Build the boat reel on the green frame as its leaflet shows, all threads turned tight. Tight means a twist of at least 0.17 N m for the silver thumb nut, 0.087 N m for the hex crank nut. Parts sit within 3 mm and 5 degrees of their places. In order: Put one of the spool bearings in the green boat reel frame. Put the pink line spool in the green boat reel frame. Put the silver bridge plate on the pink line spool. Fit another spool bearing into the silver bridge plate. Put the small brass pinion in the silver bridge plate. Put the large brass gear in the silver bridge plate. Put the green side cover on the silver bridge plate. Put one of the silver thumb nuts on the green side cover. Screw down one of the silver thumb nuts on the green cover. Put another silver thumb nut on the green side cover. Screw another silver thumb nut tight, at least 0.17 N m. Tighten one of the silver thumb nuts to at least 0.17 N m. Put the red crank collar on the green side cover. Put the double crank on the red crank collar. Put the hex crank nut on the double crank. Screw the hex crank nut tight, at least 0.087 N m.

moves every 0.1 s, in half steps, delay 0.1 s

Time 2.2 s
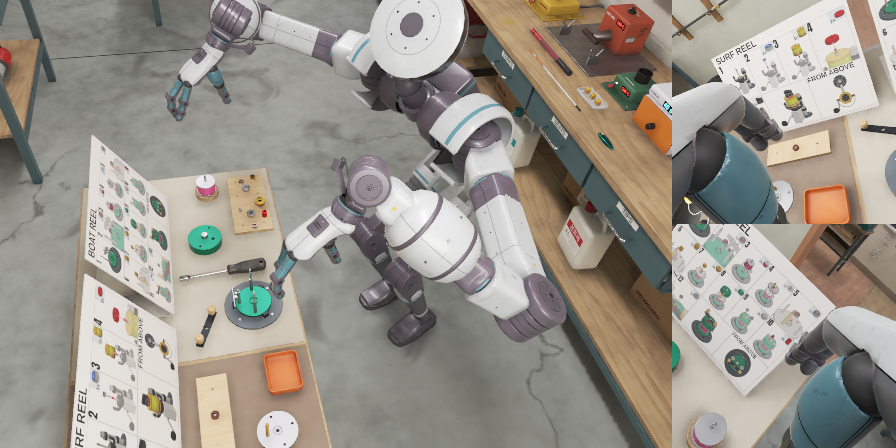C548 R424748580500600500416500446119t521486652i530630654m506630655e447747697 L498743438499600500584500554119t522514652i530370654m506370654e614750423

hold
R500496500 L500496500
R500488500e500498496 L500488500e491502501
R501478502e499492494 L501476502e488498503
R501466502e500482493 L501466502e488488503
R503458501e500472493 L501458502e488476503
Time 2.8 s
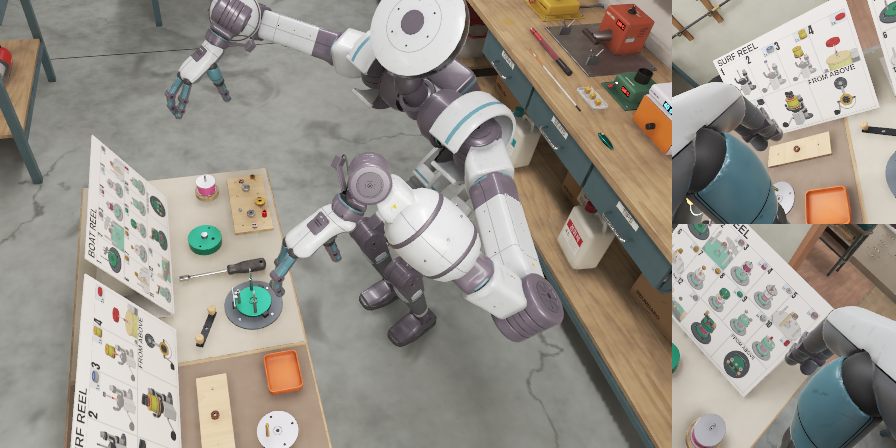C548 R424746580500600500416500446119t521486652i530630654m506630655e447746696 L498741438499600500584501554119t522514652i530370654m506370654e613750424

R500448500e499462491 L500448500e486468504
R500442500e498458489 L500440500498500501500e484464505
R500438500e497458488 L500438500e482462504
R500442500498500501500e500458493 L500444500e488460503
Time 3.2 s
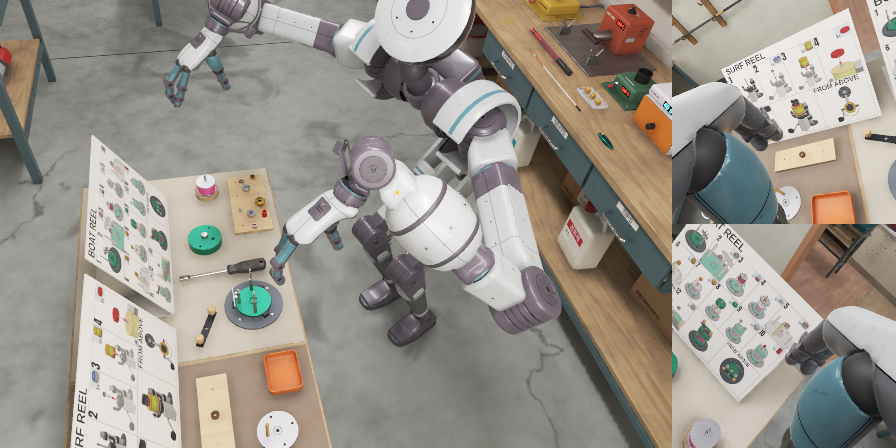C548 R424736581500600500416500446119t521486652i530630654m506630655e447740694 L498731438499600500584501554119t522514652i530370654m506370654e610744424

R500454500e501462497 L500454500e493464504
R500458500e501462497 L500458500e493466504
R500458500e501462494 L500458500e493466504
R500458500e503460498 L500458500e496464505
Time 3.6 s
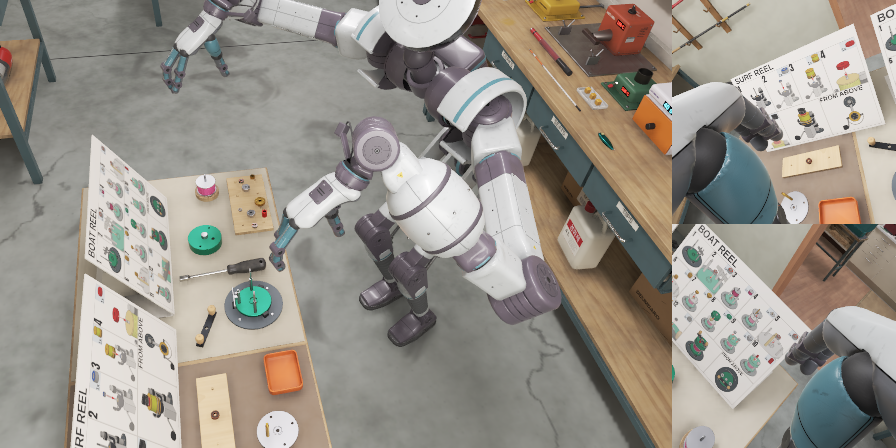C548 R424725581500600499416500446119t521486652i530630654m506630655e447732693 L499720438499600500584501554119t522514652i530370654m506370654e608737425

R500456500e503456498 L500456500e498460504
R500454500e503456498 L500454500e498460504
R500454500e503458498 L500452500e496460505
R500452500e504454500 L500452500e497458507
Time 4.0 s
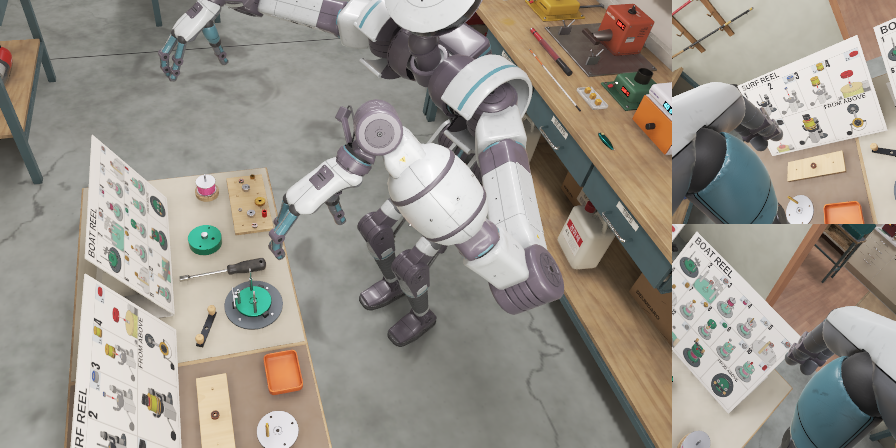C548 R424716581500600499416500446119t521486652i530630654m506630655e447723692 L499711438499600500584501554119t522514652i530370654m506370654e607729426

R500448500e504450500 L500448500e497456507
R502450499e506450501 L501450502e500456507
R502450499499500503500e508448502 L501450502e503454508
R501448502e509446504 L501450502e503452508
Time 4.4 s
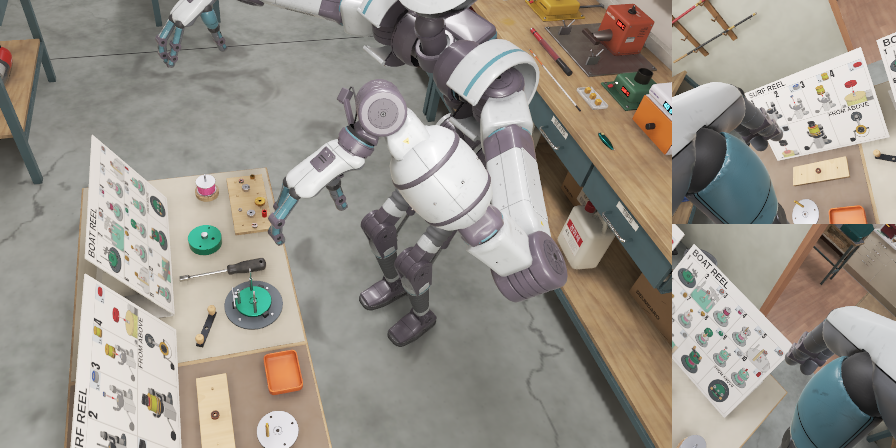C548 R424706581500600499416500446119t521486652i530630654m506630655e448713692 L499701438499600500584501554119t522514652i530370654m506370654e606720427

R501452502e509448504 L502452499e503454508
R500458500e509452504 L500458500e504460510
R500460500e511454503 L500460500e502462511
R499460498e512452504 L497460499e503462512
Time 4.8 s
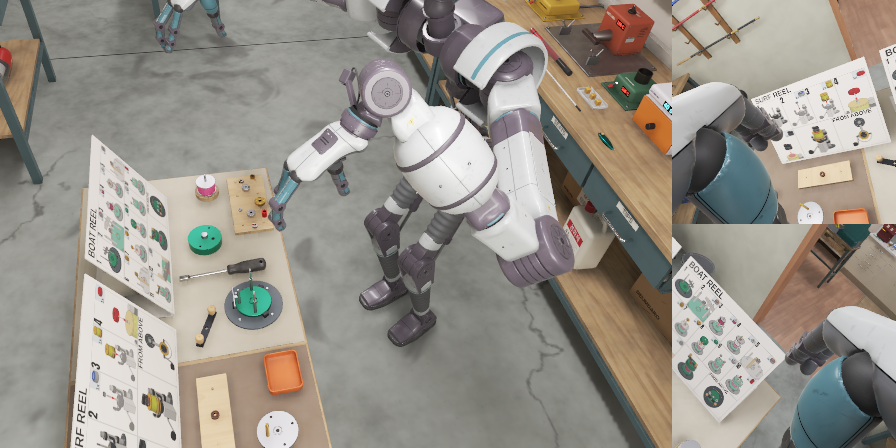C548 R424697581499600499416499446119t521486652i530630654m506630655e450703693 L499692438499600500584501554119t522514652i530370654m506370654e607711429

R499472498502500499500e516456507 L499472498e508464514
R497486499e514466508 L499486498e508476514
R497496499501500497500 L499498498502500499500e502494511
R499506498 L497508499
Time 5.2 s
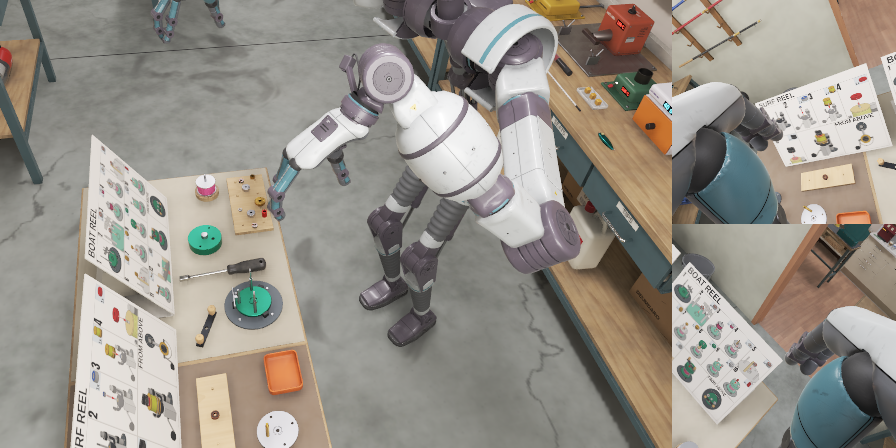C548 R424690580499600500416499446119t521486652i530630654m506630655e453694694 L499685438499600500584501554119t522514652i530370654m506370654e608704432

hold
L497496499
R501494502
hold
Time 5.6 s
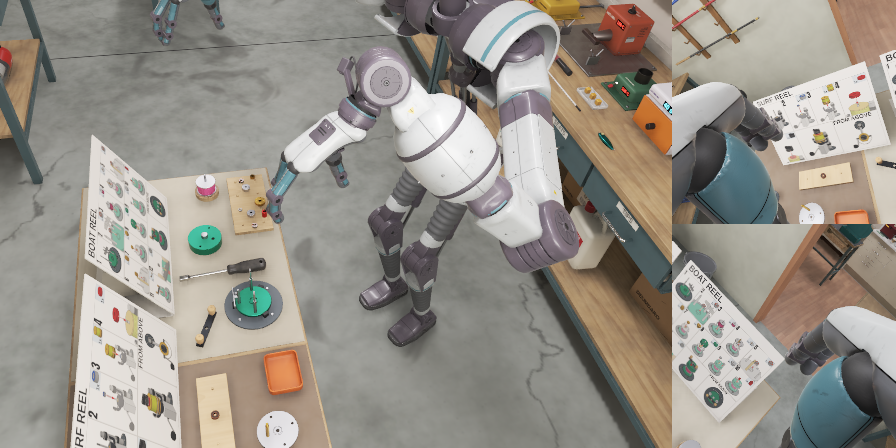C548 R423692580501600500416501446119t521486652i530630654m506630655e453694694 L498687438500600501584500554119t522514652i530370654m506370654e608705432

hold
Ri498500500m500490500
Ri496500500m500463493
Ri493500499m501435468
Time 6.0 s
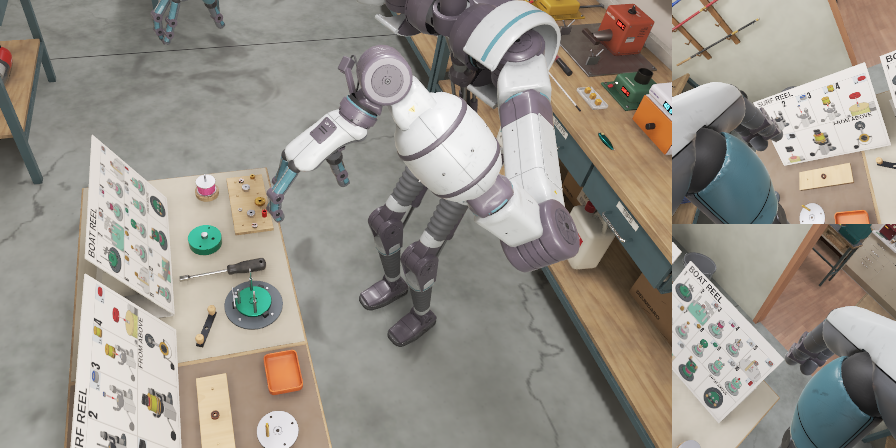C548 R424691580501600500416500446119t521486652i530630654m506629655e453694694 L498686438499600500584500554119t522514652i530370654m506370654e608705432

Ri493500499m502438449
Rm503462447
Rm502487468
hold
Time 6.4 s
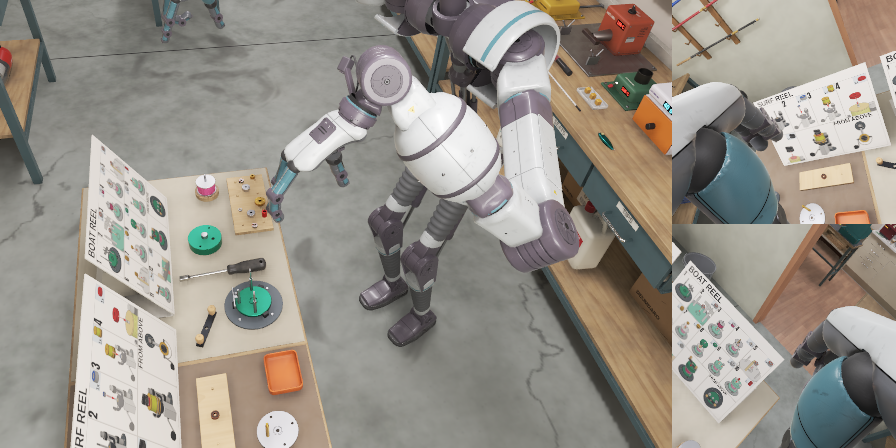C548 R424691580501600500416500446087t521486652i522629653m508557607e453694694 L498686438499600500584500554119t522514652i530370654m506370654e607705432

Rm500499496
hold
Rm500500499 L507500500
L527498502e542482495
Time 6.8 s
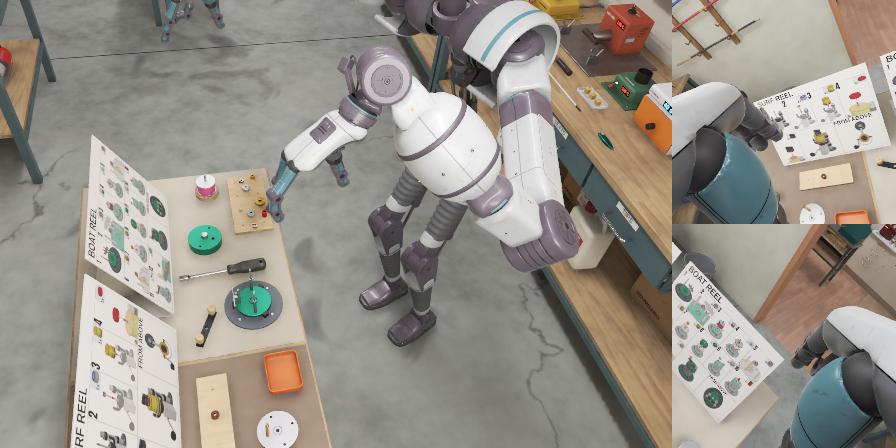C548 R424691580501600500416500446085t521486652i521629653m508554593e453694694 L498686438499600500584500554119t522514652i530370654m506370654e607704432

L552498503e571472493
L574496506e589474496
L587500507
L589498506
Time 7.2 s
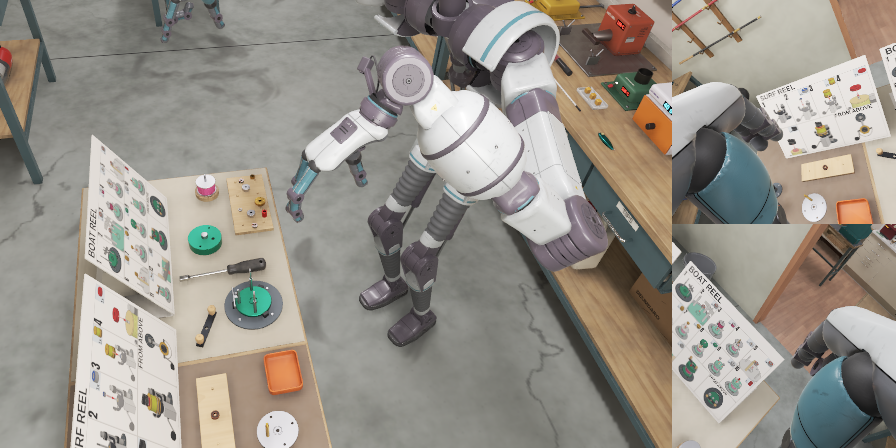C548 R424691580501600500416501446085t521486652i521629653m508554593e453694694 L509686439499600500584501554119t522514652i530370654m506370654e619701431

L586498505
L586498505
L581500506
L569498504
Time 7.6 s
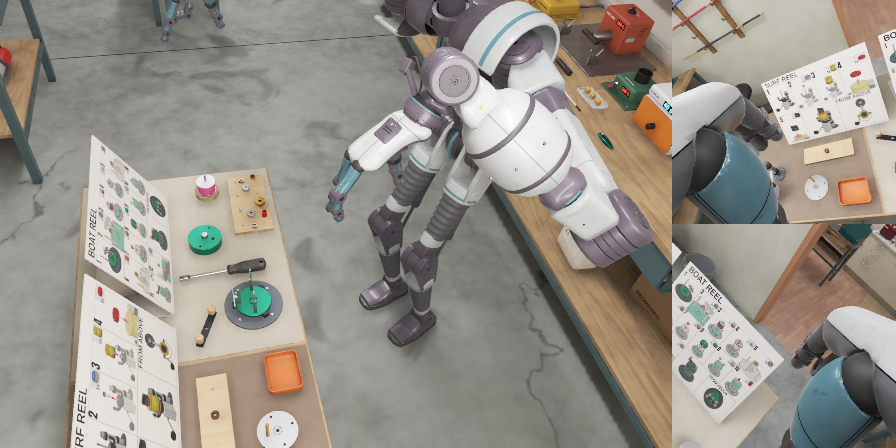C548 R423691580501600500416500446085t521486652i521629653m508554593e453694694 L526686439499600500584501554119t522514652i530370654m506370654e639698433

L549498503
L523498500
L504502500
hold
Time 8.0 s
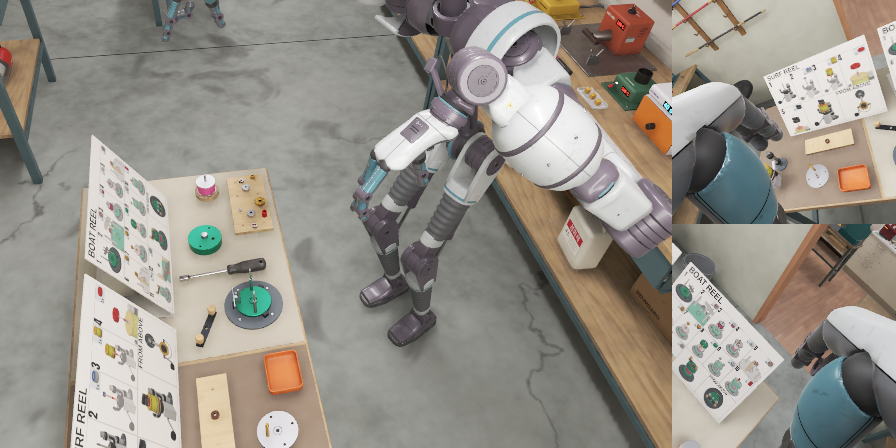C548 R424691581501600500416500446085t521486652i521629653m508554593e453694694 L535686440499600500584501554119t522514652i530370654m506370654e653693436

hold
hold
hold
B501503500
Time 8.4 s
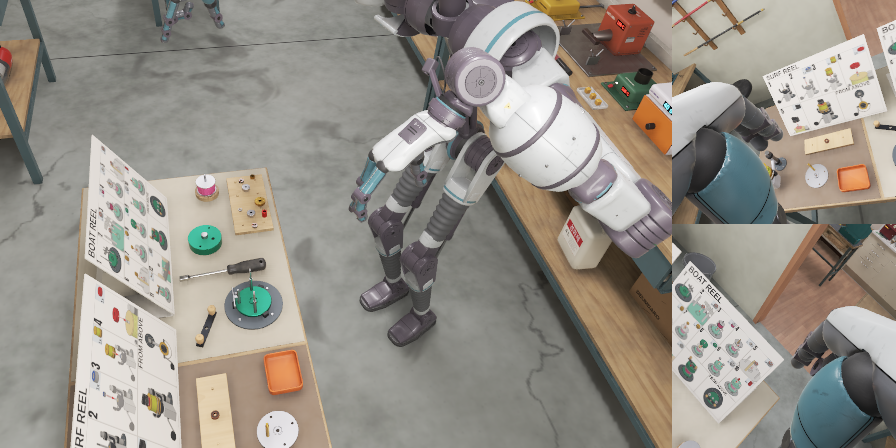C548 R423691580501600500416500446085t521486652i521629653m508554593e453694694 L535686440499600501584500554119t522514652i530370654m506370654e653694436

B502507500
B503511500
B504515500
L502502496500500500500 B505519500
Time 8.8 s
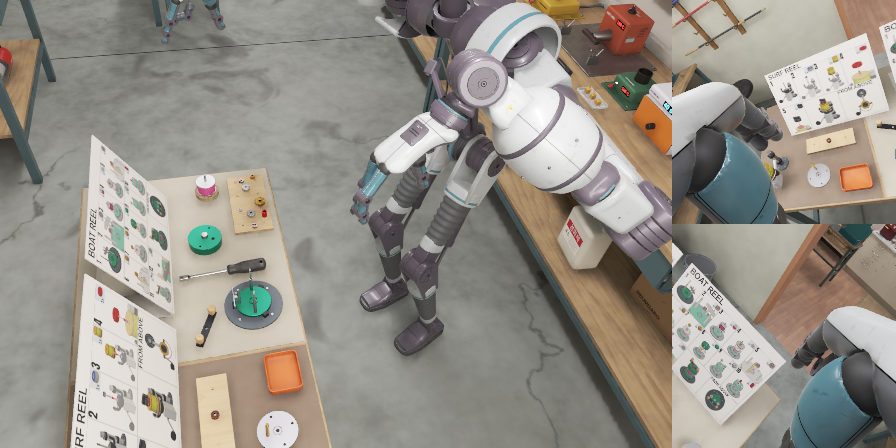C548 R424691578501600500416500446085t521486652i521629653m508554593e454694692 L535686437499600500584500554119t522514652i530370654m506370654e654694434

B505523500
B506526500
B507529500
B509531500
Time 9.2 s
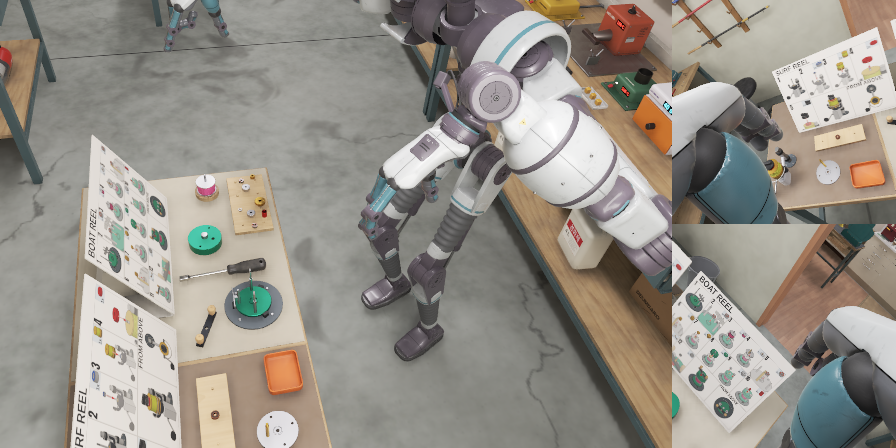C548 R428691569501600500416500446085t521486652i521629653m508554593e457694683 L539686428499600500584500554119t522514652i530370654m506370654e657694425

B509534500
B510536500
B510539499
B510540499
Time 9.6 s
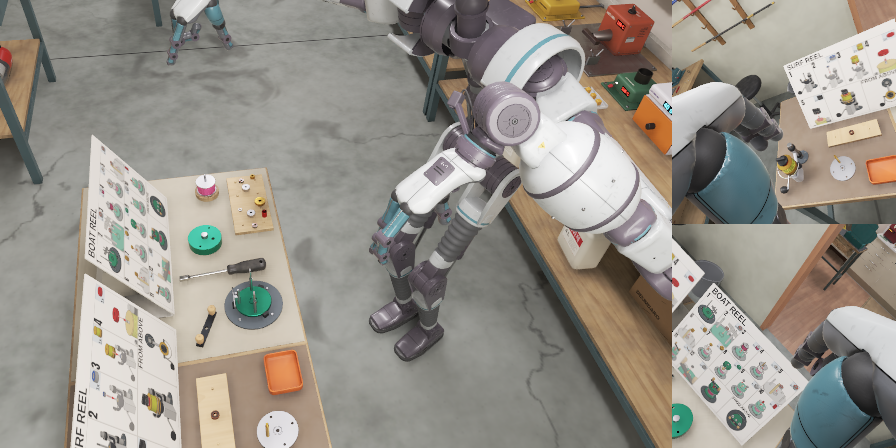C548 R432691555501600500416500446085t521486652i521629653m508554593e461694670 L543686414500600500584500554119t522514652i530370654m506370654e661694412

B510541500
B510541500
B511542500
B511542500
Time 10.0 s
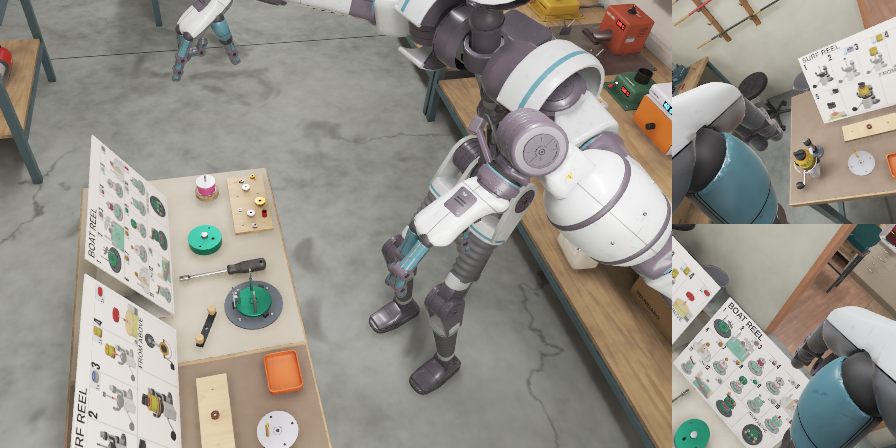C548 R438691539501600500416500446085t521486652i521629653m508554593e466694654 L549686398499600500584500554119t522514652i530370654m506370654e666694396

B511541500
B510539500
B510538500
L499498503 B509537500
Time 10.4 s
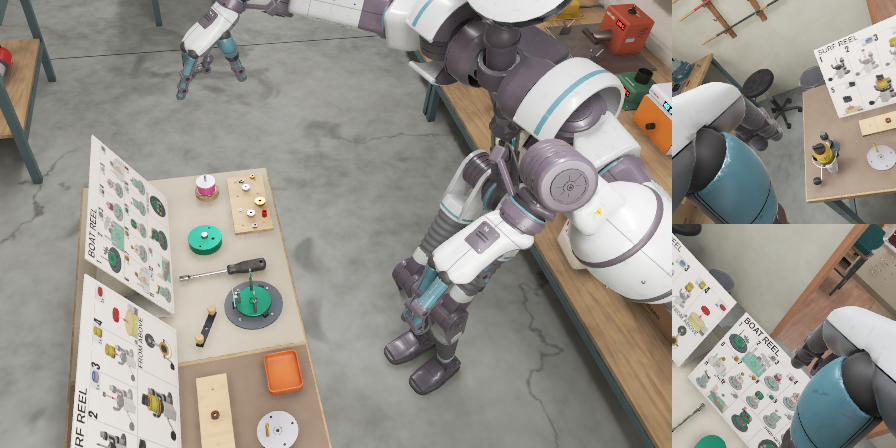C548 R443691522501600500416500446085t521486652i521629653m508554593e472694638 L554686382499600500584500554119t522514652i530370654m506370654e671694380

B509535500
B508532500
B507528500
B506525499
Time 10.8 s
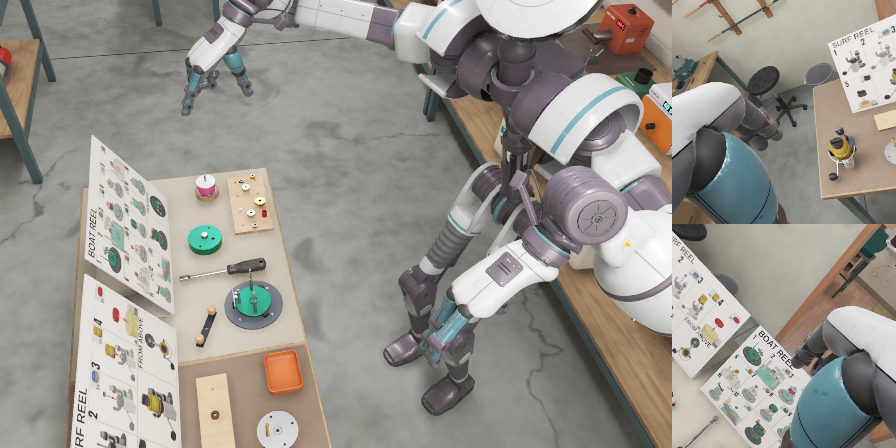C548 R448691509501600500416500446085t521486652i521629653m508554593e477694624 L559686368499600500584500554119t522514652i530370654m506370654e676694366

B506522500
B505519500
B504515500
B503511500
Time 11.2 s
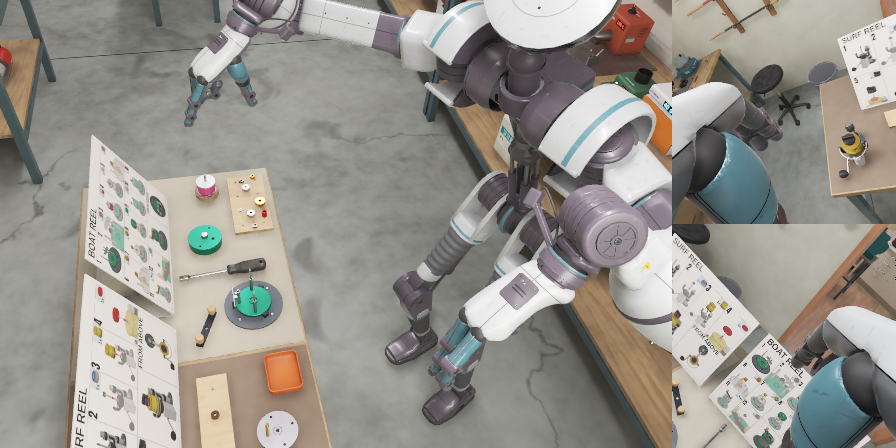C548 R451691501501600500416500446085t521486652i521629653m508554593e480694615 L561686360499600500584500554119t522514652i530370654m506370654e679694357

B502507500
hold
hold
hold
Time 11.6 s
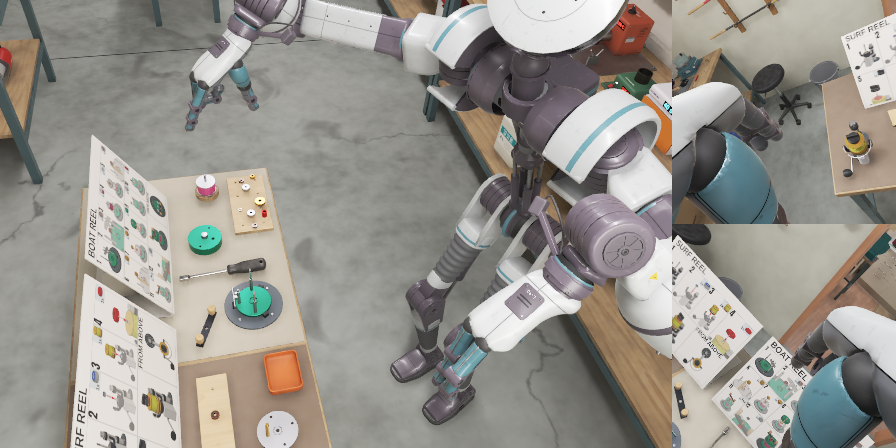C548 R451691498501600500416500446085t521486652i521629653m508554593e481694612 L562686357499600500584500554119t522514652i530370654m506370654e680694354

hold
hold
hold
hold
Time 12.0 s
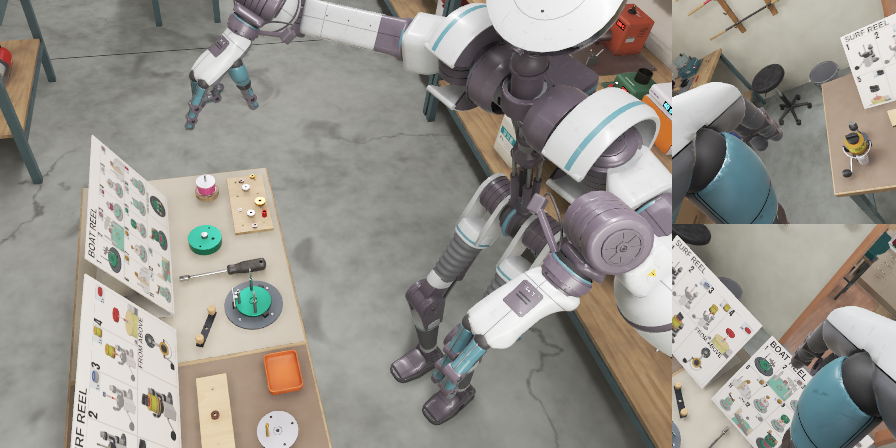C548 R451691499501600500416500446085t521486652i521629653m508554593e481694612 L562686358499600500584500554119t522514652i530370654m506370654e680694354

hold
hold
hold
hold
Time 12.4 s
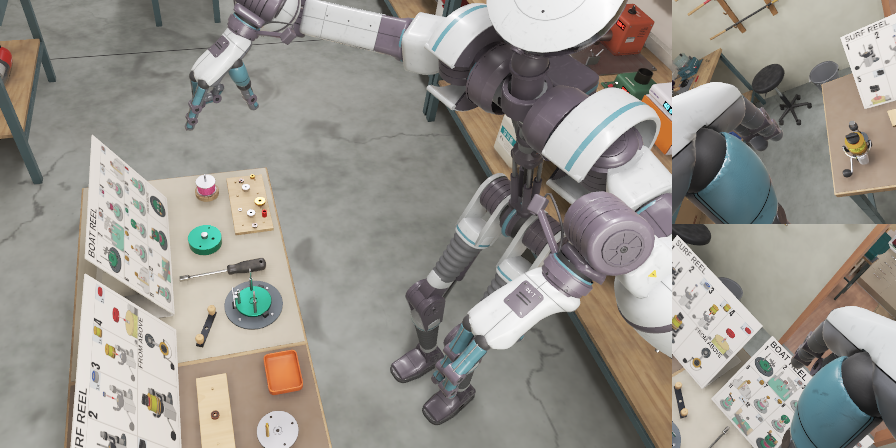C548 R451691499501600500416500446085t521486652i521629653m508554593e481694612 L562686358499600500584500554119t522514652i530370654m506370654e680694354

R502500499499500498500
R504502495495502496500
R507502493491502494500
R511504491489502490500e505498508
R514504489486504485500e508496516
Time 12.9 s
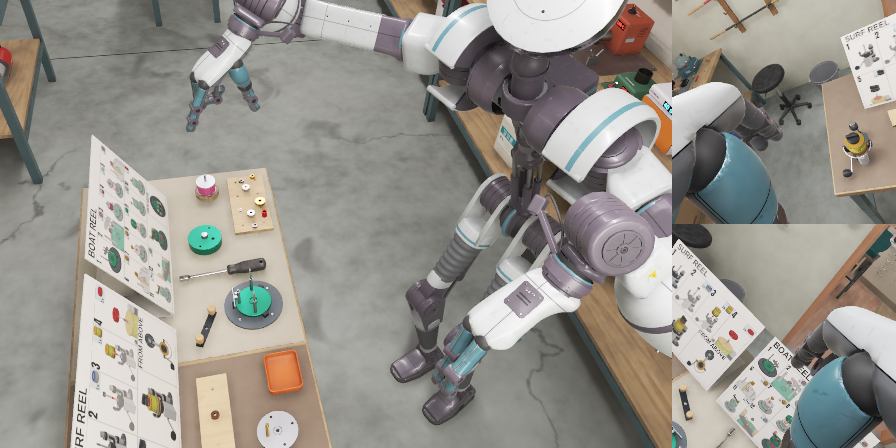C548 R452691498503600497415501447085t521486652i521629653m508554593e481695613 L562686358499600500584500554119t522514652i530370654m506370654e680694354

R518502484481506481500e509496518
R524502482477508479500e511500521
R528500480475508475500e513500525
R531496478472510470500e515500524
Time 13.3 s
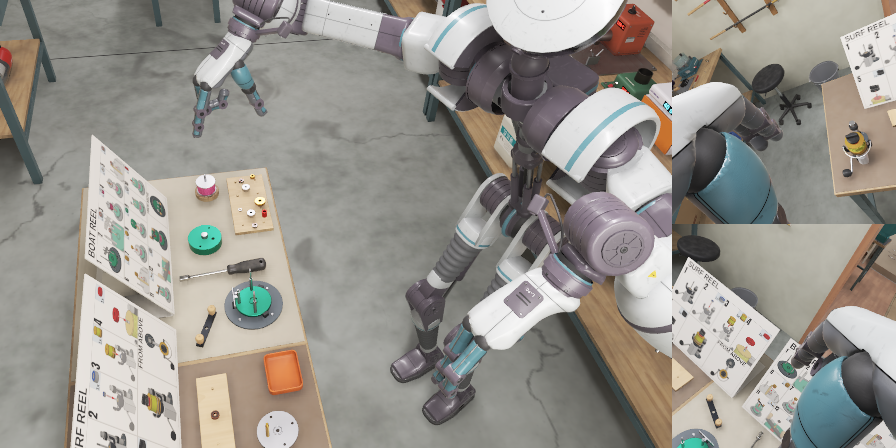C548 R456692494514598485414504450085t521486652i521629653m508554593e483694616 L562686358499600500584500554119t522514652i530370654m506370654e680694354

R533492477469512462500e517498527
R535488476466516457500e519498531
R536482478464518454500e522498536
R536472478463520448500e524496539
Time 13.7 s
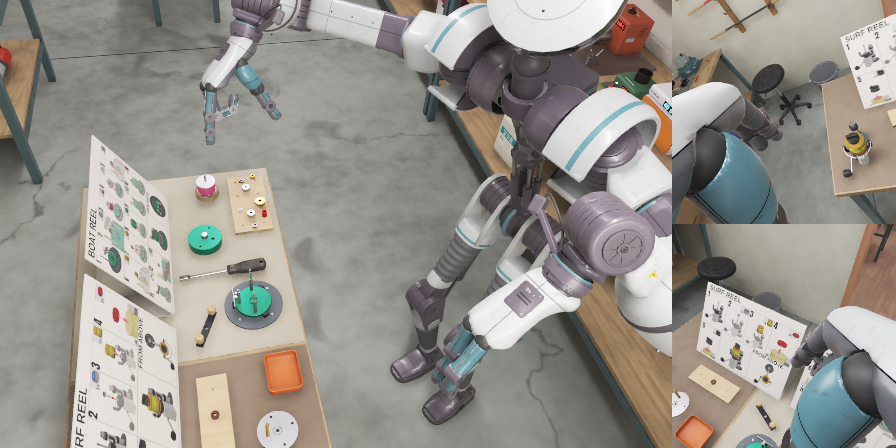C548 R463690488533587463412515456085t521486652i521629653m508554593e486694621 L562686358499600500584500554119t522514652i530370654m506370654e680693354

R533464482461522442500e526494538
R530456484460524436500e528494541
R525446487458528429500e532492544
R518436491458530422500e534492547
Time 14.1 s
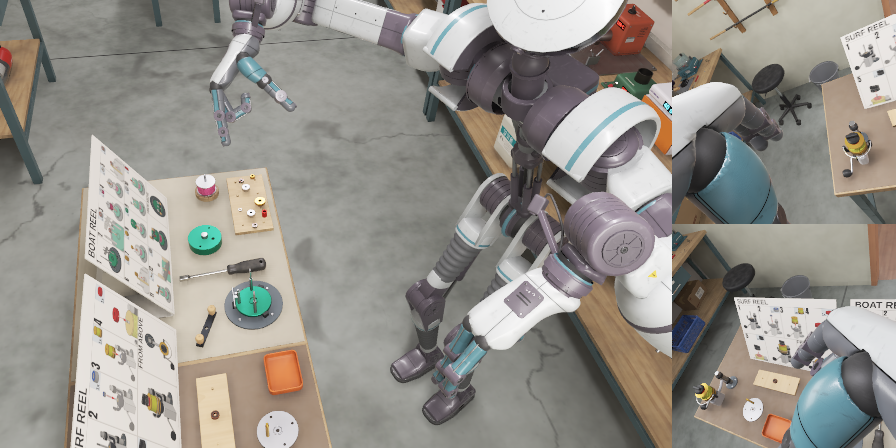C548 R471682483553557437415537462085t521486652i521629653m508554593e491693628 L562686358499600500584500554119t522514652i530370654m506370654e680694354

R511428498458530418500e538488549
R501428506459530415500e540486548
R491422513458530413500e543482551
R483426522459530412500
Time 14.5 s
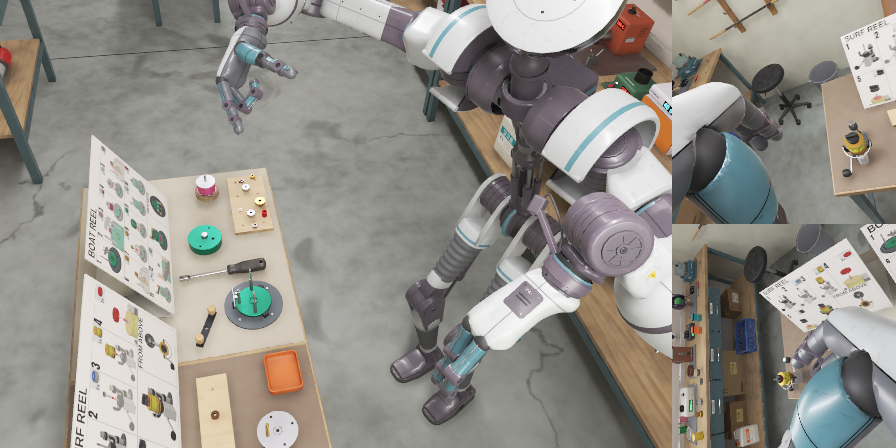C548 R474666481554504416436567462085t521486652i521629653m508554593e498691637 L562686358499600500584500554119t522514652i530370654m506370654e680694354

R478434528459528412500
R470442535460528414500
R465454538461528416500
R459466544461530416500
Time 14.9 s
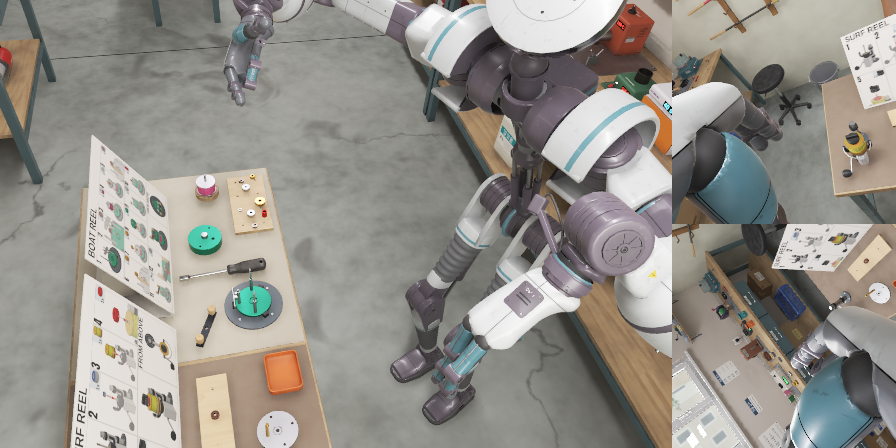C548 R468650486523454414473582449085t521486652i521629653m508554593e507687646 L562686358499600500584500554119t522514652i530370654m506370654e680694354

R453476549463532415500
R444484554462534413500
R441490556461534411500
R437500558460532409500
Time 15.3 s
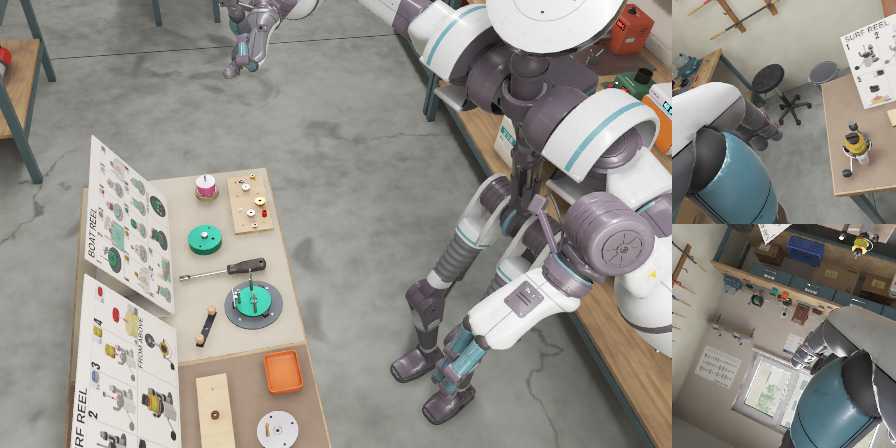C548 R457643497471434431506571429085t521486652i521629653m508554593e517680655 L562686358499600500584500554119t522514652i530370654m506370654e680694354

R437506558458530406500
R440510559453530407500
R447516554451528406500
R457520553448528410500e508488505
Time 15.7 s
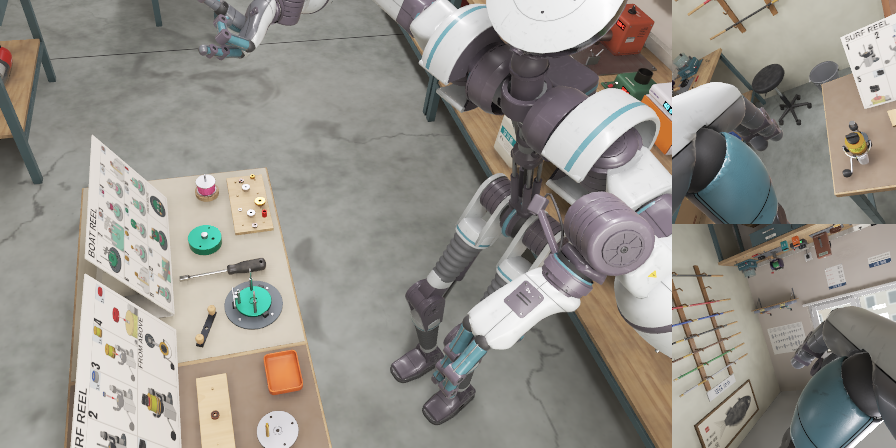C548 R442645510421452462523534409085t521486652i521629653m508554593e523674658 L562686358499600500584500554119t522514652i530370654m506370654e680694354

R469528548447526411500e506486501
R480534543448526412500e503490501
R489542540449526414500e502492499
R500544538452528419500e502494499
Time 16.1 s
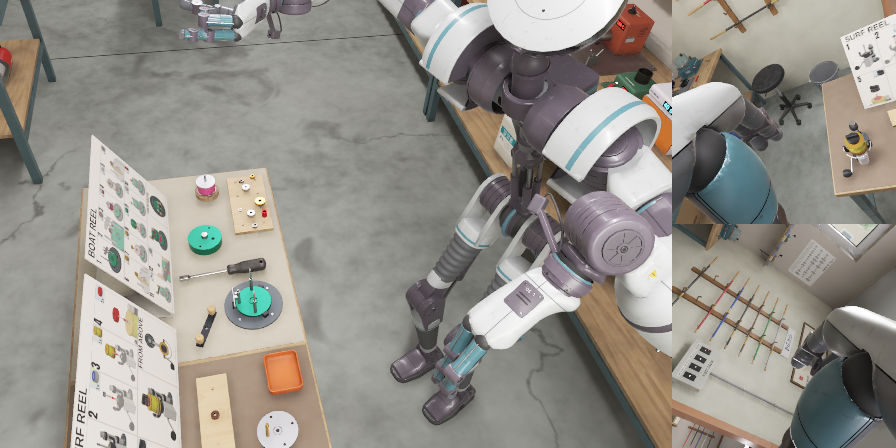C548 R434652522401500488511484402085t521486652i521629653m508554593e525672659 L562686358499600500584500554119t522514652i530370654m506370654e680693354

R509550537454530423500e504490500
R519552538459532427500e506492501
R525554541465534430500e509486504
R531554546471536435500
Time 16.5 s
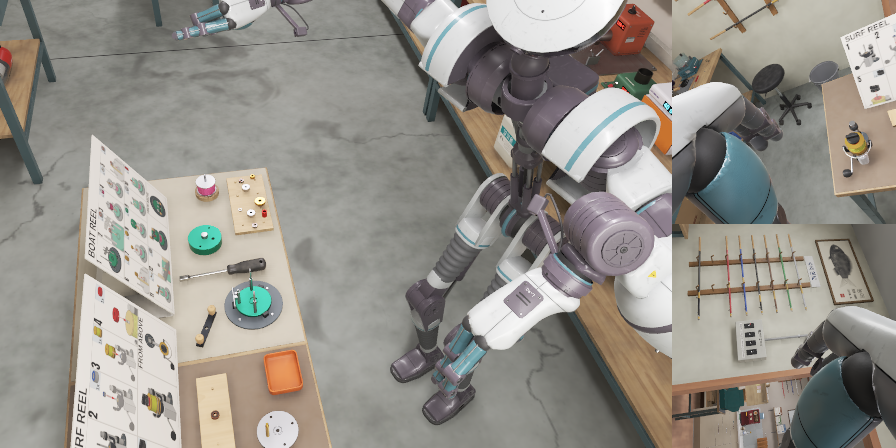C548 R436664530414550499475455414085t521486652i521629653m508554593e526670659 L562686358499600500584500554119t522514652i530370654m506370654e680694354

R537554555479540440500
R540554564487542445500
R543552572492542449500
R543548577497542454500
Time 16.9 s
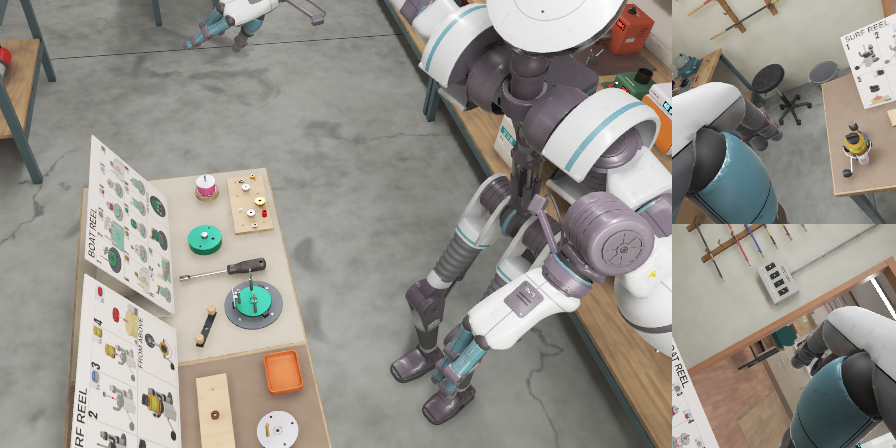C548 R445677540443582506436460434085t521486652i521629653m508554593e531665661 L562686358499600500584500554119t522514652i530370654m506370654e680694354

R545542576502538461500
R542534571506534468500
R538526564507530474500
R534520554508526479500
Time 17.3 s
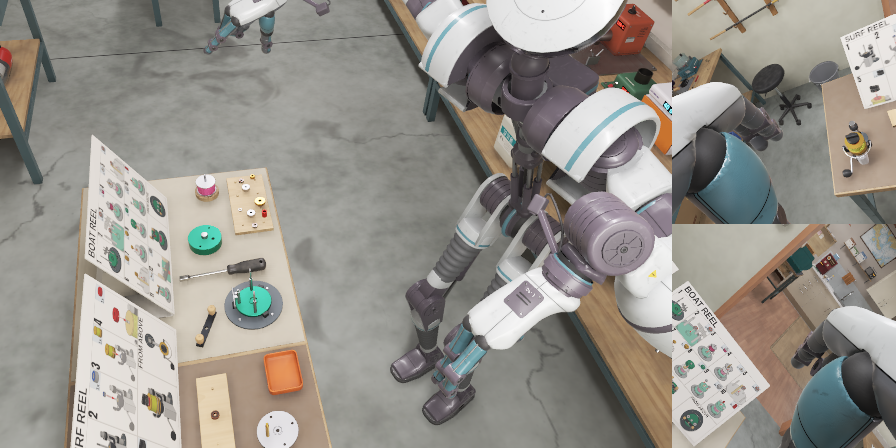C548 R456686556470594516413480455085t521486652i521629653m508554593e540658664 L562686358499600500584500554119t522514652i530370654m506370654e680694354

R530516547507522481500
R527512540507520484500
R524510535506516487500
R520508528505512490500
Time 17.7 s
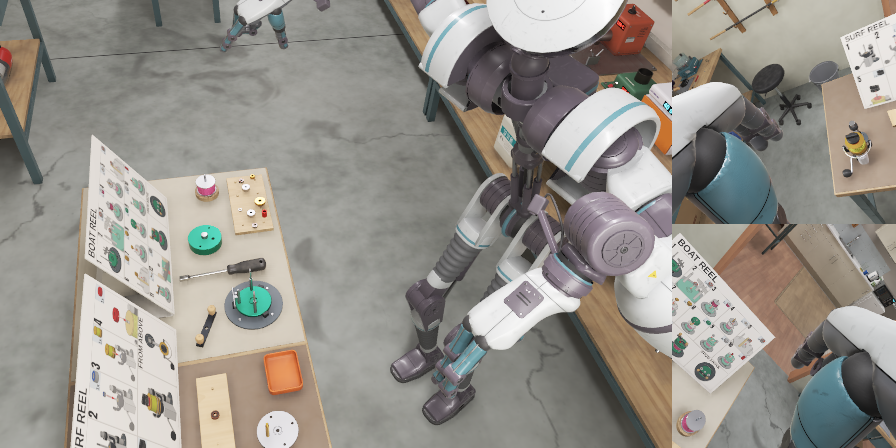C548 R463690566486596523405494470085t521486652i521629653m508554593e546652665 L562686358499600500584500554119t522514652i530370654m506370654e680694354

R513504520505508492500
R508502514504506495500
hold
hold
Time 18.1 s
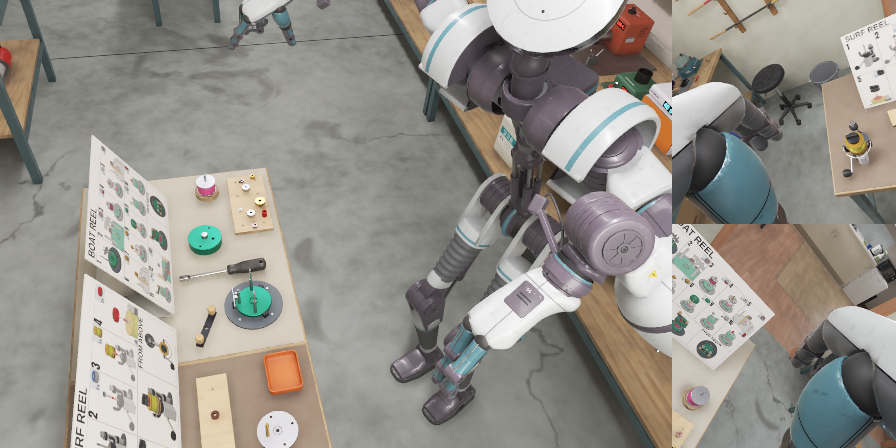C548 R467691570493596526403500477085t521486652i521629653m508554593e548649665 L562686358499600500584500554119t522514652i530370654m506370654e680694354

R500500500500500500500
hold
hold
hold
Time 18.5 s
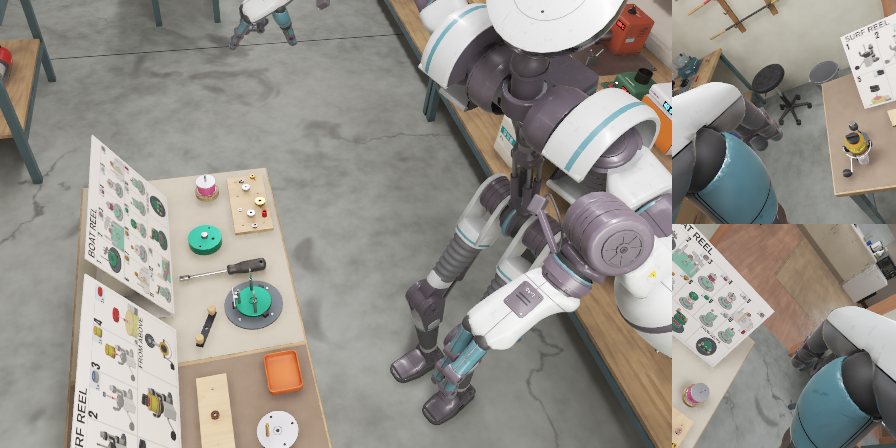C548 R467691571494596527403500477085t521486652i521629653m508554593e549649665 L562686358499600500584500554119t522514652i530370654m506370654e680694354

R500522500t500503501i500490502
R499548498t500506501i500487502
R502582499t500509501i500485501
R500604500t500510500i500488500
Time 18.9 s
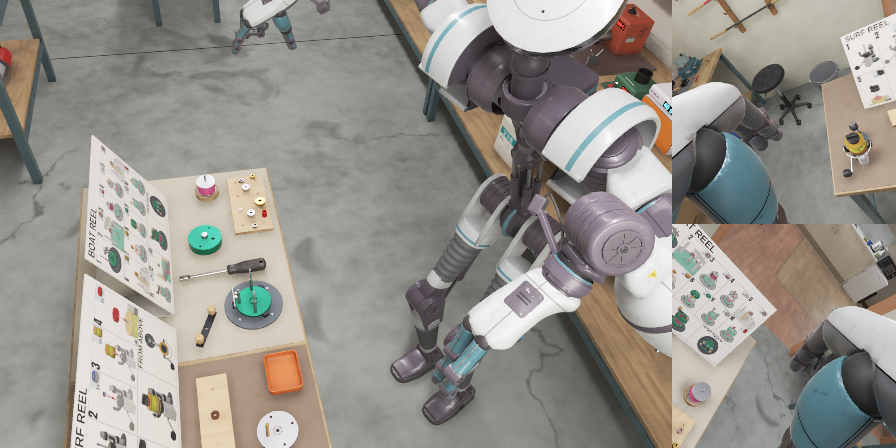C548 R467696571494596527403500477079t522489653i521621654m508554593e549649665 L562686358499600500584500554119t522514652i530370654m506370654e680694354

R500622500t500510500i500489500
R500628500t500511500i500490497e485512498
R502632499498500501500t500511500i501489491e476518496
R502632499t500511499i502490486e470520493
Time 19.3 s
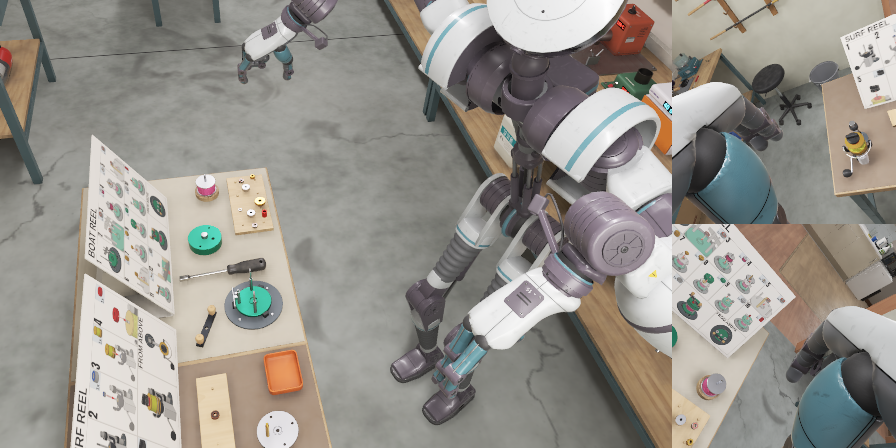C548 R467719571494596527403500477058t522501653i521606654m508554593e548650665 L562686358499600500584500554119t522514652i530370654m506370654e680694354

R502632499t500510495i503491484e461526491
R501632497t501511487i502491489e454536491
R501628497t502512482i502490495e450544489
R500622500t502509485i502490499
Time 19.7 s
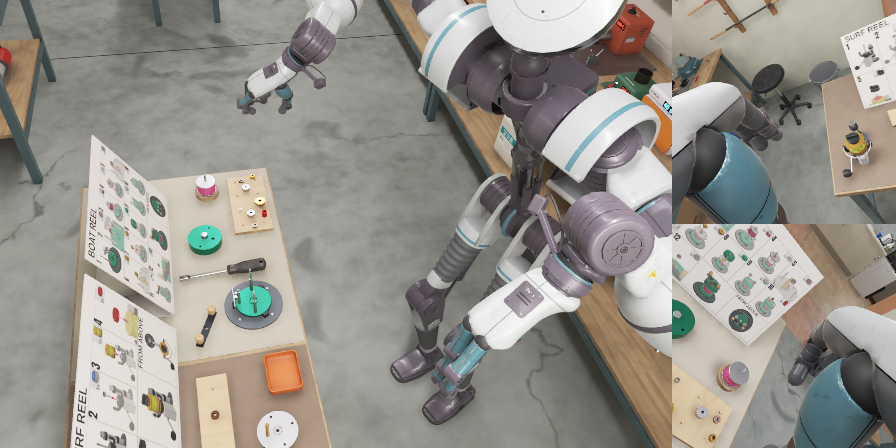C548 R467745571494596527403500478037t522516648i524592636m508554593e540656663 L562686358499600500584500554119t522514652i530370654m506370654e680694354

R500600500t501508492i501495500
R500576500t500508497i500495500
R502542499t500509499i500496500
hold
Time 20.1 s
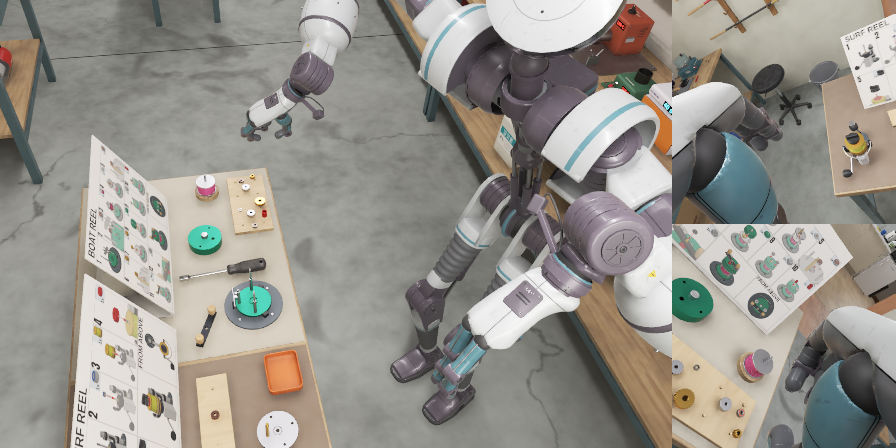C548 R467766571494596527403500477022t524527634i526583635m508554593e531664661 L562686358499600500584500554119t522514652i530370654m506370654e680694354

Rt500503500
Rt500501500
Rt500501500
Rt500503500
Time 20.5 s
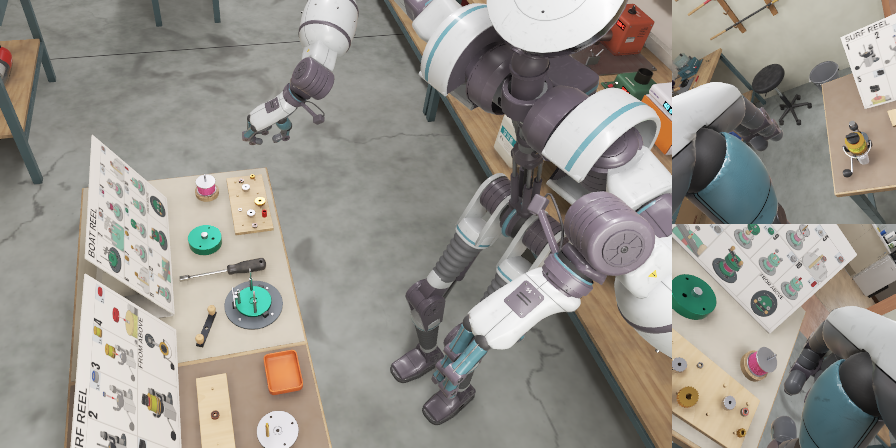C548 R467768571493596527403500477013t524533633i526580635m508554593e531665661 L562686358499600500584500554119t522514652i530370654m506370654e680694354

R497510492t500501499i500497499m500500499
R493528478t500501500i500499500m501500500
R488556458m501500500
R481580439t500502500i500501500m500500501
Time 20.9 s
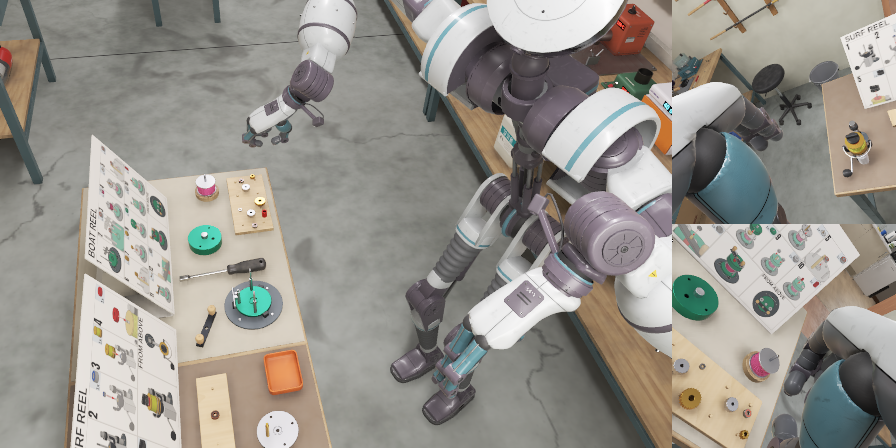C548 R467770569493596527403500477011t524535633i526578635m508554592e528668660 L562686358499600500584500554119t522514652i530370654m506370654e680694354

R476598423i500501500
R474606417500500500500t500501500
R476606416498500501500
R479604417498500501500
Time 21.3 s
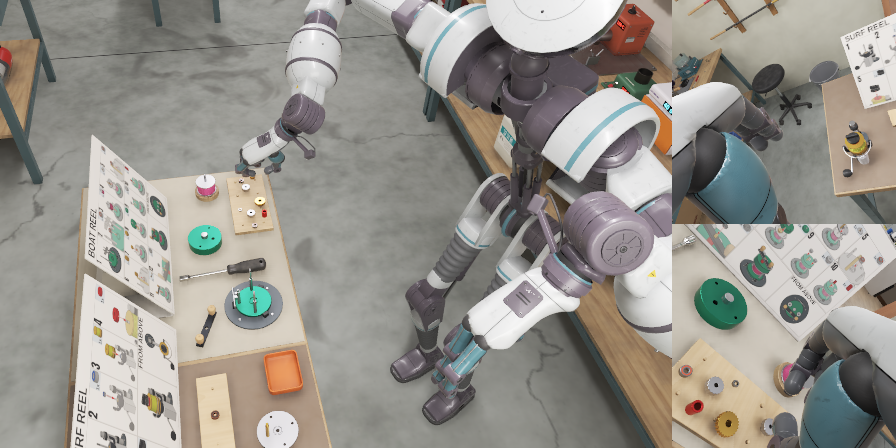C548 R462789555494596527403501477010t524537633i526579635m509554593e514692652 L562686358500600500584500554119t522514652i530370654m506370654e680694354

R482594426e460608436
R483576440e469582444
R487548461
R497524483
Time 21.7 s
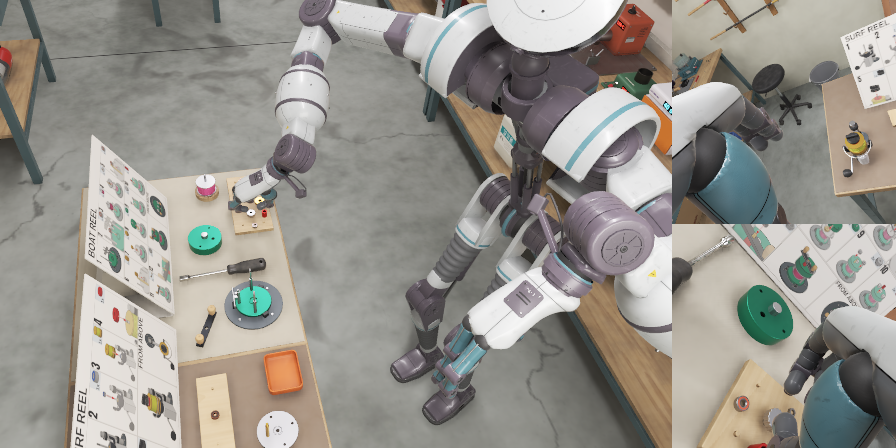C548 R458808540494596527403501478010t524537633i526580635m508554593e505714639 L562686358499600500584500554119t522514652i530370654m506370654e680693354

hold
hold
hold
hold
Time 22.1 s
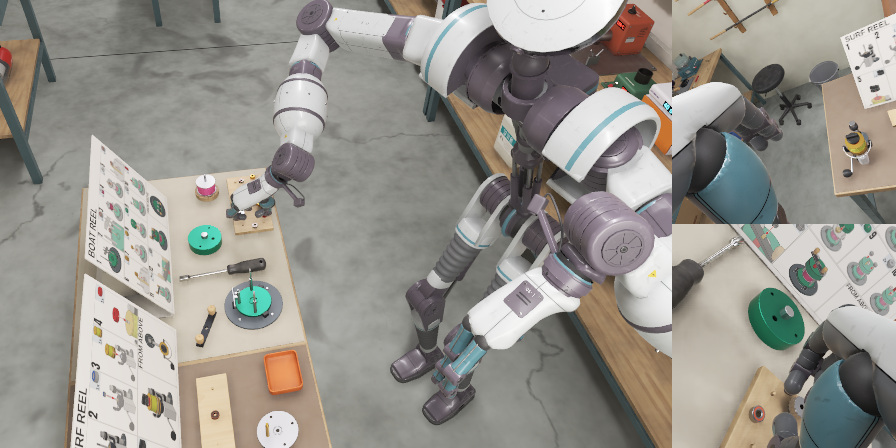C548 R457811538494596527403500478010t524537633i526580635m508554593e504717637 L562686358499600500584500554119t522514652i530370654m506370654e680693354

R502504496
R503506493
R507506493
R506506494
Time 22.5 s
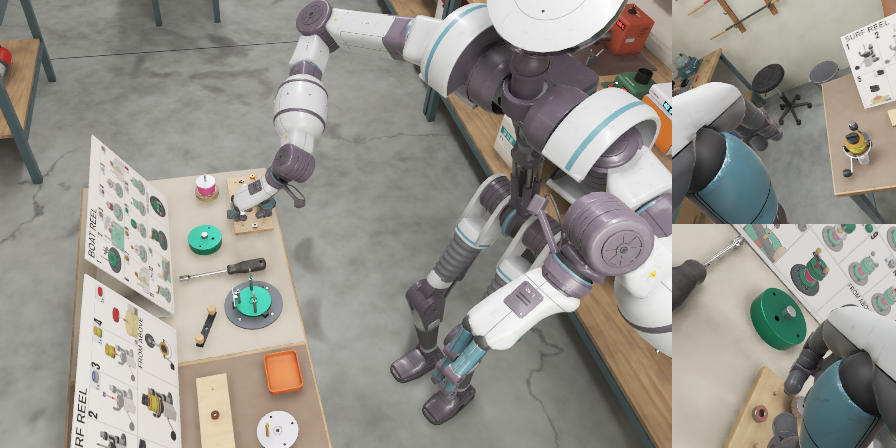C548 R458811538494596527403500477010t524537633i526580635m508554593e504718637 L562686358499600500584500554119t522514652i530370654m506370654e680693354

R506508494
R504510495
R503510498
R502512499
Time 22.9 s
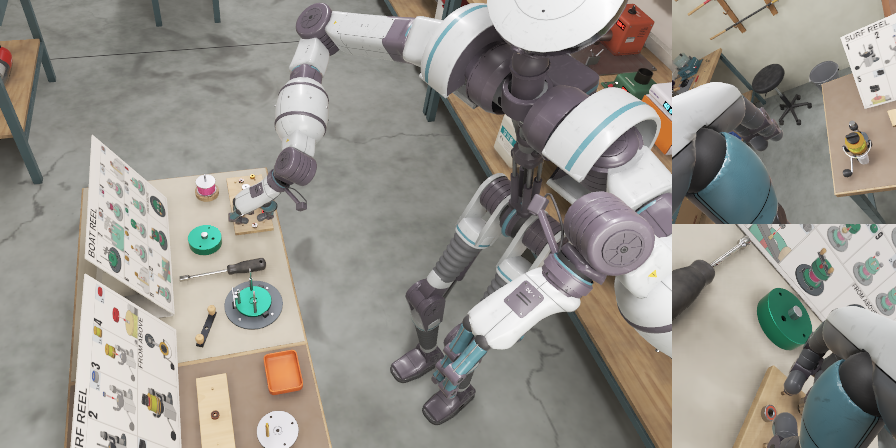C548 R459813536494596527403500477010t524537633i526580635m508554593e504719636 L562686358499600500584500554119t522514652i530370654m506370654e680693354

R500512500
R500512500
R500510500
R500510500
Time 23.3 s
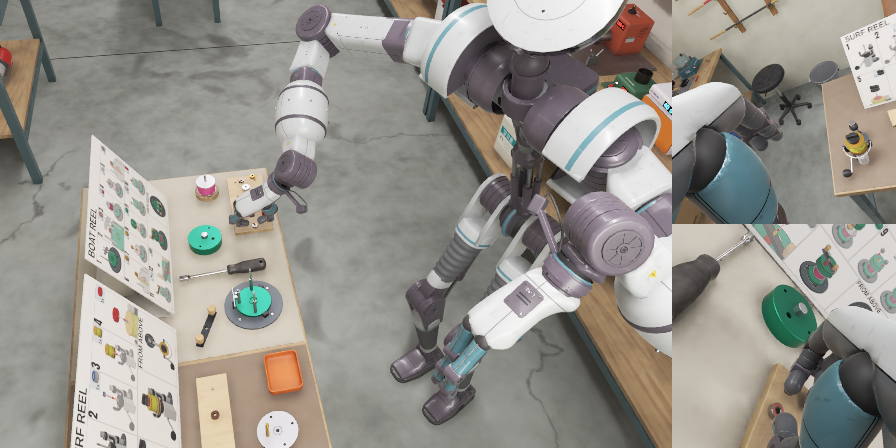C548 R459815536494596527403500477010t524537633i526580635m508554593e504721635 L562686358499600500584500554119t522514652i530370654m506370654e680693354

R499510498
R500510500
R500510500
R500508500
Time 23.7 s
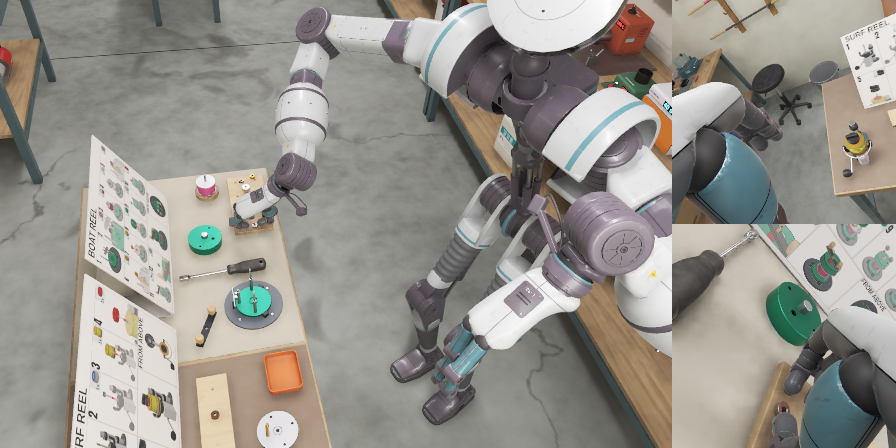C548 R459817536494596527403500477010t524537633i526580635m508554593e504722635 L562686358499600500584500554119t522514652i530370654m506370654e680693354

R500506500
R500500500
hold
Ri500501501
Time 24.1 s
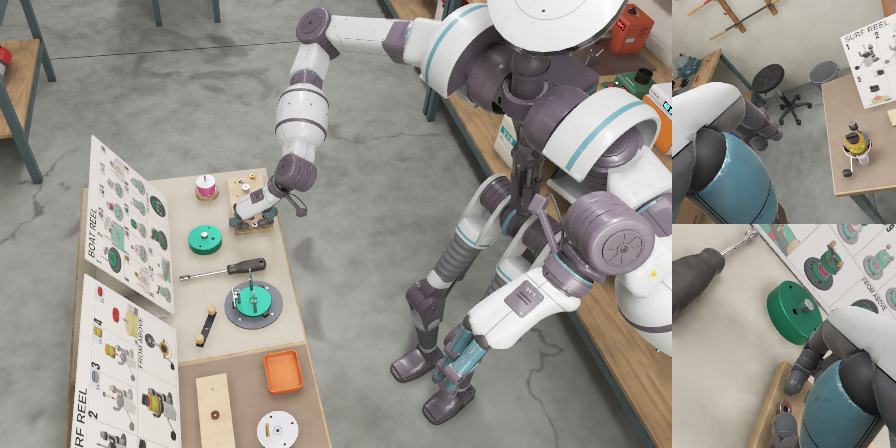C548 R459818536494596526403500477010t524537633i526579635m508554593e504722635 L562686358499600500584500554119t522514652i530370654m506370654e680693354

R500500500
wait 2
R500500500i499501501
hold
R500498500
hold
R500500500
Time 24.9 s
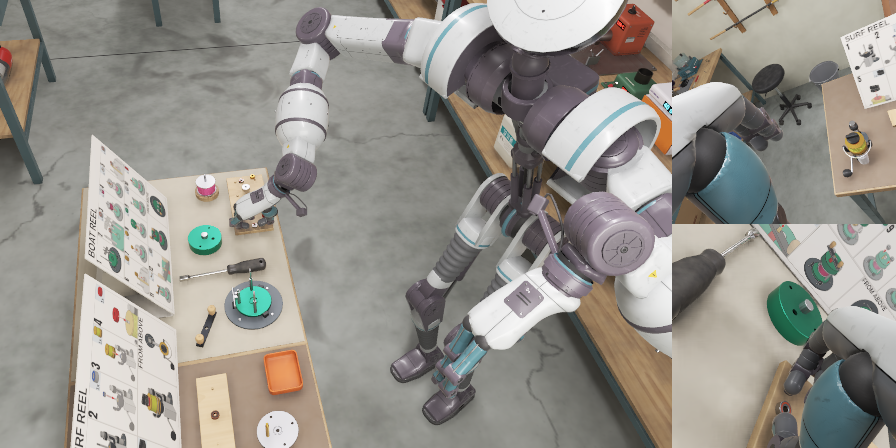C548 R459817536494596527403500477010t524537633i526580636m508554593e504722635 L562686358499600500584500554119t522514652i530370654m506370654e680693354

Ri500500499
hold
hold
R502500499
R503500498
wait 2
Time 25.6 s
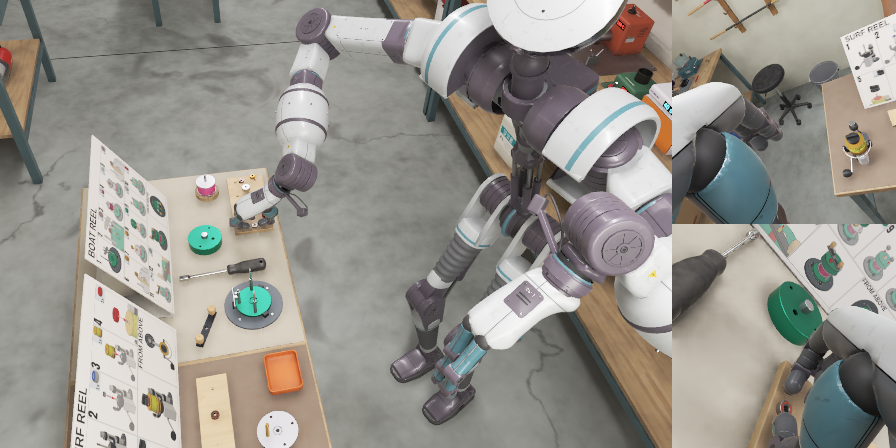C548 R459817536494596527403500477010t524537633i526580635m508554593e504722635 L562686358499600500584500554119t522514652i530370654m506370654e680693354

hold
Rt500503500i500497500
Rt500505500i500495500
hold
Ri501495500
Rt500502500i501495500
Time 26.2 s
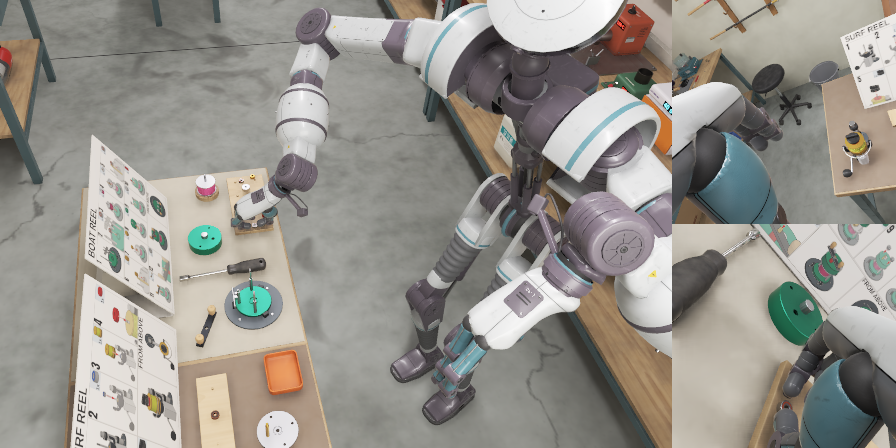C548 R459817536494596527403500477004t524541633i526576635m508554593e504722635 L562686358499600500584500554119t522514652i530370654m506370654e680693354

Rt500502500i501495500
Rt500503500i500495500
Rt500499500i500499500
Rt500502498i500498498m500500497
Rm500499496
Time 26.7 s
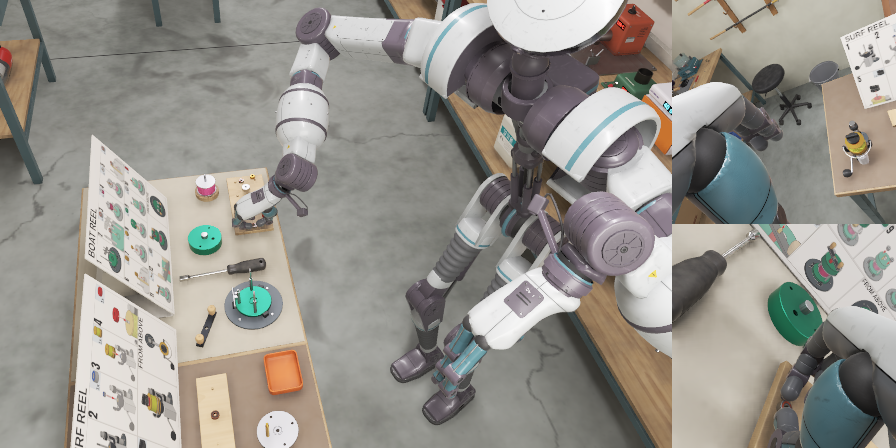C548 R459817536494596527403500477001t524542634i527572636m508554593e504722635 L562686358499600500584500554119t522514652i530370654m506370654e680693354

Rt501504498i501497498
Rm500500496
Rm500500496
Ri500496499m500500496
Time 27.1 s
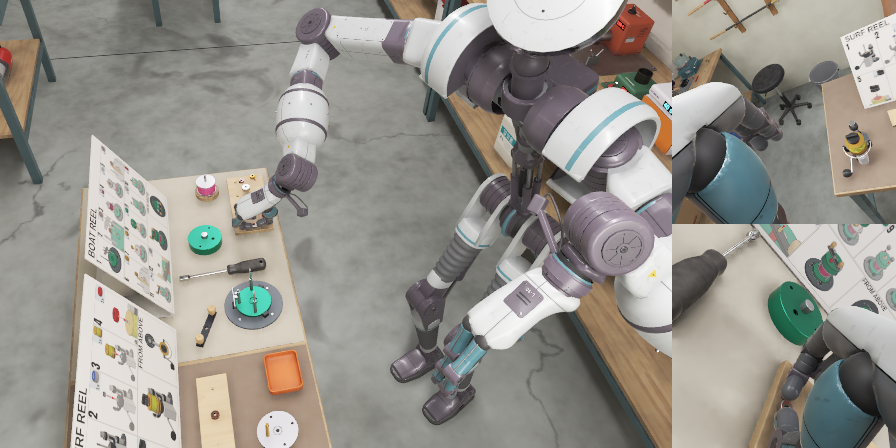C548 R459817536494596527403500477001t524542633i527572635m509554589e504722635 L562686358499600500584500554119t522514652i530370654m506370654e680693354

Rm500500496
R500496500
R500476500
R501450497500498500500
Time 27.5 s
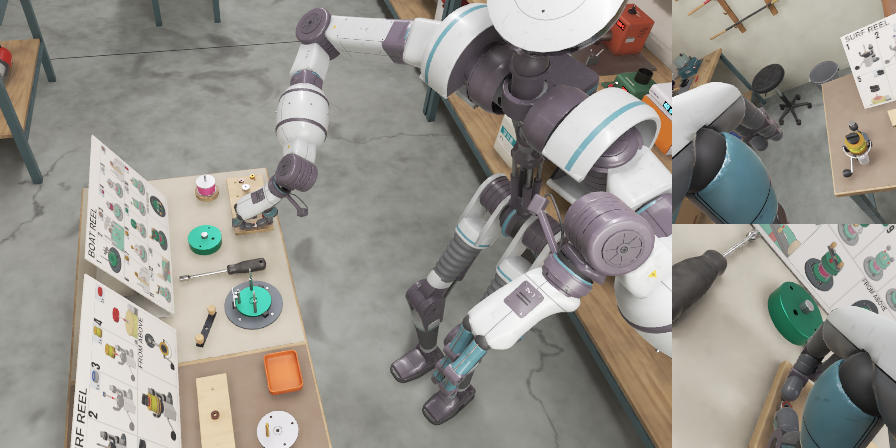C548 R459817536494596527403500477001t524542633i527572636m509554584e504722635 L562686358499600500584500554119t522514652i530370654m506370654e680693354

R501422476500490500500
R503408448500480500500
R505414414500466500500
R507432387500454500500e468512456
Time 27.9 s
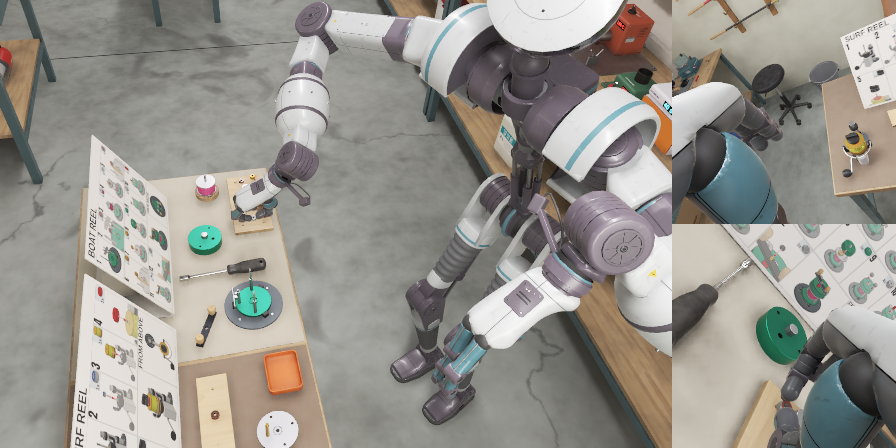C548 R460804531492596526404500471001t524542633i527572636m509554584e503718635 L562686358499600500584500554119t522514652i530370654m506370654e680693354

R509448372500448500500e462522443
R507456368500448500500e460528433
R508472365500446500500e462532427
R510486364500444500500
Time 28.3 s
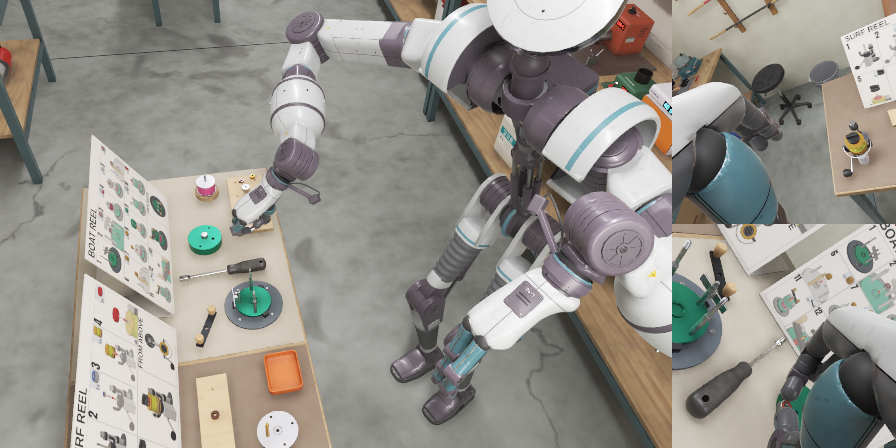C548 R460792507484596522419500441001t524542633i527572636m509554584e496722625 L562686358500600500584500554119t522514652i530370654m506370654e680694354

R508500365497444499500
R508510370497448499500
R505514391497456499500
R504512420497466499500e480512446
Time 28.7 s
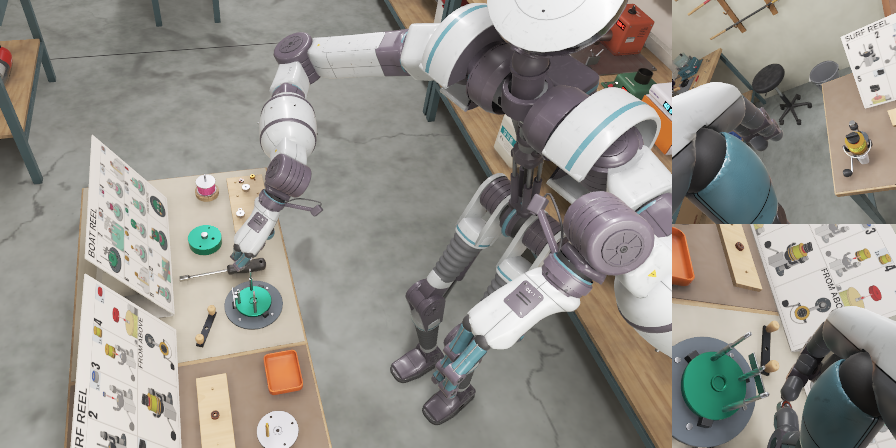C548 R461791479477596515447501415001t524542633i527572636m509554584e488729608 L562686358500600500584500554119t522514652i530370654m506370654e680693354

R501506457497482499500
hold
hold
R499502503
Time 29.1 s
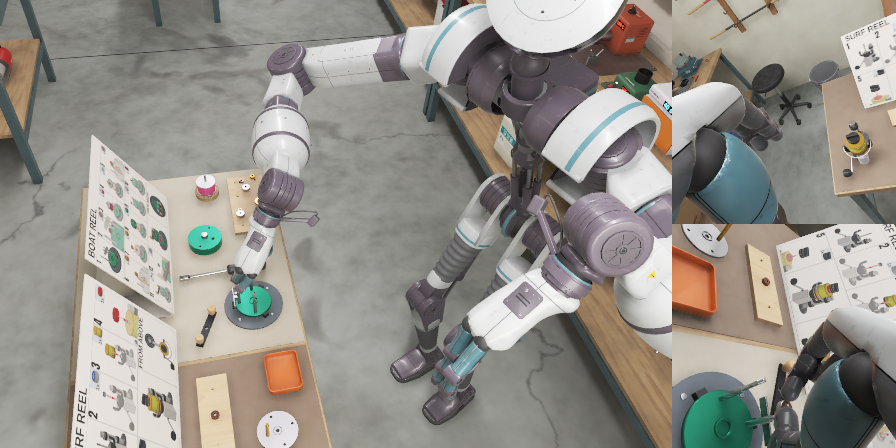C548 R461792468475596511461500408001t524542633i527572636m509554584e485731601 L562686358500600500584500554119t522514652i530370654m506370654e680694354

hold
hold
hold
hold
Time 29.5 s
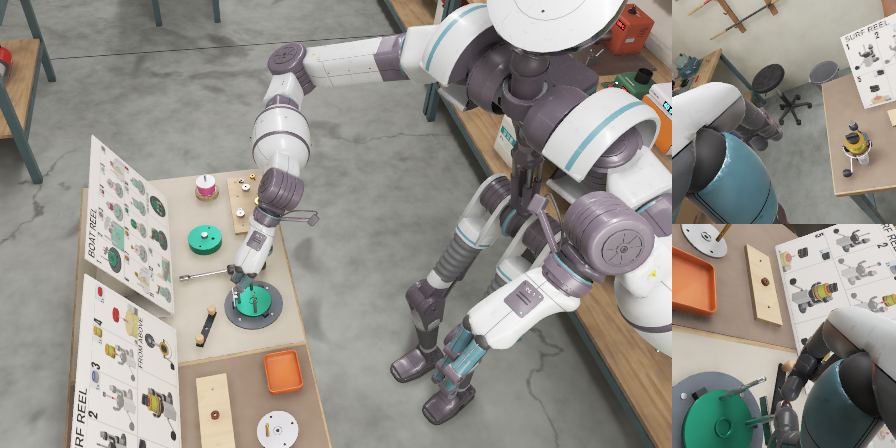C548 R461792468475596511461500408001t524542633i527572636m509554584e485731601 L562686358499600500584500554119t522514652i530370654m506370654e680694354

Rt500503499m500501499
hold
hold
R506516501501498502500
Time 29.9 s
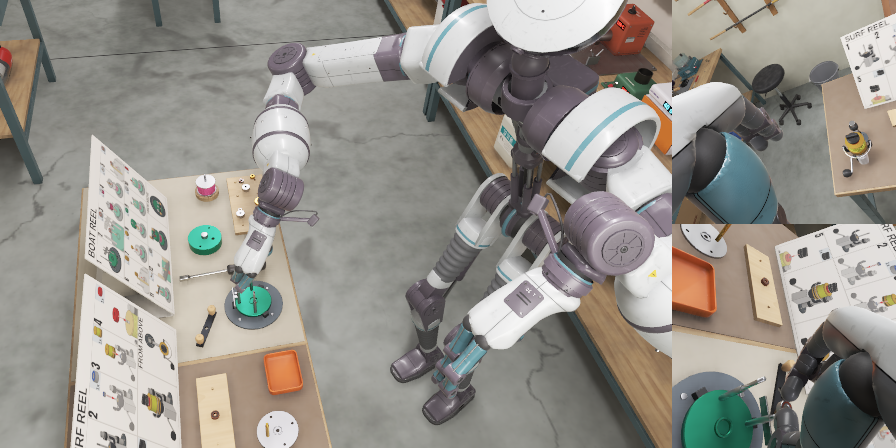C548 R461792468475596511460500408001t524541633i527571636m509555583e485731601 L562686358499600500584500554119t522514652i530370654m506370654e680694354

R510532505501496502500
R510550505
R505558504
R503564501
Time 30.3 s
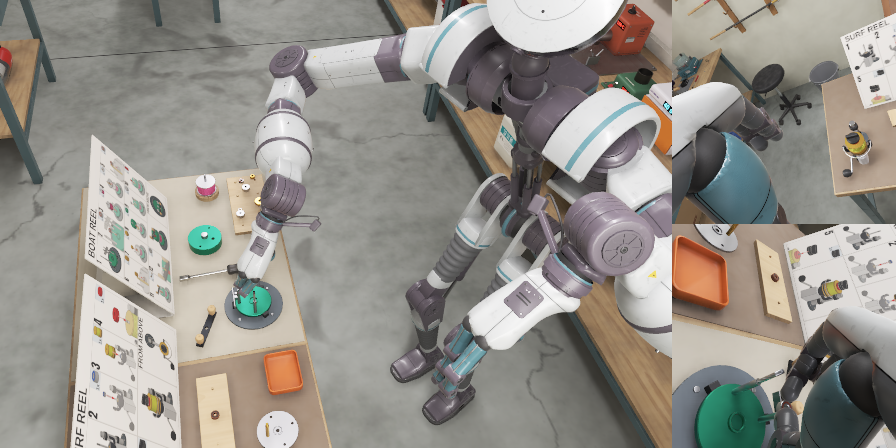C548 R463799469474596511462500407001t524541633i527571636m509555583e487733602 L562686358499600500584500554119t522514652i530370654m506370654e680694354

R502562499
R500556500e510518496
R500548500e506512499
R498528501
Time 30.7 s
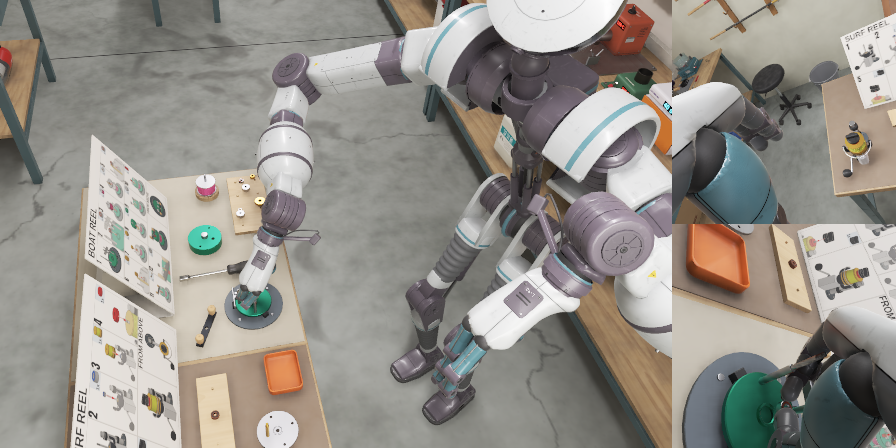C548 R463811469474596511462500407001t524541633i527571636m509555583e489738601 L562686358499600500584500554119t522514652i530370654m506370654e680694354

hold
hold
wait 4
R503504501
R503508501500502500500
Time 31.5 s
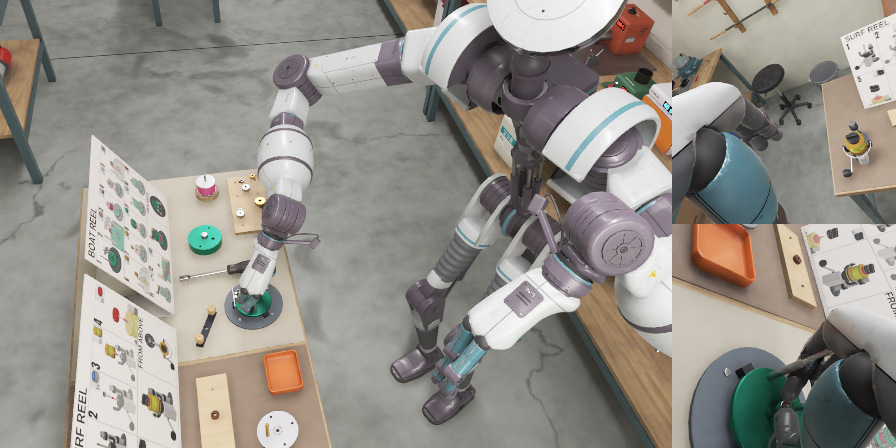C548 R463814469474596511462500407001t524541633i527571636m509555583e489739600 L562686358499600500584500554119t522514652i530370654m506370654e680693354

R502512499
R502512499
R502510499
R500498500
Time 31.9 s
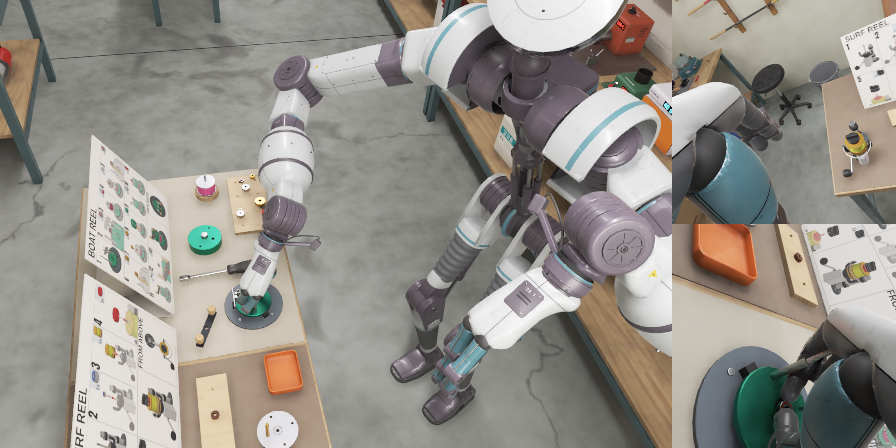C548 R463815469474596511461500408002t524541634i527571635m509555583e490740600 L562686358499600500584500554119t522514652i530370654m506370654e680693354

hold
hold
hold
hold
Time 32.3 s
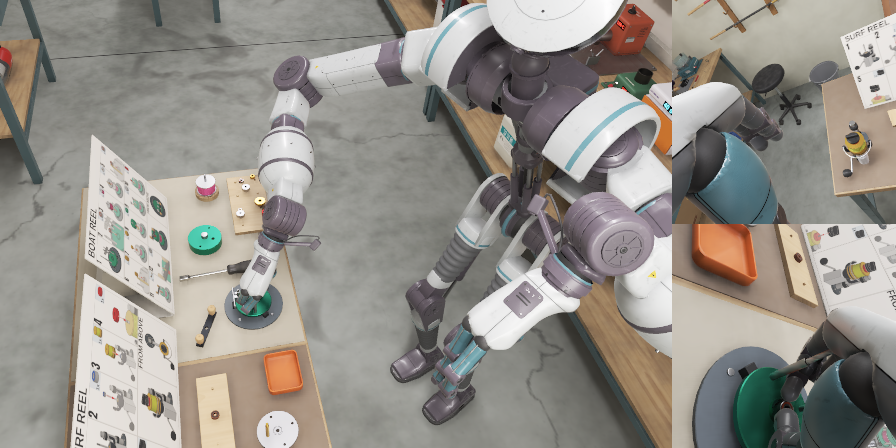C548 R463815469474596511461500408002t523541634i527571636m509555583e490740600 L562686358499600500584500554119t522514652i530370654m506370654e680693354

hold
R500496500
R500492500
R500492500
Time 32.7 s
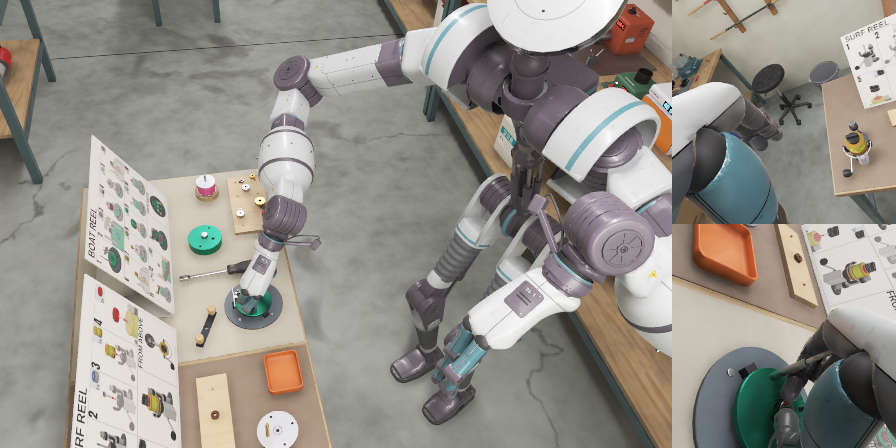C548 R463814469474596511461500408002t523541634i527571636m509555583e490740600 L562686358499600500584500554119t522514652i530370654m506370654e680693354

hold
hold
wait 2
R500498500508500483500
R499498498514500470500
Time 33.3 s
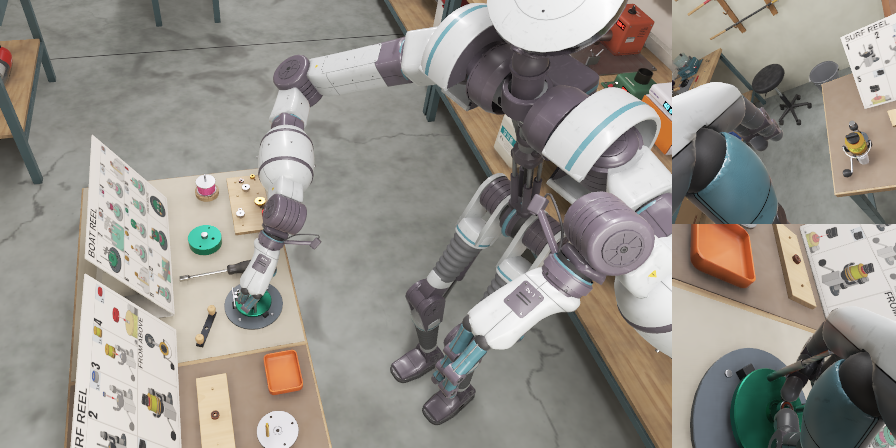C548 R463814469474596511461500408002t523541634i527571636m509555583e490740600 L562686358499600500584500554119t522514652i530370654m506370654e680693354

R496496498511500476500
hold
R501500502
R500496500
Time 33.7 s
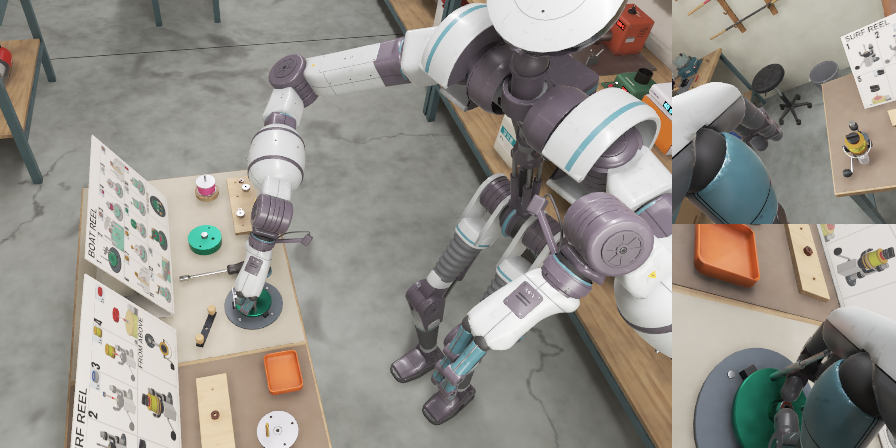C548 R464814469488598517462511408002t524541634i527571636m509555583e487737597 L562686358500600500584500554119t522514652i530370654m506370654e680693354

hold
hold
R500502500
R500506500501502497500
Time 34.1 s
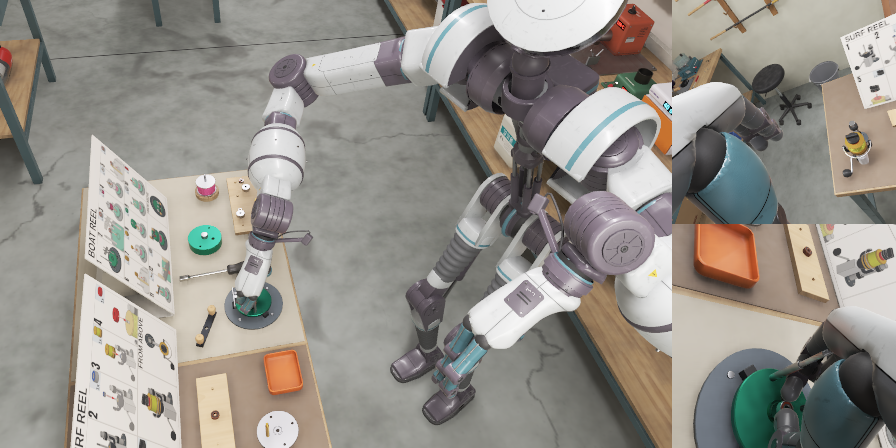C548 R464813469488598517462511408002t524541634i527571636m509555583e487737597 L562686358499600500584500554119t522514652i530370654m506370654e680693354

R501508502
R501510502
R500512500
R500510500
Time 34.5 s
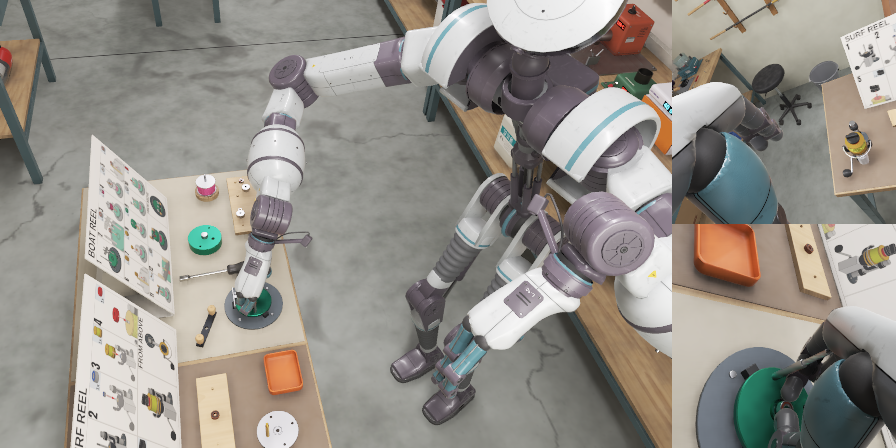C548 R464815469489598517461512409002t524541634i527571636m509555583e487737596 L562686358499600500584500554119t522514652i530370654m506370654e680693354

R500500500
hold
hold
hold
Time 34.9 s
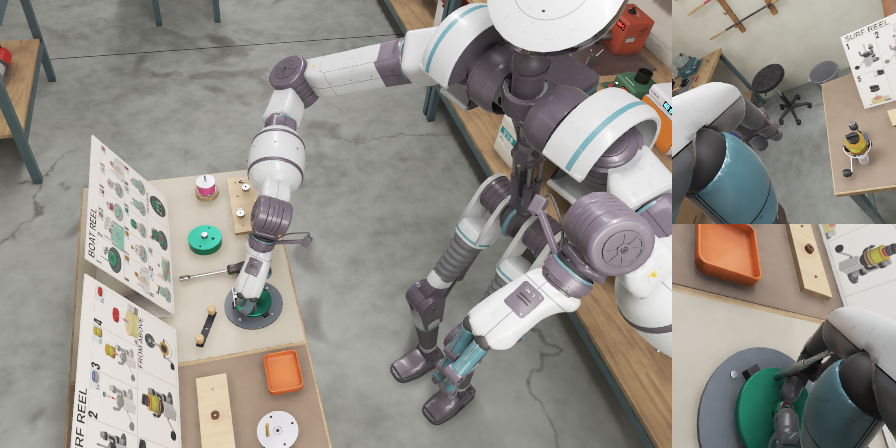C548 R464815469489598517461512409002t524541634i527571636m509555583e487738596 L562686358499600500584500554119t522514652i530370654m506370654e680693354

hold
hold
R500496500
R500490500
R498490501
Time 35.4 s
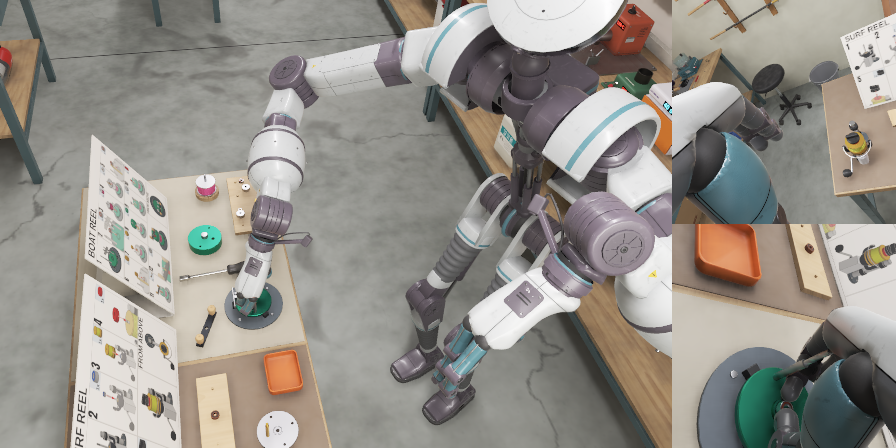C548 R464814469489598517461512409002t524541634i527571636m509555583e487738596 L562686358499600500584500554119t522514652i530370654m506370654e680693354

hold
hold
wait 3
R503504501499498503500
R503510501498498504500
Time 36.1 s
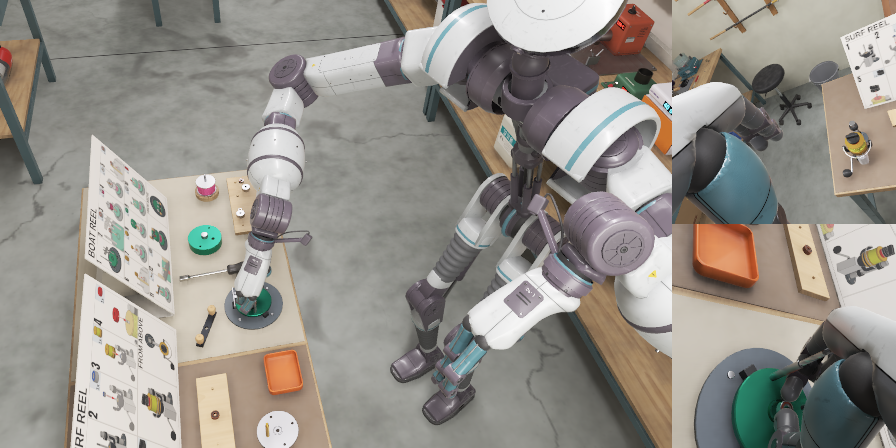C548 R464813469489598517461512409002t524541634i527571636m509555583e487737597 L562686358499600500584500554119t522514652i530370654m506370654e680693354

R503512501
R500512500
R500510500
R500500500
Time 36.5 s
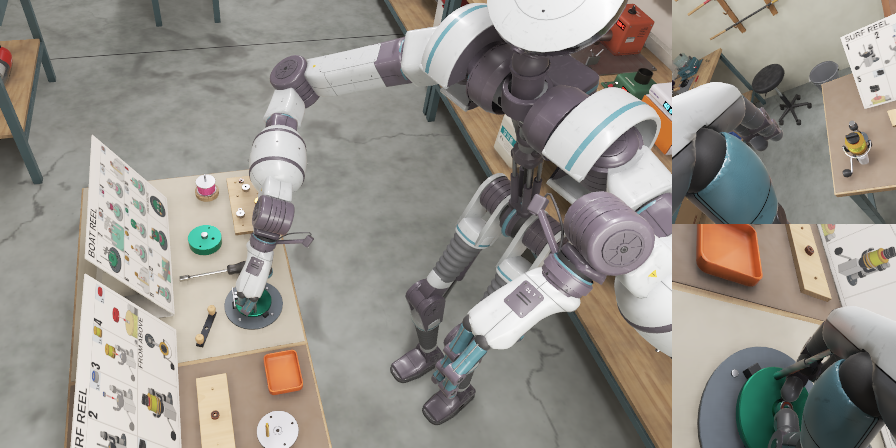C548 R464815469487598516462510408002t524541634i527571635m509555583e487738597 L562686358499600500584500554119t522514652i530370654m506370654e680693354

hold
hold
hold
hold
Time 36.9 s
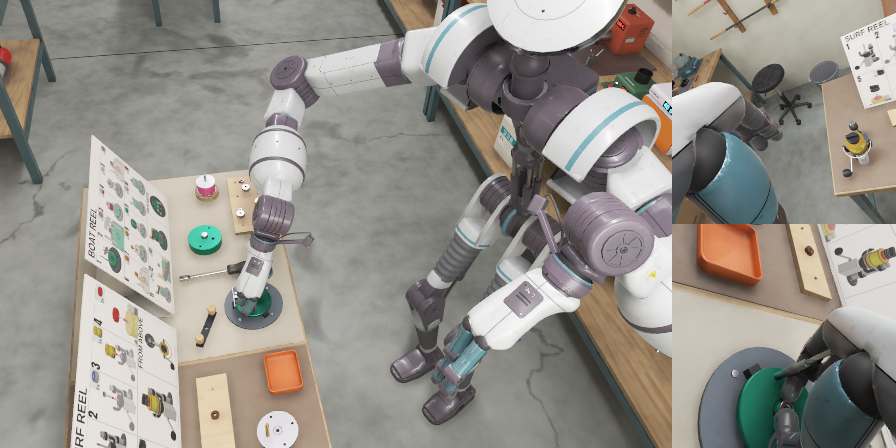C548 R464815469487598516462510408002t523541634i527571636m509555583e487738597 L562686358499600500584500554119t522514652i530370654m506370654e680693354

hold
R498496501
R498490501
hold
hold
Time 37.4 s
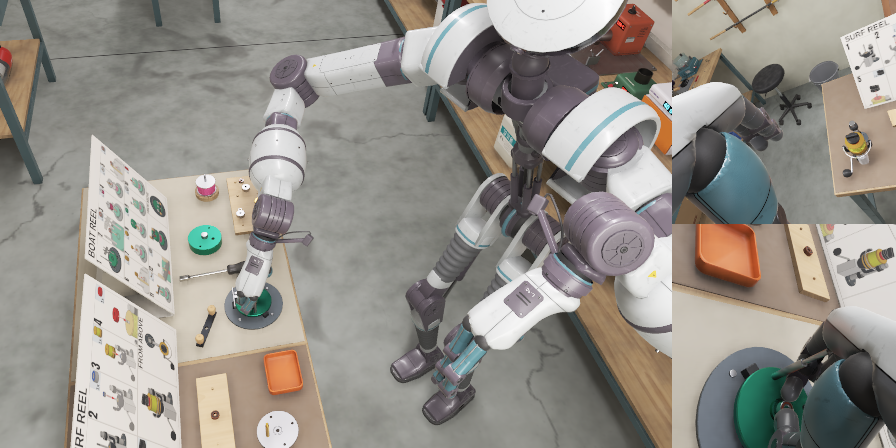C548 R464814469487598516462510408002t523541634i527571636m509555583e487738597 L562686358499600500584500554119t522514652i530370654m506370654e680693354

hold
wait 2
R499500498501498502500
R496502498503498501500
R496506498503500501500
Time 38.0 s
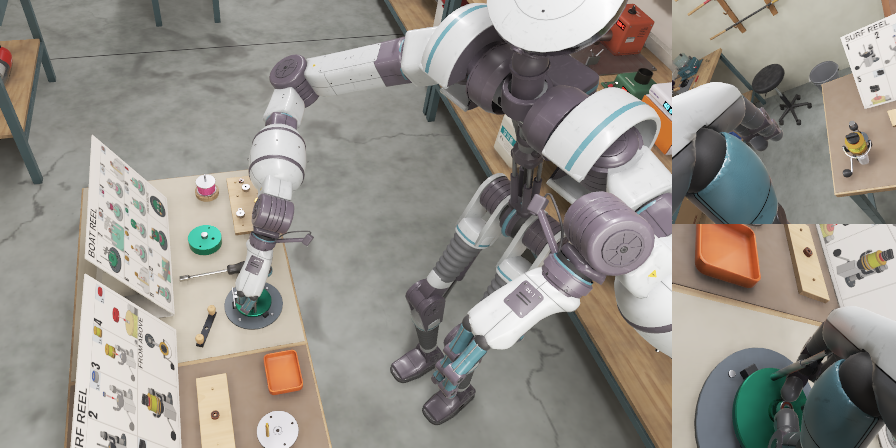C548 R464814469487598517463511408002t523541634i527571636m509555583e487738597 L562686358499600500584500554119t522514652i530370654m506370654e680693354

R497510499
R500510500
R500508500
R500508500
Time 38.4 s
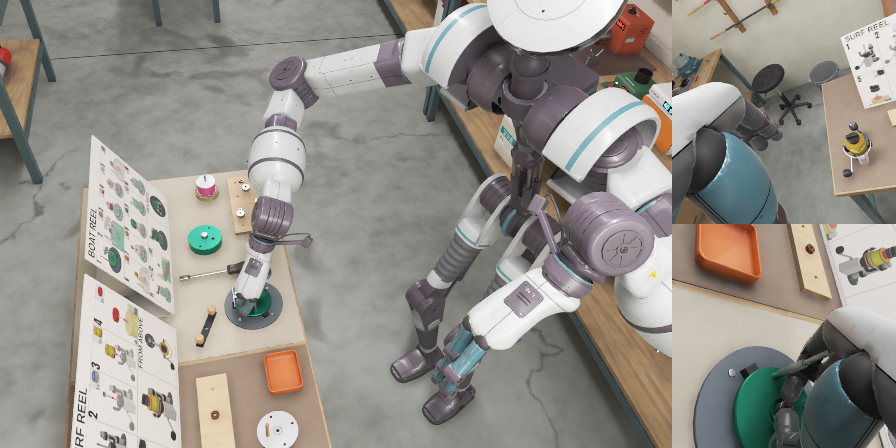C548 R463815469487598518462511408002t523541634i527571635m509555583e487738596 L562686358499600500584500554119t522514652i530370654m506370654e680693354

R500500500
hold
hold
hold
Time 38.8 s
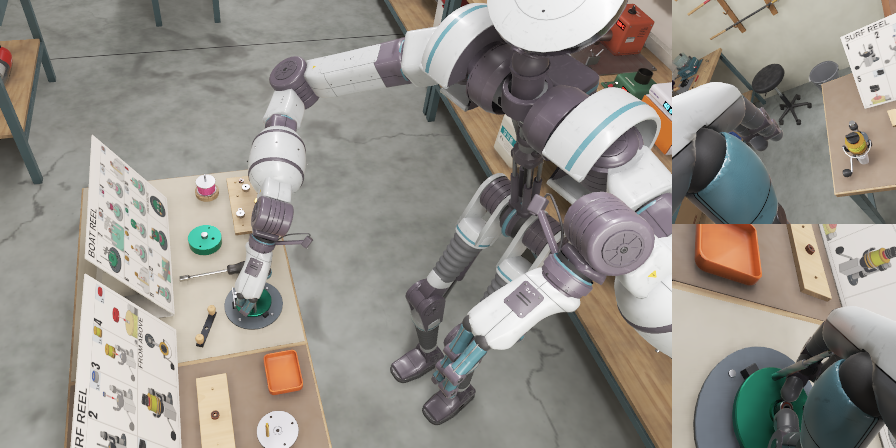C548 R463815469487598518462511408002t524541634i527571636m509555583e487738596 L562686358499600500584500554119t522514652i530370654m506370654e680693354

hold
hold
R500496500
R498490501
hold
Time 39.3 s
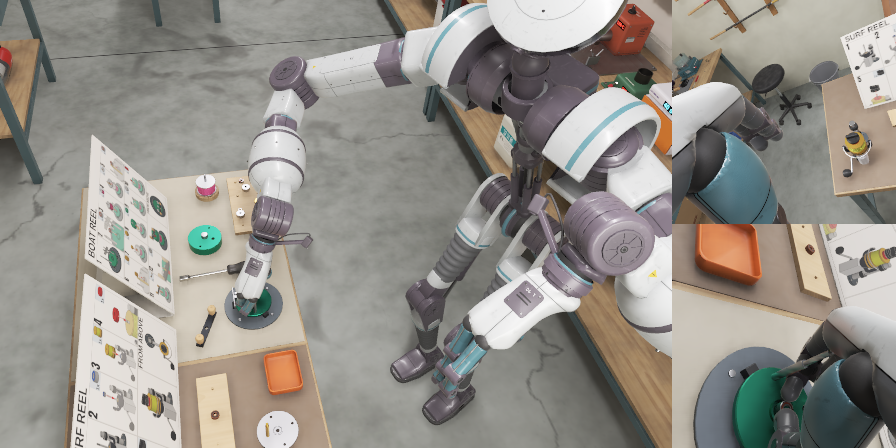C548 R463814469487598518462512408002t524541634i527571636m509555583e487738596 L562686358499600500584500554119t522514652i530370654m506370654e680693354

R500496500
hold
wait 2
R501502502
R499506503501500497500
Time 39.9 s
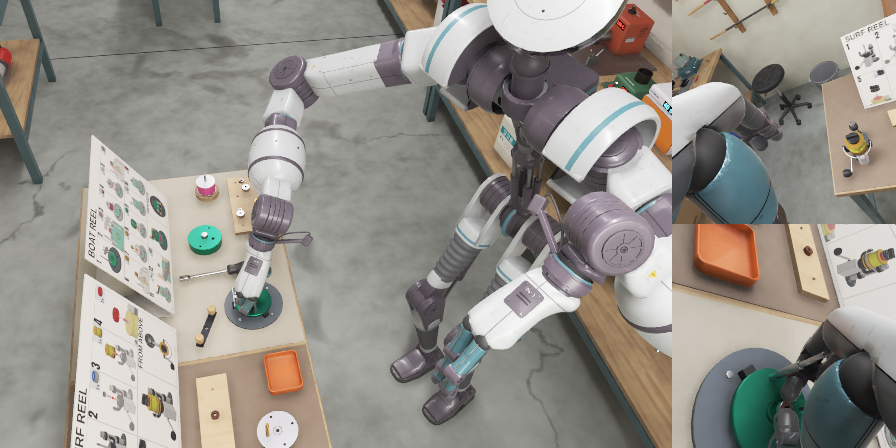C548 R463814469487598518462512408002t524541634i527571636m509555583e487738596 L562686358499600500584500554119t522514652i530370654m506370654e680693354

R500510504502500496500
R499510503
R500510500
R500510500
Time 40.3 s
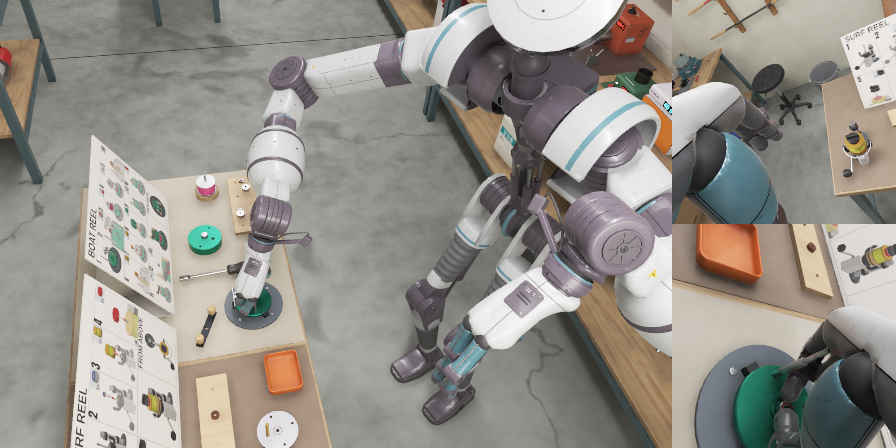C548 R463815469488598518463513408002t524541634i527571635m509555583e487738596 L562686358499600500584500554119t522514652i530370654m506370654e680693354

R500500500
hold
hold
hold
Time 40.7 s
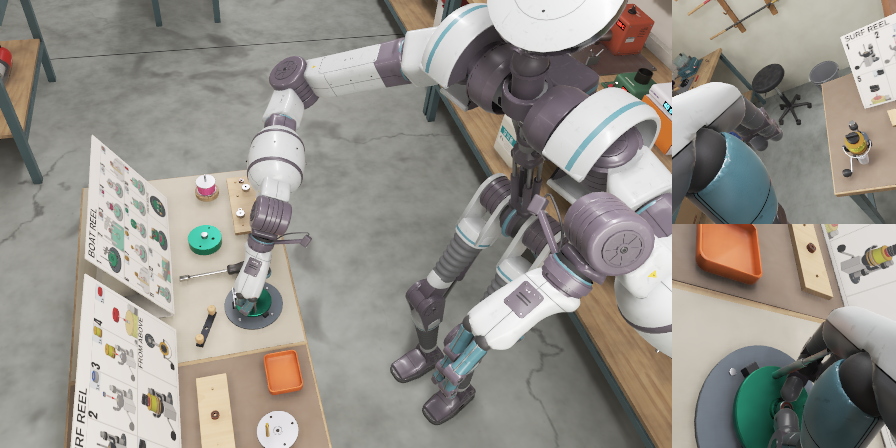C548 R464815469488598518463513408002t524541634i527571635m509555583e487738596 L562686358499600500584500554119t522514652i530370654m506370654e680694354

hold
Rt502504499
R498498501
R498492501
R500490500
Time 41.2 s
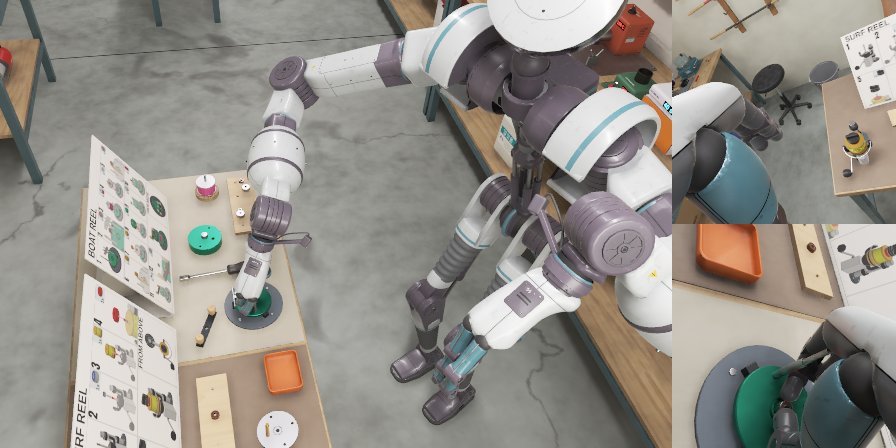C548 R464815469488598519463513408002t524541634i527571636m509555583e487738596 L562686358499600500584500554119t522514652i530370654m506370654e680693354

hold
hold
R500500500
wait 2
R502504499502502499500
R502506496505502497500
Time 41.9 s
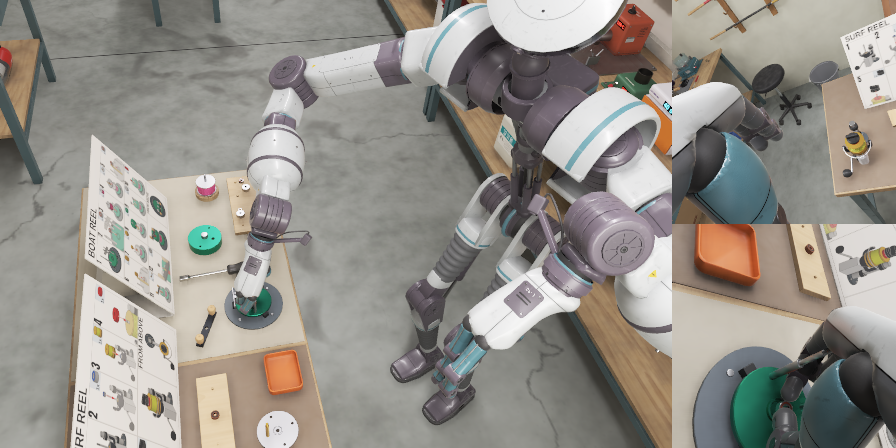C548 R463813469488598519463513408002t525541634i527571636m509555583e487738596 L562686358499600500584500554119t522514652i530370654m506370654e680693354

R502508496
R499508498
R500510500
R500508500
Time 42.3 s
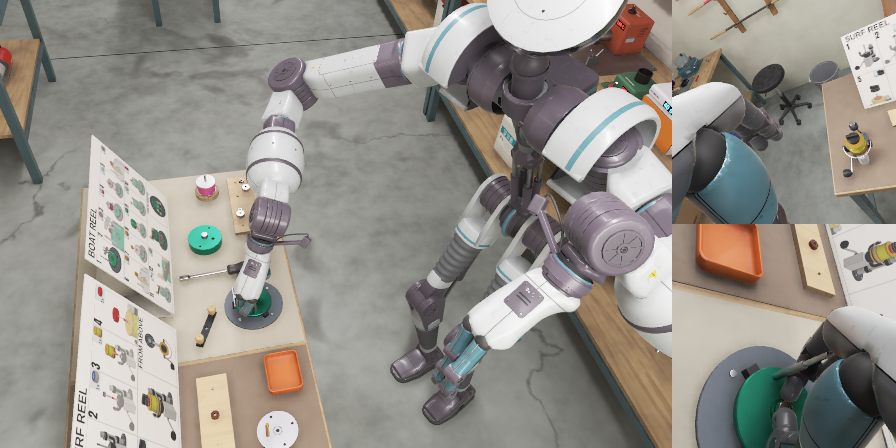C548 R464815469490597521462516409002t525541634i527571636m509555583e486738594 L562686358499600500584500554119t522514652i530370654m506370654e680693354

R500510500
R500500500
hold
hold
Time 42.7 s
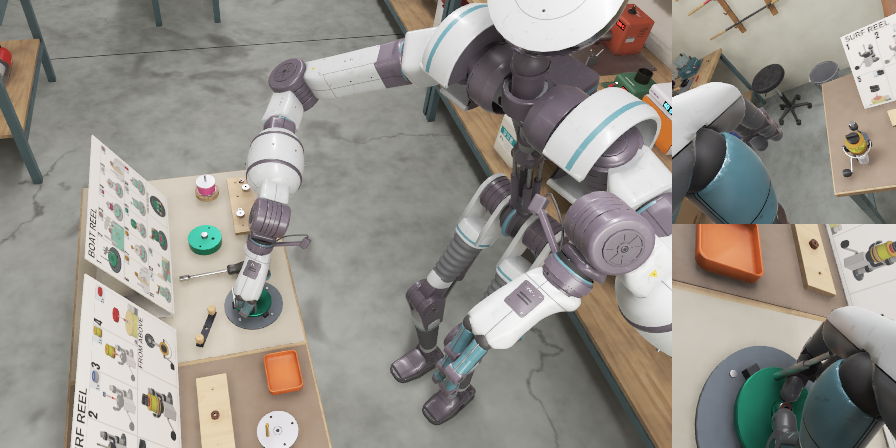C548 R464815469490597521462515409002t525541634i527571635m509555583e486739594 L562686358499600500584500554119t522514652i530370654m506370654e680693354

Rt500504498
hold
hold
R501494502
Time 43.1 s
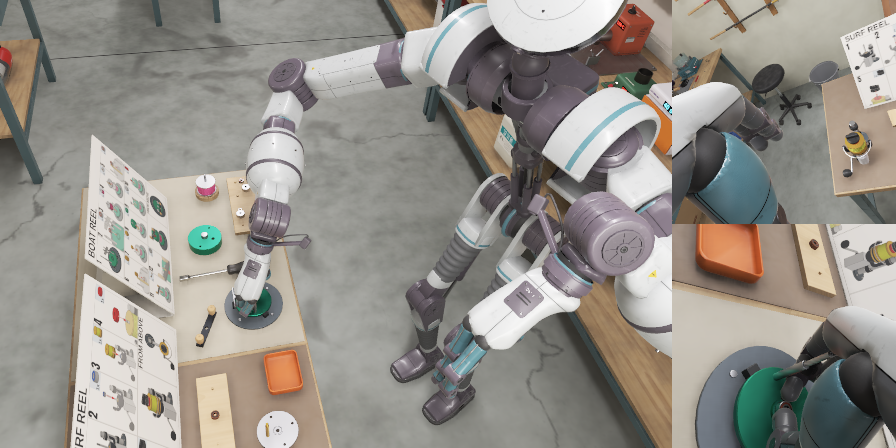C548 R464815469490597521462516409002t525541634i527571635m509555583e486738594 L562686358499600500584500554119t522514652i530370654m506370654e680693354

R501490502
R498490501
hold
hold
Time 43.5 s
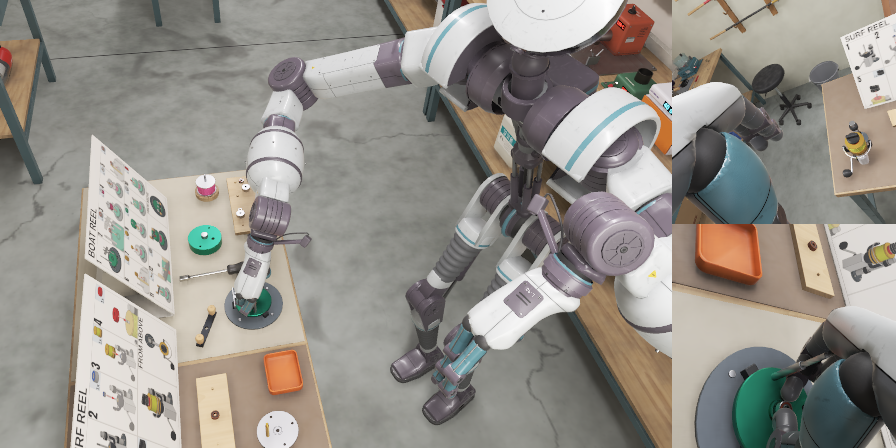C548 R464814469490597521462516409002t525541634i527571636m509555583e486738595 L562686358499600500584500554119t522514652i530370654m506370654e680693354

hold
R503502501501500502500
R504504502504498502500
R504508502505498504500
R503510501
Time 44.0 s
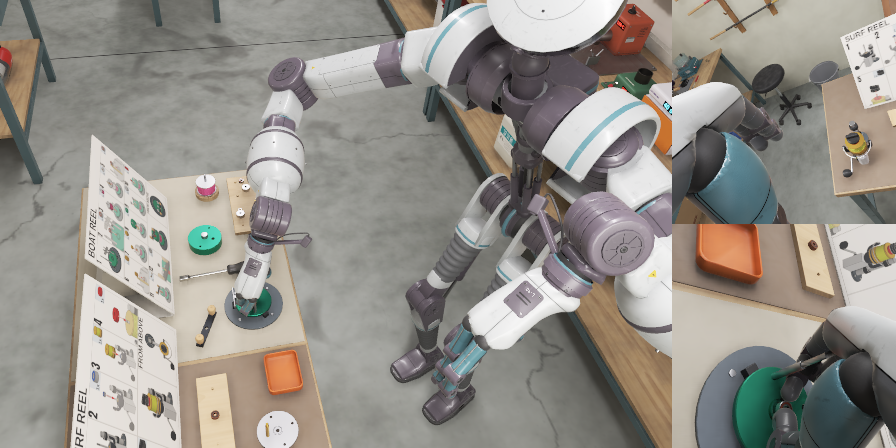C548 R464814469489597522462516409002t525541634i527571636m509555583e486738594 L562686358499600500584500554119t522514652i530370654m506370654e680693354

R503512501
R501510502
R498500501
hold
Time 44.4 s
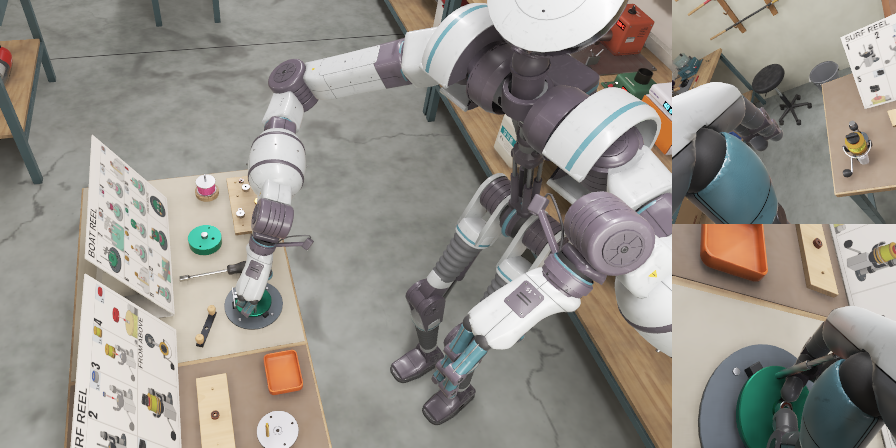C548 R464815469488597523462517409002t524541634i527571635m509555583e486739594 L562686358499600500584500554119t522514652i530370654m506370654e680693354

hold
R501500502
R501500502
hold
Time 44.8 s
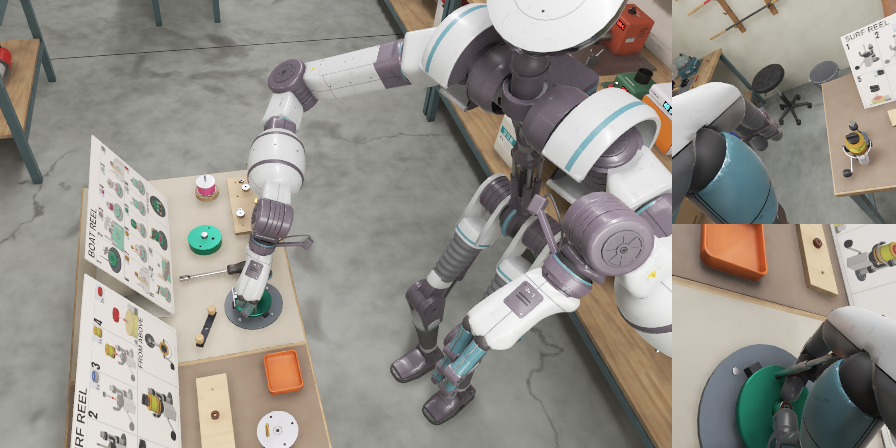C548 R464815469488597523462517409002t524541634i527571635m509555583e486739594 L562686358499600500584500554119t522514652i530370654m506370654e680693354

R498498501
R498494501t500504498i501498499
R500490500
hold
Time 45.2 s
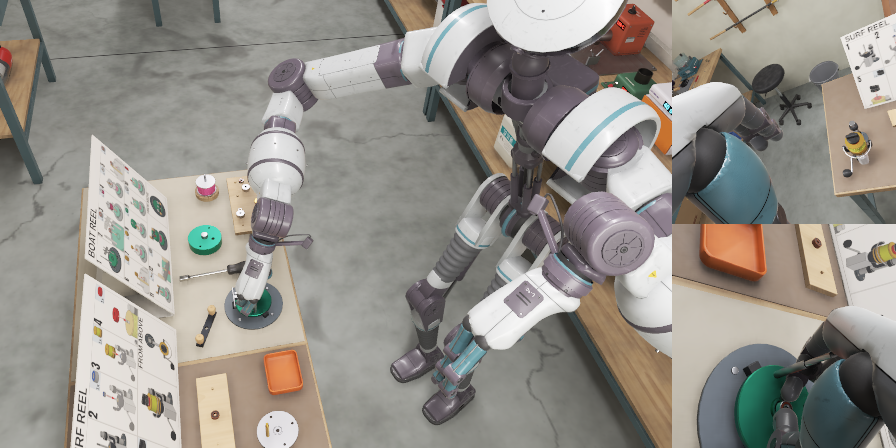C548 R464814470488596523462517409002t524541634i527571636m509555583e486738594 L562686358499600500584500554119t522514652i530370654m506370654e680693354

hold
R500500500
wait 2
R500500500497500502500
R497500499494498506500
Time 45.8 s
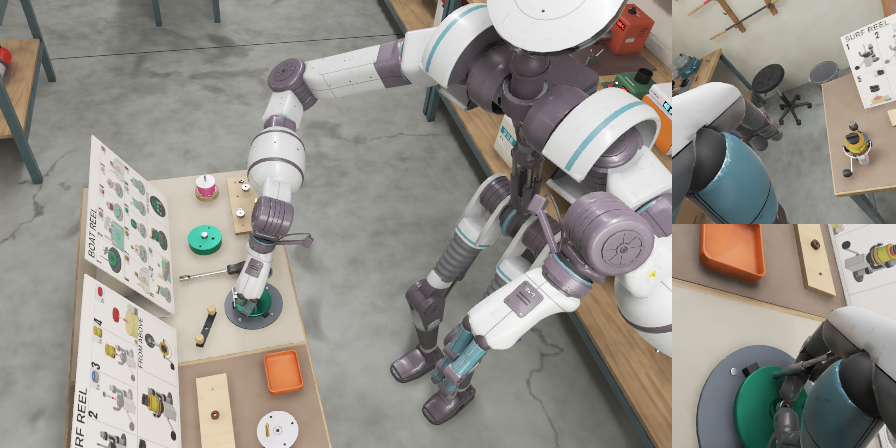C548 R464813469488597523462517409001t524542634i528571636m509555583e486738594 L562686358499600500584500554119t522514652i530370654m506370654e680693354

R497502499491498508500
R497502499491498508500
R497506499494500506500
R497506499496500505500
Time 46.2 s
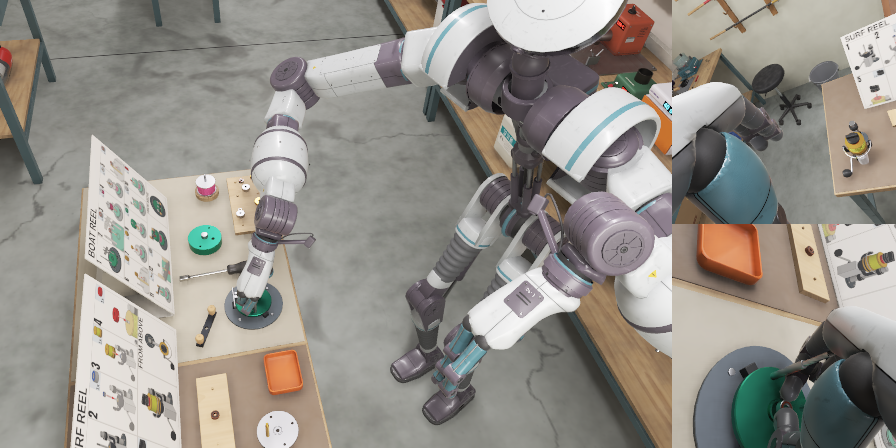C548 R464814469482597518463510408001t524542634i528571636m509555583e488739596 L562686358499600500584500554119t522514652i530370654m506370654e680693354

R499510498
R500510500
R498508501
R500500500
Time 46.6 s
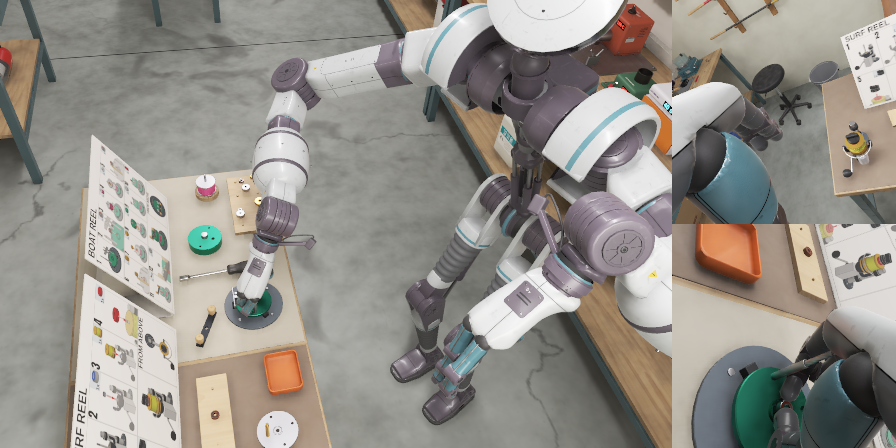C548 R463815469481597516463508408001t524541634i528571636m509555583e488740597 L562686358499600500584500554119t522514652i530370654m506370654e680693354

hold
hold
hold
hold
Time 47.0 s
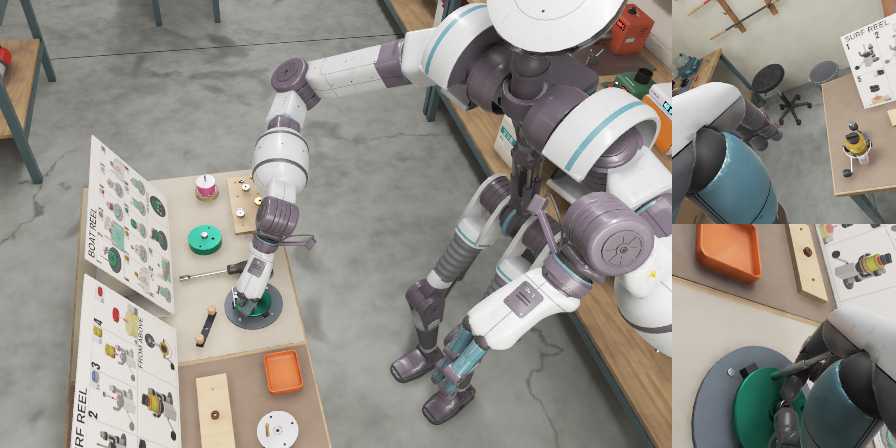C548 R463815469481597516463508408001t524542633i528571636m509555583e488740597 L562686358499600500584500554119t522514652i530370654m506370654e680693354

hold
Ri500497499
Rt500502499i500499499
R498500501t500499500i500501500
hold
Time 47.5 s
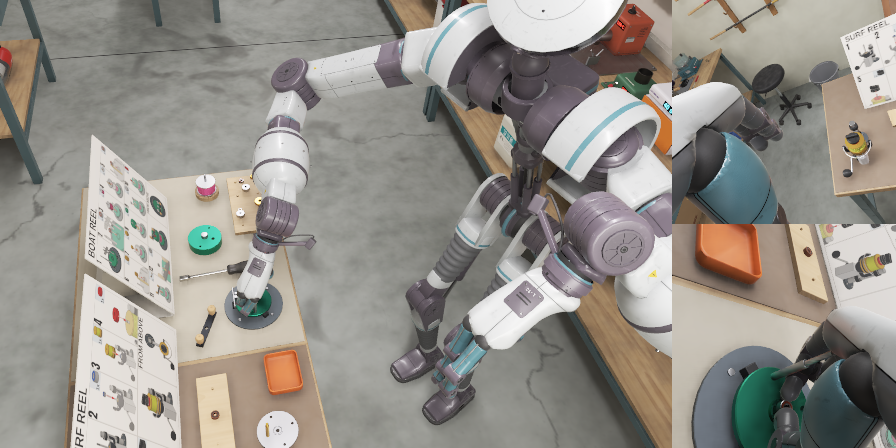C548 R463815469481597517463508408001t524542633i527572636m509555583e488740597 L562686358499600500584500554119t522514652i530370654m506370654e680693354

Ri500501500
Rt500498500i499504500m500500502
R500502500i499504500m500499506
Rt500499500m500500507
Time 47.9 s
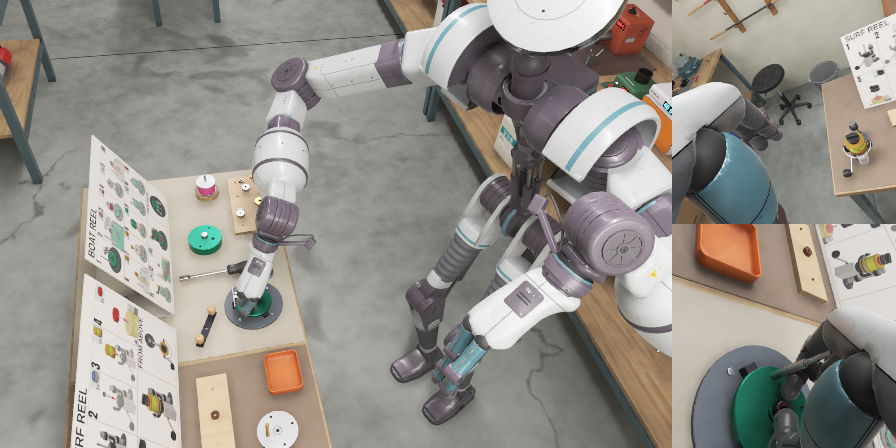C548 R463815469481597517463508408004t524540633i527574636m509555584e488740597 L562686358499600500584500554119t522514652i530370654m506370654e680693354

Rm500500507
R501492502
R501478502m500500503
R498460501
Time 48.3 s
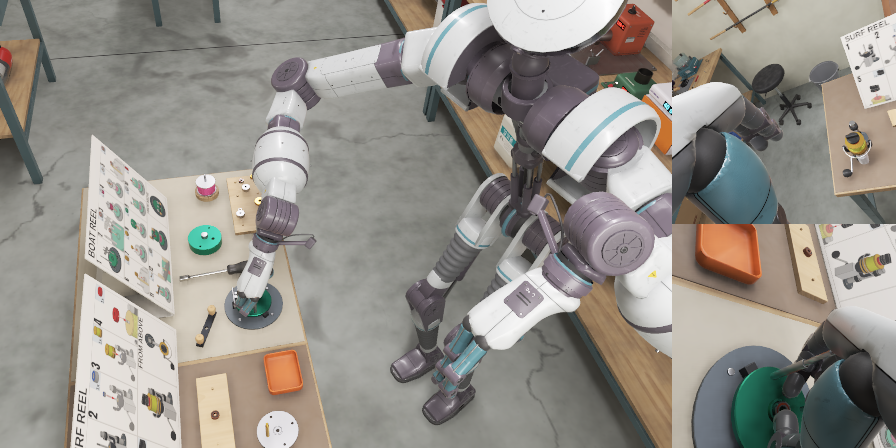C548 R463814469481597517463508408006t524540633i527576636m509555591e488740597 L562686358499600500584500554119t522514652i530370654m506370654e680693354

R498446501
R500434500
R502426499
R502426499
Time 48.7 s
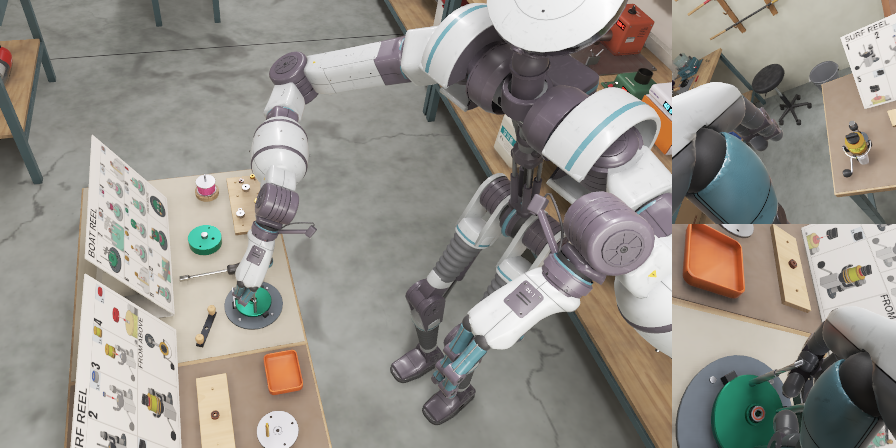C548 R463802469481597516463508408006t524540633i527576636m509554592e487736598 L562686358499600500584500554119t522514652i530370654m506370654e680693354

R500436500e486470500
R500458500
hold
R500498500
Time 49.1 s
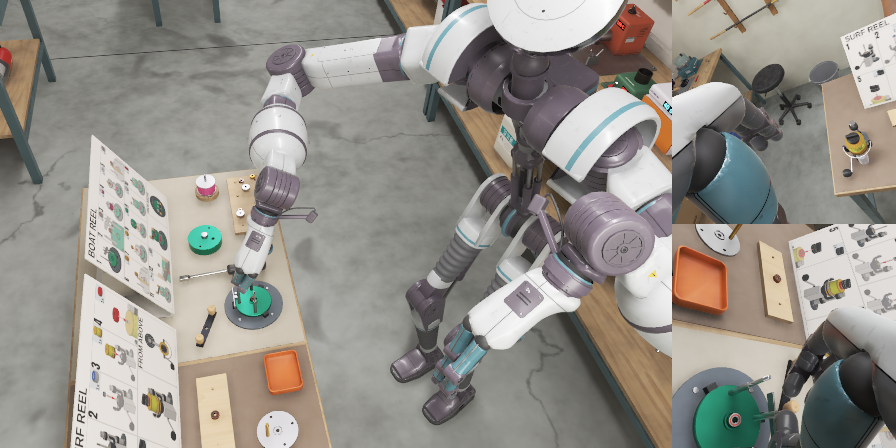C548 R463791469481597516462508408006t524540633i527576636m509554592e484731599 L562686358499600500584500554119t522514652i530370654m506370654e680693354

hold
hold
R501516502499500503500t500503500i500497500
R501534502498500504500t500505500i500495500
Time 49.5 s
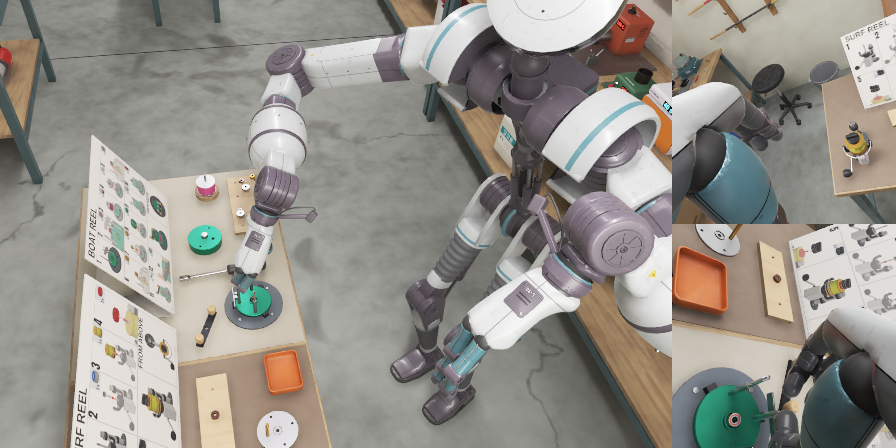C548 R463791469481597516462508408006t524540633i527576636m509554592e484731599 L562686358499600500584500554119t522514652i530370654m506370654e680694354

R503550501496500505500i500495500
R500552500494500506500t501504500i501494500
R501556502494500506500t501503500i501494500
R502556503494500506500t500503500i501494500
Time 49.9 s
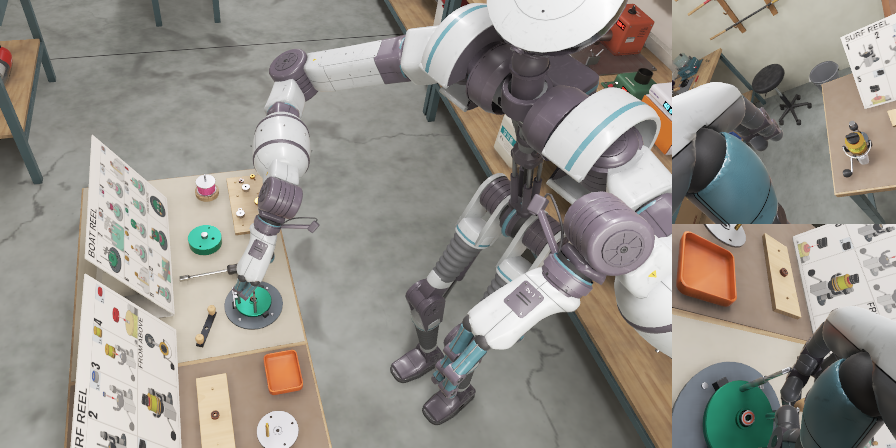C548 R463801469478596514462505408000t524545633i527570636m509554592e487735600 L562686358499600500584500554119t522514652i530370654m506370654e680694354

R504552502494500506500t500504500
R501544502t500504500
R500528500497500502500t500504500e506508501
Rt500501499i500498499
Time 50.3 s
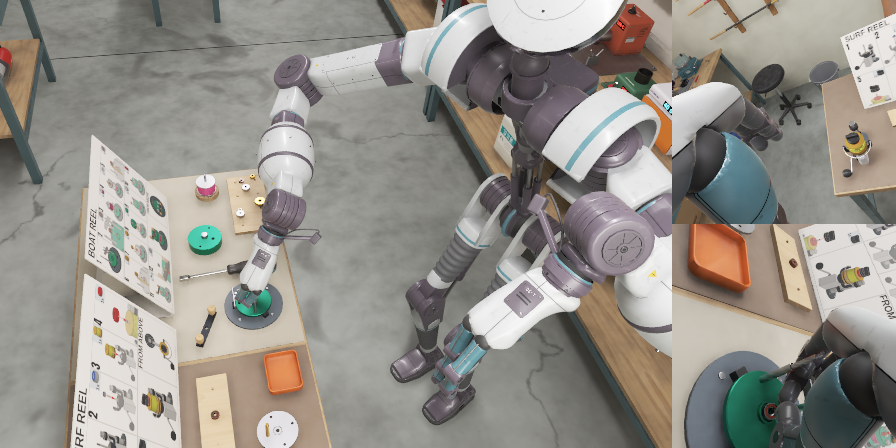C548 R463811469475596512462501407000t524548634i528566636m509554592e490740601 L562686358499600500584500554119t522514652i530370654m506370654e680694354

Rt500501498i500497498m500500497
Rt500501498m500499496
hold
Rm500500496
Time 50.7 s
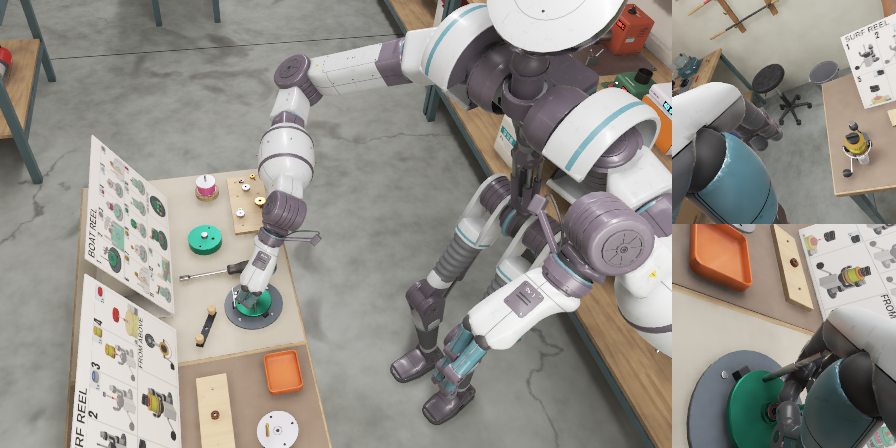C548 R463811469475596511462500407000t524548633i528565635m509554589e490740601 L562686358499600500584500554119t522514652i530370654m506370654e680693354

hold
Rm500501497
R501498502
hold
hold
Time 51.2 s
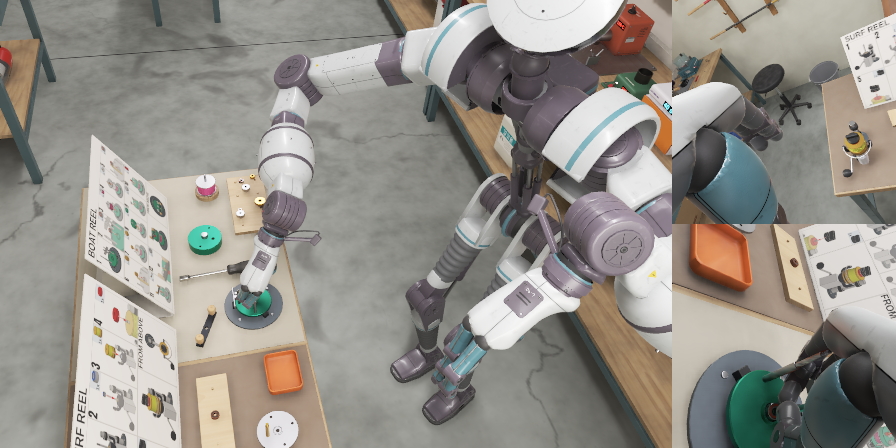C548 R463811469475596511462500407000t524548633i528565635m509555586e490740601 L562686358499600500584500554119t522514652i530370654m506370654e680694354

Ri500497499
hold
R500502500
R500506500
R500508500
R500508500
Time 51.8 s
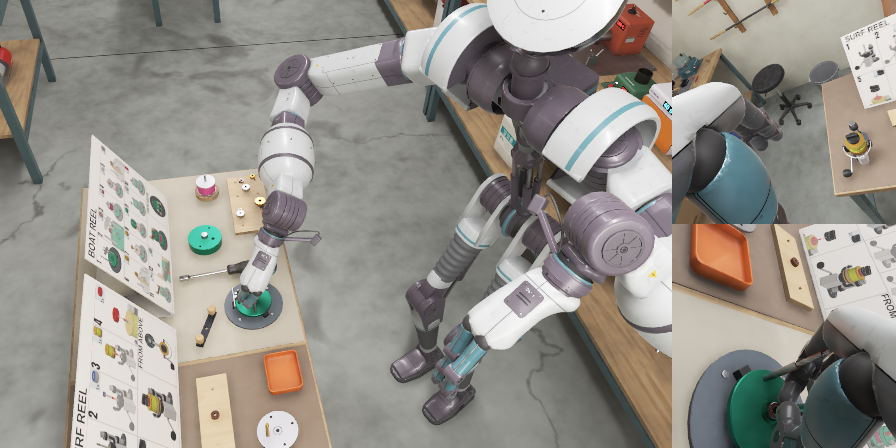C548 R463812469475596511462500408000t524548633i528564636m509555585e490740601 L562686358499600500584500554119t522514652i530370654m506370654e680693354

R500508500
R500508500
R500506500
R500504500i501498498
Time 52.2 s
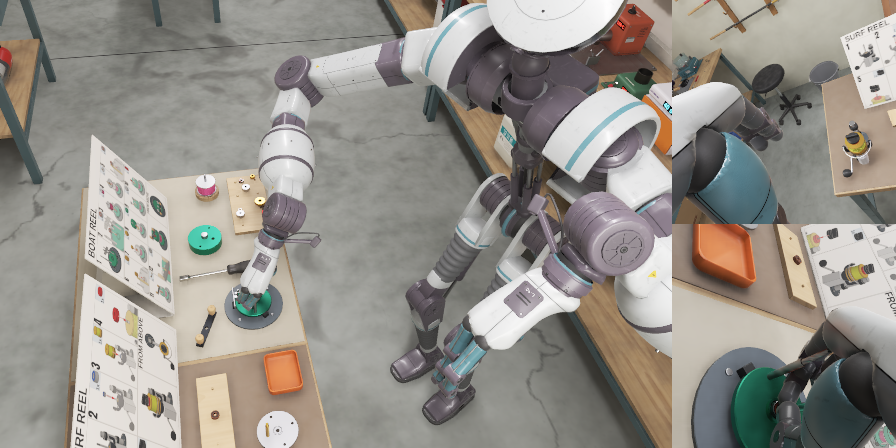C548 R463813469475596511462500407000t524548633i528564636m509555585e490740601 L562686358499600500584500554119t522514652i530370654m506370654e680694354

R500504500
Rt500501499
Ri500499499
hold
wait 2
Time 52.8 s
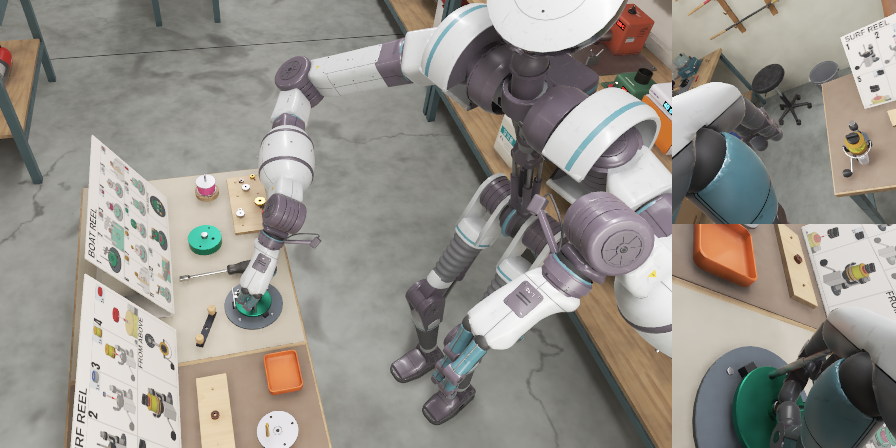C548 R463814469475596511462500407000t524548632i528565635m509555585e491741601 L562686358499600500584500554119t522514652i530370654m506370654e680694354

R500502500
R503502501
R503504501
R503504501
R503504501
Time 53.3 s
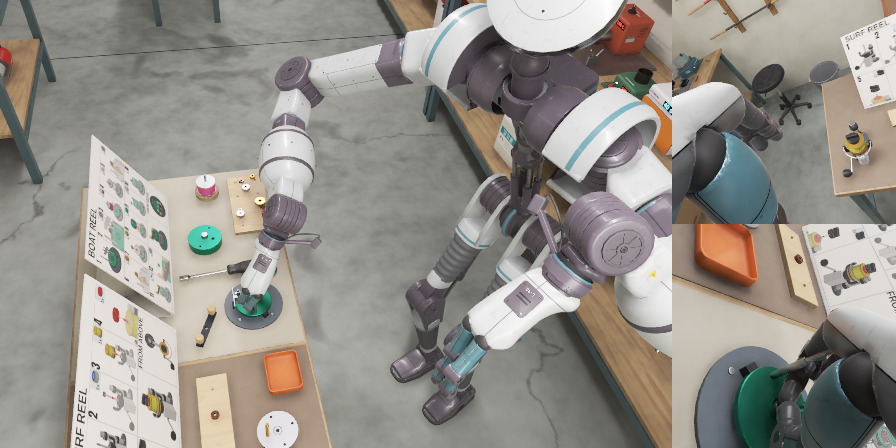C548 R464814469475596511462500408000t524548632i528565635m509555585e491741601 L562686358499600500584500554119t522514652i530370654m506370654e680693354

hold
R503504501
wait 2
R500500500t501500500i500499500m500500501
Rt500497501i499505501m500500503
Rt500493501i499510501
Rt500492501i499512501m500500503
Rt500494500i499510500m500500503
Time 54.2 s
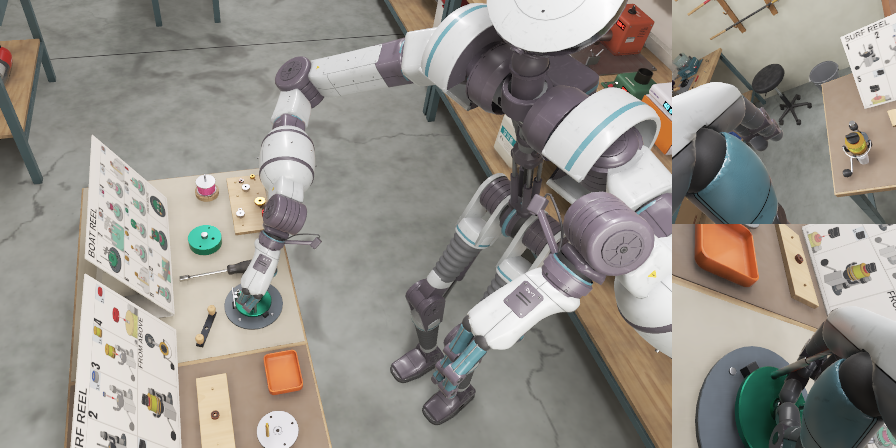C548 R464815469475596511462500408000t524545633i527569635m509555588e491741601 L562686358499600500584500554119t522514652i530370654m506370654e680694354

Ri499504500m500500505
hold
Ri500498500
R500494500t500501500
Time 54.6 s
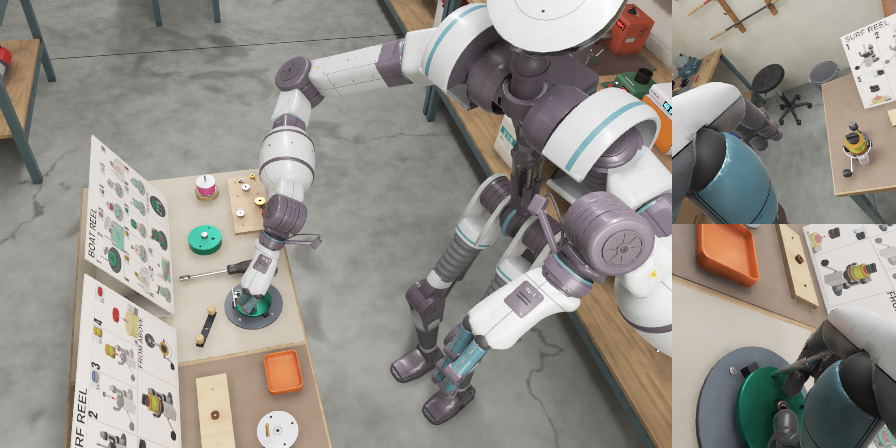C548 R464815469475596511462500407006t524540633i526578635m509554592e491741601 L562686358499600500584500554119t522514652i530370654m506370654e680694354

R503482501500502500500t500501500i500499500
R503466501
R503450501
R498438501
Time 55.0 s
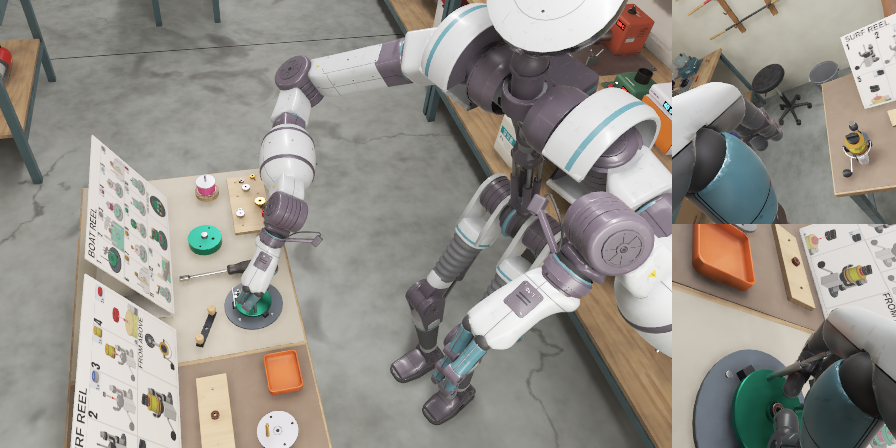C548 R464811469475596511461500408005t524540633i526576635m509555593e490740601 L562686358499600500584500554119t522514652i530370654m506370654e680694354

R498428501
R499428503
R500432500e485468502
R500454500
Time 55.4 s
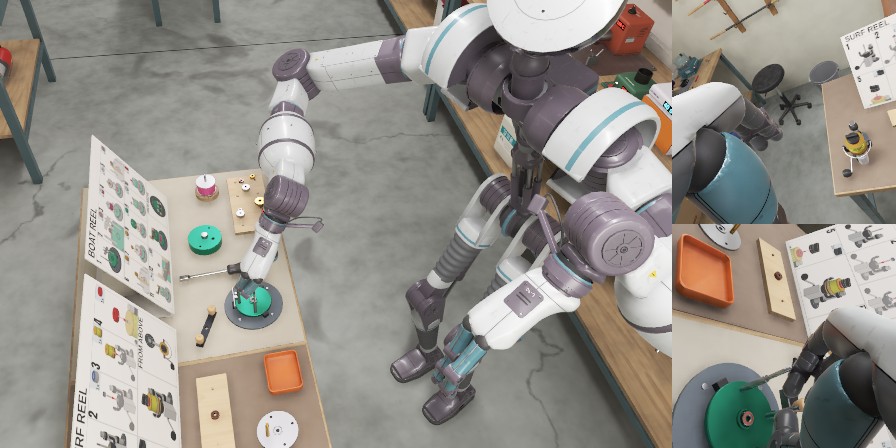C548 R464798470474596511461500408005t524540633i526576635m509555593e488735603 L562686358499600500584500554119t522514652i530370654m506370654e680693354

R500478500
hold
hold
R499498498
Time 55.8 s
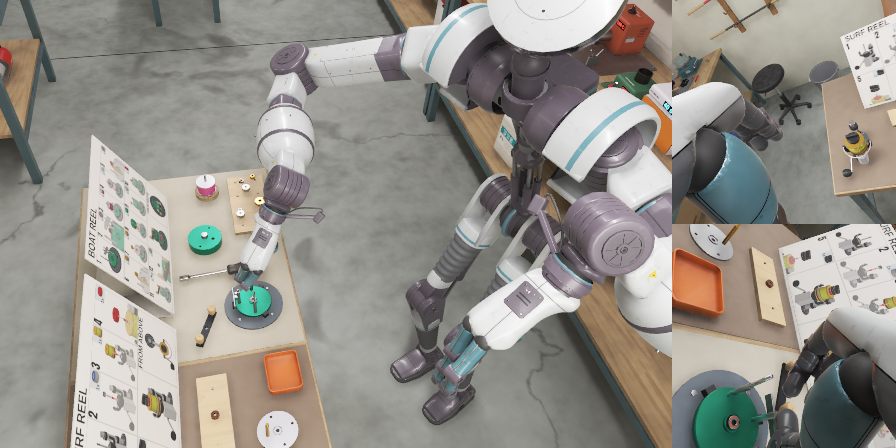C548 R464792470475596511461500408005t524540633i526576635m509555593e487732603 L562686358499600500584500554119t522514652i530370654m506370654e680693354

hold
Rt500496505i498506507
Rt500482516i496522517
Rt501461520i495541518
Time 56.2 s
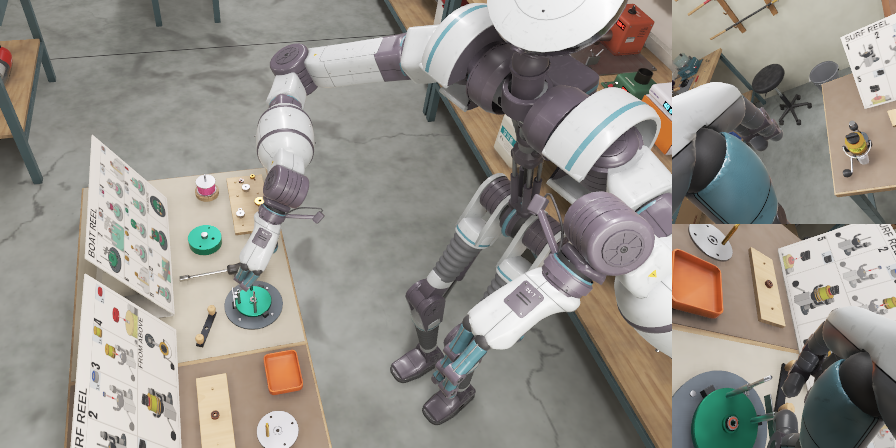C548 R464791470475596511461500408009t524538636i525580640m509555593e487732603 L562686358499600500584500554119t522514652i530370654m506370654e680693354

Rt497456514i497541510
Rt500468505i500531500
Rt498482499
Rt499491499i500506499
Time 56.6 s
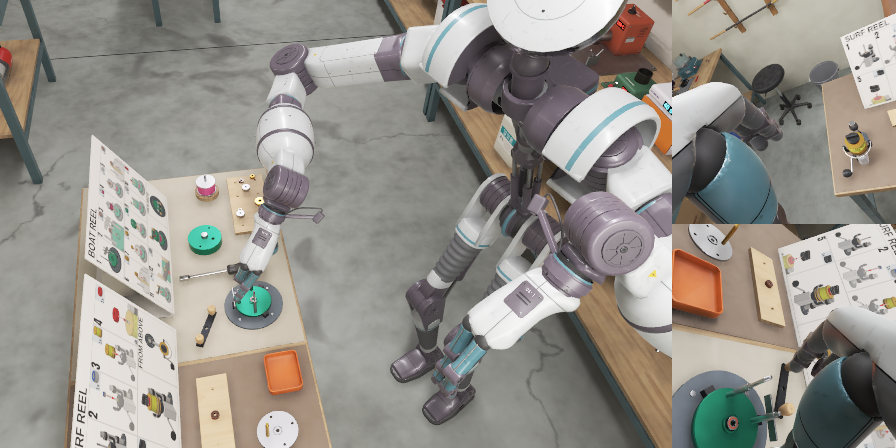C548 R464791470475596511461500408077t523493653i522626653m509555593e487732603 L562686358499600500584500554119t522514652i530370654m506370654e680693354

hold
hold
hold
R499478503t500505502i500498501
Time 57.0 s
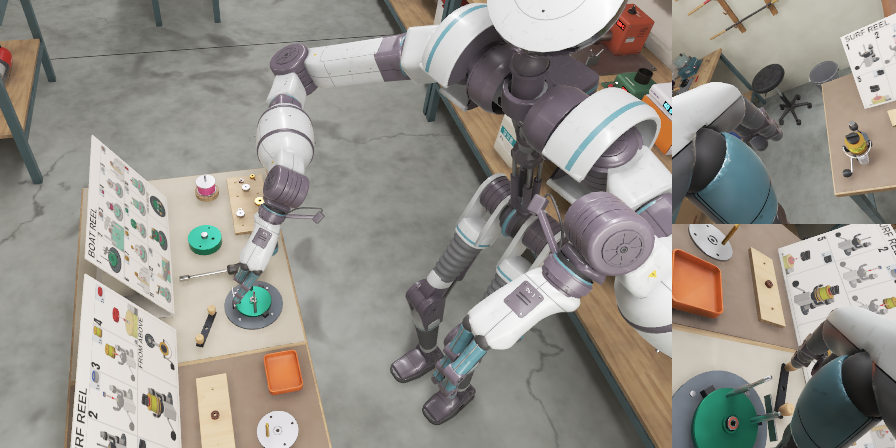C548 R464791469475596511461500408085t522487652i521629653m509555593e487732603 L562686358499600500584500554119t522514652i530370654m506370654e680693354

R495460510t500509502i500495502
R480462543499508498500t500511501i500492501
R464486582497518495500t500511500i500490501
R450502609496524493500i500490500e531452594
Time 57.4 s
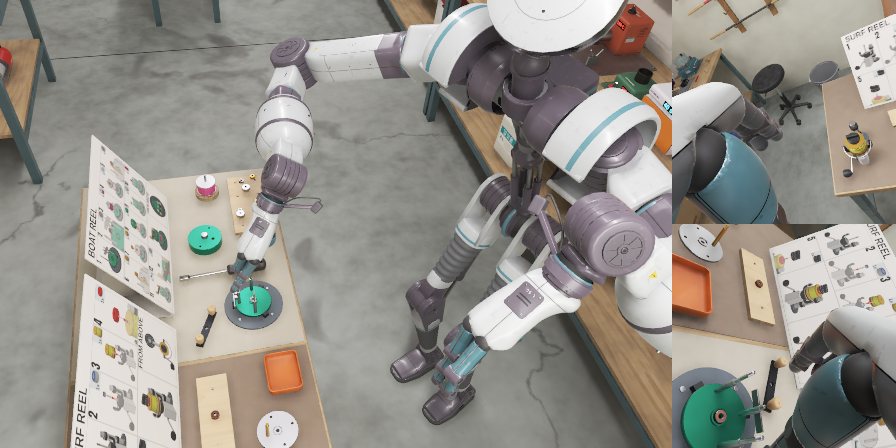C548 R462786475476596511458500409073t522495653i521621655m509555593e487729606 L562686357499600500584500554119t522514652i530370654m506370654e680693354

R444508618495526492500i500493499e535444598
R443514620495526492500t500502498i500493499e539442593
R443518620495526492500t500505500i500492500e541444588
R443516620495526492500i500496500e543444579
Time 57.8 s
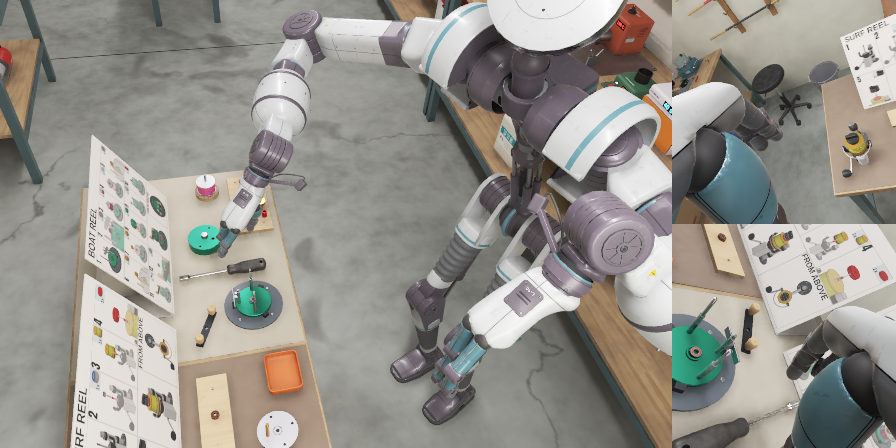C548 R452787499483598511442499418060t522503653i522611655m509555593e494719625 L562686358499600500584500554119t522514652i530370654m506370654e680693354

R443516620495526492500t500505500i500495500e542442571
R443512620495526492500t500504500e540436564
R444514622493526493500
R444516622494526494500t500499500i500499500
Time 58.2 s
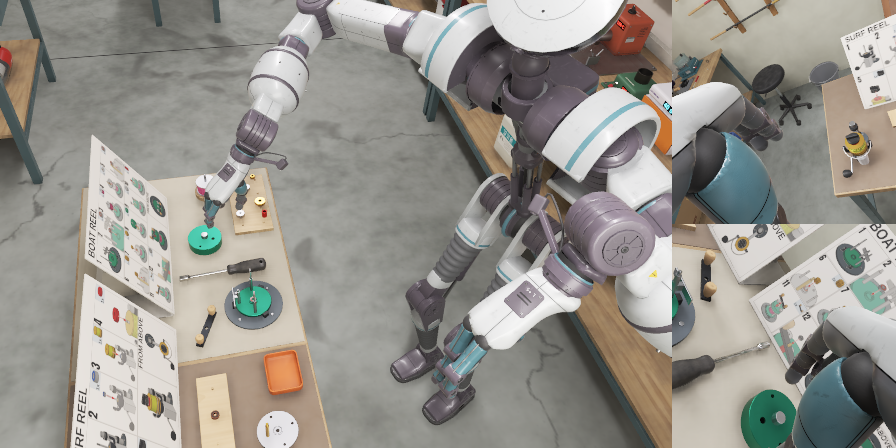C548 R441790524490599509429500430051t522509653i522605655m509555593e503707639 L562686358499600500584500554119t522514652i530370654m506370654e680693354

R444514622494526494500t500503500i500496500m500500498
R445516619492526495500t499500500i500499500m500499500
R443514620492528495500
R445516619492526495500t500502500m500500501
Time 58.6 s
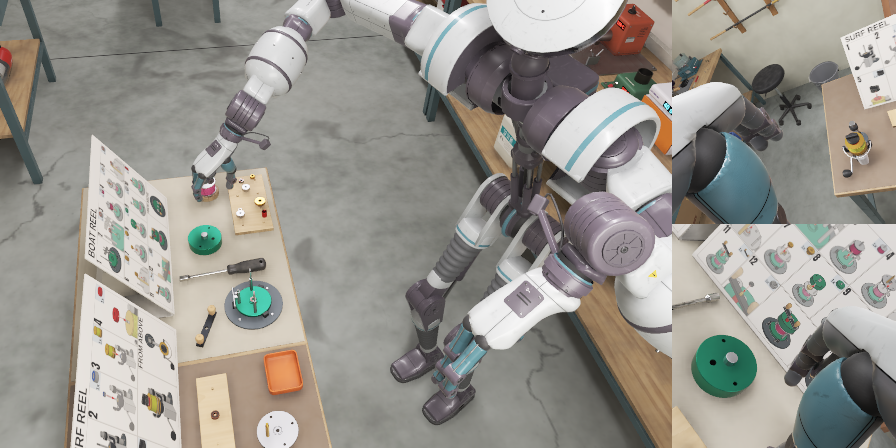C548 R431793548495600505417499444048t521510653i522603655m509554592e511695649 L562686358499600500584500554119t522514652i530370654m506370654e680694354

R448514613494524494500i500501500
R457512593495520496500
R468508570496516498500
R482504539
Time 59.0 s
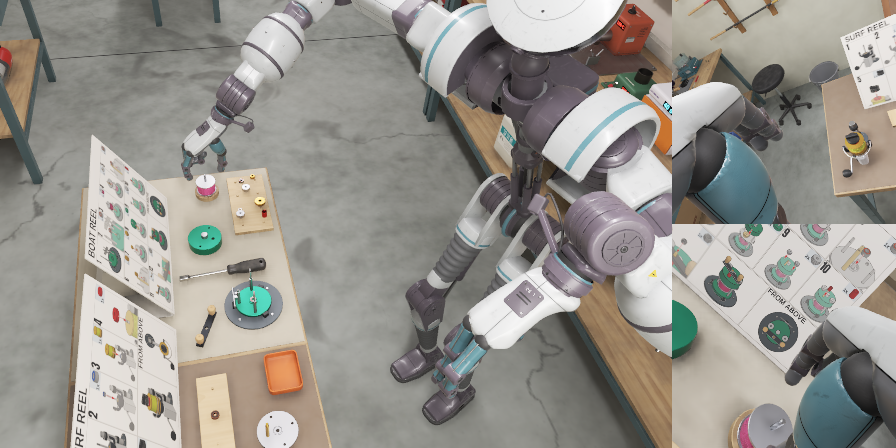C548 R422796569499600501409500458047t522511653i522604655m509554593e515688653 L562686358499600500584500554119t522514652i530370654m506370654e680694354

R492500514500504500500
R500500500
R501500497500500500500
hold
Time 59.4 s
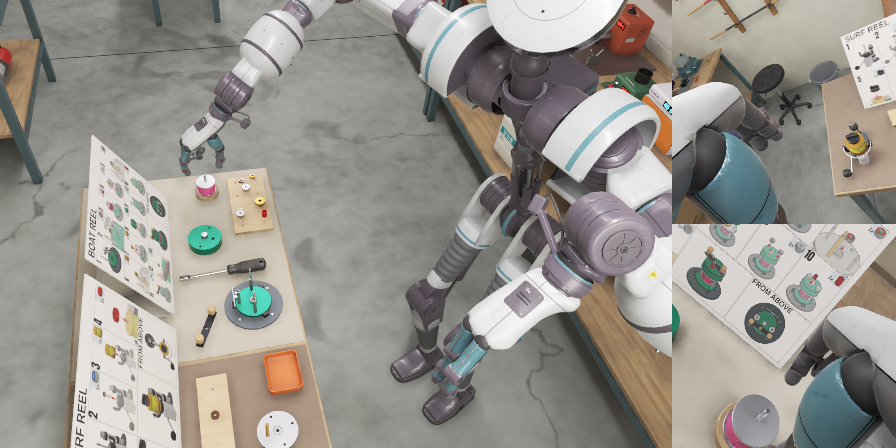C548 R420796572499600500408500461047t522512653i522604655m509554593e516687654 L562686358499600500584500554119t522514652i530370654m506370654e680694354

hold
R505512492
R508524483
R508540486
R501546494
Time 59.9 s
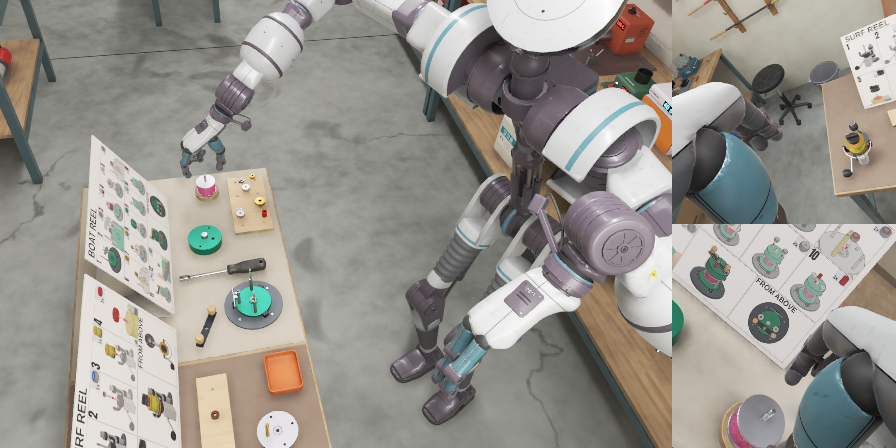C548 R421798571500600500408500460047t522512653i522604655m509554593e515688653 L562686358499600500584500554119t522514652i530370654m506370654e680694354

R500550500
R500542500
R500524500500500500500
hold
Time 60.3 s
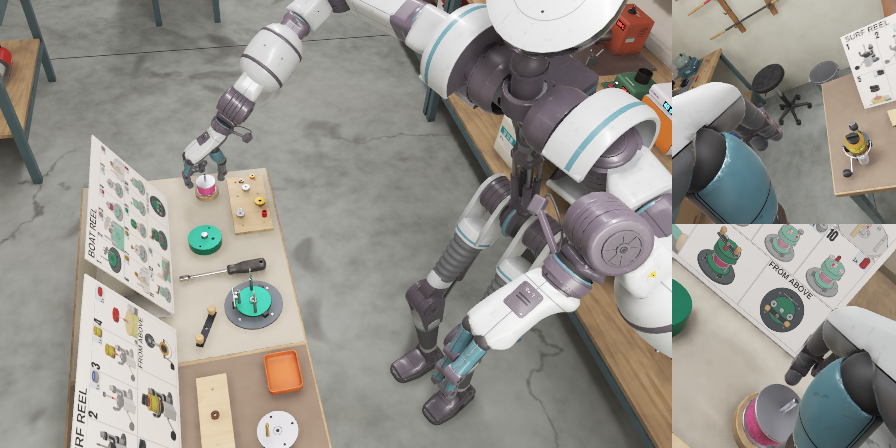C548 R421807570500600500408500460047t522512653i522604655m509554593e513693651 L562686358499600500584500554119t522514652i530370654m506370654e680694354

hold
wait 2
Rt500503500i500497500
Rt500504500i500495500
Rt500504500
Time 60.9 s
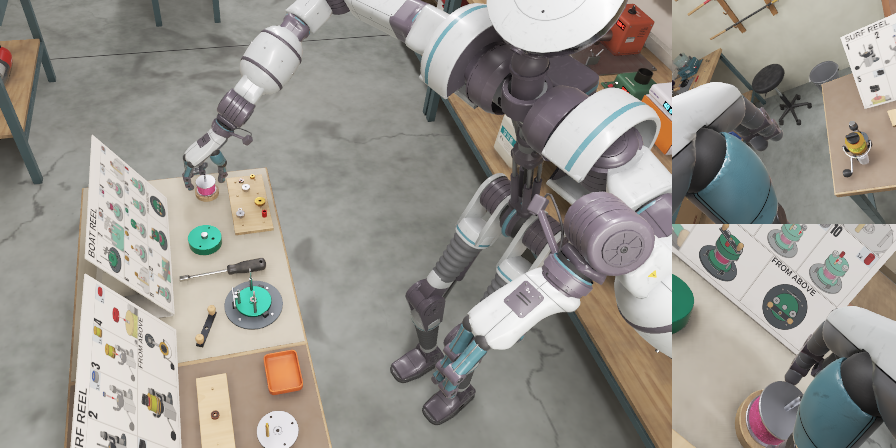C548 R421808570500600500408500460047t522512653i522604655m509554593e513694651 L562686358499600500584500554119t522514652i530370654m506370654e680694354

Rt500504500i500495500
Rt500504500i500495500
Rt500504500i500495500
Rt500504500i500495500
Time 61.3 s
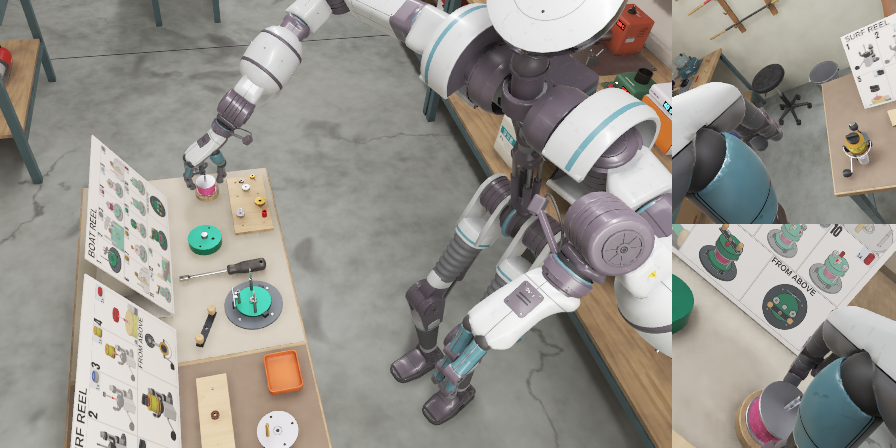C548 R421808570500600500408500460039t522517653i522597655m509554593e513694651 L562686358499600500584500554119t522514652i530370654m506370654e680694354

Rt499504500i500495500
Rt500504500i501495500
Rt500504500i500499500
Rt500501500i500499500
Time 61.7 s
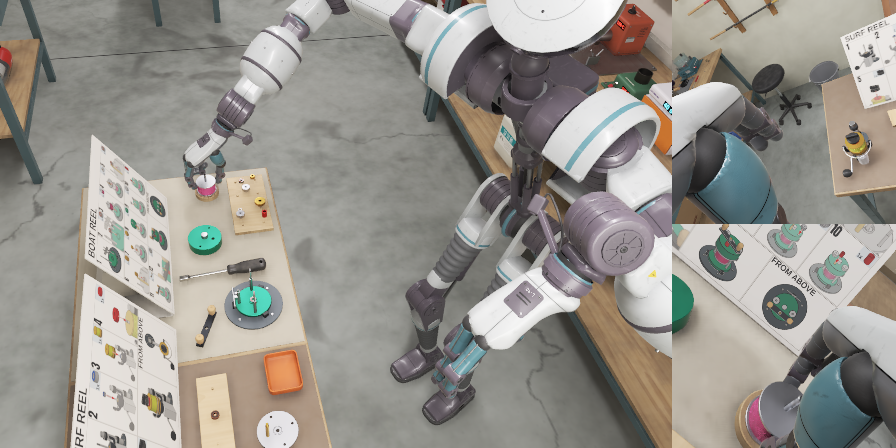C548 R421808570500600500408500460032t521521653i522592655m509554593e513694651 L562686358499600500584500554119t522514652i530370654m506370654e680694354

Rt500505499i500494499m500500498
Rt501511498i501488498m500499496
Rt501514498i502485498
R500500500i502486498m500500496
Rt501514498i502485497m500500496
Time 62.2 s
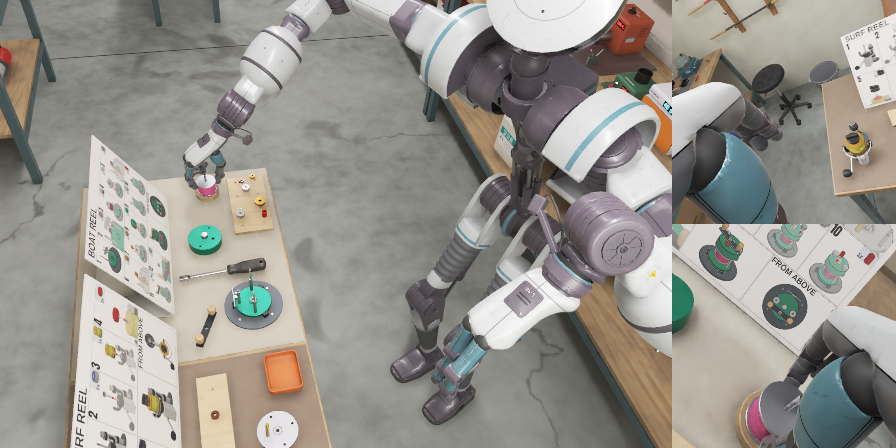C548 R421808570500600500408500460029t521523653i522591655m509554590e513694651 L562686358499600500584500554119t522514652i530370654m506370654e680694354

Rm500500496
Rm500500496
Rm500500496
R500496500
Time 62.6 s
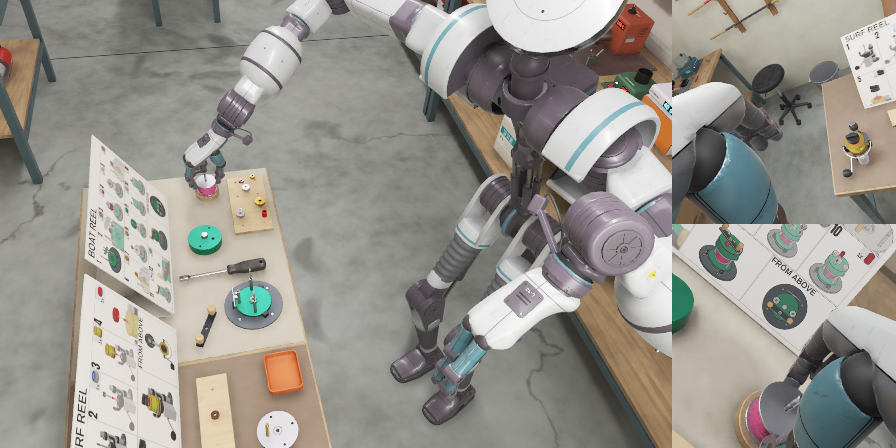C548 R421808570500600500408500460028t521523653i522590654m509554585e513694651 L562686358499600500584500554119t522514652i530370654m506370654e680694354

R501476497m500500496
R505454490
R521440454500494500500
R540444416500488500500m500501498
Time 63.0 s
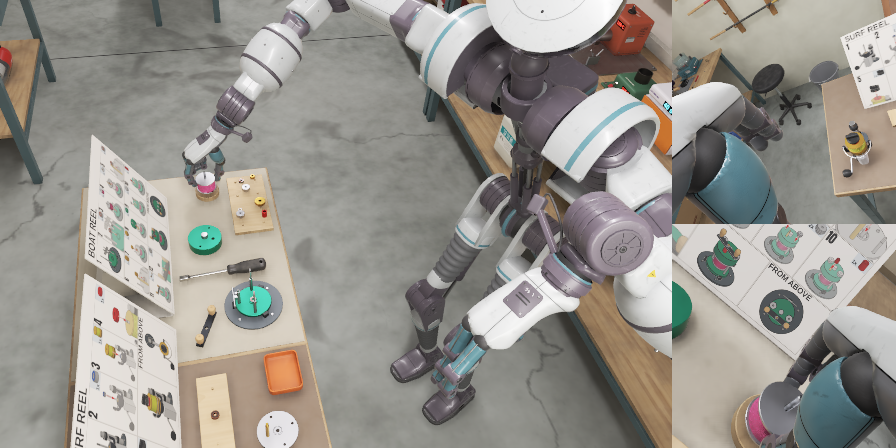C548 R421804570500600500408500461028t521523653i522590654m509554581e514692652 L562686358499600500584500554119t522514652i530370654m506370654e680694354

R549446389500482500500
R552448383502482499500
R555448381501482497500
R555448381499482498500e473532472
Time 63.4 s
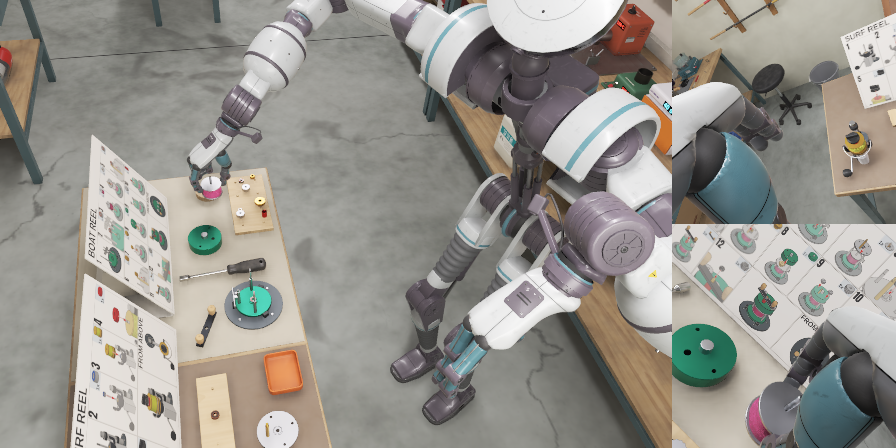C548 R430793550499600501413500451029t521523653i522590654m509555579e512693650 L562686358499600500584500554119t522514652i530370654m506370654e680694354

R555452381499482498500e466534465
R555458381500482500500
R556470378502482499500
R555474376500482500500
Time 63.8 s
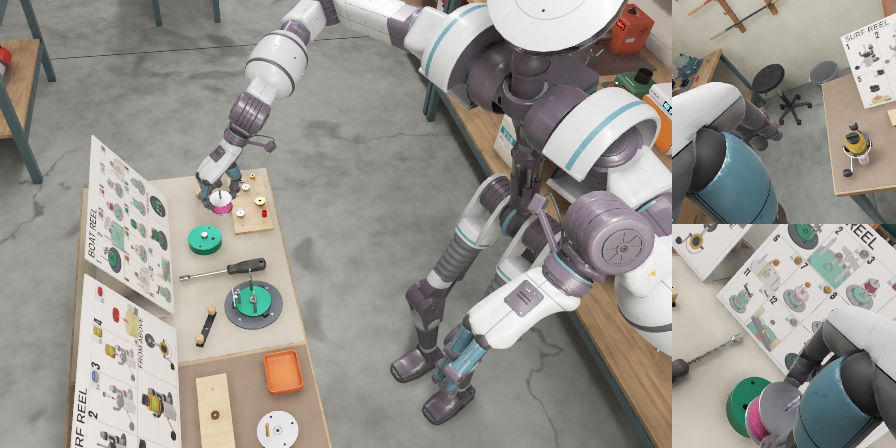C548 R440784526500600501419500441029t521523653i522590654m509555579e506701644 L562686358500600500584500554119t522514652i530370654m506370654e680694354

R555480373499482498500
R558486374500480500500e452562419
R558492374500480500500e451560410
R558492374500482500500e454558404
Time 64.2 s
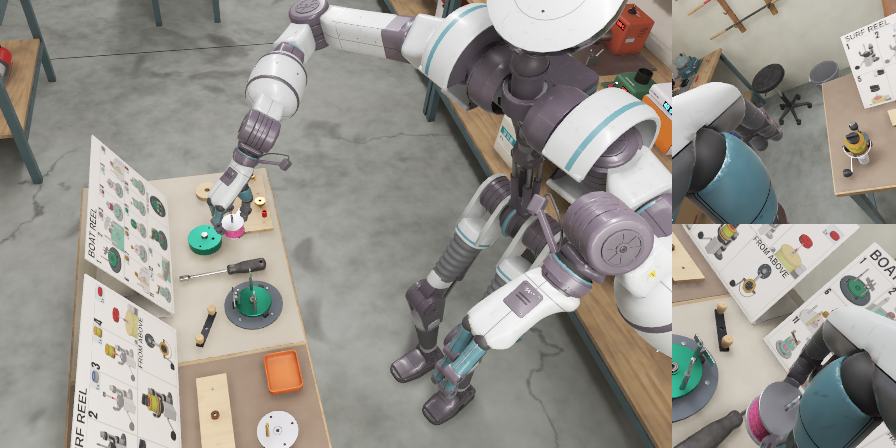C548 R451780500500600501427501431029t521523653i522590654m509555579e496714630 L562686358500600500584500554119t522514652i530370654m506370654e680694354

R556496375499482498500e458558399
R553500384500482500500e465552402
R536522418500488500500e480542430
R518538458498494501500
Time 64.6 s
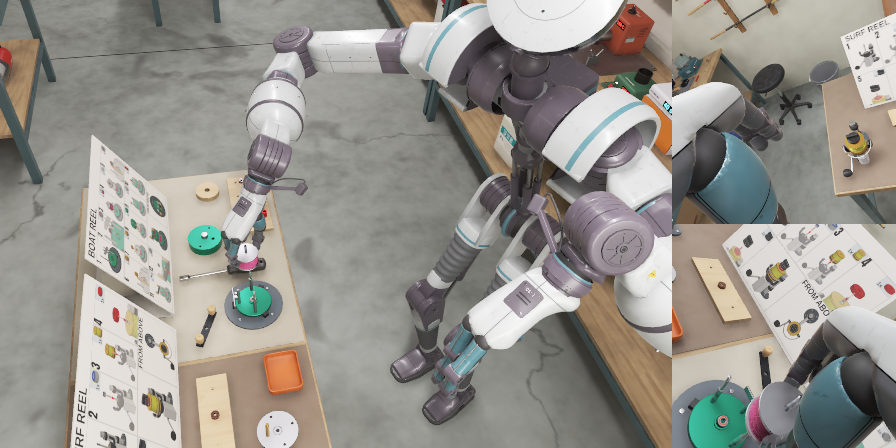C548 R462779475501600501437502422029t521523653i522590654m509555579e487725610 L562686358500600500584500554119t522514652i530370654m506370654e680694354

R506534487
R503516501
hold
hold
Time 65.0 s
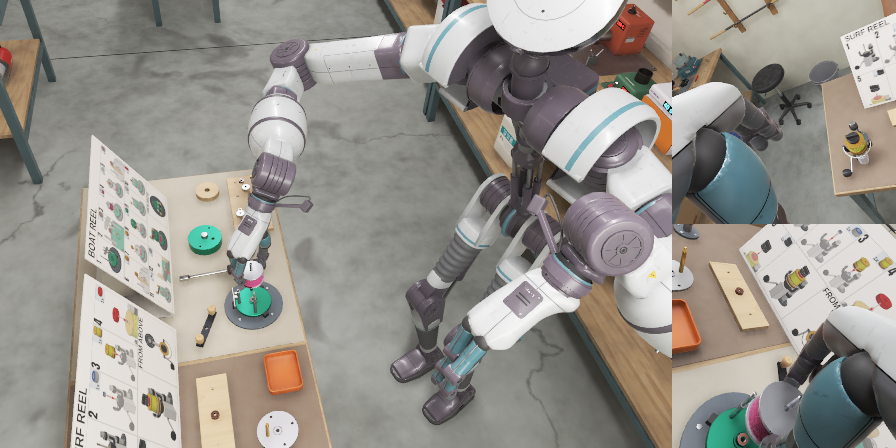C548 R464785469500600501439501421029t521523653i522590654m509555579e487730605 L562686358500600500584500554119t522514652i530370654m506370654e680694354

hold
R500512500498500501500
R499526503
R500538504497500499500
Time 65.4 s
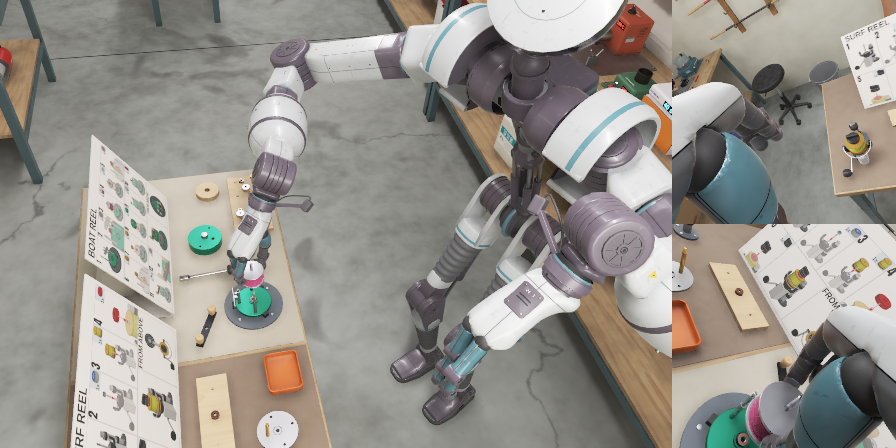C548 R464785469500600500439500421029t521523653i522590654m509555579e487730605 L562686358499600500584500554119t522514652i530370654m506370654e680693354

R501536502
R500538500
R500536500
R500538500
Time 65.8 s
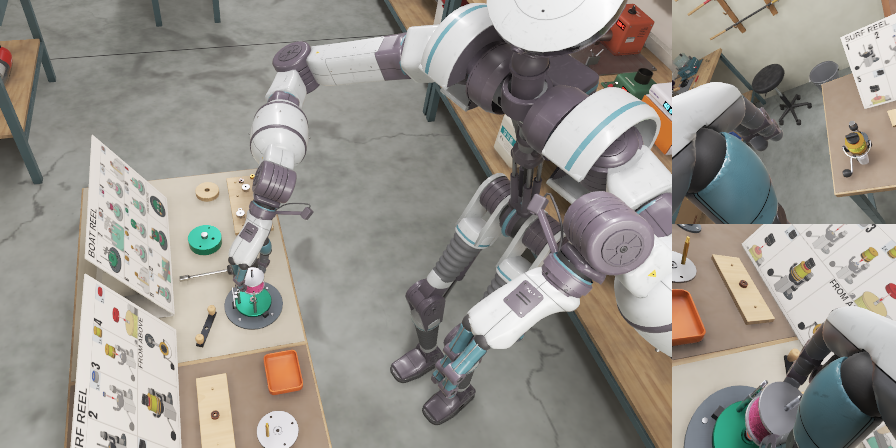C548 R464793469500600499439500421029t521523653i522590654m509555579e489733606 L562686358499600500584500554119t522514652i530370654m506370654e680693354

R500536500
R500534500
R500532500
R503522501
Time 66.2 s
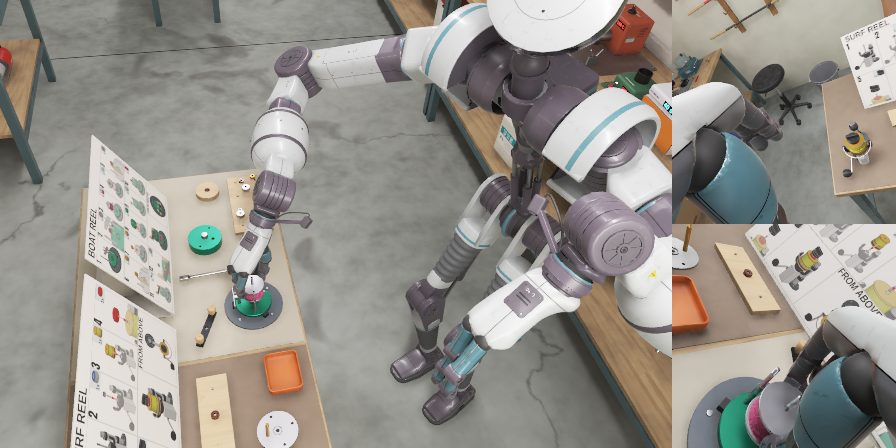C548 R464801469500600499439500421029t521523653i522590654m509555579e490736605 L562686358499600500584500554119t522514652i530370654m506370654e680693354

R500508500
hold
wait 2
R500500500501500502500
R500504500
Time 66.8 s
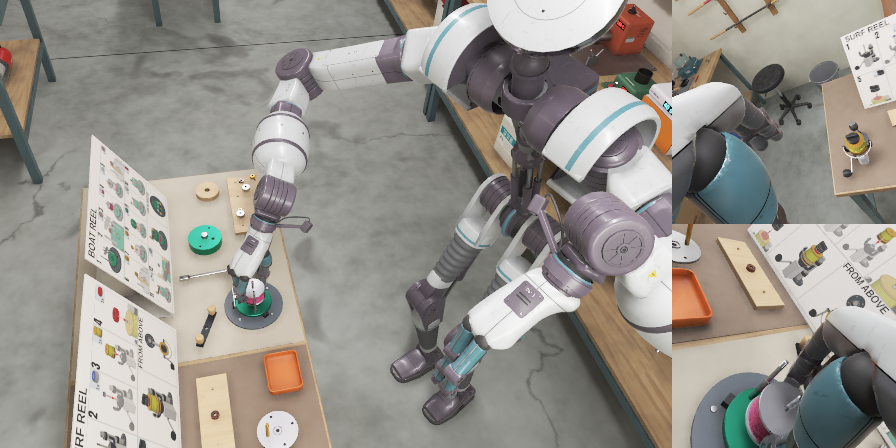C548 R465803469500600499439500421029t521523653i522590654m509555579e491737605 L562686358499600500584500554119t522514652i530370654m506370654e680693354

R500508500
R500510500498500501500e498498501
R500510500
R500508500
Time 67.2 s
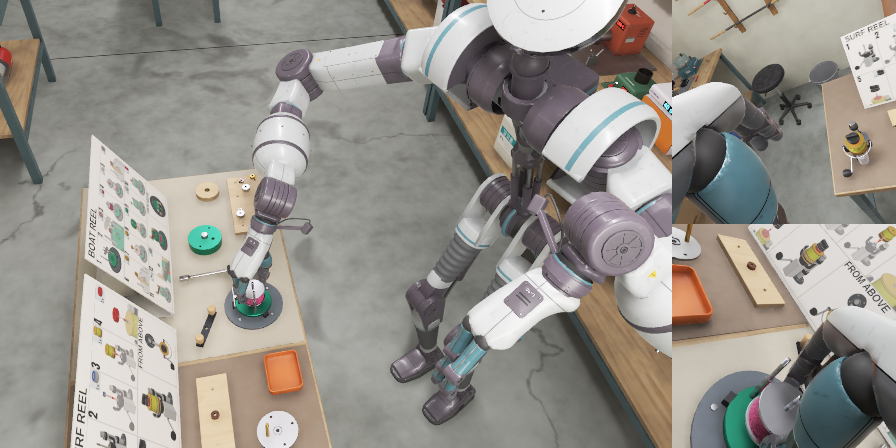C548 R465805469499600499439499421029t521523653i522590654m509555579e491738605 L562686358499600500584500554119t522514652i530370654m506370654e680694354

R500506500
R500504500
R500506500
hold
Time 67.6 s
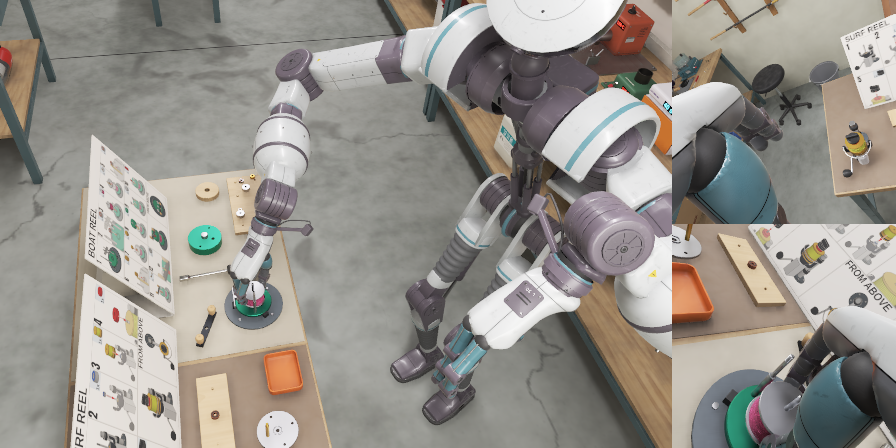C548 R464806469499600499439498421029t521523653i522590654m509555579e491738605 L562686358499600500584500554119t522514652i530370654m506370654e680694354

hold
R500500500
hold
hold
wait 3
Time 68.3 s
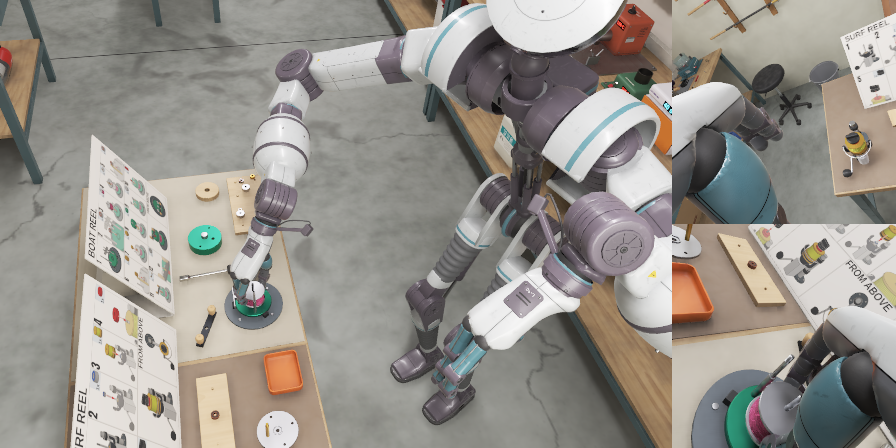C548 R464806469499600499439498421029t521523653i522590654m509555579e491738605 L562686358499600500584500554119t522514652i530370654m506370654e680694354

Rt501507499i501493499
Rt500499500i500499500
Ri500501500
hold
Rt500499500i500501500
R501500502i500501500
Rt500495500i500505500m500500501
Rt500493500i499510500m500499507
Rt500494500m500498509
Rt500497500i500505500m500499510
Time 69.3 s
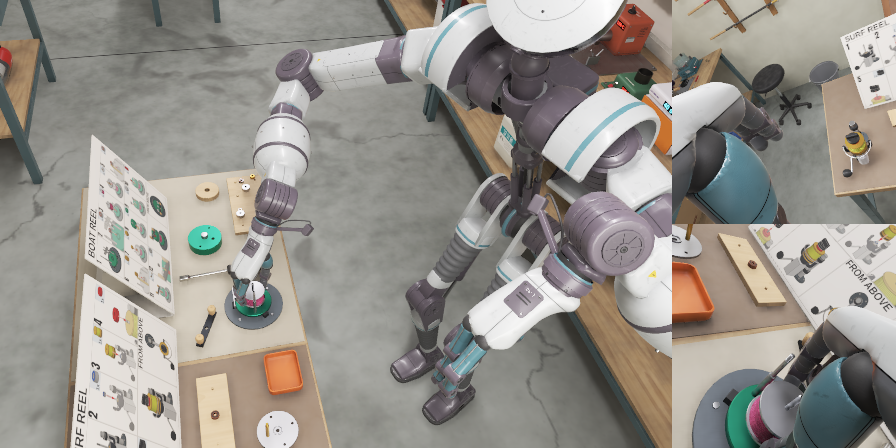C548 R465806469499600499439499421038t521517653i522596654m509555580e491738605 L562686358499600500584500554119t522514652i530370654m506370654e680694354

Rm500500507
Rm500501505
R500492500
R500476500
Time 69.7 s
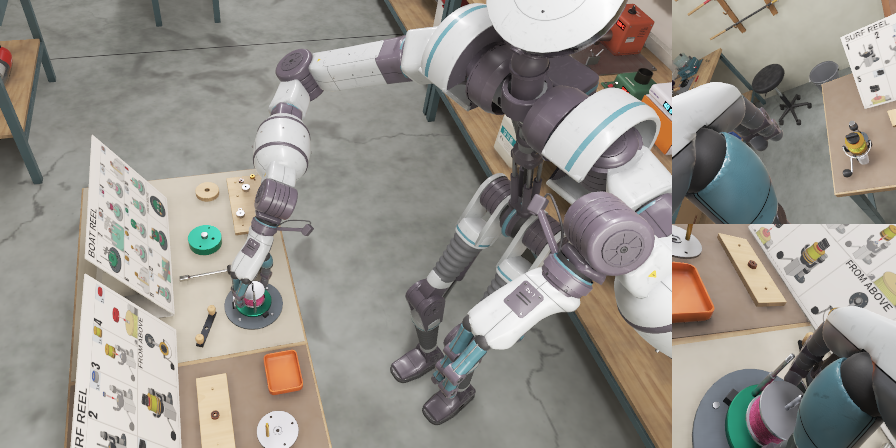C548 R465806469499600499439499421043t521514653i522601654m509554591e491738605 L562686358499600500584500554119t522514652i530370654m506370654e680694354

R498454501
R500434500m500500501
R500426500
R502428499
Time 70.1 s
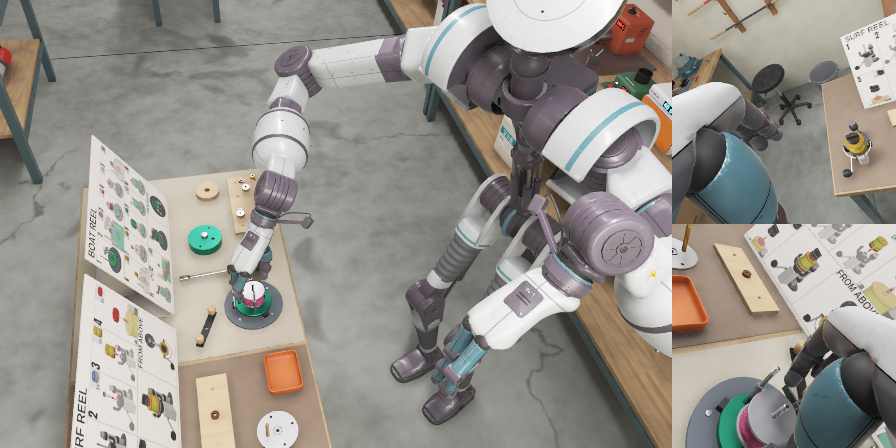C548 R464798470499600499439498421043t521514653i522601654m509554592e490735606 L562686358499600500584500554119t522514652i530370654m506370654e680694354

R500444500
R500472500
hold
hold
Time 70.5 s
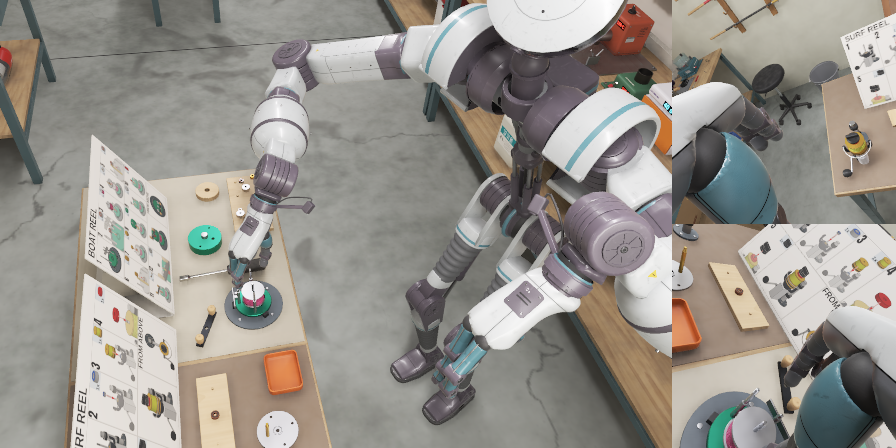C548 R465787469499600499439498421043t521514653i522601654m509554593e488731607 L562686358499600500584500554119t522514652i530370654m506370654e680694354

hold
R503498479500504500500t500502500i500498500e491504478
R507494455502508499500t500505500i500495500
R515492422502514499500t500509500i500491500
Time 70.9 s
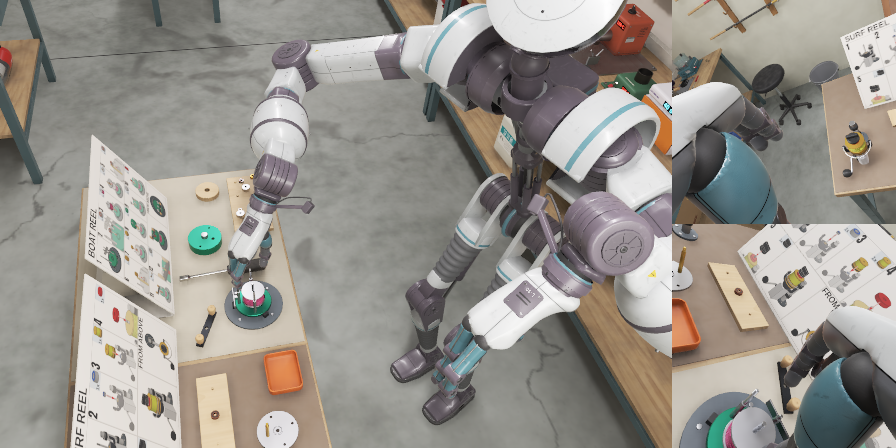C548 R465787468499600499438498421043t521515653i522601654m509554593e487731605 L562686358499600500584500554119t522514652i530370654m506370654e680694354

R516488398500520500500t500511500i500490500
R520488381501524502500t500511500i501489500
R522488373501526502500t500510500i501489500e488538352
R523494370501526502500t500509500i501489500e495532345
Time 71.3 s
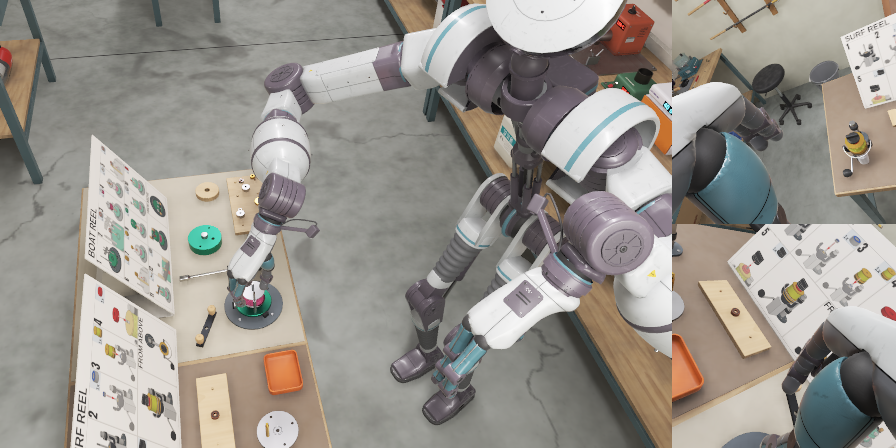C548 R467785450500600499429499430027t521525653i522590655m509554593e484739585 L562686358500600500584500554119t522514652i530370654m506370654e680694354

R523500370501526502500t500509500i500496500e505530346
R524514372500524500500t500503500i500496500e516532348
R522522373500524500500t500503500i500497500e524526353
R520530374501524502500t500500499i500498500e533522357
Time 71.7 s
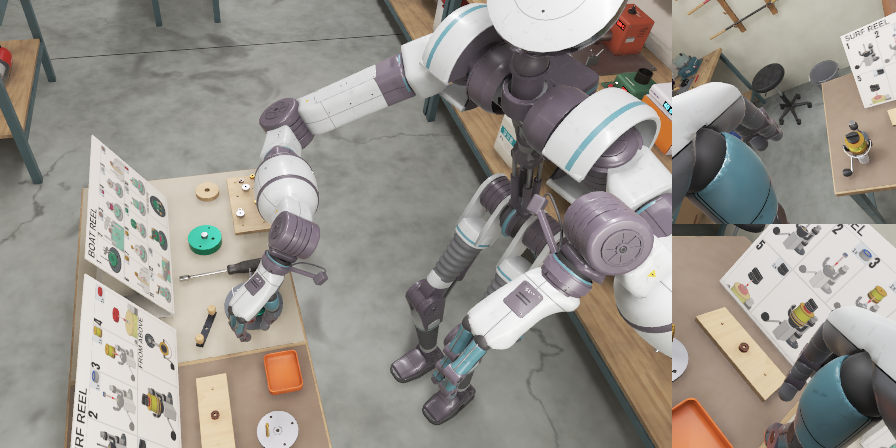C548 R471785424500600500418500443012t521535653i523582655m509554593e483746554 L562686358500600500584500554119t522514652i530370654m506370654e680694354

R521536376499526503500t501506499i501494499m500500498e541518359
R524540379499524503500t500502500i500499500m499500500e547514367
R522540387498522501500t500503499i500497499m500500499e550510377
R517532407498518501500t500498501i500502501m500500501e547506398
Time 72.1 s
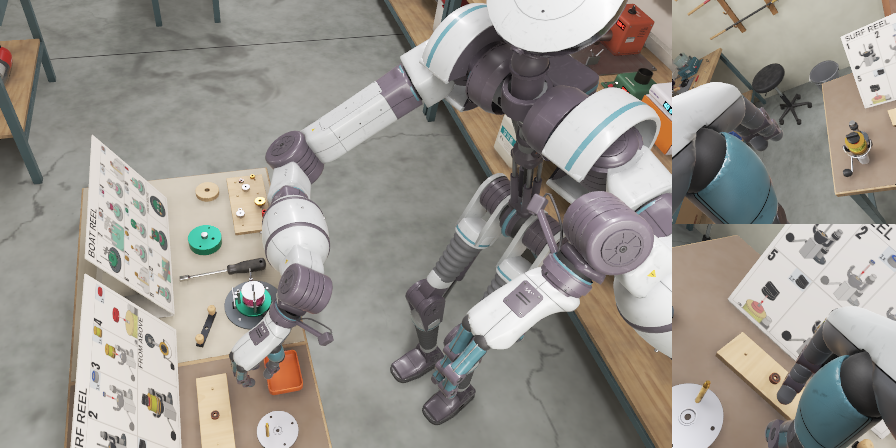C548 R475792399501600501409501458007t522538653i524577654m509554592e490749526 L562686358500600500584500554119t522514652i530370654m506370654e680694354

R511524432499514503500t500499500e538502425
R506514464499508503500t500499501e521500458
R501506487
hold
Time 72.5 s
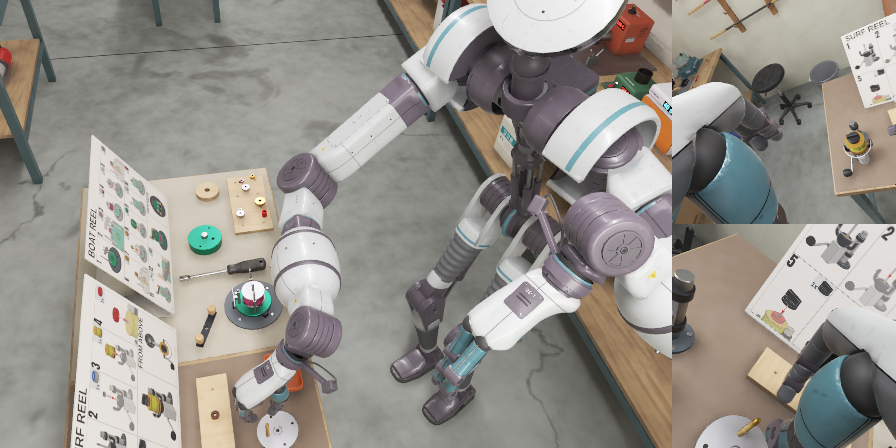C548 R478797385501600501406501467009t522537653i524579655m509554593e498749509 L562686358500600500584500554119t522514652i530370654m506370654e680694354

hold
R500502500
hold
hold
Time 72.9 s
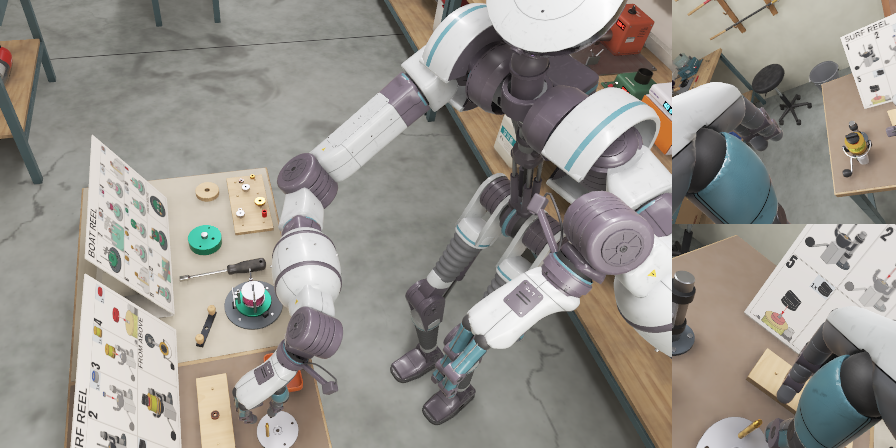C548 R477797385500600501405500467009t522538653i524579655m509554593e498750509 L562686358499600500584500554119t522514652i530370654m506370654e680694354

R501500497
hold
hold
hold
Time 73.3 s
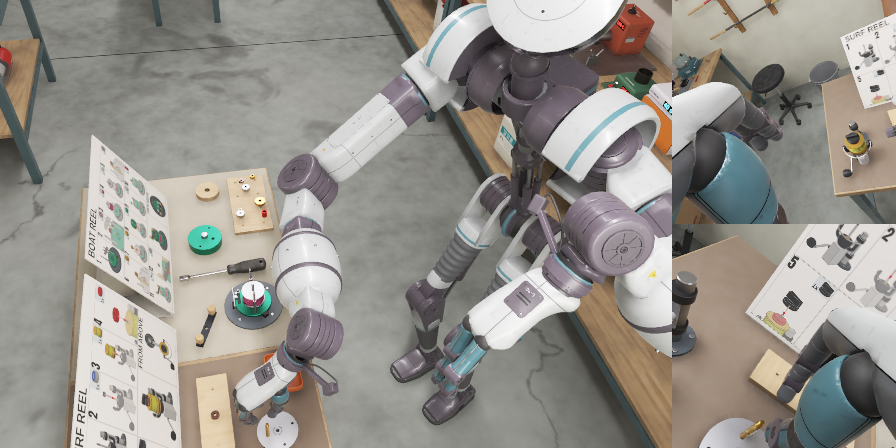C548 R477797384500600501405500467009t522538653i524579655m509554593e498750509 L562686358499600500584500554119t522514652i530370654m506370654e680694354

R508514497
R514528496497502499500
R514542496
R506544499
R502544499
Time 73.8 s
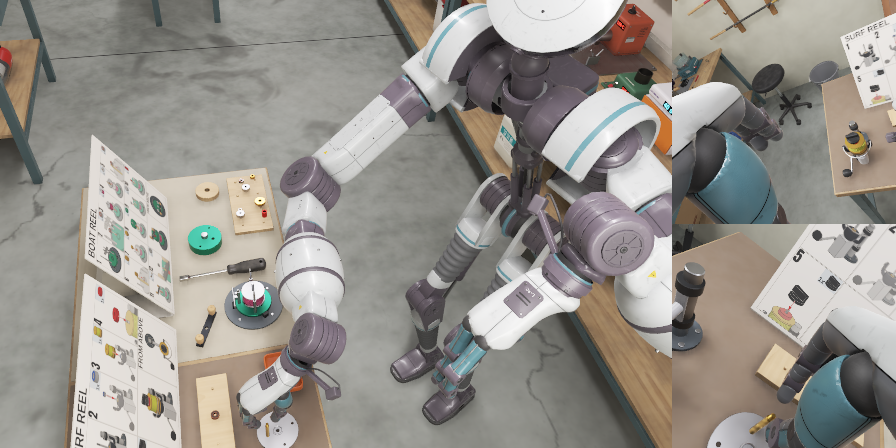C548 R479802384500600500405500468009t522538653i524579655m509554593e500752508 L562686358499600500584500554119t522514652i530370654m506370654e680694354

R500538500
R498522501e502502499
hold
hold
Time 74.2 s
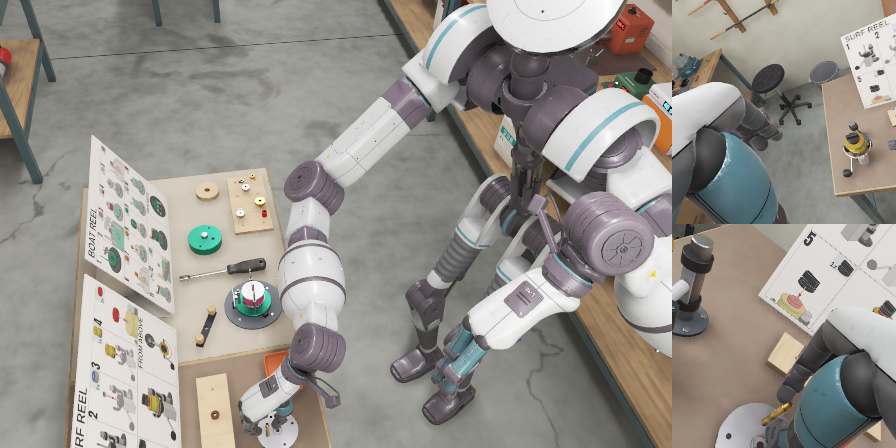C548 R480809384501600500405500468009t522538653i524579655m509554593e502755509 L562686358499600500584500554119t522514652i530370654m506370654e680694354

R503502501
hold
hold
hold
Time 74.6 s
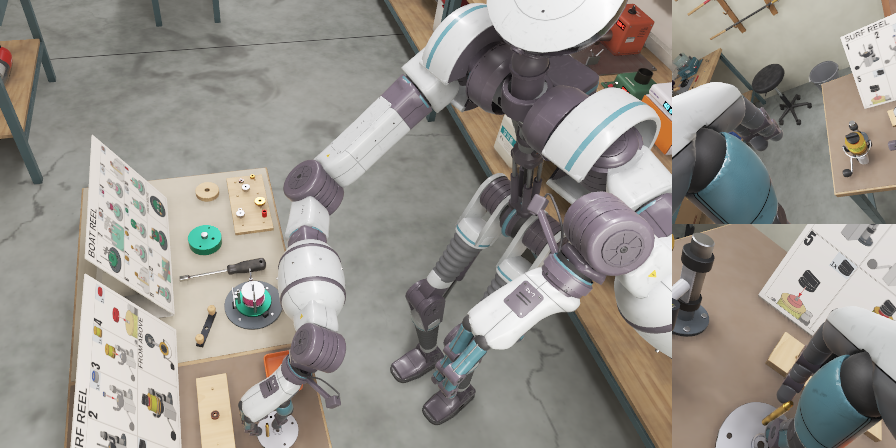C548 R480809384500600499405500468009t522538653i524579655m509554593e502754509 L562686358499600500584500554119t522514652i530370654m506370654e680694354

R498498501
hold
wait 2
Rt500503500i500497500
Rt500506500i501494500
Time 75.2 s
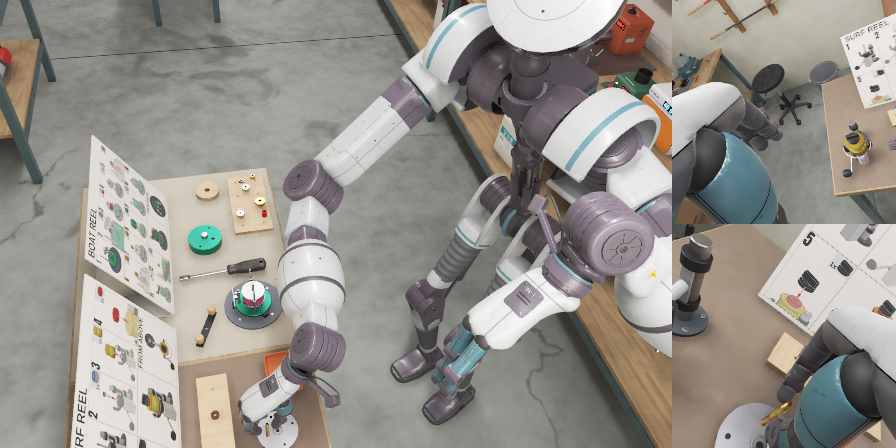C548 R479809384500600499405500468009t522538653i524579655m509554593e501754509 L562686358499600500584500554119t522514652i530370654m506370654e680694354

hold
Rt500505500i501494500
Rt500505500i500494500
Rt500505500i500494500
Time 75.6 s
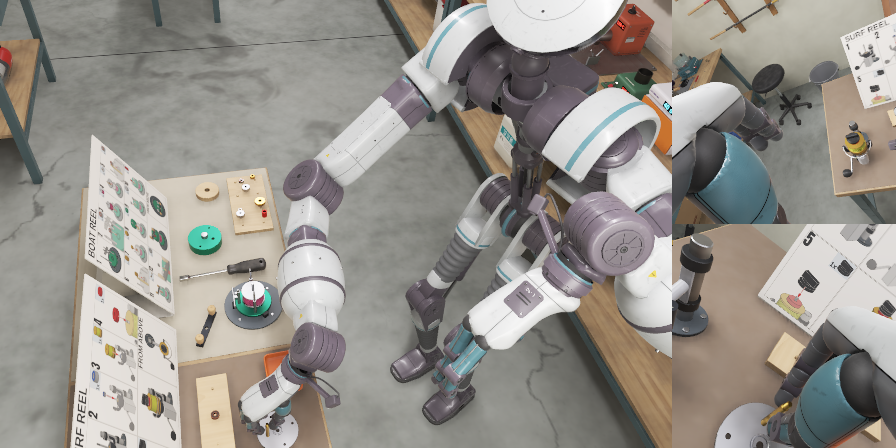C548 R479809384500600499405500468000t522544654i525572655m509554593e502754509 L562686358499600500584500554119t522514652i530370654m506370654e680694354

Rt499500500i501494500
Rt500504498i501495498m500500499
Rt501509497i502491496m500500496
Rt502514495i502489495
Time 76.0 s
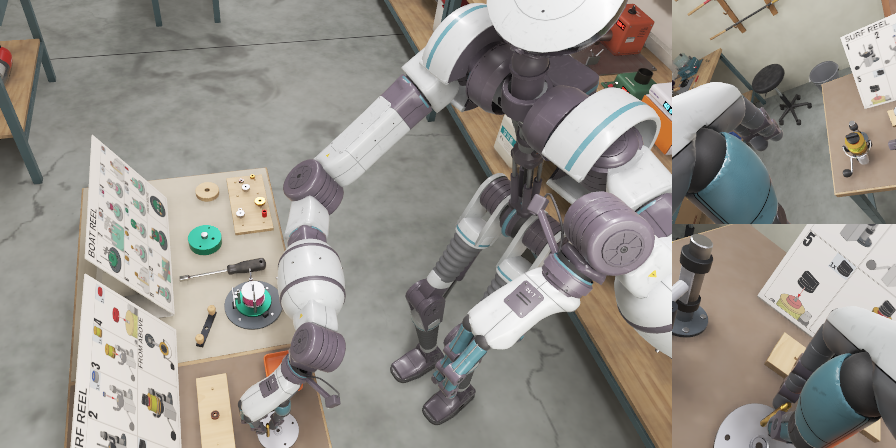C548 R479809384500600499405500468000t521544654i525568656m509554592e501754509 L562686358499600500584500554119t522514652i530370654m506370654e680694354

Rm500500496
Rt501512496m500500496
Ri501488496m500500496
Rm500500496
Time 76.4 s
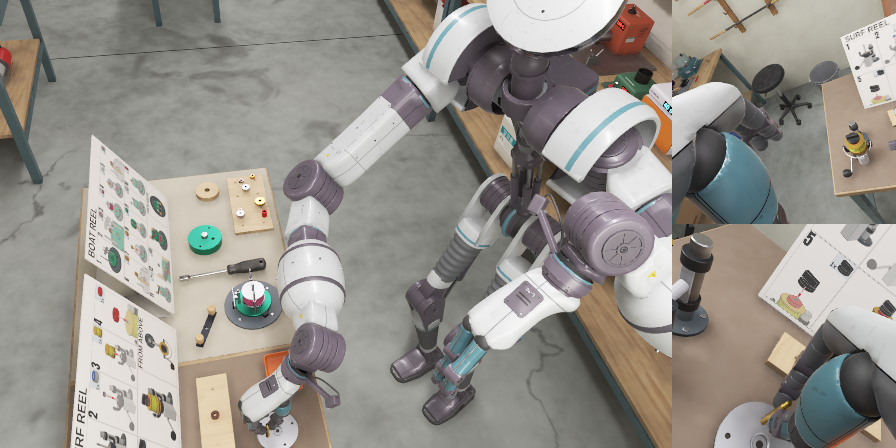C548 R479809384500600499405500468000t521546653i525569655m509554587e502754509 L562686358499600500584500554119t522514652i530370654m506370654e680694354

hold
Rt502511497m500500496
R501488502
R500464504m500500496
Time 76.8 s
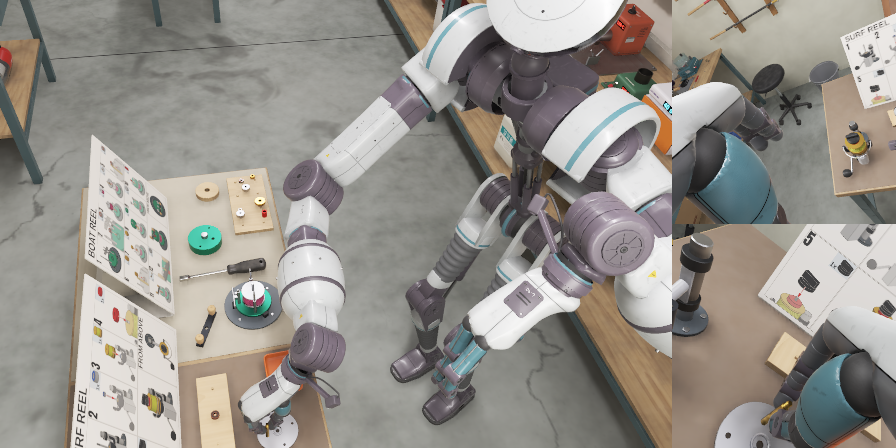C548 R479809384500600499405500468000t521546653i525568655m509554583e502754509 L562686358499600500584500554119t522514652i530370654m506370654e680694354

R500448514502488499500
R495446534503468501500m500501498
R492452552503450501500e440474582
R490456563503440498500e437470599
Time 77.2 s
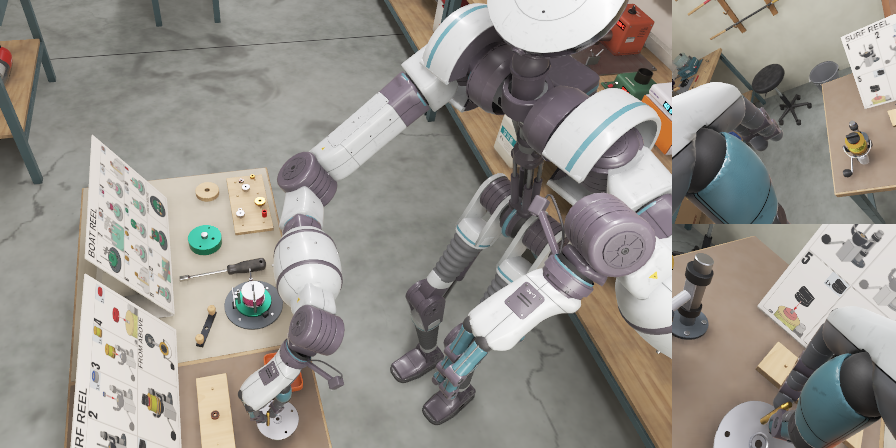C548 R479800388499600501411500455000t521546653i525568655m509555579e497752513 L562686357499600500584500554119t522514652i530370654m506370654e680694354

R490460567502438496500e440466601
R490464567502438496500
R492464566502436496500
R492464566504436495500
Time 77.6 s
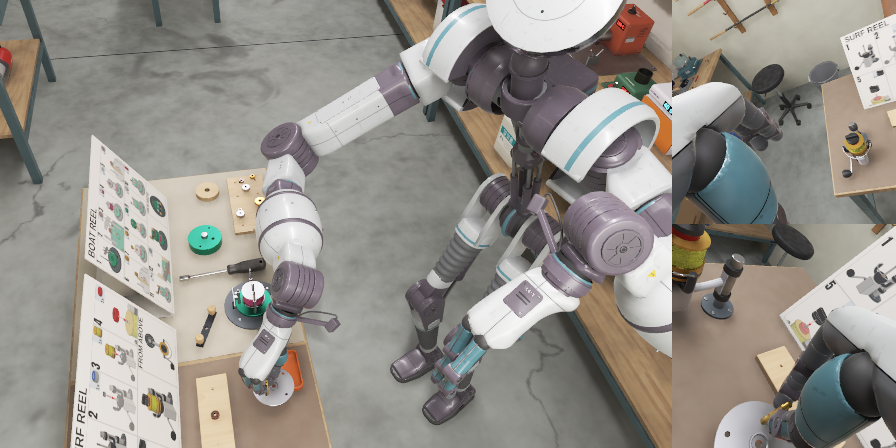C548 R478792401499600502437501422000t521546653i525568655m509555579e486746533 L562686358499600500584500554119t522514652i530370654m506370654e680694354

R492464566504436495500
R489464566502438496500
R490466567502436496500e472450569
R490470567502436496500e475452563
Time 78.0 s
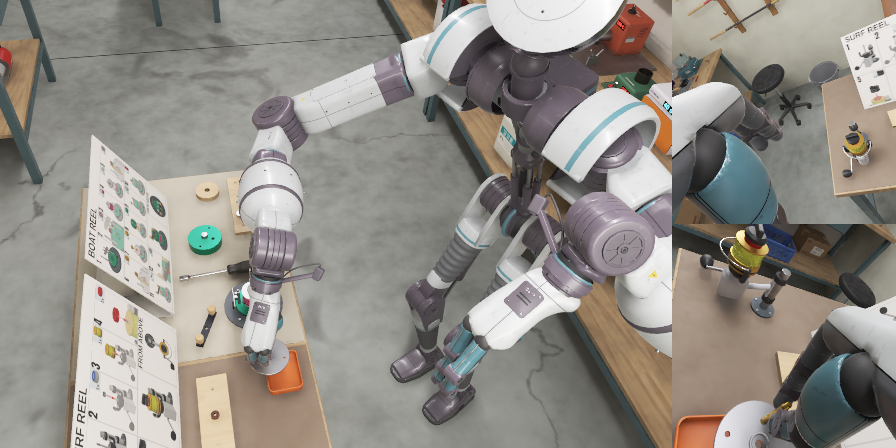C548 R477785414499600504476504403000t521546653i525568655m509555579e479738549 L562686358499600500584500554119t522514652i530370654m506370654e680694354

R490470567502436496500
R493480568505438497500
R491478565503438498500
R491480565504438500500
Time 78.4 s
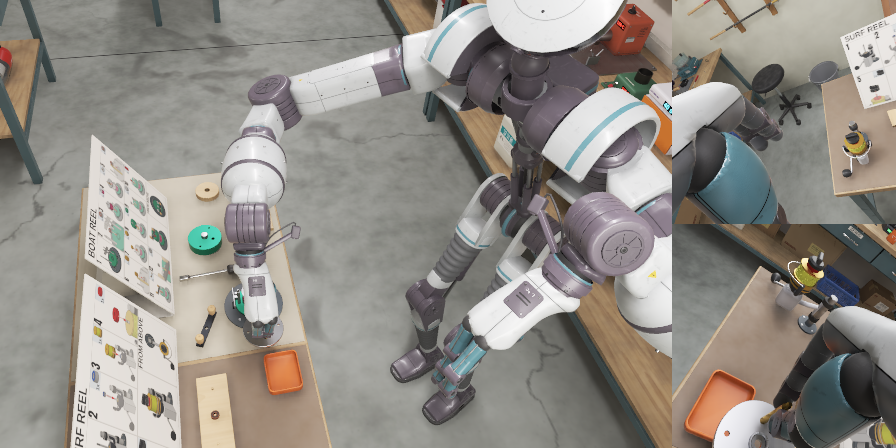C548 R475780428497600506520506402000t521546653i525568655m509555579e476730561 L562686358499600500584500554119t522514652i530370654m506370654e680694354

R491486565504436500500
R493486564504436500500
R493488564504436500500
R491490565504438502500
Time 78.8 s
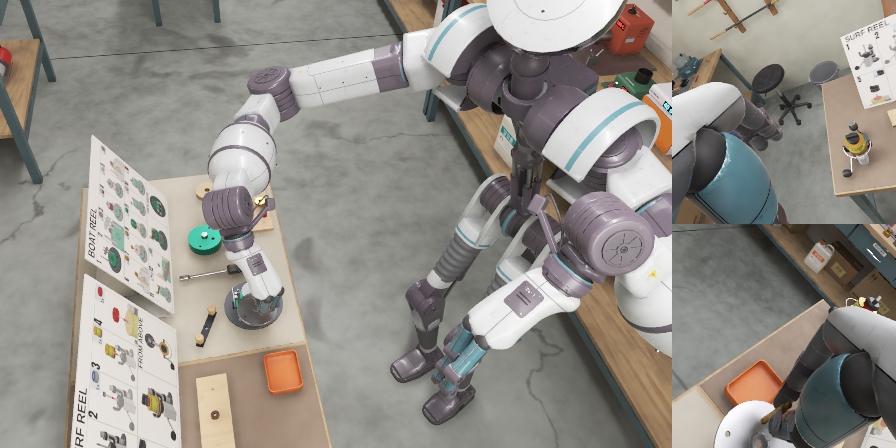C548 R474777441493600505559508420000t521546653i525568655m509555579e475727566 L562686358499600500584500554119t522514652i530370654m506370654e680694354

R491492565504438502500
R492494566504438502500e494480506
R492494566506436501500e493478504
R490494567506436501500e493480504
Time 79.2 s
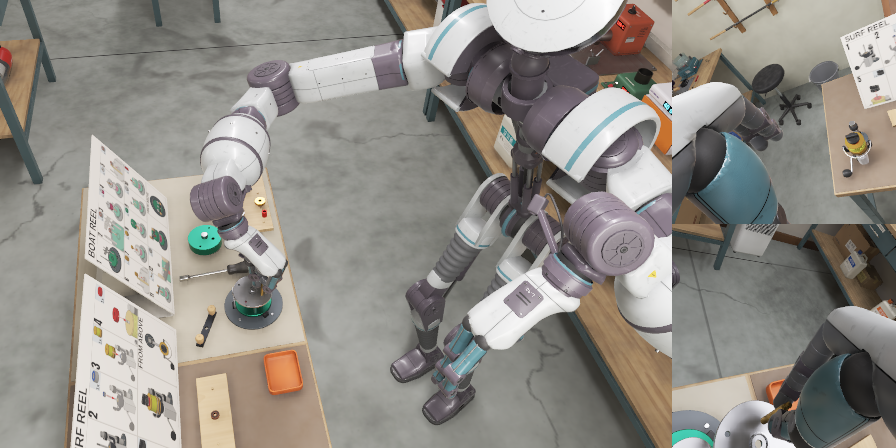C548 R473775454489599502587510452000t521546653i525568655m509555579e474724569 L562686358499600500584500554119t522514652i530370654m506370654e680694354

R492496566506436501500e495484503
R491496565504438502500e494484506
R492508552504448502500
R496534535504468502500
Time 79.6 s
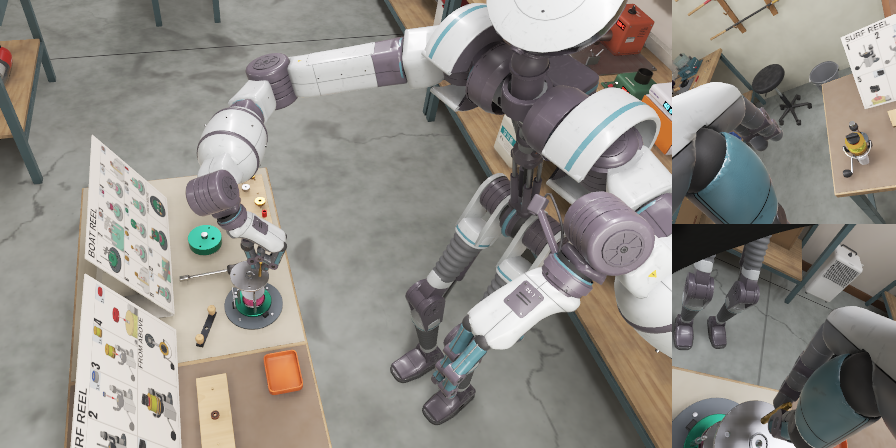C548 R471774466488599498599512494000t521546653i525568655m509555579e473720572 L562686358499600500584500554119t522514652i530370654m506370654e680693354

R499538517504486500500
R499524506503496501500
hold
hold
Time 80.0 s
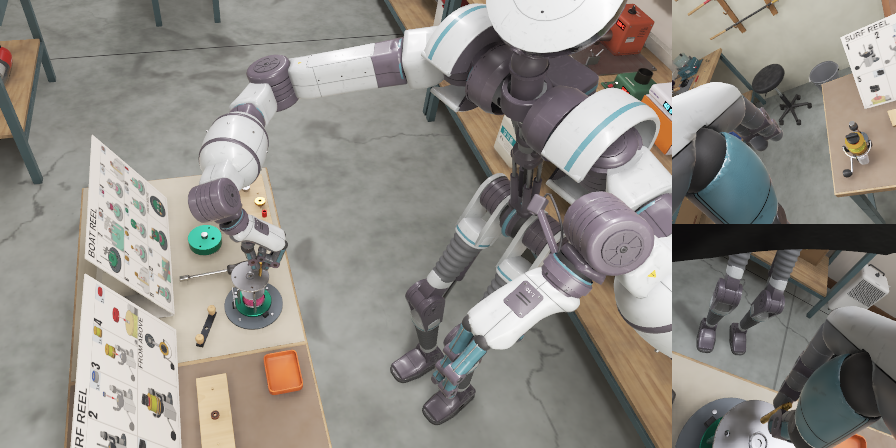C548 R471780470487599498599513504000t521546653i525568655m509555579e474722572 L562686358499600500584500554119t522514652i530370654m506370654e680694354

hold
R501500502502500499500
R500500500504500495500
R501500497504500491500
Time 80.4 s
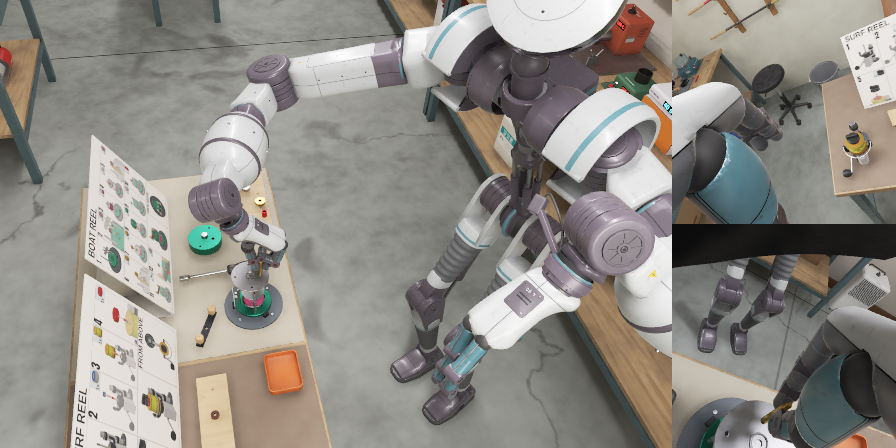C548 R471780470488599499599512504000t521546653i525568655m509555579e474722572 L562686358499600500584500554119t522514652i530370654m506370654e680694354

R500500496505500490500
R500502496505500490500
R499504498
R500508500
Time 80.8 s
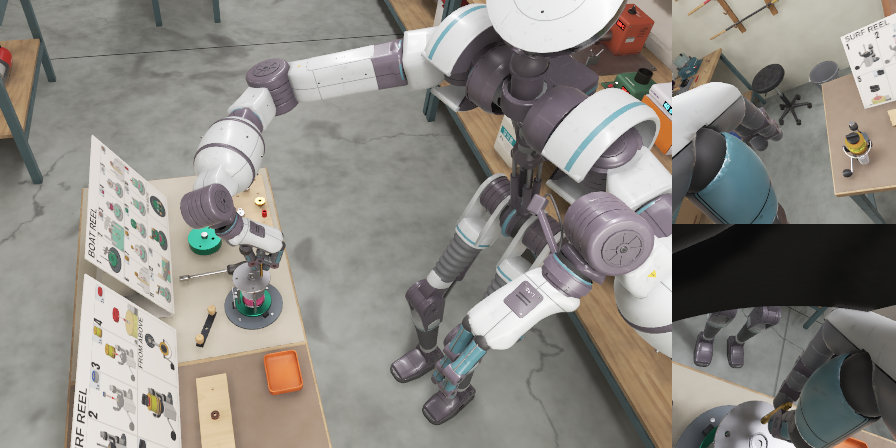C548 R471780469495600502600505504000t521546653i525568655m509555579e474723569 L562686358499600500584500554119t522514652i530370654m506370654e680694354

R500512500t503512496i502489496m500501499
R500512500
R500510500
R500510500
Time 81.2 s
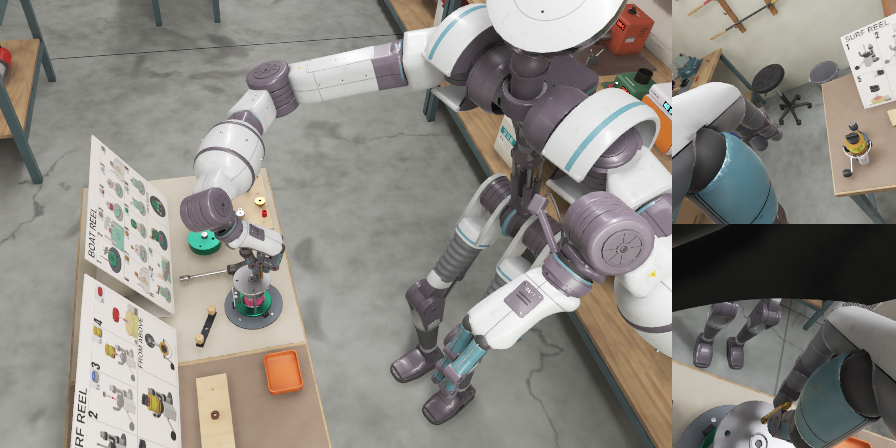C548 R471782469495600502600505504000t522546653i525568655m509556578e474724568 L562686358499600500584500554119t522514652i530370654m506370654e680694354

R500512500
R500512500
R500510500
R500510500
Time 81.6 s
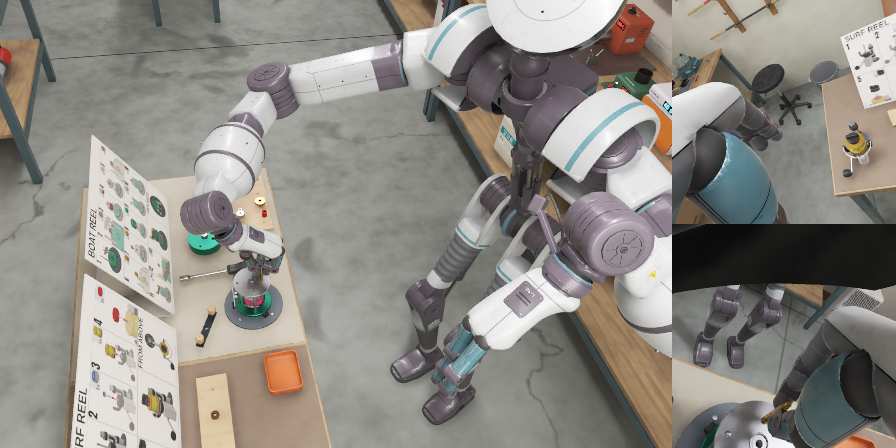C548 R471785469495600502600505504000t522546653i525568655m509556578e474725568 L562686358499600500584500554119t522514652i530370654m506370654e680694354

R500512500
R500514500
R499514498
R500500500t501507498
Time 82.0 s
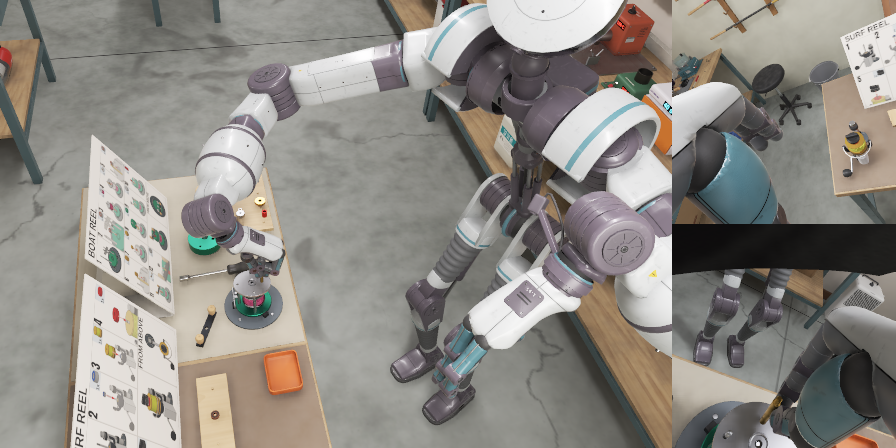C548 R472787469495600502600505504000t522551651i525565654m509556578e475726568 L562686358499600500584500554119t522514652i530370654m506370654e680694354

R499496503
hold
hold
hold
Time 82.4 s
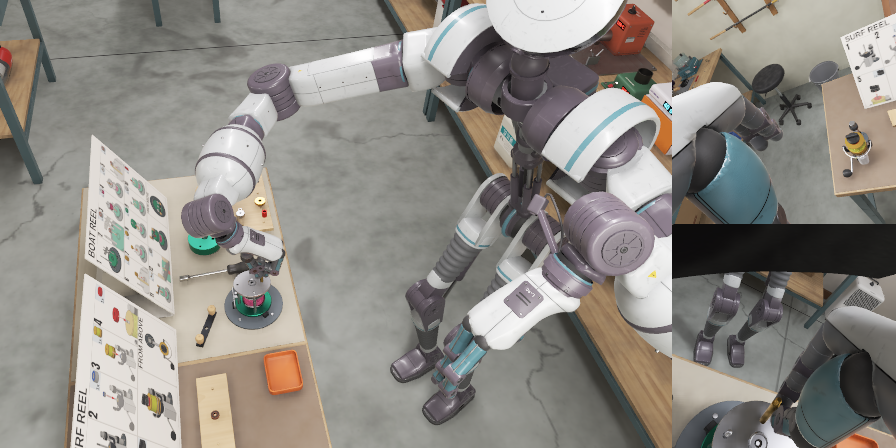C548 R471786469495600502600505504000t521551651i525565654m509556578e475726568 L562686358499600500584500554119t522514652i530370654m506370654e680694354

Rt502506498i501492497
hold
R498502504t501496502i499504502m500498507
R496506505500498500500t501499501i499504501m500498515
R496510505t501500502
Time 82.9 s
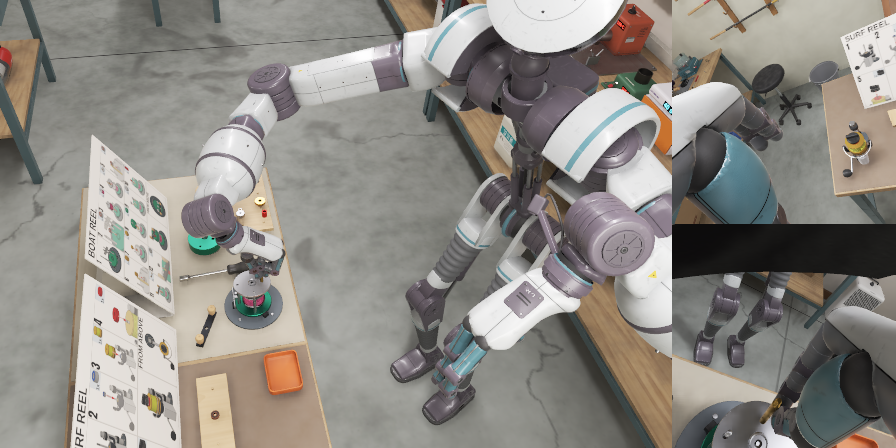C548 R471786469495600502600505504000t520551652i525565654m509556579e475726568 L562686358499600500584500554119t522514652i530370654m506370654e680694354

R498512501t501499500i500498499
R498512501t501503499i501492498m500501501
R498512501t501508497i502487496m500499496
R498512501t502510497i503486496
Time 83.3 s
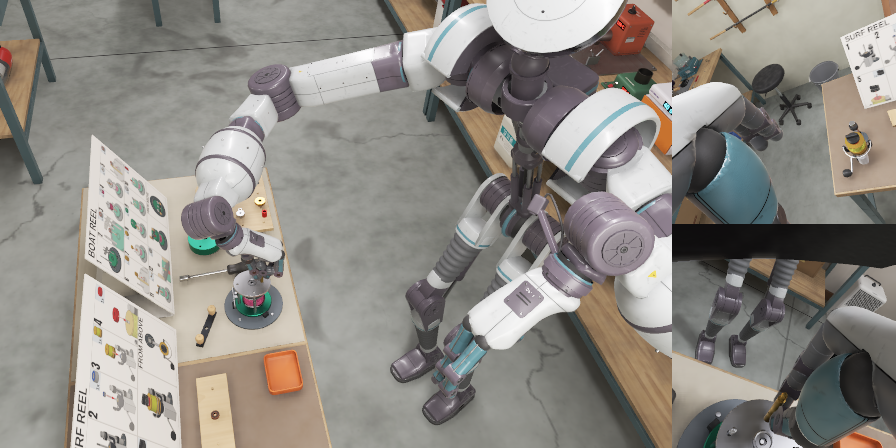C548 R471788470495600502600505505000t521549653i524569655m509554593e475727568 L562686358499600500584500554119t522514652i530370654m506370654e680694354

R498512501i502487496m500500496
R498500501t503508497m500500496
Rm500500496
Rt504507498i502490496m500500496
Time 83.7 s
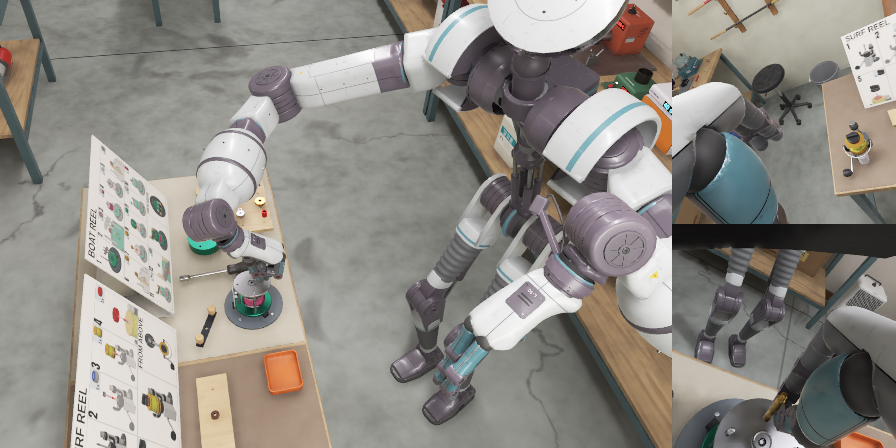C548 R472789469495600502600505505000t519553651i525565655m509554588e475727568 L562686358499600500584500554119t522514652i530370654m506370654e680694354

R498502504t504507498m500500496
Rm500500496
Rm500500496
Rm500501497
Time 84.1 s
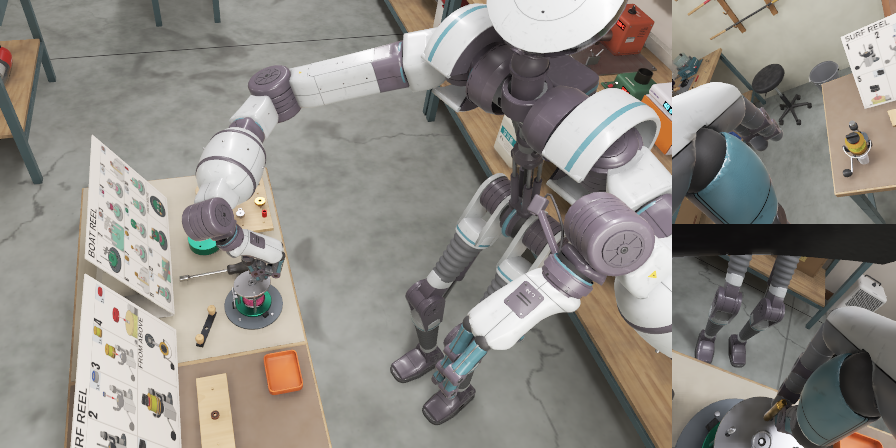C548 R471789469495600502600505505000t518553651i526564654m509554582e475727568 L562686358499600500584500554119t522514652i530370654m506370654e680694354

R496504505
R494508506498502501500m500502498
R496510505
R496512505
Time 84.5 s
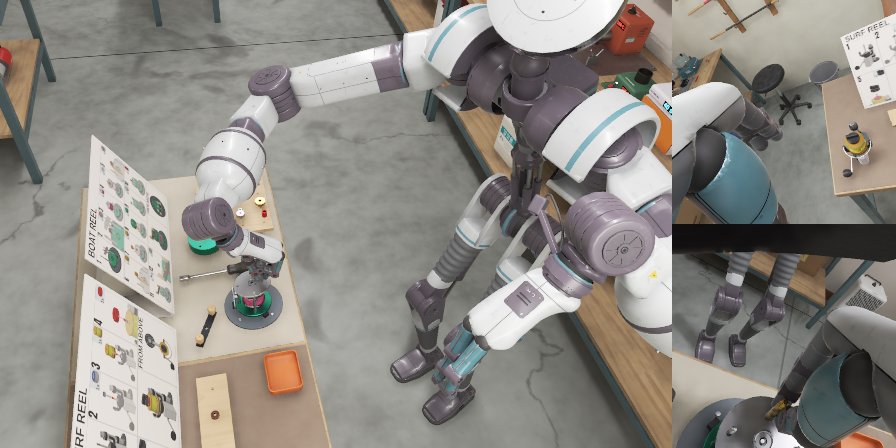C548 R471789469495600502600505505000t517553651i525565654m509555579e475727568 L562686358499600500584500554119t522514652i530370654m506370654e680694354

R495514503
R495516503
R495514503
R498500501
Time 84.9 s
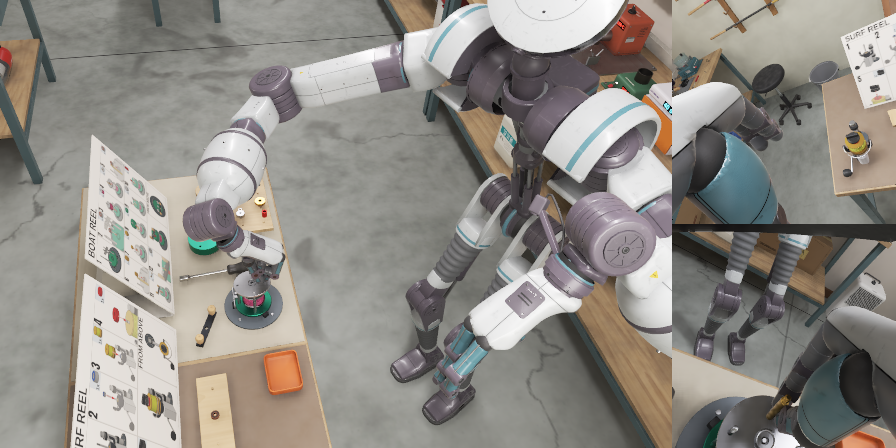C548 R471791469495600501600505504000t517554651i525566654m509556578e475728568 L562686358499600500584500554119t522514652i530370654m506370654e680694354

R495498503
hold
hold
hold
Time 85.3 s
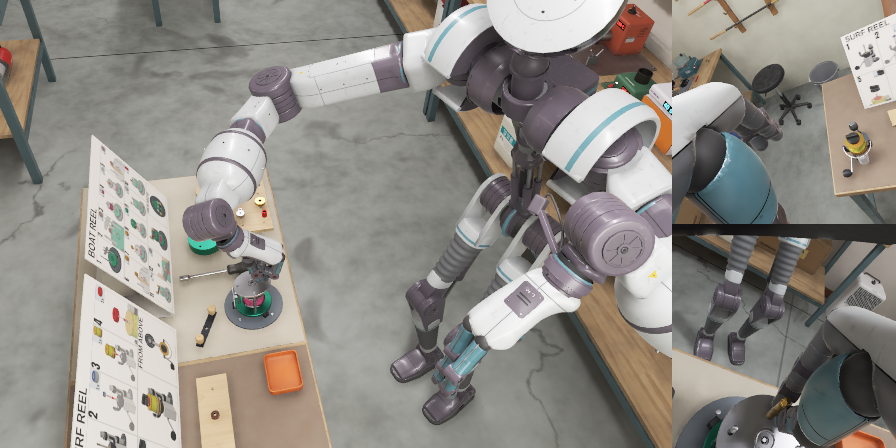C548 R471790469495600501600505504000t517553651i525565654m509556578e475728568 L562686358499600500584500554119t522514652i530370654m506370654e680694354

hold
R495502503
R494492506
R496482505
R496476505
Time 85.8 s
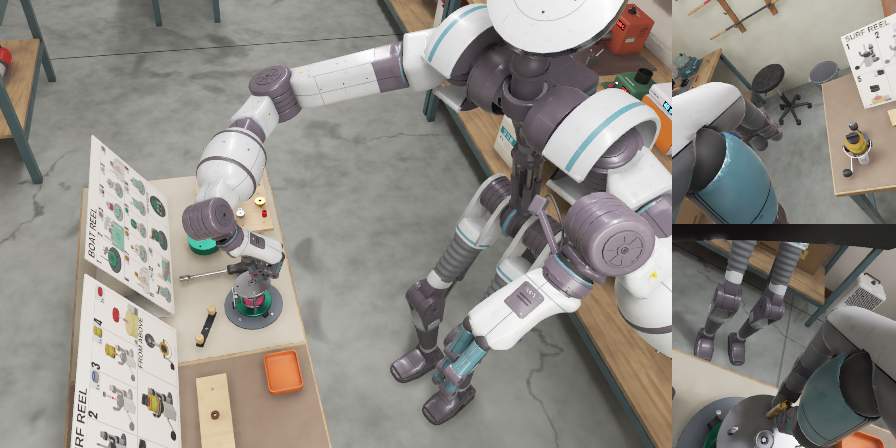C548 R471789469495600501600505504000t516553651i525565654m509556578e475728568 L562686358499600500584500554119t522514652i530370654m506370654e680694354

R498472504
R499472503
R498472501
R498472501
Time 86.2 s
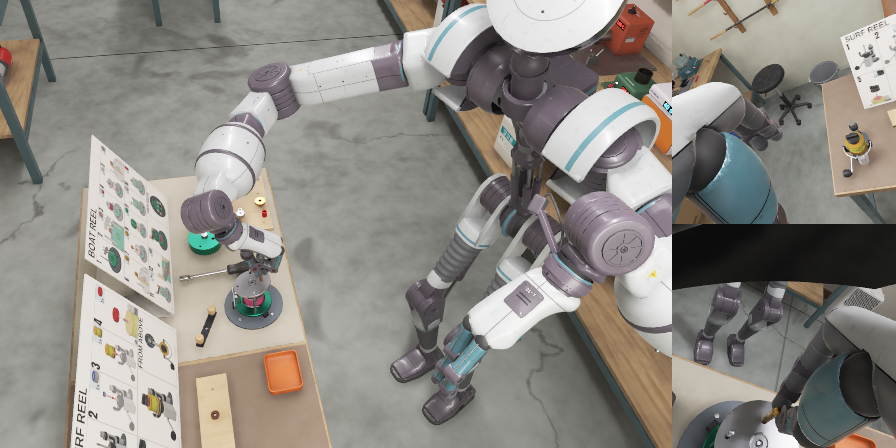C548 R471784470494600501600506504000t517553651i526565654m509556578e475726569 L562686358499600500584500554119t522514652i530370654m506370654e680694354

R498474501
R500484500
hold
hold
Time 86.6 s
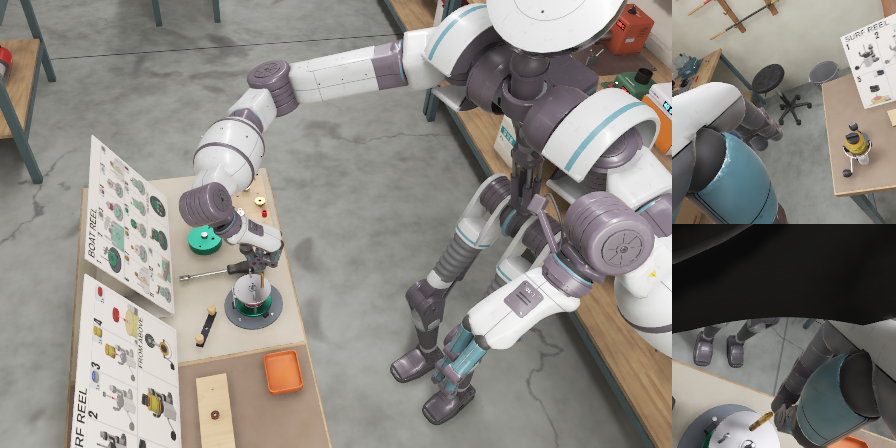C548 R471780470494600501600506504000t518553651i526563654m509556578e474724569 L562686358499600500584500554119t522514652i530370654m506370654e680694354

R500502500
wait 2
R492500498499526498500i501491497
R483500496499552498500t505501500i500497499m500501498e506500539
R477500498498568497500t504499500i500500501m500500501e508500554
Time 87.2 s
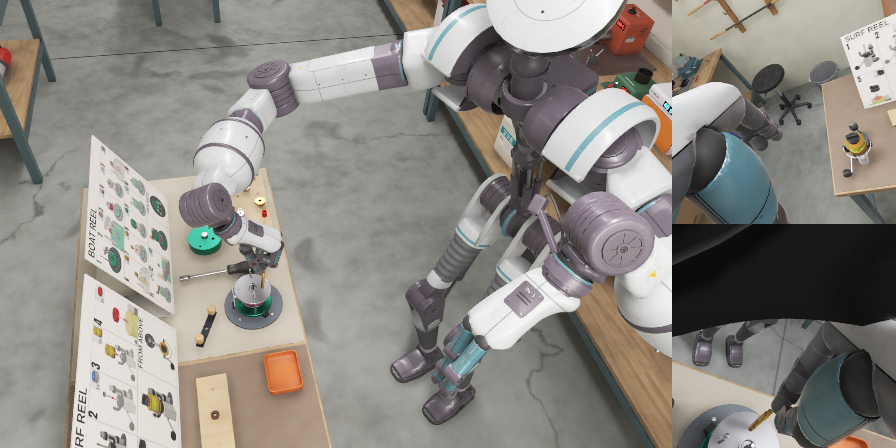C548 R470780470495600502600505499000t517552652i526564654m509556578e474725570 L562686358499600500584500554119t522514652i530370654m506370654e680694354

R478500499496570498500t504499500m500499504e509500560
R480502498496570498500t504499500m500498506e511504564
R479500497494568499500t503500500i500499499m500499505e514504564
R479500497494568499500t502502500e516500563
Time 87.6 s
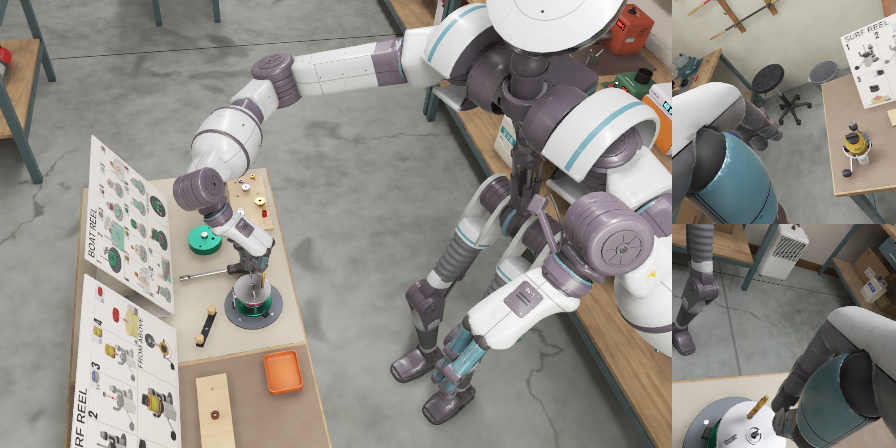C548 R466781469497600503588504453000t519549652i526565655m509555581e476725581 L562686358499600500584500554119t522514652i530370654m506370654e680694354

R479500497494570499500t502502500m500500502e516498563
R480502498496570498500e517498560
R482504497494568499500e517498558
R482508497494564499500e517496553
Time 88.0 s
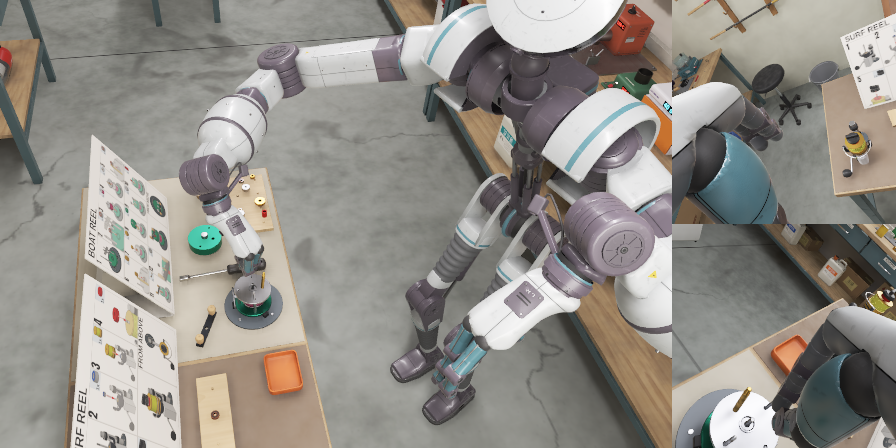C548 R462781469499600503557503418000t519549652i525565655m509555585e479725592 L562686358499600500584500554119t522514652i530370654m506370654e680694354

R485518498494556499500
R490542499496536500500
R496562498
R497568499
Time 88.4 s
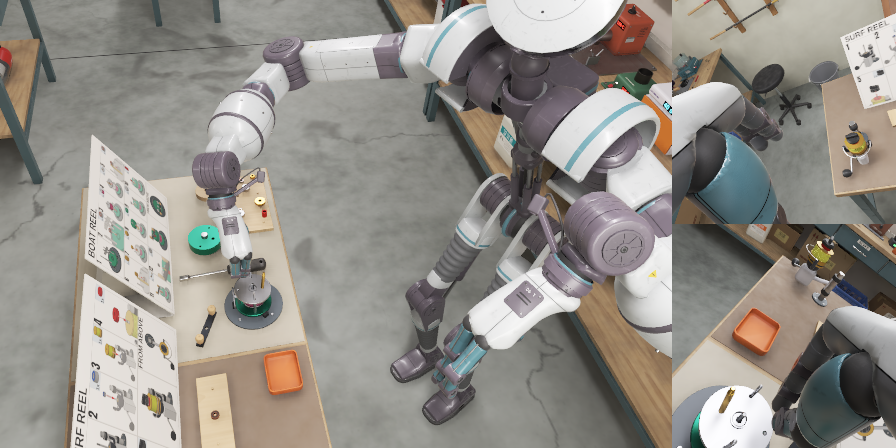C548 R459785468500600501523500403000t519549652i525565655m509555585e482725599 L562686358499600500584500554119t522514652i530370654m506370654e680694354

R497558499
R500534500
R503514501500500500500
hold
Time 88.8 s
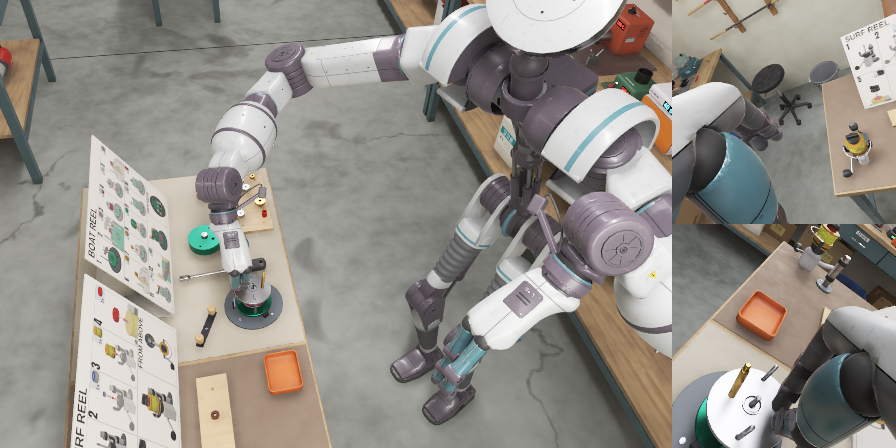C548 R458796468500600500522500402000t519549652i525565655m509555585e484730599 L562686358499600500584500554119t522514652i530370654m506370654e680694354

hold
hold
R499502498
R499506498
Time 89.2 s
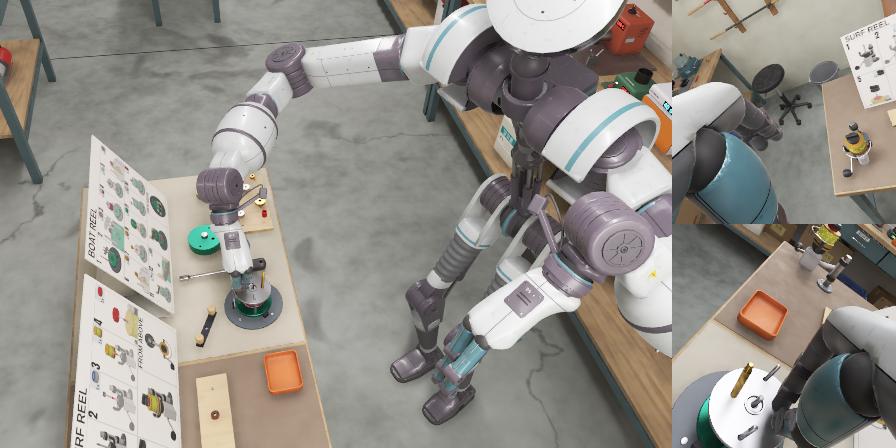C548 R458796468500600500522500402000t519549652i525565655m509555585e484730599 L562686358499600500584500554119t522514652i530370654m506370654e680694354

R500510500
R500510500
R500510500
R500508500
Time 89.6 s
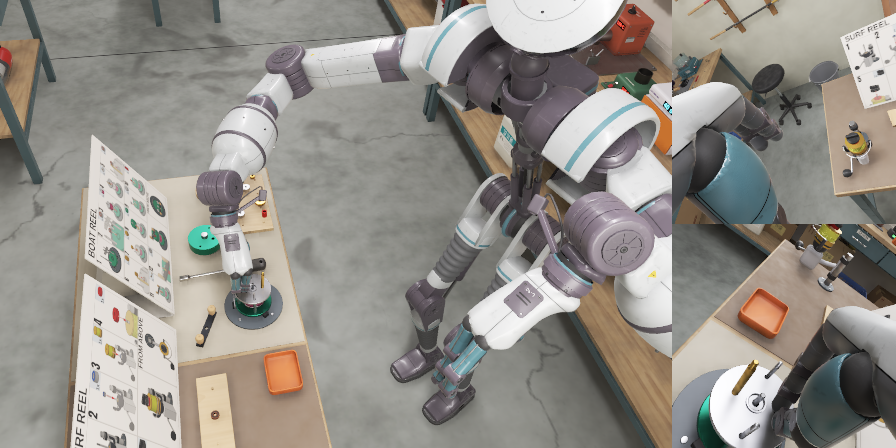C548 R458798468500600500522500402000t519549652i525565655m509555585e484731599 L562686358499600500584500554119t522514652i530370654m506370654e680694354

R501510502
R501512502
R500500500
hold
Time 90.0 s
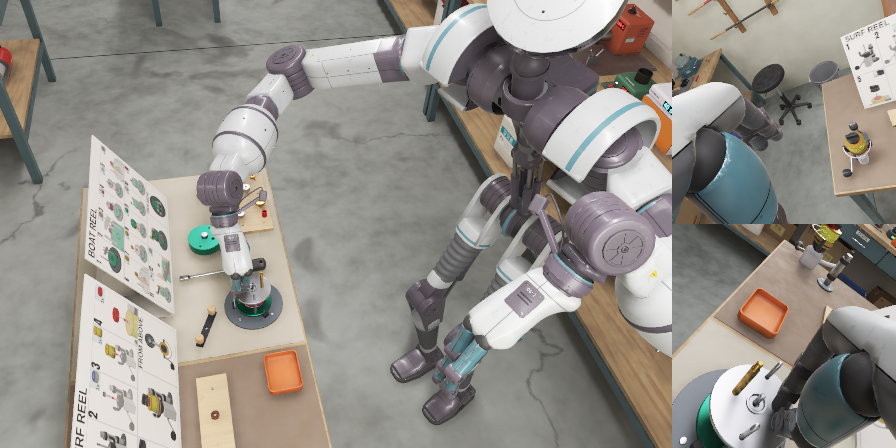C548 R458798468500600499522499402000t519549652i526565654m509555585e484731599 L562686358499600500584500554119t522514652i530370654m506370654e680694354

hold
hold
hold
hold
R499486503
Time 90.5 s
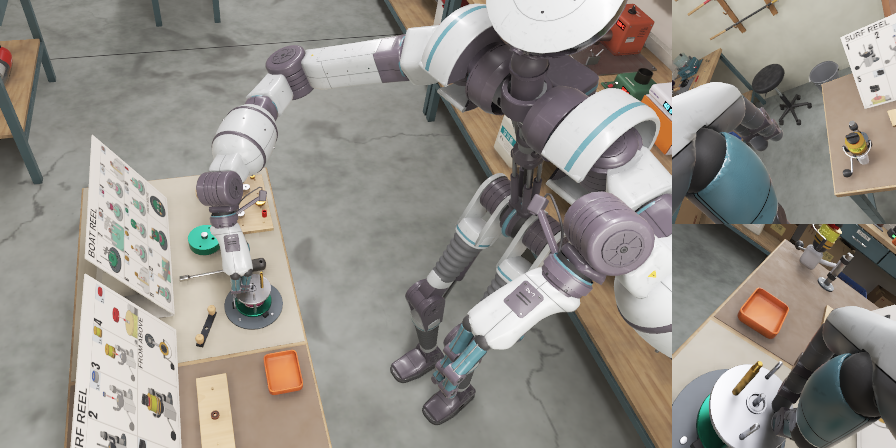C548 R458798468500600500522500402000t519549652i525565655m509555585e484731598 L562686358499600500584500554119t522514652i530370654m506370654e680694354

R499468503
R500446500
R502436499
R500432500
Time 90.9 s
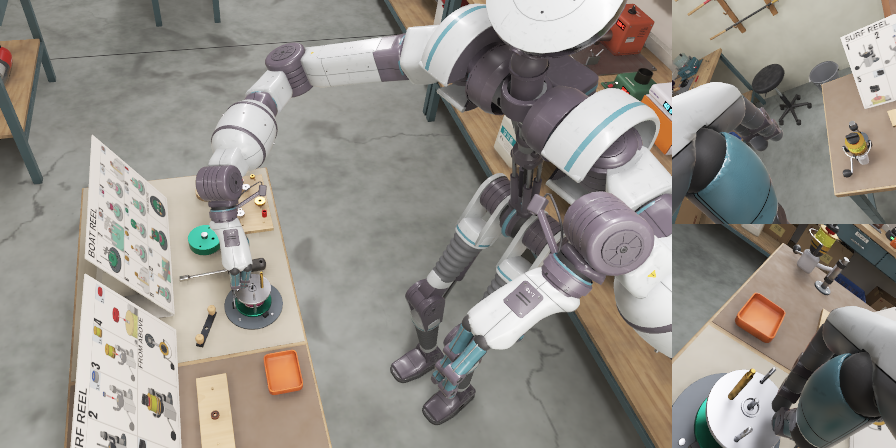C548 R458793468500600500522500402000t519549652i525565655m509555585e484729599 L562686358499600500584500554119t522514652i530370654m506370654e680694354

R500438500
R500462500
hold
hold
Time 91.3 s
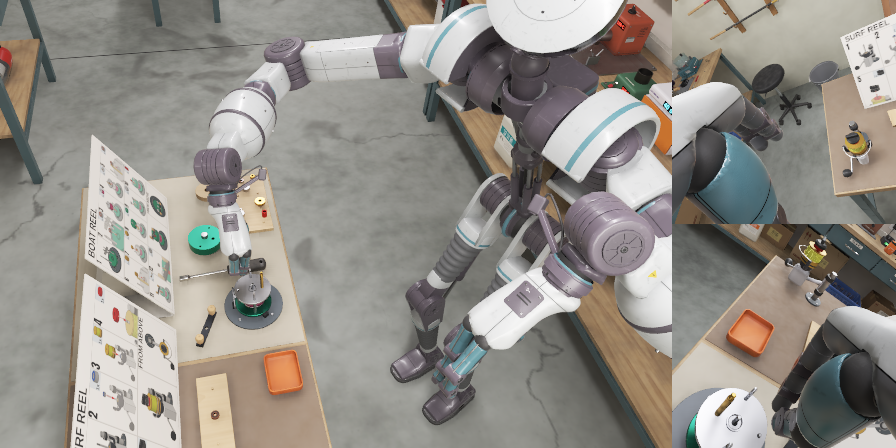C548 R458780468500600500522500402000t519549652i525565655m509555585e482725600 L562686358499600500584500554119t522514652i530370654m506370654e680694354

R498500501
hold
hold
hold
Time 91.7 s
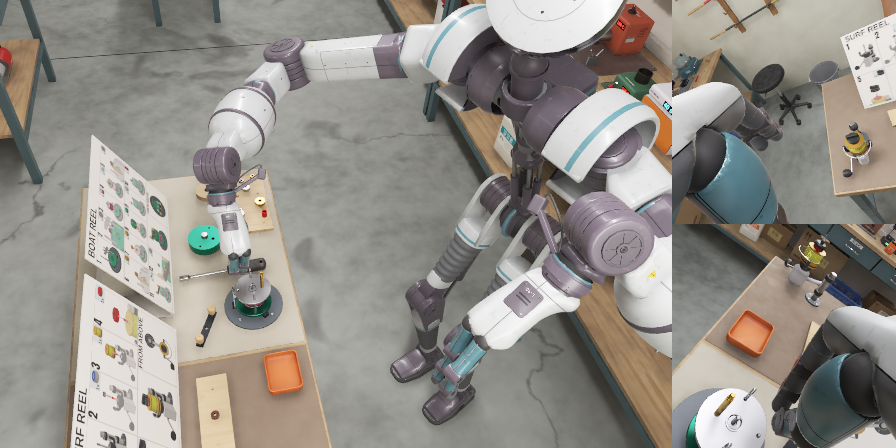C548 R458780468500600500522500402000t519549652i525565655m509555585e482725600 L562686358499600500584500554119t522514652i530370654m506370654e680694354

Rt501495501i499508502m500500501
Rt502479504i498525505m500500503
Rt500458504i497543503m500500505
Rt502452501i498554496m500500507
Rt502461497
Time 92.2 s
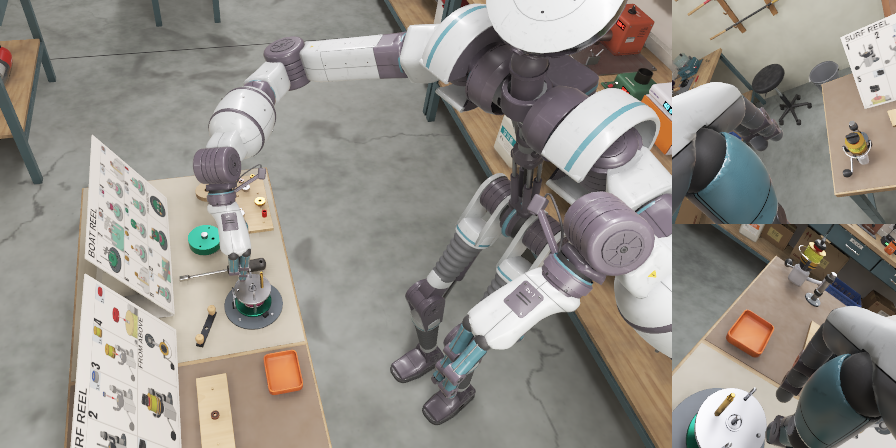C548 R458780468500600500522500402021t520531656i523589659m509555587e482725600 L562686358499600500584500554119t522514652i530370654m506370654e680694354

Rt501472495i499523495
Rt500485496i500512496
Ri499507498
hold
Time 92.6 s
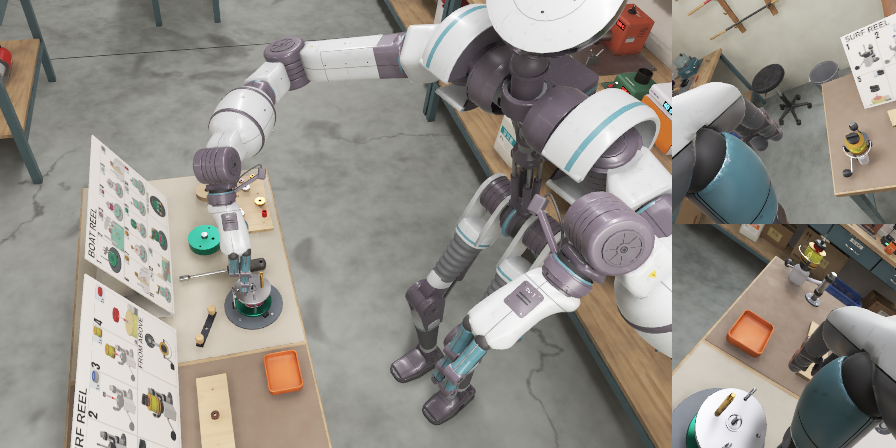C548 R458780468500600500522500402081t521488652i522625654m509555593e482725600 L562686358499600500584500554119t522514652i530370654m506370654e680694354

Rt500505501i499499500
R498504515500502500500t500509501i500493501
R496510538500506500500t500512501i500490501e512486538
R490518570500512500500t500511501i500490501e524478568
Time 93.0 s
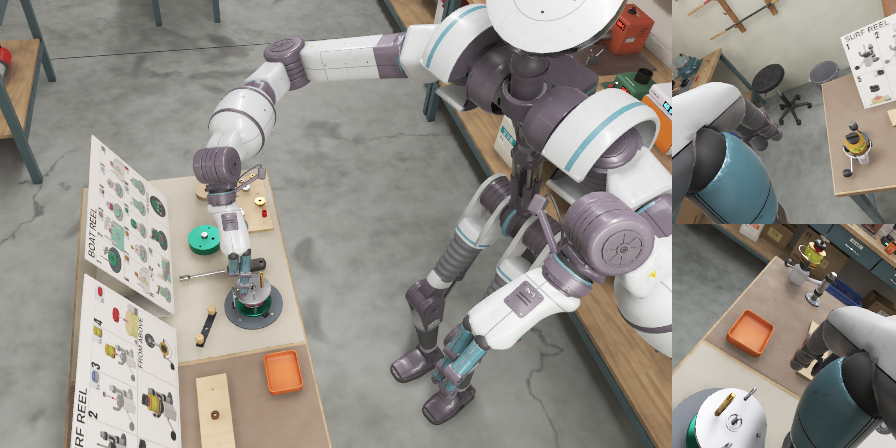C548 R458781469500600500522500402079t521491653i521625654m509555593e482725601 L562686358499600500584500554119t522514652i530370654m506370654e680694354

R485524597500518500500t500511500i500490500e535472589
R484532618500520500500t500511500i500489500e544468605
R482534627500522500500t500511499i500489499e551460607
R481534628499522498500t500510496i500489494e552452602
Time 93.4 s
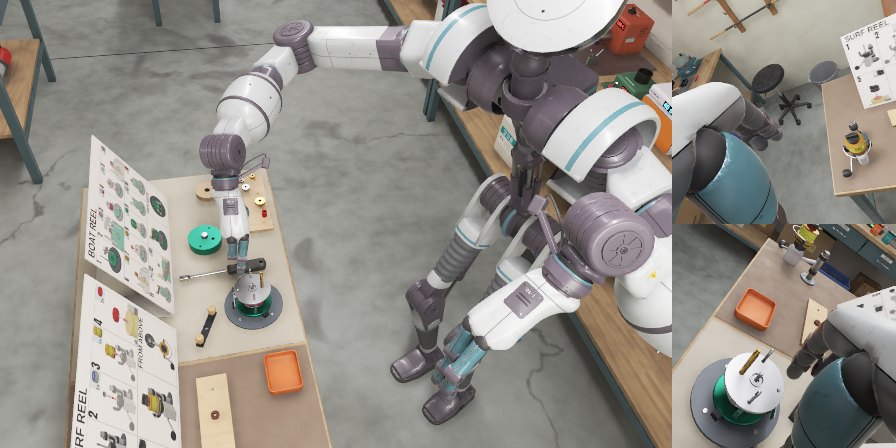C548 R456785487500600500511500401058t521505653i522611655m509555593e489719617 L562686358499600500584500554119t522514652i530370654m506370654e680694354

R481532628499522498500t501511488i501489488
R482534629500522500500t502512482i502490484
R481532628500522500500t502508484i503491486
R481534628500522500500t501507491i502491492
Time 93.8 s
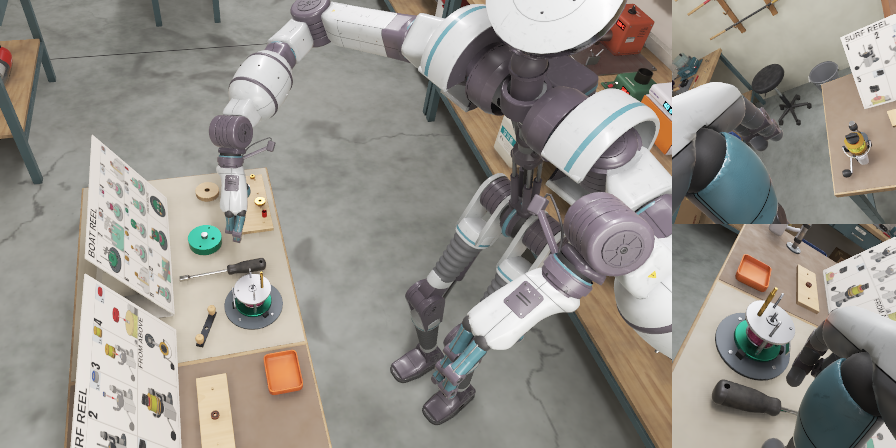C548 R453792513500600500495500400035t523520643i523596643m509555593e500709636 L562686358499600500584500554119t522514652i530370654m506370654e680694354

R481536628502522499500t501507497i502491497
R481534628502524499500t500510499
R481534628500524500500i500495500
R482534629500522500500t500506500i500495500
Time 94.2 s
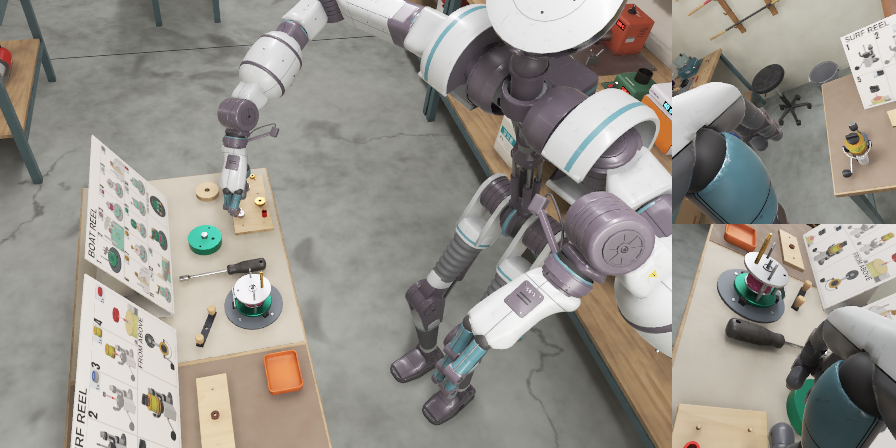C548 R449799539500600500480500402021t524529634i526585635m509555593e510697649 L562686358499600500584500554119t522514652i530370654m506370654e680694354

R482536629500522500500t501500500
R481534628500522500500t501500500
R480534623502522499500t500501500i500499500
R483528605502518499500t500503500
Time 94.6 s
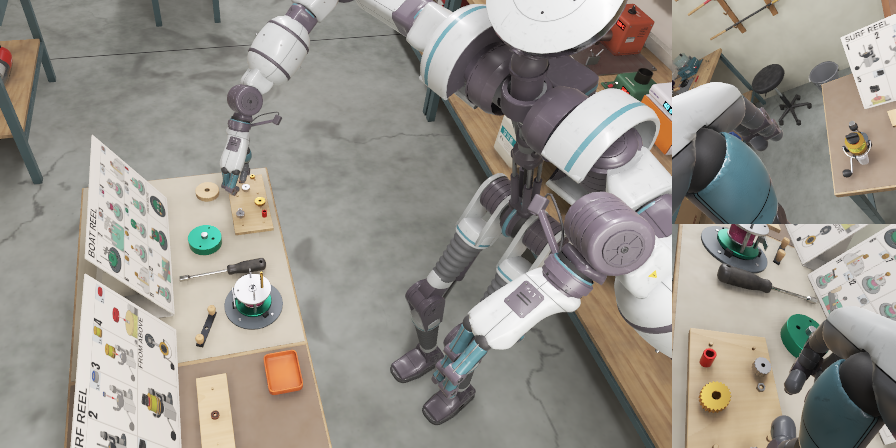C548 R446805565500600499464499407014t524533634i526580635m509555593e518685655 L562686358499600500584500554119t522514652i530370654m506370654e680694354

R488522583500514500500t500501499i501498499
R492514552501508502500i500499500
R498506523
Rt500502500i500498500m500500499
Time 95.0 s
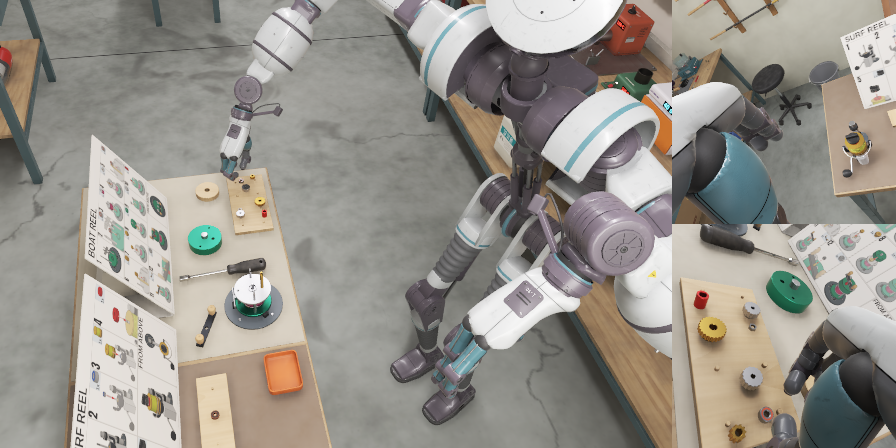C548 R444810583500600500455500411011t524535633i526579635m509555593e521680657 L562686358499600500584500554119t522514652i530370654m506370654e680694354

Rt500505499i501496498m500499496
Rt500501500i500501500m500499500
Rt500500501m500500502
R501504497
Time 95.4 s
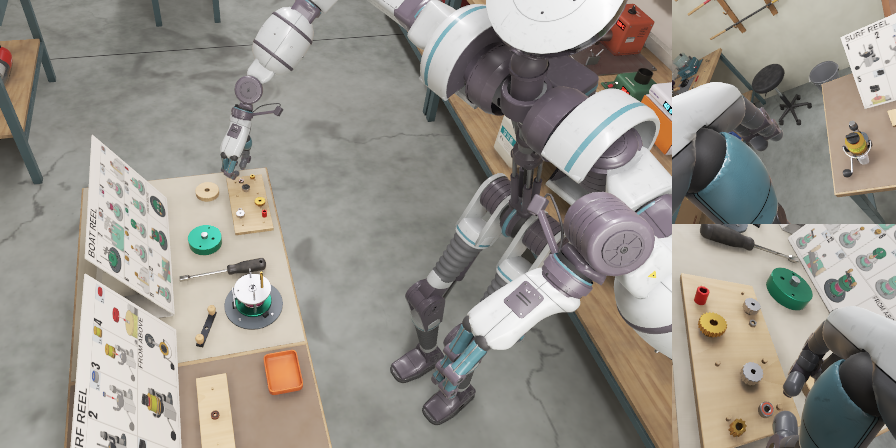C548 R444810583499600500455500411007t524538632i527577634m509554590e521680657 L562686358499600500584500554119t522514652i530370654m506370654e680694354

R503506493
R504508491499500498500
R504508491
R503510493
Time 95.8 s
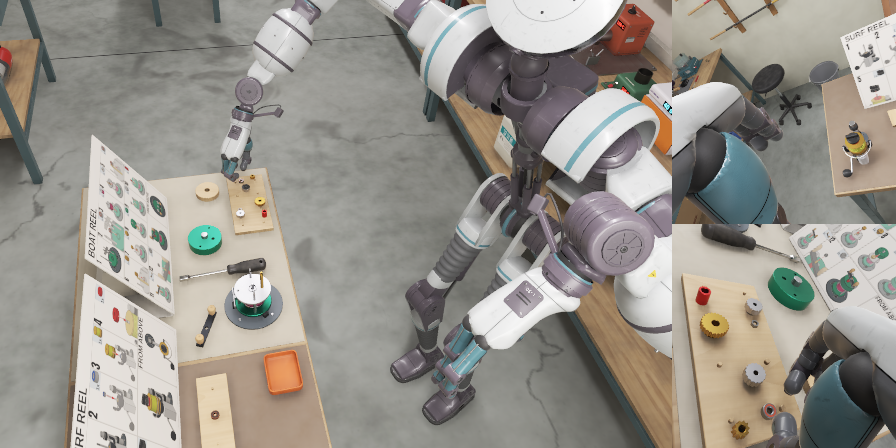C548 R444811582500600500455500411010t524537634i526580635m509554593e520681657 L562686358499600500584500554119t522514652i530370654m506370654e680694354

R502510496
R501510497
R502512499
R500512500
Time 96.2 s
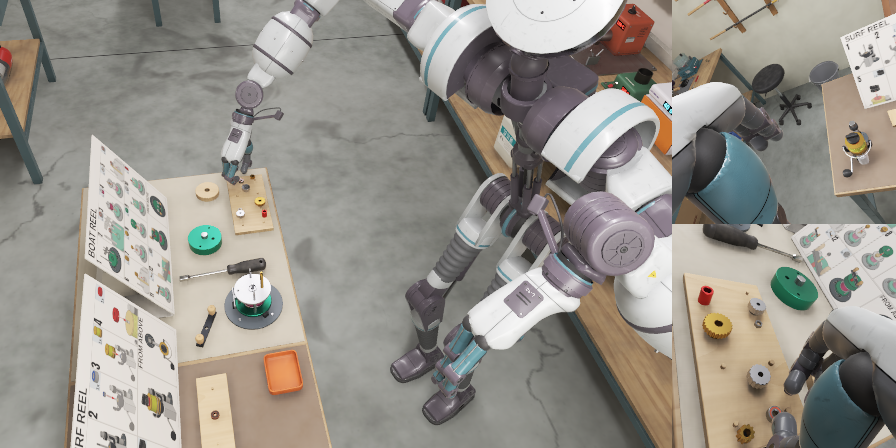C548 R445813581500600500455500411010t524537634i526580635m509554593e520683656 L562686358499600500584500554119t522514652i530370654m506370654e680694354

R500512500
R500512500
R500512500
R500512500
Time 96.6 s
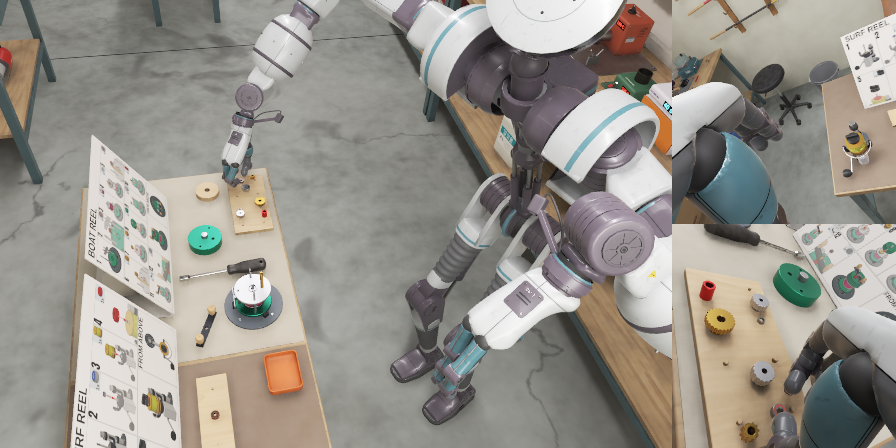C548 R445815581500600500455500411010t524537634i526580635m509555593e519684656 L562686358499600500584500554119t522514652i530370654m506370654e680694354

R500510500
R501508502
R500506500
R500506500
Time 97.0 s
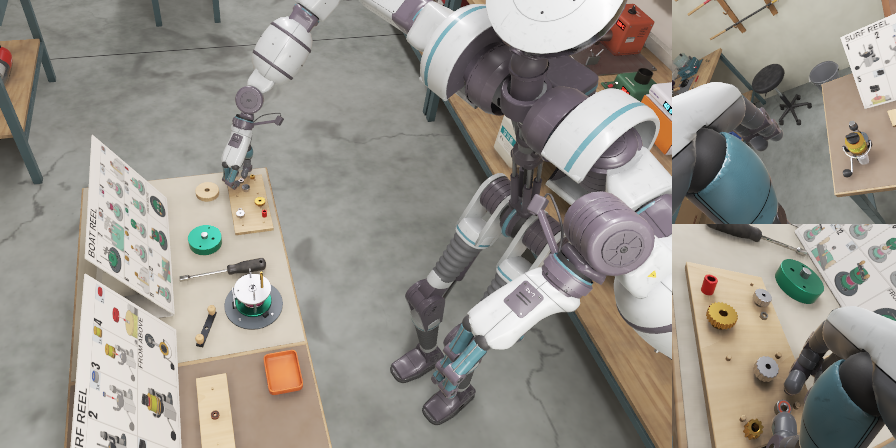C548 R445817581500600500455500411010t524537634i526580635m509555593e518685655 L562686358499600500584500554119t522514652i530370654m506370654e680694354

hold
R500504500
R500506500
R500500500
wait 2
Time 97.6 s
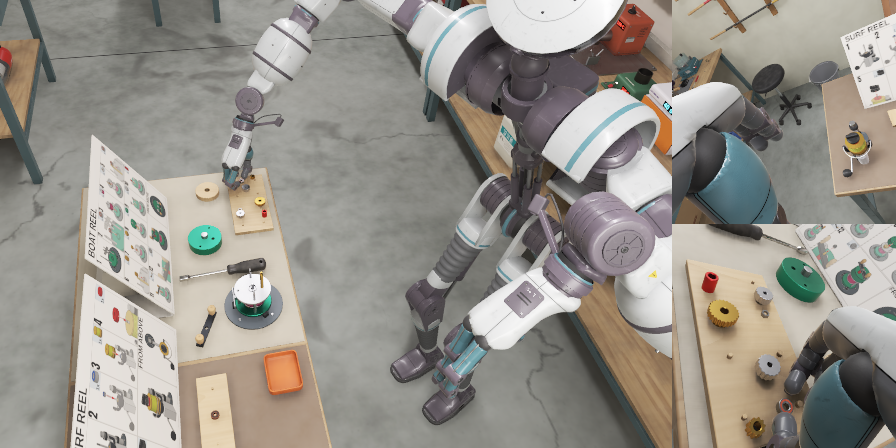C548 R445818581500600500455500411010t524537633i526580635m509555593e518686655 L562686358499600500584500554119t522514652i530370654m506370654e680694354

hold
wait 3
R499500498i500500501
hold
hold
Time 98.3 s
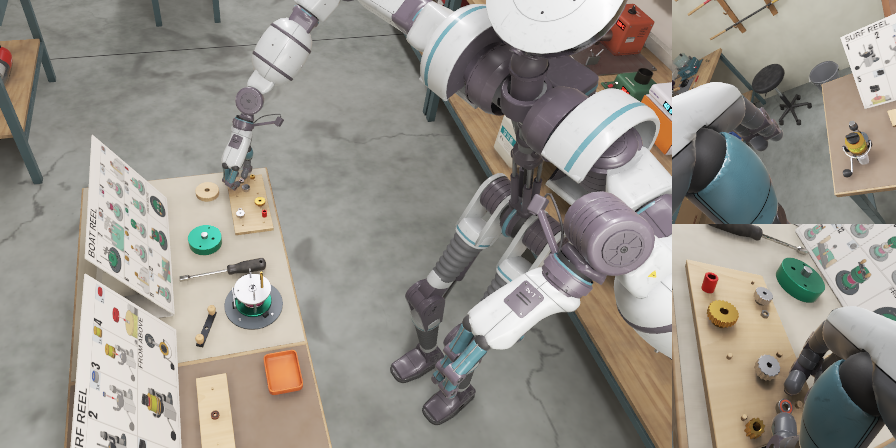C548 R445818581500600500455500411010t524537634i526579635m509555593e518686655 L562686358499600500584500554119t522514652i530370654m506370654e680694354

hold
Rt500504499i500497500
Rt500505500i501495500
hold
Rt500503500i501495500
Rt500503500i500495500
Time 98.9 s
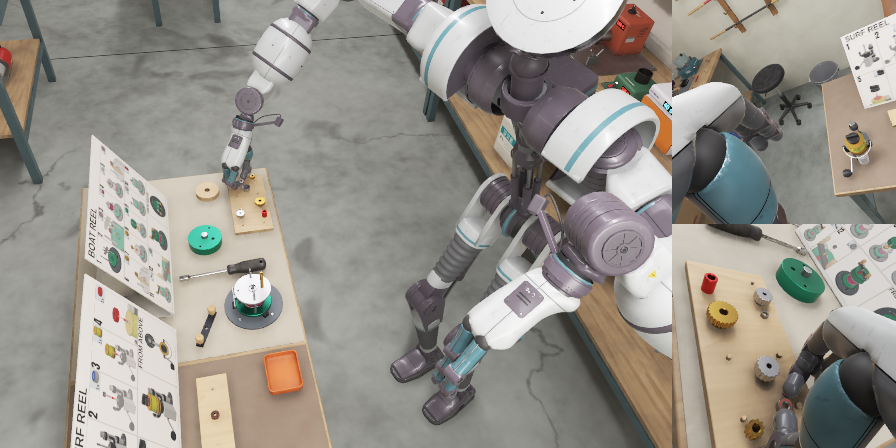C548 R445818581500600500455500411004t524541633i527575635m509555593e518686655 L562686358499600500584500554119t522514652i530370654m506370654e680694354

Ri500495500
Rt500499499i500499499m500500499
Rt500500498i500499498m500499496
Rt500501498
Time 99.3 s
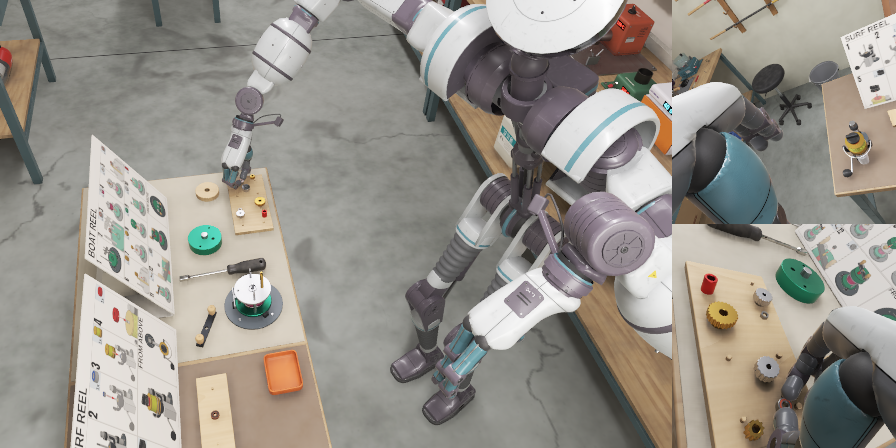C548 R445818581500600500455500411002t524542634i527572636m509555593e518686655 L562686358499600500584500554119t522514652i530370654m506370654e680694354

Rt500504499i500497499m500499496
Rm500500496
Rm500500496
Rm500500496
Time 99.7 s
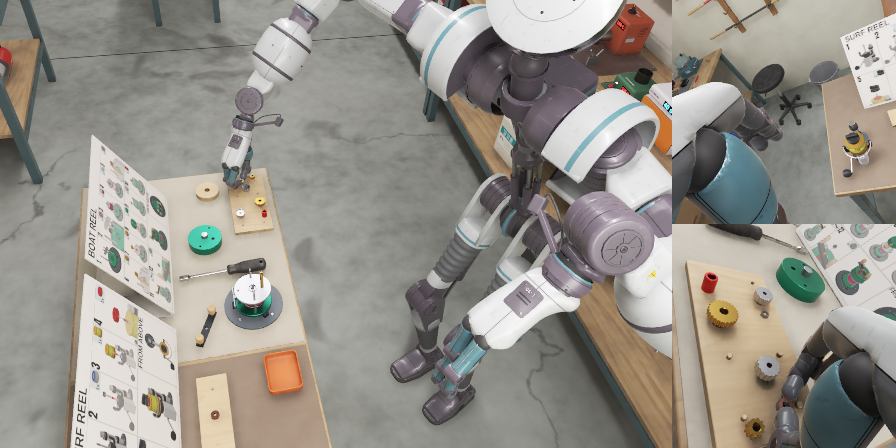C548 R445818581500600500455500411001t524542633i527572635m509554588e518686655 L562686358499600500584500554119t522514652i530370654m506370654e680694354

R499498498
R499478498m500501498
R501454487
R510440451
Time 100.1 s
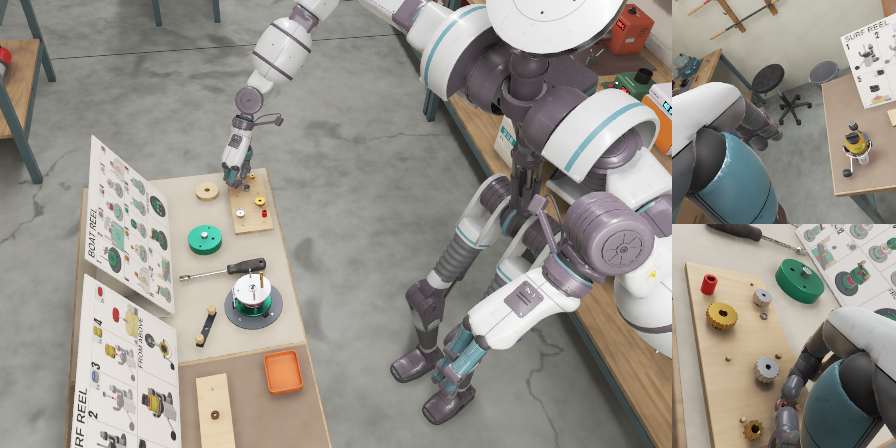C548 R445817581500600500455500411000t524542633i527572635m509554584e518685655 L562686358499600500584500554119t522514652i530370654m506370654e680694354

R519442410
R523446382502498499500
R523450370
R523450367500498500500
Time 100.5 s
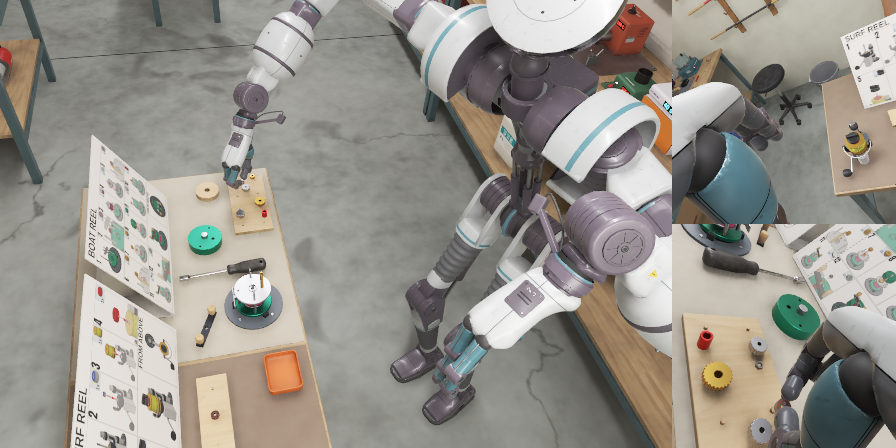C548 R447805566500600500455500411000t524542633i527572635m509555584e518683655 L562686358499600500584500554119t522514652i530370654m506370654e680694354

R525452366
R525456366500498500500
R527462365500496500500
R526470364t501502499
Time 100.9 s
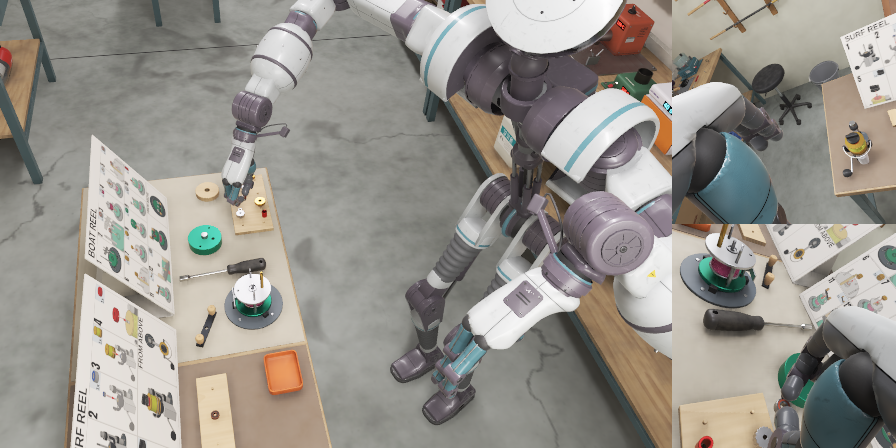C548 R452796539501600501456501410000t524542633i527572635m509555584e513693651 L562686358500600500584500554119t522514652i530370654m506370654e680694353

R525474362498498501500e452586438
R526484361498498501500m500500501
R526490361
R528496360500498500500
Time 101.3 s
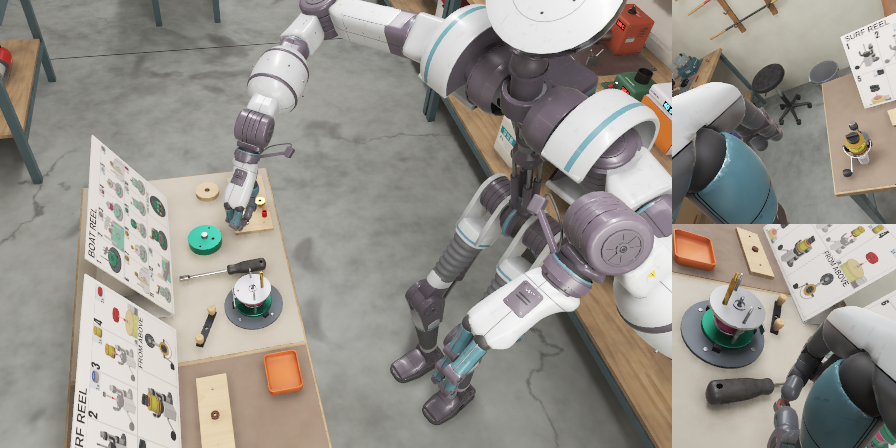C548 R456791511501600500458500409000t525542633i527572635m509555584e503711639 L562686358500600500584500554119t522514652i530370654m506370654e679694353

R528496360501498502500
R527498363501496502500
R525504371
R518524408
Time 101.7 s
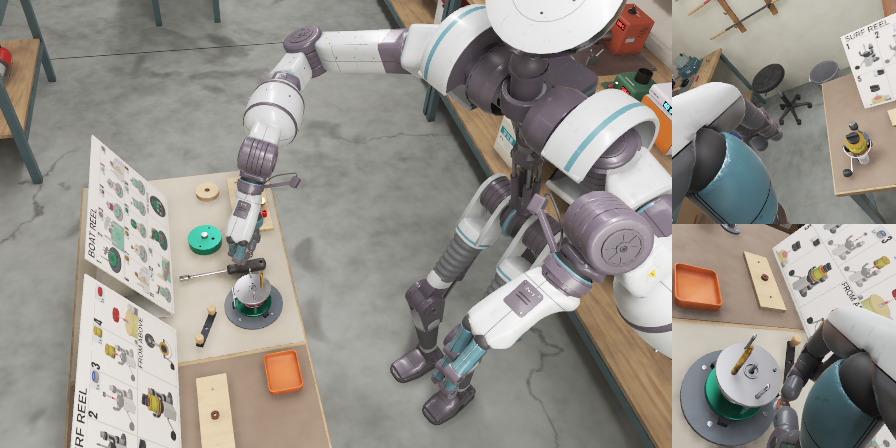C548 R461790482501600501460501409000t525542633i527572635m509555584e494730618 L562686358500600500584500554119t522514652i530370654m506370654e679694353

R510542451t500502499i501497499e495534454
R503536486m500500499
hold
Ri500497499
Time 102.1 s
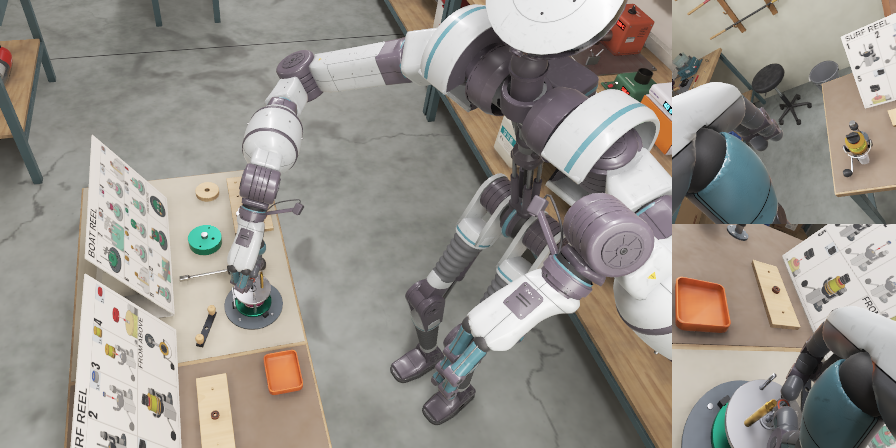C548 R463796469501600501460502408000t525542633i527572635m509555584e491739606 L562686357500600500584500554119t522514652i530370654m506370654e680694353

hold
hold
R499500498497500502500
R498502501492500503500
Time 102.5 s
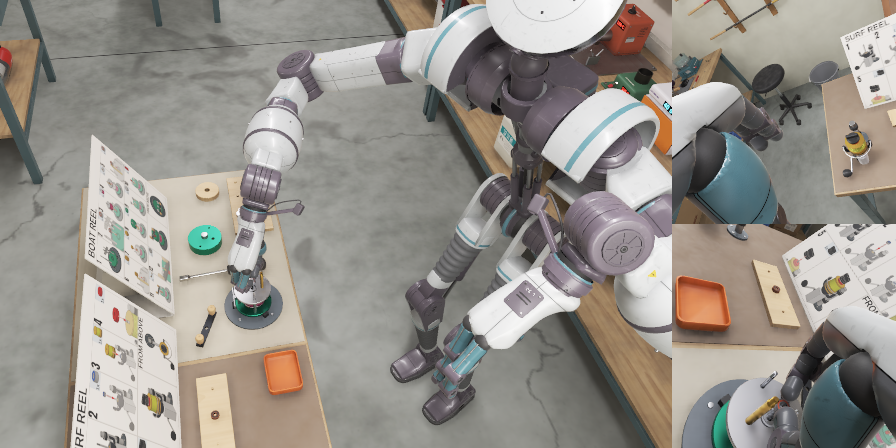C548 R464796469500600501460501408001t524542633i527571635m509555584e491739606 L562686358499600500584500554119t522514652i530370654m506370654e680694354

R498506501492500503500
R499510503494500501500
R500512500
R498512501
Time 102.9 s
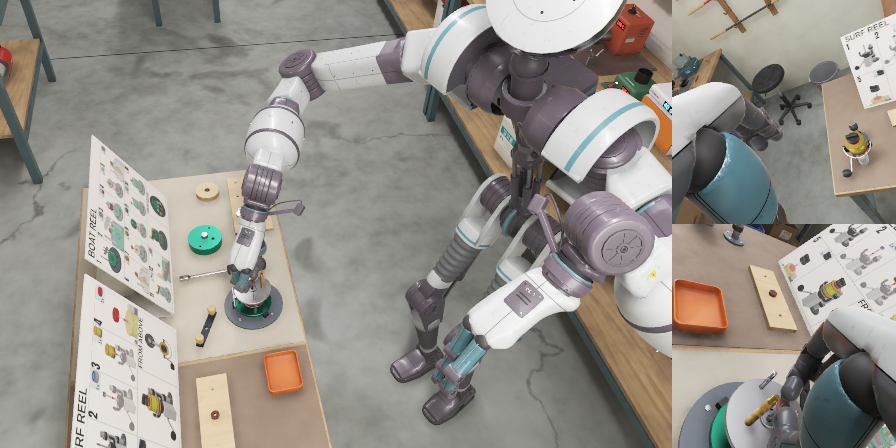C548 R463797469499600496460496408001t524542633i527571635m509555584e493739608 L562686358499600500584500554119t522514652i530370654m506370654e680694354

R499512498
R500512500
R502512499
R500512500
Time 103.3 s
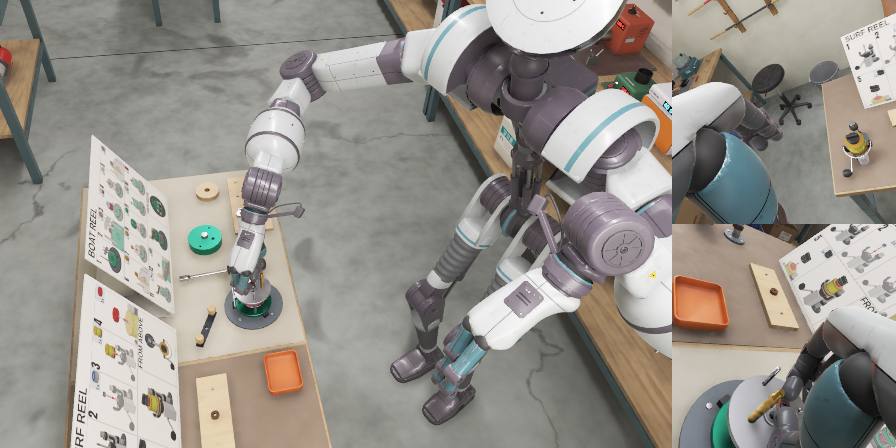C548 R463800469499600496460496408001t524542633i527571635m509555584e493740608 L562686358499600500584500554119t522514652i530370654m506370654e680694354

R500512500
R498512501
R500510500
R500508500
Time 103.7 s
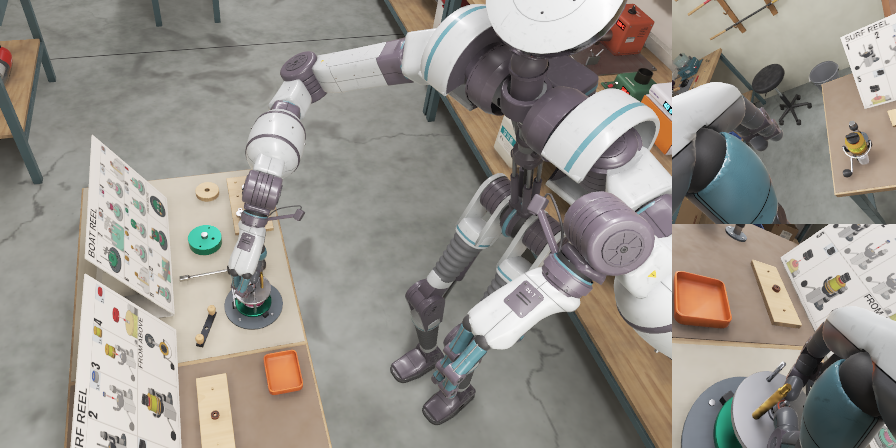C548 R463802469499600496460496408001t524542633i527571635m509555584e494741608 L562686358499600500584500554119t522514652i530370654m506370654e680694354

R500506500
hold
R500500500
hold
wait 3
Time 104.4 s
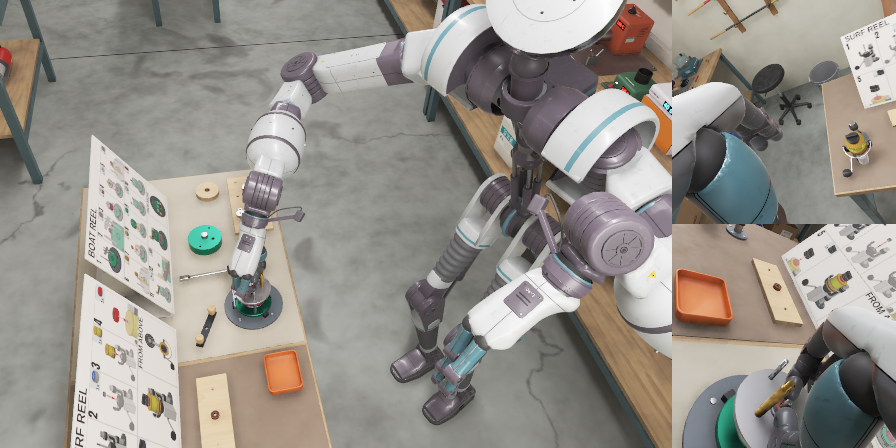C548 R463803469499600496460496408001t524542633i527571635m509555584e494741608 L562686358499600500584500554119t522514652i530370654m506370654e680694354

hold
Rt500502499i500499499
Rt500501500i500499500
Rt500499500i500501500
hold
Rt500498500i500502500
Rt500497500i499505500m500500502
Rt500499500m500500506
Rm500500506
R500494500t500501500i500501500m500500505
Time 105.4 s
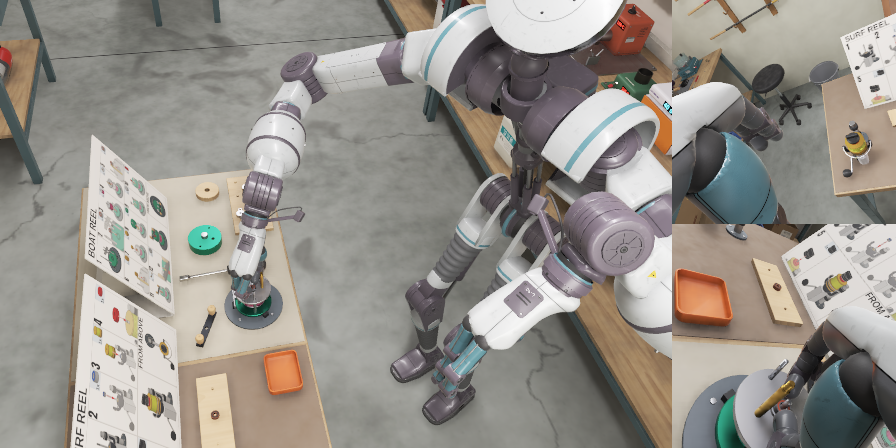C548 R463803469499600496460496408006t524539633i527575635m509554586e494741608 L562686358499600500584500554119t522514652i530370654m506370654e680694354

R500480500m500500504
R498460501
R498442501
R500434500
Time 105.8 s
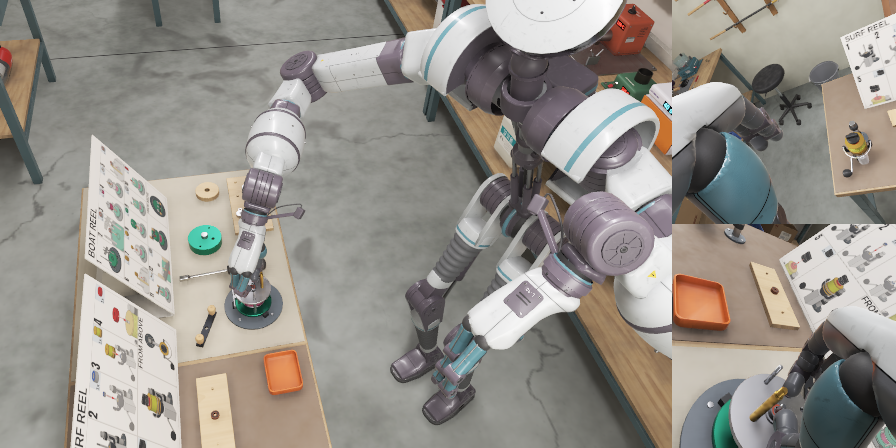C548 R463799469498600496460495408005t524540633i526576635m509554592e493740608 L562686358499600500584500554119t522514652i530370654m506370654e680694354

R502434499
R500448500
R500472500m500500501
hold
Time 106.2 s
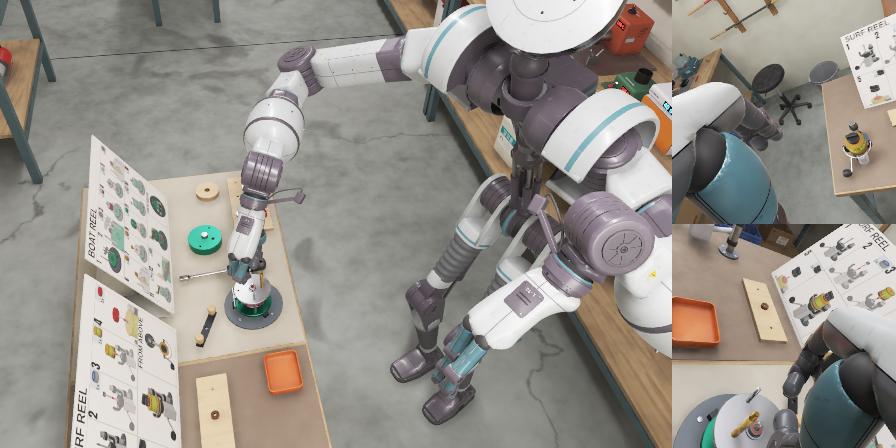C548 R463786469498600496460495408005t524540633i526576635m509554592e491736609 L562686358499600500584500554119t522514652i530370654m506370654e680694354

hold
R498506523500502500500t500499500i500502500
R496510550502506499500t500497500i500503500
R492518585502512499500
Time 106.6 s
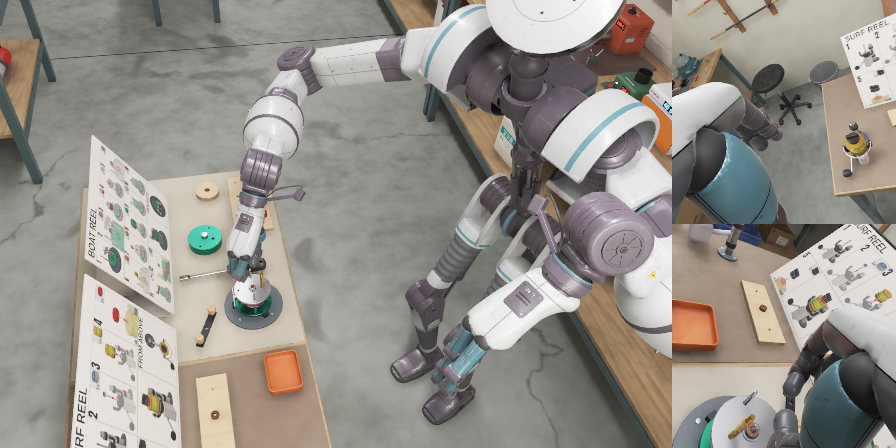C548 R463786470499600496460496409005t524540633i526577635m509554593e491735610 L562686358499600500584500554119t522514652i530370654m506370654e680694354

R489522606500516500500
R486526624500518500500e541432604
R486528632502518499500
R484528633503518498500
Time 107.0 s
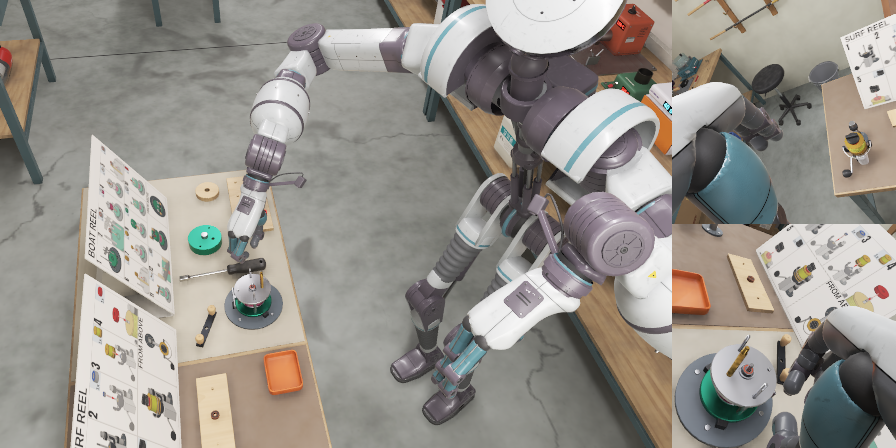C548 R461790490498600497451496413009t524537633i526579635m509554593e499726627 L562686358499600500584500554119t522514652i530370654m506370654e680694354

R486530632503518498500
R485528630502518499500
R486528632502520499500
R486528632502520499500
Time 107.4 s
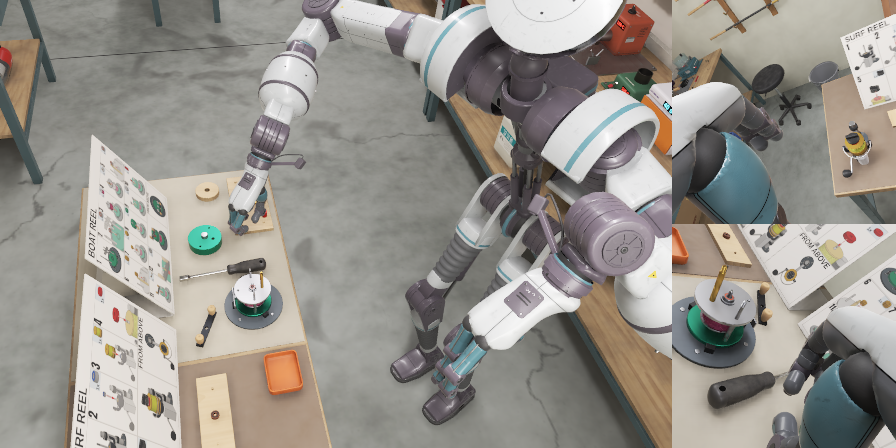C548 R458795517499600498440498420010t524537633i526579635m509554593e508708644 L562686358499600500584500554119t522514652i530370654m506370654e680694354

R486528632501518497500
R486528632501518497500
R484528633502520499500
R483528631502520499500
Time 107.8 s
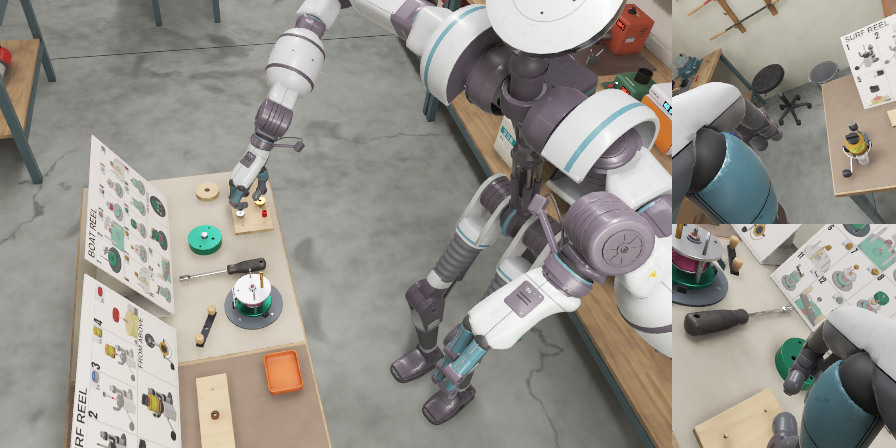C548 R456801544499600499430498428010t524537633i526579635m509554593e516688653 L562686358499600500584500554119t522514652i530370654m506370654e680694354

R485528630502518499500
R486528629503518498500
R488528623503518498500
R488522602502516499500
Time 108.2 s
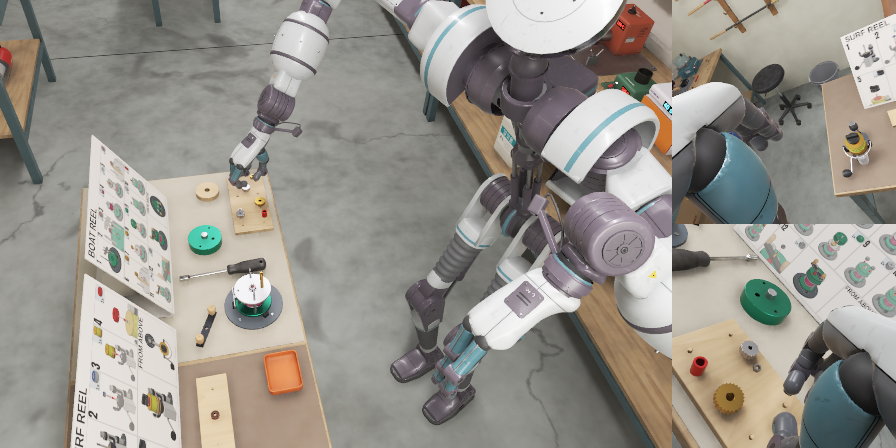C548 R454806571500600500421499438010t524537633i526579635m509554593e521673656 L562686358499600500584500554119t522514652i530370654m506370654e680694354

R490518579502512499500
R495510541
R498504515
hold
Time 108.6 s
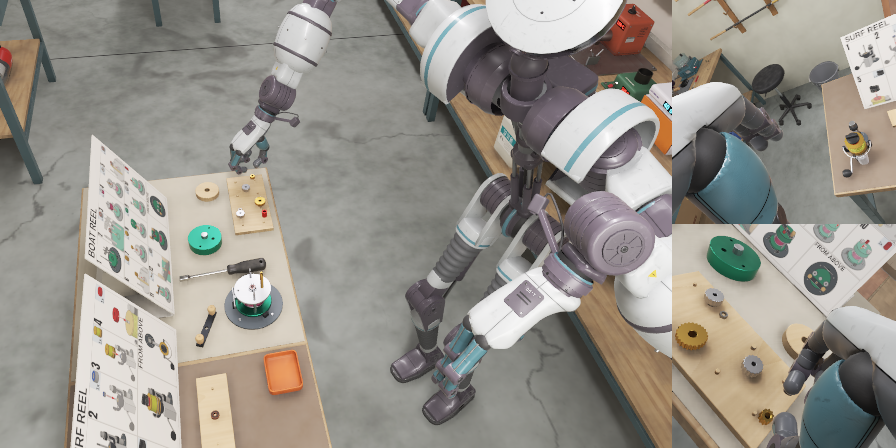C548 R452810588501600500416501445010t524537633i526579635m509554593e524670658 L562686358499600500584500554119t522514652i530370654m506370654e680694354

hold
hold
R503516493498500501500
R504530491
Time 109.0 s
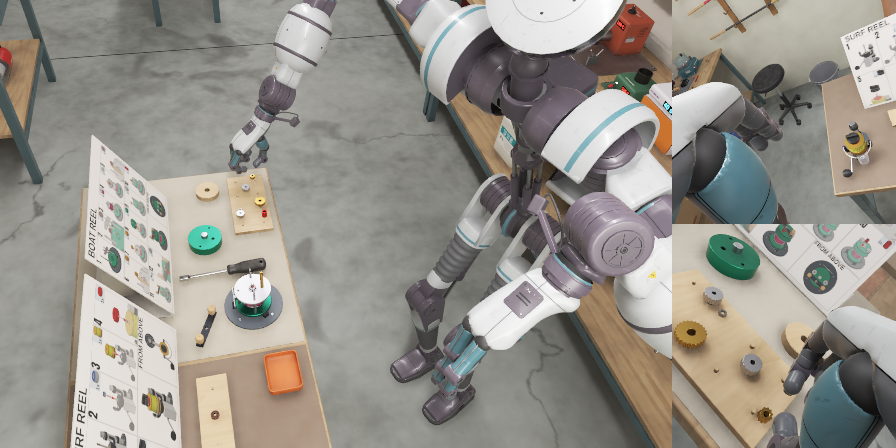C548 R452809588501600501416501445010t524537633i526579635m509554593e524670658 L562686358499600500584500554119t522514652i530370654m506370654e680694353

R504542491
R501538497
R499526498
R499510498
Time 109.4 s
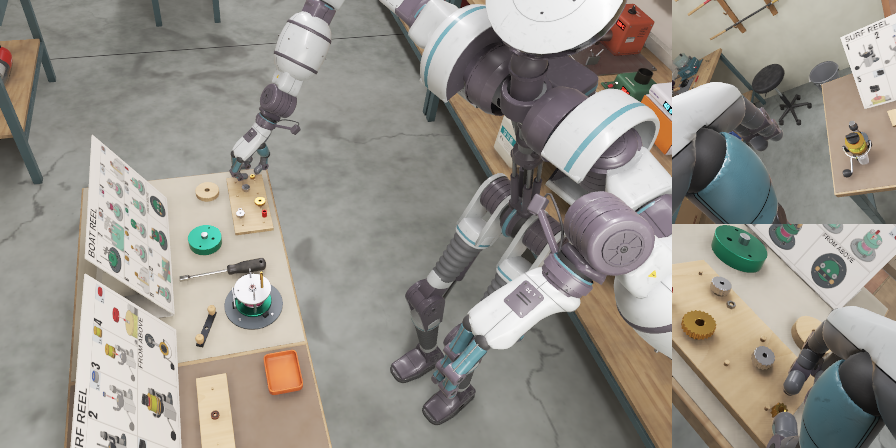C548 R453817586500600500416500445010t524537633i526579635m509554593e523676658 L562686358499600500584500554119t522514652i530370654m506370654e680694353

hold
hold
hold
Rt500505500i500496500
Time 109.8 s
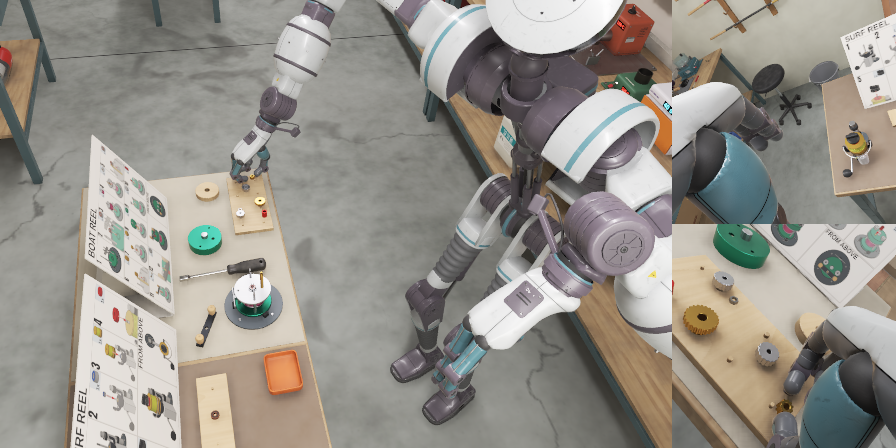C548 R453818586500600500416500445010t524537633i526579635m509554593e523678658 L562686358499600500584500554119t522514652i530370654m506370654e680694353

Rt500507500i500495500
Rt500506500i500495500
Ri501495500
Rt500497500i500499500
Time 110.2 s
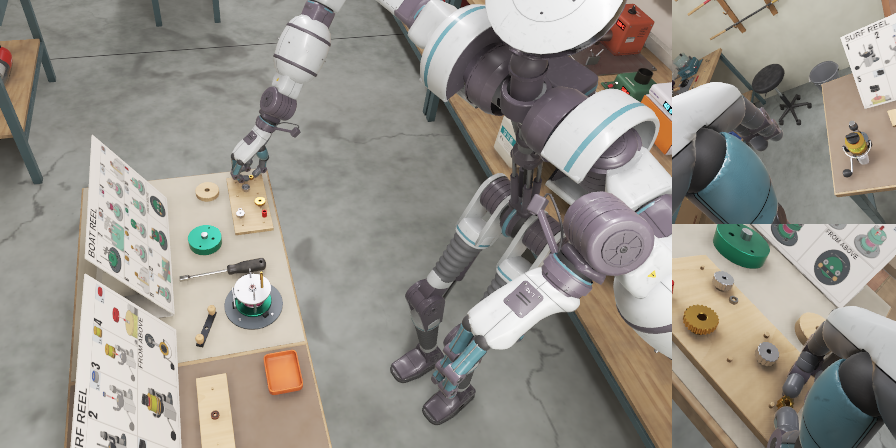C548 R453818586500600500416500445002t524543633i526575636m509554593e523678658 L562686358499600500584500554119t522514652i530370654m506370654e680694353

Rt500499499i500498499m500500498
Rt500501498i500498498m500499496
Rt501503499i501496499
Rt500503499m500500496
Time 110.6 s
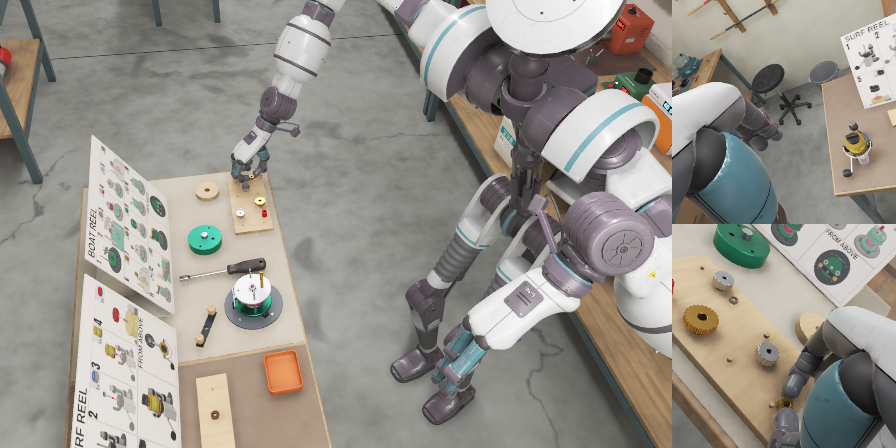C548 R453818586500600500416500445002t524541633i527573635m509554590e523678658 L562686358499600500584500554119t522514652i530370654m506370654e680694353

Rm500500496
Rt500503499m500500496
Rm500500496
Rm500500497
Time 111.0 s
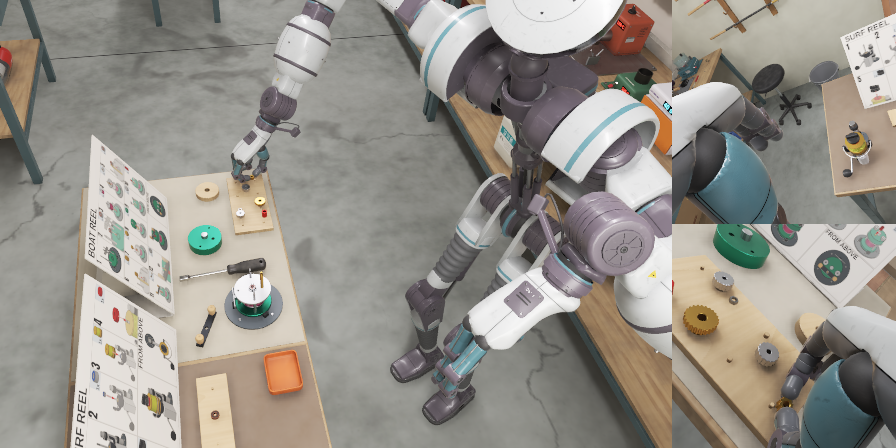C548 R453818586500600500416500445001t524542633i527572635m509554586e523678658 L562686358499600500584500554119t522514652i530370654m506370654e680694353

R500496500m500501497
R500476500
R501452497
R503426475501498502500t501503500i500497499e514452503
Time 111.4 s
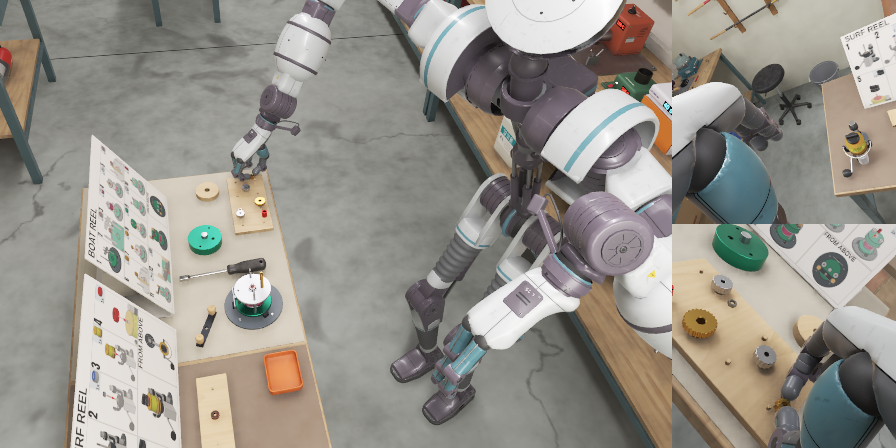C548 R453815586500600500416500445000t524543633i527572635m509555582e523676658 L562686358499600500584500554119t522514652i530370654m506370654e680694353

R508416445500492500500e505450497
R512428410500486500500
R513448386500484500500t501504499
R515462370502482499500
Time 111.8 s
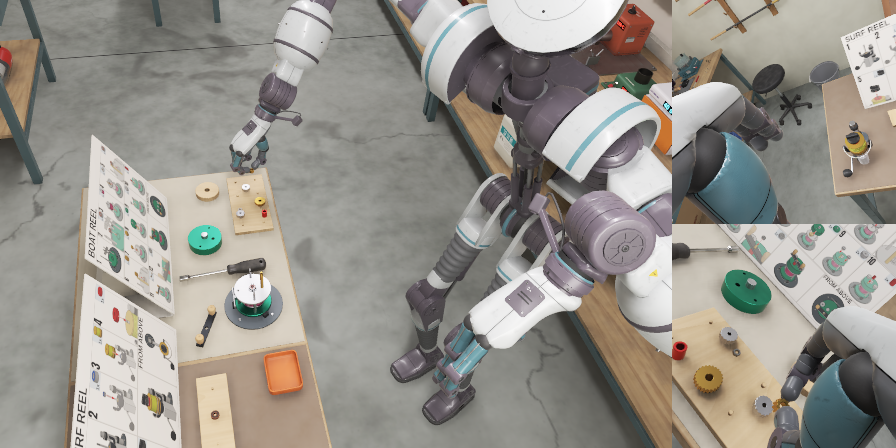C548 R454800573499600500420500440000t524543633i527571635m509555582e524667658 L562686358499600500584500554119t522514652i530370654m506370654e680694354

R514462368500480500500
R517462369499480498500
R517464369499480498500
R516468367500480500500i501496498
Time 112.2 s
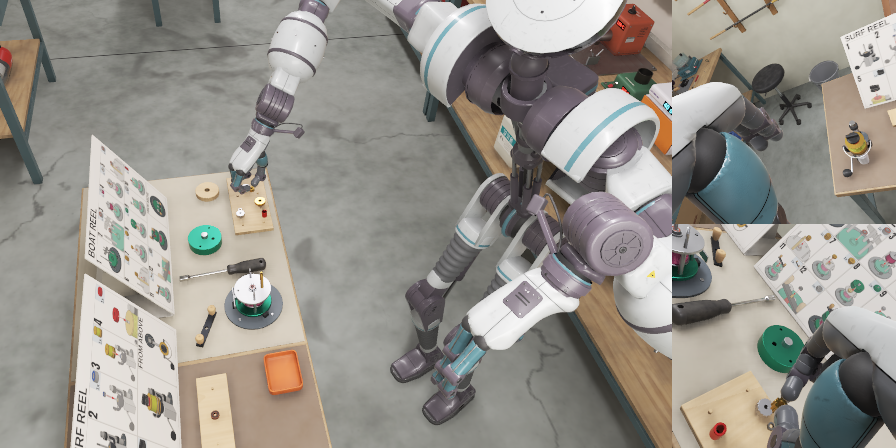C548 R457793547500600501429501430000t525544633i527571636m509555582e518677655 L562686358500600500584500554119t522514652i530370654m506370654e680694354

R513474367498480501500
R514482364498482501500e460640447
R514488364498482501500e457640430
R516498363500480500500e453636414
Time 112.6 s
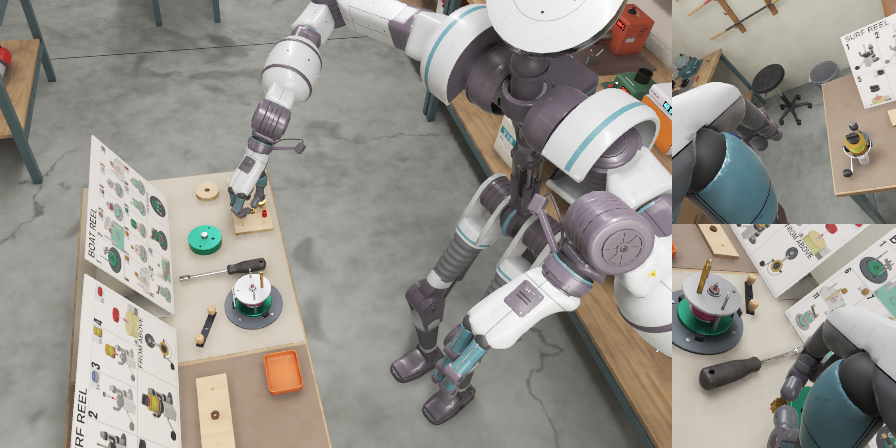C548 R459788520500600501438501421000t525544634i527571635m509555582e511703648 L562686358500600500584500554119t522514652i530370654m506370654e680694354

R514498364500480500500
R516504363500480500500
R516506363499480503500
R515506366499482503500
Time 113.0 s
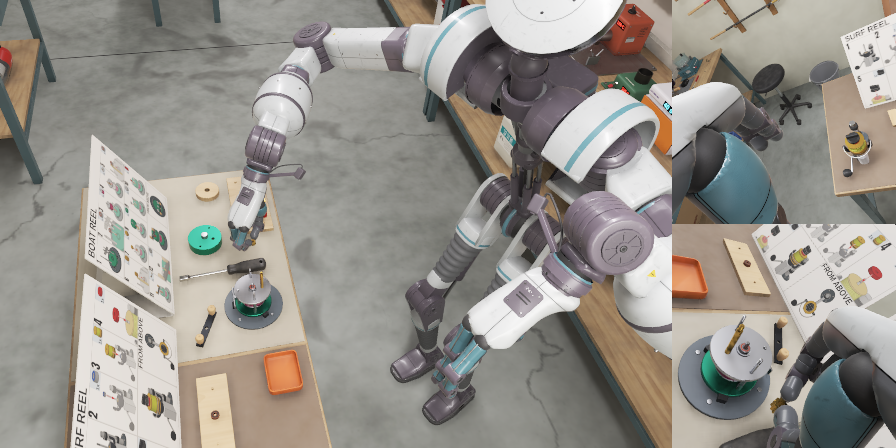C548 R462789492501600501450501413000t525544634i527571635m509555582e501729629 L562686358500600500584500554119t522514652i530370654m506370654e679694353

R514510376499482503500
R510528414498488501500
R506544456500494500500
R503536489
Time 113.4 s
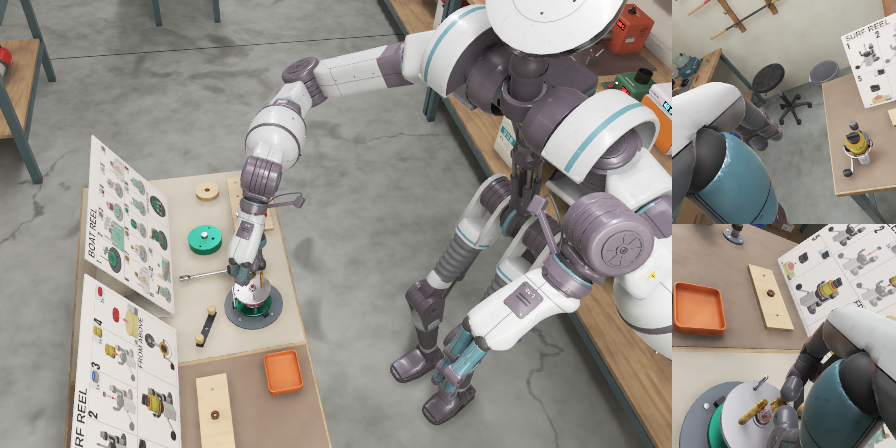C548 R464793470500600501460501409000t525544634i527571635m509555582e495744607 L562686357500600500584500554119t522514652i530370654m506370654e680694353

R500514500498500501500
hold
hold
hold
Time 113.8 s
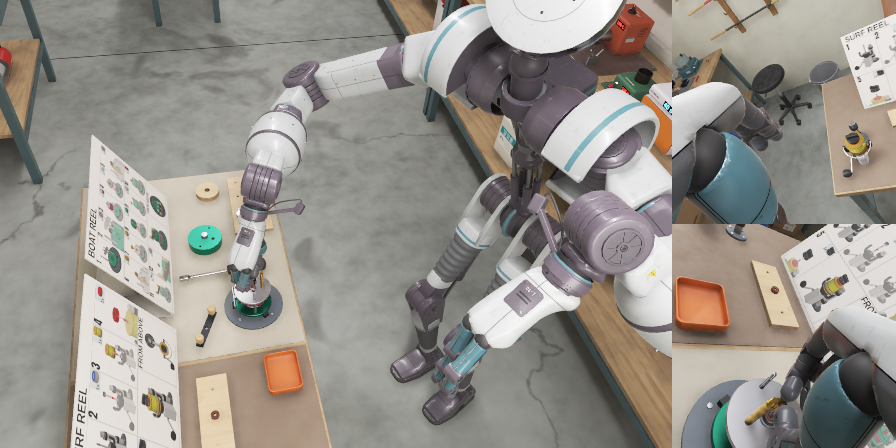C548 R464796470500600501460501408000t525544634i527571635m509555582e496746605 L562686358499600500584500554119t522514652i530370654m506370654e680694354

R497502499498500504500
R495504503495498508500e503494512
R495502503495498508500
hold
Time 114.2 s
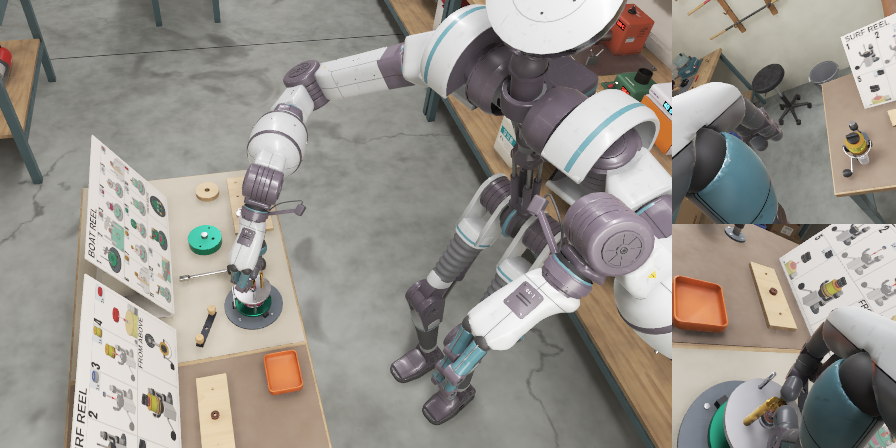C548 R463796470497600499461498408000t525544634i527571635m509555582e496746606 L562686358499600500584500554119t522514652i530370654m506370654e680694353

R500500500
hold
hold
R498502501500502500500
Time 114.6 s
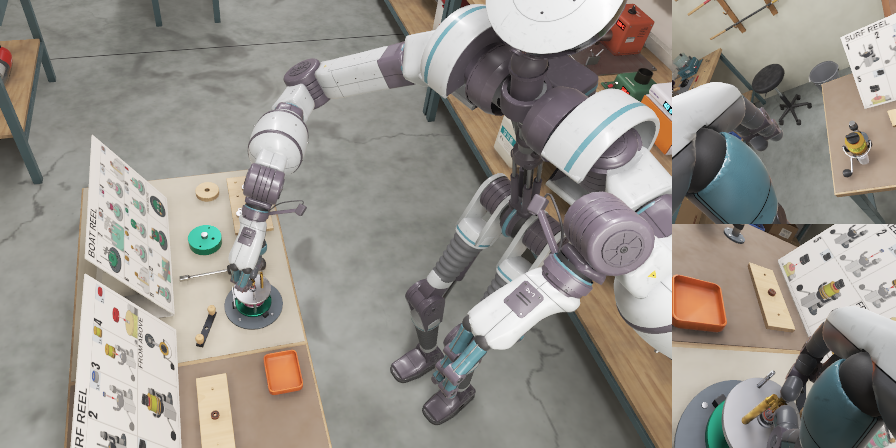C548 R463796470496600498461497408000t525544634i527571635m509555582e496746607 L562686358499600500584500554119t522514652i530370654m506370654e680694354

R498508501
R498512501
R500512500
R500510500
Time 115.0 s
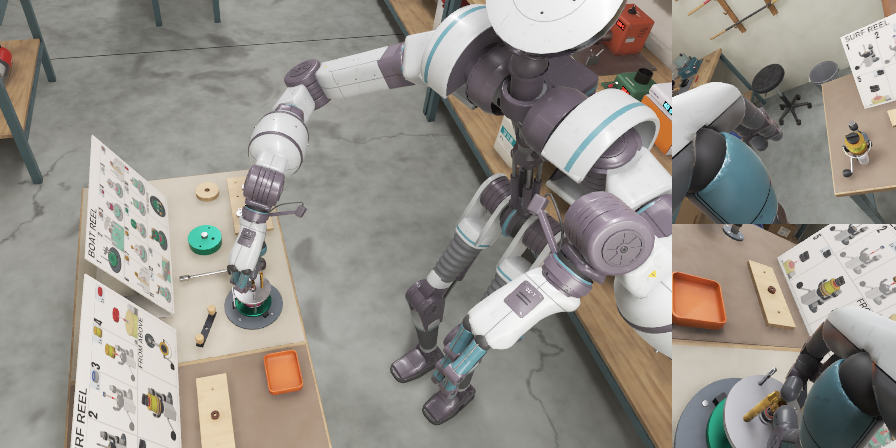C548 R463798470496600498460497408000t525544634i527571635m509555582e497746607 L562686358499600500584500554119t522514652i530370654m506370654e680694354

R500512500
R500510500
R500508500
R500506500
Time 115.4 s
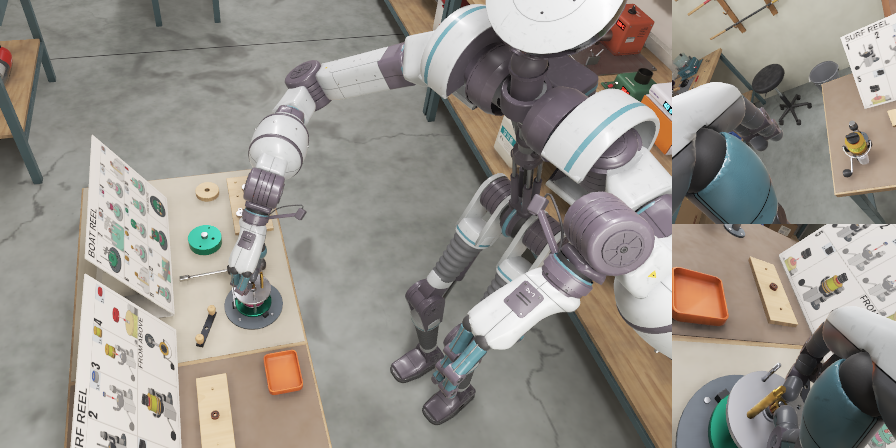C548 R463800470496600498460497408000t525544634i527571635m509555582e497747607 L562686358499600500584500554119t522514652i530370654m506370654e680694354

R500504500
hold
Rt500504498i500497499
hold
Rt500503498i500498499
Rt500501500i500499500
Rt500499500i501500500
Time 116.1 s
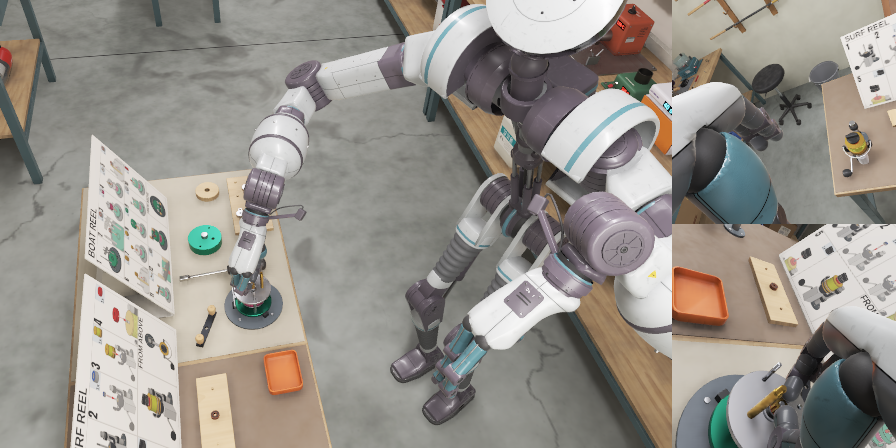C548 R463800470496600498460497408000t525543633i527571635m509555582e497747607 L562686358499600500584500554119t522514652i530370654m506370654e680694354

Ri500501500
Rt500498500
Ri499502500
Rt500496500i499504500
hold
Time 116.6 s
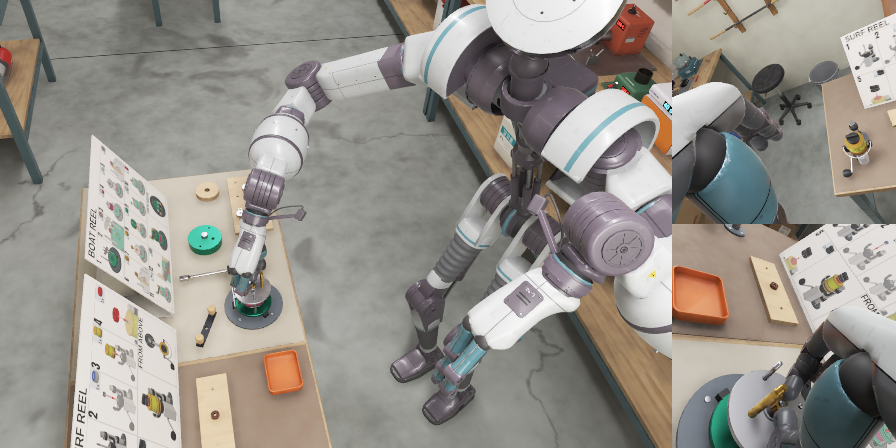C548 R463801470496600498460497408001t524542634i527572635m509555582e497747607 L562686358499600500584500554119t522514652i530370654m506370654e680694353

Rt500499500i500503500m500500504
Rm500500507
R500498500m500500507
R500488500m500500506
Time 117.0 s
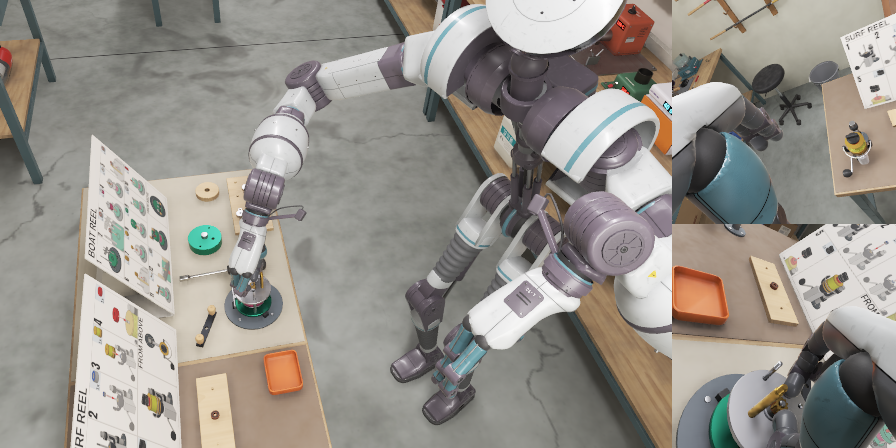C548 R463801470496600498460497408005t524540634i527576635m509554586e497747607 L562686358499600500584500554119t522514652i530370654m506370654e680694353

R500474500m500500504
R500456500
R500446500
R500442500
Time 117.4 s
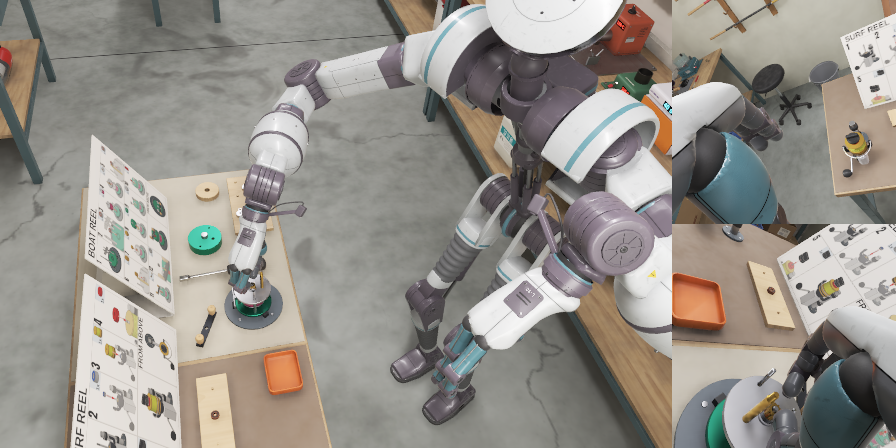C548 R463796470495600498460497408005t524540634i527576635m509554592e496746607 L562686358499600500584500554119t522514652i530370654m506370654e680694353

R501450502
R500468500m500500501
R500486500
hold
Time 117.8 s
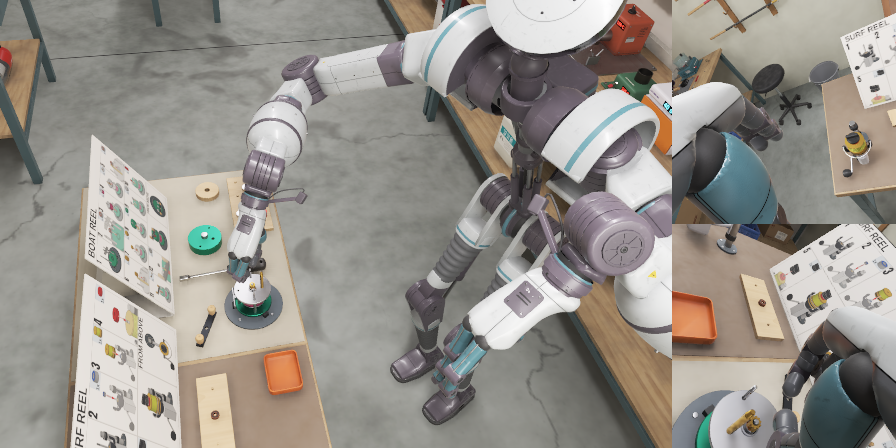C548 R462786470495600498460496408005t524540634i527576635m509554592e494743607 L562686358499600500584500554119t522514652i530370654m506370654e680694354

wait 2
Rt500499501i499502503
Rt500491510i497513512
Rt500477518i495532519
Rt499456518i496545515
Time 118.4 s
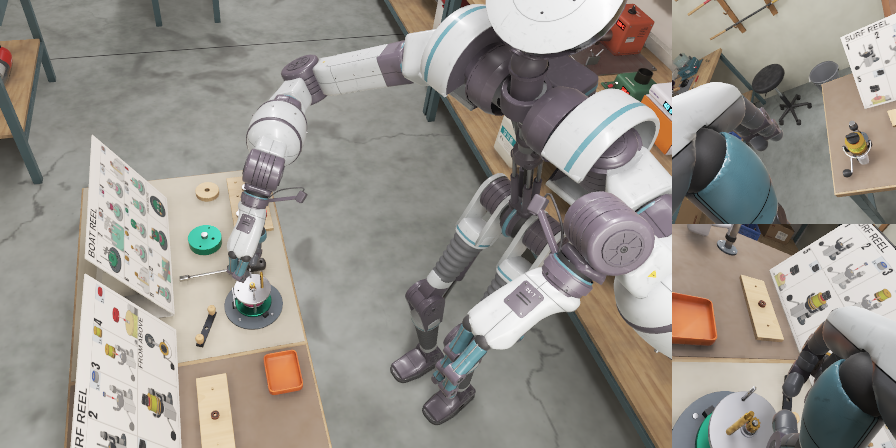C548 R463786470496600498460497408009t524538636i526580640m509554593e494743607 L562686358499600500584500554119t522514652i530370654m506370654e680694353

Rt498457509i498538505
Rt499471502i500519499
Rt498488498i500508498
Rt498495499
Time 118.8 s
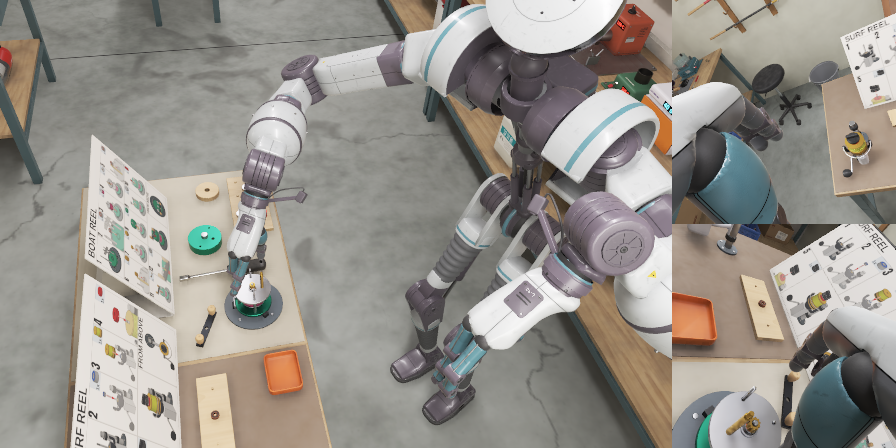C548 R463786470496600498460497408078t523492653i521626654m509554593e494743607 L562686358499600500584500554119t522514652i530370654m506370654e680694353

Rt499497499
hold
R499500513500502500500t500507501i500497501
R498500534500506500500t500511501i500494502
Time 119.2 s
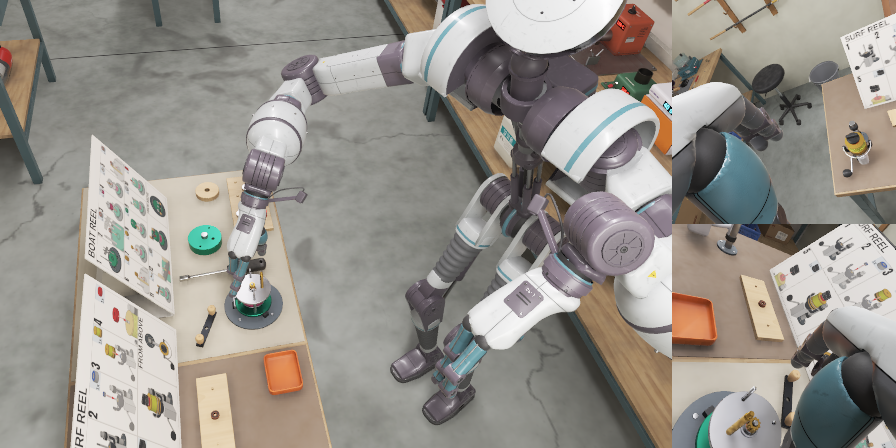C548 R463786470496600498460497408085t522487652i521630653m509554593e494743607 L562686358499600500584500554119t522514652i530370654m506370654e680694354

R496500566502512499500t500513501i500490502
R497498596501518497500t500512500i500489501
R496498618501522497500t500511500i500489500e534430606
R495502631501524497500t500511500i500490500
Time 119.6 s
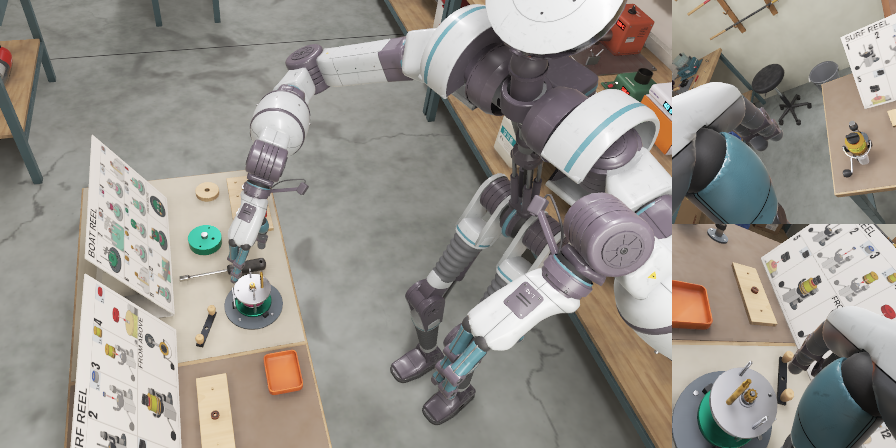C548 R462786481496600499453497412066t522500653i521619655m509554593e498738618 L562686358499600500584500554119t522514652i530370654m506370654e680694354

R494506634501526497500t500511500i500490500
R493514632501526497500t500511500i500489500
R493522629501526497500t500511500i500490500
R495530628501524497500t500510500i500490500
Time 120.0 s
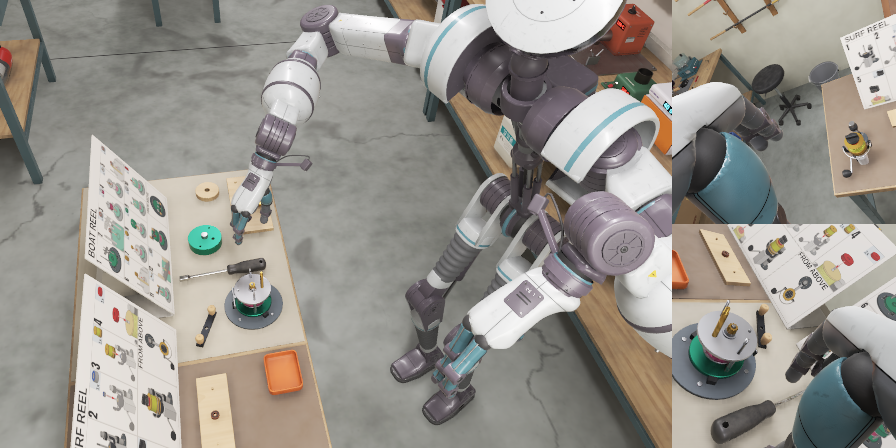C548 R462786508497600499438498421046t522514653i522606655m509554593e507718640 L562686358499600500584500554119t522514652i530370654m506370654e680694354

R495538628501524497500t499509500i500490500
R494546626501524497500t500497500i500499500
R495552624502522496500t500502499i500496499m500500498
R494552619501522497500t500499500i500498500m499500500
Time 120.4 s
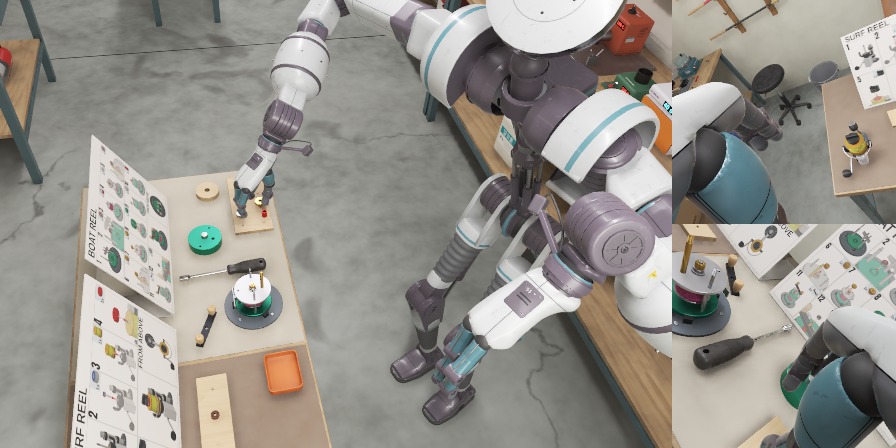C548 R461794534498600500426498433031t521523653i522595655m509554593e514693652 L562686358499600500584500554119t522514652i530370654m506370654e680694354

R495548605501520497500t500504500i500495500
R496538585501516497500t500499500i500499500m500500501
R496524554502510499500t500504500i500496500m500500499
R499510524t500501500i500498500m500500501
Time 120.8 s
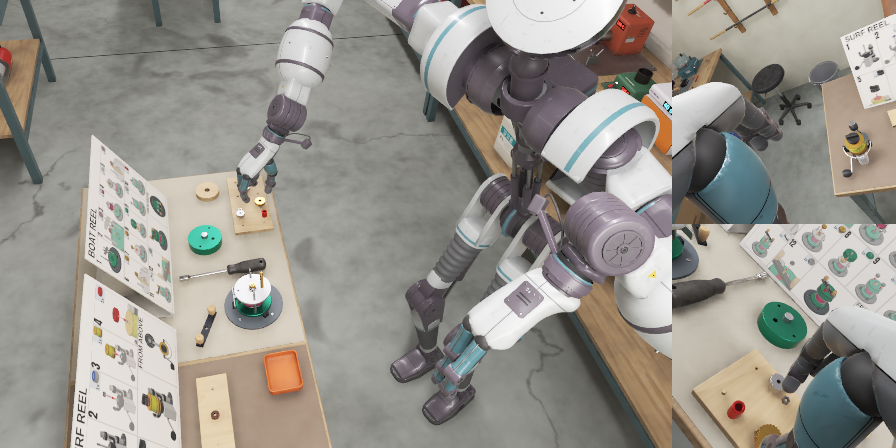C548 R461803555500600500417500444030t521524653i522593655m508554593e517677654 L562686358499600500584500554119t522514652i530370654m506370654e680694354

R500502504500502500500t500501500i500499500m500500501
Rt500504499i500495499m500500499
Rt500501500i500499500m500501500
R502504499t500503500i500495500m500500498
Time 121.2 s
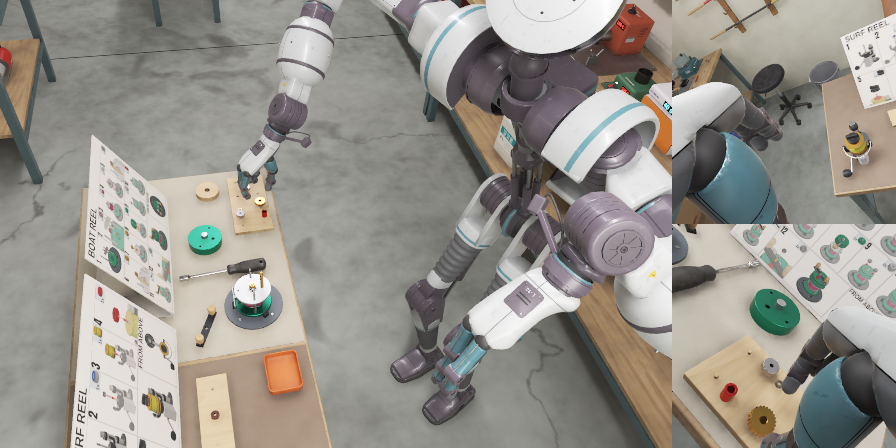C548 R461804559500600500416500446027t521525653i522591655m508554593e517676654 L562686358499600500584500554119t522514652i530370654m506370654e680694354

R502518496t500499501i500501501m500500501
R503534493503500501500i500501500
R503544493
R501540497
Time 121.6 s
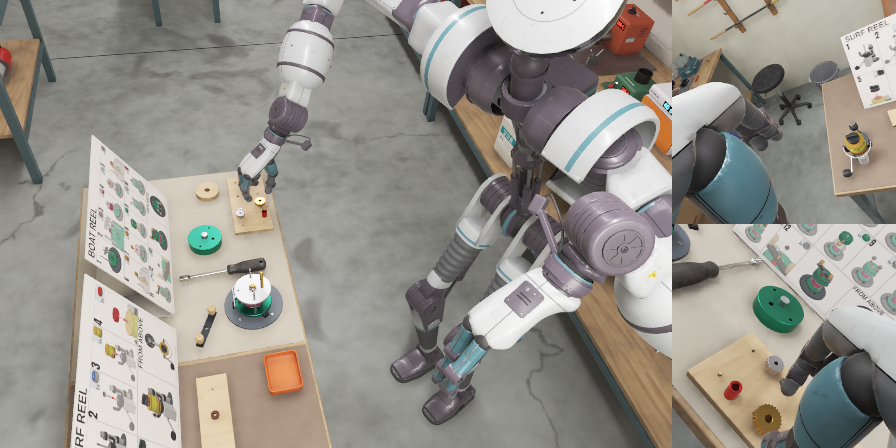C548 R461807558500600500416500446025t521526653i522589655m509554592e517680654 L562686358499600500584500554119t522514652i530370654m506370654e680694353

R500526500
hold
hold
hold
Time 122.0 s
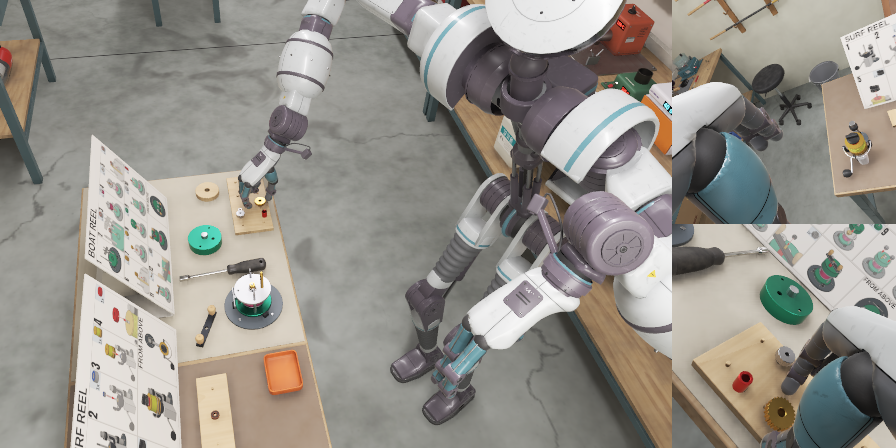C548 R461813558500600501416500446026t521526654i522590655m509554593e516685654 L562686358499600500584500554119t522514652i530370654m506370654e680694354

hold
R500502500t500505500i500497500
Rt500506500i500495500
Rt500506500
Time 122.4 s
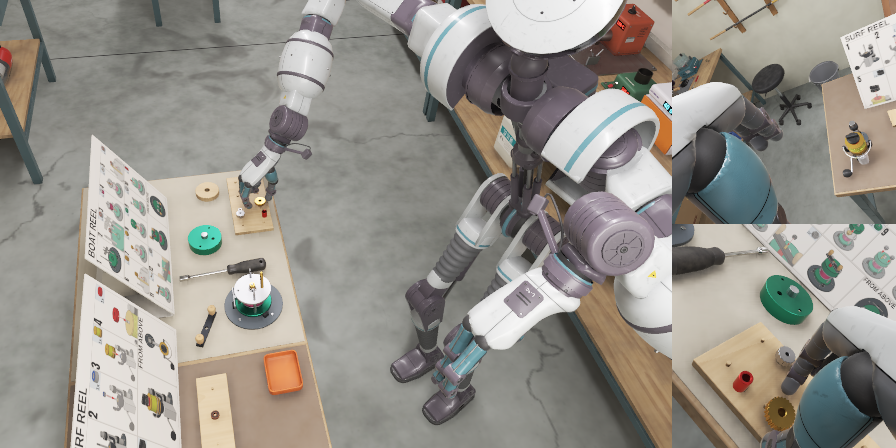C548 R461813558500600501416500446024t521528654i522590655m509554593e516685654 L562686358499600500584500554119t522514652i530370654m506370654e680694353

Rt500505500i501495500
Rt500499500i501494500
Ri501494500
Ri501493500
Ri501493500
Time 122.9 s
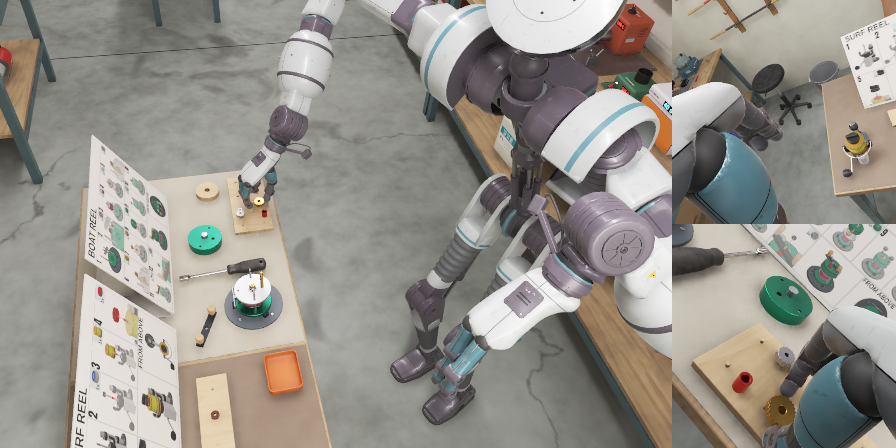C548 R461813557500600501416500446019t521531654i522587655m509554593e516685654 L562686358499600500584500554119t522514652i530370654m506370654e680694354

Ri501492500
Ri501491499
Ri501490499
Rt500502500i501494499
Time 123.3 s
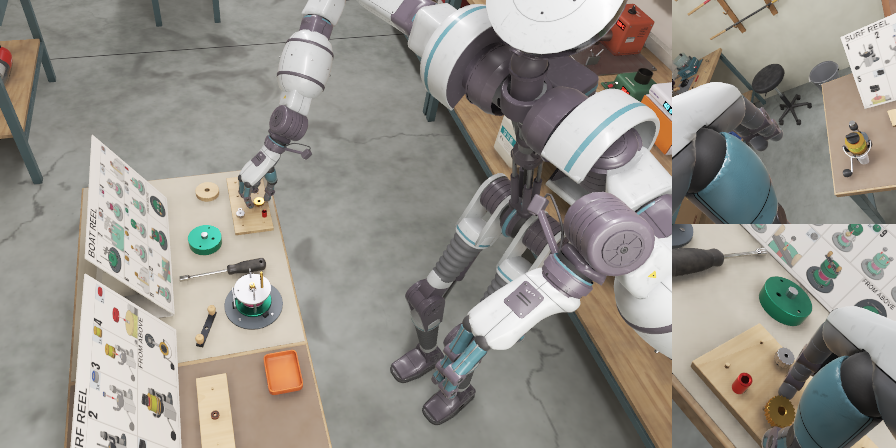C548 R461813557499600501416500446018t521530654i523582656m509554593e516685654 L562686358499600500584500554119t522514652i530370654m506370654e680694354

Rt500506499i501492498m500500499
Rt501511498i502489497m500500496
Rt501514497i502486496
Rt501513497m500500496
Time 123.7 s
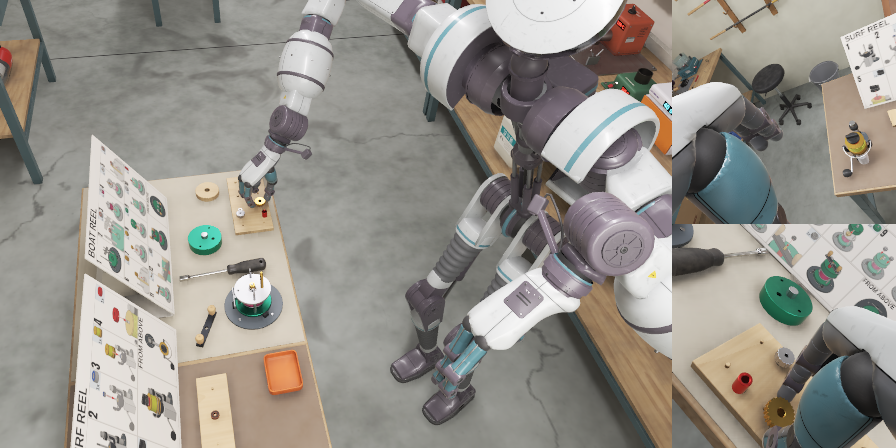C548 R461813557499600501416500446015t521531653i523579655m509554592e516685654 L562686358499600500584500554119t522514652i530370654m506370654e680694353

Ri502485496m500500496
Rm500500496
Rm500500496
Rm500500496
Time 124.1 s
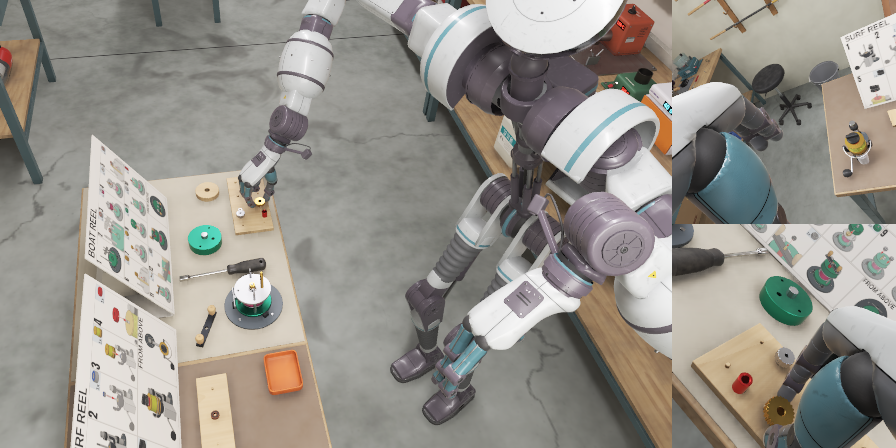C548 R461813557499600501416500446014t521532653i523579655m509555586e516685654 L562686358499600500584500554119t522514652i530370654m506370654e680694353

hold
R501500502m500500496
R503482501
R504460491500496500500
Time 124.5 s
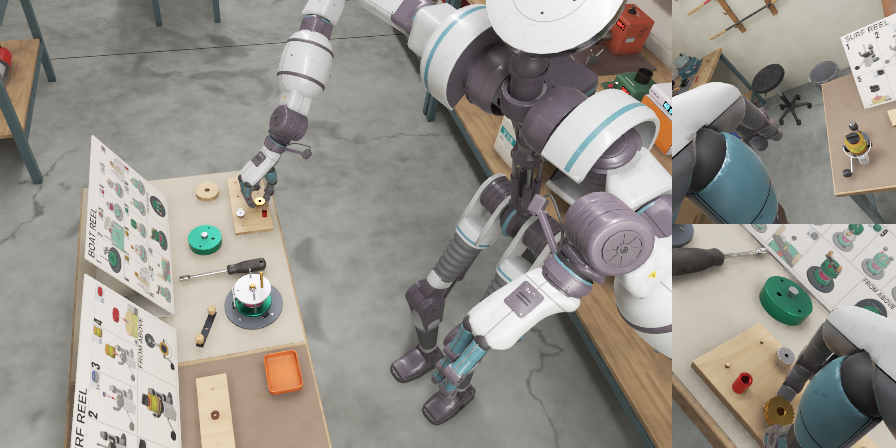C548 R461813557500600501416500446014t521532653i523578655m509555582e516685654 L562686358499600500584500554119t522514652i530370654m506370654e680694353

R505446455500482500500i502487497m500501498
R512446417500468500500t501508499i501491498
R514450390500458500500t501509498i501490497
R515454380500454500500t502511498i502488496
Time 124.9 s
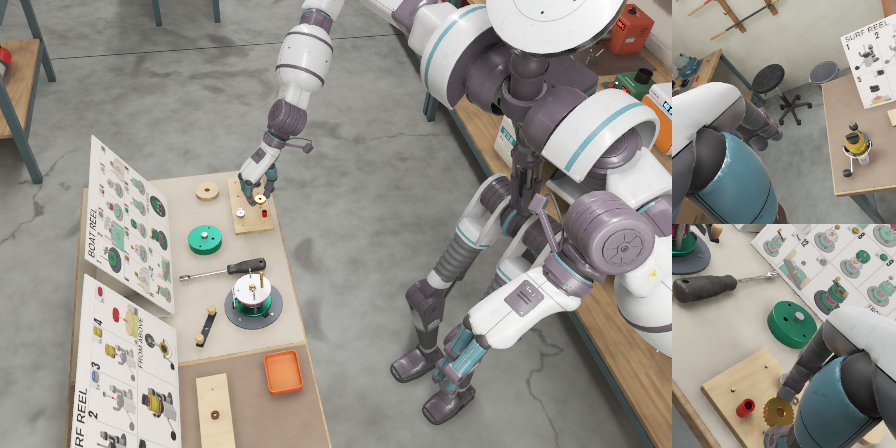C548 R462804549499600501423500437015t521531653i523578656m509555579e516683654 L562686358499600500584500554119t522514652i530370654m506370654e680694354

R512454377499452498500t502512497
R514454376499452498500t502514497i502487496e474610462
R515454377500452500500e464606447
R514454376500452500500
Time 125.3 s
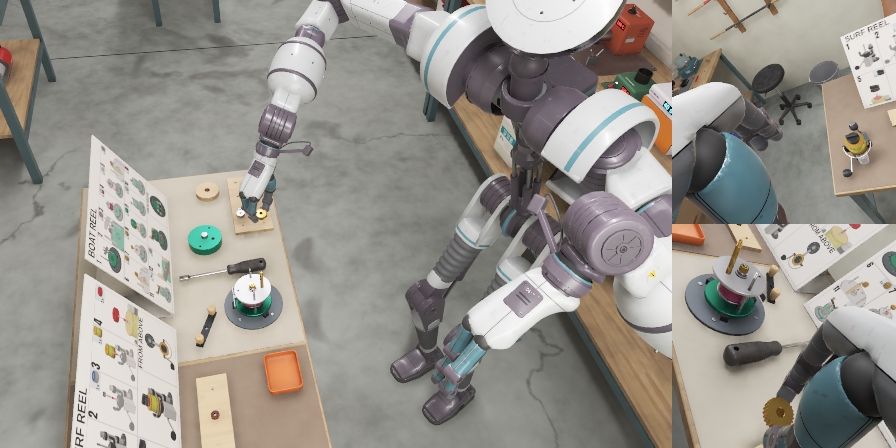C548 R465795525500600501447501415015t522531653i523577655m509556579e513703649 L562686358500600500584500554119t522514652i530370654m506370654e680694353

R515456377500452500500
R514454376500452500500
R515454377500452500500
R514454378500452500500
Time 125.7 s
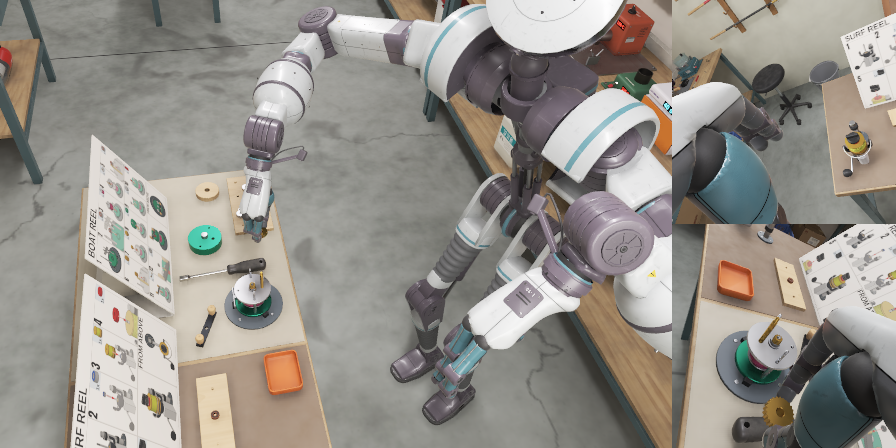C548 R467786500500600501478501403015t522531653i523577655m509556579e503724633 L562686358500600500584500554119t522514652i530370654m506370654e680694353

R515456380500454500500
R514464387500458500500
R510496421500470500500
R505528459500484500500
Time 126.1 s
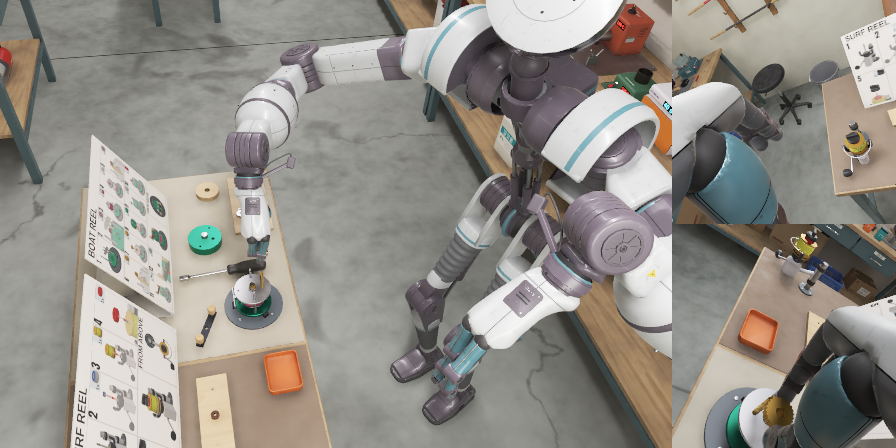C548 R470777475499600501510501400015t522531653i523577655m509556579e491736608 L562686358500600500584500554119t522514652i530370654m506370654e680694353

R503530489
hold
R499500503
hold
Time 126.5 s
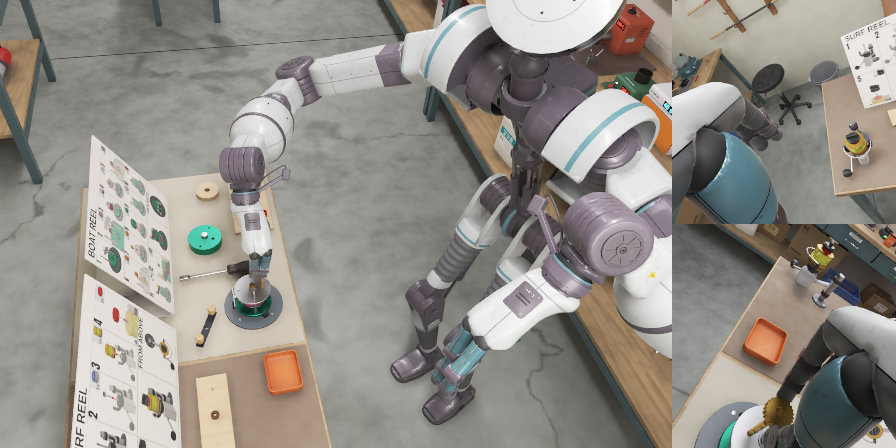C548 R470781470499600501517501401015t522531653i523577655m509556579e490740602 L562686358499600500584500554119t522514652i530370654m506370654e680694354

hold
hold
hold
R499502498499500498500
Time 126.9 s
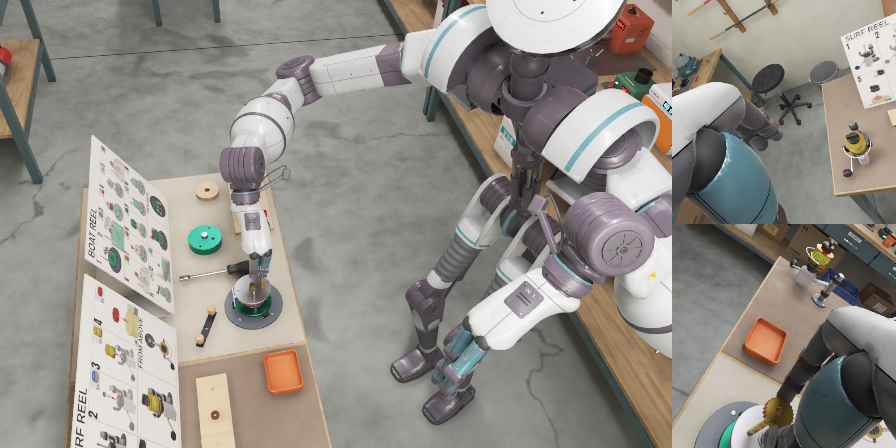C548 R470781470499600501517501401015t522531653i523577655m509556579e490740602 L562686358499600500584500554119t522514652i530370654m506370654e680694354

R498506497
R498510497
R499512498
R499512498
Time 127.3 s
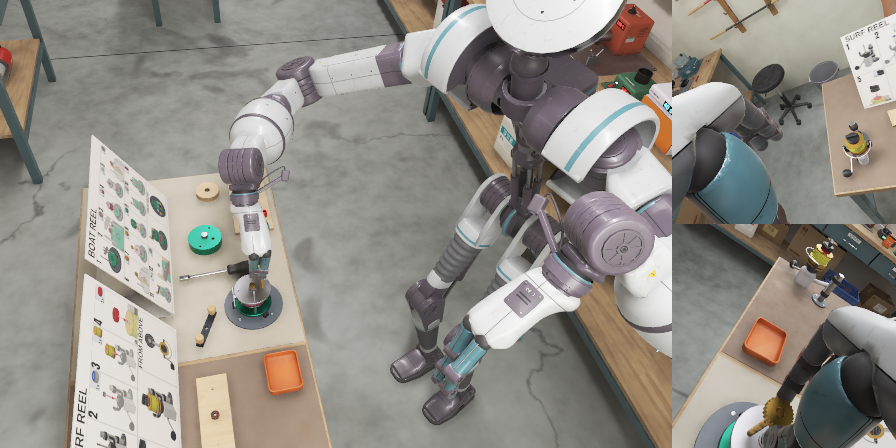C548 R470782470500600501517501401015t522531653i523577655m509556579e491741602 L562686358499600500584500554119t522514652i530370654m506370654e680694354

R500512500
R500512500
R500512500
R500510500
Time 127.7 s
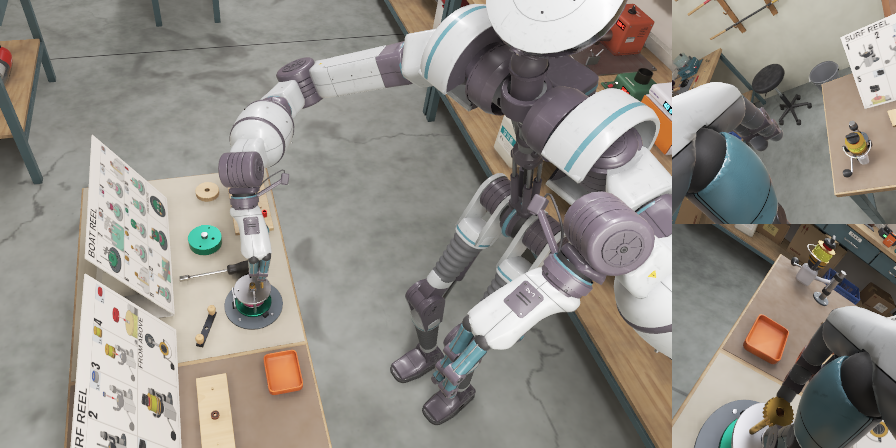C548 R470785469500600501517501401015t522531653i523577655m509556579e491742602 L562686358499600500584500554119t522514652i530370654m506370654e680694354

R500510500
R500510500
R500512500
R500512500
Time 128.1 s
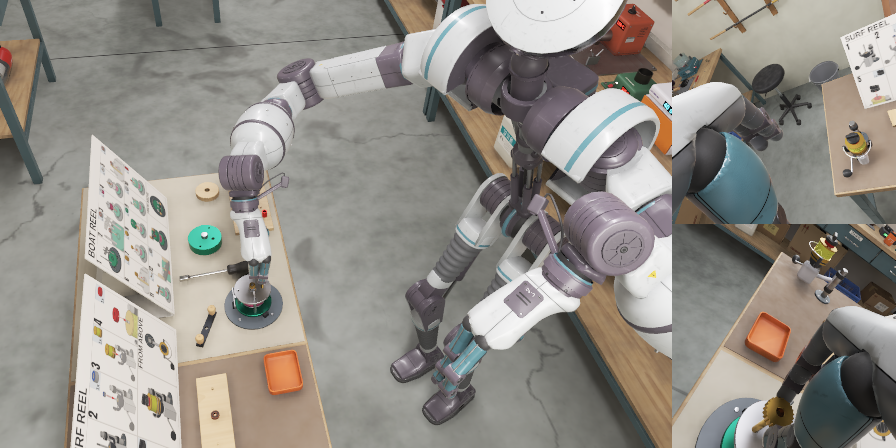C548 R470787469500600501517501401015t522531653i523577655m509556579e492742602 L562686358499600500584500554119t522514652i530370654m506370654e680694354

R500512500
R500510500
R500510500
R500510500
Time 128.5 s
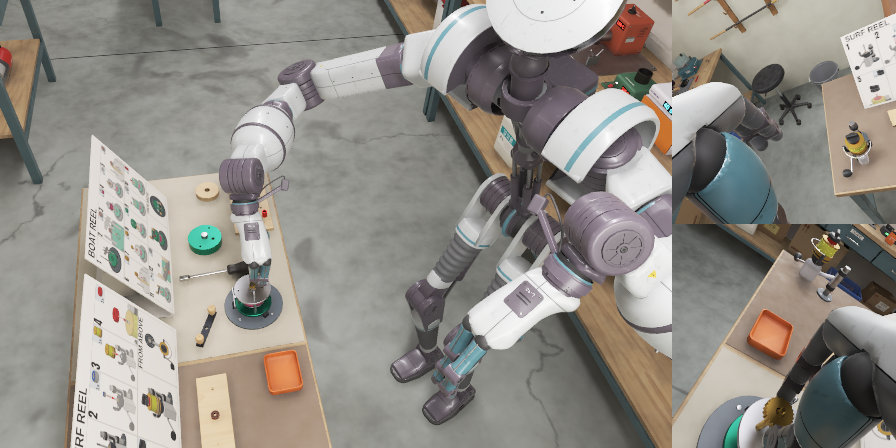C548 R470789469500600501517501401015t522531653i523577655m509556579e492743602 L562686358499600500584500554119t522514652i530370654m506370654e680694354

R498512501
R498512501
R500512500
R500510500
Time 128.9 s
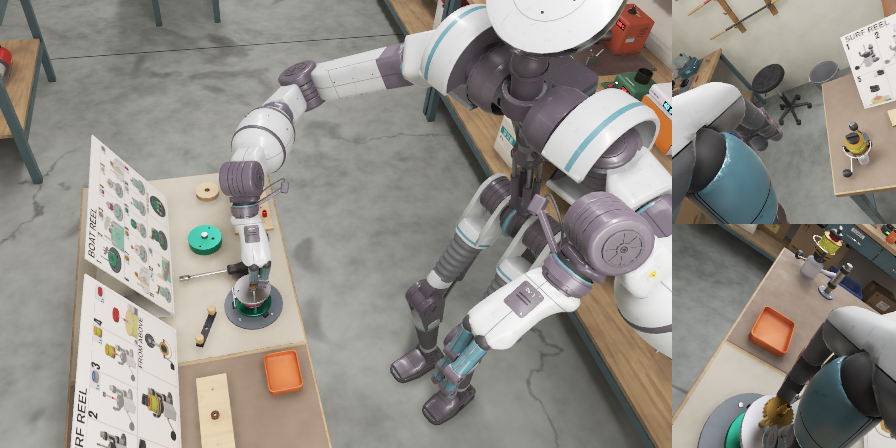C548 R470792469500600501517501401015t522531653i523577655m509556579e493744602 L562686358499600500584500554119t522514652i530370654m506370654e680694354

R500510500
R500512500
R500512500
R500512500
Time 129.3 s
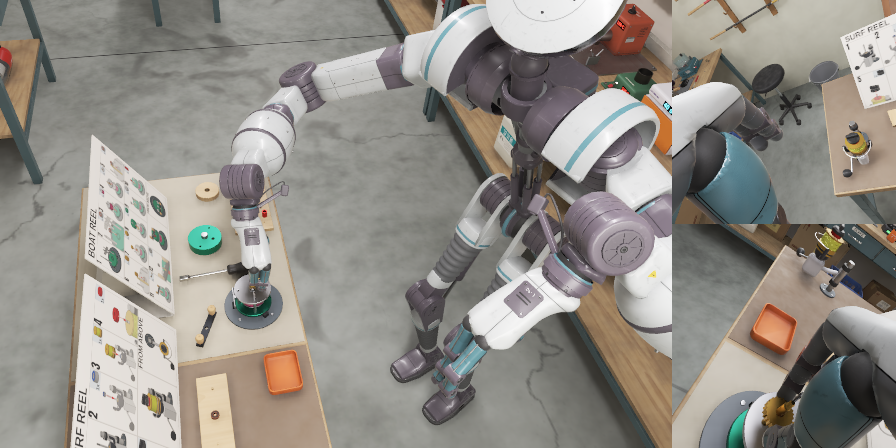C548 R470794469500600501517501401015t522531653i523577655m509556579e493745602 L562686358499600500584500554119t522514652i530370654m506370654e680694354

R500510500
R500510500e498498501
R500510500
R500508500
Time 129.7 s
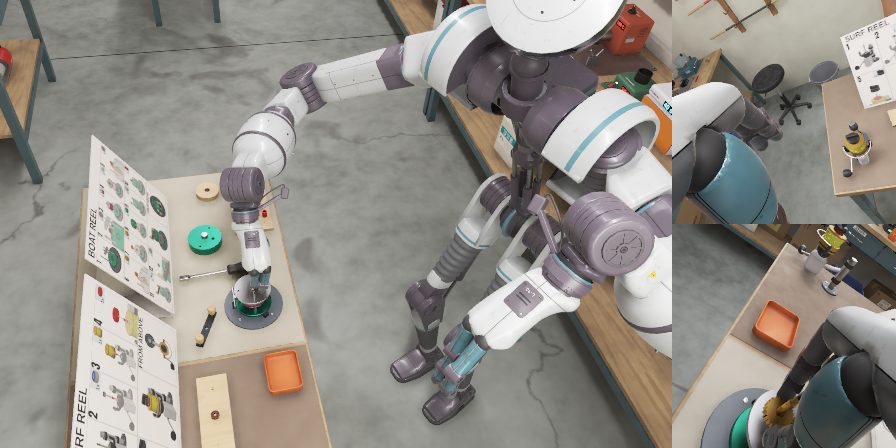C548 R470796469500600501517501401015t522531653i523577655m509556579e493745602 L562686358499600500584500554119t522514652i530370654m506370654e680694354

R500508500t501510498i501491498
Rt501507499i501494499
Rm500500501
Rm500500502
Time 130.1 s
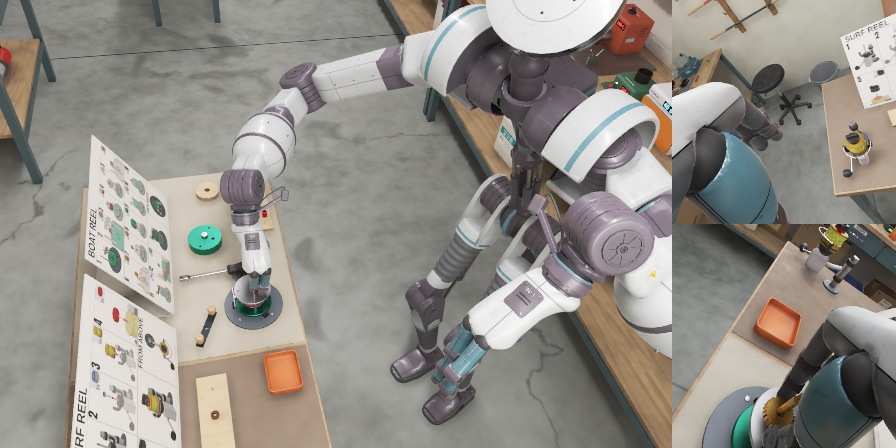C548 R470798470500600501517501401015t522531653i523578655m509556579e493746602 L562686358499600500584500554119t522514652i530370654m506370654e680694354

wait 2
Rt500504499i500496499
Rt500501500i500501500m500500499
Rt500499500
Ri500501500
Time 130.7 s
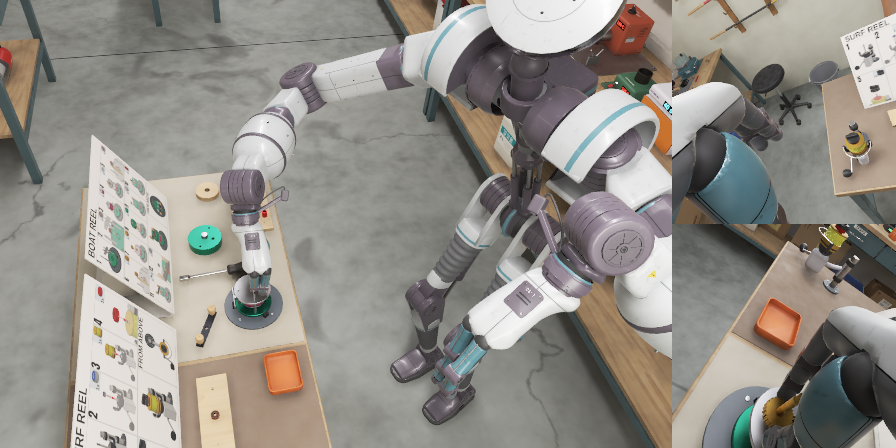C548 R470798470500600501517501401017t522530653i523579656m509556580e493746602 L562686358499600500584500554119t522514652i530370654m506370654e680694354

Rt500499500i500501500
Rt500498500
Rt500495500i499505500m500500501
Rt500493500i499510499m500498504
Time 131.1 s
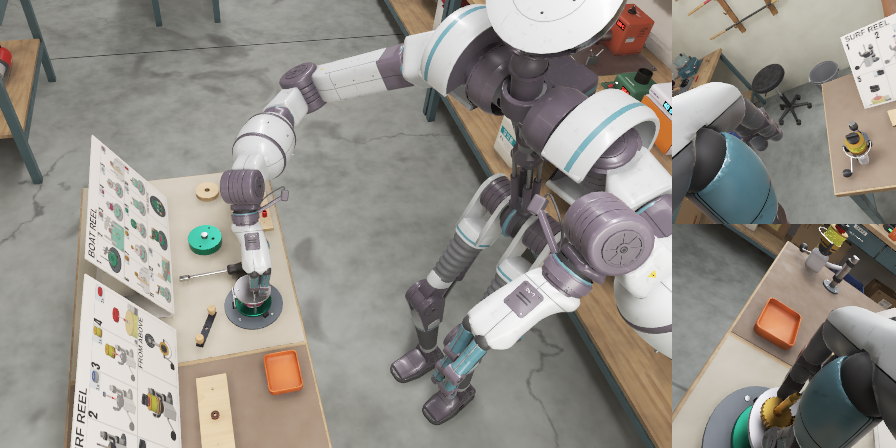C548 R470798469500600501517501401019t521529653i523580656m509556580e493746602 L562686358499600500584500554119t522514652i530370654m506370654e680694354

Rt500495500m500499504
Rt500498500m500499509
Rt500501500m500500508
Rt500503500m500500507
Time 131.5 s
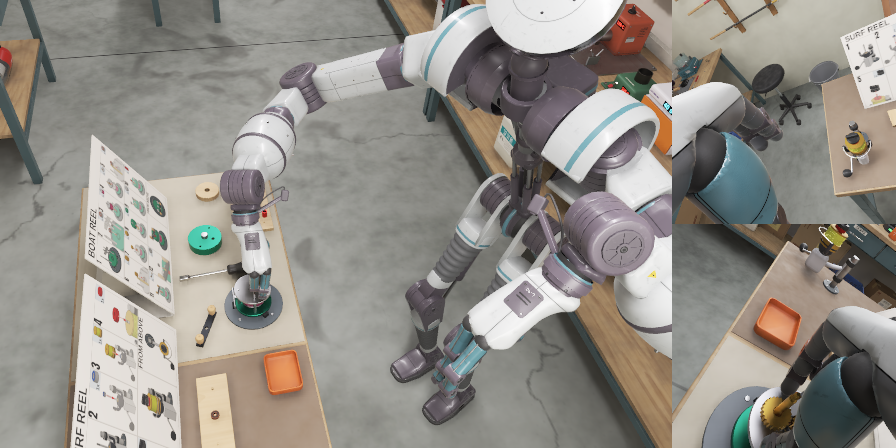C548 R470798469500600501517501401028t521523653i522590655m509554587e493746602 L562686358499600500584500554119t522514652i530370654m506370654e680694354

R500492500i500499500m500500504
R500478500
R500458500
R500442500
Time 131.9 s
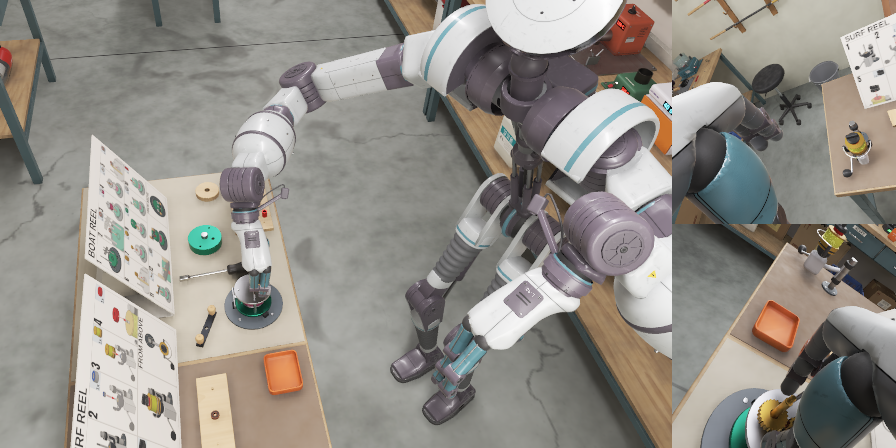C548 R470795469500600501517501401025t522526653i522589655m509554592e493745602 L562686358499600500584500554119t522514652i530370654m506370654e680694353

R501434502
R501434502
R500448500
R502474499501500497500
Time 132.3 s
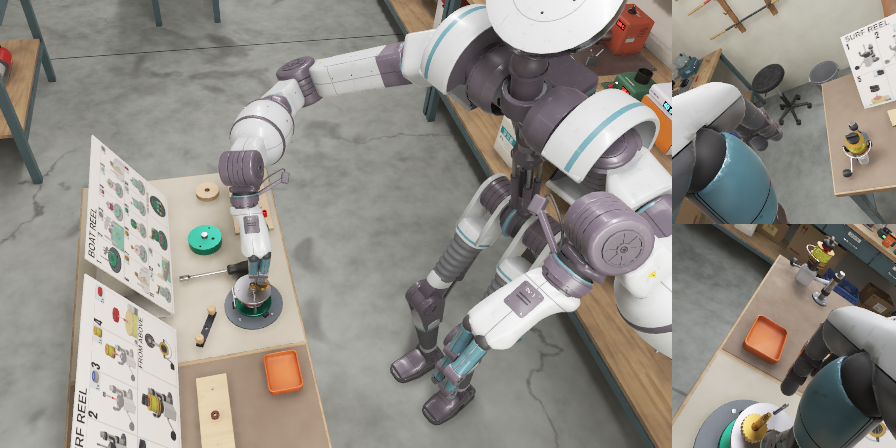C548 R470782470500600501517501401025t521526653i522589655m509554592e491741602 L562686358499600500584500554119t522514652i530370654m506370654e680694354

hold
hold
hold
hold
R500500500t500496500i500506501m499501505
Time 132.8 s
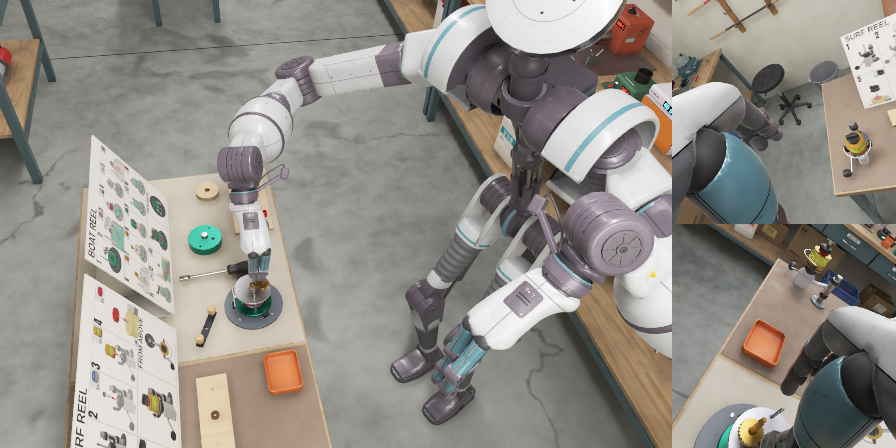C548 R470780469501600501517501401025t521526653i522589655m509554592e490740602 L562686358499600500584500554119t522514652i530370654m506370654e680694353

Rt500484502i500517502m499504524
Rt500472501i505532501m497529551
Rt500469499i503531498m497566555
Rt500476497i507523496m498564537
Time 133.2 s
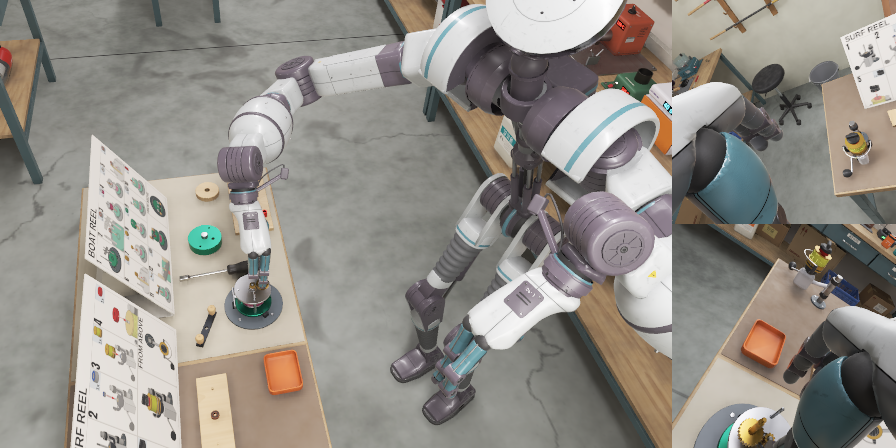C548 R470780469501600501517501401063t521507655i524614657m506566631e490740602 L562686358499600500584500554119t522514652i530370654m506370654e680694354

Rt500485497m500545512
Rt500492498m501521500
Ri501502500m500511500
Rm500507500
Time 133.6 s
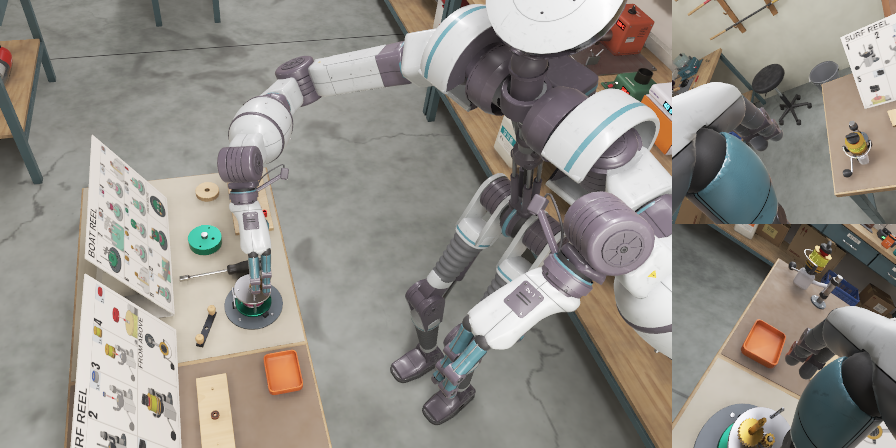C548 R470780469501600501517501401119t521487652i530629653m506626654e490740602 L562686358499600500584500554119t522514652i530370654m506370654e680694354

hold
R491500508t500505502i500494502m500495500
R479500523m500495500
R459502544500502500500i500495501
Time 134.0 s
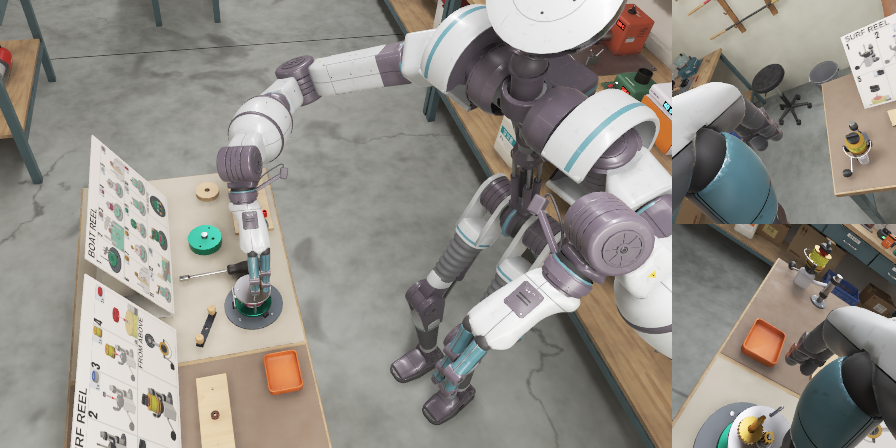C548 R469780470501600501517501401119t521488652i530628654m506628655e490740602 L562686358499600500584500554119t522514652i530370654m506370654e680694354

R441504568t500504501i500501500m500501500
R427506583500502500500t500508501i500499500m500500501
R418512591500504500500t500499500i500501500m501500500e514464560
R415520591t500501501i500497501m500498500e515466554
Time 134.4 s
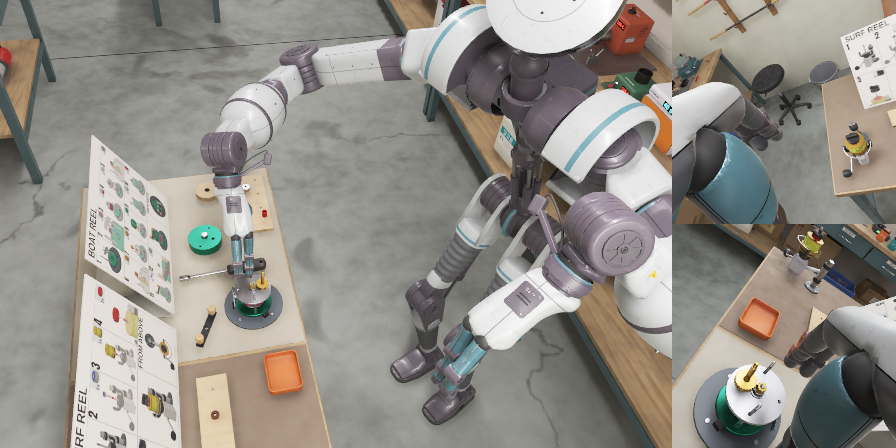C548 R457781485501600501516501401110t521496654i530625655m506626655e492736611 L562686358499600500584500554119t522514652i530370654m506370654e680694354

R417532590501504502500t500496499i500499500m500500499
R422544587i500501500
R424556585500502500500t500503501i500499500m500499500
R426560582498504501500t500499499i500500499m500499500
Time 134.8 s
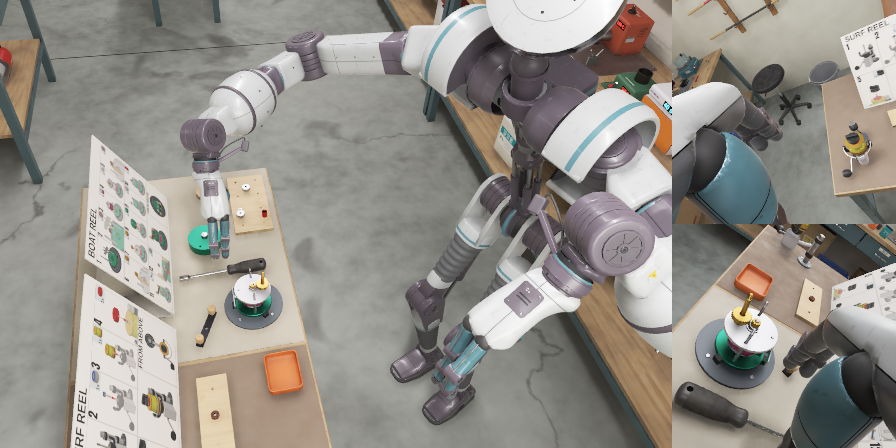C548 R441788503500600500513500401112t521493654i530625655m506626654e496730620 L562686358499600500584500554119t522514652i530370654m506370654e680694354

R428564578
R438556567t500497499
R450544552501502502500
R471530532i500501500
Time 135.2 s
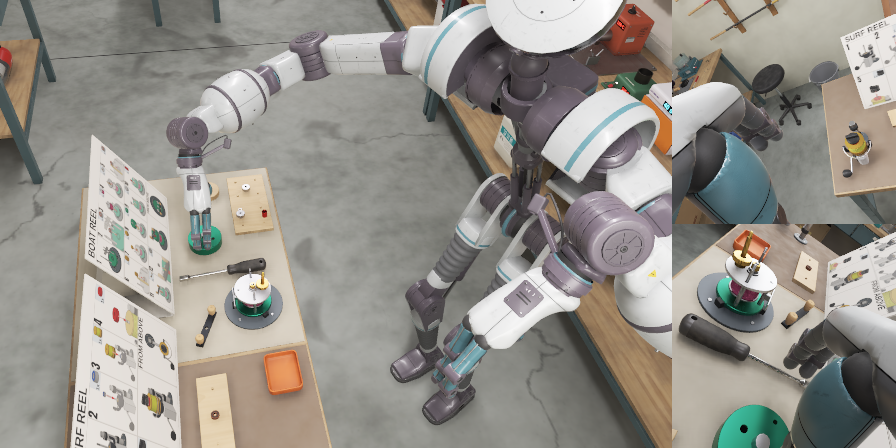C548 R428800518500600499512499401112t521492653i530624654m506624654e498732623 L562686358499600500584500554119t522514652i530370654m506370654e680694354

R488514515
R498502504
hold
hold
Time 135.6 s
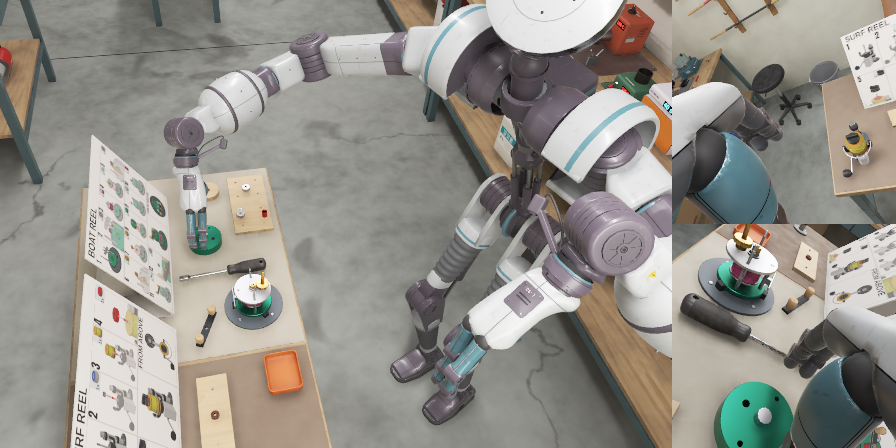C548 R425803522500600500511500401113t521491653i530624654m506624654e499733623 L562686358499600500584500554119t522514652i530370654m506370654e680694354

R508514497502496499500
R515528498502494499500e501504497
R517542497
R507544500
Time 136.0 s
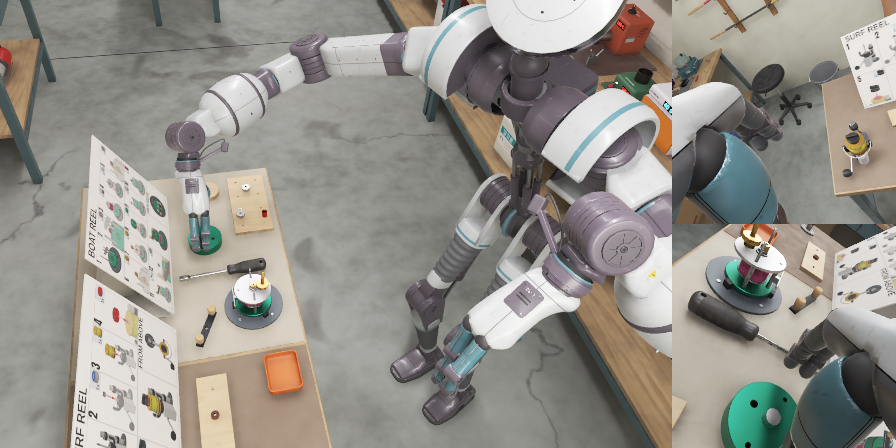C548 R427806521500600501514501401113t521492653i530624654m506624654e499734622 L562686358499600500584500554119t522514652i530370654m506370654e680694354

R503546498
R500540500
R501524497
hold
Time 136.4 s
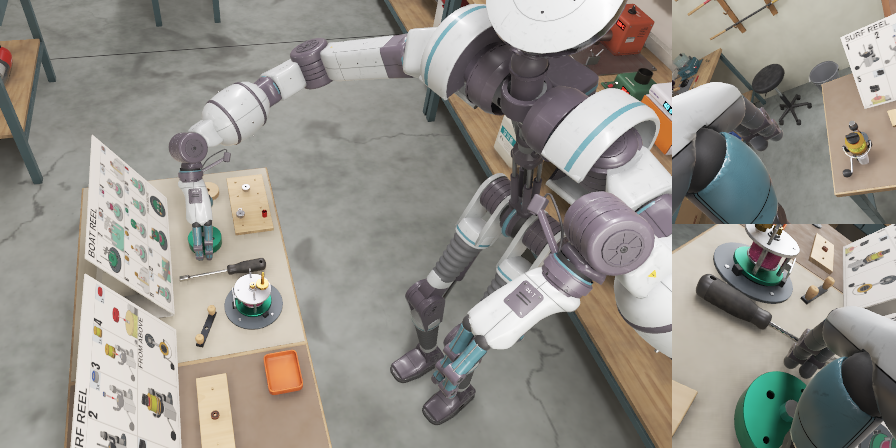C548 R428815521500600501514500401113t521492653i530624654m506624654e499737621 L562686358499600500584500554119t522514652i530370654m506370654e680694354

R500500500
hold
hold
Rt500504500i500496500m500496500
Rt500506500i500494500m500495500
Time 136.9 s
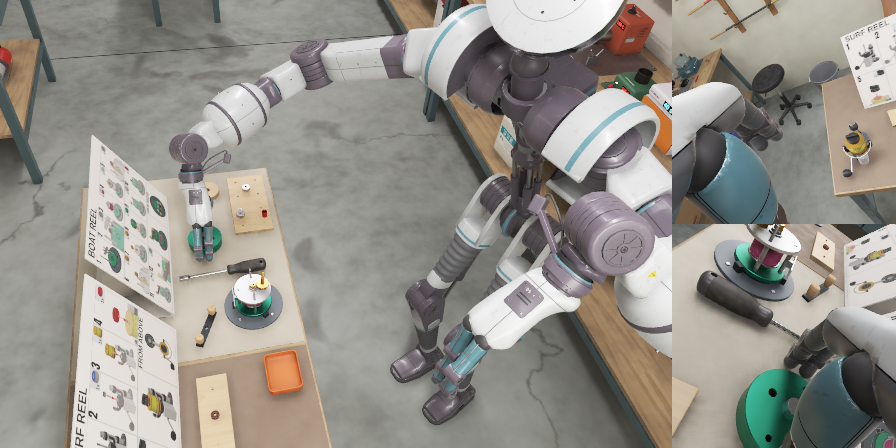C548 R428815521500600501514501401113t521492653i530624654m506624654e500737620 L562686358499600500584500554119t522514652i530370654m506370654e680694354

Rm500495500
Rt500505500i500495500m500495500
Rt500505500i500494500m500495500
Rt500506500i500494500m500495500
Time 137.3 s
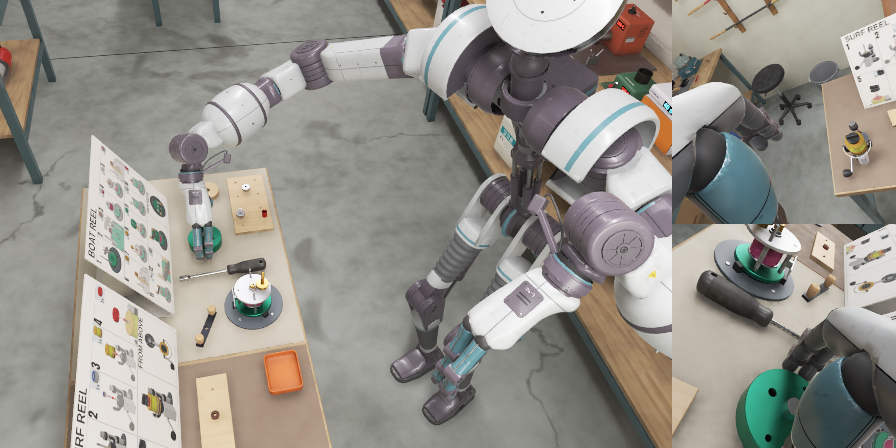C548 R428815521500600501514501401099t522499653i530617654m506618654e500737620 L562686358499600500584500554119t522514652i530370654m506370654e680694354

Rt500505500i500494500m500495500
Rt500505500i500494500m500495500
Rt499500500i500494500m500495500
Ri500499500m500495500
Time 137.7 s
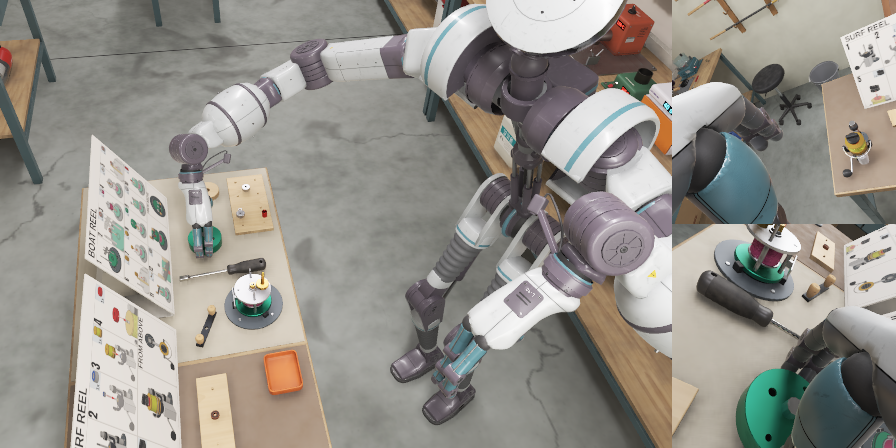C548 R428815521500600501514501401088t522503653i530611654m506612654e500737620 L562686358499600500584500554119t522514652i530370654m506370654e680694354

Rm500495500
Rt500502500i500498500m499500500
Rt501509501i500494501m500499500
Rt501516501i500490501m500497500
Rt501520500i500488500m500494499
Rt501518500
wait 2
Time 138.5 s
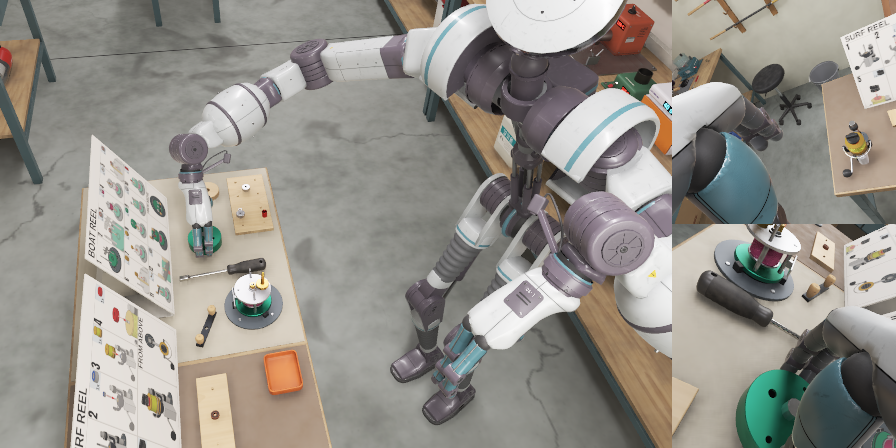C548 R428815521500600501514501401085t521504653i530609655m506609654e500737620 L562686358499600500584500554119t522514652i530370654m506370654e680694354

R502478499
R504456495500498500500
R517434475500494500500
R539426452500488500500
R553420434500484500500
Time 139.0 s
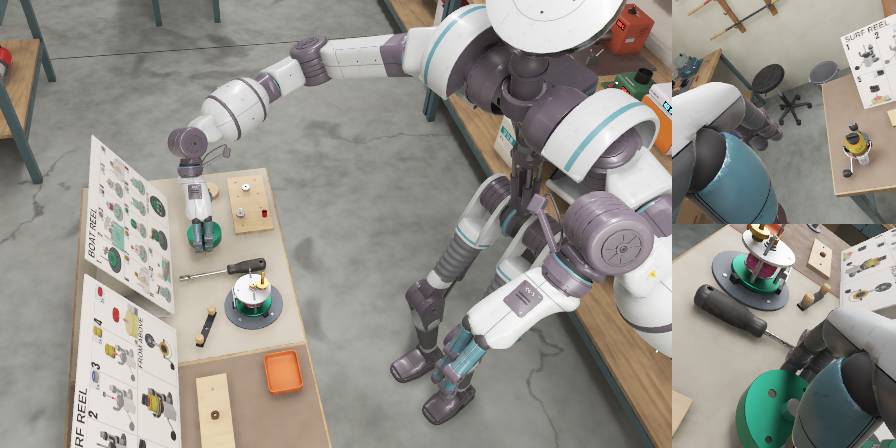C548 R429808519500600501515501401085t521504653i530609655m506609654e499735621 L562686358499600500584500554119t522514652i530370654m506370654e680694354

R558418426500482500500e478486480
R562422421501482497500e475490471
R561424420501480497500
R566432416499480498500
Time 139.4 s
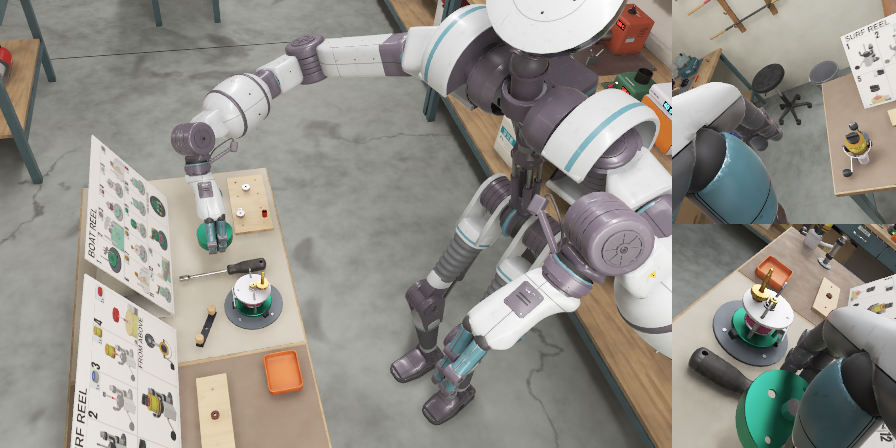C548 R440792505500600501527501404085t521504653i530609655m506609654e495732618 L562686358500600500584500554119t522514652i530370654m506370654e680694353

R568440413500478500500
R574454407502478499500
R573462405502476499500
R573470405501478497500e475518422
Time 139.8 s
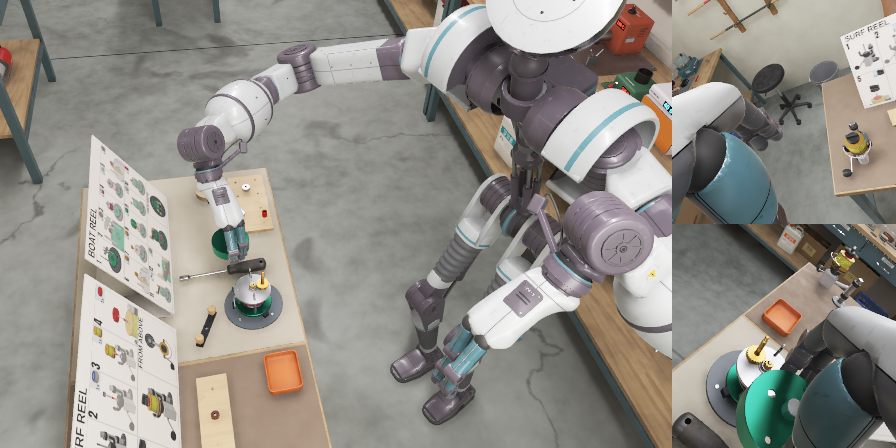C548 R453780487499600501541502409085t521504653i530609655m506609654e490735607 L562686358500600500584500554119t522514652i530370654m506370654e680694353

R566478414499478498500e478514424
R546506441500486500500t500517500m501495500
R522534472500494500500
R507534493
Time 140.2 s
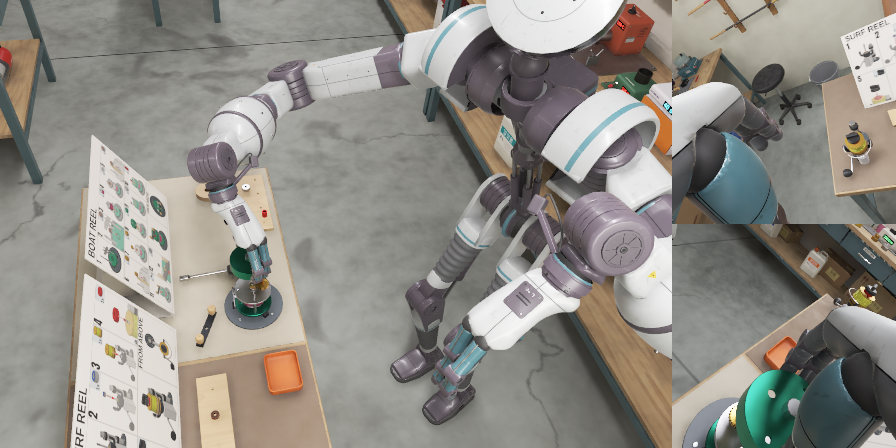C548 R465776470500600502553502415085t521504653i530609655m506609654e485738592 L562686357500600500584500554119t522514652i530370654m506370654e680694354

hold
hold
hold
R500500500
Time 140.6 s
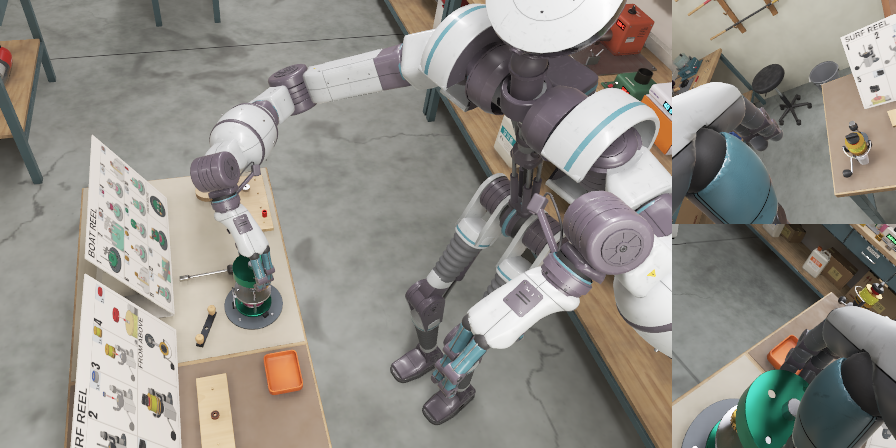C548 R466781469500600502554502416085t521504653i530609655m506609654e486740592 L562686358499600500584500554119t522514652i530370654m506370654e680694354

R498506501
R500516504
R500524504497502499500
R502528503
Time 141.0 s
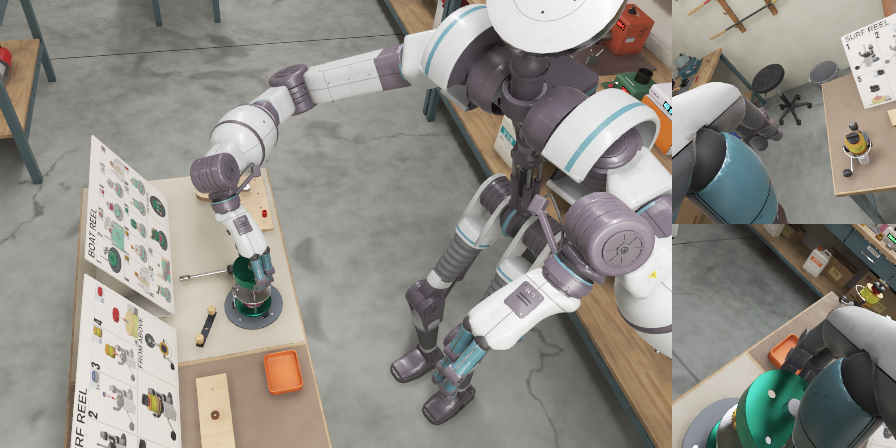C548 R466782469500600502554502416085t521504653i530609655m506609654e486740592 L562686358499600500584500554119t522514652i530370654m506370654e680694354

R501522502
hold
hold
hold
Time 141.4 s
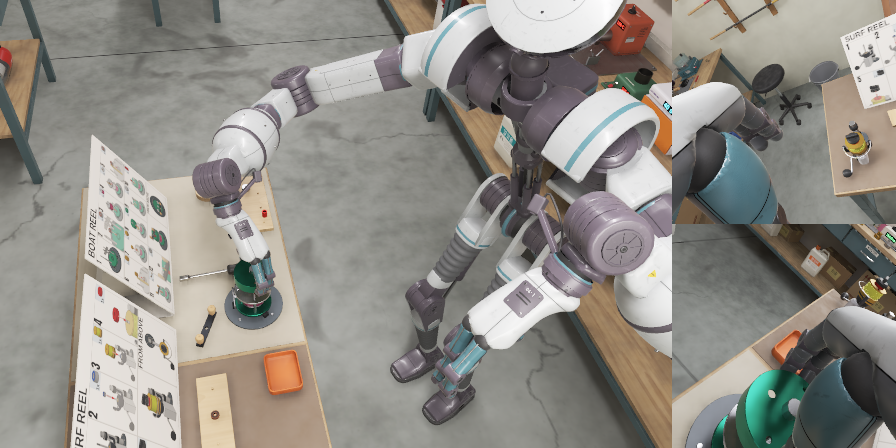C548 R467786470500600501553500415085t521504653i530609655m506609654e488742593 L562686358499600500584500554119t522514652i530370654m506370654e680694354

R500502500501500502500
R500506500
R502510499501502502500
R502512499
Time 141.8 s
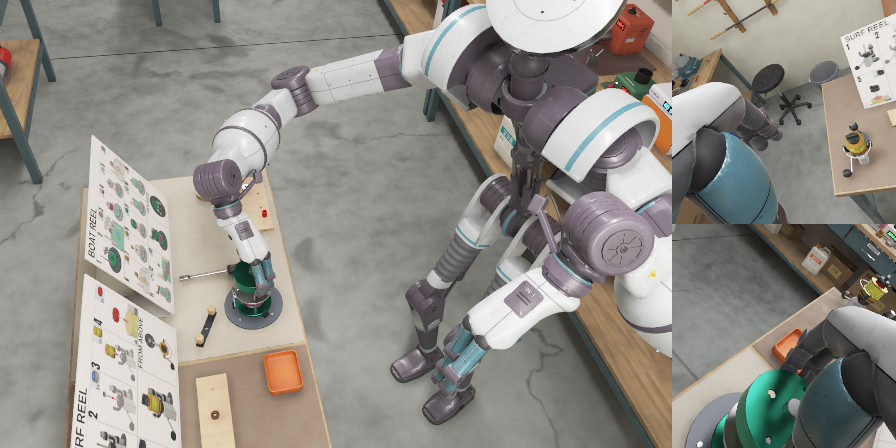C548 R466787470499600501553501415085t521504653i530609655m506609654e488742593 L562686358499600500584500554119t522514652i530370654m506370654e680694354

R500510500
R500510500
R497510499
R497510499
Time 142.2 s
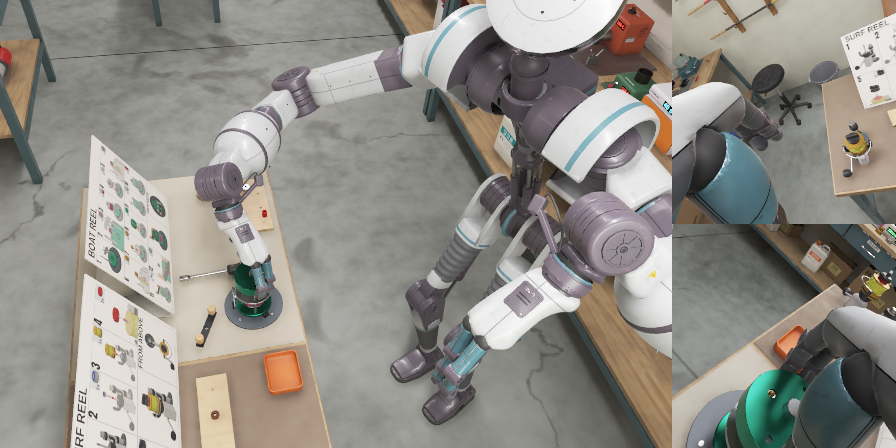C548 R467790469499600501552502415085t521504653i530609655m506609654e488743593 L562686358499600500584500554119t522514652i530370654m506370654e680694354

R497510499
R497510499
R497512499
R494512499
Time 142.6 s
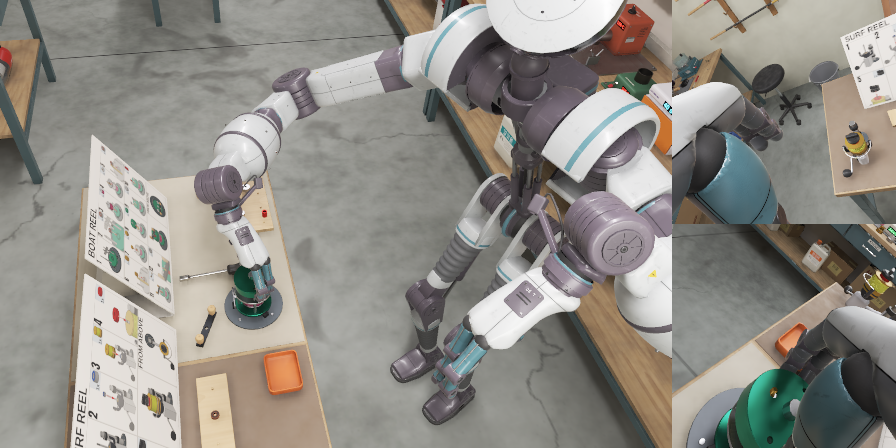C548 R466791469499600501552502415085t521504653i530609654m506609654e489744593 L562686358499600500584500554119t522514652i530370654m506370654e680694354

R499498498
hold
hold
R498500501
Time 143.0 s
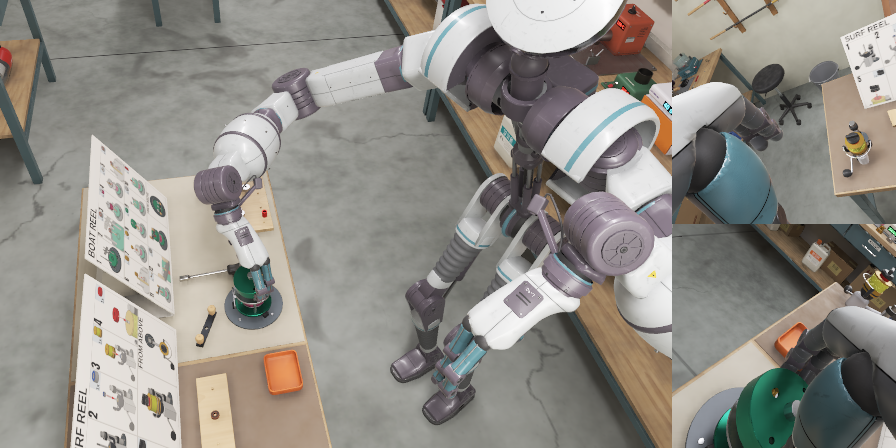C548 R466791469499600501552502415085t521504653i530609654m506609654e489744592 L562686358499600500584500554119t522514652i530370654m506370654e680694354

hold
hold
R497500499
R497504499
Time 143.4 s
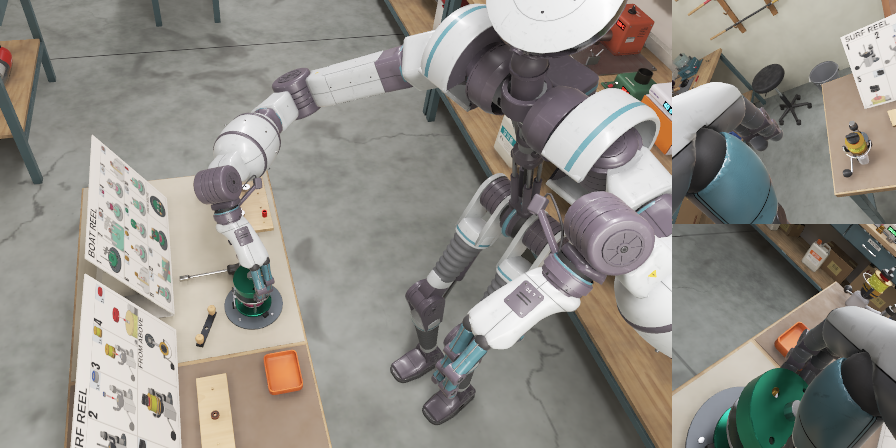C548 R466791469499600501552502415085t521504653i530609654m506609654e489744593 L562686358499600500584500554119t522514652i530370654m506370654e680694354

R498508501t502517500i498488500
R498510501
R498512501
R500500500
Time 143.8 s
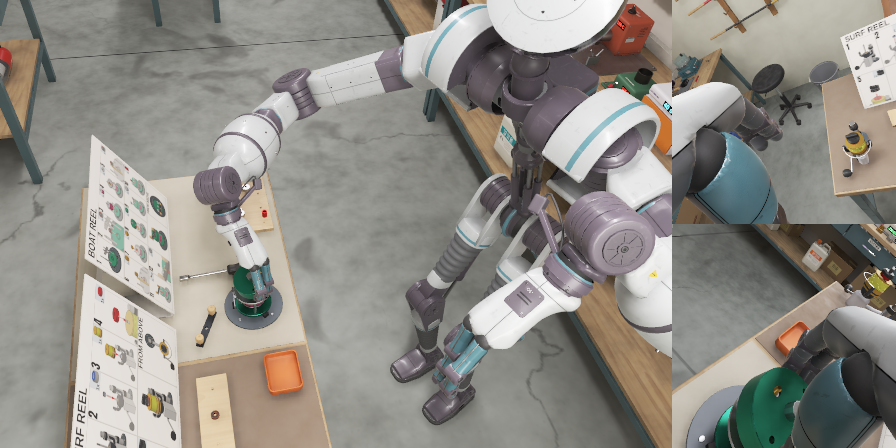C548 R466792469499600501552501415085t523504653i530609654m506609655e489744592 L562686358499600500584500554119t522514652i530370654m506370654e680694354

R497498499t498517500
R497498499500500500500
hold
hold
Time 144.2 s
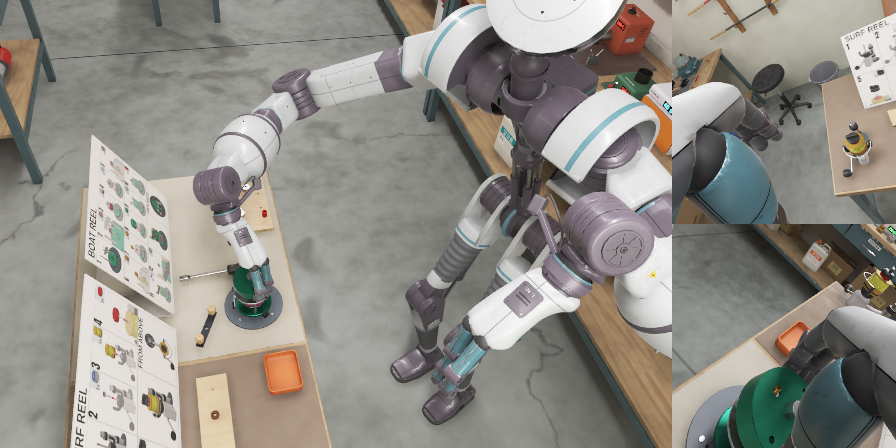C548 R466792469500600501552501415085t523504653i529609654m506609654e489744592 L562686358499600500584500554119t522514652i530370654m506370654e680694354

hold
hold
R500500500498500504500
R500498500495498508500
R501496502495498510500
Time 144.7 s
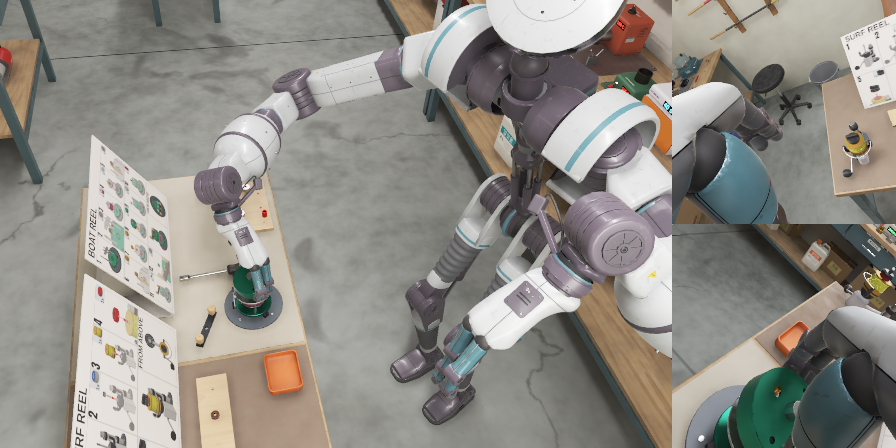C548 R466792469498600500552502415085t522504653i529609654m506609654e489744593 L562686358499600500584500554119t522514652i530370654m506370654e680694354

R503496501493500511500
R504496502493500511500
R504496502492500510500
R504494502492500510500t499517500i500488500
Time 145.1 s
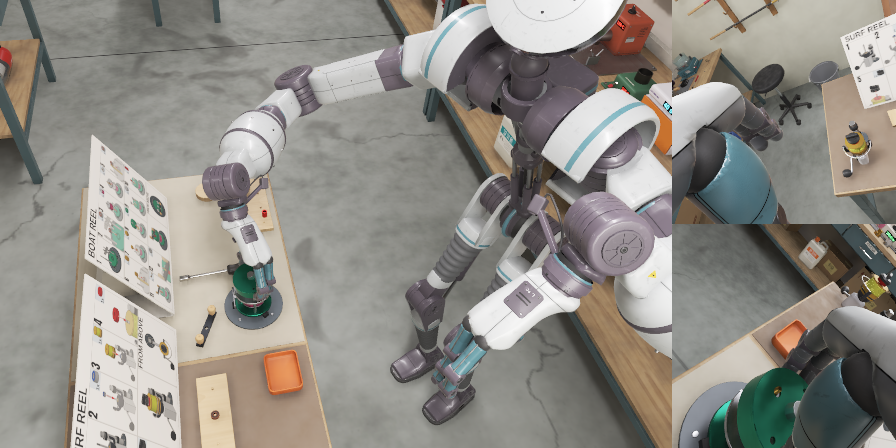C548 R466791470490599496553502415085t522504653i529609654m506609654e490744596 L562686358499600500584500554119t522514652i530370654m506370654e680694354

R503496501492500510500
R504498502495500510500
R503498501495500510500
R506498501495498510500
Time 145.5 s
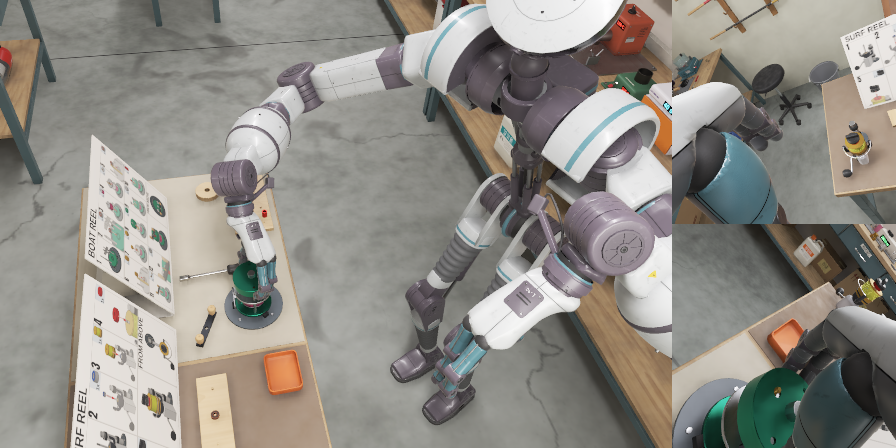C548 R466791470483598492552502415085t521504653i530609655m506609654e492744600 L562686358499600500584500554119t522514652i530370654m506370654e680694354

R503498501493498511500
hold
R501498502
hold
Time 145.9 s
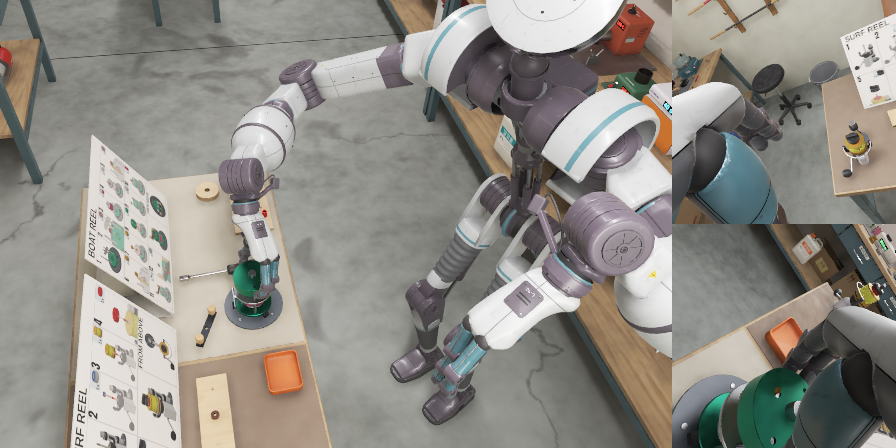C548 R466790470477597489553503415085t521504653i530609655m506609654e493744603 L562686358499600500584500554119t522514652i530370654m506370654e680694354

hold
hold
R502500499500502500500
R503502501499504498500
R504502502499504498500
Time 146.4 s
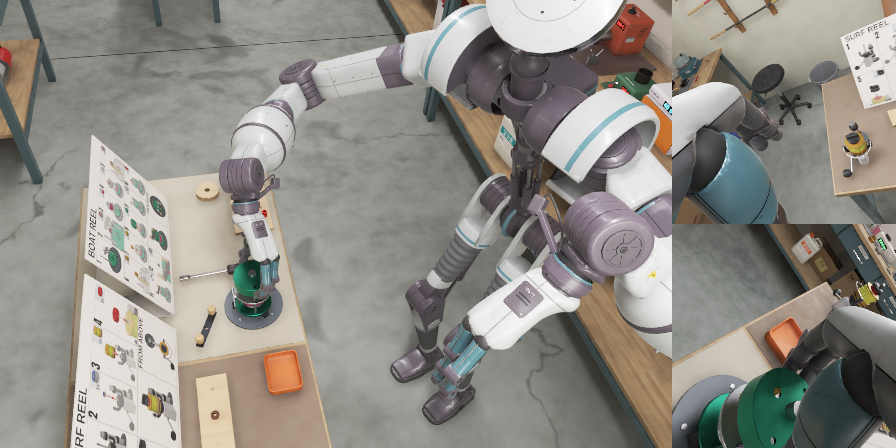C548 R466790470477597489552502415085t521504653i530609655m506609654e493744603 L562686358499600500584500554119t522514652i530370654m506370654e680694354

R501504502
R500504500
R500506500
hold
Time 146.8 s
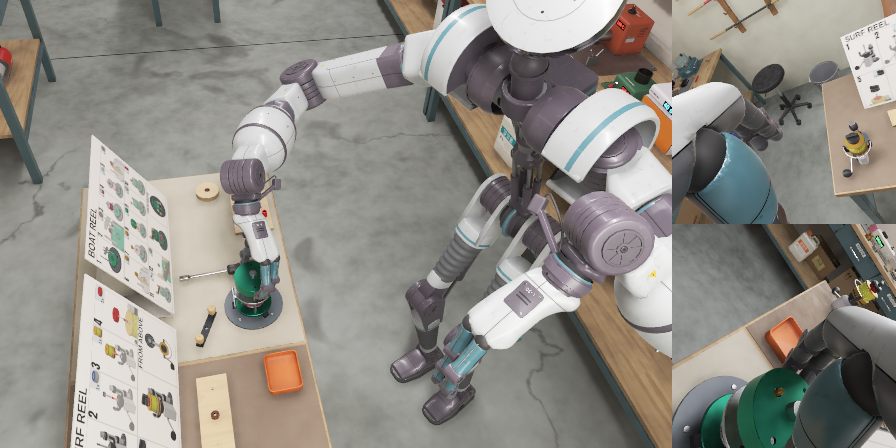C548 R467791470478597489551502414085t521504653i530609655m506609654e493744604 L562686358499600500584500554119t522514652i530370654m506370654e680694354

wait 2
R500502500
R497506499498502501500
R494508499
R494510499
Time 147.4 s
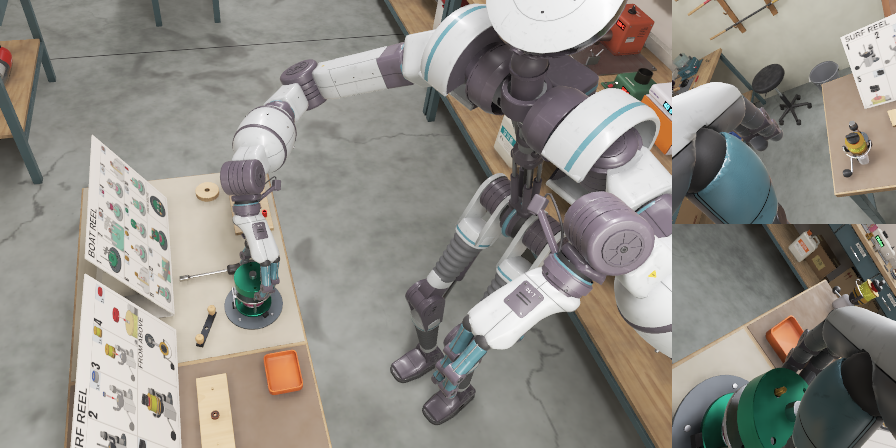C548 R467792470477597488551501414085t521504653i530609655m506609654e494744604 L562686358499600500584500554119t522514652i530370654m506370654e680694354

R497510499
R500512500
R500510500
R500510500
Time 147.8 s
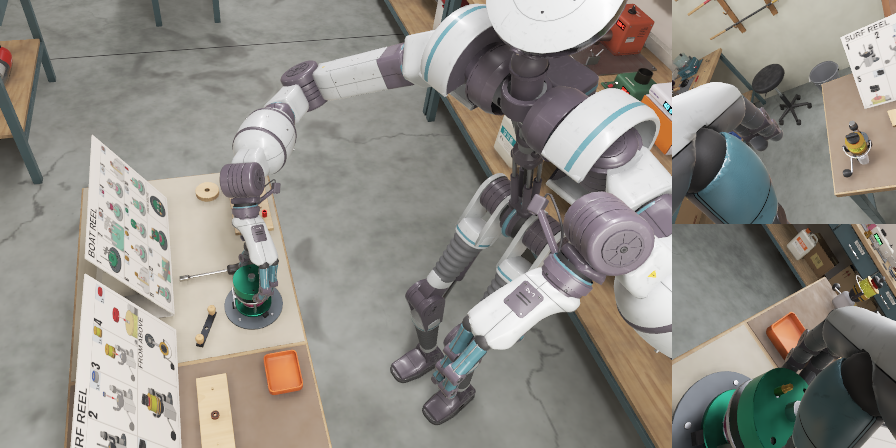C548 R466794470477597488550501414085t521504653i530609655m506609654e494745604 L562686358499600500584500554119t522514652i530370654m506370654e680694354

R500510500
R500510500
R500508500
R500506500
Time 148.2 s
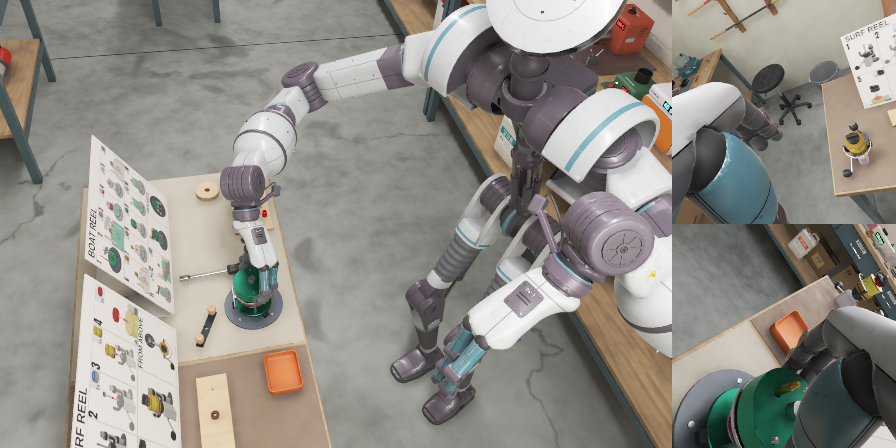C548 R466797470477597488550501414085t521504653i530609655m506609654e495746603 L562686358499600500584500554119t522514652i530370654m506370654e680694354

R500504500
hold
Rt501517501
hold
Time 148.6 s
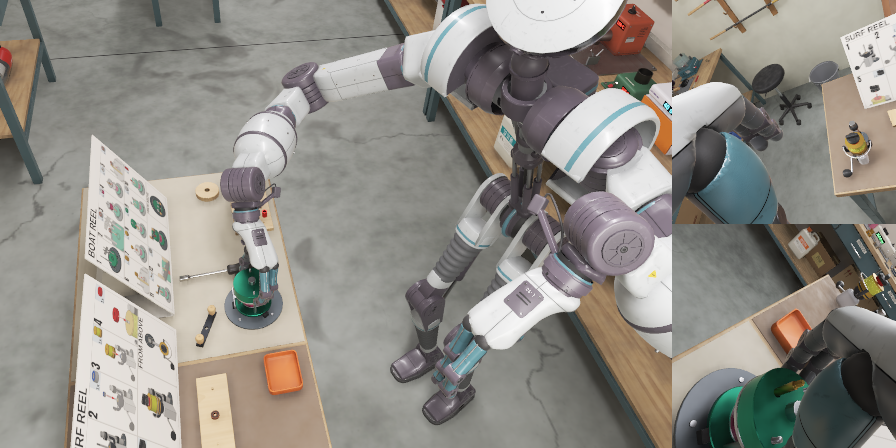C548 R466798470477597488550501414085t520504653i530609655m506609654e495746603 L562686358499600500584500554119t522514652i530370654m506370654e680694354

hold
Rt501509500i500494500m500497500
Rt500500499i500501500m500499500
Rt500499500m500501500
Ri500501500
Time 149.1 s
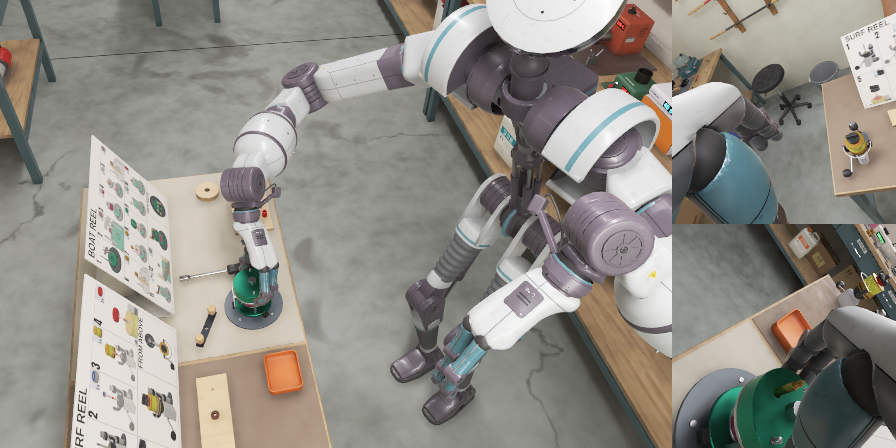C548 R466798470477597488550501414087t521502653i530610654m506610655e495746603 L562686358499600500584500554119t522514652i530370654m506370654e680694354

R498500501t500500501i500501500m500502500
Rt500499500i500501500
Rt500496500i500505500m500506500
Rt500493500i500511500m500509500
Rt501492500i500511500m500510500
Rt501496500i500506500
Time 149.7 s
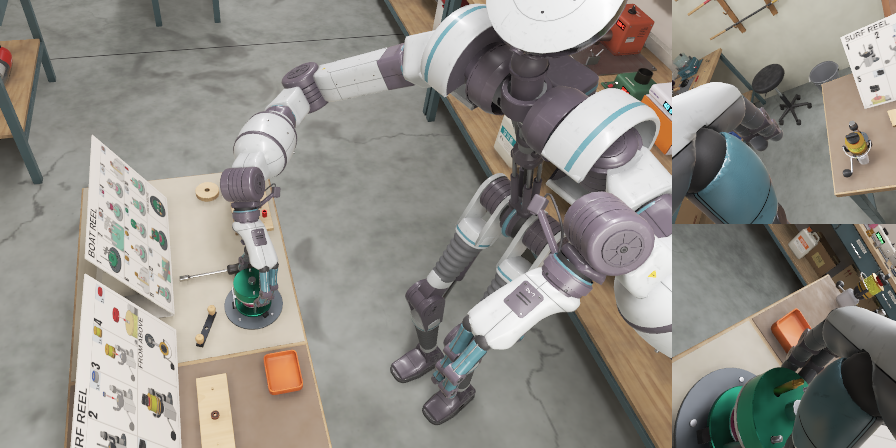C548 R466798470477597488550501414098t520498653i530616655m506616655e495746604 L562686358499600500584500554119t522514652i530370654m506370654e680694354

hold
hold
R500492500
R500478500
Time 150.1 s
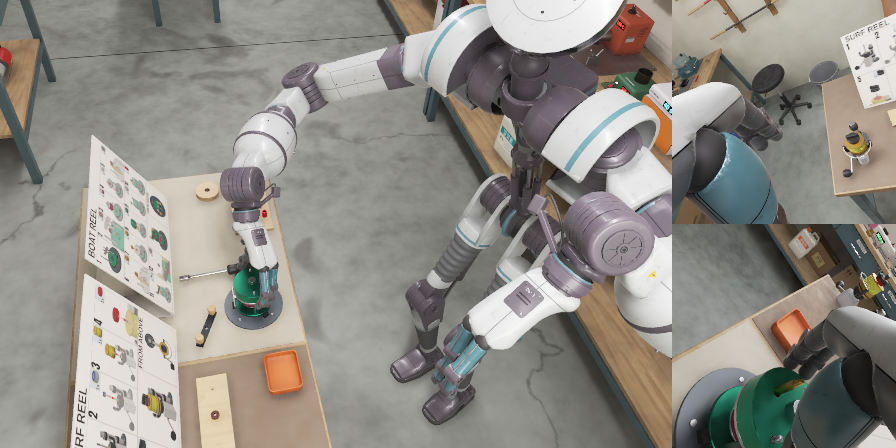C548 R466798470477597488550501414108t521494653i530622655m506622655e495746604 L562686358499600500584500554119t522514652i530370654m506370654e680694354

R500456500
R500440500
R501432502
R500432500
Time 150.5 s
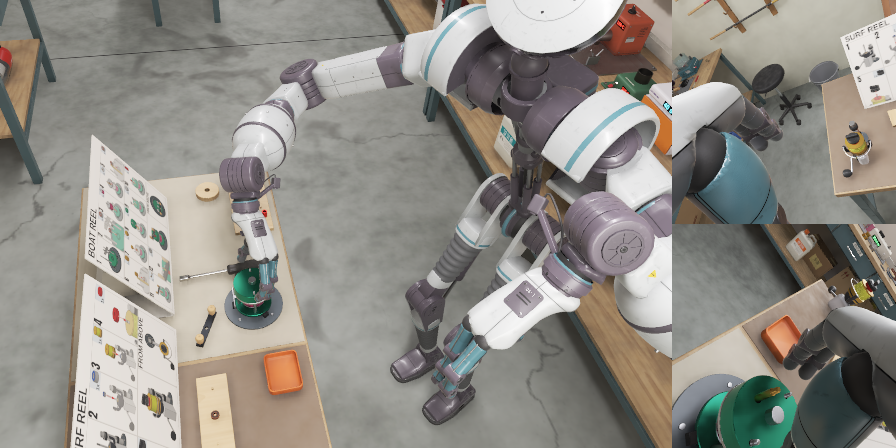C548 R466788470477597488550501414108t521494653i530622655m506622655e493744604 L562686358499600500584500554119t522514652i530370654m506370654e680694354

R500446500
R500474500
hold
hold
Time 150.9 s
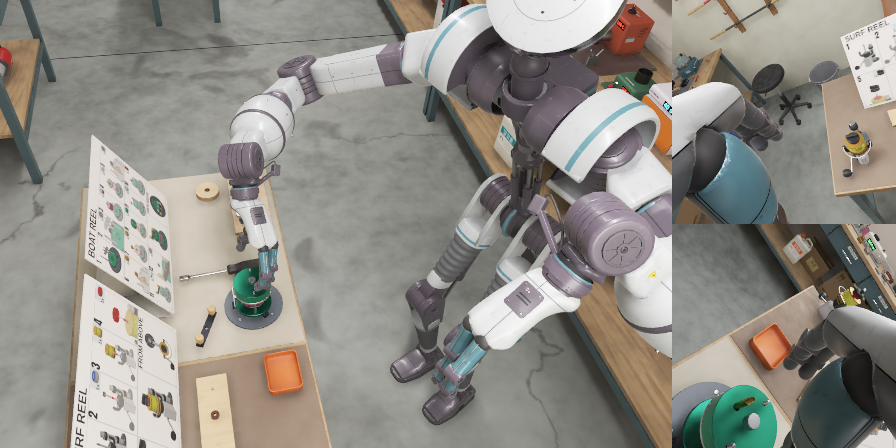C548 R466780470477597488550501414108t521494653i530622655m506622655e491740604 L562686358499600500584500554119t522514652i530370654m506370654e680694354

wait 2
Rt500499500i499501500m500493499
Rt500497500i496504500m500466491
Rt500494499i493506499m501440466
Rt500494498i493505498m502443446
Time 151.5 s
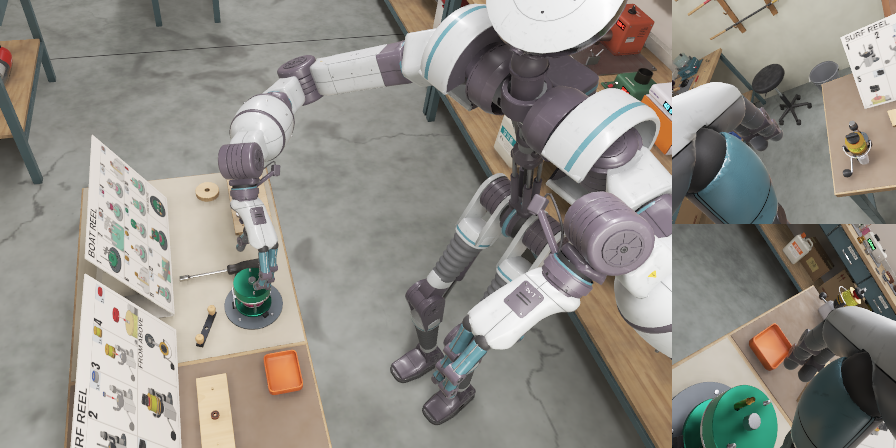C548 R466780470477597488550501414105t521493653i529624655m506612653e491740604 L562686358499600500584500554119t522514652i530370654m506370654e680694354

Rt500496499m502466450
Rm501490475
Rm501497491
Rm500500496
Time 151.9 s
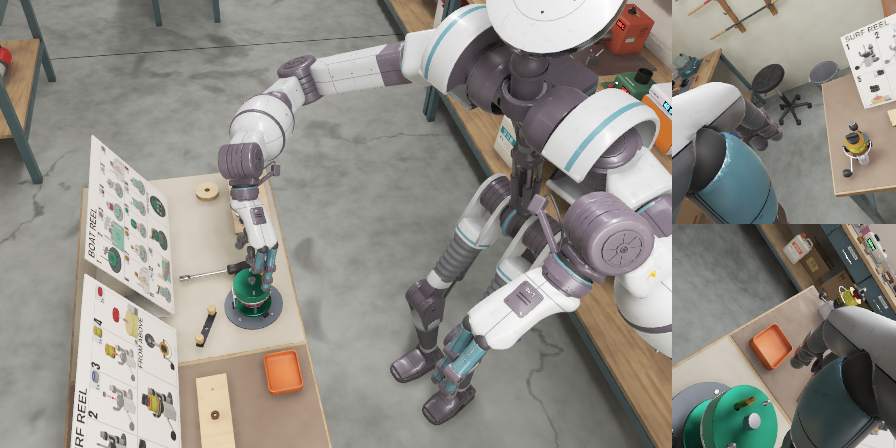C548 R466780470477597488550501414085t521486652i522629653m508555597e491740604 L562686358499600500584500554119t522514652i530370654m506370654e680694354

hold
hold
R496498519501504497500t500502501i499491502m500500499
R492498543501510494500t500505501i499487502
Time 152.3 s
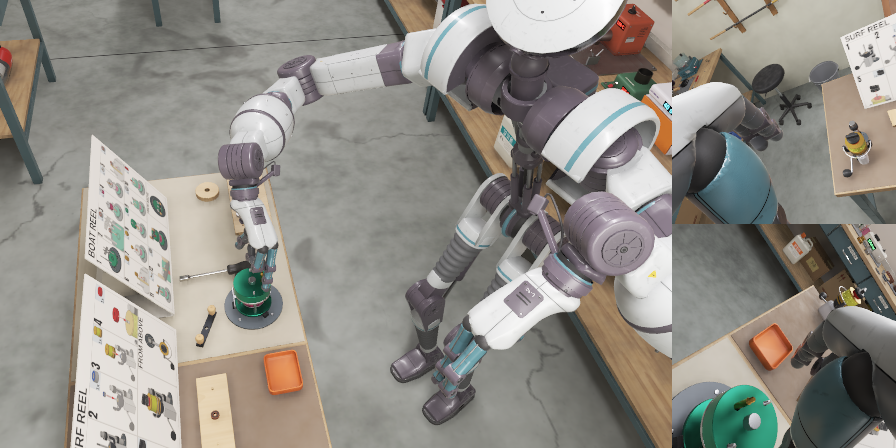C548 R466780470477597488550501414085t521487652i522629653m508555594e491740604 L562686358499600500584500554119t522514652i530370654m506370654e680694354

R486498575502518492500t500508501i500485501e517462572
R484498595504524491500t500511501i500488500
R478500613505528490500t500511501i500489500
R478504620504530488500i500490500
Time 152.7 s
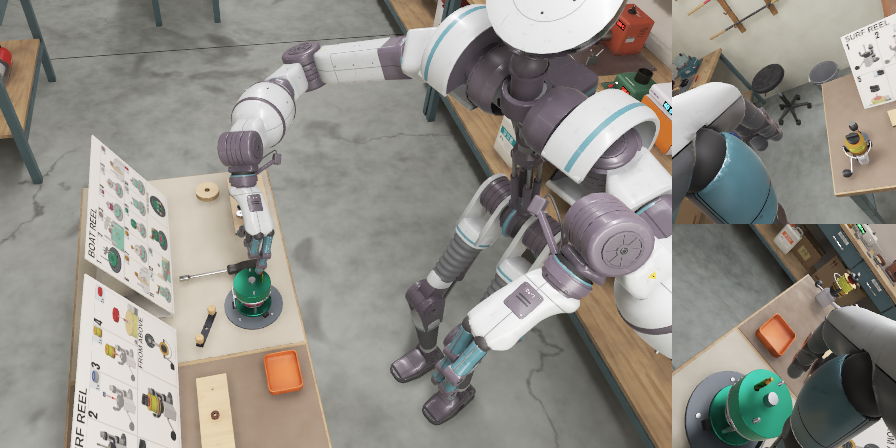C548 R464779483481598492540500408069t521494654i521613654m508555593e495734616 L562686358499600500584500554119t522514652i530370654m506370654e680694354

R475512622503532486500t500505498i500489500
R476522621503530486500t500506499i500489500
R477532618501530487500t500509499i500489500
R478542615501528490500t500510500i501489500
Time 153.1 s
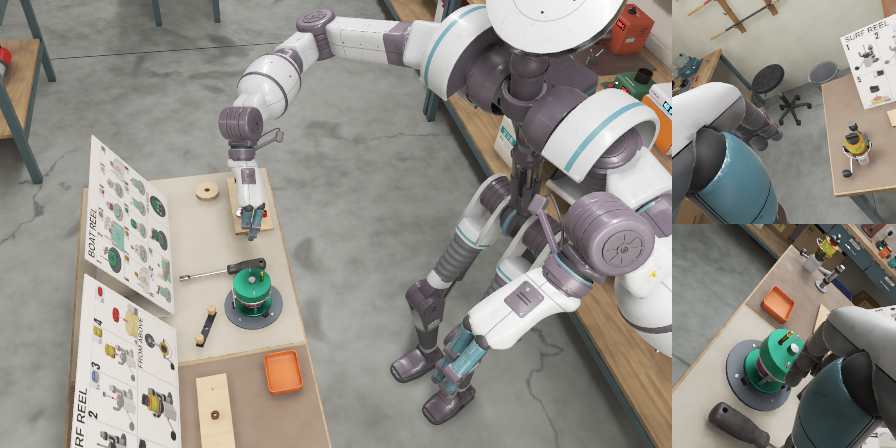C548 R460781508488599497520500402053t521504653i521600654m508554593e504720636 L562686358499600500584500554119t522514652i530370654m506370654e680694354

R478550613500528488500t500511500i501495500
R479556610501528487500t500511500i500495500
R479558605501528487500t500511500i500496500
R482558596501524490500t500511500
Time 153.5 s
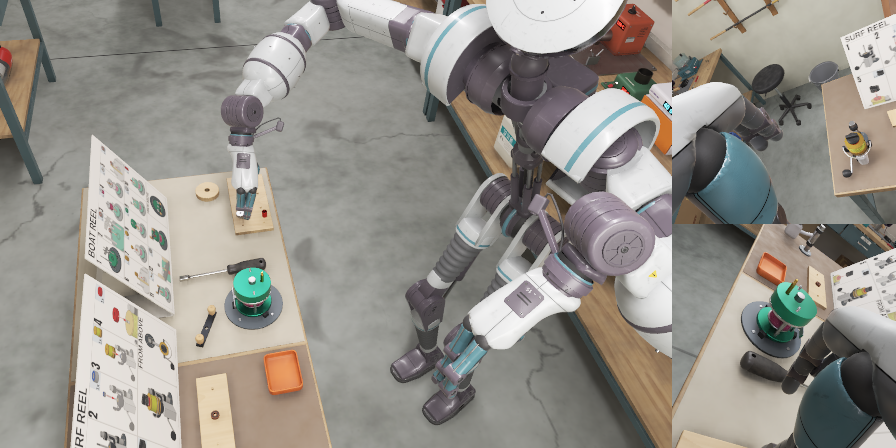C548 R456791531496600499500499400036t521516653i522591655m508554593e512703648 L562686358499600500584500554119t522514652i530370654m506370654e680694354

R486558565501516494500t500499500i500499500
R493556530t501504499i501493499m500500498
R499536506t500501500i500499500m501500500
R500516500t500504500m500500501
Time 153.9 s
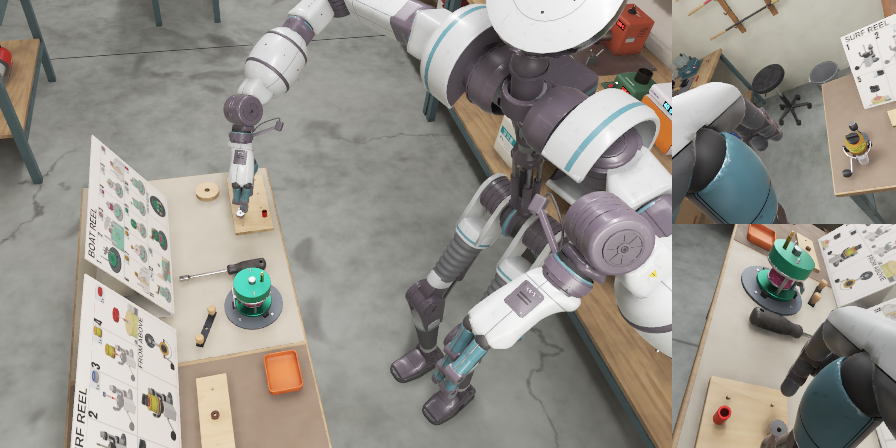C548 R454802545500600500488500401028t521522653i522587654m508554593e514697651 L562686358499600500584500554119t522514652i530370654m506370654e680694354

Rt500504501m500500501
Rt500503500i500498500
Rt500508499i501491499m500500497
R496498500500510500500t500501500i500501500m500501500
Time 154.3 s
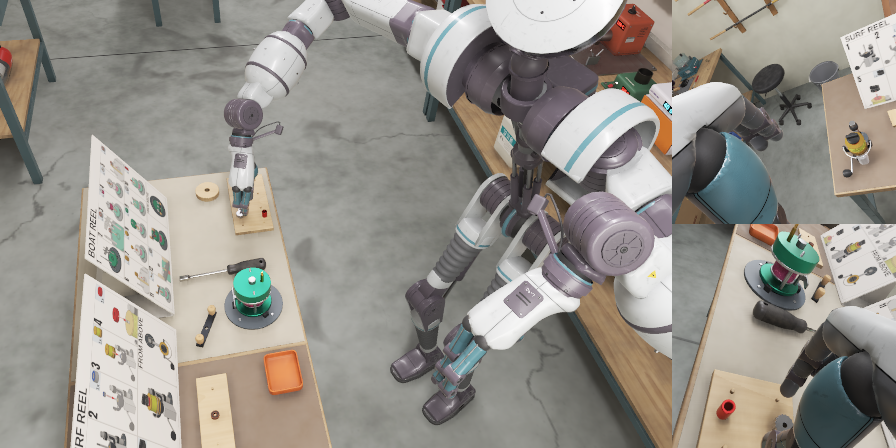C548 R454804545500600500488500401023t522527653i522586655m509554593e514698651 L562686358499600500584500554119t522514652i530370654m506370654e680694354

R486500500500528500500m500500501
R481500500500544500500
R478502499500548500500
R478500499498548501500
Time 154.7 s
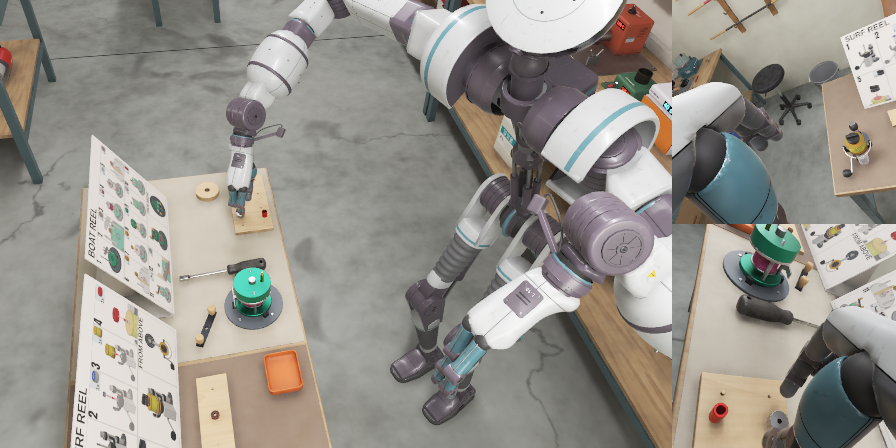C548 R452804545501600500472501404021t522529653i523587655m509554593e514696651 L562686358499600500584500554119t522514652i530370654m506370654e680694354

R477500498499548503500
R480498498499542503500
hold
R496500500500508500500
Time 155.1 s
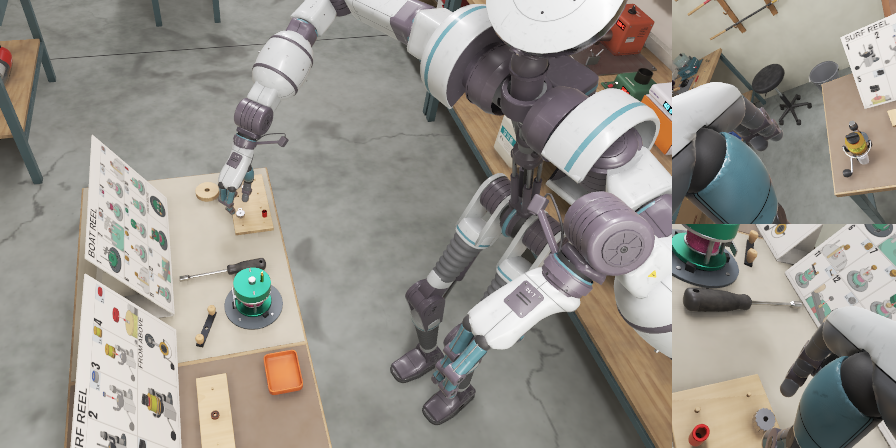C548 R448804545500600500443500418022t522529653i523587655m509554593e514695652 L562686358499600500584500554119t522514652i530370654m506370654e680694354

hold
hold
R505516497501500502500
R508534495
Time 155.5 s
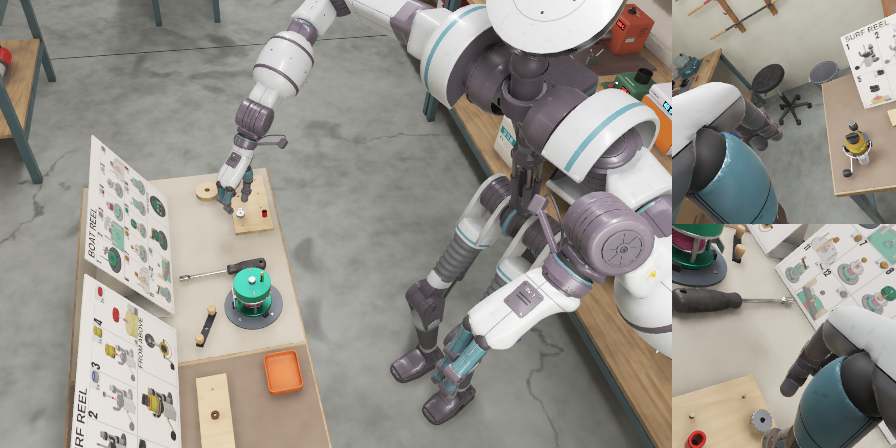C548 R447804545500600500440500420022t522529653i523587655m509554593e514696652 L562686358499600500584500554119t522514652i530370654m506370654e680694354

R508546495
R502542499
R500526500
hold
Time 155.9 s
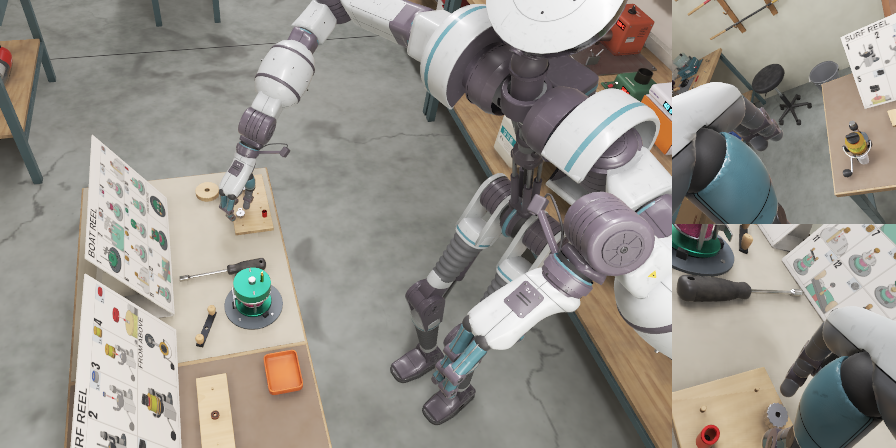C548 R448812544500600500440500420022t522529653i523587655m509554593e514702651 L562686358499600500584500554119t522514652i530370654m506370654e680694354

hold
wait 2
Rt500504500i500497500
Rt500505500i500496500
Ri500501500
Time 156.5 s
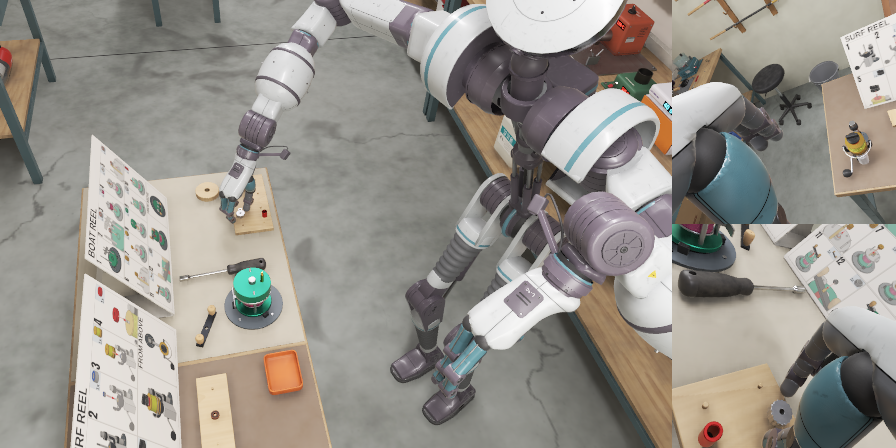C548 R448813544500600500440500420021t521529653i522587655m509554593e514702651 L562686358499600500584500554119t522514652i530370654m506370654e680694354

R500502500t500505500i500501500
Rt500505500
hold
Rt500505500
Rt500506500
Rt500506499
Rt500507499
Rt500508499
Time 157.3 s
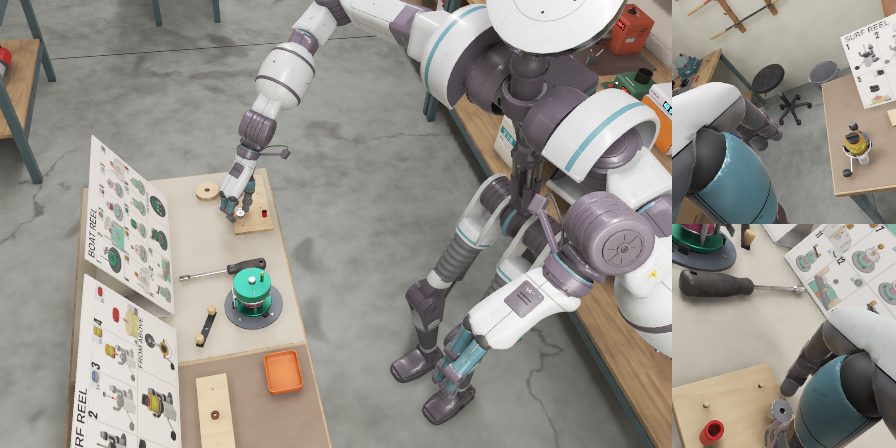C548 R449813545500600501440500420016t521535654i522588655m509554593e514702651 L562686358499600500584500554119t522514652i530370654m506370654e680694354

hold
hold
Rt500506500
hold
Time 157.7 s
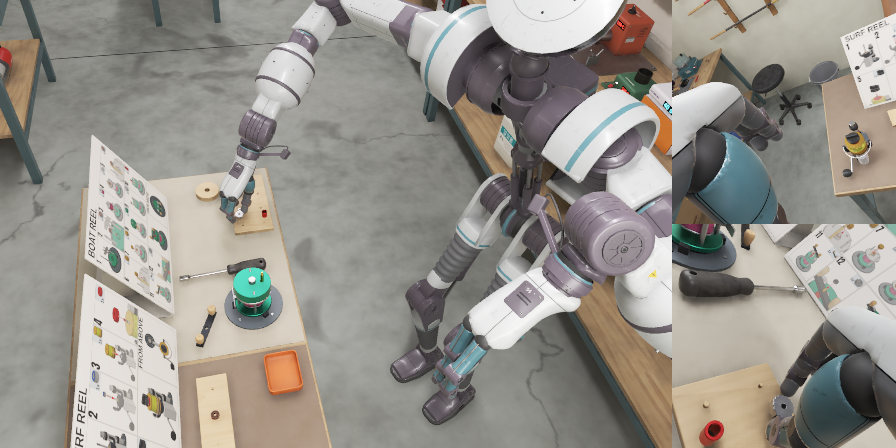C548 R449813545500600500440500420011t521540654i522588655m509554593e514702651 L562686358499600500584500554119t522514652i530370654m506370654e680694354

Rt500507499
Rt500509499
hold
hold
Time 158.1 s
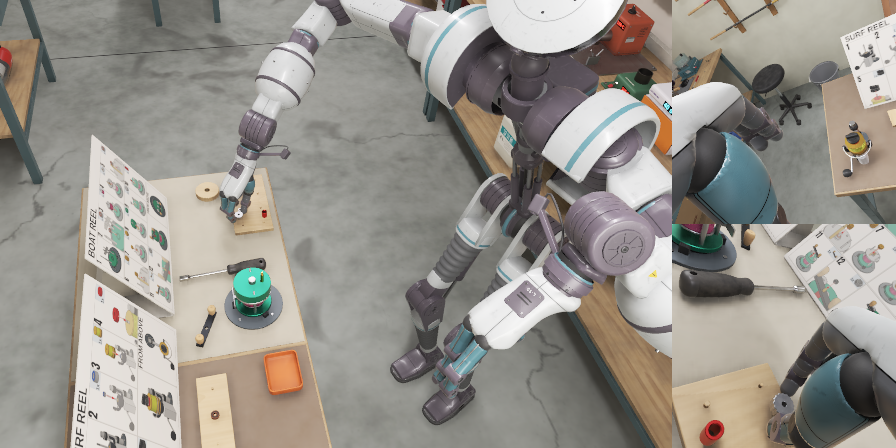C548 R449813545500600500440500420007t521543654i522588655m509554593e514702651 L562686358499600500584500554119t522514652i530370654m506370654e680694354

Rt500504499i500498500
Rt501507497i501494499m500500498
Rt501511496i501489498m500499496
Rt502514495i502488497
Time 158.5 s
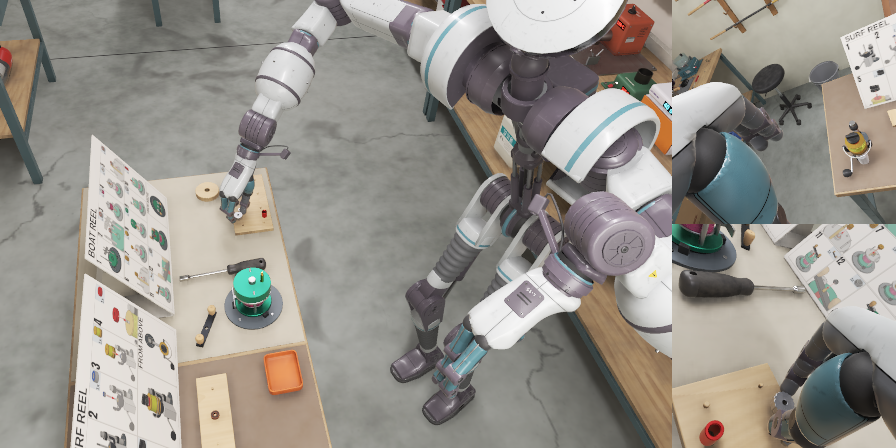C548 R449813544500600500440500420005t521545654i523587655m509554593e514702651 L562686358499600500584500554119t522514652i530370654m506370654e680694354

Rm500500496
Ri501489498m500500496
Rm500500496
Rm500500496
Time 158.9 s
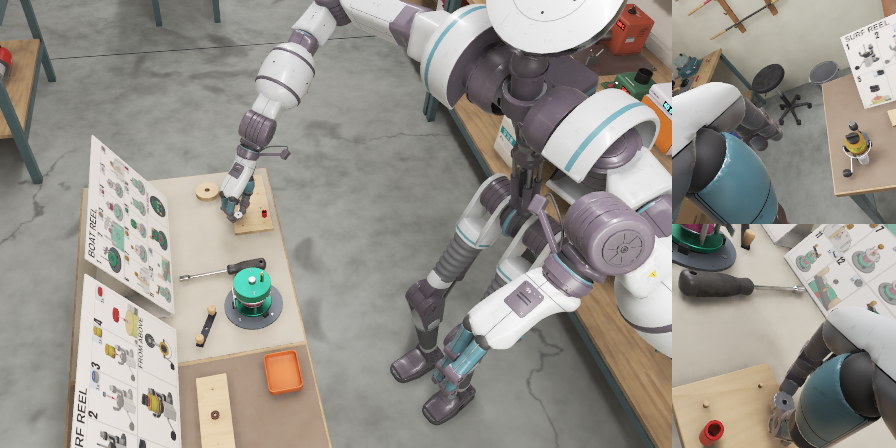C548 R448813544500600500440500420003t521547653i523586654m509554588e514702651 L562686358499600500584500554119t522514652i530370654m506370654e680694354

hold
Rm500500496
R499498498
R501478497m500500496
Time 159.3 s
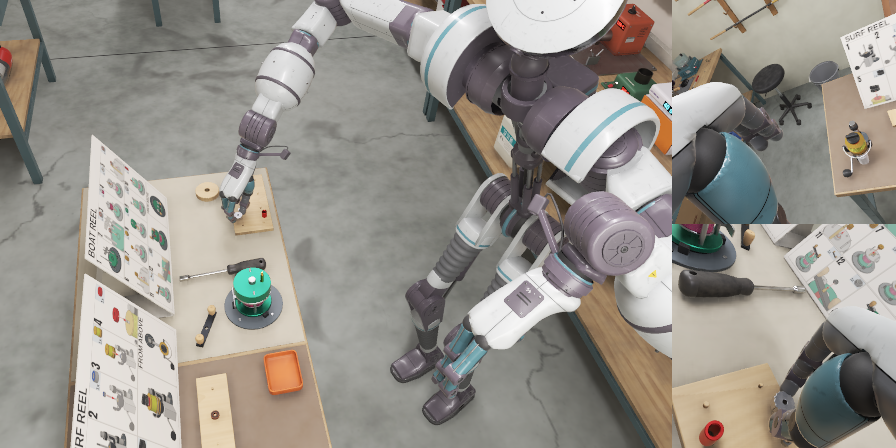C548 R448813544500600500440500420003t521547653i522586655m509554583e514702651 L562686358499600500584500554119t522514652i530370654m506370654e680694354

R501456487500502500500
R513444452501510502500
R525446411500520500500t501511496m500502499e488544481
R533448383500528500500e482582467
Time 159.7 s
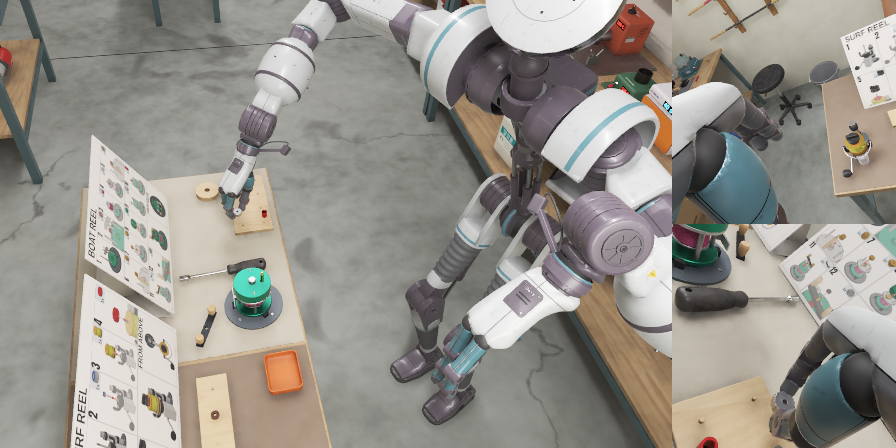C548 R449806541500600500438500422003t521547653i522586655m509554580e514700651 L562686358499600500584500554119t522514652i530370654m506370654e680694354

R532448374501530502500
R534452373501530502500
R534450373501530502500
R534448373500530500500
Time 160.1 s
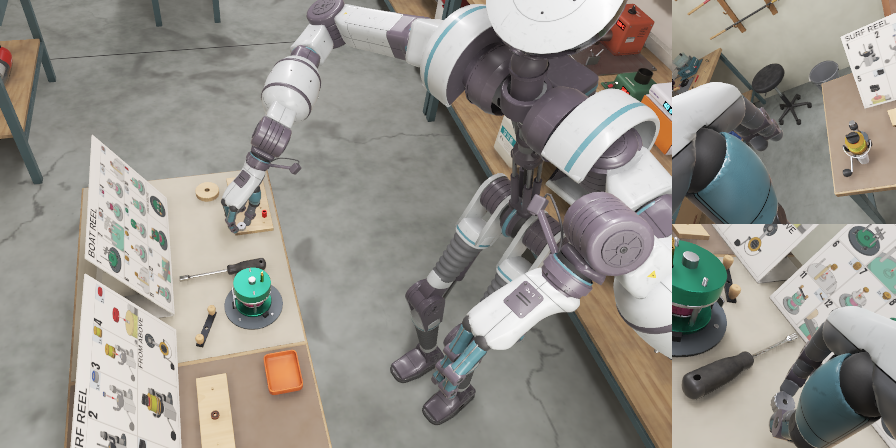C548 R455796517500600500424500435004t521547653i522586655m509556579e510720642 L562686358500600500584500554119t522514652i530370654m506370654e680694353

R535450372501530502500
R535452374501528502500e462608356
R535460382501526502500e464588352
R522490415501520502500
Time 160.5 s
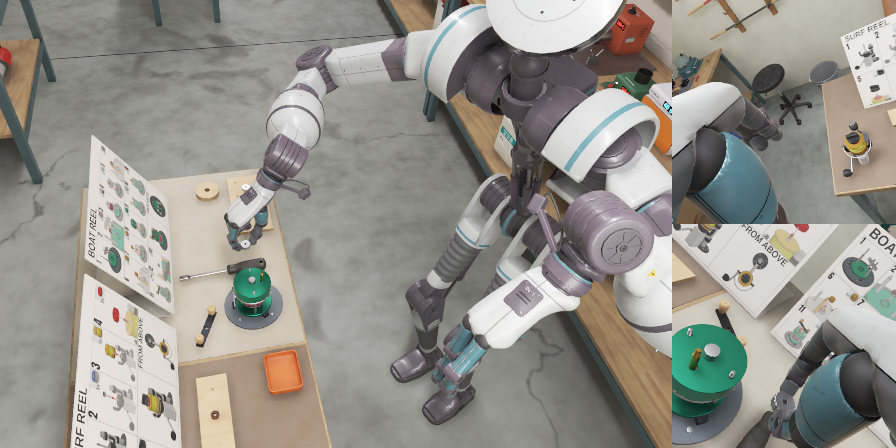C548 R462786491500600500412500453004t521547653i522586655m509556579e503745618 L562686358500600500584500554119t522514652i530370654m506370654e680694353

R514526451
R507532484502504499500
hold
R501502502
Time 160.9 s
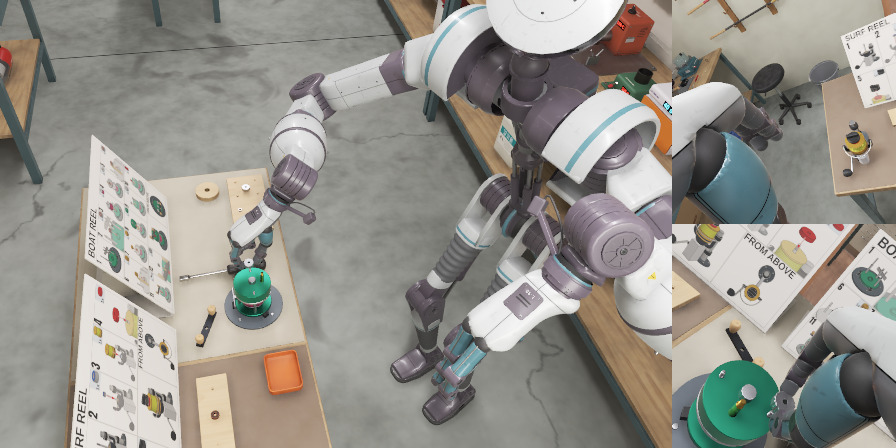C548 R465787479499600501408500461004t521547653i522586655m509556579e501755603 L562686357500600500584500554119t522514652i530370654m506370654e680694354

hold
hold
hold
R500502500499500503500
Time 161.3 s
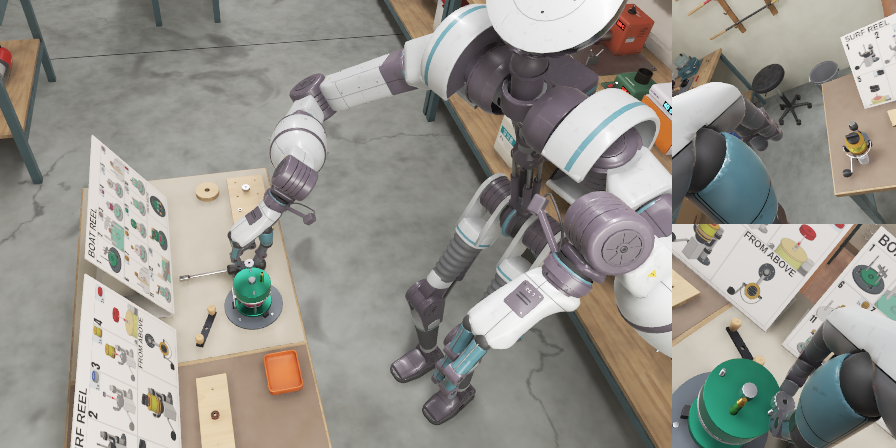C548 R465788479499600501408500461004t521547653i522586655m509556579e501755603 L562686358499600500584500554119t522514652i530370654m506370654e680694354

R501502502496500505500
R503502501493500507500
R503502501491500508500
R503504501494500509500
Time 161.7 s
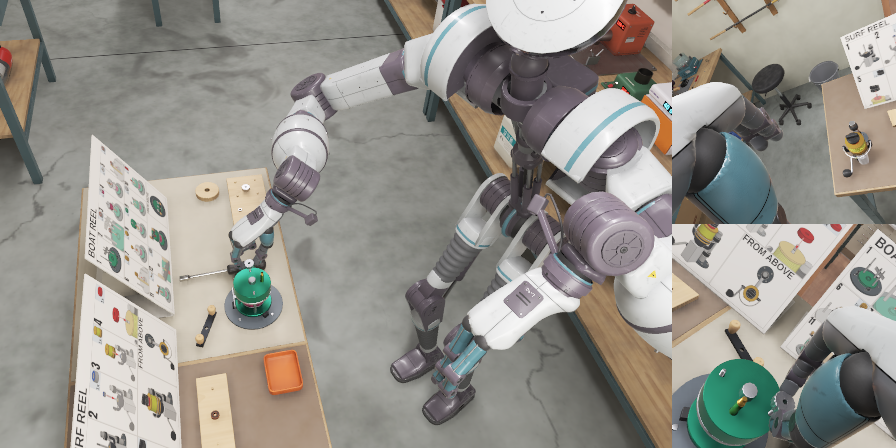C548 R465788479497600498408496461004t521547653i522586655m509556579e502755604 L562686358499600500584500554119t522514652i530370654m506370654e680694354

R501508502496500505500
R500510500
R497510499498500501500
R499510498
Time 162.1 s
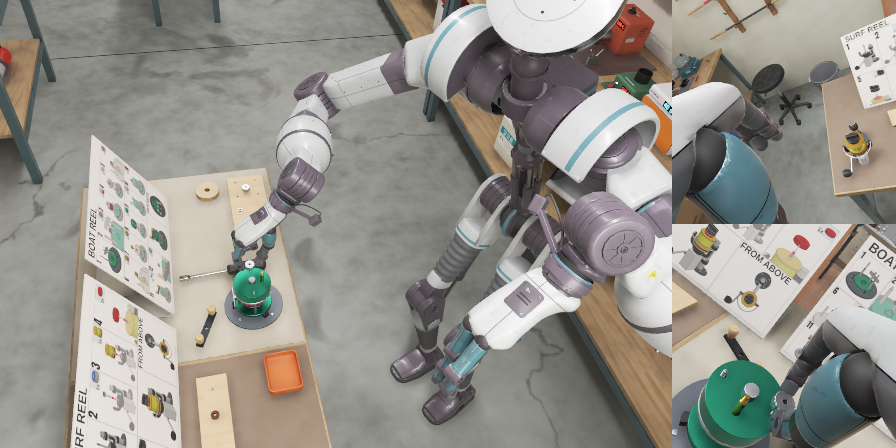C548 R465789479493600495408492462004t521547653i522586655m509556579e504756606 L562686358499600500584500554119t522514652i530370654m506370654e680694354

R500510500
R501510502
R500512500t502510497i502488497
R500498500
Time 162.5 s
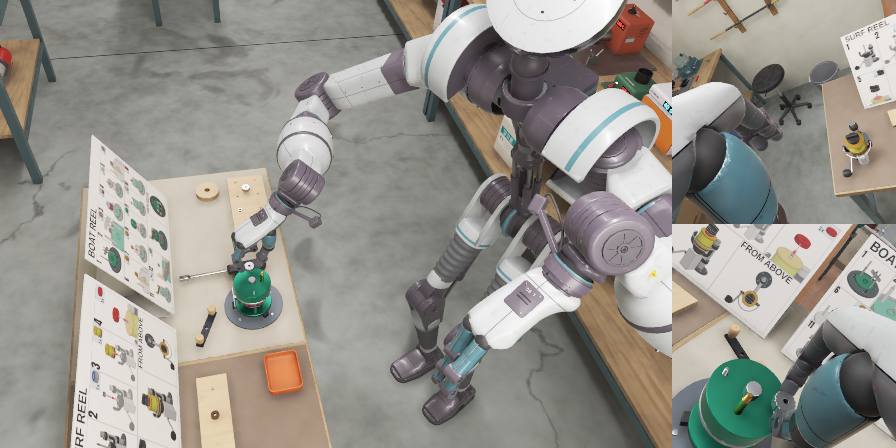C548 R465791479492600495408491461004t521547653i522586655m509556579e504756607 L562686358499600500584500554119t522514652i530370654m506370654e680694354

R499492498
hold
hold
hold
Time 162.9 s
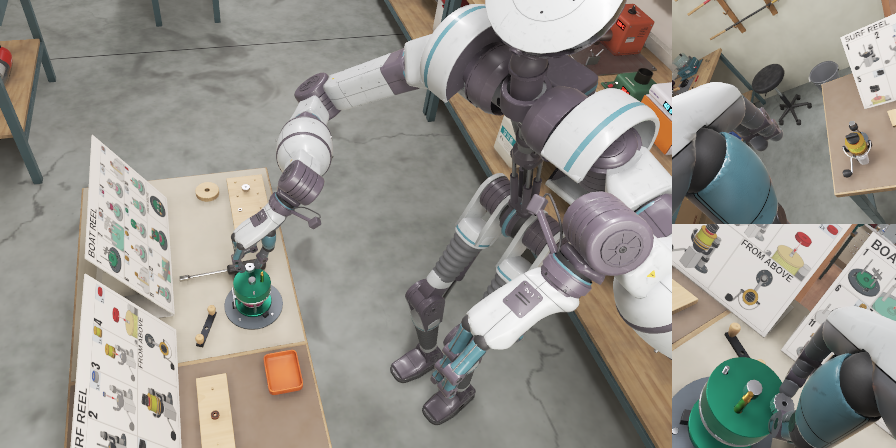C548 R465791479493600495408491462004t521546653i523585654m509556579e504757606 L562686358499600500584500554119t522514652i530370654m506370654e680694354

hold
hold
R501500502
R501504502502500499500
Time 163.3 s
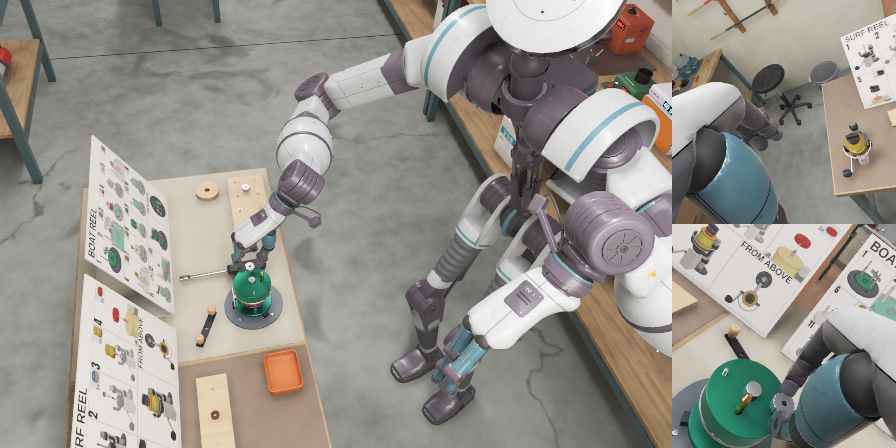C548 R465790479492600495408491462004t521546653i523585654m509556579e504756606 L562686358499600500584500554119t522514652i530370654m506370654e680694354

R501506502
R500506500
hold
hold
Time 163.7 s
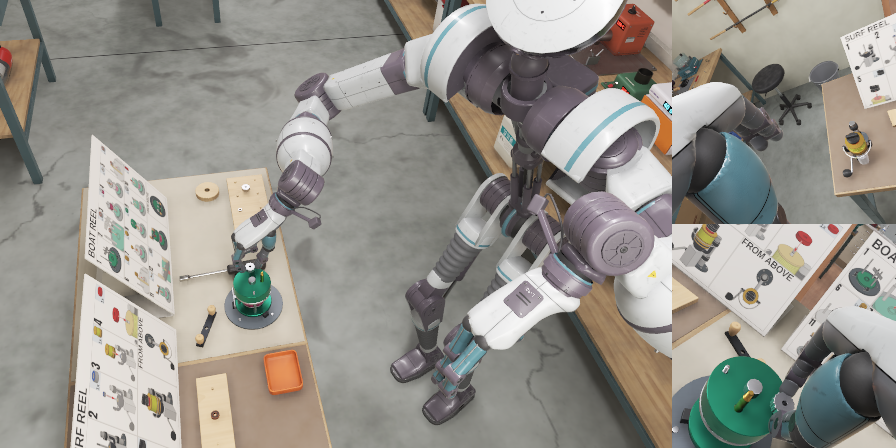C548 R465791479493600495408492461004t521546653i523585654m509556579e504757606 L562686358499600500584500554119t522514652i530370654m506370654e680694354

Rt502508498i501492499
Rt500502500i500498500
Rt500499500i500501500
hold
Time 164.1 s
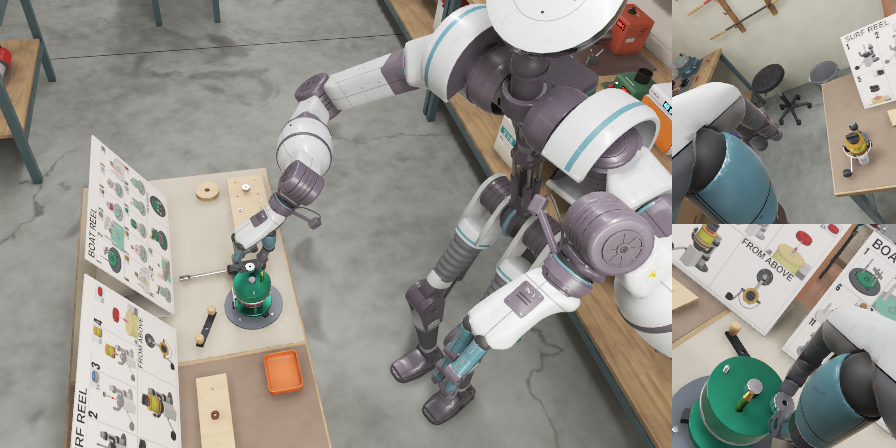C548 R465791479493600495408492461005t521546653i523586655m509556579e504757606 L562686358499600500584500554119t522514652i530370654m506370654e680694354

Rt500499500
Rt500499500i500501500
Rt500496500i499503500
Rt500489500i499507500m500499505
Rt501487500i499507500m500498509
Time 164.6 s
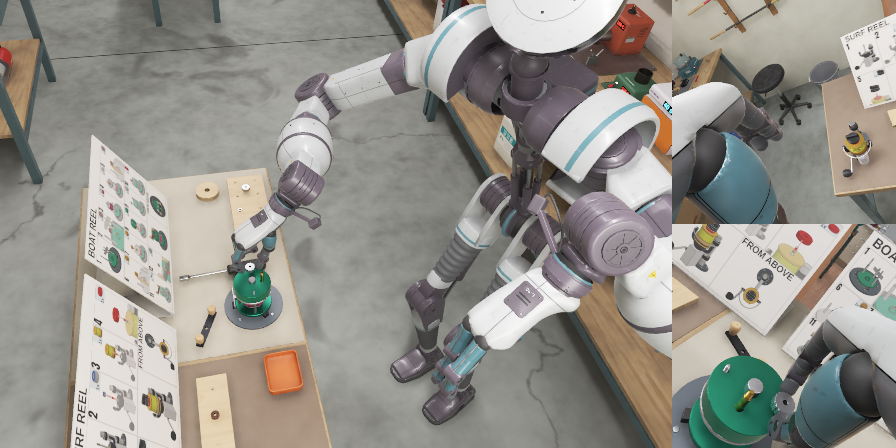C548 R465792479493600495408492461008t521544653i522588654m509556579e504757606 L562686358499600500584500554119t522514652i530370654m506370654e680694354

Rt501488500i500504500m500498509
Ri500500501m500500507
Ri500498500m500501505
Ri500497500m500501504
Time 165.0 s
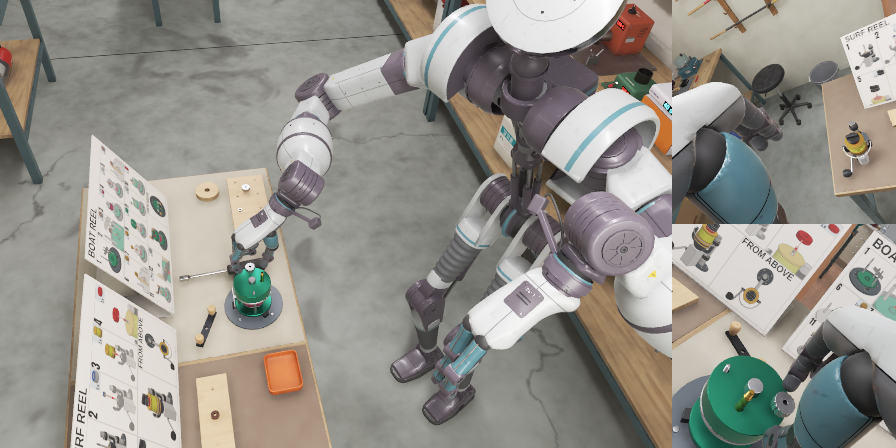C548 R465792479493600495408492461024t521530653i522595655m509554589e504757606 L562686358499600500584500554119t522514652i530370654m506370654e680694354

Ri500497500
Ri500497500
Ri500497500
R499498498i500497500
R495494496502502496500i500497500
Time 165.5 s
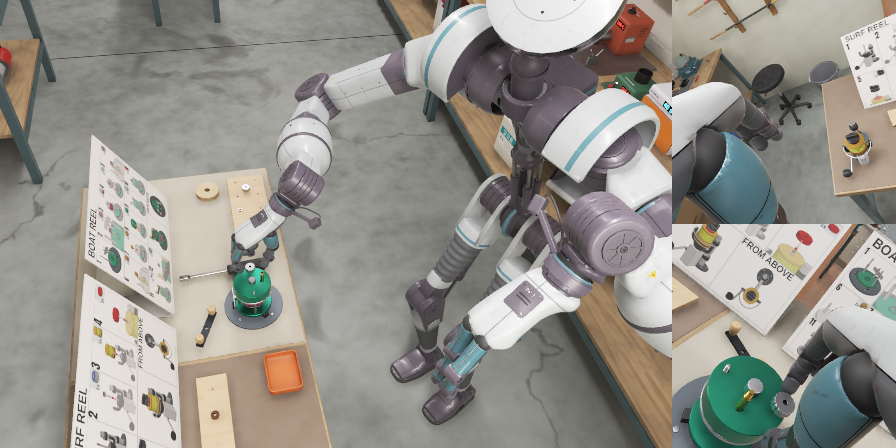C548 R465791479493600495408492461023t521529653i522590655m509555592e504757606 L562686358499600500584500554119t522514652i530370654m506370654e680694354

R491488494506502491500
R489486493507500489500
R489486493505500490500i500499500
R493492497
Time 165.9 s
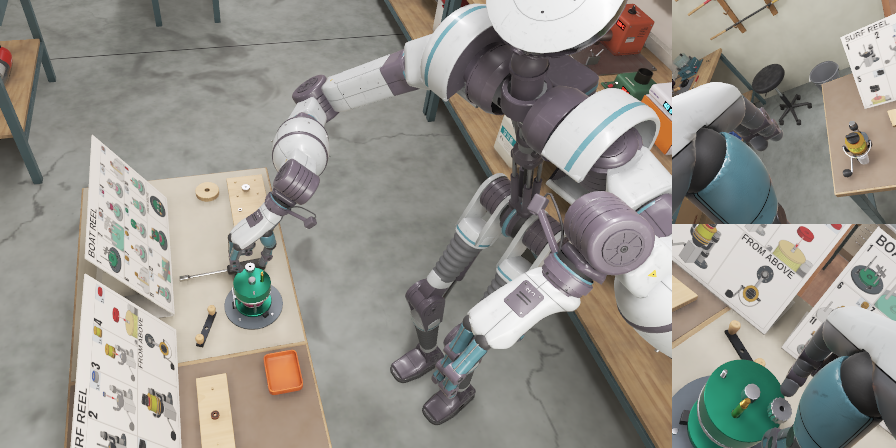C548 R464790478498600498408497462022t521529653i522588655m509555592e502756603 L562686358499600500584500554119t522514652i530370654m506370654e680694354

R497494499502500499500
hold
hold
R501502502
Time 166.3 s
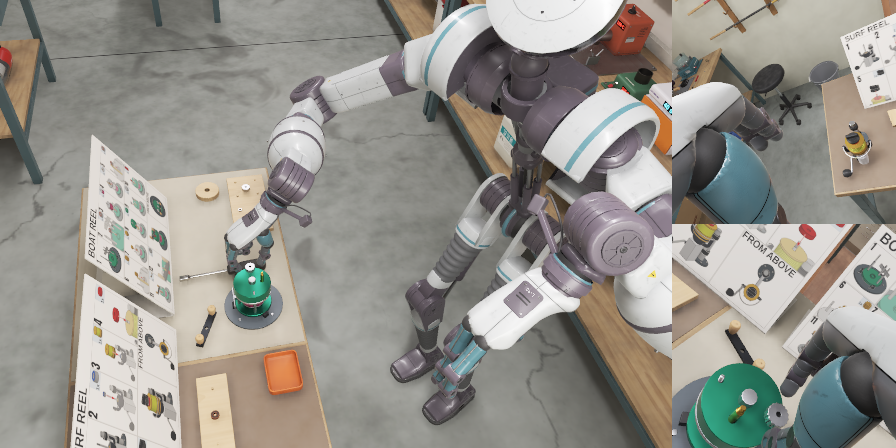C548 R463788478500600500408500462022t521529653i522588655m509555592e501756601 L562686358499600500584500554119t522514652i530370654m506370654e680694354

R510504513
R519504526
R526504533
R529502531
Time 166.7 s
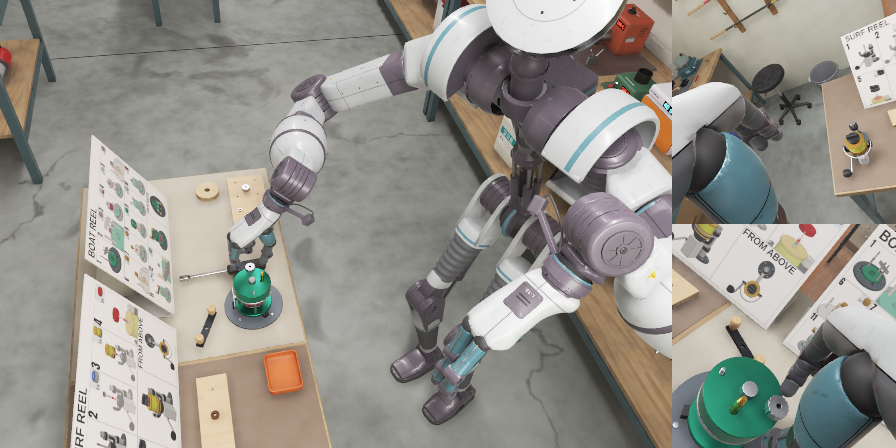C548 R465789480500600500407500462022t521529653i522588655m509555592e502755604 L562686358499600500584500554119t522514652i530370654m506370654e680694354

R527504521
R524504511i501494499
R518504498i501493499
R517504489i501493499
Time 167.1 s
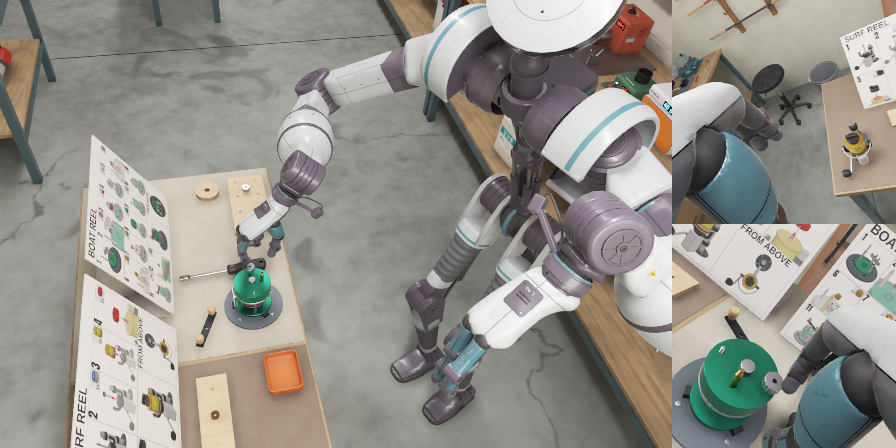C548 R469789485499600499407499462024t521529653i522592655m509555592e504754609 L562686358499600500584500554119t522514652i530370654m506370654e680694354

R514502482i501494499e493506481
R514502473
R510500463
R502500461
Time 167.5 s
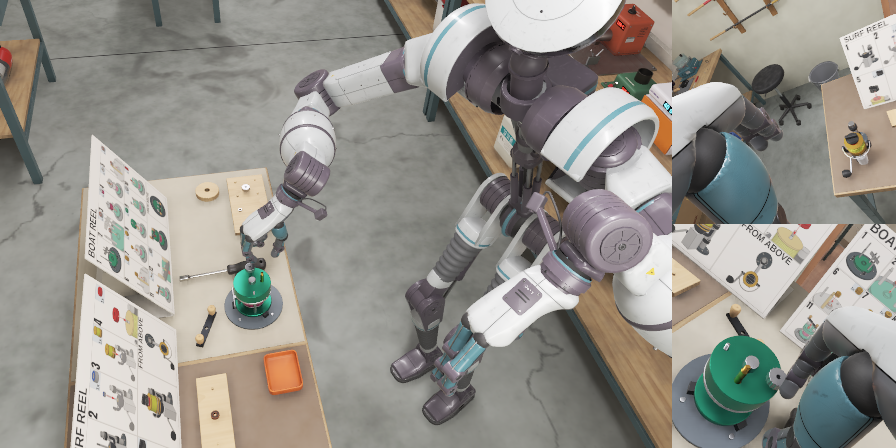C548 R471789484499600500407499463019t521529653i523582653m509555592e504755607 L562686359499600500584500554119t522514652i530370654m506370654e680694354

R493500469i499504501
R489500479i499505502
R484500486i499507502
R481500493i499509502
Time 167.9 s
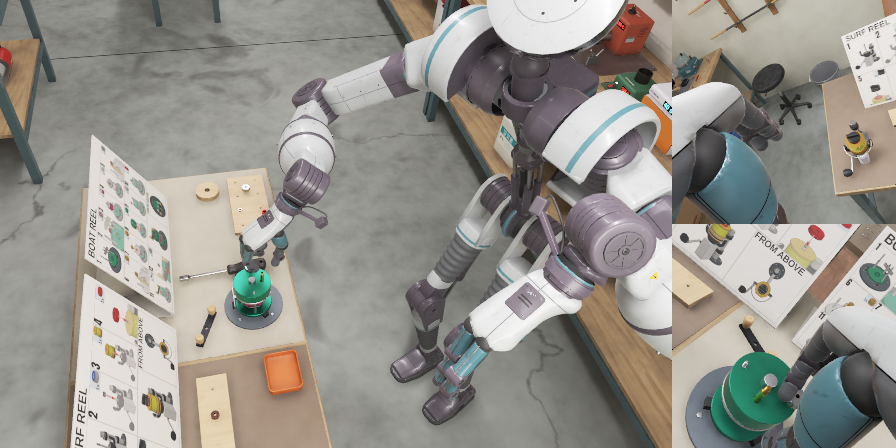C548 R471789477500600500407500462018t521529653i523580653m509555592e502758601 L562686357499600500584500554119t522514652i530370654m506370654e680694353

R481502500i498510502
R484502508i498509501
R489502516i499502500
R494502520
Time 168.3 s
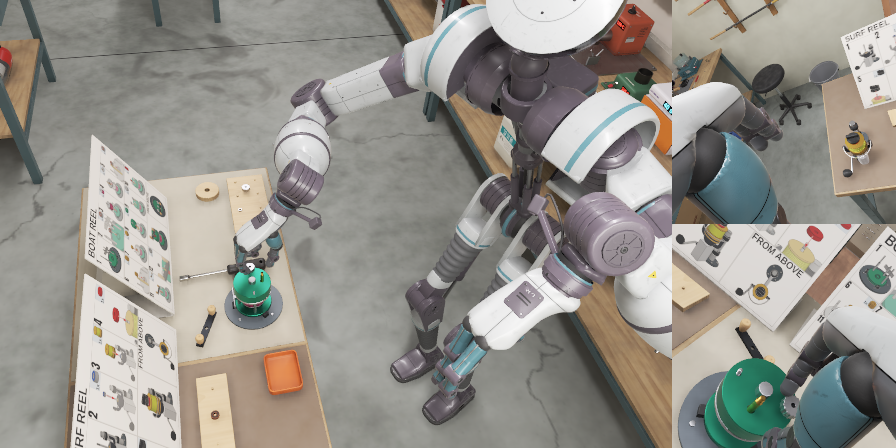C548 R468789477500600500408500462023t521529653i522589656m509555592e502758600 L562686358499600500584500554119t522514652i530370654m506370654e680694354

R497504525i500497499
R501506528i500496499
R506506529i500494499
R513508525i501493499
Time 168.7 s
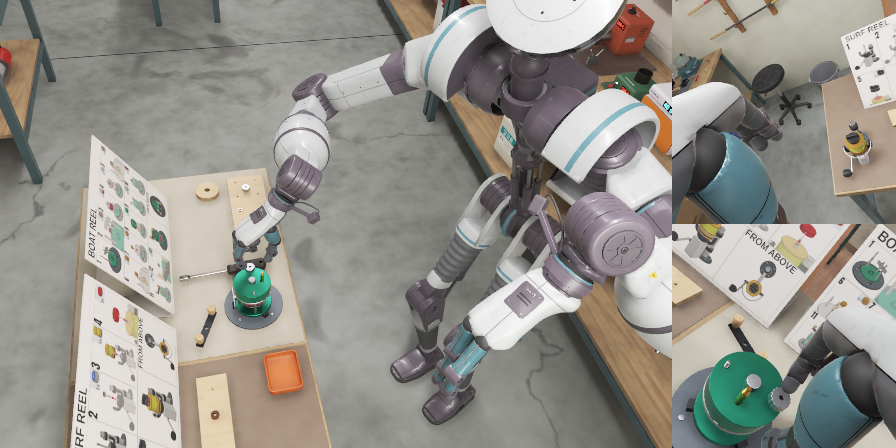C548 R467789481499600500408499462024t521529653i522592655m509555592e503755605 L562686358499600500584500554119t522514652i530370654m506370654e680694354

R516508518i501492499
R517508508i501492499
R516506499i501493499
R516504492
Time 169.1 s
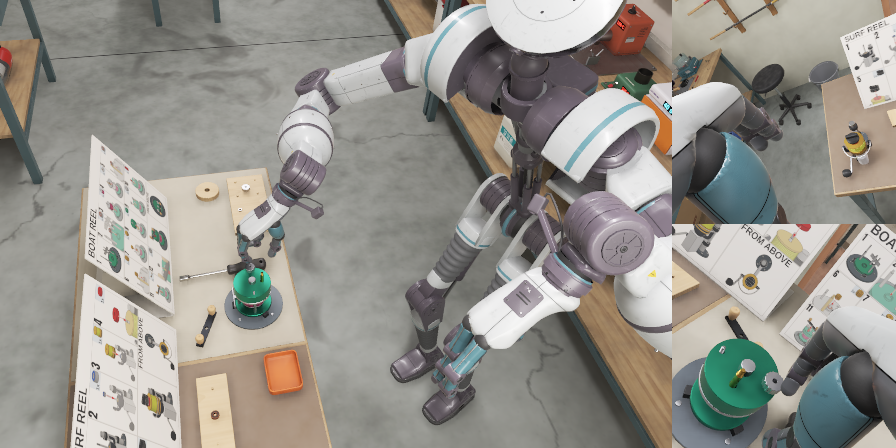C548 R469789485499600499407499462022t521529653i522588654m509555592e504754609 L562686358499600500584500554119t522514652i530370654m506370654e680694354

R514504482
R514502473i500497500e493508474
R508500467
R499498468i499504502
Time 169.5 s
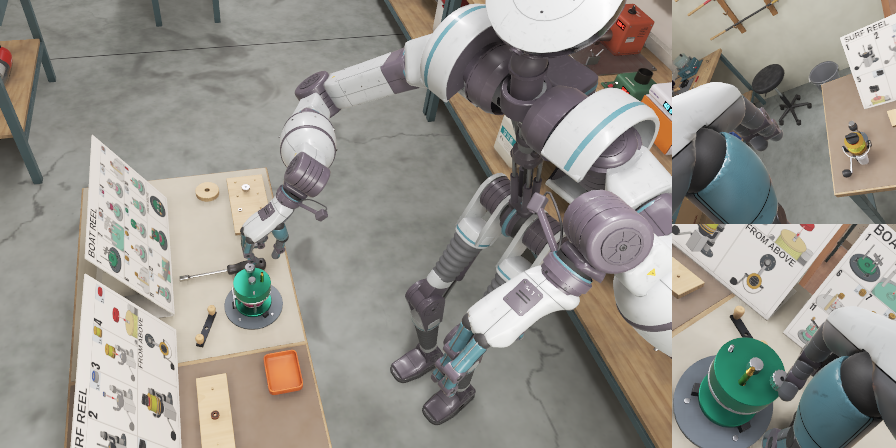C548 R472789483500600500407499463018t521529653i523580653m509555592e504756607 L562686358499600500584500554119t522514652i530370654m506370654e680694354

R493500474i499506502
R489500479i499507502
R484502486i498510501
R482502490i498512502
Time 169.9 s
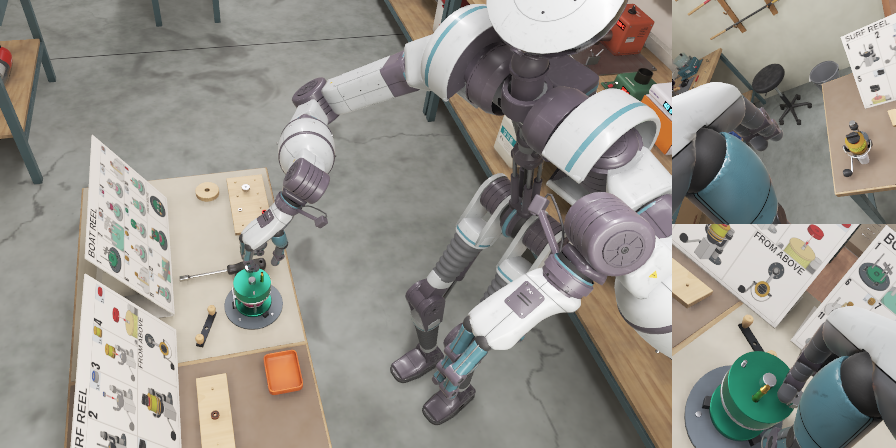C548 R471789477500600500407500462017t521529653i523579654m509555592e502758601 L562686358499600500584500554119t522514652i530370654m506370654e680694354

R481502500i498513502
R482502509i498511501
R489502516i500501500
R494502520i500497499
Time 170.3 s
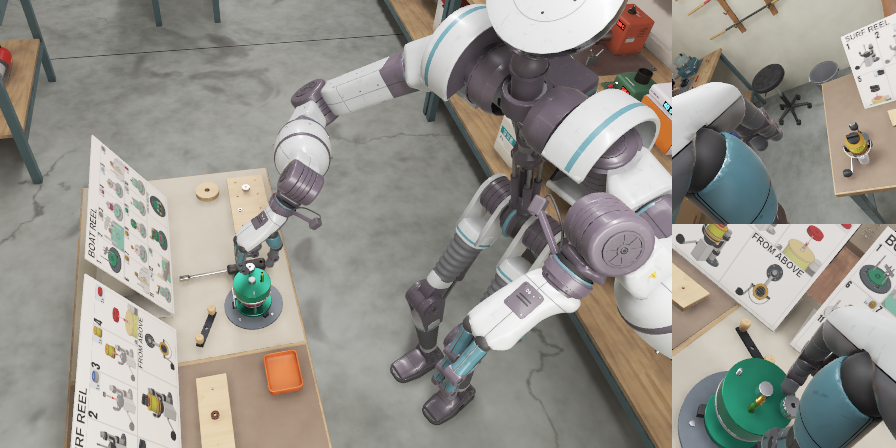C548 R468789477500600500408500462024t521529653i522591656m509555592e502757600 L562686358499600500584500554119t522514652i530370654m506370654e680694354

R499502524i501495499
R503504527i500494499
R508508528i500493499
R511508526i500492499
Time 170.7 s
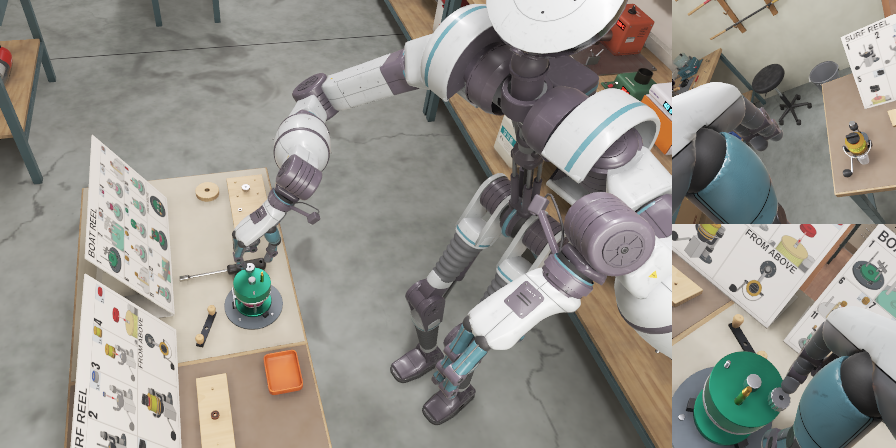C548 R467789481499600500408499462024t521529653i522592655m509555592e503755605 L562686358499600500584500554119t522514652i530370654m506370654e680694354

R514510519i501492499
R518510510i501492499
R518506498i501493499
R517504489
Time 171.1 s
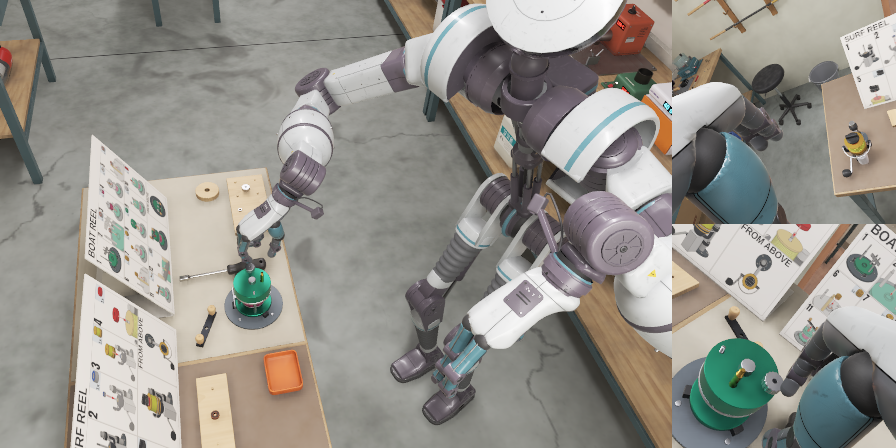C548 R469789485499600499407499462022t521529653i522587654m509555592e504754609 L562686358499600500584500554119t522514652i530370654m506370654e680694354

R514502482i500497500
R512500474
R505500471i499503501
R498500471i499505501e489506471
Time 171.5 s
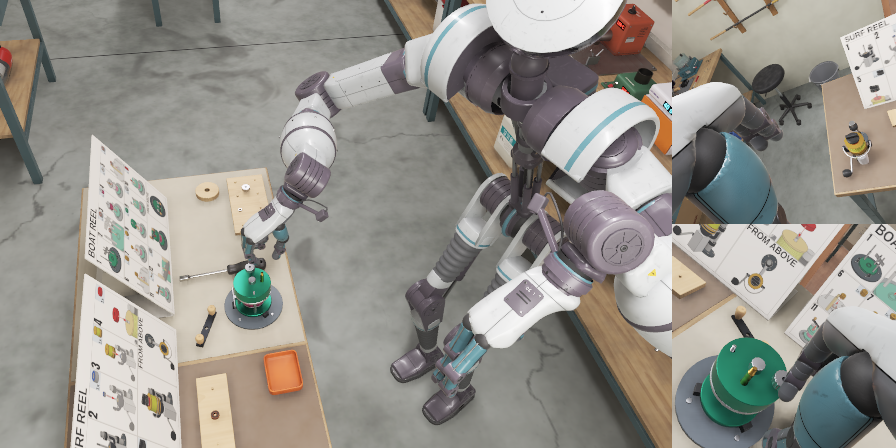C548 R472789483500600500407500462018t521529653i523580654m509555592e504756606 L562686358499600500584500554119t522514652i530370654m506370654e680694354

R493500474i499507501
R486498478i499509501
R483502485i498510502
R482502490i498512502
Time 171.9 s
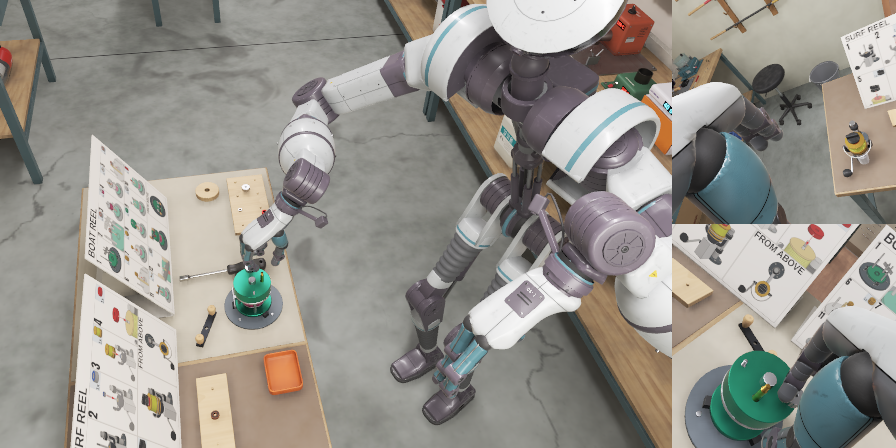C548 R471789477500600500408500462018t521529653i523579653m509555592e502758601 L562686358499600500584500554119t522514652i530370654m506370654e680694354

R481502500i498514502
R483504511i498511501
R489502516i500500499
R496502519i501495500
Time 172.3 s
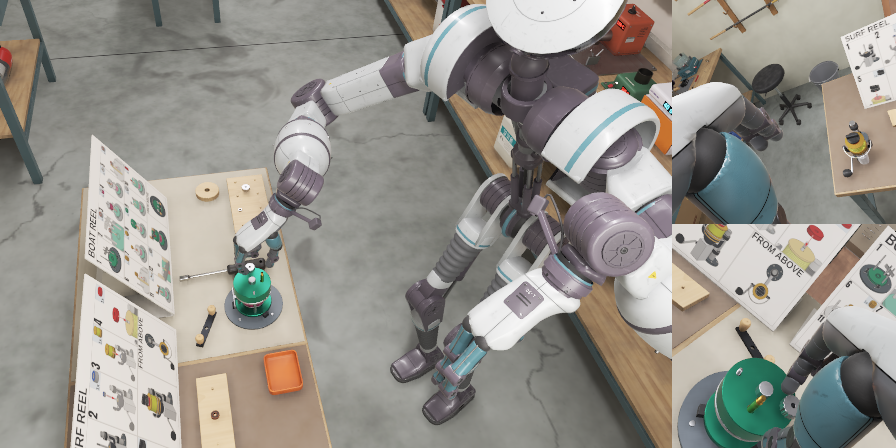C548 R468789477500600500408500462024t521529653i522593655m509555592e502757601 L562686358499600500584500554119t522514652i530370654m506370654e680694354

R500502523
R503504527i500493500
R508506528i500492499
R511508526i500490499
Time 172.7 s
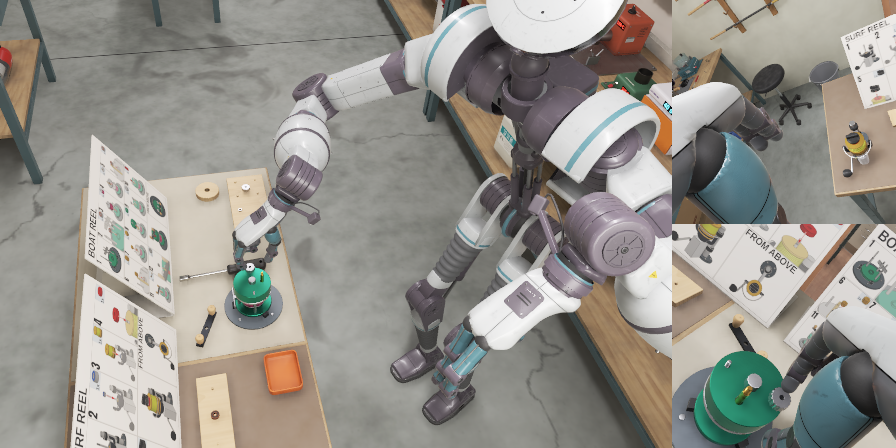C548 R467789481499600499408499462025t521529653i522593656m509555592e503755605 L562686358499600500584500554119t522514652i530370654m506370654e680694354

R516510518i501490498
R518510510i501491499
R518508498i501493499
R515504490
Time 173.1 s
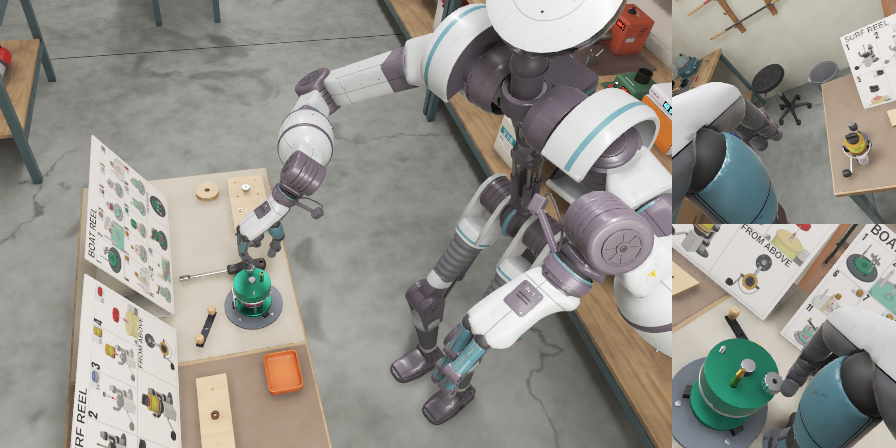C548 R469789485499600499407499462022t521529653i522587654m509555592e504754609 L562686358499600500584500554119t522514652i530370654m506370654e680694354

R514502482
R510500475i500501500
R505500471i499504500
R498500471i499506501
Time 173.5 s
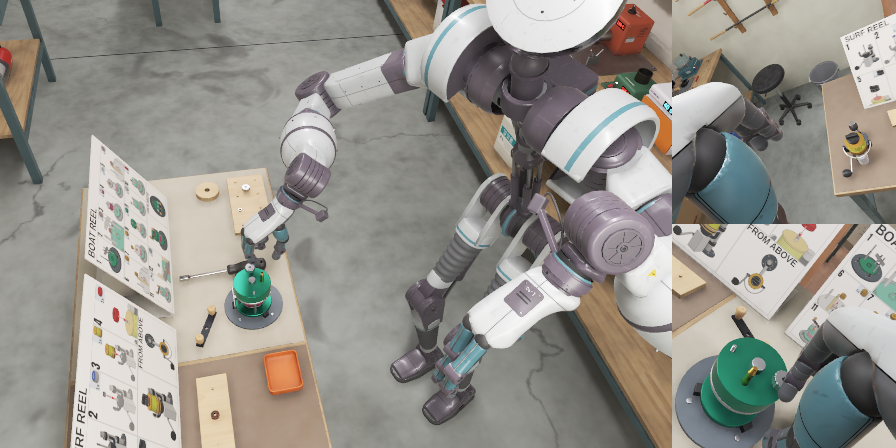C548 R472789483500600500407500462018t521529653i523580654m509555592e504756607 L562686358499600500584500554119t522514652i530370654m506370654e680694354

R493500474i499508501
R489500479i498509502e488500477
R483500485i498510502e490496485
R482502490i498512502
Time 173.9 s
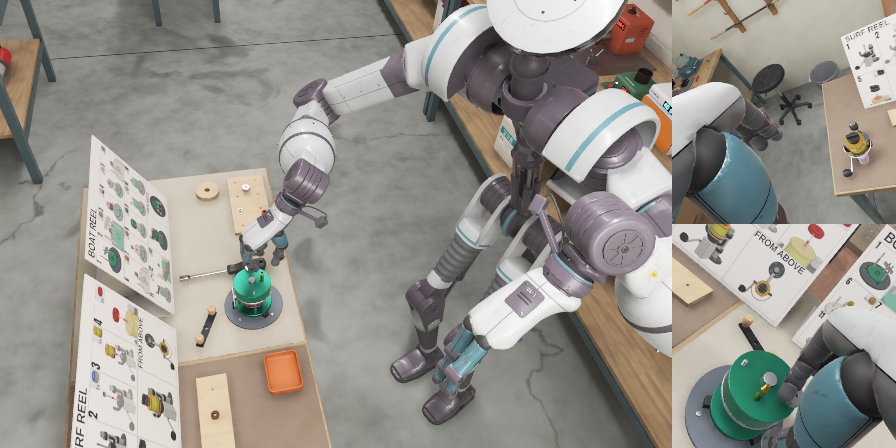C548 R471789477500600500408500462018t521529653i523580653m509555592e503758601 L562686358499600500584500554119t522514652i530370654m506370654e680694354

R481502500i498512502
R483504511i498509501
R489502516i500499500
R494502518i501496499
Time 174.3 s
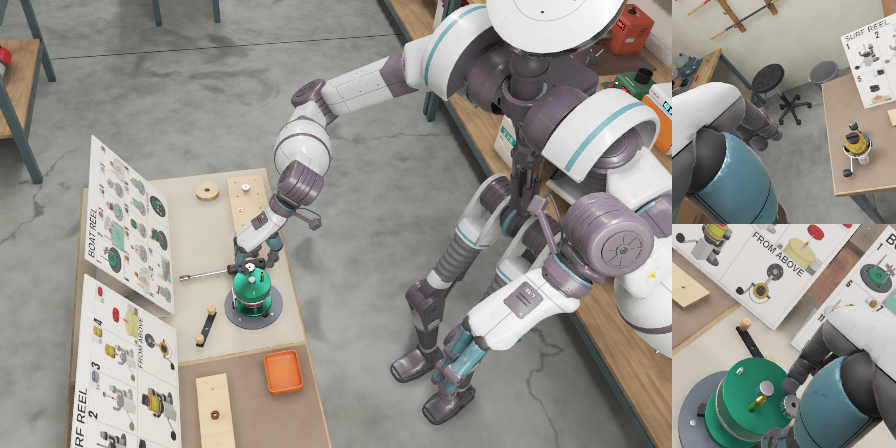C548 R468789477500600500408500462024t521529653i522592655m509555592e502757601 L562686358500600500584500554119t522514652i530370654m506370654e680694354

R499502513i501494499
hold
R500504504i500493499
Ri500492499
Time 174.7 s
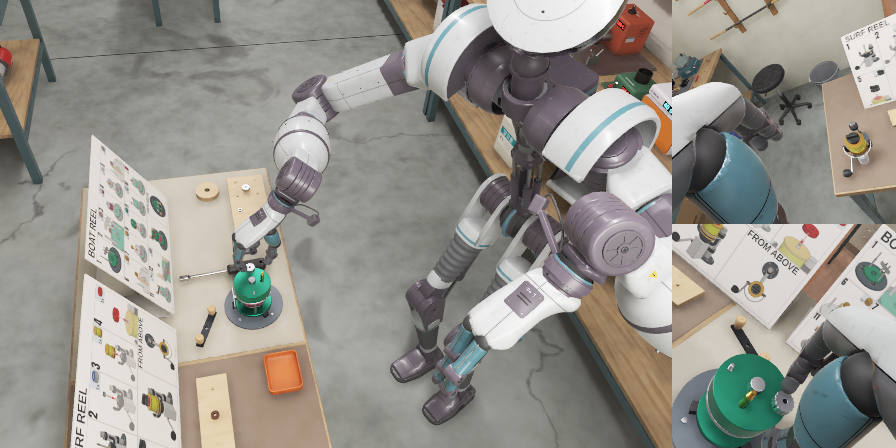C548 R467789479500600499408499462024t521529653i522592655m509555592e502756603 L562686358499600500584500554119t522514652i530370654m506370654e680694354

Ri500492499
R504502510502500499500i500492499
R504502518i501492499
R506504525i501492499
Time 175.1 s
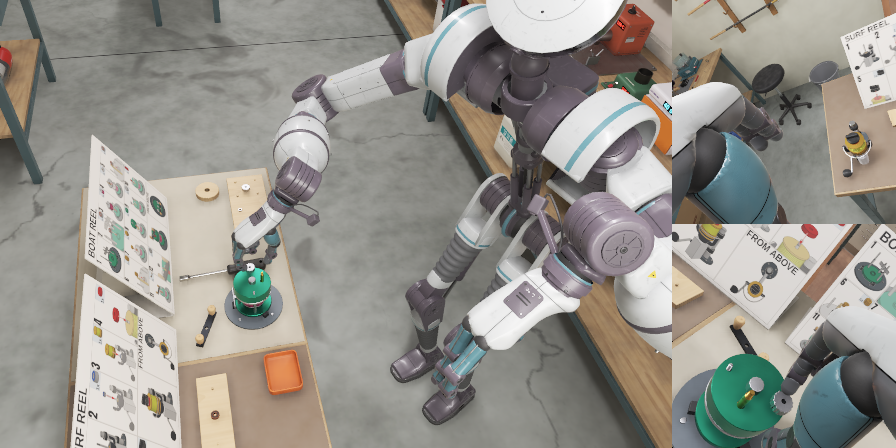C548 R467789479499600500408499462023t521529653i522590655m509555592e502756604 L562686358499600500584500554119t522514652i530370654m506370654e680694354

R510508524
R515510524i500492499
R518508517502500496500i501491499
R520508506i501491499
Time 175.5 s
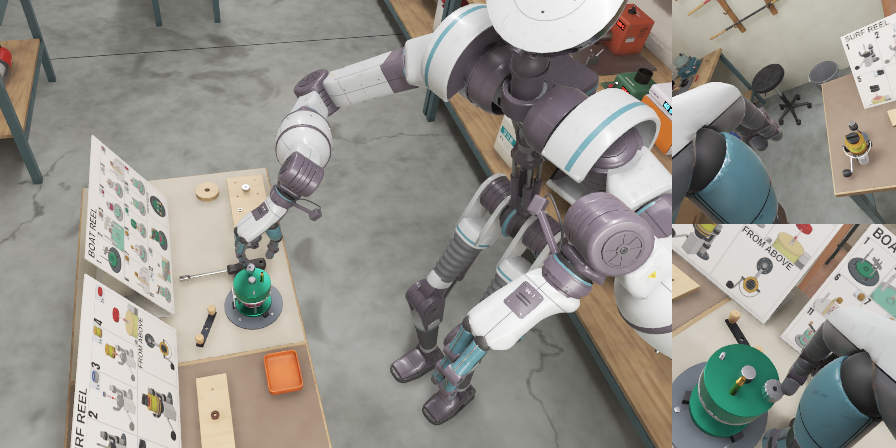C548 R468789484499600500408499462023t521529653i522589655m509555592e504754608 L562686358499600500584500554119t522514652i530370654m506370654e680694354

R517504494
R513500487i499500500
R511498479i499502500
R506500475i499504500
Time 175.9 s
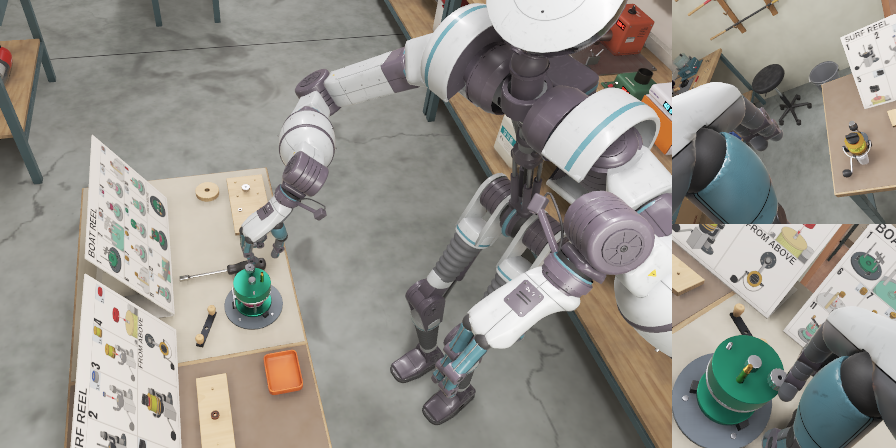C548 R471789484500600500408500462019t521529653i523581654m509555592e504755608 L562686358499600500584500554119t522514652i530370654m506370654e680694354

R499500472i499505501
R496498474i499506501
R490498476i498508501
R486500481i498509501
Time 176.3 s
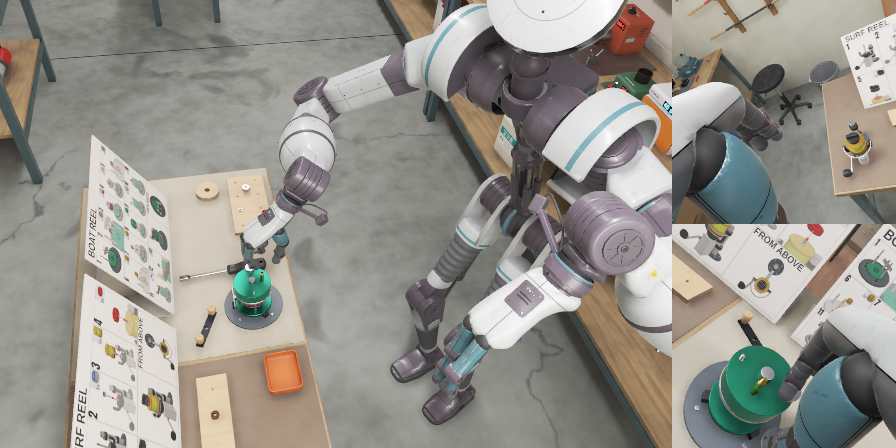C548 R472789479501600500408501462019t521529653i523581654m509555592e503758602 L562686358499600500584500554119t522514652i530370654m506370654e680694354

R483502487i498511502
R483502496i498512502
R482504504i498512502
R485506514e495488515
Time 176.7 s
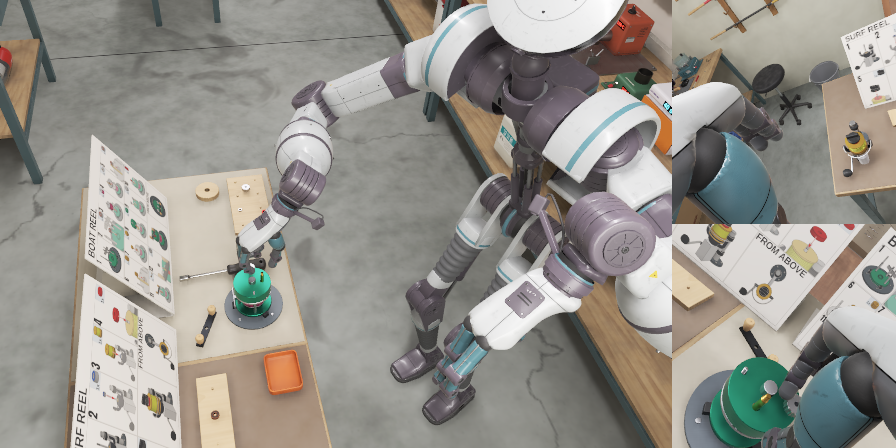C548 R470788476501600500408501461021t521529653i523585655m509555592e502758599 L562686358499600500584500554119t522514652i530370654m506370654e680694354

R488504519i500498500
R496502524i501495499
R501502525i501493499
R505504527i501492499
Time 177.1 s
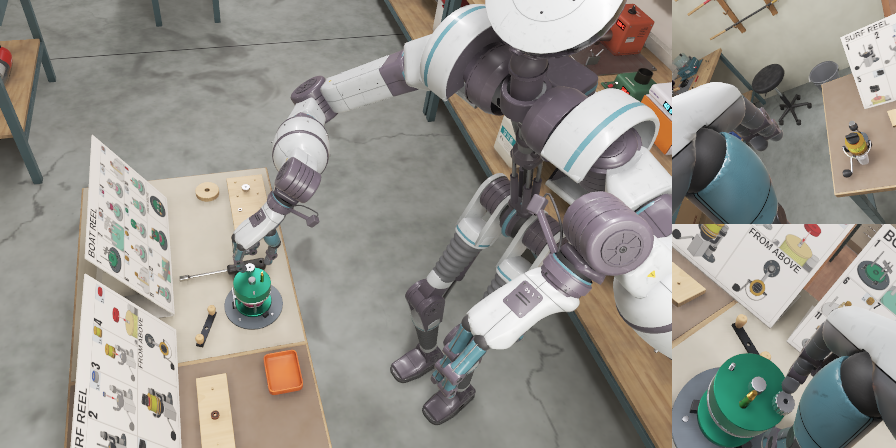C548 R467789479500600500408501462025t521529653i522593656m509555592e502756603 L562686358499600500584500554119t522514652i530370654m506370654e680694354

R510506527i501491499
R514508522i501491499
R516510514i501492499
R517508504i501491499
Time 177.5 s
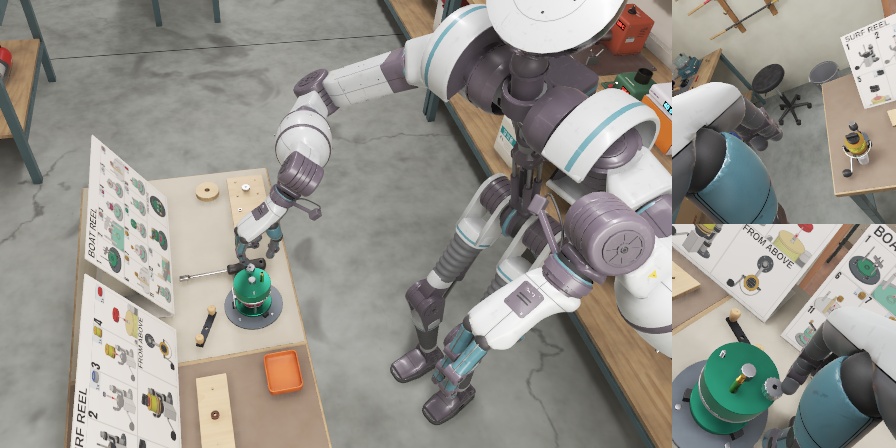C548 R468789484500600500408500462024t521529653i522590655m509555592e503754608 L562686358499600500584500554119t522514652i530370654m506370654e680694354

R518506496
R518504487
R514502477
R506500472i500501500
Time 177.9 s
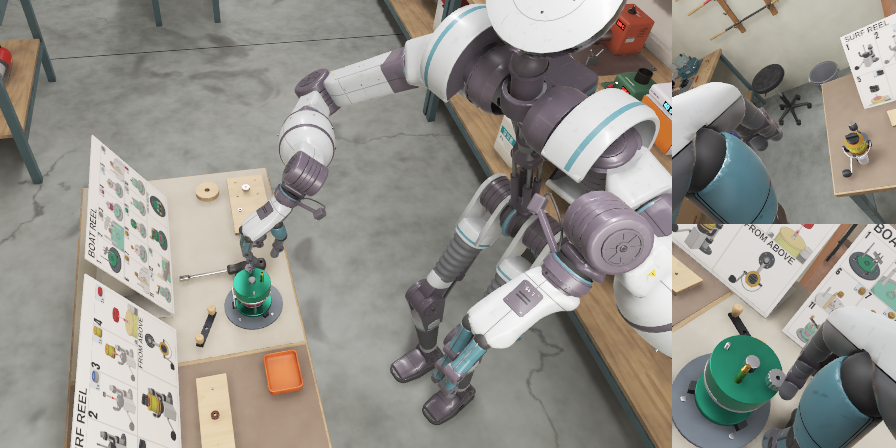C548 R471789484500600500407500462019t521529653i523582654m509555592e504755608 L562686358499600500584500554119t522514652i530370654m506370654e680694354

R501500471i499503500
R496498474i499505500
R492500476i499507501
R487500482i499508501
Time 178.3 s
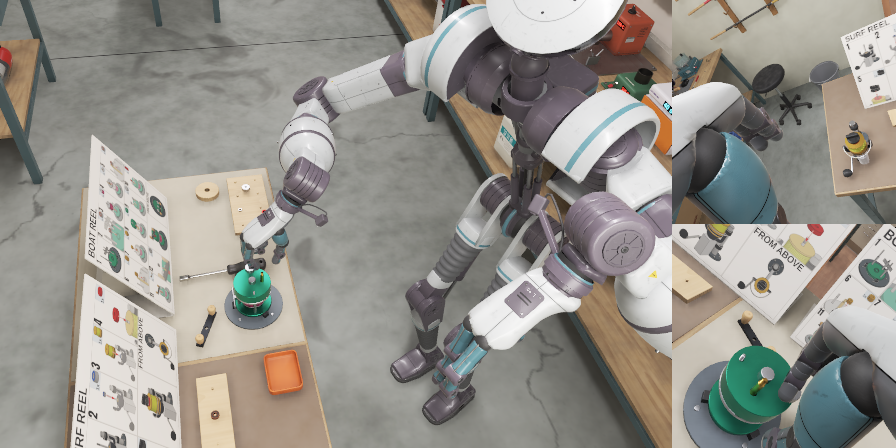C548 R472789479500600500408501462018t521529653i523580653m509555592e503758602 L562686358499600500584500554119t522514652i530370654m506370654e680694354

R485502488i498510502
R482502494i498511502
R483504503i498512502
R485506514i498511502
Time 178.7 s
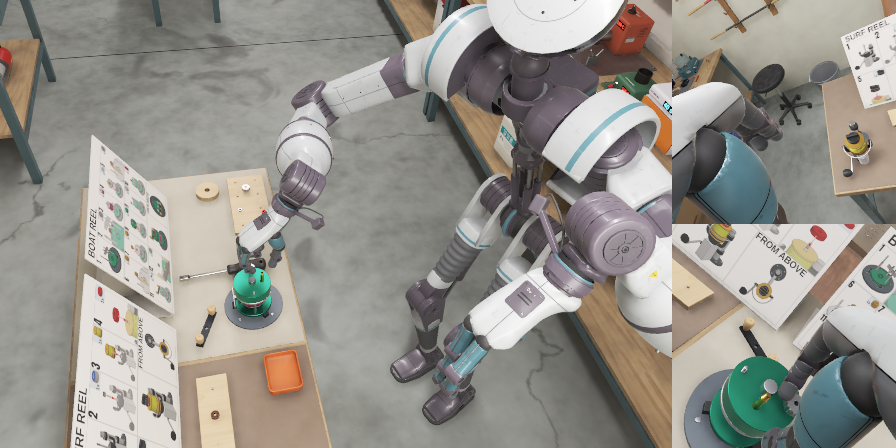C548 R470789476501600500408501461020t521529653i523583654m509555592e502759599 L562686358499600500584500554119t522514652i530370654m506370654e680694354

R489504521i500501500
R495500522i501496500
R501502525i501494499e502484529
R505506527i500493499
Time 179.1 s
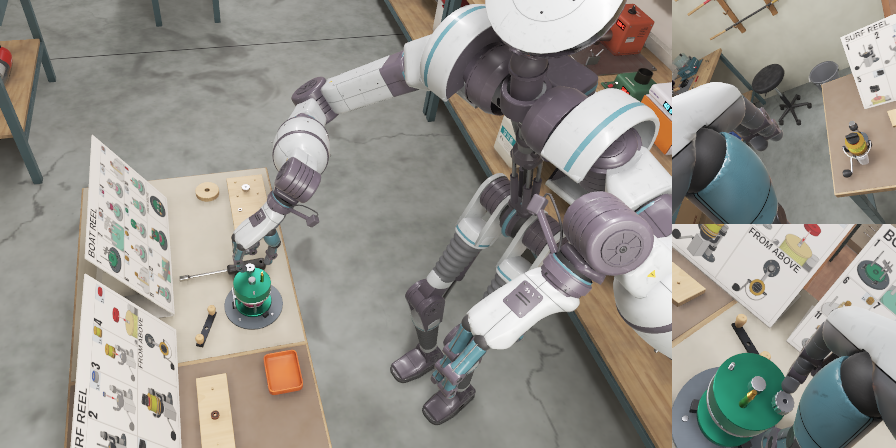C548 R467789479501600500408501462025t521529653i522593655m509555592e502757603 L562686358499600500584500554119t522514652i530370654m506370654e680694354

R510508527i500493499
R513510520i500493499
R516510514i501493499
R518508506i501492499
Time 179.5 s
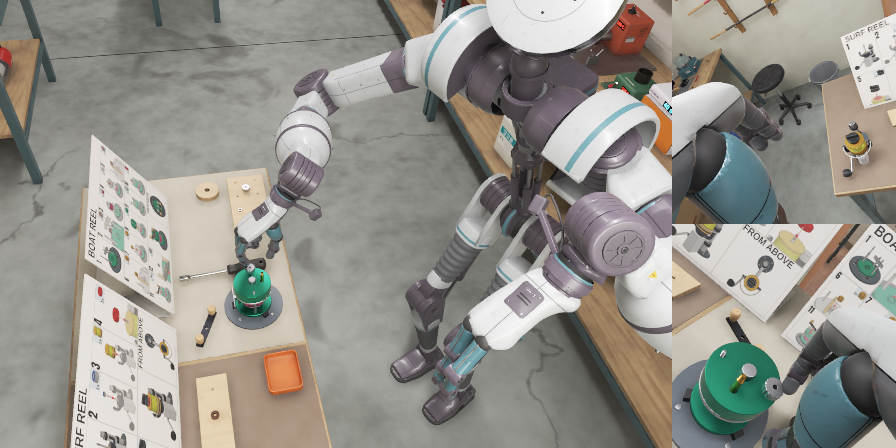C548 R468789484499600500408499462024t521529653i522591655m509555592e503754608 L562686358499600500584500554119t522514652i530370654m506370654e680694354

R520508497i501492499
R518504487
R514502477
R510500470i500499500
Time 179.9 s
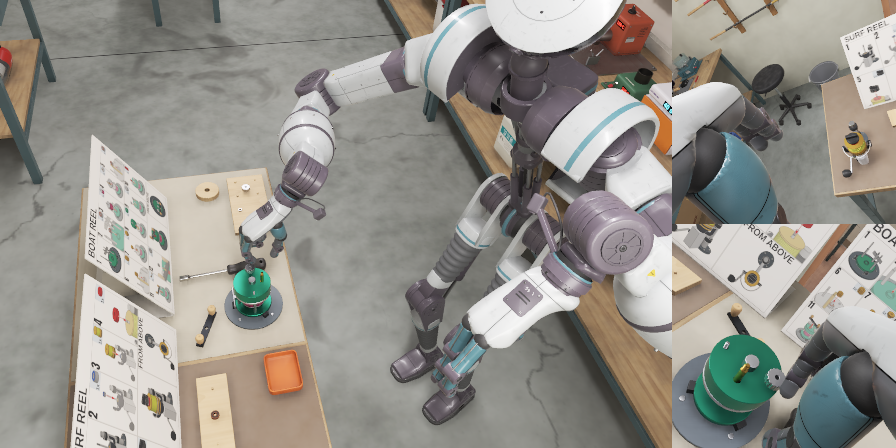C548 R471789485500600500407500463020t521529653i523583654m509555592e504755608 L562686358499600500584500554119t522514652i530370654m506370654e680694354

R501500468i499502501
R495500473i499504501
R491500478i499505502
R488500484i499508502
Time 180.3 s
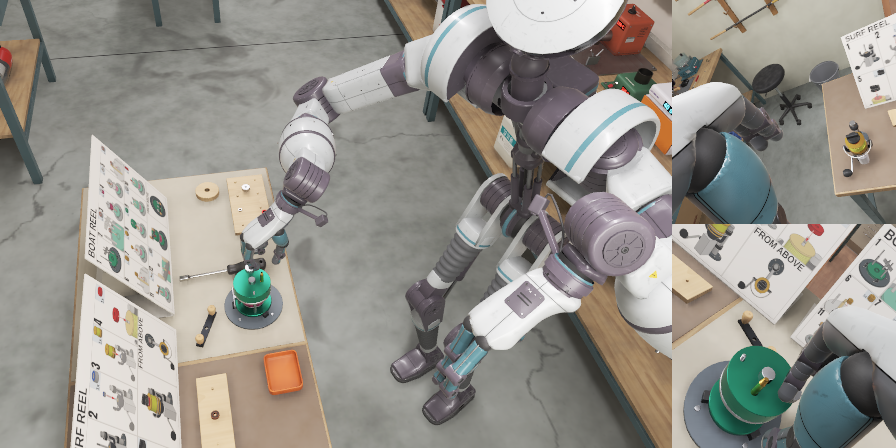C548 R472789479500600501408501462018t521529653i523580654m509555592e503758602 L562686358499600500584500554119t522514652i530370654m506370654e680694353

R485502488i498510502
R482502494i498513502
R480504503i498515502
R481504512i497516502
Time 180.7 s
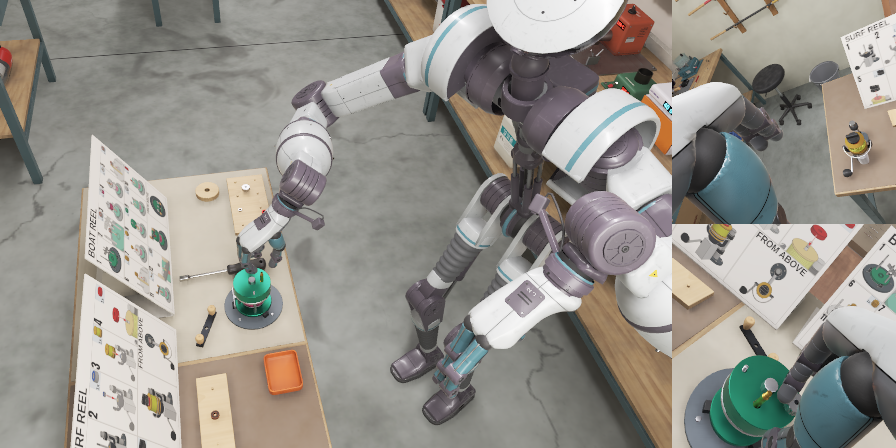C548 R470789476501600500408501461017t521529653i524579654m509555592e502759599 L562686358499600500584500554119t522514652i530370654m506370654e680694354

R487504520i499507500
R496502519i500498499
Ri501494499
Ri501493499
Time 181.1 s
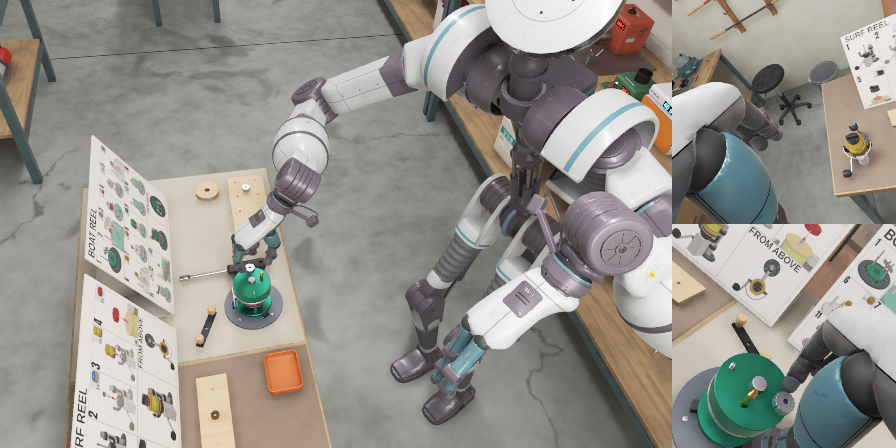C548 R467789479501600500408501462025t521529653i522594655m509555592e502757602 L562686358499600500584500554119t522514652i530370654m506370654e680694354

Ri501492499
Ri501491499
R502502503i501491499
R503504512i501491499
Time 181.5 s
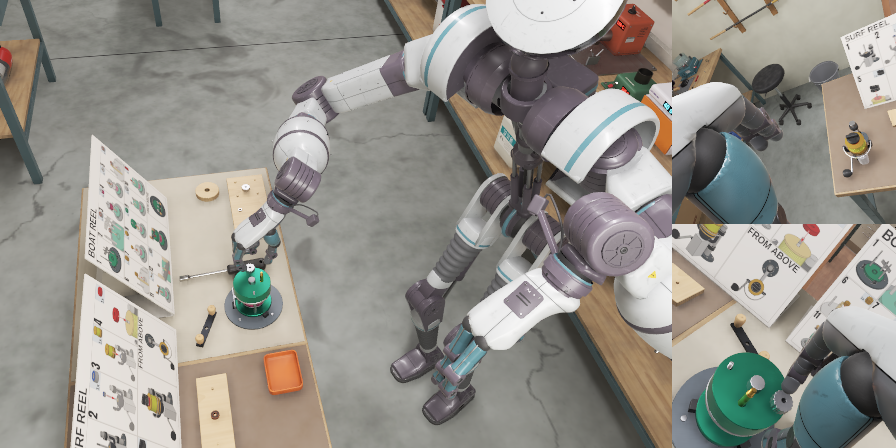C548 R467789479500600500408500462024t521529653i522591655m509555592e503757603 L562686358499600500584500554119t522514652i530370654m506370654e680694354

R507506522500500500500i501491499e504486526
R510508527
R513510525
R515512521i500491499
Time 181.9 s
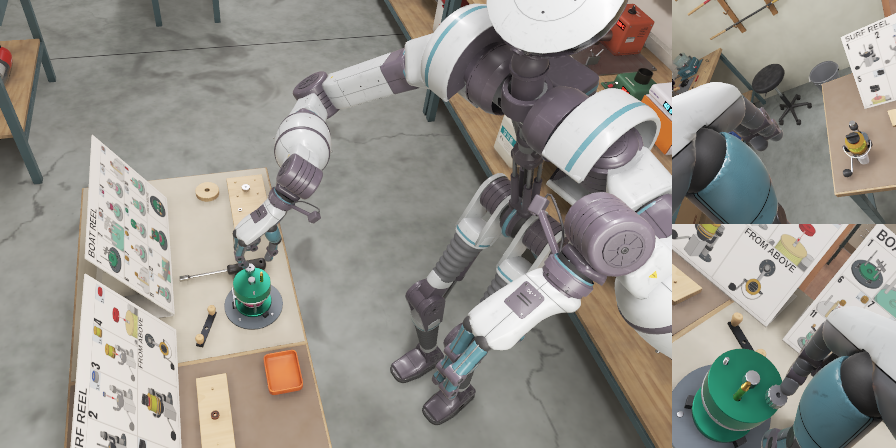C548 R467789482499600500408499462023t521529653i522590655m509555592e503755606 L562686358499600500584500554119t522514652i530370654m506370654e680694354

R517510513i501489499
R520506502
R518504491
R513500483i500501500
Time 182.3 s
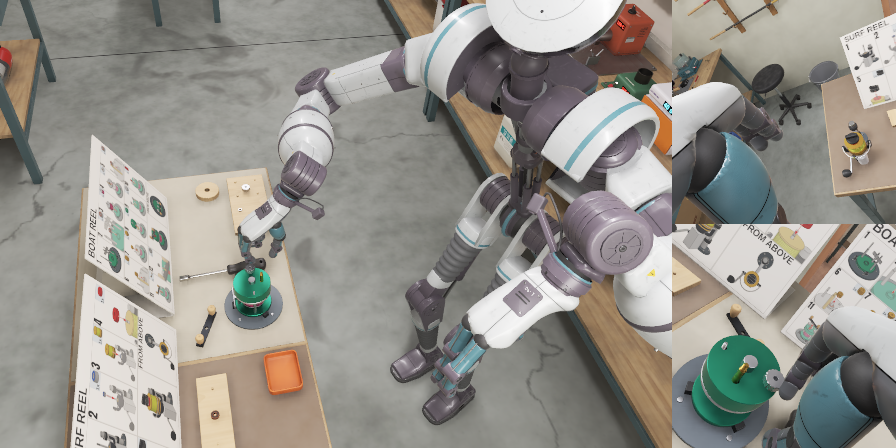C548 R470790485500600500407500462019t521529653i523582655m509555592e505755609 L562686358499600500584500554119t522514652i530370654m506370654e680694354

R508498476i499504500
R503498475i499506500
R497498473i499507501
R491500475i499509501
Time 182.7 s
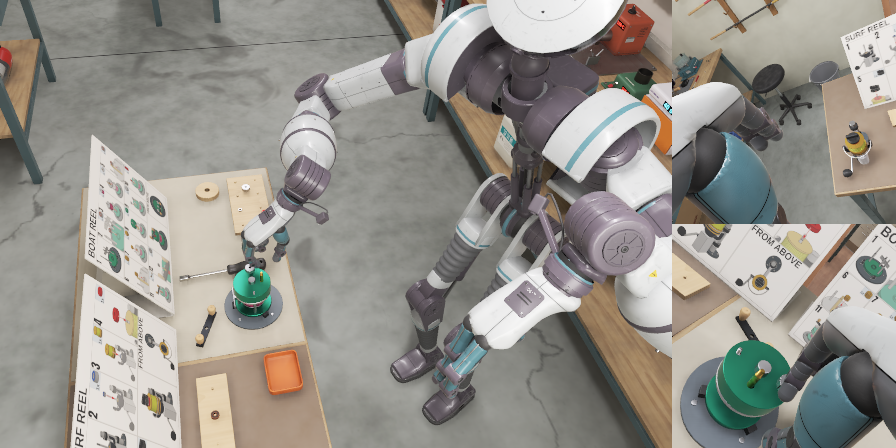C548 R472790481500600500408500462018t521529653i523580654m509555592e504757605 L562686358499600500584500554119t522514652i530370654m506370654e680694354

R488500477i498509501
R485502483i498511502
R483504492i498513502
R482504502i498512502
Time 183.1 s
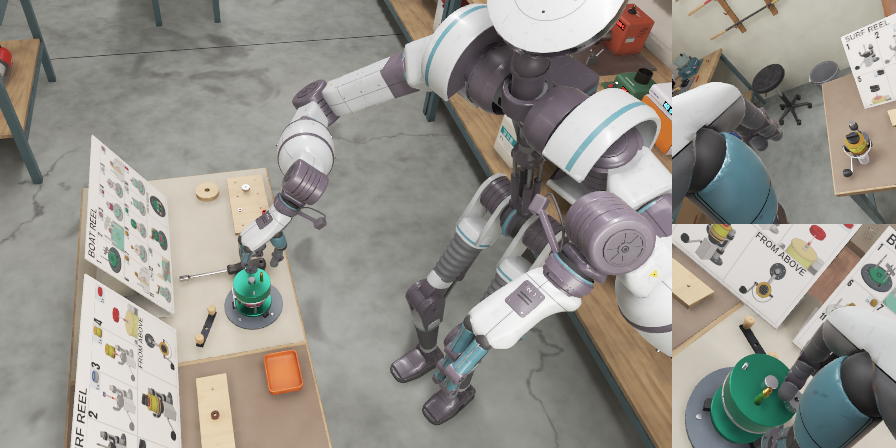C548 R471789476500600500408500462019t521529653i523582654m509555592e503759600 L562686358499600500584500554119t522514652i530370654m506370654e680694354

R485504510i499505500
R489500516i500497500
R494502520i501494499
R498502523
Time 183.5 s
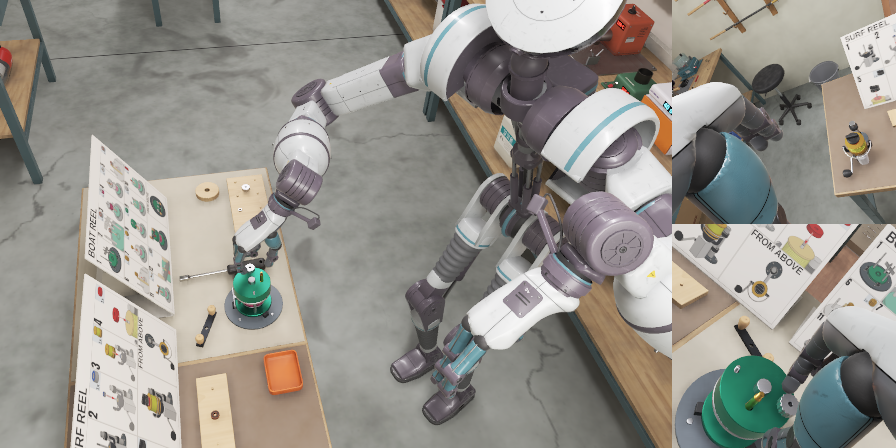C548 R467790478500600500408500462025t521529653i521593655m509555592e502758601 L562686358499600500584500554119t522514652i530370654m506370654e680694354

R503506527i501494499
R508508528i500494500
R511510526e504488526
R514512519i500493500
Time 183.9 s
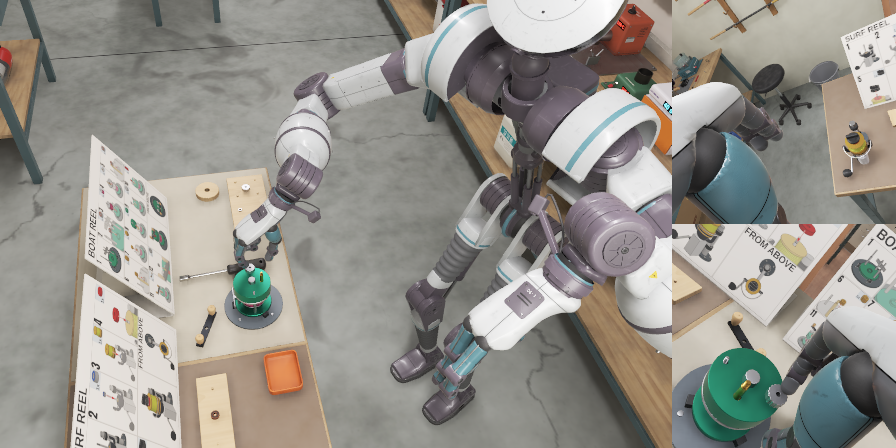C548 R468789482499600499408499462024t521529653i522591655m509555592e504756606 L562686358499600500584500554119t522514652i530370654m506370654e680694354

R516510514i501490499
R518508503
R518506491i501491498
R514502482
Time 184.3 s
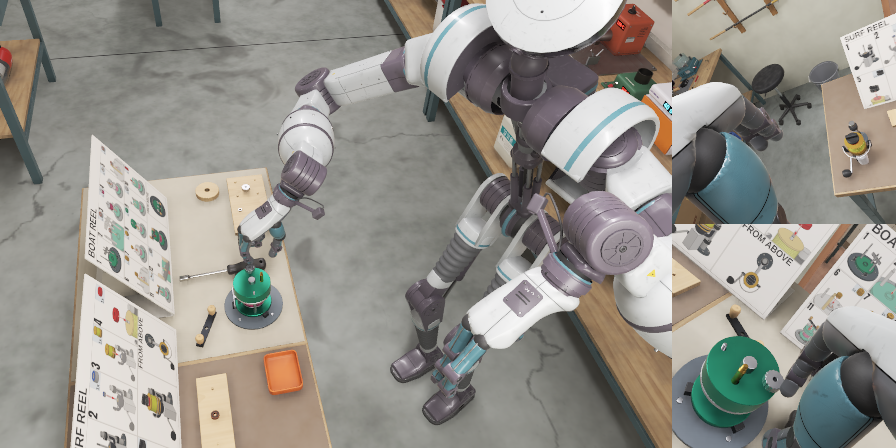C548 R470790485499600500407499462021t521529653i522586655m509555592e504755609 L562686358499600500584500554119t522514652i530370654m506370654e680694354

R512502474i500497499
R508500467i500499500
R499500468i499503501
R493498474i499506501
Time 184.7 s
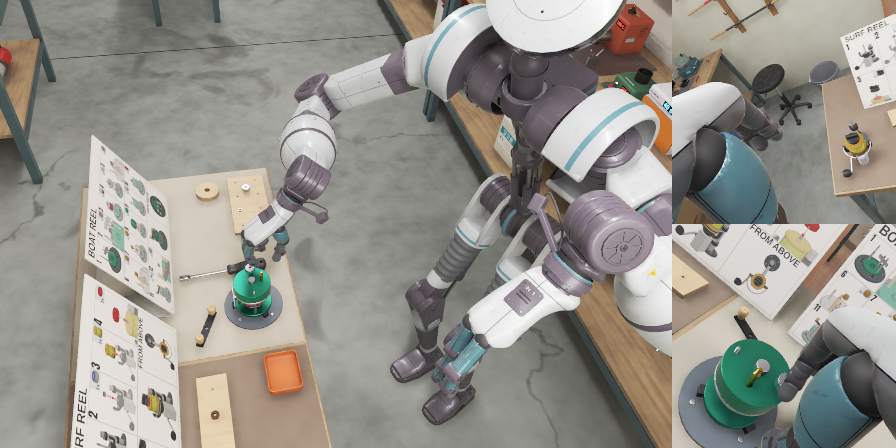C548 R472790481500600500407500462018t521529653i523580653m509555592e504757605 L562686358499600500584500554119t522514652i530370654m506370654e680694354

R489500479i499507501
R486500485i499509501
R483502492i498511502
R478502499i498511502
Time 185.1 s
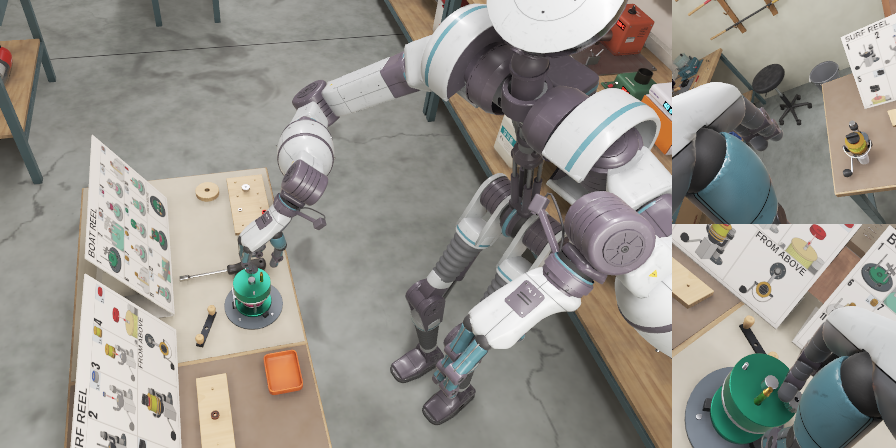C548 R471789476500600500408500462018t522529653i523580653m509555592e503759600 L562686358499600500584500554119t522514652i530370654m506370654e680694354

R474502504i498509501
R471502506i500501500
R470500509i501497500
R478492507
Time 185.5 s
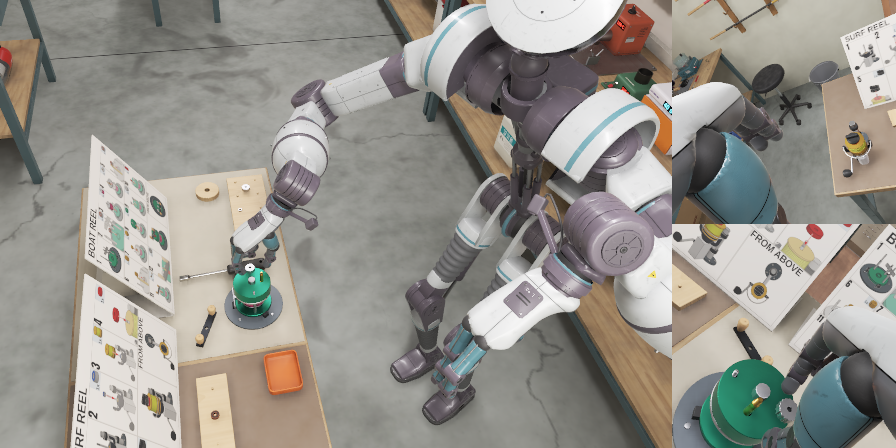C548 R466789477500600500408501462024t522529653i522592655m509555592e502758600 L562686358499600500584500554119t522514652i530370654m506370654e680694354

R492480503i500497500e490486504
R500470500
R501466502
R500468500
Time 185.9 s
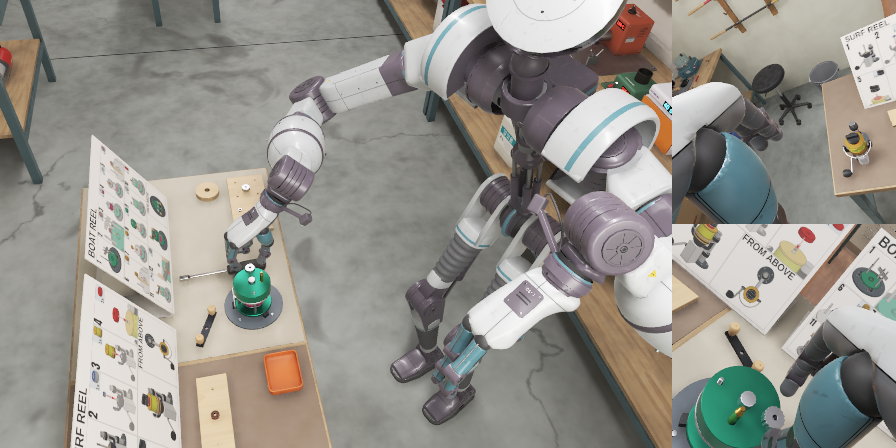C548 R463786478500600500408500462022t521529653i522588655m509555592e500755601 L562686358499600500584500554119t522514652i530370654m506370654e680694354

R500474500
R500486500
hold
R500500500
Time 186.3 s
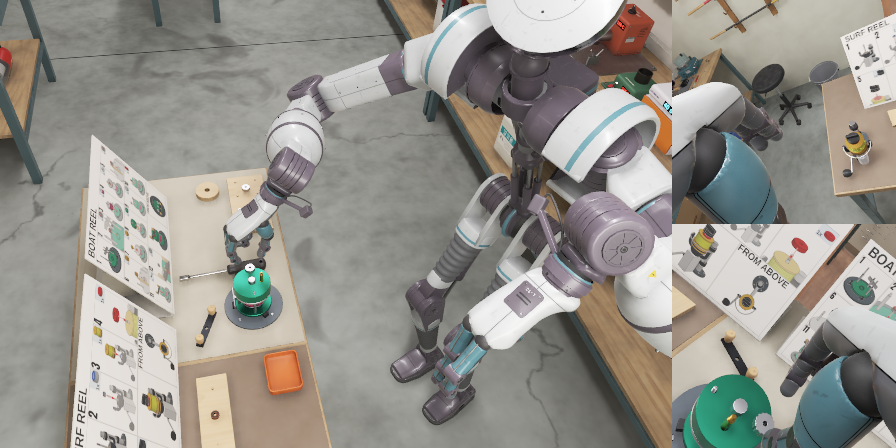C548 R463781478500600500408500462022t521529653i522588655m509555592e499754600 L562686358499600500584500554119t522514652i530370654m506370654e680694354

hold
hold
R496506524
R492512552500502500500
R485522589500504500500
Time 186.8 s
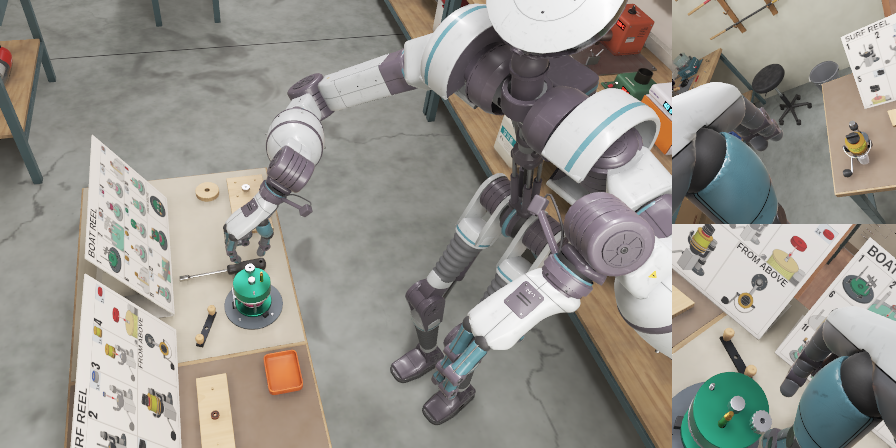C548 R463781480500600500408500462022t521529653i522588655m509555592e499754601 L562686357499600500584500554119t522514652i530370654m506370654e680694354

R482528615500506500500e532442619
R479534633500508500500e537418635
R479534636500506500500
R477534637500506500500
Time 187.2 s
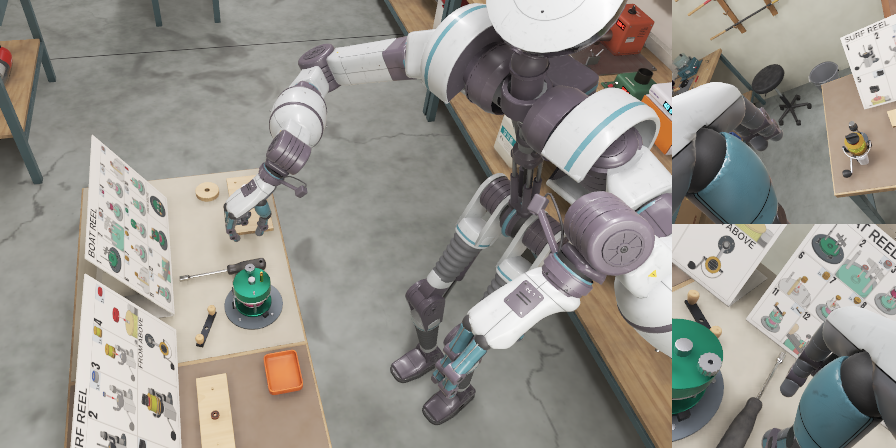C548 R459787504500600500406500466022t522529653i522588655m509555592e506743623 L562686358499600500584500554119t522514652i530370654m506370654e680694354

R479534636499508498500
R479534636499508498500
R479534636500506500500
R477534637500506500500
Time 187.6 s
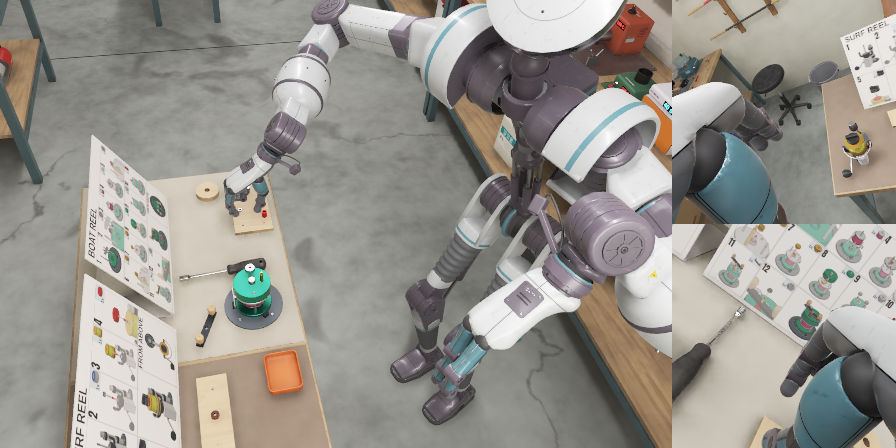C548 R455794532500600500404500470022t522529653i522588655m509555592e514718646 L562686358499600500584500554119t522514652i530370654m506370654e680694354

R477534637500508500500
R478534634499508498500
R481532628501506497500e500370496
R483528609502506499500
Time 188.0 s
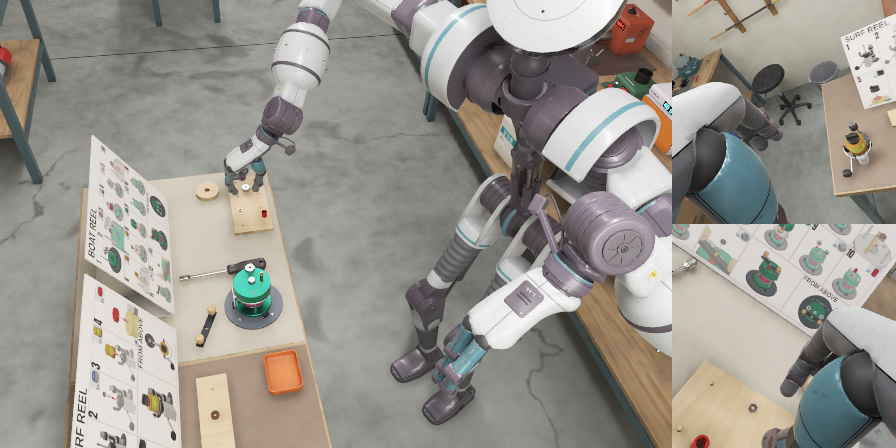C548 R451801559500600500403500475022t521529653i522588655m509555592e515683653 L562686358499600500584500554119t522514652i530370654m506370654e680694354

R486520584
R494512546500502500500
hold
R500500500
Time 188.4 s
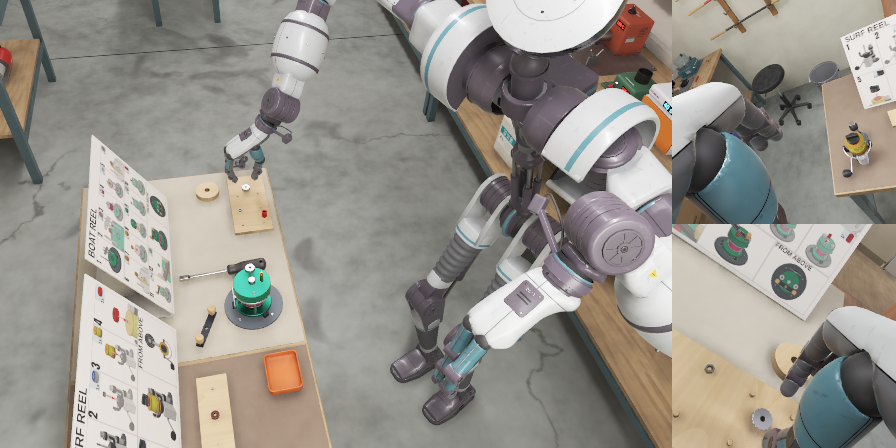C548 R450804574500600500403500477022t521529653i522588655m509555592e516670652 L562686358499600500584500554119t522514652i530370654m506370654e680694354

hold
hold
R500518493500502500500
R500536488
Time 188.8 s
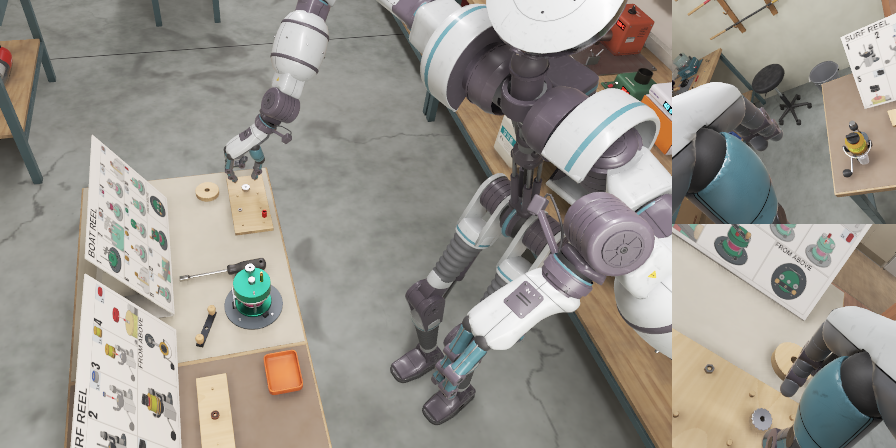C548 R449804573500600500403500477022t521529653i522588655m509555592e516669652 L562686358499600500584500554119t522514652i530370654m506370654e680694354

R501548490
R498542497
R502526499
R500510500
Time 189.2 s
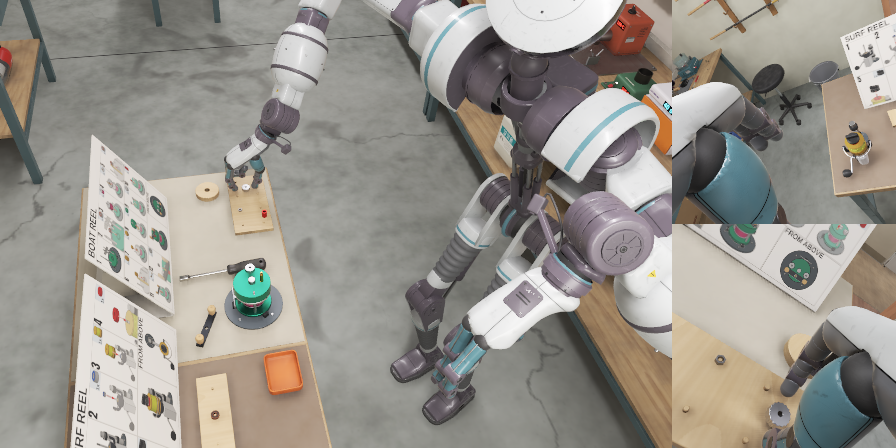C548 R449813572500600500403500478022t521529653i522588655m509555592e516680653 L562686358499600500584500554119t522514652i530370654m506370654e680694354

hold
hold
hold
Rt500504500i501495500
R500502500502500499500t500505500i501494500
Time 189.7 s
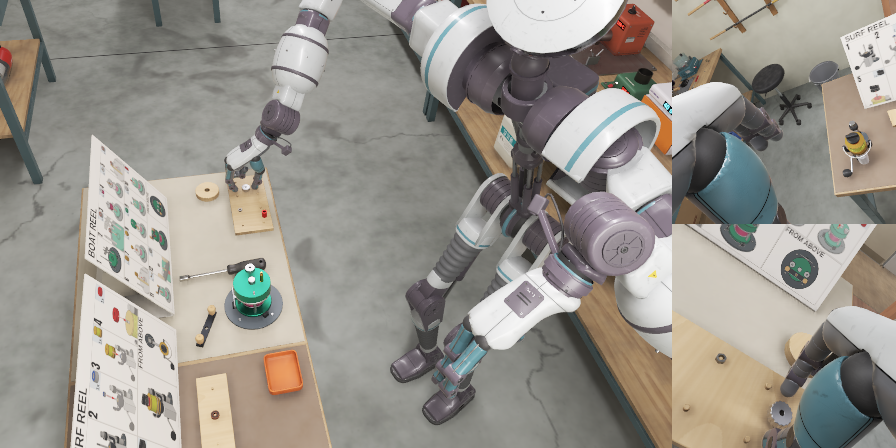C548 R449813572500600500403499478022t522529653i522587655m509555592e516681653 L562686358499600500584500554119t522514652i530370654m506370654e680694354

Rt500505500i501494500
Rt500505500i501492500
Rt500504500i501492500
Rt500504500i501491499
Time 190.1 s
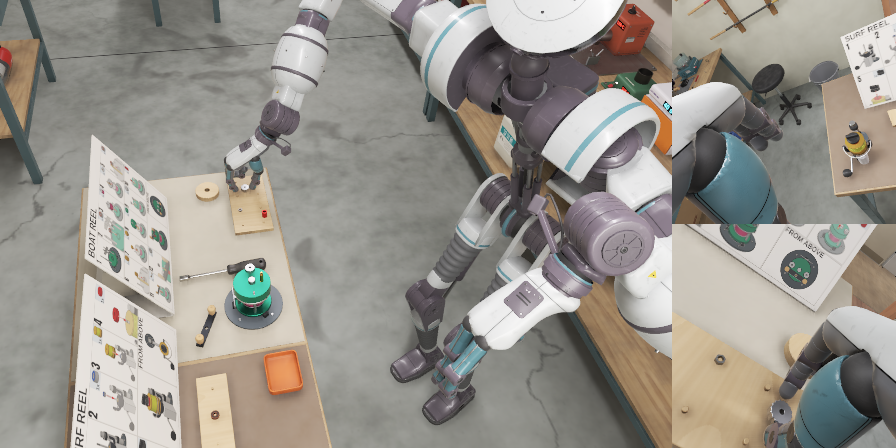C548 R449812572499600500402500478014t522535653i523584656m509555592e516681653 L562686358499600500584500554119t522514652i530370654m506370654e680694354

Rt499504500i501489499
Rt499505500i501490499
Rt500501500i501495499
Rt501505498i501492497m500500499
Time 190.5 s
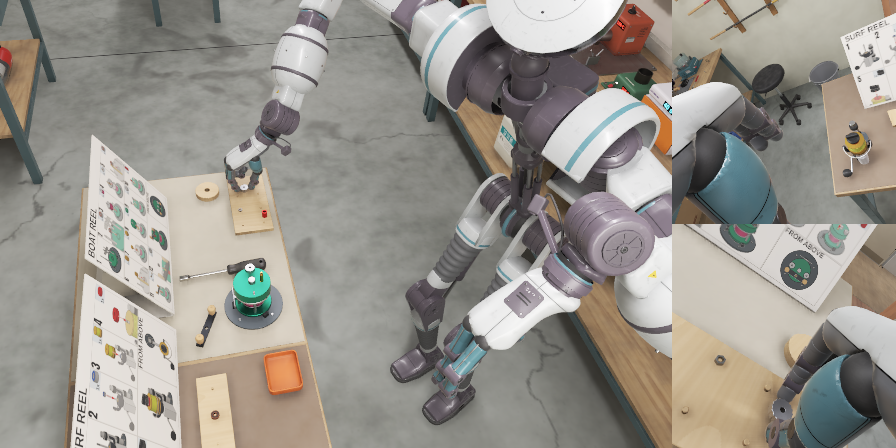C548 R449812572499600500402499478009t521538654i523579656m509555592e516681653 L562686358499600500584500554119t522514652i530370654m506370654e680694354

Rt502509497i502488496m500499496
Rt501512496i502486496
Rt501512497m500500496
Rm500500496
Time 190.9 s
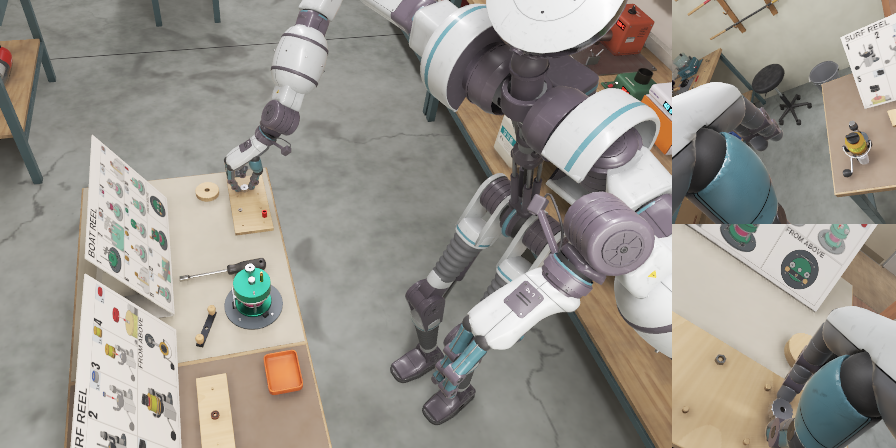C548 R449813572500600500402500478007t521539653i523578655m509554589e516681653 L562686358499600500584500554119t522514652i530370654m506370654e680694354

Rm500500496
Ri502486496m500500496
hold
R503500501t502511497m500500496
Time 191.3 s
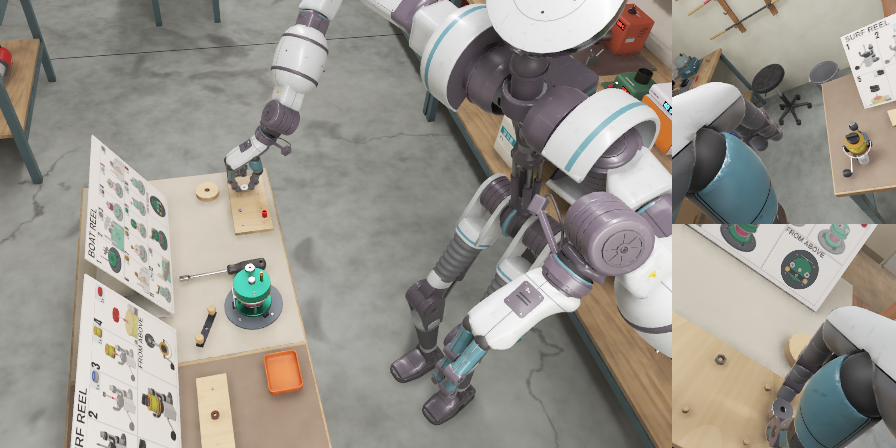C548 R449813572500600500402500478007t521539653i523578655m509554584e516681653 L562686358499600500584500554119t522514652i530370654m506370654e680694354

R504480500
R504460491m500500496
R506448454
R516454412
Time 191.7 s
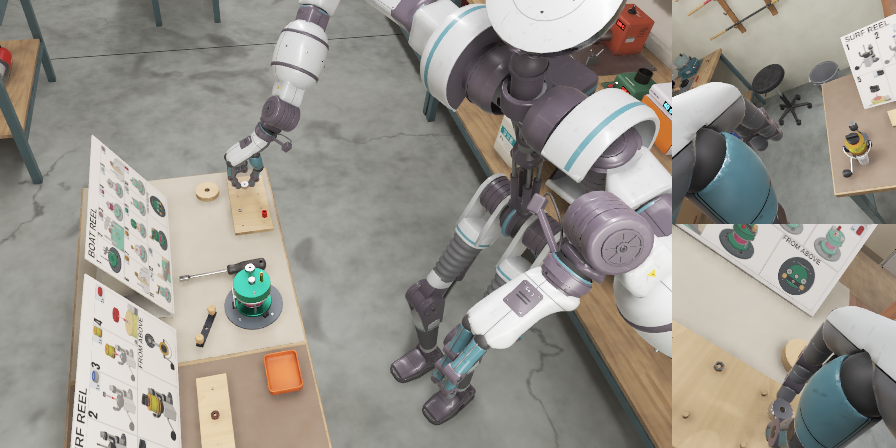C548 R450807570500600500402500478007t522538653i523577655m509554580e516677653 L562686358499600500584500554119t522514652i530370654m506370654e680694354

R521458383m500501499
R521460376500502500500
R520462374
R522462373
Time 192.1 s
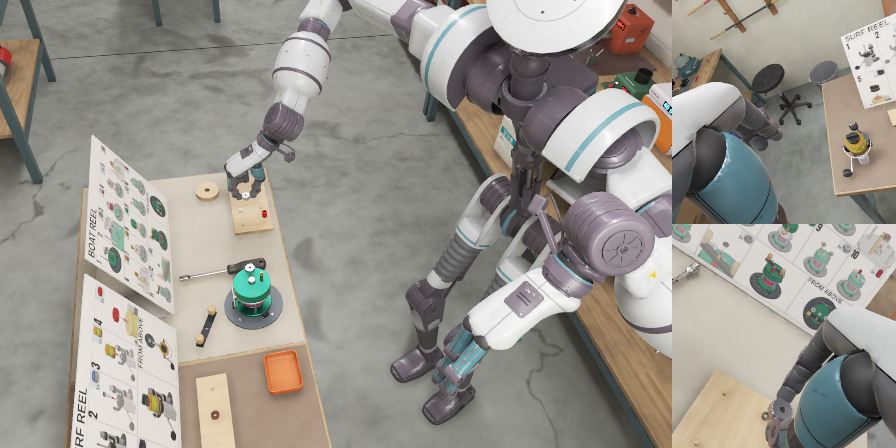C548 R453799547500600500402500479008t522538653i523577655m509555579e515692653 L562686358499600500584500554119t522514652i530370654m506370654e680694354

R524460372
R521460371501502502500
R521462371
R521462371e462626382
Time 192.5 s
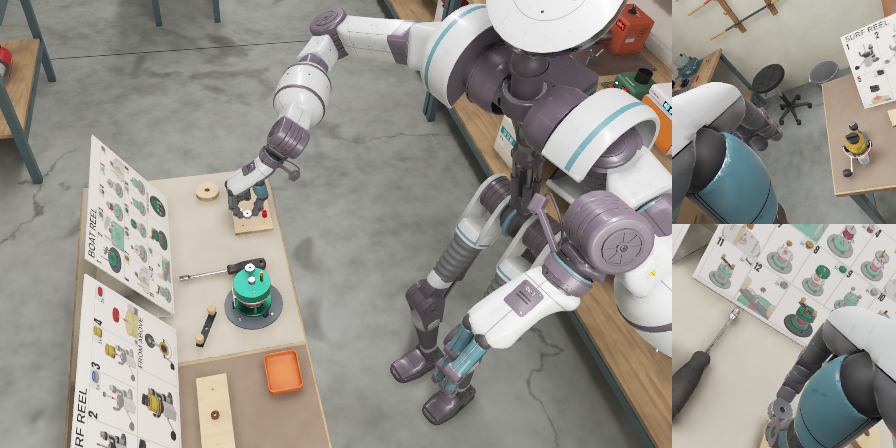C548 R457791522500600500402500480008t522538653i523577655m509555579e513725642 L562686358500600500584500554119t522514652i530370654m506370654e680694354

R522462373e458604373
R522462373e458590361
R522462373500502500500e459576356
R524464372e461560350
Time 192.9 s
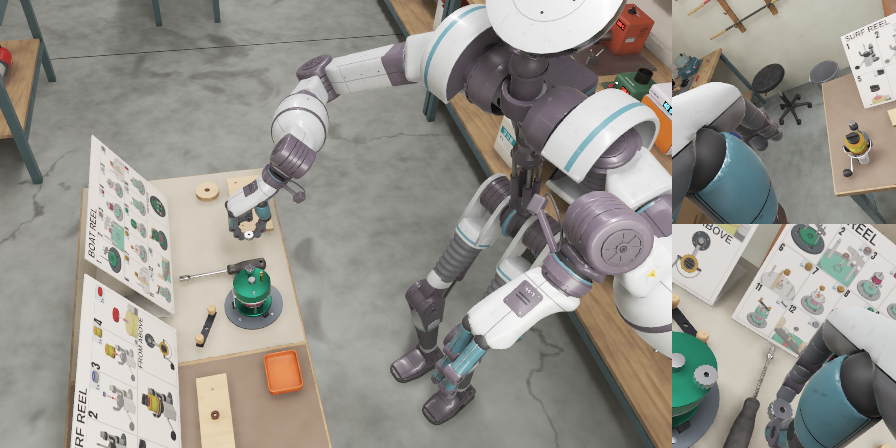C548 R461784496500600501402500480008t522538653i523577655m509555579e505748617 L562686358500600500584500554119t522514652i530370654m506370654e679694353

R524464372e464546348
R521468376503502501500e471534351
R520492388e484528373
R515522408
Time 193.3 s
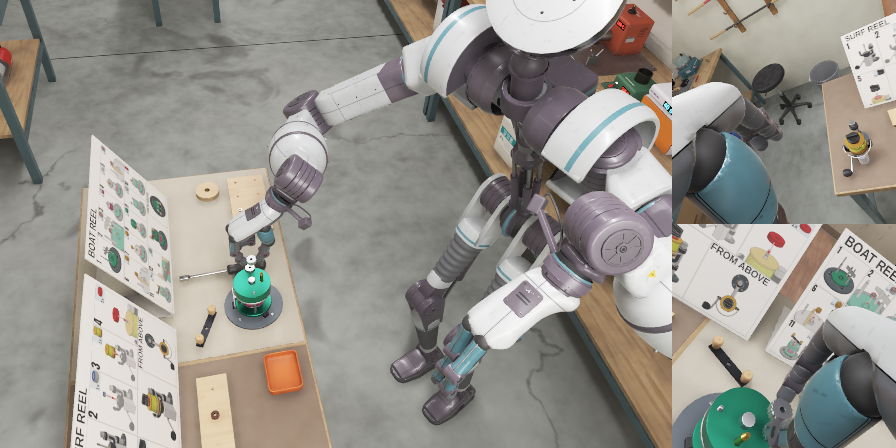C548 R465777470500600501402501482008t522538653i523577655m509555579e497758587 L562686358500600500584500554119t522514652i530370654m506370654e679694353

R511552446
R504558481
R499542503
hold
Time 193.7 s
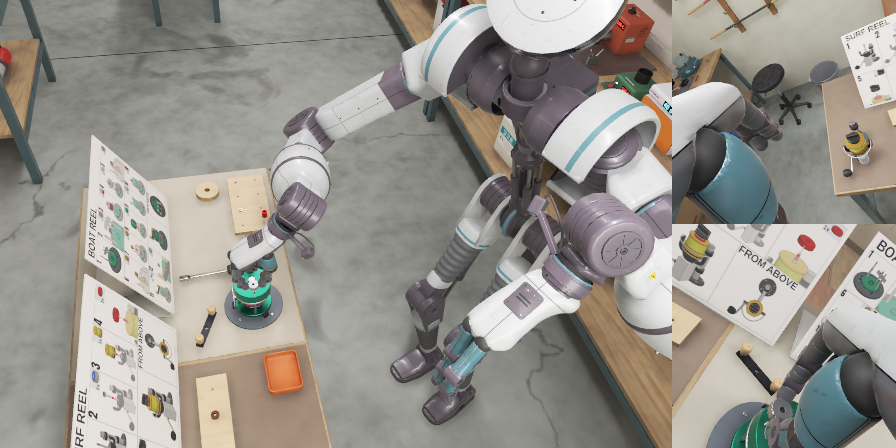C548 R467786460501600502402501482008t522538653i523577655m509555579e498763574 L562686358500600500584500554119t522514652i530370654m506370654e680694354

R498502501
hold
hold
hold
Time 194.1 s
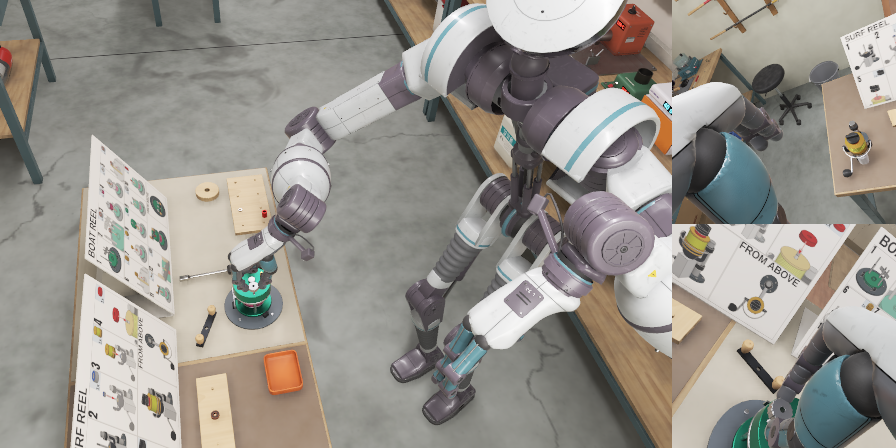C548 R467787460500600502402501482008t522538653i523577655m509555579e499764575 L562686358499600500584500554119t522514652i530370654m506370654e680694354

R499500503498500501500
R500502504495500503500
R501506506493500504500
R502508503495500503500
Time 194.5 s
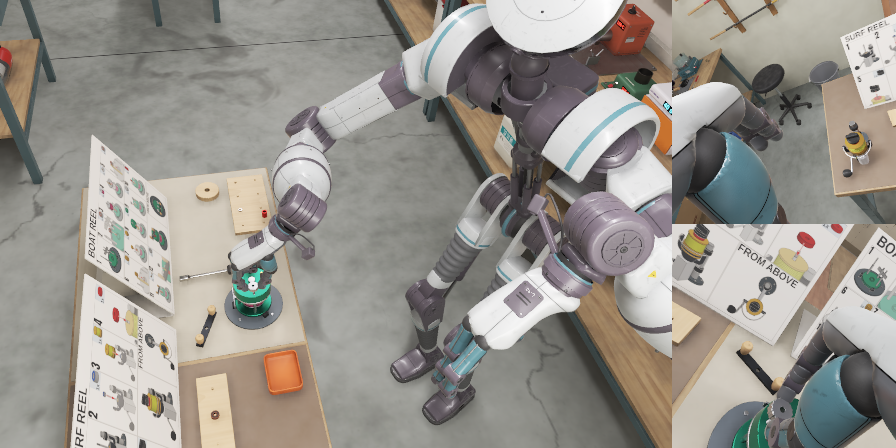C548 R467787461499600500402499482008t522538653i523577655m509555579e499764577 L562686358499600500584500554119t522514652i530370654m506370654e680694354

R501510502
R500510500
R500512500
R500510500
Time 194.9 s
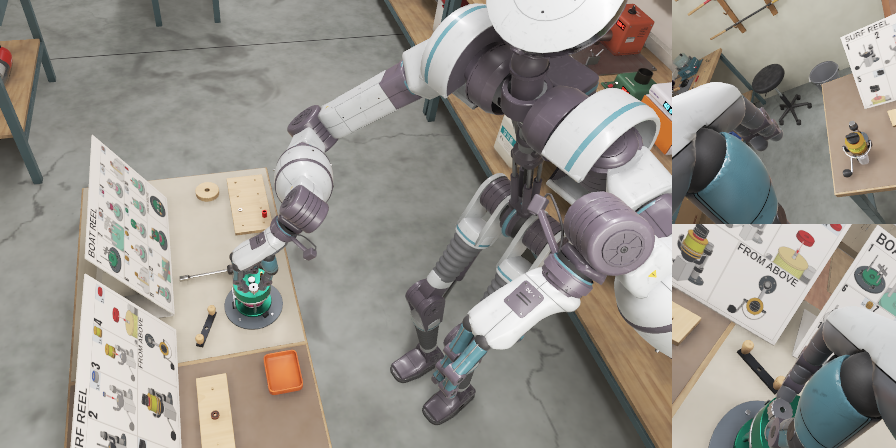C548 R467789461498600498402497482008t522538653i523577655m509555579e501765579 L562686358499600500584500554119t522514652i530370654m506370654e680694354

R500508500
R500508500
R500506500
hold
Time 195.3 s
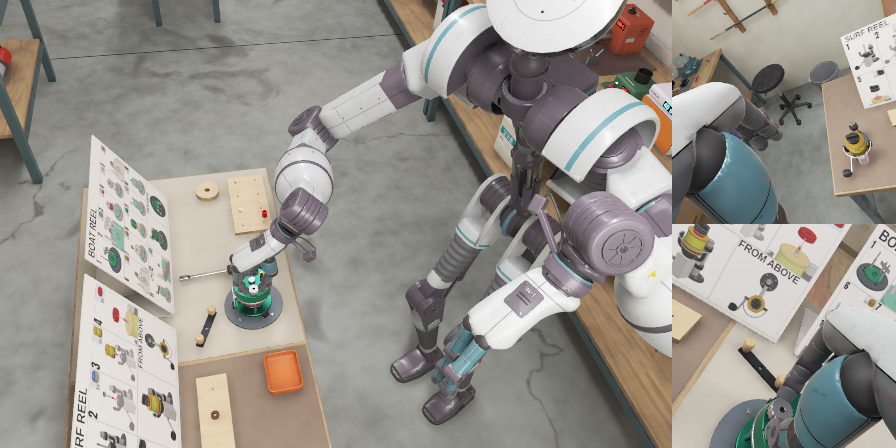C548 R467791461498600498402497482008t522538653i523577655m509555579e501766579 L562686358499600500584500554119t522514652i530370654m506370654e680694354

hold
Rt501509498i501490497
Rt500503499i500497499
Rt500499500i500501500
hold
Rt500499500i500501500
hold
Rt500497500i499503500
Rt500493500i499508500m500499503
Rt500491500i499508499m500500505
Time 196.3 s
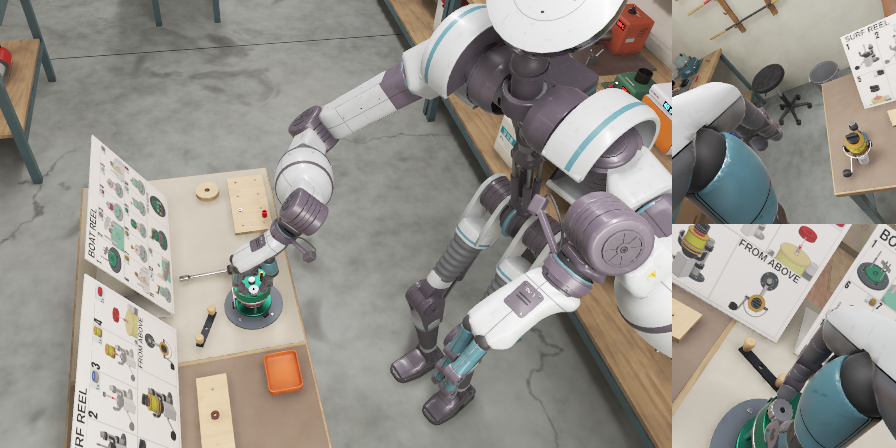C548 R467791461498600498402497482012t521536653i523580655m509555579e501766579 L562686358499600500584500554119t522514652i530370654m506370654e680694354

Rt500495500m500500507
Rm500500508
Rm500500507
Rm500500506
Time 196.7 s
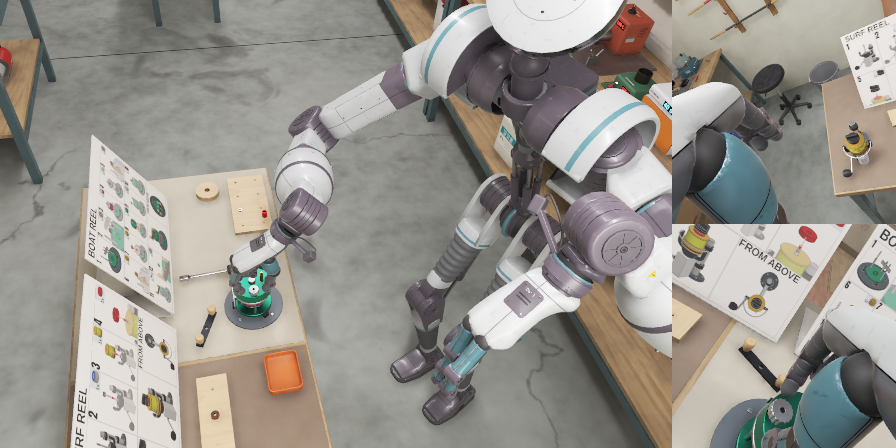C548 R467791461498600498402497482023t521528653i522588654m509555586e501766579 L562686358499600500584500554119t522514652i530370654m506370654e680694354

R499492498501500497500i500499500m500499504
R501484497504500495500m499500502e488490489
Rm499500501e488490489
Rm500500501
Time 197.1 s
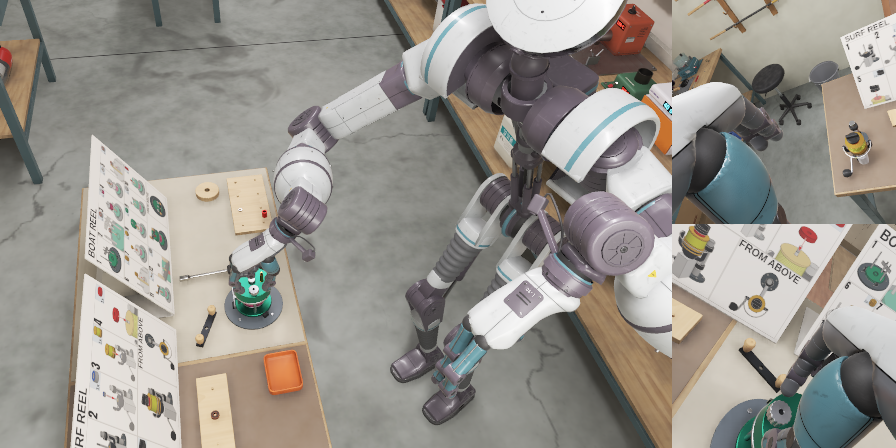C548 R467790461499600499402499482022t521529653i522588654m509554592e500765578 L562686358499600500584500554119t522514652i530370654m506370654e680694354

R500500500m500500501
hold
hold
R500502500
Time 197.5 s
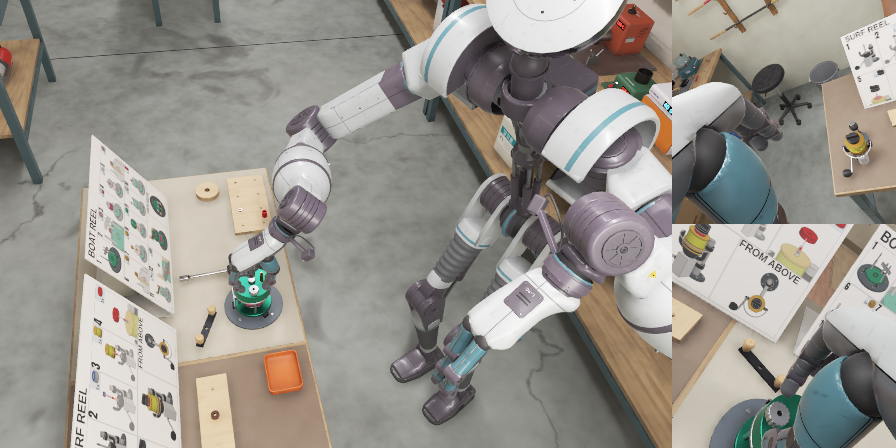C548 R467789461500600500402500482022t521529653i522587654m508554593e499764577 L562686358499600500584500554119t522514652i530370654m506370654e680694354

hold
R499502498
R499502498
hold
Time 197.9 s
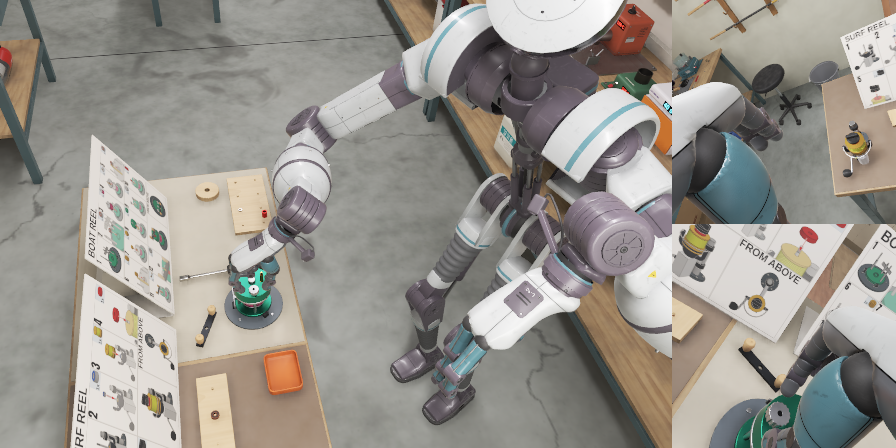C548 R467789461500600500402500482022t521529653i522587654m508554593e500765577 L562686358499600500584500554119t522514652i530370654m506370654e680694354

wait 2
R513498513499502498500
R525496525
R532498529
R534498524
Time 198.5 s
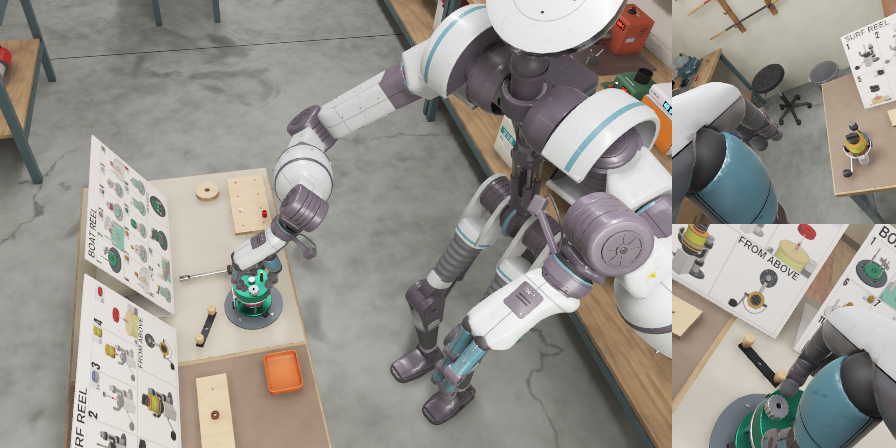C548 R469789463501600499401500483022t521529653i522587654m508554593e501765579 L562686358499600500584500554119t522514652i530370654m506370654e680694354

R531502516
R523502507
R517504497i500497500
R511506488
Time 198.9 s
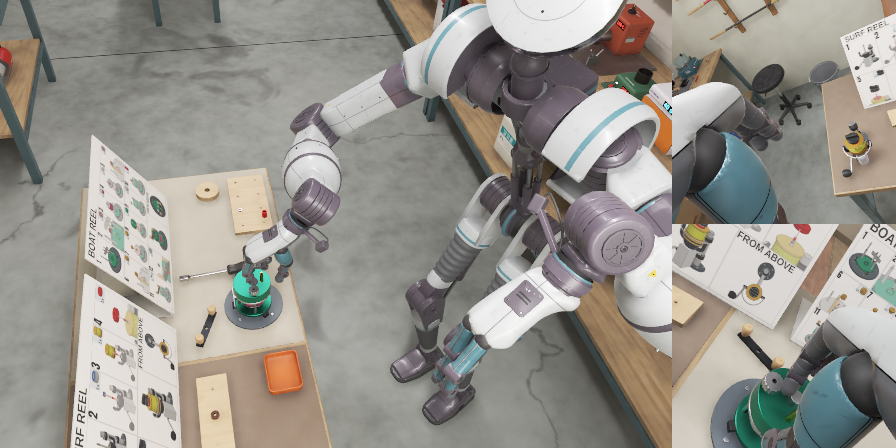C548 R475788466500600499401500483023t521529653i522589655m508554593e502766583 L562686358499600500584500554119t522514652i530370654m506370654e680694354

R509506480i500497500
R505508471e494502475
R501508464i500498500
R491508463
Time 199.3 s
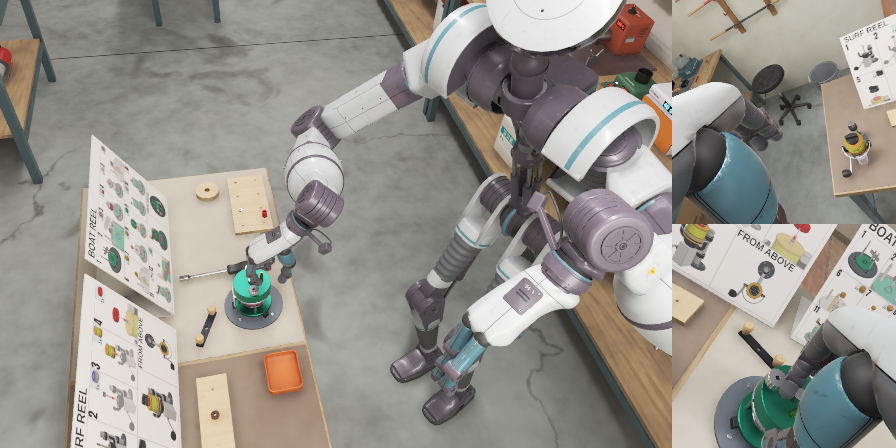C548 R476788465500600499401500484020t521529653i523583654m508554593e502767580 L562686359499600500584500554119t522514652i530370654m506370654e680694354

R486508471i499506501
R481508481i499508502
R479506489i498511502
R478506495i498513502
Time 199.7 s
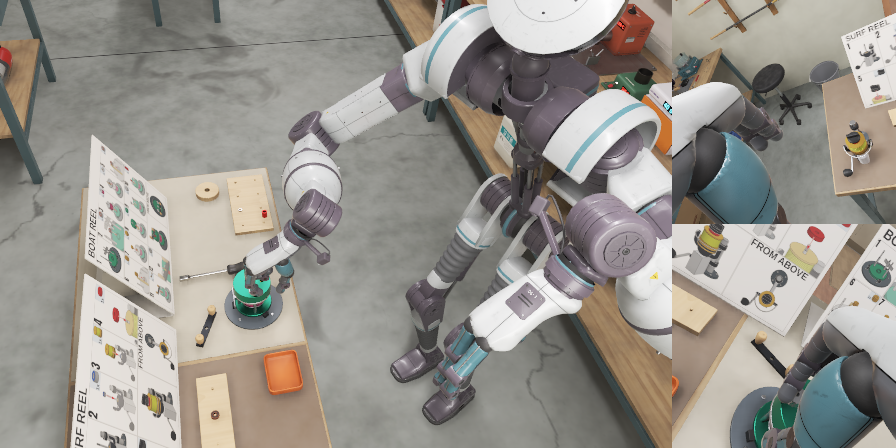C548 R475789458500600500401500483017t521529653i524578653m508554593e501767574 L562686357499600500584500554119t522514652i530370654m506370654e680694354

R480504503i498514502
R484502512i498513501
R489500521i498508501
R496498524
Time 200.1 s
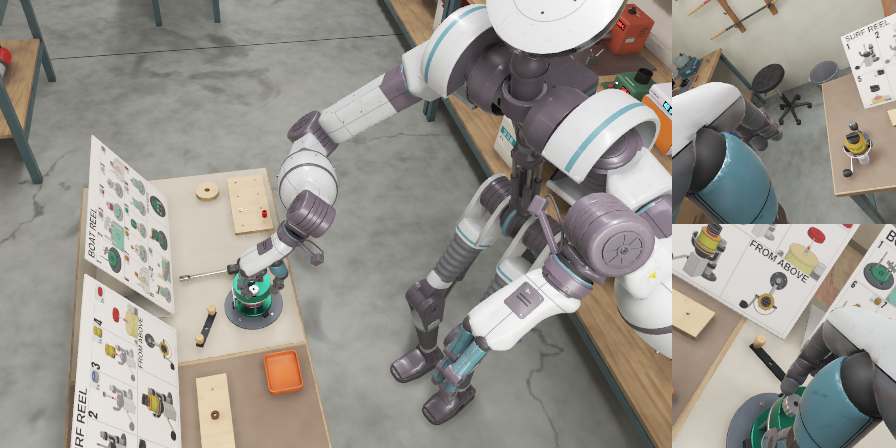C548 R472790459501600500402501483024t521529653i522592656m508554593e501767575 L562686358499600500584500554119t522514652i530370654m506370654e680694354

R503498524i499499500
R508498524i500496499
R511500521i500494499
R514500519i501492499
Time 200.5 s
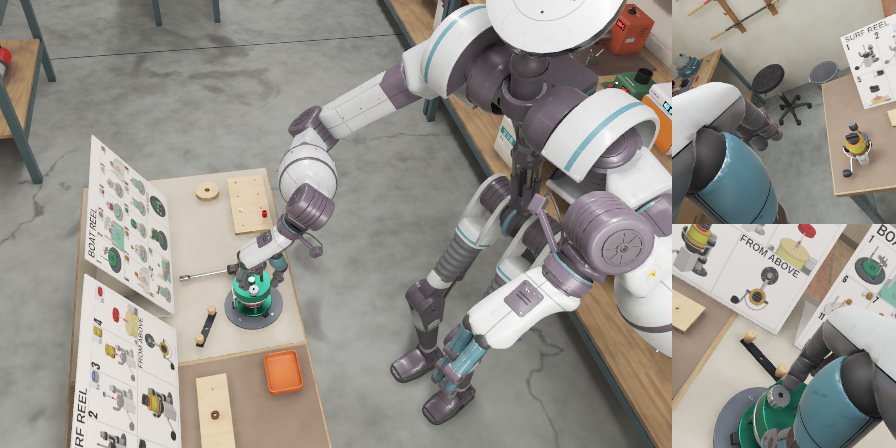C548 R472789463500600499401500483026t521529653i521596656m508554593e501766580 L562686358499600500584500554119t522514652i530370654m506370654e680694354

R517502513i501491499
R518502506i501490499
R517502497i501491499
R514504489e498500489
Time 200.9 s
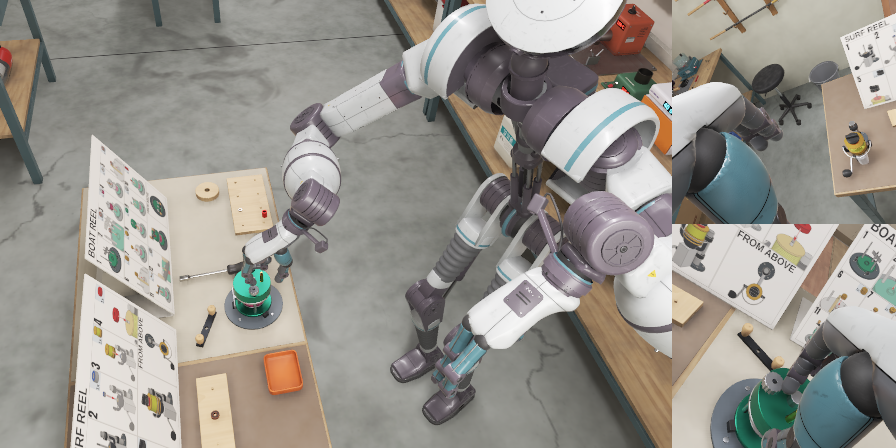C548 R475789466500600499401500483023t521529653i522590655m508554593e502766582 L562686358499600500584500554119t522514652i530370654m506370654e680694354

R509506480i500494500
R504506472
R497506469i499500500
R491506470i499504501
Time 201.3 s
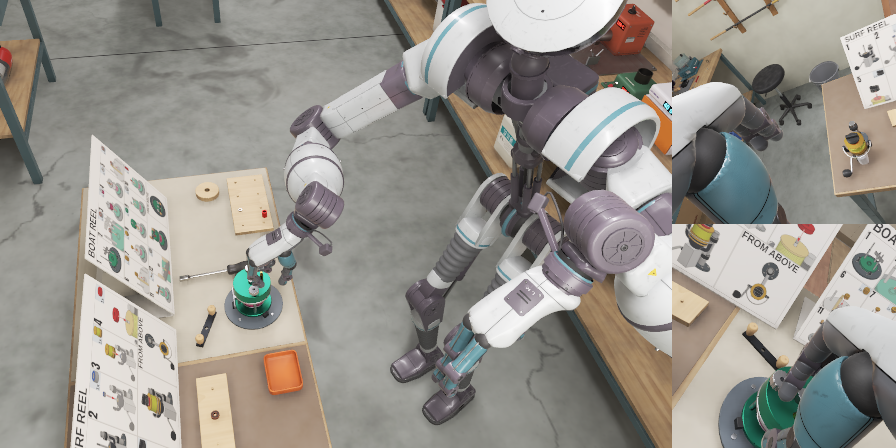C548 R477789464500600499401500483018t521529653i523580654m508554593e502767580 L562686358499600500584500554119t522514652i530370654m506370654e680694354

R486506474i499506501
R483506480i498509501
R480506487i498512502
R480504494i497515502
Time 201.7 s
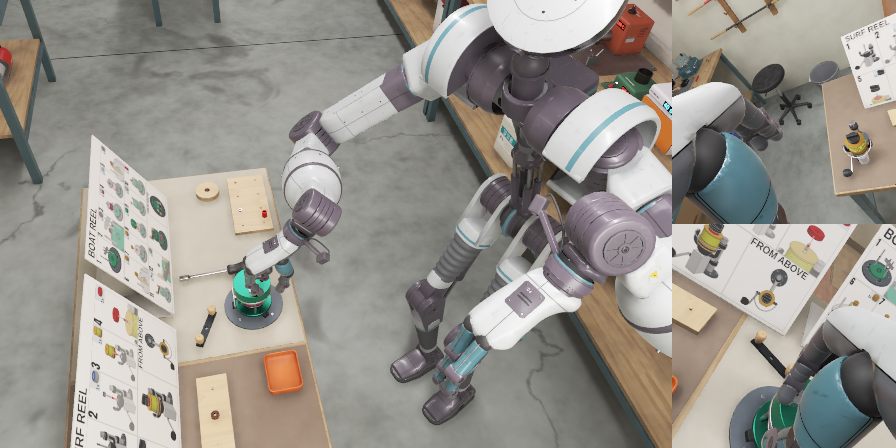C548 R475789459500600500402500483016t521529653i524577653m508554593e501767575 L562686358499600500584500554119t522514652i530370654m506370654e680694354

R480504503i497516502
R484502512i497514502
R489502521i498510501
R494500525
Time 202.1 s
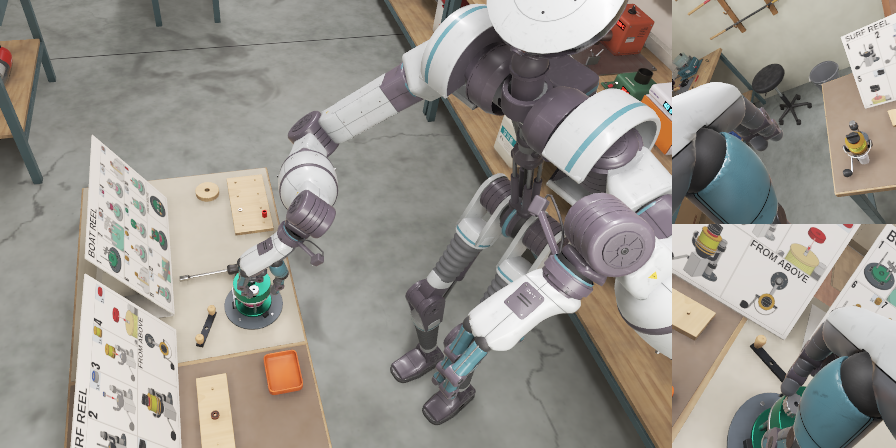C548 R472790458501600500402500482024t521529653i522591655m508554593e501767575 L562686357499600500584500554119t522514652i530370654m506370654e680694354

R501498525i499500500
R508496524i500496500
R513498520i500494499
R514500519i500492499e500494519
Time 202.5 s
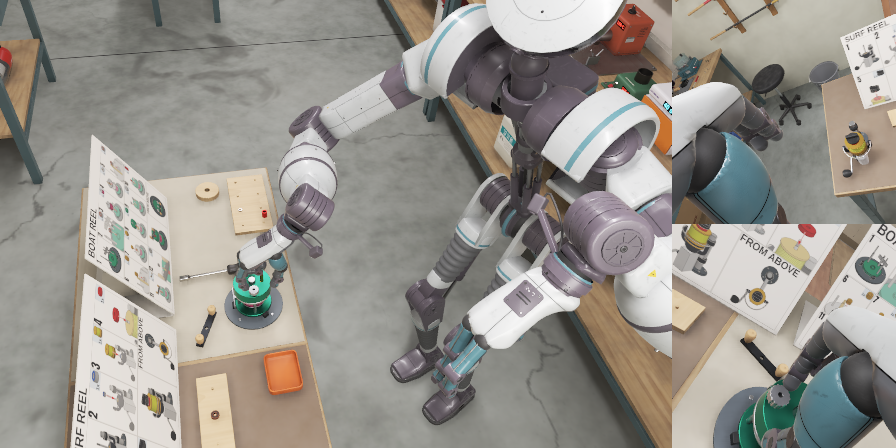C548 R472789464500600499401500483027t521529653i521597656m508554593e502766580 L562686358499600500584500554119t522514652i530370654m506370654e680694354

R516502514i501491499
R518502506i501490499
R516502495i501491499
R513504487
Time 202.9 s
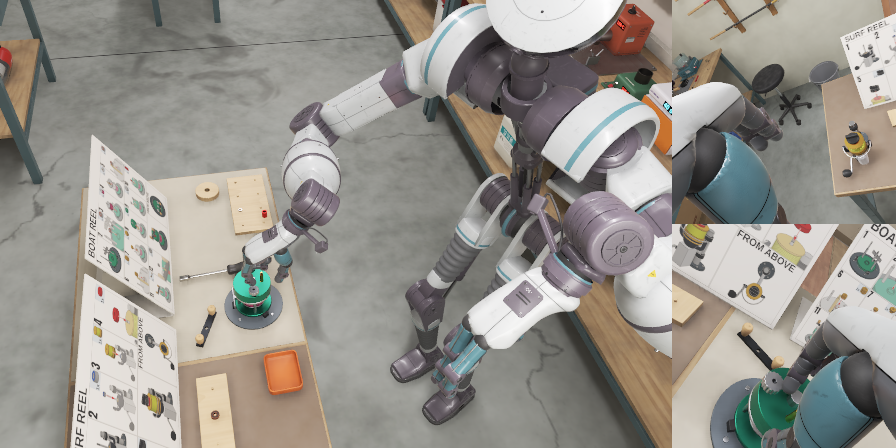C548 R475789466500600499401500483024t521529653i522591655m508554593e502766583 L562686358499600500584500554119t522514652i530370654m506370654e680694354

R509506480i500493499
R505506471i500495499
R498506466
R492506468i499503501
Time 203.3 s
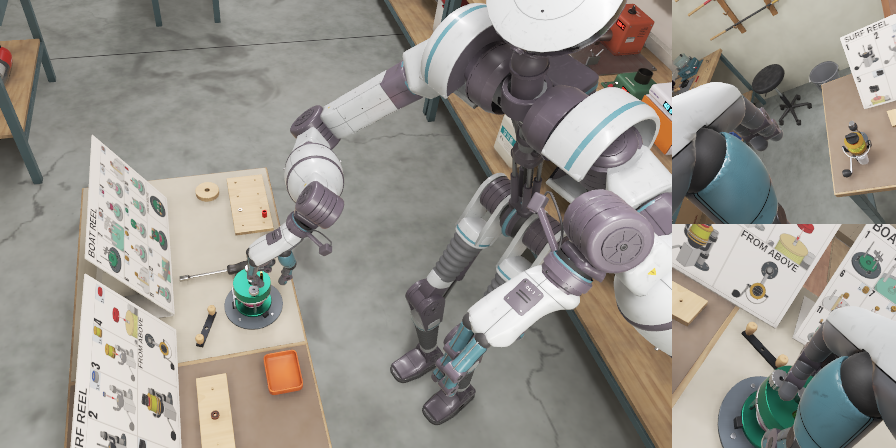C548 R477789464500600499401500483018t521529653i523581653m508554593e502767580 L562686358499600500584500554119t522514652i530370654m506370654e680694354

R487506475i499506501
R481504481i498508502
R481504488i498511502
R480504494i497514503
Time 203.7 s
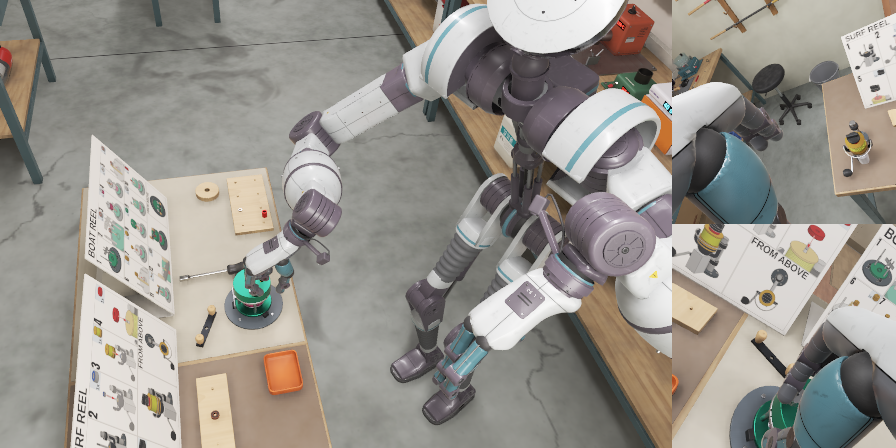C548 R475789459501600500402500483017t521529653i524577653m508554593e502767575 L562686358499600500584500554119t522514652i530370654m506370654e680694354

R479504504i497514502
R482502513i497513502
R489502521i498509501
R496500524
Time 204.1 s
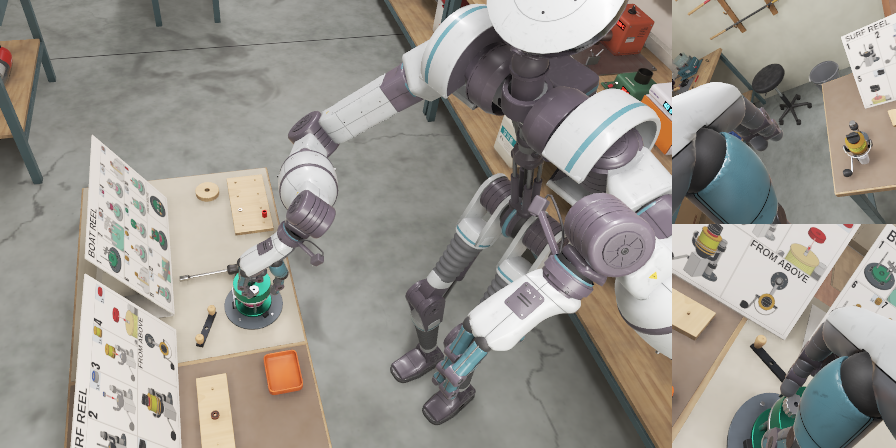C548 R472790458501600499402500482023t521529653i522590655m508554593e501767575 L562686357499600500584500554119t522514652i530370654m506370654e680694354

R501498525i499500499e498492527
R507498526i500496499
R512498523i500494499
R514500519i500492499
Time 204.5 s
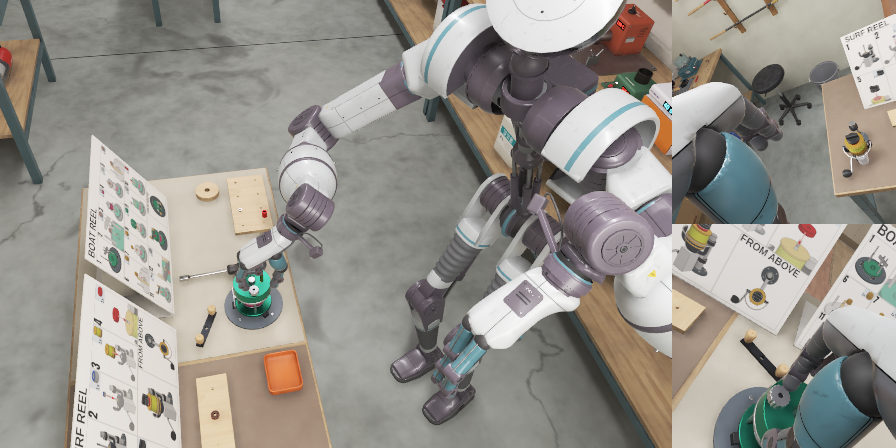C548 R472789463500600499402500483026t521529653i521596655m508554593e501766580 L562686358499600500584500554119t522514652i530370654m506370654e680694354

R516500511i501491499
R517502504i501491499
R516502495i501492499
R513504490i500493500
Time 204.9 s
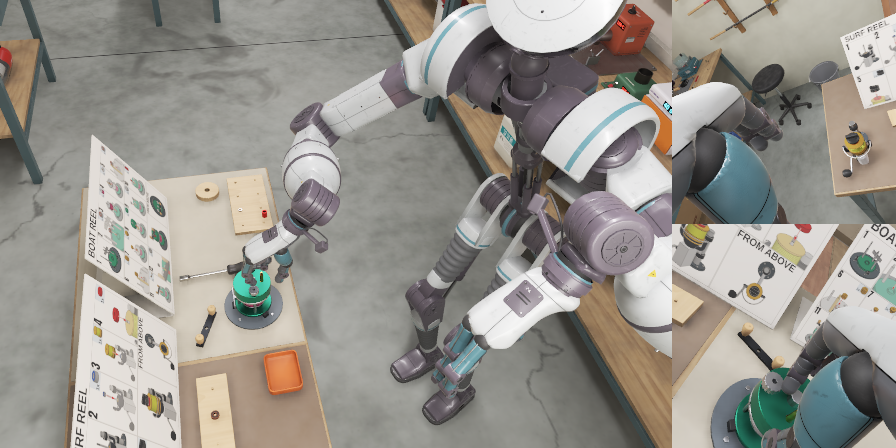C548 R475789466500600499401500483023t521529653i522590655m508554593e502766583 L562686358499600500584500554119t522514652i530370654m506370654e680694354

R509506480
R505506471i500494500
R499508465i500499500
R492508468i499503500
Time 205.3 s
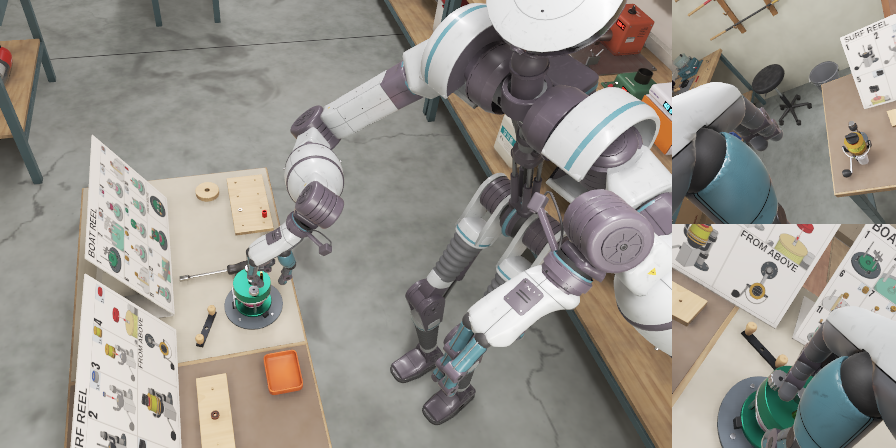C548 R477789464500600499401500483019t521529653i523581654m508554593e503767580 L562686358499600500584500554119t522514652i530370654m506370654e680694354

R484506475i499506501
R481504481i498509501
R481504488i498512502
R480504494i497515502
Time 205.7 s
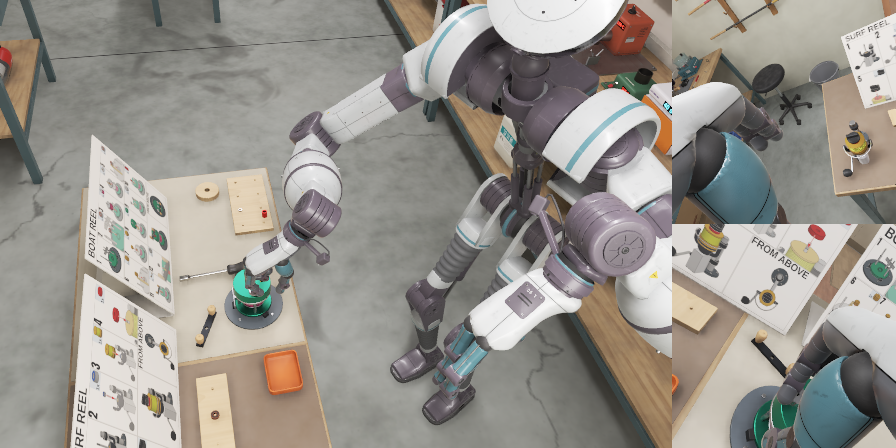C548 R475790459501600500402500483016t521529653i524577653m508554593e502768575 L562686358499600500584500554119t522514652i530370654m506370654e680694354

R479502504i497515502e491490508
R482502513i497514502
R488500522i498510501
R495500522500500500500
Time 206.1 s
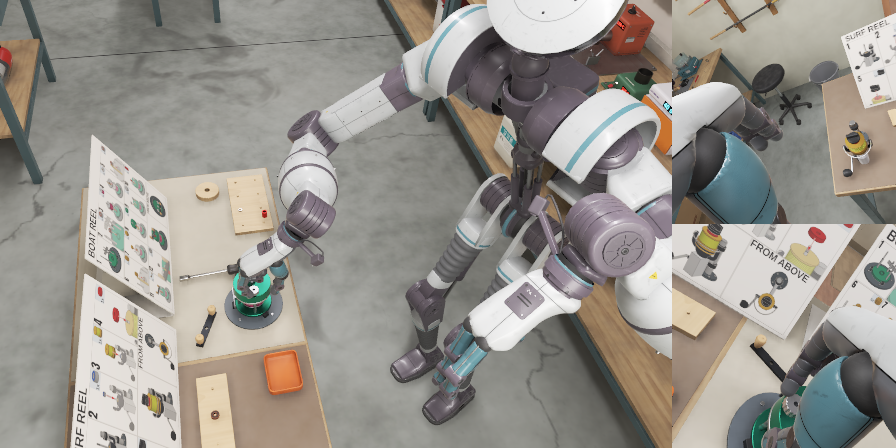C548 R472790458500600499402500482023t521529653i522591655m508554593e501766575 L562686357499600500584500554119t522514652i530370654m506370654e680694354

R498498515i499500500
Ri500497500
Ri500495500
Ri500493499
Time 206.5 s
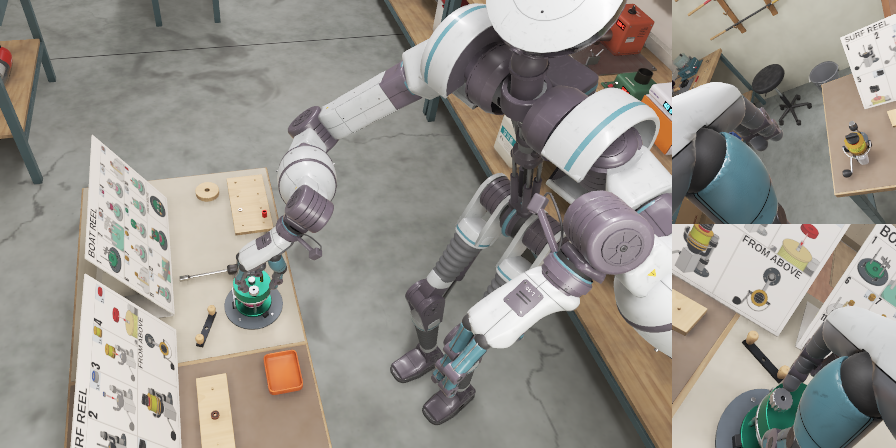C548 R471790462500600499402500482026t521529653i521596655m508554593e501766578 L562686358499600500584500554119t522514652i530370654m506370654e680694354

Ri500492499
R503500505i501491499
R508498514i501491499
R514498519503500501500i501490499
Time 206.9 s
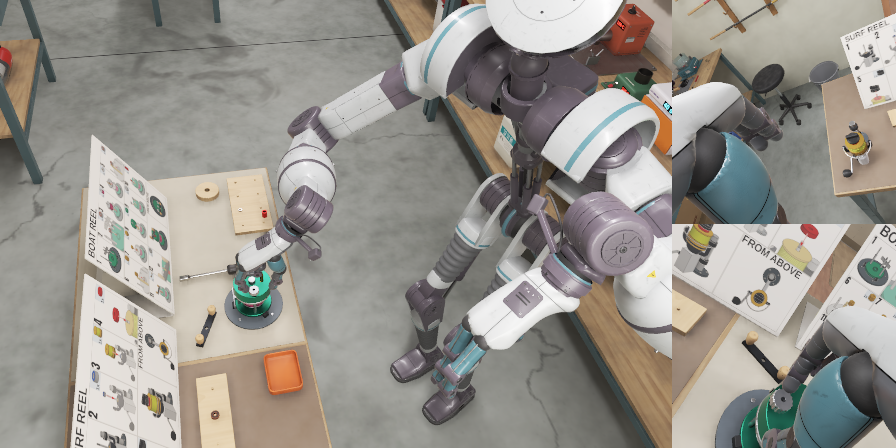C548 R471790462500600499402500483025t521529653i521593655m508554593e501766579 L562686358499600500584500554119t522514652i530370654m506370654e680694354

R517500520i501489499
R520502516i501488499
R518506510
R518506503i501489498
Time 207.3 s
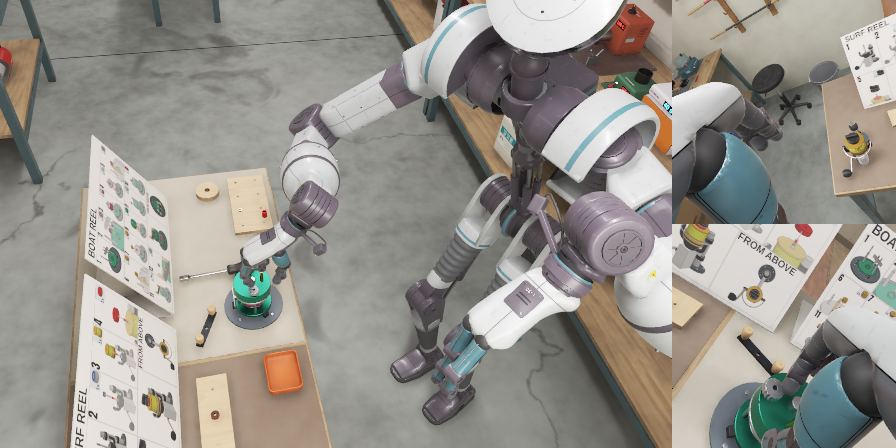C548 R473789465499600500402499483023t521529653i522590655m508554593e502766581 L562686358499600500584500554119t522514652i530370654m506370654e680694354

R515506493
R511504484
R505502478i499503501
R500502477i499506501
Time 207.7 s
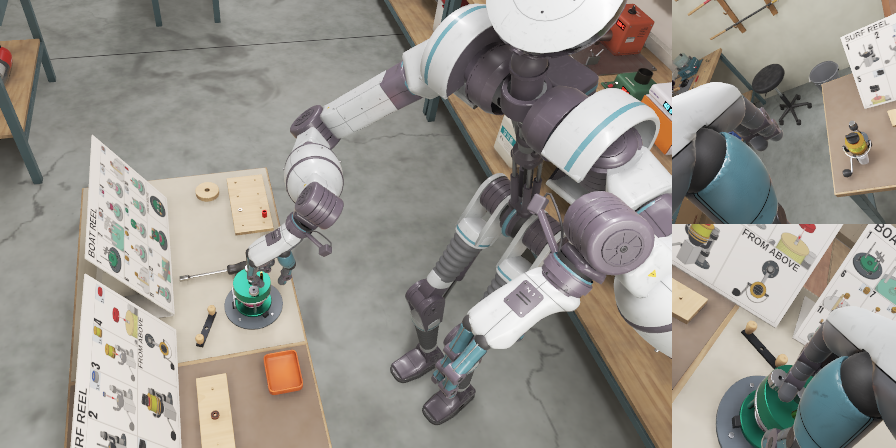C548 R476789465500600501402500483018t521529653i523580653m508554593e502767580 L562686358499600500584500554119t522514652i530370654m506370654e680694354

R494504475i499508501
R488504477i498510501
R485506479i498511502e492496484
R482506483i498514502
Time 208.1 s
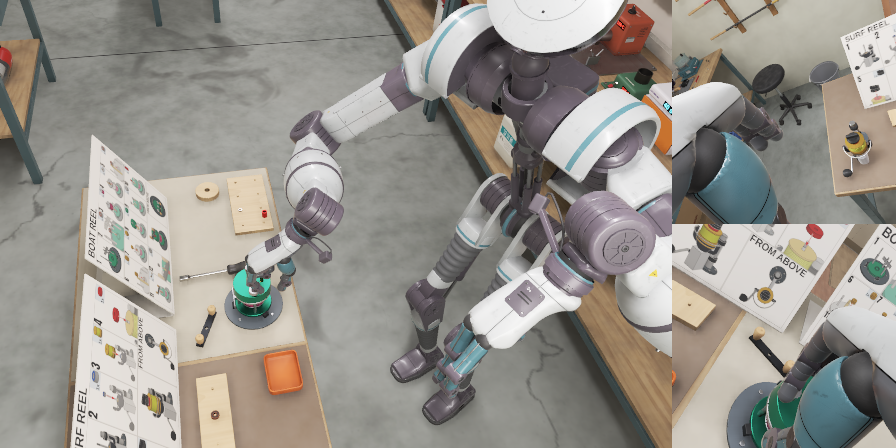C548 R476789460500600501402500483017t521529653i524579653m508554593e502768575 L562686358499600500584500554119t522514652i530370654m506370654e680694354

R479506489i497516503
R478506499i497517502
R483504511i498512501
R489498516i500502500
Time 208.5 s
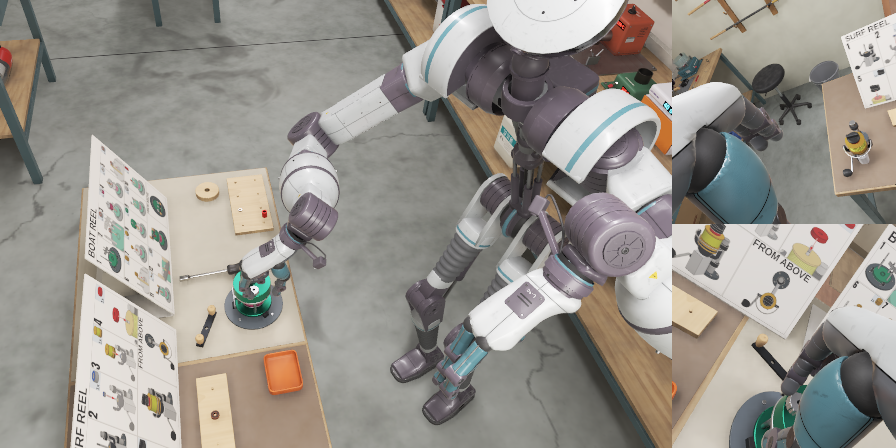C548 R473790457500600501402500482024t521529653i521593655m508554593e501767573 L562686357499600500584500554119t522514652i530370654m506370654e680694354

R497496521i501494500
R502496522i501492499
R506498525i501492499
R509500525i501491499
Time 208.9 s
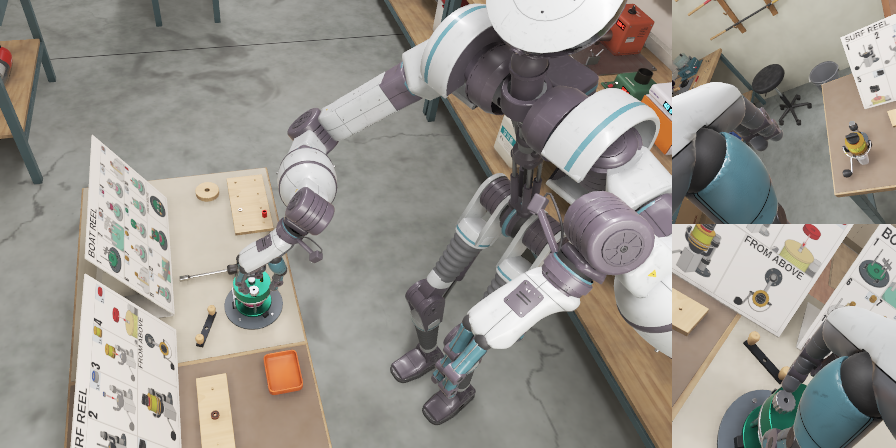C548 R471789461500600500402500482025t521529653i522594655m508554593e501766577 L562686358499600500584500554119t522514652i530370654m506370654e680694354

R515502524i501491499
R518504517i501490499
R518506510i500491499
R517506501i501491499
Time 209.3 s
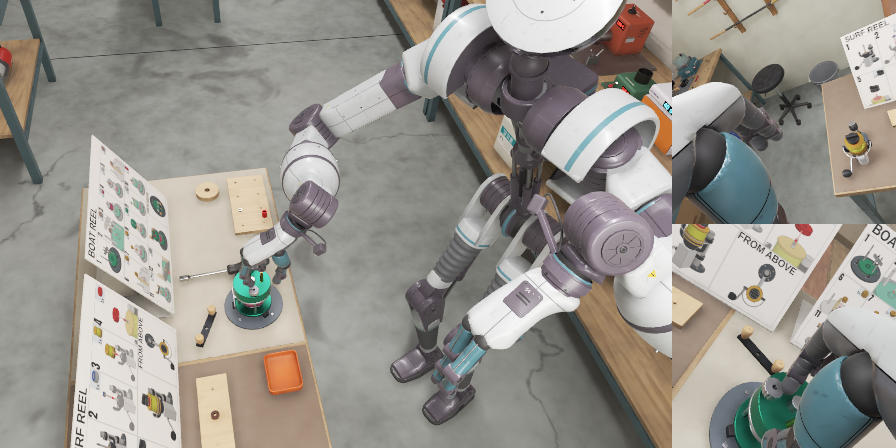C548 R473789466499600500402499483023t521529653i522590655m508554593e502766582 L562686358499600500584500554119t522514652i530370654m506370654e680694354

R516504492
R511504484
R507504477499498498500e497502480
R502506473i499501500e496500479
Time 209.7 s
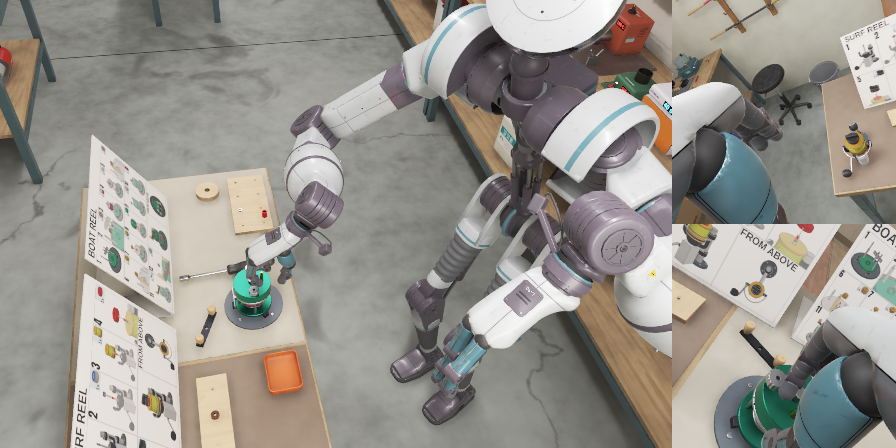C548 R476789465500600501401500483019t521529653i523582654m508554593e503767581 L562686358499600500584500554119t522514652i530370654m506370654e680694354

R496506472i499504501
R490506473i499506501
R485506476i498508502
R482506483i498511502
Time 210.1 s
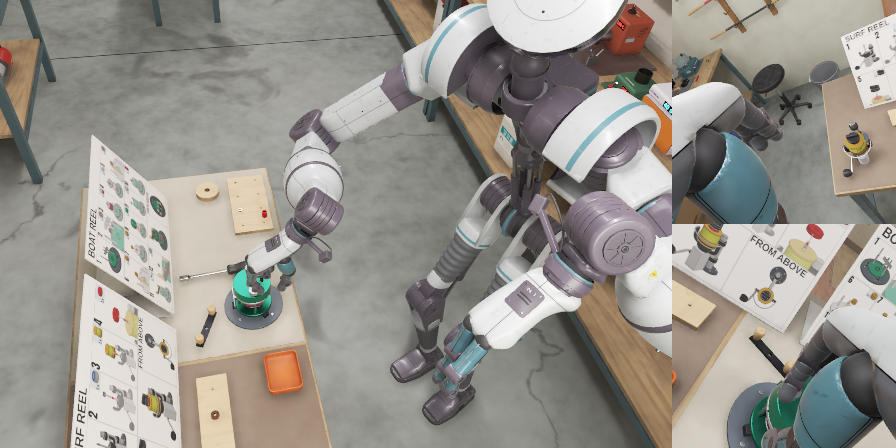C548 R476790460500600500402500482017t521529653i524578653m508554593e502767576 L562686358499600500584500554119t522514652i530370654m506370654e680694354

R479506489i498513503
R478506499i498514502
R482502509i498512501
R489500516i498508500
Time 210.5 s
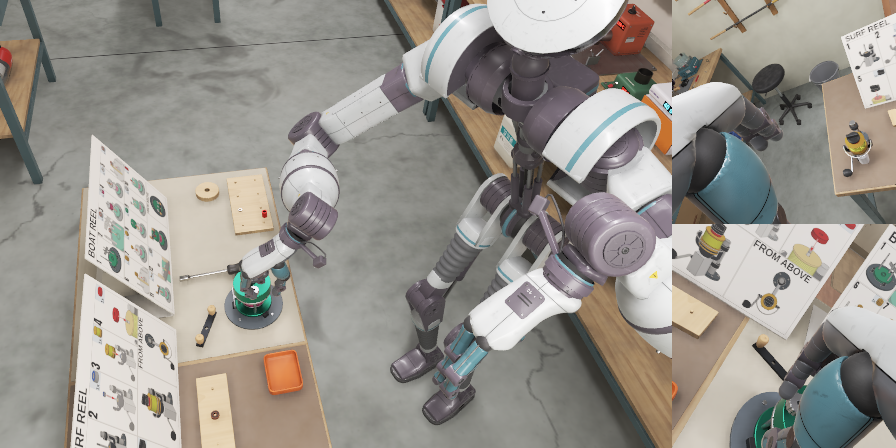C548 R473790457500600500402500482021t521529653i523587655m508554593e501767574 L562686357499600500584500554119t522514652i530370654m506370654e680694354

R497498521
R501498516i500497500
R501498509i501494500
Ri501491499
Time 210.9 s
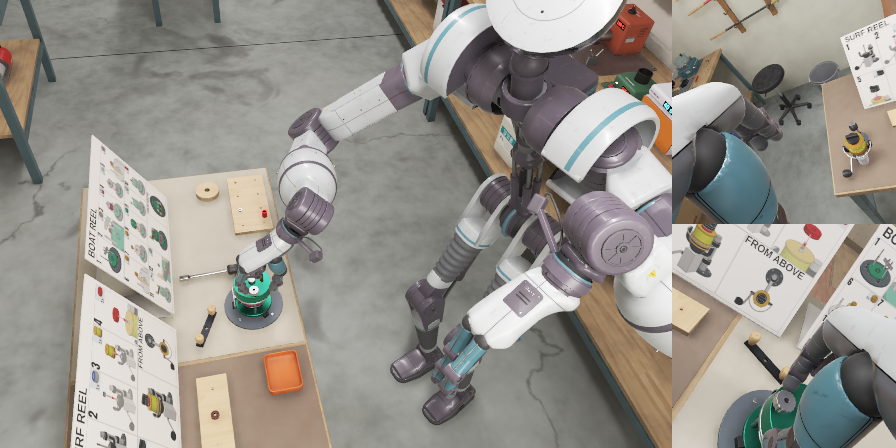C548 R471790461500600500402500482026t521529653i521595655m508554593e501766577 L562686358499600500584500554119t522514652i530370654m506370654e680694354

Ri501490499
Ri501490499
R504502502i501489499
R507502512i501489498
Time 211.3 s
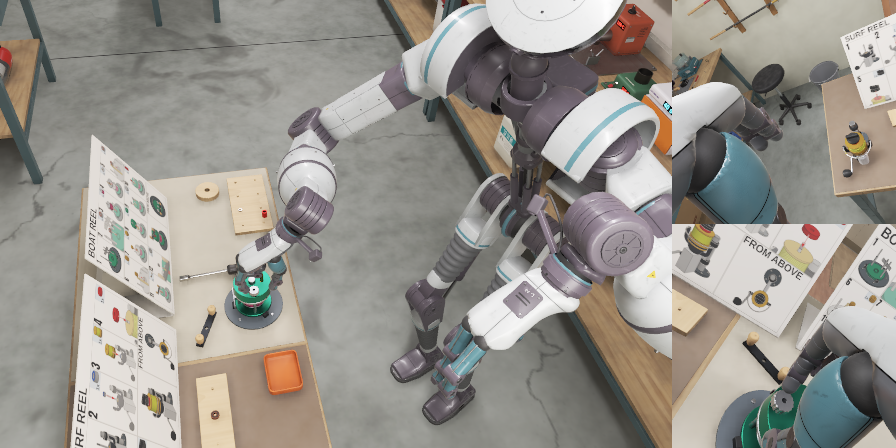C548 R471790461500600500402500482024t521529653i522592655m508554593e501766578 L562686358499600500584500554119t522514652i530370654m506370654e680694354

R511502521i501488498
R516502525i501488498
R518504522i501489499e501498521
R520506513e500498512
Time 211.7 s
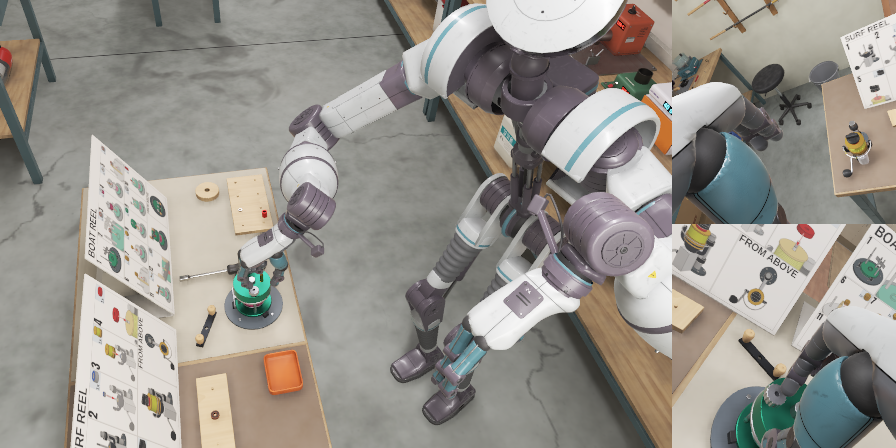C548 R472789464499600500402499482023t521529653i522589655m508554593e502766581 L562686358499600500584500554119t522514652i530370654m506370654e680694354

R519506504
R516504495
R511502488i499504500
R508502483i499507501
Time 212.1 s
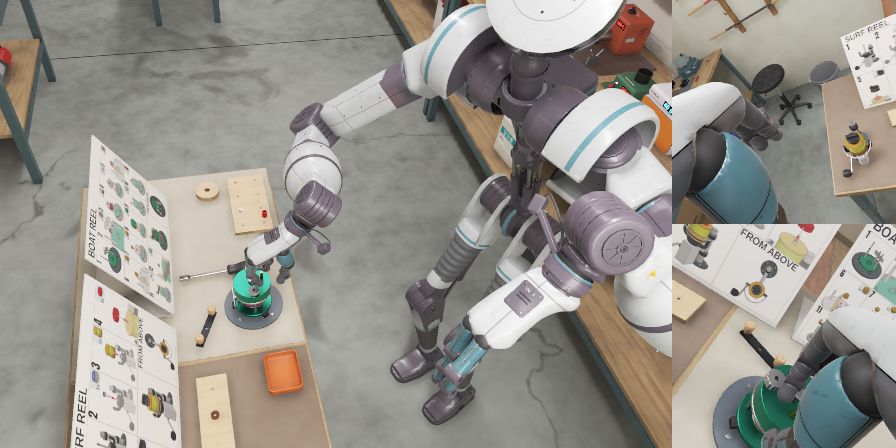C548 R476790466500600500402500482018t521529653i523579654m508554593e502766582 L562686358499600500584500554119t522514652i530370654m506370654e680694354

R502502480i499508501
R496504474i499509501
R490506473i499511501
R486506474i498512502
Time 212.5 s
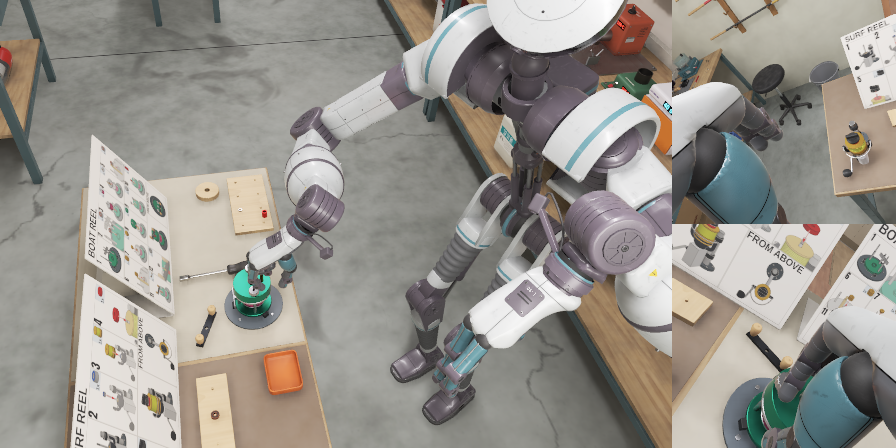C548 R477790462500600500402500482018t521529653i523580653m508554593e502767578 L562686358499600500584500554119t522514652i530370654m506370654e680694354

R480506479i498514502
R480506487i498516503
R479508497i497517503
R481506507i498513501
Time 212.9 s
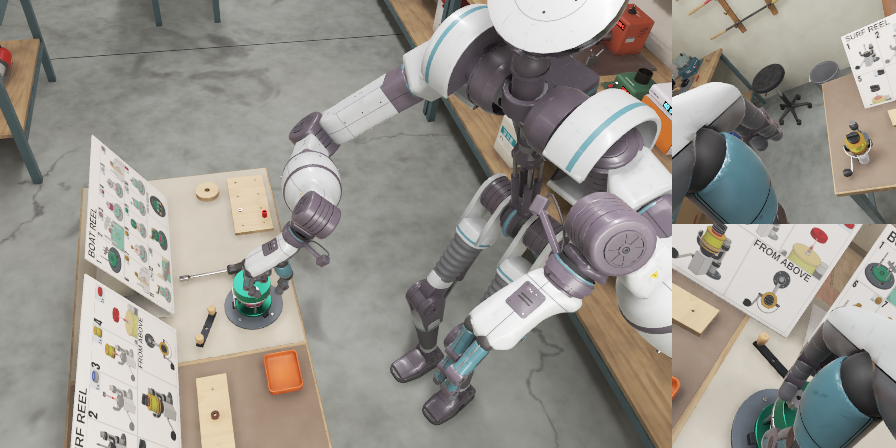C548 R474790458500600500402500482021t521529653i523585654m508554593e501767574 L563686358499600500584500554119t522514652i530370654m506370654e680694354

R485500514i498506500
R493496516i500495499
R498496520i501491499
R503498524i501491499
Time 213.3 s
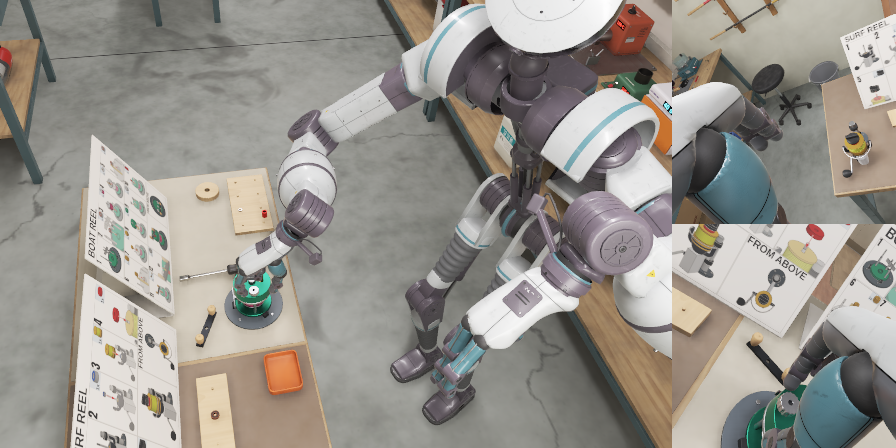C548 R471790460500600500402500482026t521529653i521597655m508554593e501767576 L562686358499600500584500554119t522514652i530370654m506370654e680694354

R507500526i501491499e500492526
R513502525i501491499
R517502520i501490499
R520504513i501490499
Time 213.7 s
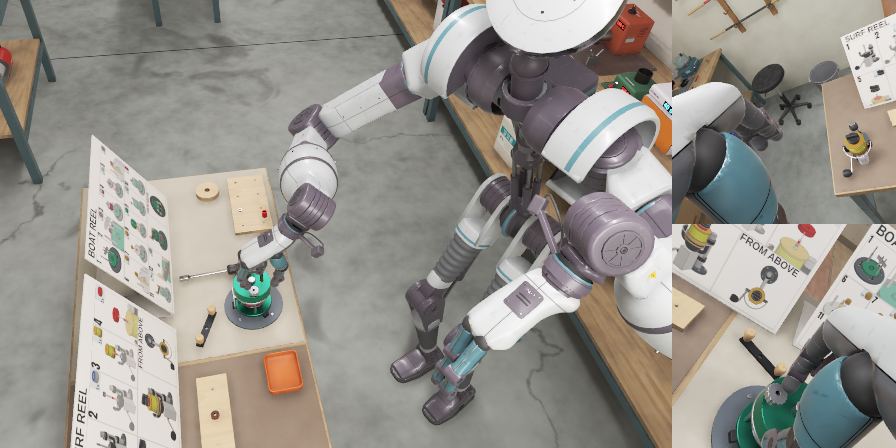C548 R472789464499600500402499482024t521529653i522593655m508554593e501765581 L562686358499600500584500554119t522514652i530370654m506370654e680694354

R519504504i501491499
R516504495
R511504488
R507504481i500499500
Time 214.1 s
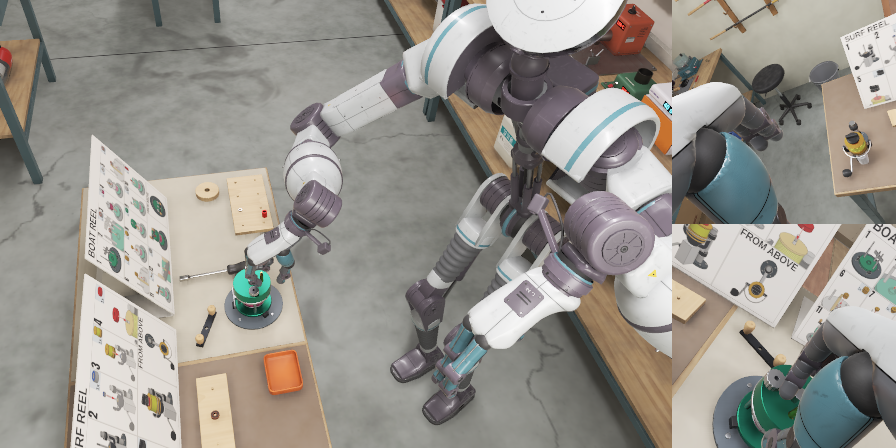C548 R476790466500600500402500482020t521529653i523583654m508554593e502766582 L562686358499600500584500554119t522514652i530370654m506370654e680694354

R505504473i500500501
R500504469i499503501
R493506469i499506501
R486506474i499508501
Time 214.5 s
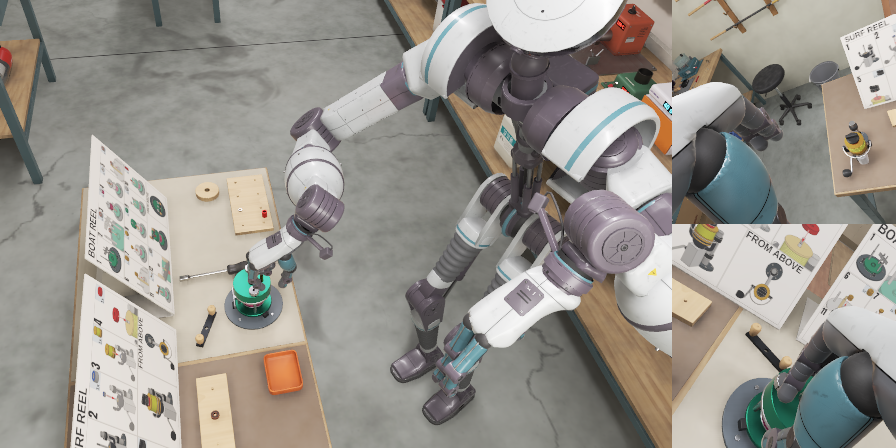C548 R477790462500600500402500482017t521529653i523579654m508554593e502767578 L562686358499600500584500554119t522514652i530370654m506370654e680694354

R483506480i499510502
R481504488i498513502
R478506495i498515502
R474504504i497515502e490490506
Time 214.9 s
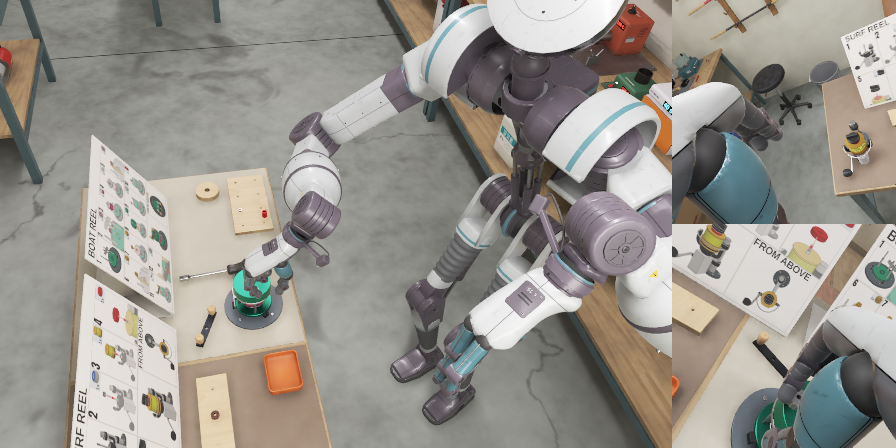C548 R475790458500600500402500482018t521529653i524580654m508554593e502768574 L562686358499600500584500554119t522514652i530370654m506370654e680694354

R473504510i497513502e491488513
R472500515i498507501e492488517
R472494515i500497499
R481490512i501493499
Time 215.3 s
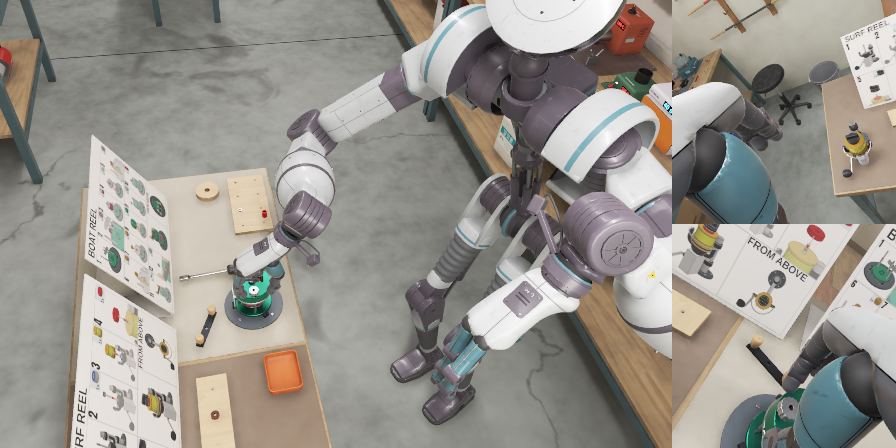C548 R469790459500600500402500482026t521529653i521595656m508554593e500766576 L562686358499600500584500554119t522514652i530370654m506370654e680694354

R492484503i501493499
R499482498
R500486500i500498500
hold
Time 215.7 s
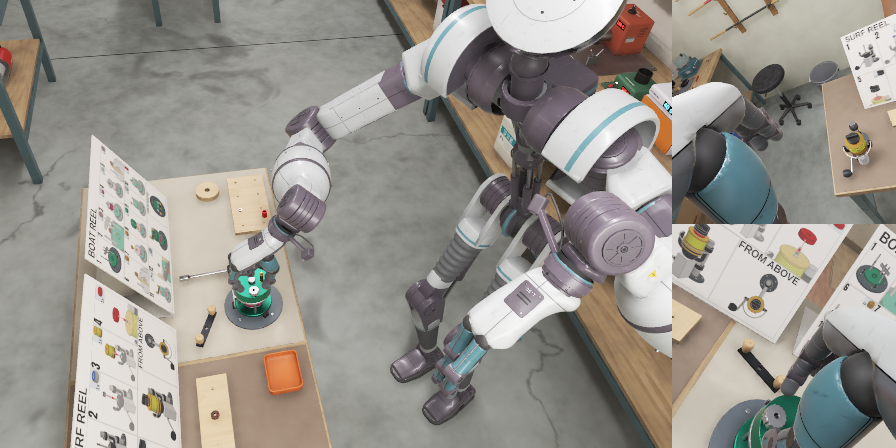C548 R467788461500600500402500482023t521529653i522589655m508554593e499764577 L562686358499600500584500554119t522514652i530370654m506370654e680694354

hold
hold
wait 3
R500498500
hold
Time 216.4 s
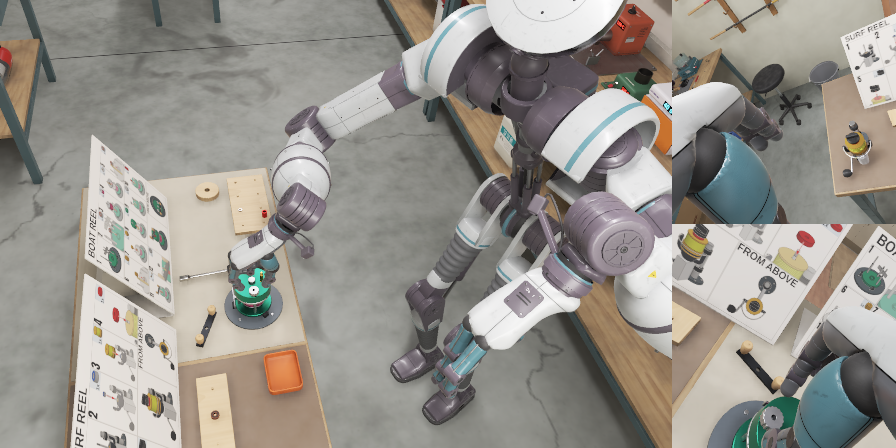C548 R467787461500600500402500482022t521529653i522588655m508554593e499764577 L562686358499600500584500554119t522514652i530370654m506370654e680694354

hold
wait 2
Rt500496501i501506501m500500505
Rt500483502i500519502m499502523
Rt500468501i507532500m498527550
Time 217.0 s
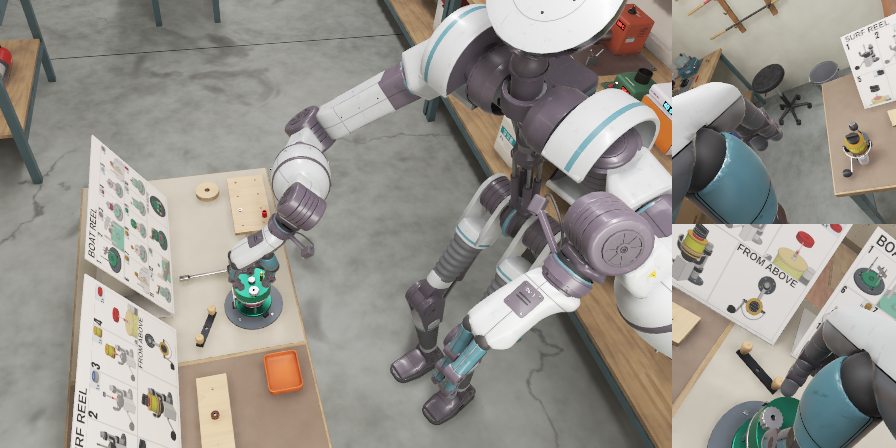C548 R467786461500600500402500482023t521528653i522589655m508554594e499764577 L562686358499600500584500554119t522514652i530370654m506370654e680694354

Rt500464499i507533498m500566555
Rt500474497i508520498m499565537
Rt500486497i506511498m502545512
Ri504504499m502523500
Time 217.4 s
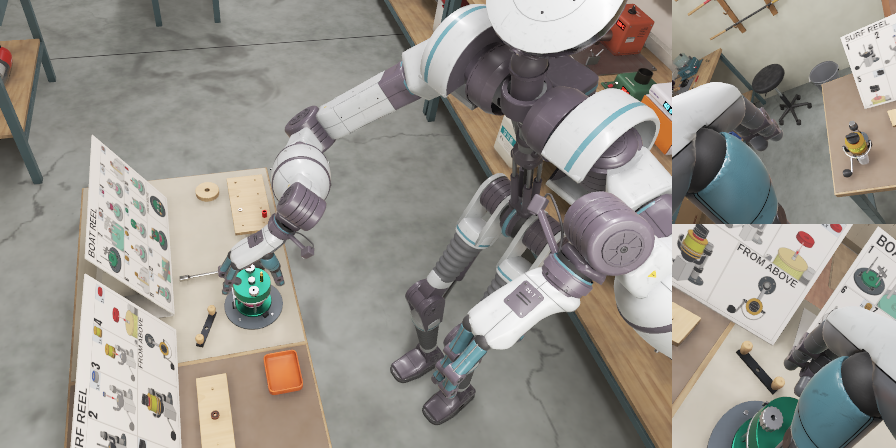C548 R467786461500600500402500482104t521492653i529626655m507607654e499764577 L562686358499600500584500554119t522514652i530370654m506370654e680694354

hold
hold
Rt500503501i500496501m500493500
Rt500506501i500492501m500488500
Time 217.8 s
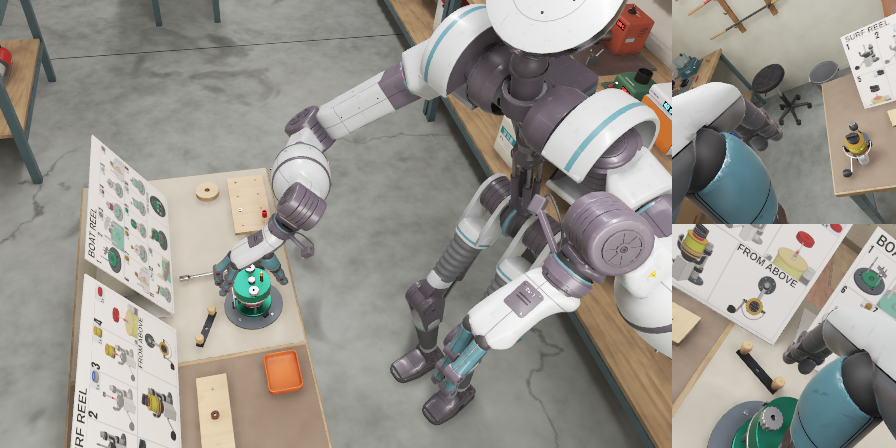C548 R467786461500600500402500482119t521487652i533629654m509630654e499764577 L562686358499600500584500554119t522514652i530370654m506370654e680694354

Rt500510501i500489500m500488500
Rt500511500i501490499m500490500
Rt500511500i501490500m500490500
Rt500511500i500490500m500489500
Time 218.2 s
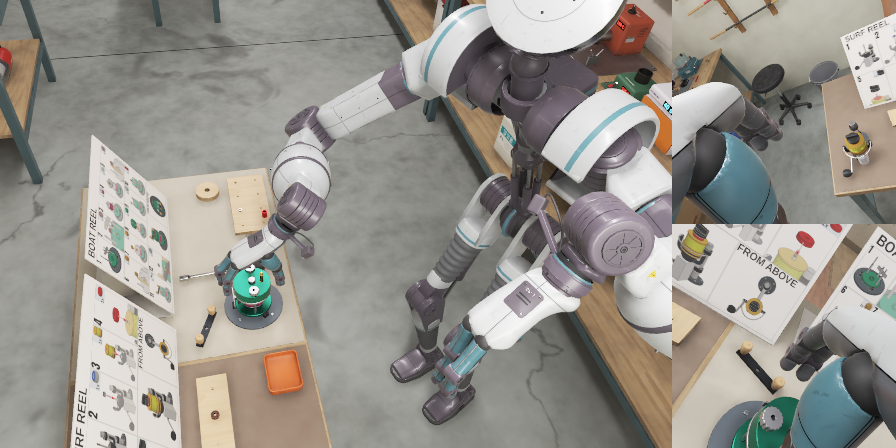C548 R467786461500600500402500482100t521497653i533617654m509617654e499764577 L562686358499600500584500554119t522514652i530370654m506370654e680694354

Rt500511500i500489500m500489500
Rt500511500i500489500m500489500
Rt500511500i500489500m500489500
Rt500511500i500489500m500489500
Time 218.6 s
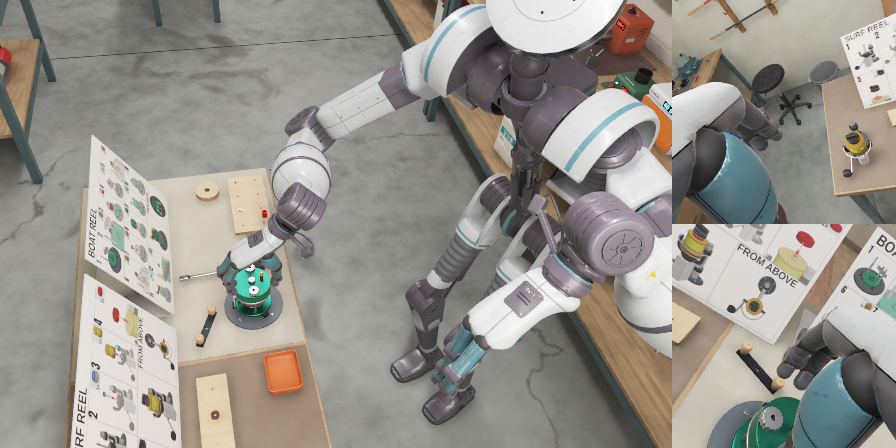C548 R467786461500600500402500482074t521510653i534604654m509603654e499764577 L562686358499600500584500554119t522514652i530370654m506370654e680694354

Rt500510500i500489500m500488500
Rt500509500i500489500m500488500
Rt500509500i500489500m500495500
Rt500509500i500495500m500496500
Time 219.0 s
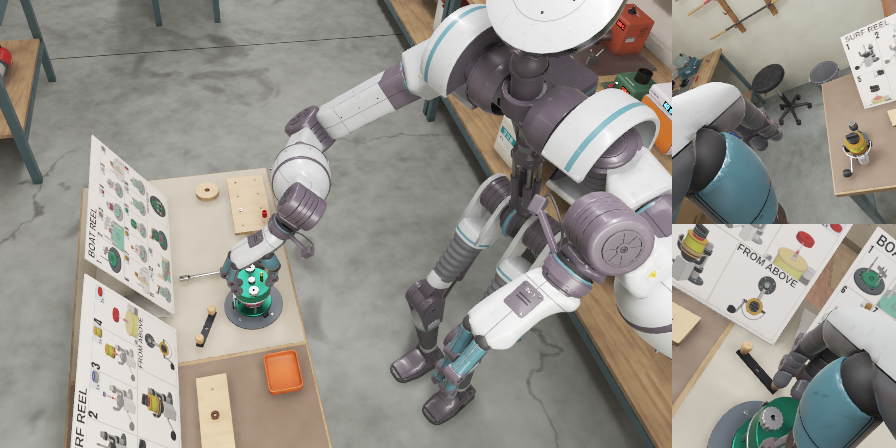C548 R467786461500600500402500482048t521522653i534591655m509589654e499764577 L562686358499600500584500554119t522514652i530370654m506370654e680694354

Rt500504500i500499500m501500500
Ri500498500m500496500
Ri500499500m500499500
Rt500503500i500497500m500498500
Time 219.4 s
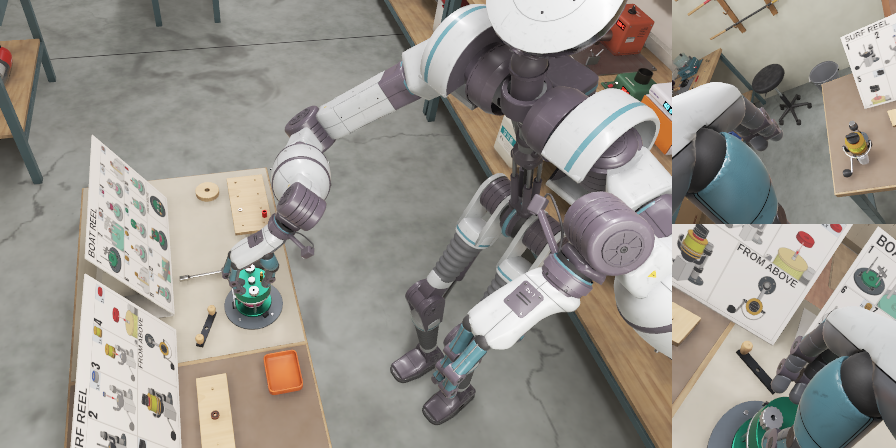C548 R467786461500600500402500482037t521529653i534586655m509585654e499764577 L562686358499600500584500554119t522514652i530370654m506370654e680694354

Ri500499500
Rt501508499i500497499m500497499
Rt500502500i500499500m500499500
Ri500501500
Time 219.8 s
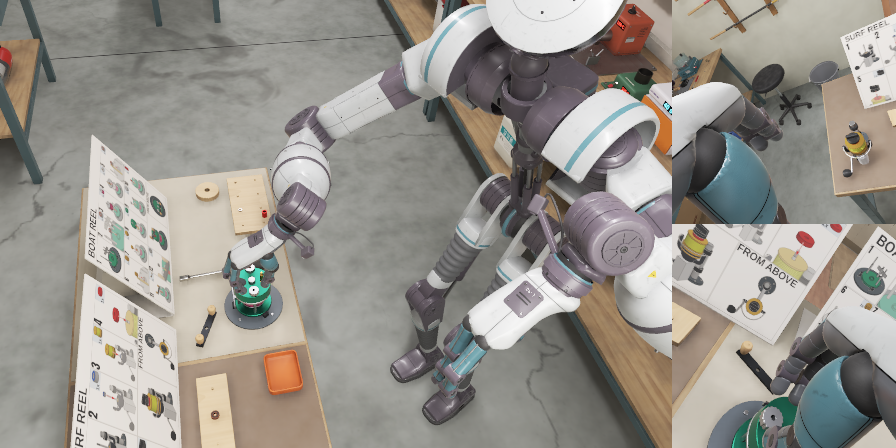C548 R467786461500600500402500482031t522532653i534583654m509583654e499764577 L562686358499600500584500554119t522514652i530370654m506370654e680694354

R502500499500492500500i500501500
R502504499499474503500i500501500m500501500
R500508500499460503500
R498510501499454503500
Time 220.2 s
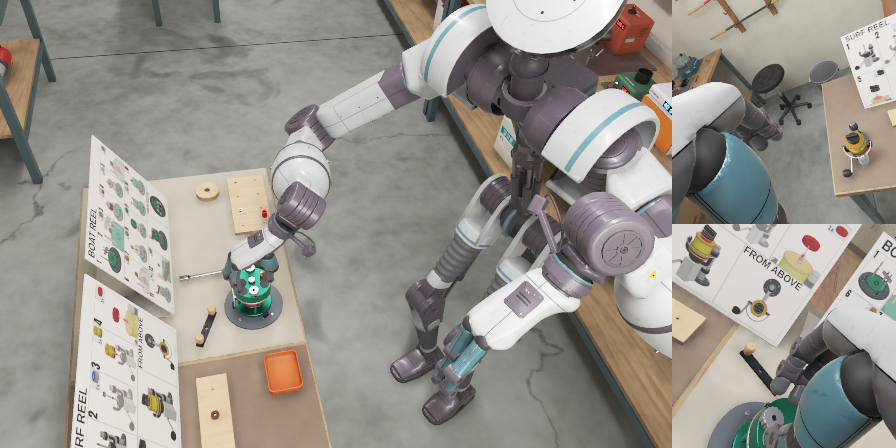C548 R467787460499600500403500475030t522533653i534583654m509583654e498763579 L562686358499600500584500554119t522514652i530370654m506370654e680694354

R499508498497454502500e491470553
R499508498497454502500
R500506500497462502500
R500504500498478501500
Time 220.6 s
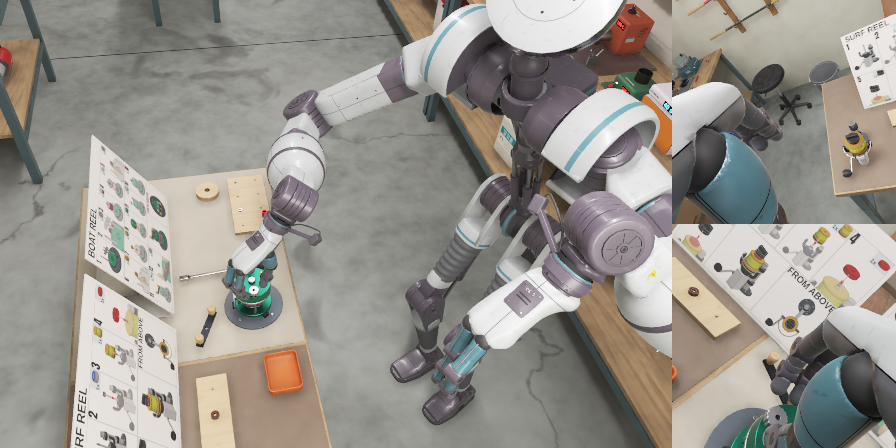C548 R467789460497600500416498446030t522533653i534583654m509583654e497758588 L562686358499600500584500554119t522514652i530370654m506370654e680694354

R500500500497492499500
hold
hold
R498506501
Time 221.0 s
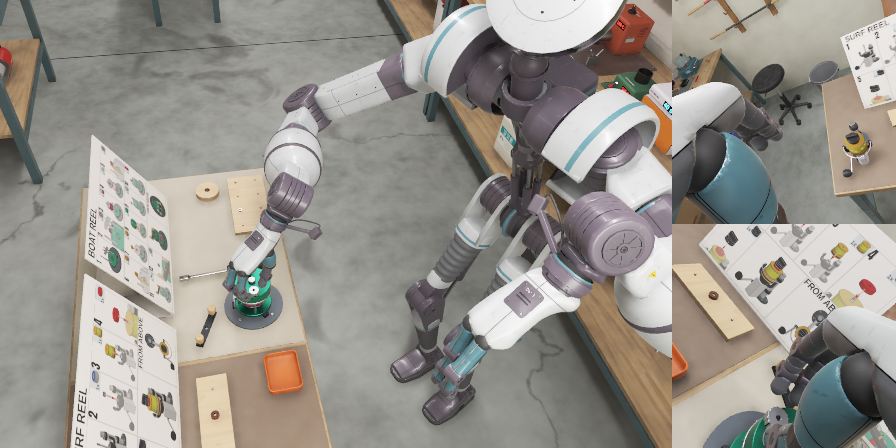C548 R467789460497600498422497438030t522533653i534583654m509583654e497756591 L562686358499600500584500554119t522514652i530370654m506370654e680694354

R498512501
R498516501
R500512500
R500508500
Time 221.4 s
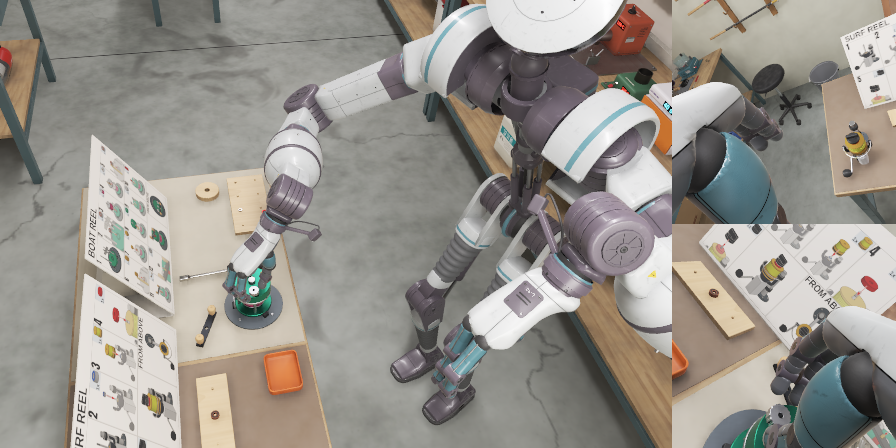C548 R466791460497600498422497438030t522533653i534583654m509583654e497757592 L562686358499600500584500554119t522514652i530370654m506370654e680694354

hold
R500500500500498500500
hold
R500500500
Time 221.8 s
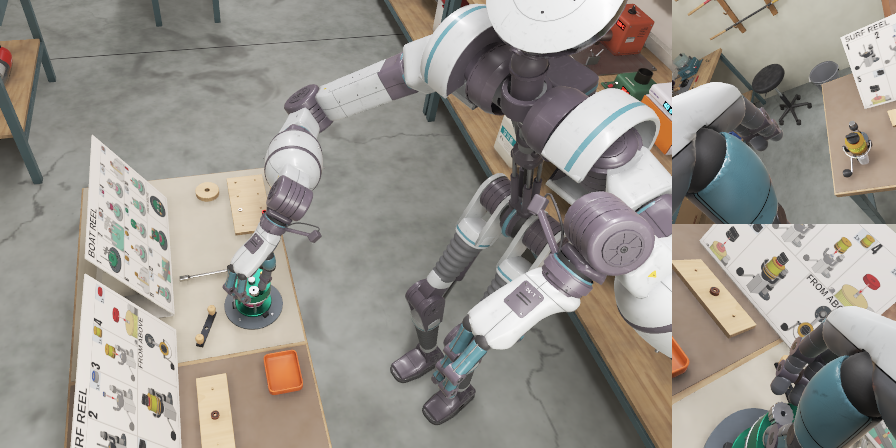C548 R466792460497600498422497438030t522533653i534583654m509583654e498757592 L562686358499600500584500554119t522514652i530370654m506370654e680694354

Rt500504500i500497500m500497500
Rt500505500i500496500m500495500
Rt500505500i500496500
Rt500499500i500496500m500495500
Rt500499499i500496500m500495500
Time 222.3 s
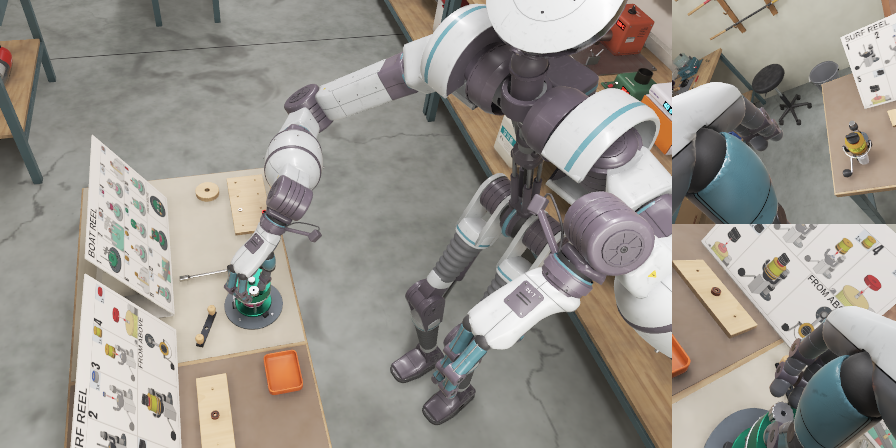C548 R467792460497600498422497437024t521535654i534580654m509579654e497757592 L562686358499600500584500554119t522514652i530370654m506370654e680694354

Ri500496500m500495500
Ri500495500m500495500
Ri500496500m500495500
Ri500495500m500498500
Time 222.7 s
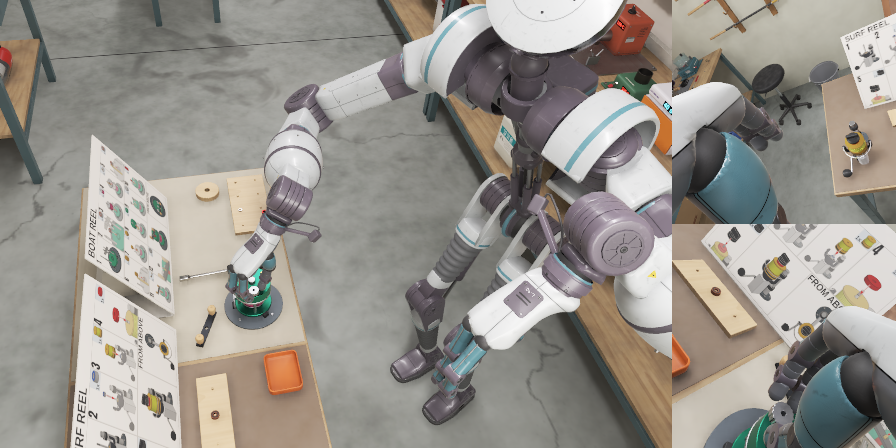C548 R466792460497600498422497437021t521534653i534575654m509574654e497757592 L562686358499600500584500554119t522514652i530370654m506370654e680694354

Ri500495500m500501500
Ri500495500
Rt500506499i499498499m500496498
Rt501516496i498494497m499491496
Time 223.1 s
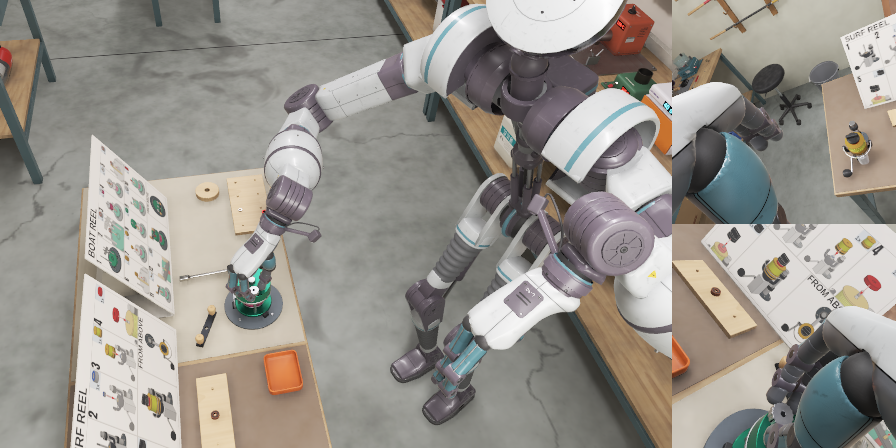C548 R466792460497600498422497437019t521533653i534571655m509574655e497757592 L562686358499600500584500554119t522514652i530370654m506370654e680694354

Rt502518496i498493497m499490496
R500500500500508500500t502518495i498492496
R500498500500520500500t502519495i498491497m499490496
R500500500500528500500t502519495
R500500500500530500500t503521494i498490496m499489495
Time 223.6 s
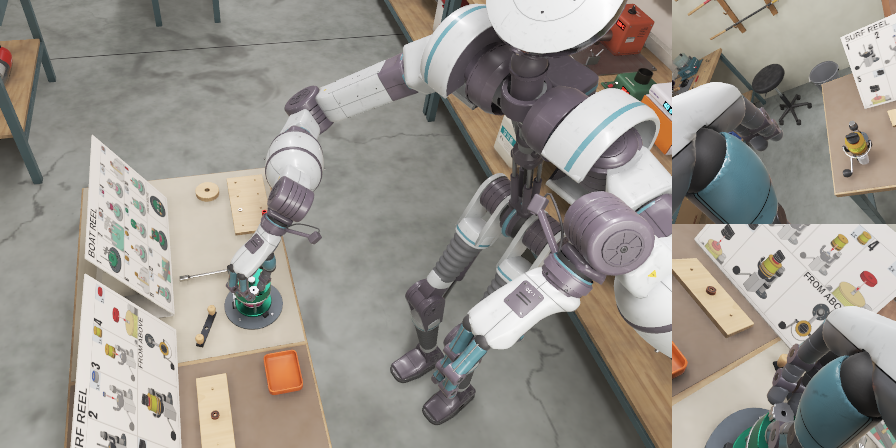C548 R466792460497600498419497442015t521536652i533571654m509572654e498758591 L562686358499600500584500554119t522514652i530370654m506370654e680694354

R498500501500532500500t504524493i498489496m499487495
R498500501500532500500t505527491i498487495m499486494e507518470
R498500501501532502500
R499500498501532502500m500488494
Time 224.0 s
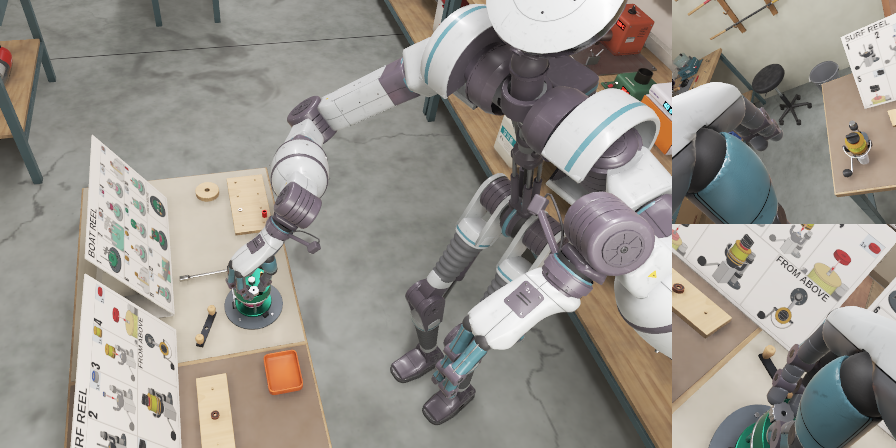C548 R467792460497600498408497461013t519537652i534570654m508570654e500763585 L562686358499600500584500554119t522514652i530370654m506370654e680694354

R499500498500532500500
R497500499500532500500
R497500499503532501500
R497500499503532501500e505514459
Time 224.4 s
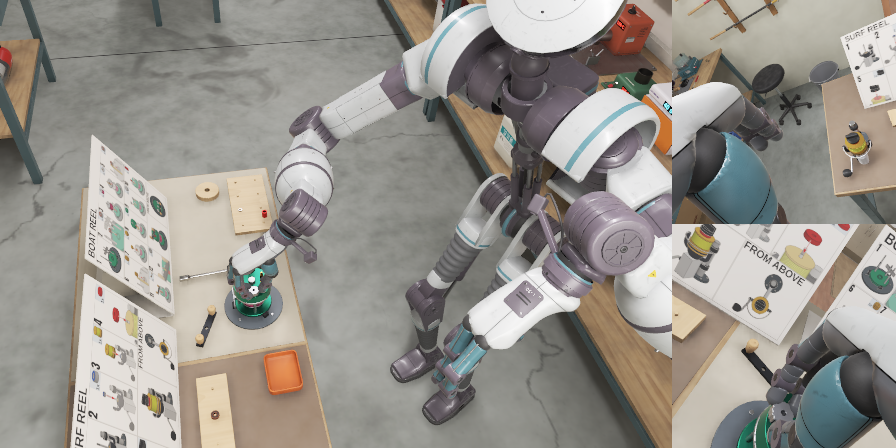C548 R467792461497600498402497482013t519537652i534570654m508570654e502767579 L562686358499600500584500554119t522514652i530370654m506370654e680694354

R497500499500532500500
R497500499500532500500
R497500499500532500500t508527491
R497500499503532501500
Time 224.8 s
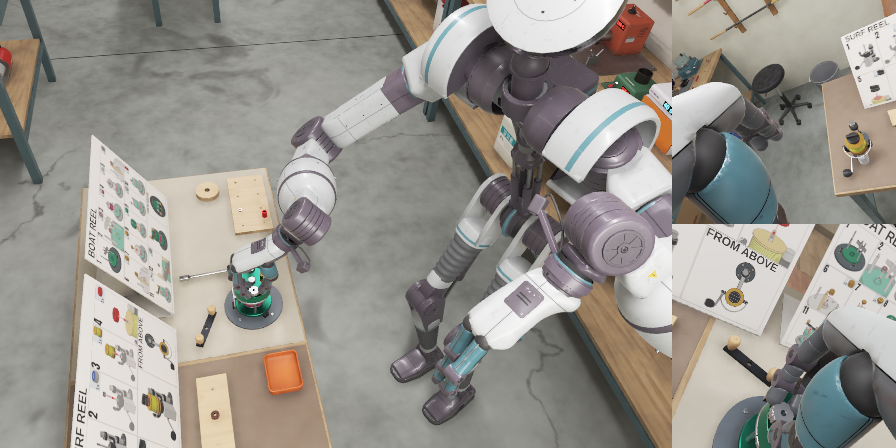C548 R467792461497600499400497504013t518537652i534570654m508570654e504770571 L562686358499600500584500554119t522514652i530370654m506370654e680694354

R499500498503530501500e490494466
R499500498502524499500e461464482
R500498493500516500500e429426495
R501500494500514500500e406392500
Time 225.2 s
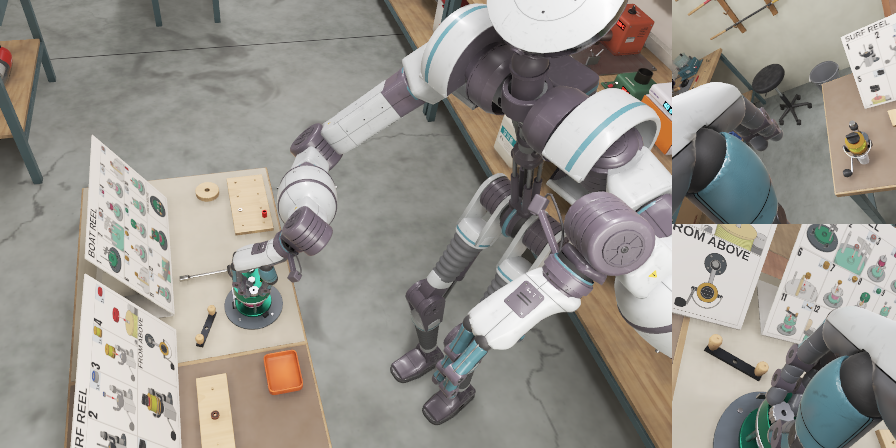C548 R467792460497600500403497523013t519537652i534569654m509571654e502769565 L562686358499600500584500554119t522514652i530370654m506370654e680694354

R498500501502514499500e417394500
hold
hold
hold
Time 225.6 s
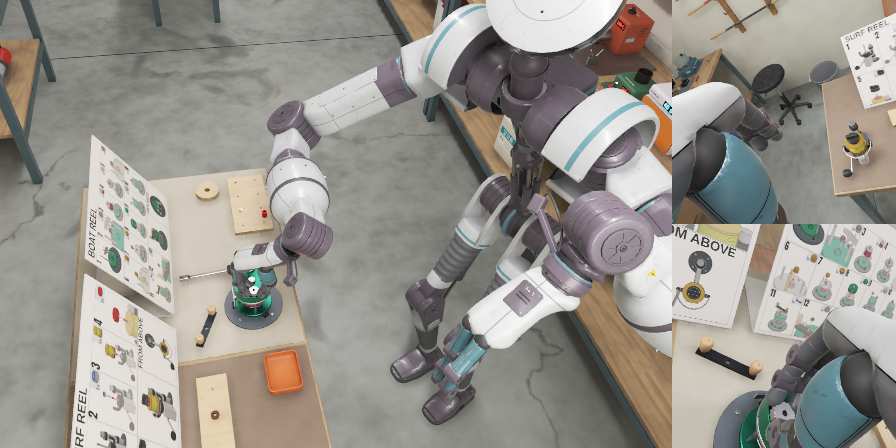C548 R466792460496600501405496531013t521538652i534569654m509572655e487752565 L562686358499600500584500554119t522514652i530370654m506370654e680694354

hold
hold
hold
Rt503513497i498494498m500492497
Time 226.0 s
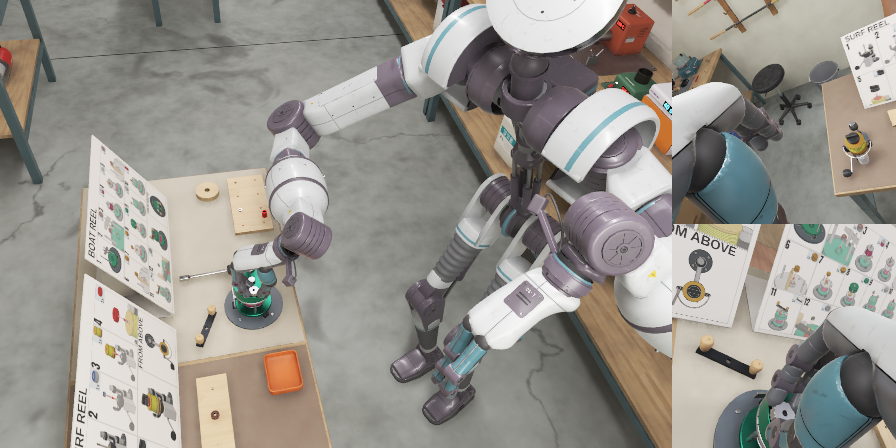C548 R466792460497600501405496531013t521537652i534569654m509572655e487752565 L562686358499600500584500554119t522514652i530370654m506370654e680694354

Rt500499500i500499500m500499500
Ri500501500m500501500
R499502503
Rt500500499i500501500m500501500
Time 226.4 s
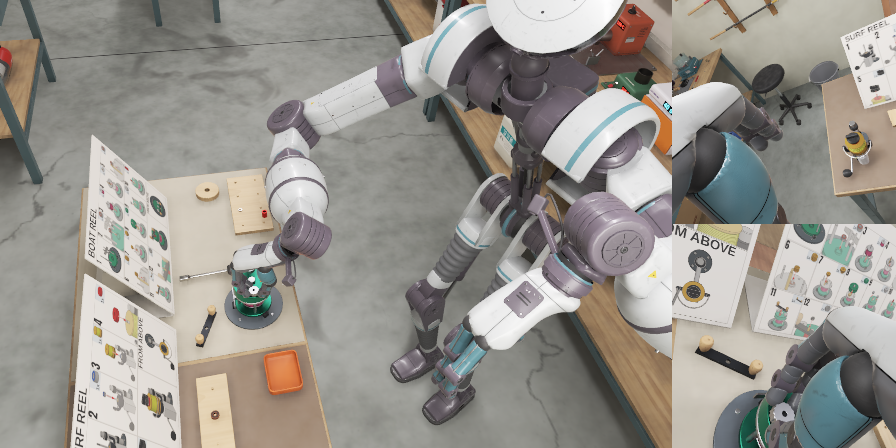C548 R466792460497600501405496531016t521535653i535570654m509573655e487752565 L562686358499600500584500554119t522514652i530370654m506370654e680694354

Ri500501500m500501500
Rt500496500i500505500m500506500
Rt501495501i500512500m500509500
Ri500513500m500507500
Rt501499501i499507500
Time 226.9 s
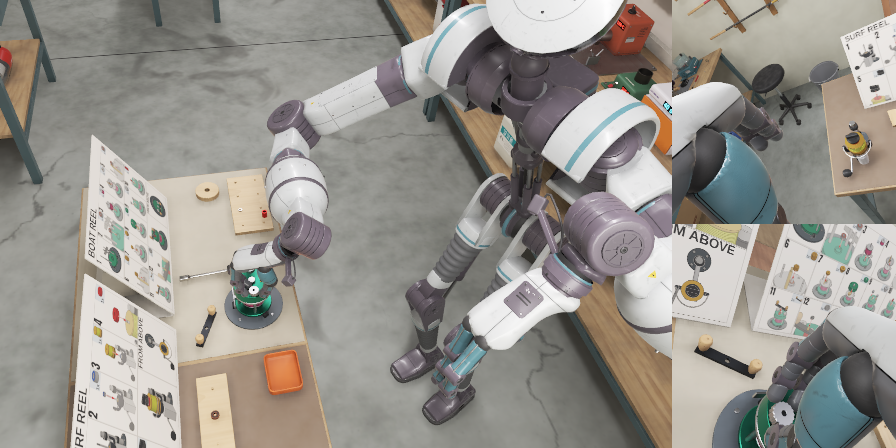C548 R466792461497600501405497531025t521532653i535575654m509579655e488752565 L562686358499600500584500554119t522514652i530370654m506370654e680694354

R500498500500478500500t500502500i499501500
R502496499500438500500t500504500e481458568
R500496500498408501500
R501494502497396499500e482430618
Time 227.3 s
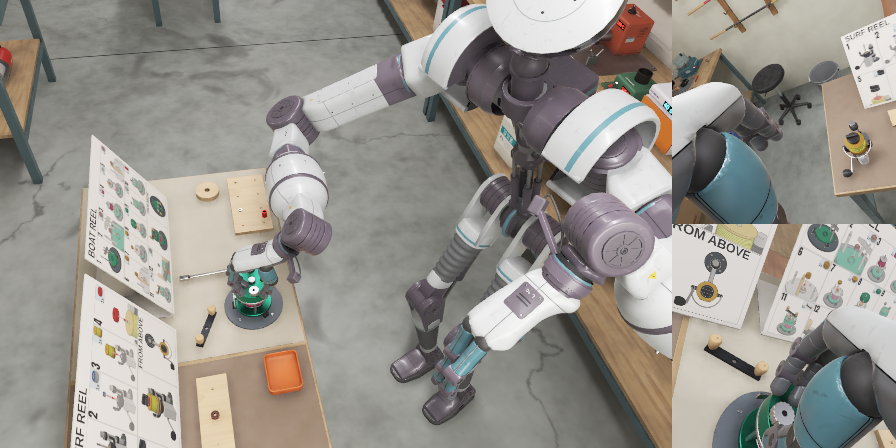C548 R466792460497600501401496514030t522532653i534582654m509582655e486749570 L562686357499600500584500554119t522514652i530370654m506370654e680694354

R503498501497400499500t500501500
R502498499497412499500
R502502499496436498500
R499500498496468498500
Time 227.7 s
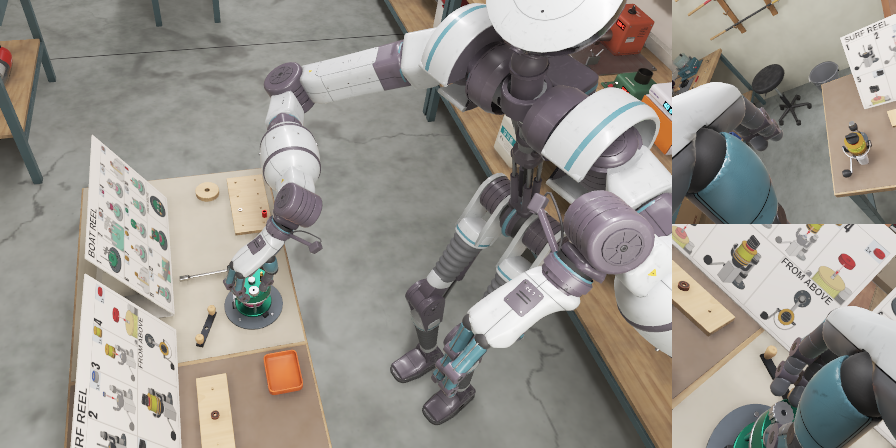C548 R467792460496600500414497449028t522534653i534582654m509582655e484737590 L562686358499600500584500554119t522514652i530370654m506370654e680694354

hold
hold
hold
Rt500503500i500498500m500496499
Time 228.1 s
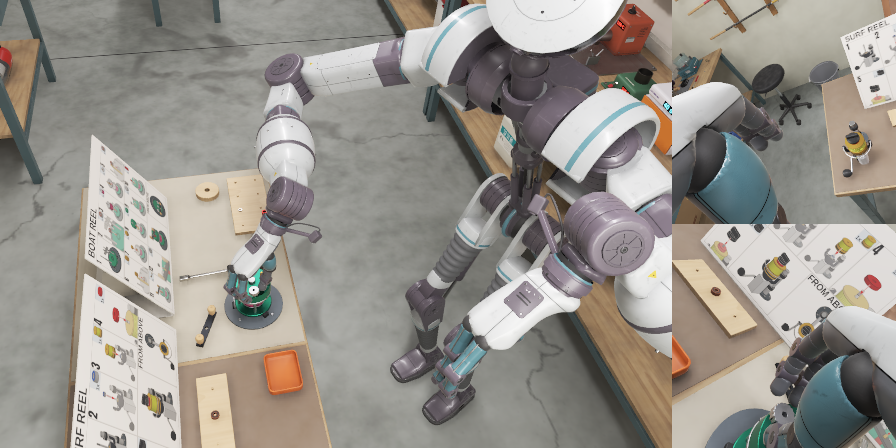C548 R466792460497600498422497438028t522534653i534582654m509582655e484735594 L562686358499600500584500554119t522514652i530370654m506370654e680694354

Rt500505500i500496500m500494499
hold
R500500500t500499500i500496500m500496500
Ri500496500m500496500
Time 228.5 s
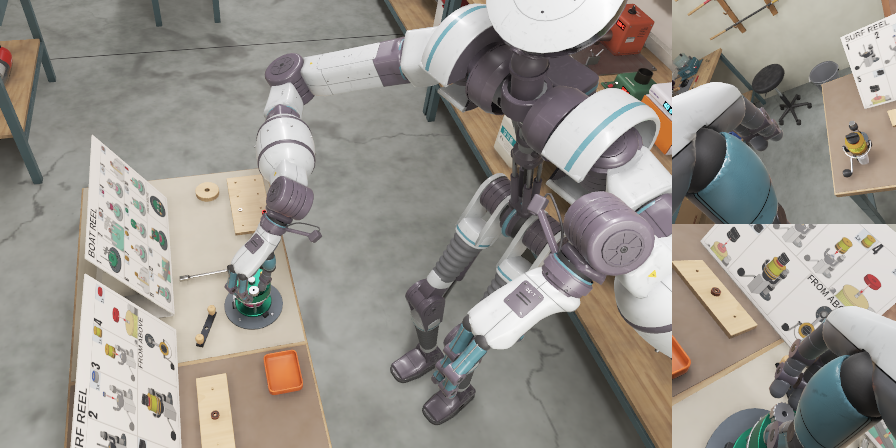C548 R467792460498600498422497438022t522535654i534579654m509577654e484735594 L562686358499600500584500554119t522514652i530370654m506370654e680694354

Ri500496500m500496500
Ri500496500m500496500
Ri500496500m500501500
Ri500496500
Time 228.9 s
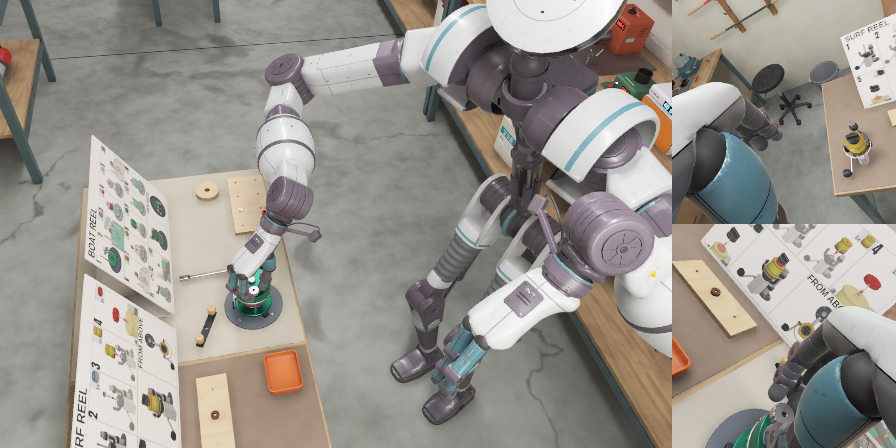C548 R466792460497600498422497438020t522534653i534574654m509574654e484735594 L562686358499600500584500554119t522514652i530370654m506370654e680694354

Ri500495500
Rt500502500i500499500
Rt501510498i499497499m500496499
Rt501516496i498495497m500493497
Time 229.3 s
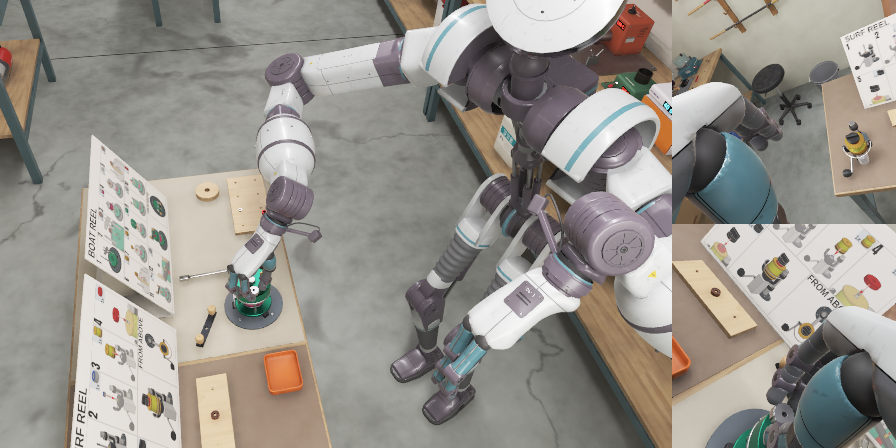C548 R466792460497600498422497438019t522534653i534571655m509575654e484735594 L562686358499600500584500554119t522514652i530370654m506370654e680694354

hold
R500500500500506500500t501516496i499493497m500493497
R498500501500518500500t502518495i499491497m499492497e497504488
R498500501500528500500t502519494m499491496
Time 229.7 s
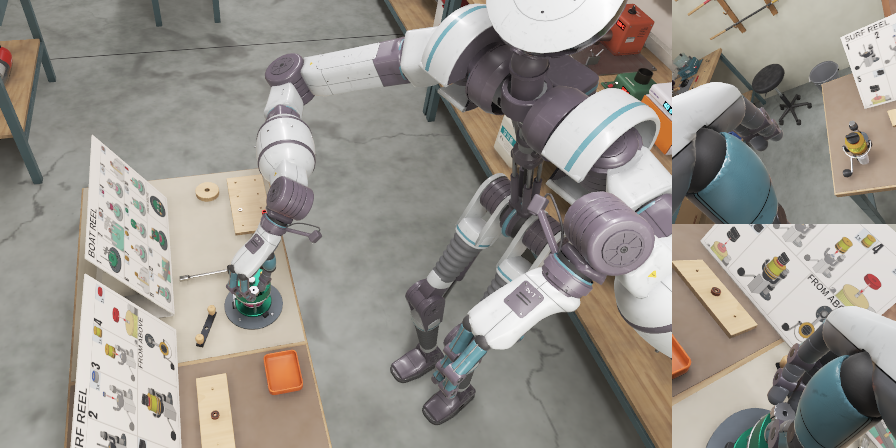C548 R467792460498600498421497439015t521537653i533571654m509574654e484735594 L562686358499600500584500554119t522514652i530370654m506370654e680694354

R497498499500532500500
R497500499500532500500t503521494m500490496
R497500499501532502500t504523493i497490496m500489495
R498498501501528502500t506527491i497490496m499487494
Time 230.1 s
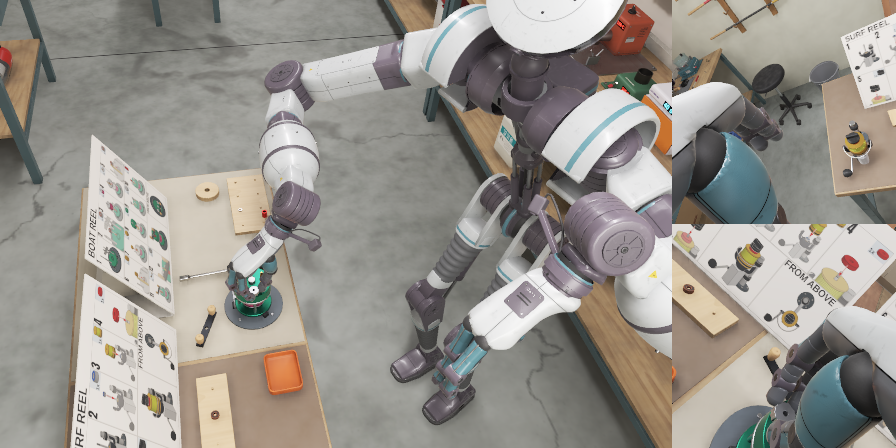C548 R467792460498600498410497456014t519537653i534569654m509574654e484738589 L562686358499600500584500554119t522514652i530370654m506370654e680694354

R498500501501520502500t506528491i497489496
R498500501502514499500t507528491m498486494
R497500502502512499500i498490496
R498500504500510500500
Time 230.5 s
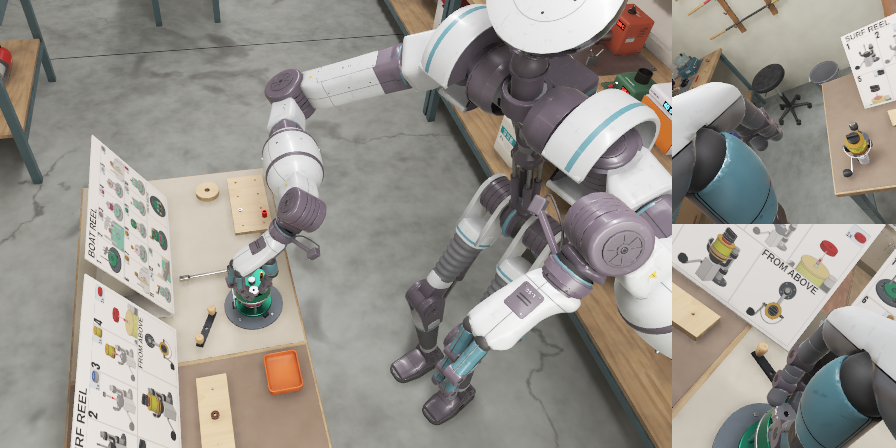C548 R467792460497600498405497470013t520538653i533568654m508574654e484741585 L562686358499600500584500554119t522514652i530370654m506370654e680694354

R498500504501510502500
R497500502501516502500e498502485
R495500503500524500500
R495500503500526500500
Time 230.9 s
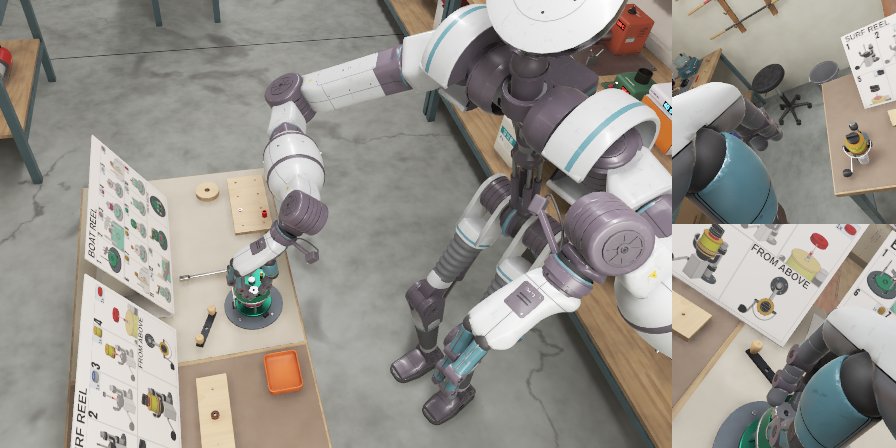C548 R467792460497600499403496478013t521538653i533568653m508574654e485743582 L562686358499600500584500554119t522514652i530370654m506370654e680694354

R495500503502520499500
R495500503503514501500
R496500505500512500500
R496500505500510500500
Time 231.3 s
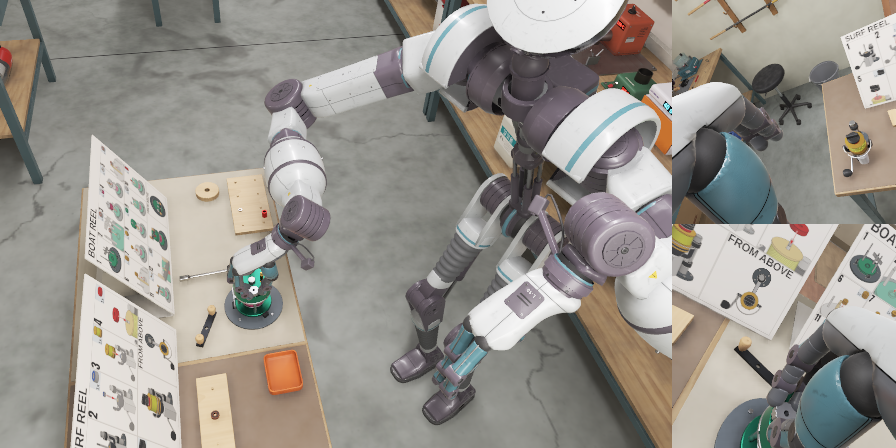C548 R467792460497600499400497491013t520538653i533568653m508574654e485745578 L562686358499600500584500554119t522514652i530370654m506370654e680694354

R496500505500510500500
R495500503503512501500m500486493
R496500505501512502500
R496500505500512500500
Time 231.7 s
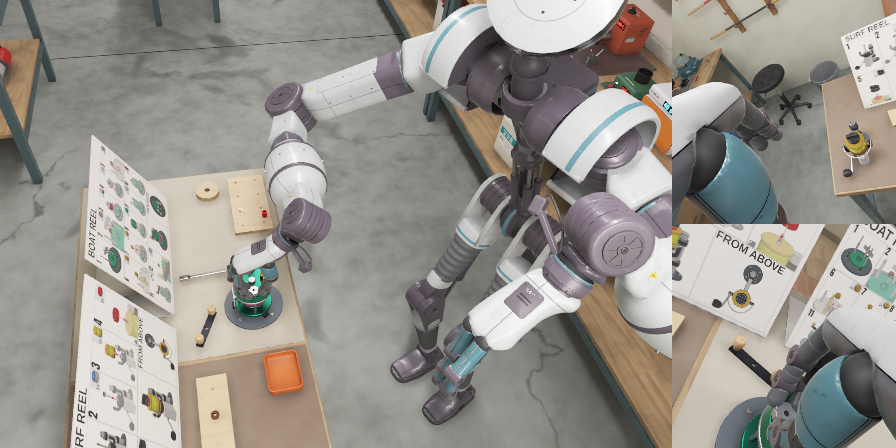C548 R467792460497600499400497498012t520538653i533568653m508574654e485746576 L562686358499600500584500554119t522514652i530370654m506370654e680694354

R496500505500512500500
R496500505502512499500
R498500504501512502500
R496500505501512502500
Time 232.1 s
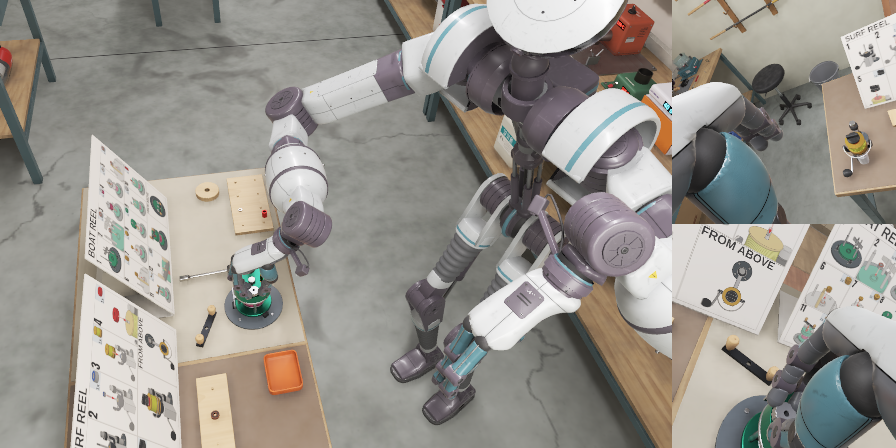C548 R467792460497600499400497506013t520538653i533568653m508574654e486748573 L562686358499600500584500554119t522514652i530370654m506370654e680694354

R496500505500512500500
R496500505502512499500
R496500505502512499500e498498489
R496500505500512500500
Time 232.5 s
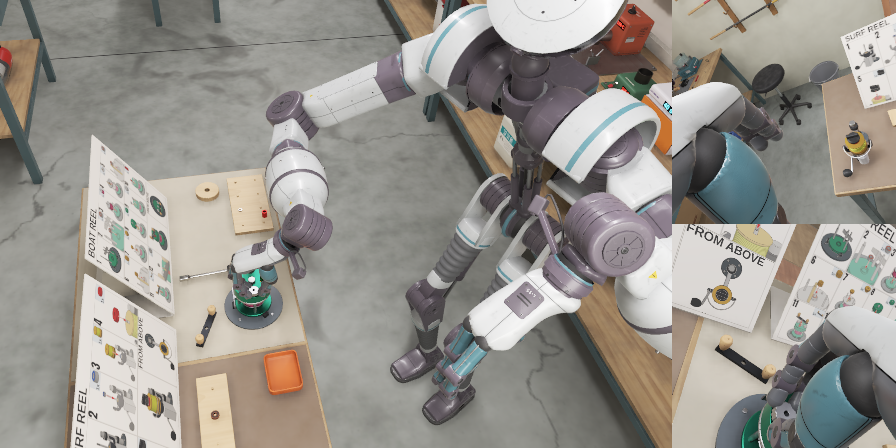C548 R467792460497600500401497513013t519538653i533568653m508574654e486749571 L562686358499600500584500554119t522514652i530370654m506370654e680694354

R496500505500510500500t507527491i498492497m500485493
R496500505500510500500
R496500505503512501500
R498500504503512501500
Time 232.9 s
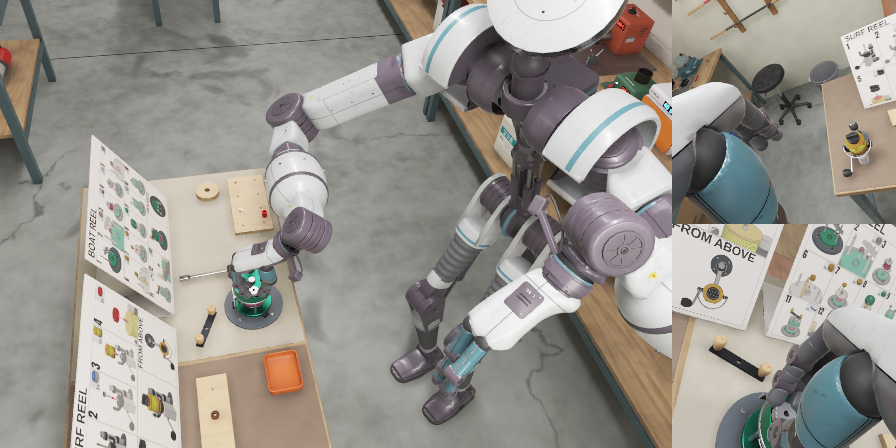C548 R466792460497600500402497520013t519538653i533568653m509574654e486749569 L562686358499600500584500554119t522514652i530370654m506370654e680694354

R498500504500512500500
R498500504500512500500t508527490
R496500505500512500500
R498500504500510500500
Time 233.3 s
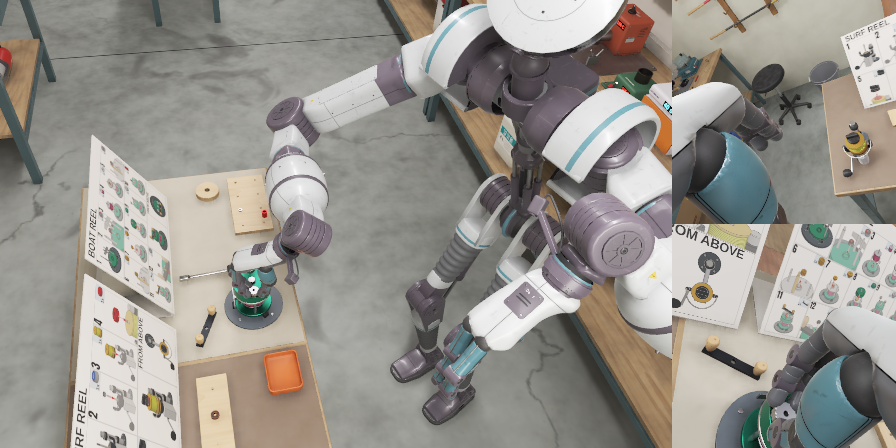C548 R466792460497600500404497527013t519538653i533568653m509574654e487751566 L562686358499600500584500554119t522514652i530370654m506370654e680694354

R498500504
hold
hold
R500500500500500500500
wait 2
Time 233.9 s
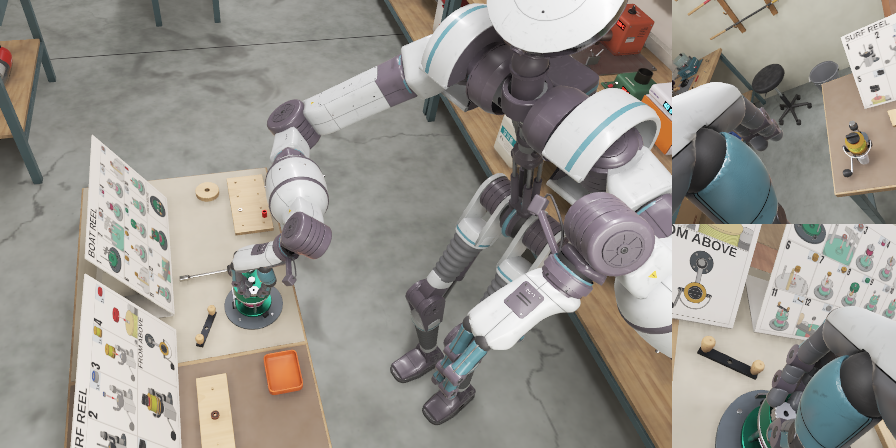C548 R466792460497600500405497531013t520538653i533568653m509574654e488752565 L562686358499600500584500554119t522514652i530370654m506370654e680694354

Rt509527491m498484492
R500500500500500500500
hold
hold
hold
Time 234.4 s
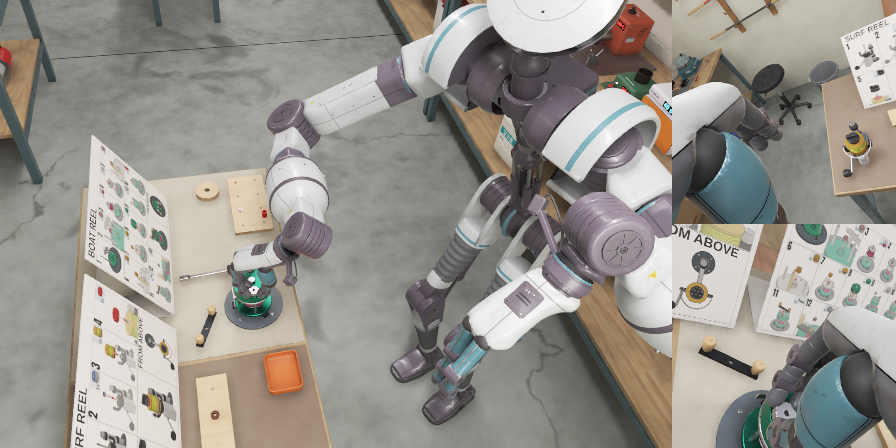C548 R467792460496600500405497530012t520538653i533568653m507574654e487751565 L562686358499600500584500554119t522514652i530370654m506370654e680694354

Rt506519494i499494498m500489495
Rt502506499i500498500m500497499
Rt500499500i500501500m500501500
hold
Ri499501500
Rt501500500i500501500m500501500
Rt501497500i500504500m500503500
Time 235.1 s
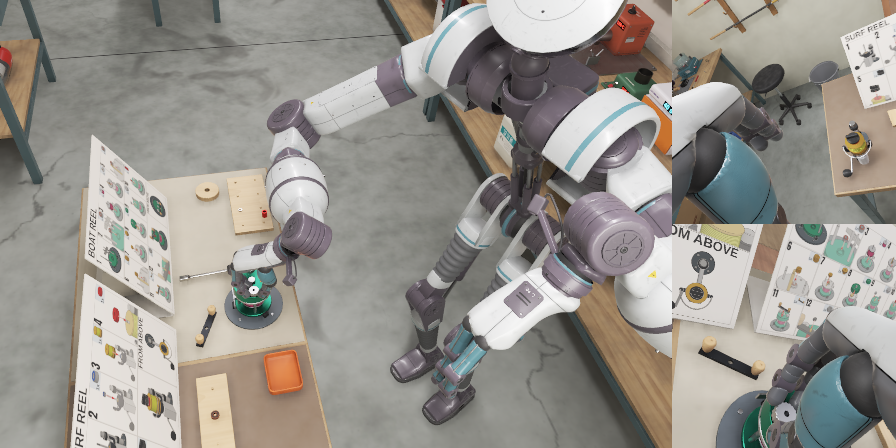C548 R466792460497600500405497530017t520536653i533570654m507576654e487751565 L562686358499600500584500554119t522514652i530370654m506370654e680694354

Rt501494500i500512500m500508500
Rt501494500i500514500m501508500
Rt501498500m501505500
R500498500t501501500i500504500
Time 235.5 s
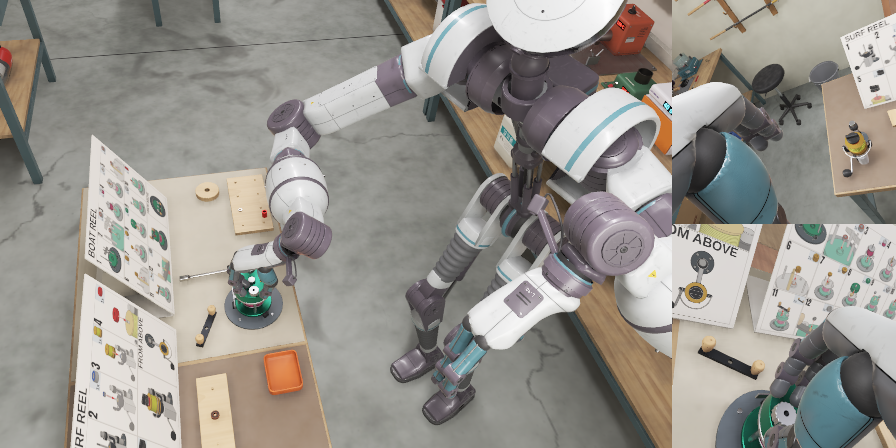C548 R466792460497600500405497531032t521530653i534582654m508583654e488752565 L562686358499600500584500554119t522514652i530370654m506370654e680694354

R499488503m501499500e490486499
R498478504502502499500e485476498
R498482504
hold
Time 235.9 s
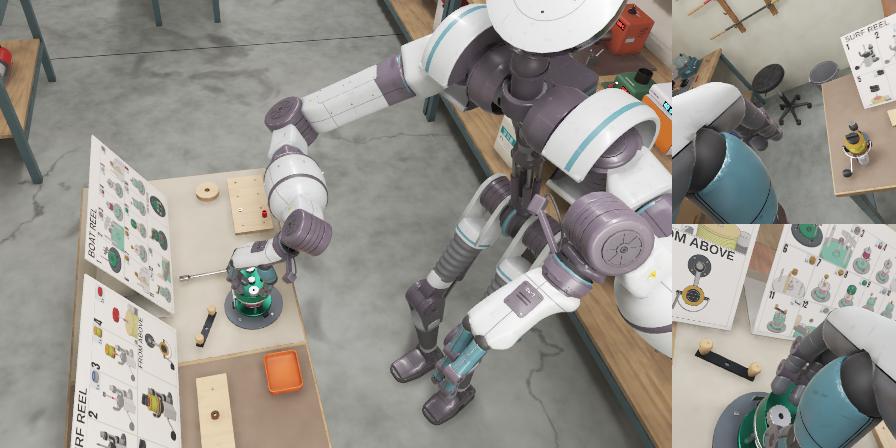C548 R466789460497600501405497531031t521532653i534584654m509583654e486749565 L562686358499600500584500554119t522514652i530370654m506370654e680694354

Ri500499501
hold
hold
hold
R497484511500482500500
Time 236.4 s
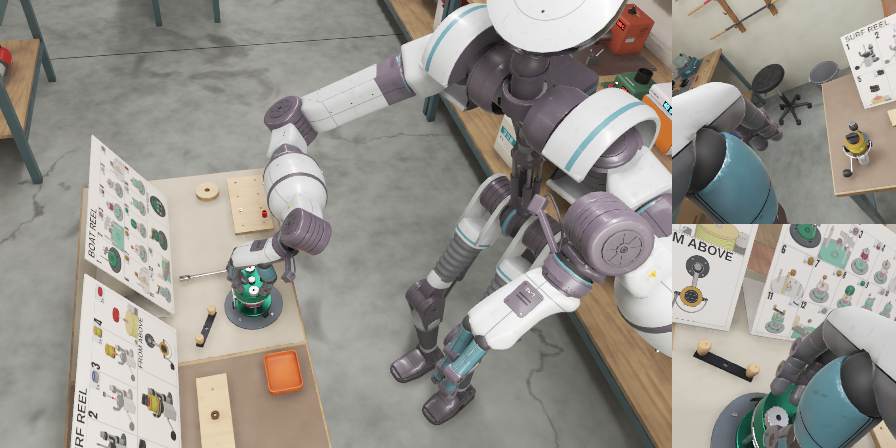C548 R466789461497600501405497531031t521532653i534583655m509583654e486749565 L562686358499600500584500554119t522514652i530370654m506370654e680694354

R495466522500464500500
R491452531499450503500e479444586
R492452536498444501500
R493462538500440500500
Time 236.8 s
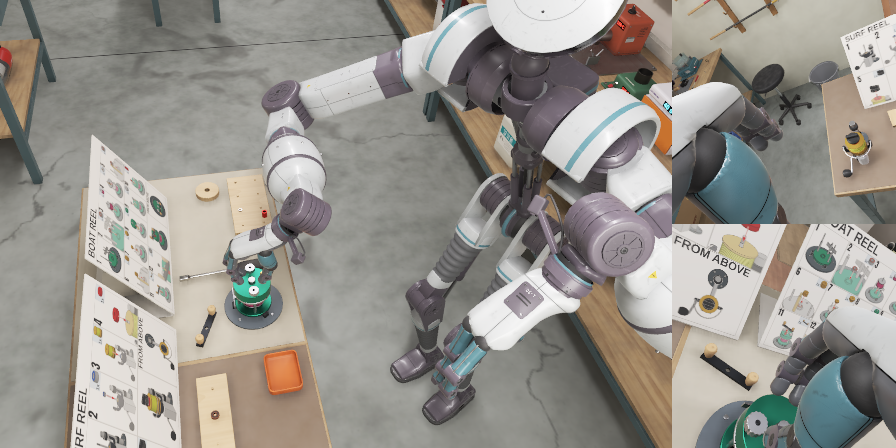C548 R465782465496600500400496506031t521532653i534583655m509583654e483743574 L562686358499600500584500554119t522514652i530370654m506370654e680694354

R493478538499440498500
R492498533499440498500
R492512533497440499500e515452604
R492524533497440499500e518452597
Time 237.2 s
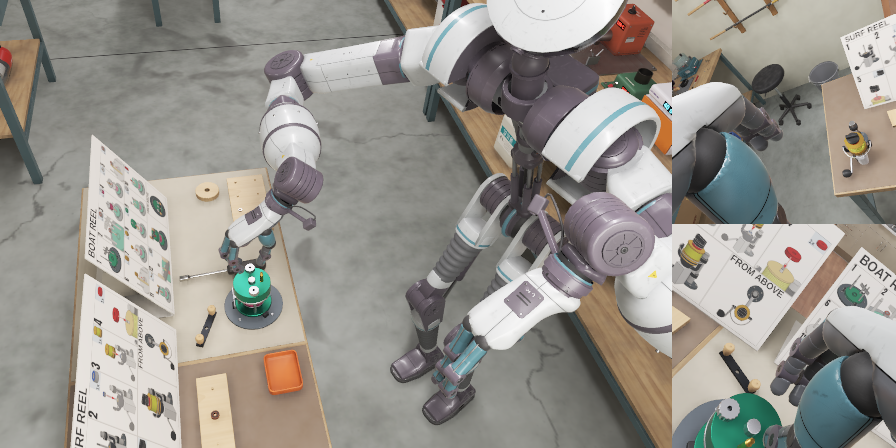C548 R464779472496600500406497466031t521532653i534583655m509583654e483732595 L562686358499600500584500554119t522514652i530370654m506370654e680694354

R493530530497444499500
R495542522497464499500
R497550511497484499500
R499538503
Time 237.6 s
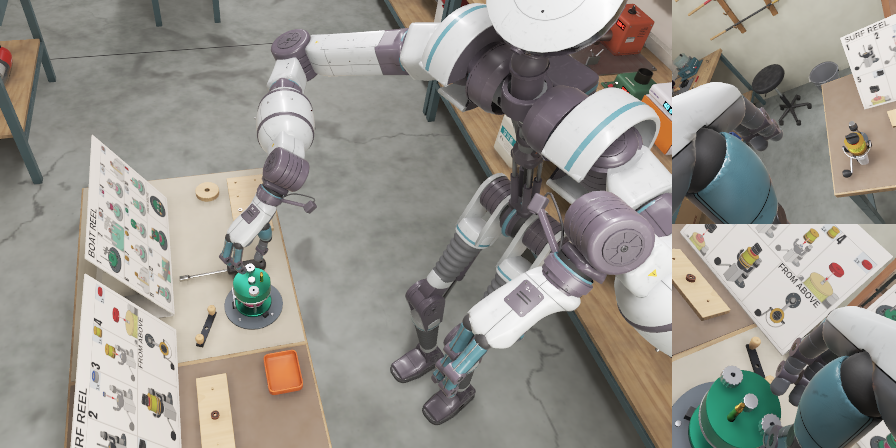C548 R463786477496600498421496438031t521532653i534583655m509583654e487725610 L562686358499600500584500554119t522514652i530370654m506370654e680694354

hold
R500500500499500498500
hold
hold
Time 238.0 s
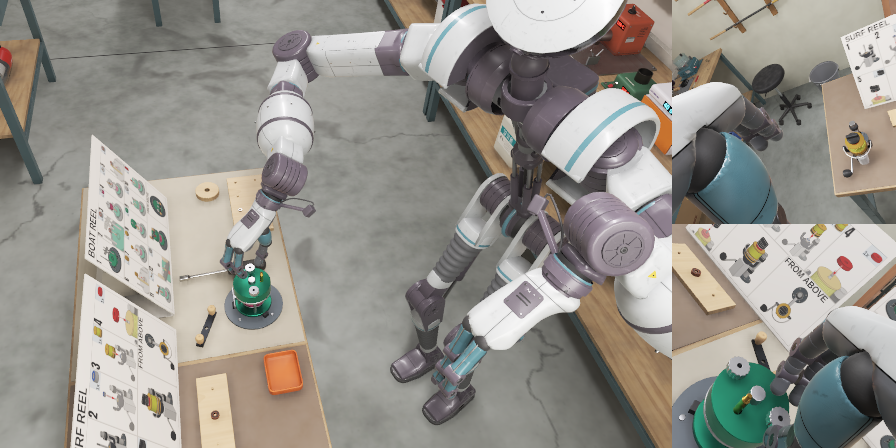C548 R463789477497600498422496438031t521532653i534583655m509583654e488727611 L562686358499600500584500554119t522514652i530370654m506370654e680694354

hold
R498510501
R497518499
hold
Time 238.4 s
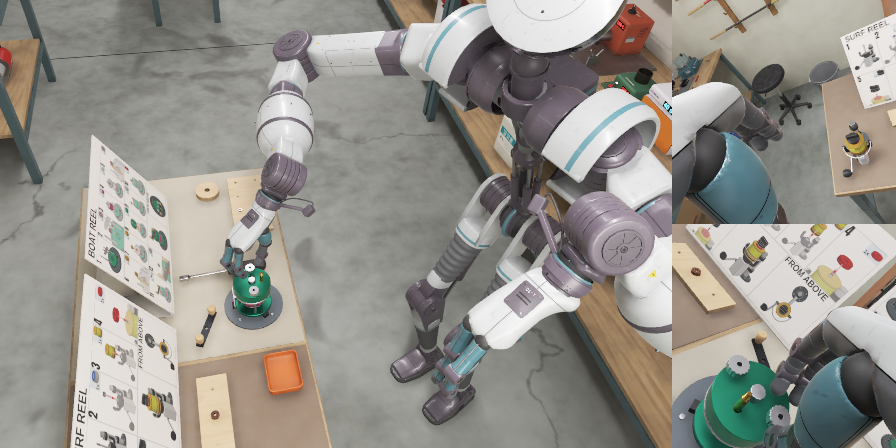C548 R462790477497600498422497438031t521532653i534583655m509583654e488727611 L562686358499600500584500554119t522514652i530370654m506370654e680694354

R500504500
hold
hold
hold
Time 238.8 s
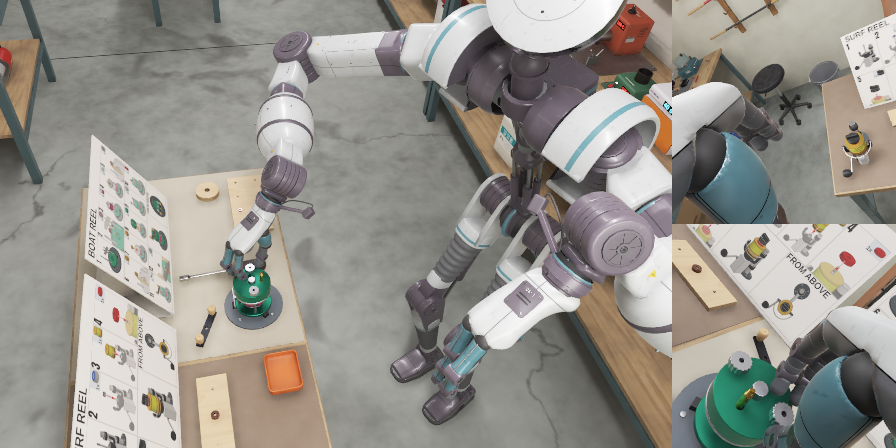C548 R462791477497600498422496438031t521532653i534583655m509583654e489727611 L562686358499600500584500554119t522514652i530370654m506370654e680694354

Rt500502500i500496500m500497500
Rt500504500i500494500m500495500
hold
Rt500504500i500494499m500495500
Rt500498500i500494500m500495500
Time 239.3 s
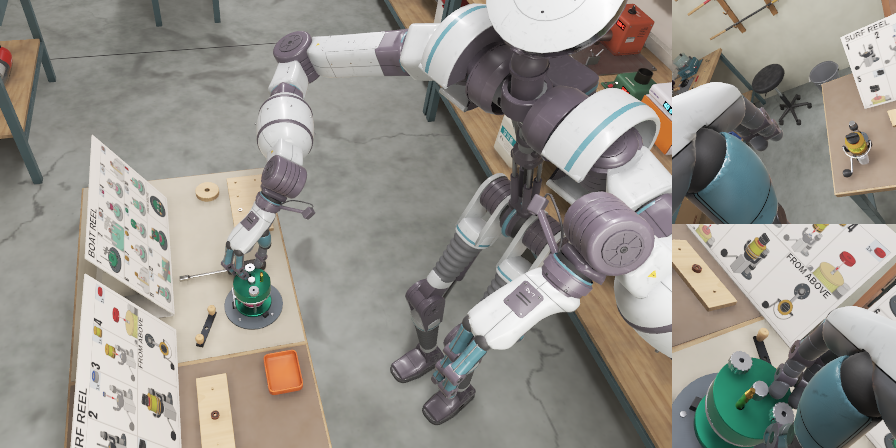C548 R462792477497600498422496438024t521534653i534578655m509579654e489727611 L562686358499600500584500554119t522514652i530370654m506370654e680694354

R499500498t500498500m500495500
Ri500495500m500495500
Ri500494500m500495500
Ri500494500m501500500
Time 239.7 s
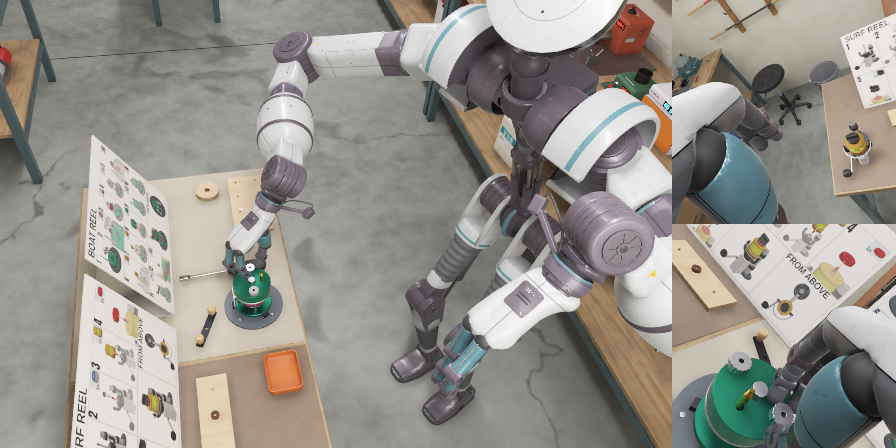C548 R462791477497600498422496438020t521533653i534572655m509574655e489728611 L562686358499600500584500554119t522514652i530370654m506370654e680694354

Rt500502500i500499500m500499500
Rt501513497i499495497m500495497
Rt502524494i498491495m499489495
Rt503530490i497486494m499486493
Rt502522494i498490496m499489495
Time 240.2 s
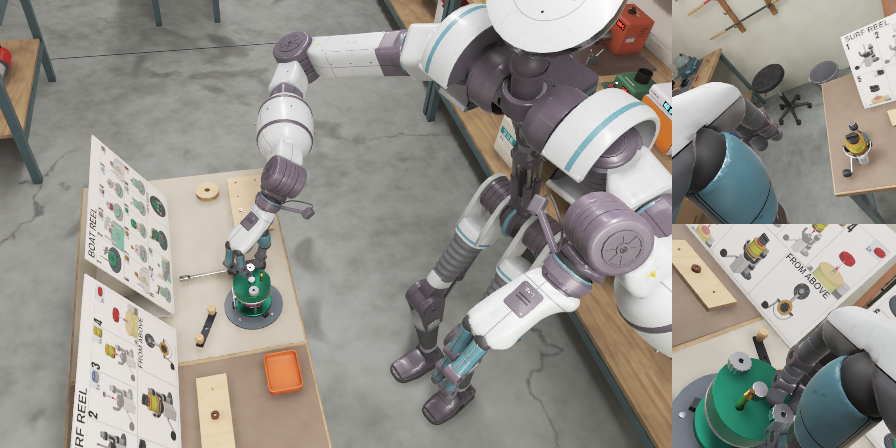C548 R462792477497600498422496438015t521535653i534569654m509572654e489728611 L562686358499600500584500554119t522514652i530370654m506370654e680694354

R500500500500508500500t502519495i498491497m499490496
R500500500500518500500
R500500500500528500500
R500500500501532502500t503522494i497490496m499488495e496518474
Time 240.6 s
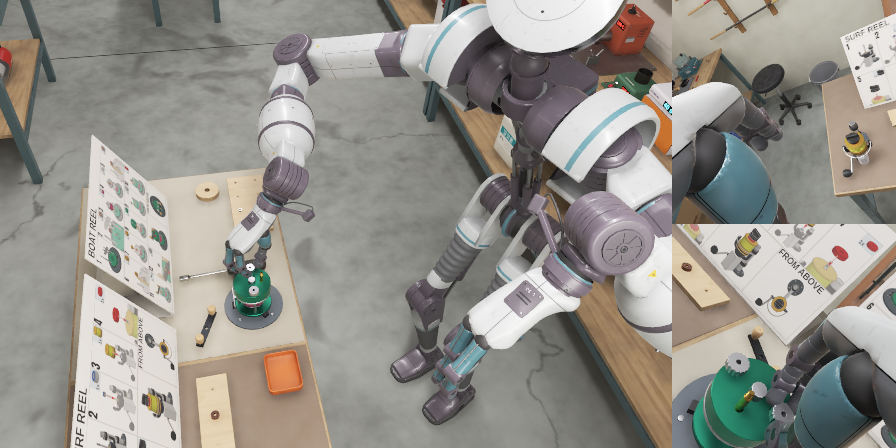C548 R462792477497600498417496444015t521536653i534569654m509572655e489729610 L562686358499600500584500554119t522514652i530370654m506370654e680694354

R500500500501532502500t504525492i497489495m499487493
R499500498500532500500t504527491i497487495m498485493
R498500501502532499500t504521493i498491496m499488494
R498498501502532499500t504520494i498492497
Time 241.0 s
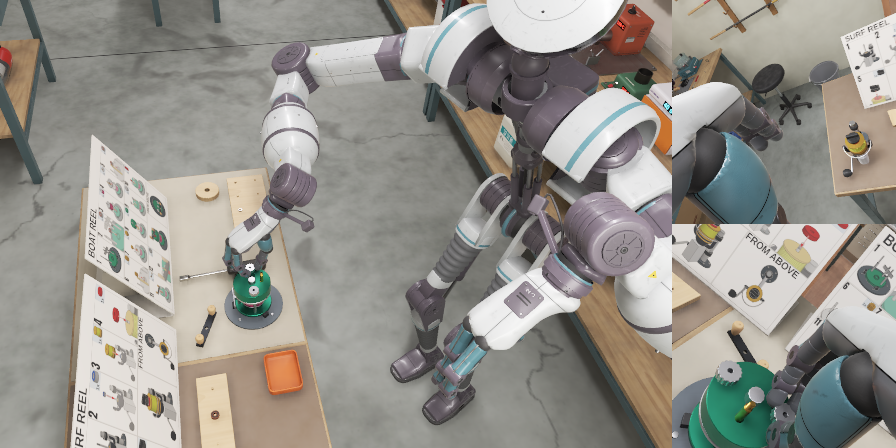C548 R462792477497600498407496464013t520536653i533568654m509572654e488733605 L562686358499600500584500554119t522514652i530370654m506370654e680694354

R498500501501532502500t505522493i498491496m500487494
R498500501501532502500t505525492i498489496m499486493
R498500501503532501500t505527491m498485493e495518465
R498500501502532499500
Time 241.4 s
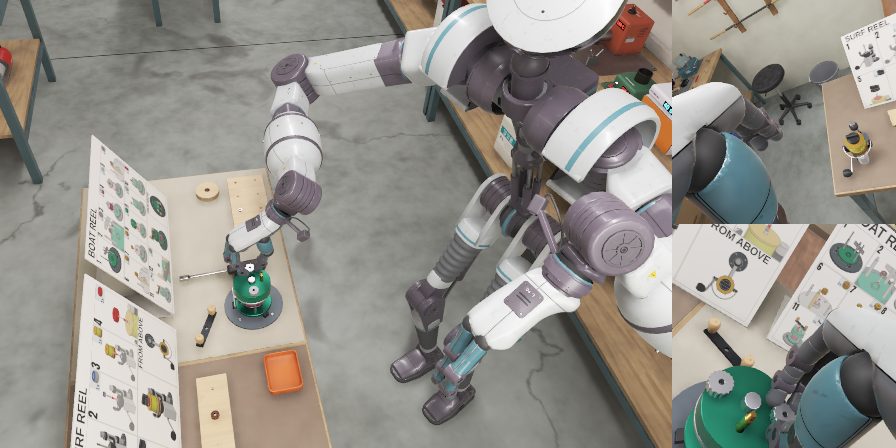C548 R462792477496600499401496485013t520536653i534568654m510572654e488738599 L562686358499600500584500554119t522514652i530370654m506370654e680694354

R498500501500532500500
R498500501500532500500
R498500501503532501500
R498500501503532501500
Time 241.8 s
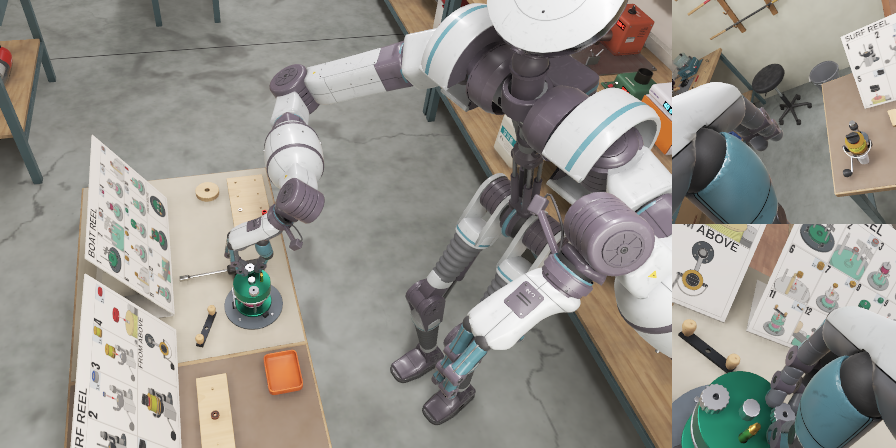C548 R462792477497600499400497507013t520537652i534567654m508572654e487742592 L562686358499600500584500554119t522514652i530370654m506370654e680694354

R498500501502528499500e499514468
R498500501500520500500t507527491
R498500501500514500500
R498500501501512502500
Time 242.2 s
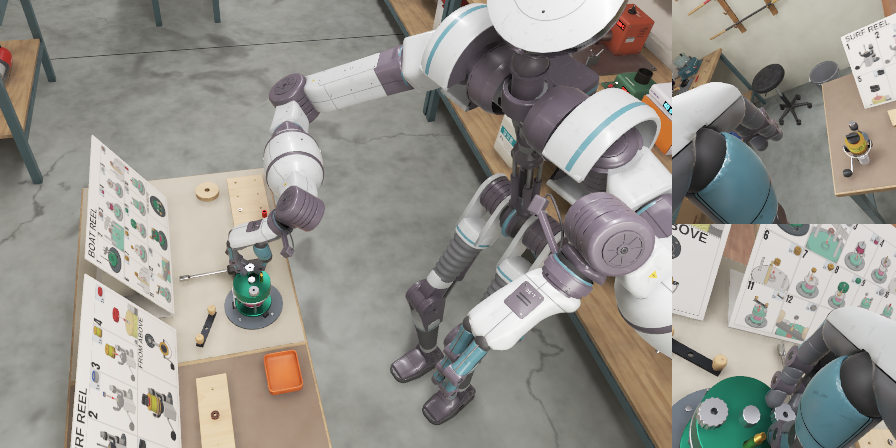C548 R462792477497600500403497523012t519537652i534567654m508572654e487745586 L562686358499600500584500554119t522514652i530370654m506370654e680694354

R498500501502510499500
R498500501502510499500
R498500501500508500500
hold
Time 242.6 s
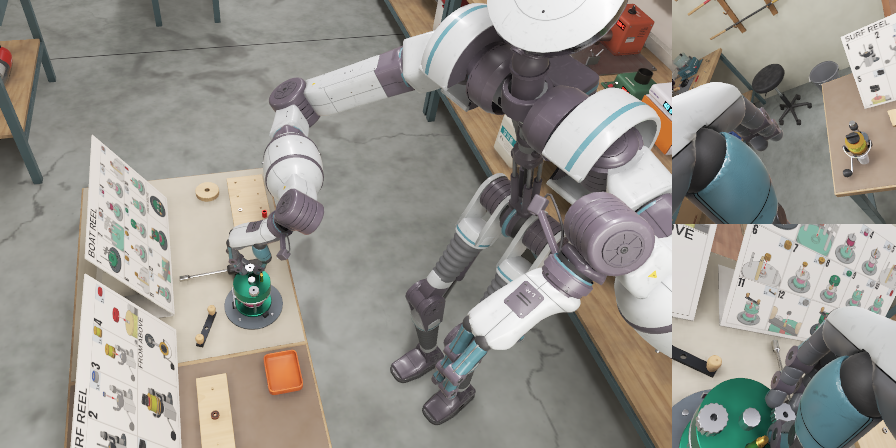C548 R462792477497600501405497530012t519537652i534567654m508572654e488746583 L562686358499600500584500554119t522514652i530370654m506370654e680694354

R498500501500502500500
Rt508527491
hold
R500500500
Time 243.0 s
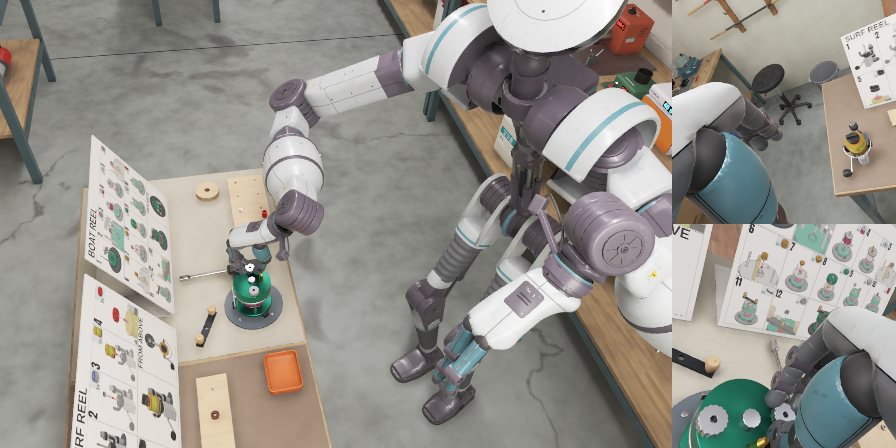C548 R462792477497600501405496531013t519537653i534567654m508572654e488747583 L562686358499600500584500554119t522514652i530370654m506370654e680694354

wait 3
Rt507523493i497491496m500487494
Rt503510498i499496499m500495498
Rt500499500i500501500m499500500
Rm499500500
Ri500501500m500501500
Rt500500499i500501500
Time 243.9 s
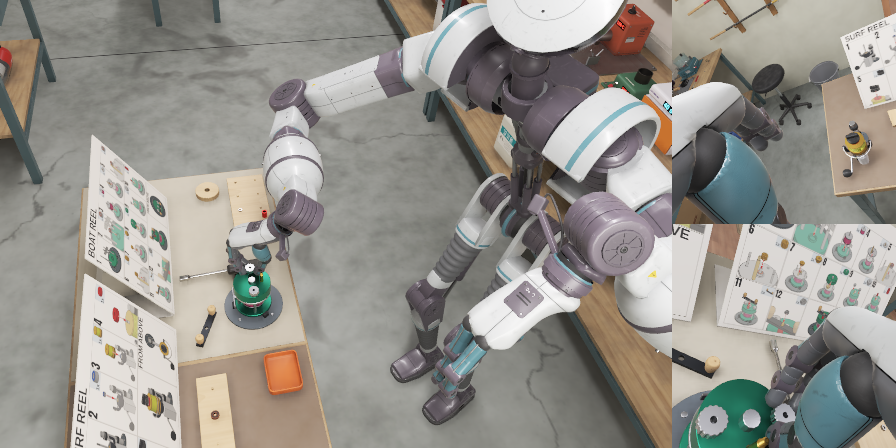C548 R462792477497600501405496531016t520534653i534568654m507573655e488747583 L562686358499600500584500554119t522514652i530370654m506370654e680694354

Rt500499500i500502500m500502500
Rt501495500i500508500m500508500
Ri501513500m501510499
Rt501497500i499513500m501506499
R500500500500498500500t501501500i499507500m501502500
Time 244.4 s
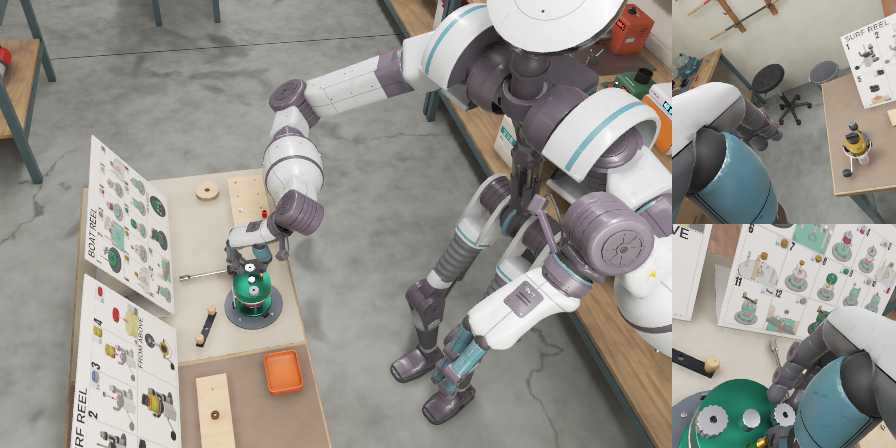C548 R462792477497600501405496532027t520530653i534575654m508580655e488747583 L562686358499600500584500554119t522514652i530370654m506370654e680694354

R500498500500468500500t501503500i499501500
R499496503500428500500t501504501
R500494504498400501500e497426615
R500496504497394499500
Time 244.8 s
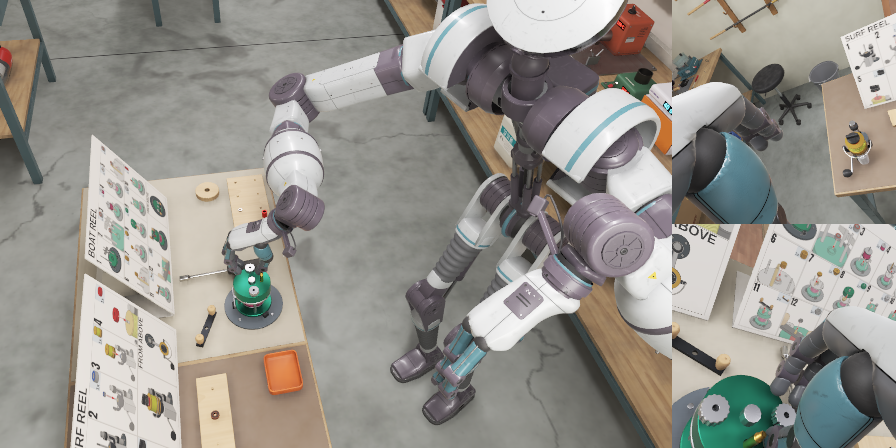C548 R462792477497600501401497510030t521532653i534582654m509582654e487743589 L562686357499600500584500554119t522514652i530370654m506370654e680694354

R502498503497404499500t500502500
R503502501497418499500
R502502499494446499500e506460551
hold
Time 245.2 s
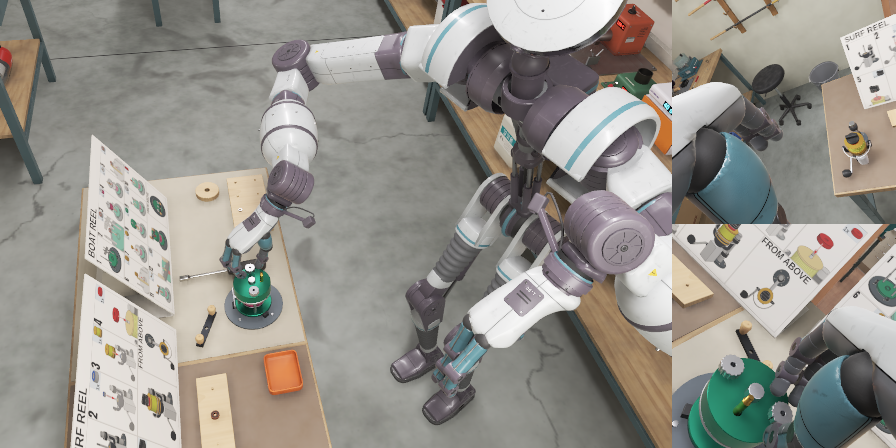C548 R463791477496600500416497447028t522534654i534581654m509582655e488730608 L562686358499600500584500554119t522514652i530370654m506370654e680694354

hold
hold
Ri500499501m500497500
Ri500497501m500495500
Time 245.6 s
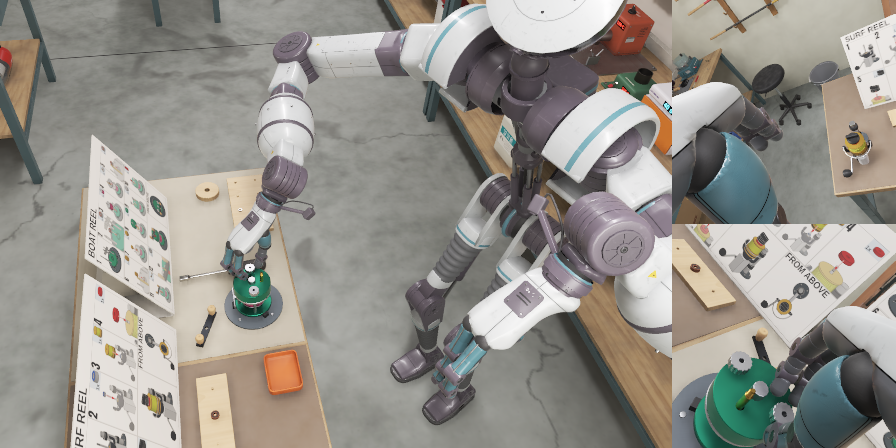C548 R463791477497600498421496438028t522534654i534581654m509582655e489728611 L562686358499600500584500554119t522514652i530370654m506370654e680694354

Ri500496501m500495500
Ri500494500m500495500
Ri500493500m500495500
Ri500493500m500495500
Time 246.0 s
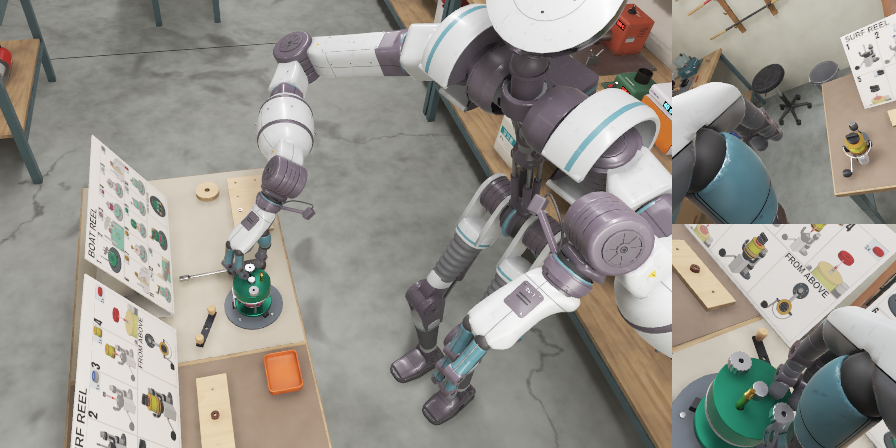C548 R462791477497600497421496438023t522534654i534578655m509577655e489728611 L562686358499600500584500554119t522514652i530370654m506370654e680694354

Ri500493500m500495500
Ri500493500m500499500
Rt500505499i500496499m500498499
Rt501516496i498493497m500493497
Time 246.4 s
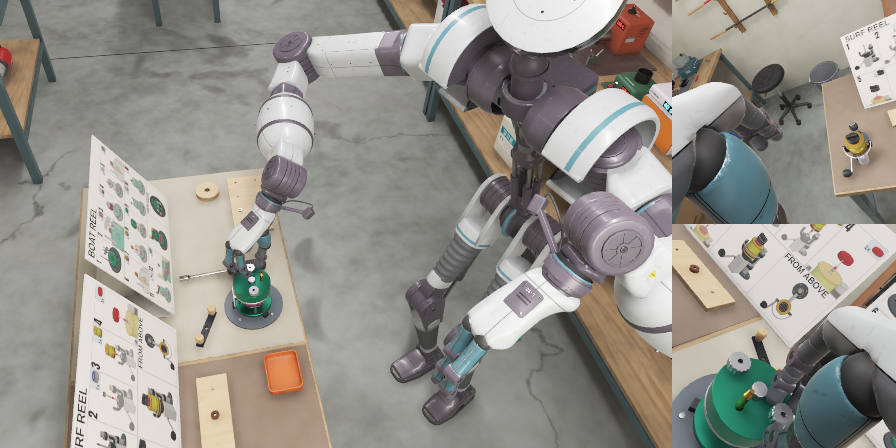C548 R462791477497600497421496438018t522534654i534571656m509573655e489728611 L562686358499600500584500554119t522514652i530370654m506370654e680694354

Rt502527492i497488494m499488494
Rt503530490i497486494m499487494
R500498500500504500500t502522494i498489496m499490496
R499498498500514500500t502521494i498490496
R499500498500526500500
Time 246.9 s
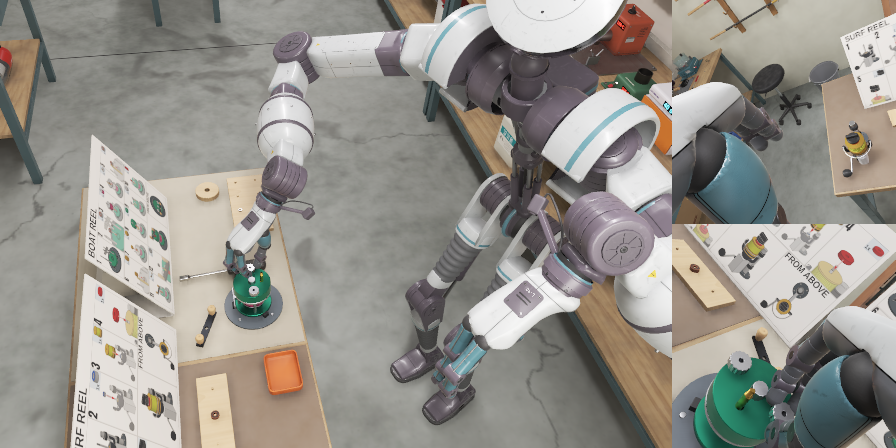C548 R462792477497600497421496439014t521537653i534570655m509572654e489728611 L562686358499600500584500554119t522514652i530370654m506370654e680694354

R499500498500532500500t503522493i497489496m499489495
R498500501501532502500t504525492i497489496m499488494
R497500499501532502500t506528491i497487495m499486493
R497498499503532501500t506530490
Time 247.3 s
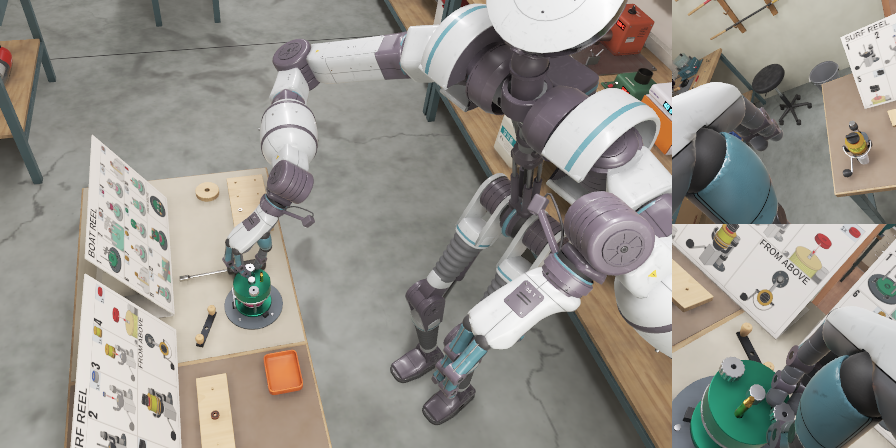C548 R462792477497600498411496455014t519536653i534569655m509573655e488732607 L562686358499600500584500554119t522514652i530370654m506370654e680694354

R497498499502532499500t507530490m499485493e496516467
R497500502500530500500
R497498502501522502500t506526491i498490496m499486493
R497500502501516502500t507529490i497489496m499485493
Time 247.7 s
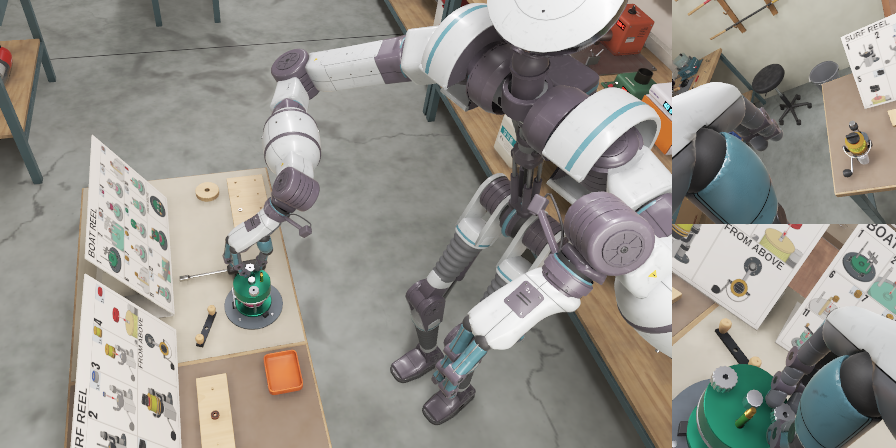C548 R462792477497600498403497475013t519537653i534567654m509573655e488736601 L562686358499600500584500554119t522514652i530370654m506370654e680693354

R497500502500512500500m498484492
R497500502500510500500
R497500502502510499500t508529490i497489495
R497500502503512501500
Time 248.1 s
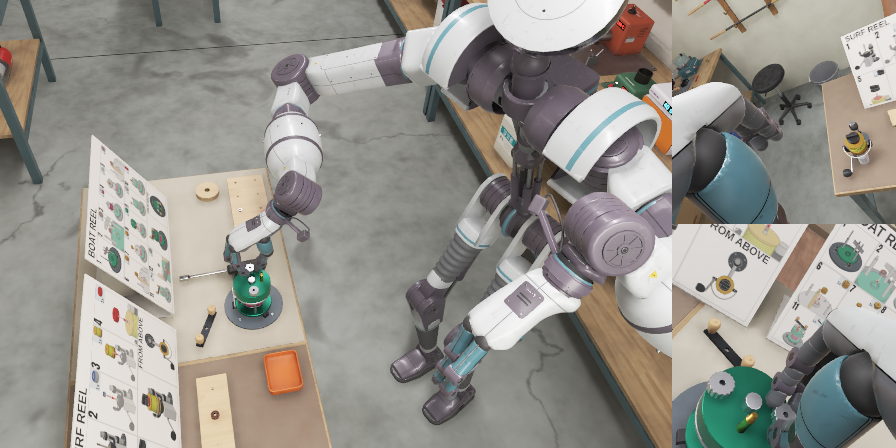C548 R463792477497600499401496484013t519537653i533567654m508573655e488738598 L562686358499600500584500554119t522514652i530370654m506370654e680693354

R497500502501512502500
R497500502500512500500
R496498505500512500500
R496498505500512500500
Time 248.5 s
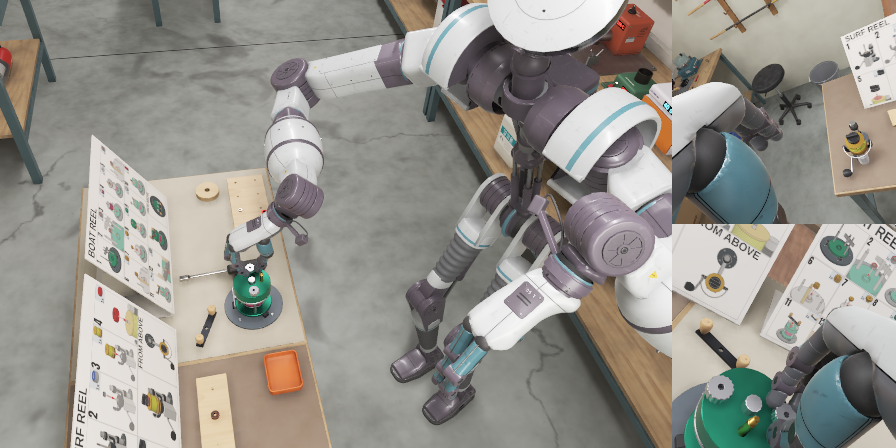C548 R463792477496600499400496491012t520537653i533567654m507573655e488740596 L562686358499600500584500554119t522514652i530370654m506370654e680693354

R497500502501512502500
R497500502501512502500
R497500502500512500500e494502487
R496498505502512499500
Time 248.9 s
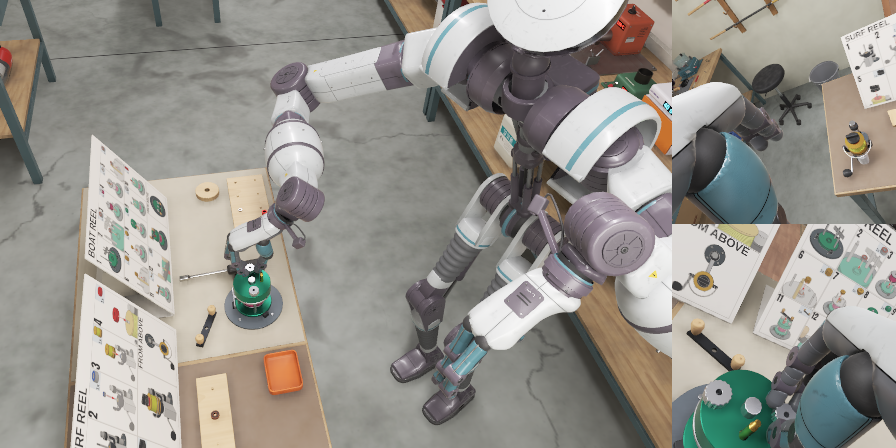C548 R462792477496600500400496498012t520537653i533567654m507573654e488741593 L562686358499600500584500554119t522514652i530370654m506370654e680693354

R498498504502512499500
R497498502500512500500
R498500504500512500500
R496500505500514500500
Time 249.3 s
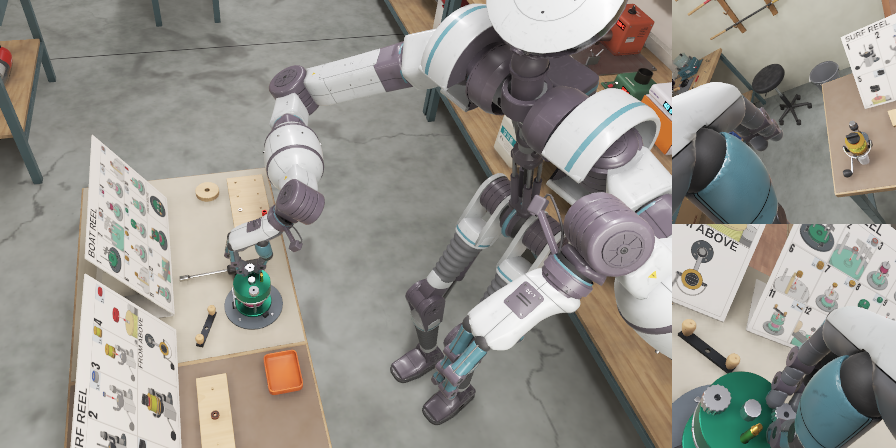C548 R462792477497600500400497506012t520537653i533567654m507573655e487742591 L562686358499600500584500554119t522514652i530370654m506370654e680694354

R496500505501522502500
R496500505501530502500
R495500503502532499500
R496500505502528499500
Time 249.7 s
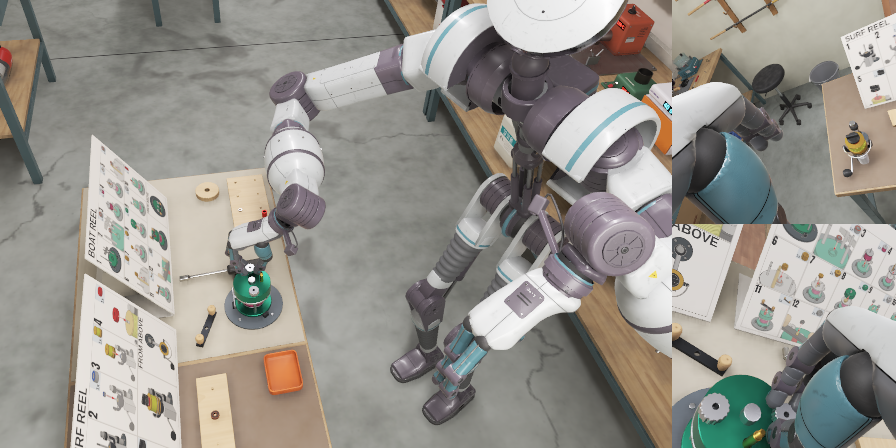C548 R462792477496600500402496519012t520537653i533567654m507573654e488745587 L562686358499600500584500554119t522514652i530370654m506370654e680694354

R498500504502518499500
Rt509529490i498490496
hold
R501500502500500500500
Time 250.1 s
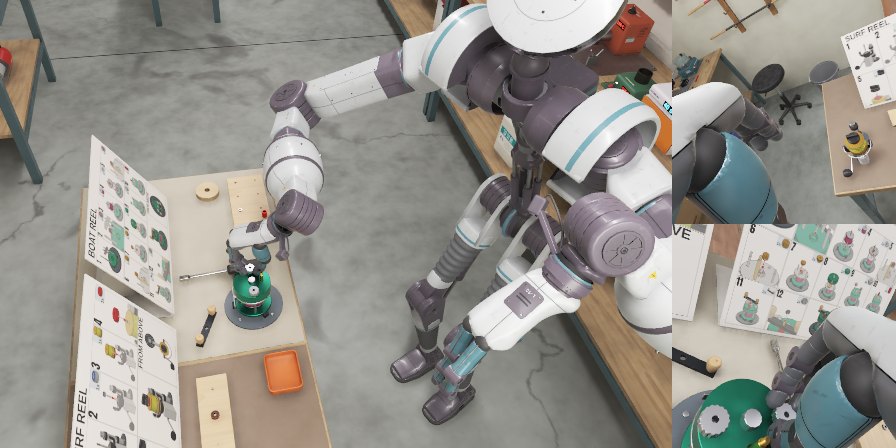C548 R462792477497600501405497531012t519537653i533567654m507573655e488748583 L562686358499600500584500554119t522514652i530370654m506370654e680694354

hold
R498500501
hold
hold
Rt509527491
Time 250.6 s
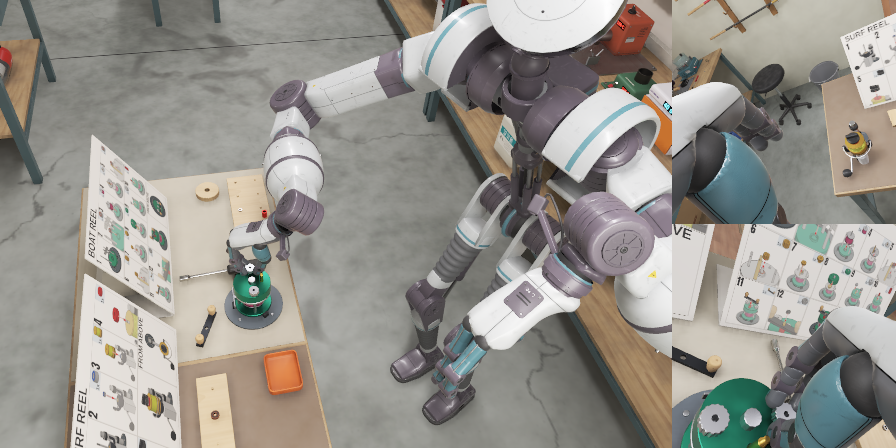C548 R462792477497600501405497531012t520537653i534567654m507573655e488748583 L562686358499600500584500554119t522514652i530370654m506370654e680694354

Rt504513497i499495499m500492497
Rt499500500i500501500m500499500
Rt500499500m500501500
hold
Rt501500500i500501500m500501500
Rt501500500i500502500m500502500
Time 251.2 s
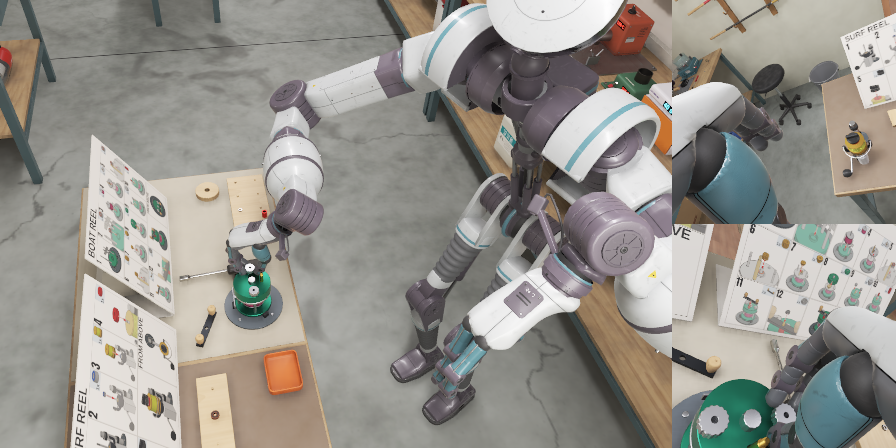C548 R462792477497600501405497531017t519534653i534568654m507575655e488748583 L562686358499600500584500554119t522514652i530370654m506370654e680694354

Rt502496500i500507500m500506500
Rt502494499i501517500m501509499
Rt503494500i499516500
Rt501498500i499509500m501504500
Rt501502500i499501500
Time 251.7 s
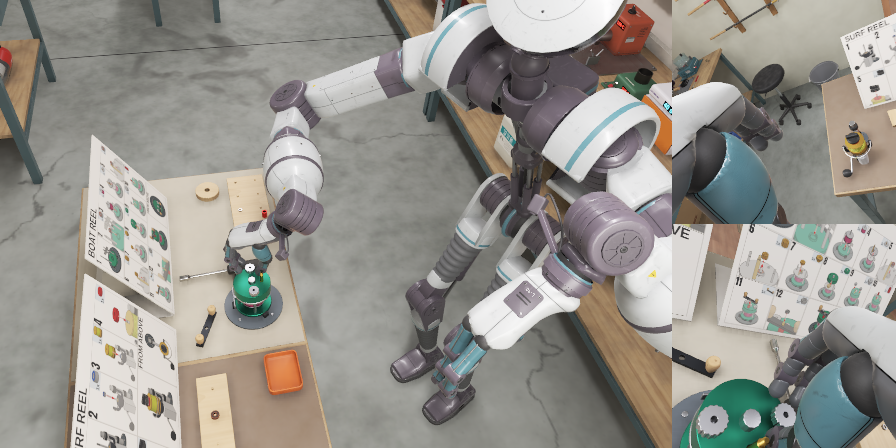C548 R462792477497600501405497531033t521529653i535582654m508583654e488748583 L562686358499600500584500554119t522514652i530370654m506370654e680694354

Rt500503500
R500490500t500503500
R500472500
R500454500
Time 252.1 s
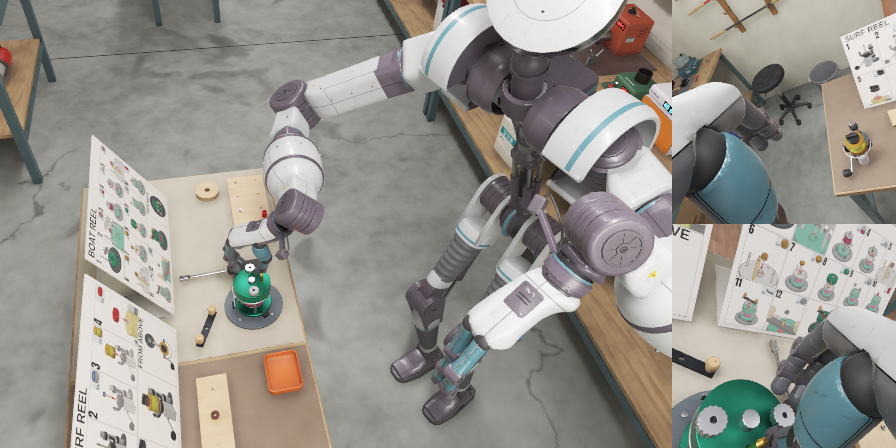C548 R462790477497600501405497531032t521531653i533583654m509584655e488748583 L562686358499600500584500554119t522514652i530370654m506370654e680694354

R500442500e484478493
R501452502t500501500e485478495
R500474500e491486496
hold
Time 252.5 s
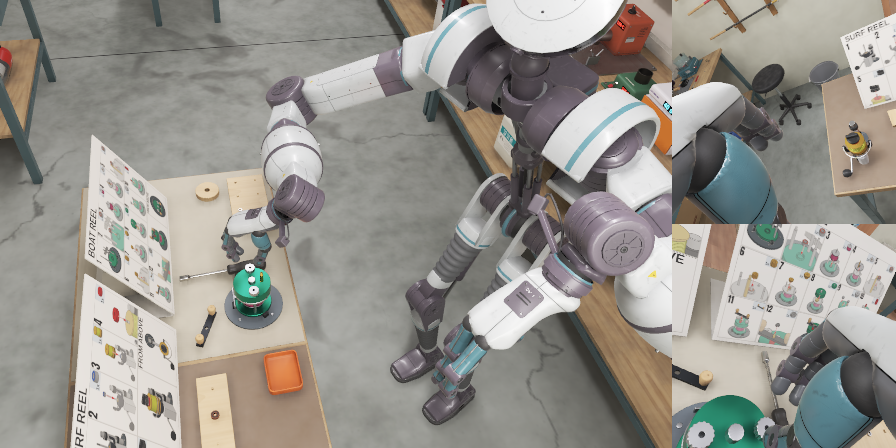C548 R462780477497600501405497531031t521532653i533583654m509584655e485744582 L562686358499600500584500554119t522514652i530370654m506370654e680694354

hold
hold
hold
Rt499494501i499508502m500494496
Rt499479503i496521503m499479481
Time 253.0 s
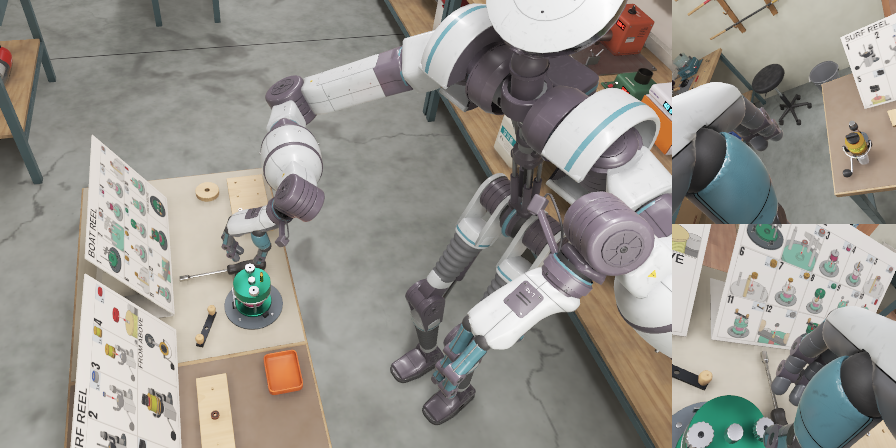C548 R462780477497600501405497531031t521533653i533584654m509584655e485744582 L562686358499600500584500554119t522514652i530370654m506370654e680694354

Rt500466502i492537501m499472460
Rt501464499i493537498m500478447
Rt501472496i493525496m501490462
Ri495511496m501500479
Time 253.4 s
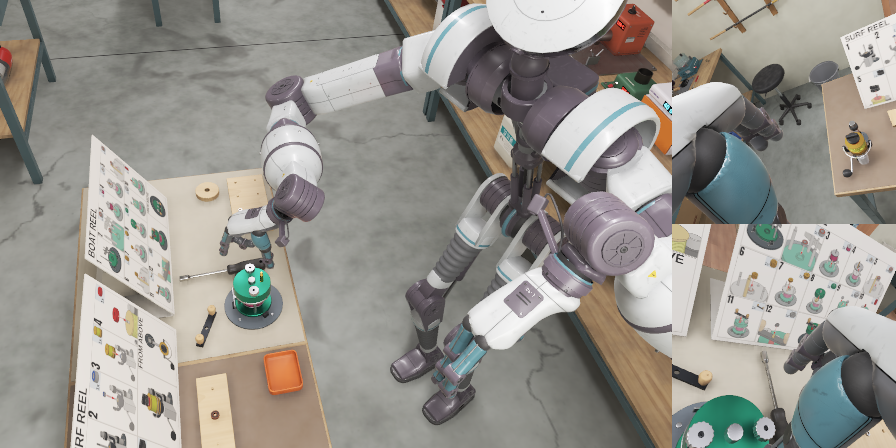C548 R462780477497600501405497531071t521497655i526623655m508554606e485744582 L562686358499600500584500554119t522514652i530370654m506370654e680694354

Rm500501492
hold
hold
R500506519500492500500i499493502
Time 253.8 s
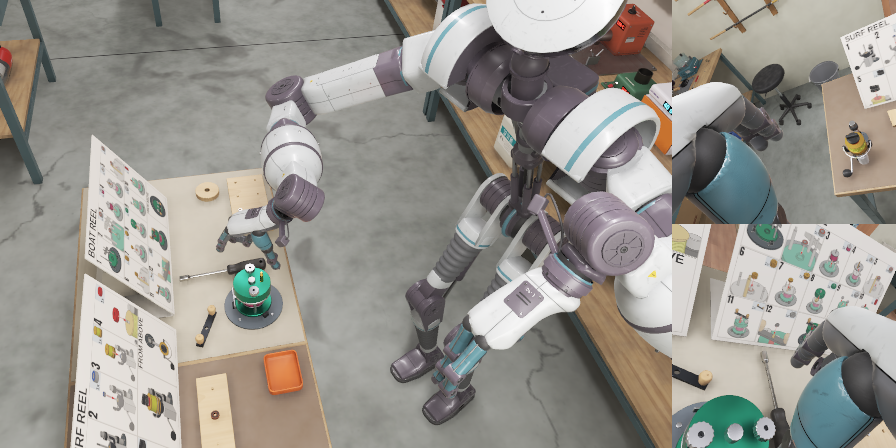C548 R462780477497600501405497531085t521487652i522630652m508555593e485744582 L562686358499600500584500554119t522514652i530370654m506370654e680694354

R500514542500480500500t500504501i499488502
R501524577500468500500t500507501i500486502
R502530598499458498500t500510501i500487500
R502536612499452498500t500511500i500489500e541422670
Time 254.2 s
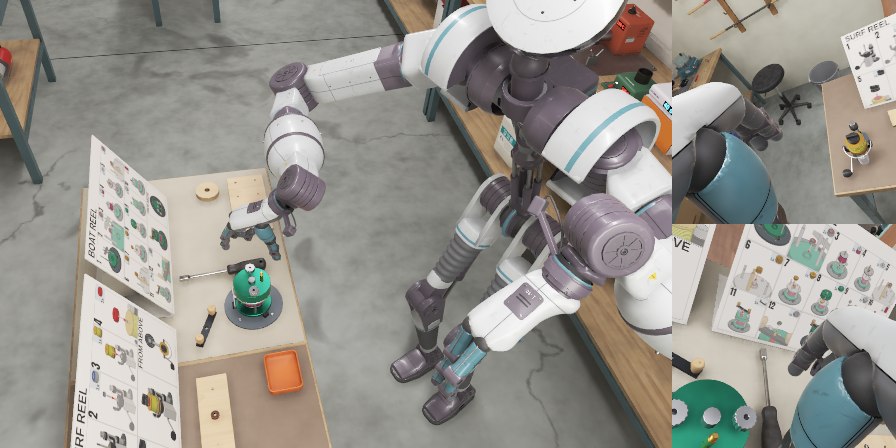C548 R462784487497600501401497516074t522492653i521616655m508555593e487741593 L562686357499600501584500554119t522514652i530370654m506370654e680694354

R502538617499450498500t500511500i500489500e549402672
R501538619499448498500t500511500i500489500
R503540621498448497500t500511500i500489500
R504538623498446497500t500511500i500489500
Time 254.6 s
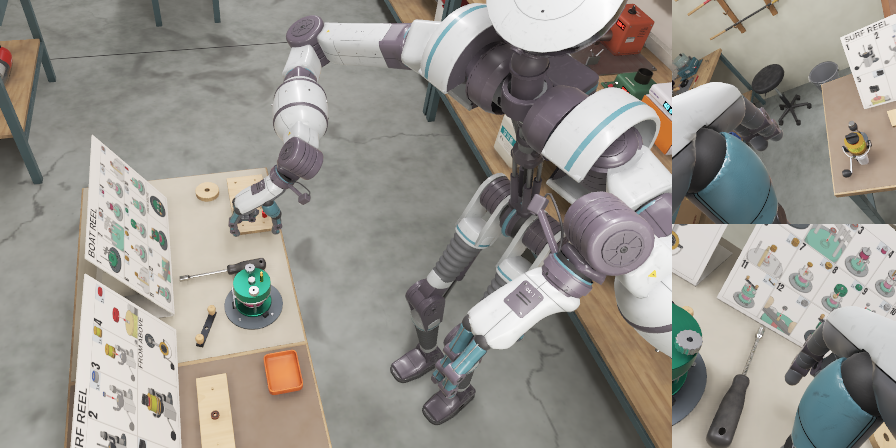C548 R463792510498600501402498481053t522505653i521602655m508555593e497724626 L562686358499600500584500554119t522514652i530370654m506370654e680694354

R502540624498446497500t500511500i501489500
R503540621498448497500t500511500i501489500
R501538615498450497500t500511500i501489500
R501532596498458497500t500510500i500495500
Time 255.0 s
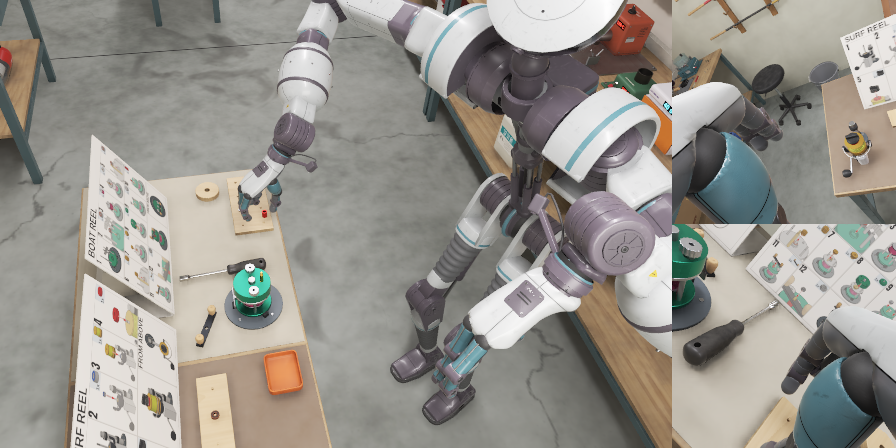C548 R464800534499600501415499447033t522518653i522589655m508555593e511699648 L562686358499600500584500554119t522514652i530370654m506370654e680694354

R499524574499468498500t500510500i500495500
R498512542499482498500t500510500i500497500
R499504517t500501500i500496500
Rt501509498i502487497m500500498
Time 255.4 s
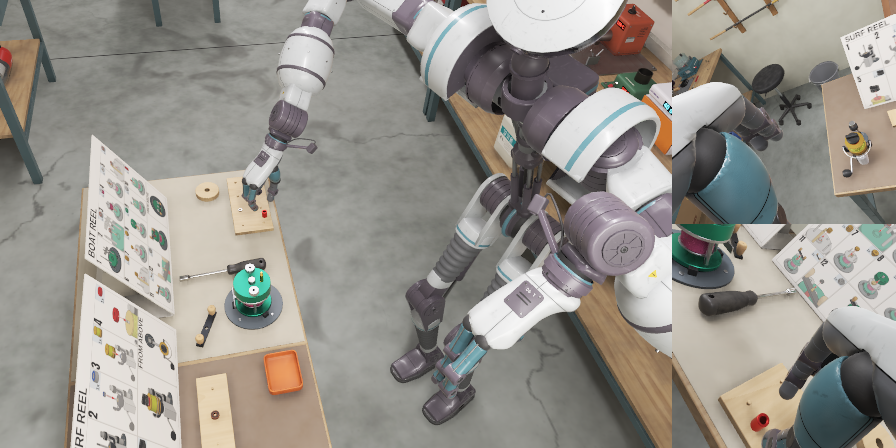C548 R465804547499600500427500432019t522530653i523583655m508555593e517686655 L562686358499600500584500554119t522514652i530370654m506370654e680694354

Rt500501500i500499500m501500500
Rt500501500i500501500
Rt500507499i500496499m500500499
Rt499501500i499503500m500500501
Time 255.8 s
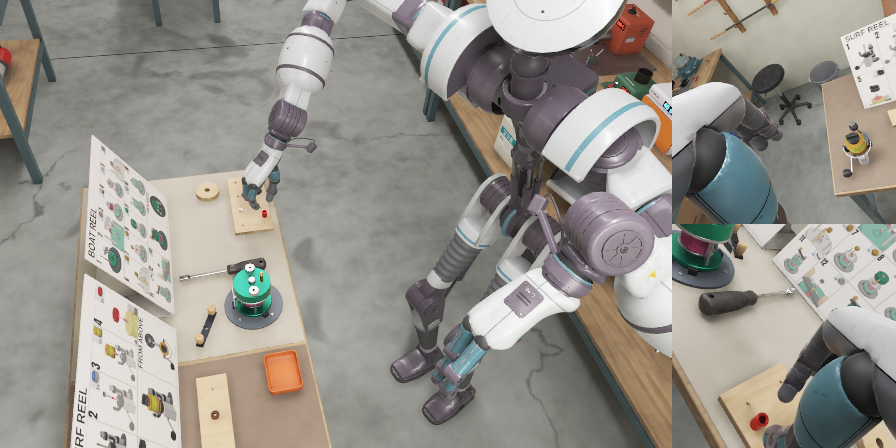C548 R464803547500600500427500432015t522532653i523580654m509555592e518686655 L562686358499600500584500554119t522514652i530370654m506370654e680694354

Rt500504500i500498500m499500500
Rt499497501i499506501m500500501
hold
hold
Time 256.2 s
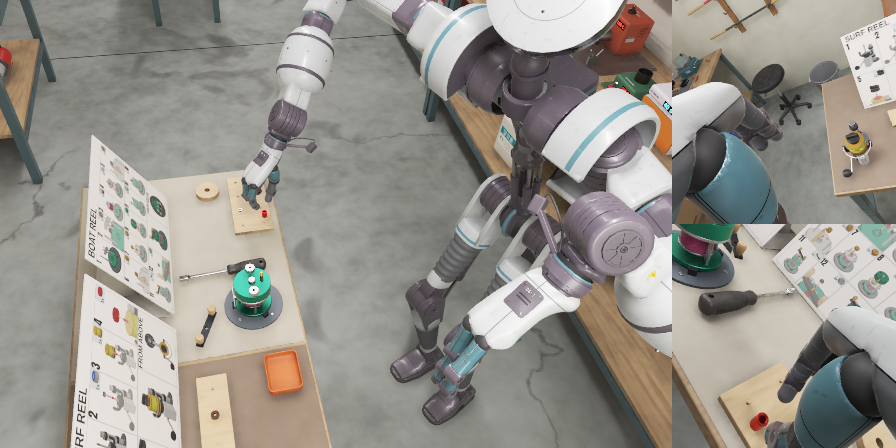C548 R464803547500600500427500432012t521535653i523580654m508555593e518686655 L562686358499600500584500554119t522514652i530370654m506370654e680694354

R503518498t500499500
R507536493
R507548493
R502542496
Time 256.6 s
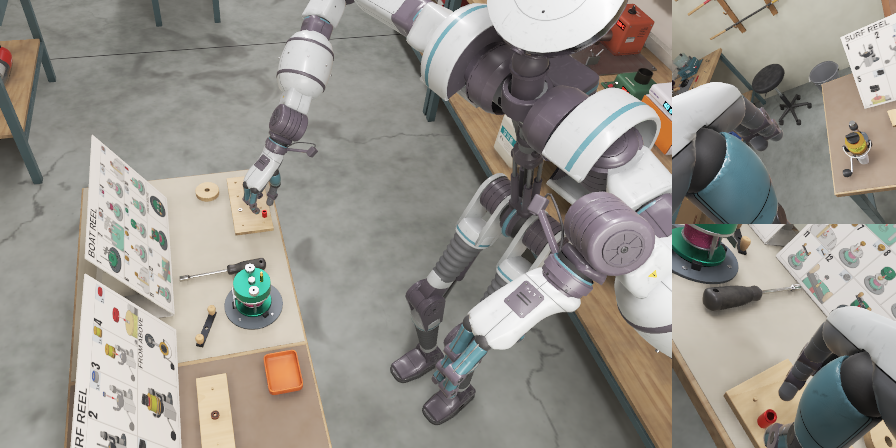C548 R465808546500600500427500432015t521534653i523582654m509555593e517688654 L562686358499600500584500554119t522514652i530370654m506370654e680694354

R500528500
hold
R500500500500500500500
hold
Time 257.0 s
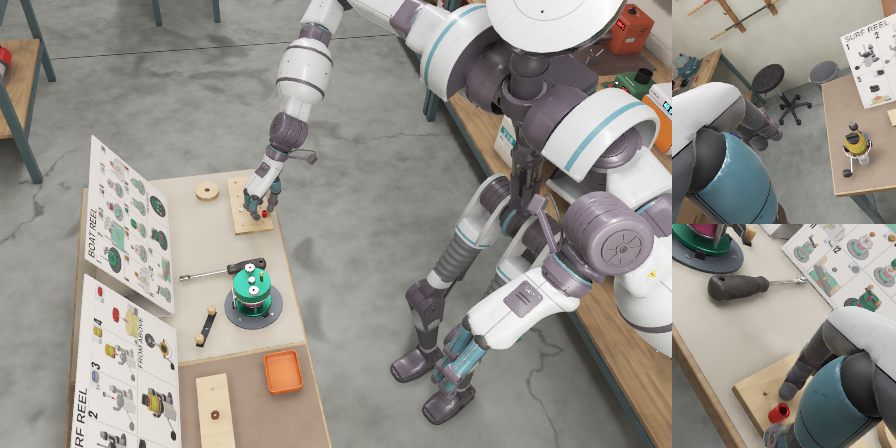C548 R465813546500600500427500432015t521534653i523582654m509555593e515692653 L562686358499600500584500554119t522514652i530370654m506370654e680694354

hold
Rt500503500i500498500
Rt500505500i500497500
hold
Rt500504500i500497500
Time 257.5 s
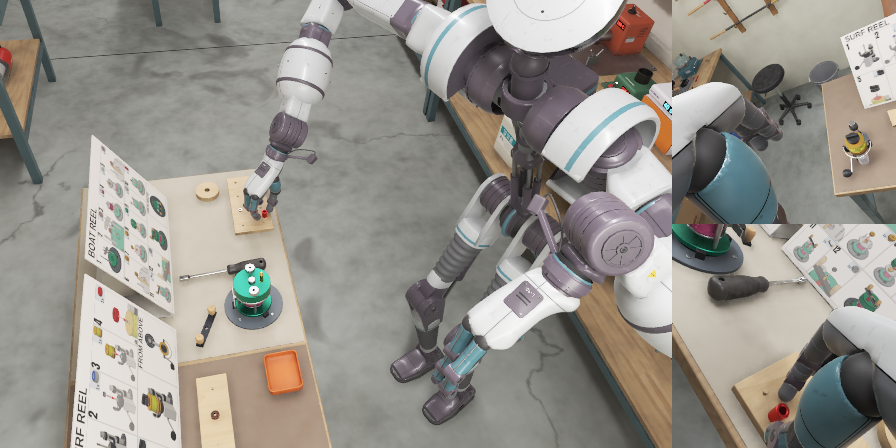C548 R465813546500600500427500432010t521537653i523580654m509555593e515692653 L562686358499600500584500554119t522514652i530370654m506370654e680694354

Rt500504500i500497500
Ri500497500
Rt500504500i500497500
Rt500504500i500496500
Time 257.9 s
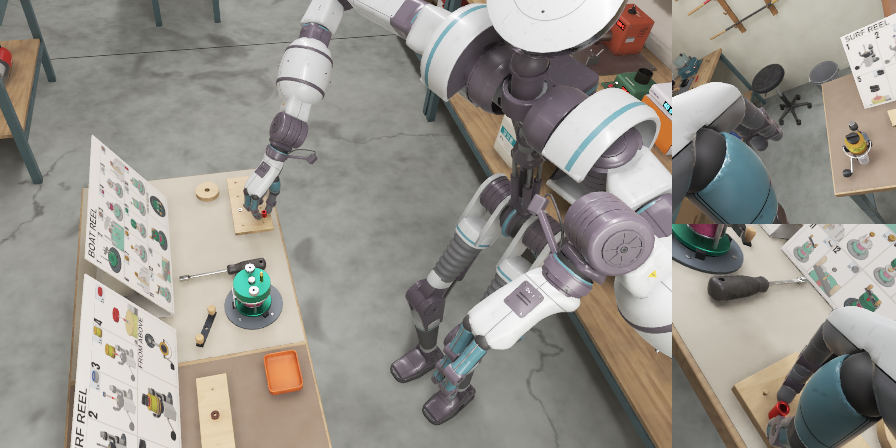C548 R465813546500600500427500432005t522541653i524577655m509555593e515692653 L562686358499600500584500554119t522514652i530370654m506370654e680694354

Rt500504500
Rt500500499i500501500
Rt500504499i500497499m500500499
Rt501508497i501492497m500499496
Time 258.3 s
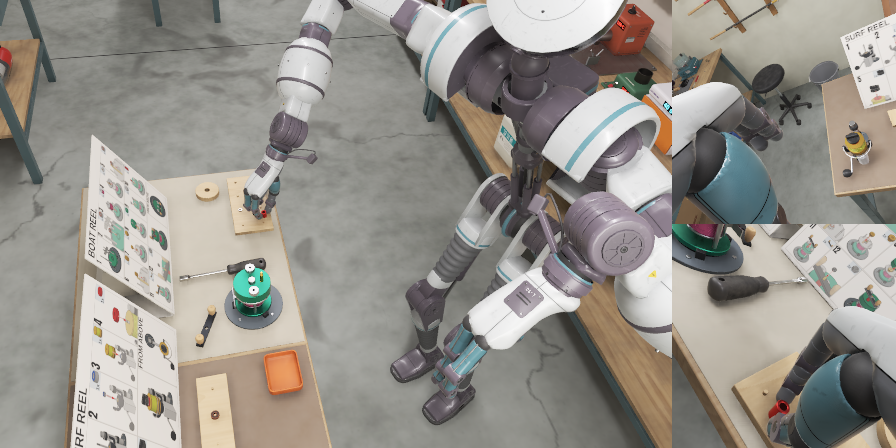C548 R465813546500600500427500432003t521542653i524576655m509555593e515692653 L562686358499600500584500554119t522514652i530370654m506370654e680694354

Rt501511497i502489497
Rm500500496
Rm500500496
Rm500500496
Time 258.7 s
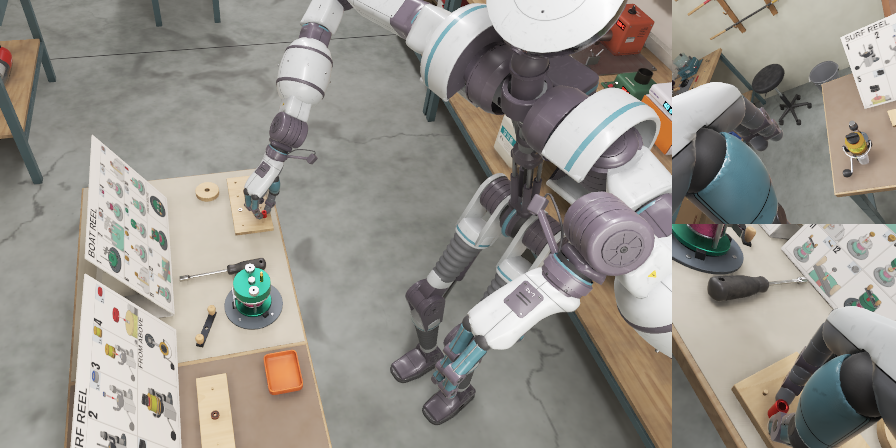C548 R465813546500600500427500432000t521544653i524574654m509554588e515692653 L562686358499600500584500554119t522514652i530370654m506370654e680694354

Rt501510497m500500496
Ri501491497m500500496
hold
R500496500t502510497m500500496
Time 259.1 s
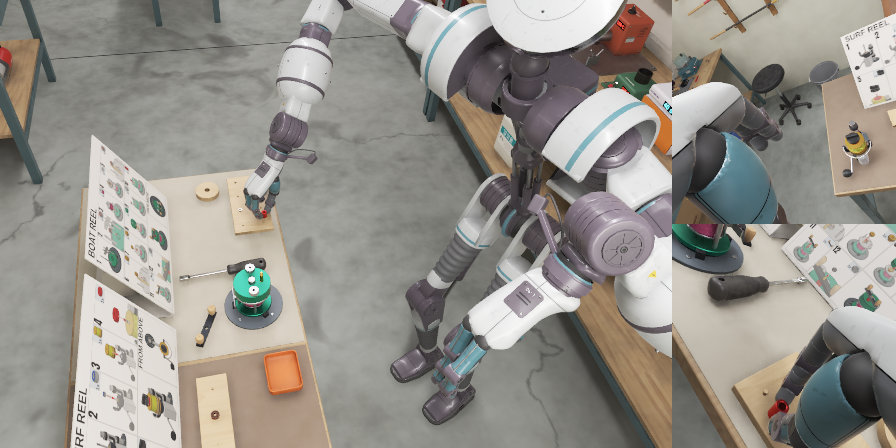C548 R465813546500600500427500432000t521544653i524574654m509554583e515692653 L562686358499600500584500554119t522514652i530370654m506370654e680694354

R500478500
R501454497
R503426482500494500500m500501498
R505410459500484500500
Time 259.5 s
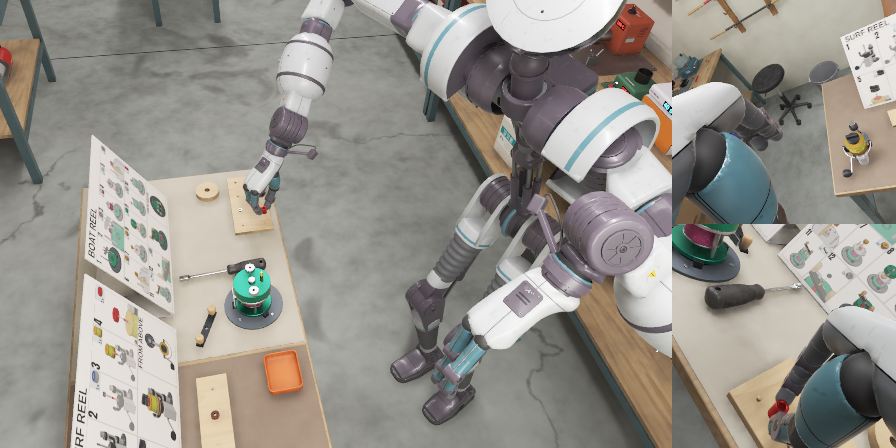C548 R465807546500600500427500432000t521544653i524573654m509554580e516689654 L562686358499600500584500554119t522514652i530370654m506370654e680694354

R506414426500472500500
R506430397500462500500
R508442381501456497500
R508446377501456497500e447576446
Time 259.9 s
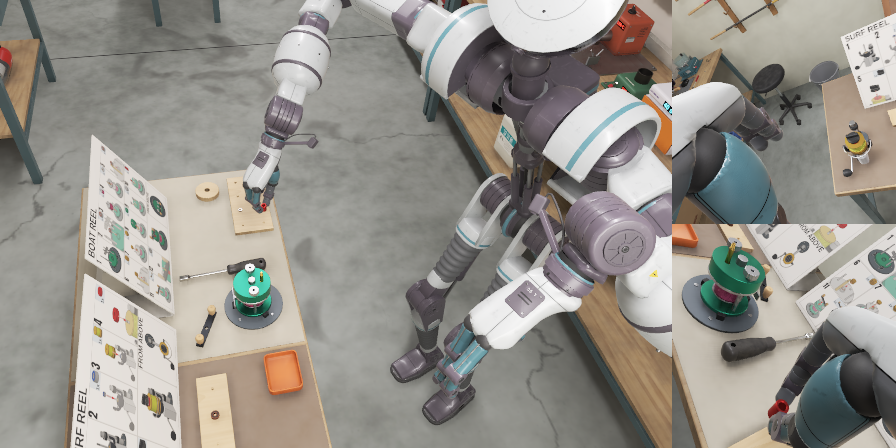C548 R467791529500600500443500418000t521544653i524573654m509555579e515690652 L562686358499600500584500554119t522514652i530370654m506370654e680694354

R509452374500456500500e440578434
R509460372498454501500
R511476370500452500500
R508486370500452500500
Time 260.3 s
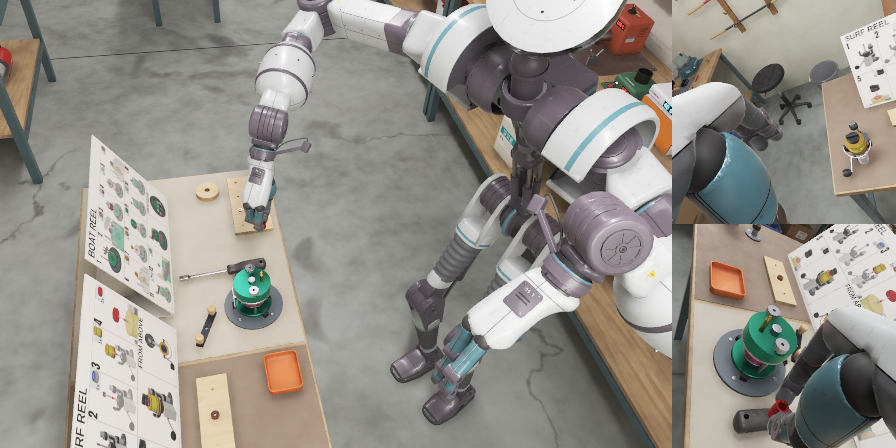C548 R468782504500600500471500404000t521544653i524573654m509555579e503706640 L562686358500600500584500554119t522514652i530370654m506370654e680694354

R508496370500452500500
R508500377500456500500
R506502397500464500500e455544394
R507502425500472500500
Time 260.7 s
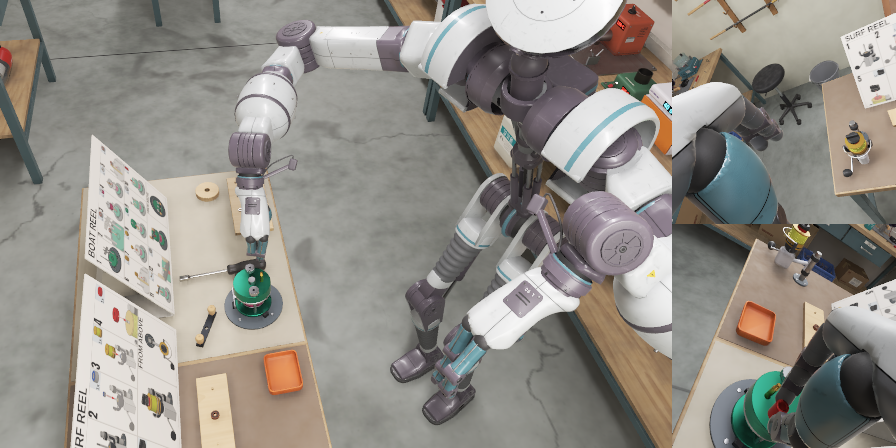C548 R469781478501600501503501400000t521544653i524573654m509555579e490722617 L562686358500600500584500554119t522514652i530370654m506370654e680694354

R503500460498484501500
R503502486
hold
hold
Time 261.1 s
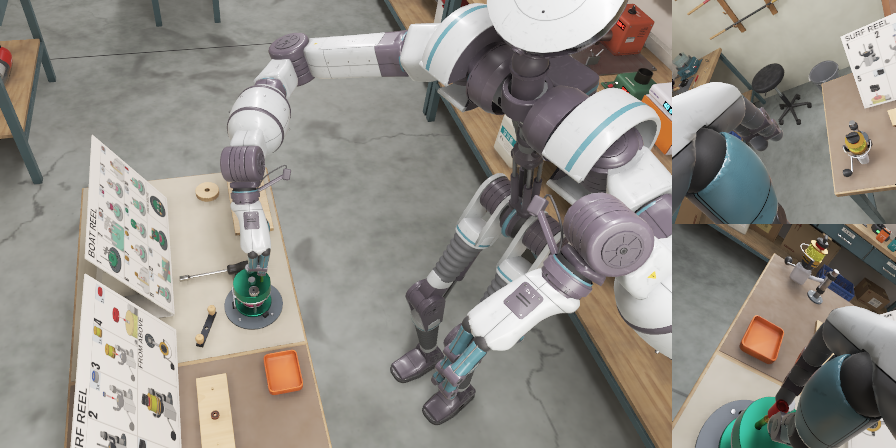C548 R470781471500600501513501401000t521544653i524573654m509555579e485725606 L562686358500600500584500554119t522514652i530370654m506370654e680694354

hold
R500500500499500498500
R498502501494500494500
R497502502490500492500
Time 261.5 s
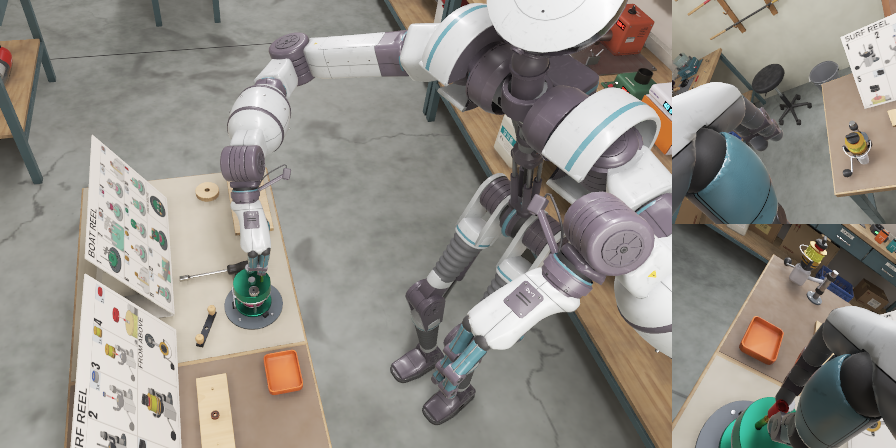C548 R470781471501600500513500401000t521544653i524573654m509555579e485725606 L562686358499600500584500554119t522514652i530370654m506370654e680694354

R495504503490500492500
R495502503491500494500
R497504502492500495500
R498508501495500496500
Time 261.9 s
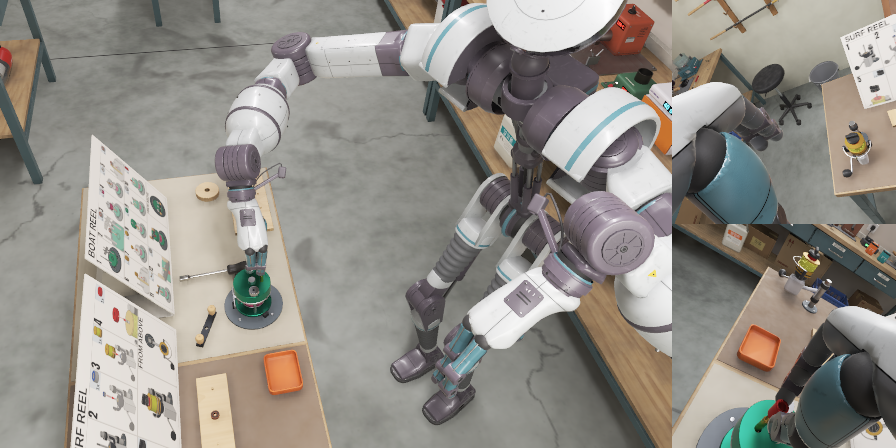C548 R469782471506600493513493401000t521544653i524573654m509555579e487726608 L562686358499600500584500554119t522514652i530370654m506370654e680694354

R500510500
R500512500
R500512500
R500512500
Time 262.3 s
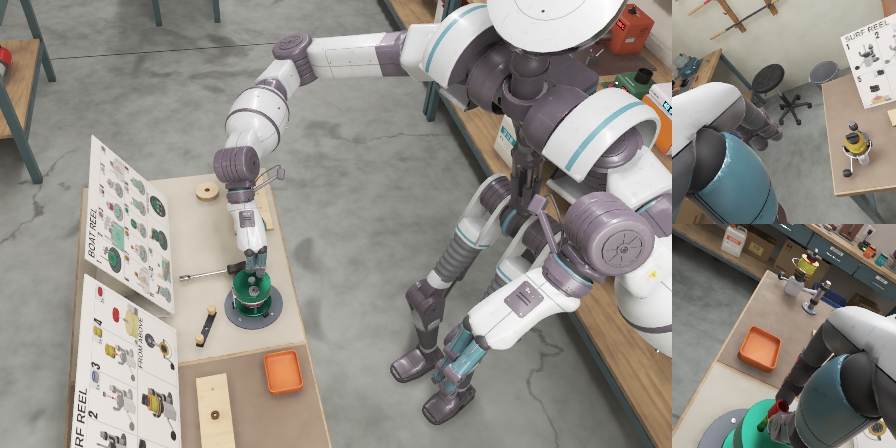C548 R469784471507599492513491401000t521544653i524573654m509555579e488727609 L562686358499600500584500554119t522514652i530370654m506370654e680694354

R500512500
R500512500t503510497
R500512500
R500512500
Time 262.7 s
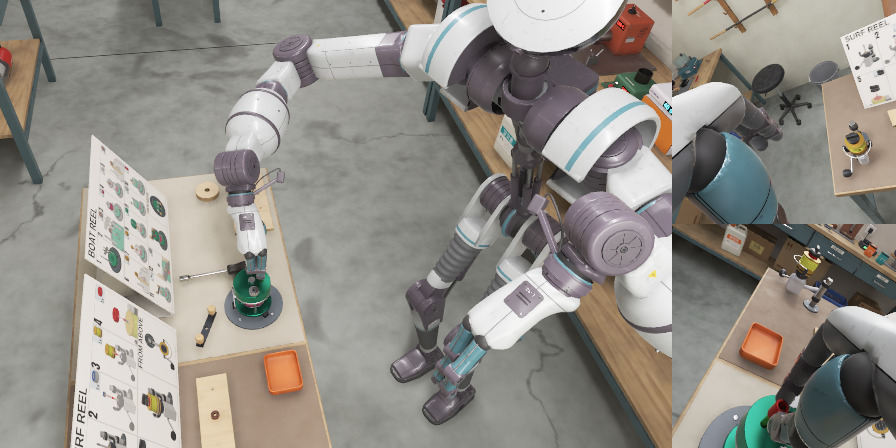C548 R469786471507599492513491401000t522544653i524573654m509555579e488728609 L562686358499600500584500554119t522514652i530370654m506370654e680694354

R500512500
R500512500
R500510500
R500510500
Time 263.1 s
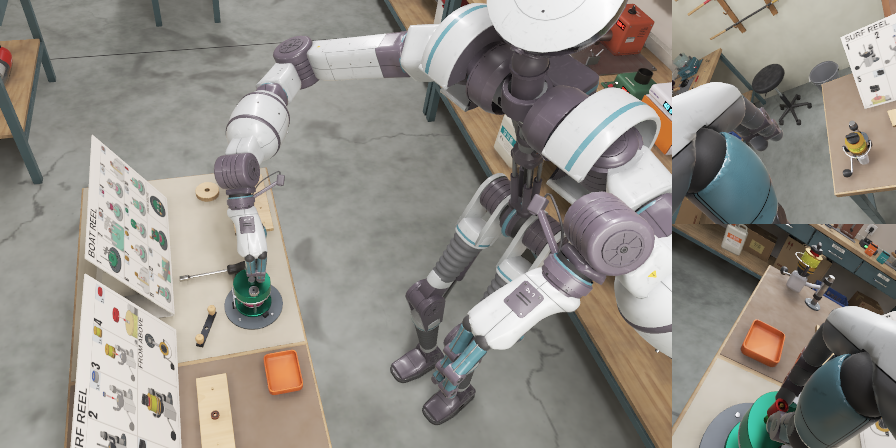C548 R469789471507599492513491401000t523544653i524574654m509555579e488729609 L562686358499600500584500554119t522514652i530370654m506370654e680694354

R500510500
R500512500
R500512500
R500510500
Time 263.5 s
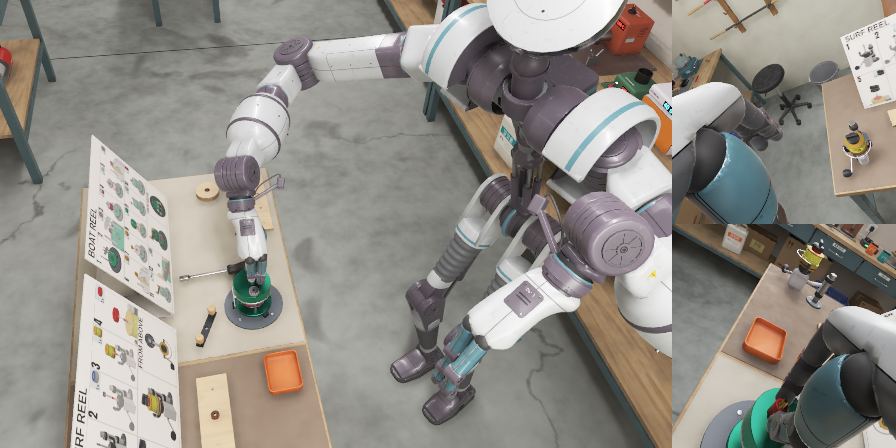C548 R469791471507599492513491401000t523544653i524574654m509555579e489730609 L562686358499600500584500554119t522514652i530370654m506370654e680694354

R500508500
R500506500
hold
hold
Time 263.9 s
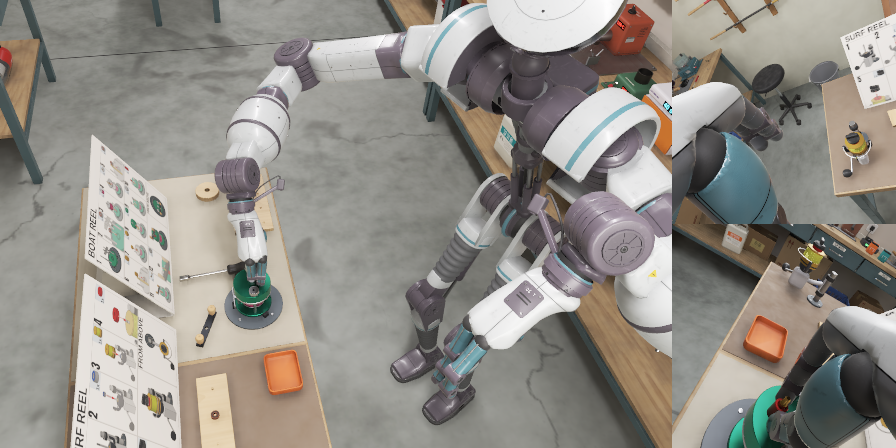C548 R469792471507599492513491401000t523545652i524574654m509555579e489731608 L562686358499600500584500554119t522514652i530370654m506370654e680694354

Rt501505499i501495499
Rt500499500i500499500
Ri500501500
Rt500499500
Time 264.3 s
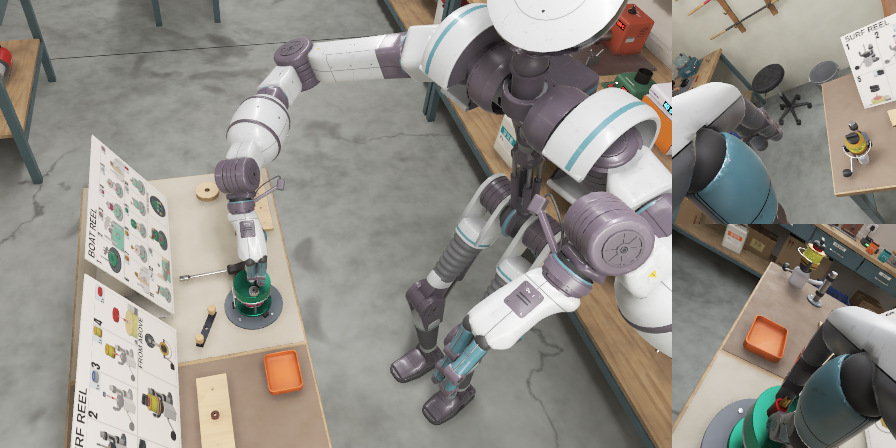C548 R469792471507599492513491401001t523544653i524575655m509555579e489731608 L562686358499600500584500554119t522514652i530370654m506370654e680694354

Rt500499500i500501499
Rt500498500
Rt500496500i499502500
Rt500495500i499502500
R500492500i500502500
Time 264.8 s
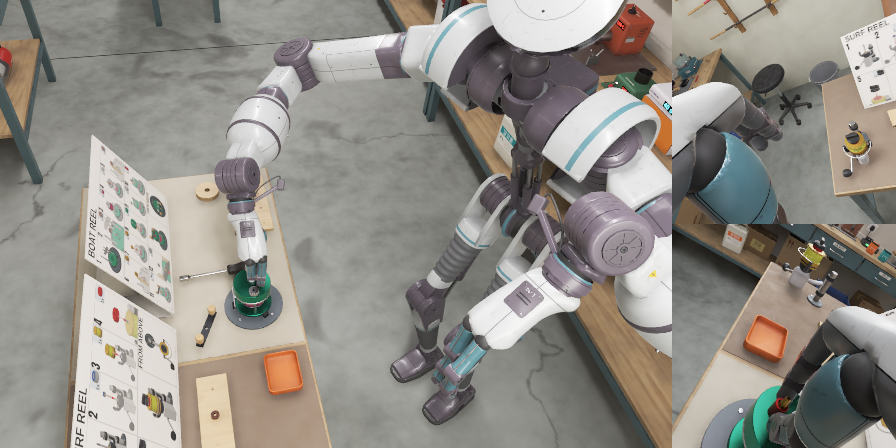C548 R469792471507599492513491401002t523543652i524576654m509555579e489731608 L562686358499600500584500554119t522514652i530370654m506370654e680694354

R501476502t500495501i500499500
R500454500i500499500m500500502
R500440500i500500501m500499506e490472506
R500446500t499499501i500502501m500499505
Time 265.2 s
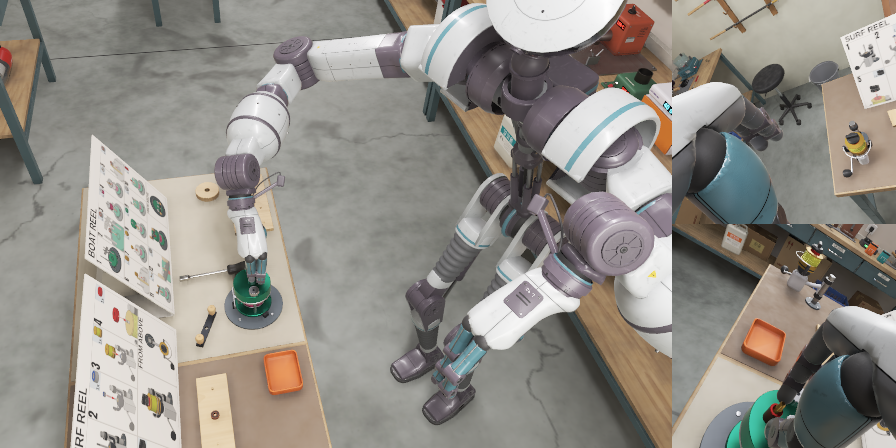C548 R469788471507599492513491401008t522538653i524577654m509555579e489729609 L562686358499600500584500554119t522514652i530370654m506370654e680694354

R501470502m500499509
Rm500500506
Rm500501505
Rm500500503
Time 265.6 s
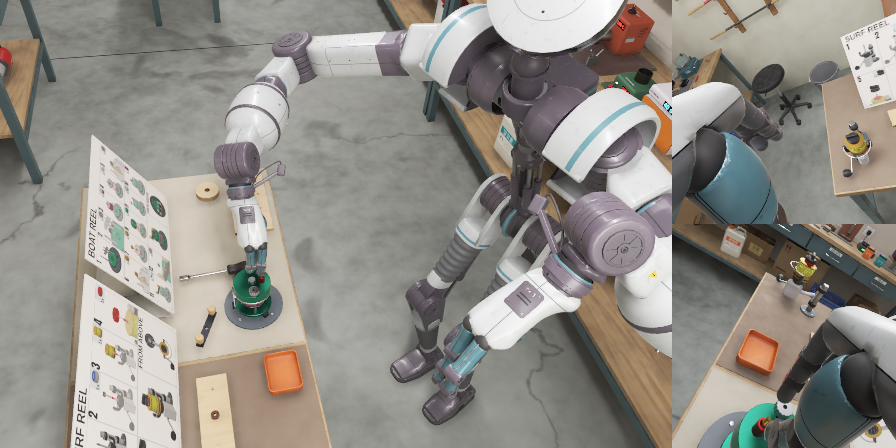C548 R469780471507599492513491401009t522537654i524579655m509554588e487726610 L562686358499600500584500554119t522514652i530370654m506370654e680694354

R496500498500502500500t500499500m500500503
R476498492501518502500t500496500i499504500
R454496484504536502500t500493500i499507500m500500502
R435496479507552503500
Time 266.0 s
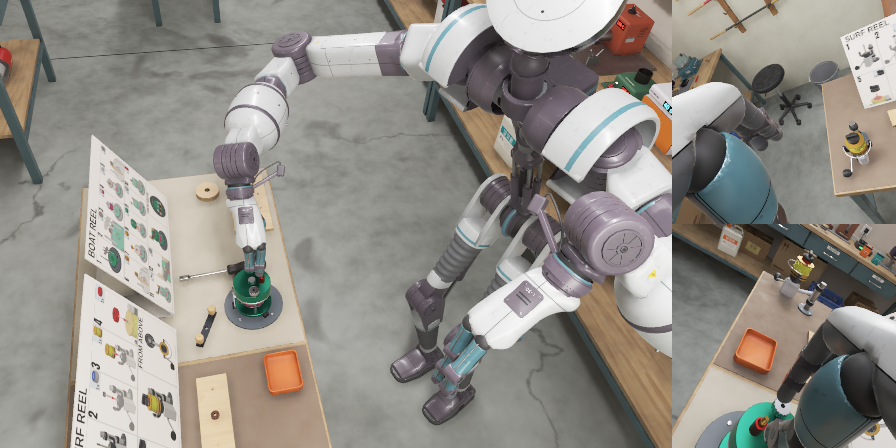C548 R467780470506599492509491401011t522536654i523580655m509554592e487726609 L562686358499600500584500554119t522514652i530370654m506370654e680694354

R426502476507560503500
R416522472507564503500
R413548470507566503500
R411572471508566505500
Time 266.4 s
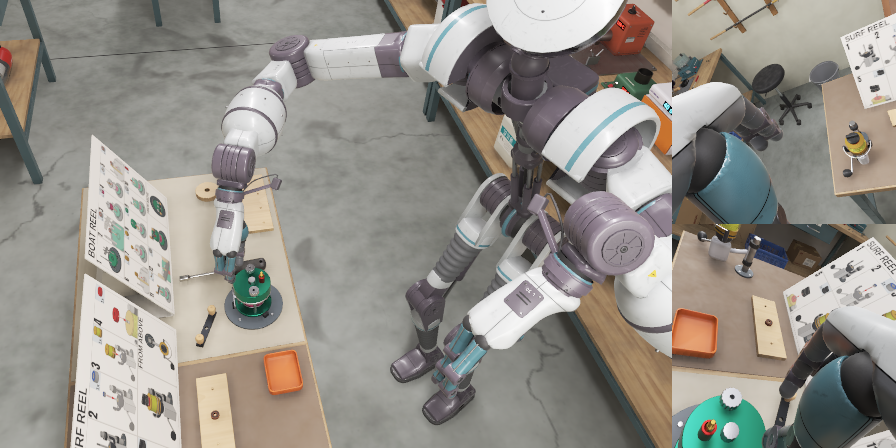C548 R453781466503600495471496405019t522530654i523586655m509554593e485728604 L562686358499600500584500554119t522514652i530370654m506370654e680694354

R416584472508562505500
R443584481505544504500e504546450
R472574489502522503500
R492544498500508504500
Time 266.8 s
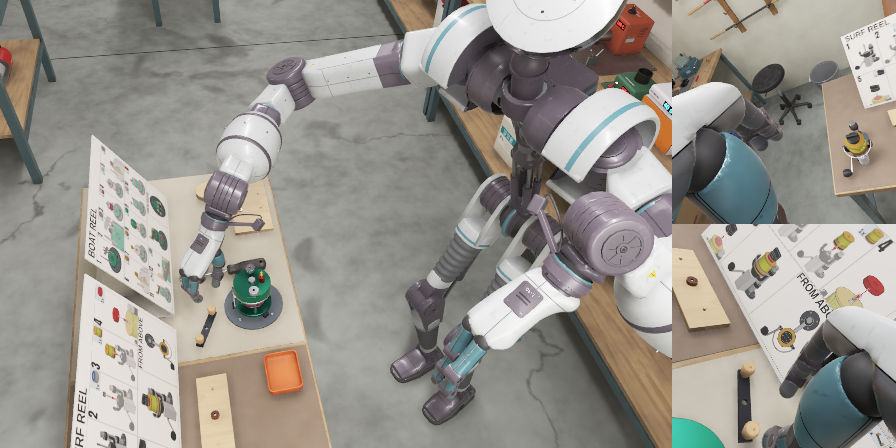C548 R437797461502600499436501423019t522530654i523586655m509554593e485737593 L562686358500600500584500554119t522514652i530370654m506370654e680694354

R500518500
hold
hold
hold
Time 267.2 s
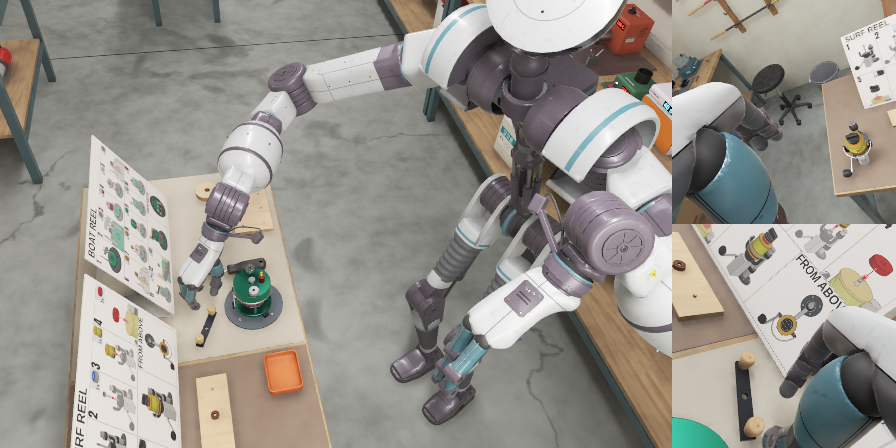C548 R436802461500600499433500426019t522530654i523586655m509554593e486740592 L562686358499600500584500554119t522514652i530370654m506370654e680694354

hold
hold
hold
R507510500
R514524500503500501500
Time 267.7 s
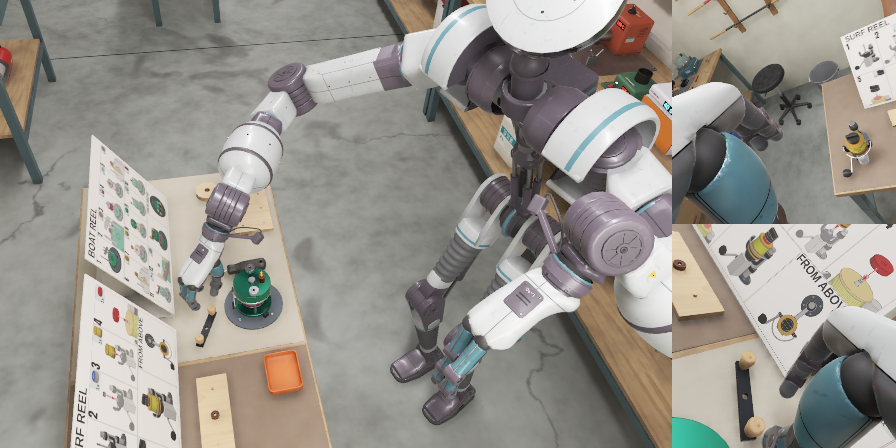C548 R436803461500600499433499426019t522530654i523586655m509554593e486740592 L562686358499600500584500554119t522514652i530370654m506370654e680694354

R514536500
R509538499
R504540500
R503536501
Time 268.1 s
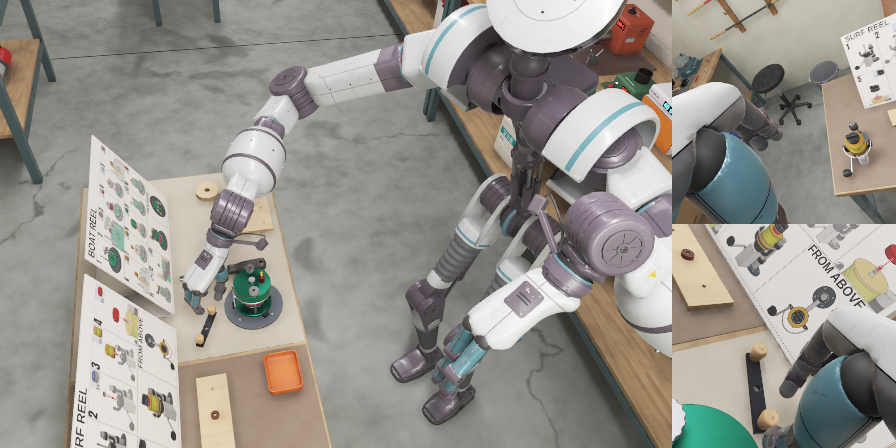C548 R439808461500600501433500426019t522530654i523586655m509554593e487743591 L562686358499600500584500554119t522514652i530370654m506370654e680694354

R500520500
hold
hold
hold
Rt500504500i500497500
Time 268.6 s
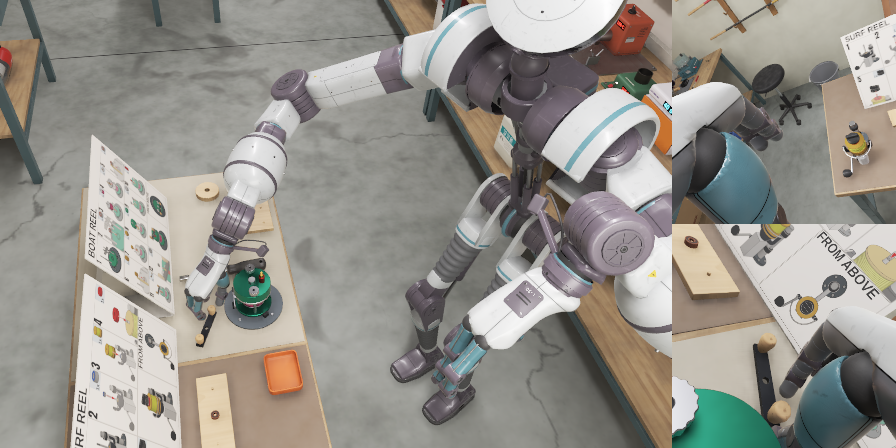C548 R439813461500600501433500426019t522530654i523586655m509554593e488745591 L562686358499600500584500554119t522514652i530370654m506370654e680694354

Rt500507500i501493500
hold
Rt500506500i501493500
Rt500505500i501494500
Rt499505500i500494500
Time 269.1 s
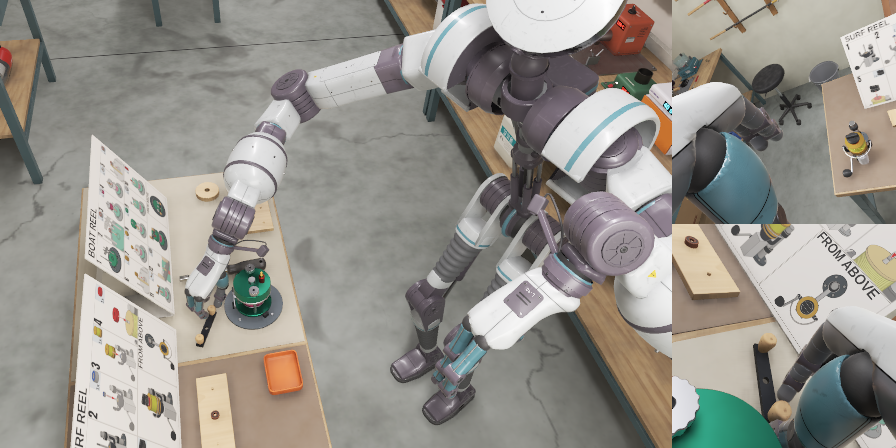C548 R439813461500600501433500426009t522537654i524579655m509554593e488745591 L562686358499600500584500554119t522514652i530370654m506370654e680694354

Rt500501499i500498499
Rt500508497i501491497m500500499
Rt502516494i503484494m500499496
Rt502522493i503479493
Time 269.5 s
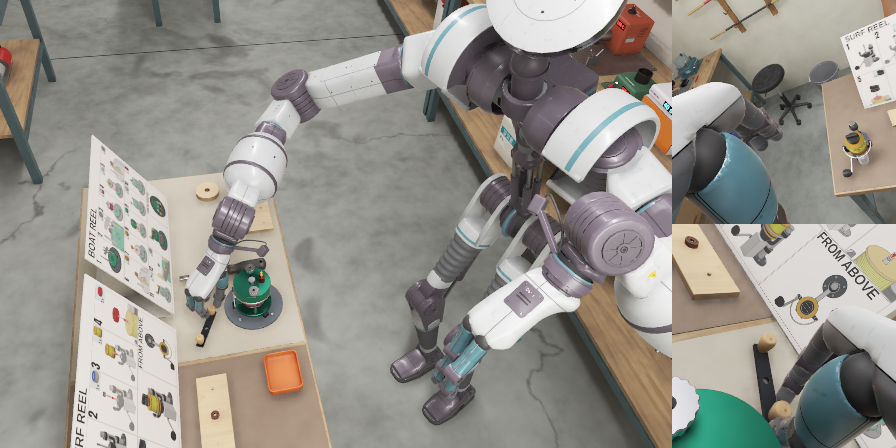C548 R439813461500600501433500426006t521539653i524576655m509554593e488745591 L562686358499600500584500554119t522514652i530370654m506370654e680694354

Rm500500496
Rt502520494m500500496
Rm500500496
Rm500500496
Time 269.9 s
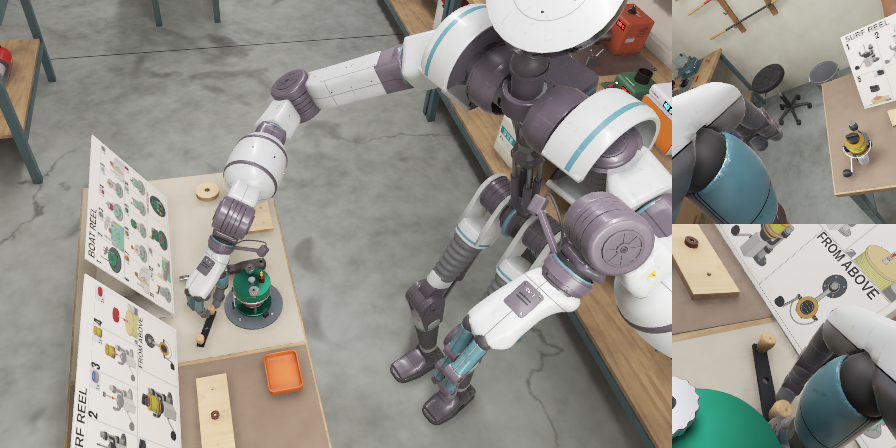C548 R439813461500600501433500426004t521540653i524575655m509554588e488745591 L562686358499600500584500554119t522514652i530370654m506370654e680694354

hold
Rm500500496
R500490500
R500470500m500500496
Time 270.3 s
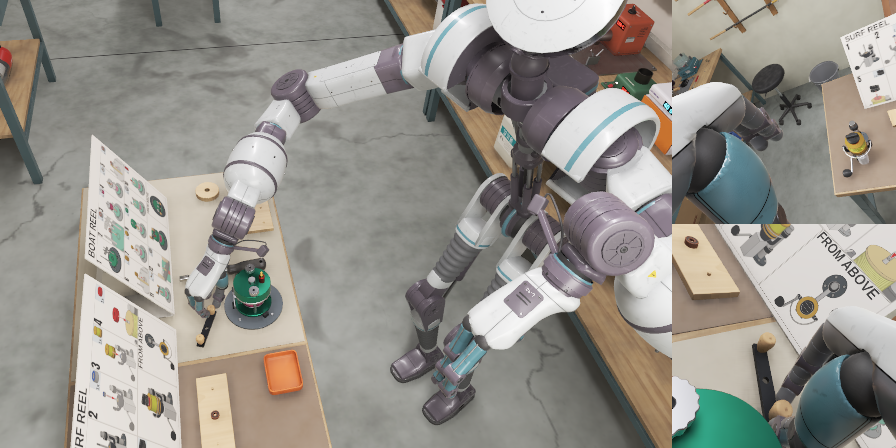C548 R439813461500600501433500426004t521540653i524575655m509554583e488745591 L562686358499600500584500554119t522514652i530370654m506370654e680694354

R500440500e486472508
R502410503m500501498e482460513
R512392511500494500500e482452523
R531388523502484499500e487446539
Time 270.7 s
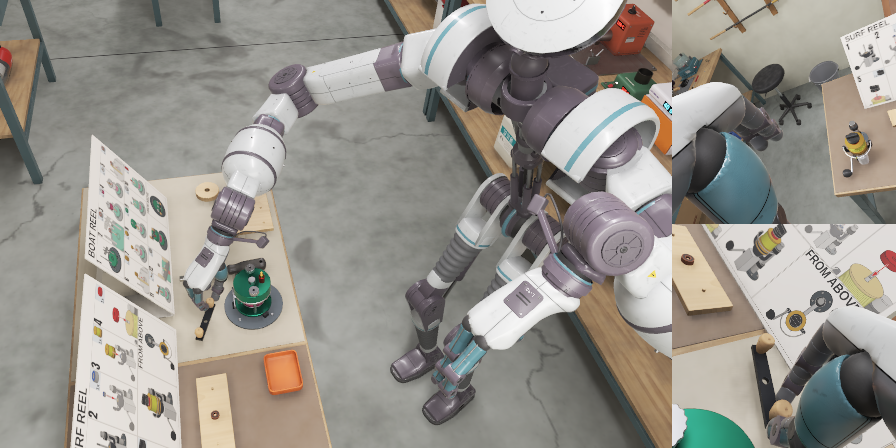C548 R439802461499600500433500426004t521541653i524575655m509554580e486740592 L562686358499600500584500554119t522514652i530370654m506370654e680694354

R552396538502476499500
R567406550502470499500
R582436560501464497500
R590466564501458497500
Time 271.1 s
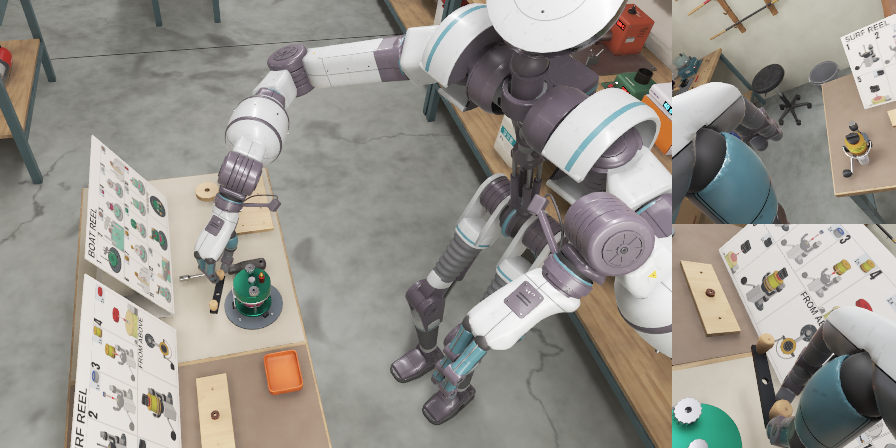C548 R448781468499600501444500417004t521541653i524575655m509555579e485729602 L562686358499600500584500554119t522514652i530370654m506370654e680694354

R583492561501460497500
R568506549501468497500
R543508532501480497500
R521504515501490497500
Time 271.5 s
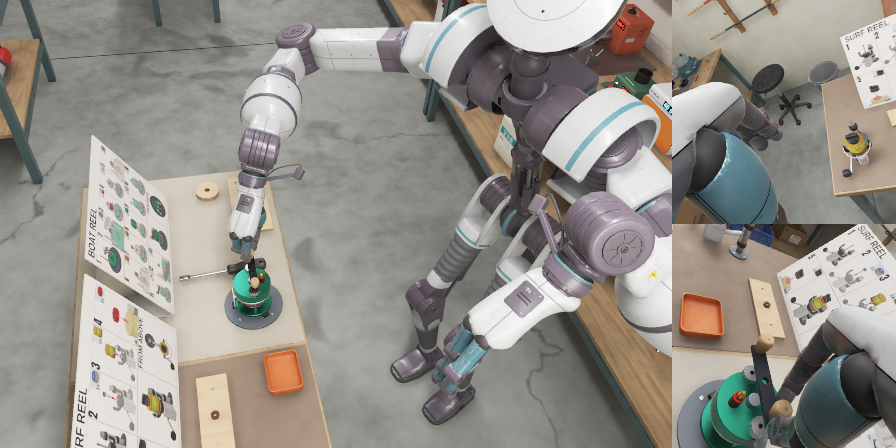C548 R465777479498600501467500405004t521541653i524575655m509555579e490722616 L562686358499600500584500554119t522514652i530370654m506370654e680694354

Re499490503
R500502500
hold
hold
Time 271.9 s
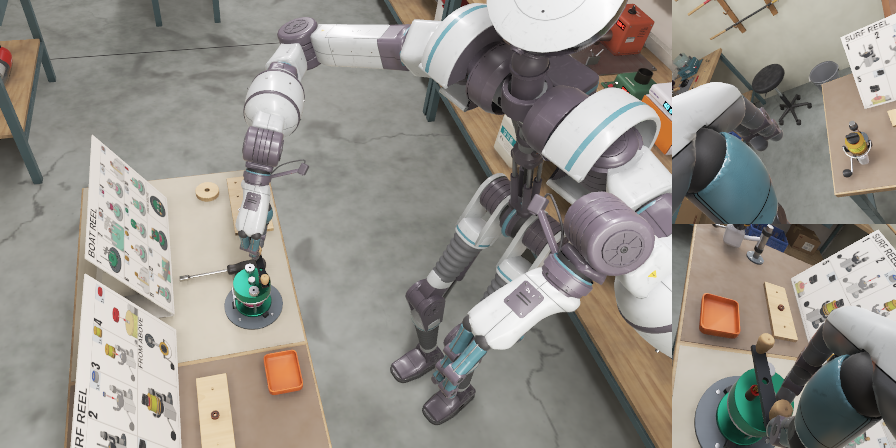C548 R467778481499600501472501404004t521541653i524575655m509555579e490721619 L562686358499600500584500554119t522514652i530370654m506370654e680694354

R498502501498502497500
R498506504494506494500
R499510503
R501510502t504519494m500501499
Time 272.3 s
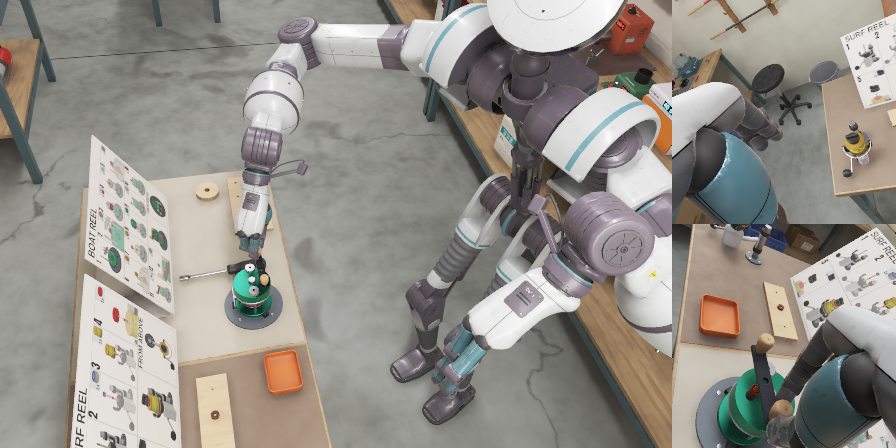C548 R467779481501600499470500405004t521541653i524575655m509555579e491721619 L562686358499600500584500554119t522514652i530370654m506370654e680694354

R500510500
R500512500
R500512500
R500512500
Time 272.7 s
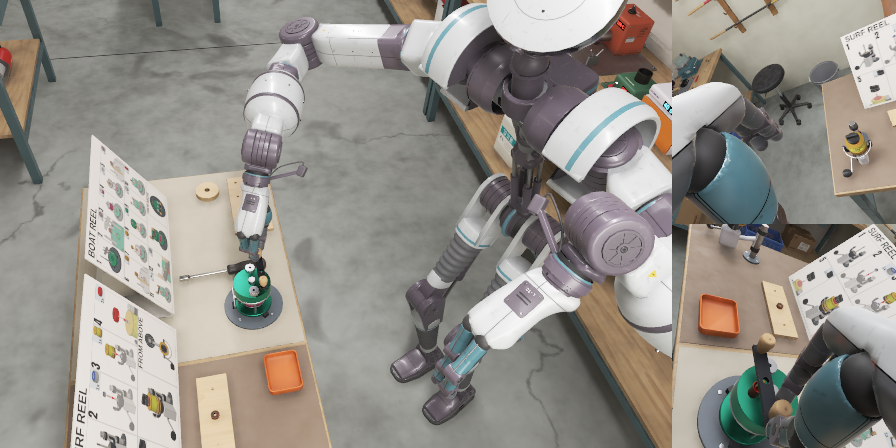C548 R467781481502600498469499405005t522541653i524575655m509556578e492721620 L562686358499600500584500554119t522514652i530370654m506370654e680694354

R500510500
R500510500
R500508500
R500508500
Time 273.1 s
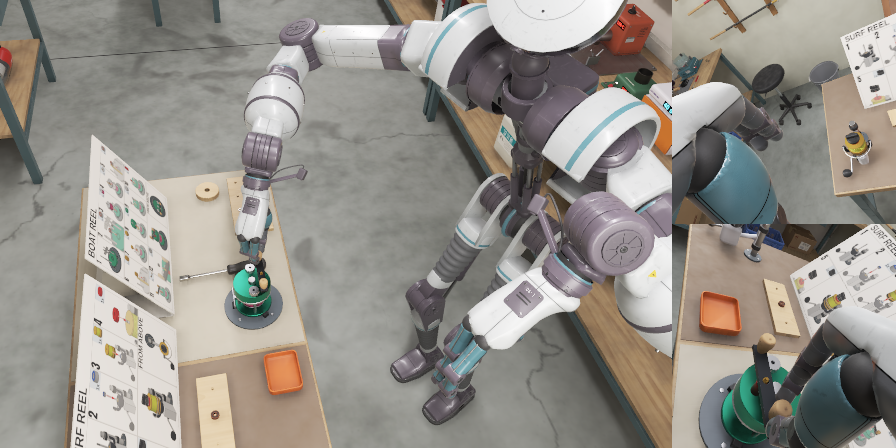C548 R467783481502600498469499405005t522541653i524575655m509556578e492722620 L562686358499600500584500554119t522514652i530370654m506370654e680694354

hold
hold
hold
Rt502510497i502490497
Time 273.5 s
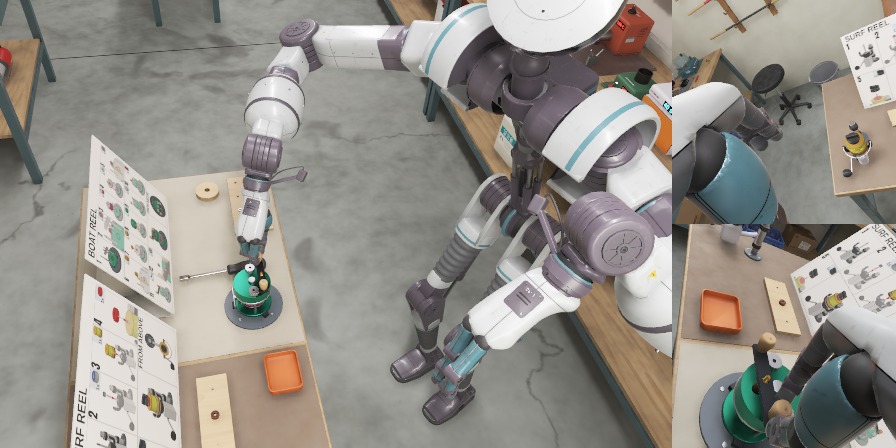C548 R467784481502600498469499405005t522540653i524575655m509556578e492723620 L562686358499600500584500554119t522514652i530370654m506370654e680694354

Rt500499500i500499500
Ri500501500
hold
Rt500500499i500501500
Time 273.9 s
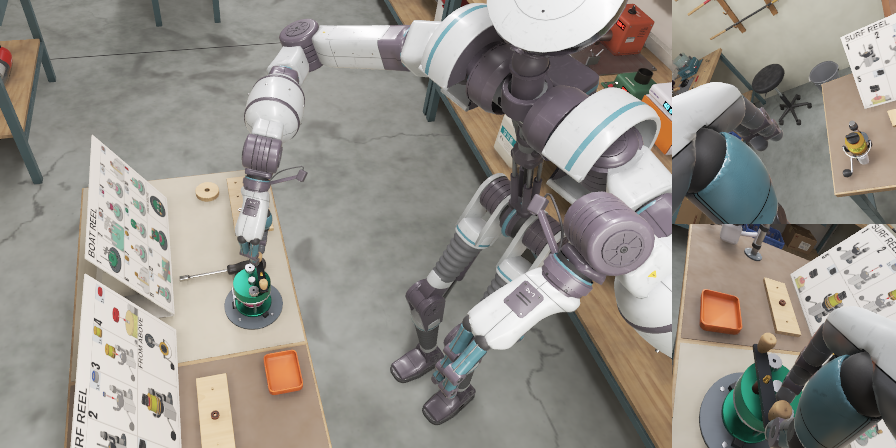C548 R467784481502600498469499405008t522538653i524576655m509556578e492723620 L562686358499600500584500554119t522514652i530370654m506370654e680694354

Rt500499500i500501500
Rt500495500i499505500m500500501
Rt500493500i499508499m500500502
Rt500495500i499506499m500499509
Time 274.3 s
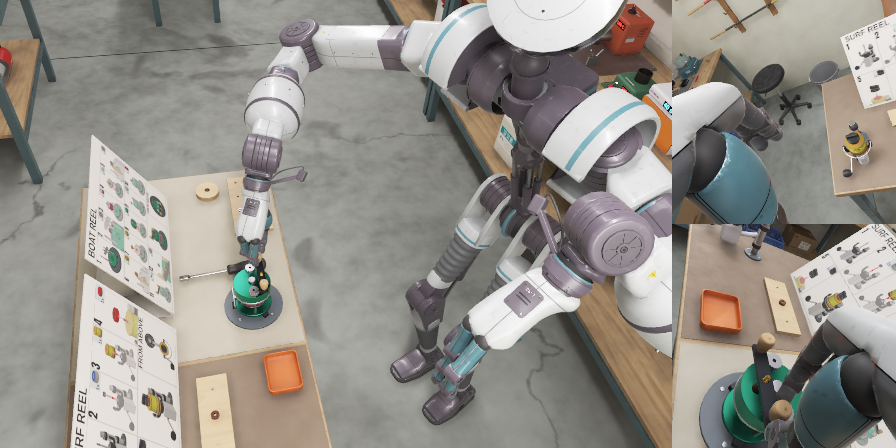C548 R467784481502600498469499405012t521536653i523579655m509556579e492723620 L562686358499600500584500554119t522514652i530370654m506370654e680694354

Rt500498500i500502500m500500507
R500494500m499500507
R500482500
R500468500m500500503
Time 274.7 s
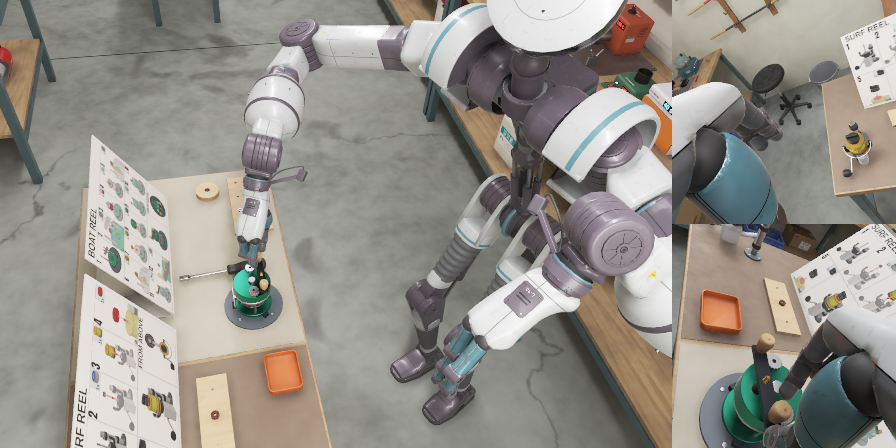C548 R467783481502600498469499405017t521532653i523584655m509555587e492723620 L562686358499600500584500554119t522514652i530370654m506370654e680694354

R500458500m500500503
R500462500
Rm500500503
hold
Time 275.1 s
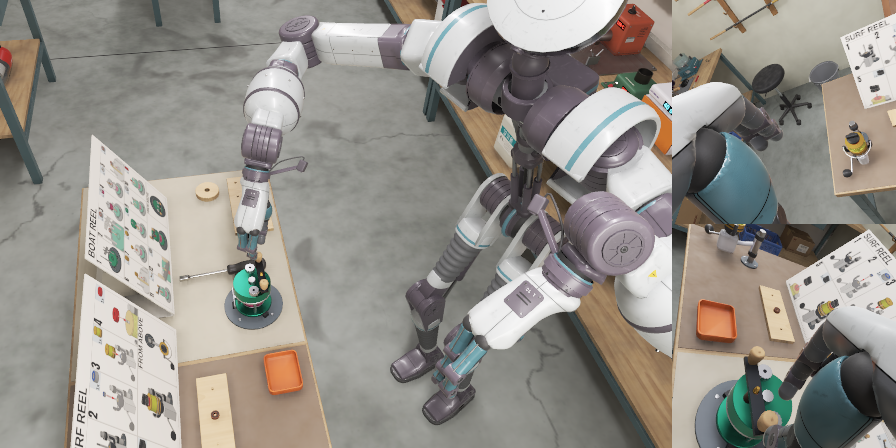C548 R467776481502600498469499405017t521532653i523583655m509555590e491720620 L562686358499600500584500554119t522514652i530370654m506370654e680694354

Rm500500502
R500500500m500499502
hold
Rt500496501i499507501
Rt499482503i498521502
Rt500468502i498537500
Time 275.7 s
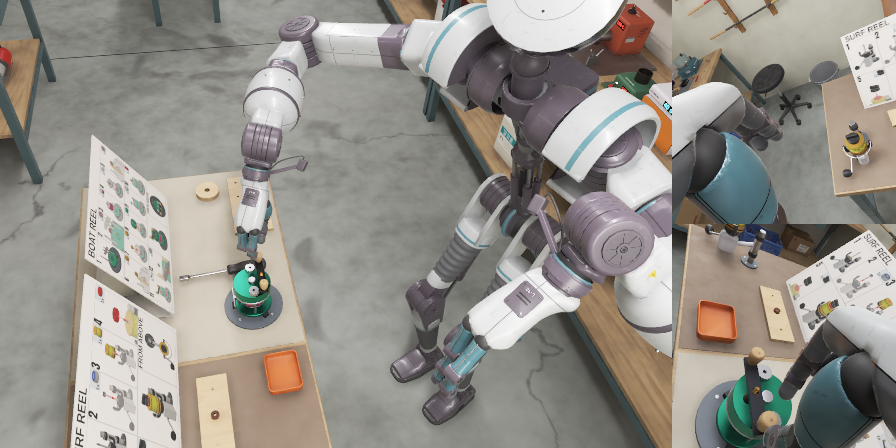C548 R467776481502600498469499405017t521532653i523584655m509554593e491720620 L562686358499600500584500554119t522514652i530370654m506370654e680694354

Rt501463499i500538497
Rt501472497i500526496
Rt501482496
Rt500492498
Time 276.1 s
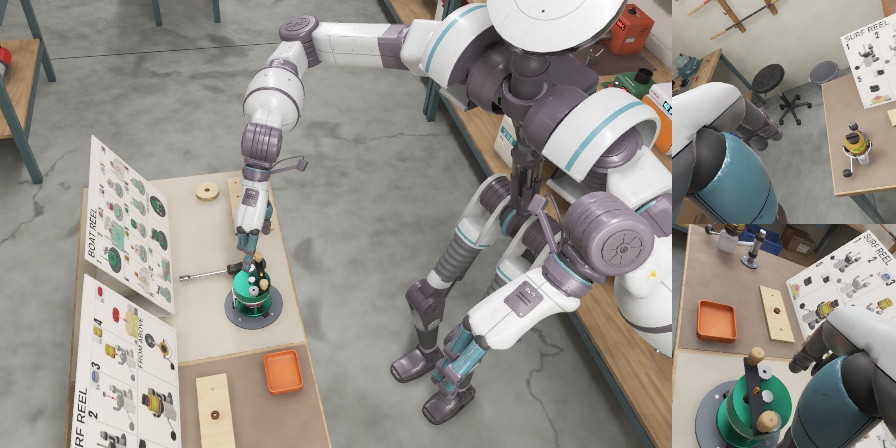C548 R467776481502600498469499405075t522495654i522626654m509554593e491720620 L562686358499600500584500554119t522514652i530370654m506370654e680694354

hold
hold
hold
R494510520500504500500t500507501i500496501
R485522545500510500500t500511501i500493501
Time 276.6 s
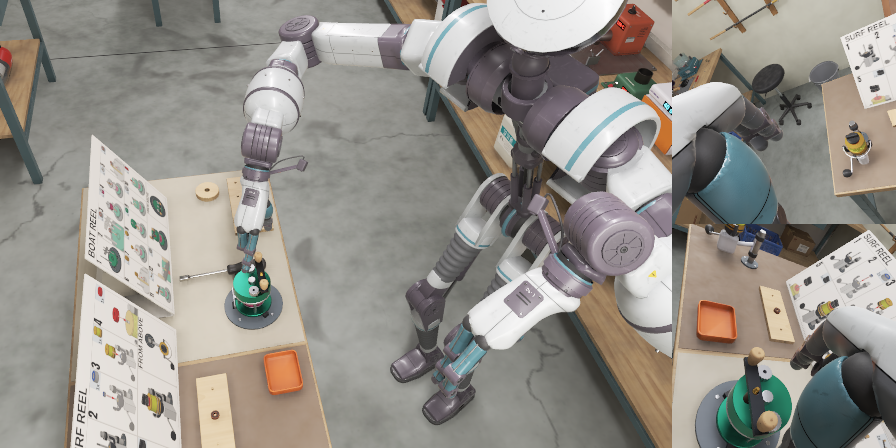C548 R467776481502600498469499405084t522487652i521627653m509554593e491720620 L562686358499600500584500554119t522514652i530370654m506370654e680694354

R475538577500516500500t500511501i500491501
R469546597500522500500t500510500i500492499
R462554613501524502500t500510500i500496498
R462558616501526502500t499511500
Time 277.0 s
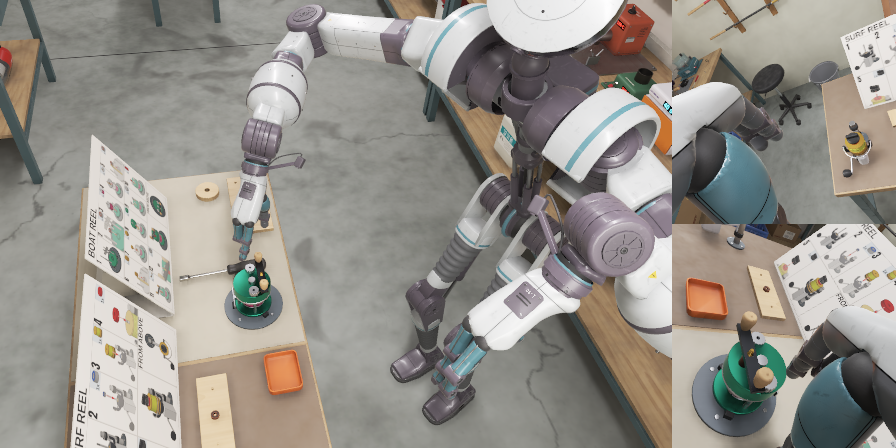C548 R463782495502600498460499409065t522499653i521615657m509554593e497715631 L562686358499600500584500554119t522514652i530370654m506370654e680694354

R461560619501526502500t500510500i500497499
R463560618500526500500t500510495i500493500
R461558619500526500500t502511488i500490497
R460560617503526501500t502510484i501489491
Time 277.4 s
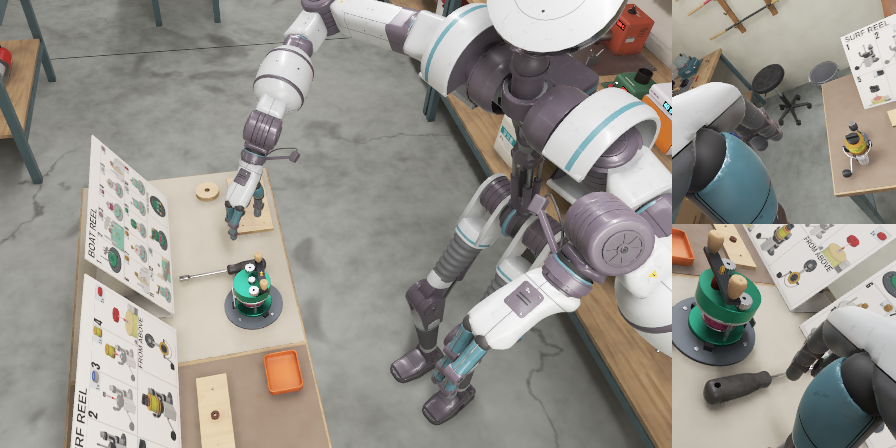C548 R456794519501600498444499417050t522512653i522609655m509554593e507705644 L562686358499600500584500554119t522514652i530370654m506370654e680694354

R462558616503526501500t502507486i502490485
R463556610501524502500t501506490i503491483
R470546592501520502500t500508495i502491489
R477536569503516501500t500510498i502491495
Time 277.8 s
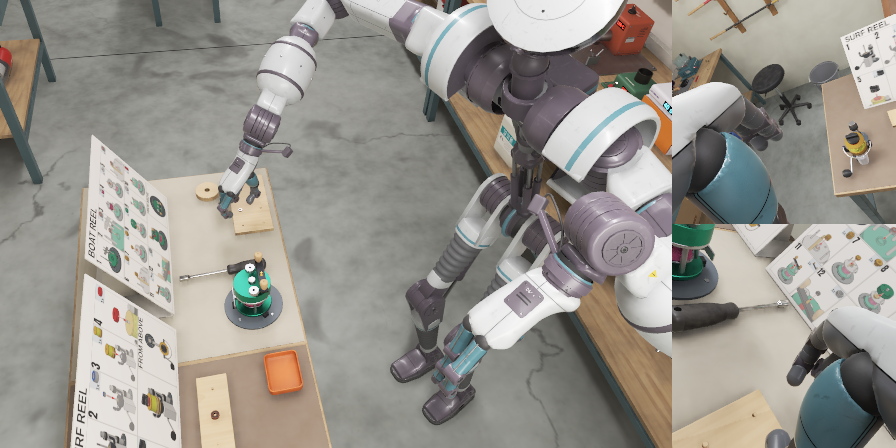C548 R449806542500600499430499428031t524523636i524594640m509554593e513696651 L562686358499600500584500554119t522514652i530370654m506370654e680694354

R487520539t500509499i501490499
Ri501490500
R500500500i500495500
Rt500504500i500496500
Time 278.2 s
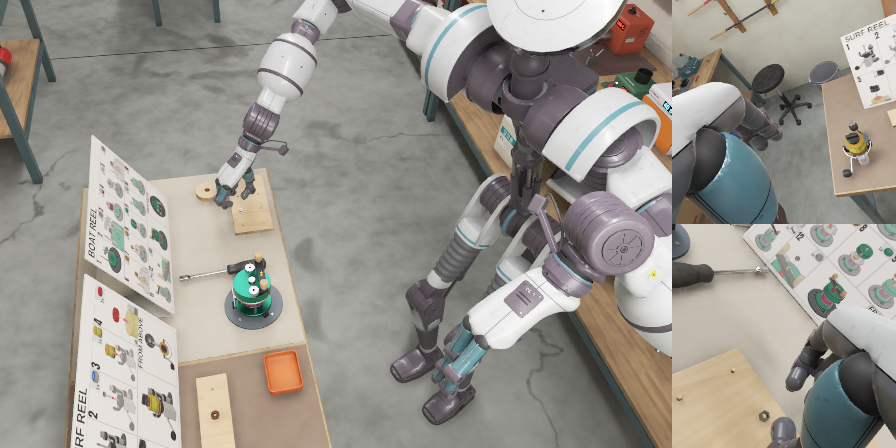C548 R446810552500600500425500433015t524533633i526583635m509554593e514693652 L562686358499600500584500554119t522514652i530370654m506370654e680694354

Rt500496500m500500499
Rt500496500i500499500m500501500
Rt500499500
Rt500503500
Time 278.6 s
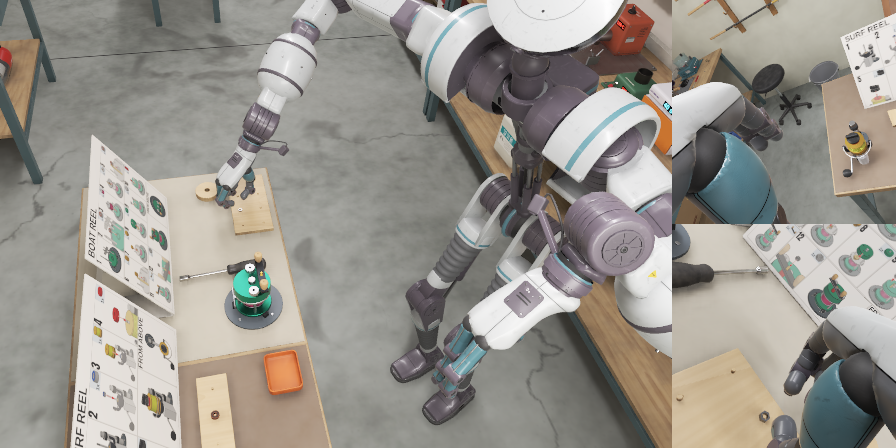C548 R446810552500600500425500433014t524533633i526579635m509554593e514693652 L562686358499600500584500554119t522514652i530370654m506370654e680694354

Rt500504500
Rt500501500i500498500
Rt501505498i501494498m500499497
Rt500502500i500499500m500499500
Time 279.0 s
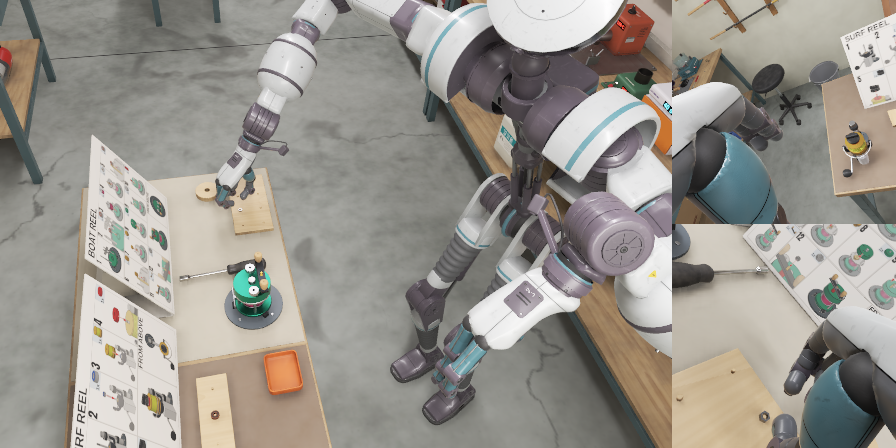C548 R446810552500600500425500433011t524535633i526579635m509555593e514693652 L562686358499600500584500554119t522514652i530370654m506370654e680694354

Rt500502499i500499499m500500499
R502502499t500500501i500503501m500500501
R502506499i500502501
R503510498500498500500m500500501
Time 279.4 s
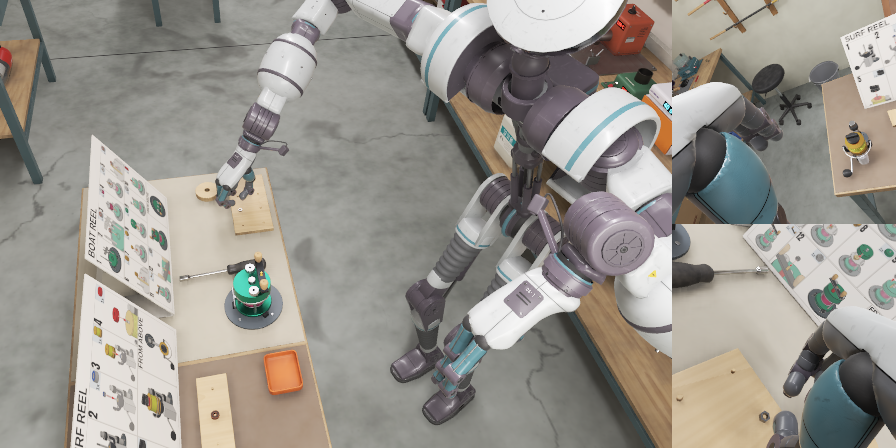C548 R446810552500600500425500433007t524538632i526577634m509554592e514693652 L562686358499600500584500554119t522514652i530370654m506370654e680694354

R502510496
R502510496500498500500
R503510498500498500500
R502510499
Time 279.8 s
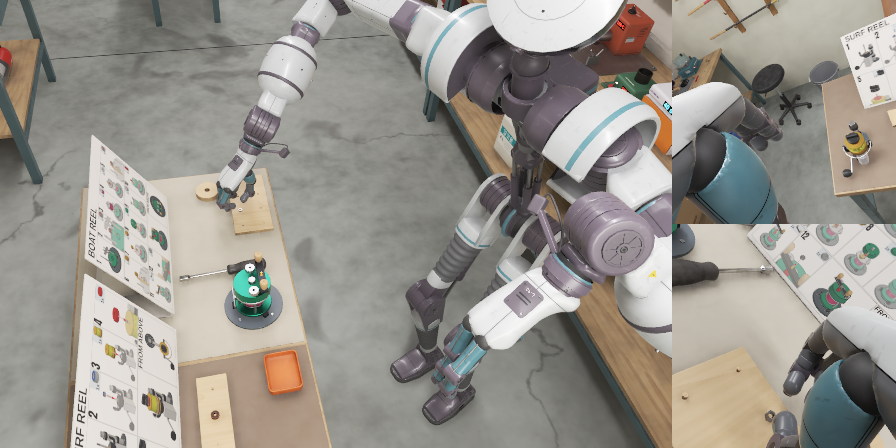C548 R446812551500600500426500433008t524538633i526578635m509554593e514695651 L562686358499600500584500554119t522514652i530370654m506370654e680694354

R502510499
R502512499
R502512499
R500512500
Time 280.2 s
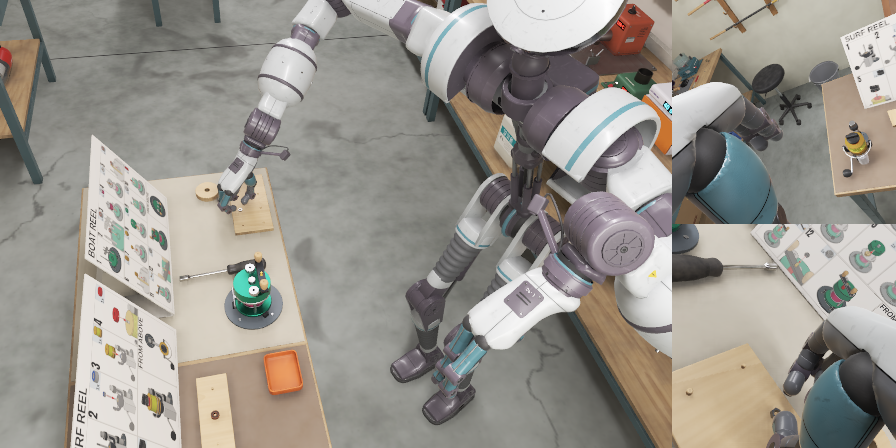C548 R447815551500600500427500432008t524538633i526578635m509554593e514696651 L562686358499600500584500554119t522514652i530370654m506370654e680694354

R500510500
R500512500
R500510500
R500510500
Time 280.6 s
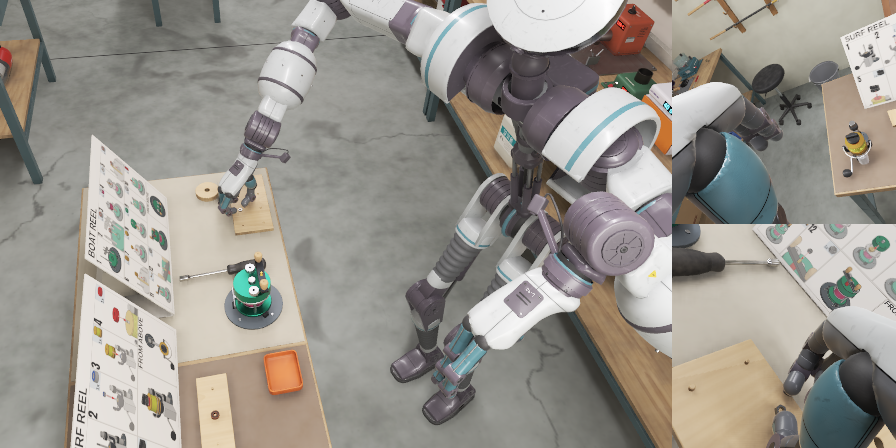C548 R447817551500600500427500432008t524538633i526578635m509554593e513698651 L562686358499600500584500554119t522514652i530370654m506370654e680694354

R500506500
R500506500
R500506500
hold
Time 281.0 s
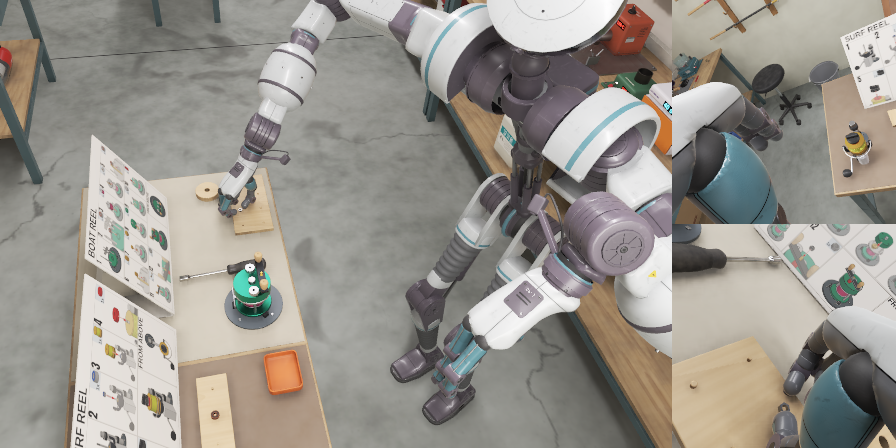C548 R447818551500600500427500432008t524538633i527578635m509554593e513699650 L562686358499600500584500554119t522514652i530370654m506370654e680694354

R500500500
Ri499501501
hold
hold
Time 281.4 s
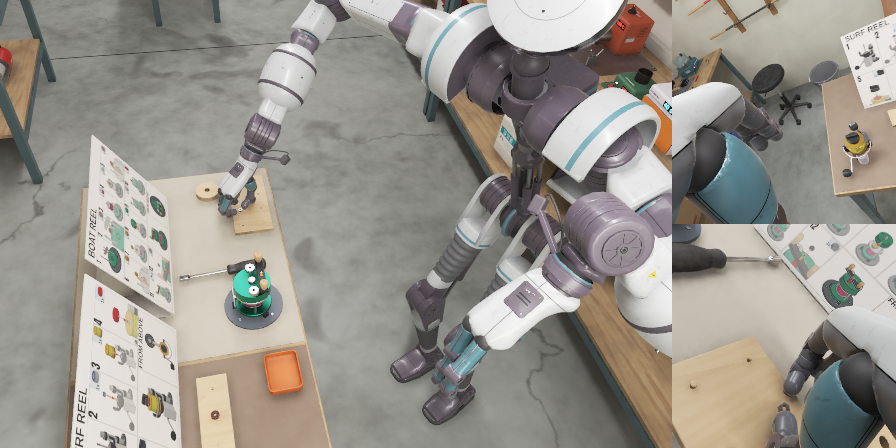C548 R447818551500600500427500432008t524538633i526578635m509554593e513699650 L562686358499600500584500554119t522514652i530370654m506370654e680694354

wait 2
Rt500503500i500498500
Rt500505500i501495500
hold
Rt500504500i501495500
R501500502i500495500
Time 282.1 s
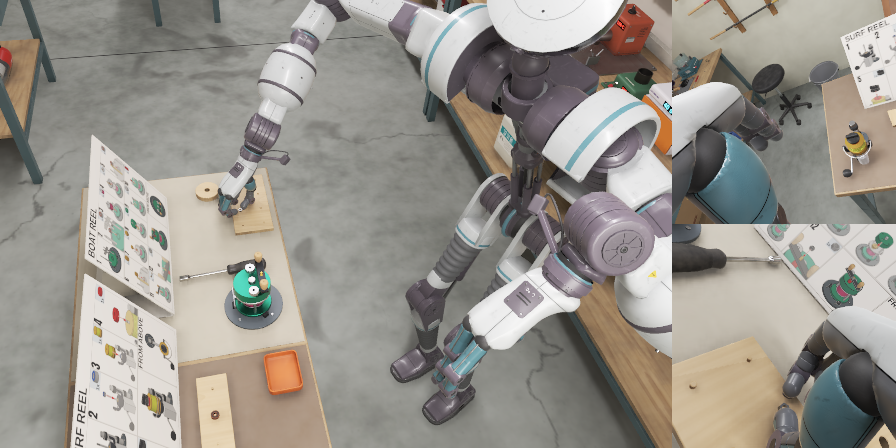C548 R447818551500600500427500432002t524542633i527575635m509554593e513699650 L562686358499600500584500554119t522514652i530370654m506370654e680694354

Rt500502500
Rt499497500i500495500
Rt500497500i501495500
hold
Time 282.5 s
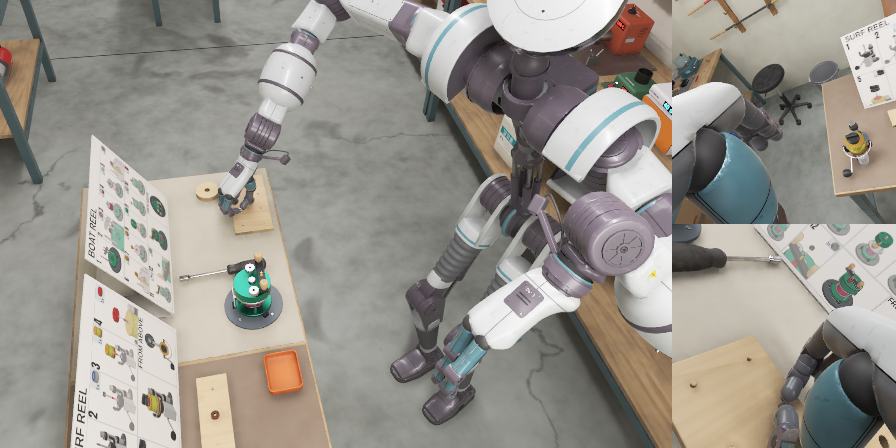C548 R447818551500600500427500432000t524544633i527570635m509554593e513699650 L562686358499600500584500554119t522514652i530370654m506370654e680694354

Rt500504499i500500499m500500499
Rt500506498i500499498m500500496
hold
Ri501497499m500500496
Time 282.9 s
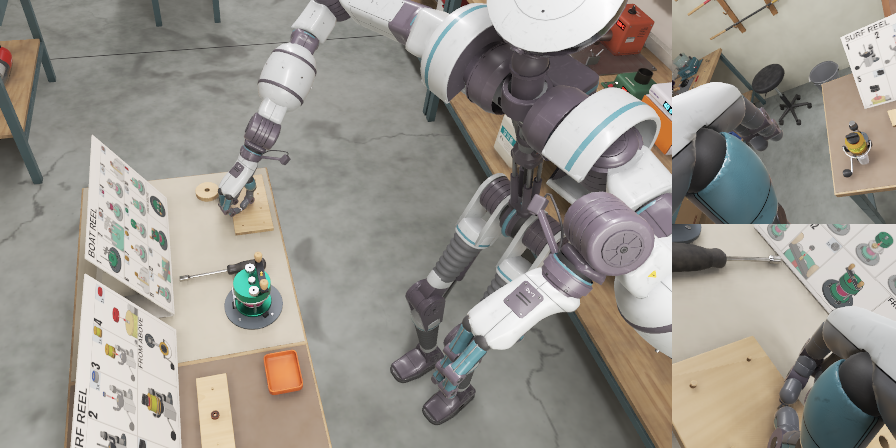C548 R447818551500600500427500432000t524543633i527568635m509554592e513699650 L562686358499600500584500554119t522514652i530370654m506370654e680694354

Rt501504499m500500496
Ri501496498m500500496
Rm500500496
hold
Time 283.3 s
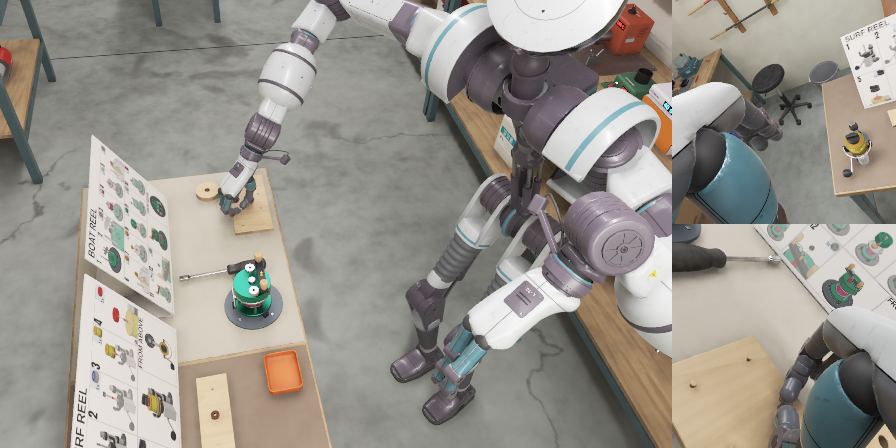C548 R447818551500600500427500432000t524544633i528568635m509555586e513699650 L562686358499600500584500554119t522514652i530370654m506370654e680694354

R500500500m500500496
R501482497
R501460494m500500496
R509436466
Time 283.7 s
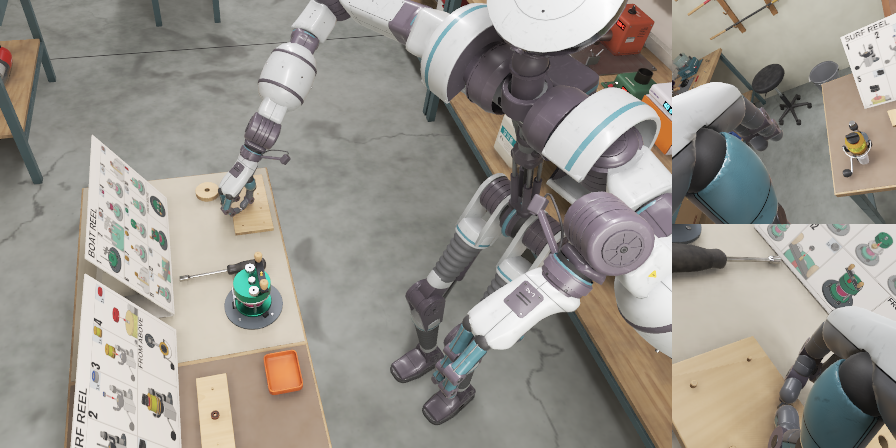C548 R447817551500600500427500432000t524544633i528568635m509555582e513698651 L562686358499600500584500554119t522514652i530370654m506370654e680694354

R521426432499504498500m500501498
R531422405499506498500
R531420395500506500500
R533422390500506500500
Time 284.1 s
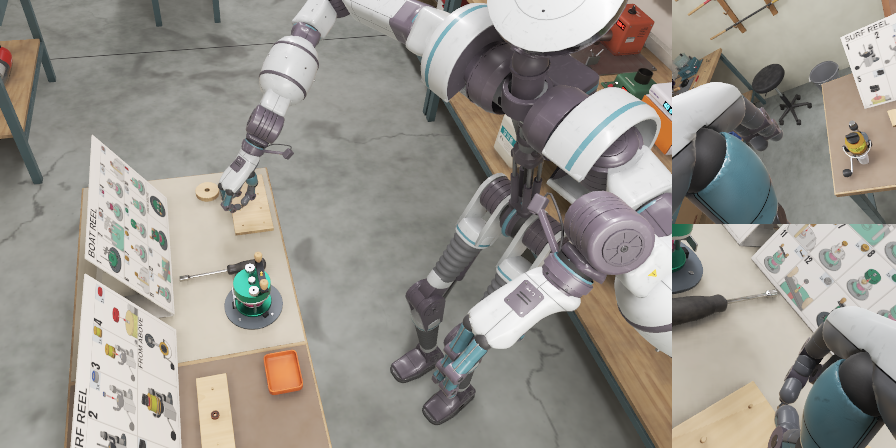C548 R450803540500600499425500434000t524544633i528568635m509555579e513697650 L562686358499600500584500554119t522514652i530370654m506370654e680694354

R533424390500506500500
R533430387500506500500
R536436383501508502500e454578430
R538446380503508501500e448586412
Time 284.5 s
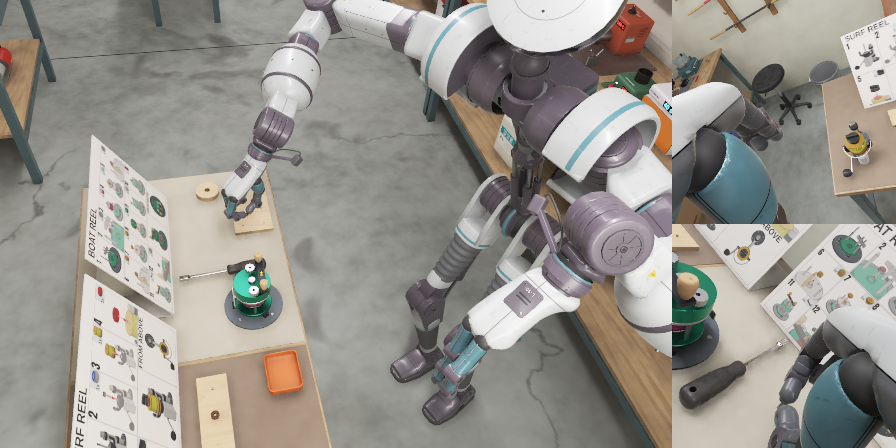C548 R456788517500600499422500437000t524544633i528568635m509555579e507708643 L562686358500600500584500554119t522514652i530370654m506370654e680694354

R538452375503508501500e444590396
R538464372500508500500e446592380
R538468372500508500500
R536492383500506500500
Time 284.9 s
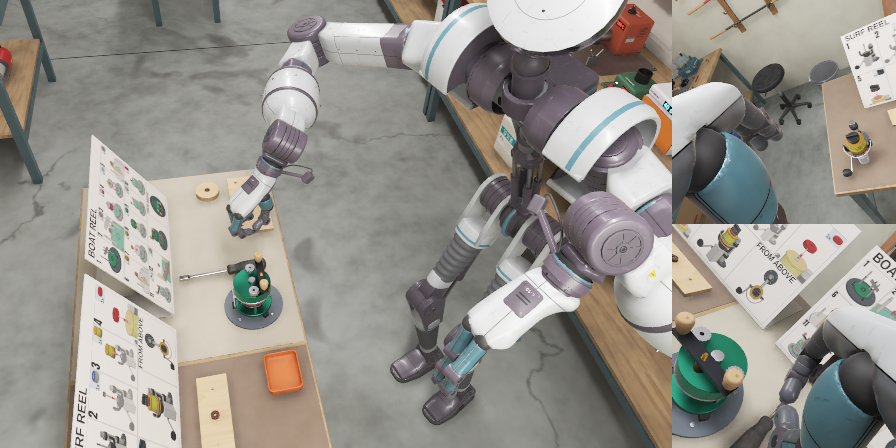C548 R463778492500600500418500442000t524544633i528568635m509555579e496725623 L562686358500600500584500554119t522514652i530370654m506370654e680694354

R529520399501506502500
R519550436
R509562473
R501548497e510514501
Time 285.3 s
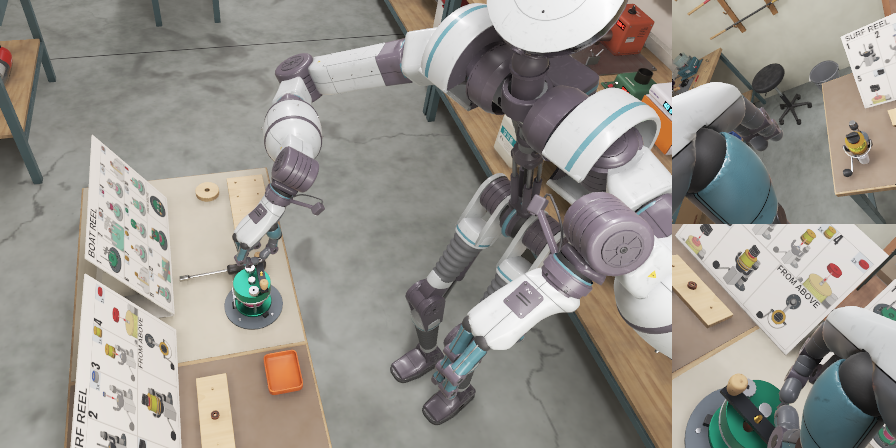C548 R469781471500600500416500445000t524544633i528568635m509555579e490740601 L562686357500600500584500554119t522514652i530370654m506370654e680694354

R499522503e503502505
R499504503
hold
hold
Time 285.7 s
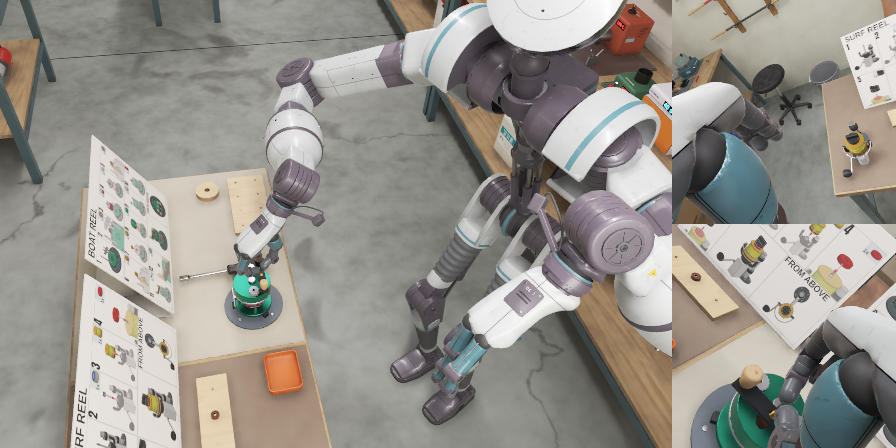C548 R469787471500600500416500446000t524544633i528568635m509555579e491742601 L562686358499600500584500554119t522514652i530370654m506370654e680694354

hold
R500506500
R502510499502500499500
R502512499
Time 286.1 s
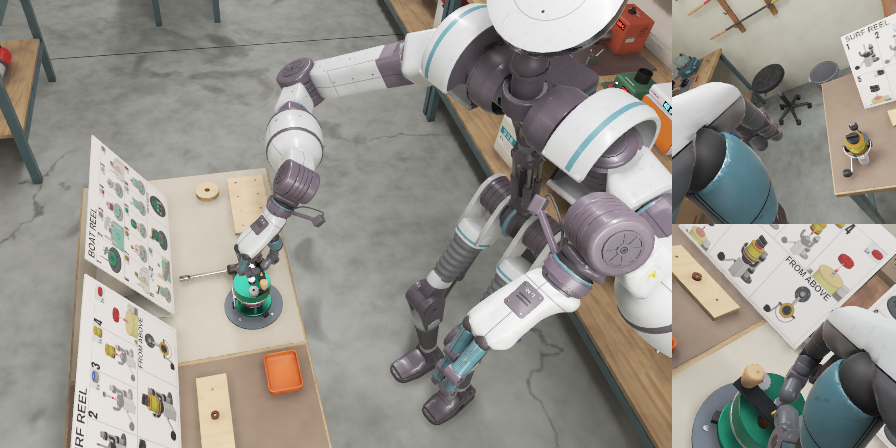C548 R469787471500600500416500446000t524544633i528568635m509555579e492742602 L562686358499600500584500554119t522514652i530370654m506370654e680694354

R500510500
R500508500
R500506500
hold
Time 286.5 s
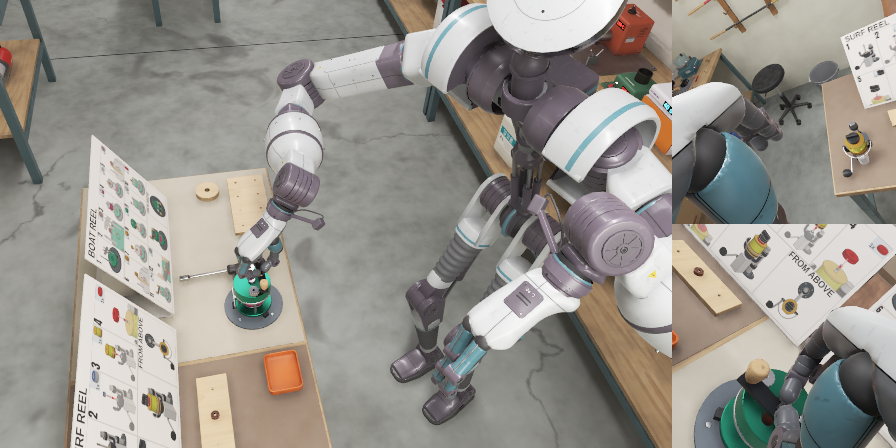C548 R469790471500600501416501446000t524544633i528568635m509555579e492743601 L562686358499600500584500554119t522514652i530370654m506370654e680694354

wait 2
Rt500503499i500498499
Rt500501500i500499500
Rt500499500i500501500
hold
Rt500498500i500502500
Rt500498500i500502500
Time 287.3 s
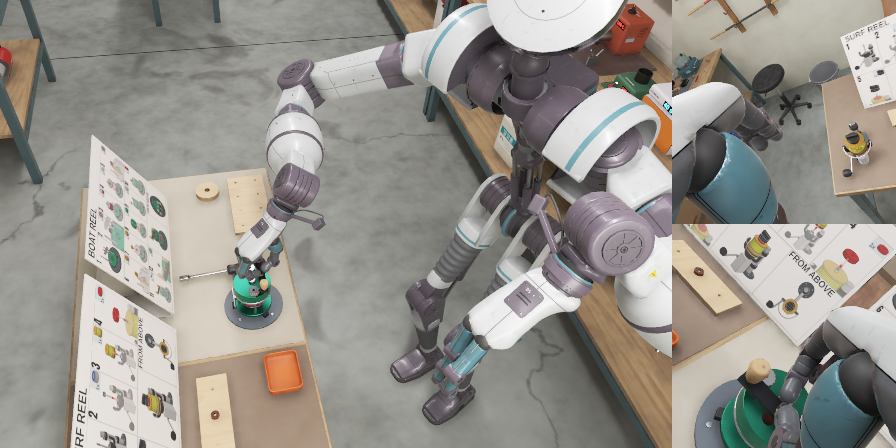C548 R469790471500600501416501445000t524543633i528569635m509555579e492743601 L562686358499600500584500554119t522514652i530370654m506370654e680694354

Rt500495500i499504500
Rt500494500i499507500m500499506
Rt500497500m500500507
Rm500500507
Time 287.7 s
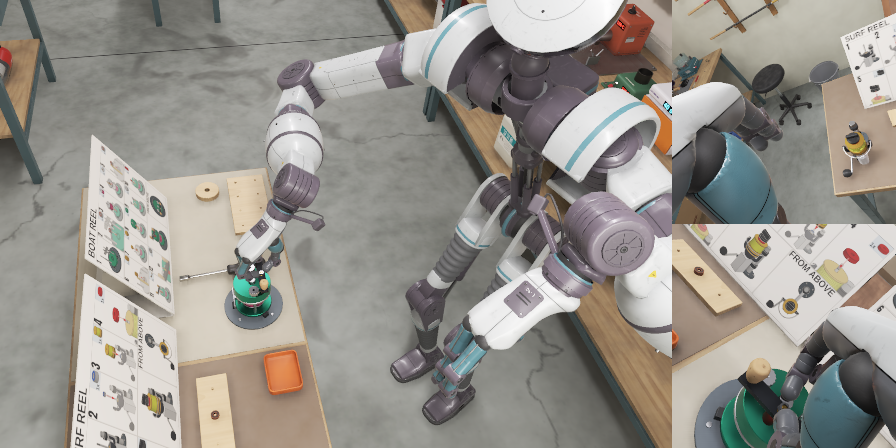C548 R469790471500600501416501446005t524539633i527573635m509555580e492743601 L562686358499600500584500554119t522514652i530370654m506370654e680694354

R500500500500506500500t500502500m500500507
R501500502500518500500m500499506
R503498501498528501500m500499505
R502498499500532500500
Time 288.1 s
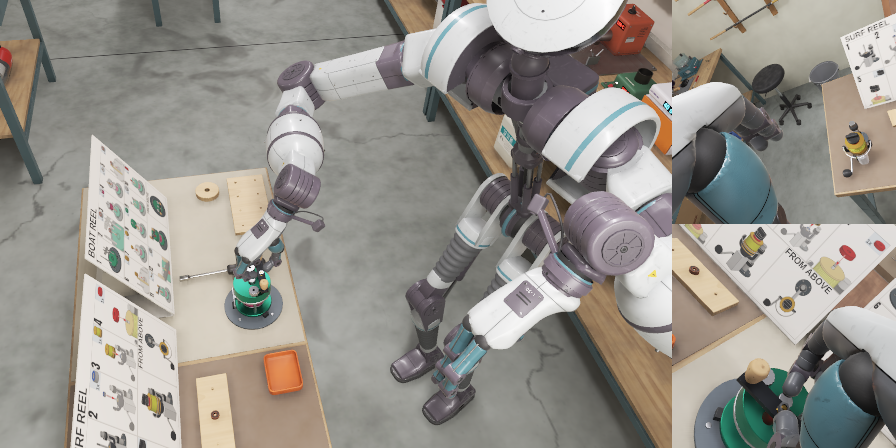C548 R469790471500600501413501450007t524539633i527577635m509554590e492744600 L562686358499600500584500554119t522514652i530370654m506370654e680694354

R502498499500534500500m500500502
R502500499500534500500e500520467
R503502501500530500500
hold
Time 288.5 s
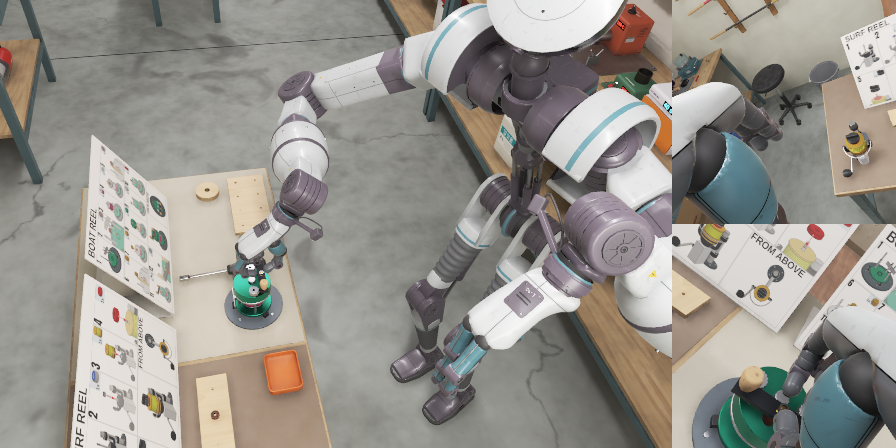C548 R470790471500600500404500471006t524539633i527577635m509554593e493749595 L562686358499600500584500554119t522514652i530370654m506370654e680694354

hold
hold
Rt500501500i500499500
Rt500504500i500496500
Rt500505500i500495500
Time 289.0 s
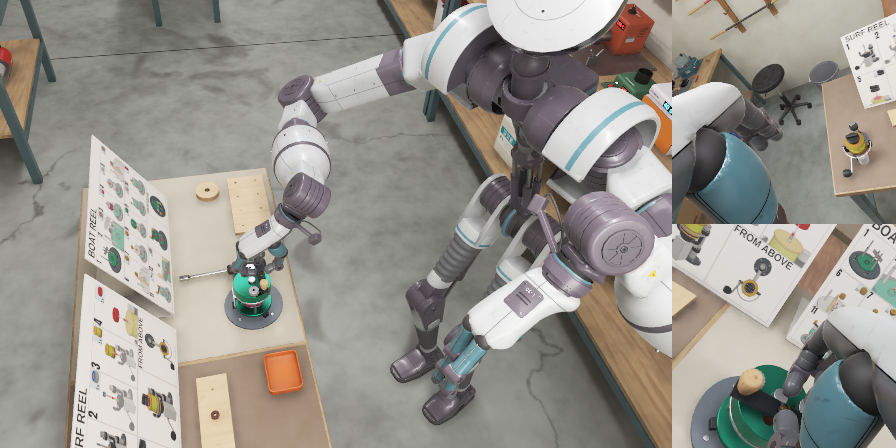C548 R470790471500600500402500478006t524539633i527577635m509554593e493750592 L562686358499600500584500554119t522514652i530370654m506370654e680694354

Ri500495500
Rt500503500i500495500
Rt500498500i500495500
R500500500i500495500
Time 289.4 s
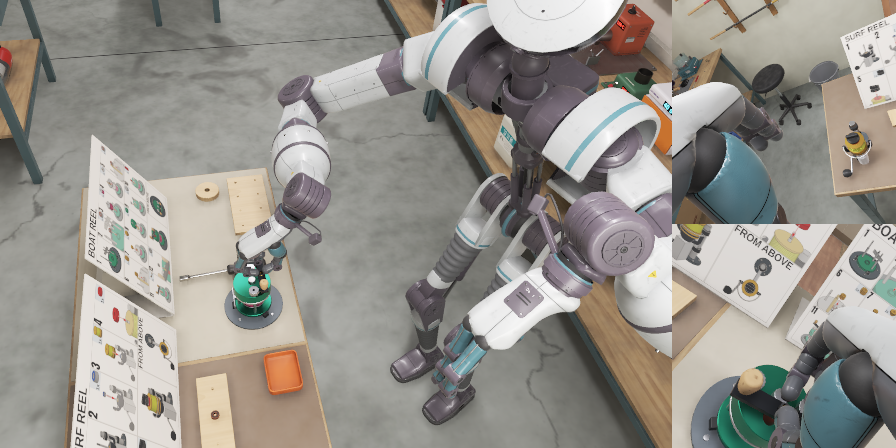C548 R470790471500600500403500478000t524544633i527571635m509554593e493750592 L562686358499600500584500554119t522514652i530370654m506370654e680694354

Rt500499500i500500499
Rt500503499i500499499m500500499
Rt501505498i501497498m500499496
hold
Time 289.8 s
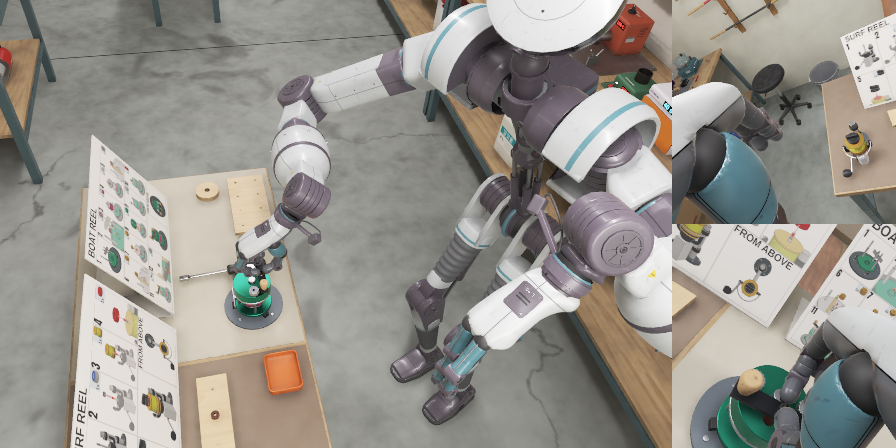C548 R470790471500600500402500478000t524543633i527569635m509554593e493750592 L562686358499600500584500554119t522514652i530370654m506370654e680694354

Rm500500496
Rt501504499m500500496
Rm500500496
Ri500496498m500500496
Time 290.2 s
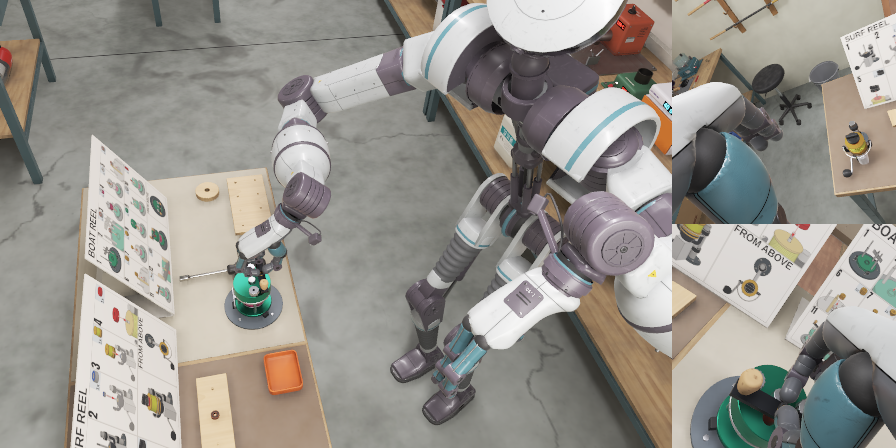C548 R470790471500600500402500478000t524543633i528569635m509554588e493750592 L562686358499600500584500554119t522514652i530370654m506370654e680694354

Rm500500496
hold
Rm500500496
hold
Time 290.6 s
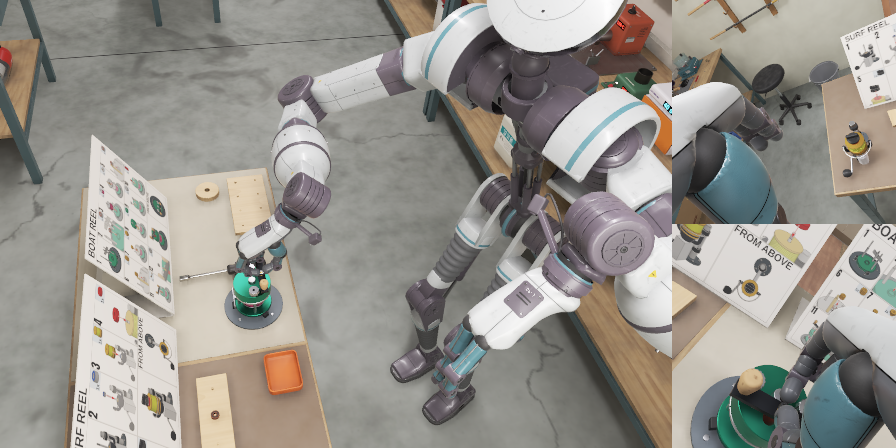C548 R470790471500600500403500478000t524544633i527569635m509554583e493750592 L562686358499600500584500554119t522514652i530370654m506370654e680694354

hold
Rm500501498
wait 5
Rt501503499i501498499m500500501
Rt500496500i501504500m500500503
Rt499495500i501505500m500500504
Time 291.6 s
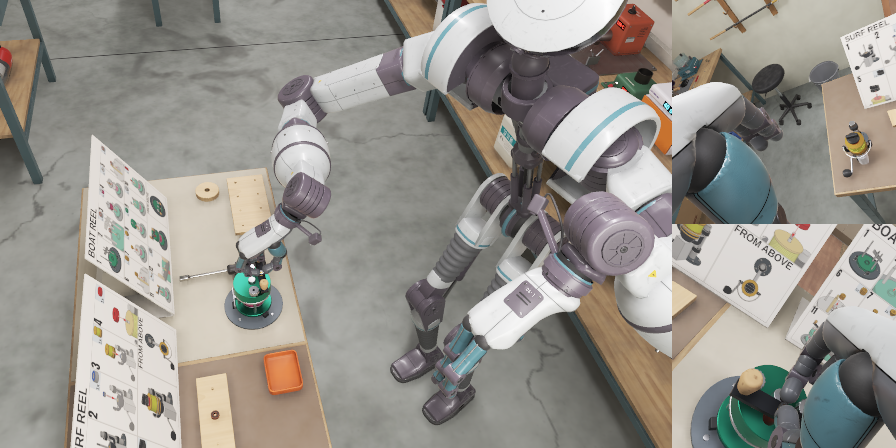C548 R470790471500600500403500478000t524544633i527569635m509555579e493750592 L562686358499600500584500554119t522514652i530370654m506370654e680694354

Rt495496500i504504500
Rt491501500i507499500m500500503
Rt489505500i509495500
Rt492506500i506494500m500500502
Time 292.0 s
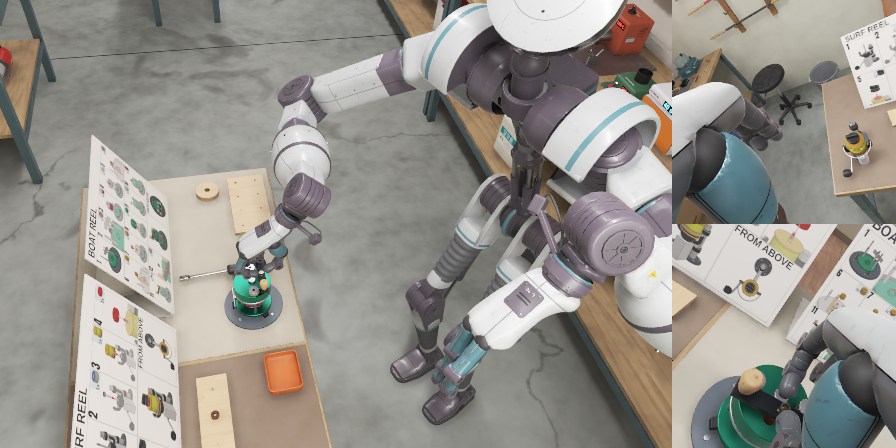C548 R470790471500600500403500478003t520540633i532573635m509555583e493750592 L562686358499600500584500554119t522514652i530370654m506370654e680694354

Rt497506500i502494500m500500502
Rt503507499i498494499
Rt506507499i496493498
Rt506504499i496495498m500500501
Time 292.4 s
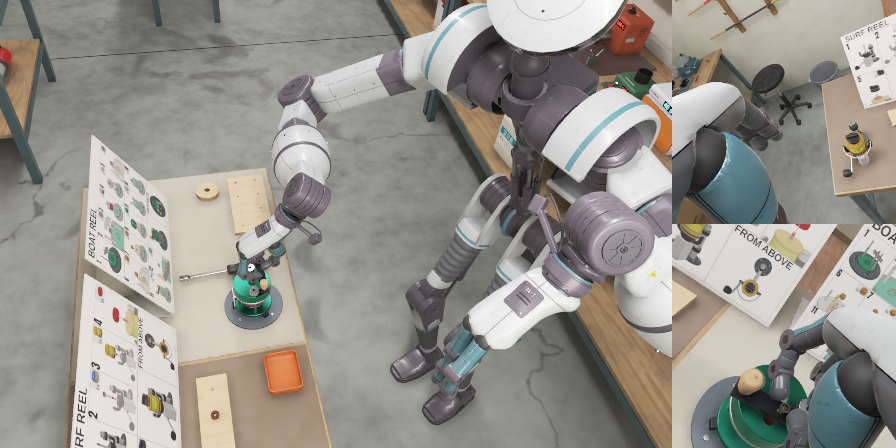C548 R470790471500600500403500478000t513547633i537566635m509555586e493750592 L562686358499600500584500554119t522514652i530370654m506370654e680694354

Ri497497498
Rt506502499i497497498m500500501
Rt507502499i497498498
Rt508501498i496498497
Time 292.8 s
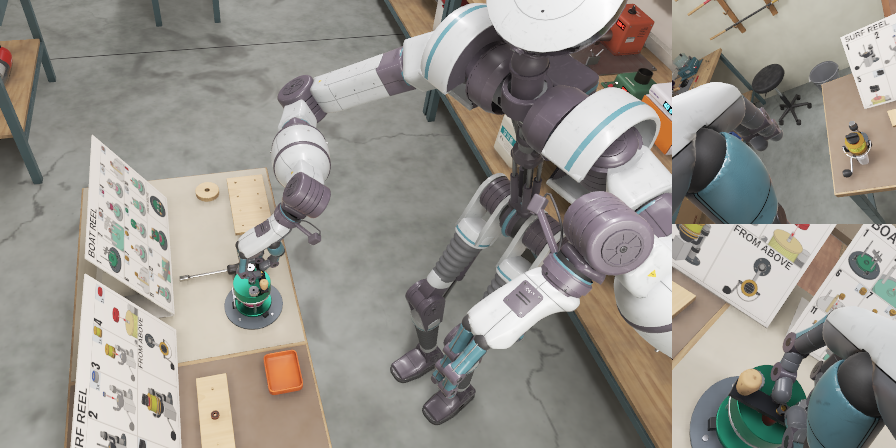C548 R470790472500600500402500478000t515549633i535565636m509555587e493750592 L562686358499600500584500554119t522514652i530370654m506370654e680694354

Rt509502498i496498497
Rt509502498i496497498m500500501
Rt509503498
Ri498497498
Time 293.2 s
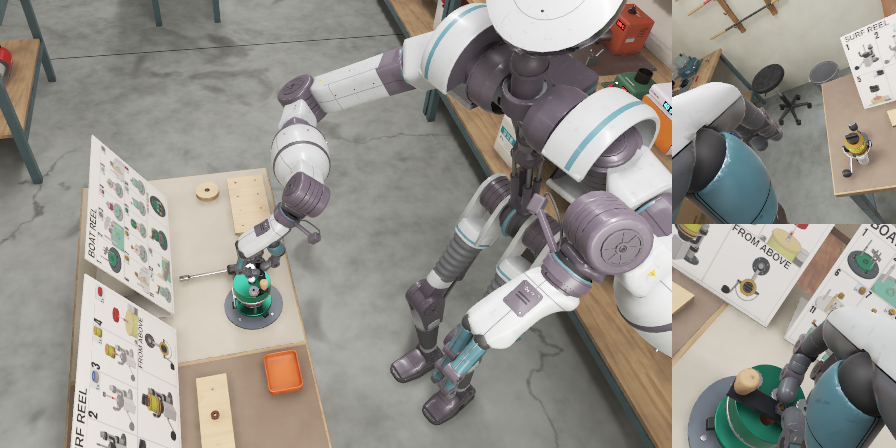C548 R469790472500600500402500478000t518545634i530567635m509555587e493750593 L562686358499600500584500554119t522514652i530370654m506370654e680694354

Rt505499499i498502500
Rt503496499i499505500
Rt501495499i499506500
Rt498496500i502504500
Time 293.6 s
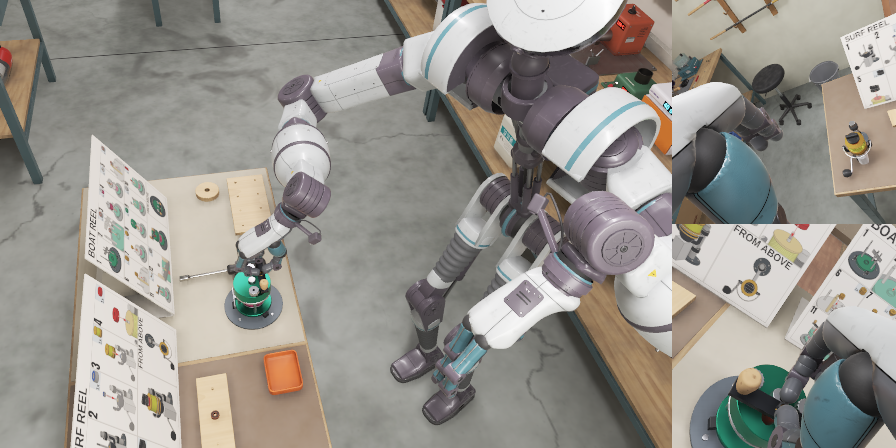C548 R470790471500600500403500478000t525544633i527569635m509555588e493750593 L562686358499600500584500554119t522514652i530370654m506370654e680694354

Rt493499500i507500500
Rt489504500i510496500
Rt489506500i509494500
Rt494507500i504494500
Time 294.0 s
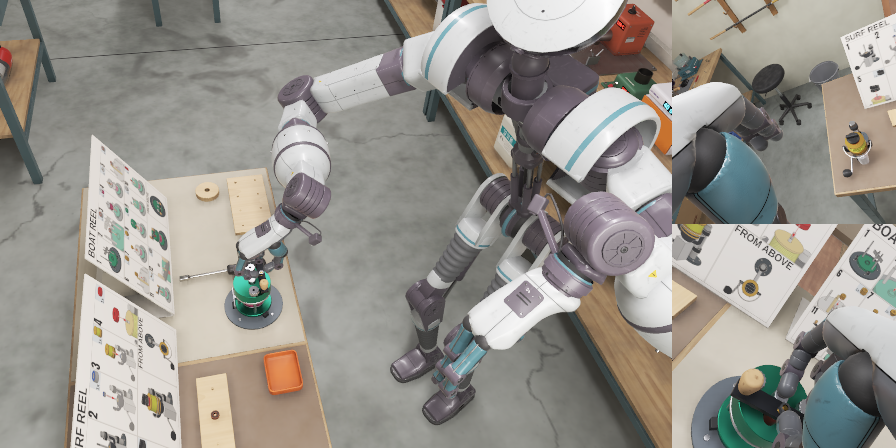C548 R470790471500600500403500478003t519541633i533572636m509555588e493750592 L562686358499600500584500554119t522514652i530370654m506370654e680694354

Rt500507500i499494499
Rt505507499i496493498
Rt506506499i496494498
Rt506503499i497497499
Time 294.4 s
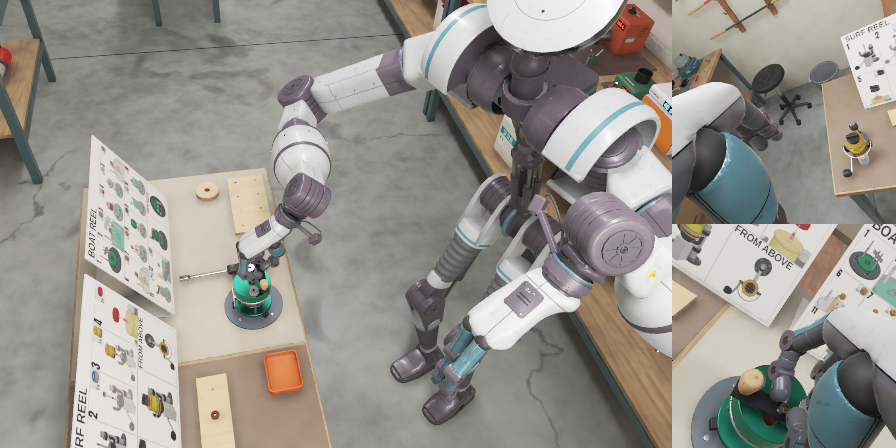C548 R470790471500600500403500478000t514549633i536564635m509555588e493750592 L562686358499600500584500554119t522514652i530370654m506370654e680694354

hold
Rt507502498i496497498
Rt507502497i496497497
Rt508503497i496497497
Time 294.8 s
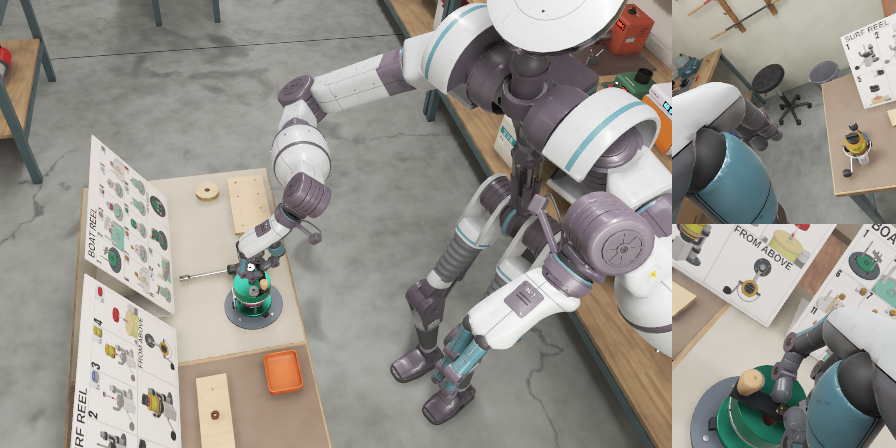C548 R470789471500600500402500478000t516547634i534566636m509555588e493750592 L562686358499600500584500554119t522514652i530370654m506370654e680694354

Rt508504497i496497497
Rt507504497i497497497
hold
Rt505505498i499496498
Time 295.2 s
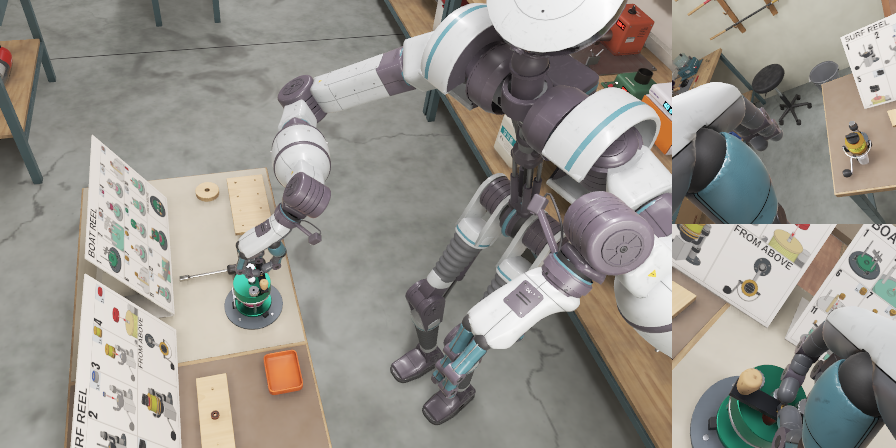C548 R470790471500600500403500478000t522545634i529568636m509555588e493750592 L562686358499600500584500554119t522514652i530370654m506370654e680694354

Rt502497500i499503500
Rt501495500i499505500
Rt499495500i500505500
Rt494497500i504502500
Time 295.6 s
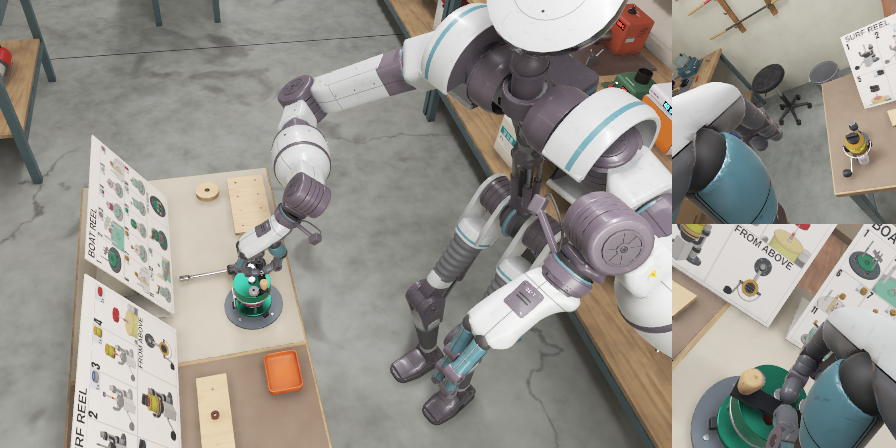C548 R470790471500600500403500478000t526543633i527570636m509555588e493750592 L562686358499600500584500554119t522514652i530370654m506370654e680694354

Rt490502500i509498500
Rt488506500i510495500
Rt492507500i507495500
Rt498506499i501494499
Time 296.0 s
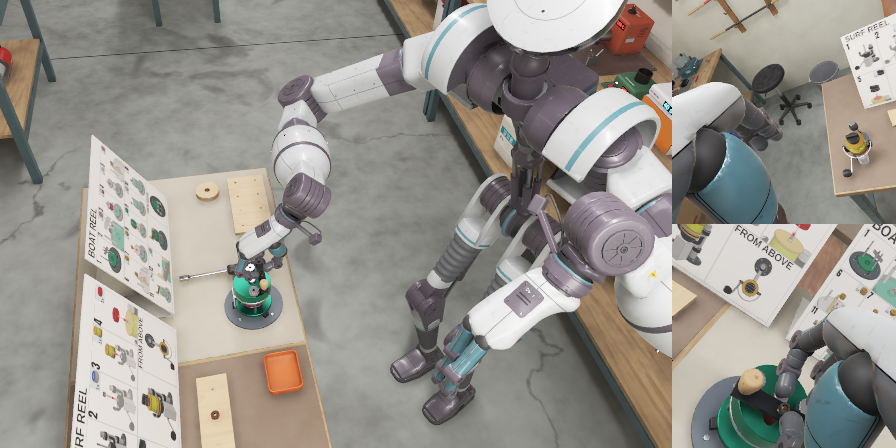C548 R470790471500600500403500478000t516542633i535571636m509555588e493750592 L562686358499600500584500554119t522514652i530370654m506370654e680694354

Rt504507499i497493498
Rt506507499i495493498
Rt505504500
Rt505503499i497497499
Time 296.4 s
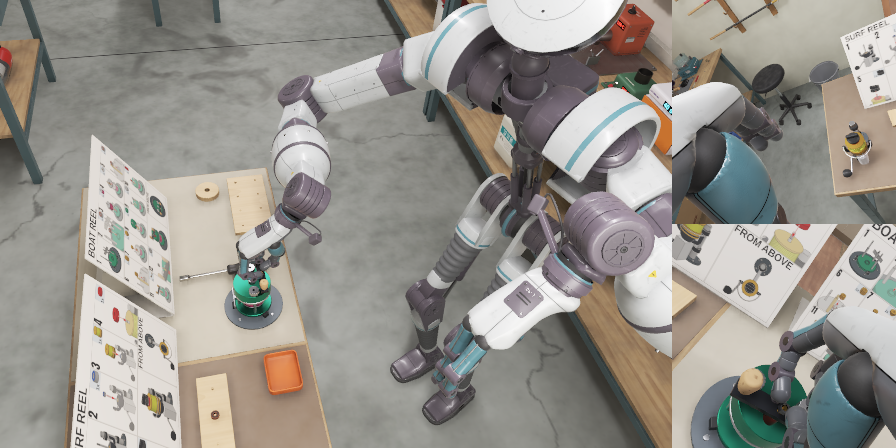C548 R470790471500600500403500478000t514549633i536564635m509555588e493750592 L562686358499600500584500554119t522514652i530370654m506370654e680694354

Rt506502498i497497498
Rt507502498i496498498
Rt508502497i496498497
Rt508503497i496497497
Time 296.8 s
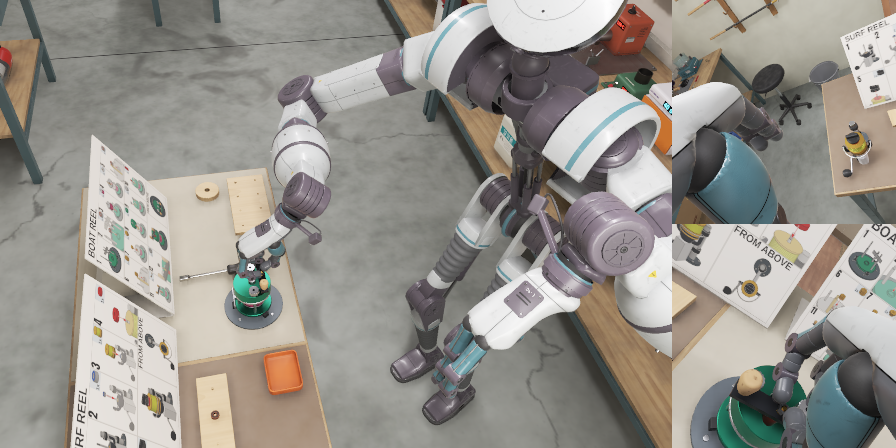C548 R470789471500600500402500478000t517546634i533566636m509555588e493750592 L562686358499600500584500554119t522514652i530370654m506370654e680694354

Rt507504497i497497497
Rt506504498i497496498
hold
Rt502499500i499502500
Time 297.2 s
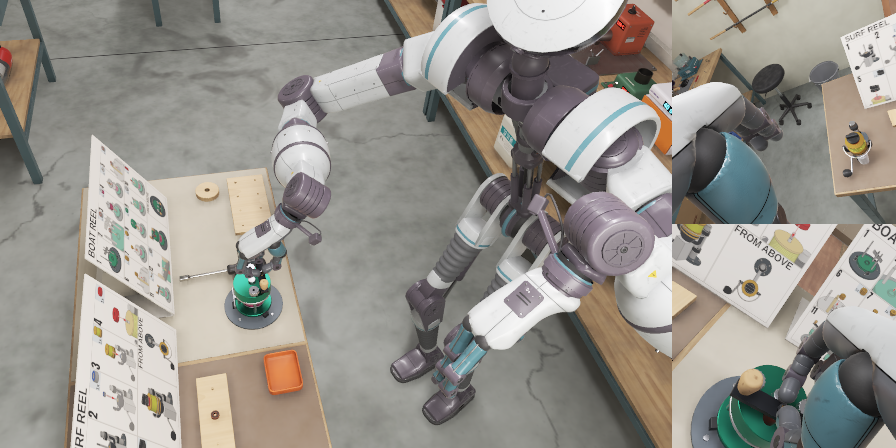C548 R470790471500600500403500478000t523544634i528568636m509555588e493750592 L562686358499600500584500554119t522514652i530370654m506370654e680694354

Rt501496499i499505499
Rt500495499
Rt497496500i503504500
Rt492500500i507500500
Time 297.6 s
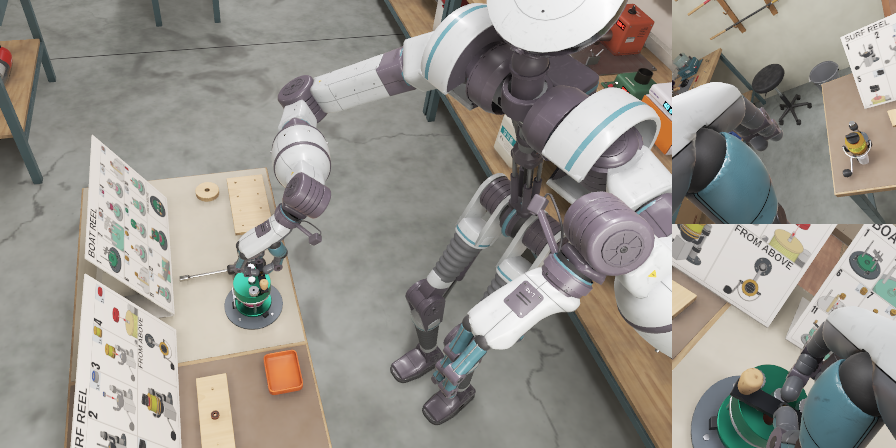C548 R470790471500600500403500478002t525541633i527572635m509555588e493750592 L562686358499600500584500554119t522514652i530370654m506370654e680694354

Rt489504500i511496500
Rt489506500i508495500
Rt495507500i503494500
Rt501507499i498493499
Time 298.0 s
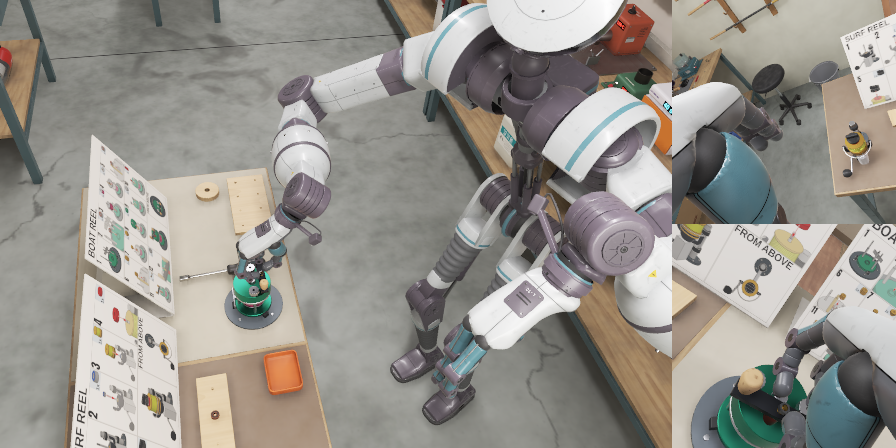C548 R470790471500600500403500478000t514543633i537570635m509555588e493750592 L562686358499600500584500554119t522514652i530370654m506370654e680694354

Rt506507499i496493498
Rt507505499i496495498
hold
Rt506502499i497497498
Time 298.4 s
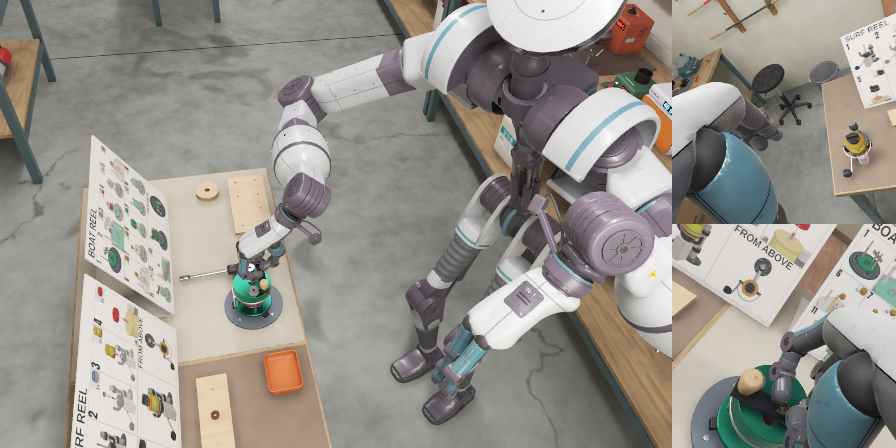C548 R470790471500600500403500478000t514549633i535565635m509555588e493750592 L562686358499600500584500554119t522514652i530370654m506370654e680694354

Rt507502498i497497498
Rt507502498i496497498
Rt508503497i496497497
Rt507504497i496497497
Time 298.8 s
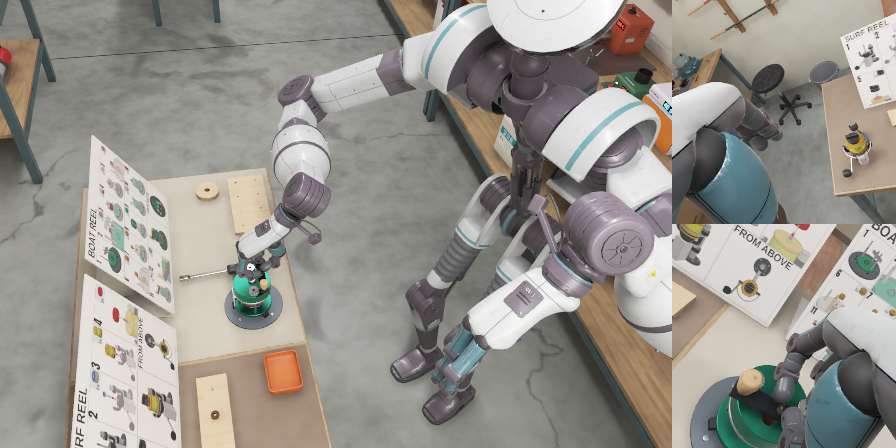C548 R470790471500600500402500478000t518546634i533567636m509555588e493750592 L562686358499600500584500554119t522514652i530370654m506370654e680694354

Rt507504497i497497497
hold
Rt503499500i499501500
Rt501497500i499503500
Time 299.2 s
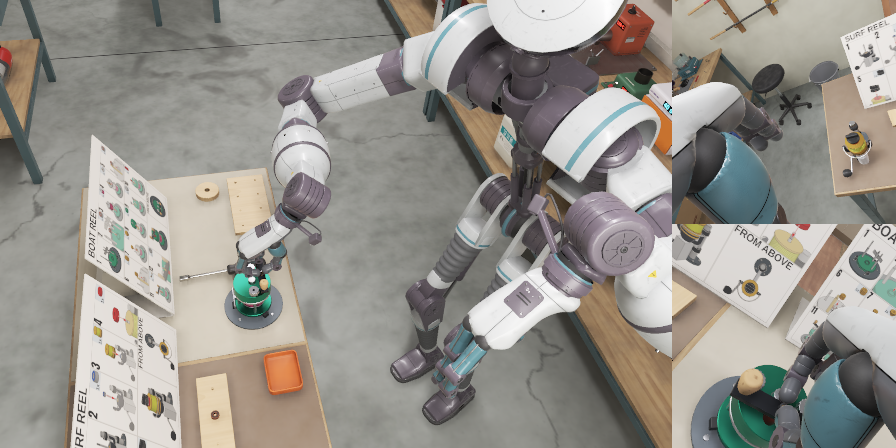C548 R470790471500600500403500478000t524544634i528568636m509555588e493750592 L562686358499600500584500554119t522514652i530370654m506370654e680694354

Rt500495499i499506500
Rt498496500i501505500
Rt493499500i505502500
Rt489503500i509497500
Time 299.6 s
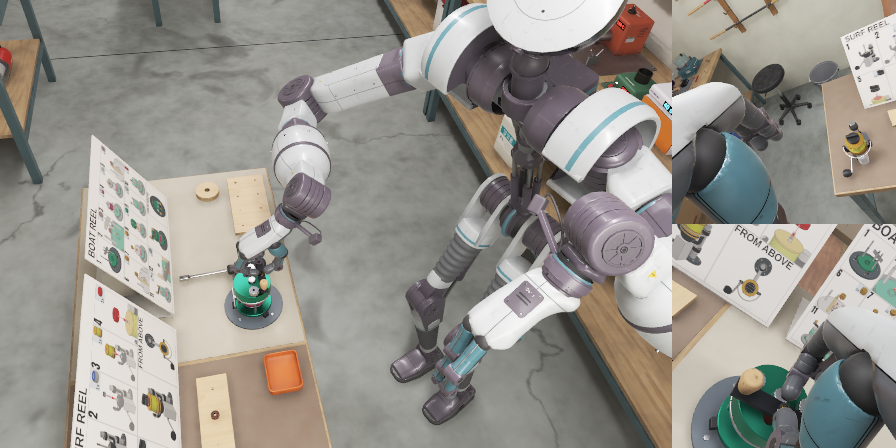C548 R470790471500600500403500478003t525540633i527573635m509555588e493750592 L562686358499600500584500554119t522514652i530370654m506370654e680694354

Rt489506500i510494500
Rt493506500i505494500
Rt500506499i501494499
Rt504507499i496493498
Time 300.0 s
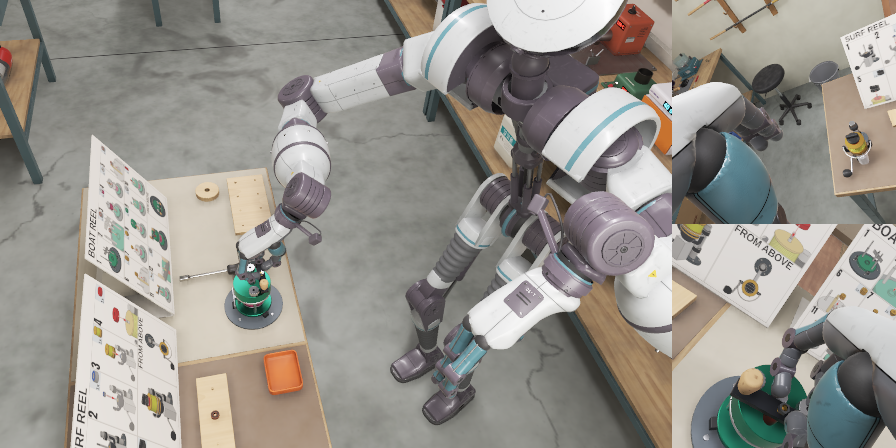C548 R470790471500600500403500478000t513545633i538569636m509555588e493750592 L562686358499600500584500554119t522514652i530370654m506370654e680694354

Rt506507499i495493498
Rt505504500i496496499
R500502500
Rt506502498i497497498
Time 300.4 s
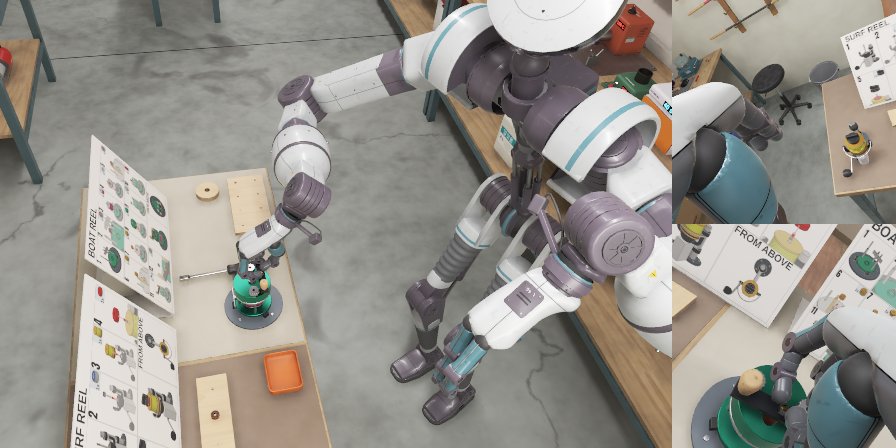C548 R470789471500600500403500478000t514548634i535565636m509555588e493750592 L562686358499600500584500554119t522514652i530370654m506370654e680694354

Rt508502497i497497497
Rt508502497i496497497
Rt508503497i496497497
Rt506504497i496497497
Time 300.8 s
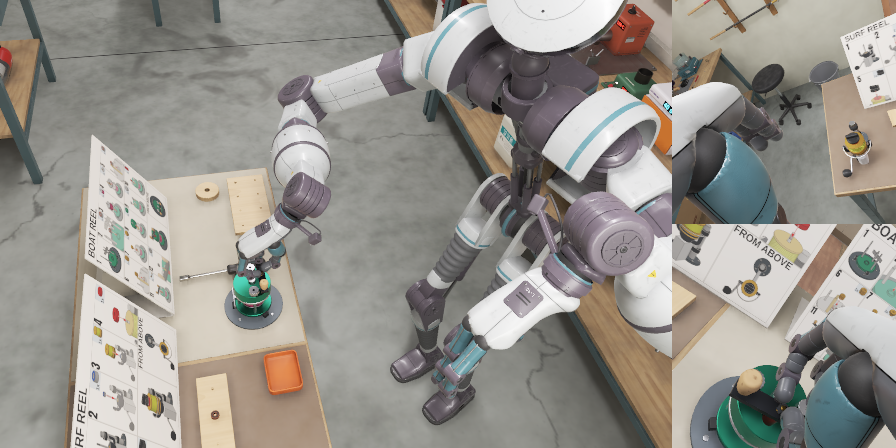C548 R470790471500600500402500478000t519545634i532567636m509555588e493750592 L562686358499600500584500554119t522514652i530370654m506370654e680694354

Rt506505498
Ri499496498
Rt502498500i500502500
Rt501495499i499505500
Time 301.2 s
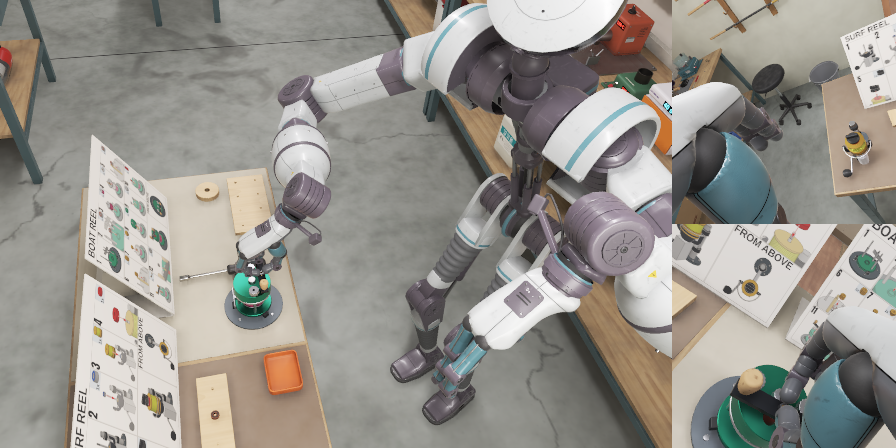C548 R470790471500600500402500478000t524544634i527568635m509555588e493750592 L562686358499600500584500554119t522514652i530370654m506370654e680694354

Ri500505500
Rt496497500i504503500
Rt491501500i508499500
Rt488505500i510495500
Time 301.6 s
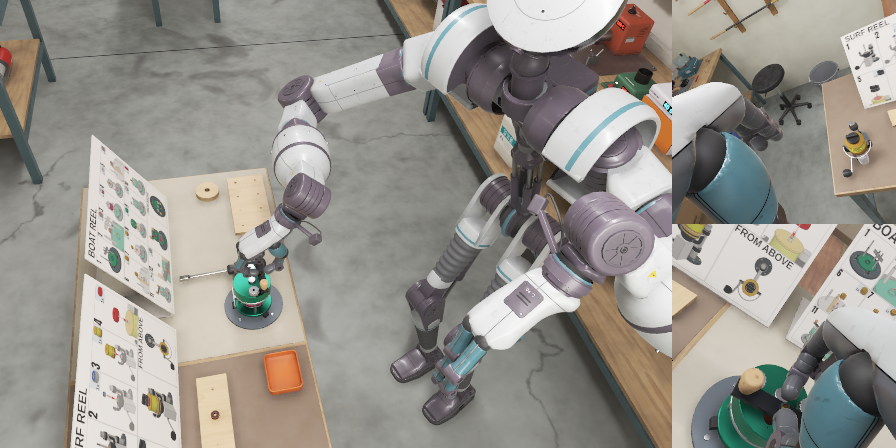C548 R470790471500600500403500478004t524540633i528573635m509555588e493750592 L562686358499600500584500554119t522514652i530370654m506370654e680694354

Rt491507500i507494500
Rt497507500i503494500
Rt503507499i498494498
Rt505507499i495493498
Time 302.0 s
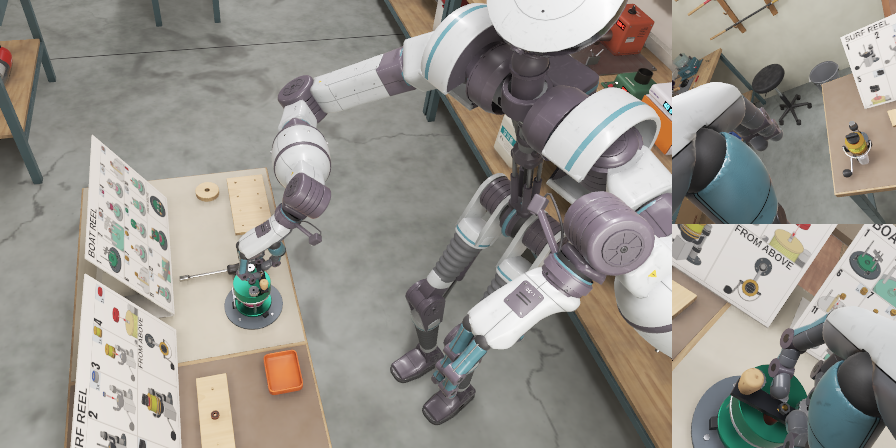C548 R470790471500600500403500478000t513546633i538567636m509555588e493750592 L562686358499600500584500554119t522514652i530370654m506370654e680694354

Rt506504499i496495498
Ri497497499
Rt506502499i497497498
Rt507502498i497498498
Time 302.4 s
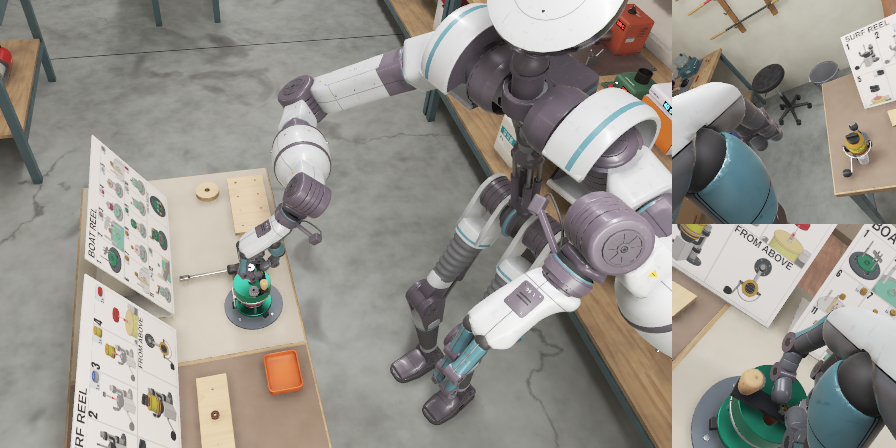C548 R470790471500600500403500478000t515548634i535565636m509555588e493750592 L562686358499600500584500554119t522514652i530370654m506370654e680694354

Rt507503497i496498497
Rt508503497i496497497
Rt507504497i496497497
Rt507504498i497496498
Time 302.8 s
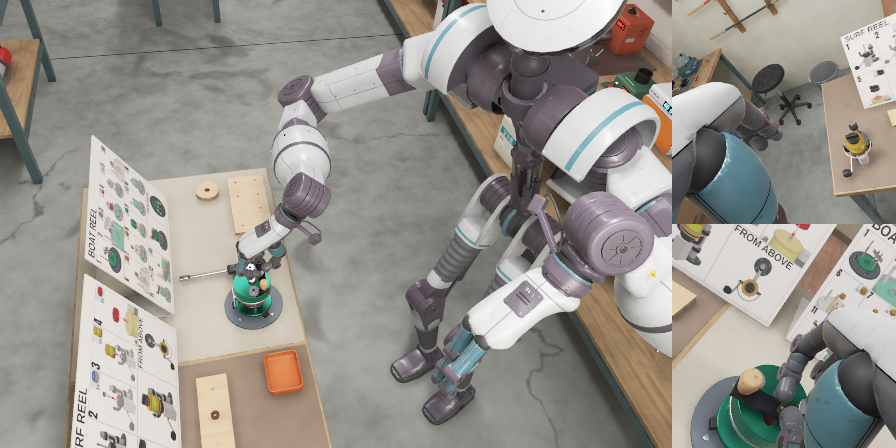C548 R470790471500600500403500478000t520545634i531568636m509555588e493750592 L562686358499600500584500554119t522514652i530370654m506370654e680694354

hold
Rt502499500i498501500
Rt501496499i499504499
Rt500495499i499506499
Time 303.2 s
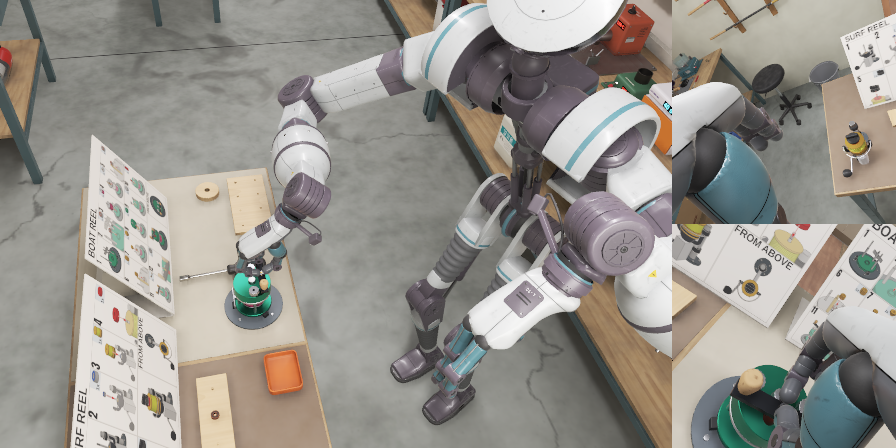C548 R470790471500600500403500478000t525544634i527568636m509555588e493750592 L562686358499600500584500554119t522514652i530370654m506370654e680694354

Rt498496500i502504500
Rt493499500i507501500
Rt489504500i510496500
Rt489506500i509494500
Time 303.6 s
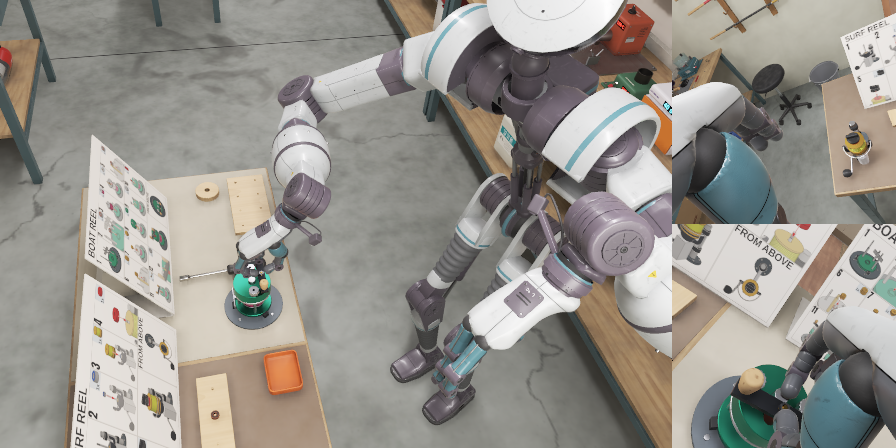C548 R470790471500600500403500478004t523540633i529573635m509555588e493750592 L562686358499600500584500554119t522514652i530370654m506370654e680694354

Rt494507500i504494500
Rt500506499i499494499
Rt505507499i496493498
Rt506506499i496494498
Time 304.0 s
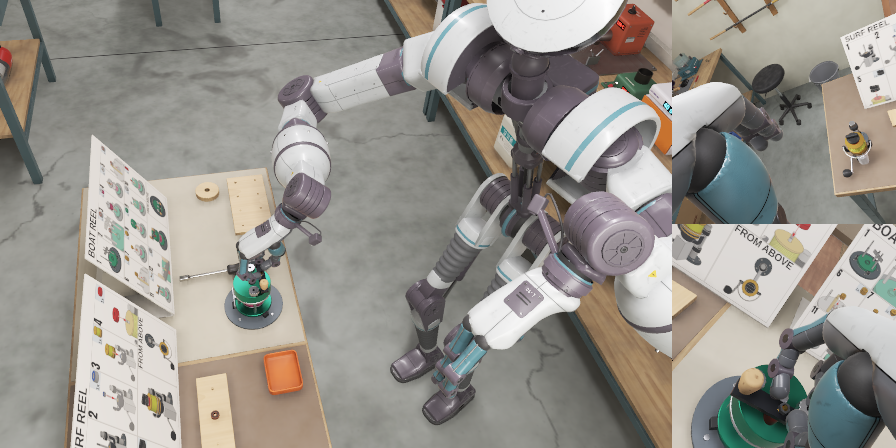C548 R470790471500600500403500478000t513547633i537567635m509555588e493750592 L562686358499600500584500554119t522514652i530370654m506370654e680694354

Rt505503499
Rt506503499i497497499
Rt506502498i496498498
Rt508502498i496498498
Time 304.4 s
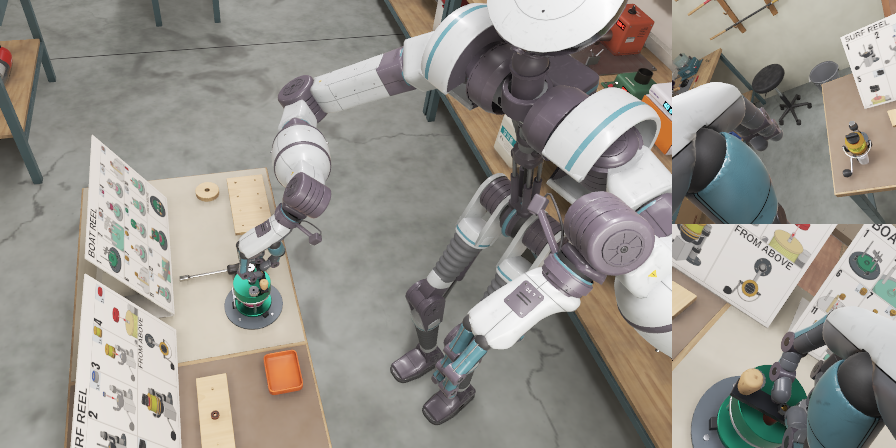C548 R470790471500600500403500478000t515548634i535565635m509555588e493750592 L562686358499600500584500554119t522514652i530370654m506370654e680694354

Ri496498497
Rt508503497i496497497
Rt506504497i496497497
Rt506504498i498496498
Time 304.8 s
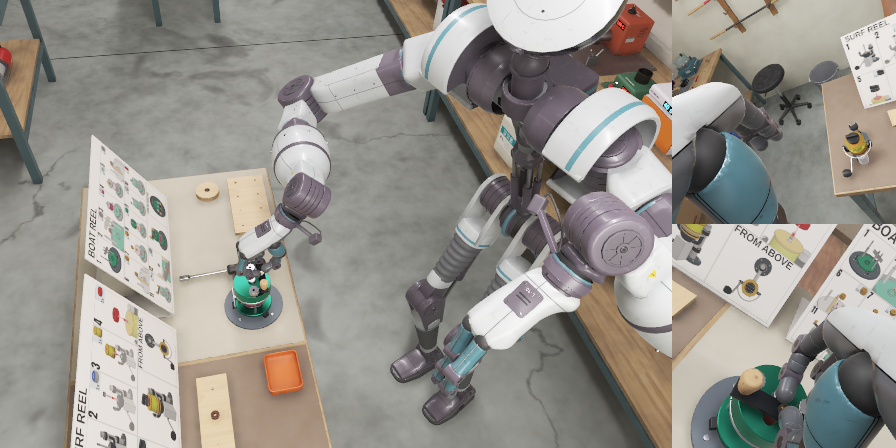C548 R470790471500600500403500478000t521545634i530568636m509555588e493750592 L562686358499600500584500554119t522514652i530370654m506370654e680694354

hold
Rt502497500i499503500
Rt501495500i499505500
Rt499495500i500505500
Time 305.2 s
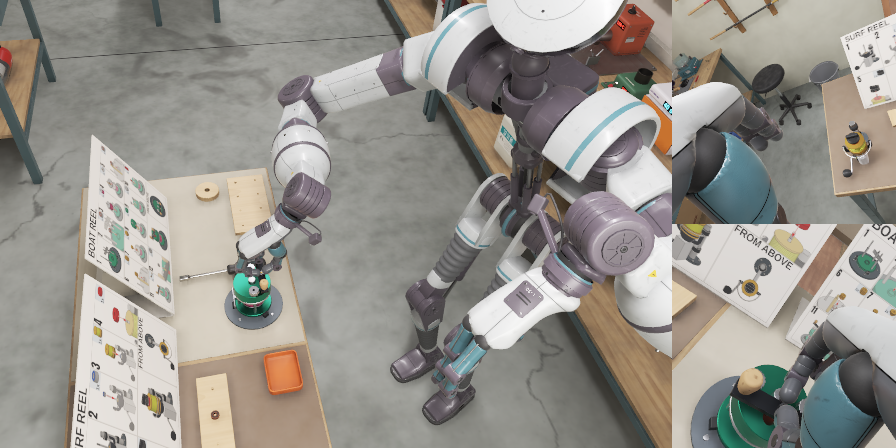C548 R470790471500600500403500478000t525544634i528568636m509555588e493750592 L562686358499600500584500554119t522514652i530370654m506370654e680694354

Rt494497500i504503500
Rt490502500i509498500
Rt488506500i510495500
Rt492507500i507494500
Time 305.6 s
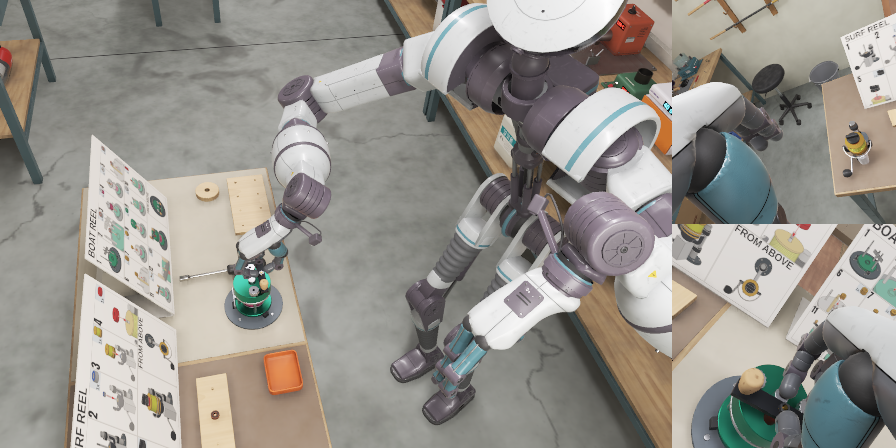C548 R470790471500600500403500478004t520540634i531573636m509555588e493750592 L562686358499600500584500554119t522514652i530370654m506370654e680694354

Rt498507499i501494499
Rt504507498i497493498
Rt506507498i495493498
Rt506503500
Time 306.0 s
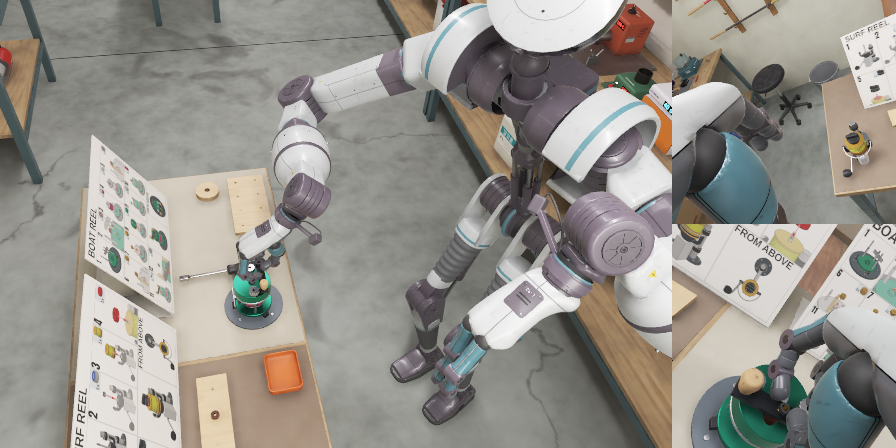C548 R470790471500600500403500478000t514548633i537565635m509555588e493750592 L562686358499600500584500554119t522514652i530370654m506370654e680694354

Rt506503499i497497498
Rt506502499i497497498
Rt507502498i496498497
Rt508502497
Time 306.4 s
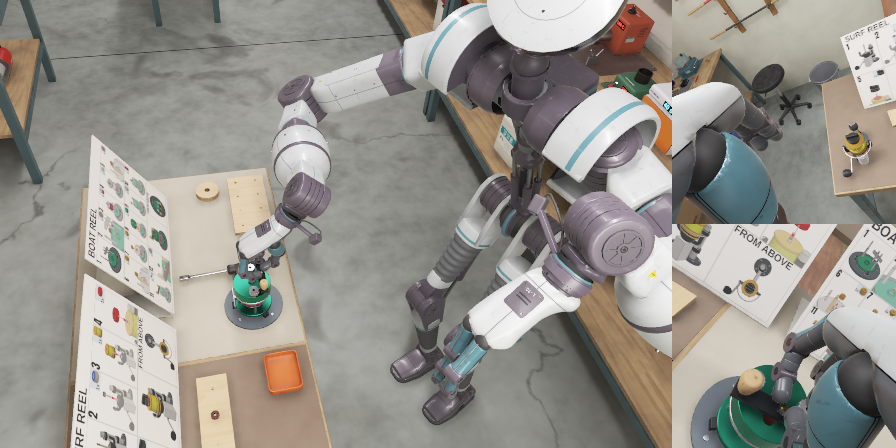C548 R470790471500600500402500478000t516547634i534566636m509555588e493750592 L562686358499600500584500554119t522514652i530370654m506370654e680694354

Rt508503497i496497497
Rt507504497i497497497
Ri497496498
Rt505505498
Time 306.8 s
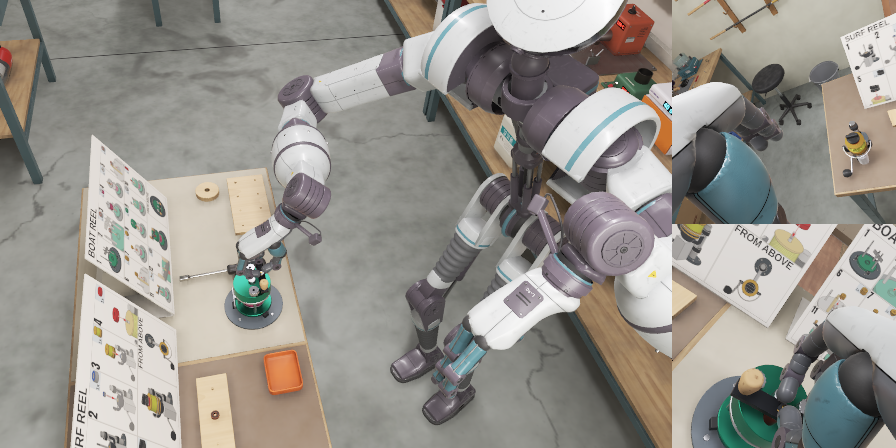C548 R470790471500600500403500478000t522545634i530568636m509555588e493750592 L562686358499600500584500554119t522514652i530370654m506370654e680694354

Rt502499500i499501500
Rt501496500i499505500
Rt500495499
Rt496496500i502504500
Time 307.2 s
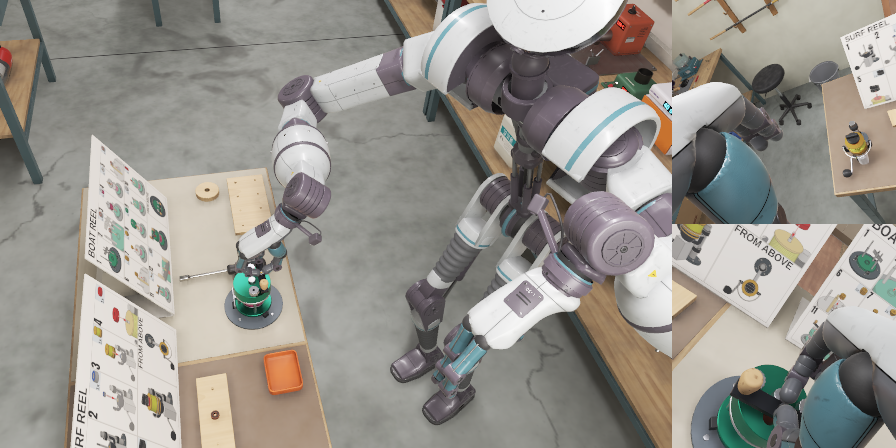C548 R470790471500600500403500478000t525544634i527569636m509555588e493750592 L562686358499600500584500554119t522514652i530370654m506370654e680694354

Rt492500500i508500500
Rt489504500i511496500
Rt490506500i509495500
Rt495506499i503494499
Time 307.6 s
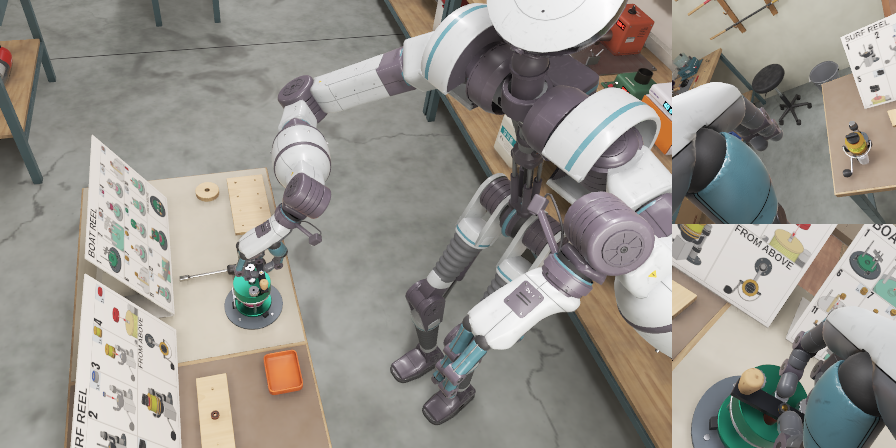C548 R470790471500600500403500478002t518541634i534572636m509555588e493750592 L562686358499600500584500554119t522514652i530370654m506370654e680694354

Rt501507499i498493498
Rt505507499i495493498
Rt507505499
Ri497497499
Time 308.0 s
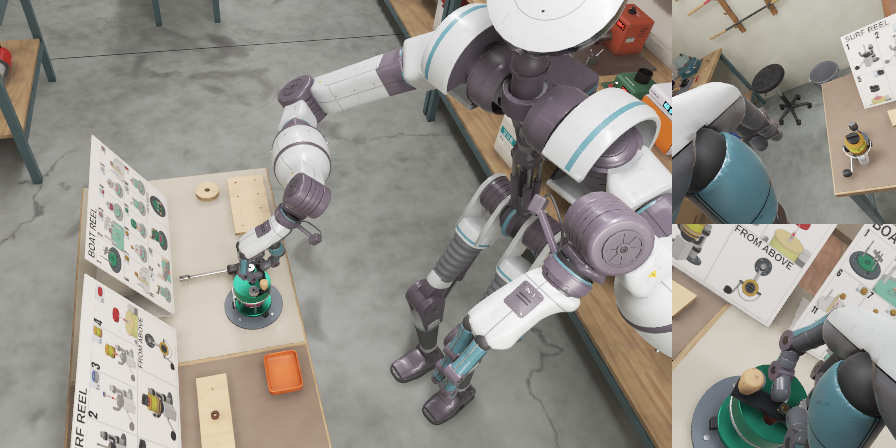C548 R470790471500600500403500478000t514549633i536564634m509555588e493750592 L562686358499600500584500554119t522514652i530370654m506370654e680694354

Ri497497498
Rt507503498i497497498
Rt507503498i496497498
Rt508503497i496497497
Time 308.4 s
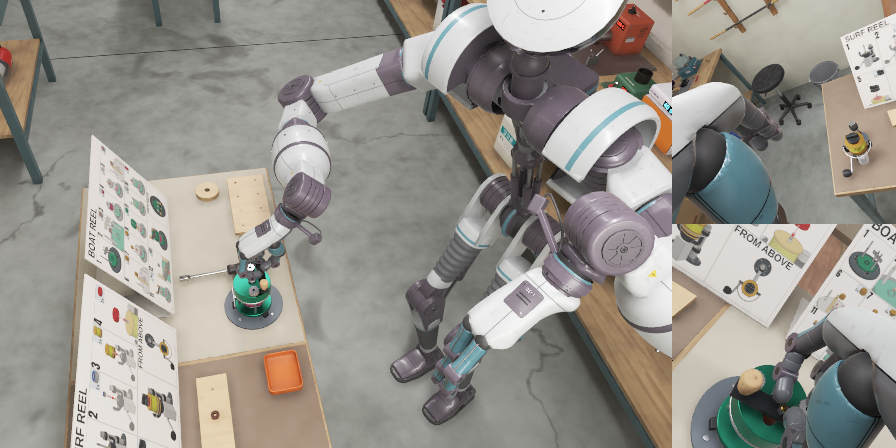C548 R470790471500600500403500478000t516547634i534566636m509555588e493750592 L562686358499600500584500554119t522514652i530370654m506370654e680694354

Rt507503497i496497497
R500502500t506504497i497497497
Rt505505497
Rt503499500i499501500
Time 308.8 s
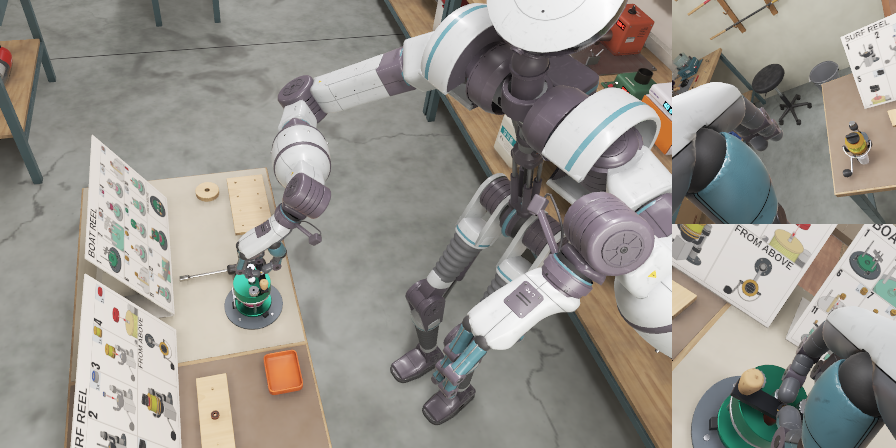C548 R470790471500600500403500478000t523544634i529568636m509555588e493750592 L562686358499600500584500554119t522514652i530370654m506370654e680694354

Rt502497500i499503500
Rt501495500i499506500
Rt498496500i501505500
Rt493499500i505502500
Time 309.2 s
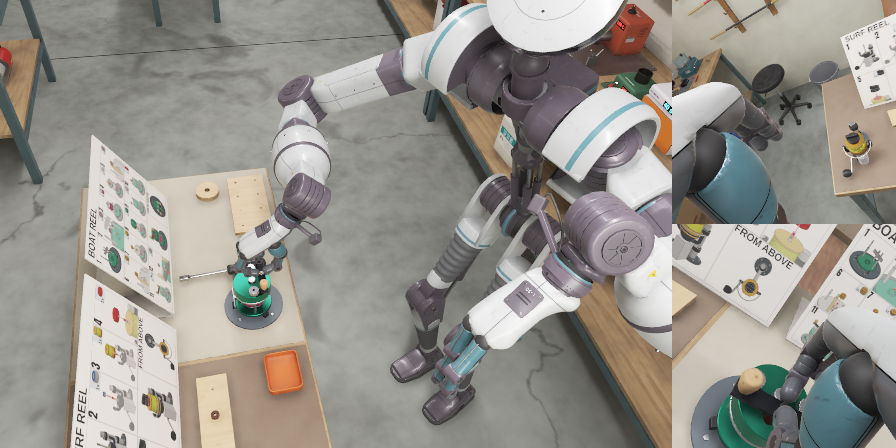C548 R470790471500600500403500478000t525542634i527571636m509555588e493750592 L562686358499600500584500554119t522514652i530370654m506370654e680694354

Rt489503499i509497500
Rt489506500i510494500
Rt493506500i506494500
Rt500506499i501494499
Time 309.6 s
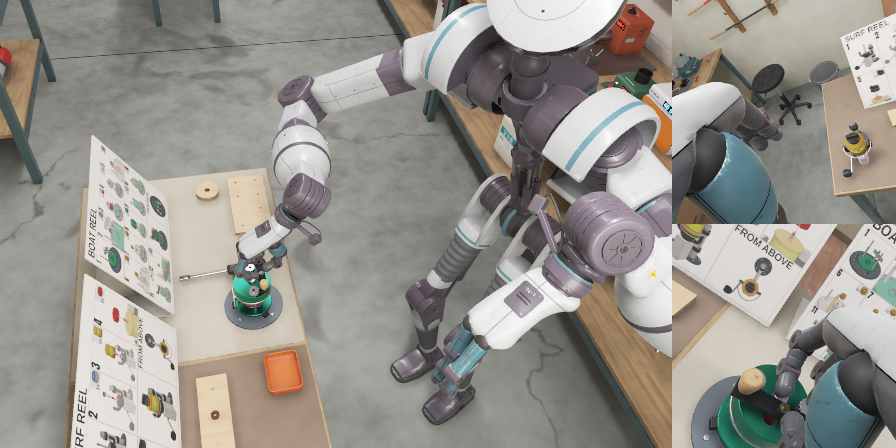C548 R470790471500600500403500478000t515543633i536571636m509555588e493750592 L562686358499600500584500554119t522514652i530370654m506370654e680694354

Rt504507499i496493498
Rt506507499i495493498
Rt505504500i496496499
Rt506503499
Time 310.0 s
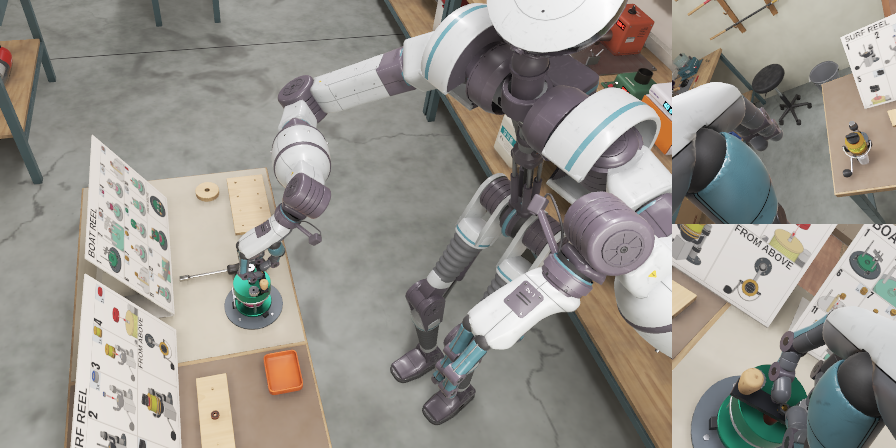C548 R470790471500600500403500478000t514549633i536564635m509555588e493750592 L562686358499600500584500554119t522514652i530370654m506370654e680694354

Rt507502498i497497498
Ri496497497
Rt508503497i496498497
Rt507504497i496497497
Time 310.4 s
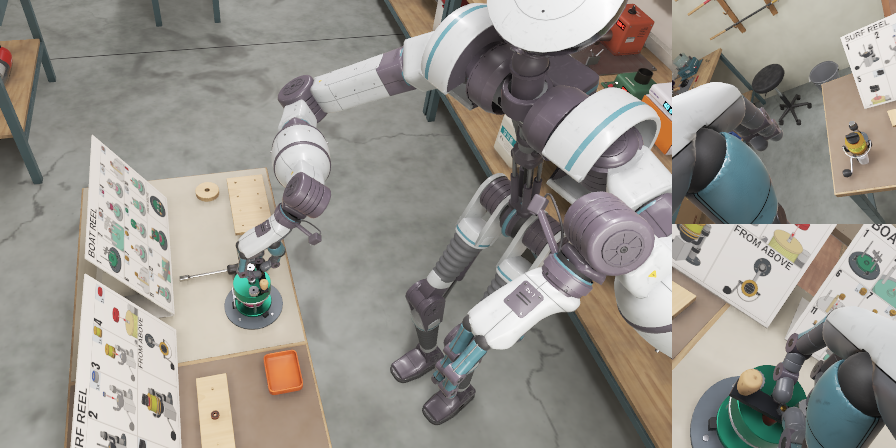C548 R470790471500600500402500478000t517546634i533566636m509555588e493750592 L562686358499600500584500554119t522514652i530370654m506370654e680694354

Rt507504497i497497497
Rt506504497
Rt505505497
Rt502498499i499502500
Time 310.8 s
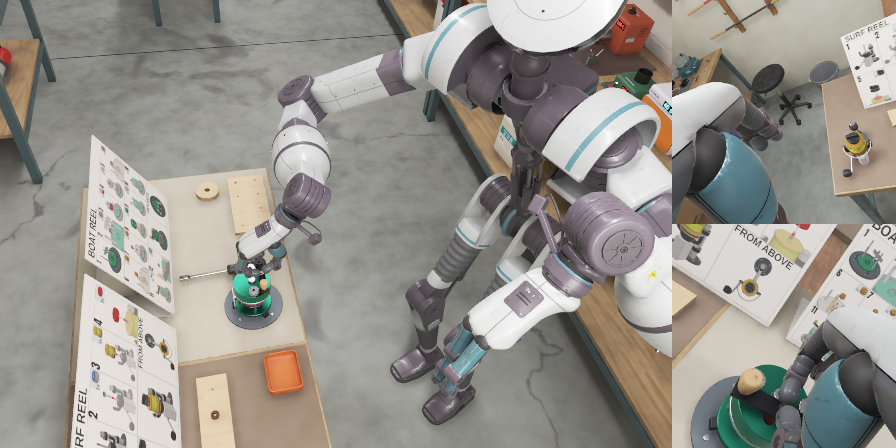C548 R470790471500600500403500478000t523544634i528568636m509555588e493750592 L562686358499600500584500554119t522514652i530370654m506370654e680694354

Rt501495499i499505500
Rt500495500
Rt495497500i503503500
Rt491501500i508499500
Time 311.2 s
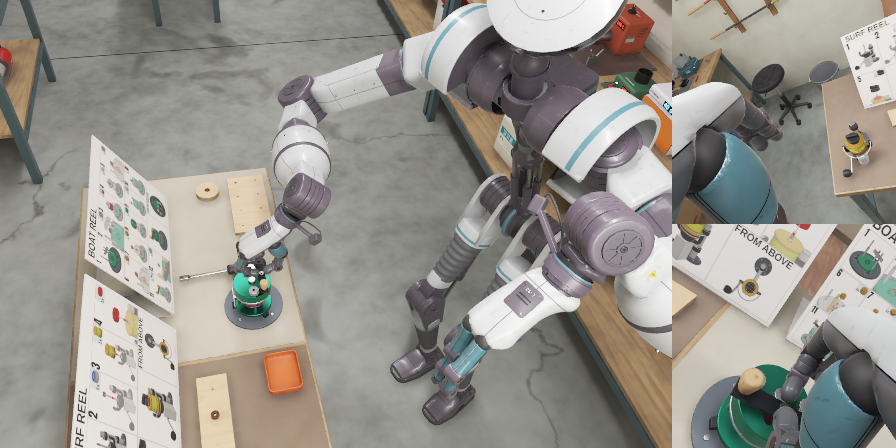C548 R470790471500600500403500478003t525541633i527572635m509555588e493750592 L562686358499600500584500554119t522514652i530370654m506370654e680694354

Rt489505500i511496500
Rt491507500i508495500
Rt497507500i503494500
Rt502507499i497493498
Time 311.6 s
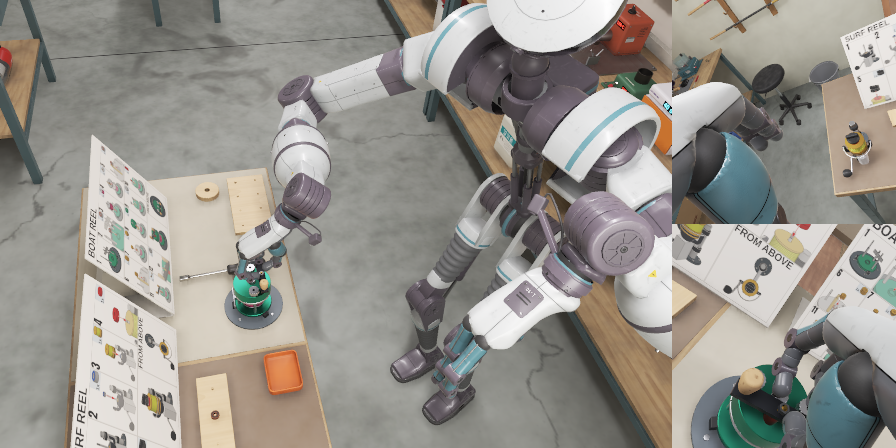C548 R470790471500600500403500478000t514544633i538570636m509555588e493750592 L562686358499600500584500554119t522514652i530370654m506370654e680694354

Rt506507499i495493498
Rt506504499
hold
Rt506502499i497497498
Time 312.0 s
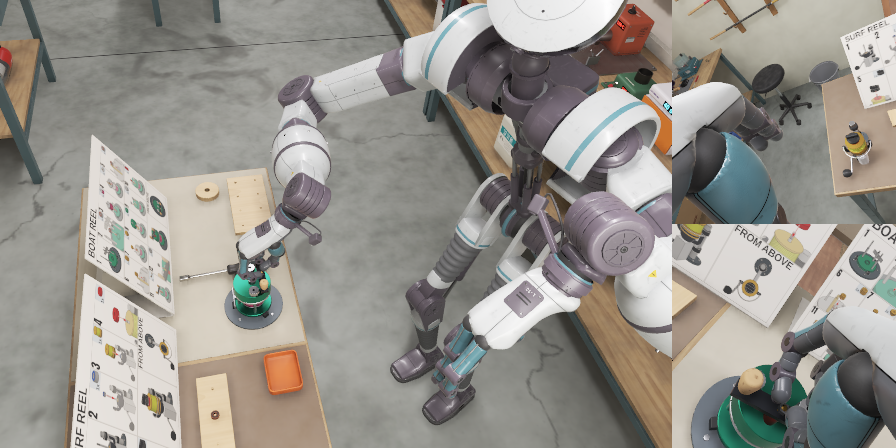C548 R470790471500600500403500478000t514549634i535565636m509555588e493750592 L562686358499600500584500554119t522514652i530370654m506370654e680694354

Rt507502498
Rt508502498i496498498
Rt508503497i496498497
Rt507504497i496497497
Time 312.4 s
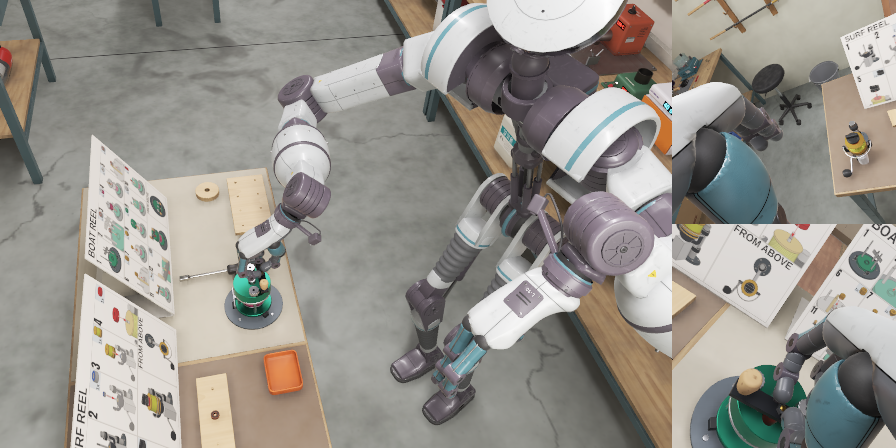C548 R470790472500600500402500478000t518546634i533566636m509555588e493750593 L562686358499600500584500554119t522514652i530370654m506370654e680694354

Rt506504497i497497497
Ri498496498
Rt502499500i498501500
Rt501496500i499504500
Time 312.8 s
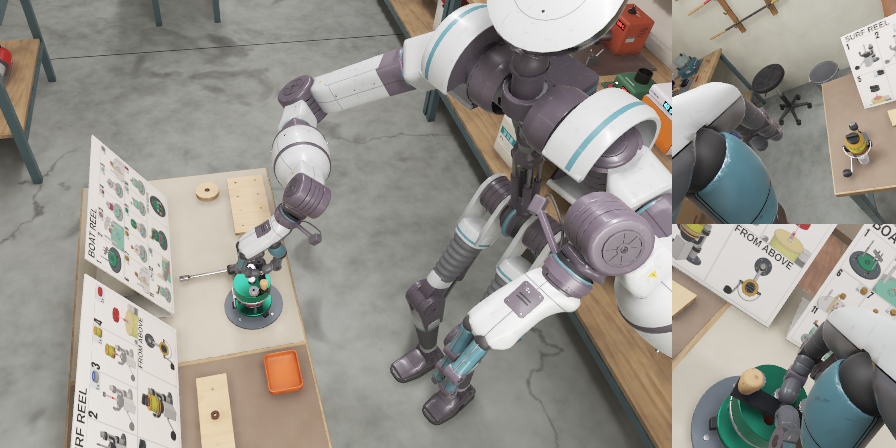C548 R470790471500600500403500478000t524544634i528568636m509555588e493750592 L562686358499600500584500554119t522514652i530370654m506370654e680694354

Rt500495500i499506500
Rt498496500i502505500
Rt493500500i507501500
Rt489504500i510496500
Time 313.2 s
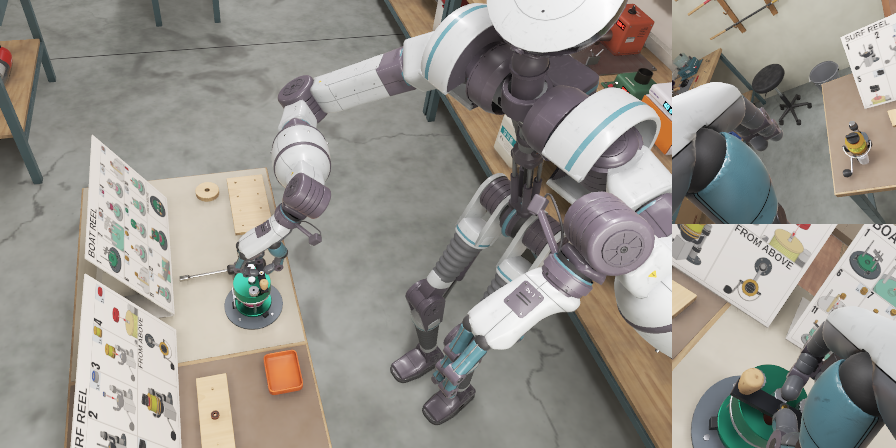C548 R470790471500600500403500478004t524540634i527573636m509555588e493750592 L562686358499600500584500554119t522514652i530370654m506370654e680694354

Rt489506499i509494500
Rt494506499i504494499
Rt500506499i499494499
Rt505507499i496493498
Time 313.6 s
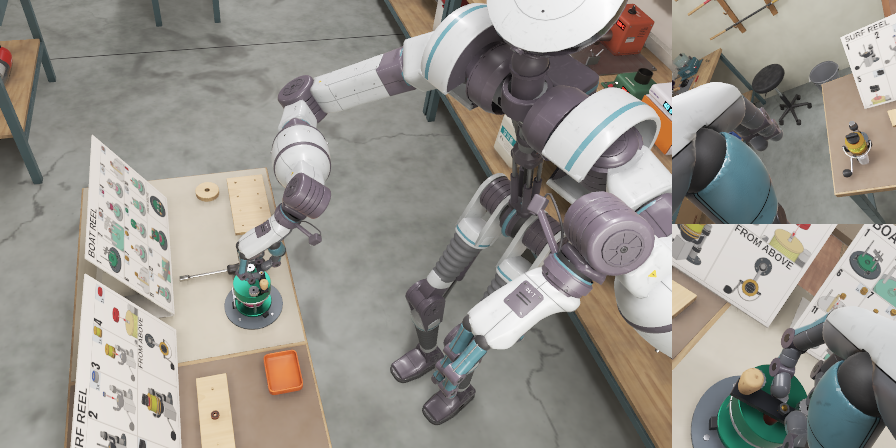C548 R470790471500600500403500478000t513545633i538568636m509555588e493750592 L562686358499600500584500554119t522514652i530370654m506370654e680694354

Rt506507499i495493498
Rt505503500i497497499
R500502500t506503499
Rt507502498i497497497
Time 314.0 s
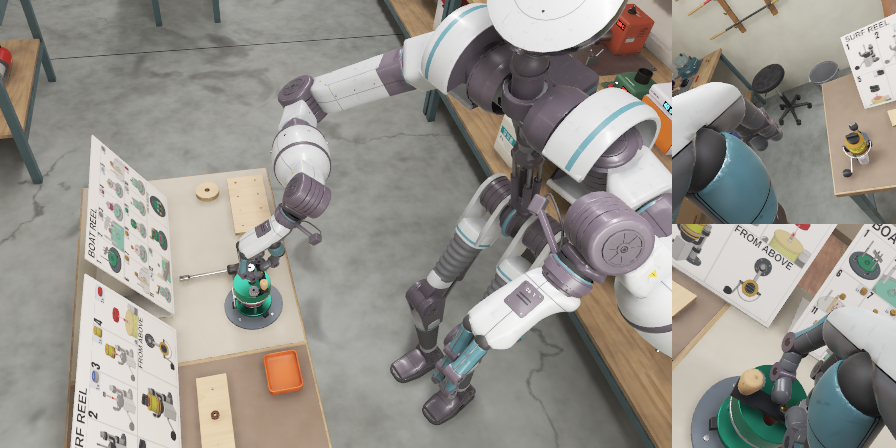C548 R470790471500600500403500478000t514548634i535565636m509555588e493750592 L562686358499600500584500554119t522514652i530370654m506370654e680694354

Rt507502498i496498498
Rt508503497i496498497
Rt507504497i496497497
Rt507504497i497497497
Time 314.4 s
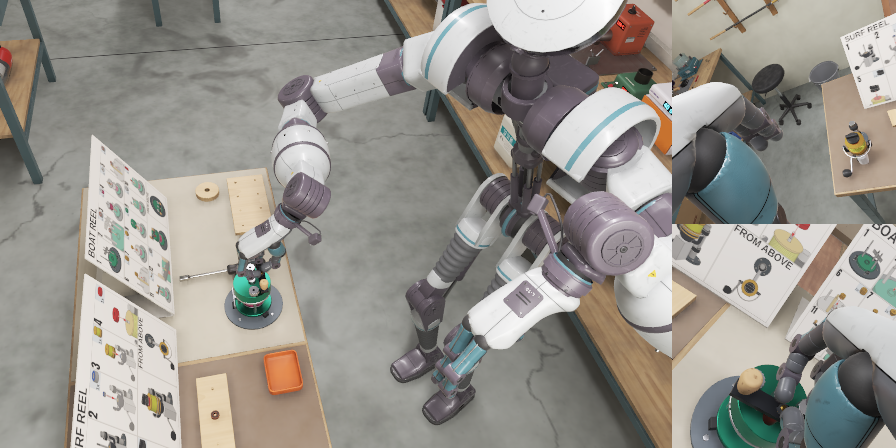C548 R470790471500600500403500478000t519545634i531567636m509555588e493750592 L562686358499600500584500554119t522514652i530370654m506370654e680694354

Ri498496498
Rt505505498
Rt502497500i499503500
Rt501495500i499505500
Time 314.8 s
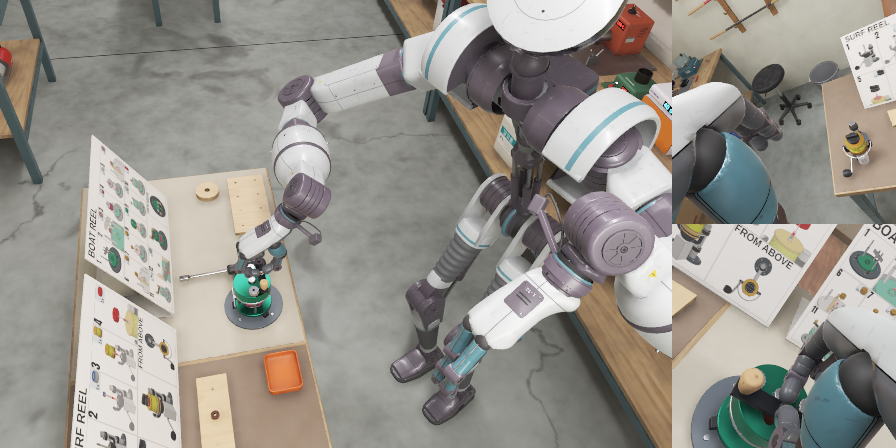C548 R470790471500600500403500478000t524544634i528568636m509555588e493750592 L562686358499600500584500554119t522514652i530370654m506370654e680694354

Rt499495500i500505500
Rt494497500i504503500
Rt490502500i509498500
Rt488506500i510495500
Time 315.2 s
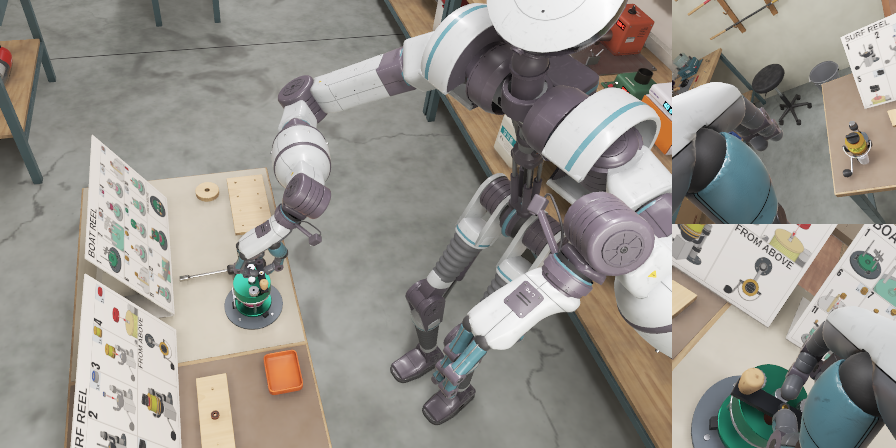C548 R470790471500600500403500478004t524540634i528573636m509555588e493750592 L562686358499600500584500554119t522514652i530370654m506370654e680694354

Rt492507500i506494500
Rt498507499i501494499
Rt504507498i497493498
Rt506507498i496493498
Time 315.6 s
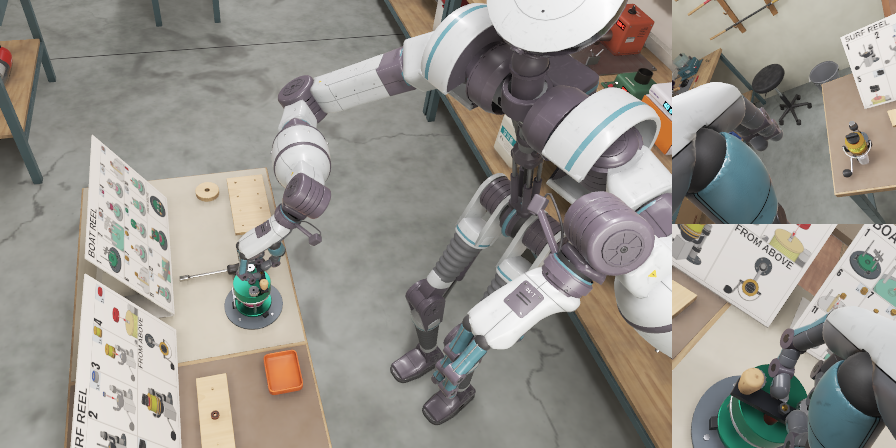C548 R470790471500600500403500478000t513546634i537567636m509555588e493750592 L562686358499600500584500554119t522514652i530370654m506370654e680694354

Rt506503499
Ri497497499
Rt506502499i496498498
Rt507502498
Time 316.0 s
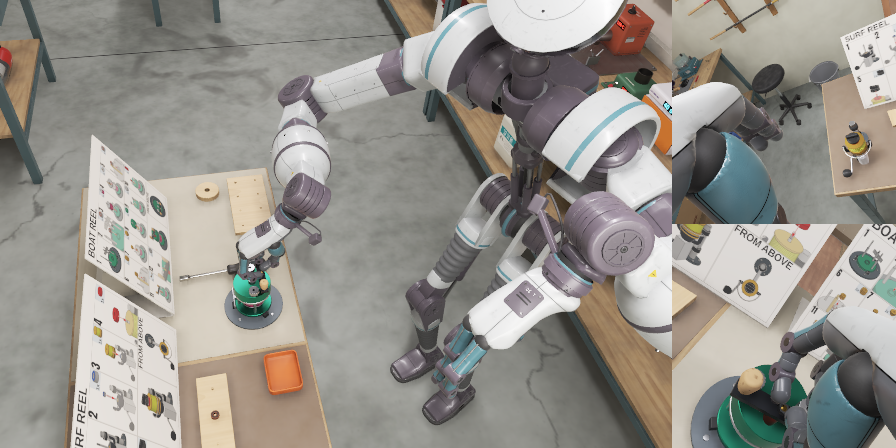C548 R470790471500600500402500478000t515548634i535564636m509555588e493750592 L562686358499600500584500554119t522514652i530370654m506370654e680694354

Rt508503497i496498497
Rt507503497i496497497
Rt507504497i496497497
hold
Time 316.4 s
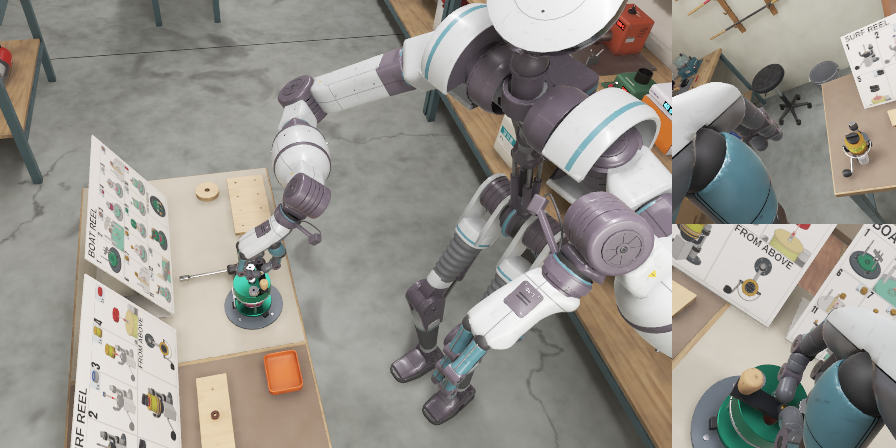C548 R470790471500600500403500478000t520545634i531568636m509555588e493750592 L562686358499600500584500554119t522514652i530370654m506370654e680694354

Rt505505498i499496498
Rt502499500i499502500
Rt501496499i499505500
Rt500495499
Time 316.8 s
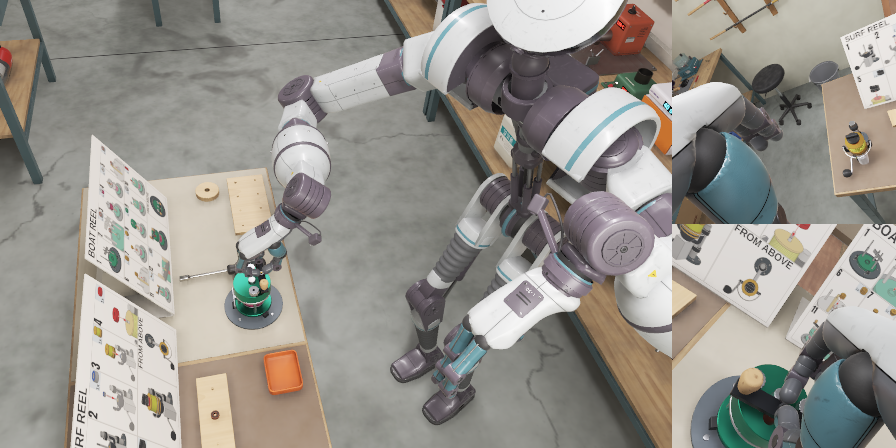C548 R470790471500600500403500478000t524544634i527568636m509555588e493750592 L562686358499600500584500554119t522514652i530370654m506370654e680694354

Rt497496500i503504500
Rt492500500i507500500
Rt489504500i511496500
Rt489506500i508495500
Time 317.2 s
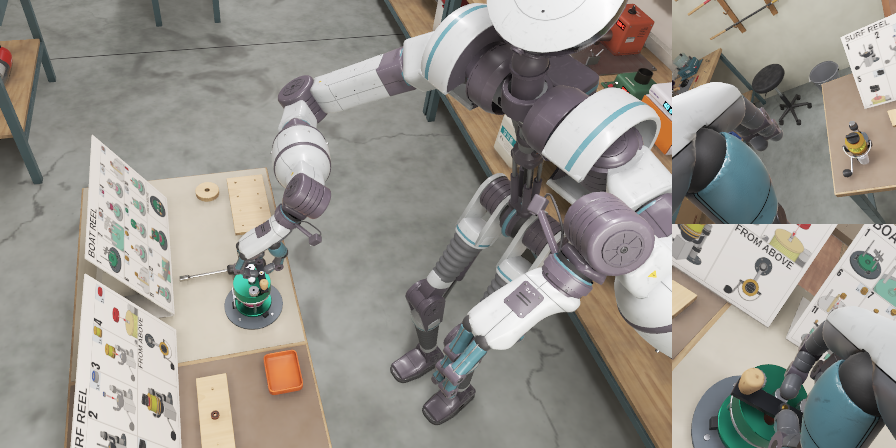C548 R470790471500600500403500478004t522540633i530573636m509555588e493750592 L562686358499600500584500554119t522514652i530370654m506370654e680694354

Rt495506500i503494500
Rt501507500i498493499
Rt506507499i496493498
Rt507505499i496495498
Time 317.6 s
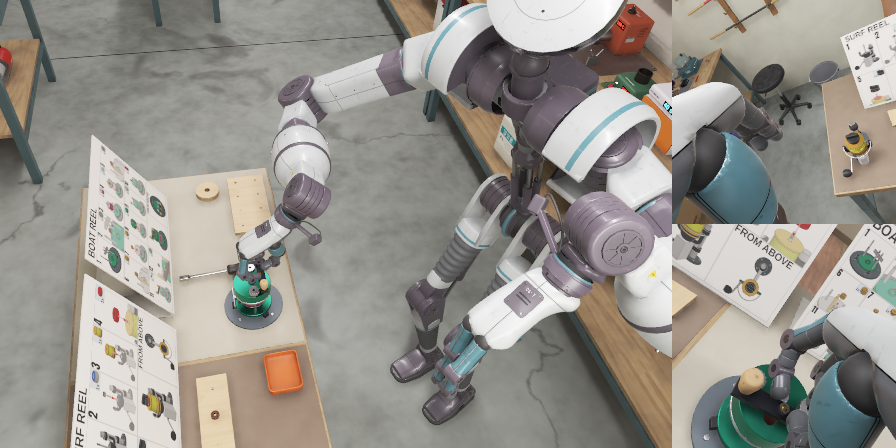C548 R470790471500600500403500478000t513547633i537566636m509555588e493750592 L562686358499600500584500554119t522514652i530370654m506370654e680694354

hold
Rt506502499i497497498
Rt507503498i497497498
Rt507503497i496497497
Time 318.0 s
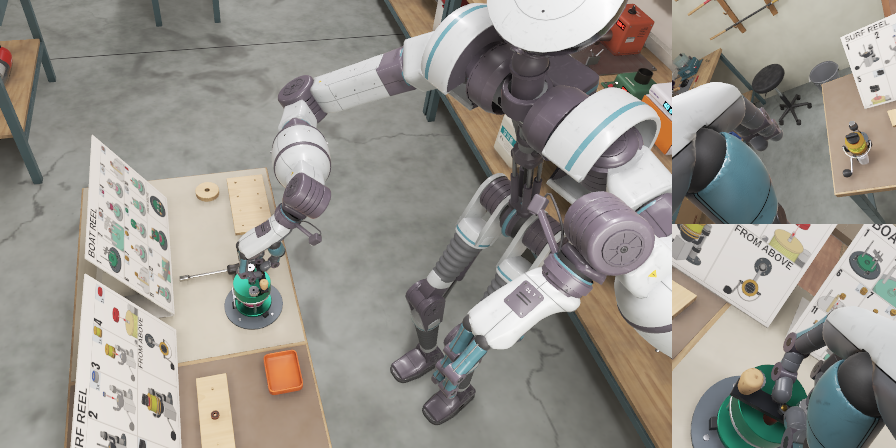C548 R470790471500600500403500478000t515547634i534566636m509555588e493750592 L562686358499600500584500554119t522514652i530370654m506370654e680694354

Rt507503497i496497497
Rt507504497i496497497
Rt507504497
hold
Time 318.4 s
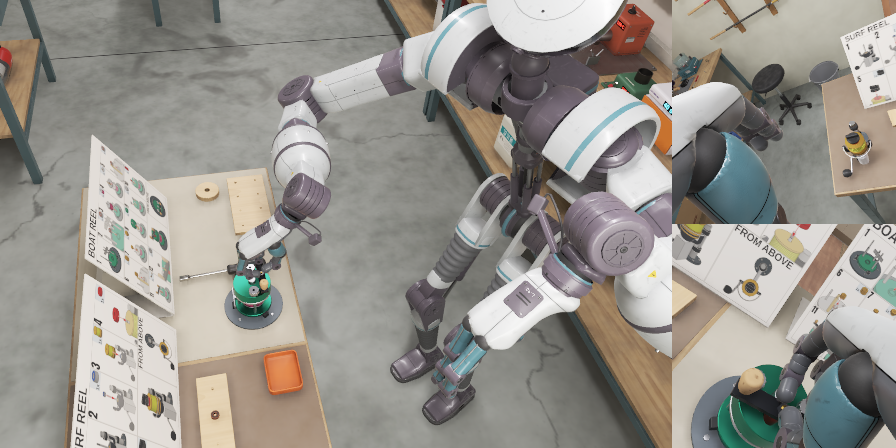C548 R470790471500600500403500478000t521545634i530568636m509555588e493750592 L562686358499600500584500554119t522514652i530370654m506370654e680694354

Rt503499499i499501499
Rt501497500i499504500
Rt501495500i499506500
Rt498496500i501505500
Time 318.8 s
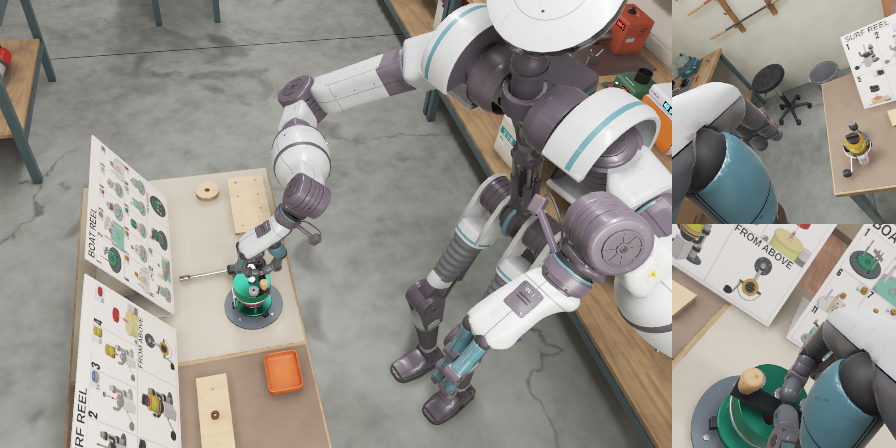C548 R470790471500600500403500478000t525544633i528569635m509555588e493750592 L562686358499600500584500554119t522514652i530370654m506370654e680694354

Rt493498500i505501500
Rt489503500i509497500
Rt488506500i509494500
Rt493507500i505494500
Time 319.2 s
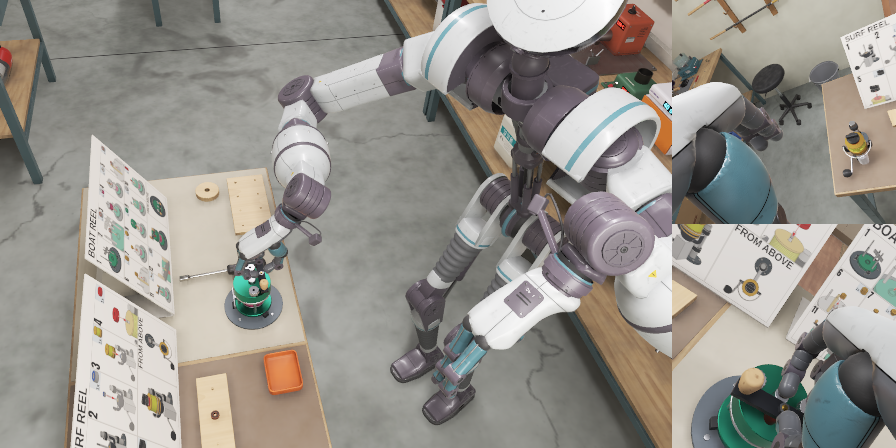C548 R470790471500600500403500478003t519540633i532573636m509555588e493750592 L562686358499600500584500554119t522514652i530370654m506370654e680694354

Rt500507499i501494499
Rt505507498i497493498
Rt506506499i495493498
Rt505503500i496496499
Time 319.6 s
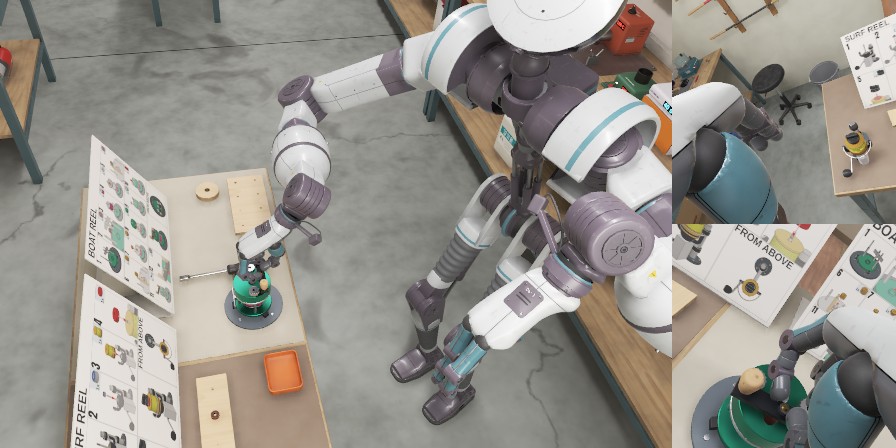C548 R470790471500600500403500478000t514548633i537565635m509555588e493750592 L562686358499600500584500554119t522514652i530370654m506370654e680694354

Rt506503499
Rt506502498i497497497
Rt507502498
Rt508503497i496498497
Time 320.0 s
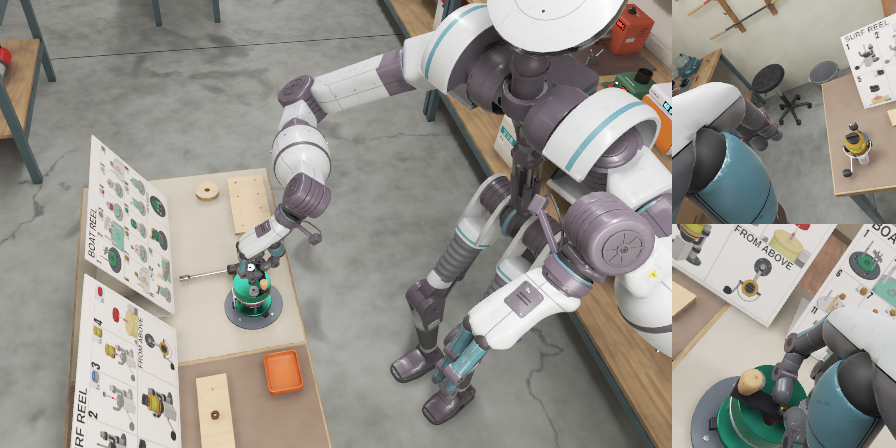C548 R470790471500600500402500478000t516547634i534566636m509555588e493750592 L562686358499600500584500554119t522514652i530370654m506370654e680694354

Rt508503497i496497497
Rt507504497i496497497
hold
Rt505505498i499496498
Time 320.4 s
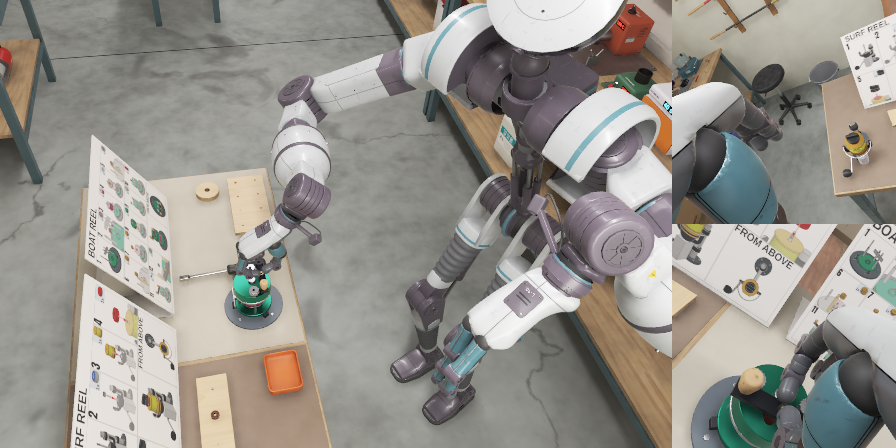C548 R470790471500600500403500478000t523544634i529568636m509555588e493750592 L562686358499600500584500554119t522514652i530370654m506370654e680694354

Rt502498500i499502500
Rt501495500i499505500
hold
Rt495497500i503504500
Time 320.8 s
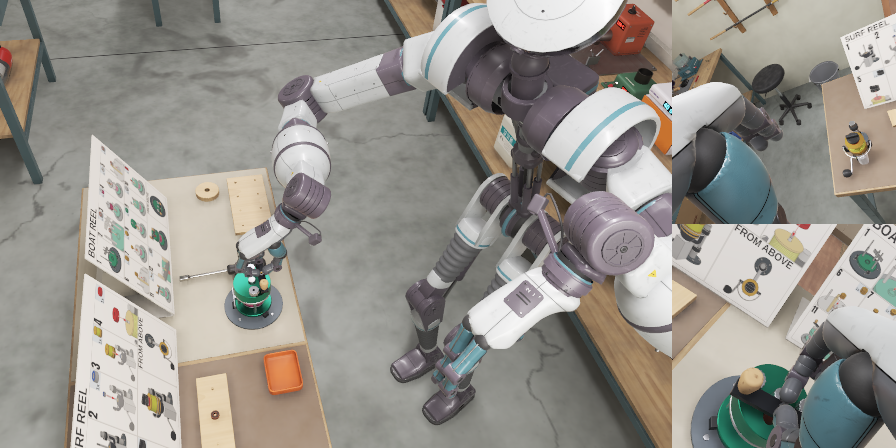C548 R470790471500600500403500478000t525543634i527570635m509555588e493750592 L562686358499600500584500554119t522514652i530370654m506370654e680694354

Rt491501500i508499500
Rt488505500i511495500
Rt491507499i508494500
Rt497507499i503494499
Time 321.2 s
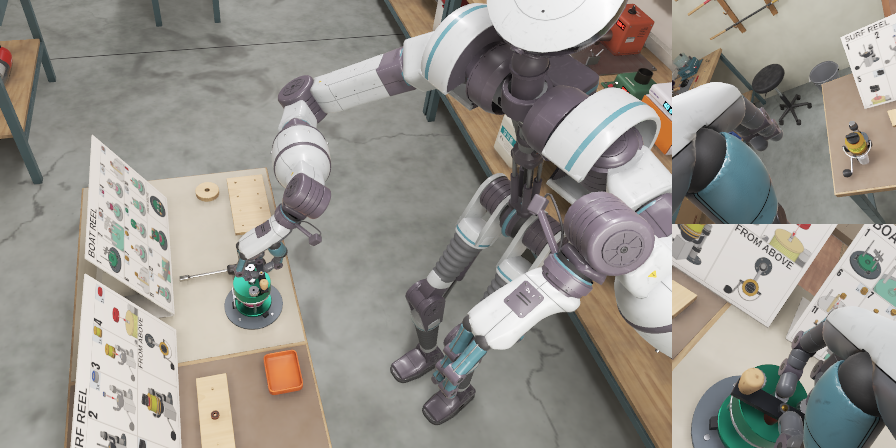C548 R470790471500600500403500478001t517541634i535572636m509555588e493750592 L562686358499600500584500554119t522514652i530370654m506370654e680694354

Rt502507499i497494499
Rt506507499i495493498
Rt506504499
Ri497497498
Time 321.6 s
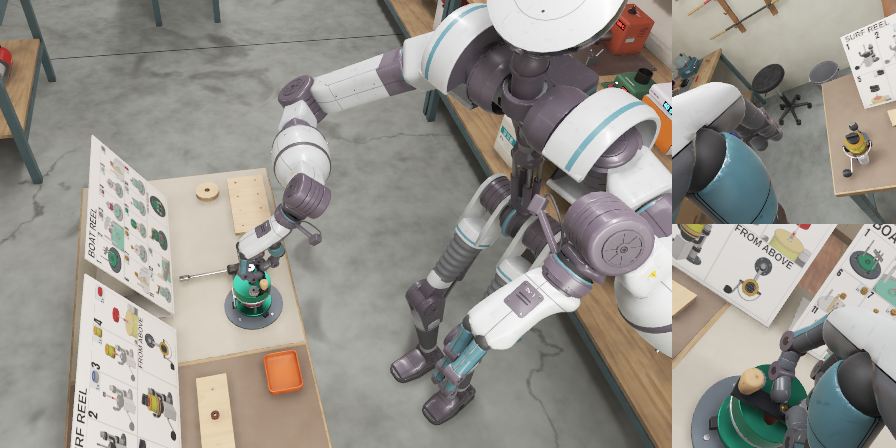C548 R470790471500600500403500478000t514549633i536564635m509555588e493750592 L562686358499600500584500554119t522514652i530370654m506370654e680694354

Rt506502499
Rt507502498i497498497
Rt508502498i496498498
Rt508503497i496497497
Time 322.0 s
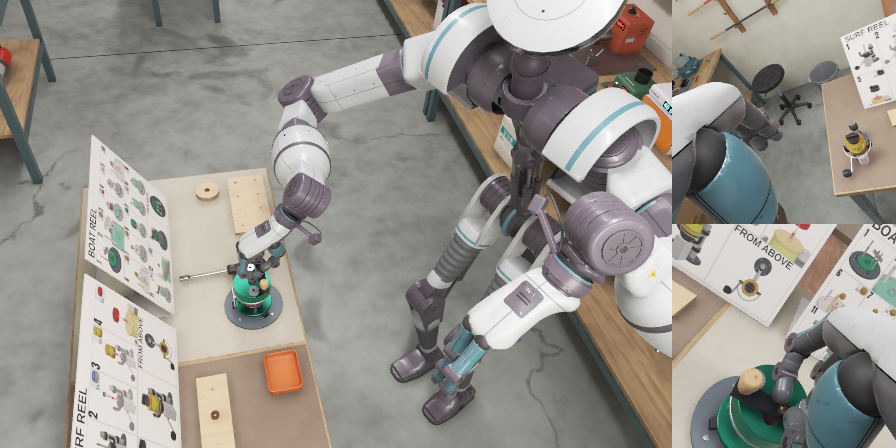C548 R470790471500600500402500478000t516547634i534566636m509555588e493750592 L562686358499600500584500554119t522514652i530370654m506370654e680694354

Rt507504497i496497497
Rt506504497i497496497
Ri498496498
Rt502499500i498501500
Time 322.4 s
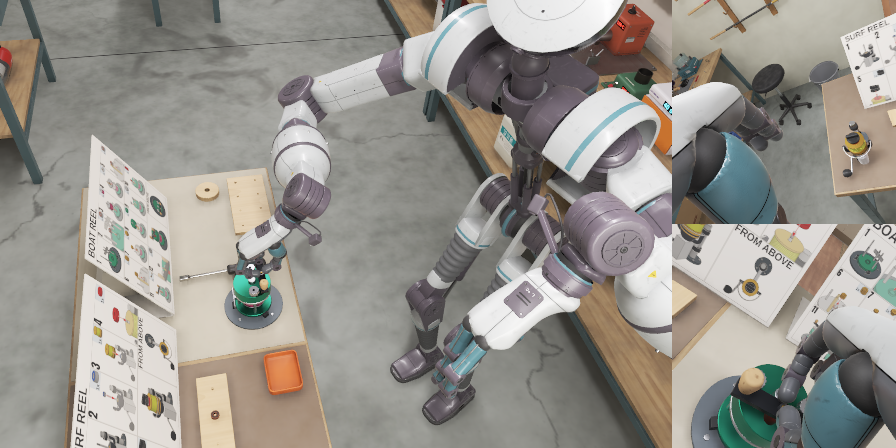C548 R470790471500600500403500478000t523544634i529568636m509555588e493750592 L562686358499600500584500554119t522514652i530370654m506370654e680694354

Rt501496500i499504500
Rt500495500i499506500
Rt498496500i502505500
Rt493500500i507501500
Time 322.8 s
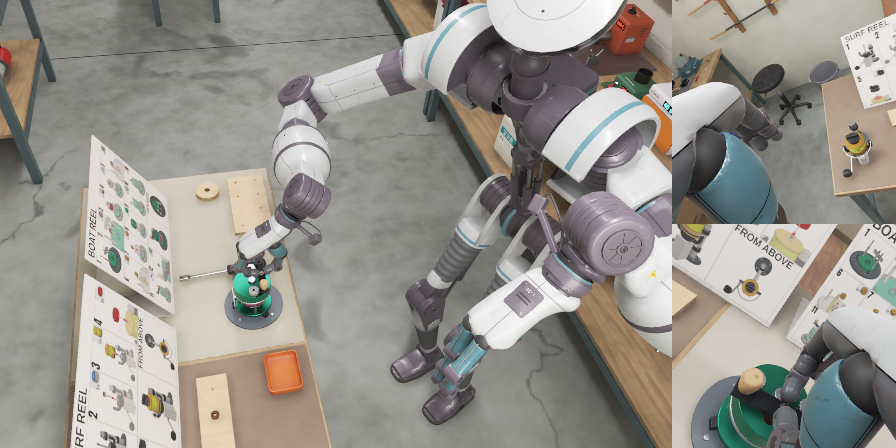C548 R470790471500600500403500478001t525541634i527571636m509555588e493750592 L562686358499600500584500554119t522514652i530370654m506370654e680694354

Rt489504500i510496500
Rt489506499i509494500
Rt494506499i504494499
Rt500506499i499494499
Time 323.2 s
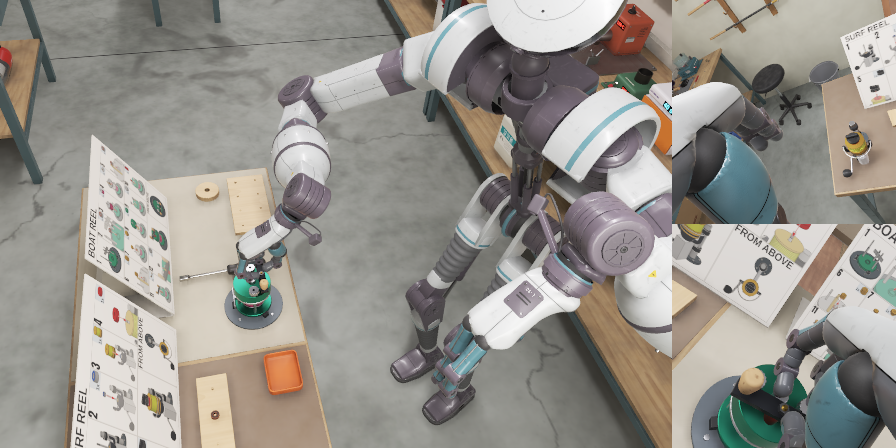C548 R470790471500600500403500478000t515543634i537570636m509555588e493750592 L562686358499600500584500554119t522514652i530370654m506370654e680694354

Rt505507499i496493498
Rt506507499i496493498
Rt505503500i497497499
R500502500t506503499
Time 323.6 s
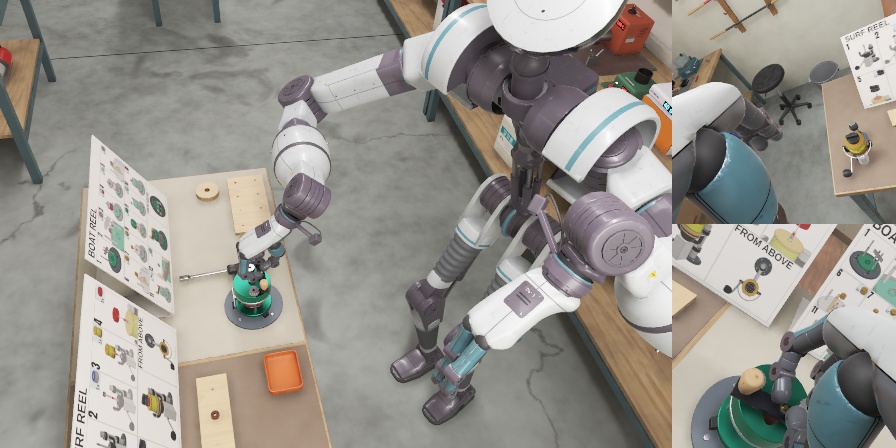C548 R470790471500600500403500478000t514549633i536564635m509555588e493750592 L562686358499600500584500554119t522514652i530370654m506370654e680694354

Rt506502498i496498498
Rt507502498
Rt508503497i496497497
Rt508503497i496497497
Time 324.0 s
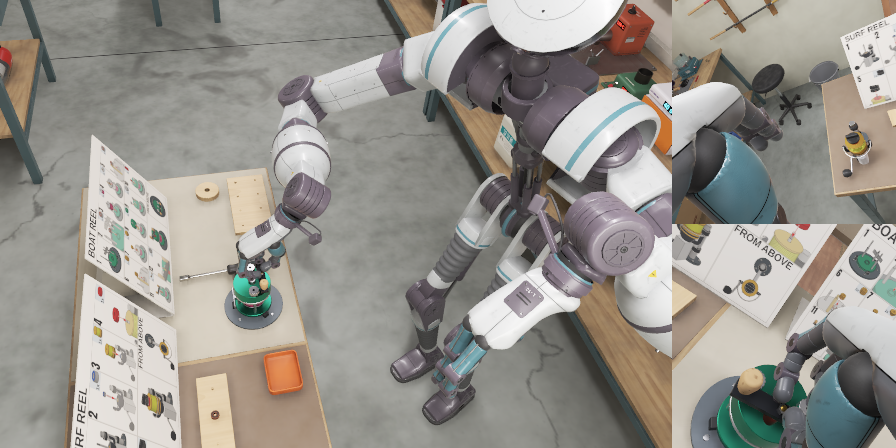C548 R470790471500600500402500478000t517546634i533567636m509555588e493750592 L562686358499600500584500554119t522514652i530370654m506370654e680694354

Rt507504497i496497497
hold
Rt504505498i499496498
Rt501498500i499503500
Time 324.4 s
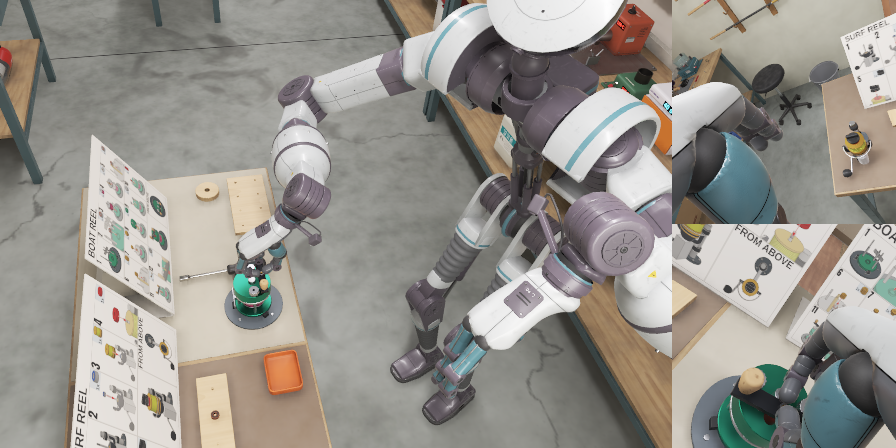C548 R470790471500600500403500478000t524544634i528568636m509555588e493750592 L562686358499600500584500554119t522514652i530370654m506370654e680694354

Rt501495499i499506500
Rt499495499i500505500
Rt495497500i505503500
Rt490502500i509498500
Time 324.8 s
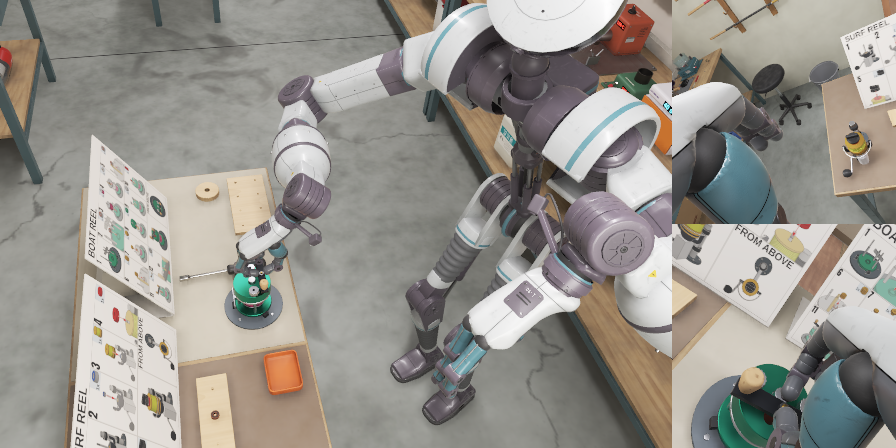C548 R470790471500600500403500478003t525541633i527573636m509555588e493750592 L562686358499600500584500554119t522514652i530370654m506370654e680694354

Rt488506500i510495500
Rt492507500i506494500
Rt498506499i501494499
Rt504506499i497493498
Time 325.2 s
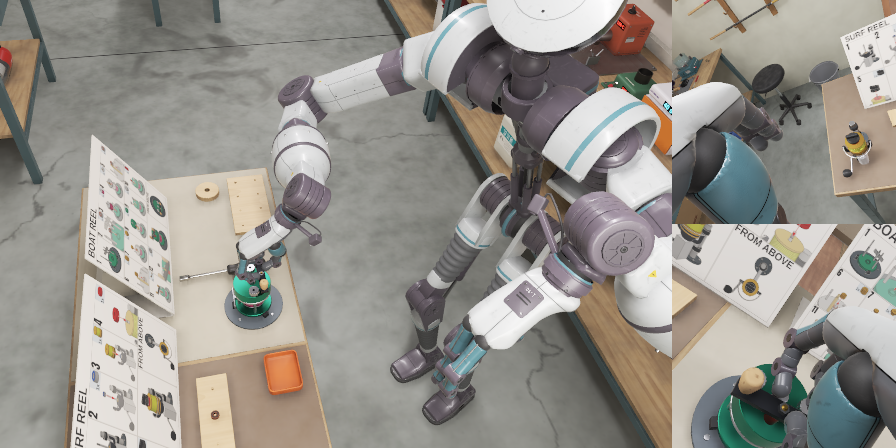C548 R470790471500600500403500478000t513545633i537569636m509555588e493750592 L562686358499600500584500554119t522514652i530370654m506370654e680694354

Rt506507499i495493498
Rt506504500
Ri497497499
Rt506503499i497497498
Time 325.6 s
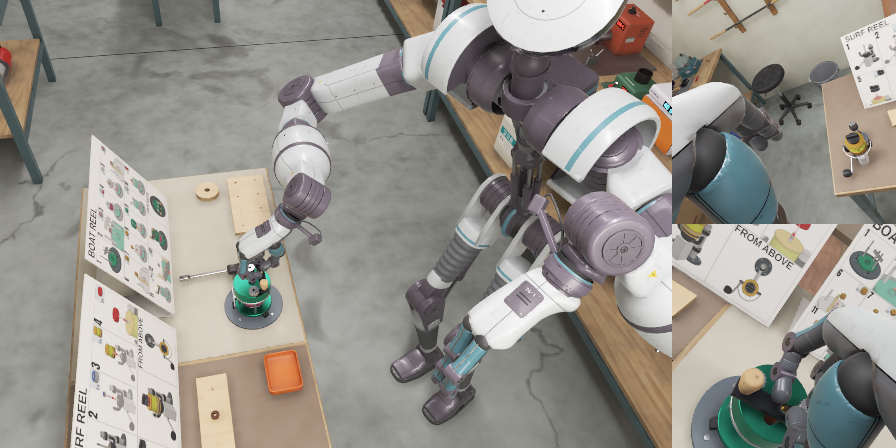C548 R470790471500600500403500478000t514548633i535565636m509555588e493750592 L562686358499600500584500554119t522514652i530370654m506370654e680694354

Rt507502498i497497497
Rt508502498i497497497
Rt507503497i496497497
Rt507504497i496497497
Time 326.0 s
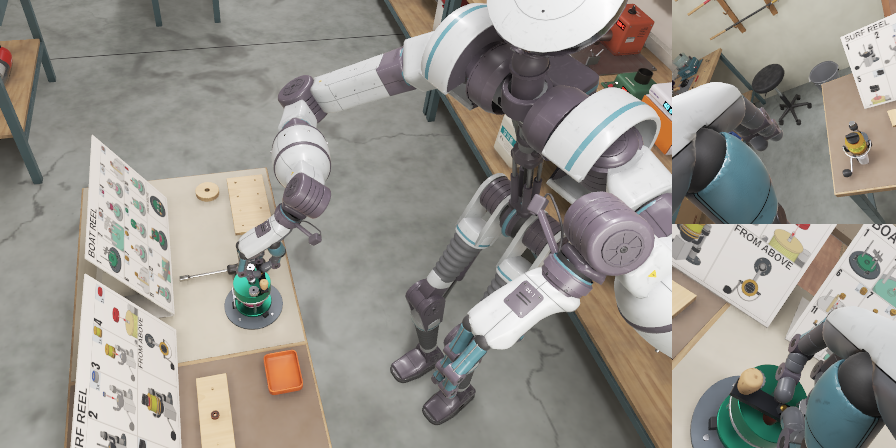C548 R470790471500600500403500478000t519546634i532567636m509555588e493750592 L562686358499600500584500554119t522514652i530370654m506370654e680694354

Rt506504497
hold
Rt502499499i499502500
Rt501496499i499505500
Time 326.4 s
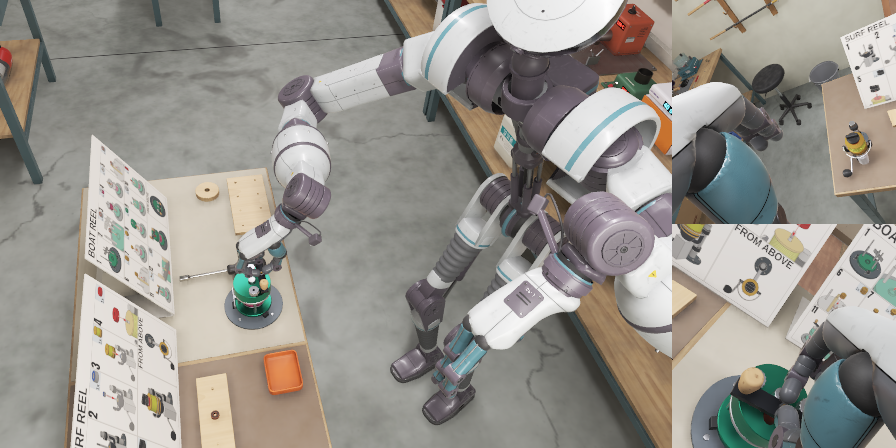C548 R470790471500600500403500478000t524544634i528568636m509555588e493750592 L562686358499600500584500554119t522514652i530370654m506370654e680694354

Rt500495500
Rt497496500i503504500
Rt491500500i507500500
Rt488504500i510496500
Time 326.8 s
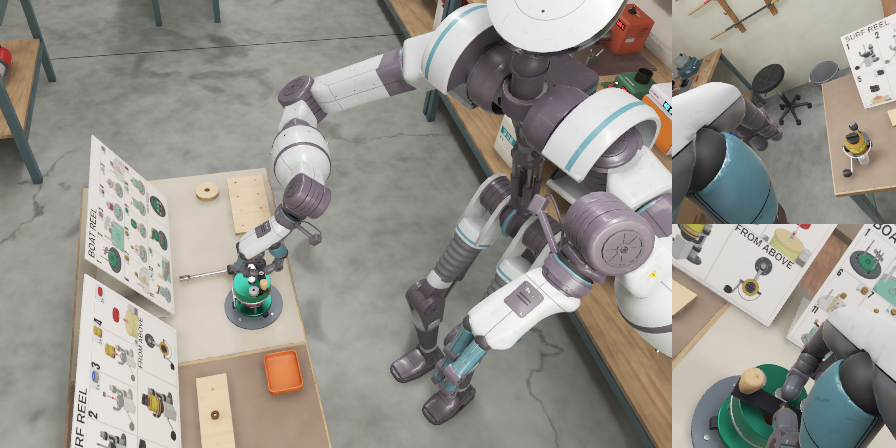C548 R470790471500600500403500478004t524540633i527573636m509555588e493750592 L562686358499600500584500554119t522514652i530370654m506370654e680694354

Rt489506500i508494500
Rt496506500i504494500
Rt502507499i499494498
Rt506507499i496493498
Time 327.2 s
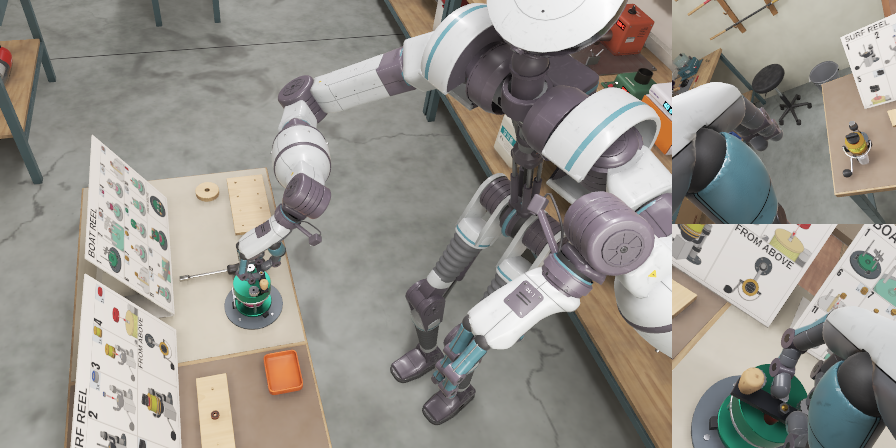C548 R470790471500600500403500478000t512545633i538568636m509555588e493750592 L562686358499600500584500554119t522514652i530370654m506370654e680694354

Rt506505499
Rt505503499i497497499
hold
Rt506502498i496498498
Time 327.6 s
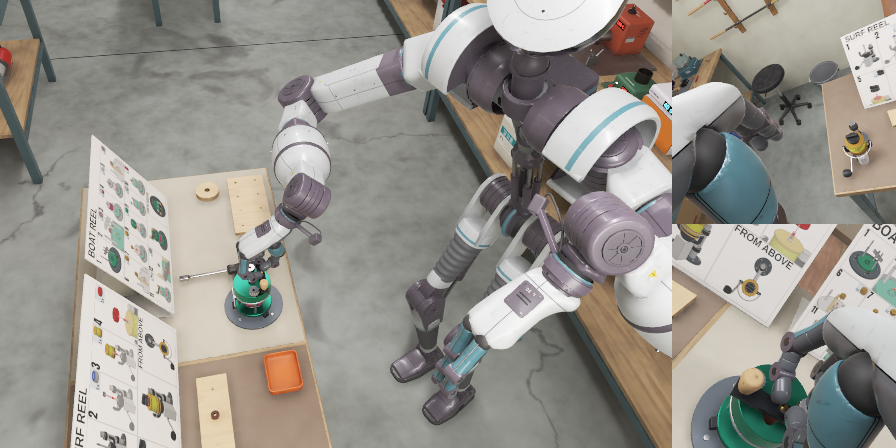C548 R470790471500600500403500478000t515548634i535565635m509555588e493750592 L562686358499600500584500554119t522514652i530370654m506370654e680694354

Rt508502498i496498498
Rt508503498i495498498
Rt508504497i496497497
Rt506504497
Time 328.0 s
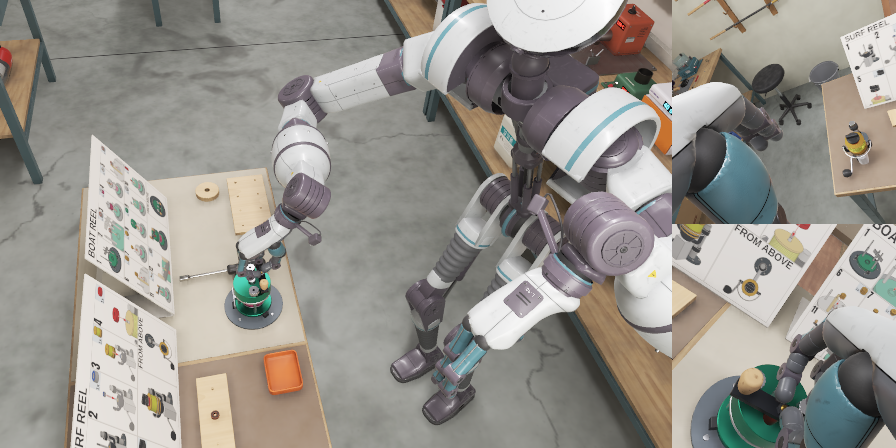C548 R470790471500600500403500478000t520545634i531567636m509555588e493750592 L562686358499600500584500554119t522514652i530370654m506370654e680694354

Rt506504497
Rt503499500i499501500
Rt501497500i499504500
Rt500495500i499506500
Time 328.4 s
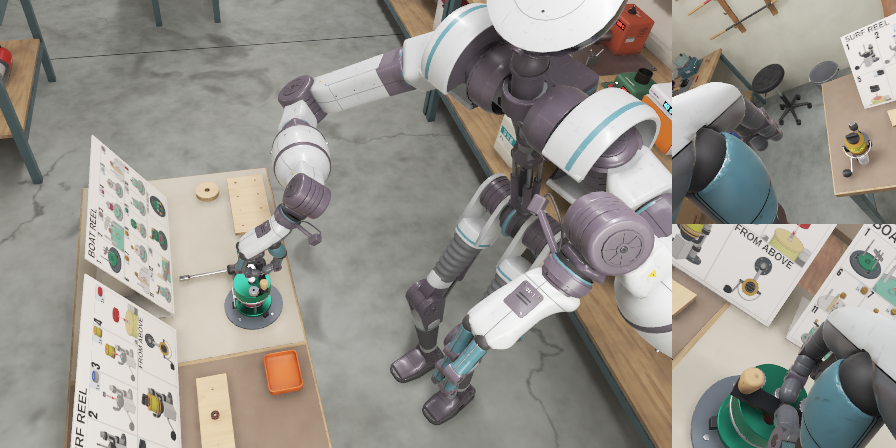C548 R470790471500600500403500478000t525544634i528568636m509555588e493750592 L562686358499600500584500554119t522514652i530370654m506370654e680694354

Rt498495500i501505500
Rt493498500i505501500
Rt489503500i509497500
Rt489506500i510494500
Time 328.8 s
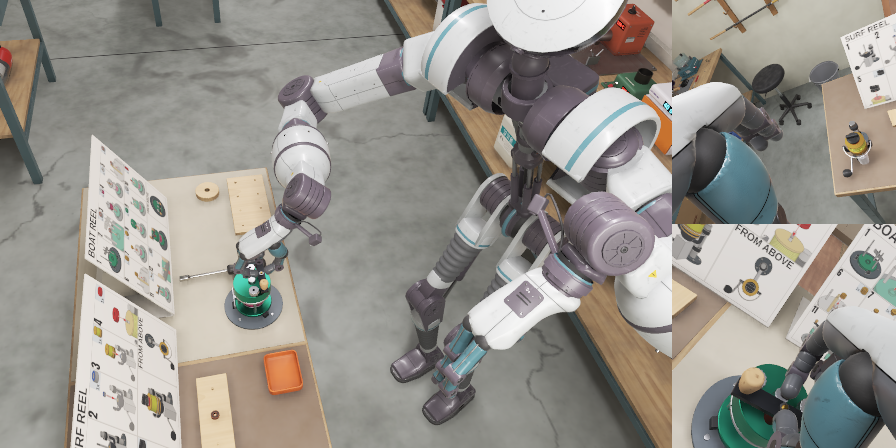C548 R470790471500600500403500478005t523539634i529574636m509555588e493750592 L562686358499600500584500554119t522514652i530370654m506370654e680694354

Rt493507499i505494499
Rt500507499i501494499
Rt504507498i496493498
Rt506507498i495493498
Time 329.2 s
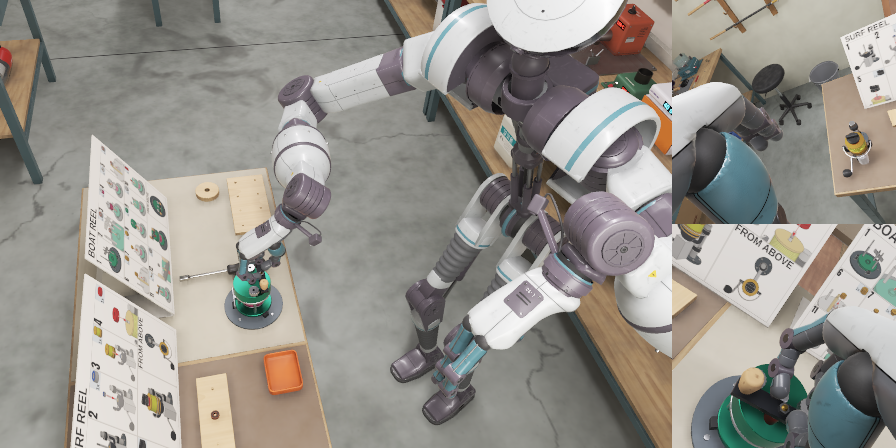C548 R470790471500600500403500478000t513546633i538567635m509555588e493750592 L562686358499600500584500554119t522514652i530370654m506370654e680694354

Rt505503500i496496499
Rt506503499
Ri497497498
Rt507502498
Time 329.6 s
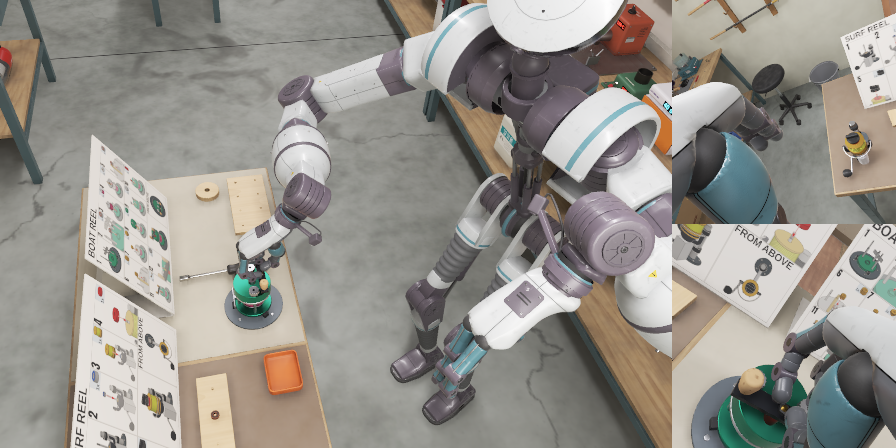C548 R470790471500600500403500478000t515548634i534565636m509555588e493750592 L562686358499600500584500554119t522514652i530370654m506370654e680694354

Rt508503497i496497497
Rt508503497i496497497
Rt507504497i496497497
Rt506504497
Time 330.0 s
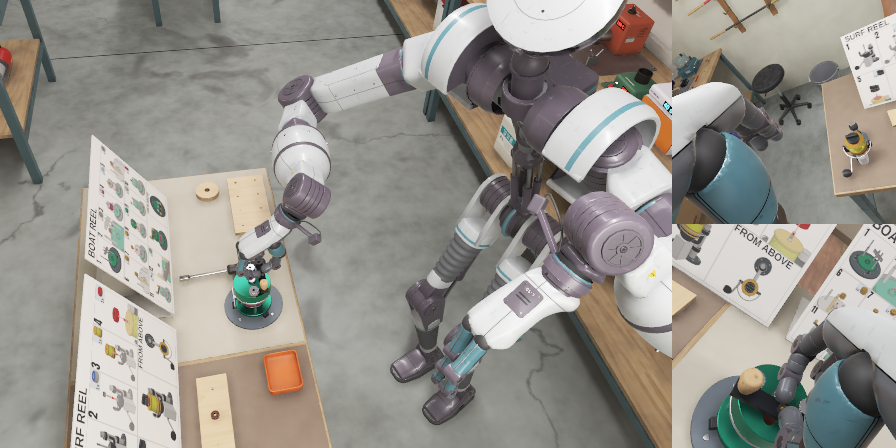C548 R470790471500600500403500478000t521545634i531568636m509555588e493750592 L562686358499600500584500554119t522514652i530370654m506370654e680694354

hold
Rt502498499i499502499
Rt501495500i499505500
Rt499495500
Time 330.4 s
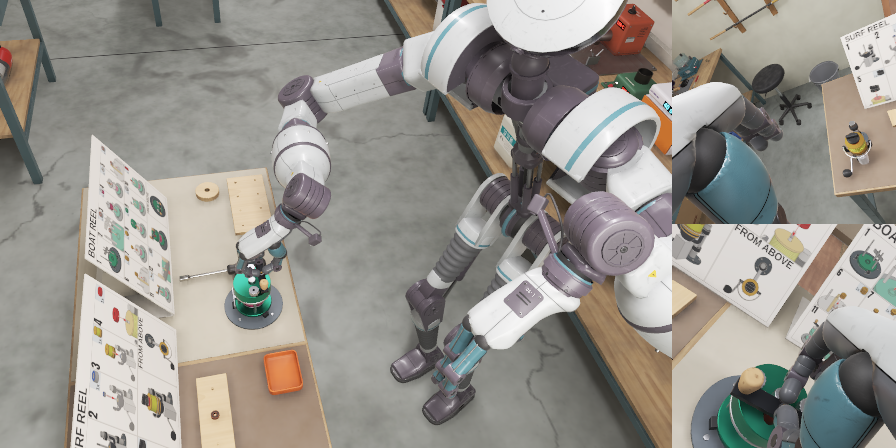C548 R470790471500600500403500478000t525544633i528568636m509555588e493750592 L562686358499600500584500554119t522514652i530370654m506370654e680694354

Rt495497500i503504500
Rt491501500i508499500
Rt489505500i511496500
Rt491507500i508494500
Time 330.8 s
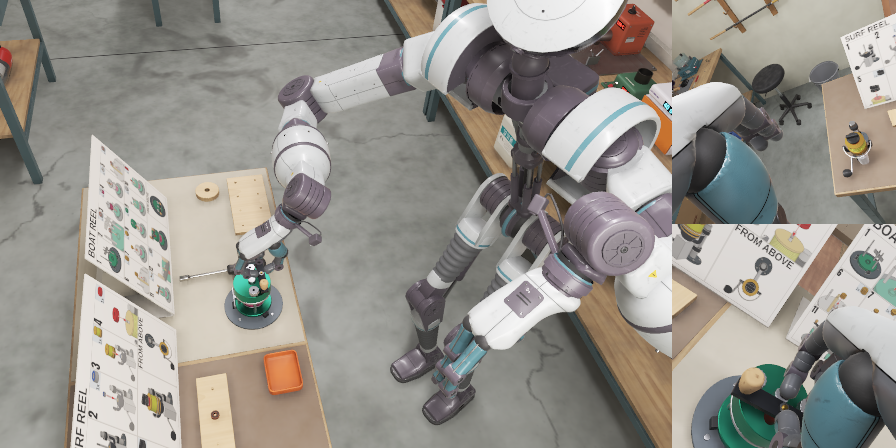C548 R470790471500600500403500478004t521540633i530573635m509555588e493750592 L562686358499600500584500554119t522514652i530370654m506370654e680694354

Rt496507499i502494499
Rt502507499i497493498
Rt506507499i495493498
Rt506504500
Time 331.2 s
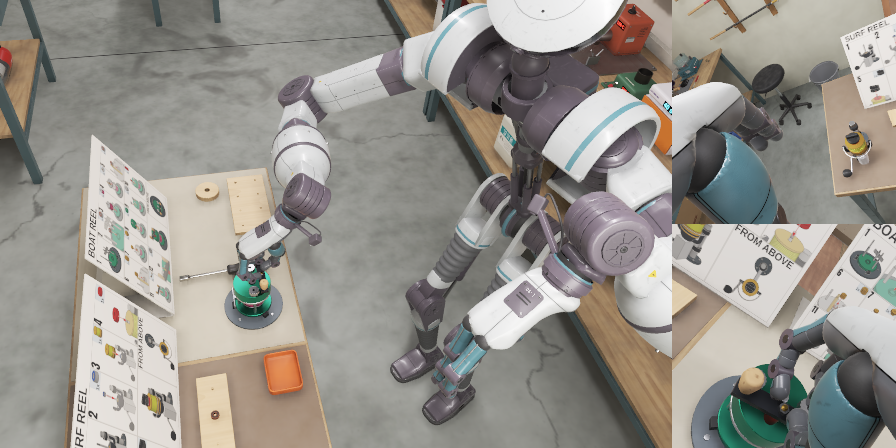C548 R470790471500600500403500478000t513548633i537566635m509555588e493750592 L562686358499600500584500554119t522514652i530370654m506370654e680694354

R500502500i497497499
Rt506502499i497497498
Rt507502498i497497497
Rt508502497i496497497
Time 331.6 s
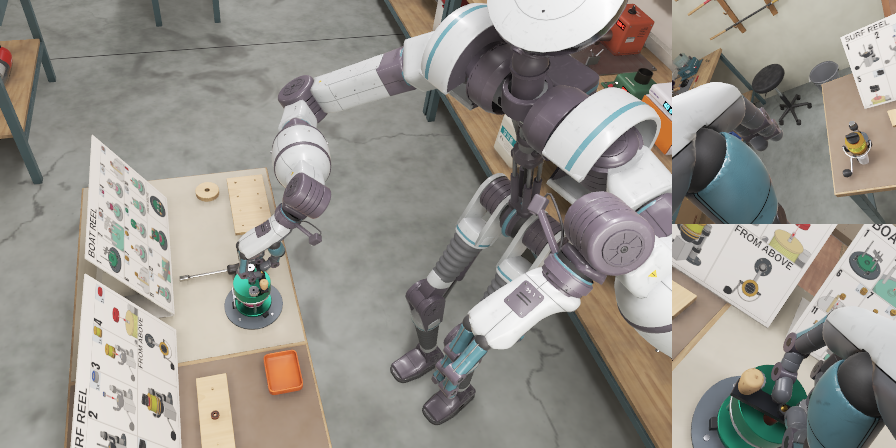C548 R470790471500600500403500478000t515548634i534566636m509555588e493750592 L562686358499600500584500554119t522514652i530370654m506370654e680694354

Rt508503497i496497497
Rt508504497i496497497
Ri497497498
Rt505505498
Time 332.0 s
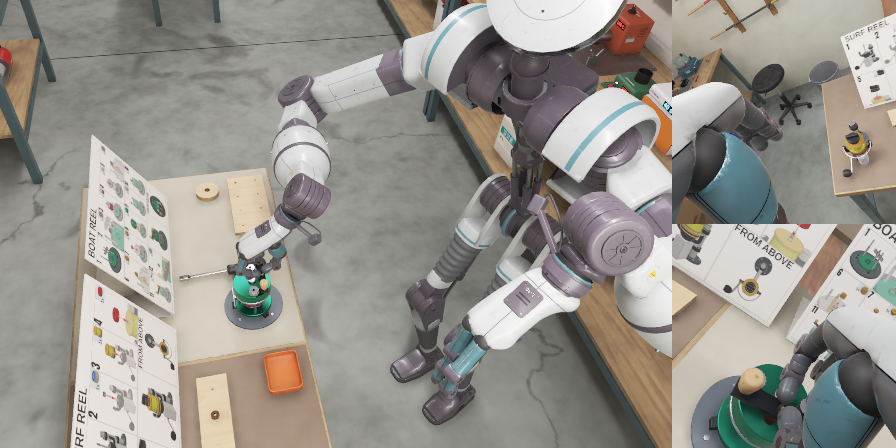C548 R470790471500600500403500478000t522545634i530568636m509555588e493750592 L562686358499600500584500554119t522514652i530370654m506370654e680694354

Rt502499500i499501500
Rt501496500i499504500
Rt500495500i499505500
Rt498496500i502504500
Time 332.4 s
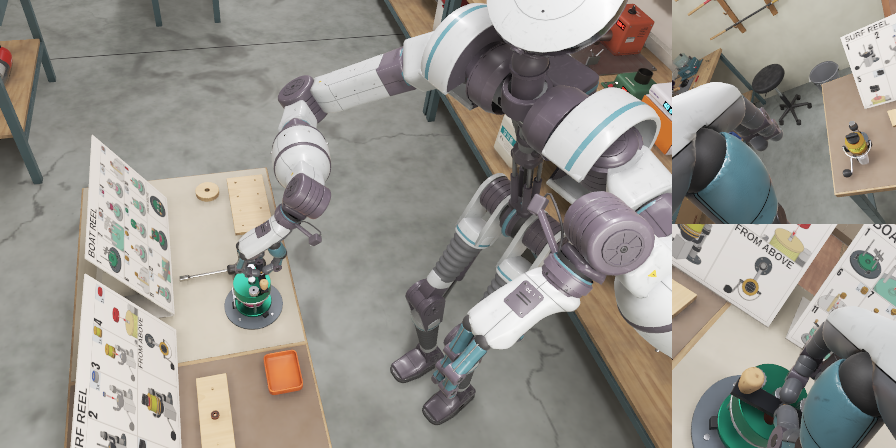C548 R470790471500600500403500478000t525544634i527569636m509555588e493750592 L562686358499600500584500554119t522514652i530370654m506370654e680694354

Rt493499500i506501500
Rt489504499i510497500
Rt489506499i509495500
Rt494507499i505494499
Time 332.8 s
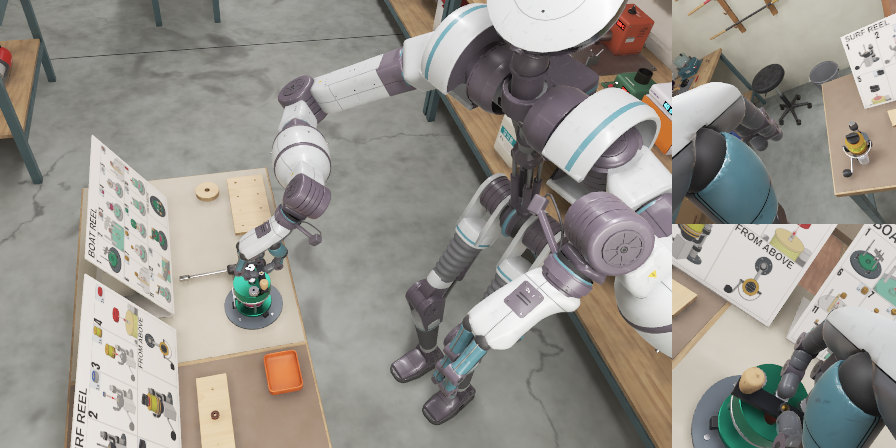C548 R470790471500600500403500478003t518541634i533572636m509555588e493750592 L562686358499600500584500554119t522514652i530370654m506370654e680694354

Rt501506500i500494499
Rt505507499i496493498
Rt506506499i495493498
Rt505503499i496496499
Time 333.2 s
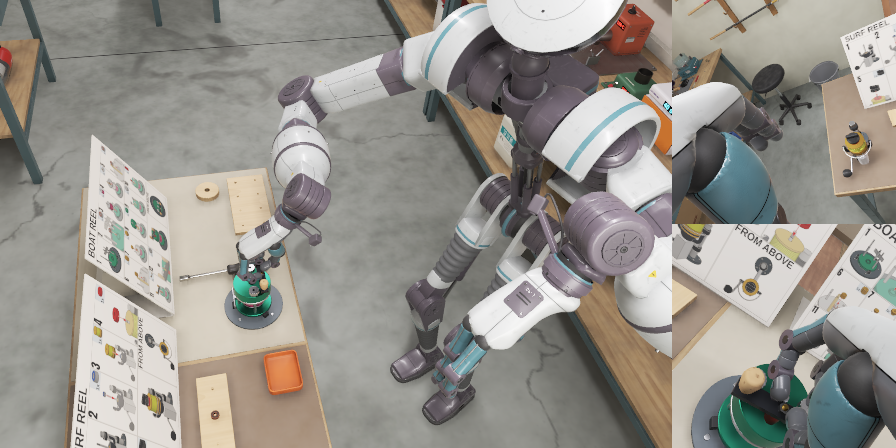C548 R470790471500600500403500478000t514548633i536565635m509555588e493750592 L562686358499600500584500554119t522514652i530370654m506370654e680694354

Rt506503499
Rt507503498i497497498
R500502500t507503497i497498497
Rt507503497i496498497
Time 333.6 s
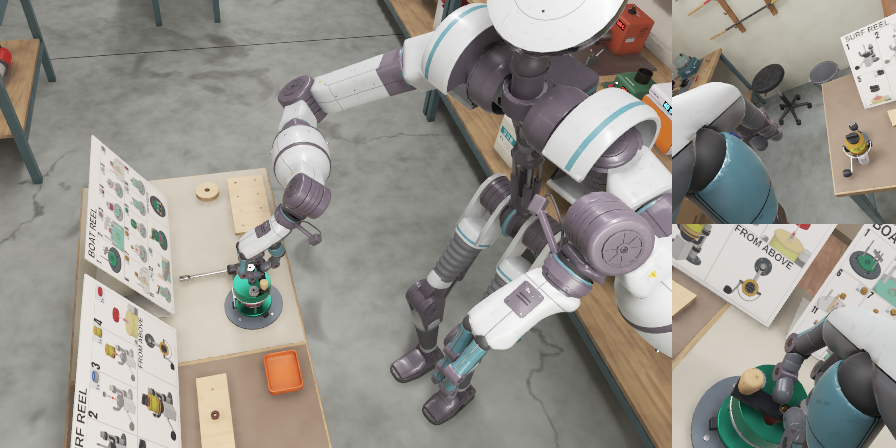C548 R470790471500600500402500478000t516547634i534566636m509555588e493750592 L562686358499600500584500554119t522514652i530370654m506370654e680694354

Rt507504497i496497497
Rt506504497i496497497
Rt506504498i498496498
Rt505505497
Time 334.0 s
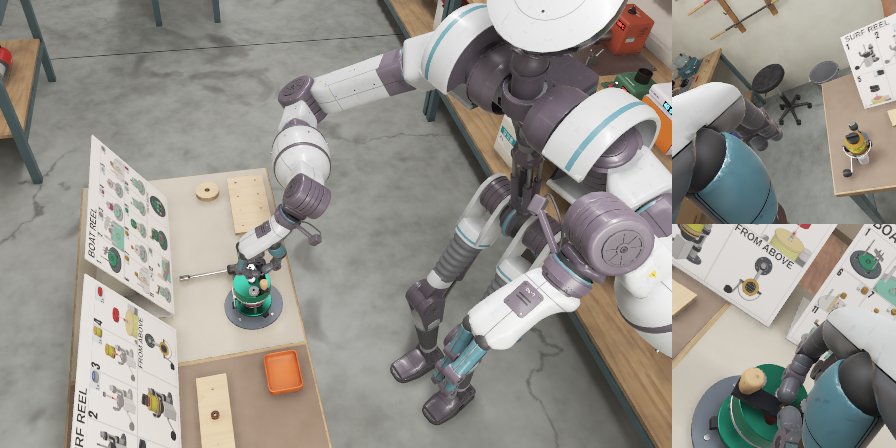C548 R470790471500600500403500478000t522544634i529568636m509555588e493750592 L562686358499600500584500554119t522514652i530370654m506370654e680694354

Rt502498499i499503500
Rt501495499i499506500
Rt499495500i500505500
Rt494497500i504503500
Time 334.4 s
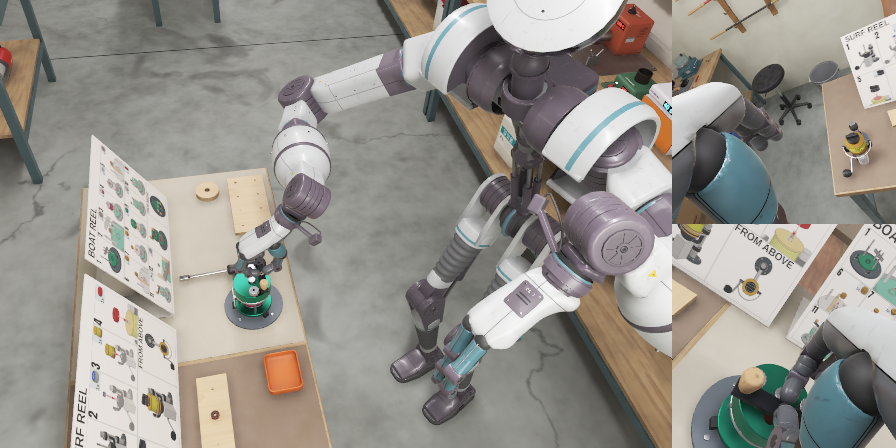C548 R470790471500600500403500478000t525543633i527570635m509555588e493750592 L562686358499600500584500554119t522514652i530370654m506370654e680694354

Rt490502500i509498500
Rt488506500i510495500
Rt492507500i507494500
Rt498506500i502494499
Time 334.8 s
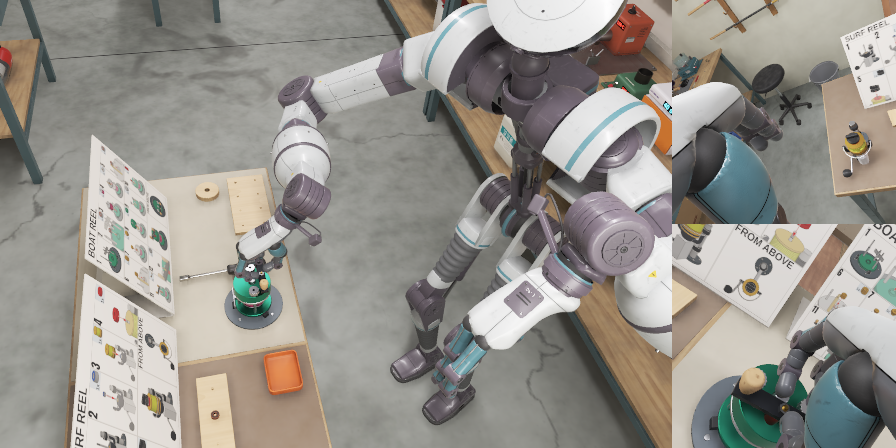C548 R470790471500600500403500478001t516542633i535571636m509555588e493750592 L562686358499600500584500554119t522514652i530370654m506370654e680694354

Rt504507499i497493498
Rt506507499i495493498
Rt506504499
Ri497497499
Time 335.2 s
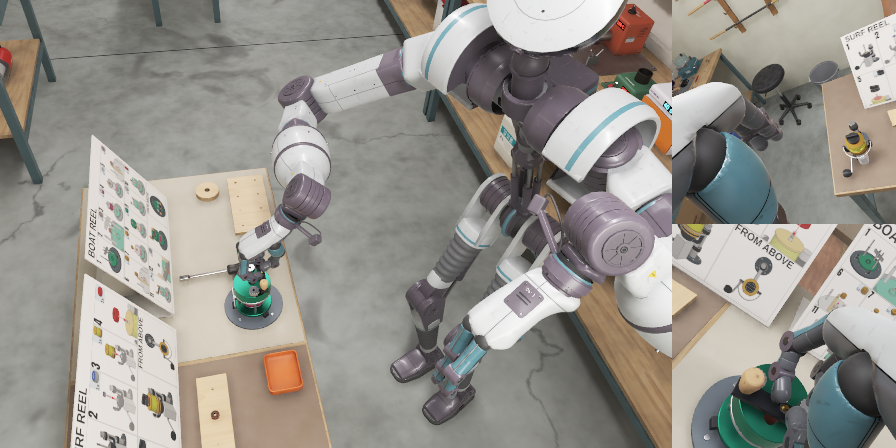C548 R470790471500600500403500478000t514548633i535564635m509555588e493750592 L562686358499600500584500554119t522514652i530370654m506370654e680694354

Rt506502498i497497498
Rt507502498i496498498
Rt508503497i496498497
Rt508504497i496498497
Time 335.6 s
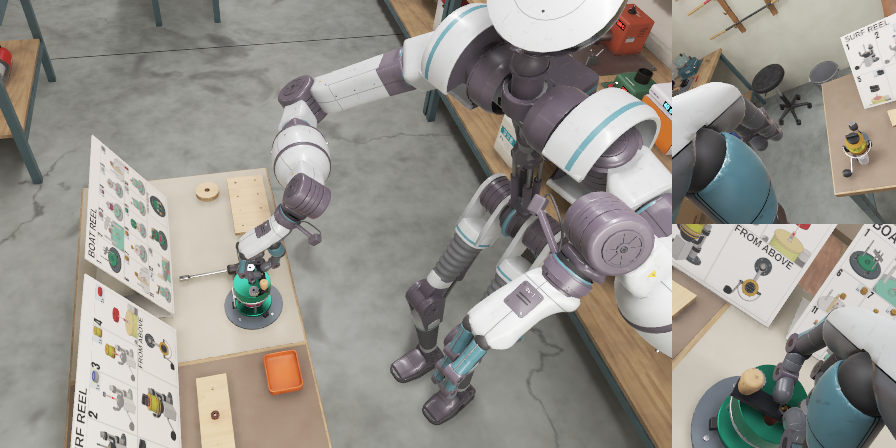C548 R470790471500600500402500478000t516546634i533566636m509555588e493750592 L562686358499600500584500554119t522514652i530370654m506370654e680694354

Rt507504497i497497497
Rt506504497
Ri499496498
Rt502499500i499502500
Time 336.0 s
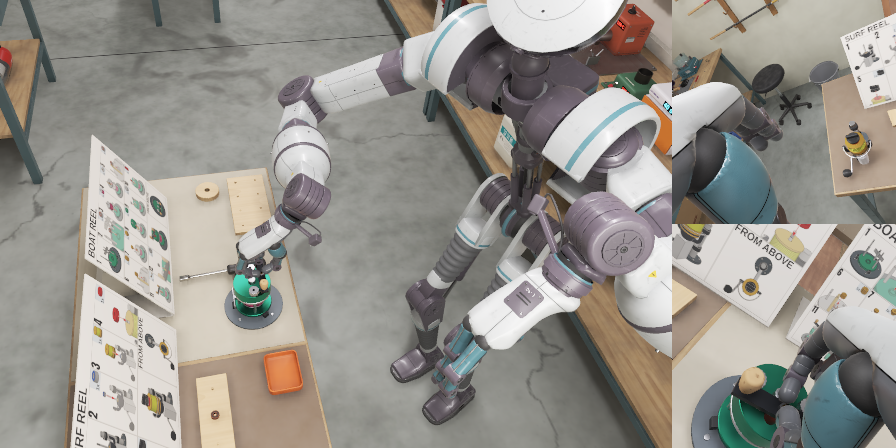C548 R470790471500600500403500478000t523544634i528568636m509555588e493750592 L562686358499600500584500554119t522514652i530370654m506370654e680694354

Rt501496500i499505500
Rt500495500i499506500
Rt496496500i502504500
Rt491500500i507499500
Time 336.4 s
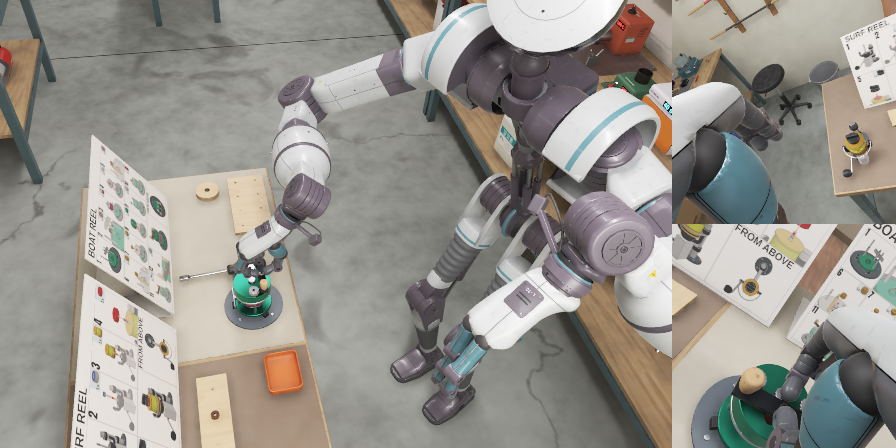C548 R470790471500600500403500478002t525541634i527572636m509555588e493750592 L562686358499600500584500554119t522514652i530370654m506370654e680694354

Rt489504500i511495500
Rt490506500i509494500
Rt496507499i504494499
Rt501507499i498494499
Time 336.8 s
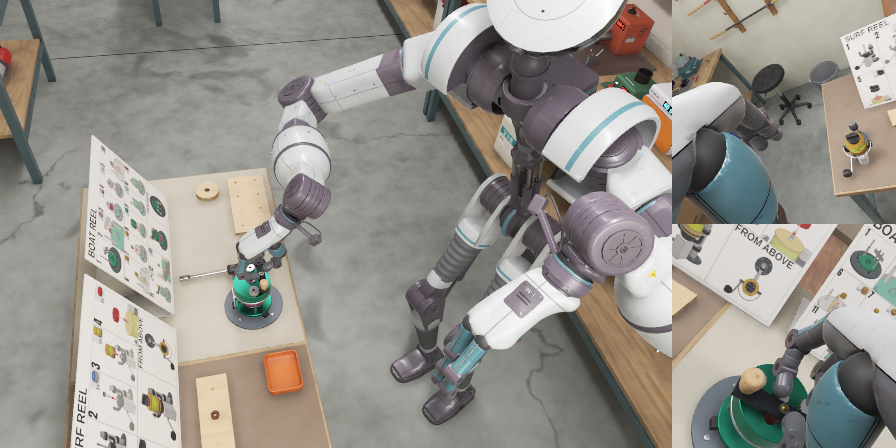C548 R470790471500600500403500478000t514543634i537570636m509555588e493750592 L562686358499600500584500554119t522514652i530370654m506370654e680694354

Rt505507498i495493498
Rt506505499
hold
Rt506503499i497497498
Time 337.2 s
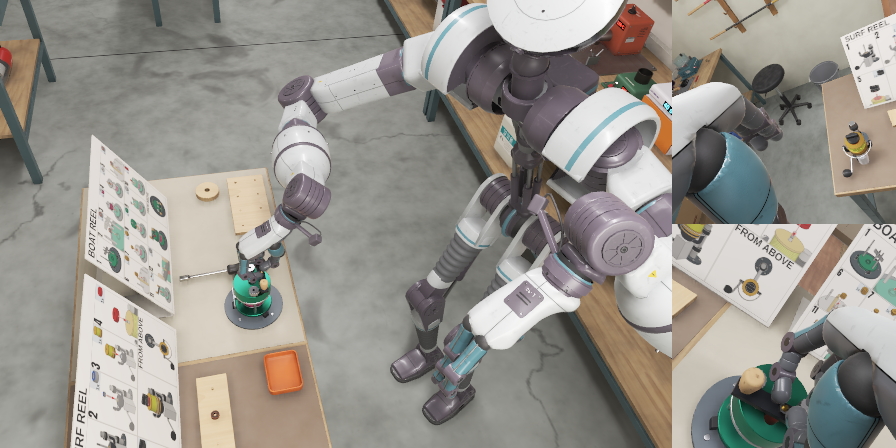C548 R470790471500600500403500478000t514548633i535564635m509555588e493750592 L562686358499600500584500554119t522514652i530370654m506370654e680694354

Rt507502498i497498497
Rt508502498i496498497
Rt509503497i496498497
Rt508503497i496497497
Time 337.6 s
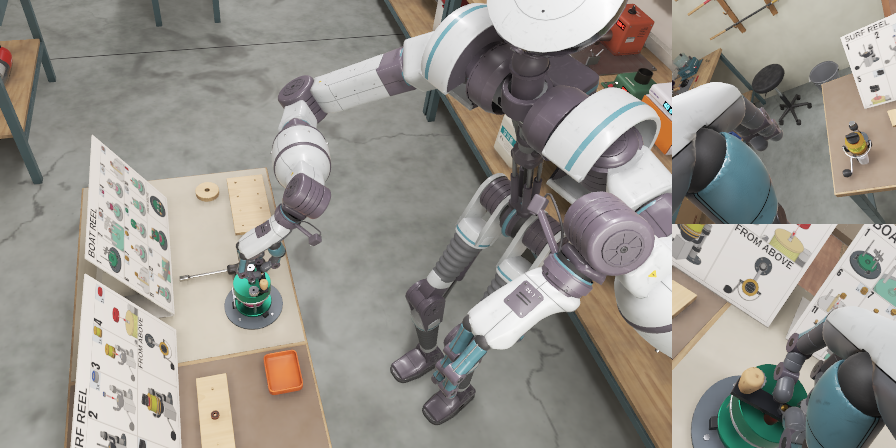C548 R470790471500600500403500478000t517546634i533567636m509555588e493750592 L562686358499600500584500554119t522514652i530370654m506370654e680694354

Rt507504497i497497498
Ri498496498
Rt502499500i498501500
Rt501497500i499503500
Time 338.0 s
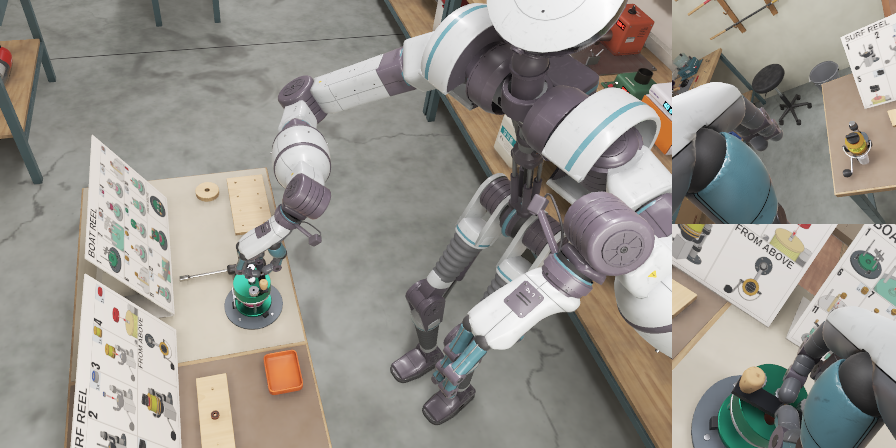C548 R470790471500600500403500478000t524544634i528568636m509555588e493750592 L562686358499600500584500554119t522514652i530370654m506370654e680694354

Rt500495500i499505500
Rt498495500i501505500
Rt493498500i505502500
Rt490503500i510497500
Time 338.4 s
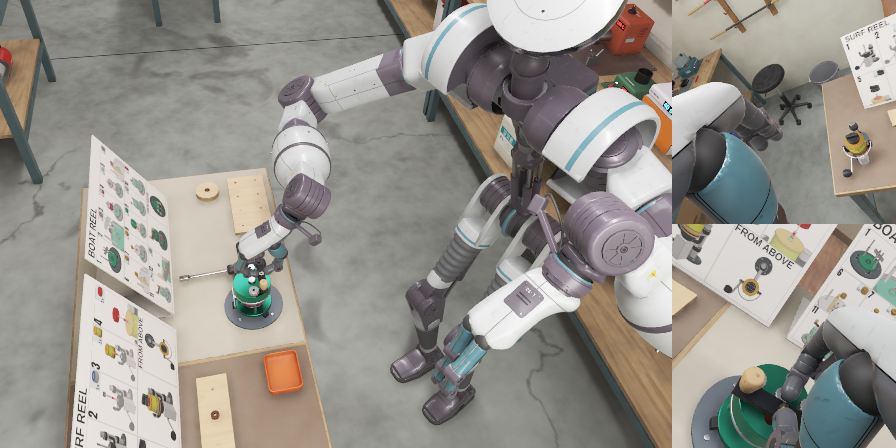C548 R470790471500600500403500478003t525540634i527573636m509555588e493750592 L562686358499600500584500554119t522514652i530370654m506370654e680694354

Rt489506500i510495500
Rt493507499i505494499
Rt499507499i500494499
Rt504507499i496493498
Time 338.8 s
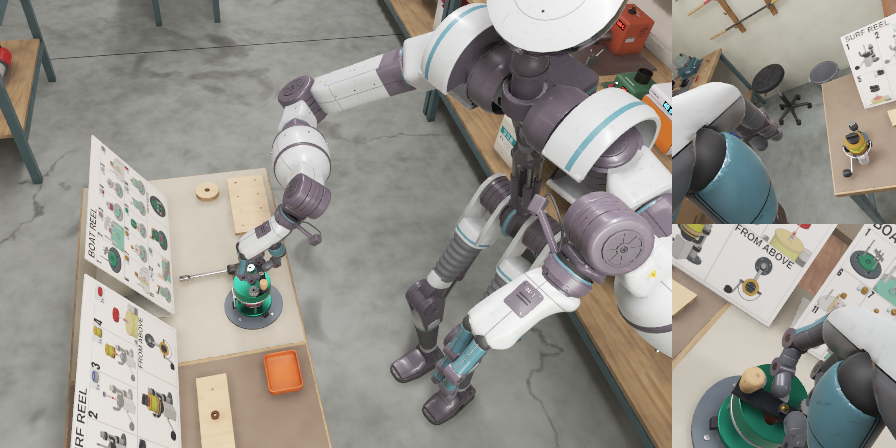C548 R470790471500600500403500478000t513544633i538569636m509555588e493750592 L562686358499600500584500554119t522514652i530370654m506370654e680694354

Rt506507499i496493498
Rt506503500i497496499
hold
Rt506503498i497497498
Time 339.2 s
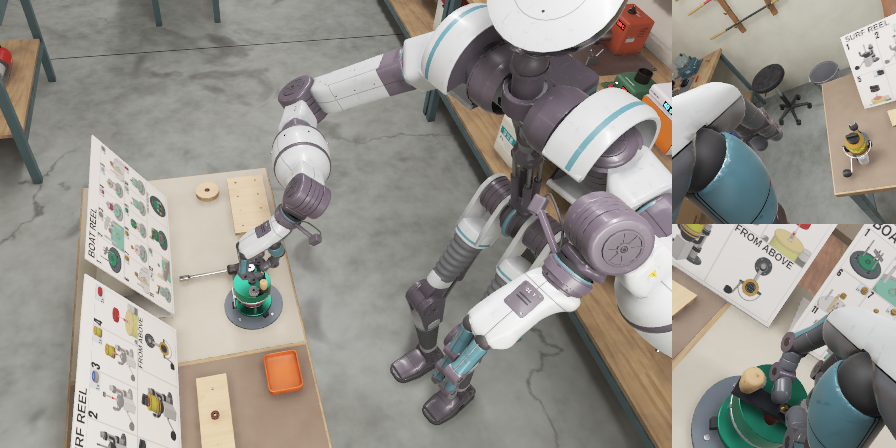C548 R470790471500600500403500478000t514549634i535564635m509555588e493750592 L562686358499600500584500554119t522514652i530370654m506370654e680694354

Rt506502498i497497498
Rt507502498
Ri497497497
Rt507503498
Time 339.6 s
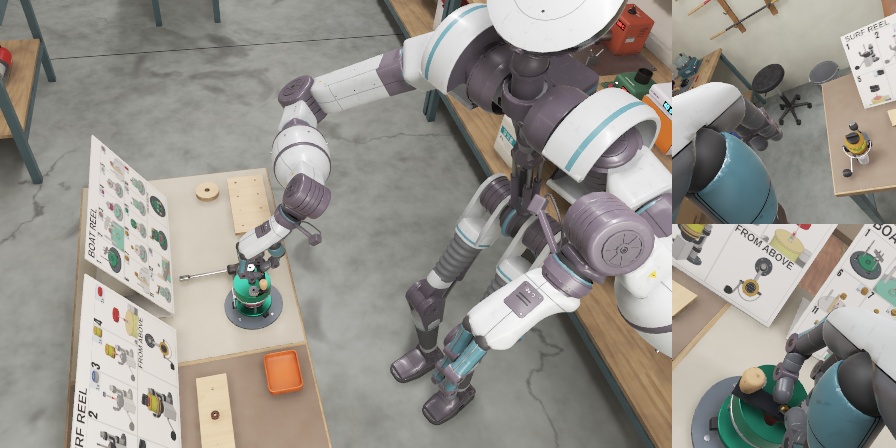C548 R470790471500600500403500478000t515547634i534566636m509555588e493750592 L562686358499600500584500554119t522514652i530370654m506370654e680694354

Rt507504498i498497497
hold
Rt502499499i500501499
Rt499496499i502504499
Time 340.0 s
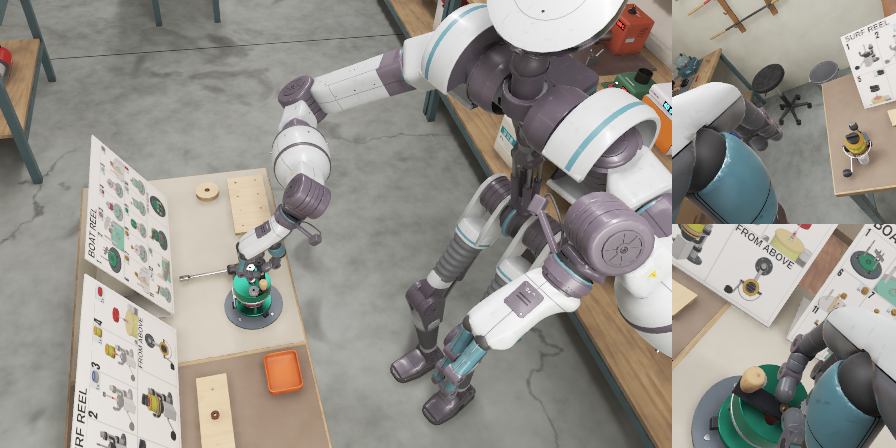C548 R470790471500600500403500478000t518545634i532568636m509555588e493750592 L562686358499600500584500554119t522514652i530370654m506370654e680694354

hold
Rt496498500i503502500
Rt495501500i504499500
Rt495504500i505497500
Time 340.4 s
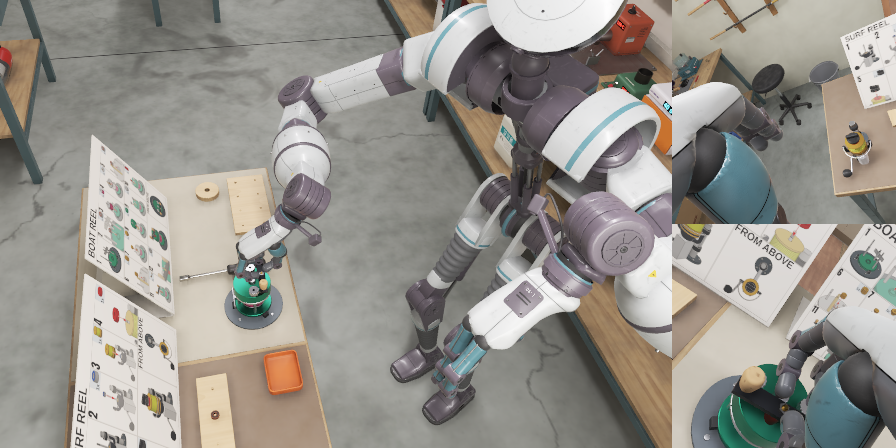C548 R470790471500600500403500478001t517542633i534571635m509555588e493750592 L562686358499600500584500554119t522514652i530370654m506370654e680694354

Rt497504500i503496500
Rt500505500i500496500
Rt504506499i497494499
Rt506507499i495493498
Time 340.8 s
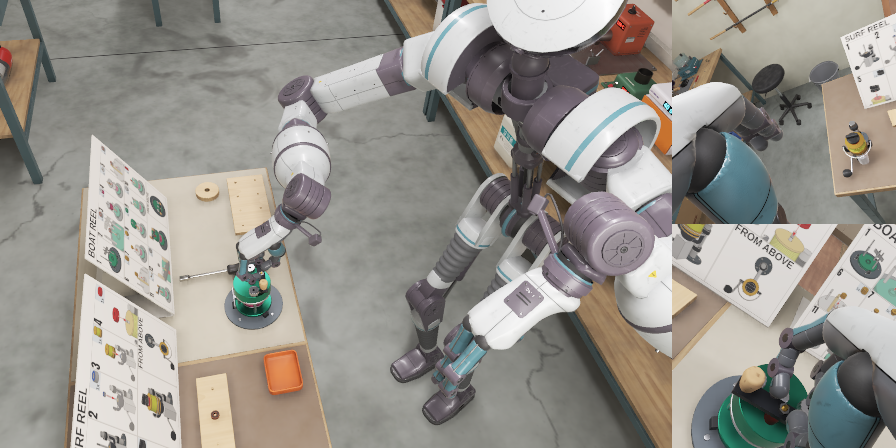C548 R470790471500600500403500478000t513546633i538567635m509555588e493750592 L562686358499600500584500554119t522514652i530370654m506370654e680694354

Rt506504499
Ri497497499
hold
hold
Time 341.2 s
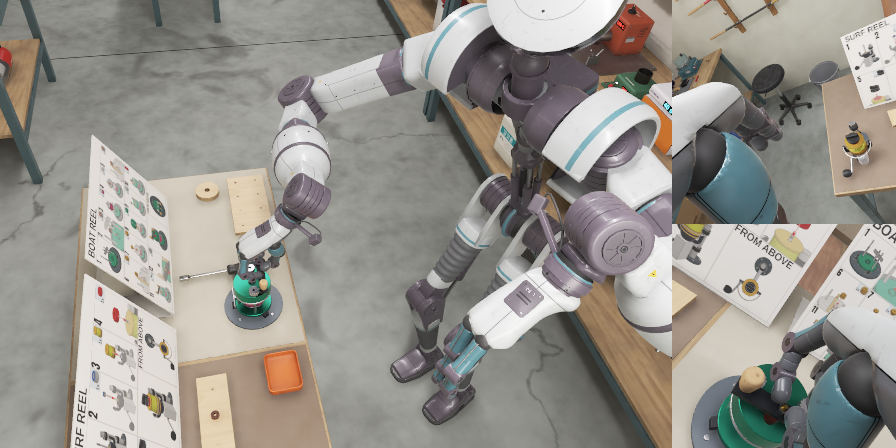C548 R470790471500600500403500478000t515548634i535565636m509555588e493750592 L562686358499600500584500554119t522514652i530370654m506370654e680694354

hold
hold
Rt505504498i498497497
hold
Rt505503498
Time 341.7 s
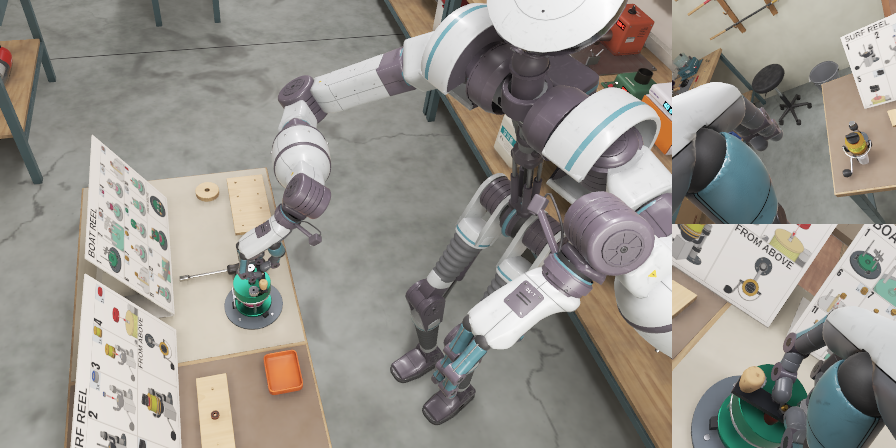C548 R470790471500600500403500478000t515547634i535565636m509555588e493750592 L562686358499600500584500554119t522514652i530370654m506370654e680694354

Rt501500499i500500499
Rt498498499i502502499
Rt497497500i503503500
Rt497498500
Rt498499500i503501500
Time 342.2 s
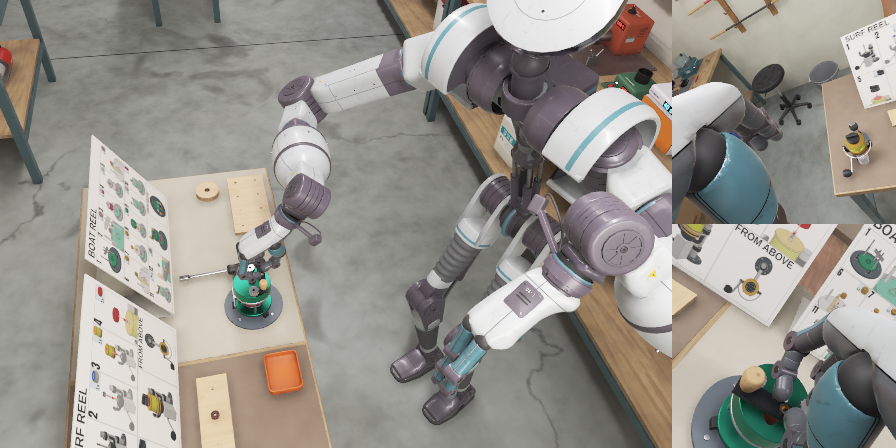C548 R470790471500600500403500478000t515546633i536567635m509555588e493750592 L562686358499600500584500554119t522514652i530370654m506370654e680694354

Rt498501500
Ri501499500
Rt500502500i499498500
Rt503504499i497496499
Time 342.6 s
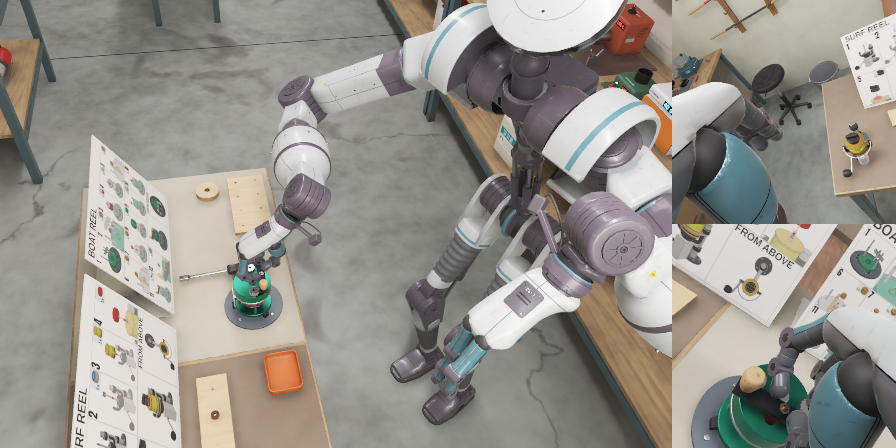C548 R470790471500600500403500478000t512545633i538568635m509555588e493750592 L562686358499600500584500554119t522514652i530370654m506370654e680694354

Rt506506499i496494499
Rt506506498i496494498
Rt505504499i497496499
hold
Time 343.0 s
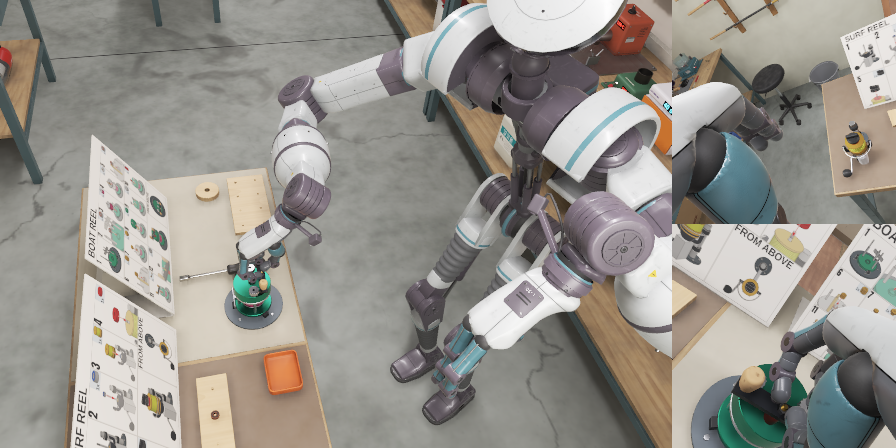C548 R470790471500600500403500478000t515548633i535565635m509555588e493750592 L562686358499600500584500554119t522514652i530370654m506370654e680694354

hold
Ri498496498
hold
hold
Rt505504499
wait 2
Rt502503498i499497498
Rt498500499i502501499
Rt497498499i504503499
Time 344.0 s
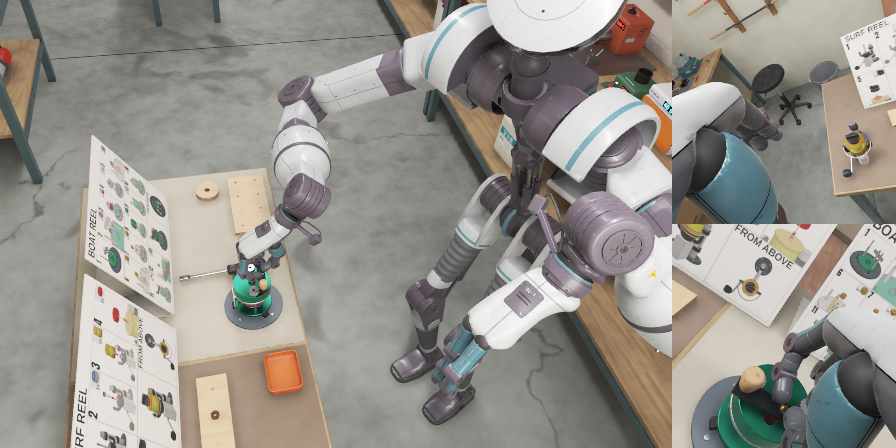C548 R470790471500600500403500478000t515547634i535565636m509555588e493750592 L562686358499600500584500554119t522514652i530370654m506370654e680694354

Rt498497500i503504500
Rt502494500i498506500
Rt507494500i493506500
Rt510495500i491505500
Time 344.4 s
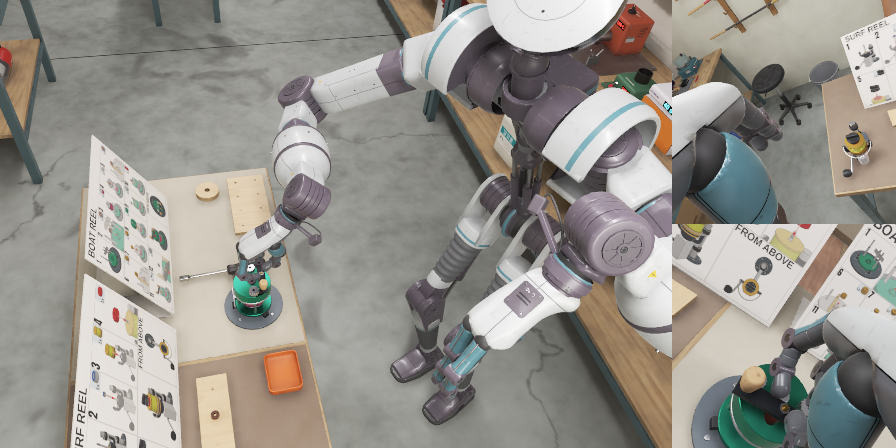C548 R470790471500600500403500478000t515543633i536570635m509555588e493750592 L562686358499600500584500554119t522514652i530370654m506370654e680694354

Rt499501500i501500500
Rt501501500i499501500m500500503
Rt503500500i496503500m500500505
hold
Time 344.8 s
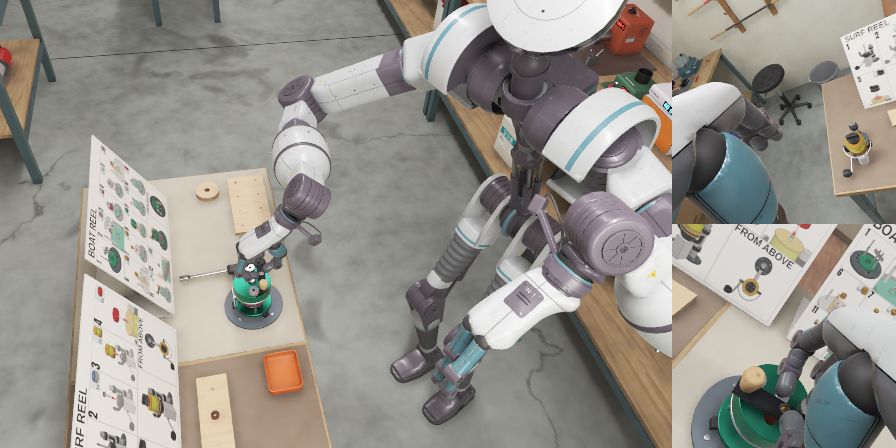C548 R470790471500600500403500478002t519542633i532573635m509554589e493750592 L562686358499600500584500554119t522514652i530370654m506370654e680694354

Rt504498500
hold
R500500500500484500500
R501498497500452500500
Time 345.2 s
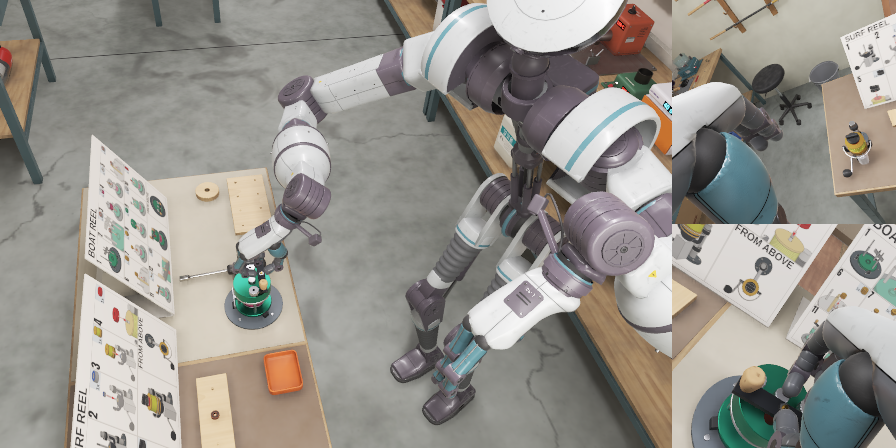C548 R470790471500600500403500477005t524540633i527576636m509554593e493750592 L562686358499600500584500554119t522514652i530370654m506370654e680694354

R502498499500444500500
R500498500498466501500
R500500500
hold
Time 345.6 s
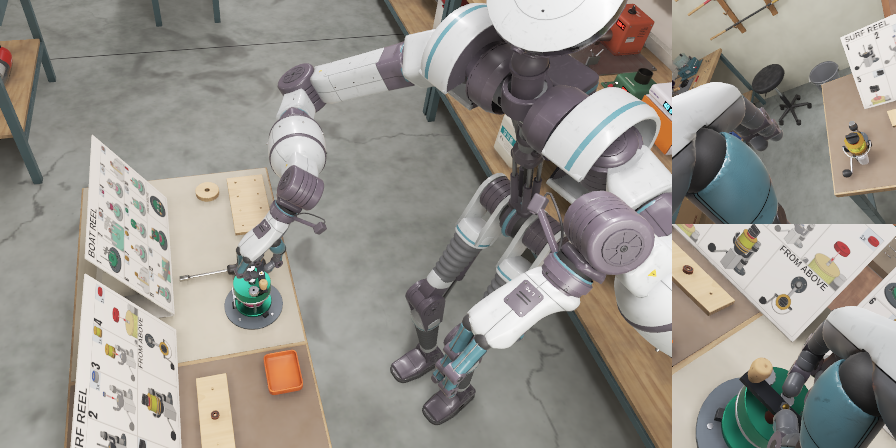C548 R470790471500600500413500451006t524540633i527576636m509555593e493745599 L562686358499600500584500554119t522514652i530370654m506370654e680694354

hold
R499500498499478498500
R499500498499456498500e492462533
R497500502500452500500
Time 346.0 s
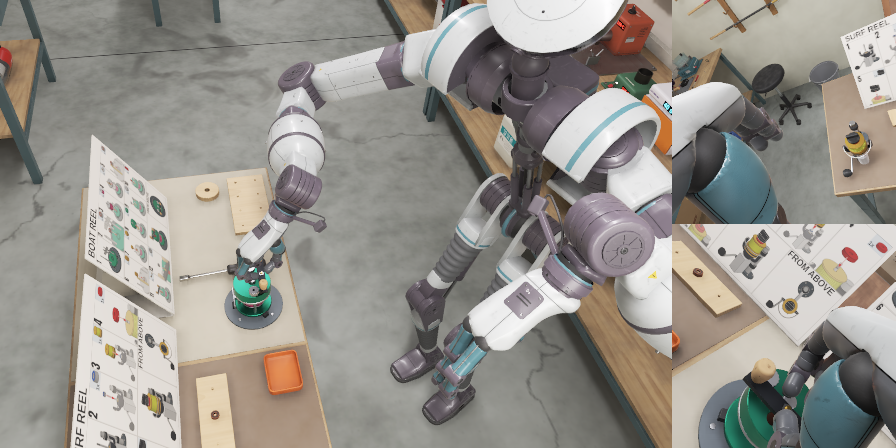C548 R470790471500600500418500443006t524540633i527576636m509555593e493744601 L562686358499600500584500554119t522514652i530370654m506370654e680694354

R498502501498460501500
R500504500499476498500
hold
hold
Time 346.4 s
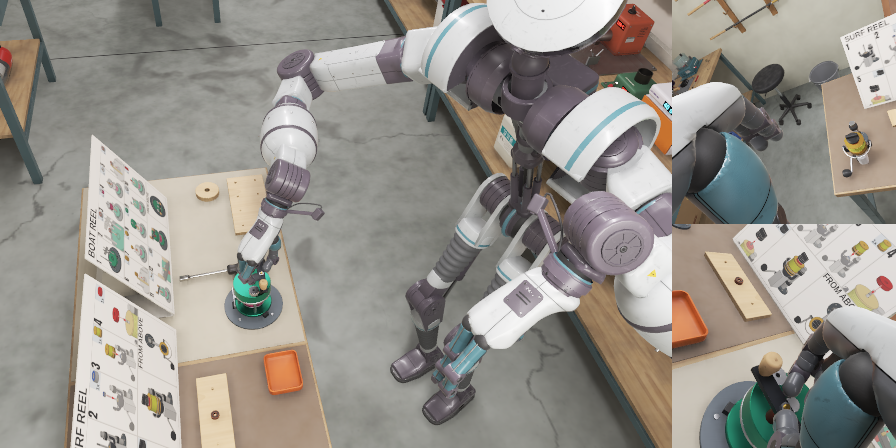C548 R470791471500600500433500426006t524540633i527576636m509555593e492738606 L562686358499600500584500554119t522514652i530370654m506370654e680694354

hold
hold
Rt500505500i500496500
Rt500506500i500495500
Rt500506500i500495500
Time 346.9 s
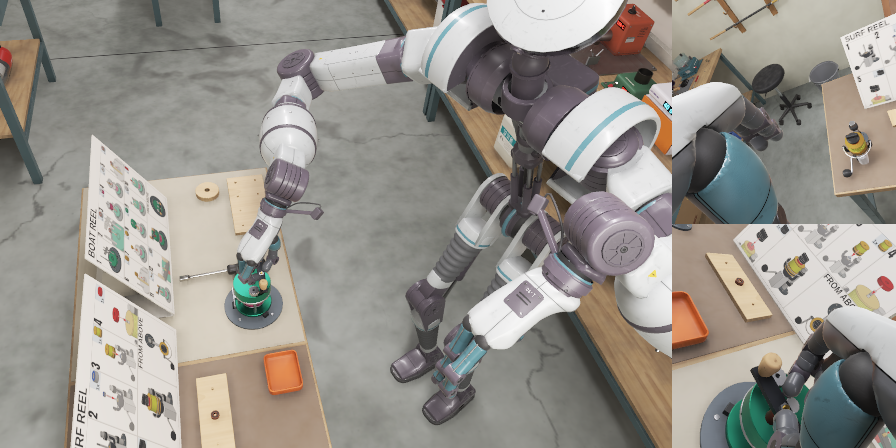C548 R470790471501600500433500426005t524540633i527576636m509555593e491738606 L562686358499600500584500554119t522514652i530370654m506370654e680694354

Rt500504500i501495500
Rt500499500i501495500
Rt500498499i500495500
Rt500501499i500499499
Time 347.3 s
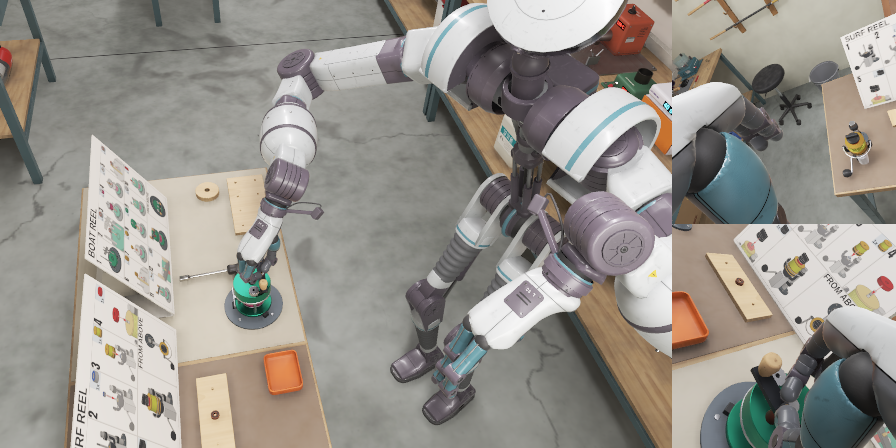C548 R470790471501600500433500426000t524545634i527569636m509555593e491738606 L562686358499600500584500554119t522514652i530370654m506370654e680694354

Rt501508496i501494496m500500498
Rt502515493i502488492m500499496
Rt503518491i503485491
Ri503485490m500500496
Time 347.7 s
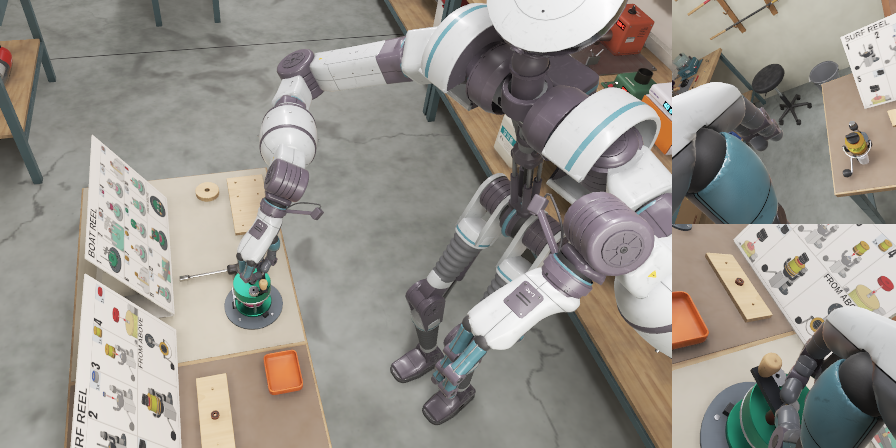C548 R470790471501600500433500426000t524544633i527569636m509554590e491738606 L562686358499600500584500554119t522514652i530370654m506370654e680694354

Rt503518490i504484490m500500496
Rm500500496
Rm500500496
Rt503518490m500500496
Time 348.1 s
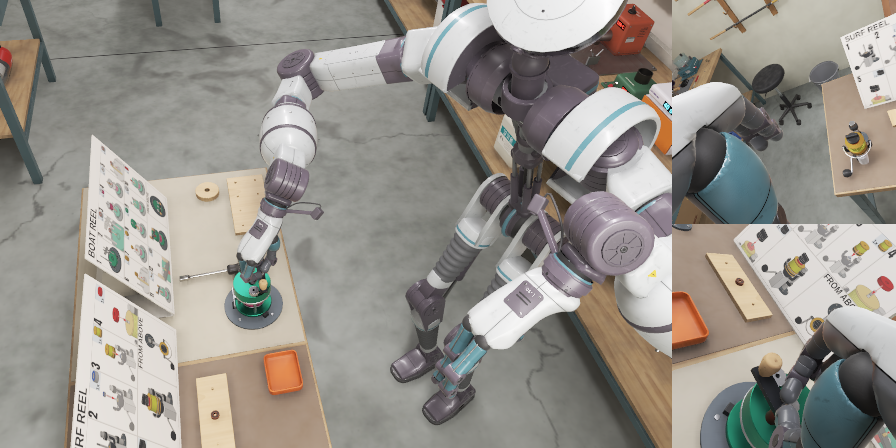C548 R470790471501600500433500426000t524545634i527569636m509554585e491738606 L562686358499600500584500554119t522514652i530370654m506370654e680694354

R500500500500502500500
R500500500500512500500m500500496
R500500500500522500500
R500500500500528500500
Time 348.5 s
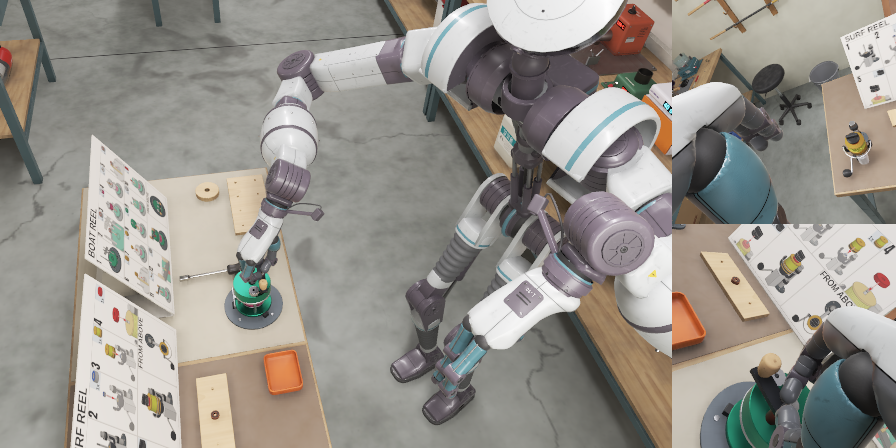C548 R470790471501600500429500429000t523545634i527569636m509554581e492739606 L562686358499600500584500554119t522514652i530370654m506370654e680694354

R500500500500530500500m500502498
R500500500500530500500
R498500501500528500500
R500500500500518500500
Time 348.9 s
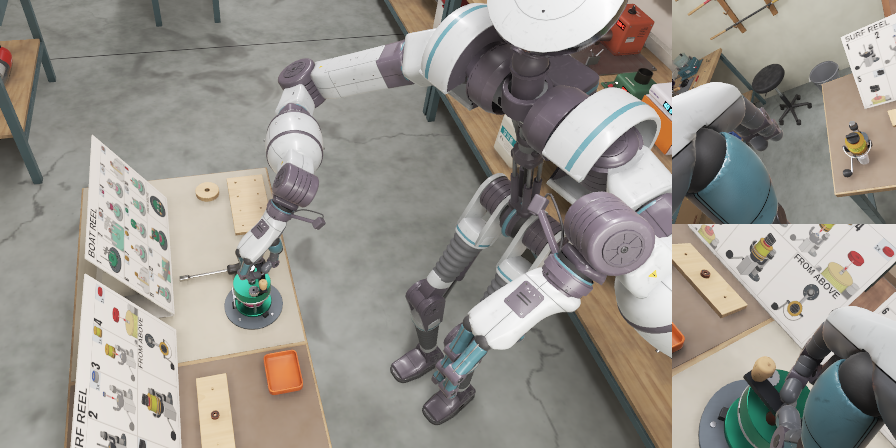C548 R470790471501600499416500445000t523545634i527569636m509556578e492743602 L562686358499600500584500554119t522514652i530370654m506370654e680694354

hold
hold
R498502501501508502500
R498502501501518502500e498508485
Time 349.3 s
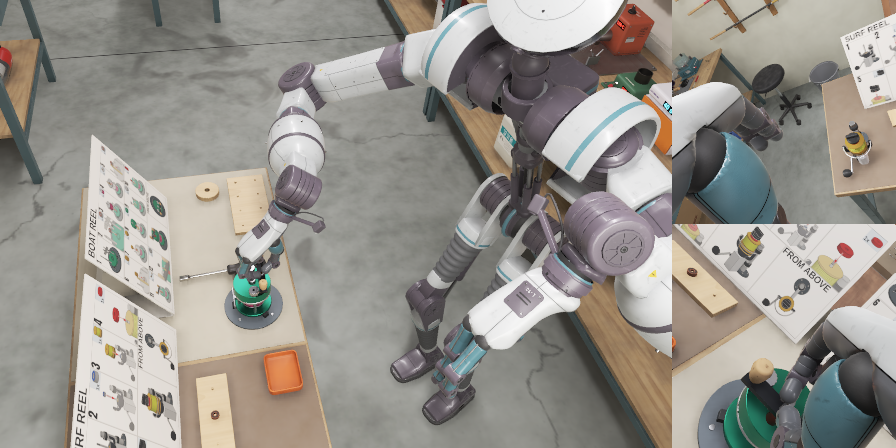C548 R470790471501600499413500450000t523545634i527569636m509556578e493745600 L562686358499600500584500554119t522514652i530370654m506370654e680694354

R498500501500524500500
R498500501500524500500
R498502501500524500500
R498502501500522500500
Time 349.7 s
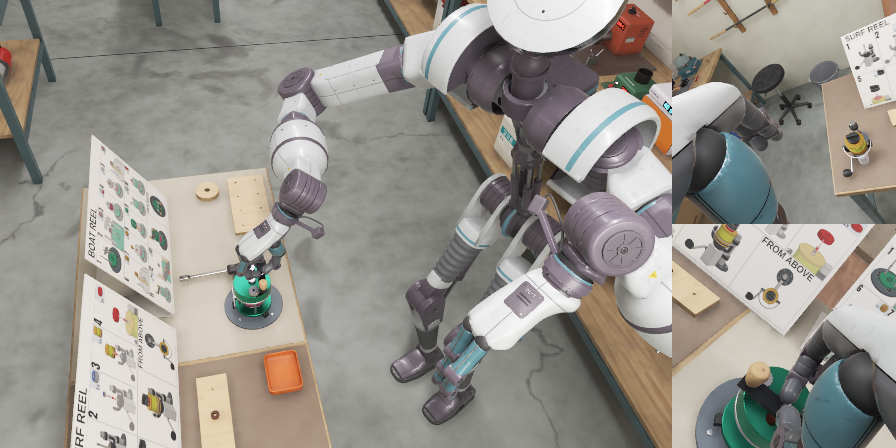C548 R470790471500600499407500464000t523545634i527569636m509556578e493747597 L562686358499600500584500554119t522514652i530370654m506370654e680694354

R498500501500514500500
hold
hold
R498502501502508499500
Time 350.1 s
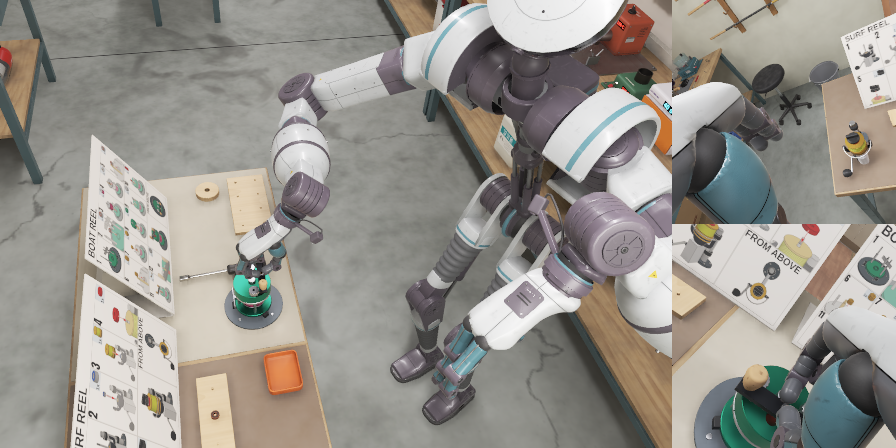C548 R470790471500600499404500472000t523545634i527569636m509556578e493750594 L562686358499600500584500554119t522514652i530370654m506370654e680694354

R498500501502514499500
R498500501500518500500
R498500501500516500500
R498500501500510500500
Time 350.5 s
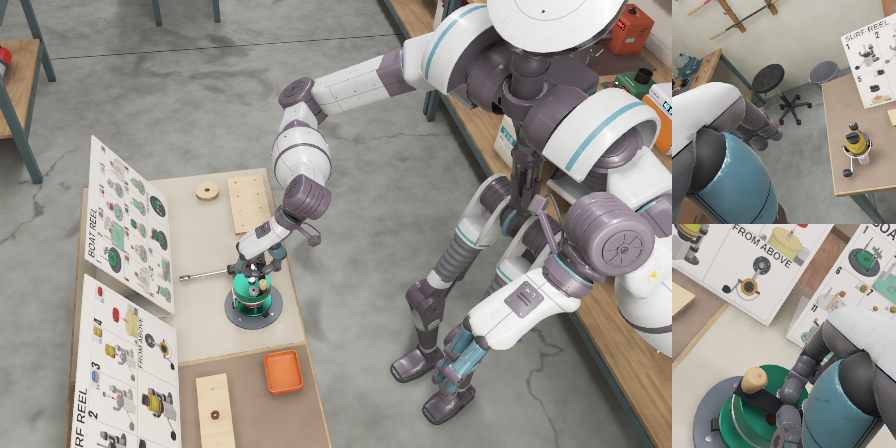C548 R470790471500600499402500481000t523545634i527569636m509556578e493751592 L562686358499600500584500554119t522514652i530370654m506370654e680694354

hold
hold
R498500501500508500500
R498500501500514500500
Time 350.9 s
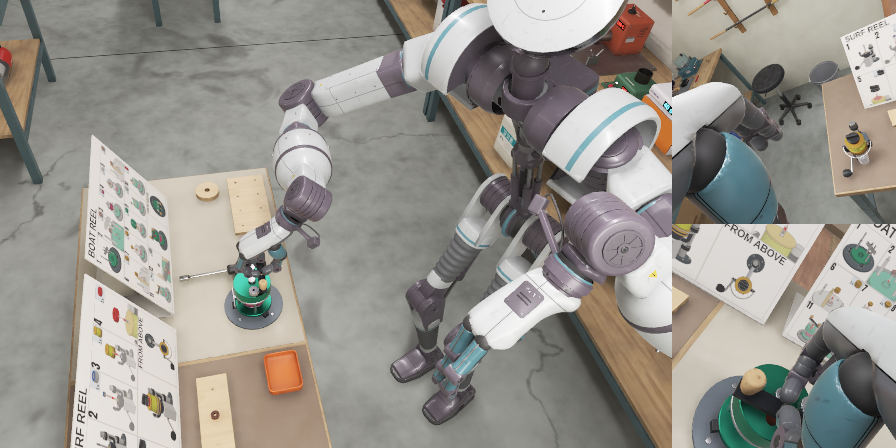C548 R470790471500600499401500484000t523545634i527569636m509556578e494752590 L562686358499600500584500554119t522514652i530370654m506370654e680694354

R498502501500518500500t505519489
R498502501500516500500
R498500501500512500500e499502487
hold
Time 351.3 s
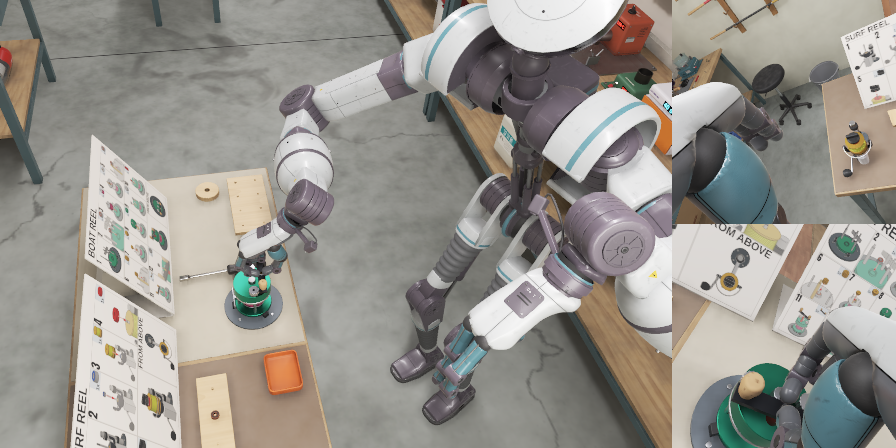C548 R470790471500600499400500495000t523545634i527569636m509556578e494755587 L562686358499600500584500554119t522514652i530370654m506370654e680694354

hold
hold
R498502501500506500500
R498502501500514500500
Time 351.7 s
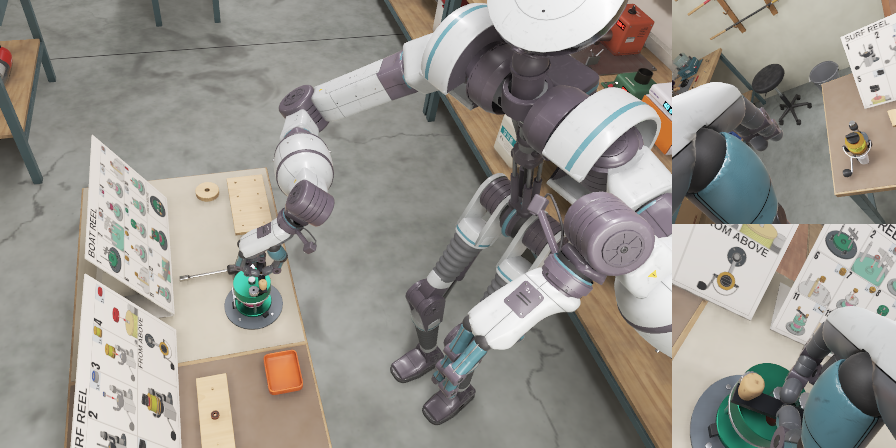C548 R470790471500600499400500497000t523545634i527569636m509556578e494754587 L562686358499600500584500554119t522514652i530370654m506370654e680694354

R498502501502518499500
R498500501502516499500
R498500501500510500500
hold
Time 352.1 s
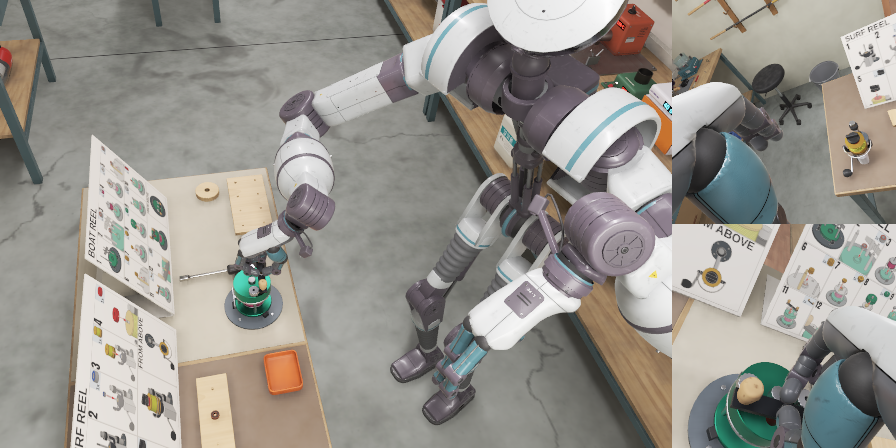C548 R470790471501600499400501507000t522545634i527569636m509556578e495756583 L562686358499600500584500554119t522514652i530370654m506370654e680694354

R498500501501502502500
hold
hold
Rt503510495i502492496
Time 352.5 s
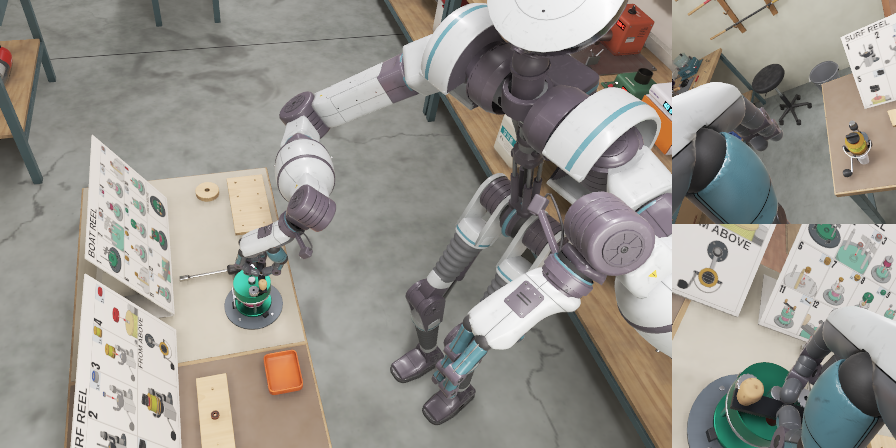C548 R470790471500600500400500509000t522545634i527569636m509556578e495757582 L562686358499600500584500554119t522514652i530370654m506370654e680694354

Rt501500500i500499500
Rt500499500i500501500
Rt500499500
Rt500499500i500502500
Rt500498500i500502500
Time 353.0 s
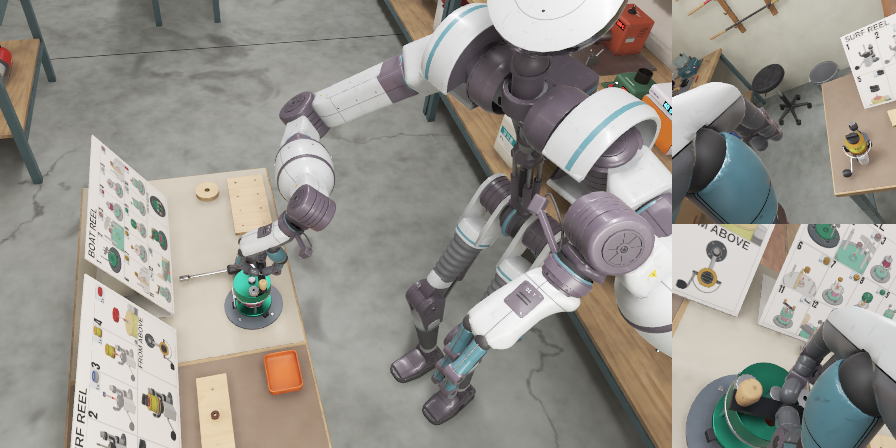C548 R470790471500600500400500509000t523544634i527569636m509556578e495757583 L562686358499600500584500554119t522514652i530370654m506370654e680694354

Rt500494500i499506500m500500501
Rt501493499i499507499m500499506
Rt501497499m500499507
Rt501500500m500500507
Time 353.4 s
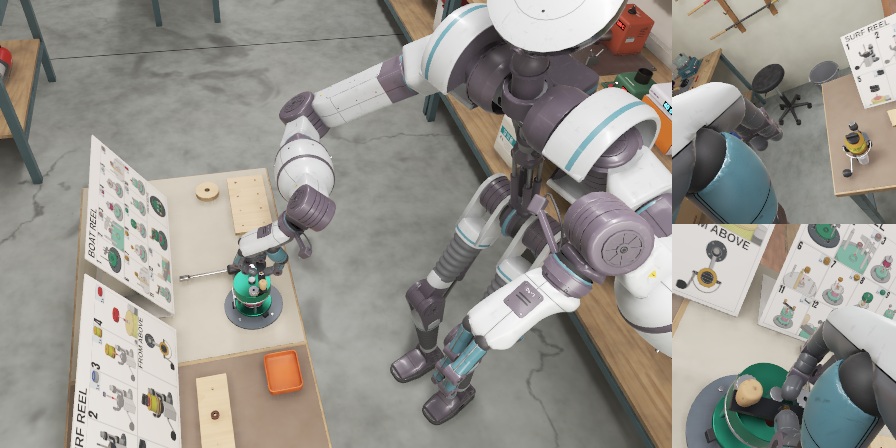C548 R470790471500600500400500509006t523539634i527575636m509556580e495757583 L562686358499600500584500554119t522514652i530370654m506370654e680694354

Rt501502500m500500507
R500498500m500500507
Rm500499506
hold
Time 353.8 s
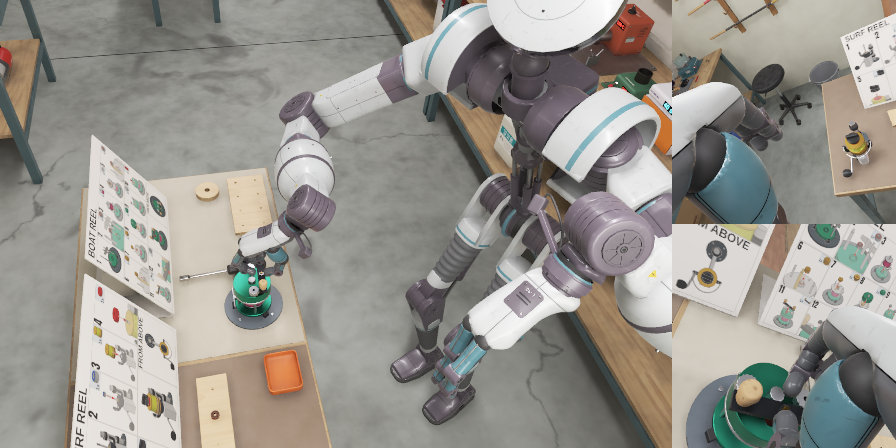C548 R470790471500600500400500509007t524539633i526577635m509555589e495757582 L562686358499600500584500554119t522514652i530370654m506370654e680694354

Ri500499500
hold
hold
R499500498500468500500
R501500497500434500500e485452571
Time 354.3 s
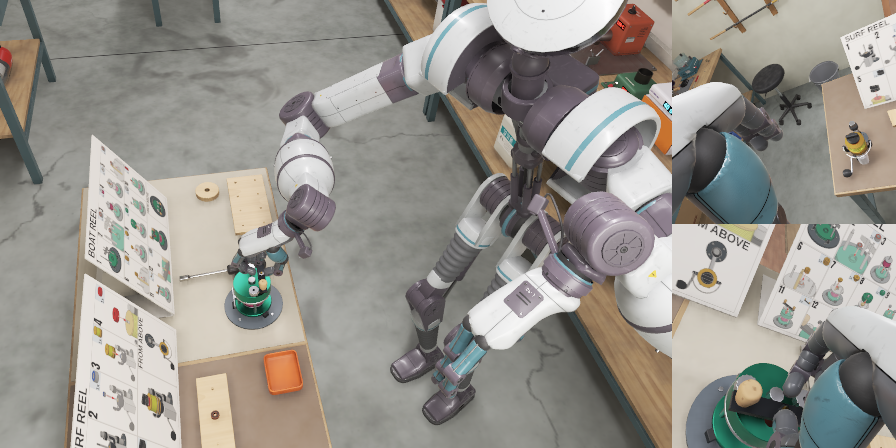C548 R470790471500600500400500508006t524539633i526577635m509554593e495757582 L562686358499600500584500554119t522514652i530370654m506370654e680694354

R498498501500416500500
R501498502499416498500
R500498500497416499500
R501500497497414499500e492434571
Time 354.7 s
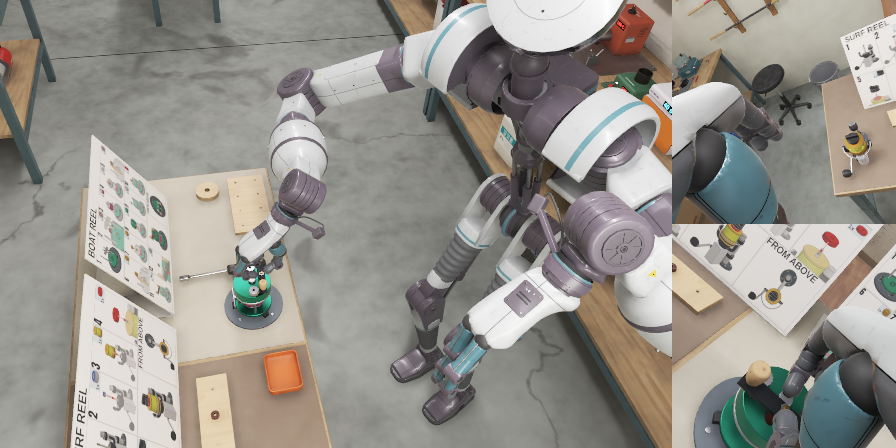C548 R470790471500600501412501453006t524539633i526576635m509554593e492747596 L562686358499600500584500554119t522514652i530370654m506370654e680694354

R499500498496414498500
R499498498496420498500
R498498501496448498500
hold
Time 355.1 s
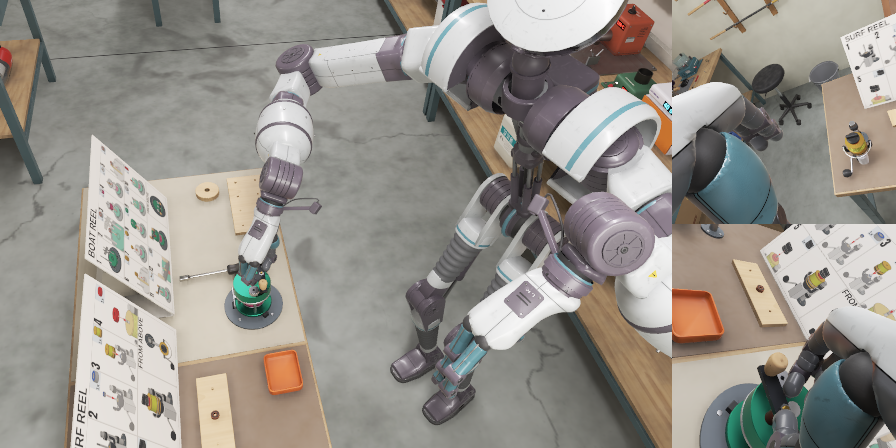C548 R470790470499600501450501413006t524539633i526576635m509554593e490735607 L562686358499600500584500554119t522514652i530370654m506370654e680693354

hold
hold
R499504498
R499506498499498498500
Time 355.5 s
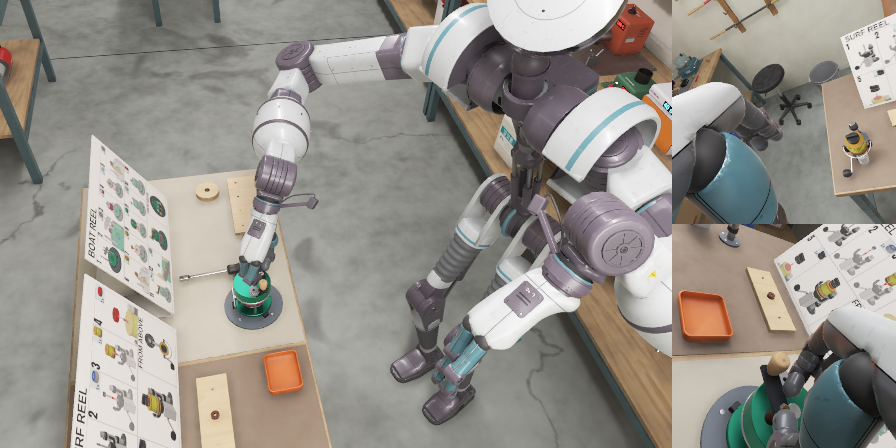C548 R470790470500600500453500411006t524539633i526576635m509554593e490733609 L562686358499600500584500554119t522514652i530370654m506370654e680693354

hold
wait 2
Rt500501500i500499500
Rt500505500i501495500
hold
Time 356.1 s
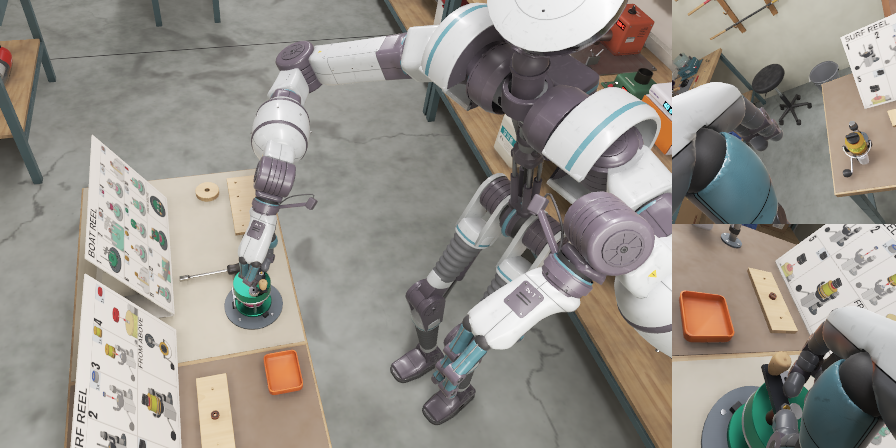C548 R470791470501600500454500411005t524540633i526576635m509554593e490733609 L562686358499600500584500554119t522514652i530370654m506370654e680693354

Ri501495500
Rt499503500i500495500
Rt500498500i500495500
Ri500495500
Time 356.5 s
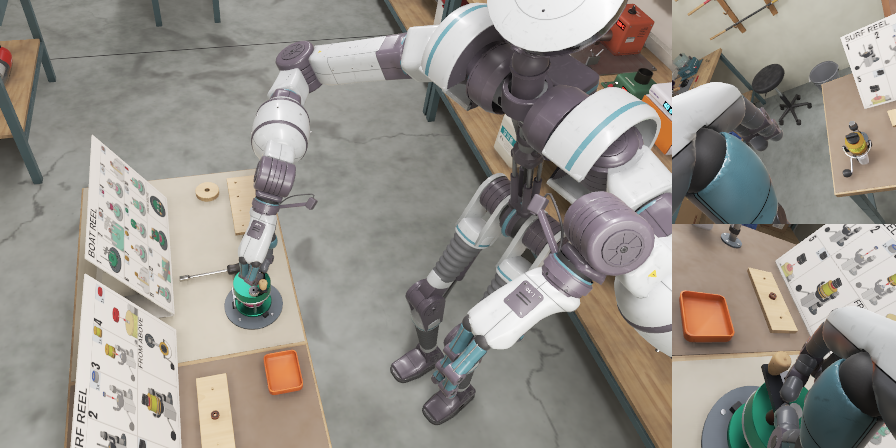C548 R470791470501600500454500411000t524544634i527569635m509554593e490733609 L562686358499600500584500554119t522514652i530370654m506370654e680693354

Rt500501499i500499499
Rt501509496i501494496m500500498
Rt502515493i503489492m500499496
Rt502518491i503486491
R500500500m500500496
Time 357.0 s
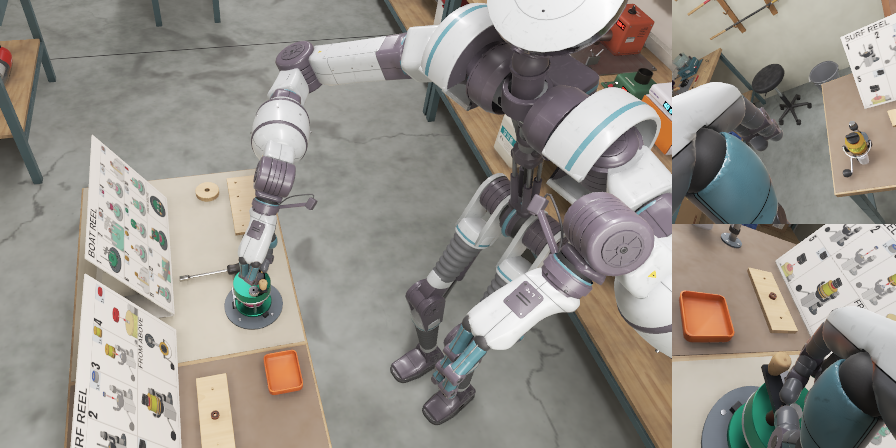C548 R470791470501600500454500411000t524544633i528568635m509554591e490733609 L562686358499600500584500554119t522514652i530370654m506370654e680693354

Ri501484490m500500496
Rm500500496
Rt503518491m500500496
Rm500500496
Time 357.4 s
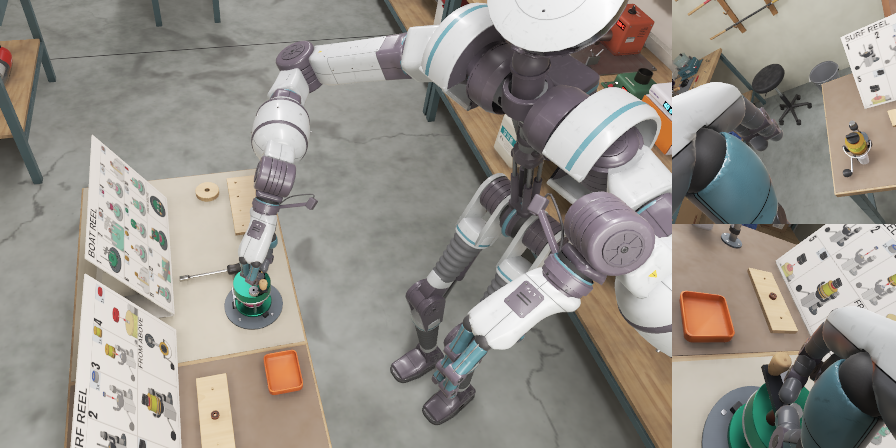C548 R470791470501600500454500411000t523544633i528568636m509554586e490733609 L562686358499600500584500554119t522514652i530370654m506370654e680693354

R498500501500506500500
R498500501500514500500m500500496
R498500501500522500500
R498500501500524500500
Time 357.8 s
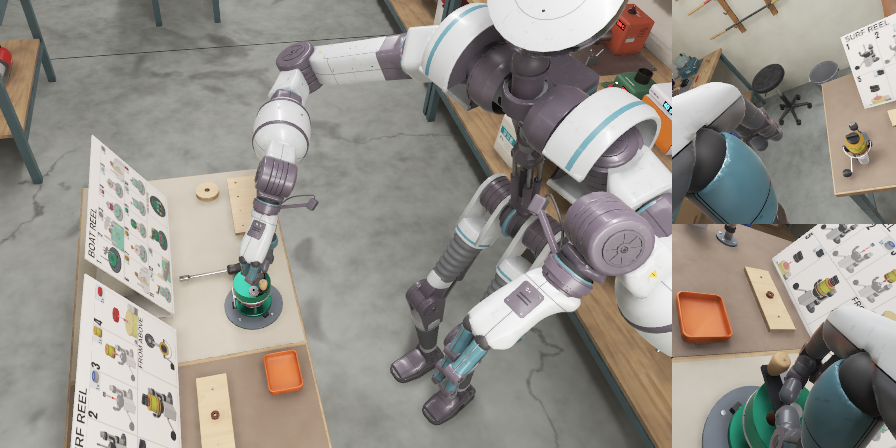C548 R470791470501600500451500413000t523544634i528568636m509554582e491734608 L562686358499600500584500554119t522514652i530370654m506370654e680693354

R498500501500526500500m500502499
R498500501500526500500
R497500502500520500500
hold
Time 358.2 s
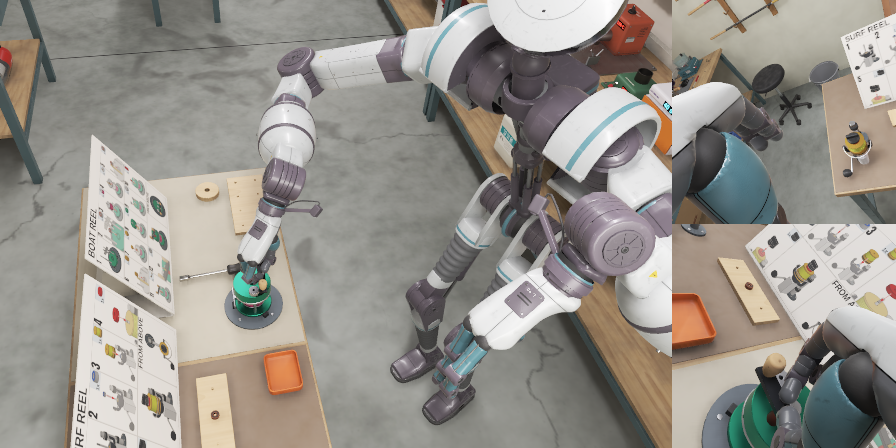C548 R470790470501600499436500423000t522544634i528569636m509555579e492738607 L562686358499600500584500554119t522514652i530370654m506370654e680693354

R497500502501504502500
hold
hold
R497502502500506500500
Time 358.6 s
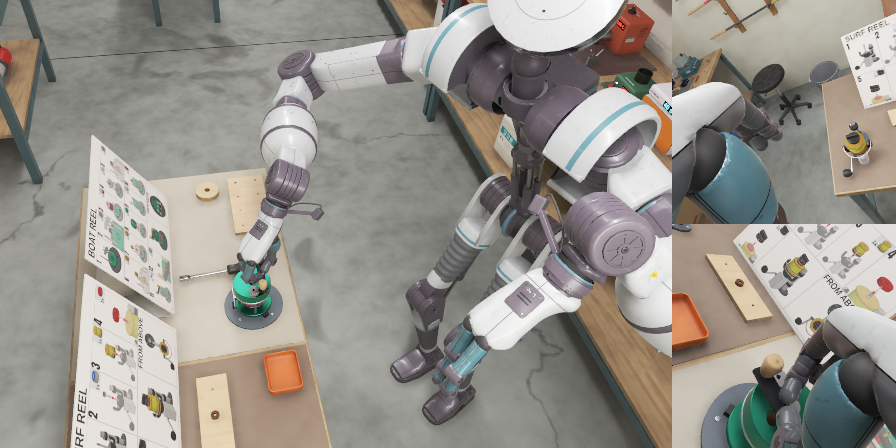C548 R470790470500600500433500426000t522544634i528568636m509556579e492739606 L562686358499600500584500554119t522514652i530370654m506370654e680693354

R497500502500514500500
R497500502500518500500
R497500502500518500500
Re497502495
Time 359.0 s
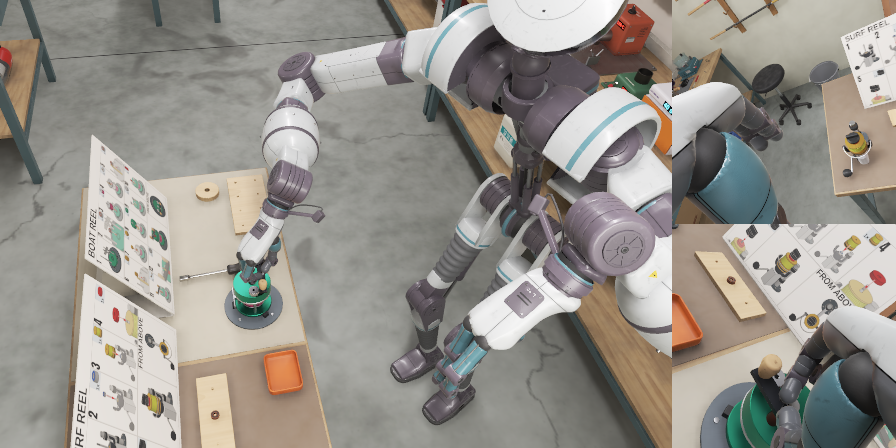C548 R470790470500600499428500431000t522544634i528568636m509556579e492740605 L562686358499600500584500554119t522514652i530370654m506370654e680693354

Rt506518490i503484490
hold
hold
hold
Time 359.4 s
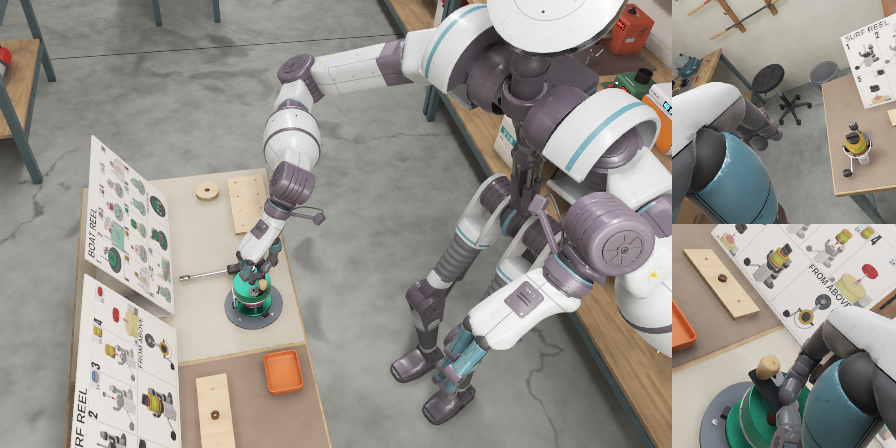C548 R470790470500600499425500434000t522544634i528568636m509556579e492740604 L562686358499600500584500554119t522514652i530370654m506370654e680694354

R500500500
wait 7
Rt505513493i502489493
Rt501504498i500496498
Rt500499500i500501500
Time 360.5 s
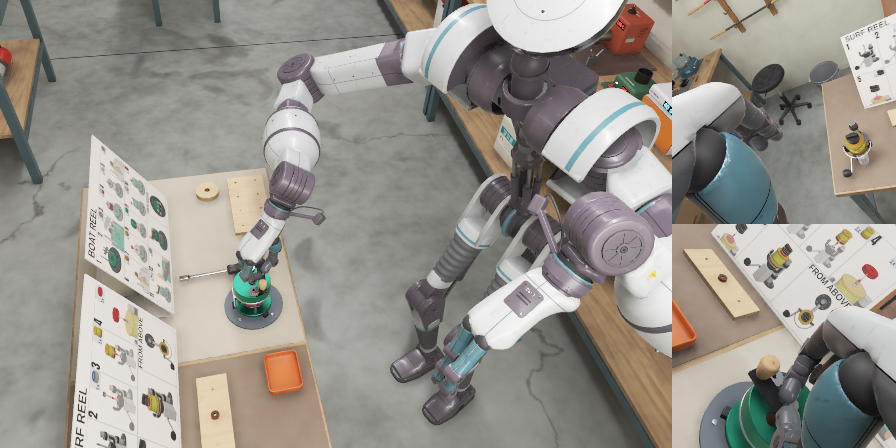C548 R470790470500600499425500434000t523544634i528568636m509556579e492740604 L562686358499600500584500554119t522514652i530370654m506370654e680694354

hold
Rt500498500i500502500
hold
Rt500496500i499505500m500499504
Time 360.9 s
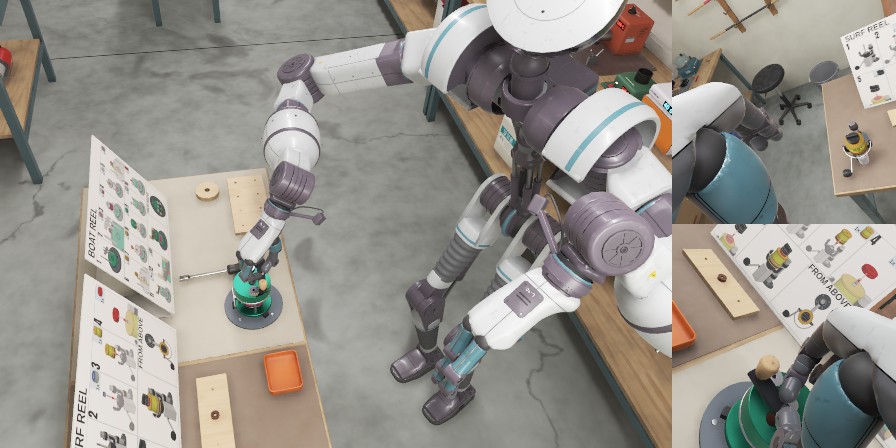C548 R470790470500600499424500434000t523543634i528570636m509556579e492740604 L562686358499600500584500554119t522514652i530370654m506370654e680694354

Rt501495500i499507500m500500507
Rt502497500m500500507
Rt501499500m500500508
Rm499499506
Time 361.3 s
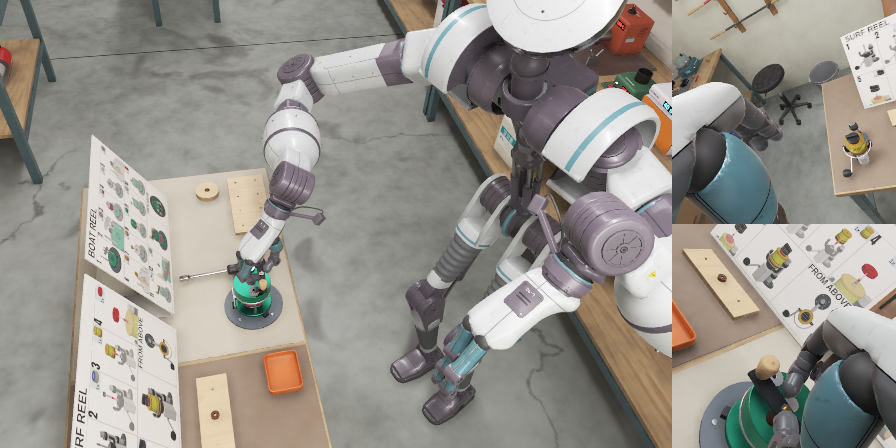C548 R470790470500600499424500435007t524539634i527576636m509555586e492741604 L562686358499600500584500554119t522514652i530370654m506370654e680694354

Ri499500499m499499506
hold
R498498501m500500502
hold
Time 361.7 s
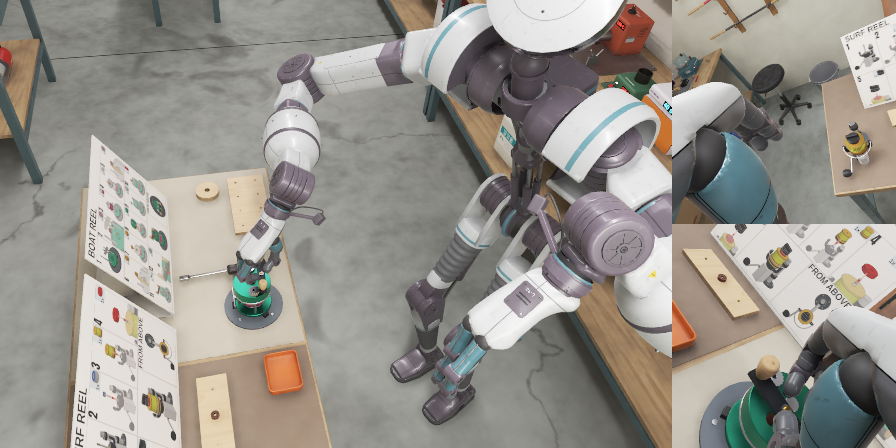C548 R470790470500600499424500435006t524539634i526577635m508554592e492741604 L562686358499600500584500554119t522514652i530370654m506370654e680694354

hold
hold
R500486500t501498499i500502500
R500468500t500495499i499506500
R501448502t500494500i499507500
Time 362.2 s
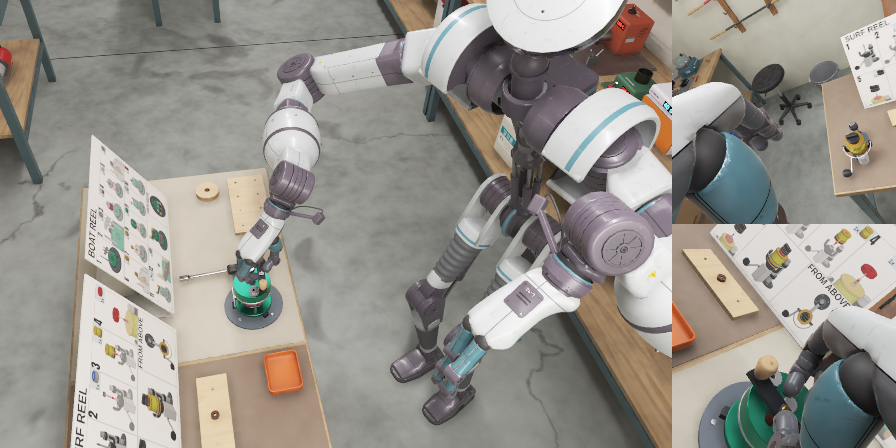C548 R470790471500600499424500435007t524539634i526577635m508554593e492740604 L562686358499600500584500554119t522514652i530370654m506370654e680694354

R507438503
R518428510
R532428520502496499500t500499500
R536434524e491466515
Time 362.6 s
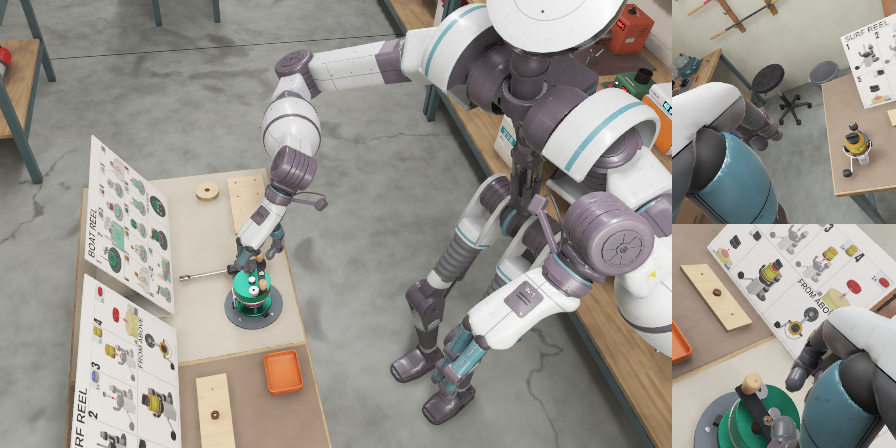C548 R471778471500600499424499435016t524533634i525584635m508554593e490736604 L562686358499600500584500554119t522514652i530370654m506370654e680694354

R536446524502496499500
R531460519
R520472513502498499500
R511486507
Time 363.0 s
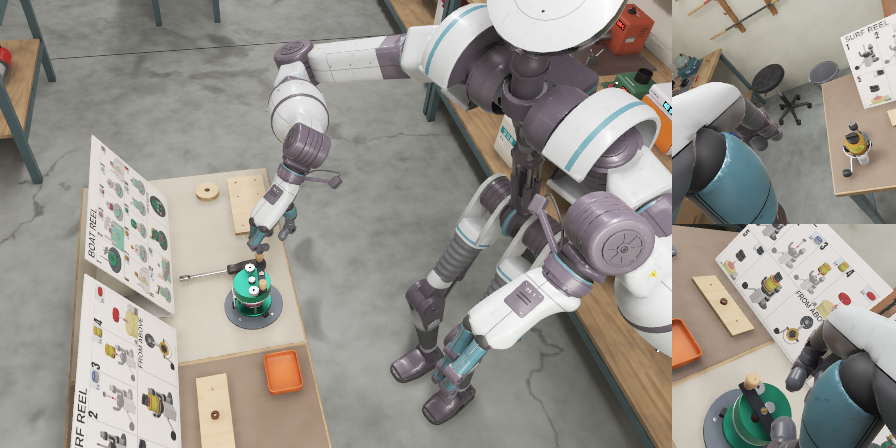C548 R478766476500600500426500433016t524533633i525584635m508554593e489731608 L562686358499600500584500554119t522514652i530370654m506370654e680694354

hold
hold
hold
hold
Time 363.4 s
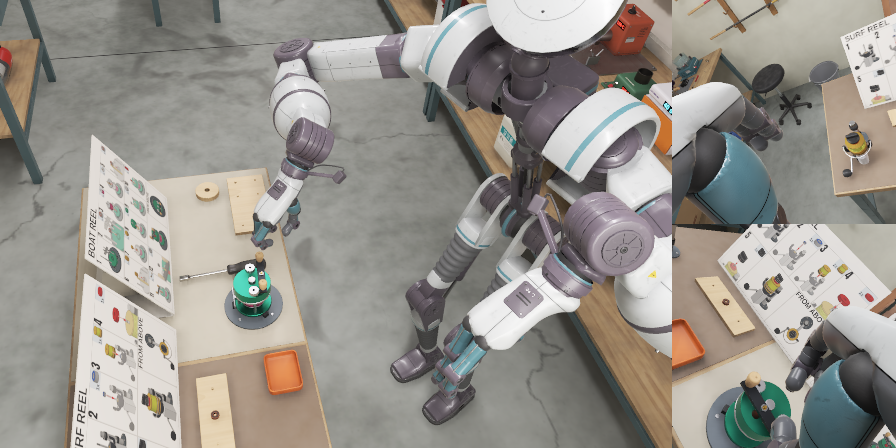C548 R480764477500600500426500432016t524533633i525584635m508554593e488730608 L562686358499600500584500554119t522514652i530370654m506370654e680694354

hold
hold
hold
hold
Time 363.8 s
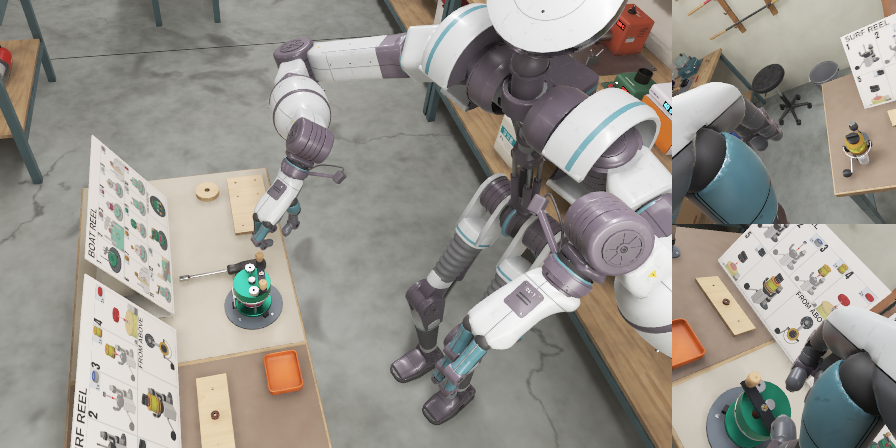C548 R480764477500600500426500432016t524533633i525584635m508554593e488730608 L562686358499600500584500554119t522514652i530370654m506370654e680694354

hold
hold
hold
hold
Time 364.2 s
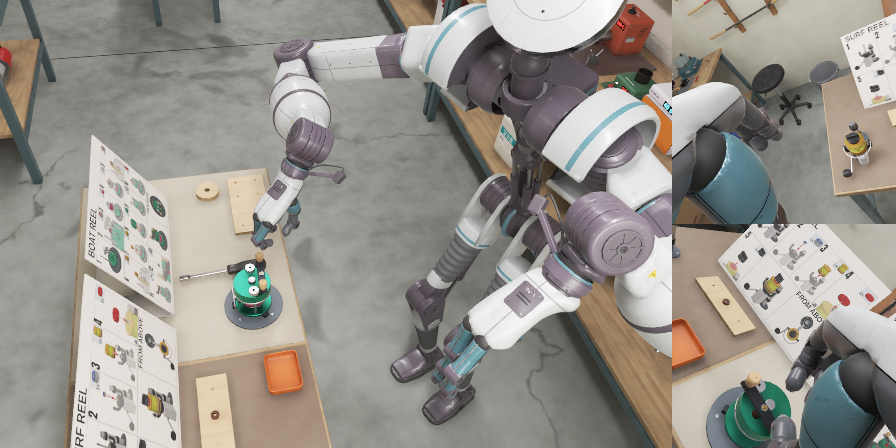C548 R480764477500600500426501432016t524533633i525584635m508554593e488730608 L562686358499600500584500554119t522514652i530370654m506370654e680694354

done
